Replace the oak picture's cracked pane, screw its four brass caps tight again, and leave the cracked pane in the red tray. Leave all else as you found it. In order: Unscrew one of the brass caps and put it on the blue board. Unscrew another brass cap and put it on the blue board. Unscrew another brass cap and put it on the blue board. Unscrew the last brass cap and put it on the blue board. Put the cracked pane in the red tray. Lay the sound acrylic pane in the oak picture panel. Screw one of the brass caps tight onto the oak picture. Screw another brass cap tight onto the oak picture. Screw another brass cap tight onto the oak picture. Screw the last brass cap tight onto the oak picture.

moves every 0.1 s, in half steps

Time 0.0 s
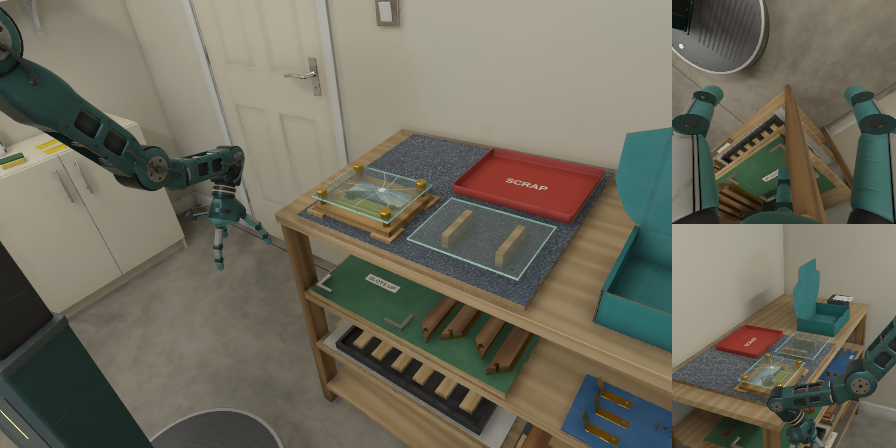C535 R405675489500600500538500593148t500416653i573542653m427542653e384592451

hold
R496502499504508498500t500506500i495497500m505497500
R487504497509522495500t500512500i490494500m510494500
R473502492515544491500t500511500i490494500m510494500
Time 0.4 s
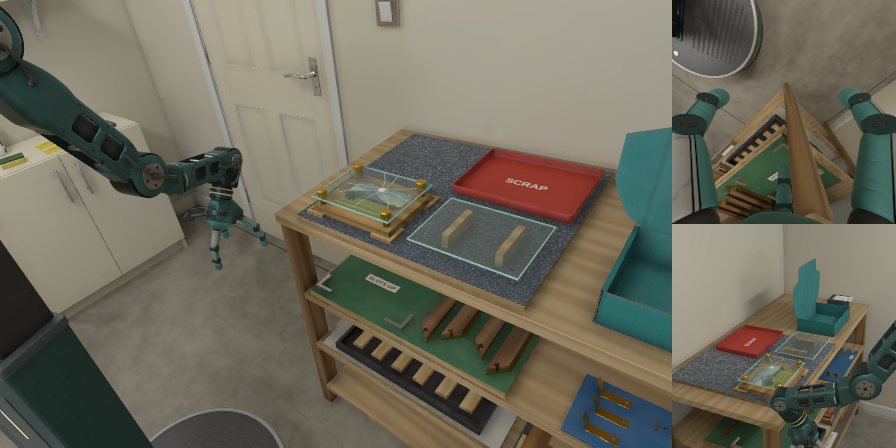C535 R403676489503600504548495588133t500425653i565537653m435537653e382594448

R462496487516570493500t500509500i491495500m509495500
R457484483511588499500t500506500i491495500m509495500
R460470483505592507500t500505500i491495500m509495500
R466454485500592510500t500505500i491495500m509495500
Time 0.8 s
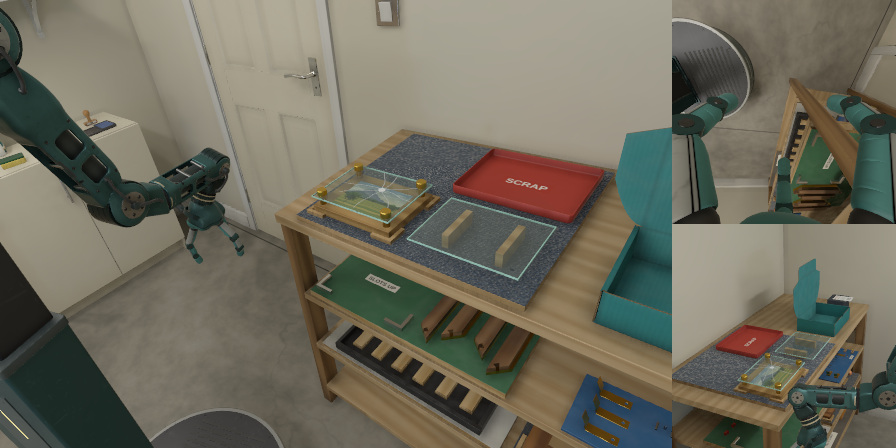C535 R394671486507599507591490541111t500434653i554531653m446531653e375601433

R474436487497594513500t500507500i491495500m509495500
R487416494497592513500t500508500i490494500m510494500
R502402507497588510500t500508500i490494500m510494500
R518398522497586507500t500508500i490494500m510494500
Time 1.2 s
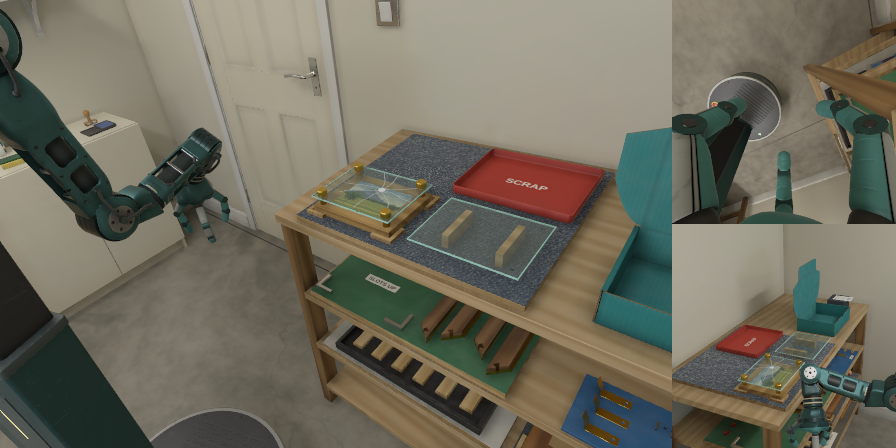C535 R392652486502600502597498476087t500443653i542525653m458525653e372603425

R532404536496586505500t500508500i490494500m510494500
R545414549497582503500t500508500i495497500m505497500
R555428559499578502500t500510500i495497500m505497500
R561442567500574500500t500512500i496498500m504498500
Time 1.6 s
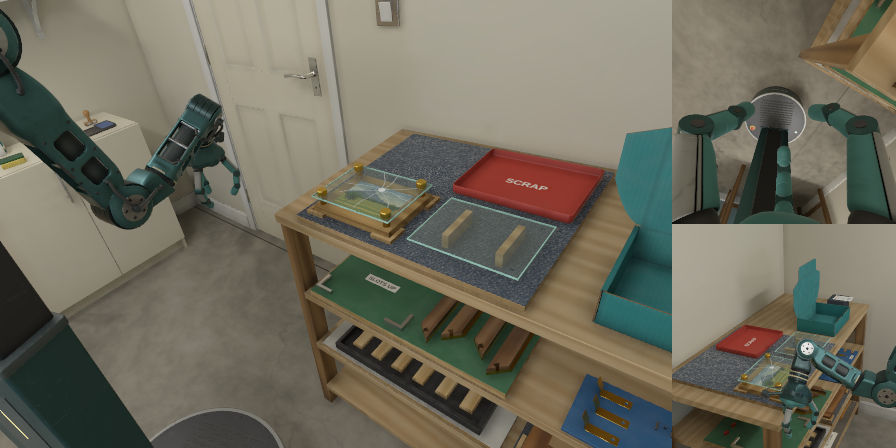C535 R402635497500600500566499425067t500455653i535520653m465520653e377601432

R568456572500568500500t500505499i492495498m508495498
R571466575500564500500t500520494i474485489m527485489
R571472578500562500500t500502499i498499499m502499499
R561478567501552498500t500499501i508505502m492505502
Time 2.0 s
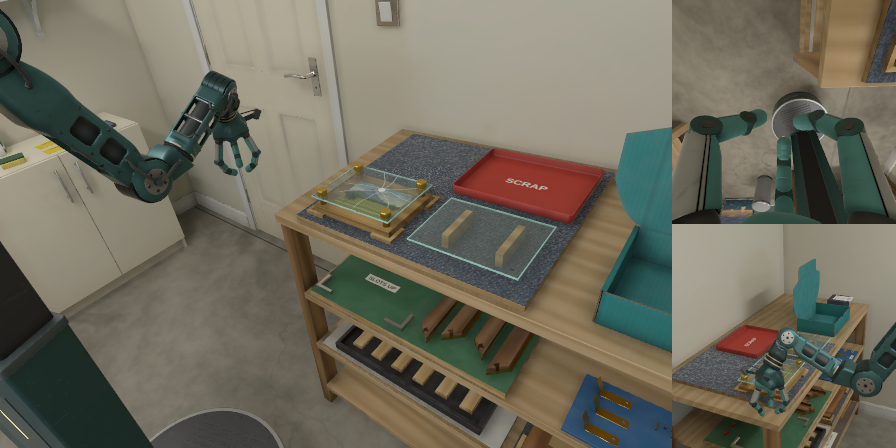C535 R417628513499600499524499403040t500466651i522513649m478513649e386595444

R547484550501540498500t500494503
R526492528501524498500i507504502m493504502
R510496510
hold
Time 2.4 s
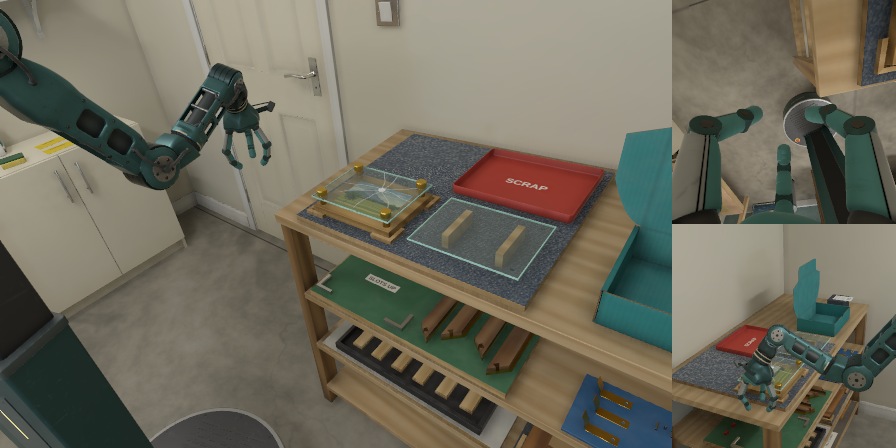C535 R422626518500600500510500400058t500463653i532519652m468519652e389591450

hold
hold
R500502500
hold
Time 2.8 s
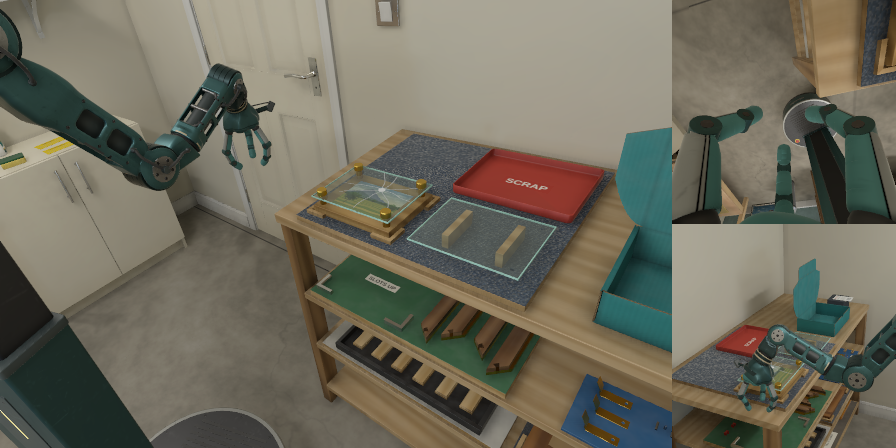C535 R422626518500600500510500401058t500463653i532519652m468519652e389591450

R500502500
hold
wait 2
R500494500
R500480500e500482500
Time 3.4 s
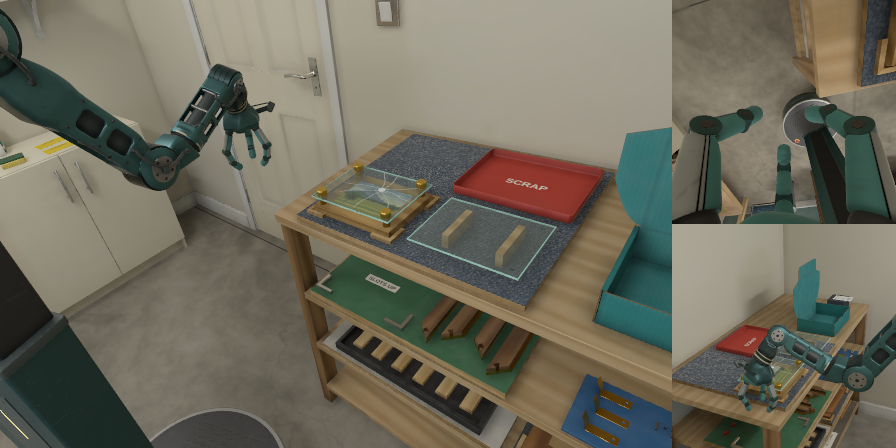C535 R422626518500600500510500401058t500463653i532519652m468519652e389591450

R500464500e500464500
R500456500e500456500
R498456499e500458500
R500464500e498460499
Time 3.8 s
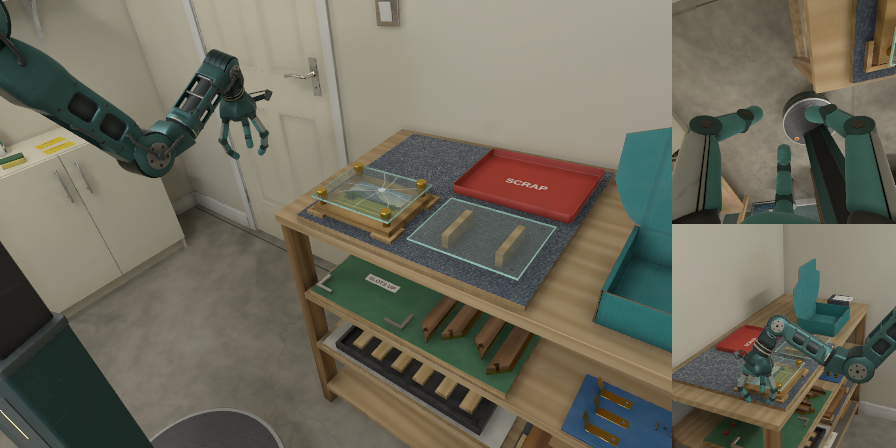C535 R422617518500600500510500401058t500463653i532519652m468519652e389583450

R500480500e498472499
hold
R500500500
hold
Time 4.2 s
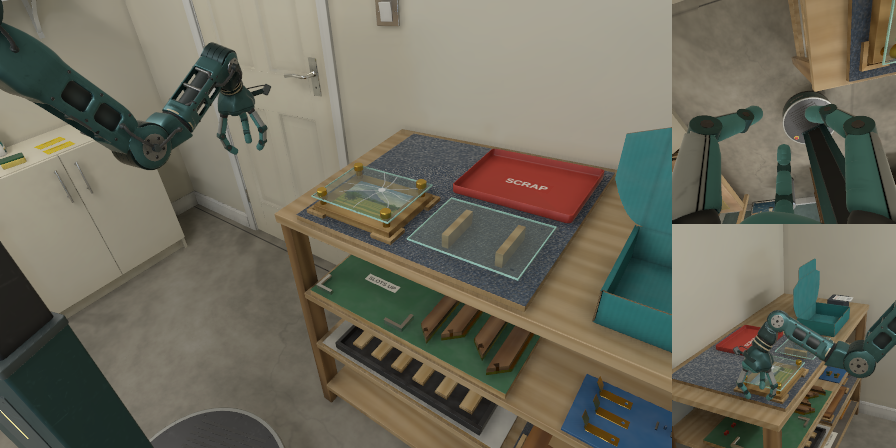C535 R422615518500600500510500401058t500463653i532519652m468519652e389579449

hold
hold
B500500498
B500500494
B500500487
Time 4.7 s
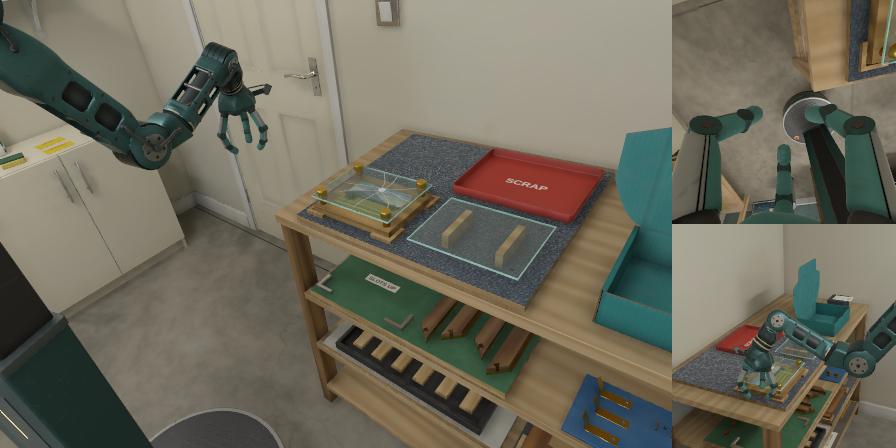C535 R423615518500600500510500400058t500463653i532519652m468519652e390579449

B500500481
B500500475
R501500498 B500500469
B500500462
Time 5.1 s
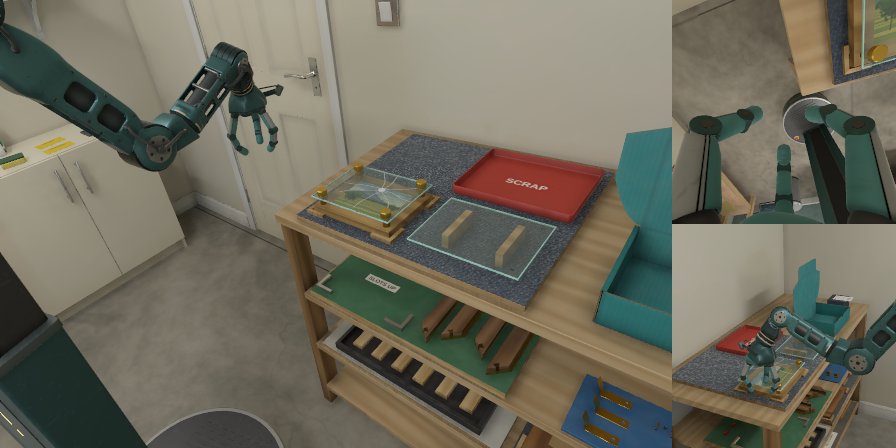C535 R432615513500600500503500400058t500463653i532519652m468519652e393579447

R501500498 B500500457
B500500452
B500500447
B500500442
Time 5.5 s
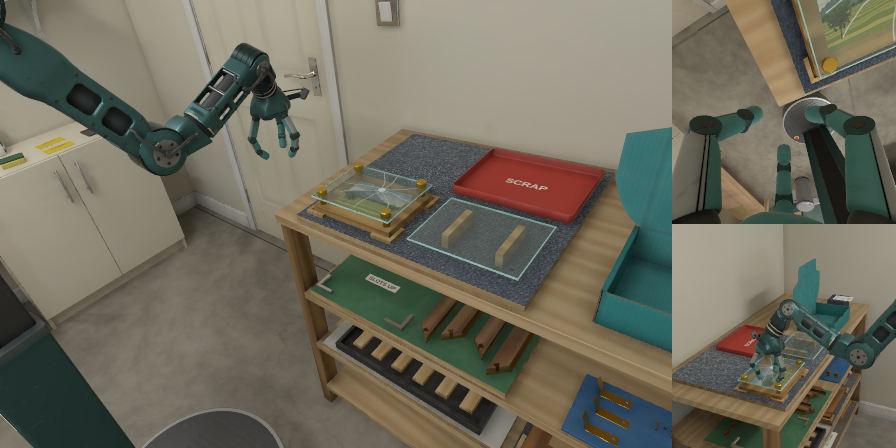C535 R448615501500600500488500401058t500463653i532519652m468519652e401579441

B500500438
R501500498 B500500434
B500500429
B500500426
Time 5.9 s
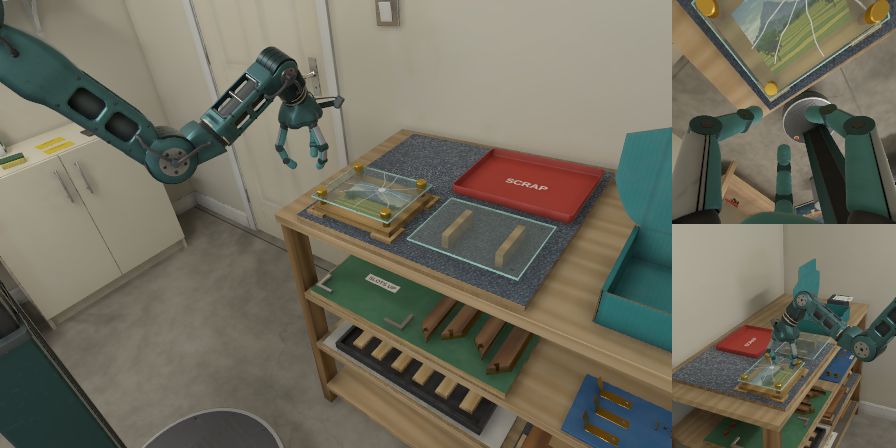C535 R467615480500600500469500405058t500463653i532519652m468519652e409579431

B500500423
B500500421
R500498500 B500500418
B500500416
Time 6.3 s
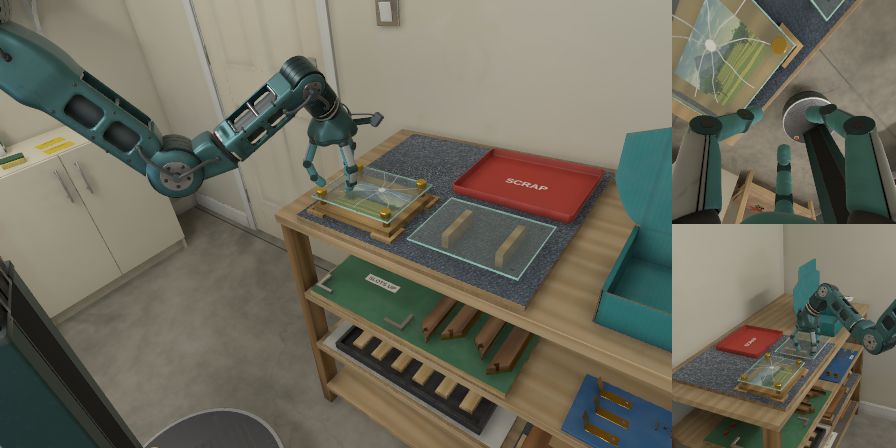C535 R485615452500600500447500415058t500463653i532519652m468519652e417579417

B500500415
R500500498 B500500414
B500500414
B500500414
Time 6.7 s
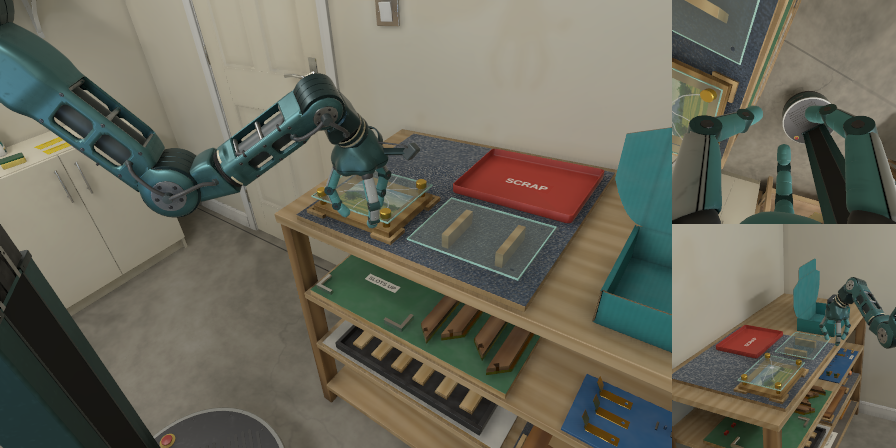C535 R496615417500600500427500431058t500463653i532519652m468519652e421579401

B500500414
B500500415
B500500417
B500500419
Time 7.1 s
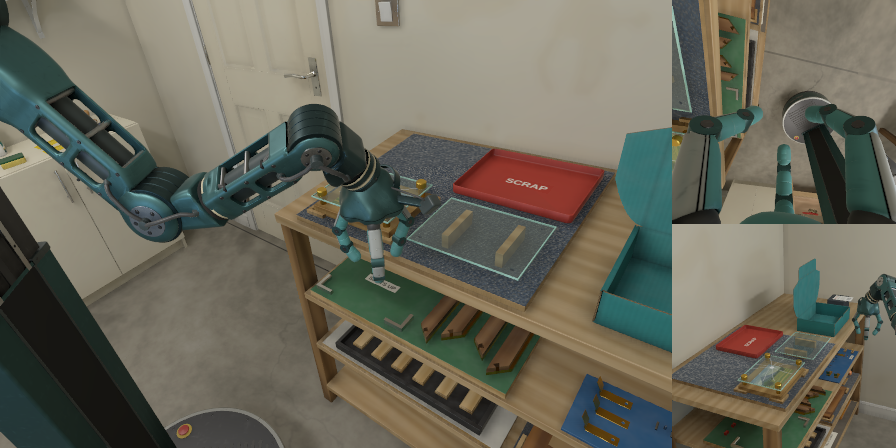C535 R497615381500600500412500452058t500463653i532519652m468519652e421579385

B500500421
B500500424
B500500427
R501500502 B500500431
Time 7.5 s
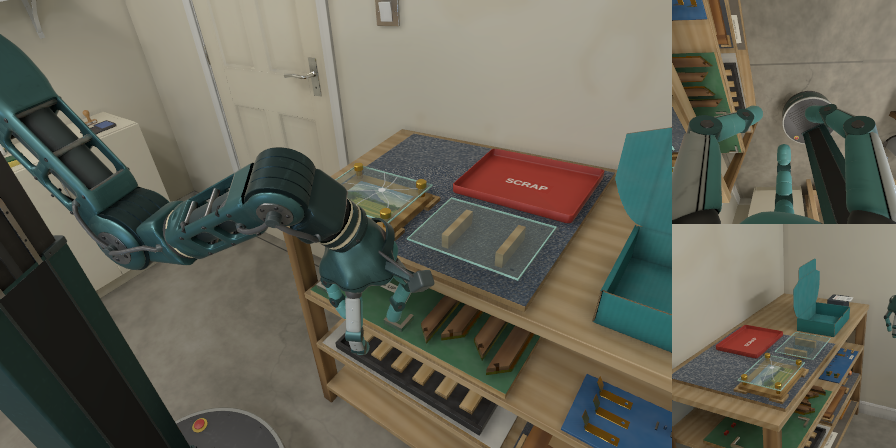C535 R490615349500600500404500473058t500463653i532519652m468519652e417579370

B500500436
B500500440
B500500444
B500500449
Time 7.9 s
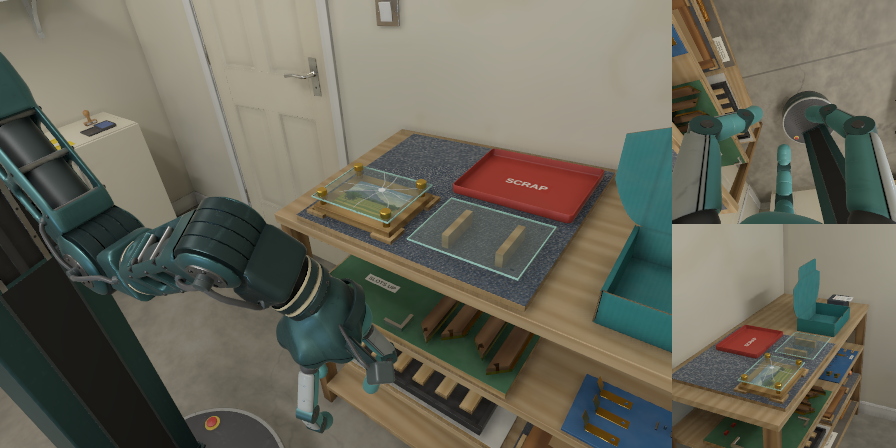C535 R480615325500600500400500491058t500463653i532519652m468519652e412579359

B500500455
B500500460
R501500503 B500500465
B500500471
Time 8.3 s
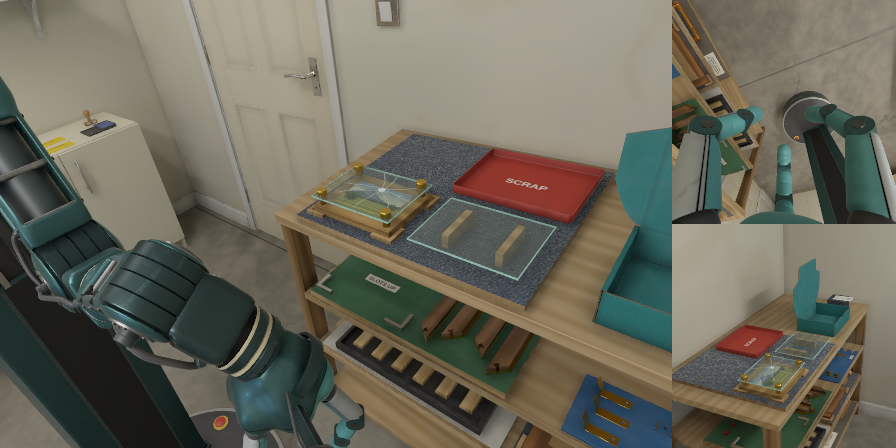C535 R471615310500600500400500504058t500463653i532519652m468519652e407579353

B500500478
B500500484
R502500501 B500500490
B501500495
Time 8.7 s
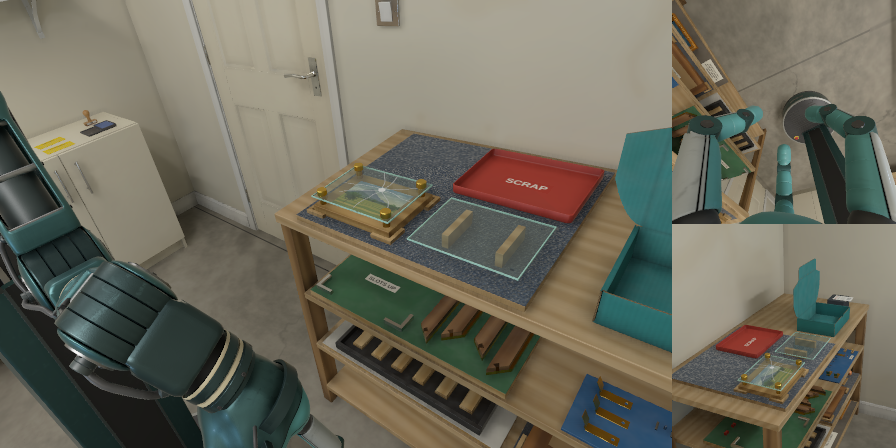C535 R466615304500600500400500509058t500463653i532519652m468519652e405579350

B509500499
B523500501
B538500501
R510506494 B549500500
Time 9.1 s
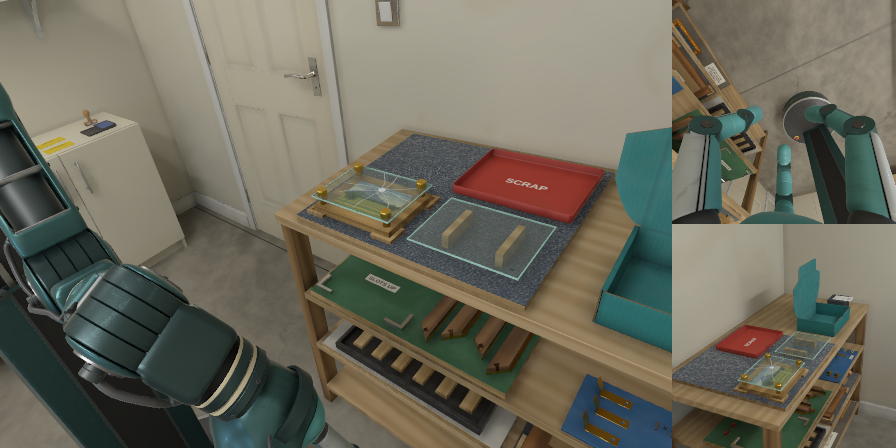C535 R472614300501600500400501509058t500463653i532519652m468519652e412579345

B555500500
B556500500
B550500500
B539500500
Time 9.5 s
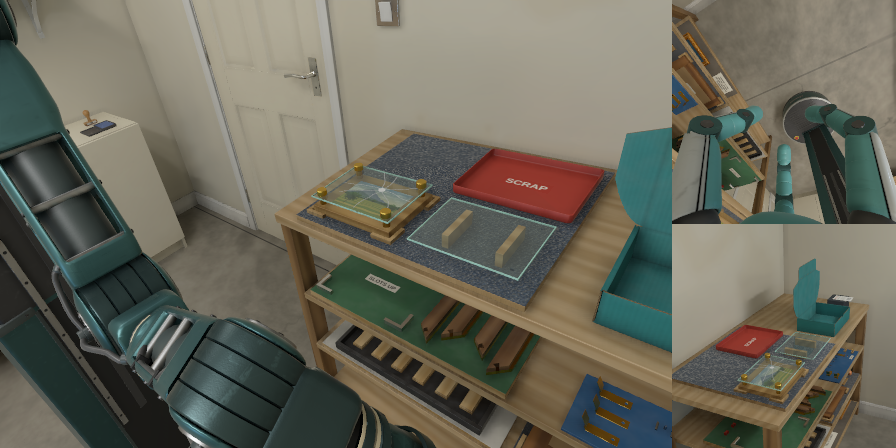C535 R494615286499600500400499509058t500463653i532519652m468519652e432579332

B523500500
B508500501
B500500505
B499500513
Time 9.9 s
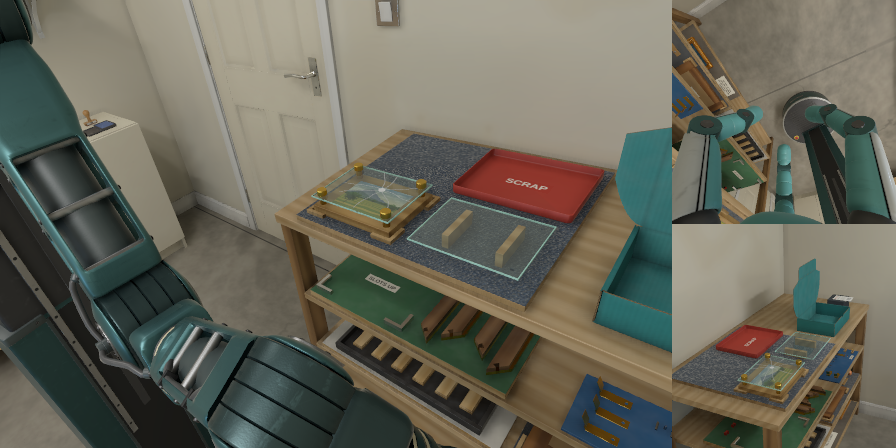C535 R499615284500600500400500509058t500463653i532519652m468519652e437579329

B500500522
B500500530
R508504498 B500500537
R504502500 B500500544
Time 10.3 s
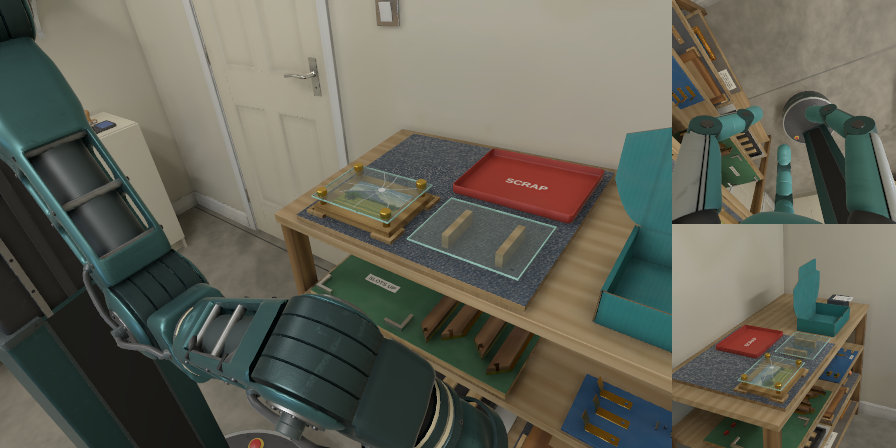C535 R506615293500600500400500501058t500463653i532519652m468519652e440579334

R500498504 B500500550
B500500557
B500500563
B500500568
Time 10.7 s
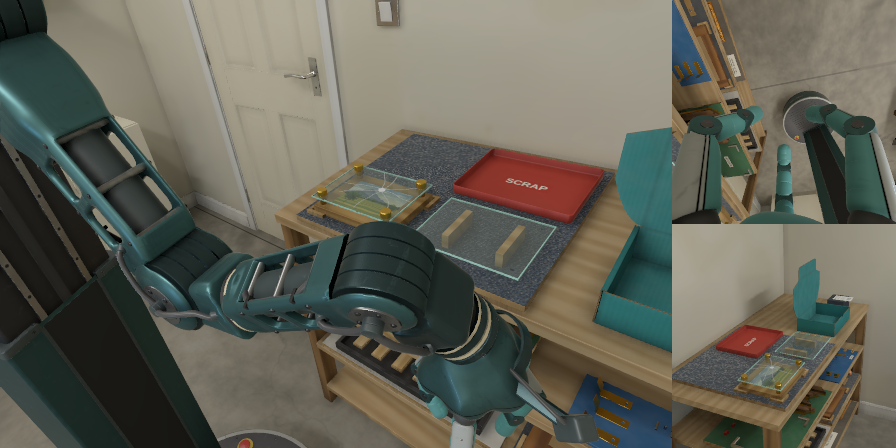C535 R517614315500600500401500484058t500463653i532519652m468519652e446579343

B500500572
B500500575
B500500579
B500500582
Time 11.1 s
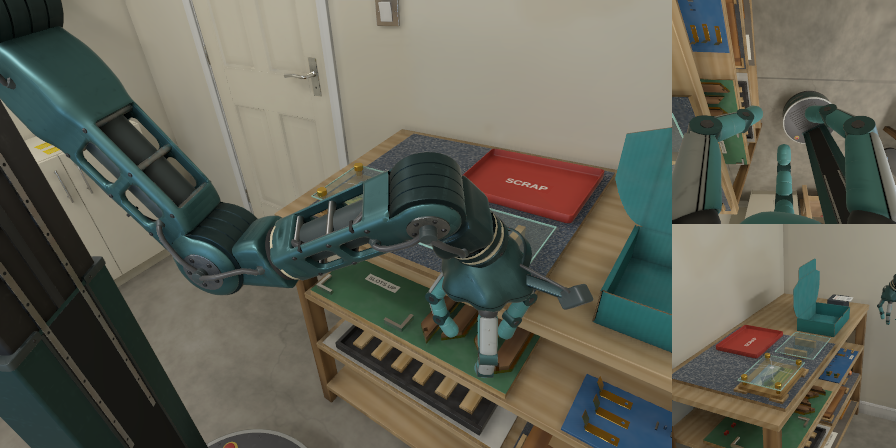C535 R527615345500600500407500462058t500463653i532519652m468519652e451579357

R500498503 B500500583
B500500584
B500500584
B500500583
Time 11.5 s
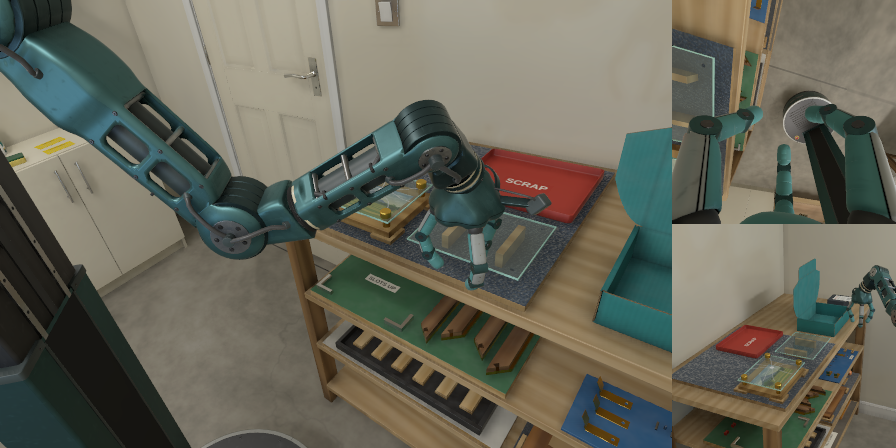C535 R529614381500600500420500440058t500463653i532519652m468519652e453579373

B500500581
B500500578
B500500576
R500500498 B500500572
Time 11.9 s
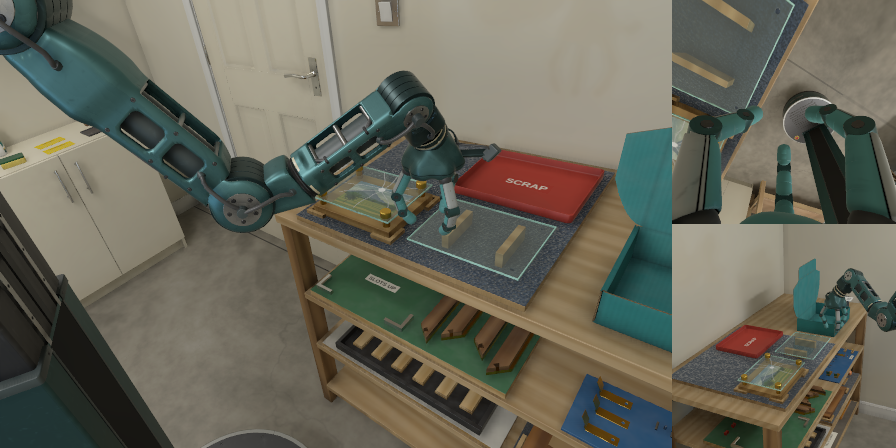C535 R523614414500600500436500423058t500463653i532519652m468519652e451579389

B500500567
B500500561
B500500555
B500500549
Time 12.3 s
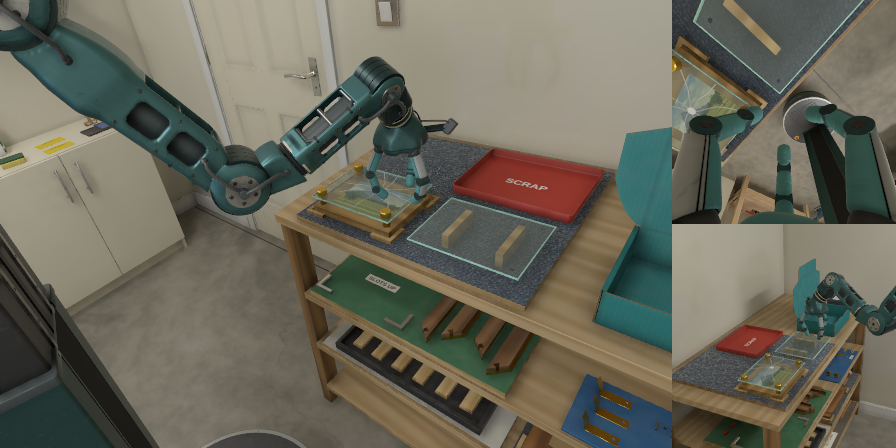C535 R513614438500600500452500412058t500463653i532519652m468519652e447579400

R500500498 B500500543
B500500535
B500500527
B500500519
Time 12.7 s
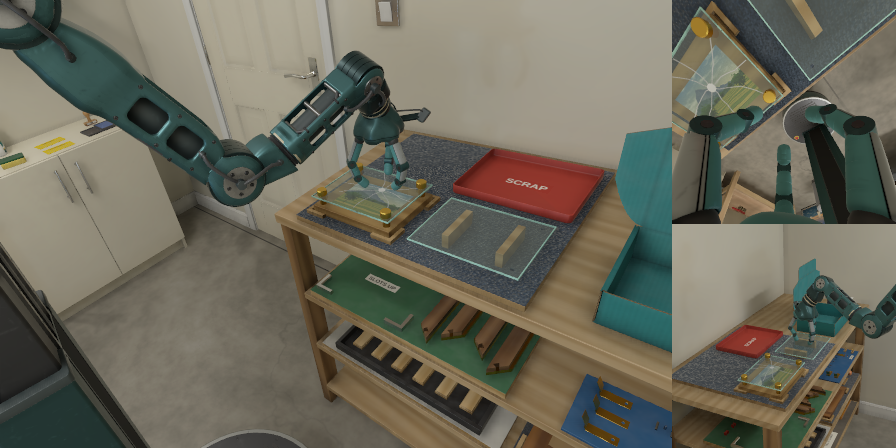C535 R505614451500600500462500408058t500463653i532519652m468519652e444579406

R502500498 B500500512
hold
hold
hold
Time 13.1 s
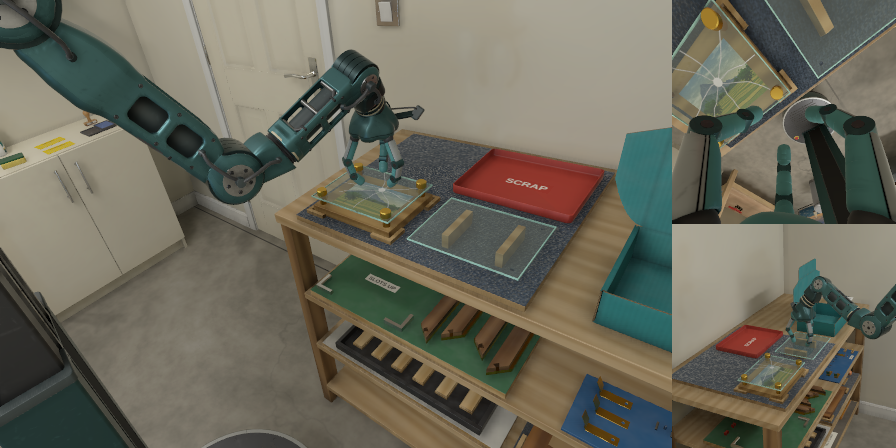C535 R504615454500600500464500407058t500463653i532519652m468519652e443579407

B500500500 E504500
E524502
E555504
E585506
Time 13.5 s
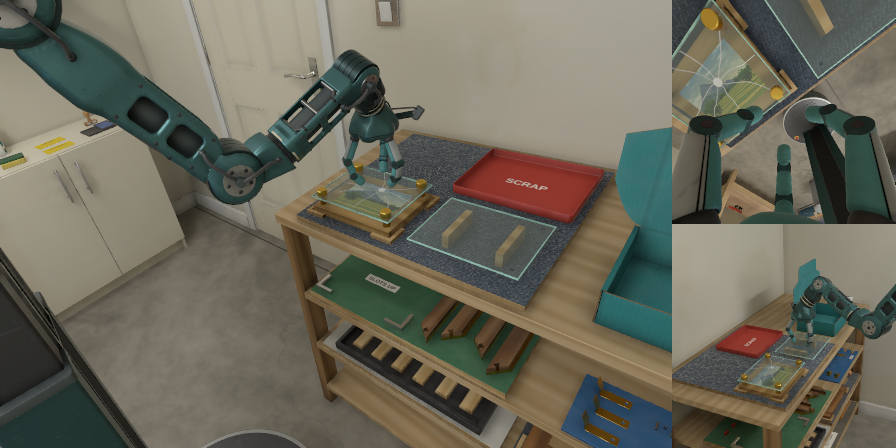C535 R504615454500600500464500407058t500463653i532519652m468519652e443579407

E600507
E595506
E570504
hold
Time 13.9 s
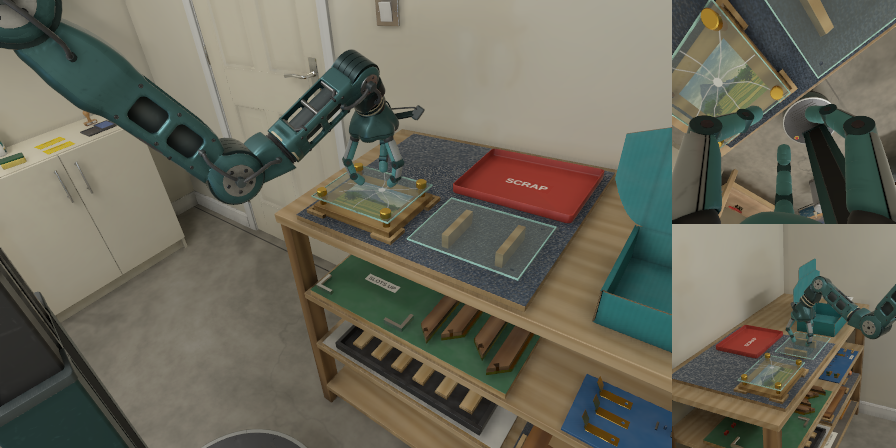C535 R504615454500600500464500407058t500463653i532519652m468519652e443579407

hold
hold
hold
hold
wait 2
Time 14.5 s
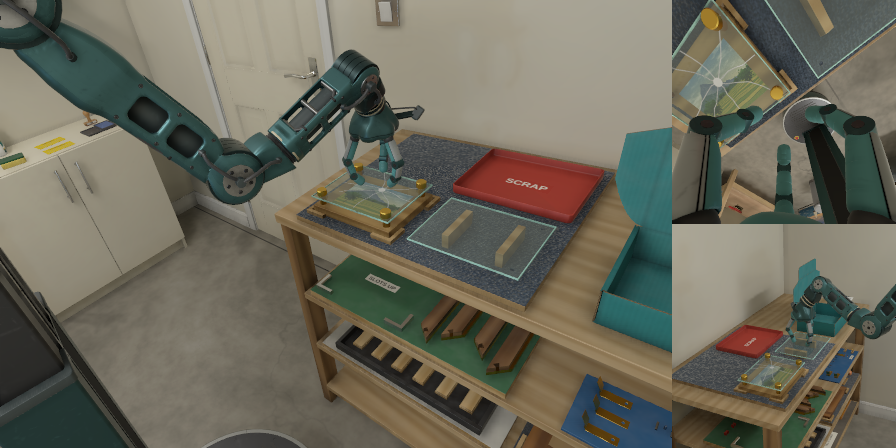C535 R504615454500600500464500407058t500463653i532519652m468519652e443579407

B505500500
B516500500
B526500500
B526500500
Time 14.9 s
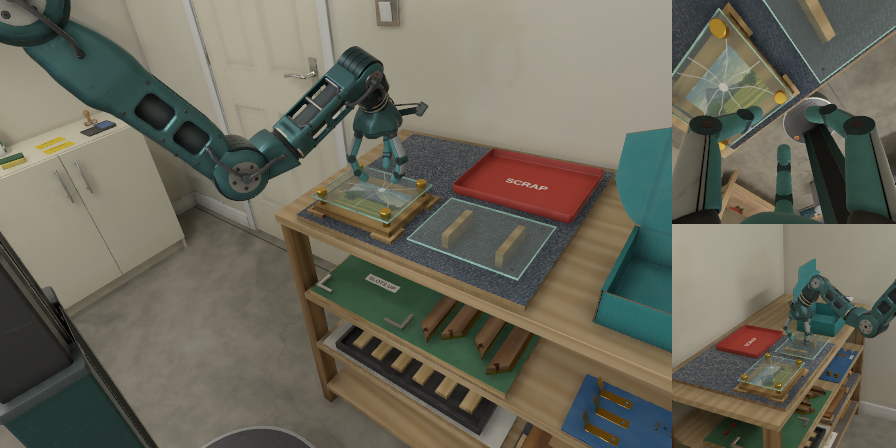C535 R507614457500600500464500407058t500463653i532519652m468519652e448579411

B515500500
hold
hold
hold
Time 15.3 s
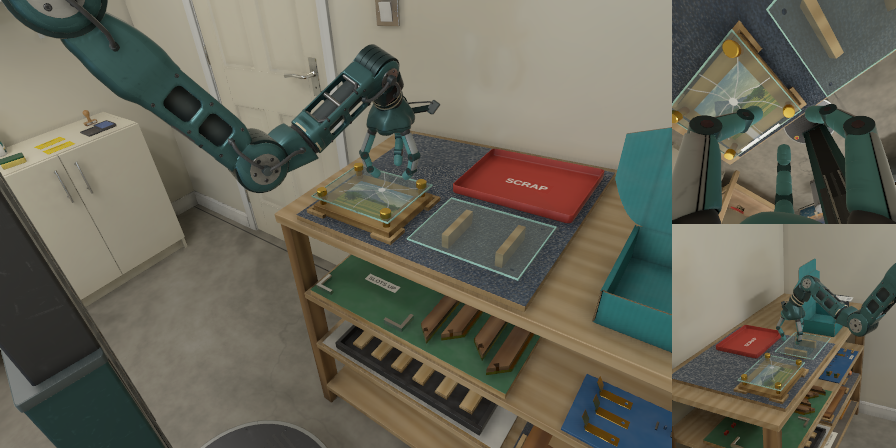C535 R512615461499600500464499407058t500463653i532519652m468519652e451579414

hold
hold
hold
hold
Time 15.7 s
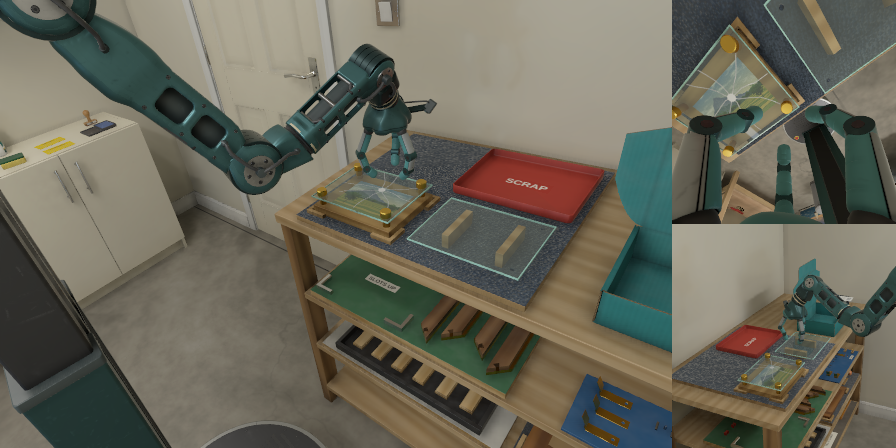C535 R511615460500600500464500407058t500463653i532519652m468519652e450579414

hold
hold
R488522492
R484552494
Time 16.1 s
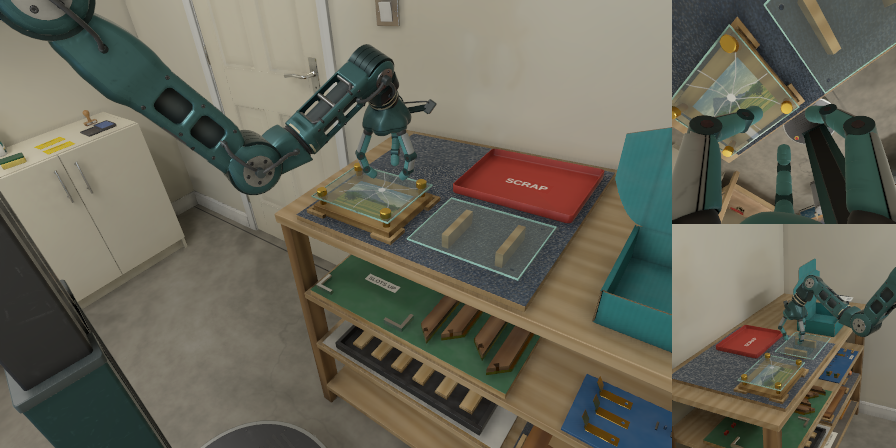C535 R510616459500600500464500407058t500463653i532519652m468519652e449580413

R483564492
R483560492501498499500
R484546494
R487530493
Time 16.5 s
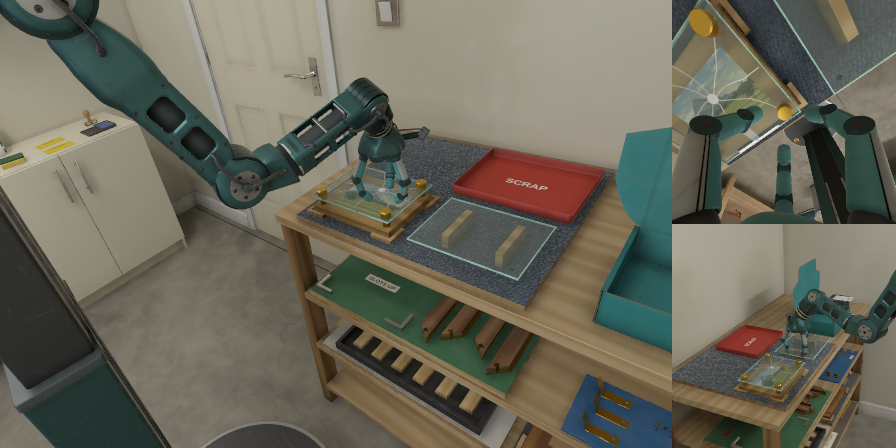C535 R507629458500600500464500407058t500463653i532519652m468519652e443584410

R493518496
R496512499
hold
hold
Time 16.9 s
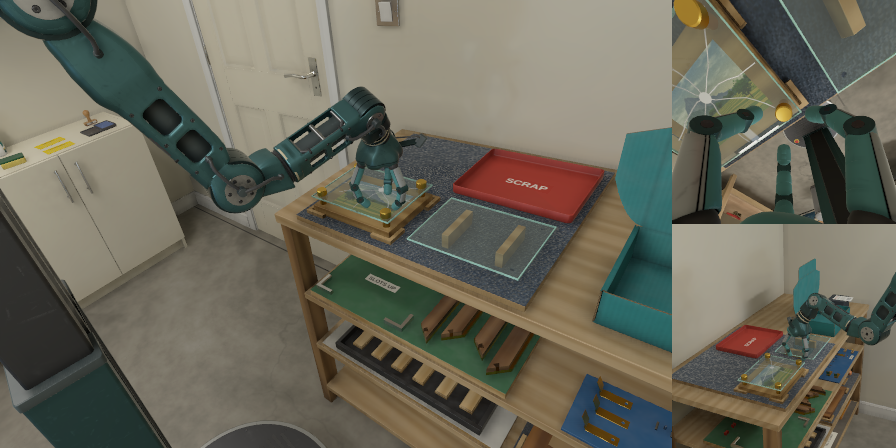C535 R505631458500600500464501407058t500463653i532519652m468519652e442585409

hold
hold
hold
hold
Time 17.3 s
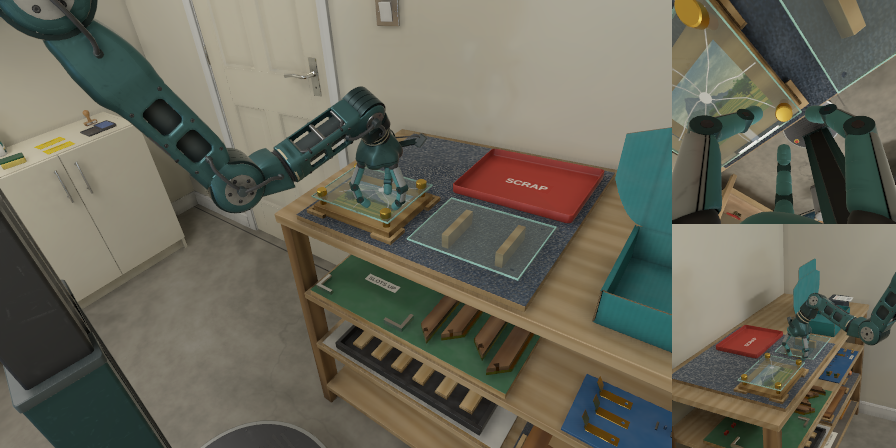C535 R505631458500600500464501407058t500463653i532519652m468519652e442585409

hold
R501498499
hold
R500498500
hold
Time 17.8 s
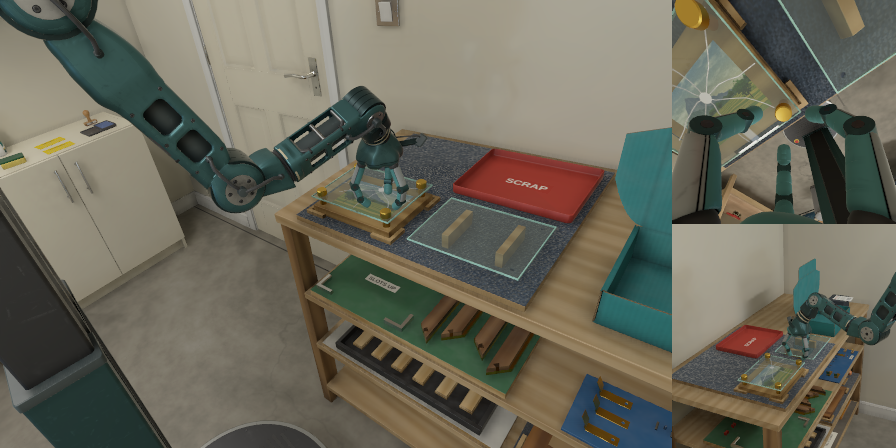C535 R506631457500600501464501407058t500463653i532519652m468519652e442584409

hold
R501518501t500506500i495497500m505497500
R500534503499500501500t500512500i490494500m510494500
R499536501t500513500i490494500m510494500
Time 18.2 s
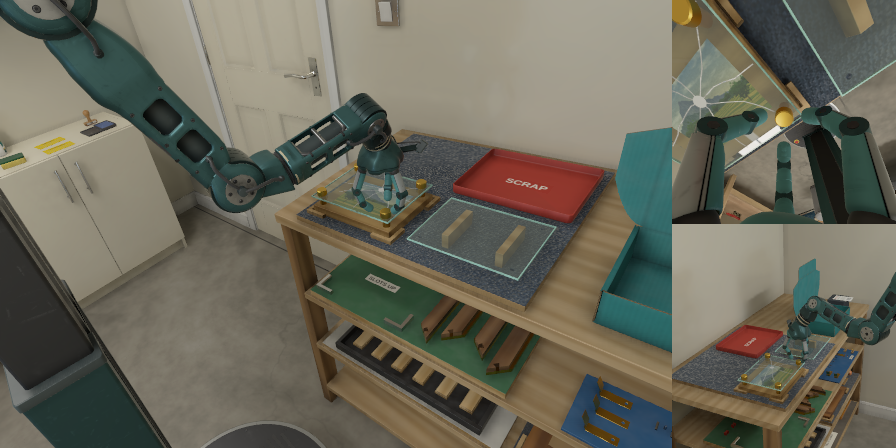C535 R506635458500600500464500407043t500471653i526515653m474515653e442584409

R500528500t500513500i489494500m511494500
R500520500t500502499i497498499m503499499
R500512500t500512495i485491493m515491493
R500506500t500503500i498499500m502499500
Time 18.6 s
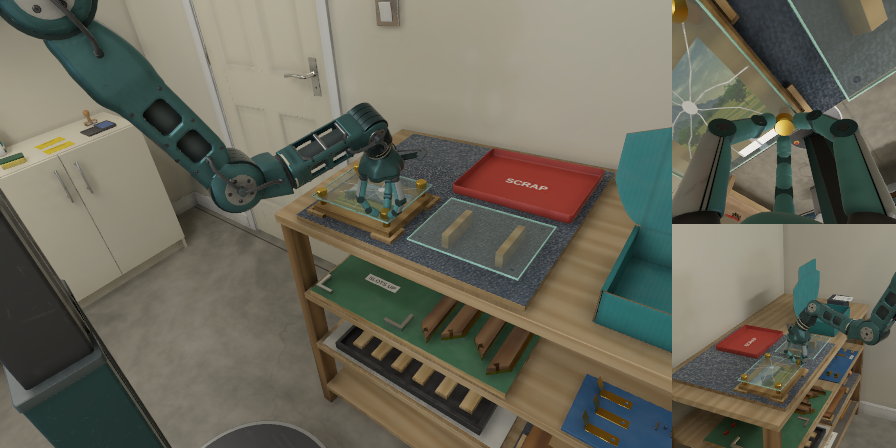C535 R506639458500600500464500407022t500481651i517510651m484509650e442585409

R500504500t500498501i503502501m501499501
Rt500512494i484490491m515492492
Rt500528482i465480473m533481474
Rt500531479i463479469m535480469
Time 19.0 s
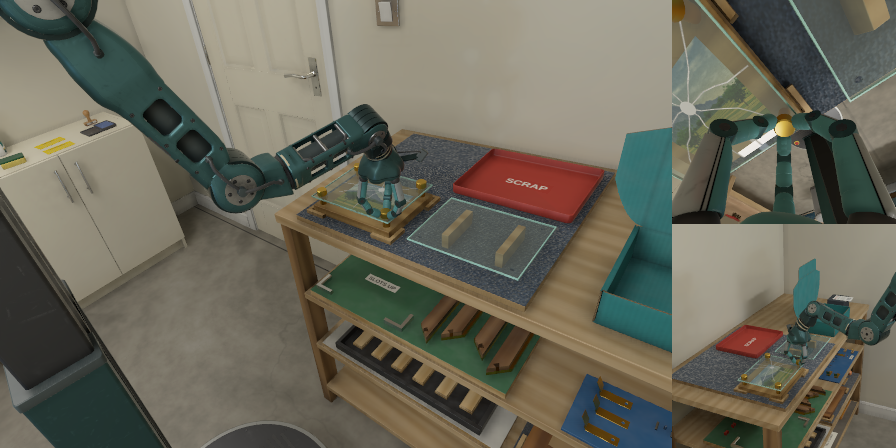C535 R506640458500600500464500407019t500482651i516510650m486508650e442585409

R500498500t500527484i467481475m530483476
R500498500501494499500t500526484
R500498500501486499500
R500498500500474500500
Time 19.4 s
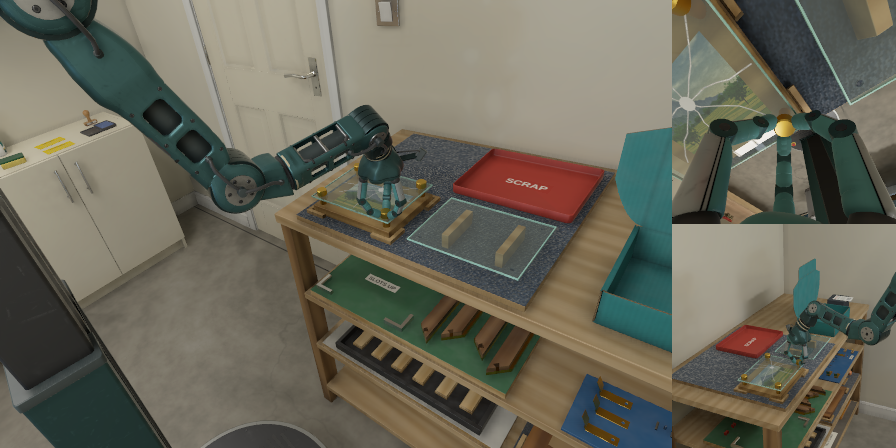C535 R506640458500600500471500404019t500482650i517510650m486508650e442585409

R500498500499462501500
R500498500500446500500
R500498500500430500500
R500498500500414500500
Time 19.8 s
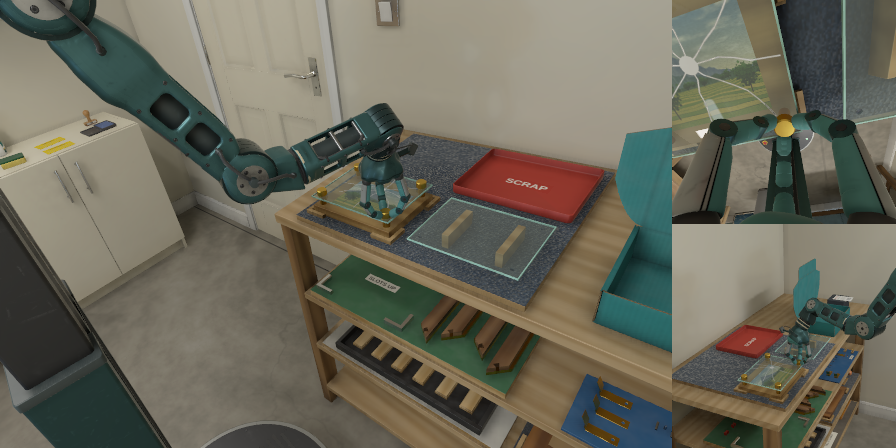C535 R506640458501600500516500401019t500482650i517510650m486508650e448582411

R501498501500404500500
R501498501500400500500t500528482i466480472m531482474
R501498501500398500500t500532478i462478466m535480468
R500498503499398501500t500535475i459476461m538478463
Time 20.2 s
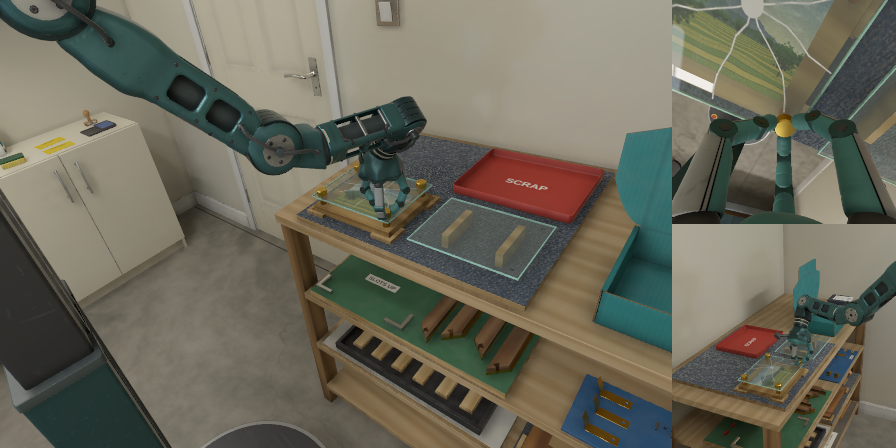C535 R506640457501600500579500438018t500483650i516509650m486508650e459573416

R500498503499396501500t500536473i458475458m540477461
R500498503500396500500
R500498503500396497500m539477461
R499498504500396497500
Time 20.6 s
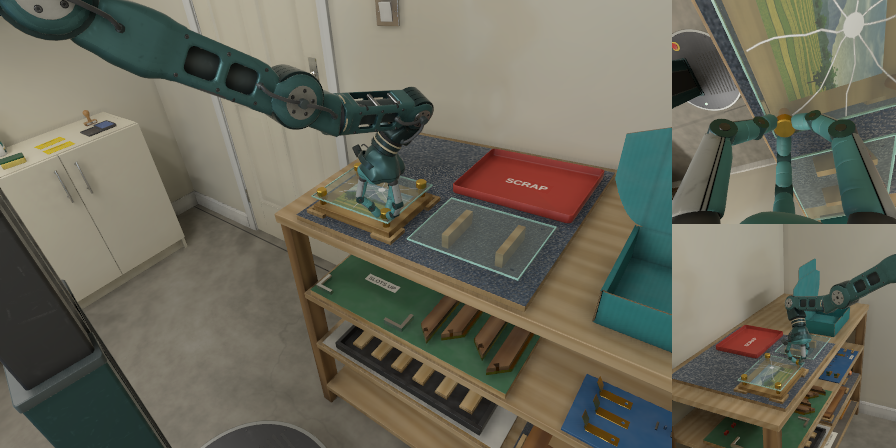C535 R506640457501600501599499510018t500483650i516509650m486508650e470559426

R497496503498398496500
R497496503498396496500
R500498503497396497500
R499498504497396500500
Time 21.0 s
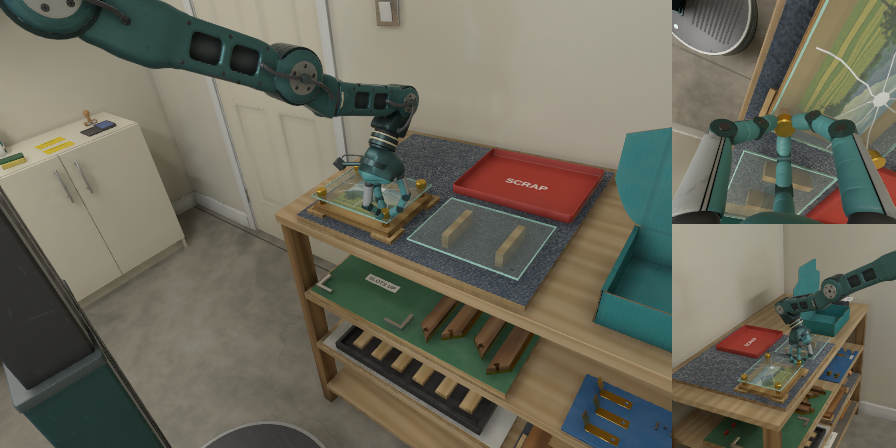C535 R506640458501600501565498576018t500483650i516509650m486508650e470552434

R499498504497396500500
R497498503499396499500
R497498503499396499500
R496498502497396497500
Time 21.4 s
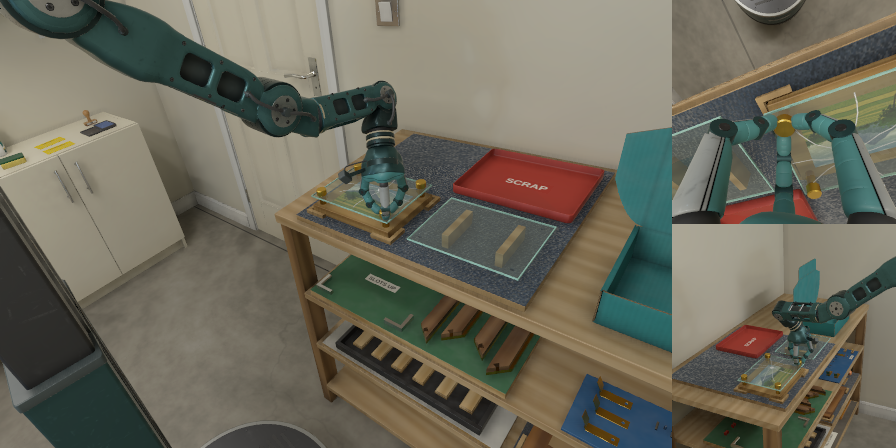C535 R506640458499600501495499600018t500483650i516509650m486508650e459564433

R497498500498396496500
R497498500500396497500
R497498500500394497500
R497498500501396499500
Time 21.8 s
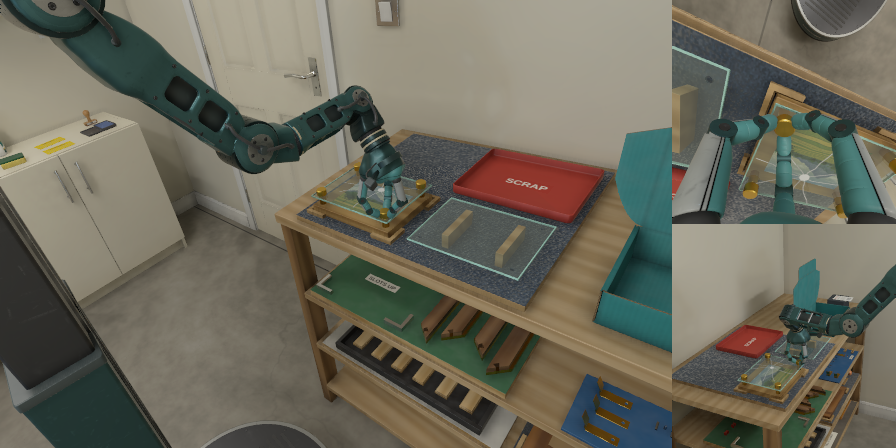C535 R506640458499600500427499568018t500483650i516509650m486508650e447576426

R499498499503396497500
R499498499503396497500
R499498499501404496500
R500496497501438496500
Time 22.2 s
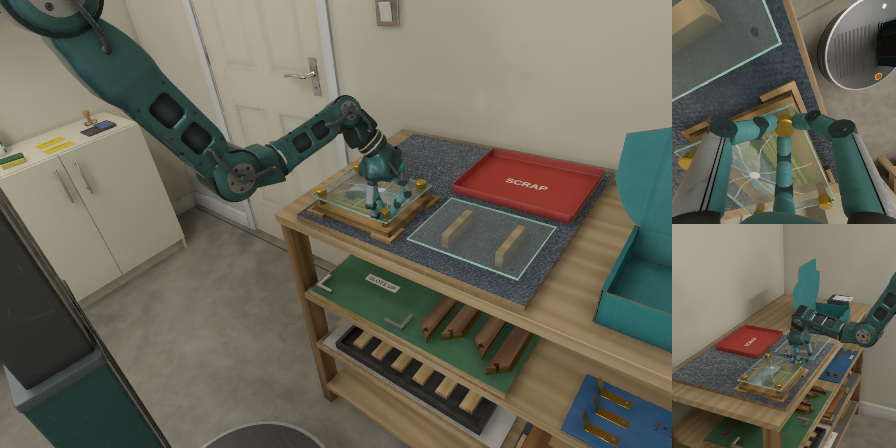C535 R506640458499600499400499504018t500483650i516509650m486508650e439584417

hold
R501498499501496499500
hold
hold
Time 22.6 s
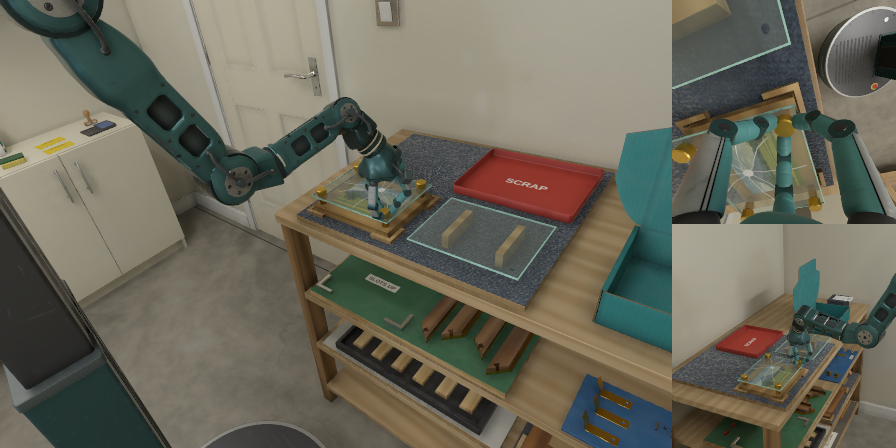C535 R506640458499600500400499500018t500483650i516509650m486508650e438584415

Rt500527482i467480473m530482476
R500498497501502499500t500510495i487492493m512493494
R500498497501504499500t500499500i500500501m500500501
Rt500499500i501500500m499500500
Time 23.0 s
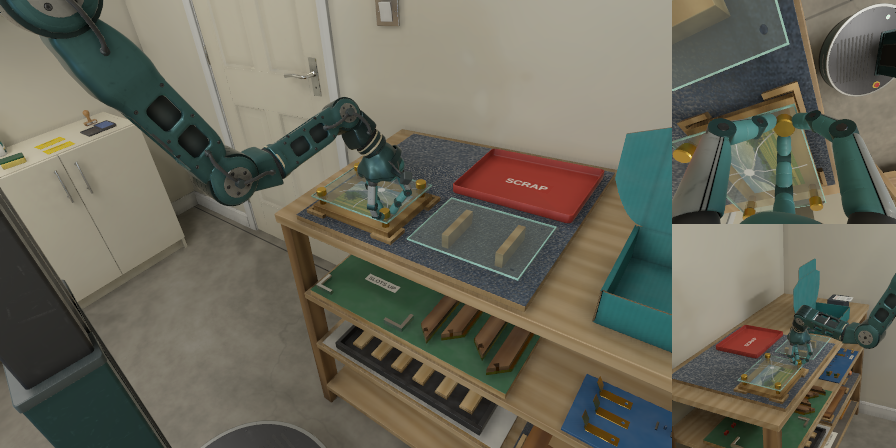C535 R505640458500600500400500501022t500480651i518510651m484509651e438585415

R501498499500502500500t500499500i501501500m499500499
R501500499500504500500t500499499i501501499m499500498
R501500499500510500500t500495500i505503500m495503500
R500500500500518500500t500492501i506504501m492504501
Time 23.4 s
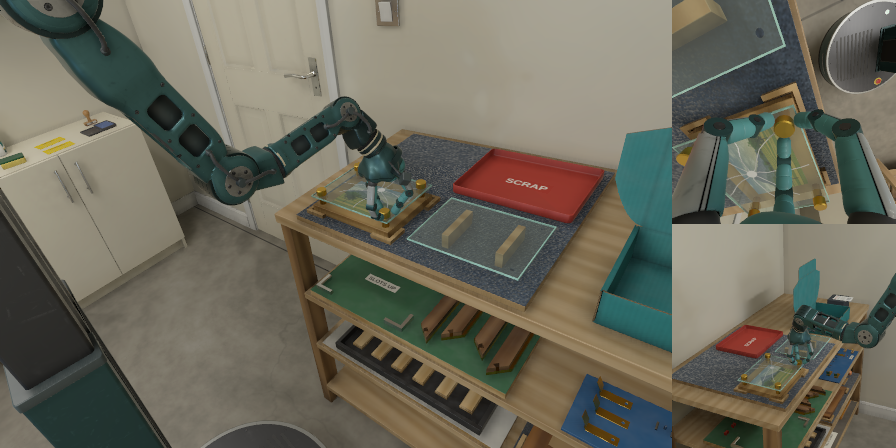C535 R506640458500600500400500507030t500477651i521512651m481511650e438584415

R500500500500534500500t500493502m492505502
R499500501500552500500i504502501m495503501
R499500501500576500500t500498501m498501501
R501500501500596500500
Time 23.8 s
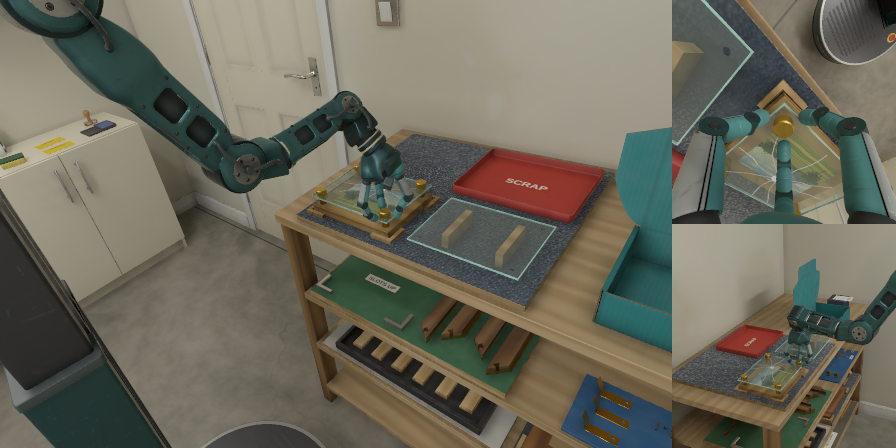C535 R505640458500600501414499550042t500471652i525515652m474515652e441582420

R501500501500604500500
R501498501499606501500
R501498501499606501500
R503498500500606500500
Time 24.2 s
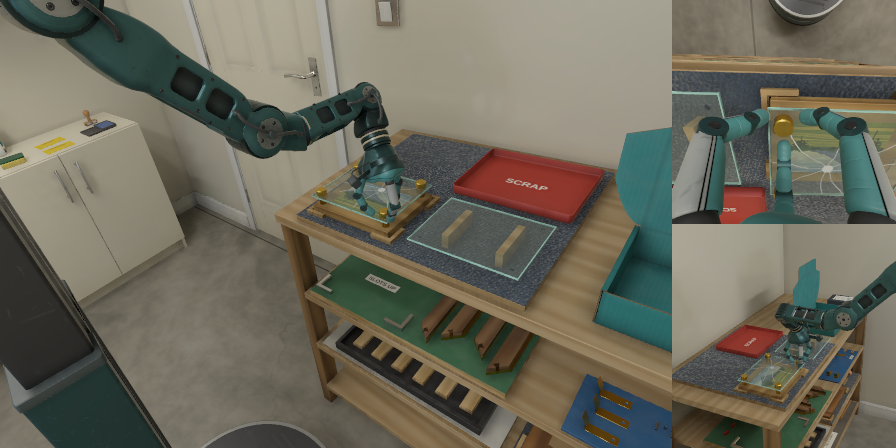C535 R506640458500600500475500597042t500471652i525515652m474515652e452572430

R501500499500606500500
R500500500500606500500
R501498499501608499500
R500498497503608500500
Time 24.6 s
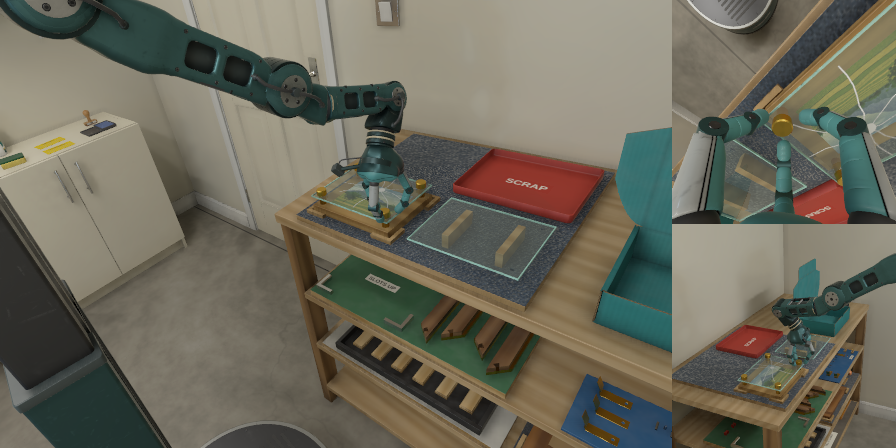C535 R506640458502600501552498585042t500471652i525515652m474515652e465557435

R498500496503606500500
R500500497503606500500
R499500499500606503500
R500500500500606506500
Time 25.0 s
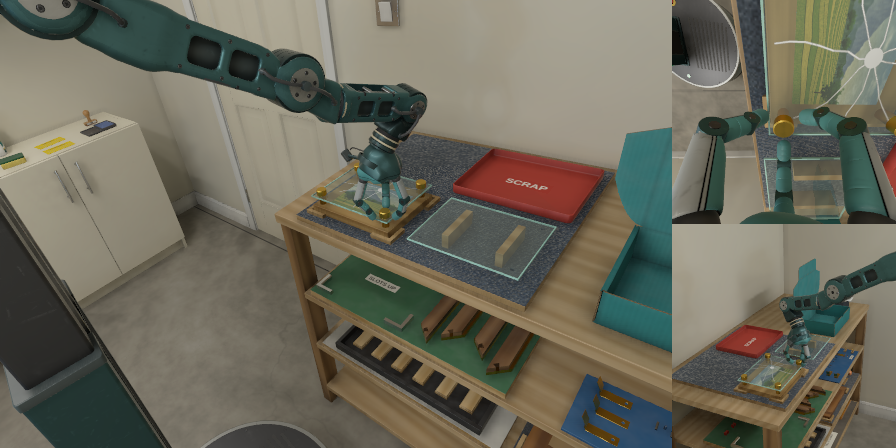C535 R506639458501600500597499523042t500471652i525515652m474515652e471553431

R501500501500606503500
R500502497500606503500
R497500497501606501500
R499500499500606500500
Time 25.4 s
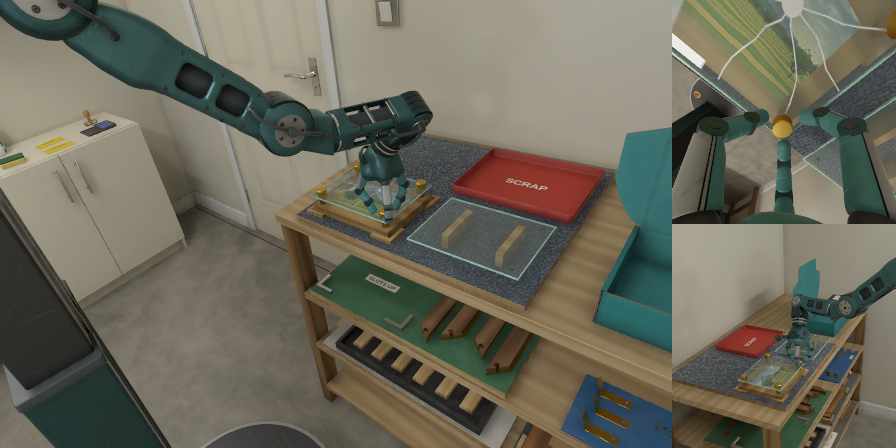C535 R506639458500600500585500447042t500471652i525515652m474515652e465567420

R499500499500606500500
R499500499500606500500
R497500500501606499500
R499500501501608499500
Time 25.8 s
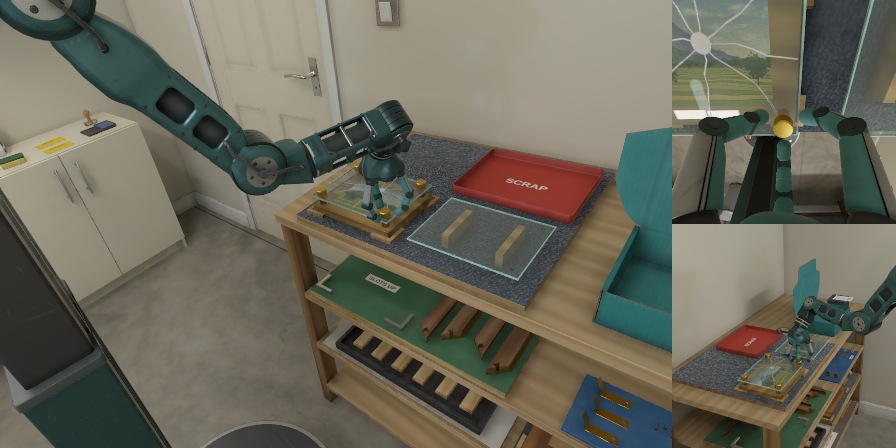C535 R506639458500600500521500402042t500471652i525515652m474515652e452579412

R499500501500606500500
R500500500500598500500
R500500500501562499500
R499500501501522499500
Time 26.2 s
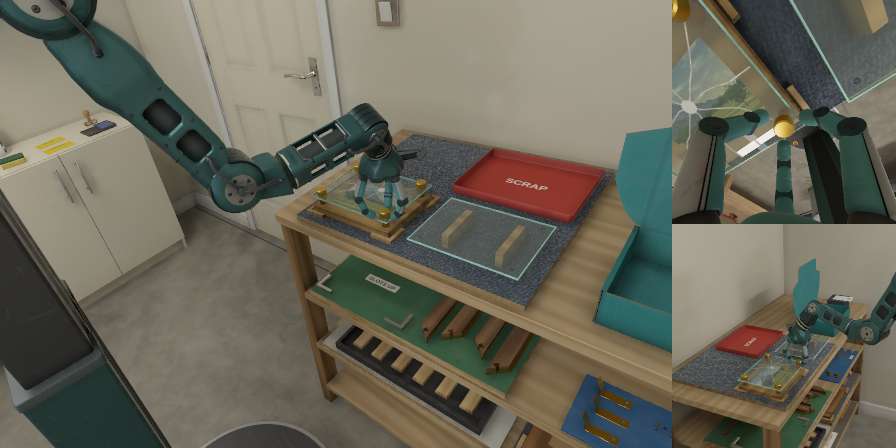C535 R506639458500600500465500406042t500471652i525515652m474515652e442584409

hold
R500500500500500500500
hold
Rt500503500i498499500m502499500
Rt500508500i494496500m507496500
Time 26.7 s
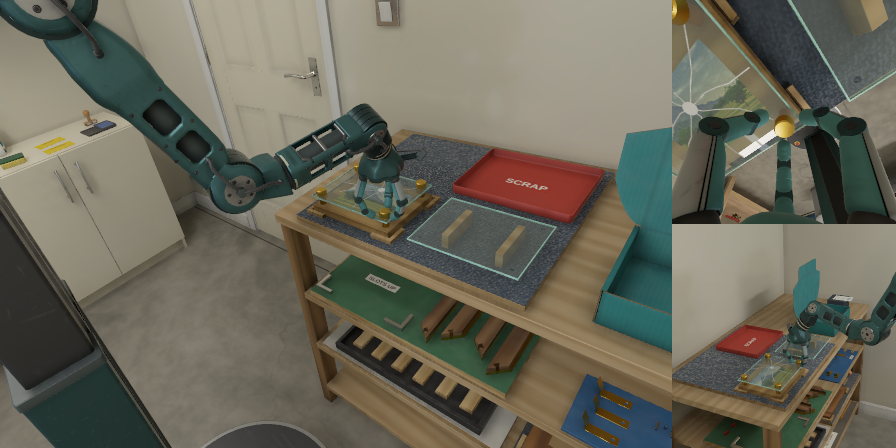C535 R506639458500600500464500407041t500471652i525515652m475515652e442585409

R499500499500498500500t500511500i491495500m510494500
Rt500504499i496497499m505497499
R499500499500496500500t500517492i478488489m522487488
R499500499500494500500t500501500i497499500m503498500
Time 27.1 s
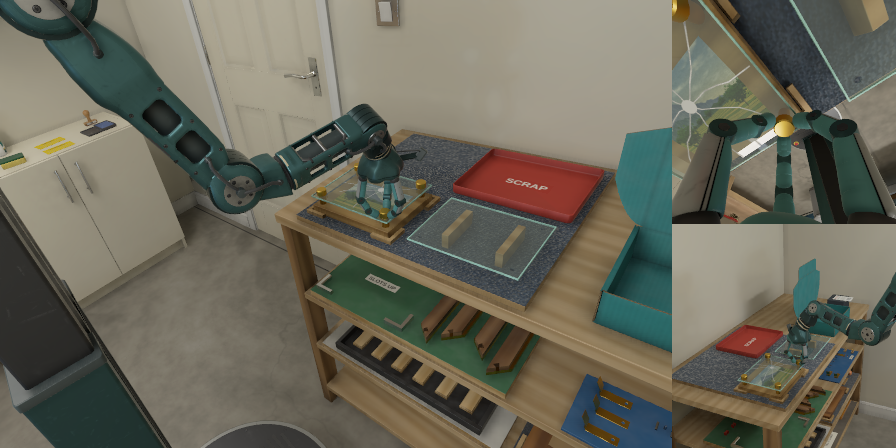C535 R505639458500600500466500406021t500481651i517510651m484509651e442585409

R500500500500492500500t500506498i493496497m508496497
R500500500500488500500t500522488i473485482m526485482
R500500500500478500500t500536475i459476462m540477461
R500500500500462500500t500535475i460477461m540477461
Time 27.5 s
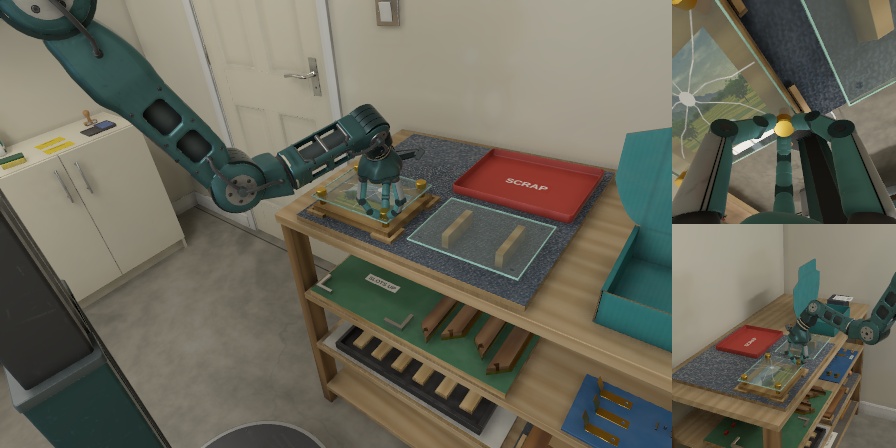C535 R505640458500600500476500403019t500482651i516509651m486508651e443584409

R501500499500444500500t500534476i461477463m538478464
R501498499499422501500
R501498499499404501500t500534476i460477462m539478463
R501498501500396500500t500535475i460476461m539478462
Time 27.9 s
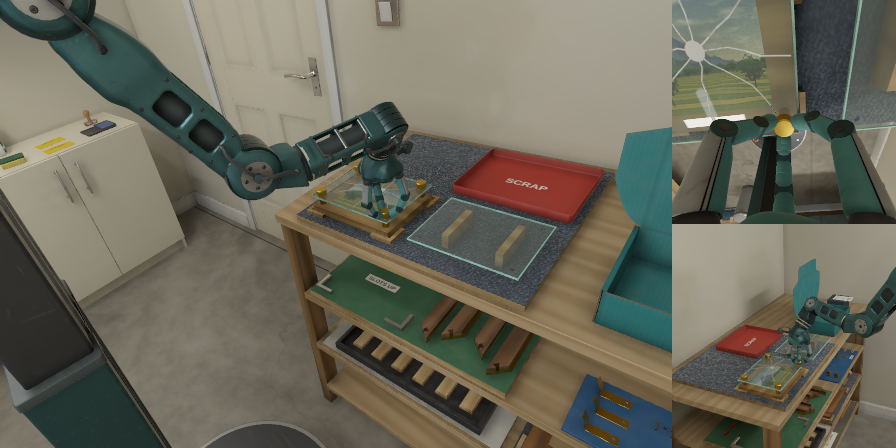C535 R505640457500600500530500405018t500482651i516509651m486508650e451579412

R501498501500394500500
R501498501500394500500
R501498501500394500500
R500498503500394500500
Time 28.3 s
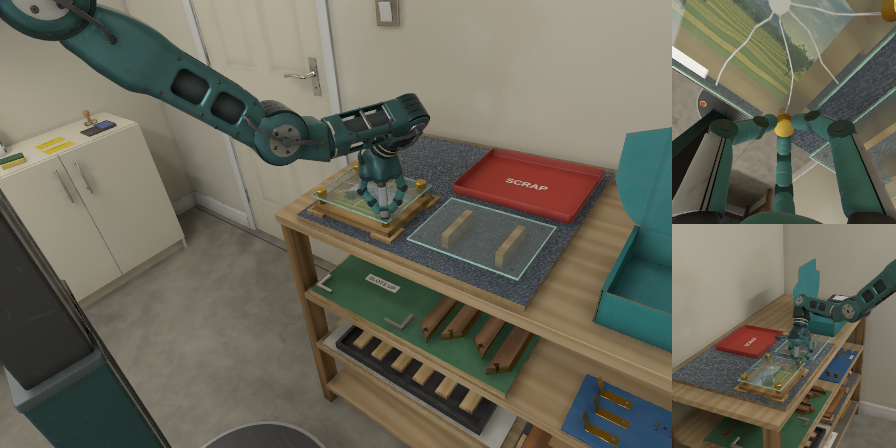C535 R505640457501600500589500454018t500482651i516509651m486508650e464568419

R500498503500394500500
R499498501500394497500
R499498501500394494500
R499498501498394496500
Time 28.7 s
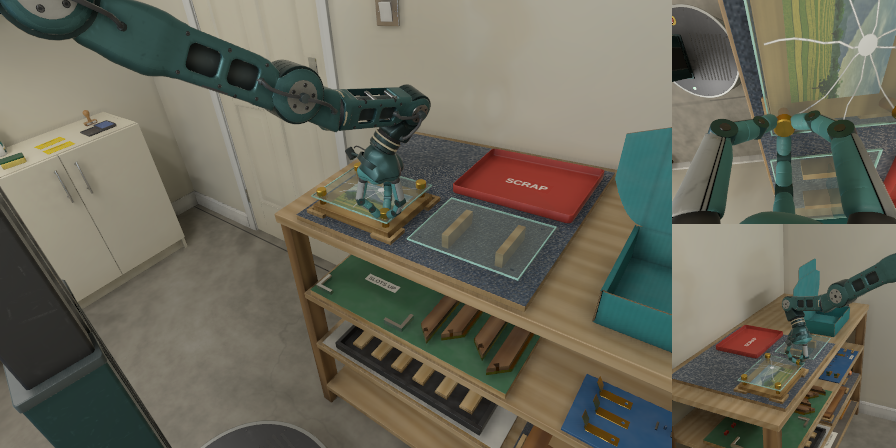C535 R506640457501600502595498530018t500482651i516509651m486508650e470556429

R497498503497392497500i459476460
R497498503497392500500
R499498501497394500500
R497498500497394500500
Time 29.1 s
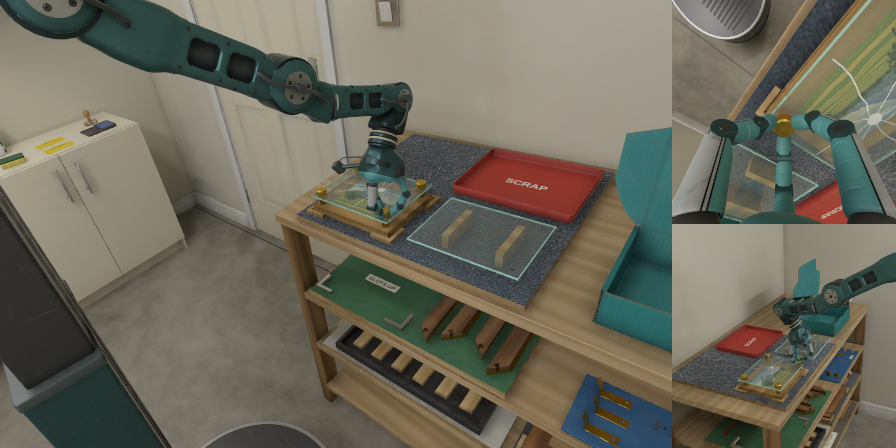C535 R506640458500600501546499589018t500482651i516509651m486508650e465557435

R496498502499394499500
R496500502500394497500
R496498499500392497500
R496498499500392497500
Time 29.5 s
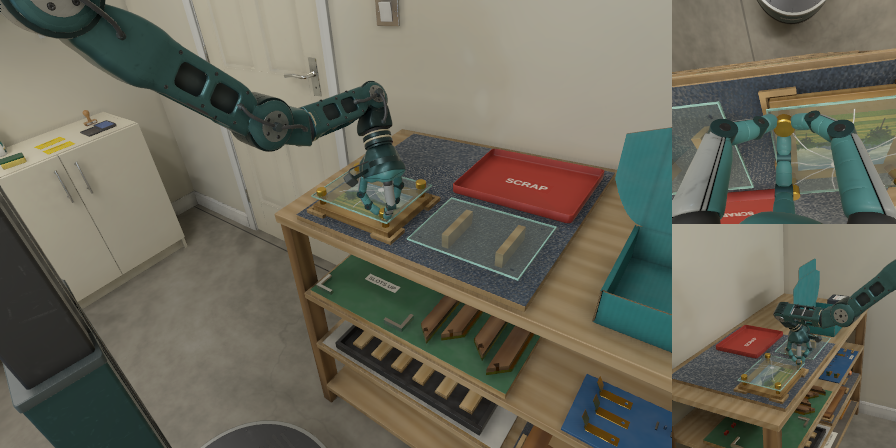C535 R506639458499600501470499595018t500482651i516509651m486508650e453571430

R496500499500394497500
R496498499500394497500
R497498497501392499500
R497498497501392499500
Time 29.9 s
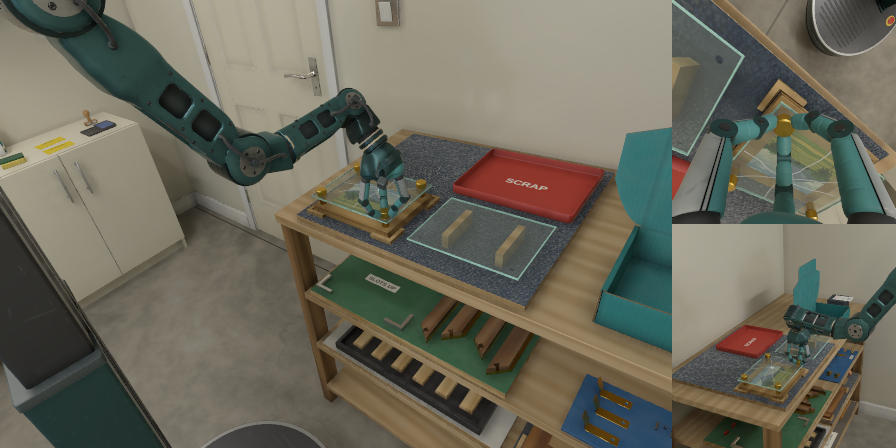C535 R506639458499600500411499546018t500482651i516509651m486508650e442581421

R497498497503400497500i460475459m540477461
R497498497501438496500
R500498497503476497500
R500498497i460475459
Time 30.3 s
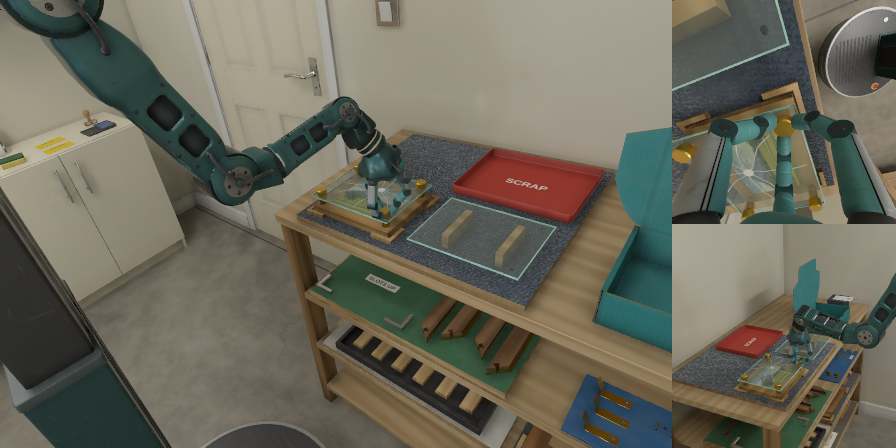C535 R505639458500600500400500500018t500482651i516509650m486508650e438585415

R500498497501500499500i460475459
Ri460475459
Ri460475459
Rt500528482i467479472m532481473
Rt500510495i487492493m513493493
R500498497500504500500t500499500i500500501m500500501
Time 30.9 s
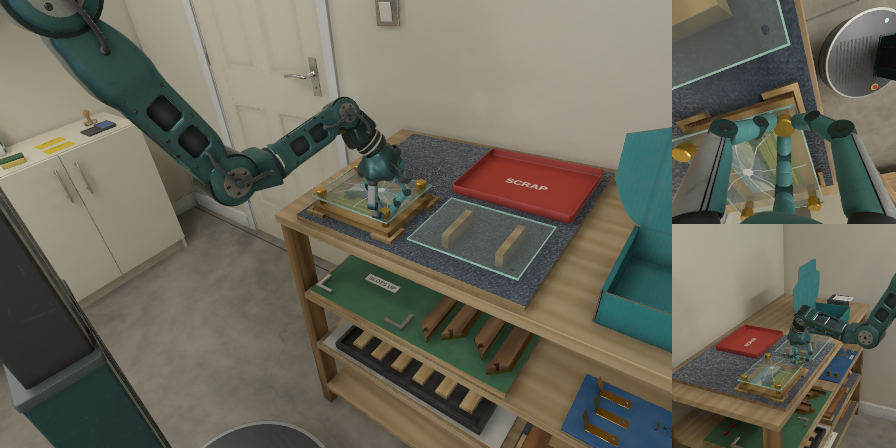C535 R505639458500600500400500499019t500482651i516509651m486508651e438585415

R500498497500510500500t500499500i501500500m499500500
R500500497501520499500t500499500i501501500m499500500
R500500500501536499500t500499499i502501499m499500499
R500500500501552499500t500495500i505503500m495503499
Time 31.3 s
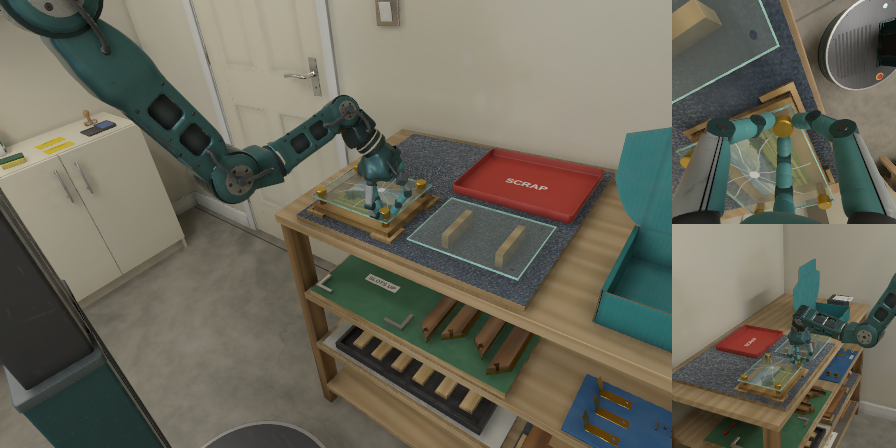C535 R505639458500600500401500515025t500479651i518510651m483510652e439584417

R500500500500574500500t500492501i506504501m493504500
R501500501500596500500m492505500
R500500503500606500500t500497501i504502501m495503501
R501500501500606500500m498501501
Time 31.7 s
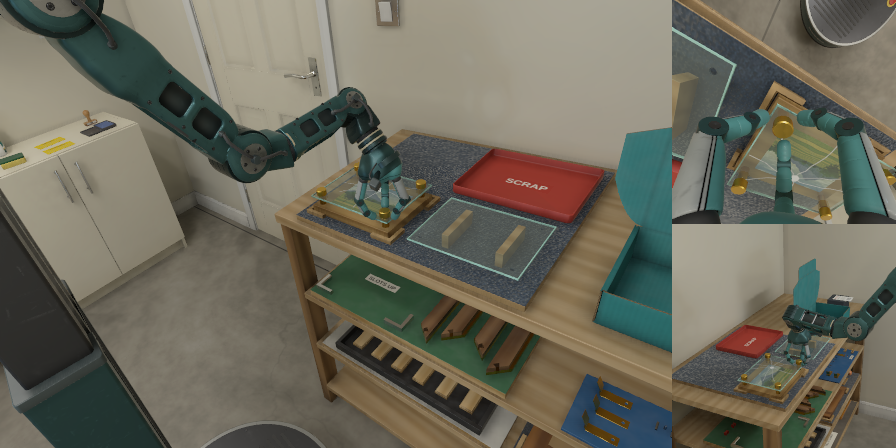C535 R505639457500600500431500572040t500471652i523514652m475515651e445578425

R501498501500606500500m500500501
R503498500500608500500
R501498499500608500500
R501500499500606500500
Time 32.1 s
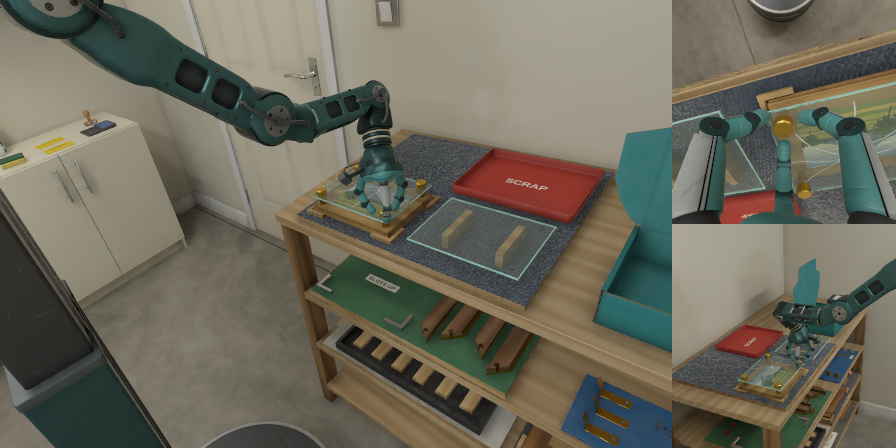C535 R505639458501600501503499600041t500471652i525514652m475515652e457566433

R501500499503606500500
R500498500503606500500
R500498497503608500500
R500498497503608500500
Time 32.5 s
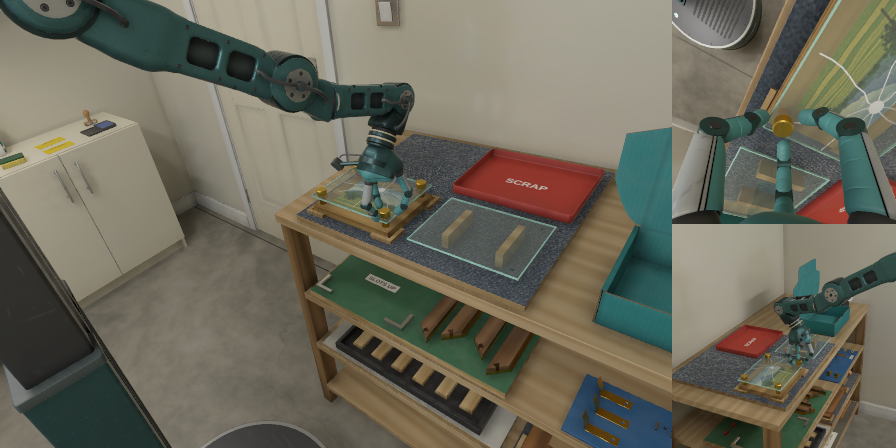C535 R506639458502600501574498568041t500471652i525514652m475515652e468554434

R500502497501608501500
R499500499499606504500
R500500500500606506500
R500502500500606503500
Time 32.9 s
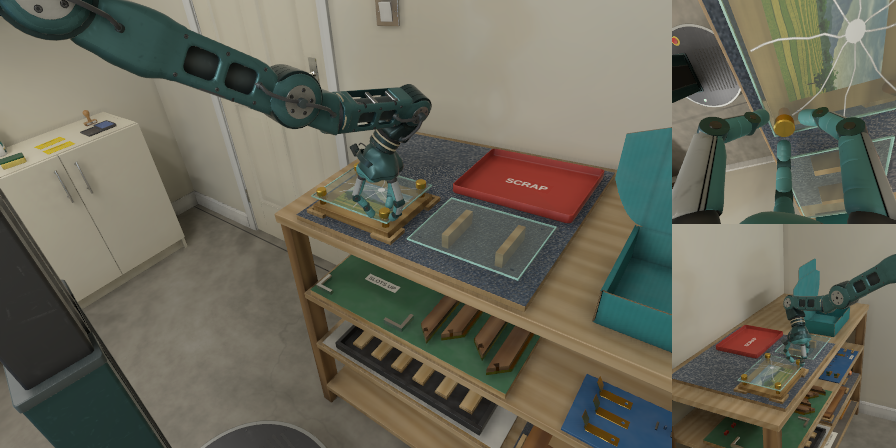C535 R505639458501600500600499494041t500471652i525514652m475515652e469560425

R500502500501608501500
R499500499501608501500
R497500497500606500500
R499500499500606500500
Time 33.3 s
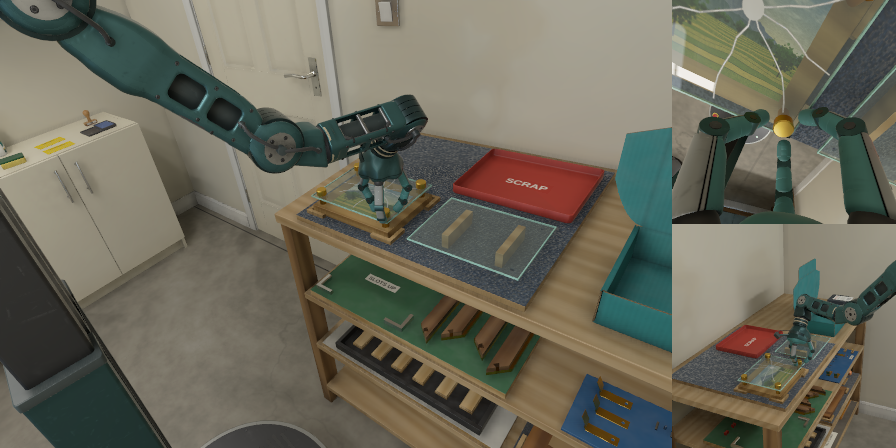C535 R506639458500600500566500425041t500471652i525514652m475515652e458574415

R497500500500606500500
R497500500500606500500
R497500500501606499500
R500500500501600499500
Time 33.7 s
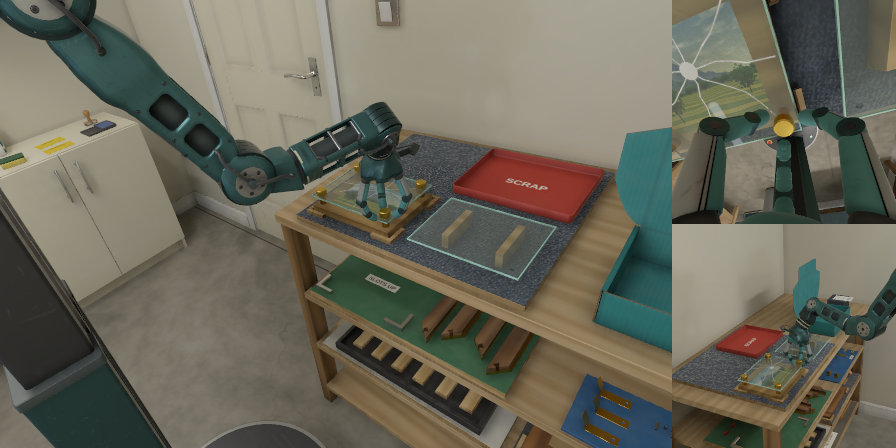C535 R505639457500600500492500400041t500471652i525514652m475515652e445583410

R500500500501562499500
R500500503500522500500
R501500501500504500500
hold
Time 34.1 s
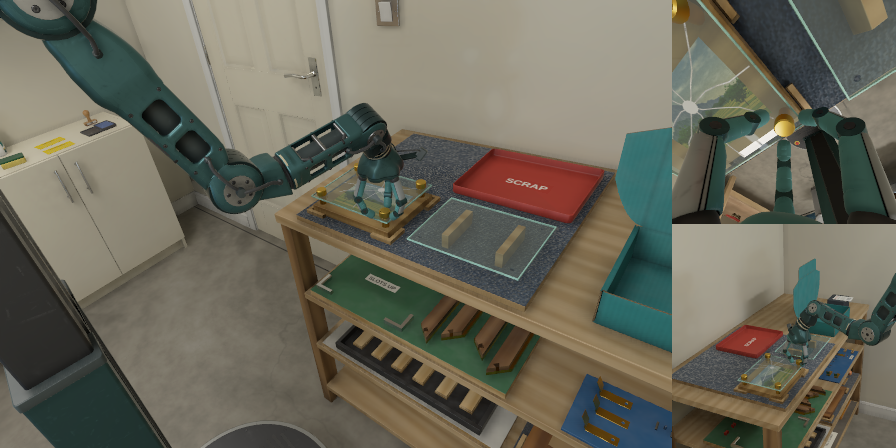C535 R505639458500600500464500407041t500471652i525514652m475515652e442585409

Rt500503500i498499500m502499500
Rt500508500i493496500m507496500
R499500499500498500500t500506500i495497500m505497500
R499500499500494500500t500511496i486492494m515492494
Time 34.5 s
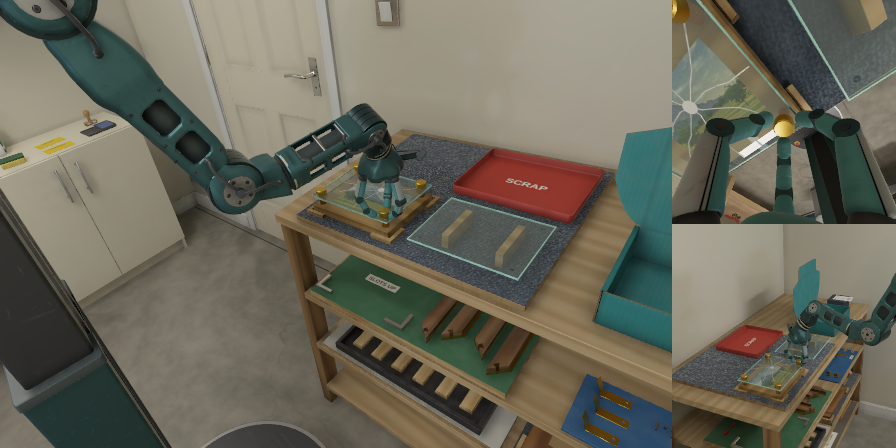C535 R505639458500600500465501406030t500478652i520512652m479512653e441585409

R499500499500492500500t500502500i499499500m502499500
R500500500500486500500t500499501i502501501m502499501
R500500500500478500500t500514494i484491491m515491492
R500500500499462501500t500529482i465480473m534480473
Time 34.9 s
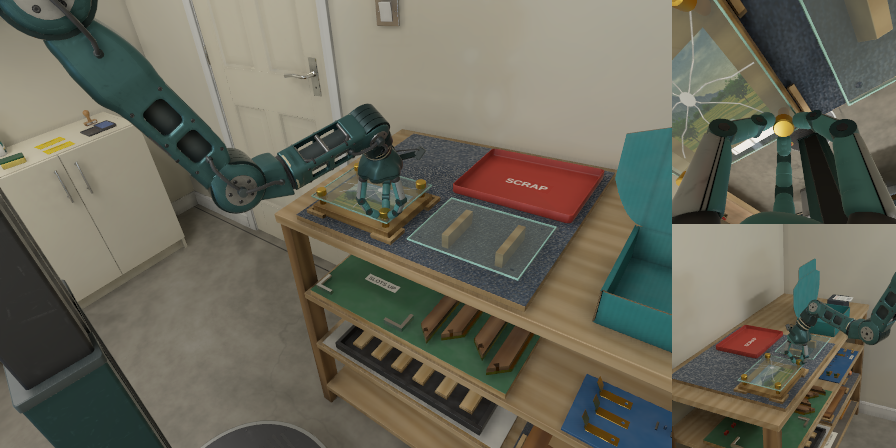C535 R505639457500600500475500403022t500480652i517510651m485509651e443584409

R500500500500444500500t500532478i463478468m536479467
R500498500500422500500t500527483i468481475m530482475
R500496500500404500500
R500498500500396500500t500528482i465480472m532481473
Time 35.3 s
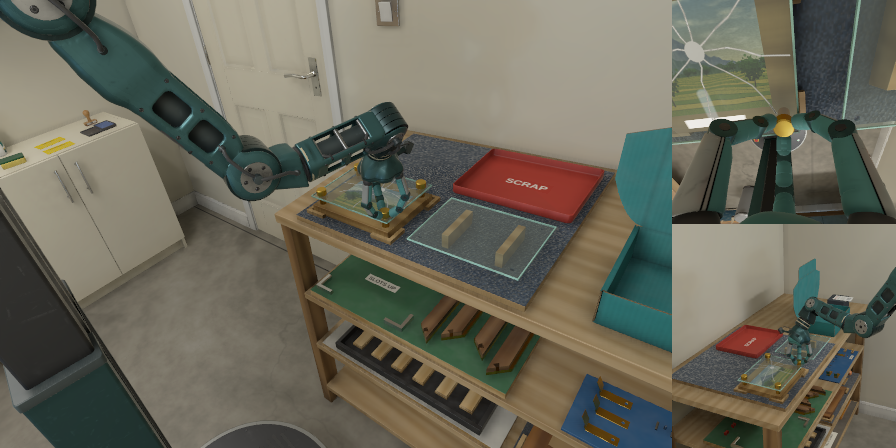C535 R505640457500600500530500405019t500482651i516509650m486508650e451580412

R501498501500394500500t500532478i462478466m536479467
R501496501500394500500t500535475i459476460m539478462
R499496501500394500500t500537472i458475457m540477458
R499498501500394500500t500536473m540477459
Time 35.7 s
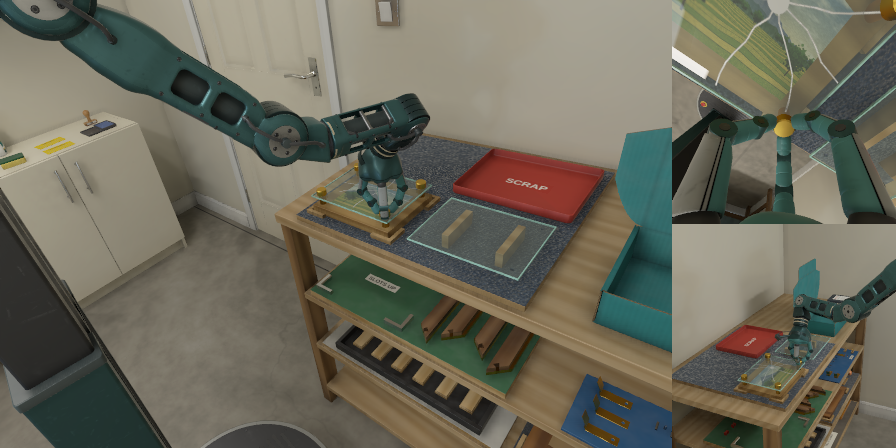C535 R505640457501600500589500454018t500482651i516509650m486508650e463569419

R499496501500394500500
R499496501500394497500
R497496503500394494500
R496496502498394496500
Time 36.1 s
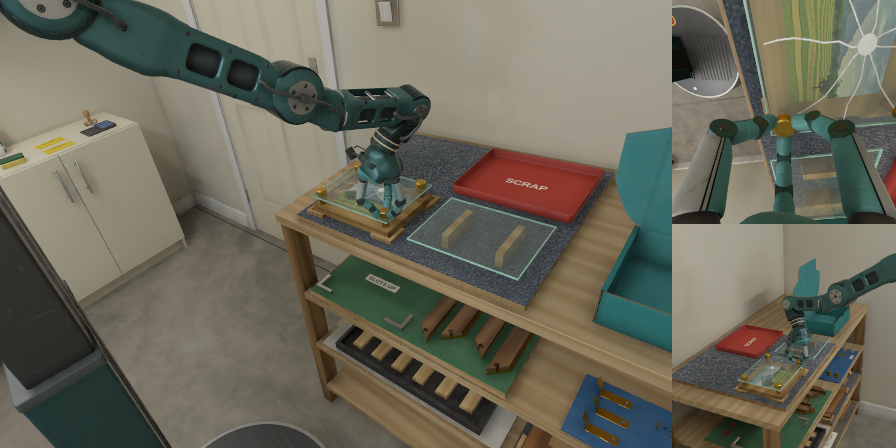C535 R506640457502600502595498530018t500482650i516509650m486508650e469557429

R496496502497394497500
R497496500497394500500
R497496500497392500500
R496498502497392500500
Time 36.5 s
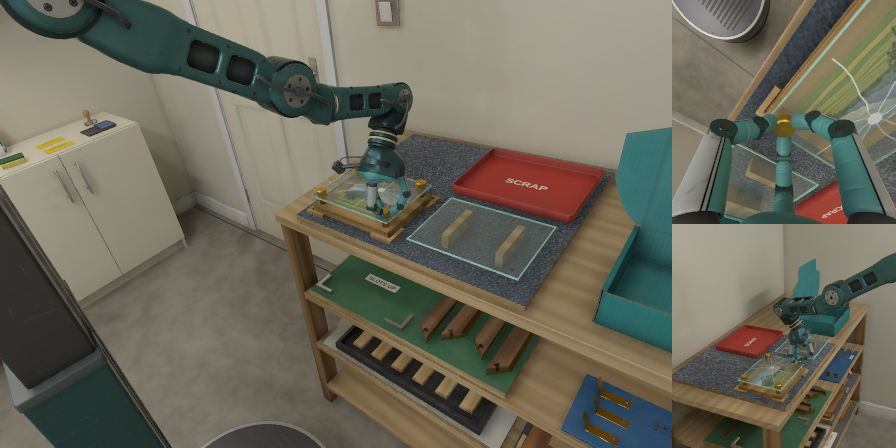C535 R506640458500600501546499589018t500482650i516509650m486508650e465558434

R496498502499394499500
R496498499499394499500
R496496499500392497500
R496498499500392497500
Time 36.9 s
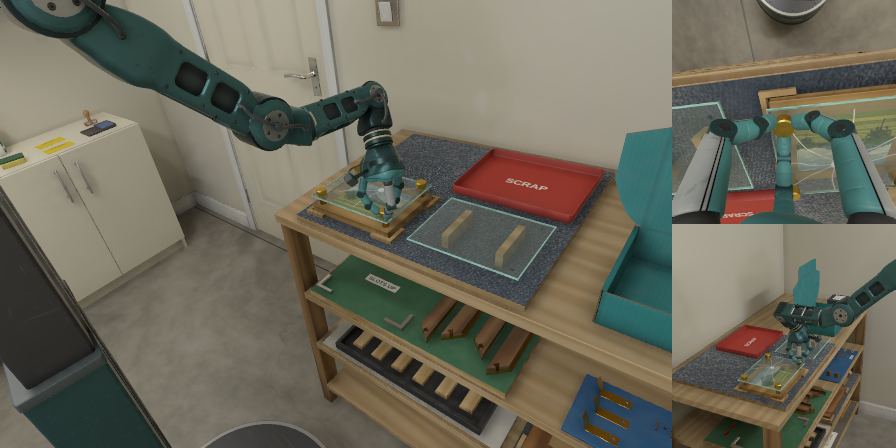C535 R506639458499600500470499595018t500482650i516509650m486508650e453571430

R496498499500394497500
R496496496500394497500
R496496496503392497500
R497498497501392499500
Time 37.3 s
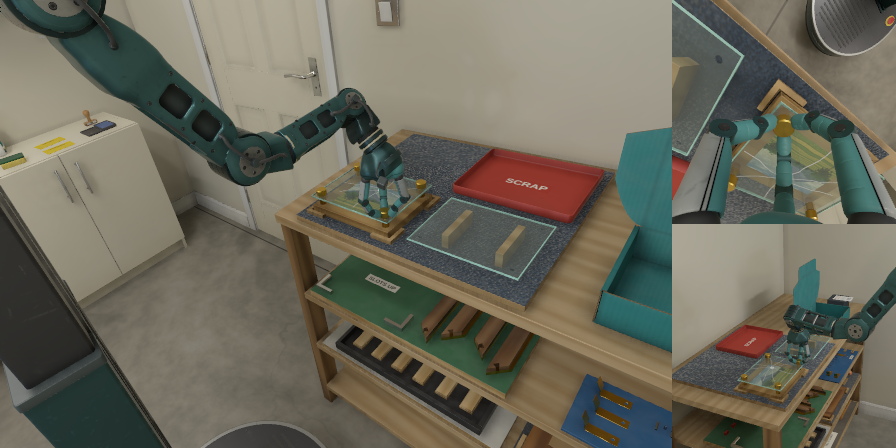C535 R505639458499600500411499546018t500482650i516509650m486508650e442581421

R498496496503400497500
R498496496503438497500
R500496497503476497500
hold
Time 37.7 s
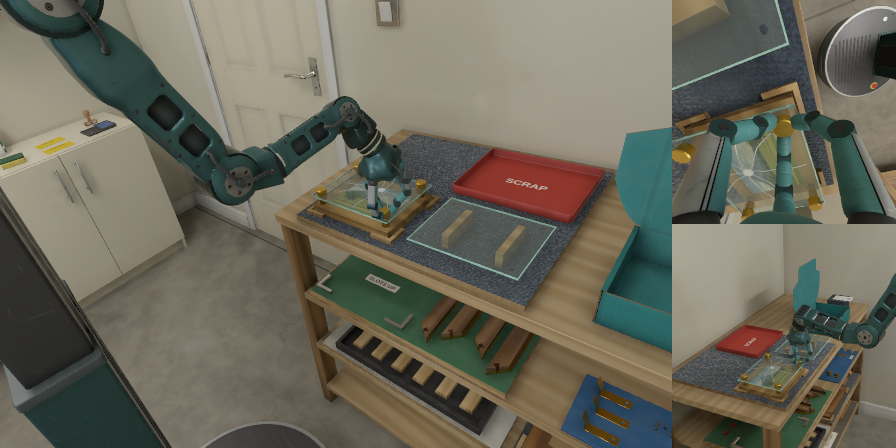C535 R505639458499600499400499499018t500482650i516509650m486508650e438585415

hold
R500496497501502499500t500529482i465479470m533481472
R500496497501504499500t500511495i486492493m513493493
R500496497501504499500t500499500i500500501m500500501
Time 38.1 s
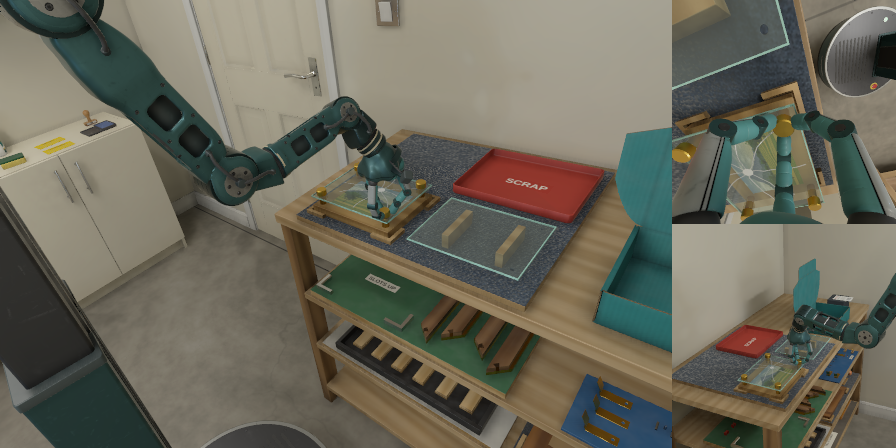C535 R505639458499600499400499500019t500481651i516509650m486508650e438585415

Rt500499500i501500500m499500500
R500498497501504499500t500499499i501501499m499500499
R500500497501506499500t500499499i501501499m499500499
R500500500501510499500t500495500i505503500m495503499
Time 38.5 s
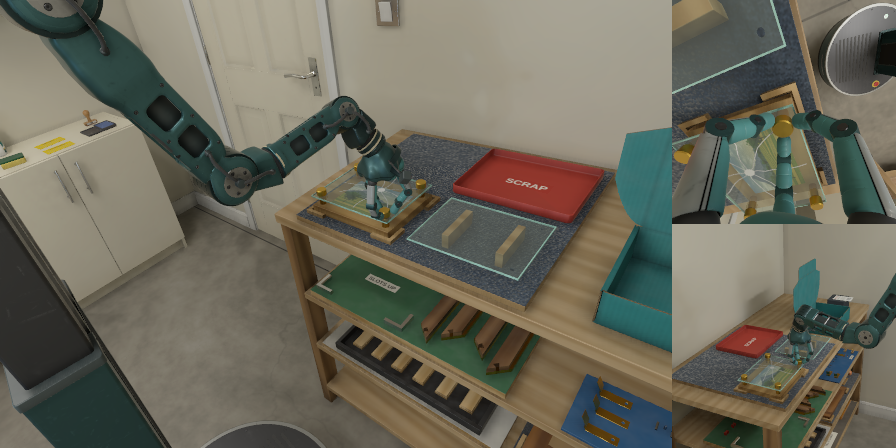C535 R505639457500600500400500503025t500478651i517510650m482510651e438585415

R500500500500518500500t500492501i506504501m493504500
R500498500500534500500i506503501m492504501
R500498503500552500500t500497501i504502501m495503501
R500500503500576500500m498501501
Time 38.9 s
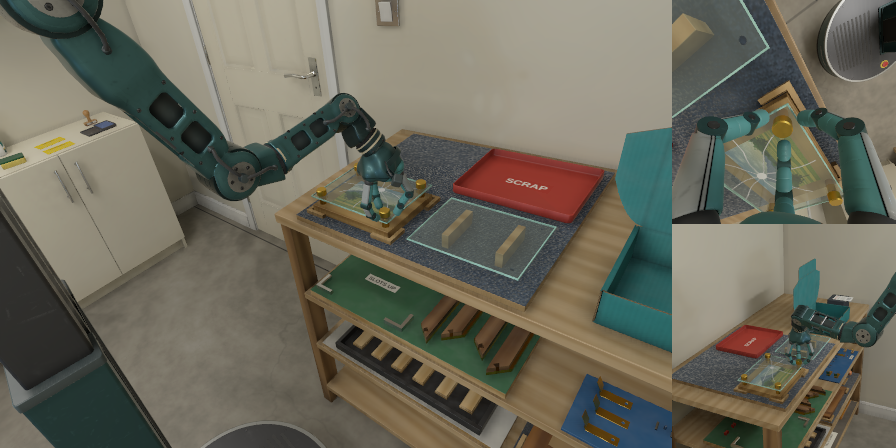C535 R505639457500600500404500527040t500471652i524514651m475514651e439583418

R501500501500594500500i502501501
R501500501500604500500m500500501
R501500501500606500500
R500500500500606500500
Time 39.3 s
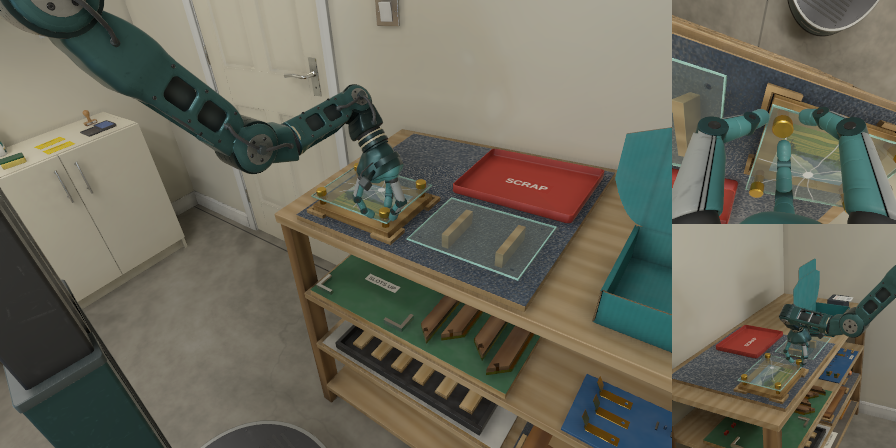C535 R505639458500600501448500585042t500471652i525515652m474515652e448575427

R501498499500608500500
R503498500500606500500
R501498499500606500500
R501500499503606500500
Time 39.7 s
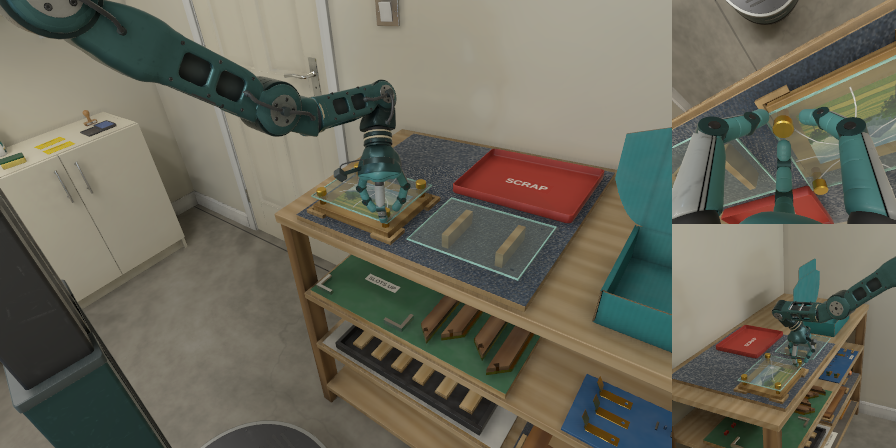C535 R505639458501600500524499597042t500471652i525515652m475515653e461562434

R500500500503606500500
R500498497503606500500
R500498497503608500500
R500500497500606503500
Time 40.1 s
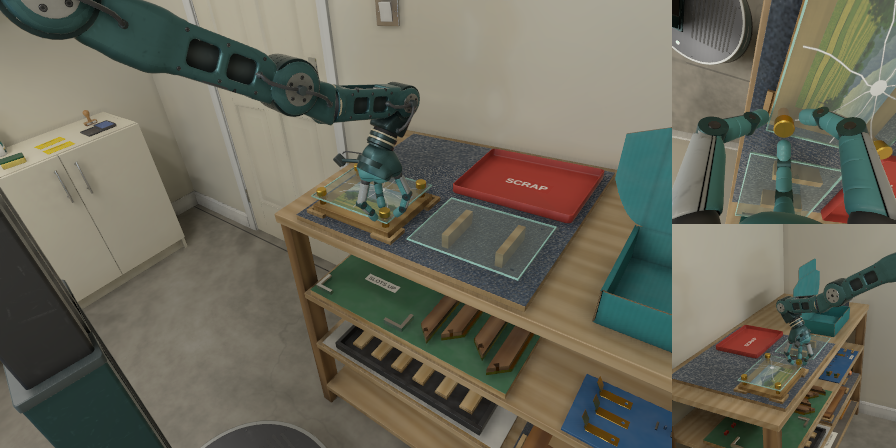C535 R505639458502600501586497550042t500471652i525515652m475515653e469556431

R500500500499606504500
R500500500500606503500
R499502499501606501500
R499500499501606501500
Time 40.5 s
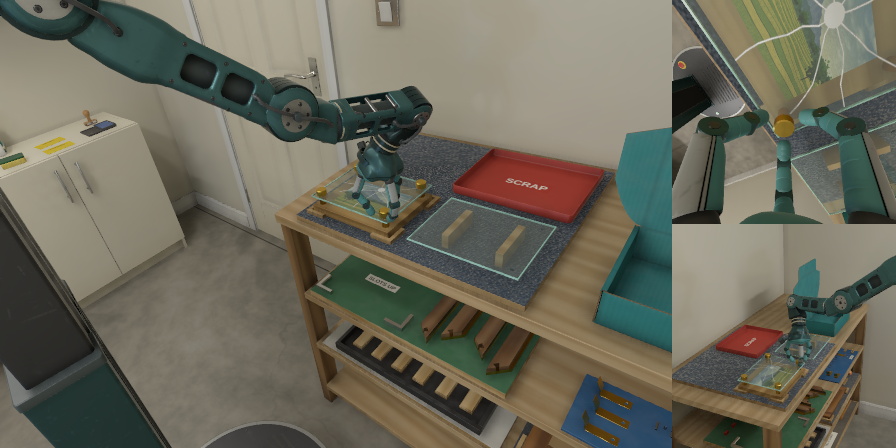C535 R506639458501600500597499474042t500471652i525515652m475515653e466564422

R499500499501608501500
R499500499501606501500
R499500499500606500500
R499500499500606500500
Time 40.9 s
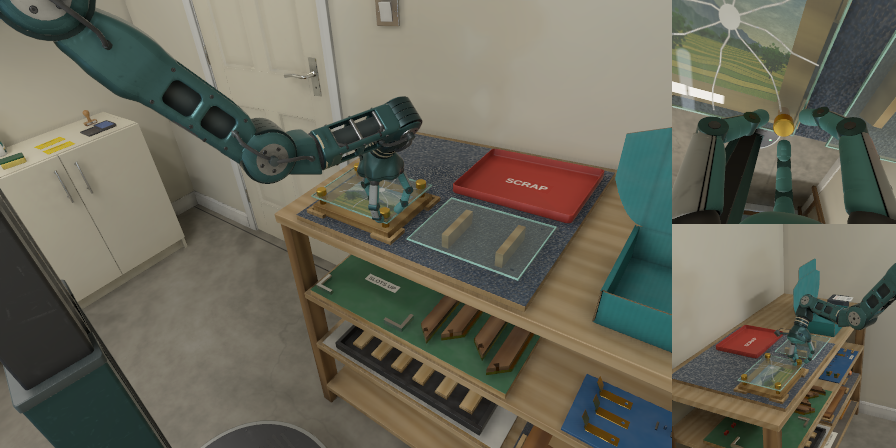C535 R506639457500600499549500413042t500471652i525515652m475515653e455577414

R497502500500606500500
R497502500500606500500
R499500501501600499500
R501498501501562499500
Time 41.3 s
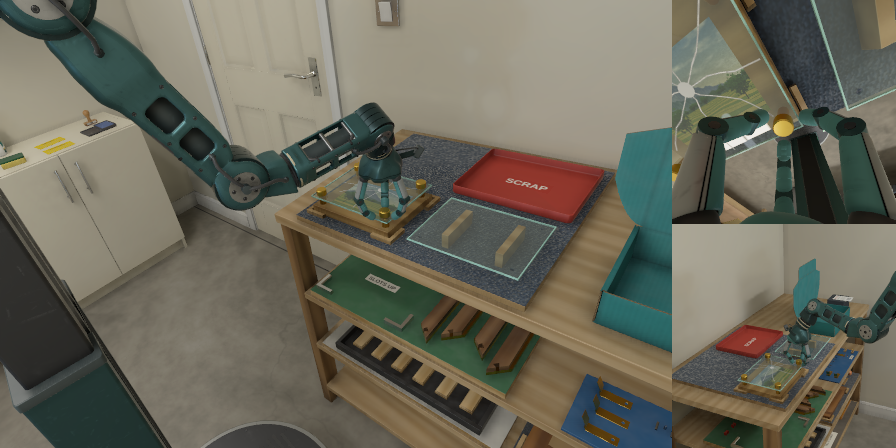C535 R505639457500600500474500404042t500471652i525515652m475515653e443584409

R499500501501522499500
R500500500
hold
Rt500502500i498499500m503499500
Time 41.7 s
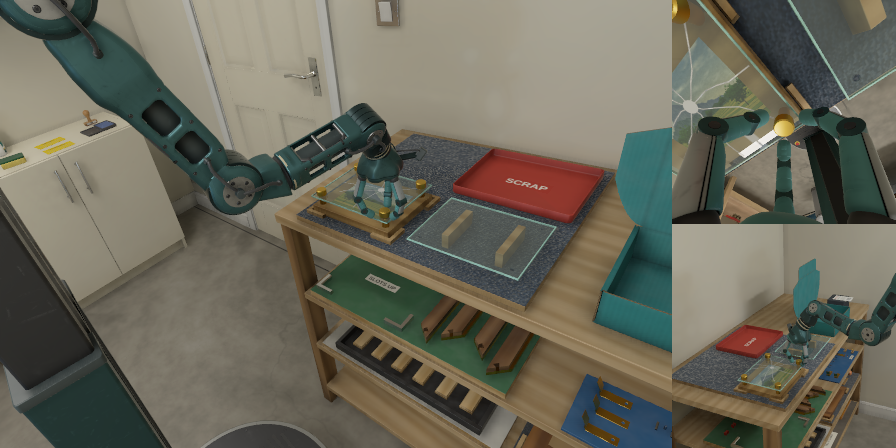C535 R505639458500600501464501407042t500471652i525515652m475515653e441585409

Rt500507500i493496500m507496500
R500500500499498501500t500511500i490494500m510494500
R500500500499496501500t500504499i494496498m507496498
R500500500500496500500t500518492i477487487m523486486
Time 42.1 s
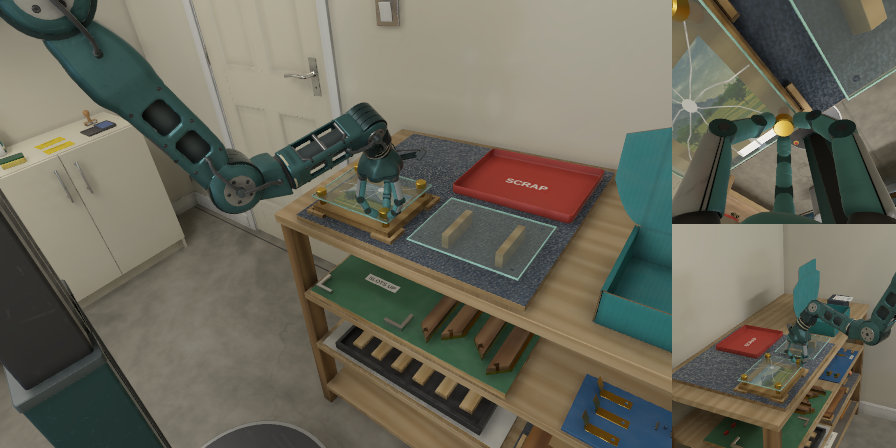C535 R505639458500600500466500406024t500479652i518510652m483510652e442585409

R500500500500496500500t500529482i465480472m535480471
R500498500500494500500t500530482i465480472m534480472
R500498500500486500500t500527483i467481474m531482475
R500498500500478500500
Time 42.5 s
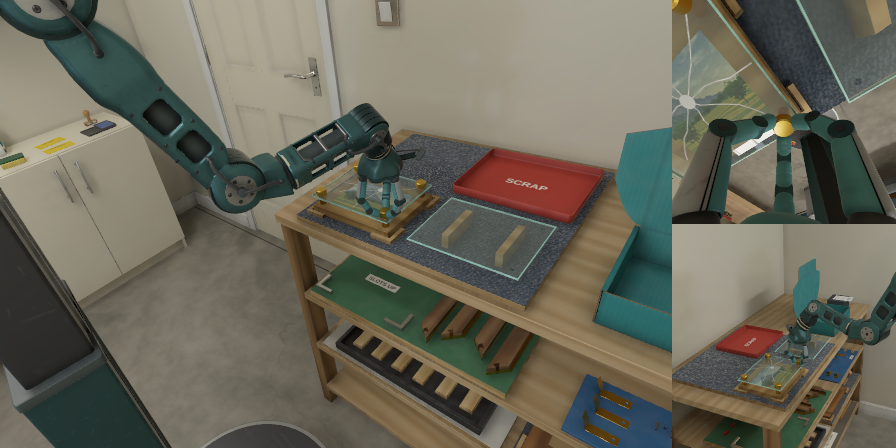C535 R505639457500600500471500404019t500481651i516509651m486508650e442584409

R500498500500462500500
R500498500500444500500t500527484
R500498500500422500500
R500498500500404500500
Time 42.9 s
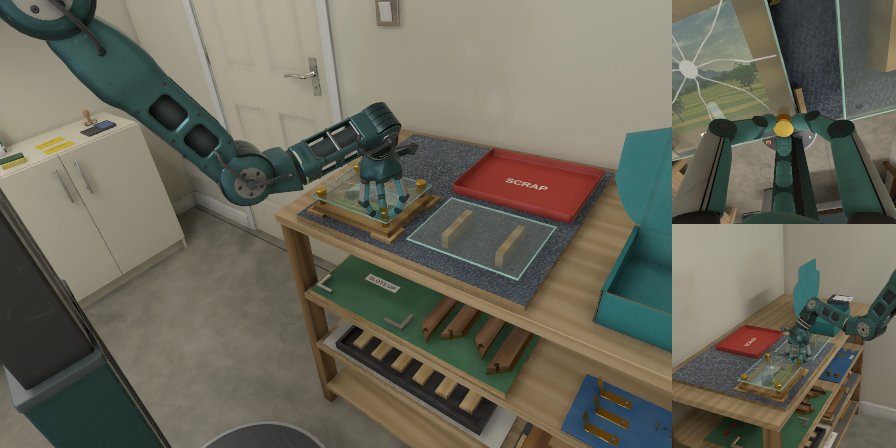C535 R505639457500600500512500401019t500481651i516509651m486508650e448581411

R500498500500396500500t500529482i465479471m533481473
R501498501500394500500t500532478i462477465m536479467
R501498501500394500500t500535474i459476459m539477461
R499498501500394500500t500537473i458475457m541476459
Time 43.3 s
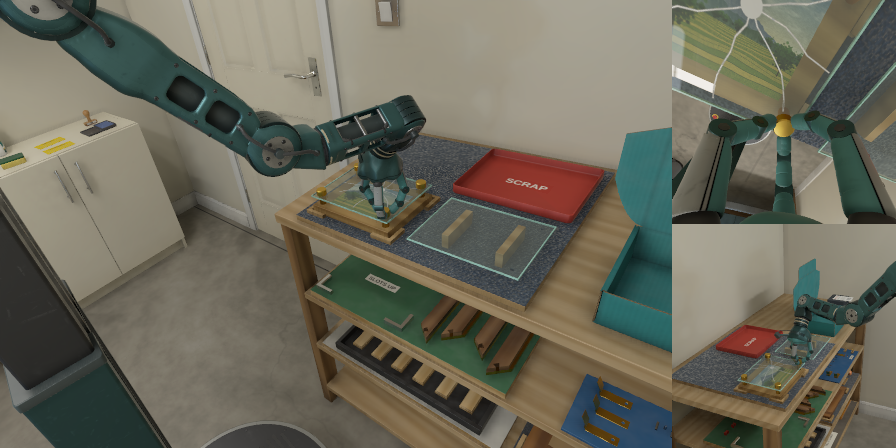C535 R505639457501600500578499438018t500482650i516509651m486508650e460572417

R499498501499394501500i458475457
R499498501500394500500i457475457
R499498501500394497500
R496498502498394496500
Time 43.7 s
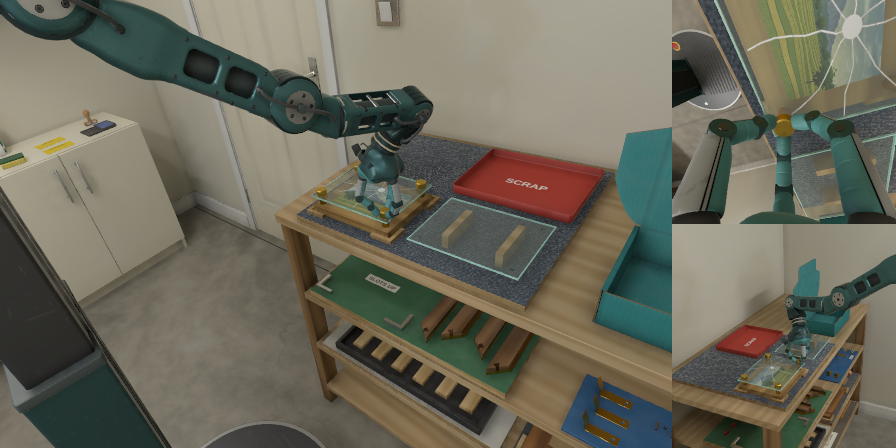C535 R506639457501600501599499511018t500482650i516509651m486508650e469559427

R496498502498394496500
R496498502497394497500
R496498502497392500500
R496498502496392502500
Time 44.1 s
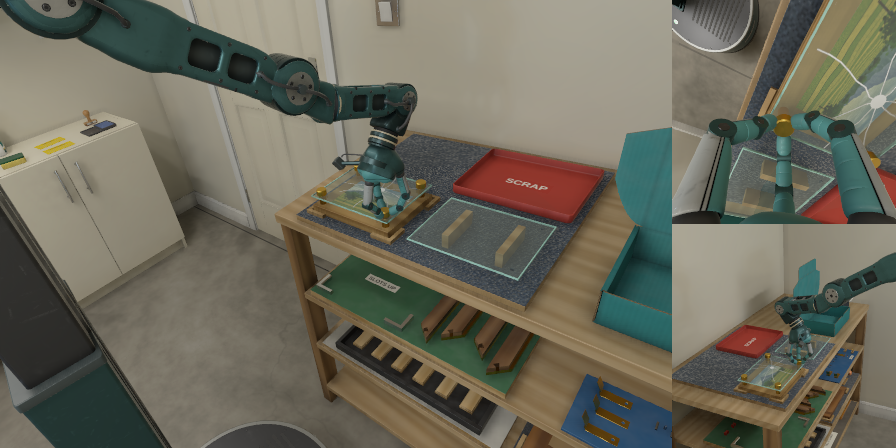C535 R506639458501600502562498578018t500482650i516509651m486508650e467556434

R496498499497394500500
R496498499499394499500
R496498499500394497500
R496498499500394497500
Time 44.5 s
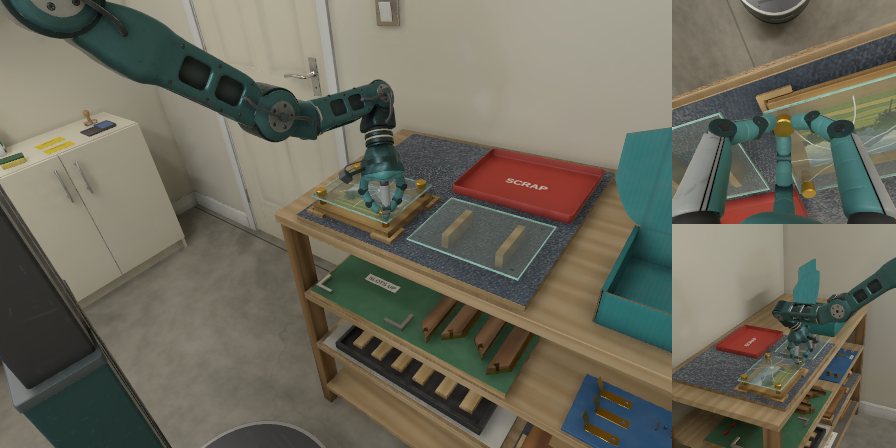C535 R506639458499600501489499599018t500482650i516509651m486508650e456568432

R494498497500392497500
R497498497500392497500
R497500497500392497500
R497502497500392497500
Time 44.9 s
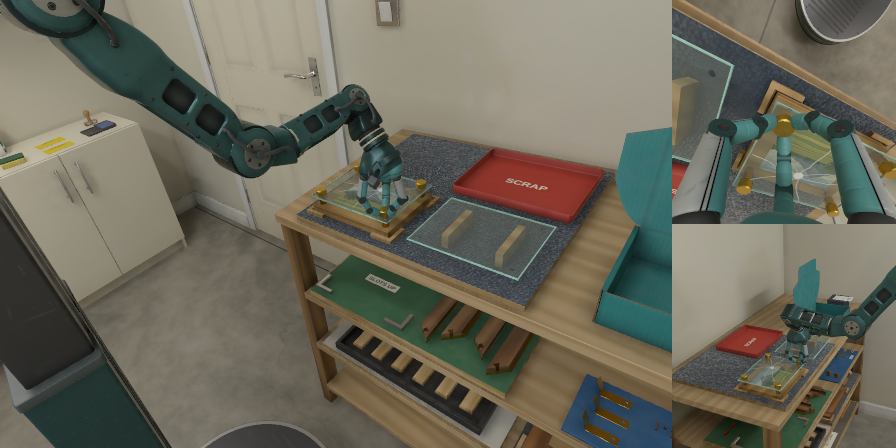C535 R505639458499600500421499562018t500482650i515509650m486508650e444579424

R498500496501394499500i458474457m540476459
R498500496503402497500i458474457
R498494496501438496500i458474457
R500490497501476496500i458474457m540476459
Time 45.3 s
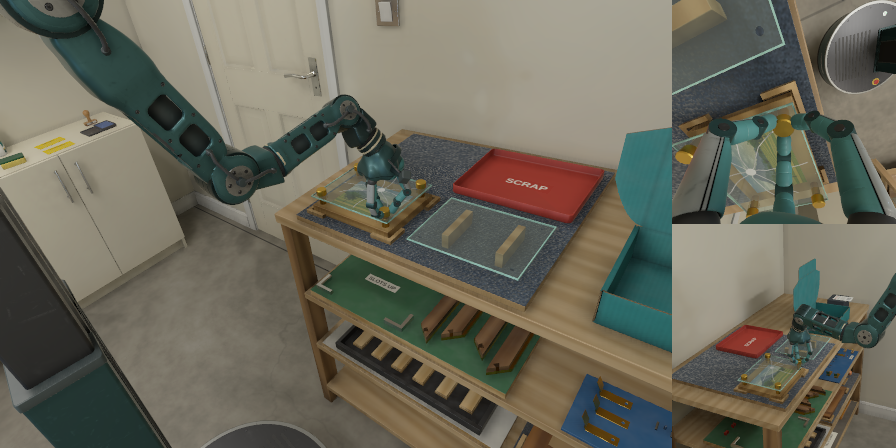C535 R505639458499600499400499502018t500482650i516509650m486508650e438584415

Ri458474457m540476459
Rt500535475i460475460m539477462
Rt500530480i464477468m534480470
Rt500527484i468479474m530482476
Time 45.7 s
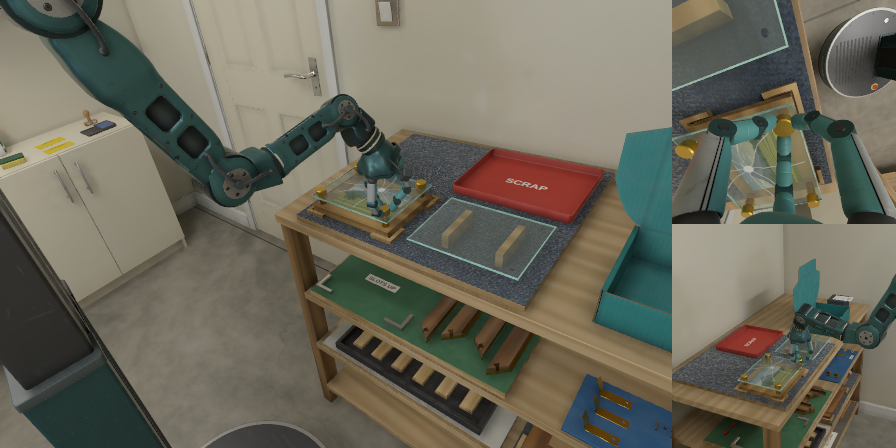C535 R505638457500600500400500500018t500482650i516509651m486508650e437585415

R500498500i468479474m530482476
R500490500i468479474m530482476
R499480501i468479474m530482476
R496470513500496500500i468479473m530482476
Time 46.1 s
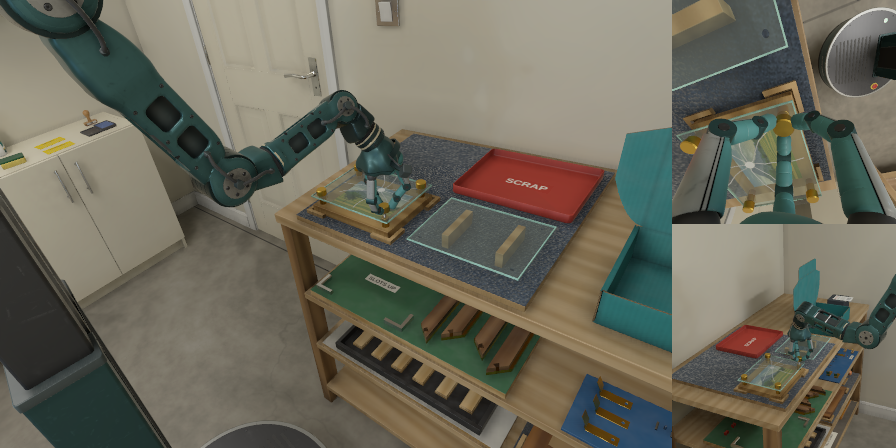C535 R505635458501600500400501499019t500481651i516509651m486508650e437585415

R493464531500488500500i468479473m530482476
R485462557499480501500i468479473m530482476
R481466577499472501500t500529482i466478471m532481474
R475482589500468500500t500533478i463476465m536478468
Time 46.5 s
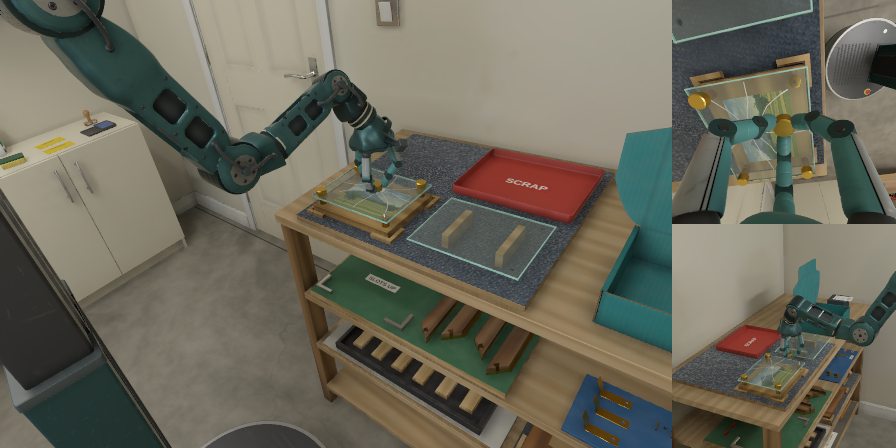C535 R502628471500600499402500482018t500481650i516509651m486508650e439582420

R474496593501466501500t500536474i460474459m539477462
R473502595501464501500t500532479i464476467m535479470
R474504590500466500500t500531480i465477468m533480471
R478504572501472499500t500534476i461475462m537478465
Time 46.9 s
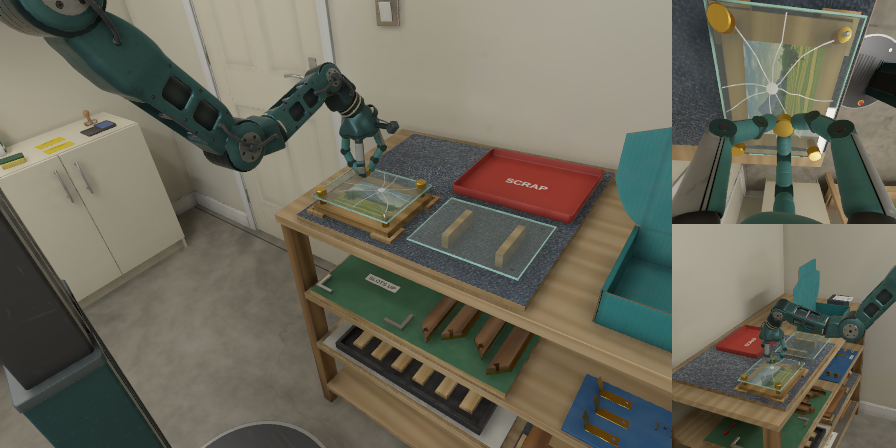C535 R496628491500600499409500458018t500482650i516509651m486508650e440577430

R484502553503480500500t500537472i458473456m540476459
R490502532501488501500i459473456m540476459
R496500516501494501500t500533477i462475464m536478467
R499500507t500528483i467477472m531481475
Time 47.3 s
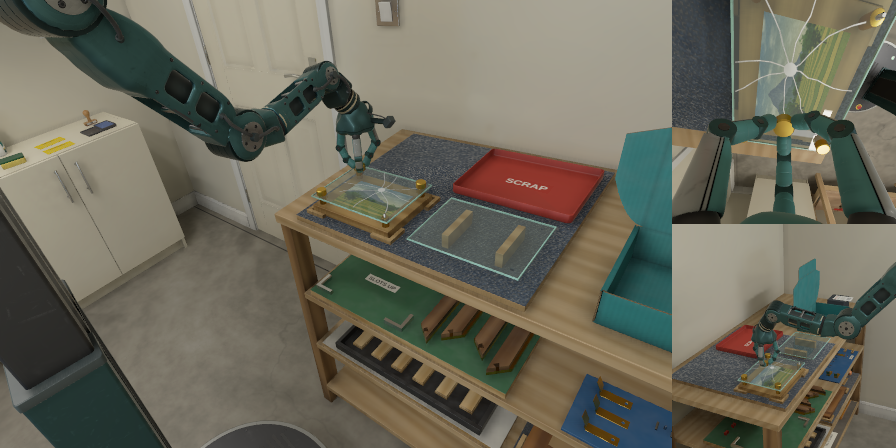C535 R494629497500600500413500451018t500482650i516509651m486508650e441574435

Rt500527484i469478474m529482477
Ri469478474m530481477
Ri469478474m530481477
Ri469478473m530481476 B501500500
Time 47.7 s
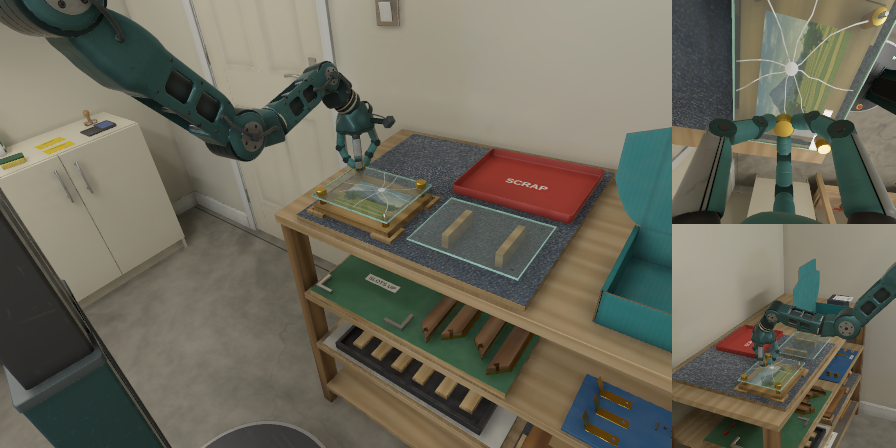C535 R494629497500600500413500451019t500481650i516509651m486508650e441574435

Ri469478473m530481476 B509500502
Ri469478473m530481476 B523500507
Ri469478473m530481476 B538500512
Ri469478473m530481476 B549501515
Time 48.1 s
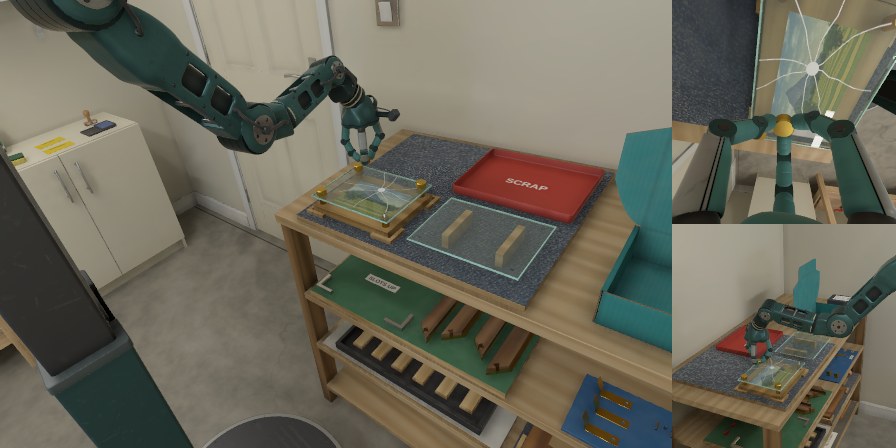C535 R499628506500600501414500449019t500481650i516509651m486508650e447575441

Ri469478473m530481476 B555501516
Ri469478473m530481476 B555501515
Ri469478473m530481476 B548501513
Ri469477473m530481476 B537500510
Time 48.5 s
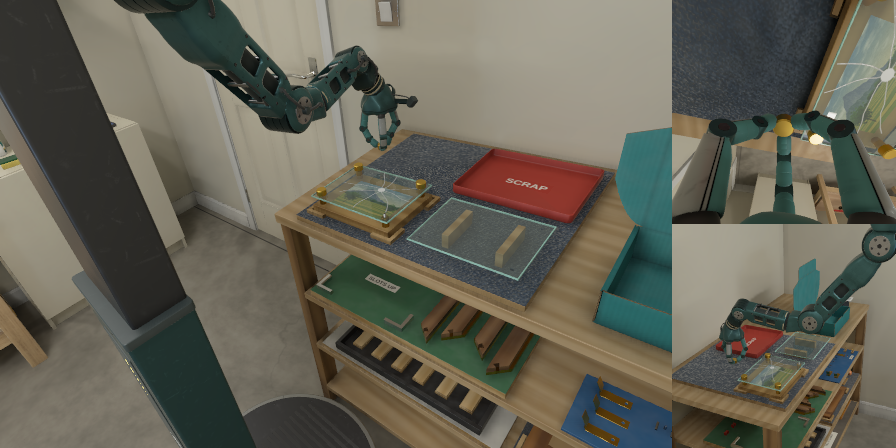C535 R512630528499600500416499445019t500481650i516509651m486508650e461574459

R492492491i469477473m530481476 B522500505
Ri469477473m530481476
Ri469477473m529481476
Ri469477473m529481476
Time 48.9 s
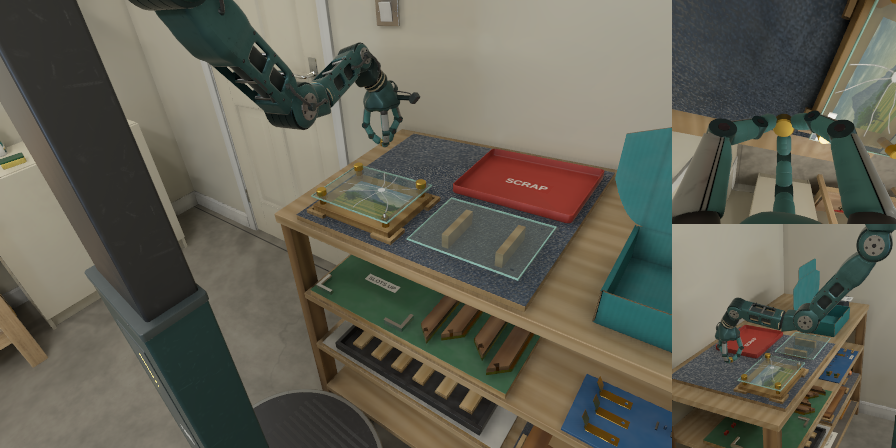C535 R512629529499600500417500445019t500481650i516509651m486508650e464574463

Rt501528483i469477473m529481476
Ri469477474m529481477
Ri469477474m529481477
Ri469477474m529481477
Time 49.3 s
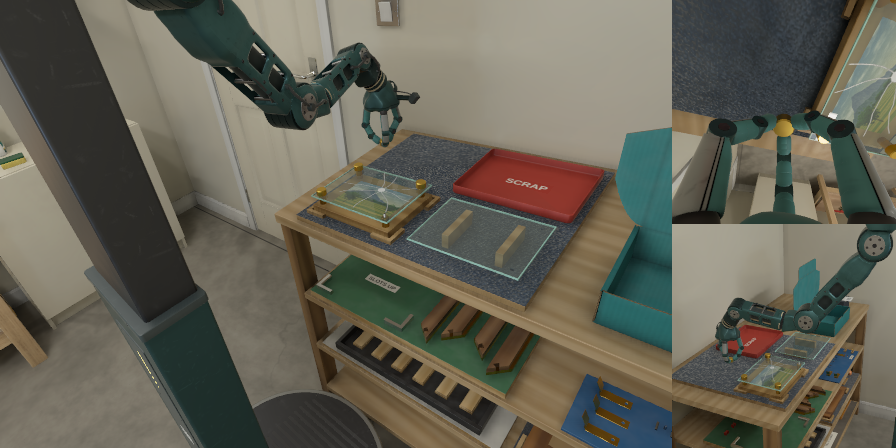C535 R513629530499600500417500445019t500481650i516509651m486508650e464575463

Ri469477473m529481477
Ri469477473m529481477
Ri469477473m529481477
R501506501i469477473m529481477
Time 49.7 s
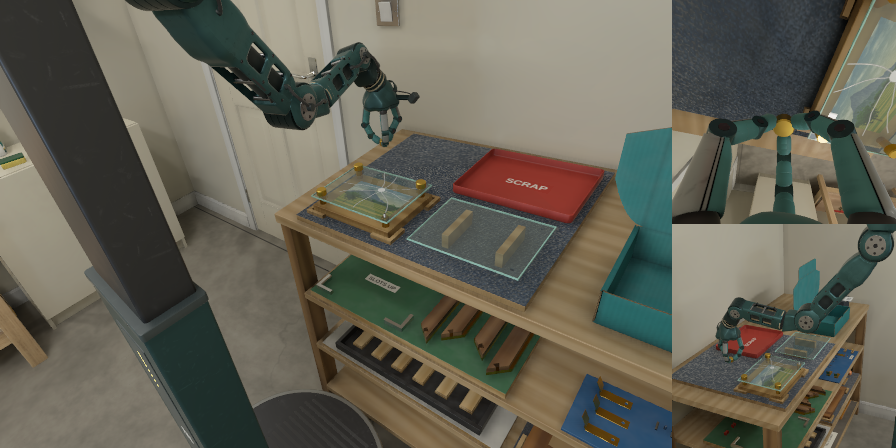C535 R512629529500600500417500445019t500481650i516509651m486508650e464575463

R504522504i469477473m529481477
R505544506499498499500i469477473m529481477
R505574506i469477473m529481477
R501586504t501531479i465475467m533479471
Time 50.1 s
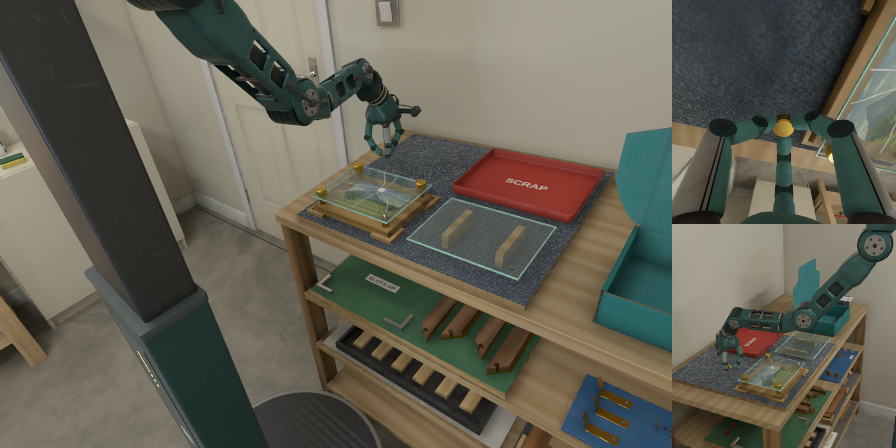C535 R513641530500600499417499444019t500481650i516509651m486508650e465573465

R497570497t501535476i462474462m537477466
R493548493t501538472i459472456m539476460
R495532494503502500500t501537473i460473458m539476462
R497522497t501532478i464475466m534479470
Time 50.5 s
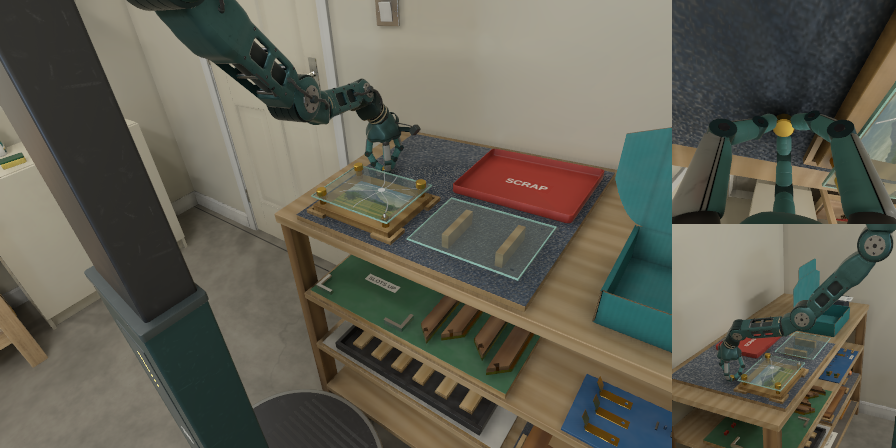C535 R512651529500600500417500445018t500482650i516509651m486508650e466572466

R501512499t501528483i469477474m528482478
R500508500i469477474m528481478
Ri469477473m529481477
Rt501530481i467476471m531480475
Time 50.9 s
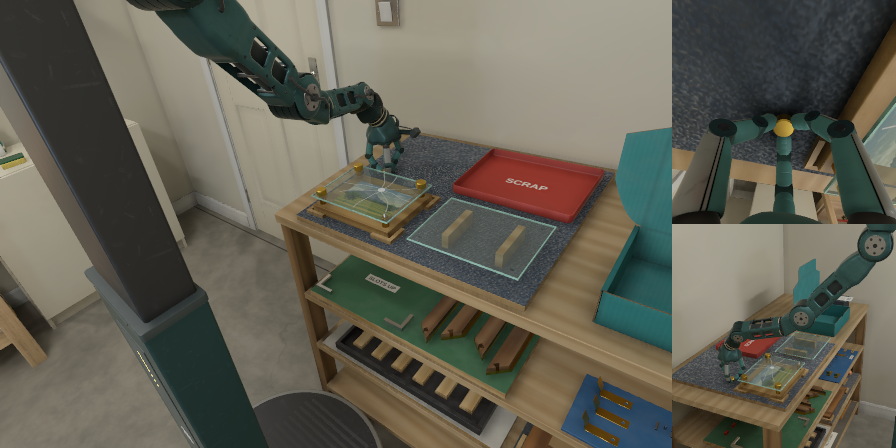C535 R513652529500600500417500445019t500481650i516509651m486508650e466571467

Rt501531480i466475469m531480474
Rt501528482i469477473m528481477
Rt500518491i479485486m518488488
Rt500503499i496497499m504498499
R500502500500502500500t500499500i501500500m499500500
R500502500t500499500
Rt500499499i501501499m499501499
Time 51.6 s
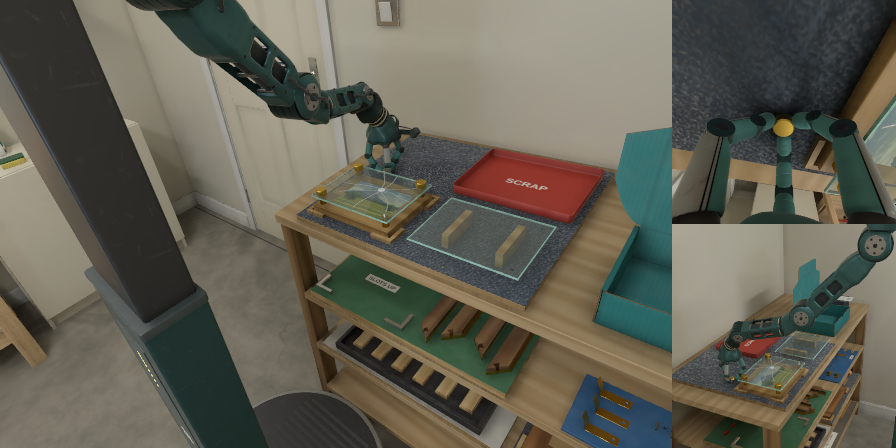C535 R512652529500600500416500445023t500479651i518510651m484509651e466571467

R500500500t500498500i501501500m499501500
R500494500500498500500t500492500i507504500m491505500
R500486500t500484501i514508501m485509501
R500480500t500487501m486508501
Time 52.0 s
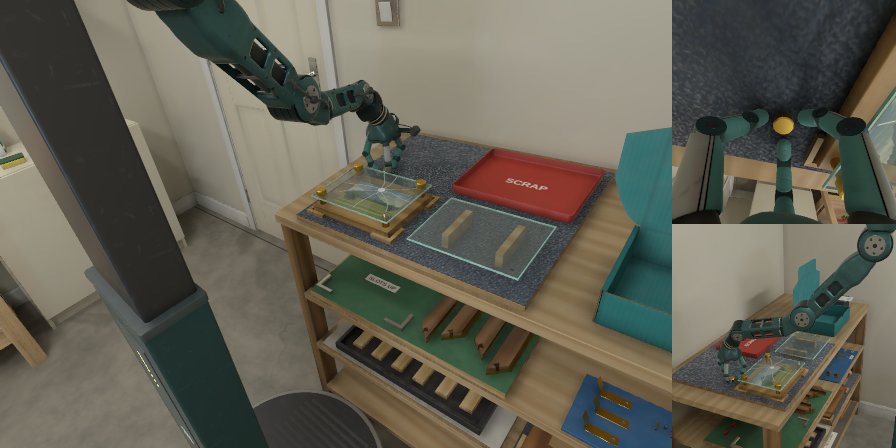C535 R512650529500600500417500445046t500467652i527516652m474515651e465572466

R500474500t500493501m491505501
R506468500497508500500m496502501
R517462501496528501500
R527458502494552503500
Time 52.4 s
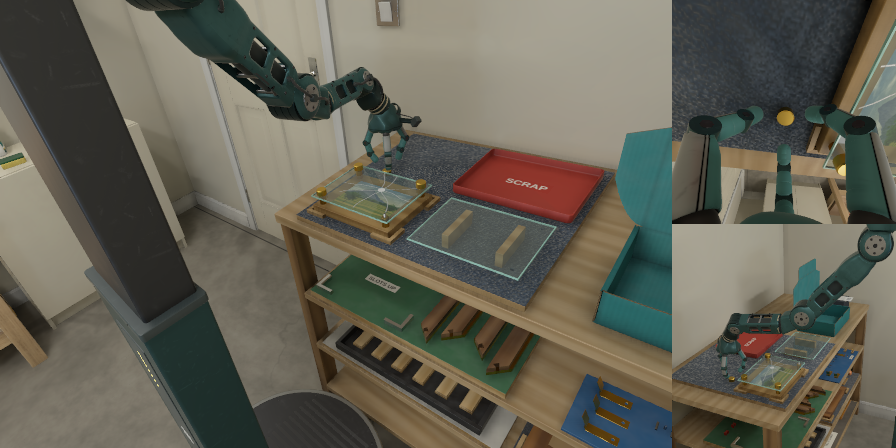C535 R515643529499600499410499457057t500463652i532519652m468519652e466571466

R530458497496576504500
R527458491499592501500
R520464481500598500500
R514470474501600499500
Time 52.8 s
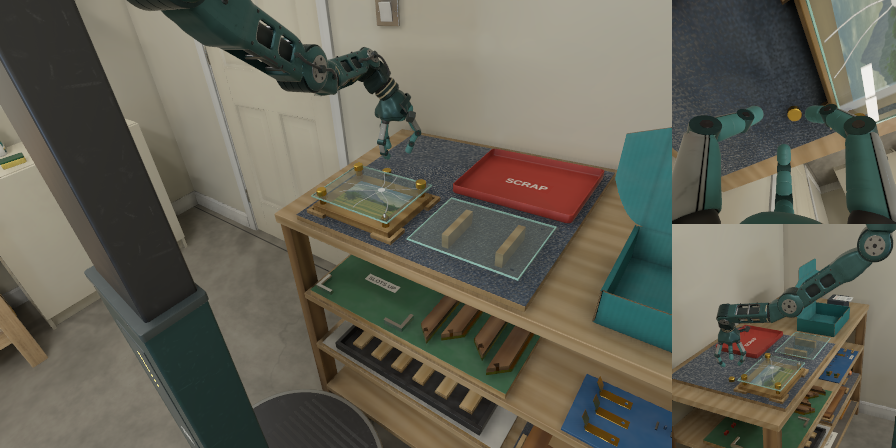C535 R520635527497600500403497523058t500463652i532519652m468519652e471561475

R508478468503600497500
R504482463503600497500
R503486462503600497500
R501488463504600499500
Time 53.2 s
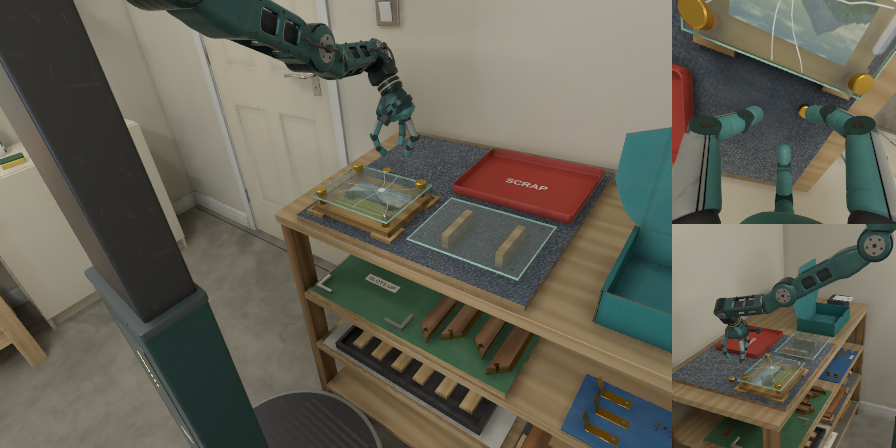C535 R521631519501600504445497583058t500463652i532519652m468519652e476552479

R501492463504598502500
R501492463504598502500
R501492466504600502500
R501498466504600502500
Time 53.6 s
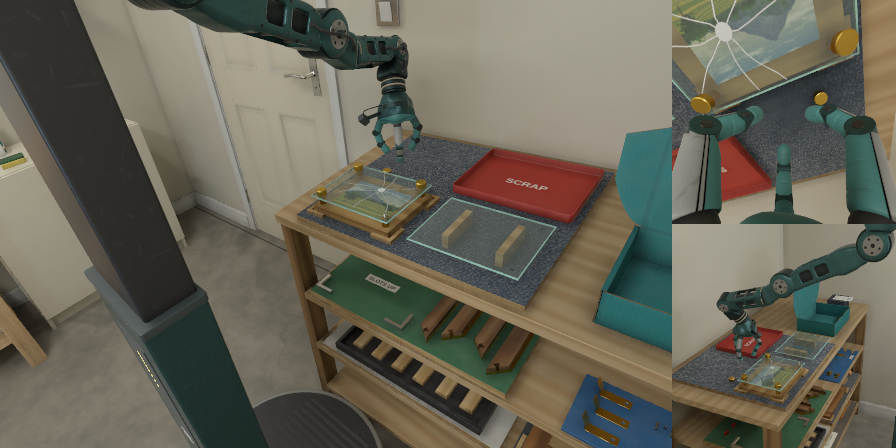C535 R521630512504600506516493599058t500463652i532519652m468519652e483546478

R504498469503598503500
R507500472501598504500
R509500475501600504500
R512500475500600506500
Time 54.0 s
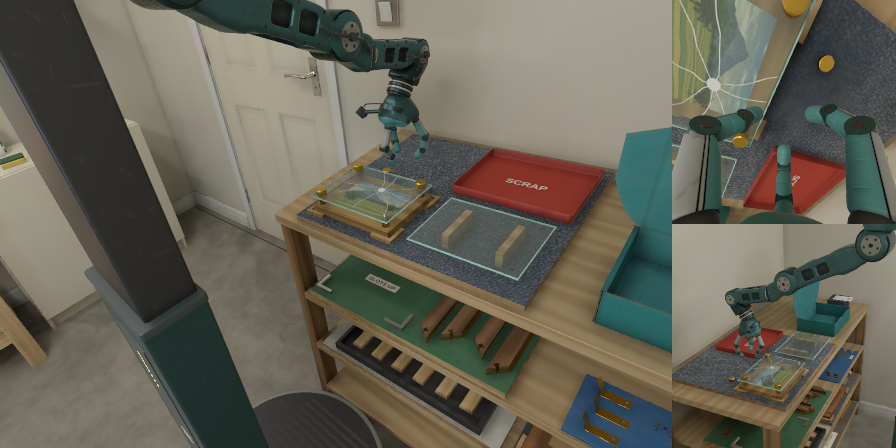C535 R523630506505600504578494562058t500463652i532519652m468519652e490547473

R512502475498598507500
R511502476498598507500
R511504476498600507500
R512502475498600504500
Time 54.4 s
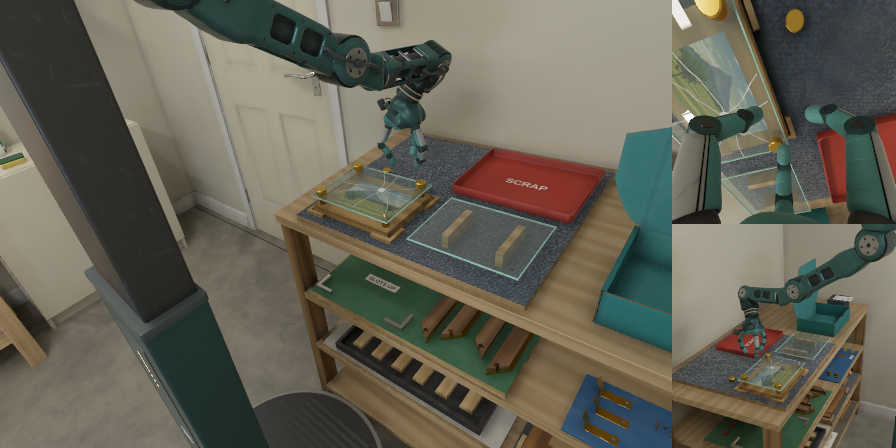C535 R525631501501600499600499492058t500463652i532519652m468519652e492556462

R514502474500600503500
R511502473500598503500
R509500472499598501500
R508500473499598499500
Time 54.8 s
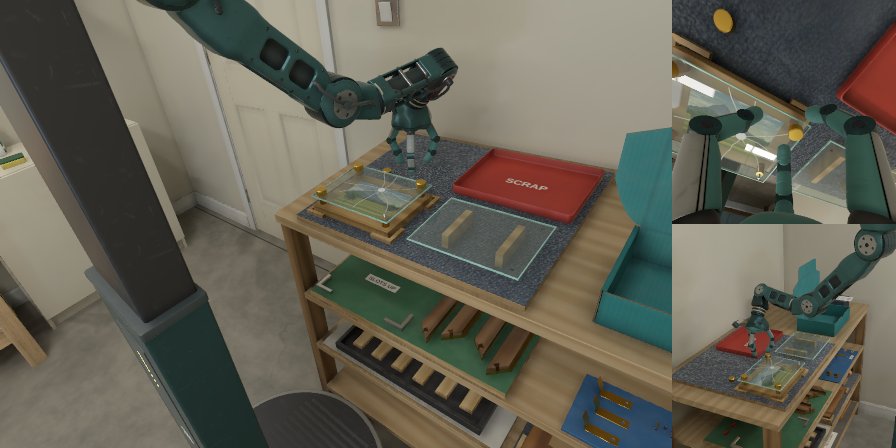C535 R528631495499600498569499427058t500463652i532519652m468519652e486570450

R507502472499600499500
R507502472499600499500
R507504472500600497500
R504506475501592499500
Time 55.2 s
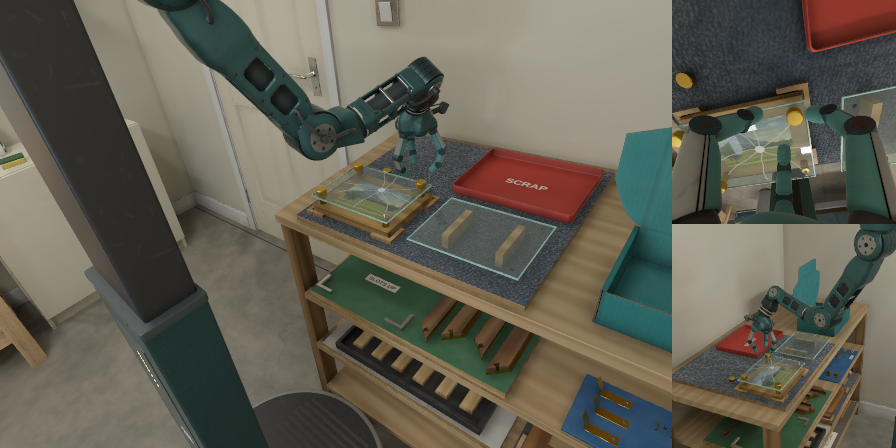C535 R529631489499600499501499400058t500463652i532519652m468519652e475580440

R502506479501572499500
R502506484501550499500
R500504492501530499500
R502502496501516499500
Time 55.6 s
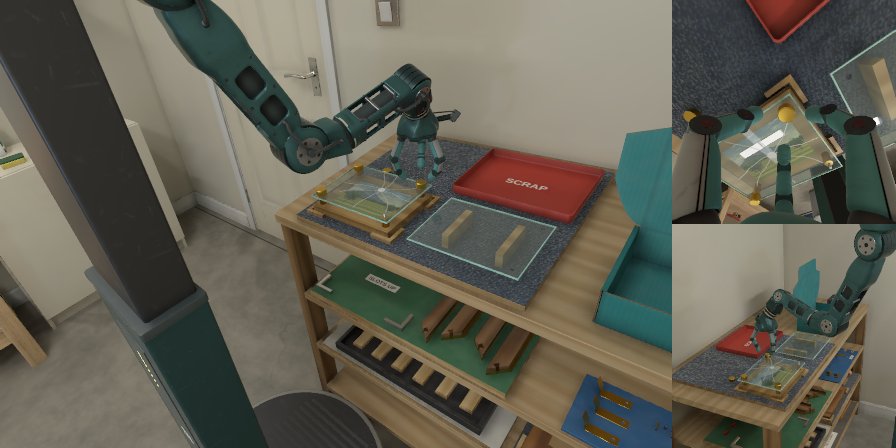C535 R530632486500600500468500405058t500463652i532519652m468519652e468584437

hold
hold
hold
R500514497t500504500i497498500m504498500
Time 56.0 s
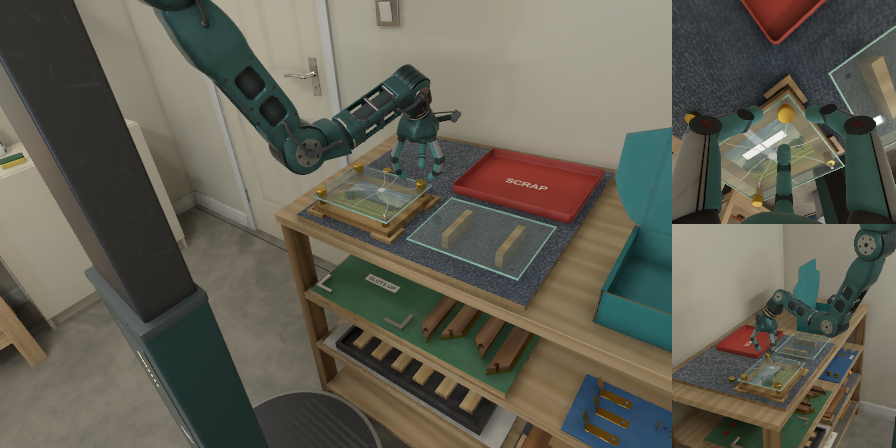C535 R530633486500600501467501406057t500463652i532519652m468519652e468585436

R502528496497500500500t500510500i492495500m509495500
R502530496t500512500i490494500m510494500
R501524499500500500500t500512500i490494500m510494500
R500516500t500511500i490494500m510494500
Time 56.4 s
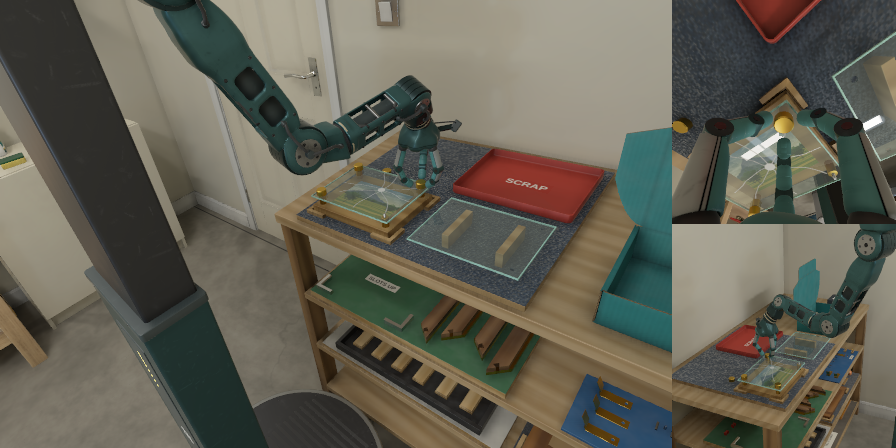C535 R530639485500600500467500406031t500477652i522512652m479512653e467585436

R499510499t500505500i495497500m505497500
R499506499t500499500i496498500m505497500
R499506499t500506498i494497498m506496497
Rt500518492i481489489m519489488
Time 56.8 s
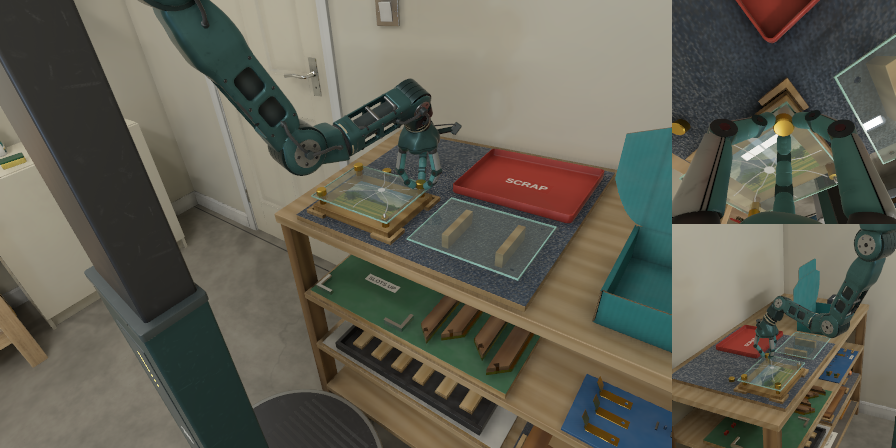C535 R530640486500600500467500406022t500480653i517510652m485509652e467585436

Rt500526486i472484481m527484480
Rt500525486i472484480m527484480
Rm526485481
R500498500500494500500
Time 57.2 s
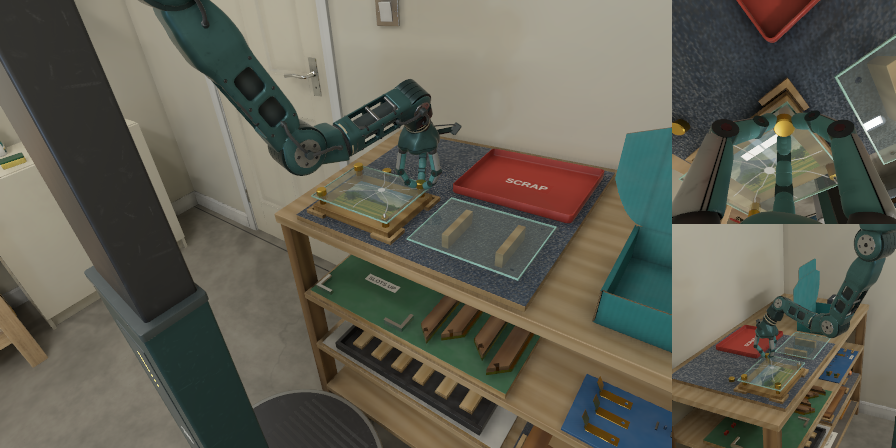C535 R530640486500600500467500405019t500481652i516509651m486508651e467585436

R500498500500486500500t500525485i471483479m527484480
R500500500500476500500t500526485
R500498500500462500500i470482478m528484479
R500498500500446500500t500527484i469482477m529483478
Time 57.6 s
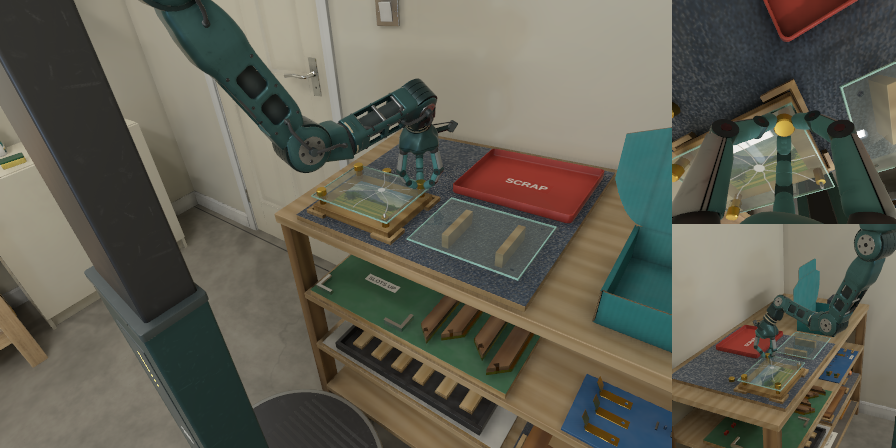C535 R530640486500600500490500401019t500482652i516509651m486508651e469584436

R500500500500430500500m528483478
R500500500499414501500
R500498500499404501500
R500500500501400501500
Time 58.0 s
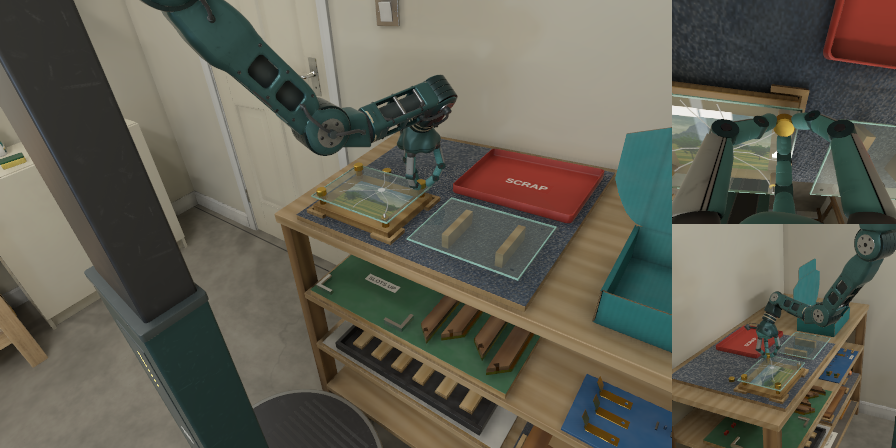C535 R530640485501600499552499415019t500482652i516509651m486508651e479578440

R500500500501398501500
R499498501500396500500
R499500501499396501500
R499500501499398501500
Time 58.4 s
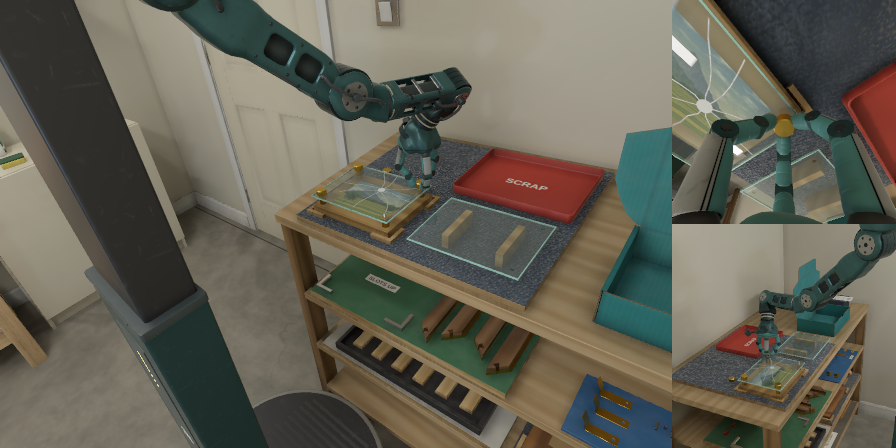C535 R530640485500600500597500474019t500482652i516509651m486508651e491566448

R497498503499398499500
R496498501500396497500i469481476m528483478
R496500501500396497500
R496500501499396499500
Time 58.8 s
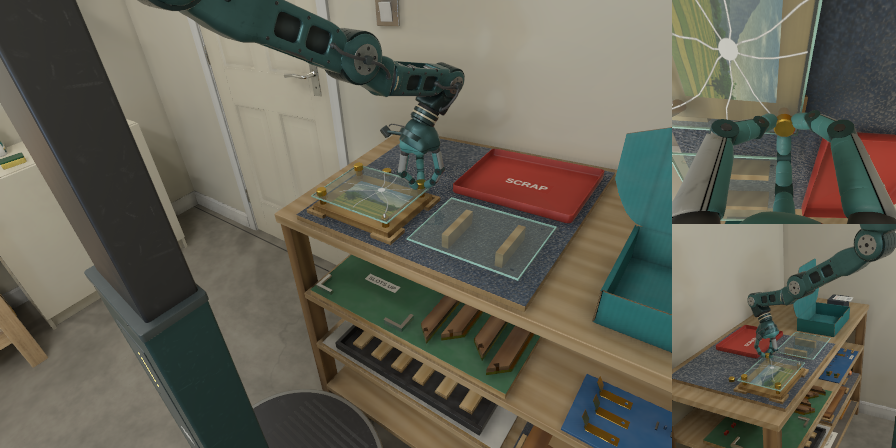C535 R531640485501600501588498548019t500482652i516509651m486508651e496554458

R494500503497396500500e481492532
R494500503497396500500
R494500500497396500500
R494500500499396499500t500527483i469481475m529482477
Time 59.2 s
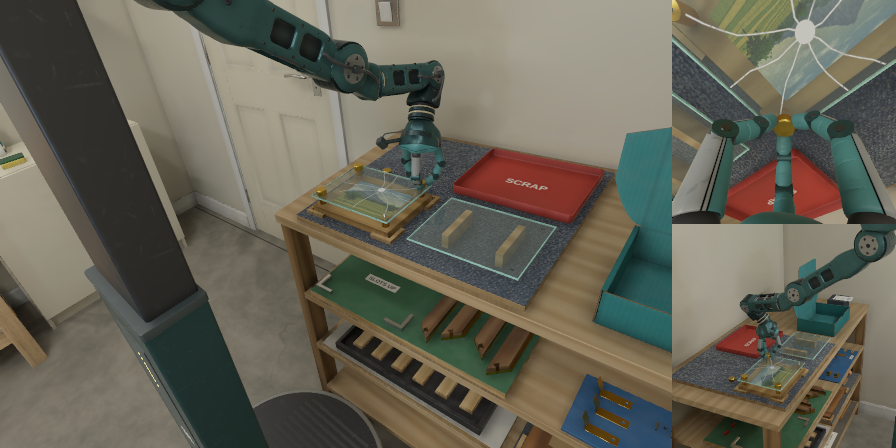C535 R531640486500600500530500596019t500482652i516509651m486508651e490558462

R493500501499396499500
R493500498499396499500
R493500498500396500500t500529482i468480474m530482476
R493500498500396500500i467480474m531481476
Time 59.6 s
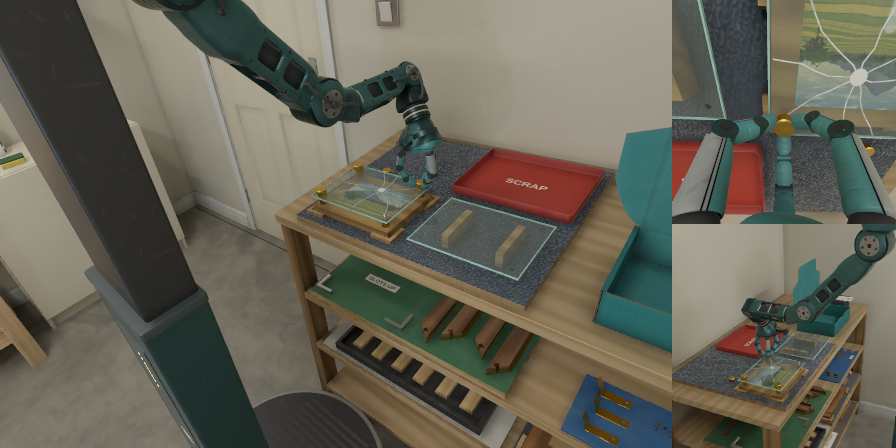C535 R531640486499600500455500589019t500482652i516509651m486508651e477572457

R494500497501396499500i467480473m531481475
R494500497500396497500m531481476
R494500497500396497500
R494500497501396499500i468480474m530481476
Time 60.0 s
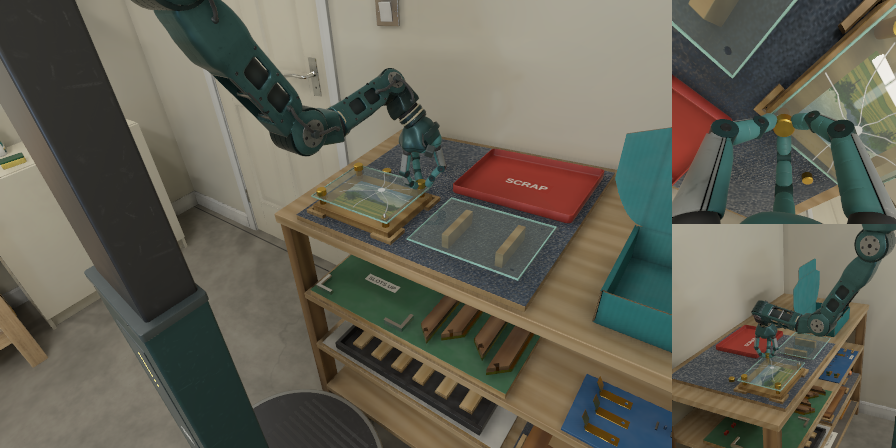C535 R530640486499600499406500533019t500482652i516509651m486508651e467581448

R496500496501404499500
R496498496501440499500
R496498496501478499500
R499500496501496499500
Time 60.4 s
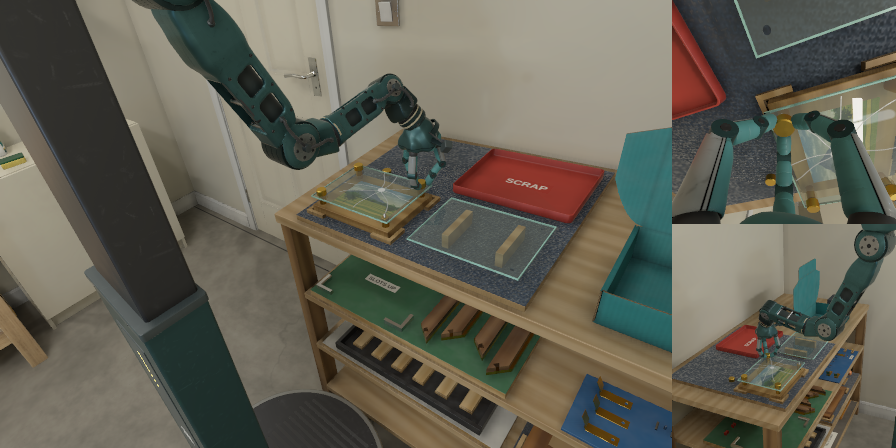C535 R530640486500600499400500497019t500482652i516509651m486508651e463585442

Ri468480474m530481476
Ri467480473m530481476
Rt500523488i474484482m524485484
Rt500508496i490494495m509494495
R497498497500504500500t500499500i501500500m499500500
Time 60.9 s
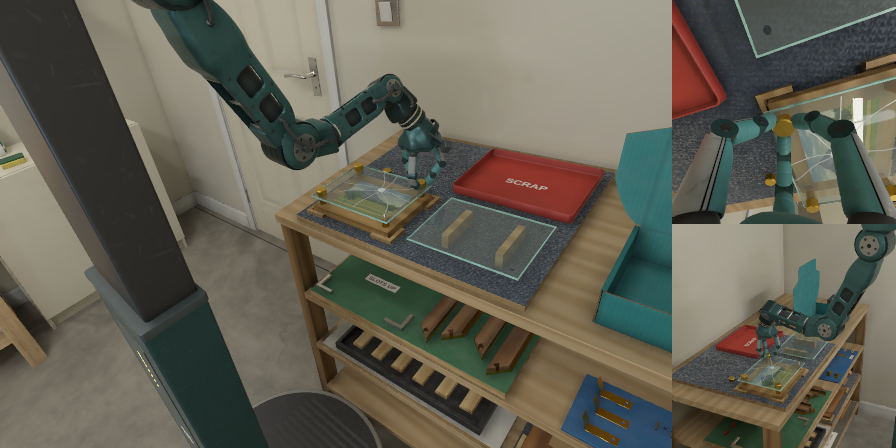C535 R530640486500600499400500498020t500480652i516509651m485508651e463585442

R499500496501510499500t500499500
R499500496501518499500t500499500i502501500m499501500
R499500499501534499500i502501500m499501500
R500500500500552500500t500496499i505503500m495503499
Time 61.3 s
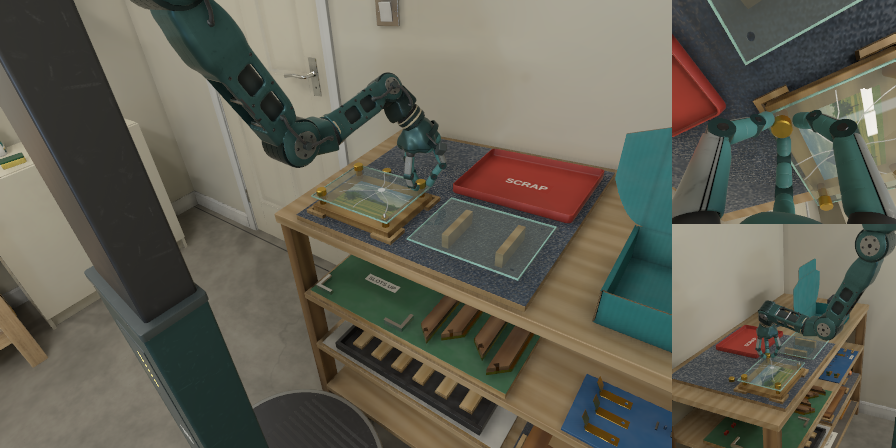C535 R530640485500600499401500517026t500478652i518511651m482510652e464584443

R500500500500576500500t500493500i506503501m492505500
R501498501501596499500t500492500i505503501m491505501
R503498503501606499500t500496500i504502501m495503501
R501500501500608500500m499501500
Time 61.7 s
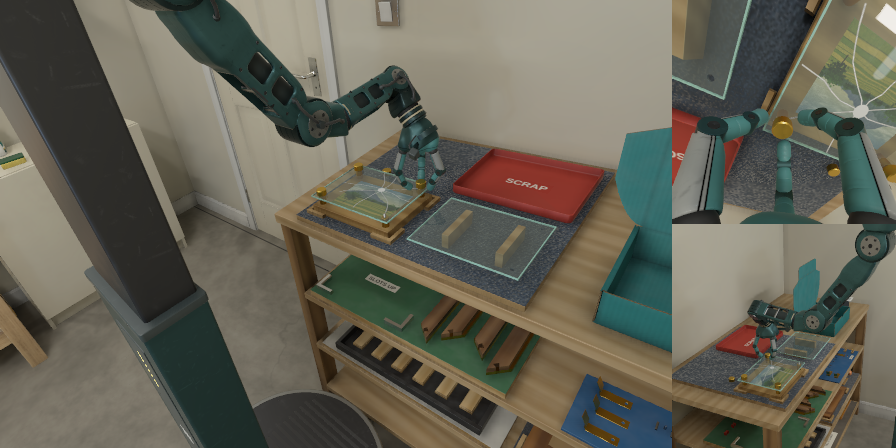C535 R530640485500600500436500577042t500470652i524514652m474515652e470579451

R501500501500606500500t500501500m501500500
R501498501500606500500
R500498500500606500500
R501500499500608500500
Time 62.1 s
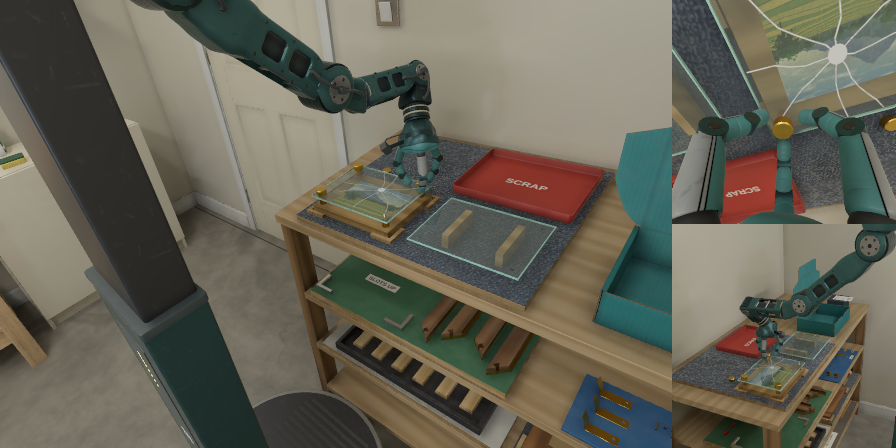C535 R530640486501600500511500599041t500471652i525514652m475514652e482567460

R501500499500608500500
R501498499503608500500e561428509
R500500497503606500500
R500500497503606500500e530484477
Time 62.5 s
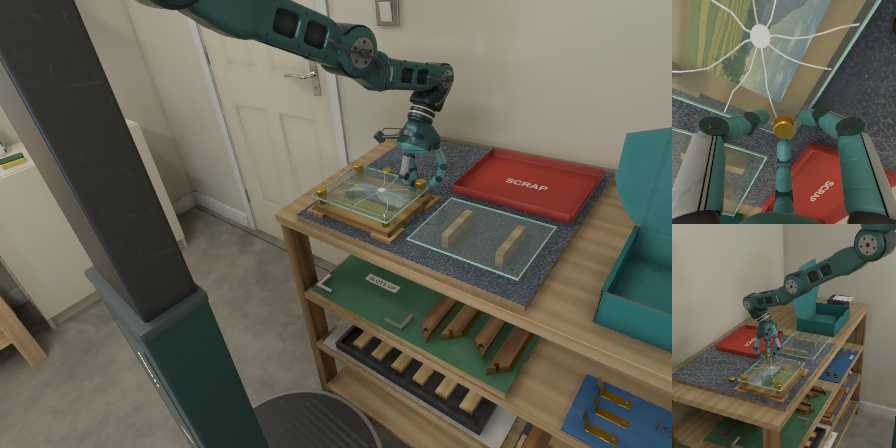C535 R530640486502600501579498562041t500471652i525514652m475514652e495552462

R500500497501608501500
R499500499500606503500
R499500499500606503500
R499502499500606503500
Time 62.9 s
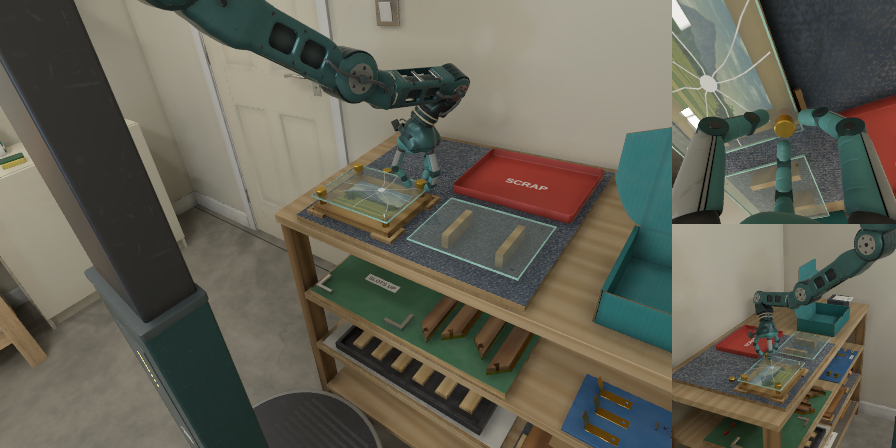C535 R530640485501600500599499487041t500471652i525514652m475514652e494560453

R499502499501606501500
R499500499500606500500
R499500499500608500500
R497500500500608500500
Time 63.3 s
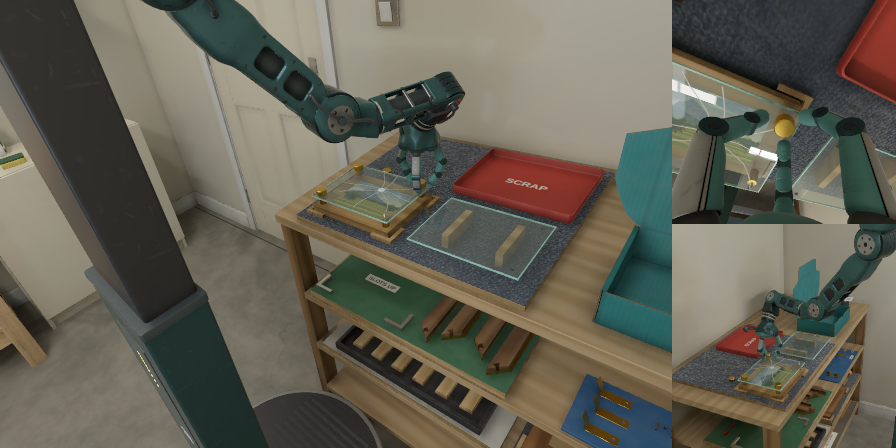C535 R530640485500600499559499420041t500471652i525514652m475514652e484574443

R499500499500606500500
R500500500501606499500
R499500501501606499500
R497500500500600500500
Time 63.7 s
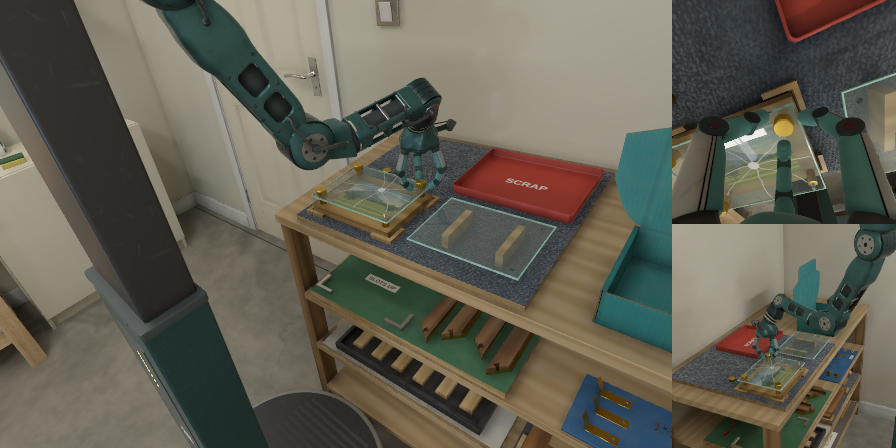C535 R530640485500600500485500401041t500471652i525514652m475514652e471583437

R499500501500562500500
R500500503501522499500
R501500501
hold
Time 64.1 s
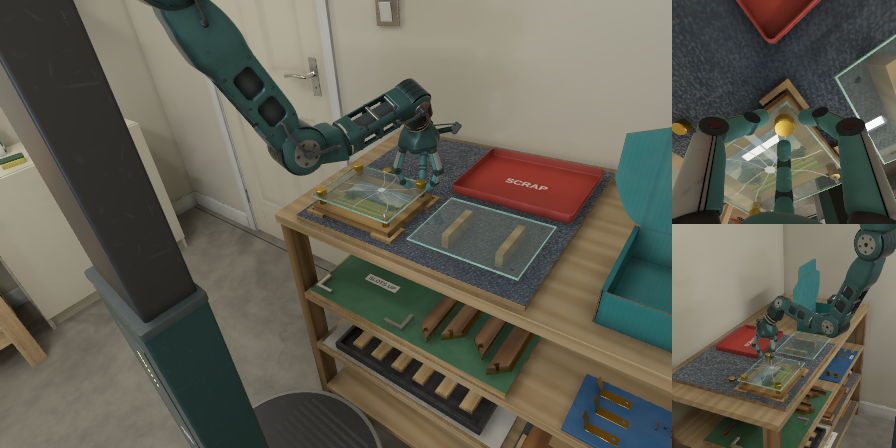C535 R530639486500600500467500406041t500471652i525514652m475514652e467585436

hold
hold
R497500497
R497502497
hold
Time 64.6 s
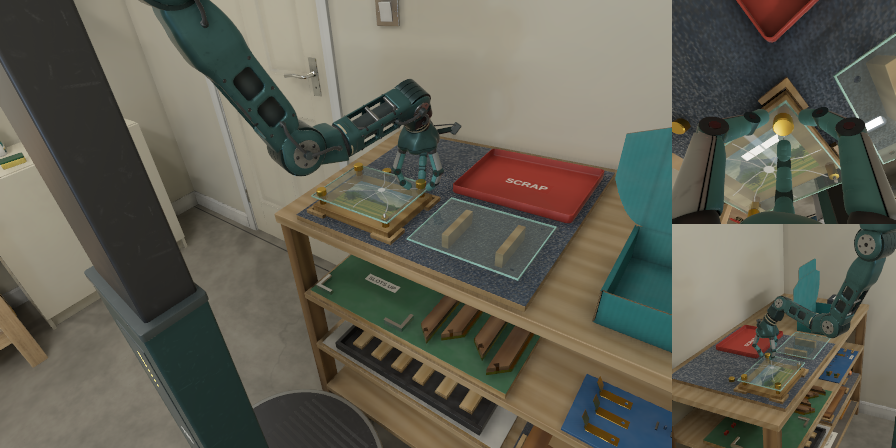C535 R530640485500600500467500406041t500471652i525514652m475514652e467585436

hold
hold
Rt500505500i495497500m504498500
R499500501500498500500t500510500i490494500m509495500
R500500503500496500500t500504500i498499500m502499500
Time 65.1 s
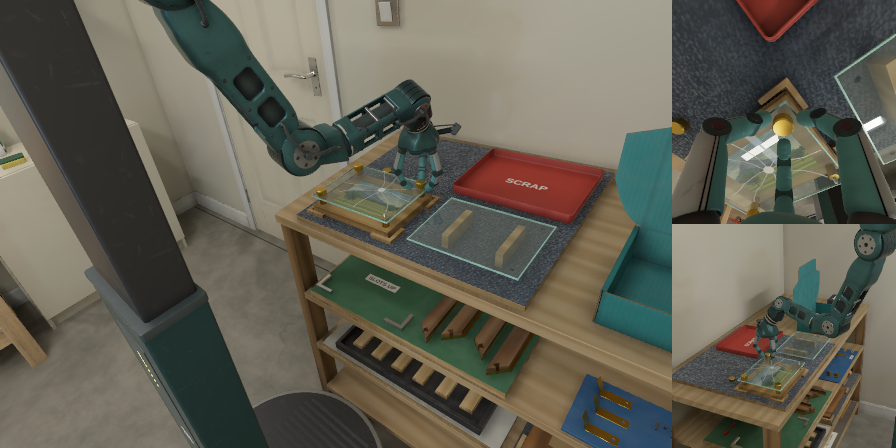C535 R530640485500600500467500405032t500476652i521512653m478512652e467585436

R501500501500492500500t500511496i485492493m515492494
R501500501500486500500t500511495i484491492m514492493
R500498500500478500500i484491491m513492493
R500498500500462500500t500512495i485491492m511493494
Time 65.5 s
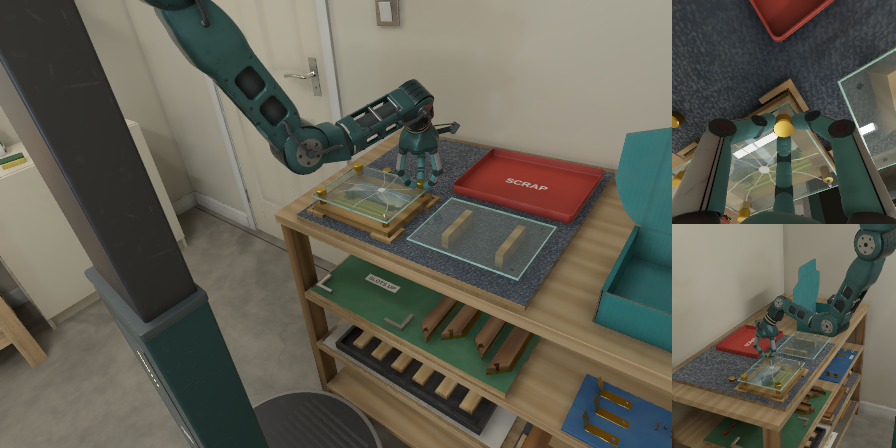C535 R530640485500600500478500403021t500480651i517510651m486508650e468584436

R500498500500444500500i484491492m512493494
R500498500500422500500t500513494i484490491m513492493
R500498500499404501500t500514493i482489490
R500498500499396501500t500515493i481489489m514491492
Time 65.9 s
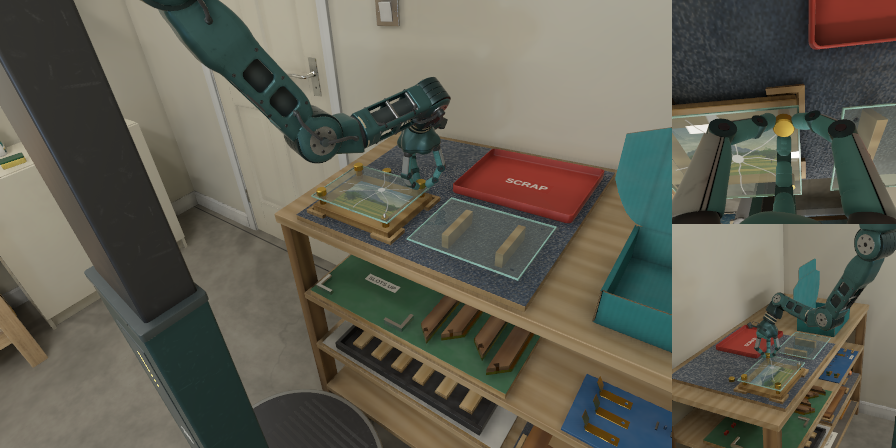C535 R530640485500600499532499405020t500481651i517510651m486508650e477579439

R499498501500396500500i480488489m515491491
R499498501501396501500t500516492i480488488m516490490
R499498501500394500500t500516492i478487487m517489489
R497498503499392501500t500517491i477486486m518489488
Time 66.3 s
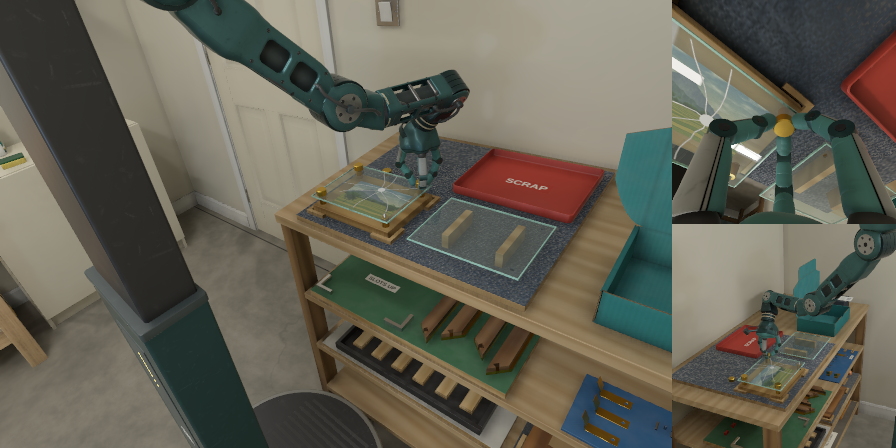C535 R530640485501600500589499455020t500481651i517510651m486508650e489569446

R497498503499394501500t500518491i477486485m519488488
R496498501500394500500t500519490i476485484m520488487
R494498503500394497500i475485483m521487486
R493498501500394497500t500520489i474484482m522487485
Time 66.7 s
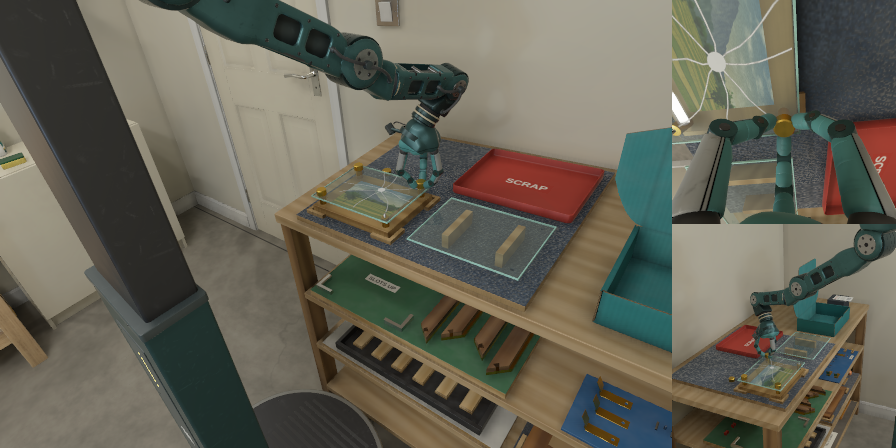C535 R531640485501600501595499532019t500481651i516509651m486508650e496554457

R493498501499392499500t500521489i473484482m523486484
R494498500496392498500t500521488i472483480m524486483
R493498501497392500500t500522488i472483480m525485482
R493498501497394500500t500523487i471482479m526485481
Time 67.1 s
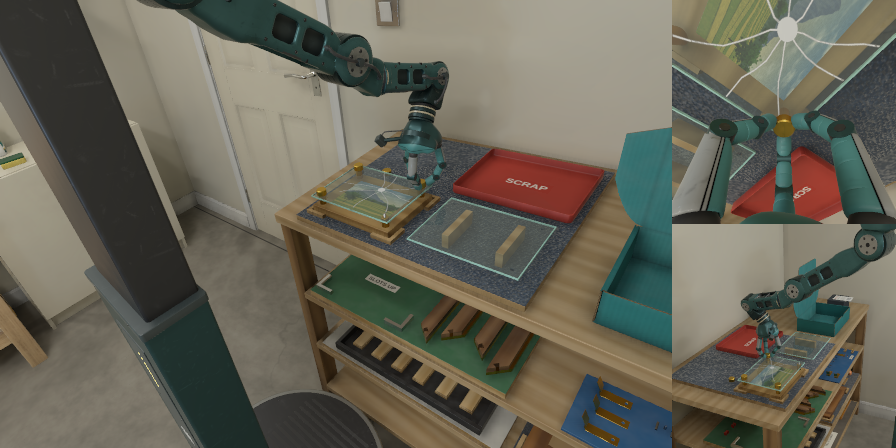C535 R531640486500600501544499590019t500481651i516509651m486508650e491557462

R493500498497394500500t500523486i471482478m527484480
R493500498499392499500t500524485i470482477m527484479
R493498498499392499500t500525485i469481476m528483478
R493498498500392497500
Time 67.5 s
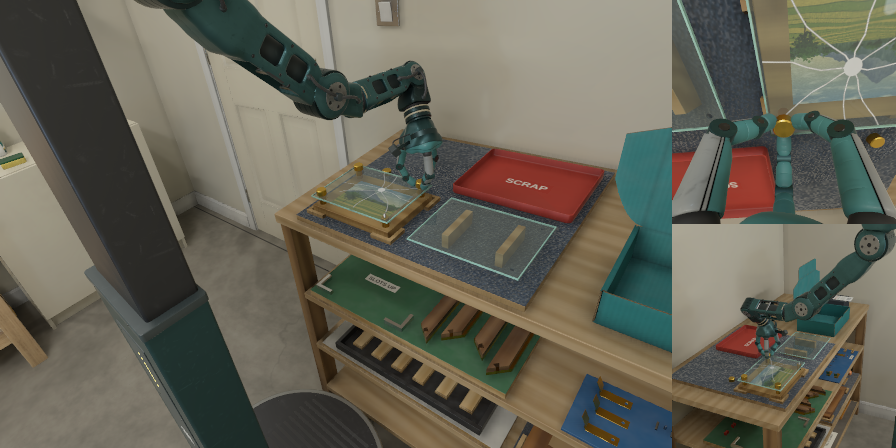C535 R531640486499600500468500595019t500481651i516509651m486508650e478570458

R494498497500392497500t500526484i468481475m530482477
R493498496500392497500t500527483i467480474m530482476
R494498497500394497500t500528483i467480473m531481475
R496498496501392499500t500529482i466479472m531481474
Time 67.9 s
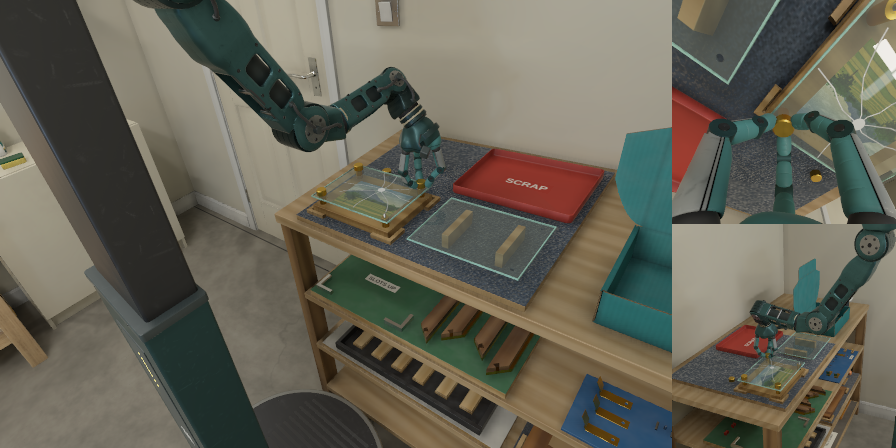C535 R530640486499600499410499544019t500481651i516509651m486508650e467581448

R496498496501400499500t500530481i465479470m532481473
R497498494502438496500
R499498496502476496500t500531480i464478469m533480472
R499498496501496499500t500531479i464478467m533480470
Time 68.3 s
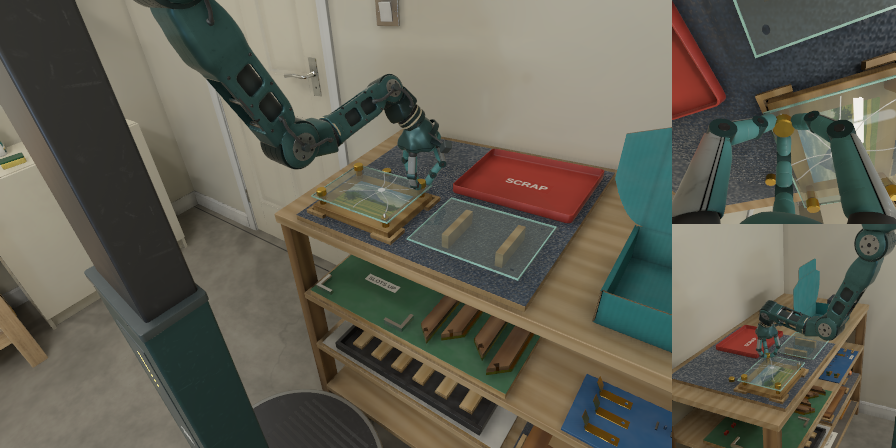C535 R530640486500600499400500497018t500481651i516509651m486508650e463585442

Rt500532478i463477466m534479469
Rt500526485i470481477m527483479
Rt500509496i488493494m510494494
R499498496500504500500t500499500i500500501m500500501
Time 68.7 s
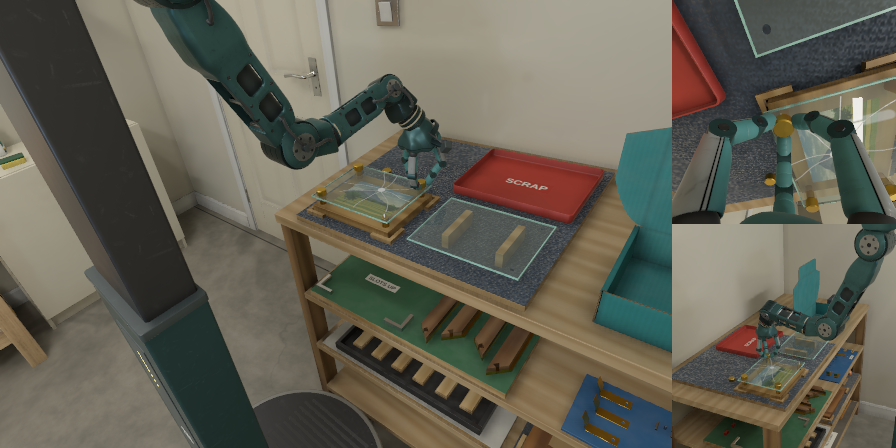C535 R530640486500600499400500497020t500480651i516509651m486508650e463585442

R499498496500510500500t500499500i501500500m499500500
R499500496501520499500t500499500i501501500m499500500
R500500497501536499500t500499499i502501499m499500499
R500500500501552499500t500495500i506504500m495503500
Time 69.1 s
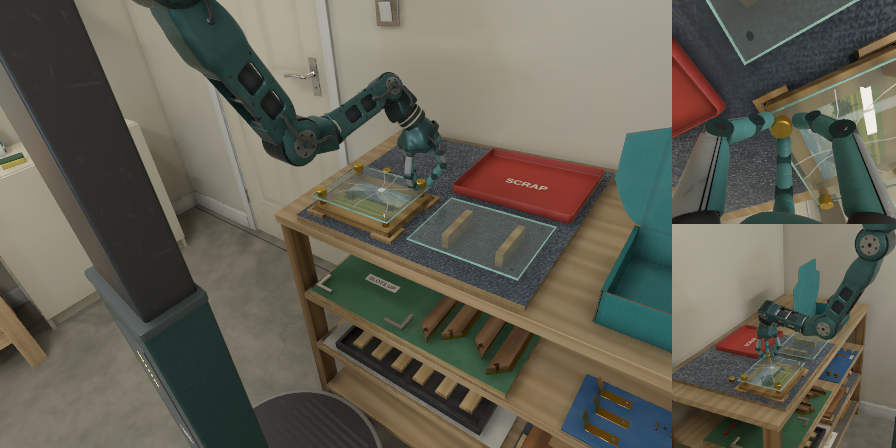C535 R530640485499600500402499518026t500477651i518510651m483510651e464584443

R500500500500576500500t500493500i507504500m492504500
R501498501500596500500t500494501i506503501m492505501
R503498503499604499500t500498501m495503502
R501500501499606499500i502501501
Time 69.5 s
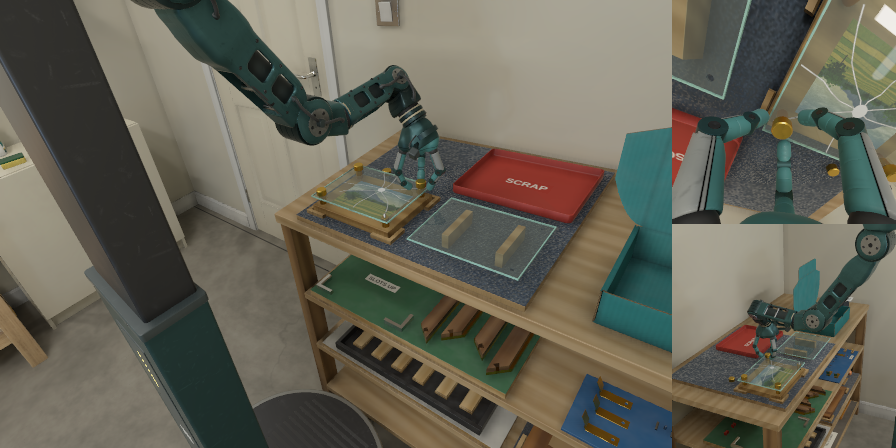C535 R530640485500600500436500577041t500471652i524514652m475515652e471578452

R501500501500608500500
R500498500500608500500
R501498499500606500500
R501500499500606500500
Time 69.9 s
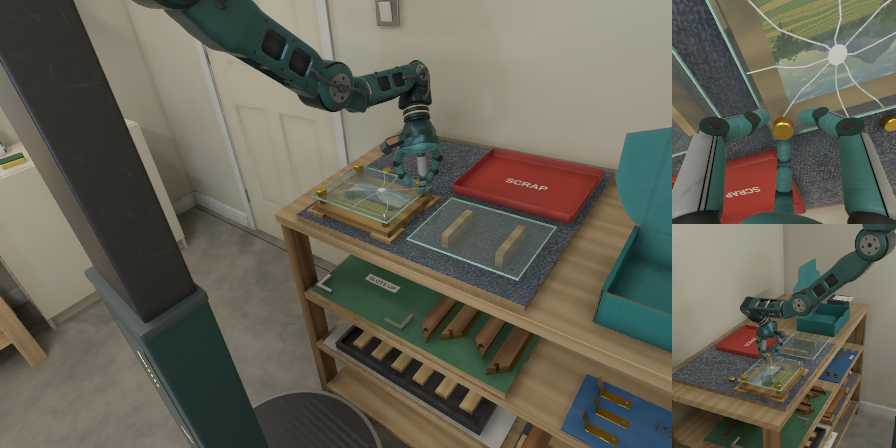C535 R530640486500600500511500599041t500471652i525514652m474515653e483566460

R501500499500606500500
R501498499501606499500
R500498497501608499500
R500500497503608500500
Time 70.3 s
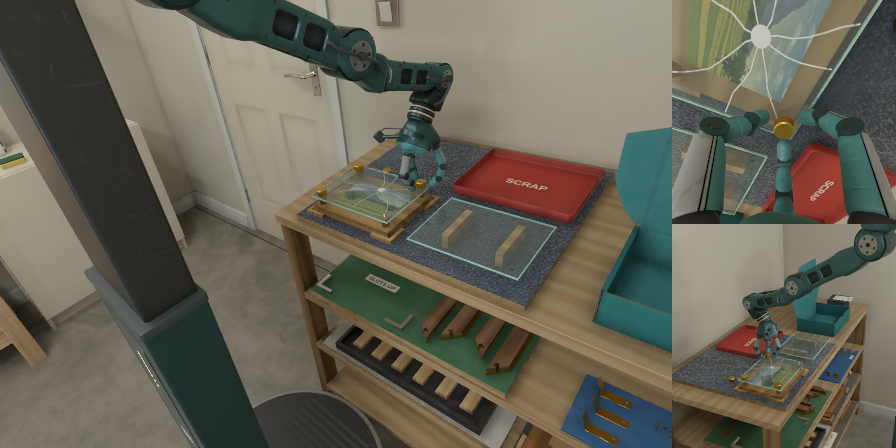C535 R530640486502600500579498561041t500471652i525514652m474515653e494553462

R500500497501608501500
R499500499500606503500
R500500500500606503500
R500502500501606501500
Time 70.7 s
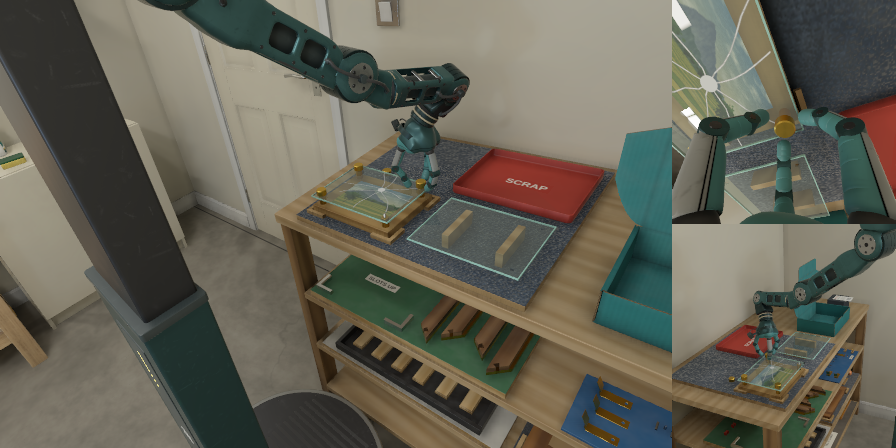C535 R530639486501600499599499486041t500471652i525514652m474515653e494560453

R499502499501606501500
R497500497501606501500
R499500499500608500500
R497500500500606500500
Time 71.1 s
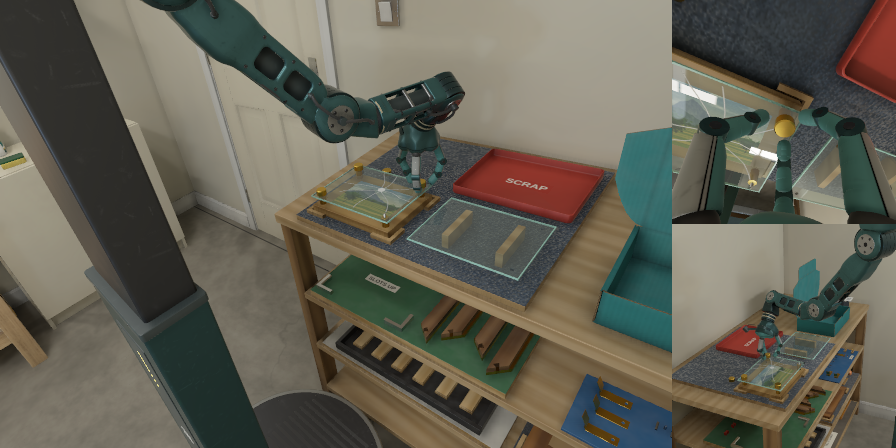C535 R530640485500600499559499420041t500471652i525514652m474515653e484574443

R499500499500606500500
R499500499501608499500
R499500501501606499500
R499500501500598500500
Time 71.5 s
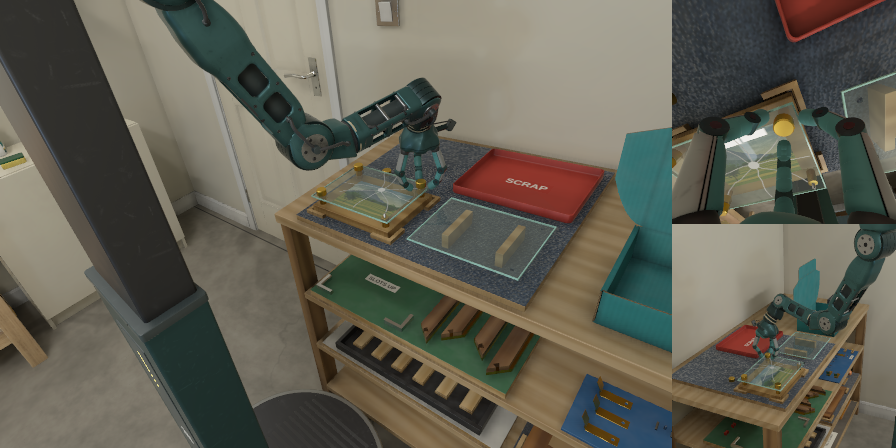C535 R530639485500600500485500401041t500471652i525514652m474515653e471583437

R499500501500562500500
R499500501501524499500
hold
hold
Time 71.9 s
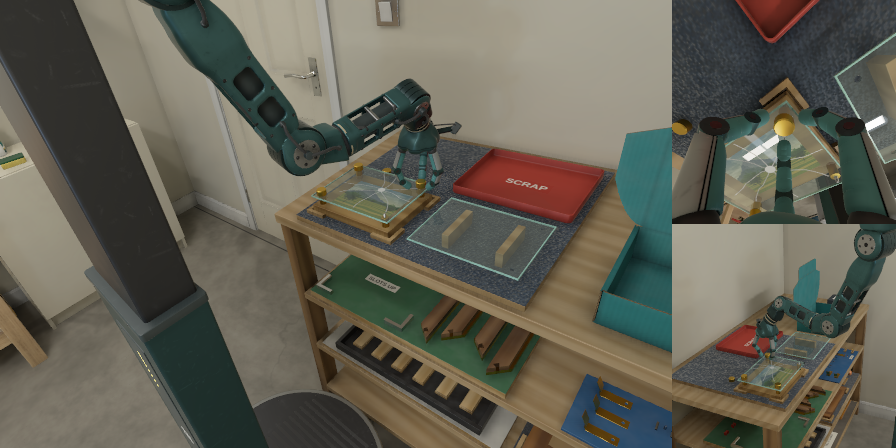C535 R530639486500600501466501406041t500471652i525514652m474515653e467585436

R500502500497498500500t500503500i498499500m503498500
R500500500499496501500t500508500i493496500m507496500
R500500500500494500500t500506500i495497500m505497500
R501500499500492500500t500511495i485491493m515492493
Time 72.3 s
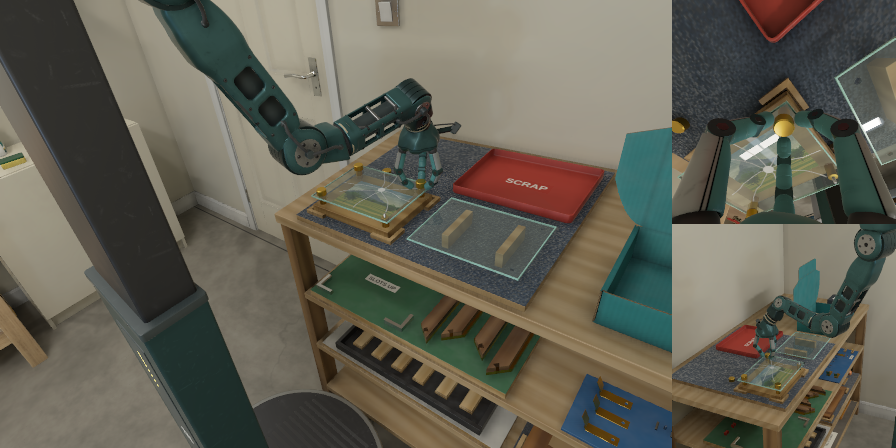C535 R530640485500600500469500405028t500478652i519511652m480511652e467585436

R500500500500486500500t500502500i498499500m502499500
R500498500500478500500t500498501i502501501m502499501
R500498500500462500500t500511495i485492492m512493494
R500500500500444500500t500527485i467481476m531482477
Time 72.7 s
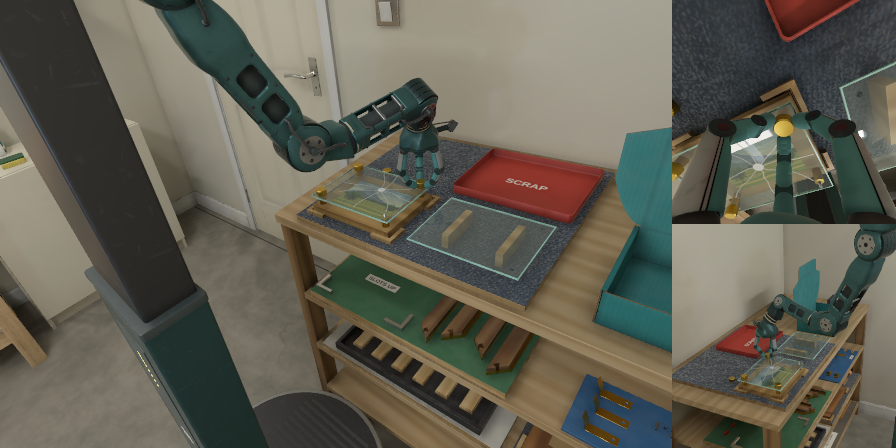C535 R530640485500600500491500400021t500480651i517510651m486508651e470584436

R500500500500422500500t500529482i465480472m532481473
R500498500500404500500t500527483i467481473m530483475
R501498501500396500500
R501498501499394501500t500530481i463478468m533481471
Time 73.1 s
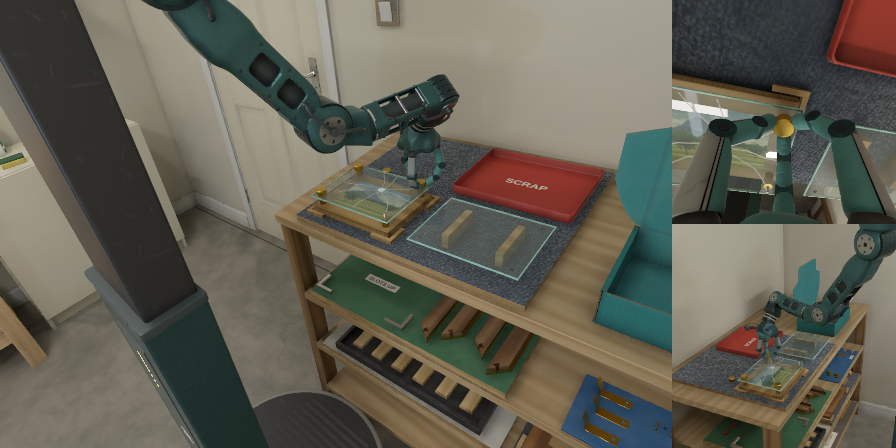C535 R530640485501600500558499419019t500481651i516509651m487508650e480577440

R500498503499396501500t500533477i460477462m537479465
R500498503501394501500t500536473i457475456m539477459
R499498501500394500500
R497498503500394500500t500536474
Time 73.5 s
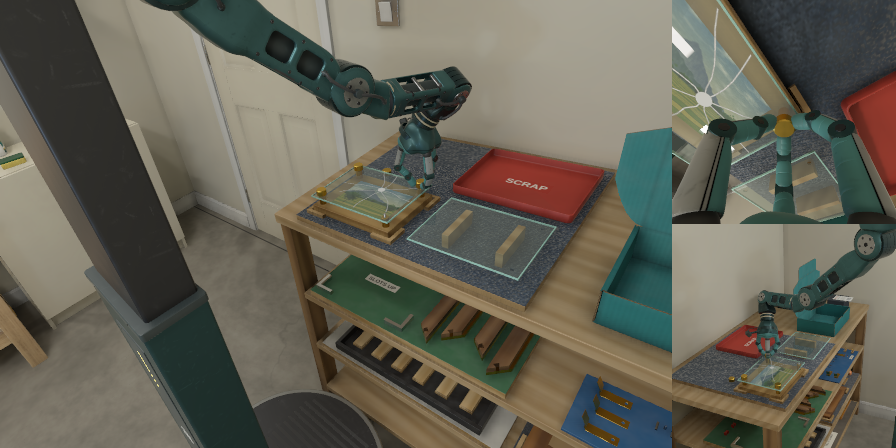C535 R531640485501600500599499483018t500482650i516509650m487508650e491565449

R497496503499394499500
R496496501499394499500
R496498501497394497500
R494498500497392497500e482496533
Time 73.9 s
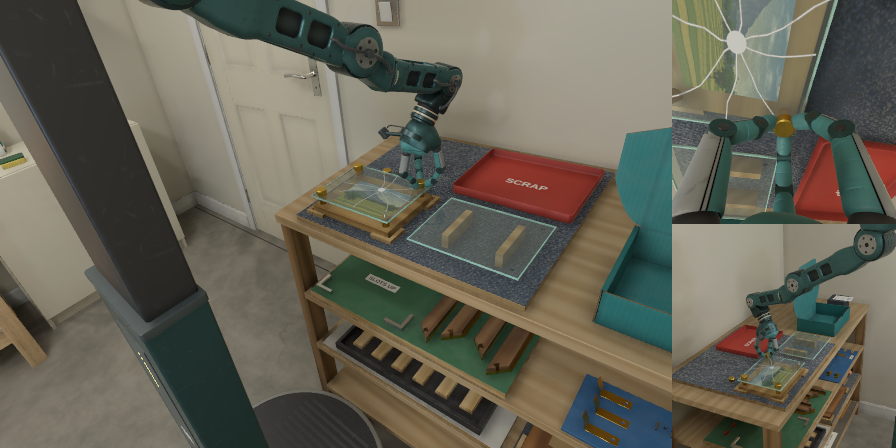C535 R531640486501600501582498558018t500482650i516509650m487508650e497552460

R493496501497392500500
R493498501497392500500
R493498501497392500500
R494498500497394500500
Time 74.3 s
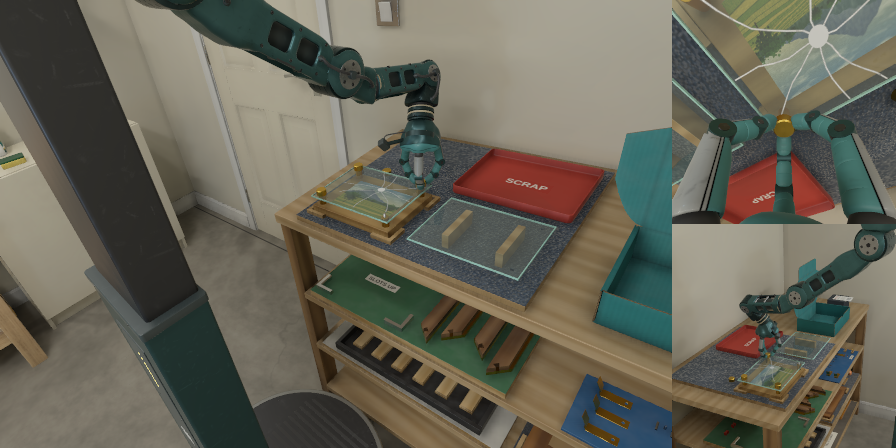C535 R531640486499600501516499599018t500482650i516509650m487508650e488561462

R493498498499394499500
R493498498500392497500
R494498497500392497500
R493498496500392497500
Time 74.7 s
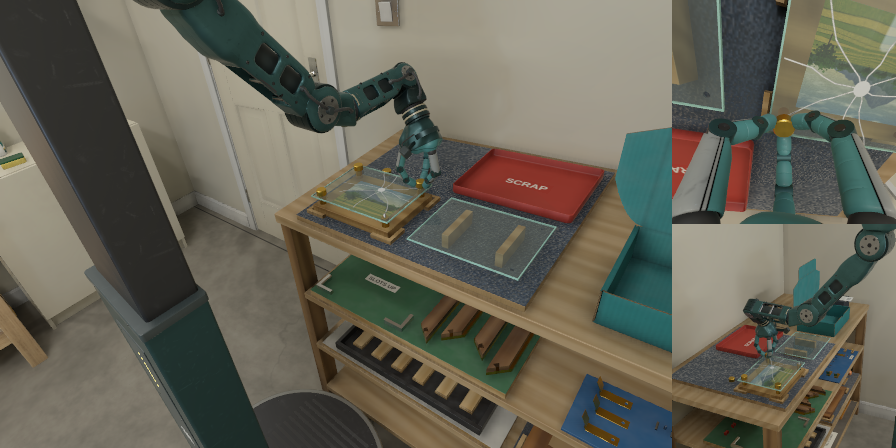C535 R531640486499600500441499581018t500482650i516509650m487508650e475574455

R493498496500394497500
R495498494500394497500
R495498494500392497500
R497498494500400497500
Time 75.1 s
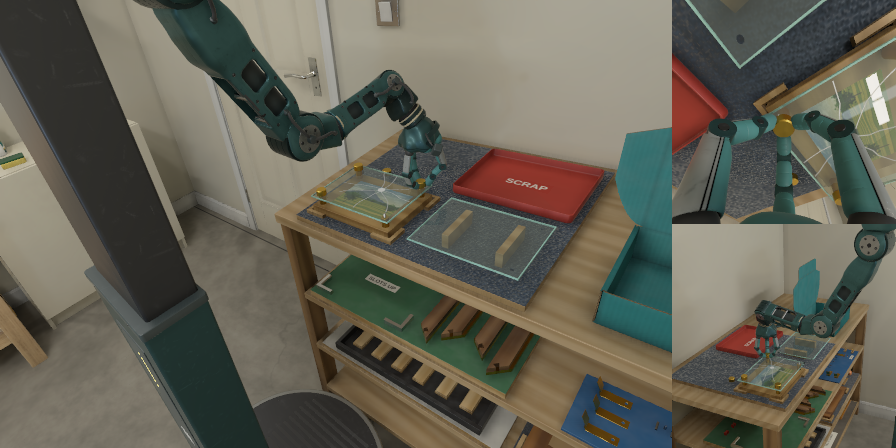C535 R530640486499600499401499516018t500482650i516509650m487508650e466583445

R497496494500436497500
hold
R499498496501496499500
hold
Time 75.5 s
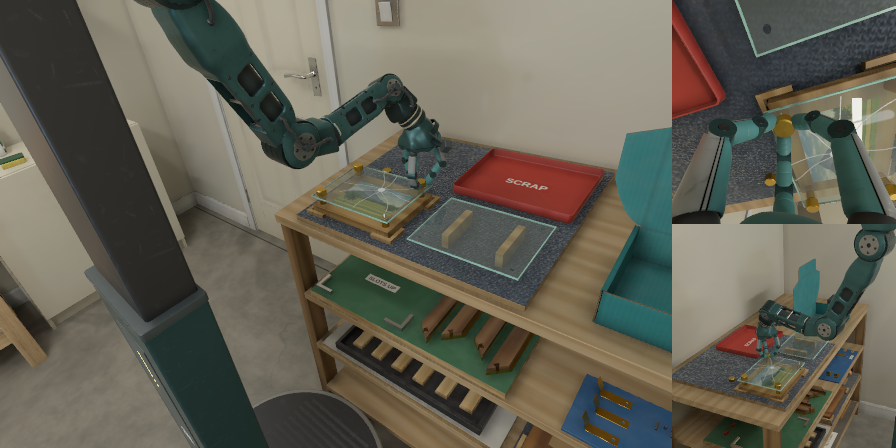C535 R530640486500600499400499497018t500482650i516509650m487508649e463585442

Rt500529482i465479470m532482473
R500496494501502499500t500511495i486492493m513493493
R499498496501504499500t500499500i500500501m500500501
R499498496t500499500i501500500m499500500
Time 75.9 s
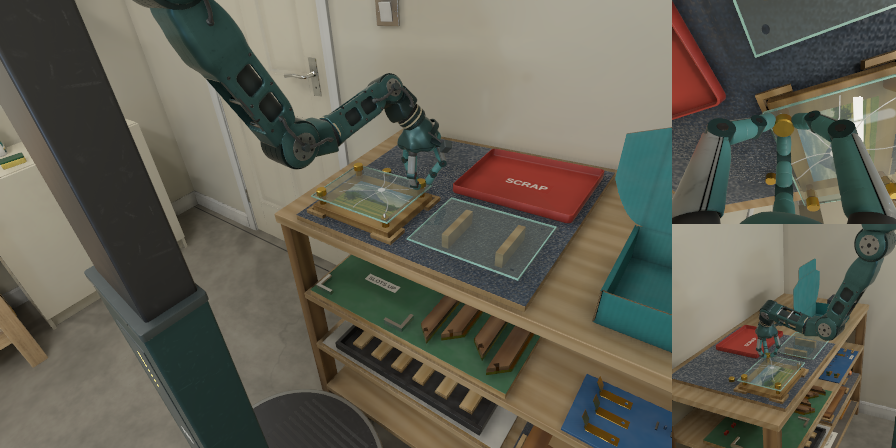C535 R530639486500600499400500498022t500479651i517510652m485509651e463585442

Rt500499499i501501499m499500499
R502500496500504500500t500500499i502501499m499500499
R501500499500506500500t500496500i506503500m494503500
R500498500501510499500t500493501i507504501m492505501
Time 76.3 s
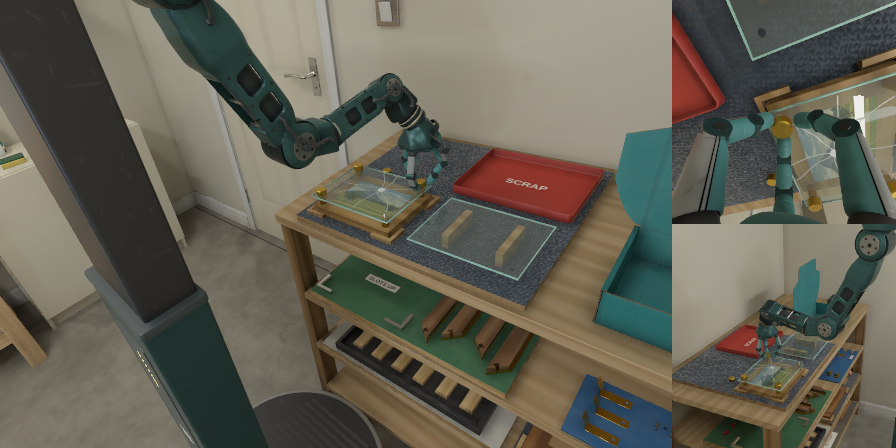C535 R530640485499600499400499502030t500476651i520512651m481511651e464584442

R500498500501518499500t500493501m491505501
R500500500500534500500t500497501i504502501m495503501
R501500501500552500500t500499501m498501501
R501500501500576500500
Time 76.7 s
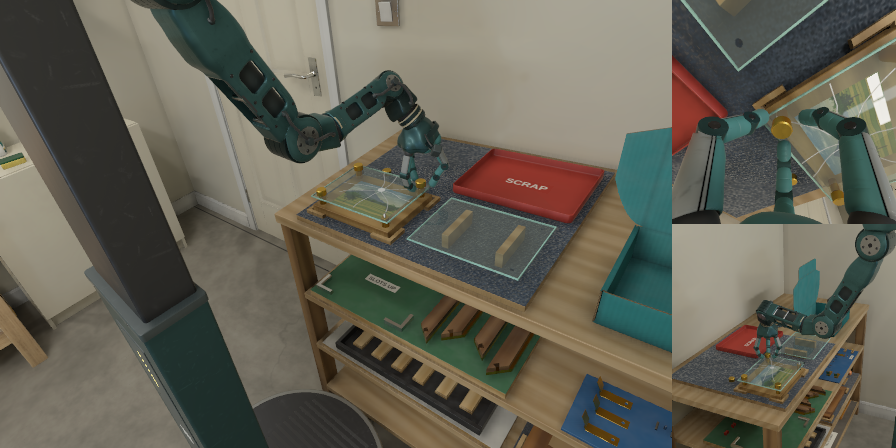C535 R530640485499600500405499532042t500471652i525514652m474515652e465583445

R501500501499594499500
R501500501499604499500
R501498501500606500500
R501498501500606500500
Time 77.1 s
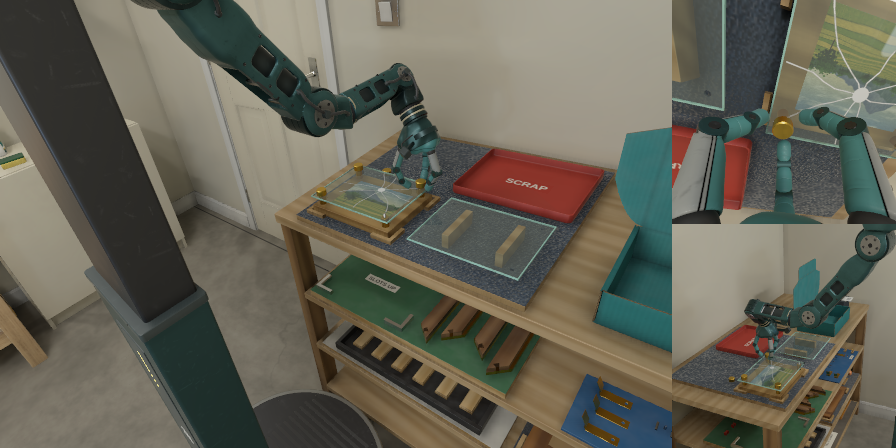C535 R530639486500600500455500589042t500471652i525515652m474515652e474575454

R500500500500606500500
R501500499500606500500
R501498499500606500500
R501498499500606500500
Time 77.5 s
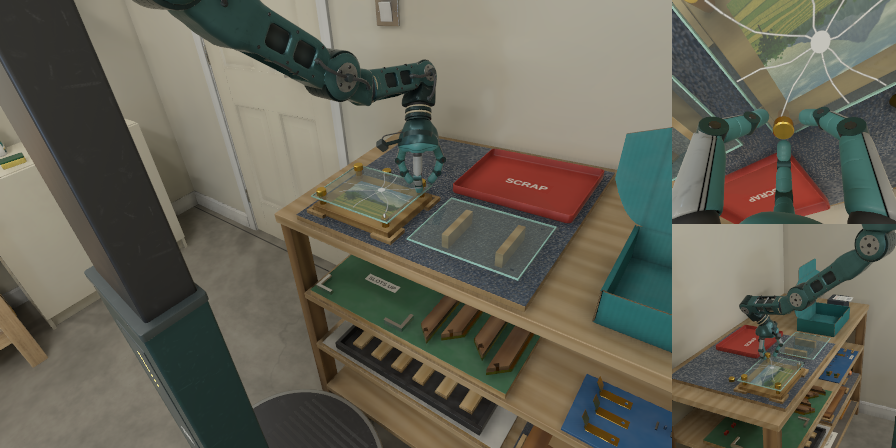C535 R530639486501600500532500595042t500471652i525515652m474515652e486562461

R500500497501606499500
R500498497501608499500
R499500499503608500500
R500500500501606501500
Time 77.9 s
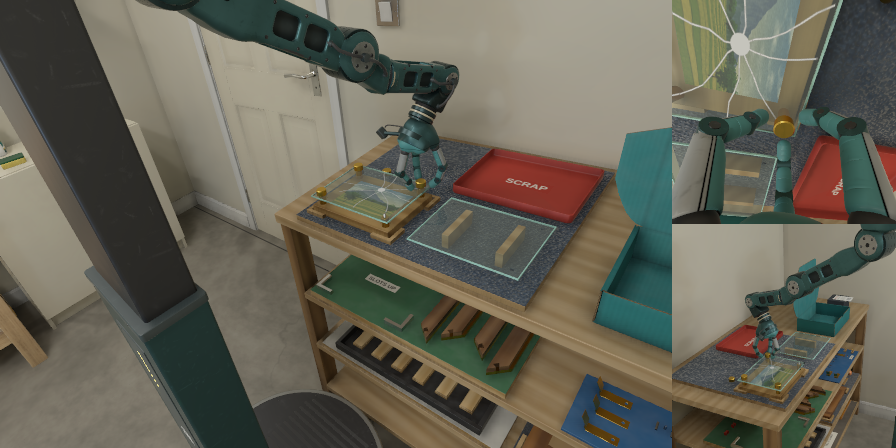C535 R530639486502600500590498543042t500471652i525515652m474515652e495553460

R499502499500606503500
R501500499500606503500
R500500497501606501500
R499500499501606501500
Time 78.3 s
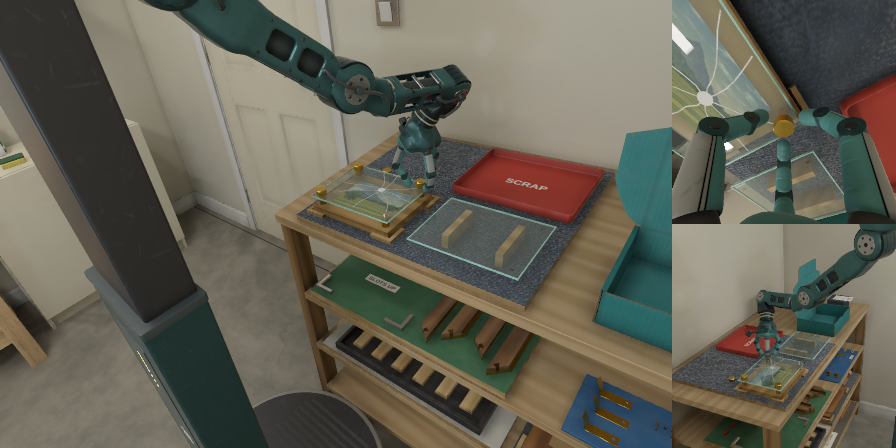C535 R530639485500600499594499466042t500471652i525515652m474515652e492564450

R496500498500606500500
R499500499500606500500
R499500499501606499500
R500500500501606499500
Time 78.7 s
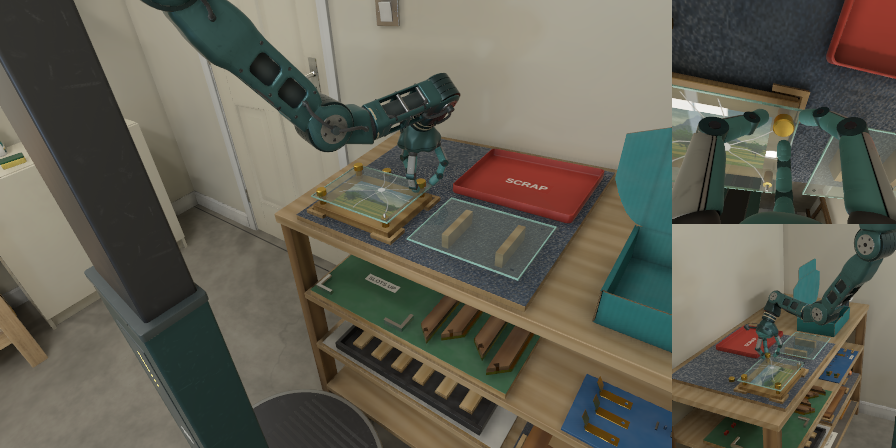C535 R530639485500600499542499409042t500471652i525515652m474515652e481577441

R499500501500606500500
R497500500500606500500
R497500500501598499500
R499500501501562499500
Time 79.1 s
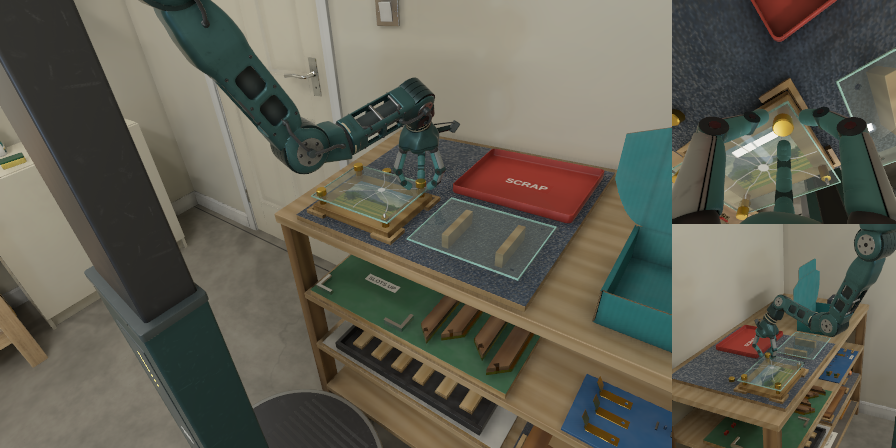C535 R530639485500600500471500404042t500471652i525515652m474515652e469584436

hold
hold
hold
R500500500500500500500
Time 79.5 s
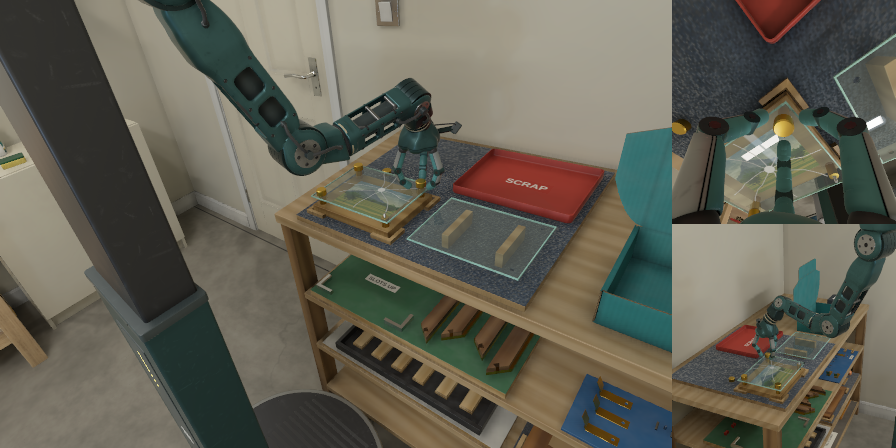C535 R530639485500600500467500406042t500471652i525515652m474515652e467585436

Rt500503500i499499501m502499500
Rt500508500i494496501m507496500
R500502500500498500500t500511500i490494500m510494500
R500502500500496500500t500505498i493496497m506496497
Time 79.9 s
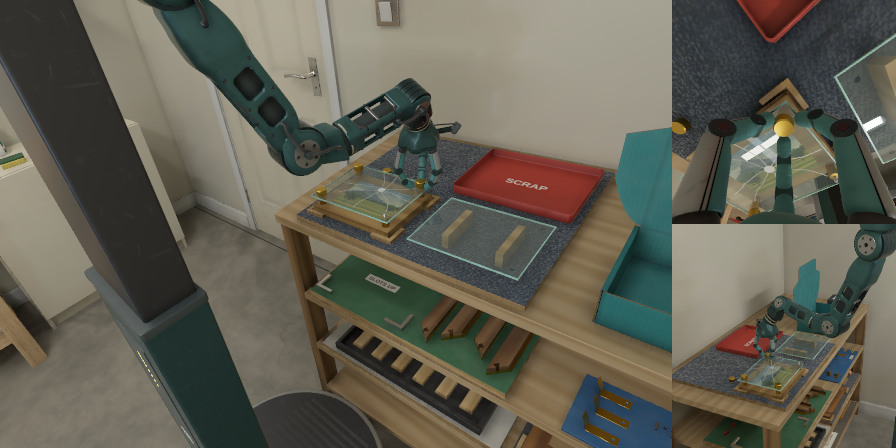C535 R530639486500600500467500405026t500479653i519511653m482511652e467585436

Rt500519491i477486486m523487487
R500500500500496500500t500530482i466480473m534480473
R500498500500492500500t500530482i466480473
R500496500500486500500t500528483i467481475m530483477
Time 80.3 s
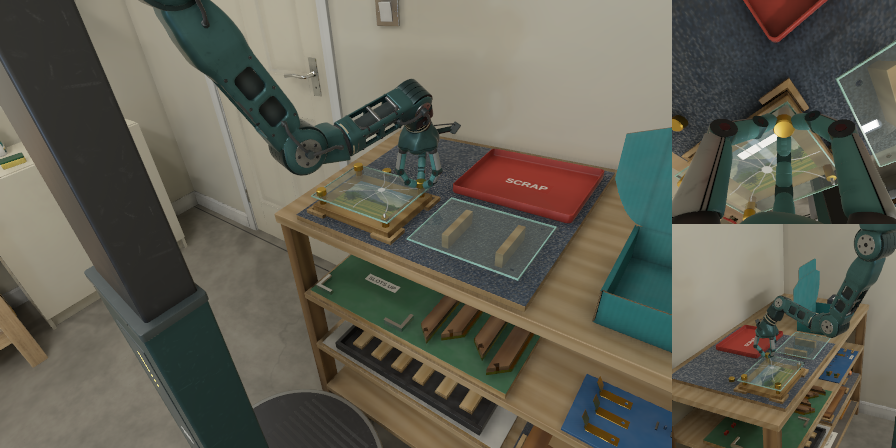C535 R530640486500600500472500404019t500481651i516509650m486508649e468585436

R500496500500478500500
R500496500500462500500
R500498500500444500500
R500498500499422501500
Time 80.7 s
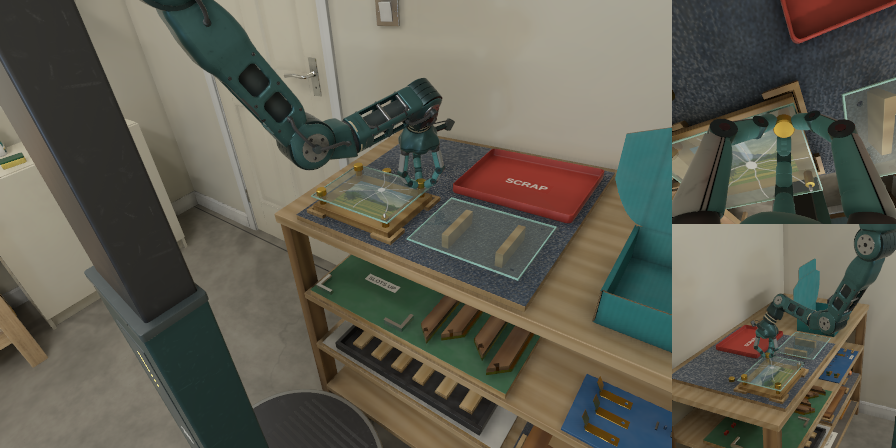C535 R530640485500600500505500400019t500481651i516509651m486508649e471583437

R500498500499404501500
R500498500500396500500t500530481i465479472m532481474
R500498500500396500500t500533478i462477466m535479469
R500498500500394500500t500536474i459476460m538478463
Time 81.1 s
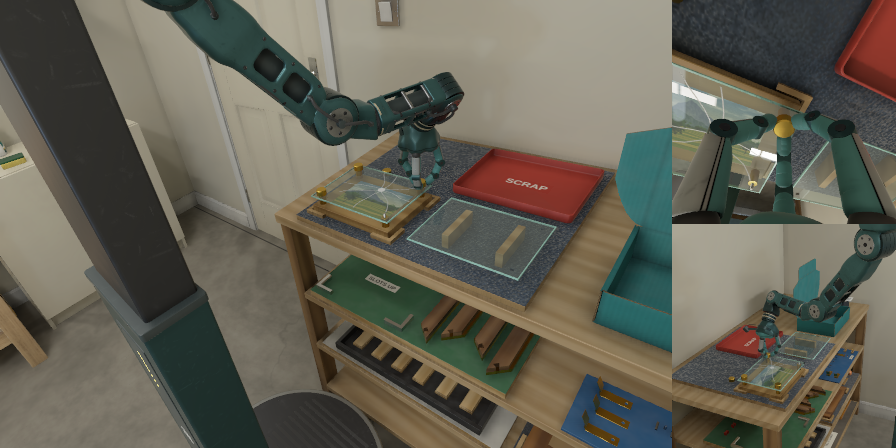C535 R530640485501600500573499432018t500482651i516509650m486508649e483575442

R499498501499394501500t500538472i458475457m540477460
R499496501499394501500i458475457
R499496501500394500500i458475457
R497496503500394500500
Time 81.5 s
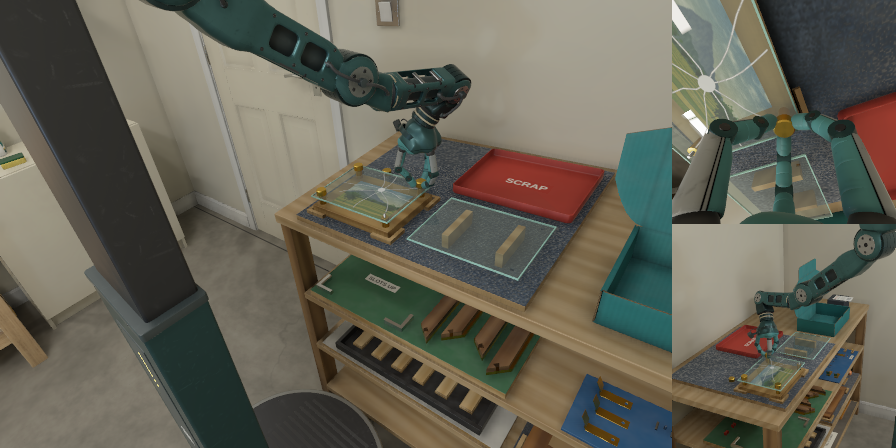C535 R531640485501600500600499504018t500482651i516509650m487508649e494561452

R497496503500394497500
R496496501500394497500
R496498501499394499500
R496498501497394500500
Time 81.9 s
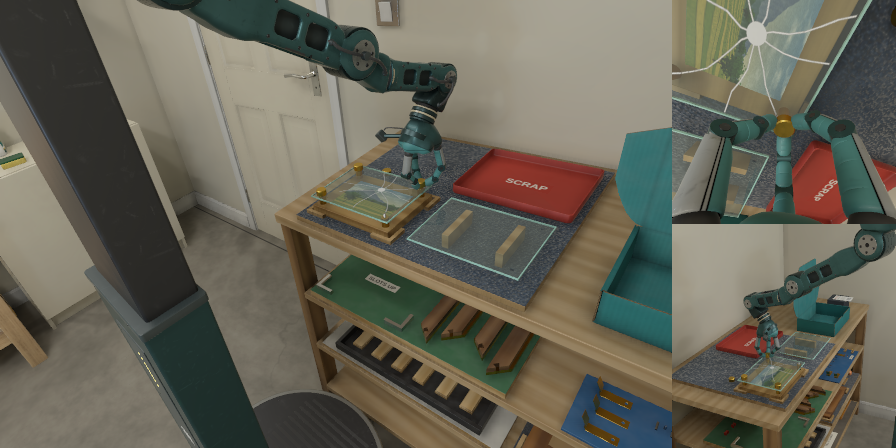C535 R531640486500600501568499573018t500482651i516509650m486508649e495553461

R496498501497394500500
R494498500497394500500
R494498500499394499500
R494498500499394499500i458475458
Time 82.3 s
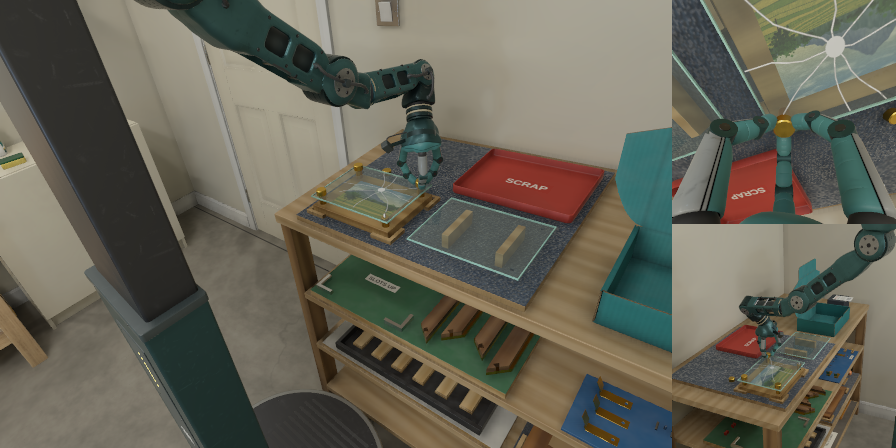C535 R531639486499600500497500600018t500482651i516509650m486508649e484564461

R493498498501394499500
R494498497501392499500
R494498497500392497500
R494498497500392497500
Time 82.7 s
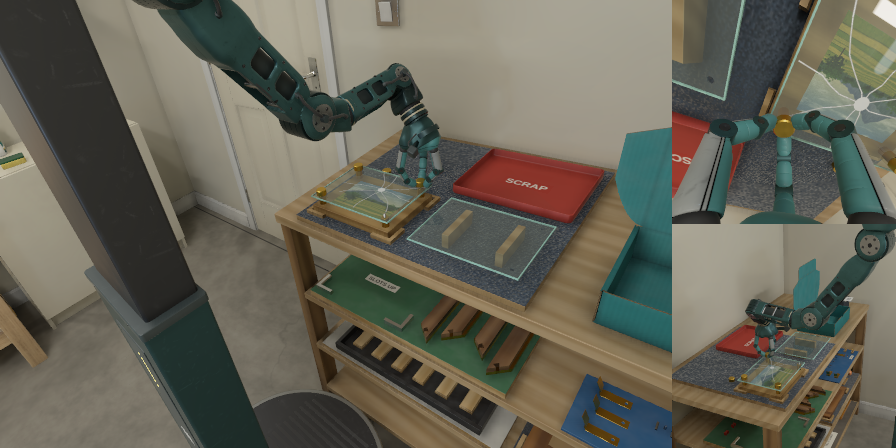C535 R530639486499600499427500568018t500482651i516509650m487508649e472577453

R496500496501394499500t500537472i458474458
R496500496501394499500i459474458
R497500497501400499500i459474458
R499496496501436499500i459474458
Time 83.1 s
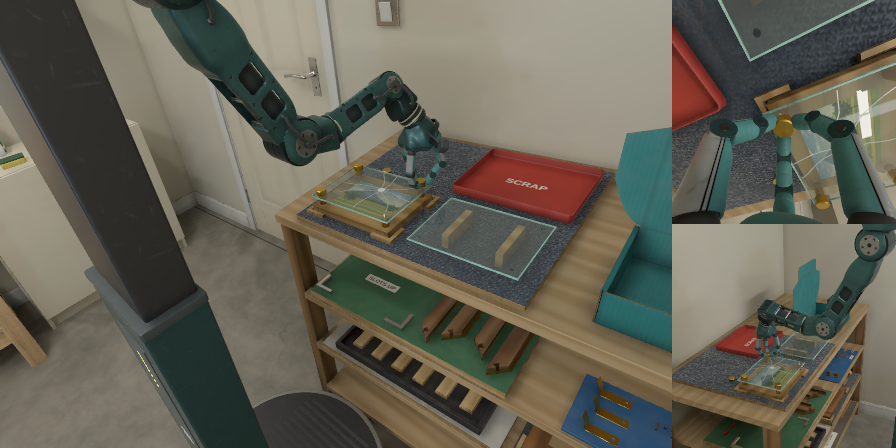C535 R530639486499600499400499502018t500482651i516509650m487508649e464584443

R499492496i459474458
R500492497501496499500i459474458
Rt500536474i460475461m538478463
R500498500t500531480i465477470m533480472
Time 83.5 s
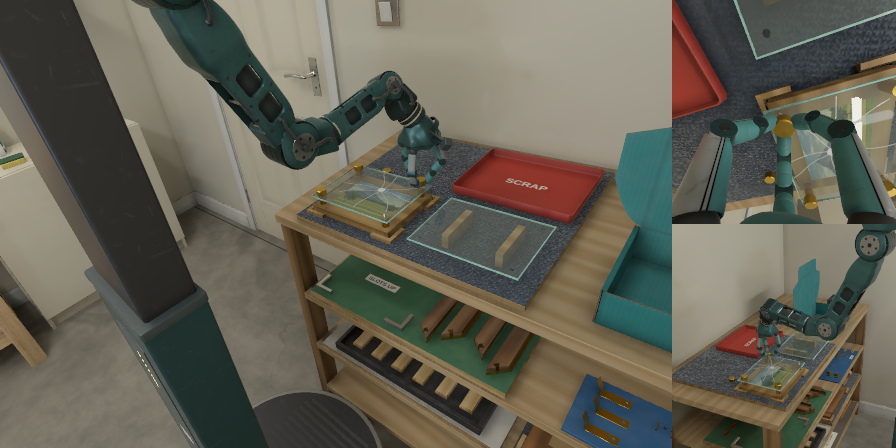C535 R530638485500600499400500497018t500482651i516509650m487508649e463585442

Rt500527483i469479475m529483477
Ri469479475
R500490500i469479475
R500480503i469479475
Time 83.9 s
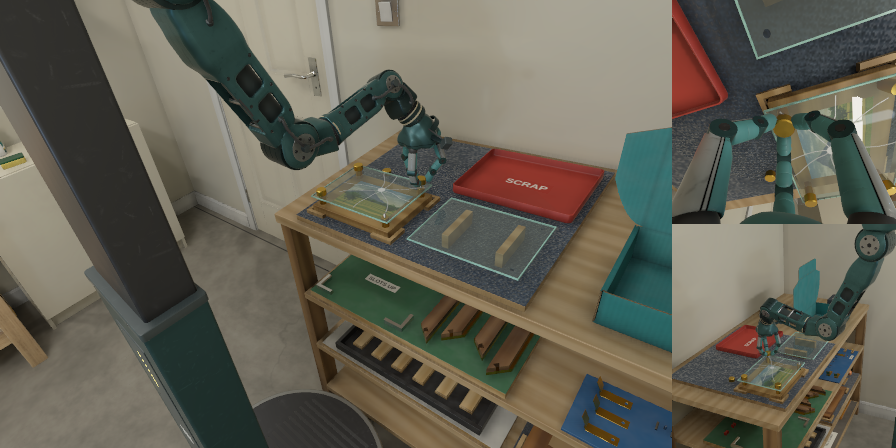C535 R530637485500600499400500497018t500482651i516509651m487508649e463585442

R501468518500496500500i469479475
R503462538500488500500i469479475m529482477
R505472569500478500500i469479475
R504492595500468500500t500530481i467478472m531481474
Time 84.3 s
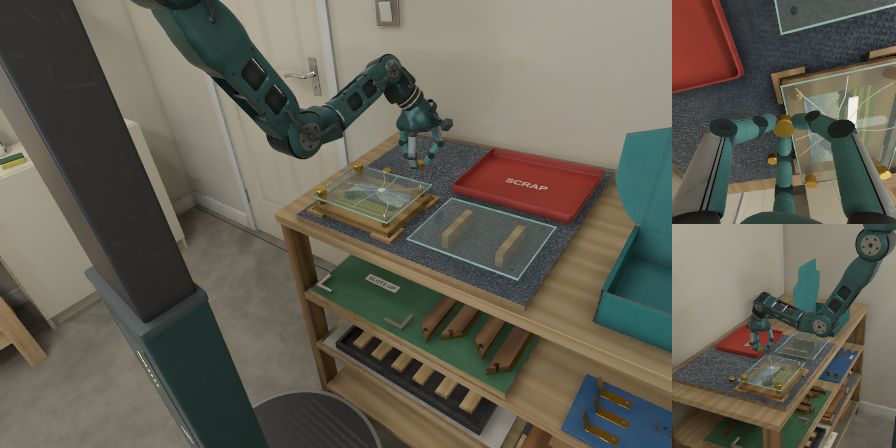C535 R531631496500600499401500485018t500482651i516509651m487508649e466582447

R500518602500464500500t500533477i463476466m535479468
R494544596501464501500t501536474i460474460m538478463
R483566582503466500500t501538472i459473457m539477460
R473576564501470499500i459473458m539477460
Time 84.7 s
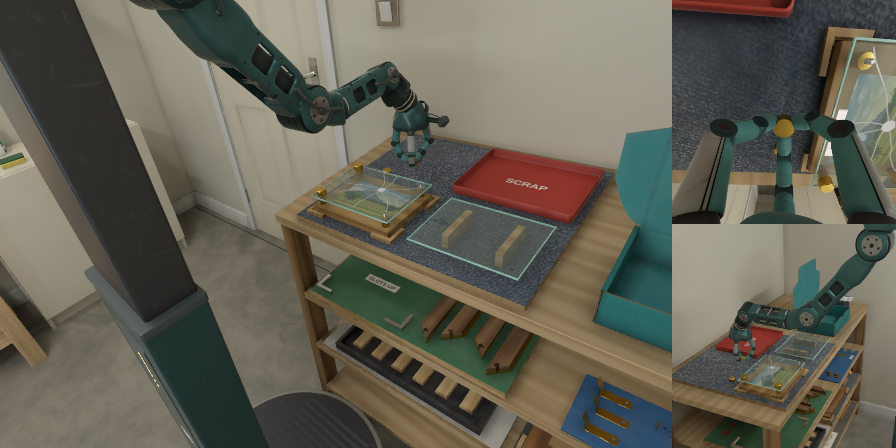C535 R529641516500600499408499460018t500482651i516509650m487508649e471575458

R468566536501480499500i459473458m539477460
R470548515503490500500i459473457
R482536501i459473457
R493526498t501533477i463475465m535479468
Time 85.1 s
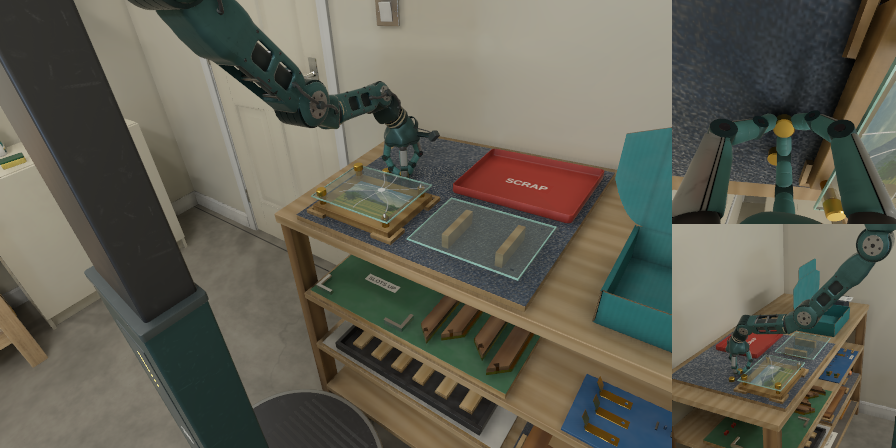C535 R523651519500600499411499454018t500482651i516509650m487508649e470573461

R500516497t501529482i468477473m530482475
R501510499t501528483i469478475m529483477
Rt501528483i469478475m529482477
Rt501531480i465476469m533480472
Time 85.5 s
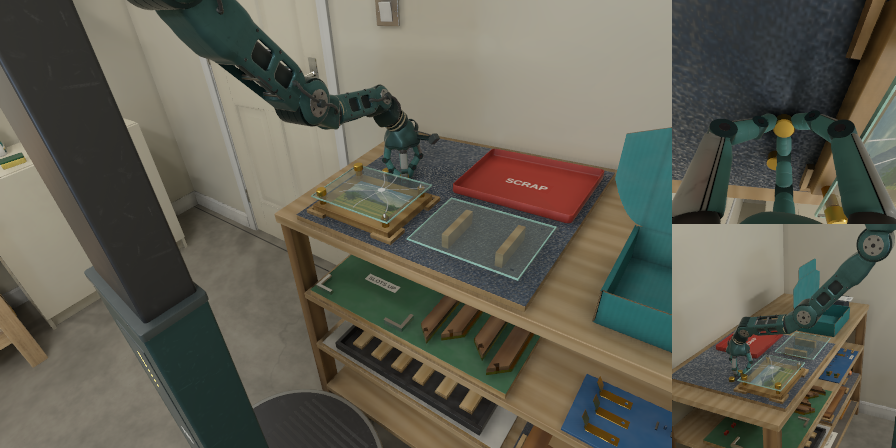C535 R524653519500600500411500454018t500482651i516509651m487508649e470573462

Rt501535476i462474463m536478466
Rt501538472i459473457m539477460
Rt500530481i466477471m532481473
R499504499499502501500t500511495i487491493m513493493
Rt500499500i500500501m500500501
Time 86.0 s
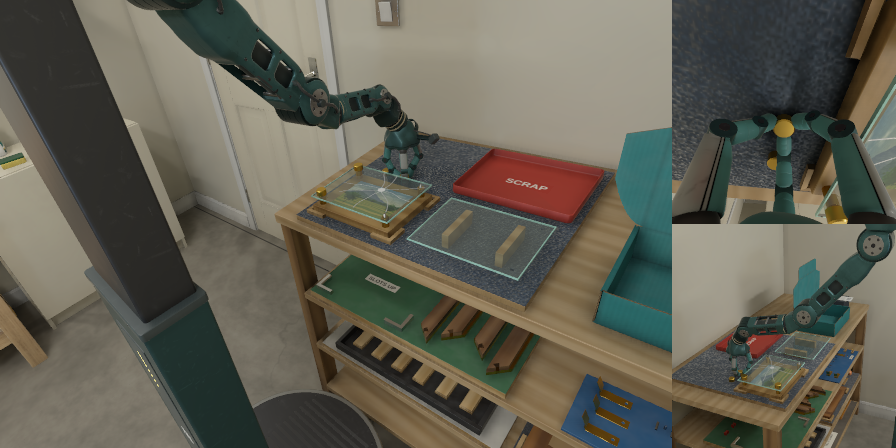C535 R524652519500600500411500455020t500481651i517510651m486508650e470572462

R500504500500504500500t500499500i501500500m499500500
Rt500499500i501501500m499501500
R500504497500500500500t500499499i502501499m499501499
R499500496499496501500t500494500i505503500m495503500
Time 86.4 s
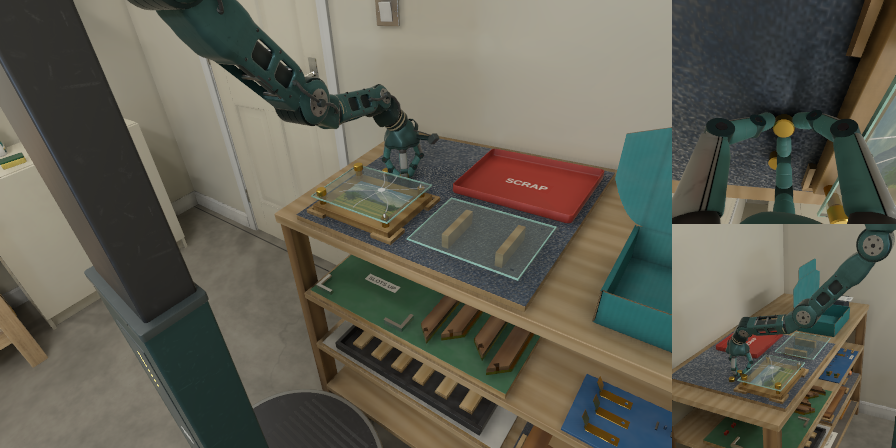C535 R524652519500600500411500455025t500478651i519511651m484509650e470572462

R500494497t500486501i513507501m486508501
R500484500t500483501i514508501m485509502
R500476500t500490501i509505501
R500470500500504500500
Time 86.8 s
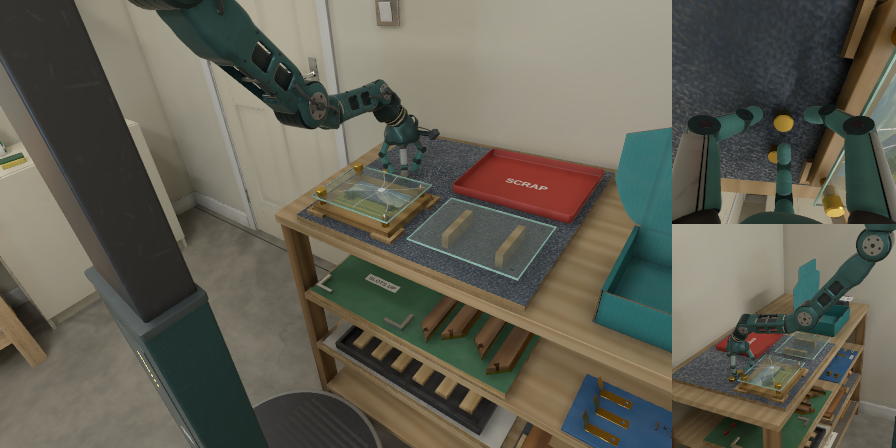C535 R524649519500600500411500454056t500462652i531518652m469518652e469574461

R504464510499522501500m498501501
R505460520496542501500
R502456523497566503500
R497456520497586503500
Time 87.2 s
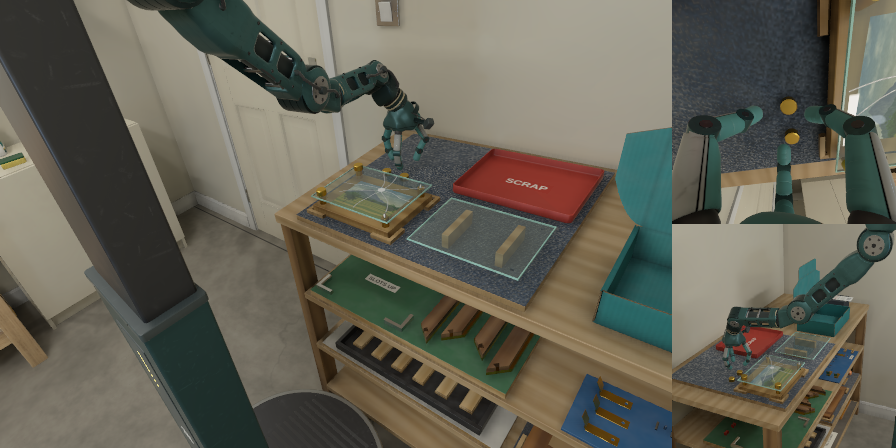C535 R524640522498600499400498491058t500462652i532518652m468519653e471568467

R491460511500596500500
R483466502501598499500
R475476494503596497500
R471478489503596497500
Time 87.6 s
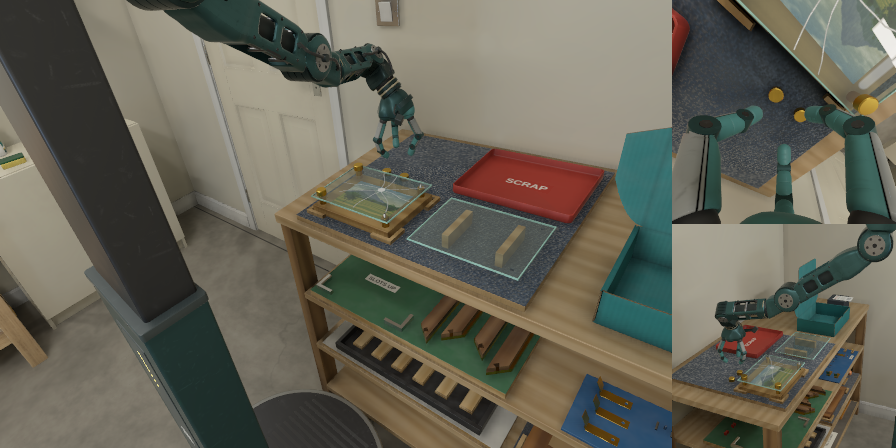C535 R520634523499600502419498559058t500462652i532518652m468519653e473556478

R469484485504596499500
R471486486506596500500
R469490488506596500500
R469492488506596503500
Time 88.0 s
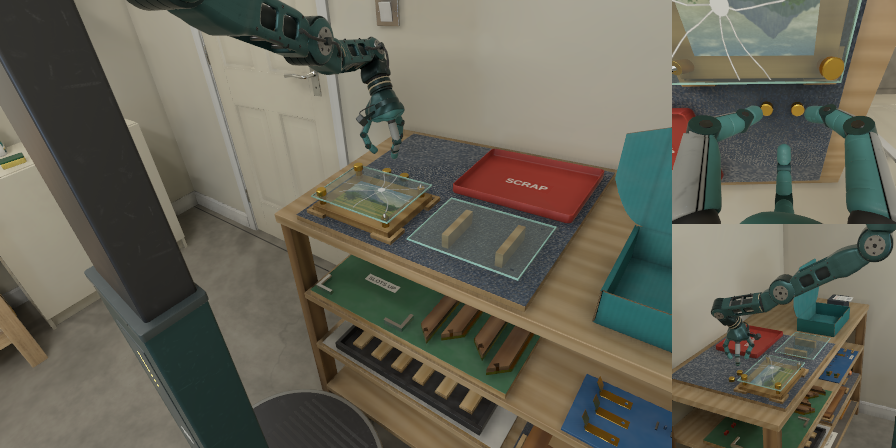C535 R514631520503600505478495597058t500462652i532518652m468519653e475549482

R472494488506596503500
R475496491504596504500
R475498494503596506500
R477498496501596504500
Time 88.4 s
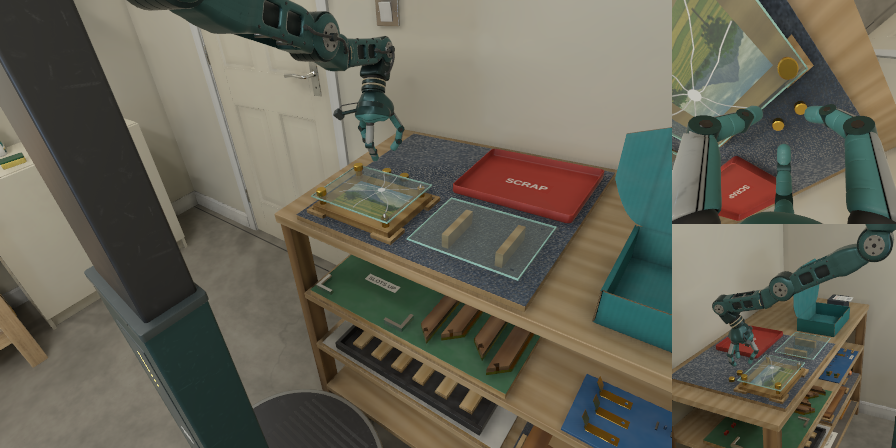C535 R508630519504600505547493588058t500462652i532518652m468519653e479548481

R479502498500596506500
R482502501498596507500
R483504502498596507500
R481504504497596506500
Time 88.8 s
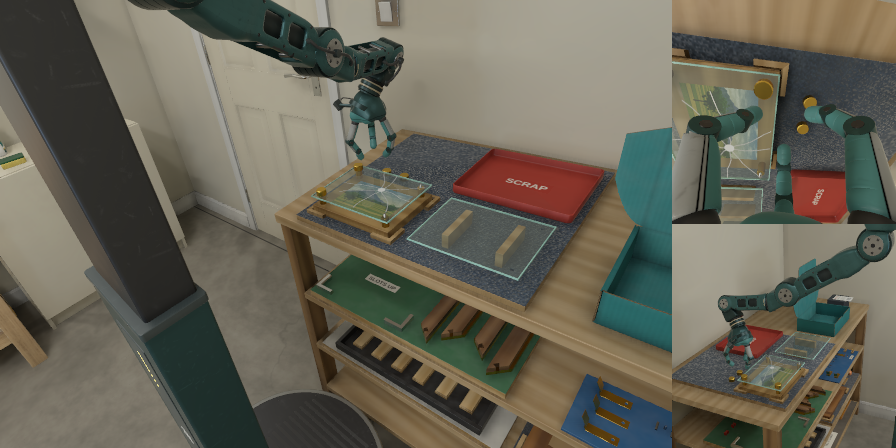C535 R504631519503600501594497535058t500462652i532518652m468519653e480554475

R480502502497596506500
R480500502498596504500
R479502501499596501500
R479502498499596501500
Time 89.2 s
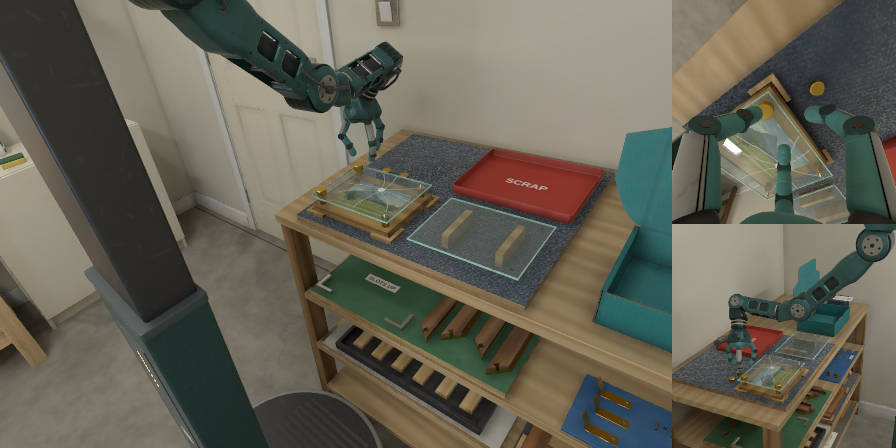C535 R499631520501600498594499465058t500462652i532518652m468519653e475567465

R477502496500598500500
R477502496500596497500
R476502498500596497500
R477504496501594499500
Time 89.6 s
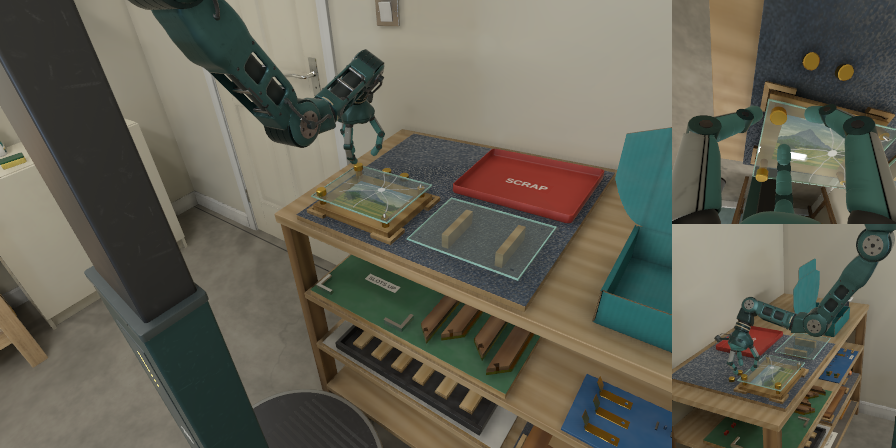C535 R495632519500600498547498412058t500462652i532518652m468519653e464580454

R480506497503576500500
R486506497503556500500
R492506497503534500500
R496504498501518499500
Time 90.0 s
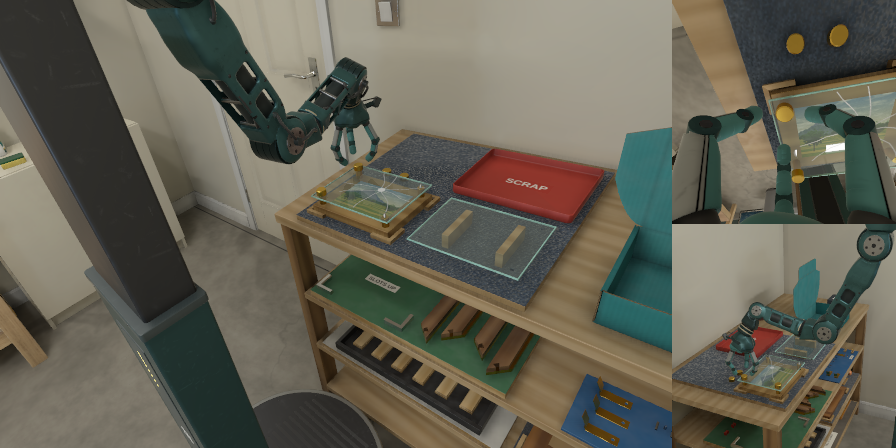C535 R492633518500600500512500401058t500462652i532518652m468519653e457584448

R497502500500508500500
R500500500500502500500
hold
hold
R503514500t500502500i498499500m503498500
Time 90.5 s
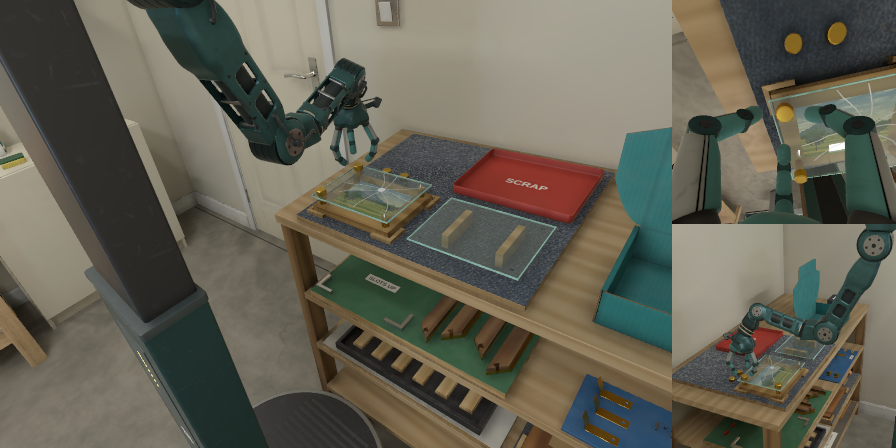C535 R492633518500600500510500400058t500462652i532518652m468519653e457585447

R506526500t500508500i493496500m508496500
R506528500t500512500i490494500m511494500
R503522500t500512500i490494500m511494500
R500516500t500512500i490494500m511494500
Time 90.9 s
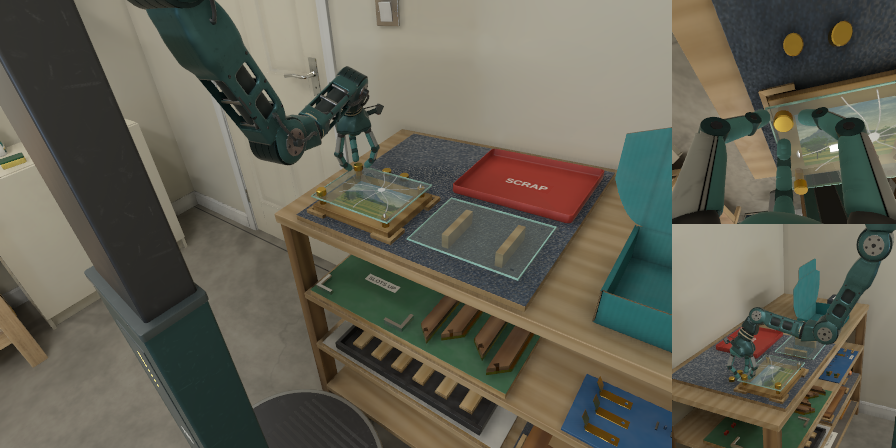C535 R493638519500600500510500401036t500474652i523513652m478513653e457585447

R500510500t500504498i494497498m506496497
R500506500t500518491i478487487m523487486
Rt500530482i465480472m535480471
Rt500533479i462478467m537479467
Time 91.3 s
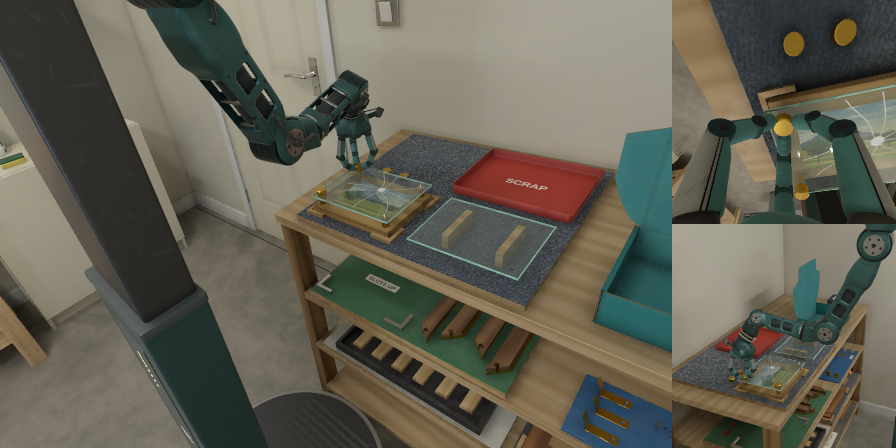C535 R493640519500600500510500401019t500481651i516509650m487508650e457585447

R500500500t500534477i461478465m537479466
Ri461477464m537479465
Rt500534476i460477463m538478464
R500500500500496500500t500535475i460476461m538478463
R500500500500488500500i459476460m539478462
R500500500500474500500t500536474i458476459m539477461
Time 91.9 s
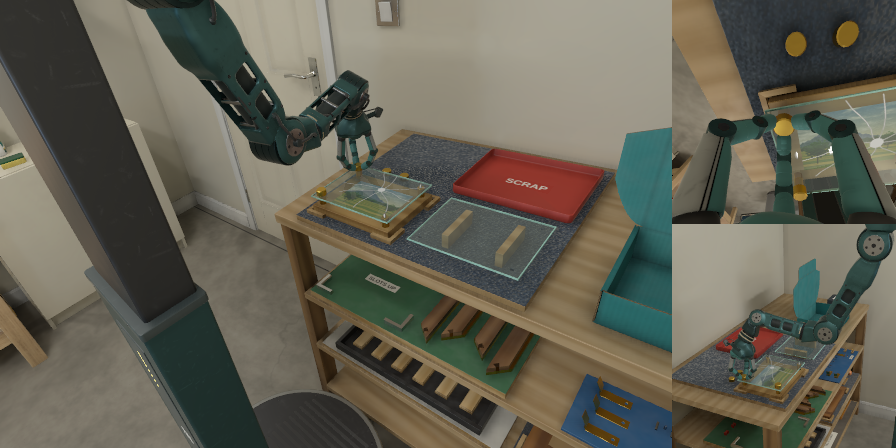C535 R493640519500600500514500401018t500482650i516509650m487507649e457585447

R500500500500462500500i458475458m540477460
R500500500500446500500
R500500500499430501500
R501500501499414501500
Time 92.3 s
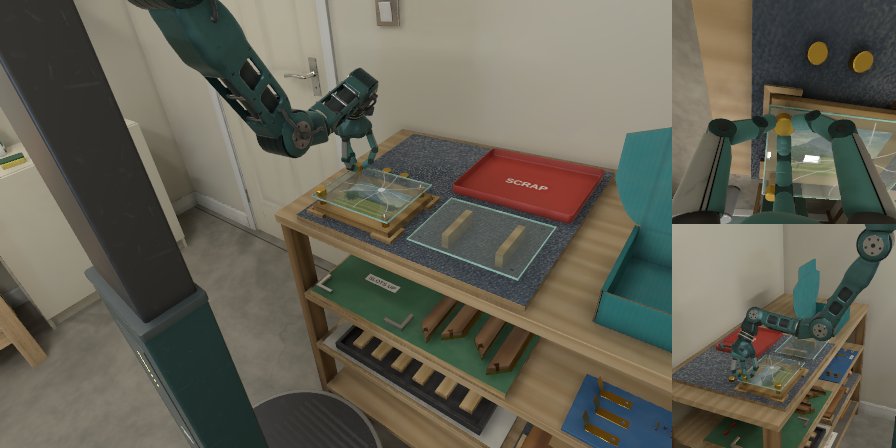C535 R493640518500600500551500414018t500482650i516509650m487507649e462582451

R501500501500404500500
R499500501500398500500
R499500501500398500500
R499500501499398501500
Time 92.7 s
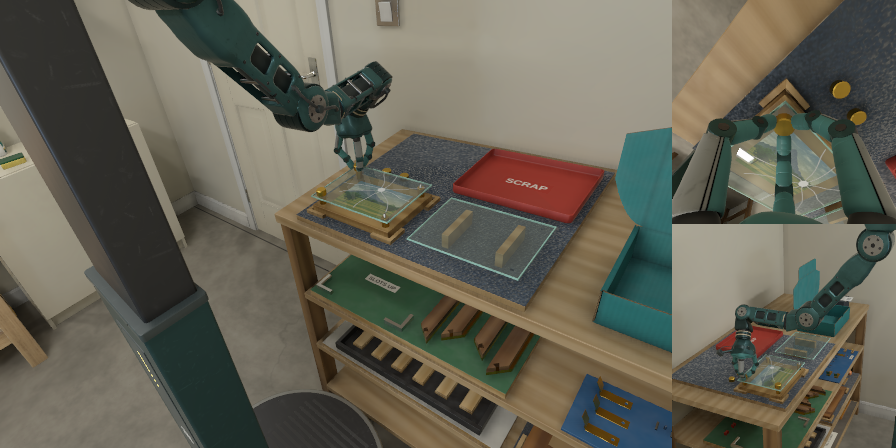C535 R493640518500600500595500470018t500482650i516509650m487507649e470573461

R497500503497396500500
R496500501499396499500
R496500501500398500500
R496500501500398497500
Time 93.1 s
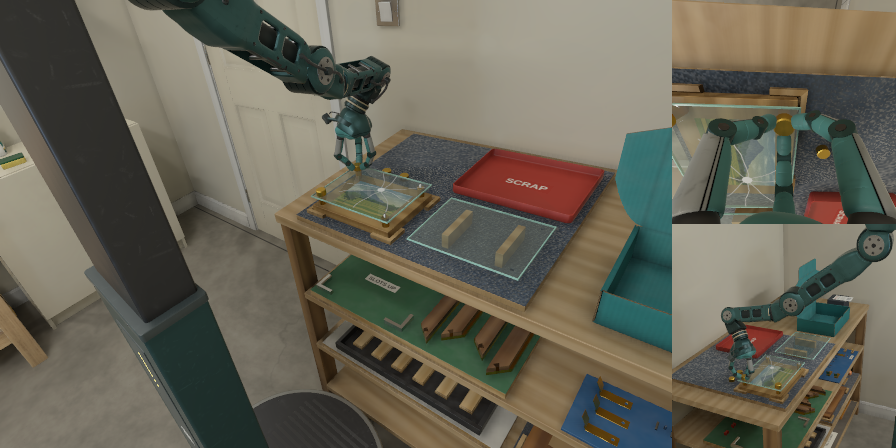C535 R493640519500600501590500544018t500482650i516509650m487507649e475559475

R497500500502396496500
R496500498500396497500
R496500498499396499500
R496500498496396498500
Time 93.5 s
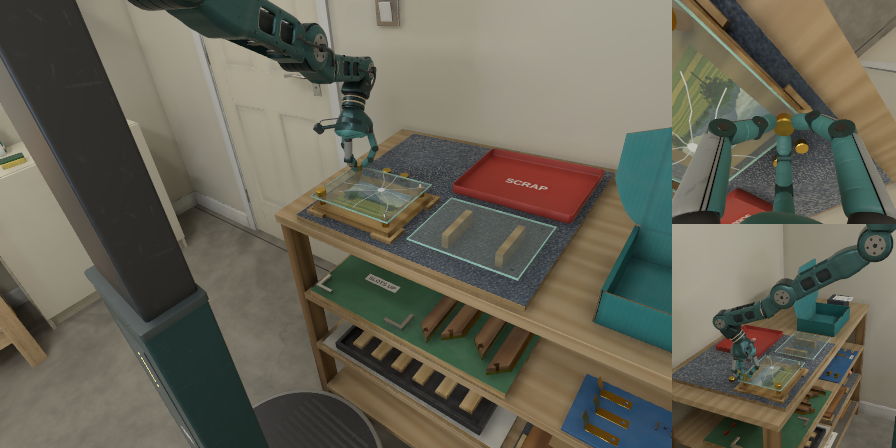C535 R493640519500600502534499594018t500482650i516509650m487508649e471553482

R496500498497396497500
R496500498499396499500
R496500496499396499500
R496500496500396497500
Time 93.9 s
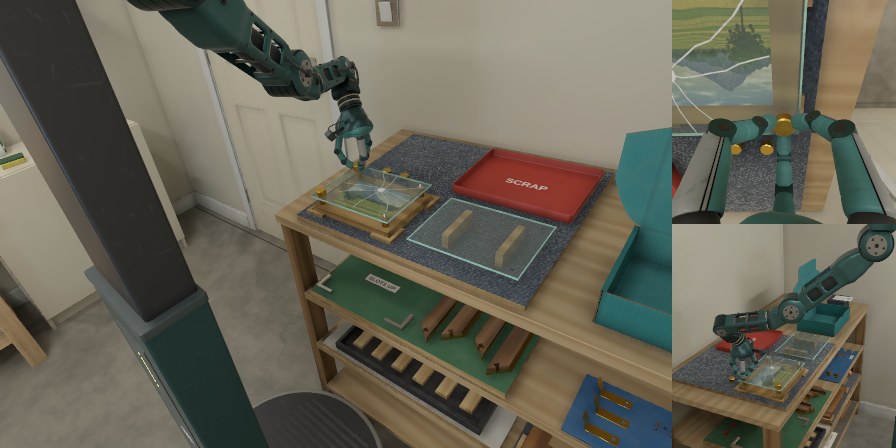C535 R493640519499600500459500591018t500482650i516509650m487508649e461565476

R496500496500396497500
R497500494501396499500i459475458
R497500494501396499500i459475458
R499500493500396497500i459475458
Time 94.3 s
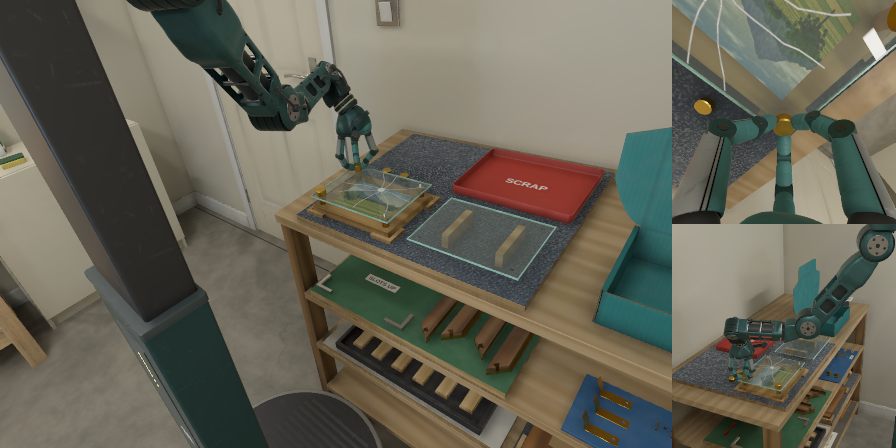C535 R493640519499600500408499538018t500482650i516509650m487508649e454577464

R500500494500396497500i459475458
R500500494501396499500i459474458
R502500493503402500500i459474458
R503500494501438499500i459474458
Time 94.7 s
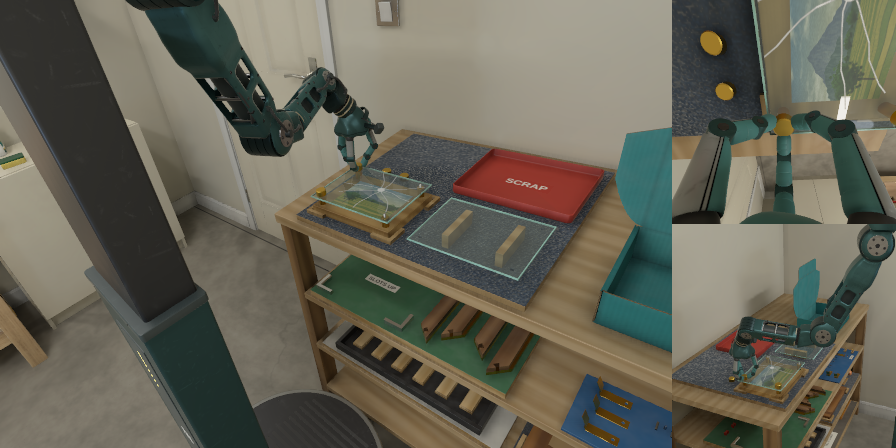C535 R492640519499600499406499465018t500482650i516509650m487508649e451584452

Ri459474458
R503500497501496499500i459474458
Ri459474458
Rt500529481i466478471m533481472
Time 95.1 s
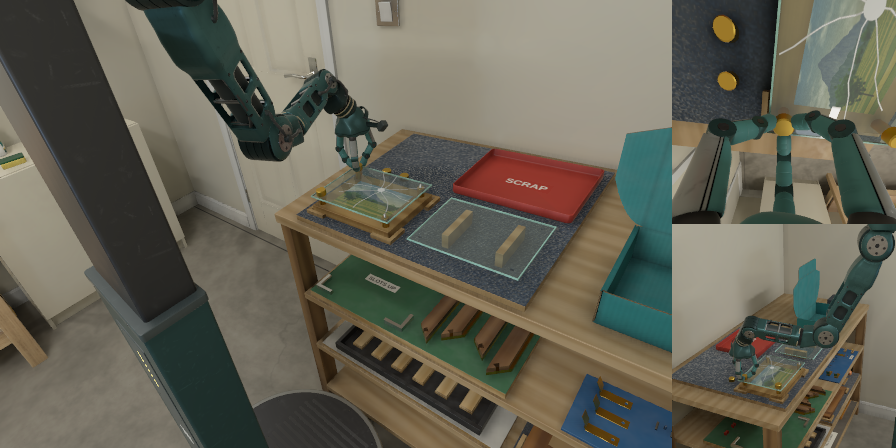C535 R492640519500600499411500455018t500482650i516509650m487508649e451585451

Rt500511495i487491493m513493493
R503500497501504499500t500499500i500500501m500500501
Rt500499500i501500500m499500500
R503502497500504500500t500499499i501501499m499500499
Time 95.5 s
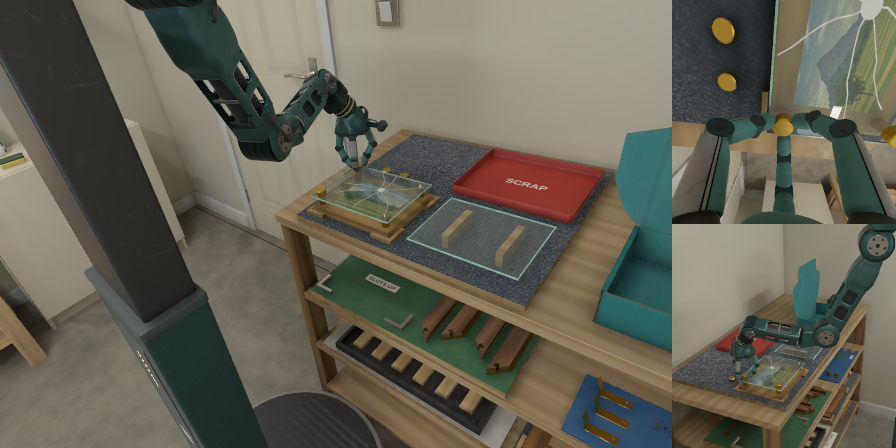C535 R492639519500600499410500457023t500479651i517510651m484509651e451585451

R503502497t500499499i501501499m499500499
R501500499501504499500t500495500i506503500m495503500
R501498499501510499500t500491501i507504501m491505501
R501498501501518499500t500493502i506504502m490506502
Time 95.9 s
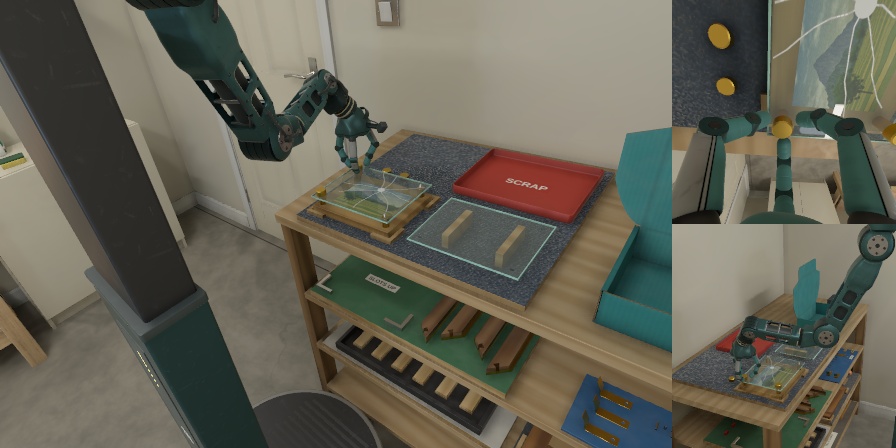C535 R493640518500600499408500462037t500472651i523513651m478513651e451585451

R501498501500534500500i504502502m494503502
R500500503501552501500
R499502501500576500500
R500500500500596500500i501501500
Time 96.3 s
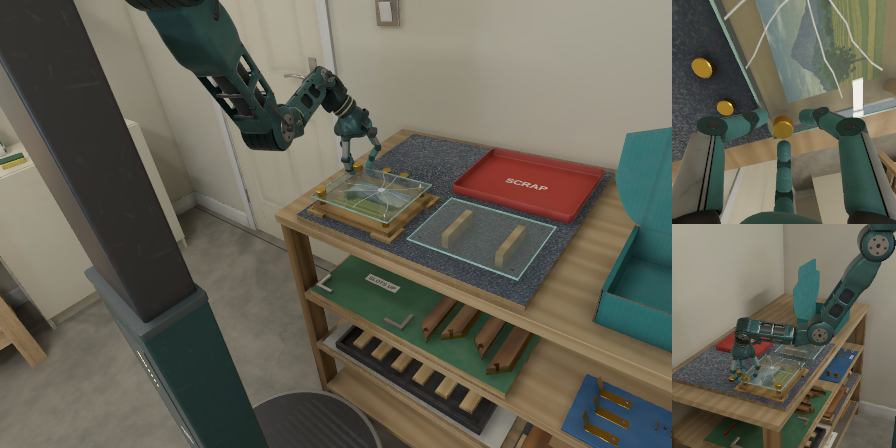C535 R493640518500600500400500507043t500470652i525515652m474515653e452582457

R501498501500604500500
R501500501500606500500
R500500503499606499500
R501498501499606499500
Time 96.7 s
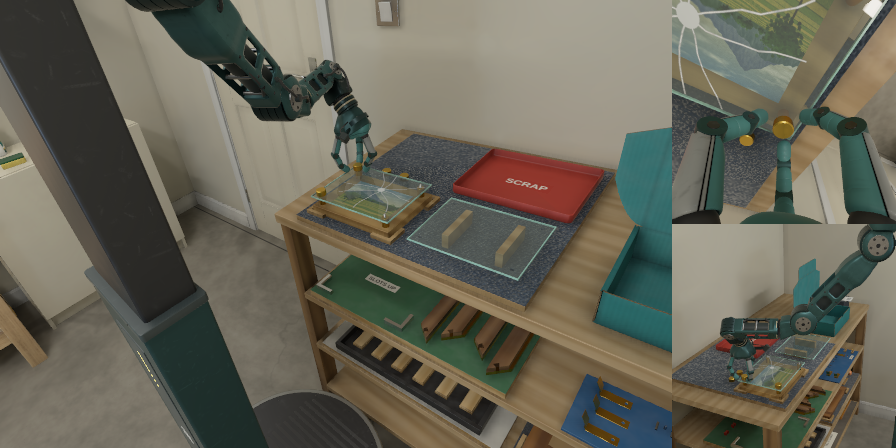C535 R493640519500600500435500576044t500470652i526515652m474515653e457572470

R501498501500606500500
R501500499501606501500
R501500499501606501500
R501500499501608499500
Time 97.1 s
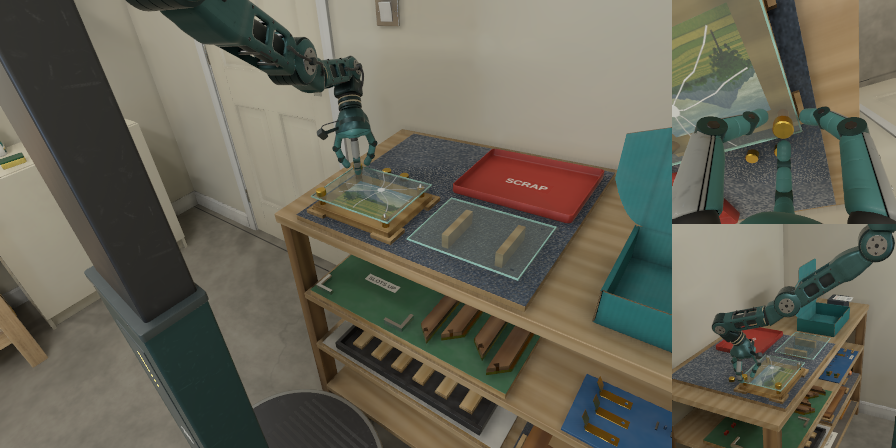C535 R493640519500600501508499600044t500470652i526515652m474515653e466558480

R501498499501608499500
R500498497501606501500
R500500497500606503500
R500502497500606503500
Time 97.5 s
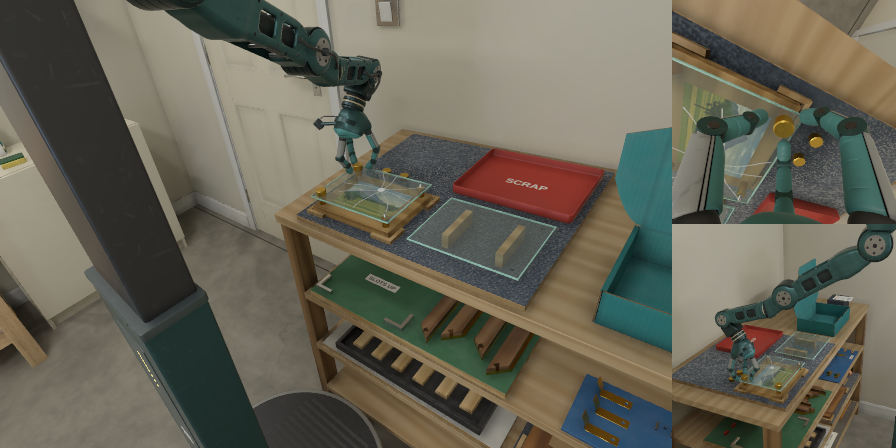C535 R493640519501600500577499564044t500470652i526515652m474515653e474554480

R501500499500606503500
R500500497499606501500
R499500499500606500500
R499502499501606501500
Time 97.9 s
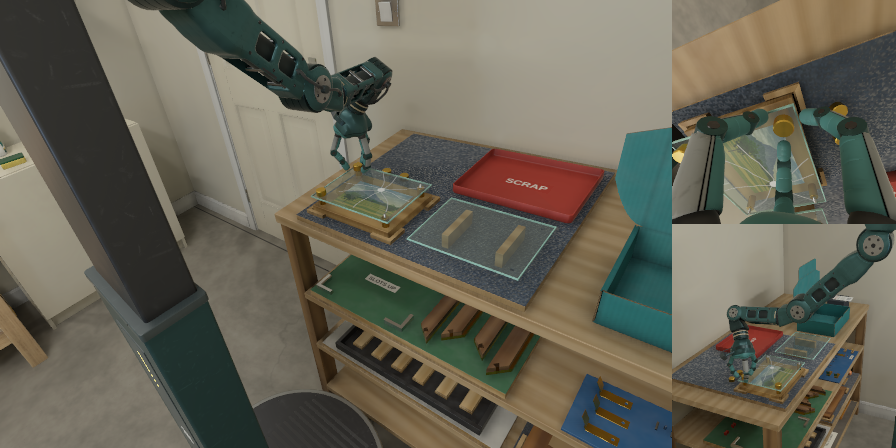C535 R493640519501600500599499490044t500470652i526515652m474515653e472568467

R499502499501606501500
R499500499500606500500
R500500497500606500500
R499500499500606500500
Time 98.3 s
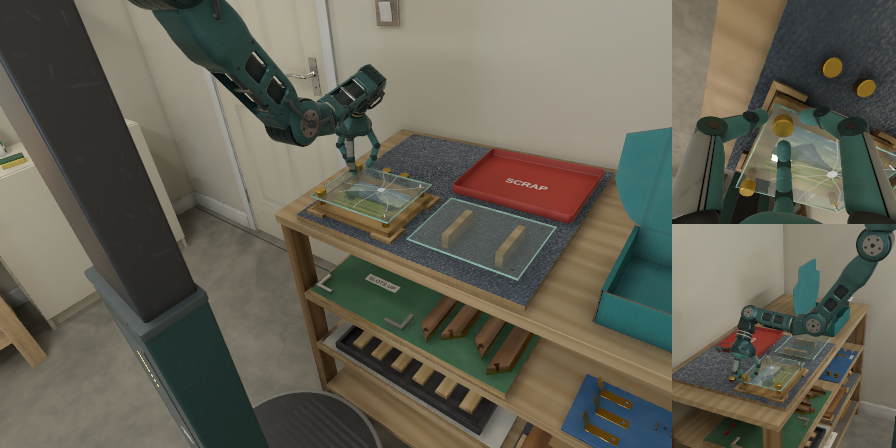C535 R493640518500600499562500422044t500470652i526515652m474515653e465579454

R499500499501606499500
R499500501501600499500
R499500501501562499500
R499500501500522500500
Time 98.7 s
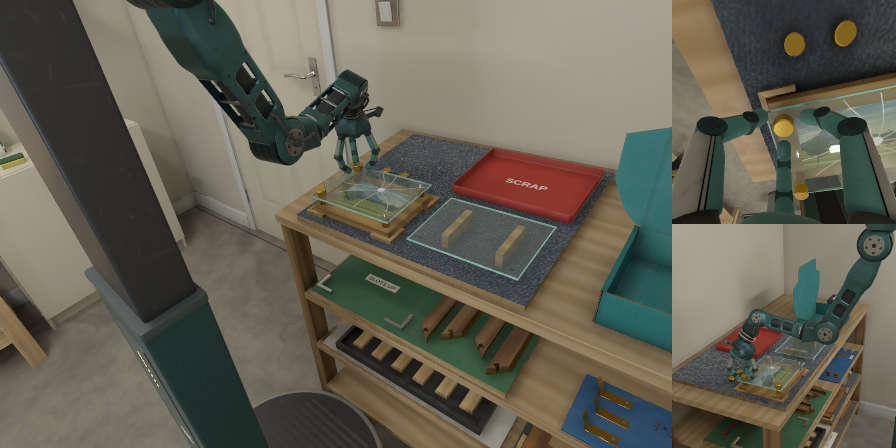C535 R493639519500600500510500400044t500470652i526515652m474515653e457585447

hold
hold
hold
hold
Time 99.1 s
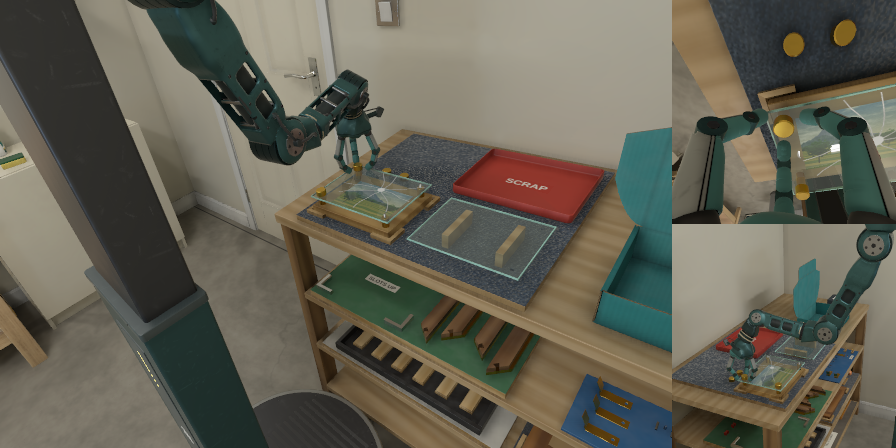C535 R493640519500600500510500400044t500470652i526515652m474515653e457585447

Rt500505500i496497500m505497500
R499500499500498500500t500510500i491495500m510494500
Rt500511500i490494500m510494500
R500500500500498500500t500504498i494496497m507496497
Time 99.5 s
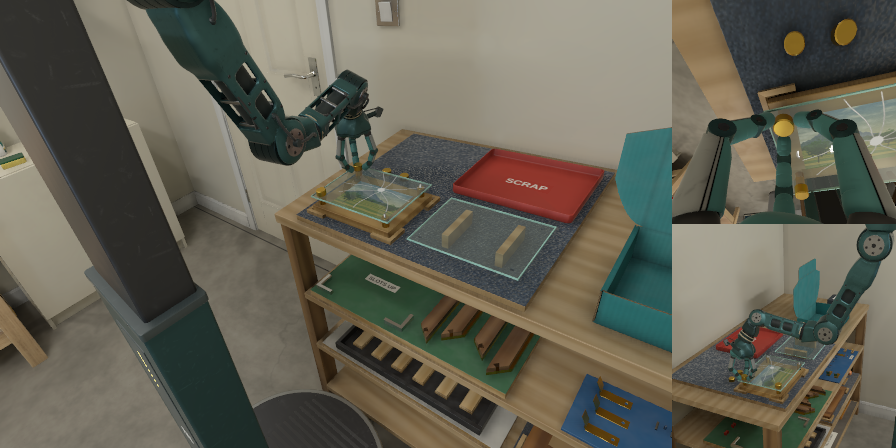C535 R493640519500600500511500401024t500479652i518510652m483510653e457585447

R500500500500496500500t500517492i478487487m523487486
R500500500500492500500t500529482i465480472m534480472
R500498500500486500500t500533479i462478467m537479467
R500496500500478500500t500527484i467481475m531482476
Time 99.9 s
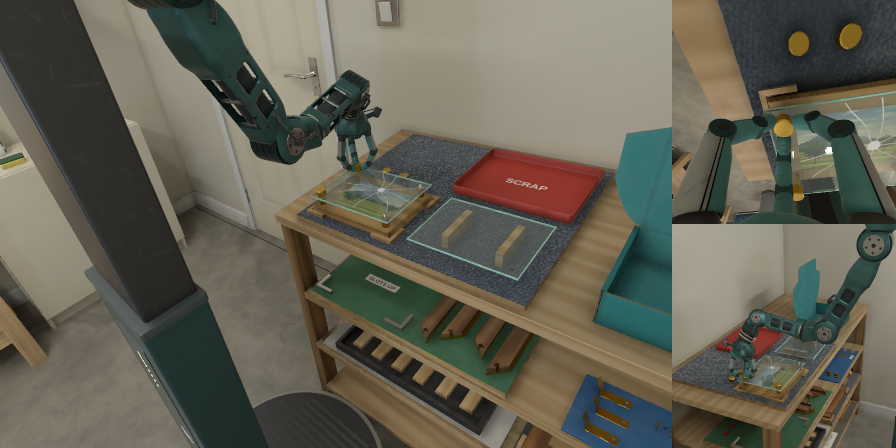C535 R492640518500600499519499402018t500481651i516509650m487508650e457585447

R500496500500462500500
R500496500500444500500i467481474
R500498500500422500500t500527483m531482475
R501498501500404500500
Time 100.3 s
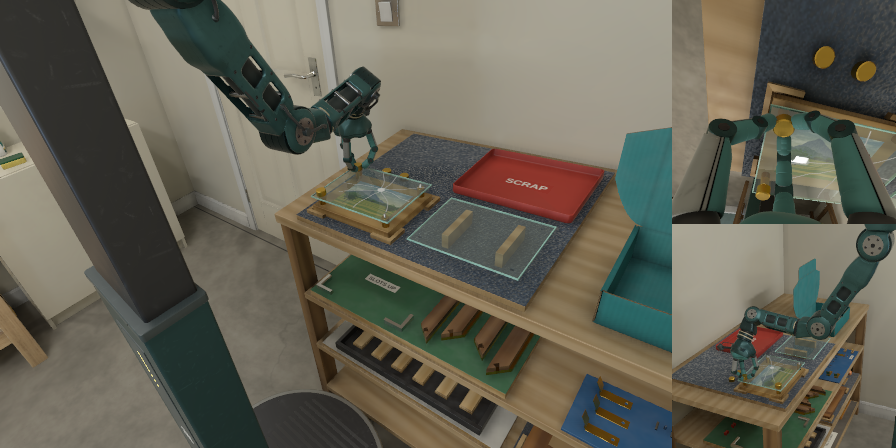C535 R493640518501600500562499422019t500481651i516509651m486508650e462582451

R501498501500396500500t500529482i465479471m532481473
R500498500499394501500t500532478i462477465m536479467
R499496501499394501500t500536475i459476460m539477461
R499496501499394501500t500537473i457475457m540476459
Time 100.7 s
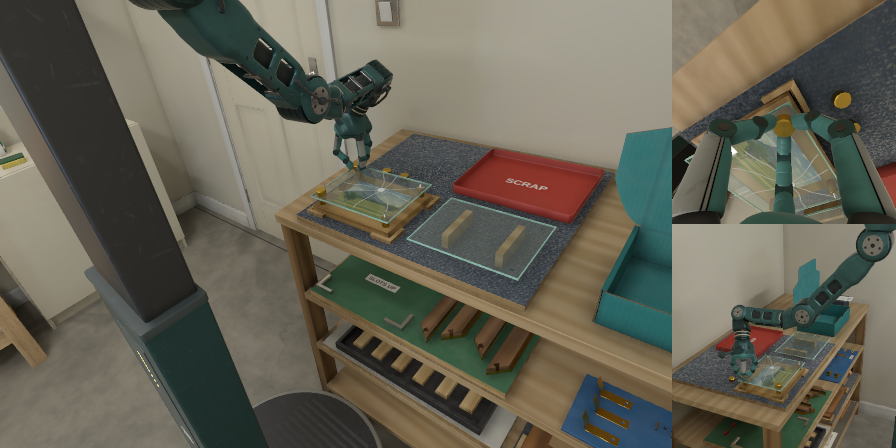C535 R493640518500600500599499489018t500482650i516509650m487508650e470572463

R499496501500394500500
R497496500500394500500i458475457
R497496500501396499500
R497496500501394499500
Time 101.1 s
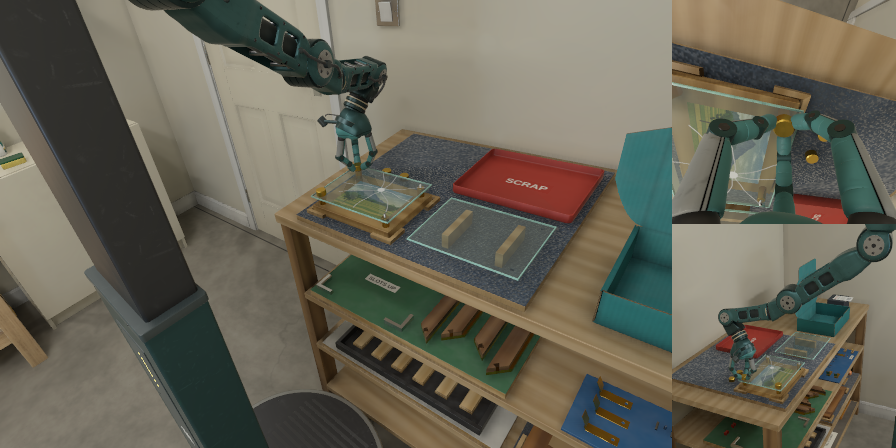C535 R493640519500600501579499562018t500482650i516509650m487508650e474559475

R496496498500394497500
R496496498499394499500
R496498498497394497500
R496498498496392498500
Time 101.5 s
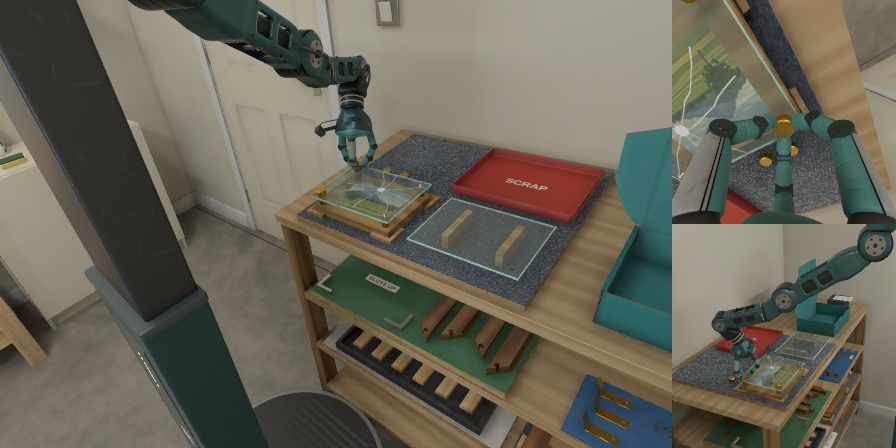C535 R493640519500600501512499599018t500482650i516509650m486508650e469555481

R496500498499392499500
R494500497499394499500
R496498496500394497500
R496498496500392500500i458474457
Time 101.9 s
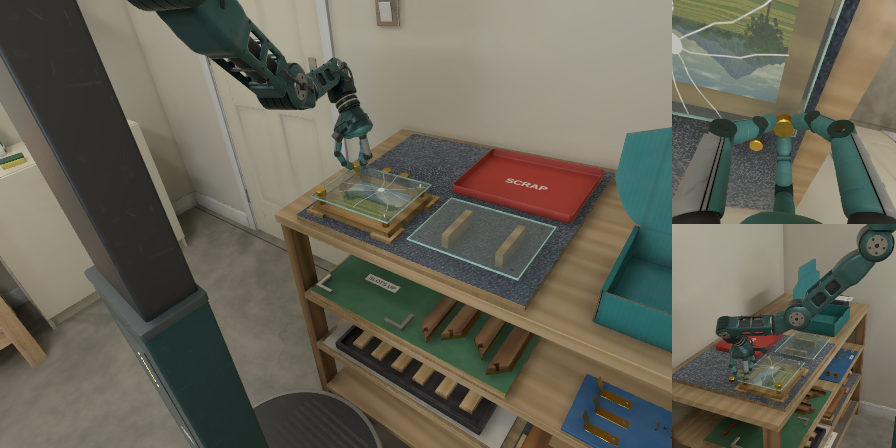C535 R493640519499600500438500579018t500482650i516509650m486508650e459568474

R497498494501392499500i458474457
R497498494501394499500i458474457
R497496494500394497500i458474457
R497498494501392499500i458474457
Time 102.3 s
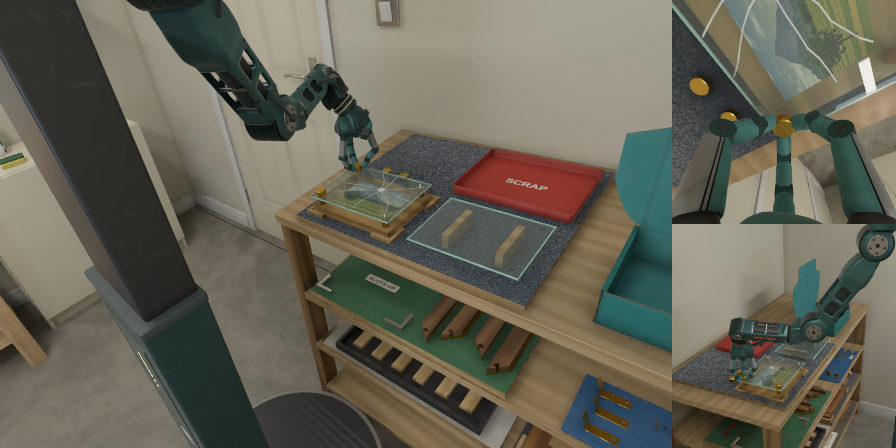C535 R493640519499600499401499512018t500482650i515509650m487508650e453579461

R499498493501392499500i458474457
R500496494503400497500i459474457
R500496494503438497500i459474457
R502496496i459474457
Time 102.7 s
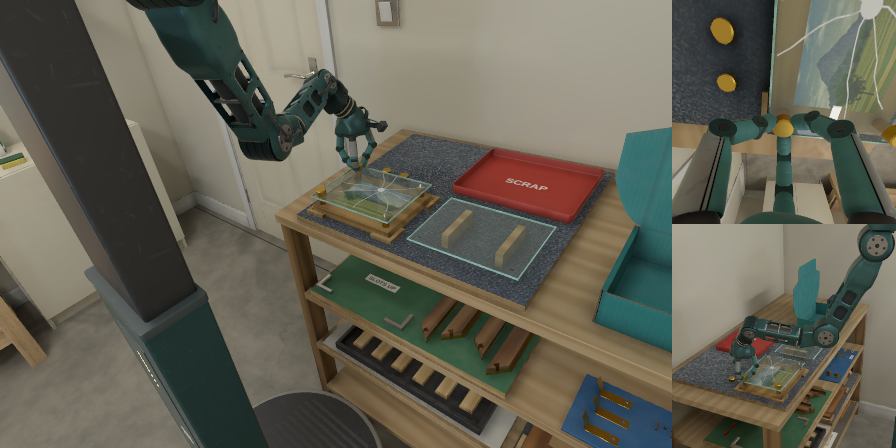C535 R492640519500600499410500456018t500482650i515509650m487508650e451585451

R502496496503496500500i459474457
Ri459474457
Ri459474457
Rt500530481i466478471m533480472
R502496496501502499500t500511495i487491493m513492493
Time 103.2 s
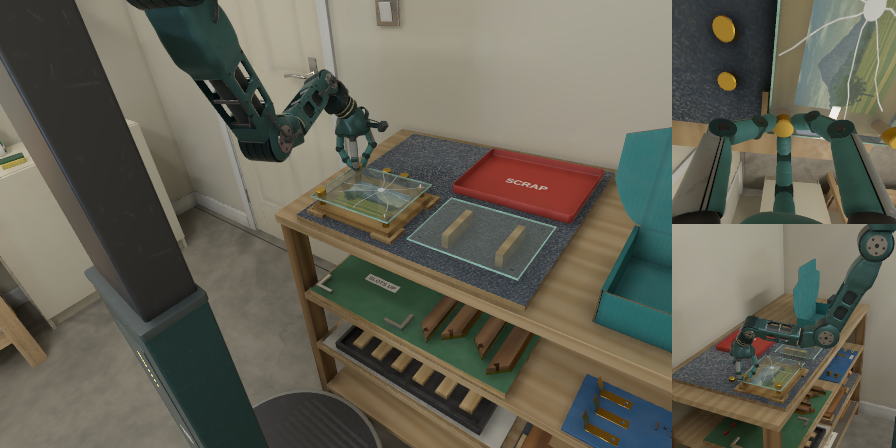C535 R492640519500600500411500455018t500481650i516509650m486508650e451585450

Rt500499500i500500501m500500501
R502498496500504500500t500499500i501500500m499500500
Rt500499499i501501499m499500499
R501500499501504499500t500499499i501501499m499500499
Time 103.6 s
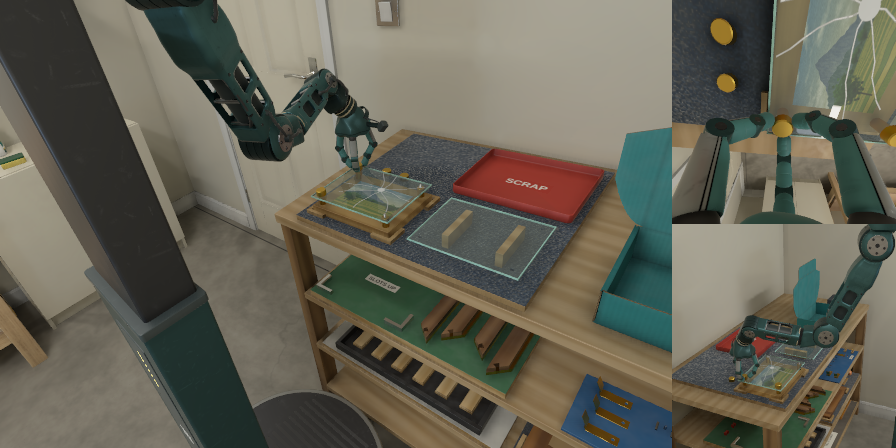C535 R493639519500600499410499457024t500478651i517510651m483510651e451585451

R501500499501504499500t500495500i505503500m495503499
R500498500501510499500t500492501i507504501m492505500
R500498500501518499500m491505501
R500500500500534500500t500497501i504502501m495503501
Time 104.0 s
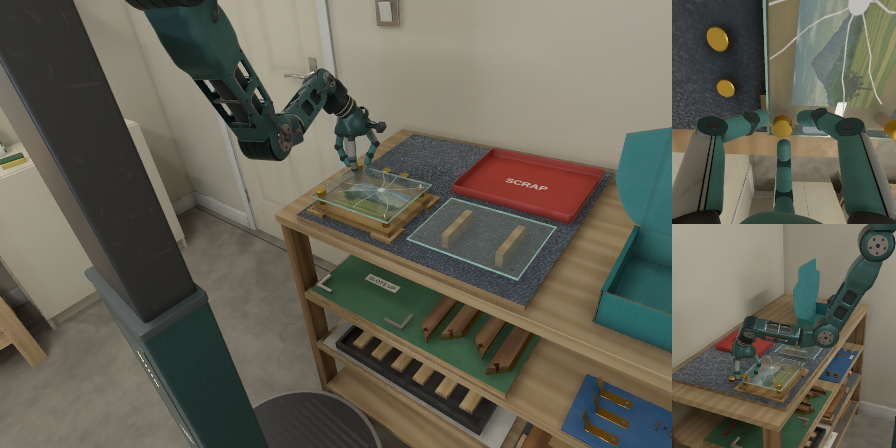C535 R493639518500600500406500467040t500471651i523514652m475514651e451584451

R501500501500552500500m498501501
R500500503500576500500
R499500501500596500500
R500500500500604500500i501501500
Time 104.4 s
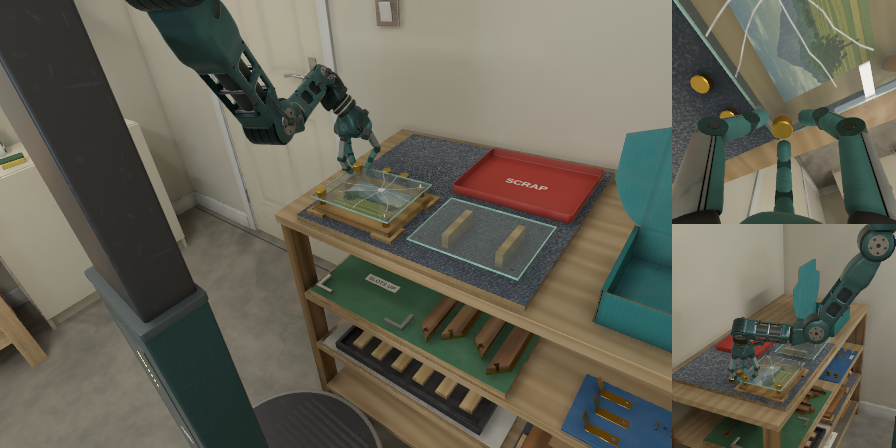C535 R492640518500600500404500526042t500471652i525514652m474515652e452580460

R501500501500606500500
R501498501500606500500
R501498501500606500500
R500500500500606500500
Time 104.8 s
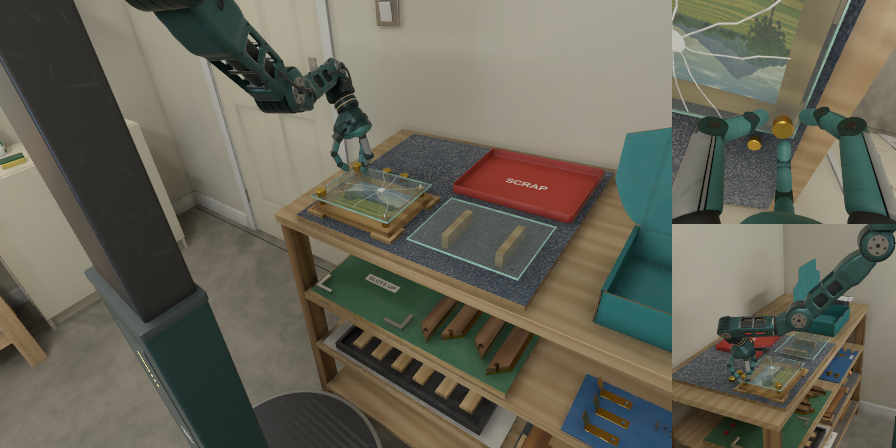C535 R492640519500600500451500587043t500471652i526515652m474515652e458569473

R501498499500606500500
R501498499500606500500
R501498499503606500500
R501500499503608500500
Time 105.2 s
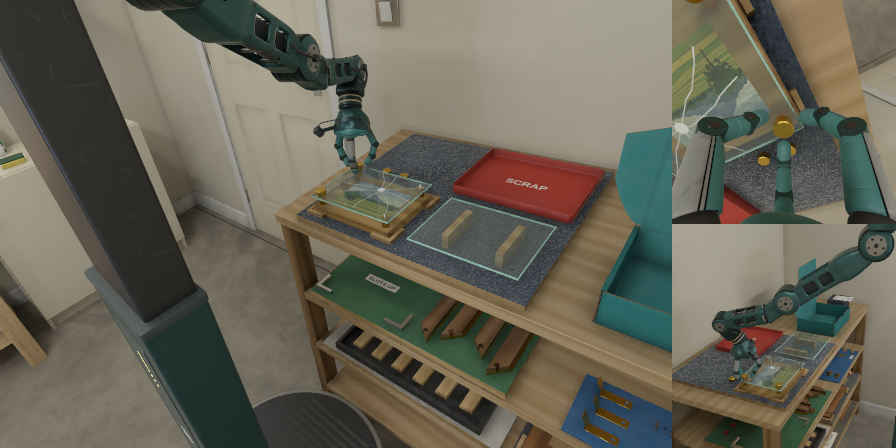C535 R492639519501600501528498596043t500471652i526515652m474515652e468557481

R501500499501608501500
R501498499499606501500
R500502497497606503500
R501502499500606503500
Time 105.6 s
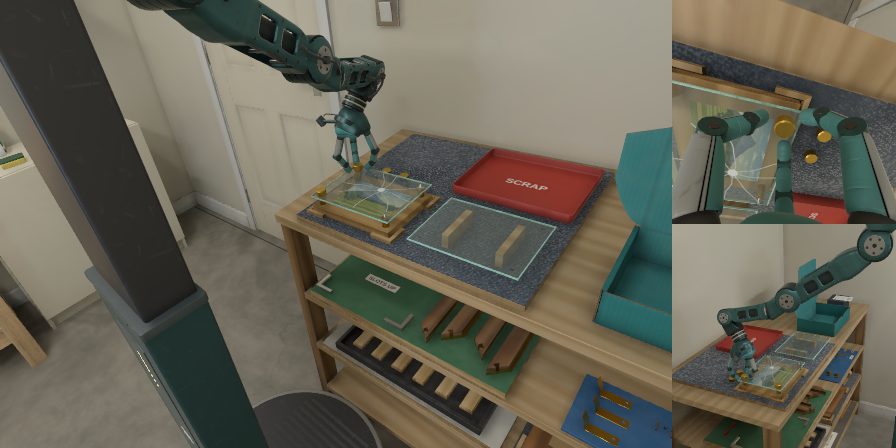C535 R493639519501600499588500547043t500471652i526515652m474515652e474557477

R501500499501606501500
R499500499500606500500
R499500499500606500500
R499500499501606501500
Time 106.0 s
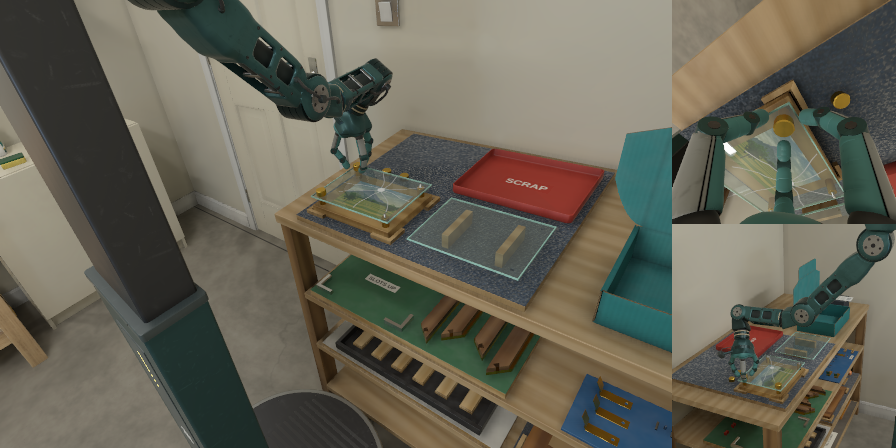C535 R493639519500600499596499471043t500471652i526515652m474515652e471571463

R499500499501606501500
R499500499500608500500
R499500499500606500500
R499500499501606499500
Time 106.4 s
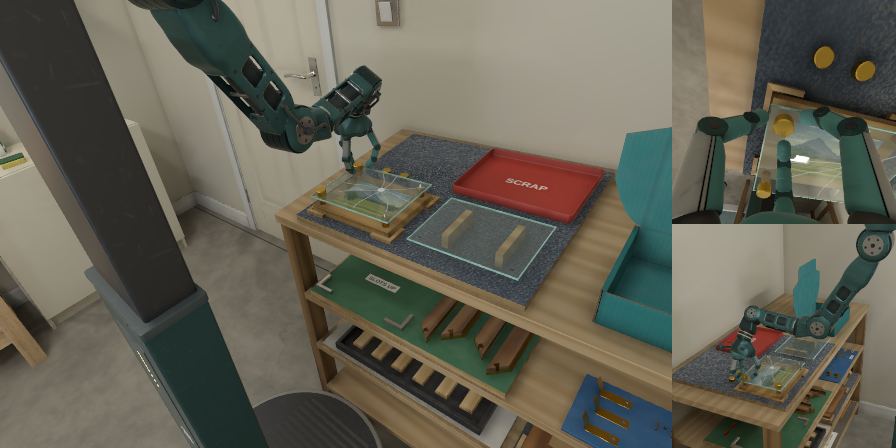C535 R493639518500600499546500411043t500471652i526515652m474515652e462581452

R499500499501600499500
R499500501501562499500
R499500501500522500500
hold
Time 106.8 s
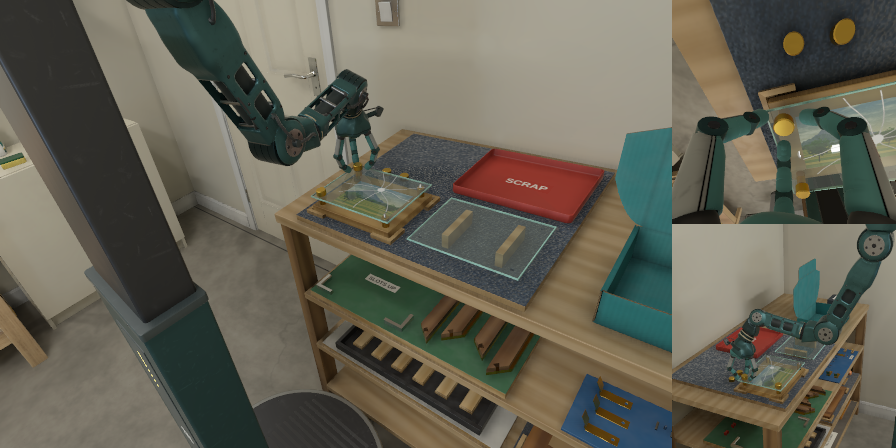C535 R493639518500600500509500400043t500471652i526515652m474515652e457585447

hold
hold
hold
Rt500505500i496498500m504498500
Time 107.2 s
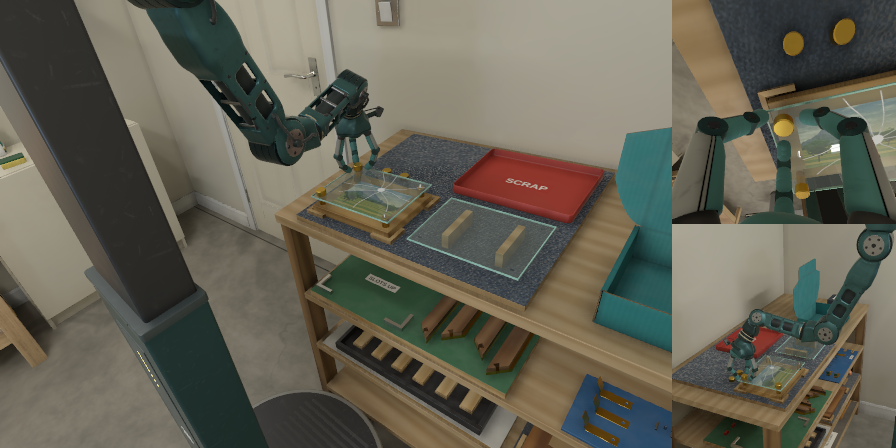C535 R493639518500600500510500400042t500471652i526515652m474515652e457585447

R500500500500498500500t500510500i491495500m509495500
Rt500511500i490494500m510494500
R500500500500496500500t500504499i494497498m506497498
R500500500500494500500t500517491i479488487m521488487
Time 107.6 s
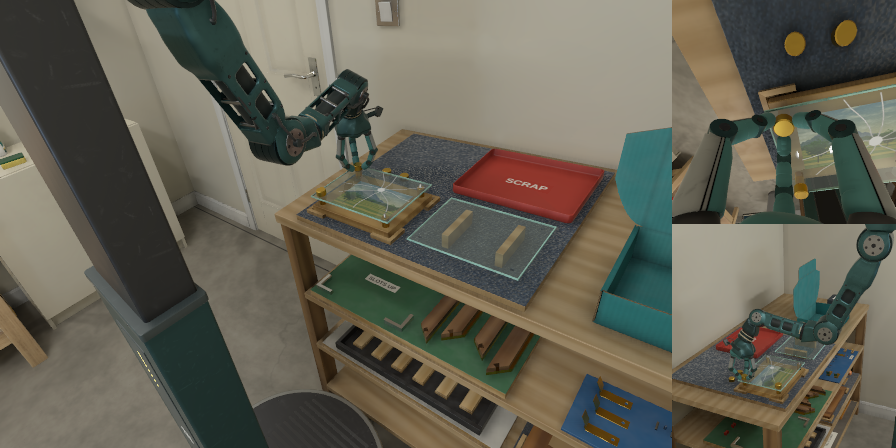C535 R493639518500600500512500401023t500480652i517510652m484509651e457585447

R500500500500494500500t500529481i466480472m534481472
R500498500500488500500t500536474i459476460m540477461
R500498500500478500500t500531479i463479468m534480470
R500498500500460500500t500527484i468481475m529483477
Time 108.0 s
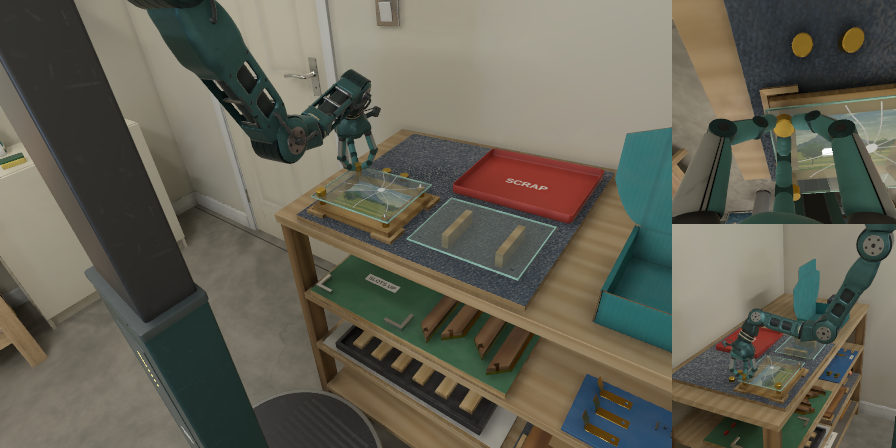C535 R492640518500600500525500403018t500482650i516509650m486508649e458584448

R500496500500444500500
R500498500500422500500
R500498500500404500500
R500498500499396501500t500528482i466480472m531482475
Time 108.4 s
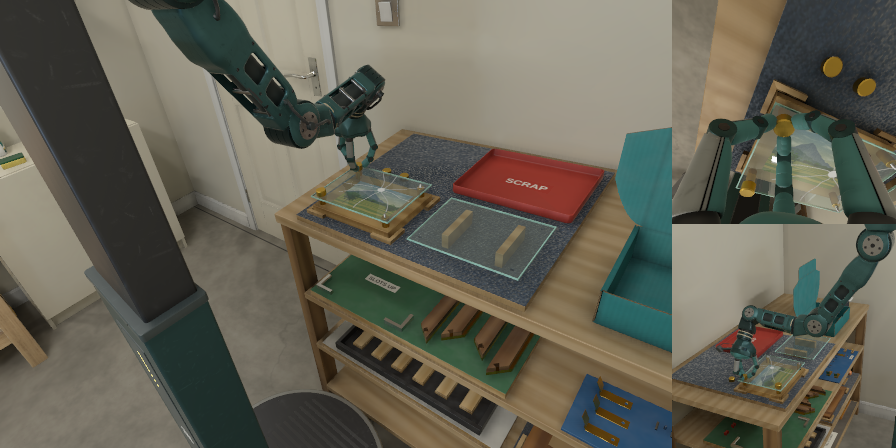C535 R493640518501600500576499435019t500482650i516509650m486508649e464580453

R500498500499394501500t500532478i462478466m535480469
R499498501500394500500t500535475i459476461m538478464
R499498501500394500500t500536473i458475457m539477460
R499496501500394500500i458475458m539477461
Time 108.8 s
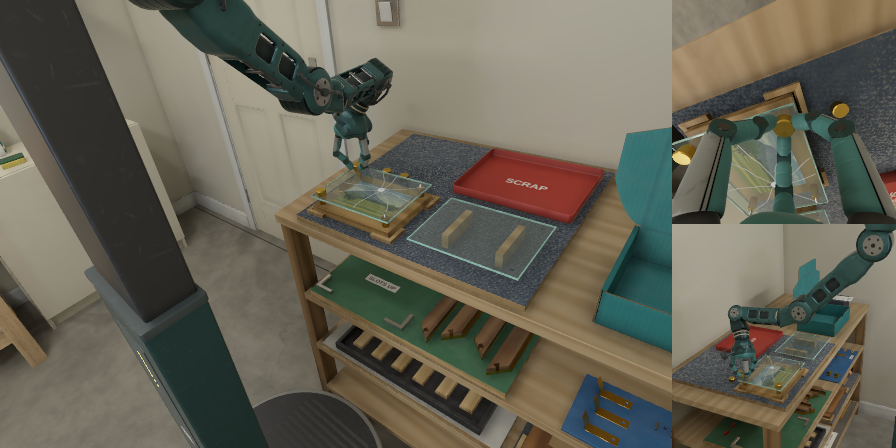C535 R493640518501600500600499508018t500482650i516509650m487508649e472569466

R499496501500394500500i458475458
R496496501499396499500
R496496501500394497500
R496496498500394497500
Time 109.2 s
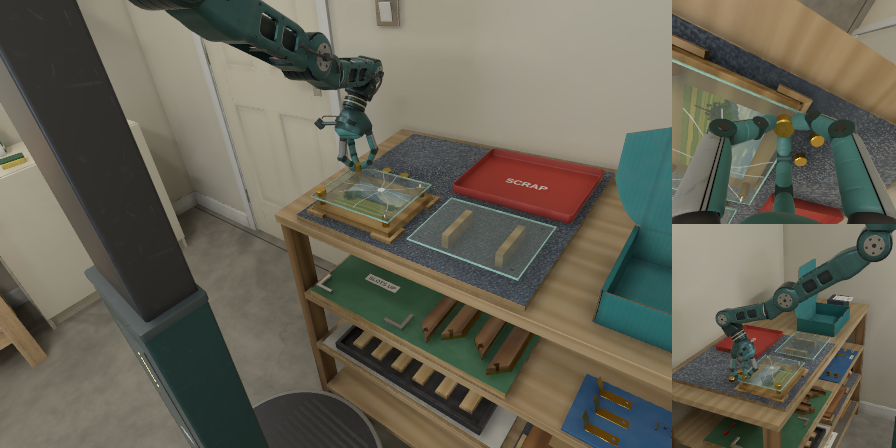C535 R493640519500600501565499576018t500482650i516509650m486508649e473556478

R496498498499394499500
R496498498499392499500
R496498498497392500500
R496498498499394499500
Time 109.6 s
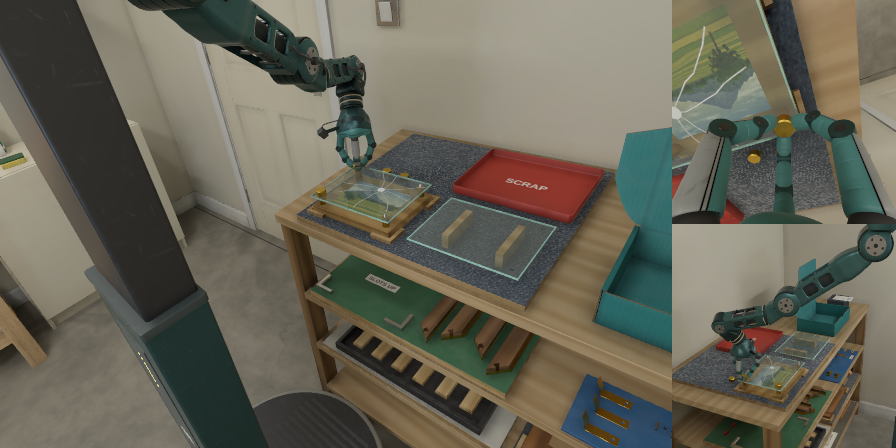C535 R493639519499600500492500600018t500482650i516509650m486508649e467558480

R494498497499394499500
R496498496500394497500
R496498496500392497500
R496498496500392497500
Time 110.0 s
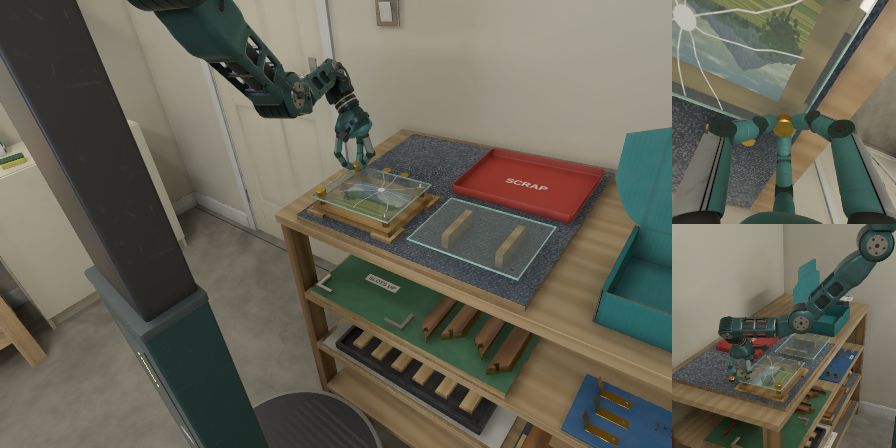C535 R493640519499600500424500565018t500482650i516509650m486508649e457571471

R497498494501394499500
R497498494501394499500
R497498494501392499500
R497498494501392499500i459475458
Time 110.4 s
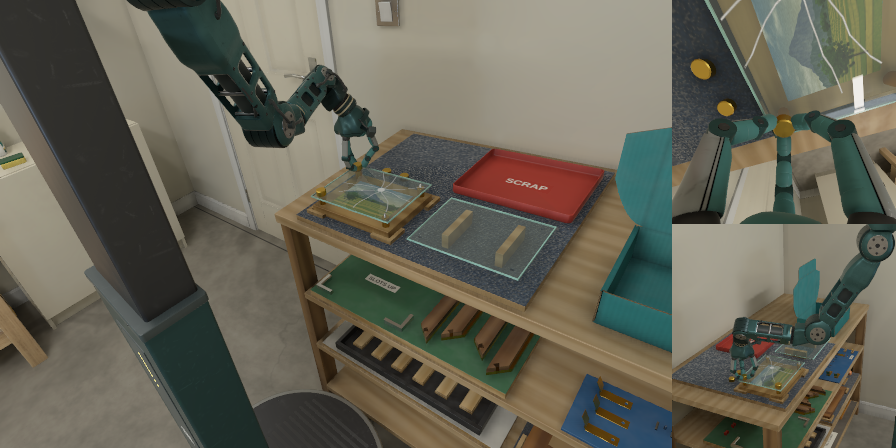C535 R493640519499600499400499492018t500482650i516509650m486508649e452581458

R499496493501400499500i459475458
R500496494503438497500i459475458
R500496494503476497500i459475458
Ri459475458
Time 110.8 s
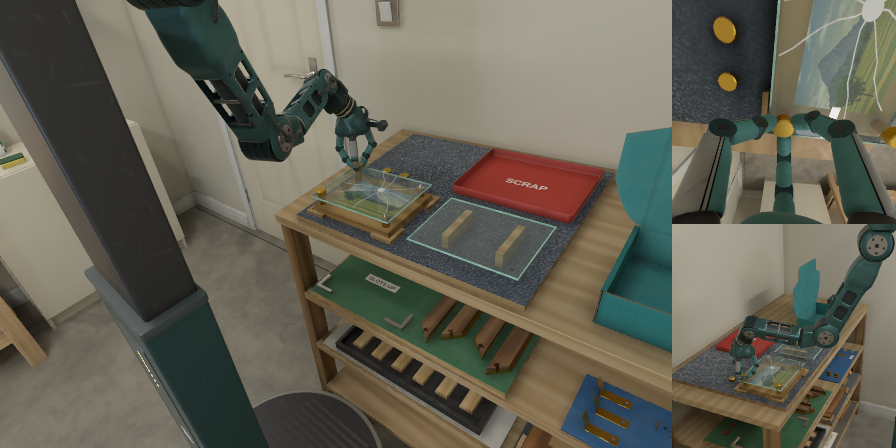C535 R492640519500600499411500455018t500482650i516509650m486508649e451585451

Ri459475458
Rt500529482i466479471m532481474
R502496496503502500500t500511495i487491493m512493493
R500498497503504500500t500499500i500500501m500500501
R500498497t500499500i501500500m499500500
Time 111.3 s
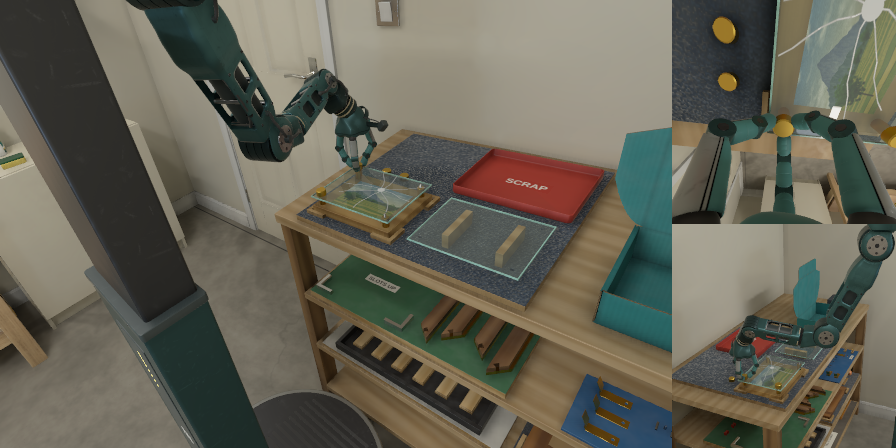C535 R492639519500600499410500456021t500480651i516510651m485509650e451585451

R500498497500504500500t500499499i501501499m499500499
Rt500499499i501501499m499500499
R501500499500504500500t500495500i505503500m495503500
R501500499501510499500t500492501i507504501m491505501
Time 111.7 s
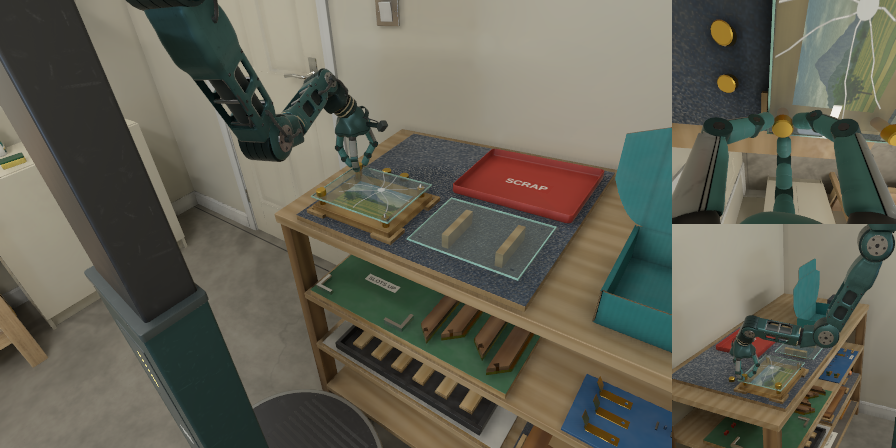C535 R493639518500600499409499458027t500477650i519511650m482510650e451585451

R500498500501518499500i507504502m491505502
R499498501500534500500t500497501
R500500503500552500500t500499501m498501501
R500502503500576500500
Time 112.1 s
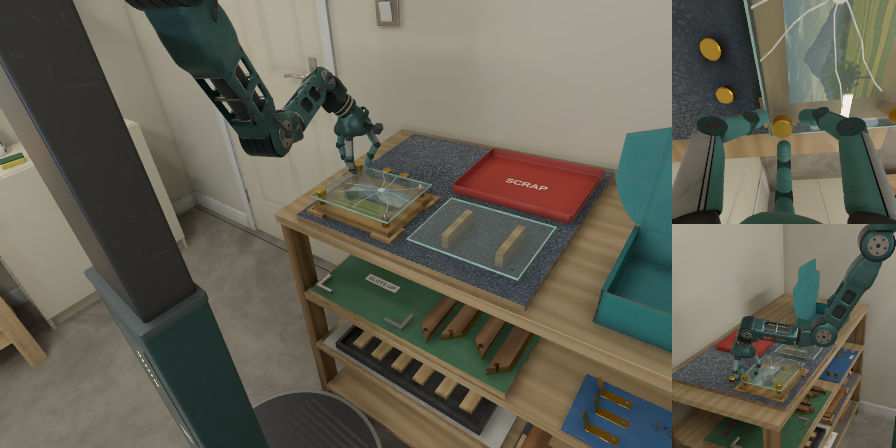C535 R492639518500600500402500482043t500470652i525515652m474515652e451583454

R500500500500594500500
R500498500500604500500
R501498501500606500500
R501498501500606500500
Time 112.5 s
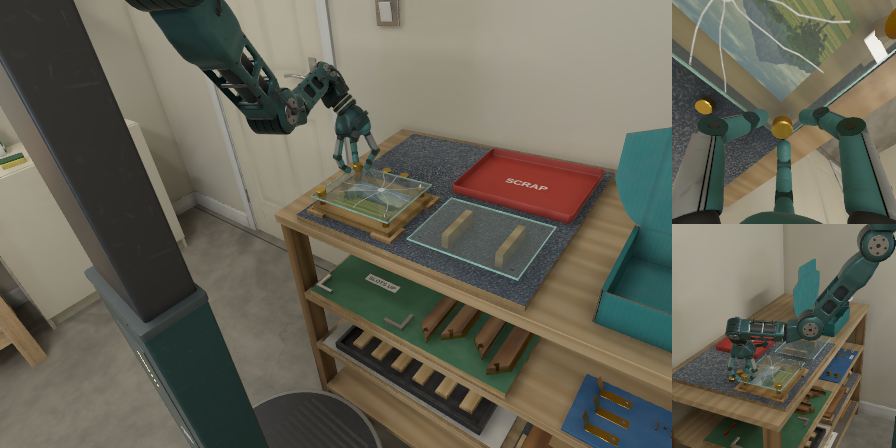C535 R492639518500600500415500553043t500470652i525515652m474515652e455575466

R501500501500608500500
R501500501500606500500
R501498499500606500500
R501498499500606500500
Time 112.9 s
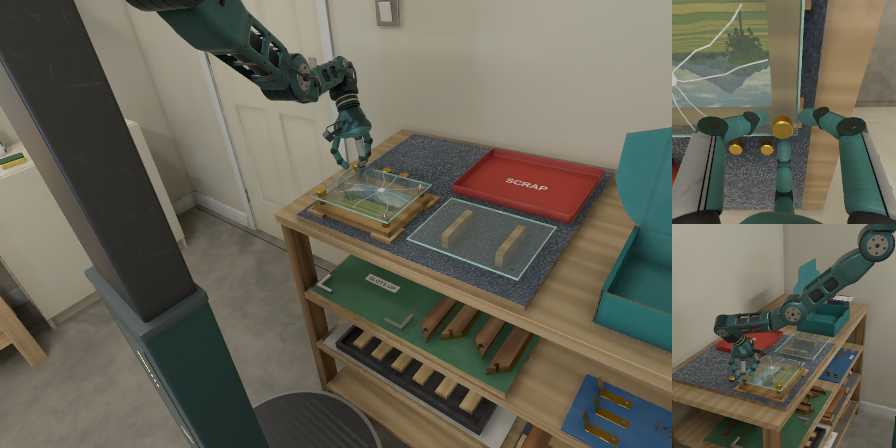C535 R492639519500600501479499598043t500470652i525515652m474515652e463563478

R501498499500606500500
R501500499503608500500
R500500497503608500500
R500500497500606503500
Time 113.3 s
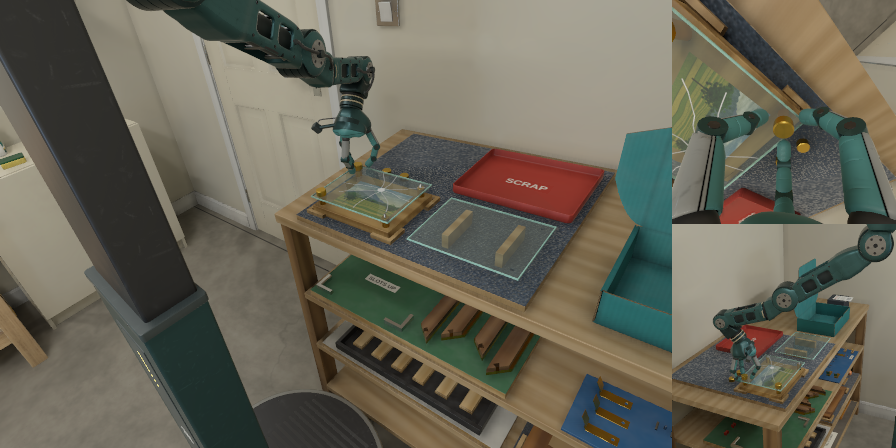C535 R493639519502600501555498583043t500470652i525515652m474515652e471555480

R501500499498606504500
R501500499499606501500
R499502499499606501500
R499500499501606501500
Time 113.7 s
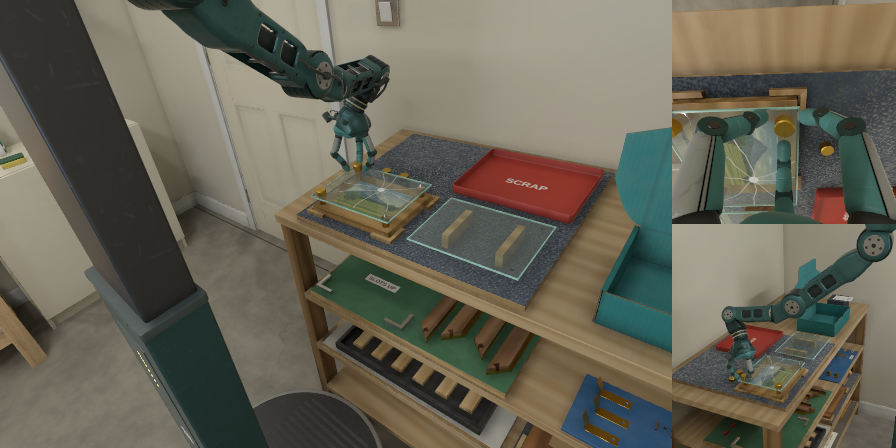C535 R493639519501600499598500519043t500470652i525515652m474515652e473564470

R499500499501606501500
R500500497500606500500
R499500499500606500500
R499502499500606500500
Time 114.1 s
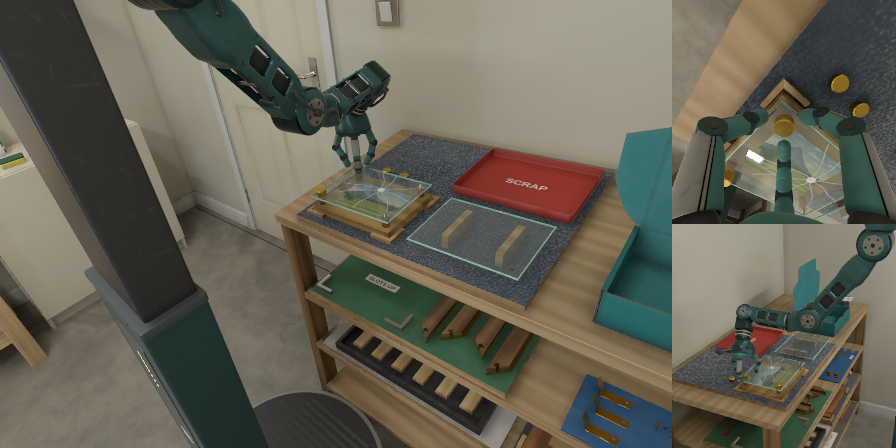C535 R493639519500600499582500443043t500470652i525515652m474515652e467577457

R499502499500606500500
R499500499501606499500
R497498500501600499500
R499498501501562499500
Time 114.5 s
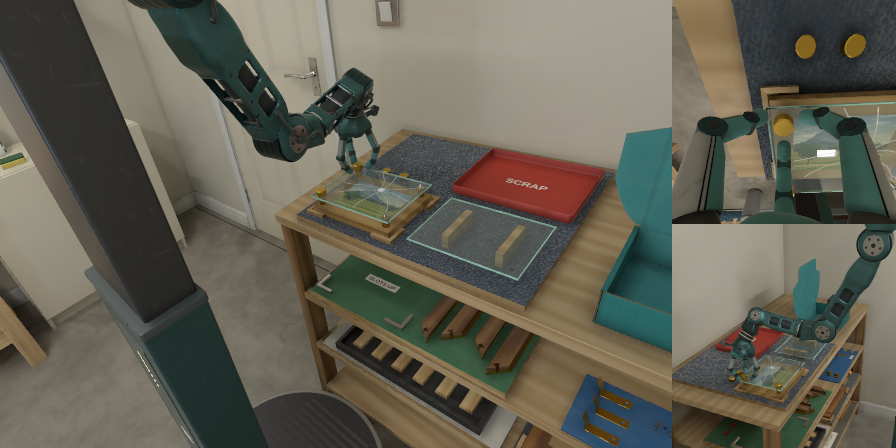C535 R493639518500600500519500402043t500470652i525515652m474515652e458584448

R499500501500522500500
R500502500
R501502501500500500500
hold
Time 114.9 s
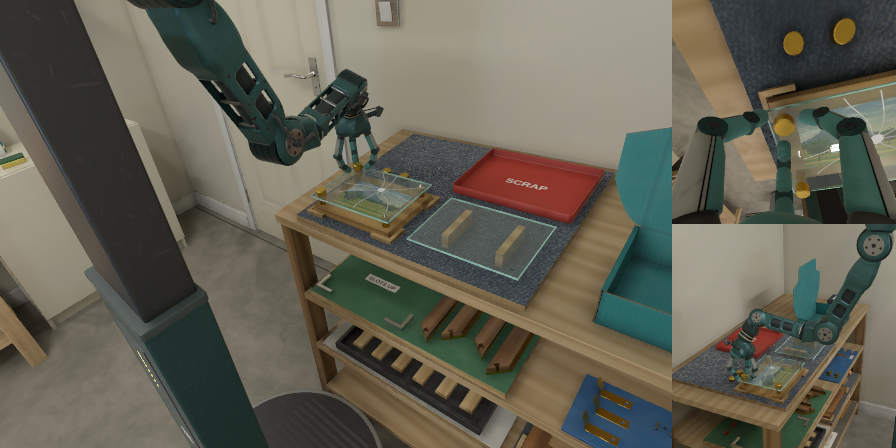C535 R493639519500600500509500400043t500470652i525515652m474515652e457585447

R499500499
Rt500502500i498499500m502499500
R499500499500498500500t500508500i493496500m507496500
Rt500511500i490494500m510494500
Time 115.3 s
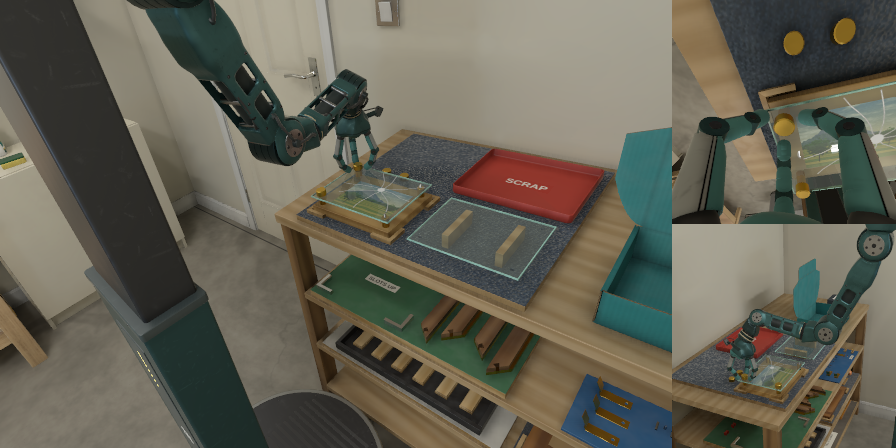C535 R492639518500600500510500400038t500473652i523513652m476514652e457585447

R501500499500498500500t500504499i495497498m505497498
R501500499500496500500t500517492i478487488m522488488
R500500500500496500500t500530482i464479472m535480473
R500498500500494500500m531482476
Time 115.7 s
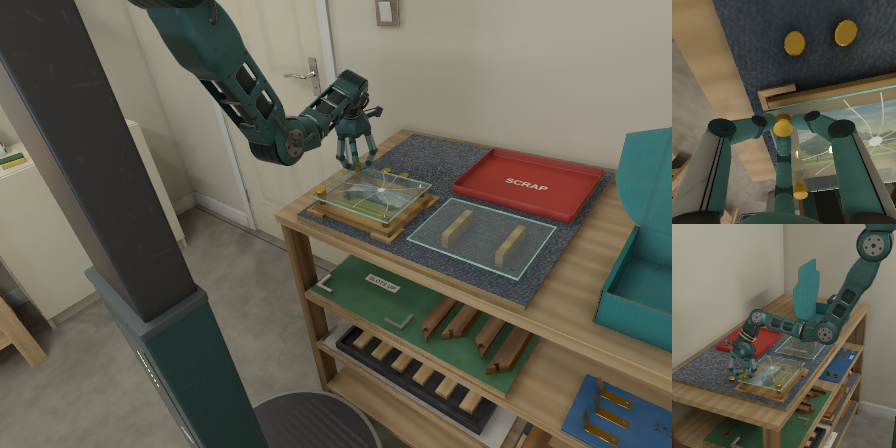C535 R493639518500600500512500401019t500481651i516509651m486508649e457585447

R500498500500486500500i467481474
R500498500500476500500m529483477
R500498500500462500500
R500498500500444500500
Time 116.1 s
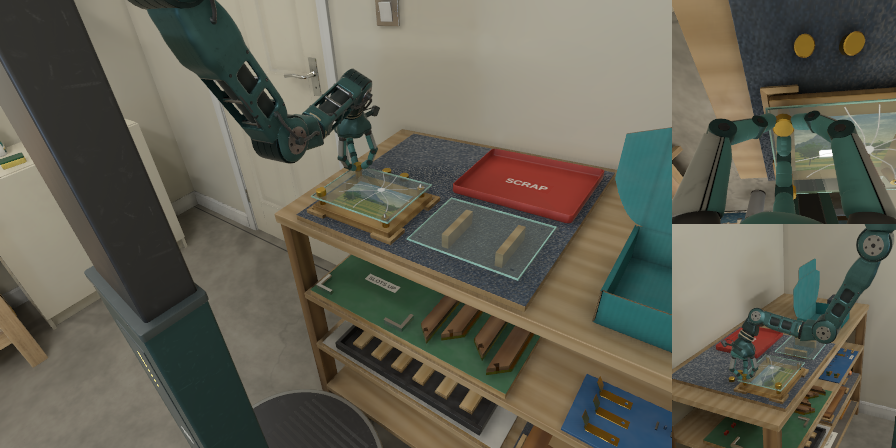C535 R493639518500600500529500404019t500481651i516509651m486508649e459584448

R500498500499422501500
R500498500499404501500
R499498501500396500500t500530481i465479471m531481474
R499498501500394500500t500533478i462477466m535479469
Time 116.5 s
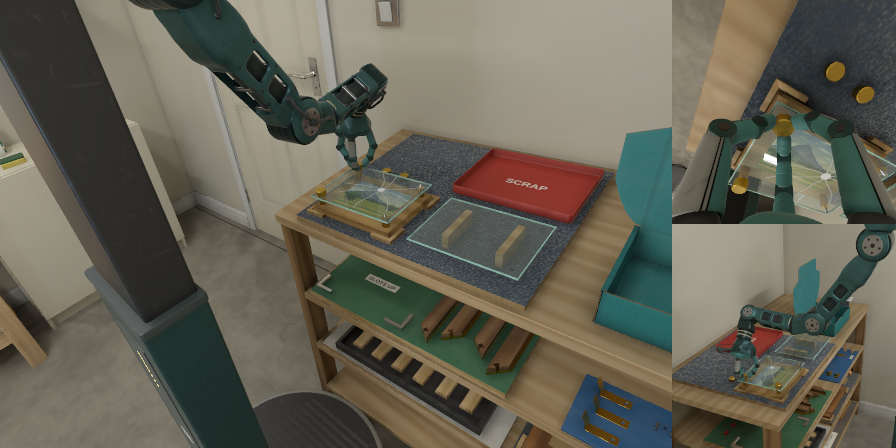C535 R493639518501600500582500443019t500481651i516509651m486508649e466578456

R497498500500394500500t500536474i459475460m538478463
R497498500499394501500t500538472i457475457m539477460
R496498501497394500500i457474457m539477461
R496498501499394499500t500537473i457474457m539477461
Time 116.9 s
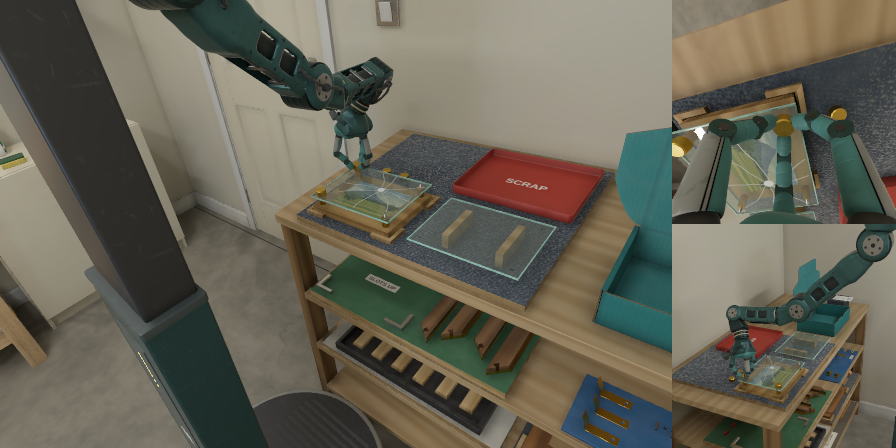C535 R493639518500600500598500518018t500482650i516509650m487508649e473565469

R494498500501394499500
R496498498500394497500
R494498497500394497500
R494498497497394497500i458474457
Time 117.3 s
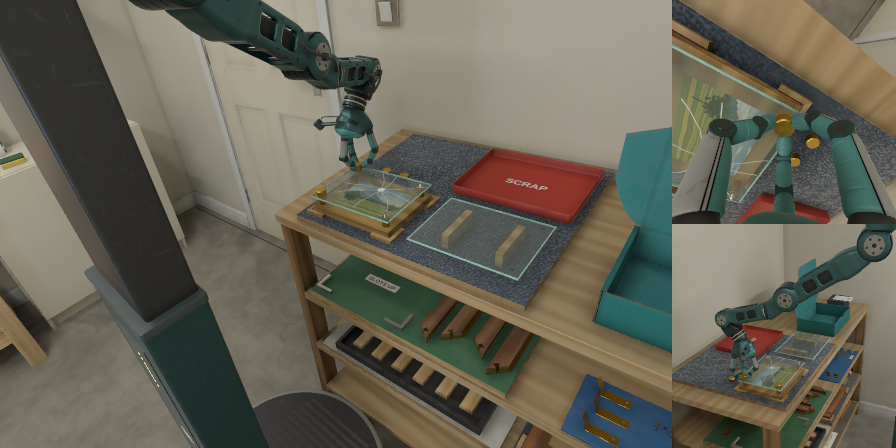C535 R493639519500600502557498582018t500482650i516509650m487508649e472556479

R494498497497392497500
R494498497496392498500
R494498497496394498500i458474457m539477460
R495498494499394499500i458474458m539477460
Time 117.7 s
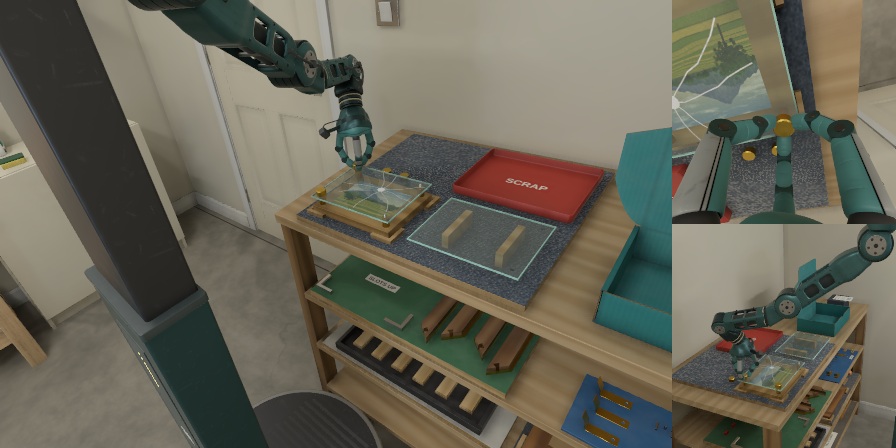C535 R493639519499600500482500598018t500482650i516509650m487508649e464560479

R495500494501392499500i458474458m539477460
R495500494500392497500i458474458m539476460
R496498493500394497500i458474458m539476460
R497498494500394497500i458474458
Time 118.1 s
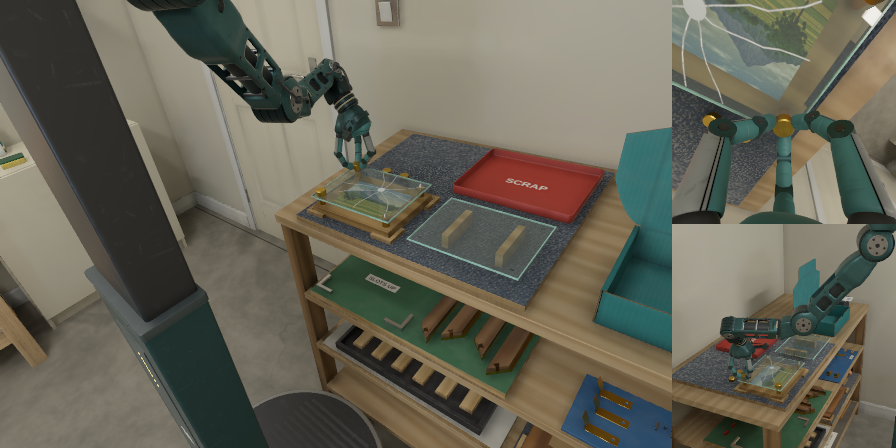C535 R493639519499600500418499557018t500481650i515509650m487508649e455574468

R499500493500392497500i459474458m539476460
R499500493501392499500i458474458m539476460
R499500493501394499500i459474458m539476460
R500500494501400499500i459474458m539476460
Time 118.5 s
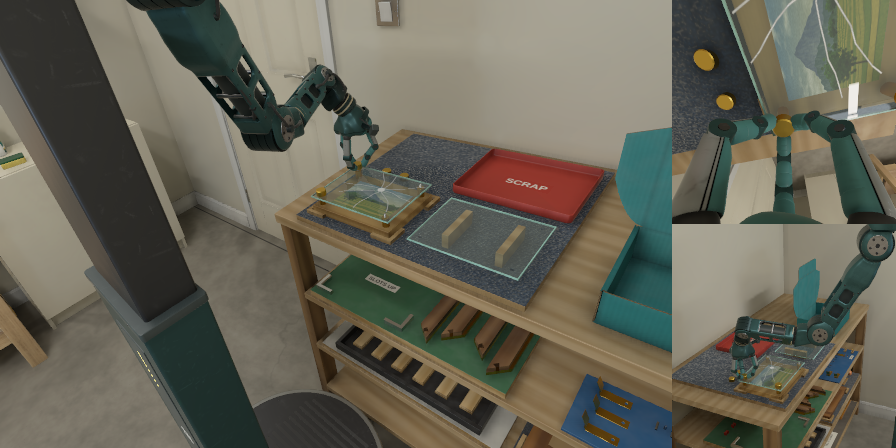C535 R492639519499600499402499482018t500481650i515509650m487508649e451583455

R500496494501438499500i459474458m539476460
R500492494501478499500i459474458m539476460
R502492496501496499500i459474458m539476460
Rt500536475i460474461m537477464
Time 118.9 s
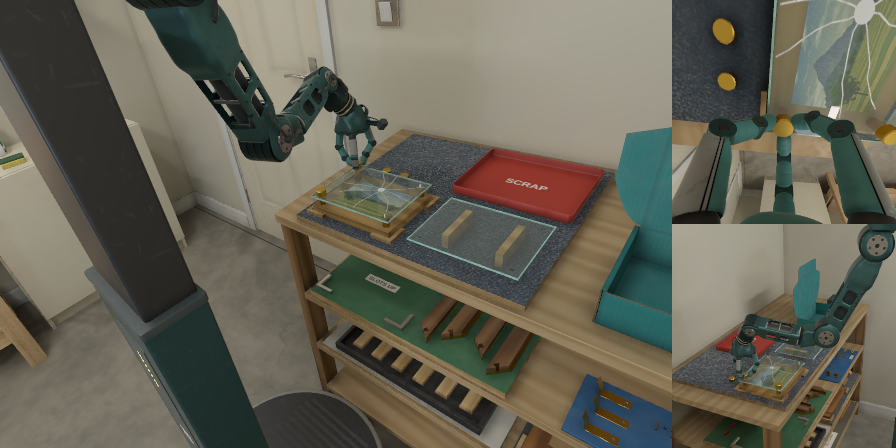C535 R492638518500600499410499455018t500481650i516509650m487507649e451585450

Rt500531480i465477469m532480471
Rt500527484i469479475m528482477
Ri469478475m529482477
Ri469478475m529482477
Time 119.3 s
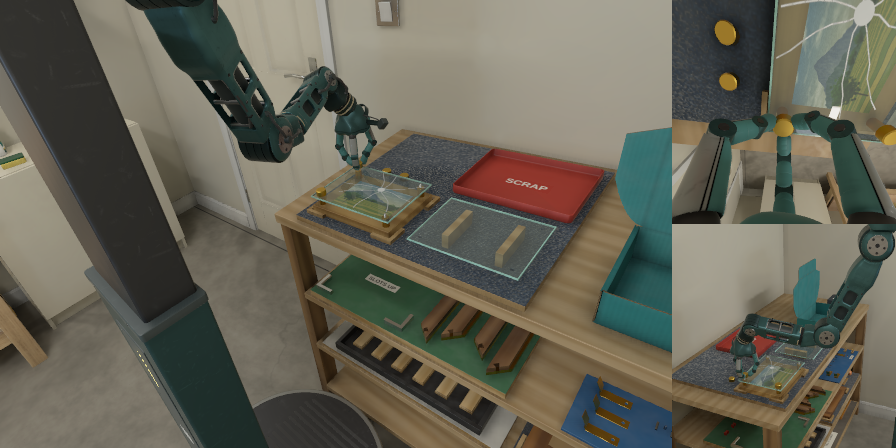C535 R493638518500600499410500456018t500481651i516509651m487508649e451585450

Rt500528483i469478474m529482476
R501498501i469478474m529482476
Ri469478474m529482476
Ri469478474m529481476
Ri469478474m528481476
Ri469478474m528481476
R500494500i469477474m528481476
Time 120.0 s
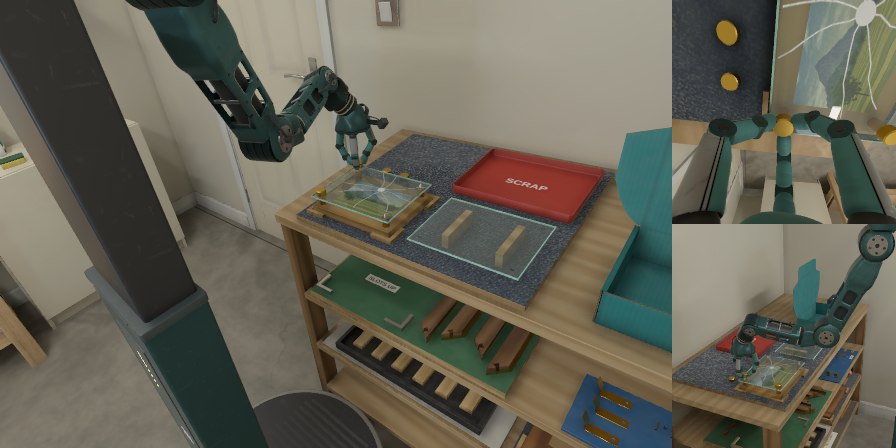C535 R493638519500600500410500456018t500481651i516509651m487508649e451585451

R500486500i469477474m528481476
R503476506500498500500i469477474m528481476
R508466517500496500500i469477474m528481476
R519468535500492500500i469477474m528481477
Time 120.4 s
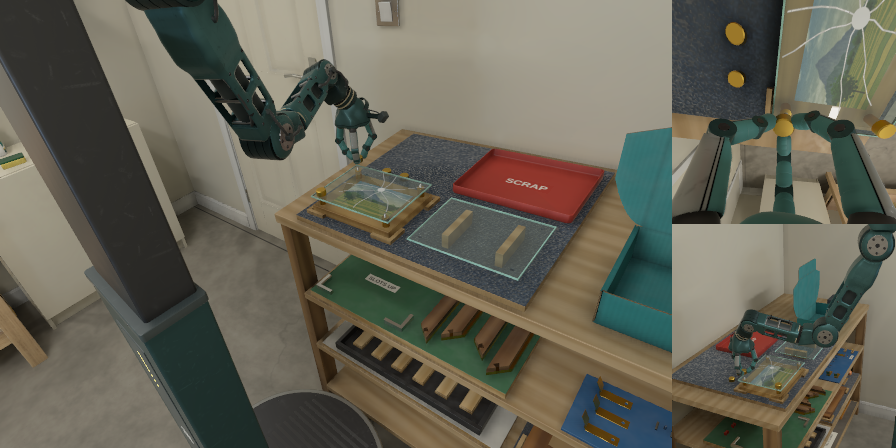C535 R493633520500600500411500454018t500481651i516509651m487508649e452584452

R529478555500486500500i469477474m528481477
R536500568500480500500i469477475m528481477
R536528568500478500500t500530481i467476472m530480474
R528556556500480500500t500533478i463474466m534478469
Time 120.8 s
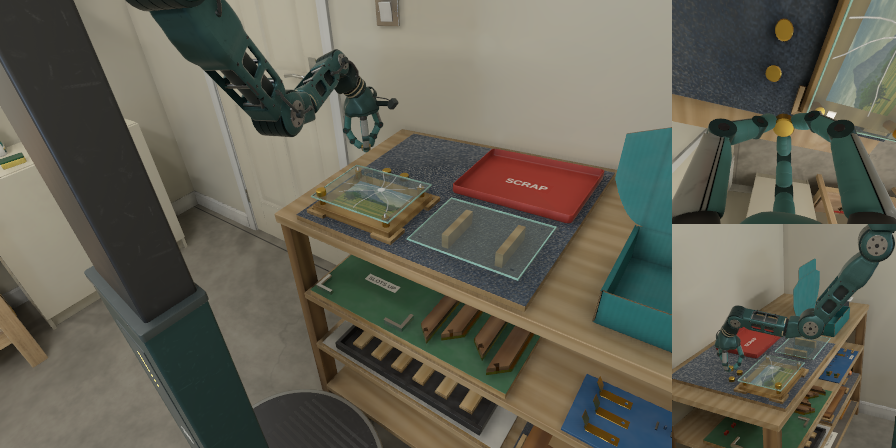C535 R500633533500600499418499443018t500481651i516509651m487508649e458576464

R514574541499482499500t500537474i460473460m537477463
R503572524501488499500t500538472i459472457m538476461
R494556508i459472457m538476461
R493542498i459472457m538476461
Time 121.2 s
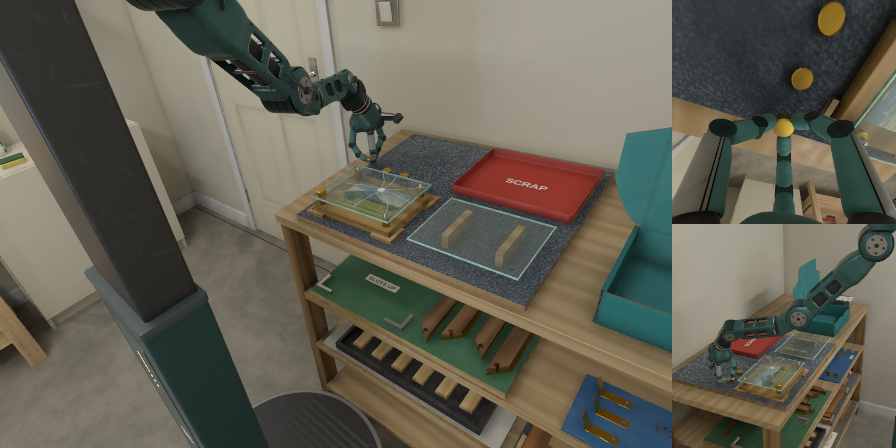C535 R502647539500600499423499436018t500481651i516509651m487507649e462569472

R496530498503500500500i459472457m538476461
R499520499t501534476i463474464m534478468
R501512499t501529482i468476473m529481476
R500508500t501528483i469477474m527482478
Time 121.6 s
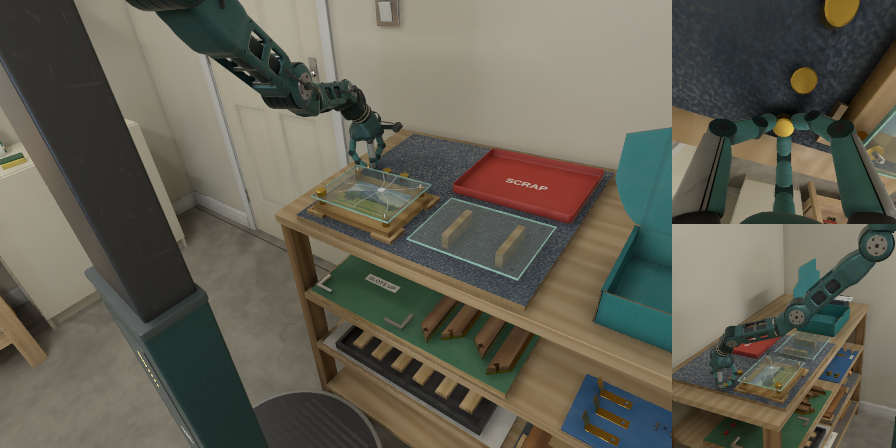C535 R501652539500600500423500436018t500481651i516509651m487508649e462567473

Ri469476474m528482478
Rt501530481i467475471m530480475
R500502500t501534477i463474465m533479469
Rt501529482i468476473m529481476
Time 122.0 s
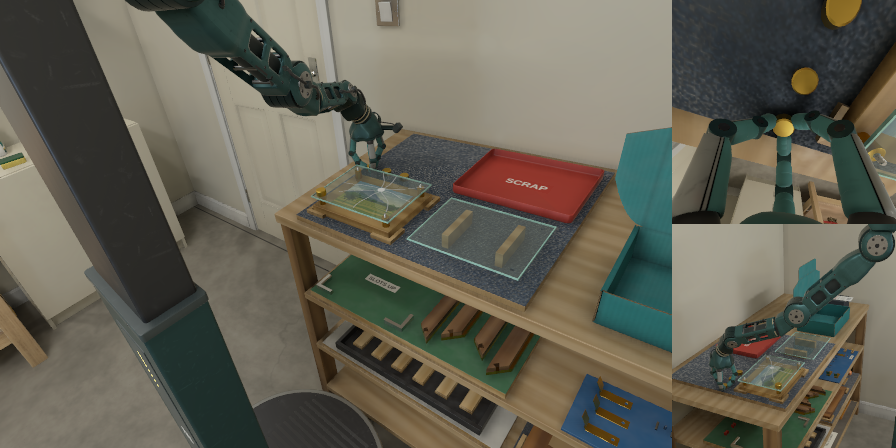C535 R501652539500600500423500436018t500481651i516509651m487508649e463567473

Rt501530481i467475471m529481475
Rt500516492i482486488m516489489
R500502500500502500500t500501500i499500500m501500500
Rt500499500i501500500m499500500
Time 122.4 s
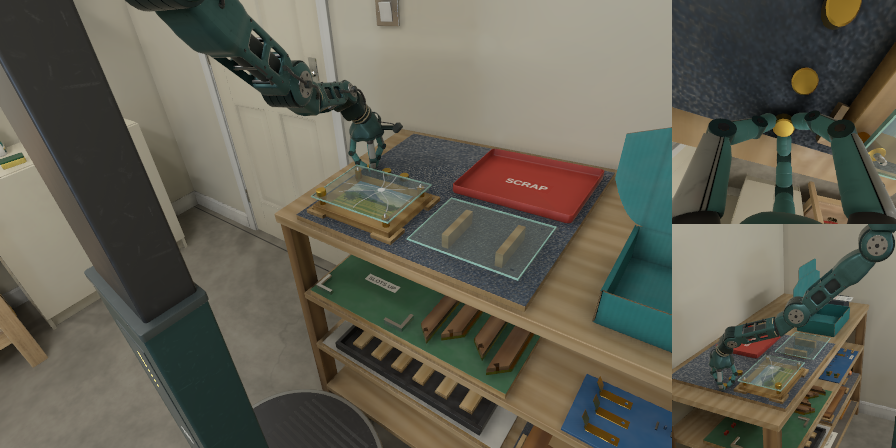C535 R502652539500600500423500436020t500480651i517510651m486508650e463567474

R500502500500502500500t500499500i501500500
R501500499t500499499i501501499m499500499
R500498500500498500500t500498500i501501500m499501500
R500494500t500490500i509505500m490506501
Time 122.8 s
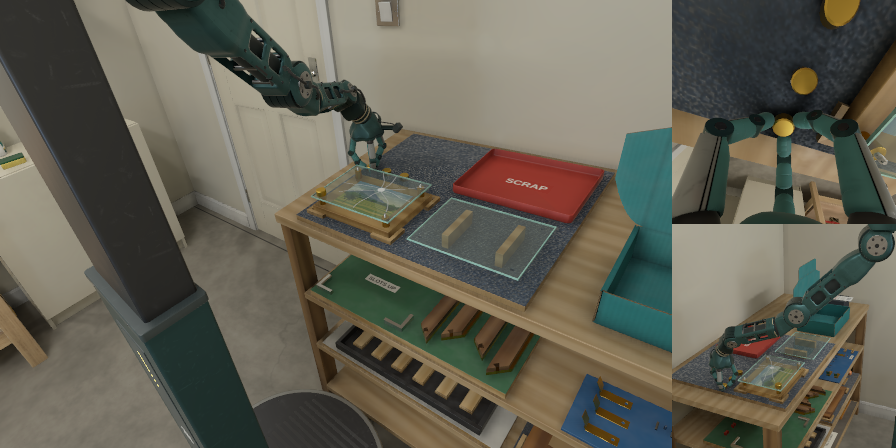C535 R502652539500600500423500437025t500478651i519511651m484509649e462567473

R500486500500498500500t500484501i514508501m484509502
R500478500t500488501i512507501m486508502
R500472500
R504466502499512501500
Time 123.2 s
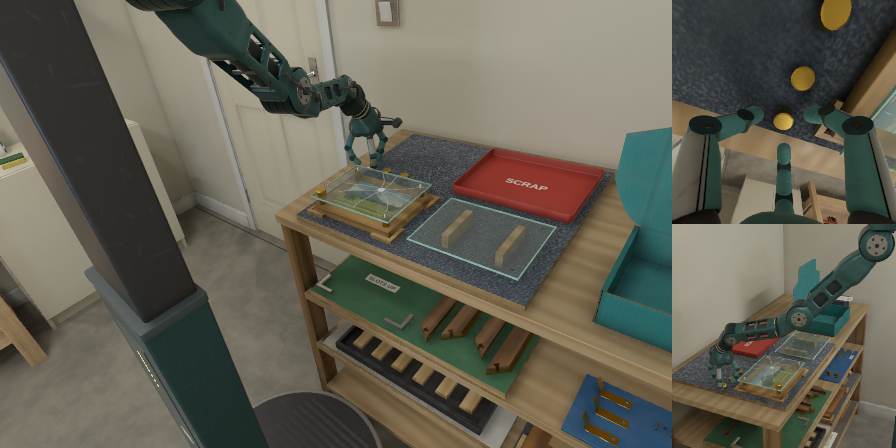C535 R502648539500600500423500436056t500463652i531518652m470518652e461570471

R511458506496534501500m498501501
R515452508493558501500
R516450502496582501500
R510452496500596500500
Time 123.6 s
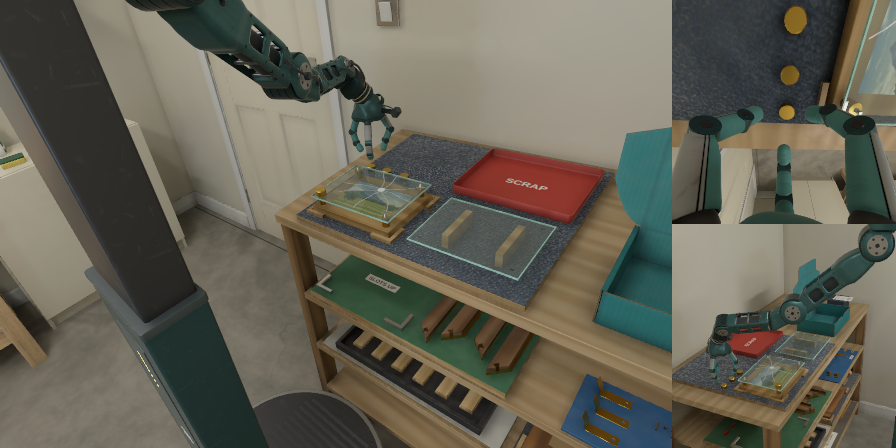C535 R504638540498600497404497472058t500463652i532519652m468519653e463562478

R502462487501600499500
R496472479501600499500
R492478474504600499500
R488482473506602497500
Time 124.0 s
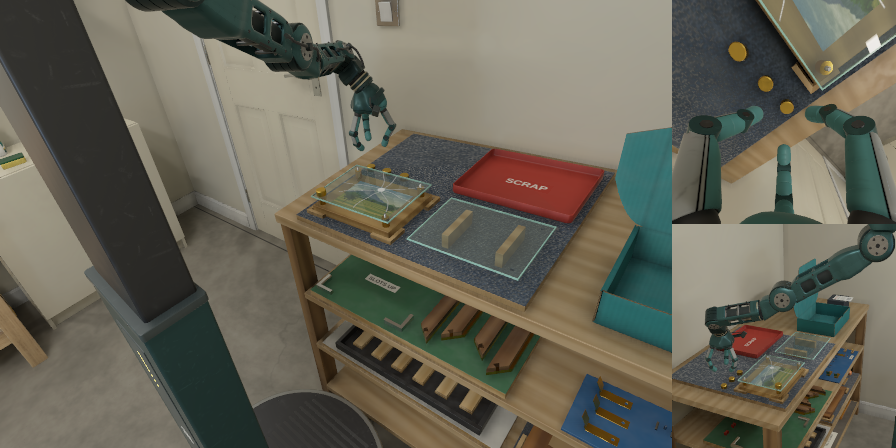C535 R504632536498600502410498544058t500463652i532519652m467519653e465551486

R487486471506602500500
R487488471506600500500
R487492471506600503500
R487492474506600503500
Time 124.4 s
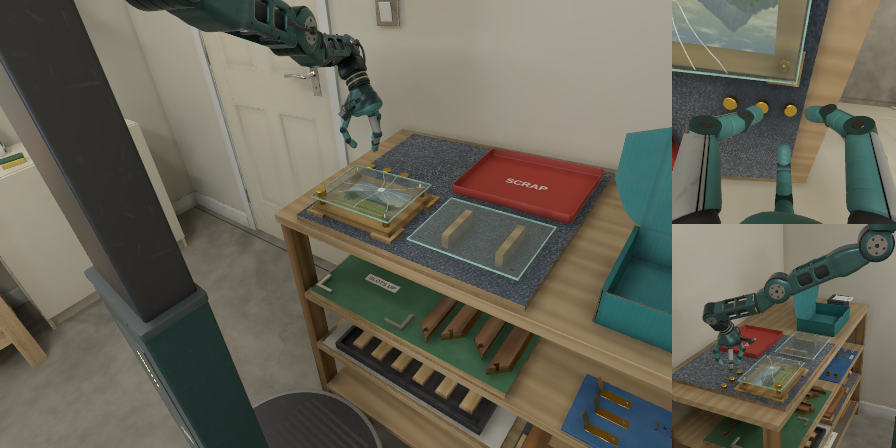C535 R501629531502600506465495594058t500463652i532519652m467519653e469545488

R489494477504600504500
R489498480503600506500
R493500484503600506500
R495500489500602506500
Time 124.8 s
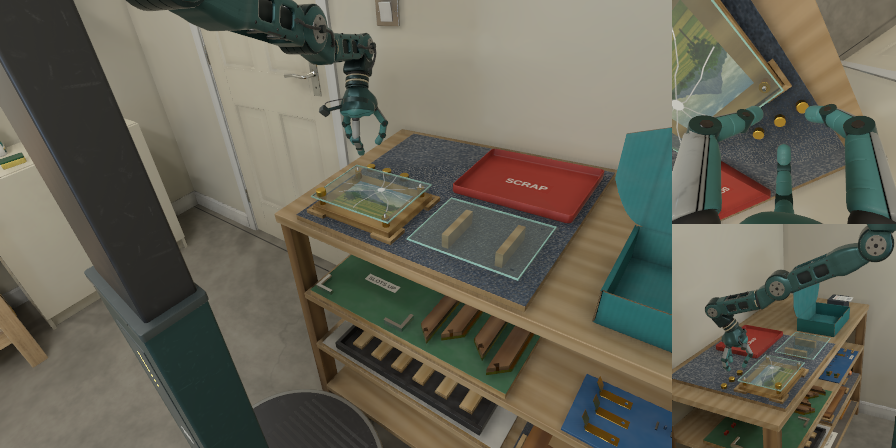C535 R499629527504600507538492592058t500463652i532519652m467519653e474545485

R496502490497602506500
R497502491496600507500
R497502491496600507500
R497502491497600506500
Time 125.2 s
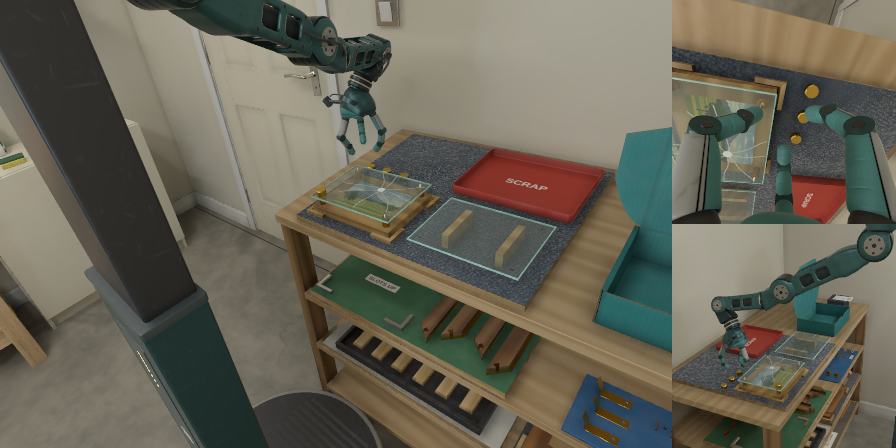C535 R498629525503600501591497541058t500463652i532519652m467519653e477551479

R496500490497600506500
R495498489497600503500
R495498489497602500500
R493496487499602499500
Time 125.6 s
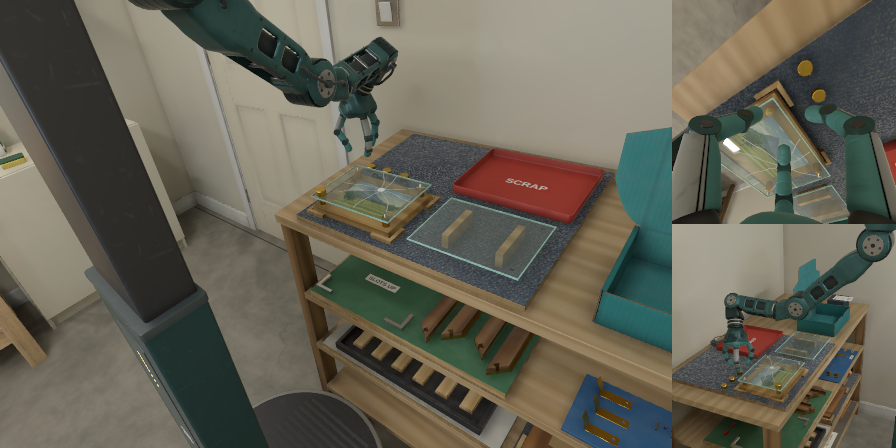C535 R497629522501600497595498467058t500463652i532519652m467519653e474568466

R492494486500600497500
R492494486502600496500
R492492486503602497500
R492492486504590499500
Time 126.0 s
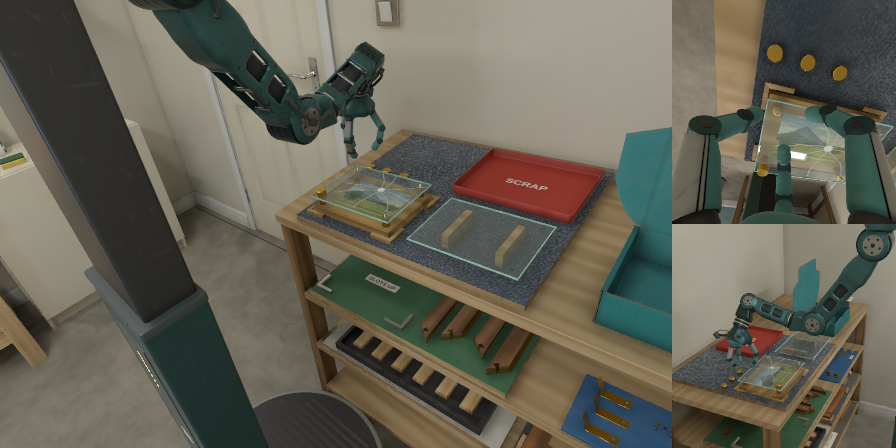C535 R496627519500600497546498411058t500463652i532519652m467519653e464580454

R495494489503568500500
R496496493503546500500
R497498497501528499500
R499500499500514500500
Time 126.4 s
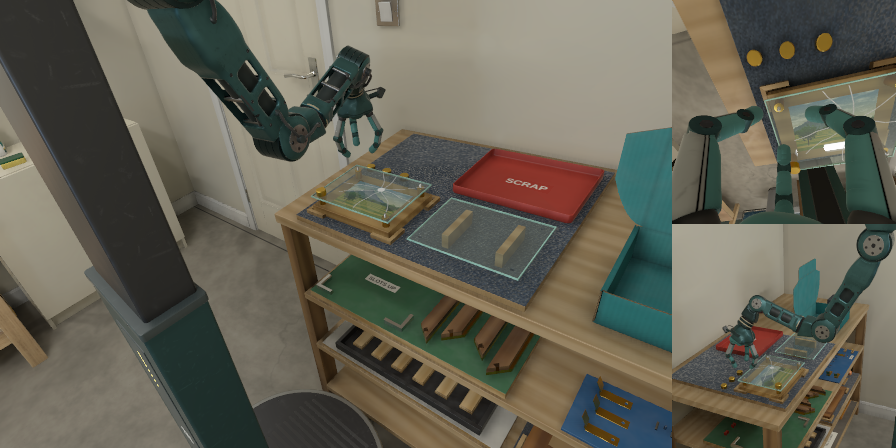C535 R495626518500600500509500400058t500463652i532519652m467519653e459584448

R500500500500504500500
hold
hold
B499500500
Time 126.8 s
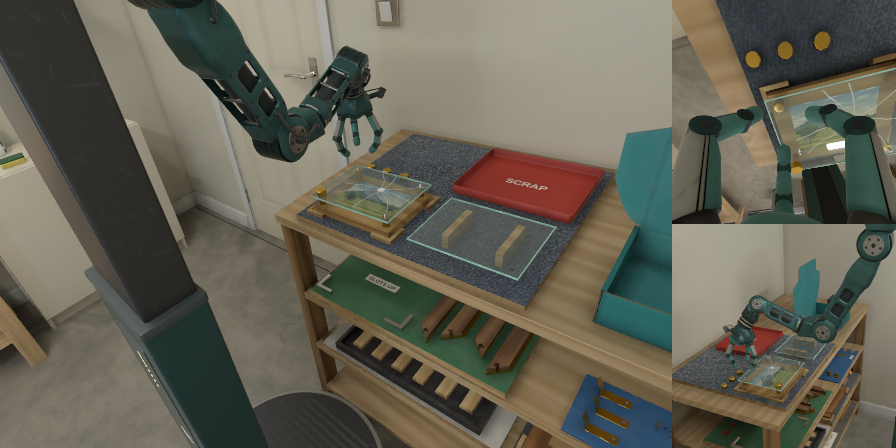C535 R495626518500600500508500400058t500463652i532519652m467519653e459584448

B491500500
B477500500
R496498496 B462500499
B451500498
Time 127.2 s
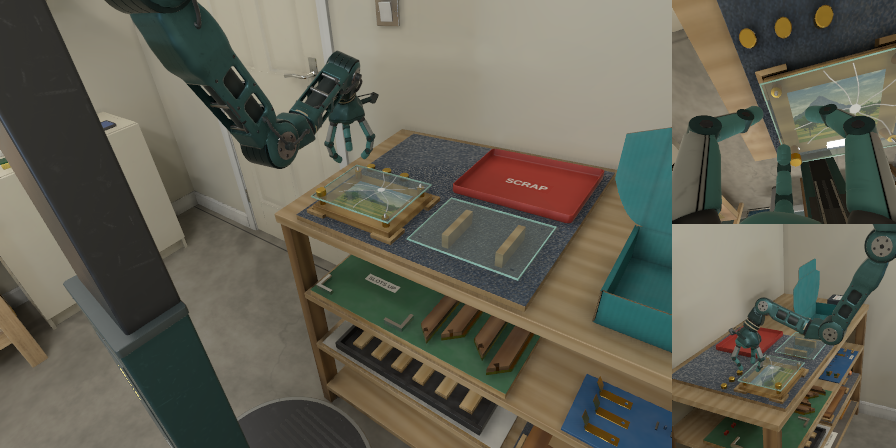C535 R487627511500600499508499400058t500463652i532519652m467519653e452584442

B445500498
B444500498
B450500499
B461500499
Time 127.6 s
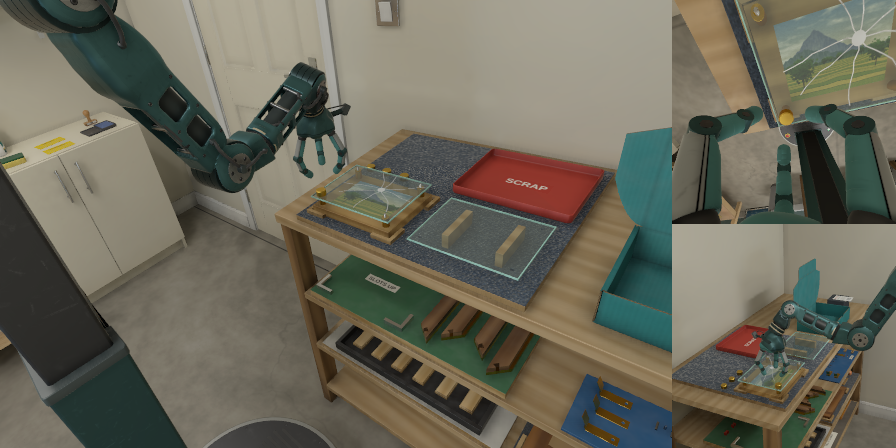C535 R470626492500600500508500400058t500463652i532519652m467519653e436584425

B477500500
B491500500
hold
hold
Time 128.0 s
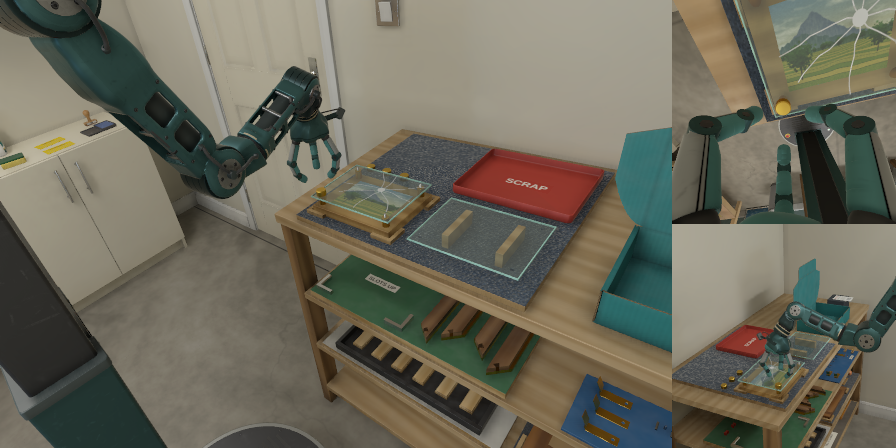C535 R468627490500600500507500400058t500463652i532519652m467519653e431584421

hold
hold
hold
hold
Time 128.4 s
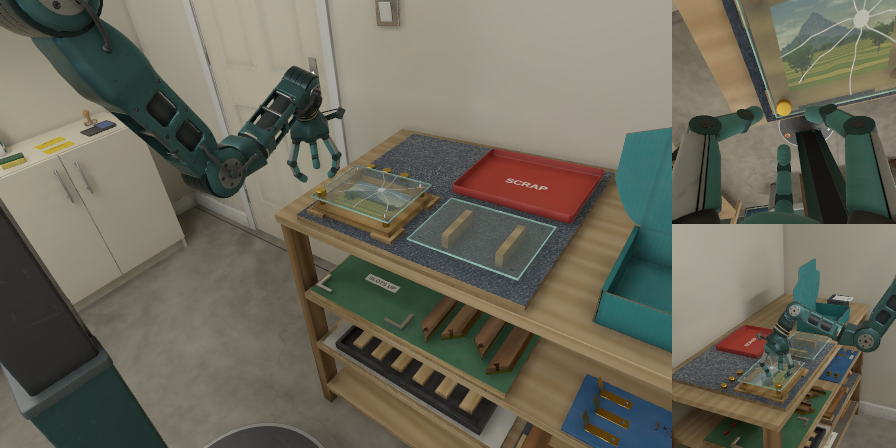C535 R468626490500600500508500400058t500463652i532519652m467519653e432584421

hold
hold
R501516501
R497528500
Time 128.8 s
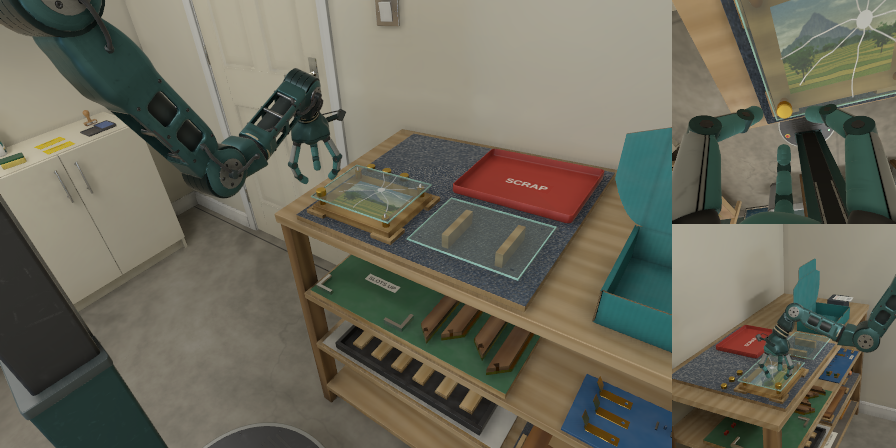C535 R468629491500600500508500400058t500463652i532519652m467519653e431584421

R494528497
R499518499
R500512500
R501506501
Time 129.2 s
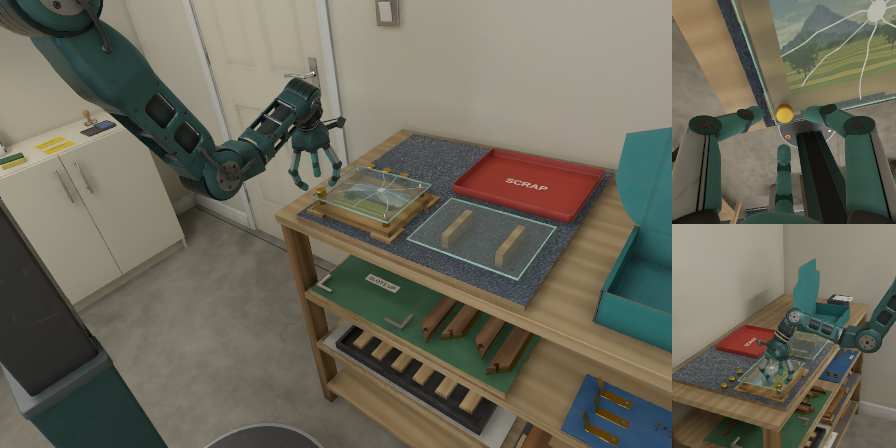C535 R467633490500600500508500400058t500463652i532519652m467519653e431585420

hold
R500500500
hold
hold
R501514499t500505500i495497500m505497500
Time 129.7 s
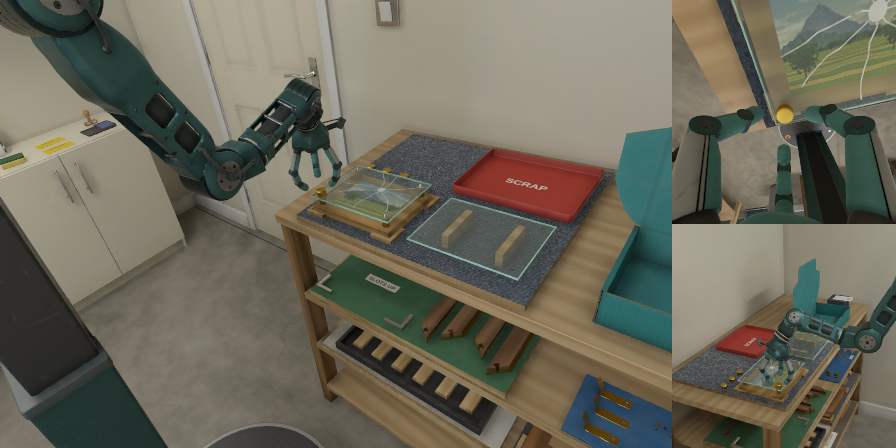C535 R467633491500600500508500400058t500463652i532519652m467519653e431585420

R501526499t500511500i491495500m510494500
R501528499t500511500i490494500m511494500
R501522499t500512500i490494500m511494500
R500516500t500510500i490494500m510495500
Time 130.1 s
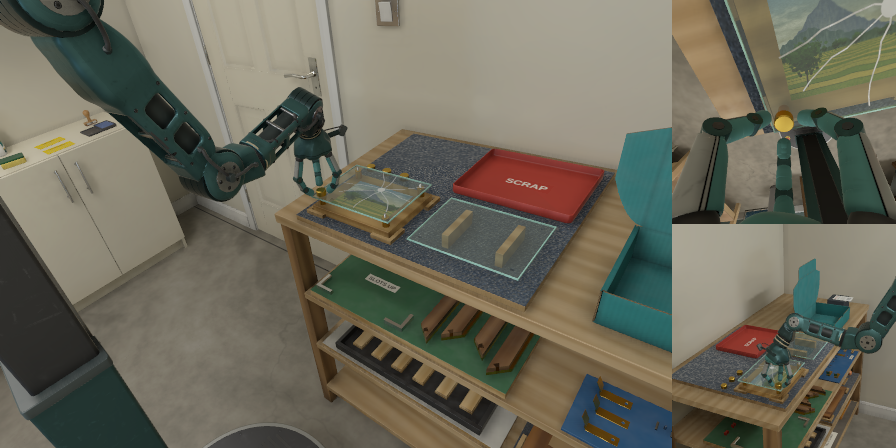C535 R468638490500600500508500400033t500476652i522513653m478512653e431585420

R499512499t500510496i487492494m514492493
Rt500523487i471483480m530483479
R499504499t500529481i465480470m534480471
R500502500t500529481m532481473
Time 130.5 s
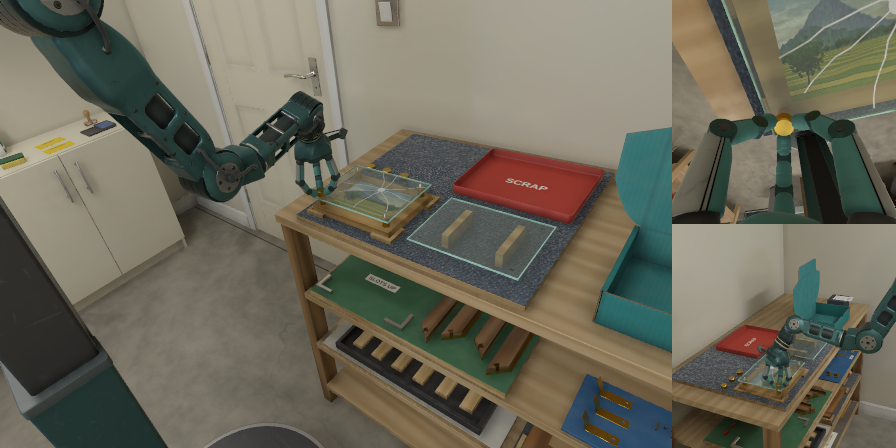C535 R468640490500600500508500400019t500481651i516509651m486508650e430585419

Rt500526484i468481475m529483477
Rt500527484
Rm530483476
R500500500500496500500i468481474
R500500500500488500500
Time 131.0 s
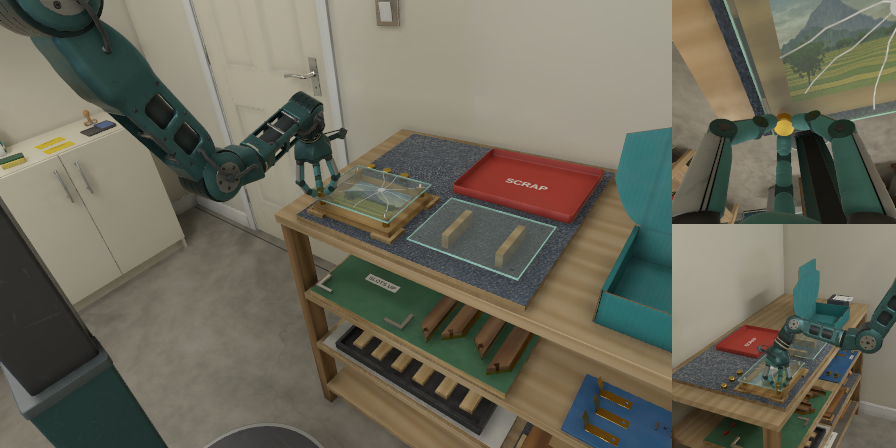C535 R468640490500600500510500401019t500482651i516509651m486508650e430585419

R500500500500474500500
R500500500500462500500
R500500500500446500500
R500500500500430500500
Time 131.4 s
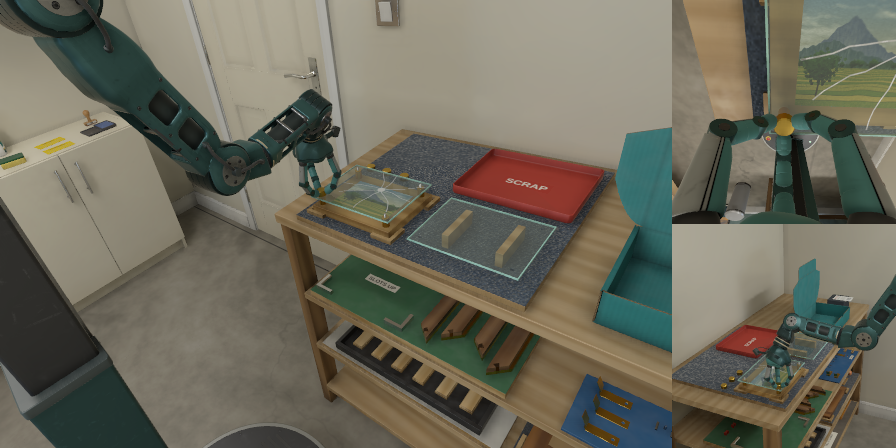C535 R468640490501600500542500409019t500482651i516509651m486508650e433583422

R500500500499414501500
R500500500499404501500i468480475m530483477
R500500500500398500500t500528482i466479471m532482474
R499500501500398500500t500532479i462477466m535479469
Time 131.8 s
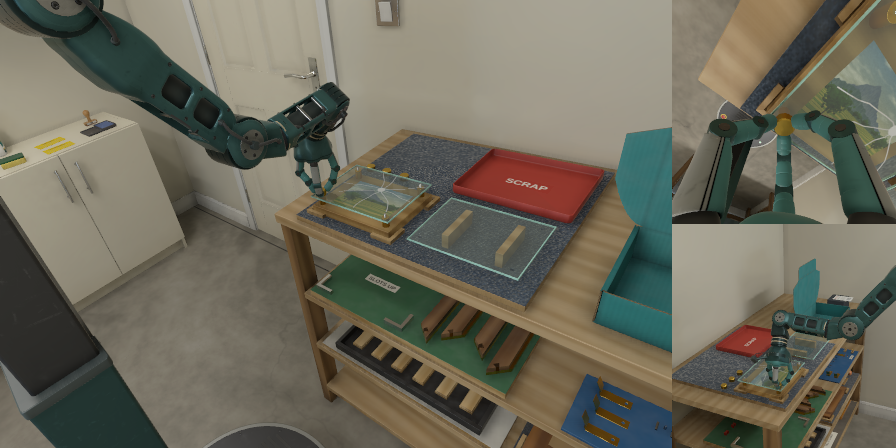C535 R468640490501600500591499460018t500482650i516509651m486508650e442576430

R499500501499398501500t500535475i459475460m538478463
R499500501499396501500t500536473i458474457m540477460
R499500501500396500500i458474457
R496500501500398500500i458474457
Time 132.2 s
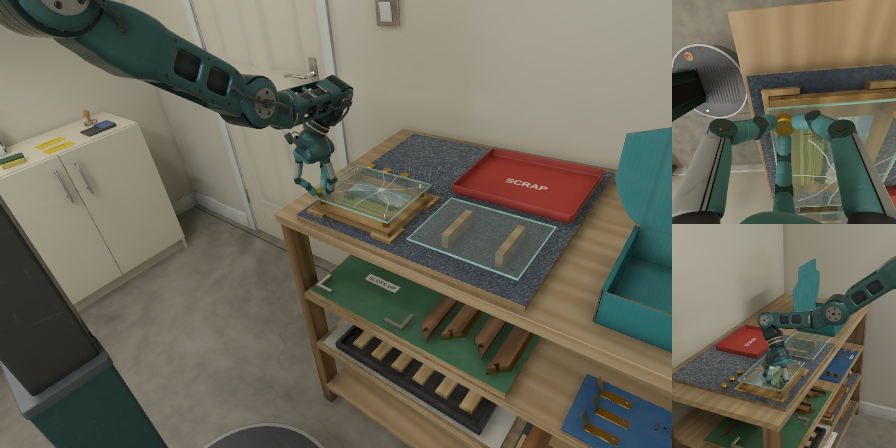C535 R468640490500600501594500534018t500482650i516509650m486508650e448563443

R496500501501398499500i458474457
R496500501500396497500i458474457
R494500500500396497500i458474457
R494500500499396499500i458474457
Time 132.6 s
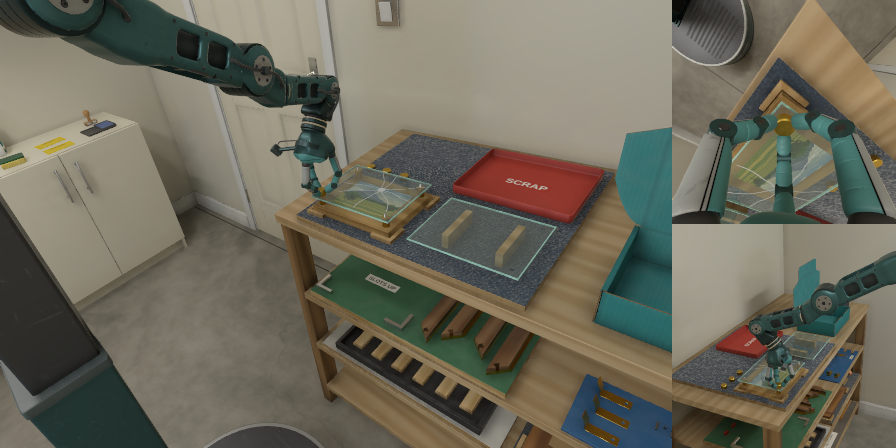C535 R468640490500600501545499589018t500483650i516509650m486508650e447552454

R494500500499396499500i458474457
R494500500499396499500i458474457
R493500498499396499500i458474457
R493502498499396499500i459474457
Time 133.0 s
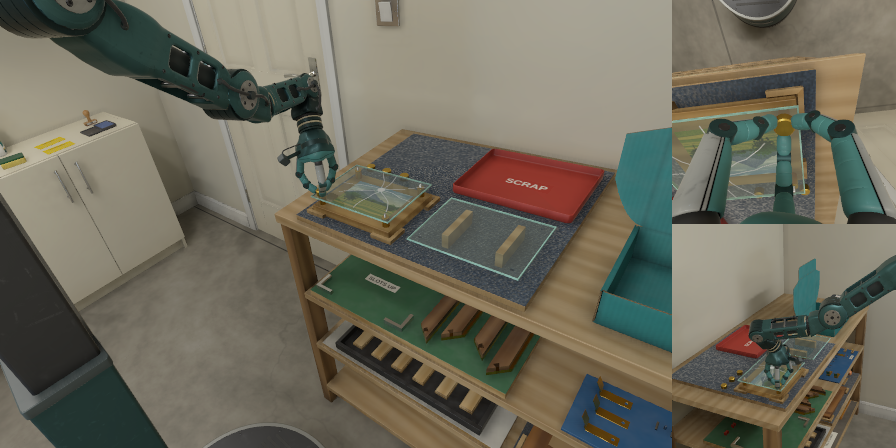C535 R468639491499600500470500596018t500482650i516509650m486508650e438562451

R494502497500396497500i459474457
R493500496501396499500i459474457
R493500496501396499500i459474457
R495502494501396499500i459474457
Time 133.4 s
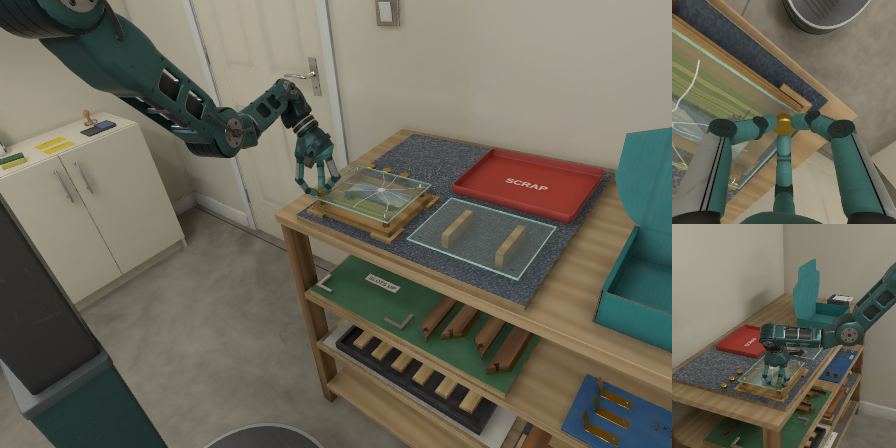C535 R468639491499600500413499549018t500482650i516509650m486508650e429574440

R495500494501396499500i459474457
R495500494501396499500i459474457
R497502494501396499500i459474457
R497500494501402499500i459474457
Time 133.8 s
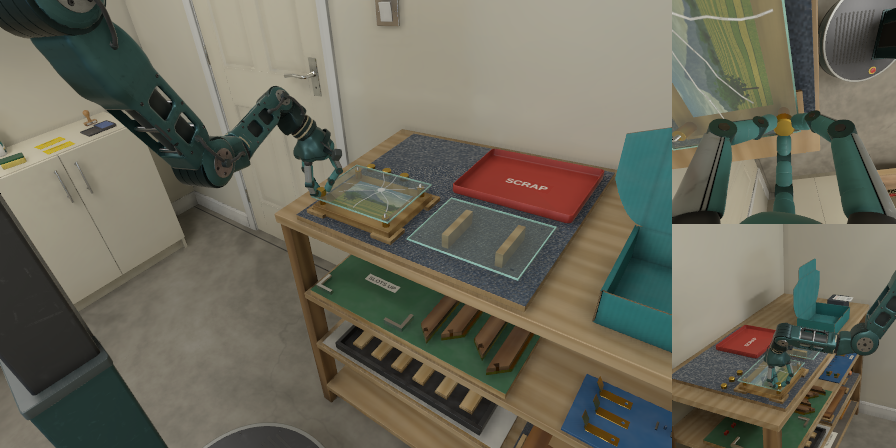C535 R468639491499600499403499475018t500482650i516509650m486508650e425583428

R497500494503438497500i459474457m539477461
Ri459474457
Ri459474457
Ri459474457
Rt500529481i466478470m532481473
Rt500511495i487491493m513493493
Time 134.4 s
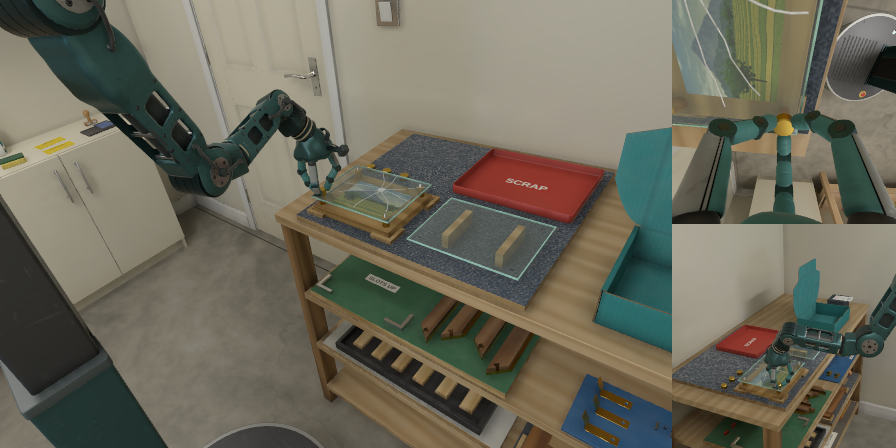C535 R468639491500600500409500457018t500482650i516509650m486508650e424585423

R499500496500502500500t500499500i500500501m500500501
R499502496500504500500t500499500i501500500m499500500
Rt500499500i501501500m499500500
R500502497503504500500t500499499i502501499m499501499
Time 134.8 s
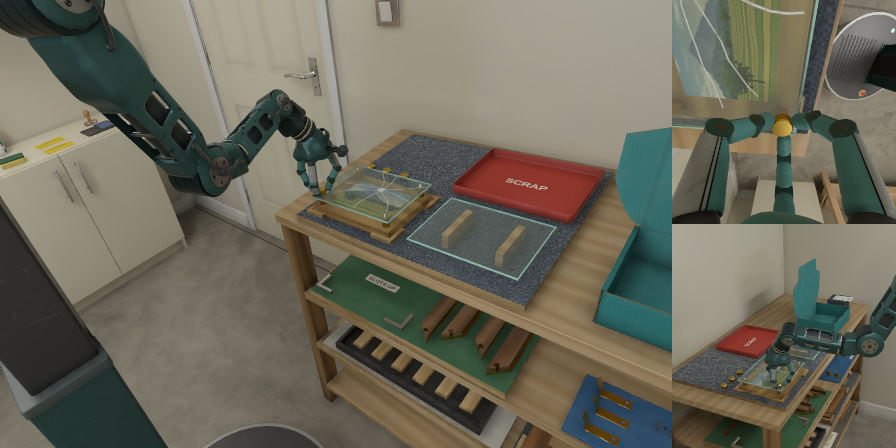C535 R467640490500600499409500459024t500478651i517510651m484509651e424585423

R501500499503504500500t500496500i506503500m494503500
R501500499501510499500t500493501i507504501m491505501
R501498501501518499500t500493501m491505501
R500498503500534500500t500497501i504502501m495503501
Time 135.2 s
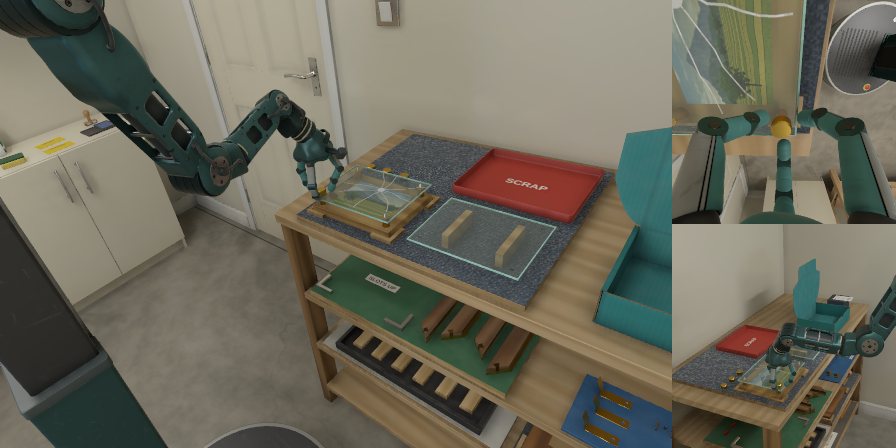C535 R468640490500600500405500469040t500471652i524514652m475514652e424585424

R500498503500552500500
R499500501500576500500
R500500500500596500500
R501500501500604500500t500499500
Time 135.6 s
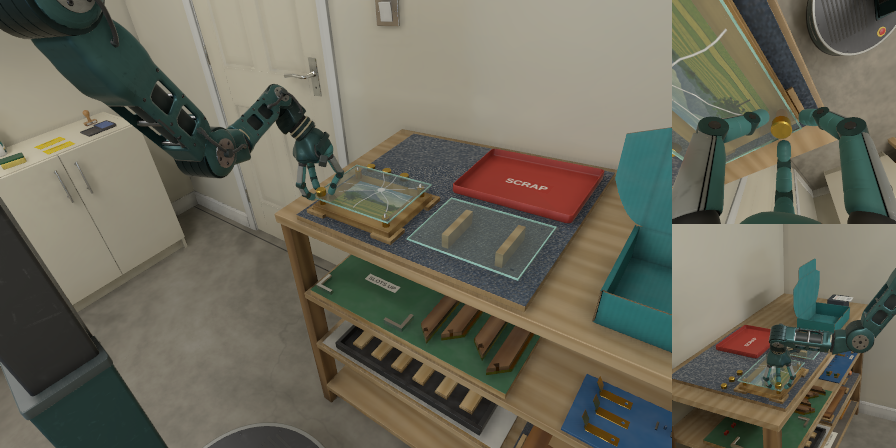C535 R468640490500600500404500529042t500471652i525514652m474515652e426580432

R501498501500606500500
R501498501500606500500
R501500501499606501500
R501500501499606501500
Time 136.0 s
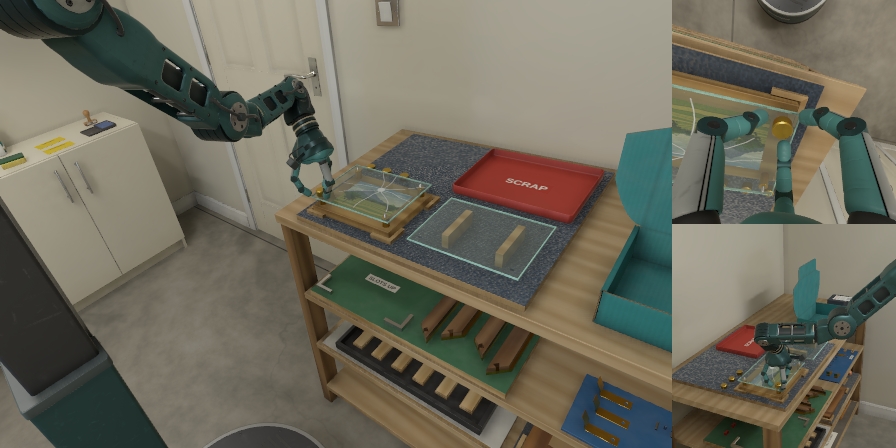C535 R467640490500600500453500588042t500470652i525515652m474515652e433569445

R501498499500606500500
R501498499500606500500
R501500499500606500500
R501498499500606500500
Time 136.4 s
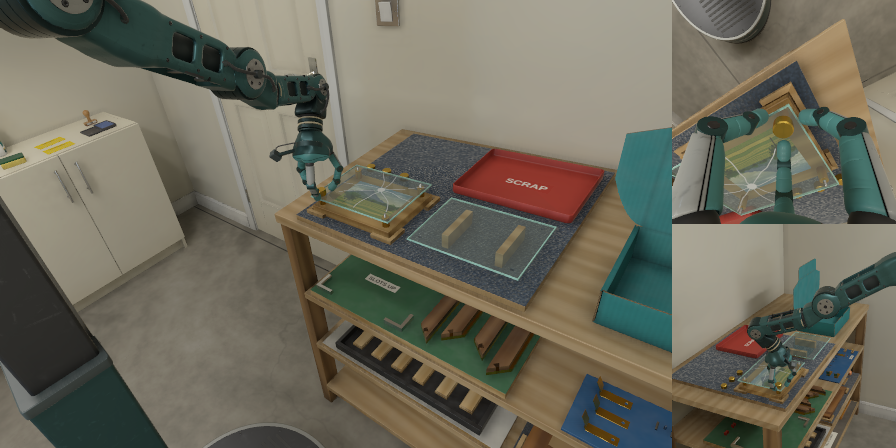C535 R468639491501600501530499595042t500470652i525515652m474515652e443554455

R500500497501606501500e536488488
R500500497500606503500
R500500497500606503500
R500502497499606501500
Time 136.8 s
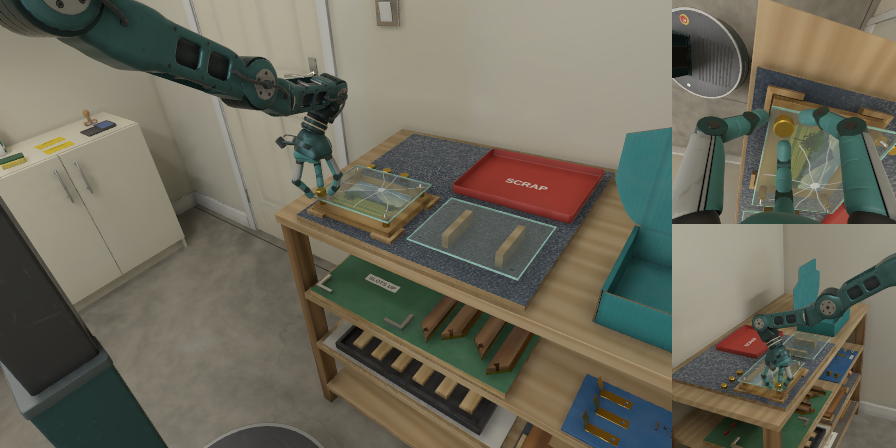C535 R468639491500600500589500545042t500470652i525515652m474515652e448557449

R500502497499606501500
R499500499501606501500
R499500499501606501500
R499500499500608500500
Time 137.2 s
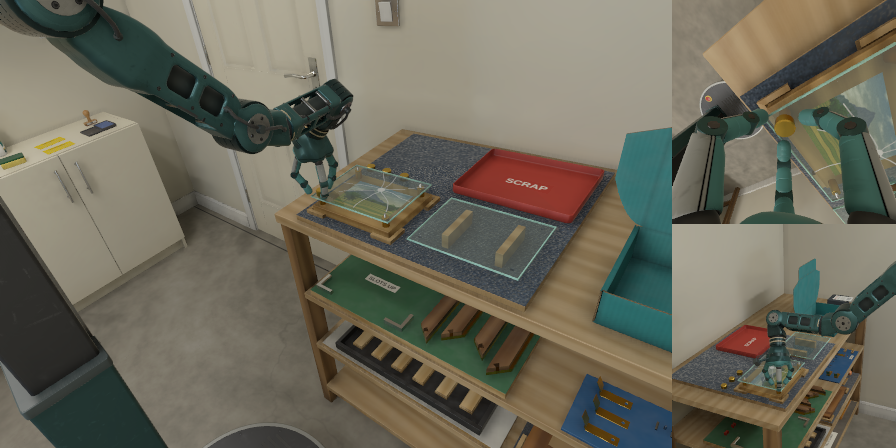C535 R468639490500600500595500468042t500470652i525515652m474515652e445571435

R499500499500606500500
R499502499500606500500
R499500499500606500500
R499500499500606500500
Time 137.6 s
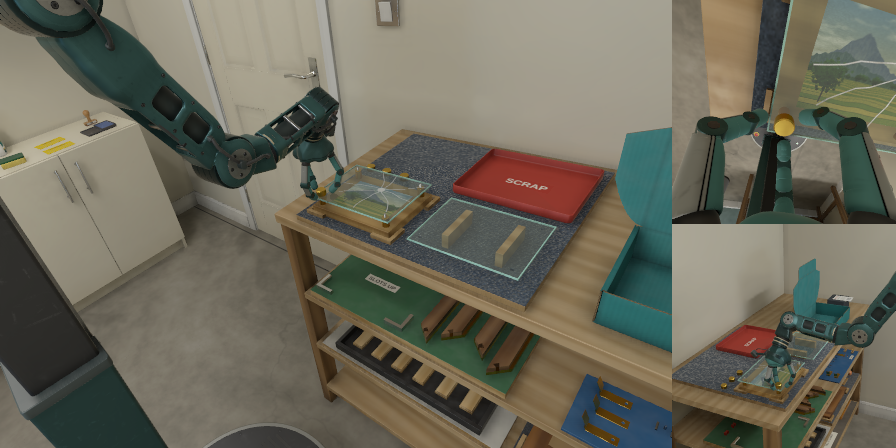C535 R468639490500600499544500410042t500470652i525515652m474515652e436581424

R500500500501600499500
R499500501501562499500
hold
R499500501500504500500
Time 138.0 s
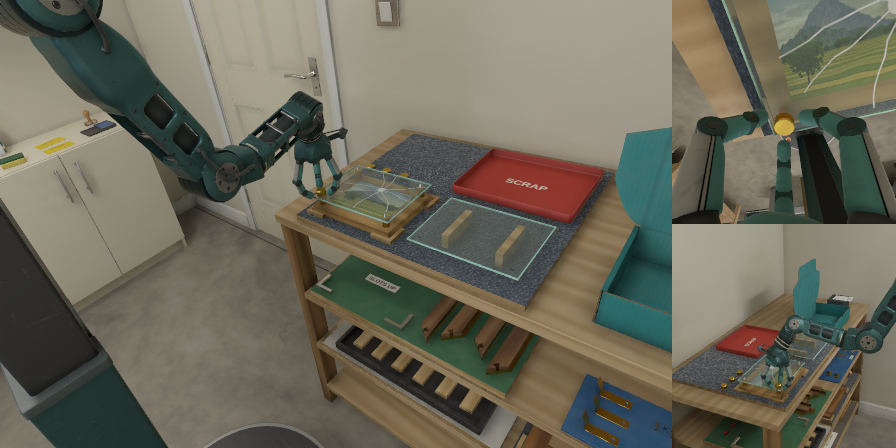C535 R468639490500600500507500400042t500470652i525515652m474515652e430585419

R500502500500500500500
Rt500502500i499499500m501499500
Rt500508500i494496500m506496500
R500500497500498500500t500511500i491495500m509495500
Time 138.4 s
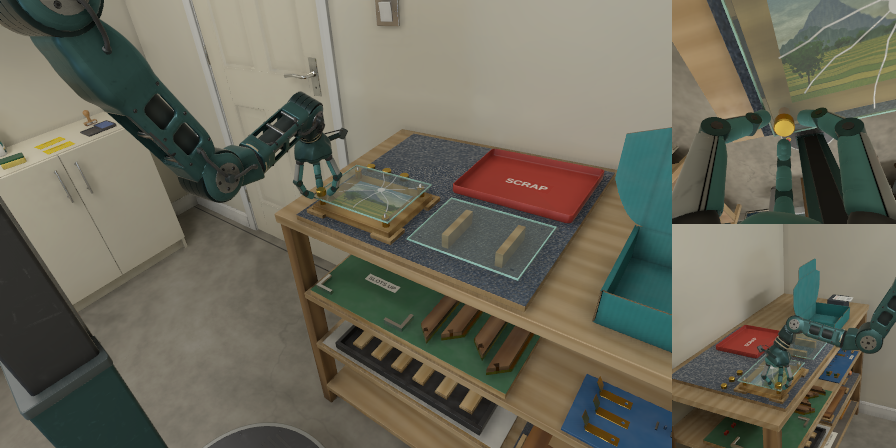C535 R468639490500600500507500400034t500475652i522513652m478513652e430585419

Rt500508500i494496500m507496500
R500500500500496500500t500510496i487492494m513492494
R500500500499494501500t500524487i471483480m529484480
R500500500499492501500t500533477i461478465m537479467
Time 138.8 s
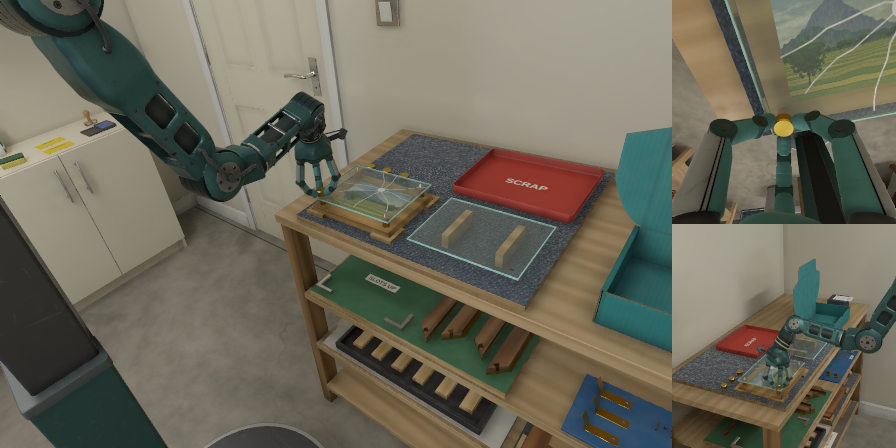C535 R468640490499600500511500401019t500481651i516509651m486508650e431585419

R500498500500486500500t500533477
R500496500501478499500
R500496500500462500500t500527483i466480473m529483476
R500496500500444500500t500526484i468481474m528484478
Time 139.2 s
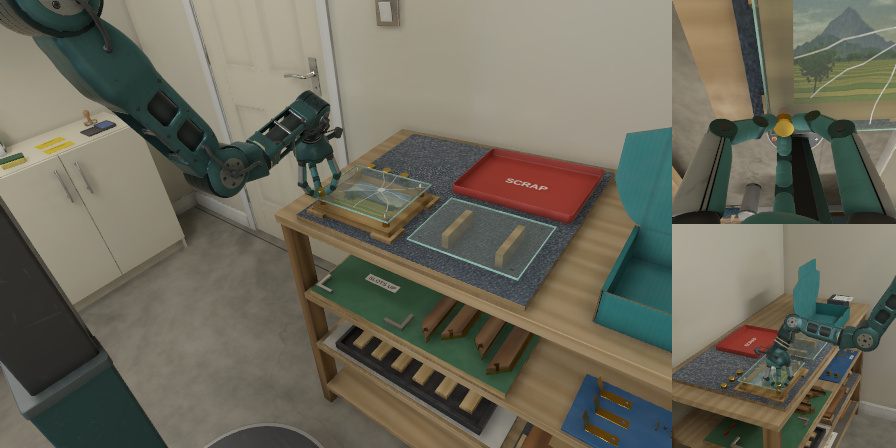C535 R468640490500600500533500406018t500481651i516509651m487508649e432584421

R500498500500422500500
R500498500500404500500
R500498500500396500500t500528482i466480471m530482475
R500498503499396501500t500532478i462477465m534480469
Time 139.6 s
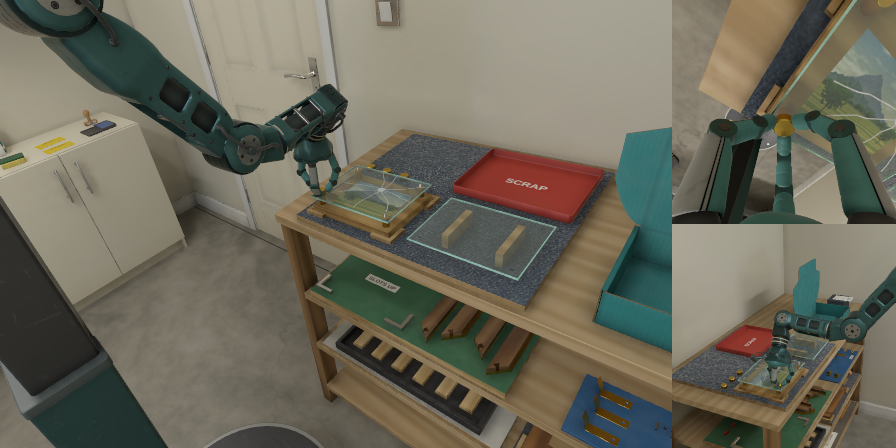C535 R468640490501600500586500450018t500482651i516509651m487508649e440577429

R499498501499396501500t500535475i459476460m537479464
R499498501500394500500t500536473i458475457m539478461
R499496501500394500500i458475457
R496496501500394500500i458475457
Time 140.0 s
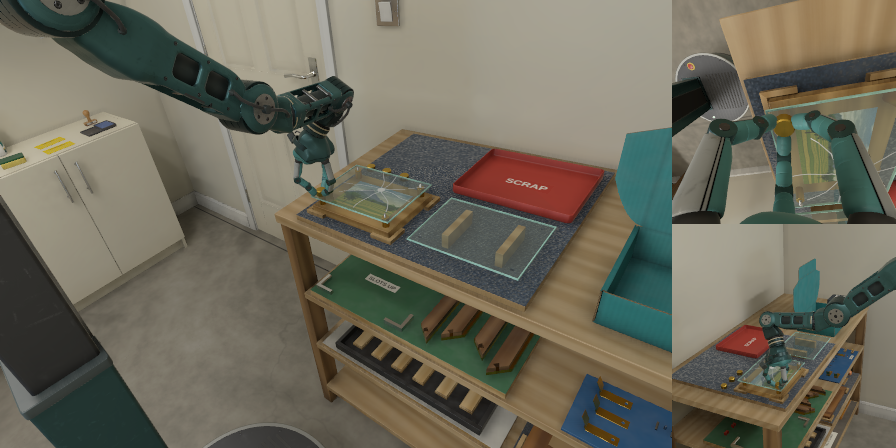C535 R468640490500600501597500525018t500482650i516509650m487508649e447565441

R496496501500394500500
R496496501500394497500
R494496500500394497500
R496496498499394499500
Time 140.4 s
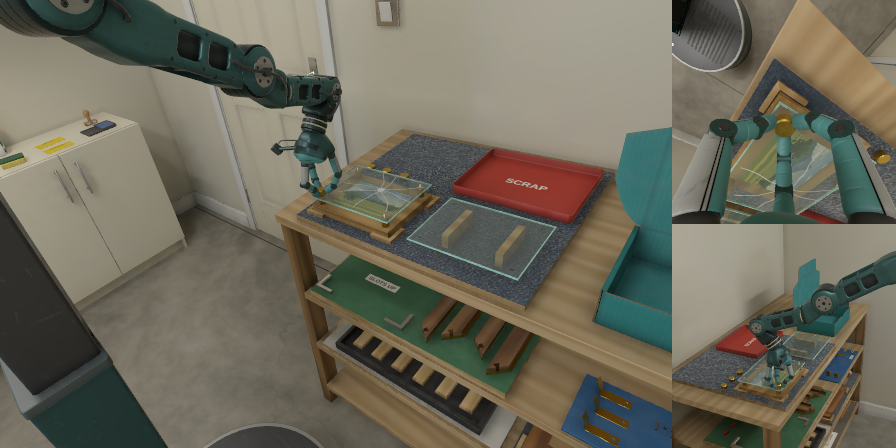C535 R468640491500600501551499586018t500482650i516509651m487508649e448553453

R496498498499392499500
R496498498499392499500
R494496497499394499500
R494498497500392497500
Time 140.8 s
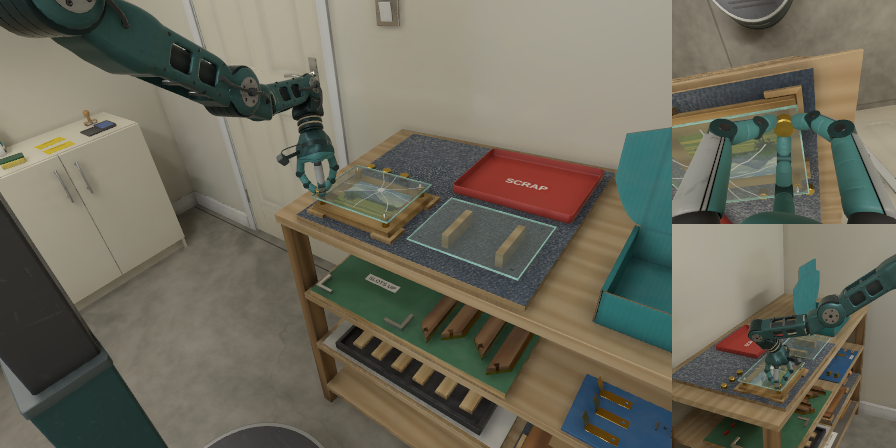C535 R468640491499600500475499597018t500482650i516509650m487508649e439560451

R494498497500392497500
R495496494500394497500
R495498494500394497500
R497498494501392499500
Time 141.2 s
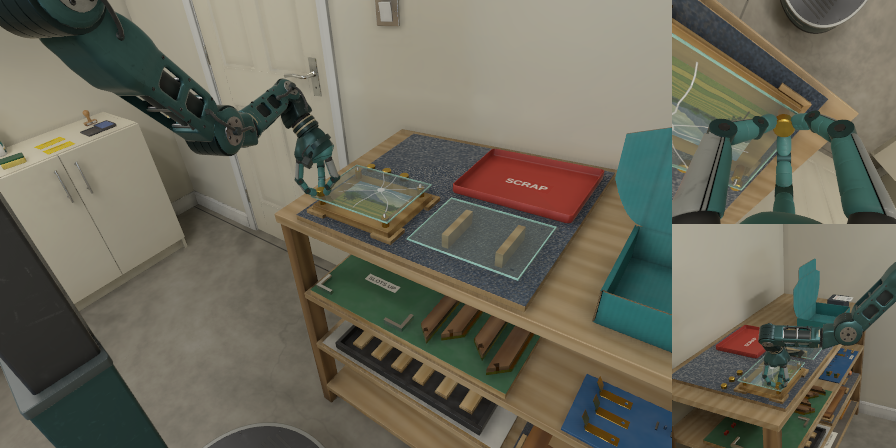C535 R468640491499600500414499551018t500482650i516509650m487508649e430574440

R497496494501392499500
R497498494503394497500
R499498493503394497500
R499496493503400497500i459475457
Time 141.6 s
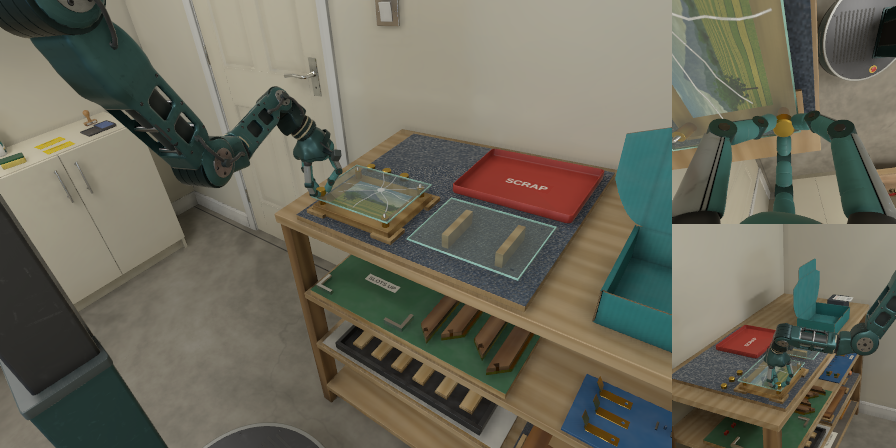C535 R468640491499600499403499475018t500482650i516509650m487508649e425583427

R500496494503436497500i459475457
Ri459475457
R502496496501496499500i459475457
Ri459475457
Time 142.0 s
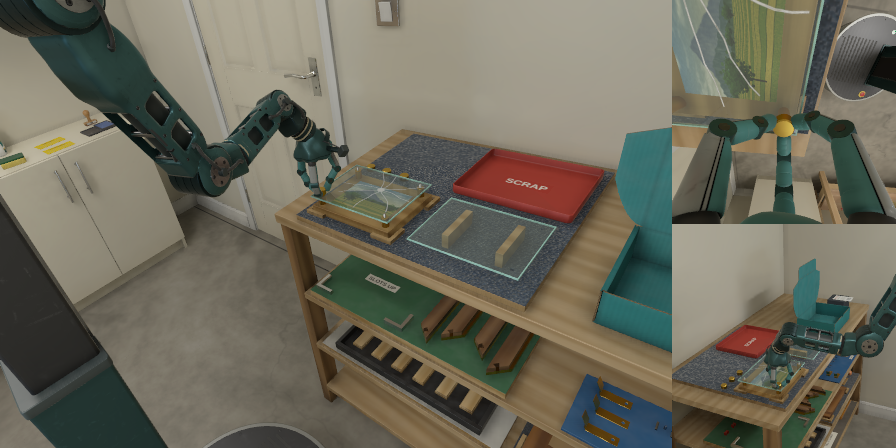C535 R468640491500600499410499457018t500482650i516509650m487508649e424585423

Ri459474457
Rt500528482i466479470m532482473
R502496496501502499500t500510495i486491492m512493493
R502496496501504499500t500499500i500500501m500500501
R502498496t500499500i501501500m499500500
Rt500499500i501501500m499500500
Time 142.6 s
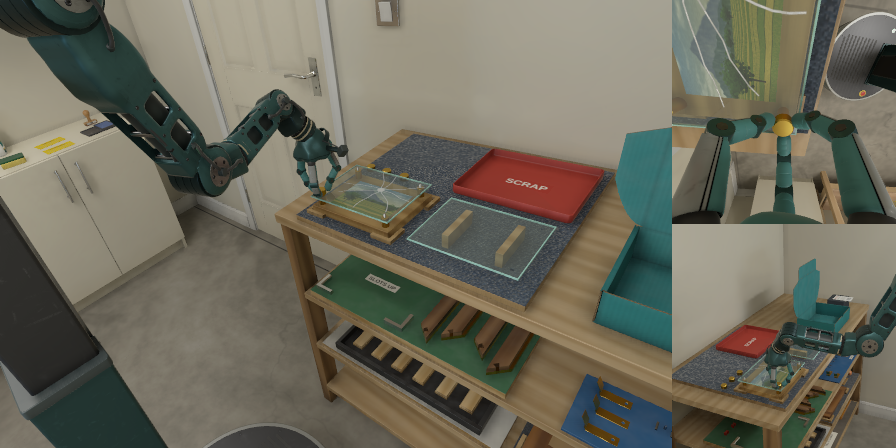C535 R467639491500600500409500458023t500479651i517510652m485509651e424585423

R502500496500504500500t500499499i502501499m499500499
R503500497500506500500t500495500i505503500m495503500
R501500499501510499500t500493501i507504501m492505501
R500498500503518500500m491505501
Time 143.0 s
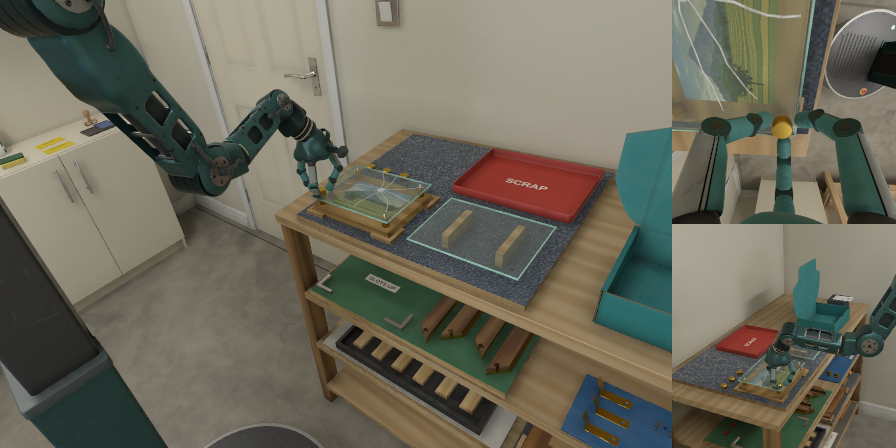C535 R468640490500600500407500462033t500474651i521512651m480512651e424585424

R499498501500534500500i504502501m495503501
R500498503500552500500m498501501
R500500503500576500500
R501500501500596500500
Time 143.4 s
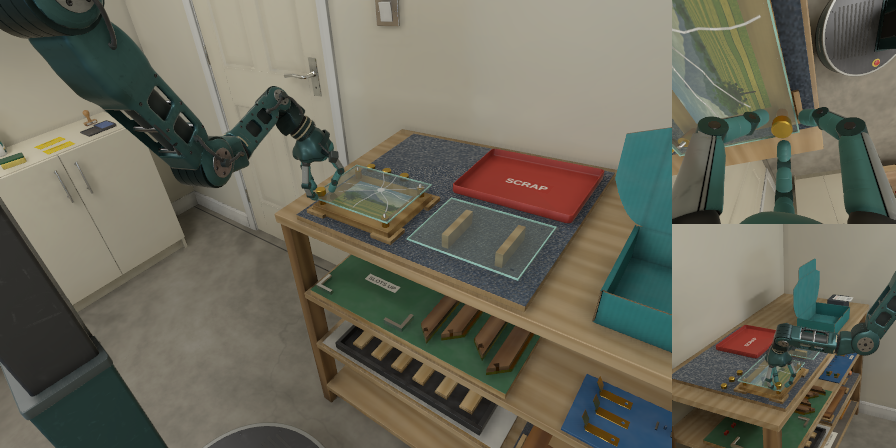C535 R468639490499600500400499500042t500471652i525514652m474515652e425582429

R501500501500604500500
R501500501500606500500
R500500500500606500500
R500498500499606501500
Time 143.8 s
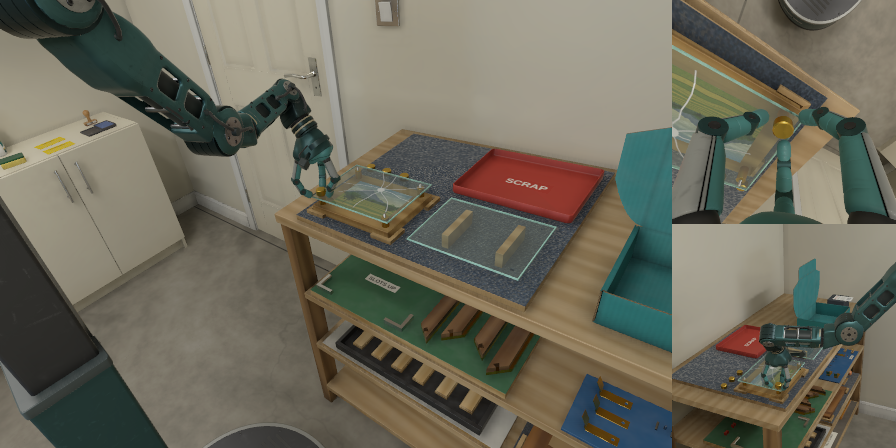C535 R468640490500600501429499571042t500471652i525514652m474515652e431573442

R500498500499606501500
R503498500500606500500
R503500500500606500500
R501500499500606500500
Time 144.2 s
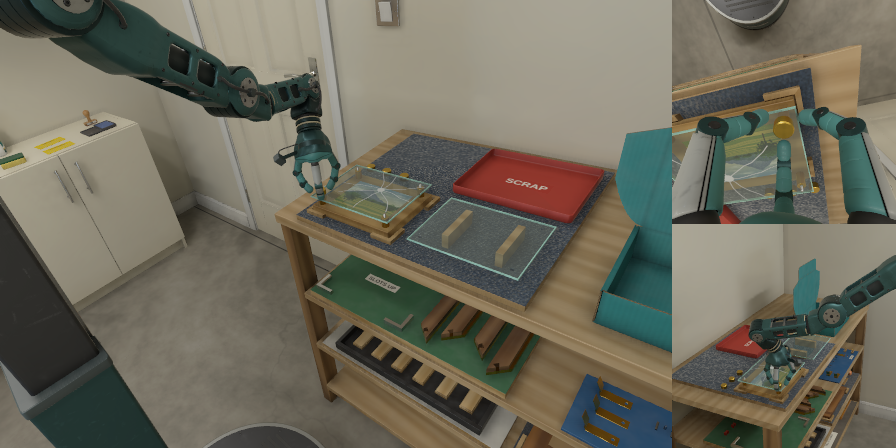C535 R468639491500600501501499600042t500471652i525514652m474515652e440558452

R500498497500606500500
R500500497501608501500
R501500499500608503500
R500500497500606503500
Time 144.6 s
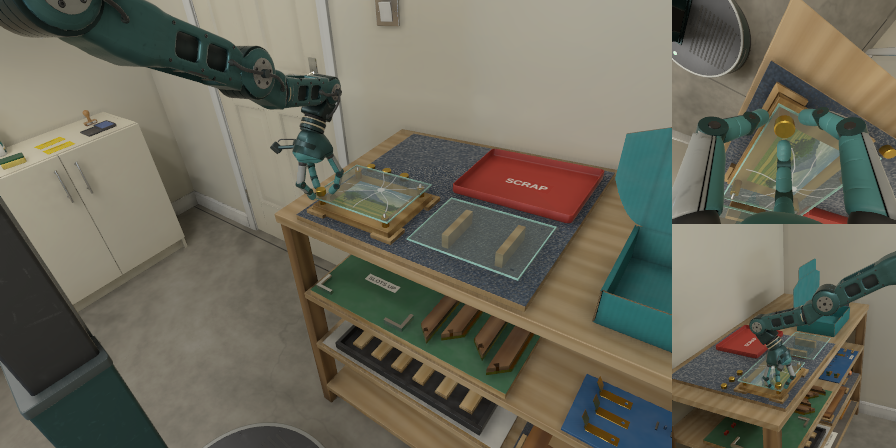C535 R468639490500600501572499569042t500471652i525514652m474515652e448554452

R501500499499606501500
R499502496499606501500
R499500499500606500500
R499500499501606501500
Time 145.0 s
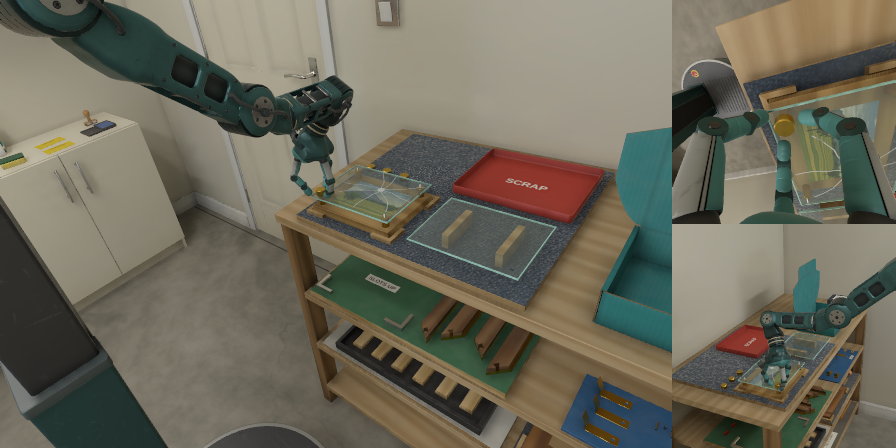C535 R468639490500600499600500497042t500471652i525514652m474515652e446568439

R499500499501606501500
R499502499500606500500
R499502499500606500500
R499500499500606500500
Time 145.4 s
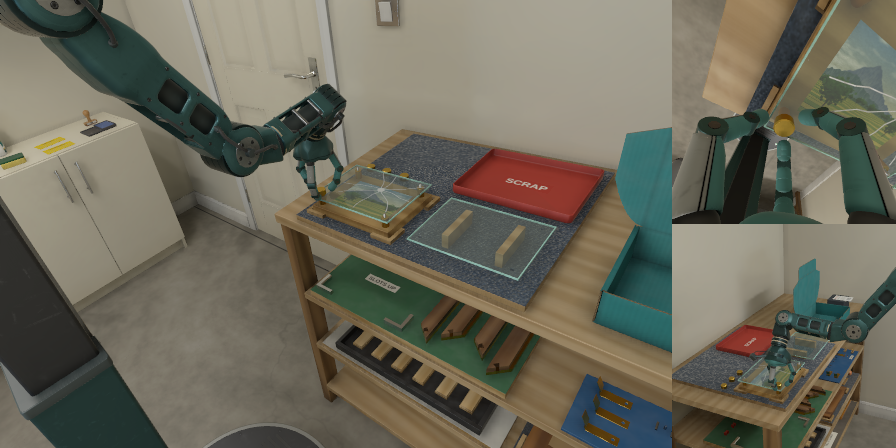C535 R468639490500600500568500427042t500471652i525514652m474515652e438579426

R499500499500606500500
R500500500501600499500
R499500501501562499500
R499500501500522500500
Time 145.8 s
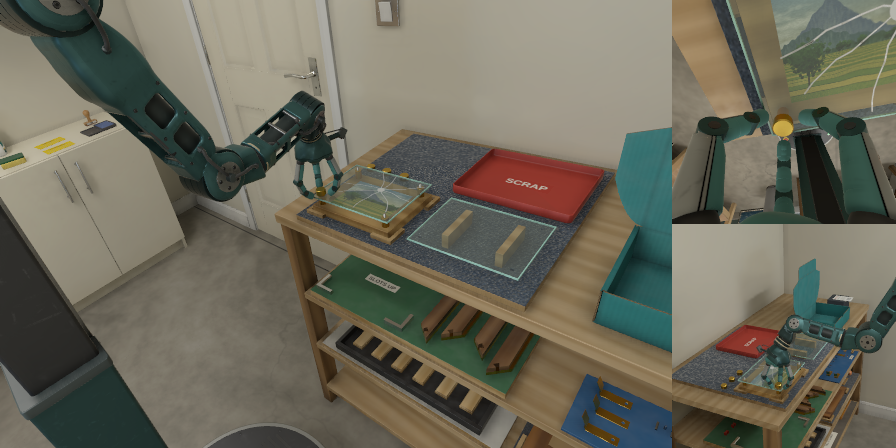C535 R468639490500600500509500400042t500471652i525514652m474515652e431585419

hold
hold
hold
hold
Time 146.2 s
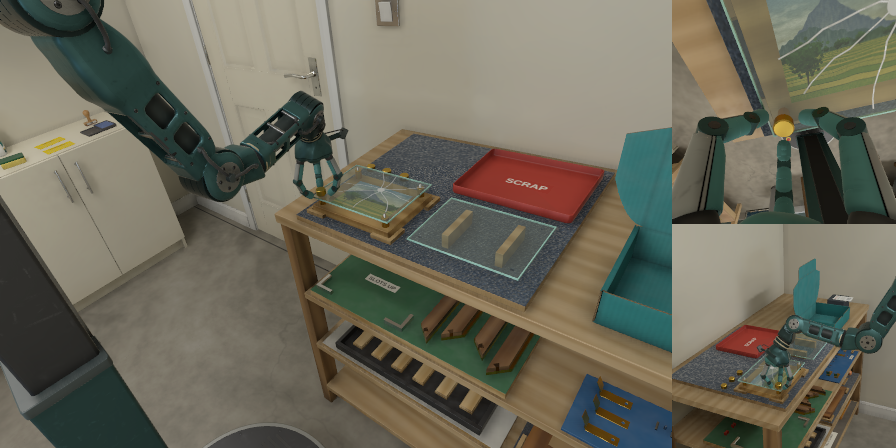C535 R468639490500600500507500400042t500471652i525514652m474515652e430585419

R499500499
R499500496
hold
hold
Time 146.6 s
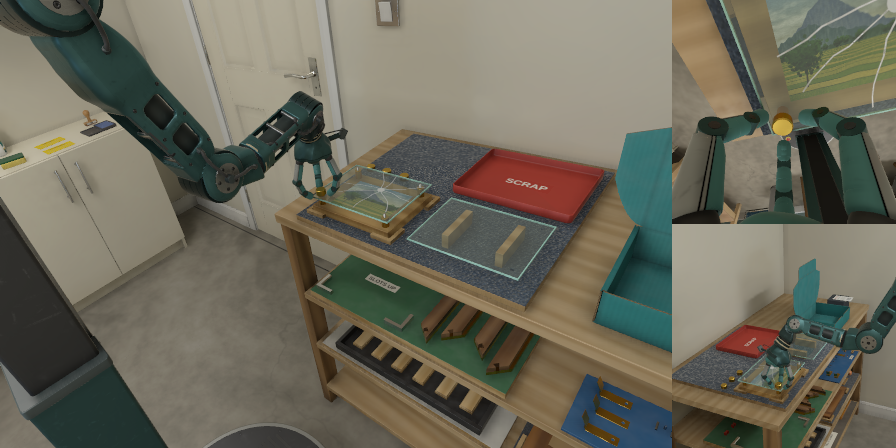C535 R468639490500600500507500400042t500471652i525514652m474515652e430585419

hold
Rt500505500i496498500m505497500
R500500503500498500500t500510500i491495500m509495500
Ri493496500m507496500
R500500503500496500500t500510496i486492494m514492494
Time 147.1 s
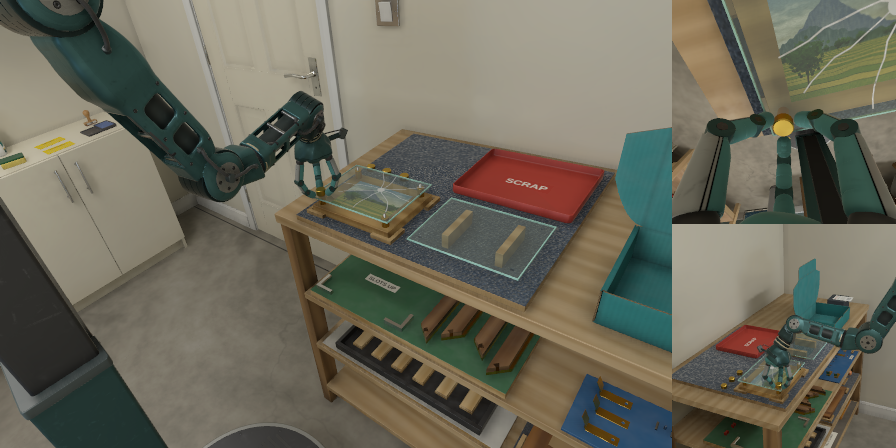C535 R468639490500600500508500400027t500479652i519511652m481511653e430585419

R500500500500494500500t500523487i471483480m530483480
R500500500500494500500t500535475i459476461m540477462
R500498500500488500500t500531480i463479468m534480470
R500496500500478500500t500526484i468481474m529483476
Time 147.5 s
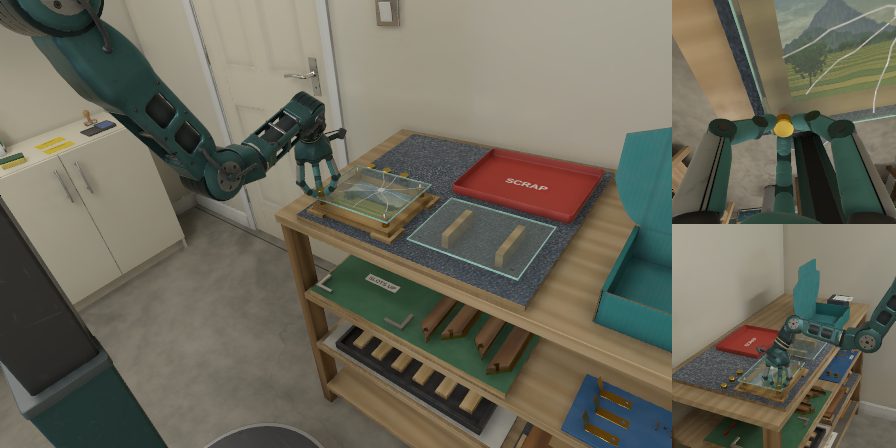C535 R468640490500600500514500401018t500481650i516509651m487508650e431585420

R500496500500460500500
R500498500500444500500
R500498500500422500500
R500498500500404500500
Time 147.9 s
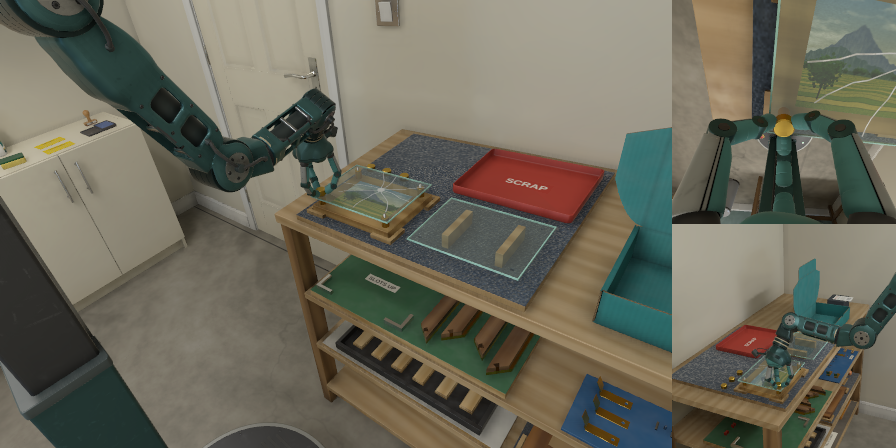C535 R468640490500600500553499415019t500481651i516509651m486508650e436582424

R500498500501396501500t500528482i466479471m531482474
R500498500501394501500t500531479i462477465m535480468
R499498501500394500500t500535475i459476459m538478462
R499498501500394500500t500536474i458475457m539477460
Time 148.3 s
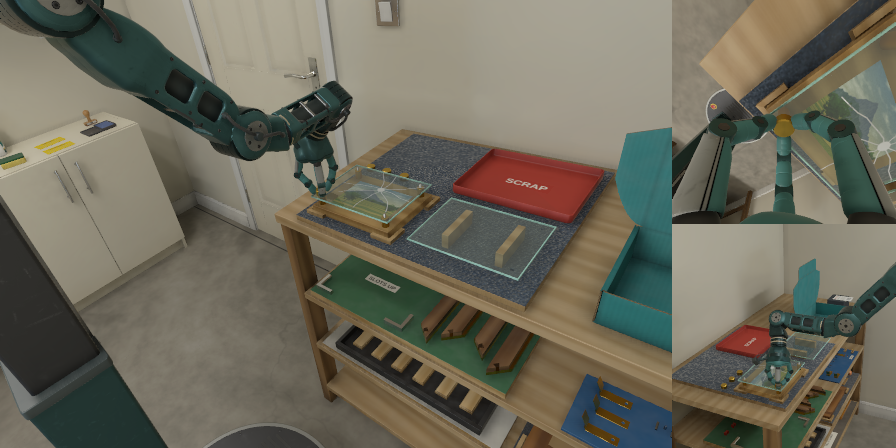C535 R468640490500600500597500477018t500482650i516509650m487508650e444572435

R499496501500396500500i458475457
R497496500499396499500i458475457
R496498501499394499500
R496496501499394499500
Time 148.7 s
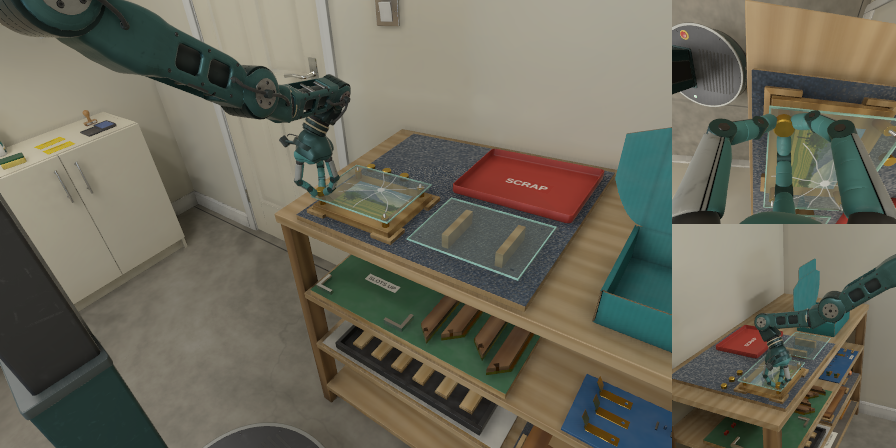C535 R468640490500600501586500552018t500482650i516509650m487508650e449558448

R494496500500392497500
R496498498500392497500
R496498498499394499500
R494498497499394499500
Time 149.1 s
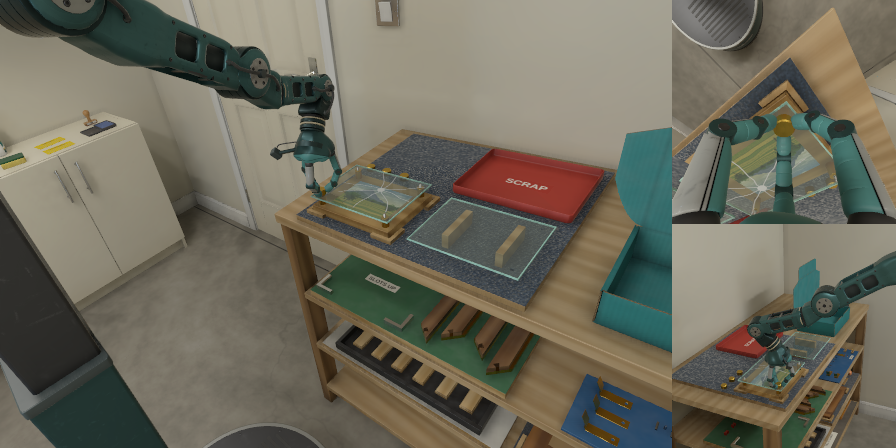C535 R468640491500600501524499597018t500482650i516509650m486508650e444554454

R494498497499392499500
R494498497499392499500
R496498496500394497500i458475457
R496498496500394497500i459475457
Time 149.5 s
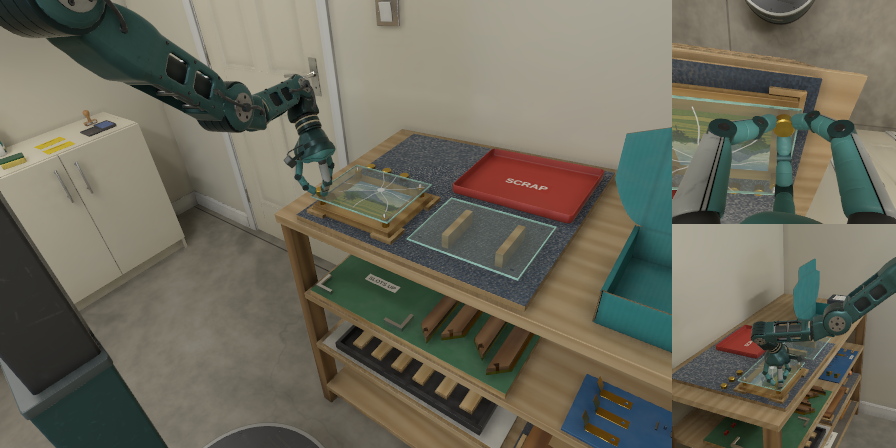C535 R468640491499600500448499585018t500482650i516509650m486508650e434568446

R496498496500394497500i459474457
R497498494501392499500i459474457
R497498494501392499500i459474457
R497498494501392499500i459474457
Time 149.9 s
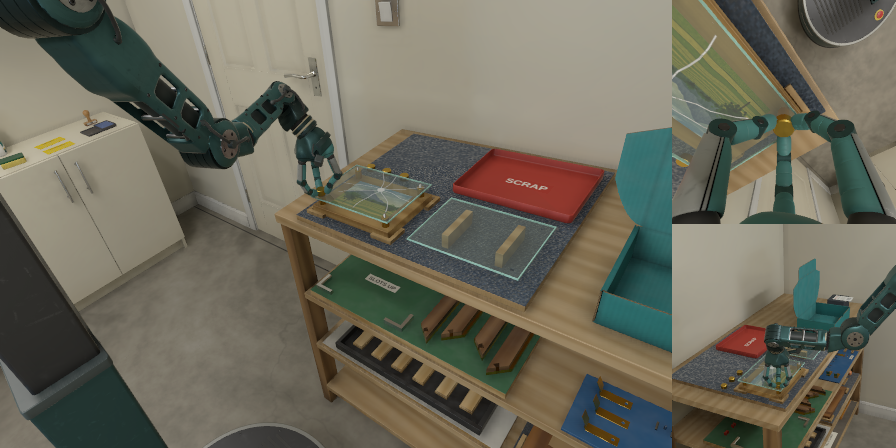C535 R468640491499600499403499523018t500482650i516509650m487508650e427579434

R497498494501392499500i459474457
R500496494503400497500i459474457
R500496494504438499500i459474457
R502496496504478499500i459474457
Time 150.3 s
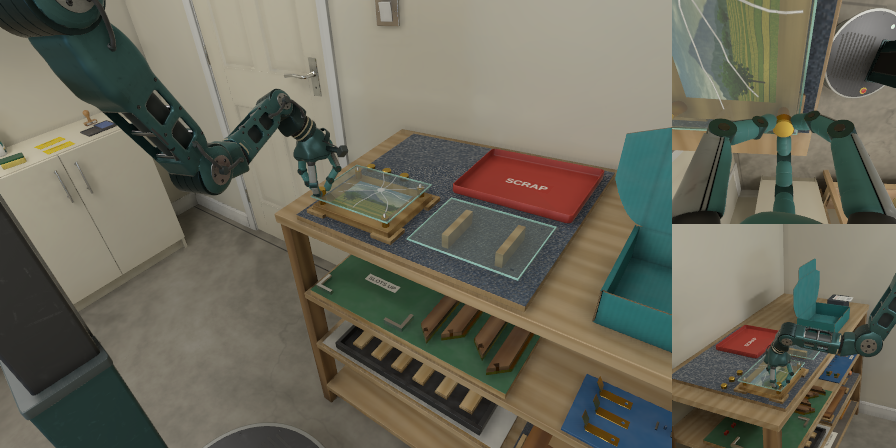C535 R468640491499600499409499459018t500482650i515509650m487508650e425584424

Ri459474457
R502496496501500499500i459474457
Rt500528482i466478470m532481473
Rt500510495i487491493m513493493
R502498496501502499500t500499500i500500501m500500501
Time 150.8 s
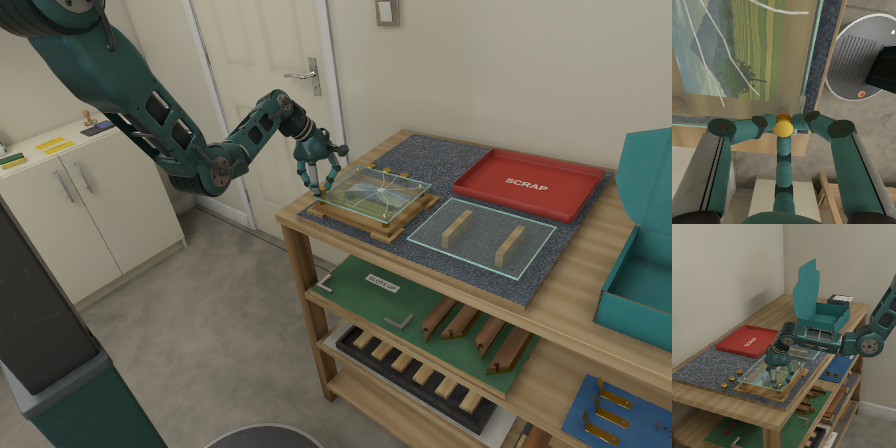C535 R468639491500600499410499457020t500480651i516509651m486508650e424585423

R502498496501504499500t500499500i501500500m499500500
Rt500499499i501501499m499500499
R501500499501504501500t500499499i502501499m499500499
R501500499501506501500t500495500i506503500m495503500
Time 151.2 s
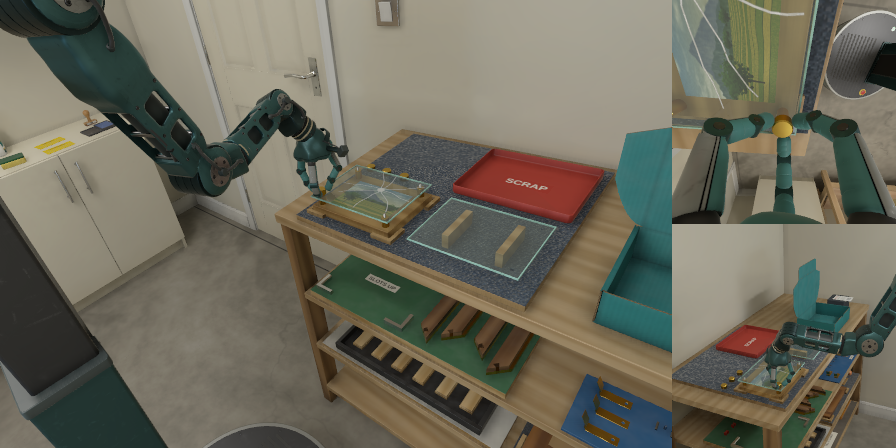C535 R468639490499600500408499460026t500477650i518510651m483510651e425585423

R501498499501510499500t500492501i507504501m492505501
R500498500501518499500m491505501
R499500501500534500500t500497501i504502501m495503501
R500500503500552500500m498501501
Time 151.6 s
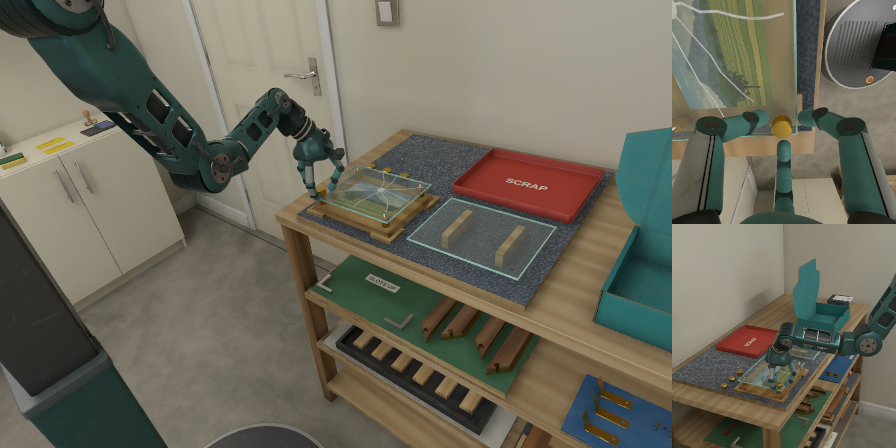C535 R468639490499600500402499479042t500470652i524514652m475515652e425584425

R499500501500576500500t500500501
R500500500500594500500
R501500501500604500500
R501498501499606499500
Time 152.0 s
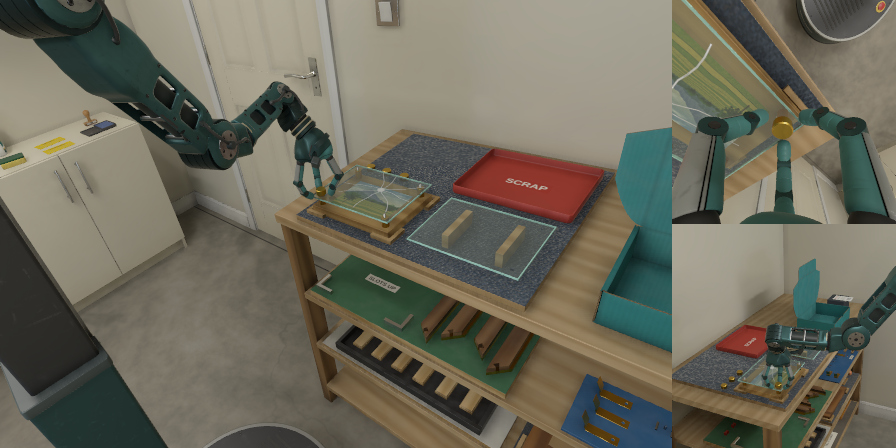C535 R468639490500600501412499547042t500470652i525514652m474515652e427578435

R501498501497606500500
R501500501499606501500
R501498501500606500500
R501498499500606500500
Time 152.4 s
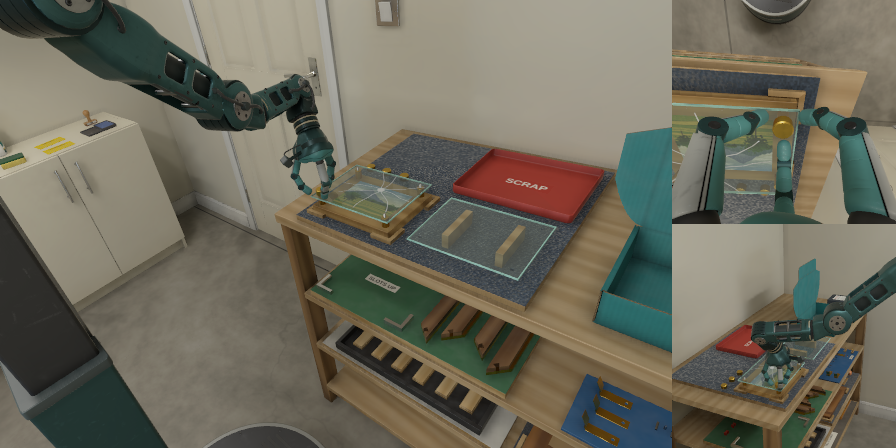C535 R468639491500600500471500596042t500470652i525514652m474515652e435565448

R501500499500606500500
R501500499501608501500
R500498497501608501500
R500500497500606500500
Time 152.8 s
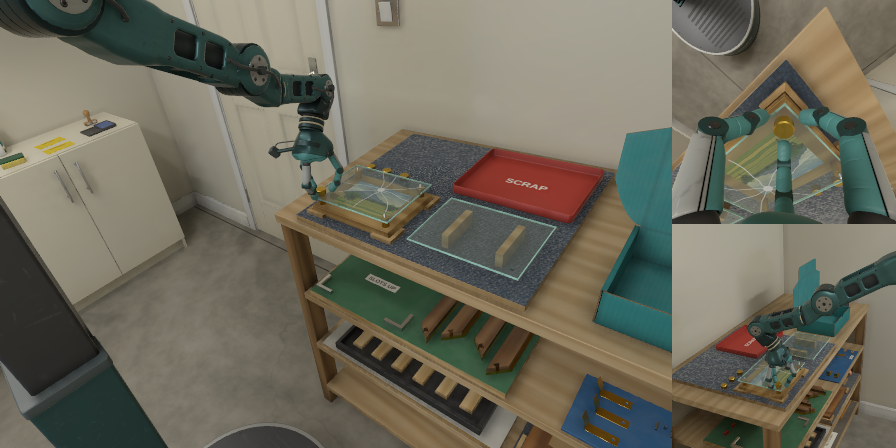C535 R468639491500600501549499587042t500470652i525514652m474515652e445552454

R501500499500606500500
R501500499499606501500
R500500497500606503500
R499500499501606501500
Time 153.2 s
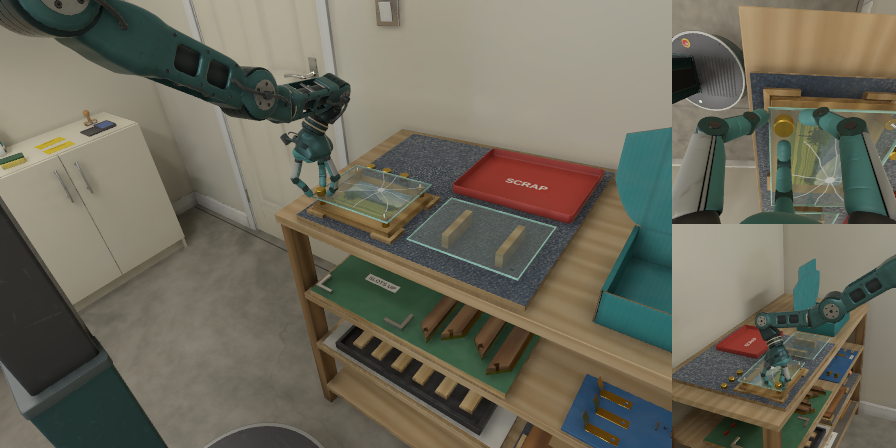C535 R468639491500600500596500527042t500470652i525514652m474515652e448560446

R497502497501606501500
R499500499500608500500
R500500497500606500500
R499502499501606501500
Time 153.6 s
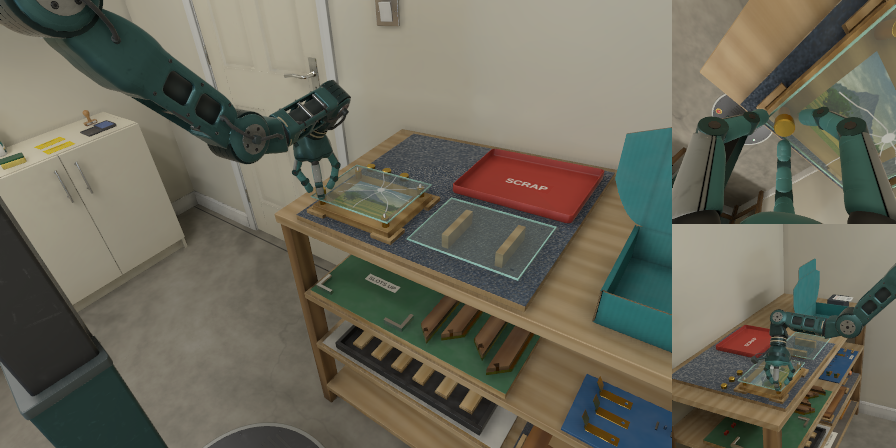C535 R468639490500600500587500450042t500470652i525514652m474515652e443574432

R499502499501606501500
R500500500500606500500
R500500500500606500500
R499500499500600500500
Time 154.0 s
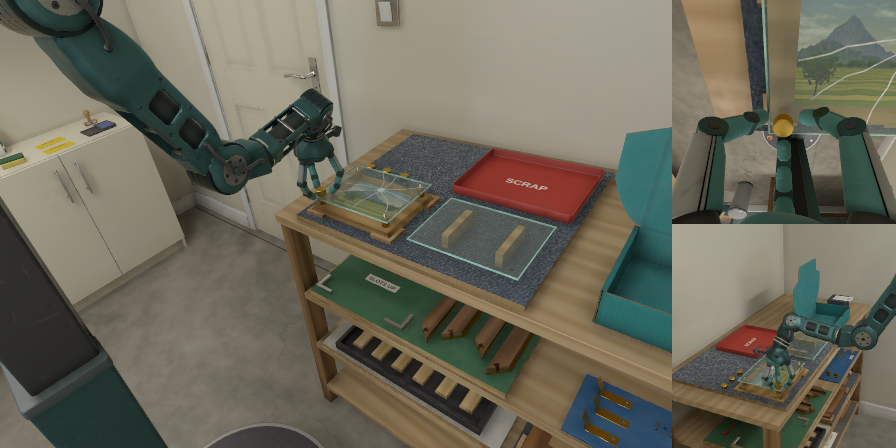C535 R468639490500600500526500403042t500470652i525514652m474515652e434583422

R497500500500562500500
R499500501501522499500
hold
hold
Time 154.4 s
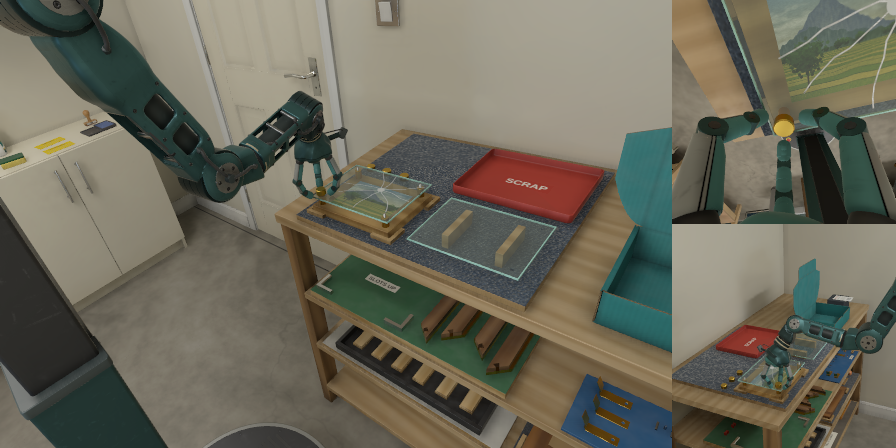C535 R468639490500600500507500400042t500470652i525514652m474515652e430585419

Rt500503500i499499500m502499500
R499500499499498501500t500508500i494496500m507496500
Rt500512500i491495500m510494500
R500500500500496500500t500502500i498499500m502499500
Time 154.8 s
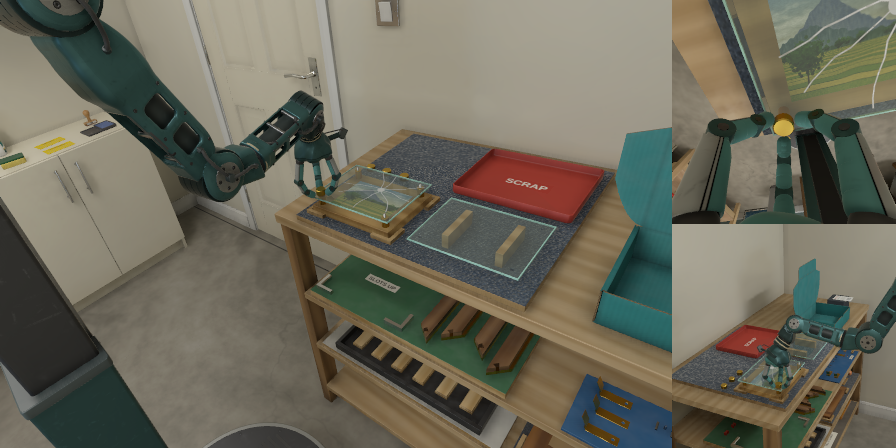C535 R468639490500600500508500400027t500479653i519511652m481511653e430585419

R501500501500494500500t500511495i486492494m514492493
R500500500500492500500t500524486i471483480m529483479
R500500500500488500500t500535478i461477466m539478466
R500498500500478500500t500534477i461477465
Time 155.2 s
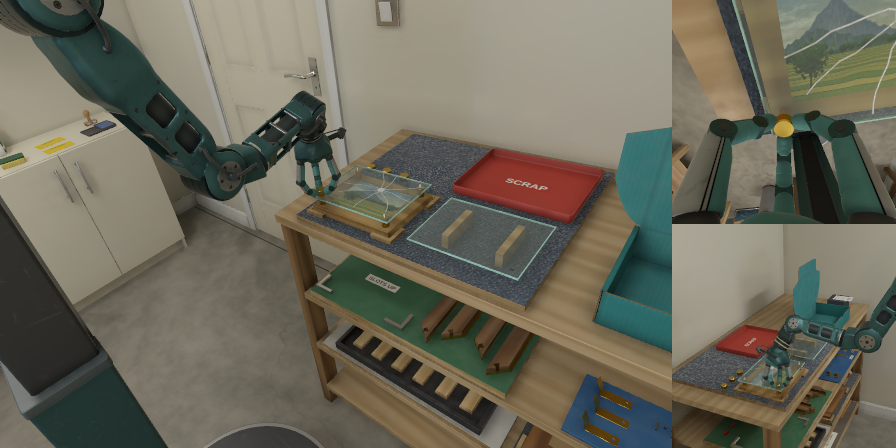C535 R468640490500600500516500401018t500482651i516509650m487508649e431585420

R500496500500462500500t500535477i461477464m537479467
R500498500500444500500t500535476i460477463m537479466
R501498499500422500500t500536475i459476461m538478464
R500498500500404500500t500536474i459476460
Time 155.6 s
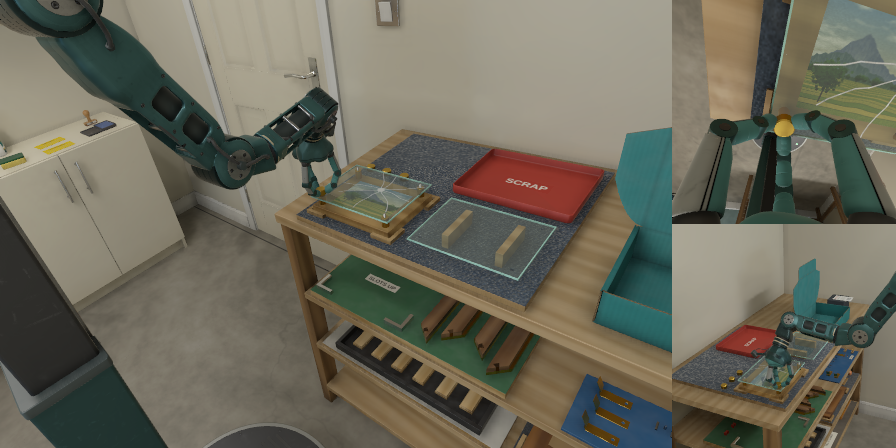C535 R468640490500600500560500420018t500482651i516509650m487508649e436582424

R501498501500396500500t500538472i457475456m540477460
R501498501500394500500
R500496500500394500500
R499498501500394500500
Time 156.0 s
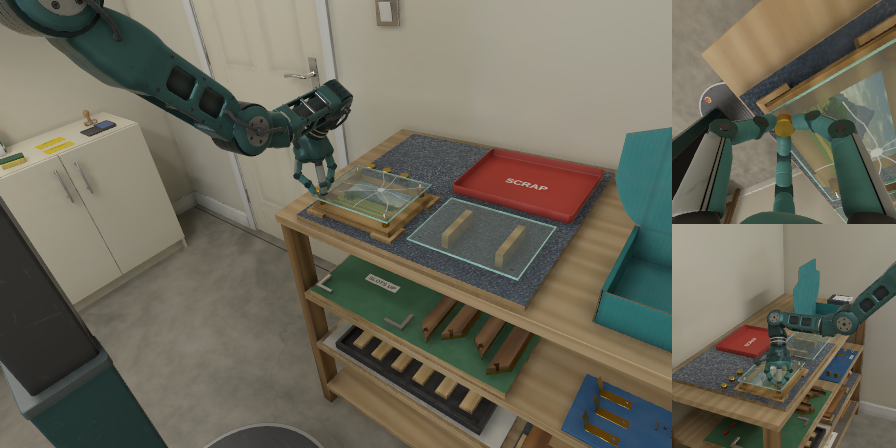C535 R468640490500600501599500486018t500482651i516509650m487508649e444572435

R499498501499394501500
R499496501500394500500
R496496501500394497500
R496498501500394497500
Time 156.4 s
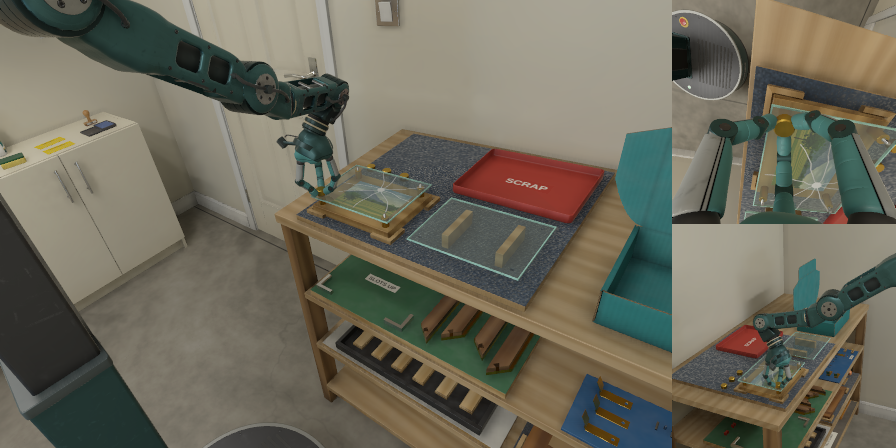C535 R468639490500600501580499560018t500482651i516509650m487508649e448559448

R494498500499394499500
R494496500499394499500
R494498500499394499500
R496498498499394499500
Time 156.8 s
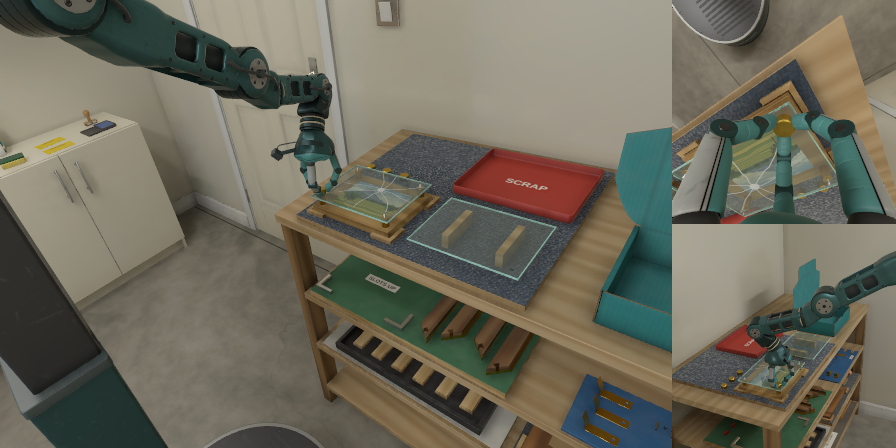C535 R468639491499600500514500599018t500482651i516509650m486508650e444553454

R494498497500392497500
R494498497500392497500
R494498497500394500500
R496498496500394500500
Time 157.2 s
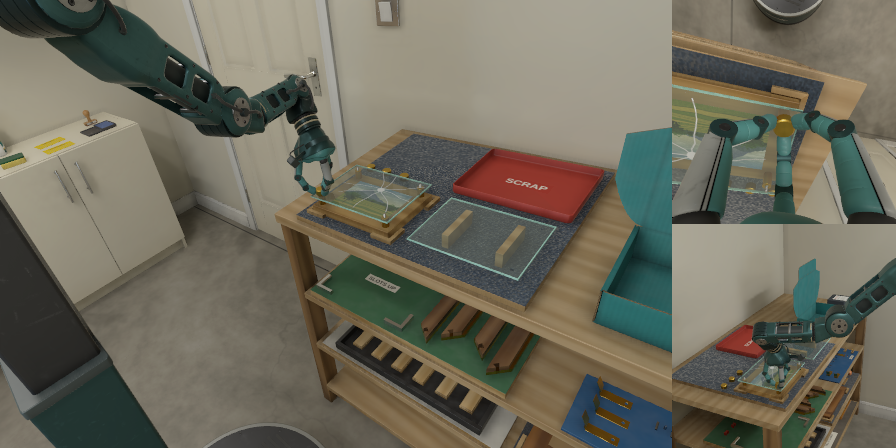C535 R468639491498600500440499580018t500482651i516509650m487508649e434568446

R496498496501394499500
R496498496503392497500
R496500496503392497500i458474456m540477461
R497500494501394499500i458474456
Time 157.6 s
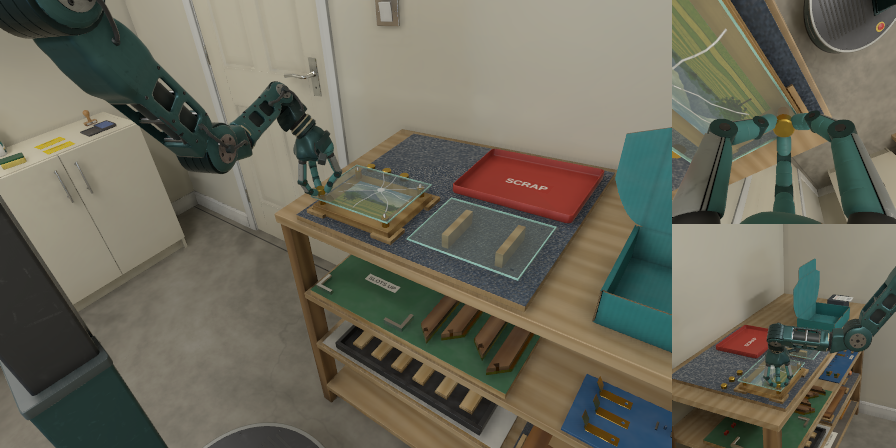C535 R468639491499600500401499514018t500482651i516509650m487508650e427579434

R499502496501394499500i458474456
R499500496501400499500i458474456
R499494496503436497500i458474456
R499490496i458474456
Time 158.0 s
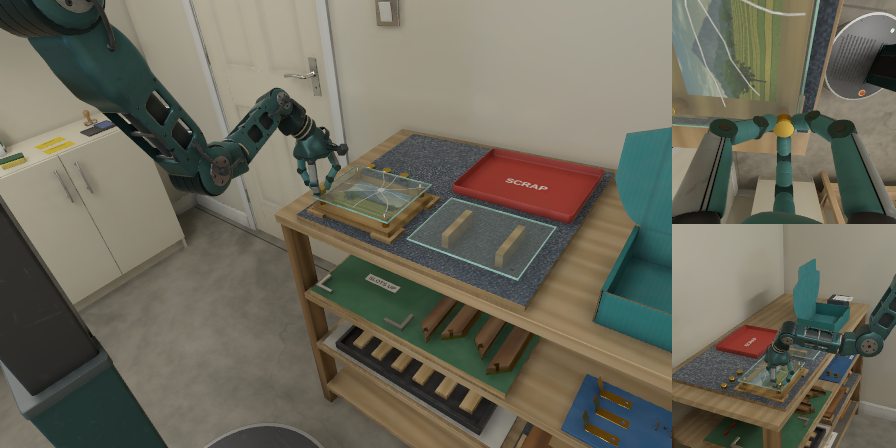C535 R468638491500600499409500458018t500482651i516509650m487508649e425584424

R500492497503496500500i458474456
Ri458474456
Ri458474456
Ri458474456
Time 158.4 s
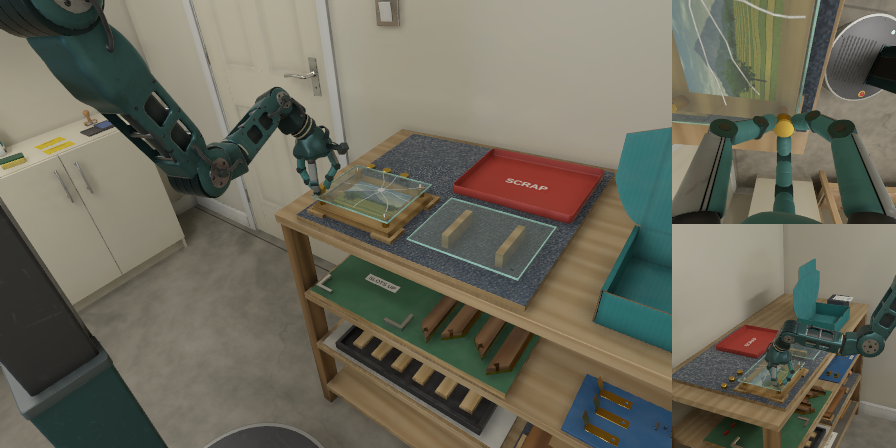C535 R468638490500600500410500457018t500482651i516509650m487508649e424585423

Rt501538472i458474456
Rt501538472i458474456
Rt501538472i458473456
R501498501t501538472i458473456
Rt501538472i458473456
Rt501538472i458473456
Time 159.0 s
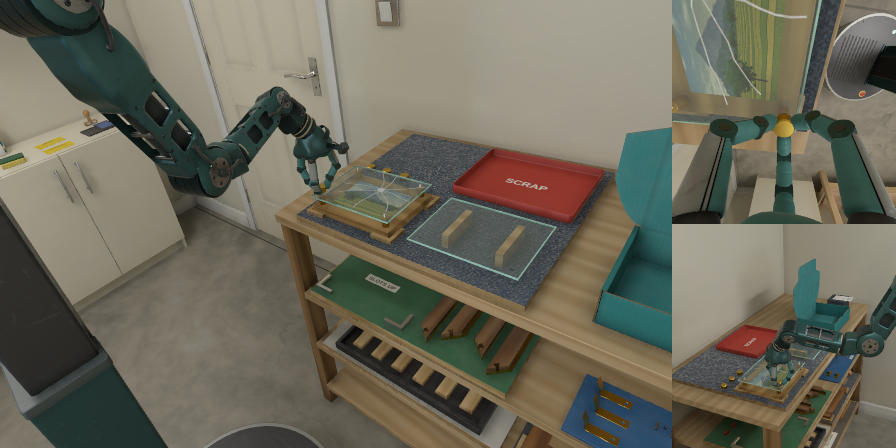C535 R468638491500600500410500457018t500482651i516509650m487508649e425585423

R500500500t501538472i458473456m540478462
Rt501538472i458473456
R499494499t501538472i458473456
R499486499t501538472i458473455
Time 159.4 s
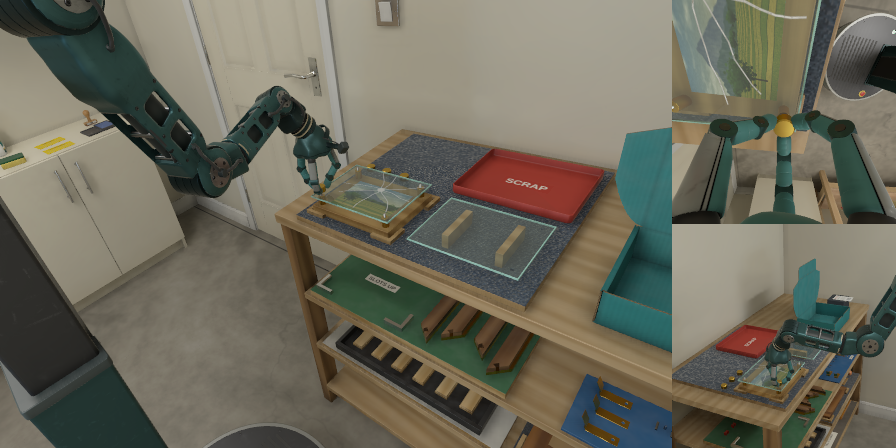C535 R468637490500600500410500457018t500482651i516509650m487508650e425585423

R500474497501498499500t501538471i458473455
R500462494506496495500t501538471i458473455
R496460481517490484500t501538471i458473455
R490464463535478473500t501538471i458473455m539478462
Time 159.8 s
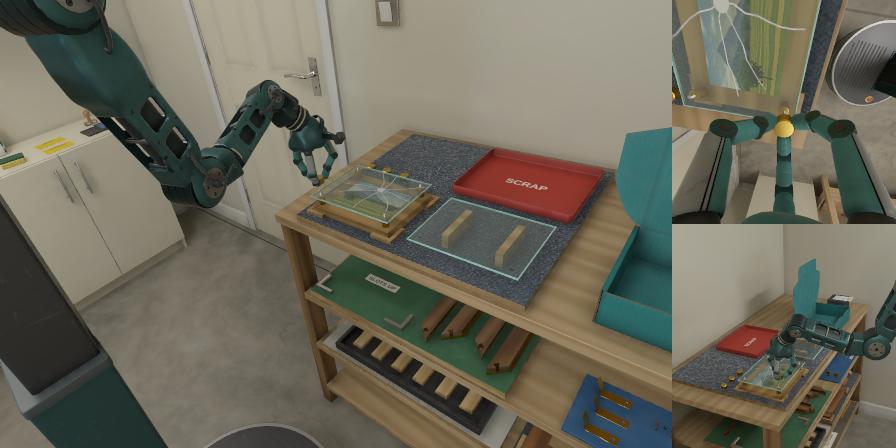C535 R468629488508599510413512452018t500482651i516509650m487508649e422587418

R486474453542474469500t501538472i458473455
R489486456536478471500t501538472i458473455
R494494470525486480500t501538472i458473455m539478463
R498500486516492488500i458473455m539478463
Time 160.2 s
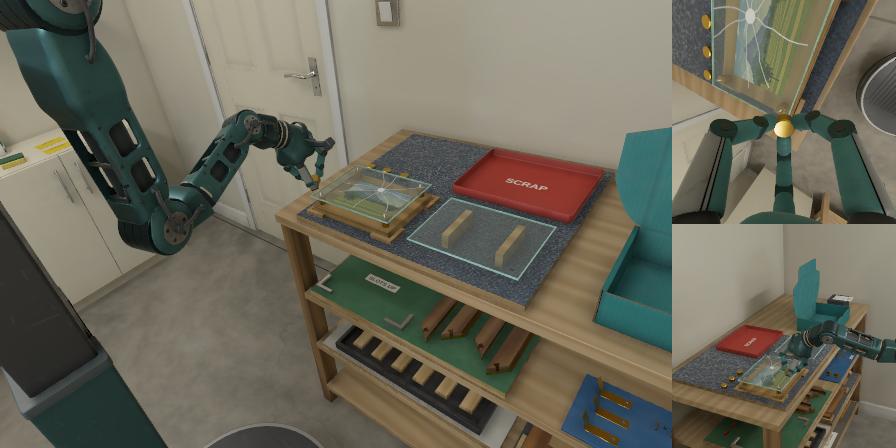C535 R466626481522591535425539447018t500482651i516509650m487508650e412592395

R499502496509496495500i458473455
Rt501538471i458473454
Rt501538471i458473454
Rt501538471i458473454
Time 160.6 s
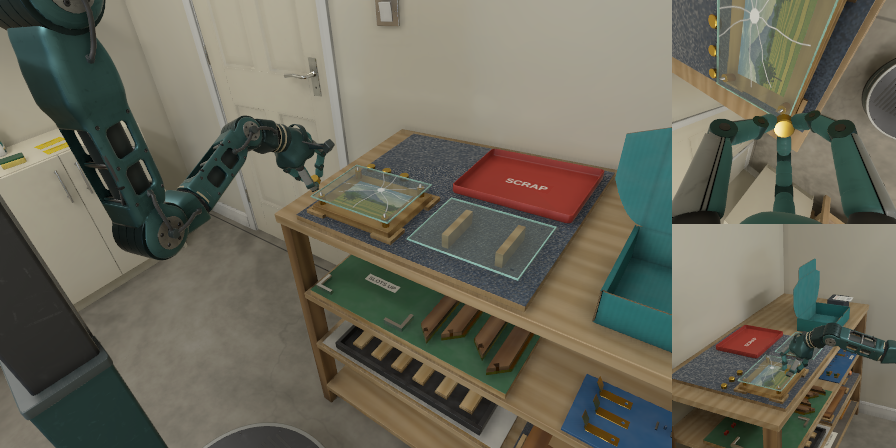C535 R466626481523590537426541447018t500482651i516509650m487508650e410592391

Rt501538471i458473454
Rt501538471i458473454
Rt501538471i458473454
R501502501t501538471i458473454m539478464
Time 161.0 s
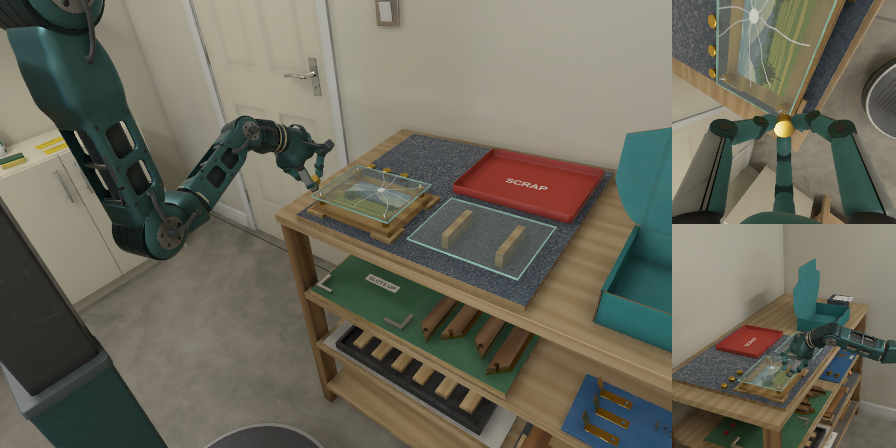C535 R466626481523590537426541447018t500482651i516509650m487508650e410592392

R501502501t501538471i458473454m539478464
Rt501538471i458473454m539478464
Rt501538471i458473454m539478464
Rt501538471i458472454m539478464
Rt501538471i458472454m539478464
Rt501538471i458472454m539478464 B501500496
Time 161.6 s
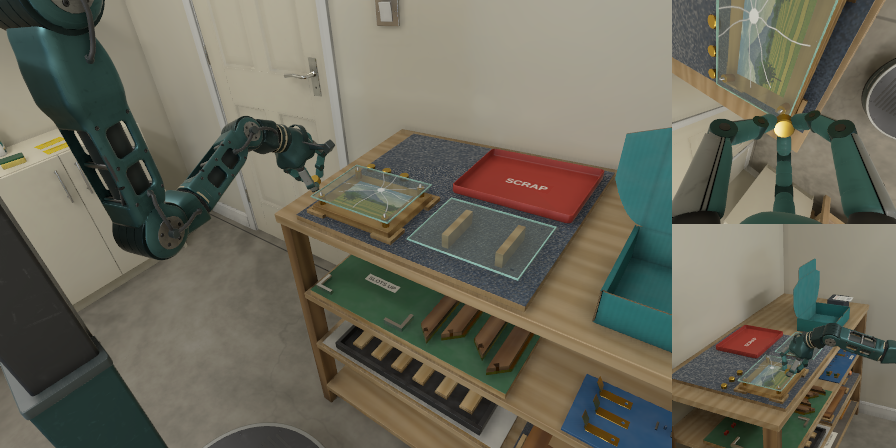C535 R466627481523590537426541447018t500482651i516509650m487508650e410592392

Rt501538471i458472453m539478464 B503500489
Rt501538471i458472453m539478464 B505500480
Rt501538471i458472454 B506500472
Rt501538471i458472454m539478465 B508500465
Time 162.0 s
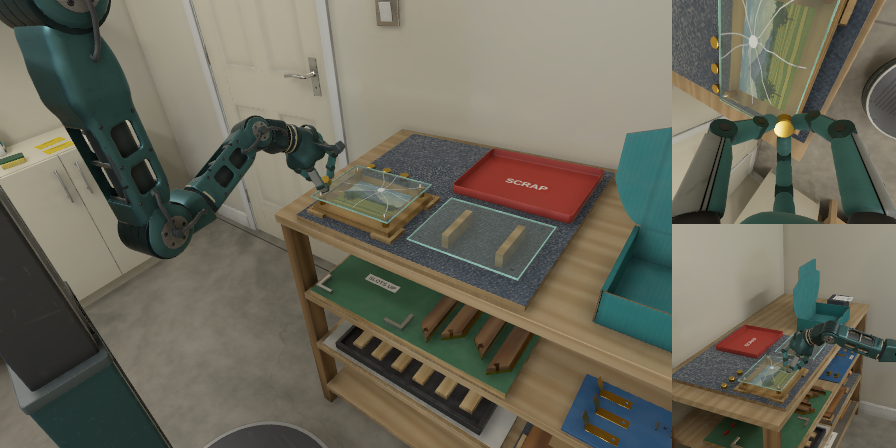C535 R474627477526590535423541452018t500482651i516509650m487508650e412592392

R501500499t501538471i458472453m538478465 B510500458
R501500499t501538471i458472453 B512499451
Rt501538471i458472453 B513499445
Rt501538471i458472453 B515499440
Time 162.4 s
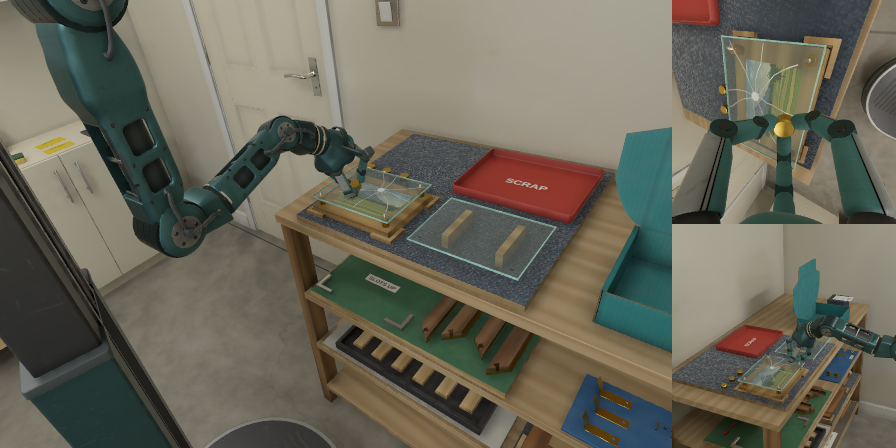C535 R493627468531590531416541464018t500482651i516509650m486508650e418592393

R503500500t501538471i458472453 B516499435
Rt501538471i458472453 B517499429
R501500498t501538471i458472453 B518499425
Rt501538471i458472453 B519499422
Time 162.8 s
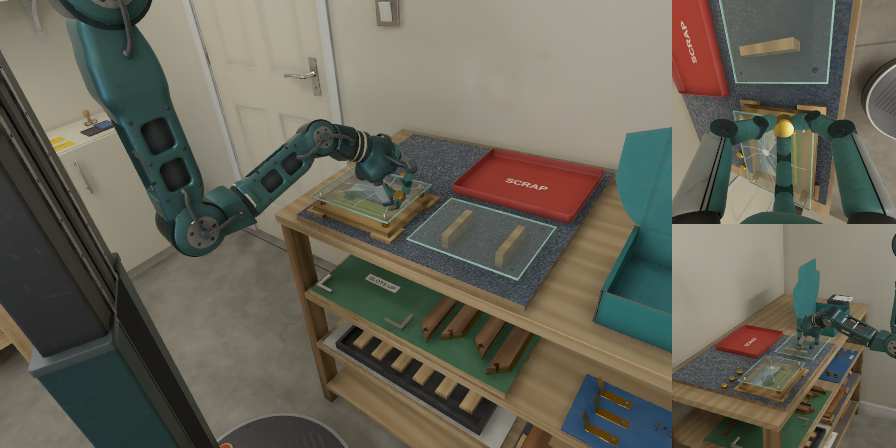C535 R516627449537590524410541483018t500482651i516509650m486508650e426592393

Rt501538471i458472453 B519498420
Rt501538471i458472453 B520498418
Rt501538471i458472453 B520498417
Rt501538471i458472453 B520498417
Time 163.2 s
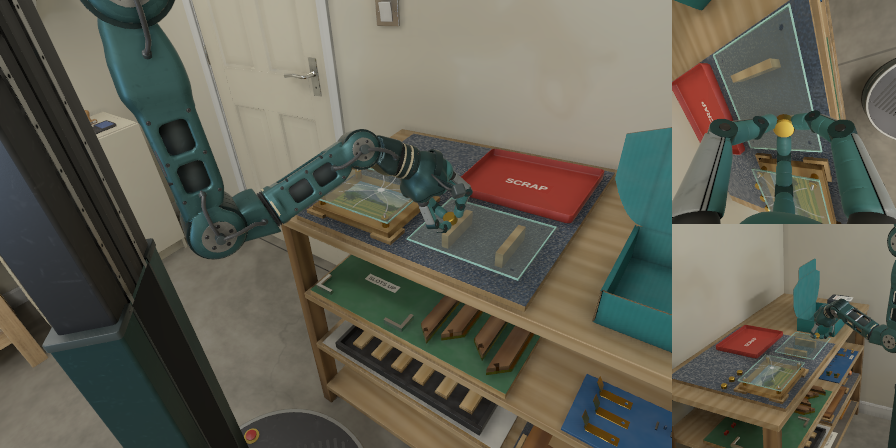C535 R537627422541590514409541506018t500482651i516509650m486508650e436592390

Rt501538471i458472453 B520498417
Rt501538471i458472453 B520498419
Rt501538471i458472453m538479466 B519498421
Rt501538471i458472453 B518498424
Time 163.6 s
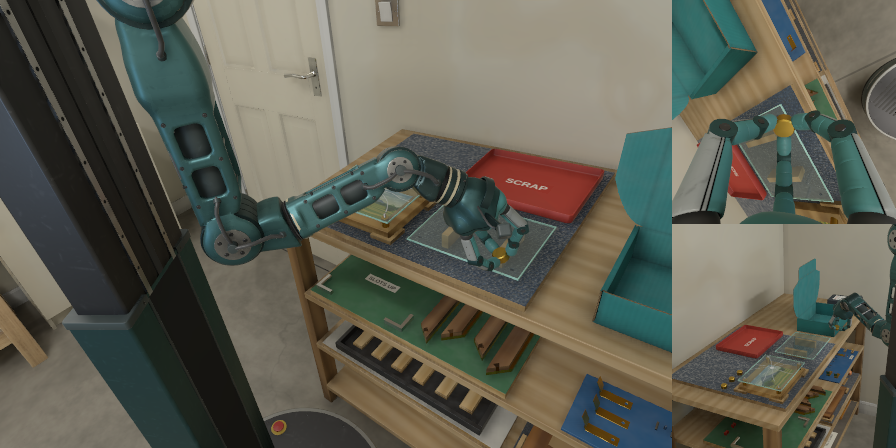C535 R550627392543590504413541528018t500482651i516509650m486508650e445592385

Rt501538471i458472453 B518498428
Rt501538471i458472453 B517499432
Rt501538470i458472452m538479466 B515499437
Rt501538470i458472452m538479466 B514499441
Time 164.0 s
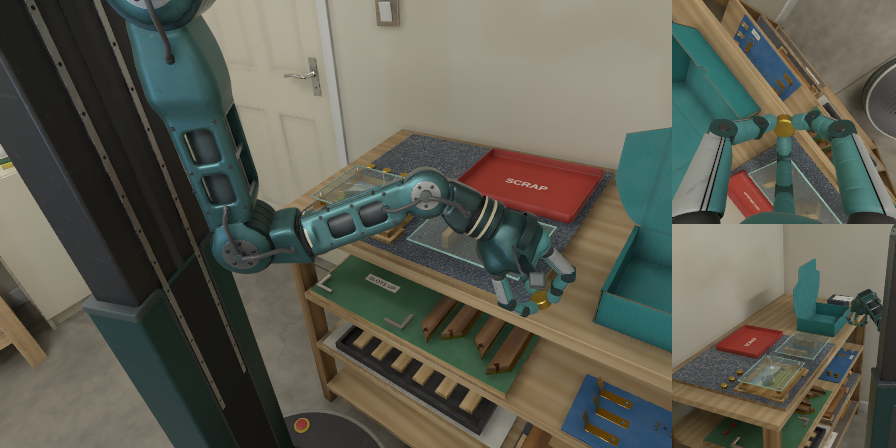C535 R556627365543590495421541545018t500482650i516509650m486508650e451592379

Rt501538471i458472452m538479466 B513499446
Rt501538472i458472452m538479466 B511499453
Rt501538472i458472452m538479466 B509499460
Rt501538472i458472452m538479466 B508499468
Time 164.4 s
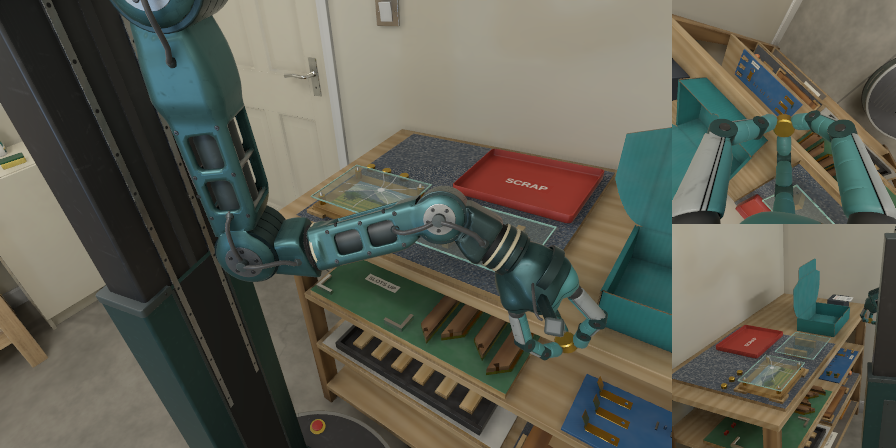C535 R556627346542590489427541555018t500482650i516509650m486508650e454592374

R499498503t501538472i458472452 B506499476
Rt501538472i458472452 B504499483
R502500504t501538472i458472452 B502499490
R499500503t501538472i458472452m538479467
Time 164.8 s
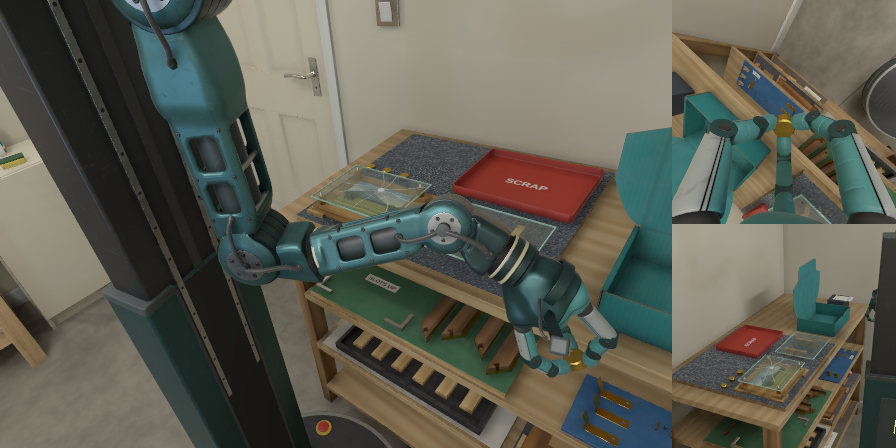C535 R556627341542590487430541558018t500482651i516509650m486508650e456592372

Rt501538472i458472452m538479467
Rt501538472i458472452m538479467
Rt501538471i458472451m538479466
Rt501538471i458472451m538479466
Rt501538472i458472452m538479467
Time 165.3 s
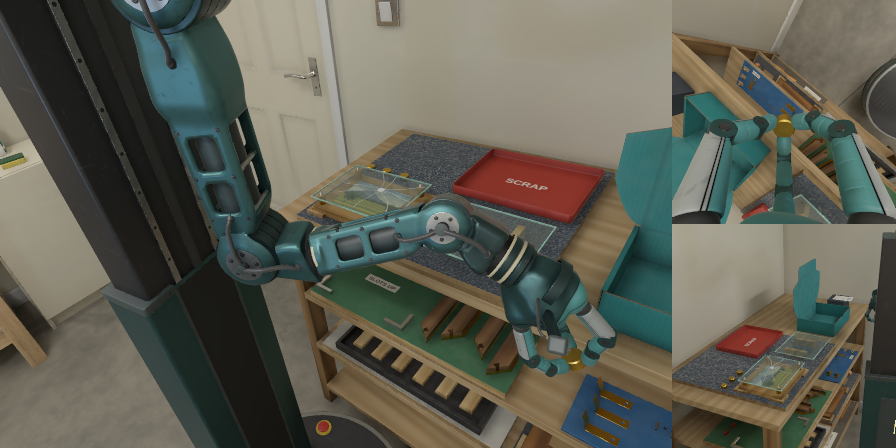C535 R556627341542590487430541558018t500482650i516509650m486508650e456592372

Rt501538472i458472452m538479467
Rt501538472i458472452m538479467
Rt501538472i458471452m538479467
Rt501538472i458471452m538479467
Rt501538472i458471452m538479467 B500500500 E506501
Rt501538472i458471452m538479467 E526501
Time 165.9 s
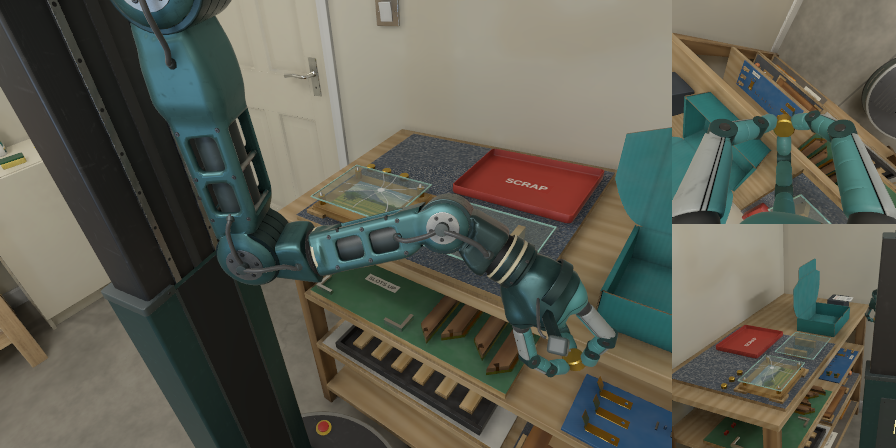C535 R556627341542590487430541558018t500482650i516509650m486508650e456592372

Rt501538472i458471451m538479467 E556502
Rt501538472i458471451m538479467 E590504
Rt501538472i458471452m538479467 E619505
Rt501538472i458471452m537479467 E640506
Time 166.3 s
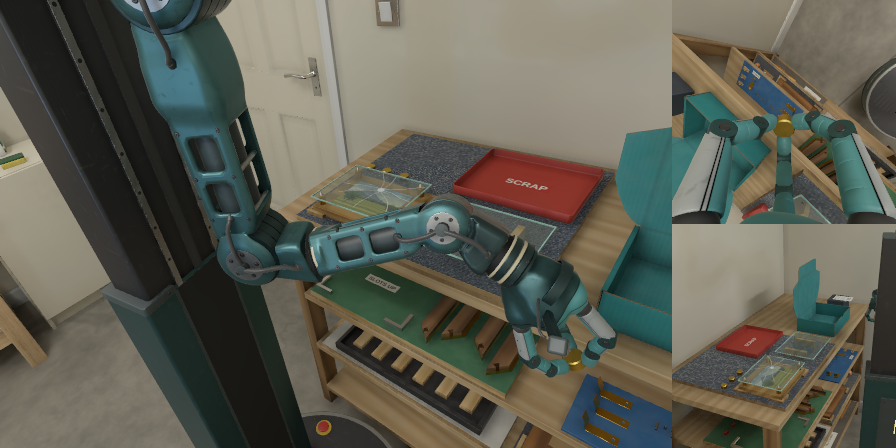C535 R556627341542590487430541558018t500482650i516509650m486508650e456592372

Rt501538471i458471451 E651506
Rt501538472i458471451 E652506
Rt501538472i458471452 E641506
Rt501538472i458471452 E620505
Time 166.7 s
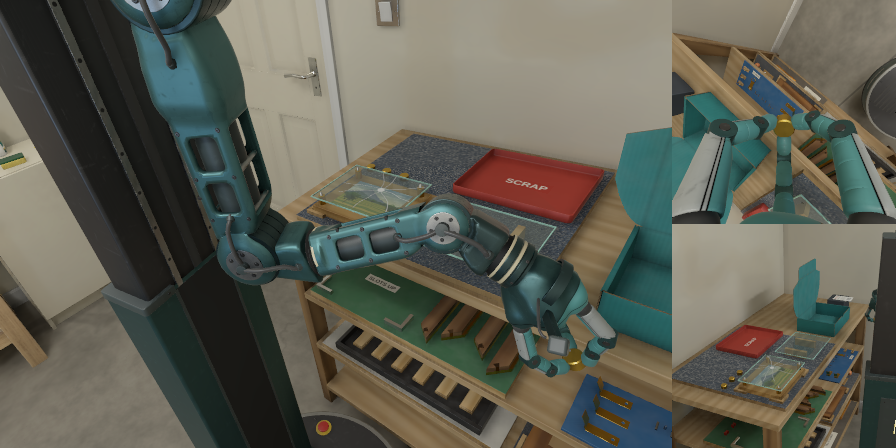C535 R556627341542590487430541558018t500482650i516509650m486508650e456592372

Rt501538471i458471451m537479467 E590504
Rt501538472i458471451 E555502
Rt501538472i458471452m537479468
Rt501538472i458471452m537479468
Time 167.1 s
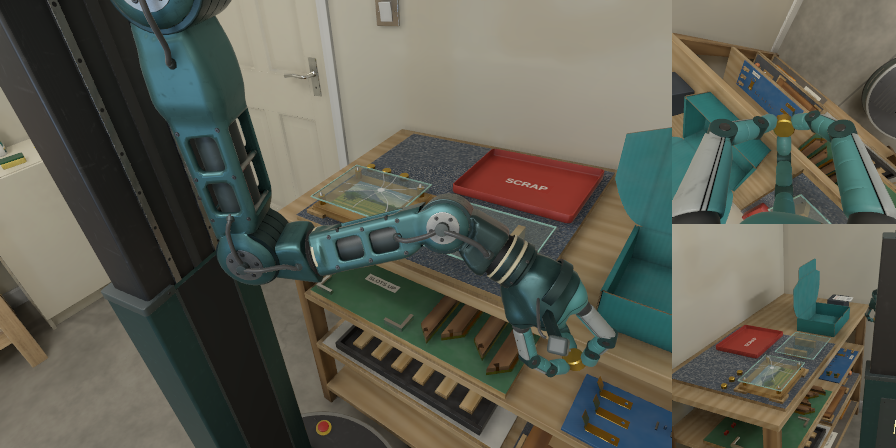C535 R556627341542590487430541558018t500482650i516509650m486508650e456592372

Rt501538472i458471451m537479468
Rt501538472i458471451m537479468
Rt501538472i458471451m537479468
Rt501538472i458471452m537479468
Rt501538472i458471452m537480468
Rt501538472i458471451m537480468
Rt501538472i458471451m537480468
R500498500t501538472i458471451m537480468e501510499
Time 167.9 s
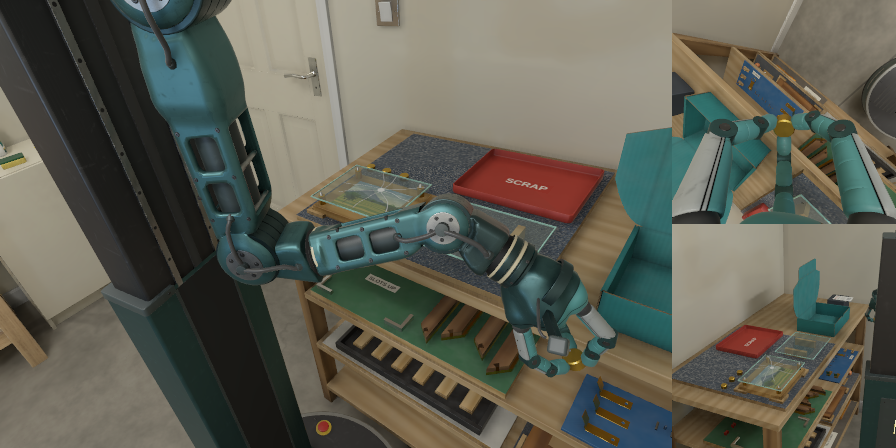C535 R556627341542590487430541558018t500482650i516509650m486508650e456592372

Rt501538472i458471451m537480468e503516500
Rt501538472i458471451m537480468e504520499
Rt501538472i458471451m537480468e504520499
Rt501538472i458471451m537480468e506524500
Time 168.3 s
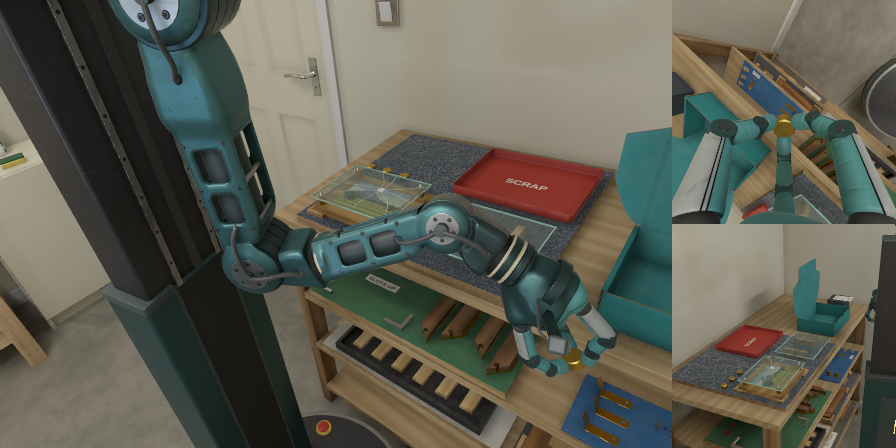C535 R556627341542590487430541558018t500482650i516509650m486508650e456596372

R500498500t501538472i458471451m537480468e507528499
Rt501538472i458471451m537480468e509530497
Rt501538472i458471451m537480468e511532497
Rt501538472i458471451m537480468e514536497
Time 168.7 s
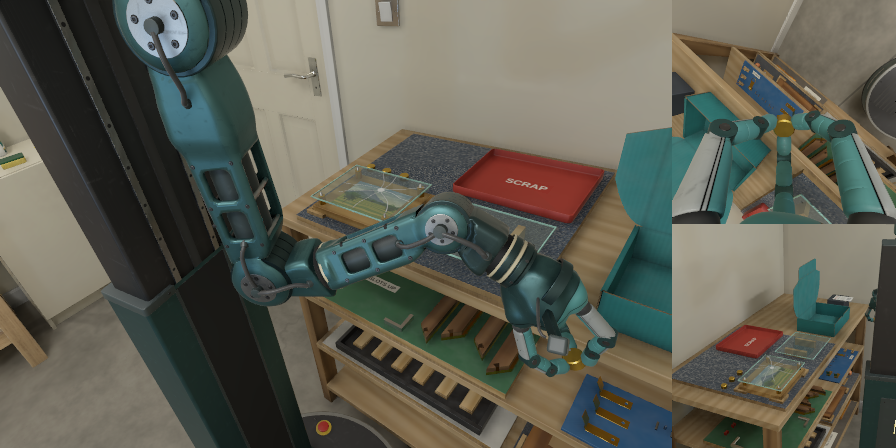C535 R556627341542590487430541558018t500482650i516509650m486508650e458603372

Rt501538472i458471451m537480468e514538497
Rt501538472i458471451m537480469e517538497
Rt501538472i458471451m537480469e518538496
Rt501538472i458471451m537480469e521540496
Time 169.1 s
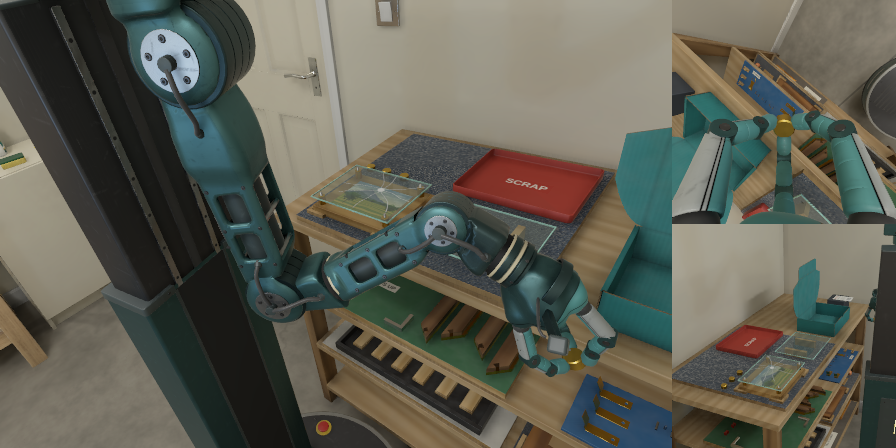C535 R556627341542590487430541558018t500482650i516509650m486508650e461611371

Rt501538472i458471451m537480469e523540495
Rt501538472i458471451m537480469e526540495
Rt502538472i458471451m537480469e526538495
Rt502538472i458471451m537480469e527536493
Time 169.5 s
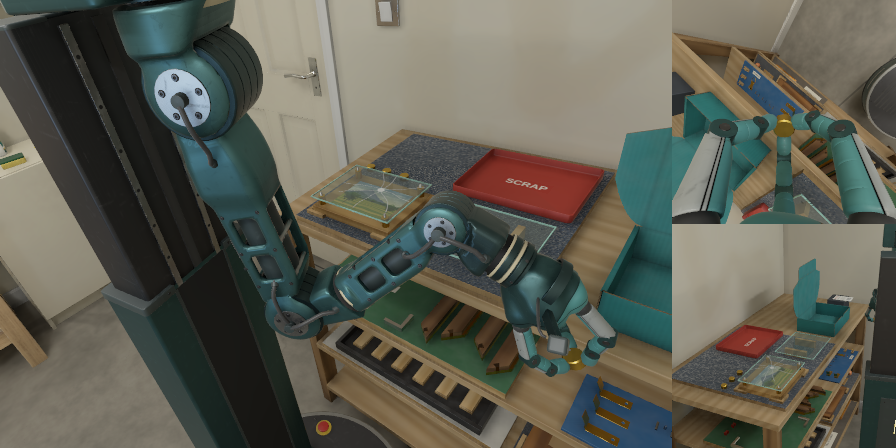C535 R556627341542590487430541558018t500482650i516509650m486508650e466620370

Rt502538472i458471451m537480469e528536495
Rt502538472i458471451m537480469e530536493
Rt502538472i458471451m537480469e533536493
Rt502538472i458471451m537480469e535534493
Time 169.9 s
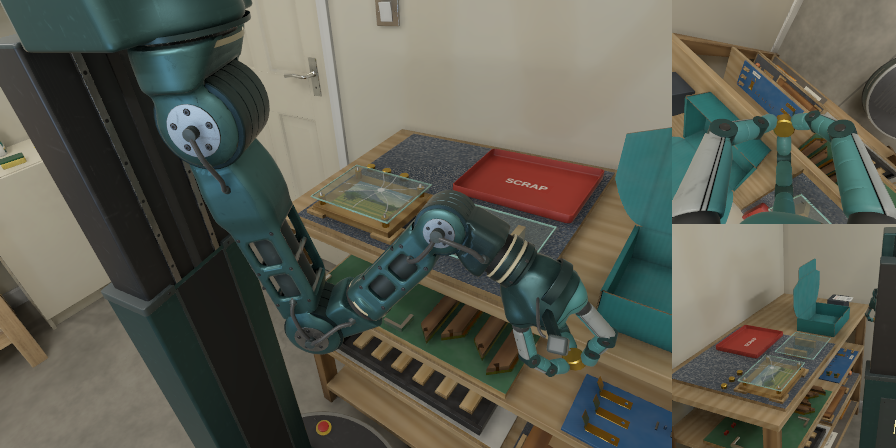C535 R556627341542590487430541558018t500482650i516509650m486508650e473627369

Rt502538472i458471451m537480469e535534493
Rt502538472i458471451m537480469e537532492
Rt502538472i458471451m537480469e537530492
Rt502538472i458471451m537480469e537528492
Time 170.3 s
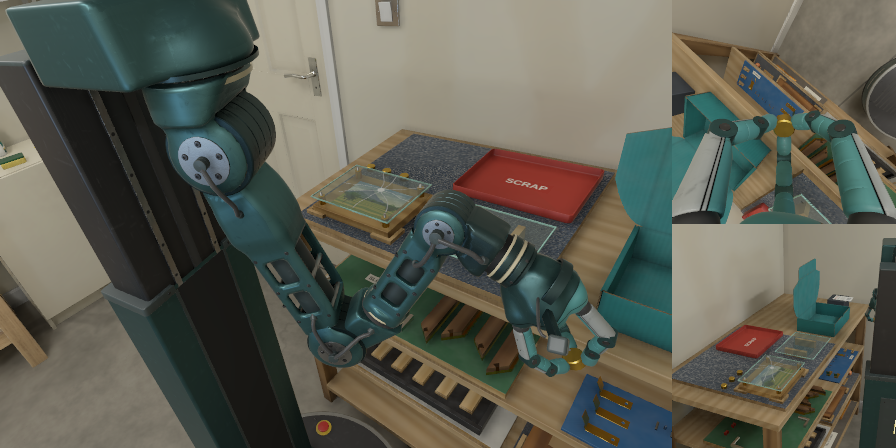C535 R556627341542590487430541558018t500482650i516509650m486508650e480634367

R500500500t502538472i458471451m537480469e537526492
Rt502538472i458471451m537480469e537524492
Rt502538472i458471451m537480469e533520493
Rt502538472i458471451m537480469e526514495
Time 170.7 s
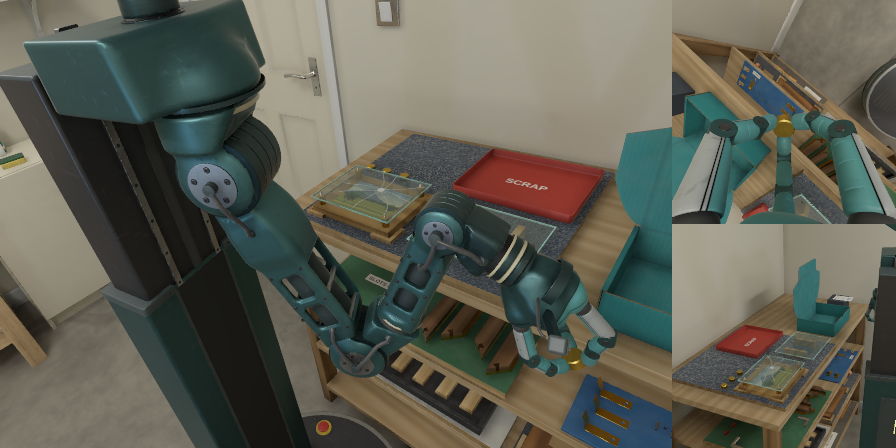C535 R556627341542590487430541558018t500482650i516509650m486508650e488639366

Rt502538472i458471451m537480469e521512496
R500502500t502538472i458471451m536480469e516510496
Rt502537472i458471451m536480469e511508497
Rt502538472i458471451m536480469
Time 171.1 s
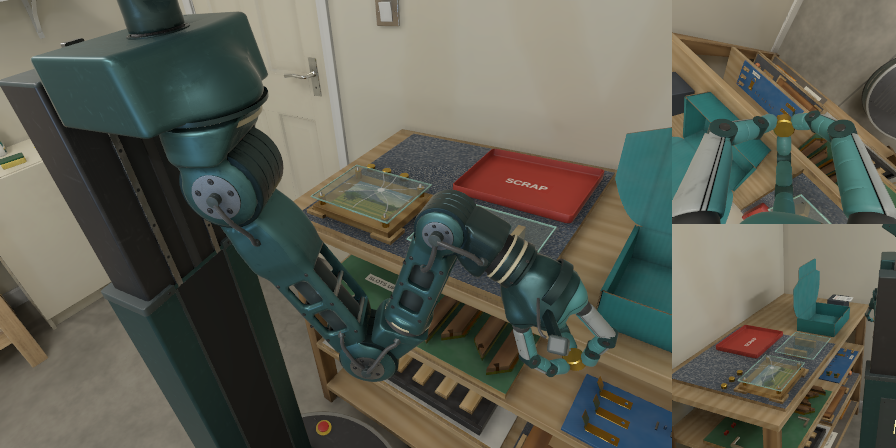C535 R556627341542590487430541558018t500482650i516509650m486508650e492642365

Rt502538471i458471450m536480469
Rt502538472i458471451
Rt502537472i458471451m536480469
Rt502537472i458471451m536480469
Rt502538472i458471451m536480470
Rt502538471i458471450m536480469
R499500507500498500500t502538472i458471451m536480470
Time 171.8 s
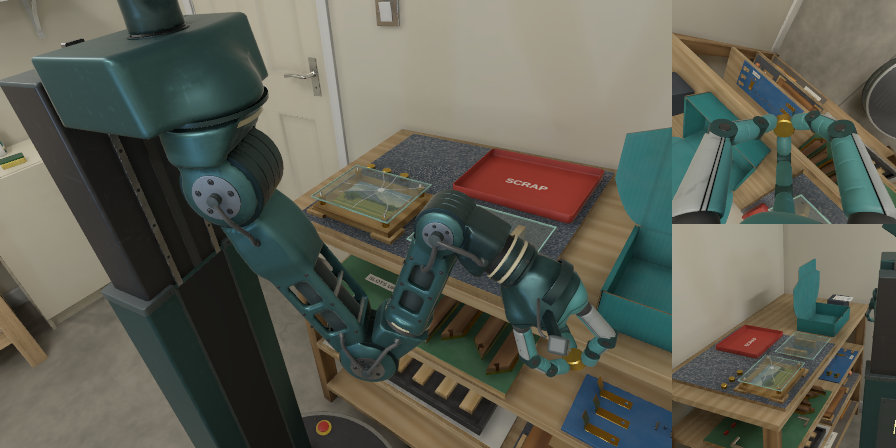C535 R556627341542590487430541558018t500482650i516509650m486508650e492642365

R500502525500494503500t502537472i459471451m536480470
R502502551500488506500t502537472i458471451m536480470
R503504583498480510500t502538472i458471451m536480470
R503506609498472513500t502538472i459471451m536480470
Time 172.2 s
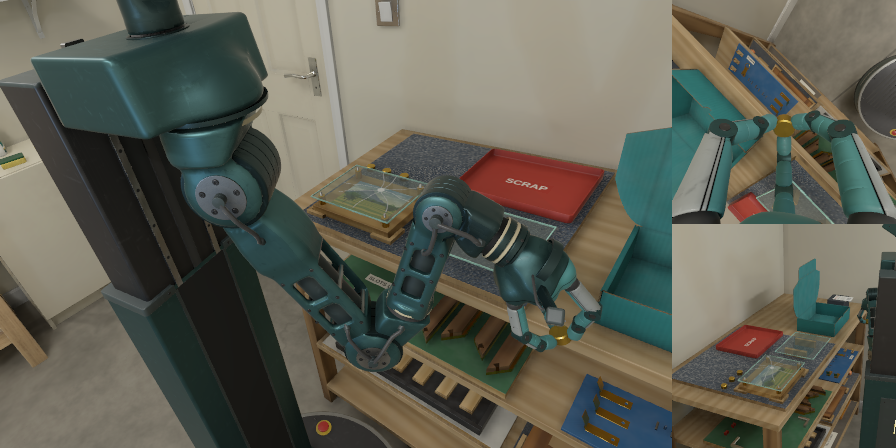C535 R556628355538592491421537549018t500482650i516509650m486508650e493641369

R505506619500470511500t502537472i459471451m536480470
R505506619500470511500t502537472i459471451m536480470
R503506617498470513500t502538472i459471452m536480470
R502506616498470513500t502538472i459471452m536480470
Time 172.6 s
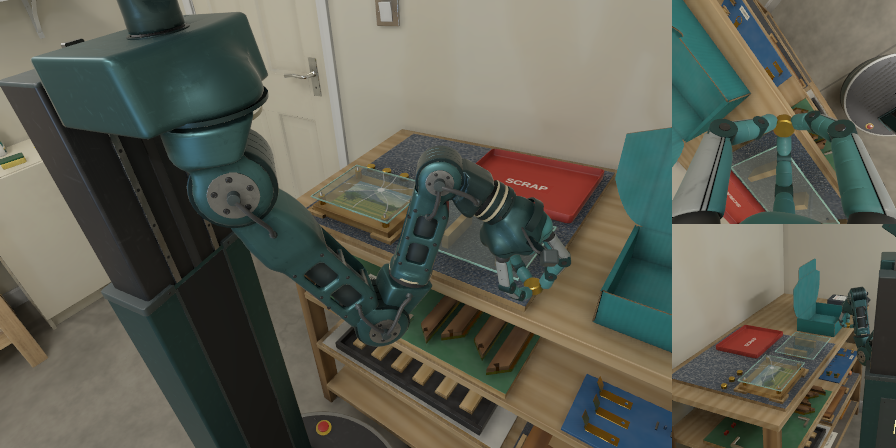C535 R557629381531595497409530530018t500482650i516509650m486508650e495640380

R502506616498472510500t502537472i459471452m536480470
R500506617498472510500t502537472i459471452m536480470
R500506617497472511500t502538472i459471451m536480470
R500506617497472511500t502538472i459471451m536480470
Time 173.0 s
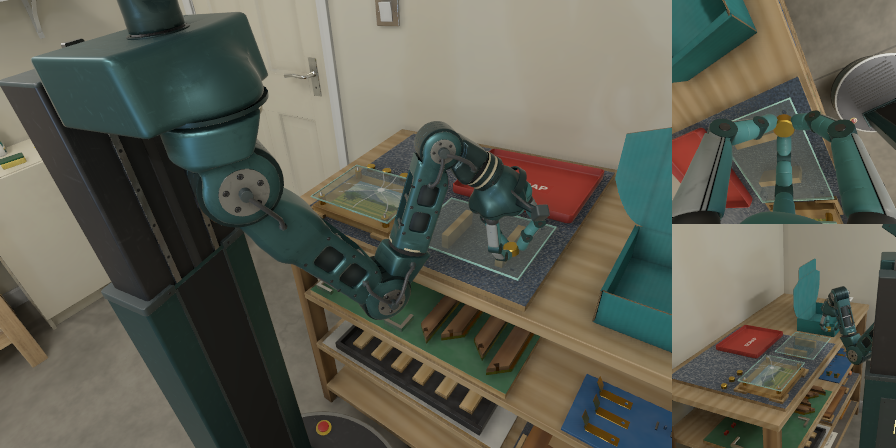C535 R557631406523597500403523509018t500482650i516509650m486508650e497637392

R502506619497472511500t502537472i459471452m536480470
R500504617496472510500t502537472i459471452m536480470
R499504619496472510500t502537472i459471452m536481470
R497506617497472508500t502538472i459471451m536481470
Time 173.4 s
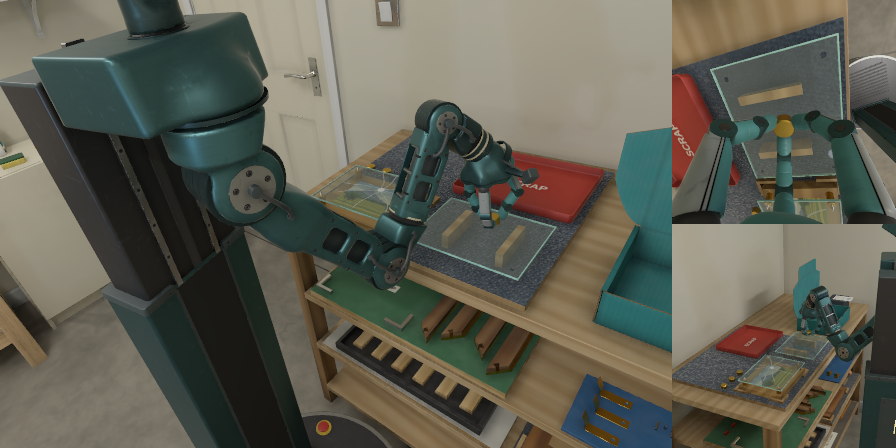C535 R557632432515599500402515488018t500482650i516509650m486508650e499631404

R497506617497474508500t502538472i459471451m536481470
R497506617496474507500t502537472i459471452m536481470
R495508617496474507500t502537472i459471452m536481470
R492510617497474506500t502537472i459471451m536481470
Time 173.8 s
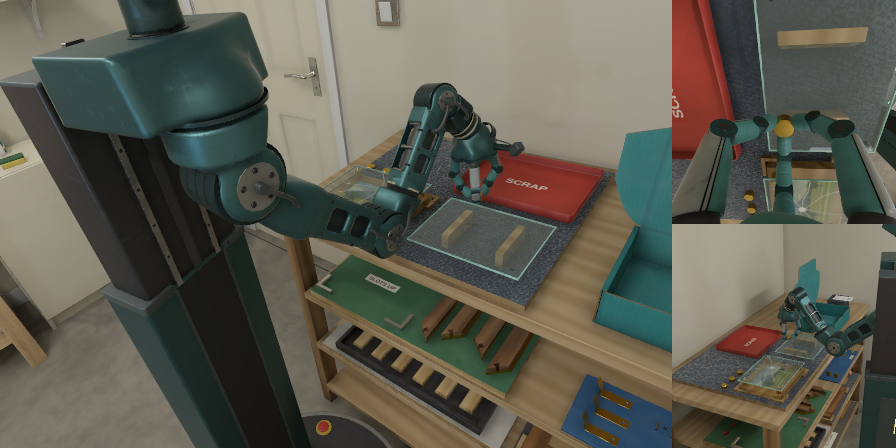C535 R555634458509600498405508469018t500482650i516509650m486508650e499623417

R490510616497474506500t502538472i459471451m536481470
R488512616499474504500t502538472i459471451m536481470
R483514614499474504500t502537472i459471452m536481470
R476520613500474503500t502537472i459471452m536481470
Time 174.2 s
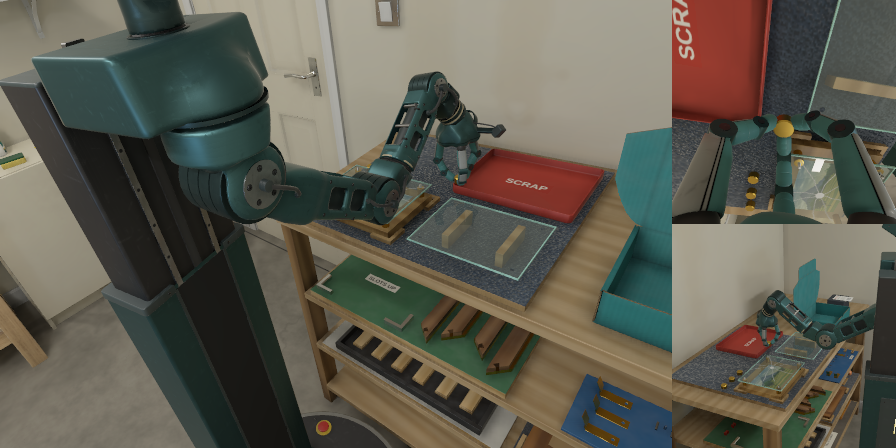C535 R552637483505600497413503451018t500482650i516509650m486508650e499613428

R468526610503476503500t502537472i459471451m536481470
R458534603503480503500t502538472i459470451m536481470
R447542591503484503500t502538472i459471451m536481470
R443544576504488504500t502537472i459471452m536481470
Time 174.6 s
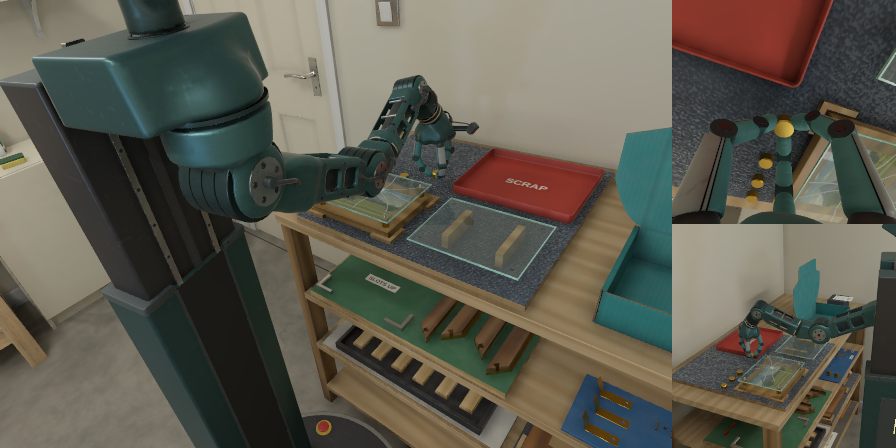C535 R541645504502600498421500439018t500482650i516509650m486508650e495603438

R450536552506496506500t502537472i459471452m536481470
R466528528504502504500t502537472i459470451m536481470
R484522513t502538472i459470451m536481470
R497518503t502538472i459470451m536481470
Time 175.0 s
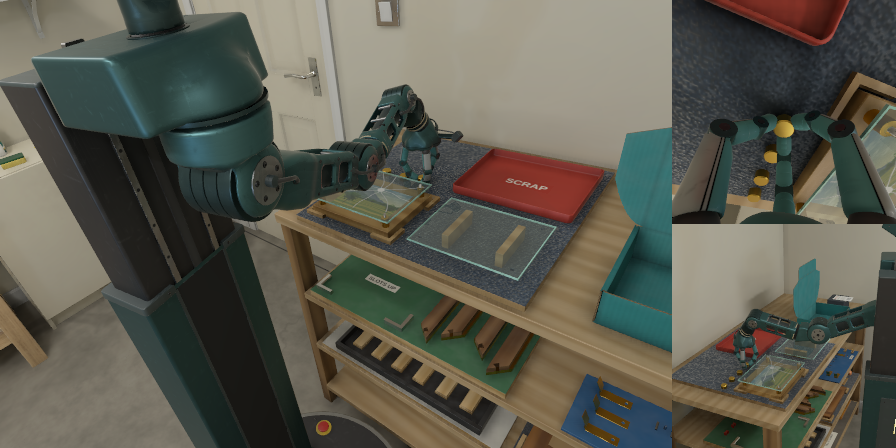C535 R535651510500600500421500439018t500482650i516509650m486508650e491601441

R501514499t502537472i459470452m536481470
R501510499t502537472i459470452m536481470
Rt502537472i459470451m536481470
Rt502538472i459470452m536481471
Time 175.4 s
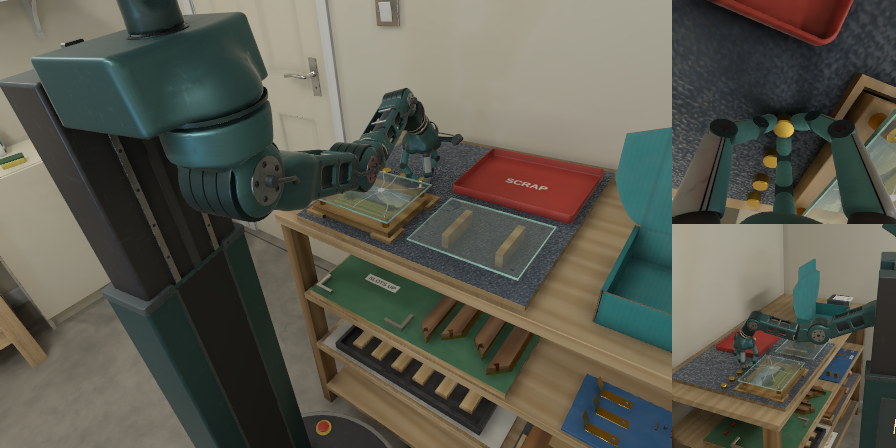C535 R535652510500600500421500439018t500482650i516509650m486508650e491601441

Rt502537473i459470452m536481471
Rt502537473i459470452m536481471
Rt501525486i470480476m524487485
R500500500500502500500t500505498i494495497m505497498
Rt500499500i500500501m499500500
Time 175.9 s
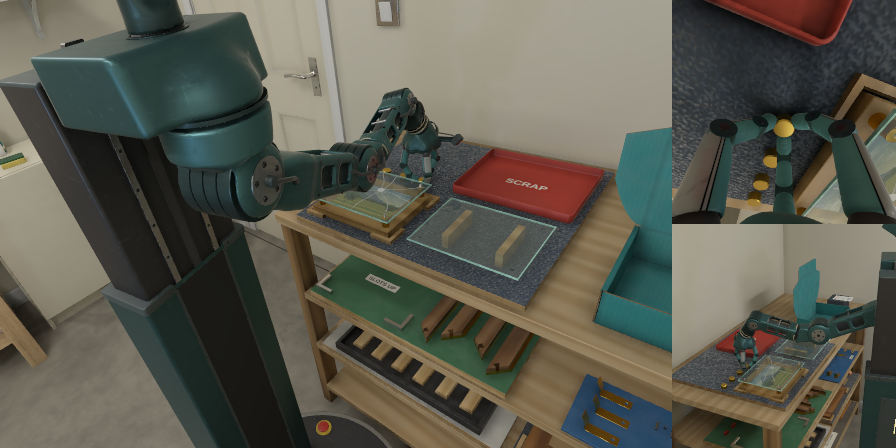C535 R535652510500600500421500439021t500481651i517510651m485508651e491601441

R500502500500504500500t500499500i501500500
Rt500499499i501500499m499501499
R500500500500498500500t500499499i501501499m498501500
R500496500500496500500t500492500i506504500m491505501
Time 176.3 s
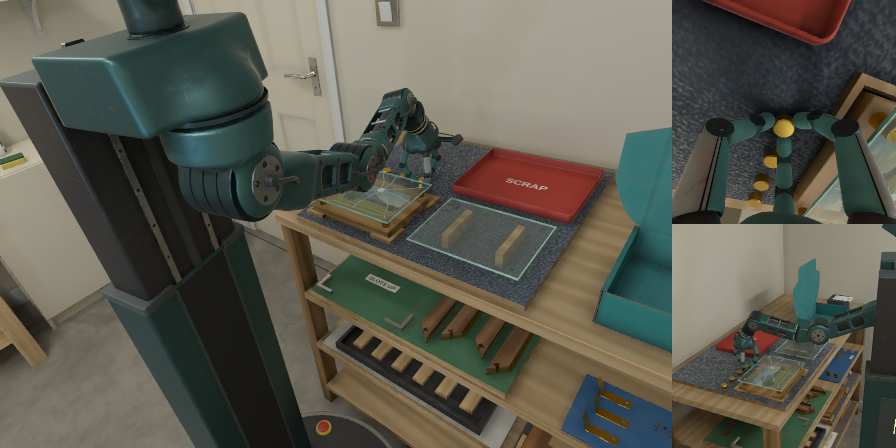C535 R535652510500600500420500439026t500478651i519511651m483510650e491602441

R500488500t500483501i514508501m486508502
R500480500t500487501i512507501
R500472500t500493501i507504501m492505501
R501464501506502503500
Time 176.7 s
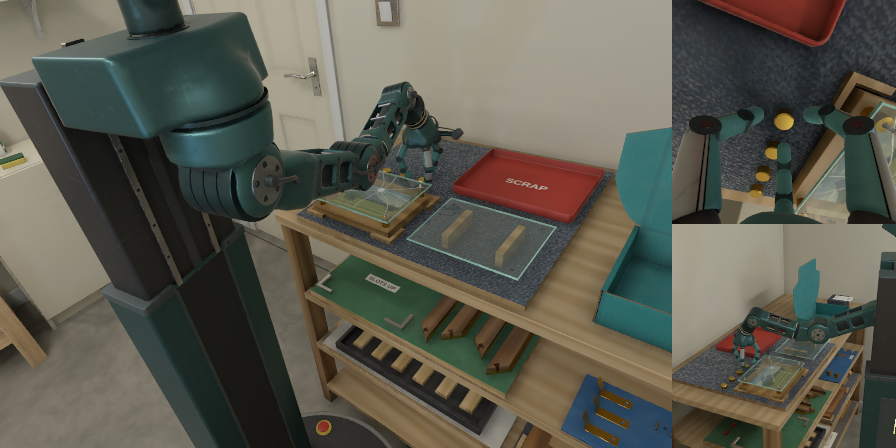C535 R535648510500600501421500439054t500464652i531518652m470517652e491601441

R504454510517510511500
R507446516527522524500
R503436514536536537500
R493436504541544547500
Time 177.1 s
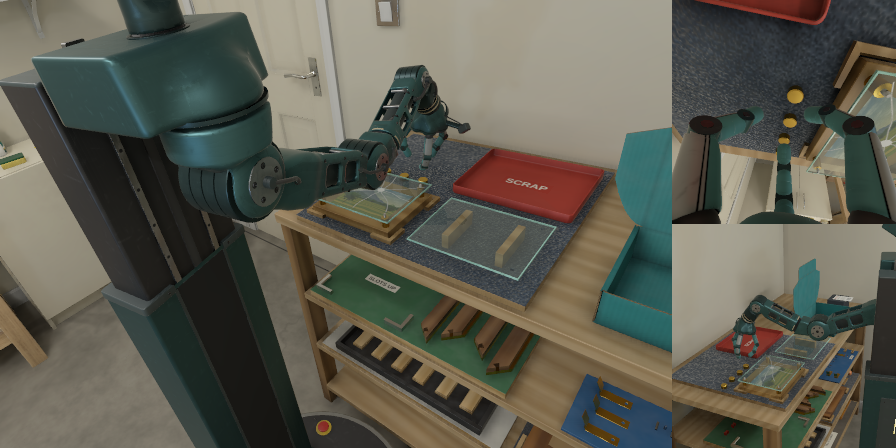C535 R535635514482595525410494456056t500464652i531518652m469518652e496600439

R482444493539548554500
R473456481533548557500
R465464473531548560500
R456470467529548561500
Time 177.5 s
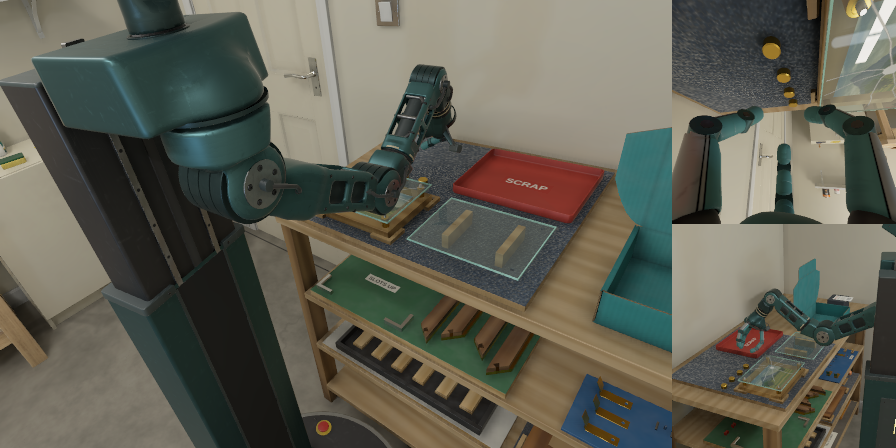C535 R528625510461572558408463485056t500464652i531518652m469518652e500609431

R452474463528548560500
R448476458528548560500
R445478456526548561500
R442482456528548562500
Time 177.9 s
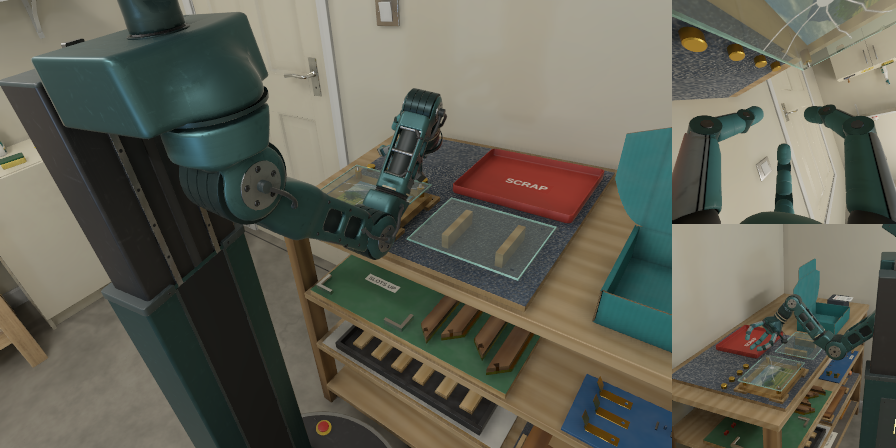C535 R517619502463539584431427504056t500464652i531518652m469518652e495625418

R441484454526548561500
R438484454526548561500
R438486454528546562500
R437488453529546564500
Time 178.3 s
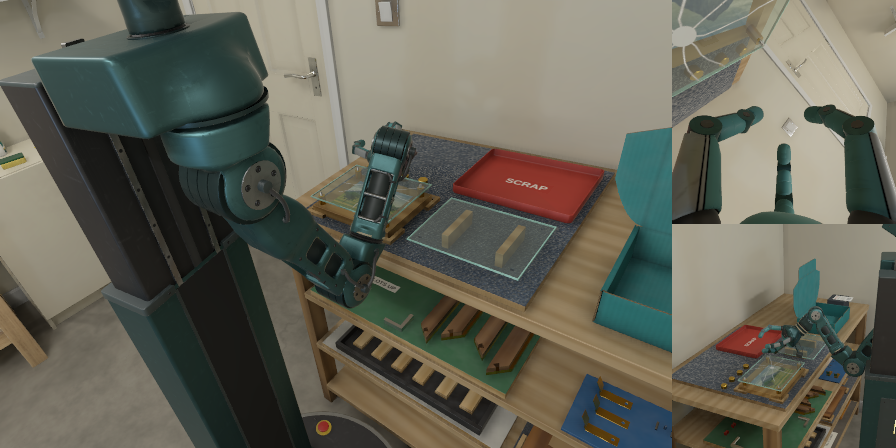C535 R505615492486508599472404504056t500464652i531518652m469518652e481640404

R440490453529546564500
R440494453529544564500
R441500451528540565500
R442506450526538567500
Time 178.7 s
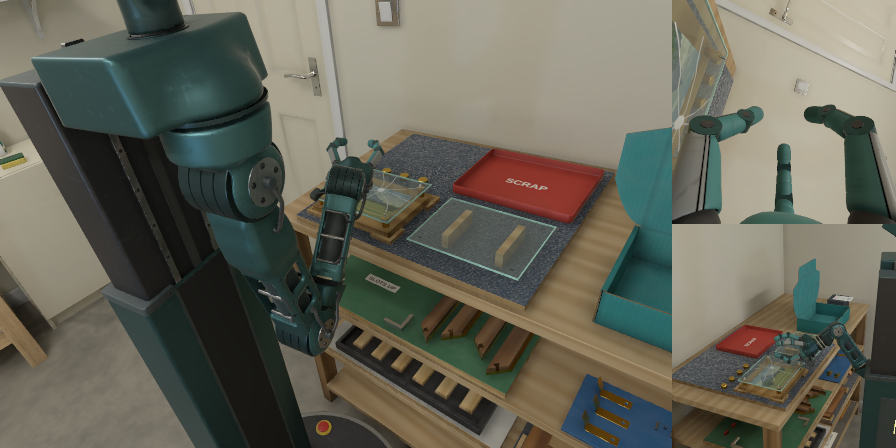C535 R493613482520489597518403485056t500464652i531518652m469518652e463649385

R445514450528536568500
R444526449526536570500
R444546446523534572500
R451566447521532569500
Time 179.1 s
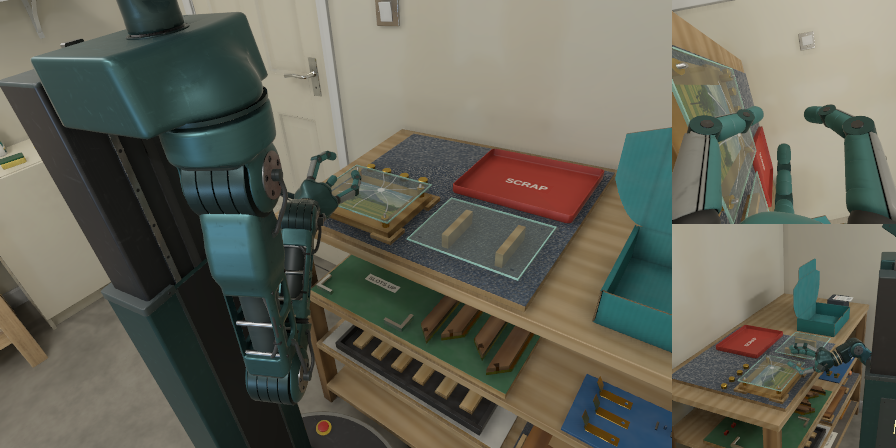C535 R481621470551491586556428459056t500464652i531518652m469518652e453649362

R464588454512528561500
R475594469504522550500
R487580484501516533500
R496560493500510517500
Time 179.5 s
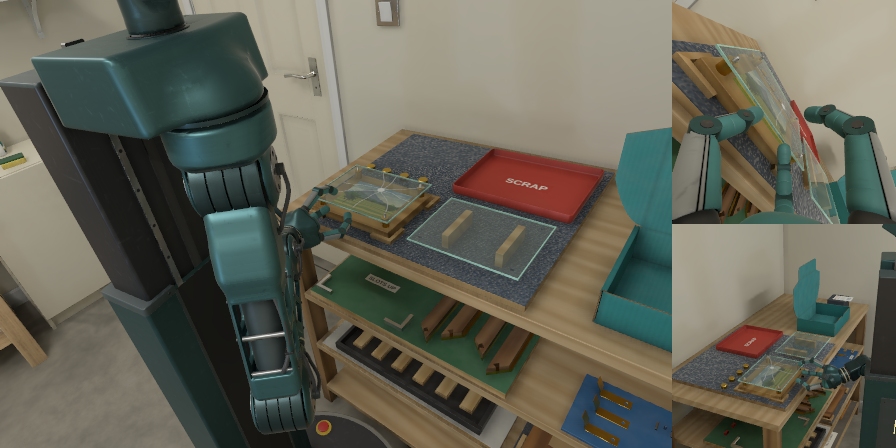C535 R477639464564506577568449447056t500464652i531518652m469518652e457646348

R499536499499506507500
R500518500
hold
hold
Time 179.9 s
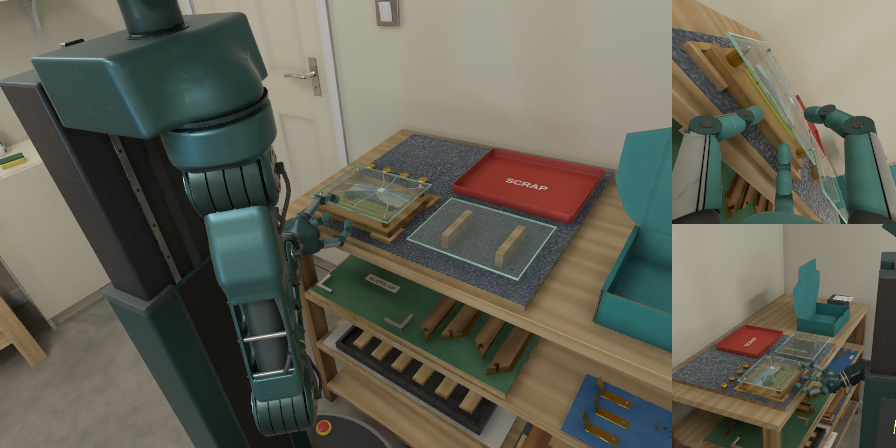C535 R477643464565507576568450446056t500464652i531518652m469518652e458646347

R500500500
hold
R504500504
R513500513499502501500
R522500523
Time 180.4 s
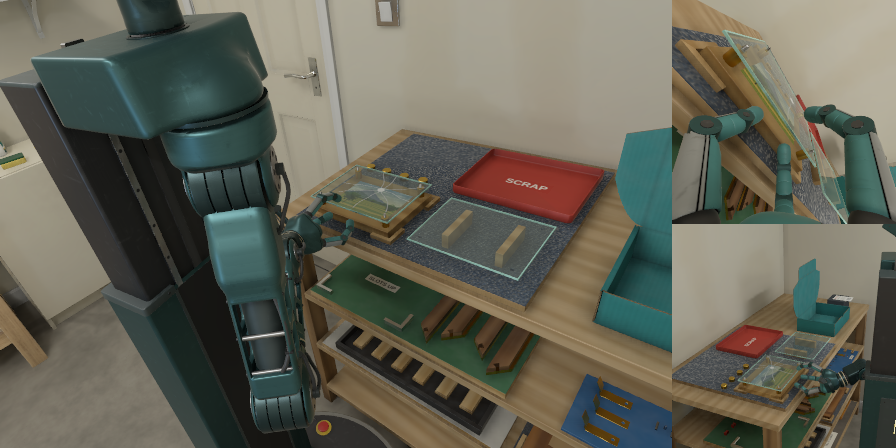C535 R479643466566508575568450446056t500464652i531518652m469518652e457647348

R529500530
R529502533
R528500531
R524498527
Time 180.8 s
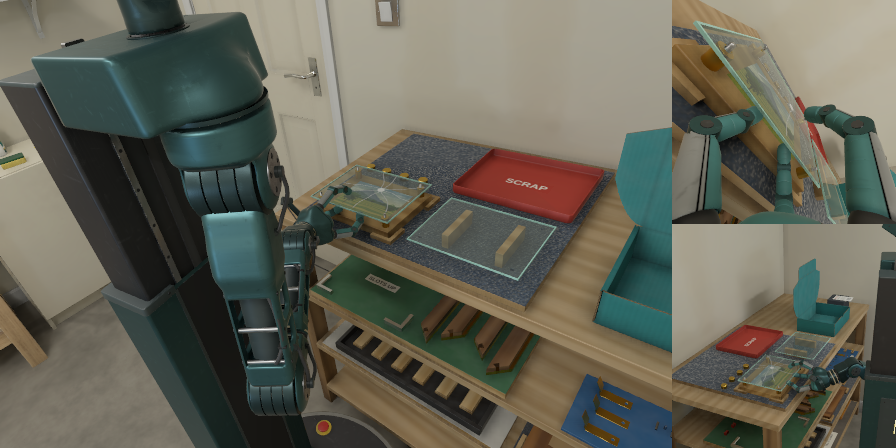C535 R485643472566508575568450446055t500464652i531518652m469518652e454648356

R514498517
R508500511
R504500507
R501498501m498501500
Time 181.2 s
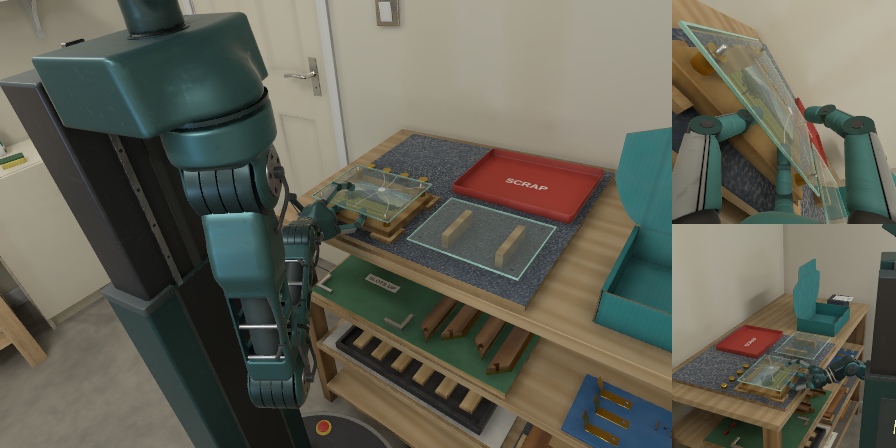C535 R487642474566508575568450446055t500464652i531518652m470518652e454649359

hold
hold
hold
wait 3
R499498501m499500501
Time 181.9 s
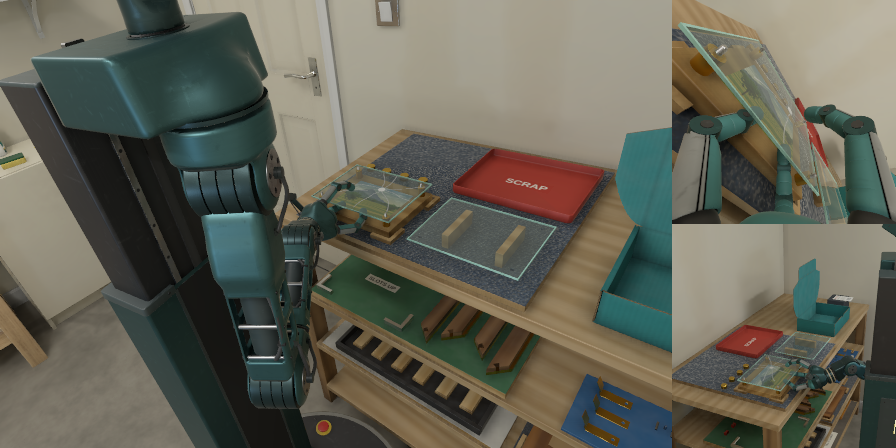C535 R487642474566508575568450446056t500464652i531518652m468518652e454649359

hold
hold
Ri494497500
Ri488493503
Ri477487491
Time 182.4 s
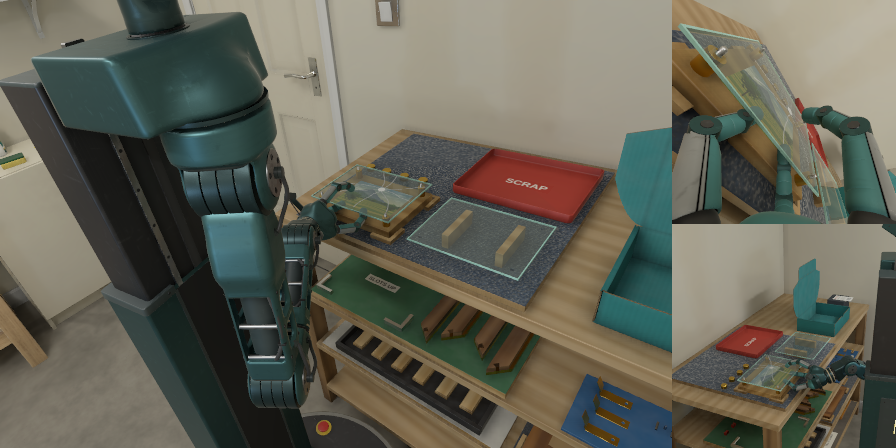C535 R486642474566508575568450446053t500463652i527515653m468519653e454649359

Ri476486488m501500499
Ri477486485
Ri482489488
Ri487492491
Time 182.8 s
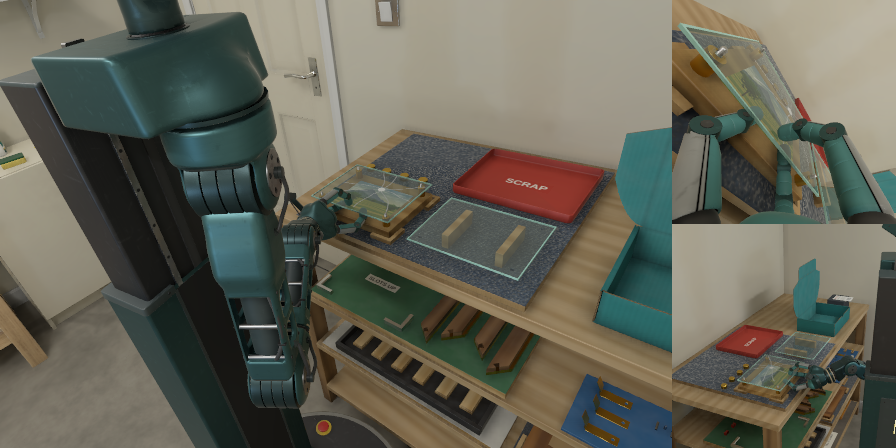C535 R486642474566508575568450446034t500463652i498499639m468518652e454649359

Ri490494493
Ri485492488
Rt500501500i484491486
Ri483490483m501499500
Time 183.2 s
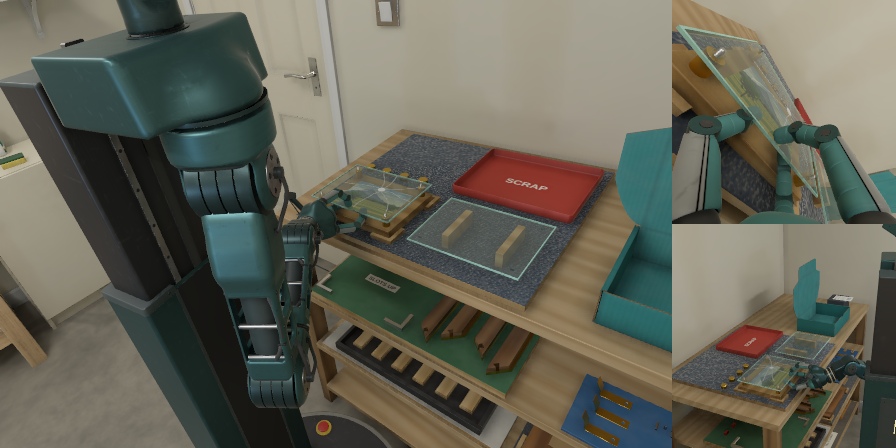C535 R486641474566508575568450446037t500462653i496497639m467519652e454649359

Ri483490480
Ri483490478m502498500
R500502500
R500498500
R500494500
R500490500
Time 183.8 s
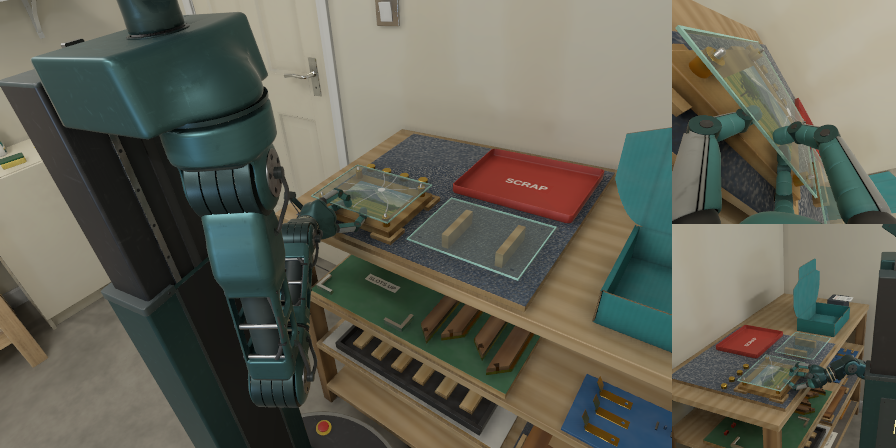C535 R486641474566509575568450446038t500462653i495497638m467519653e454649360

R500486500i494496494
R501484499i490494489
R501482499i486492484
R500480500i483490479
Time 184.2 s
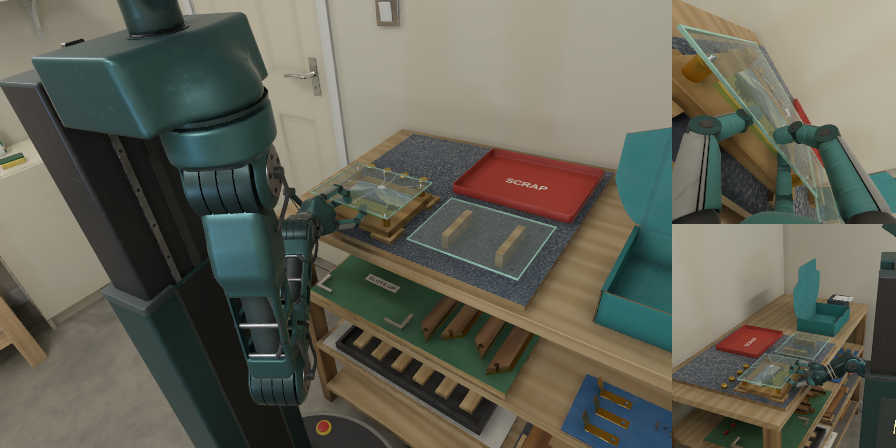C535 R487638474566509575568450446037t500462653i496497638m467519653e454649361

R500482500i483490479
R500486500i483490479
R500490500501500499500
hold
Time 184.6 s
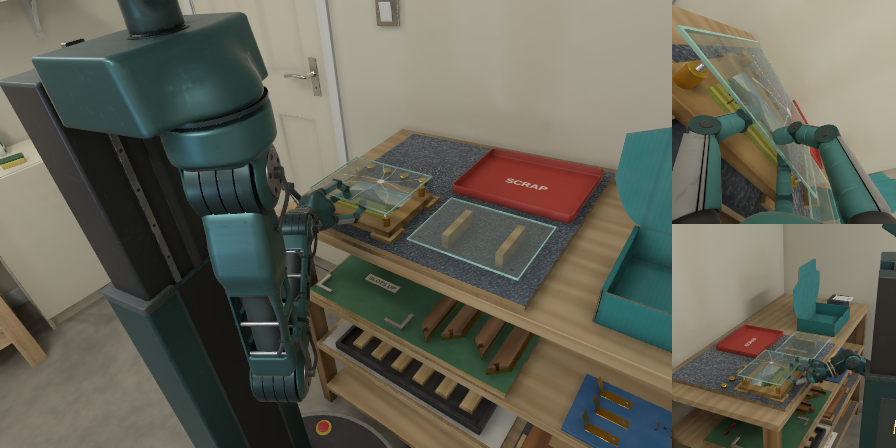C535 R487635474566508575568450446038t500462653i495497638m467519653e454649362

hold
hold
R510494499500500500500
R524484499497502500500
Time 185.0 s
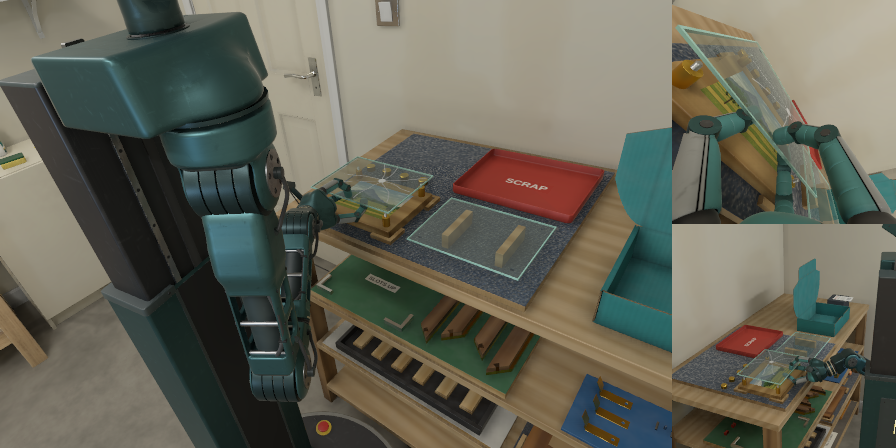C535 R488634474566509575568450446038t500462653i495497638m467519653e454649362

R540474498494502503500
R554468498491502503500
R575468499491502503500
R593470504493504504500
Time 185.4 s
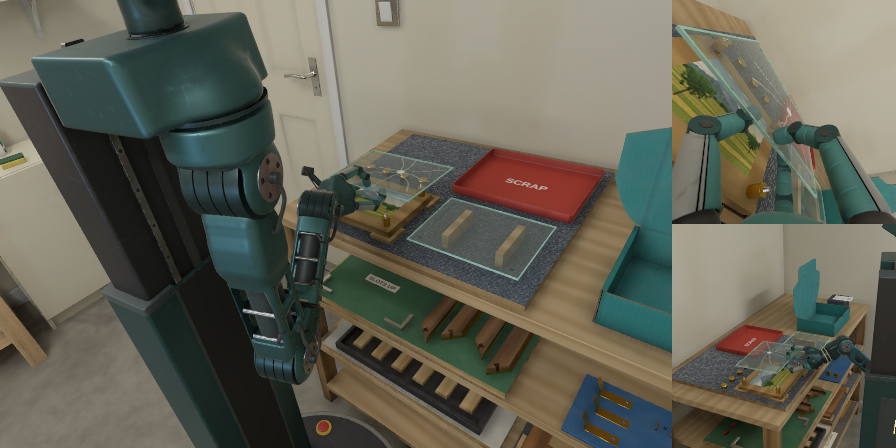C535 R502628474566515573568449448038t500462653i495497638m467519653e455650372

R605480507493502507500
R606490508493502507500
R606496508494502506500
R605498509494500506500
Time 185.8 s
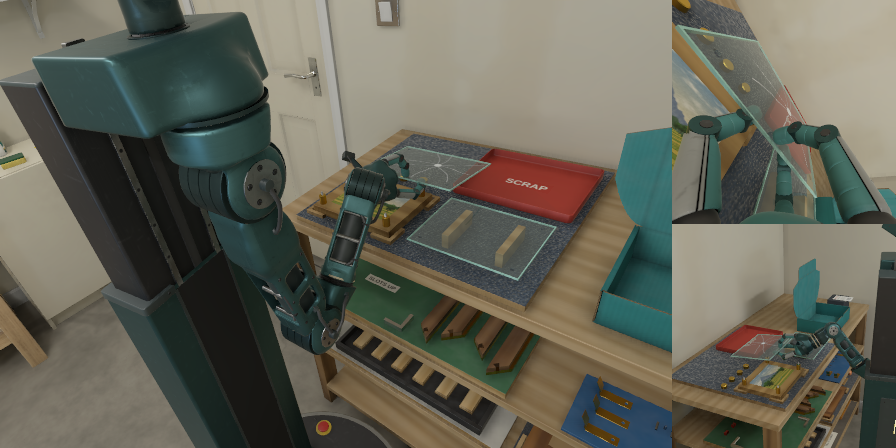C535 R525626476566522572571449451038t500462653i495497638m467519653e466648386

R605500509494500506500
R605502509494500506500
R606502511494500506500
R606500511494500506500
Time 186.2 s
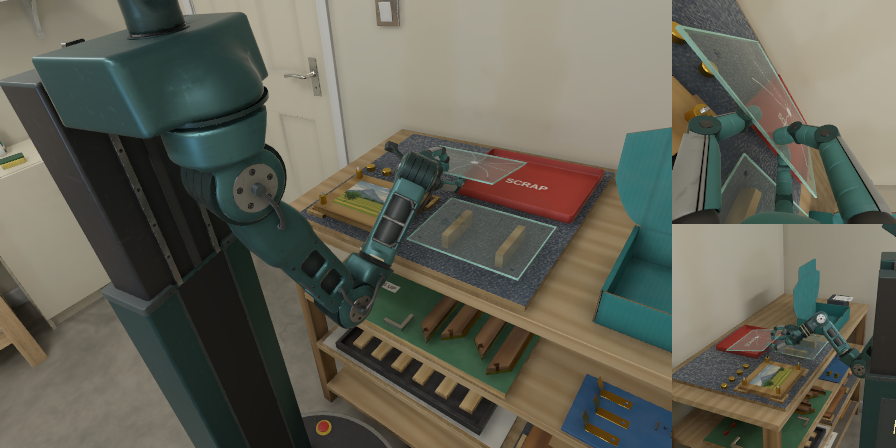C535 R548627478564528571573451453038t500462653i495497638m467519653e481643395

R605502509494500506500
R603502508496500507500
R603502508496500507500
R602500509494500506500
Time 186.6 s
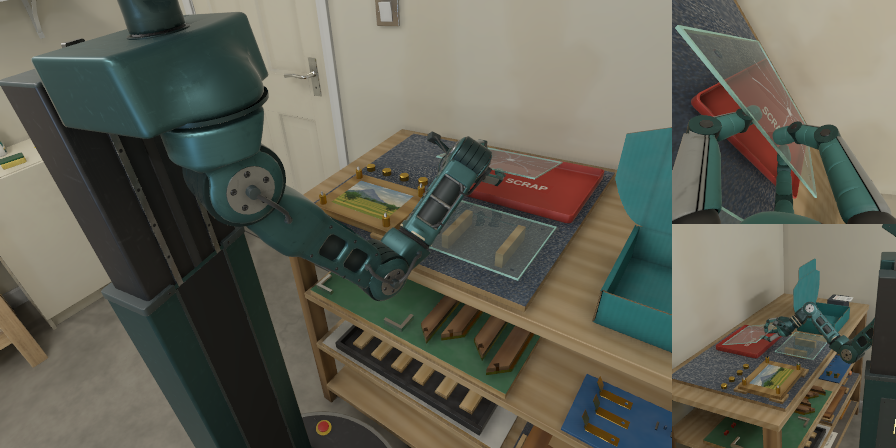C535 R570628480562535570576453456038t500462653i495497638m467519653e497634400

R588500507496500504500
R569500505497500503500
R551500503497500503500
R534498503
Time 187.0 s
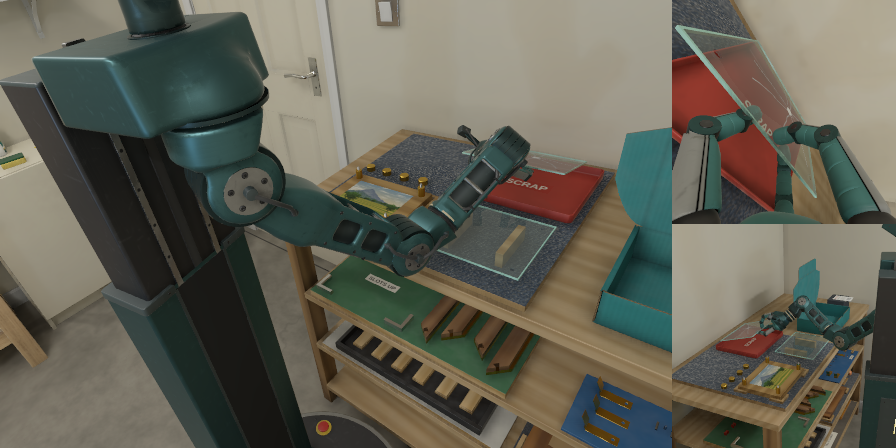C535 R585628481561538569578454457038t500462653i495497638m467519653e509623403

R520498500
R511500500500500500500
hold
hold
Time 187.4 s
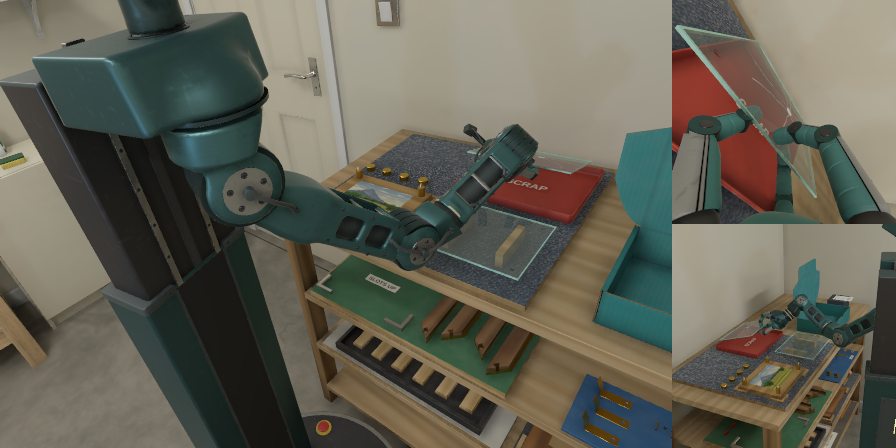C535 R587628482561539569578454458038t500462653i495497638m467519653e512621404

hold
hold
R501510501500500500500
R506522503499502501500
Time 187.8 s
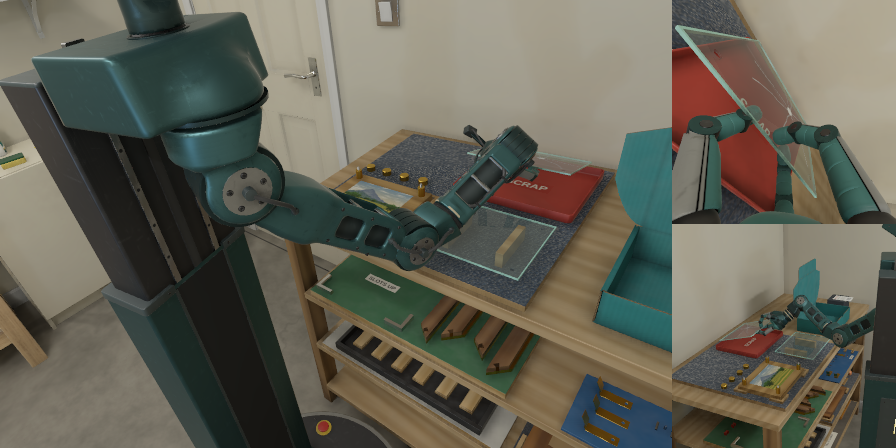C535 R587630482561539569578454458038t500462653i495497638m467519653e512621404

R507530504
R506530506
R504528504
R501522501
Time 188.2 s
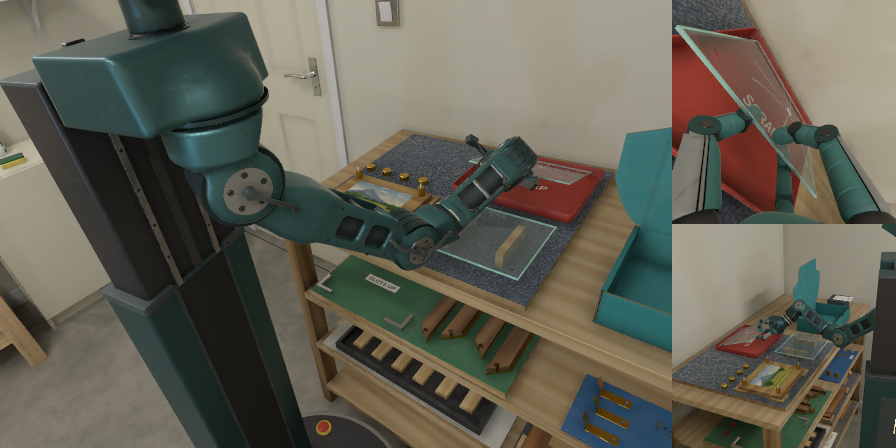C535 R588636483561540569578454457038t500462653i495497638m467519653e511621404

R500514500
R500508500
hold
hold
R499500499
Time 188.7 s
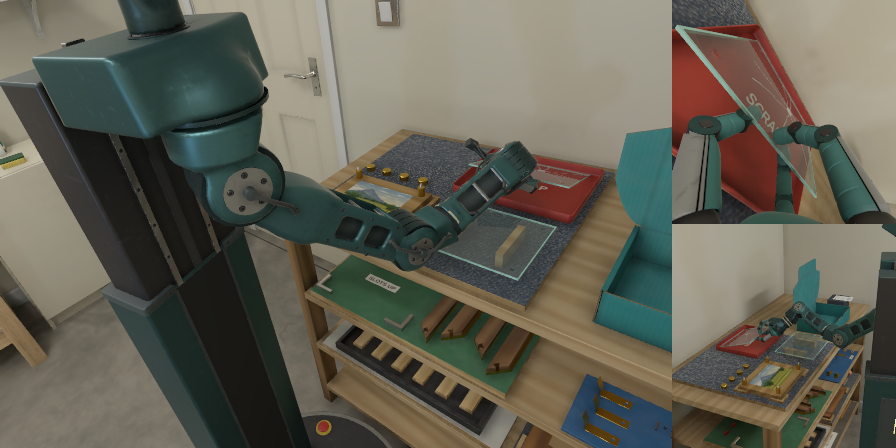C535 R589638483561540568578454457038t500462653i495497638m467519653e511621404

hold
Ri508505510
Ri519511510
R500498500i517510508
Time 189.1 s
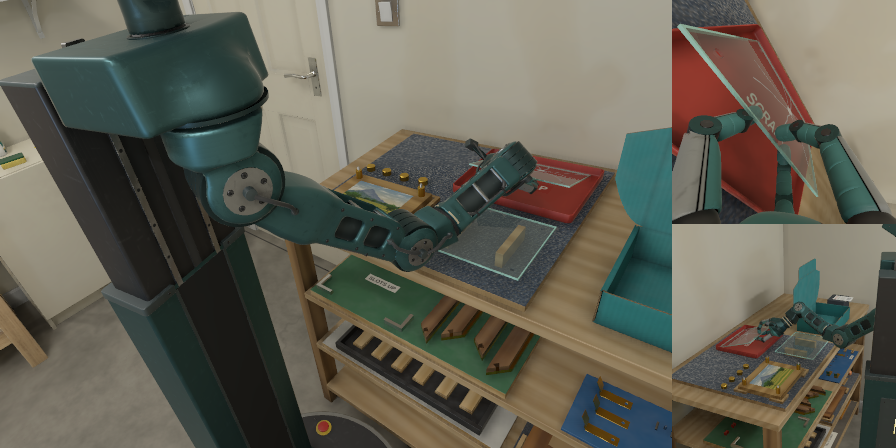C535 R588638483561540569578454457034t500463653i502501645m468519653e511621404

Ri515509504
Ri517510503
Ri518510503
Ri516509502
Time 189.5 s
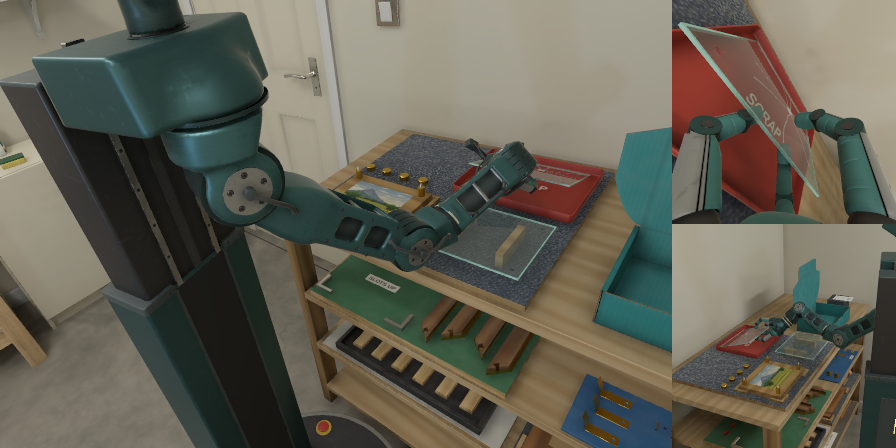C535 R588638483561540569578454457050t500463653i523513650m468518653e511621404

hold
hold
hold
hold
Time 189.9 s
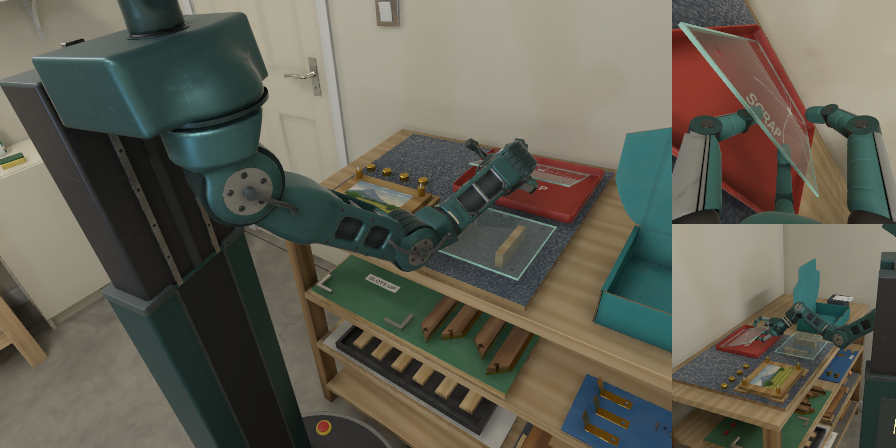C535 R588638483561540569578454457057t500463653i532519650m468518653e511621404

R499508499490500507500i502501502
R499518499483500514500t500505499i496498501m507496498
R497518497480500520500t500510497i490494498m512493496
R494518494476500521500t500511497i487492497m514492495
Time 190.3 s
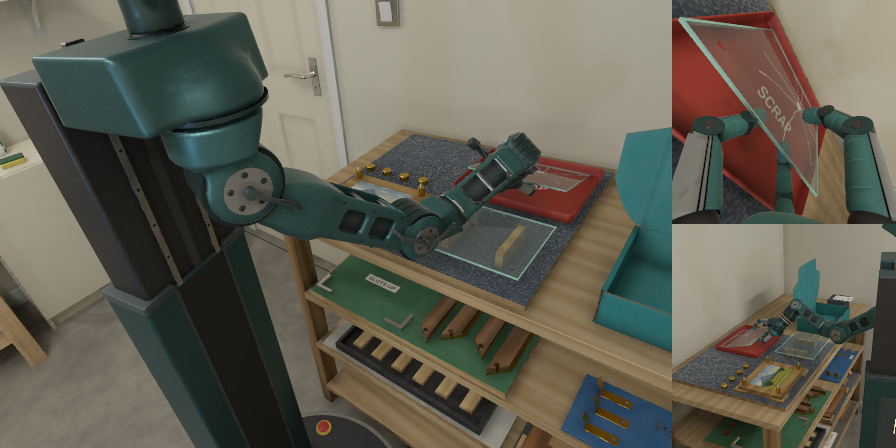C535 R588642482556554563583458463042t500470651i527515650m476514650e514617406

R492518491474500522500t500504499i492496498m506497498
R492518491474500522500t500498501i499499501m499501501
R492514491474500522500t500495502i503502502m495503502
R493510493476500521500t500495501i505503502m494503502
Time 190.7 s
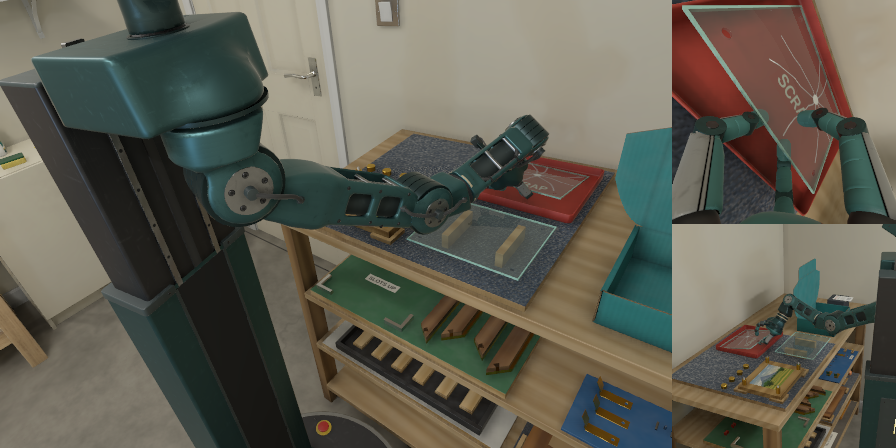C535 R586646480545573551589466470040t500470651i524514651m477514651e519607411

R494508491479500518500t500502500i503502501m500500501
R494504491483500517500t500497501i504502501m496502501
R493502493490500510500
R494500494m496502500
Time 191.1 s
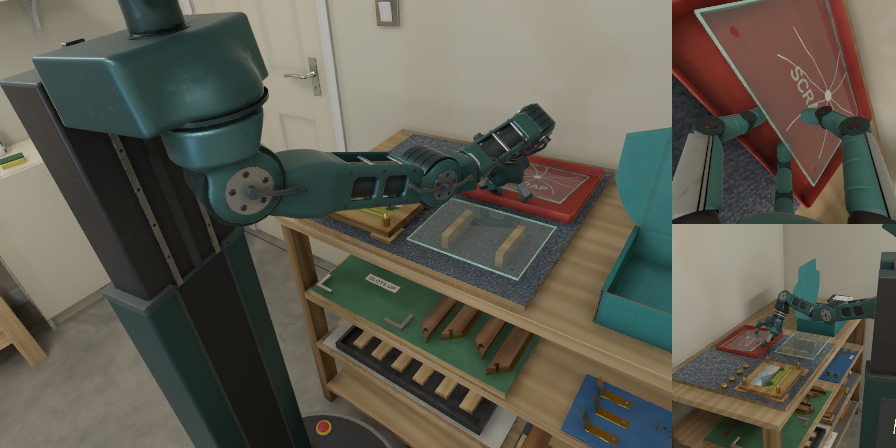C535 R584648478538582543592471473048t500467652i528516652m472516652e523597414

R494500494t500498501i503502501m496502501
R496494493t500497500i503502501m496502501
R494490494m496502501
R493484493m497502500
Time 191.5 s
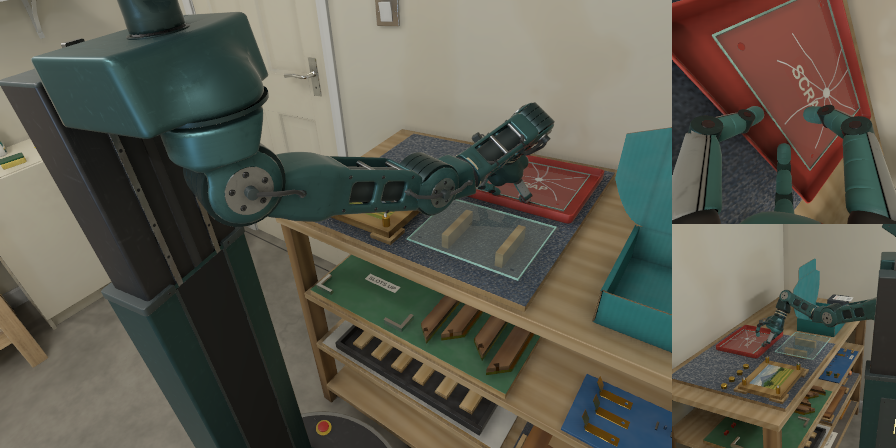C535 R583646477538582543592471473056t500464653i531518653m468518653e522599413

R490472490
R489464486m501500500
R492474489
hold
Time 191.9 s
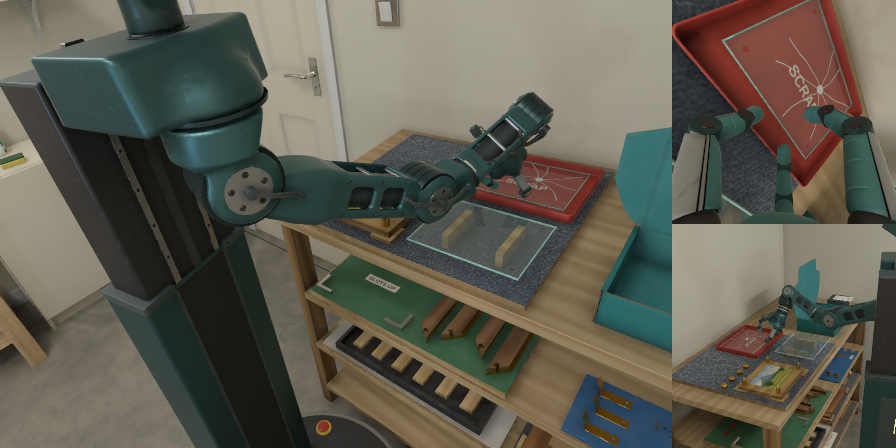C535 R581641475538582543592471473056t500463652i531518653m468518653e521603412

hold
hold
hold
R492490489503500497500
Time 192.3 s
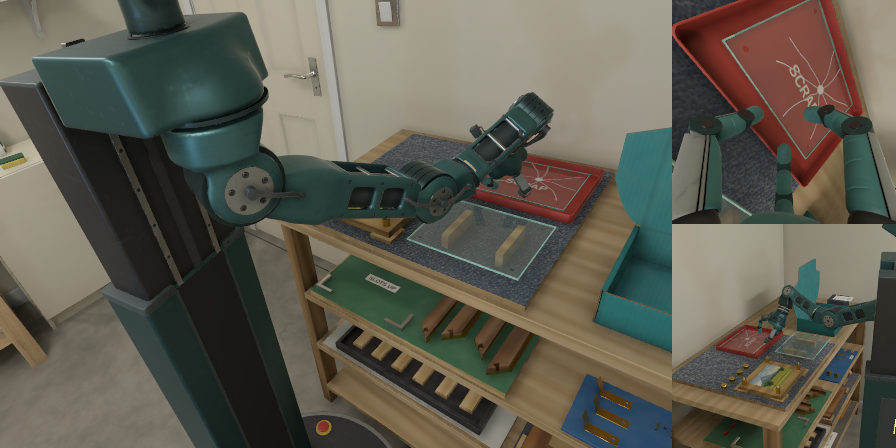C535 R581640475538582543592471473056t500463652i531518653m468518653e521603412

R482480476509498494500
R471476459517498489500
R461476446523498483500
R453478437524498482500
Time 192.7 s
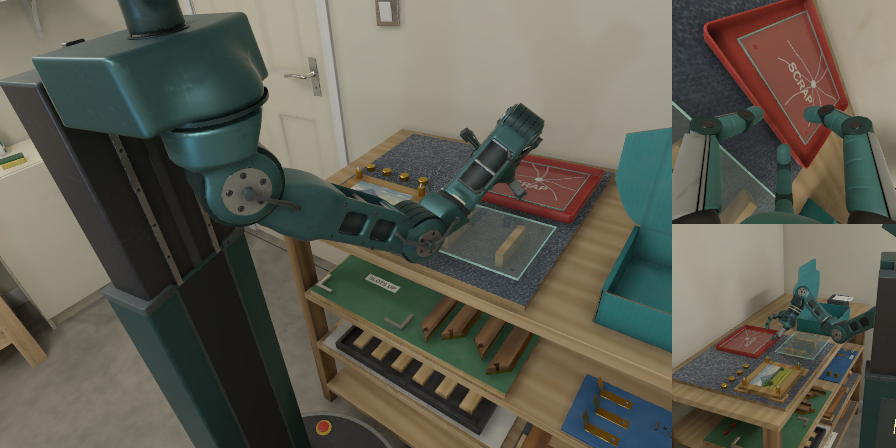C535 R575635466545571554589466470056t500463652i531518653m468518653e515617404

R444480429527500479500
R437486419528500478500
R432490413527498479500
R430492412523498480500
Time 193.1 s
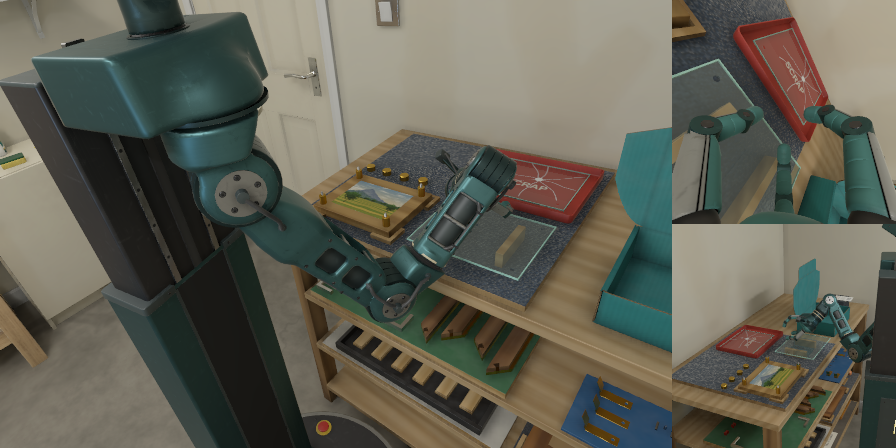C535 R561631448554552566583459463056t500463652i531518653m468518653e500636389

R430496414520498483500
R432500416520498483500
R432500416519498482500
R432502413517500483500
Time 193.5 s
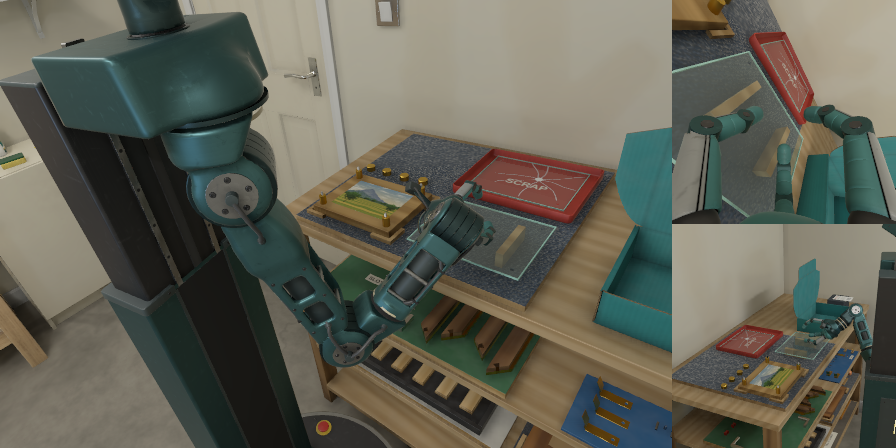C535 R546630430559535573578454458056t500463652i531518653m468518653e480646376

R432508413517502483500
R433516417517502483500
R440538427517504483500
R450556440517504483500
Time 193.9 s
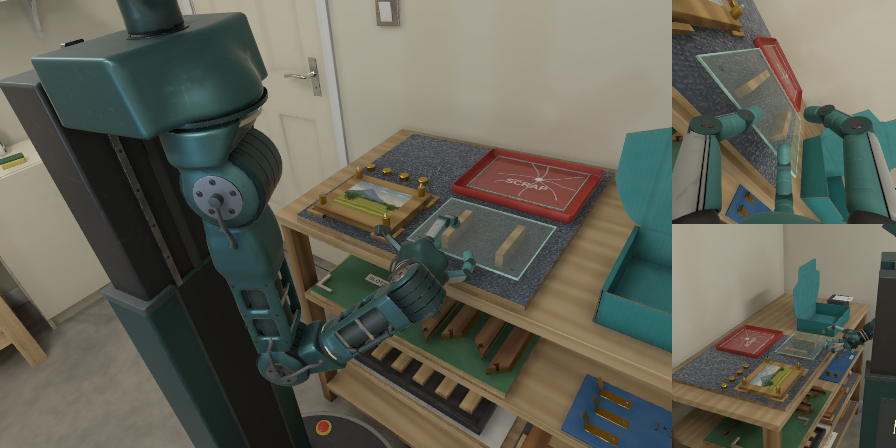C535 R532636414564518575571450450056t500463652i531518653m468518653e456650372

R469560463516502487500
R487554481510502493500
R497538491504502496500
R499522496503502497500
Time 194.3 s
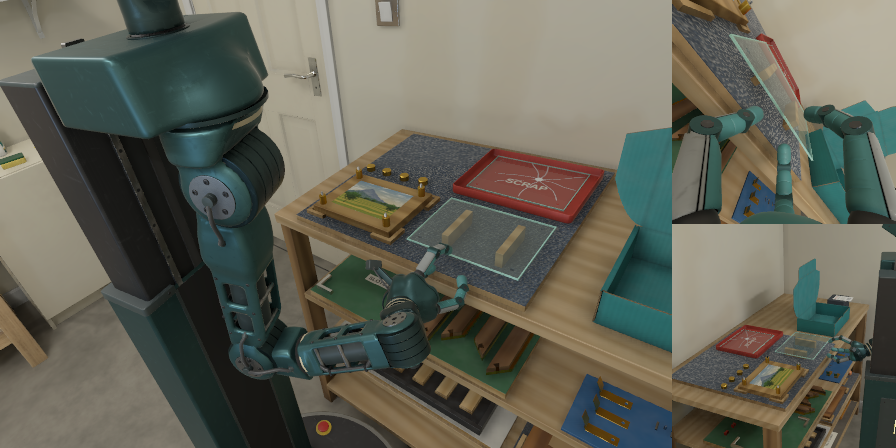C535 R530645410566508575568450446056t500463652i531518653m468518653e443649376

hold
hold
R501500501
R513502510
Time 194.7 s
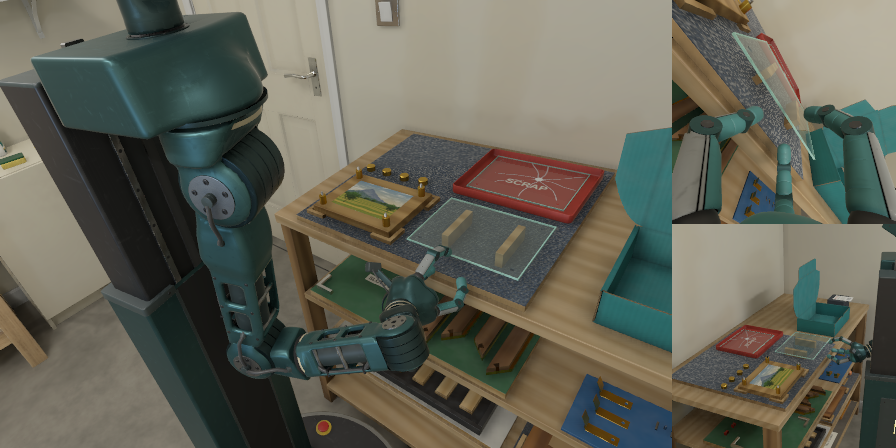C535 R530646410566508575567450446056t500463652i531518653m468518653e443649377

R524504521
R534502534
R541500544
R536500543
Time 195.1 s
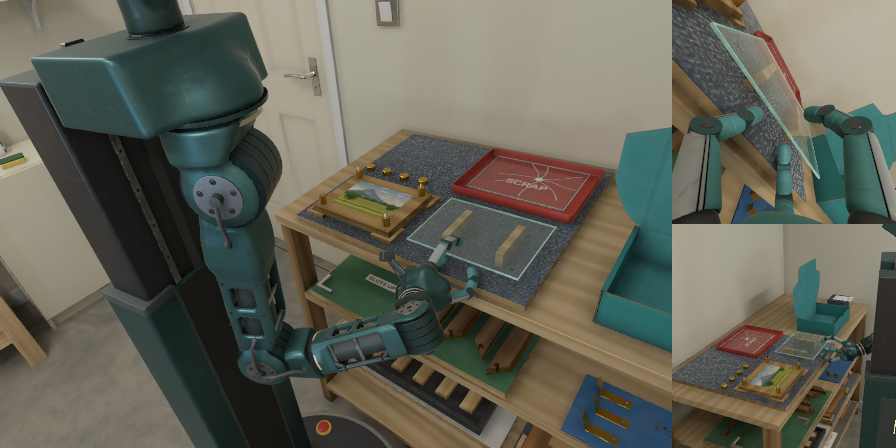C535 R537646418566508575567450446056t500463652i531518653m468518653e447650374

R527500533
R517498520
R510496510
R504492504
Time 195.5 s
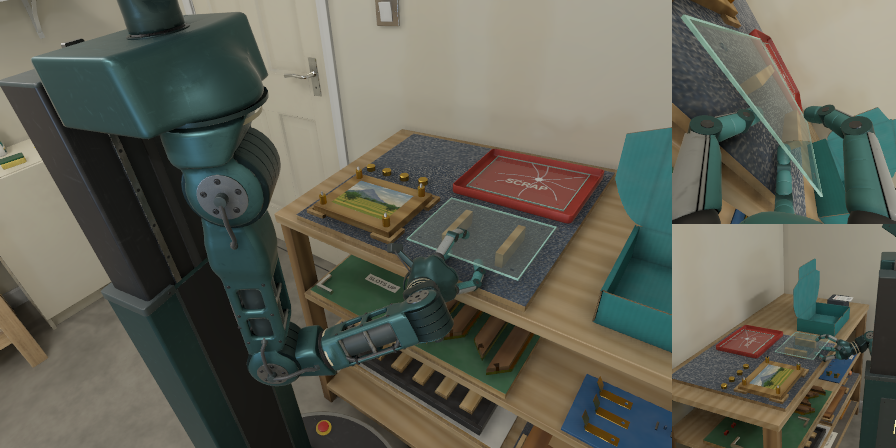C535 R541646422566508575567450446056t500463652i531518653m468518653e451650373

R501490501
R500492500
hold
hold
hold
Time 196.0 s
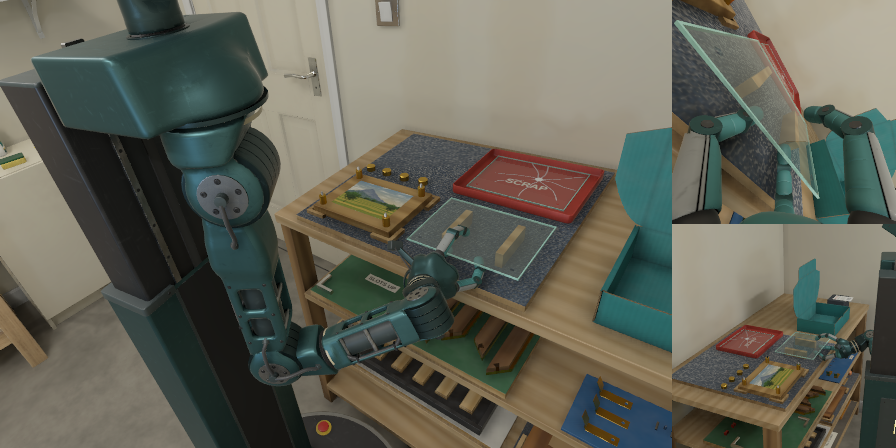C535 R541644422566508575568450446056t500463652i531518653m468518653e452650373

Ri486492501
Ri479488494
Ri475486489
Ri476486486
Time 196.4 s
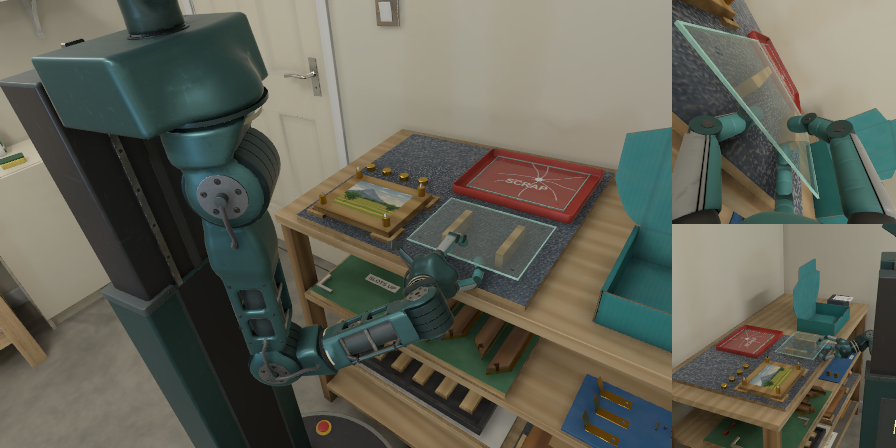C535 R541644422566508575567450446039t500463652i508505646m468518653e452650373

Ri480488487
Ri486492490
Ri489494491
Ri485492486
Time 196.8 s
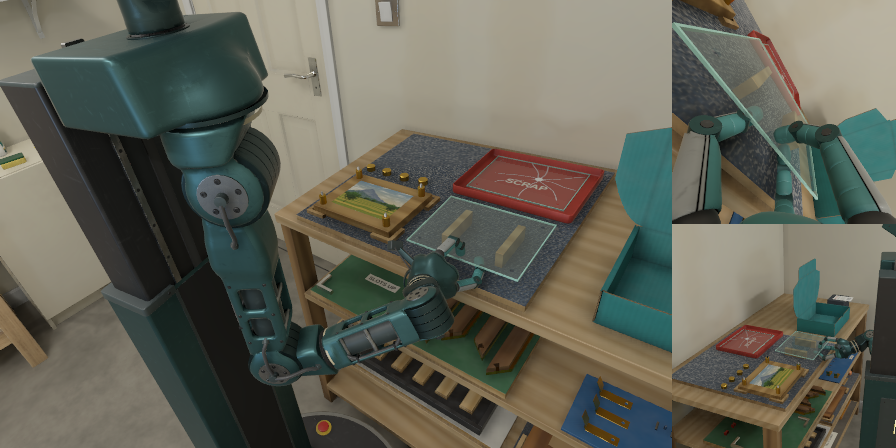C535 R541644422566508575568450446036t500463652i496498639m468519653e452650373

Rt500501500i483490483
Ri484491483
Rm502499499
hold
Rt500503499
R500498500
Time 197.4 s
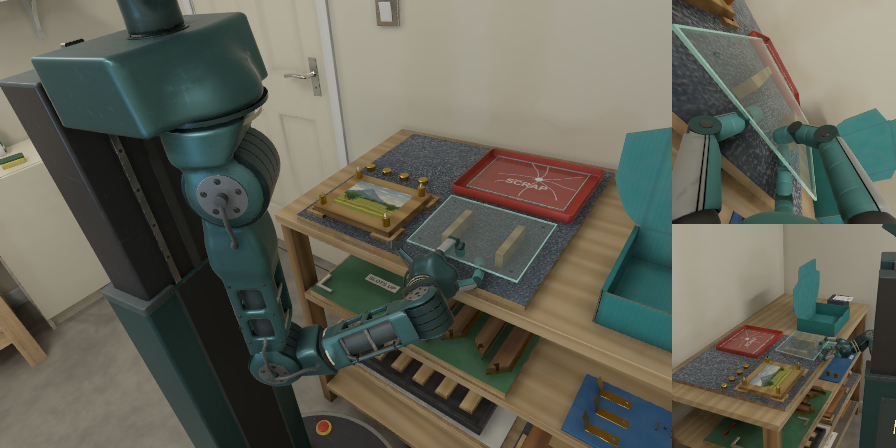C535 R541644422566508575567450446037t500463652i495497639m467519652e452650373

R500496500
R500492500
R500490500
R500486500
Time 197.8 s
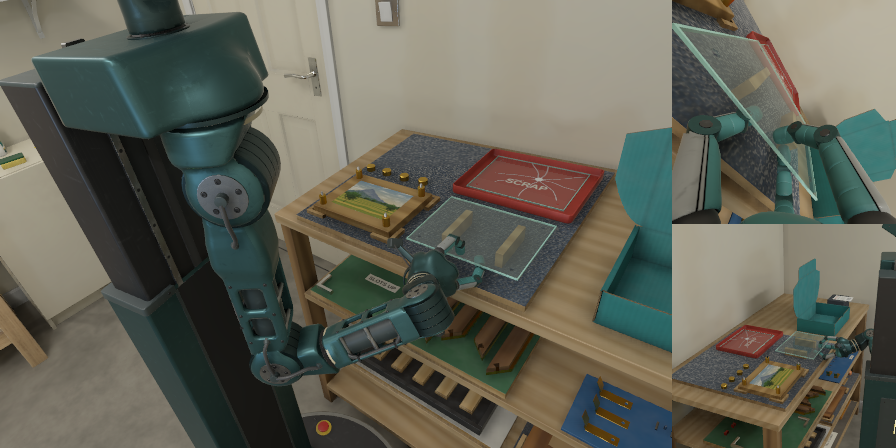C535 R541643422566509575568450446037t500463652i495497639m467519652e452650373

R500484500
R500482500
R500482500
R500482500
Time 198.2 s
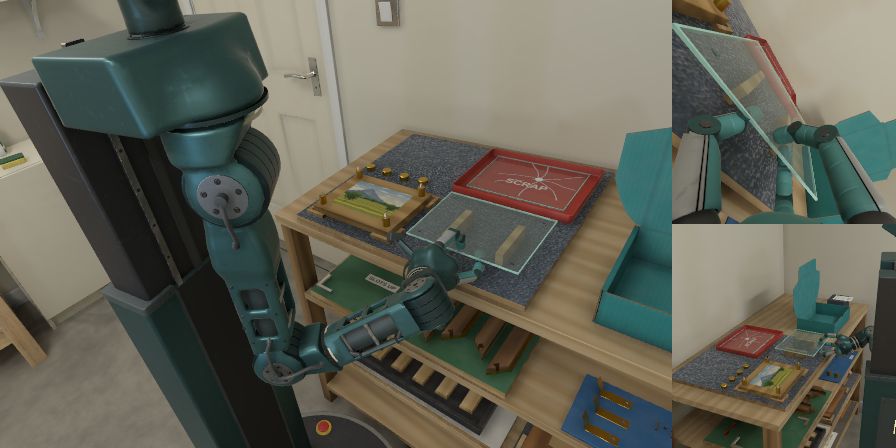C535 R541639422566509575568450446037t500462652i495497639m467519652e453650373

R500484500
hold
hold
hold
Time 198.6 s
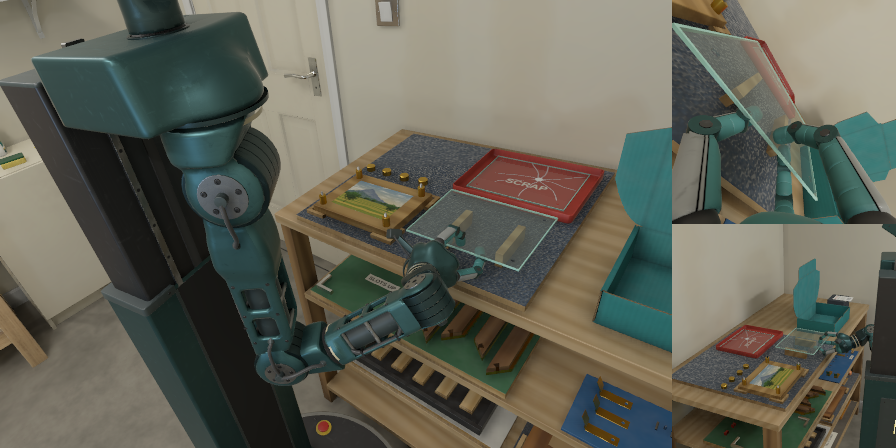C535 R541638422566508575568450446037t500463652i495497639m467519652e454650373

R491494508
R481488518
R470482529
R459480541500500500500
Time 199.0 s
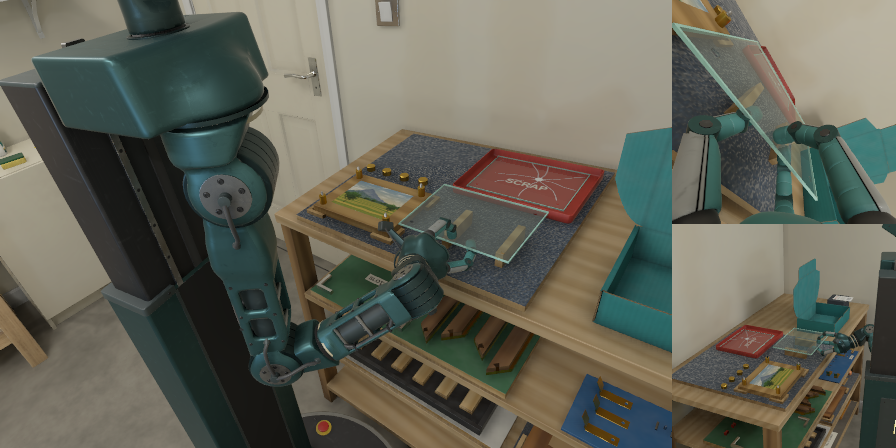C535 R536635427566509575568450446037t500463652i495497639m467519652e451650372

R443480556
R430484566500500500500
R424486571
R424490571
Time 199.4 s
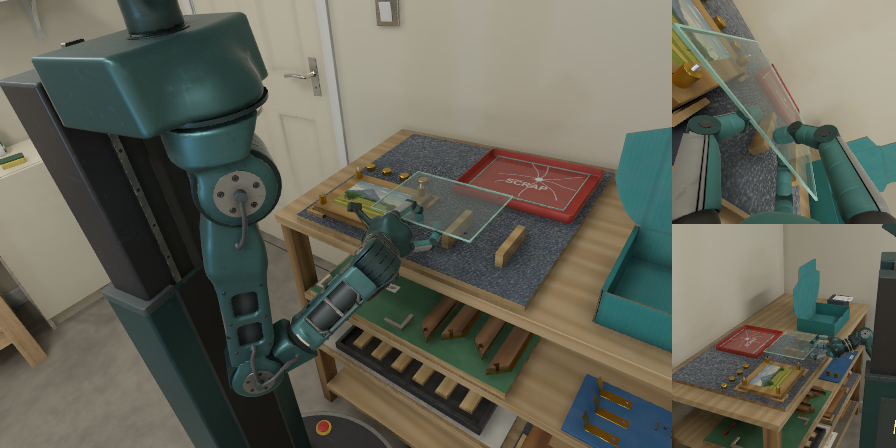C535 R521632441566509574567450446037t500462652i495497639m467519652e442649368

R423492570499498499500
R423494570
R423498570500498500500
R423500570
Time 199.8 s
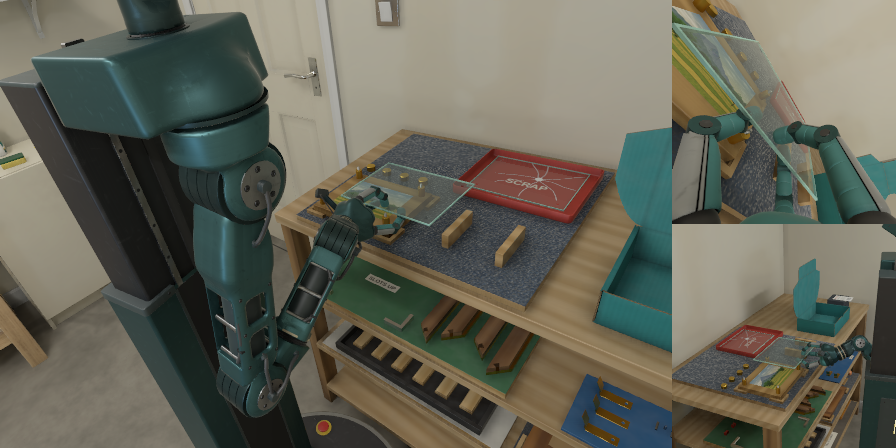C535 R505631456566510574568449447037t500462652i495497639m467519652e443648358

R424508571501496499500
R426514570
R437518562503496500500
R451518550503498500500
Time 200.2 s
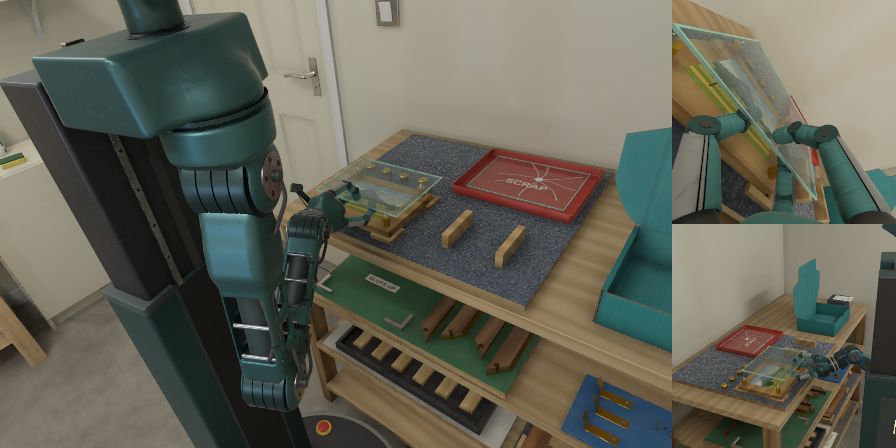C535 R491634470565509575568450447037t500462652i495497639m467519652e452649359

R466518536
R476514524
R486510514
R493504507
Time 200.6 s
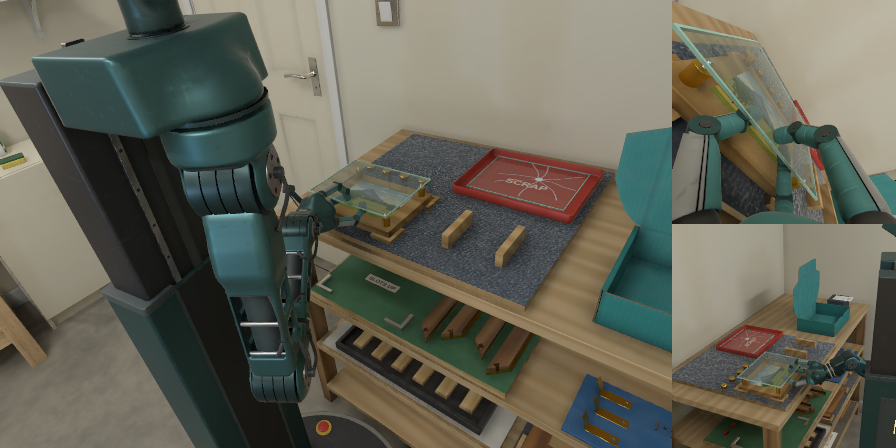C535 R486637475565509575568450447037t500462652i495497639m467519652e454649362

hold
R500500500
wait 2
R504500499
R509502497501502499500
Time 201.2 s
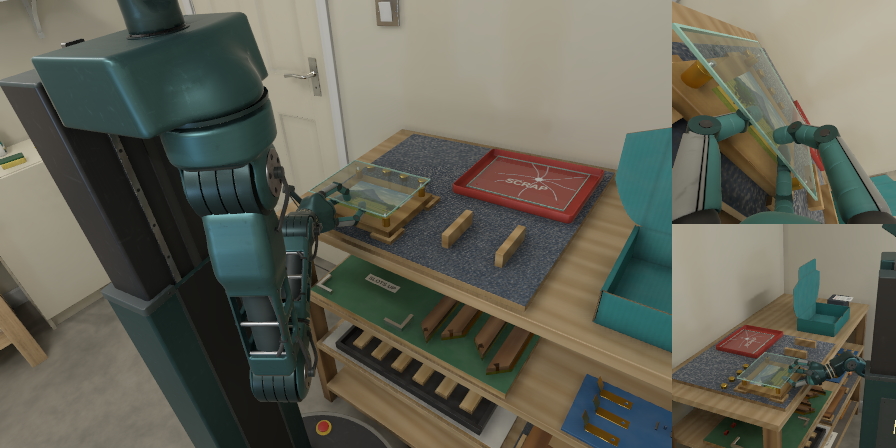C535 R486637475565509575568450447037t500462652i495497639m467519652e454649362

hold
hold
R501500499
hold
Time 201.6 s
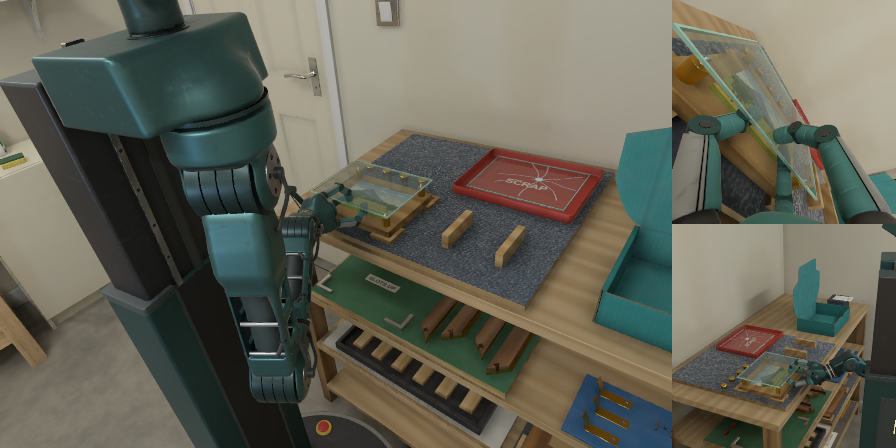C535 R487638475566509575568450446037t500462652i495497639m467519652e454649362

hold
R497498500
R496498501
R496502501
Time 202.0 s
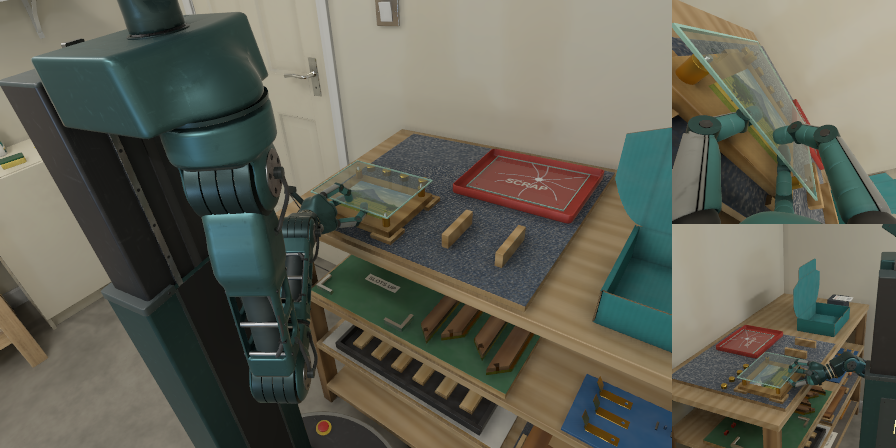C535 R487638475566509575568450446037t500462652i495497639m467519652e454649362

R500504500
R501506499
R500508500
R499510499
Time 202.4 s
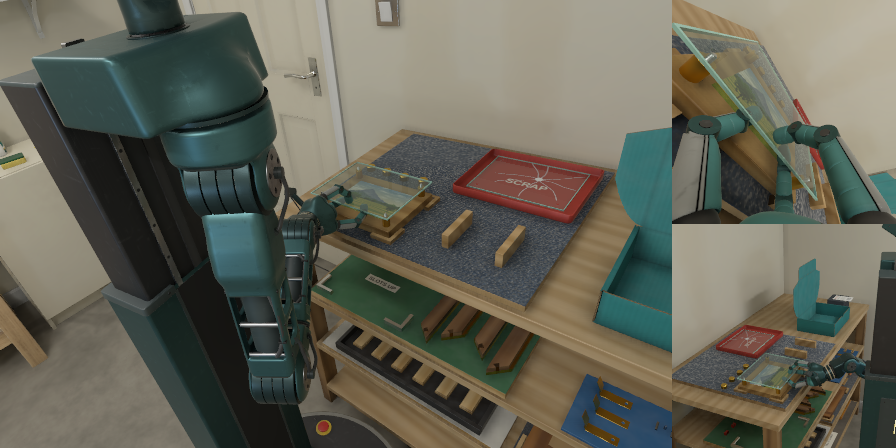C535 R487639475566509575568450446037t500462652i495497639m467519652e454649361

R500510500
R500508500
R500504500
hold
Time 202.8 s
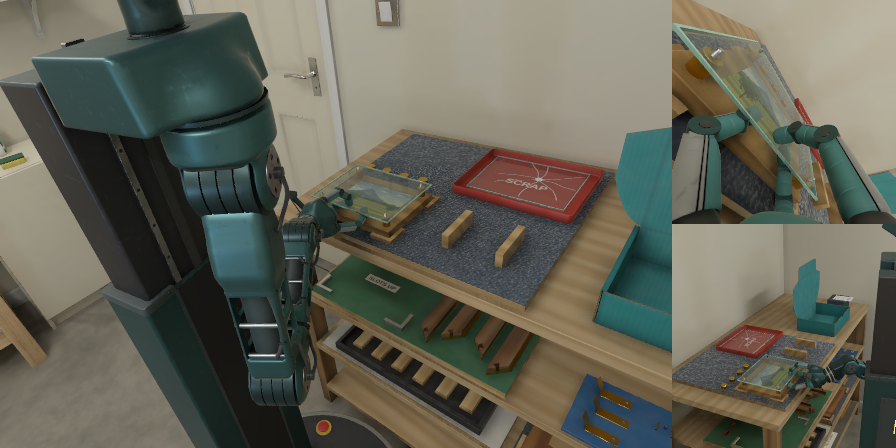C535 R487641475566508575568450446037t500462652i495497639m467519652e454649360

hold
Ri504502506
Ri519511510
Ri518510508
Ri516509505
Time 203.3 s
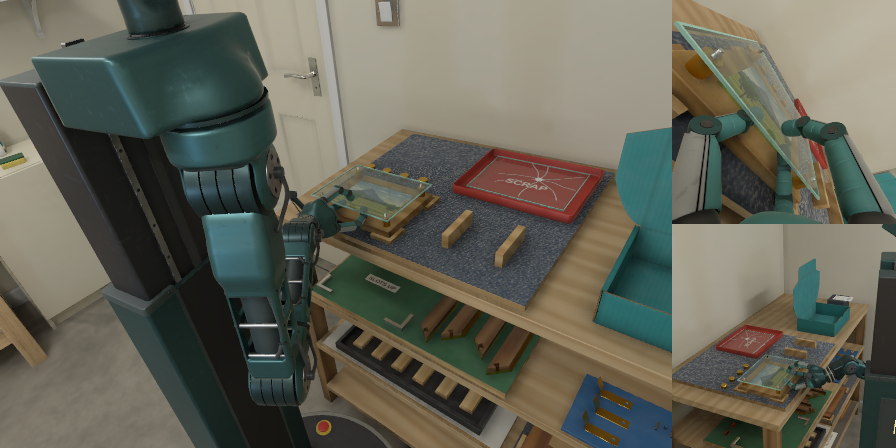C535 R487641475566508575568450446038t500464652i508505647m468518652e454649360

Ri517510504
Ri518510503
Ri517510502
Ri510506501
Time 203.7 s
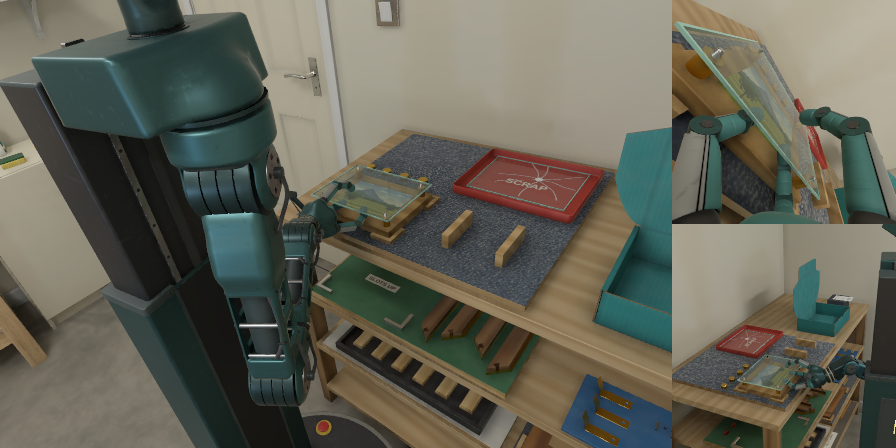C535 R487641475566508575568450446053t500465652i528516651m469518652e454649360

hold
hold
R500504500499500501500t500499500i499500501
R499506499t500502500i497498500m504498499
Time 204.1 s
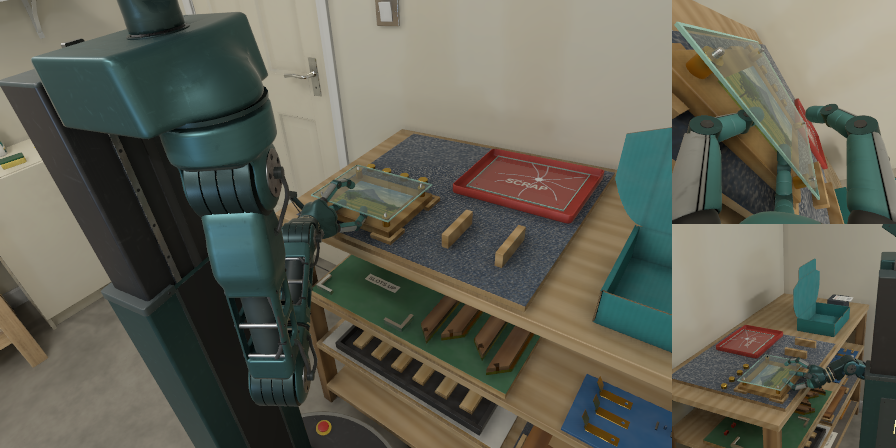C535 R487641475566509575568450446056t500464652i533519651m469518652e454649360

R494504494t500508498i490494498m511494497
R490502487t500514496i484491495m517490494
R482500479t500509497i488493496m512493496
R475498471t500501500i497498499m502499499
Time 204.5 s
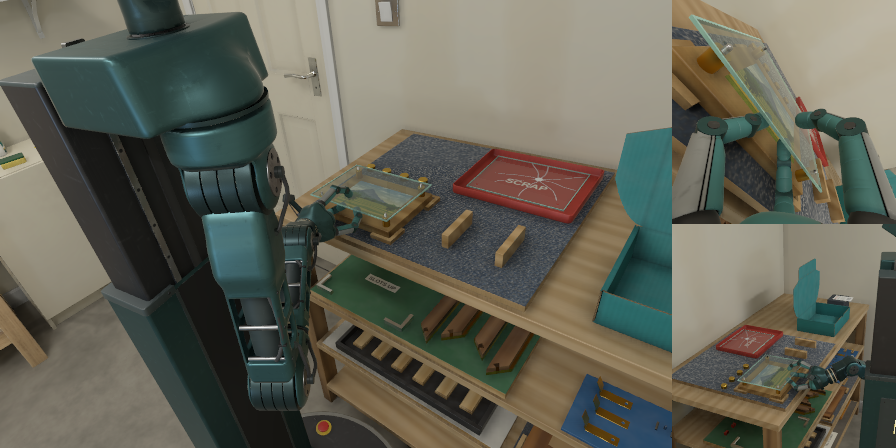C535 R485642472566509575568450447028t500476649i519511648m482511648e454649357

R471496467t500488504i512507505m485509505
R471492467500498497500m482510506
R478474474501494493500m484509504
R487450487504488484500m496502500
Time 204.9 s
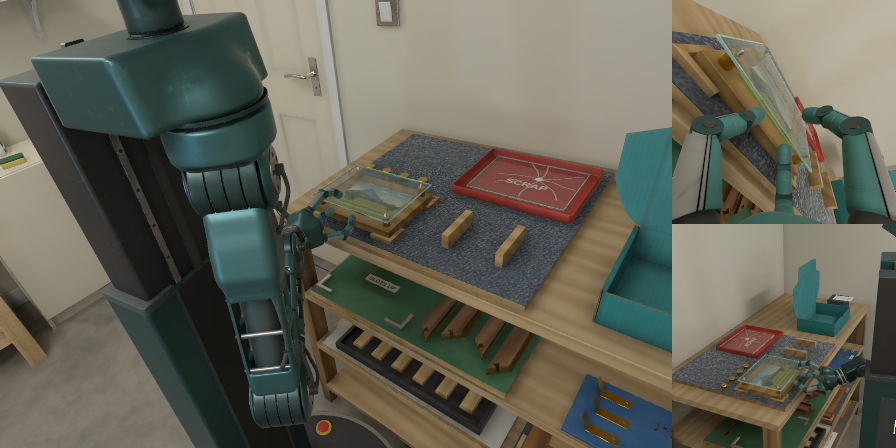C535 R479639466564507576568448448056t500465653i530517653m466520654e456647350

R501424510507482468500i502501500m502499499
R517408528509478452500m504498499
R538410547502474442500
R555424561492472435500
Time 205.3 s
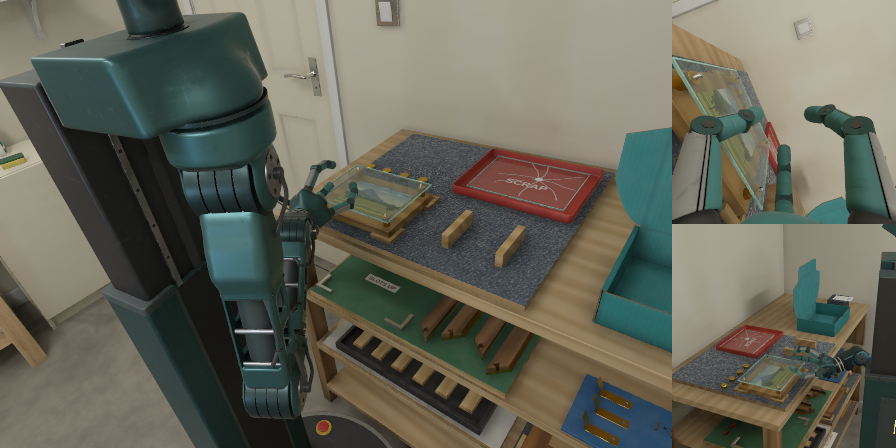C535 R482621471550486585556430455057t500464653i531518653m467519653e452649357

R564444566481468429500
R567466563472466423500
R567482557468462422500
R566494553467460423500
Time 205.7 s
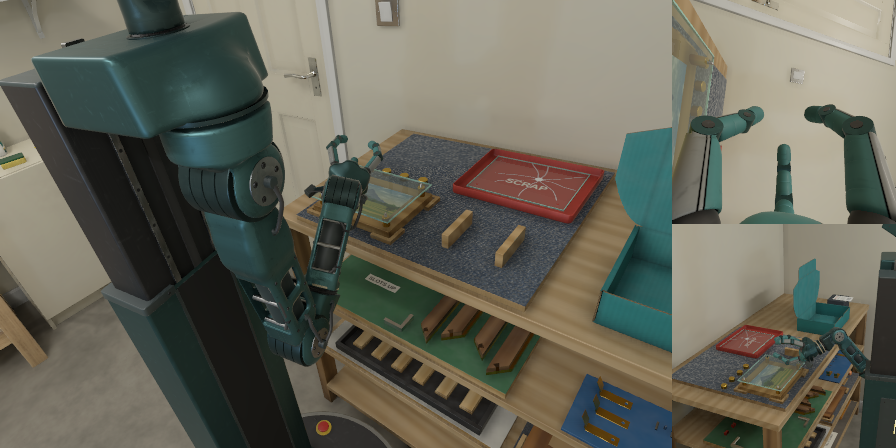C535 R495612485517483597518404480056t500464653i532518653m468519653e462649384

R566502550467458426500
R565506549467456429500
R565510549467454429500
R565514549468452430500
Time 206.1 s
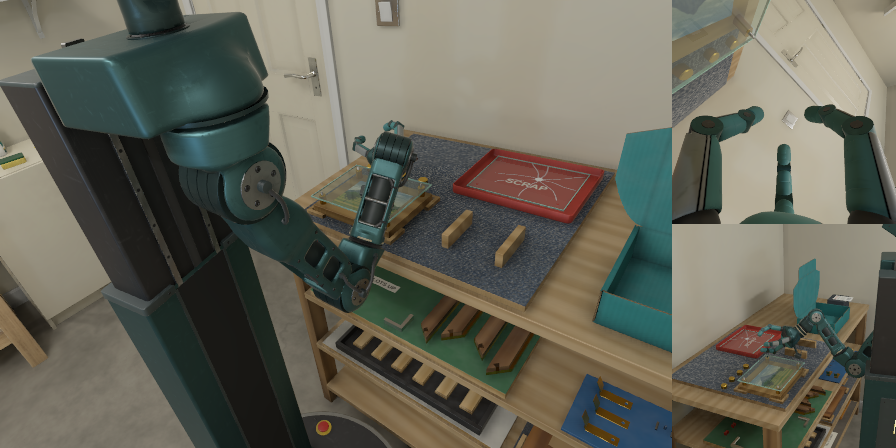C535 R509614496481508598467406501056t500464653i532518653m468519653e483639404

R562518549468450430500
R560520547470450429500
R559522546471450430500
R558524544470450432500
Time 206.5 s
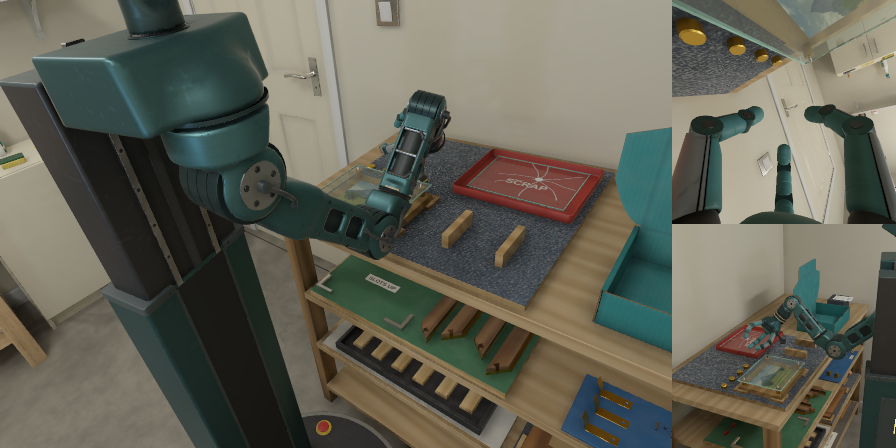C535 R522620505459544580425434498056t500464653i532518653m468519653e497622420

R552528542468448430500
R548532537468448430500
R542538532465450430500
R534544526464450432500
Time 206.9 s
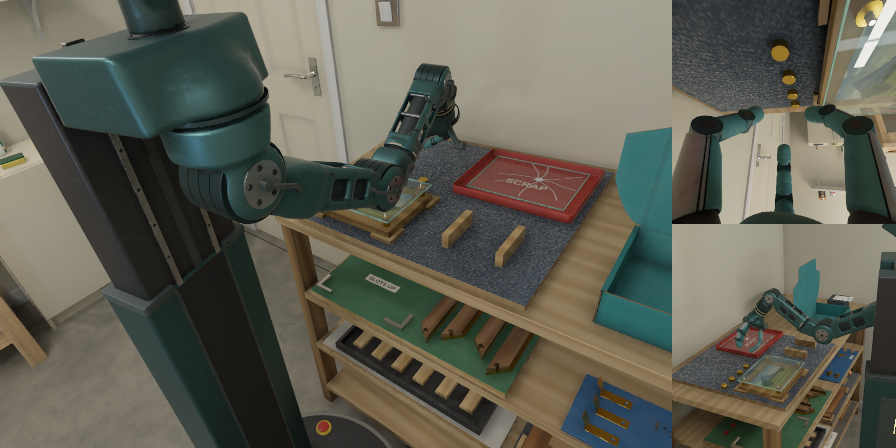C535 R533627512465580548406475475056t500464653i532518653m468519653e501605433

R522554514460448436500
R513564502455450443500
R501560493459460456500
R496550490466472469500
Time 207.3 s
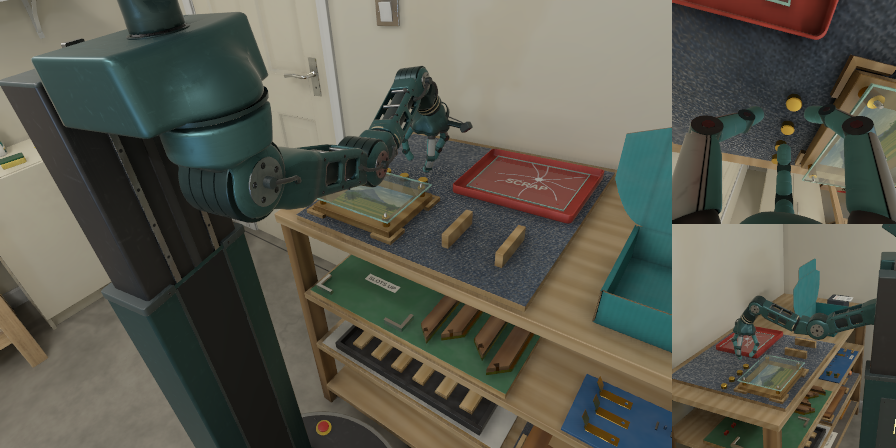C535 R537640512491599512416499446056t500464653i532518653m468519653e495598440

R494534489479484481500
R497520491487492490500
R497510494
hold
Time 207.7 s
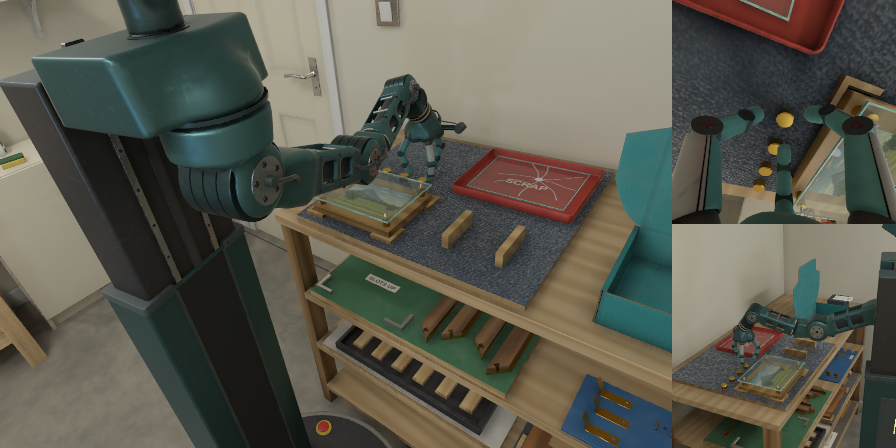C535 R537645510500600499420500439056t500464653i532518653m468519653e492598442

hold
hold
R494512503t500503500i497498500m503498500
R489526503t500509500i492496500m508496500
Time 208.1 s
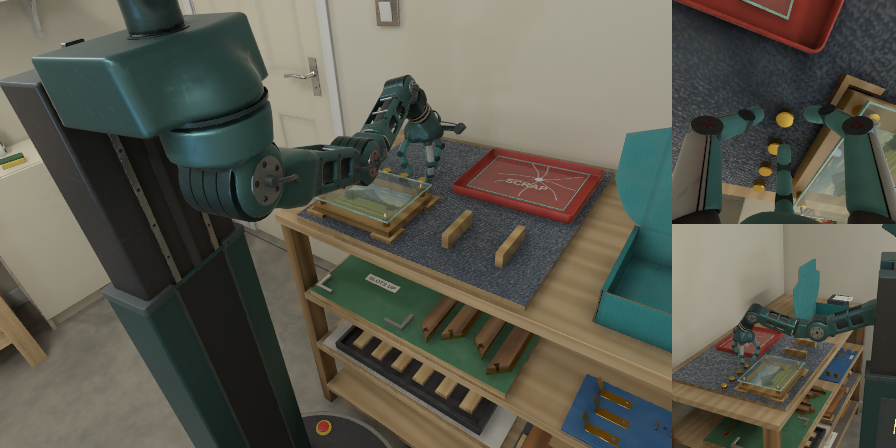C535 R536646510500600500420500440055t500465653i531518653m468518653e492599442

R490528501t500513500i489494500m511494500
R497522500t500513500i489494500m511494500
R500516500i490494500m511494500
R501510499t500511495i486492493m514492493
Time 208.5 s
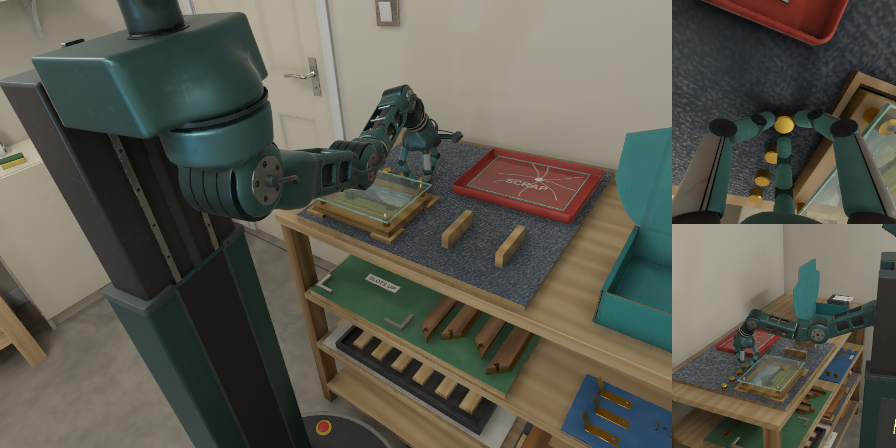C535 R535651510500600499420499440027t500479653i519511653m481511653e491601441

R500504500t500525486i469482479m530483479
R500504500t500522488i474485482m524486483
Rt500524487i472484480m525486483
Rt500526485i469482477m527484481
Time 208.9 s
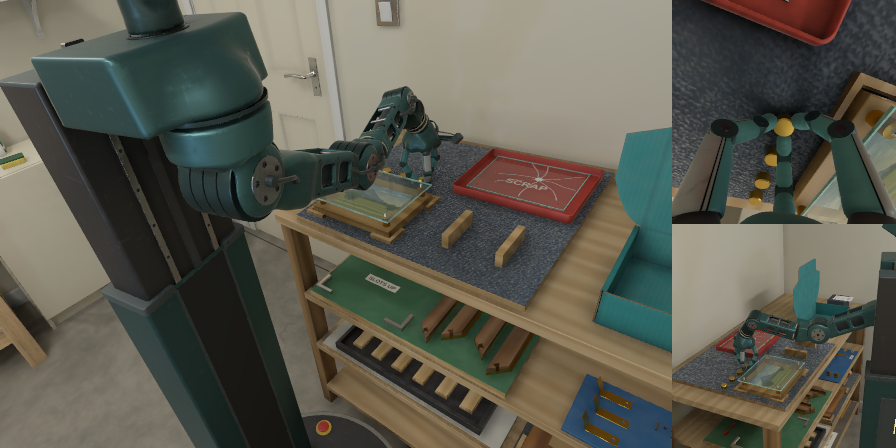C535 R535652510500600500420500440019t500482651i516509651m486508650e491601441

Ri468481476m528484480
R500500500t500527484
R500494500i469481476
R503486497500498500500
R518474490499496496500
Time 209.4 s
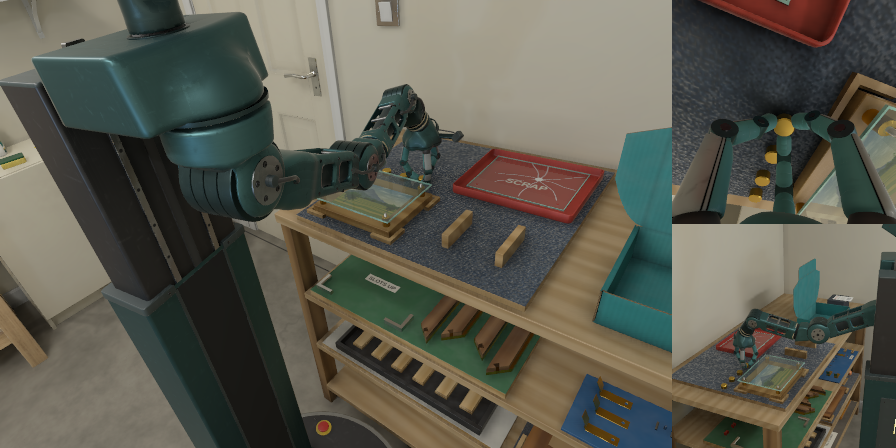C535 R536650510500600499421500439019t500482651i516509651m486508650e491601441

R540466478497494491500t500526485i469481477m527484481
R558454457497496491500
R567446437497502491500t500528484i467480475m528483479
R563448419499512493500t500531481i464478470m532481475
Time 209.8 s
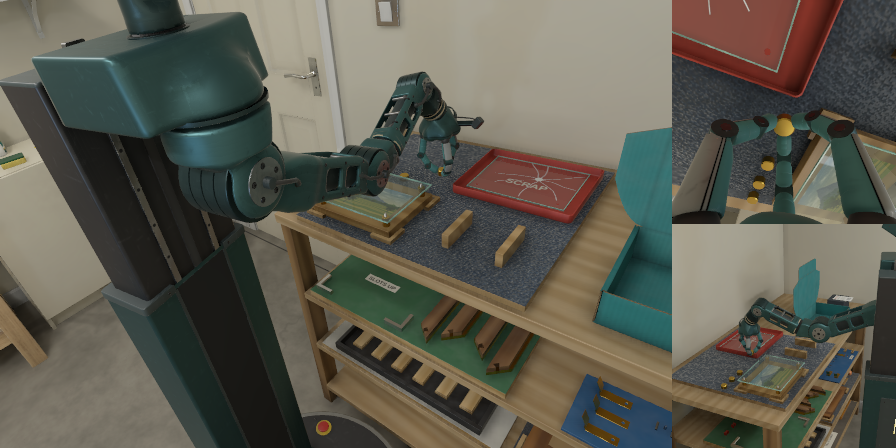C535 R549640499507600498421504439019t500482651i516509651m486508650e496602438

R553454406499520496500t500533477i461477465m535480470
R541466396500524497500t500534476i461476463m536479468
R532474390501526496500t500534477i461476464m535479469
R524482384503528497500i461476464
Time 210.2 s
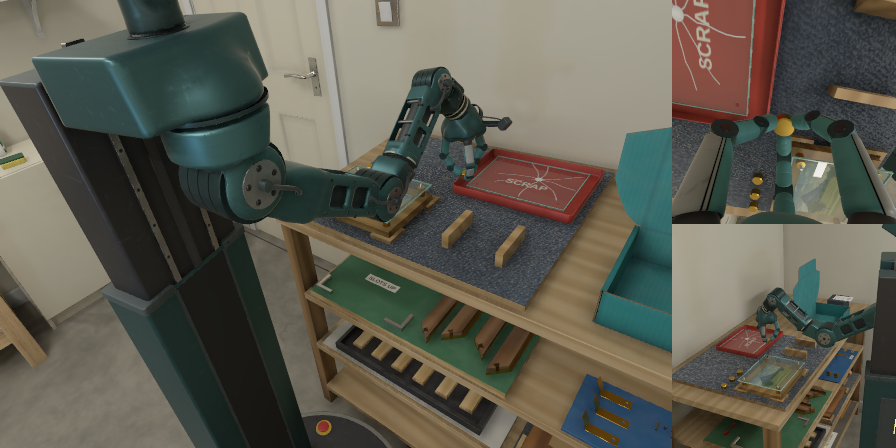C535 R557633477510600498412507454018t500482651i516509651m486508650e500611428

R517486383503528497500i461476464
R511490383504528496500i461476464
R507492381503528494500i461476464
R504494381503528494500i461476464
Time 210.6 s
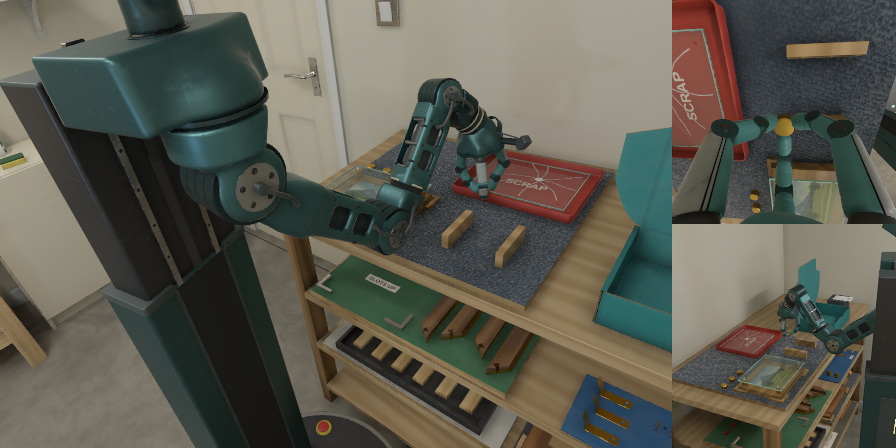C535 R559630451513599499404512473018t500482651i516509651m486508650e501621417

R501494381506528494500i461476464m535480470
R501496381506528494500i461476464
R500496380504528493500i461476464
R498496381504528493500i461476464
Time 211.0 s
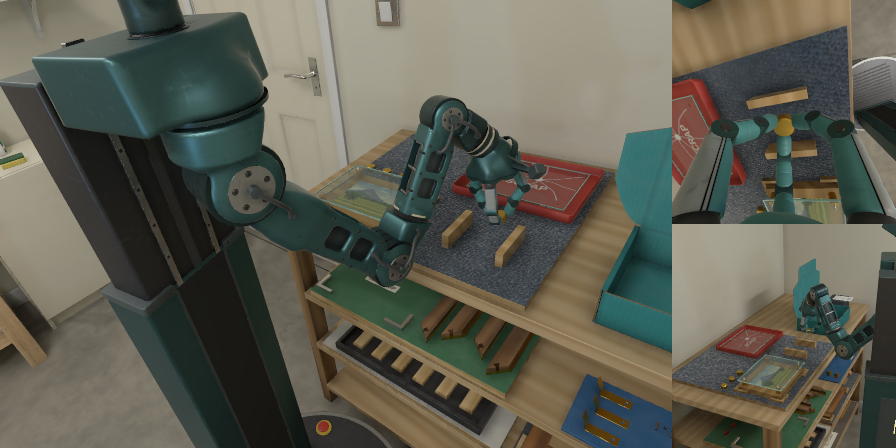C535 R559629425518598501402518494018t500482651i516509651m486508650e501629404

R498498381504528493500i461476464
R498498381504528493500i461475464
R497496383504528490500i461475464
R497496383504528490500i461475464
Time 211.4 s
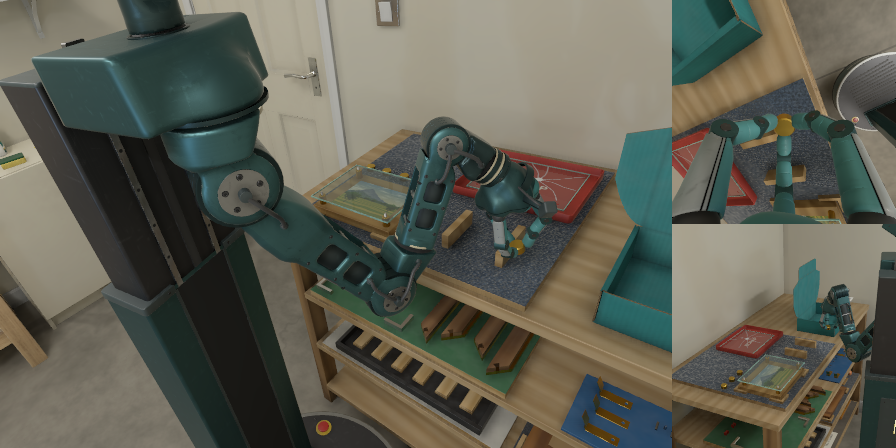C535 R559629400525597501404525515018t500482651i516509651m486508650e500635392

R495498381503530492500i461475464
R494498383502530490500t500532479i463476467m532481474
R495496384500528489500t500527484i469479475m526484481
R495496384500528489500t500526485i470480477m525485483
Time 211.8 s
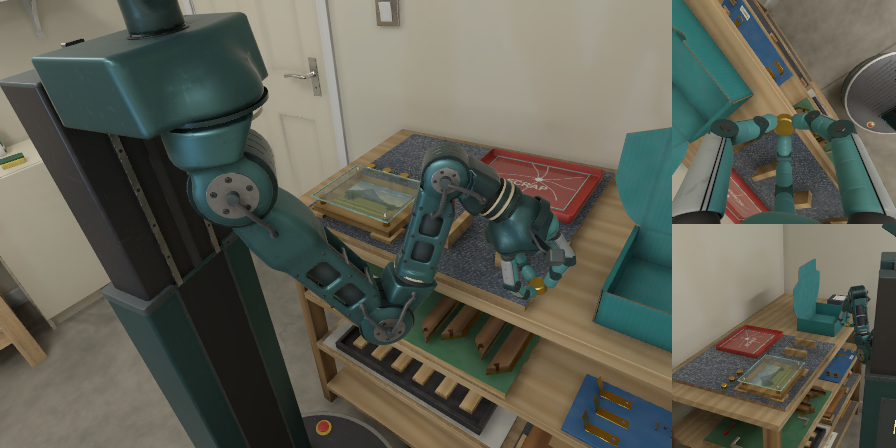C535 R558628374532595497412531536019t500482651i516509651m486508650e497639380

R494496383500528489500t500525486i471480478m524485484
R491496383500528489500i471480477m525485483
R491494388499528487500i471480478m525485483
R492496409500522489500i472480478m524485483
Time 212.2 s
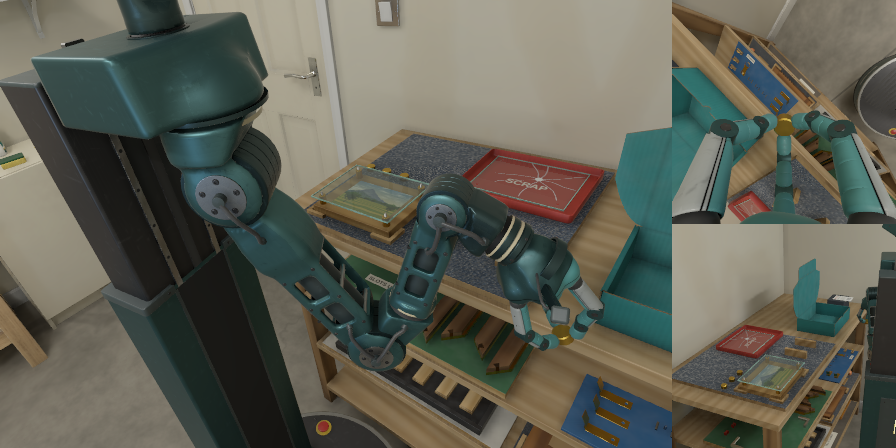C535 R557627349539591490424538553019t500482651i516509651m486508650e494641369

R494498433500516492500t501528483i468478474m528483480
R496498459497510494500t501527484i469478475m527484481
R499498479497506497500t501524486i472480479m524486484
R500498492i472480479m523486484
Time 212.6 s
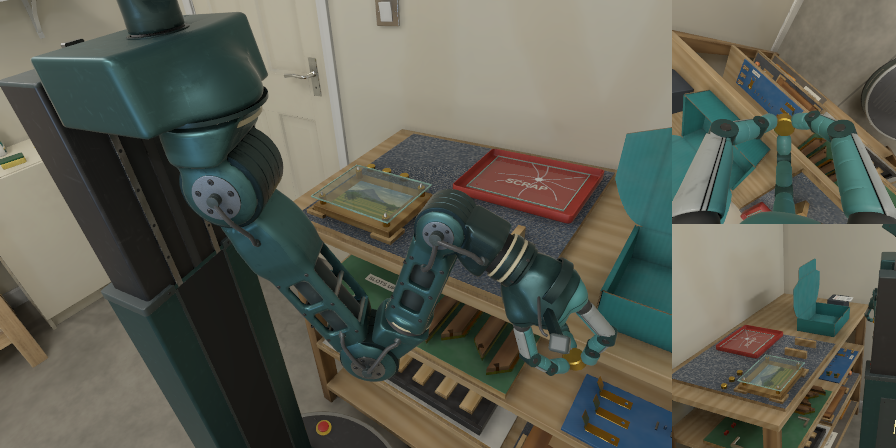C535 R556627341542590487429541558019t500482651i516509651m486508650e492642365

Ri472480479m523486484
R500500500i472480479m523486484
Ri472480479m523486484
Rt501525486i472480479m523486484
Rt501525486i472480479m523486484 B499500504
Ri472480478m523486484 B497500511
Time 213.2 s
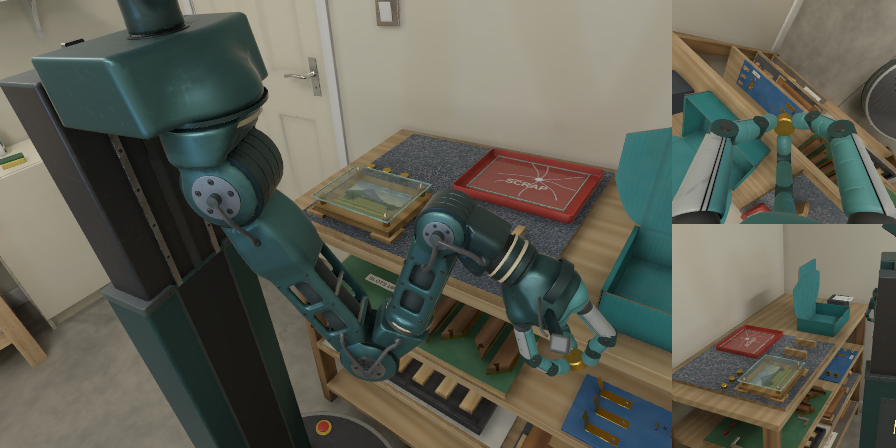C535 R556627342542590487429541557019t500482651i516509651m486508650e492641365

Rt501525486i472480479m523486485 B495500520
Ri473480479m523486485 B494500528
Ri473479479m523486485 B492500535
R500500503i473479479m523486485 B490500542
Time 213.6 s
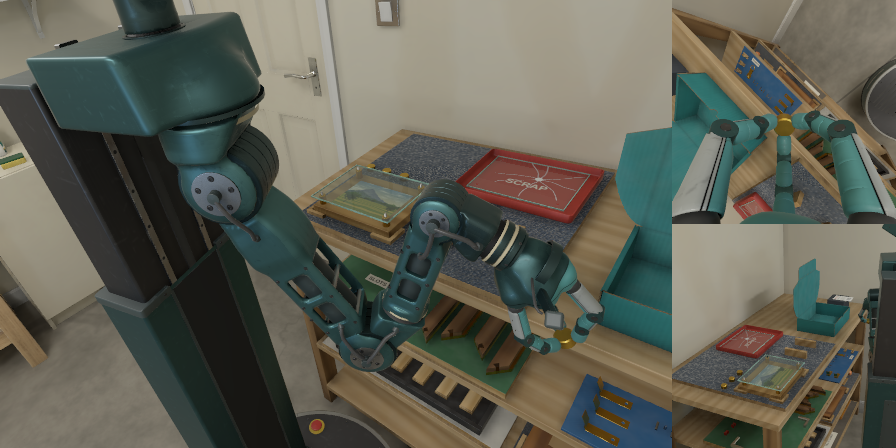C535 R557627352543590490425541552019t500482651i516509651m486508651e491641370

Rt501524486i473479479m523486485 B488499549
Rt501524486i473479479m523486485 B486499556
Rt501524486i473479479m523486485 B485499561
Rt501525486i473479479m523486485 B484499566
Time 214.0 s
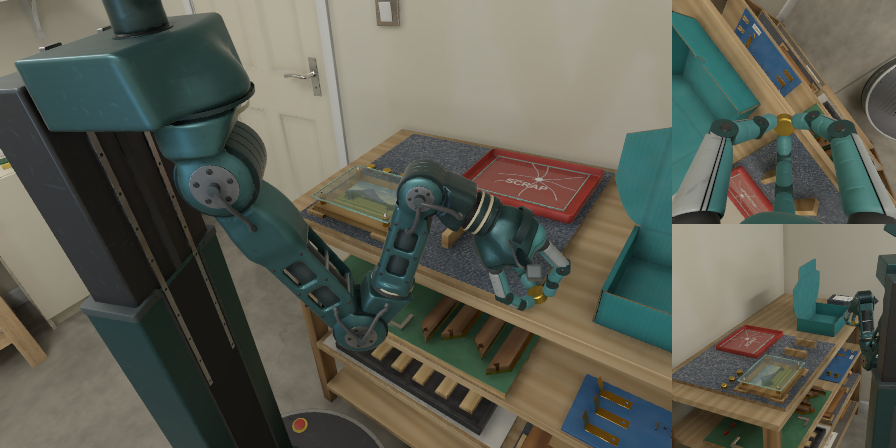C535 R555627375544590497417541539019t500482651i516509651m486508651e487642382

R500498500t501525486i473479479m523486485 B483499571
Rt501525486i473479479m523486485 B482499575
Rt501525486i473479479m523486485 B481499578
R498500501t501525486i473479479m522486485 B480498581
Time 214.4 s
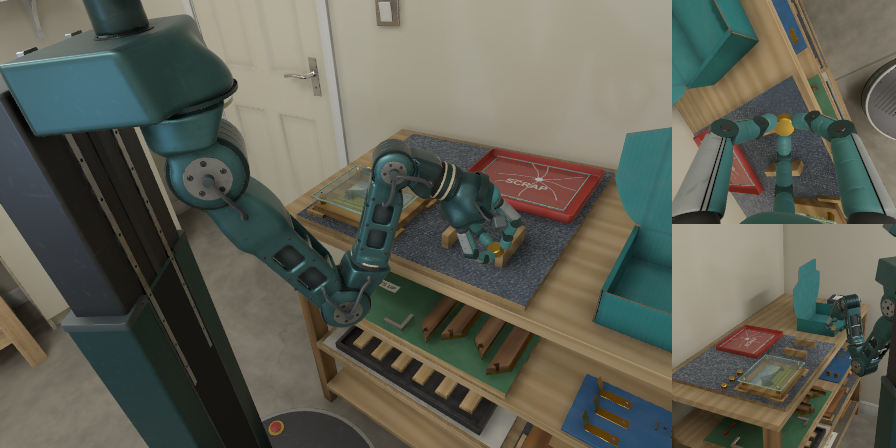C535 R547627404543590507411541519019t500482651i516509651m486508651e479641396

Rt501525486i473479479m522486485 B480498583
Rt501525486i473479479m522486485 B480498583
Rt501525486i473479479m522486486 B480498582
Rt501525486i473479479m522486486 B480498582
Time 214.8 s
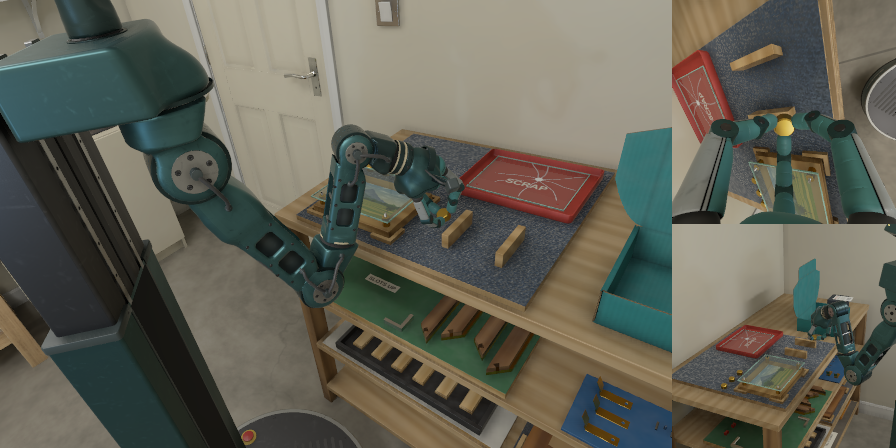C535 R530627434540590518409541496019t500482651i516509651m486508651e466641409

Rt501525486i473479479m522486486 B480498581
Rt501525486i473479479m522486485 B481498579
Rt501524486i473479479m522486485 B481498576
Rt501524486i473479479m522486486 B482499571
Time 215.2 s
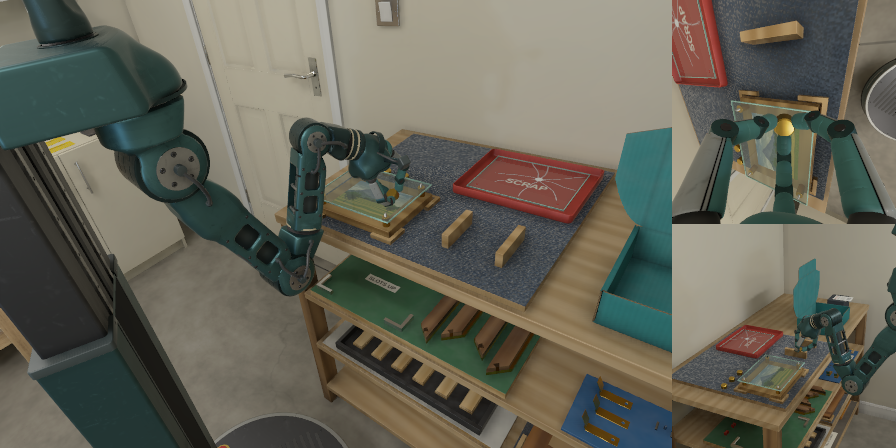C535 R507627458535590527412541475019t500482651i516509651m486508651e451642418

Rt501524486i473479479m522486486 B483499567
R500498498502500500500t501525486i473479479m522486486 B485499564
Rt501525486i473479479m522486486 B486499559
R502500501t501525486i473479479m522486486 B488499552
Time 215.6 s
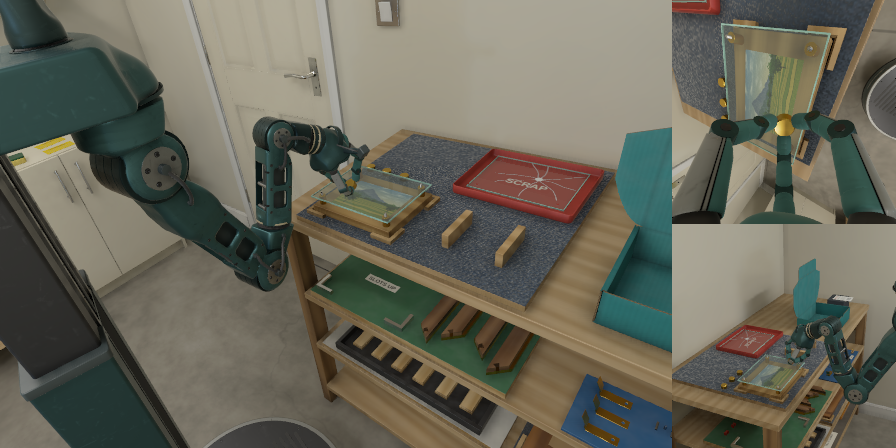C535 R485626473529590533419541459019t500482651i516509651m485508651e438642423

Rt501525486i473479479m522486486 B489499545
Rt501524486i474479479m522486486 B491499538
R501500498t501524486i474479479m521486486 B493499531
Rt501524486i474479479m521486486 B495499524
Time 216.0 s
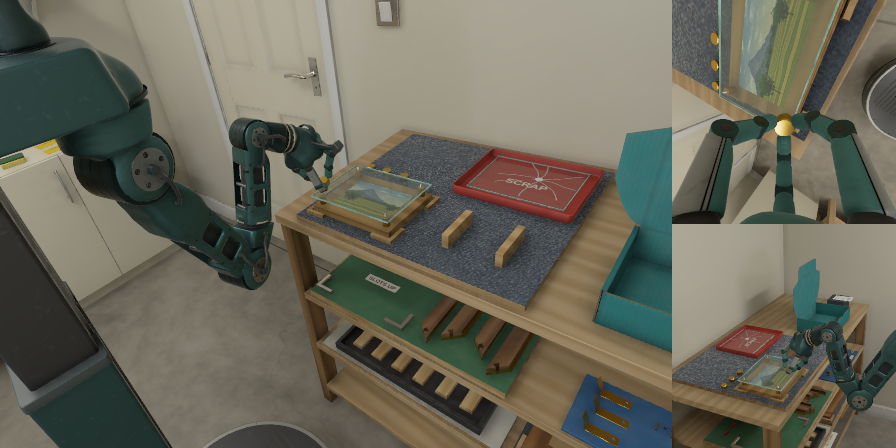C535 R470627479524590537424541449019t500482651i516509651m485508651e429642424

R503500499t501525486i474479479m521486486 B496499516
Ri473479479m522486486 B498499507
R503500499i473479479m522486486
Rt501525486i473479479m521486486
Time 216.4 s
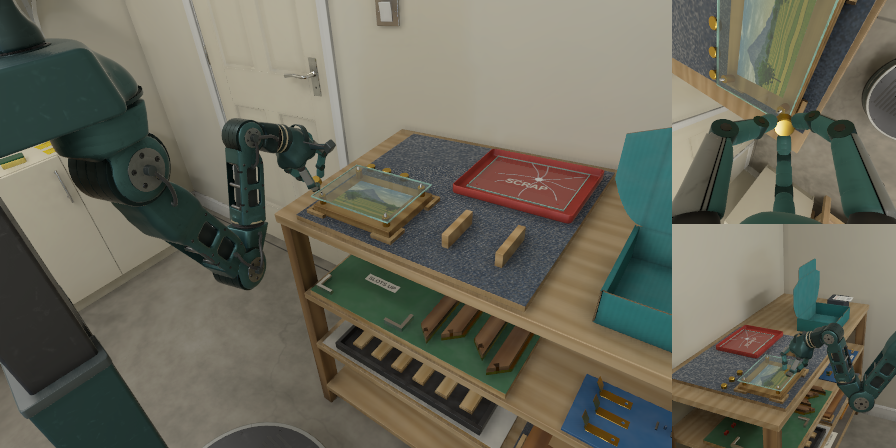C535 R467627481523590537426541447019t500482651i516509651m485508651e427642425

Rt501525486i474479479m521486486
Rt501525486i474479479m521486486
Ri474479479m521486486
Ri474479479m521486486
Rt501525485i474479479m521486486
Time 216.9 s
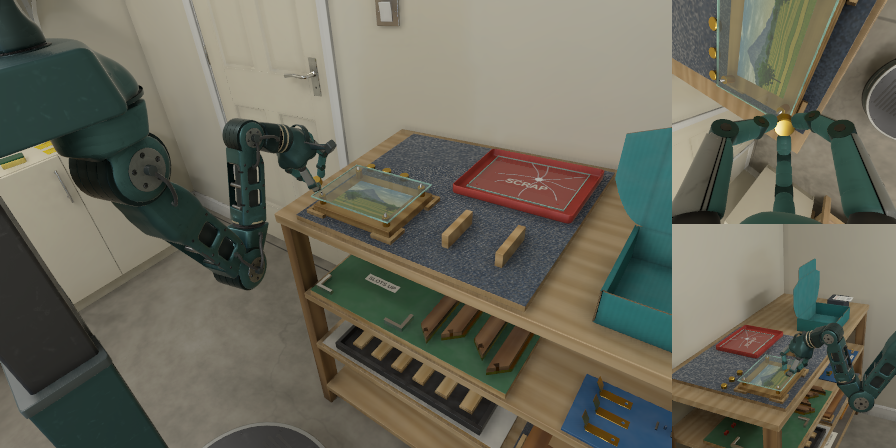C535 R467627481523590537426541447019t500482651i516509651m485508651e427642424

Rt501525485i474479479m521486486
Rt501525485i474479479m521486486
Rt501525485i473479479m521486486 B500500500
Rt501525485i473478479m521486486
R500500500t501525485i473478479m521486486
Rt501525485i473478479m521486486e496496491
Rt501525485i473478479m521486486e493492484
Rt501525485i473478479m521486486e490490481
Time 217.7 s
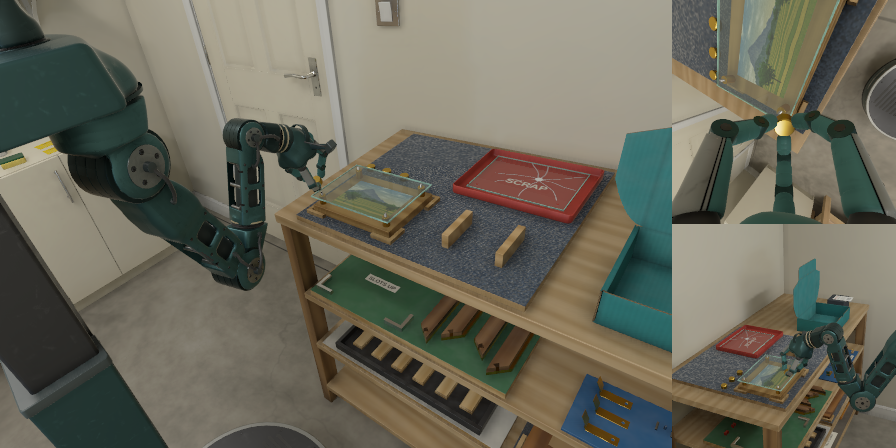C535 R467627481523590537426541447019t500482651i516509651m485508651e426641423

Rt501525485i473478479m521486486e490490481
R500502500t501525485i473478478m521486486e488488477
Rt501525485i473478478m521486486e487486474
Rt501525485i473478478m521486486e486482473
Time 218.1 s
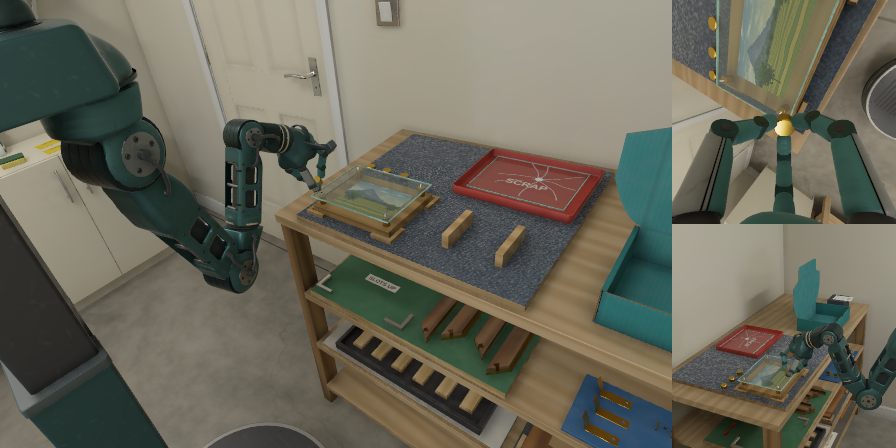C535 R467627481523590537426541447019t500482651i516509651m485508651e424638418

Rt501525485i473478478m521486486e485478470
Rt501525485i473478478m521486486e484476468
Rt501525485i473478478m521486486e482472467
Rt501525485i473478478m521486486e482470467
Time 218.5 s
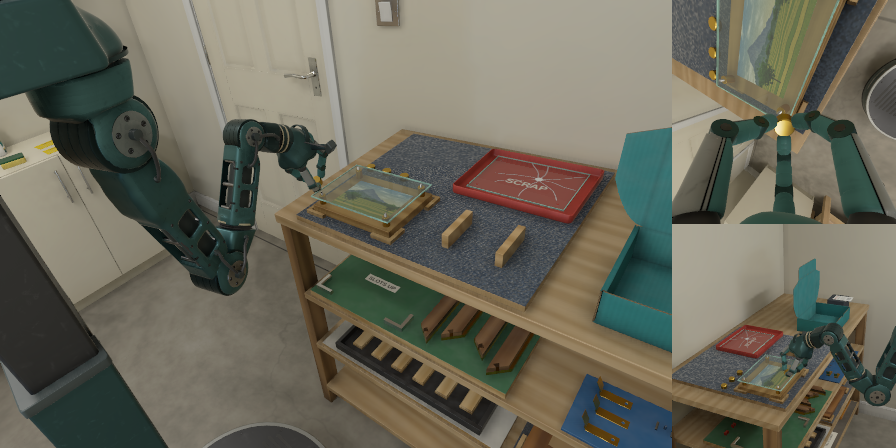C535 R467627481523590537426541447019t500482651i516509651m485508651e421633412

Rt501525485i473478478m521486486e482468467
Rt501525485i473478478m521486486e484466468
Rt501525485i473478478m521486486e483464469
Rt501525485i473478478m521486486e485464470
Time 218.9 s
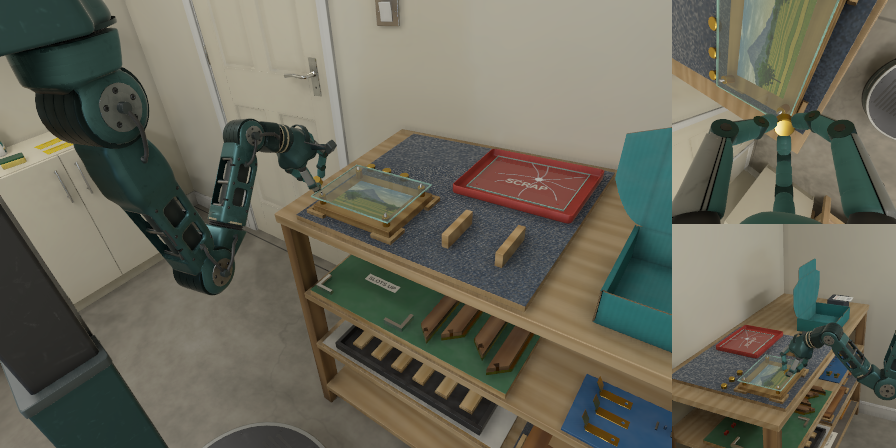C535 R467627481523590537426541447019t500482651i516509651m485508651e417625405

Rt501525485i473478478m521486486e486464473
Rt501525485i473478478m521486486e486464476
Rt501525485i473478478m521486486e488462477
Rt501526485i473478478m521486486e488462477
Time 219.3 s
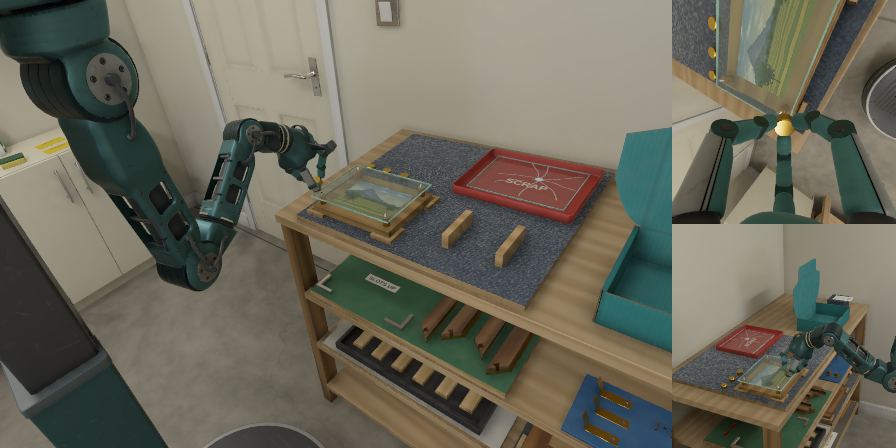C535 R467627481523590537426541447019t500482651i516509651m485508651e415617400

Rt501526485i473478478m521486486e489460480
Ri473478478m521486486e490460481
Rt501525485i474478479m521486487e491460483
Rt501525485i474478479m520486487e491460483
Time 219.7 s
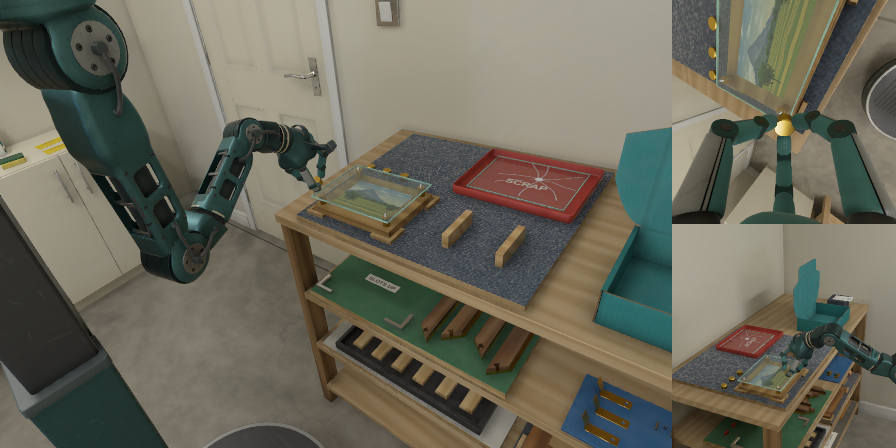C535 R467627481523590537426541447019t500482651i516509651m485508651e412608396

Rt501525485i474478479m520486487e492460486
Rt501525485i474478479m521486487e494460487
Rt501525485i474478479m521486487e494460490
Rt501525485i474478479m521486487e496464491
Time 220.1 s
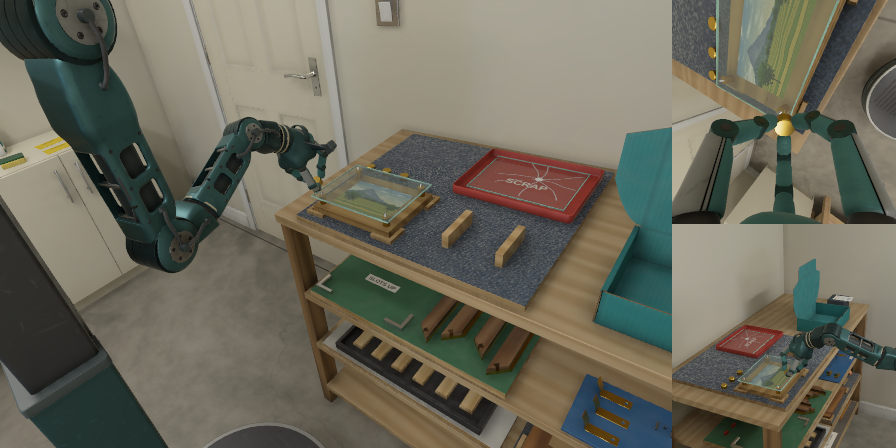C535 R467627481523590537426541447019t500482651i516509651m485508651e411600393

R500498500t501525485i474478479m520486486e497472494
Rt501525485i474478479m520486486e498480496
Rt501525485i474478479m520486486e498484496
Rt501525485i474478479m520487487
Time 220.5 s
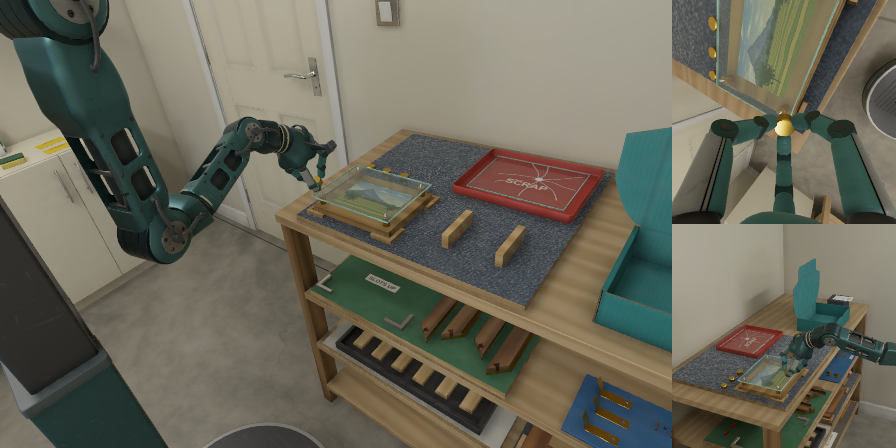C535 R467627481523590537426541447019t500482651i516509651m485508651e411595392

Rt501525485i474478479m520486487e499490497
Rt501525485i474478479m520486487
Rt501525485i474478479m520486487
Rt501525485i474478479m520486487
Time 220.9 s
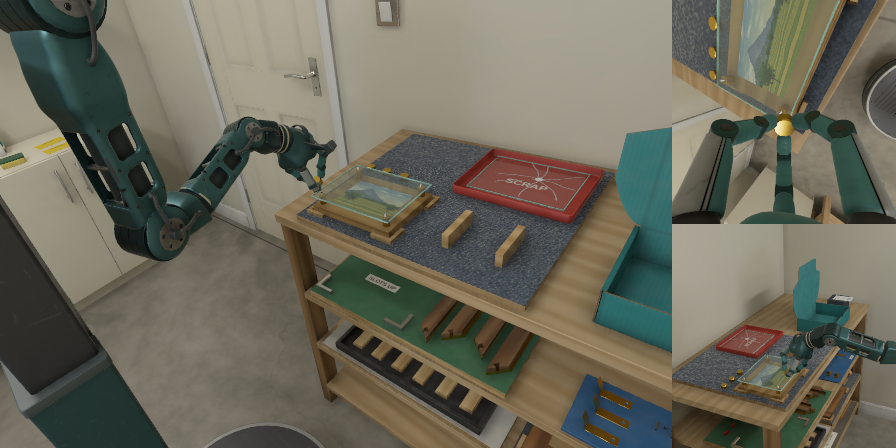C535 R467627481523590537426541447019t500482651i516509651m485508651e410593392

Rt501525485i474478479m520487487
Rt501525485i474478479m520487487
Rt501525485i474478479m520487487
Rt501525485i474478479m520487487 E498500
Rt501525485i474478479m520487487 E483499
Rt501525485i474478479m520487487 E457498
Rt501525485i474478479m520487487 E425497
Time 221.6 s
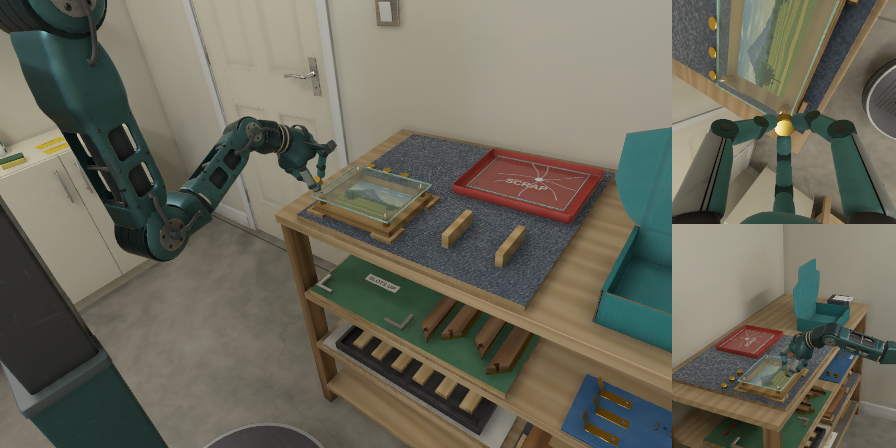C535 R467627481523590537426541447019t500482651i516509651m485508651e410593392

Rt501525485i474478479m520487487 E394496
Rt501525485i474478479m520487487 E369495
Rt501525485i474478479m520487487 E353494
Rt501525485i474478479m520487487 E347494
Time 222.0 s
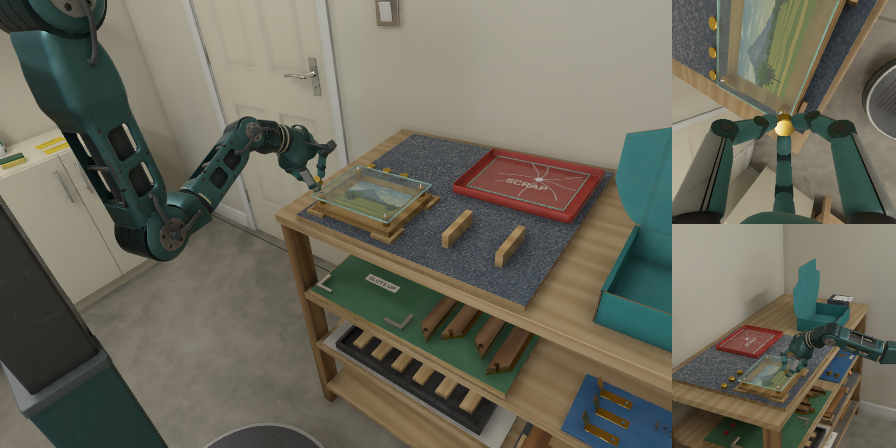C535 R467627481523590537426541447019t500482651i516509651m485508651e410593392

Rt501525485i474478479m520487487 E352494
Rt501525485i474478479m520487487 E367495
Rt501525485i474478479m520487487 E392496
Rt501525485i474477479m520487487 E424497
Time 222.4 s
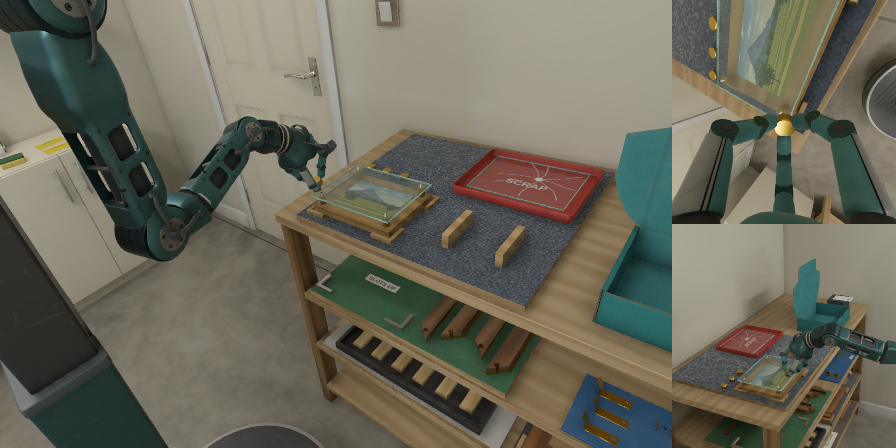C535 R467627481523590537426541447019t500482651i516509651m485508651e410593392

Rt501525485i474477479m520487487
Rt501525485i474477479m520487487
Rt501525485i474477479m520487487
Rt501525485i474477479m520487487
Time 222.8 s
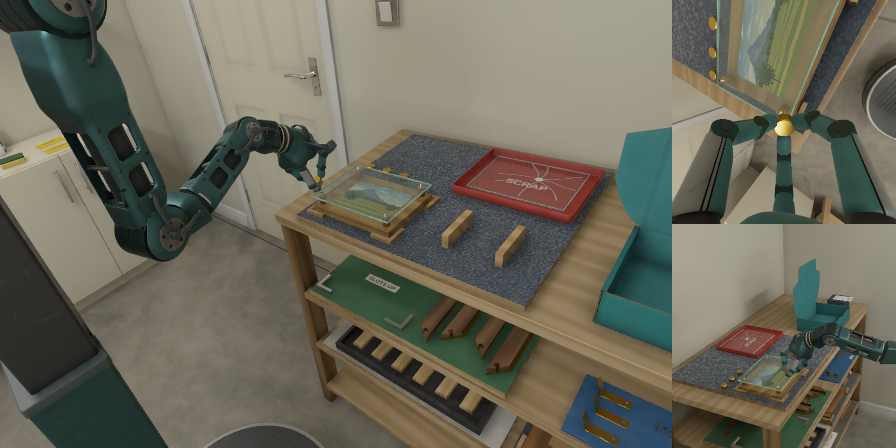C535 R467627481523590537426541447019t500482651i516509651m485508651e410593392

Rt501525485i474477479m520487487
Rt501525485i474477479m520487487
Rt501525485i474477479m520487487
R500498503497502503500t501525485i474477479m520487487
R501500513490504507500t501525485i474477479m520487487
R504502527479508516500t501525485i474477479m520487487
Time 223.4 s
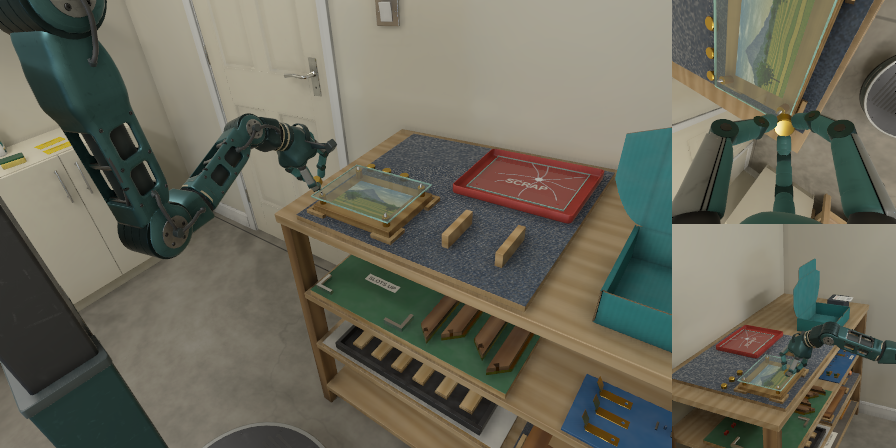C535 R467627482522591534424538447019t500482651i516509651m485508651e412593395

R506502542462512527500t501527483i472476476m521486485
R506506548455514531500t501530481i469475473m525484482
R504512541463510525500t501532478i466474468m529482477
R503518525476508518500t501534476i464473465m531481475
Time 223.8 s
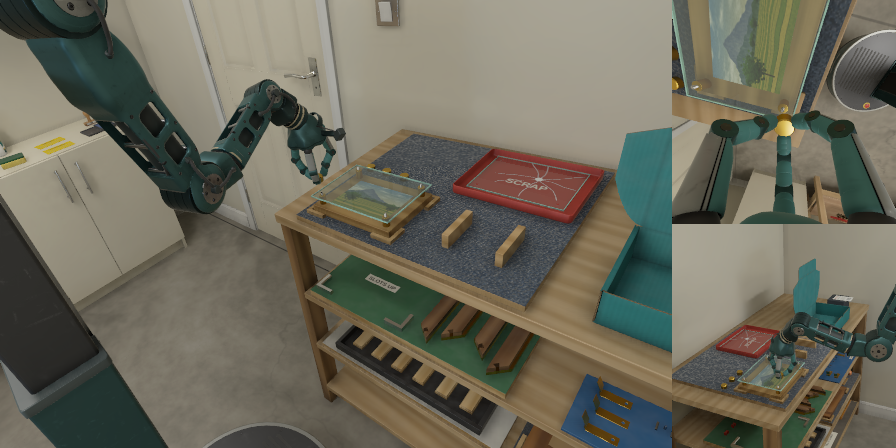C535 R468629490505600506415507448019t500483651i516509651m486508651e423588418

R500514508487504510500t501534476i464473465m530481475
R500506500t501534476i464473464m531480474
Rt501529481i467474470m527483480
R500500500500500500500t501525485i473476477m520486486
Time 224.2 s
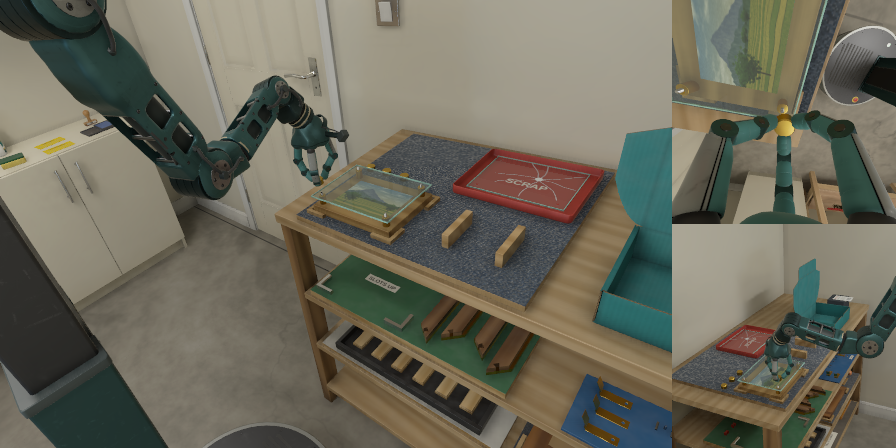C535 R467631491500600500414500449019t500483651i516509651m486508651e425586423

Rt501526484i473476477m521486486
Rt501527484i472476477m521486486
Rt501527483i472476476m521486485
Rt501527483i472476476m521486485
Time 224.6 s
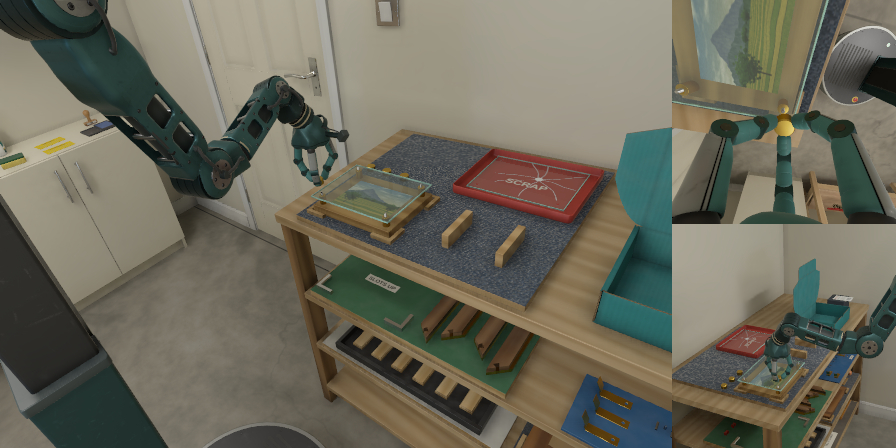C535 R468631491500600500414500449019t500483651i516509651m485508651e425586423

R503510500t501527484i472476477m521486486
R504522501t501527483i472476476m522486485
R504526501t501527483i472476476m522486485
R501522501t501527483i472476476m522486485
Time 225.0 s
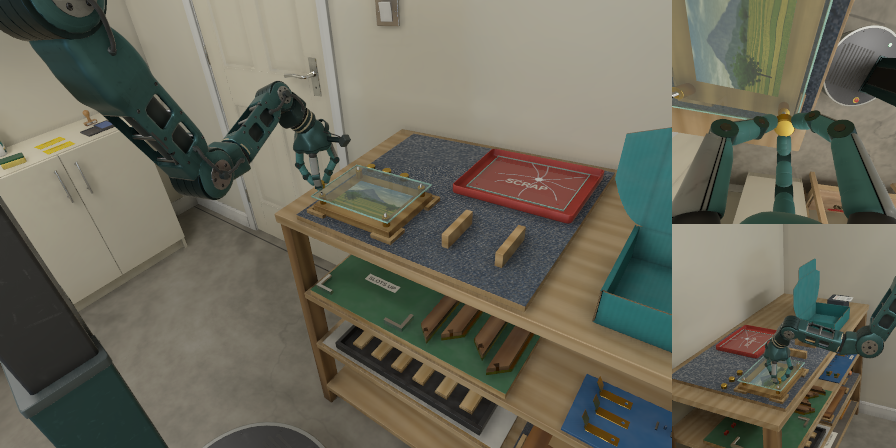C535 R468635491500600500414500449019t500483651i516509651m485508651e425586423

R500516500t501527483i472476476m522486485
R500510500t501527483i472476476m522486485
R500506500t501527483i472476476m522486485
R500506500t501527483i472476476m522486485
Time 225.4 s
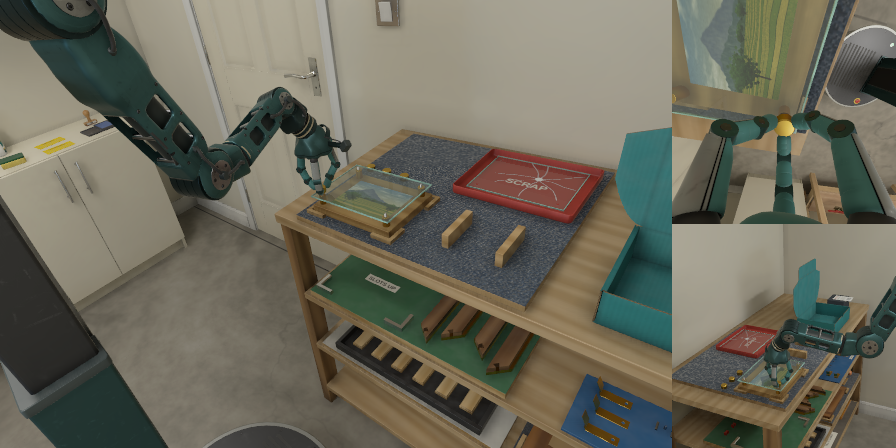C535 R468638491500600500414500449019t500483651i516509651m485508651e425586423

R500506500t501527483i472476476m522486485
R500506500t501527483i472476476m522486485
R500504500t501527483i472476476m522486485
Rt501528482i470475474m524484483
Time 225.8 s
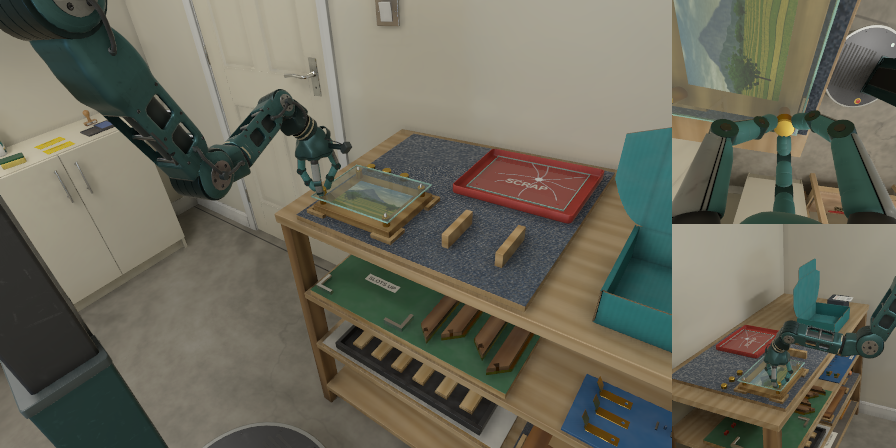C535 R468639491500600500414500449019t500483651i516509651m485508651e425586423

R500502500t501529482i469475473m524484483
Rt501527483i472476476m522486485
R500502500500502500500t501530481i469475472m525484482
R500502500500510500500t501533478i465473467m529481477
R500502500500522500500t501535475i462472462m533480473
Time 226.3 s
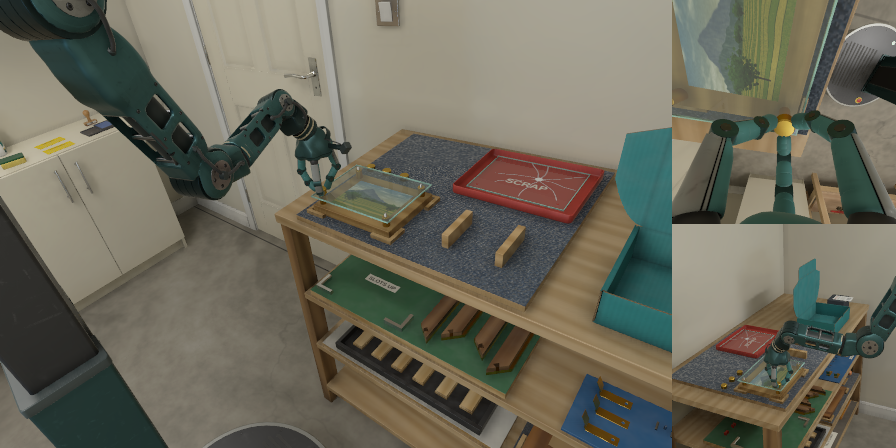C535 R468639491500600500412500452019t500483651i516509651m485508651e425586423

R500502497500542500500t501535474i462472462m532480473
R500502497500560500500t501533477i463472463m532480474
R499502499499580501500t501533477i463472463m532480474
R499502499499598501500t501534477i463472462m532480473
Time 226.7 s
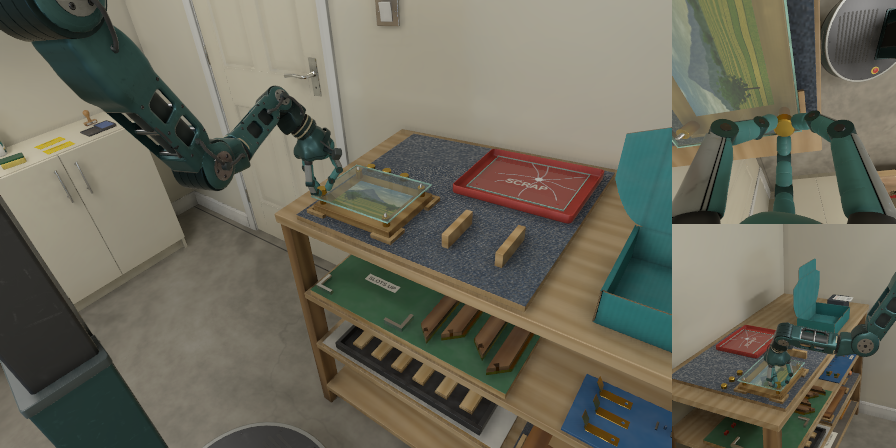C535 R468639491500600500400500493018t500483651i516509651m486508651e426583429

R499502499500608500500t501534476i462472462m533480472
R499502499500610500500t501534476i462472462m533480472
R499502499499610501500t501534476i462472462m533480472
R499502499499610501500t501534476i462472462m533479472
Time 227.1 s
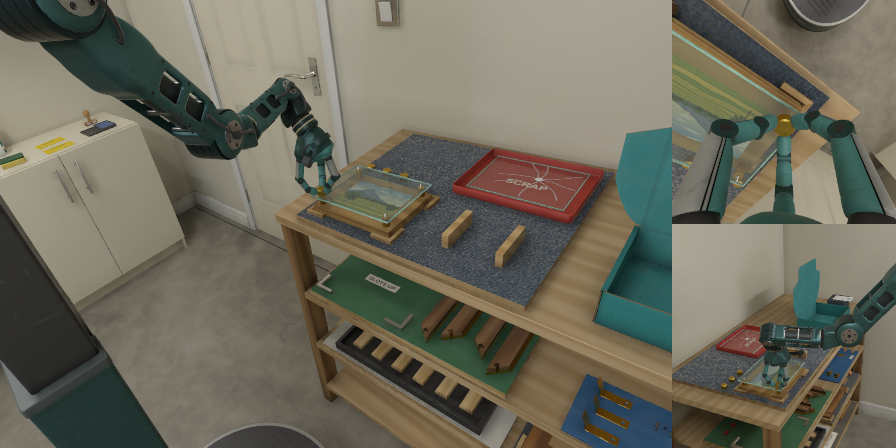C535 R469639491500600501426500567018t500483651i516509651m486508651e431574442

R497502497499608501500t501534476i462472462m533479472
R496502499500608500500t501534476i462472461m533479472
R496502499501608501500t501534476i462472462m533479472
R496502499501610501500t501534476i462472462m533479472
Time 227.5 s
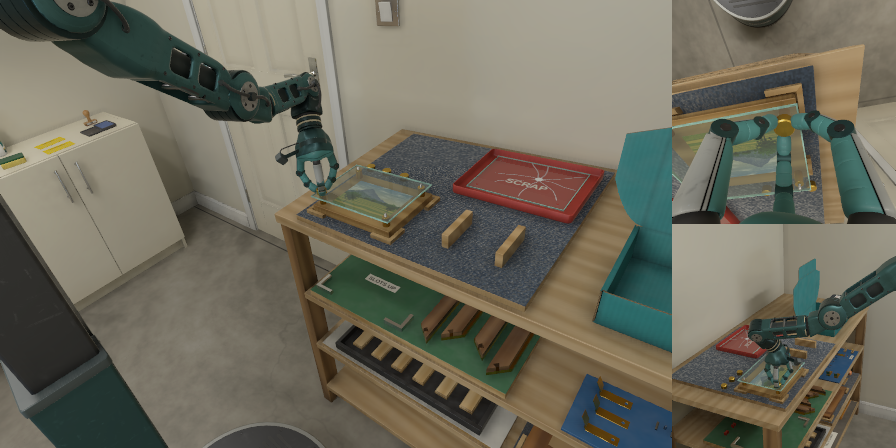C535 R469639491501600501497499600018t500483651i516509651m485508651e440561452

R496502499501610501500t501534476i462472462m533479472e548446517
R497502500503610503500t501534476i462472462m533479472
R497502500503610503500t501534476i462472462m533479472
R496502501501610501500t501534476i462472461m533479472
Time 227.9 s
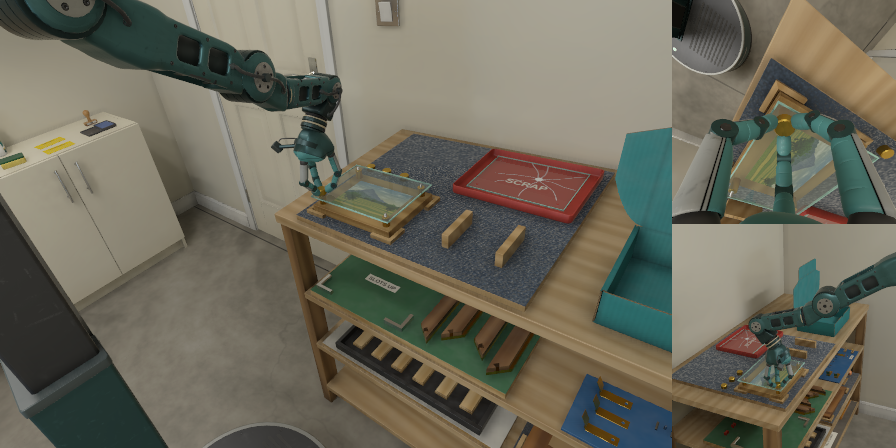C535 R468639491501600500571499570018t500483651i516509651m485508651e448556451

R497502503501610501500t501534476i463472462m533479472
R497502503501610501500t501534476i463472463m533479472
R497502503501610501500t501534476i462472462m533479472
R497502503503610500500t501534475i462472462m533479472
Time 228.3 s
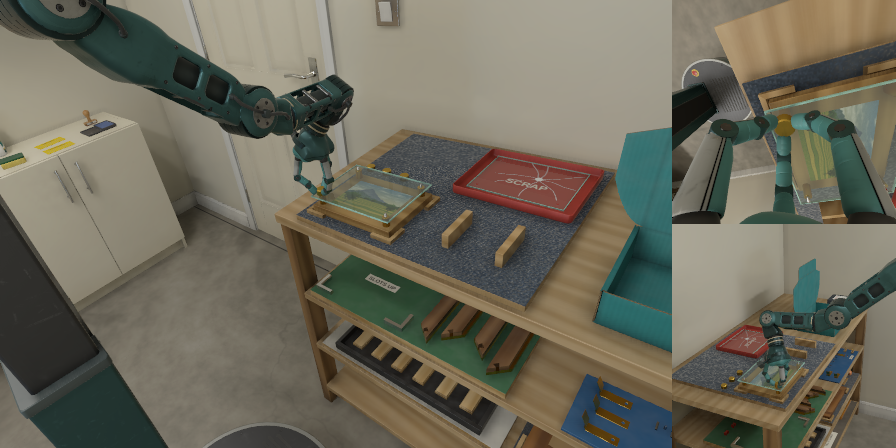C535 R468639491500600499600500497018t500483651i516509651m486508651e446568439

R497502503503610500500t501534476i463472463m533479472
R499502501503610500500t501534476i462472462m533479472
R500502503501610499500t501535475i462471461m533479471
R500502503501610499500t501534476i462472462m533479472
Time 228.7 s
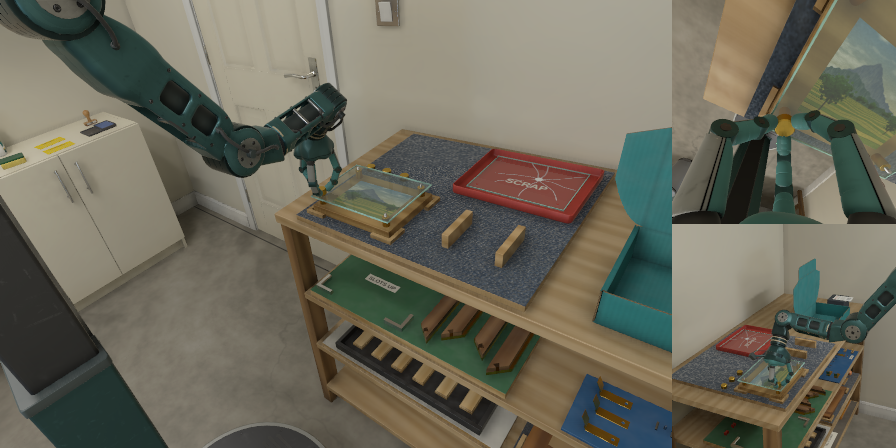C535 R468639491499600499567499425018t500483651i516509651m486508651e439580427

R500502503503610497500t501534476i462472462m533479472
R500502503503608497500t501534476i463472463m533479472
R500500503503574497500t501534476i462472462m533479472
R500500503503532497500t501534476i462471462m533479472
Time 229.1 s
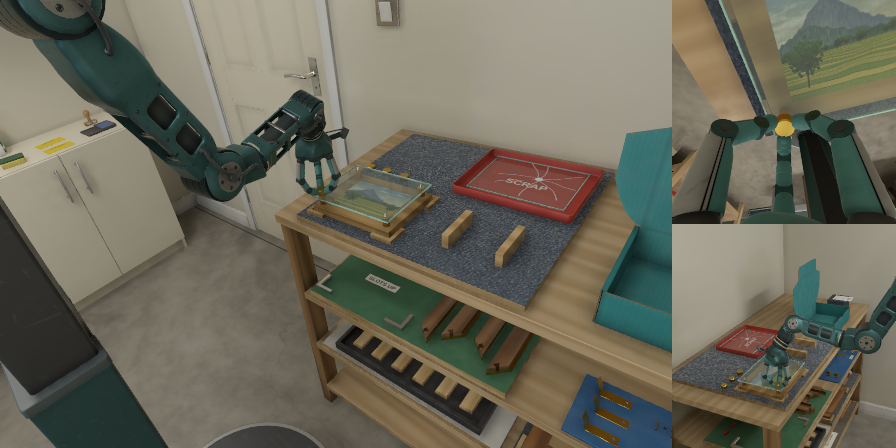C535 R468639491499600500502500400018t500483651i516509651m486508651e431585420

Rt501534476i462471462m533479472
R500500503501500499500t501534476i462472462m533479472
Rt501534476i463472463m533479472
Rt501530480i466475469m529482477
R501502501t500514493i484487490m513492492
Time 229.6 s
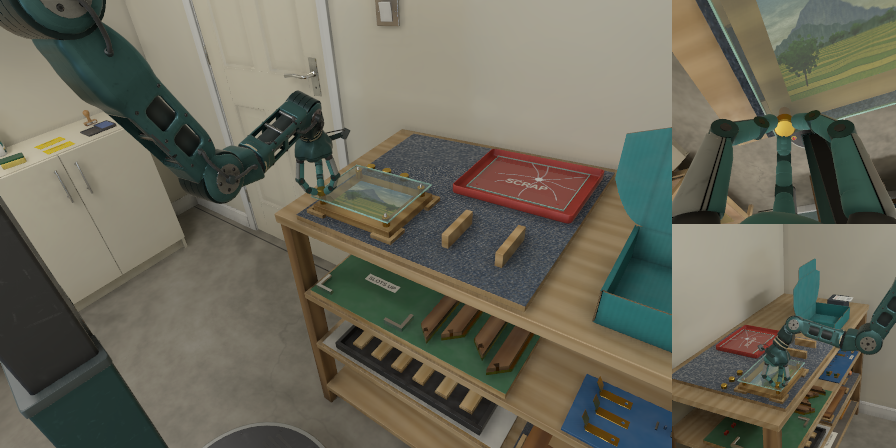C535 R468639491500600500499500400019t500483651i516509651m486508651e430586420

R501502501501498499500t500499500i500500501m500500501
R500502500500492500500t500499500i501500500m499500500
R501502501500484500500t500499500i501500500m499501500
R501502501500468500500t500499499i501500499m498501499
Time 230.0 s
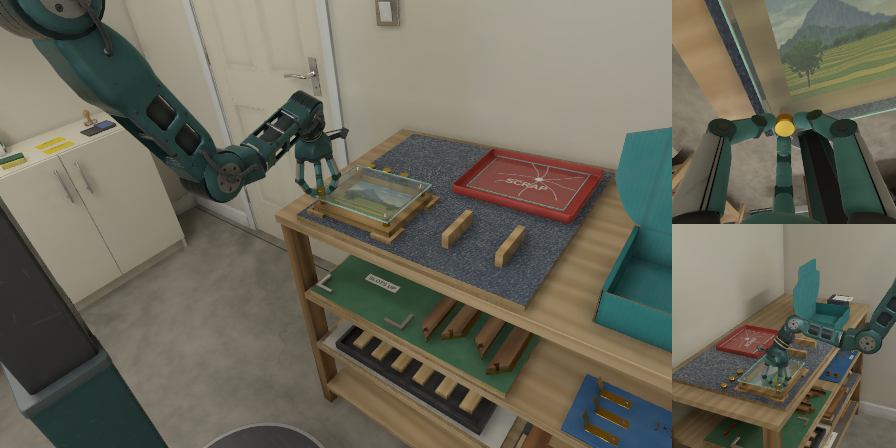C535 R468639491499600500508500400024t500480651i519511652m484509651e431586420

R503500500501452499500t500496500i502501500m496502500
R503500500501428499500t500491501i506503500m492505501
R500498500500404500500t500493501
R501498501500392500500t500496501
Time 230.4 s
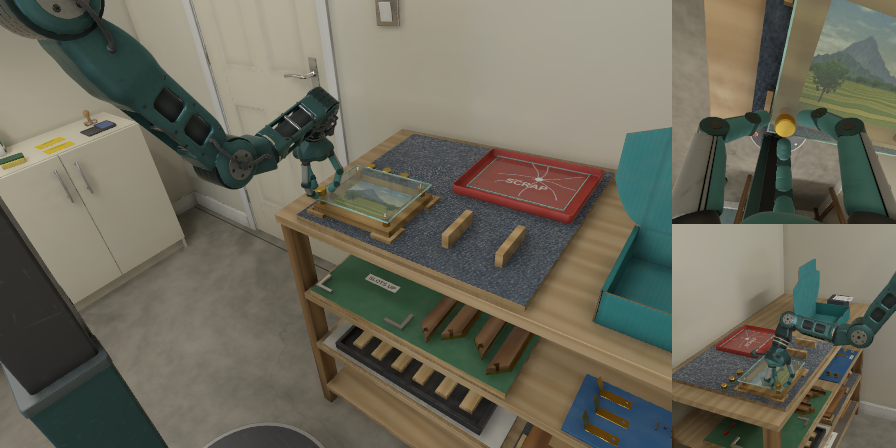C535 R468639491500600500562500422038t500472652i524514652m476514652e436582424

R503500503500390500500
R501500501500390500500t500499501i501500501
R501498501500390500500
R500498500500388500500
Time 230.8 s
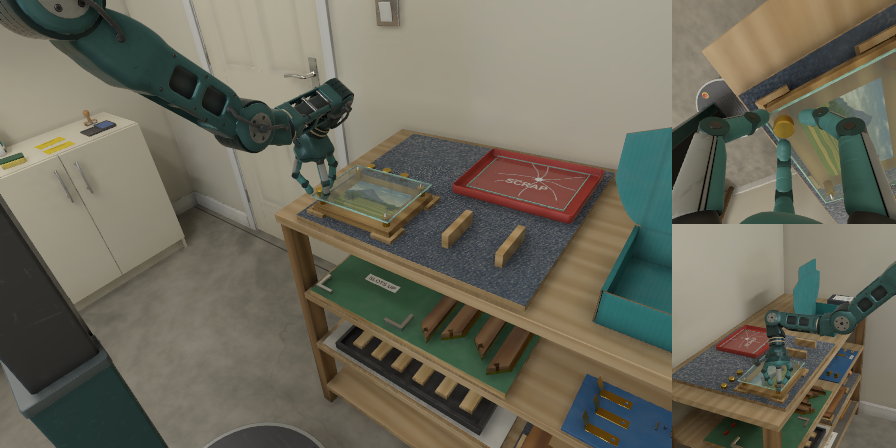C535 R468639491500600500600500493041t500471653i525515653m475514652e445571436

R499498501500388500500
R499500501500390500500
R499500501500390500500
R497498500500388497500
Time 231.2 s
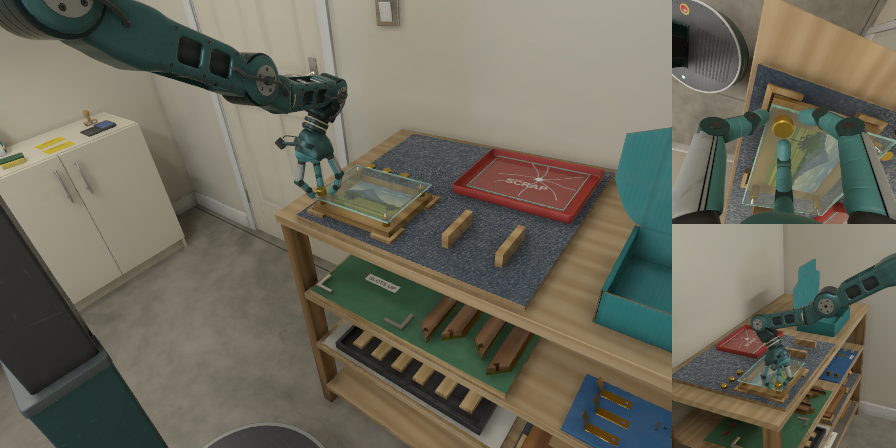C535 R469639491500600501573499569041t500471653i525515653m475514652e449556451

R499498499500388497500
R497502497499390499500
R499500499497390500500
R499502499497390500500
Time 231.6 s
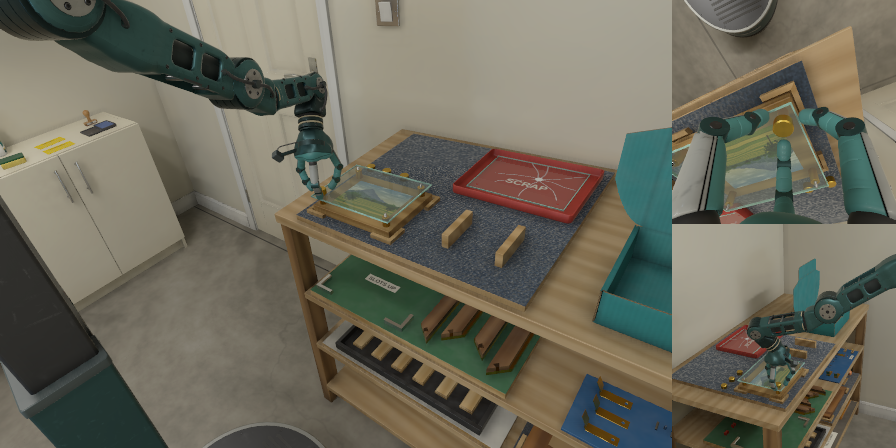C535 R468639491500600501499499600041t500471653i525515653m475514652e442558453

R499500499499390499500
R499500499499388499500
R499500499499390499500
R499500499500390500500
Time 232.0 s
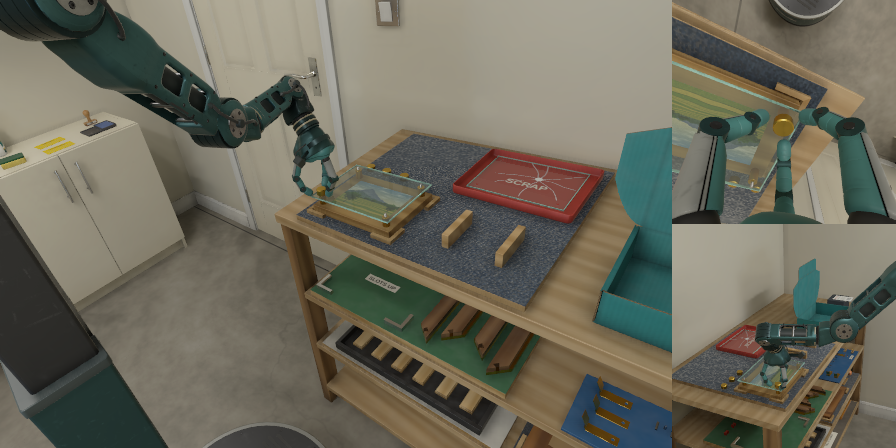C535 R468639491500600500426500567041t500471653i525515653m475514652e432572444

R499502499500390500500
R500500497500388500500
R500500497500388500500
R500500497501390499500
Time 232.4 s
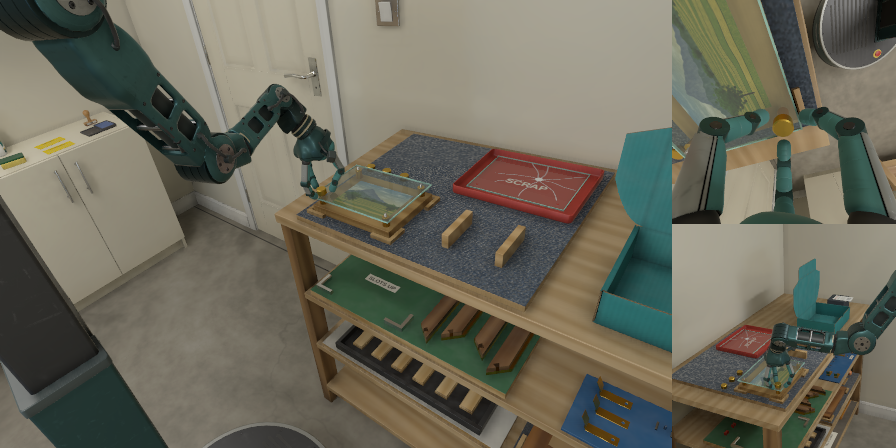C535 R468639491499600500400499490041t500471653i525515653m475514652e426582430

R500500500501394499500
R501500501501426499500
R503500500501470499500
hold
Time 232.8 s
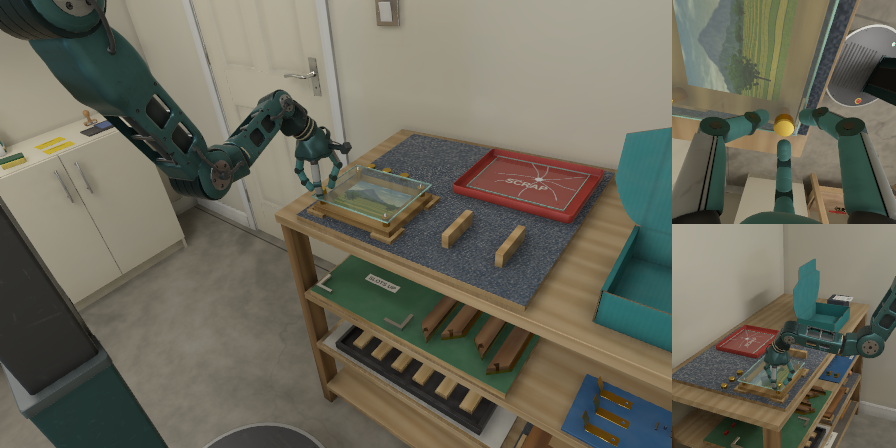C535 R468639491500600500414500449041t500471653i525515653m475514652e425586423

hold
Rt500502500i498499500
R499500499500502500500t500508500i493496500m505497501
R499500499500504500500t500511500i490494500m510494501
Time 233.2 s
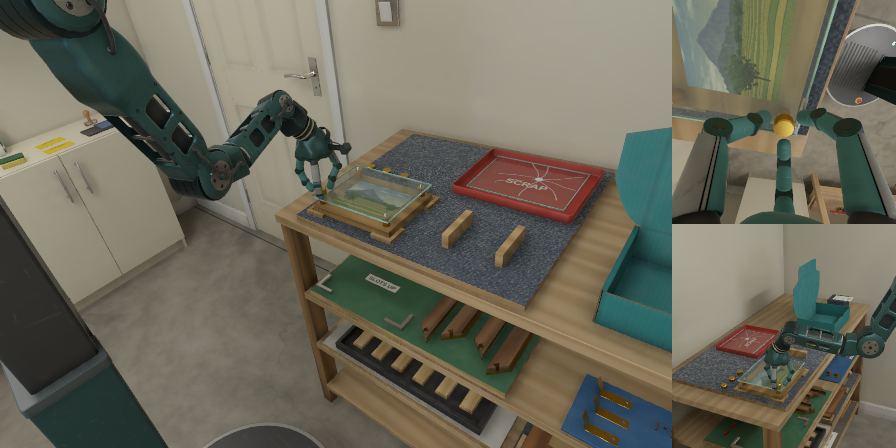C535 R468639491500600500413500450033t500476653i521512653m477513653e425586422

R499500499500508500500t500511495i486492493m514492494
R499500501500514500500t500502499i498499499m502499499
R499500501500522500500t500504499i496498499m503498499
R499498501500538500500t500517493i480489490m519489490
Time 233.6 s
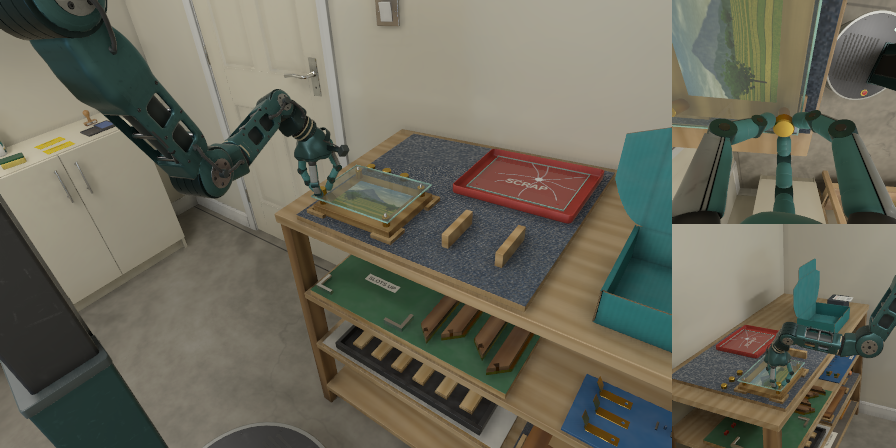C535 R468639491500600501407500463022t500480652i517510652m484509652e425586424

R499500499499556501500t500528484i466480475m533481476
R499500499499580501500t500530482i465480472m534481473
R500500500500600500500t500530481i465480471m533481473
R499498499500608500500t500530481i464479470m534480472
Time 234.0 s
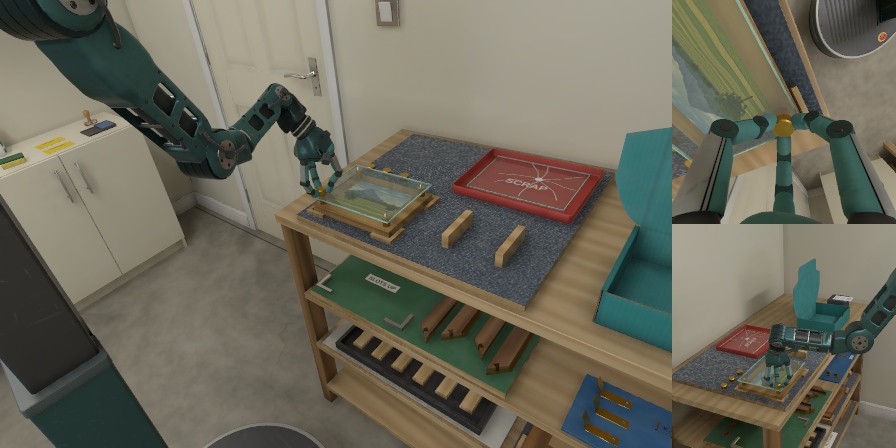C535 R468639491500600501403500525019t500481652i516509652m486508651e426581432

R499498499500610500500
R497498500499610501500t500529482i466480472m533481473
R497498500499610501500t500528483i467480473m532482475
R497498500499608501500
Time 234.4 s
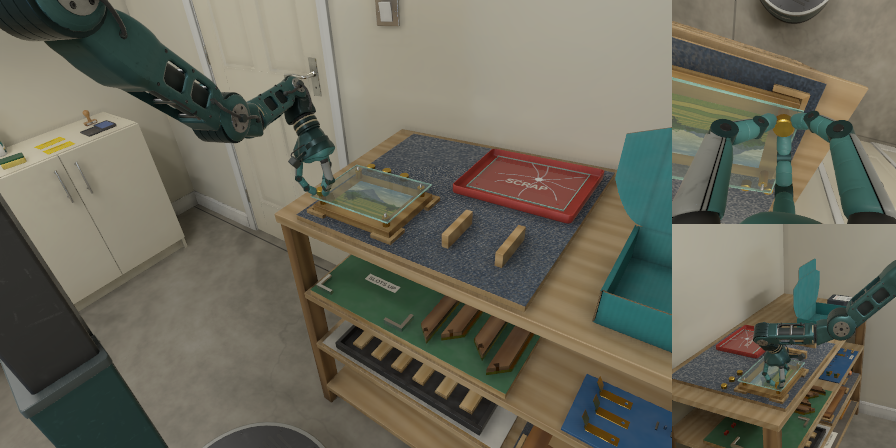C535 R468639491500600500452500588019t500481652i515509652m486508651e433570446

R497498500501608501500t500527484i468481475m531482476
R497498500501610501500
R497498500501610501500
R497498500501610501500
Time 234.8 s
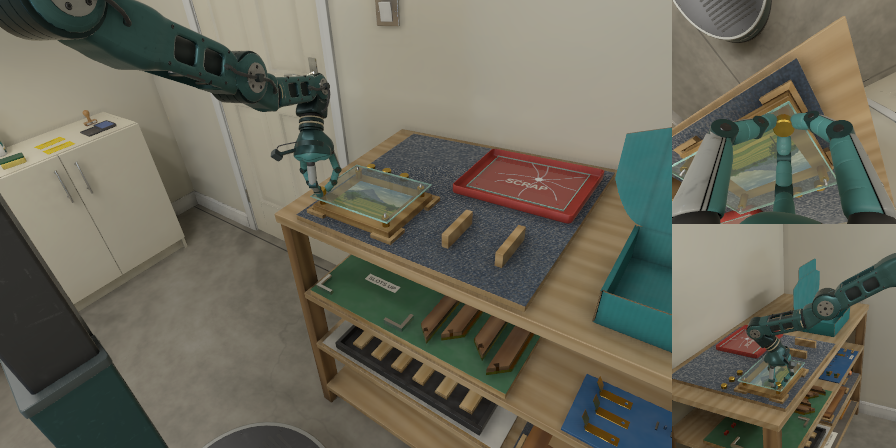C535 R468639491501600501530499595019t500482652i516509652m486508651e443555454

R497498500501610501500
R497498500501610501500t500526485i469481476m530482477
R497498500501610501500
R499498501501610501500
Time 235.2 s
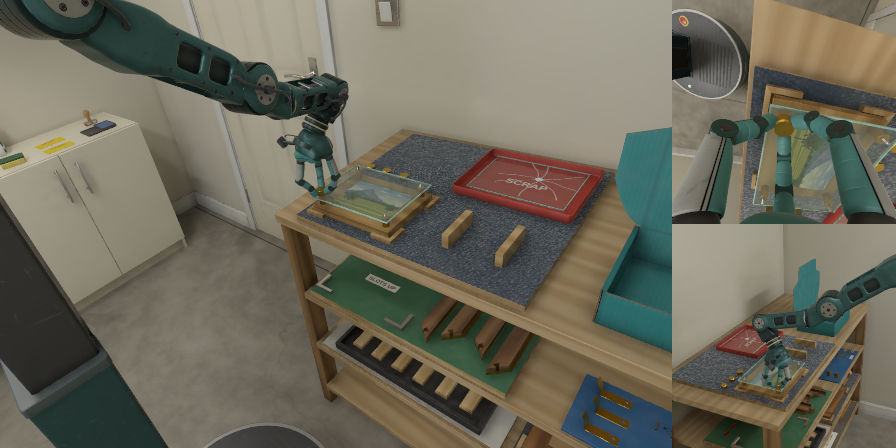C535 R468639491501600500590499543019t500482652i516509652m486508651e448559448

R497500503501610501500
R497498503501610501500
R497498503501610501500
R497498503500610500500
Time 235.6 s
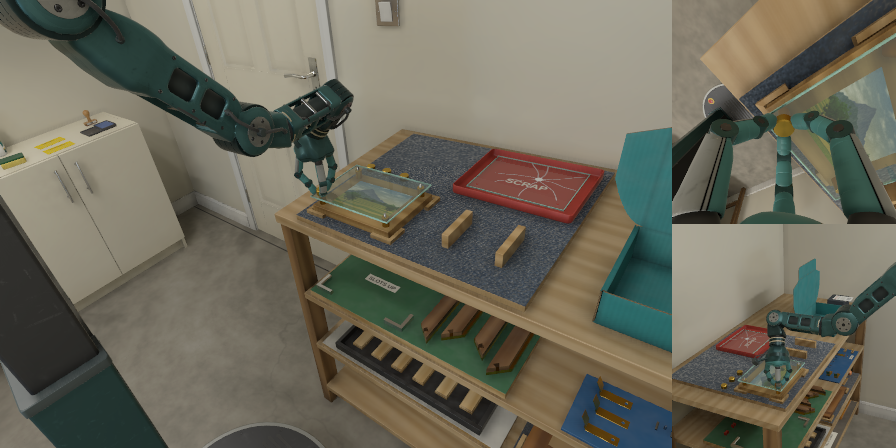C535 R468639491500600499593500463019t500482652i516509652m486508651e445573435

R499498501501610499500
R499498501501610499500
R500498503501610499500
R500498503501610499500i469481476
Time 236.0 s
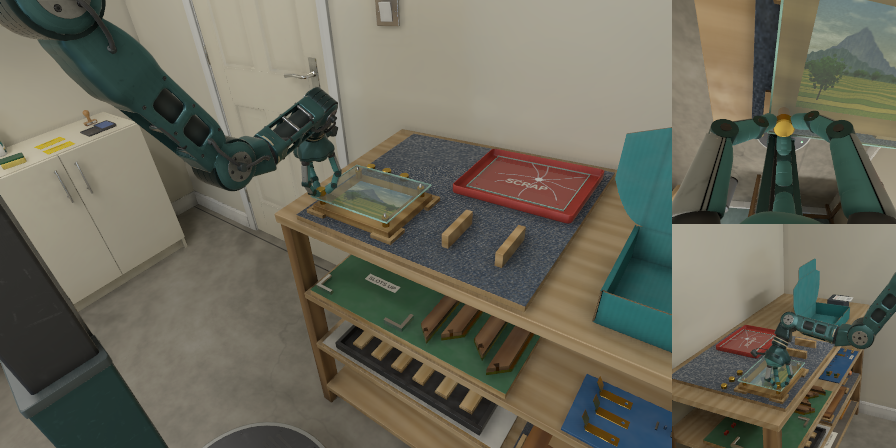C535 R468640491499600499537499407019t500482652i516509652m486508651e436582424

R500498503501604499500i469481476m530483477
R500498503503566497500i469481476
Ri469481476
R500498503500504497500i469481476
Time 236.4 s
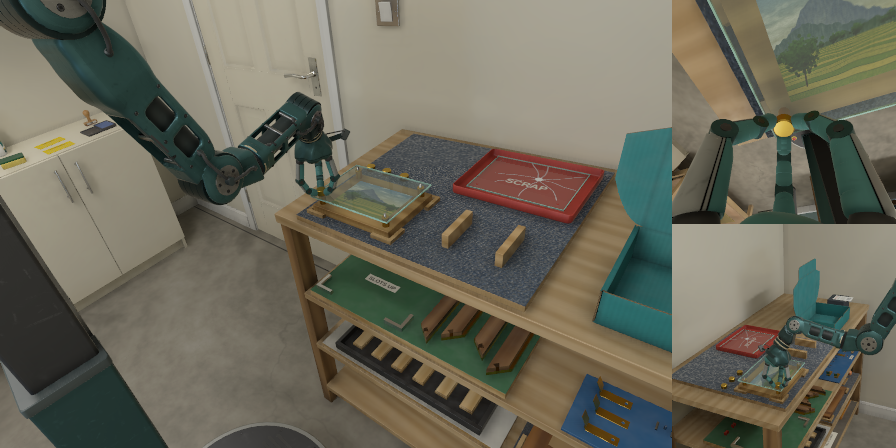C535 R468640491499600500499500400019t500482652i516509652m486508651e430586419

Ri469480476
Ri469480476
Rt500520490i476484484m523486484
R500498503500498500500t500507497i491494496m509495496
R500498503500496500500t500499500i501500500m499500500
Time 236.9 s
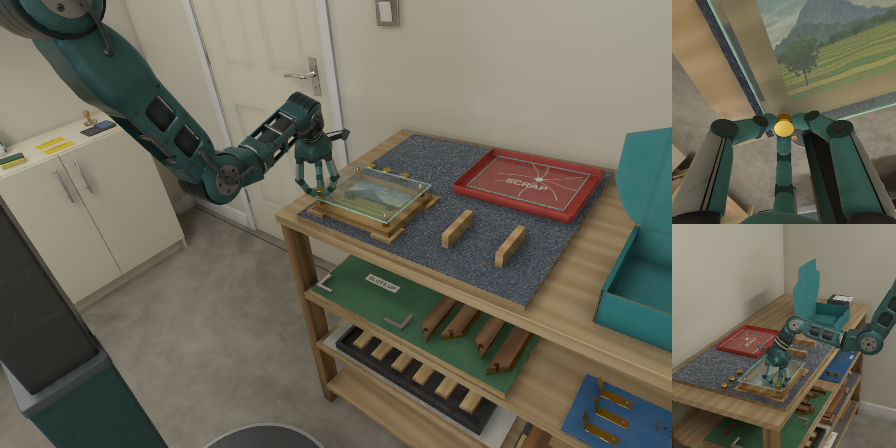C535 R468639491499600500499500400021t500481652i517510652m485508651e430586419

R501498501499490499500t500499500
R501500501500480497500t500498499i500500499m499501499
R501500501500464497500t500498499i501500499m499501499
R501500501500448500500t500495500i504502499m495503500
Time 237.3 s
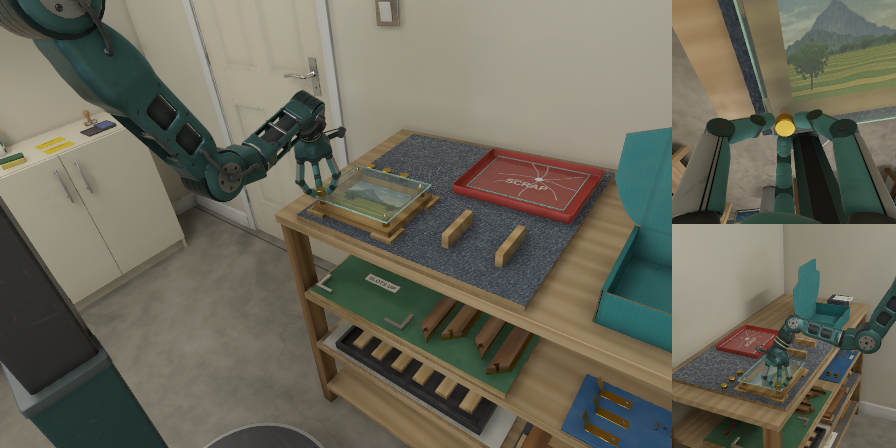C535 R468639491500600500519500402026t500478651i519511652m483510651e431585420

R503502500499424501500t500493501i507504500m491505501
R503502500500402500500m493504501
R503500500500390500500i503502501
R501498501500388500500t500498500
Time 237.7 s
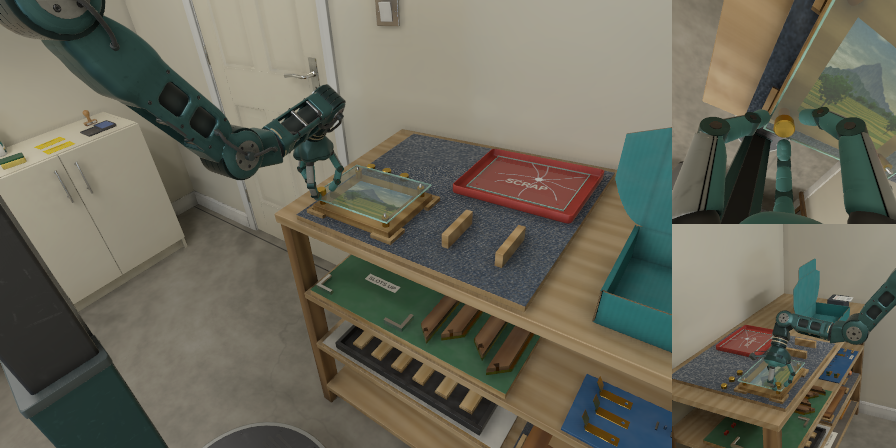C535 R468640491500600500580500439040t500472652i525515653m476514652e439579428

R500498503500388500500
R499500501500390500500
R500500500500390500500
R500498500500390500500
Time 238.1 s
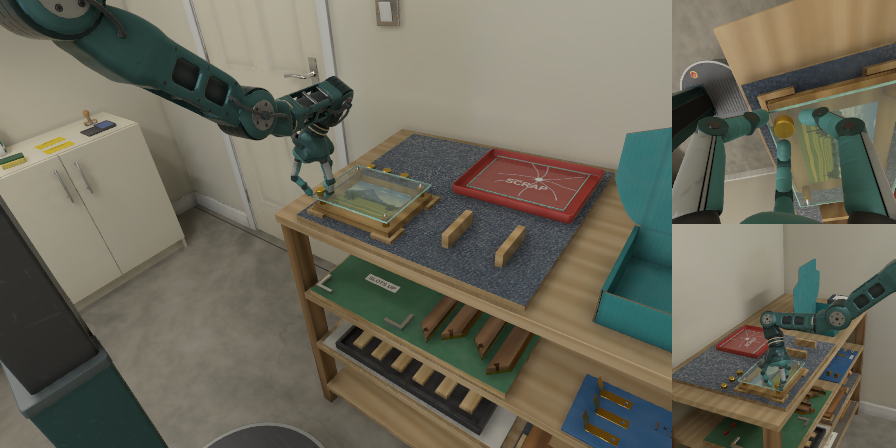C535 R468640491500600501599499517041t500471652i525515653m475514652e447567440

R499498501500388500500
R499500501500388500500
R497500500500390497500
R497498500500390497500
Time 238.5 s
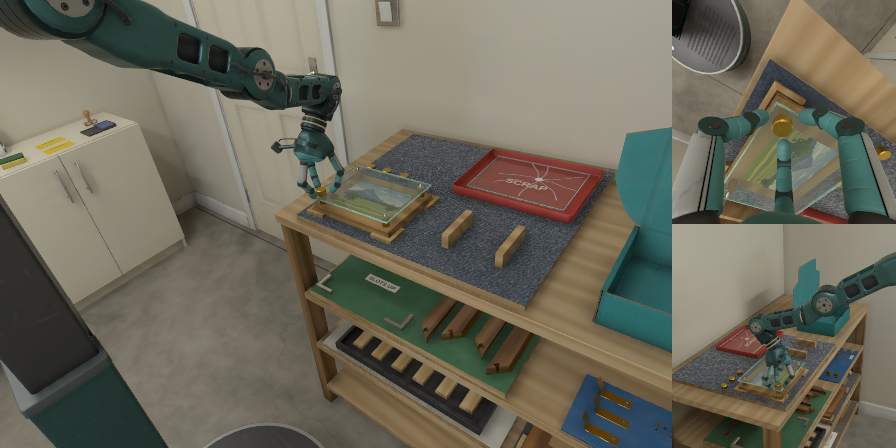C535 R468639491501600502554498584041t500471652i525515653m475514652e448554453

R497500497499388499500
R499500499497388500500
R499502499497390500500
R500500500499390499500
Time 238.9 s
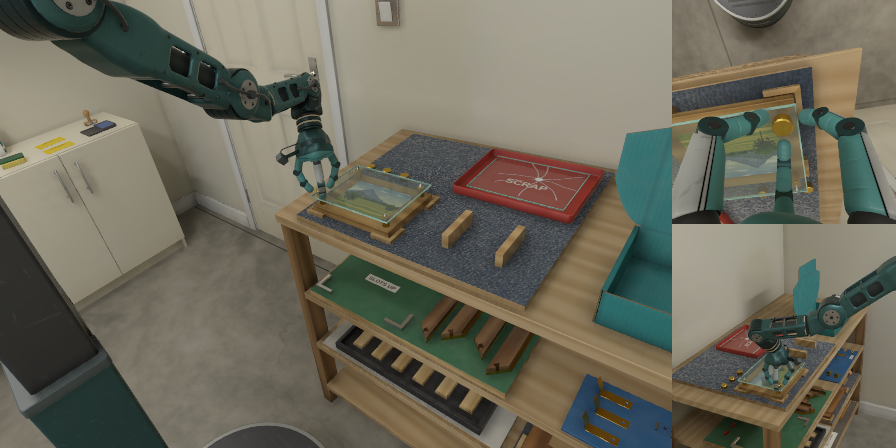C535 R468639491500600501474499597041t500471652i525515653m475514652e439562451

R499502499499390499500
R499502499499388499500
R499500496500388500500
R499500496500390500500
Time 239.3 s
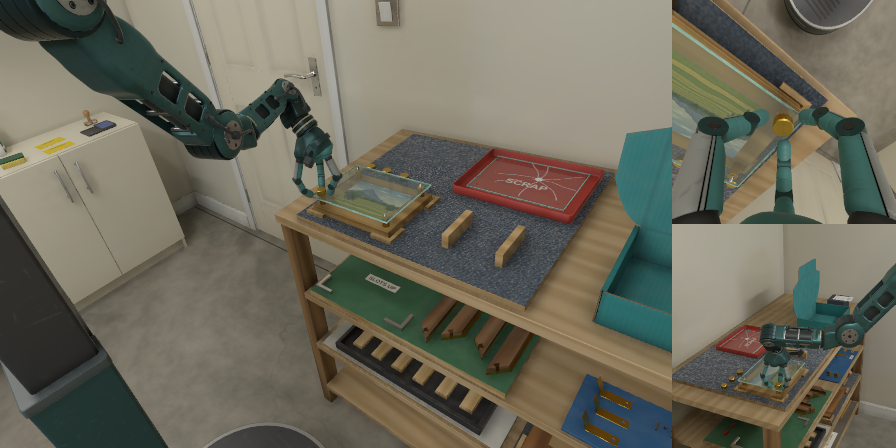C535 R468639491499600500411499546041t500471652i525515653m475514652e429575440

R500500497501390499500
R500500500501390499500
R500500500500390500500
R500500500500396500500
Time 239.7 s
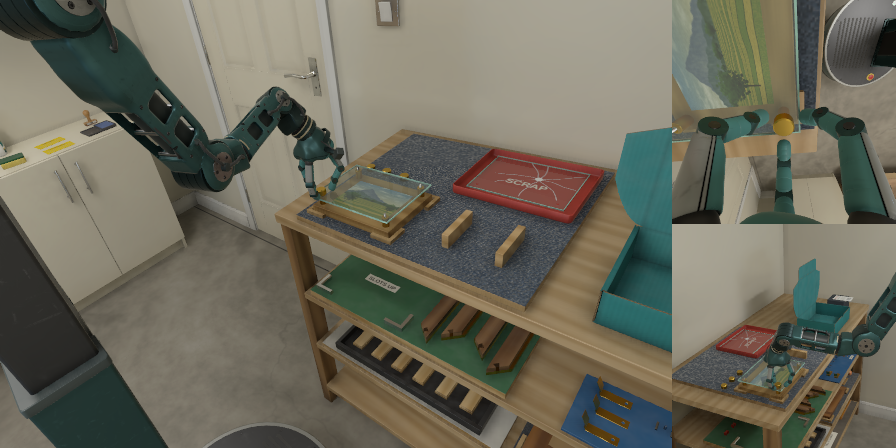C535 R468639491499600500406499467041t500471652i525515653m475514652e425584427

R501500499501436499500
R501500499501476499500
hold
hold
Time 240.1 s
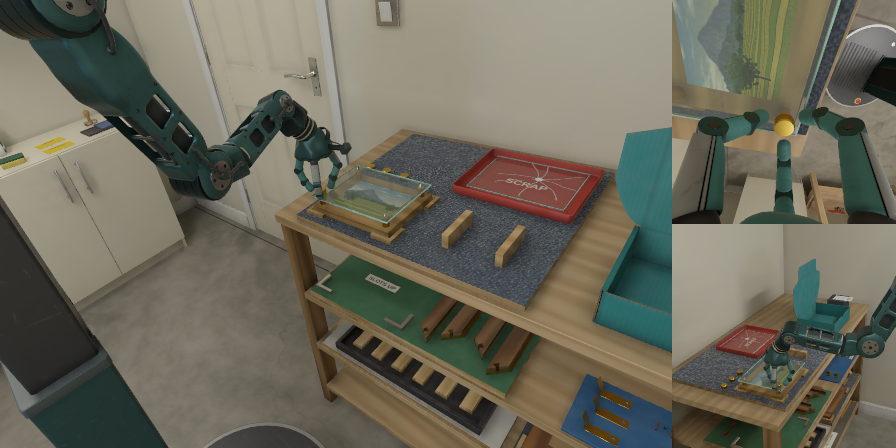C535 R468639491500600500414500449041t500471652i525515653m475514652e425586423

hold
hold
R501500499500502500500t500505500i494497499m504498500
Rt500510500i490494499m509495500
R499500499500504500500i493496500m507496501
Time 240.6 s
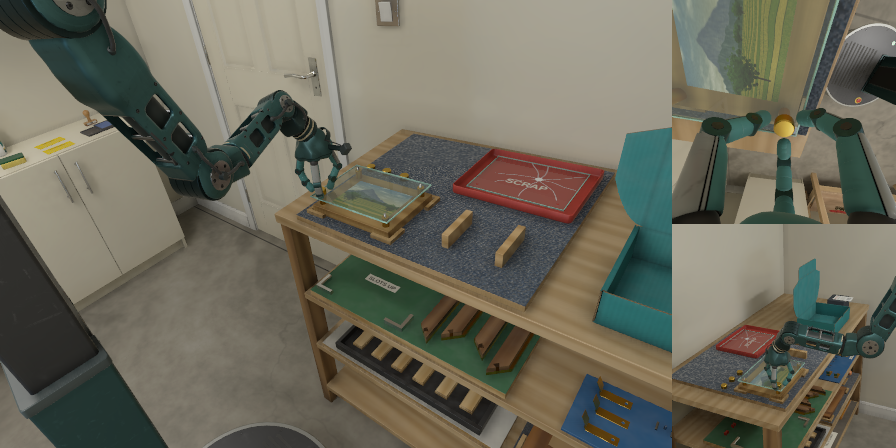C535 R468639491500600500413500450032t500476652i521512652m479512652e425586423

R499500499500508500500t500510496i486492494m513492494
R499500501500514500500t500524487i470482479m530483479
R499500501500522500500t500527484i466481474m532481475
R500498500500538500500
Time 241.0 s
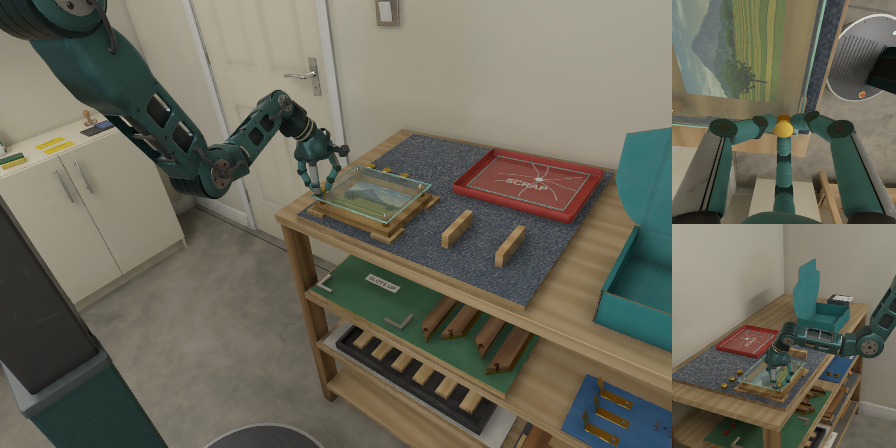C535 R468640491500600500409500459019t500481651i515509651m485509651e425586424

R500498500500556500500t500526484i467481474m531482476
R499498501500580500500
R499498501500600500500
R499498501500608500500t500528483i465480471m533481473
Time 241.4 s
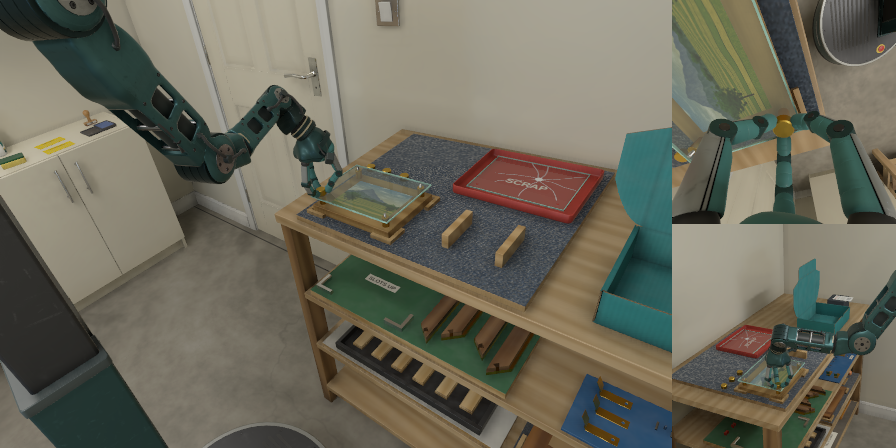C535 R468640491500600500401500515019t500482651i515509651m485509651e426581432

R500498500499610501500t500531479i462478465m537479467
R499498501499610501500t500535476i459476460m540477462
R499498501500610500500t500536474i458475457m541476459
R497498500500610500500
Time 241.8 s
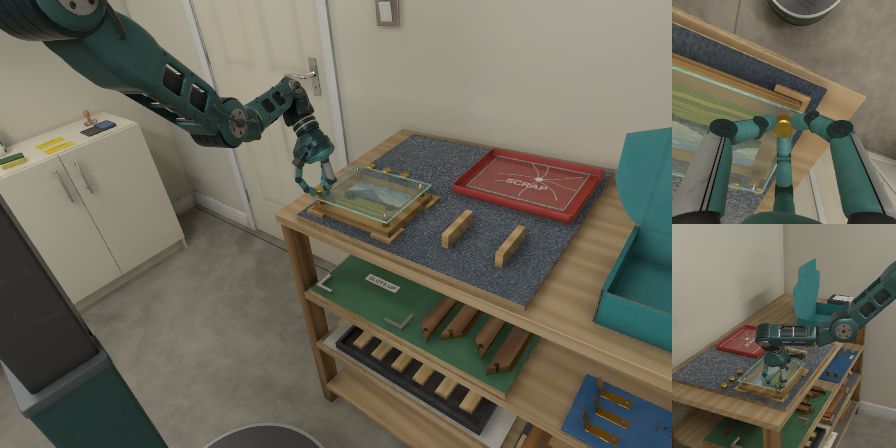C535 R468640491500600500443500582018t500482651i515509651m485508650e433570445

R499498499500610500500
R499498499501608501500
R497498500501608501500
R499498501501610501500
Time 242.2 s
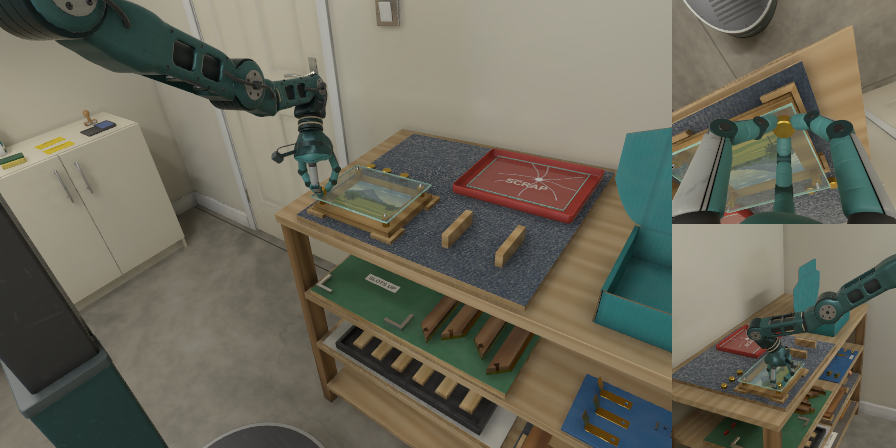C535 R468640491500600501520499598018t500482650i515509651m485509650e443556454

R500498500501612501500i457475456
R499498501501610501500
R499498501499608501500
R499498501500610503500
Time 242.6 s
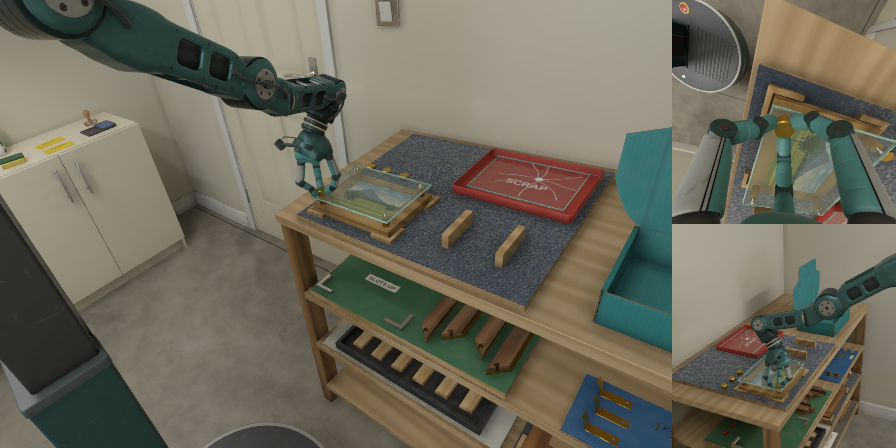C535 R468640491501600500585499552018t500483650i515509651m485509650e448558449

R500498500501610501500
R500498500500610500500
R499498501500610500500
R497498500501610501500
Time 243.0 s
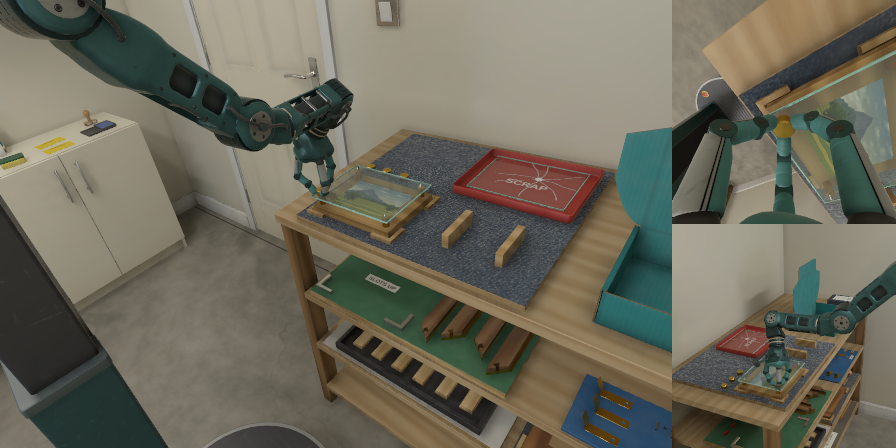C535 R468640491501600499596499473018t500483650i515509651m485509650e444573435

R499498499501610501500
R499498499500610500500
R499498499500608500500
R497498500501610499500
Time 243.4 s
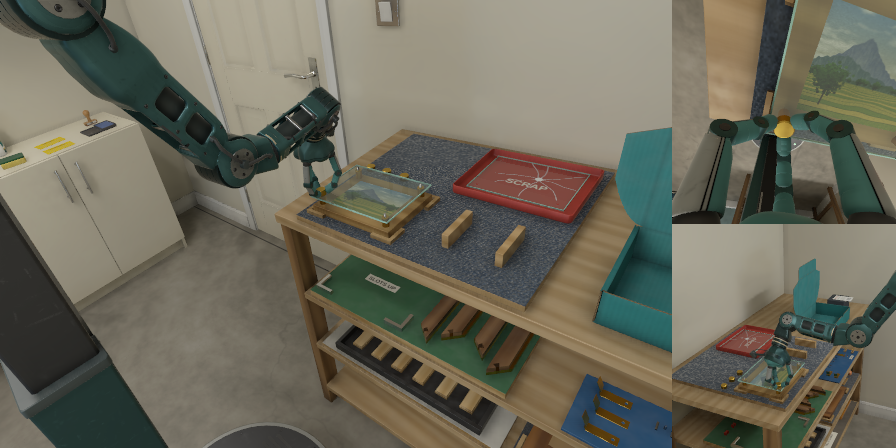C535 R468640491500600500546500411018t500483650i515509651m485509650e435583424

R497498500501602499500
R499496501501564499500
R499496501500524500500
hold
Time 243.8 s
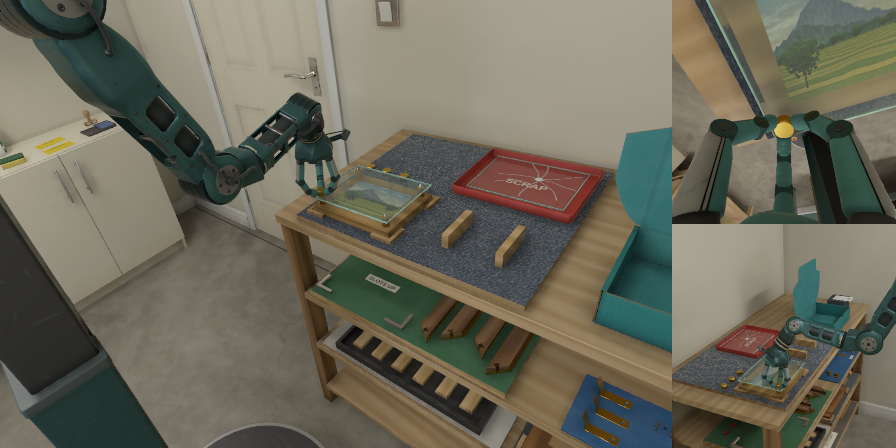C535 R468640491500600500498500400018t500483650i515509651m485509650e430586419

hold
Rt500527483i464479470m534480473
R497498500499494499500t500510495i486492492m513492493
R497498500499488499500t500499500i500500501m500500501
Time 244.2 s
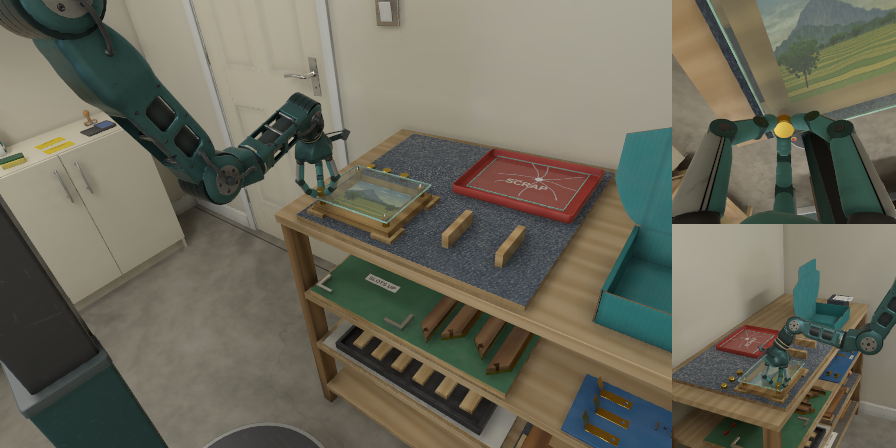C535 R468640491500600500500500400020t500482650i516509651m484509651e430586419

R499498501500480500500t500499500i501500500m499500500
R500498500500464500500t500499499i500500499m499501499
R500500500499446499500t500498500i500500499m499501499
R501502499497422500500t500494500i505503499m495503499
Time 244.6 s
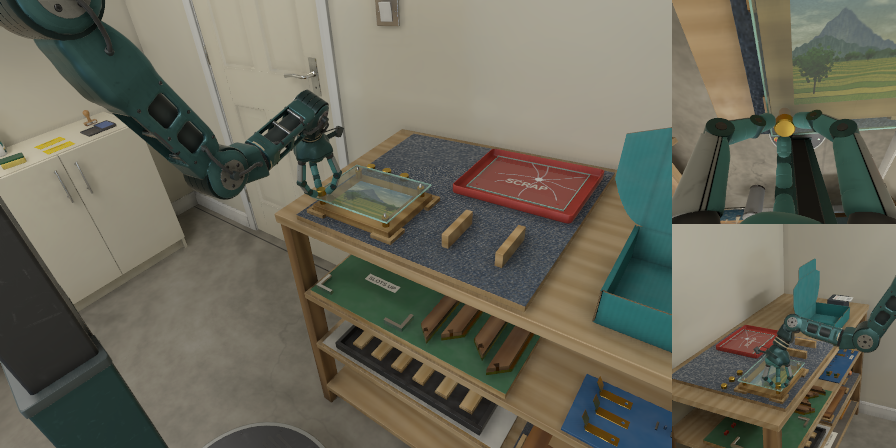C535 R468639491501600500532500405026t500479650i519511652m482510651e432585421

R500502500499402501500t500492501i507504500m493504501
R501500501500394500500t500494501i507504500
R501500501500392500500i503502501
R500498500500390500500t500499501m498501501
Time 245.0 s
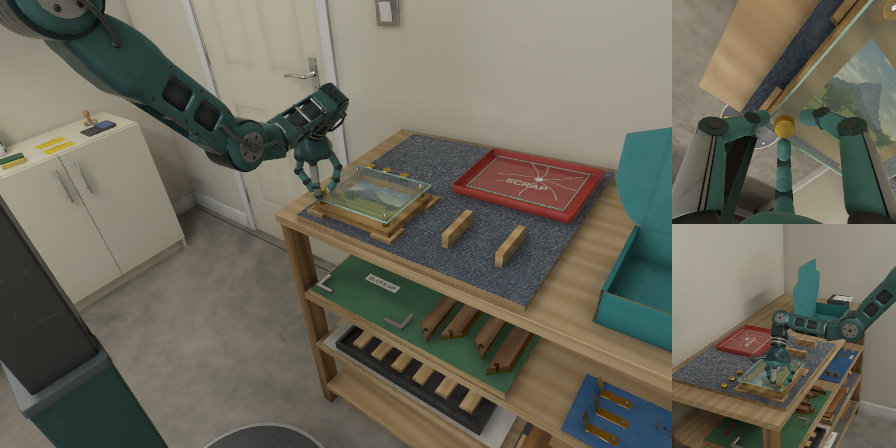C535 R468640491501600500590499456040t500472651i525515652m476514652e441577430

R500498500500390500500t500499501
R500500500500392500500
R500500500499390501500
R499500501500390500500
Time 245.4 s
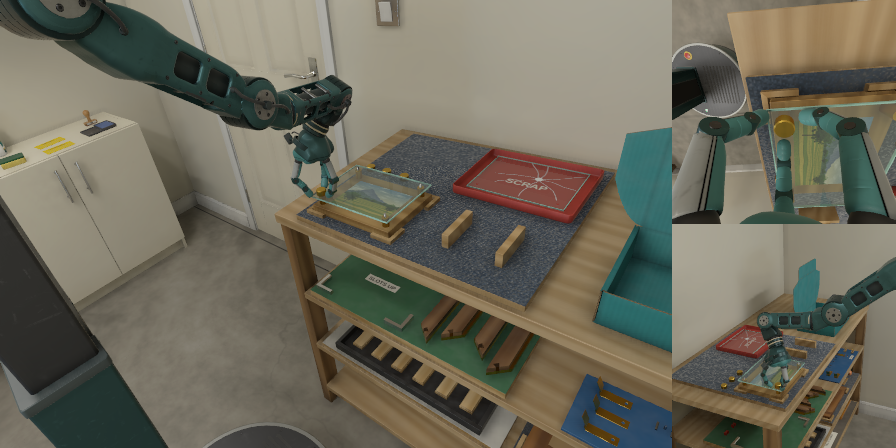C535 R468640491500600501594500535041t500471652i525515652m475514652e448564444

R499498501501392499500
R497500500500392497500
R497498500500390497500
R497498500499390499500
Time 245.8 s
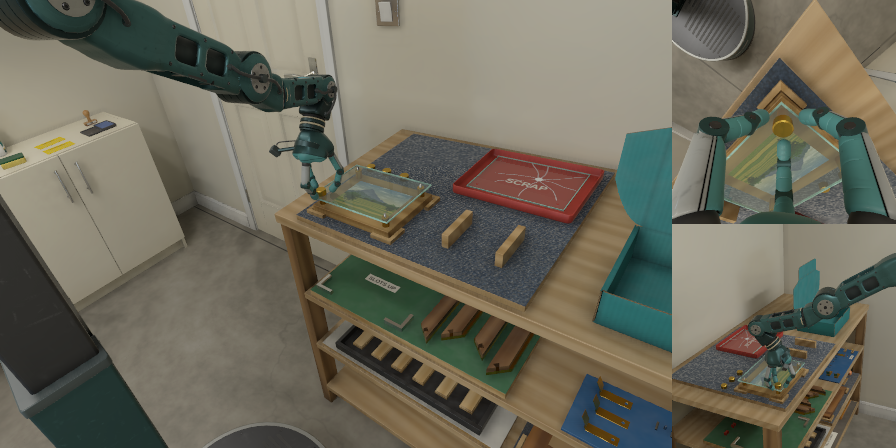C535 R468639491501600502539498592041t500471652i525515652m475514652e446555453

R499500499497390500500
R501500501497390500500
R500502500499392499500
R499500499499392499500
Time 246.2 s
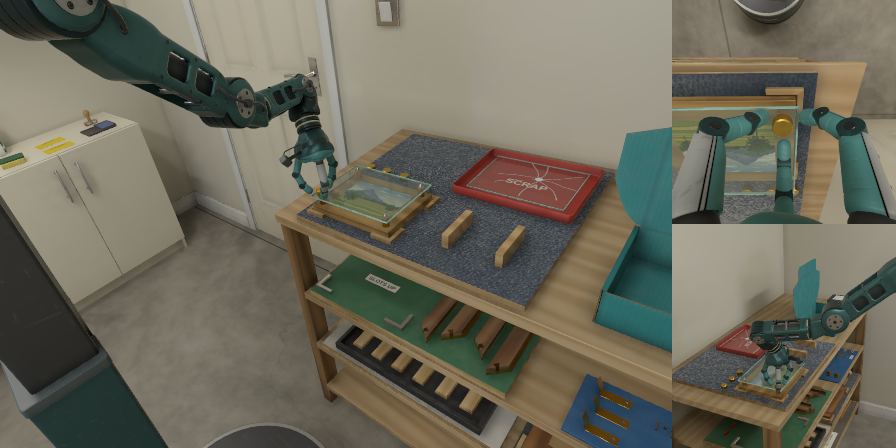C535 R468640491500600501460499591041t500471652i525515652m475514652e436565449

R499500499499392499500
R499500499500390500500
R499502499500390500500
R500500497501390499500
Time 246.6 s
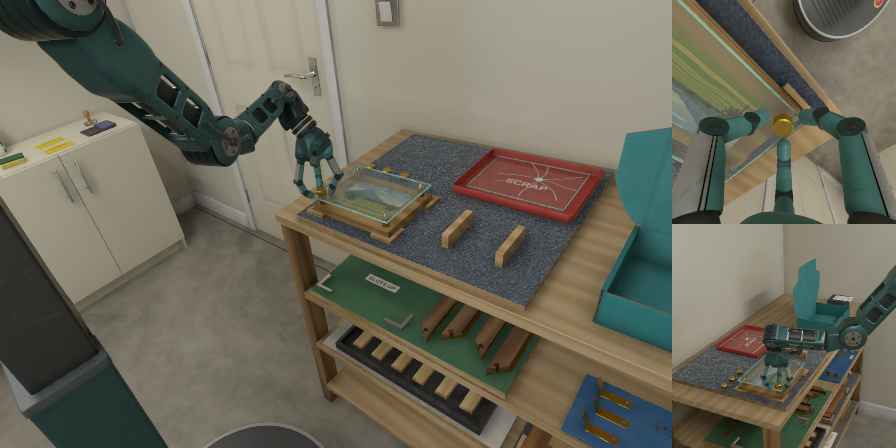C535 R468640491499600500406499533041t500471652i525515652m475514652e428577437

R500500497501392499500
R500500497500392500500
R501500499500398500500
R503500500501436499500
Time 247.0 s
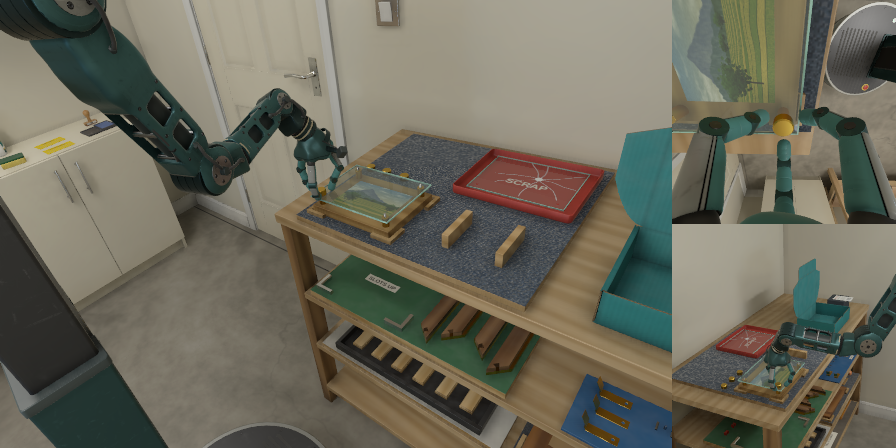C535 R468640491499600500409499459041t500471652i525515652m475514652e425585425

R500500500501476499500
hold
hold
R500500500500502500500
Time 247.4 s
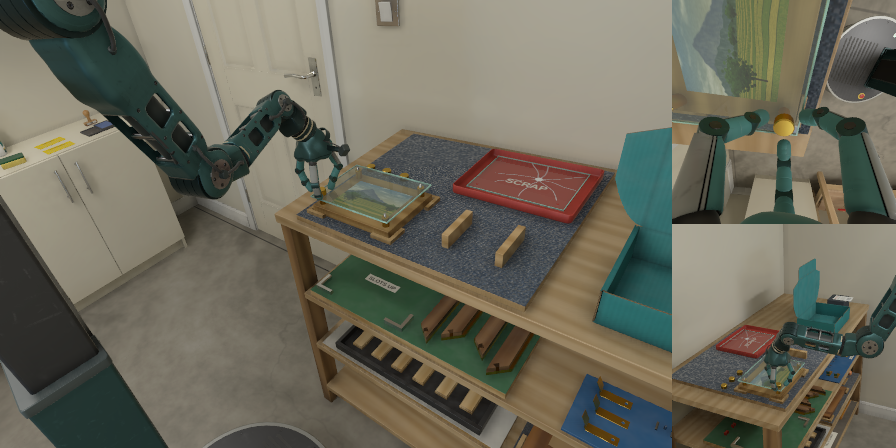C535 R468639491500600500411500455041t500471652i525515652m475514652e425586423

hold
Rt500505500i495497500m505497500
R500500500500502500500t500511500i491495500m510494500
R500500500500504500500t500505499i494496498m506496498
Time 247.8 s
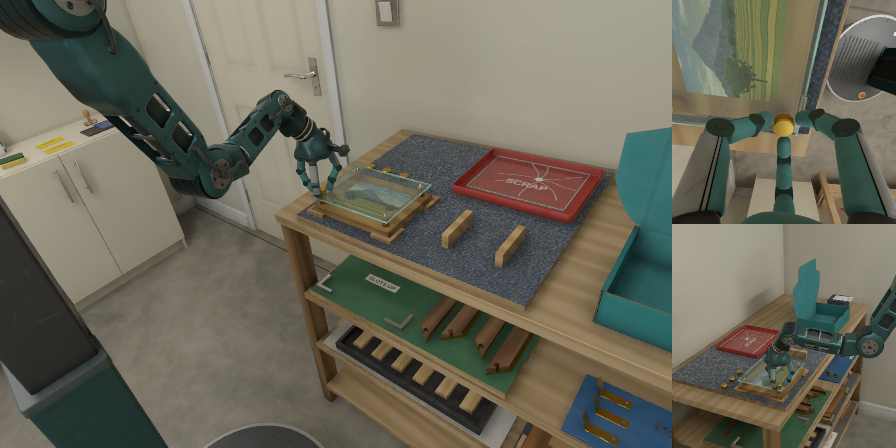C535 R468639491500600500410500457027t500478652i520511652m481511653e425586423

R500500500500504500500t500518492i477487487m523487487
R500500500500510500500t500500501i497498500m503498500
R500500500500518500500t500509496i489494495m511494495
R500500500500530500500t500525486i470483479m529483479
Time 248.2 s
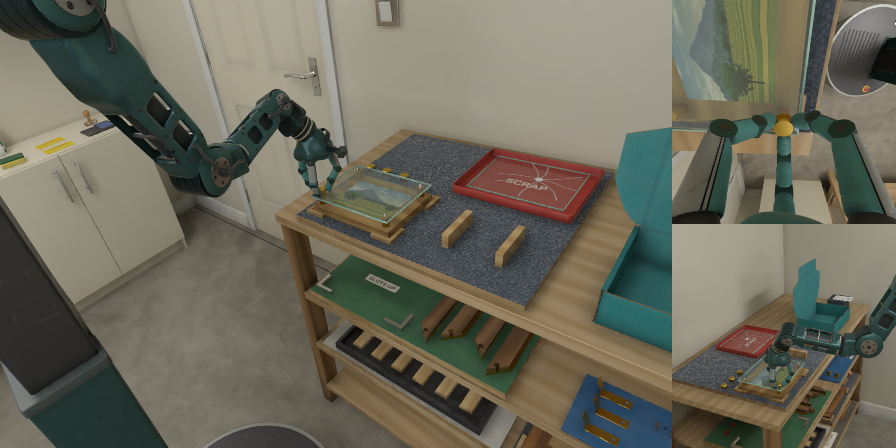C535 R468640491500600500406500466021t500480652i516509651m485509651e425585424

R500500500500546500500t500538472i458475457m542476457
R500500500499568501500t500536473i459476459m541476459
R500500500499590501500t500535475i460477461m539477461
R499498499500602500500t500536474i459476460m540477460
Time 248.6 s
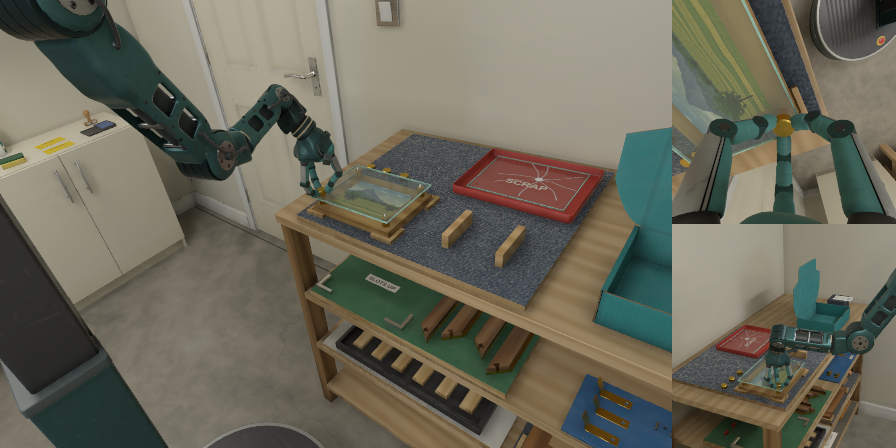C535 R468640491500600500402499521018t500482651i515509650m486508650e426581432

R499498499500608500500t500536473i458476458m541477458
R499498499499608501500
R499498499499608501500
R499498499500608500500
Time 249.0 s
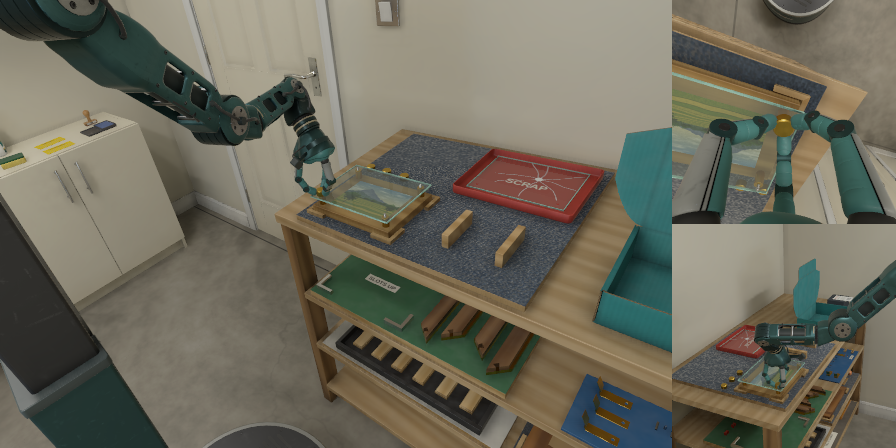C535 R468640491500600501448499585018t500482651i515509650m486508650e432571445

R499498499500608500500
R499498499500608500500
R497498500501608501500
R497498500501608501500
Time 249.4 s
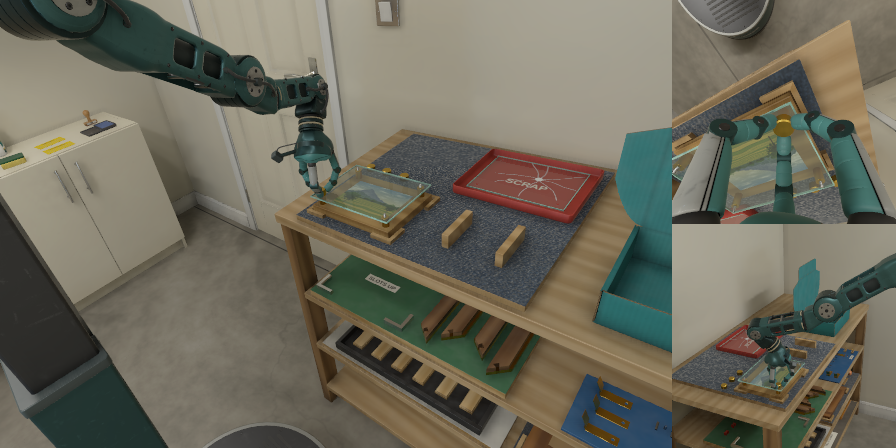C535 R468640491501600501525499597018t500482651i515509650m486508650e442557454

R497498500501608501500
R497498500501608501500
R497498500500608503500
R496498501500608503500
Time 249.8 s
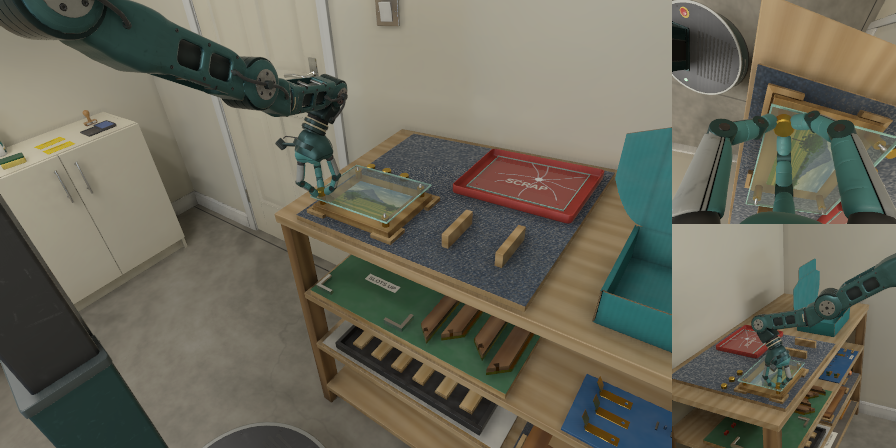C535 R468640491501600500587500549018t500482650i515509650m486508650e448557450

R497498503501608501500
R497498503501608501500
R497498503503608500500
R497498503501608499500
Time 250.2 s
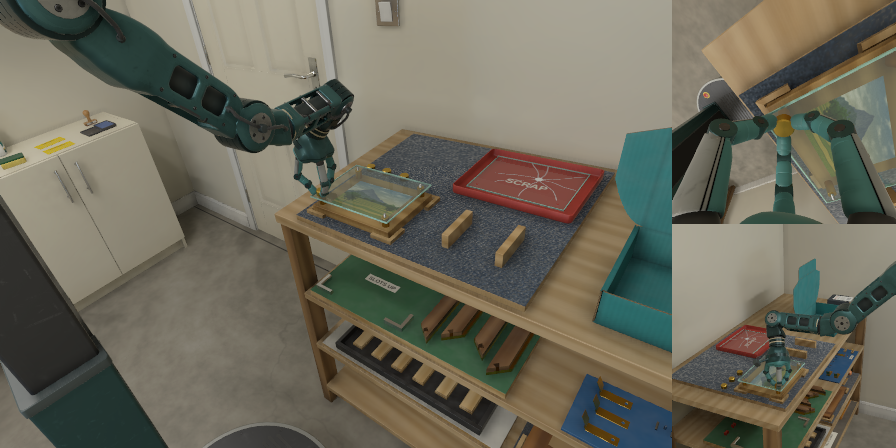C535 R468640490500600500596500472018t500482650i516509650m486508650e445571436

R497498503501610499500
R497498503503610500500t500536473i458475457m541476457
R500498503503608500500
R500498503501608499500
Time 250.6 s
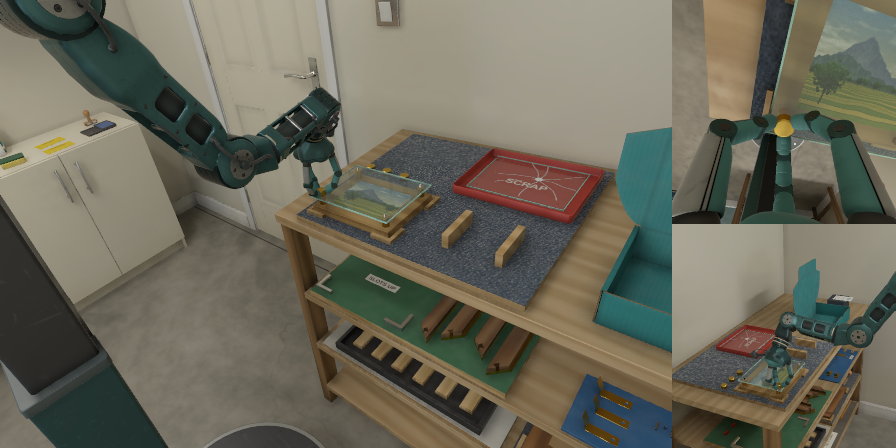C535 R468640490499600499546500411018t500482650i515509650m486508650e437582425

R500498503500610497500
R500498503501586499500
R500498503503544500500
hold
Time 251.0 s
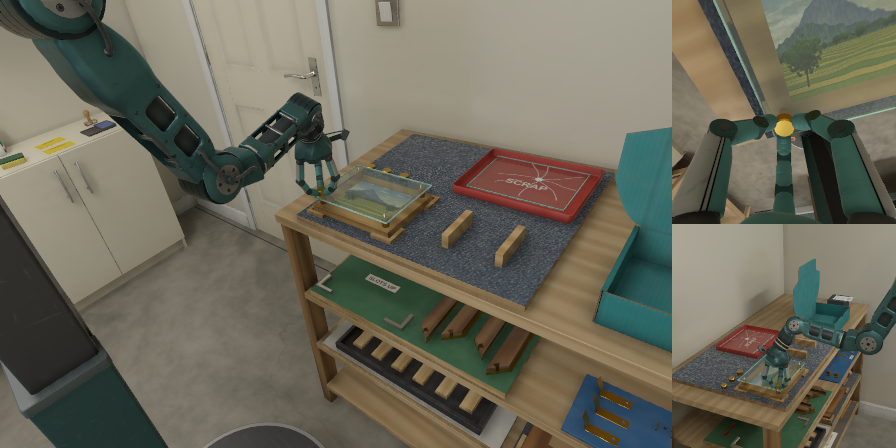C535 R468640491500600500500500400018t500482650i516509651m487508650e430586419

hold
R500498500500504500500t500529481i465479470m533481471
R500498500500506500500t500511495i486492493m513492493
R500498500500508500500t500499500i500500501m500500501
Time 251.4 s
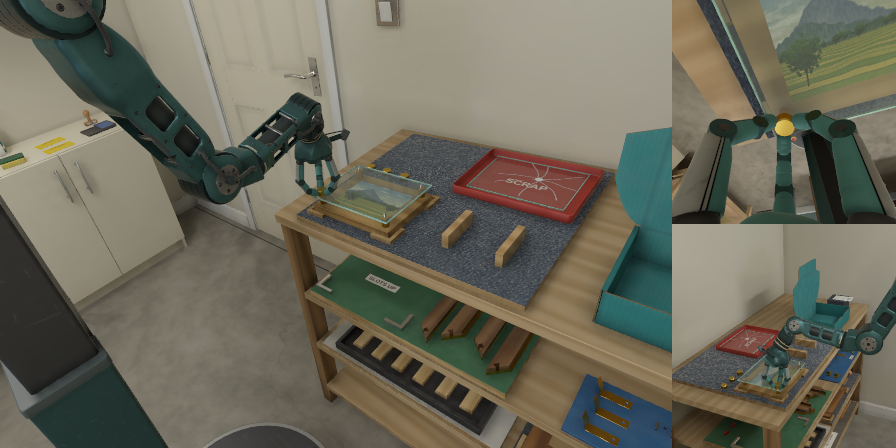C535 R468640491500600500499500400020t500481651i518510651m486508651e430586419

R500498500t500499500m499500500
R500498500500502500500t500498499i500500499m499501499
R500498500500498500500t500498500i500500499m499500499
R499490499t500494500i504502499m494503500
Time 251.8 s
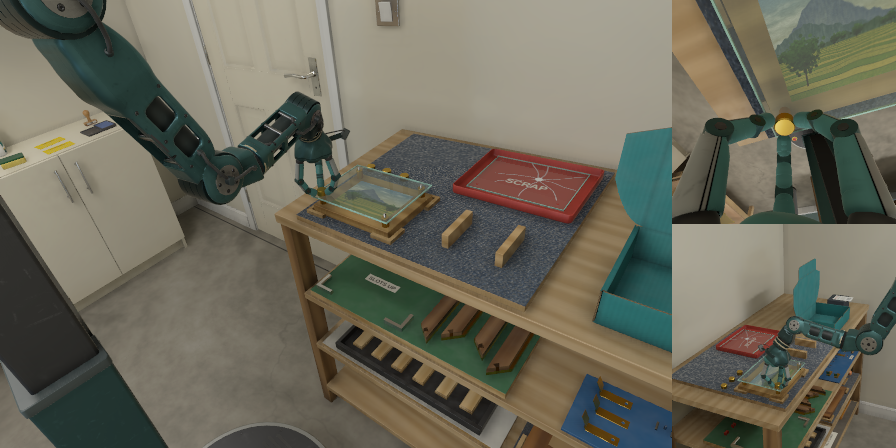C535 R468639491500600501499501400025t500478651i519511652m484510651e430586419

R499482499t500488501i511506500m486508501
R499476499t500486501i513508500m485509501
R500472500497496500500i510506501
R504476504497476500500t500495501i505503501
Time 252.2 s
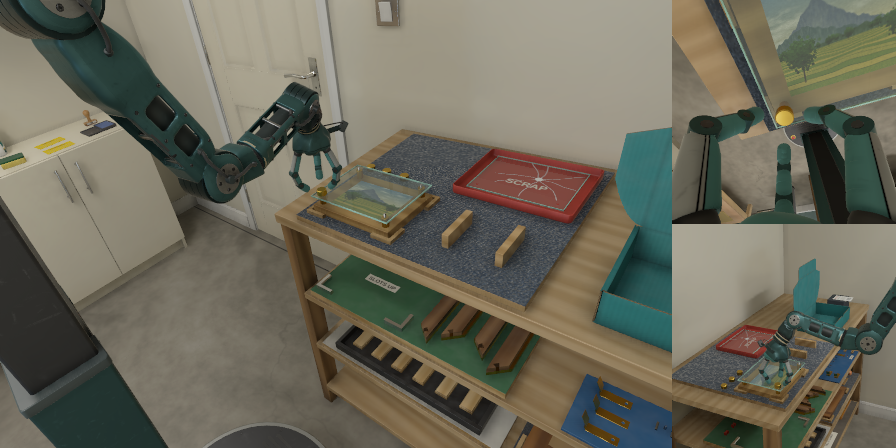C535 R468634491500600500502500400056t500464652i531518652m469518652e430586420

R504482510497452500500
R504486513497428500500
R506488514499408501500
R506490514499398501500m500500501
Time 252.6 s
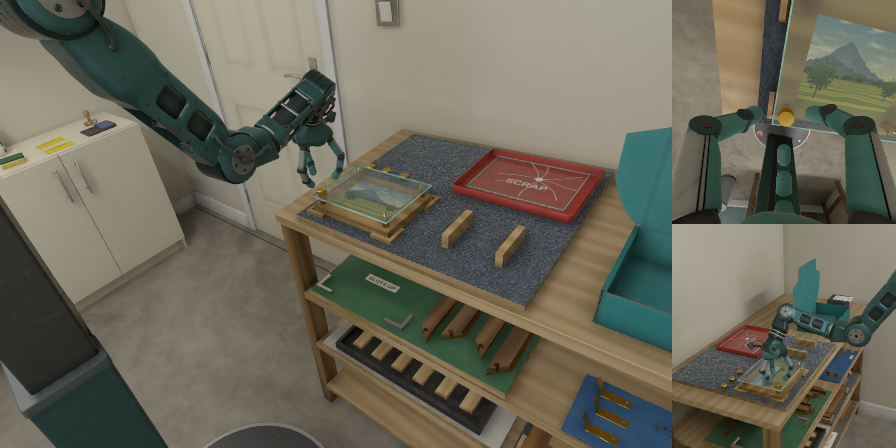C535 R469631494501600498556498417058t500463653i532519653m468519652e437581427

R504494516500398503500
R503498514500398503500
R504498513500398503500
R503498511501398501500
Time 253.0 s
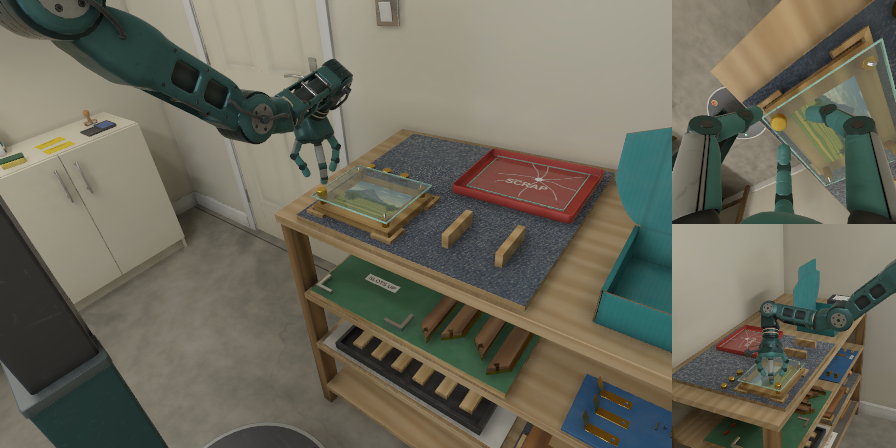C535 R470630496500600499598499479058t500463653i532519653m468519653e446569439

R500500511503398500500
R497500508503396497500
R499500507504398496500
R499498507504398496500
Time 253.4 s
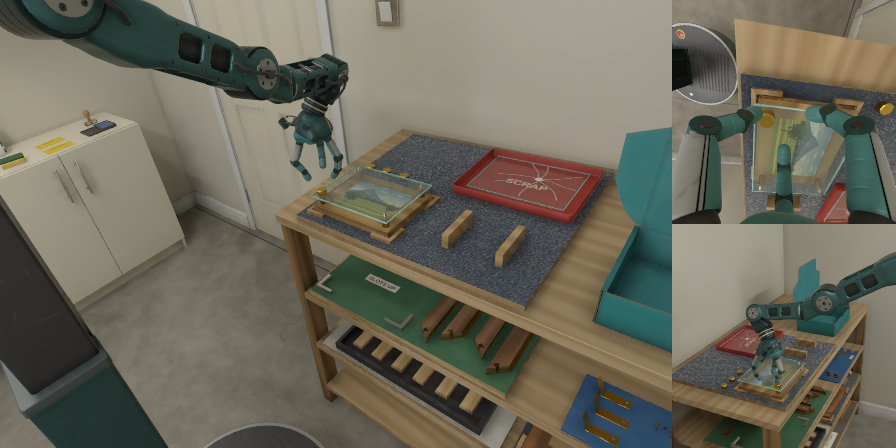C535 R470630498502600502585497553058t500463653i532519653m468519653e450553452

R499496507503398494500
R499498507503398494500
R499498507501398496500
R501498510499396496500
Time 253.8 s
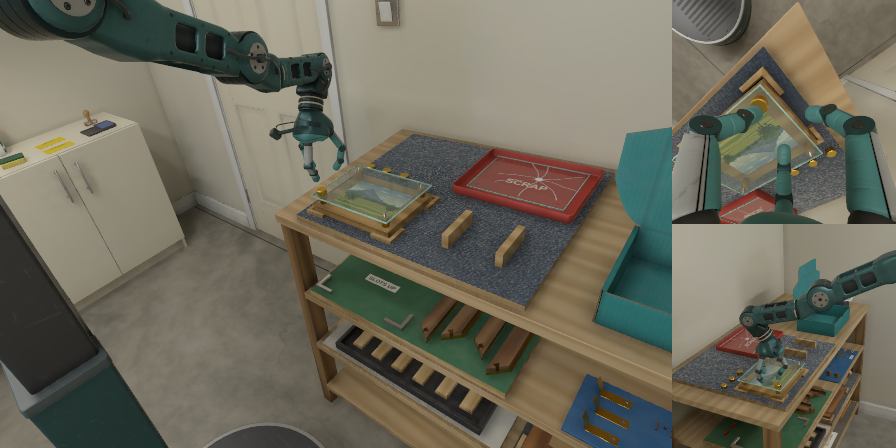C535 R470630500502600506525493597058t500463653i532519653m468519653e445548458

R503498511496396496500
R504500516494398497500
R506500517493398499500
R507500518494398500500
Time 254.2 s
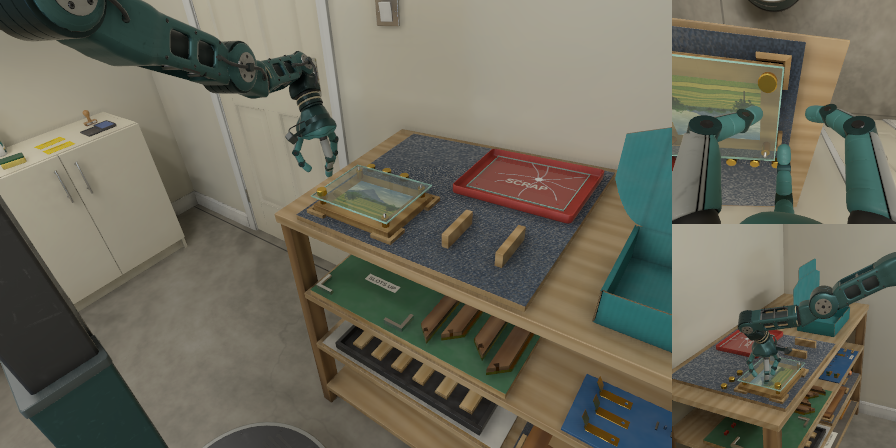C535 R471630504499600503450497587058t500463653i532519653m468519653e439552459

R508502520494398500500
R507502521497398500500
R507500521499398501500
R506500520499398501500
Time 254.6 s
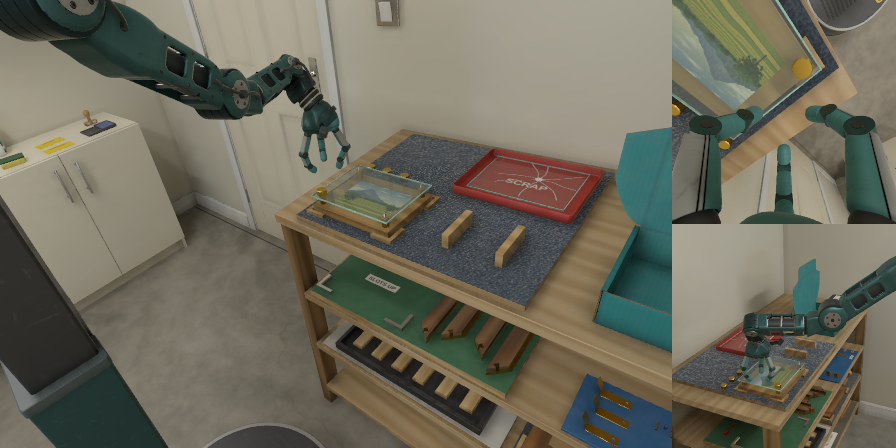C535 R473630508497600500404498528058t500463653i532519653m468519653e434562453

R507500518499398501500
R506502517501398501500
R506500517503400500500
R506500514506418497500
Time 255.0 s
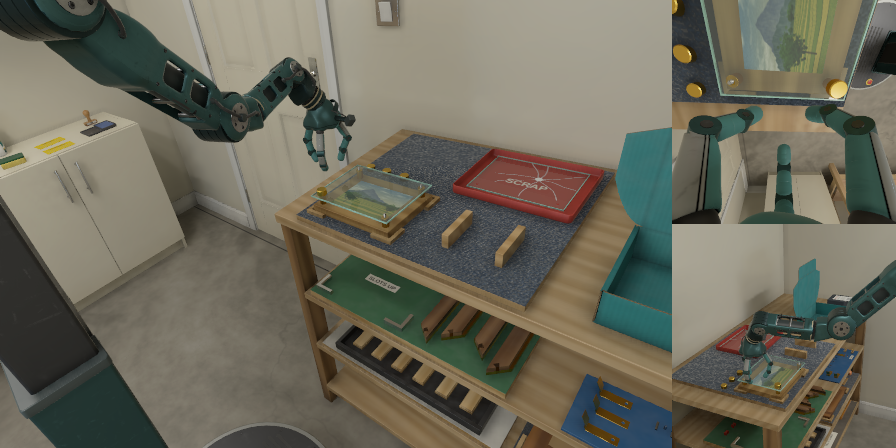C535 R474630512498600498410497456058t500463653i532519653m468519653e433570446

R506500511506440497500
R503500506503464497500
R500500503501480499500
hold
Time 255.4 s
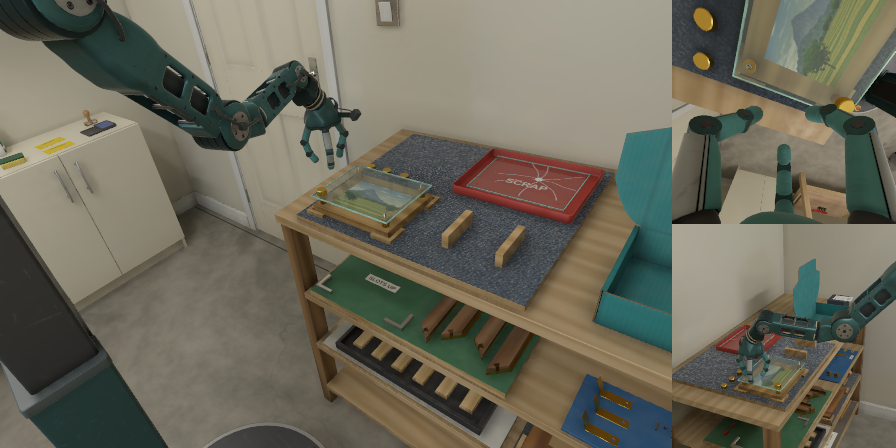C535 R474630514500600500424500436058t500463653i532519653m468519653e433572442

R500500500500498500500
hold
hold
B504500500
B515500500
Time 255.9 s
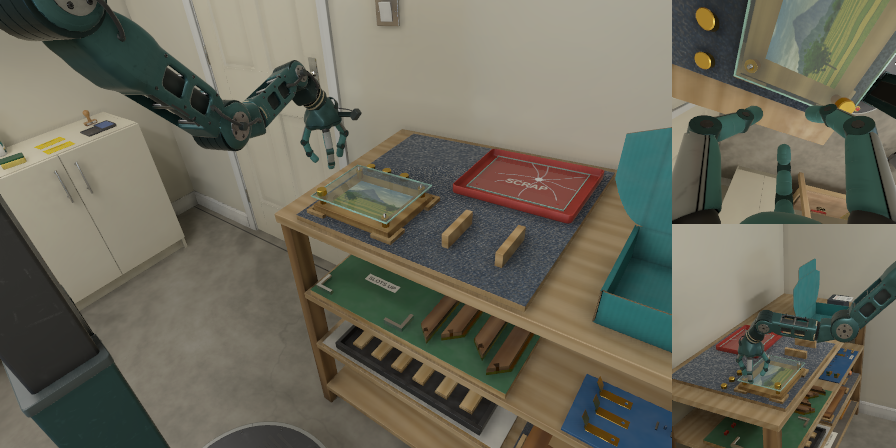C535 R475629514500600500424500435058t500463653i532519653m468519653e434572442

B530500500
B544500500
B553500500
B556500500
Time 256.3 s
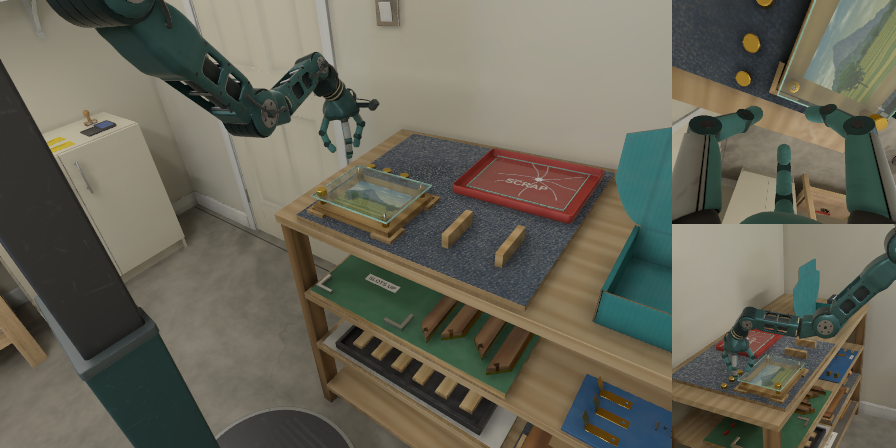C535 R489630528500600500424500435058t500463653i532519653m468519653e446573454

B553500500
B544500500
B531500500
B516500500
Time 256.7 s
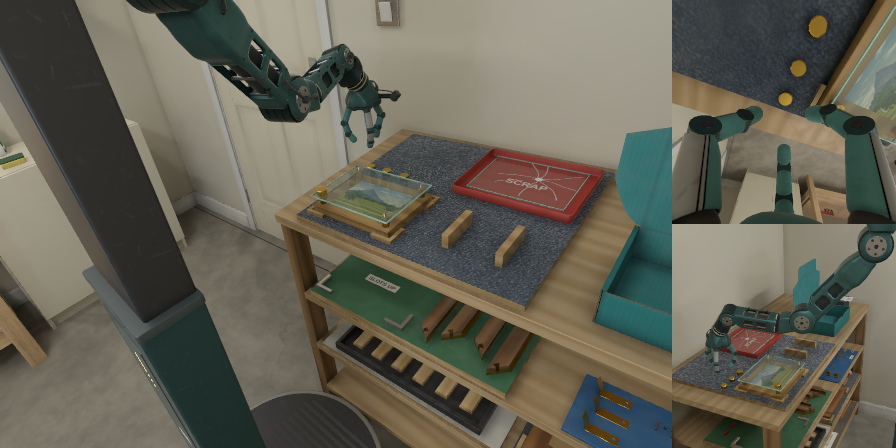C535 R502630541499600500424499435058t500463653i532519653m468519653e460572468

hold
hold
hold
hold
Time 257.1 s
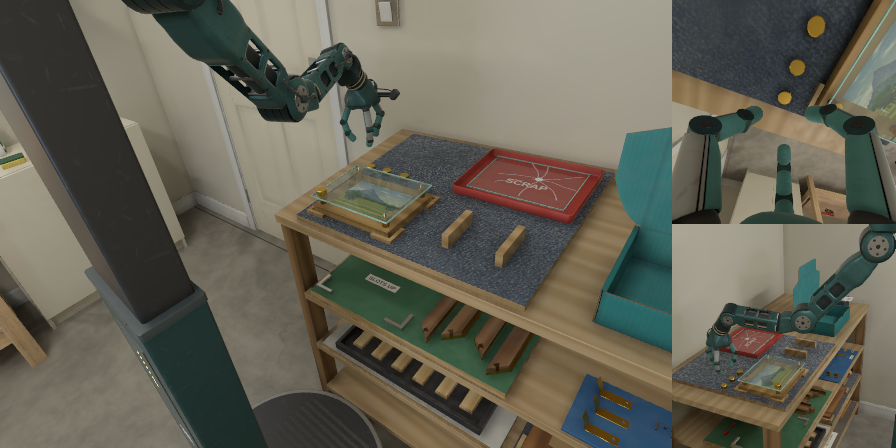C535 R501629540500600500424500435058t500463653i532519653m468519653e460572469

hold
R504540504
R501572504
R500568500
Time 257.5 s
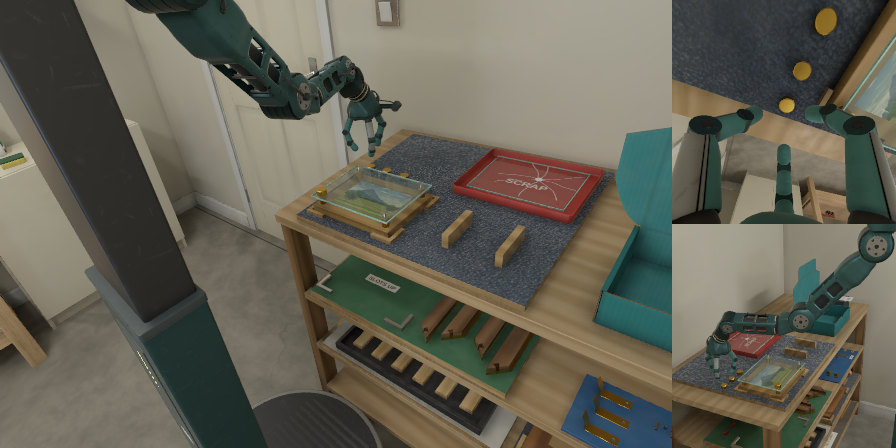C535 R501639540500600499424499435058t500463653i532519653m468519653e461572470

R500544500
R500528500
R500516500
hold
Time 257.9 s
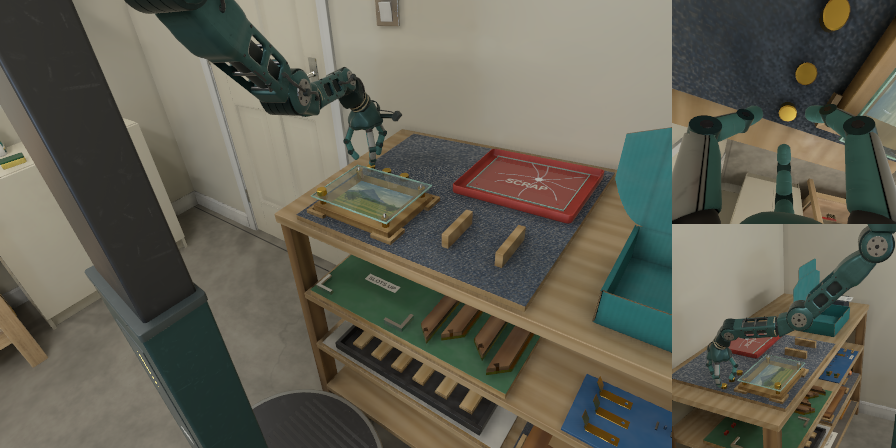C535 R501645540500600500424500435058t500463653i532519653m468519653e461570471

R500502500
hold
hold
R501514493t500503500i497499500m503498500
R503526489t500509500i493496500m508495500
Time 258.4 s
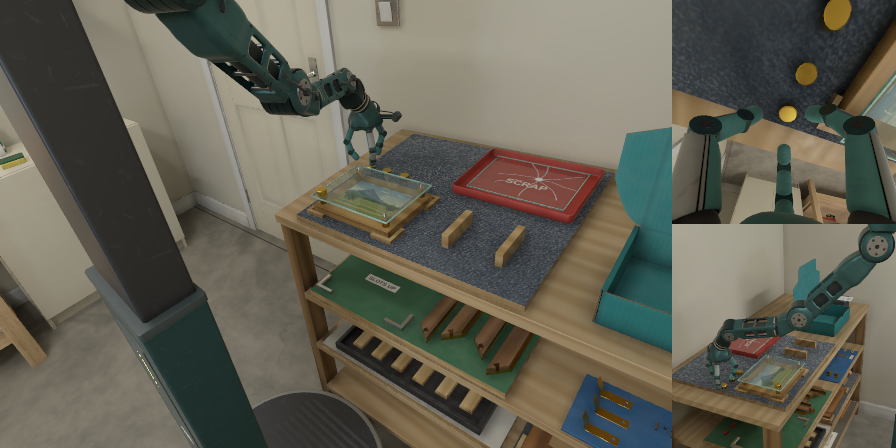C535 R501646540500600500424500435057t500463653i532518653m468518653e462570471

R501528490t500512500i490494500m511494500
R503522497t500512500i489494500m511493500
R501516499t500512500i489494500m511494500
R500510500t500505500i495497500m506497500
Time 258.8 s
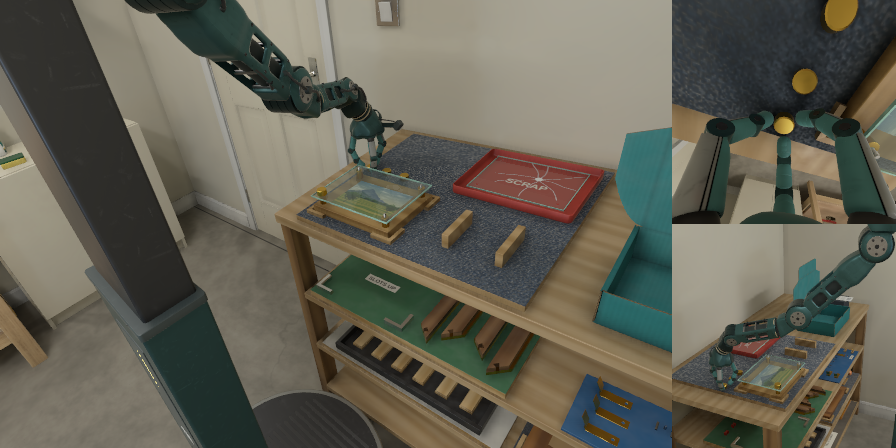C535 R502651539500600500424500435028t500478653i520512653m481511653e462569472

R499506501t500504500i495497500m504498500
Rt500505498i494496497m507496497
R500502500t500513494i484491491m516491491
Rt500519490i477486485m524486484
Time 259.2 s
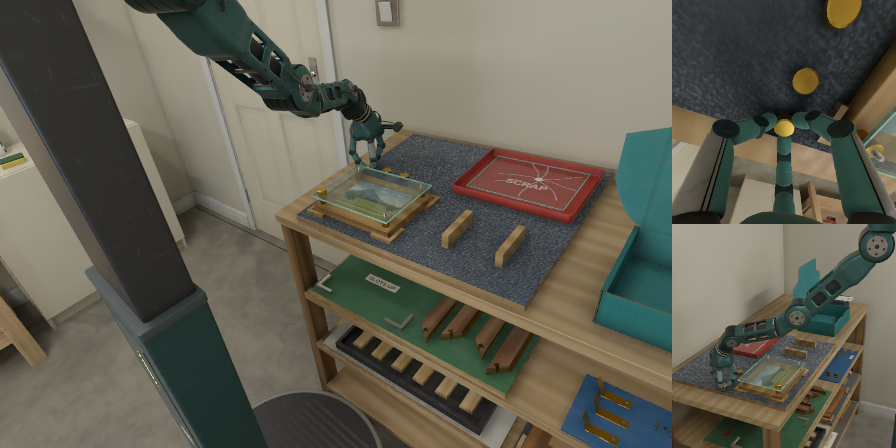C535 R502652539500600500424500435021t500482652i517510652m484509653e463568473

Rt500516491i479488487m521488486
R500498500t500517491i478487487m522487486
R500492500t500519490i476486484m524486484
R500484500t500521489i473485482m526485482
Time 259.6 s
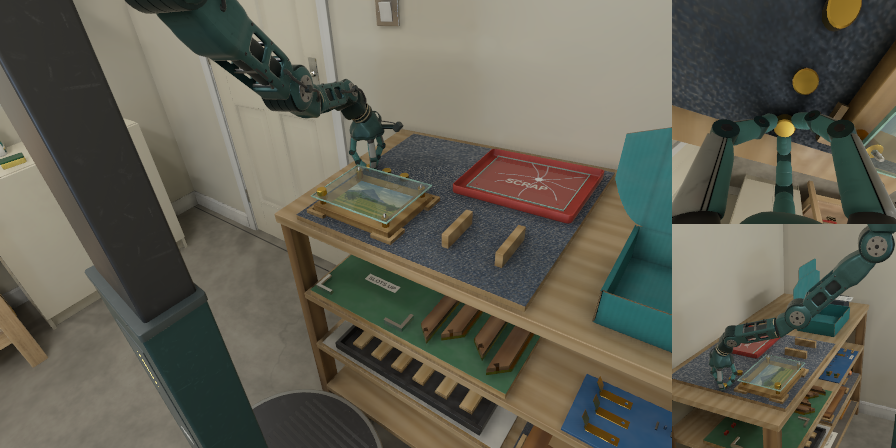C535 R502651539500600500424500435020t500483652i517510652m485509652e462569472

R504466501499498499500
R507450501
R503434489500502500500
R493424473500508500500
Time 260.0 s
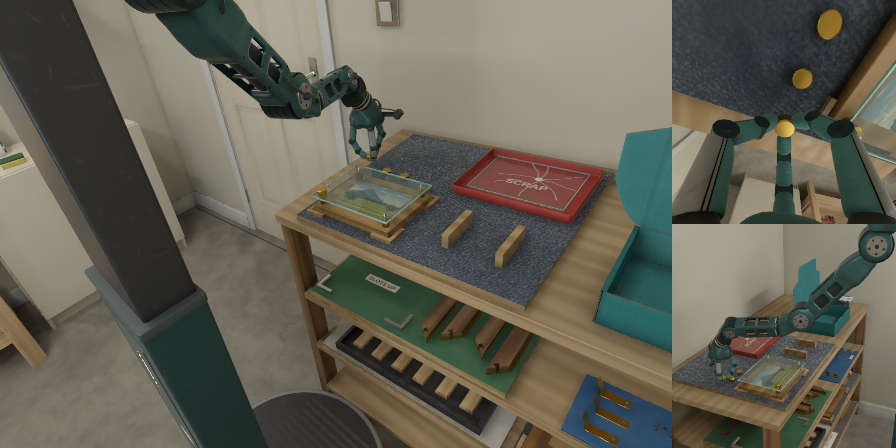C535 R503641539501600500424500435019t500483652i517510652m485509652e461573468

R476430451500512500500
R460444429499516501500
R456470425499516501500
R463494441499512501500
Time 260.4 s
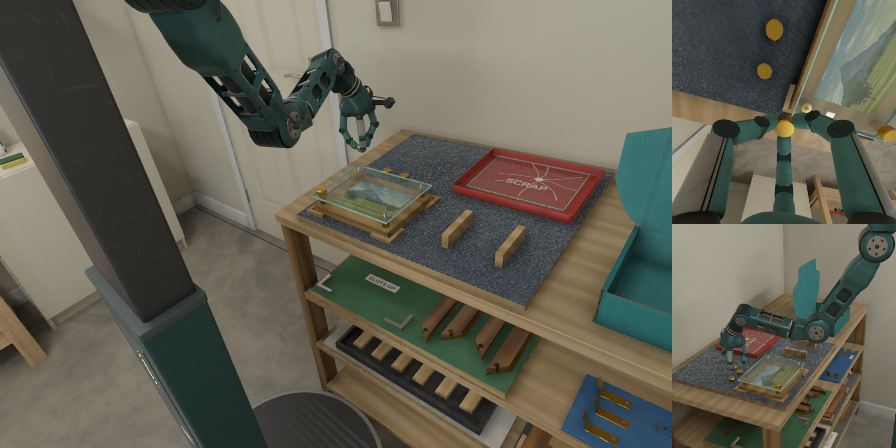C535 R496629526500600500417501444019t500483652i517510652m485509652e454582456

R476510462499508501500
R487514482
R496510493
R499504499
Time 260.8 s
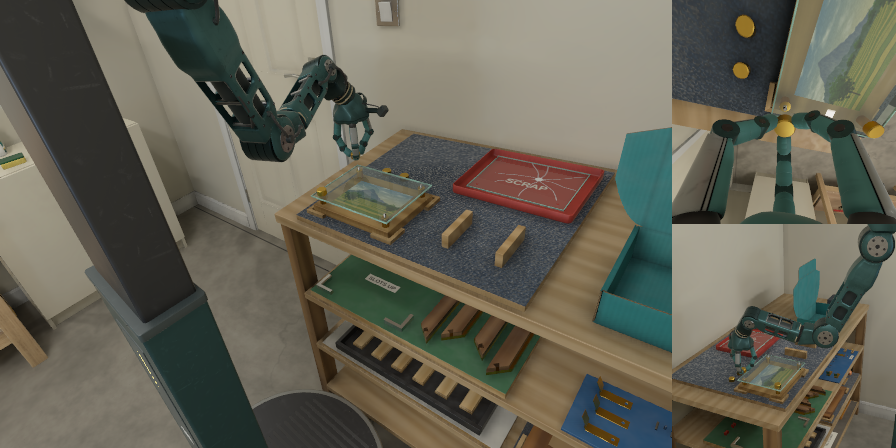C535 R492631520500600500416500447019t500483652i517510652m485509652e451585451

hold
hold
R501502499
R506514497500502500500
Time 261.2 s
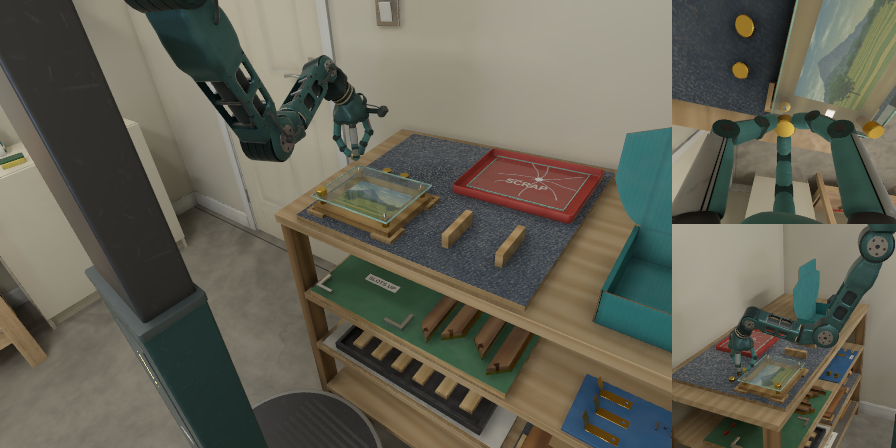C535 R492631520500600500416500447019t500483652i517510652m485509652e452585451

R508524494
R506526494500502500500
R503520497
R500514500
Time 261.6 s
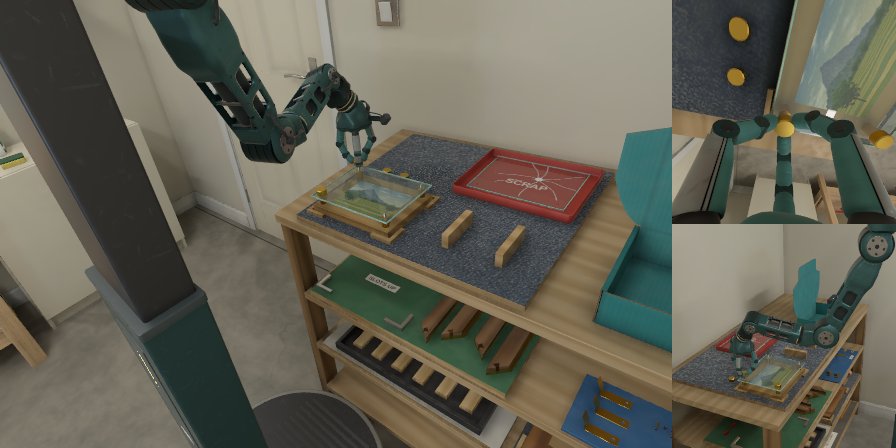C535 R494636519500600500415500448019t500483652i517510652m485509652e452585450

R500510500
R500508500
R500508500
R500506500
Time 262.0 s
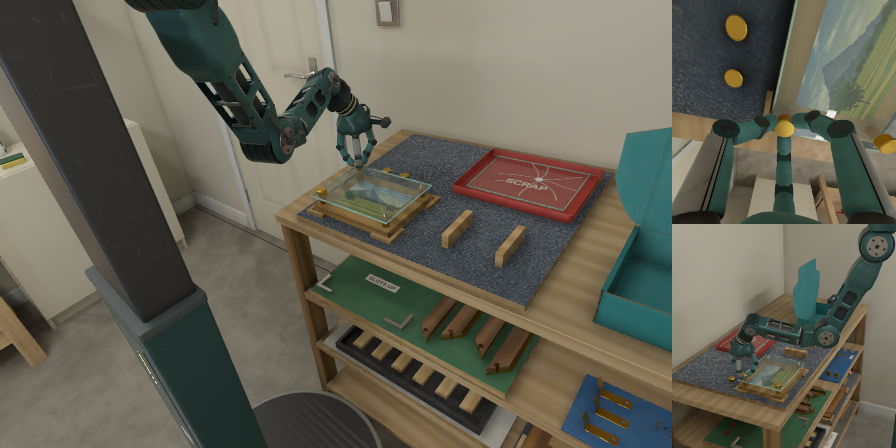C535 R494639519500600500415500448019t500483652i517510652m485509652e452585450

R500506500
hold
hold
R500502500500512500500
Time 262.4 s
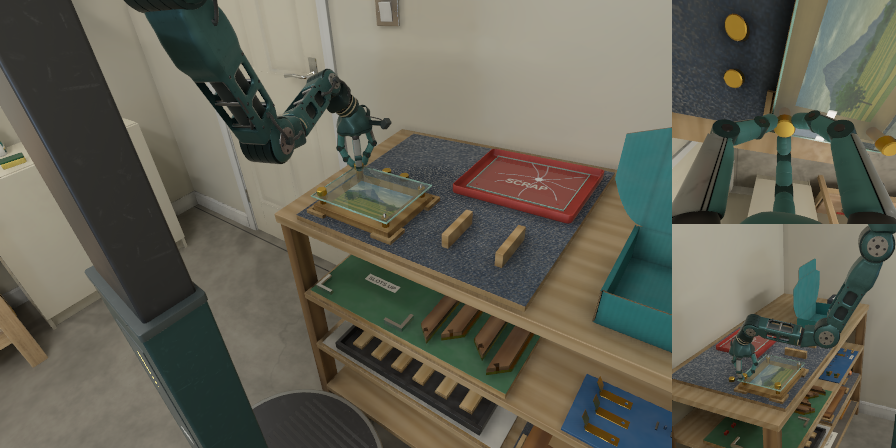C535 R494639519500600500415500448019t500483652i517510652m485509652e452585450

R501502499500526500500
R501502499500546500500
R500502497500564500500
R499504499500584500500
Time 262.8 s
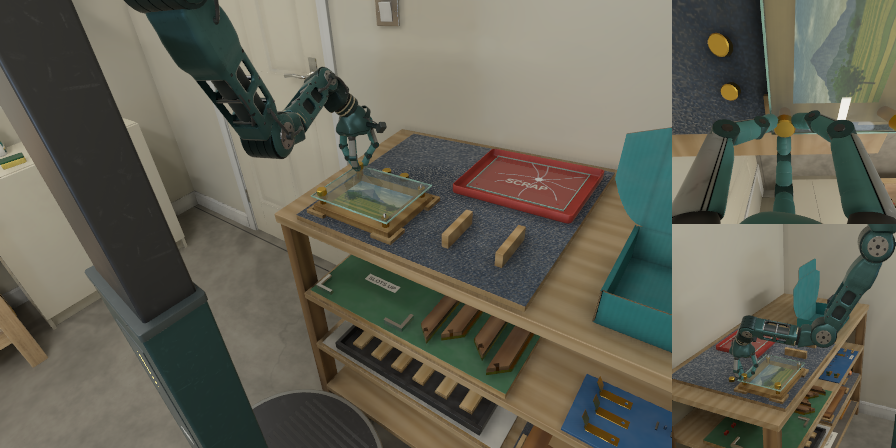C535 R494639519500600501403500477019t500483652i516509652m485509652e452584454

R499504499499600501500
R499502499499608501500
R499502499499610501500
R497502497499610501500
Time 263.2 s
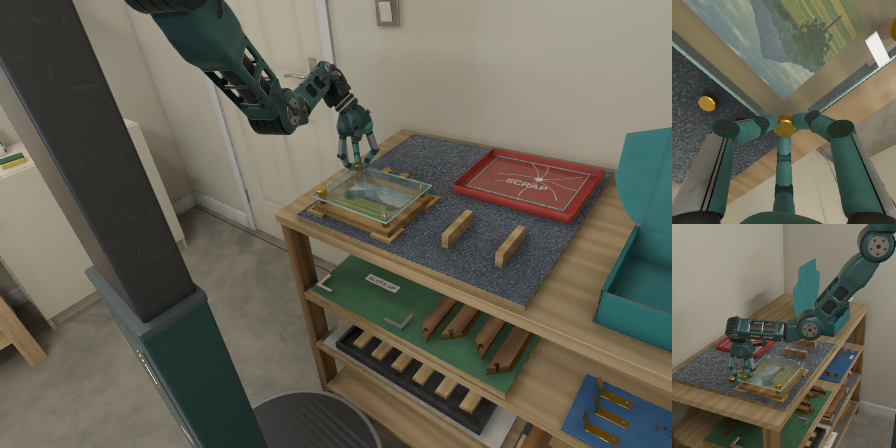C535 R494639519500600501415500552019t500483652i516510652m485509652e455576466

R497502497500610500500
R497502497500610500500
R496502499500610503500
R496502499501608501500
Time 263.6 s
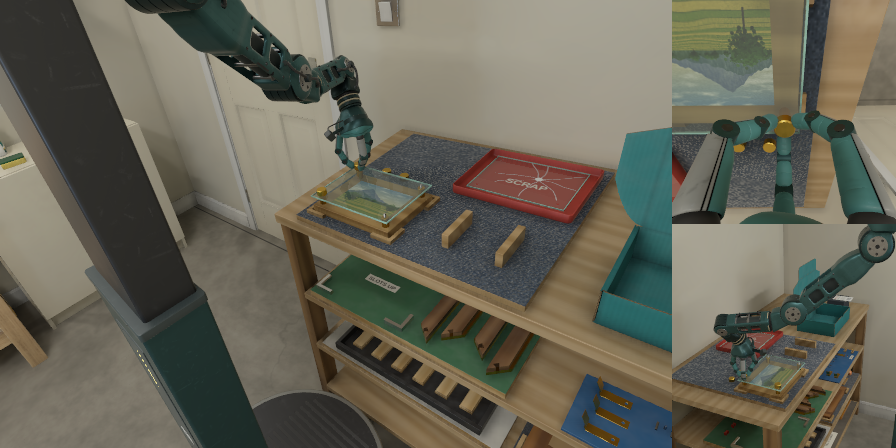C535 R494639519501600501479499598019t500483652i516509652m485509652e464563478

R496502499503608500500
R497502500504610501500
R496502501503610503500
R496502501501610504500
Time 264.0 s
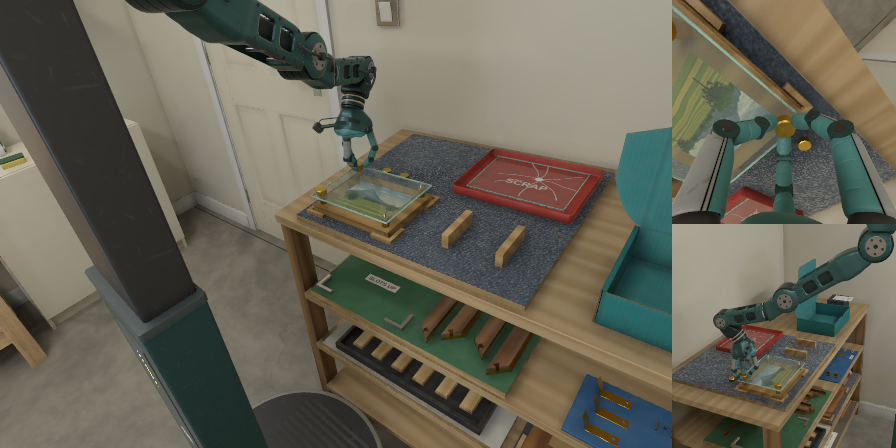C535 R493639519502600501557498582019t500483651i516509652m484509652e472556480

R497502503500610503500
R497502503500610503500
R499502504501610501500t500519490m526486483
R500502503503608500500
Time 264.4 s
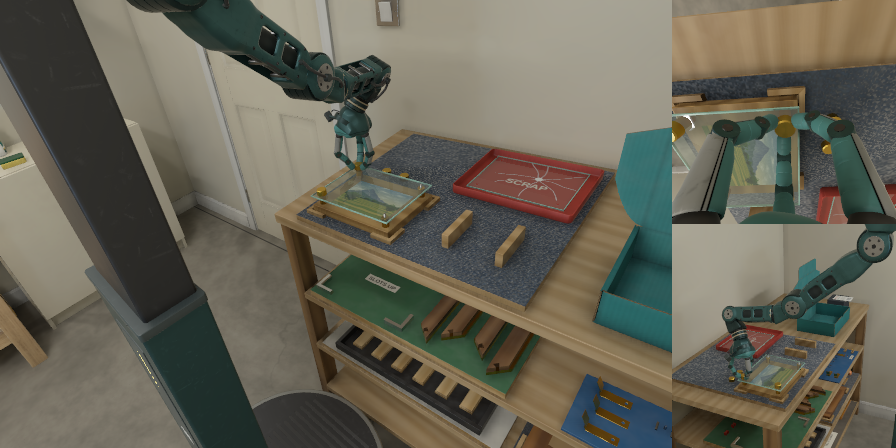C535 R493639519501600499599500515019t500483651i516509652m485509652e473565470

R500502503503610500500
R500502503503610500500
R500502503503610500500
R500502503501610499500
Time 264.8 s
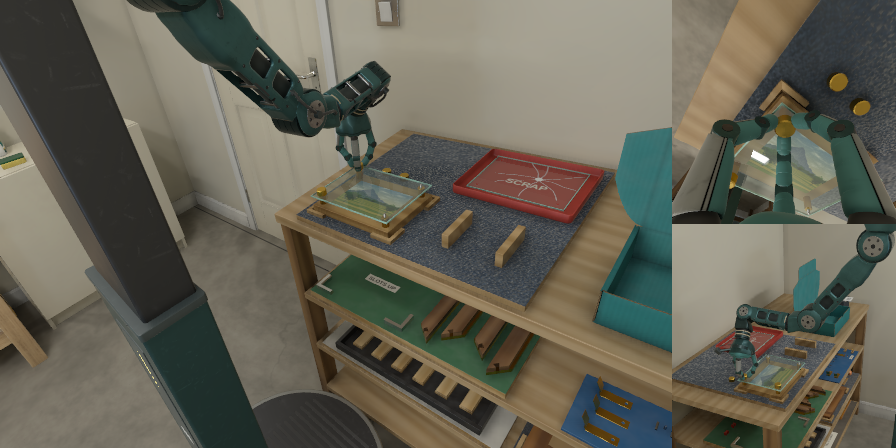C535 R493639519500600499579500439019t500483651i517510652m485509652e467578457

R500502503501612499500
R501502501501612499500
R501502501503602497500
R500502503503564497500
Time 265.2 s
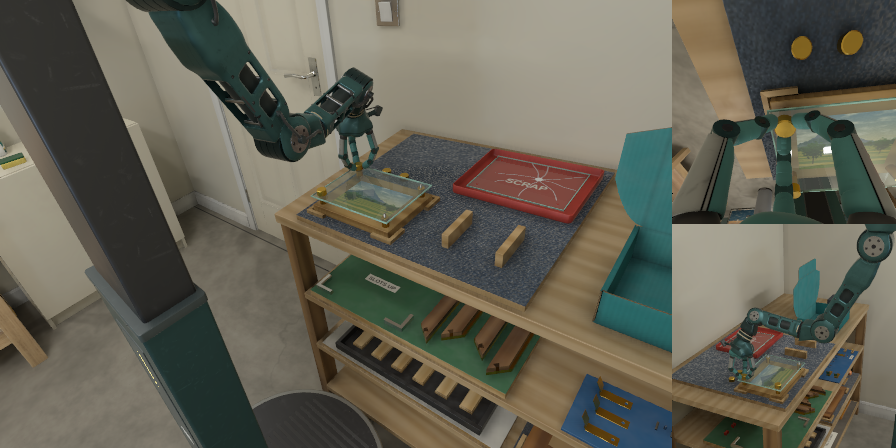C535 R493639519499600499512500401019t500483651i517510652m485509652e458585448

R500502503503524497500
hold
R501502501500500497500i474485483m526486483
hold
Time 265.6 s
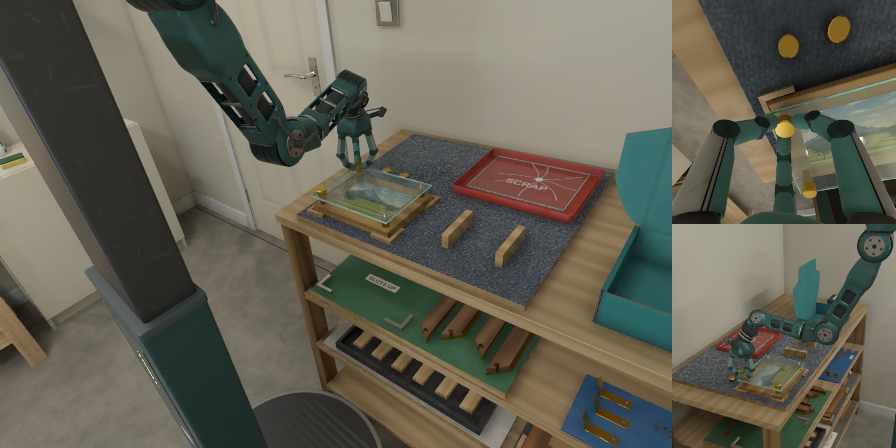C535 R493639519499600500501500400019t500483651i517510652m485509652e457585447

Rt500514492i480489488m520489488
Rt500505498i493496497m507496497
R500502500501496499500t500499500i500500501m499500500
R500502500501490499500t500499500i501500500
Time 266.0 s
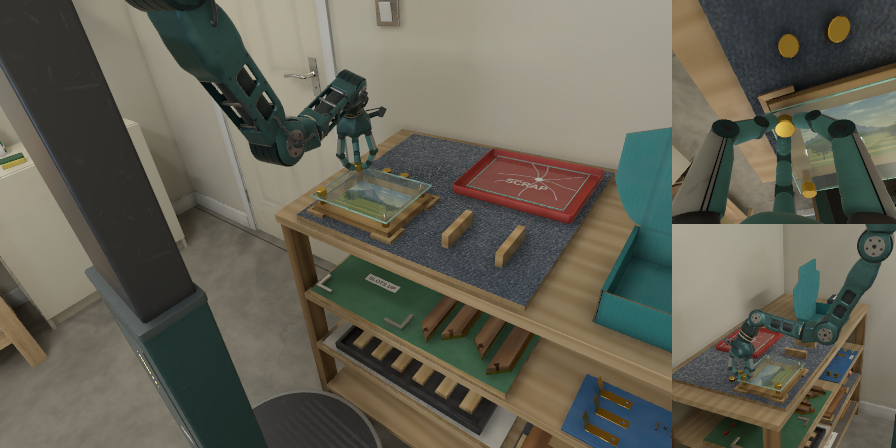C535 R493639519499600500502500400022t500482652i518510652m484509652e457586447

R501502499500482497500t500499500i501500500m498501500
R503502500500466497500t500498500i501500499m498501500
R503500500500448500500t500495500i504502499m494503500
R503498500500422500500t500490500i507504500m493504500
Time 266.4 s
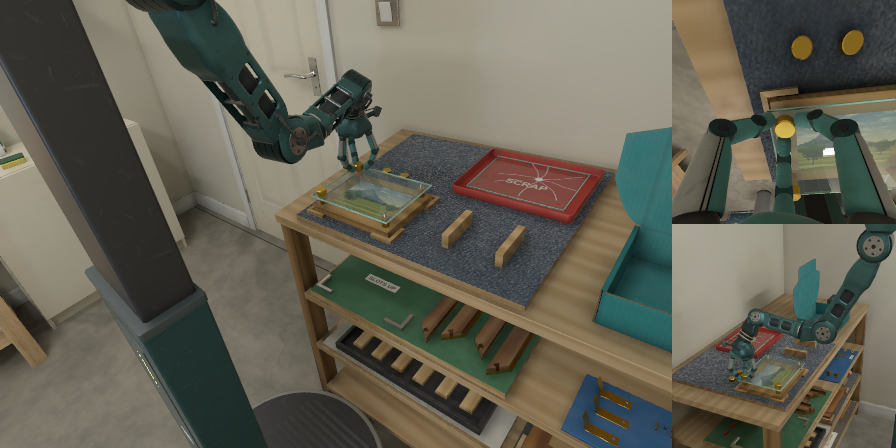C535 R493640519500600500526500404028t500478652i520512652m481511652e459584449

R503498500500400500500t500493500i506503500m494504500
R501498501500390500500i503502500
R501498501500390500500i501500500
R501500501500390500500
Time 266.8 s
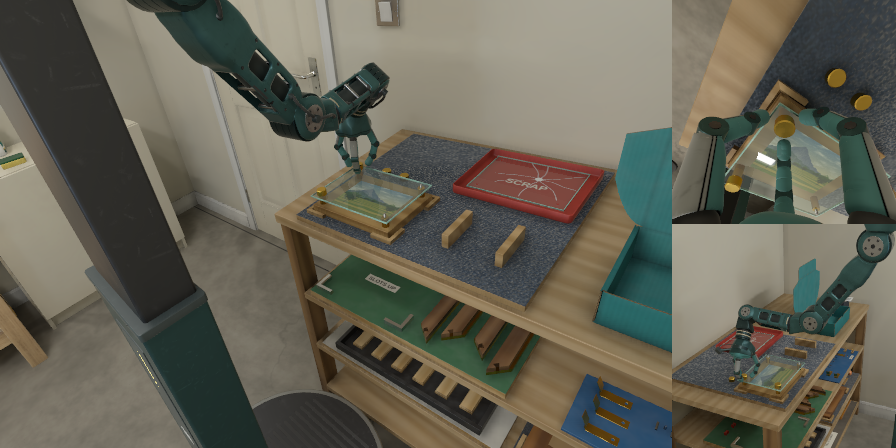C535 R493640519500600500586500450041t500471652i525515652m475514652e468577458

R500500503500390500500
R500498503500388500500
R500498500500388500500
R499498499500390500500
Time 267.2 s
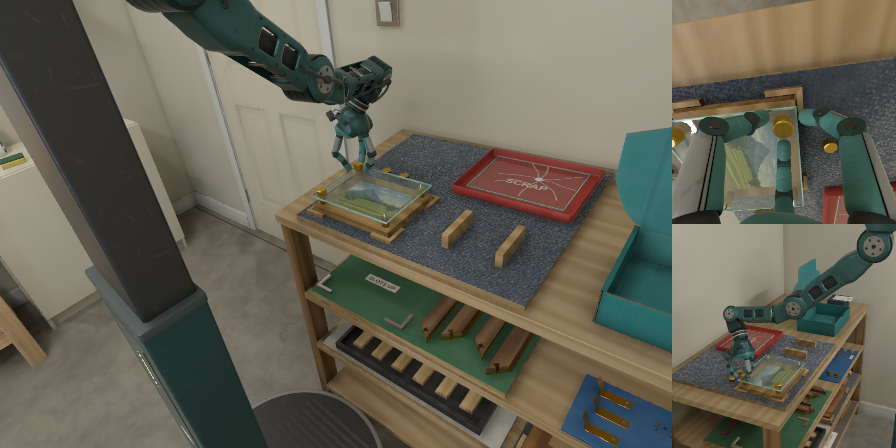C535 R494639519501600500595499530041t500471652i525515652m475514652e474563472

R497500500501390499500
R497500500501388499500
R497500500500388497500
R497498500499390499500
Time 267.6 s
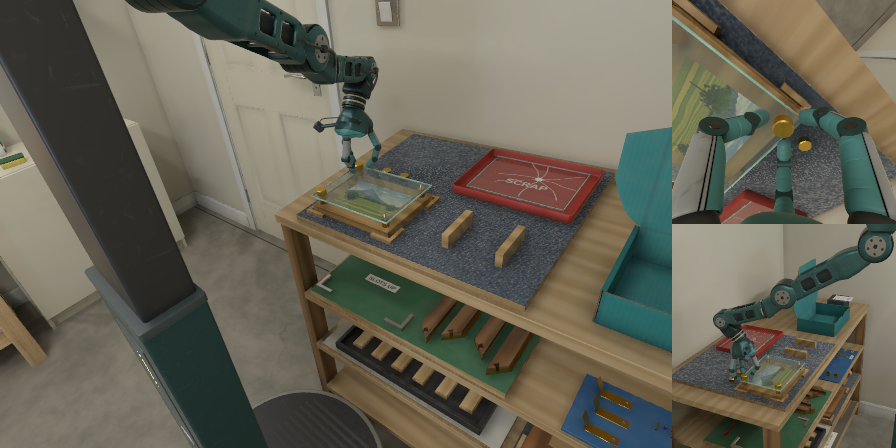C535 R494639519501600502542498591041t500471652i525515652m475514652e472553481

R499500499496390499500
R500500500496390499500
R499500499497390500500
R499500499500390500500
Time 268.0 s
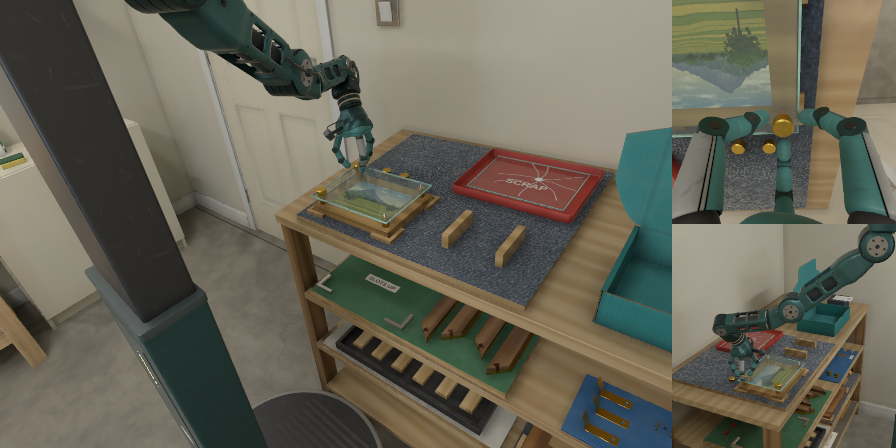C535 R493639519500600500463499593041t500471652i525515652m475514652e462565477

R500500497500388500500
R499502499499388499500
R499502499500390497500
R499500499501390499500
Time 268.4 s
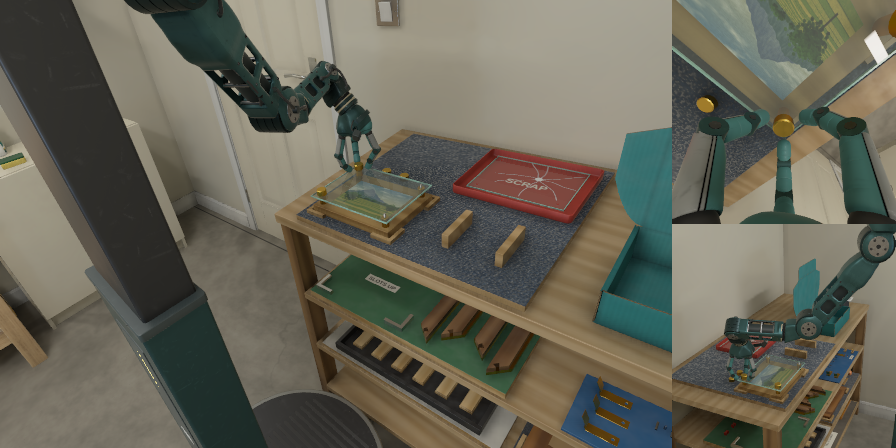C535 R493639519500600500406500535041t500471652i525515652m475514652e454578464

R500500497500388500500
R500500497500390500500
R501500499501398499500
R503500500501436499500
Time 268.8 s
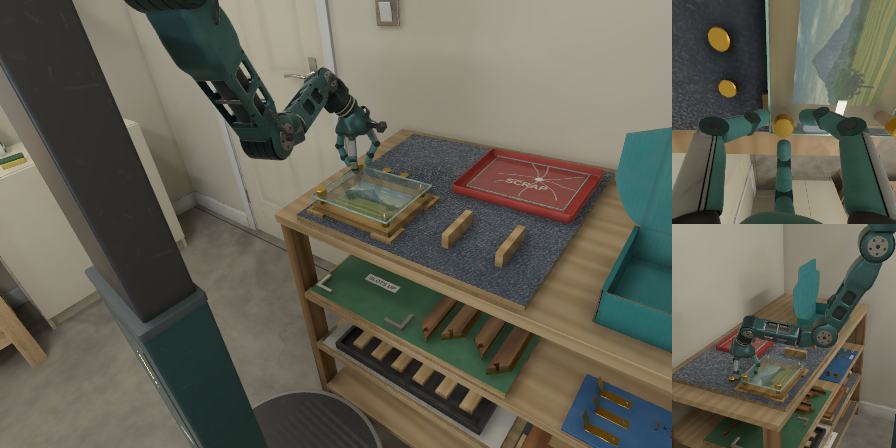C535 R493639519500600500410500457041t500471652i525515652m475514652e451585451

R503500500501476499500
R500500500500496500500
hold
Rt500502500i498499500m502499500
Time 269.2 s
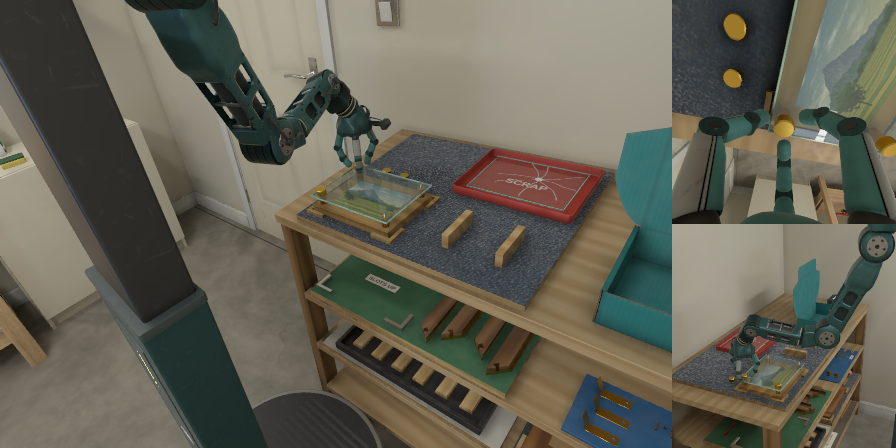C535 R493639519500600500415500448041t500471652i525515652m475514652e451586450

Rt500507500i494496500m507496500
R499500499500502500500t500511500i490494500m510494500
R497500500500504500500t500504499i495497498m505497498
R499500501500508500500t500517492i478487488m522487487
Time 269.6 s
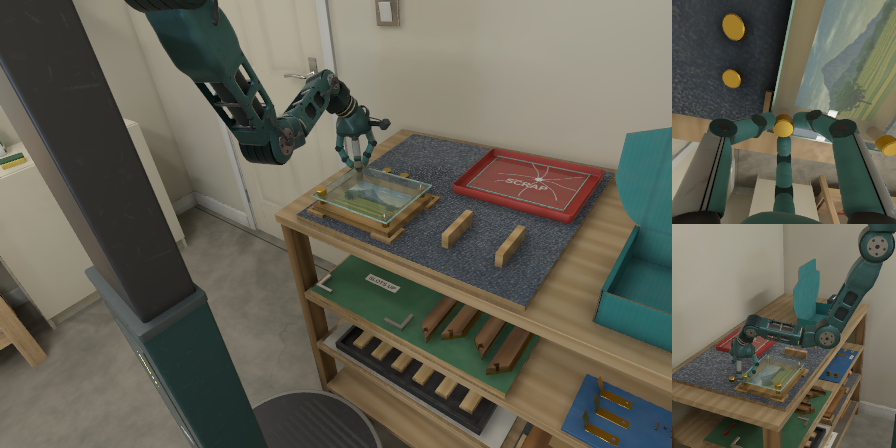C535 R493639519500600500414500449024t500479652i518510652m483510652e451586450

R499500501500514500500t500530481i465480472m535480471
R500498500500522500500t500533478i463478467m537479467
R500498500500538500500t500533477i463478466m537479466
R499498501500556500500t500535475i461478464m539477463
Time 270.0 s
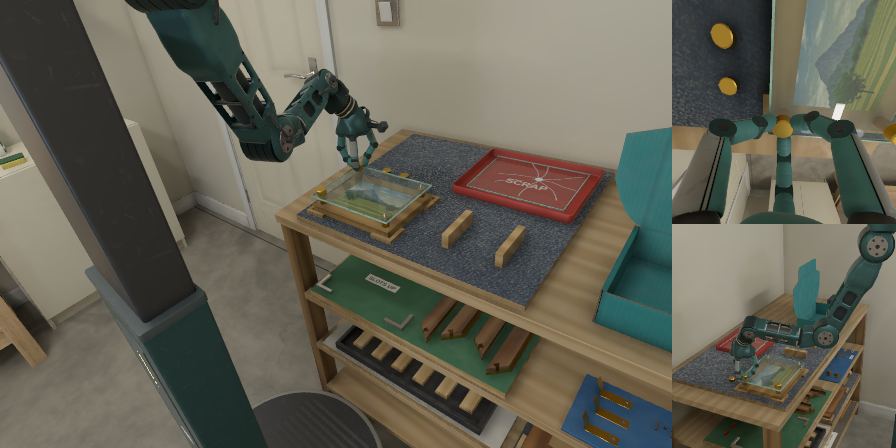C535 R493640519500600500406500465019t500481651i515509650m485508650e451585452

R499498501500580500500t500536475i461477463m540477462
R499498501500600500500t500537473i460476460m541476459
R499498501500608500500
R499498501499610501500
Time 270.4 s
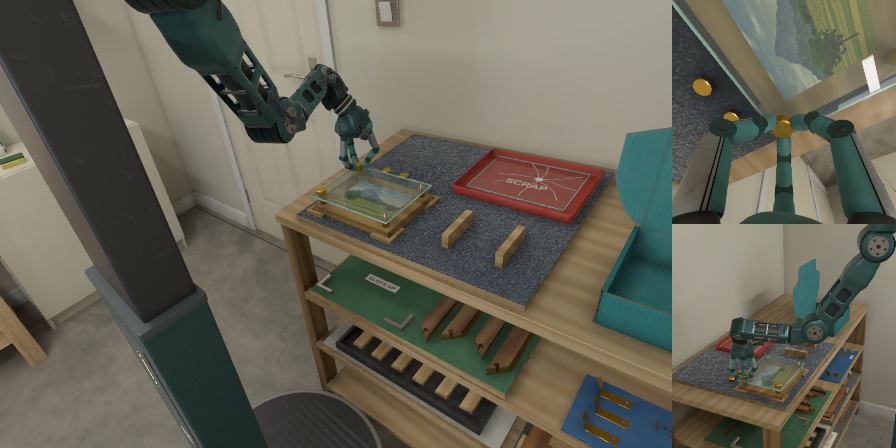C535 R493640519500600501405500532018t500481650i515508650m486508650e453579463

R499498501499610501500
R500498500500610500500
R499498499500610500500
R499496499501610501500
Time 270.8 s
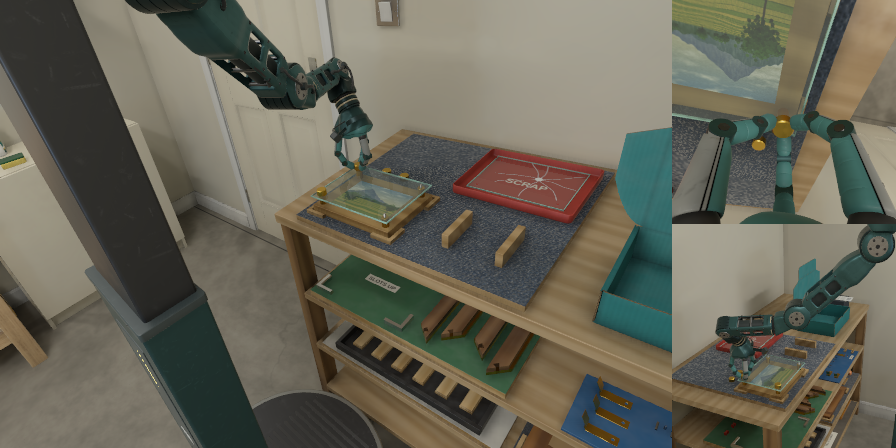C535 R493640519501600501459500591018t500481650i514508650m485508650e461566476

R499496499501610501500
R500498500503610500500
R500498500503610500500
R501496499503610503500
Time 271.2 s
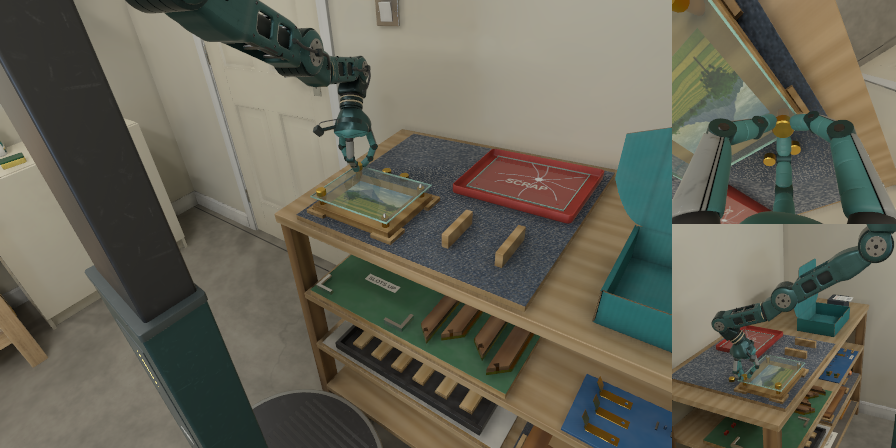C535 R493640519502600501538498592018t500481650i515508650m485508650e471553482

R500496500500610503500
R500498500500610503500
R501498501500610503500
R500498500501610501500
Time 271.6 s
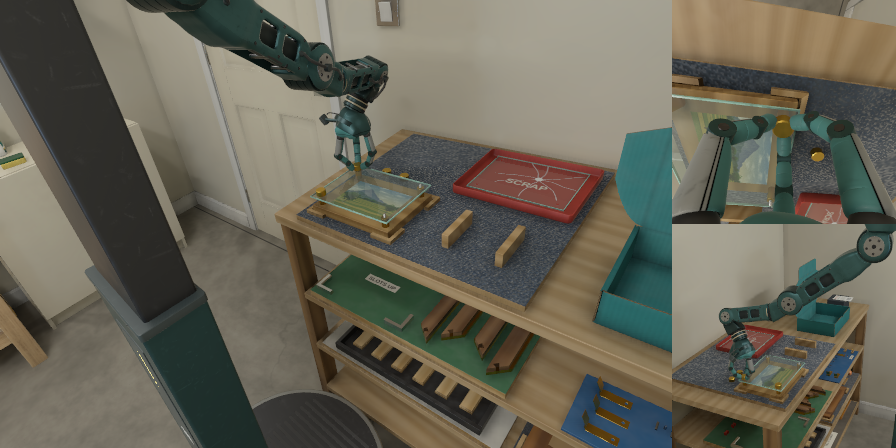C535 R493640519500600500594500535018t500481650i514508650m485508650e474561473

R501498501500608500500m541475458
R500498500500610500500m541475458
R500498500501610499500m541475458
R499498501501610499500m541475458
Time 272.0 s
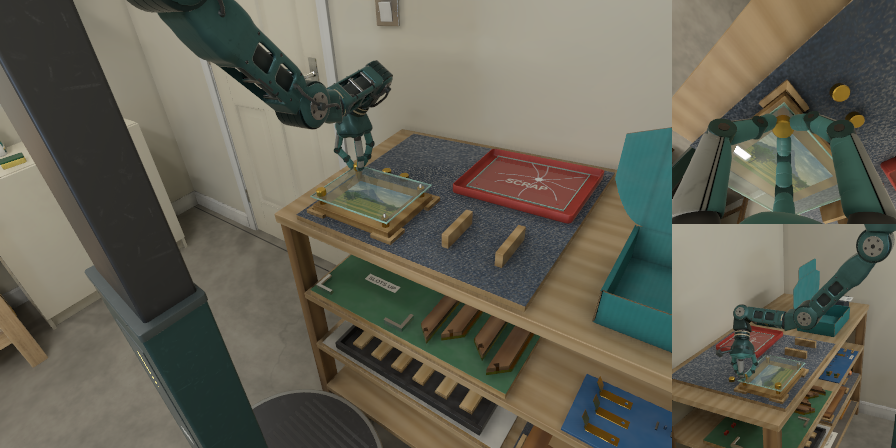C535 R493640519500600499590499456018t500481650i514508650m485508650e469575459

R499498501501610499500m541475458
R499496501503610500500m541475458
R499498501501610499500m540475458
R500498503500602500500m540475458
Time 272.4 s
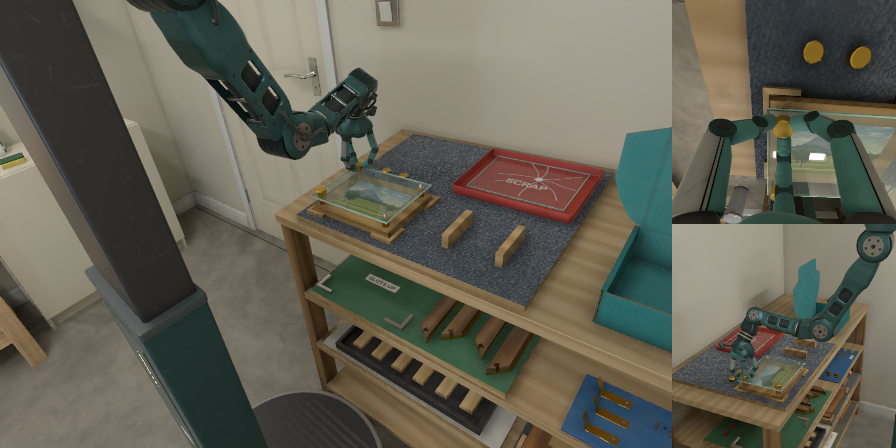C535 R493640519500600499529499404018t500482650i515508650m485508650e459584449

R500496503503564500500m540475458
Rm540475458
Rm540475458
R500496503499500499500m540475458
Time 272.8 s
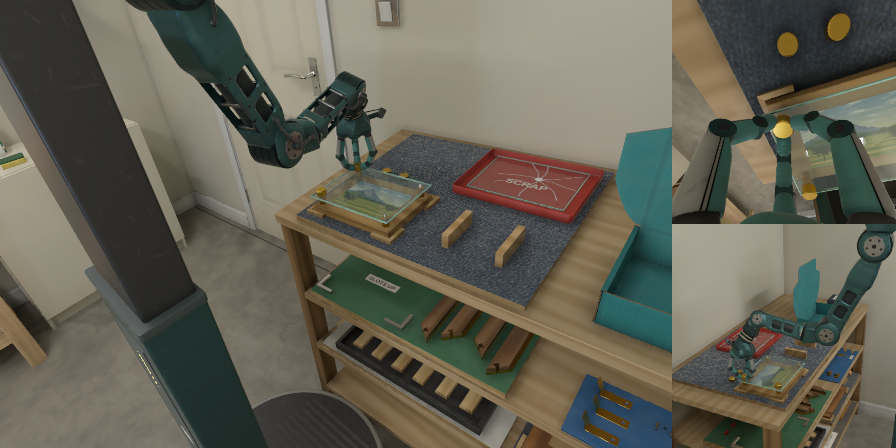C535 R493640519500600501501501400018t500482650i515508650m485508650e456586446

Rm540475458
Rm540475458
Rt500529481i467480473m533479471
R500496503500498500500t500511495i487492493m513491493
R500496503500496500500t500499500i500500501m500500501
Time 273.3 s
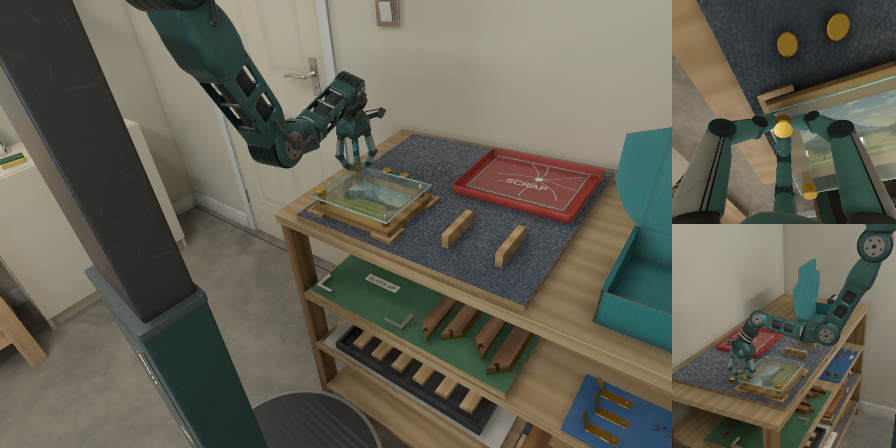C535 R493640519500600501501501400020t500481651i516509651m485509651e456586446

Rt500499500i501500500m499500500
R501500501500496500500t500499499i501500499m499500499
R501502501497494500500t500498500i501500499m499500499
R500500500497494500500t500494500i505503499m495503499
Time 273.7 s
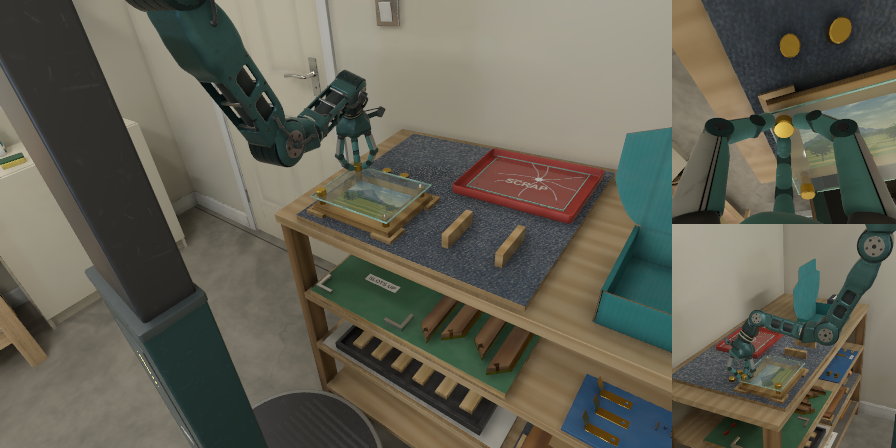C535 R493639519500600500504500400026t500478651i518510651m482511651e457586447

R500500500500490500500t500493502i508505501m493504501
R501500499500482500500t500494501m493504501
R501500499500466500500t500496501
R500500500500448500500i502501501m498501501
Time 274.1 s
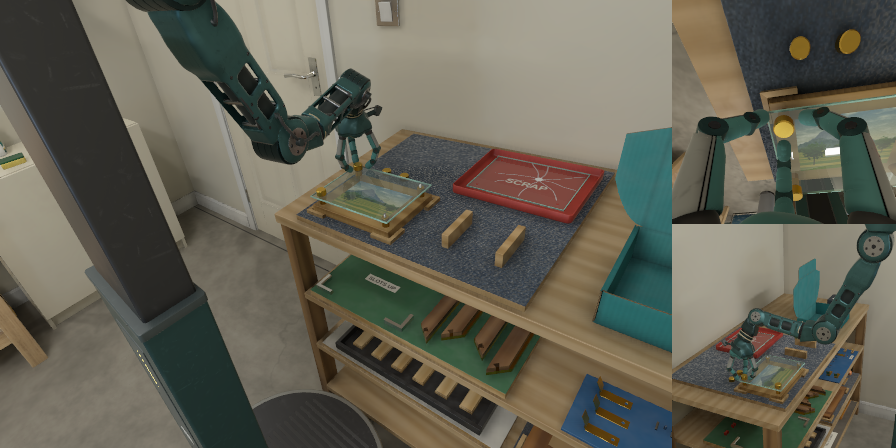C535 R493639519500600500523500403042t500471652i525515652m475515652e458585448

R500502500499424501500
R500502500499402501500
R500500500500390500500
R501498501500390500500
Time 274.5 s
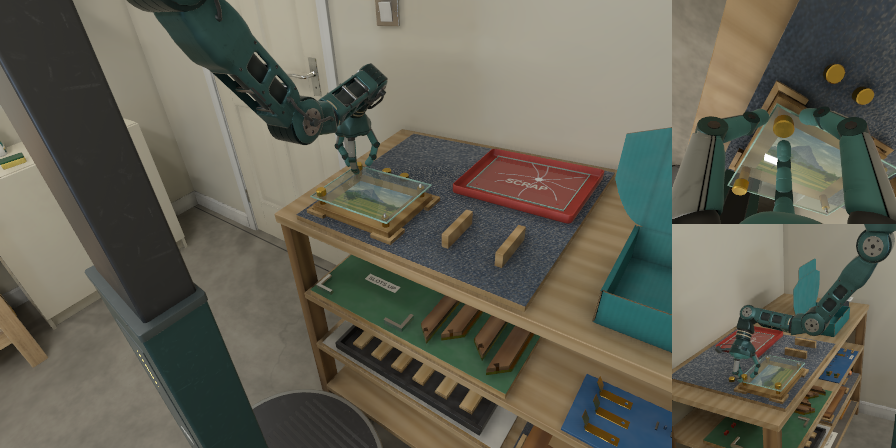C535 R493640519500600500582500443043t500471652i526515652m474515652e466579455

R501498501500390500500
R500498500500390500500
R500500500500390500500
R499500501500390500500
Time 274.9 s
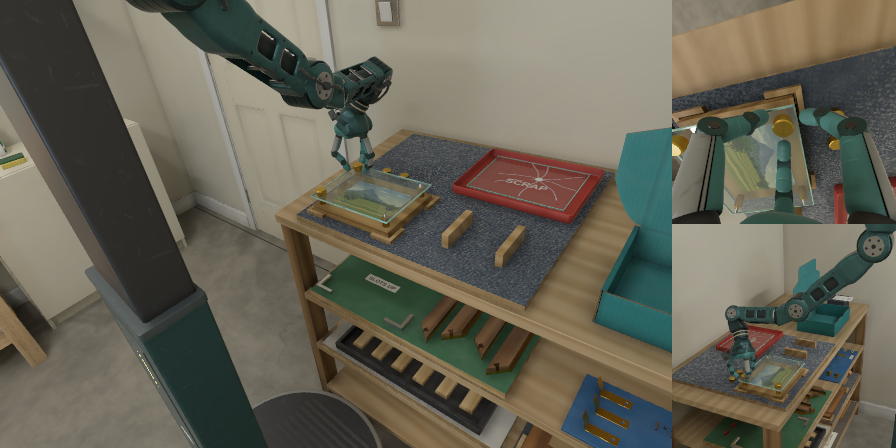C535 R493640519501600501598499521043t500470652i526515652m474515652e473567468

R499500501500390500500
R499500501501390499500
R497498500500388497500
R496498499500388497500
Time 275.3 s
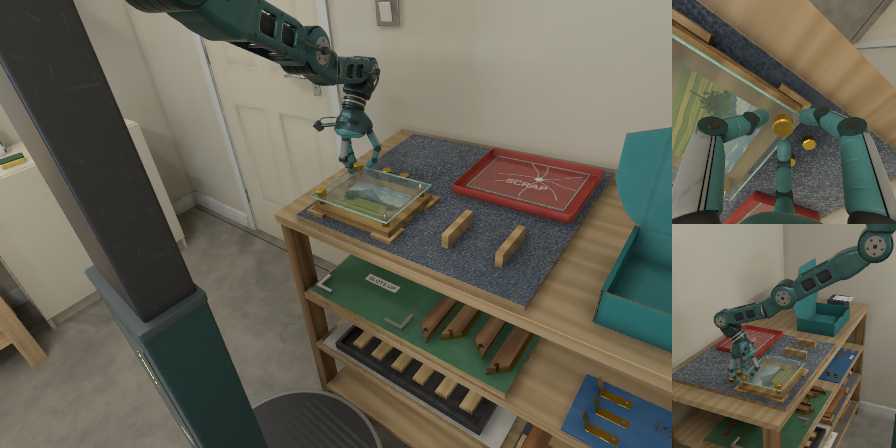C535 R493639519501600502551498586043t500470652i526515652m474515652e473553481

R497498500499390499500
R499502499497390500500
R500500500497390500500
R499502499496390499500
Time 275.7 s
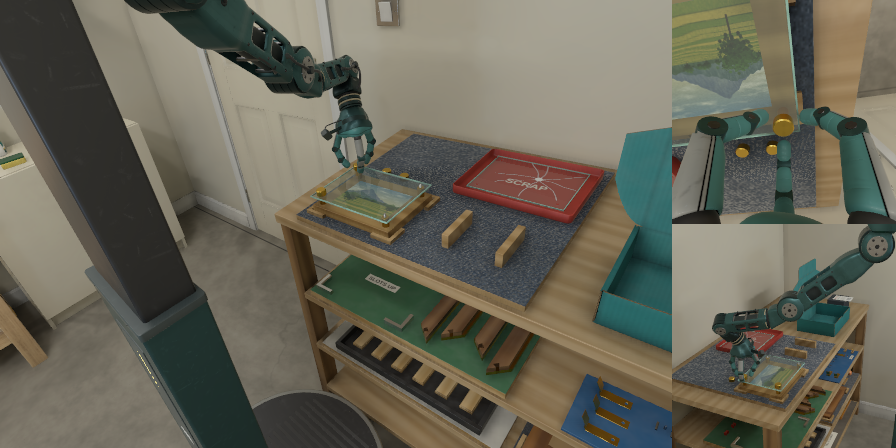C535 R493639519499600501472499596043t500470652i526515652m474515652e464561479

R499502499499390499500
R499500499500390500500
R500500497500390500500
R500500497500390497500
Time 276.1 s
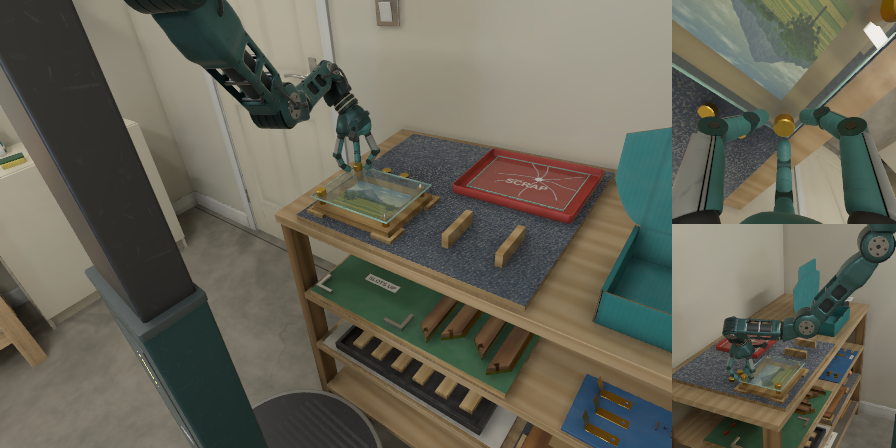C535 R493639519499600500410499545043t500470652i526515652m474515652e456575467

R499500499500388497500
R499500499500390500500
R501500499500390500500
R501500499501398499500
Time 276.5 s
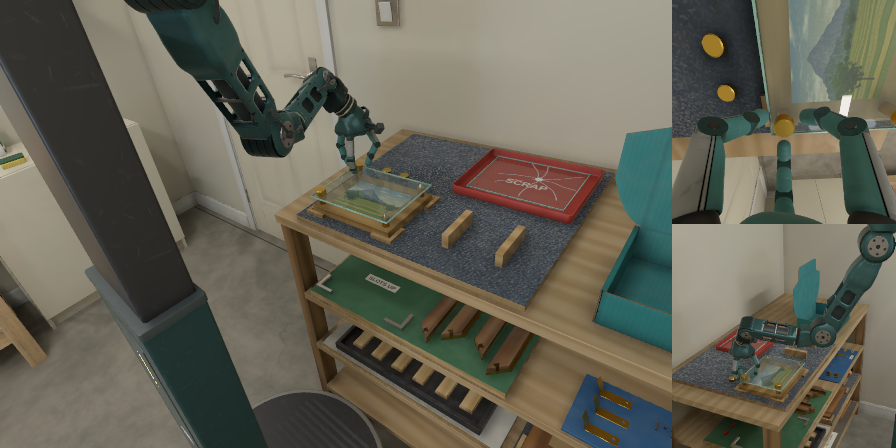C535 R493639519500600500406500465043t500470652i526515652m474515652e451584454

R501500499501436499500
R501500499500476500500
hold
hold
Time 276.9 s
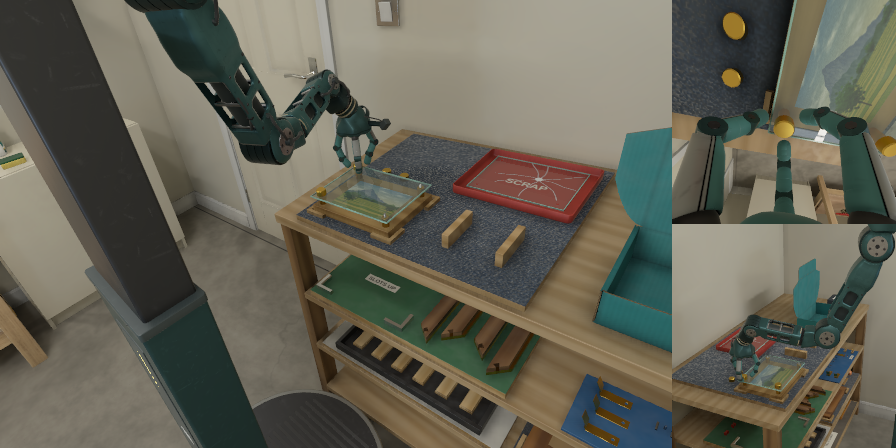C535 R493639519500600500415500447043t500470652i526515652m474515652e451586450

hold
R500500500
Rt500505500i496498500m504497500
R499500501500502500500t500510500i491495500m509495500
R497500500t500511500i490494500m510494500
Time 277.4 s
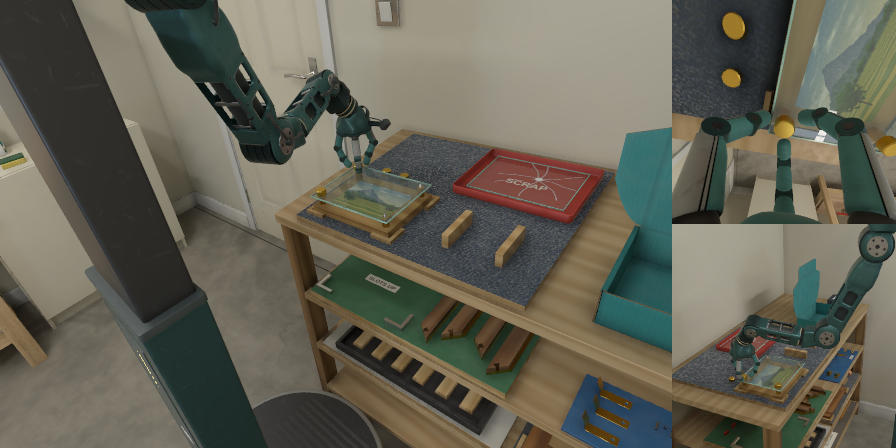C535 R493639519500600500415500448034t500475652i523513652m478513652e451586450

R497500500500502500500t500504499i493496498m507496498
R500500500500504500500t500517491i477487486m523487486
R500500500500506500500t500530481i465480471m535480471
R500498500500510500500t500536474i459476460m541477460
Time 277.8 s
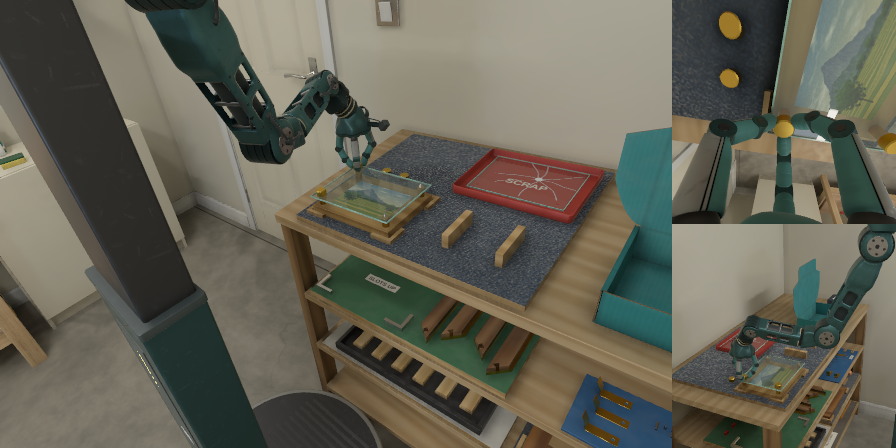C535 R493640519500600500413500450019t500481651i516509651m485508650e451586450

R500498500500518500500t500537473i458475458m541476459
R500498500500530500500t500537473i458475457m541476458
R500496500500546500500
R500496500500568500500
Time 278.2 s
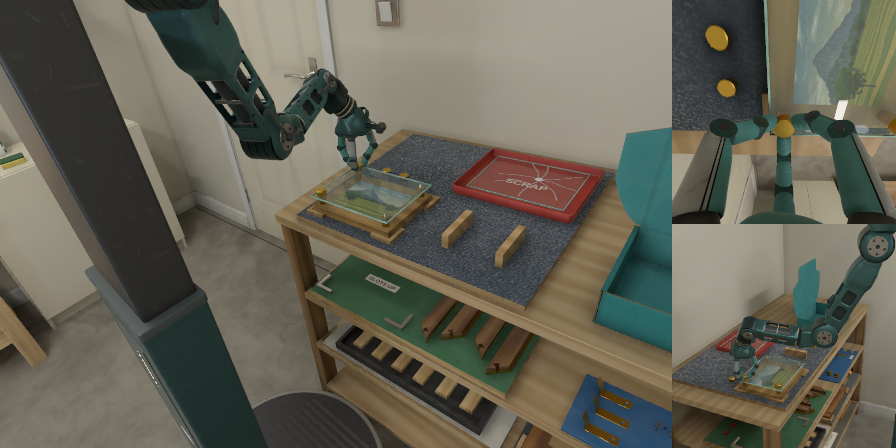C535 R493640519500600500404500471018t500482650i516509650m486508650e451584453

R499498499500590500500
R499498499500604500500
R499498499500610500500
R499498499500610500500
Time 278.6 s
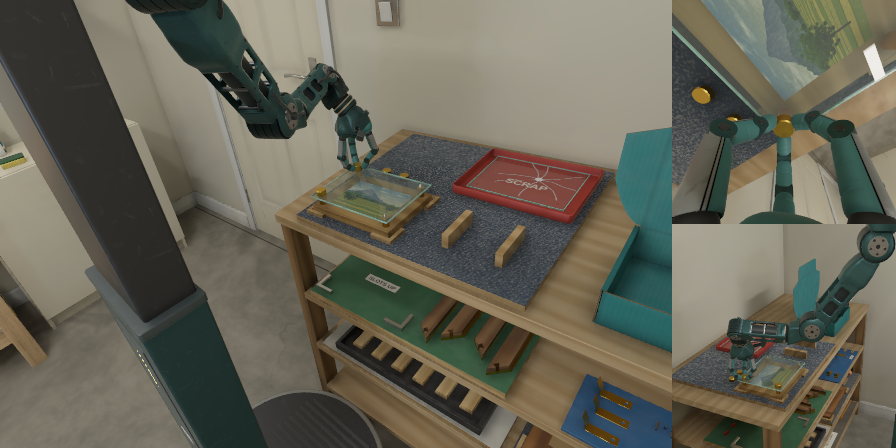C535 R493640519500600500409500542018t500482650i516509650m486508650e454577465

R499498499500610500500
R499498499500610500500
R497496500500610500500
R497496500501608501500
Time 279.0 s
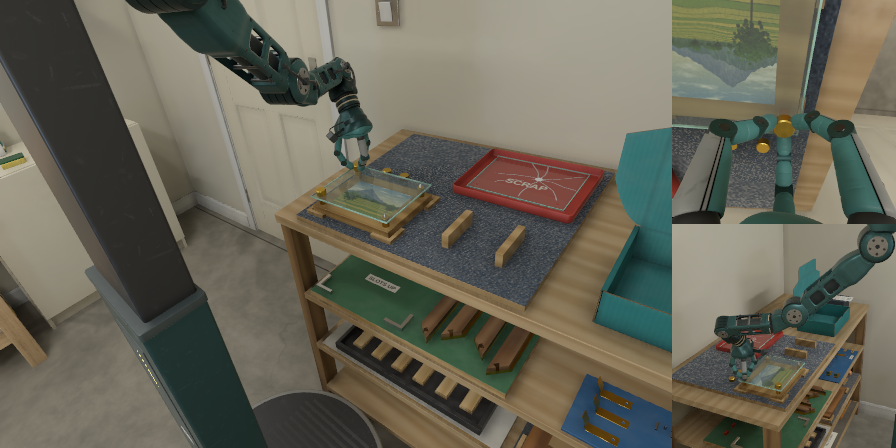C535 R493640519501600500469500595018t500482650i515509650m486508650e462564477

R497498500504608501500
R497496500504610501500
R497496500501610501500
R497498500501610501500
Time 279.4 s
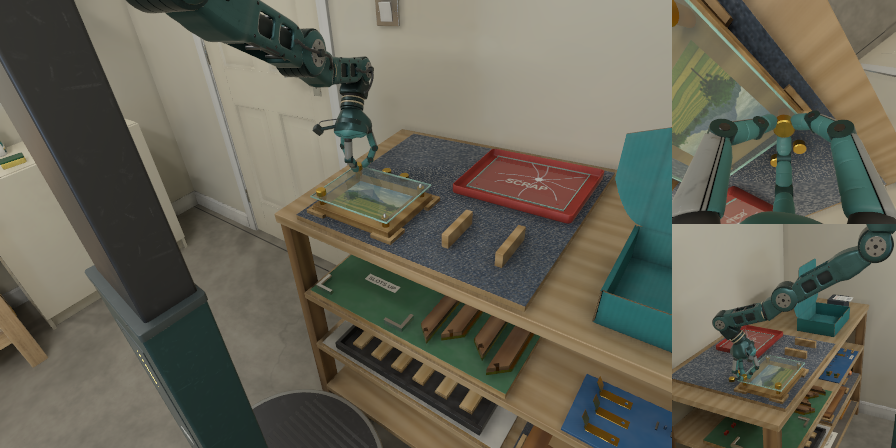C535 R493640519501600501548498588018t500482650i516509650m486508650e472553481

R497498503500610503500t500537473i458474457
R497496503500608503500i458474457
R497498503501610501500i458474457
R497498503503610500500i458474457
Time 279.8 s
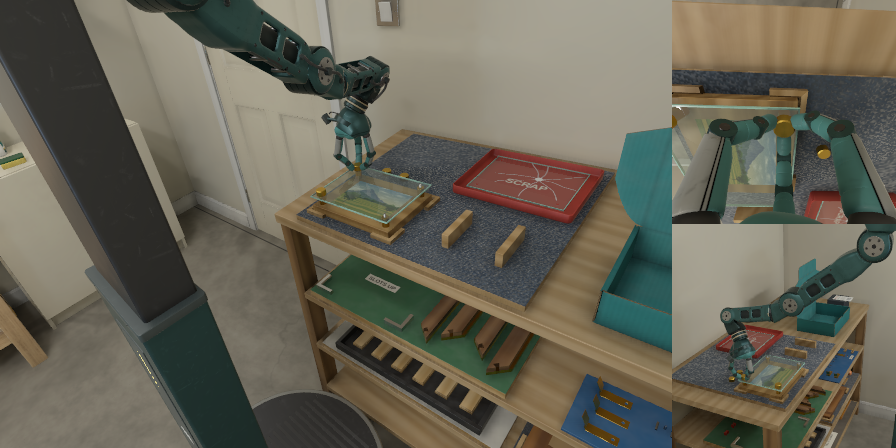C535 R493640519501600499597500525018t500482650i515509650m486508650e474564471

R497498503503610500500i458474457
R499498504501610501500i458474457
R500498503501610501500i458474457
R500498503501610499500i458474457
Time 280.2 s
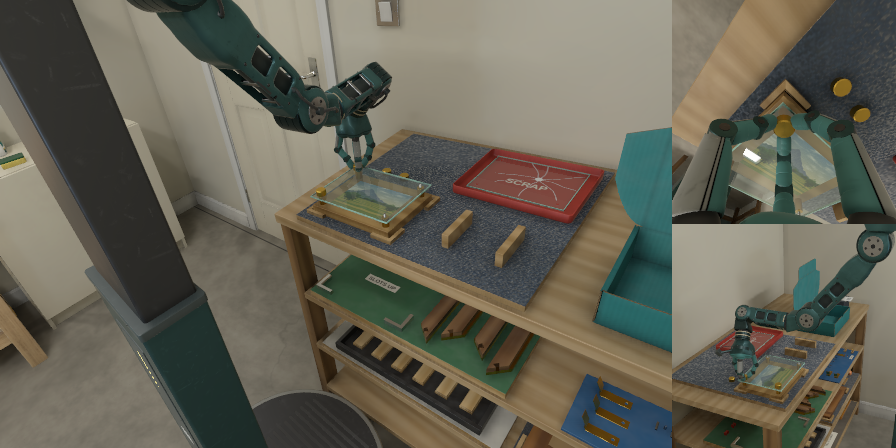C535 R493640519499600499585500447018t500482650i516509650m486508650e468577458

R500498503501610499500i458474457m540476459
R500496503501610499500i458474457m540476459
R500498503501610499500i458474457m540476459
R500496503501584499500i458474457m540476459
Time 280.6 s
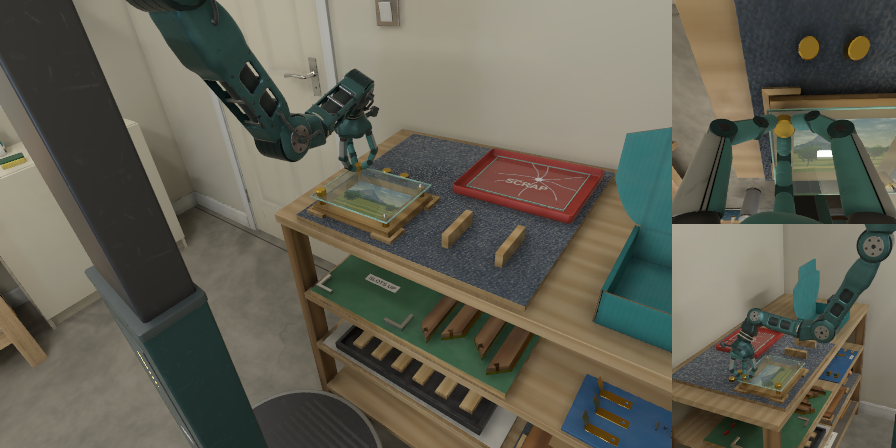C535 R493640519499600500519500402018t500482650i516509650m486508650e458585448

R500496503501542499500i458474457m540476459
Ri458474457m540476459
Ri458474457m540476459
Ri458474457m540476459
Rt500521488i475484482m524485483
Rt500499500i499500500m501500500
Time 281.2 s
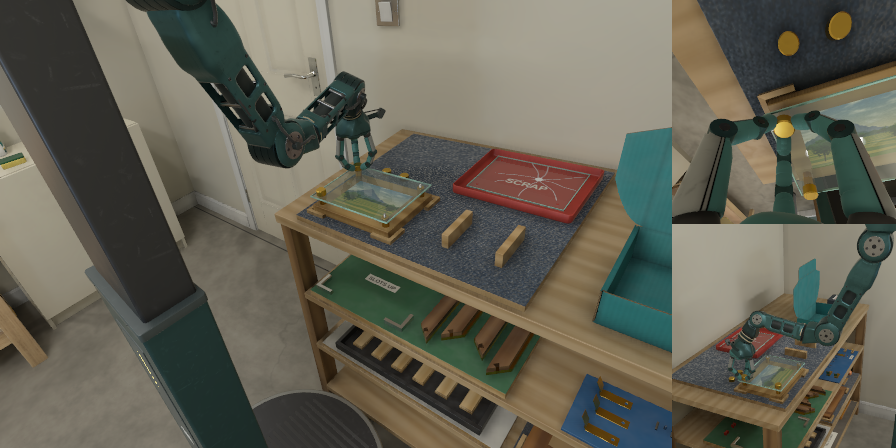C535 R493640519500600500501500400019t500482650i516509651m486508650e456586446

R501496501500492500500i501500500m499500500
R501498501500486500500t500499500m499500500
R501500501499472499500t500499499i500500499m500500499
R500500500499456499500t500498500i501500499m499500499
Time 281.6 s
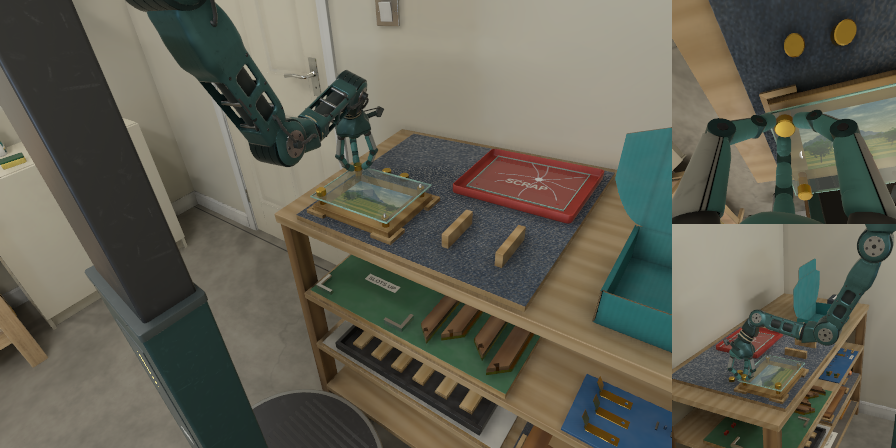C535 R493639519500600501511501401024t500480650i519511651m483510651e457585447

R501502499497436500500t500493501i505503500m493504500
R501502499499412501500t500493502i507504501m491505501
R501500499500396500500t500494501
R501500501500390500500t500497501i503502501m497502501
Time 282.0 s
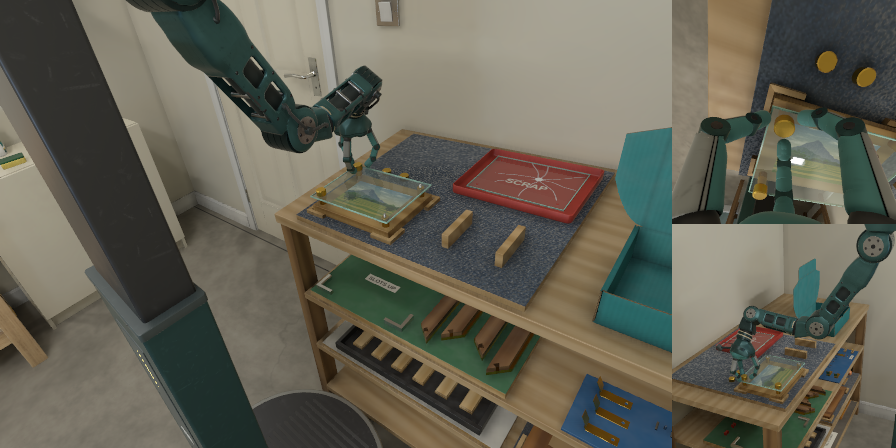C535 R493640519501600500566500425039t500473652i524514652m475514652e464581453

R501500501500390500500
R499498501499390501500
R499500501499392501500t500499500
R499500501500392500500
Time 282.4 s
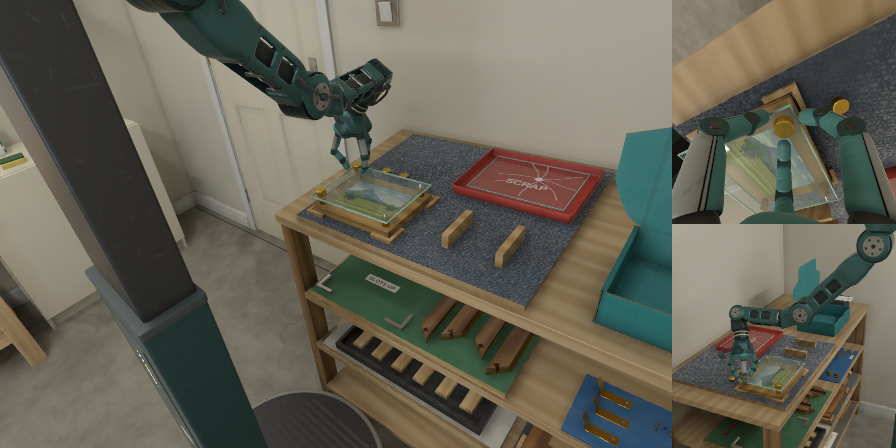C535 R493640519500600500600500497042t500471652i525515652m474515652e472569466

R500500500500390500500
R500498500501390499500
R497498500501392499500
R496500499500392497500
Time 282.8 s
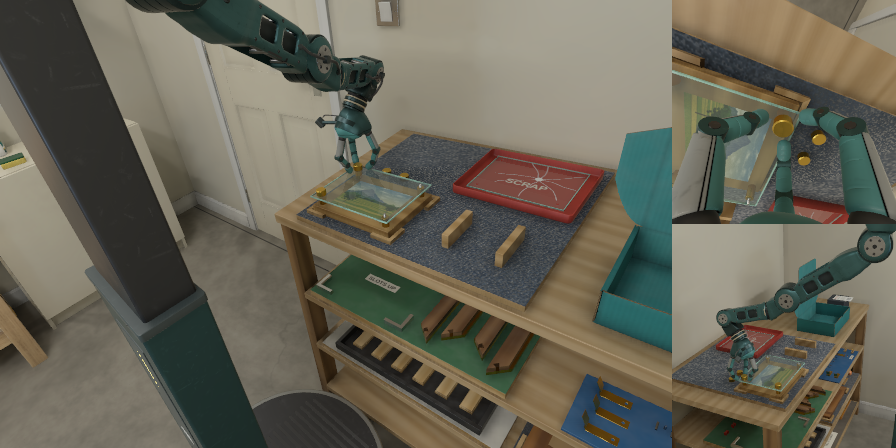C535 R493640519501600502571498571042t500471652i525515652m475515652e474556479

R497500500499390499500
R499500499497390500500
R500500500497390500500
R500502500499392499500
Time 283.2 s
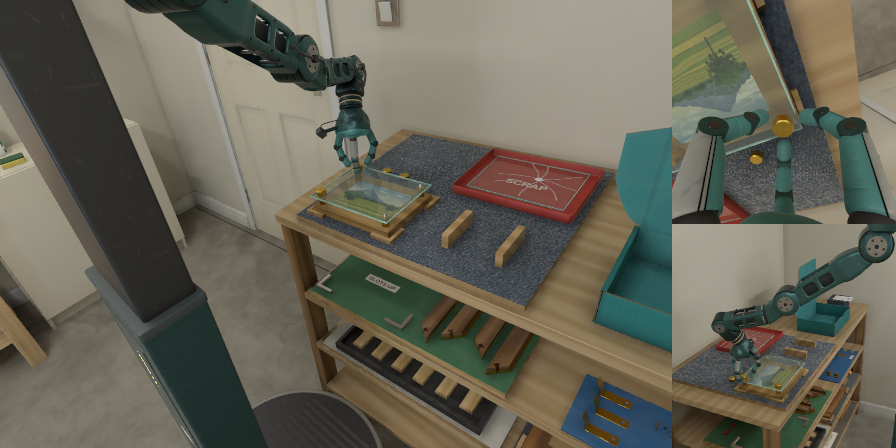C535 R493640519500600501496499600042t500471652i525515652m475515652e466559480

R500500500499392499500
R499500499499390499500
R499500499499390499500
R499500499499392499500
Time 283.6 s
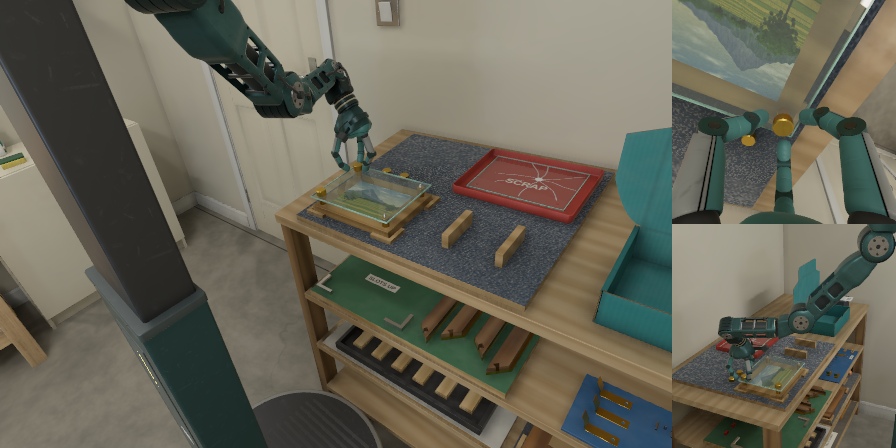C535 R493640519500600500425500566042t500471652i526515652m475515652e457573470

R499500499500392500500
R500502497500392500500
R500502497501390499500
R500500497501390499500
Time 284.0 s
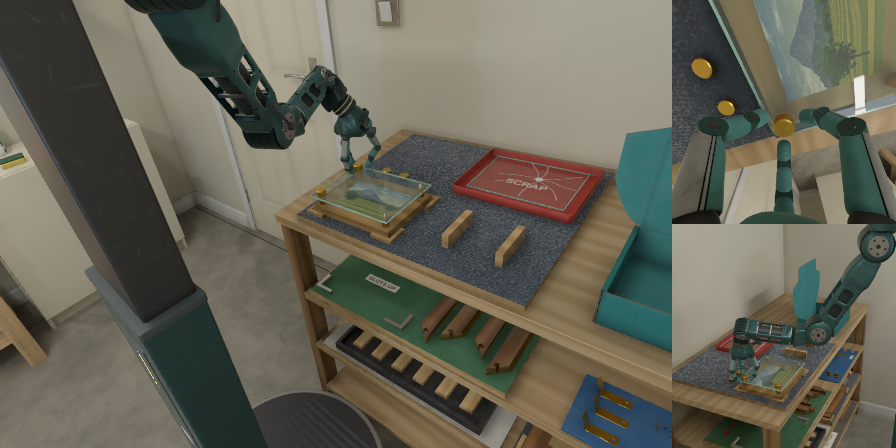C535 R493640519500600500400500491042t500471652i526515652m475515652e452583456

R501498499501416499500
R503498500501458499500
hold
R500502500
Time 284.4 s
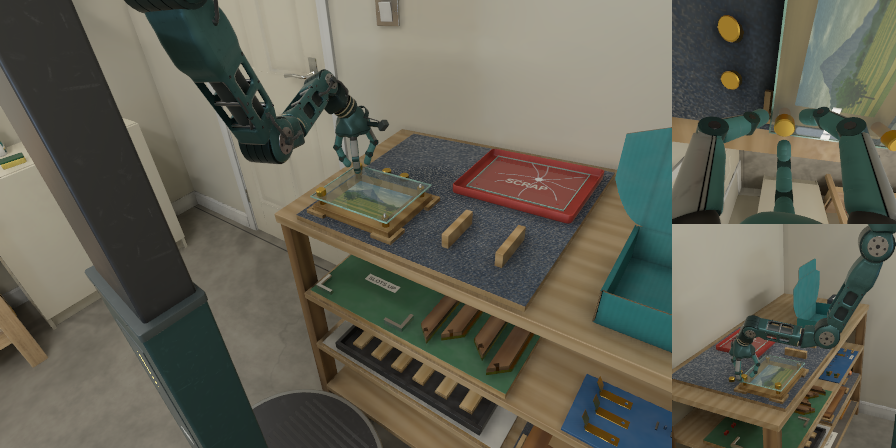C535 R493639519501600500412501453042t500471652i526515652m475515652e451586450

hold
hold
hold
R499500496
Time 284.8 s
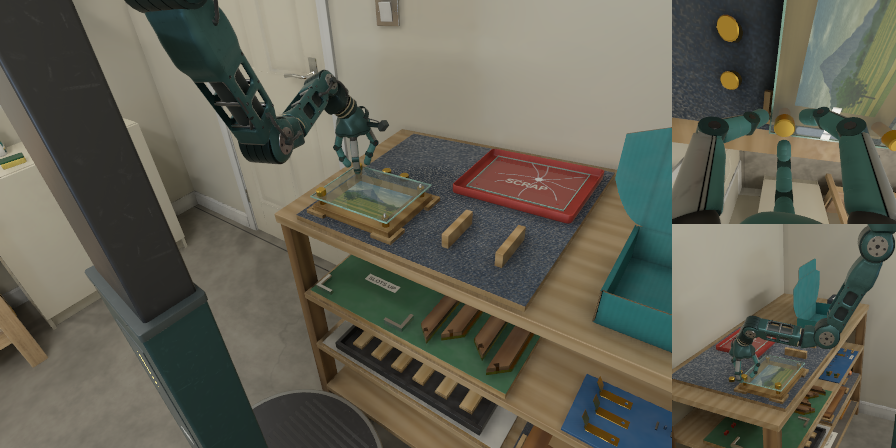C535 R493640519500600501411501454042t500471652i526515652m475515652e451586450

R499500499499500501500
hold
R500500500
hold
Rt500502500i498499500m502499500
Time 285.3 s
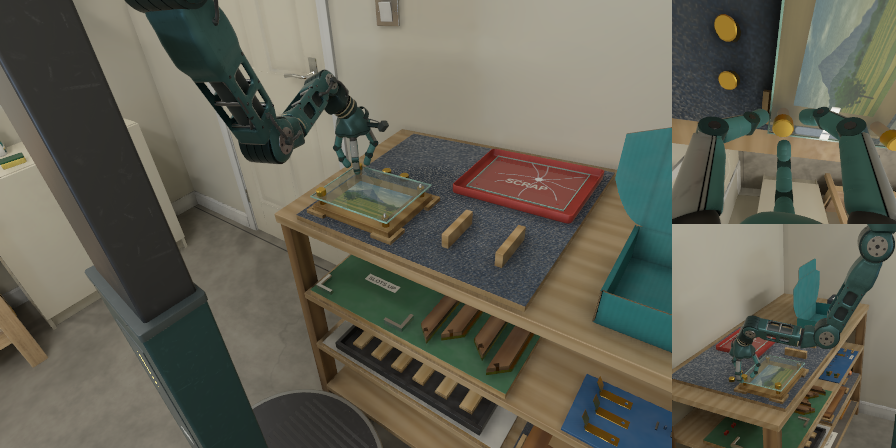C535 R492640519500600500411500454042t500471652i526515652m475515652e451586450

R500500500500502500500t500508500i493496500m507496500
Rt500511500i490494500m510494500
R500500500500502500500t500505499i493496498m507496498
R500500500500502500500t500518492i477487487m523487487
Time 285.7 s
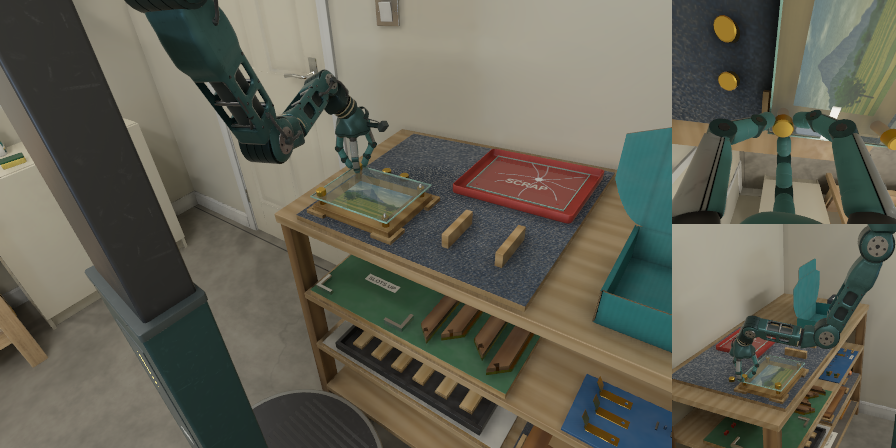C535 R493640519500600500411500455024t500479652i517510652m483510652e451586450

R500500500500504500500t500530481i465480471m535480471
R500498500500508500500t500537473i459476459m541476459
R500498500500514500500t500537472i459476458m541476458
R500496500500522500500m540477459
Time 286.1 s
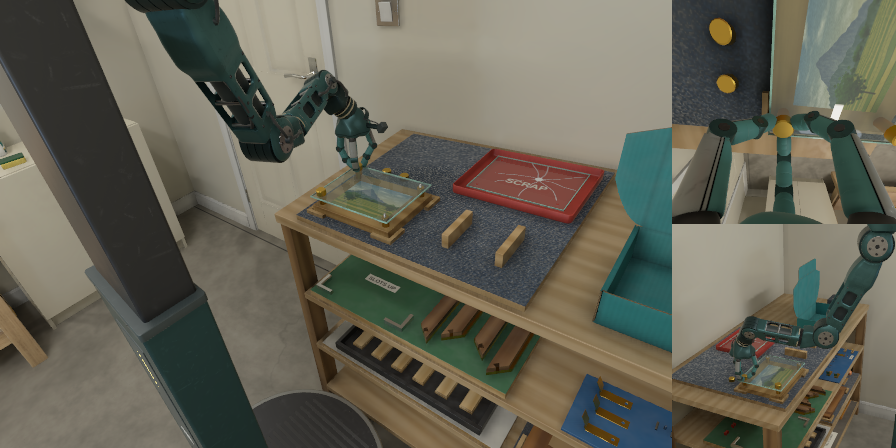C535 R492640519500600500408500460018t500481651i515509650m486508650e451585451

R500496500500538500500
R500496500500556500500
R499496499500580500500t500536473
R499498499500598500500i459476458
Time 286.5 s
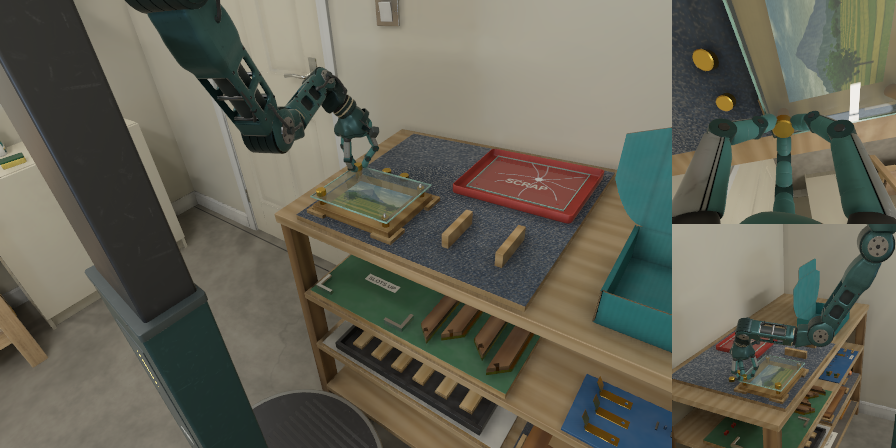C535 R492640519499600500400499501018t500482650i515509650m486508650e452582457

R500498500500606500500
R500496500500608500500
R500496500500608500500
R499498499500608500500
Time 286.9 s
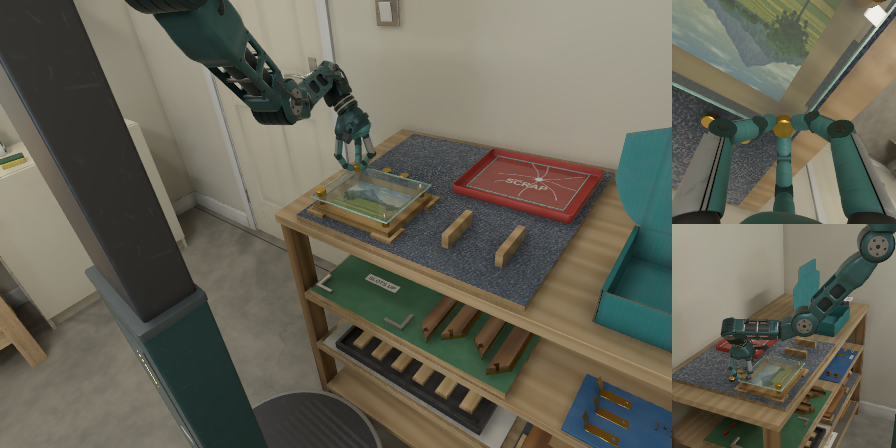C535 R493640519500600501431499572018t500482650i515509650m486508650e457572470

R499496499500608500500
R499496499500608500500
R499496499501606501500
R499496499504606501500
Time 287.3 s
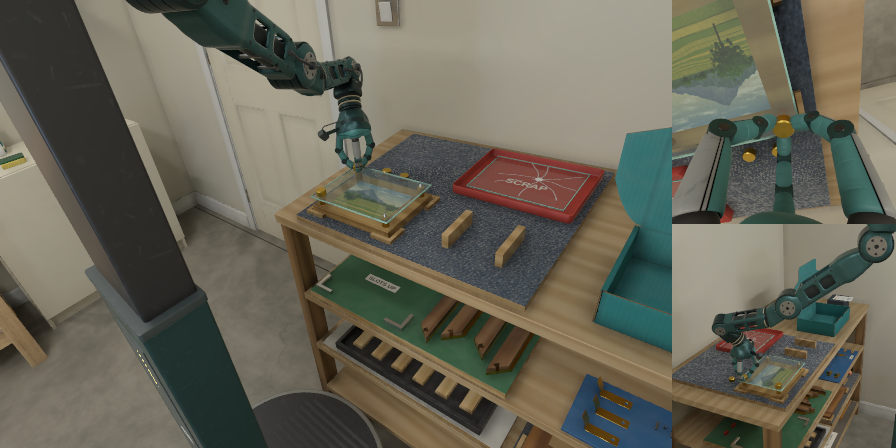C535 R493640519501600501503499600018t500482650i515509650m486508650e467558480

R497496500503608500500
R497496500501608501500
R497496500500608503500
R497498500500608503500
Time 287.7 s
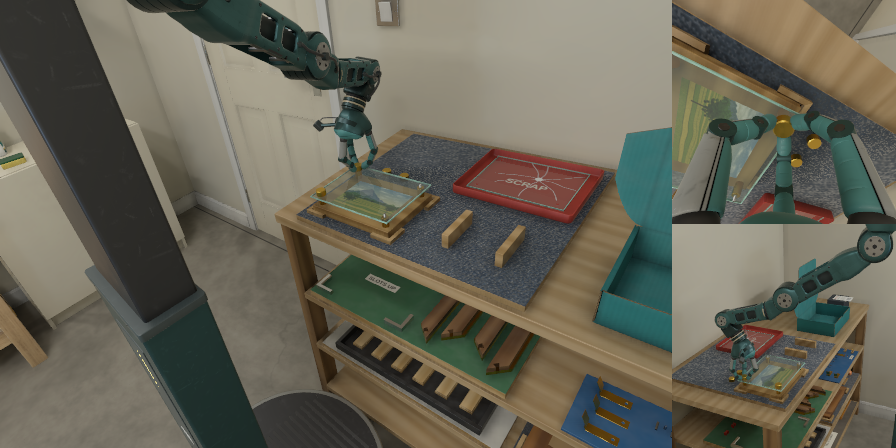C535 R493640519501600501574499567018t500482650i515509650m486508650e473557478

R499498501500608503500
R499496501500608503500
R496496501501608501500
R496496501503608500500
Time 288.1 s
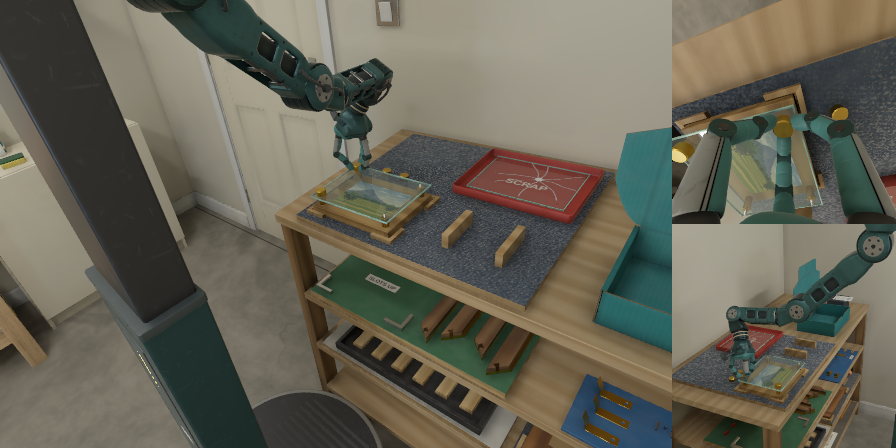C535 R493640519500600499600500493018t500482650i515509650m486508650e472570466

R496496501501608499500
R497496503500608500500
R497496503501610501500
R499496501503610500500
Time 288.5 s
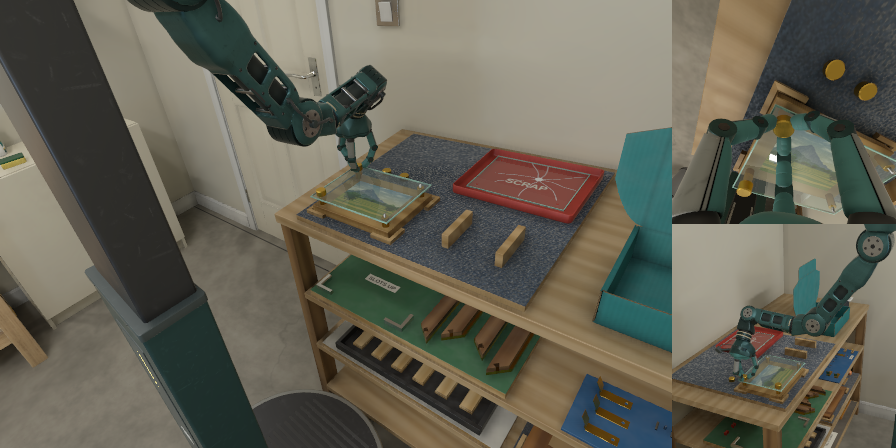C535 R493640519500600499564500424018t500482650i515509650m486508650e464581453

R499496501501610499500
R497496503501604499500
R497496503501566499500i460476459
Rt500535474i458475457
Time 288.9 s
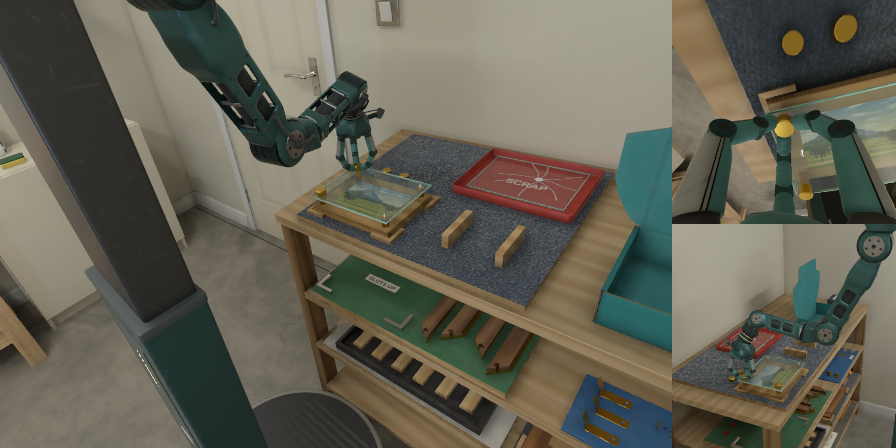C535 R492640519499600500504500400018t500482650i516509650m487508650e457586447

R500498503500508497500
Ri458474457m539477460
hold
Rt500528482i465479471m532481473
Rt500510495i486491493m513493493
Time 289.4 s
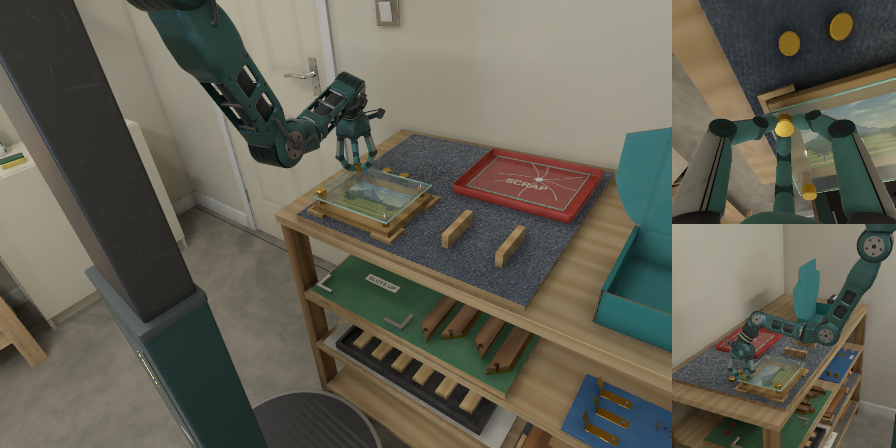C535 R493640519500600500502500400018t500482650i517510650m487508650e456586446

R500496500500504500500t500499500i499500500m500500501
R500498500500506500500t500499500i500500499m499501500
Rt500499499i500500499m499501499
R500498500499500499500t500498500i500500499m499501499
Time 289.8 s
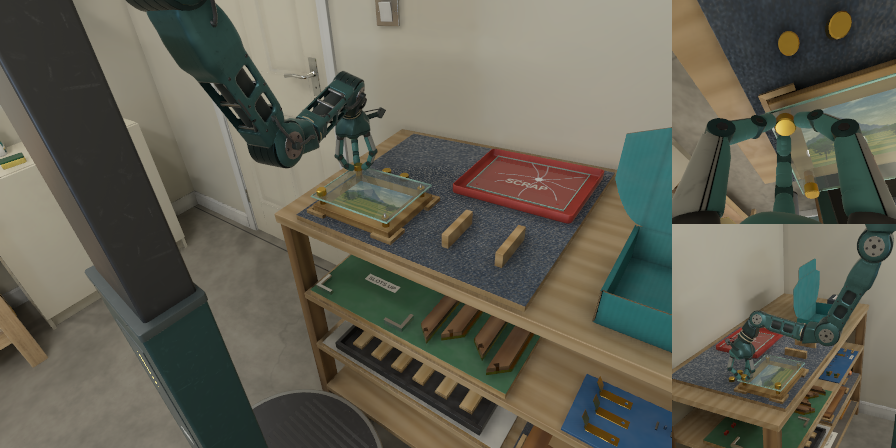C535 R492640519500600501499501400024t500480650i520511651m484509650e456586446

R501496499499496499500t500494500i504502500m494504500
R501490499t500486502i511506501m485508502
R501484499t500486502i513507501m485508502
R500476500i509505501
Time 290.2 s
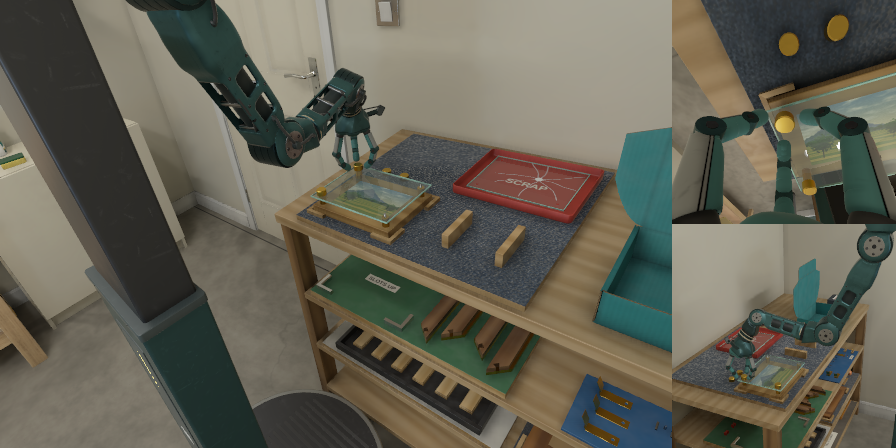C535 R493638519500600500501500400048t500468652i528516652m473516652e456586447

R500472500500496500500t500496501
R503476503499478501500t500498500
R508482506497456500500
R514486508497430500500t500499500
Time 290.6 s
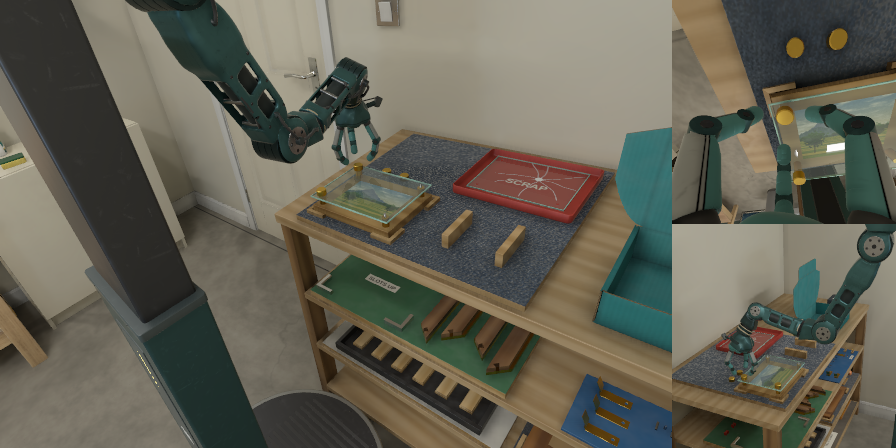C535 R493632520500600499517499402057t500463652i532518652m468518652e459584449

R516488510496410501500
R516490510499400501500
R516492510500400503500
R516496507500400503500
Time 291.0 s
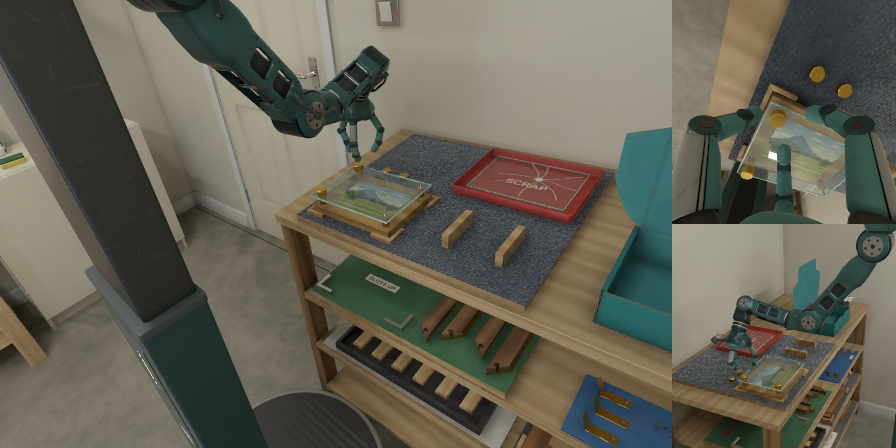C535 R496631521501600498577498437057t500463652i532519652m468518652e469575459

R516496507501400501500
R514498506503400500500
R513498504501400499500
R511498503503400497500
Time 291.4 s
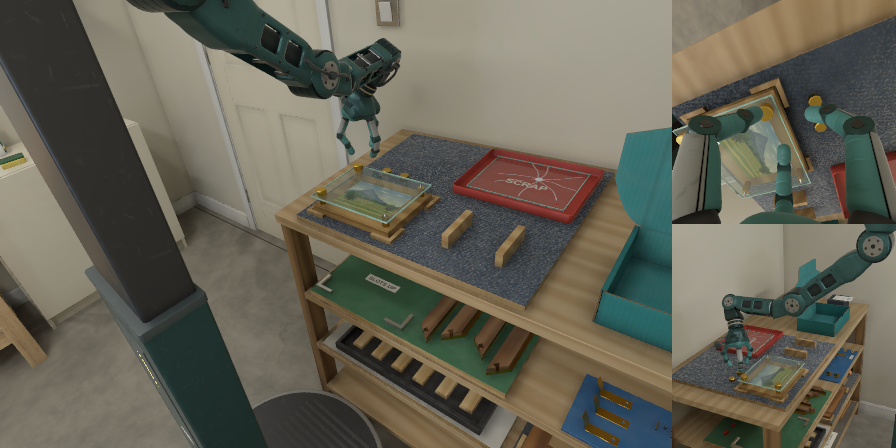C535 R500630522501600500600499506057t500463652i532519652m468518652e478560472

R510498501504400496500
R510498501503400494500
R510496501504400493500
R511496503503400494500
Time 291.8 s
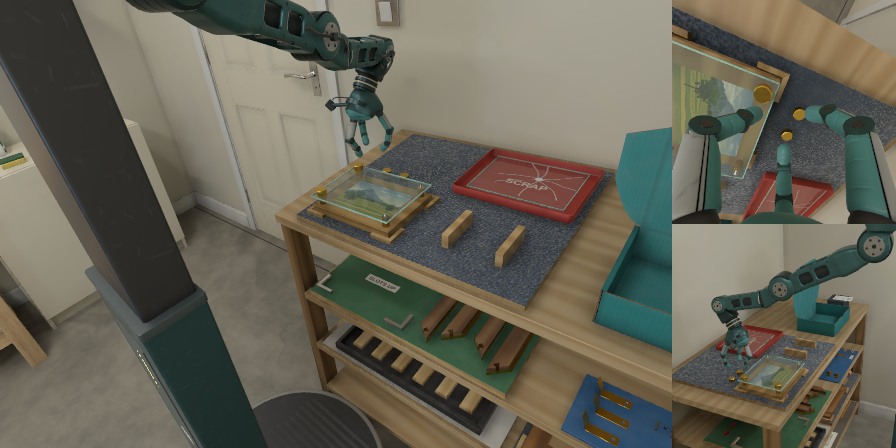C535 R503629523504600505569494572057t500463652i532519652m468518652e478548481

R511500503500400494500
R514498508497400494500
R516504510496400496500
R520502514496400496500e479508507
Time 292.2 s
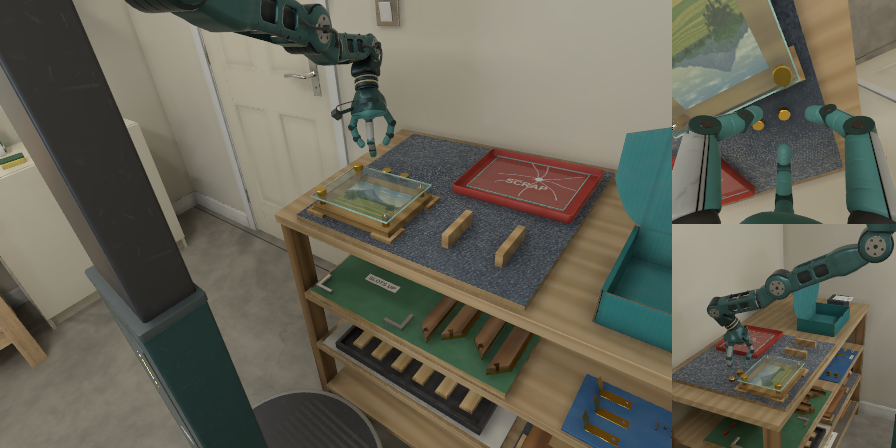C535 R506630525502600507501493600057t500463652i532519652m468518652e475544485

R520504517494400497500e476530496
R520508517494402497500e479536493
R520510520493400499500e482536487
R520514520494400500500e483542480
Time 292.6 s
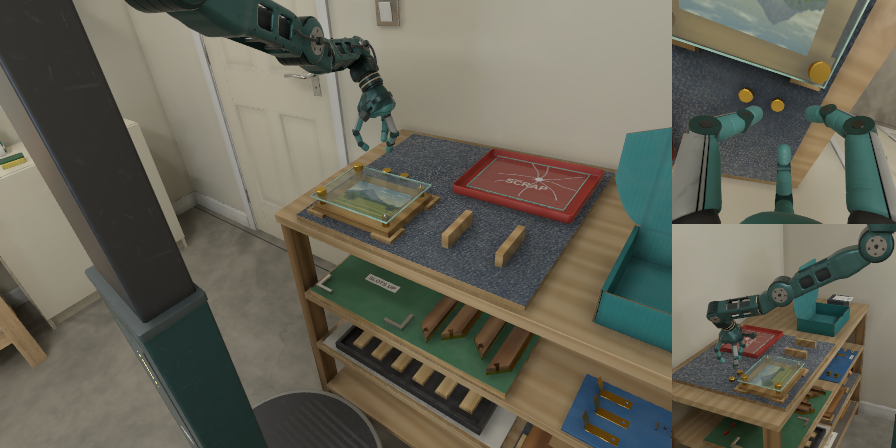C535 R510631528499600503433497574057t500463652i532519652m468518652e470550484

R521518518496400501500
R520520517497400500500
R516524513497400500500
R507534504500402500500
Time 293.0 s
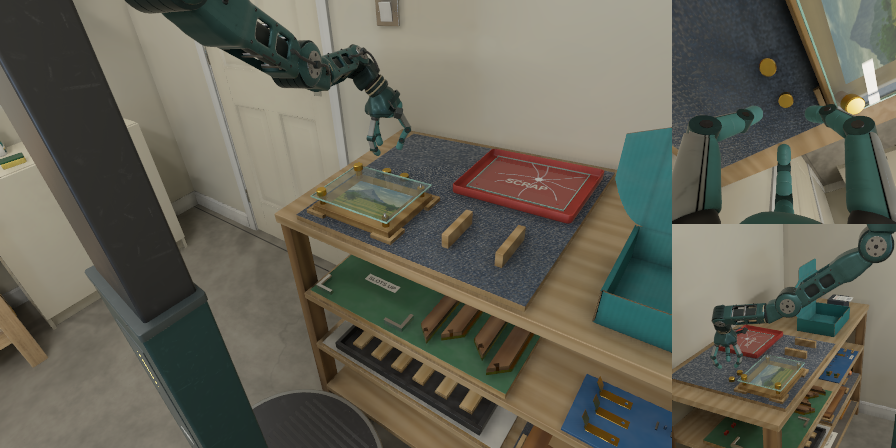C535 R514635532498600498400498508057t500463652i532519652m468518652e468560478

R500540497503404500500
R494540492504420499500
R493532487506442497500
R494524489504464499500
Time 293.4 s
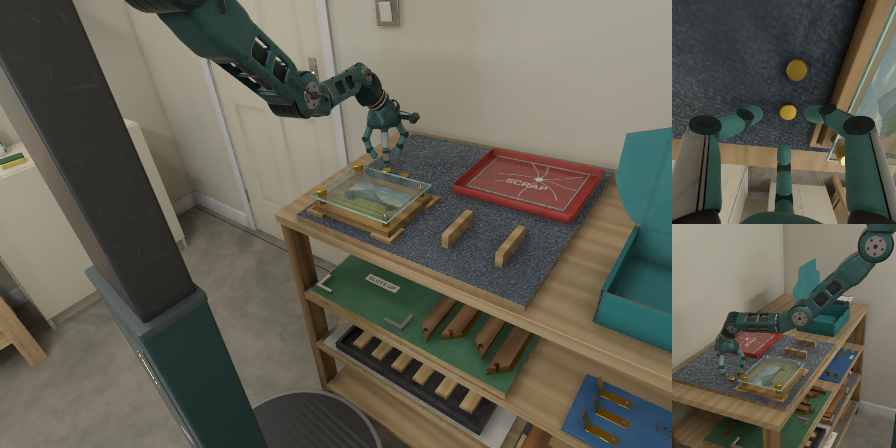C535 R513643531500600499412499452057t500463652i532519652m468518652e465572467

R496516493503482500500
R497508497501492499500
hold
hold
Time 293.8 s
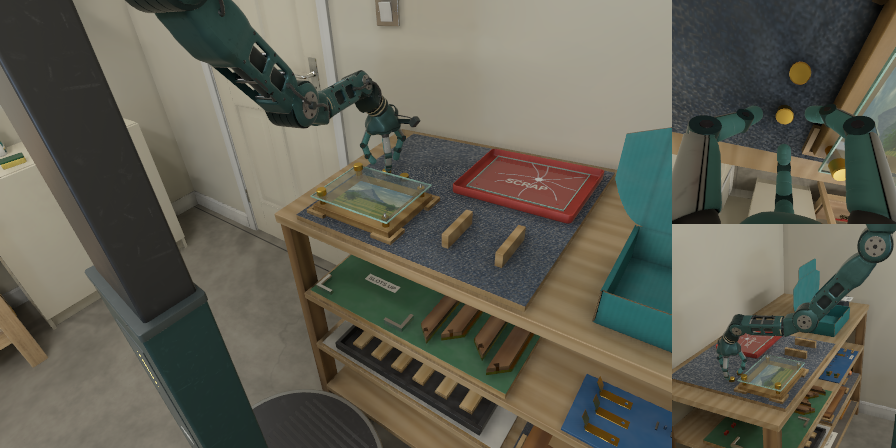C535 R513645530501600500417501444057t500463652i532519652m468518652e465574464

hold
R500514497t500505500i495497500m504498500
R499526496t500511500i490494500m509495500
R499526499t500512500i490494500m510494500
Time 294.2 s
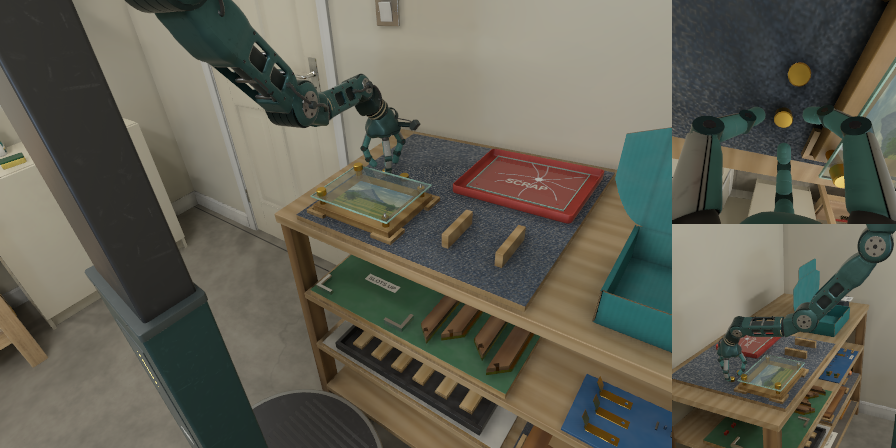C535 R512648529501600500417500444048t500468652i528516653m472516652e465574464

R499520501t500512500i489494500m510494500
R500516500t500510500i491495500m510494500
R500512500t500511496i486492494m513492495
R500506500t500524487i470483479m529483480
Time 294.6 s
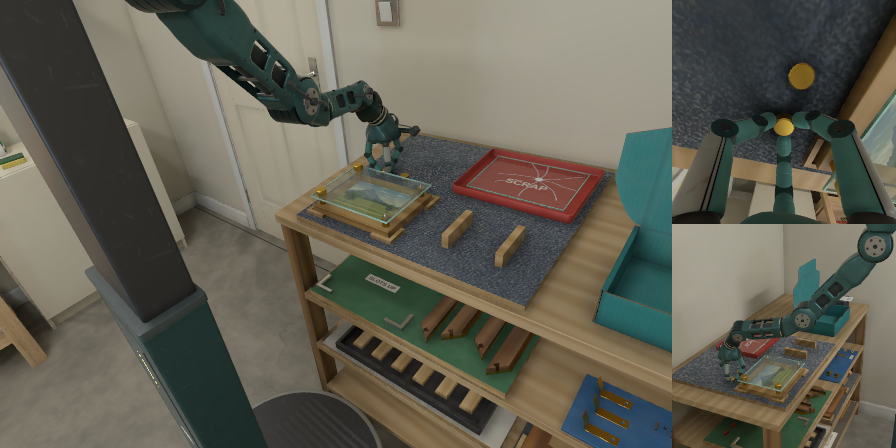C535 R513651529501600500417501444022t500481652i517510652m484509652e465573466

R500504500t500525484i468482475m530483476
R500502500t500525484i468482475m530483477
Rt500523486i471483478m527485480
Rt500524485i468481475m529483478
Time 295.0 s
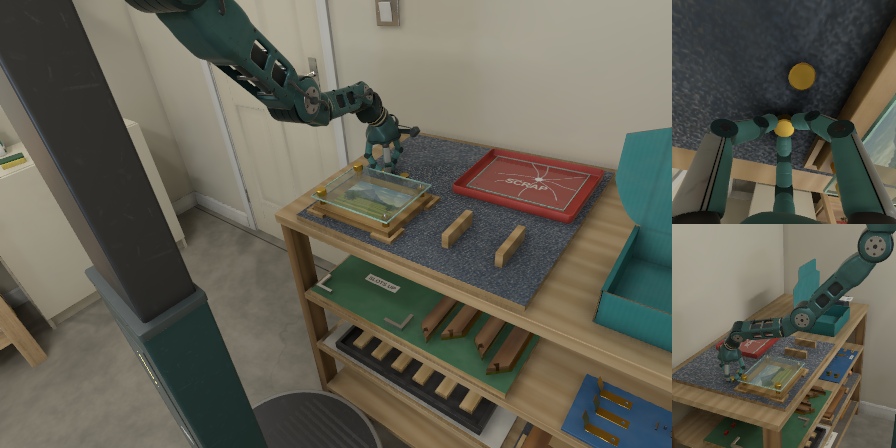C535 R512652529501600500417501444019t500483651i516509651m485509650e466572466

Rt500525484i467481473m530482476
R500494500
R501486499
R516474496499502501500
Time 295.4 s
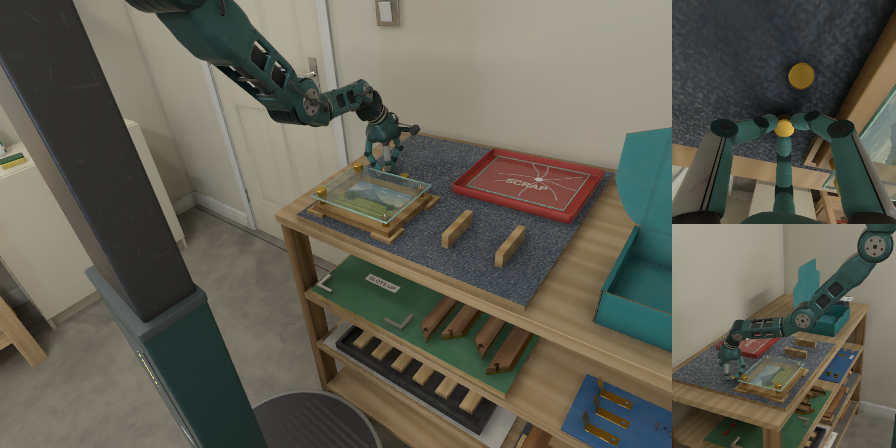C535 R513650529500600500417500444019t500483650i516509651m485509650e465573465

R531462489499504501500
R542448472500510500500t500527483i465479470m533481473
R545442449500518500500t500531479i461477464m536479467
R544440434501524501500t500534476i458476459m539477462
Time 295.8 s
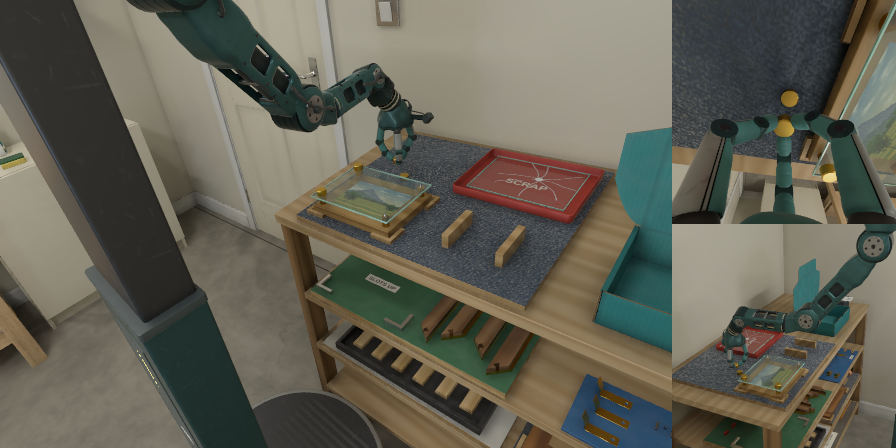C535 R522639522500600500412500453019t500483650i516509651m485509650e467575461

R537444424500526500500t500535474i457475456m541477459
R528456415499526501500
R523466409499528501500
R518480405497530500500
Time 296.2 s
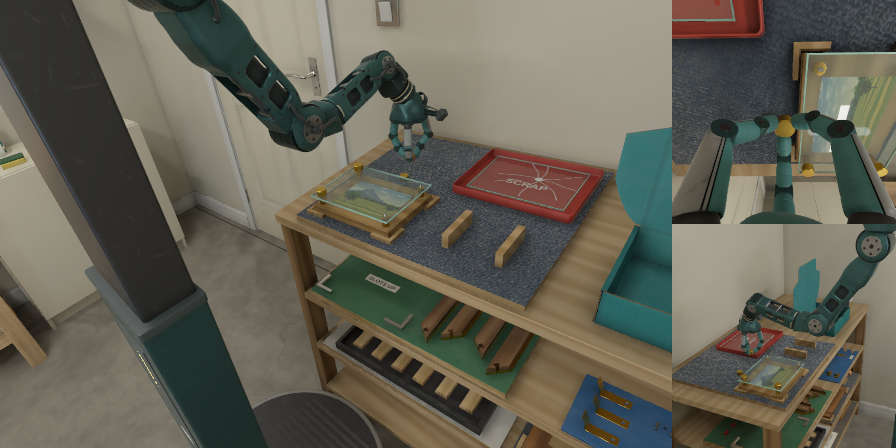C535 R528630503500600501404500472018t500484650i516509651m485509650e467581451

R516492405499528499500
R513502422500522500500
R508510443499516501500
R504512467497510500500
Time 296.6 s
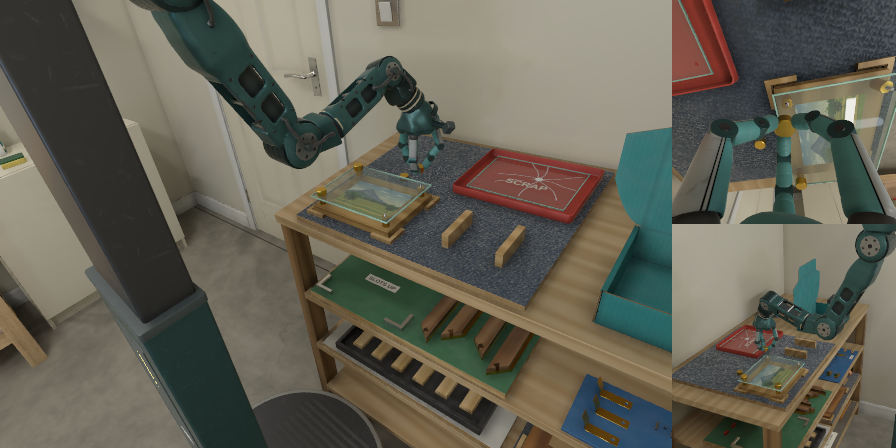C535 R530631487499600500401499487018t500484650i516509651m485509650e465585443

R501510484
R501504496500502500500t500530480i460477463m537479466
Rt500525485i465480471m533482474
Rt500524486i466480473m531483476
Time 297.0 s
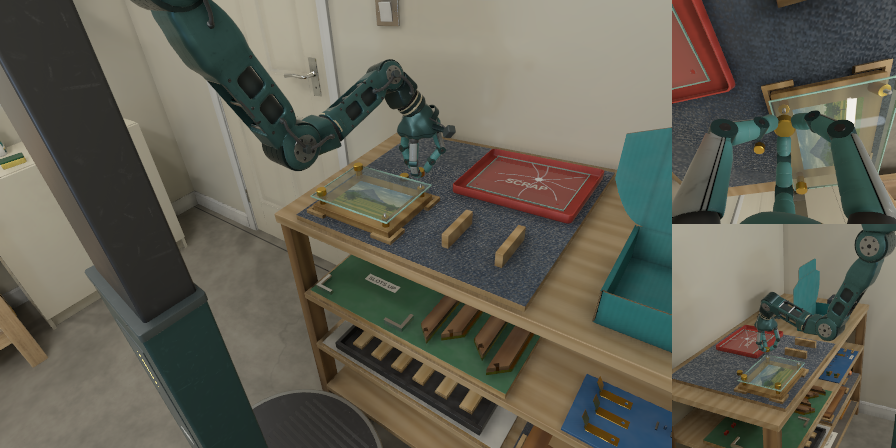C535 R530632486499600500401499488019t500483650i516509651m485509650e464585441

Rm531483476
hold
hold
R500500503
hold
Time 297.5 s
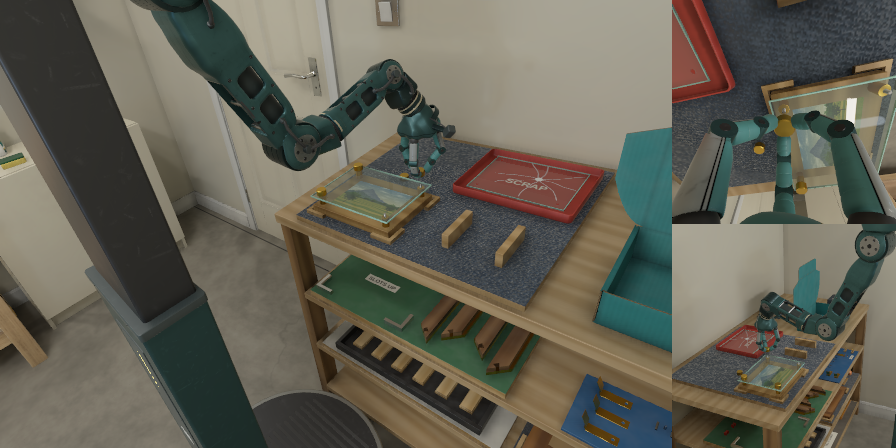C535 R530632487499600500401499488019t500483650i516509651m485509650e464585442

hold
R500498500
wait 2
R501512499
R503526497
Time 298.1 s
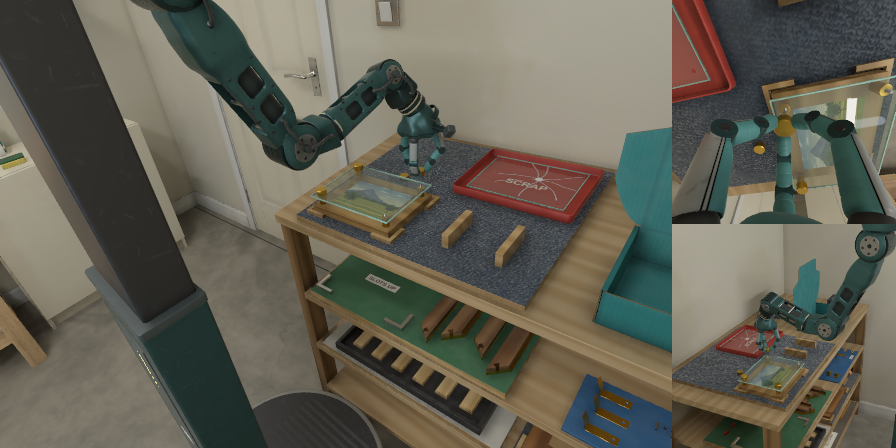C535 R530632487500600500401500488019t500483650i516509651m485509650e464585442

R501526496i466480472m531483476
R500520497m531483476
R500514500m531483476
R500510500m531483476
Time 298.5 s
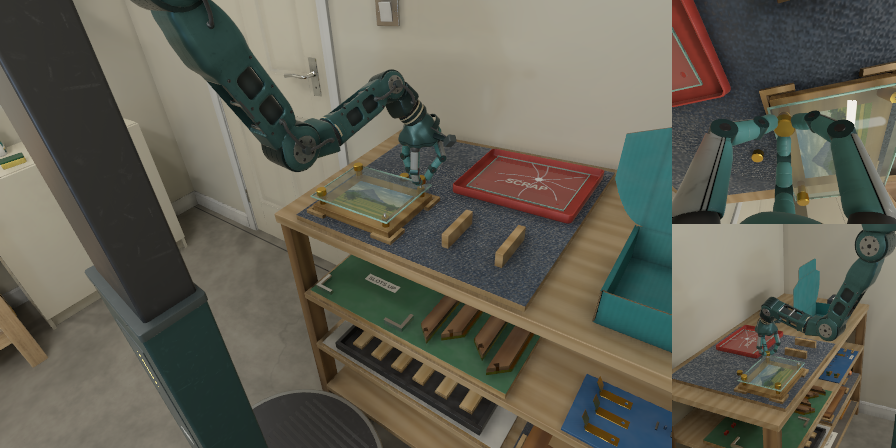C535 R530637486499600500401499488019t500483650i516509651m485509650e464586441

R500506500m531483476
R500506500m532483476
R500508500m532483476
R500508500m531484476
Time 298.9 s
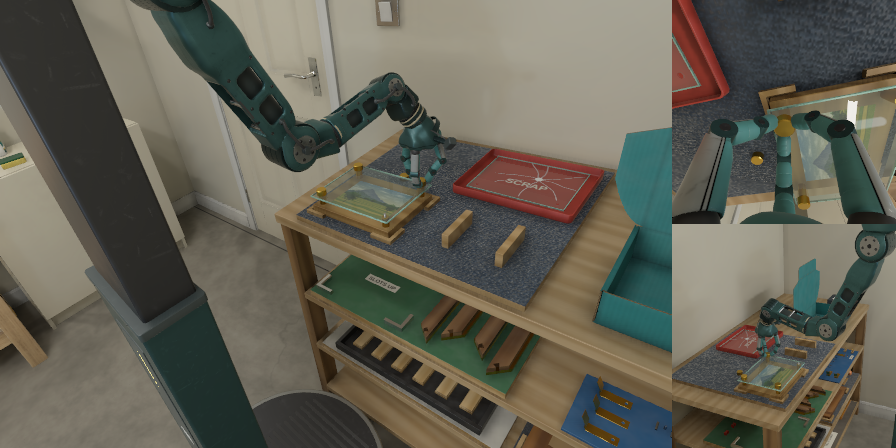C535 R531639486499600500401499488019t500483650i516509651m485509650e464586441

Rm531484476
Rt500528482i463478466m535481470
Rt500532478i459476460m539479464
Rt500535475i457475455m541477459
R500502500500502500500m541478459
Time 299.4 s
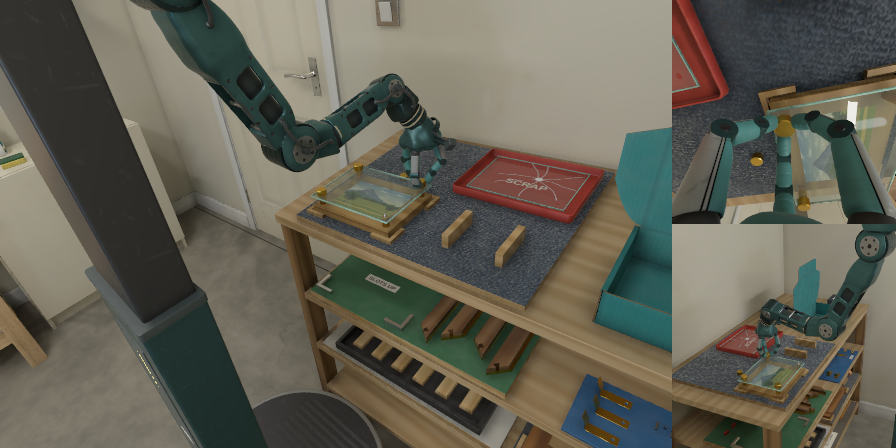C535 R531639486500600500401500488018t500483650i516509651m485509650e464586441

R500502500500512500500m541478459
R500502500500526500500m542477459
R500502500500544500500m542478459
R499502499500564500500m542478459
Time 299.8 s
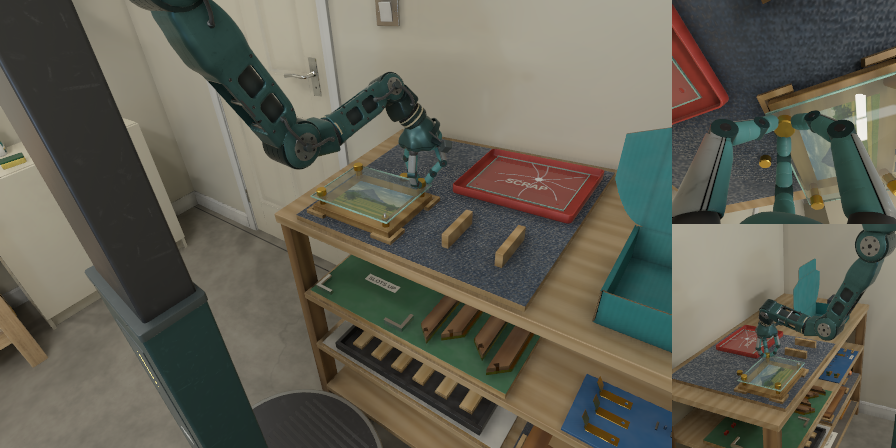C535 R531639486500600500400500507018t500483650i516509651m485509650e465585443

R497502500500586500500m542478459
R497502500500600500500m542478459
R497502500499608501500m542478459
R497502500499610501500m542478459
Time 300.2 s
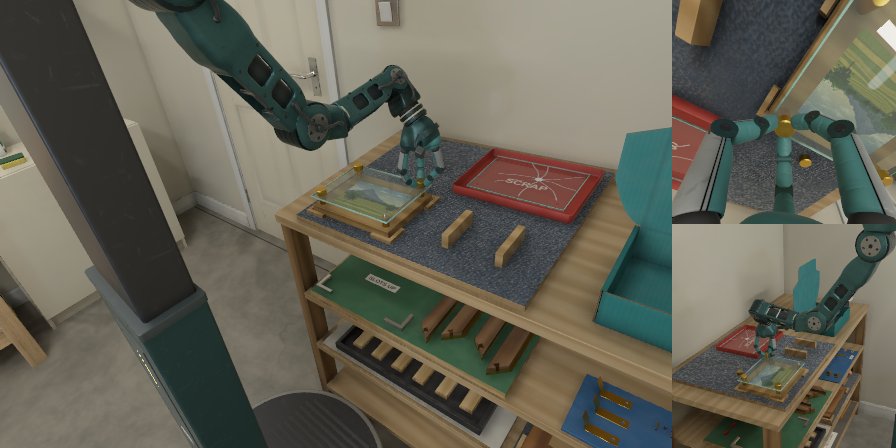C535 R531639486500600501428500570018t500483650i516509650m485509650e471578452

R497502500499610501500m542478459
R496502501500610500500m542478459
R496502501500608500500m542478458
R497502503501608501500m542478459
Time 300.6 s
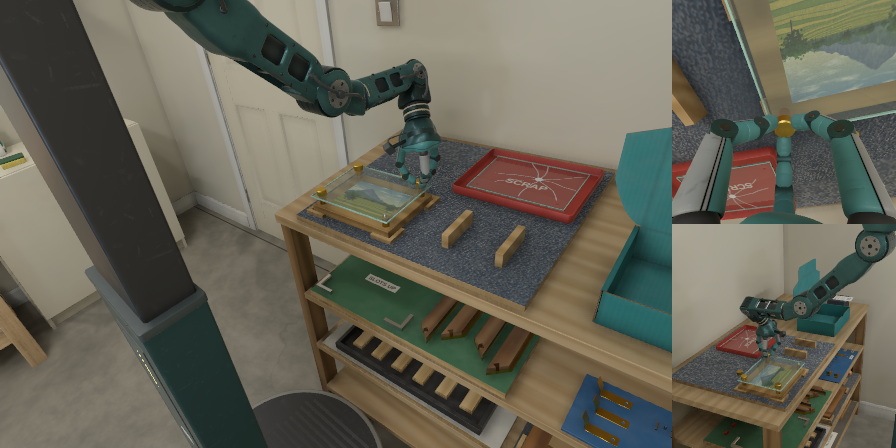C535 R530639486501600500502500600018t500483650i516509650m485509650e483566460

R497502503503610500500m542478459
R497502503503610500500m542478459
R497502503503608500500m542478458
R497502503503610500500t500534475m542478458
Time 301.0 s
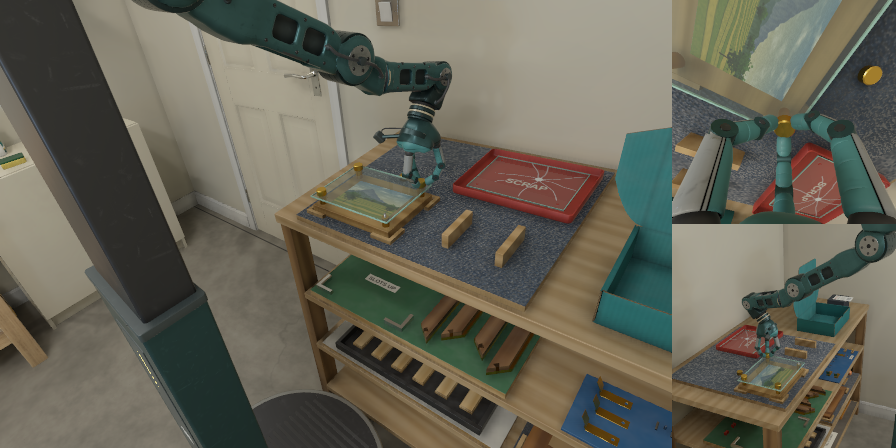C535 R530639486502600501574498567018t500484650i515509650m485509650e494555461

R499502504501610501500m542478459
R499502504500610503500m542478459
R500502503501608501500t500533476m542478458
R500502503501608501500m542478458
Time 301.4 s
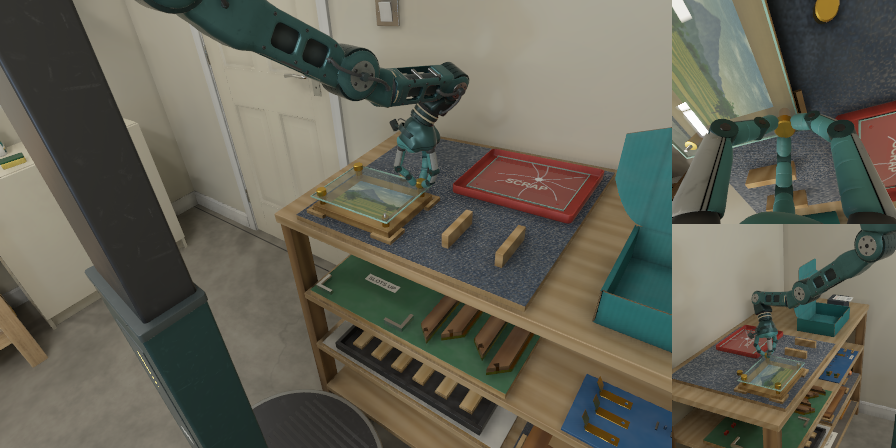C535 R530639486500600499600500492018t500484650i516509650m485509650e494562453

R500502503503610500500m542478459
R500502503501610499500m542478458
R500502503501610499500m542478458
R501502501501610499500m542478458
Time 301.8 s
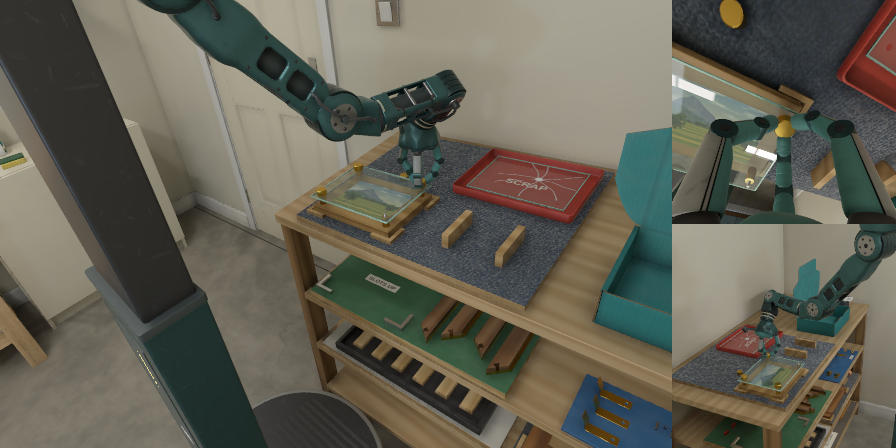C535 R530639486499600499563500422018t500484650i516509650m485509650e484575442

R501502501501610499500m542478458
R501502501500610497500m542478459
R501502501500610497500m542478458
R501502501500604497500m542478458
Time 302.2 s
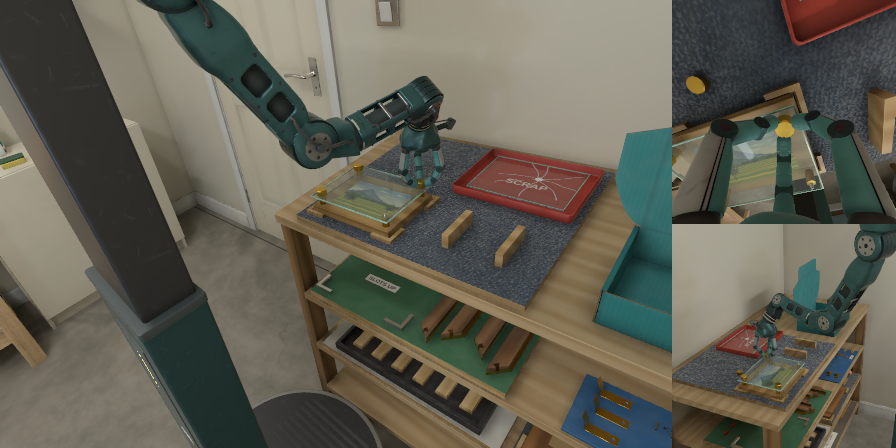C535 R530639486499600499487499401018t500484650i516509650m485509650e471584437

R501500501501566499500m542478458
Rm542478458
R501500501500504497500m542478458
Rm542478458
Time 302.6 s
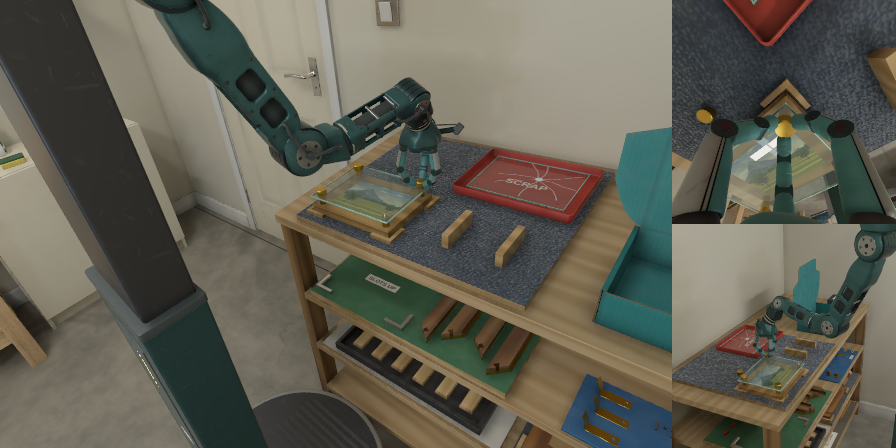C535 R531639486499600500459500409018t500484650i516509650m485509650e467585436

Rm542478458
Rt500526483i464480469m535482471
R500502500499498499500t500510496i486492493m514493493
Rt500499500i500500501m500500501
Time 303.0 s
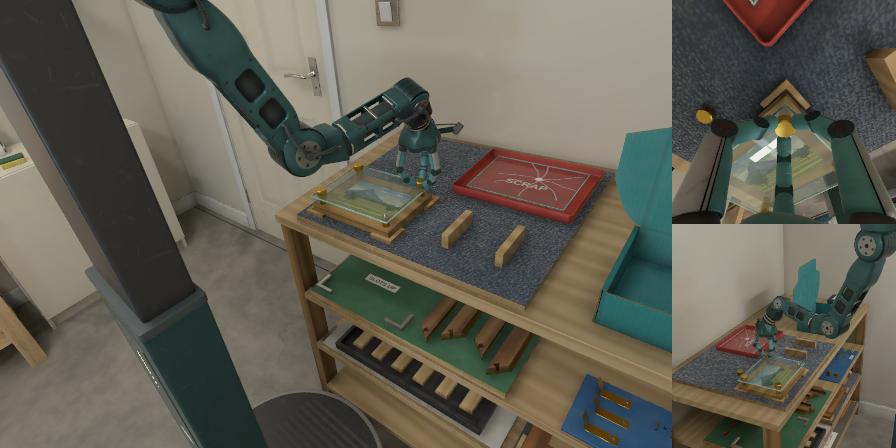C535 R530639486500600500459500409019t500483650i516509651m485509650e467586436

R500502500500496500500t500499500i501500500m499500500
Rt500499499i501500499m499501499
Rt500499499i501500499m499501499
R500502500500496500500t500494500i504502500m495503500
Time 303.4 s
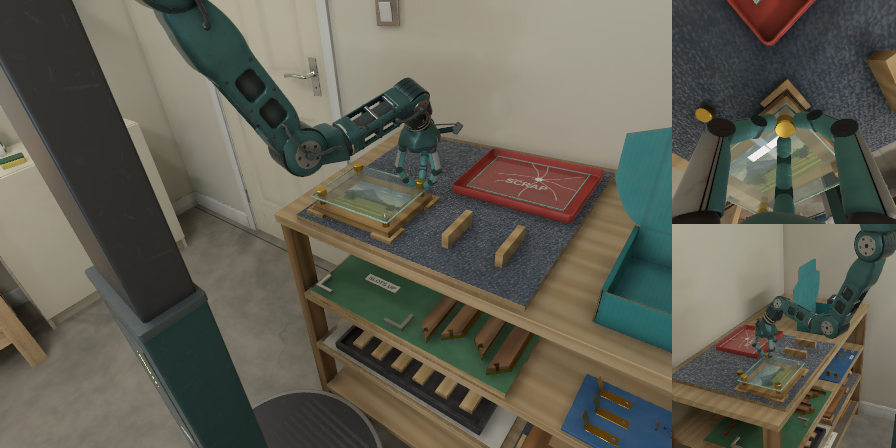C535 R530639486500600500461500408024t500481650i519511651m482510650e467586436

R499500499500490500500t500490502i506504501m492504502
R501498499499482499500t500492502i506504501
R501498499500466500500i504502501
R501500499500448500500
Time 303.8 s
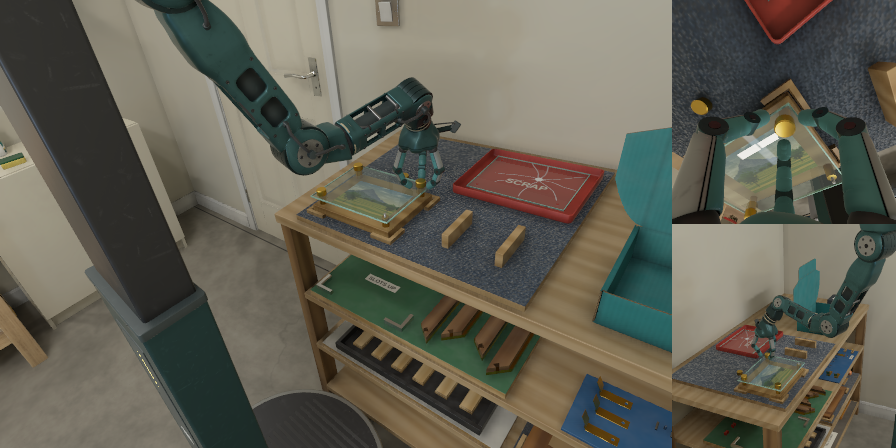C535 R530639486500600500475500403040t500471652i525514652m475514652e469585436

R500500500500422500500
R500500500500402500500
R503500500500392500500
R501500501500390500500
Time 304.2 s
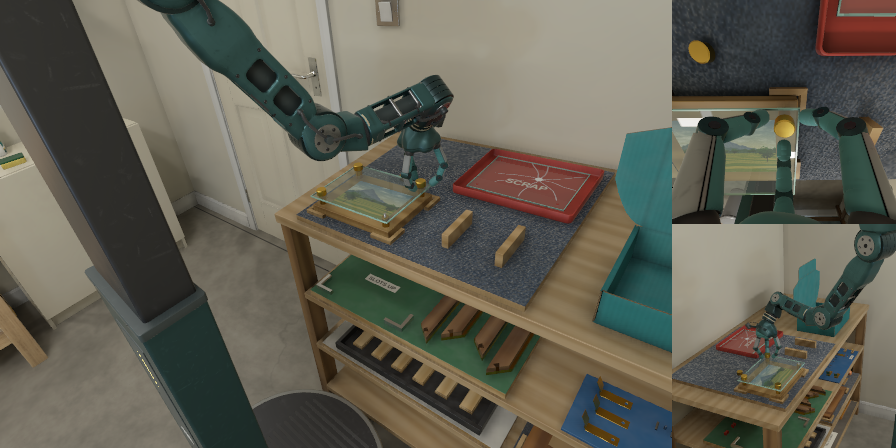C535 R530640486500600499541499409041t500471652i525515652m475514652e479579440

R501498501501390501500
R501498501501390501500
R501498501500390500500
R499500501500390500500
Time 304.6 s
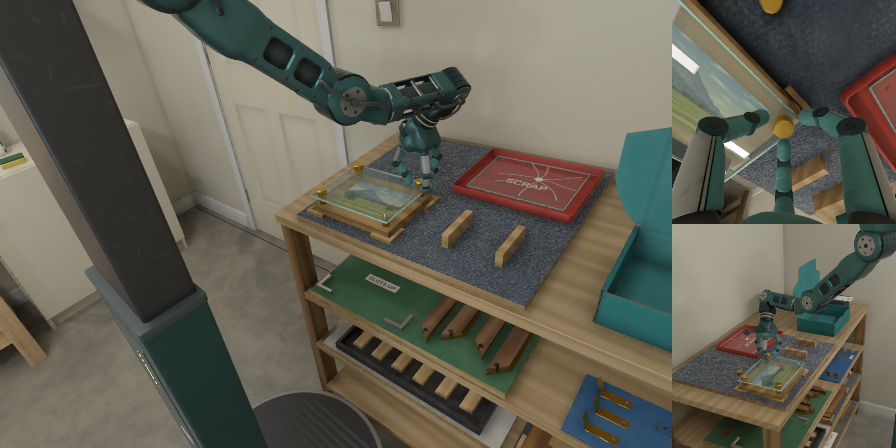C535 R531639486500600500595500468041t500471652i525515652m475514652e491566449

R499500501499390499500
R499500501500390497500
R496498501500388497500
R497498500499388499500
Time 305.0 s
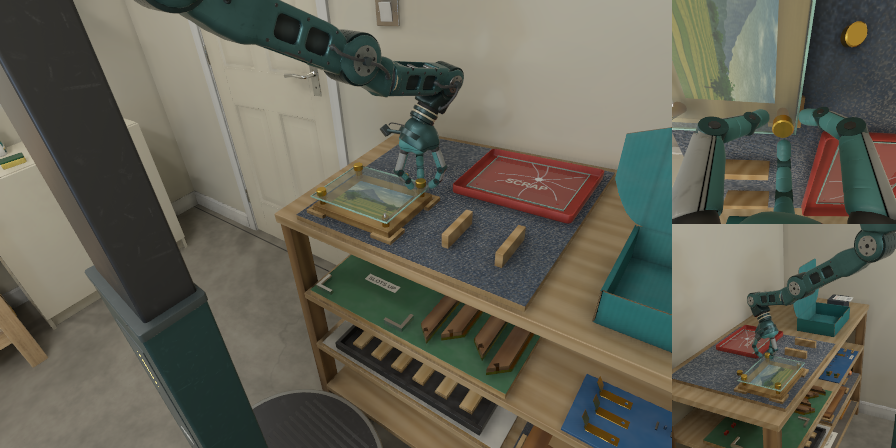C535 R531639486502600501588498548041t500471652i525515652m475514652e496555459

R497500500497390500500
R500500500497390503500
R500502500496390501500
R500500500497390500500
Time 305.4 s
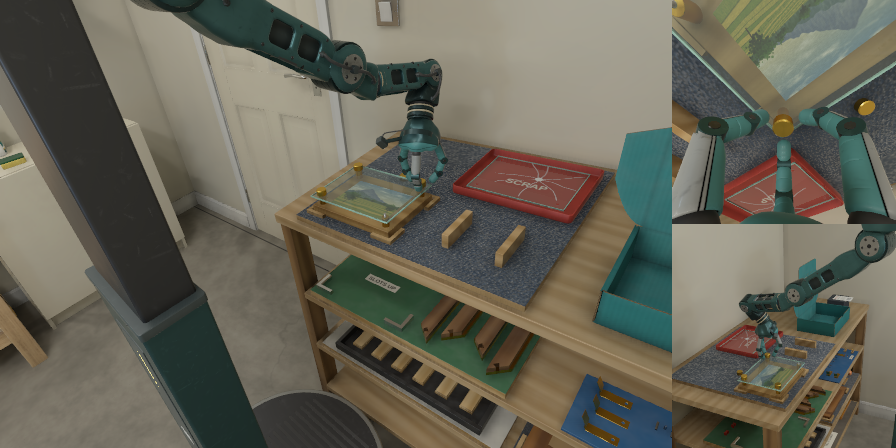C535 R531639486500600500524500597041t500471652i525515652m475514652e488560462

R497500500500390500500
R496500499500390500500
R497500497499390499500
R499500499500390500500
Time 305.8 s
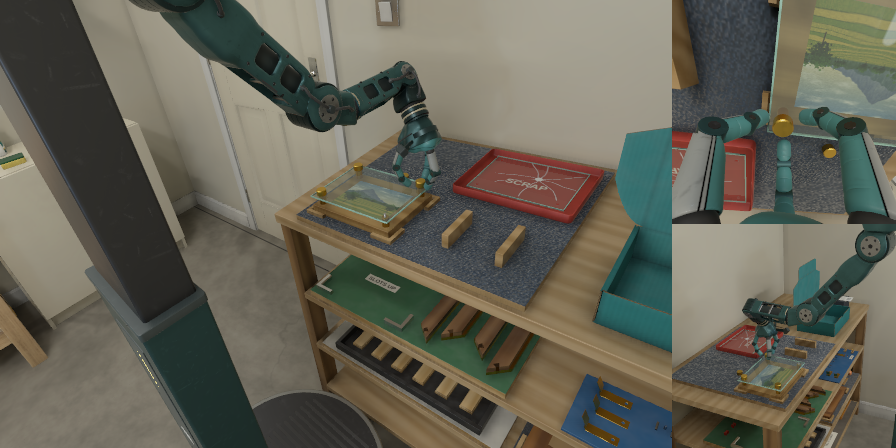C535 R530639486500600500446500584041t500471652i525515652m475514652e474575455

R500500500500390500500
R500502500501390499500
R499502499501390499500
R500500497500398500500
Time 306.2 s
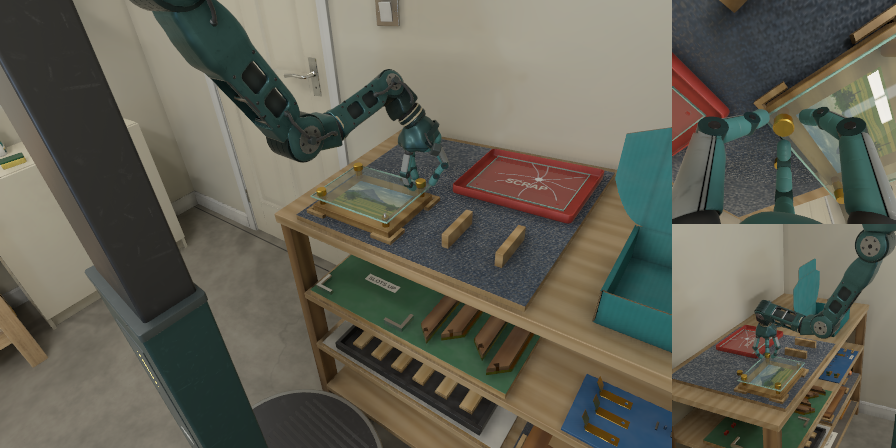C535 R530639486499600500401499517041t500471652i525515652m475514652e465584444

R501498499500436497500
R501500499501476499500
R500500500500496500500
hold
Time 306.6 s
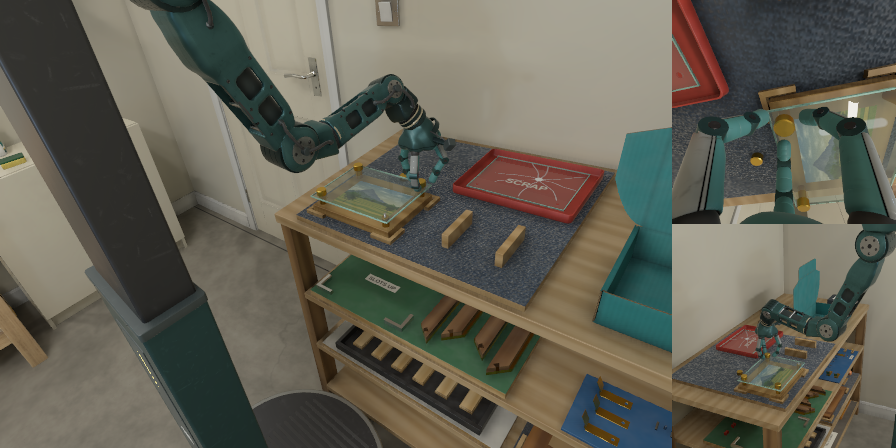C535 R530639486500600500401500488041t500471652i525515652m475514652e463586441

R500500500t500501500i498499500m502499500
Rt500507500i493496500m507496500
R499500499500502500500t500510500i490494500m510494500
Rt500503501i499499500m501499500
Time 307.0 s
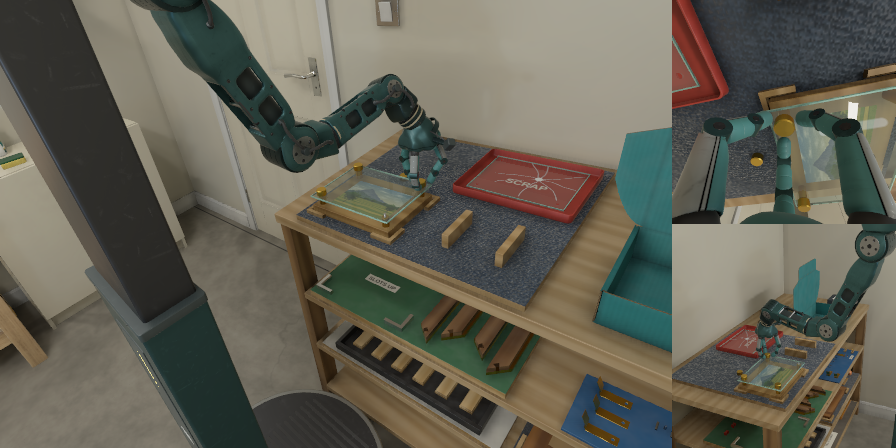C535 R530639486500600500401500489029t500477652i520511653m480511652e463586441

R499502501500504500500t500510496i485492493m514492493
R499502501500506500500t500525486i469482478m531482478
R500500500500508500500t500535477i459476464m540477464
R501498501500512500500t500534477
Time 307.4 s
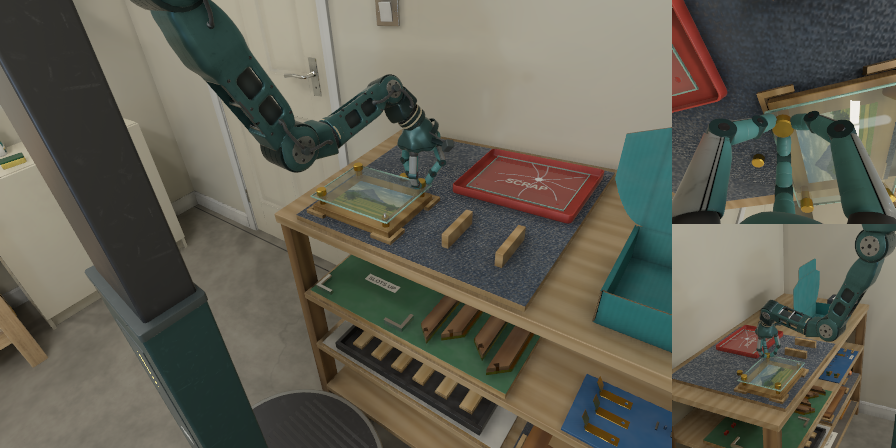C535 R530639486500600500400500493019t500481651i515509650m485508650e463586441

R501498501500522500500
R500498503500538500500i462478465
R500498503500556500500t500535476i460477462m540477462
R500498503501580501500t500536474i459476459m541476460
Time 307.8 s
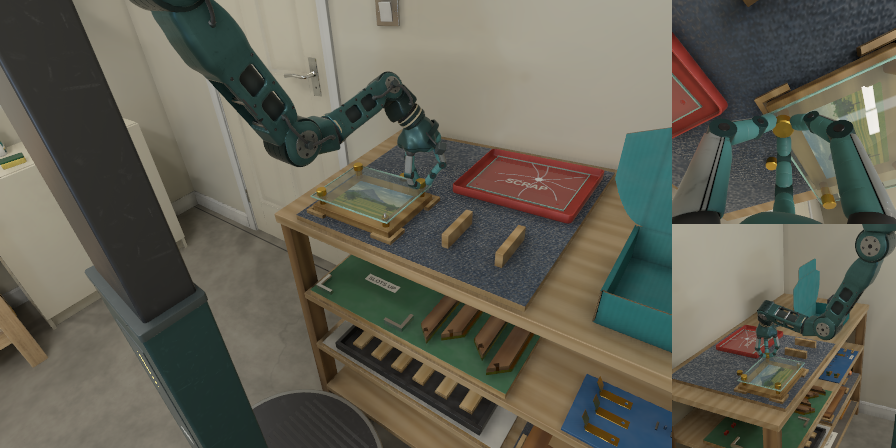C535 R530640486500600500402500520018t500481651i515508650m485508650e465584444

R499498501500600500500t500538472i458475457m542475457
R499498501500608500500
R500498500499610501500
R500498500499610501500
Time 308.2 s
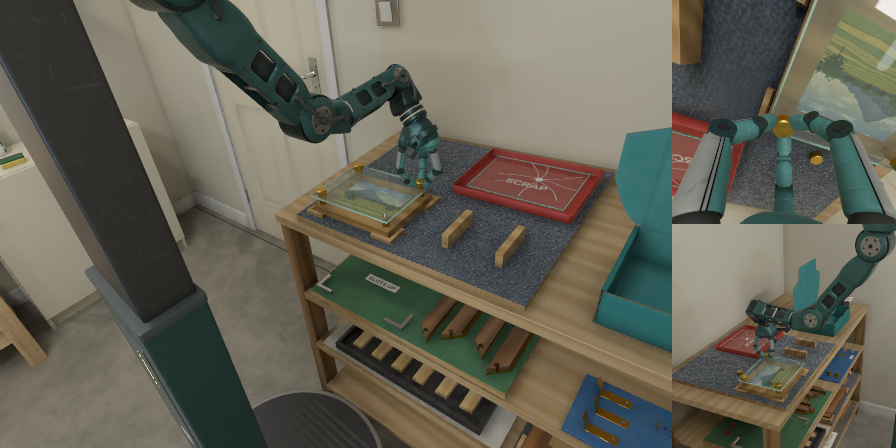C535 R530640486500600500443500582018t500481651i514508650m485508650e474576454

R500498500499610501500
R500498500500610500500
R500498500500610500500
R499498499503610500500
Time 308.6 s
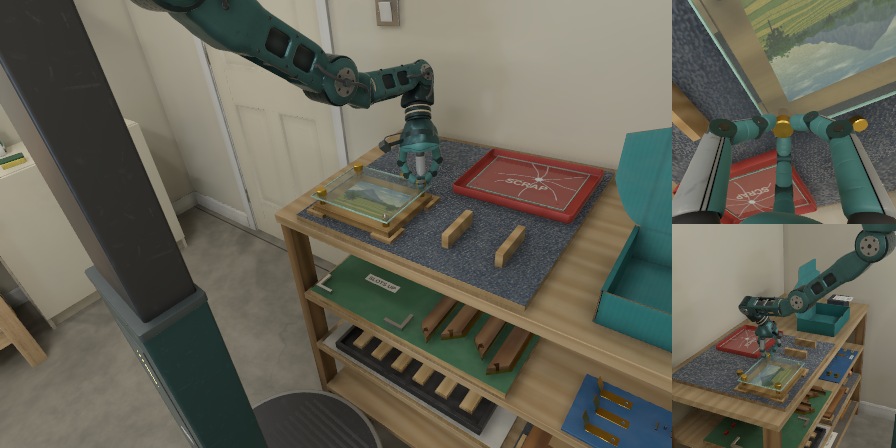C535 R530640486500600500521500598018t500481651i514508650m485508650e487562462

R499498499503610500500
R499498499503610500500
R497498500501610501500
R497498500500610503500
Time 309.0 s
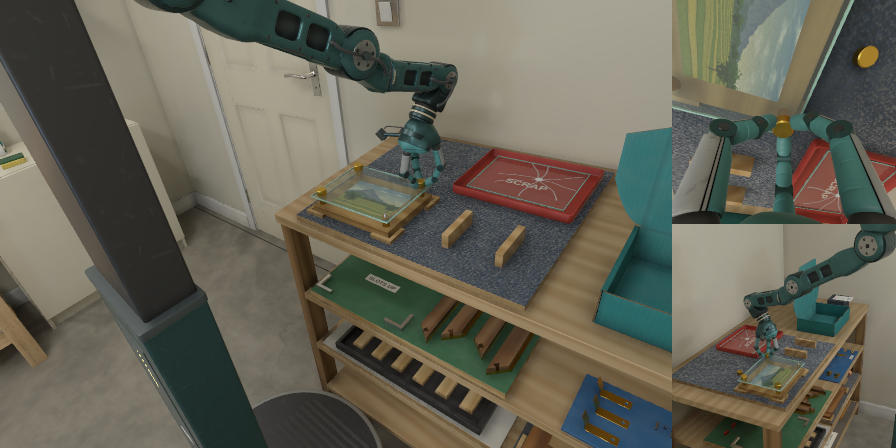C535 R531640486501600501586498551018t500482651i514508650m485509650e496553460

R497498500500610503500
R497498500501608501500
R497498500501608501500
R497498500500610500500
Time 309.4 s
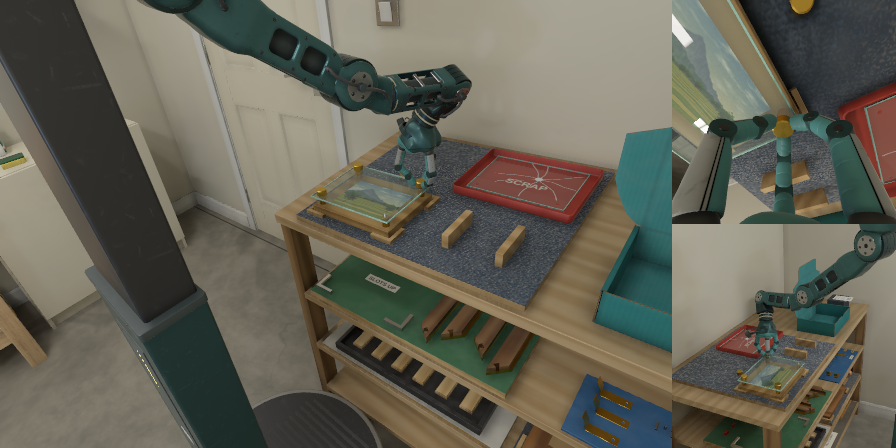C535 R531640486500600500596500473018t500482651i514508650m485509650e492565450

R497498500500610500500
R497498500501610499500
R496498501501610499500
R496498501501610499500
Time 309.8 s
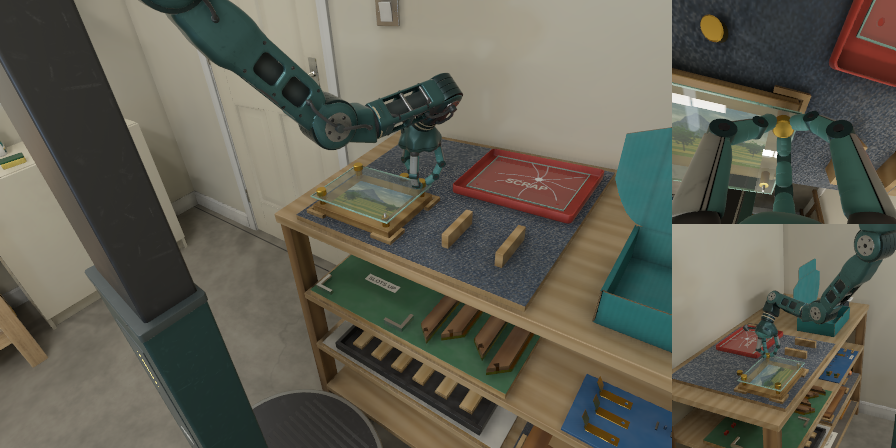C535 R531640486499600499546500411018t500482651i514508650m485508650e480578440

R496498501500610497500
R497498503500610497500
R497498503500602497500
R497496503500564497500
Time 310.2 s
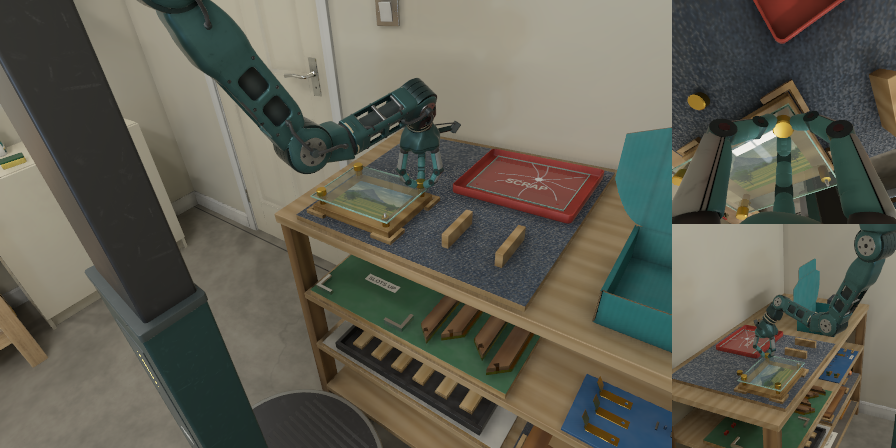C535 R530640486499600500469499405018t500482651i515508650m485508650e468585436

R499496504500524497500i458475457m542474457
Ri458475457m542474457
Ri458475457m542474457
Rt500530481i465479470m534479470
Rt500511495i486492493m514491493
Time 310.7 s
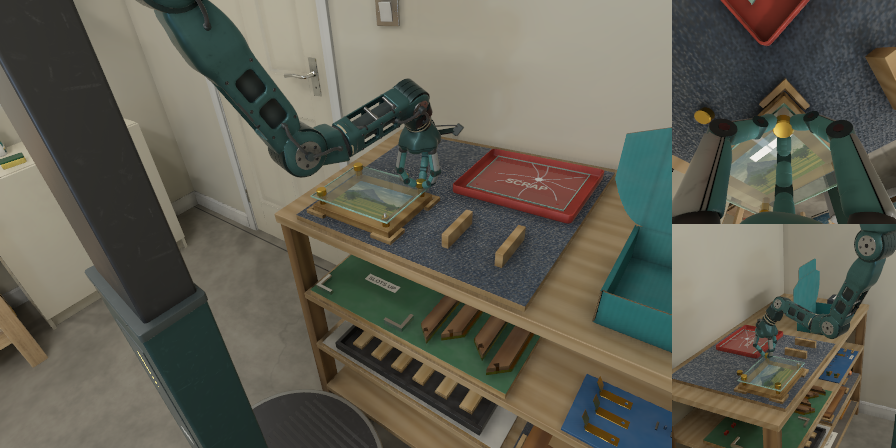C535 R530640486499600500459500409018t500482651i515508650m485508650e467586436

R499498501500496497500t500499500i500500501m500500501
R499498501501488499500t500499500i501500500m499500500
R500500503500480500500t500499499i500500499m499501499
R501500501499466499500t500499499i500500498m499501499
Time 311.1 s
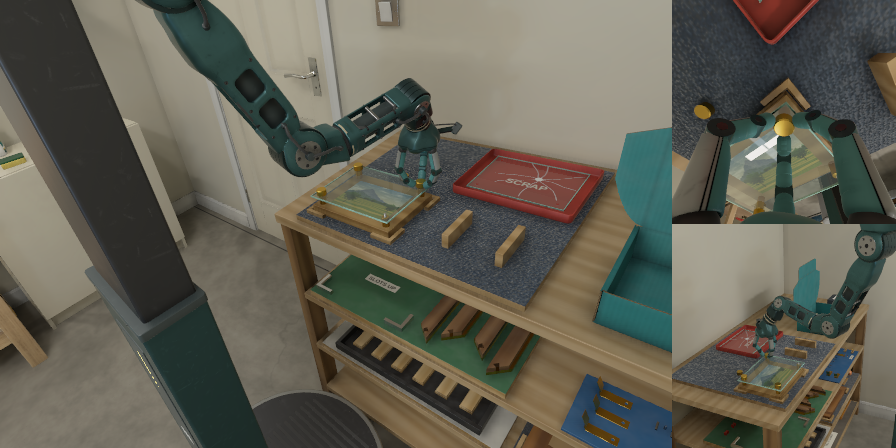C535 R530639486499600501466500406024t500479651i518510652m484509651e468585436

R501500501499448499500t500494500i504502499m494503500
R500500500499422499500t500493501i507504500m493504501
R500500500500400500500t500495502i508504501m493504502
R501500499500392500500t500497501i504502501
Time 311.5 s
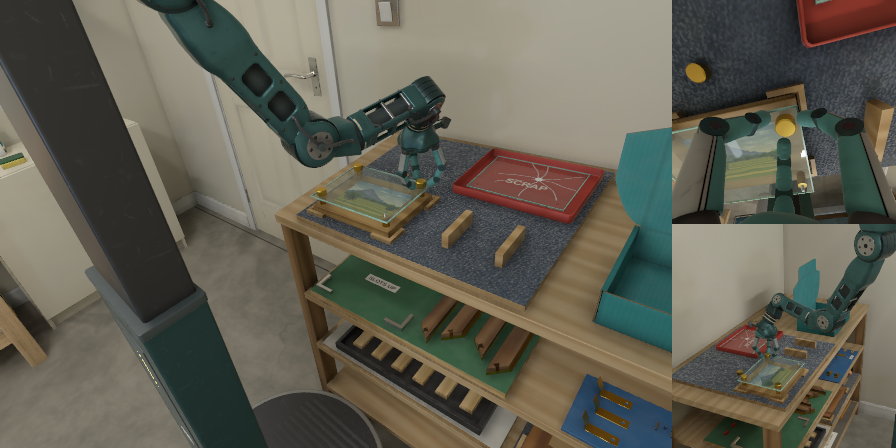C535 R530639486500600500520500402038t500473652i524514651m477513652e475581438

R503500500500390500500
R501500501499388501500
R501498501499388501500
R500498500500390500500
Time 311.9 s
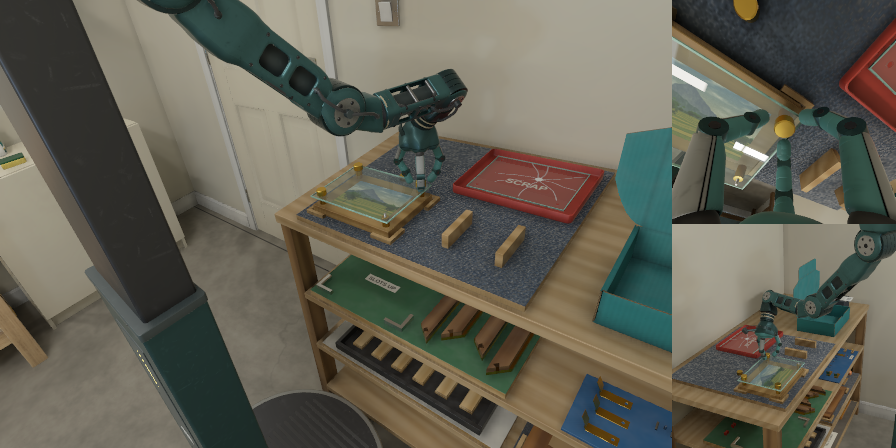C535 R530639486501600499586499448041t500471652i525515652m475514653e488570446

R499500501500390500500
R499500501500390500500
R499498501501390499500
R497500500501388499500
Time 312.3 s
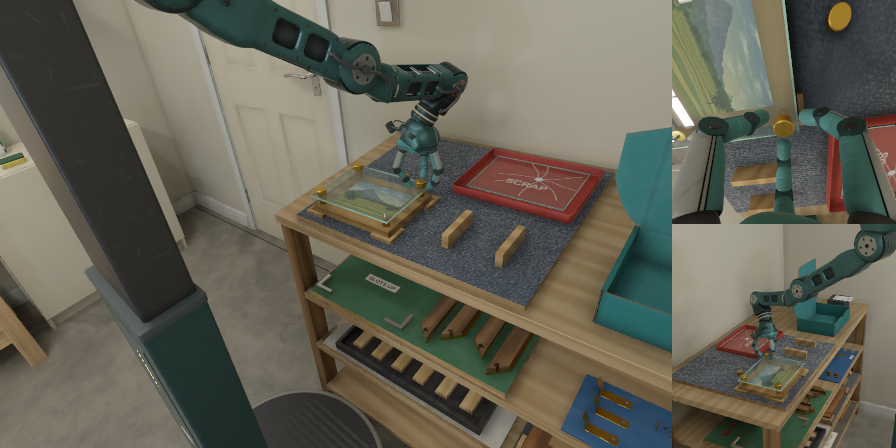C535 R531639486501600501596498527041t500471652i525515652m475514653e496556457

R497500500499388499500
R499500501497390500500
R499500501497390500500
R500500500497388500500
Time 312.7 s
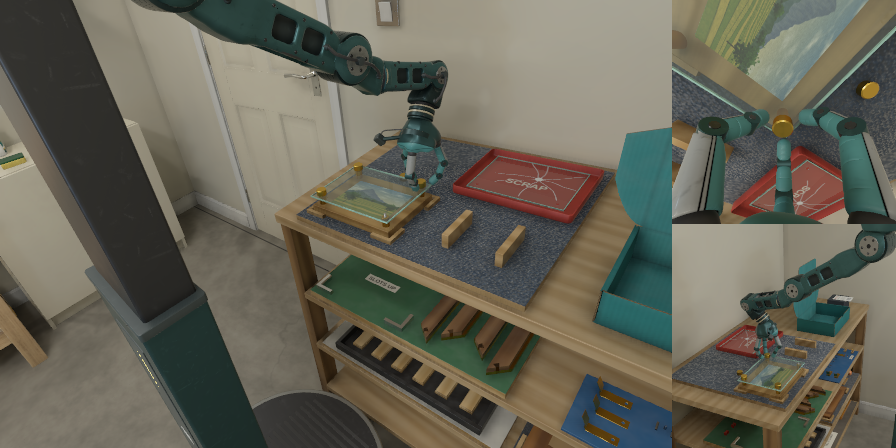C535 R530639487500600501545499589041t500471652i525515652m475514653e491557462

R499500499497388500500
R499500499497390500500
R499502499499390499500
R499500499500390500500
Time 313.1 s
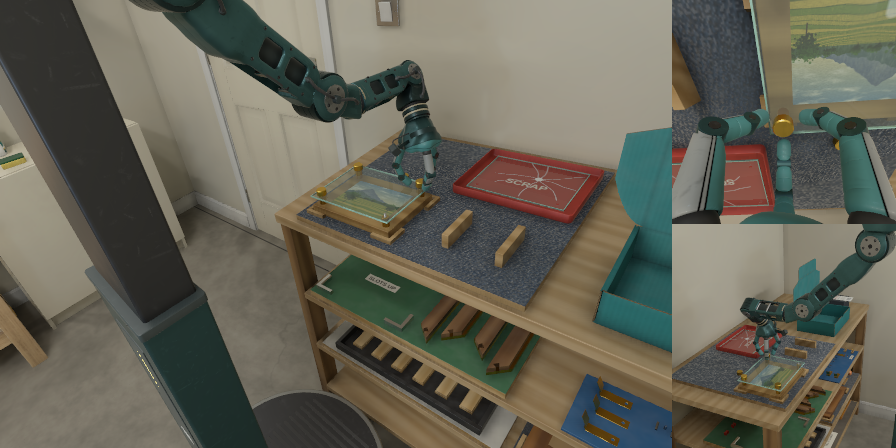C535 R531639486500600500464500593041t500471652i525515652m475514653e478572457

R497500500500388500500
R499500499500388500500
R499500499500390500500
R500500497500390500500
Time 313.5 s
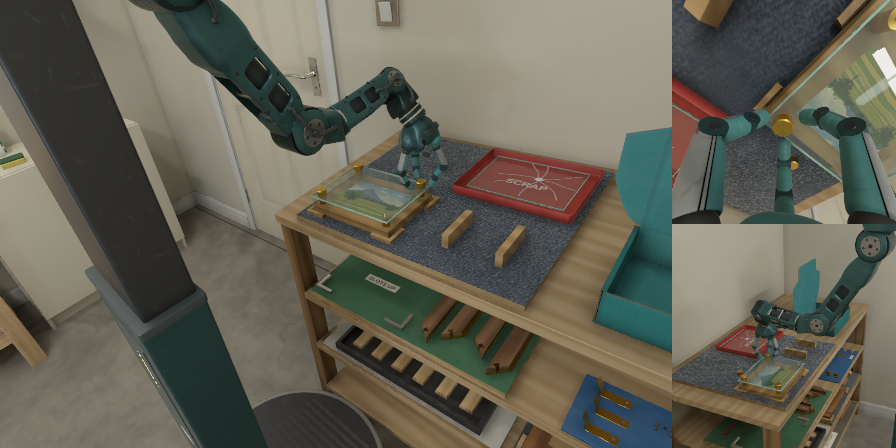C535 R530639486499600500407499537041t500471652i525515652m475514653e467582447

R501500499501398499500
R501500499501436499500
R500500500501476499500
hold
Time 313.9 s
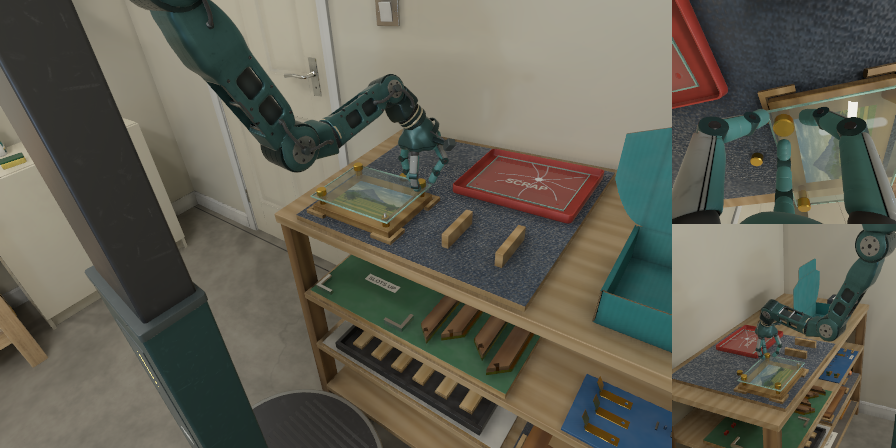C535 R530639486500600500401500488041t500471652i525515652m475514653e463586441

hold
hold
hold
R500502497
R499502496
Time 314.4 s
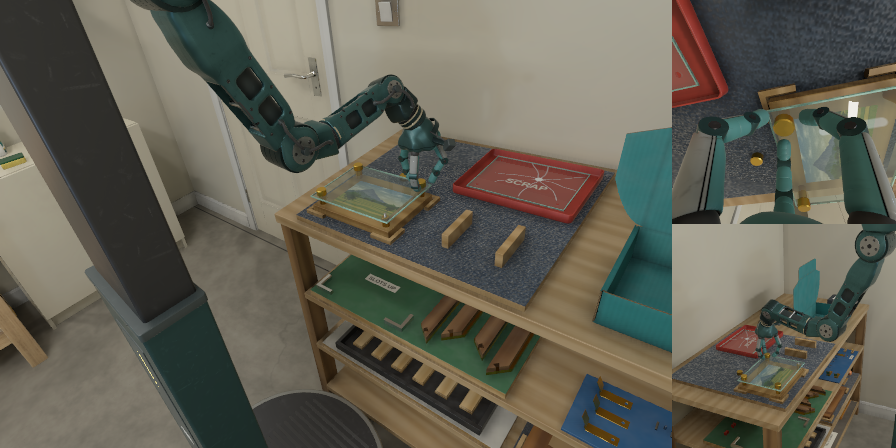C535 R530639486500600500401500488041t500471652i525515652m475514653e463586441

hold
hold
hold
Rt500504501i496498501m505497500
R500500503500502500500t500510501i491495501m510494500
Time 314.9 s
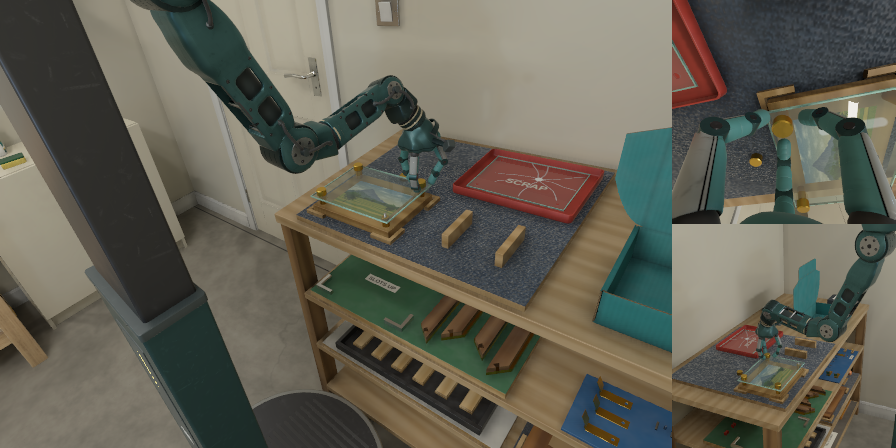C535 R530640486500600500401500488037t500473653i524514653m478513653e463586440

R500500503500504500500t500508500i493496500m507496500
R500500503500508500500t500512495i485491493m515491493
R500500500500514500500t500525486i470482479m530483479
R500498500500522500500t500525486m529483479
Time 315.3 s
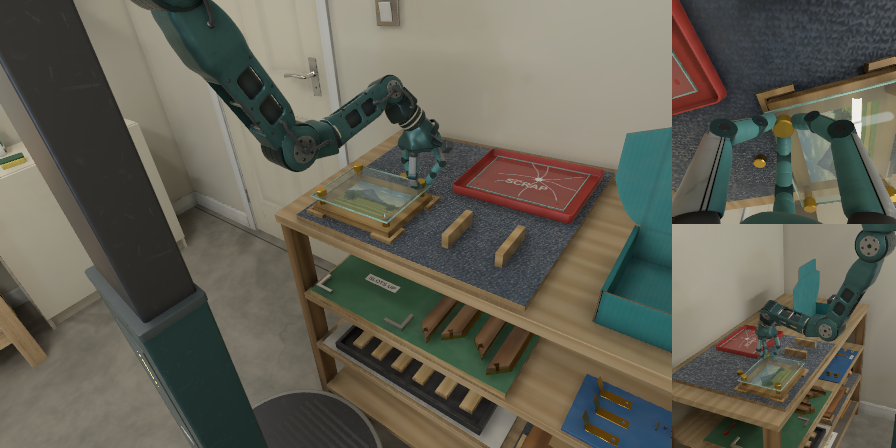C535 R530640486500600500400500496019t500481651i516509651m486508651e463586441

R500496500500538500500t500529482i466481473m534481472
R500496500500556500500t500531480i465479470m535480470
R500498500500580500500
R500496500499600501500t500532480i464479469m535479469
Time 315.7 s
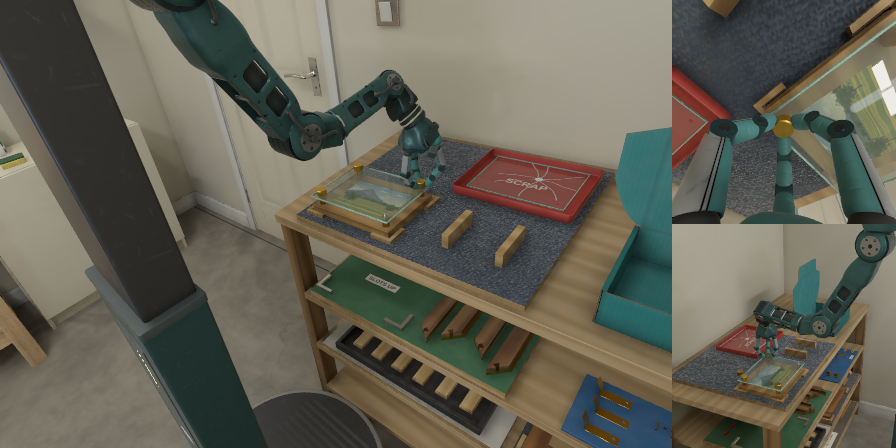C535 R530640486500600501410499544019t500481651i515509651m486508651e466583446

R499496499499608501500t500534477i462478465m537478465
R499496501500608500500
R499496501499610499500
R497496500500610500500
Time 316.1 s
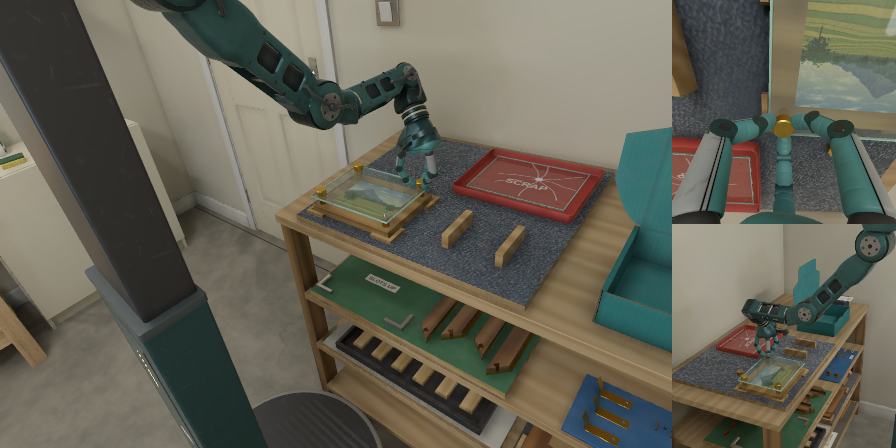C535 R531640486500600500470500596018t500481651i515509651m486508651e477573457

R497496500500610500500
R497496500500610500500
R497496500501610501500i462477465m538478465
R497496500503608500500i462477465
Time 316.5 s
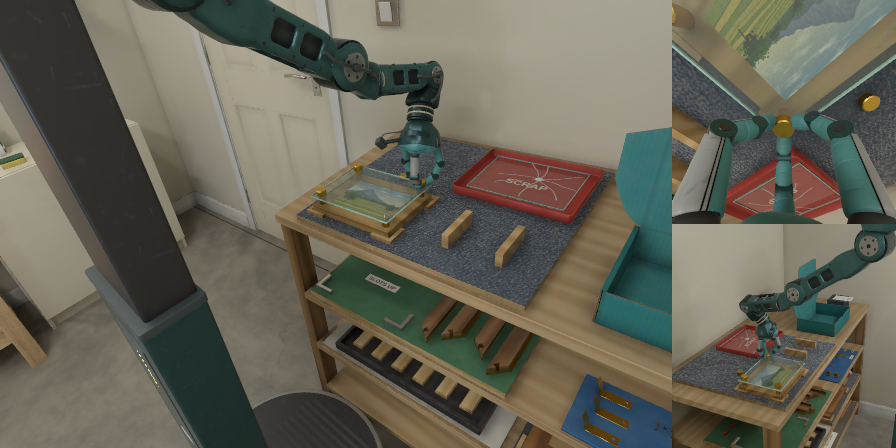C535 R531640486501600500550499587018t500481651i515509651m486508651e490558463

R496496501503610500500i462477465
R496496501503610500500i462477465
R497498503501610501500
R497498503500610503500
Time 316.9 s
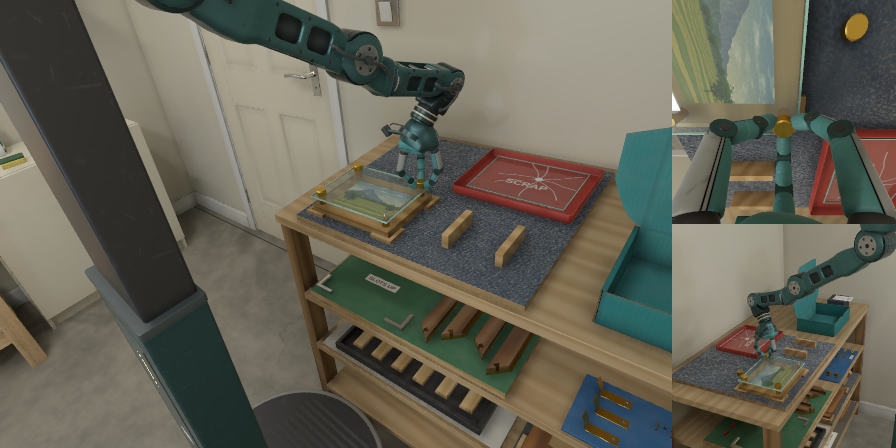C535 R531640486501600499597499523018t500481651i515509651m486508651e497554458

R497496503501610501500
R497498503503610500500
R497498503503610500500
R499498504501610499500
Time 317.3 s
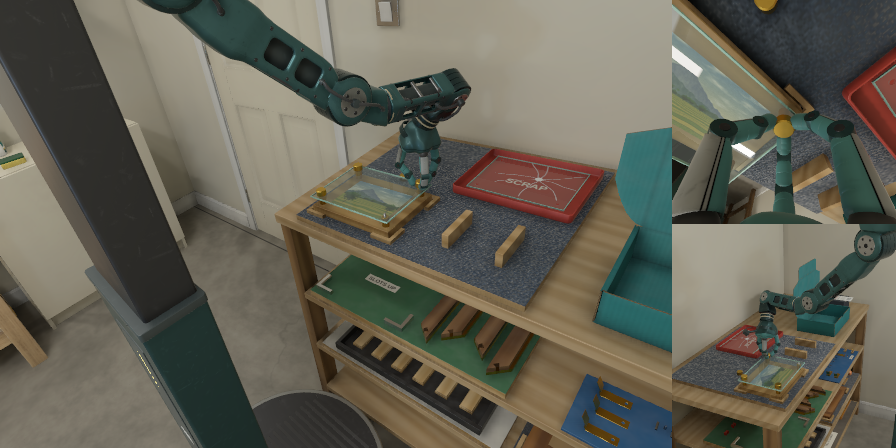C535 R530640486499600499584500445018t500481651i515509651m486508651e490568447

R499498504503610497500
R499496504503610497500
R497496503501610499500t500534477i461476465m538477464
R497496503500610497500i461476464
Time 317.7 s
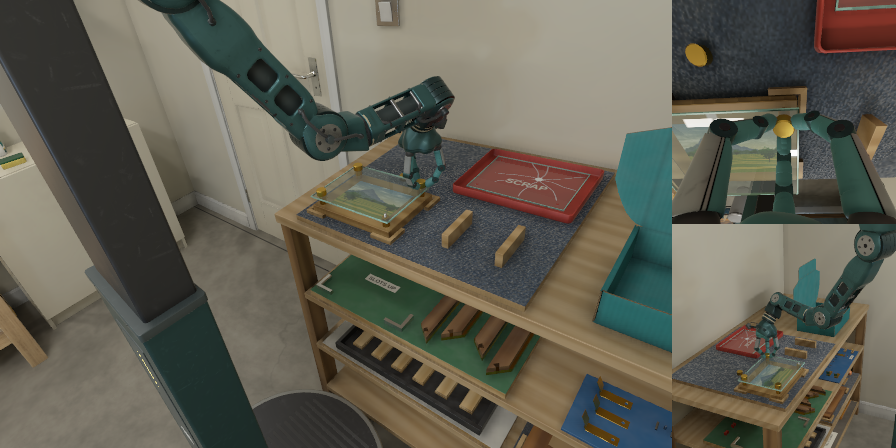C535 R530640486498600499518499402018t500481651i516509651m486508651e477580439

R499496504501612496500i461476464
R500496503501604496500i461476464m538477464
R500496503501566496500i461476464m538478464
Ri462476465
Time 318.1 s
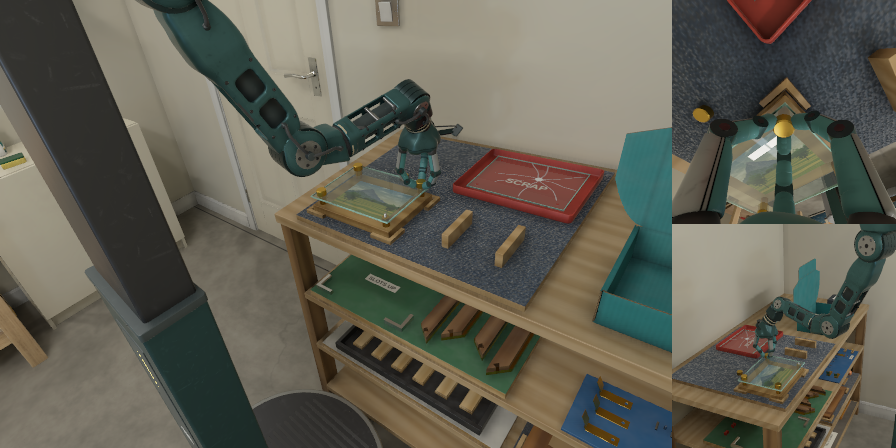C535 R530640486499600500459500409018t500482651i516509651m487508651e467586436

Ri461476464m537478465
Ri462476464m537478465
Rt500527484i469480476m530482476
Rt500510496i488492494m512493494
R499496501500496497500t500499500i500500501m500500501
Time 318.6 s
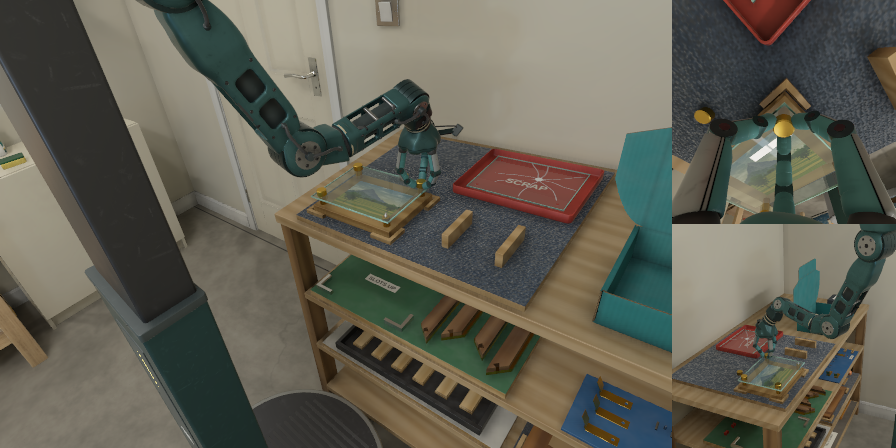C535 R530640486499600500459500409020t500481652i517510652m486508651e467586436

R499496501499490499500t500499500i501500500m499500500
R500498500499482499500t500499499i501500499m499501499
R501500499501466499500t500498500i500500499m498501499
R501500499501448499500t500494500i504502499m493504500
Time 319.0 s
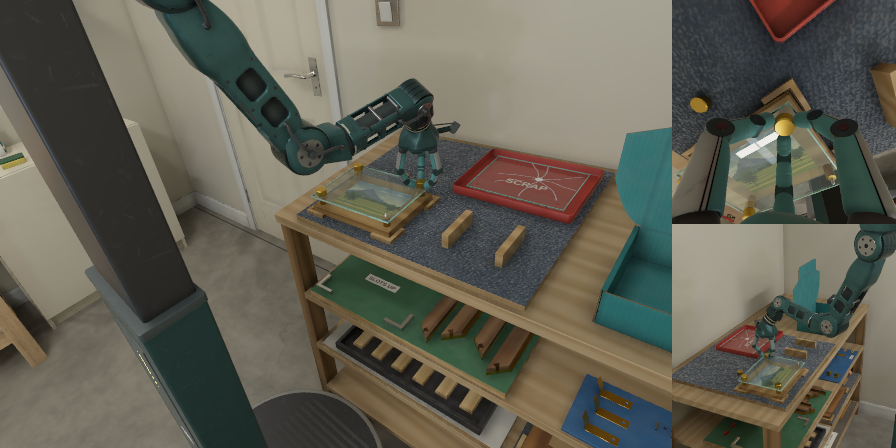C535 R530640486500600500478500402026t500478651i519511652m484509651e468585436

R501500499499422499500t500492501i506503500m492505501
R500500500499402499500t500495500i506503500m493504501
R503498500500394500500t500498501i503502501
R503500500501390501500m498501501
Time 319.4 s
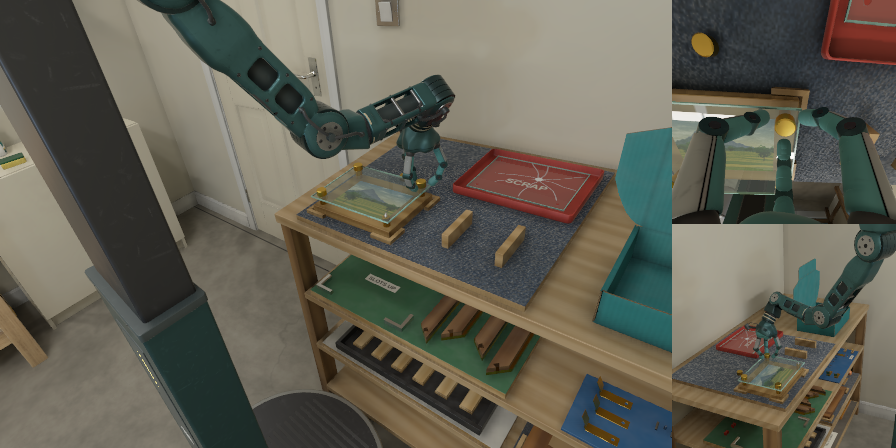C535 R530640486501600500548499412040t500471652i525514652m476514652e478579440

R501500501501390501500
R501500501500392500500m499501500
R500500500499390499500
R499500501499390501500t500499500
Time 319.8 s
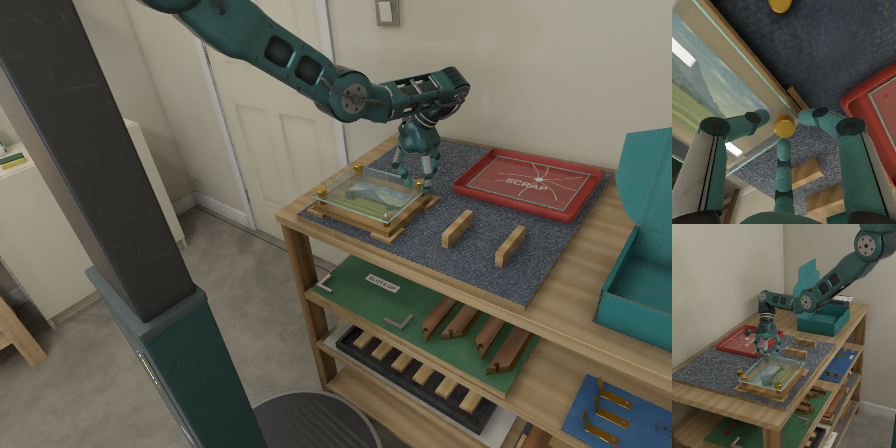C535 R530640486501600500597499475041t500472653i525514652m475514652e490567448

R499500501500392500500
R499500501501392499500
R497500500500390497500
R497500500499390499500
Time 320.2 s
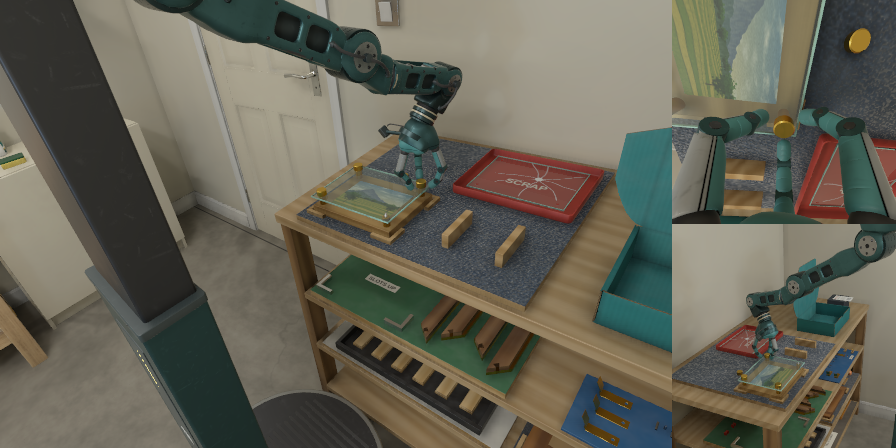C535 R530640486501600501585498553041t500471652i525514652m475514652e496553459

R497500500497390500500e475506528
R500500500497390500500
R500502500497392500500
R497500500497392500500
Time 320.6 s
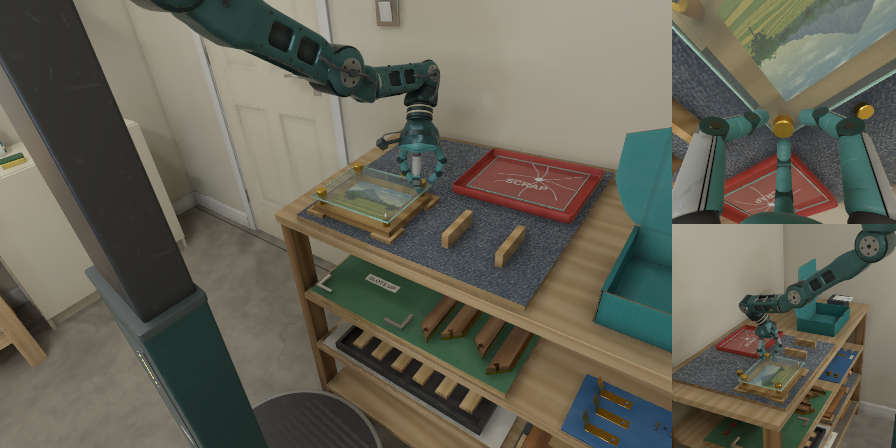C535 R531640487500600501519499598041t500471653i525514652m475514652e488560462

R497500500497390500500
R499500499500392500500
R499502499500390500500
R499502499500390500500
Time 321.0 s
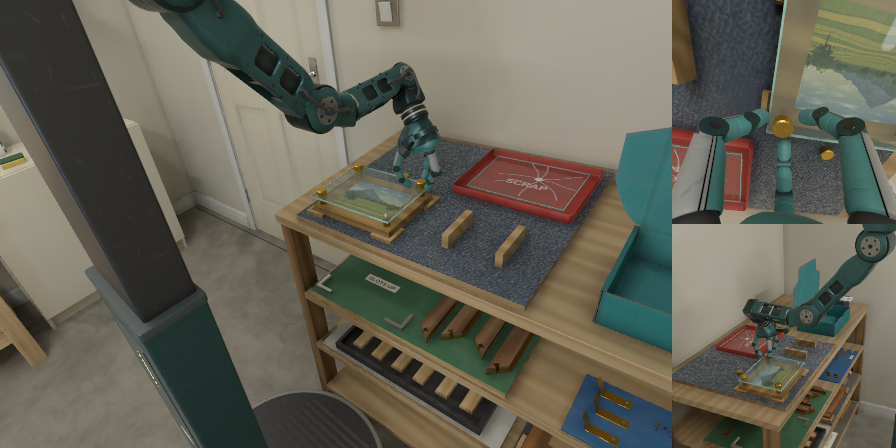C535 R530640487499600500441499581041t500471653i525514652m475514652e475574456

R499500499500390500500
R499500499500392500500
R499500499501392499500
R499500499501400499500
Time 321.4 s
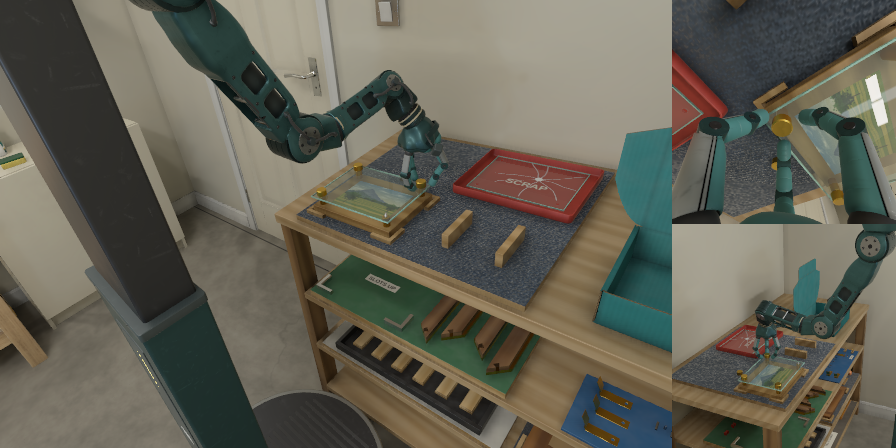C535 R530640487499600500401499514041t500471653i525514652m475514652e466584445

R501500499500436497500
hold
R500500500500496500500
hold
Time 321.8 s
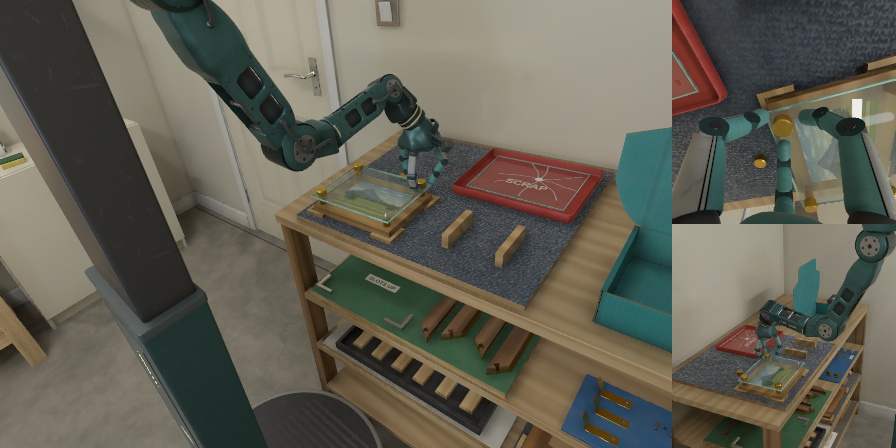C535 R530640486500600500400500495041t500471653i525514652m475514652e463586442

hold
R500500500500502500500t500503500i498499500m502499500
Rt500509500i493496500m507496500
R501500501500504500500t500507500i495497500m505497500
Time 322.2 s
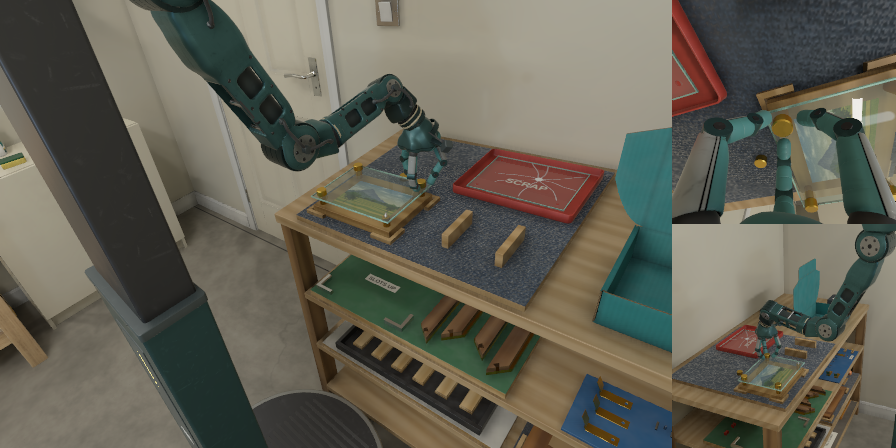C535 R530640486500600500400500496032t500476653i521512653m479512652e463585442

R501500501500508500500t500511496i485492494m514492494
R501500501500514500500t500502500i498499500m501499500
R499500501500522500500t500499500m502499501
R499498501500538500500t500514493i484491491m515491492
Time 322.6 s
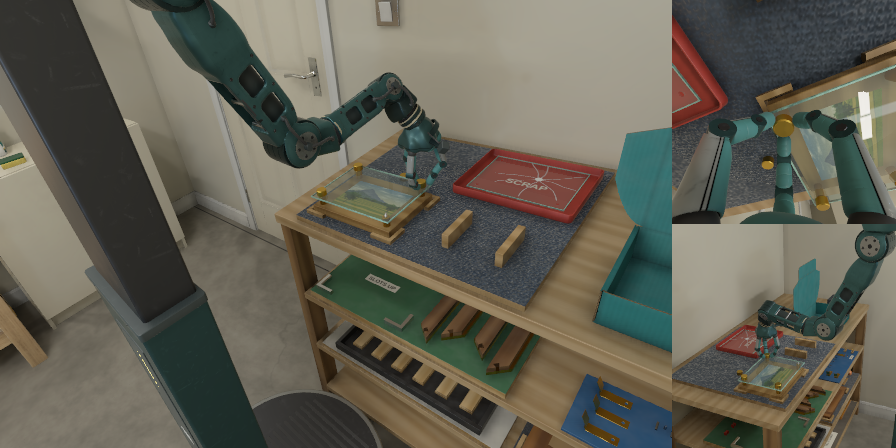C535 R530640487500600500400500510024t500479652i518510652m483510652e464585443

R497500500500556500500t500529483i466480474m533481475
R500500500500580500500t500530482i466481473m532482474
R500500500500598500500t500531480i466480471m533481471
R500498500500606500500t500532479i465480469m535480469
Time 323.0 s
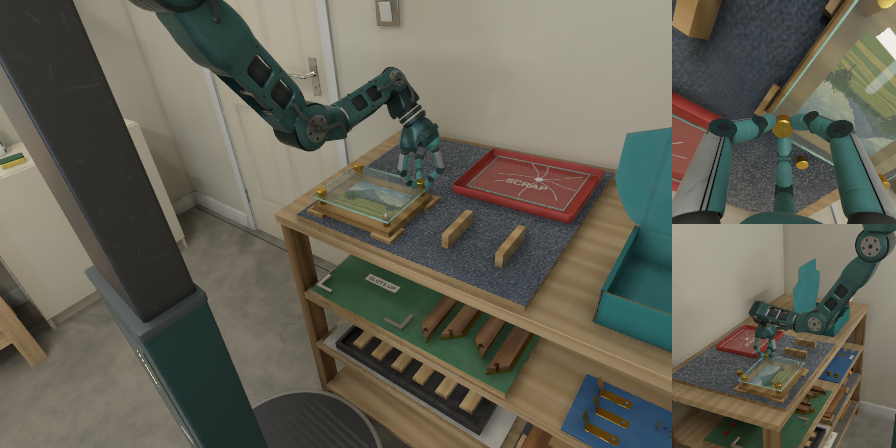C535 R530640487500600500425500566019t500481651i514508650m485508650e469580450

R500498500500608500500t500535475i462478463m538478463
R500498500500608500500t500538472i459476458m541476458
R500498500500608500500
R500498500501608501500
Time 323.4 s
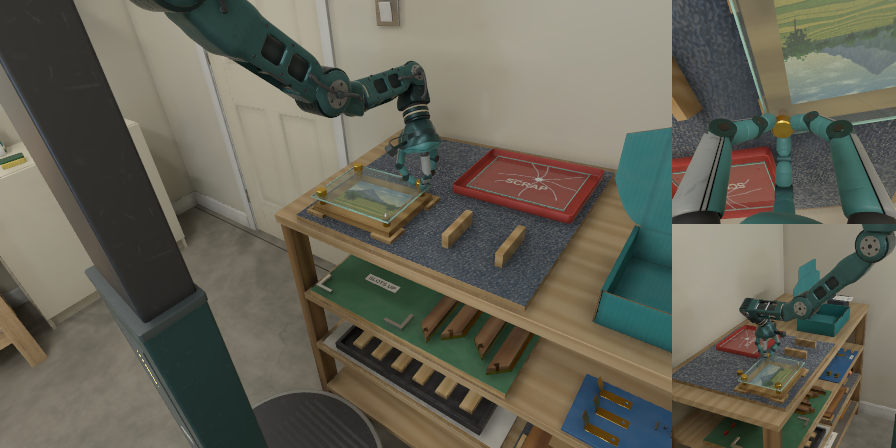C535 R531640487501600500496500600018t500481651i514508650m485508650e481568460

R499498499501608501500
R499498499501608501500
R497498500503608500500
R496498499501608499500e542458489
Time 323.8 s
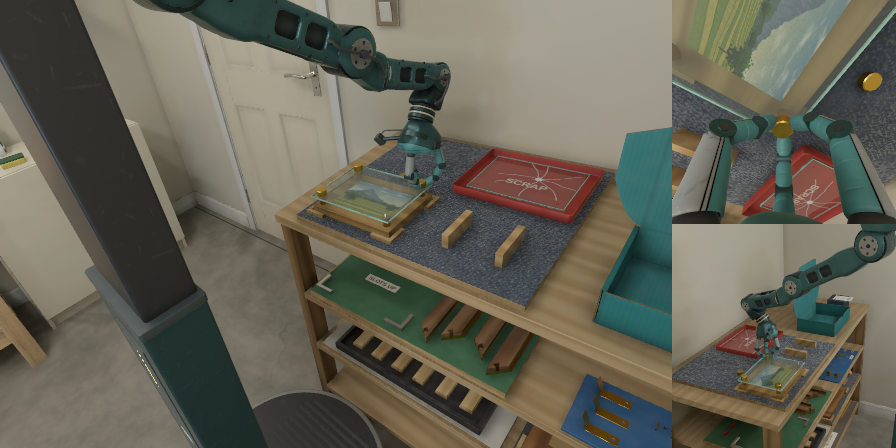C535 R531640487502600501569498572018t500481651i514508650m485508650e494553463

R497498500501608501500
R497498500500608503500e507528459
R499498501500608503500
R499498501501608501500
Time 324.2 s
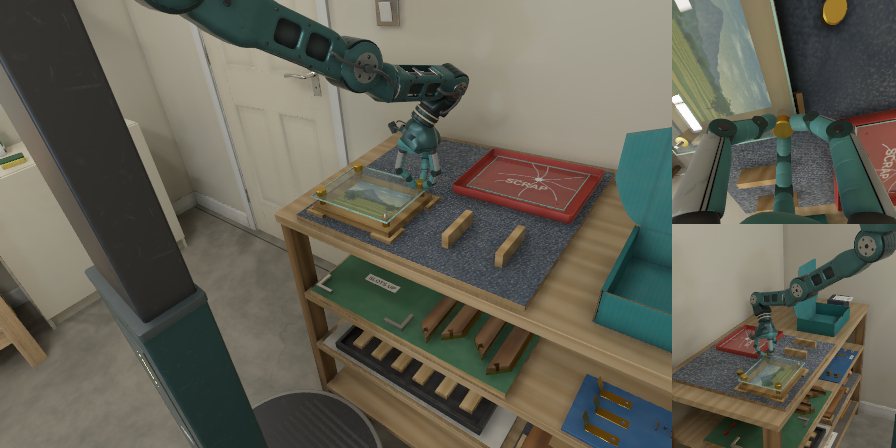C535 R531640486500600499600500500018t500481651i514508650m485508650e496557456

R499498501501608501500
R497498503503608500500
R497498503501608499500
R497498503501608499500
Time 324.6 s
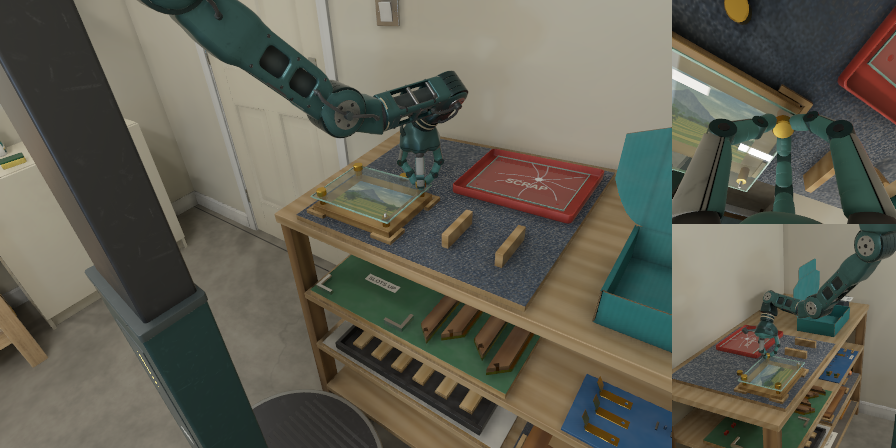C535 R531640486500600499570499428018t500481651i514508650m485508650e486572444

R497498503501608499500
R497498503501608499500
R497498503500610500500
R497498503500610500500
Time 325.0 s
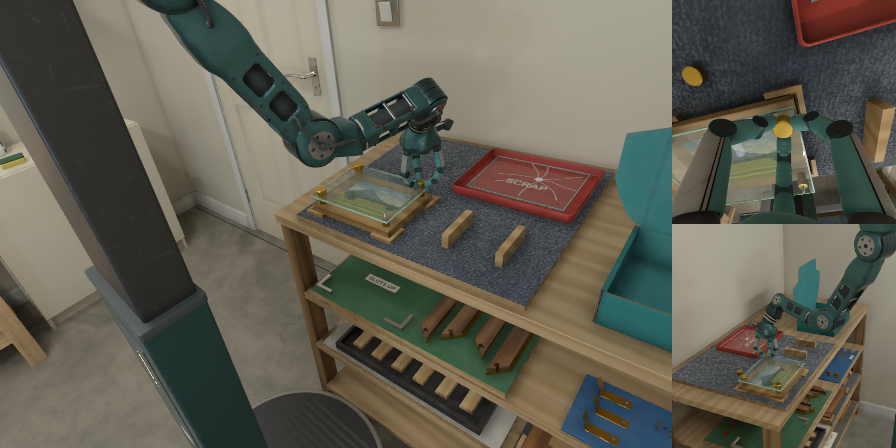C535 R531640486499600499497499400018t500481651i514508650m485508650e474582438

R499498504500604497500i459477459m540475457
R499496504501566496500i458476458m540476458
Rm538476460
R503498503
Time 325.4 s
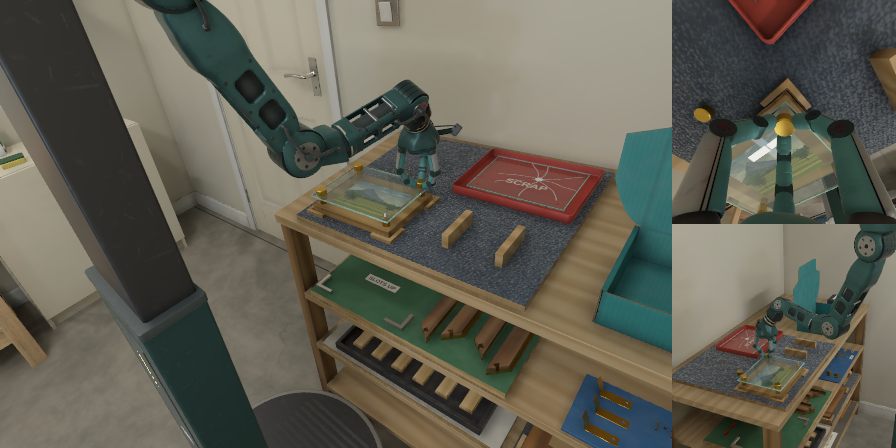C535 R530640486500600500461500408018t500482650i516509651m487507649e467586436

R503498503499504499500
hold
hold
R501498501500504500500t500529481i464479470m531481473
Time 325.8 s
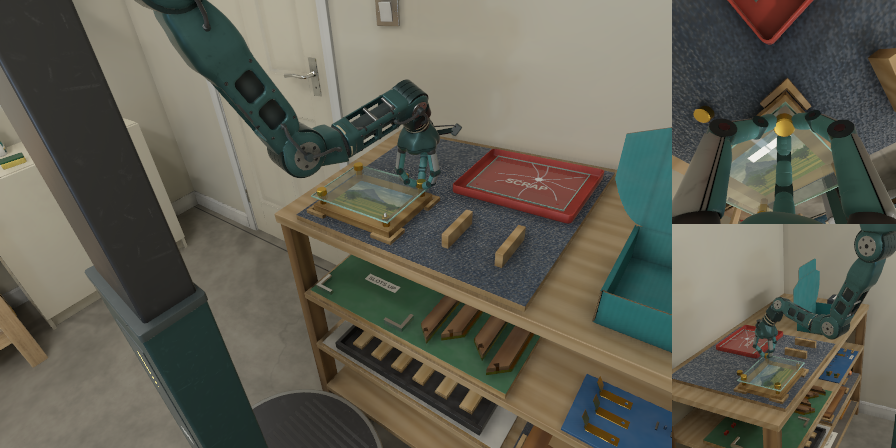C535 R530640486500600500461500408018t500482650i516509651m487507649e467586436

R503496500500506500500t500511495i486492493m512493493
Rt500499500i500500501m500500501
R503498500499506499500t500499500m499500500
R501498501500502500500t500499499i501500499m499500499
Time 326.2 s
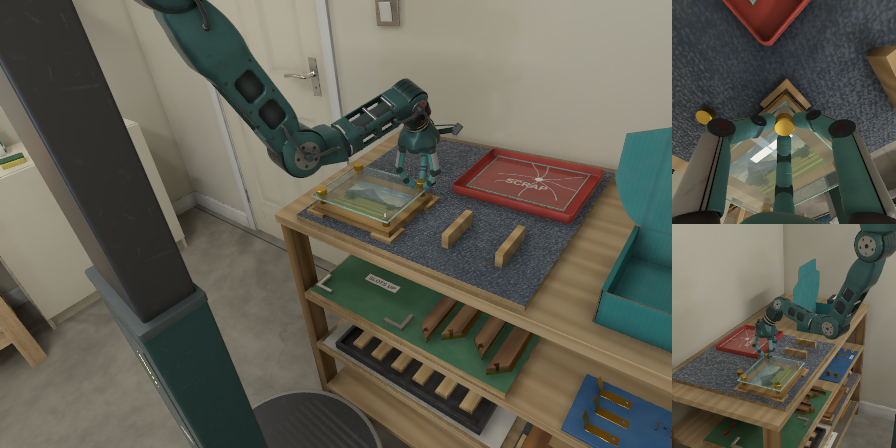C535 R530640486500600500458500409023t500479651i518511652m485509651e467586436

R501496501500498500500t500498500i501500499m500500499
R500490500t500494500i505503499m495503500
R500484500t500487501i512507500m486508501
R499478499t500487501i513507500m483510501
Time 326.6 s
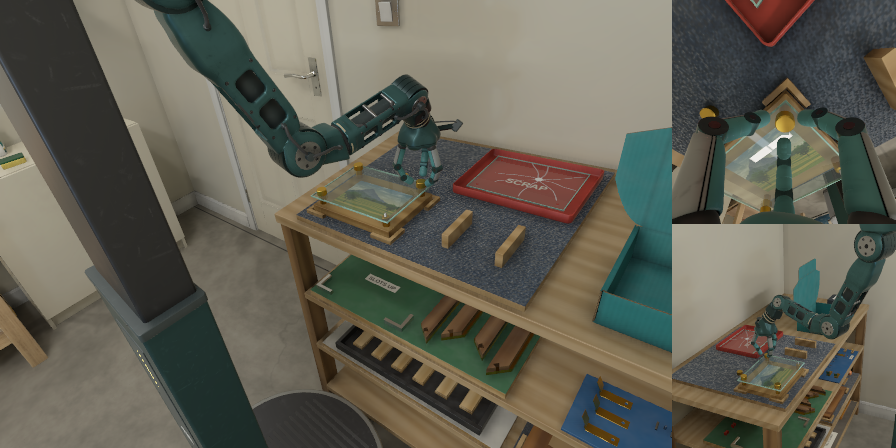C535 R530637487500600500459500409042t500470651i526515652m476514651e467586436

R500472500500496500500t500491501i509505501m488507501
R503476506499478501500m495503501
R501482513497454503500t500498501
R501486518496430501500
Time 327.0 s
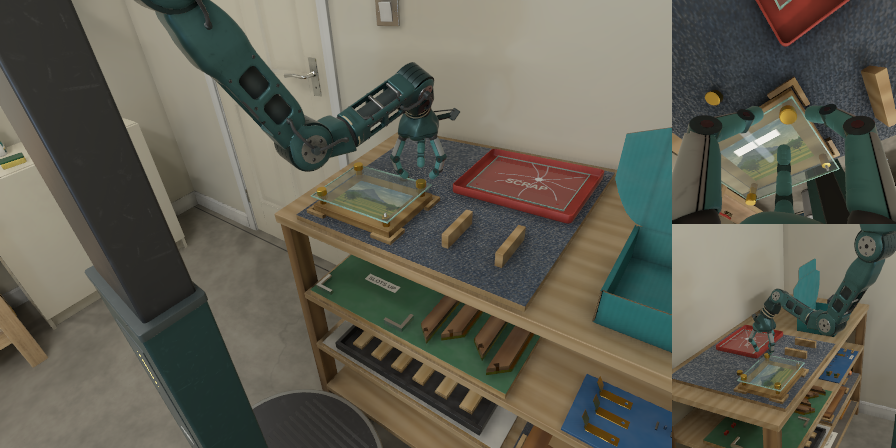C535 R530632488499600499482499402058t500463652i532519652m468519652e470584438

R501488521499412501500
R500490523500404503500
R500494523500400503500
R499496521501400501500
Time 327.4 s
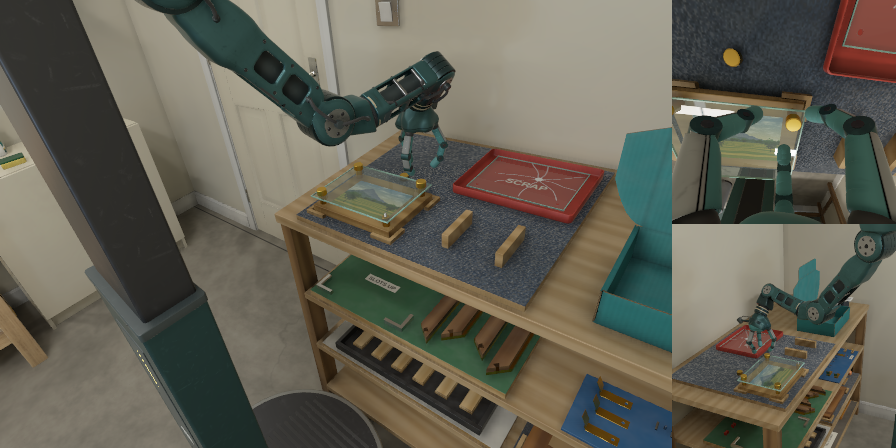C535 R530631493500600498551498414058t500463653i532519652m468519652e482576444

R499496521501402501500
R496498521501402501500
R494500523503400500500
R493500521503402497500
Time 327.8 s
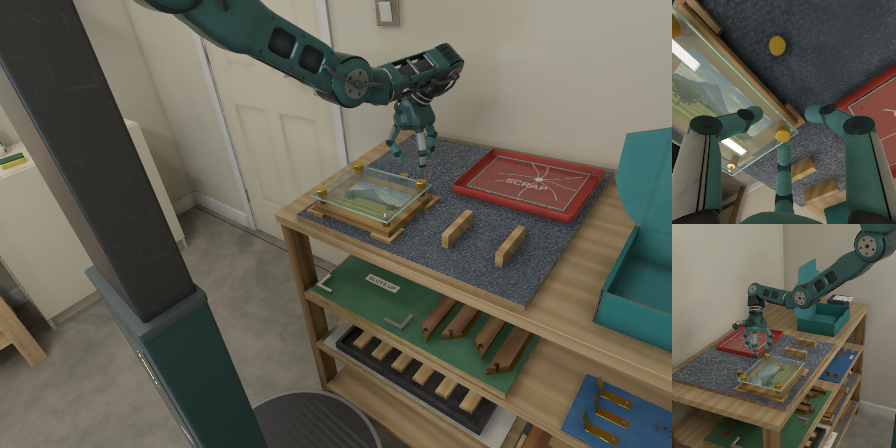C535 R529630498501600499596499471058t500463653i532519652m468519652e491563455

R492498520501402496500
R492498517503400494500
R492496517503400494500
R492498517501402493500e496452549
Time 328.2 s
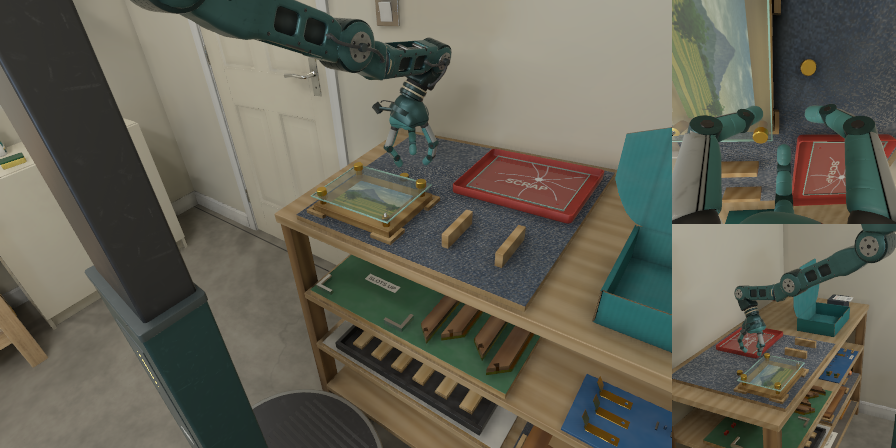C535 R528630501504600503590495543058t500463653i532519652m468519652e494550466

R494498520501402493500
R494500520500402494500e484472541
R499500521497400494500e477486534
R500502523496400496500
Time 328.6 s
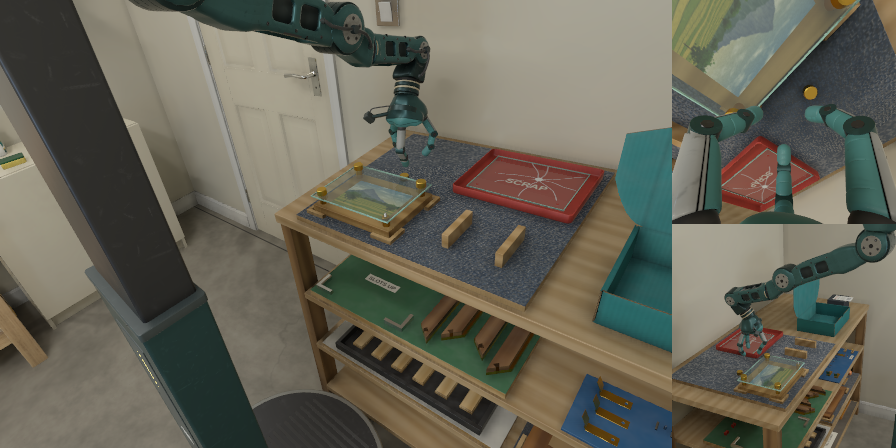C535 R527630506505600506537492593058t500463653i532519652m468519652e491544474

R503504525494402497500e469510520
R504506527496402499500
R506508528494402500500
R506510531494402500500
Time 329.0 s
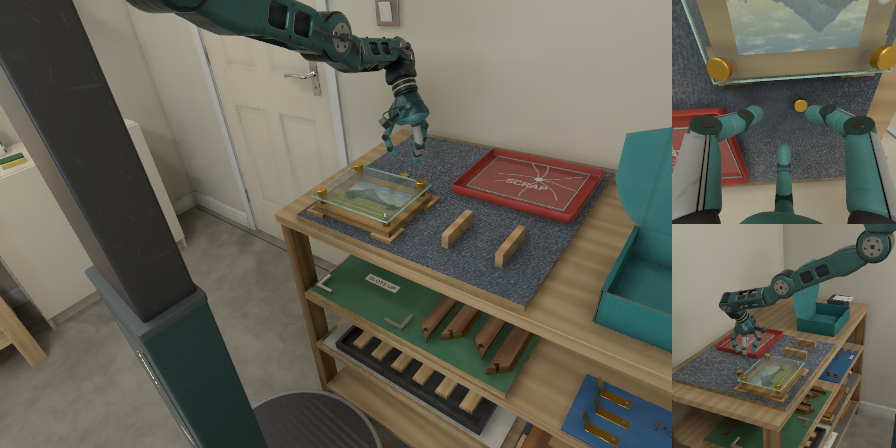C535 R528631512501600505465496594058t500463653i532519652m468519652e484548477

R507510533496402499500
R506516531496402499500
R504518530497402500500
R501522527499400501500
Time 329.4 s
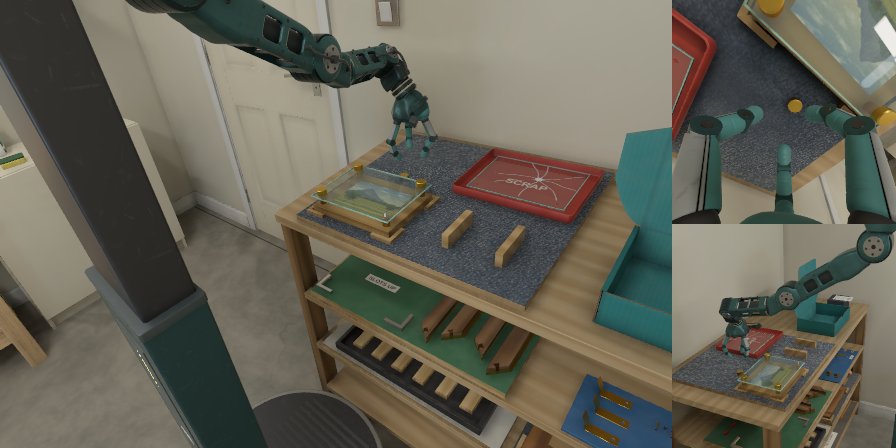C535 R529635518498600501411498546058t500463653i532519652m468519652e478557475

R497526523499400501500
R489532514499402499500
R483534506500406497500
R479534499503422497500
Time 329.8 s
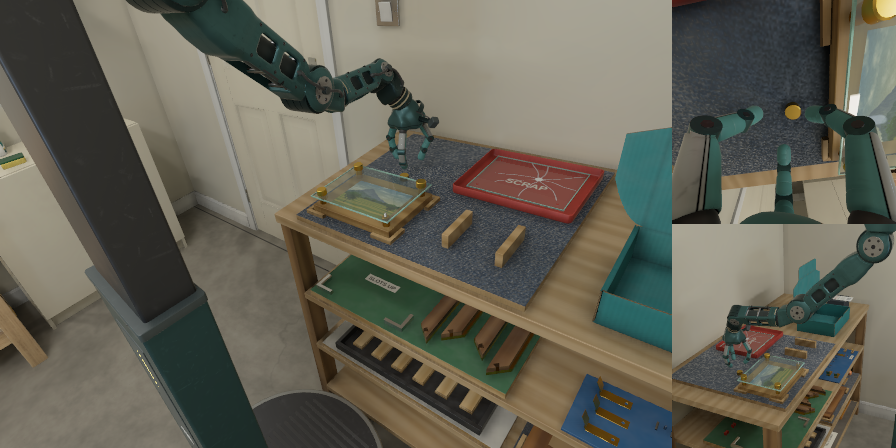C535 R527641521499600499403499476058t500463653i532519652m468519652e473568467

R480528494503442497500
R484520493501464499500
R492512494503480500500
hold
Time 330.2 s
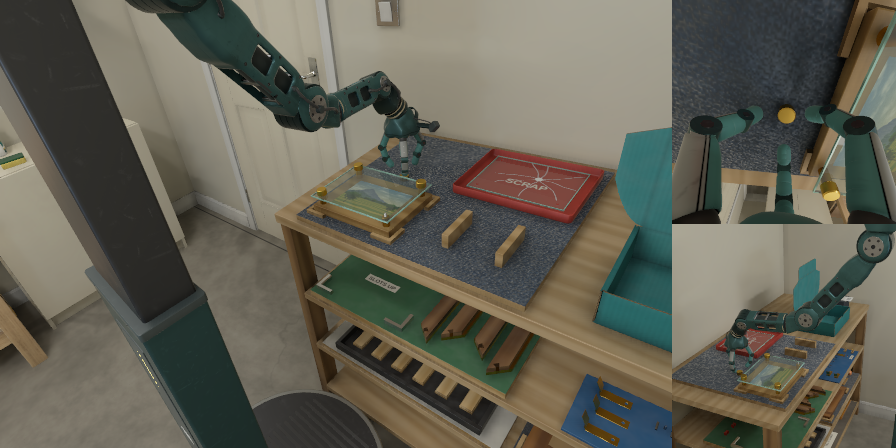C535 R524645520500600500411500453058t500463653i532519652m468519652e469575460

hold
hold
R497514497t500503500i498499500m502499500
R496526493t500509500i493496500m507496500
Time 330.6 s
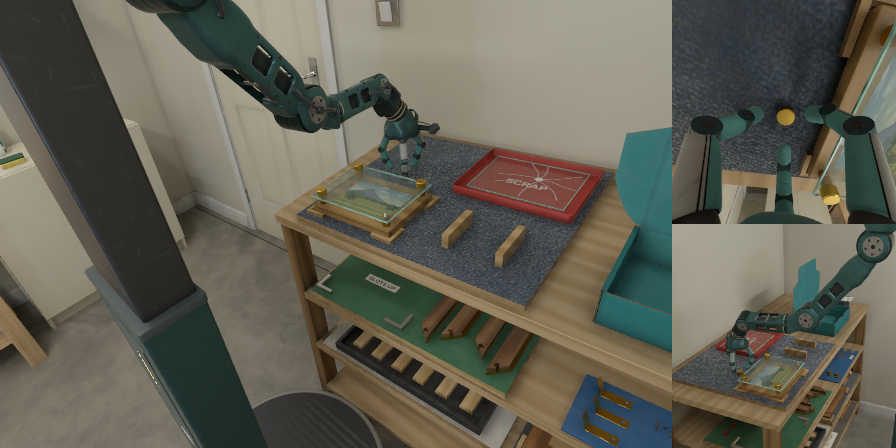C535 R524647520500600500411500454055t500465653i531518652m469518652e469575460

R497526494t500513500i490494500m510494500
R500522497t500513500i489494500m510494500
R500516500t500511500i489494500m510494500
R500510500t500506500i495497500m506497500
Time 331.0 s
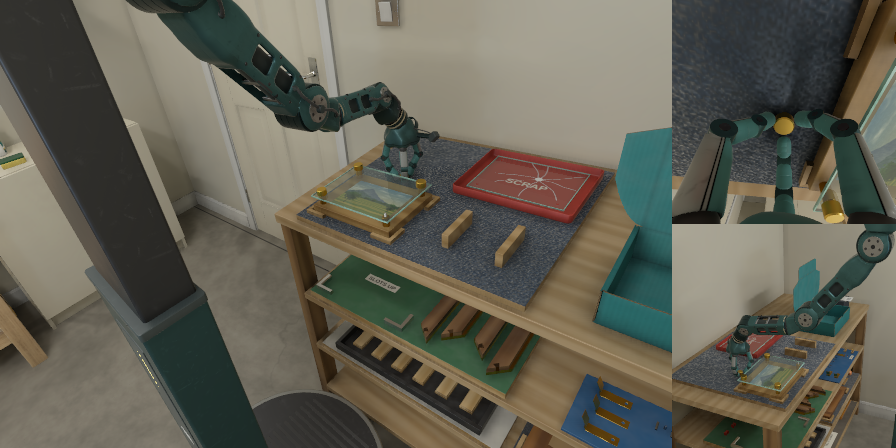C535 R523651519500600500411500454026t500480653i519511653m481511653e469575460

R500506500t500501500i495497500m504497500
Rt500505498i494497497m505497498
R500502500t500511495i486492493m512493494
Rt500517492i481489489m518490489
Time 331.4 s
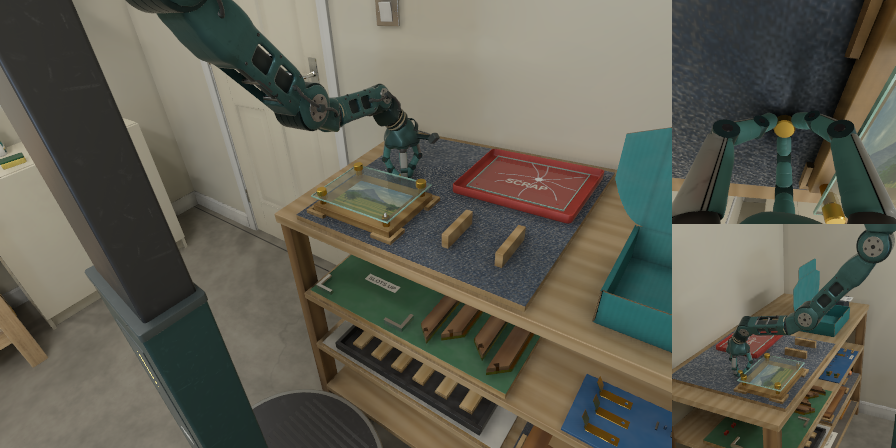C535 R523652519500600500411500454021t500482652i517510652m484509652e470574461

Rt500516492i481489489m518489489
R500498500
R500492500m517490491
R503484500
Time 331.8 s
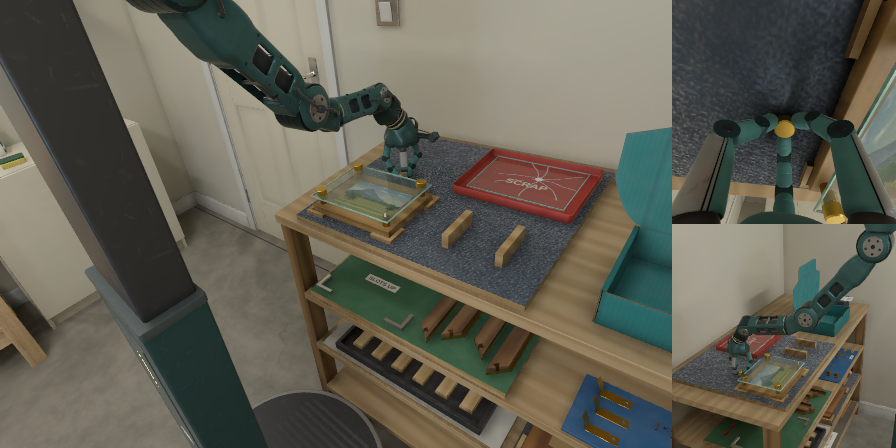C535 R524651519500600500411500454020t500483652i517510652m484509651e470575460

R516472501499498499500
R530460499499500499500
R538442479500510500500
R538428450500520503500t500516491i479488487m519489488
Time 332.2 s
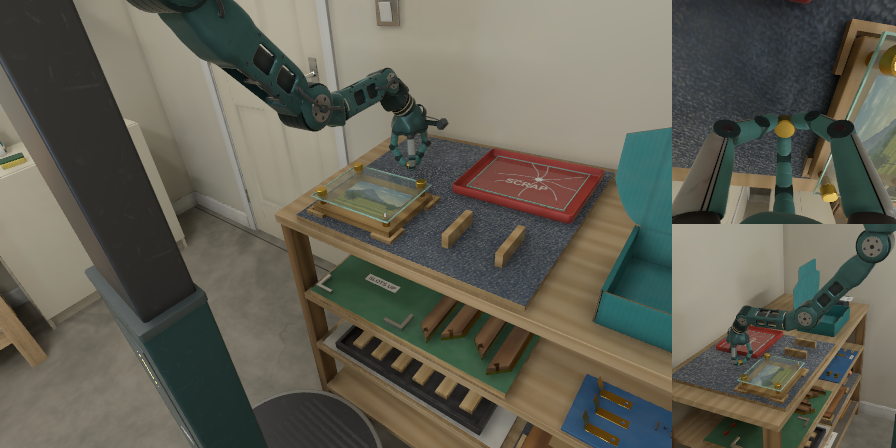C535 R530641516500600500409500458020t500483652i517510652m484509652e471574459

R525430426500526503500t500518490i477487485m521487486
R514442412500528500500t500520489i475485483m524486484
R503458401499530499500t500522488i472484481m526485482
R497472398497530500500t500523487i471484480m527484481
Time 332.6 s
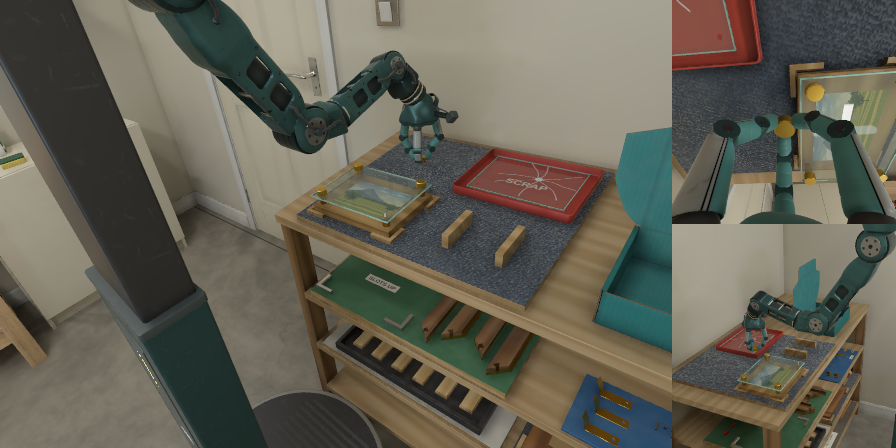C535 R533629497500600500402500478019t500483652i516509652m484509651e469581449

R494486415499526501500
R496492436499520501500
R497496460499512501500
R500498480
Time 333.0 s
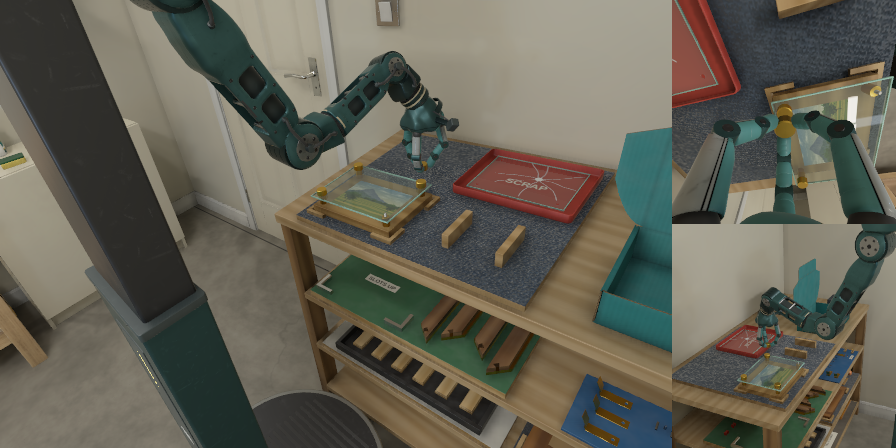C535 R532627485500600500400500490019t500483652i516509652m484509651e465585442

R500500492497502500500
Rt500522488i472484481m526485482
hold
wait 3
R501500501
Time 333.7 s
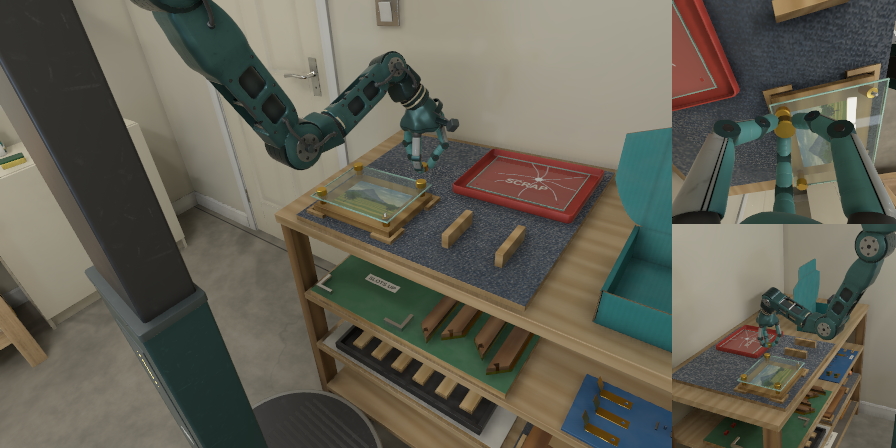C535 R532627484500600499400500491019t500483652i516509652m484509651e465585442

hold
hold
hold
B496500500
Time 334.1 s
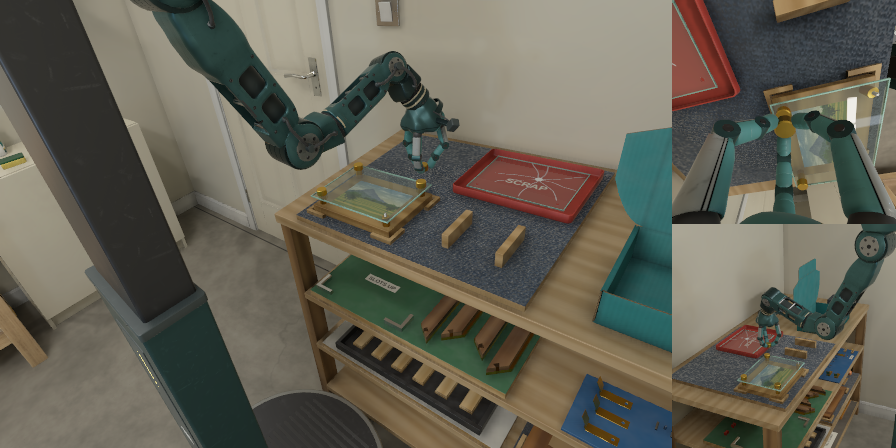C535 R532627484500600499400500491019t500483652i516509652m484509651e465585442

B484500500
B469500500
R493494493501500499500 B455500500
B447500500
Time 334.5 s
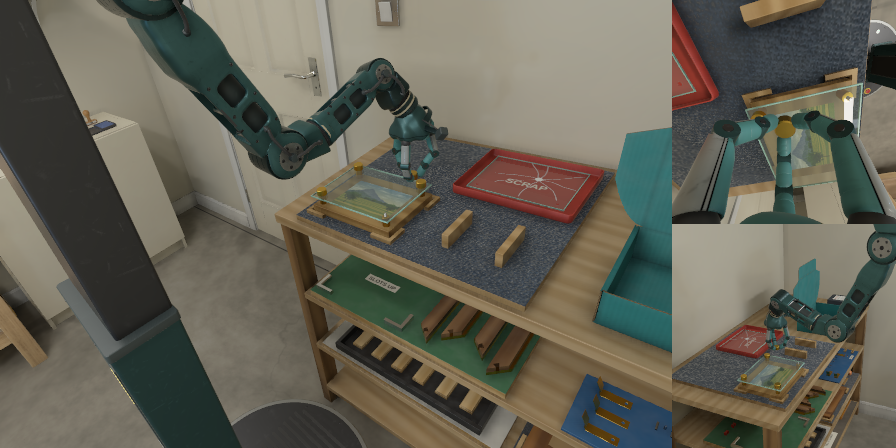C535 R522628474500600499400499491019t500483652i516509652m484509651e457585434

B444500500
B449500499
B458500499
B472500500
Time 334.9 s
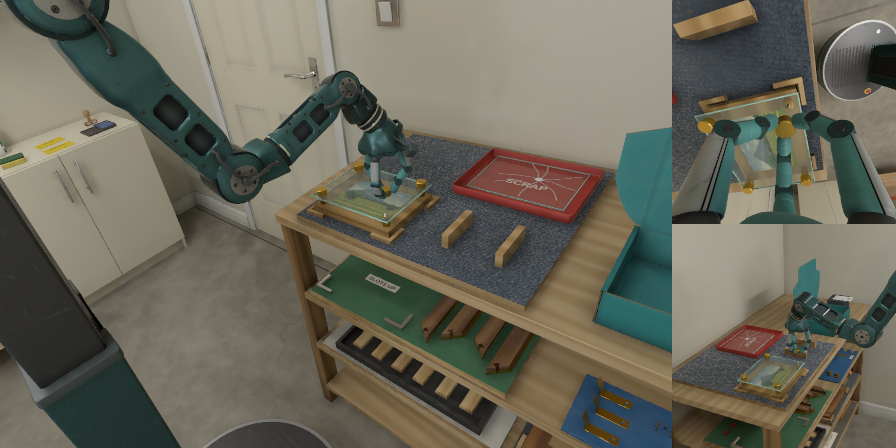C535 R506627458500600500400500491019t500484652i516509652m484509651e441585418

hold
hold
hold
hold
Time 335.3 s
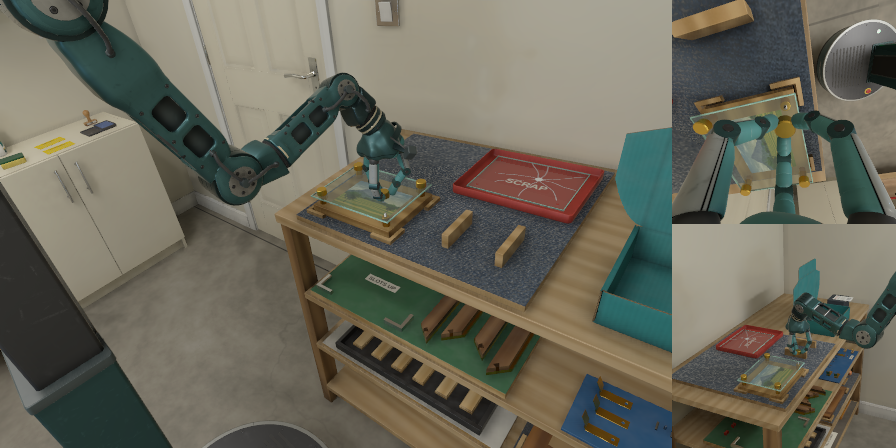C535 R507628459500600499400500491019t500483652i516509652m484509651e439585416

hold
hold
hold
hold
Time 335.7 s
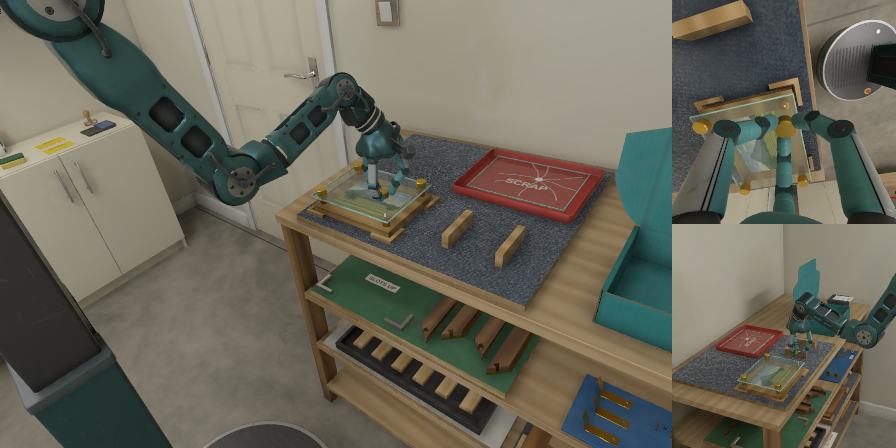C535 R506627458500600500400500491019t500484652i516509652m484509651e439585416

hold
R499514501
R496522499
R494520497
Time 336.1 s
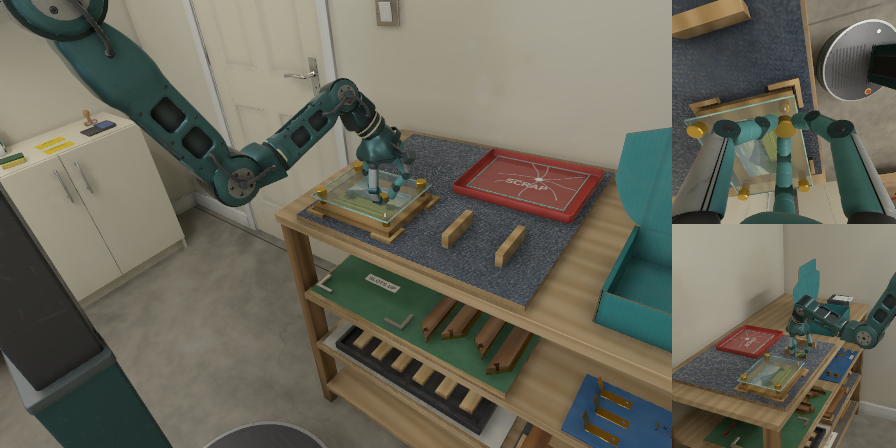C535 R506630458500600499400500491019t500483652i516509652m484509651e439585416

R497510500t500521489i472485481m526486483
hold
R500502500
hold
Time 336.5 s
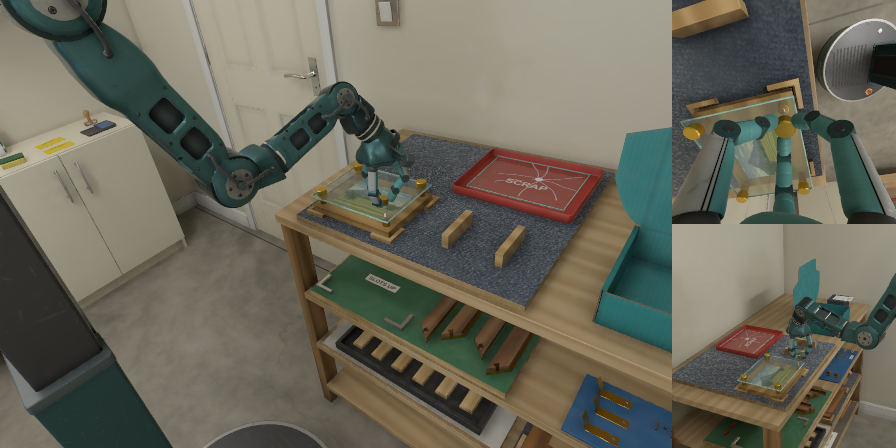C535 R505632458500600499400500491019t500483652i516509652m484509651e438586415

Ri473486481m525486483
R500500500t500520489i473486482m525486484
R504512499501498501500i473486482m525486484
R507524499i473486482
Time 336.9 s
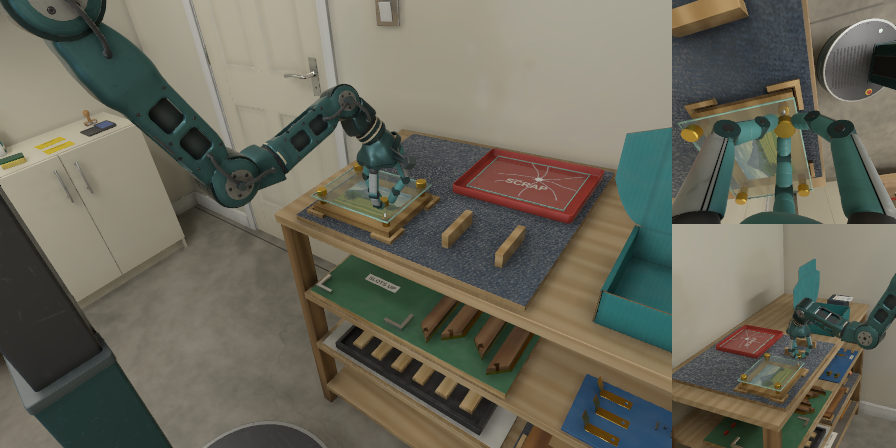C535 R506633458499600500401499490019t500483652i516509652m484509651e438586415

R504526499i473486482m525486483
R500520500i473486482
R500514500i473486482
R500510500t500521488i472486481
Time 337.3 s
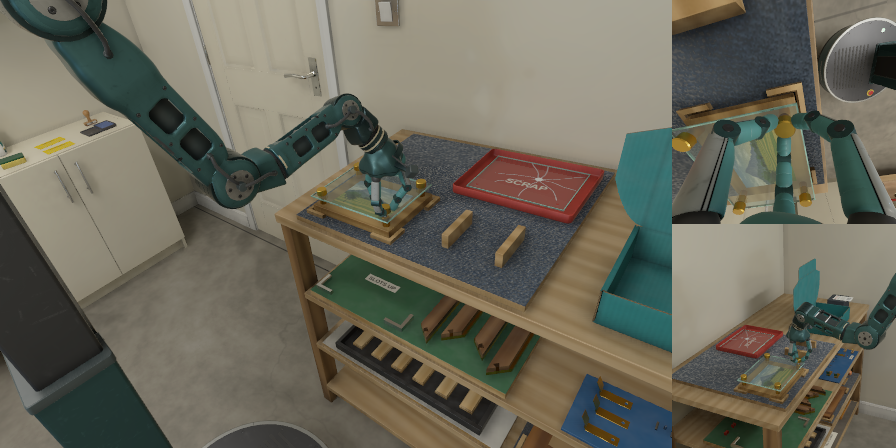C535 R506638458499600500401499490019t500483652i516509652m484509651e438586415

R500506500i472486481
R500506500i472486482m526486483
R500508500i472486481
R500506500i472486481
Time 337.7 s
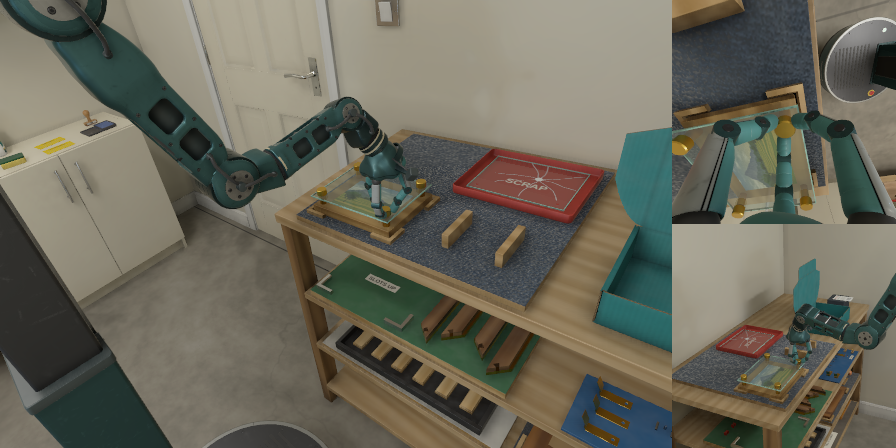C535 R506639458499600500401499490019t500483652i516509652m484509651e438586415

R500504500i472486481
Ri472485481m526486482
Rt500521488i471485481m527485482
Ri471485480m527485482
R500500500500502500500i471485480m527485482
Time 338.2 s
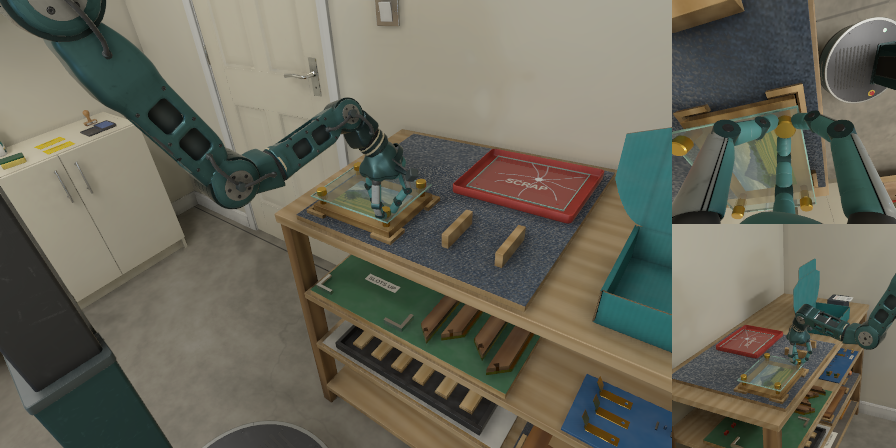C535 R506639458499600500401499490019t500484652i516509652m484509651e438586415

R500500500500512500500i471485480m527485482
R500502500500526500500i471485480m527485482
R499502499500544500500i471485480m527485482
R499502499500564500500i471485480m527485482
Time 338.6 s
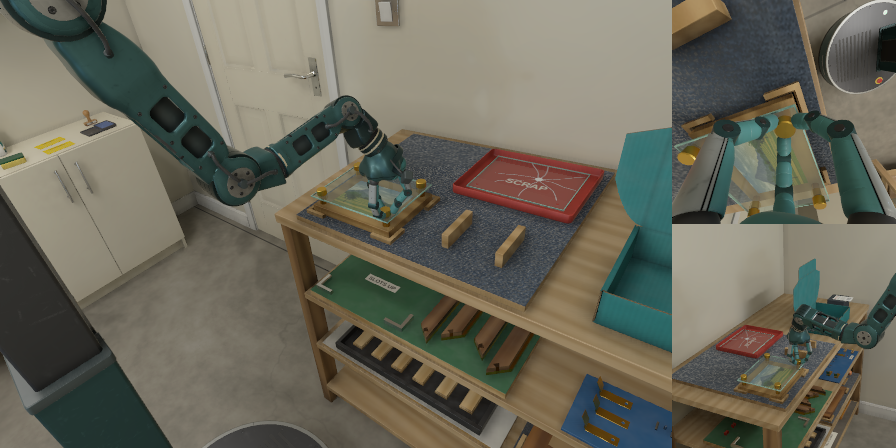C535 R506639458500600500400500509019t500483652i516509651m484509651e439585417

R499502499499584501500i471486481m527485482
R499502499499600501500t500522488i471486481m527485482
R497502500500608500500i471486481
R496502499500610500500i471486480m527485481
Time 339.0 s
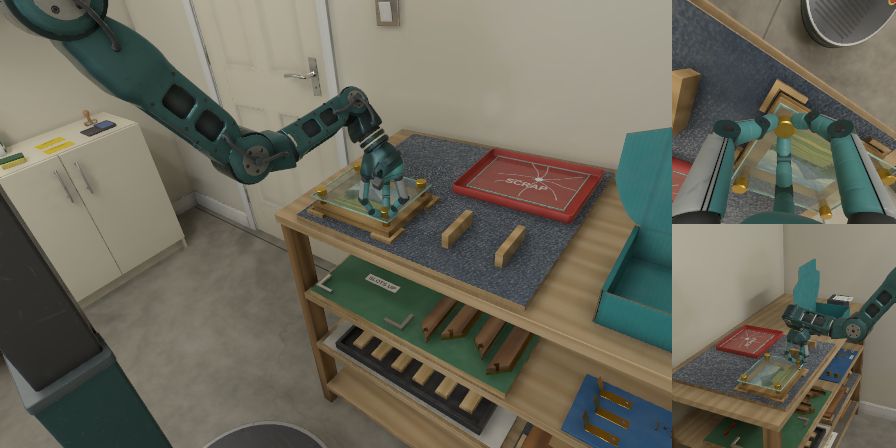C535 R506639458500600501430499571019t500483652i516509651m484509651e446579425

R497502500499610501500i471486481m527485482
R496502501499610501500i471486481m527485482
R496502501499610501500i471486481m527485482
R496502501501608501500i471486481m527485482
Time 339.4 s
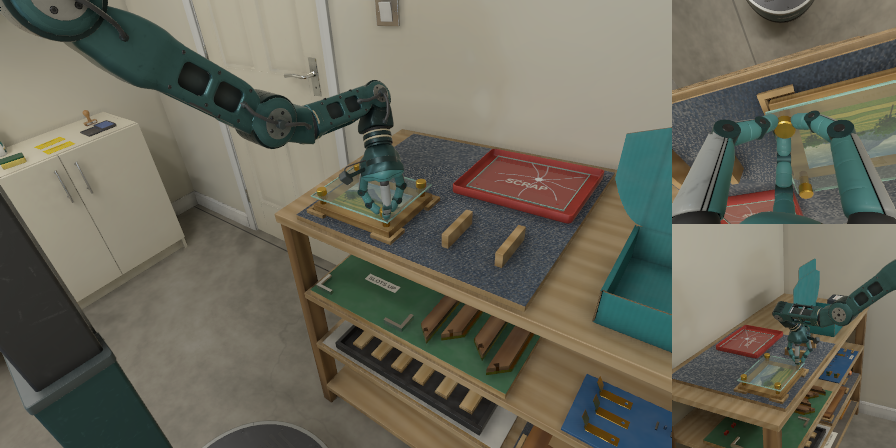C535 R506639458500600500504500600019t500483652i516509651m484509651e458567433

R496502501501608501500i471486481m527485482
R497500503503610500500t500521488i471486481m527485482
R496500504503610500500i471486481m527485482
R497500503501608501500i472486481m527485482
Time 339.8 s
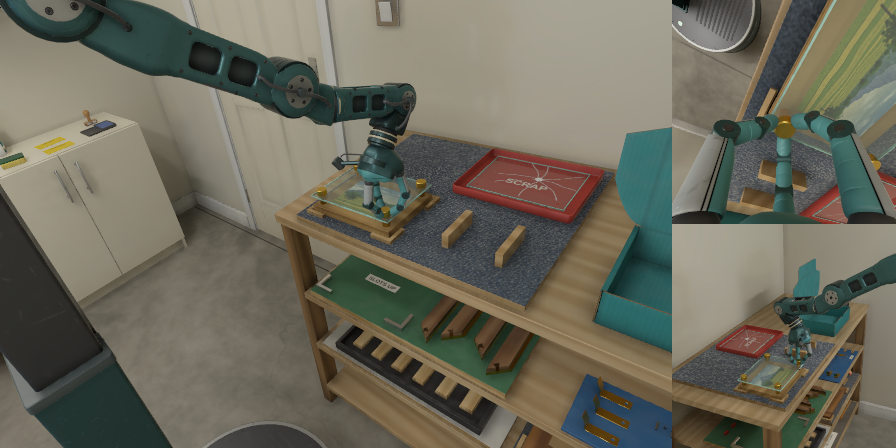C535 R506639458501600501576499565019t500484651i516509651m484509651e468556434

R499502504500608503500i471486481m527485481
R499502504500610503500i471486480m528485481
R499500504501610501500t500522488i471486480m528485481
R500502506503610500500i471486480m528485481
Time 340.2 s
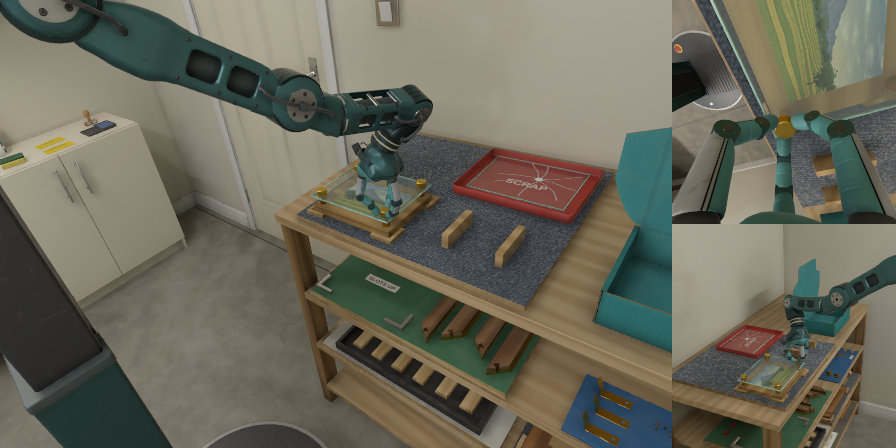C535 R505639458500600499600500490019t500484651i516509651m484509651e468562426

R501502504501610499500i471486480m528485481
R501500504501608499500i471486480m527485481
R501502504501610499500t500521488i471486481m528485481
R501502504501610499500i471486481m528485481
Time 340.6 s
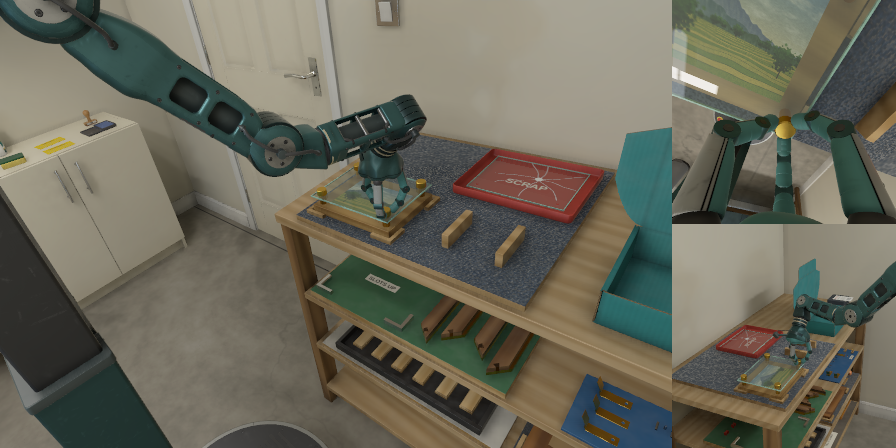C535 R506639459499600499561500421019t500484651i516509651m484509651e458575416

R501500501501610499500i471486480m527485481
R501500501501610499500i471486480m528485481
R501502501500610497500i471486480m527485481
R501500501500602497500i470486480m528485481
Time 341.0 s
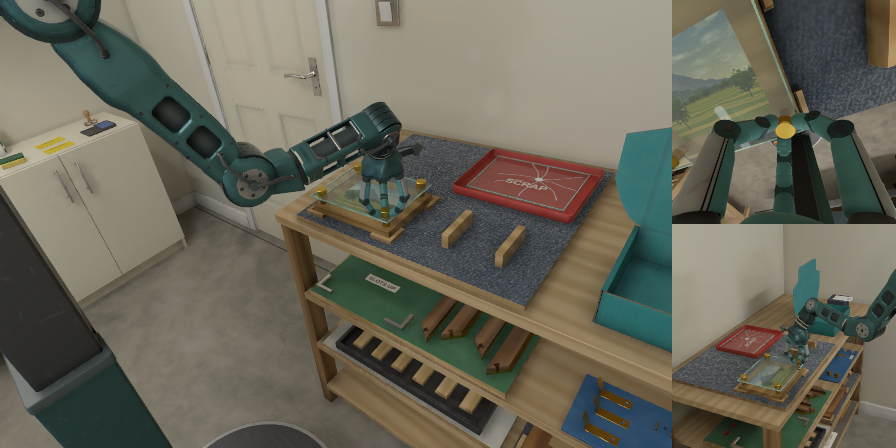C535 R506639459499600500485500401019t500484651i516509651m484509651e446584411

R501500501500564497500i470486480m528485481
R501500501500524497500i470486480m528485481
Ri470486480m528485481
Ri470487480m528485481
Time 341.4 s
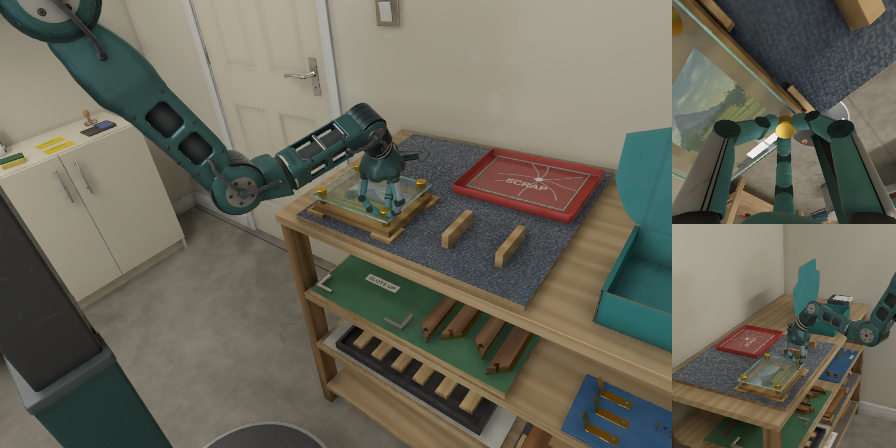C535 R506639459499600501457500410019t500484651i516509651m484509651e442586410

Rt500516492i477490487m522488487
R500500500499498499500t500506497i491496496m508496496
R500500500499496499500t500499500i500500501m499500500
R499502499499490499500t500499500i501500500
R499502499500480500500t500499500i501501500m499501500
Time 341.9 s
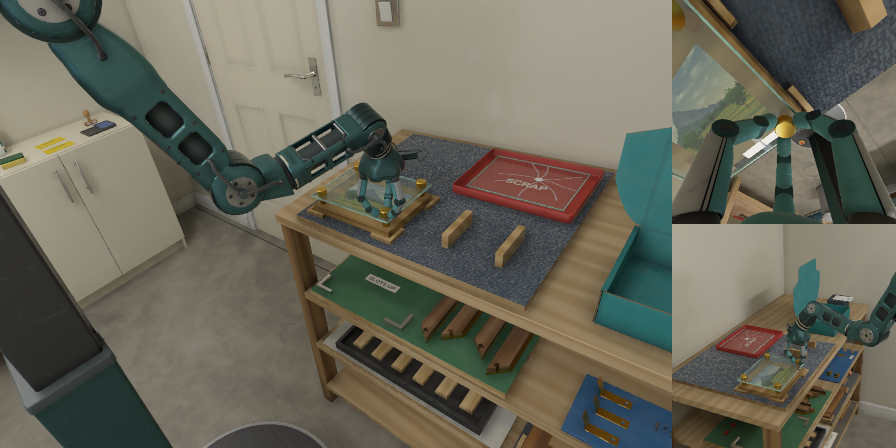C535 R506639459500600500462500408024t500481652i518511652m483510652e442586410

R499502499500466500500t500498500i501501499m498501500
R500500500500448500500t500494499i504502499m495503500
R501498499500422500500t500490500i507504500m494504501
R501498499500402500500
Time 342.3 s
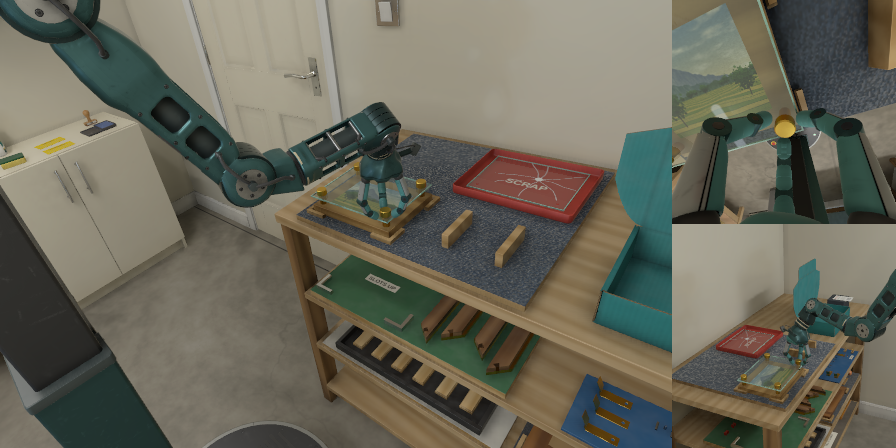C535 R505639458500600500508500400037t500473652i523514652m478513652e447583411

R503500500500392500500t500496501i503502501m497502501
R501500501500390500500m498501500
R501498501500388500500
R501498501501388501500
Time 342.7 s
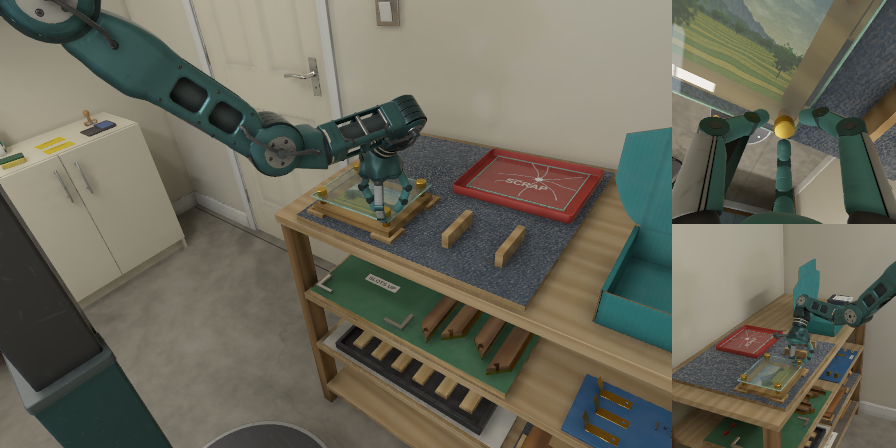C535 R506640458500600500579499438041t500471653i525515653m475514652e460574417

R501498501501390501500
R499498501500390500500
R499500501500390500500
R499500501501390499500
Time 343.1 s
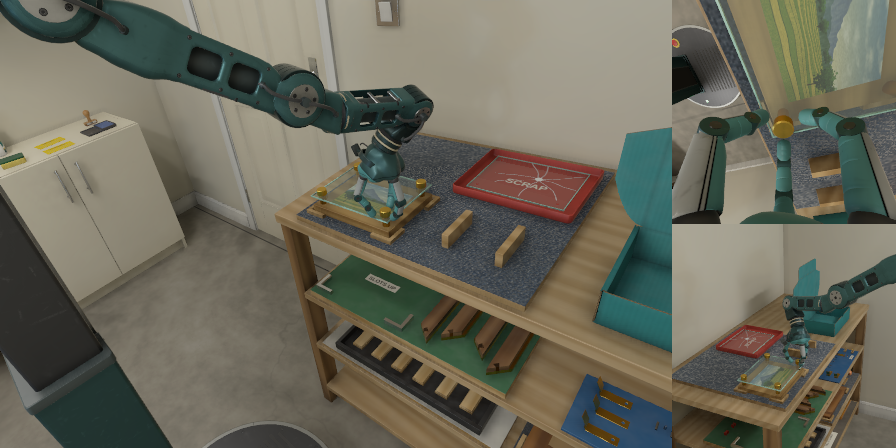C535 R506639458500600501599500515041t500471653i525515653m475514652e470559428

R497498500501388499500
R497500500499388499500
R499500501499390499500
R497500500497390500500
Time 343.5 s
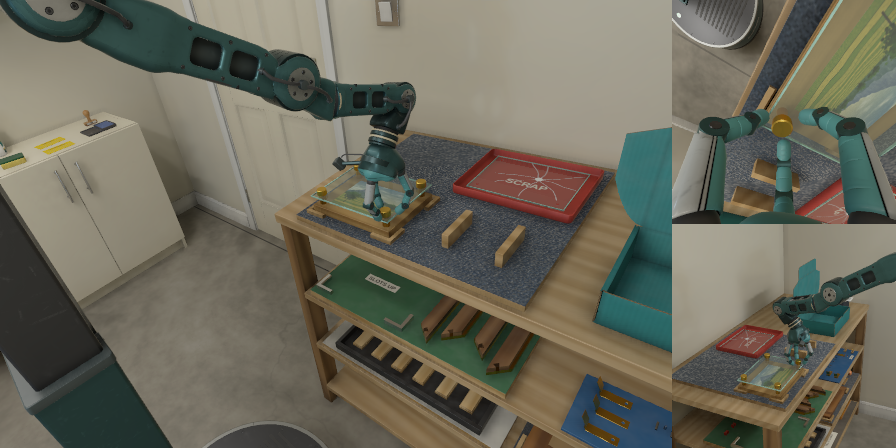C535 R506639459500600501555499583041t500471653i525515653m475514652e469554435

R497500500497388500500
R499500499497388500500
R499500499500390500500
R499500499500390500500
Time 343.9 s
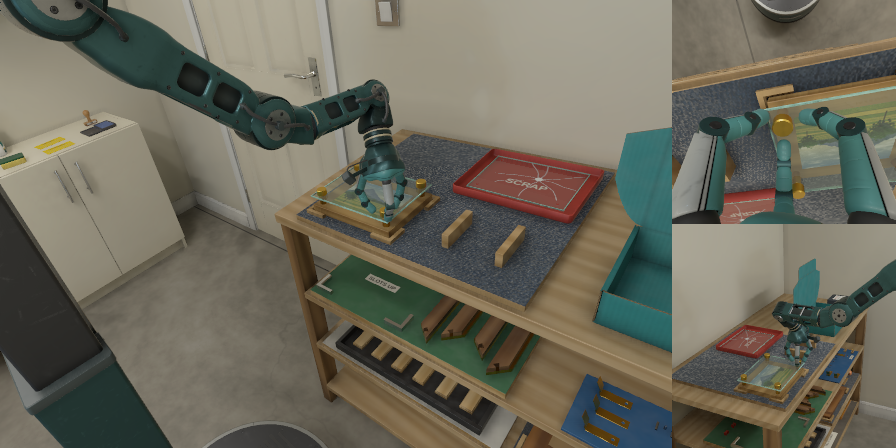C535 R506639459499600501476499597041t500471653i525515653m475514652e456569432

R499500499499390499500
R499500499499388499500
R499500499500388500500
R499500499500390500500
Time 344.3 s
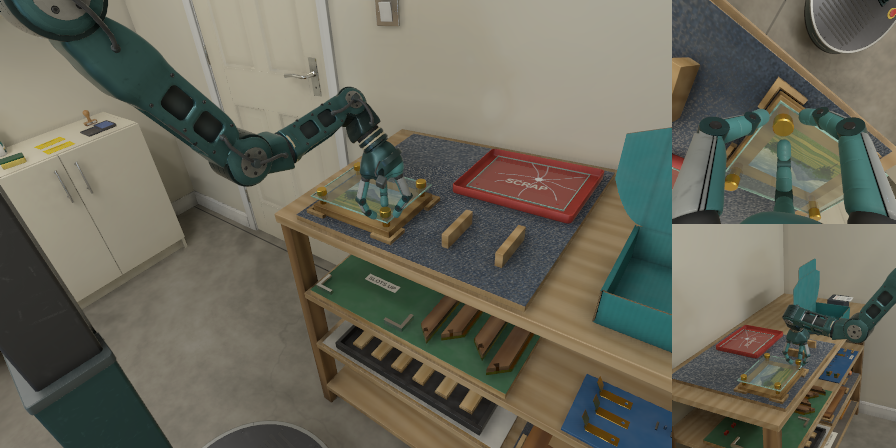C535 R506639459499600500412499548041t500471653i525515653m475514652e444581423

R499500499501390499500
R500500500501398499500
R501500499501436499500
R501500499501476499500
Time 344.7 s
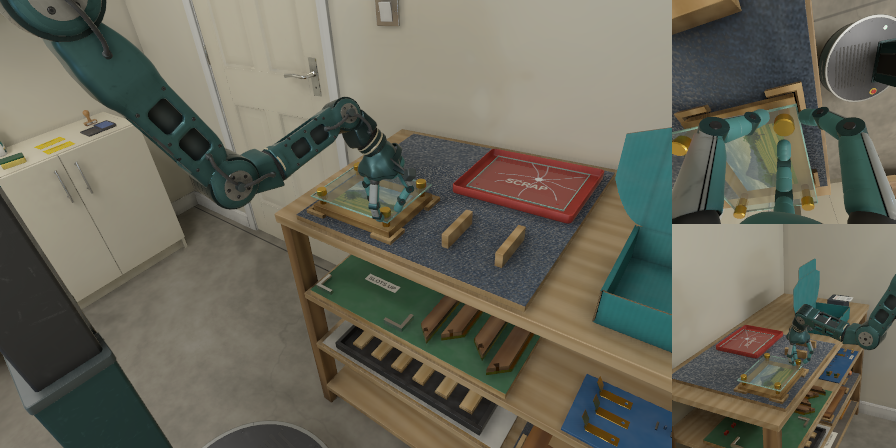C535 R506639458500600500400500491041t500471653i525515653m475514652e438586415

hold
hold
Rt500503500i497498500m502499500
R499500499499502501500t500509500i492496500m507496500
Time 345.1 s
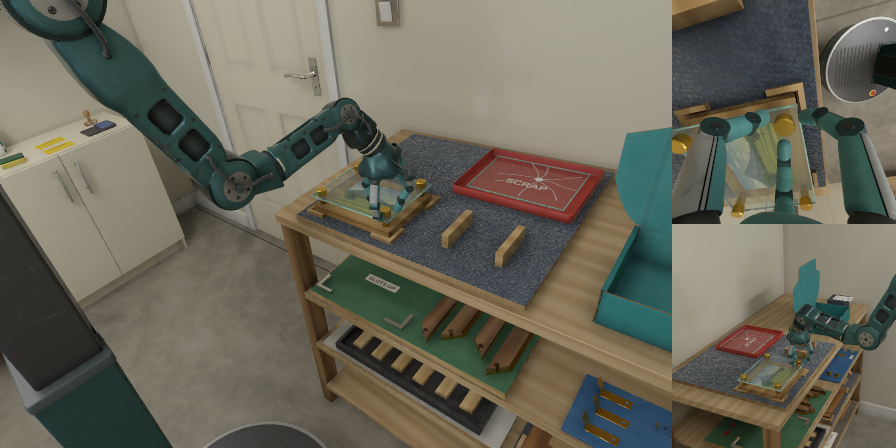C535 R506639459500600500400500490038t500473653i524514653m476514652e437586414

R499500499499506501500t500504500i497498500m503498500
R500500500500508500500t500512495i485491493m515491493
R500500500500514500500t500502500i498499500m502499500
R500500500500522500500t500498501m502499501
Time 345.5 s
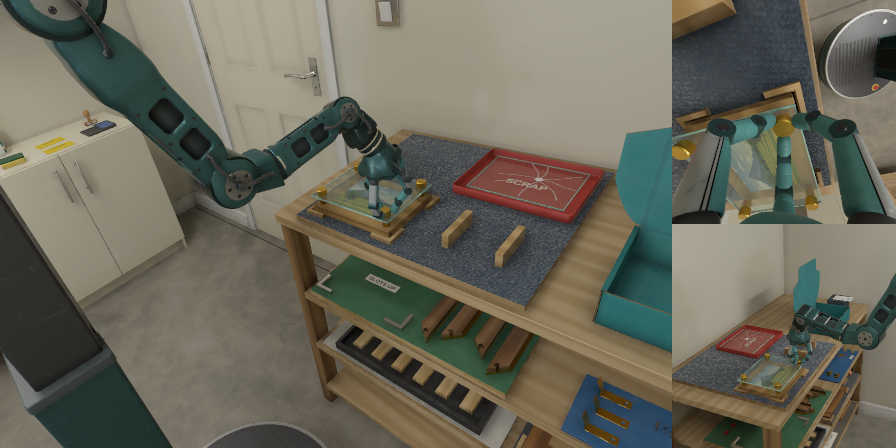C535 R506639458500600500400500499024t500479652i518510652m483510651e438586415

R499500501500538500500t500513494i484491491m515492492
R499500501500556500500t500530482i464479472m535480473
R500500500500580500500t500534479i462478467m536479468
R500498500499600501500t500529483i467481474m531482475
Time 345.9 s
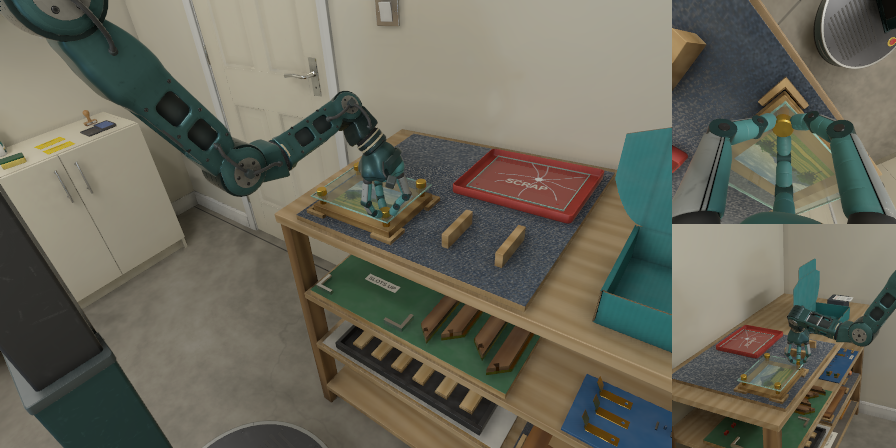C535 R506639459500600501411500546019t500481651i515509650m486508650e441583420

R500498500499608501500t500531481i465480471m533481472
R500498500500610500500t500534477i462478466m536479467
R500498500500610500500t500537474i459476460m539477462
R499498499500610500500t500538472i458476457m540477459
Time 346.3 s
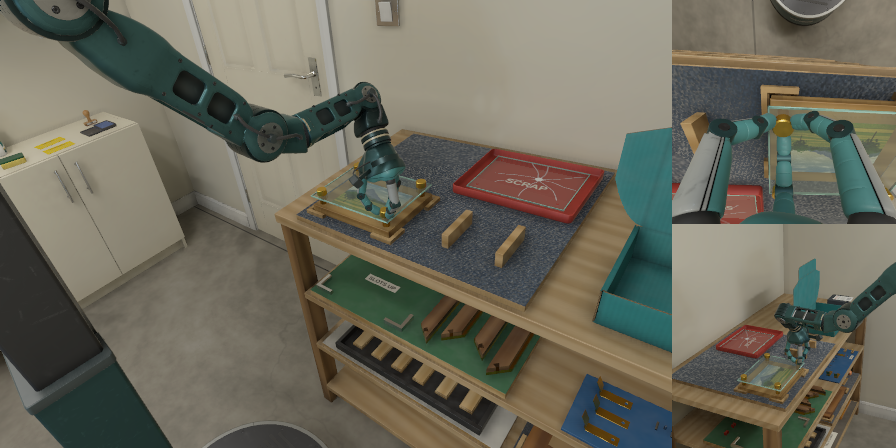C535 R506640459500600501473499596018t500481651i515509650m486508650e451573430

R499498499499610501500i458476458
R497498500500608503500
R497498500501608501500
R497498500501608499500
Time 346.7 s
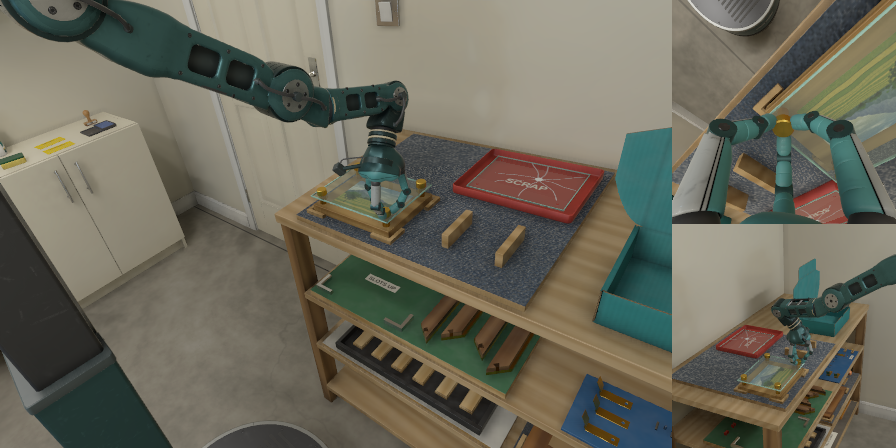C535 R506640458500600501551499586018t500481651i515509650m486508650e465559435

R497498500501610499500
R497498500501610501500
R496498501501610501500t500538472i458475457m541476458
R497498503501610501500
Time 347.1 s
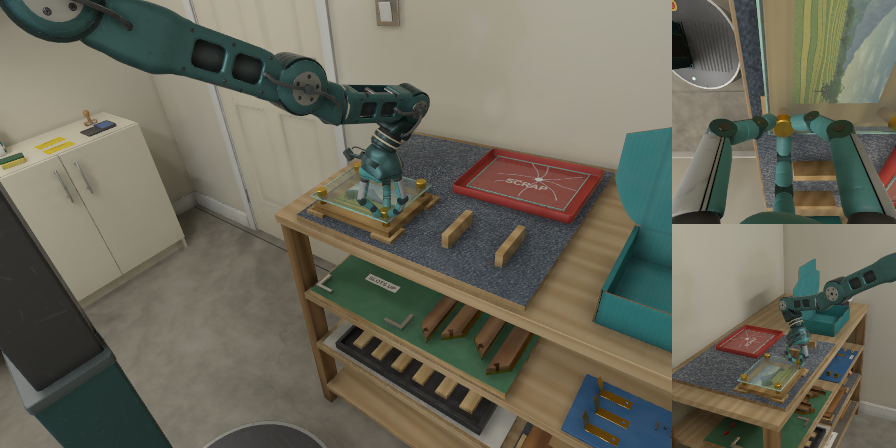C535 R506640458501600500598499521018t500481651i515509650m486508650e471555431

R497498503501610501500
R497498503501610501500
R497498503501610499500
R497498503501608499500
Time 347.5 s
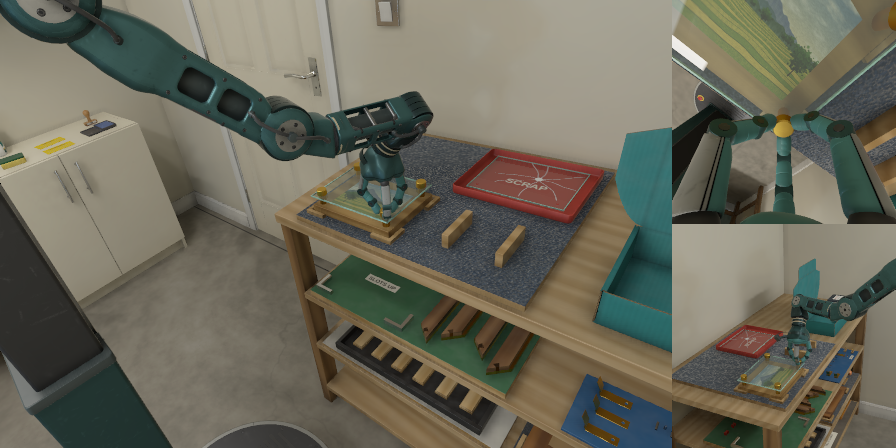C535 R506640458499600499583500444018t500481651i515509650m486508650e464569420

R497498503501610499500
R499498504501612499500
R499498504500612497500
R499498504500610497500
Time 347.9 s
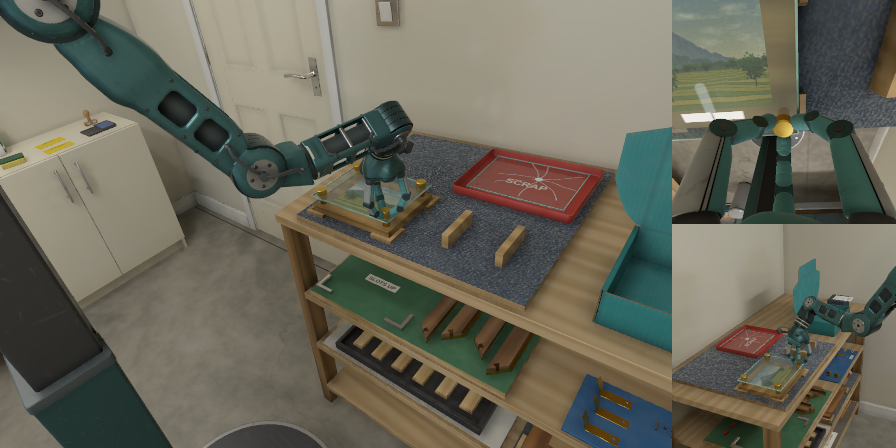C535 R506640458498600499515499401018t500481651i515509650m486508650e452580412

R499498504500610497500
R499496504501604496500
R500496506501566496500
R501496504
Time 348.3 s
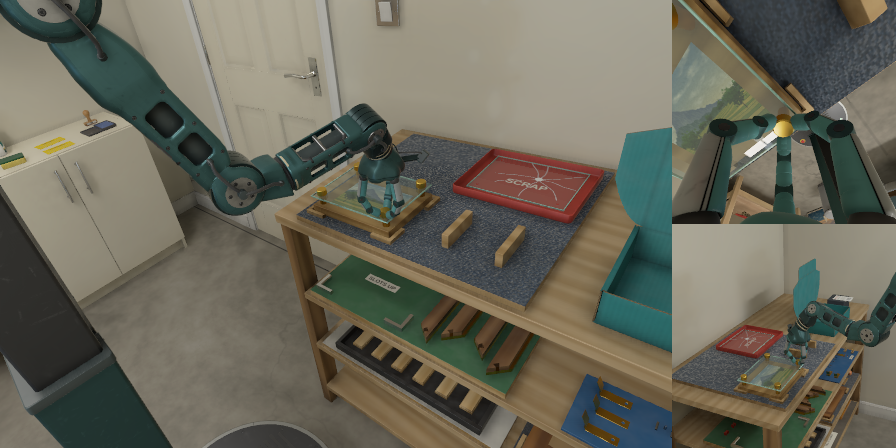C535 R506640458498600500457499409018t500481651i515509650m486508650e442586410

Ri458475457m540476459
hold
Rt500530481i465479471m533480472
Rt500511495i486492493m513492493
R500496503500496497500t500499500i500500501m500500501
R500498503500490497500t500499500i501500500m499500500
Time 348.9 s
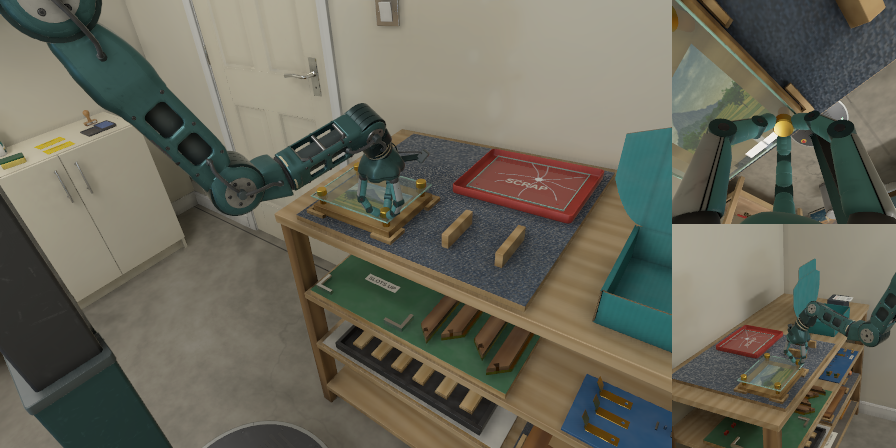C535 R505639458499600500458500409021t500480651i517510652m485508651e441586410

R501498504500482497500t500499499i500500499m499501499
R501500501500466497500t500498500i500500499m499501499
R503500500501446499500t500494500i504502499m494503500
R503500500500422500500t500494501i506503500m492504501
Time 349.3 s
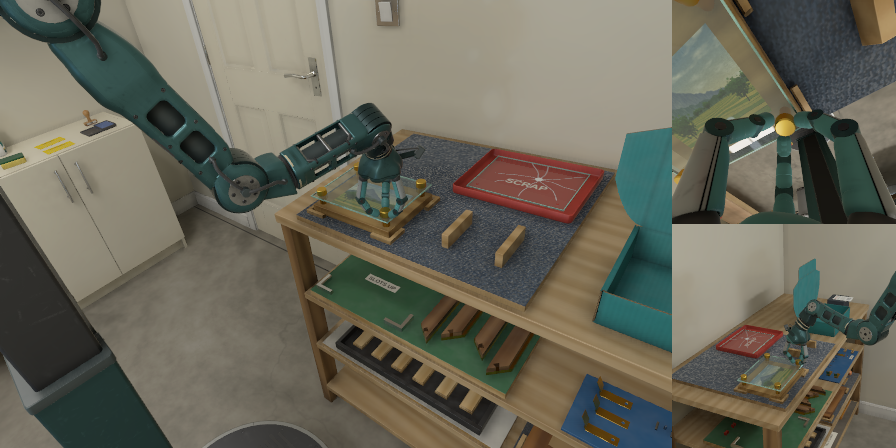C535 R505639458500600500482500402027t500477651i520511652m483510651e444585410

R503500500499402499500t500495501i506503500
R501500499500392500500t500497501i504502501m495503501
R501500499500388500500
R501500501500388500500m498501501
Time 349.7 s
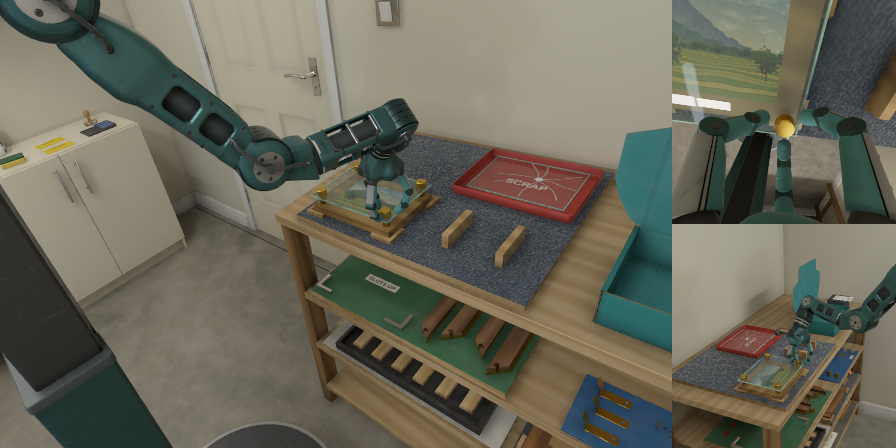C535 R506639458500600500556500417040t500472652i525515652m476514652e456577415

R500500503500390500500
R500498500500390500500
R500498500500390500500
R499500501500388500500
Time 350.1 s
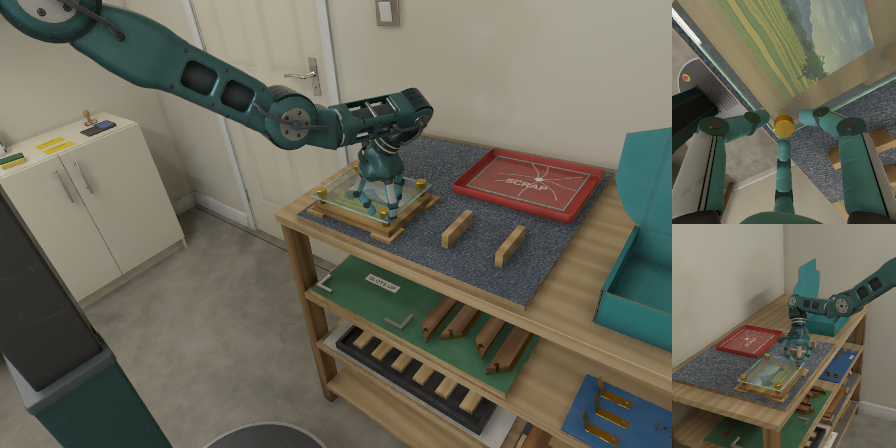C535 R506639458501600500599499485042t500471652i525515652m475515652e468564424

R499500501500388500500
R499498501500390500500
R497498500499390499500
R497500500499388499500
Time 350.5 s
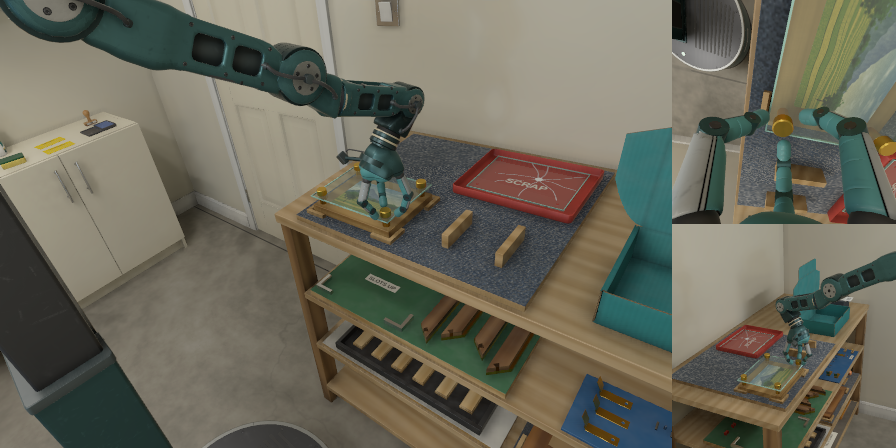C535 R506639459501600501578499563042t500471652i525515652m475515652e471553434

R497502500499388501500
R497500500499390501500
R499500499499390499500
R499502499499390499500
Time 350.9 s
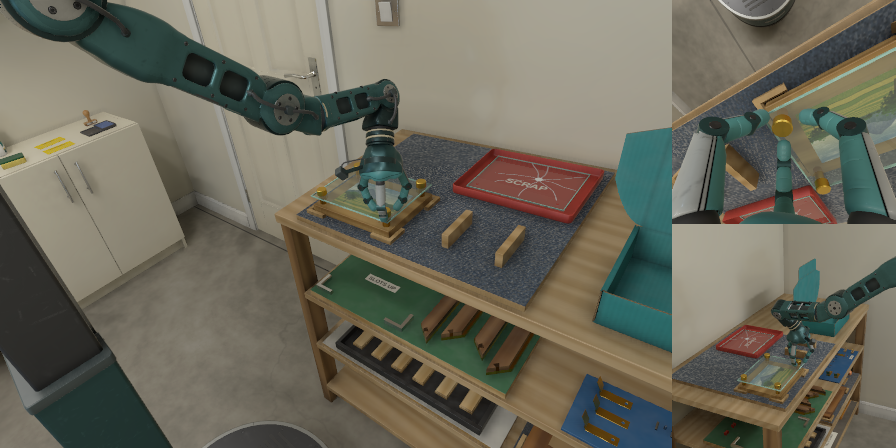C535 R506639459500600501507499600042t500471652i525515652m475515652e459566434

R497502500499388499500
R497500500499388499500
R499500499500390500500
R500500497500390500500
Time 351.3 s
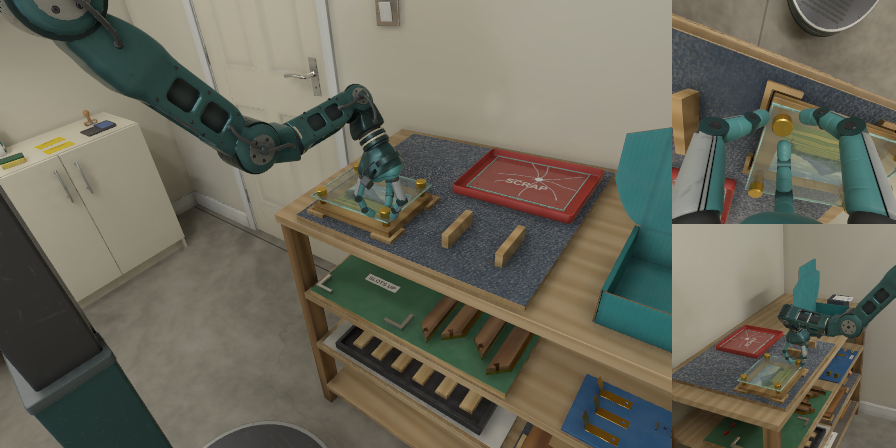C535 R506639459499600500431499572042t500471652i525515652m475515652e446578426

R499500499500390500500
R499500499501390499500
R501500499501396499500
R501500499500436497500
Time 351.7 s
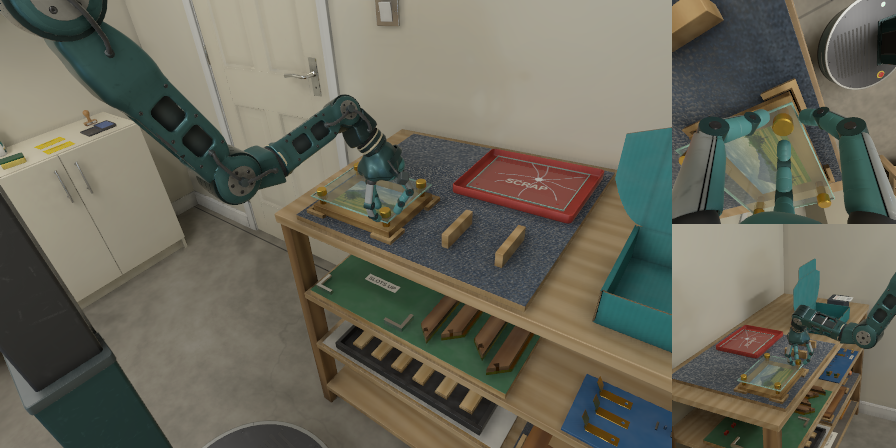C535 R506639459499600500400499500042t500471652i525515652m475515652e438586416

R501500499500478497500
R500500500500496500500
hold
hold
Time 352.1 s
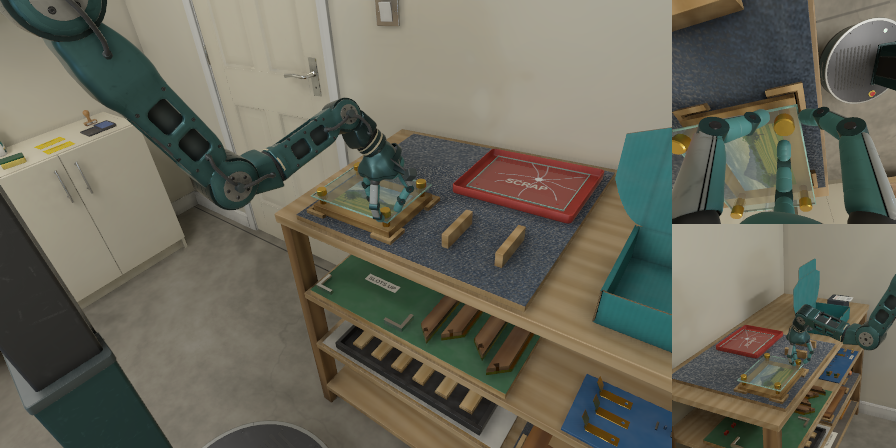C535 R506639459500600500401500490042t500471652i525515652m475515652e438586415

Rt500502500i498499500m502499500
R499500499500502500500t500508500i493496500m507496500
R500502500500506500500t500511500i490494500m510494500
R499502501500508500500t500510496i487492494m513492494
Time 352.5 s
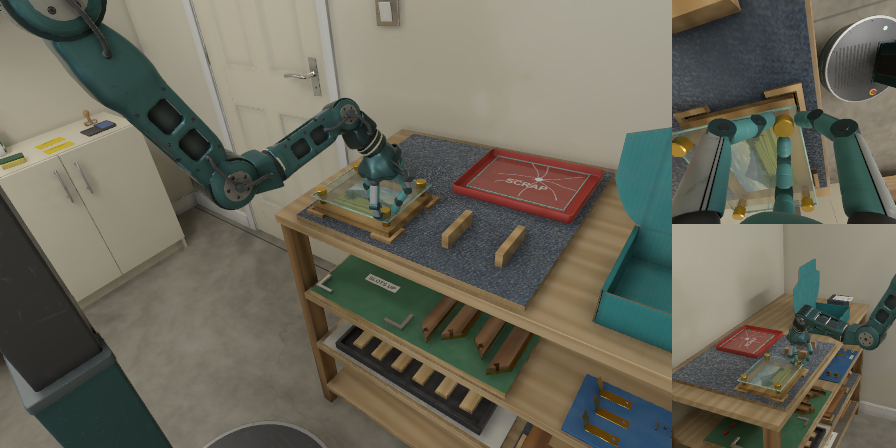C535 R506639458500600500400500493025t500480652i518511652m482510652e438586415

R499500501500514500500t500501500i499499500m501499500
R499498501500522500500t500504498i495497498m505497498
R500498500500538500500t500520491i476486486m523487487
R500500500500556500500t500534479i461477467m538478467
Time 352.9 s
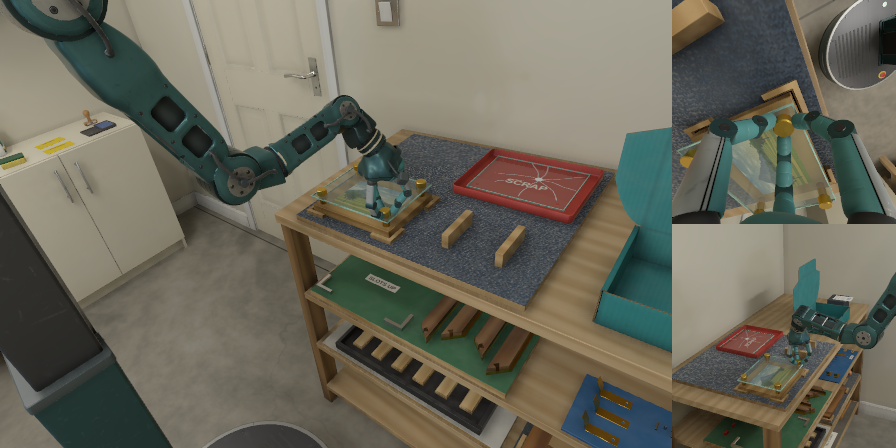C535 R506640458500600500401500515019t500481652i516509651m486508651e438585417

R500500500499580501500t500539471i456475455m542475456
R499498499499598501500t500537473i458476459m540477460
R499498499500608500500t500535476i460477463m538478464
R497498500500610500500t500534478i461477465m537479466
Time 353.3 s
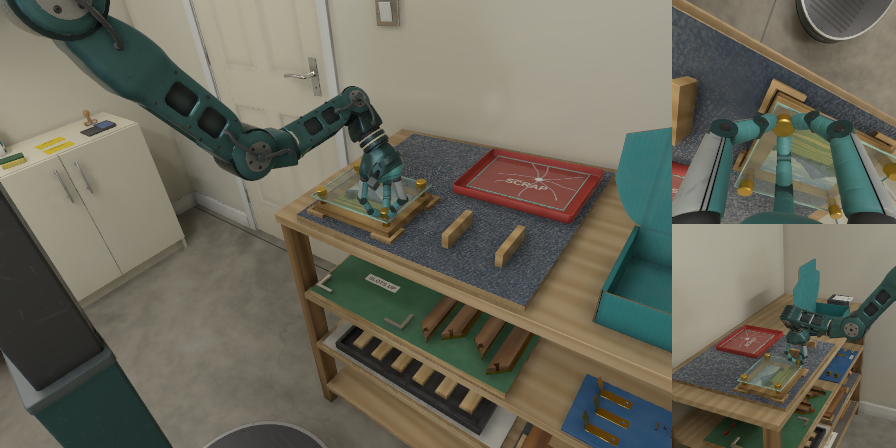C535 R506640459500600500437500577018t500482651i516509651m486508650e445579425

R497498500500610500500t500533478i462477466m536479467
R497498500501610501500i462478466
R497498500501610501500
R496498501500610503500t500532479i463478467m535479468
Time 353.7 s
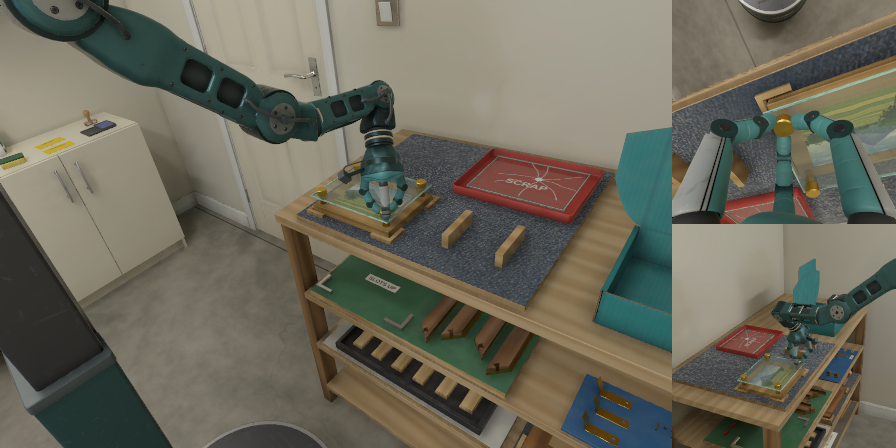C535 R506640458501600500513500599018t500482651i516509651m486508650e458567433

R496498501501610501500
R496498501503610500500
R496498501503610500500
R497498503501610501500
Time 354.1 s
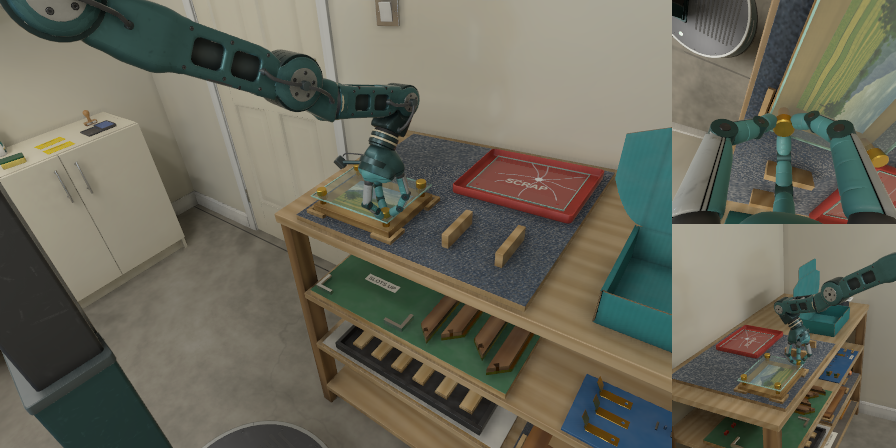C535 R506640458501600500581499559018t500482651i516509651m486508651e469554435

R497498503503610503500
R497498503503610503500
R497498506503610500500
R497498506503610500500
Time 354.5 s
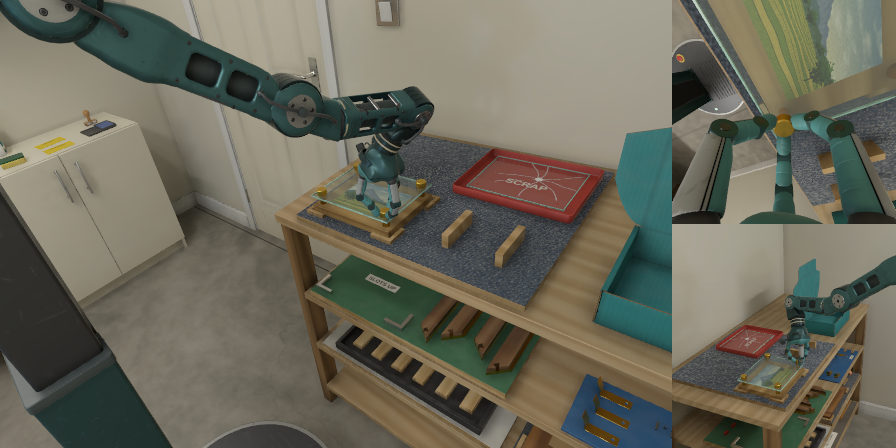C535 R506640458500600499598500481018t500482651i516509651m486508651e469562426

R499498504503610500500i463478468m535479469
R499498504501610499500i463477468m535479469
R499498504501612499500i463477468m535479469
R499498504503612497500i463477468m535479469
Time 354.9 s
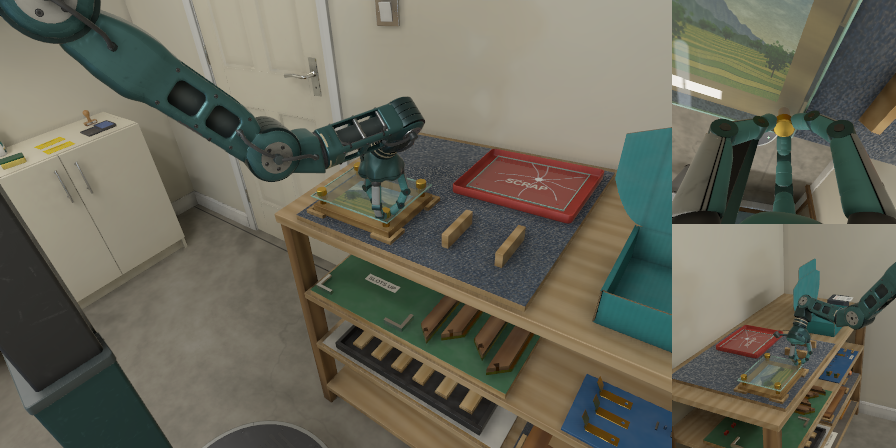C535 R506640458499600499553499415018t500482651i516509651m486508651e458575416

R500498506503612497500i463477468m535479469
R500498506501610499500i463477468m535479469
R501498504501610499500i463477468m535479469
R501498504501604496500i463477468m535479469
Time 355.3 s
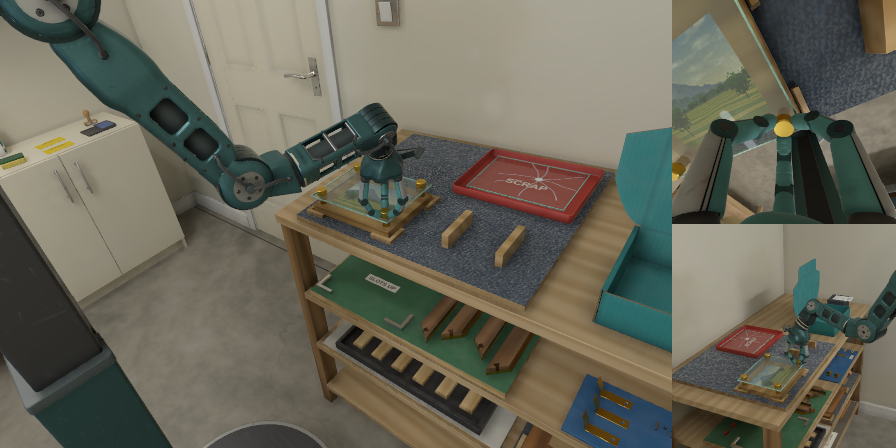C535 R505640458498600499476499403018t500482651i516509651m486508651e445584410

R501498504501566496500i464477468m535479469
Ri464477468m535479469
Ri464477468m535479469
Ri464477468m535479469
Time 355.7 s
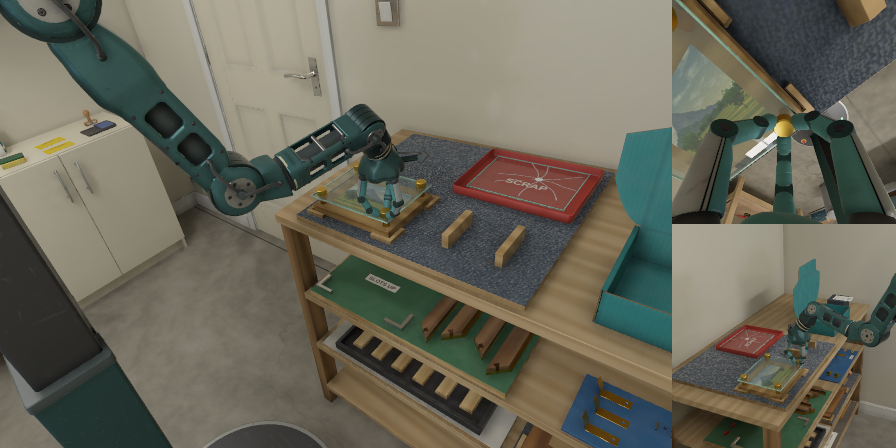C535 R505640458499600500457499410018t500482651i516509651m486508650e441586410

Rt500525486i471481478m528483479
Rt500509496i489493494m511494494
R501498504501496499500t500499500i500500501m500500501
R503498503501490499500t500499500i501500500m499500500
R503498503500482497500t500498500m499501500
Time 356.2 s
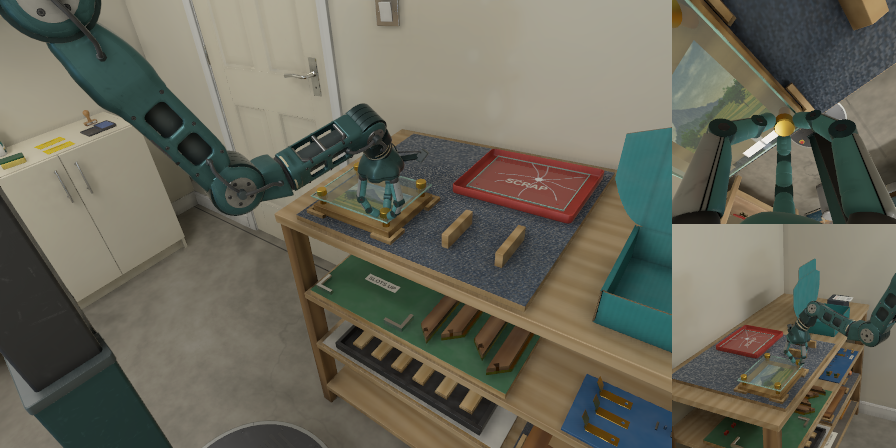C535 R505640458499600500462500408023t500480652i518511652m484509652e442586410

R503500503500466497500t500498500i501500499m499501499
R501500501500448500500t500494500i504502500m494503500
R501500499500422500500t500494500i506504499m491505500
R501500499500402500500t500495501i506503500
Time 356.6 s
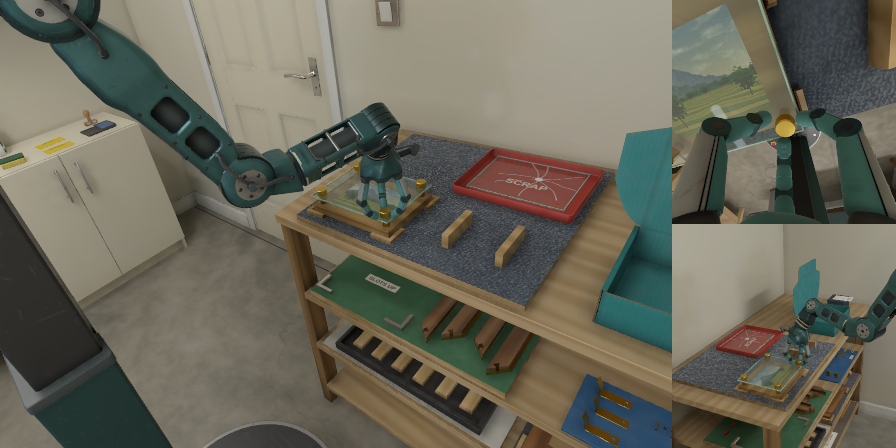C535 R505640458500600500508500400036t500474652i523513652m478513651e447584411

R503500500500394500500t500497501m496503501
R501500501500392500500i501501501
R501498501501390501500t500499500
R501498501501390501500
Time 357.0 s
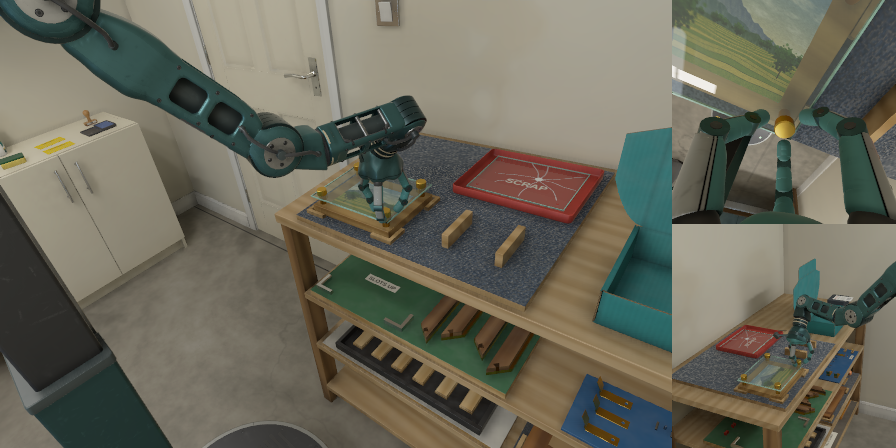C535 R506640458500600500578500437041t500471652i525515652m475514652e459574417

R501500501500390500500
R499500501500390500500
R499498501500392500500
R499498501500392500500
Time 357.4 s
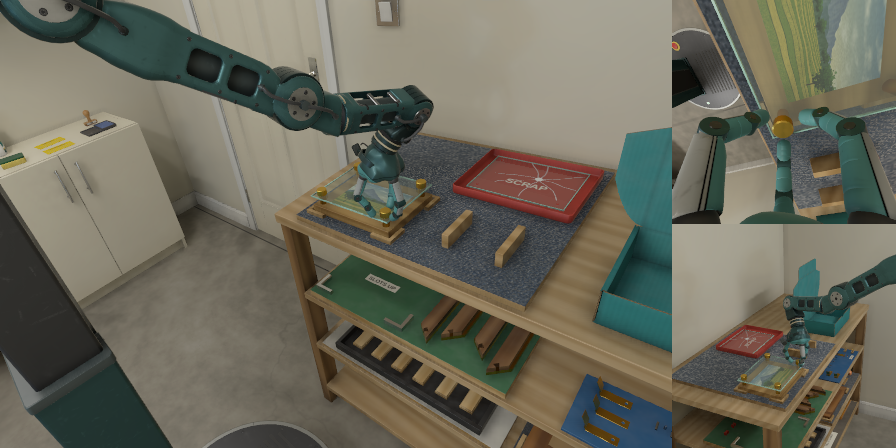C535 R506640458500600500599500513041t500471652i525515653m475514652e470560427

R497500500500390497500
R497500500500390497500
R496502499497390500500
R499498501499390501500
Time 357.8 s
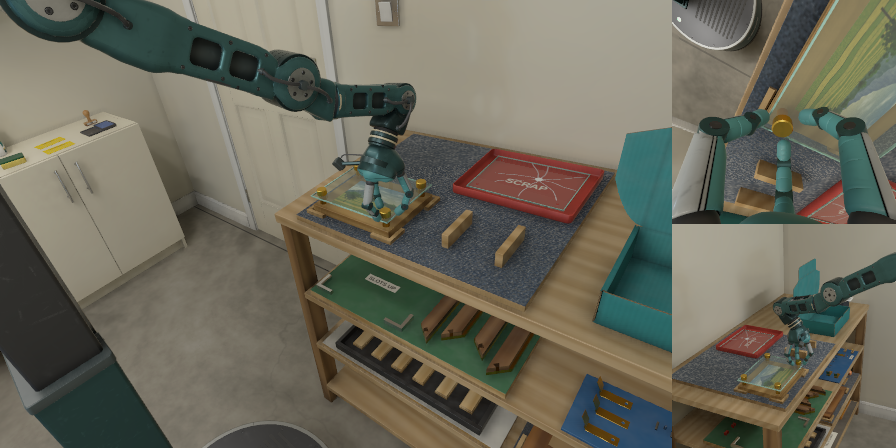C535 R506639459500600501558499582041t500471652i525515653m475514652e469554435

R497500500499392501500
R499502499497392500500
R499502499499390499500
R497500500500390500500
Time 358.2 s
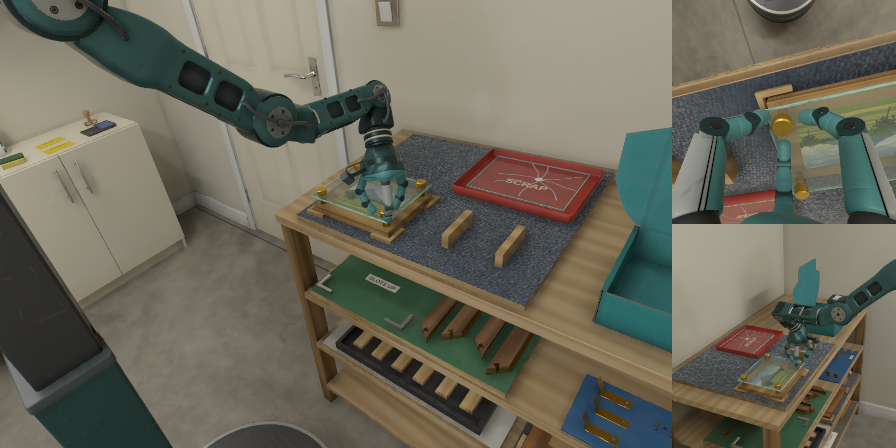C535 R506640459499600501481499598041t500471652i525515653m475514652e456568433

R496500499500392500500
R499500499499392499500
R500500497500390497500
R500500500501390499500
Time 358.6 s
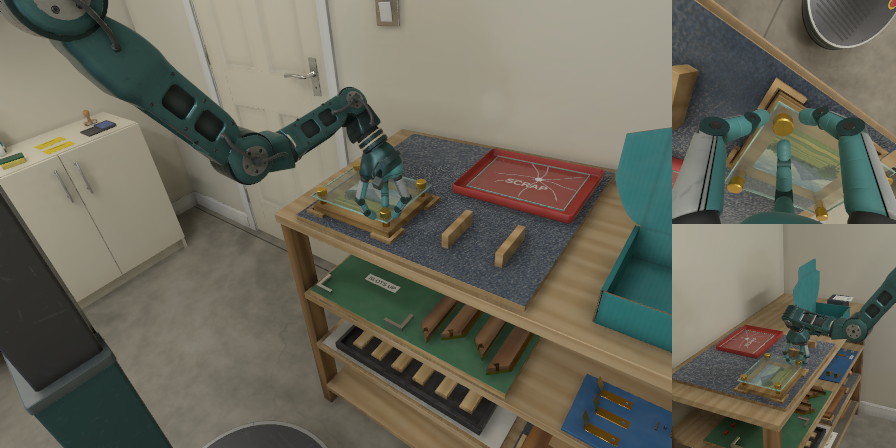C535 R506640459500600500415500553041t500471652i525515653m475514652e444580424

R499500499500390500500
R500500500500398500500
R501500499501436499500
hold
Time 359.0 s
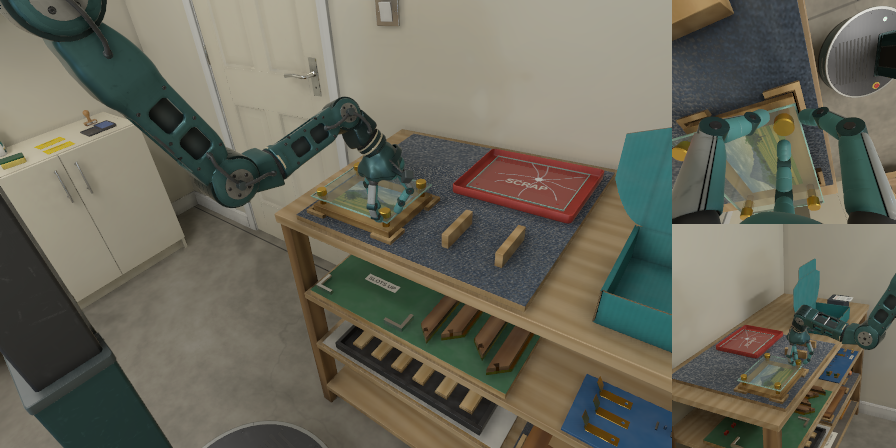C535 R506639458500600500400500497041t500471652i525515653m475514652e438586415

hold
R499500501500500500500
hold
R500500500t500503500i497499500m502499500
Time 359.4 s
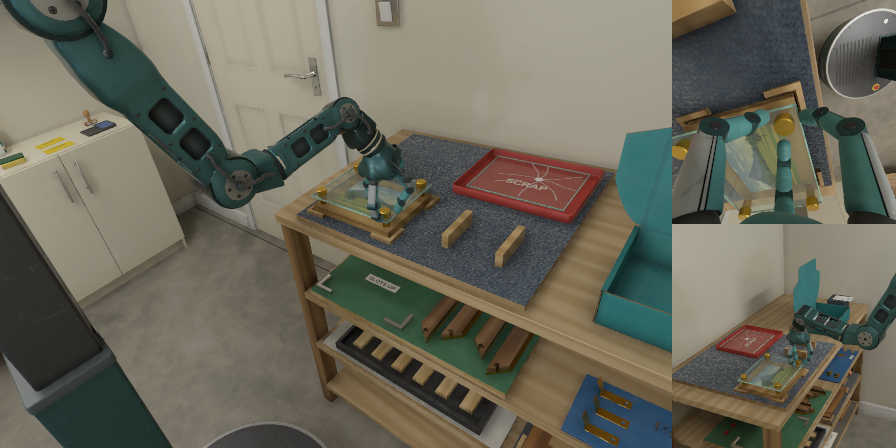C535 R506639459500600500400500497041t500471652i525515653m475514652e438586415

R500500500500502500500t500508500i493496500m507496500
R500500500t500504500i497498500m503498500
R500500500500504500500t500511495i485491493m515491493
R500500500500508500500t500502500i498499500m502499500
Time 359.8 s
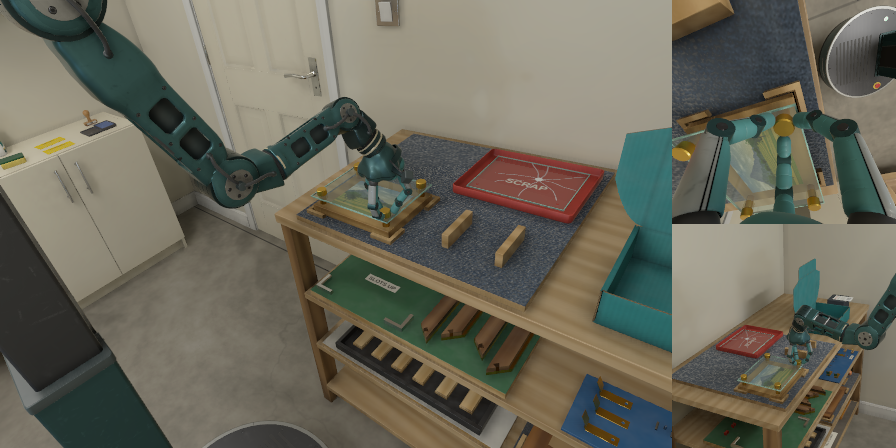C535 R506640458500600500400500499022t500480651i517510651m484509650e438586415

R500500500500514500500i502501501m502499501
R499500501500522500500t500510496i486492493m512493494
R499502501499538501500t500525485i468481476m530483477
R500500500499556501500t500530482i465480472m533481473
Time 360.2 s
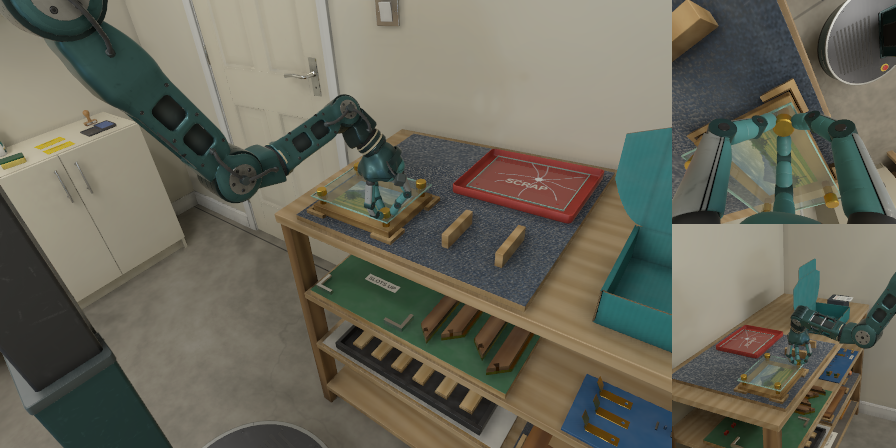C535 R506640459500600500402500522019t500481651i516509650m486508650e439585417

R500498500500580500500i466480473m531482475
R499498499500598500500t500529482i466480473m531482475
R499498499500606500500t500531480i464479469m533480471
R497498500499608501500t500534476i460477464m537478466
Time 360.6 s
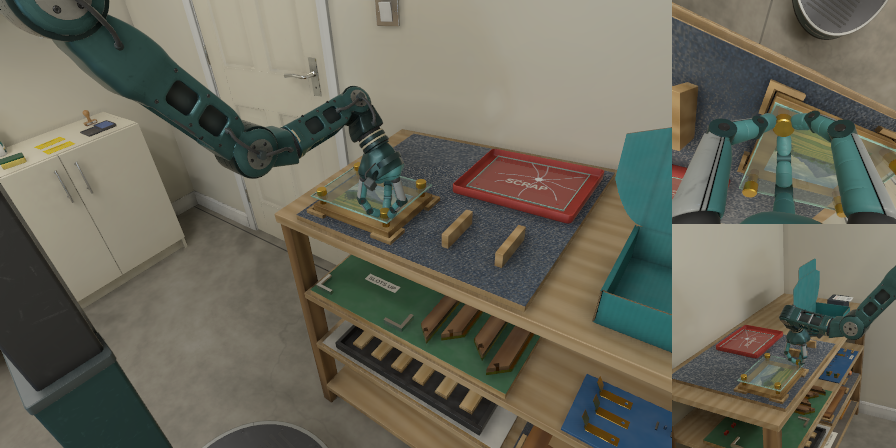C535 R506640459500600500441500581018t500481651i516509650m487508649e446578426

R497498500499608501500t500537473i458475458m540477460
R497498500500608500500t500538472i458475457
R497498500501608501500
R496498501501608501500
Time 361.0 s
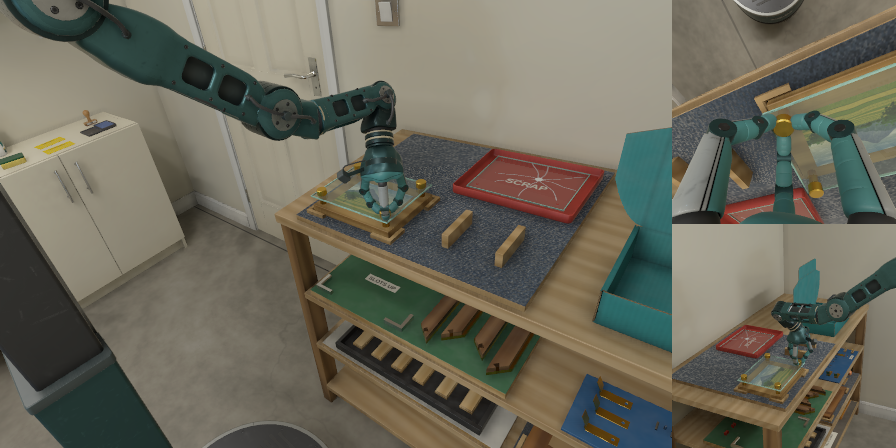C535 R506640458500600500517500598018t500481651i515509650m487508649e459566434

R496498501501608501500
R496498501503608500500
R494498503503608500500
R496498504503610500500
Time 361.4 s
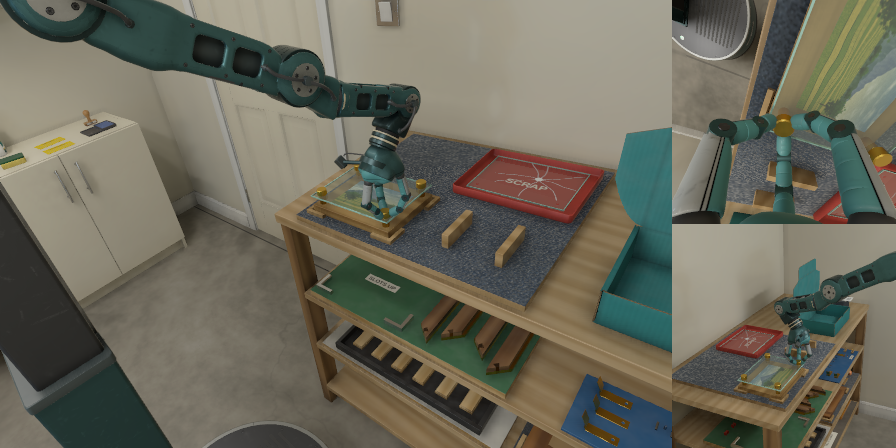C535 R506640458501600500583499556018t500482650i515509650m486508649e470553435

R496498504503610503500
R497498506503608503500
R497498506503608500500
R497498506501610499500
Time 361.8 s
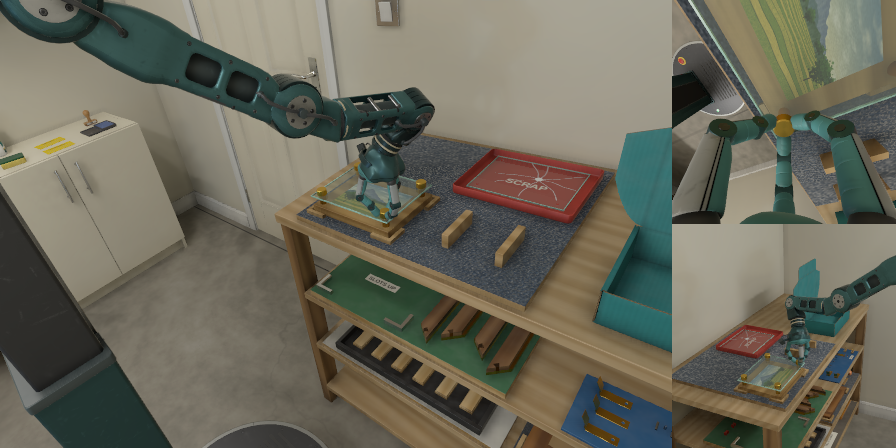C535 R506640458500600499598500479018t500482650i516509650m487508649e469562425

R497498506503610500500
R499498507504610499500
R499498507503608497500
R499498507503610497500
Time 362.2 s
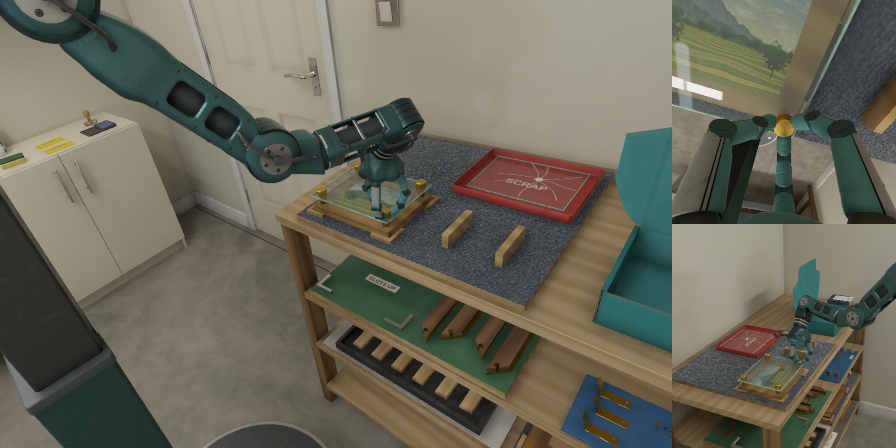C535 R506640458499600499553499415018t500482650i516509650m487508649e458576415

R500498506503610497500
R500498506501610499500
R500498506500610497500
R500496506501602496500
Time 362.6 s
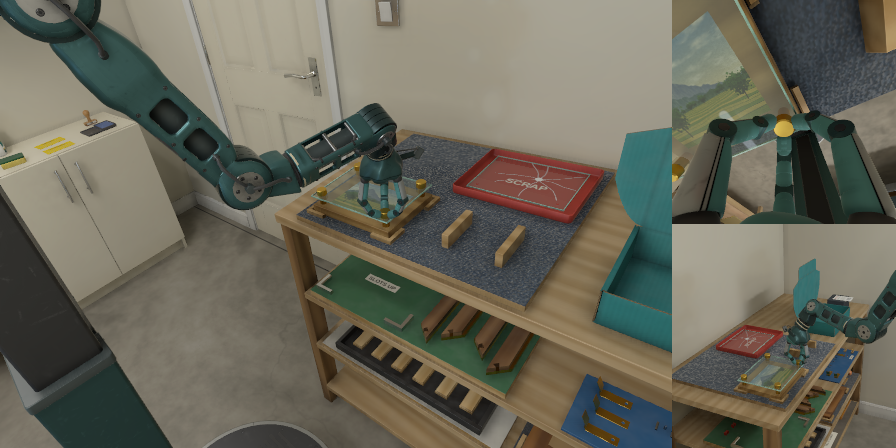C535 R505640458499600499476498403018t500482650i516509650m487508649e445584410

R501496504503564497500
R501496504503526497500
Ri457474457m539476461
Ri457474457m539476461
Rt500530481i465478470m532480473
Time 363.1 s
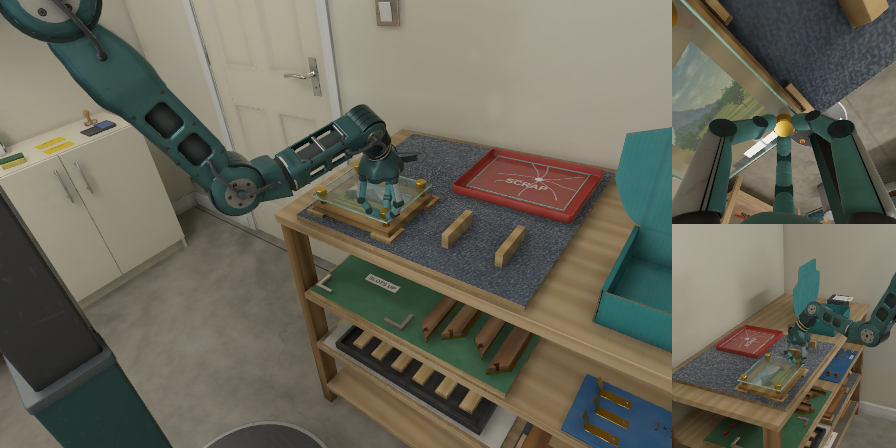C535 R505640458499600500459499409018t500482650i516509650m487508649e441586410

R501496504501506499500t500511495i486491493m512492493
Rt500499500i499500500m500500501
R503496503500506497500t500499500i500500499m499500500
Rt500498500i500500499m499500499
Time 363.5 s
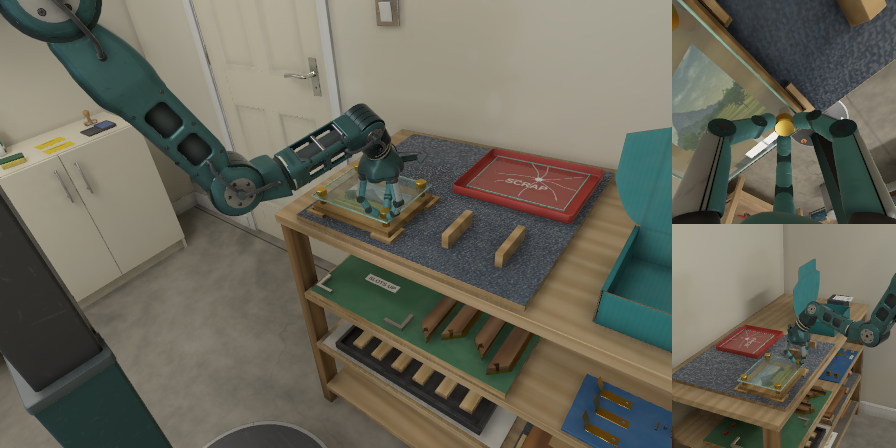C535 R505640458499600500457499410023t500480651i518511652m484509651e441586410

R501498501t500498500i500500499m500500499
R501496501501498499500t500494500i504502500m495503500
R501490501t500487501i511506501m486508501
R500482500t500483501i517510500m481511501
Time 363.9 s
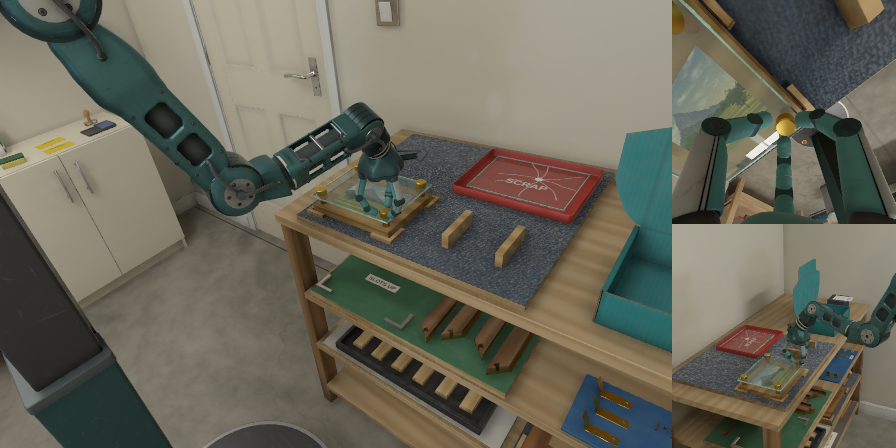C535 R506639459500600500457500410036t500473651i523513652m479512651e441586410

R500474500t500481501i517510501m481511501
R497470497t500486501i513508501m486508501
R491466489501502499500
R482464476503506497500t500496500
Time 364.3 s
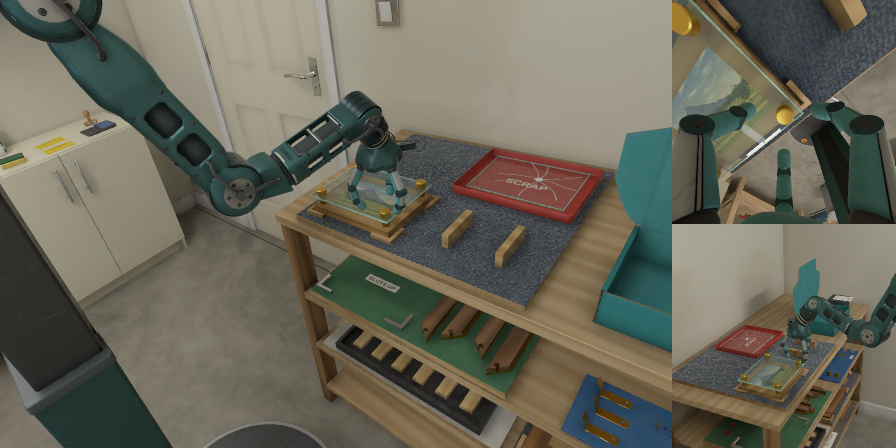C535 R505632458501600501457501410077t500453653i540523653m460523652e440587409

R466460458506514492500
R450458442511518486500
R443458435514520483500
R442462436514522483500
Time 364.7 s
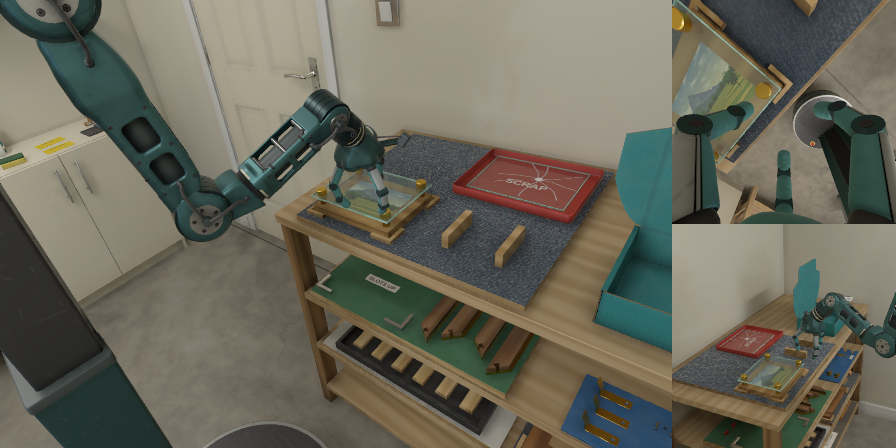C535 R496623447510599508447512416079t500452652i541524653m459524652e425592400

R453470448511518486500
R467480465507512490500
R482488479503508494500
R491496489500504497500
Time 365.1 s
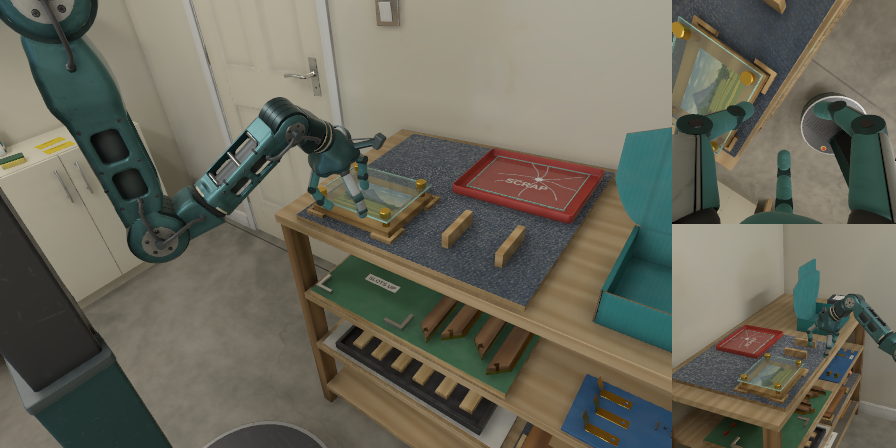C535 R488618438520597513440522423080t500452652i541524653m458524652e412593393

R497498494
hold
hold
hold
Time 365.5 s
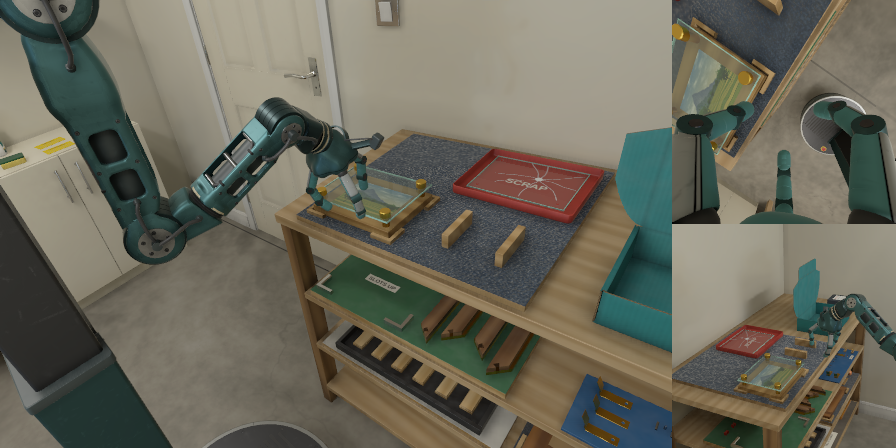C535 R488618438520597512440522424080t500452652i541524653m458524652e411593392

hold
hold
hold
hold
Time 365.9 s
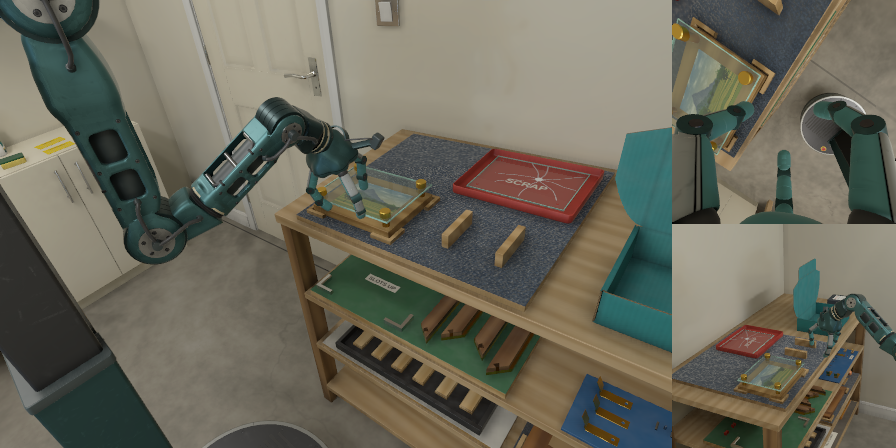C535 R488618438520597512440522423080t500452652i541524653m458524652e411593392

hold
hold
hold
hold
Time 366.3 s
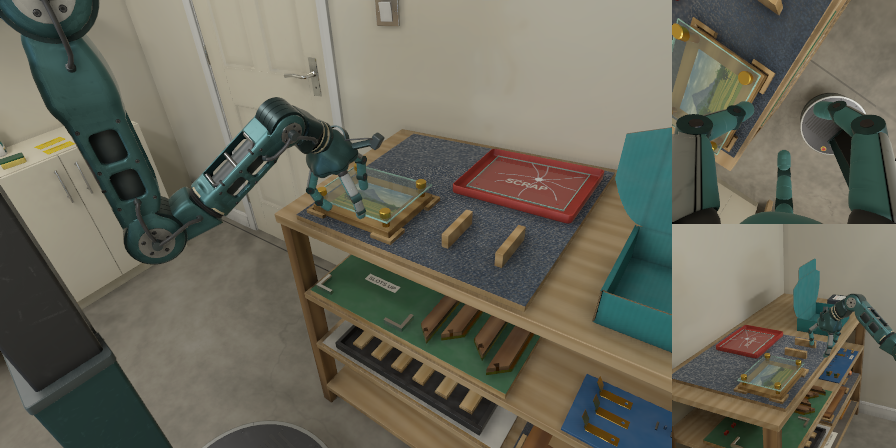C535 R488618438520597512440522423080t500452652i541524653m458524652e411593392

done
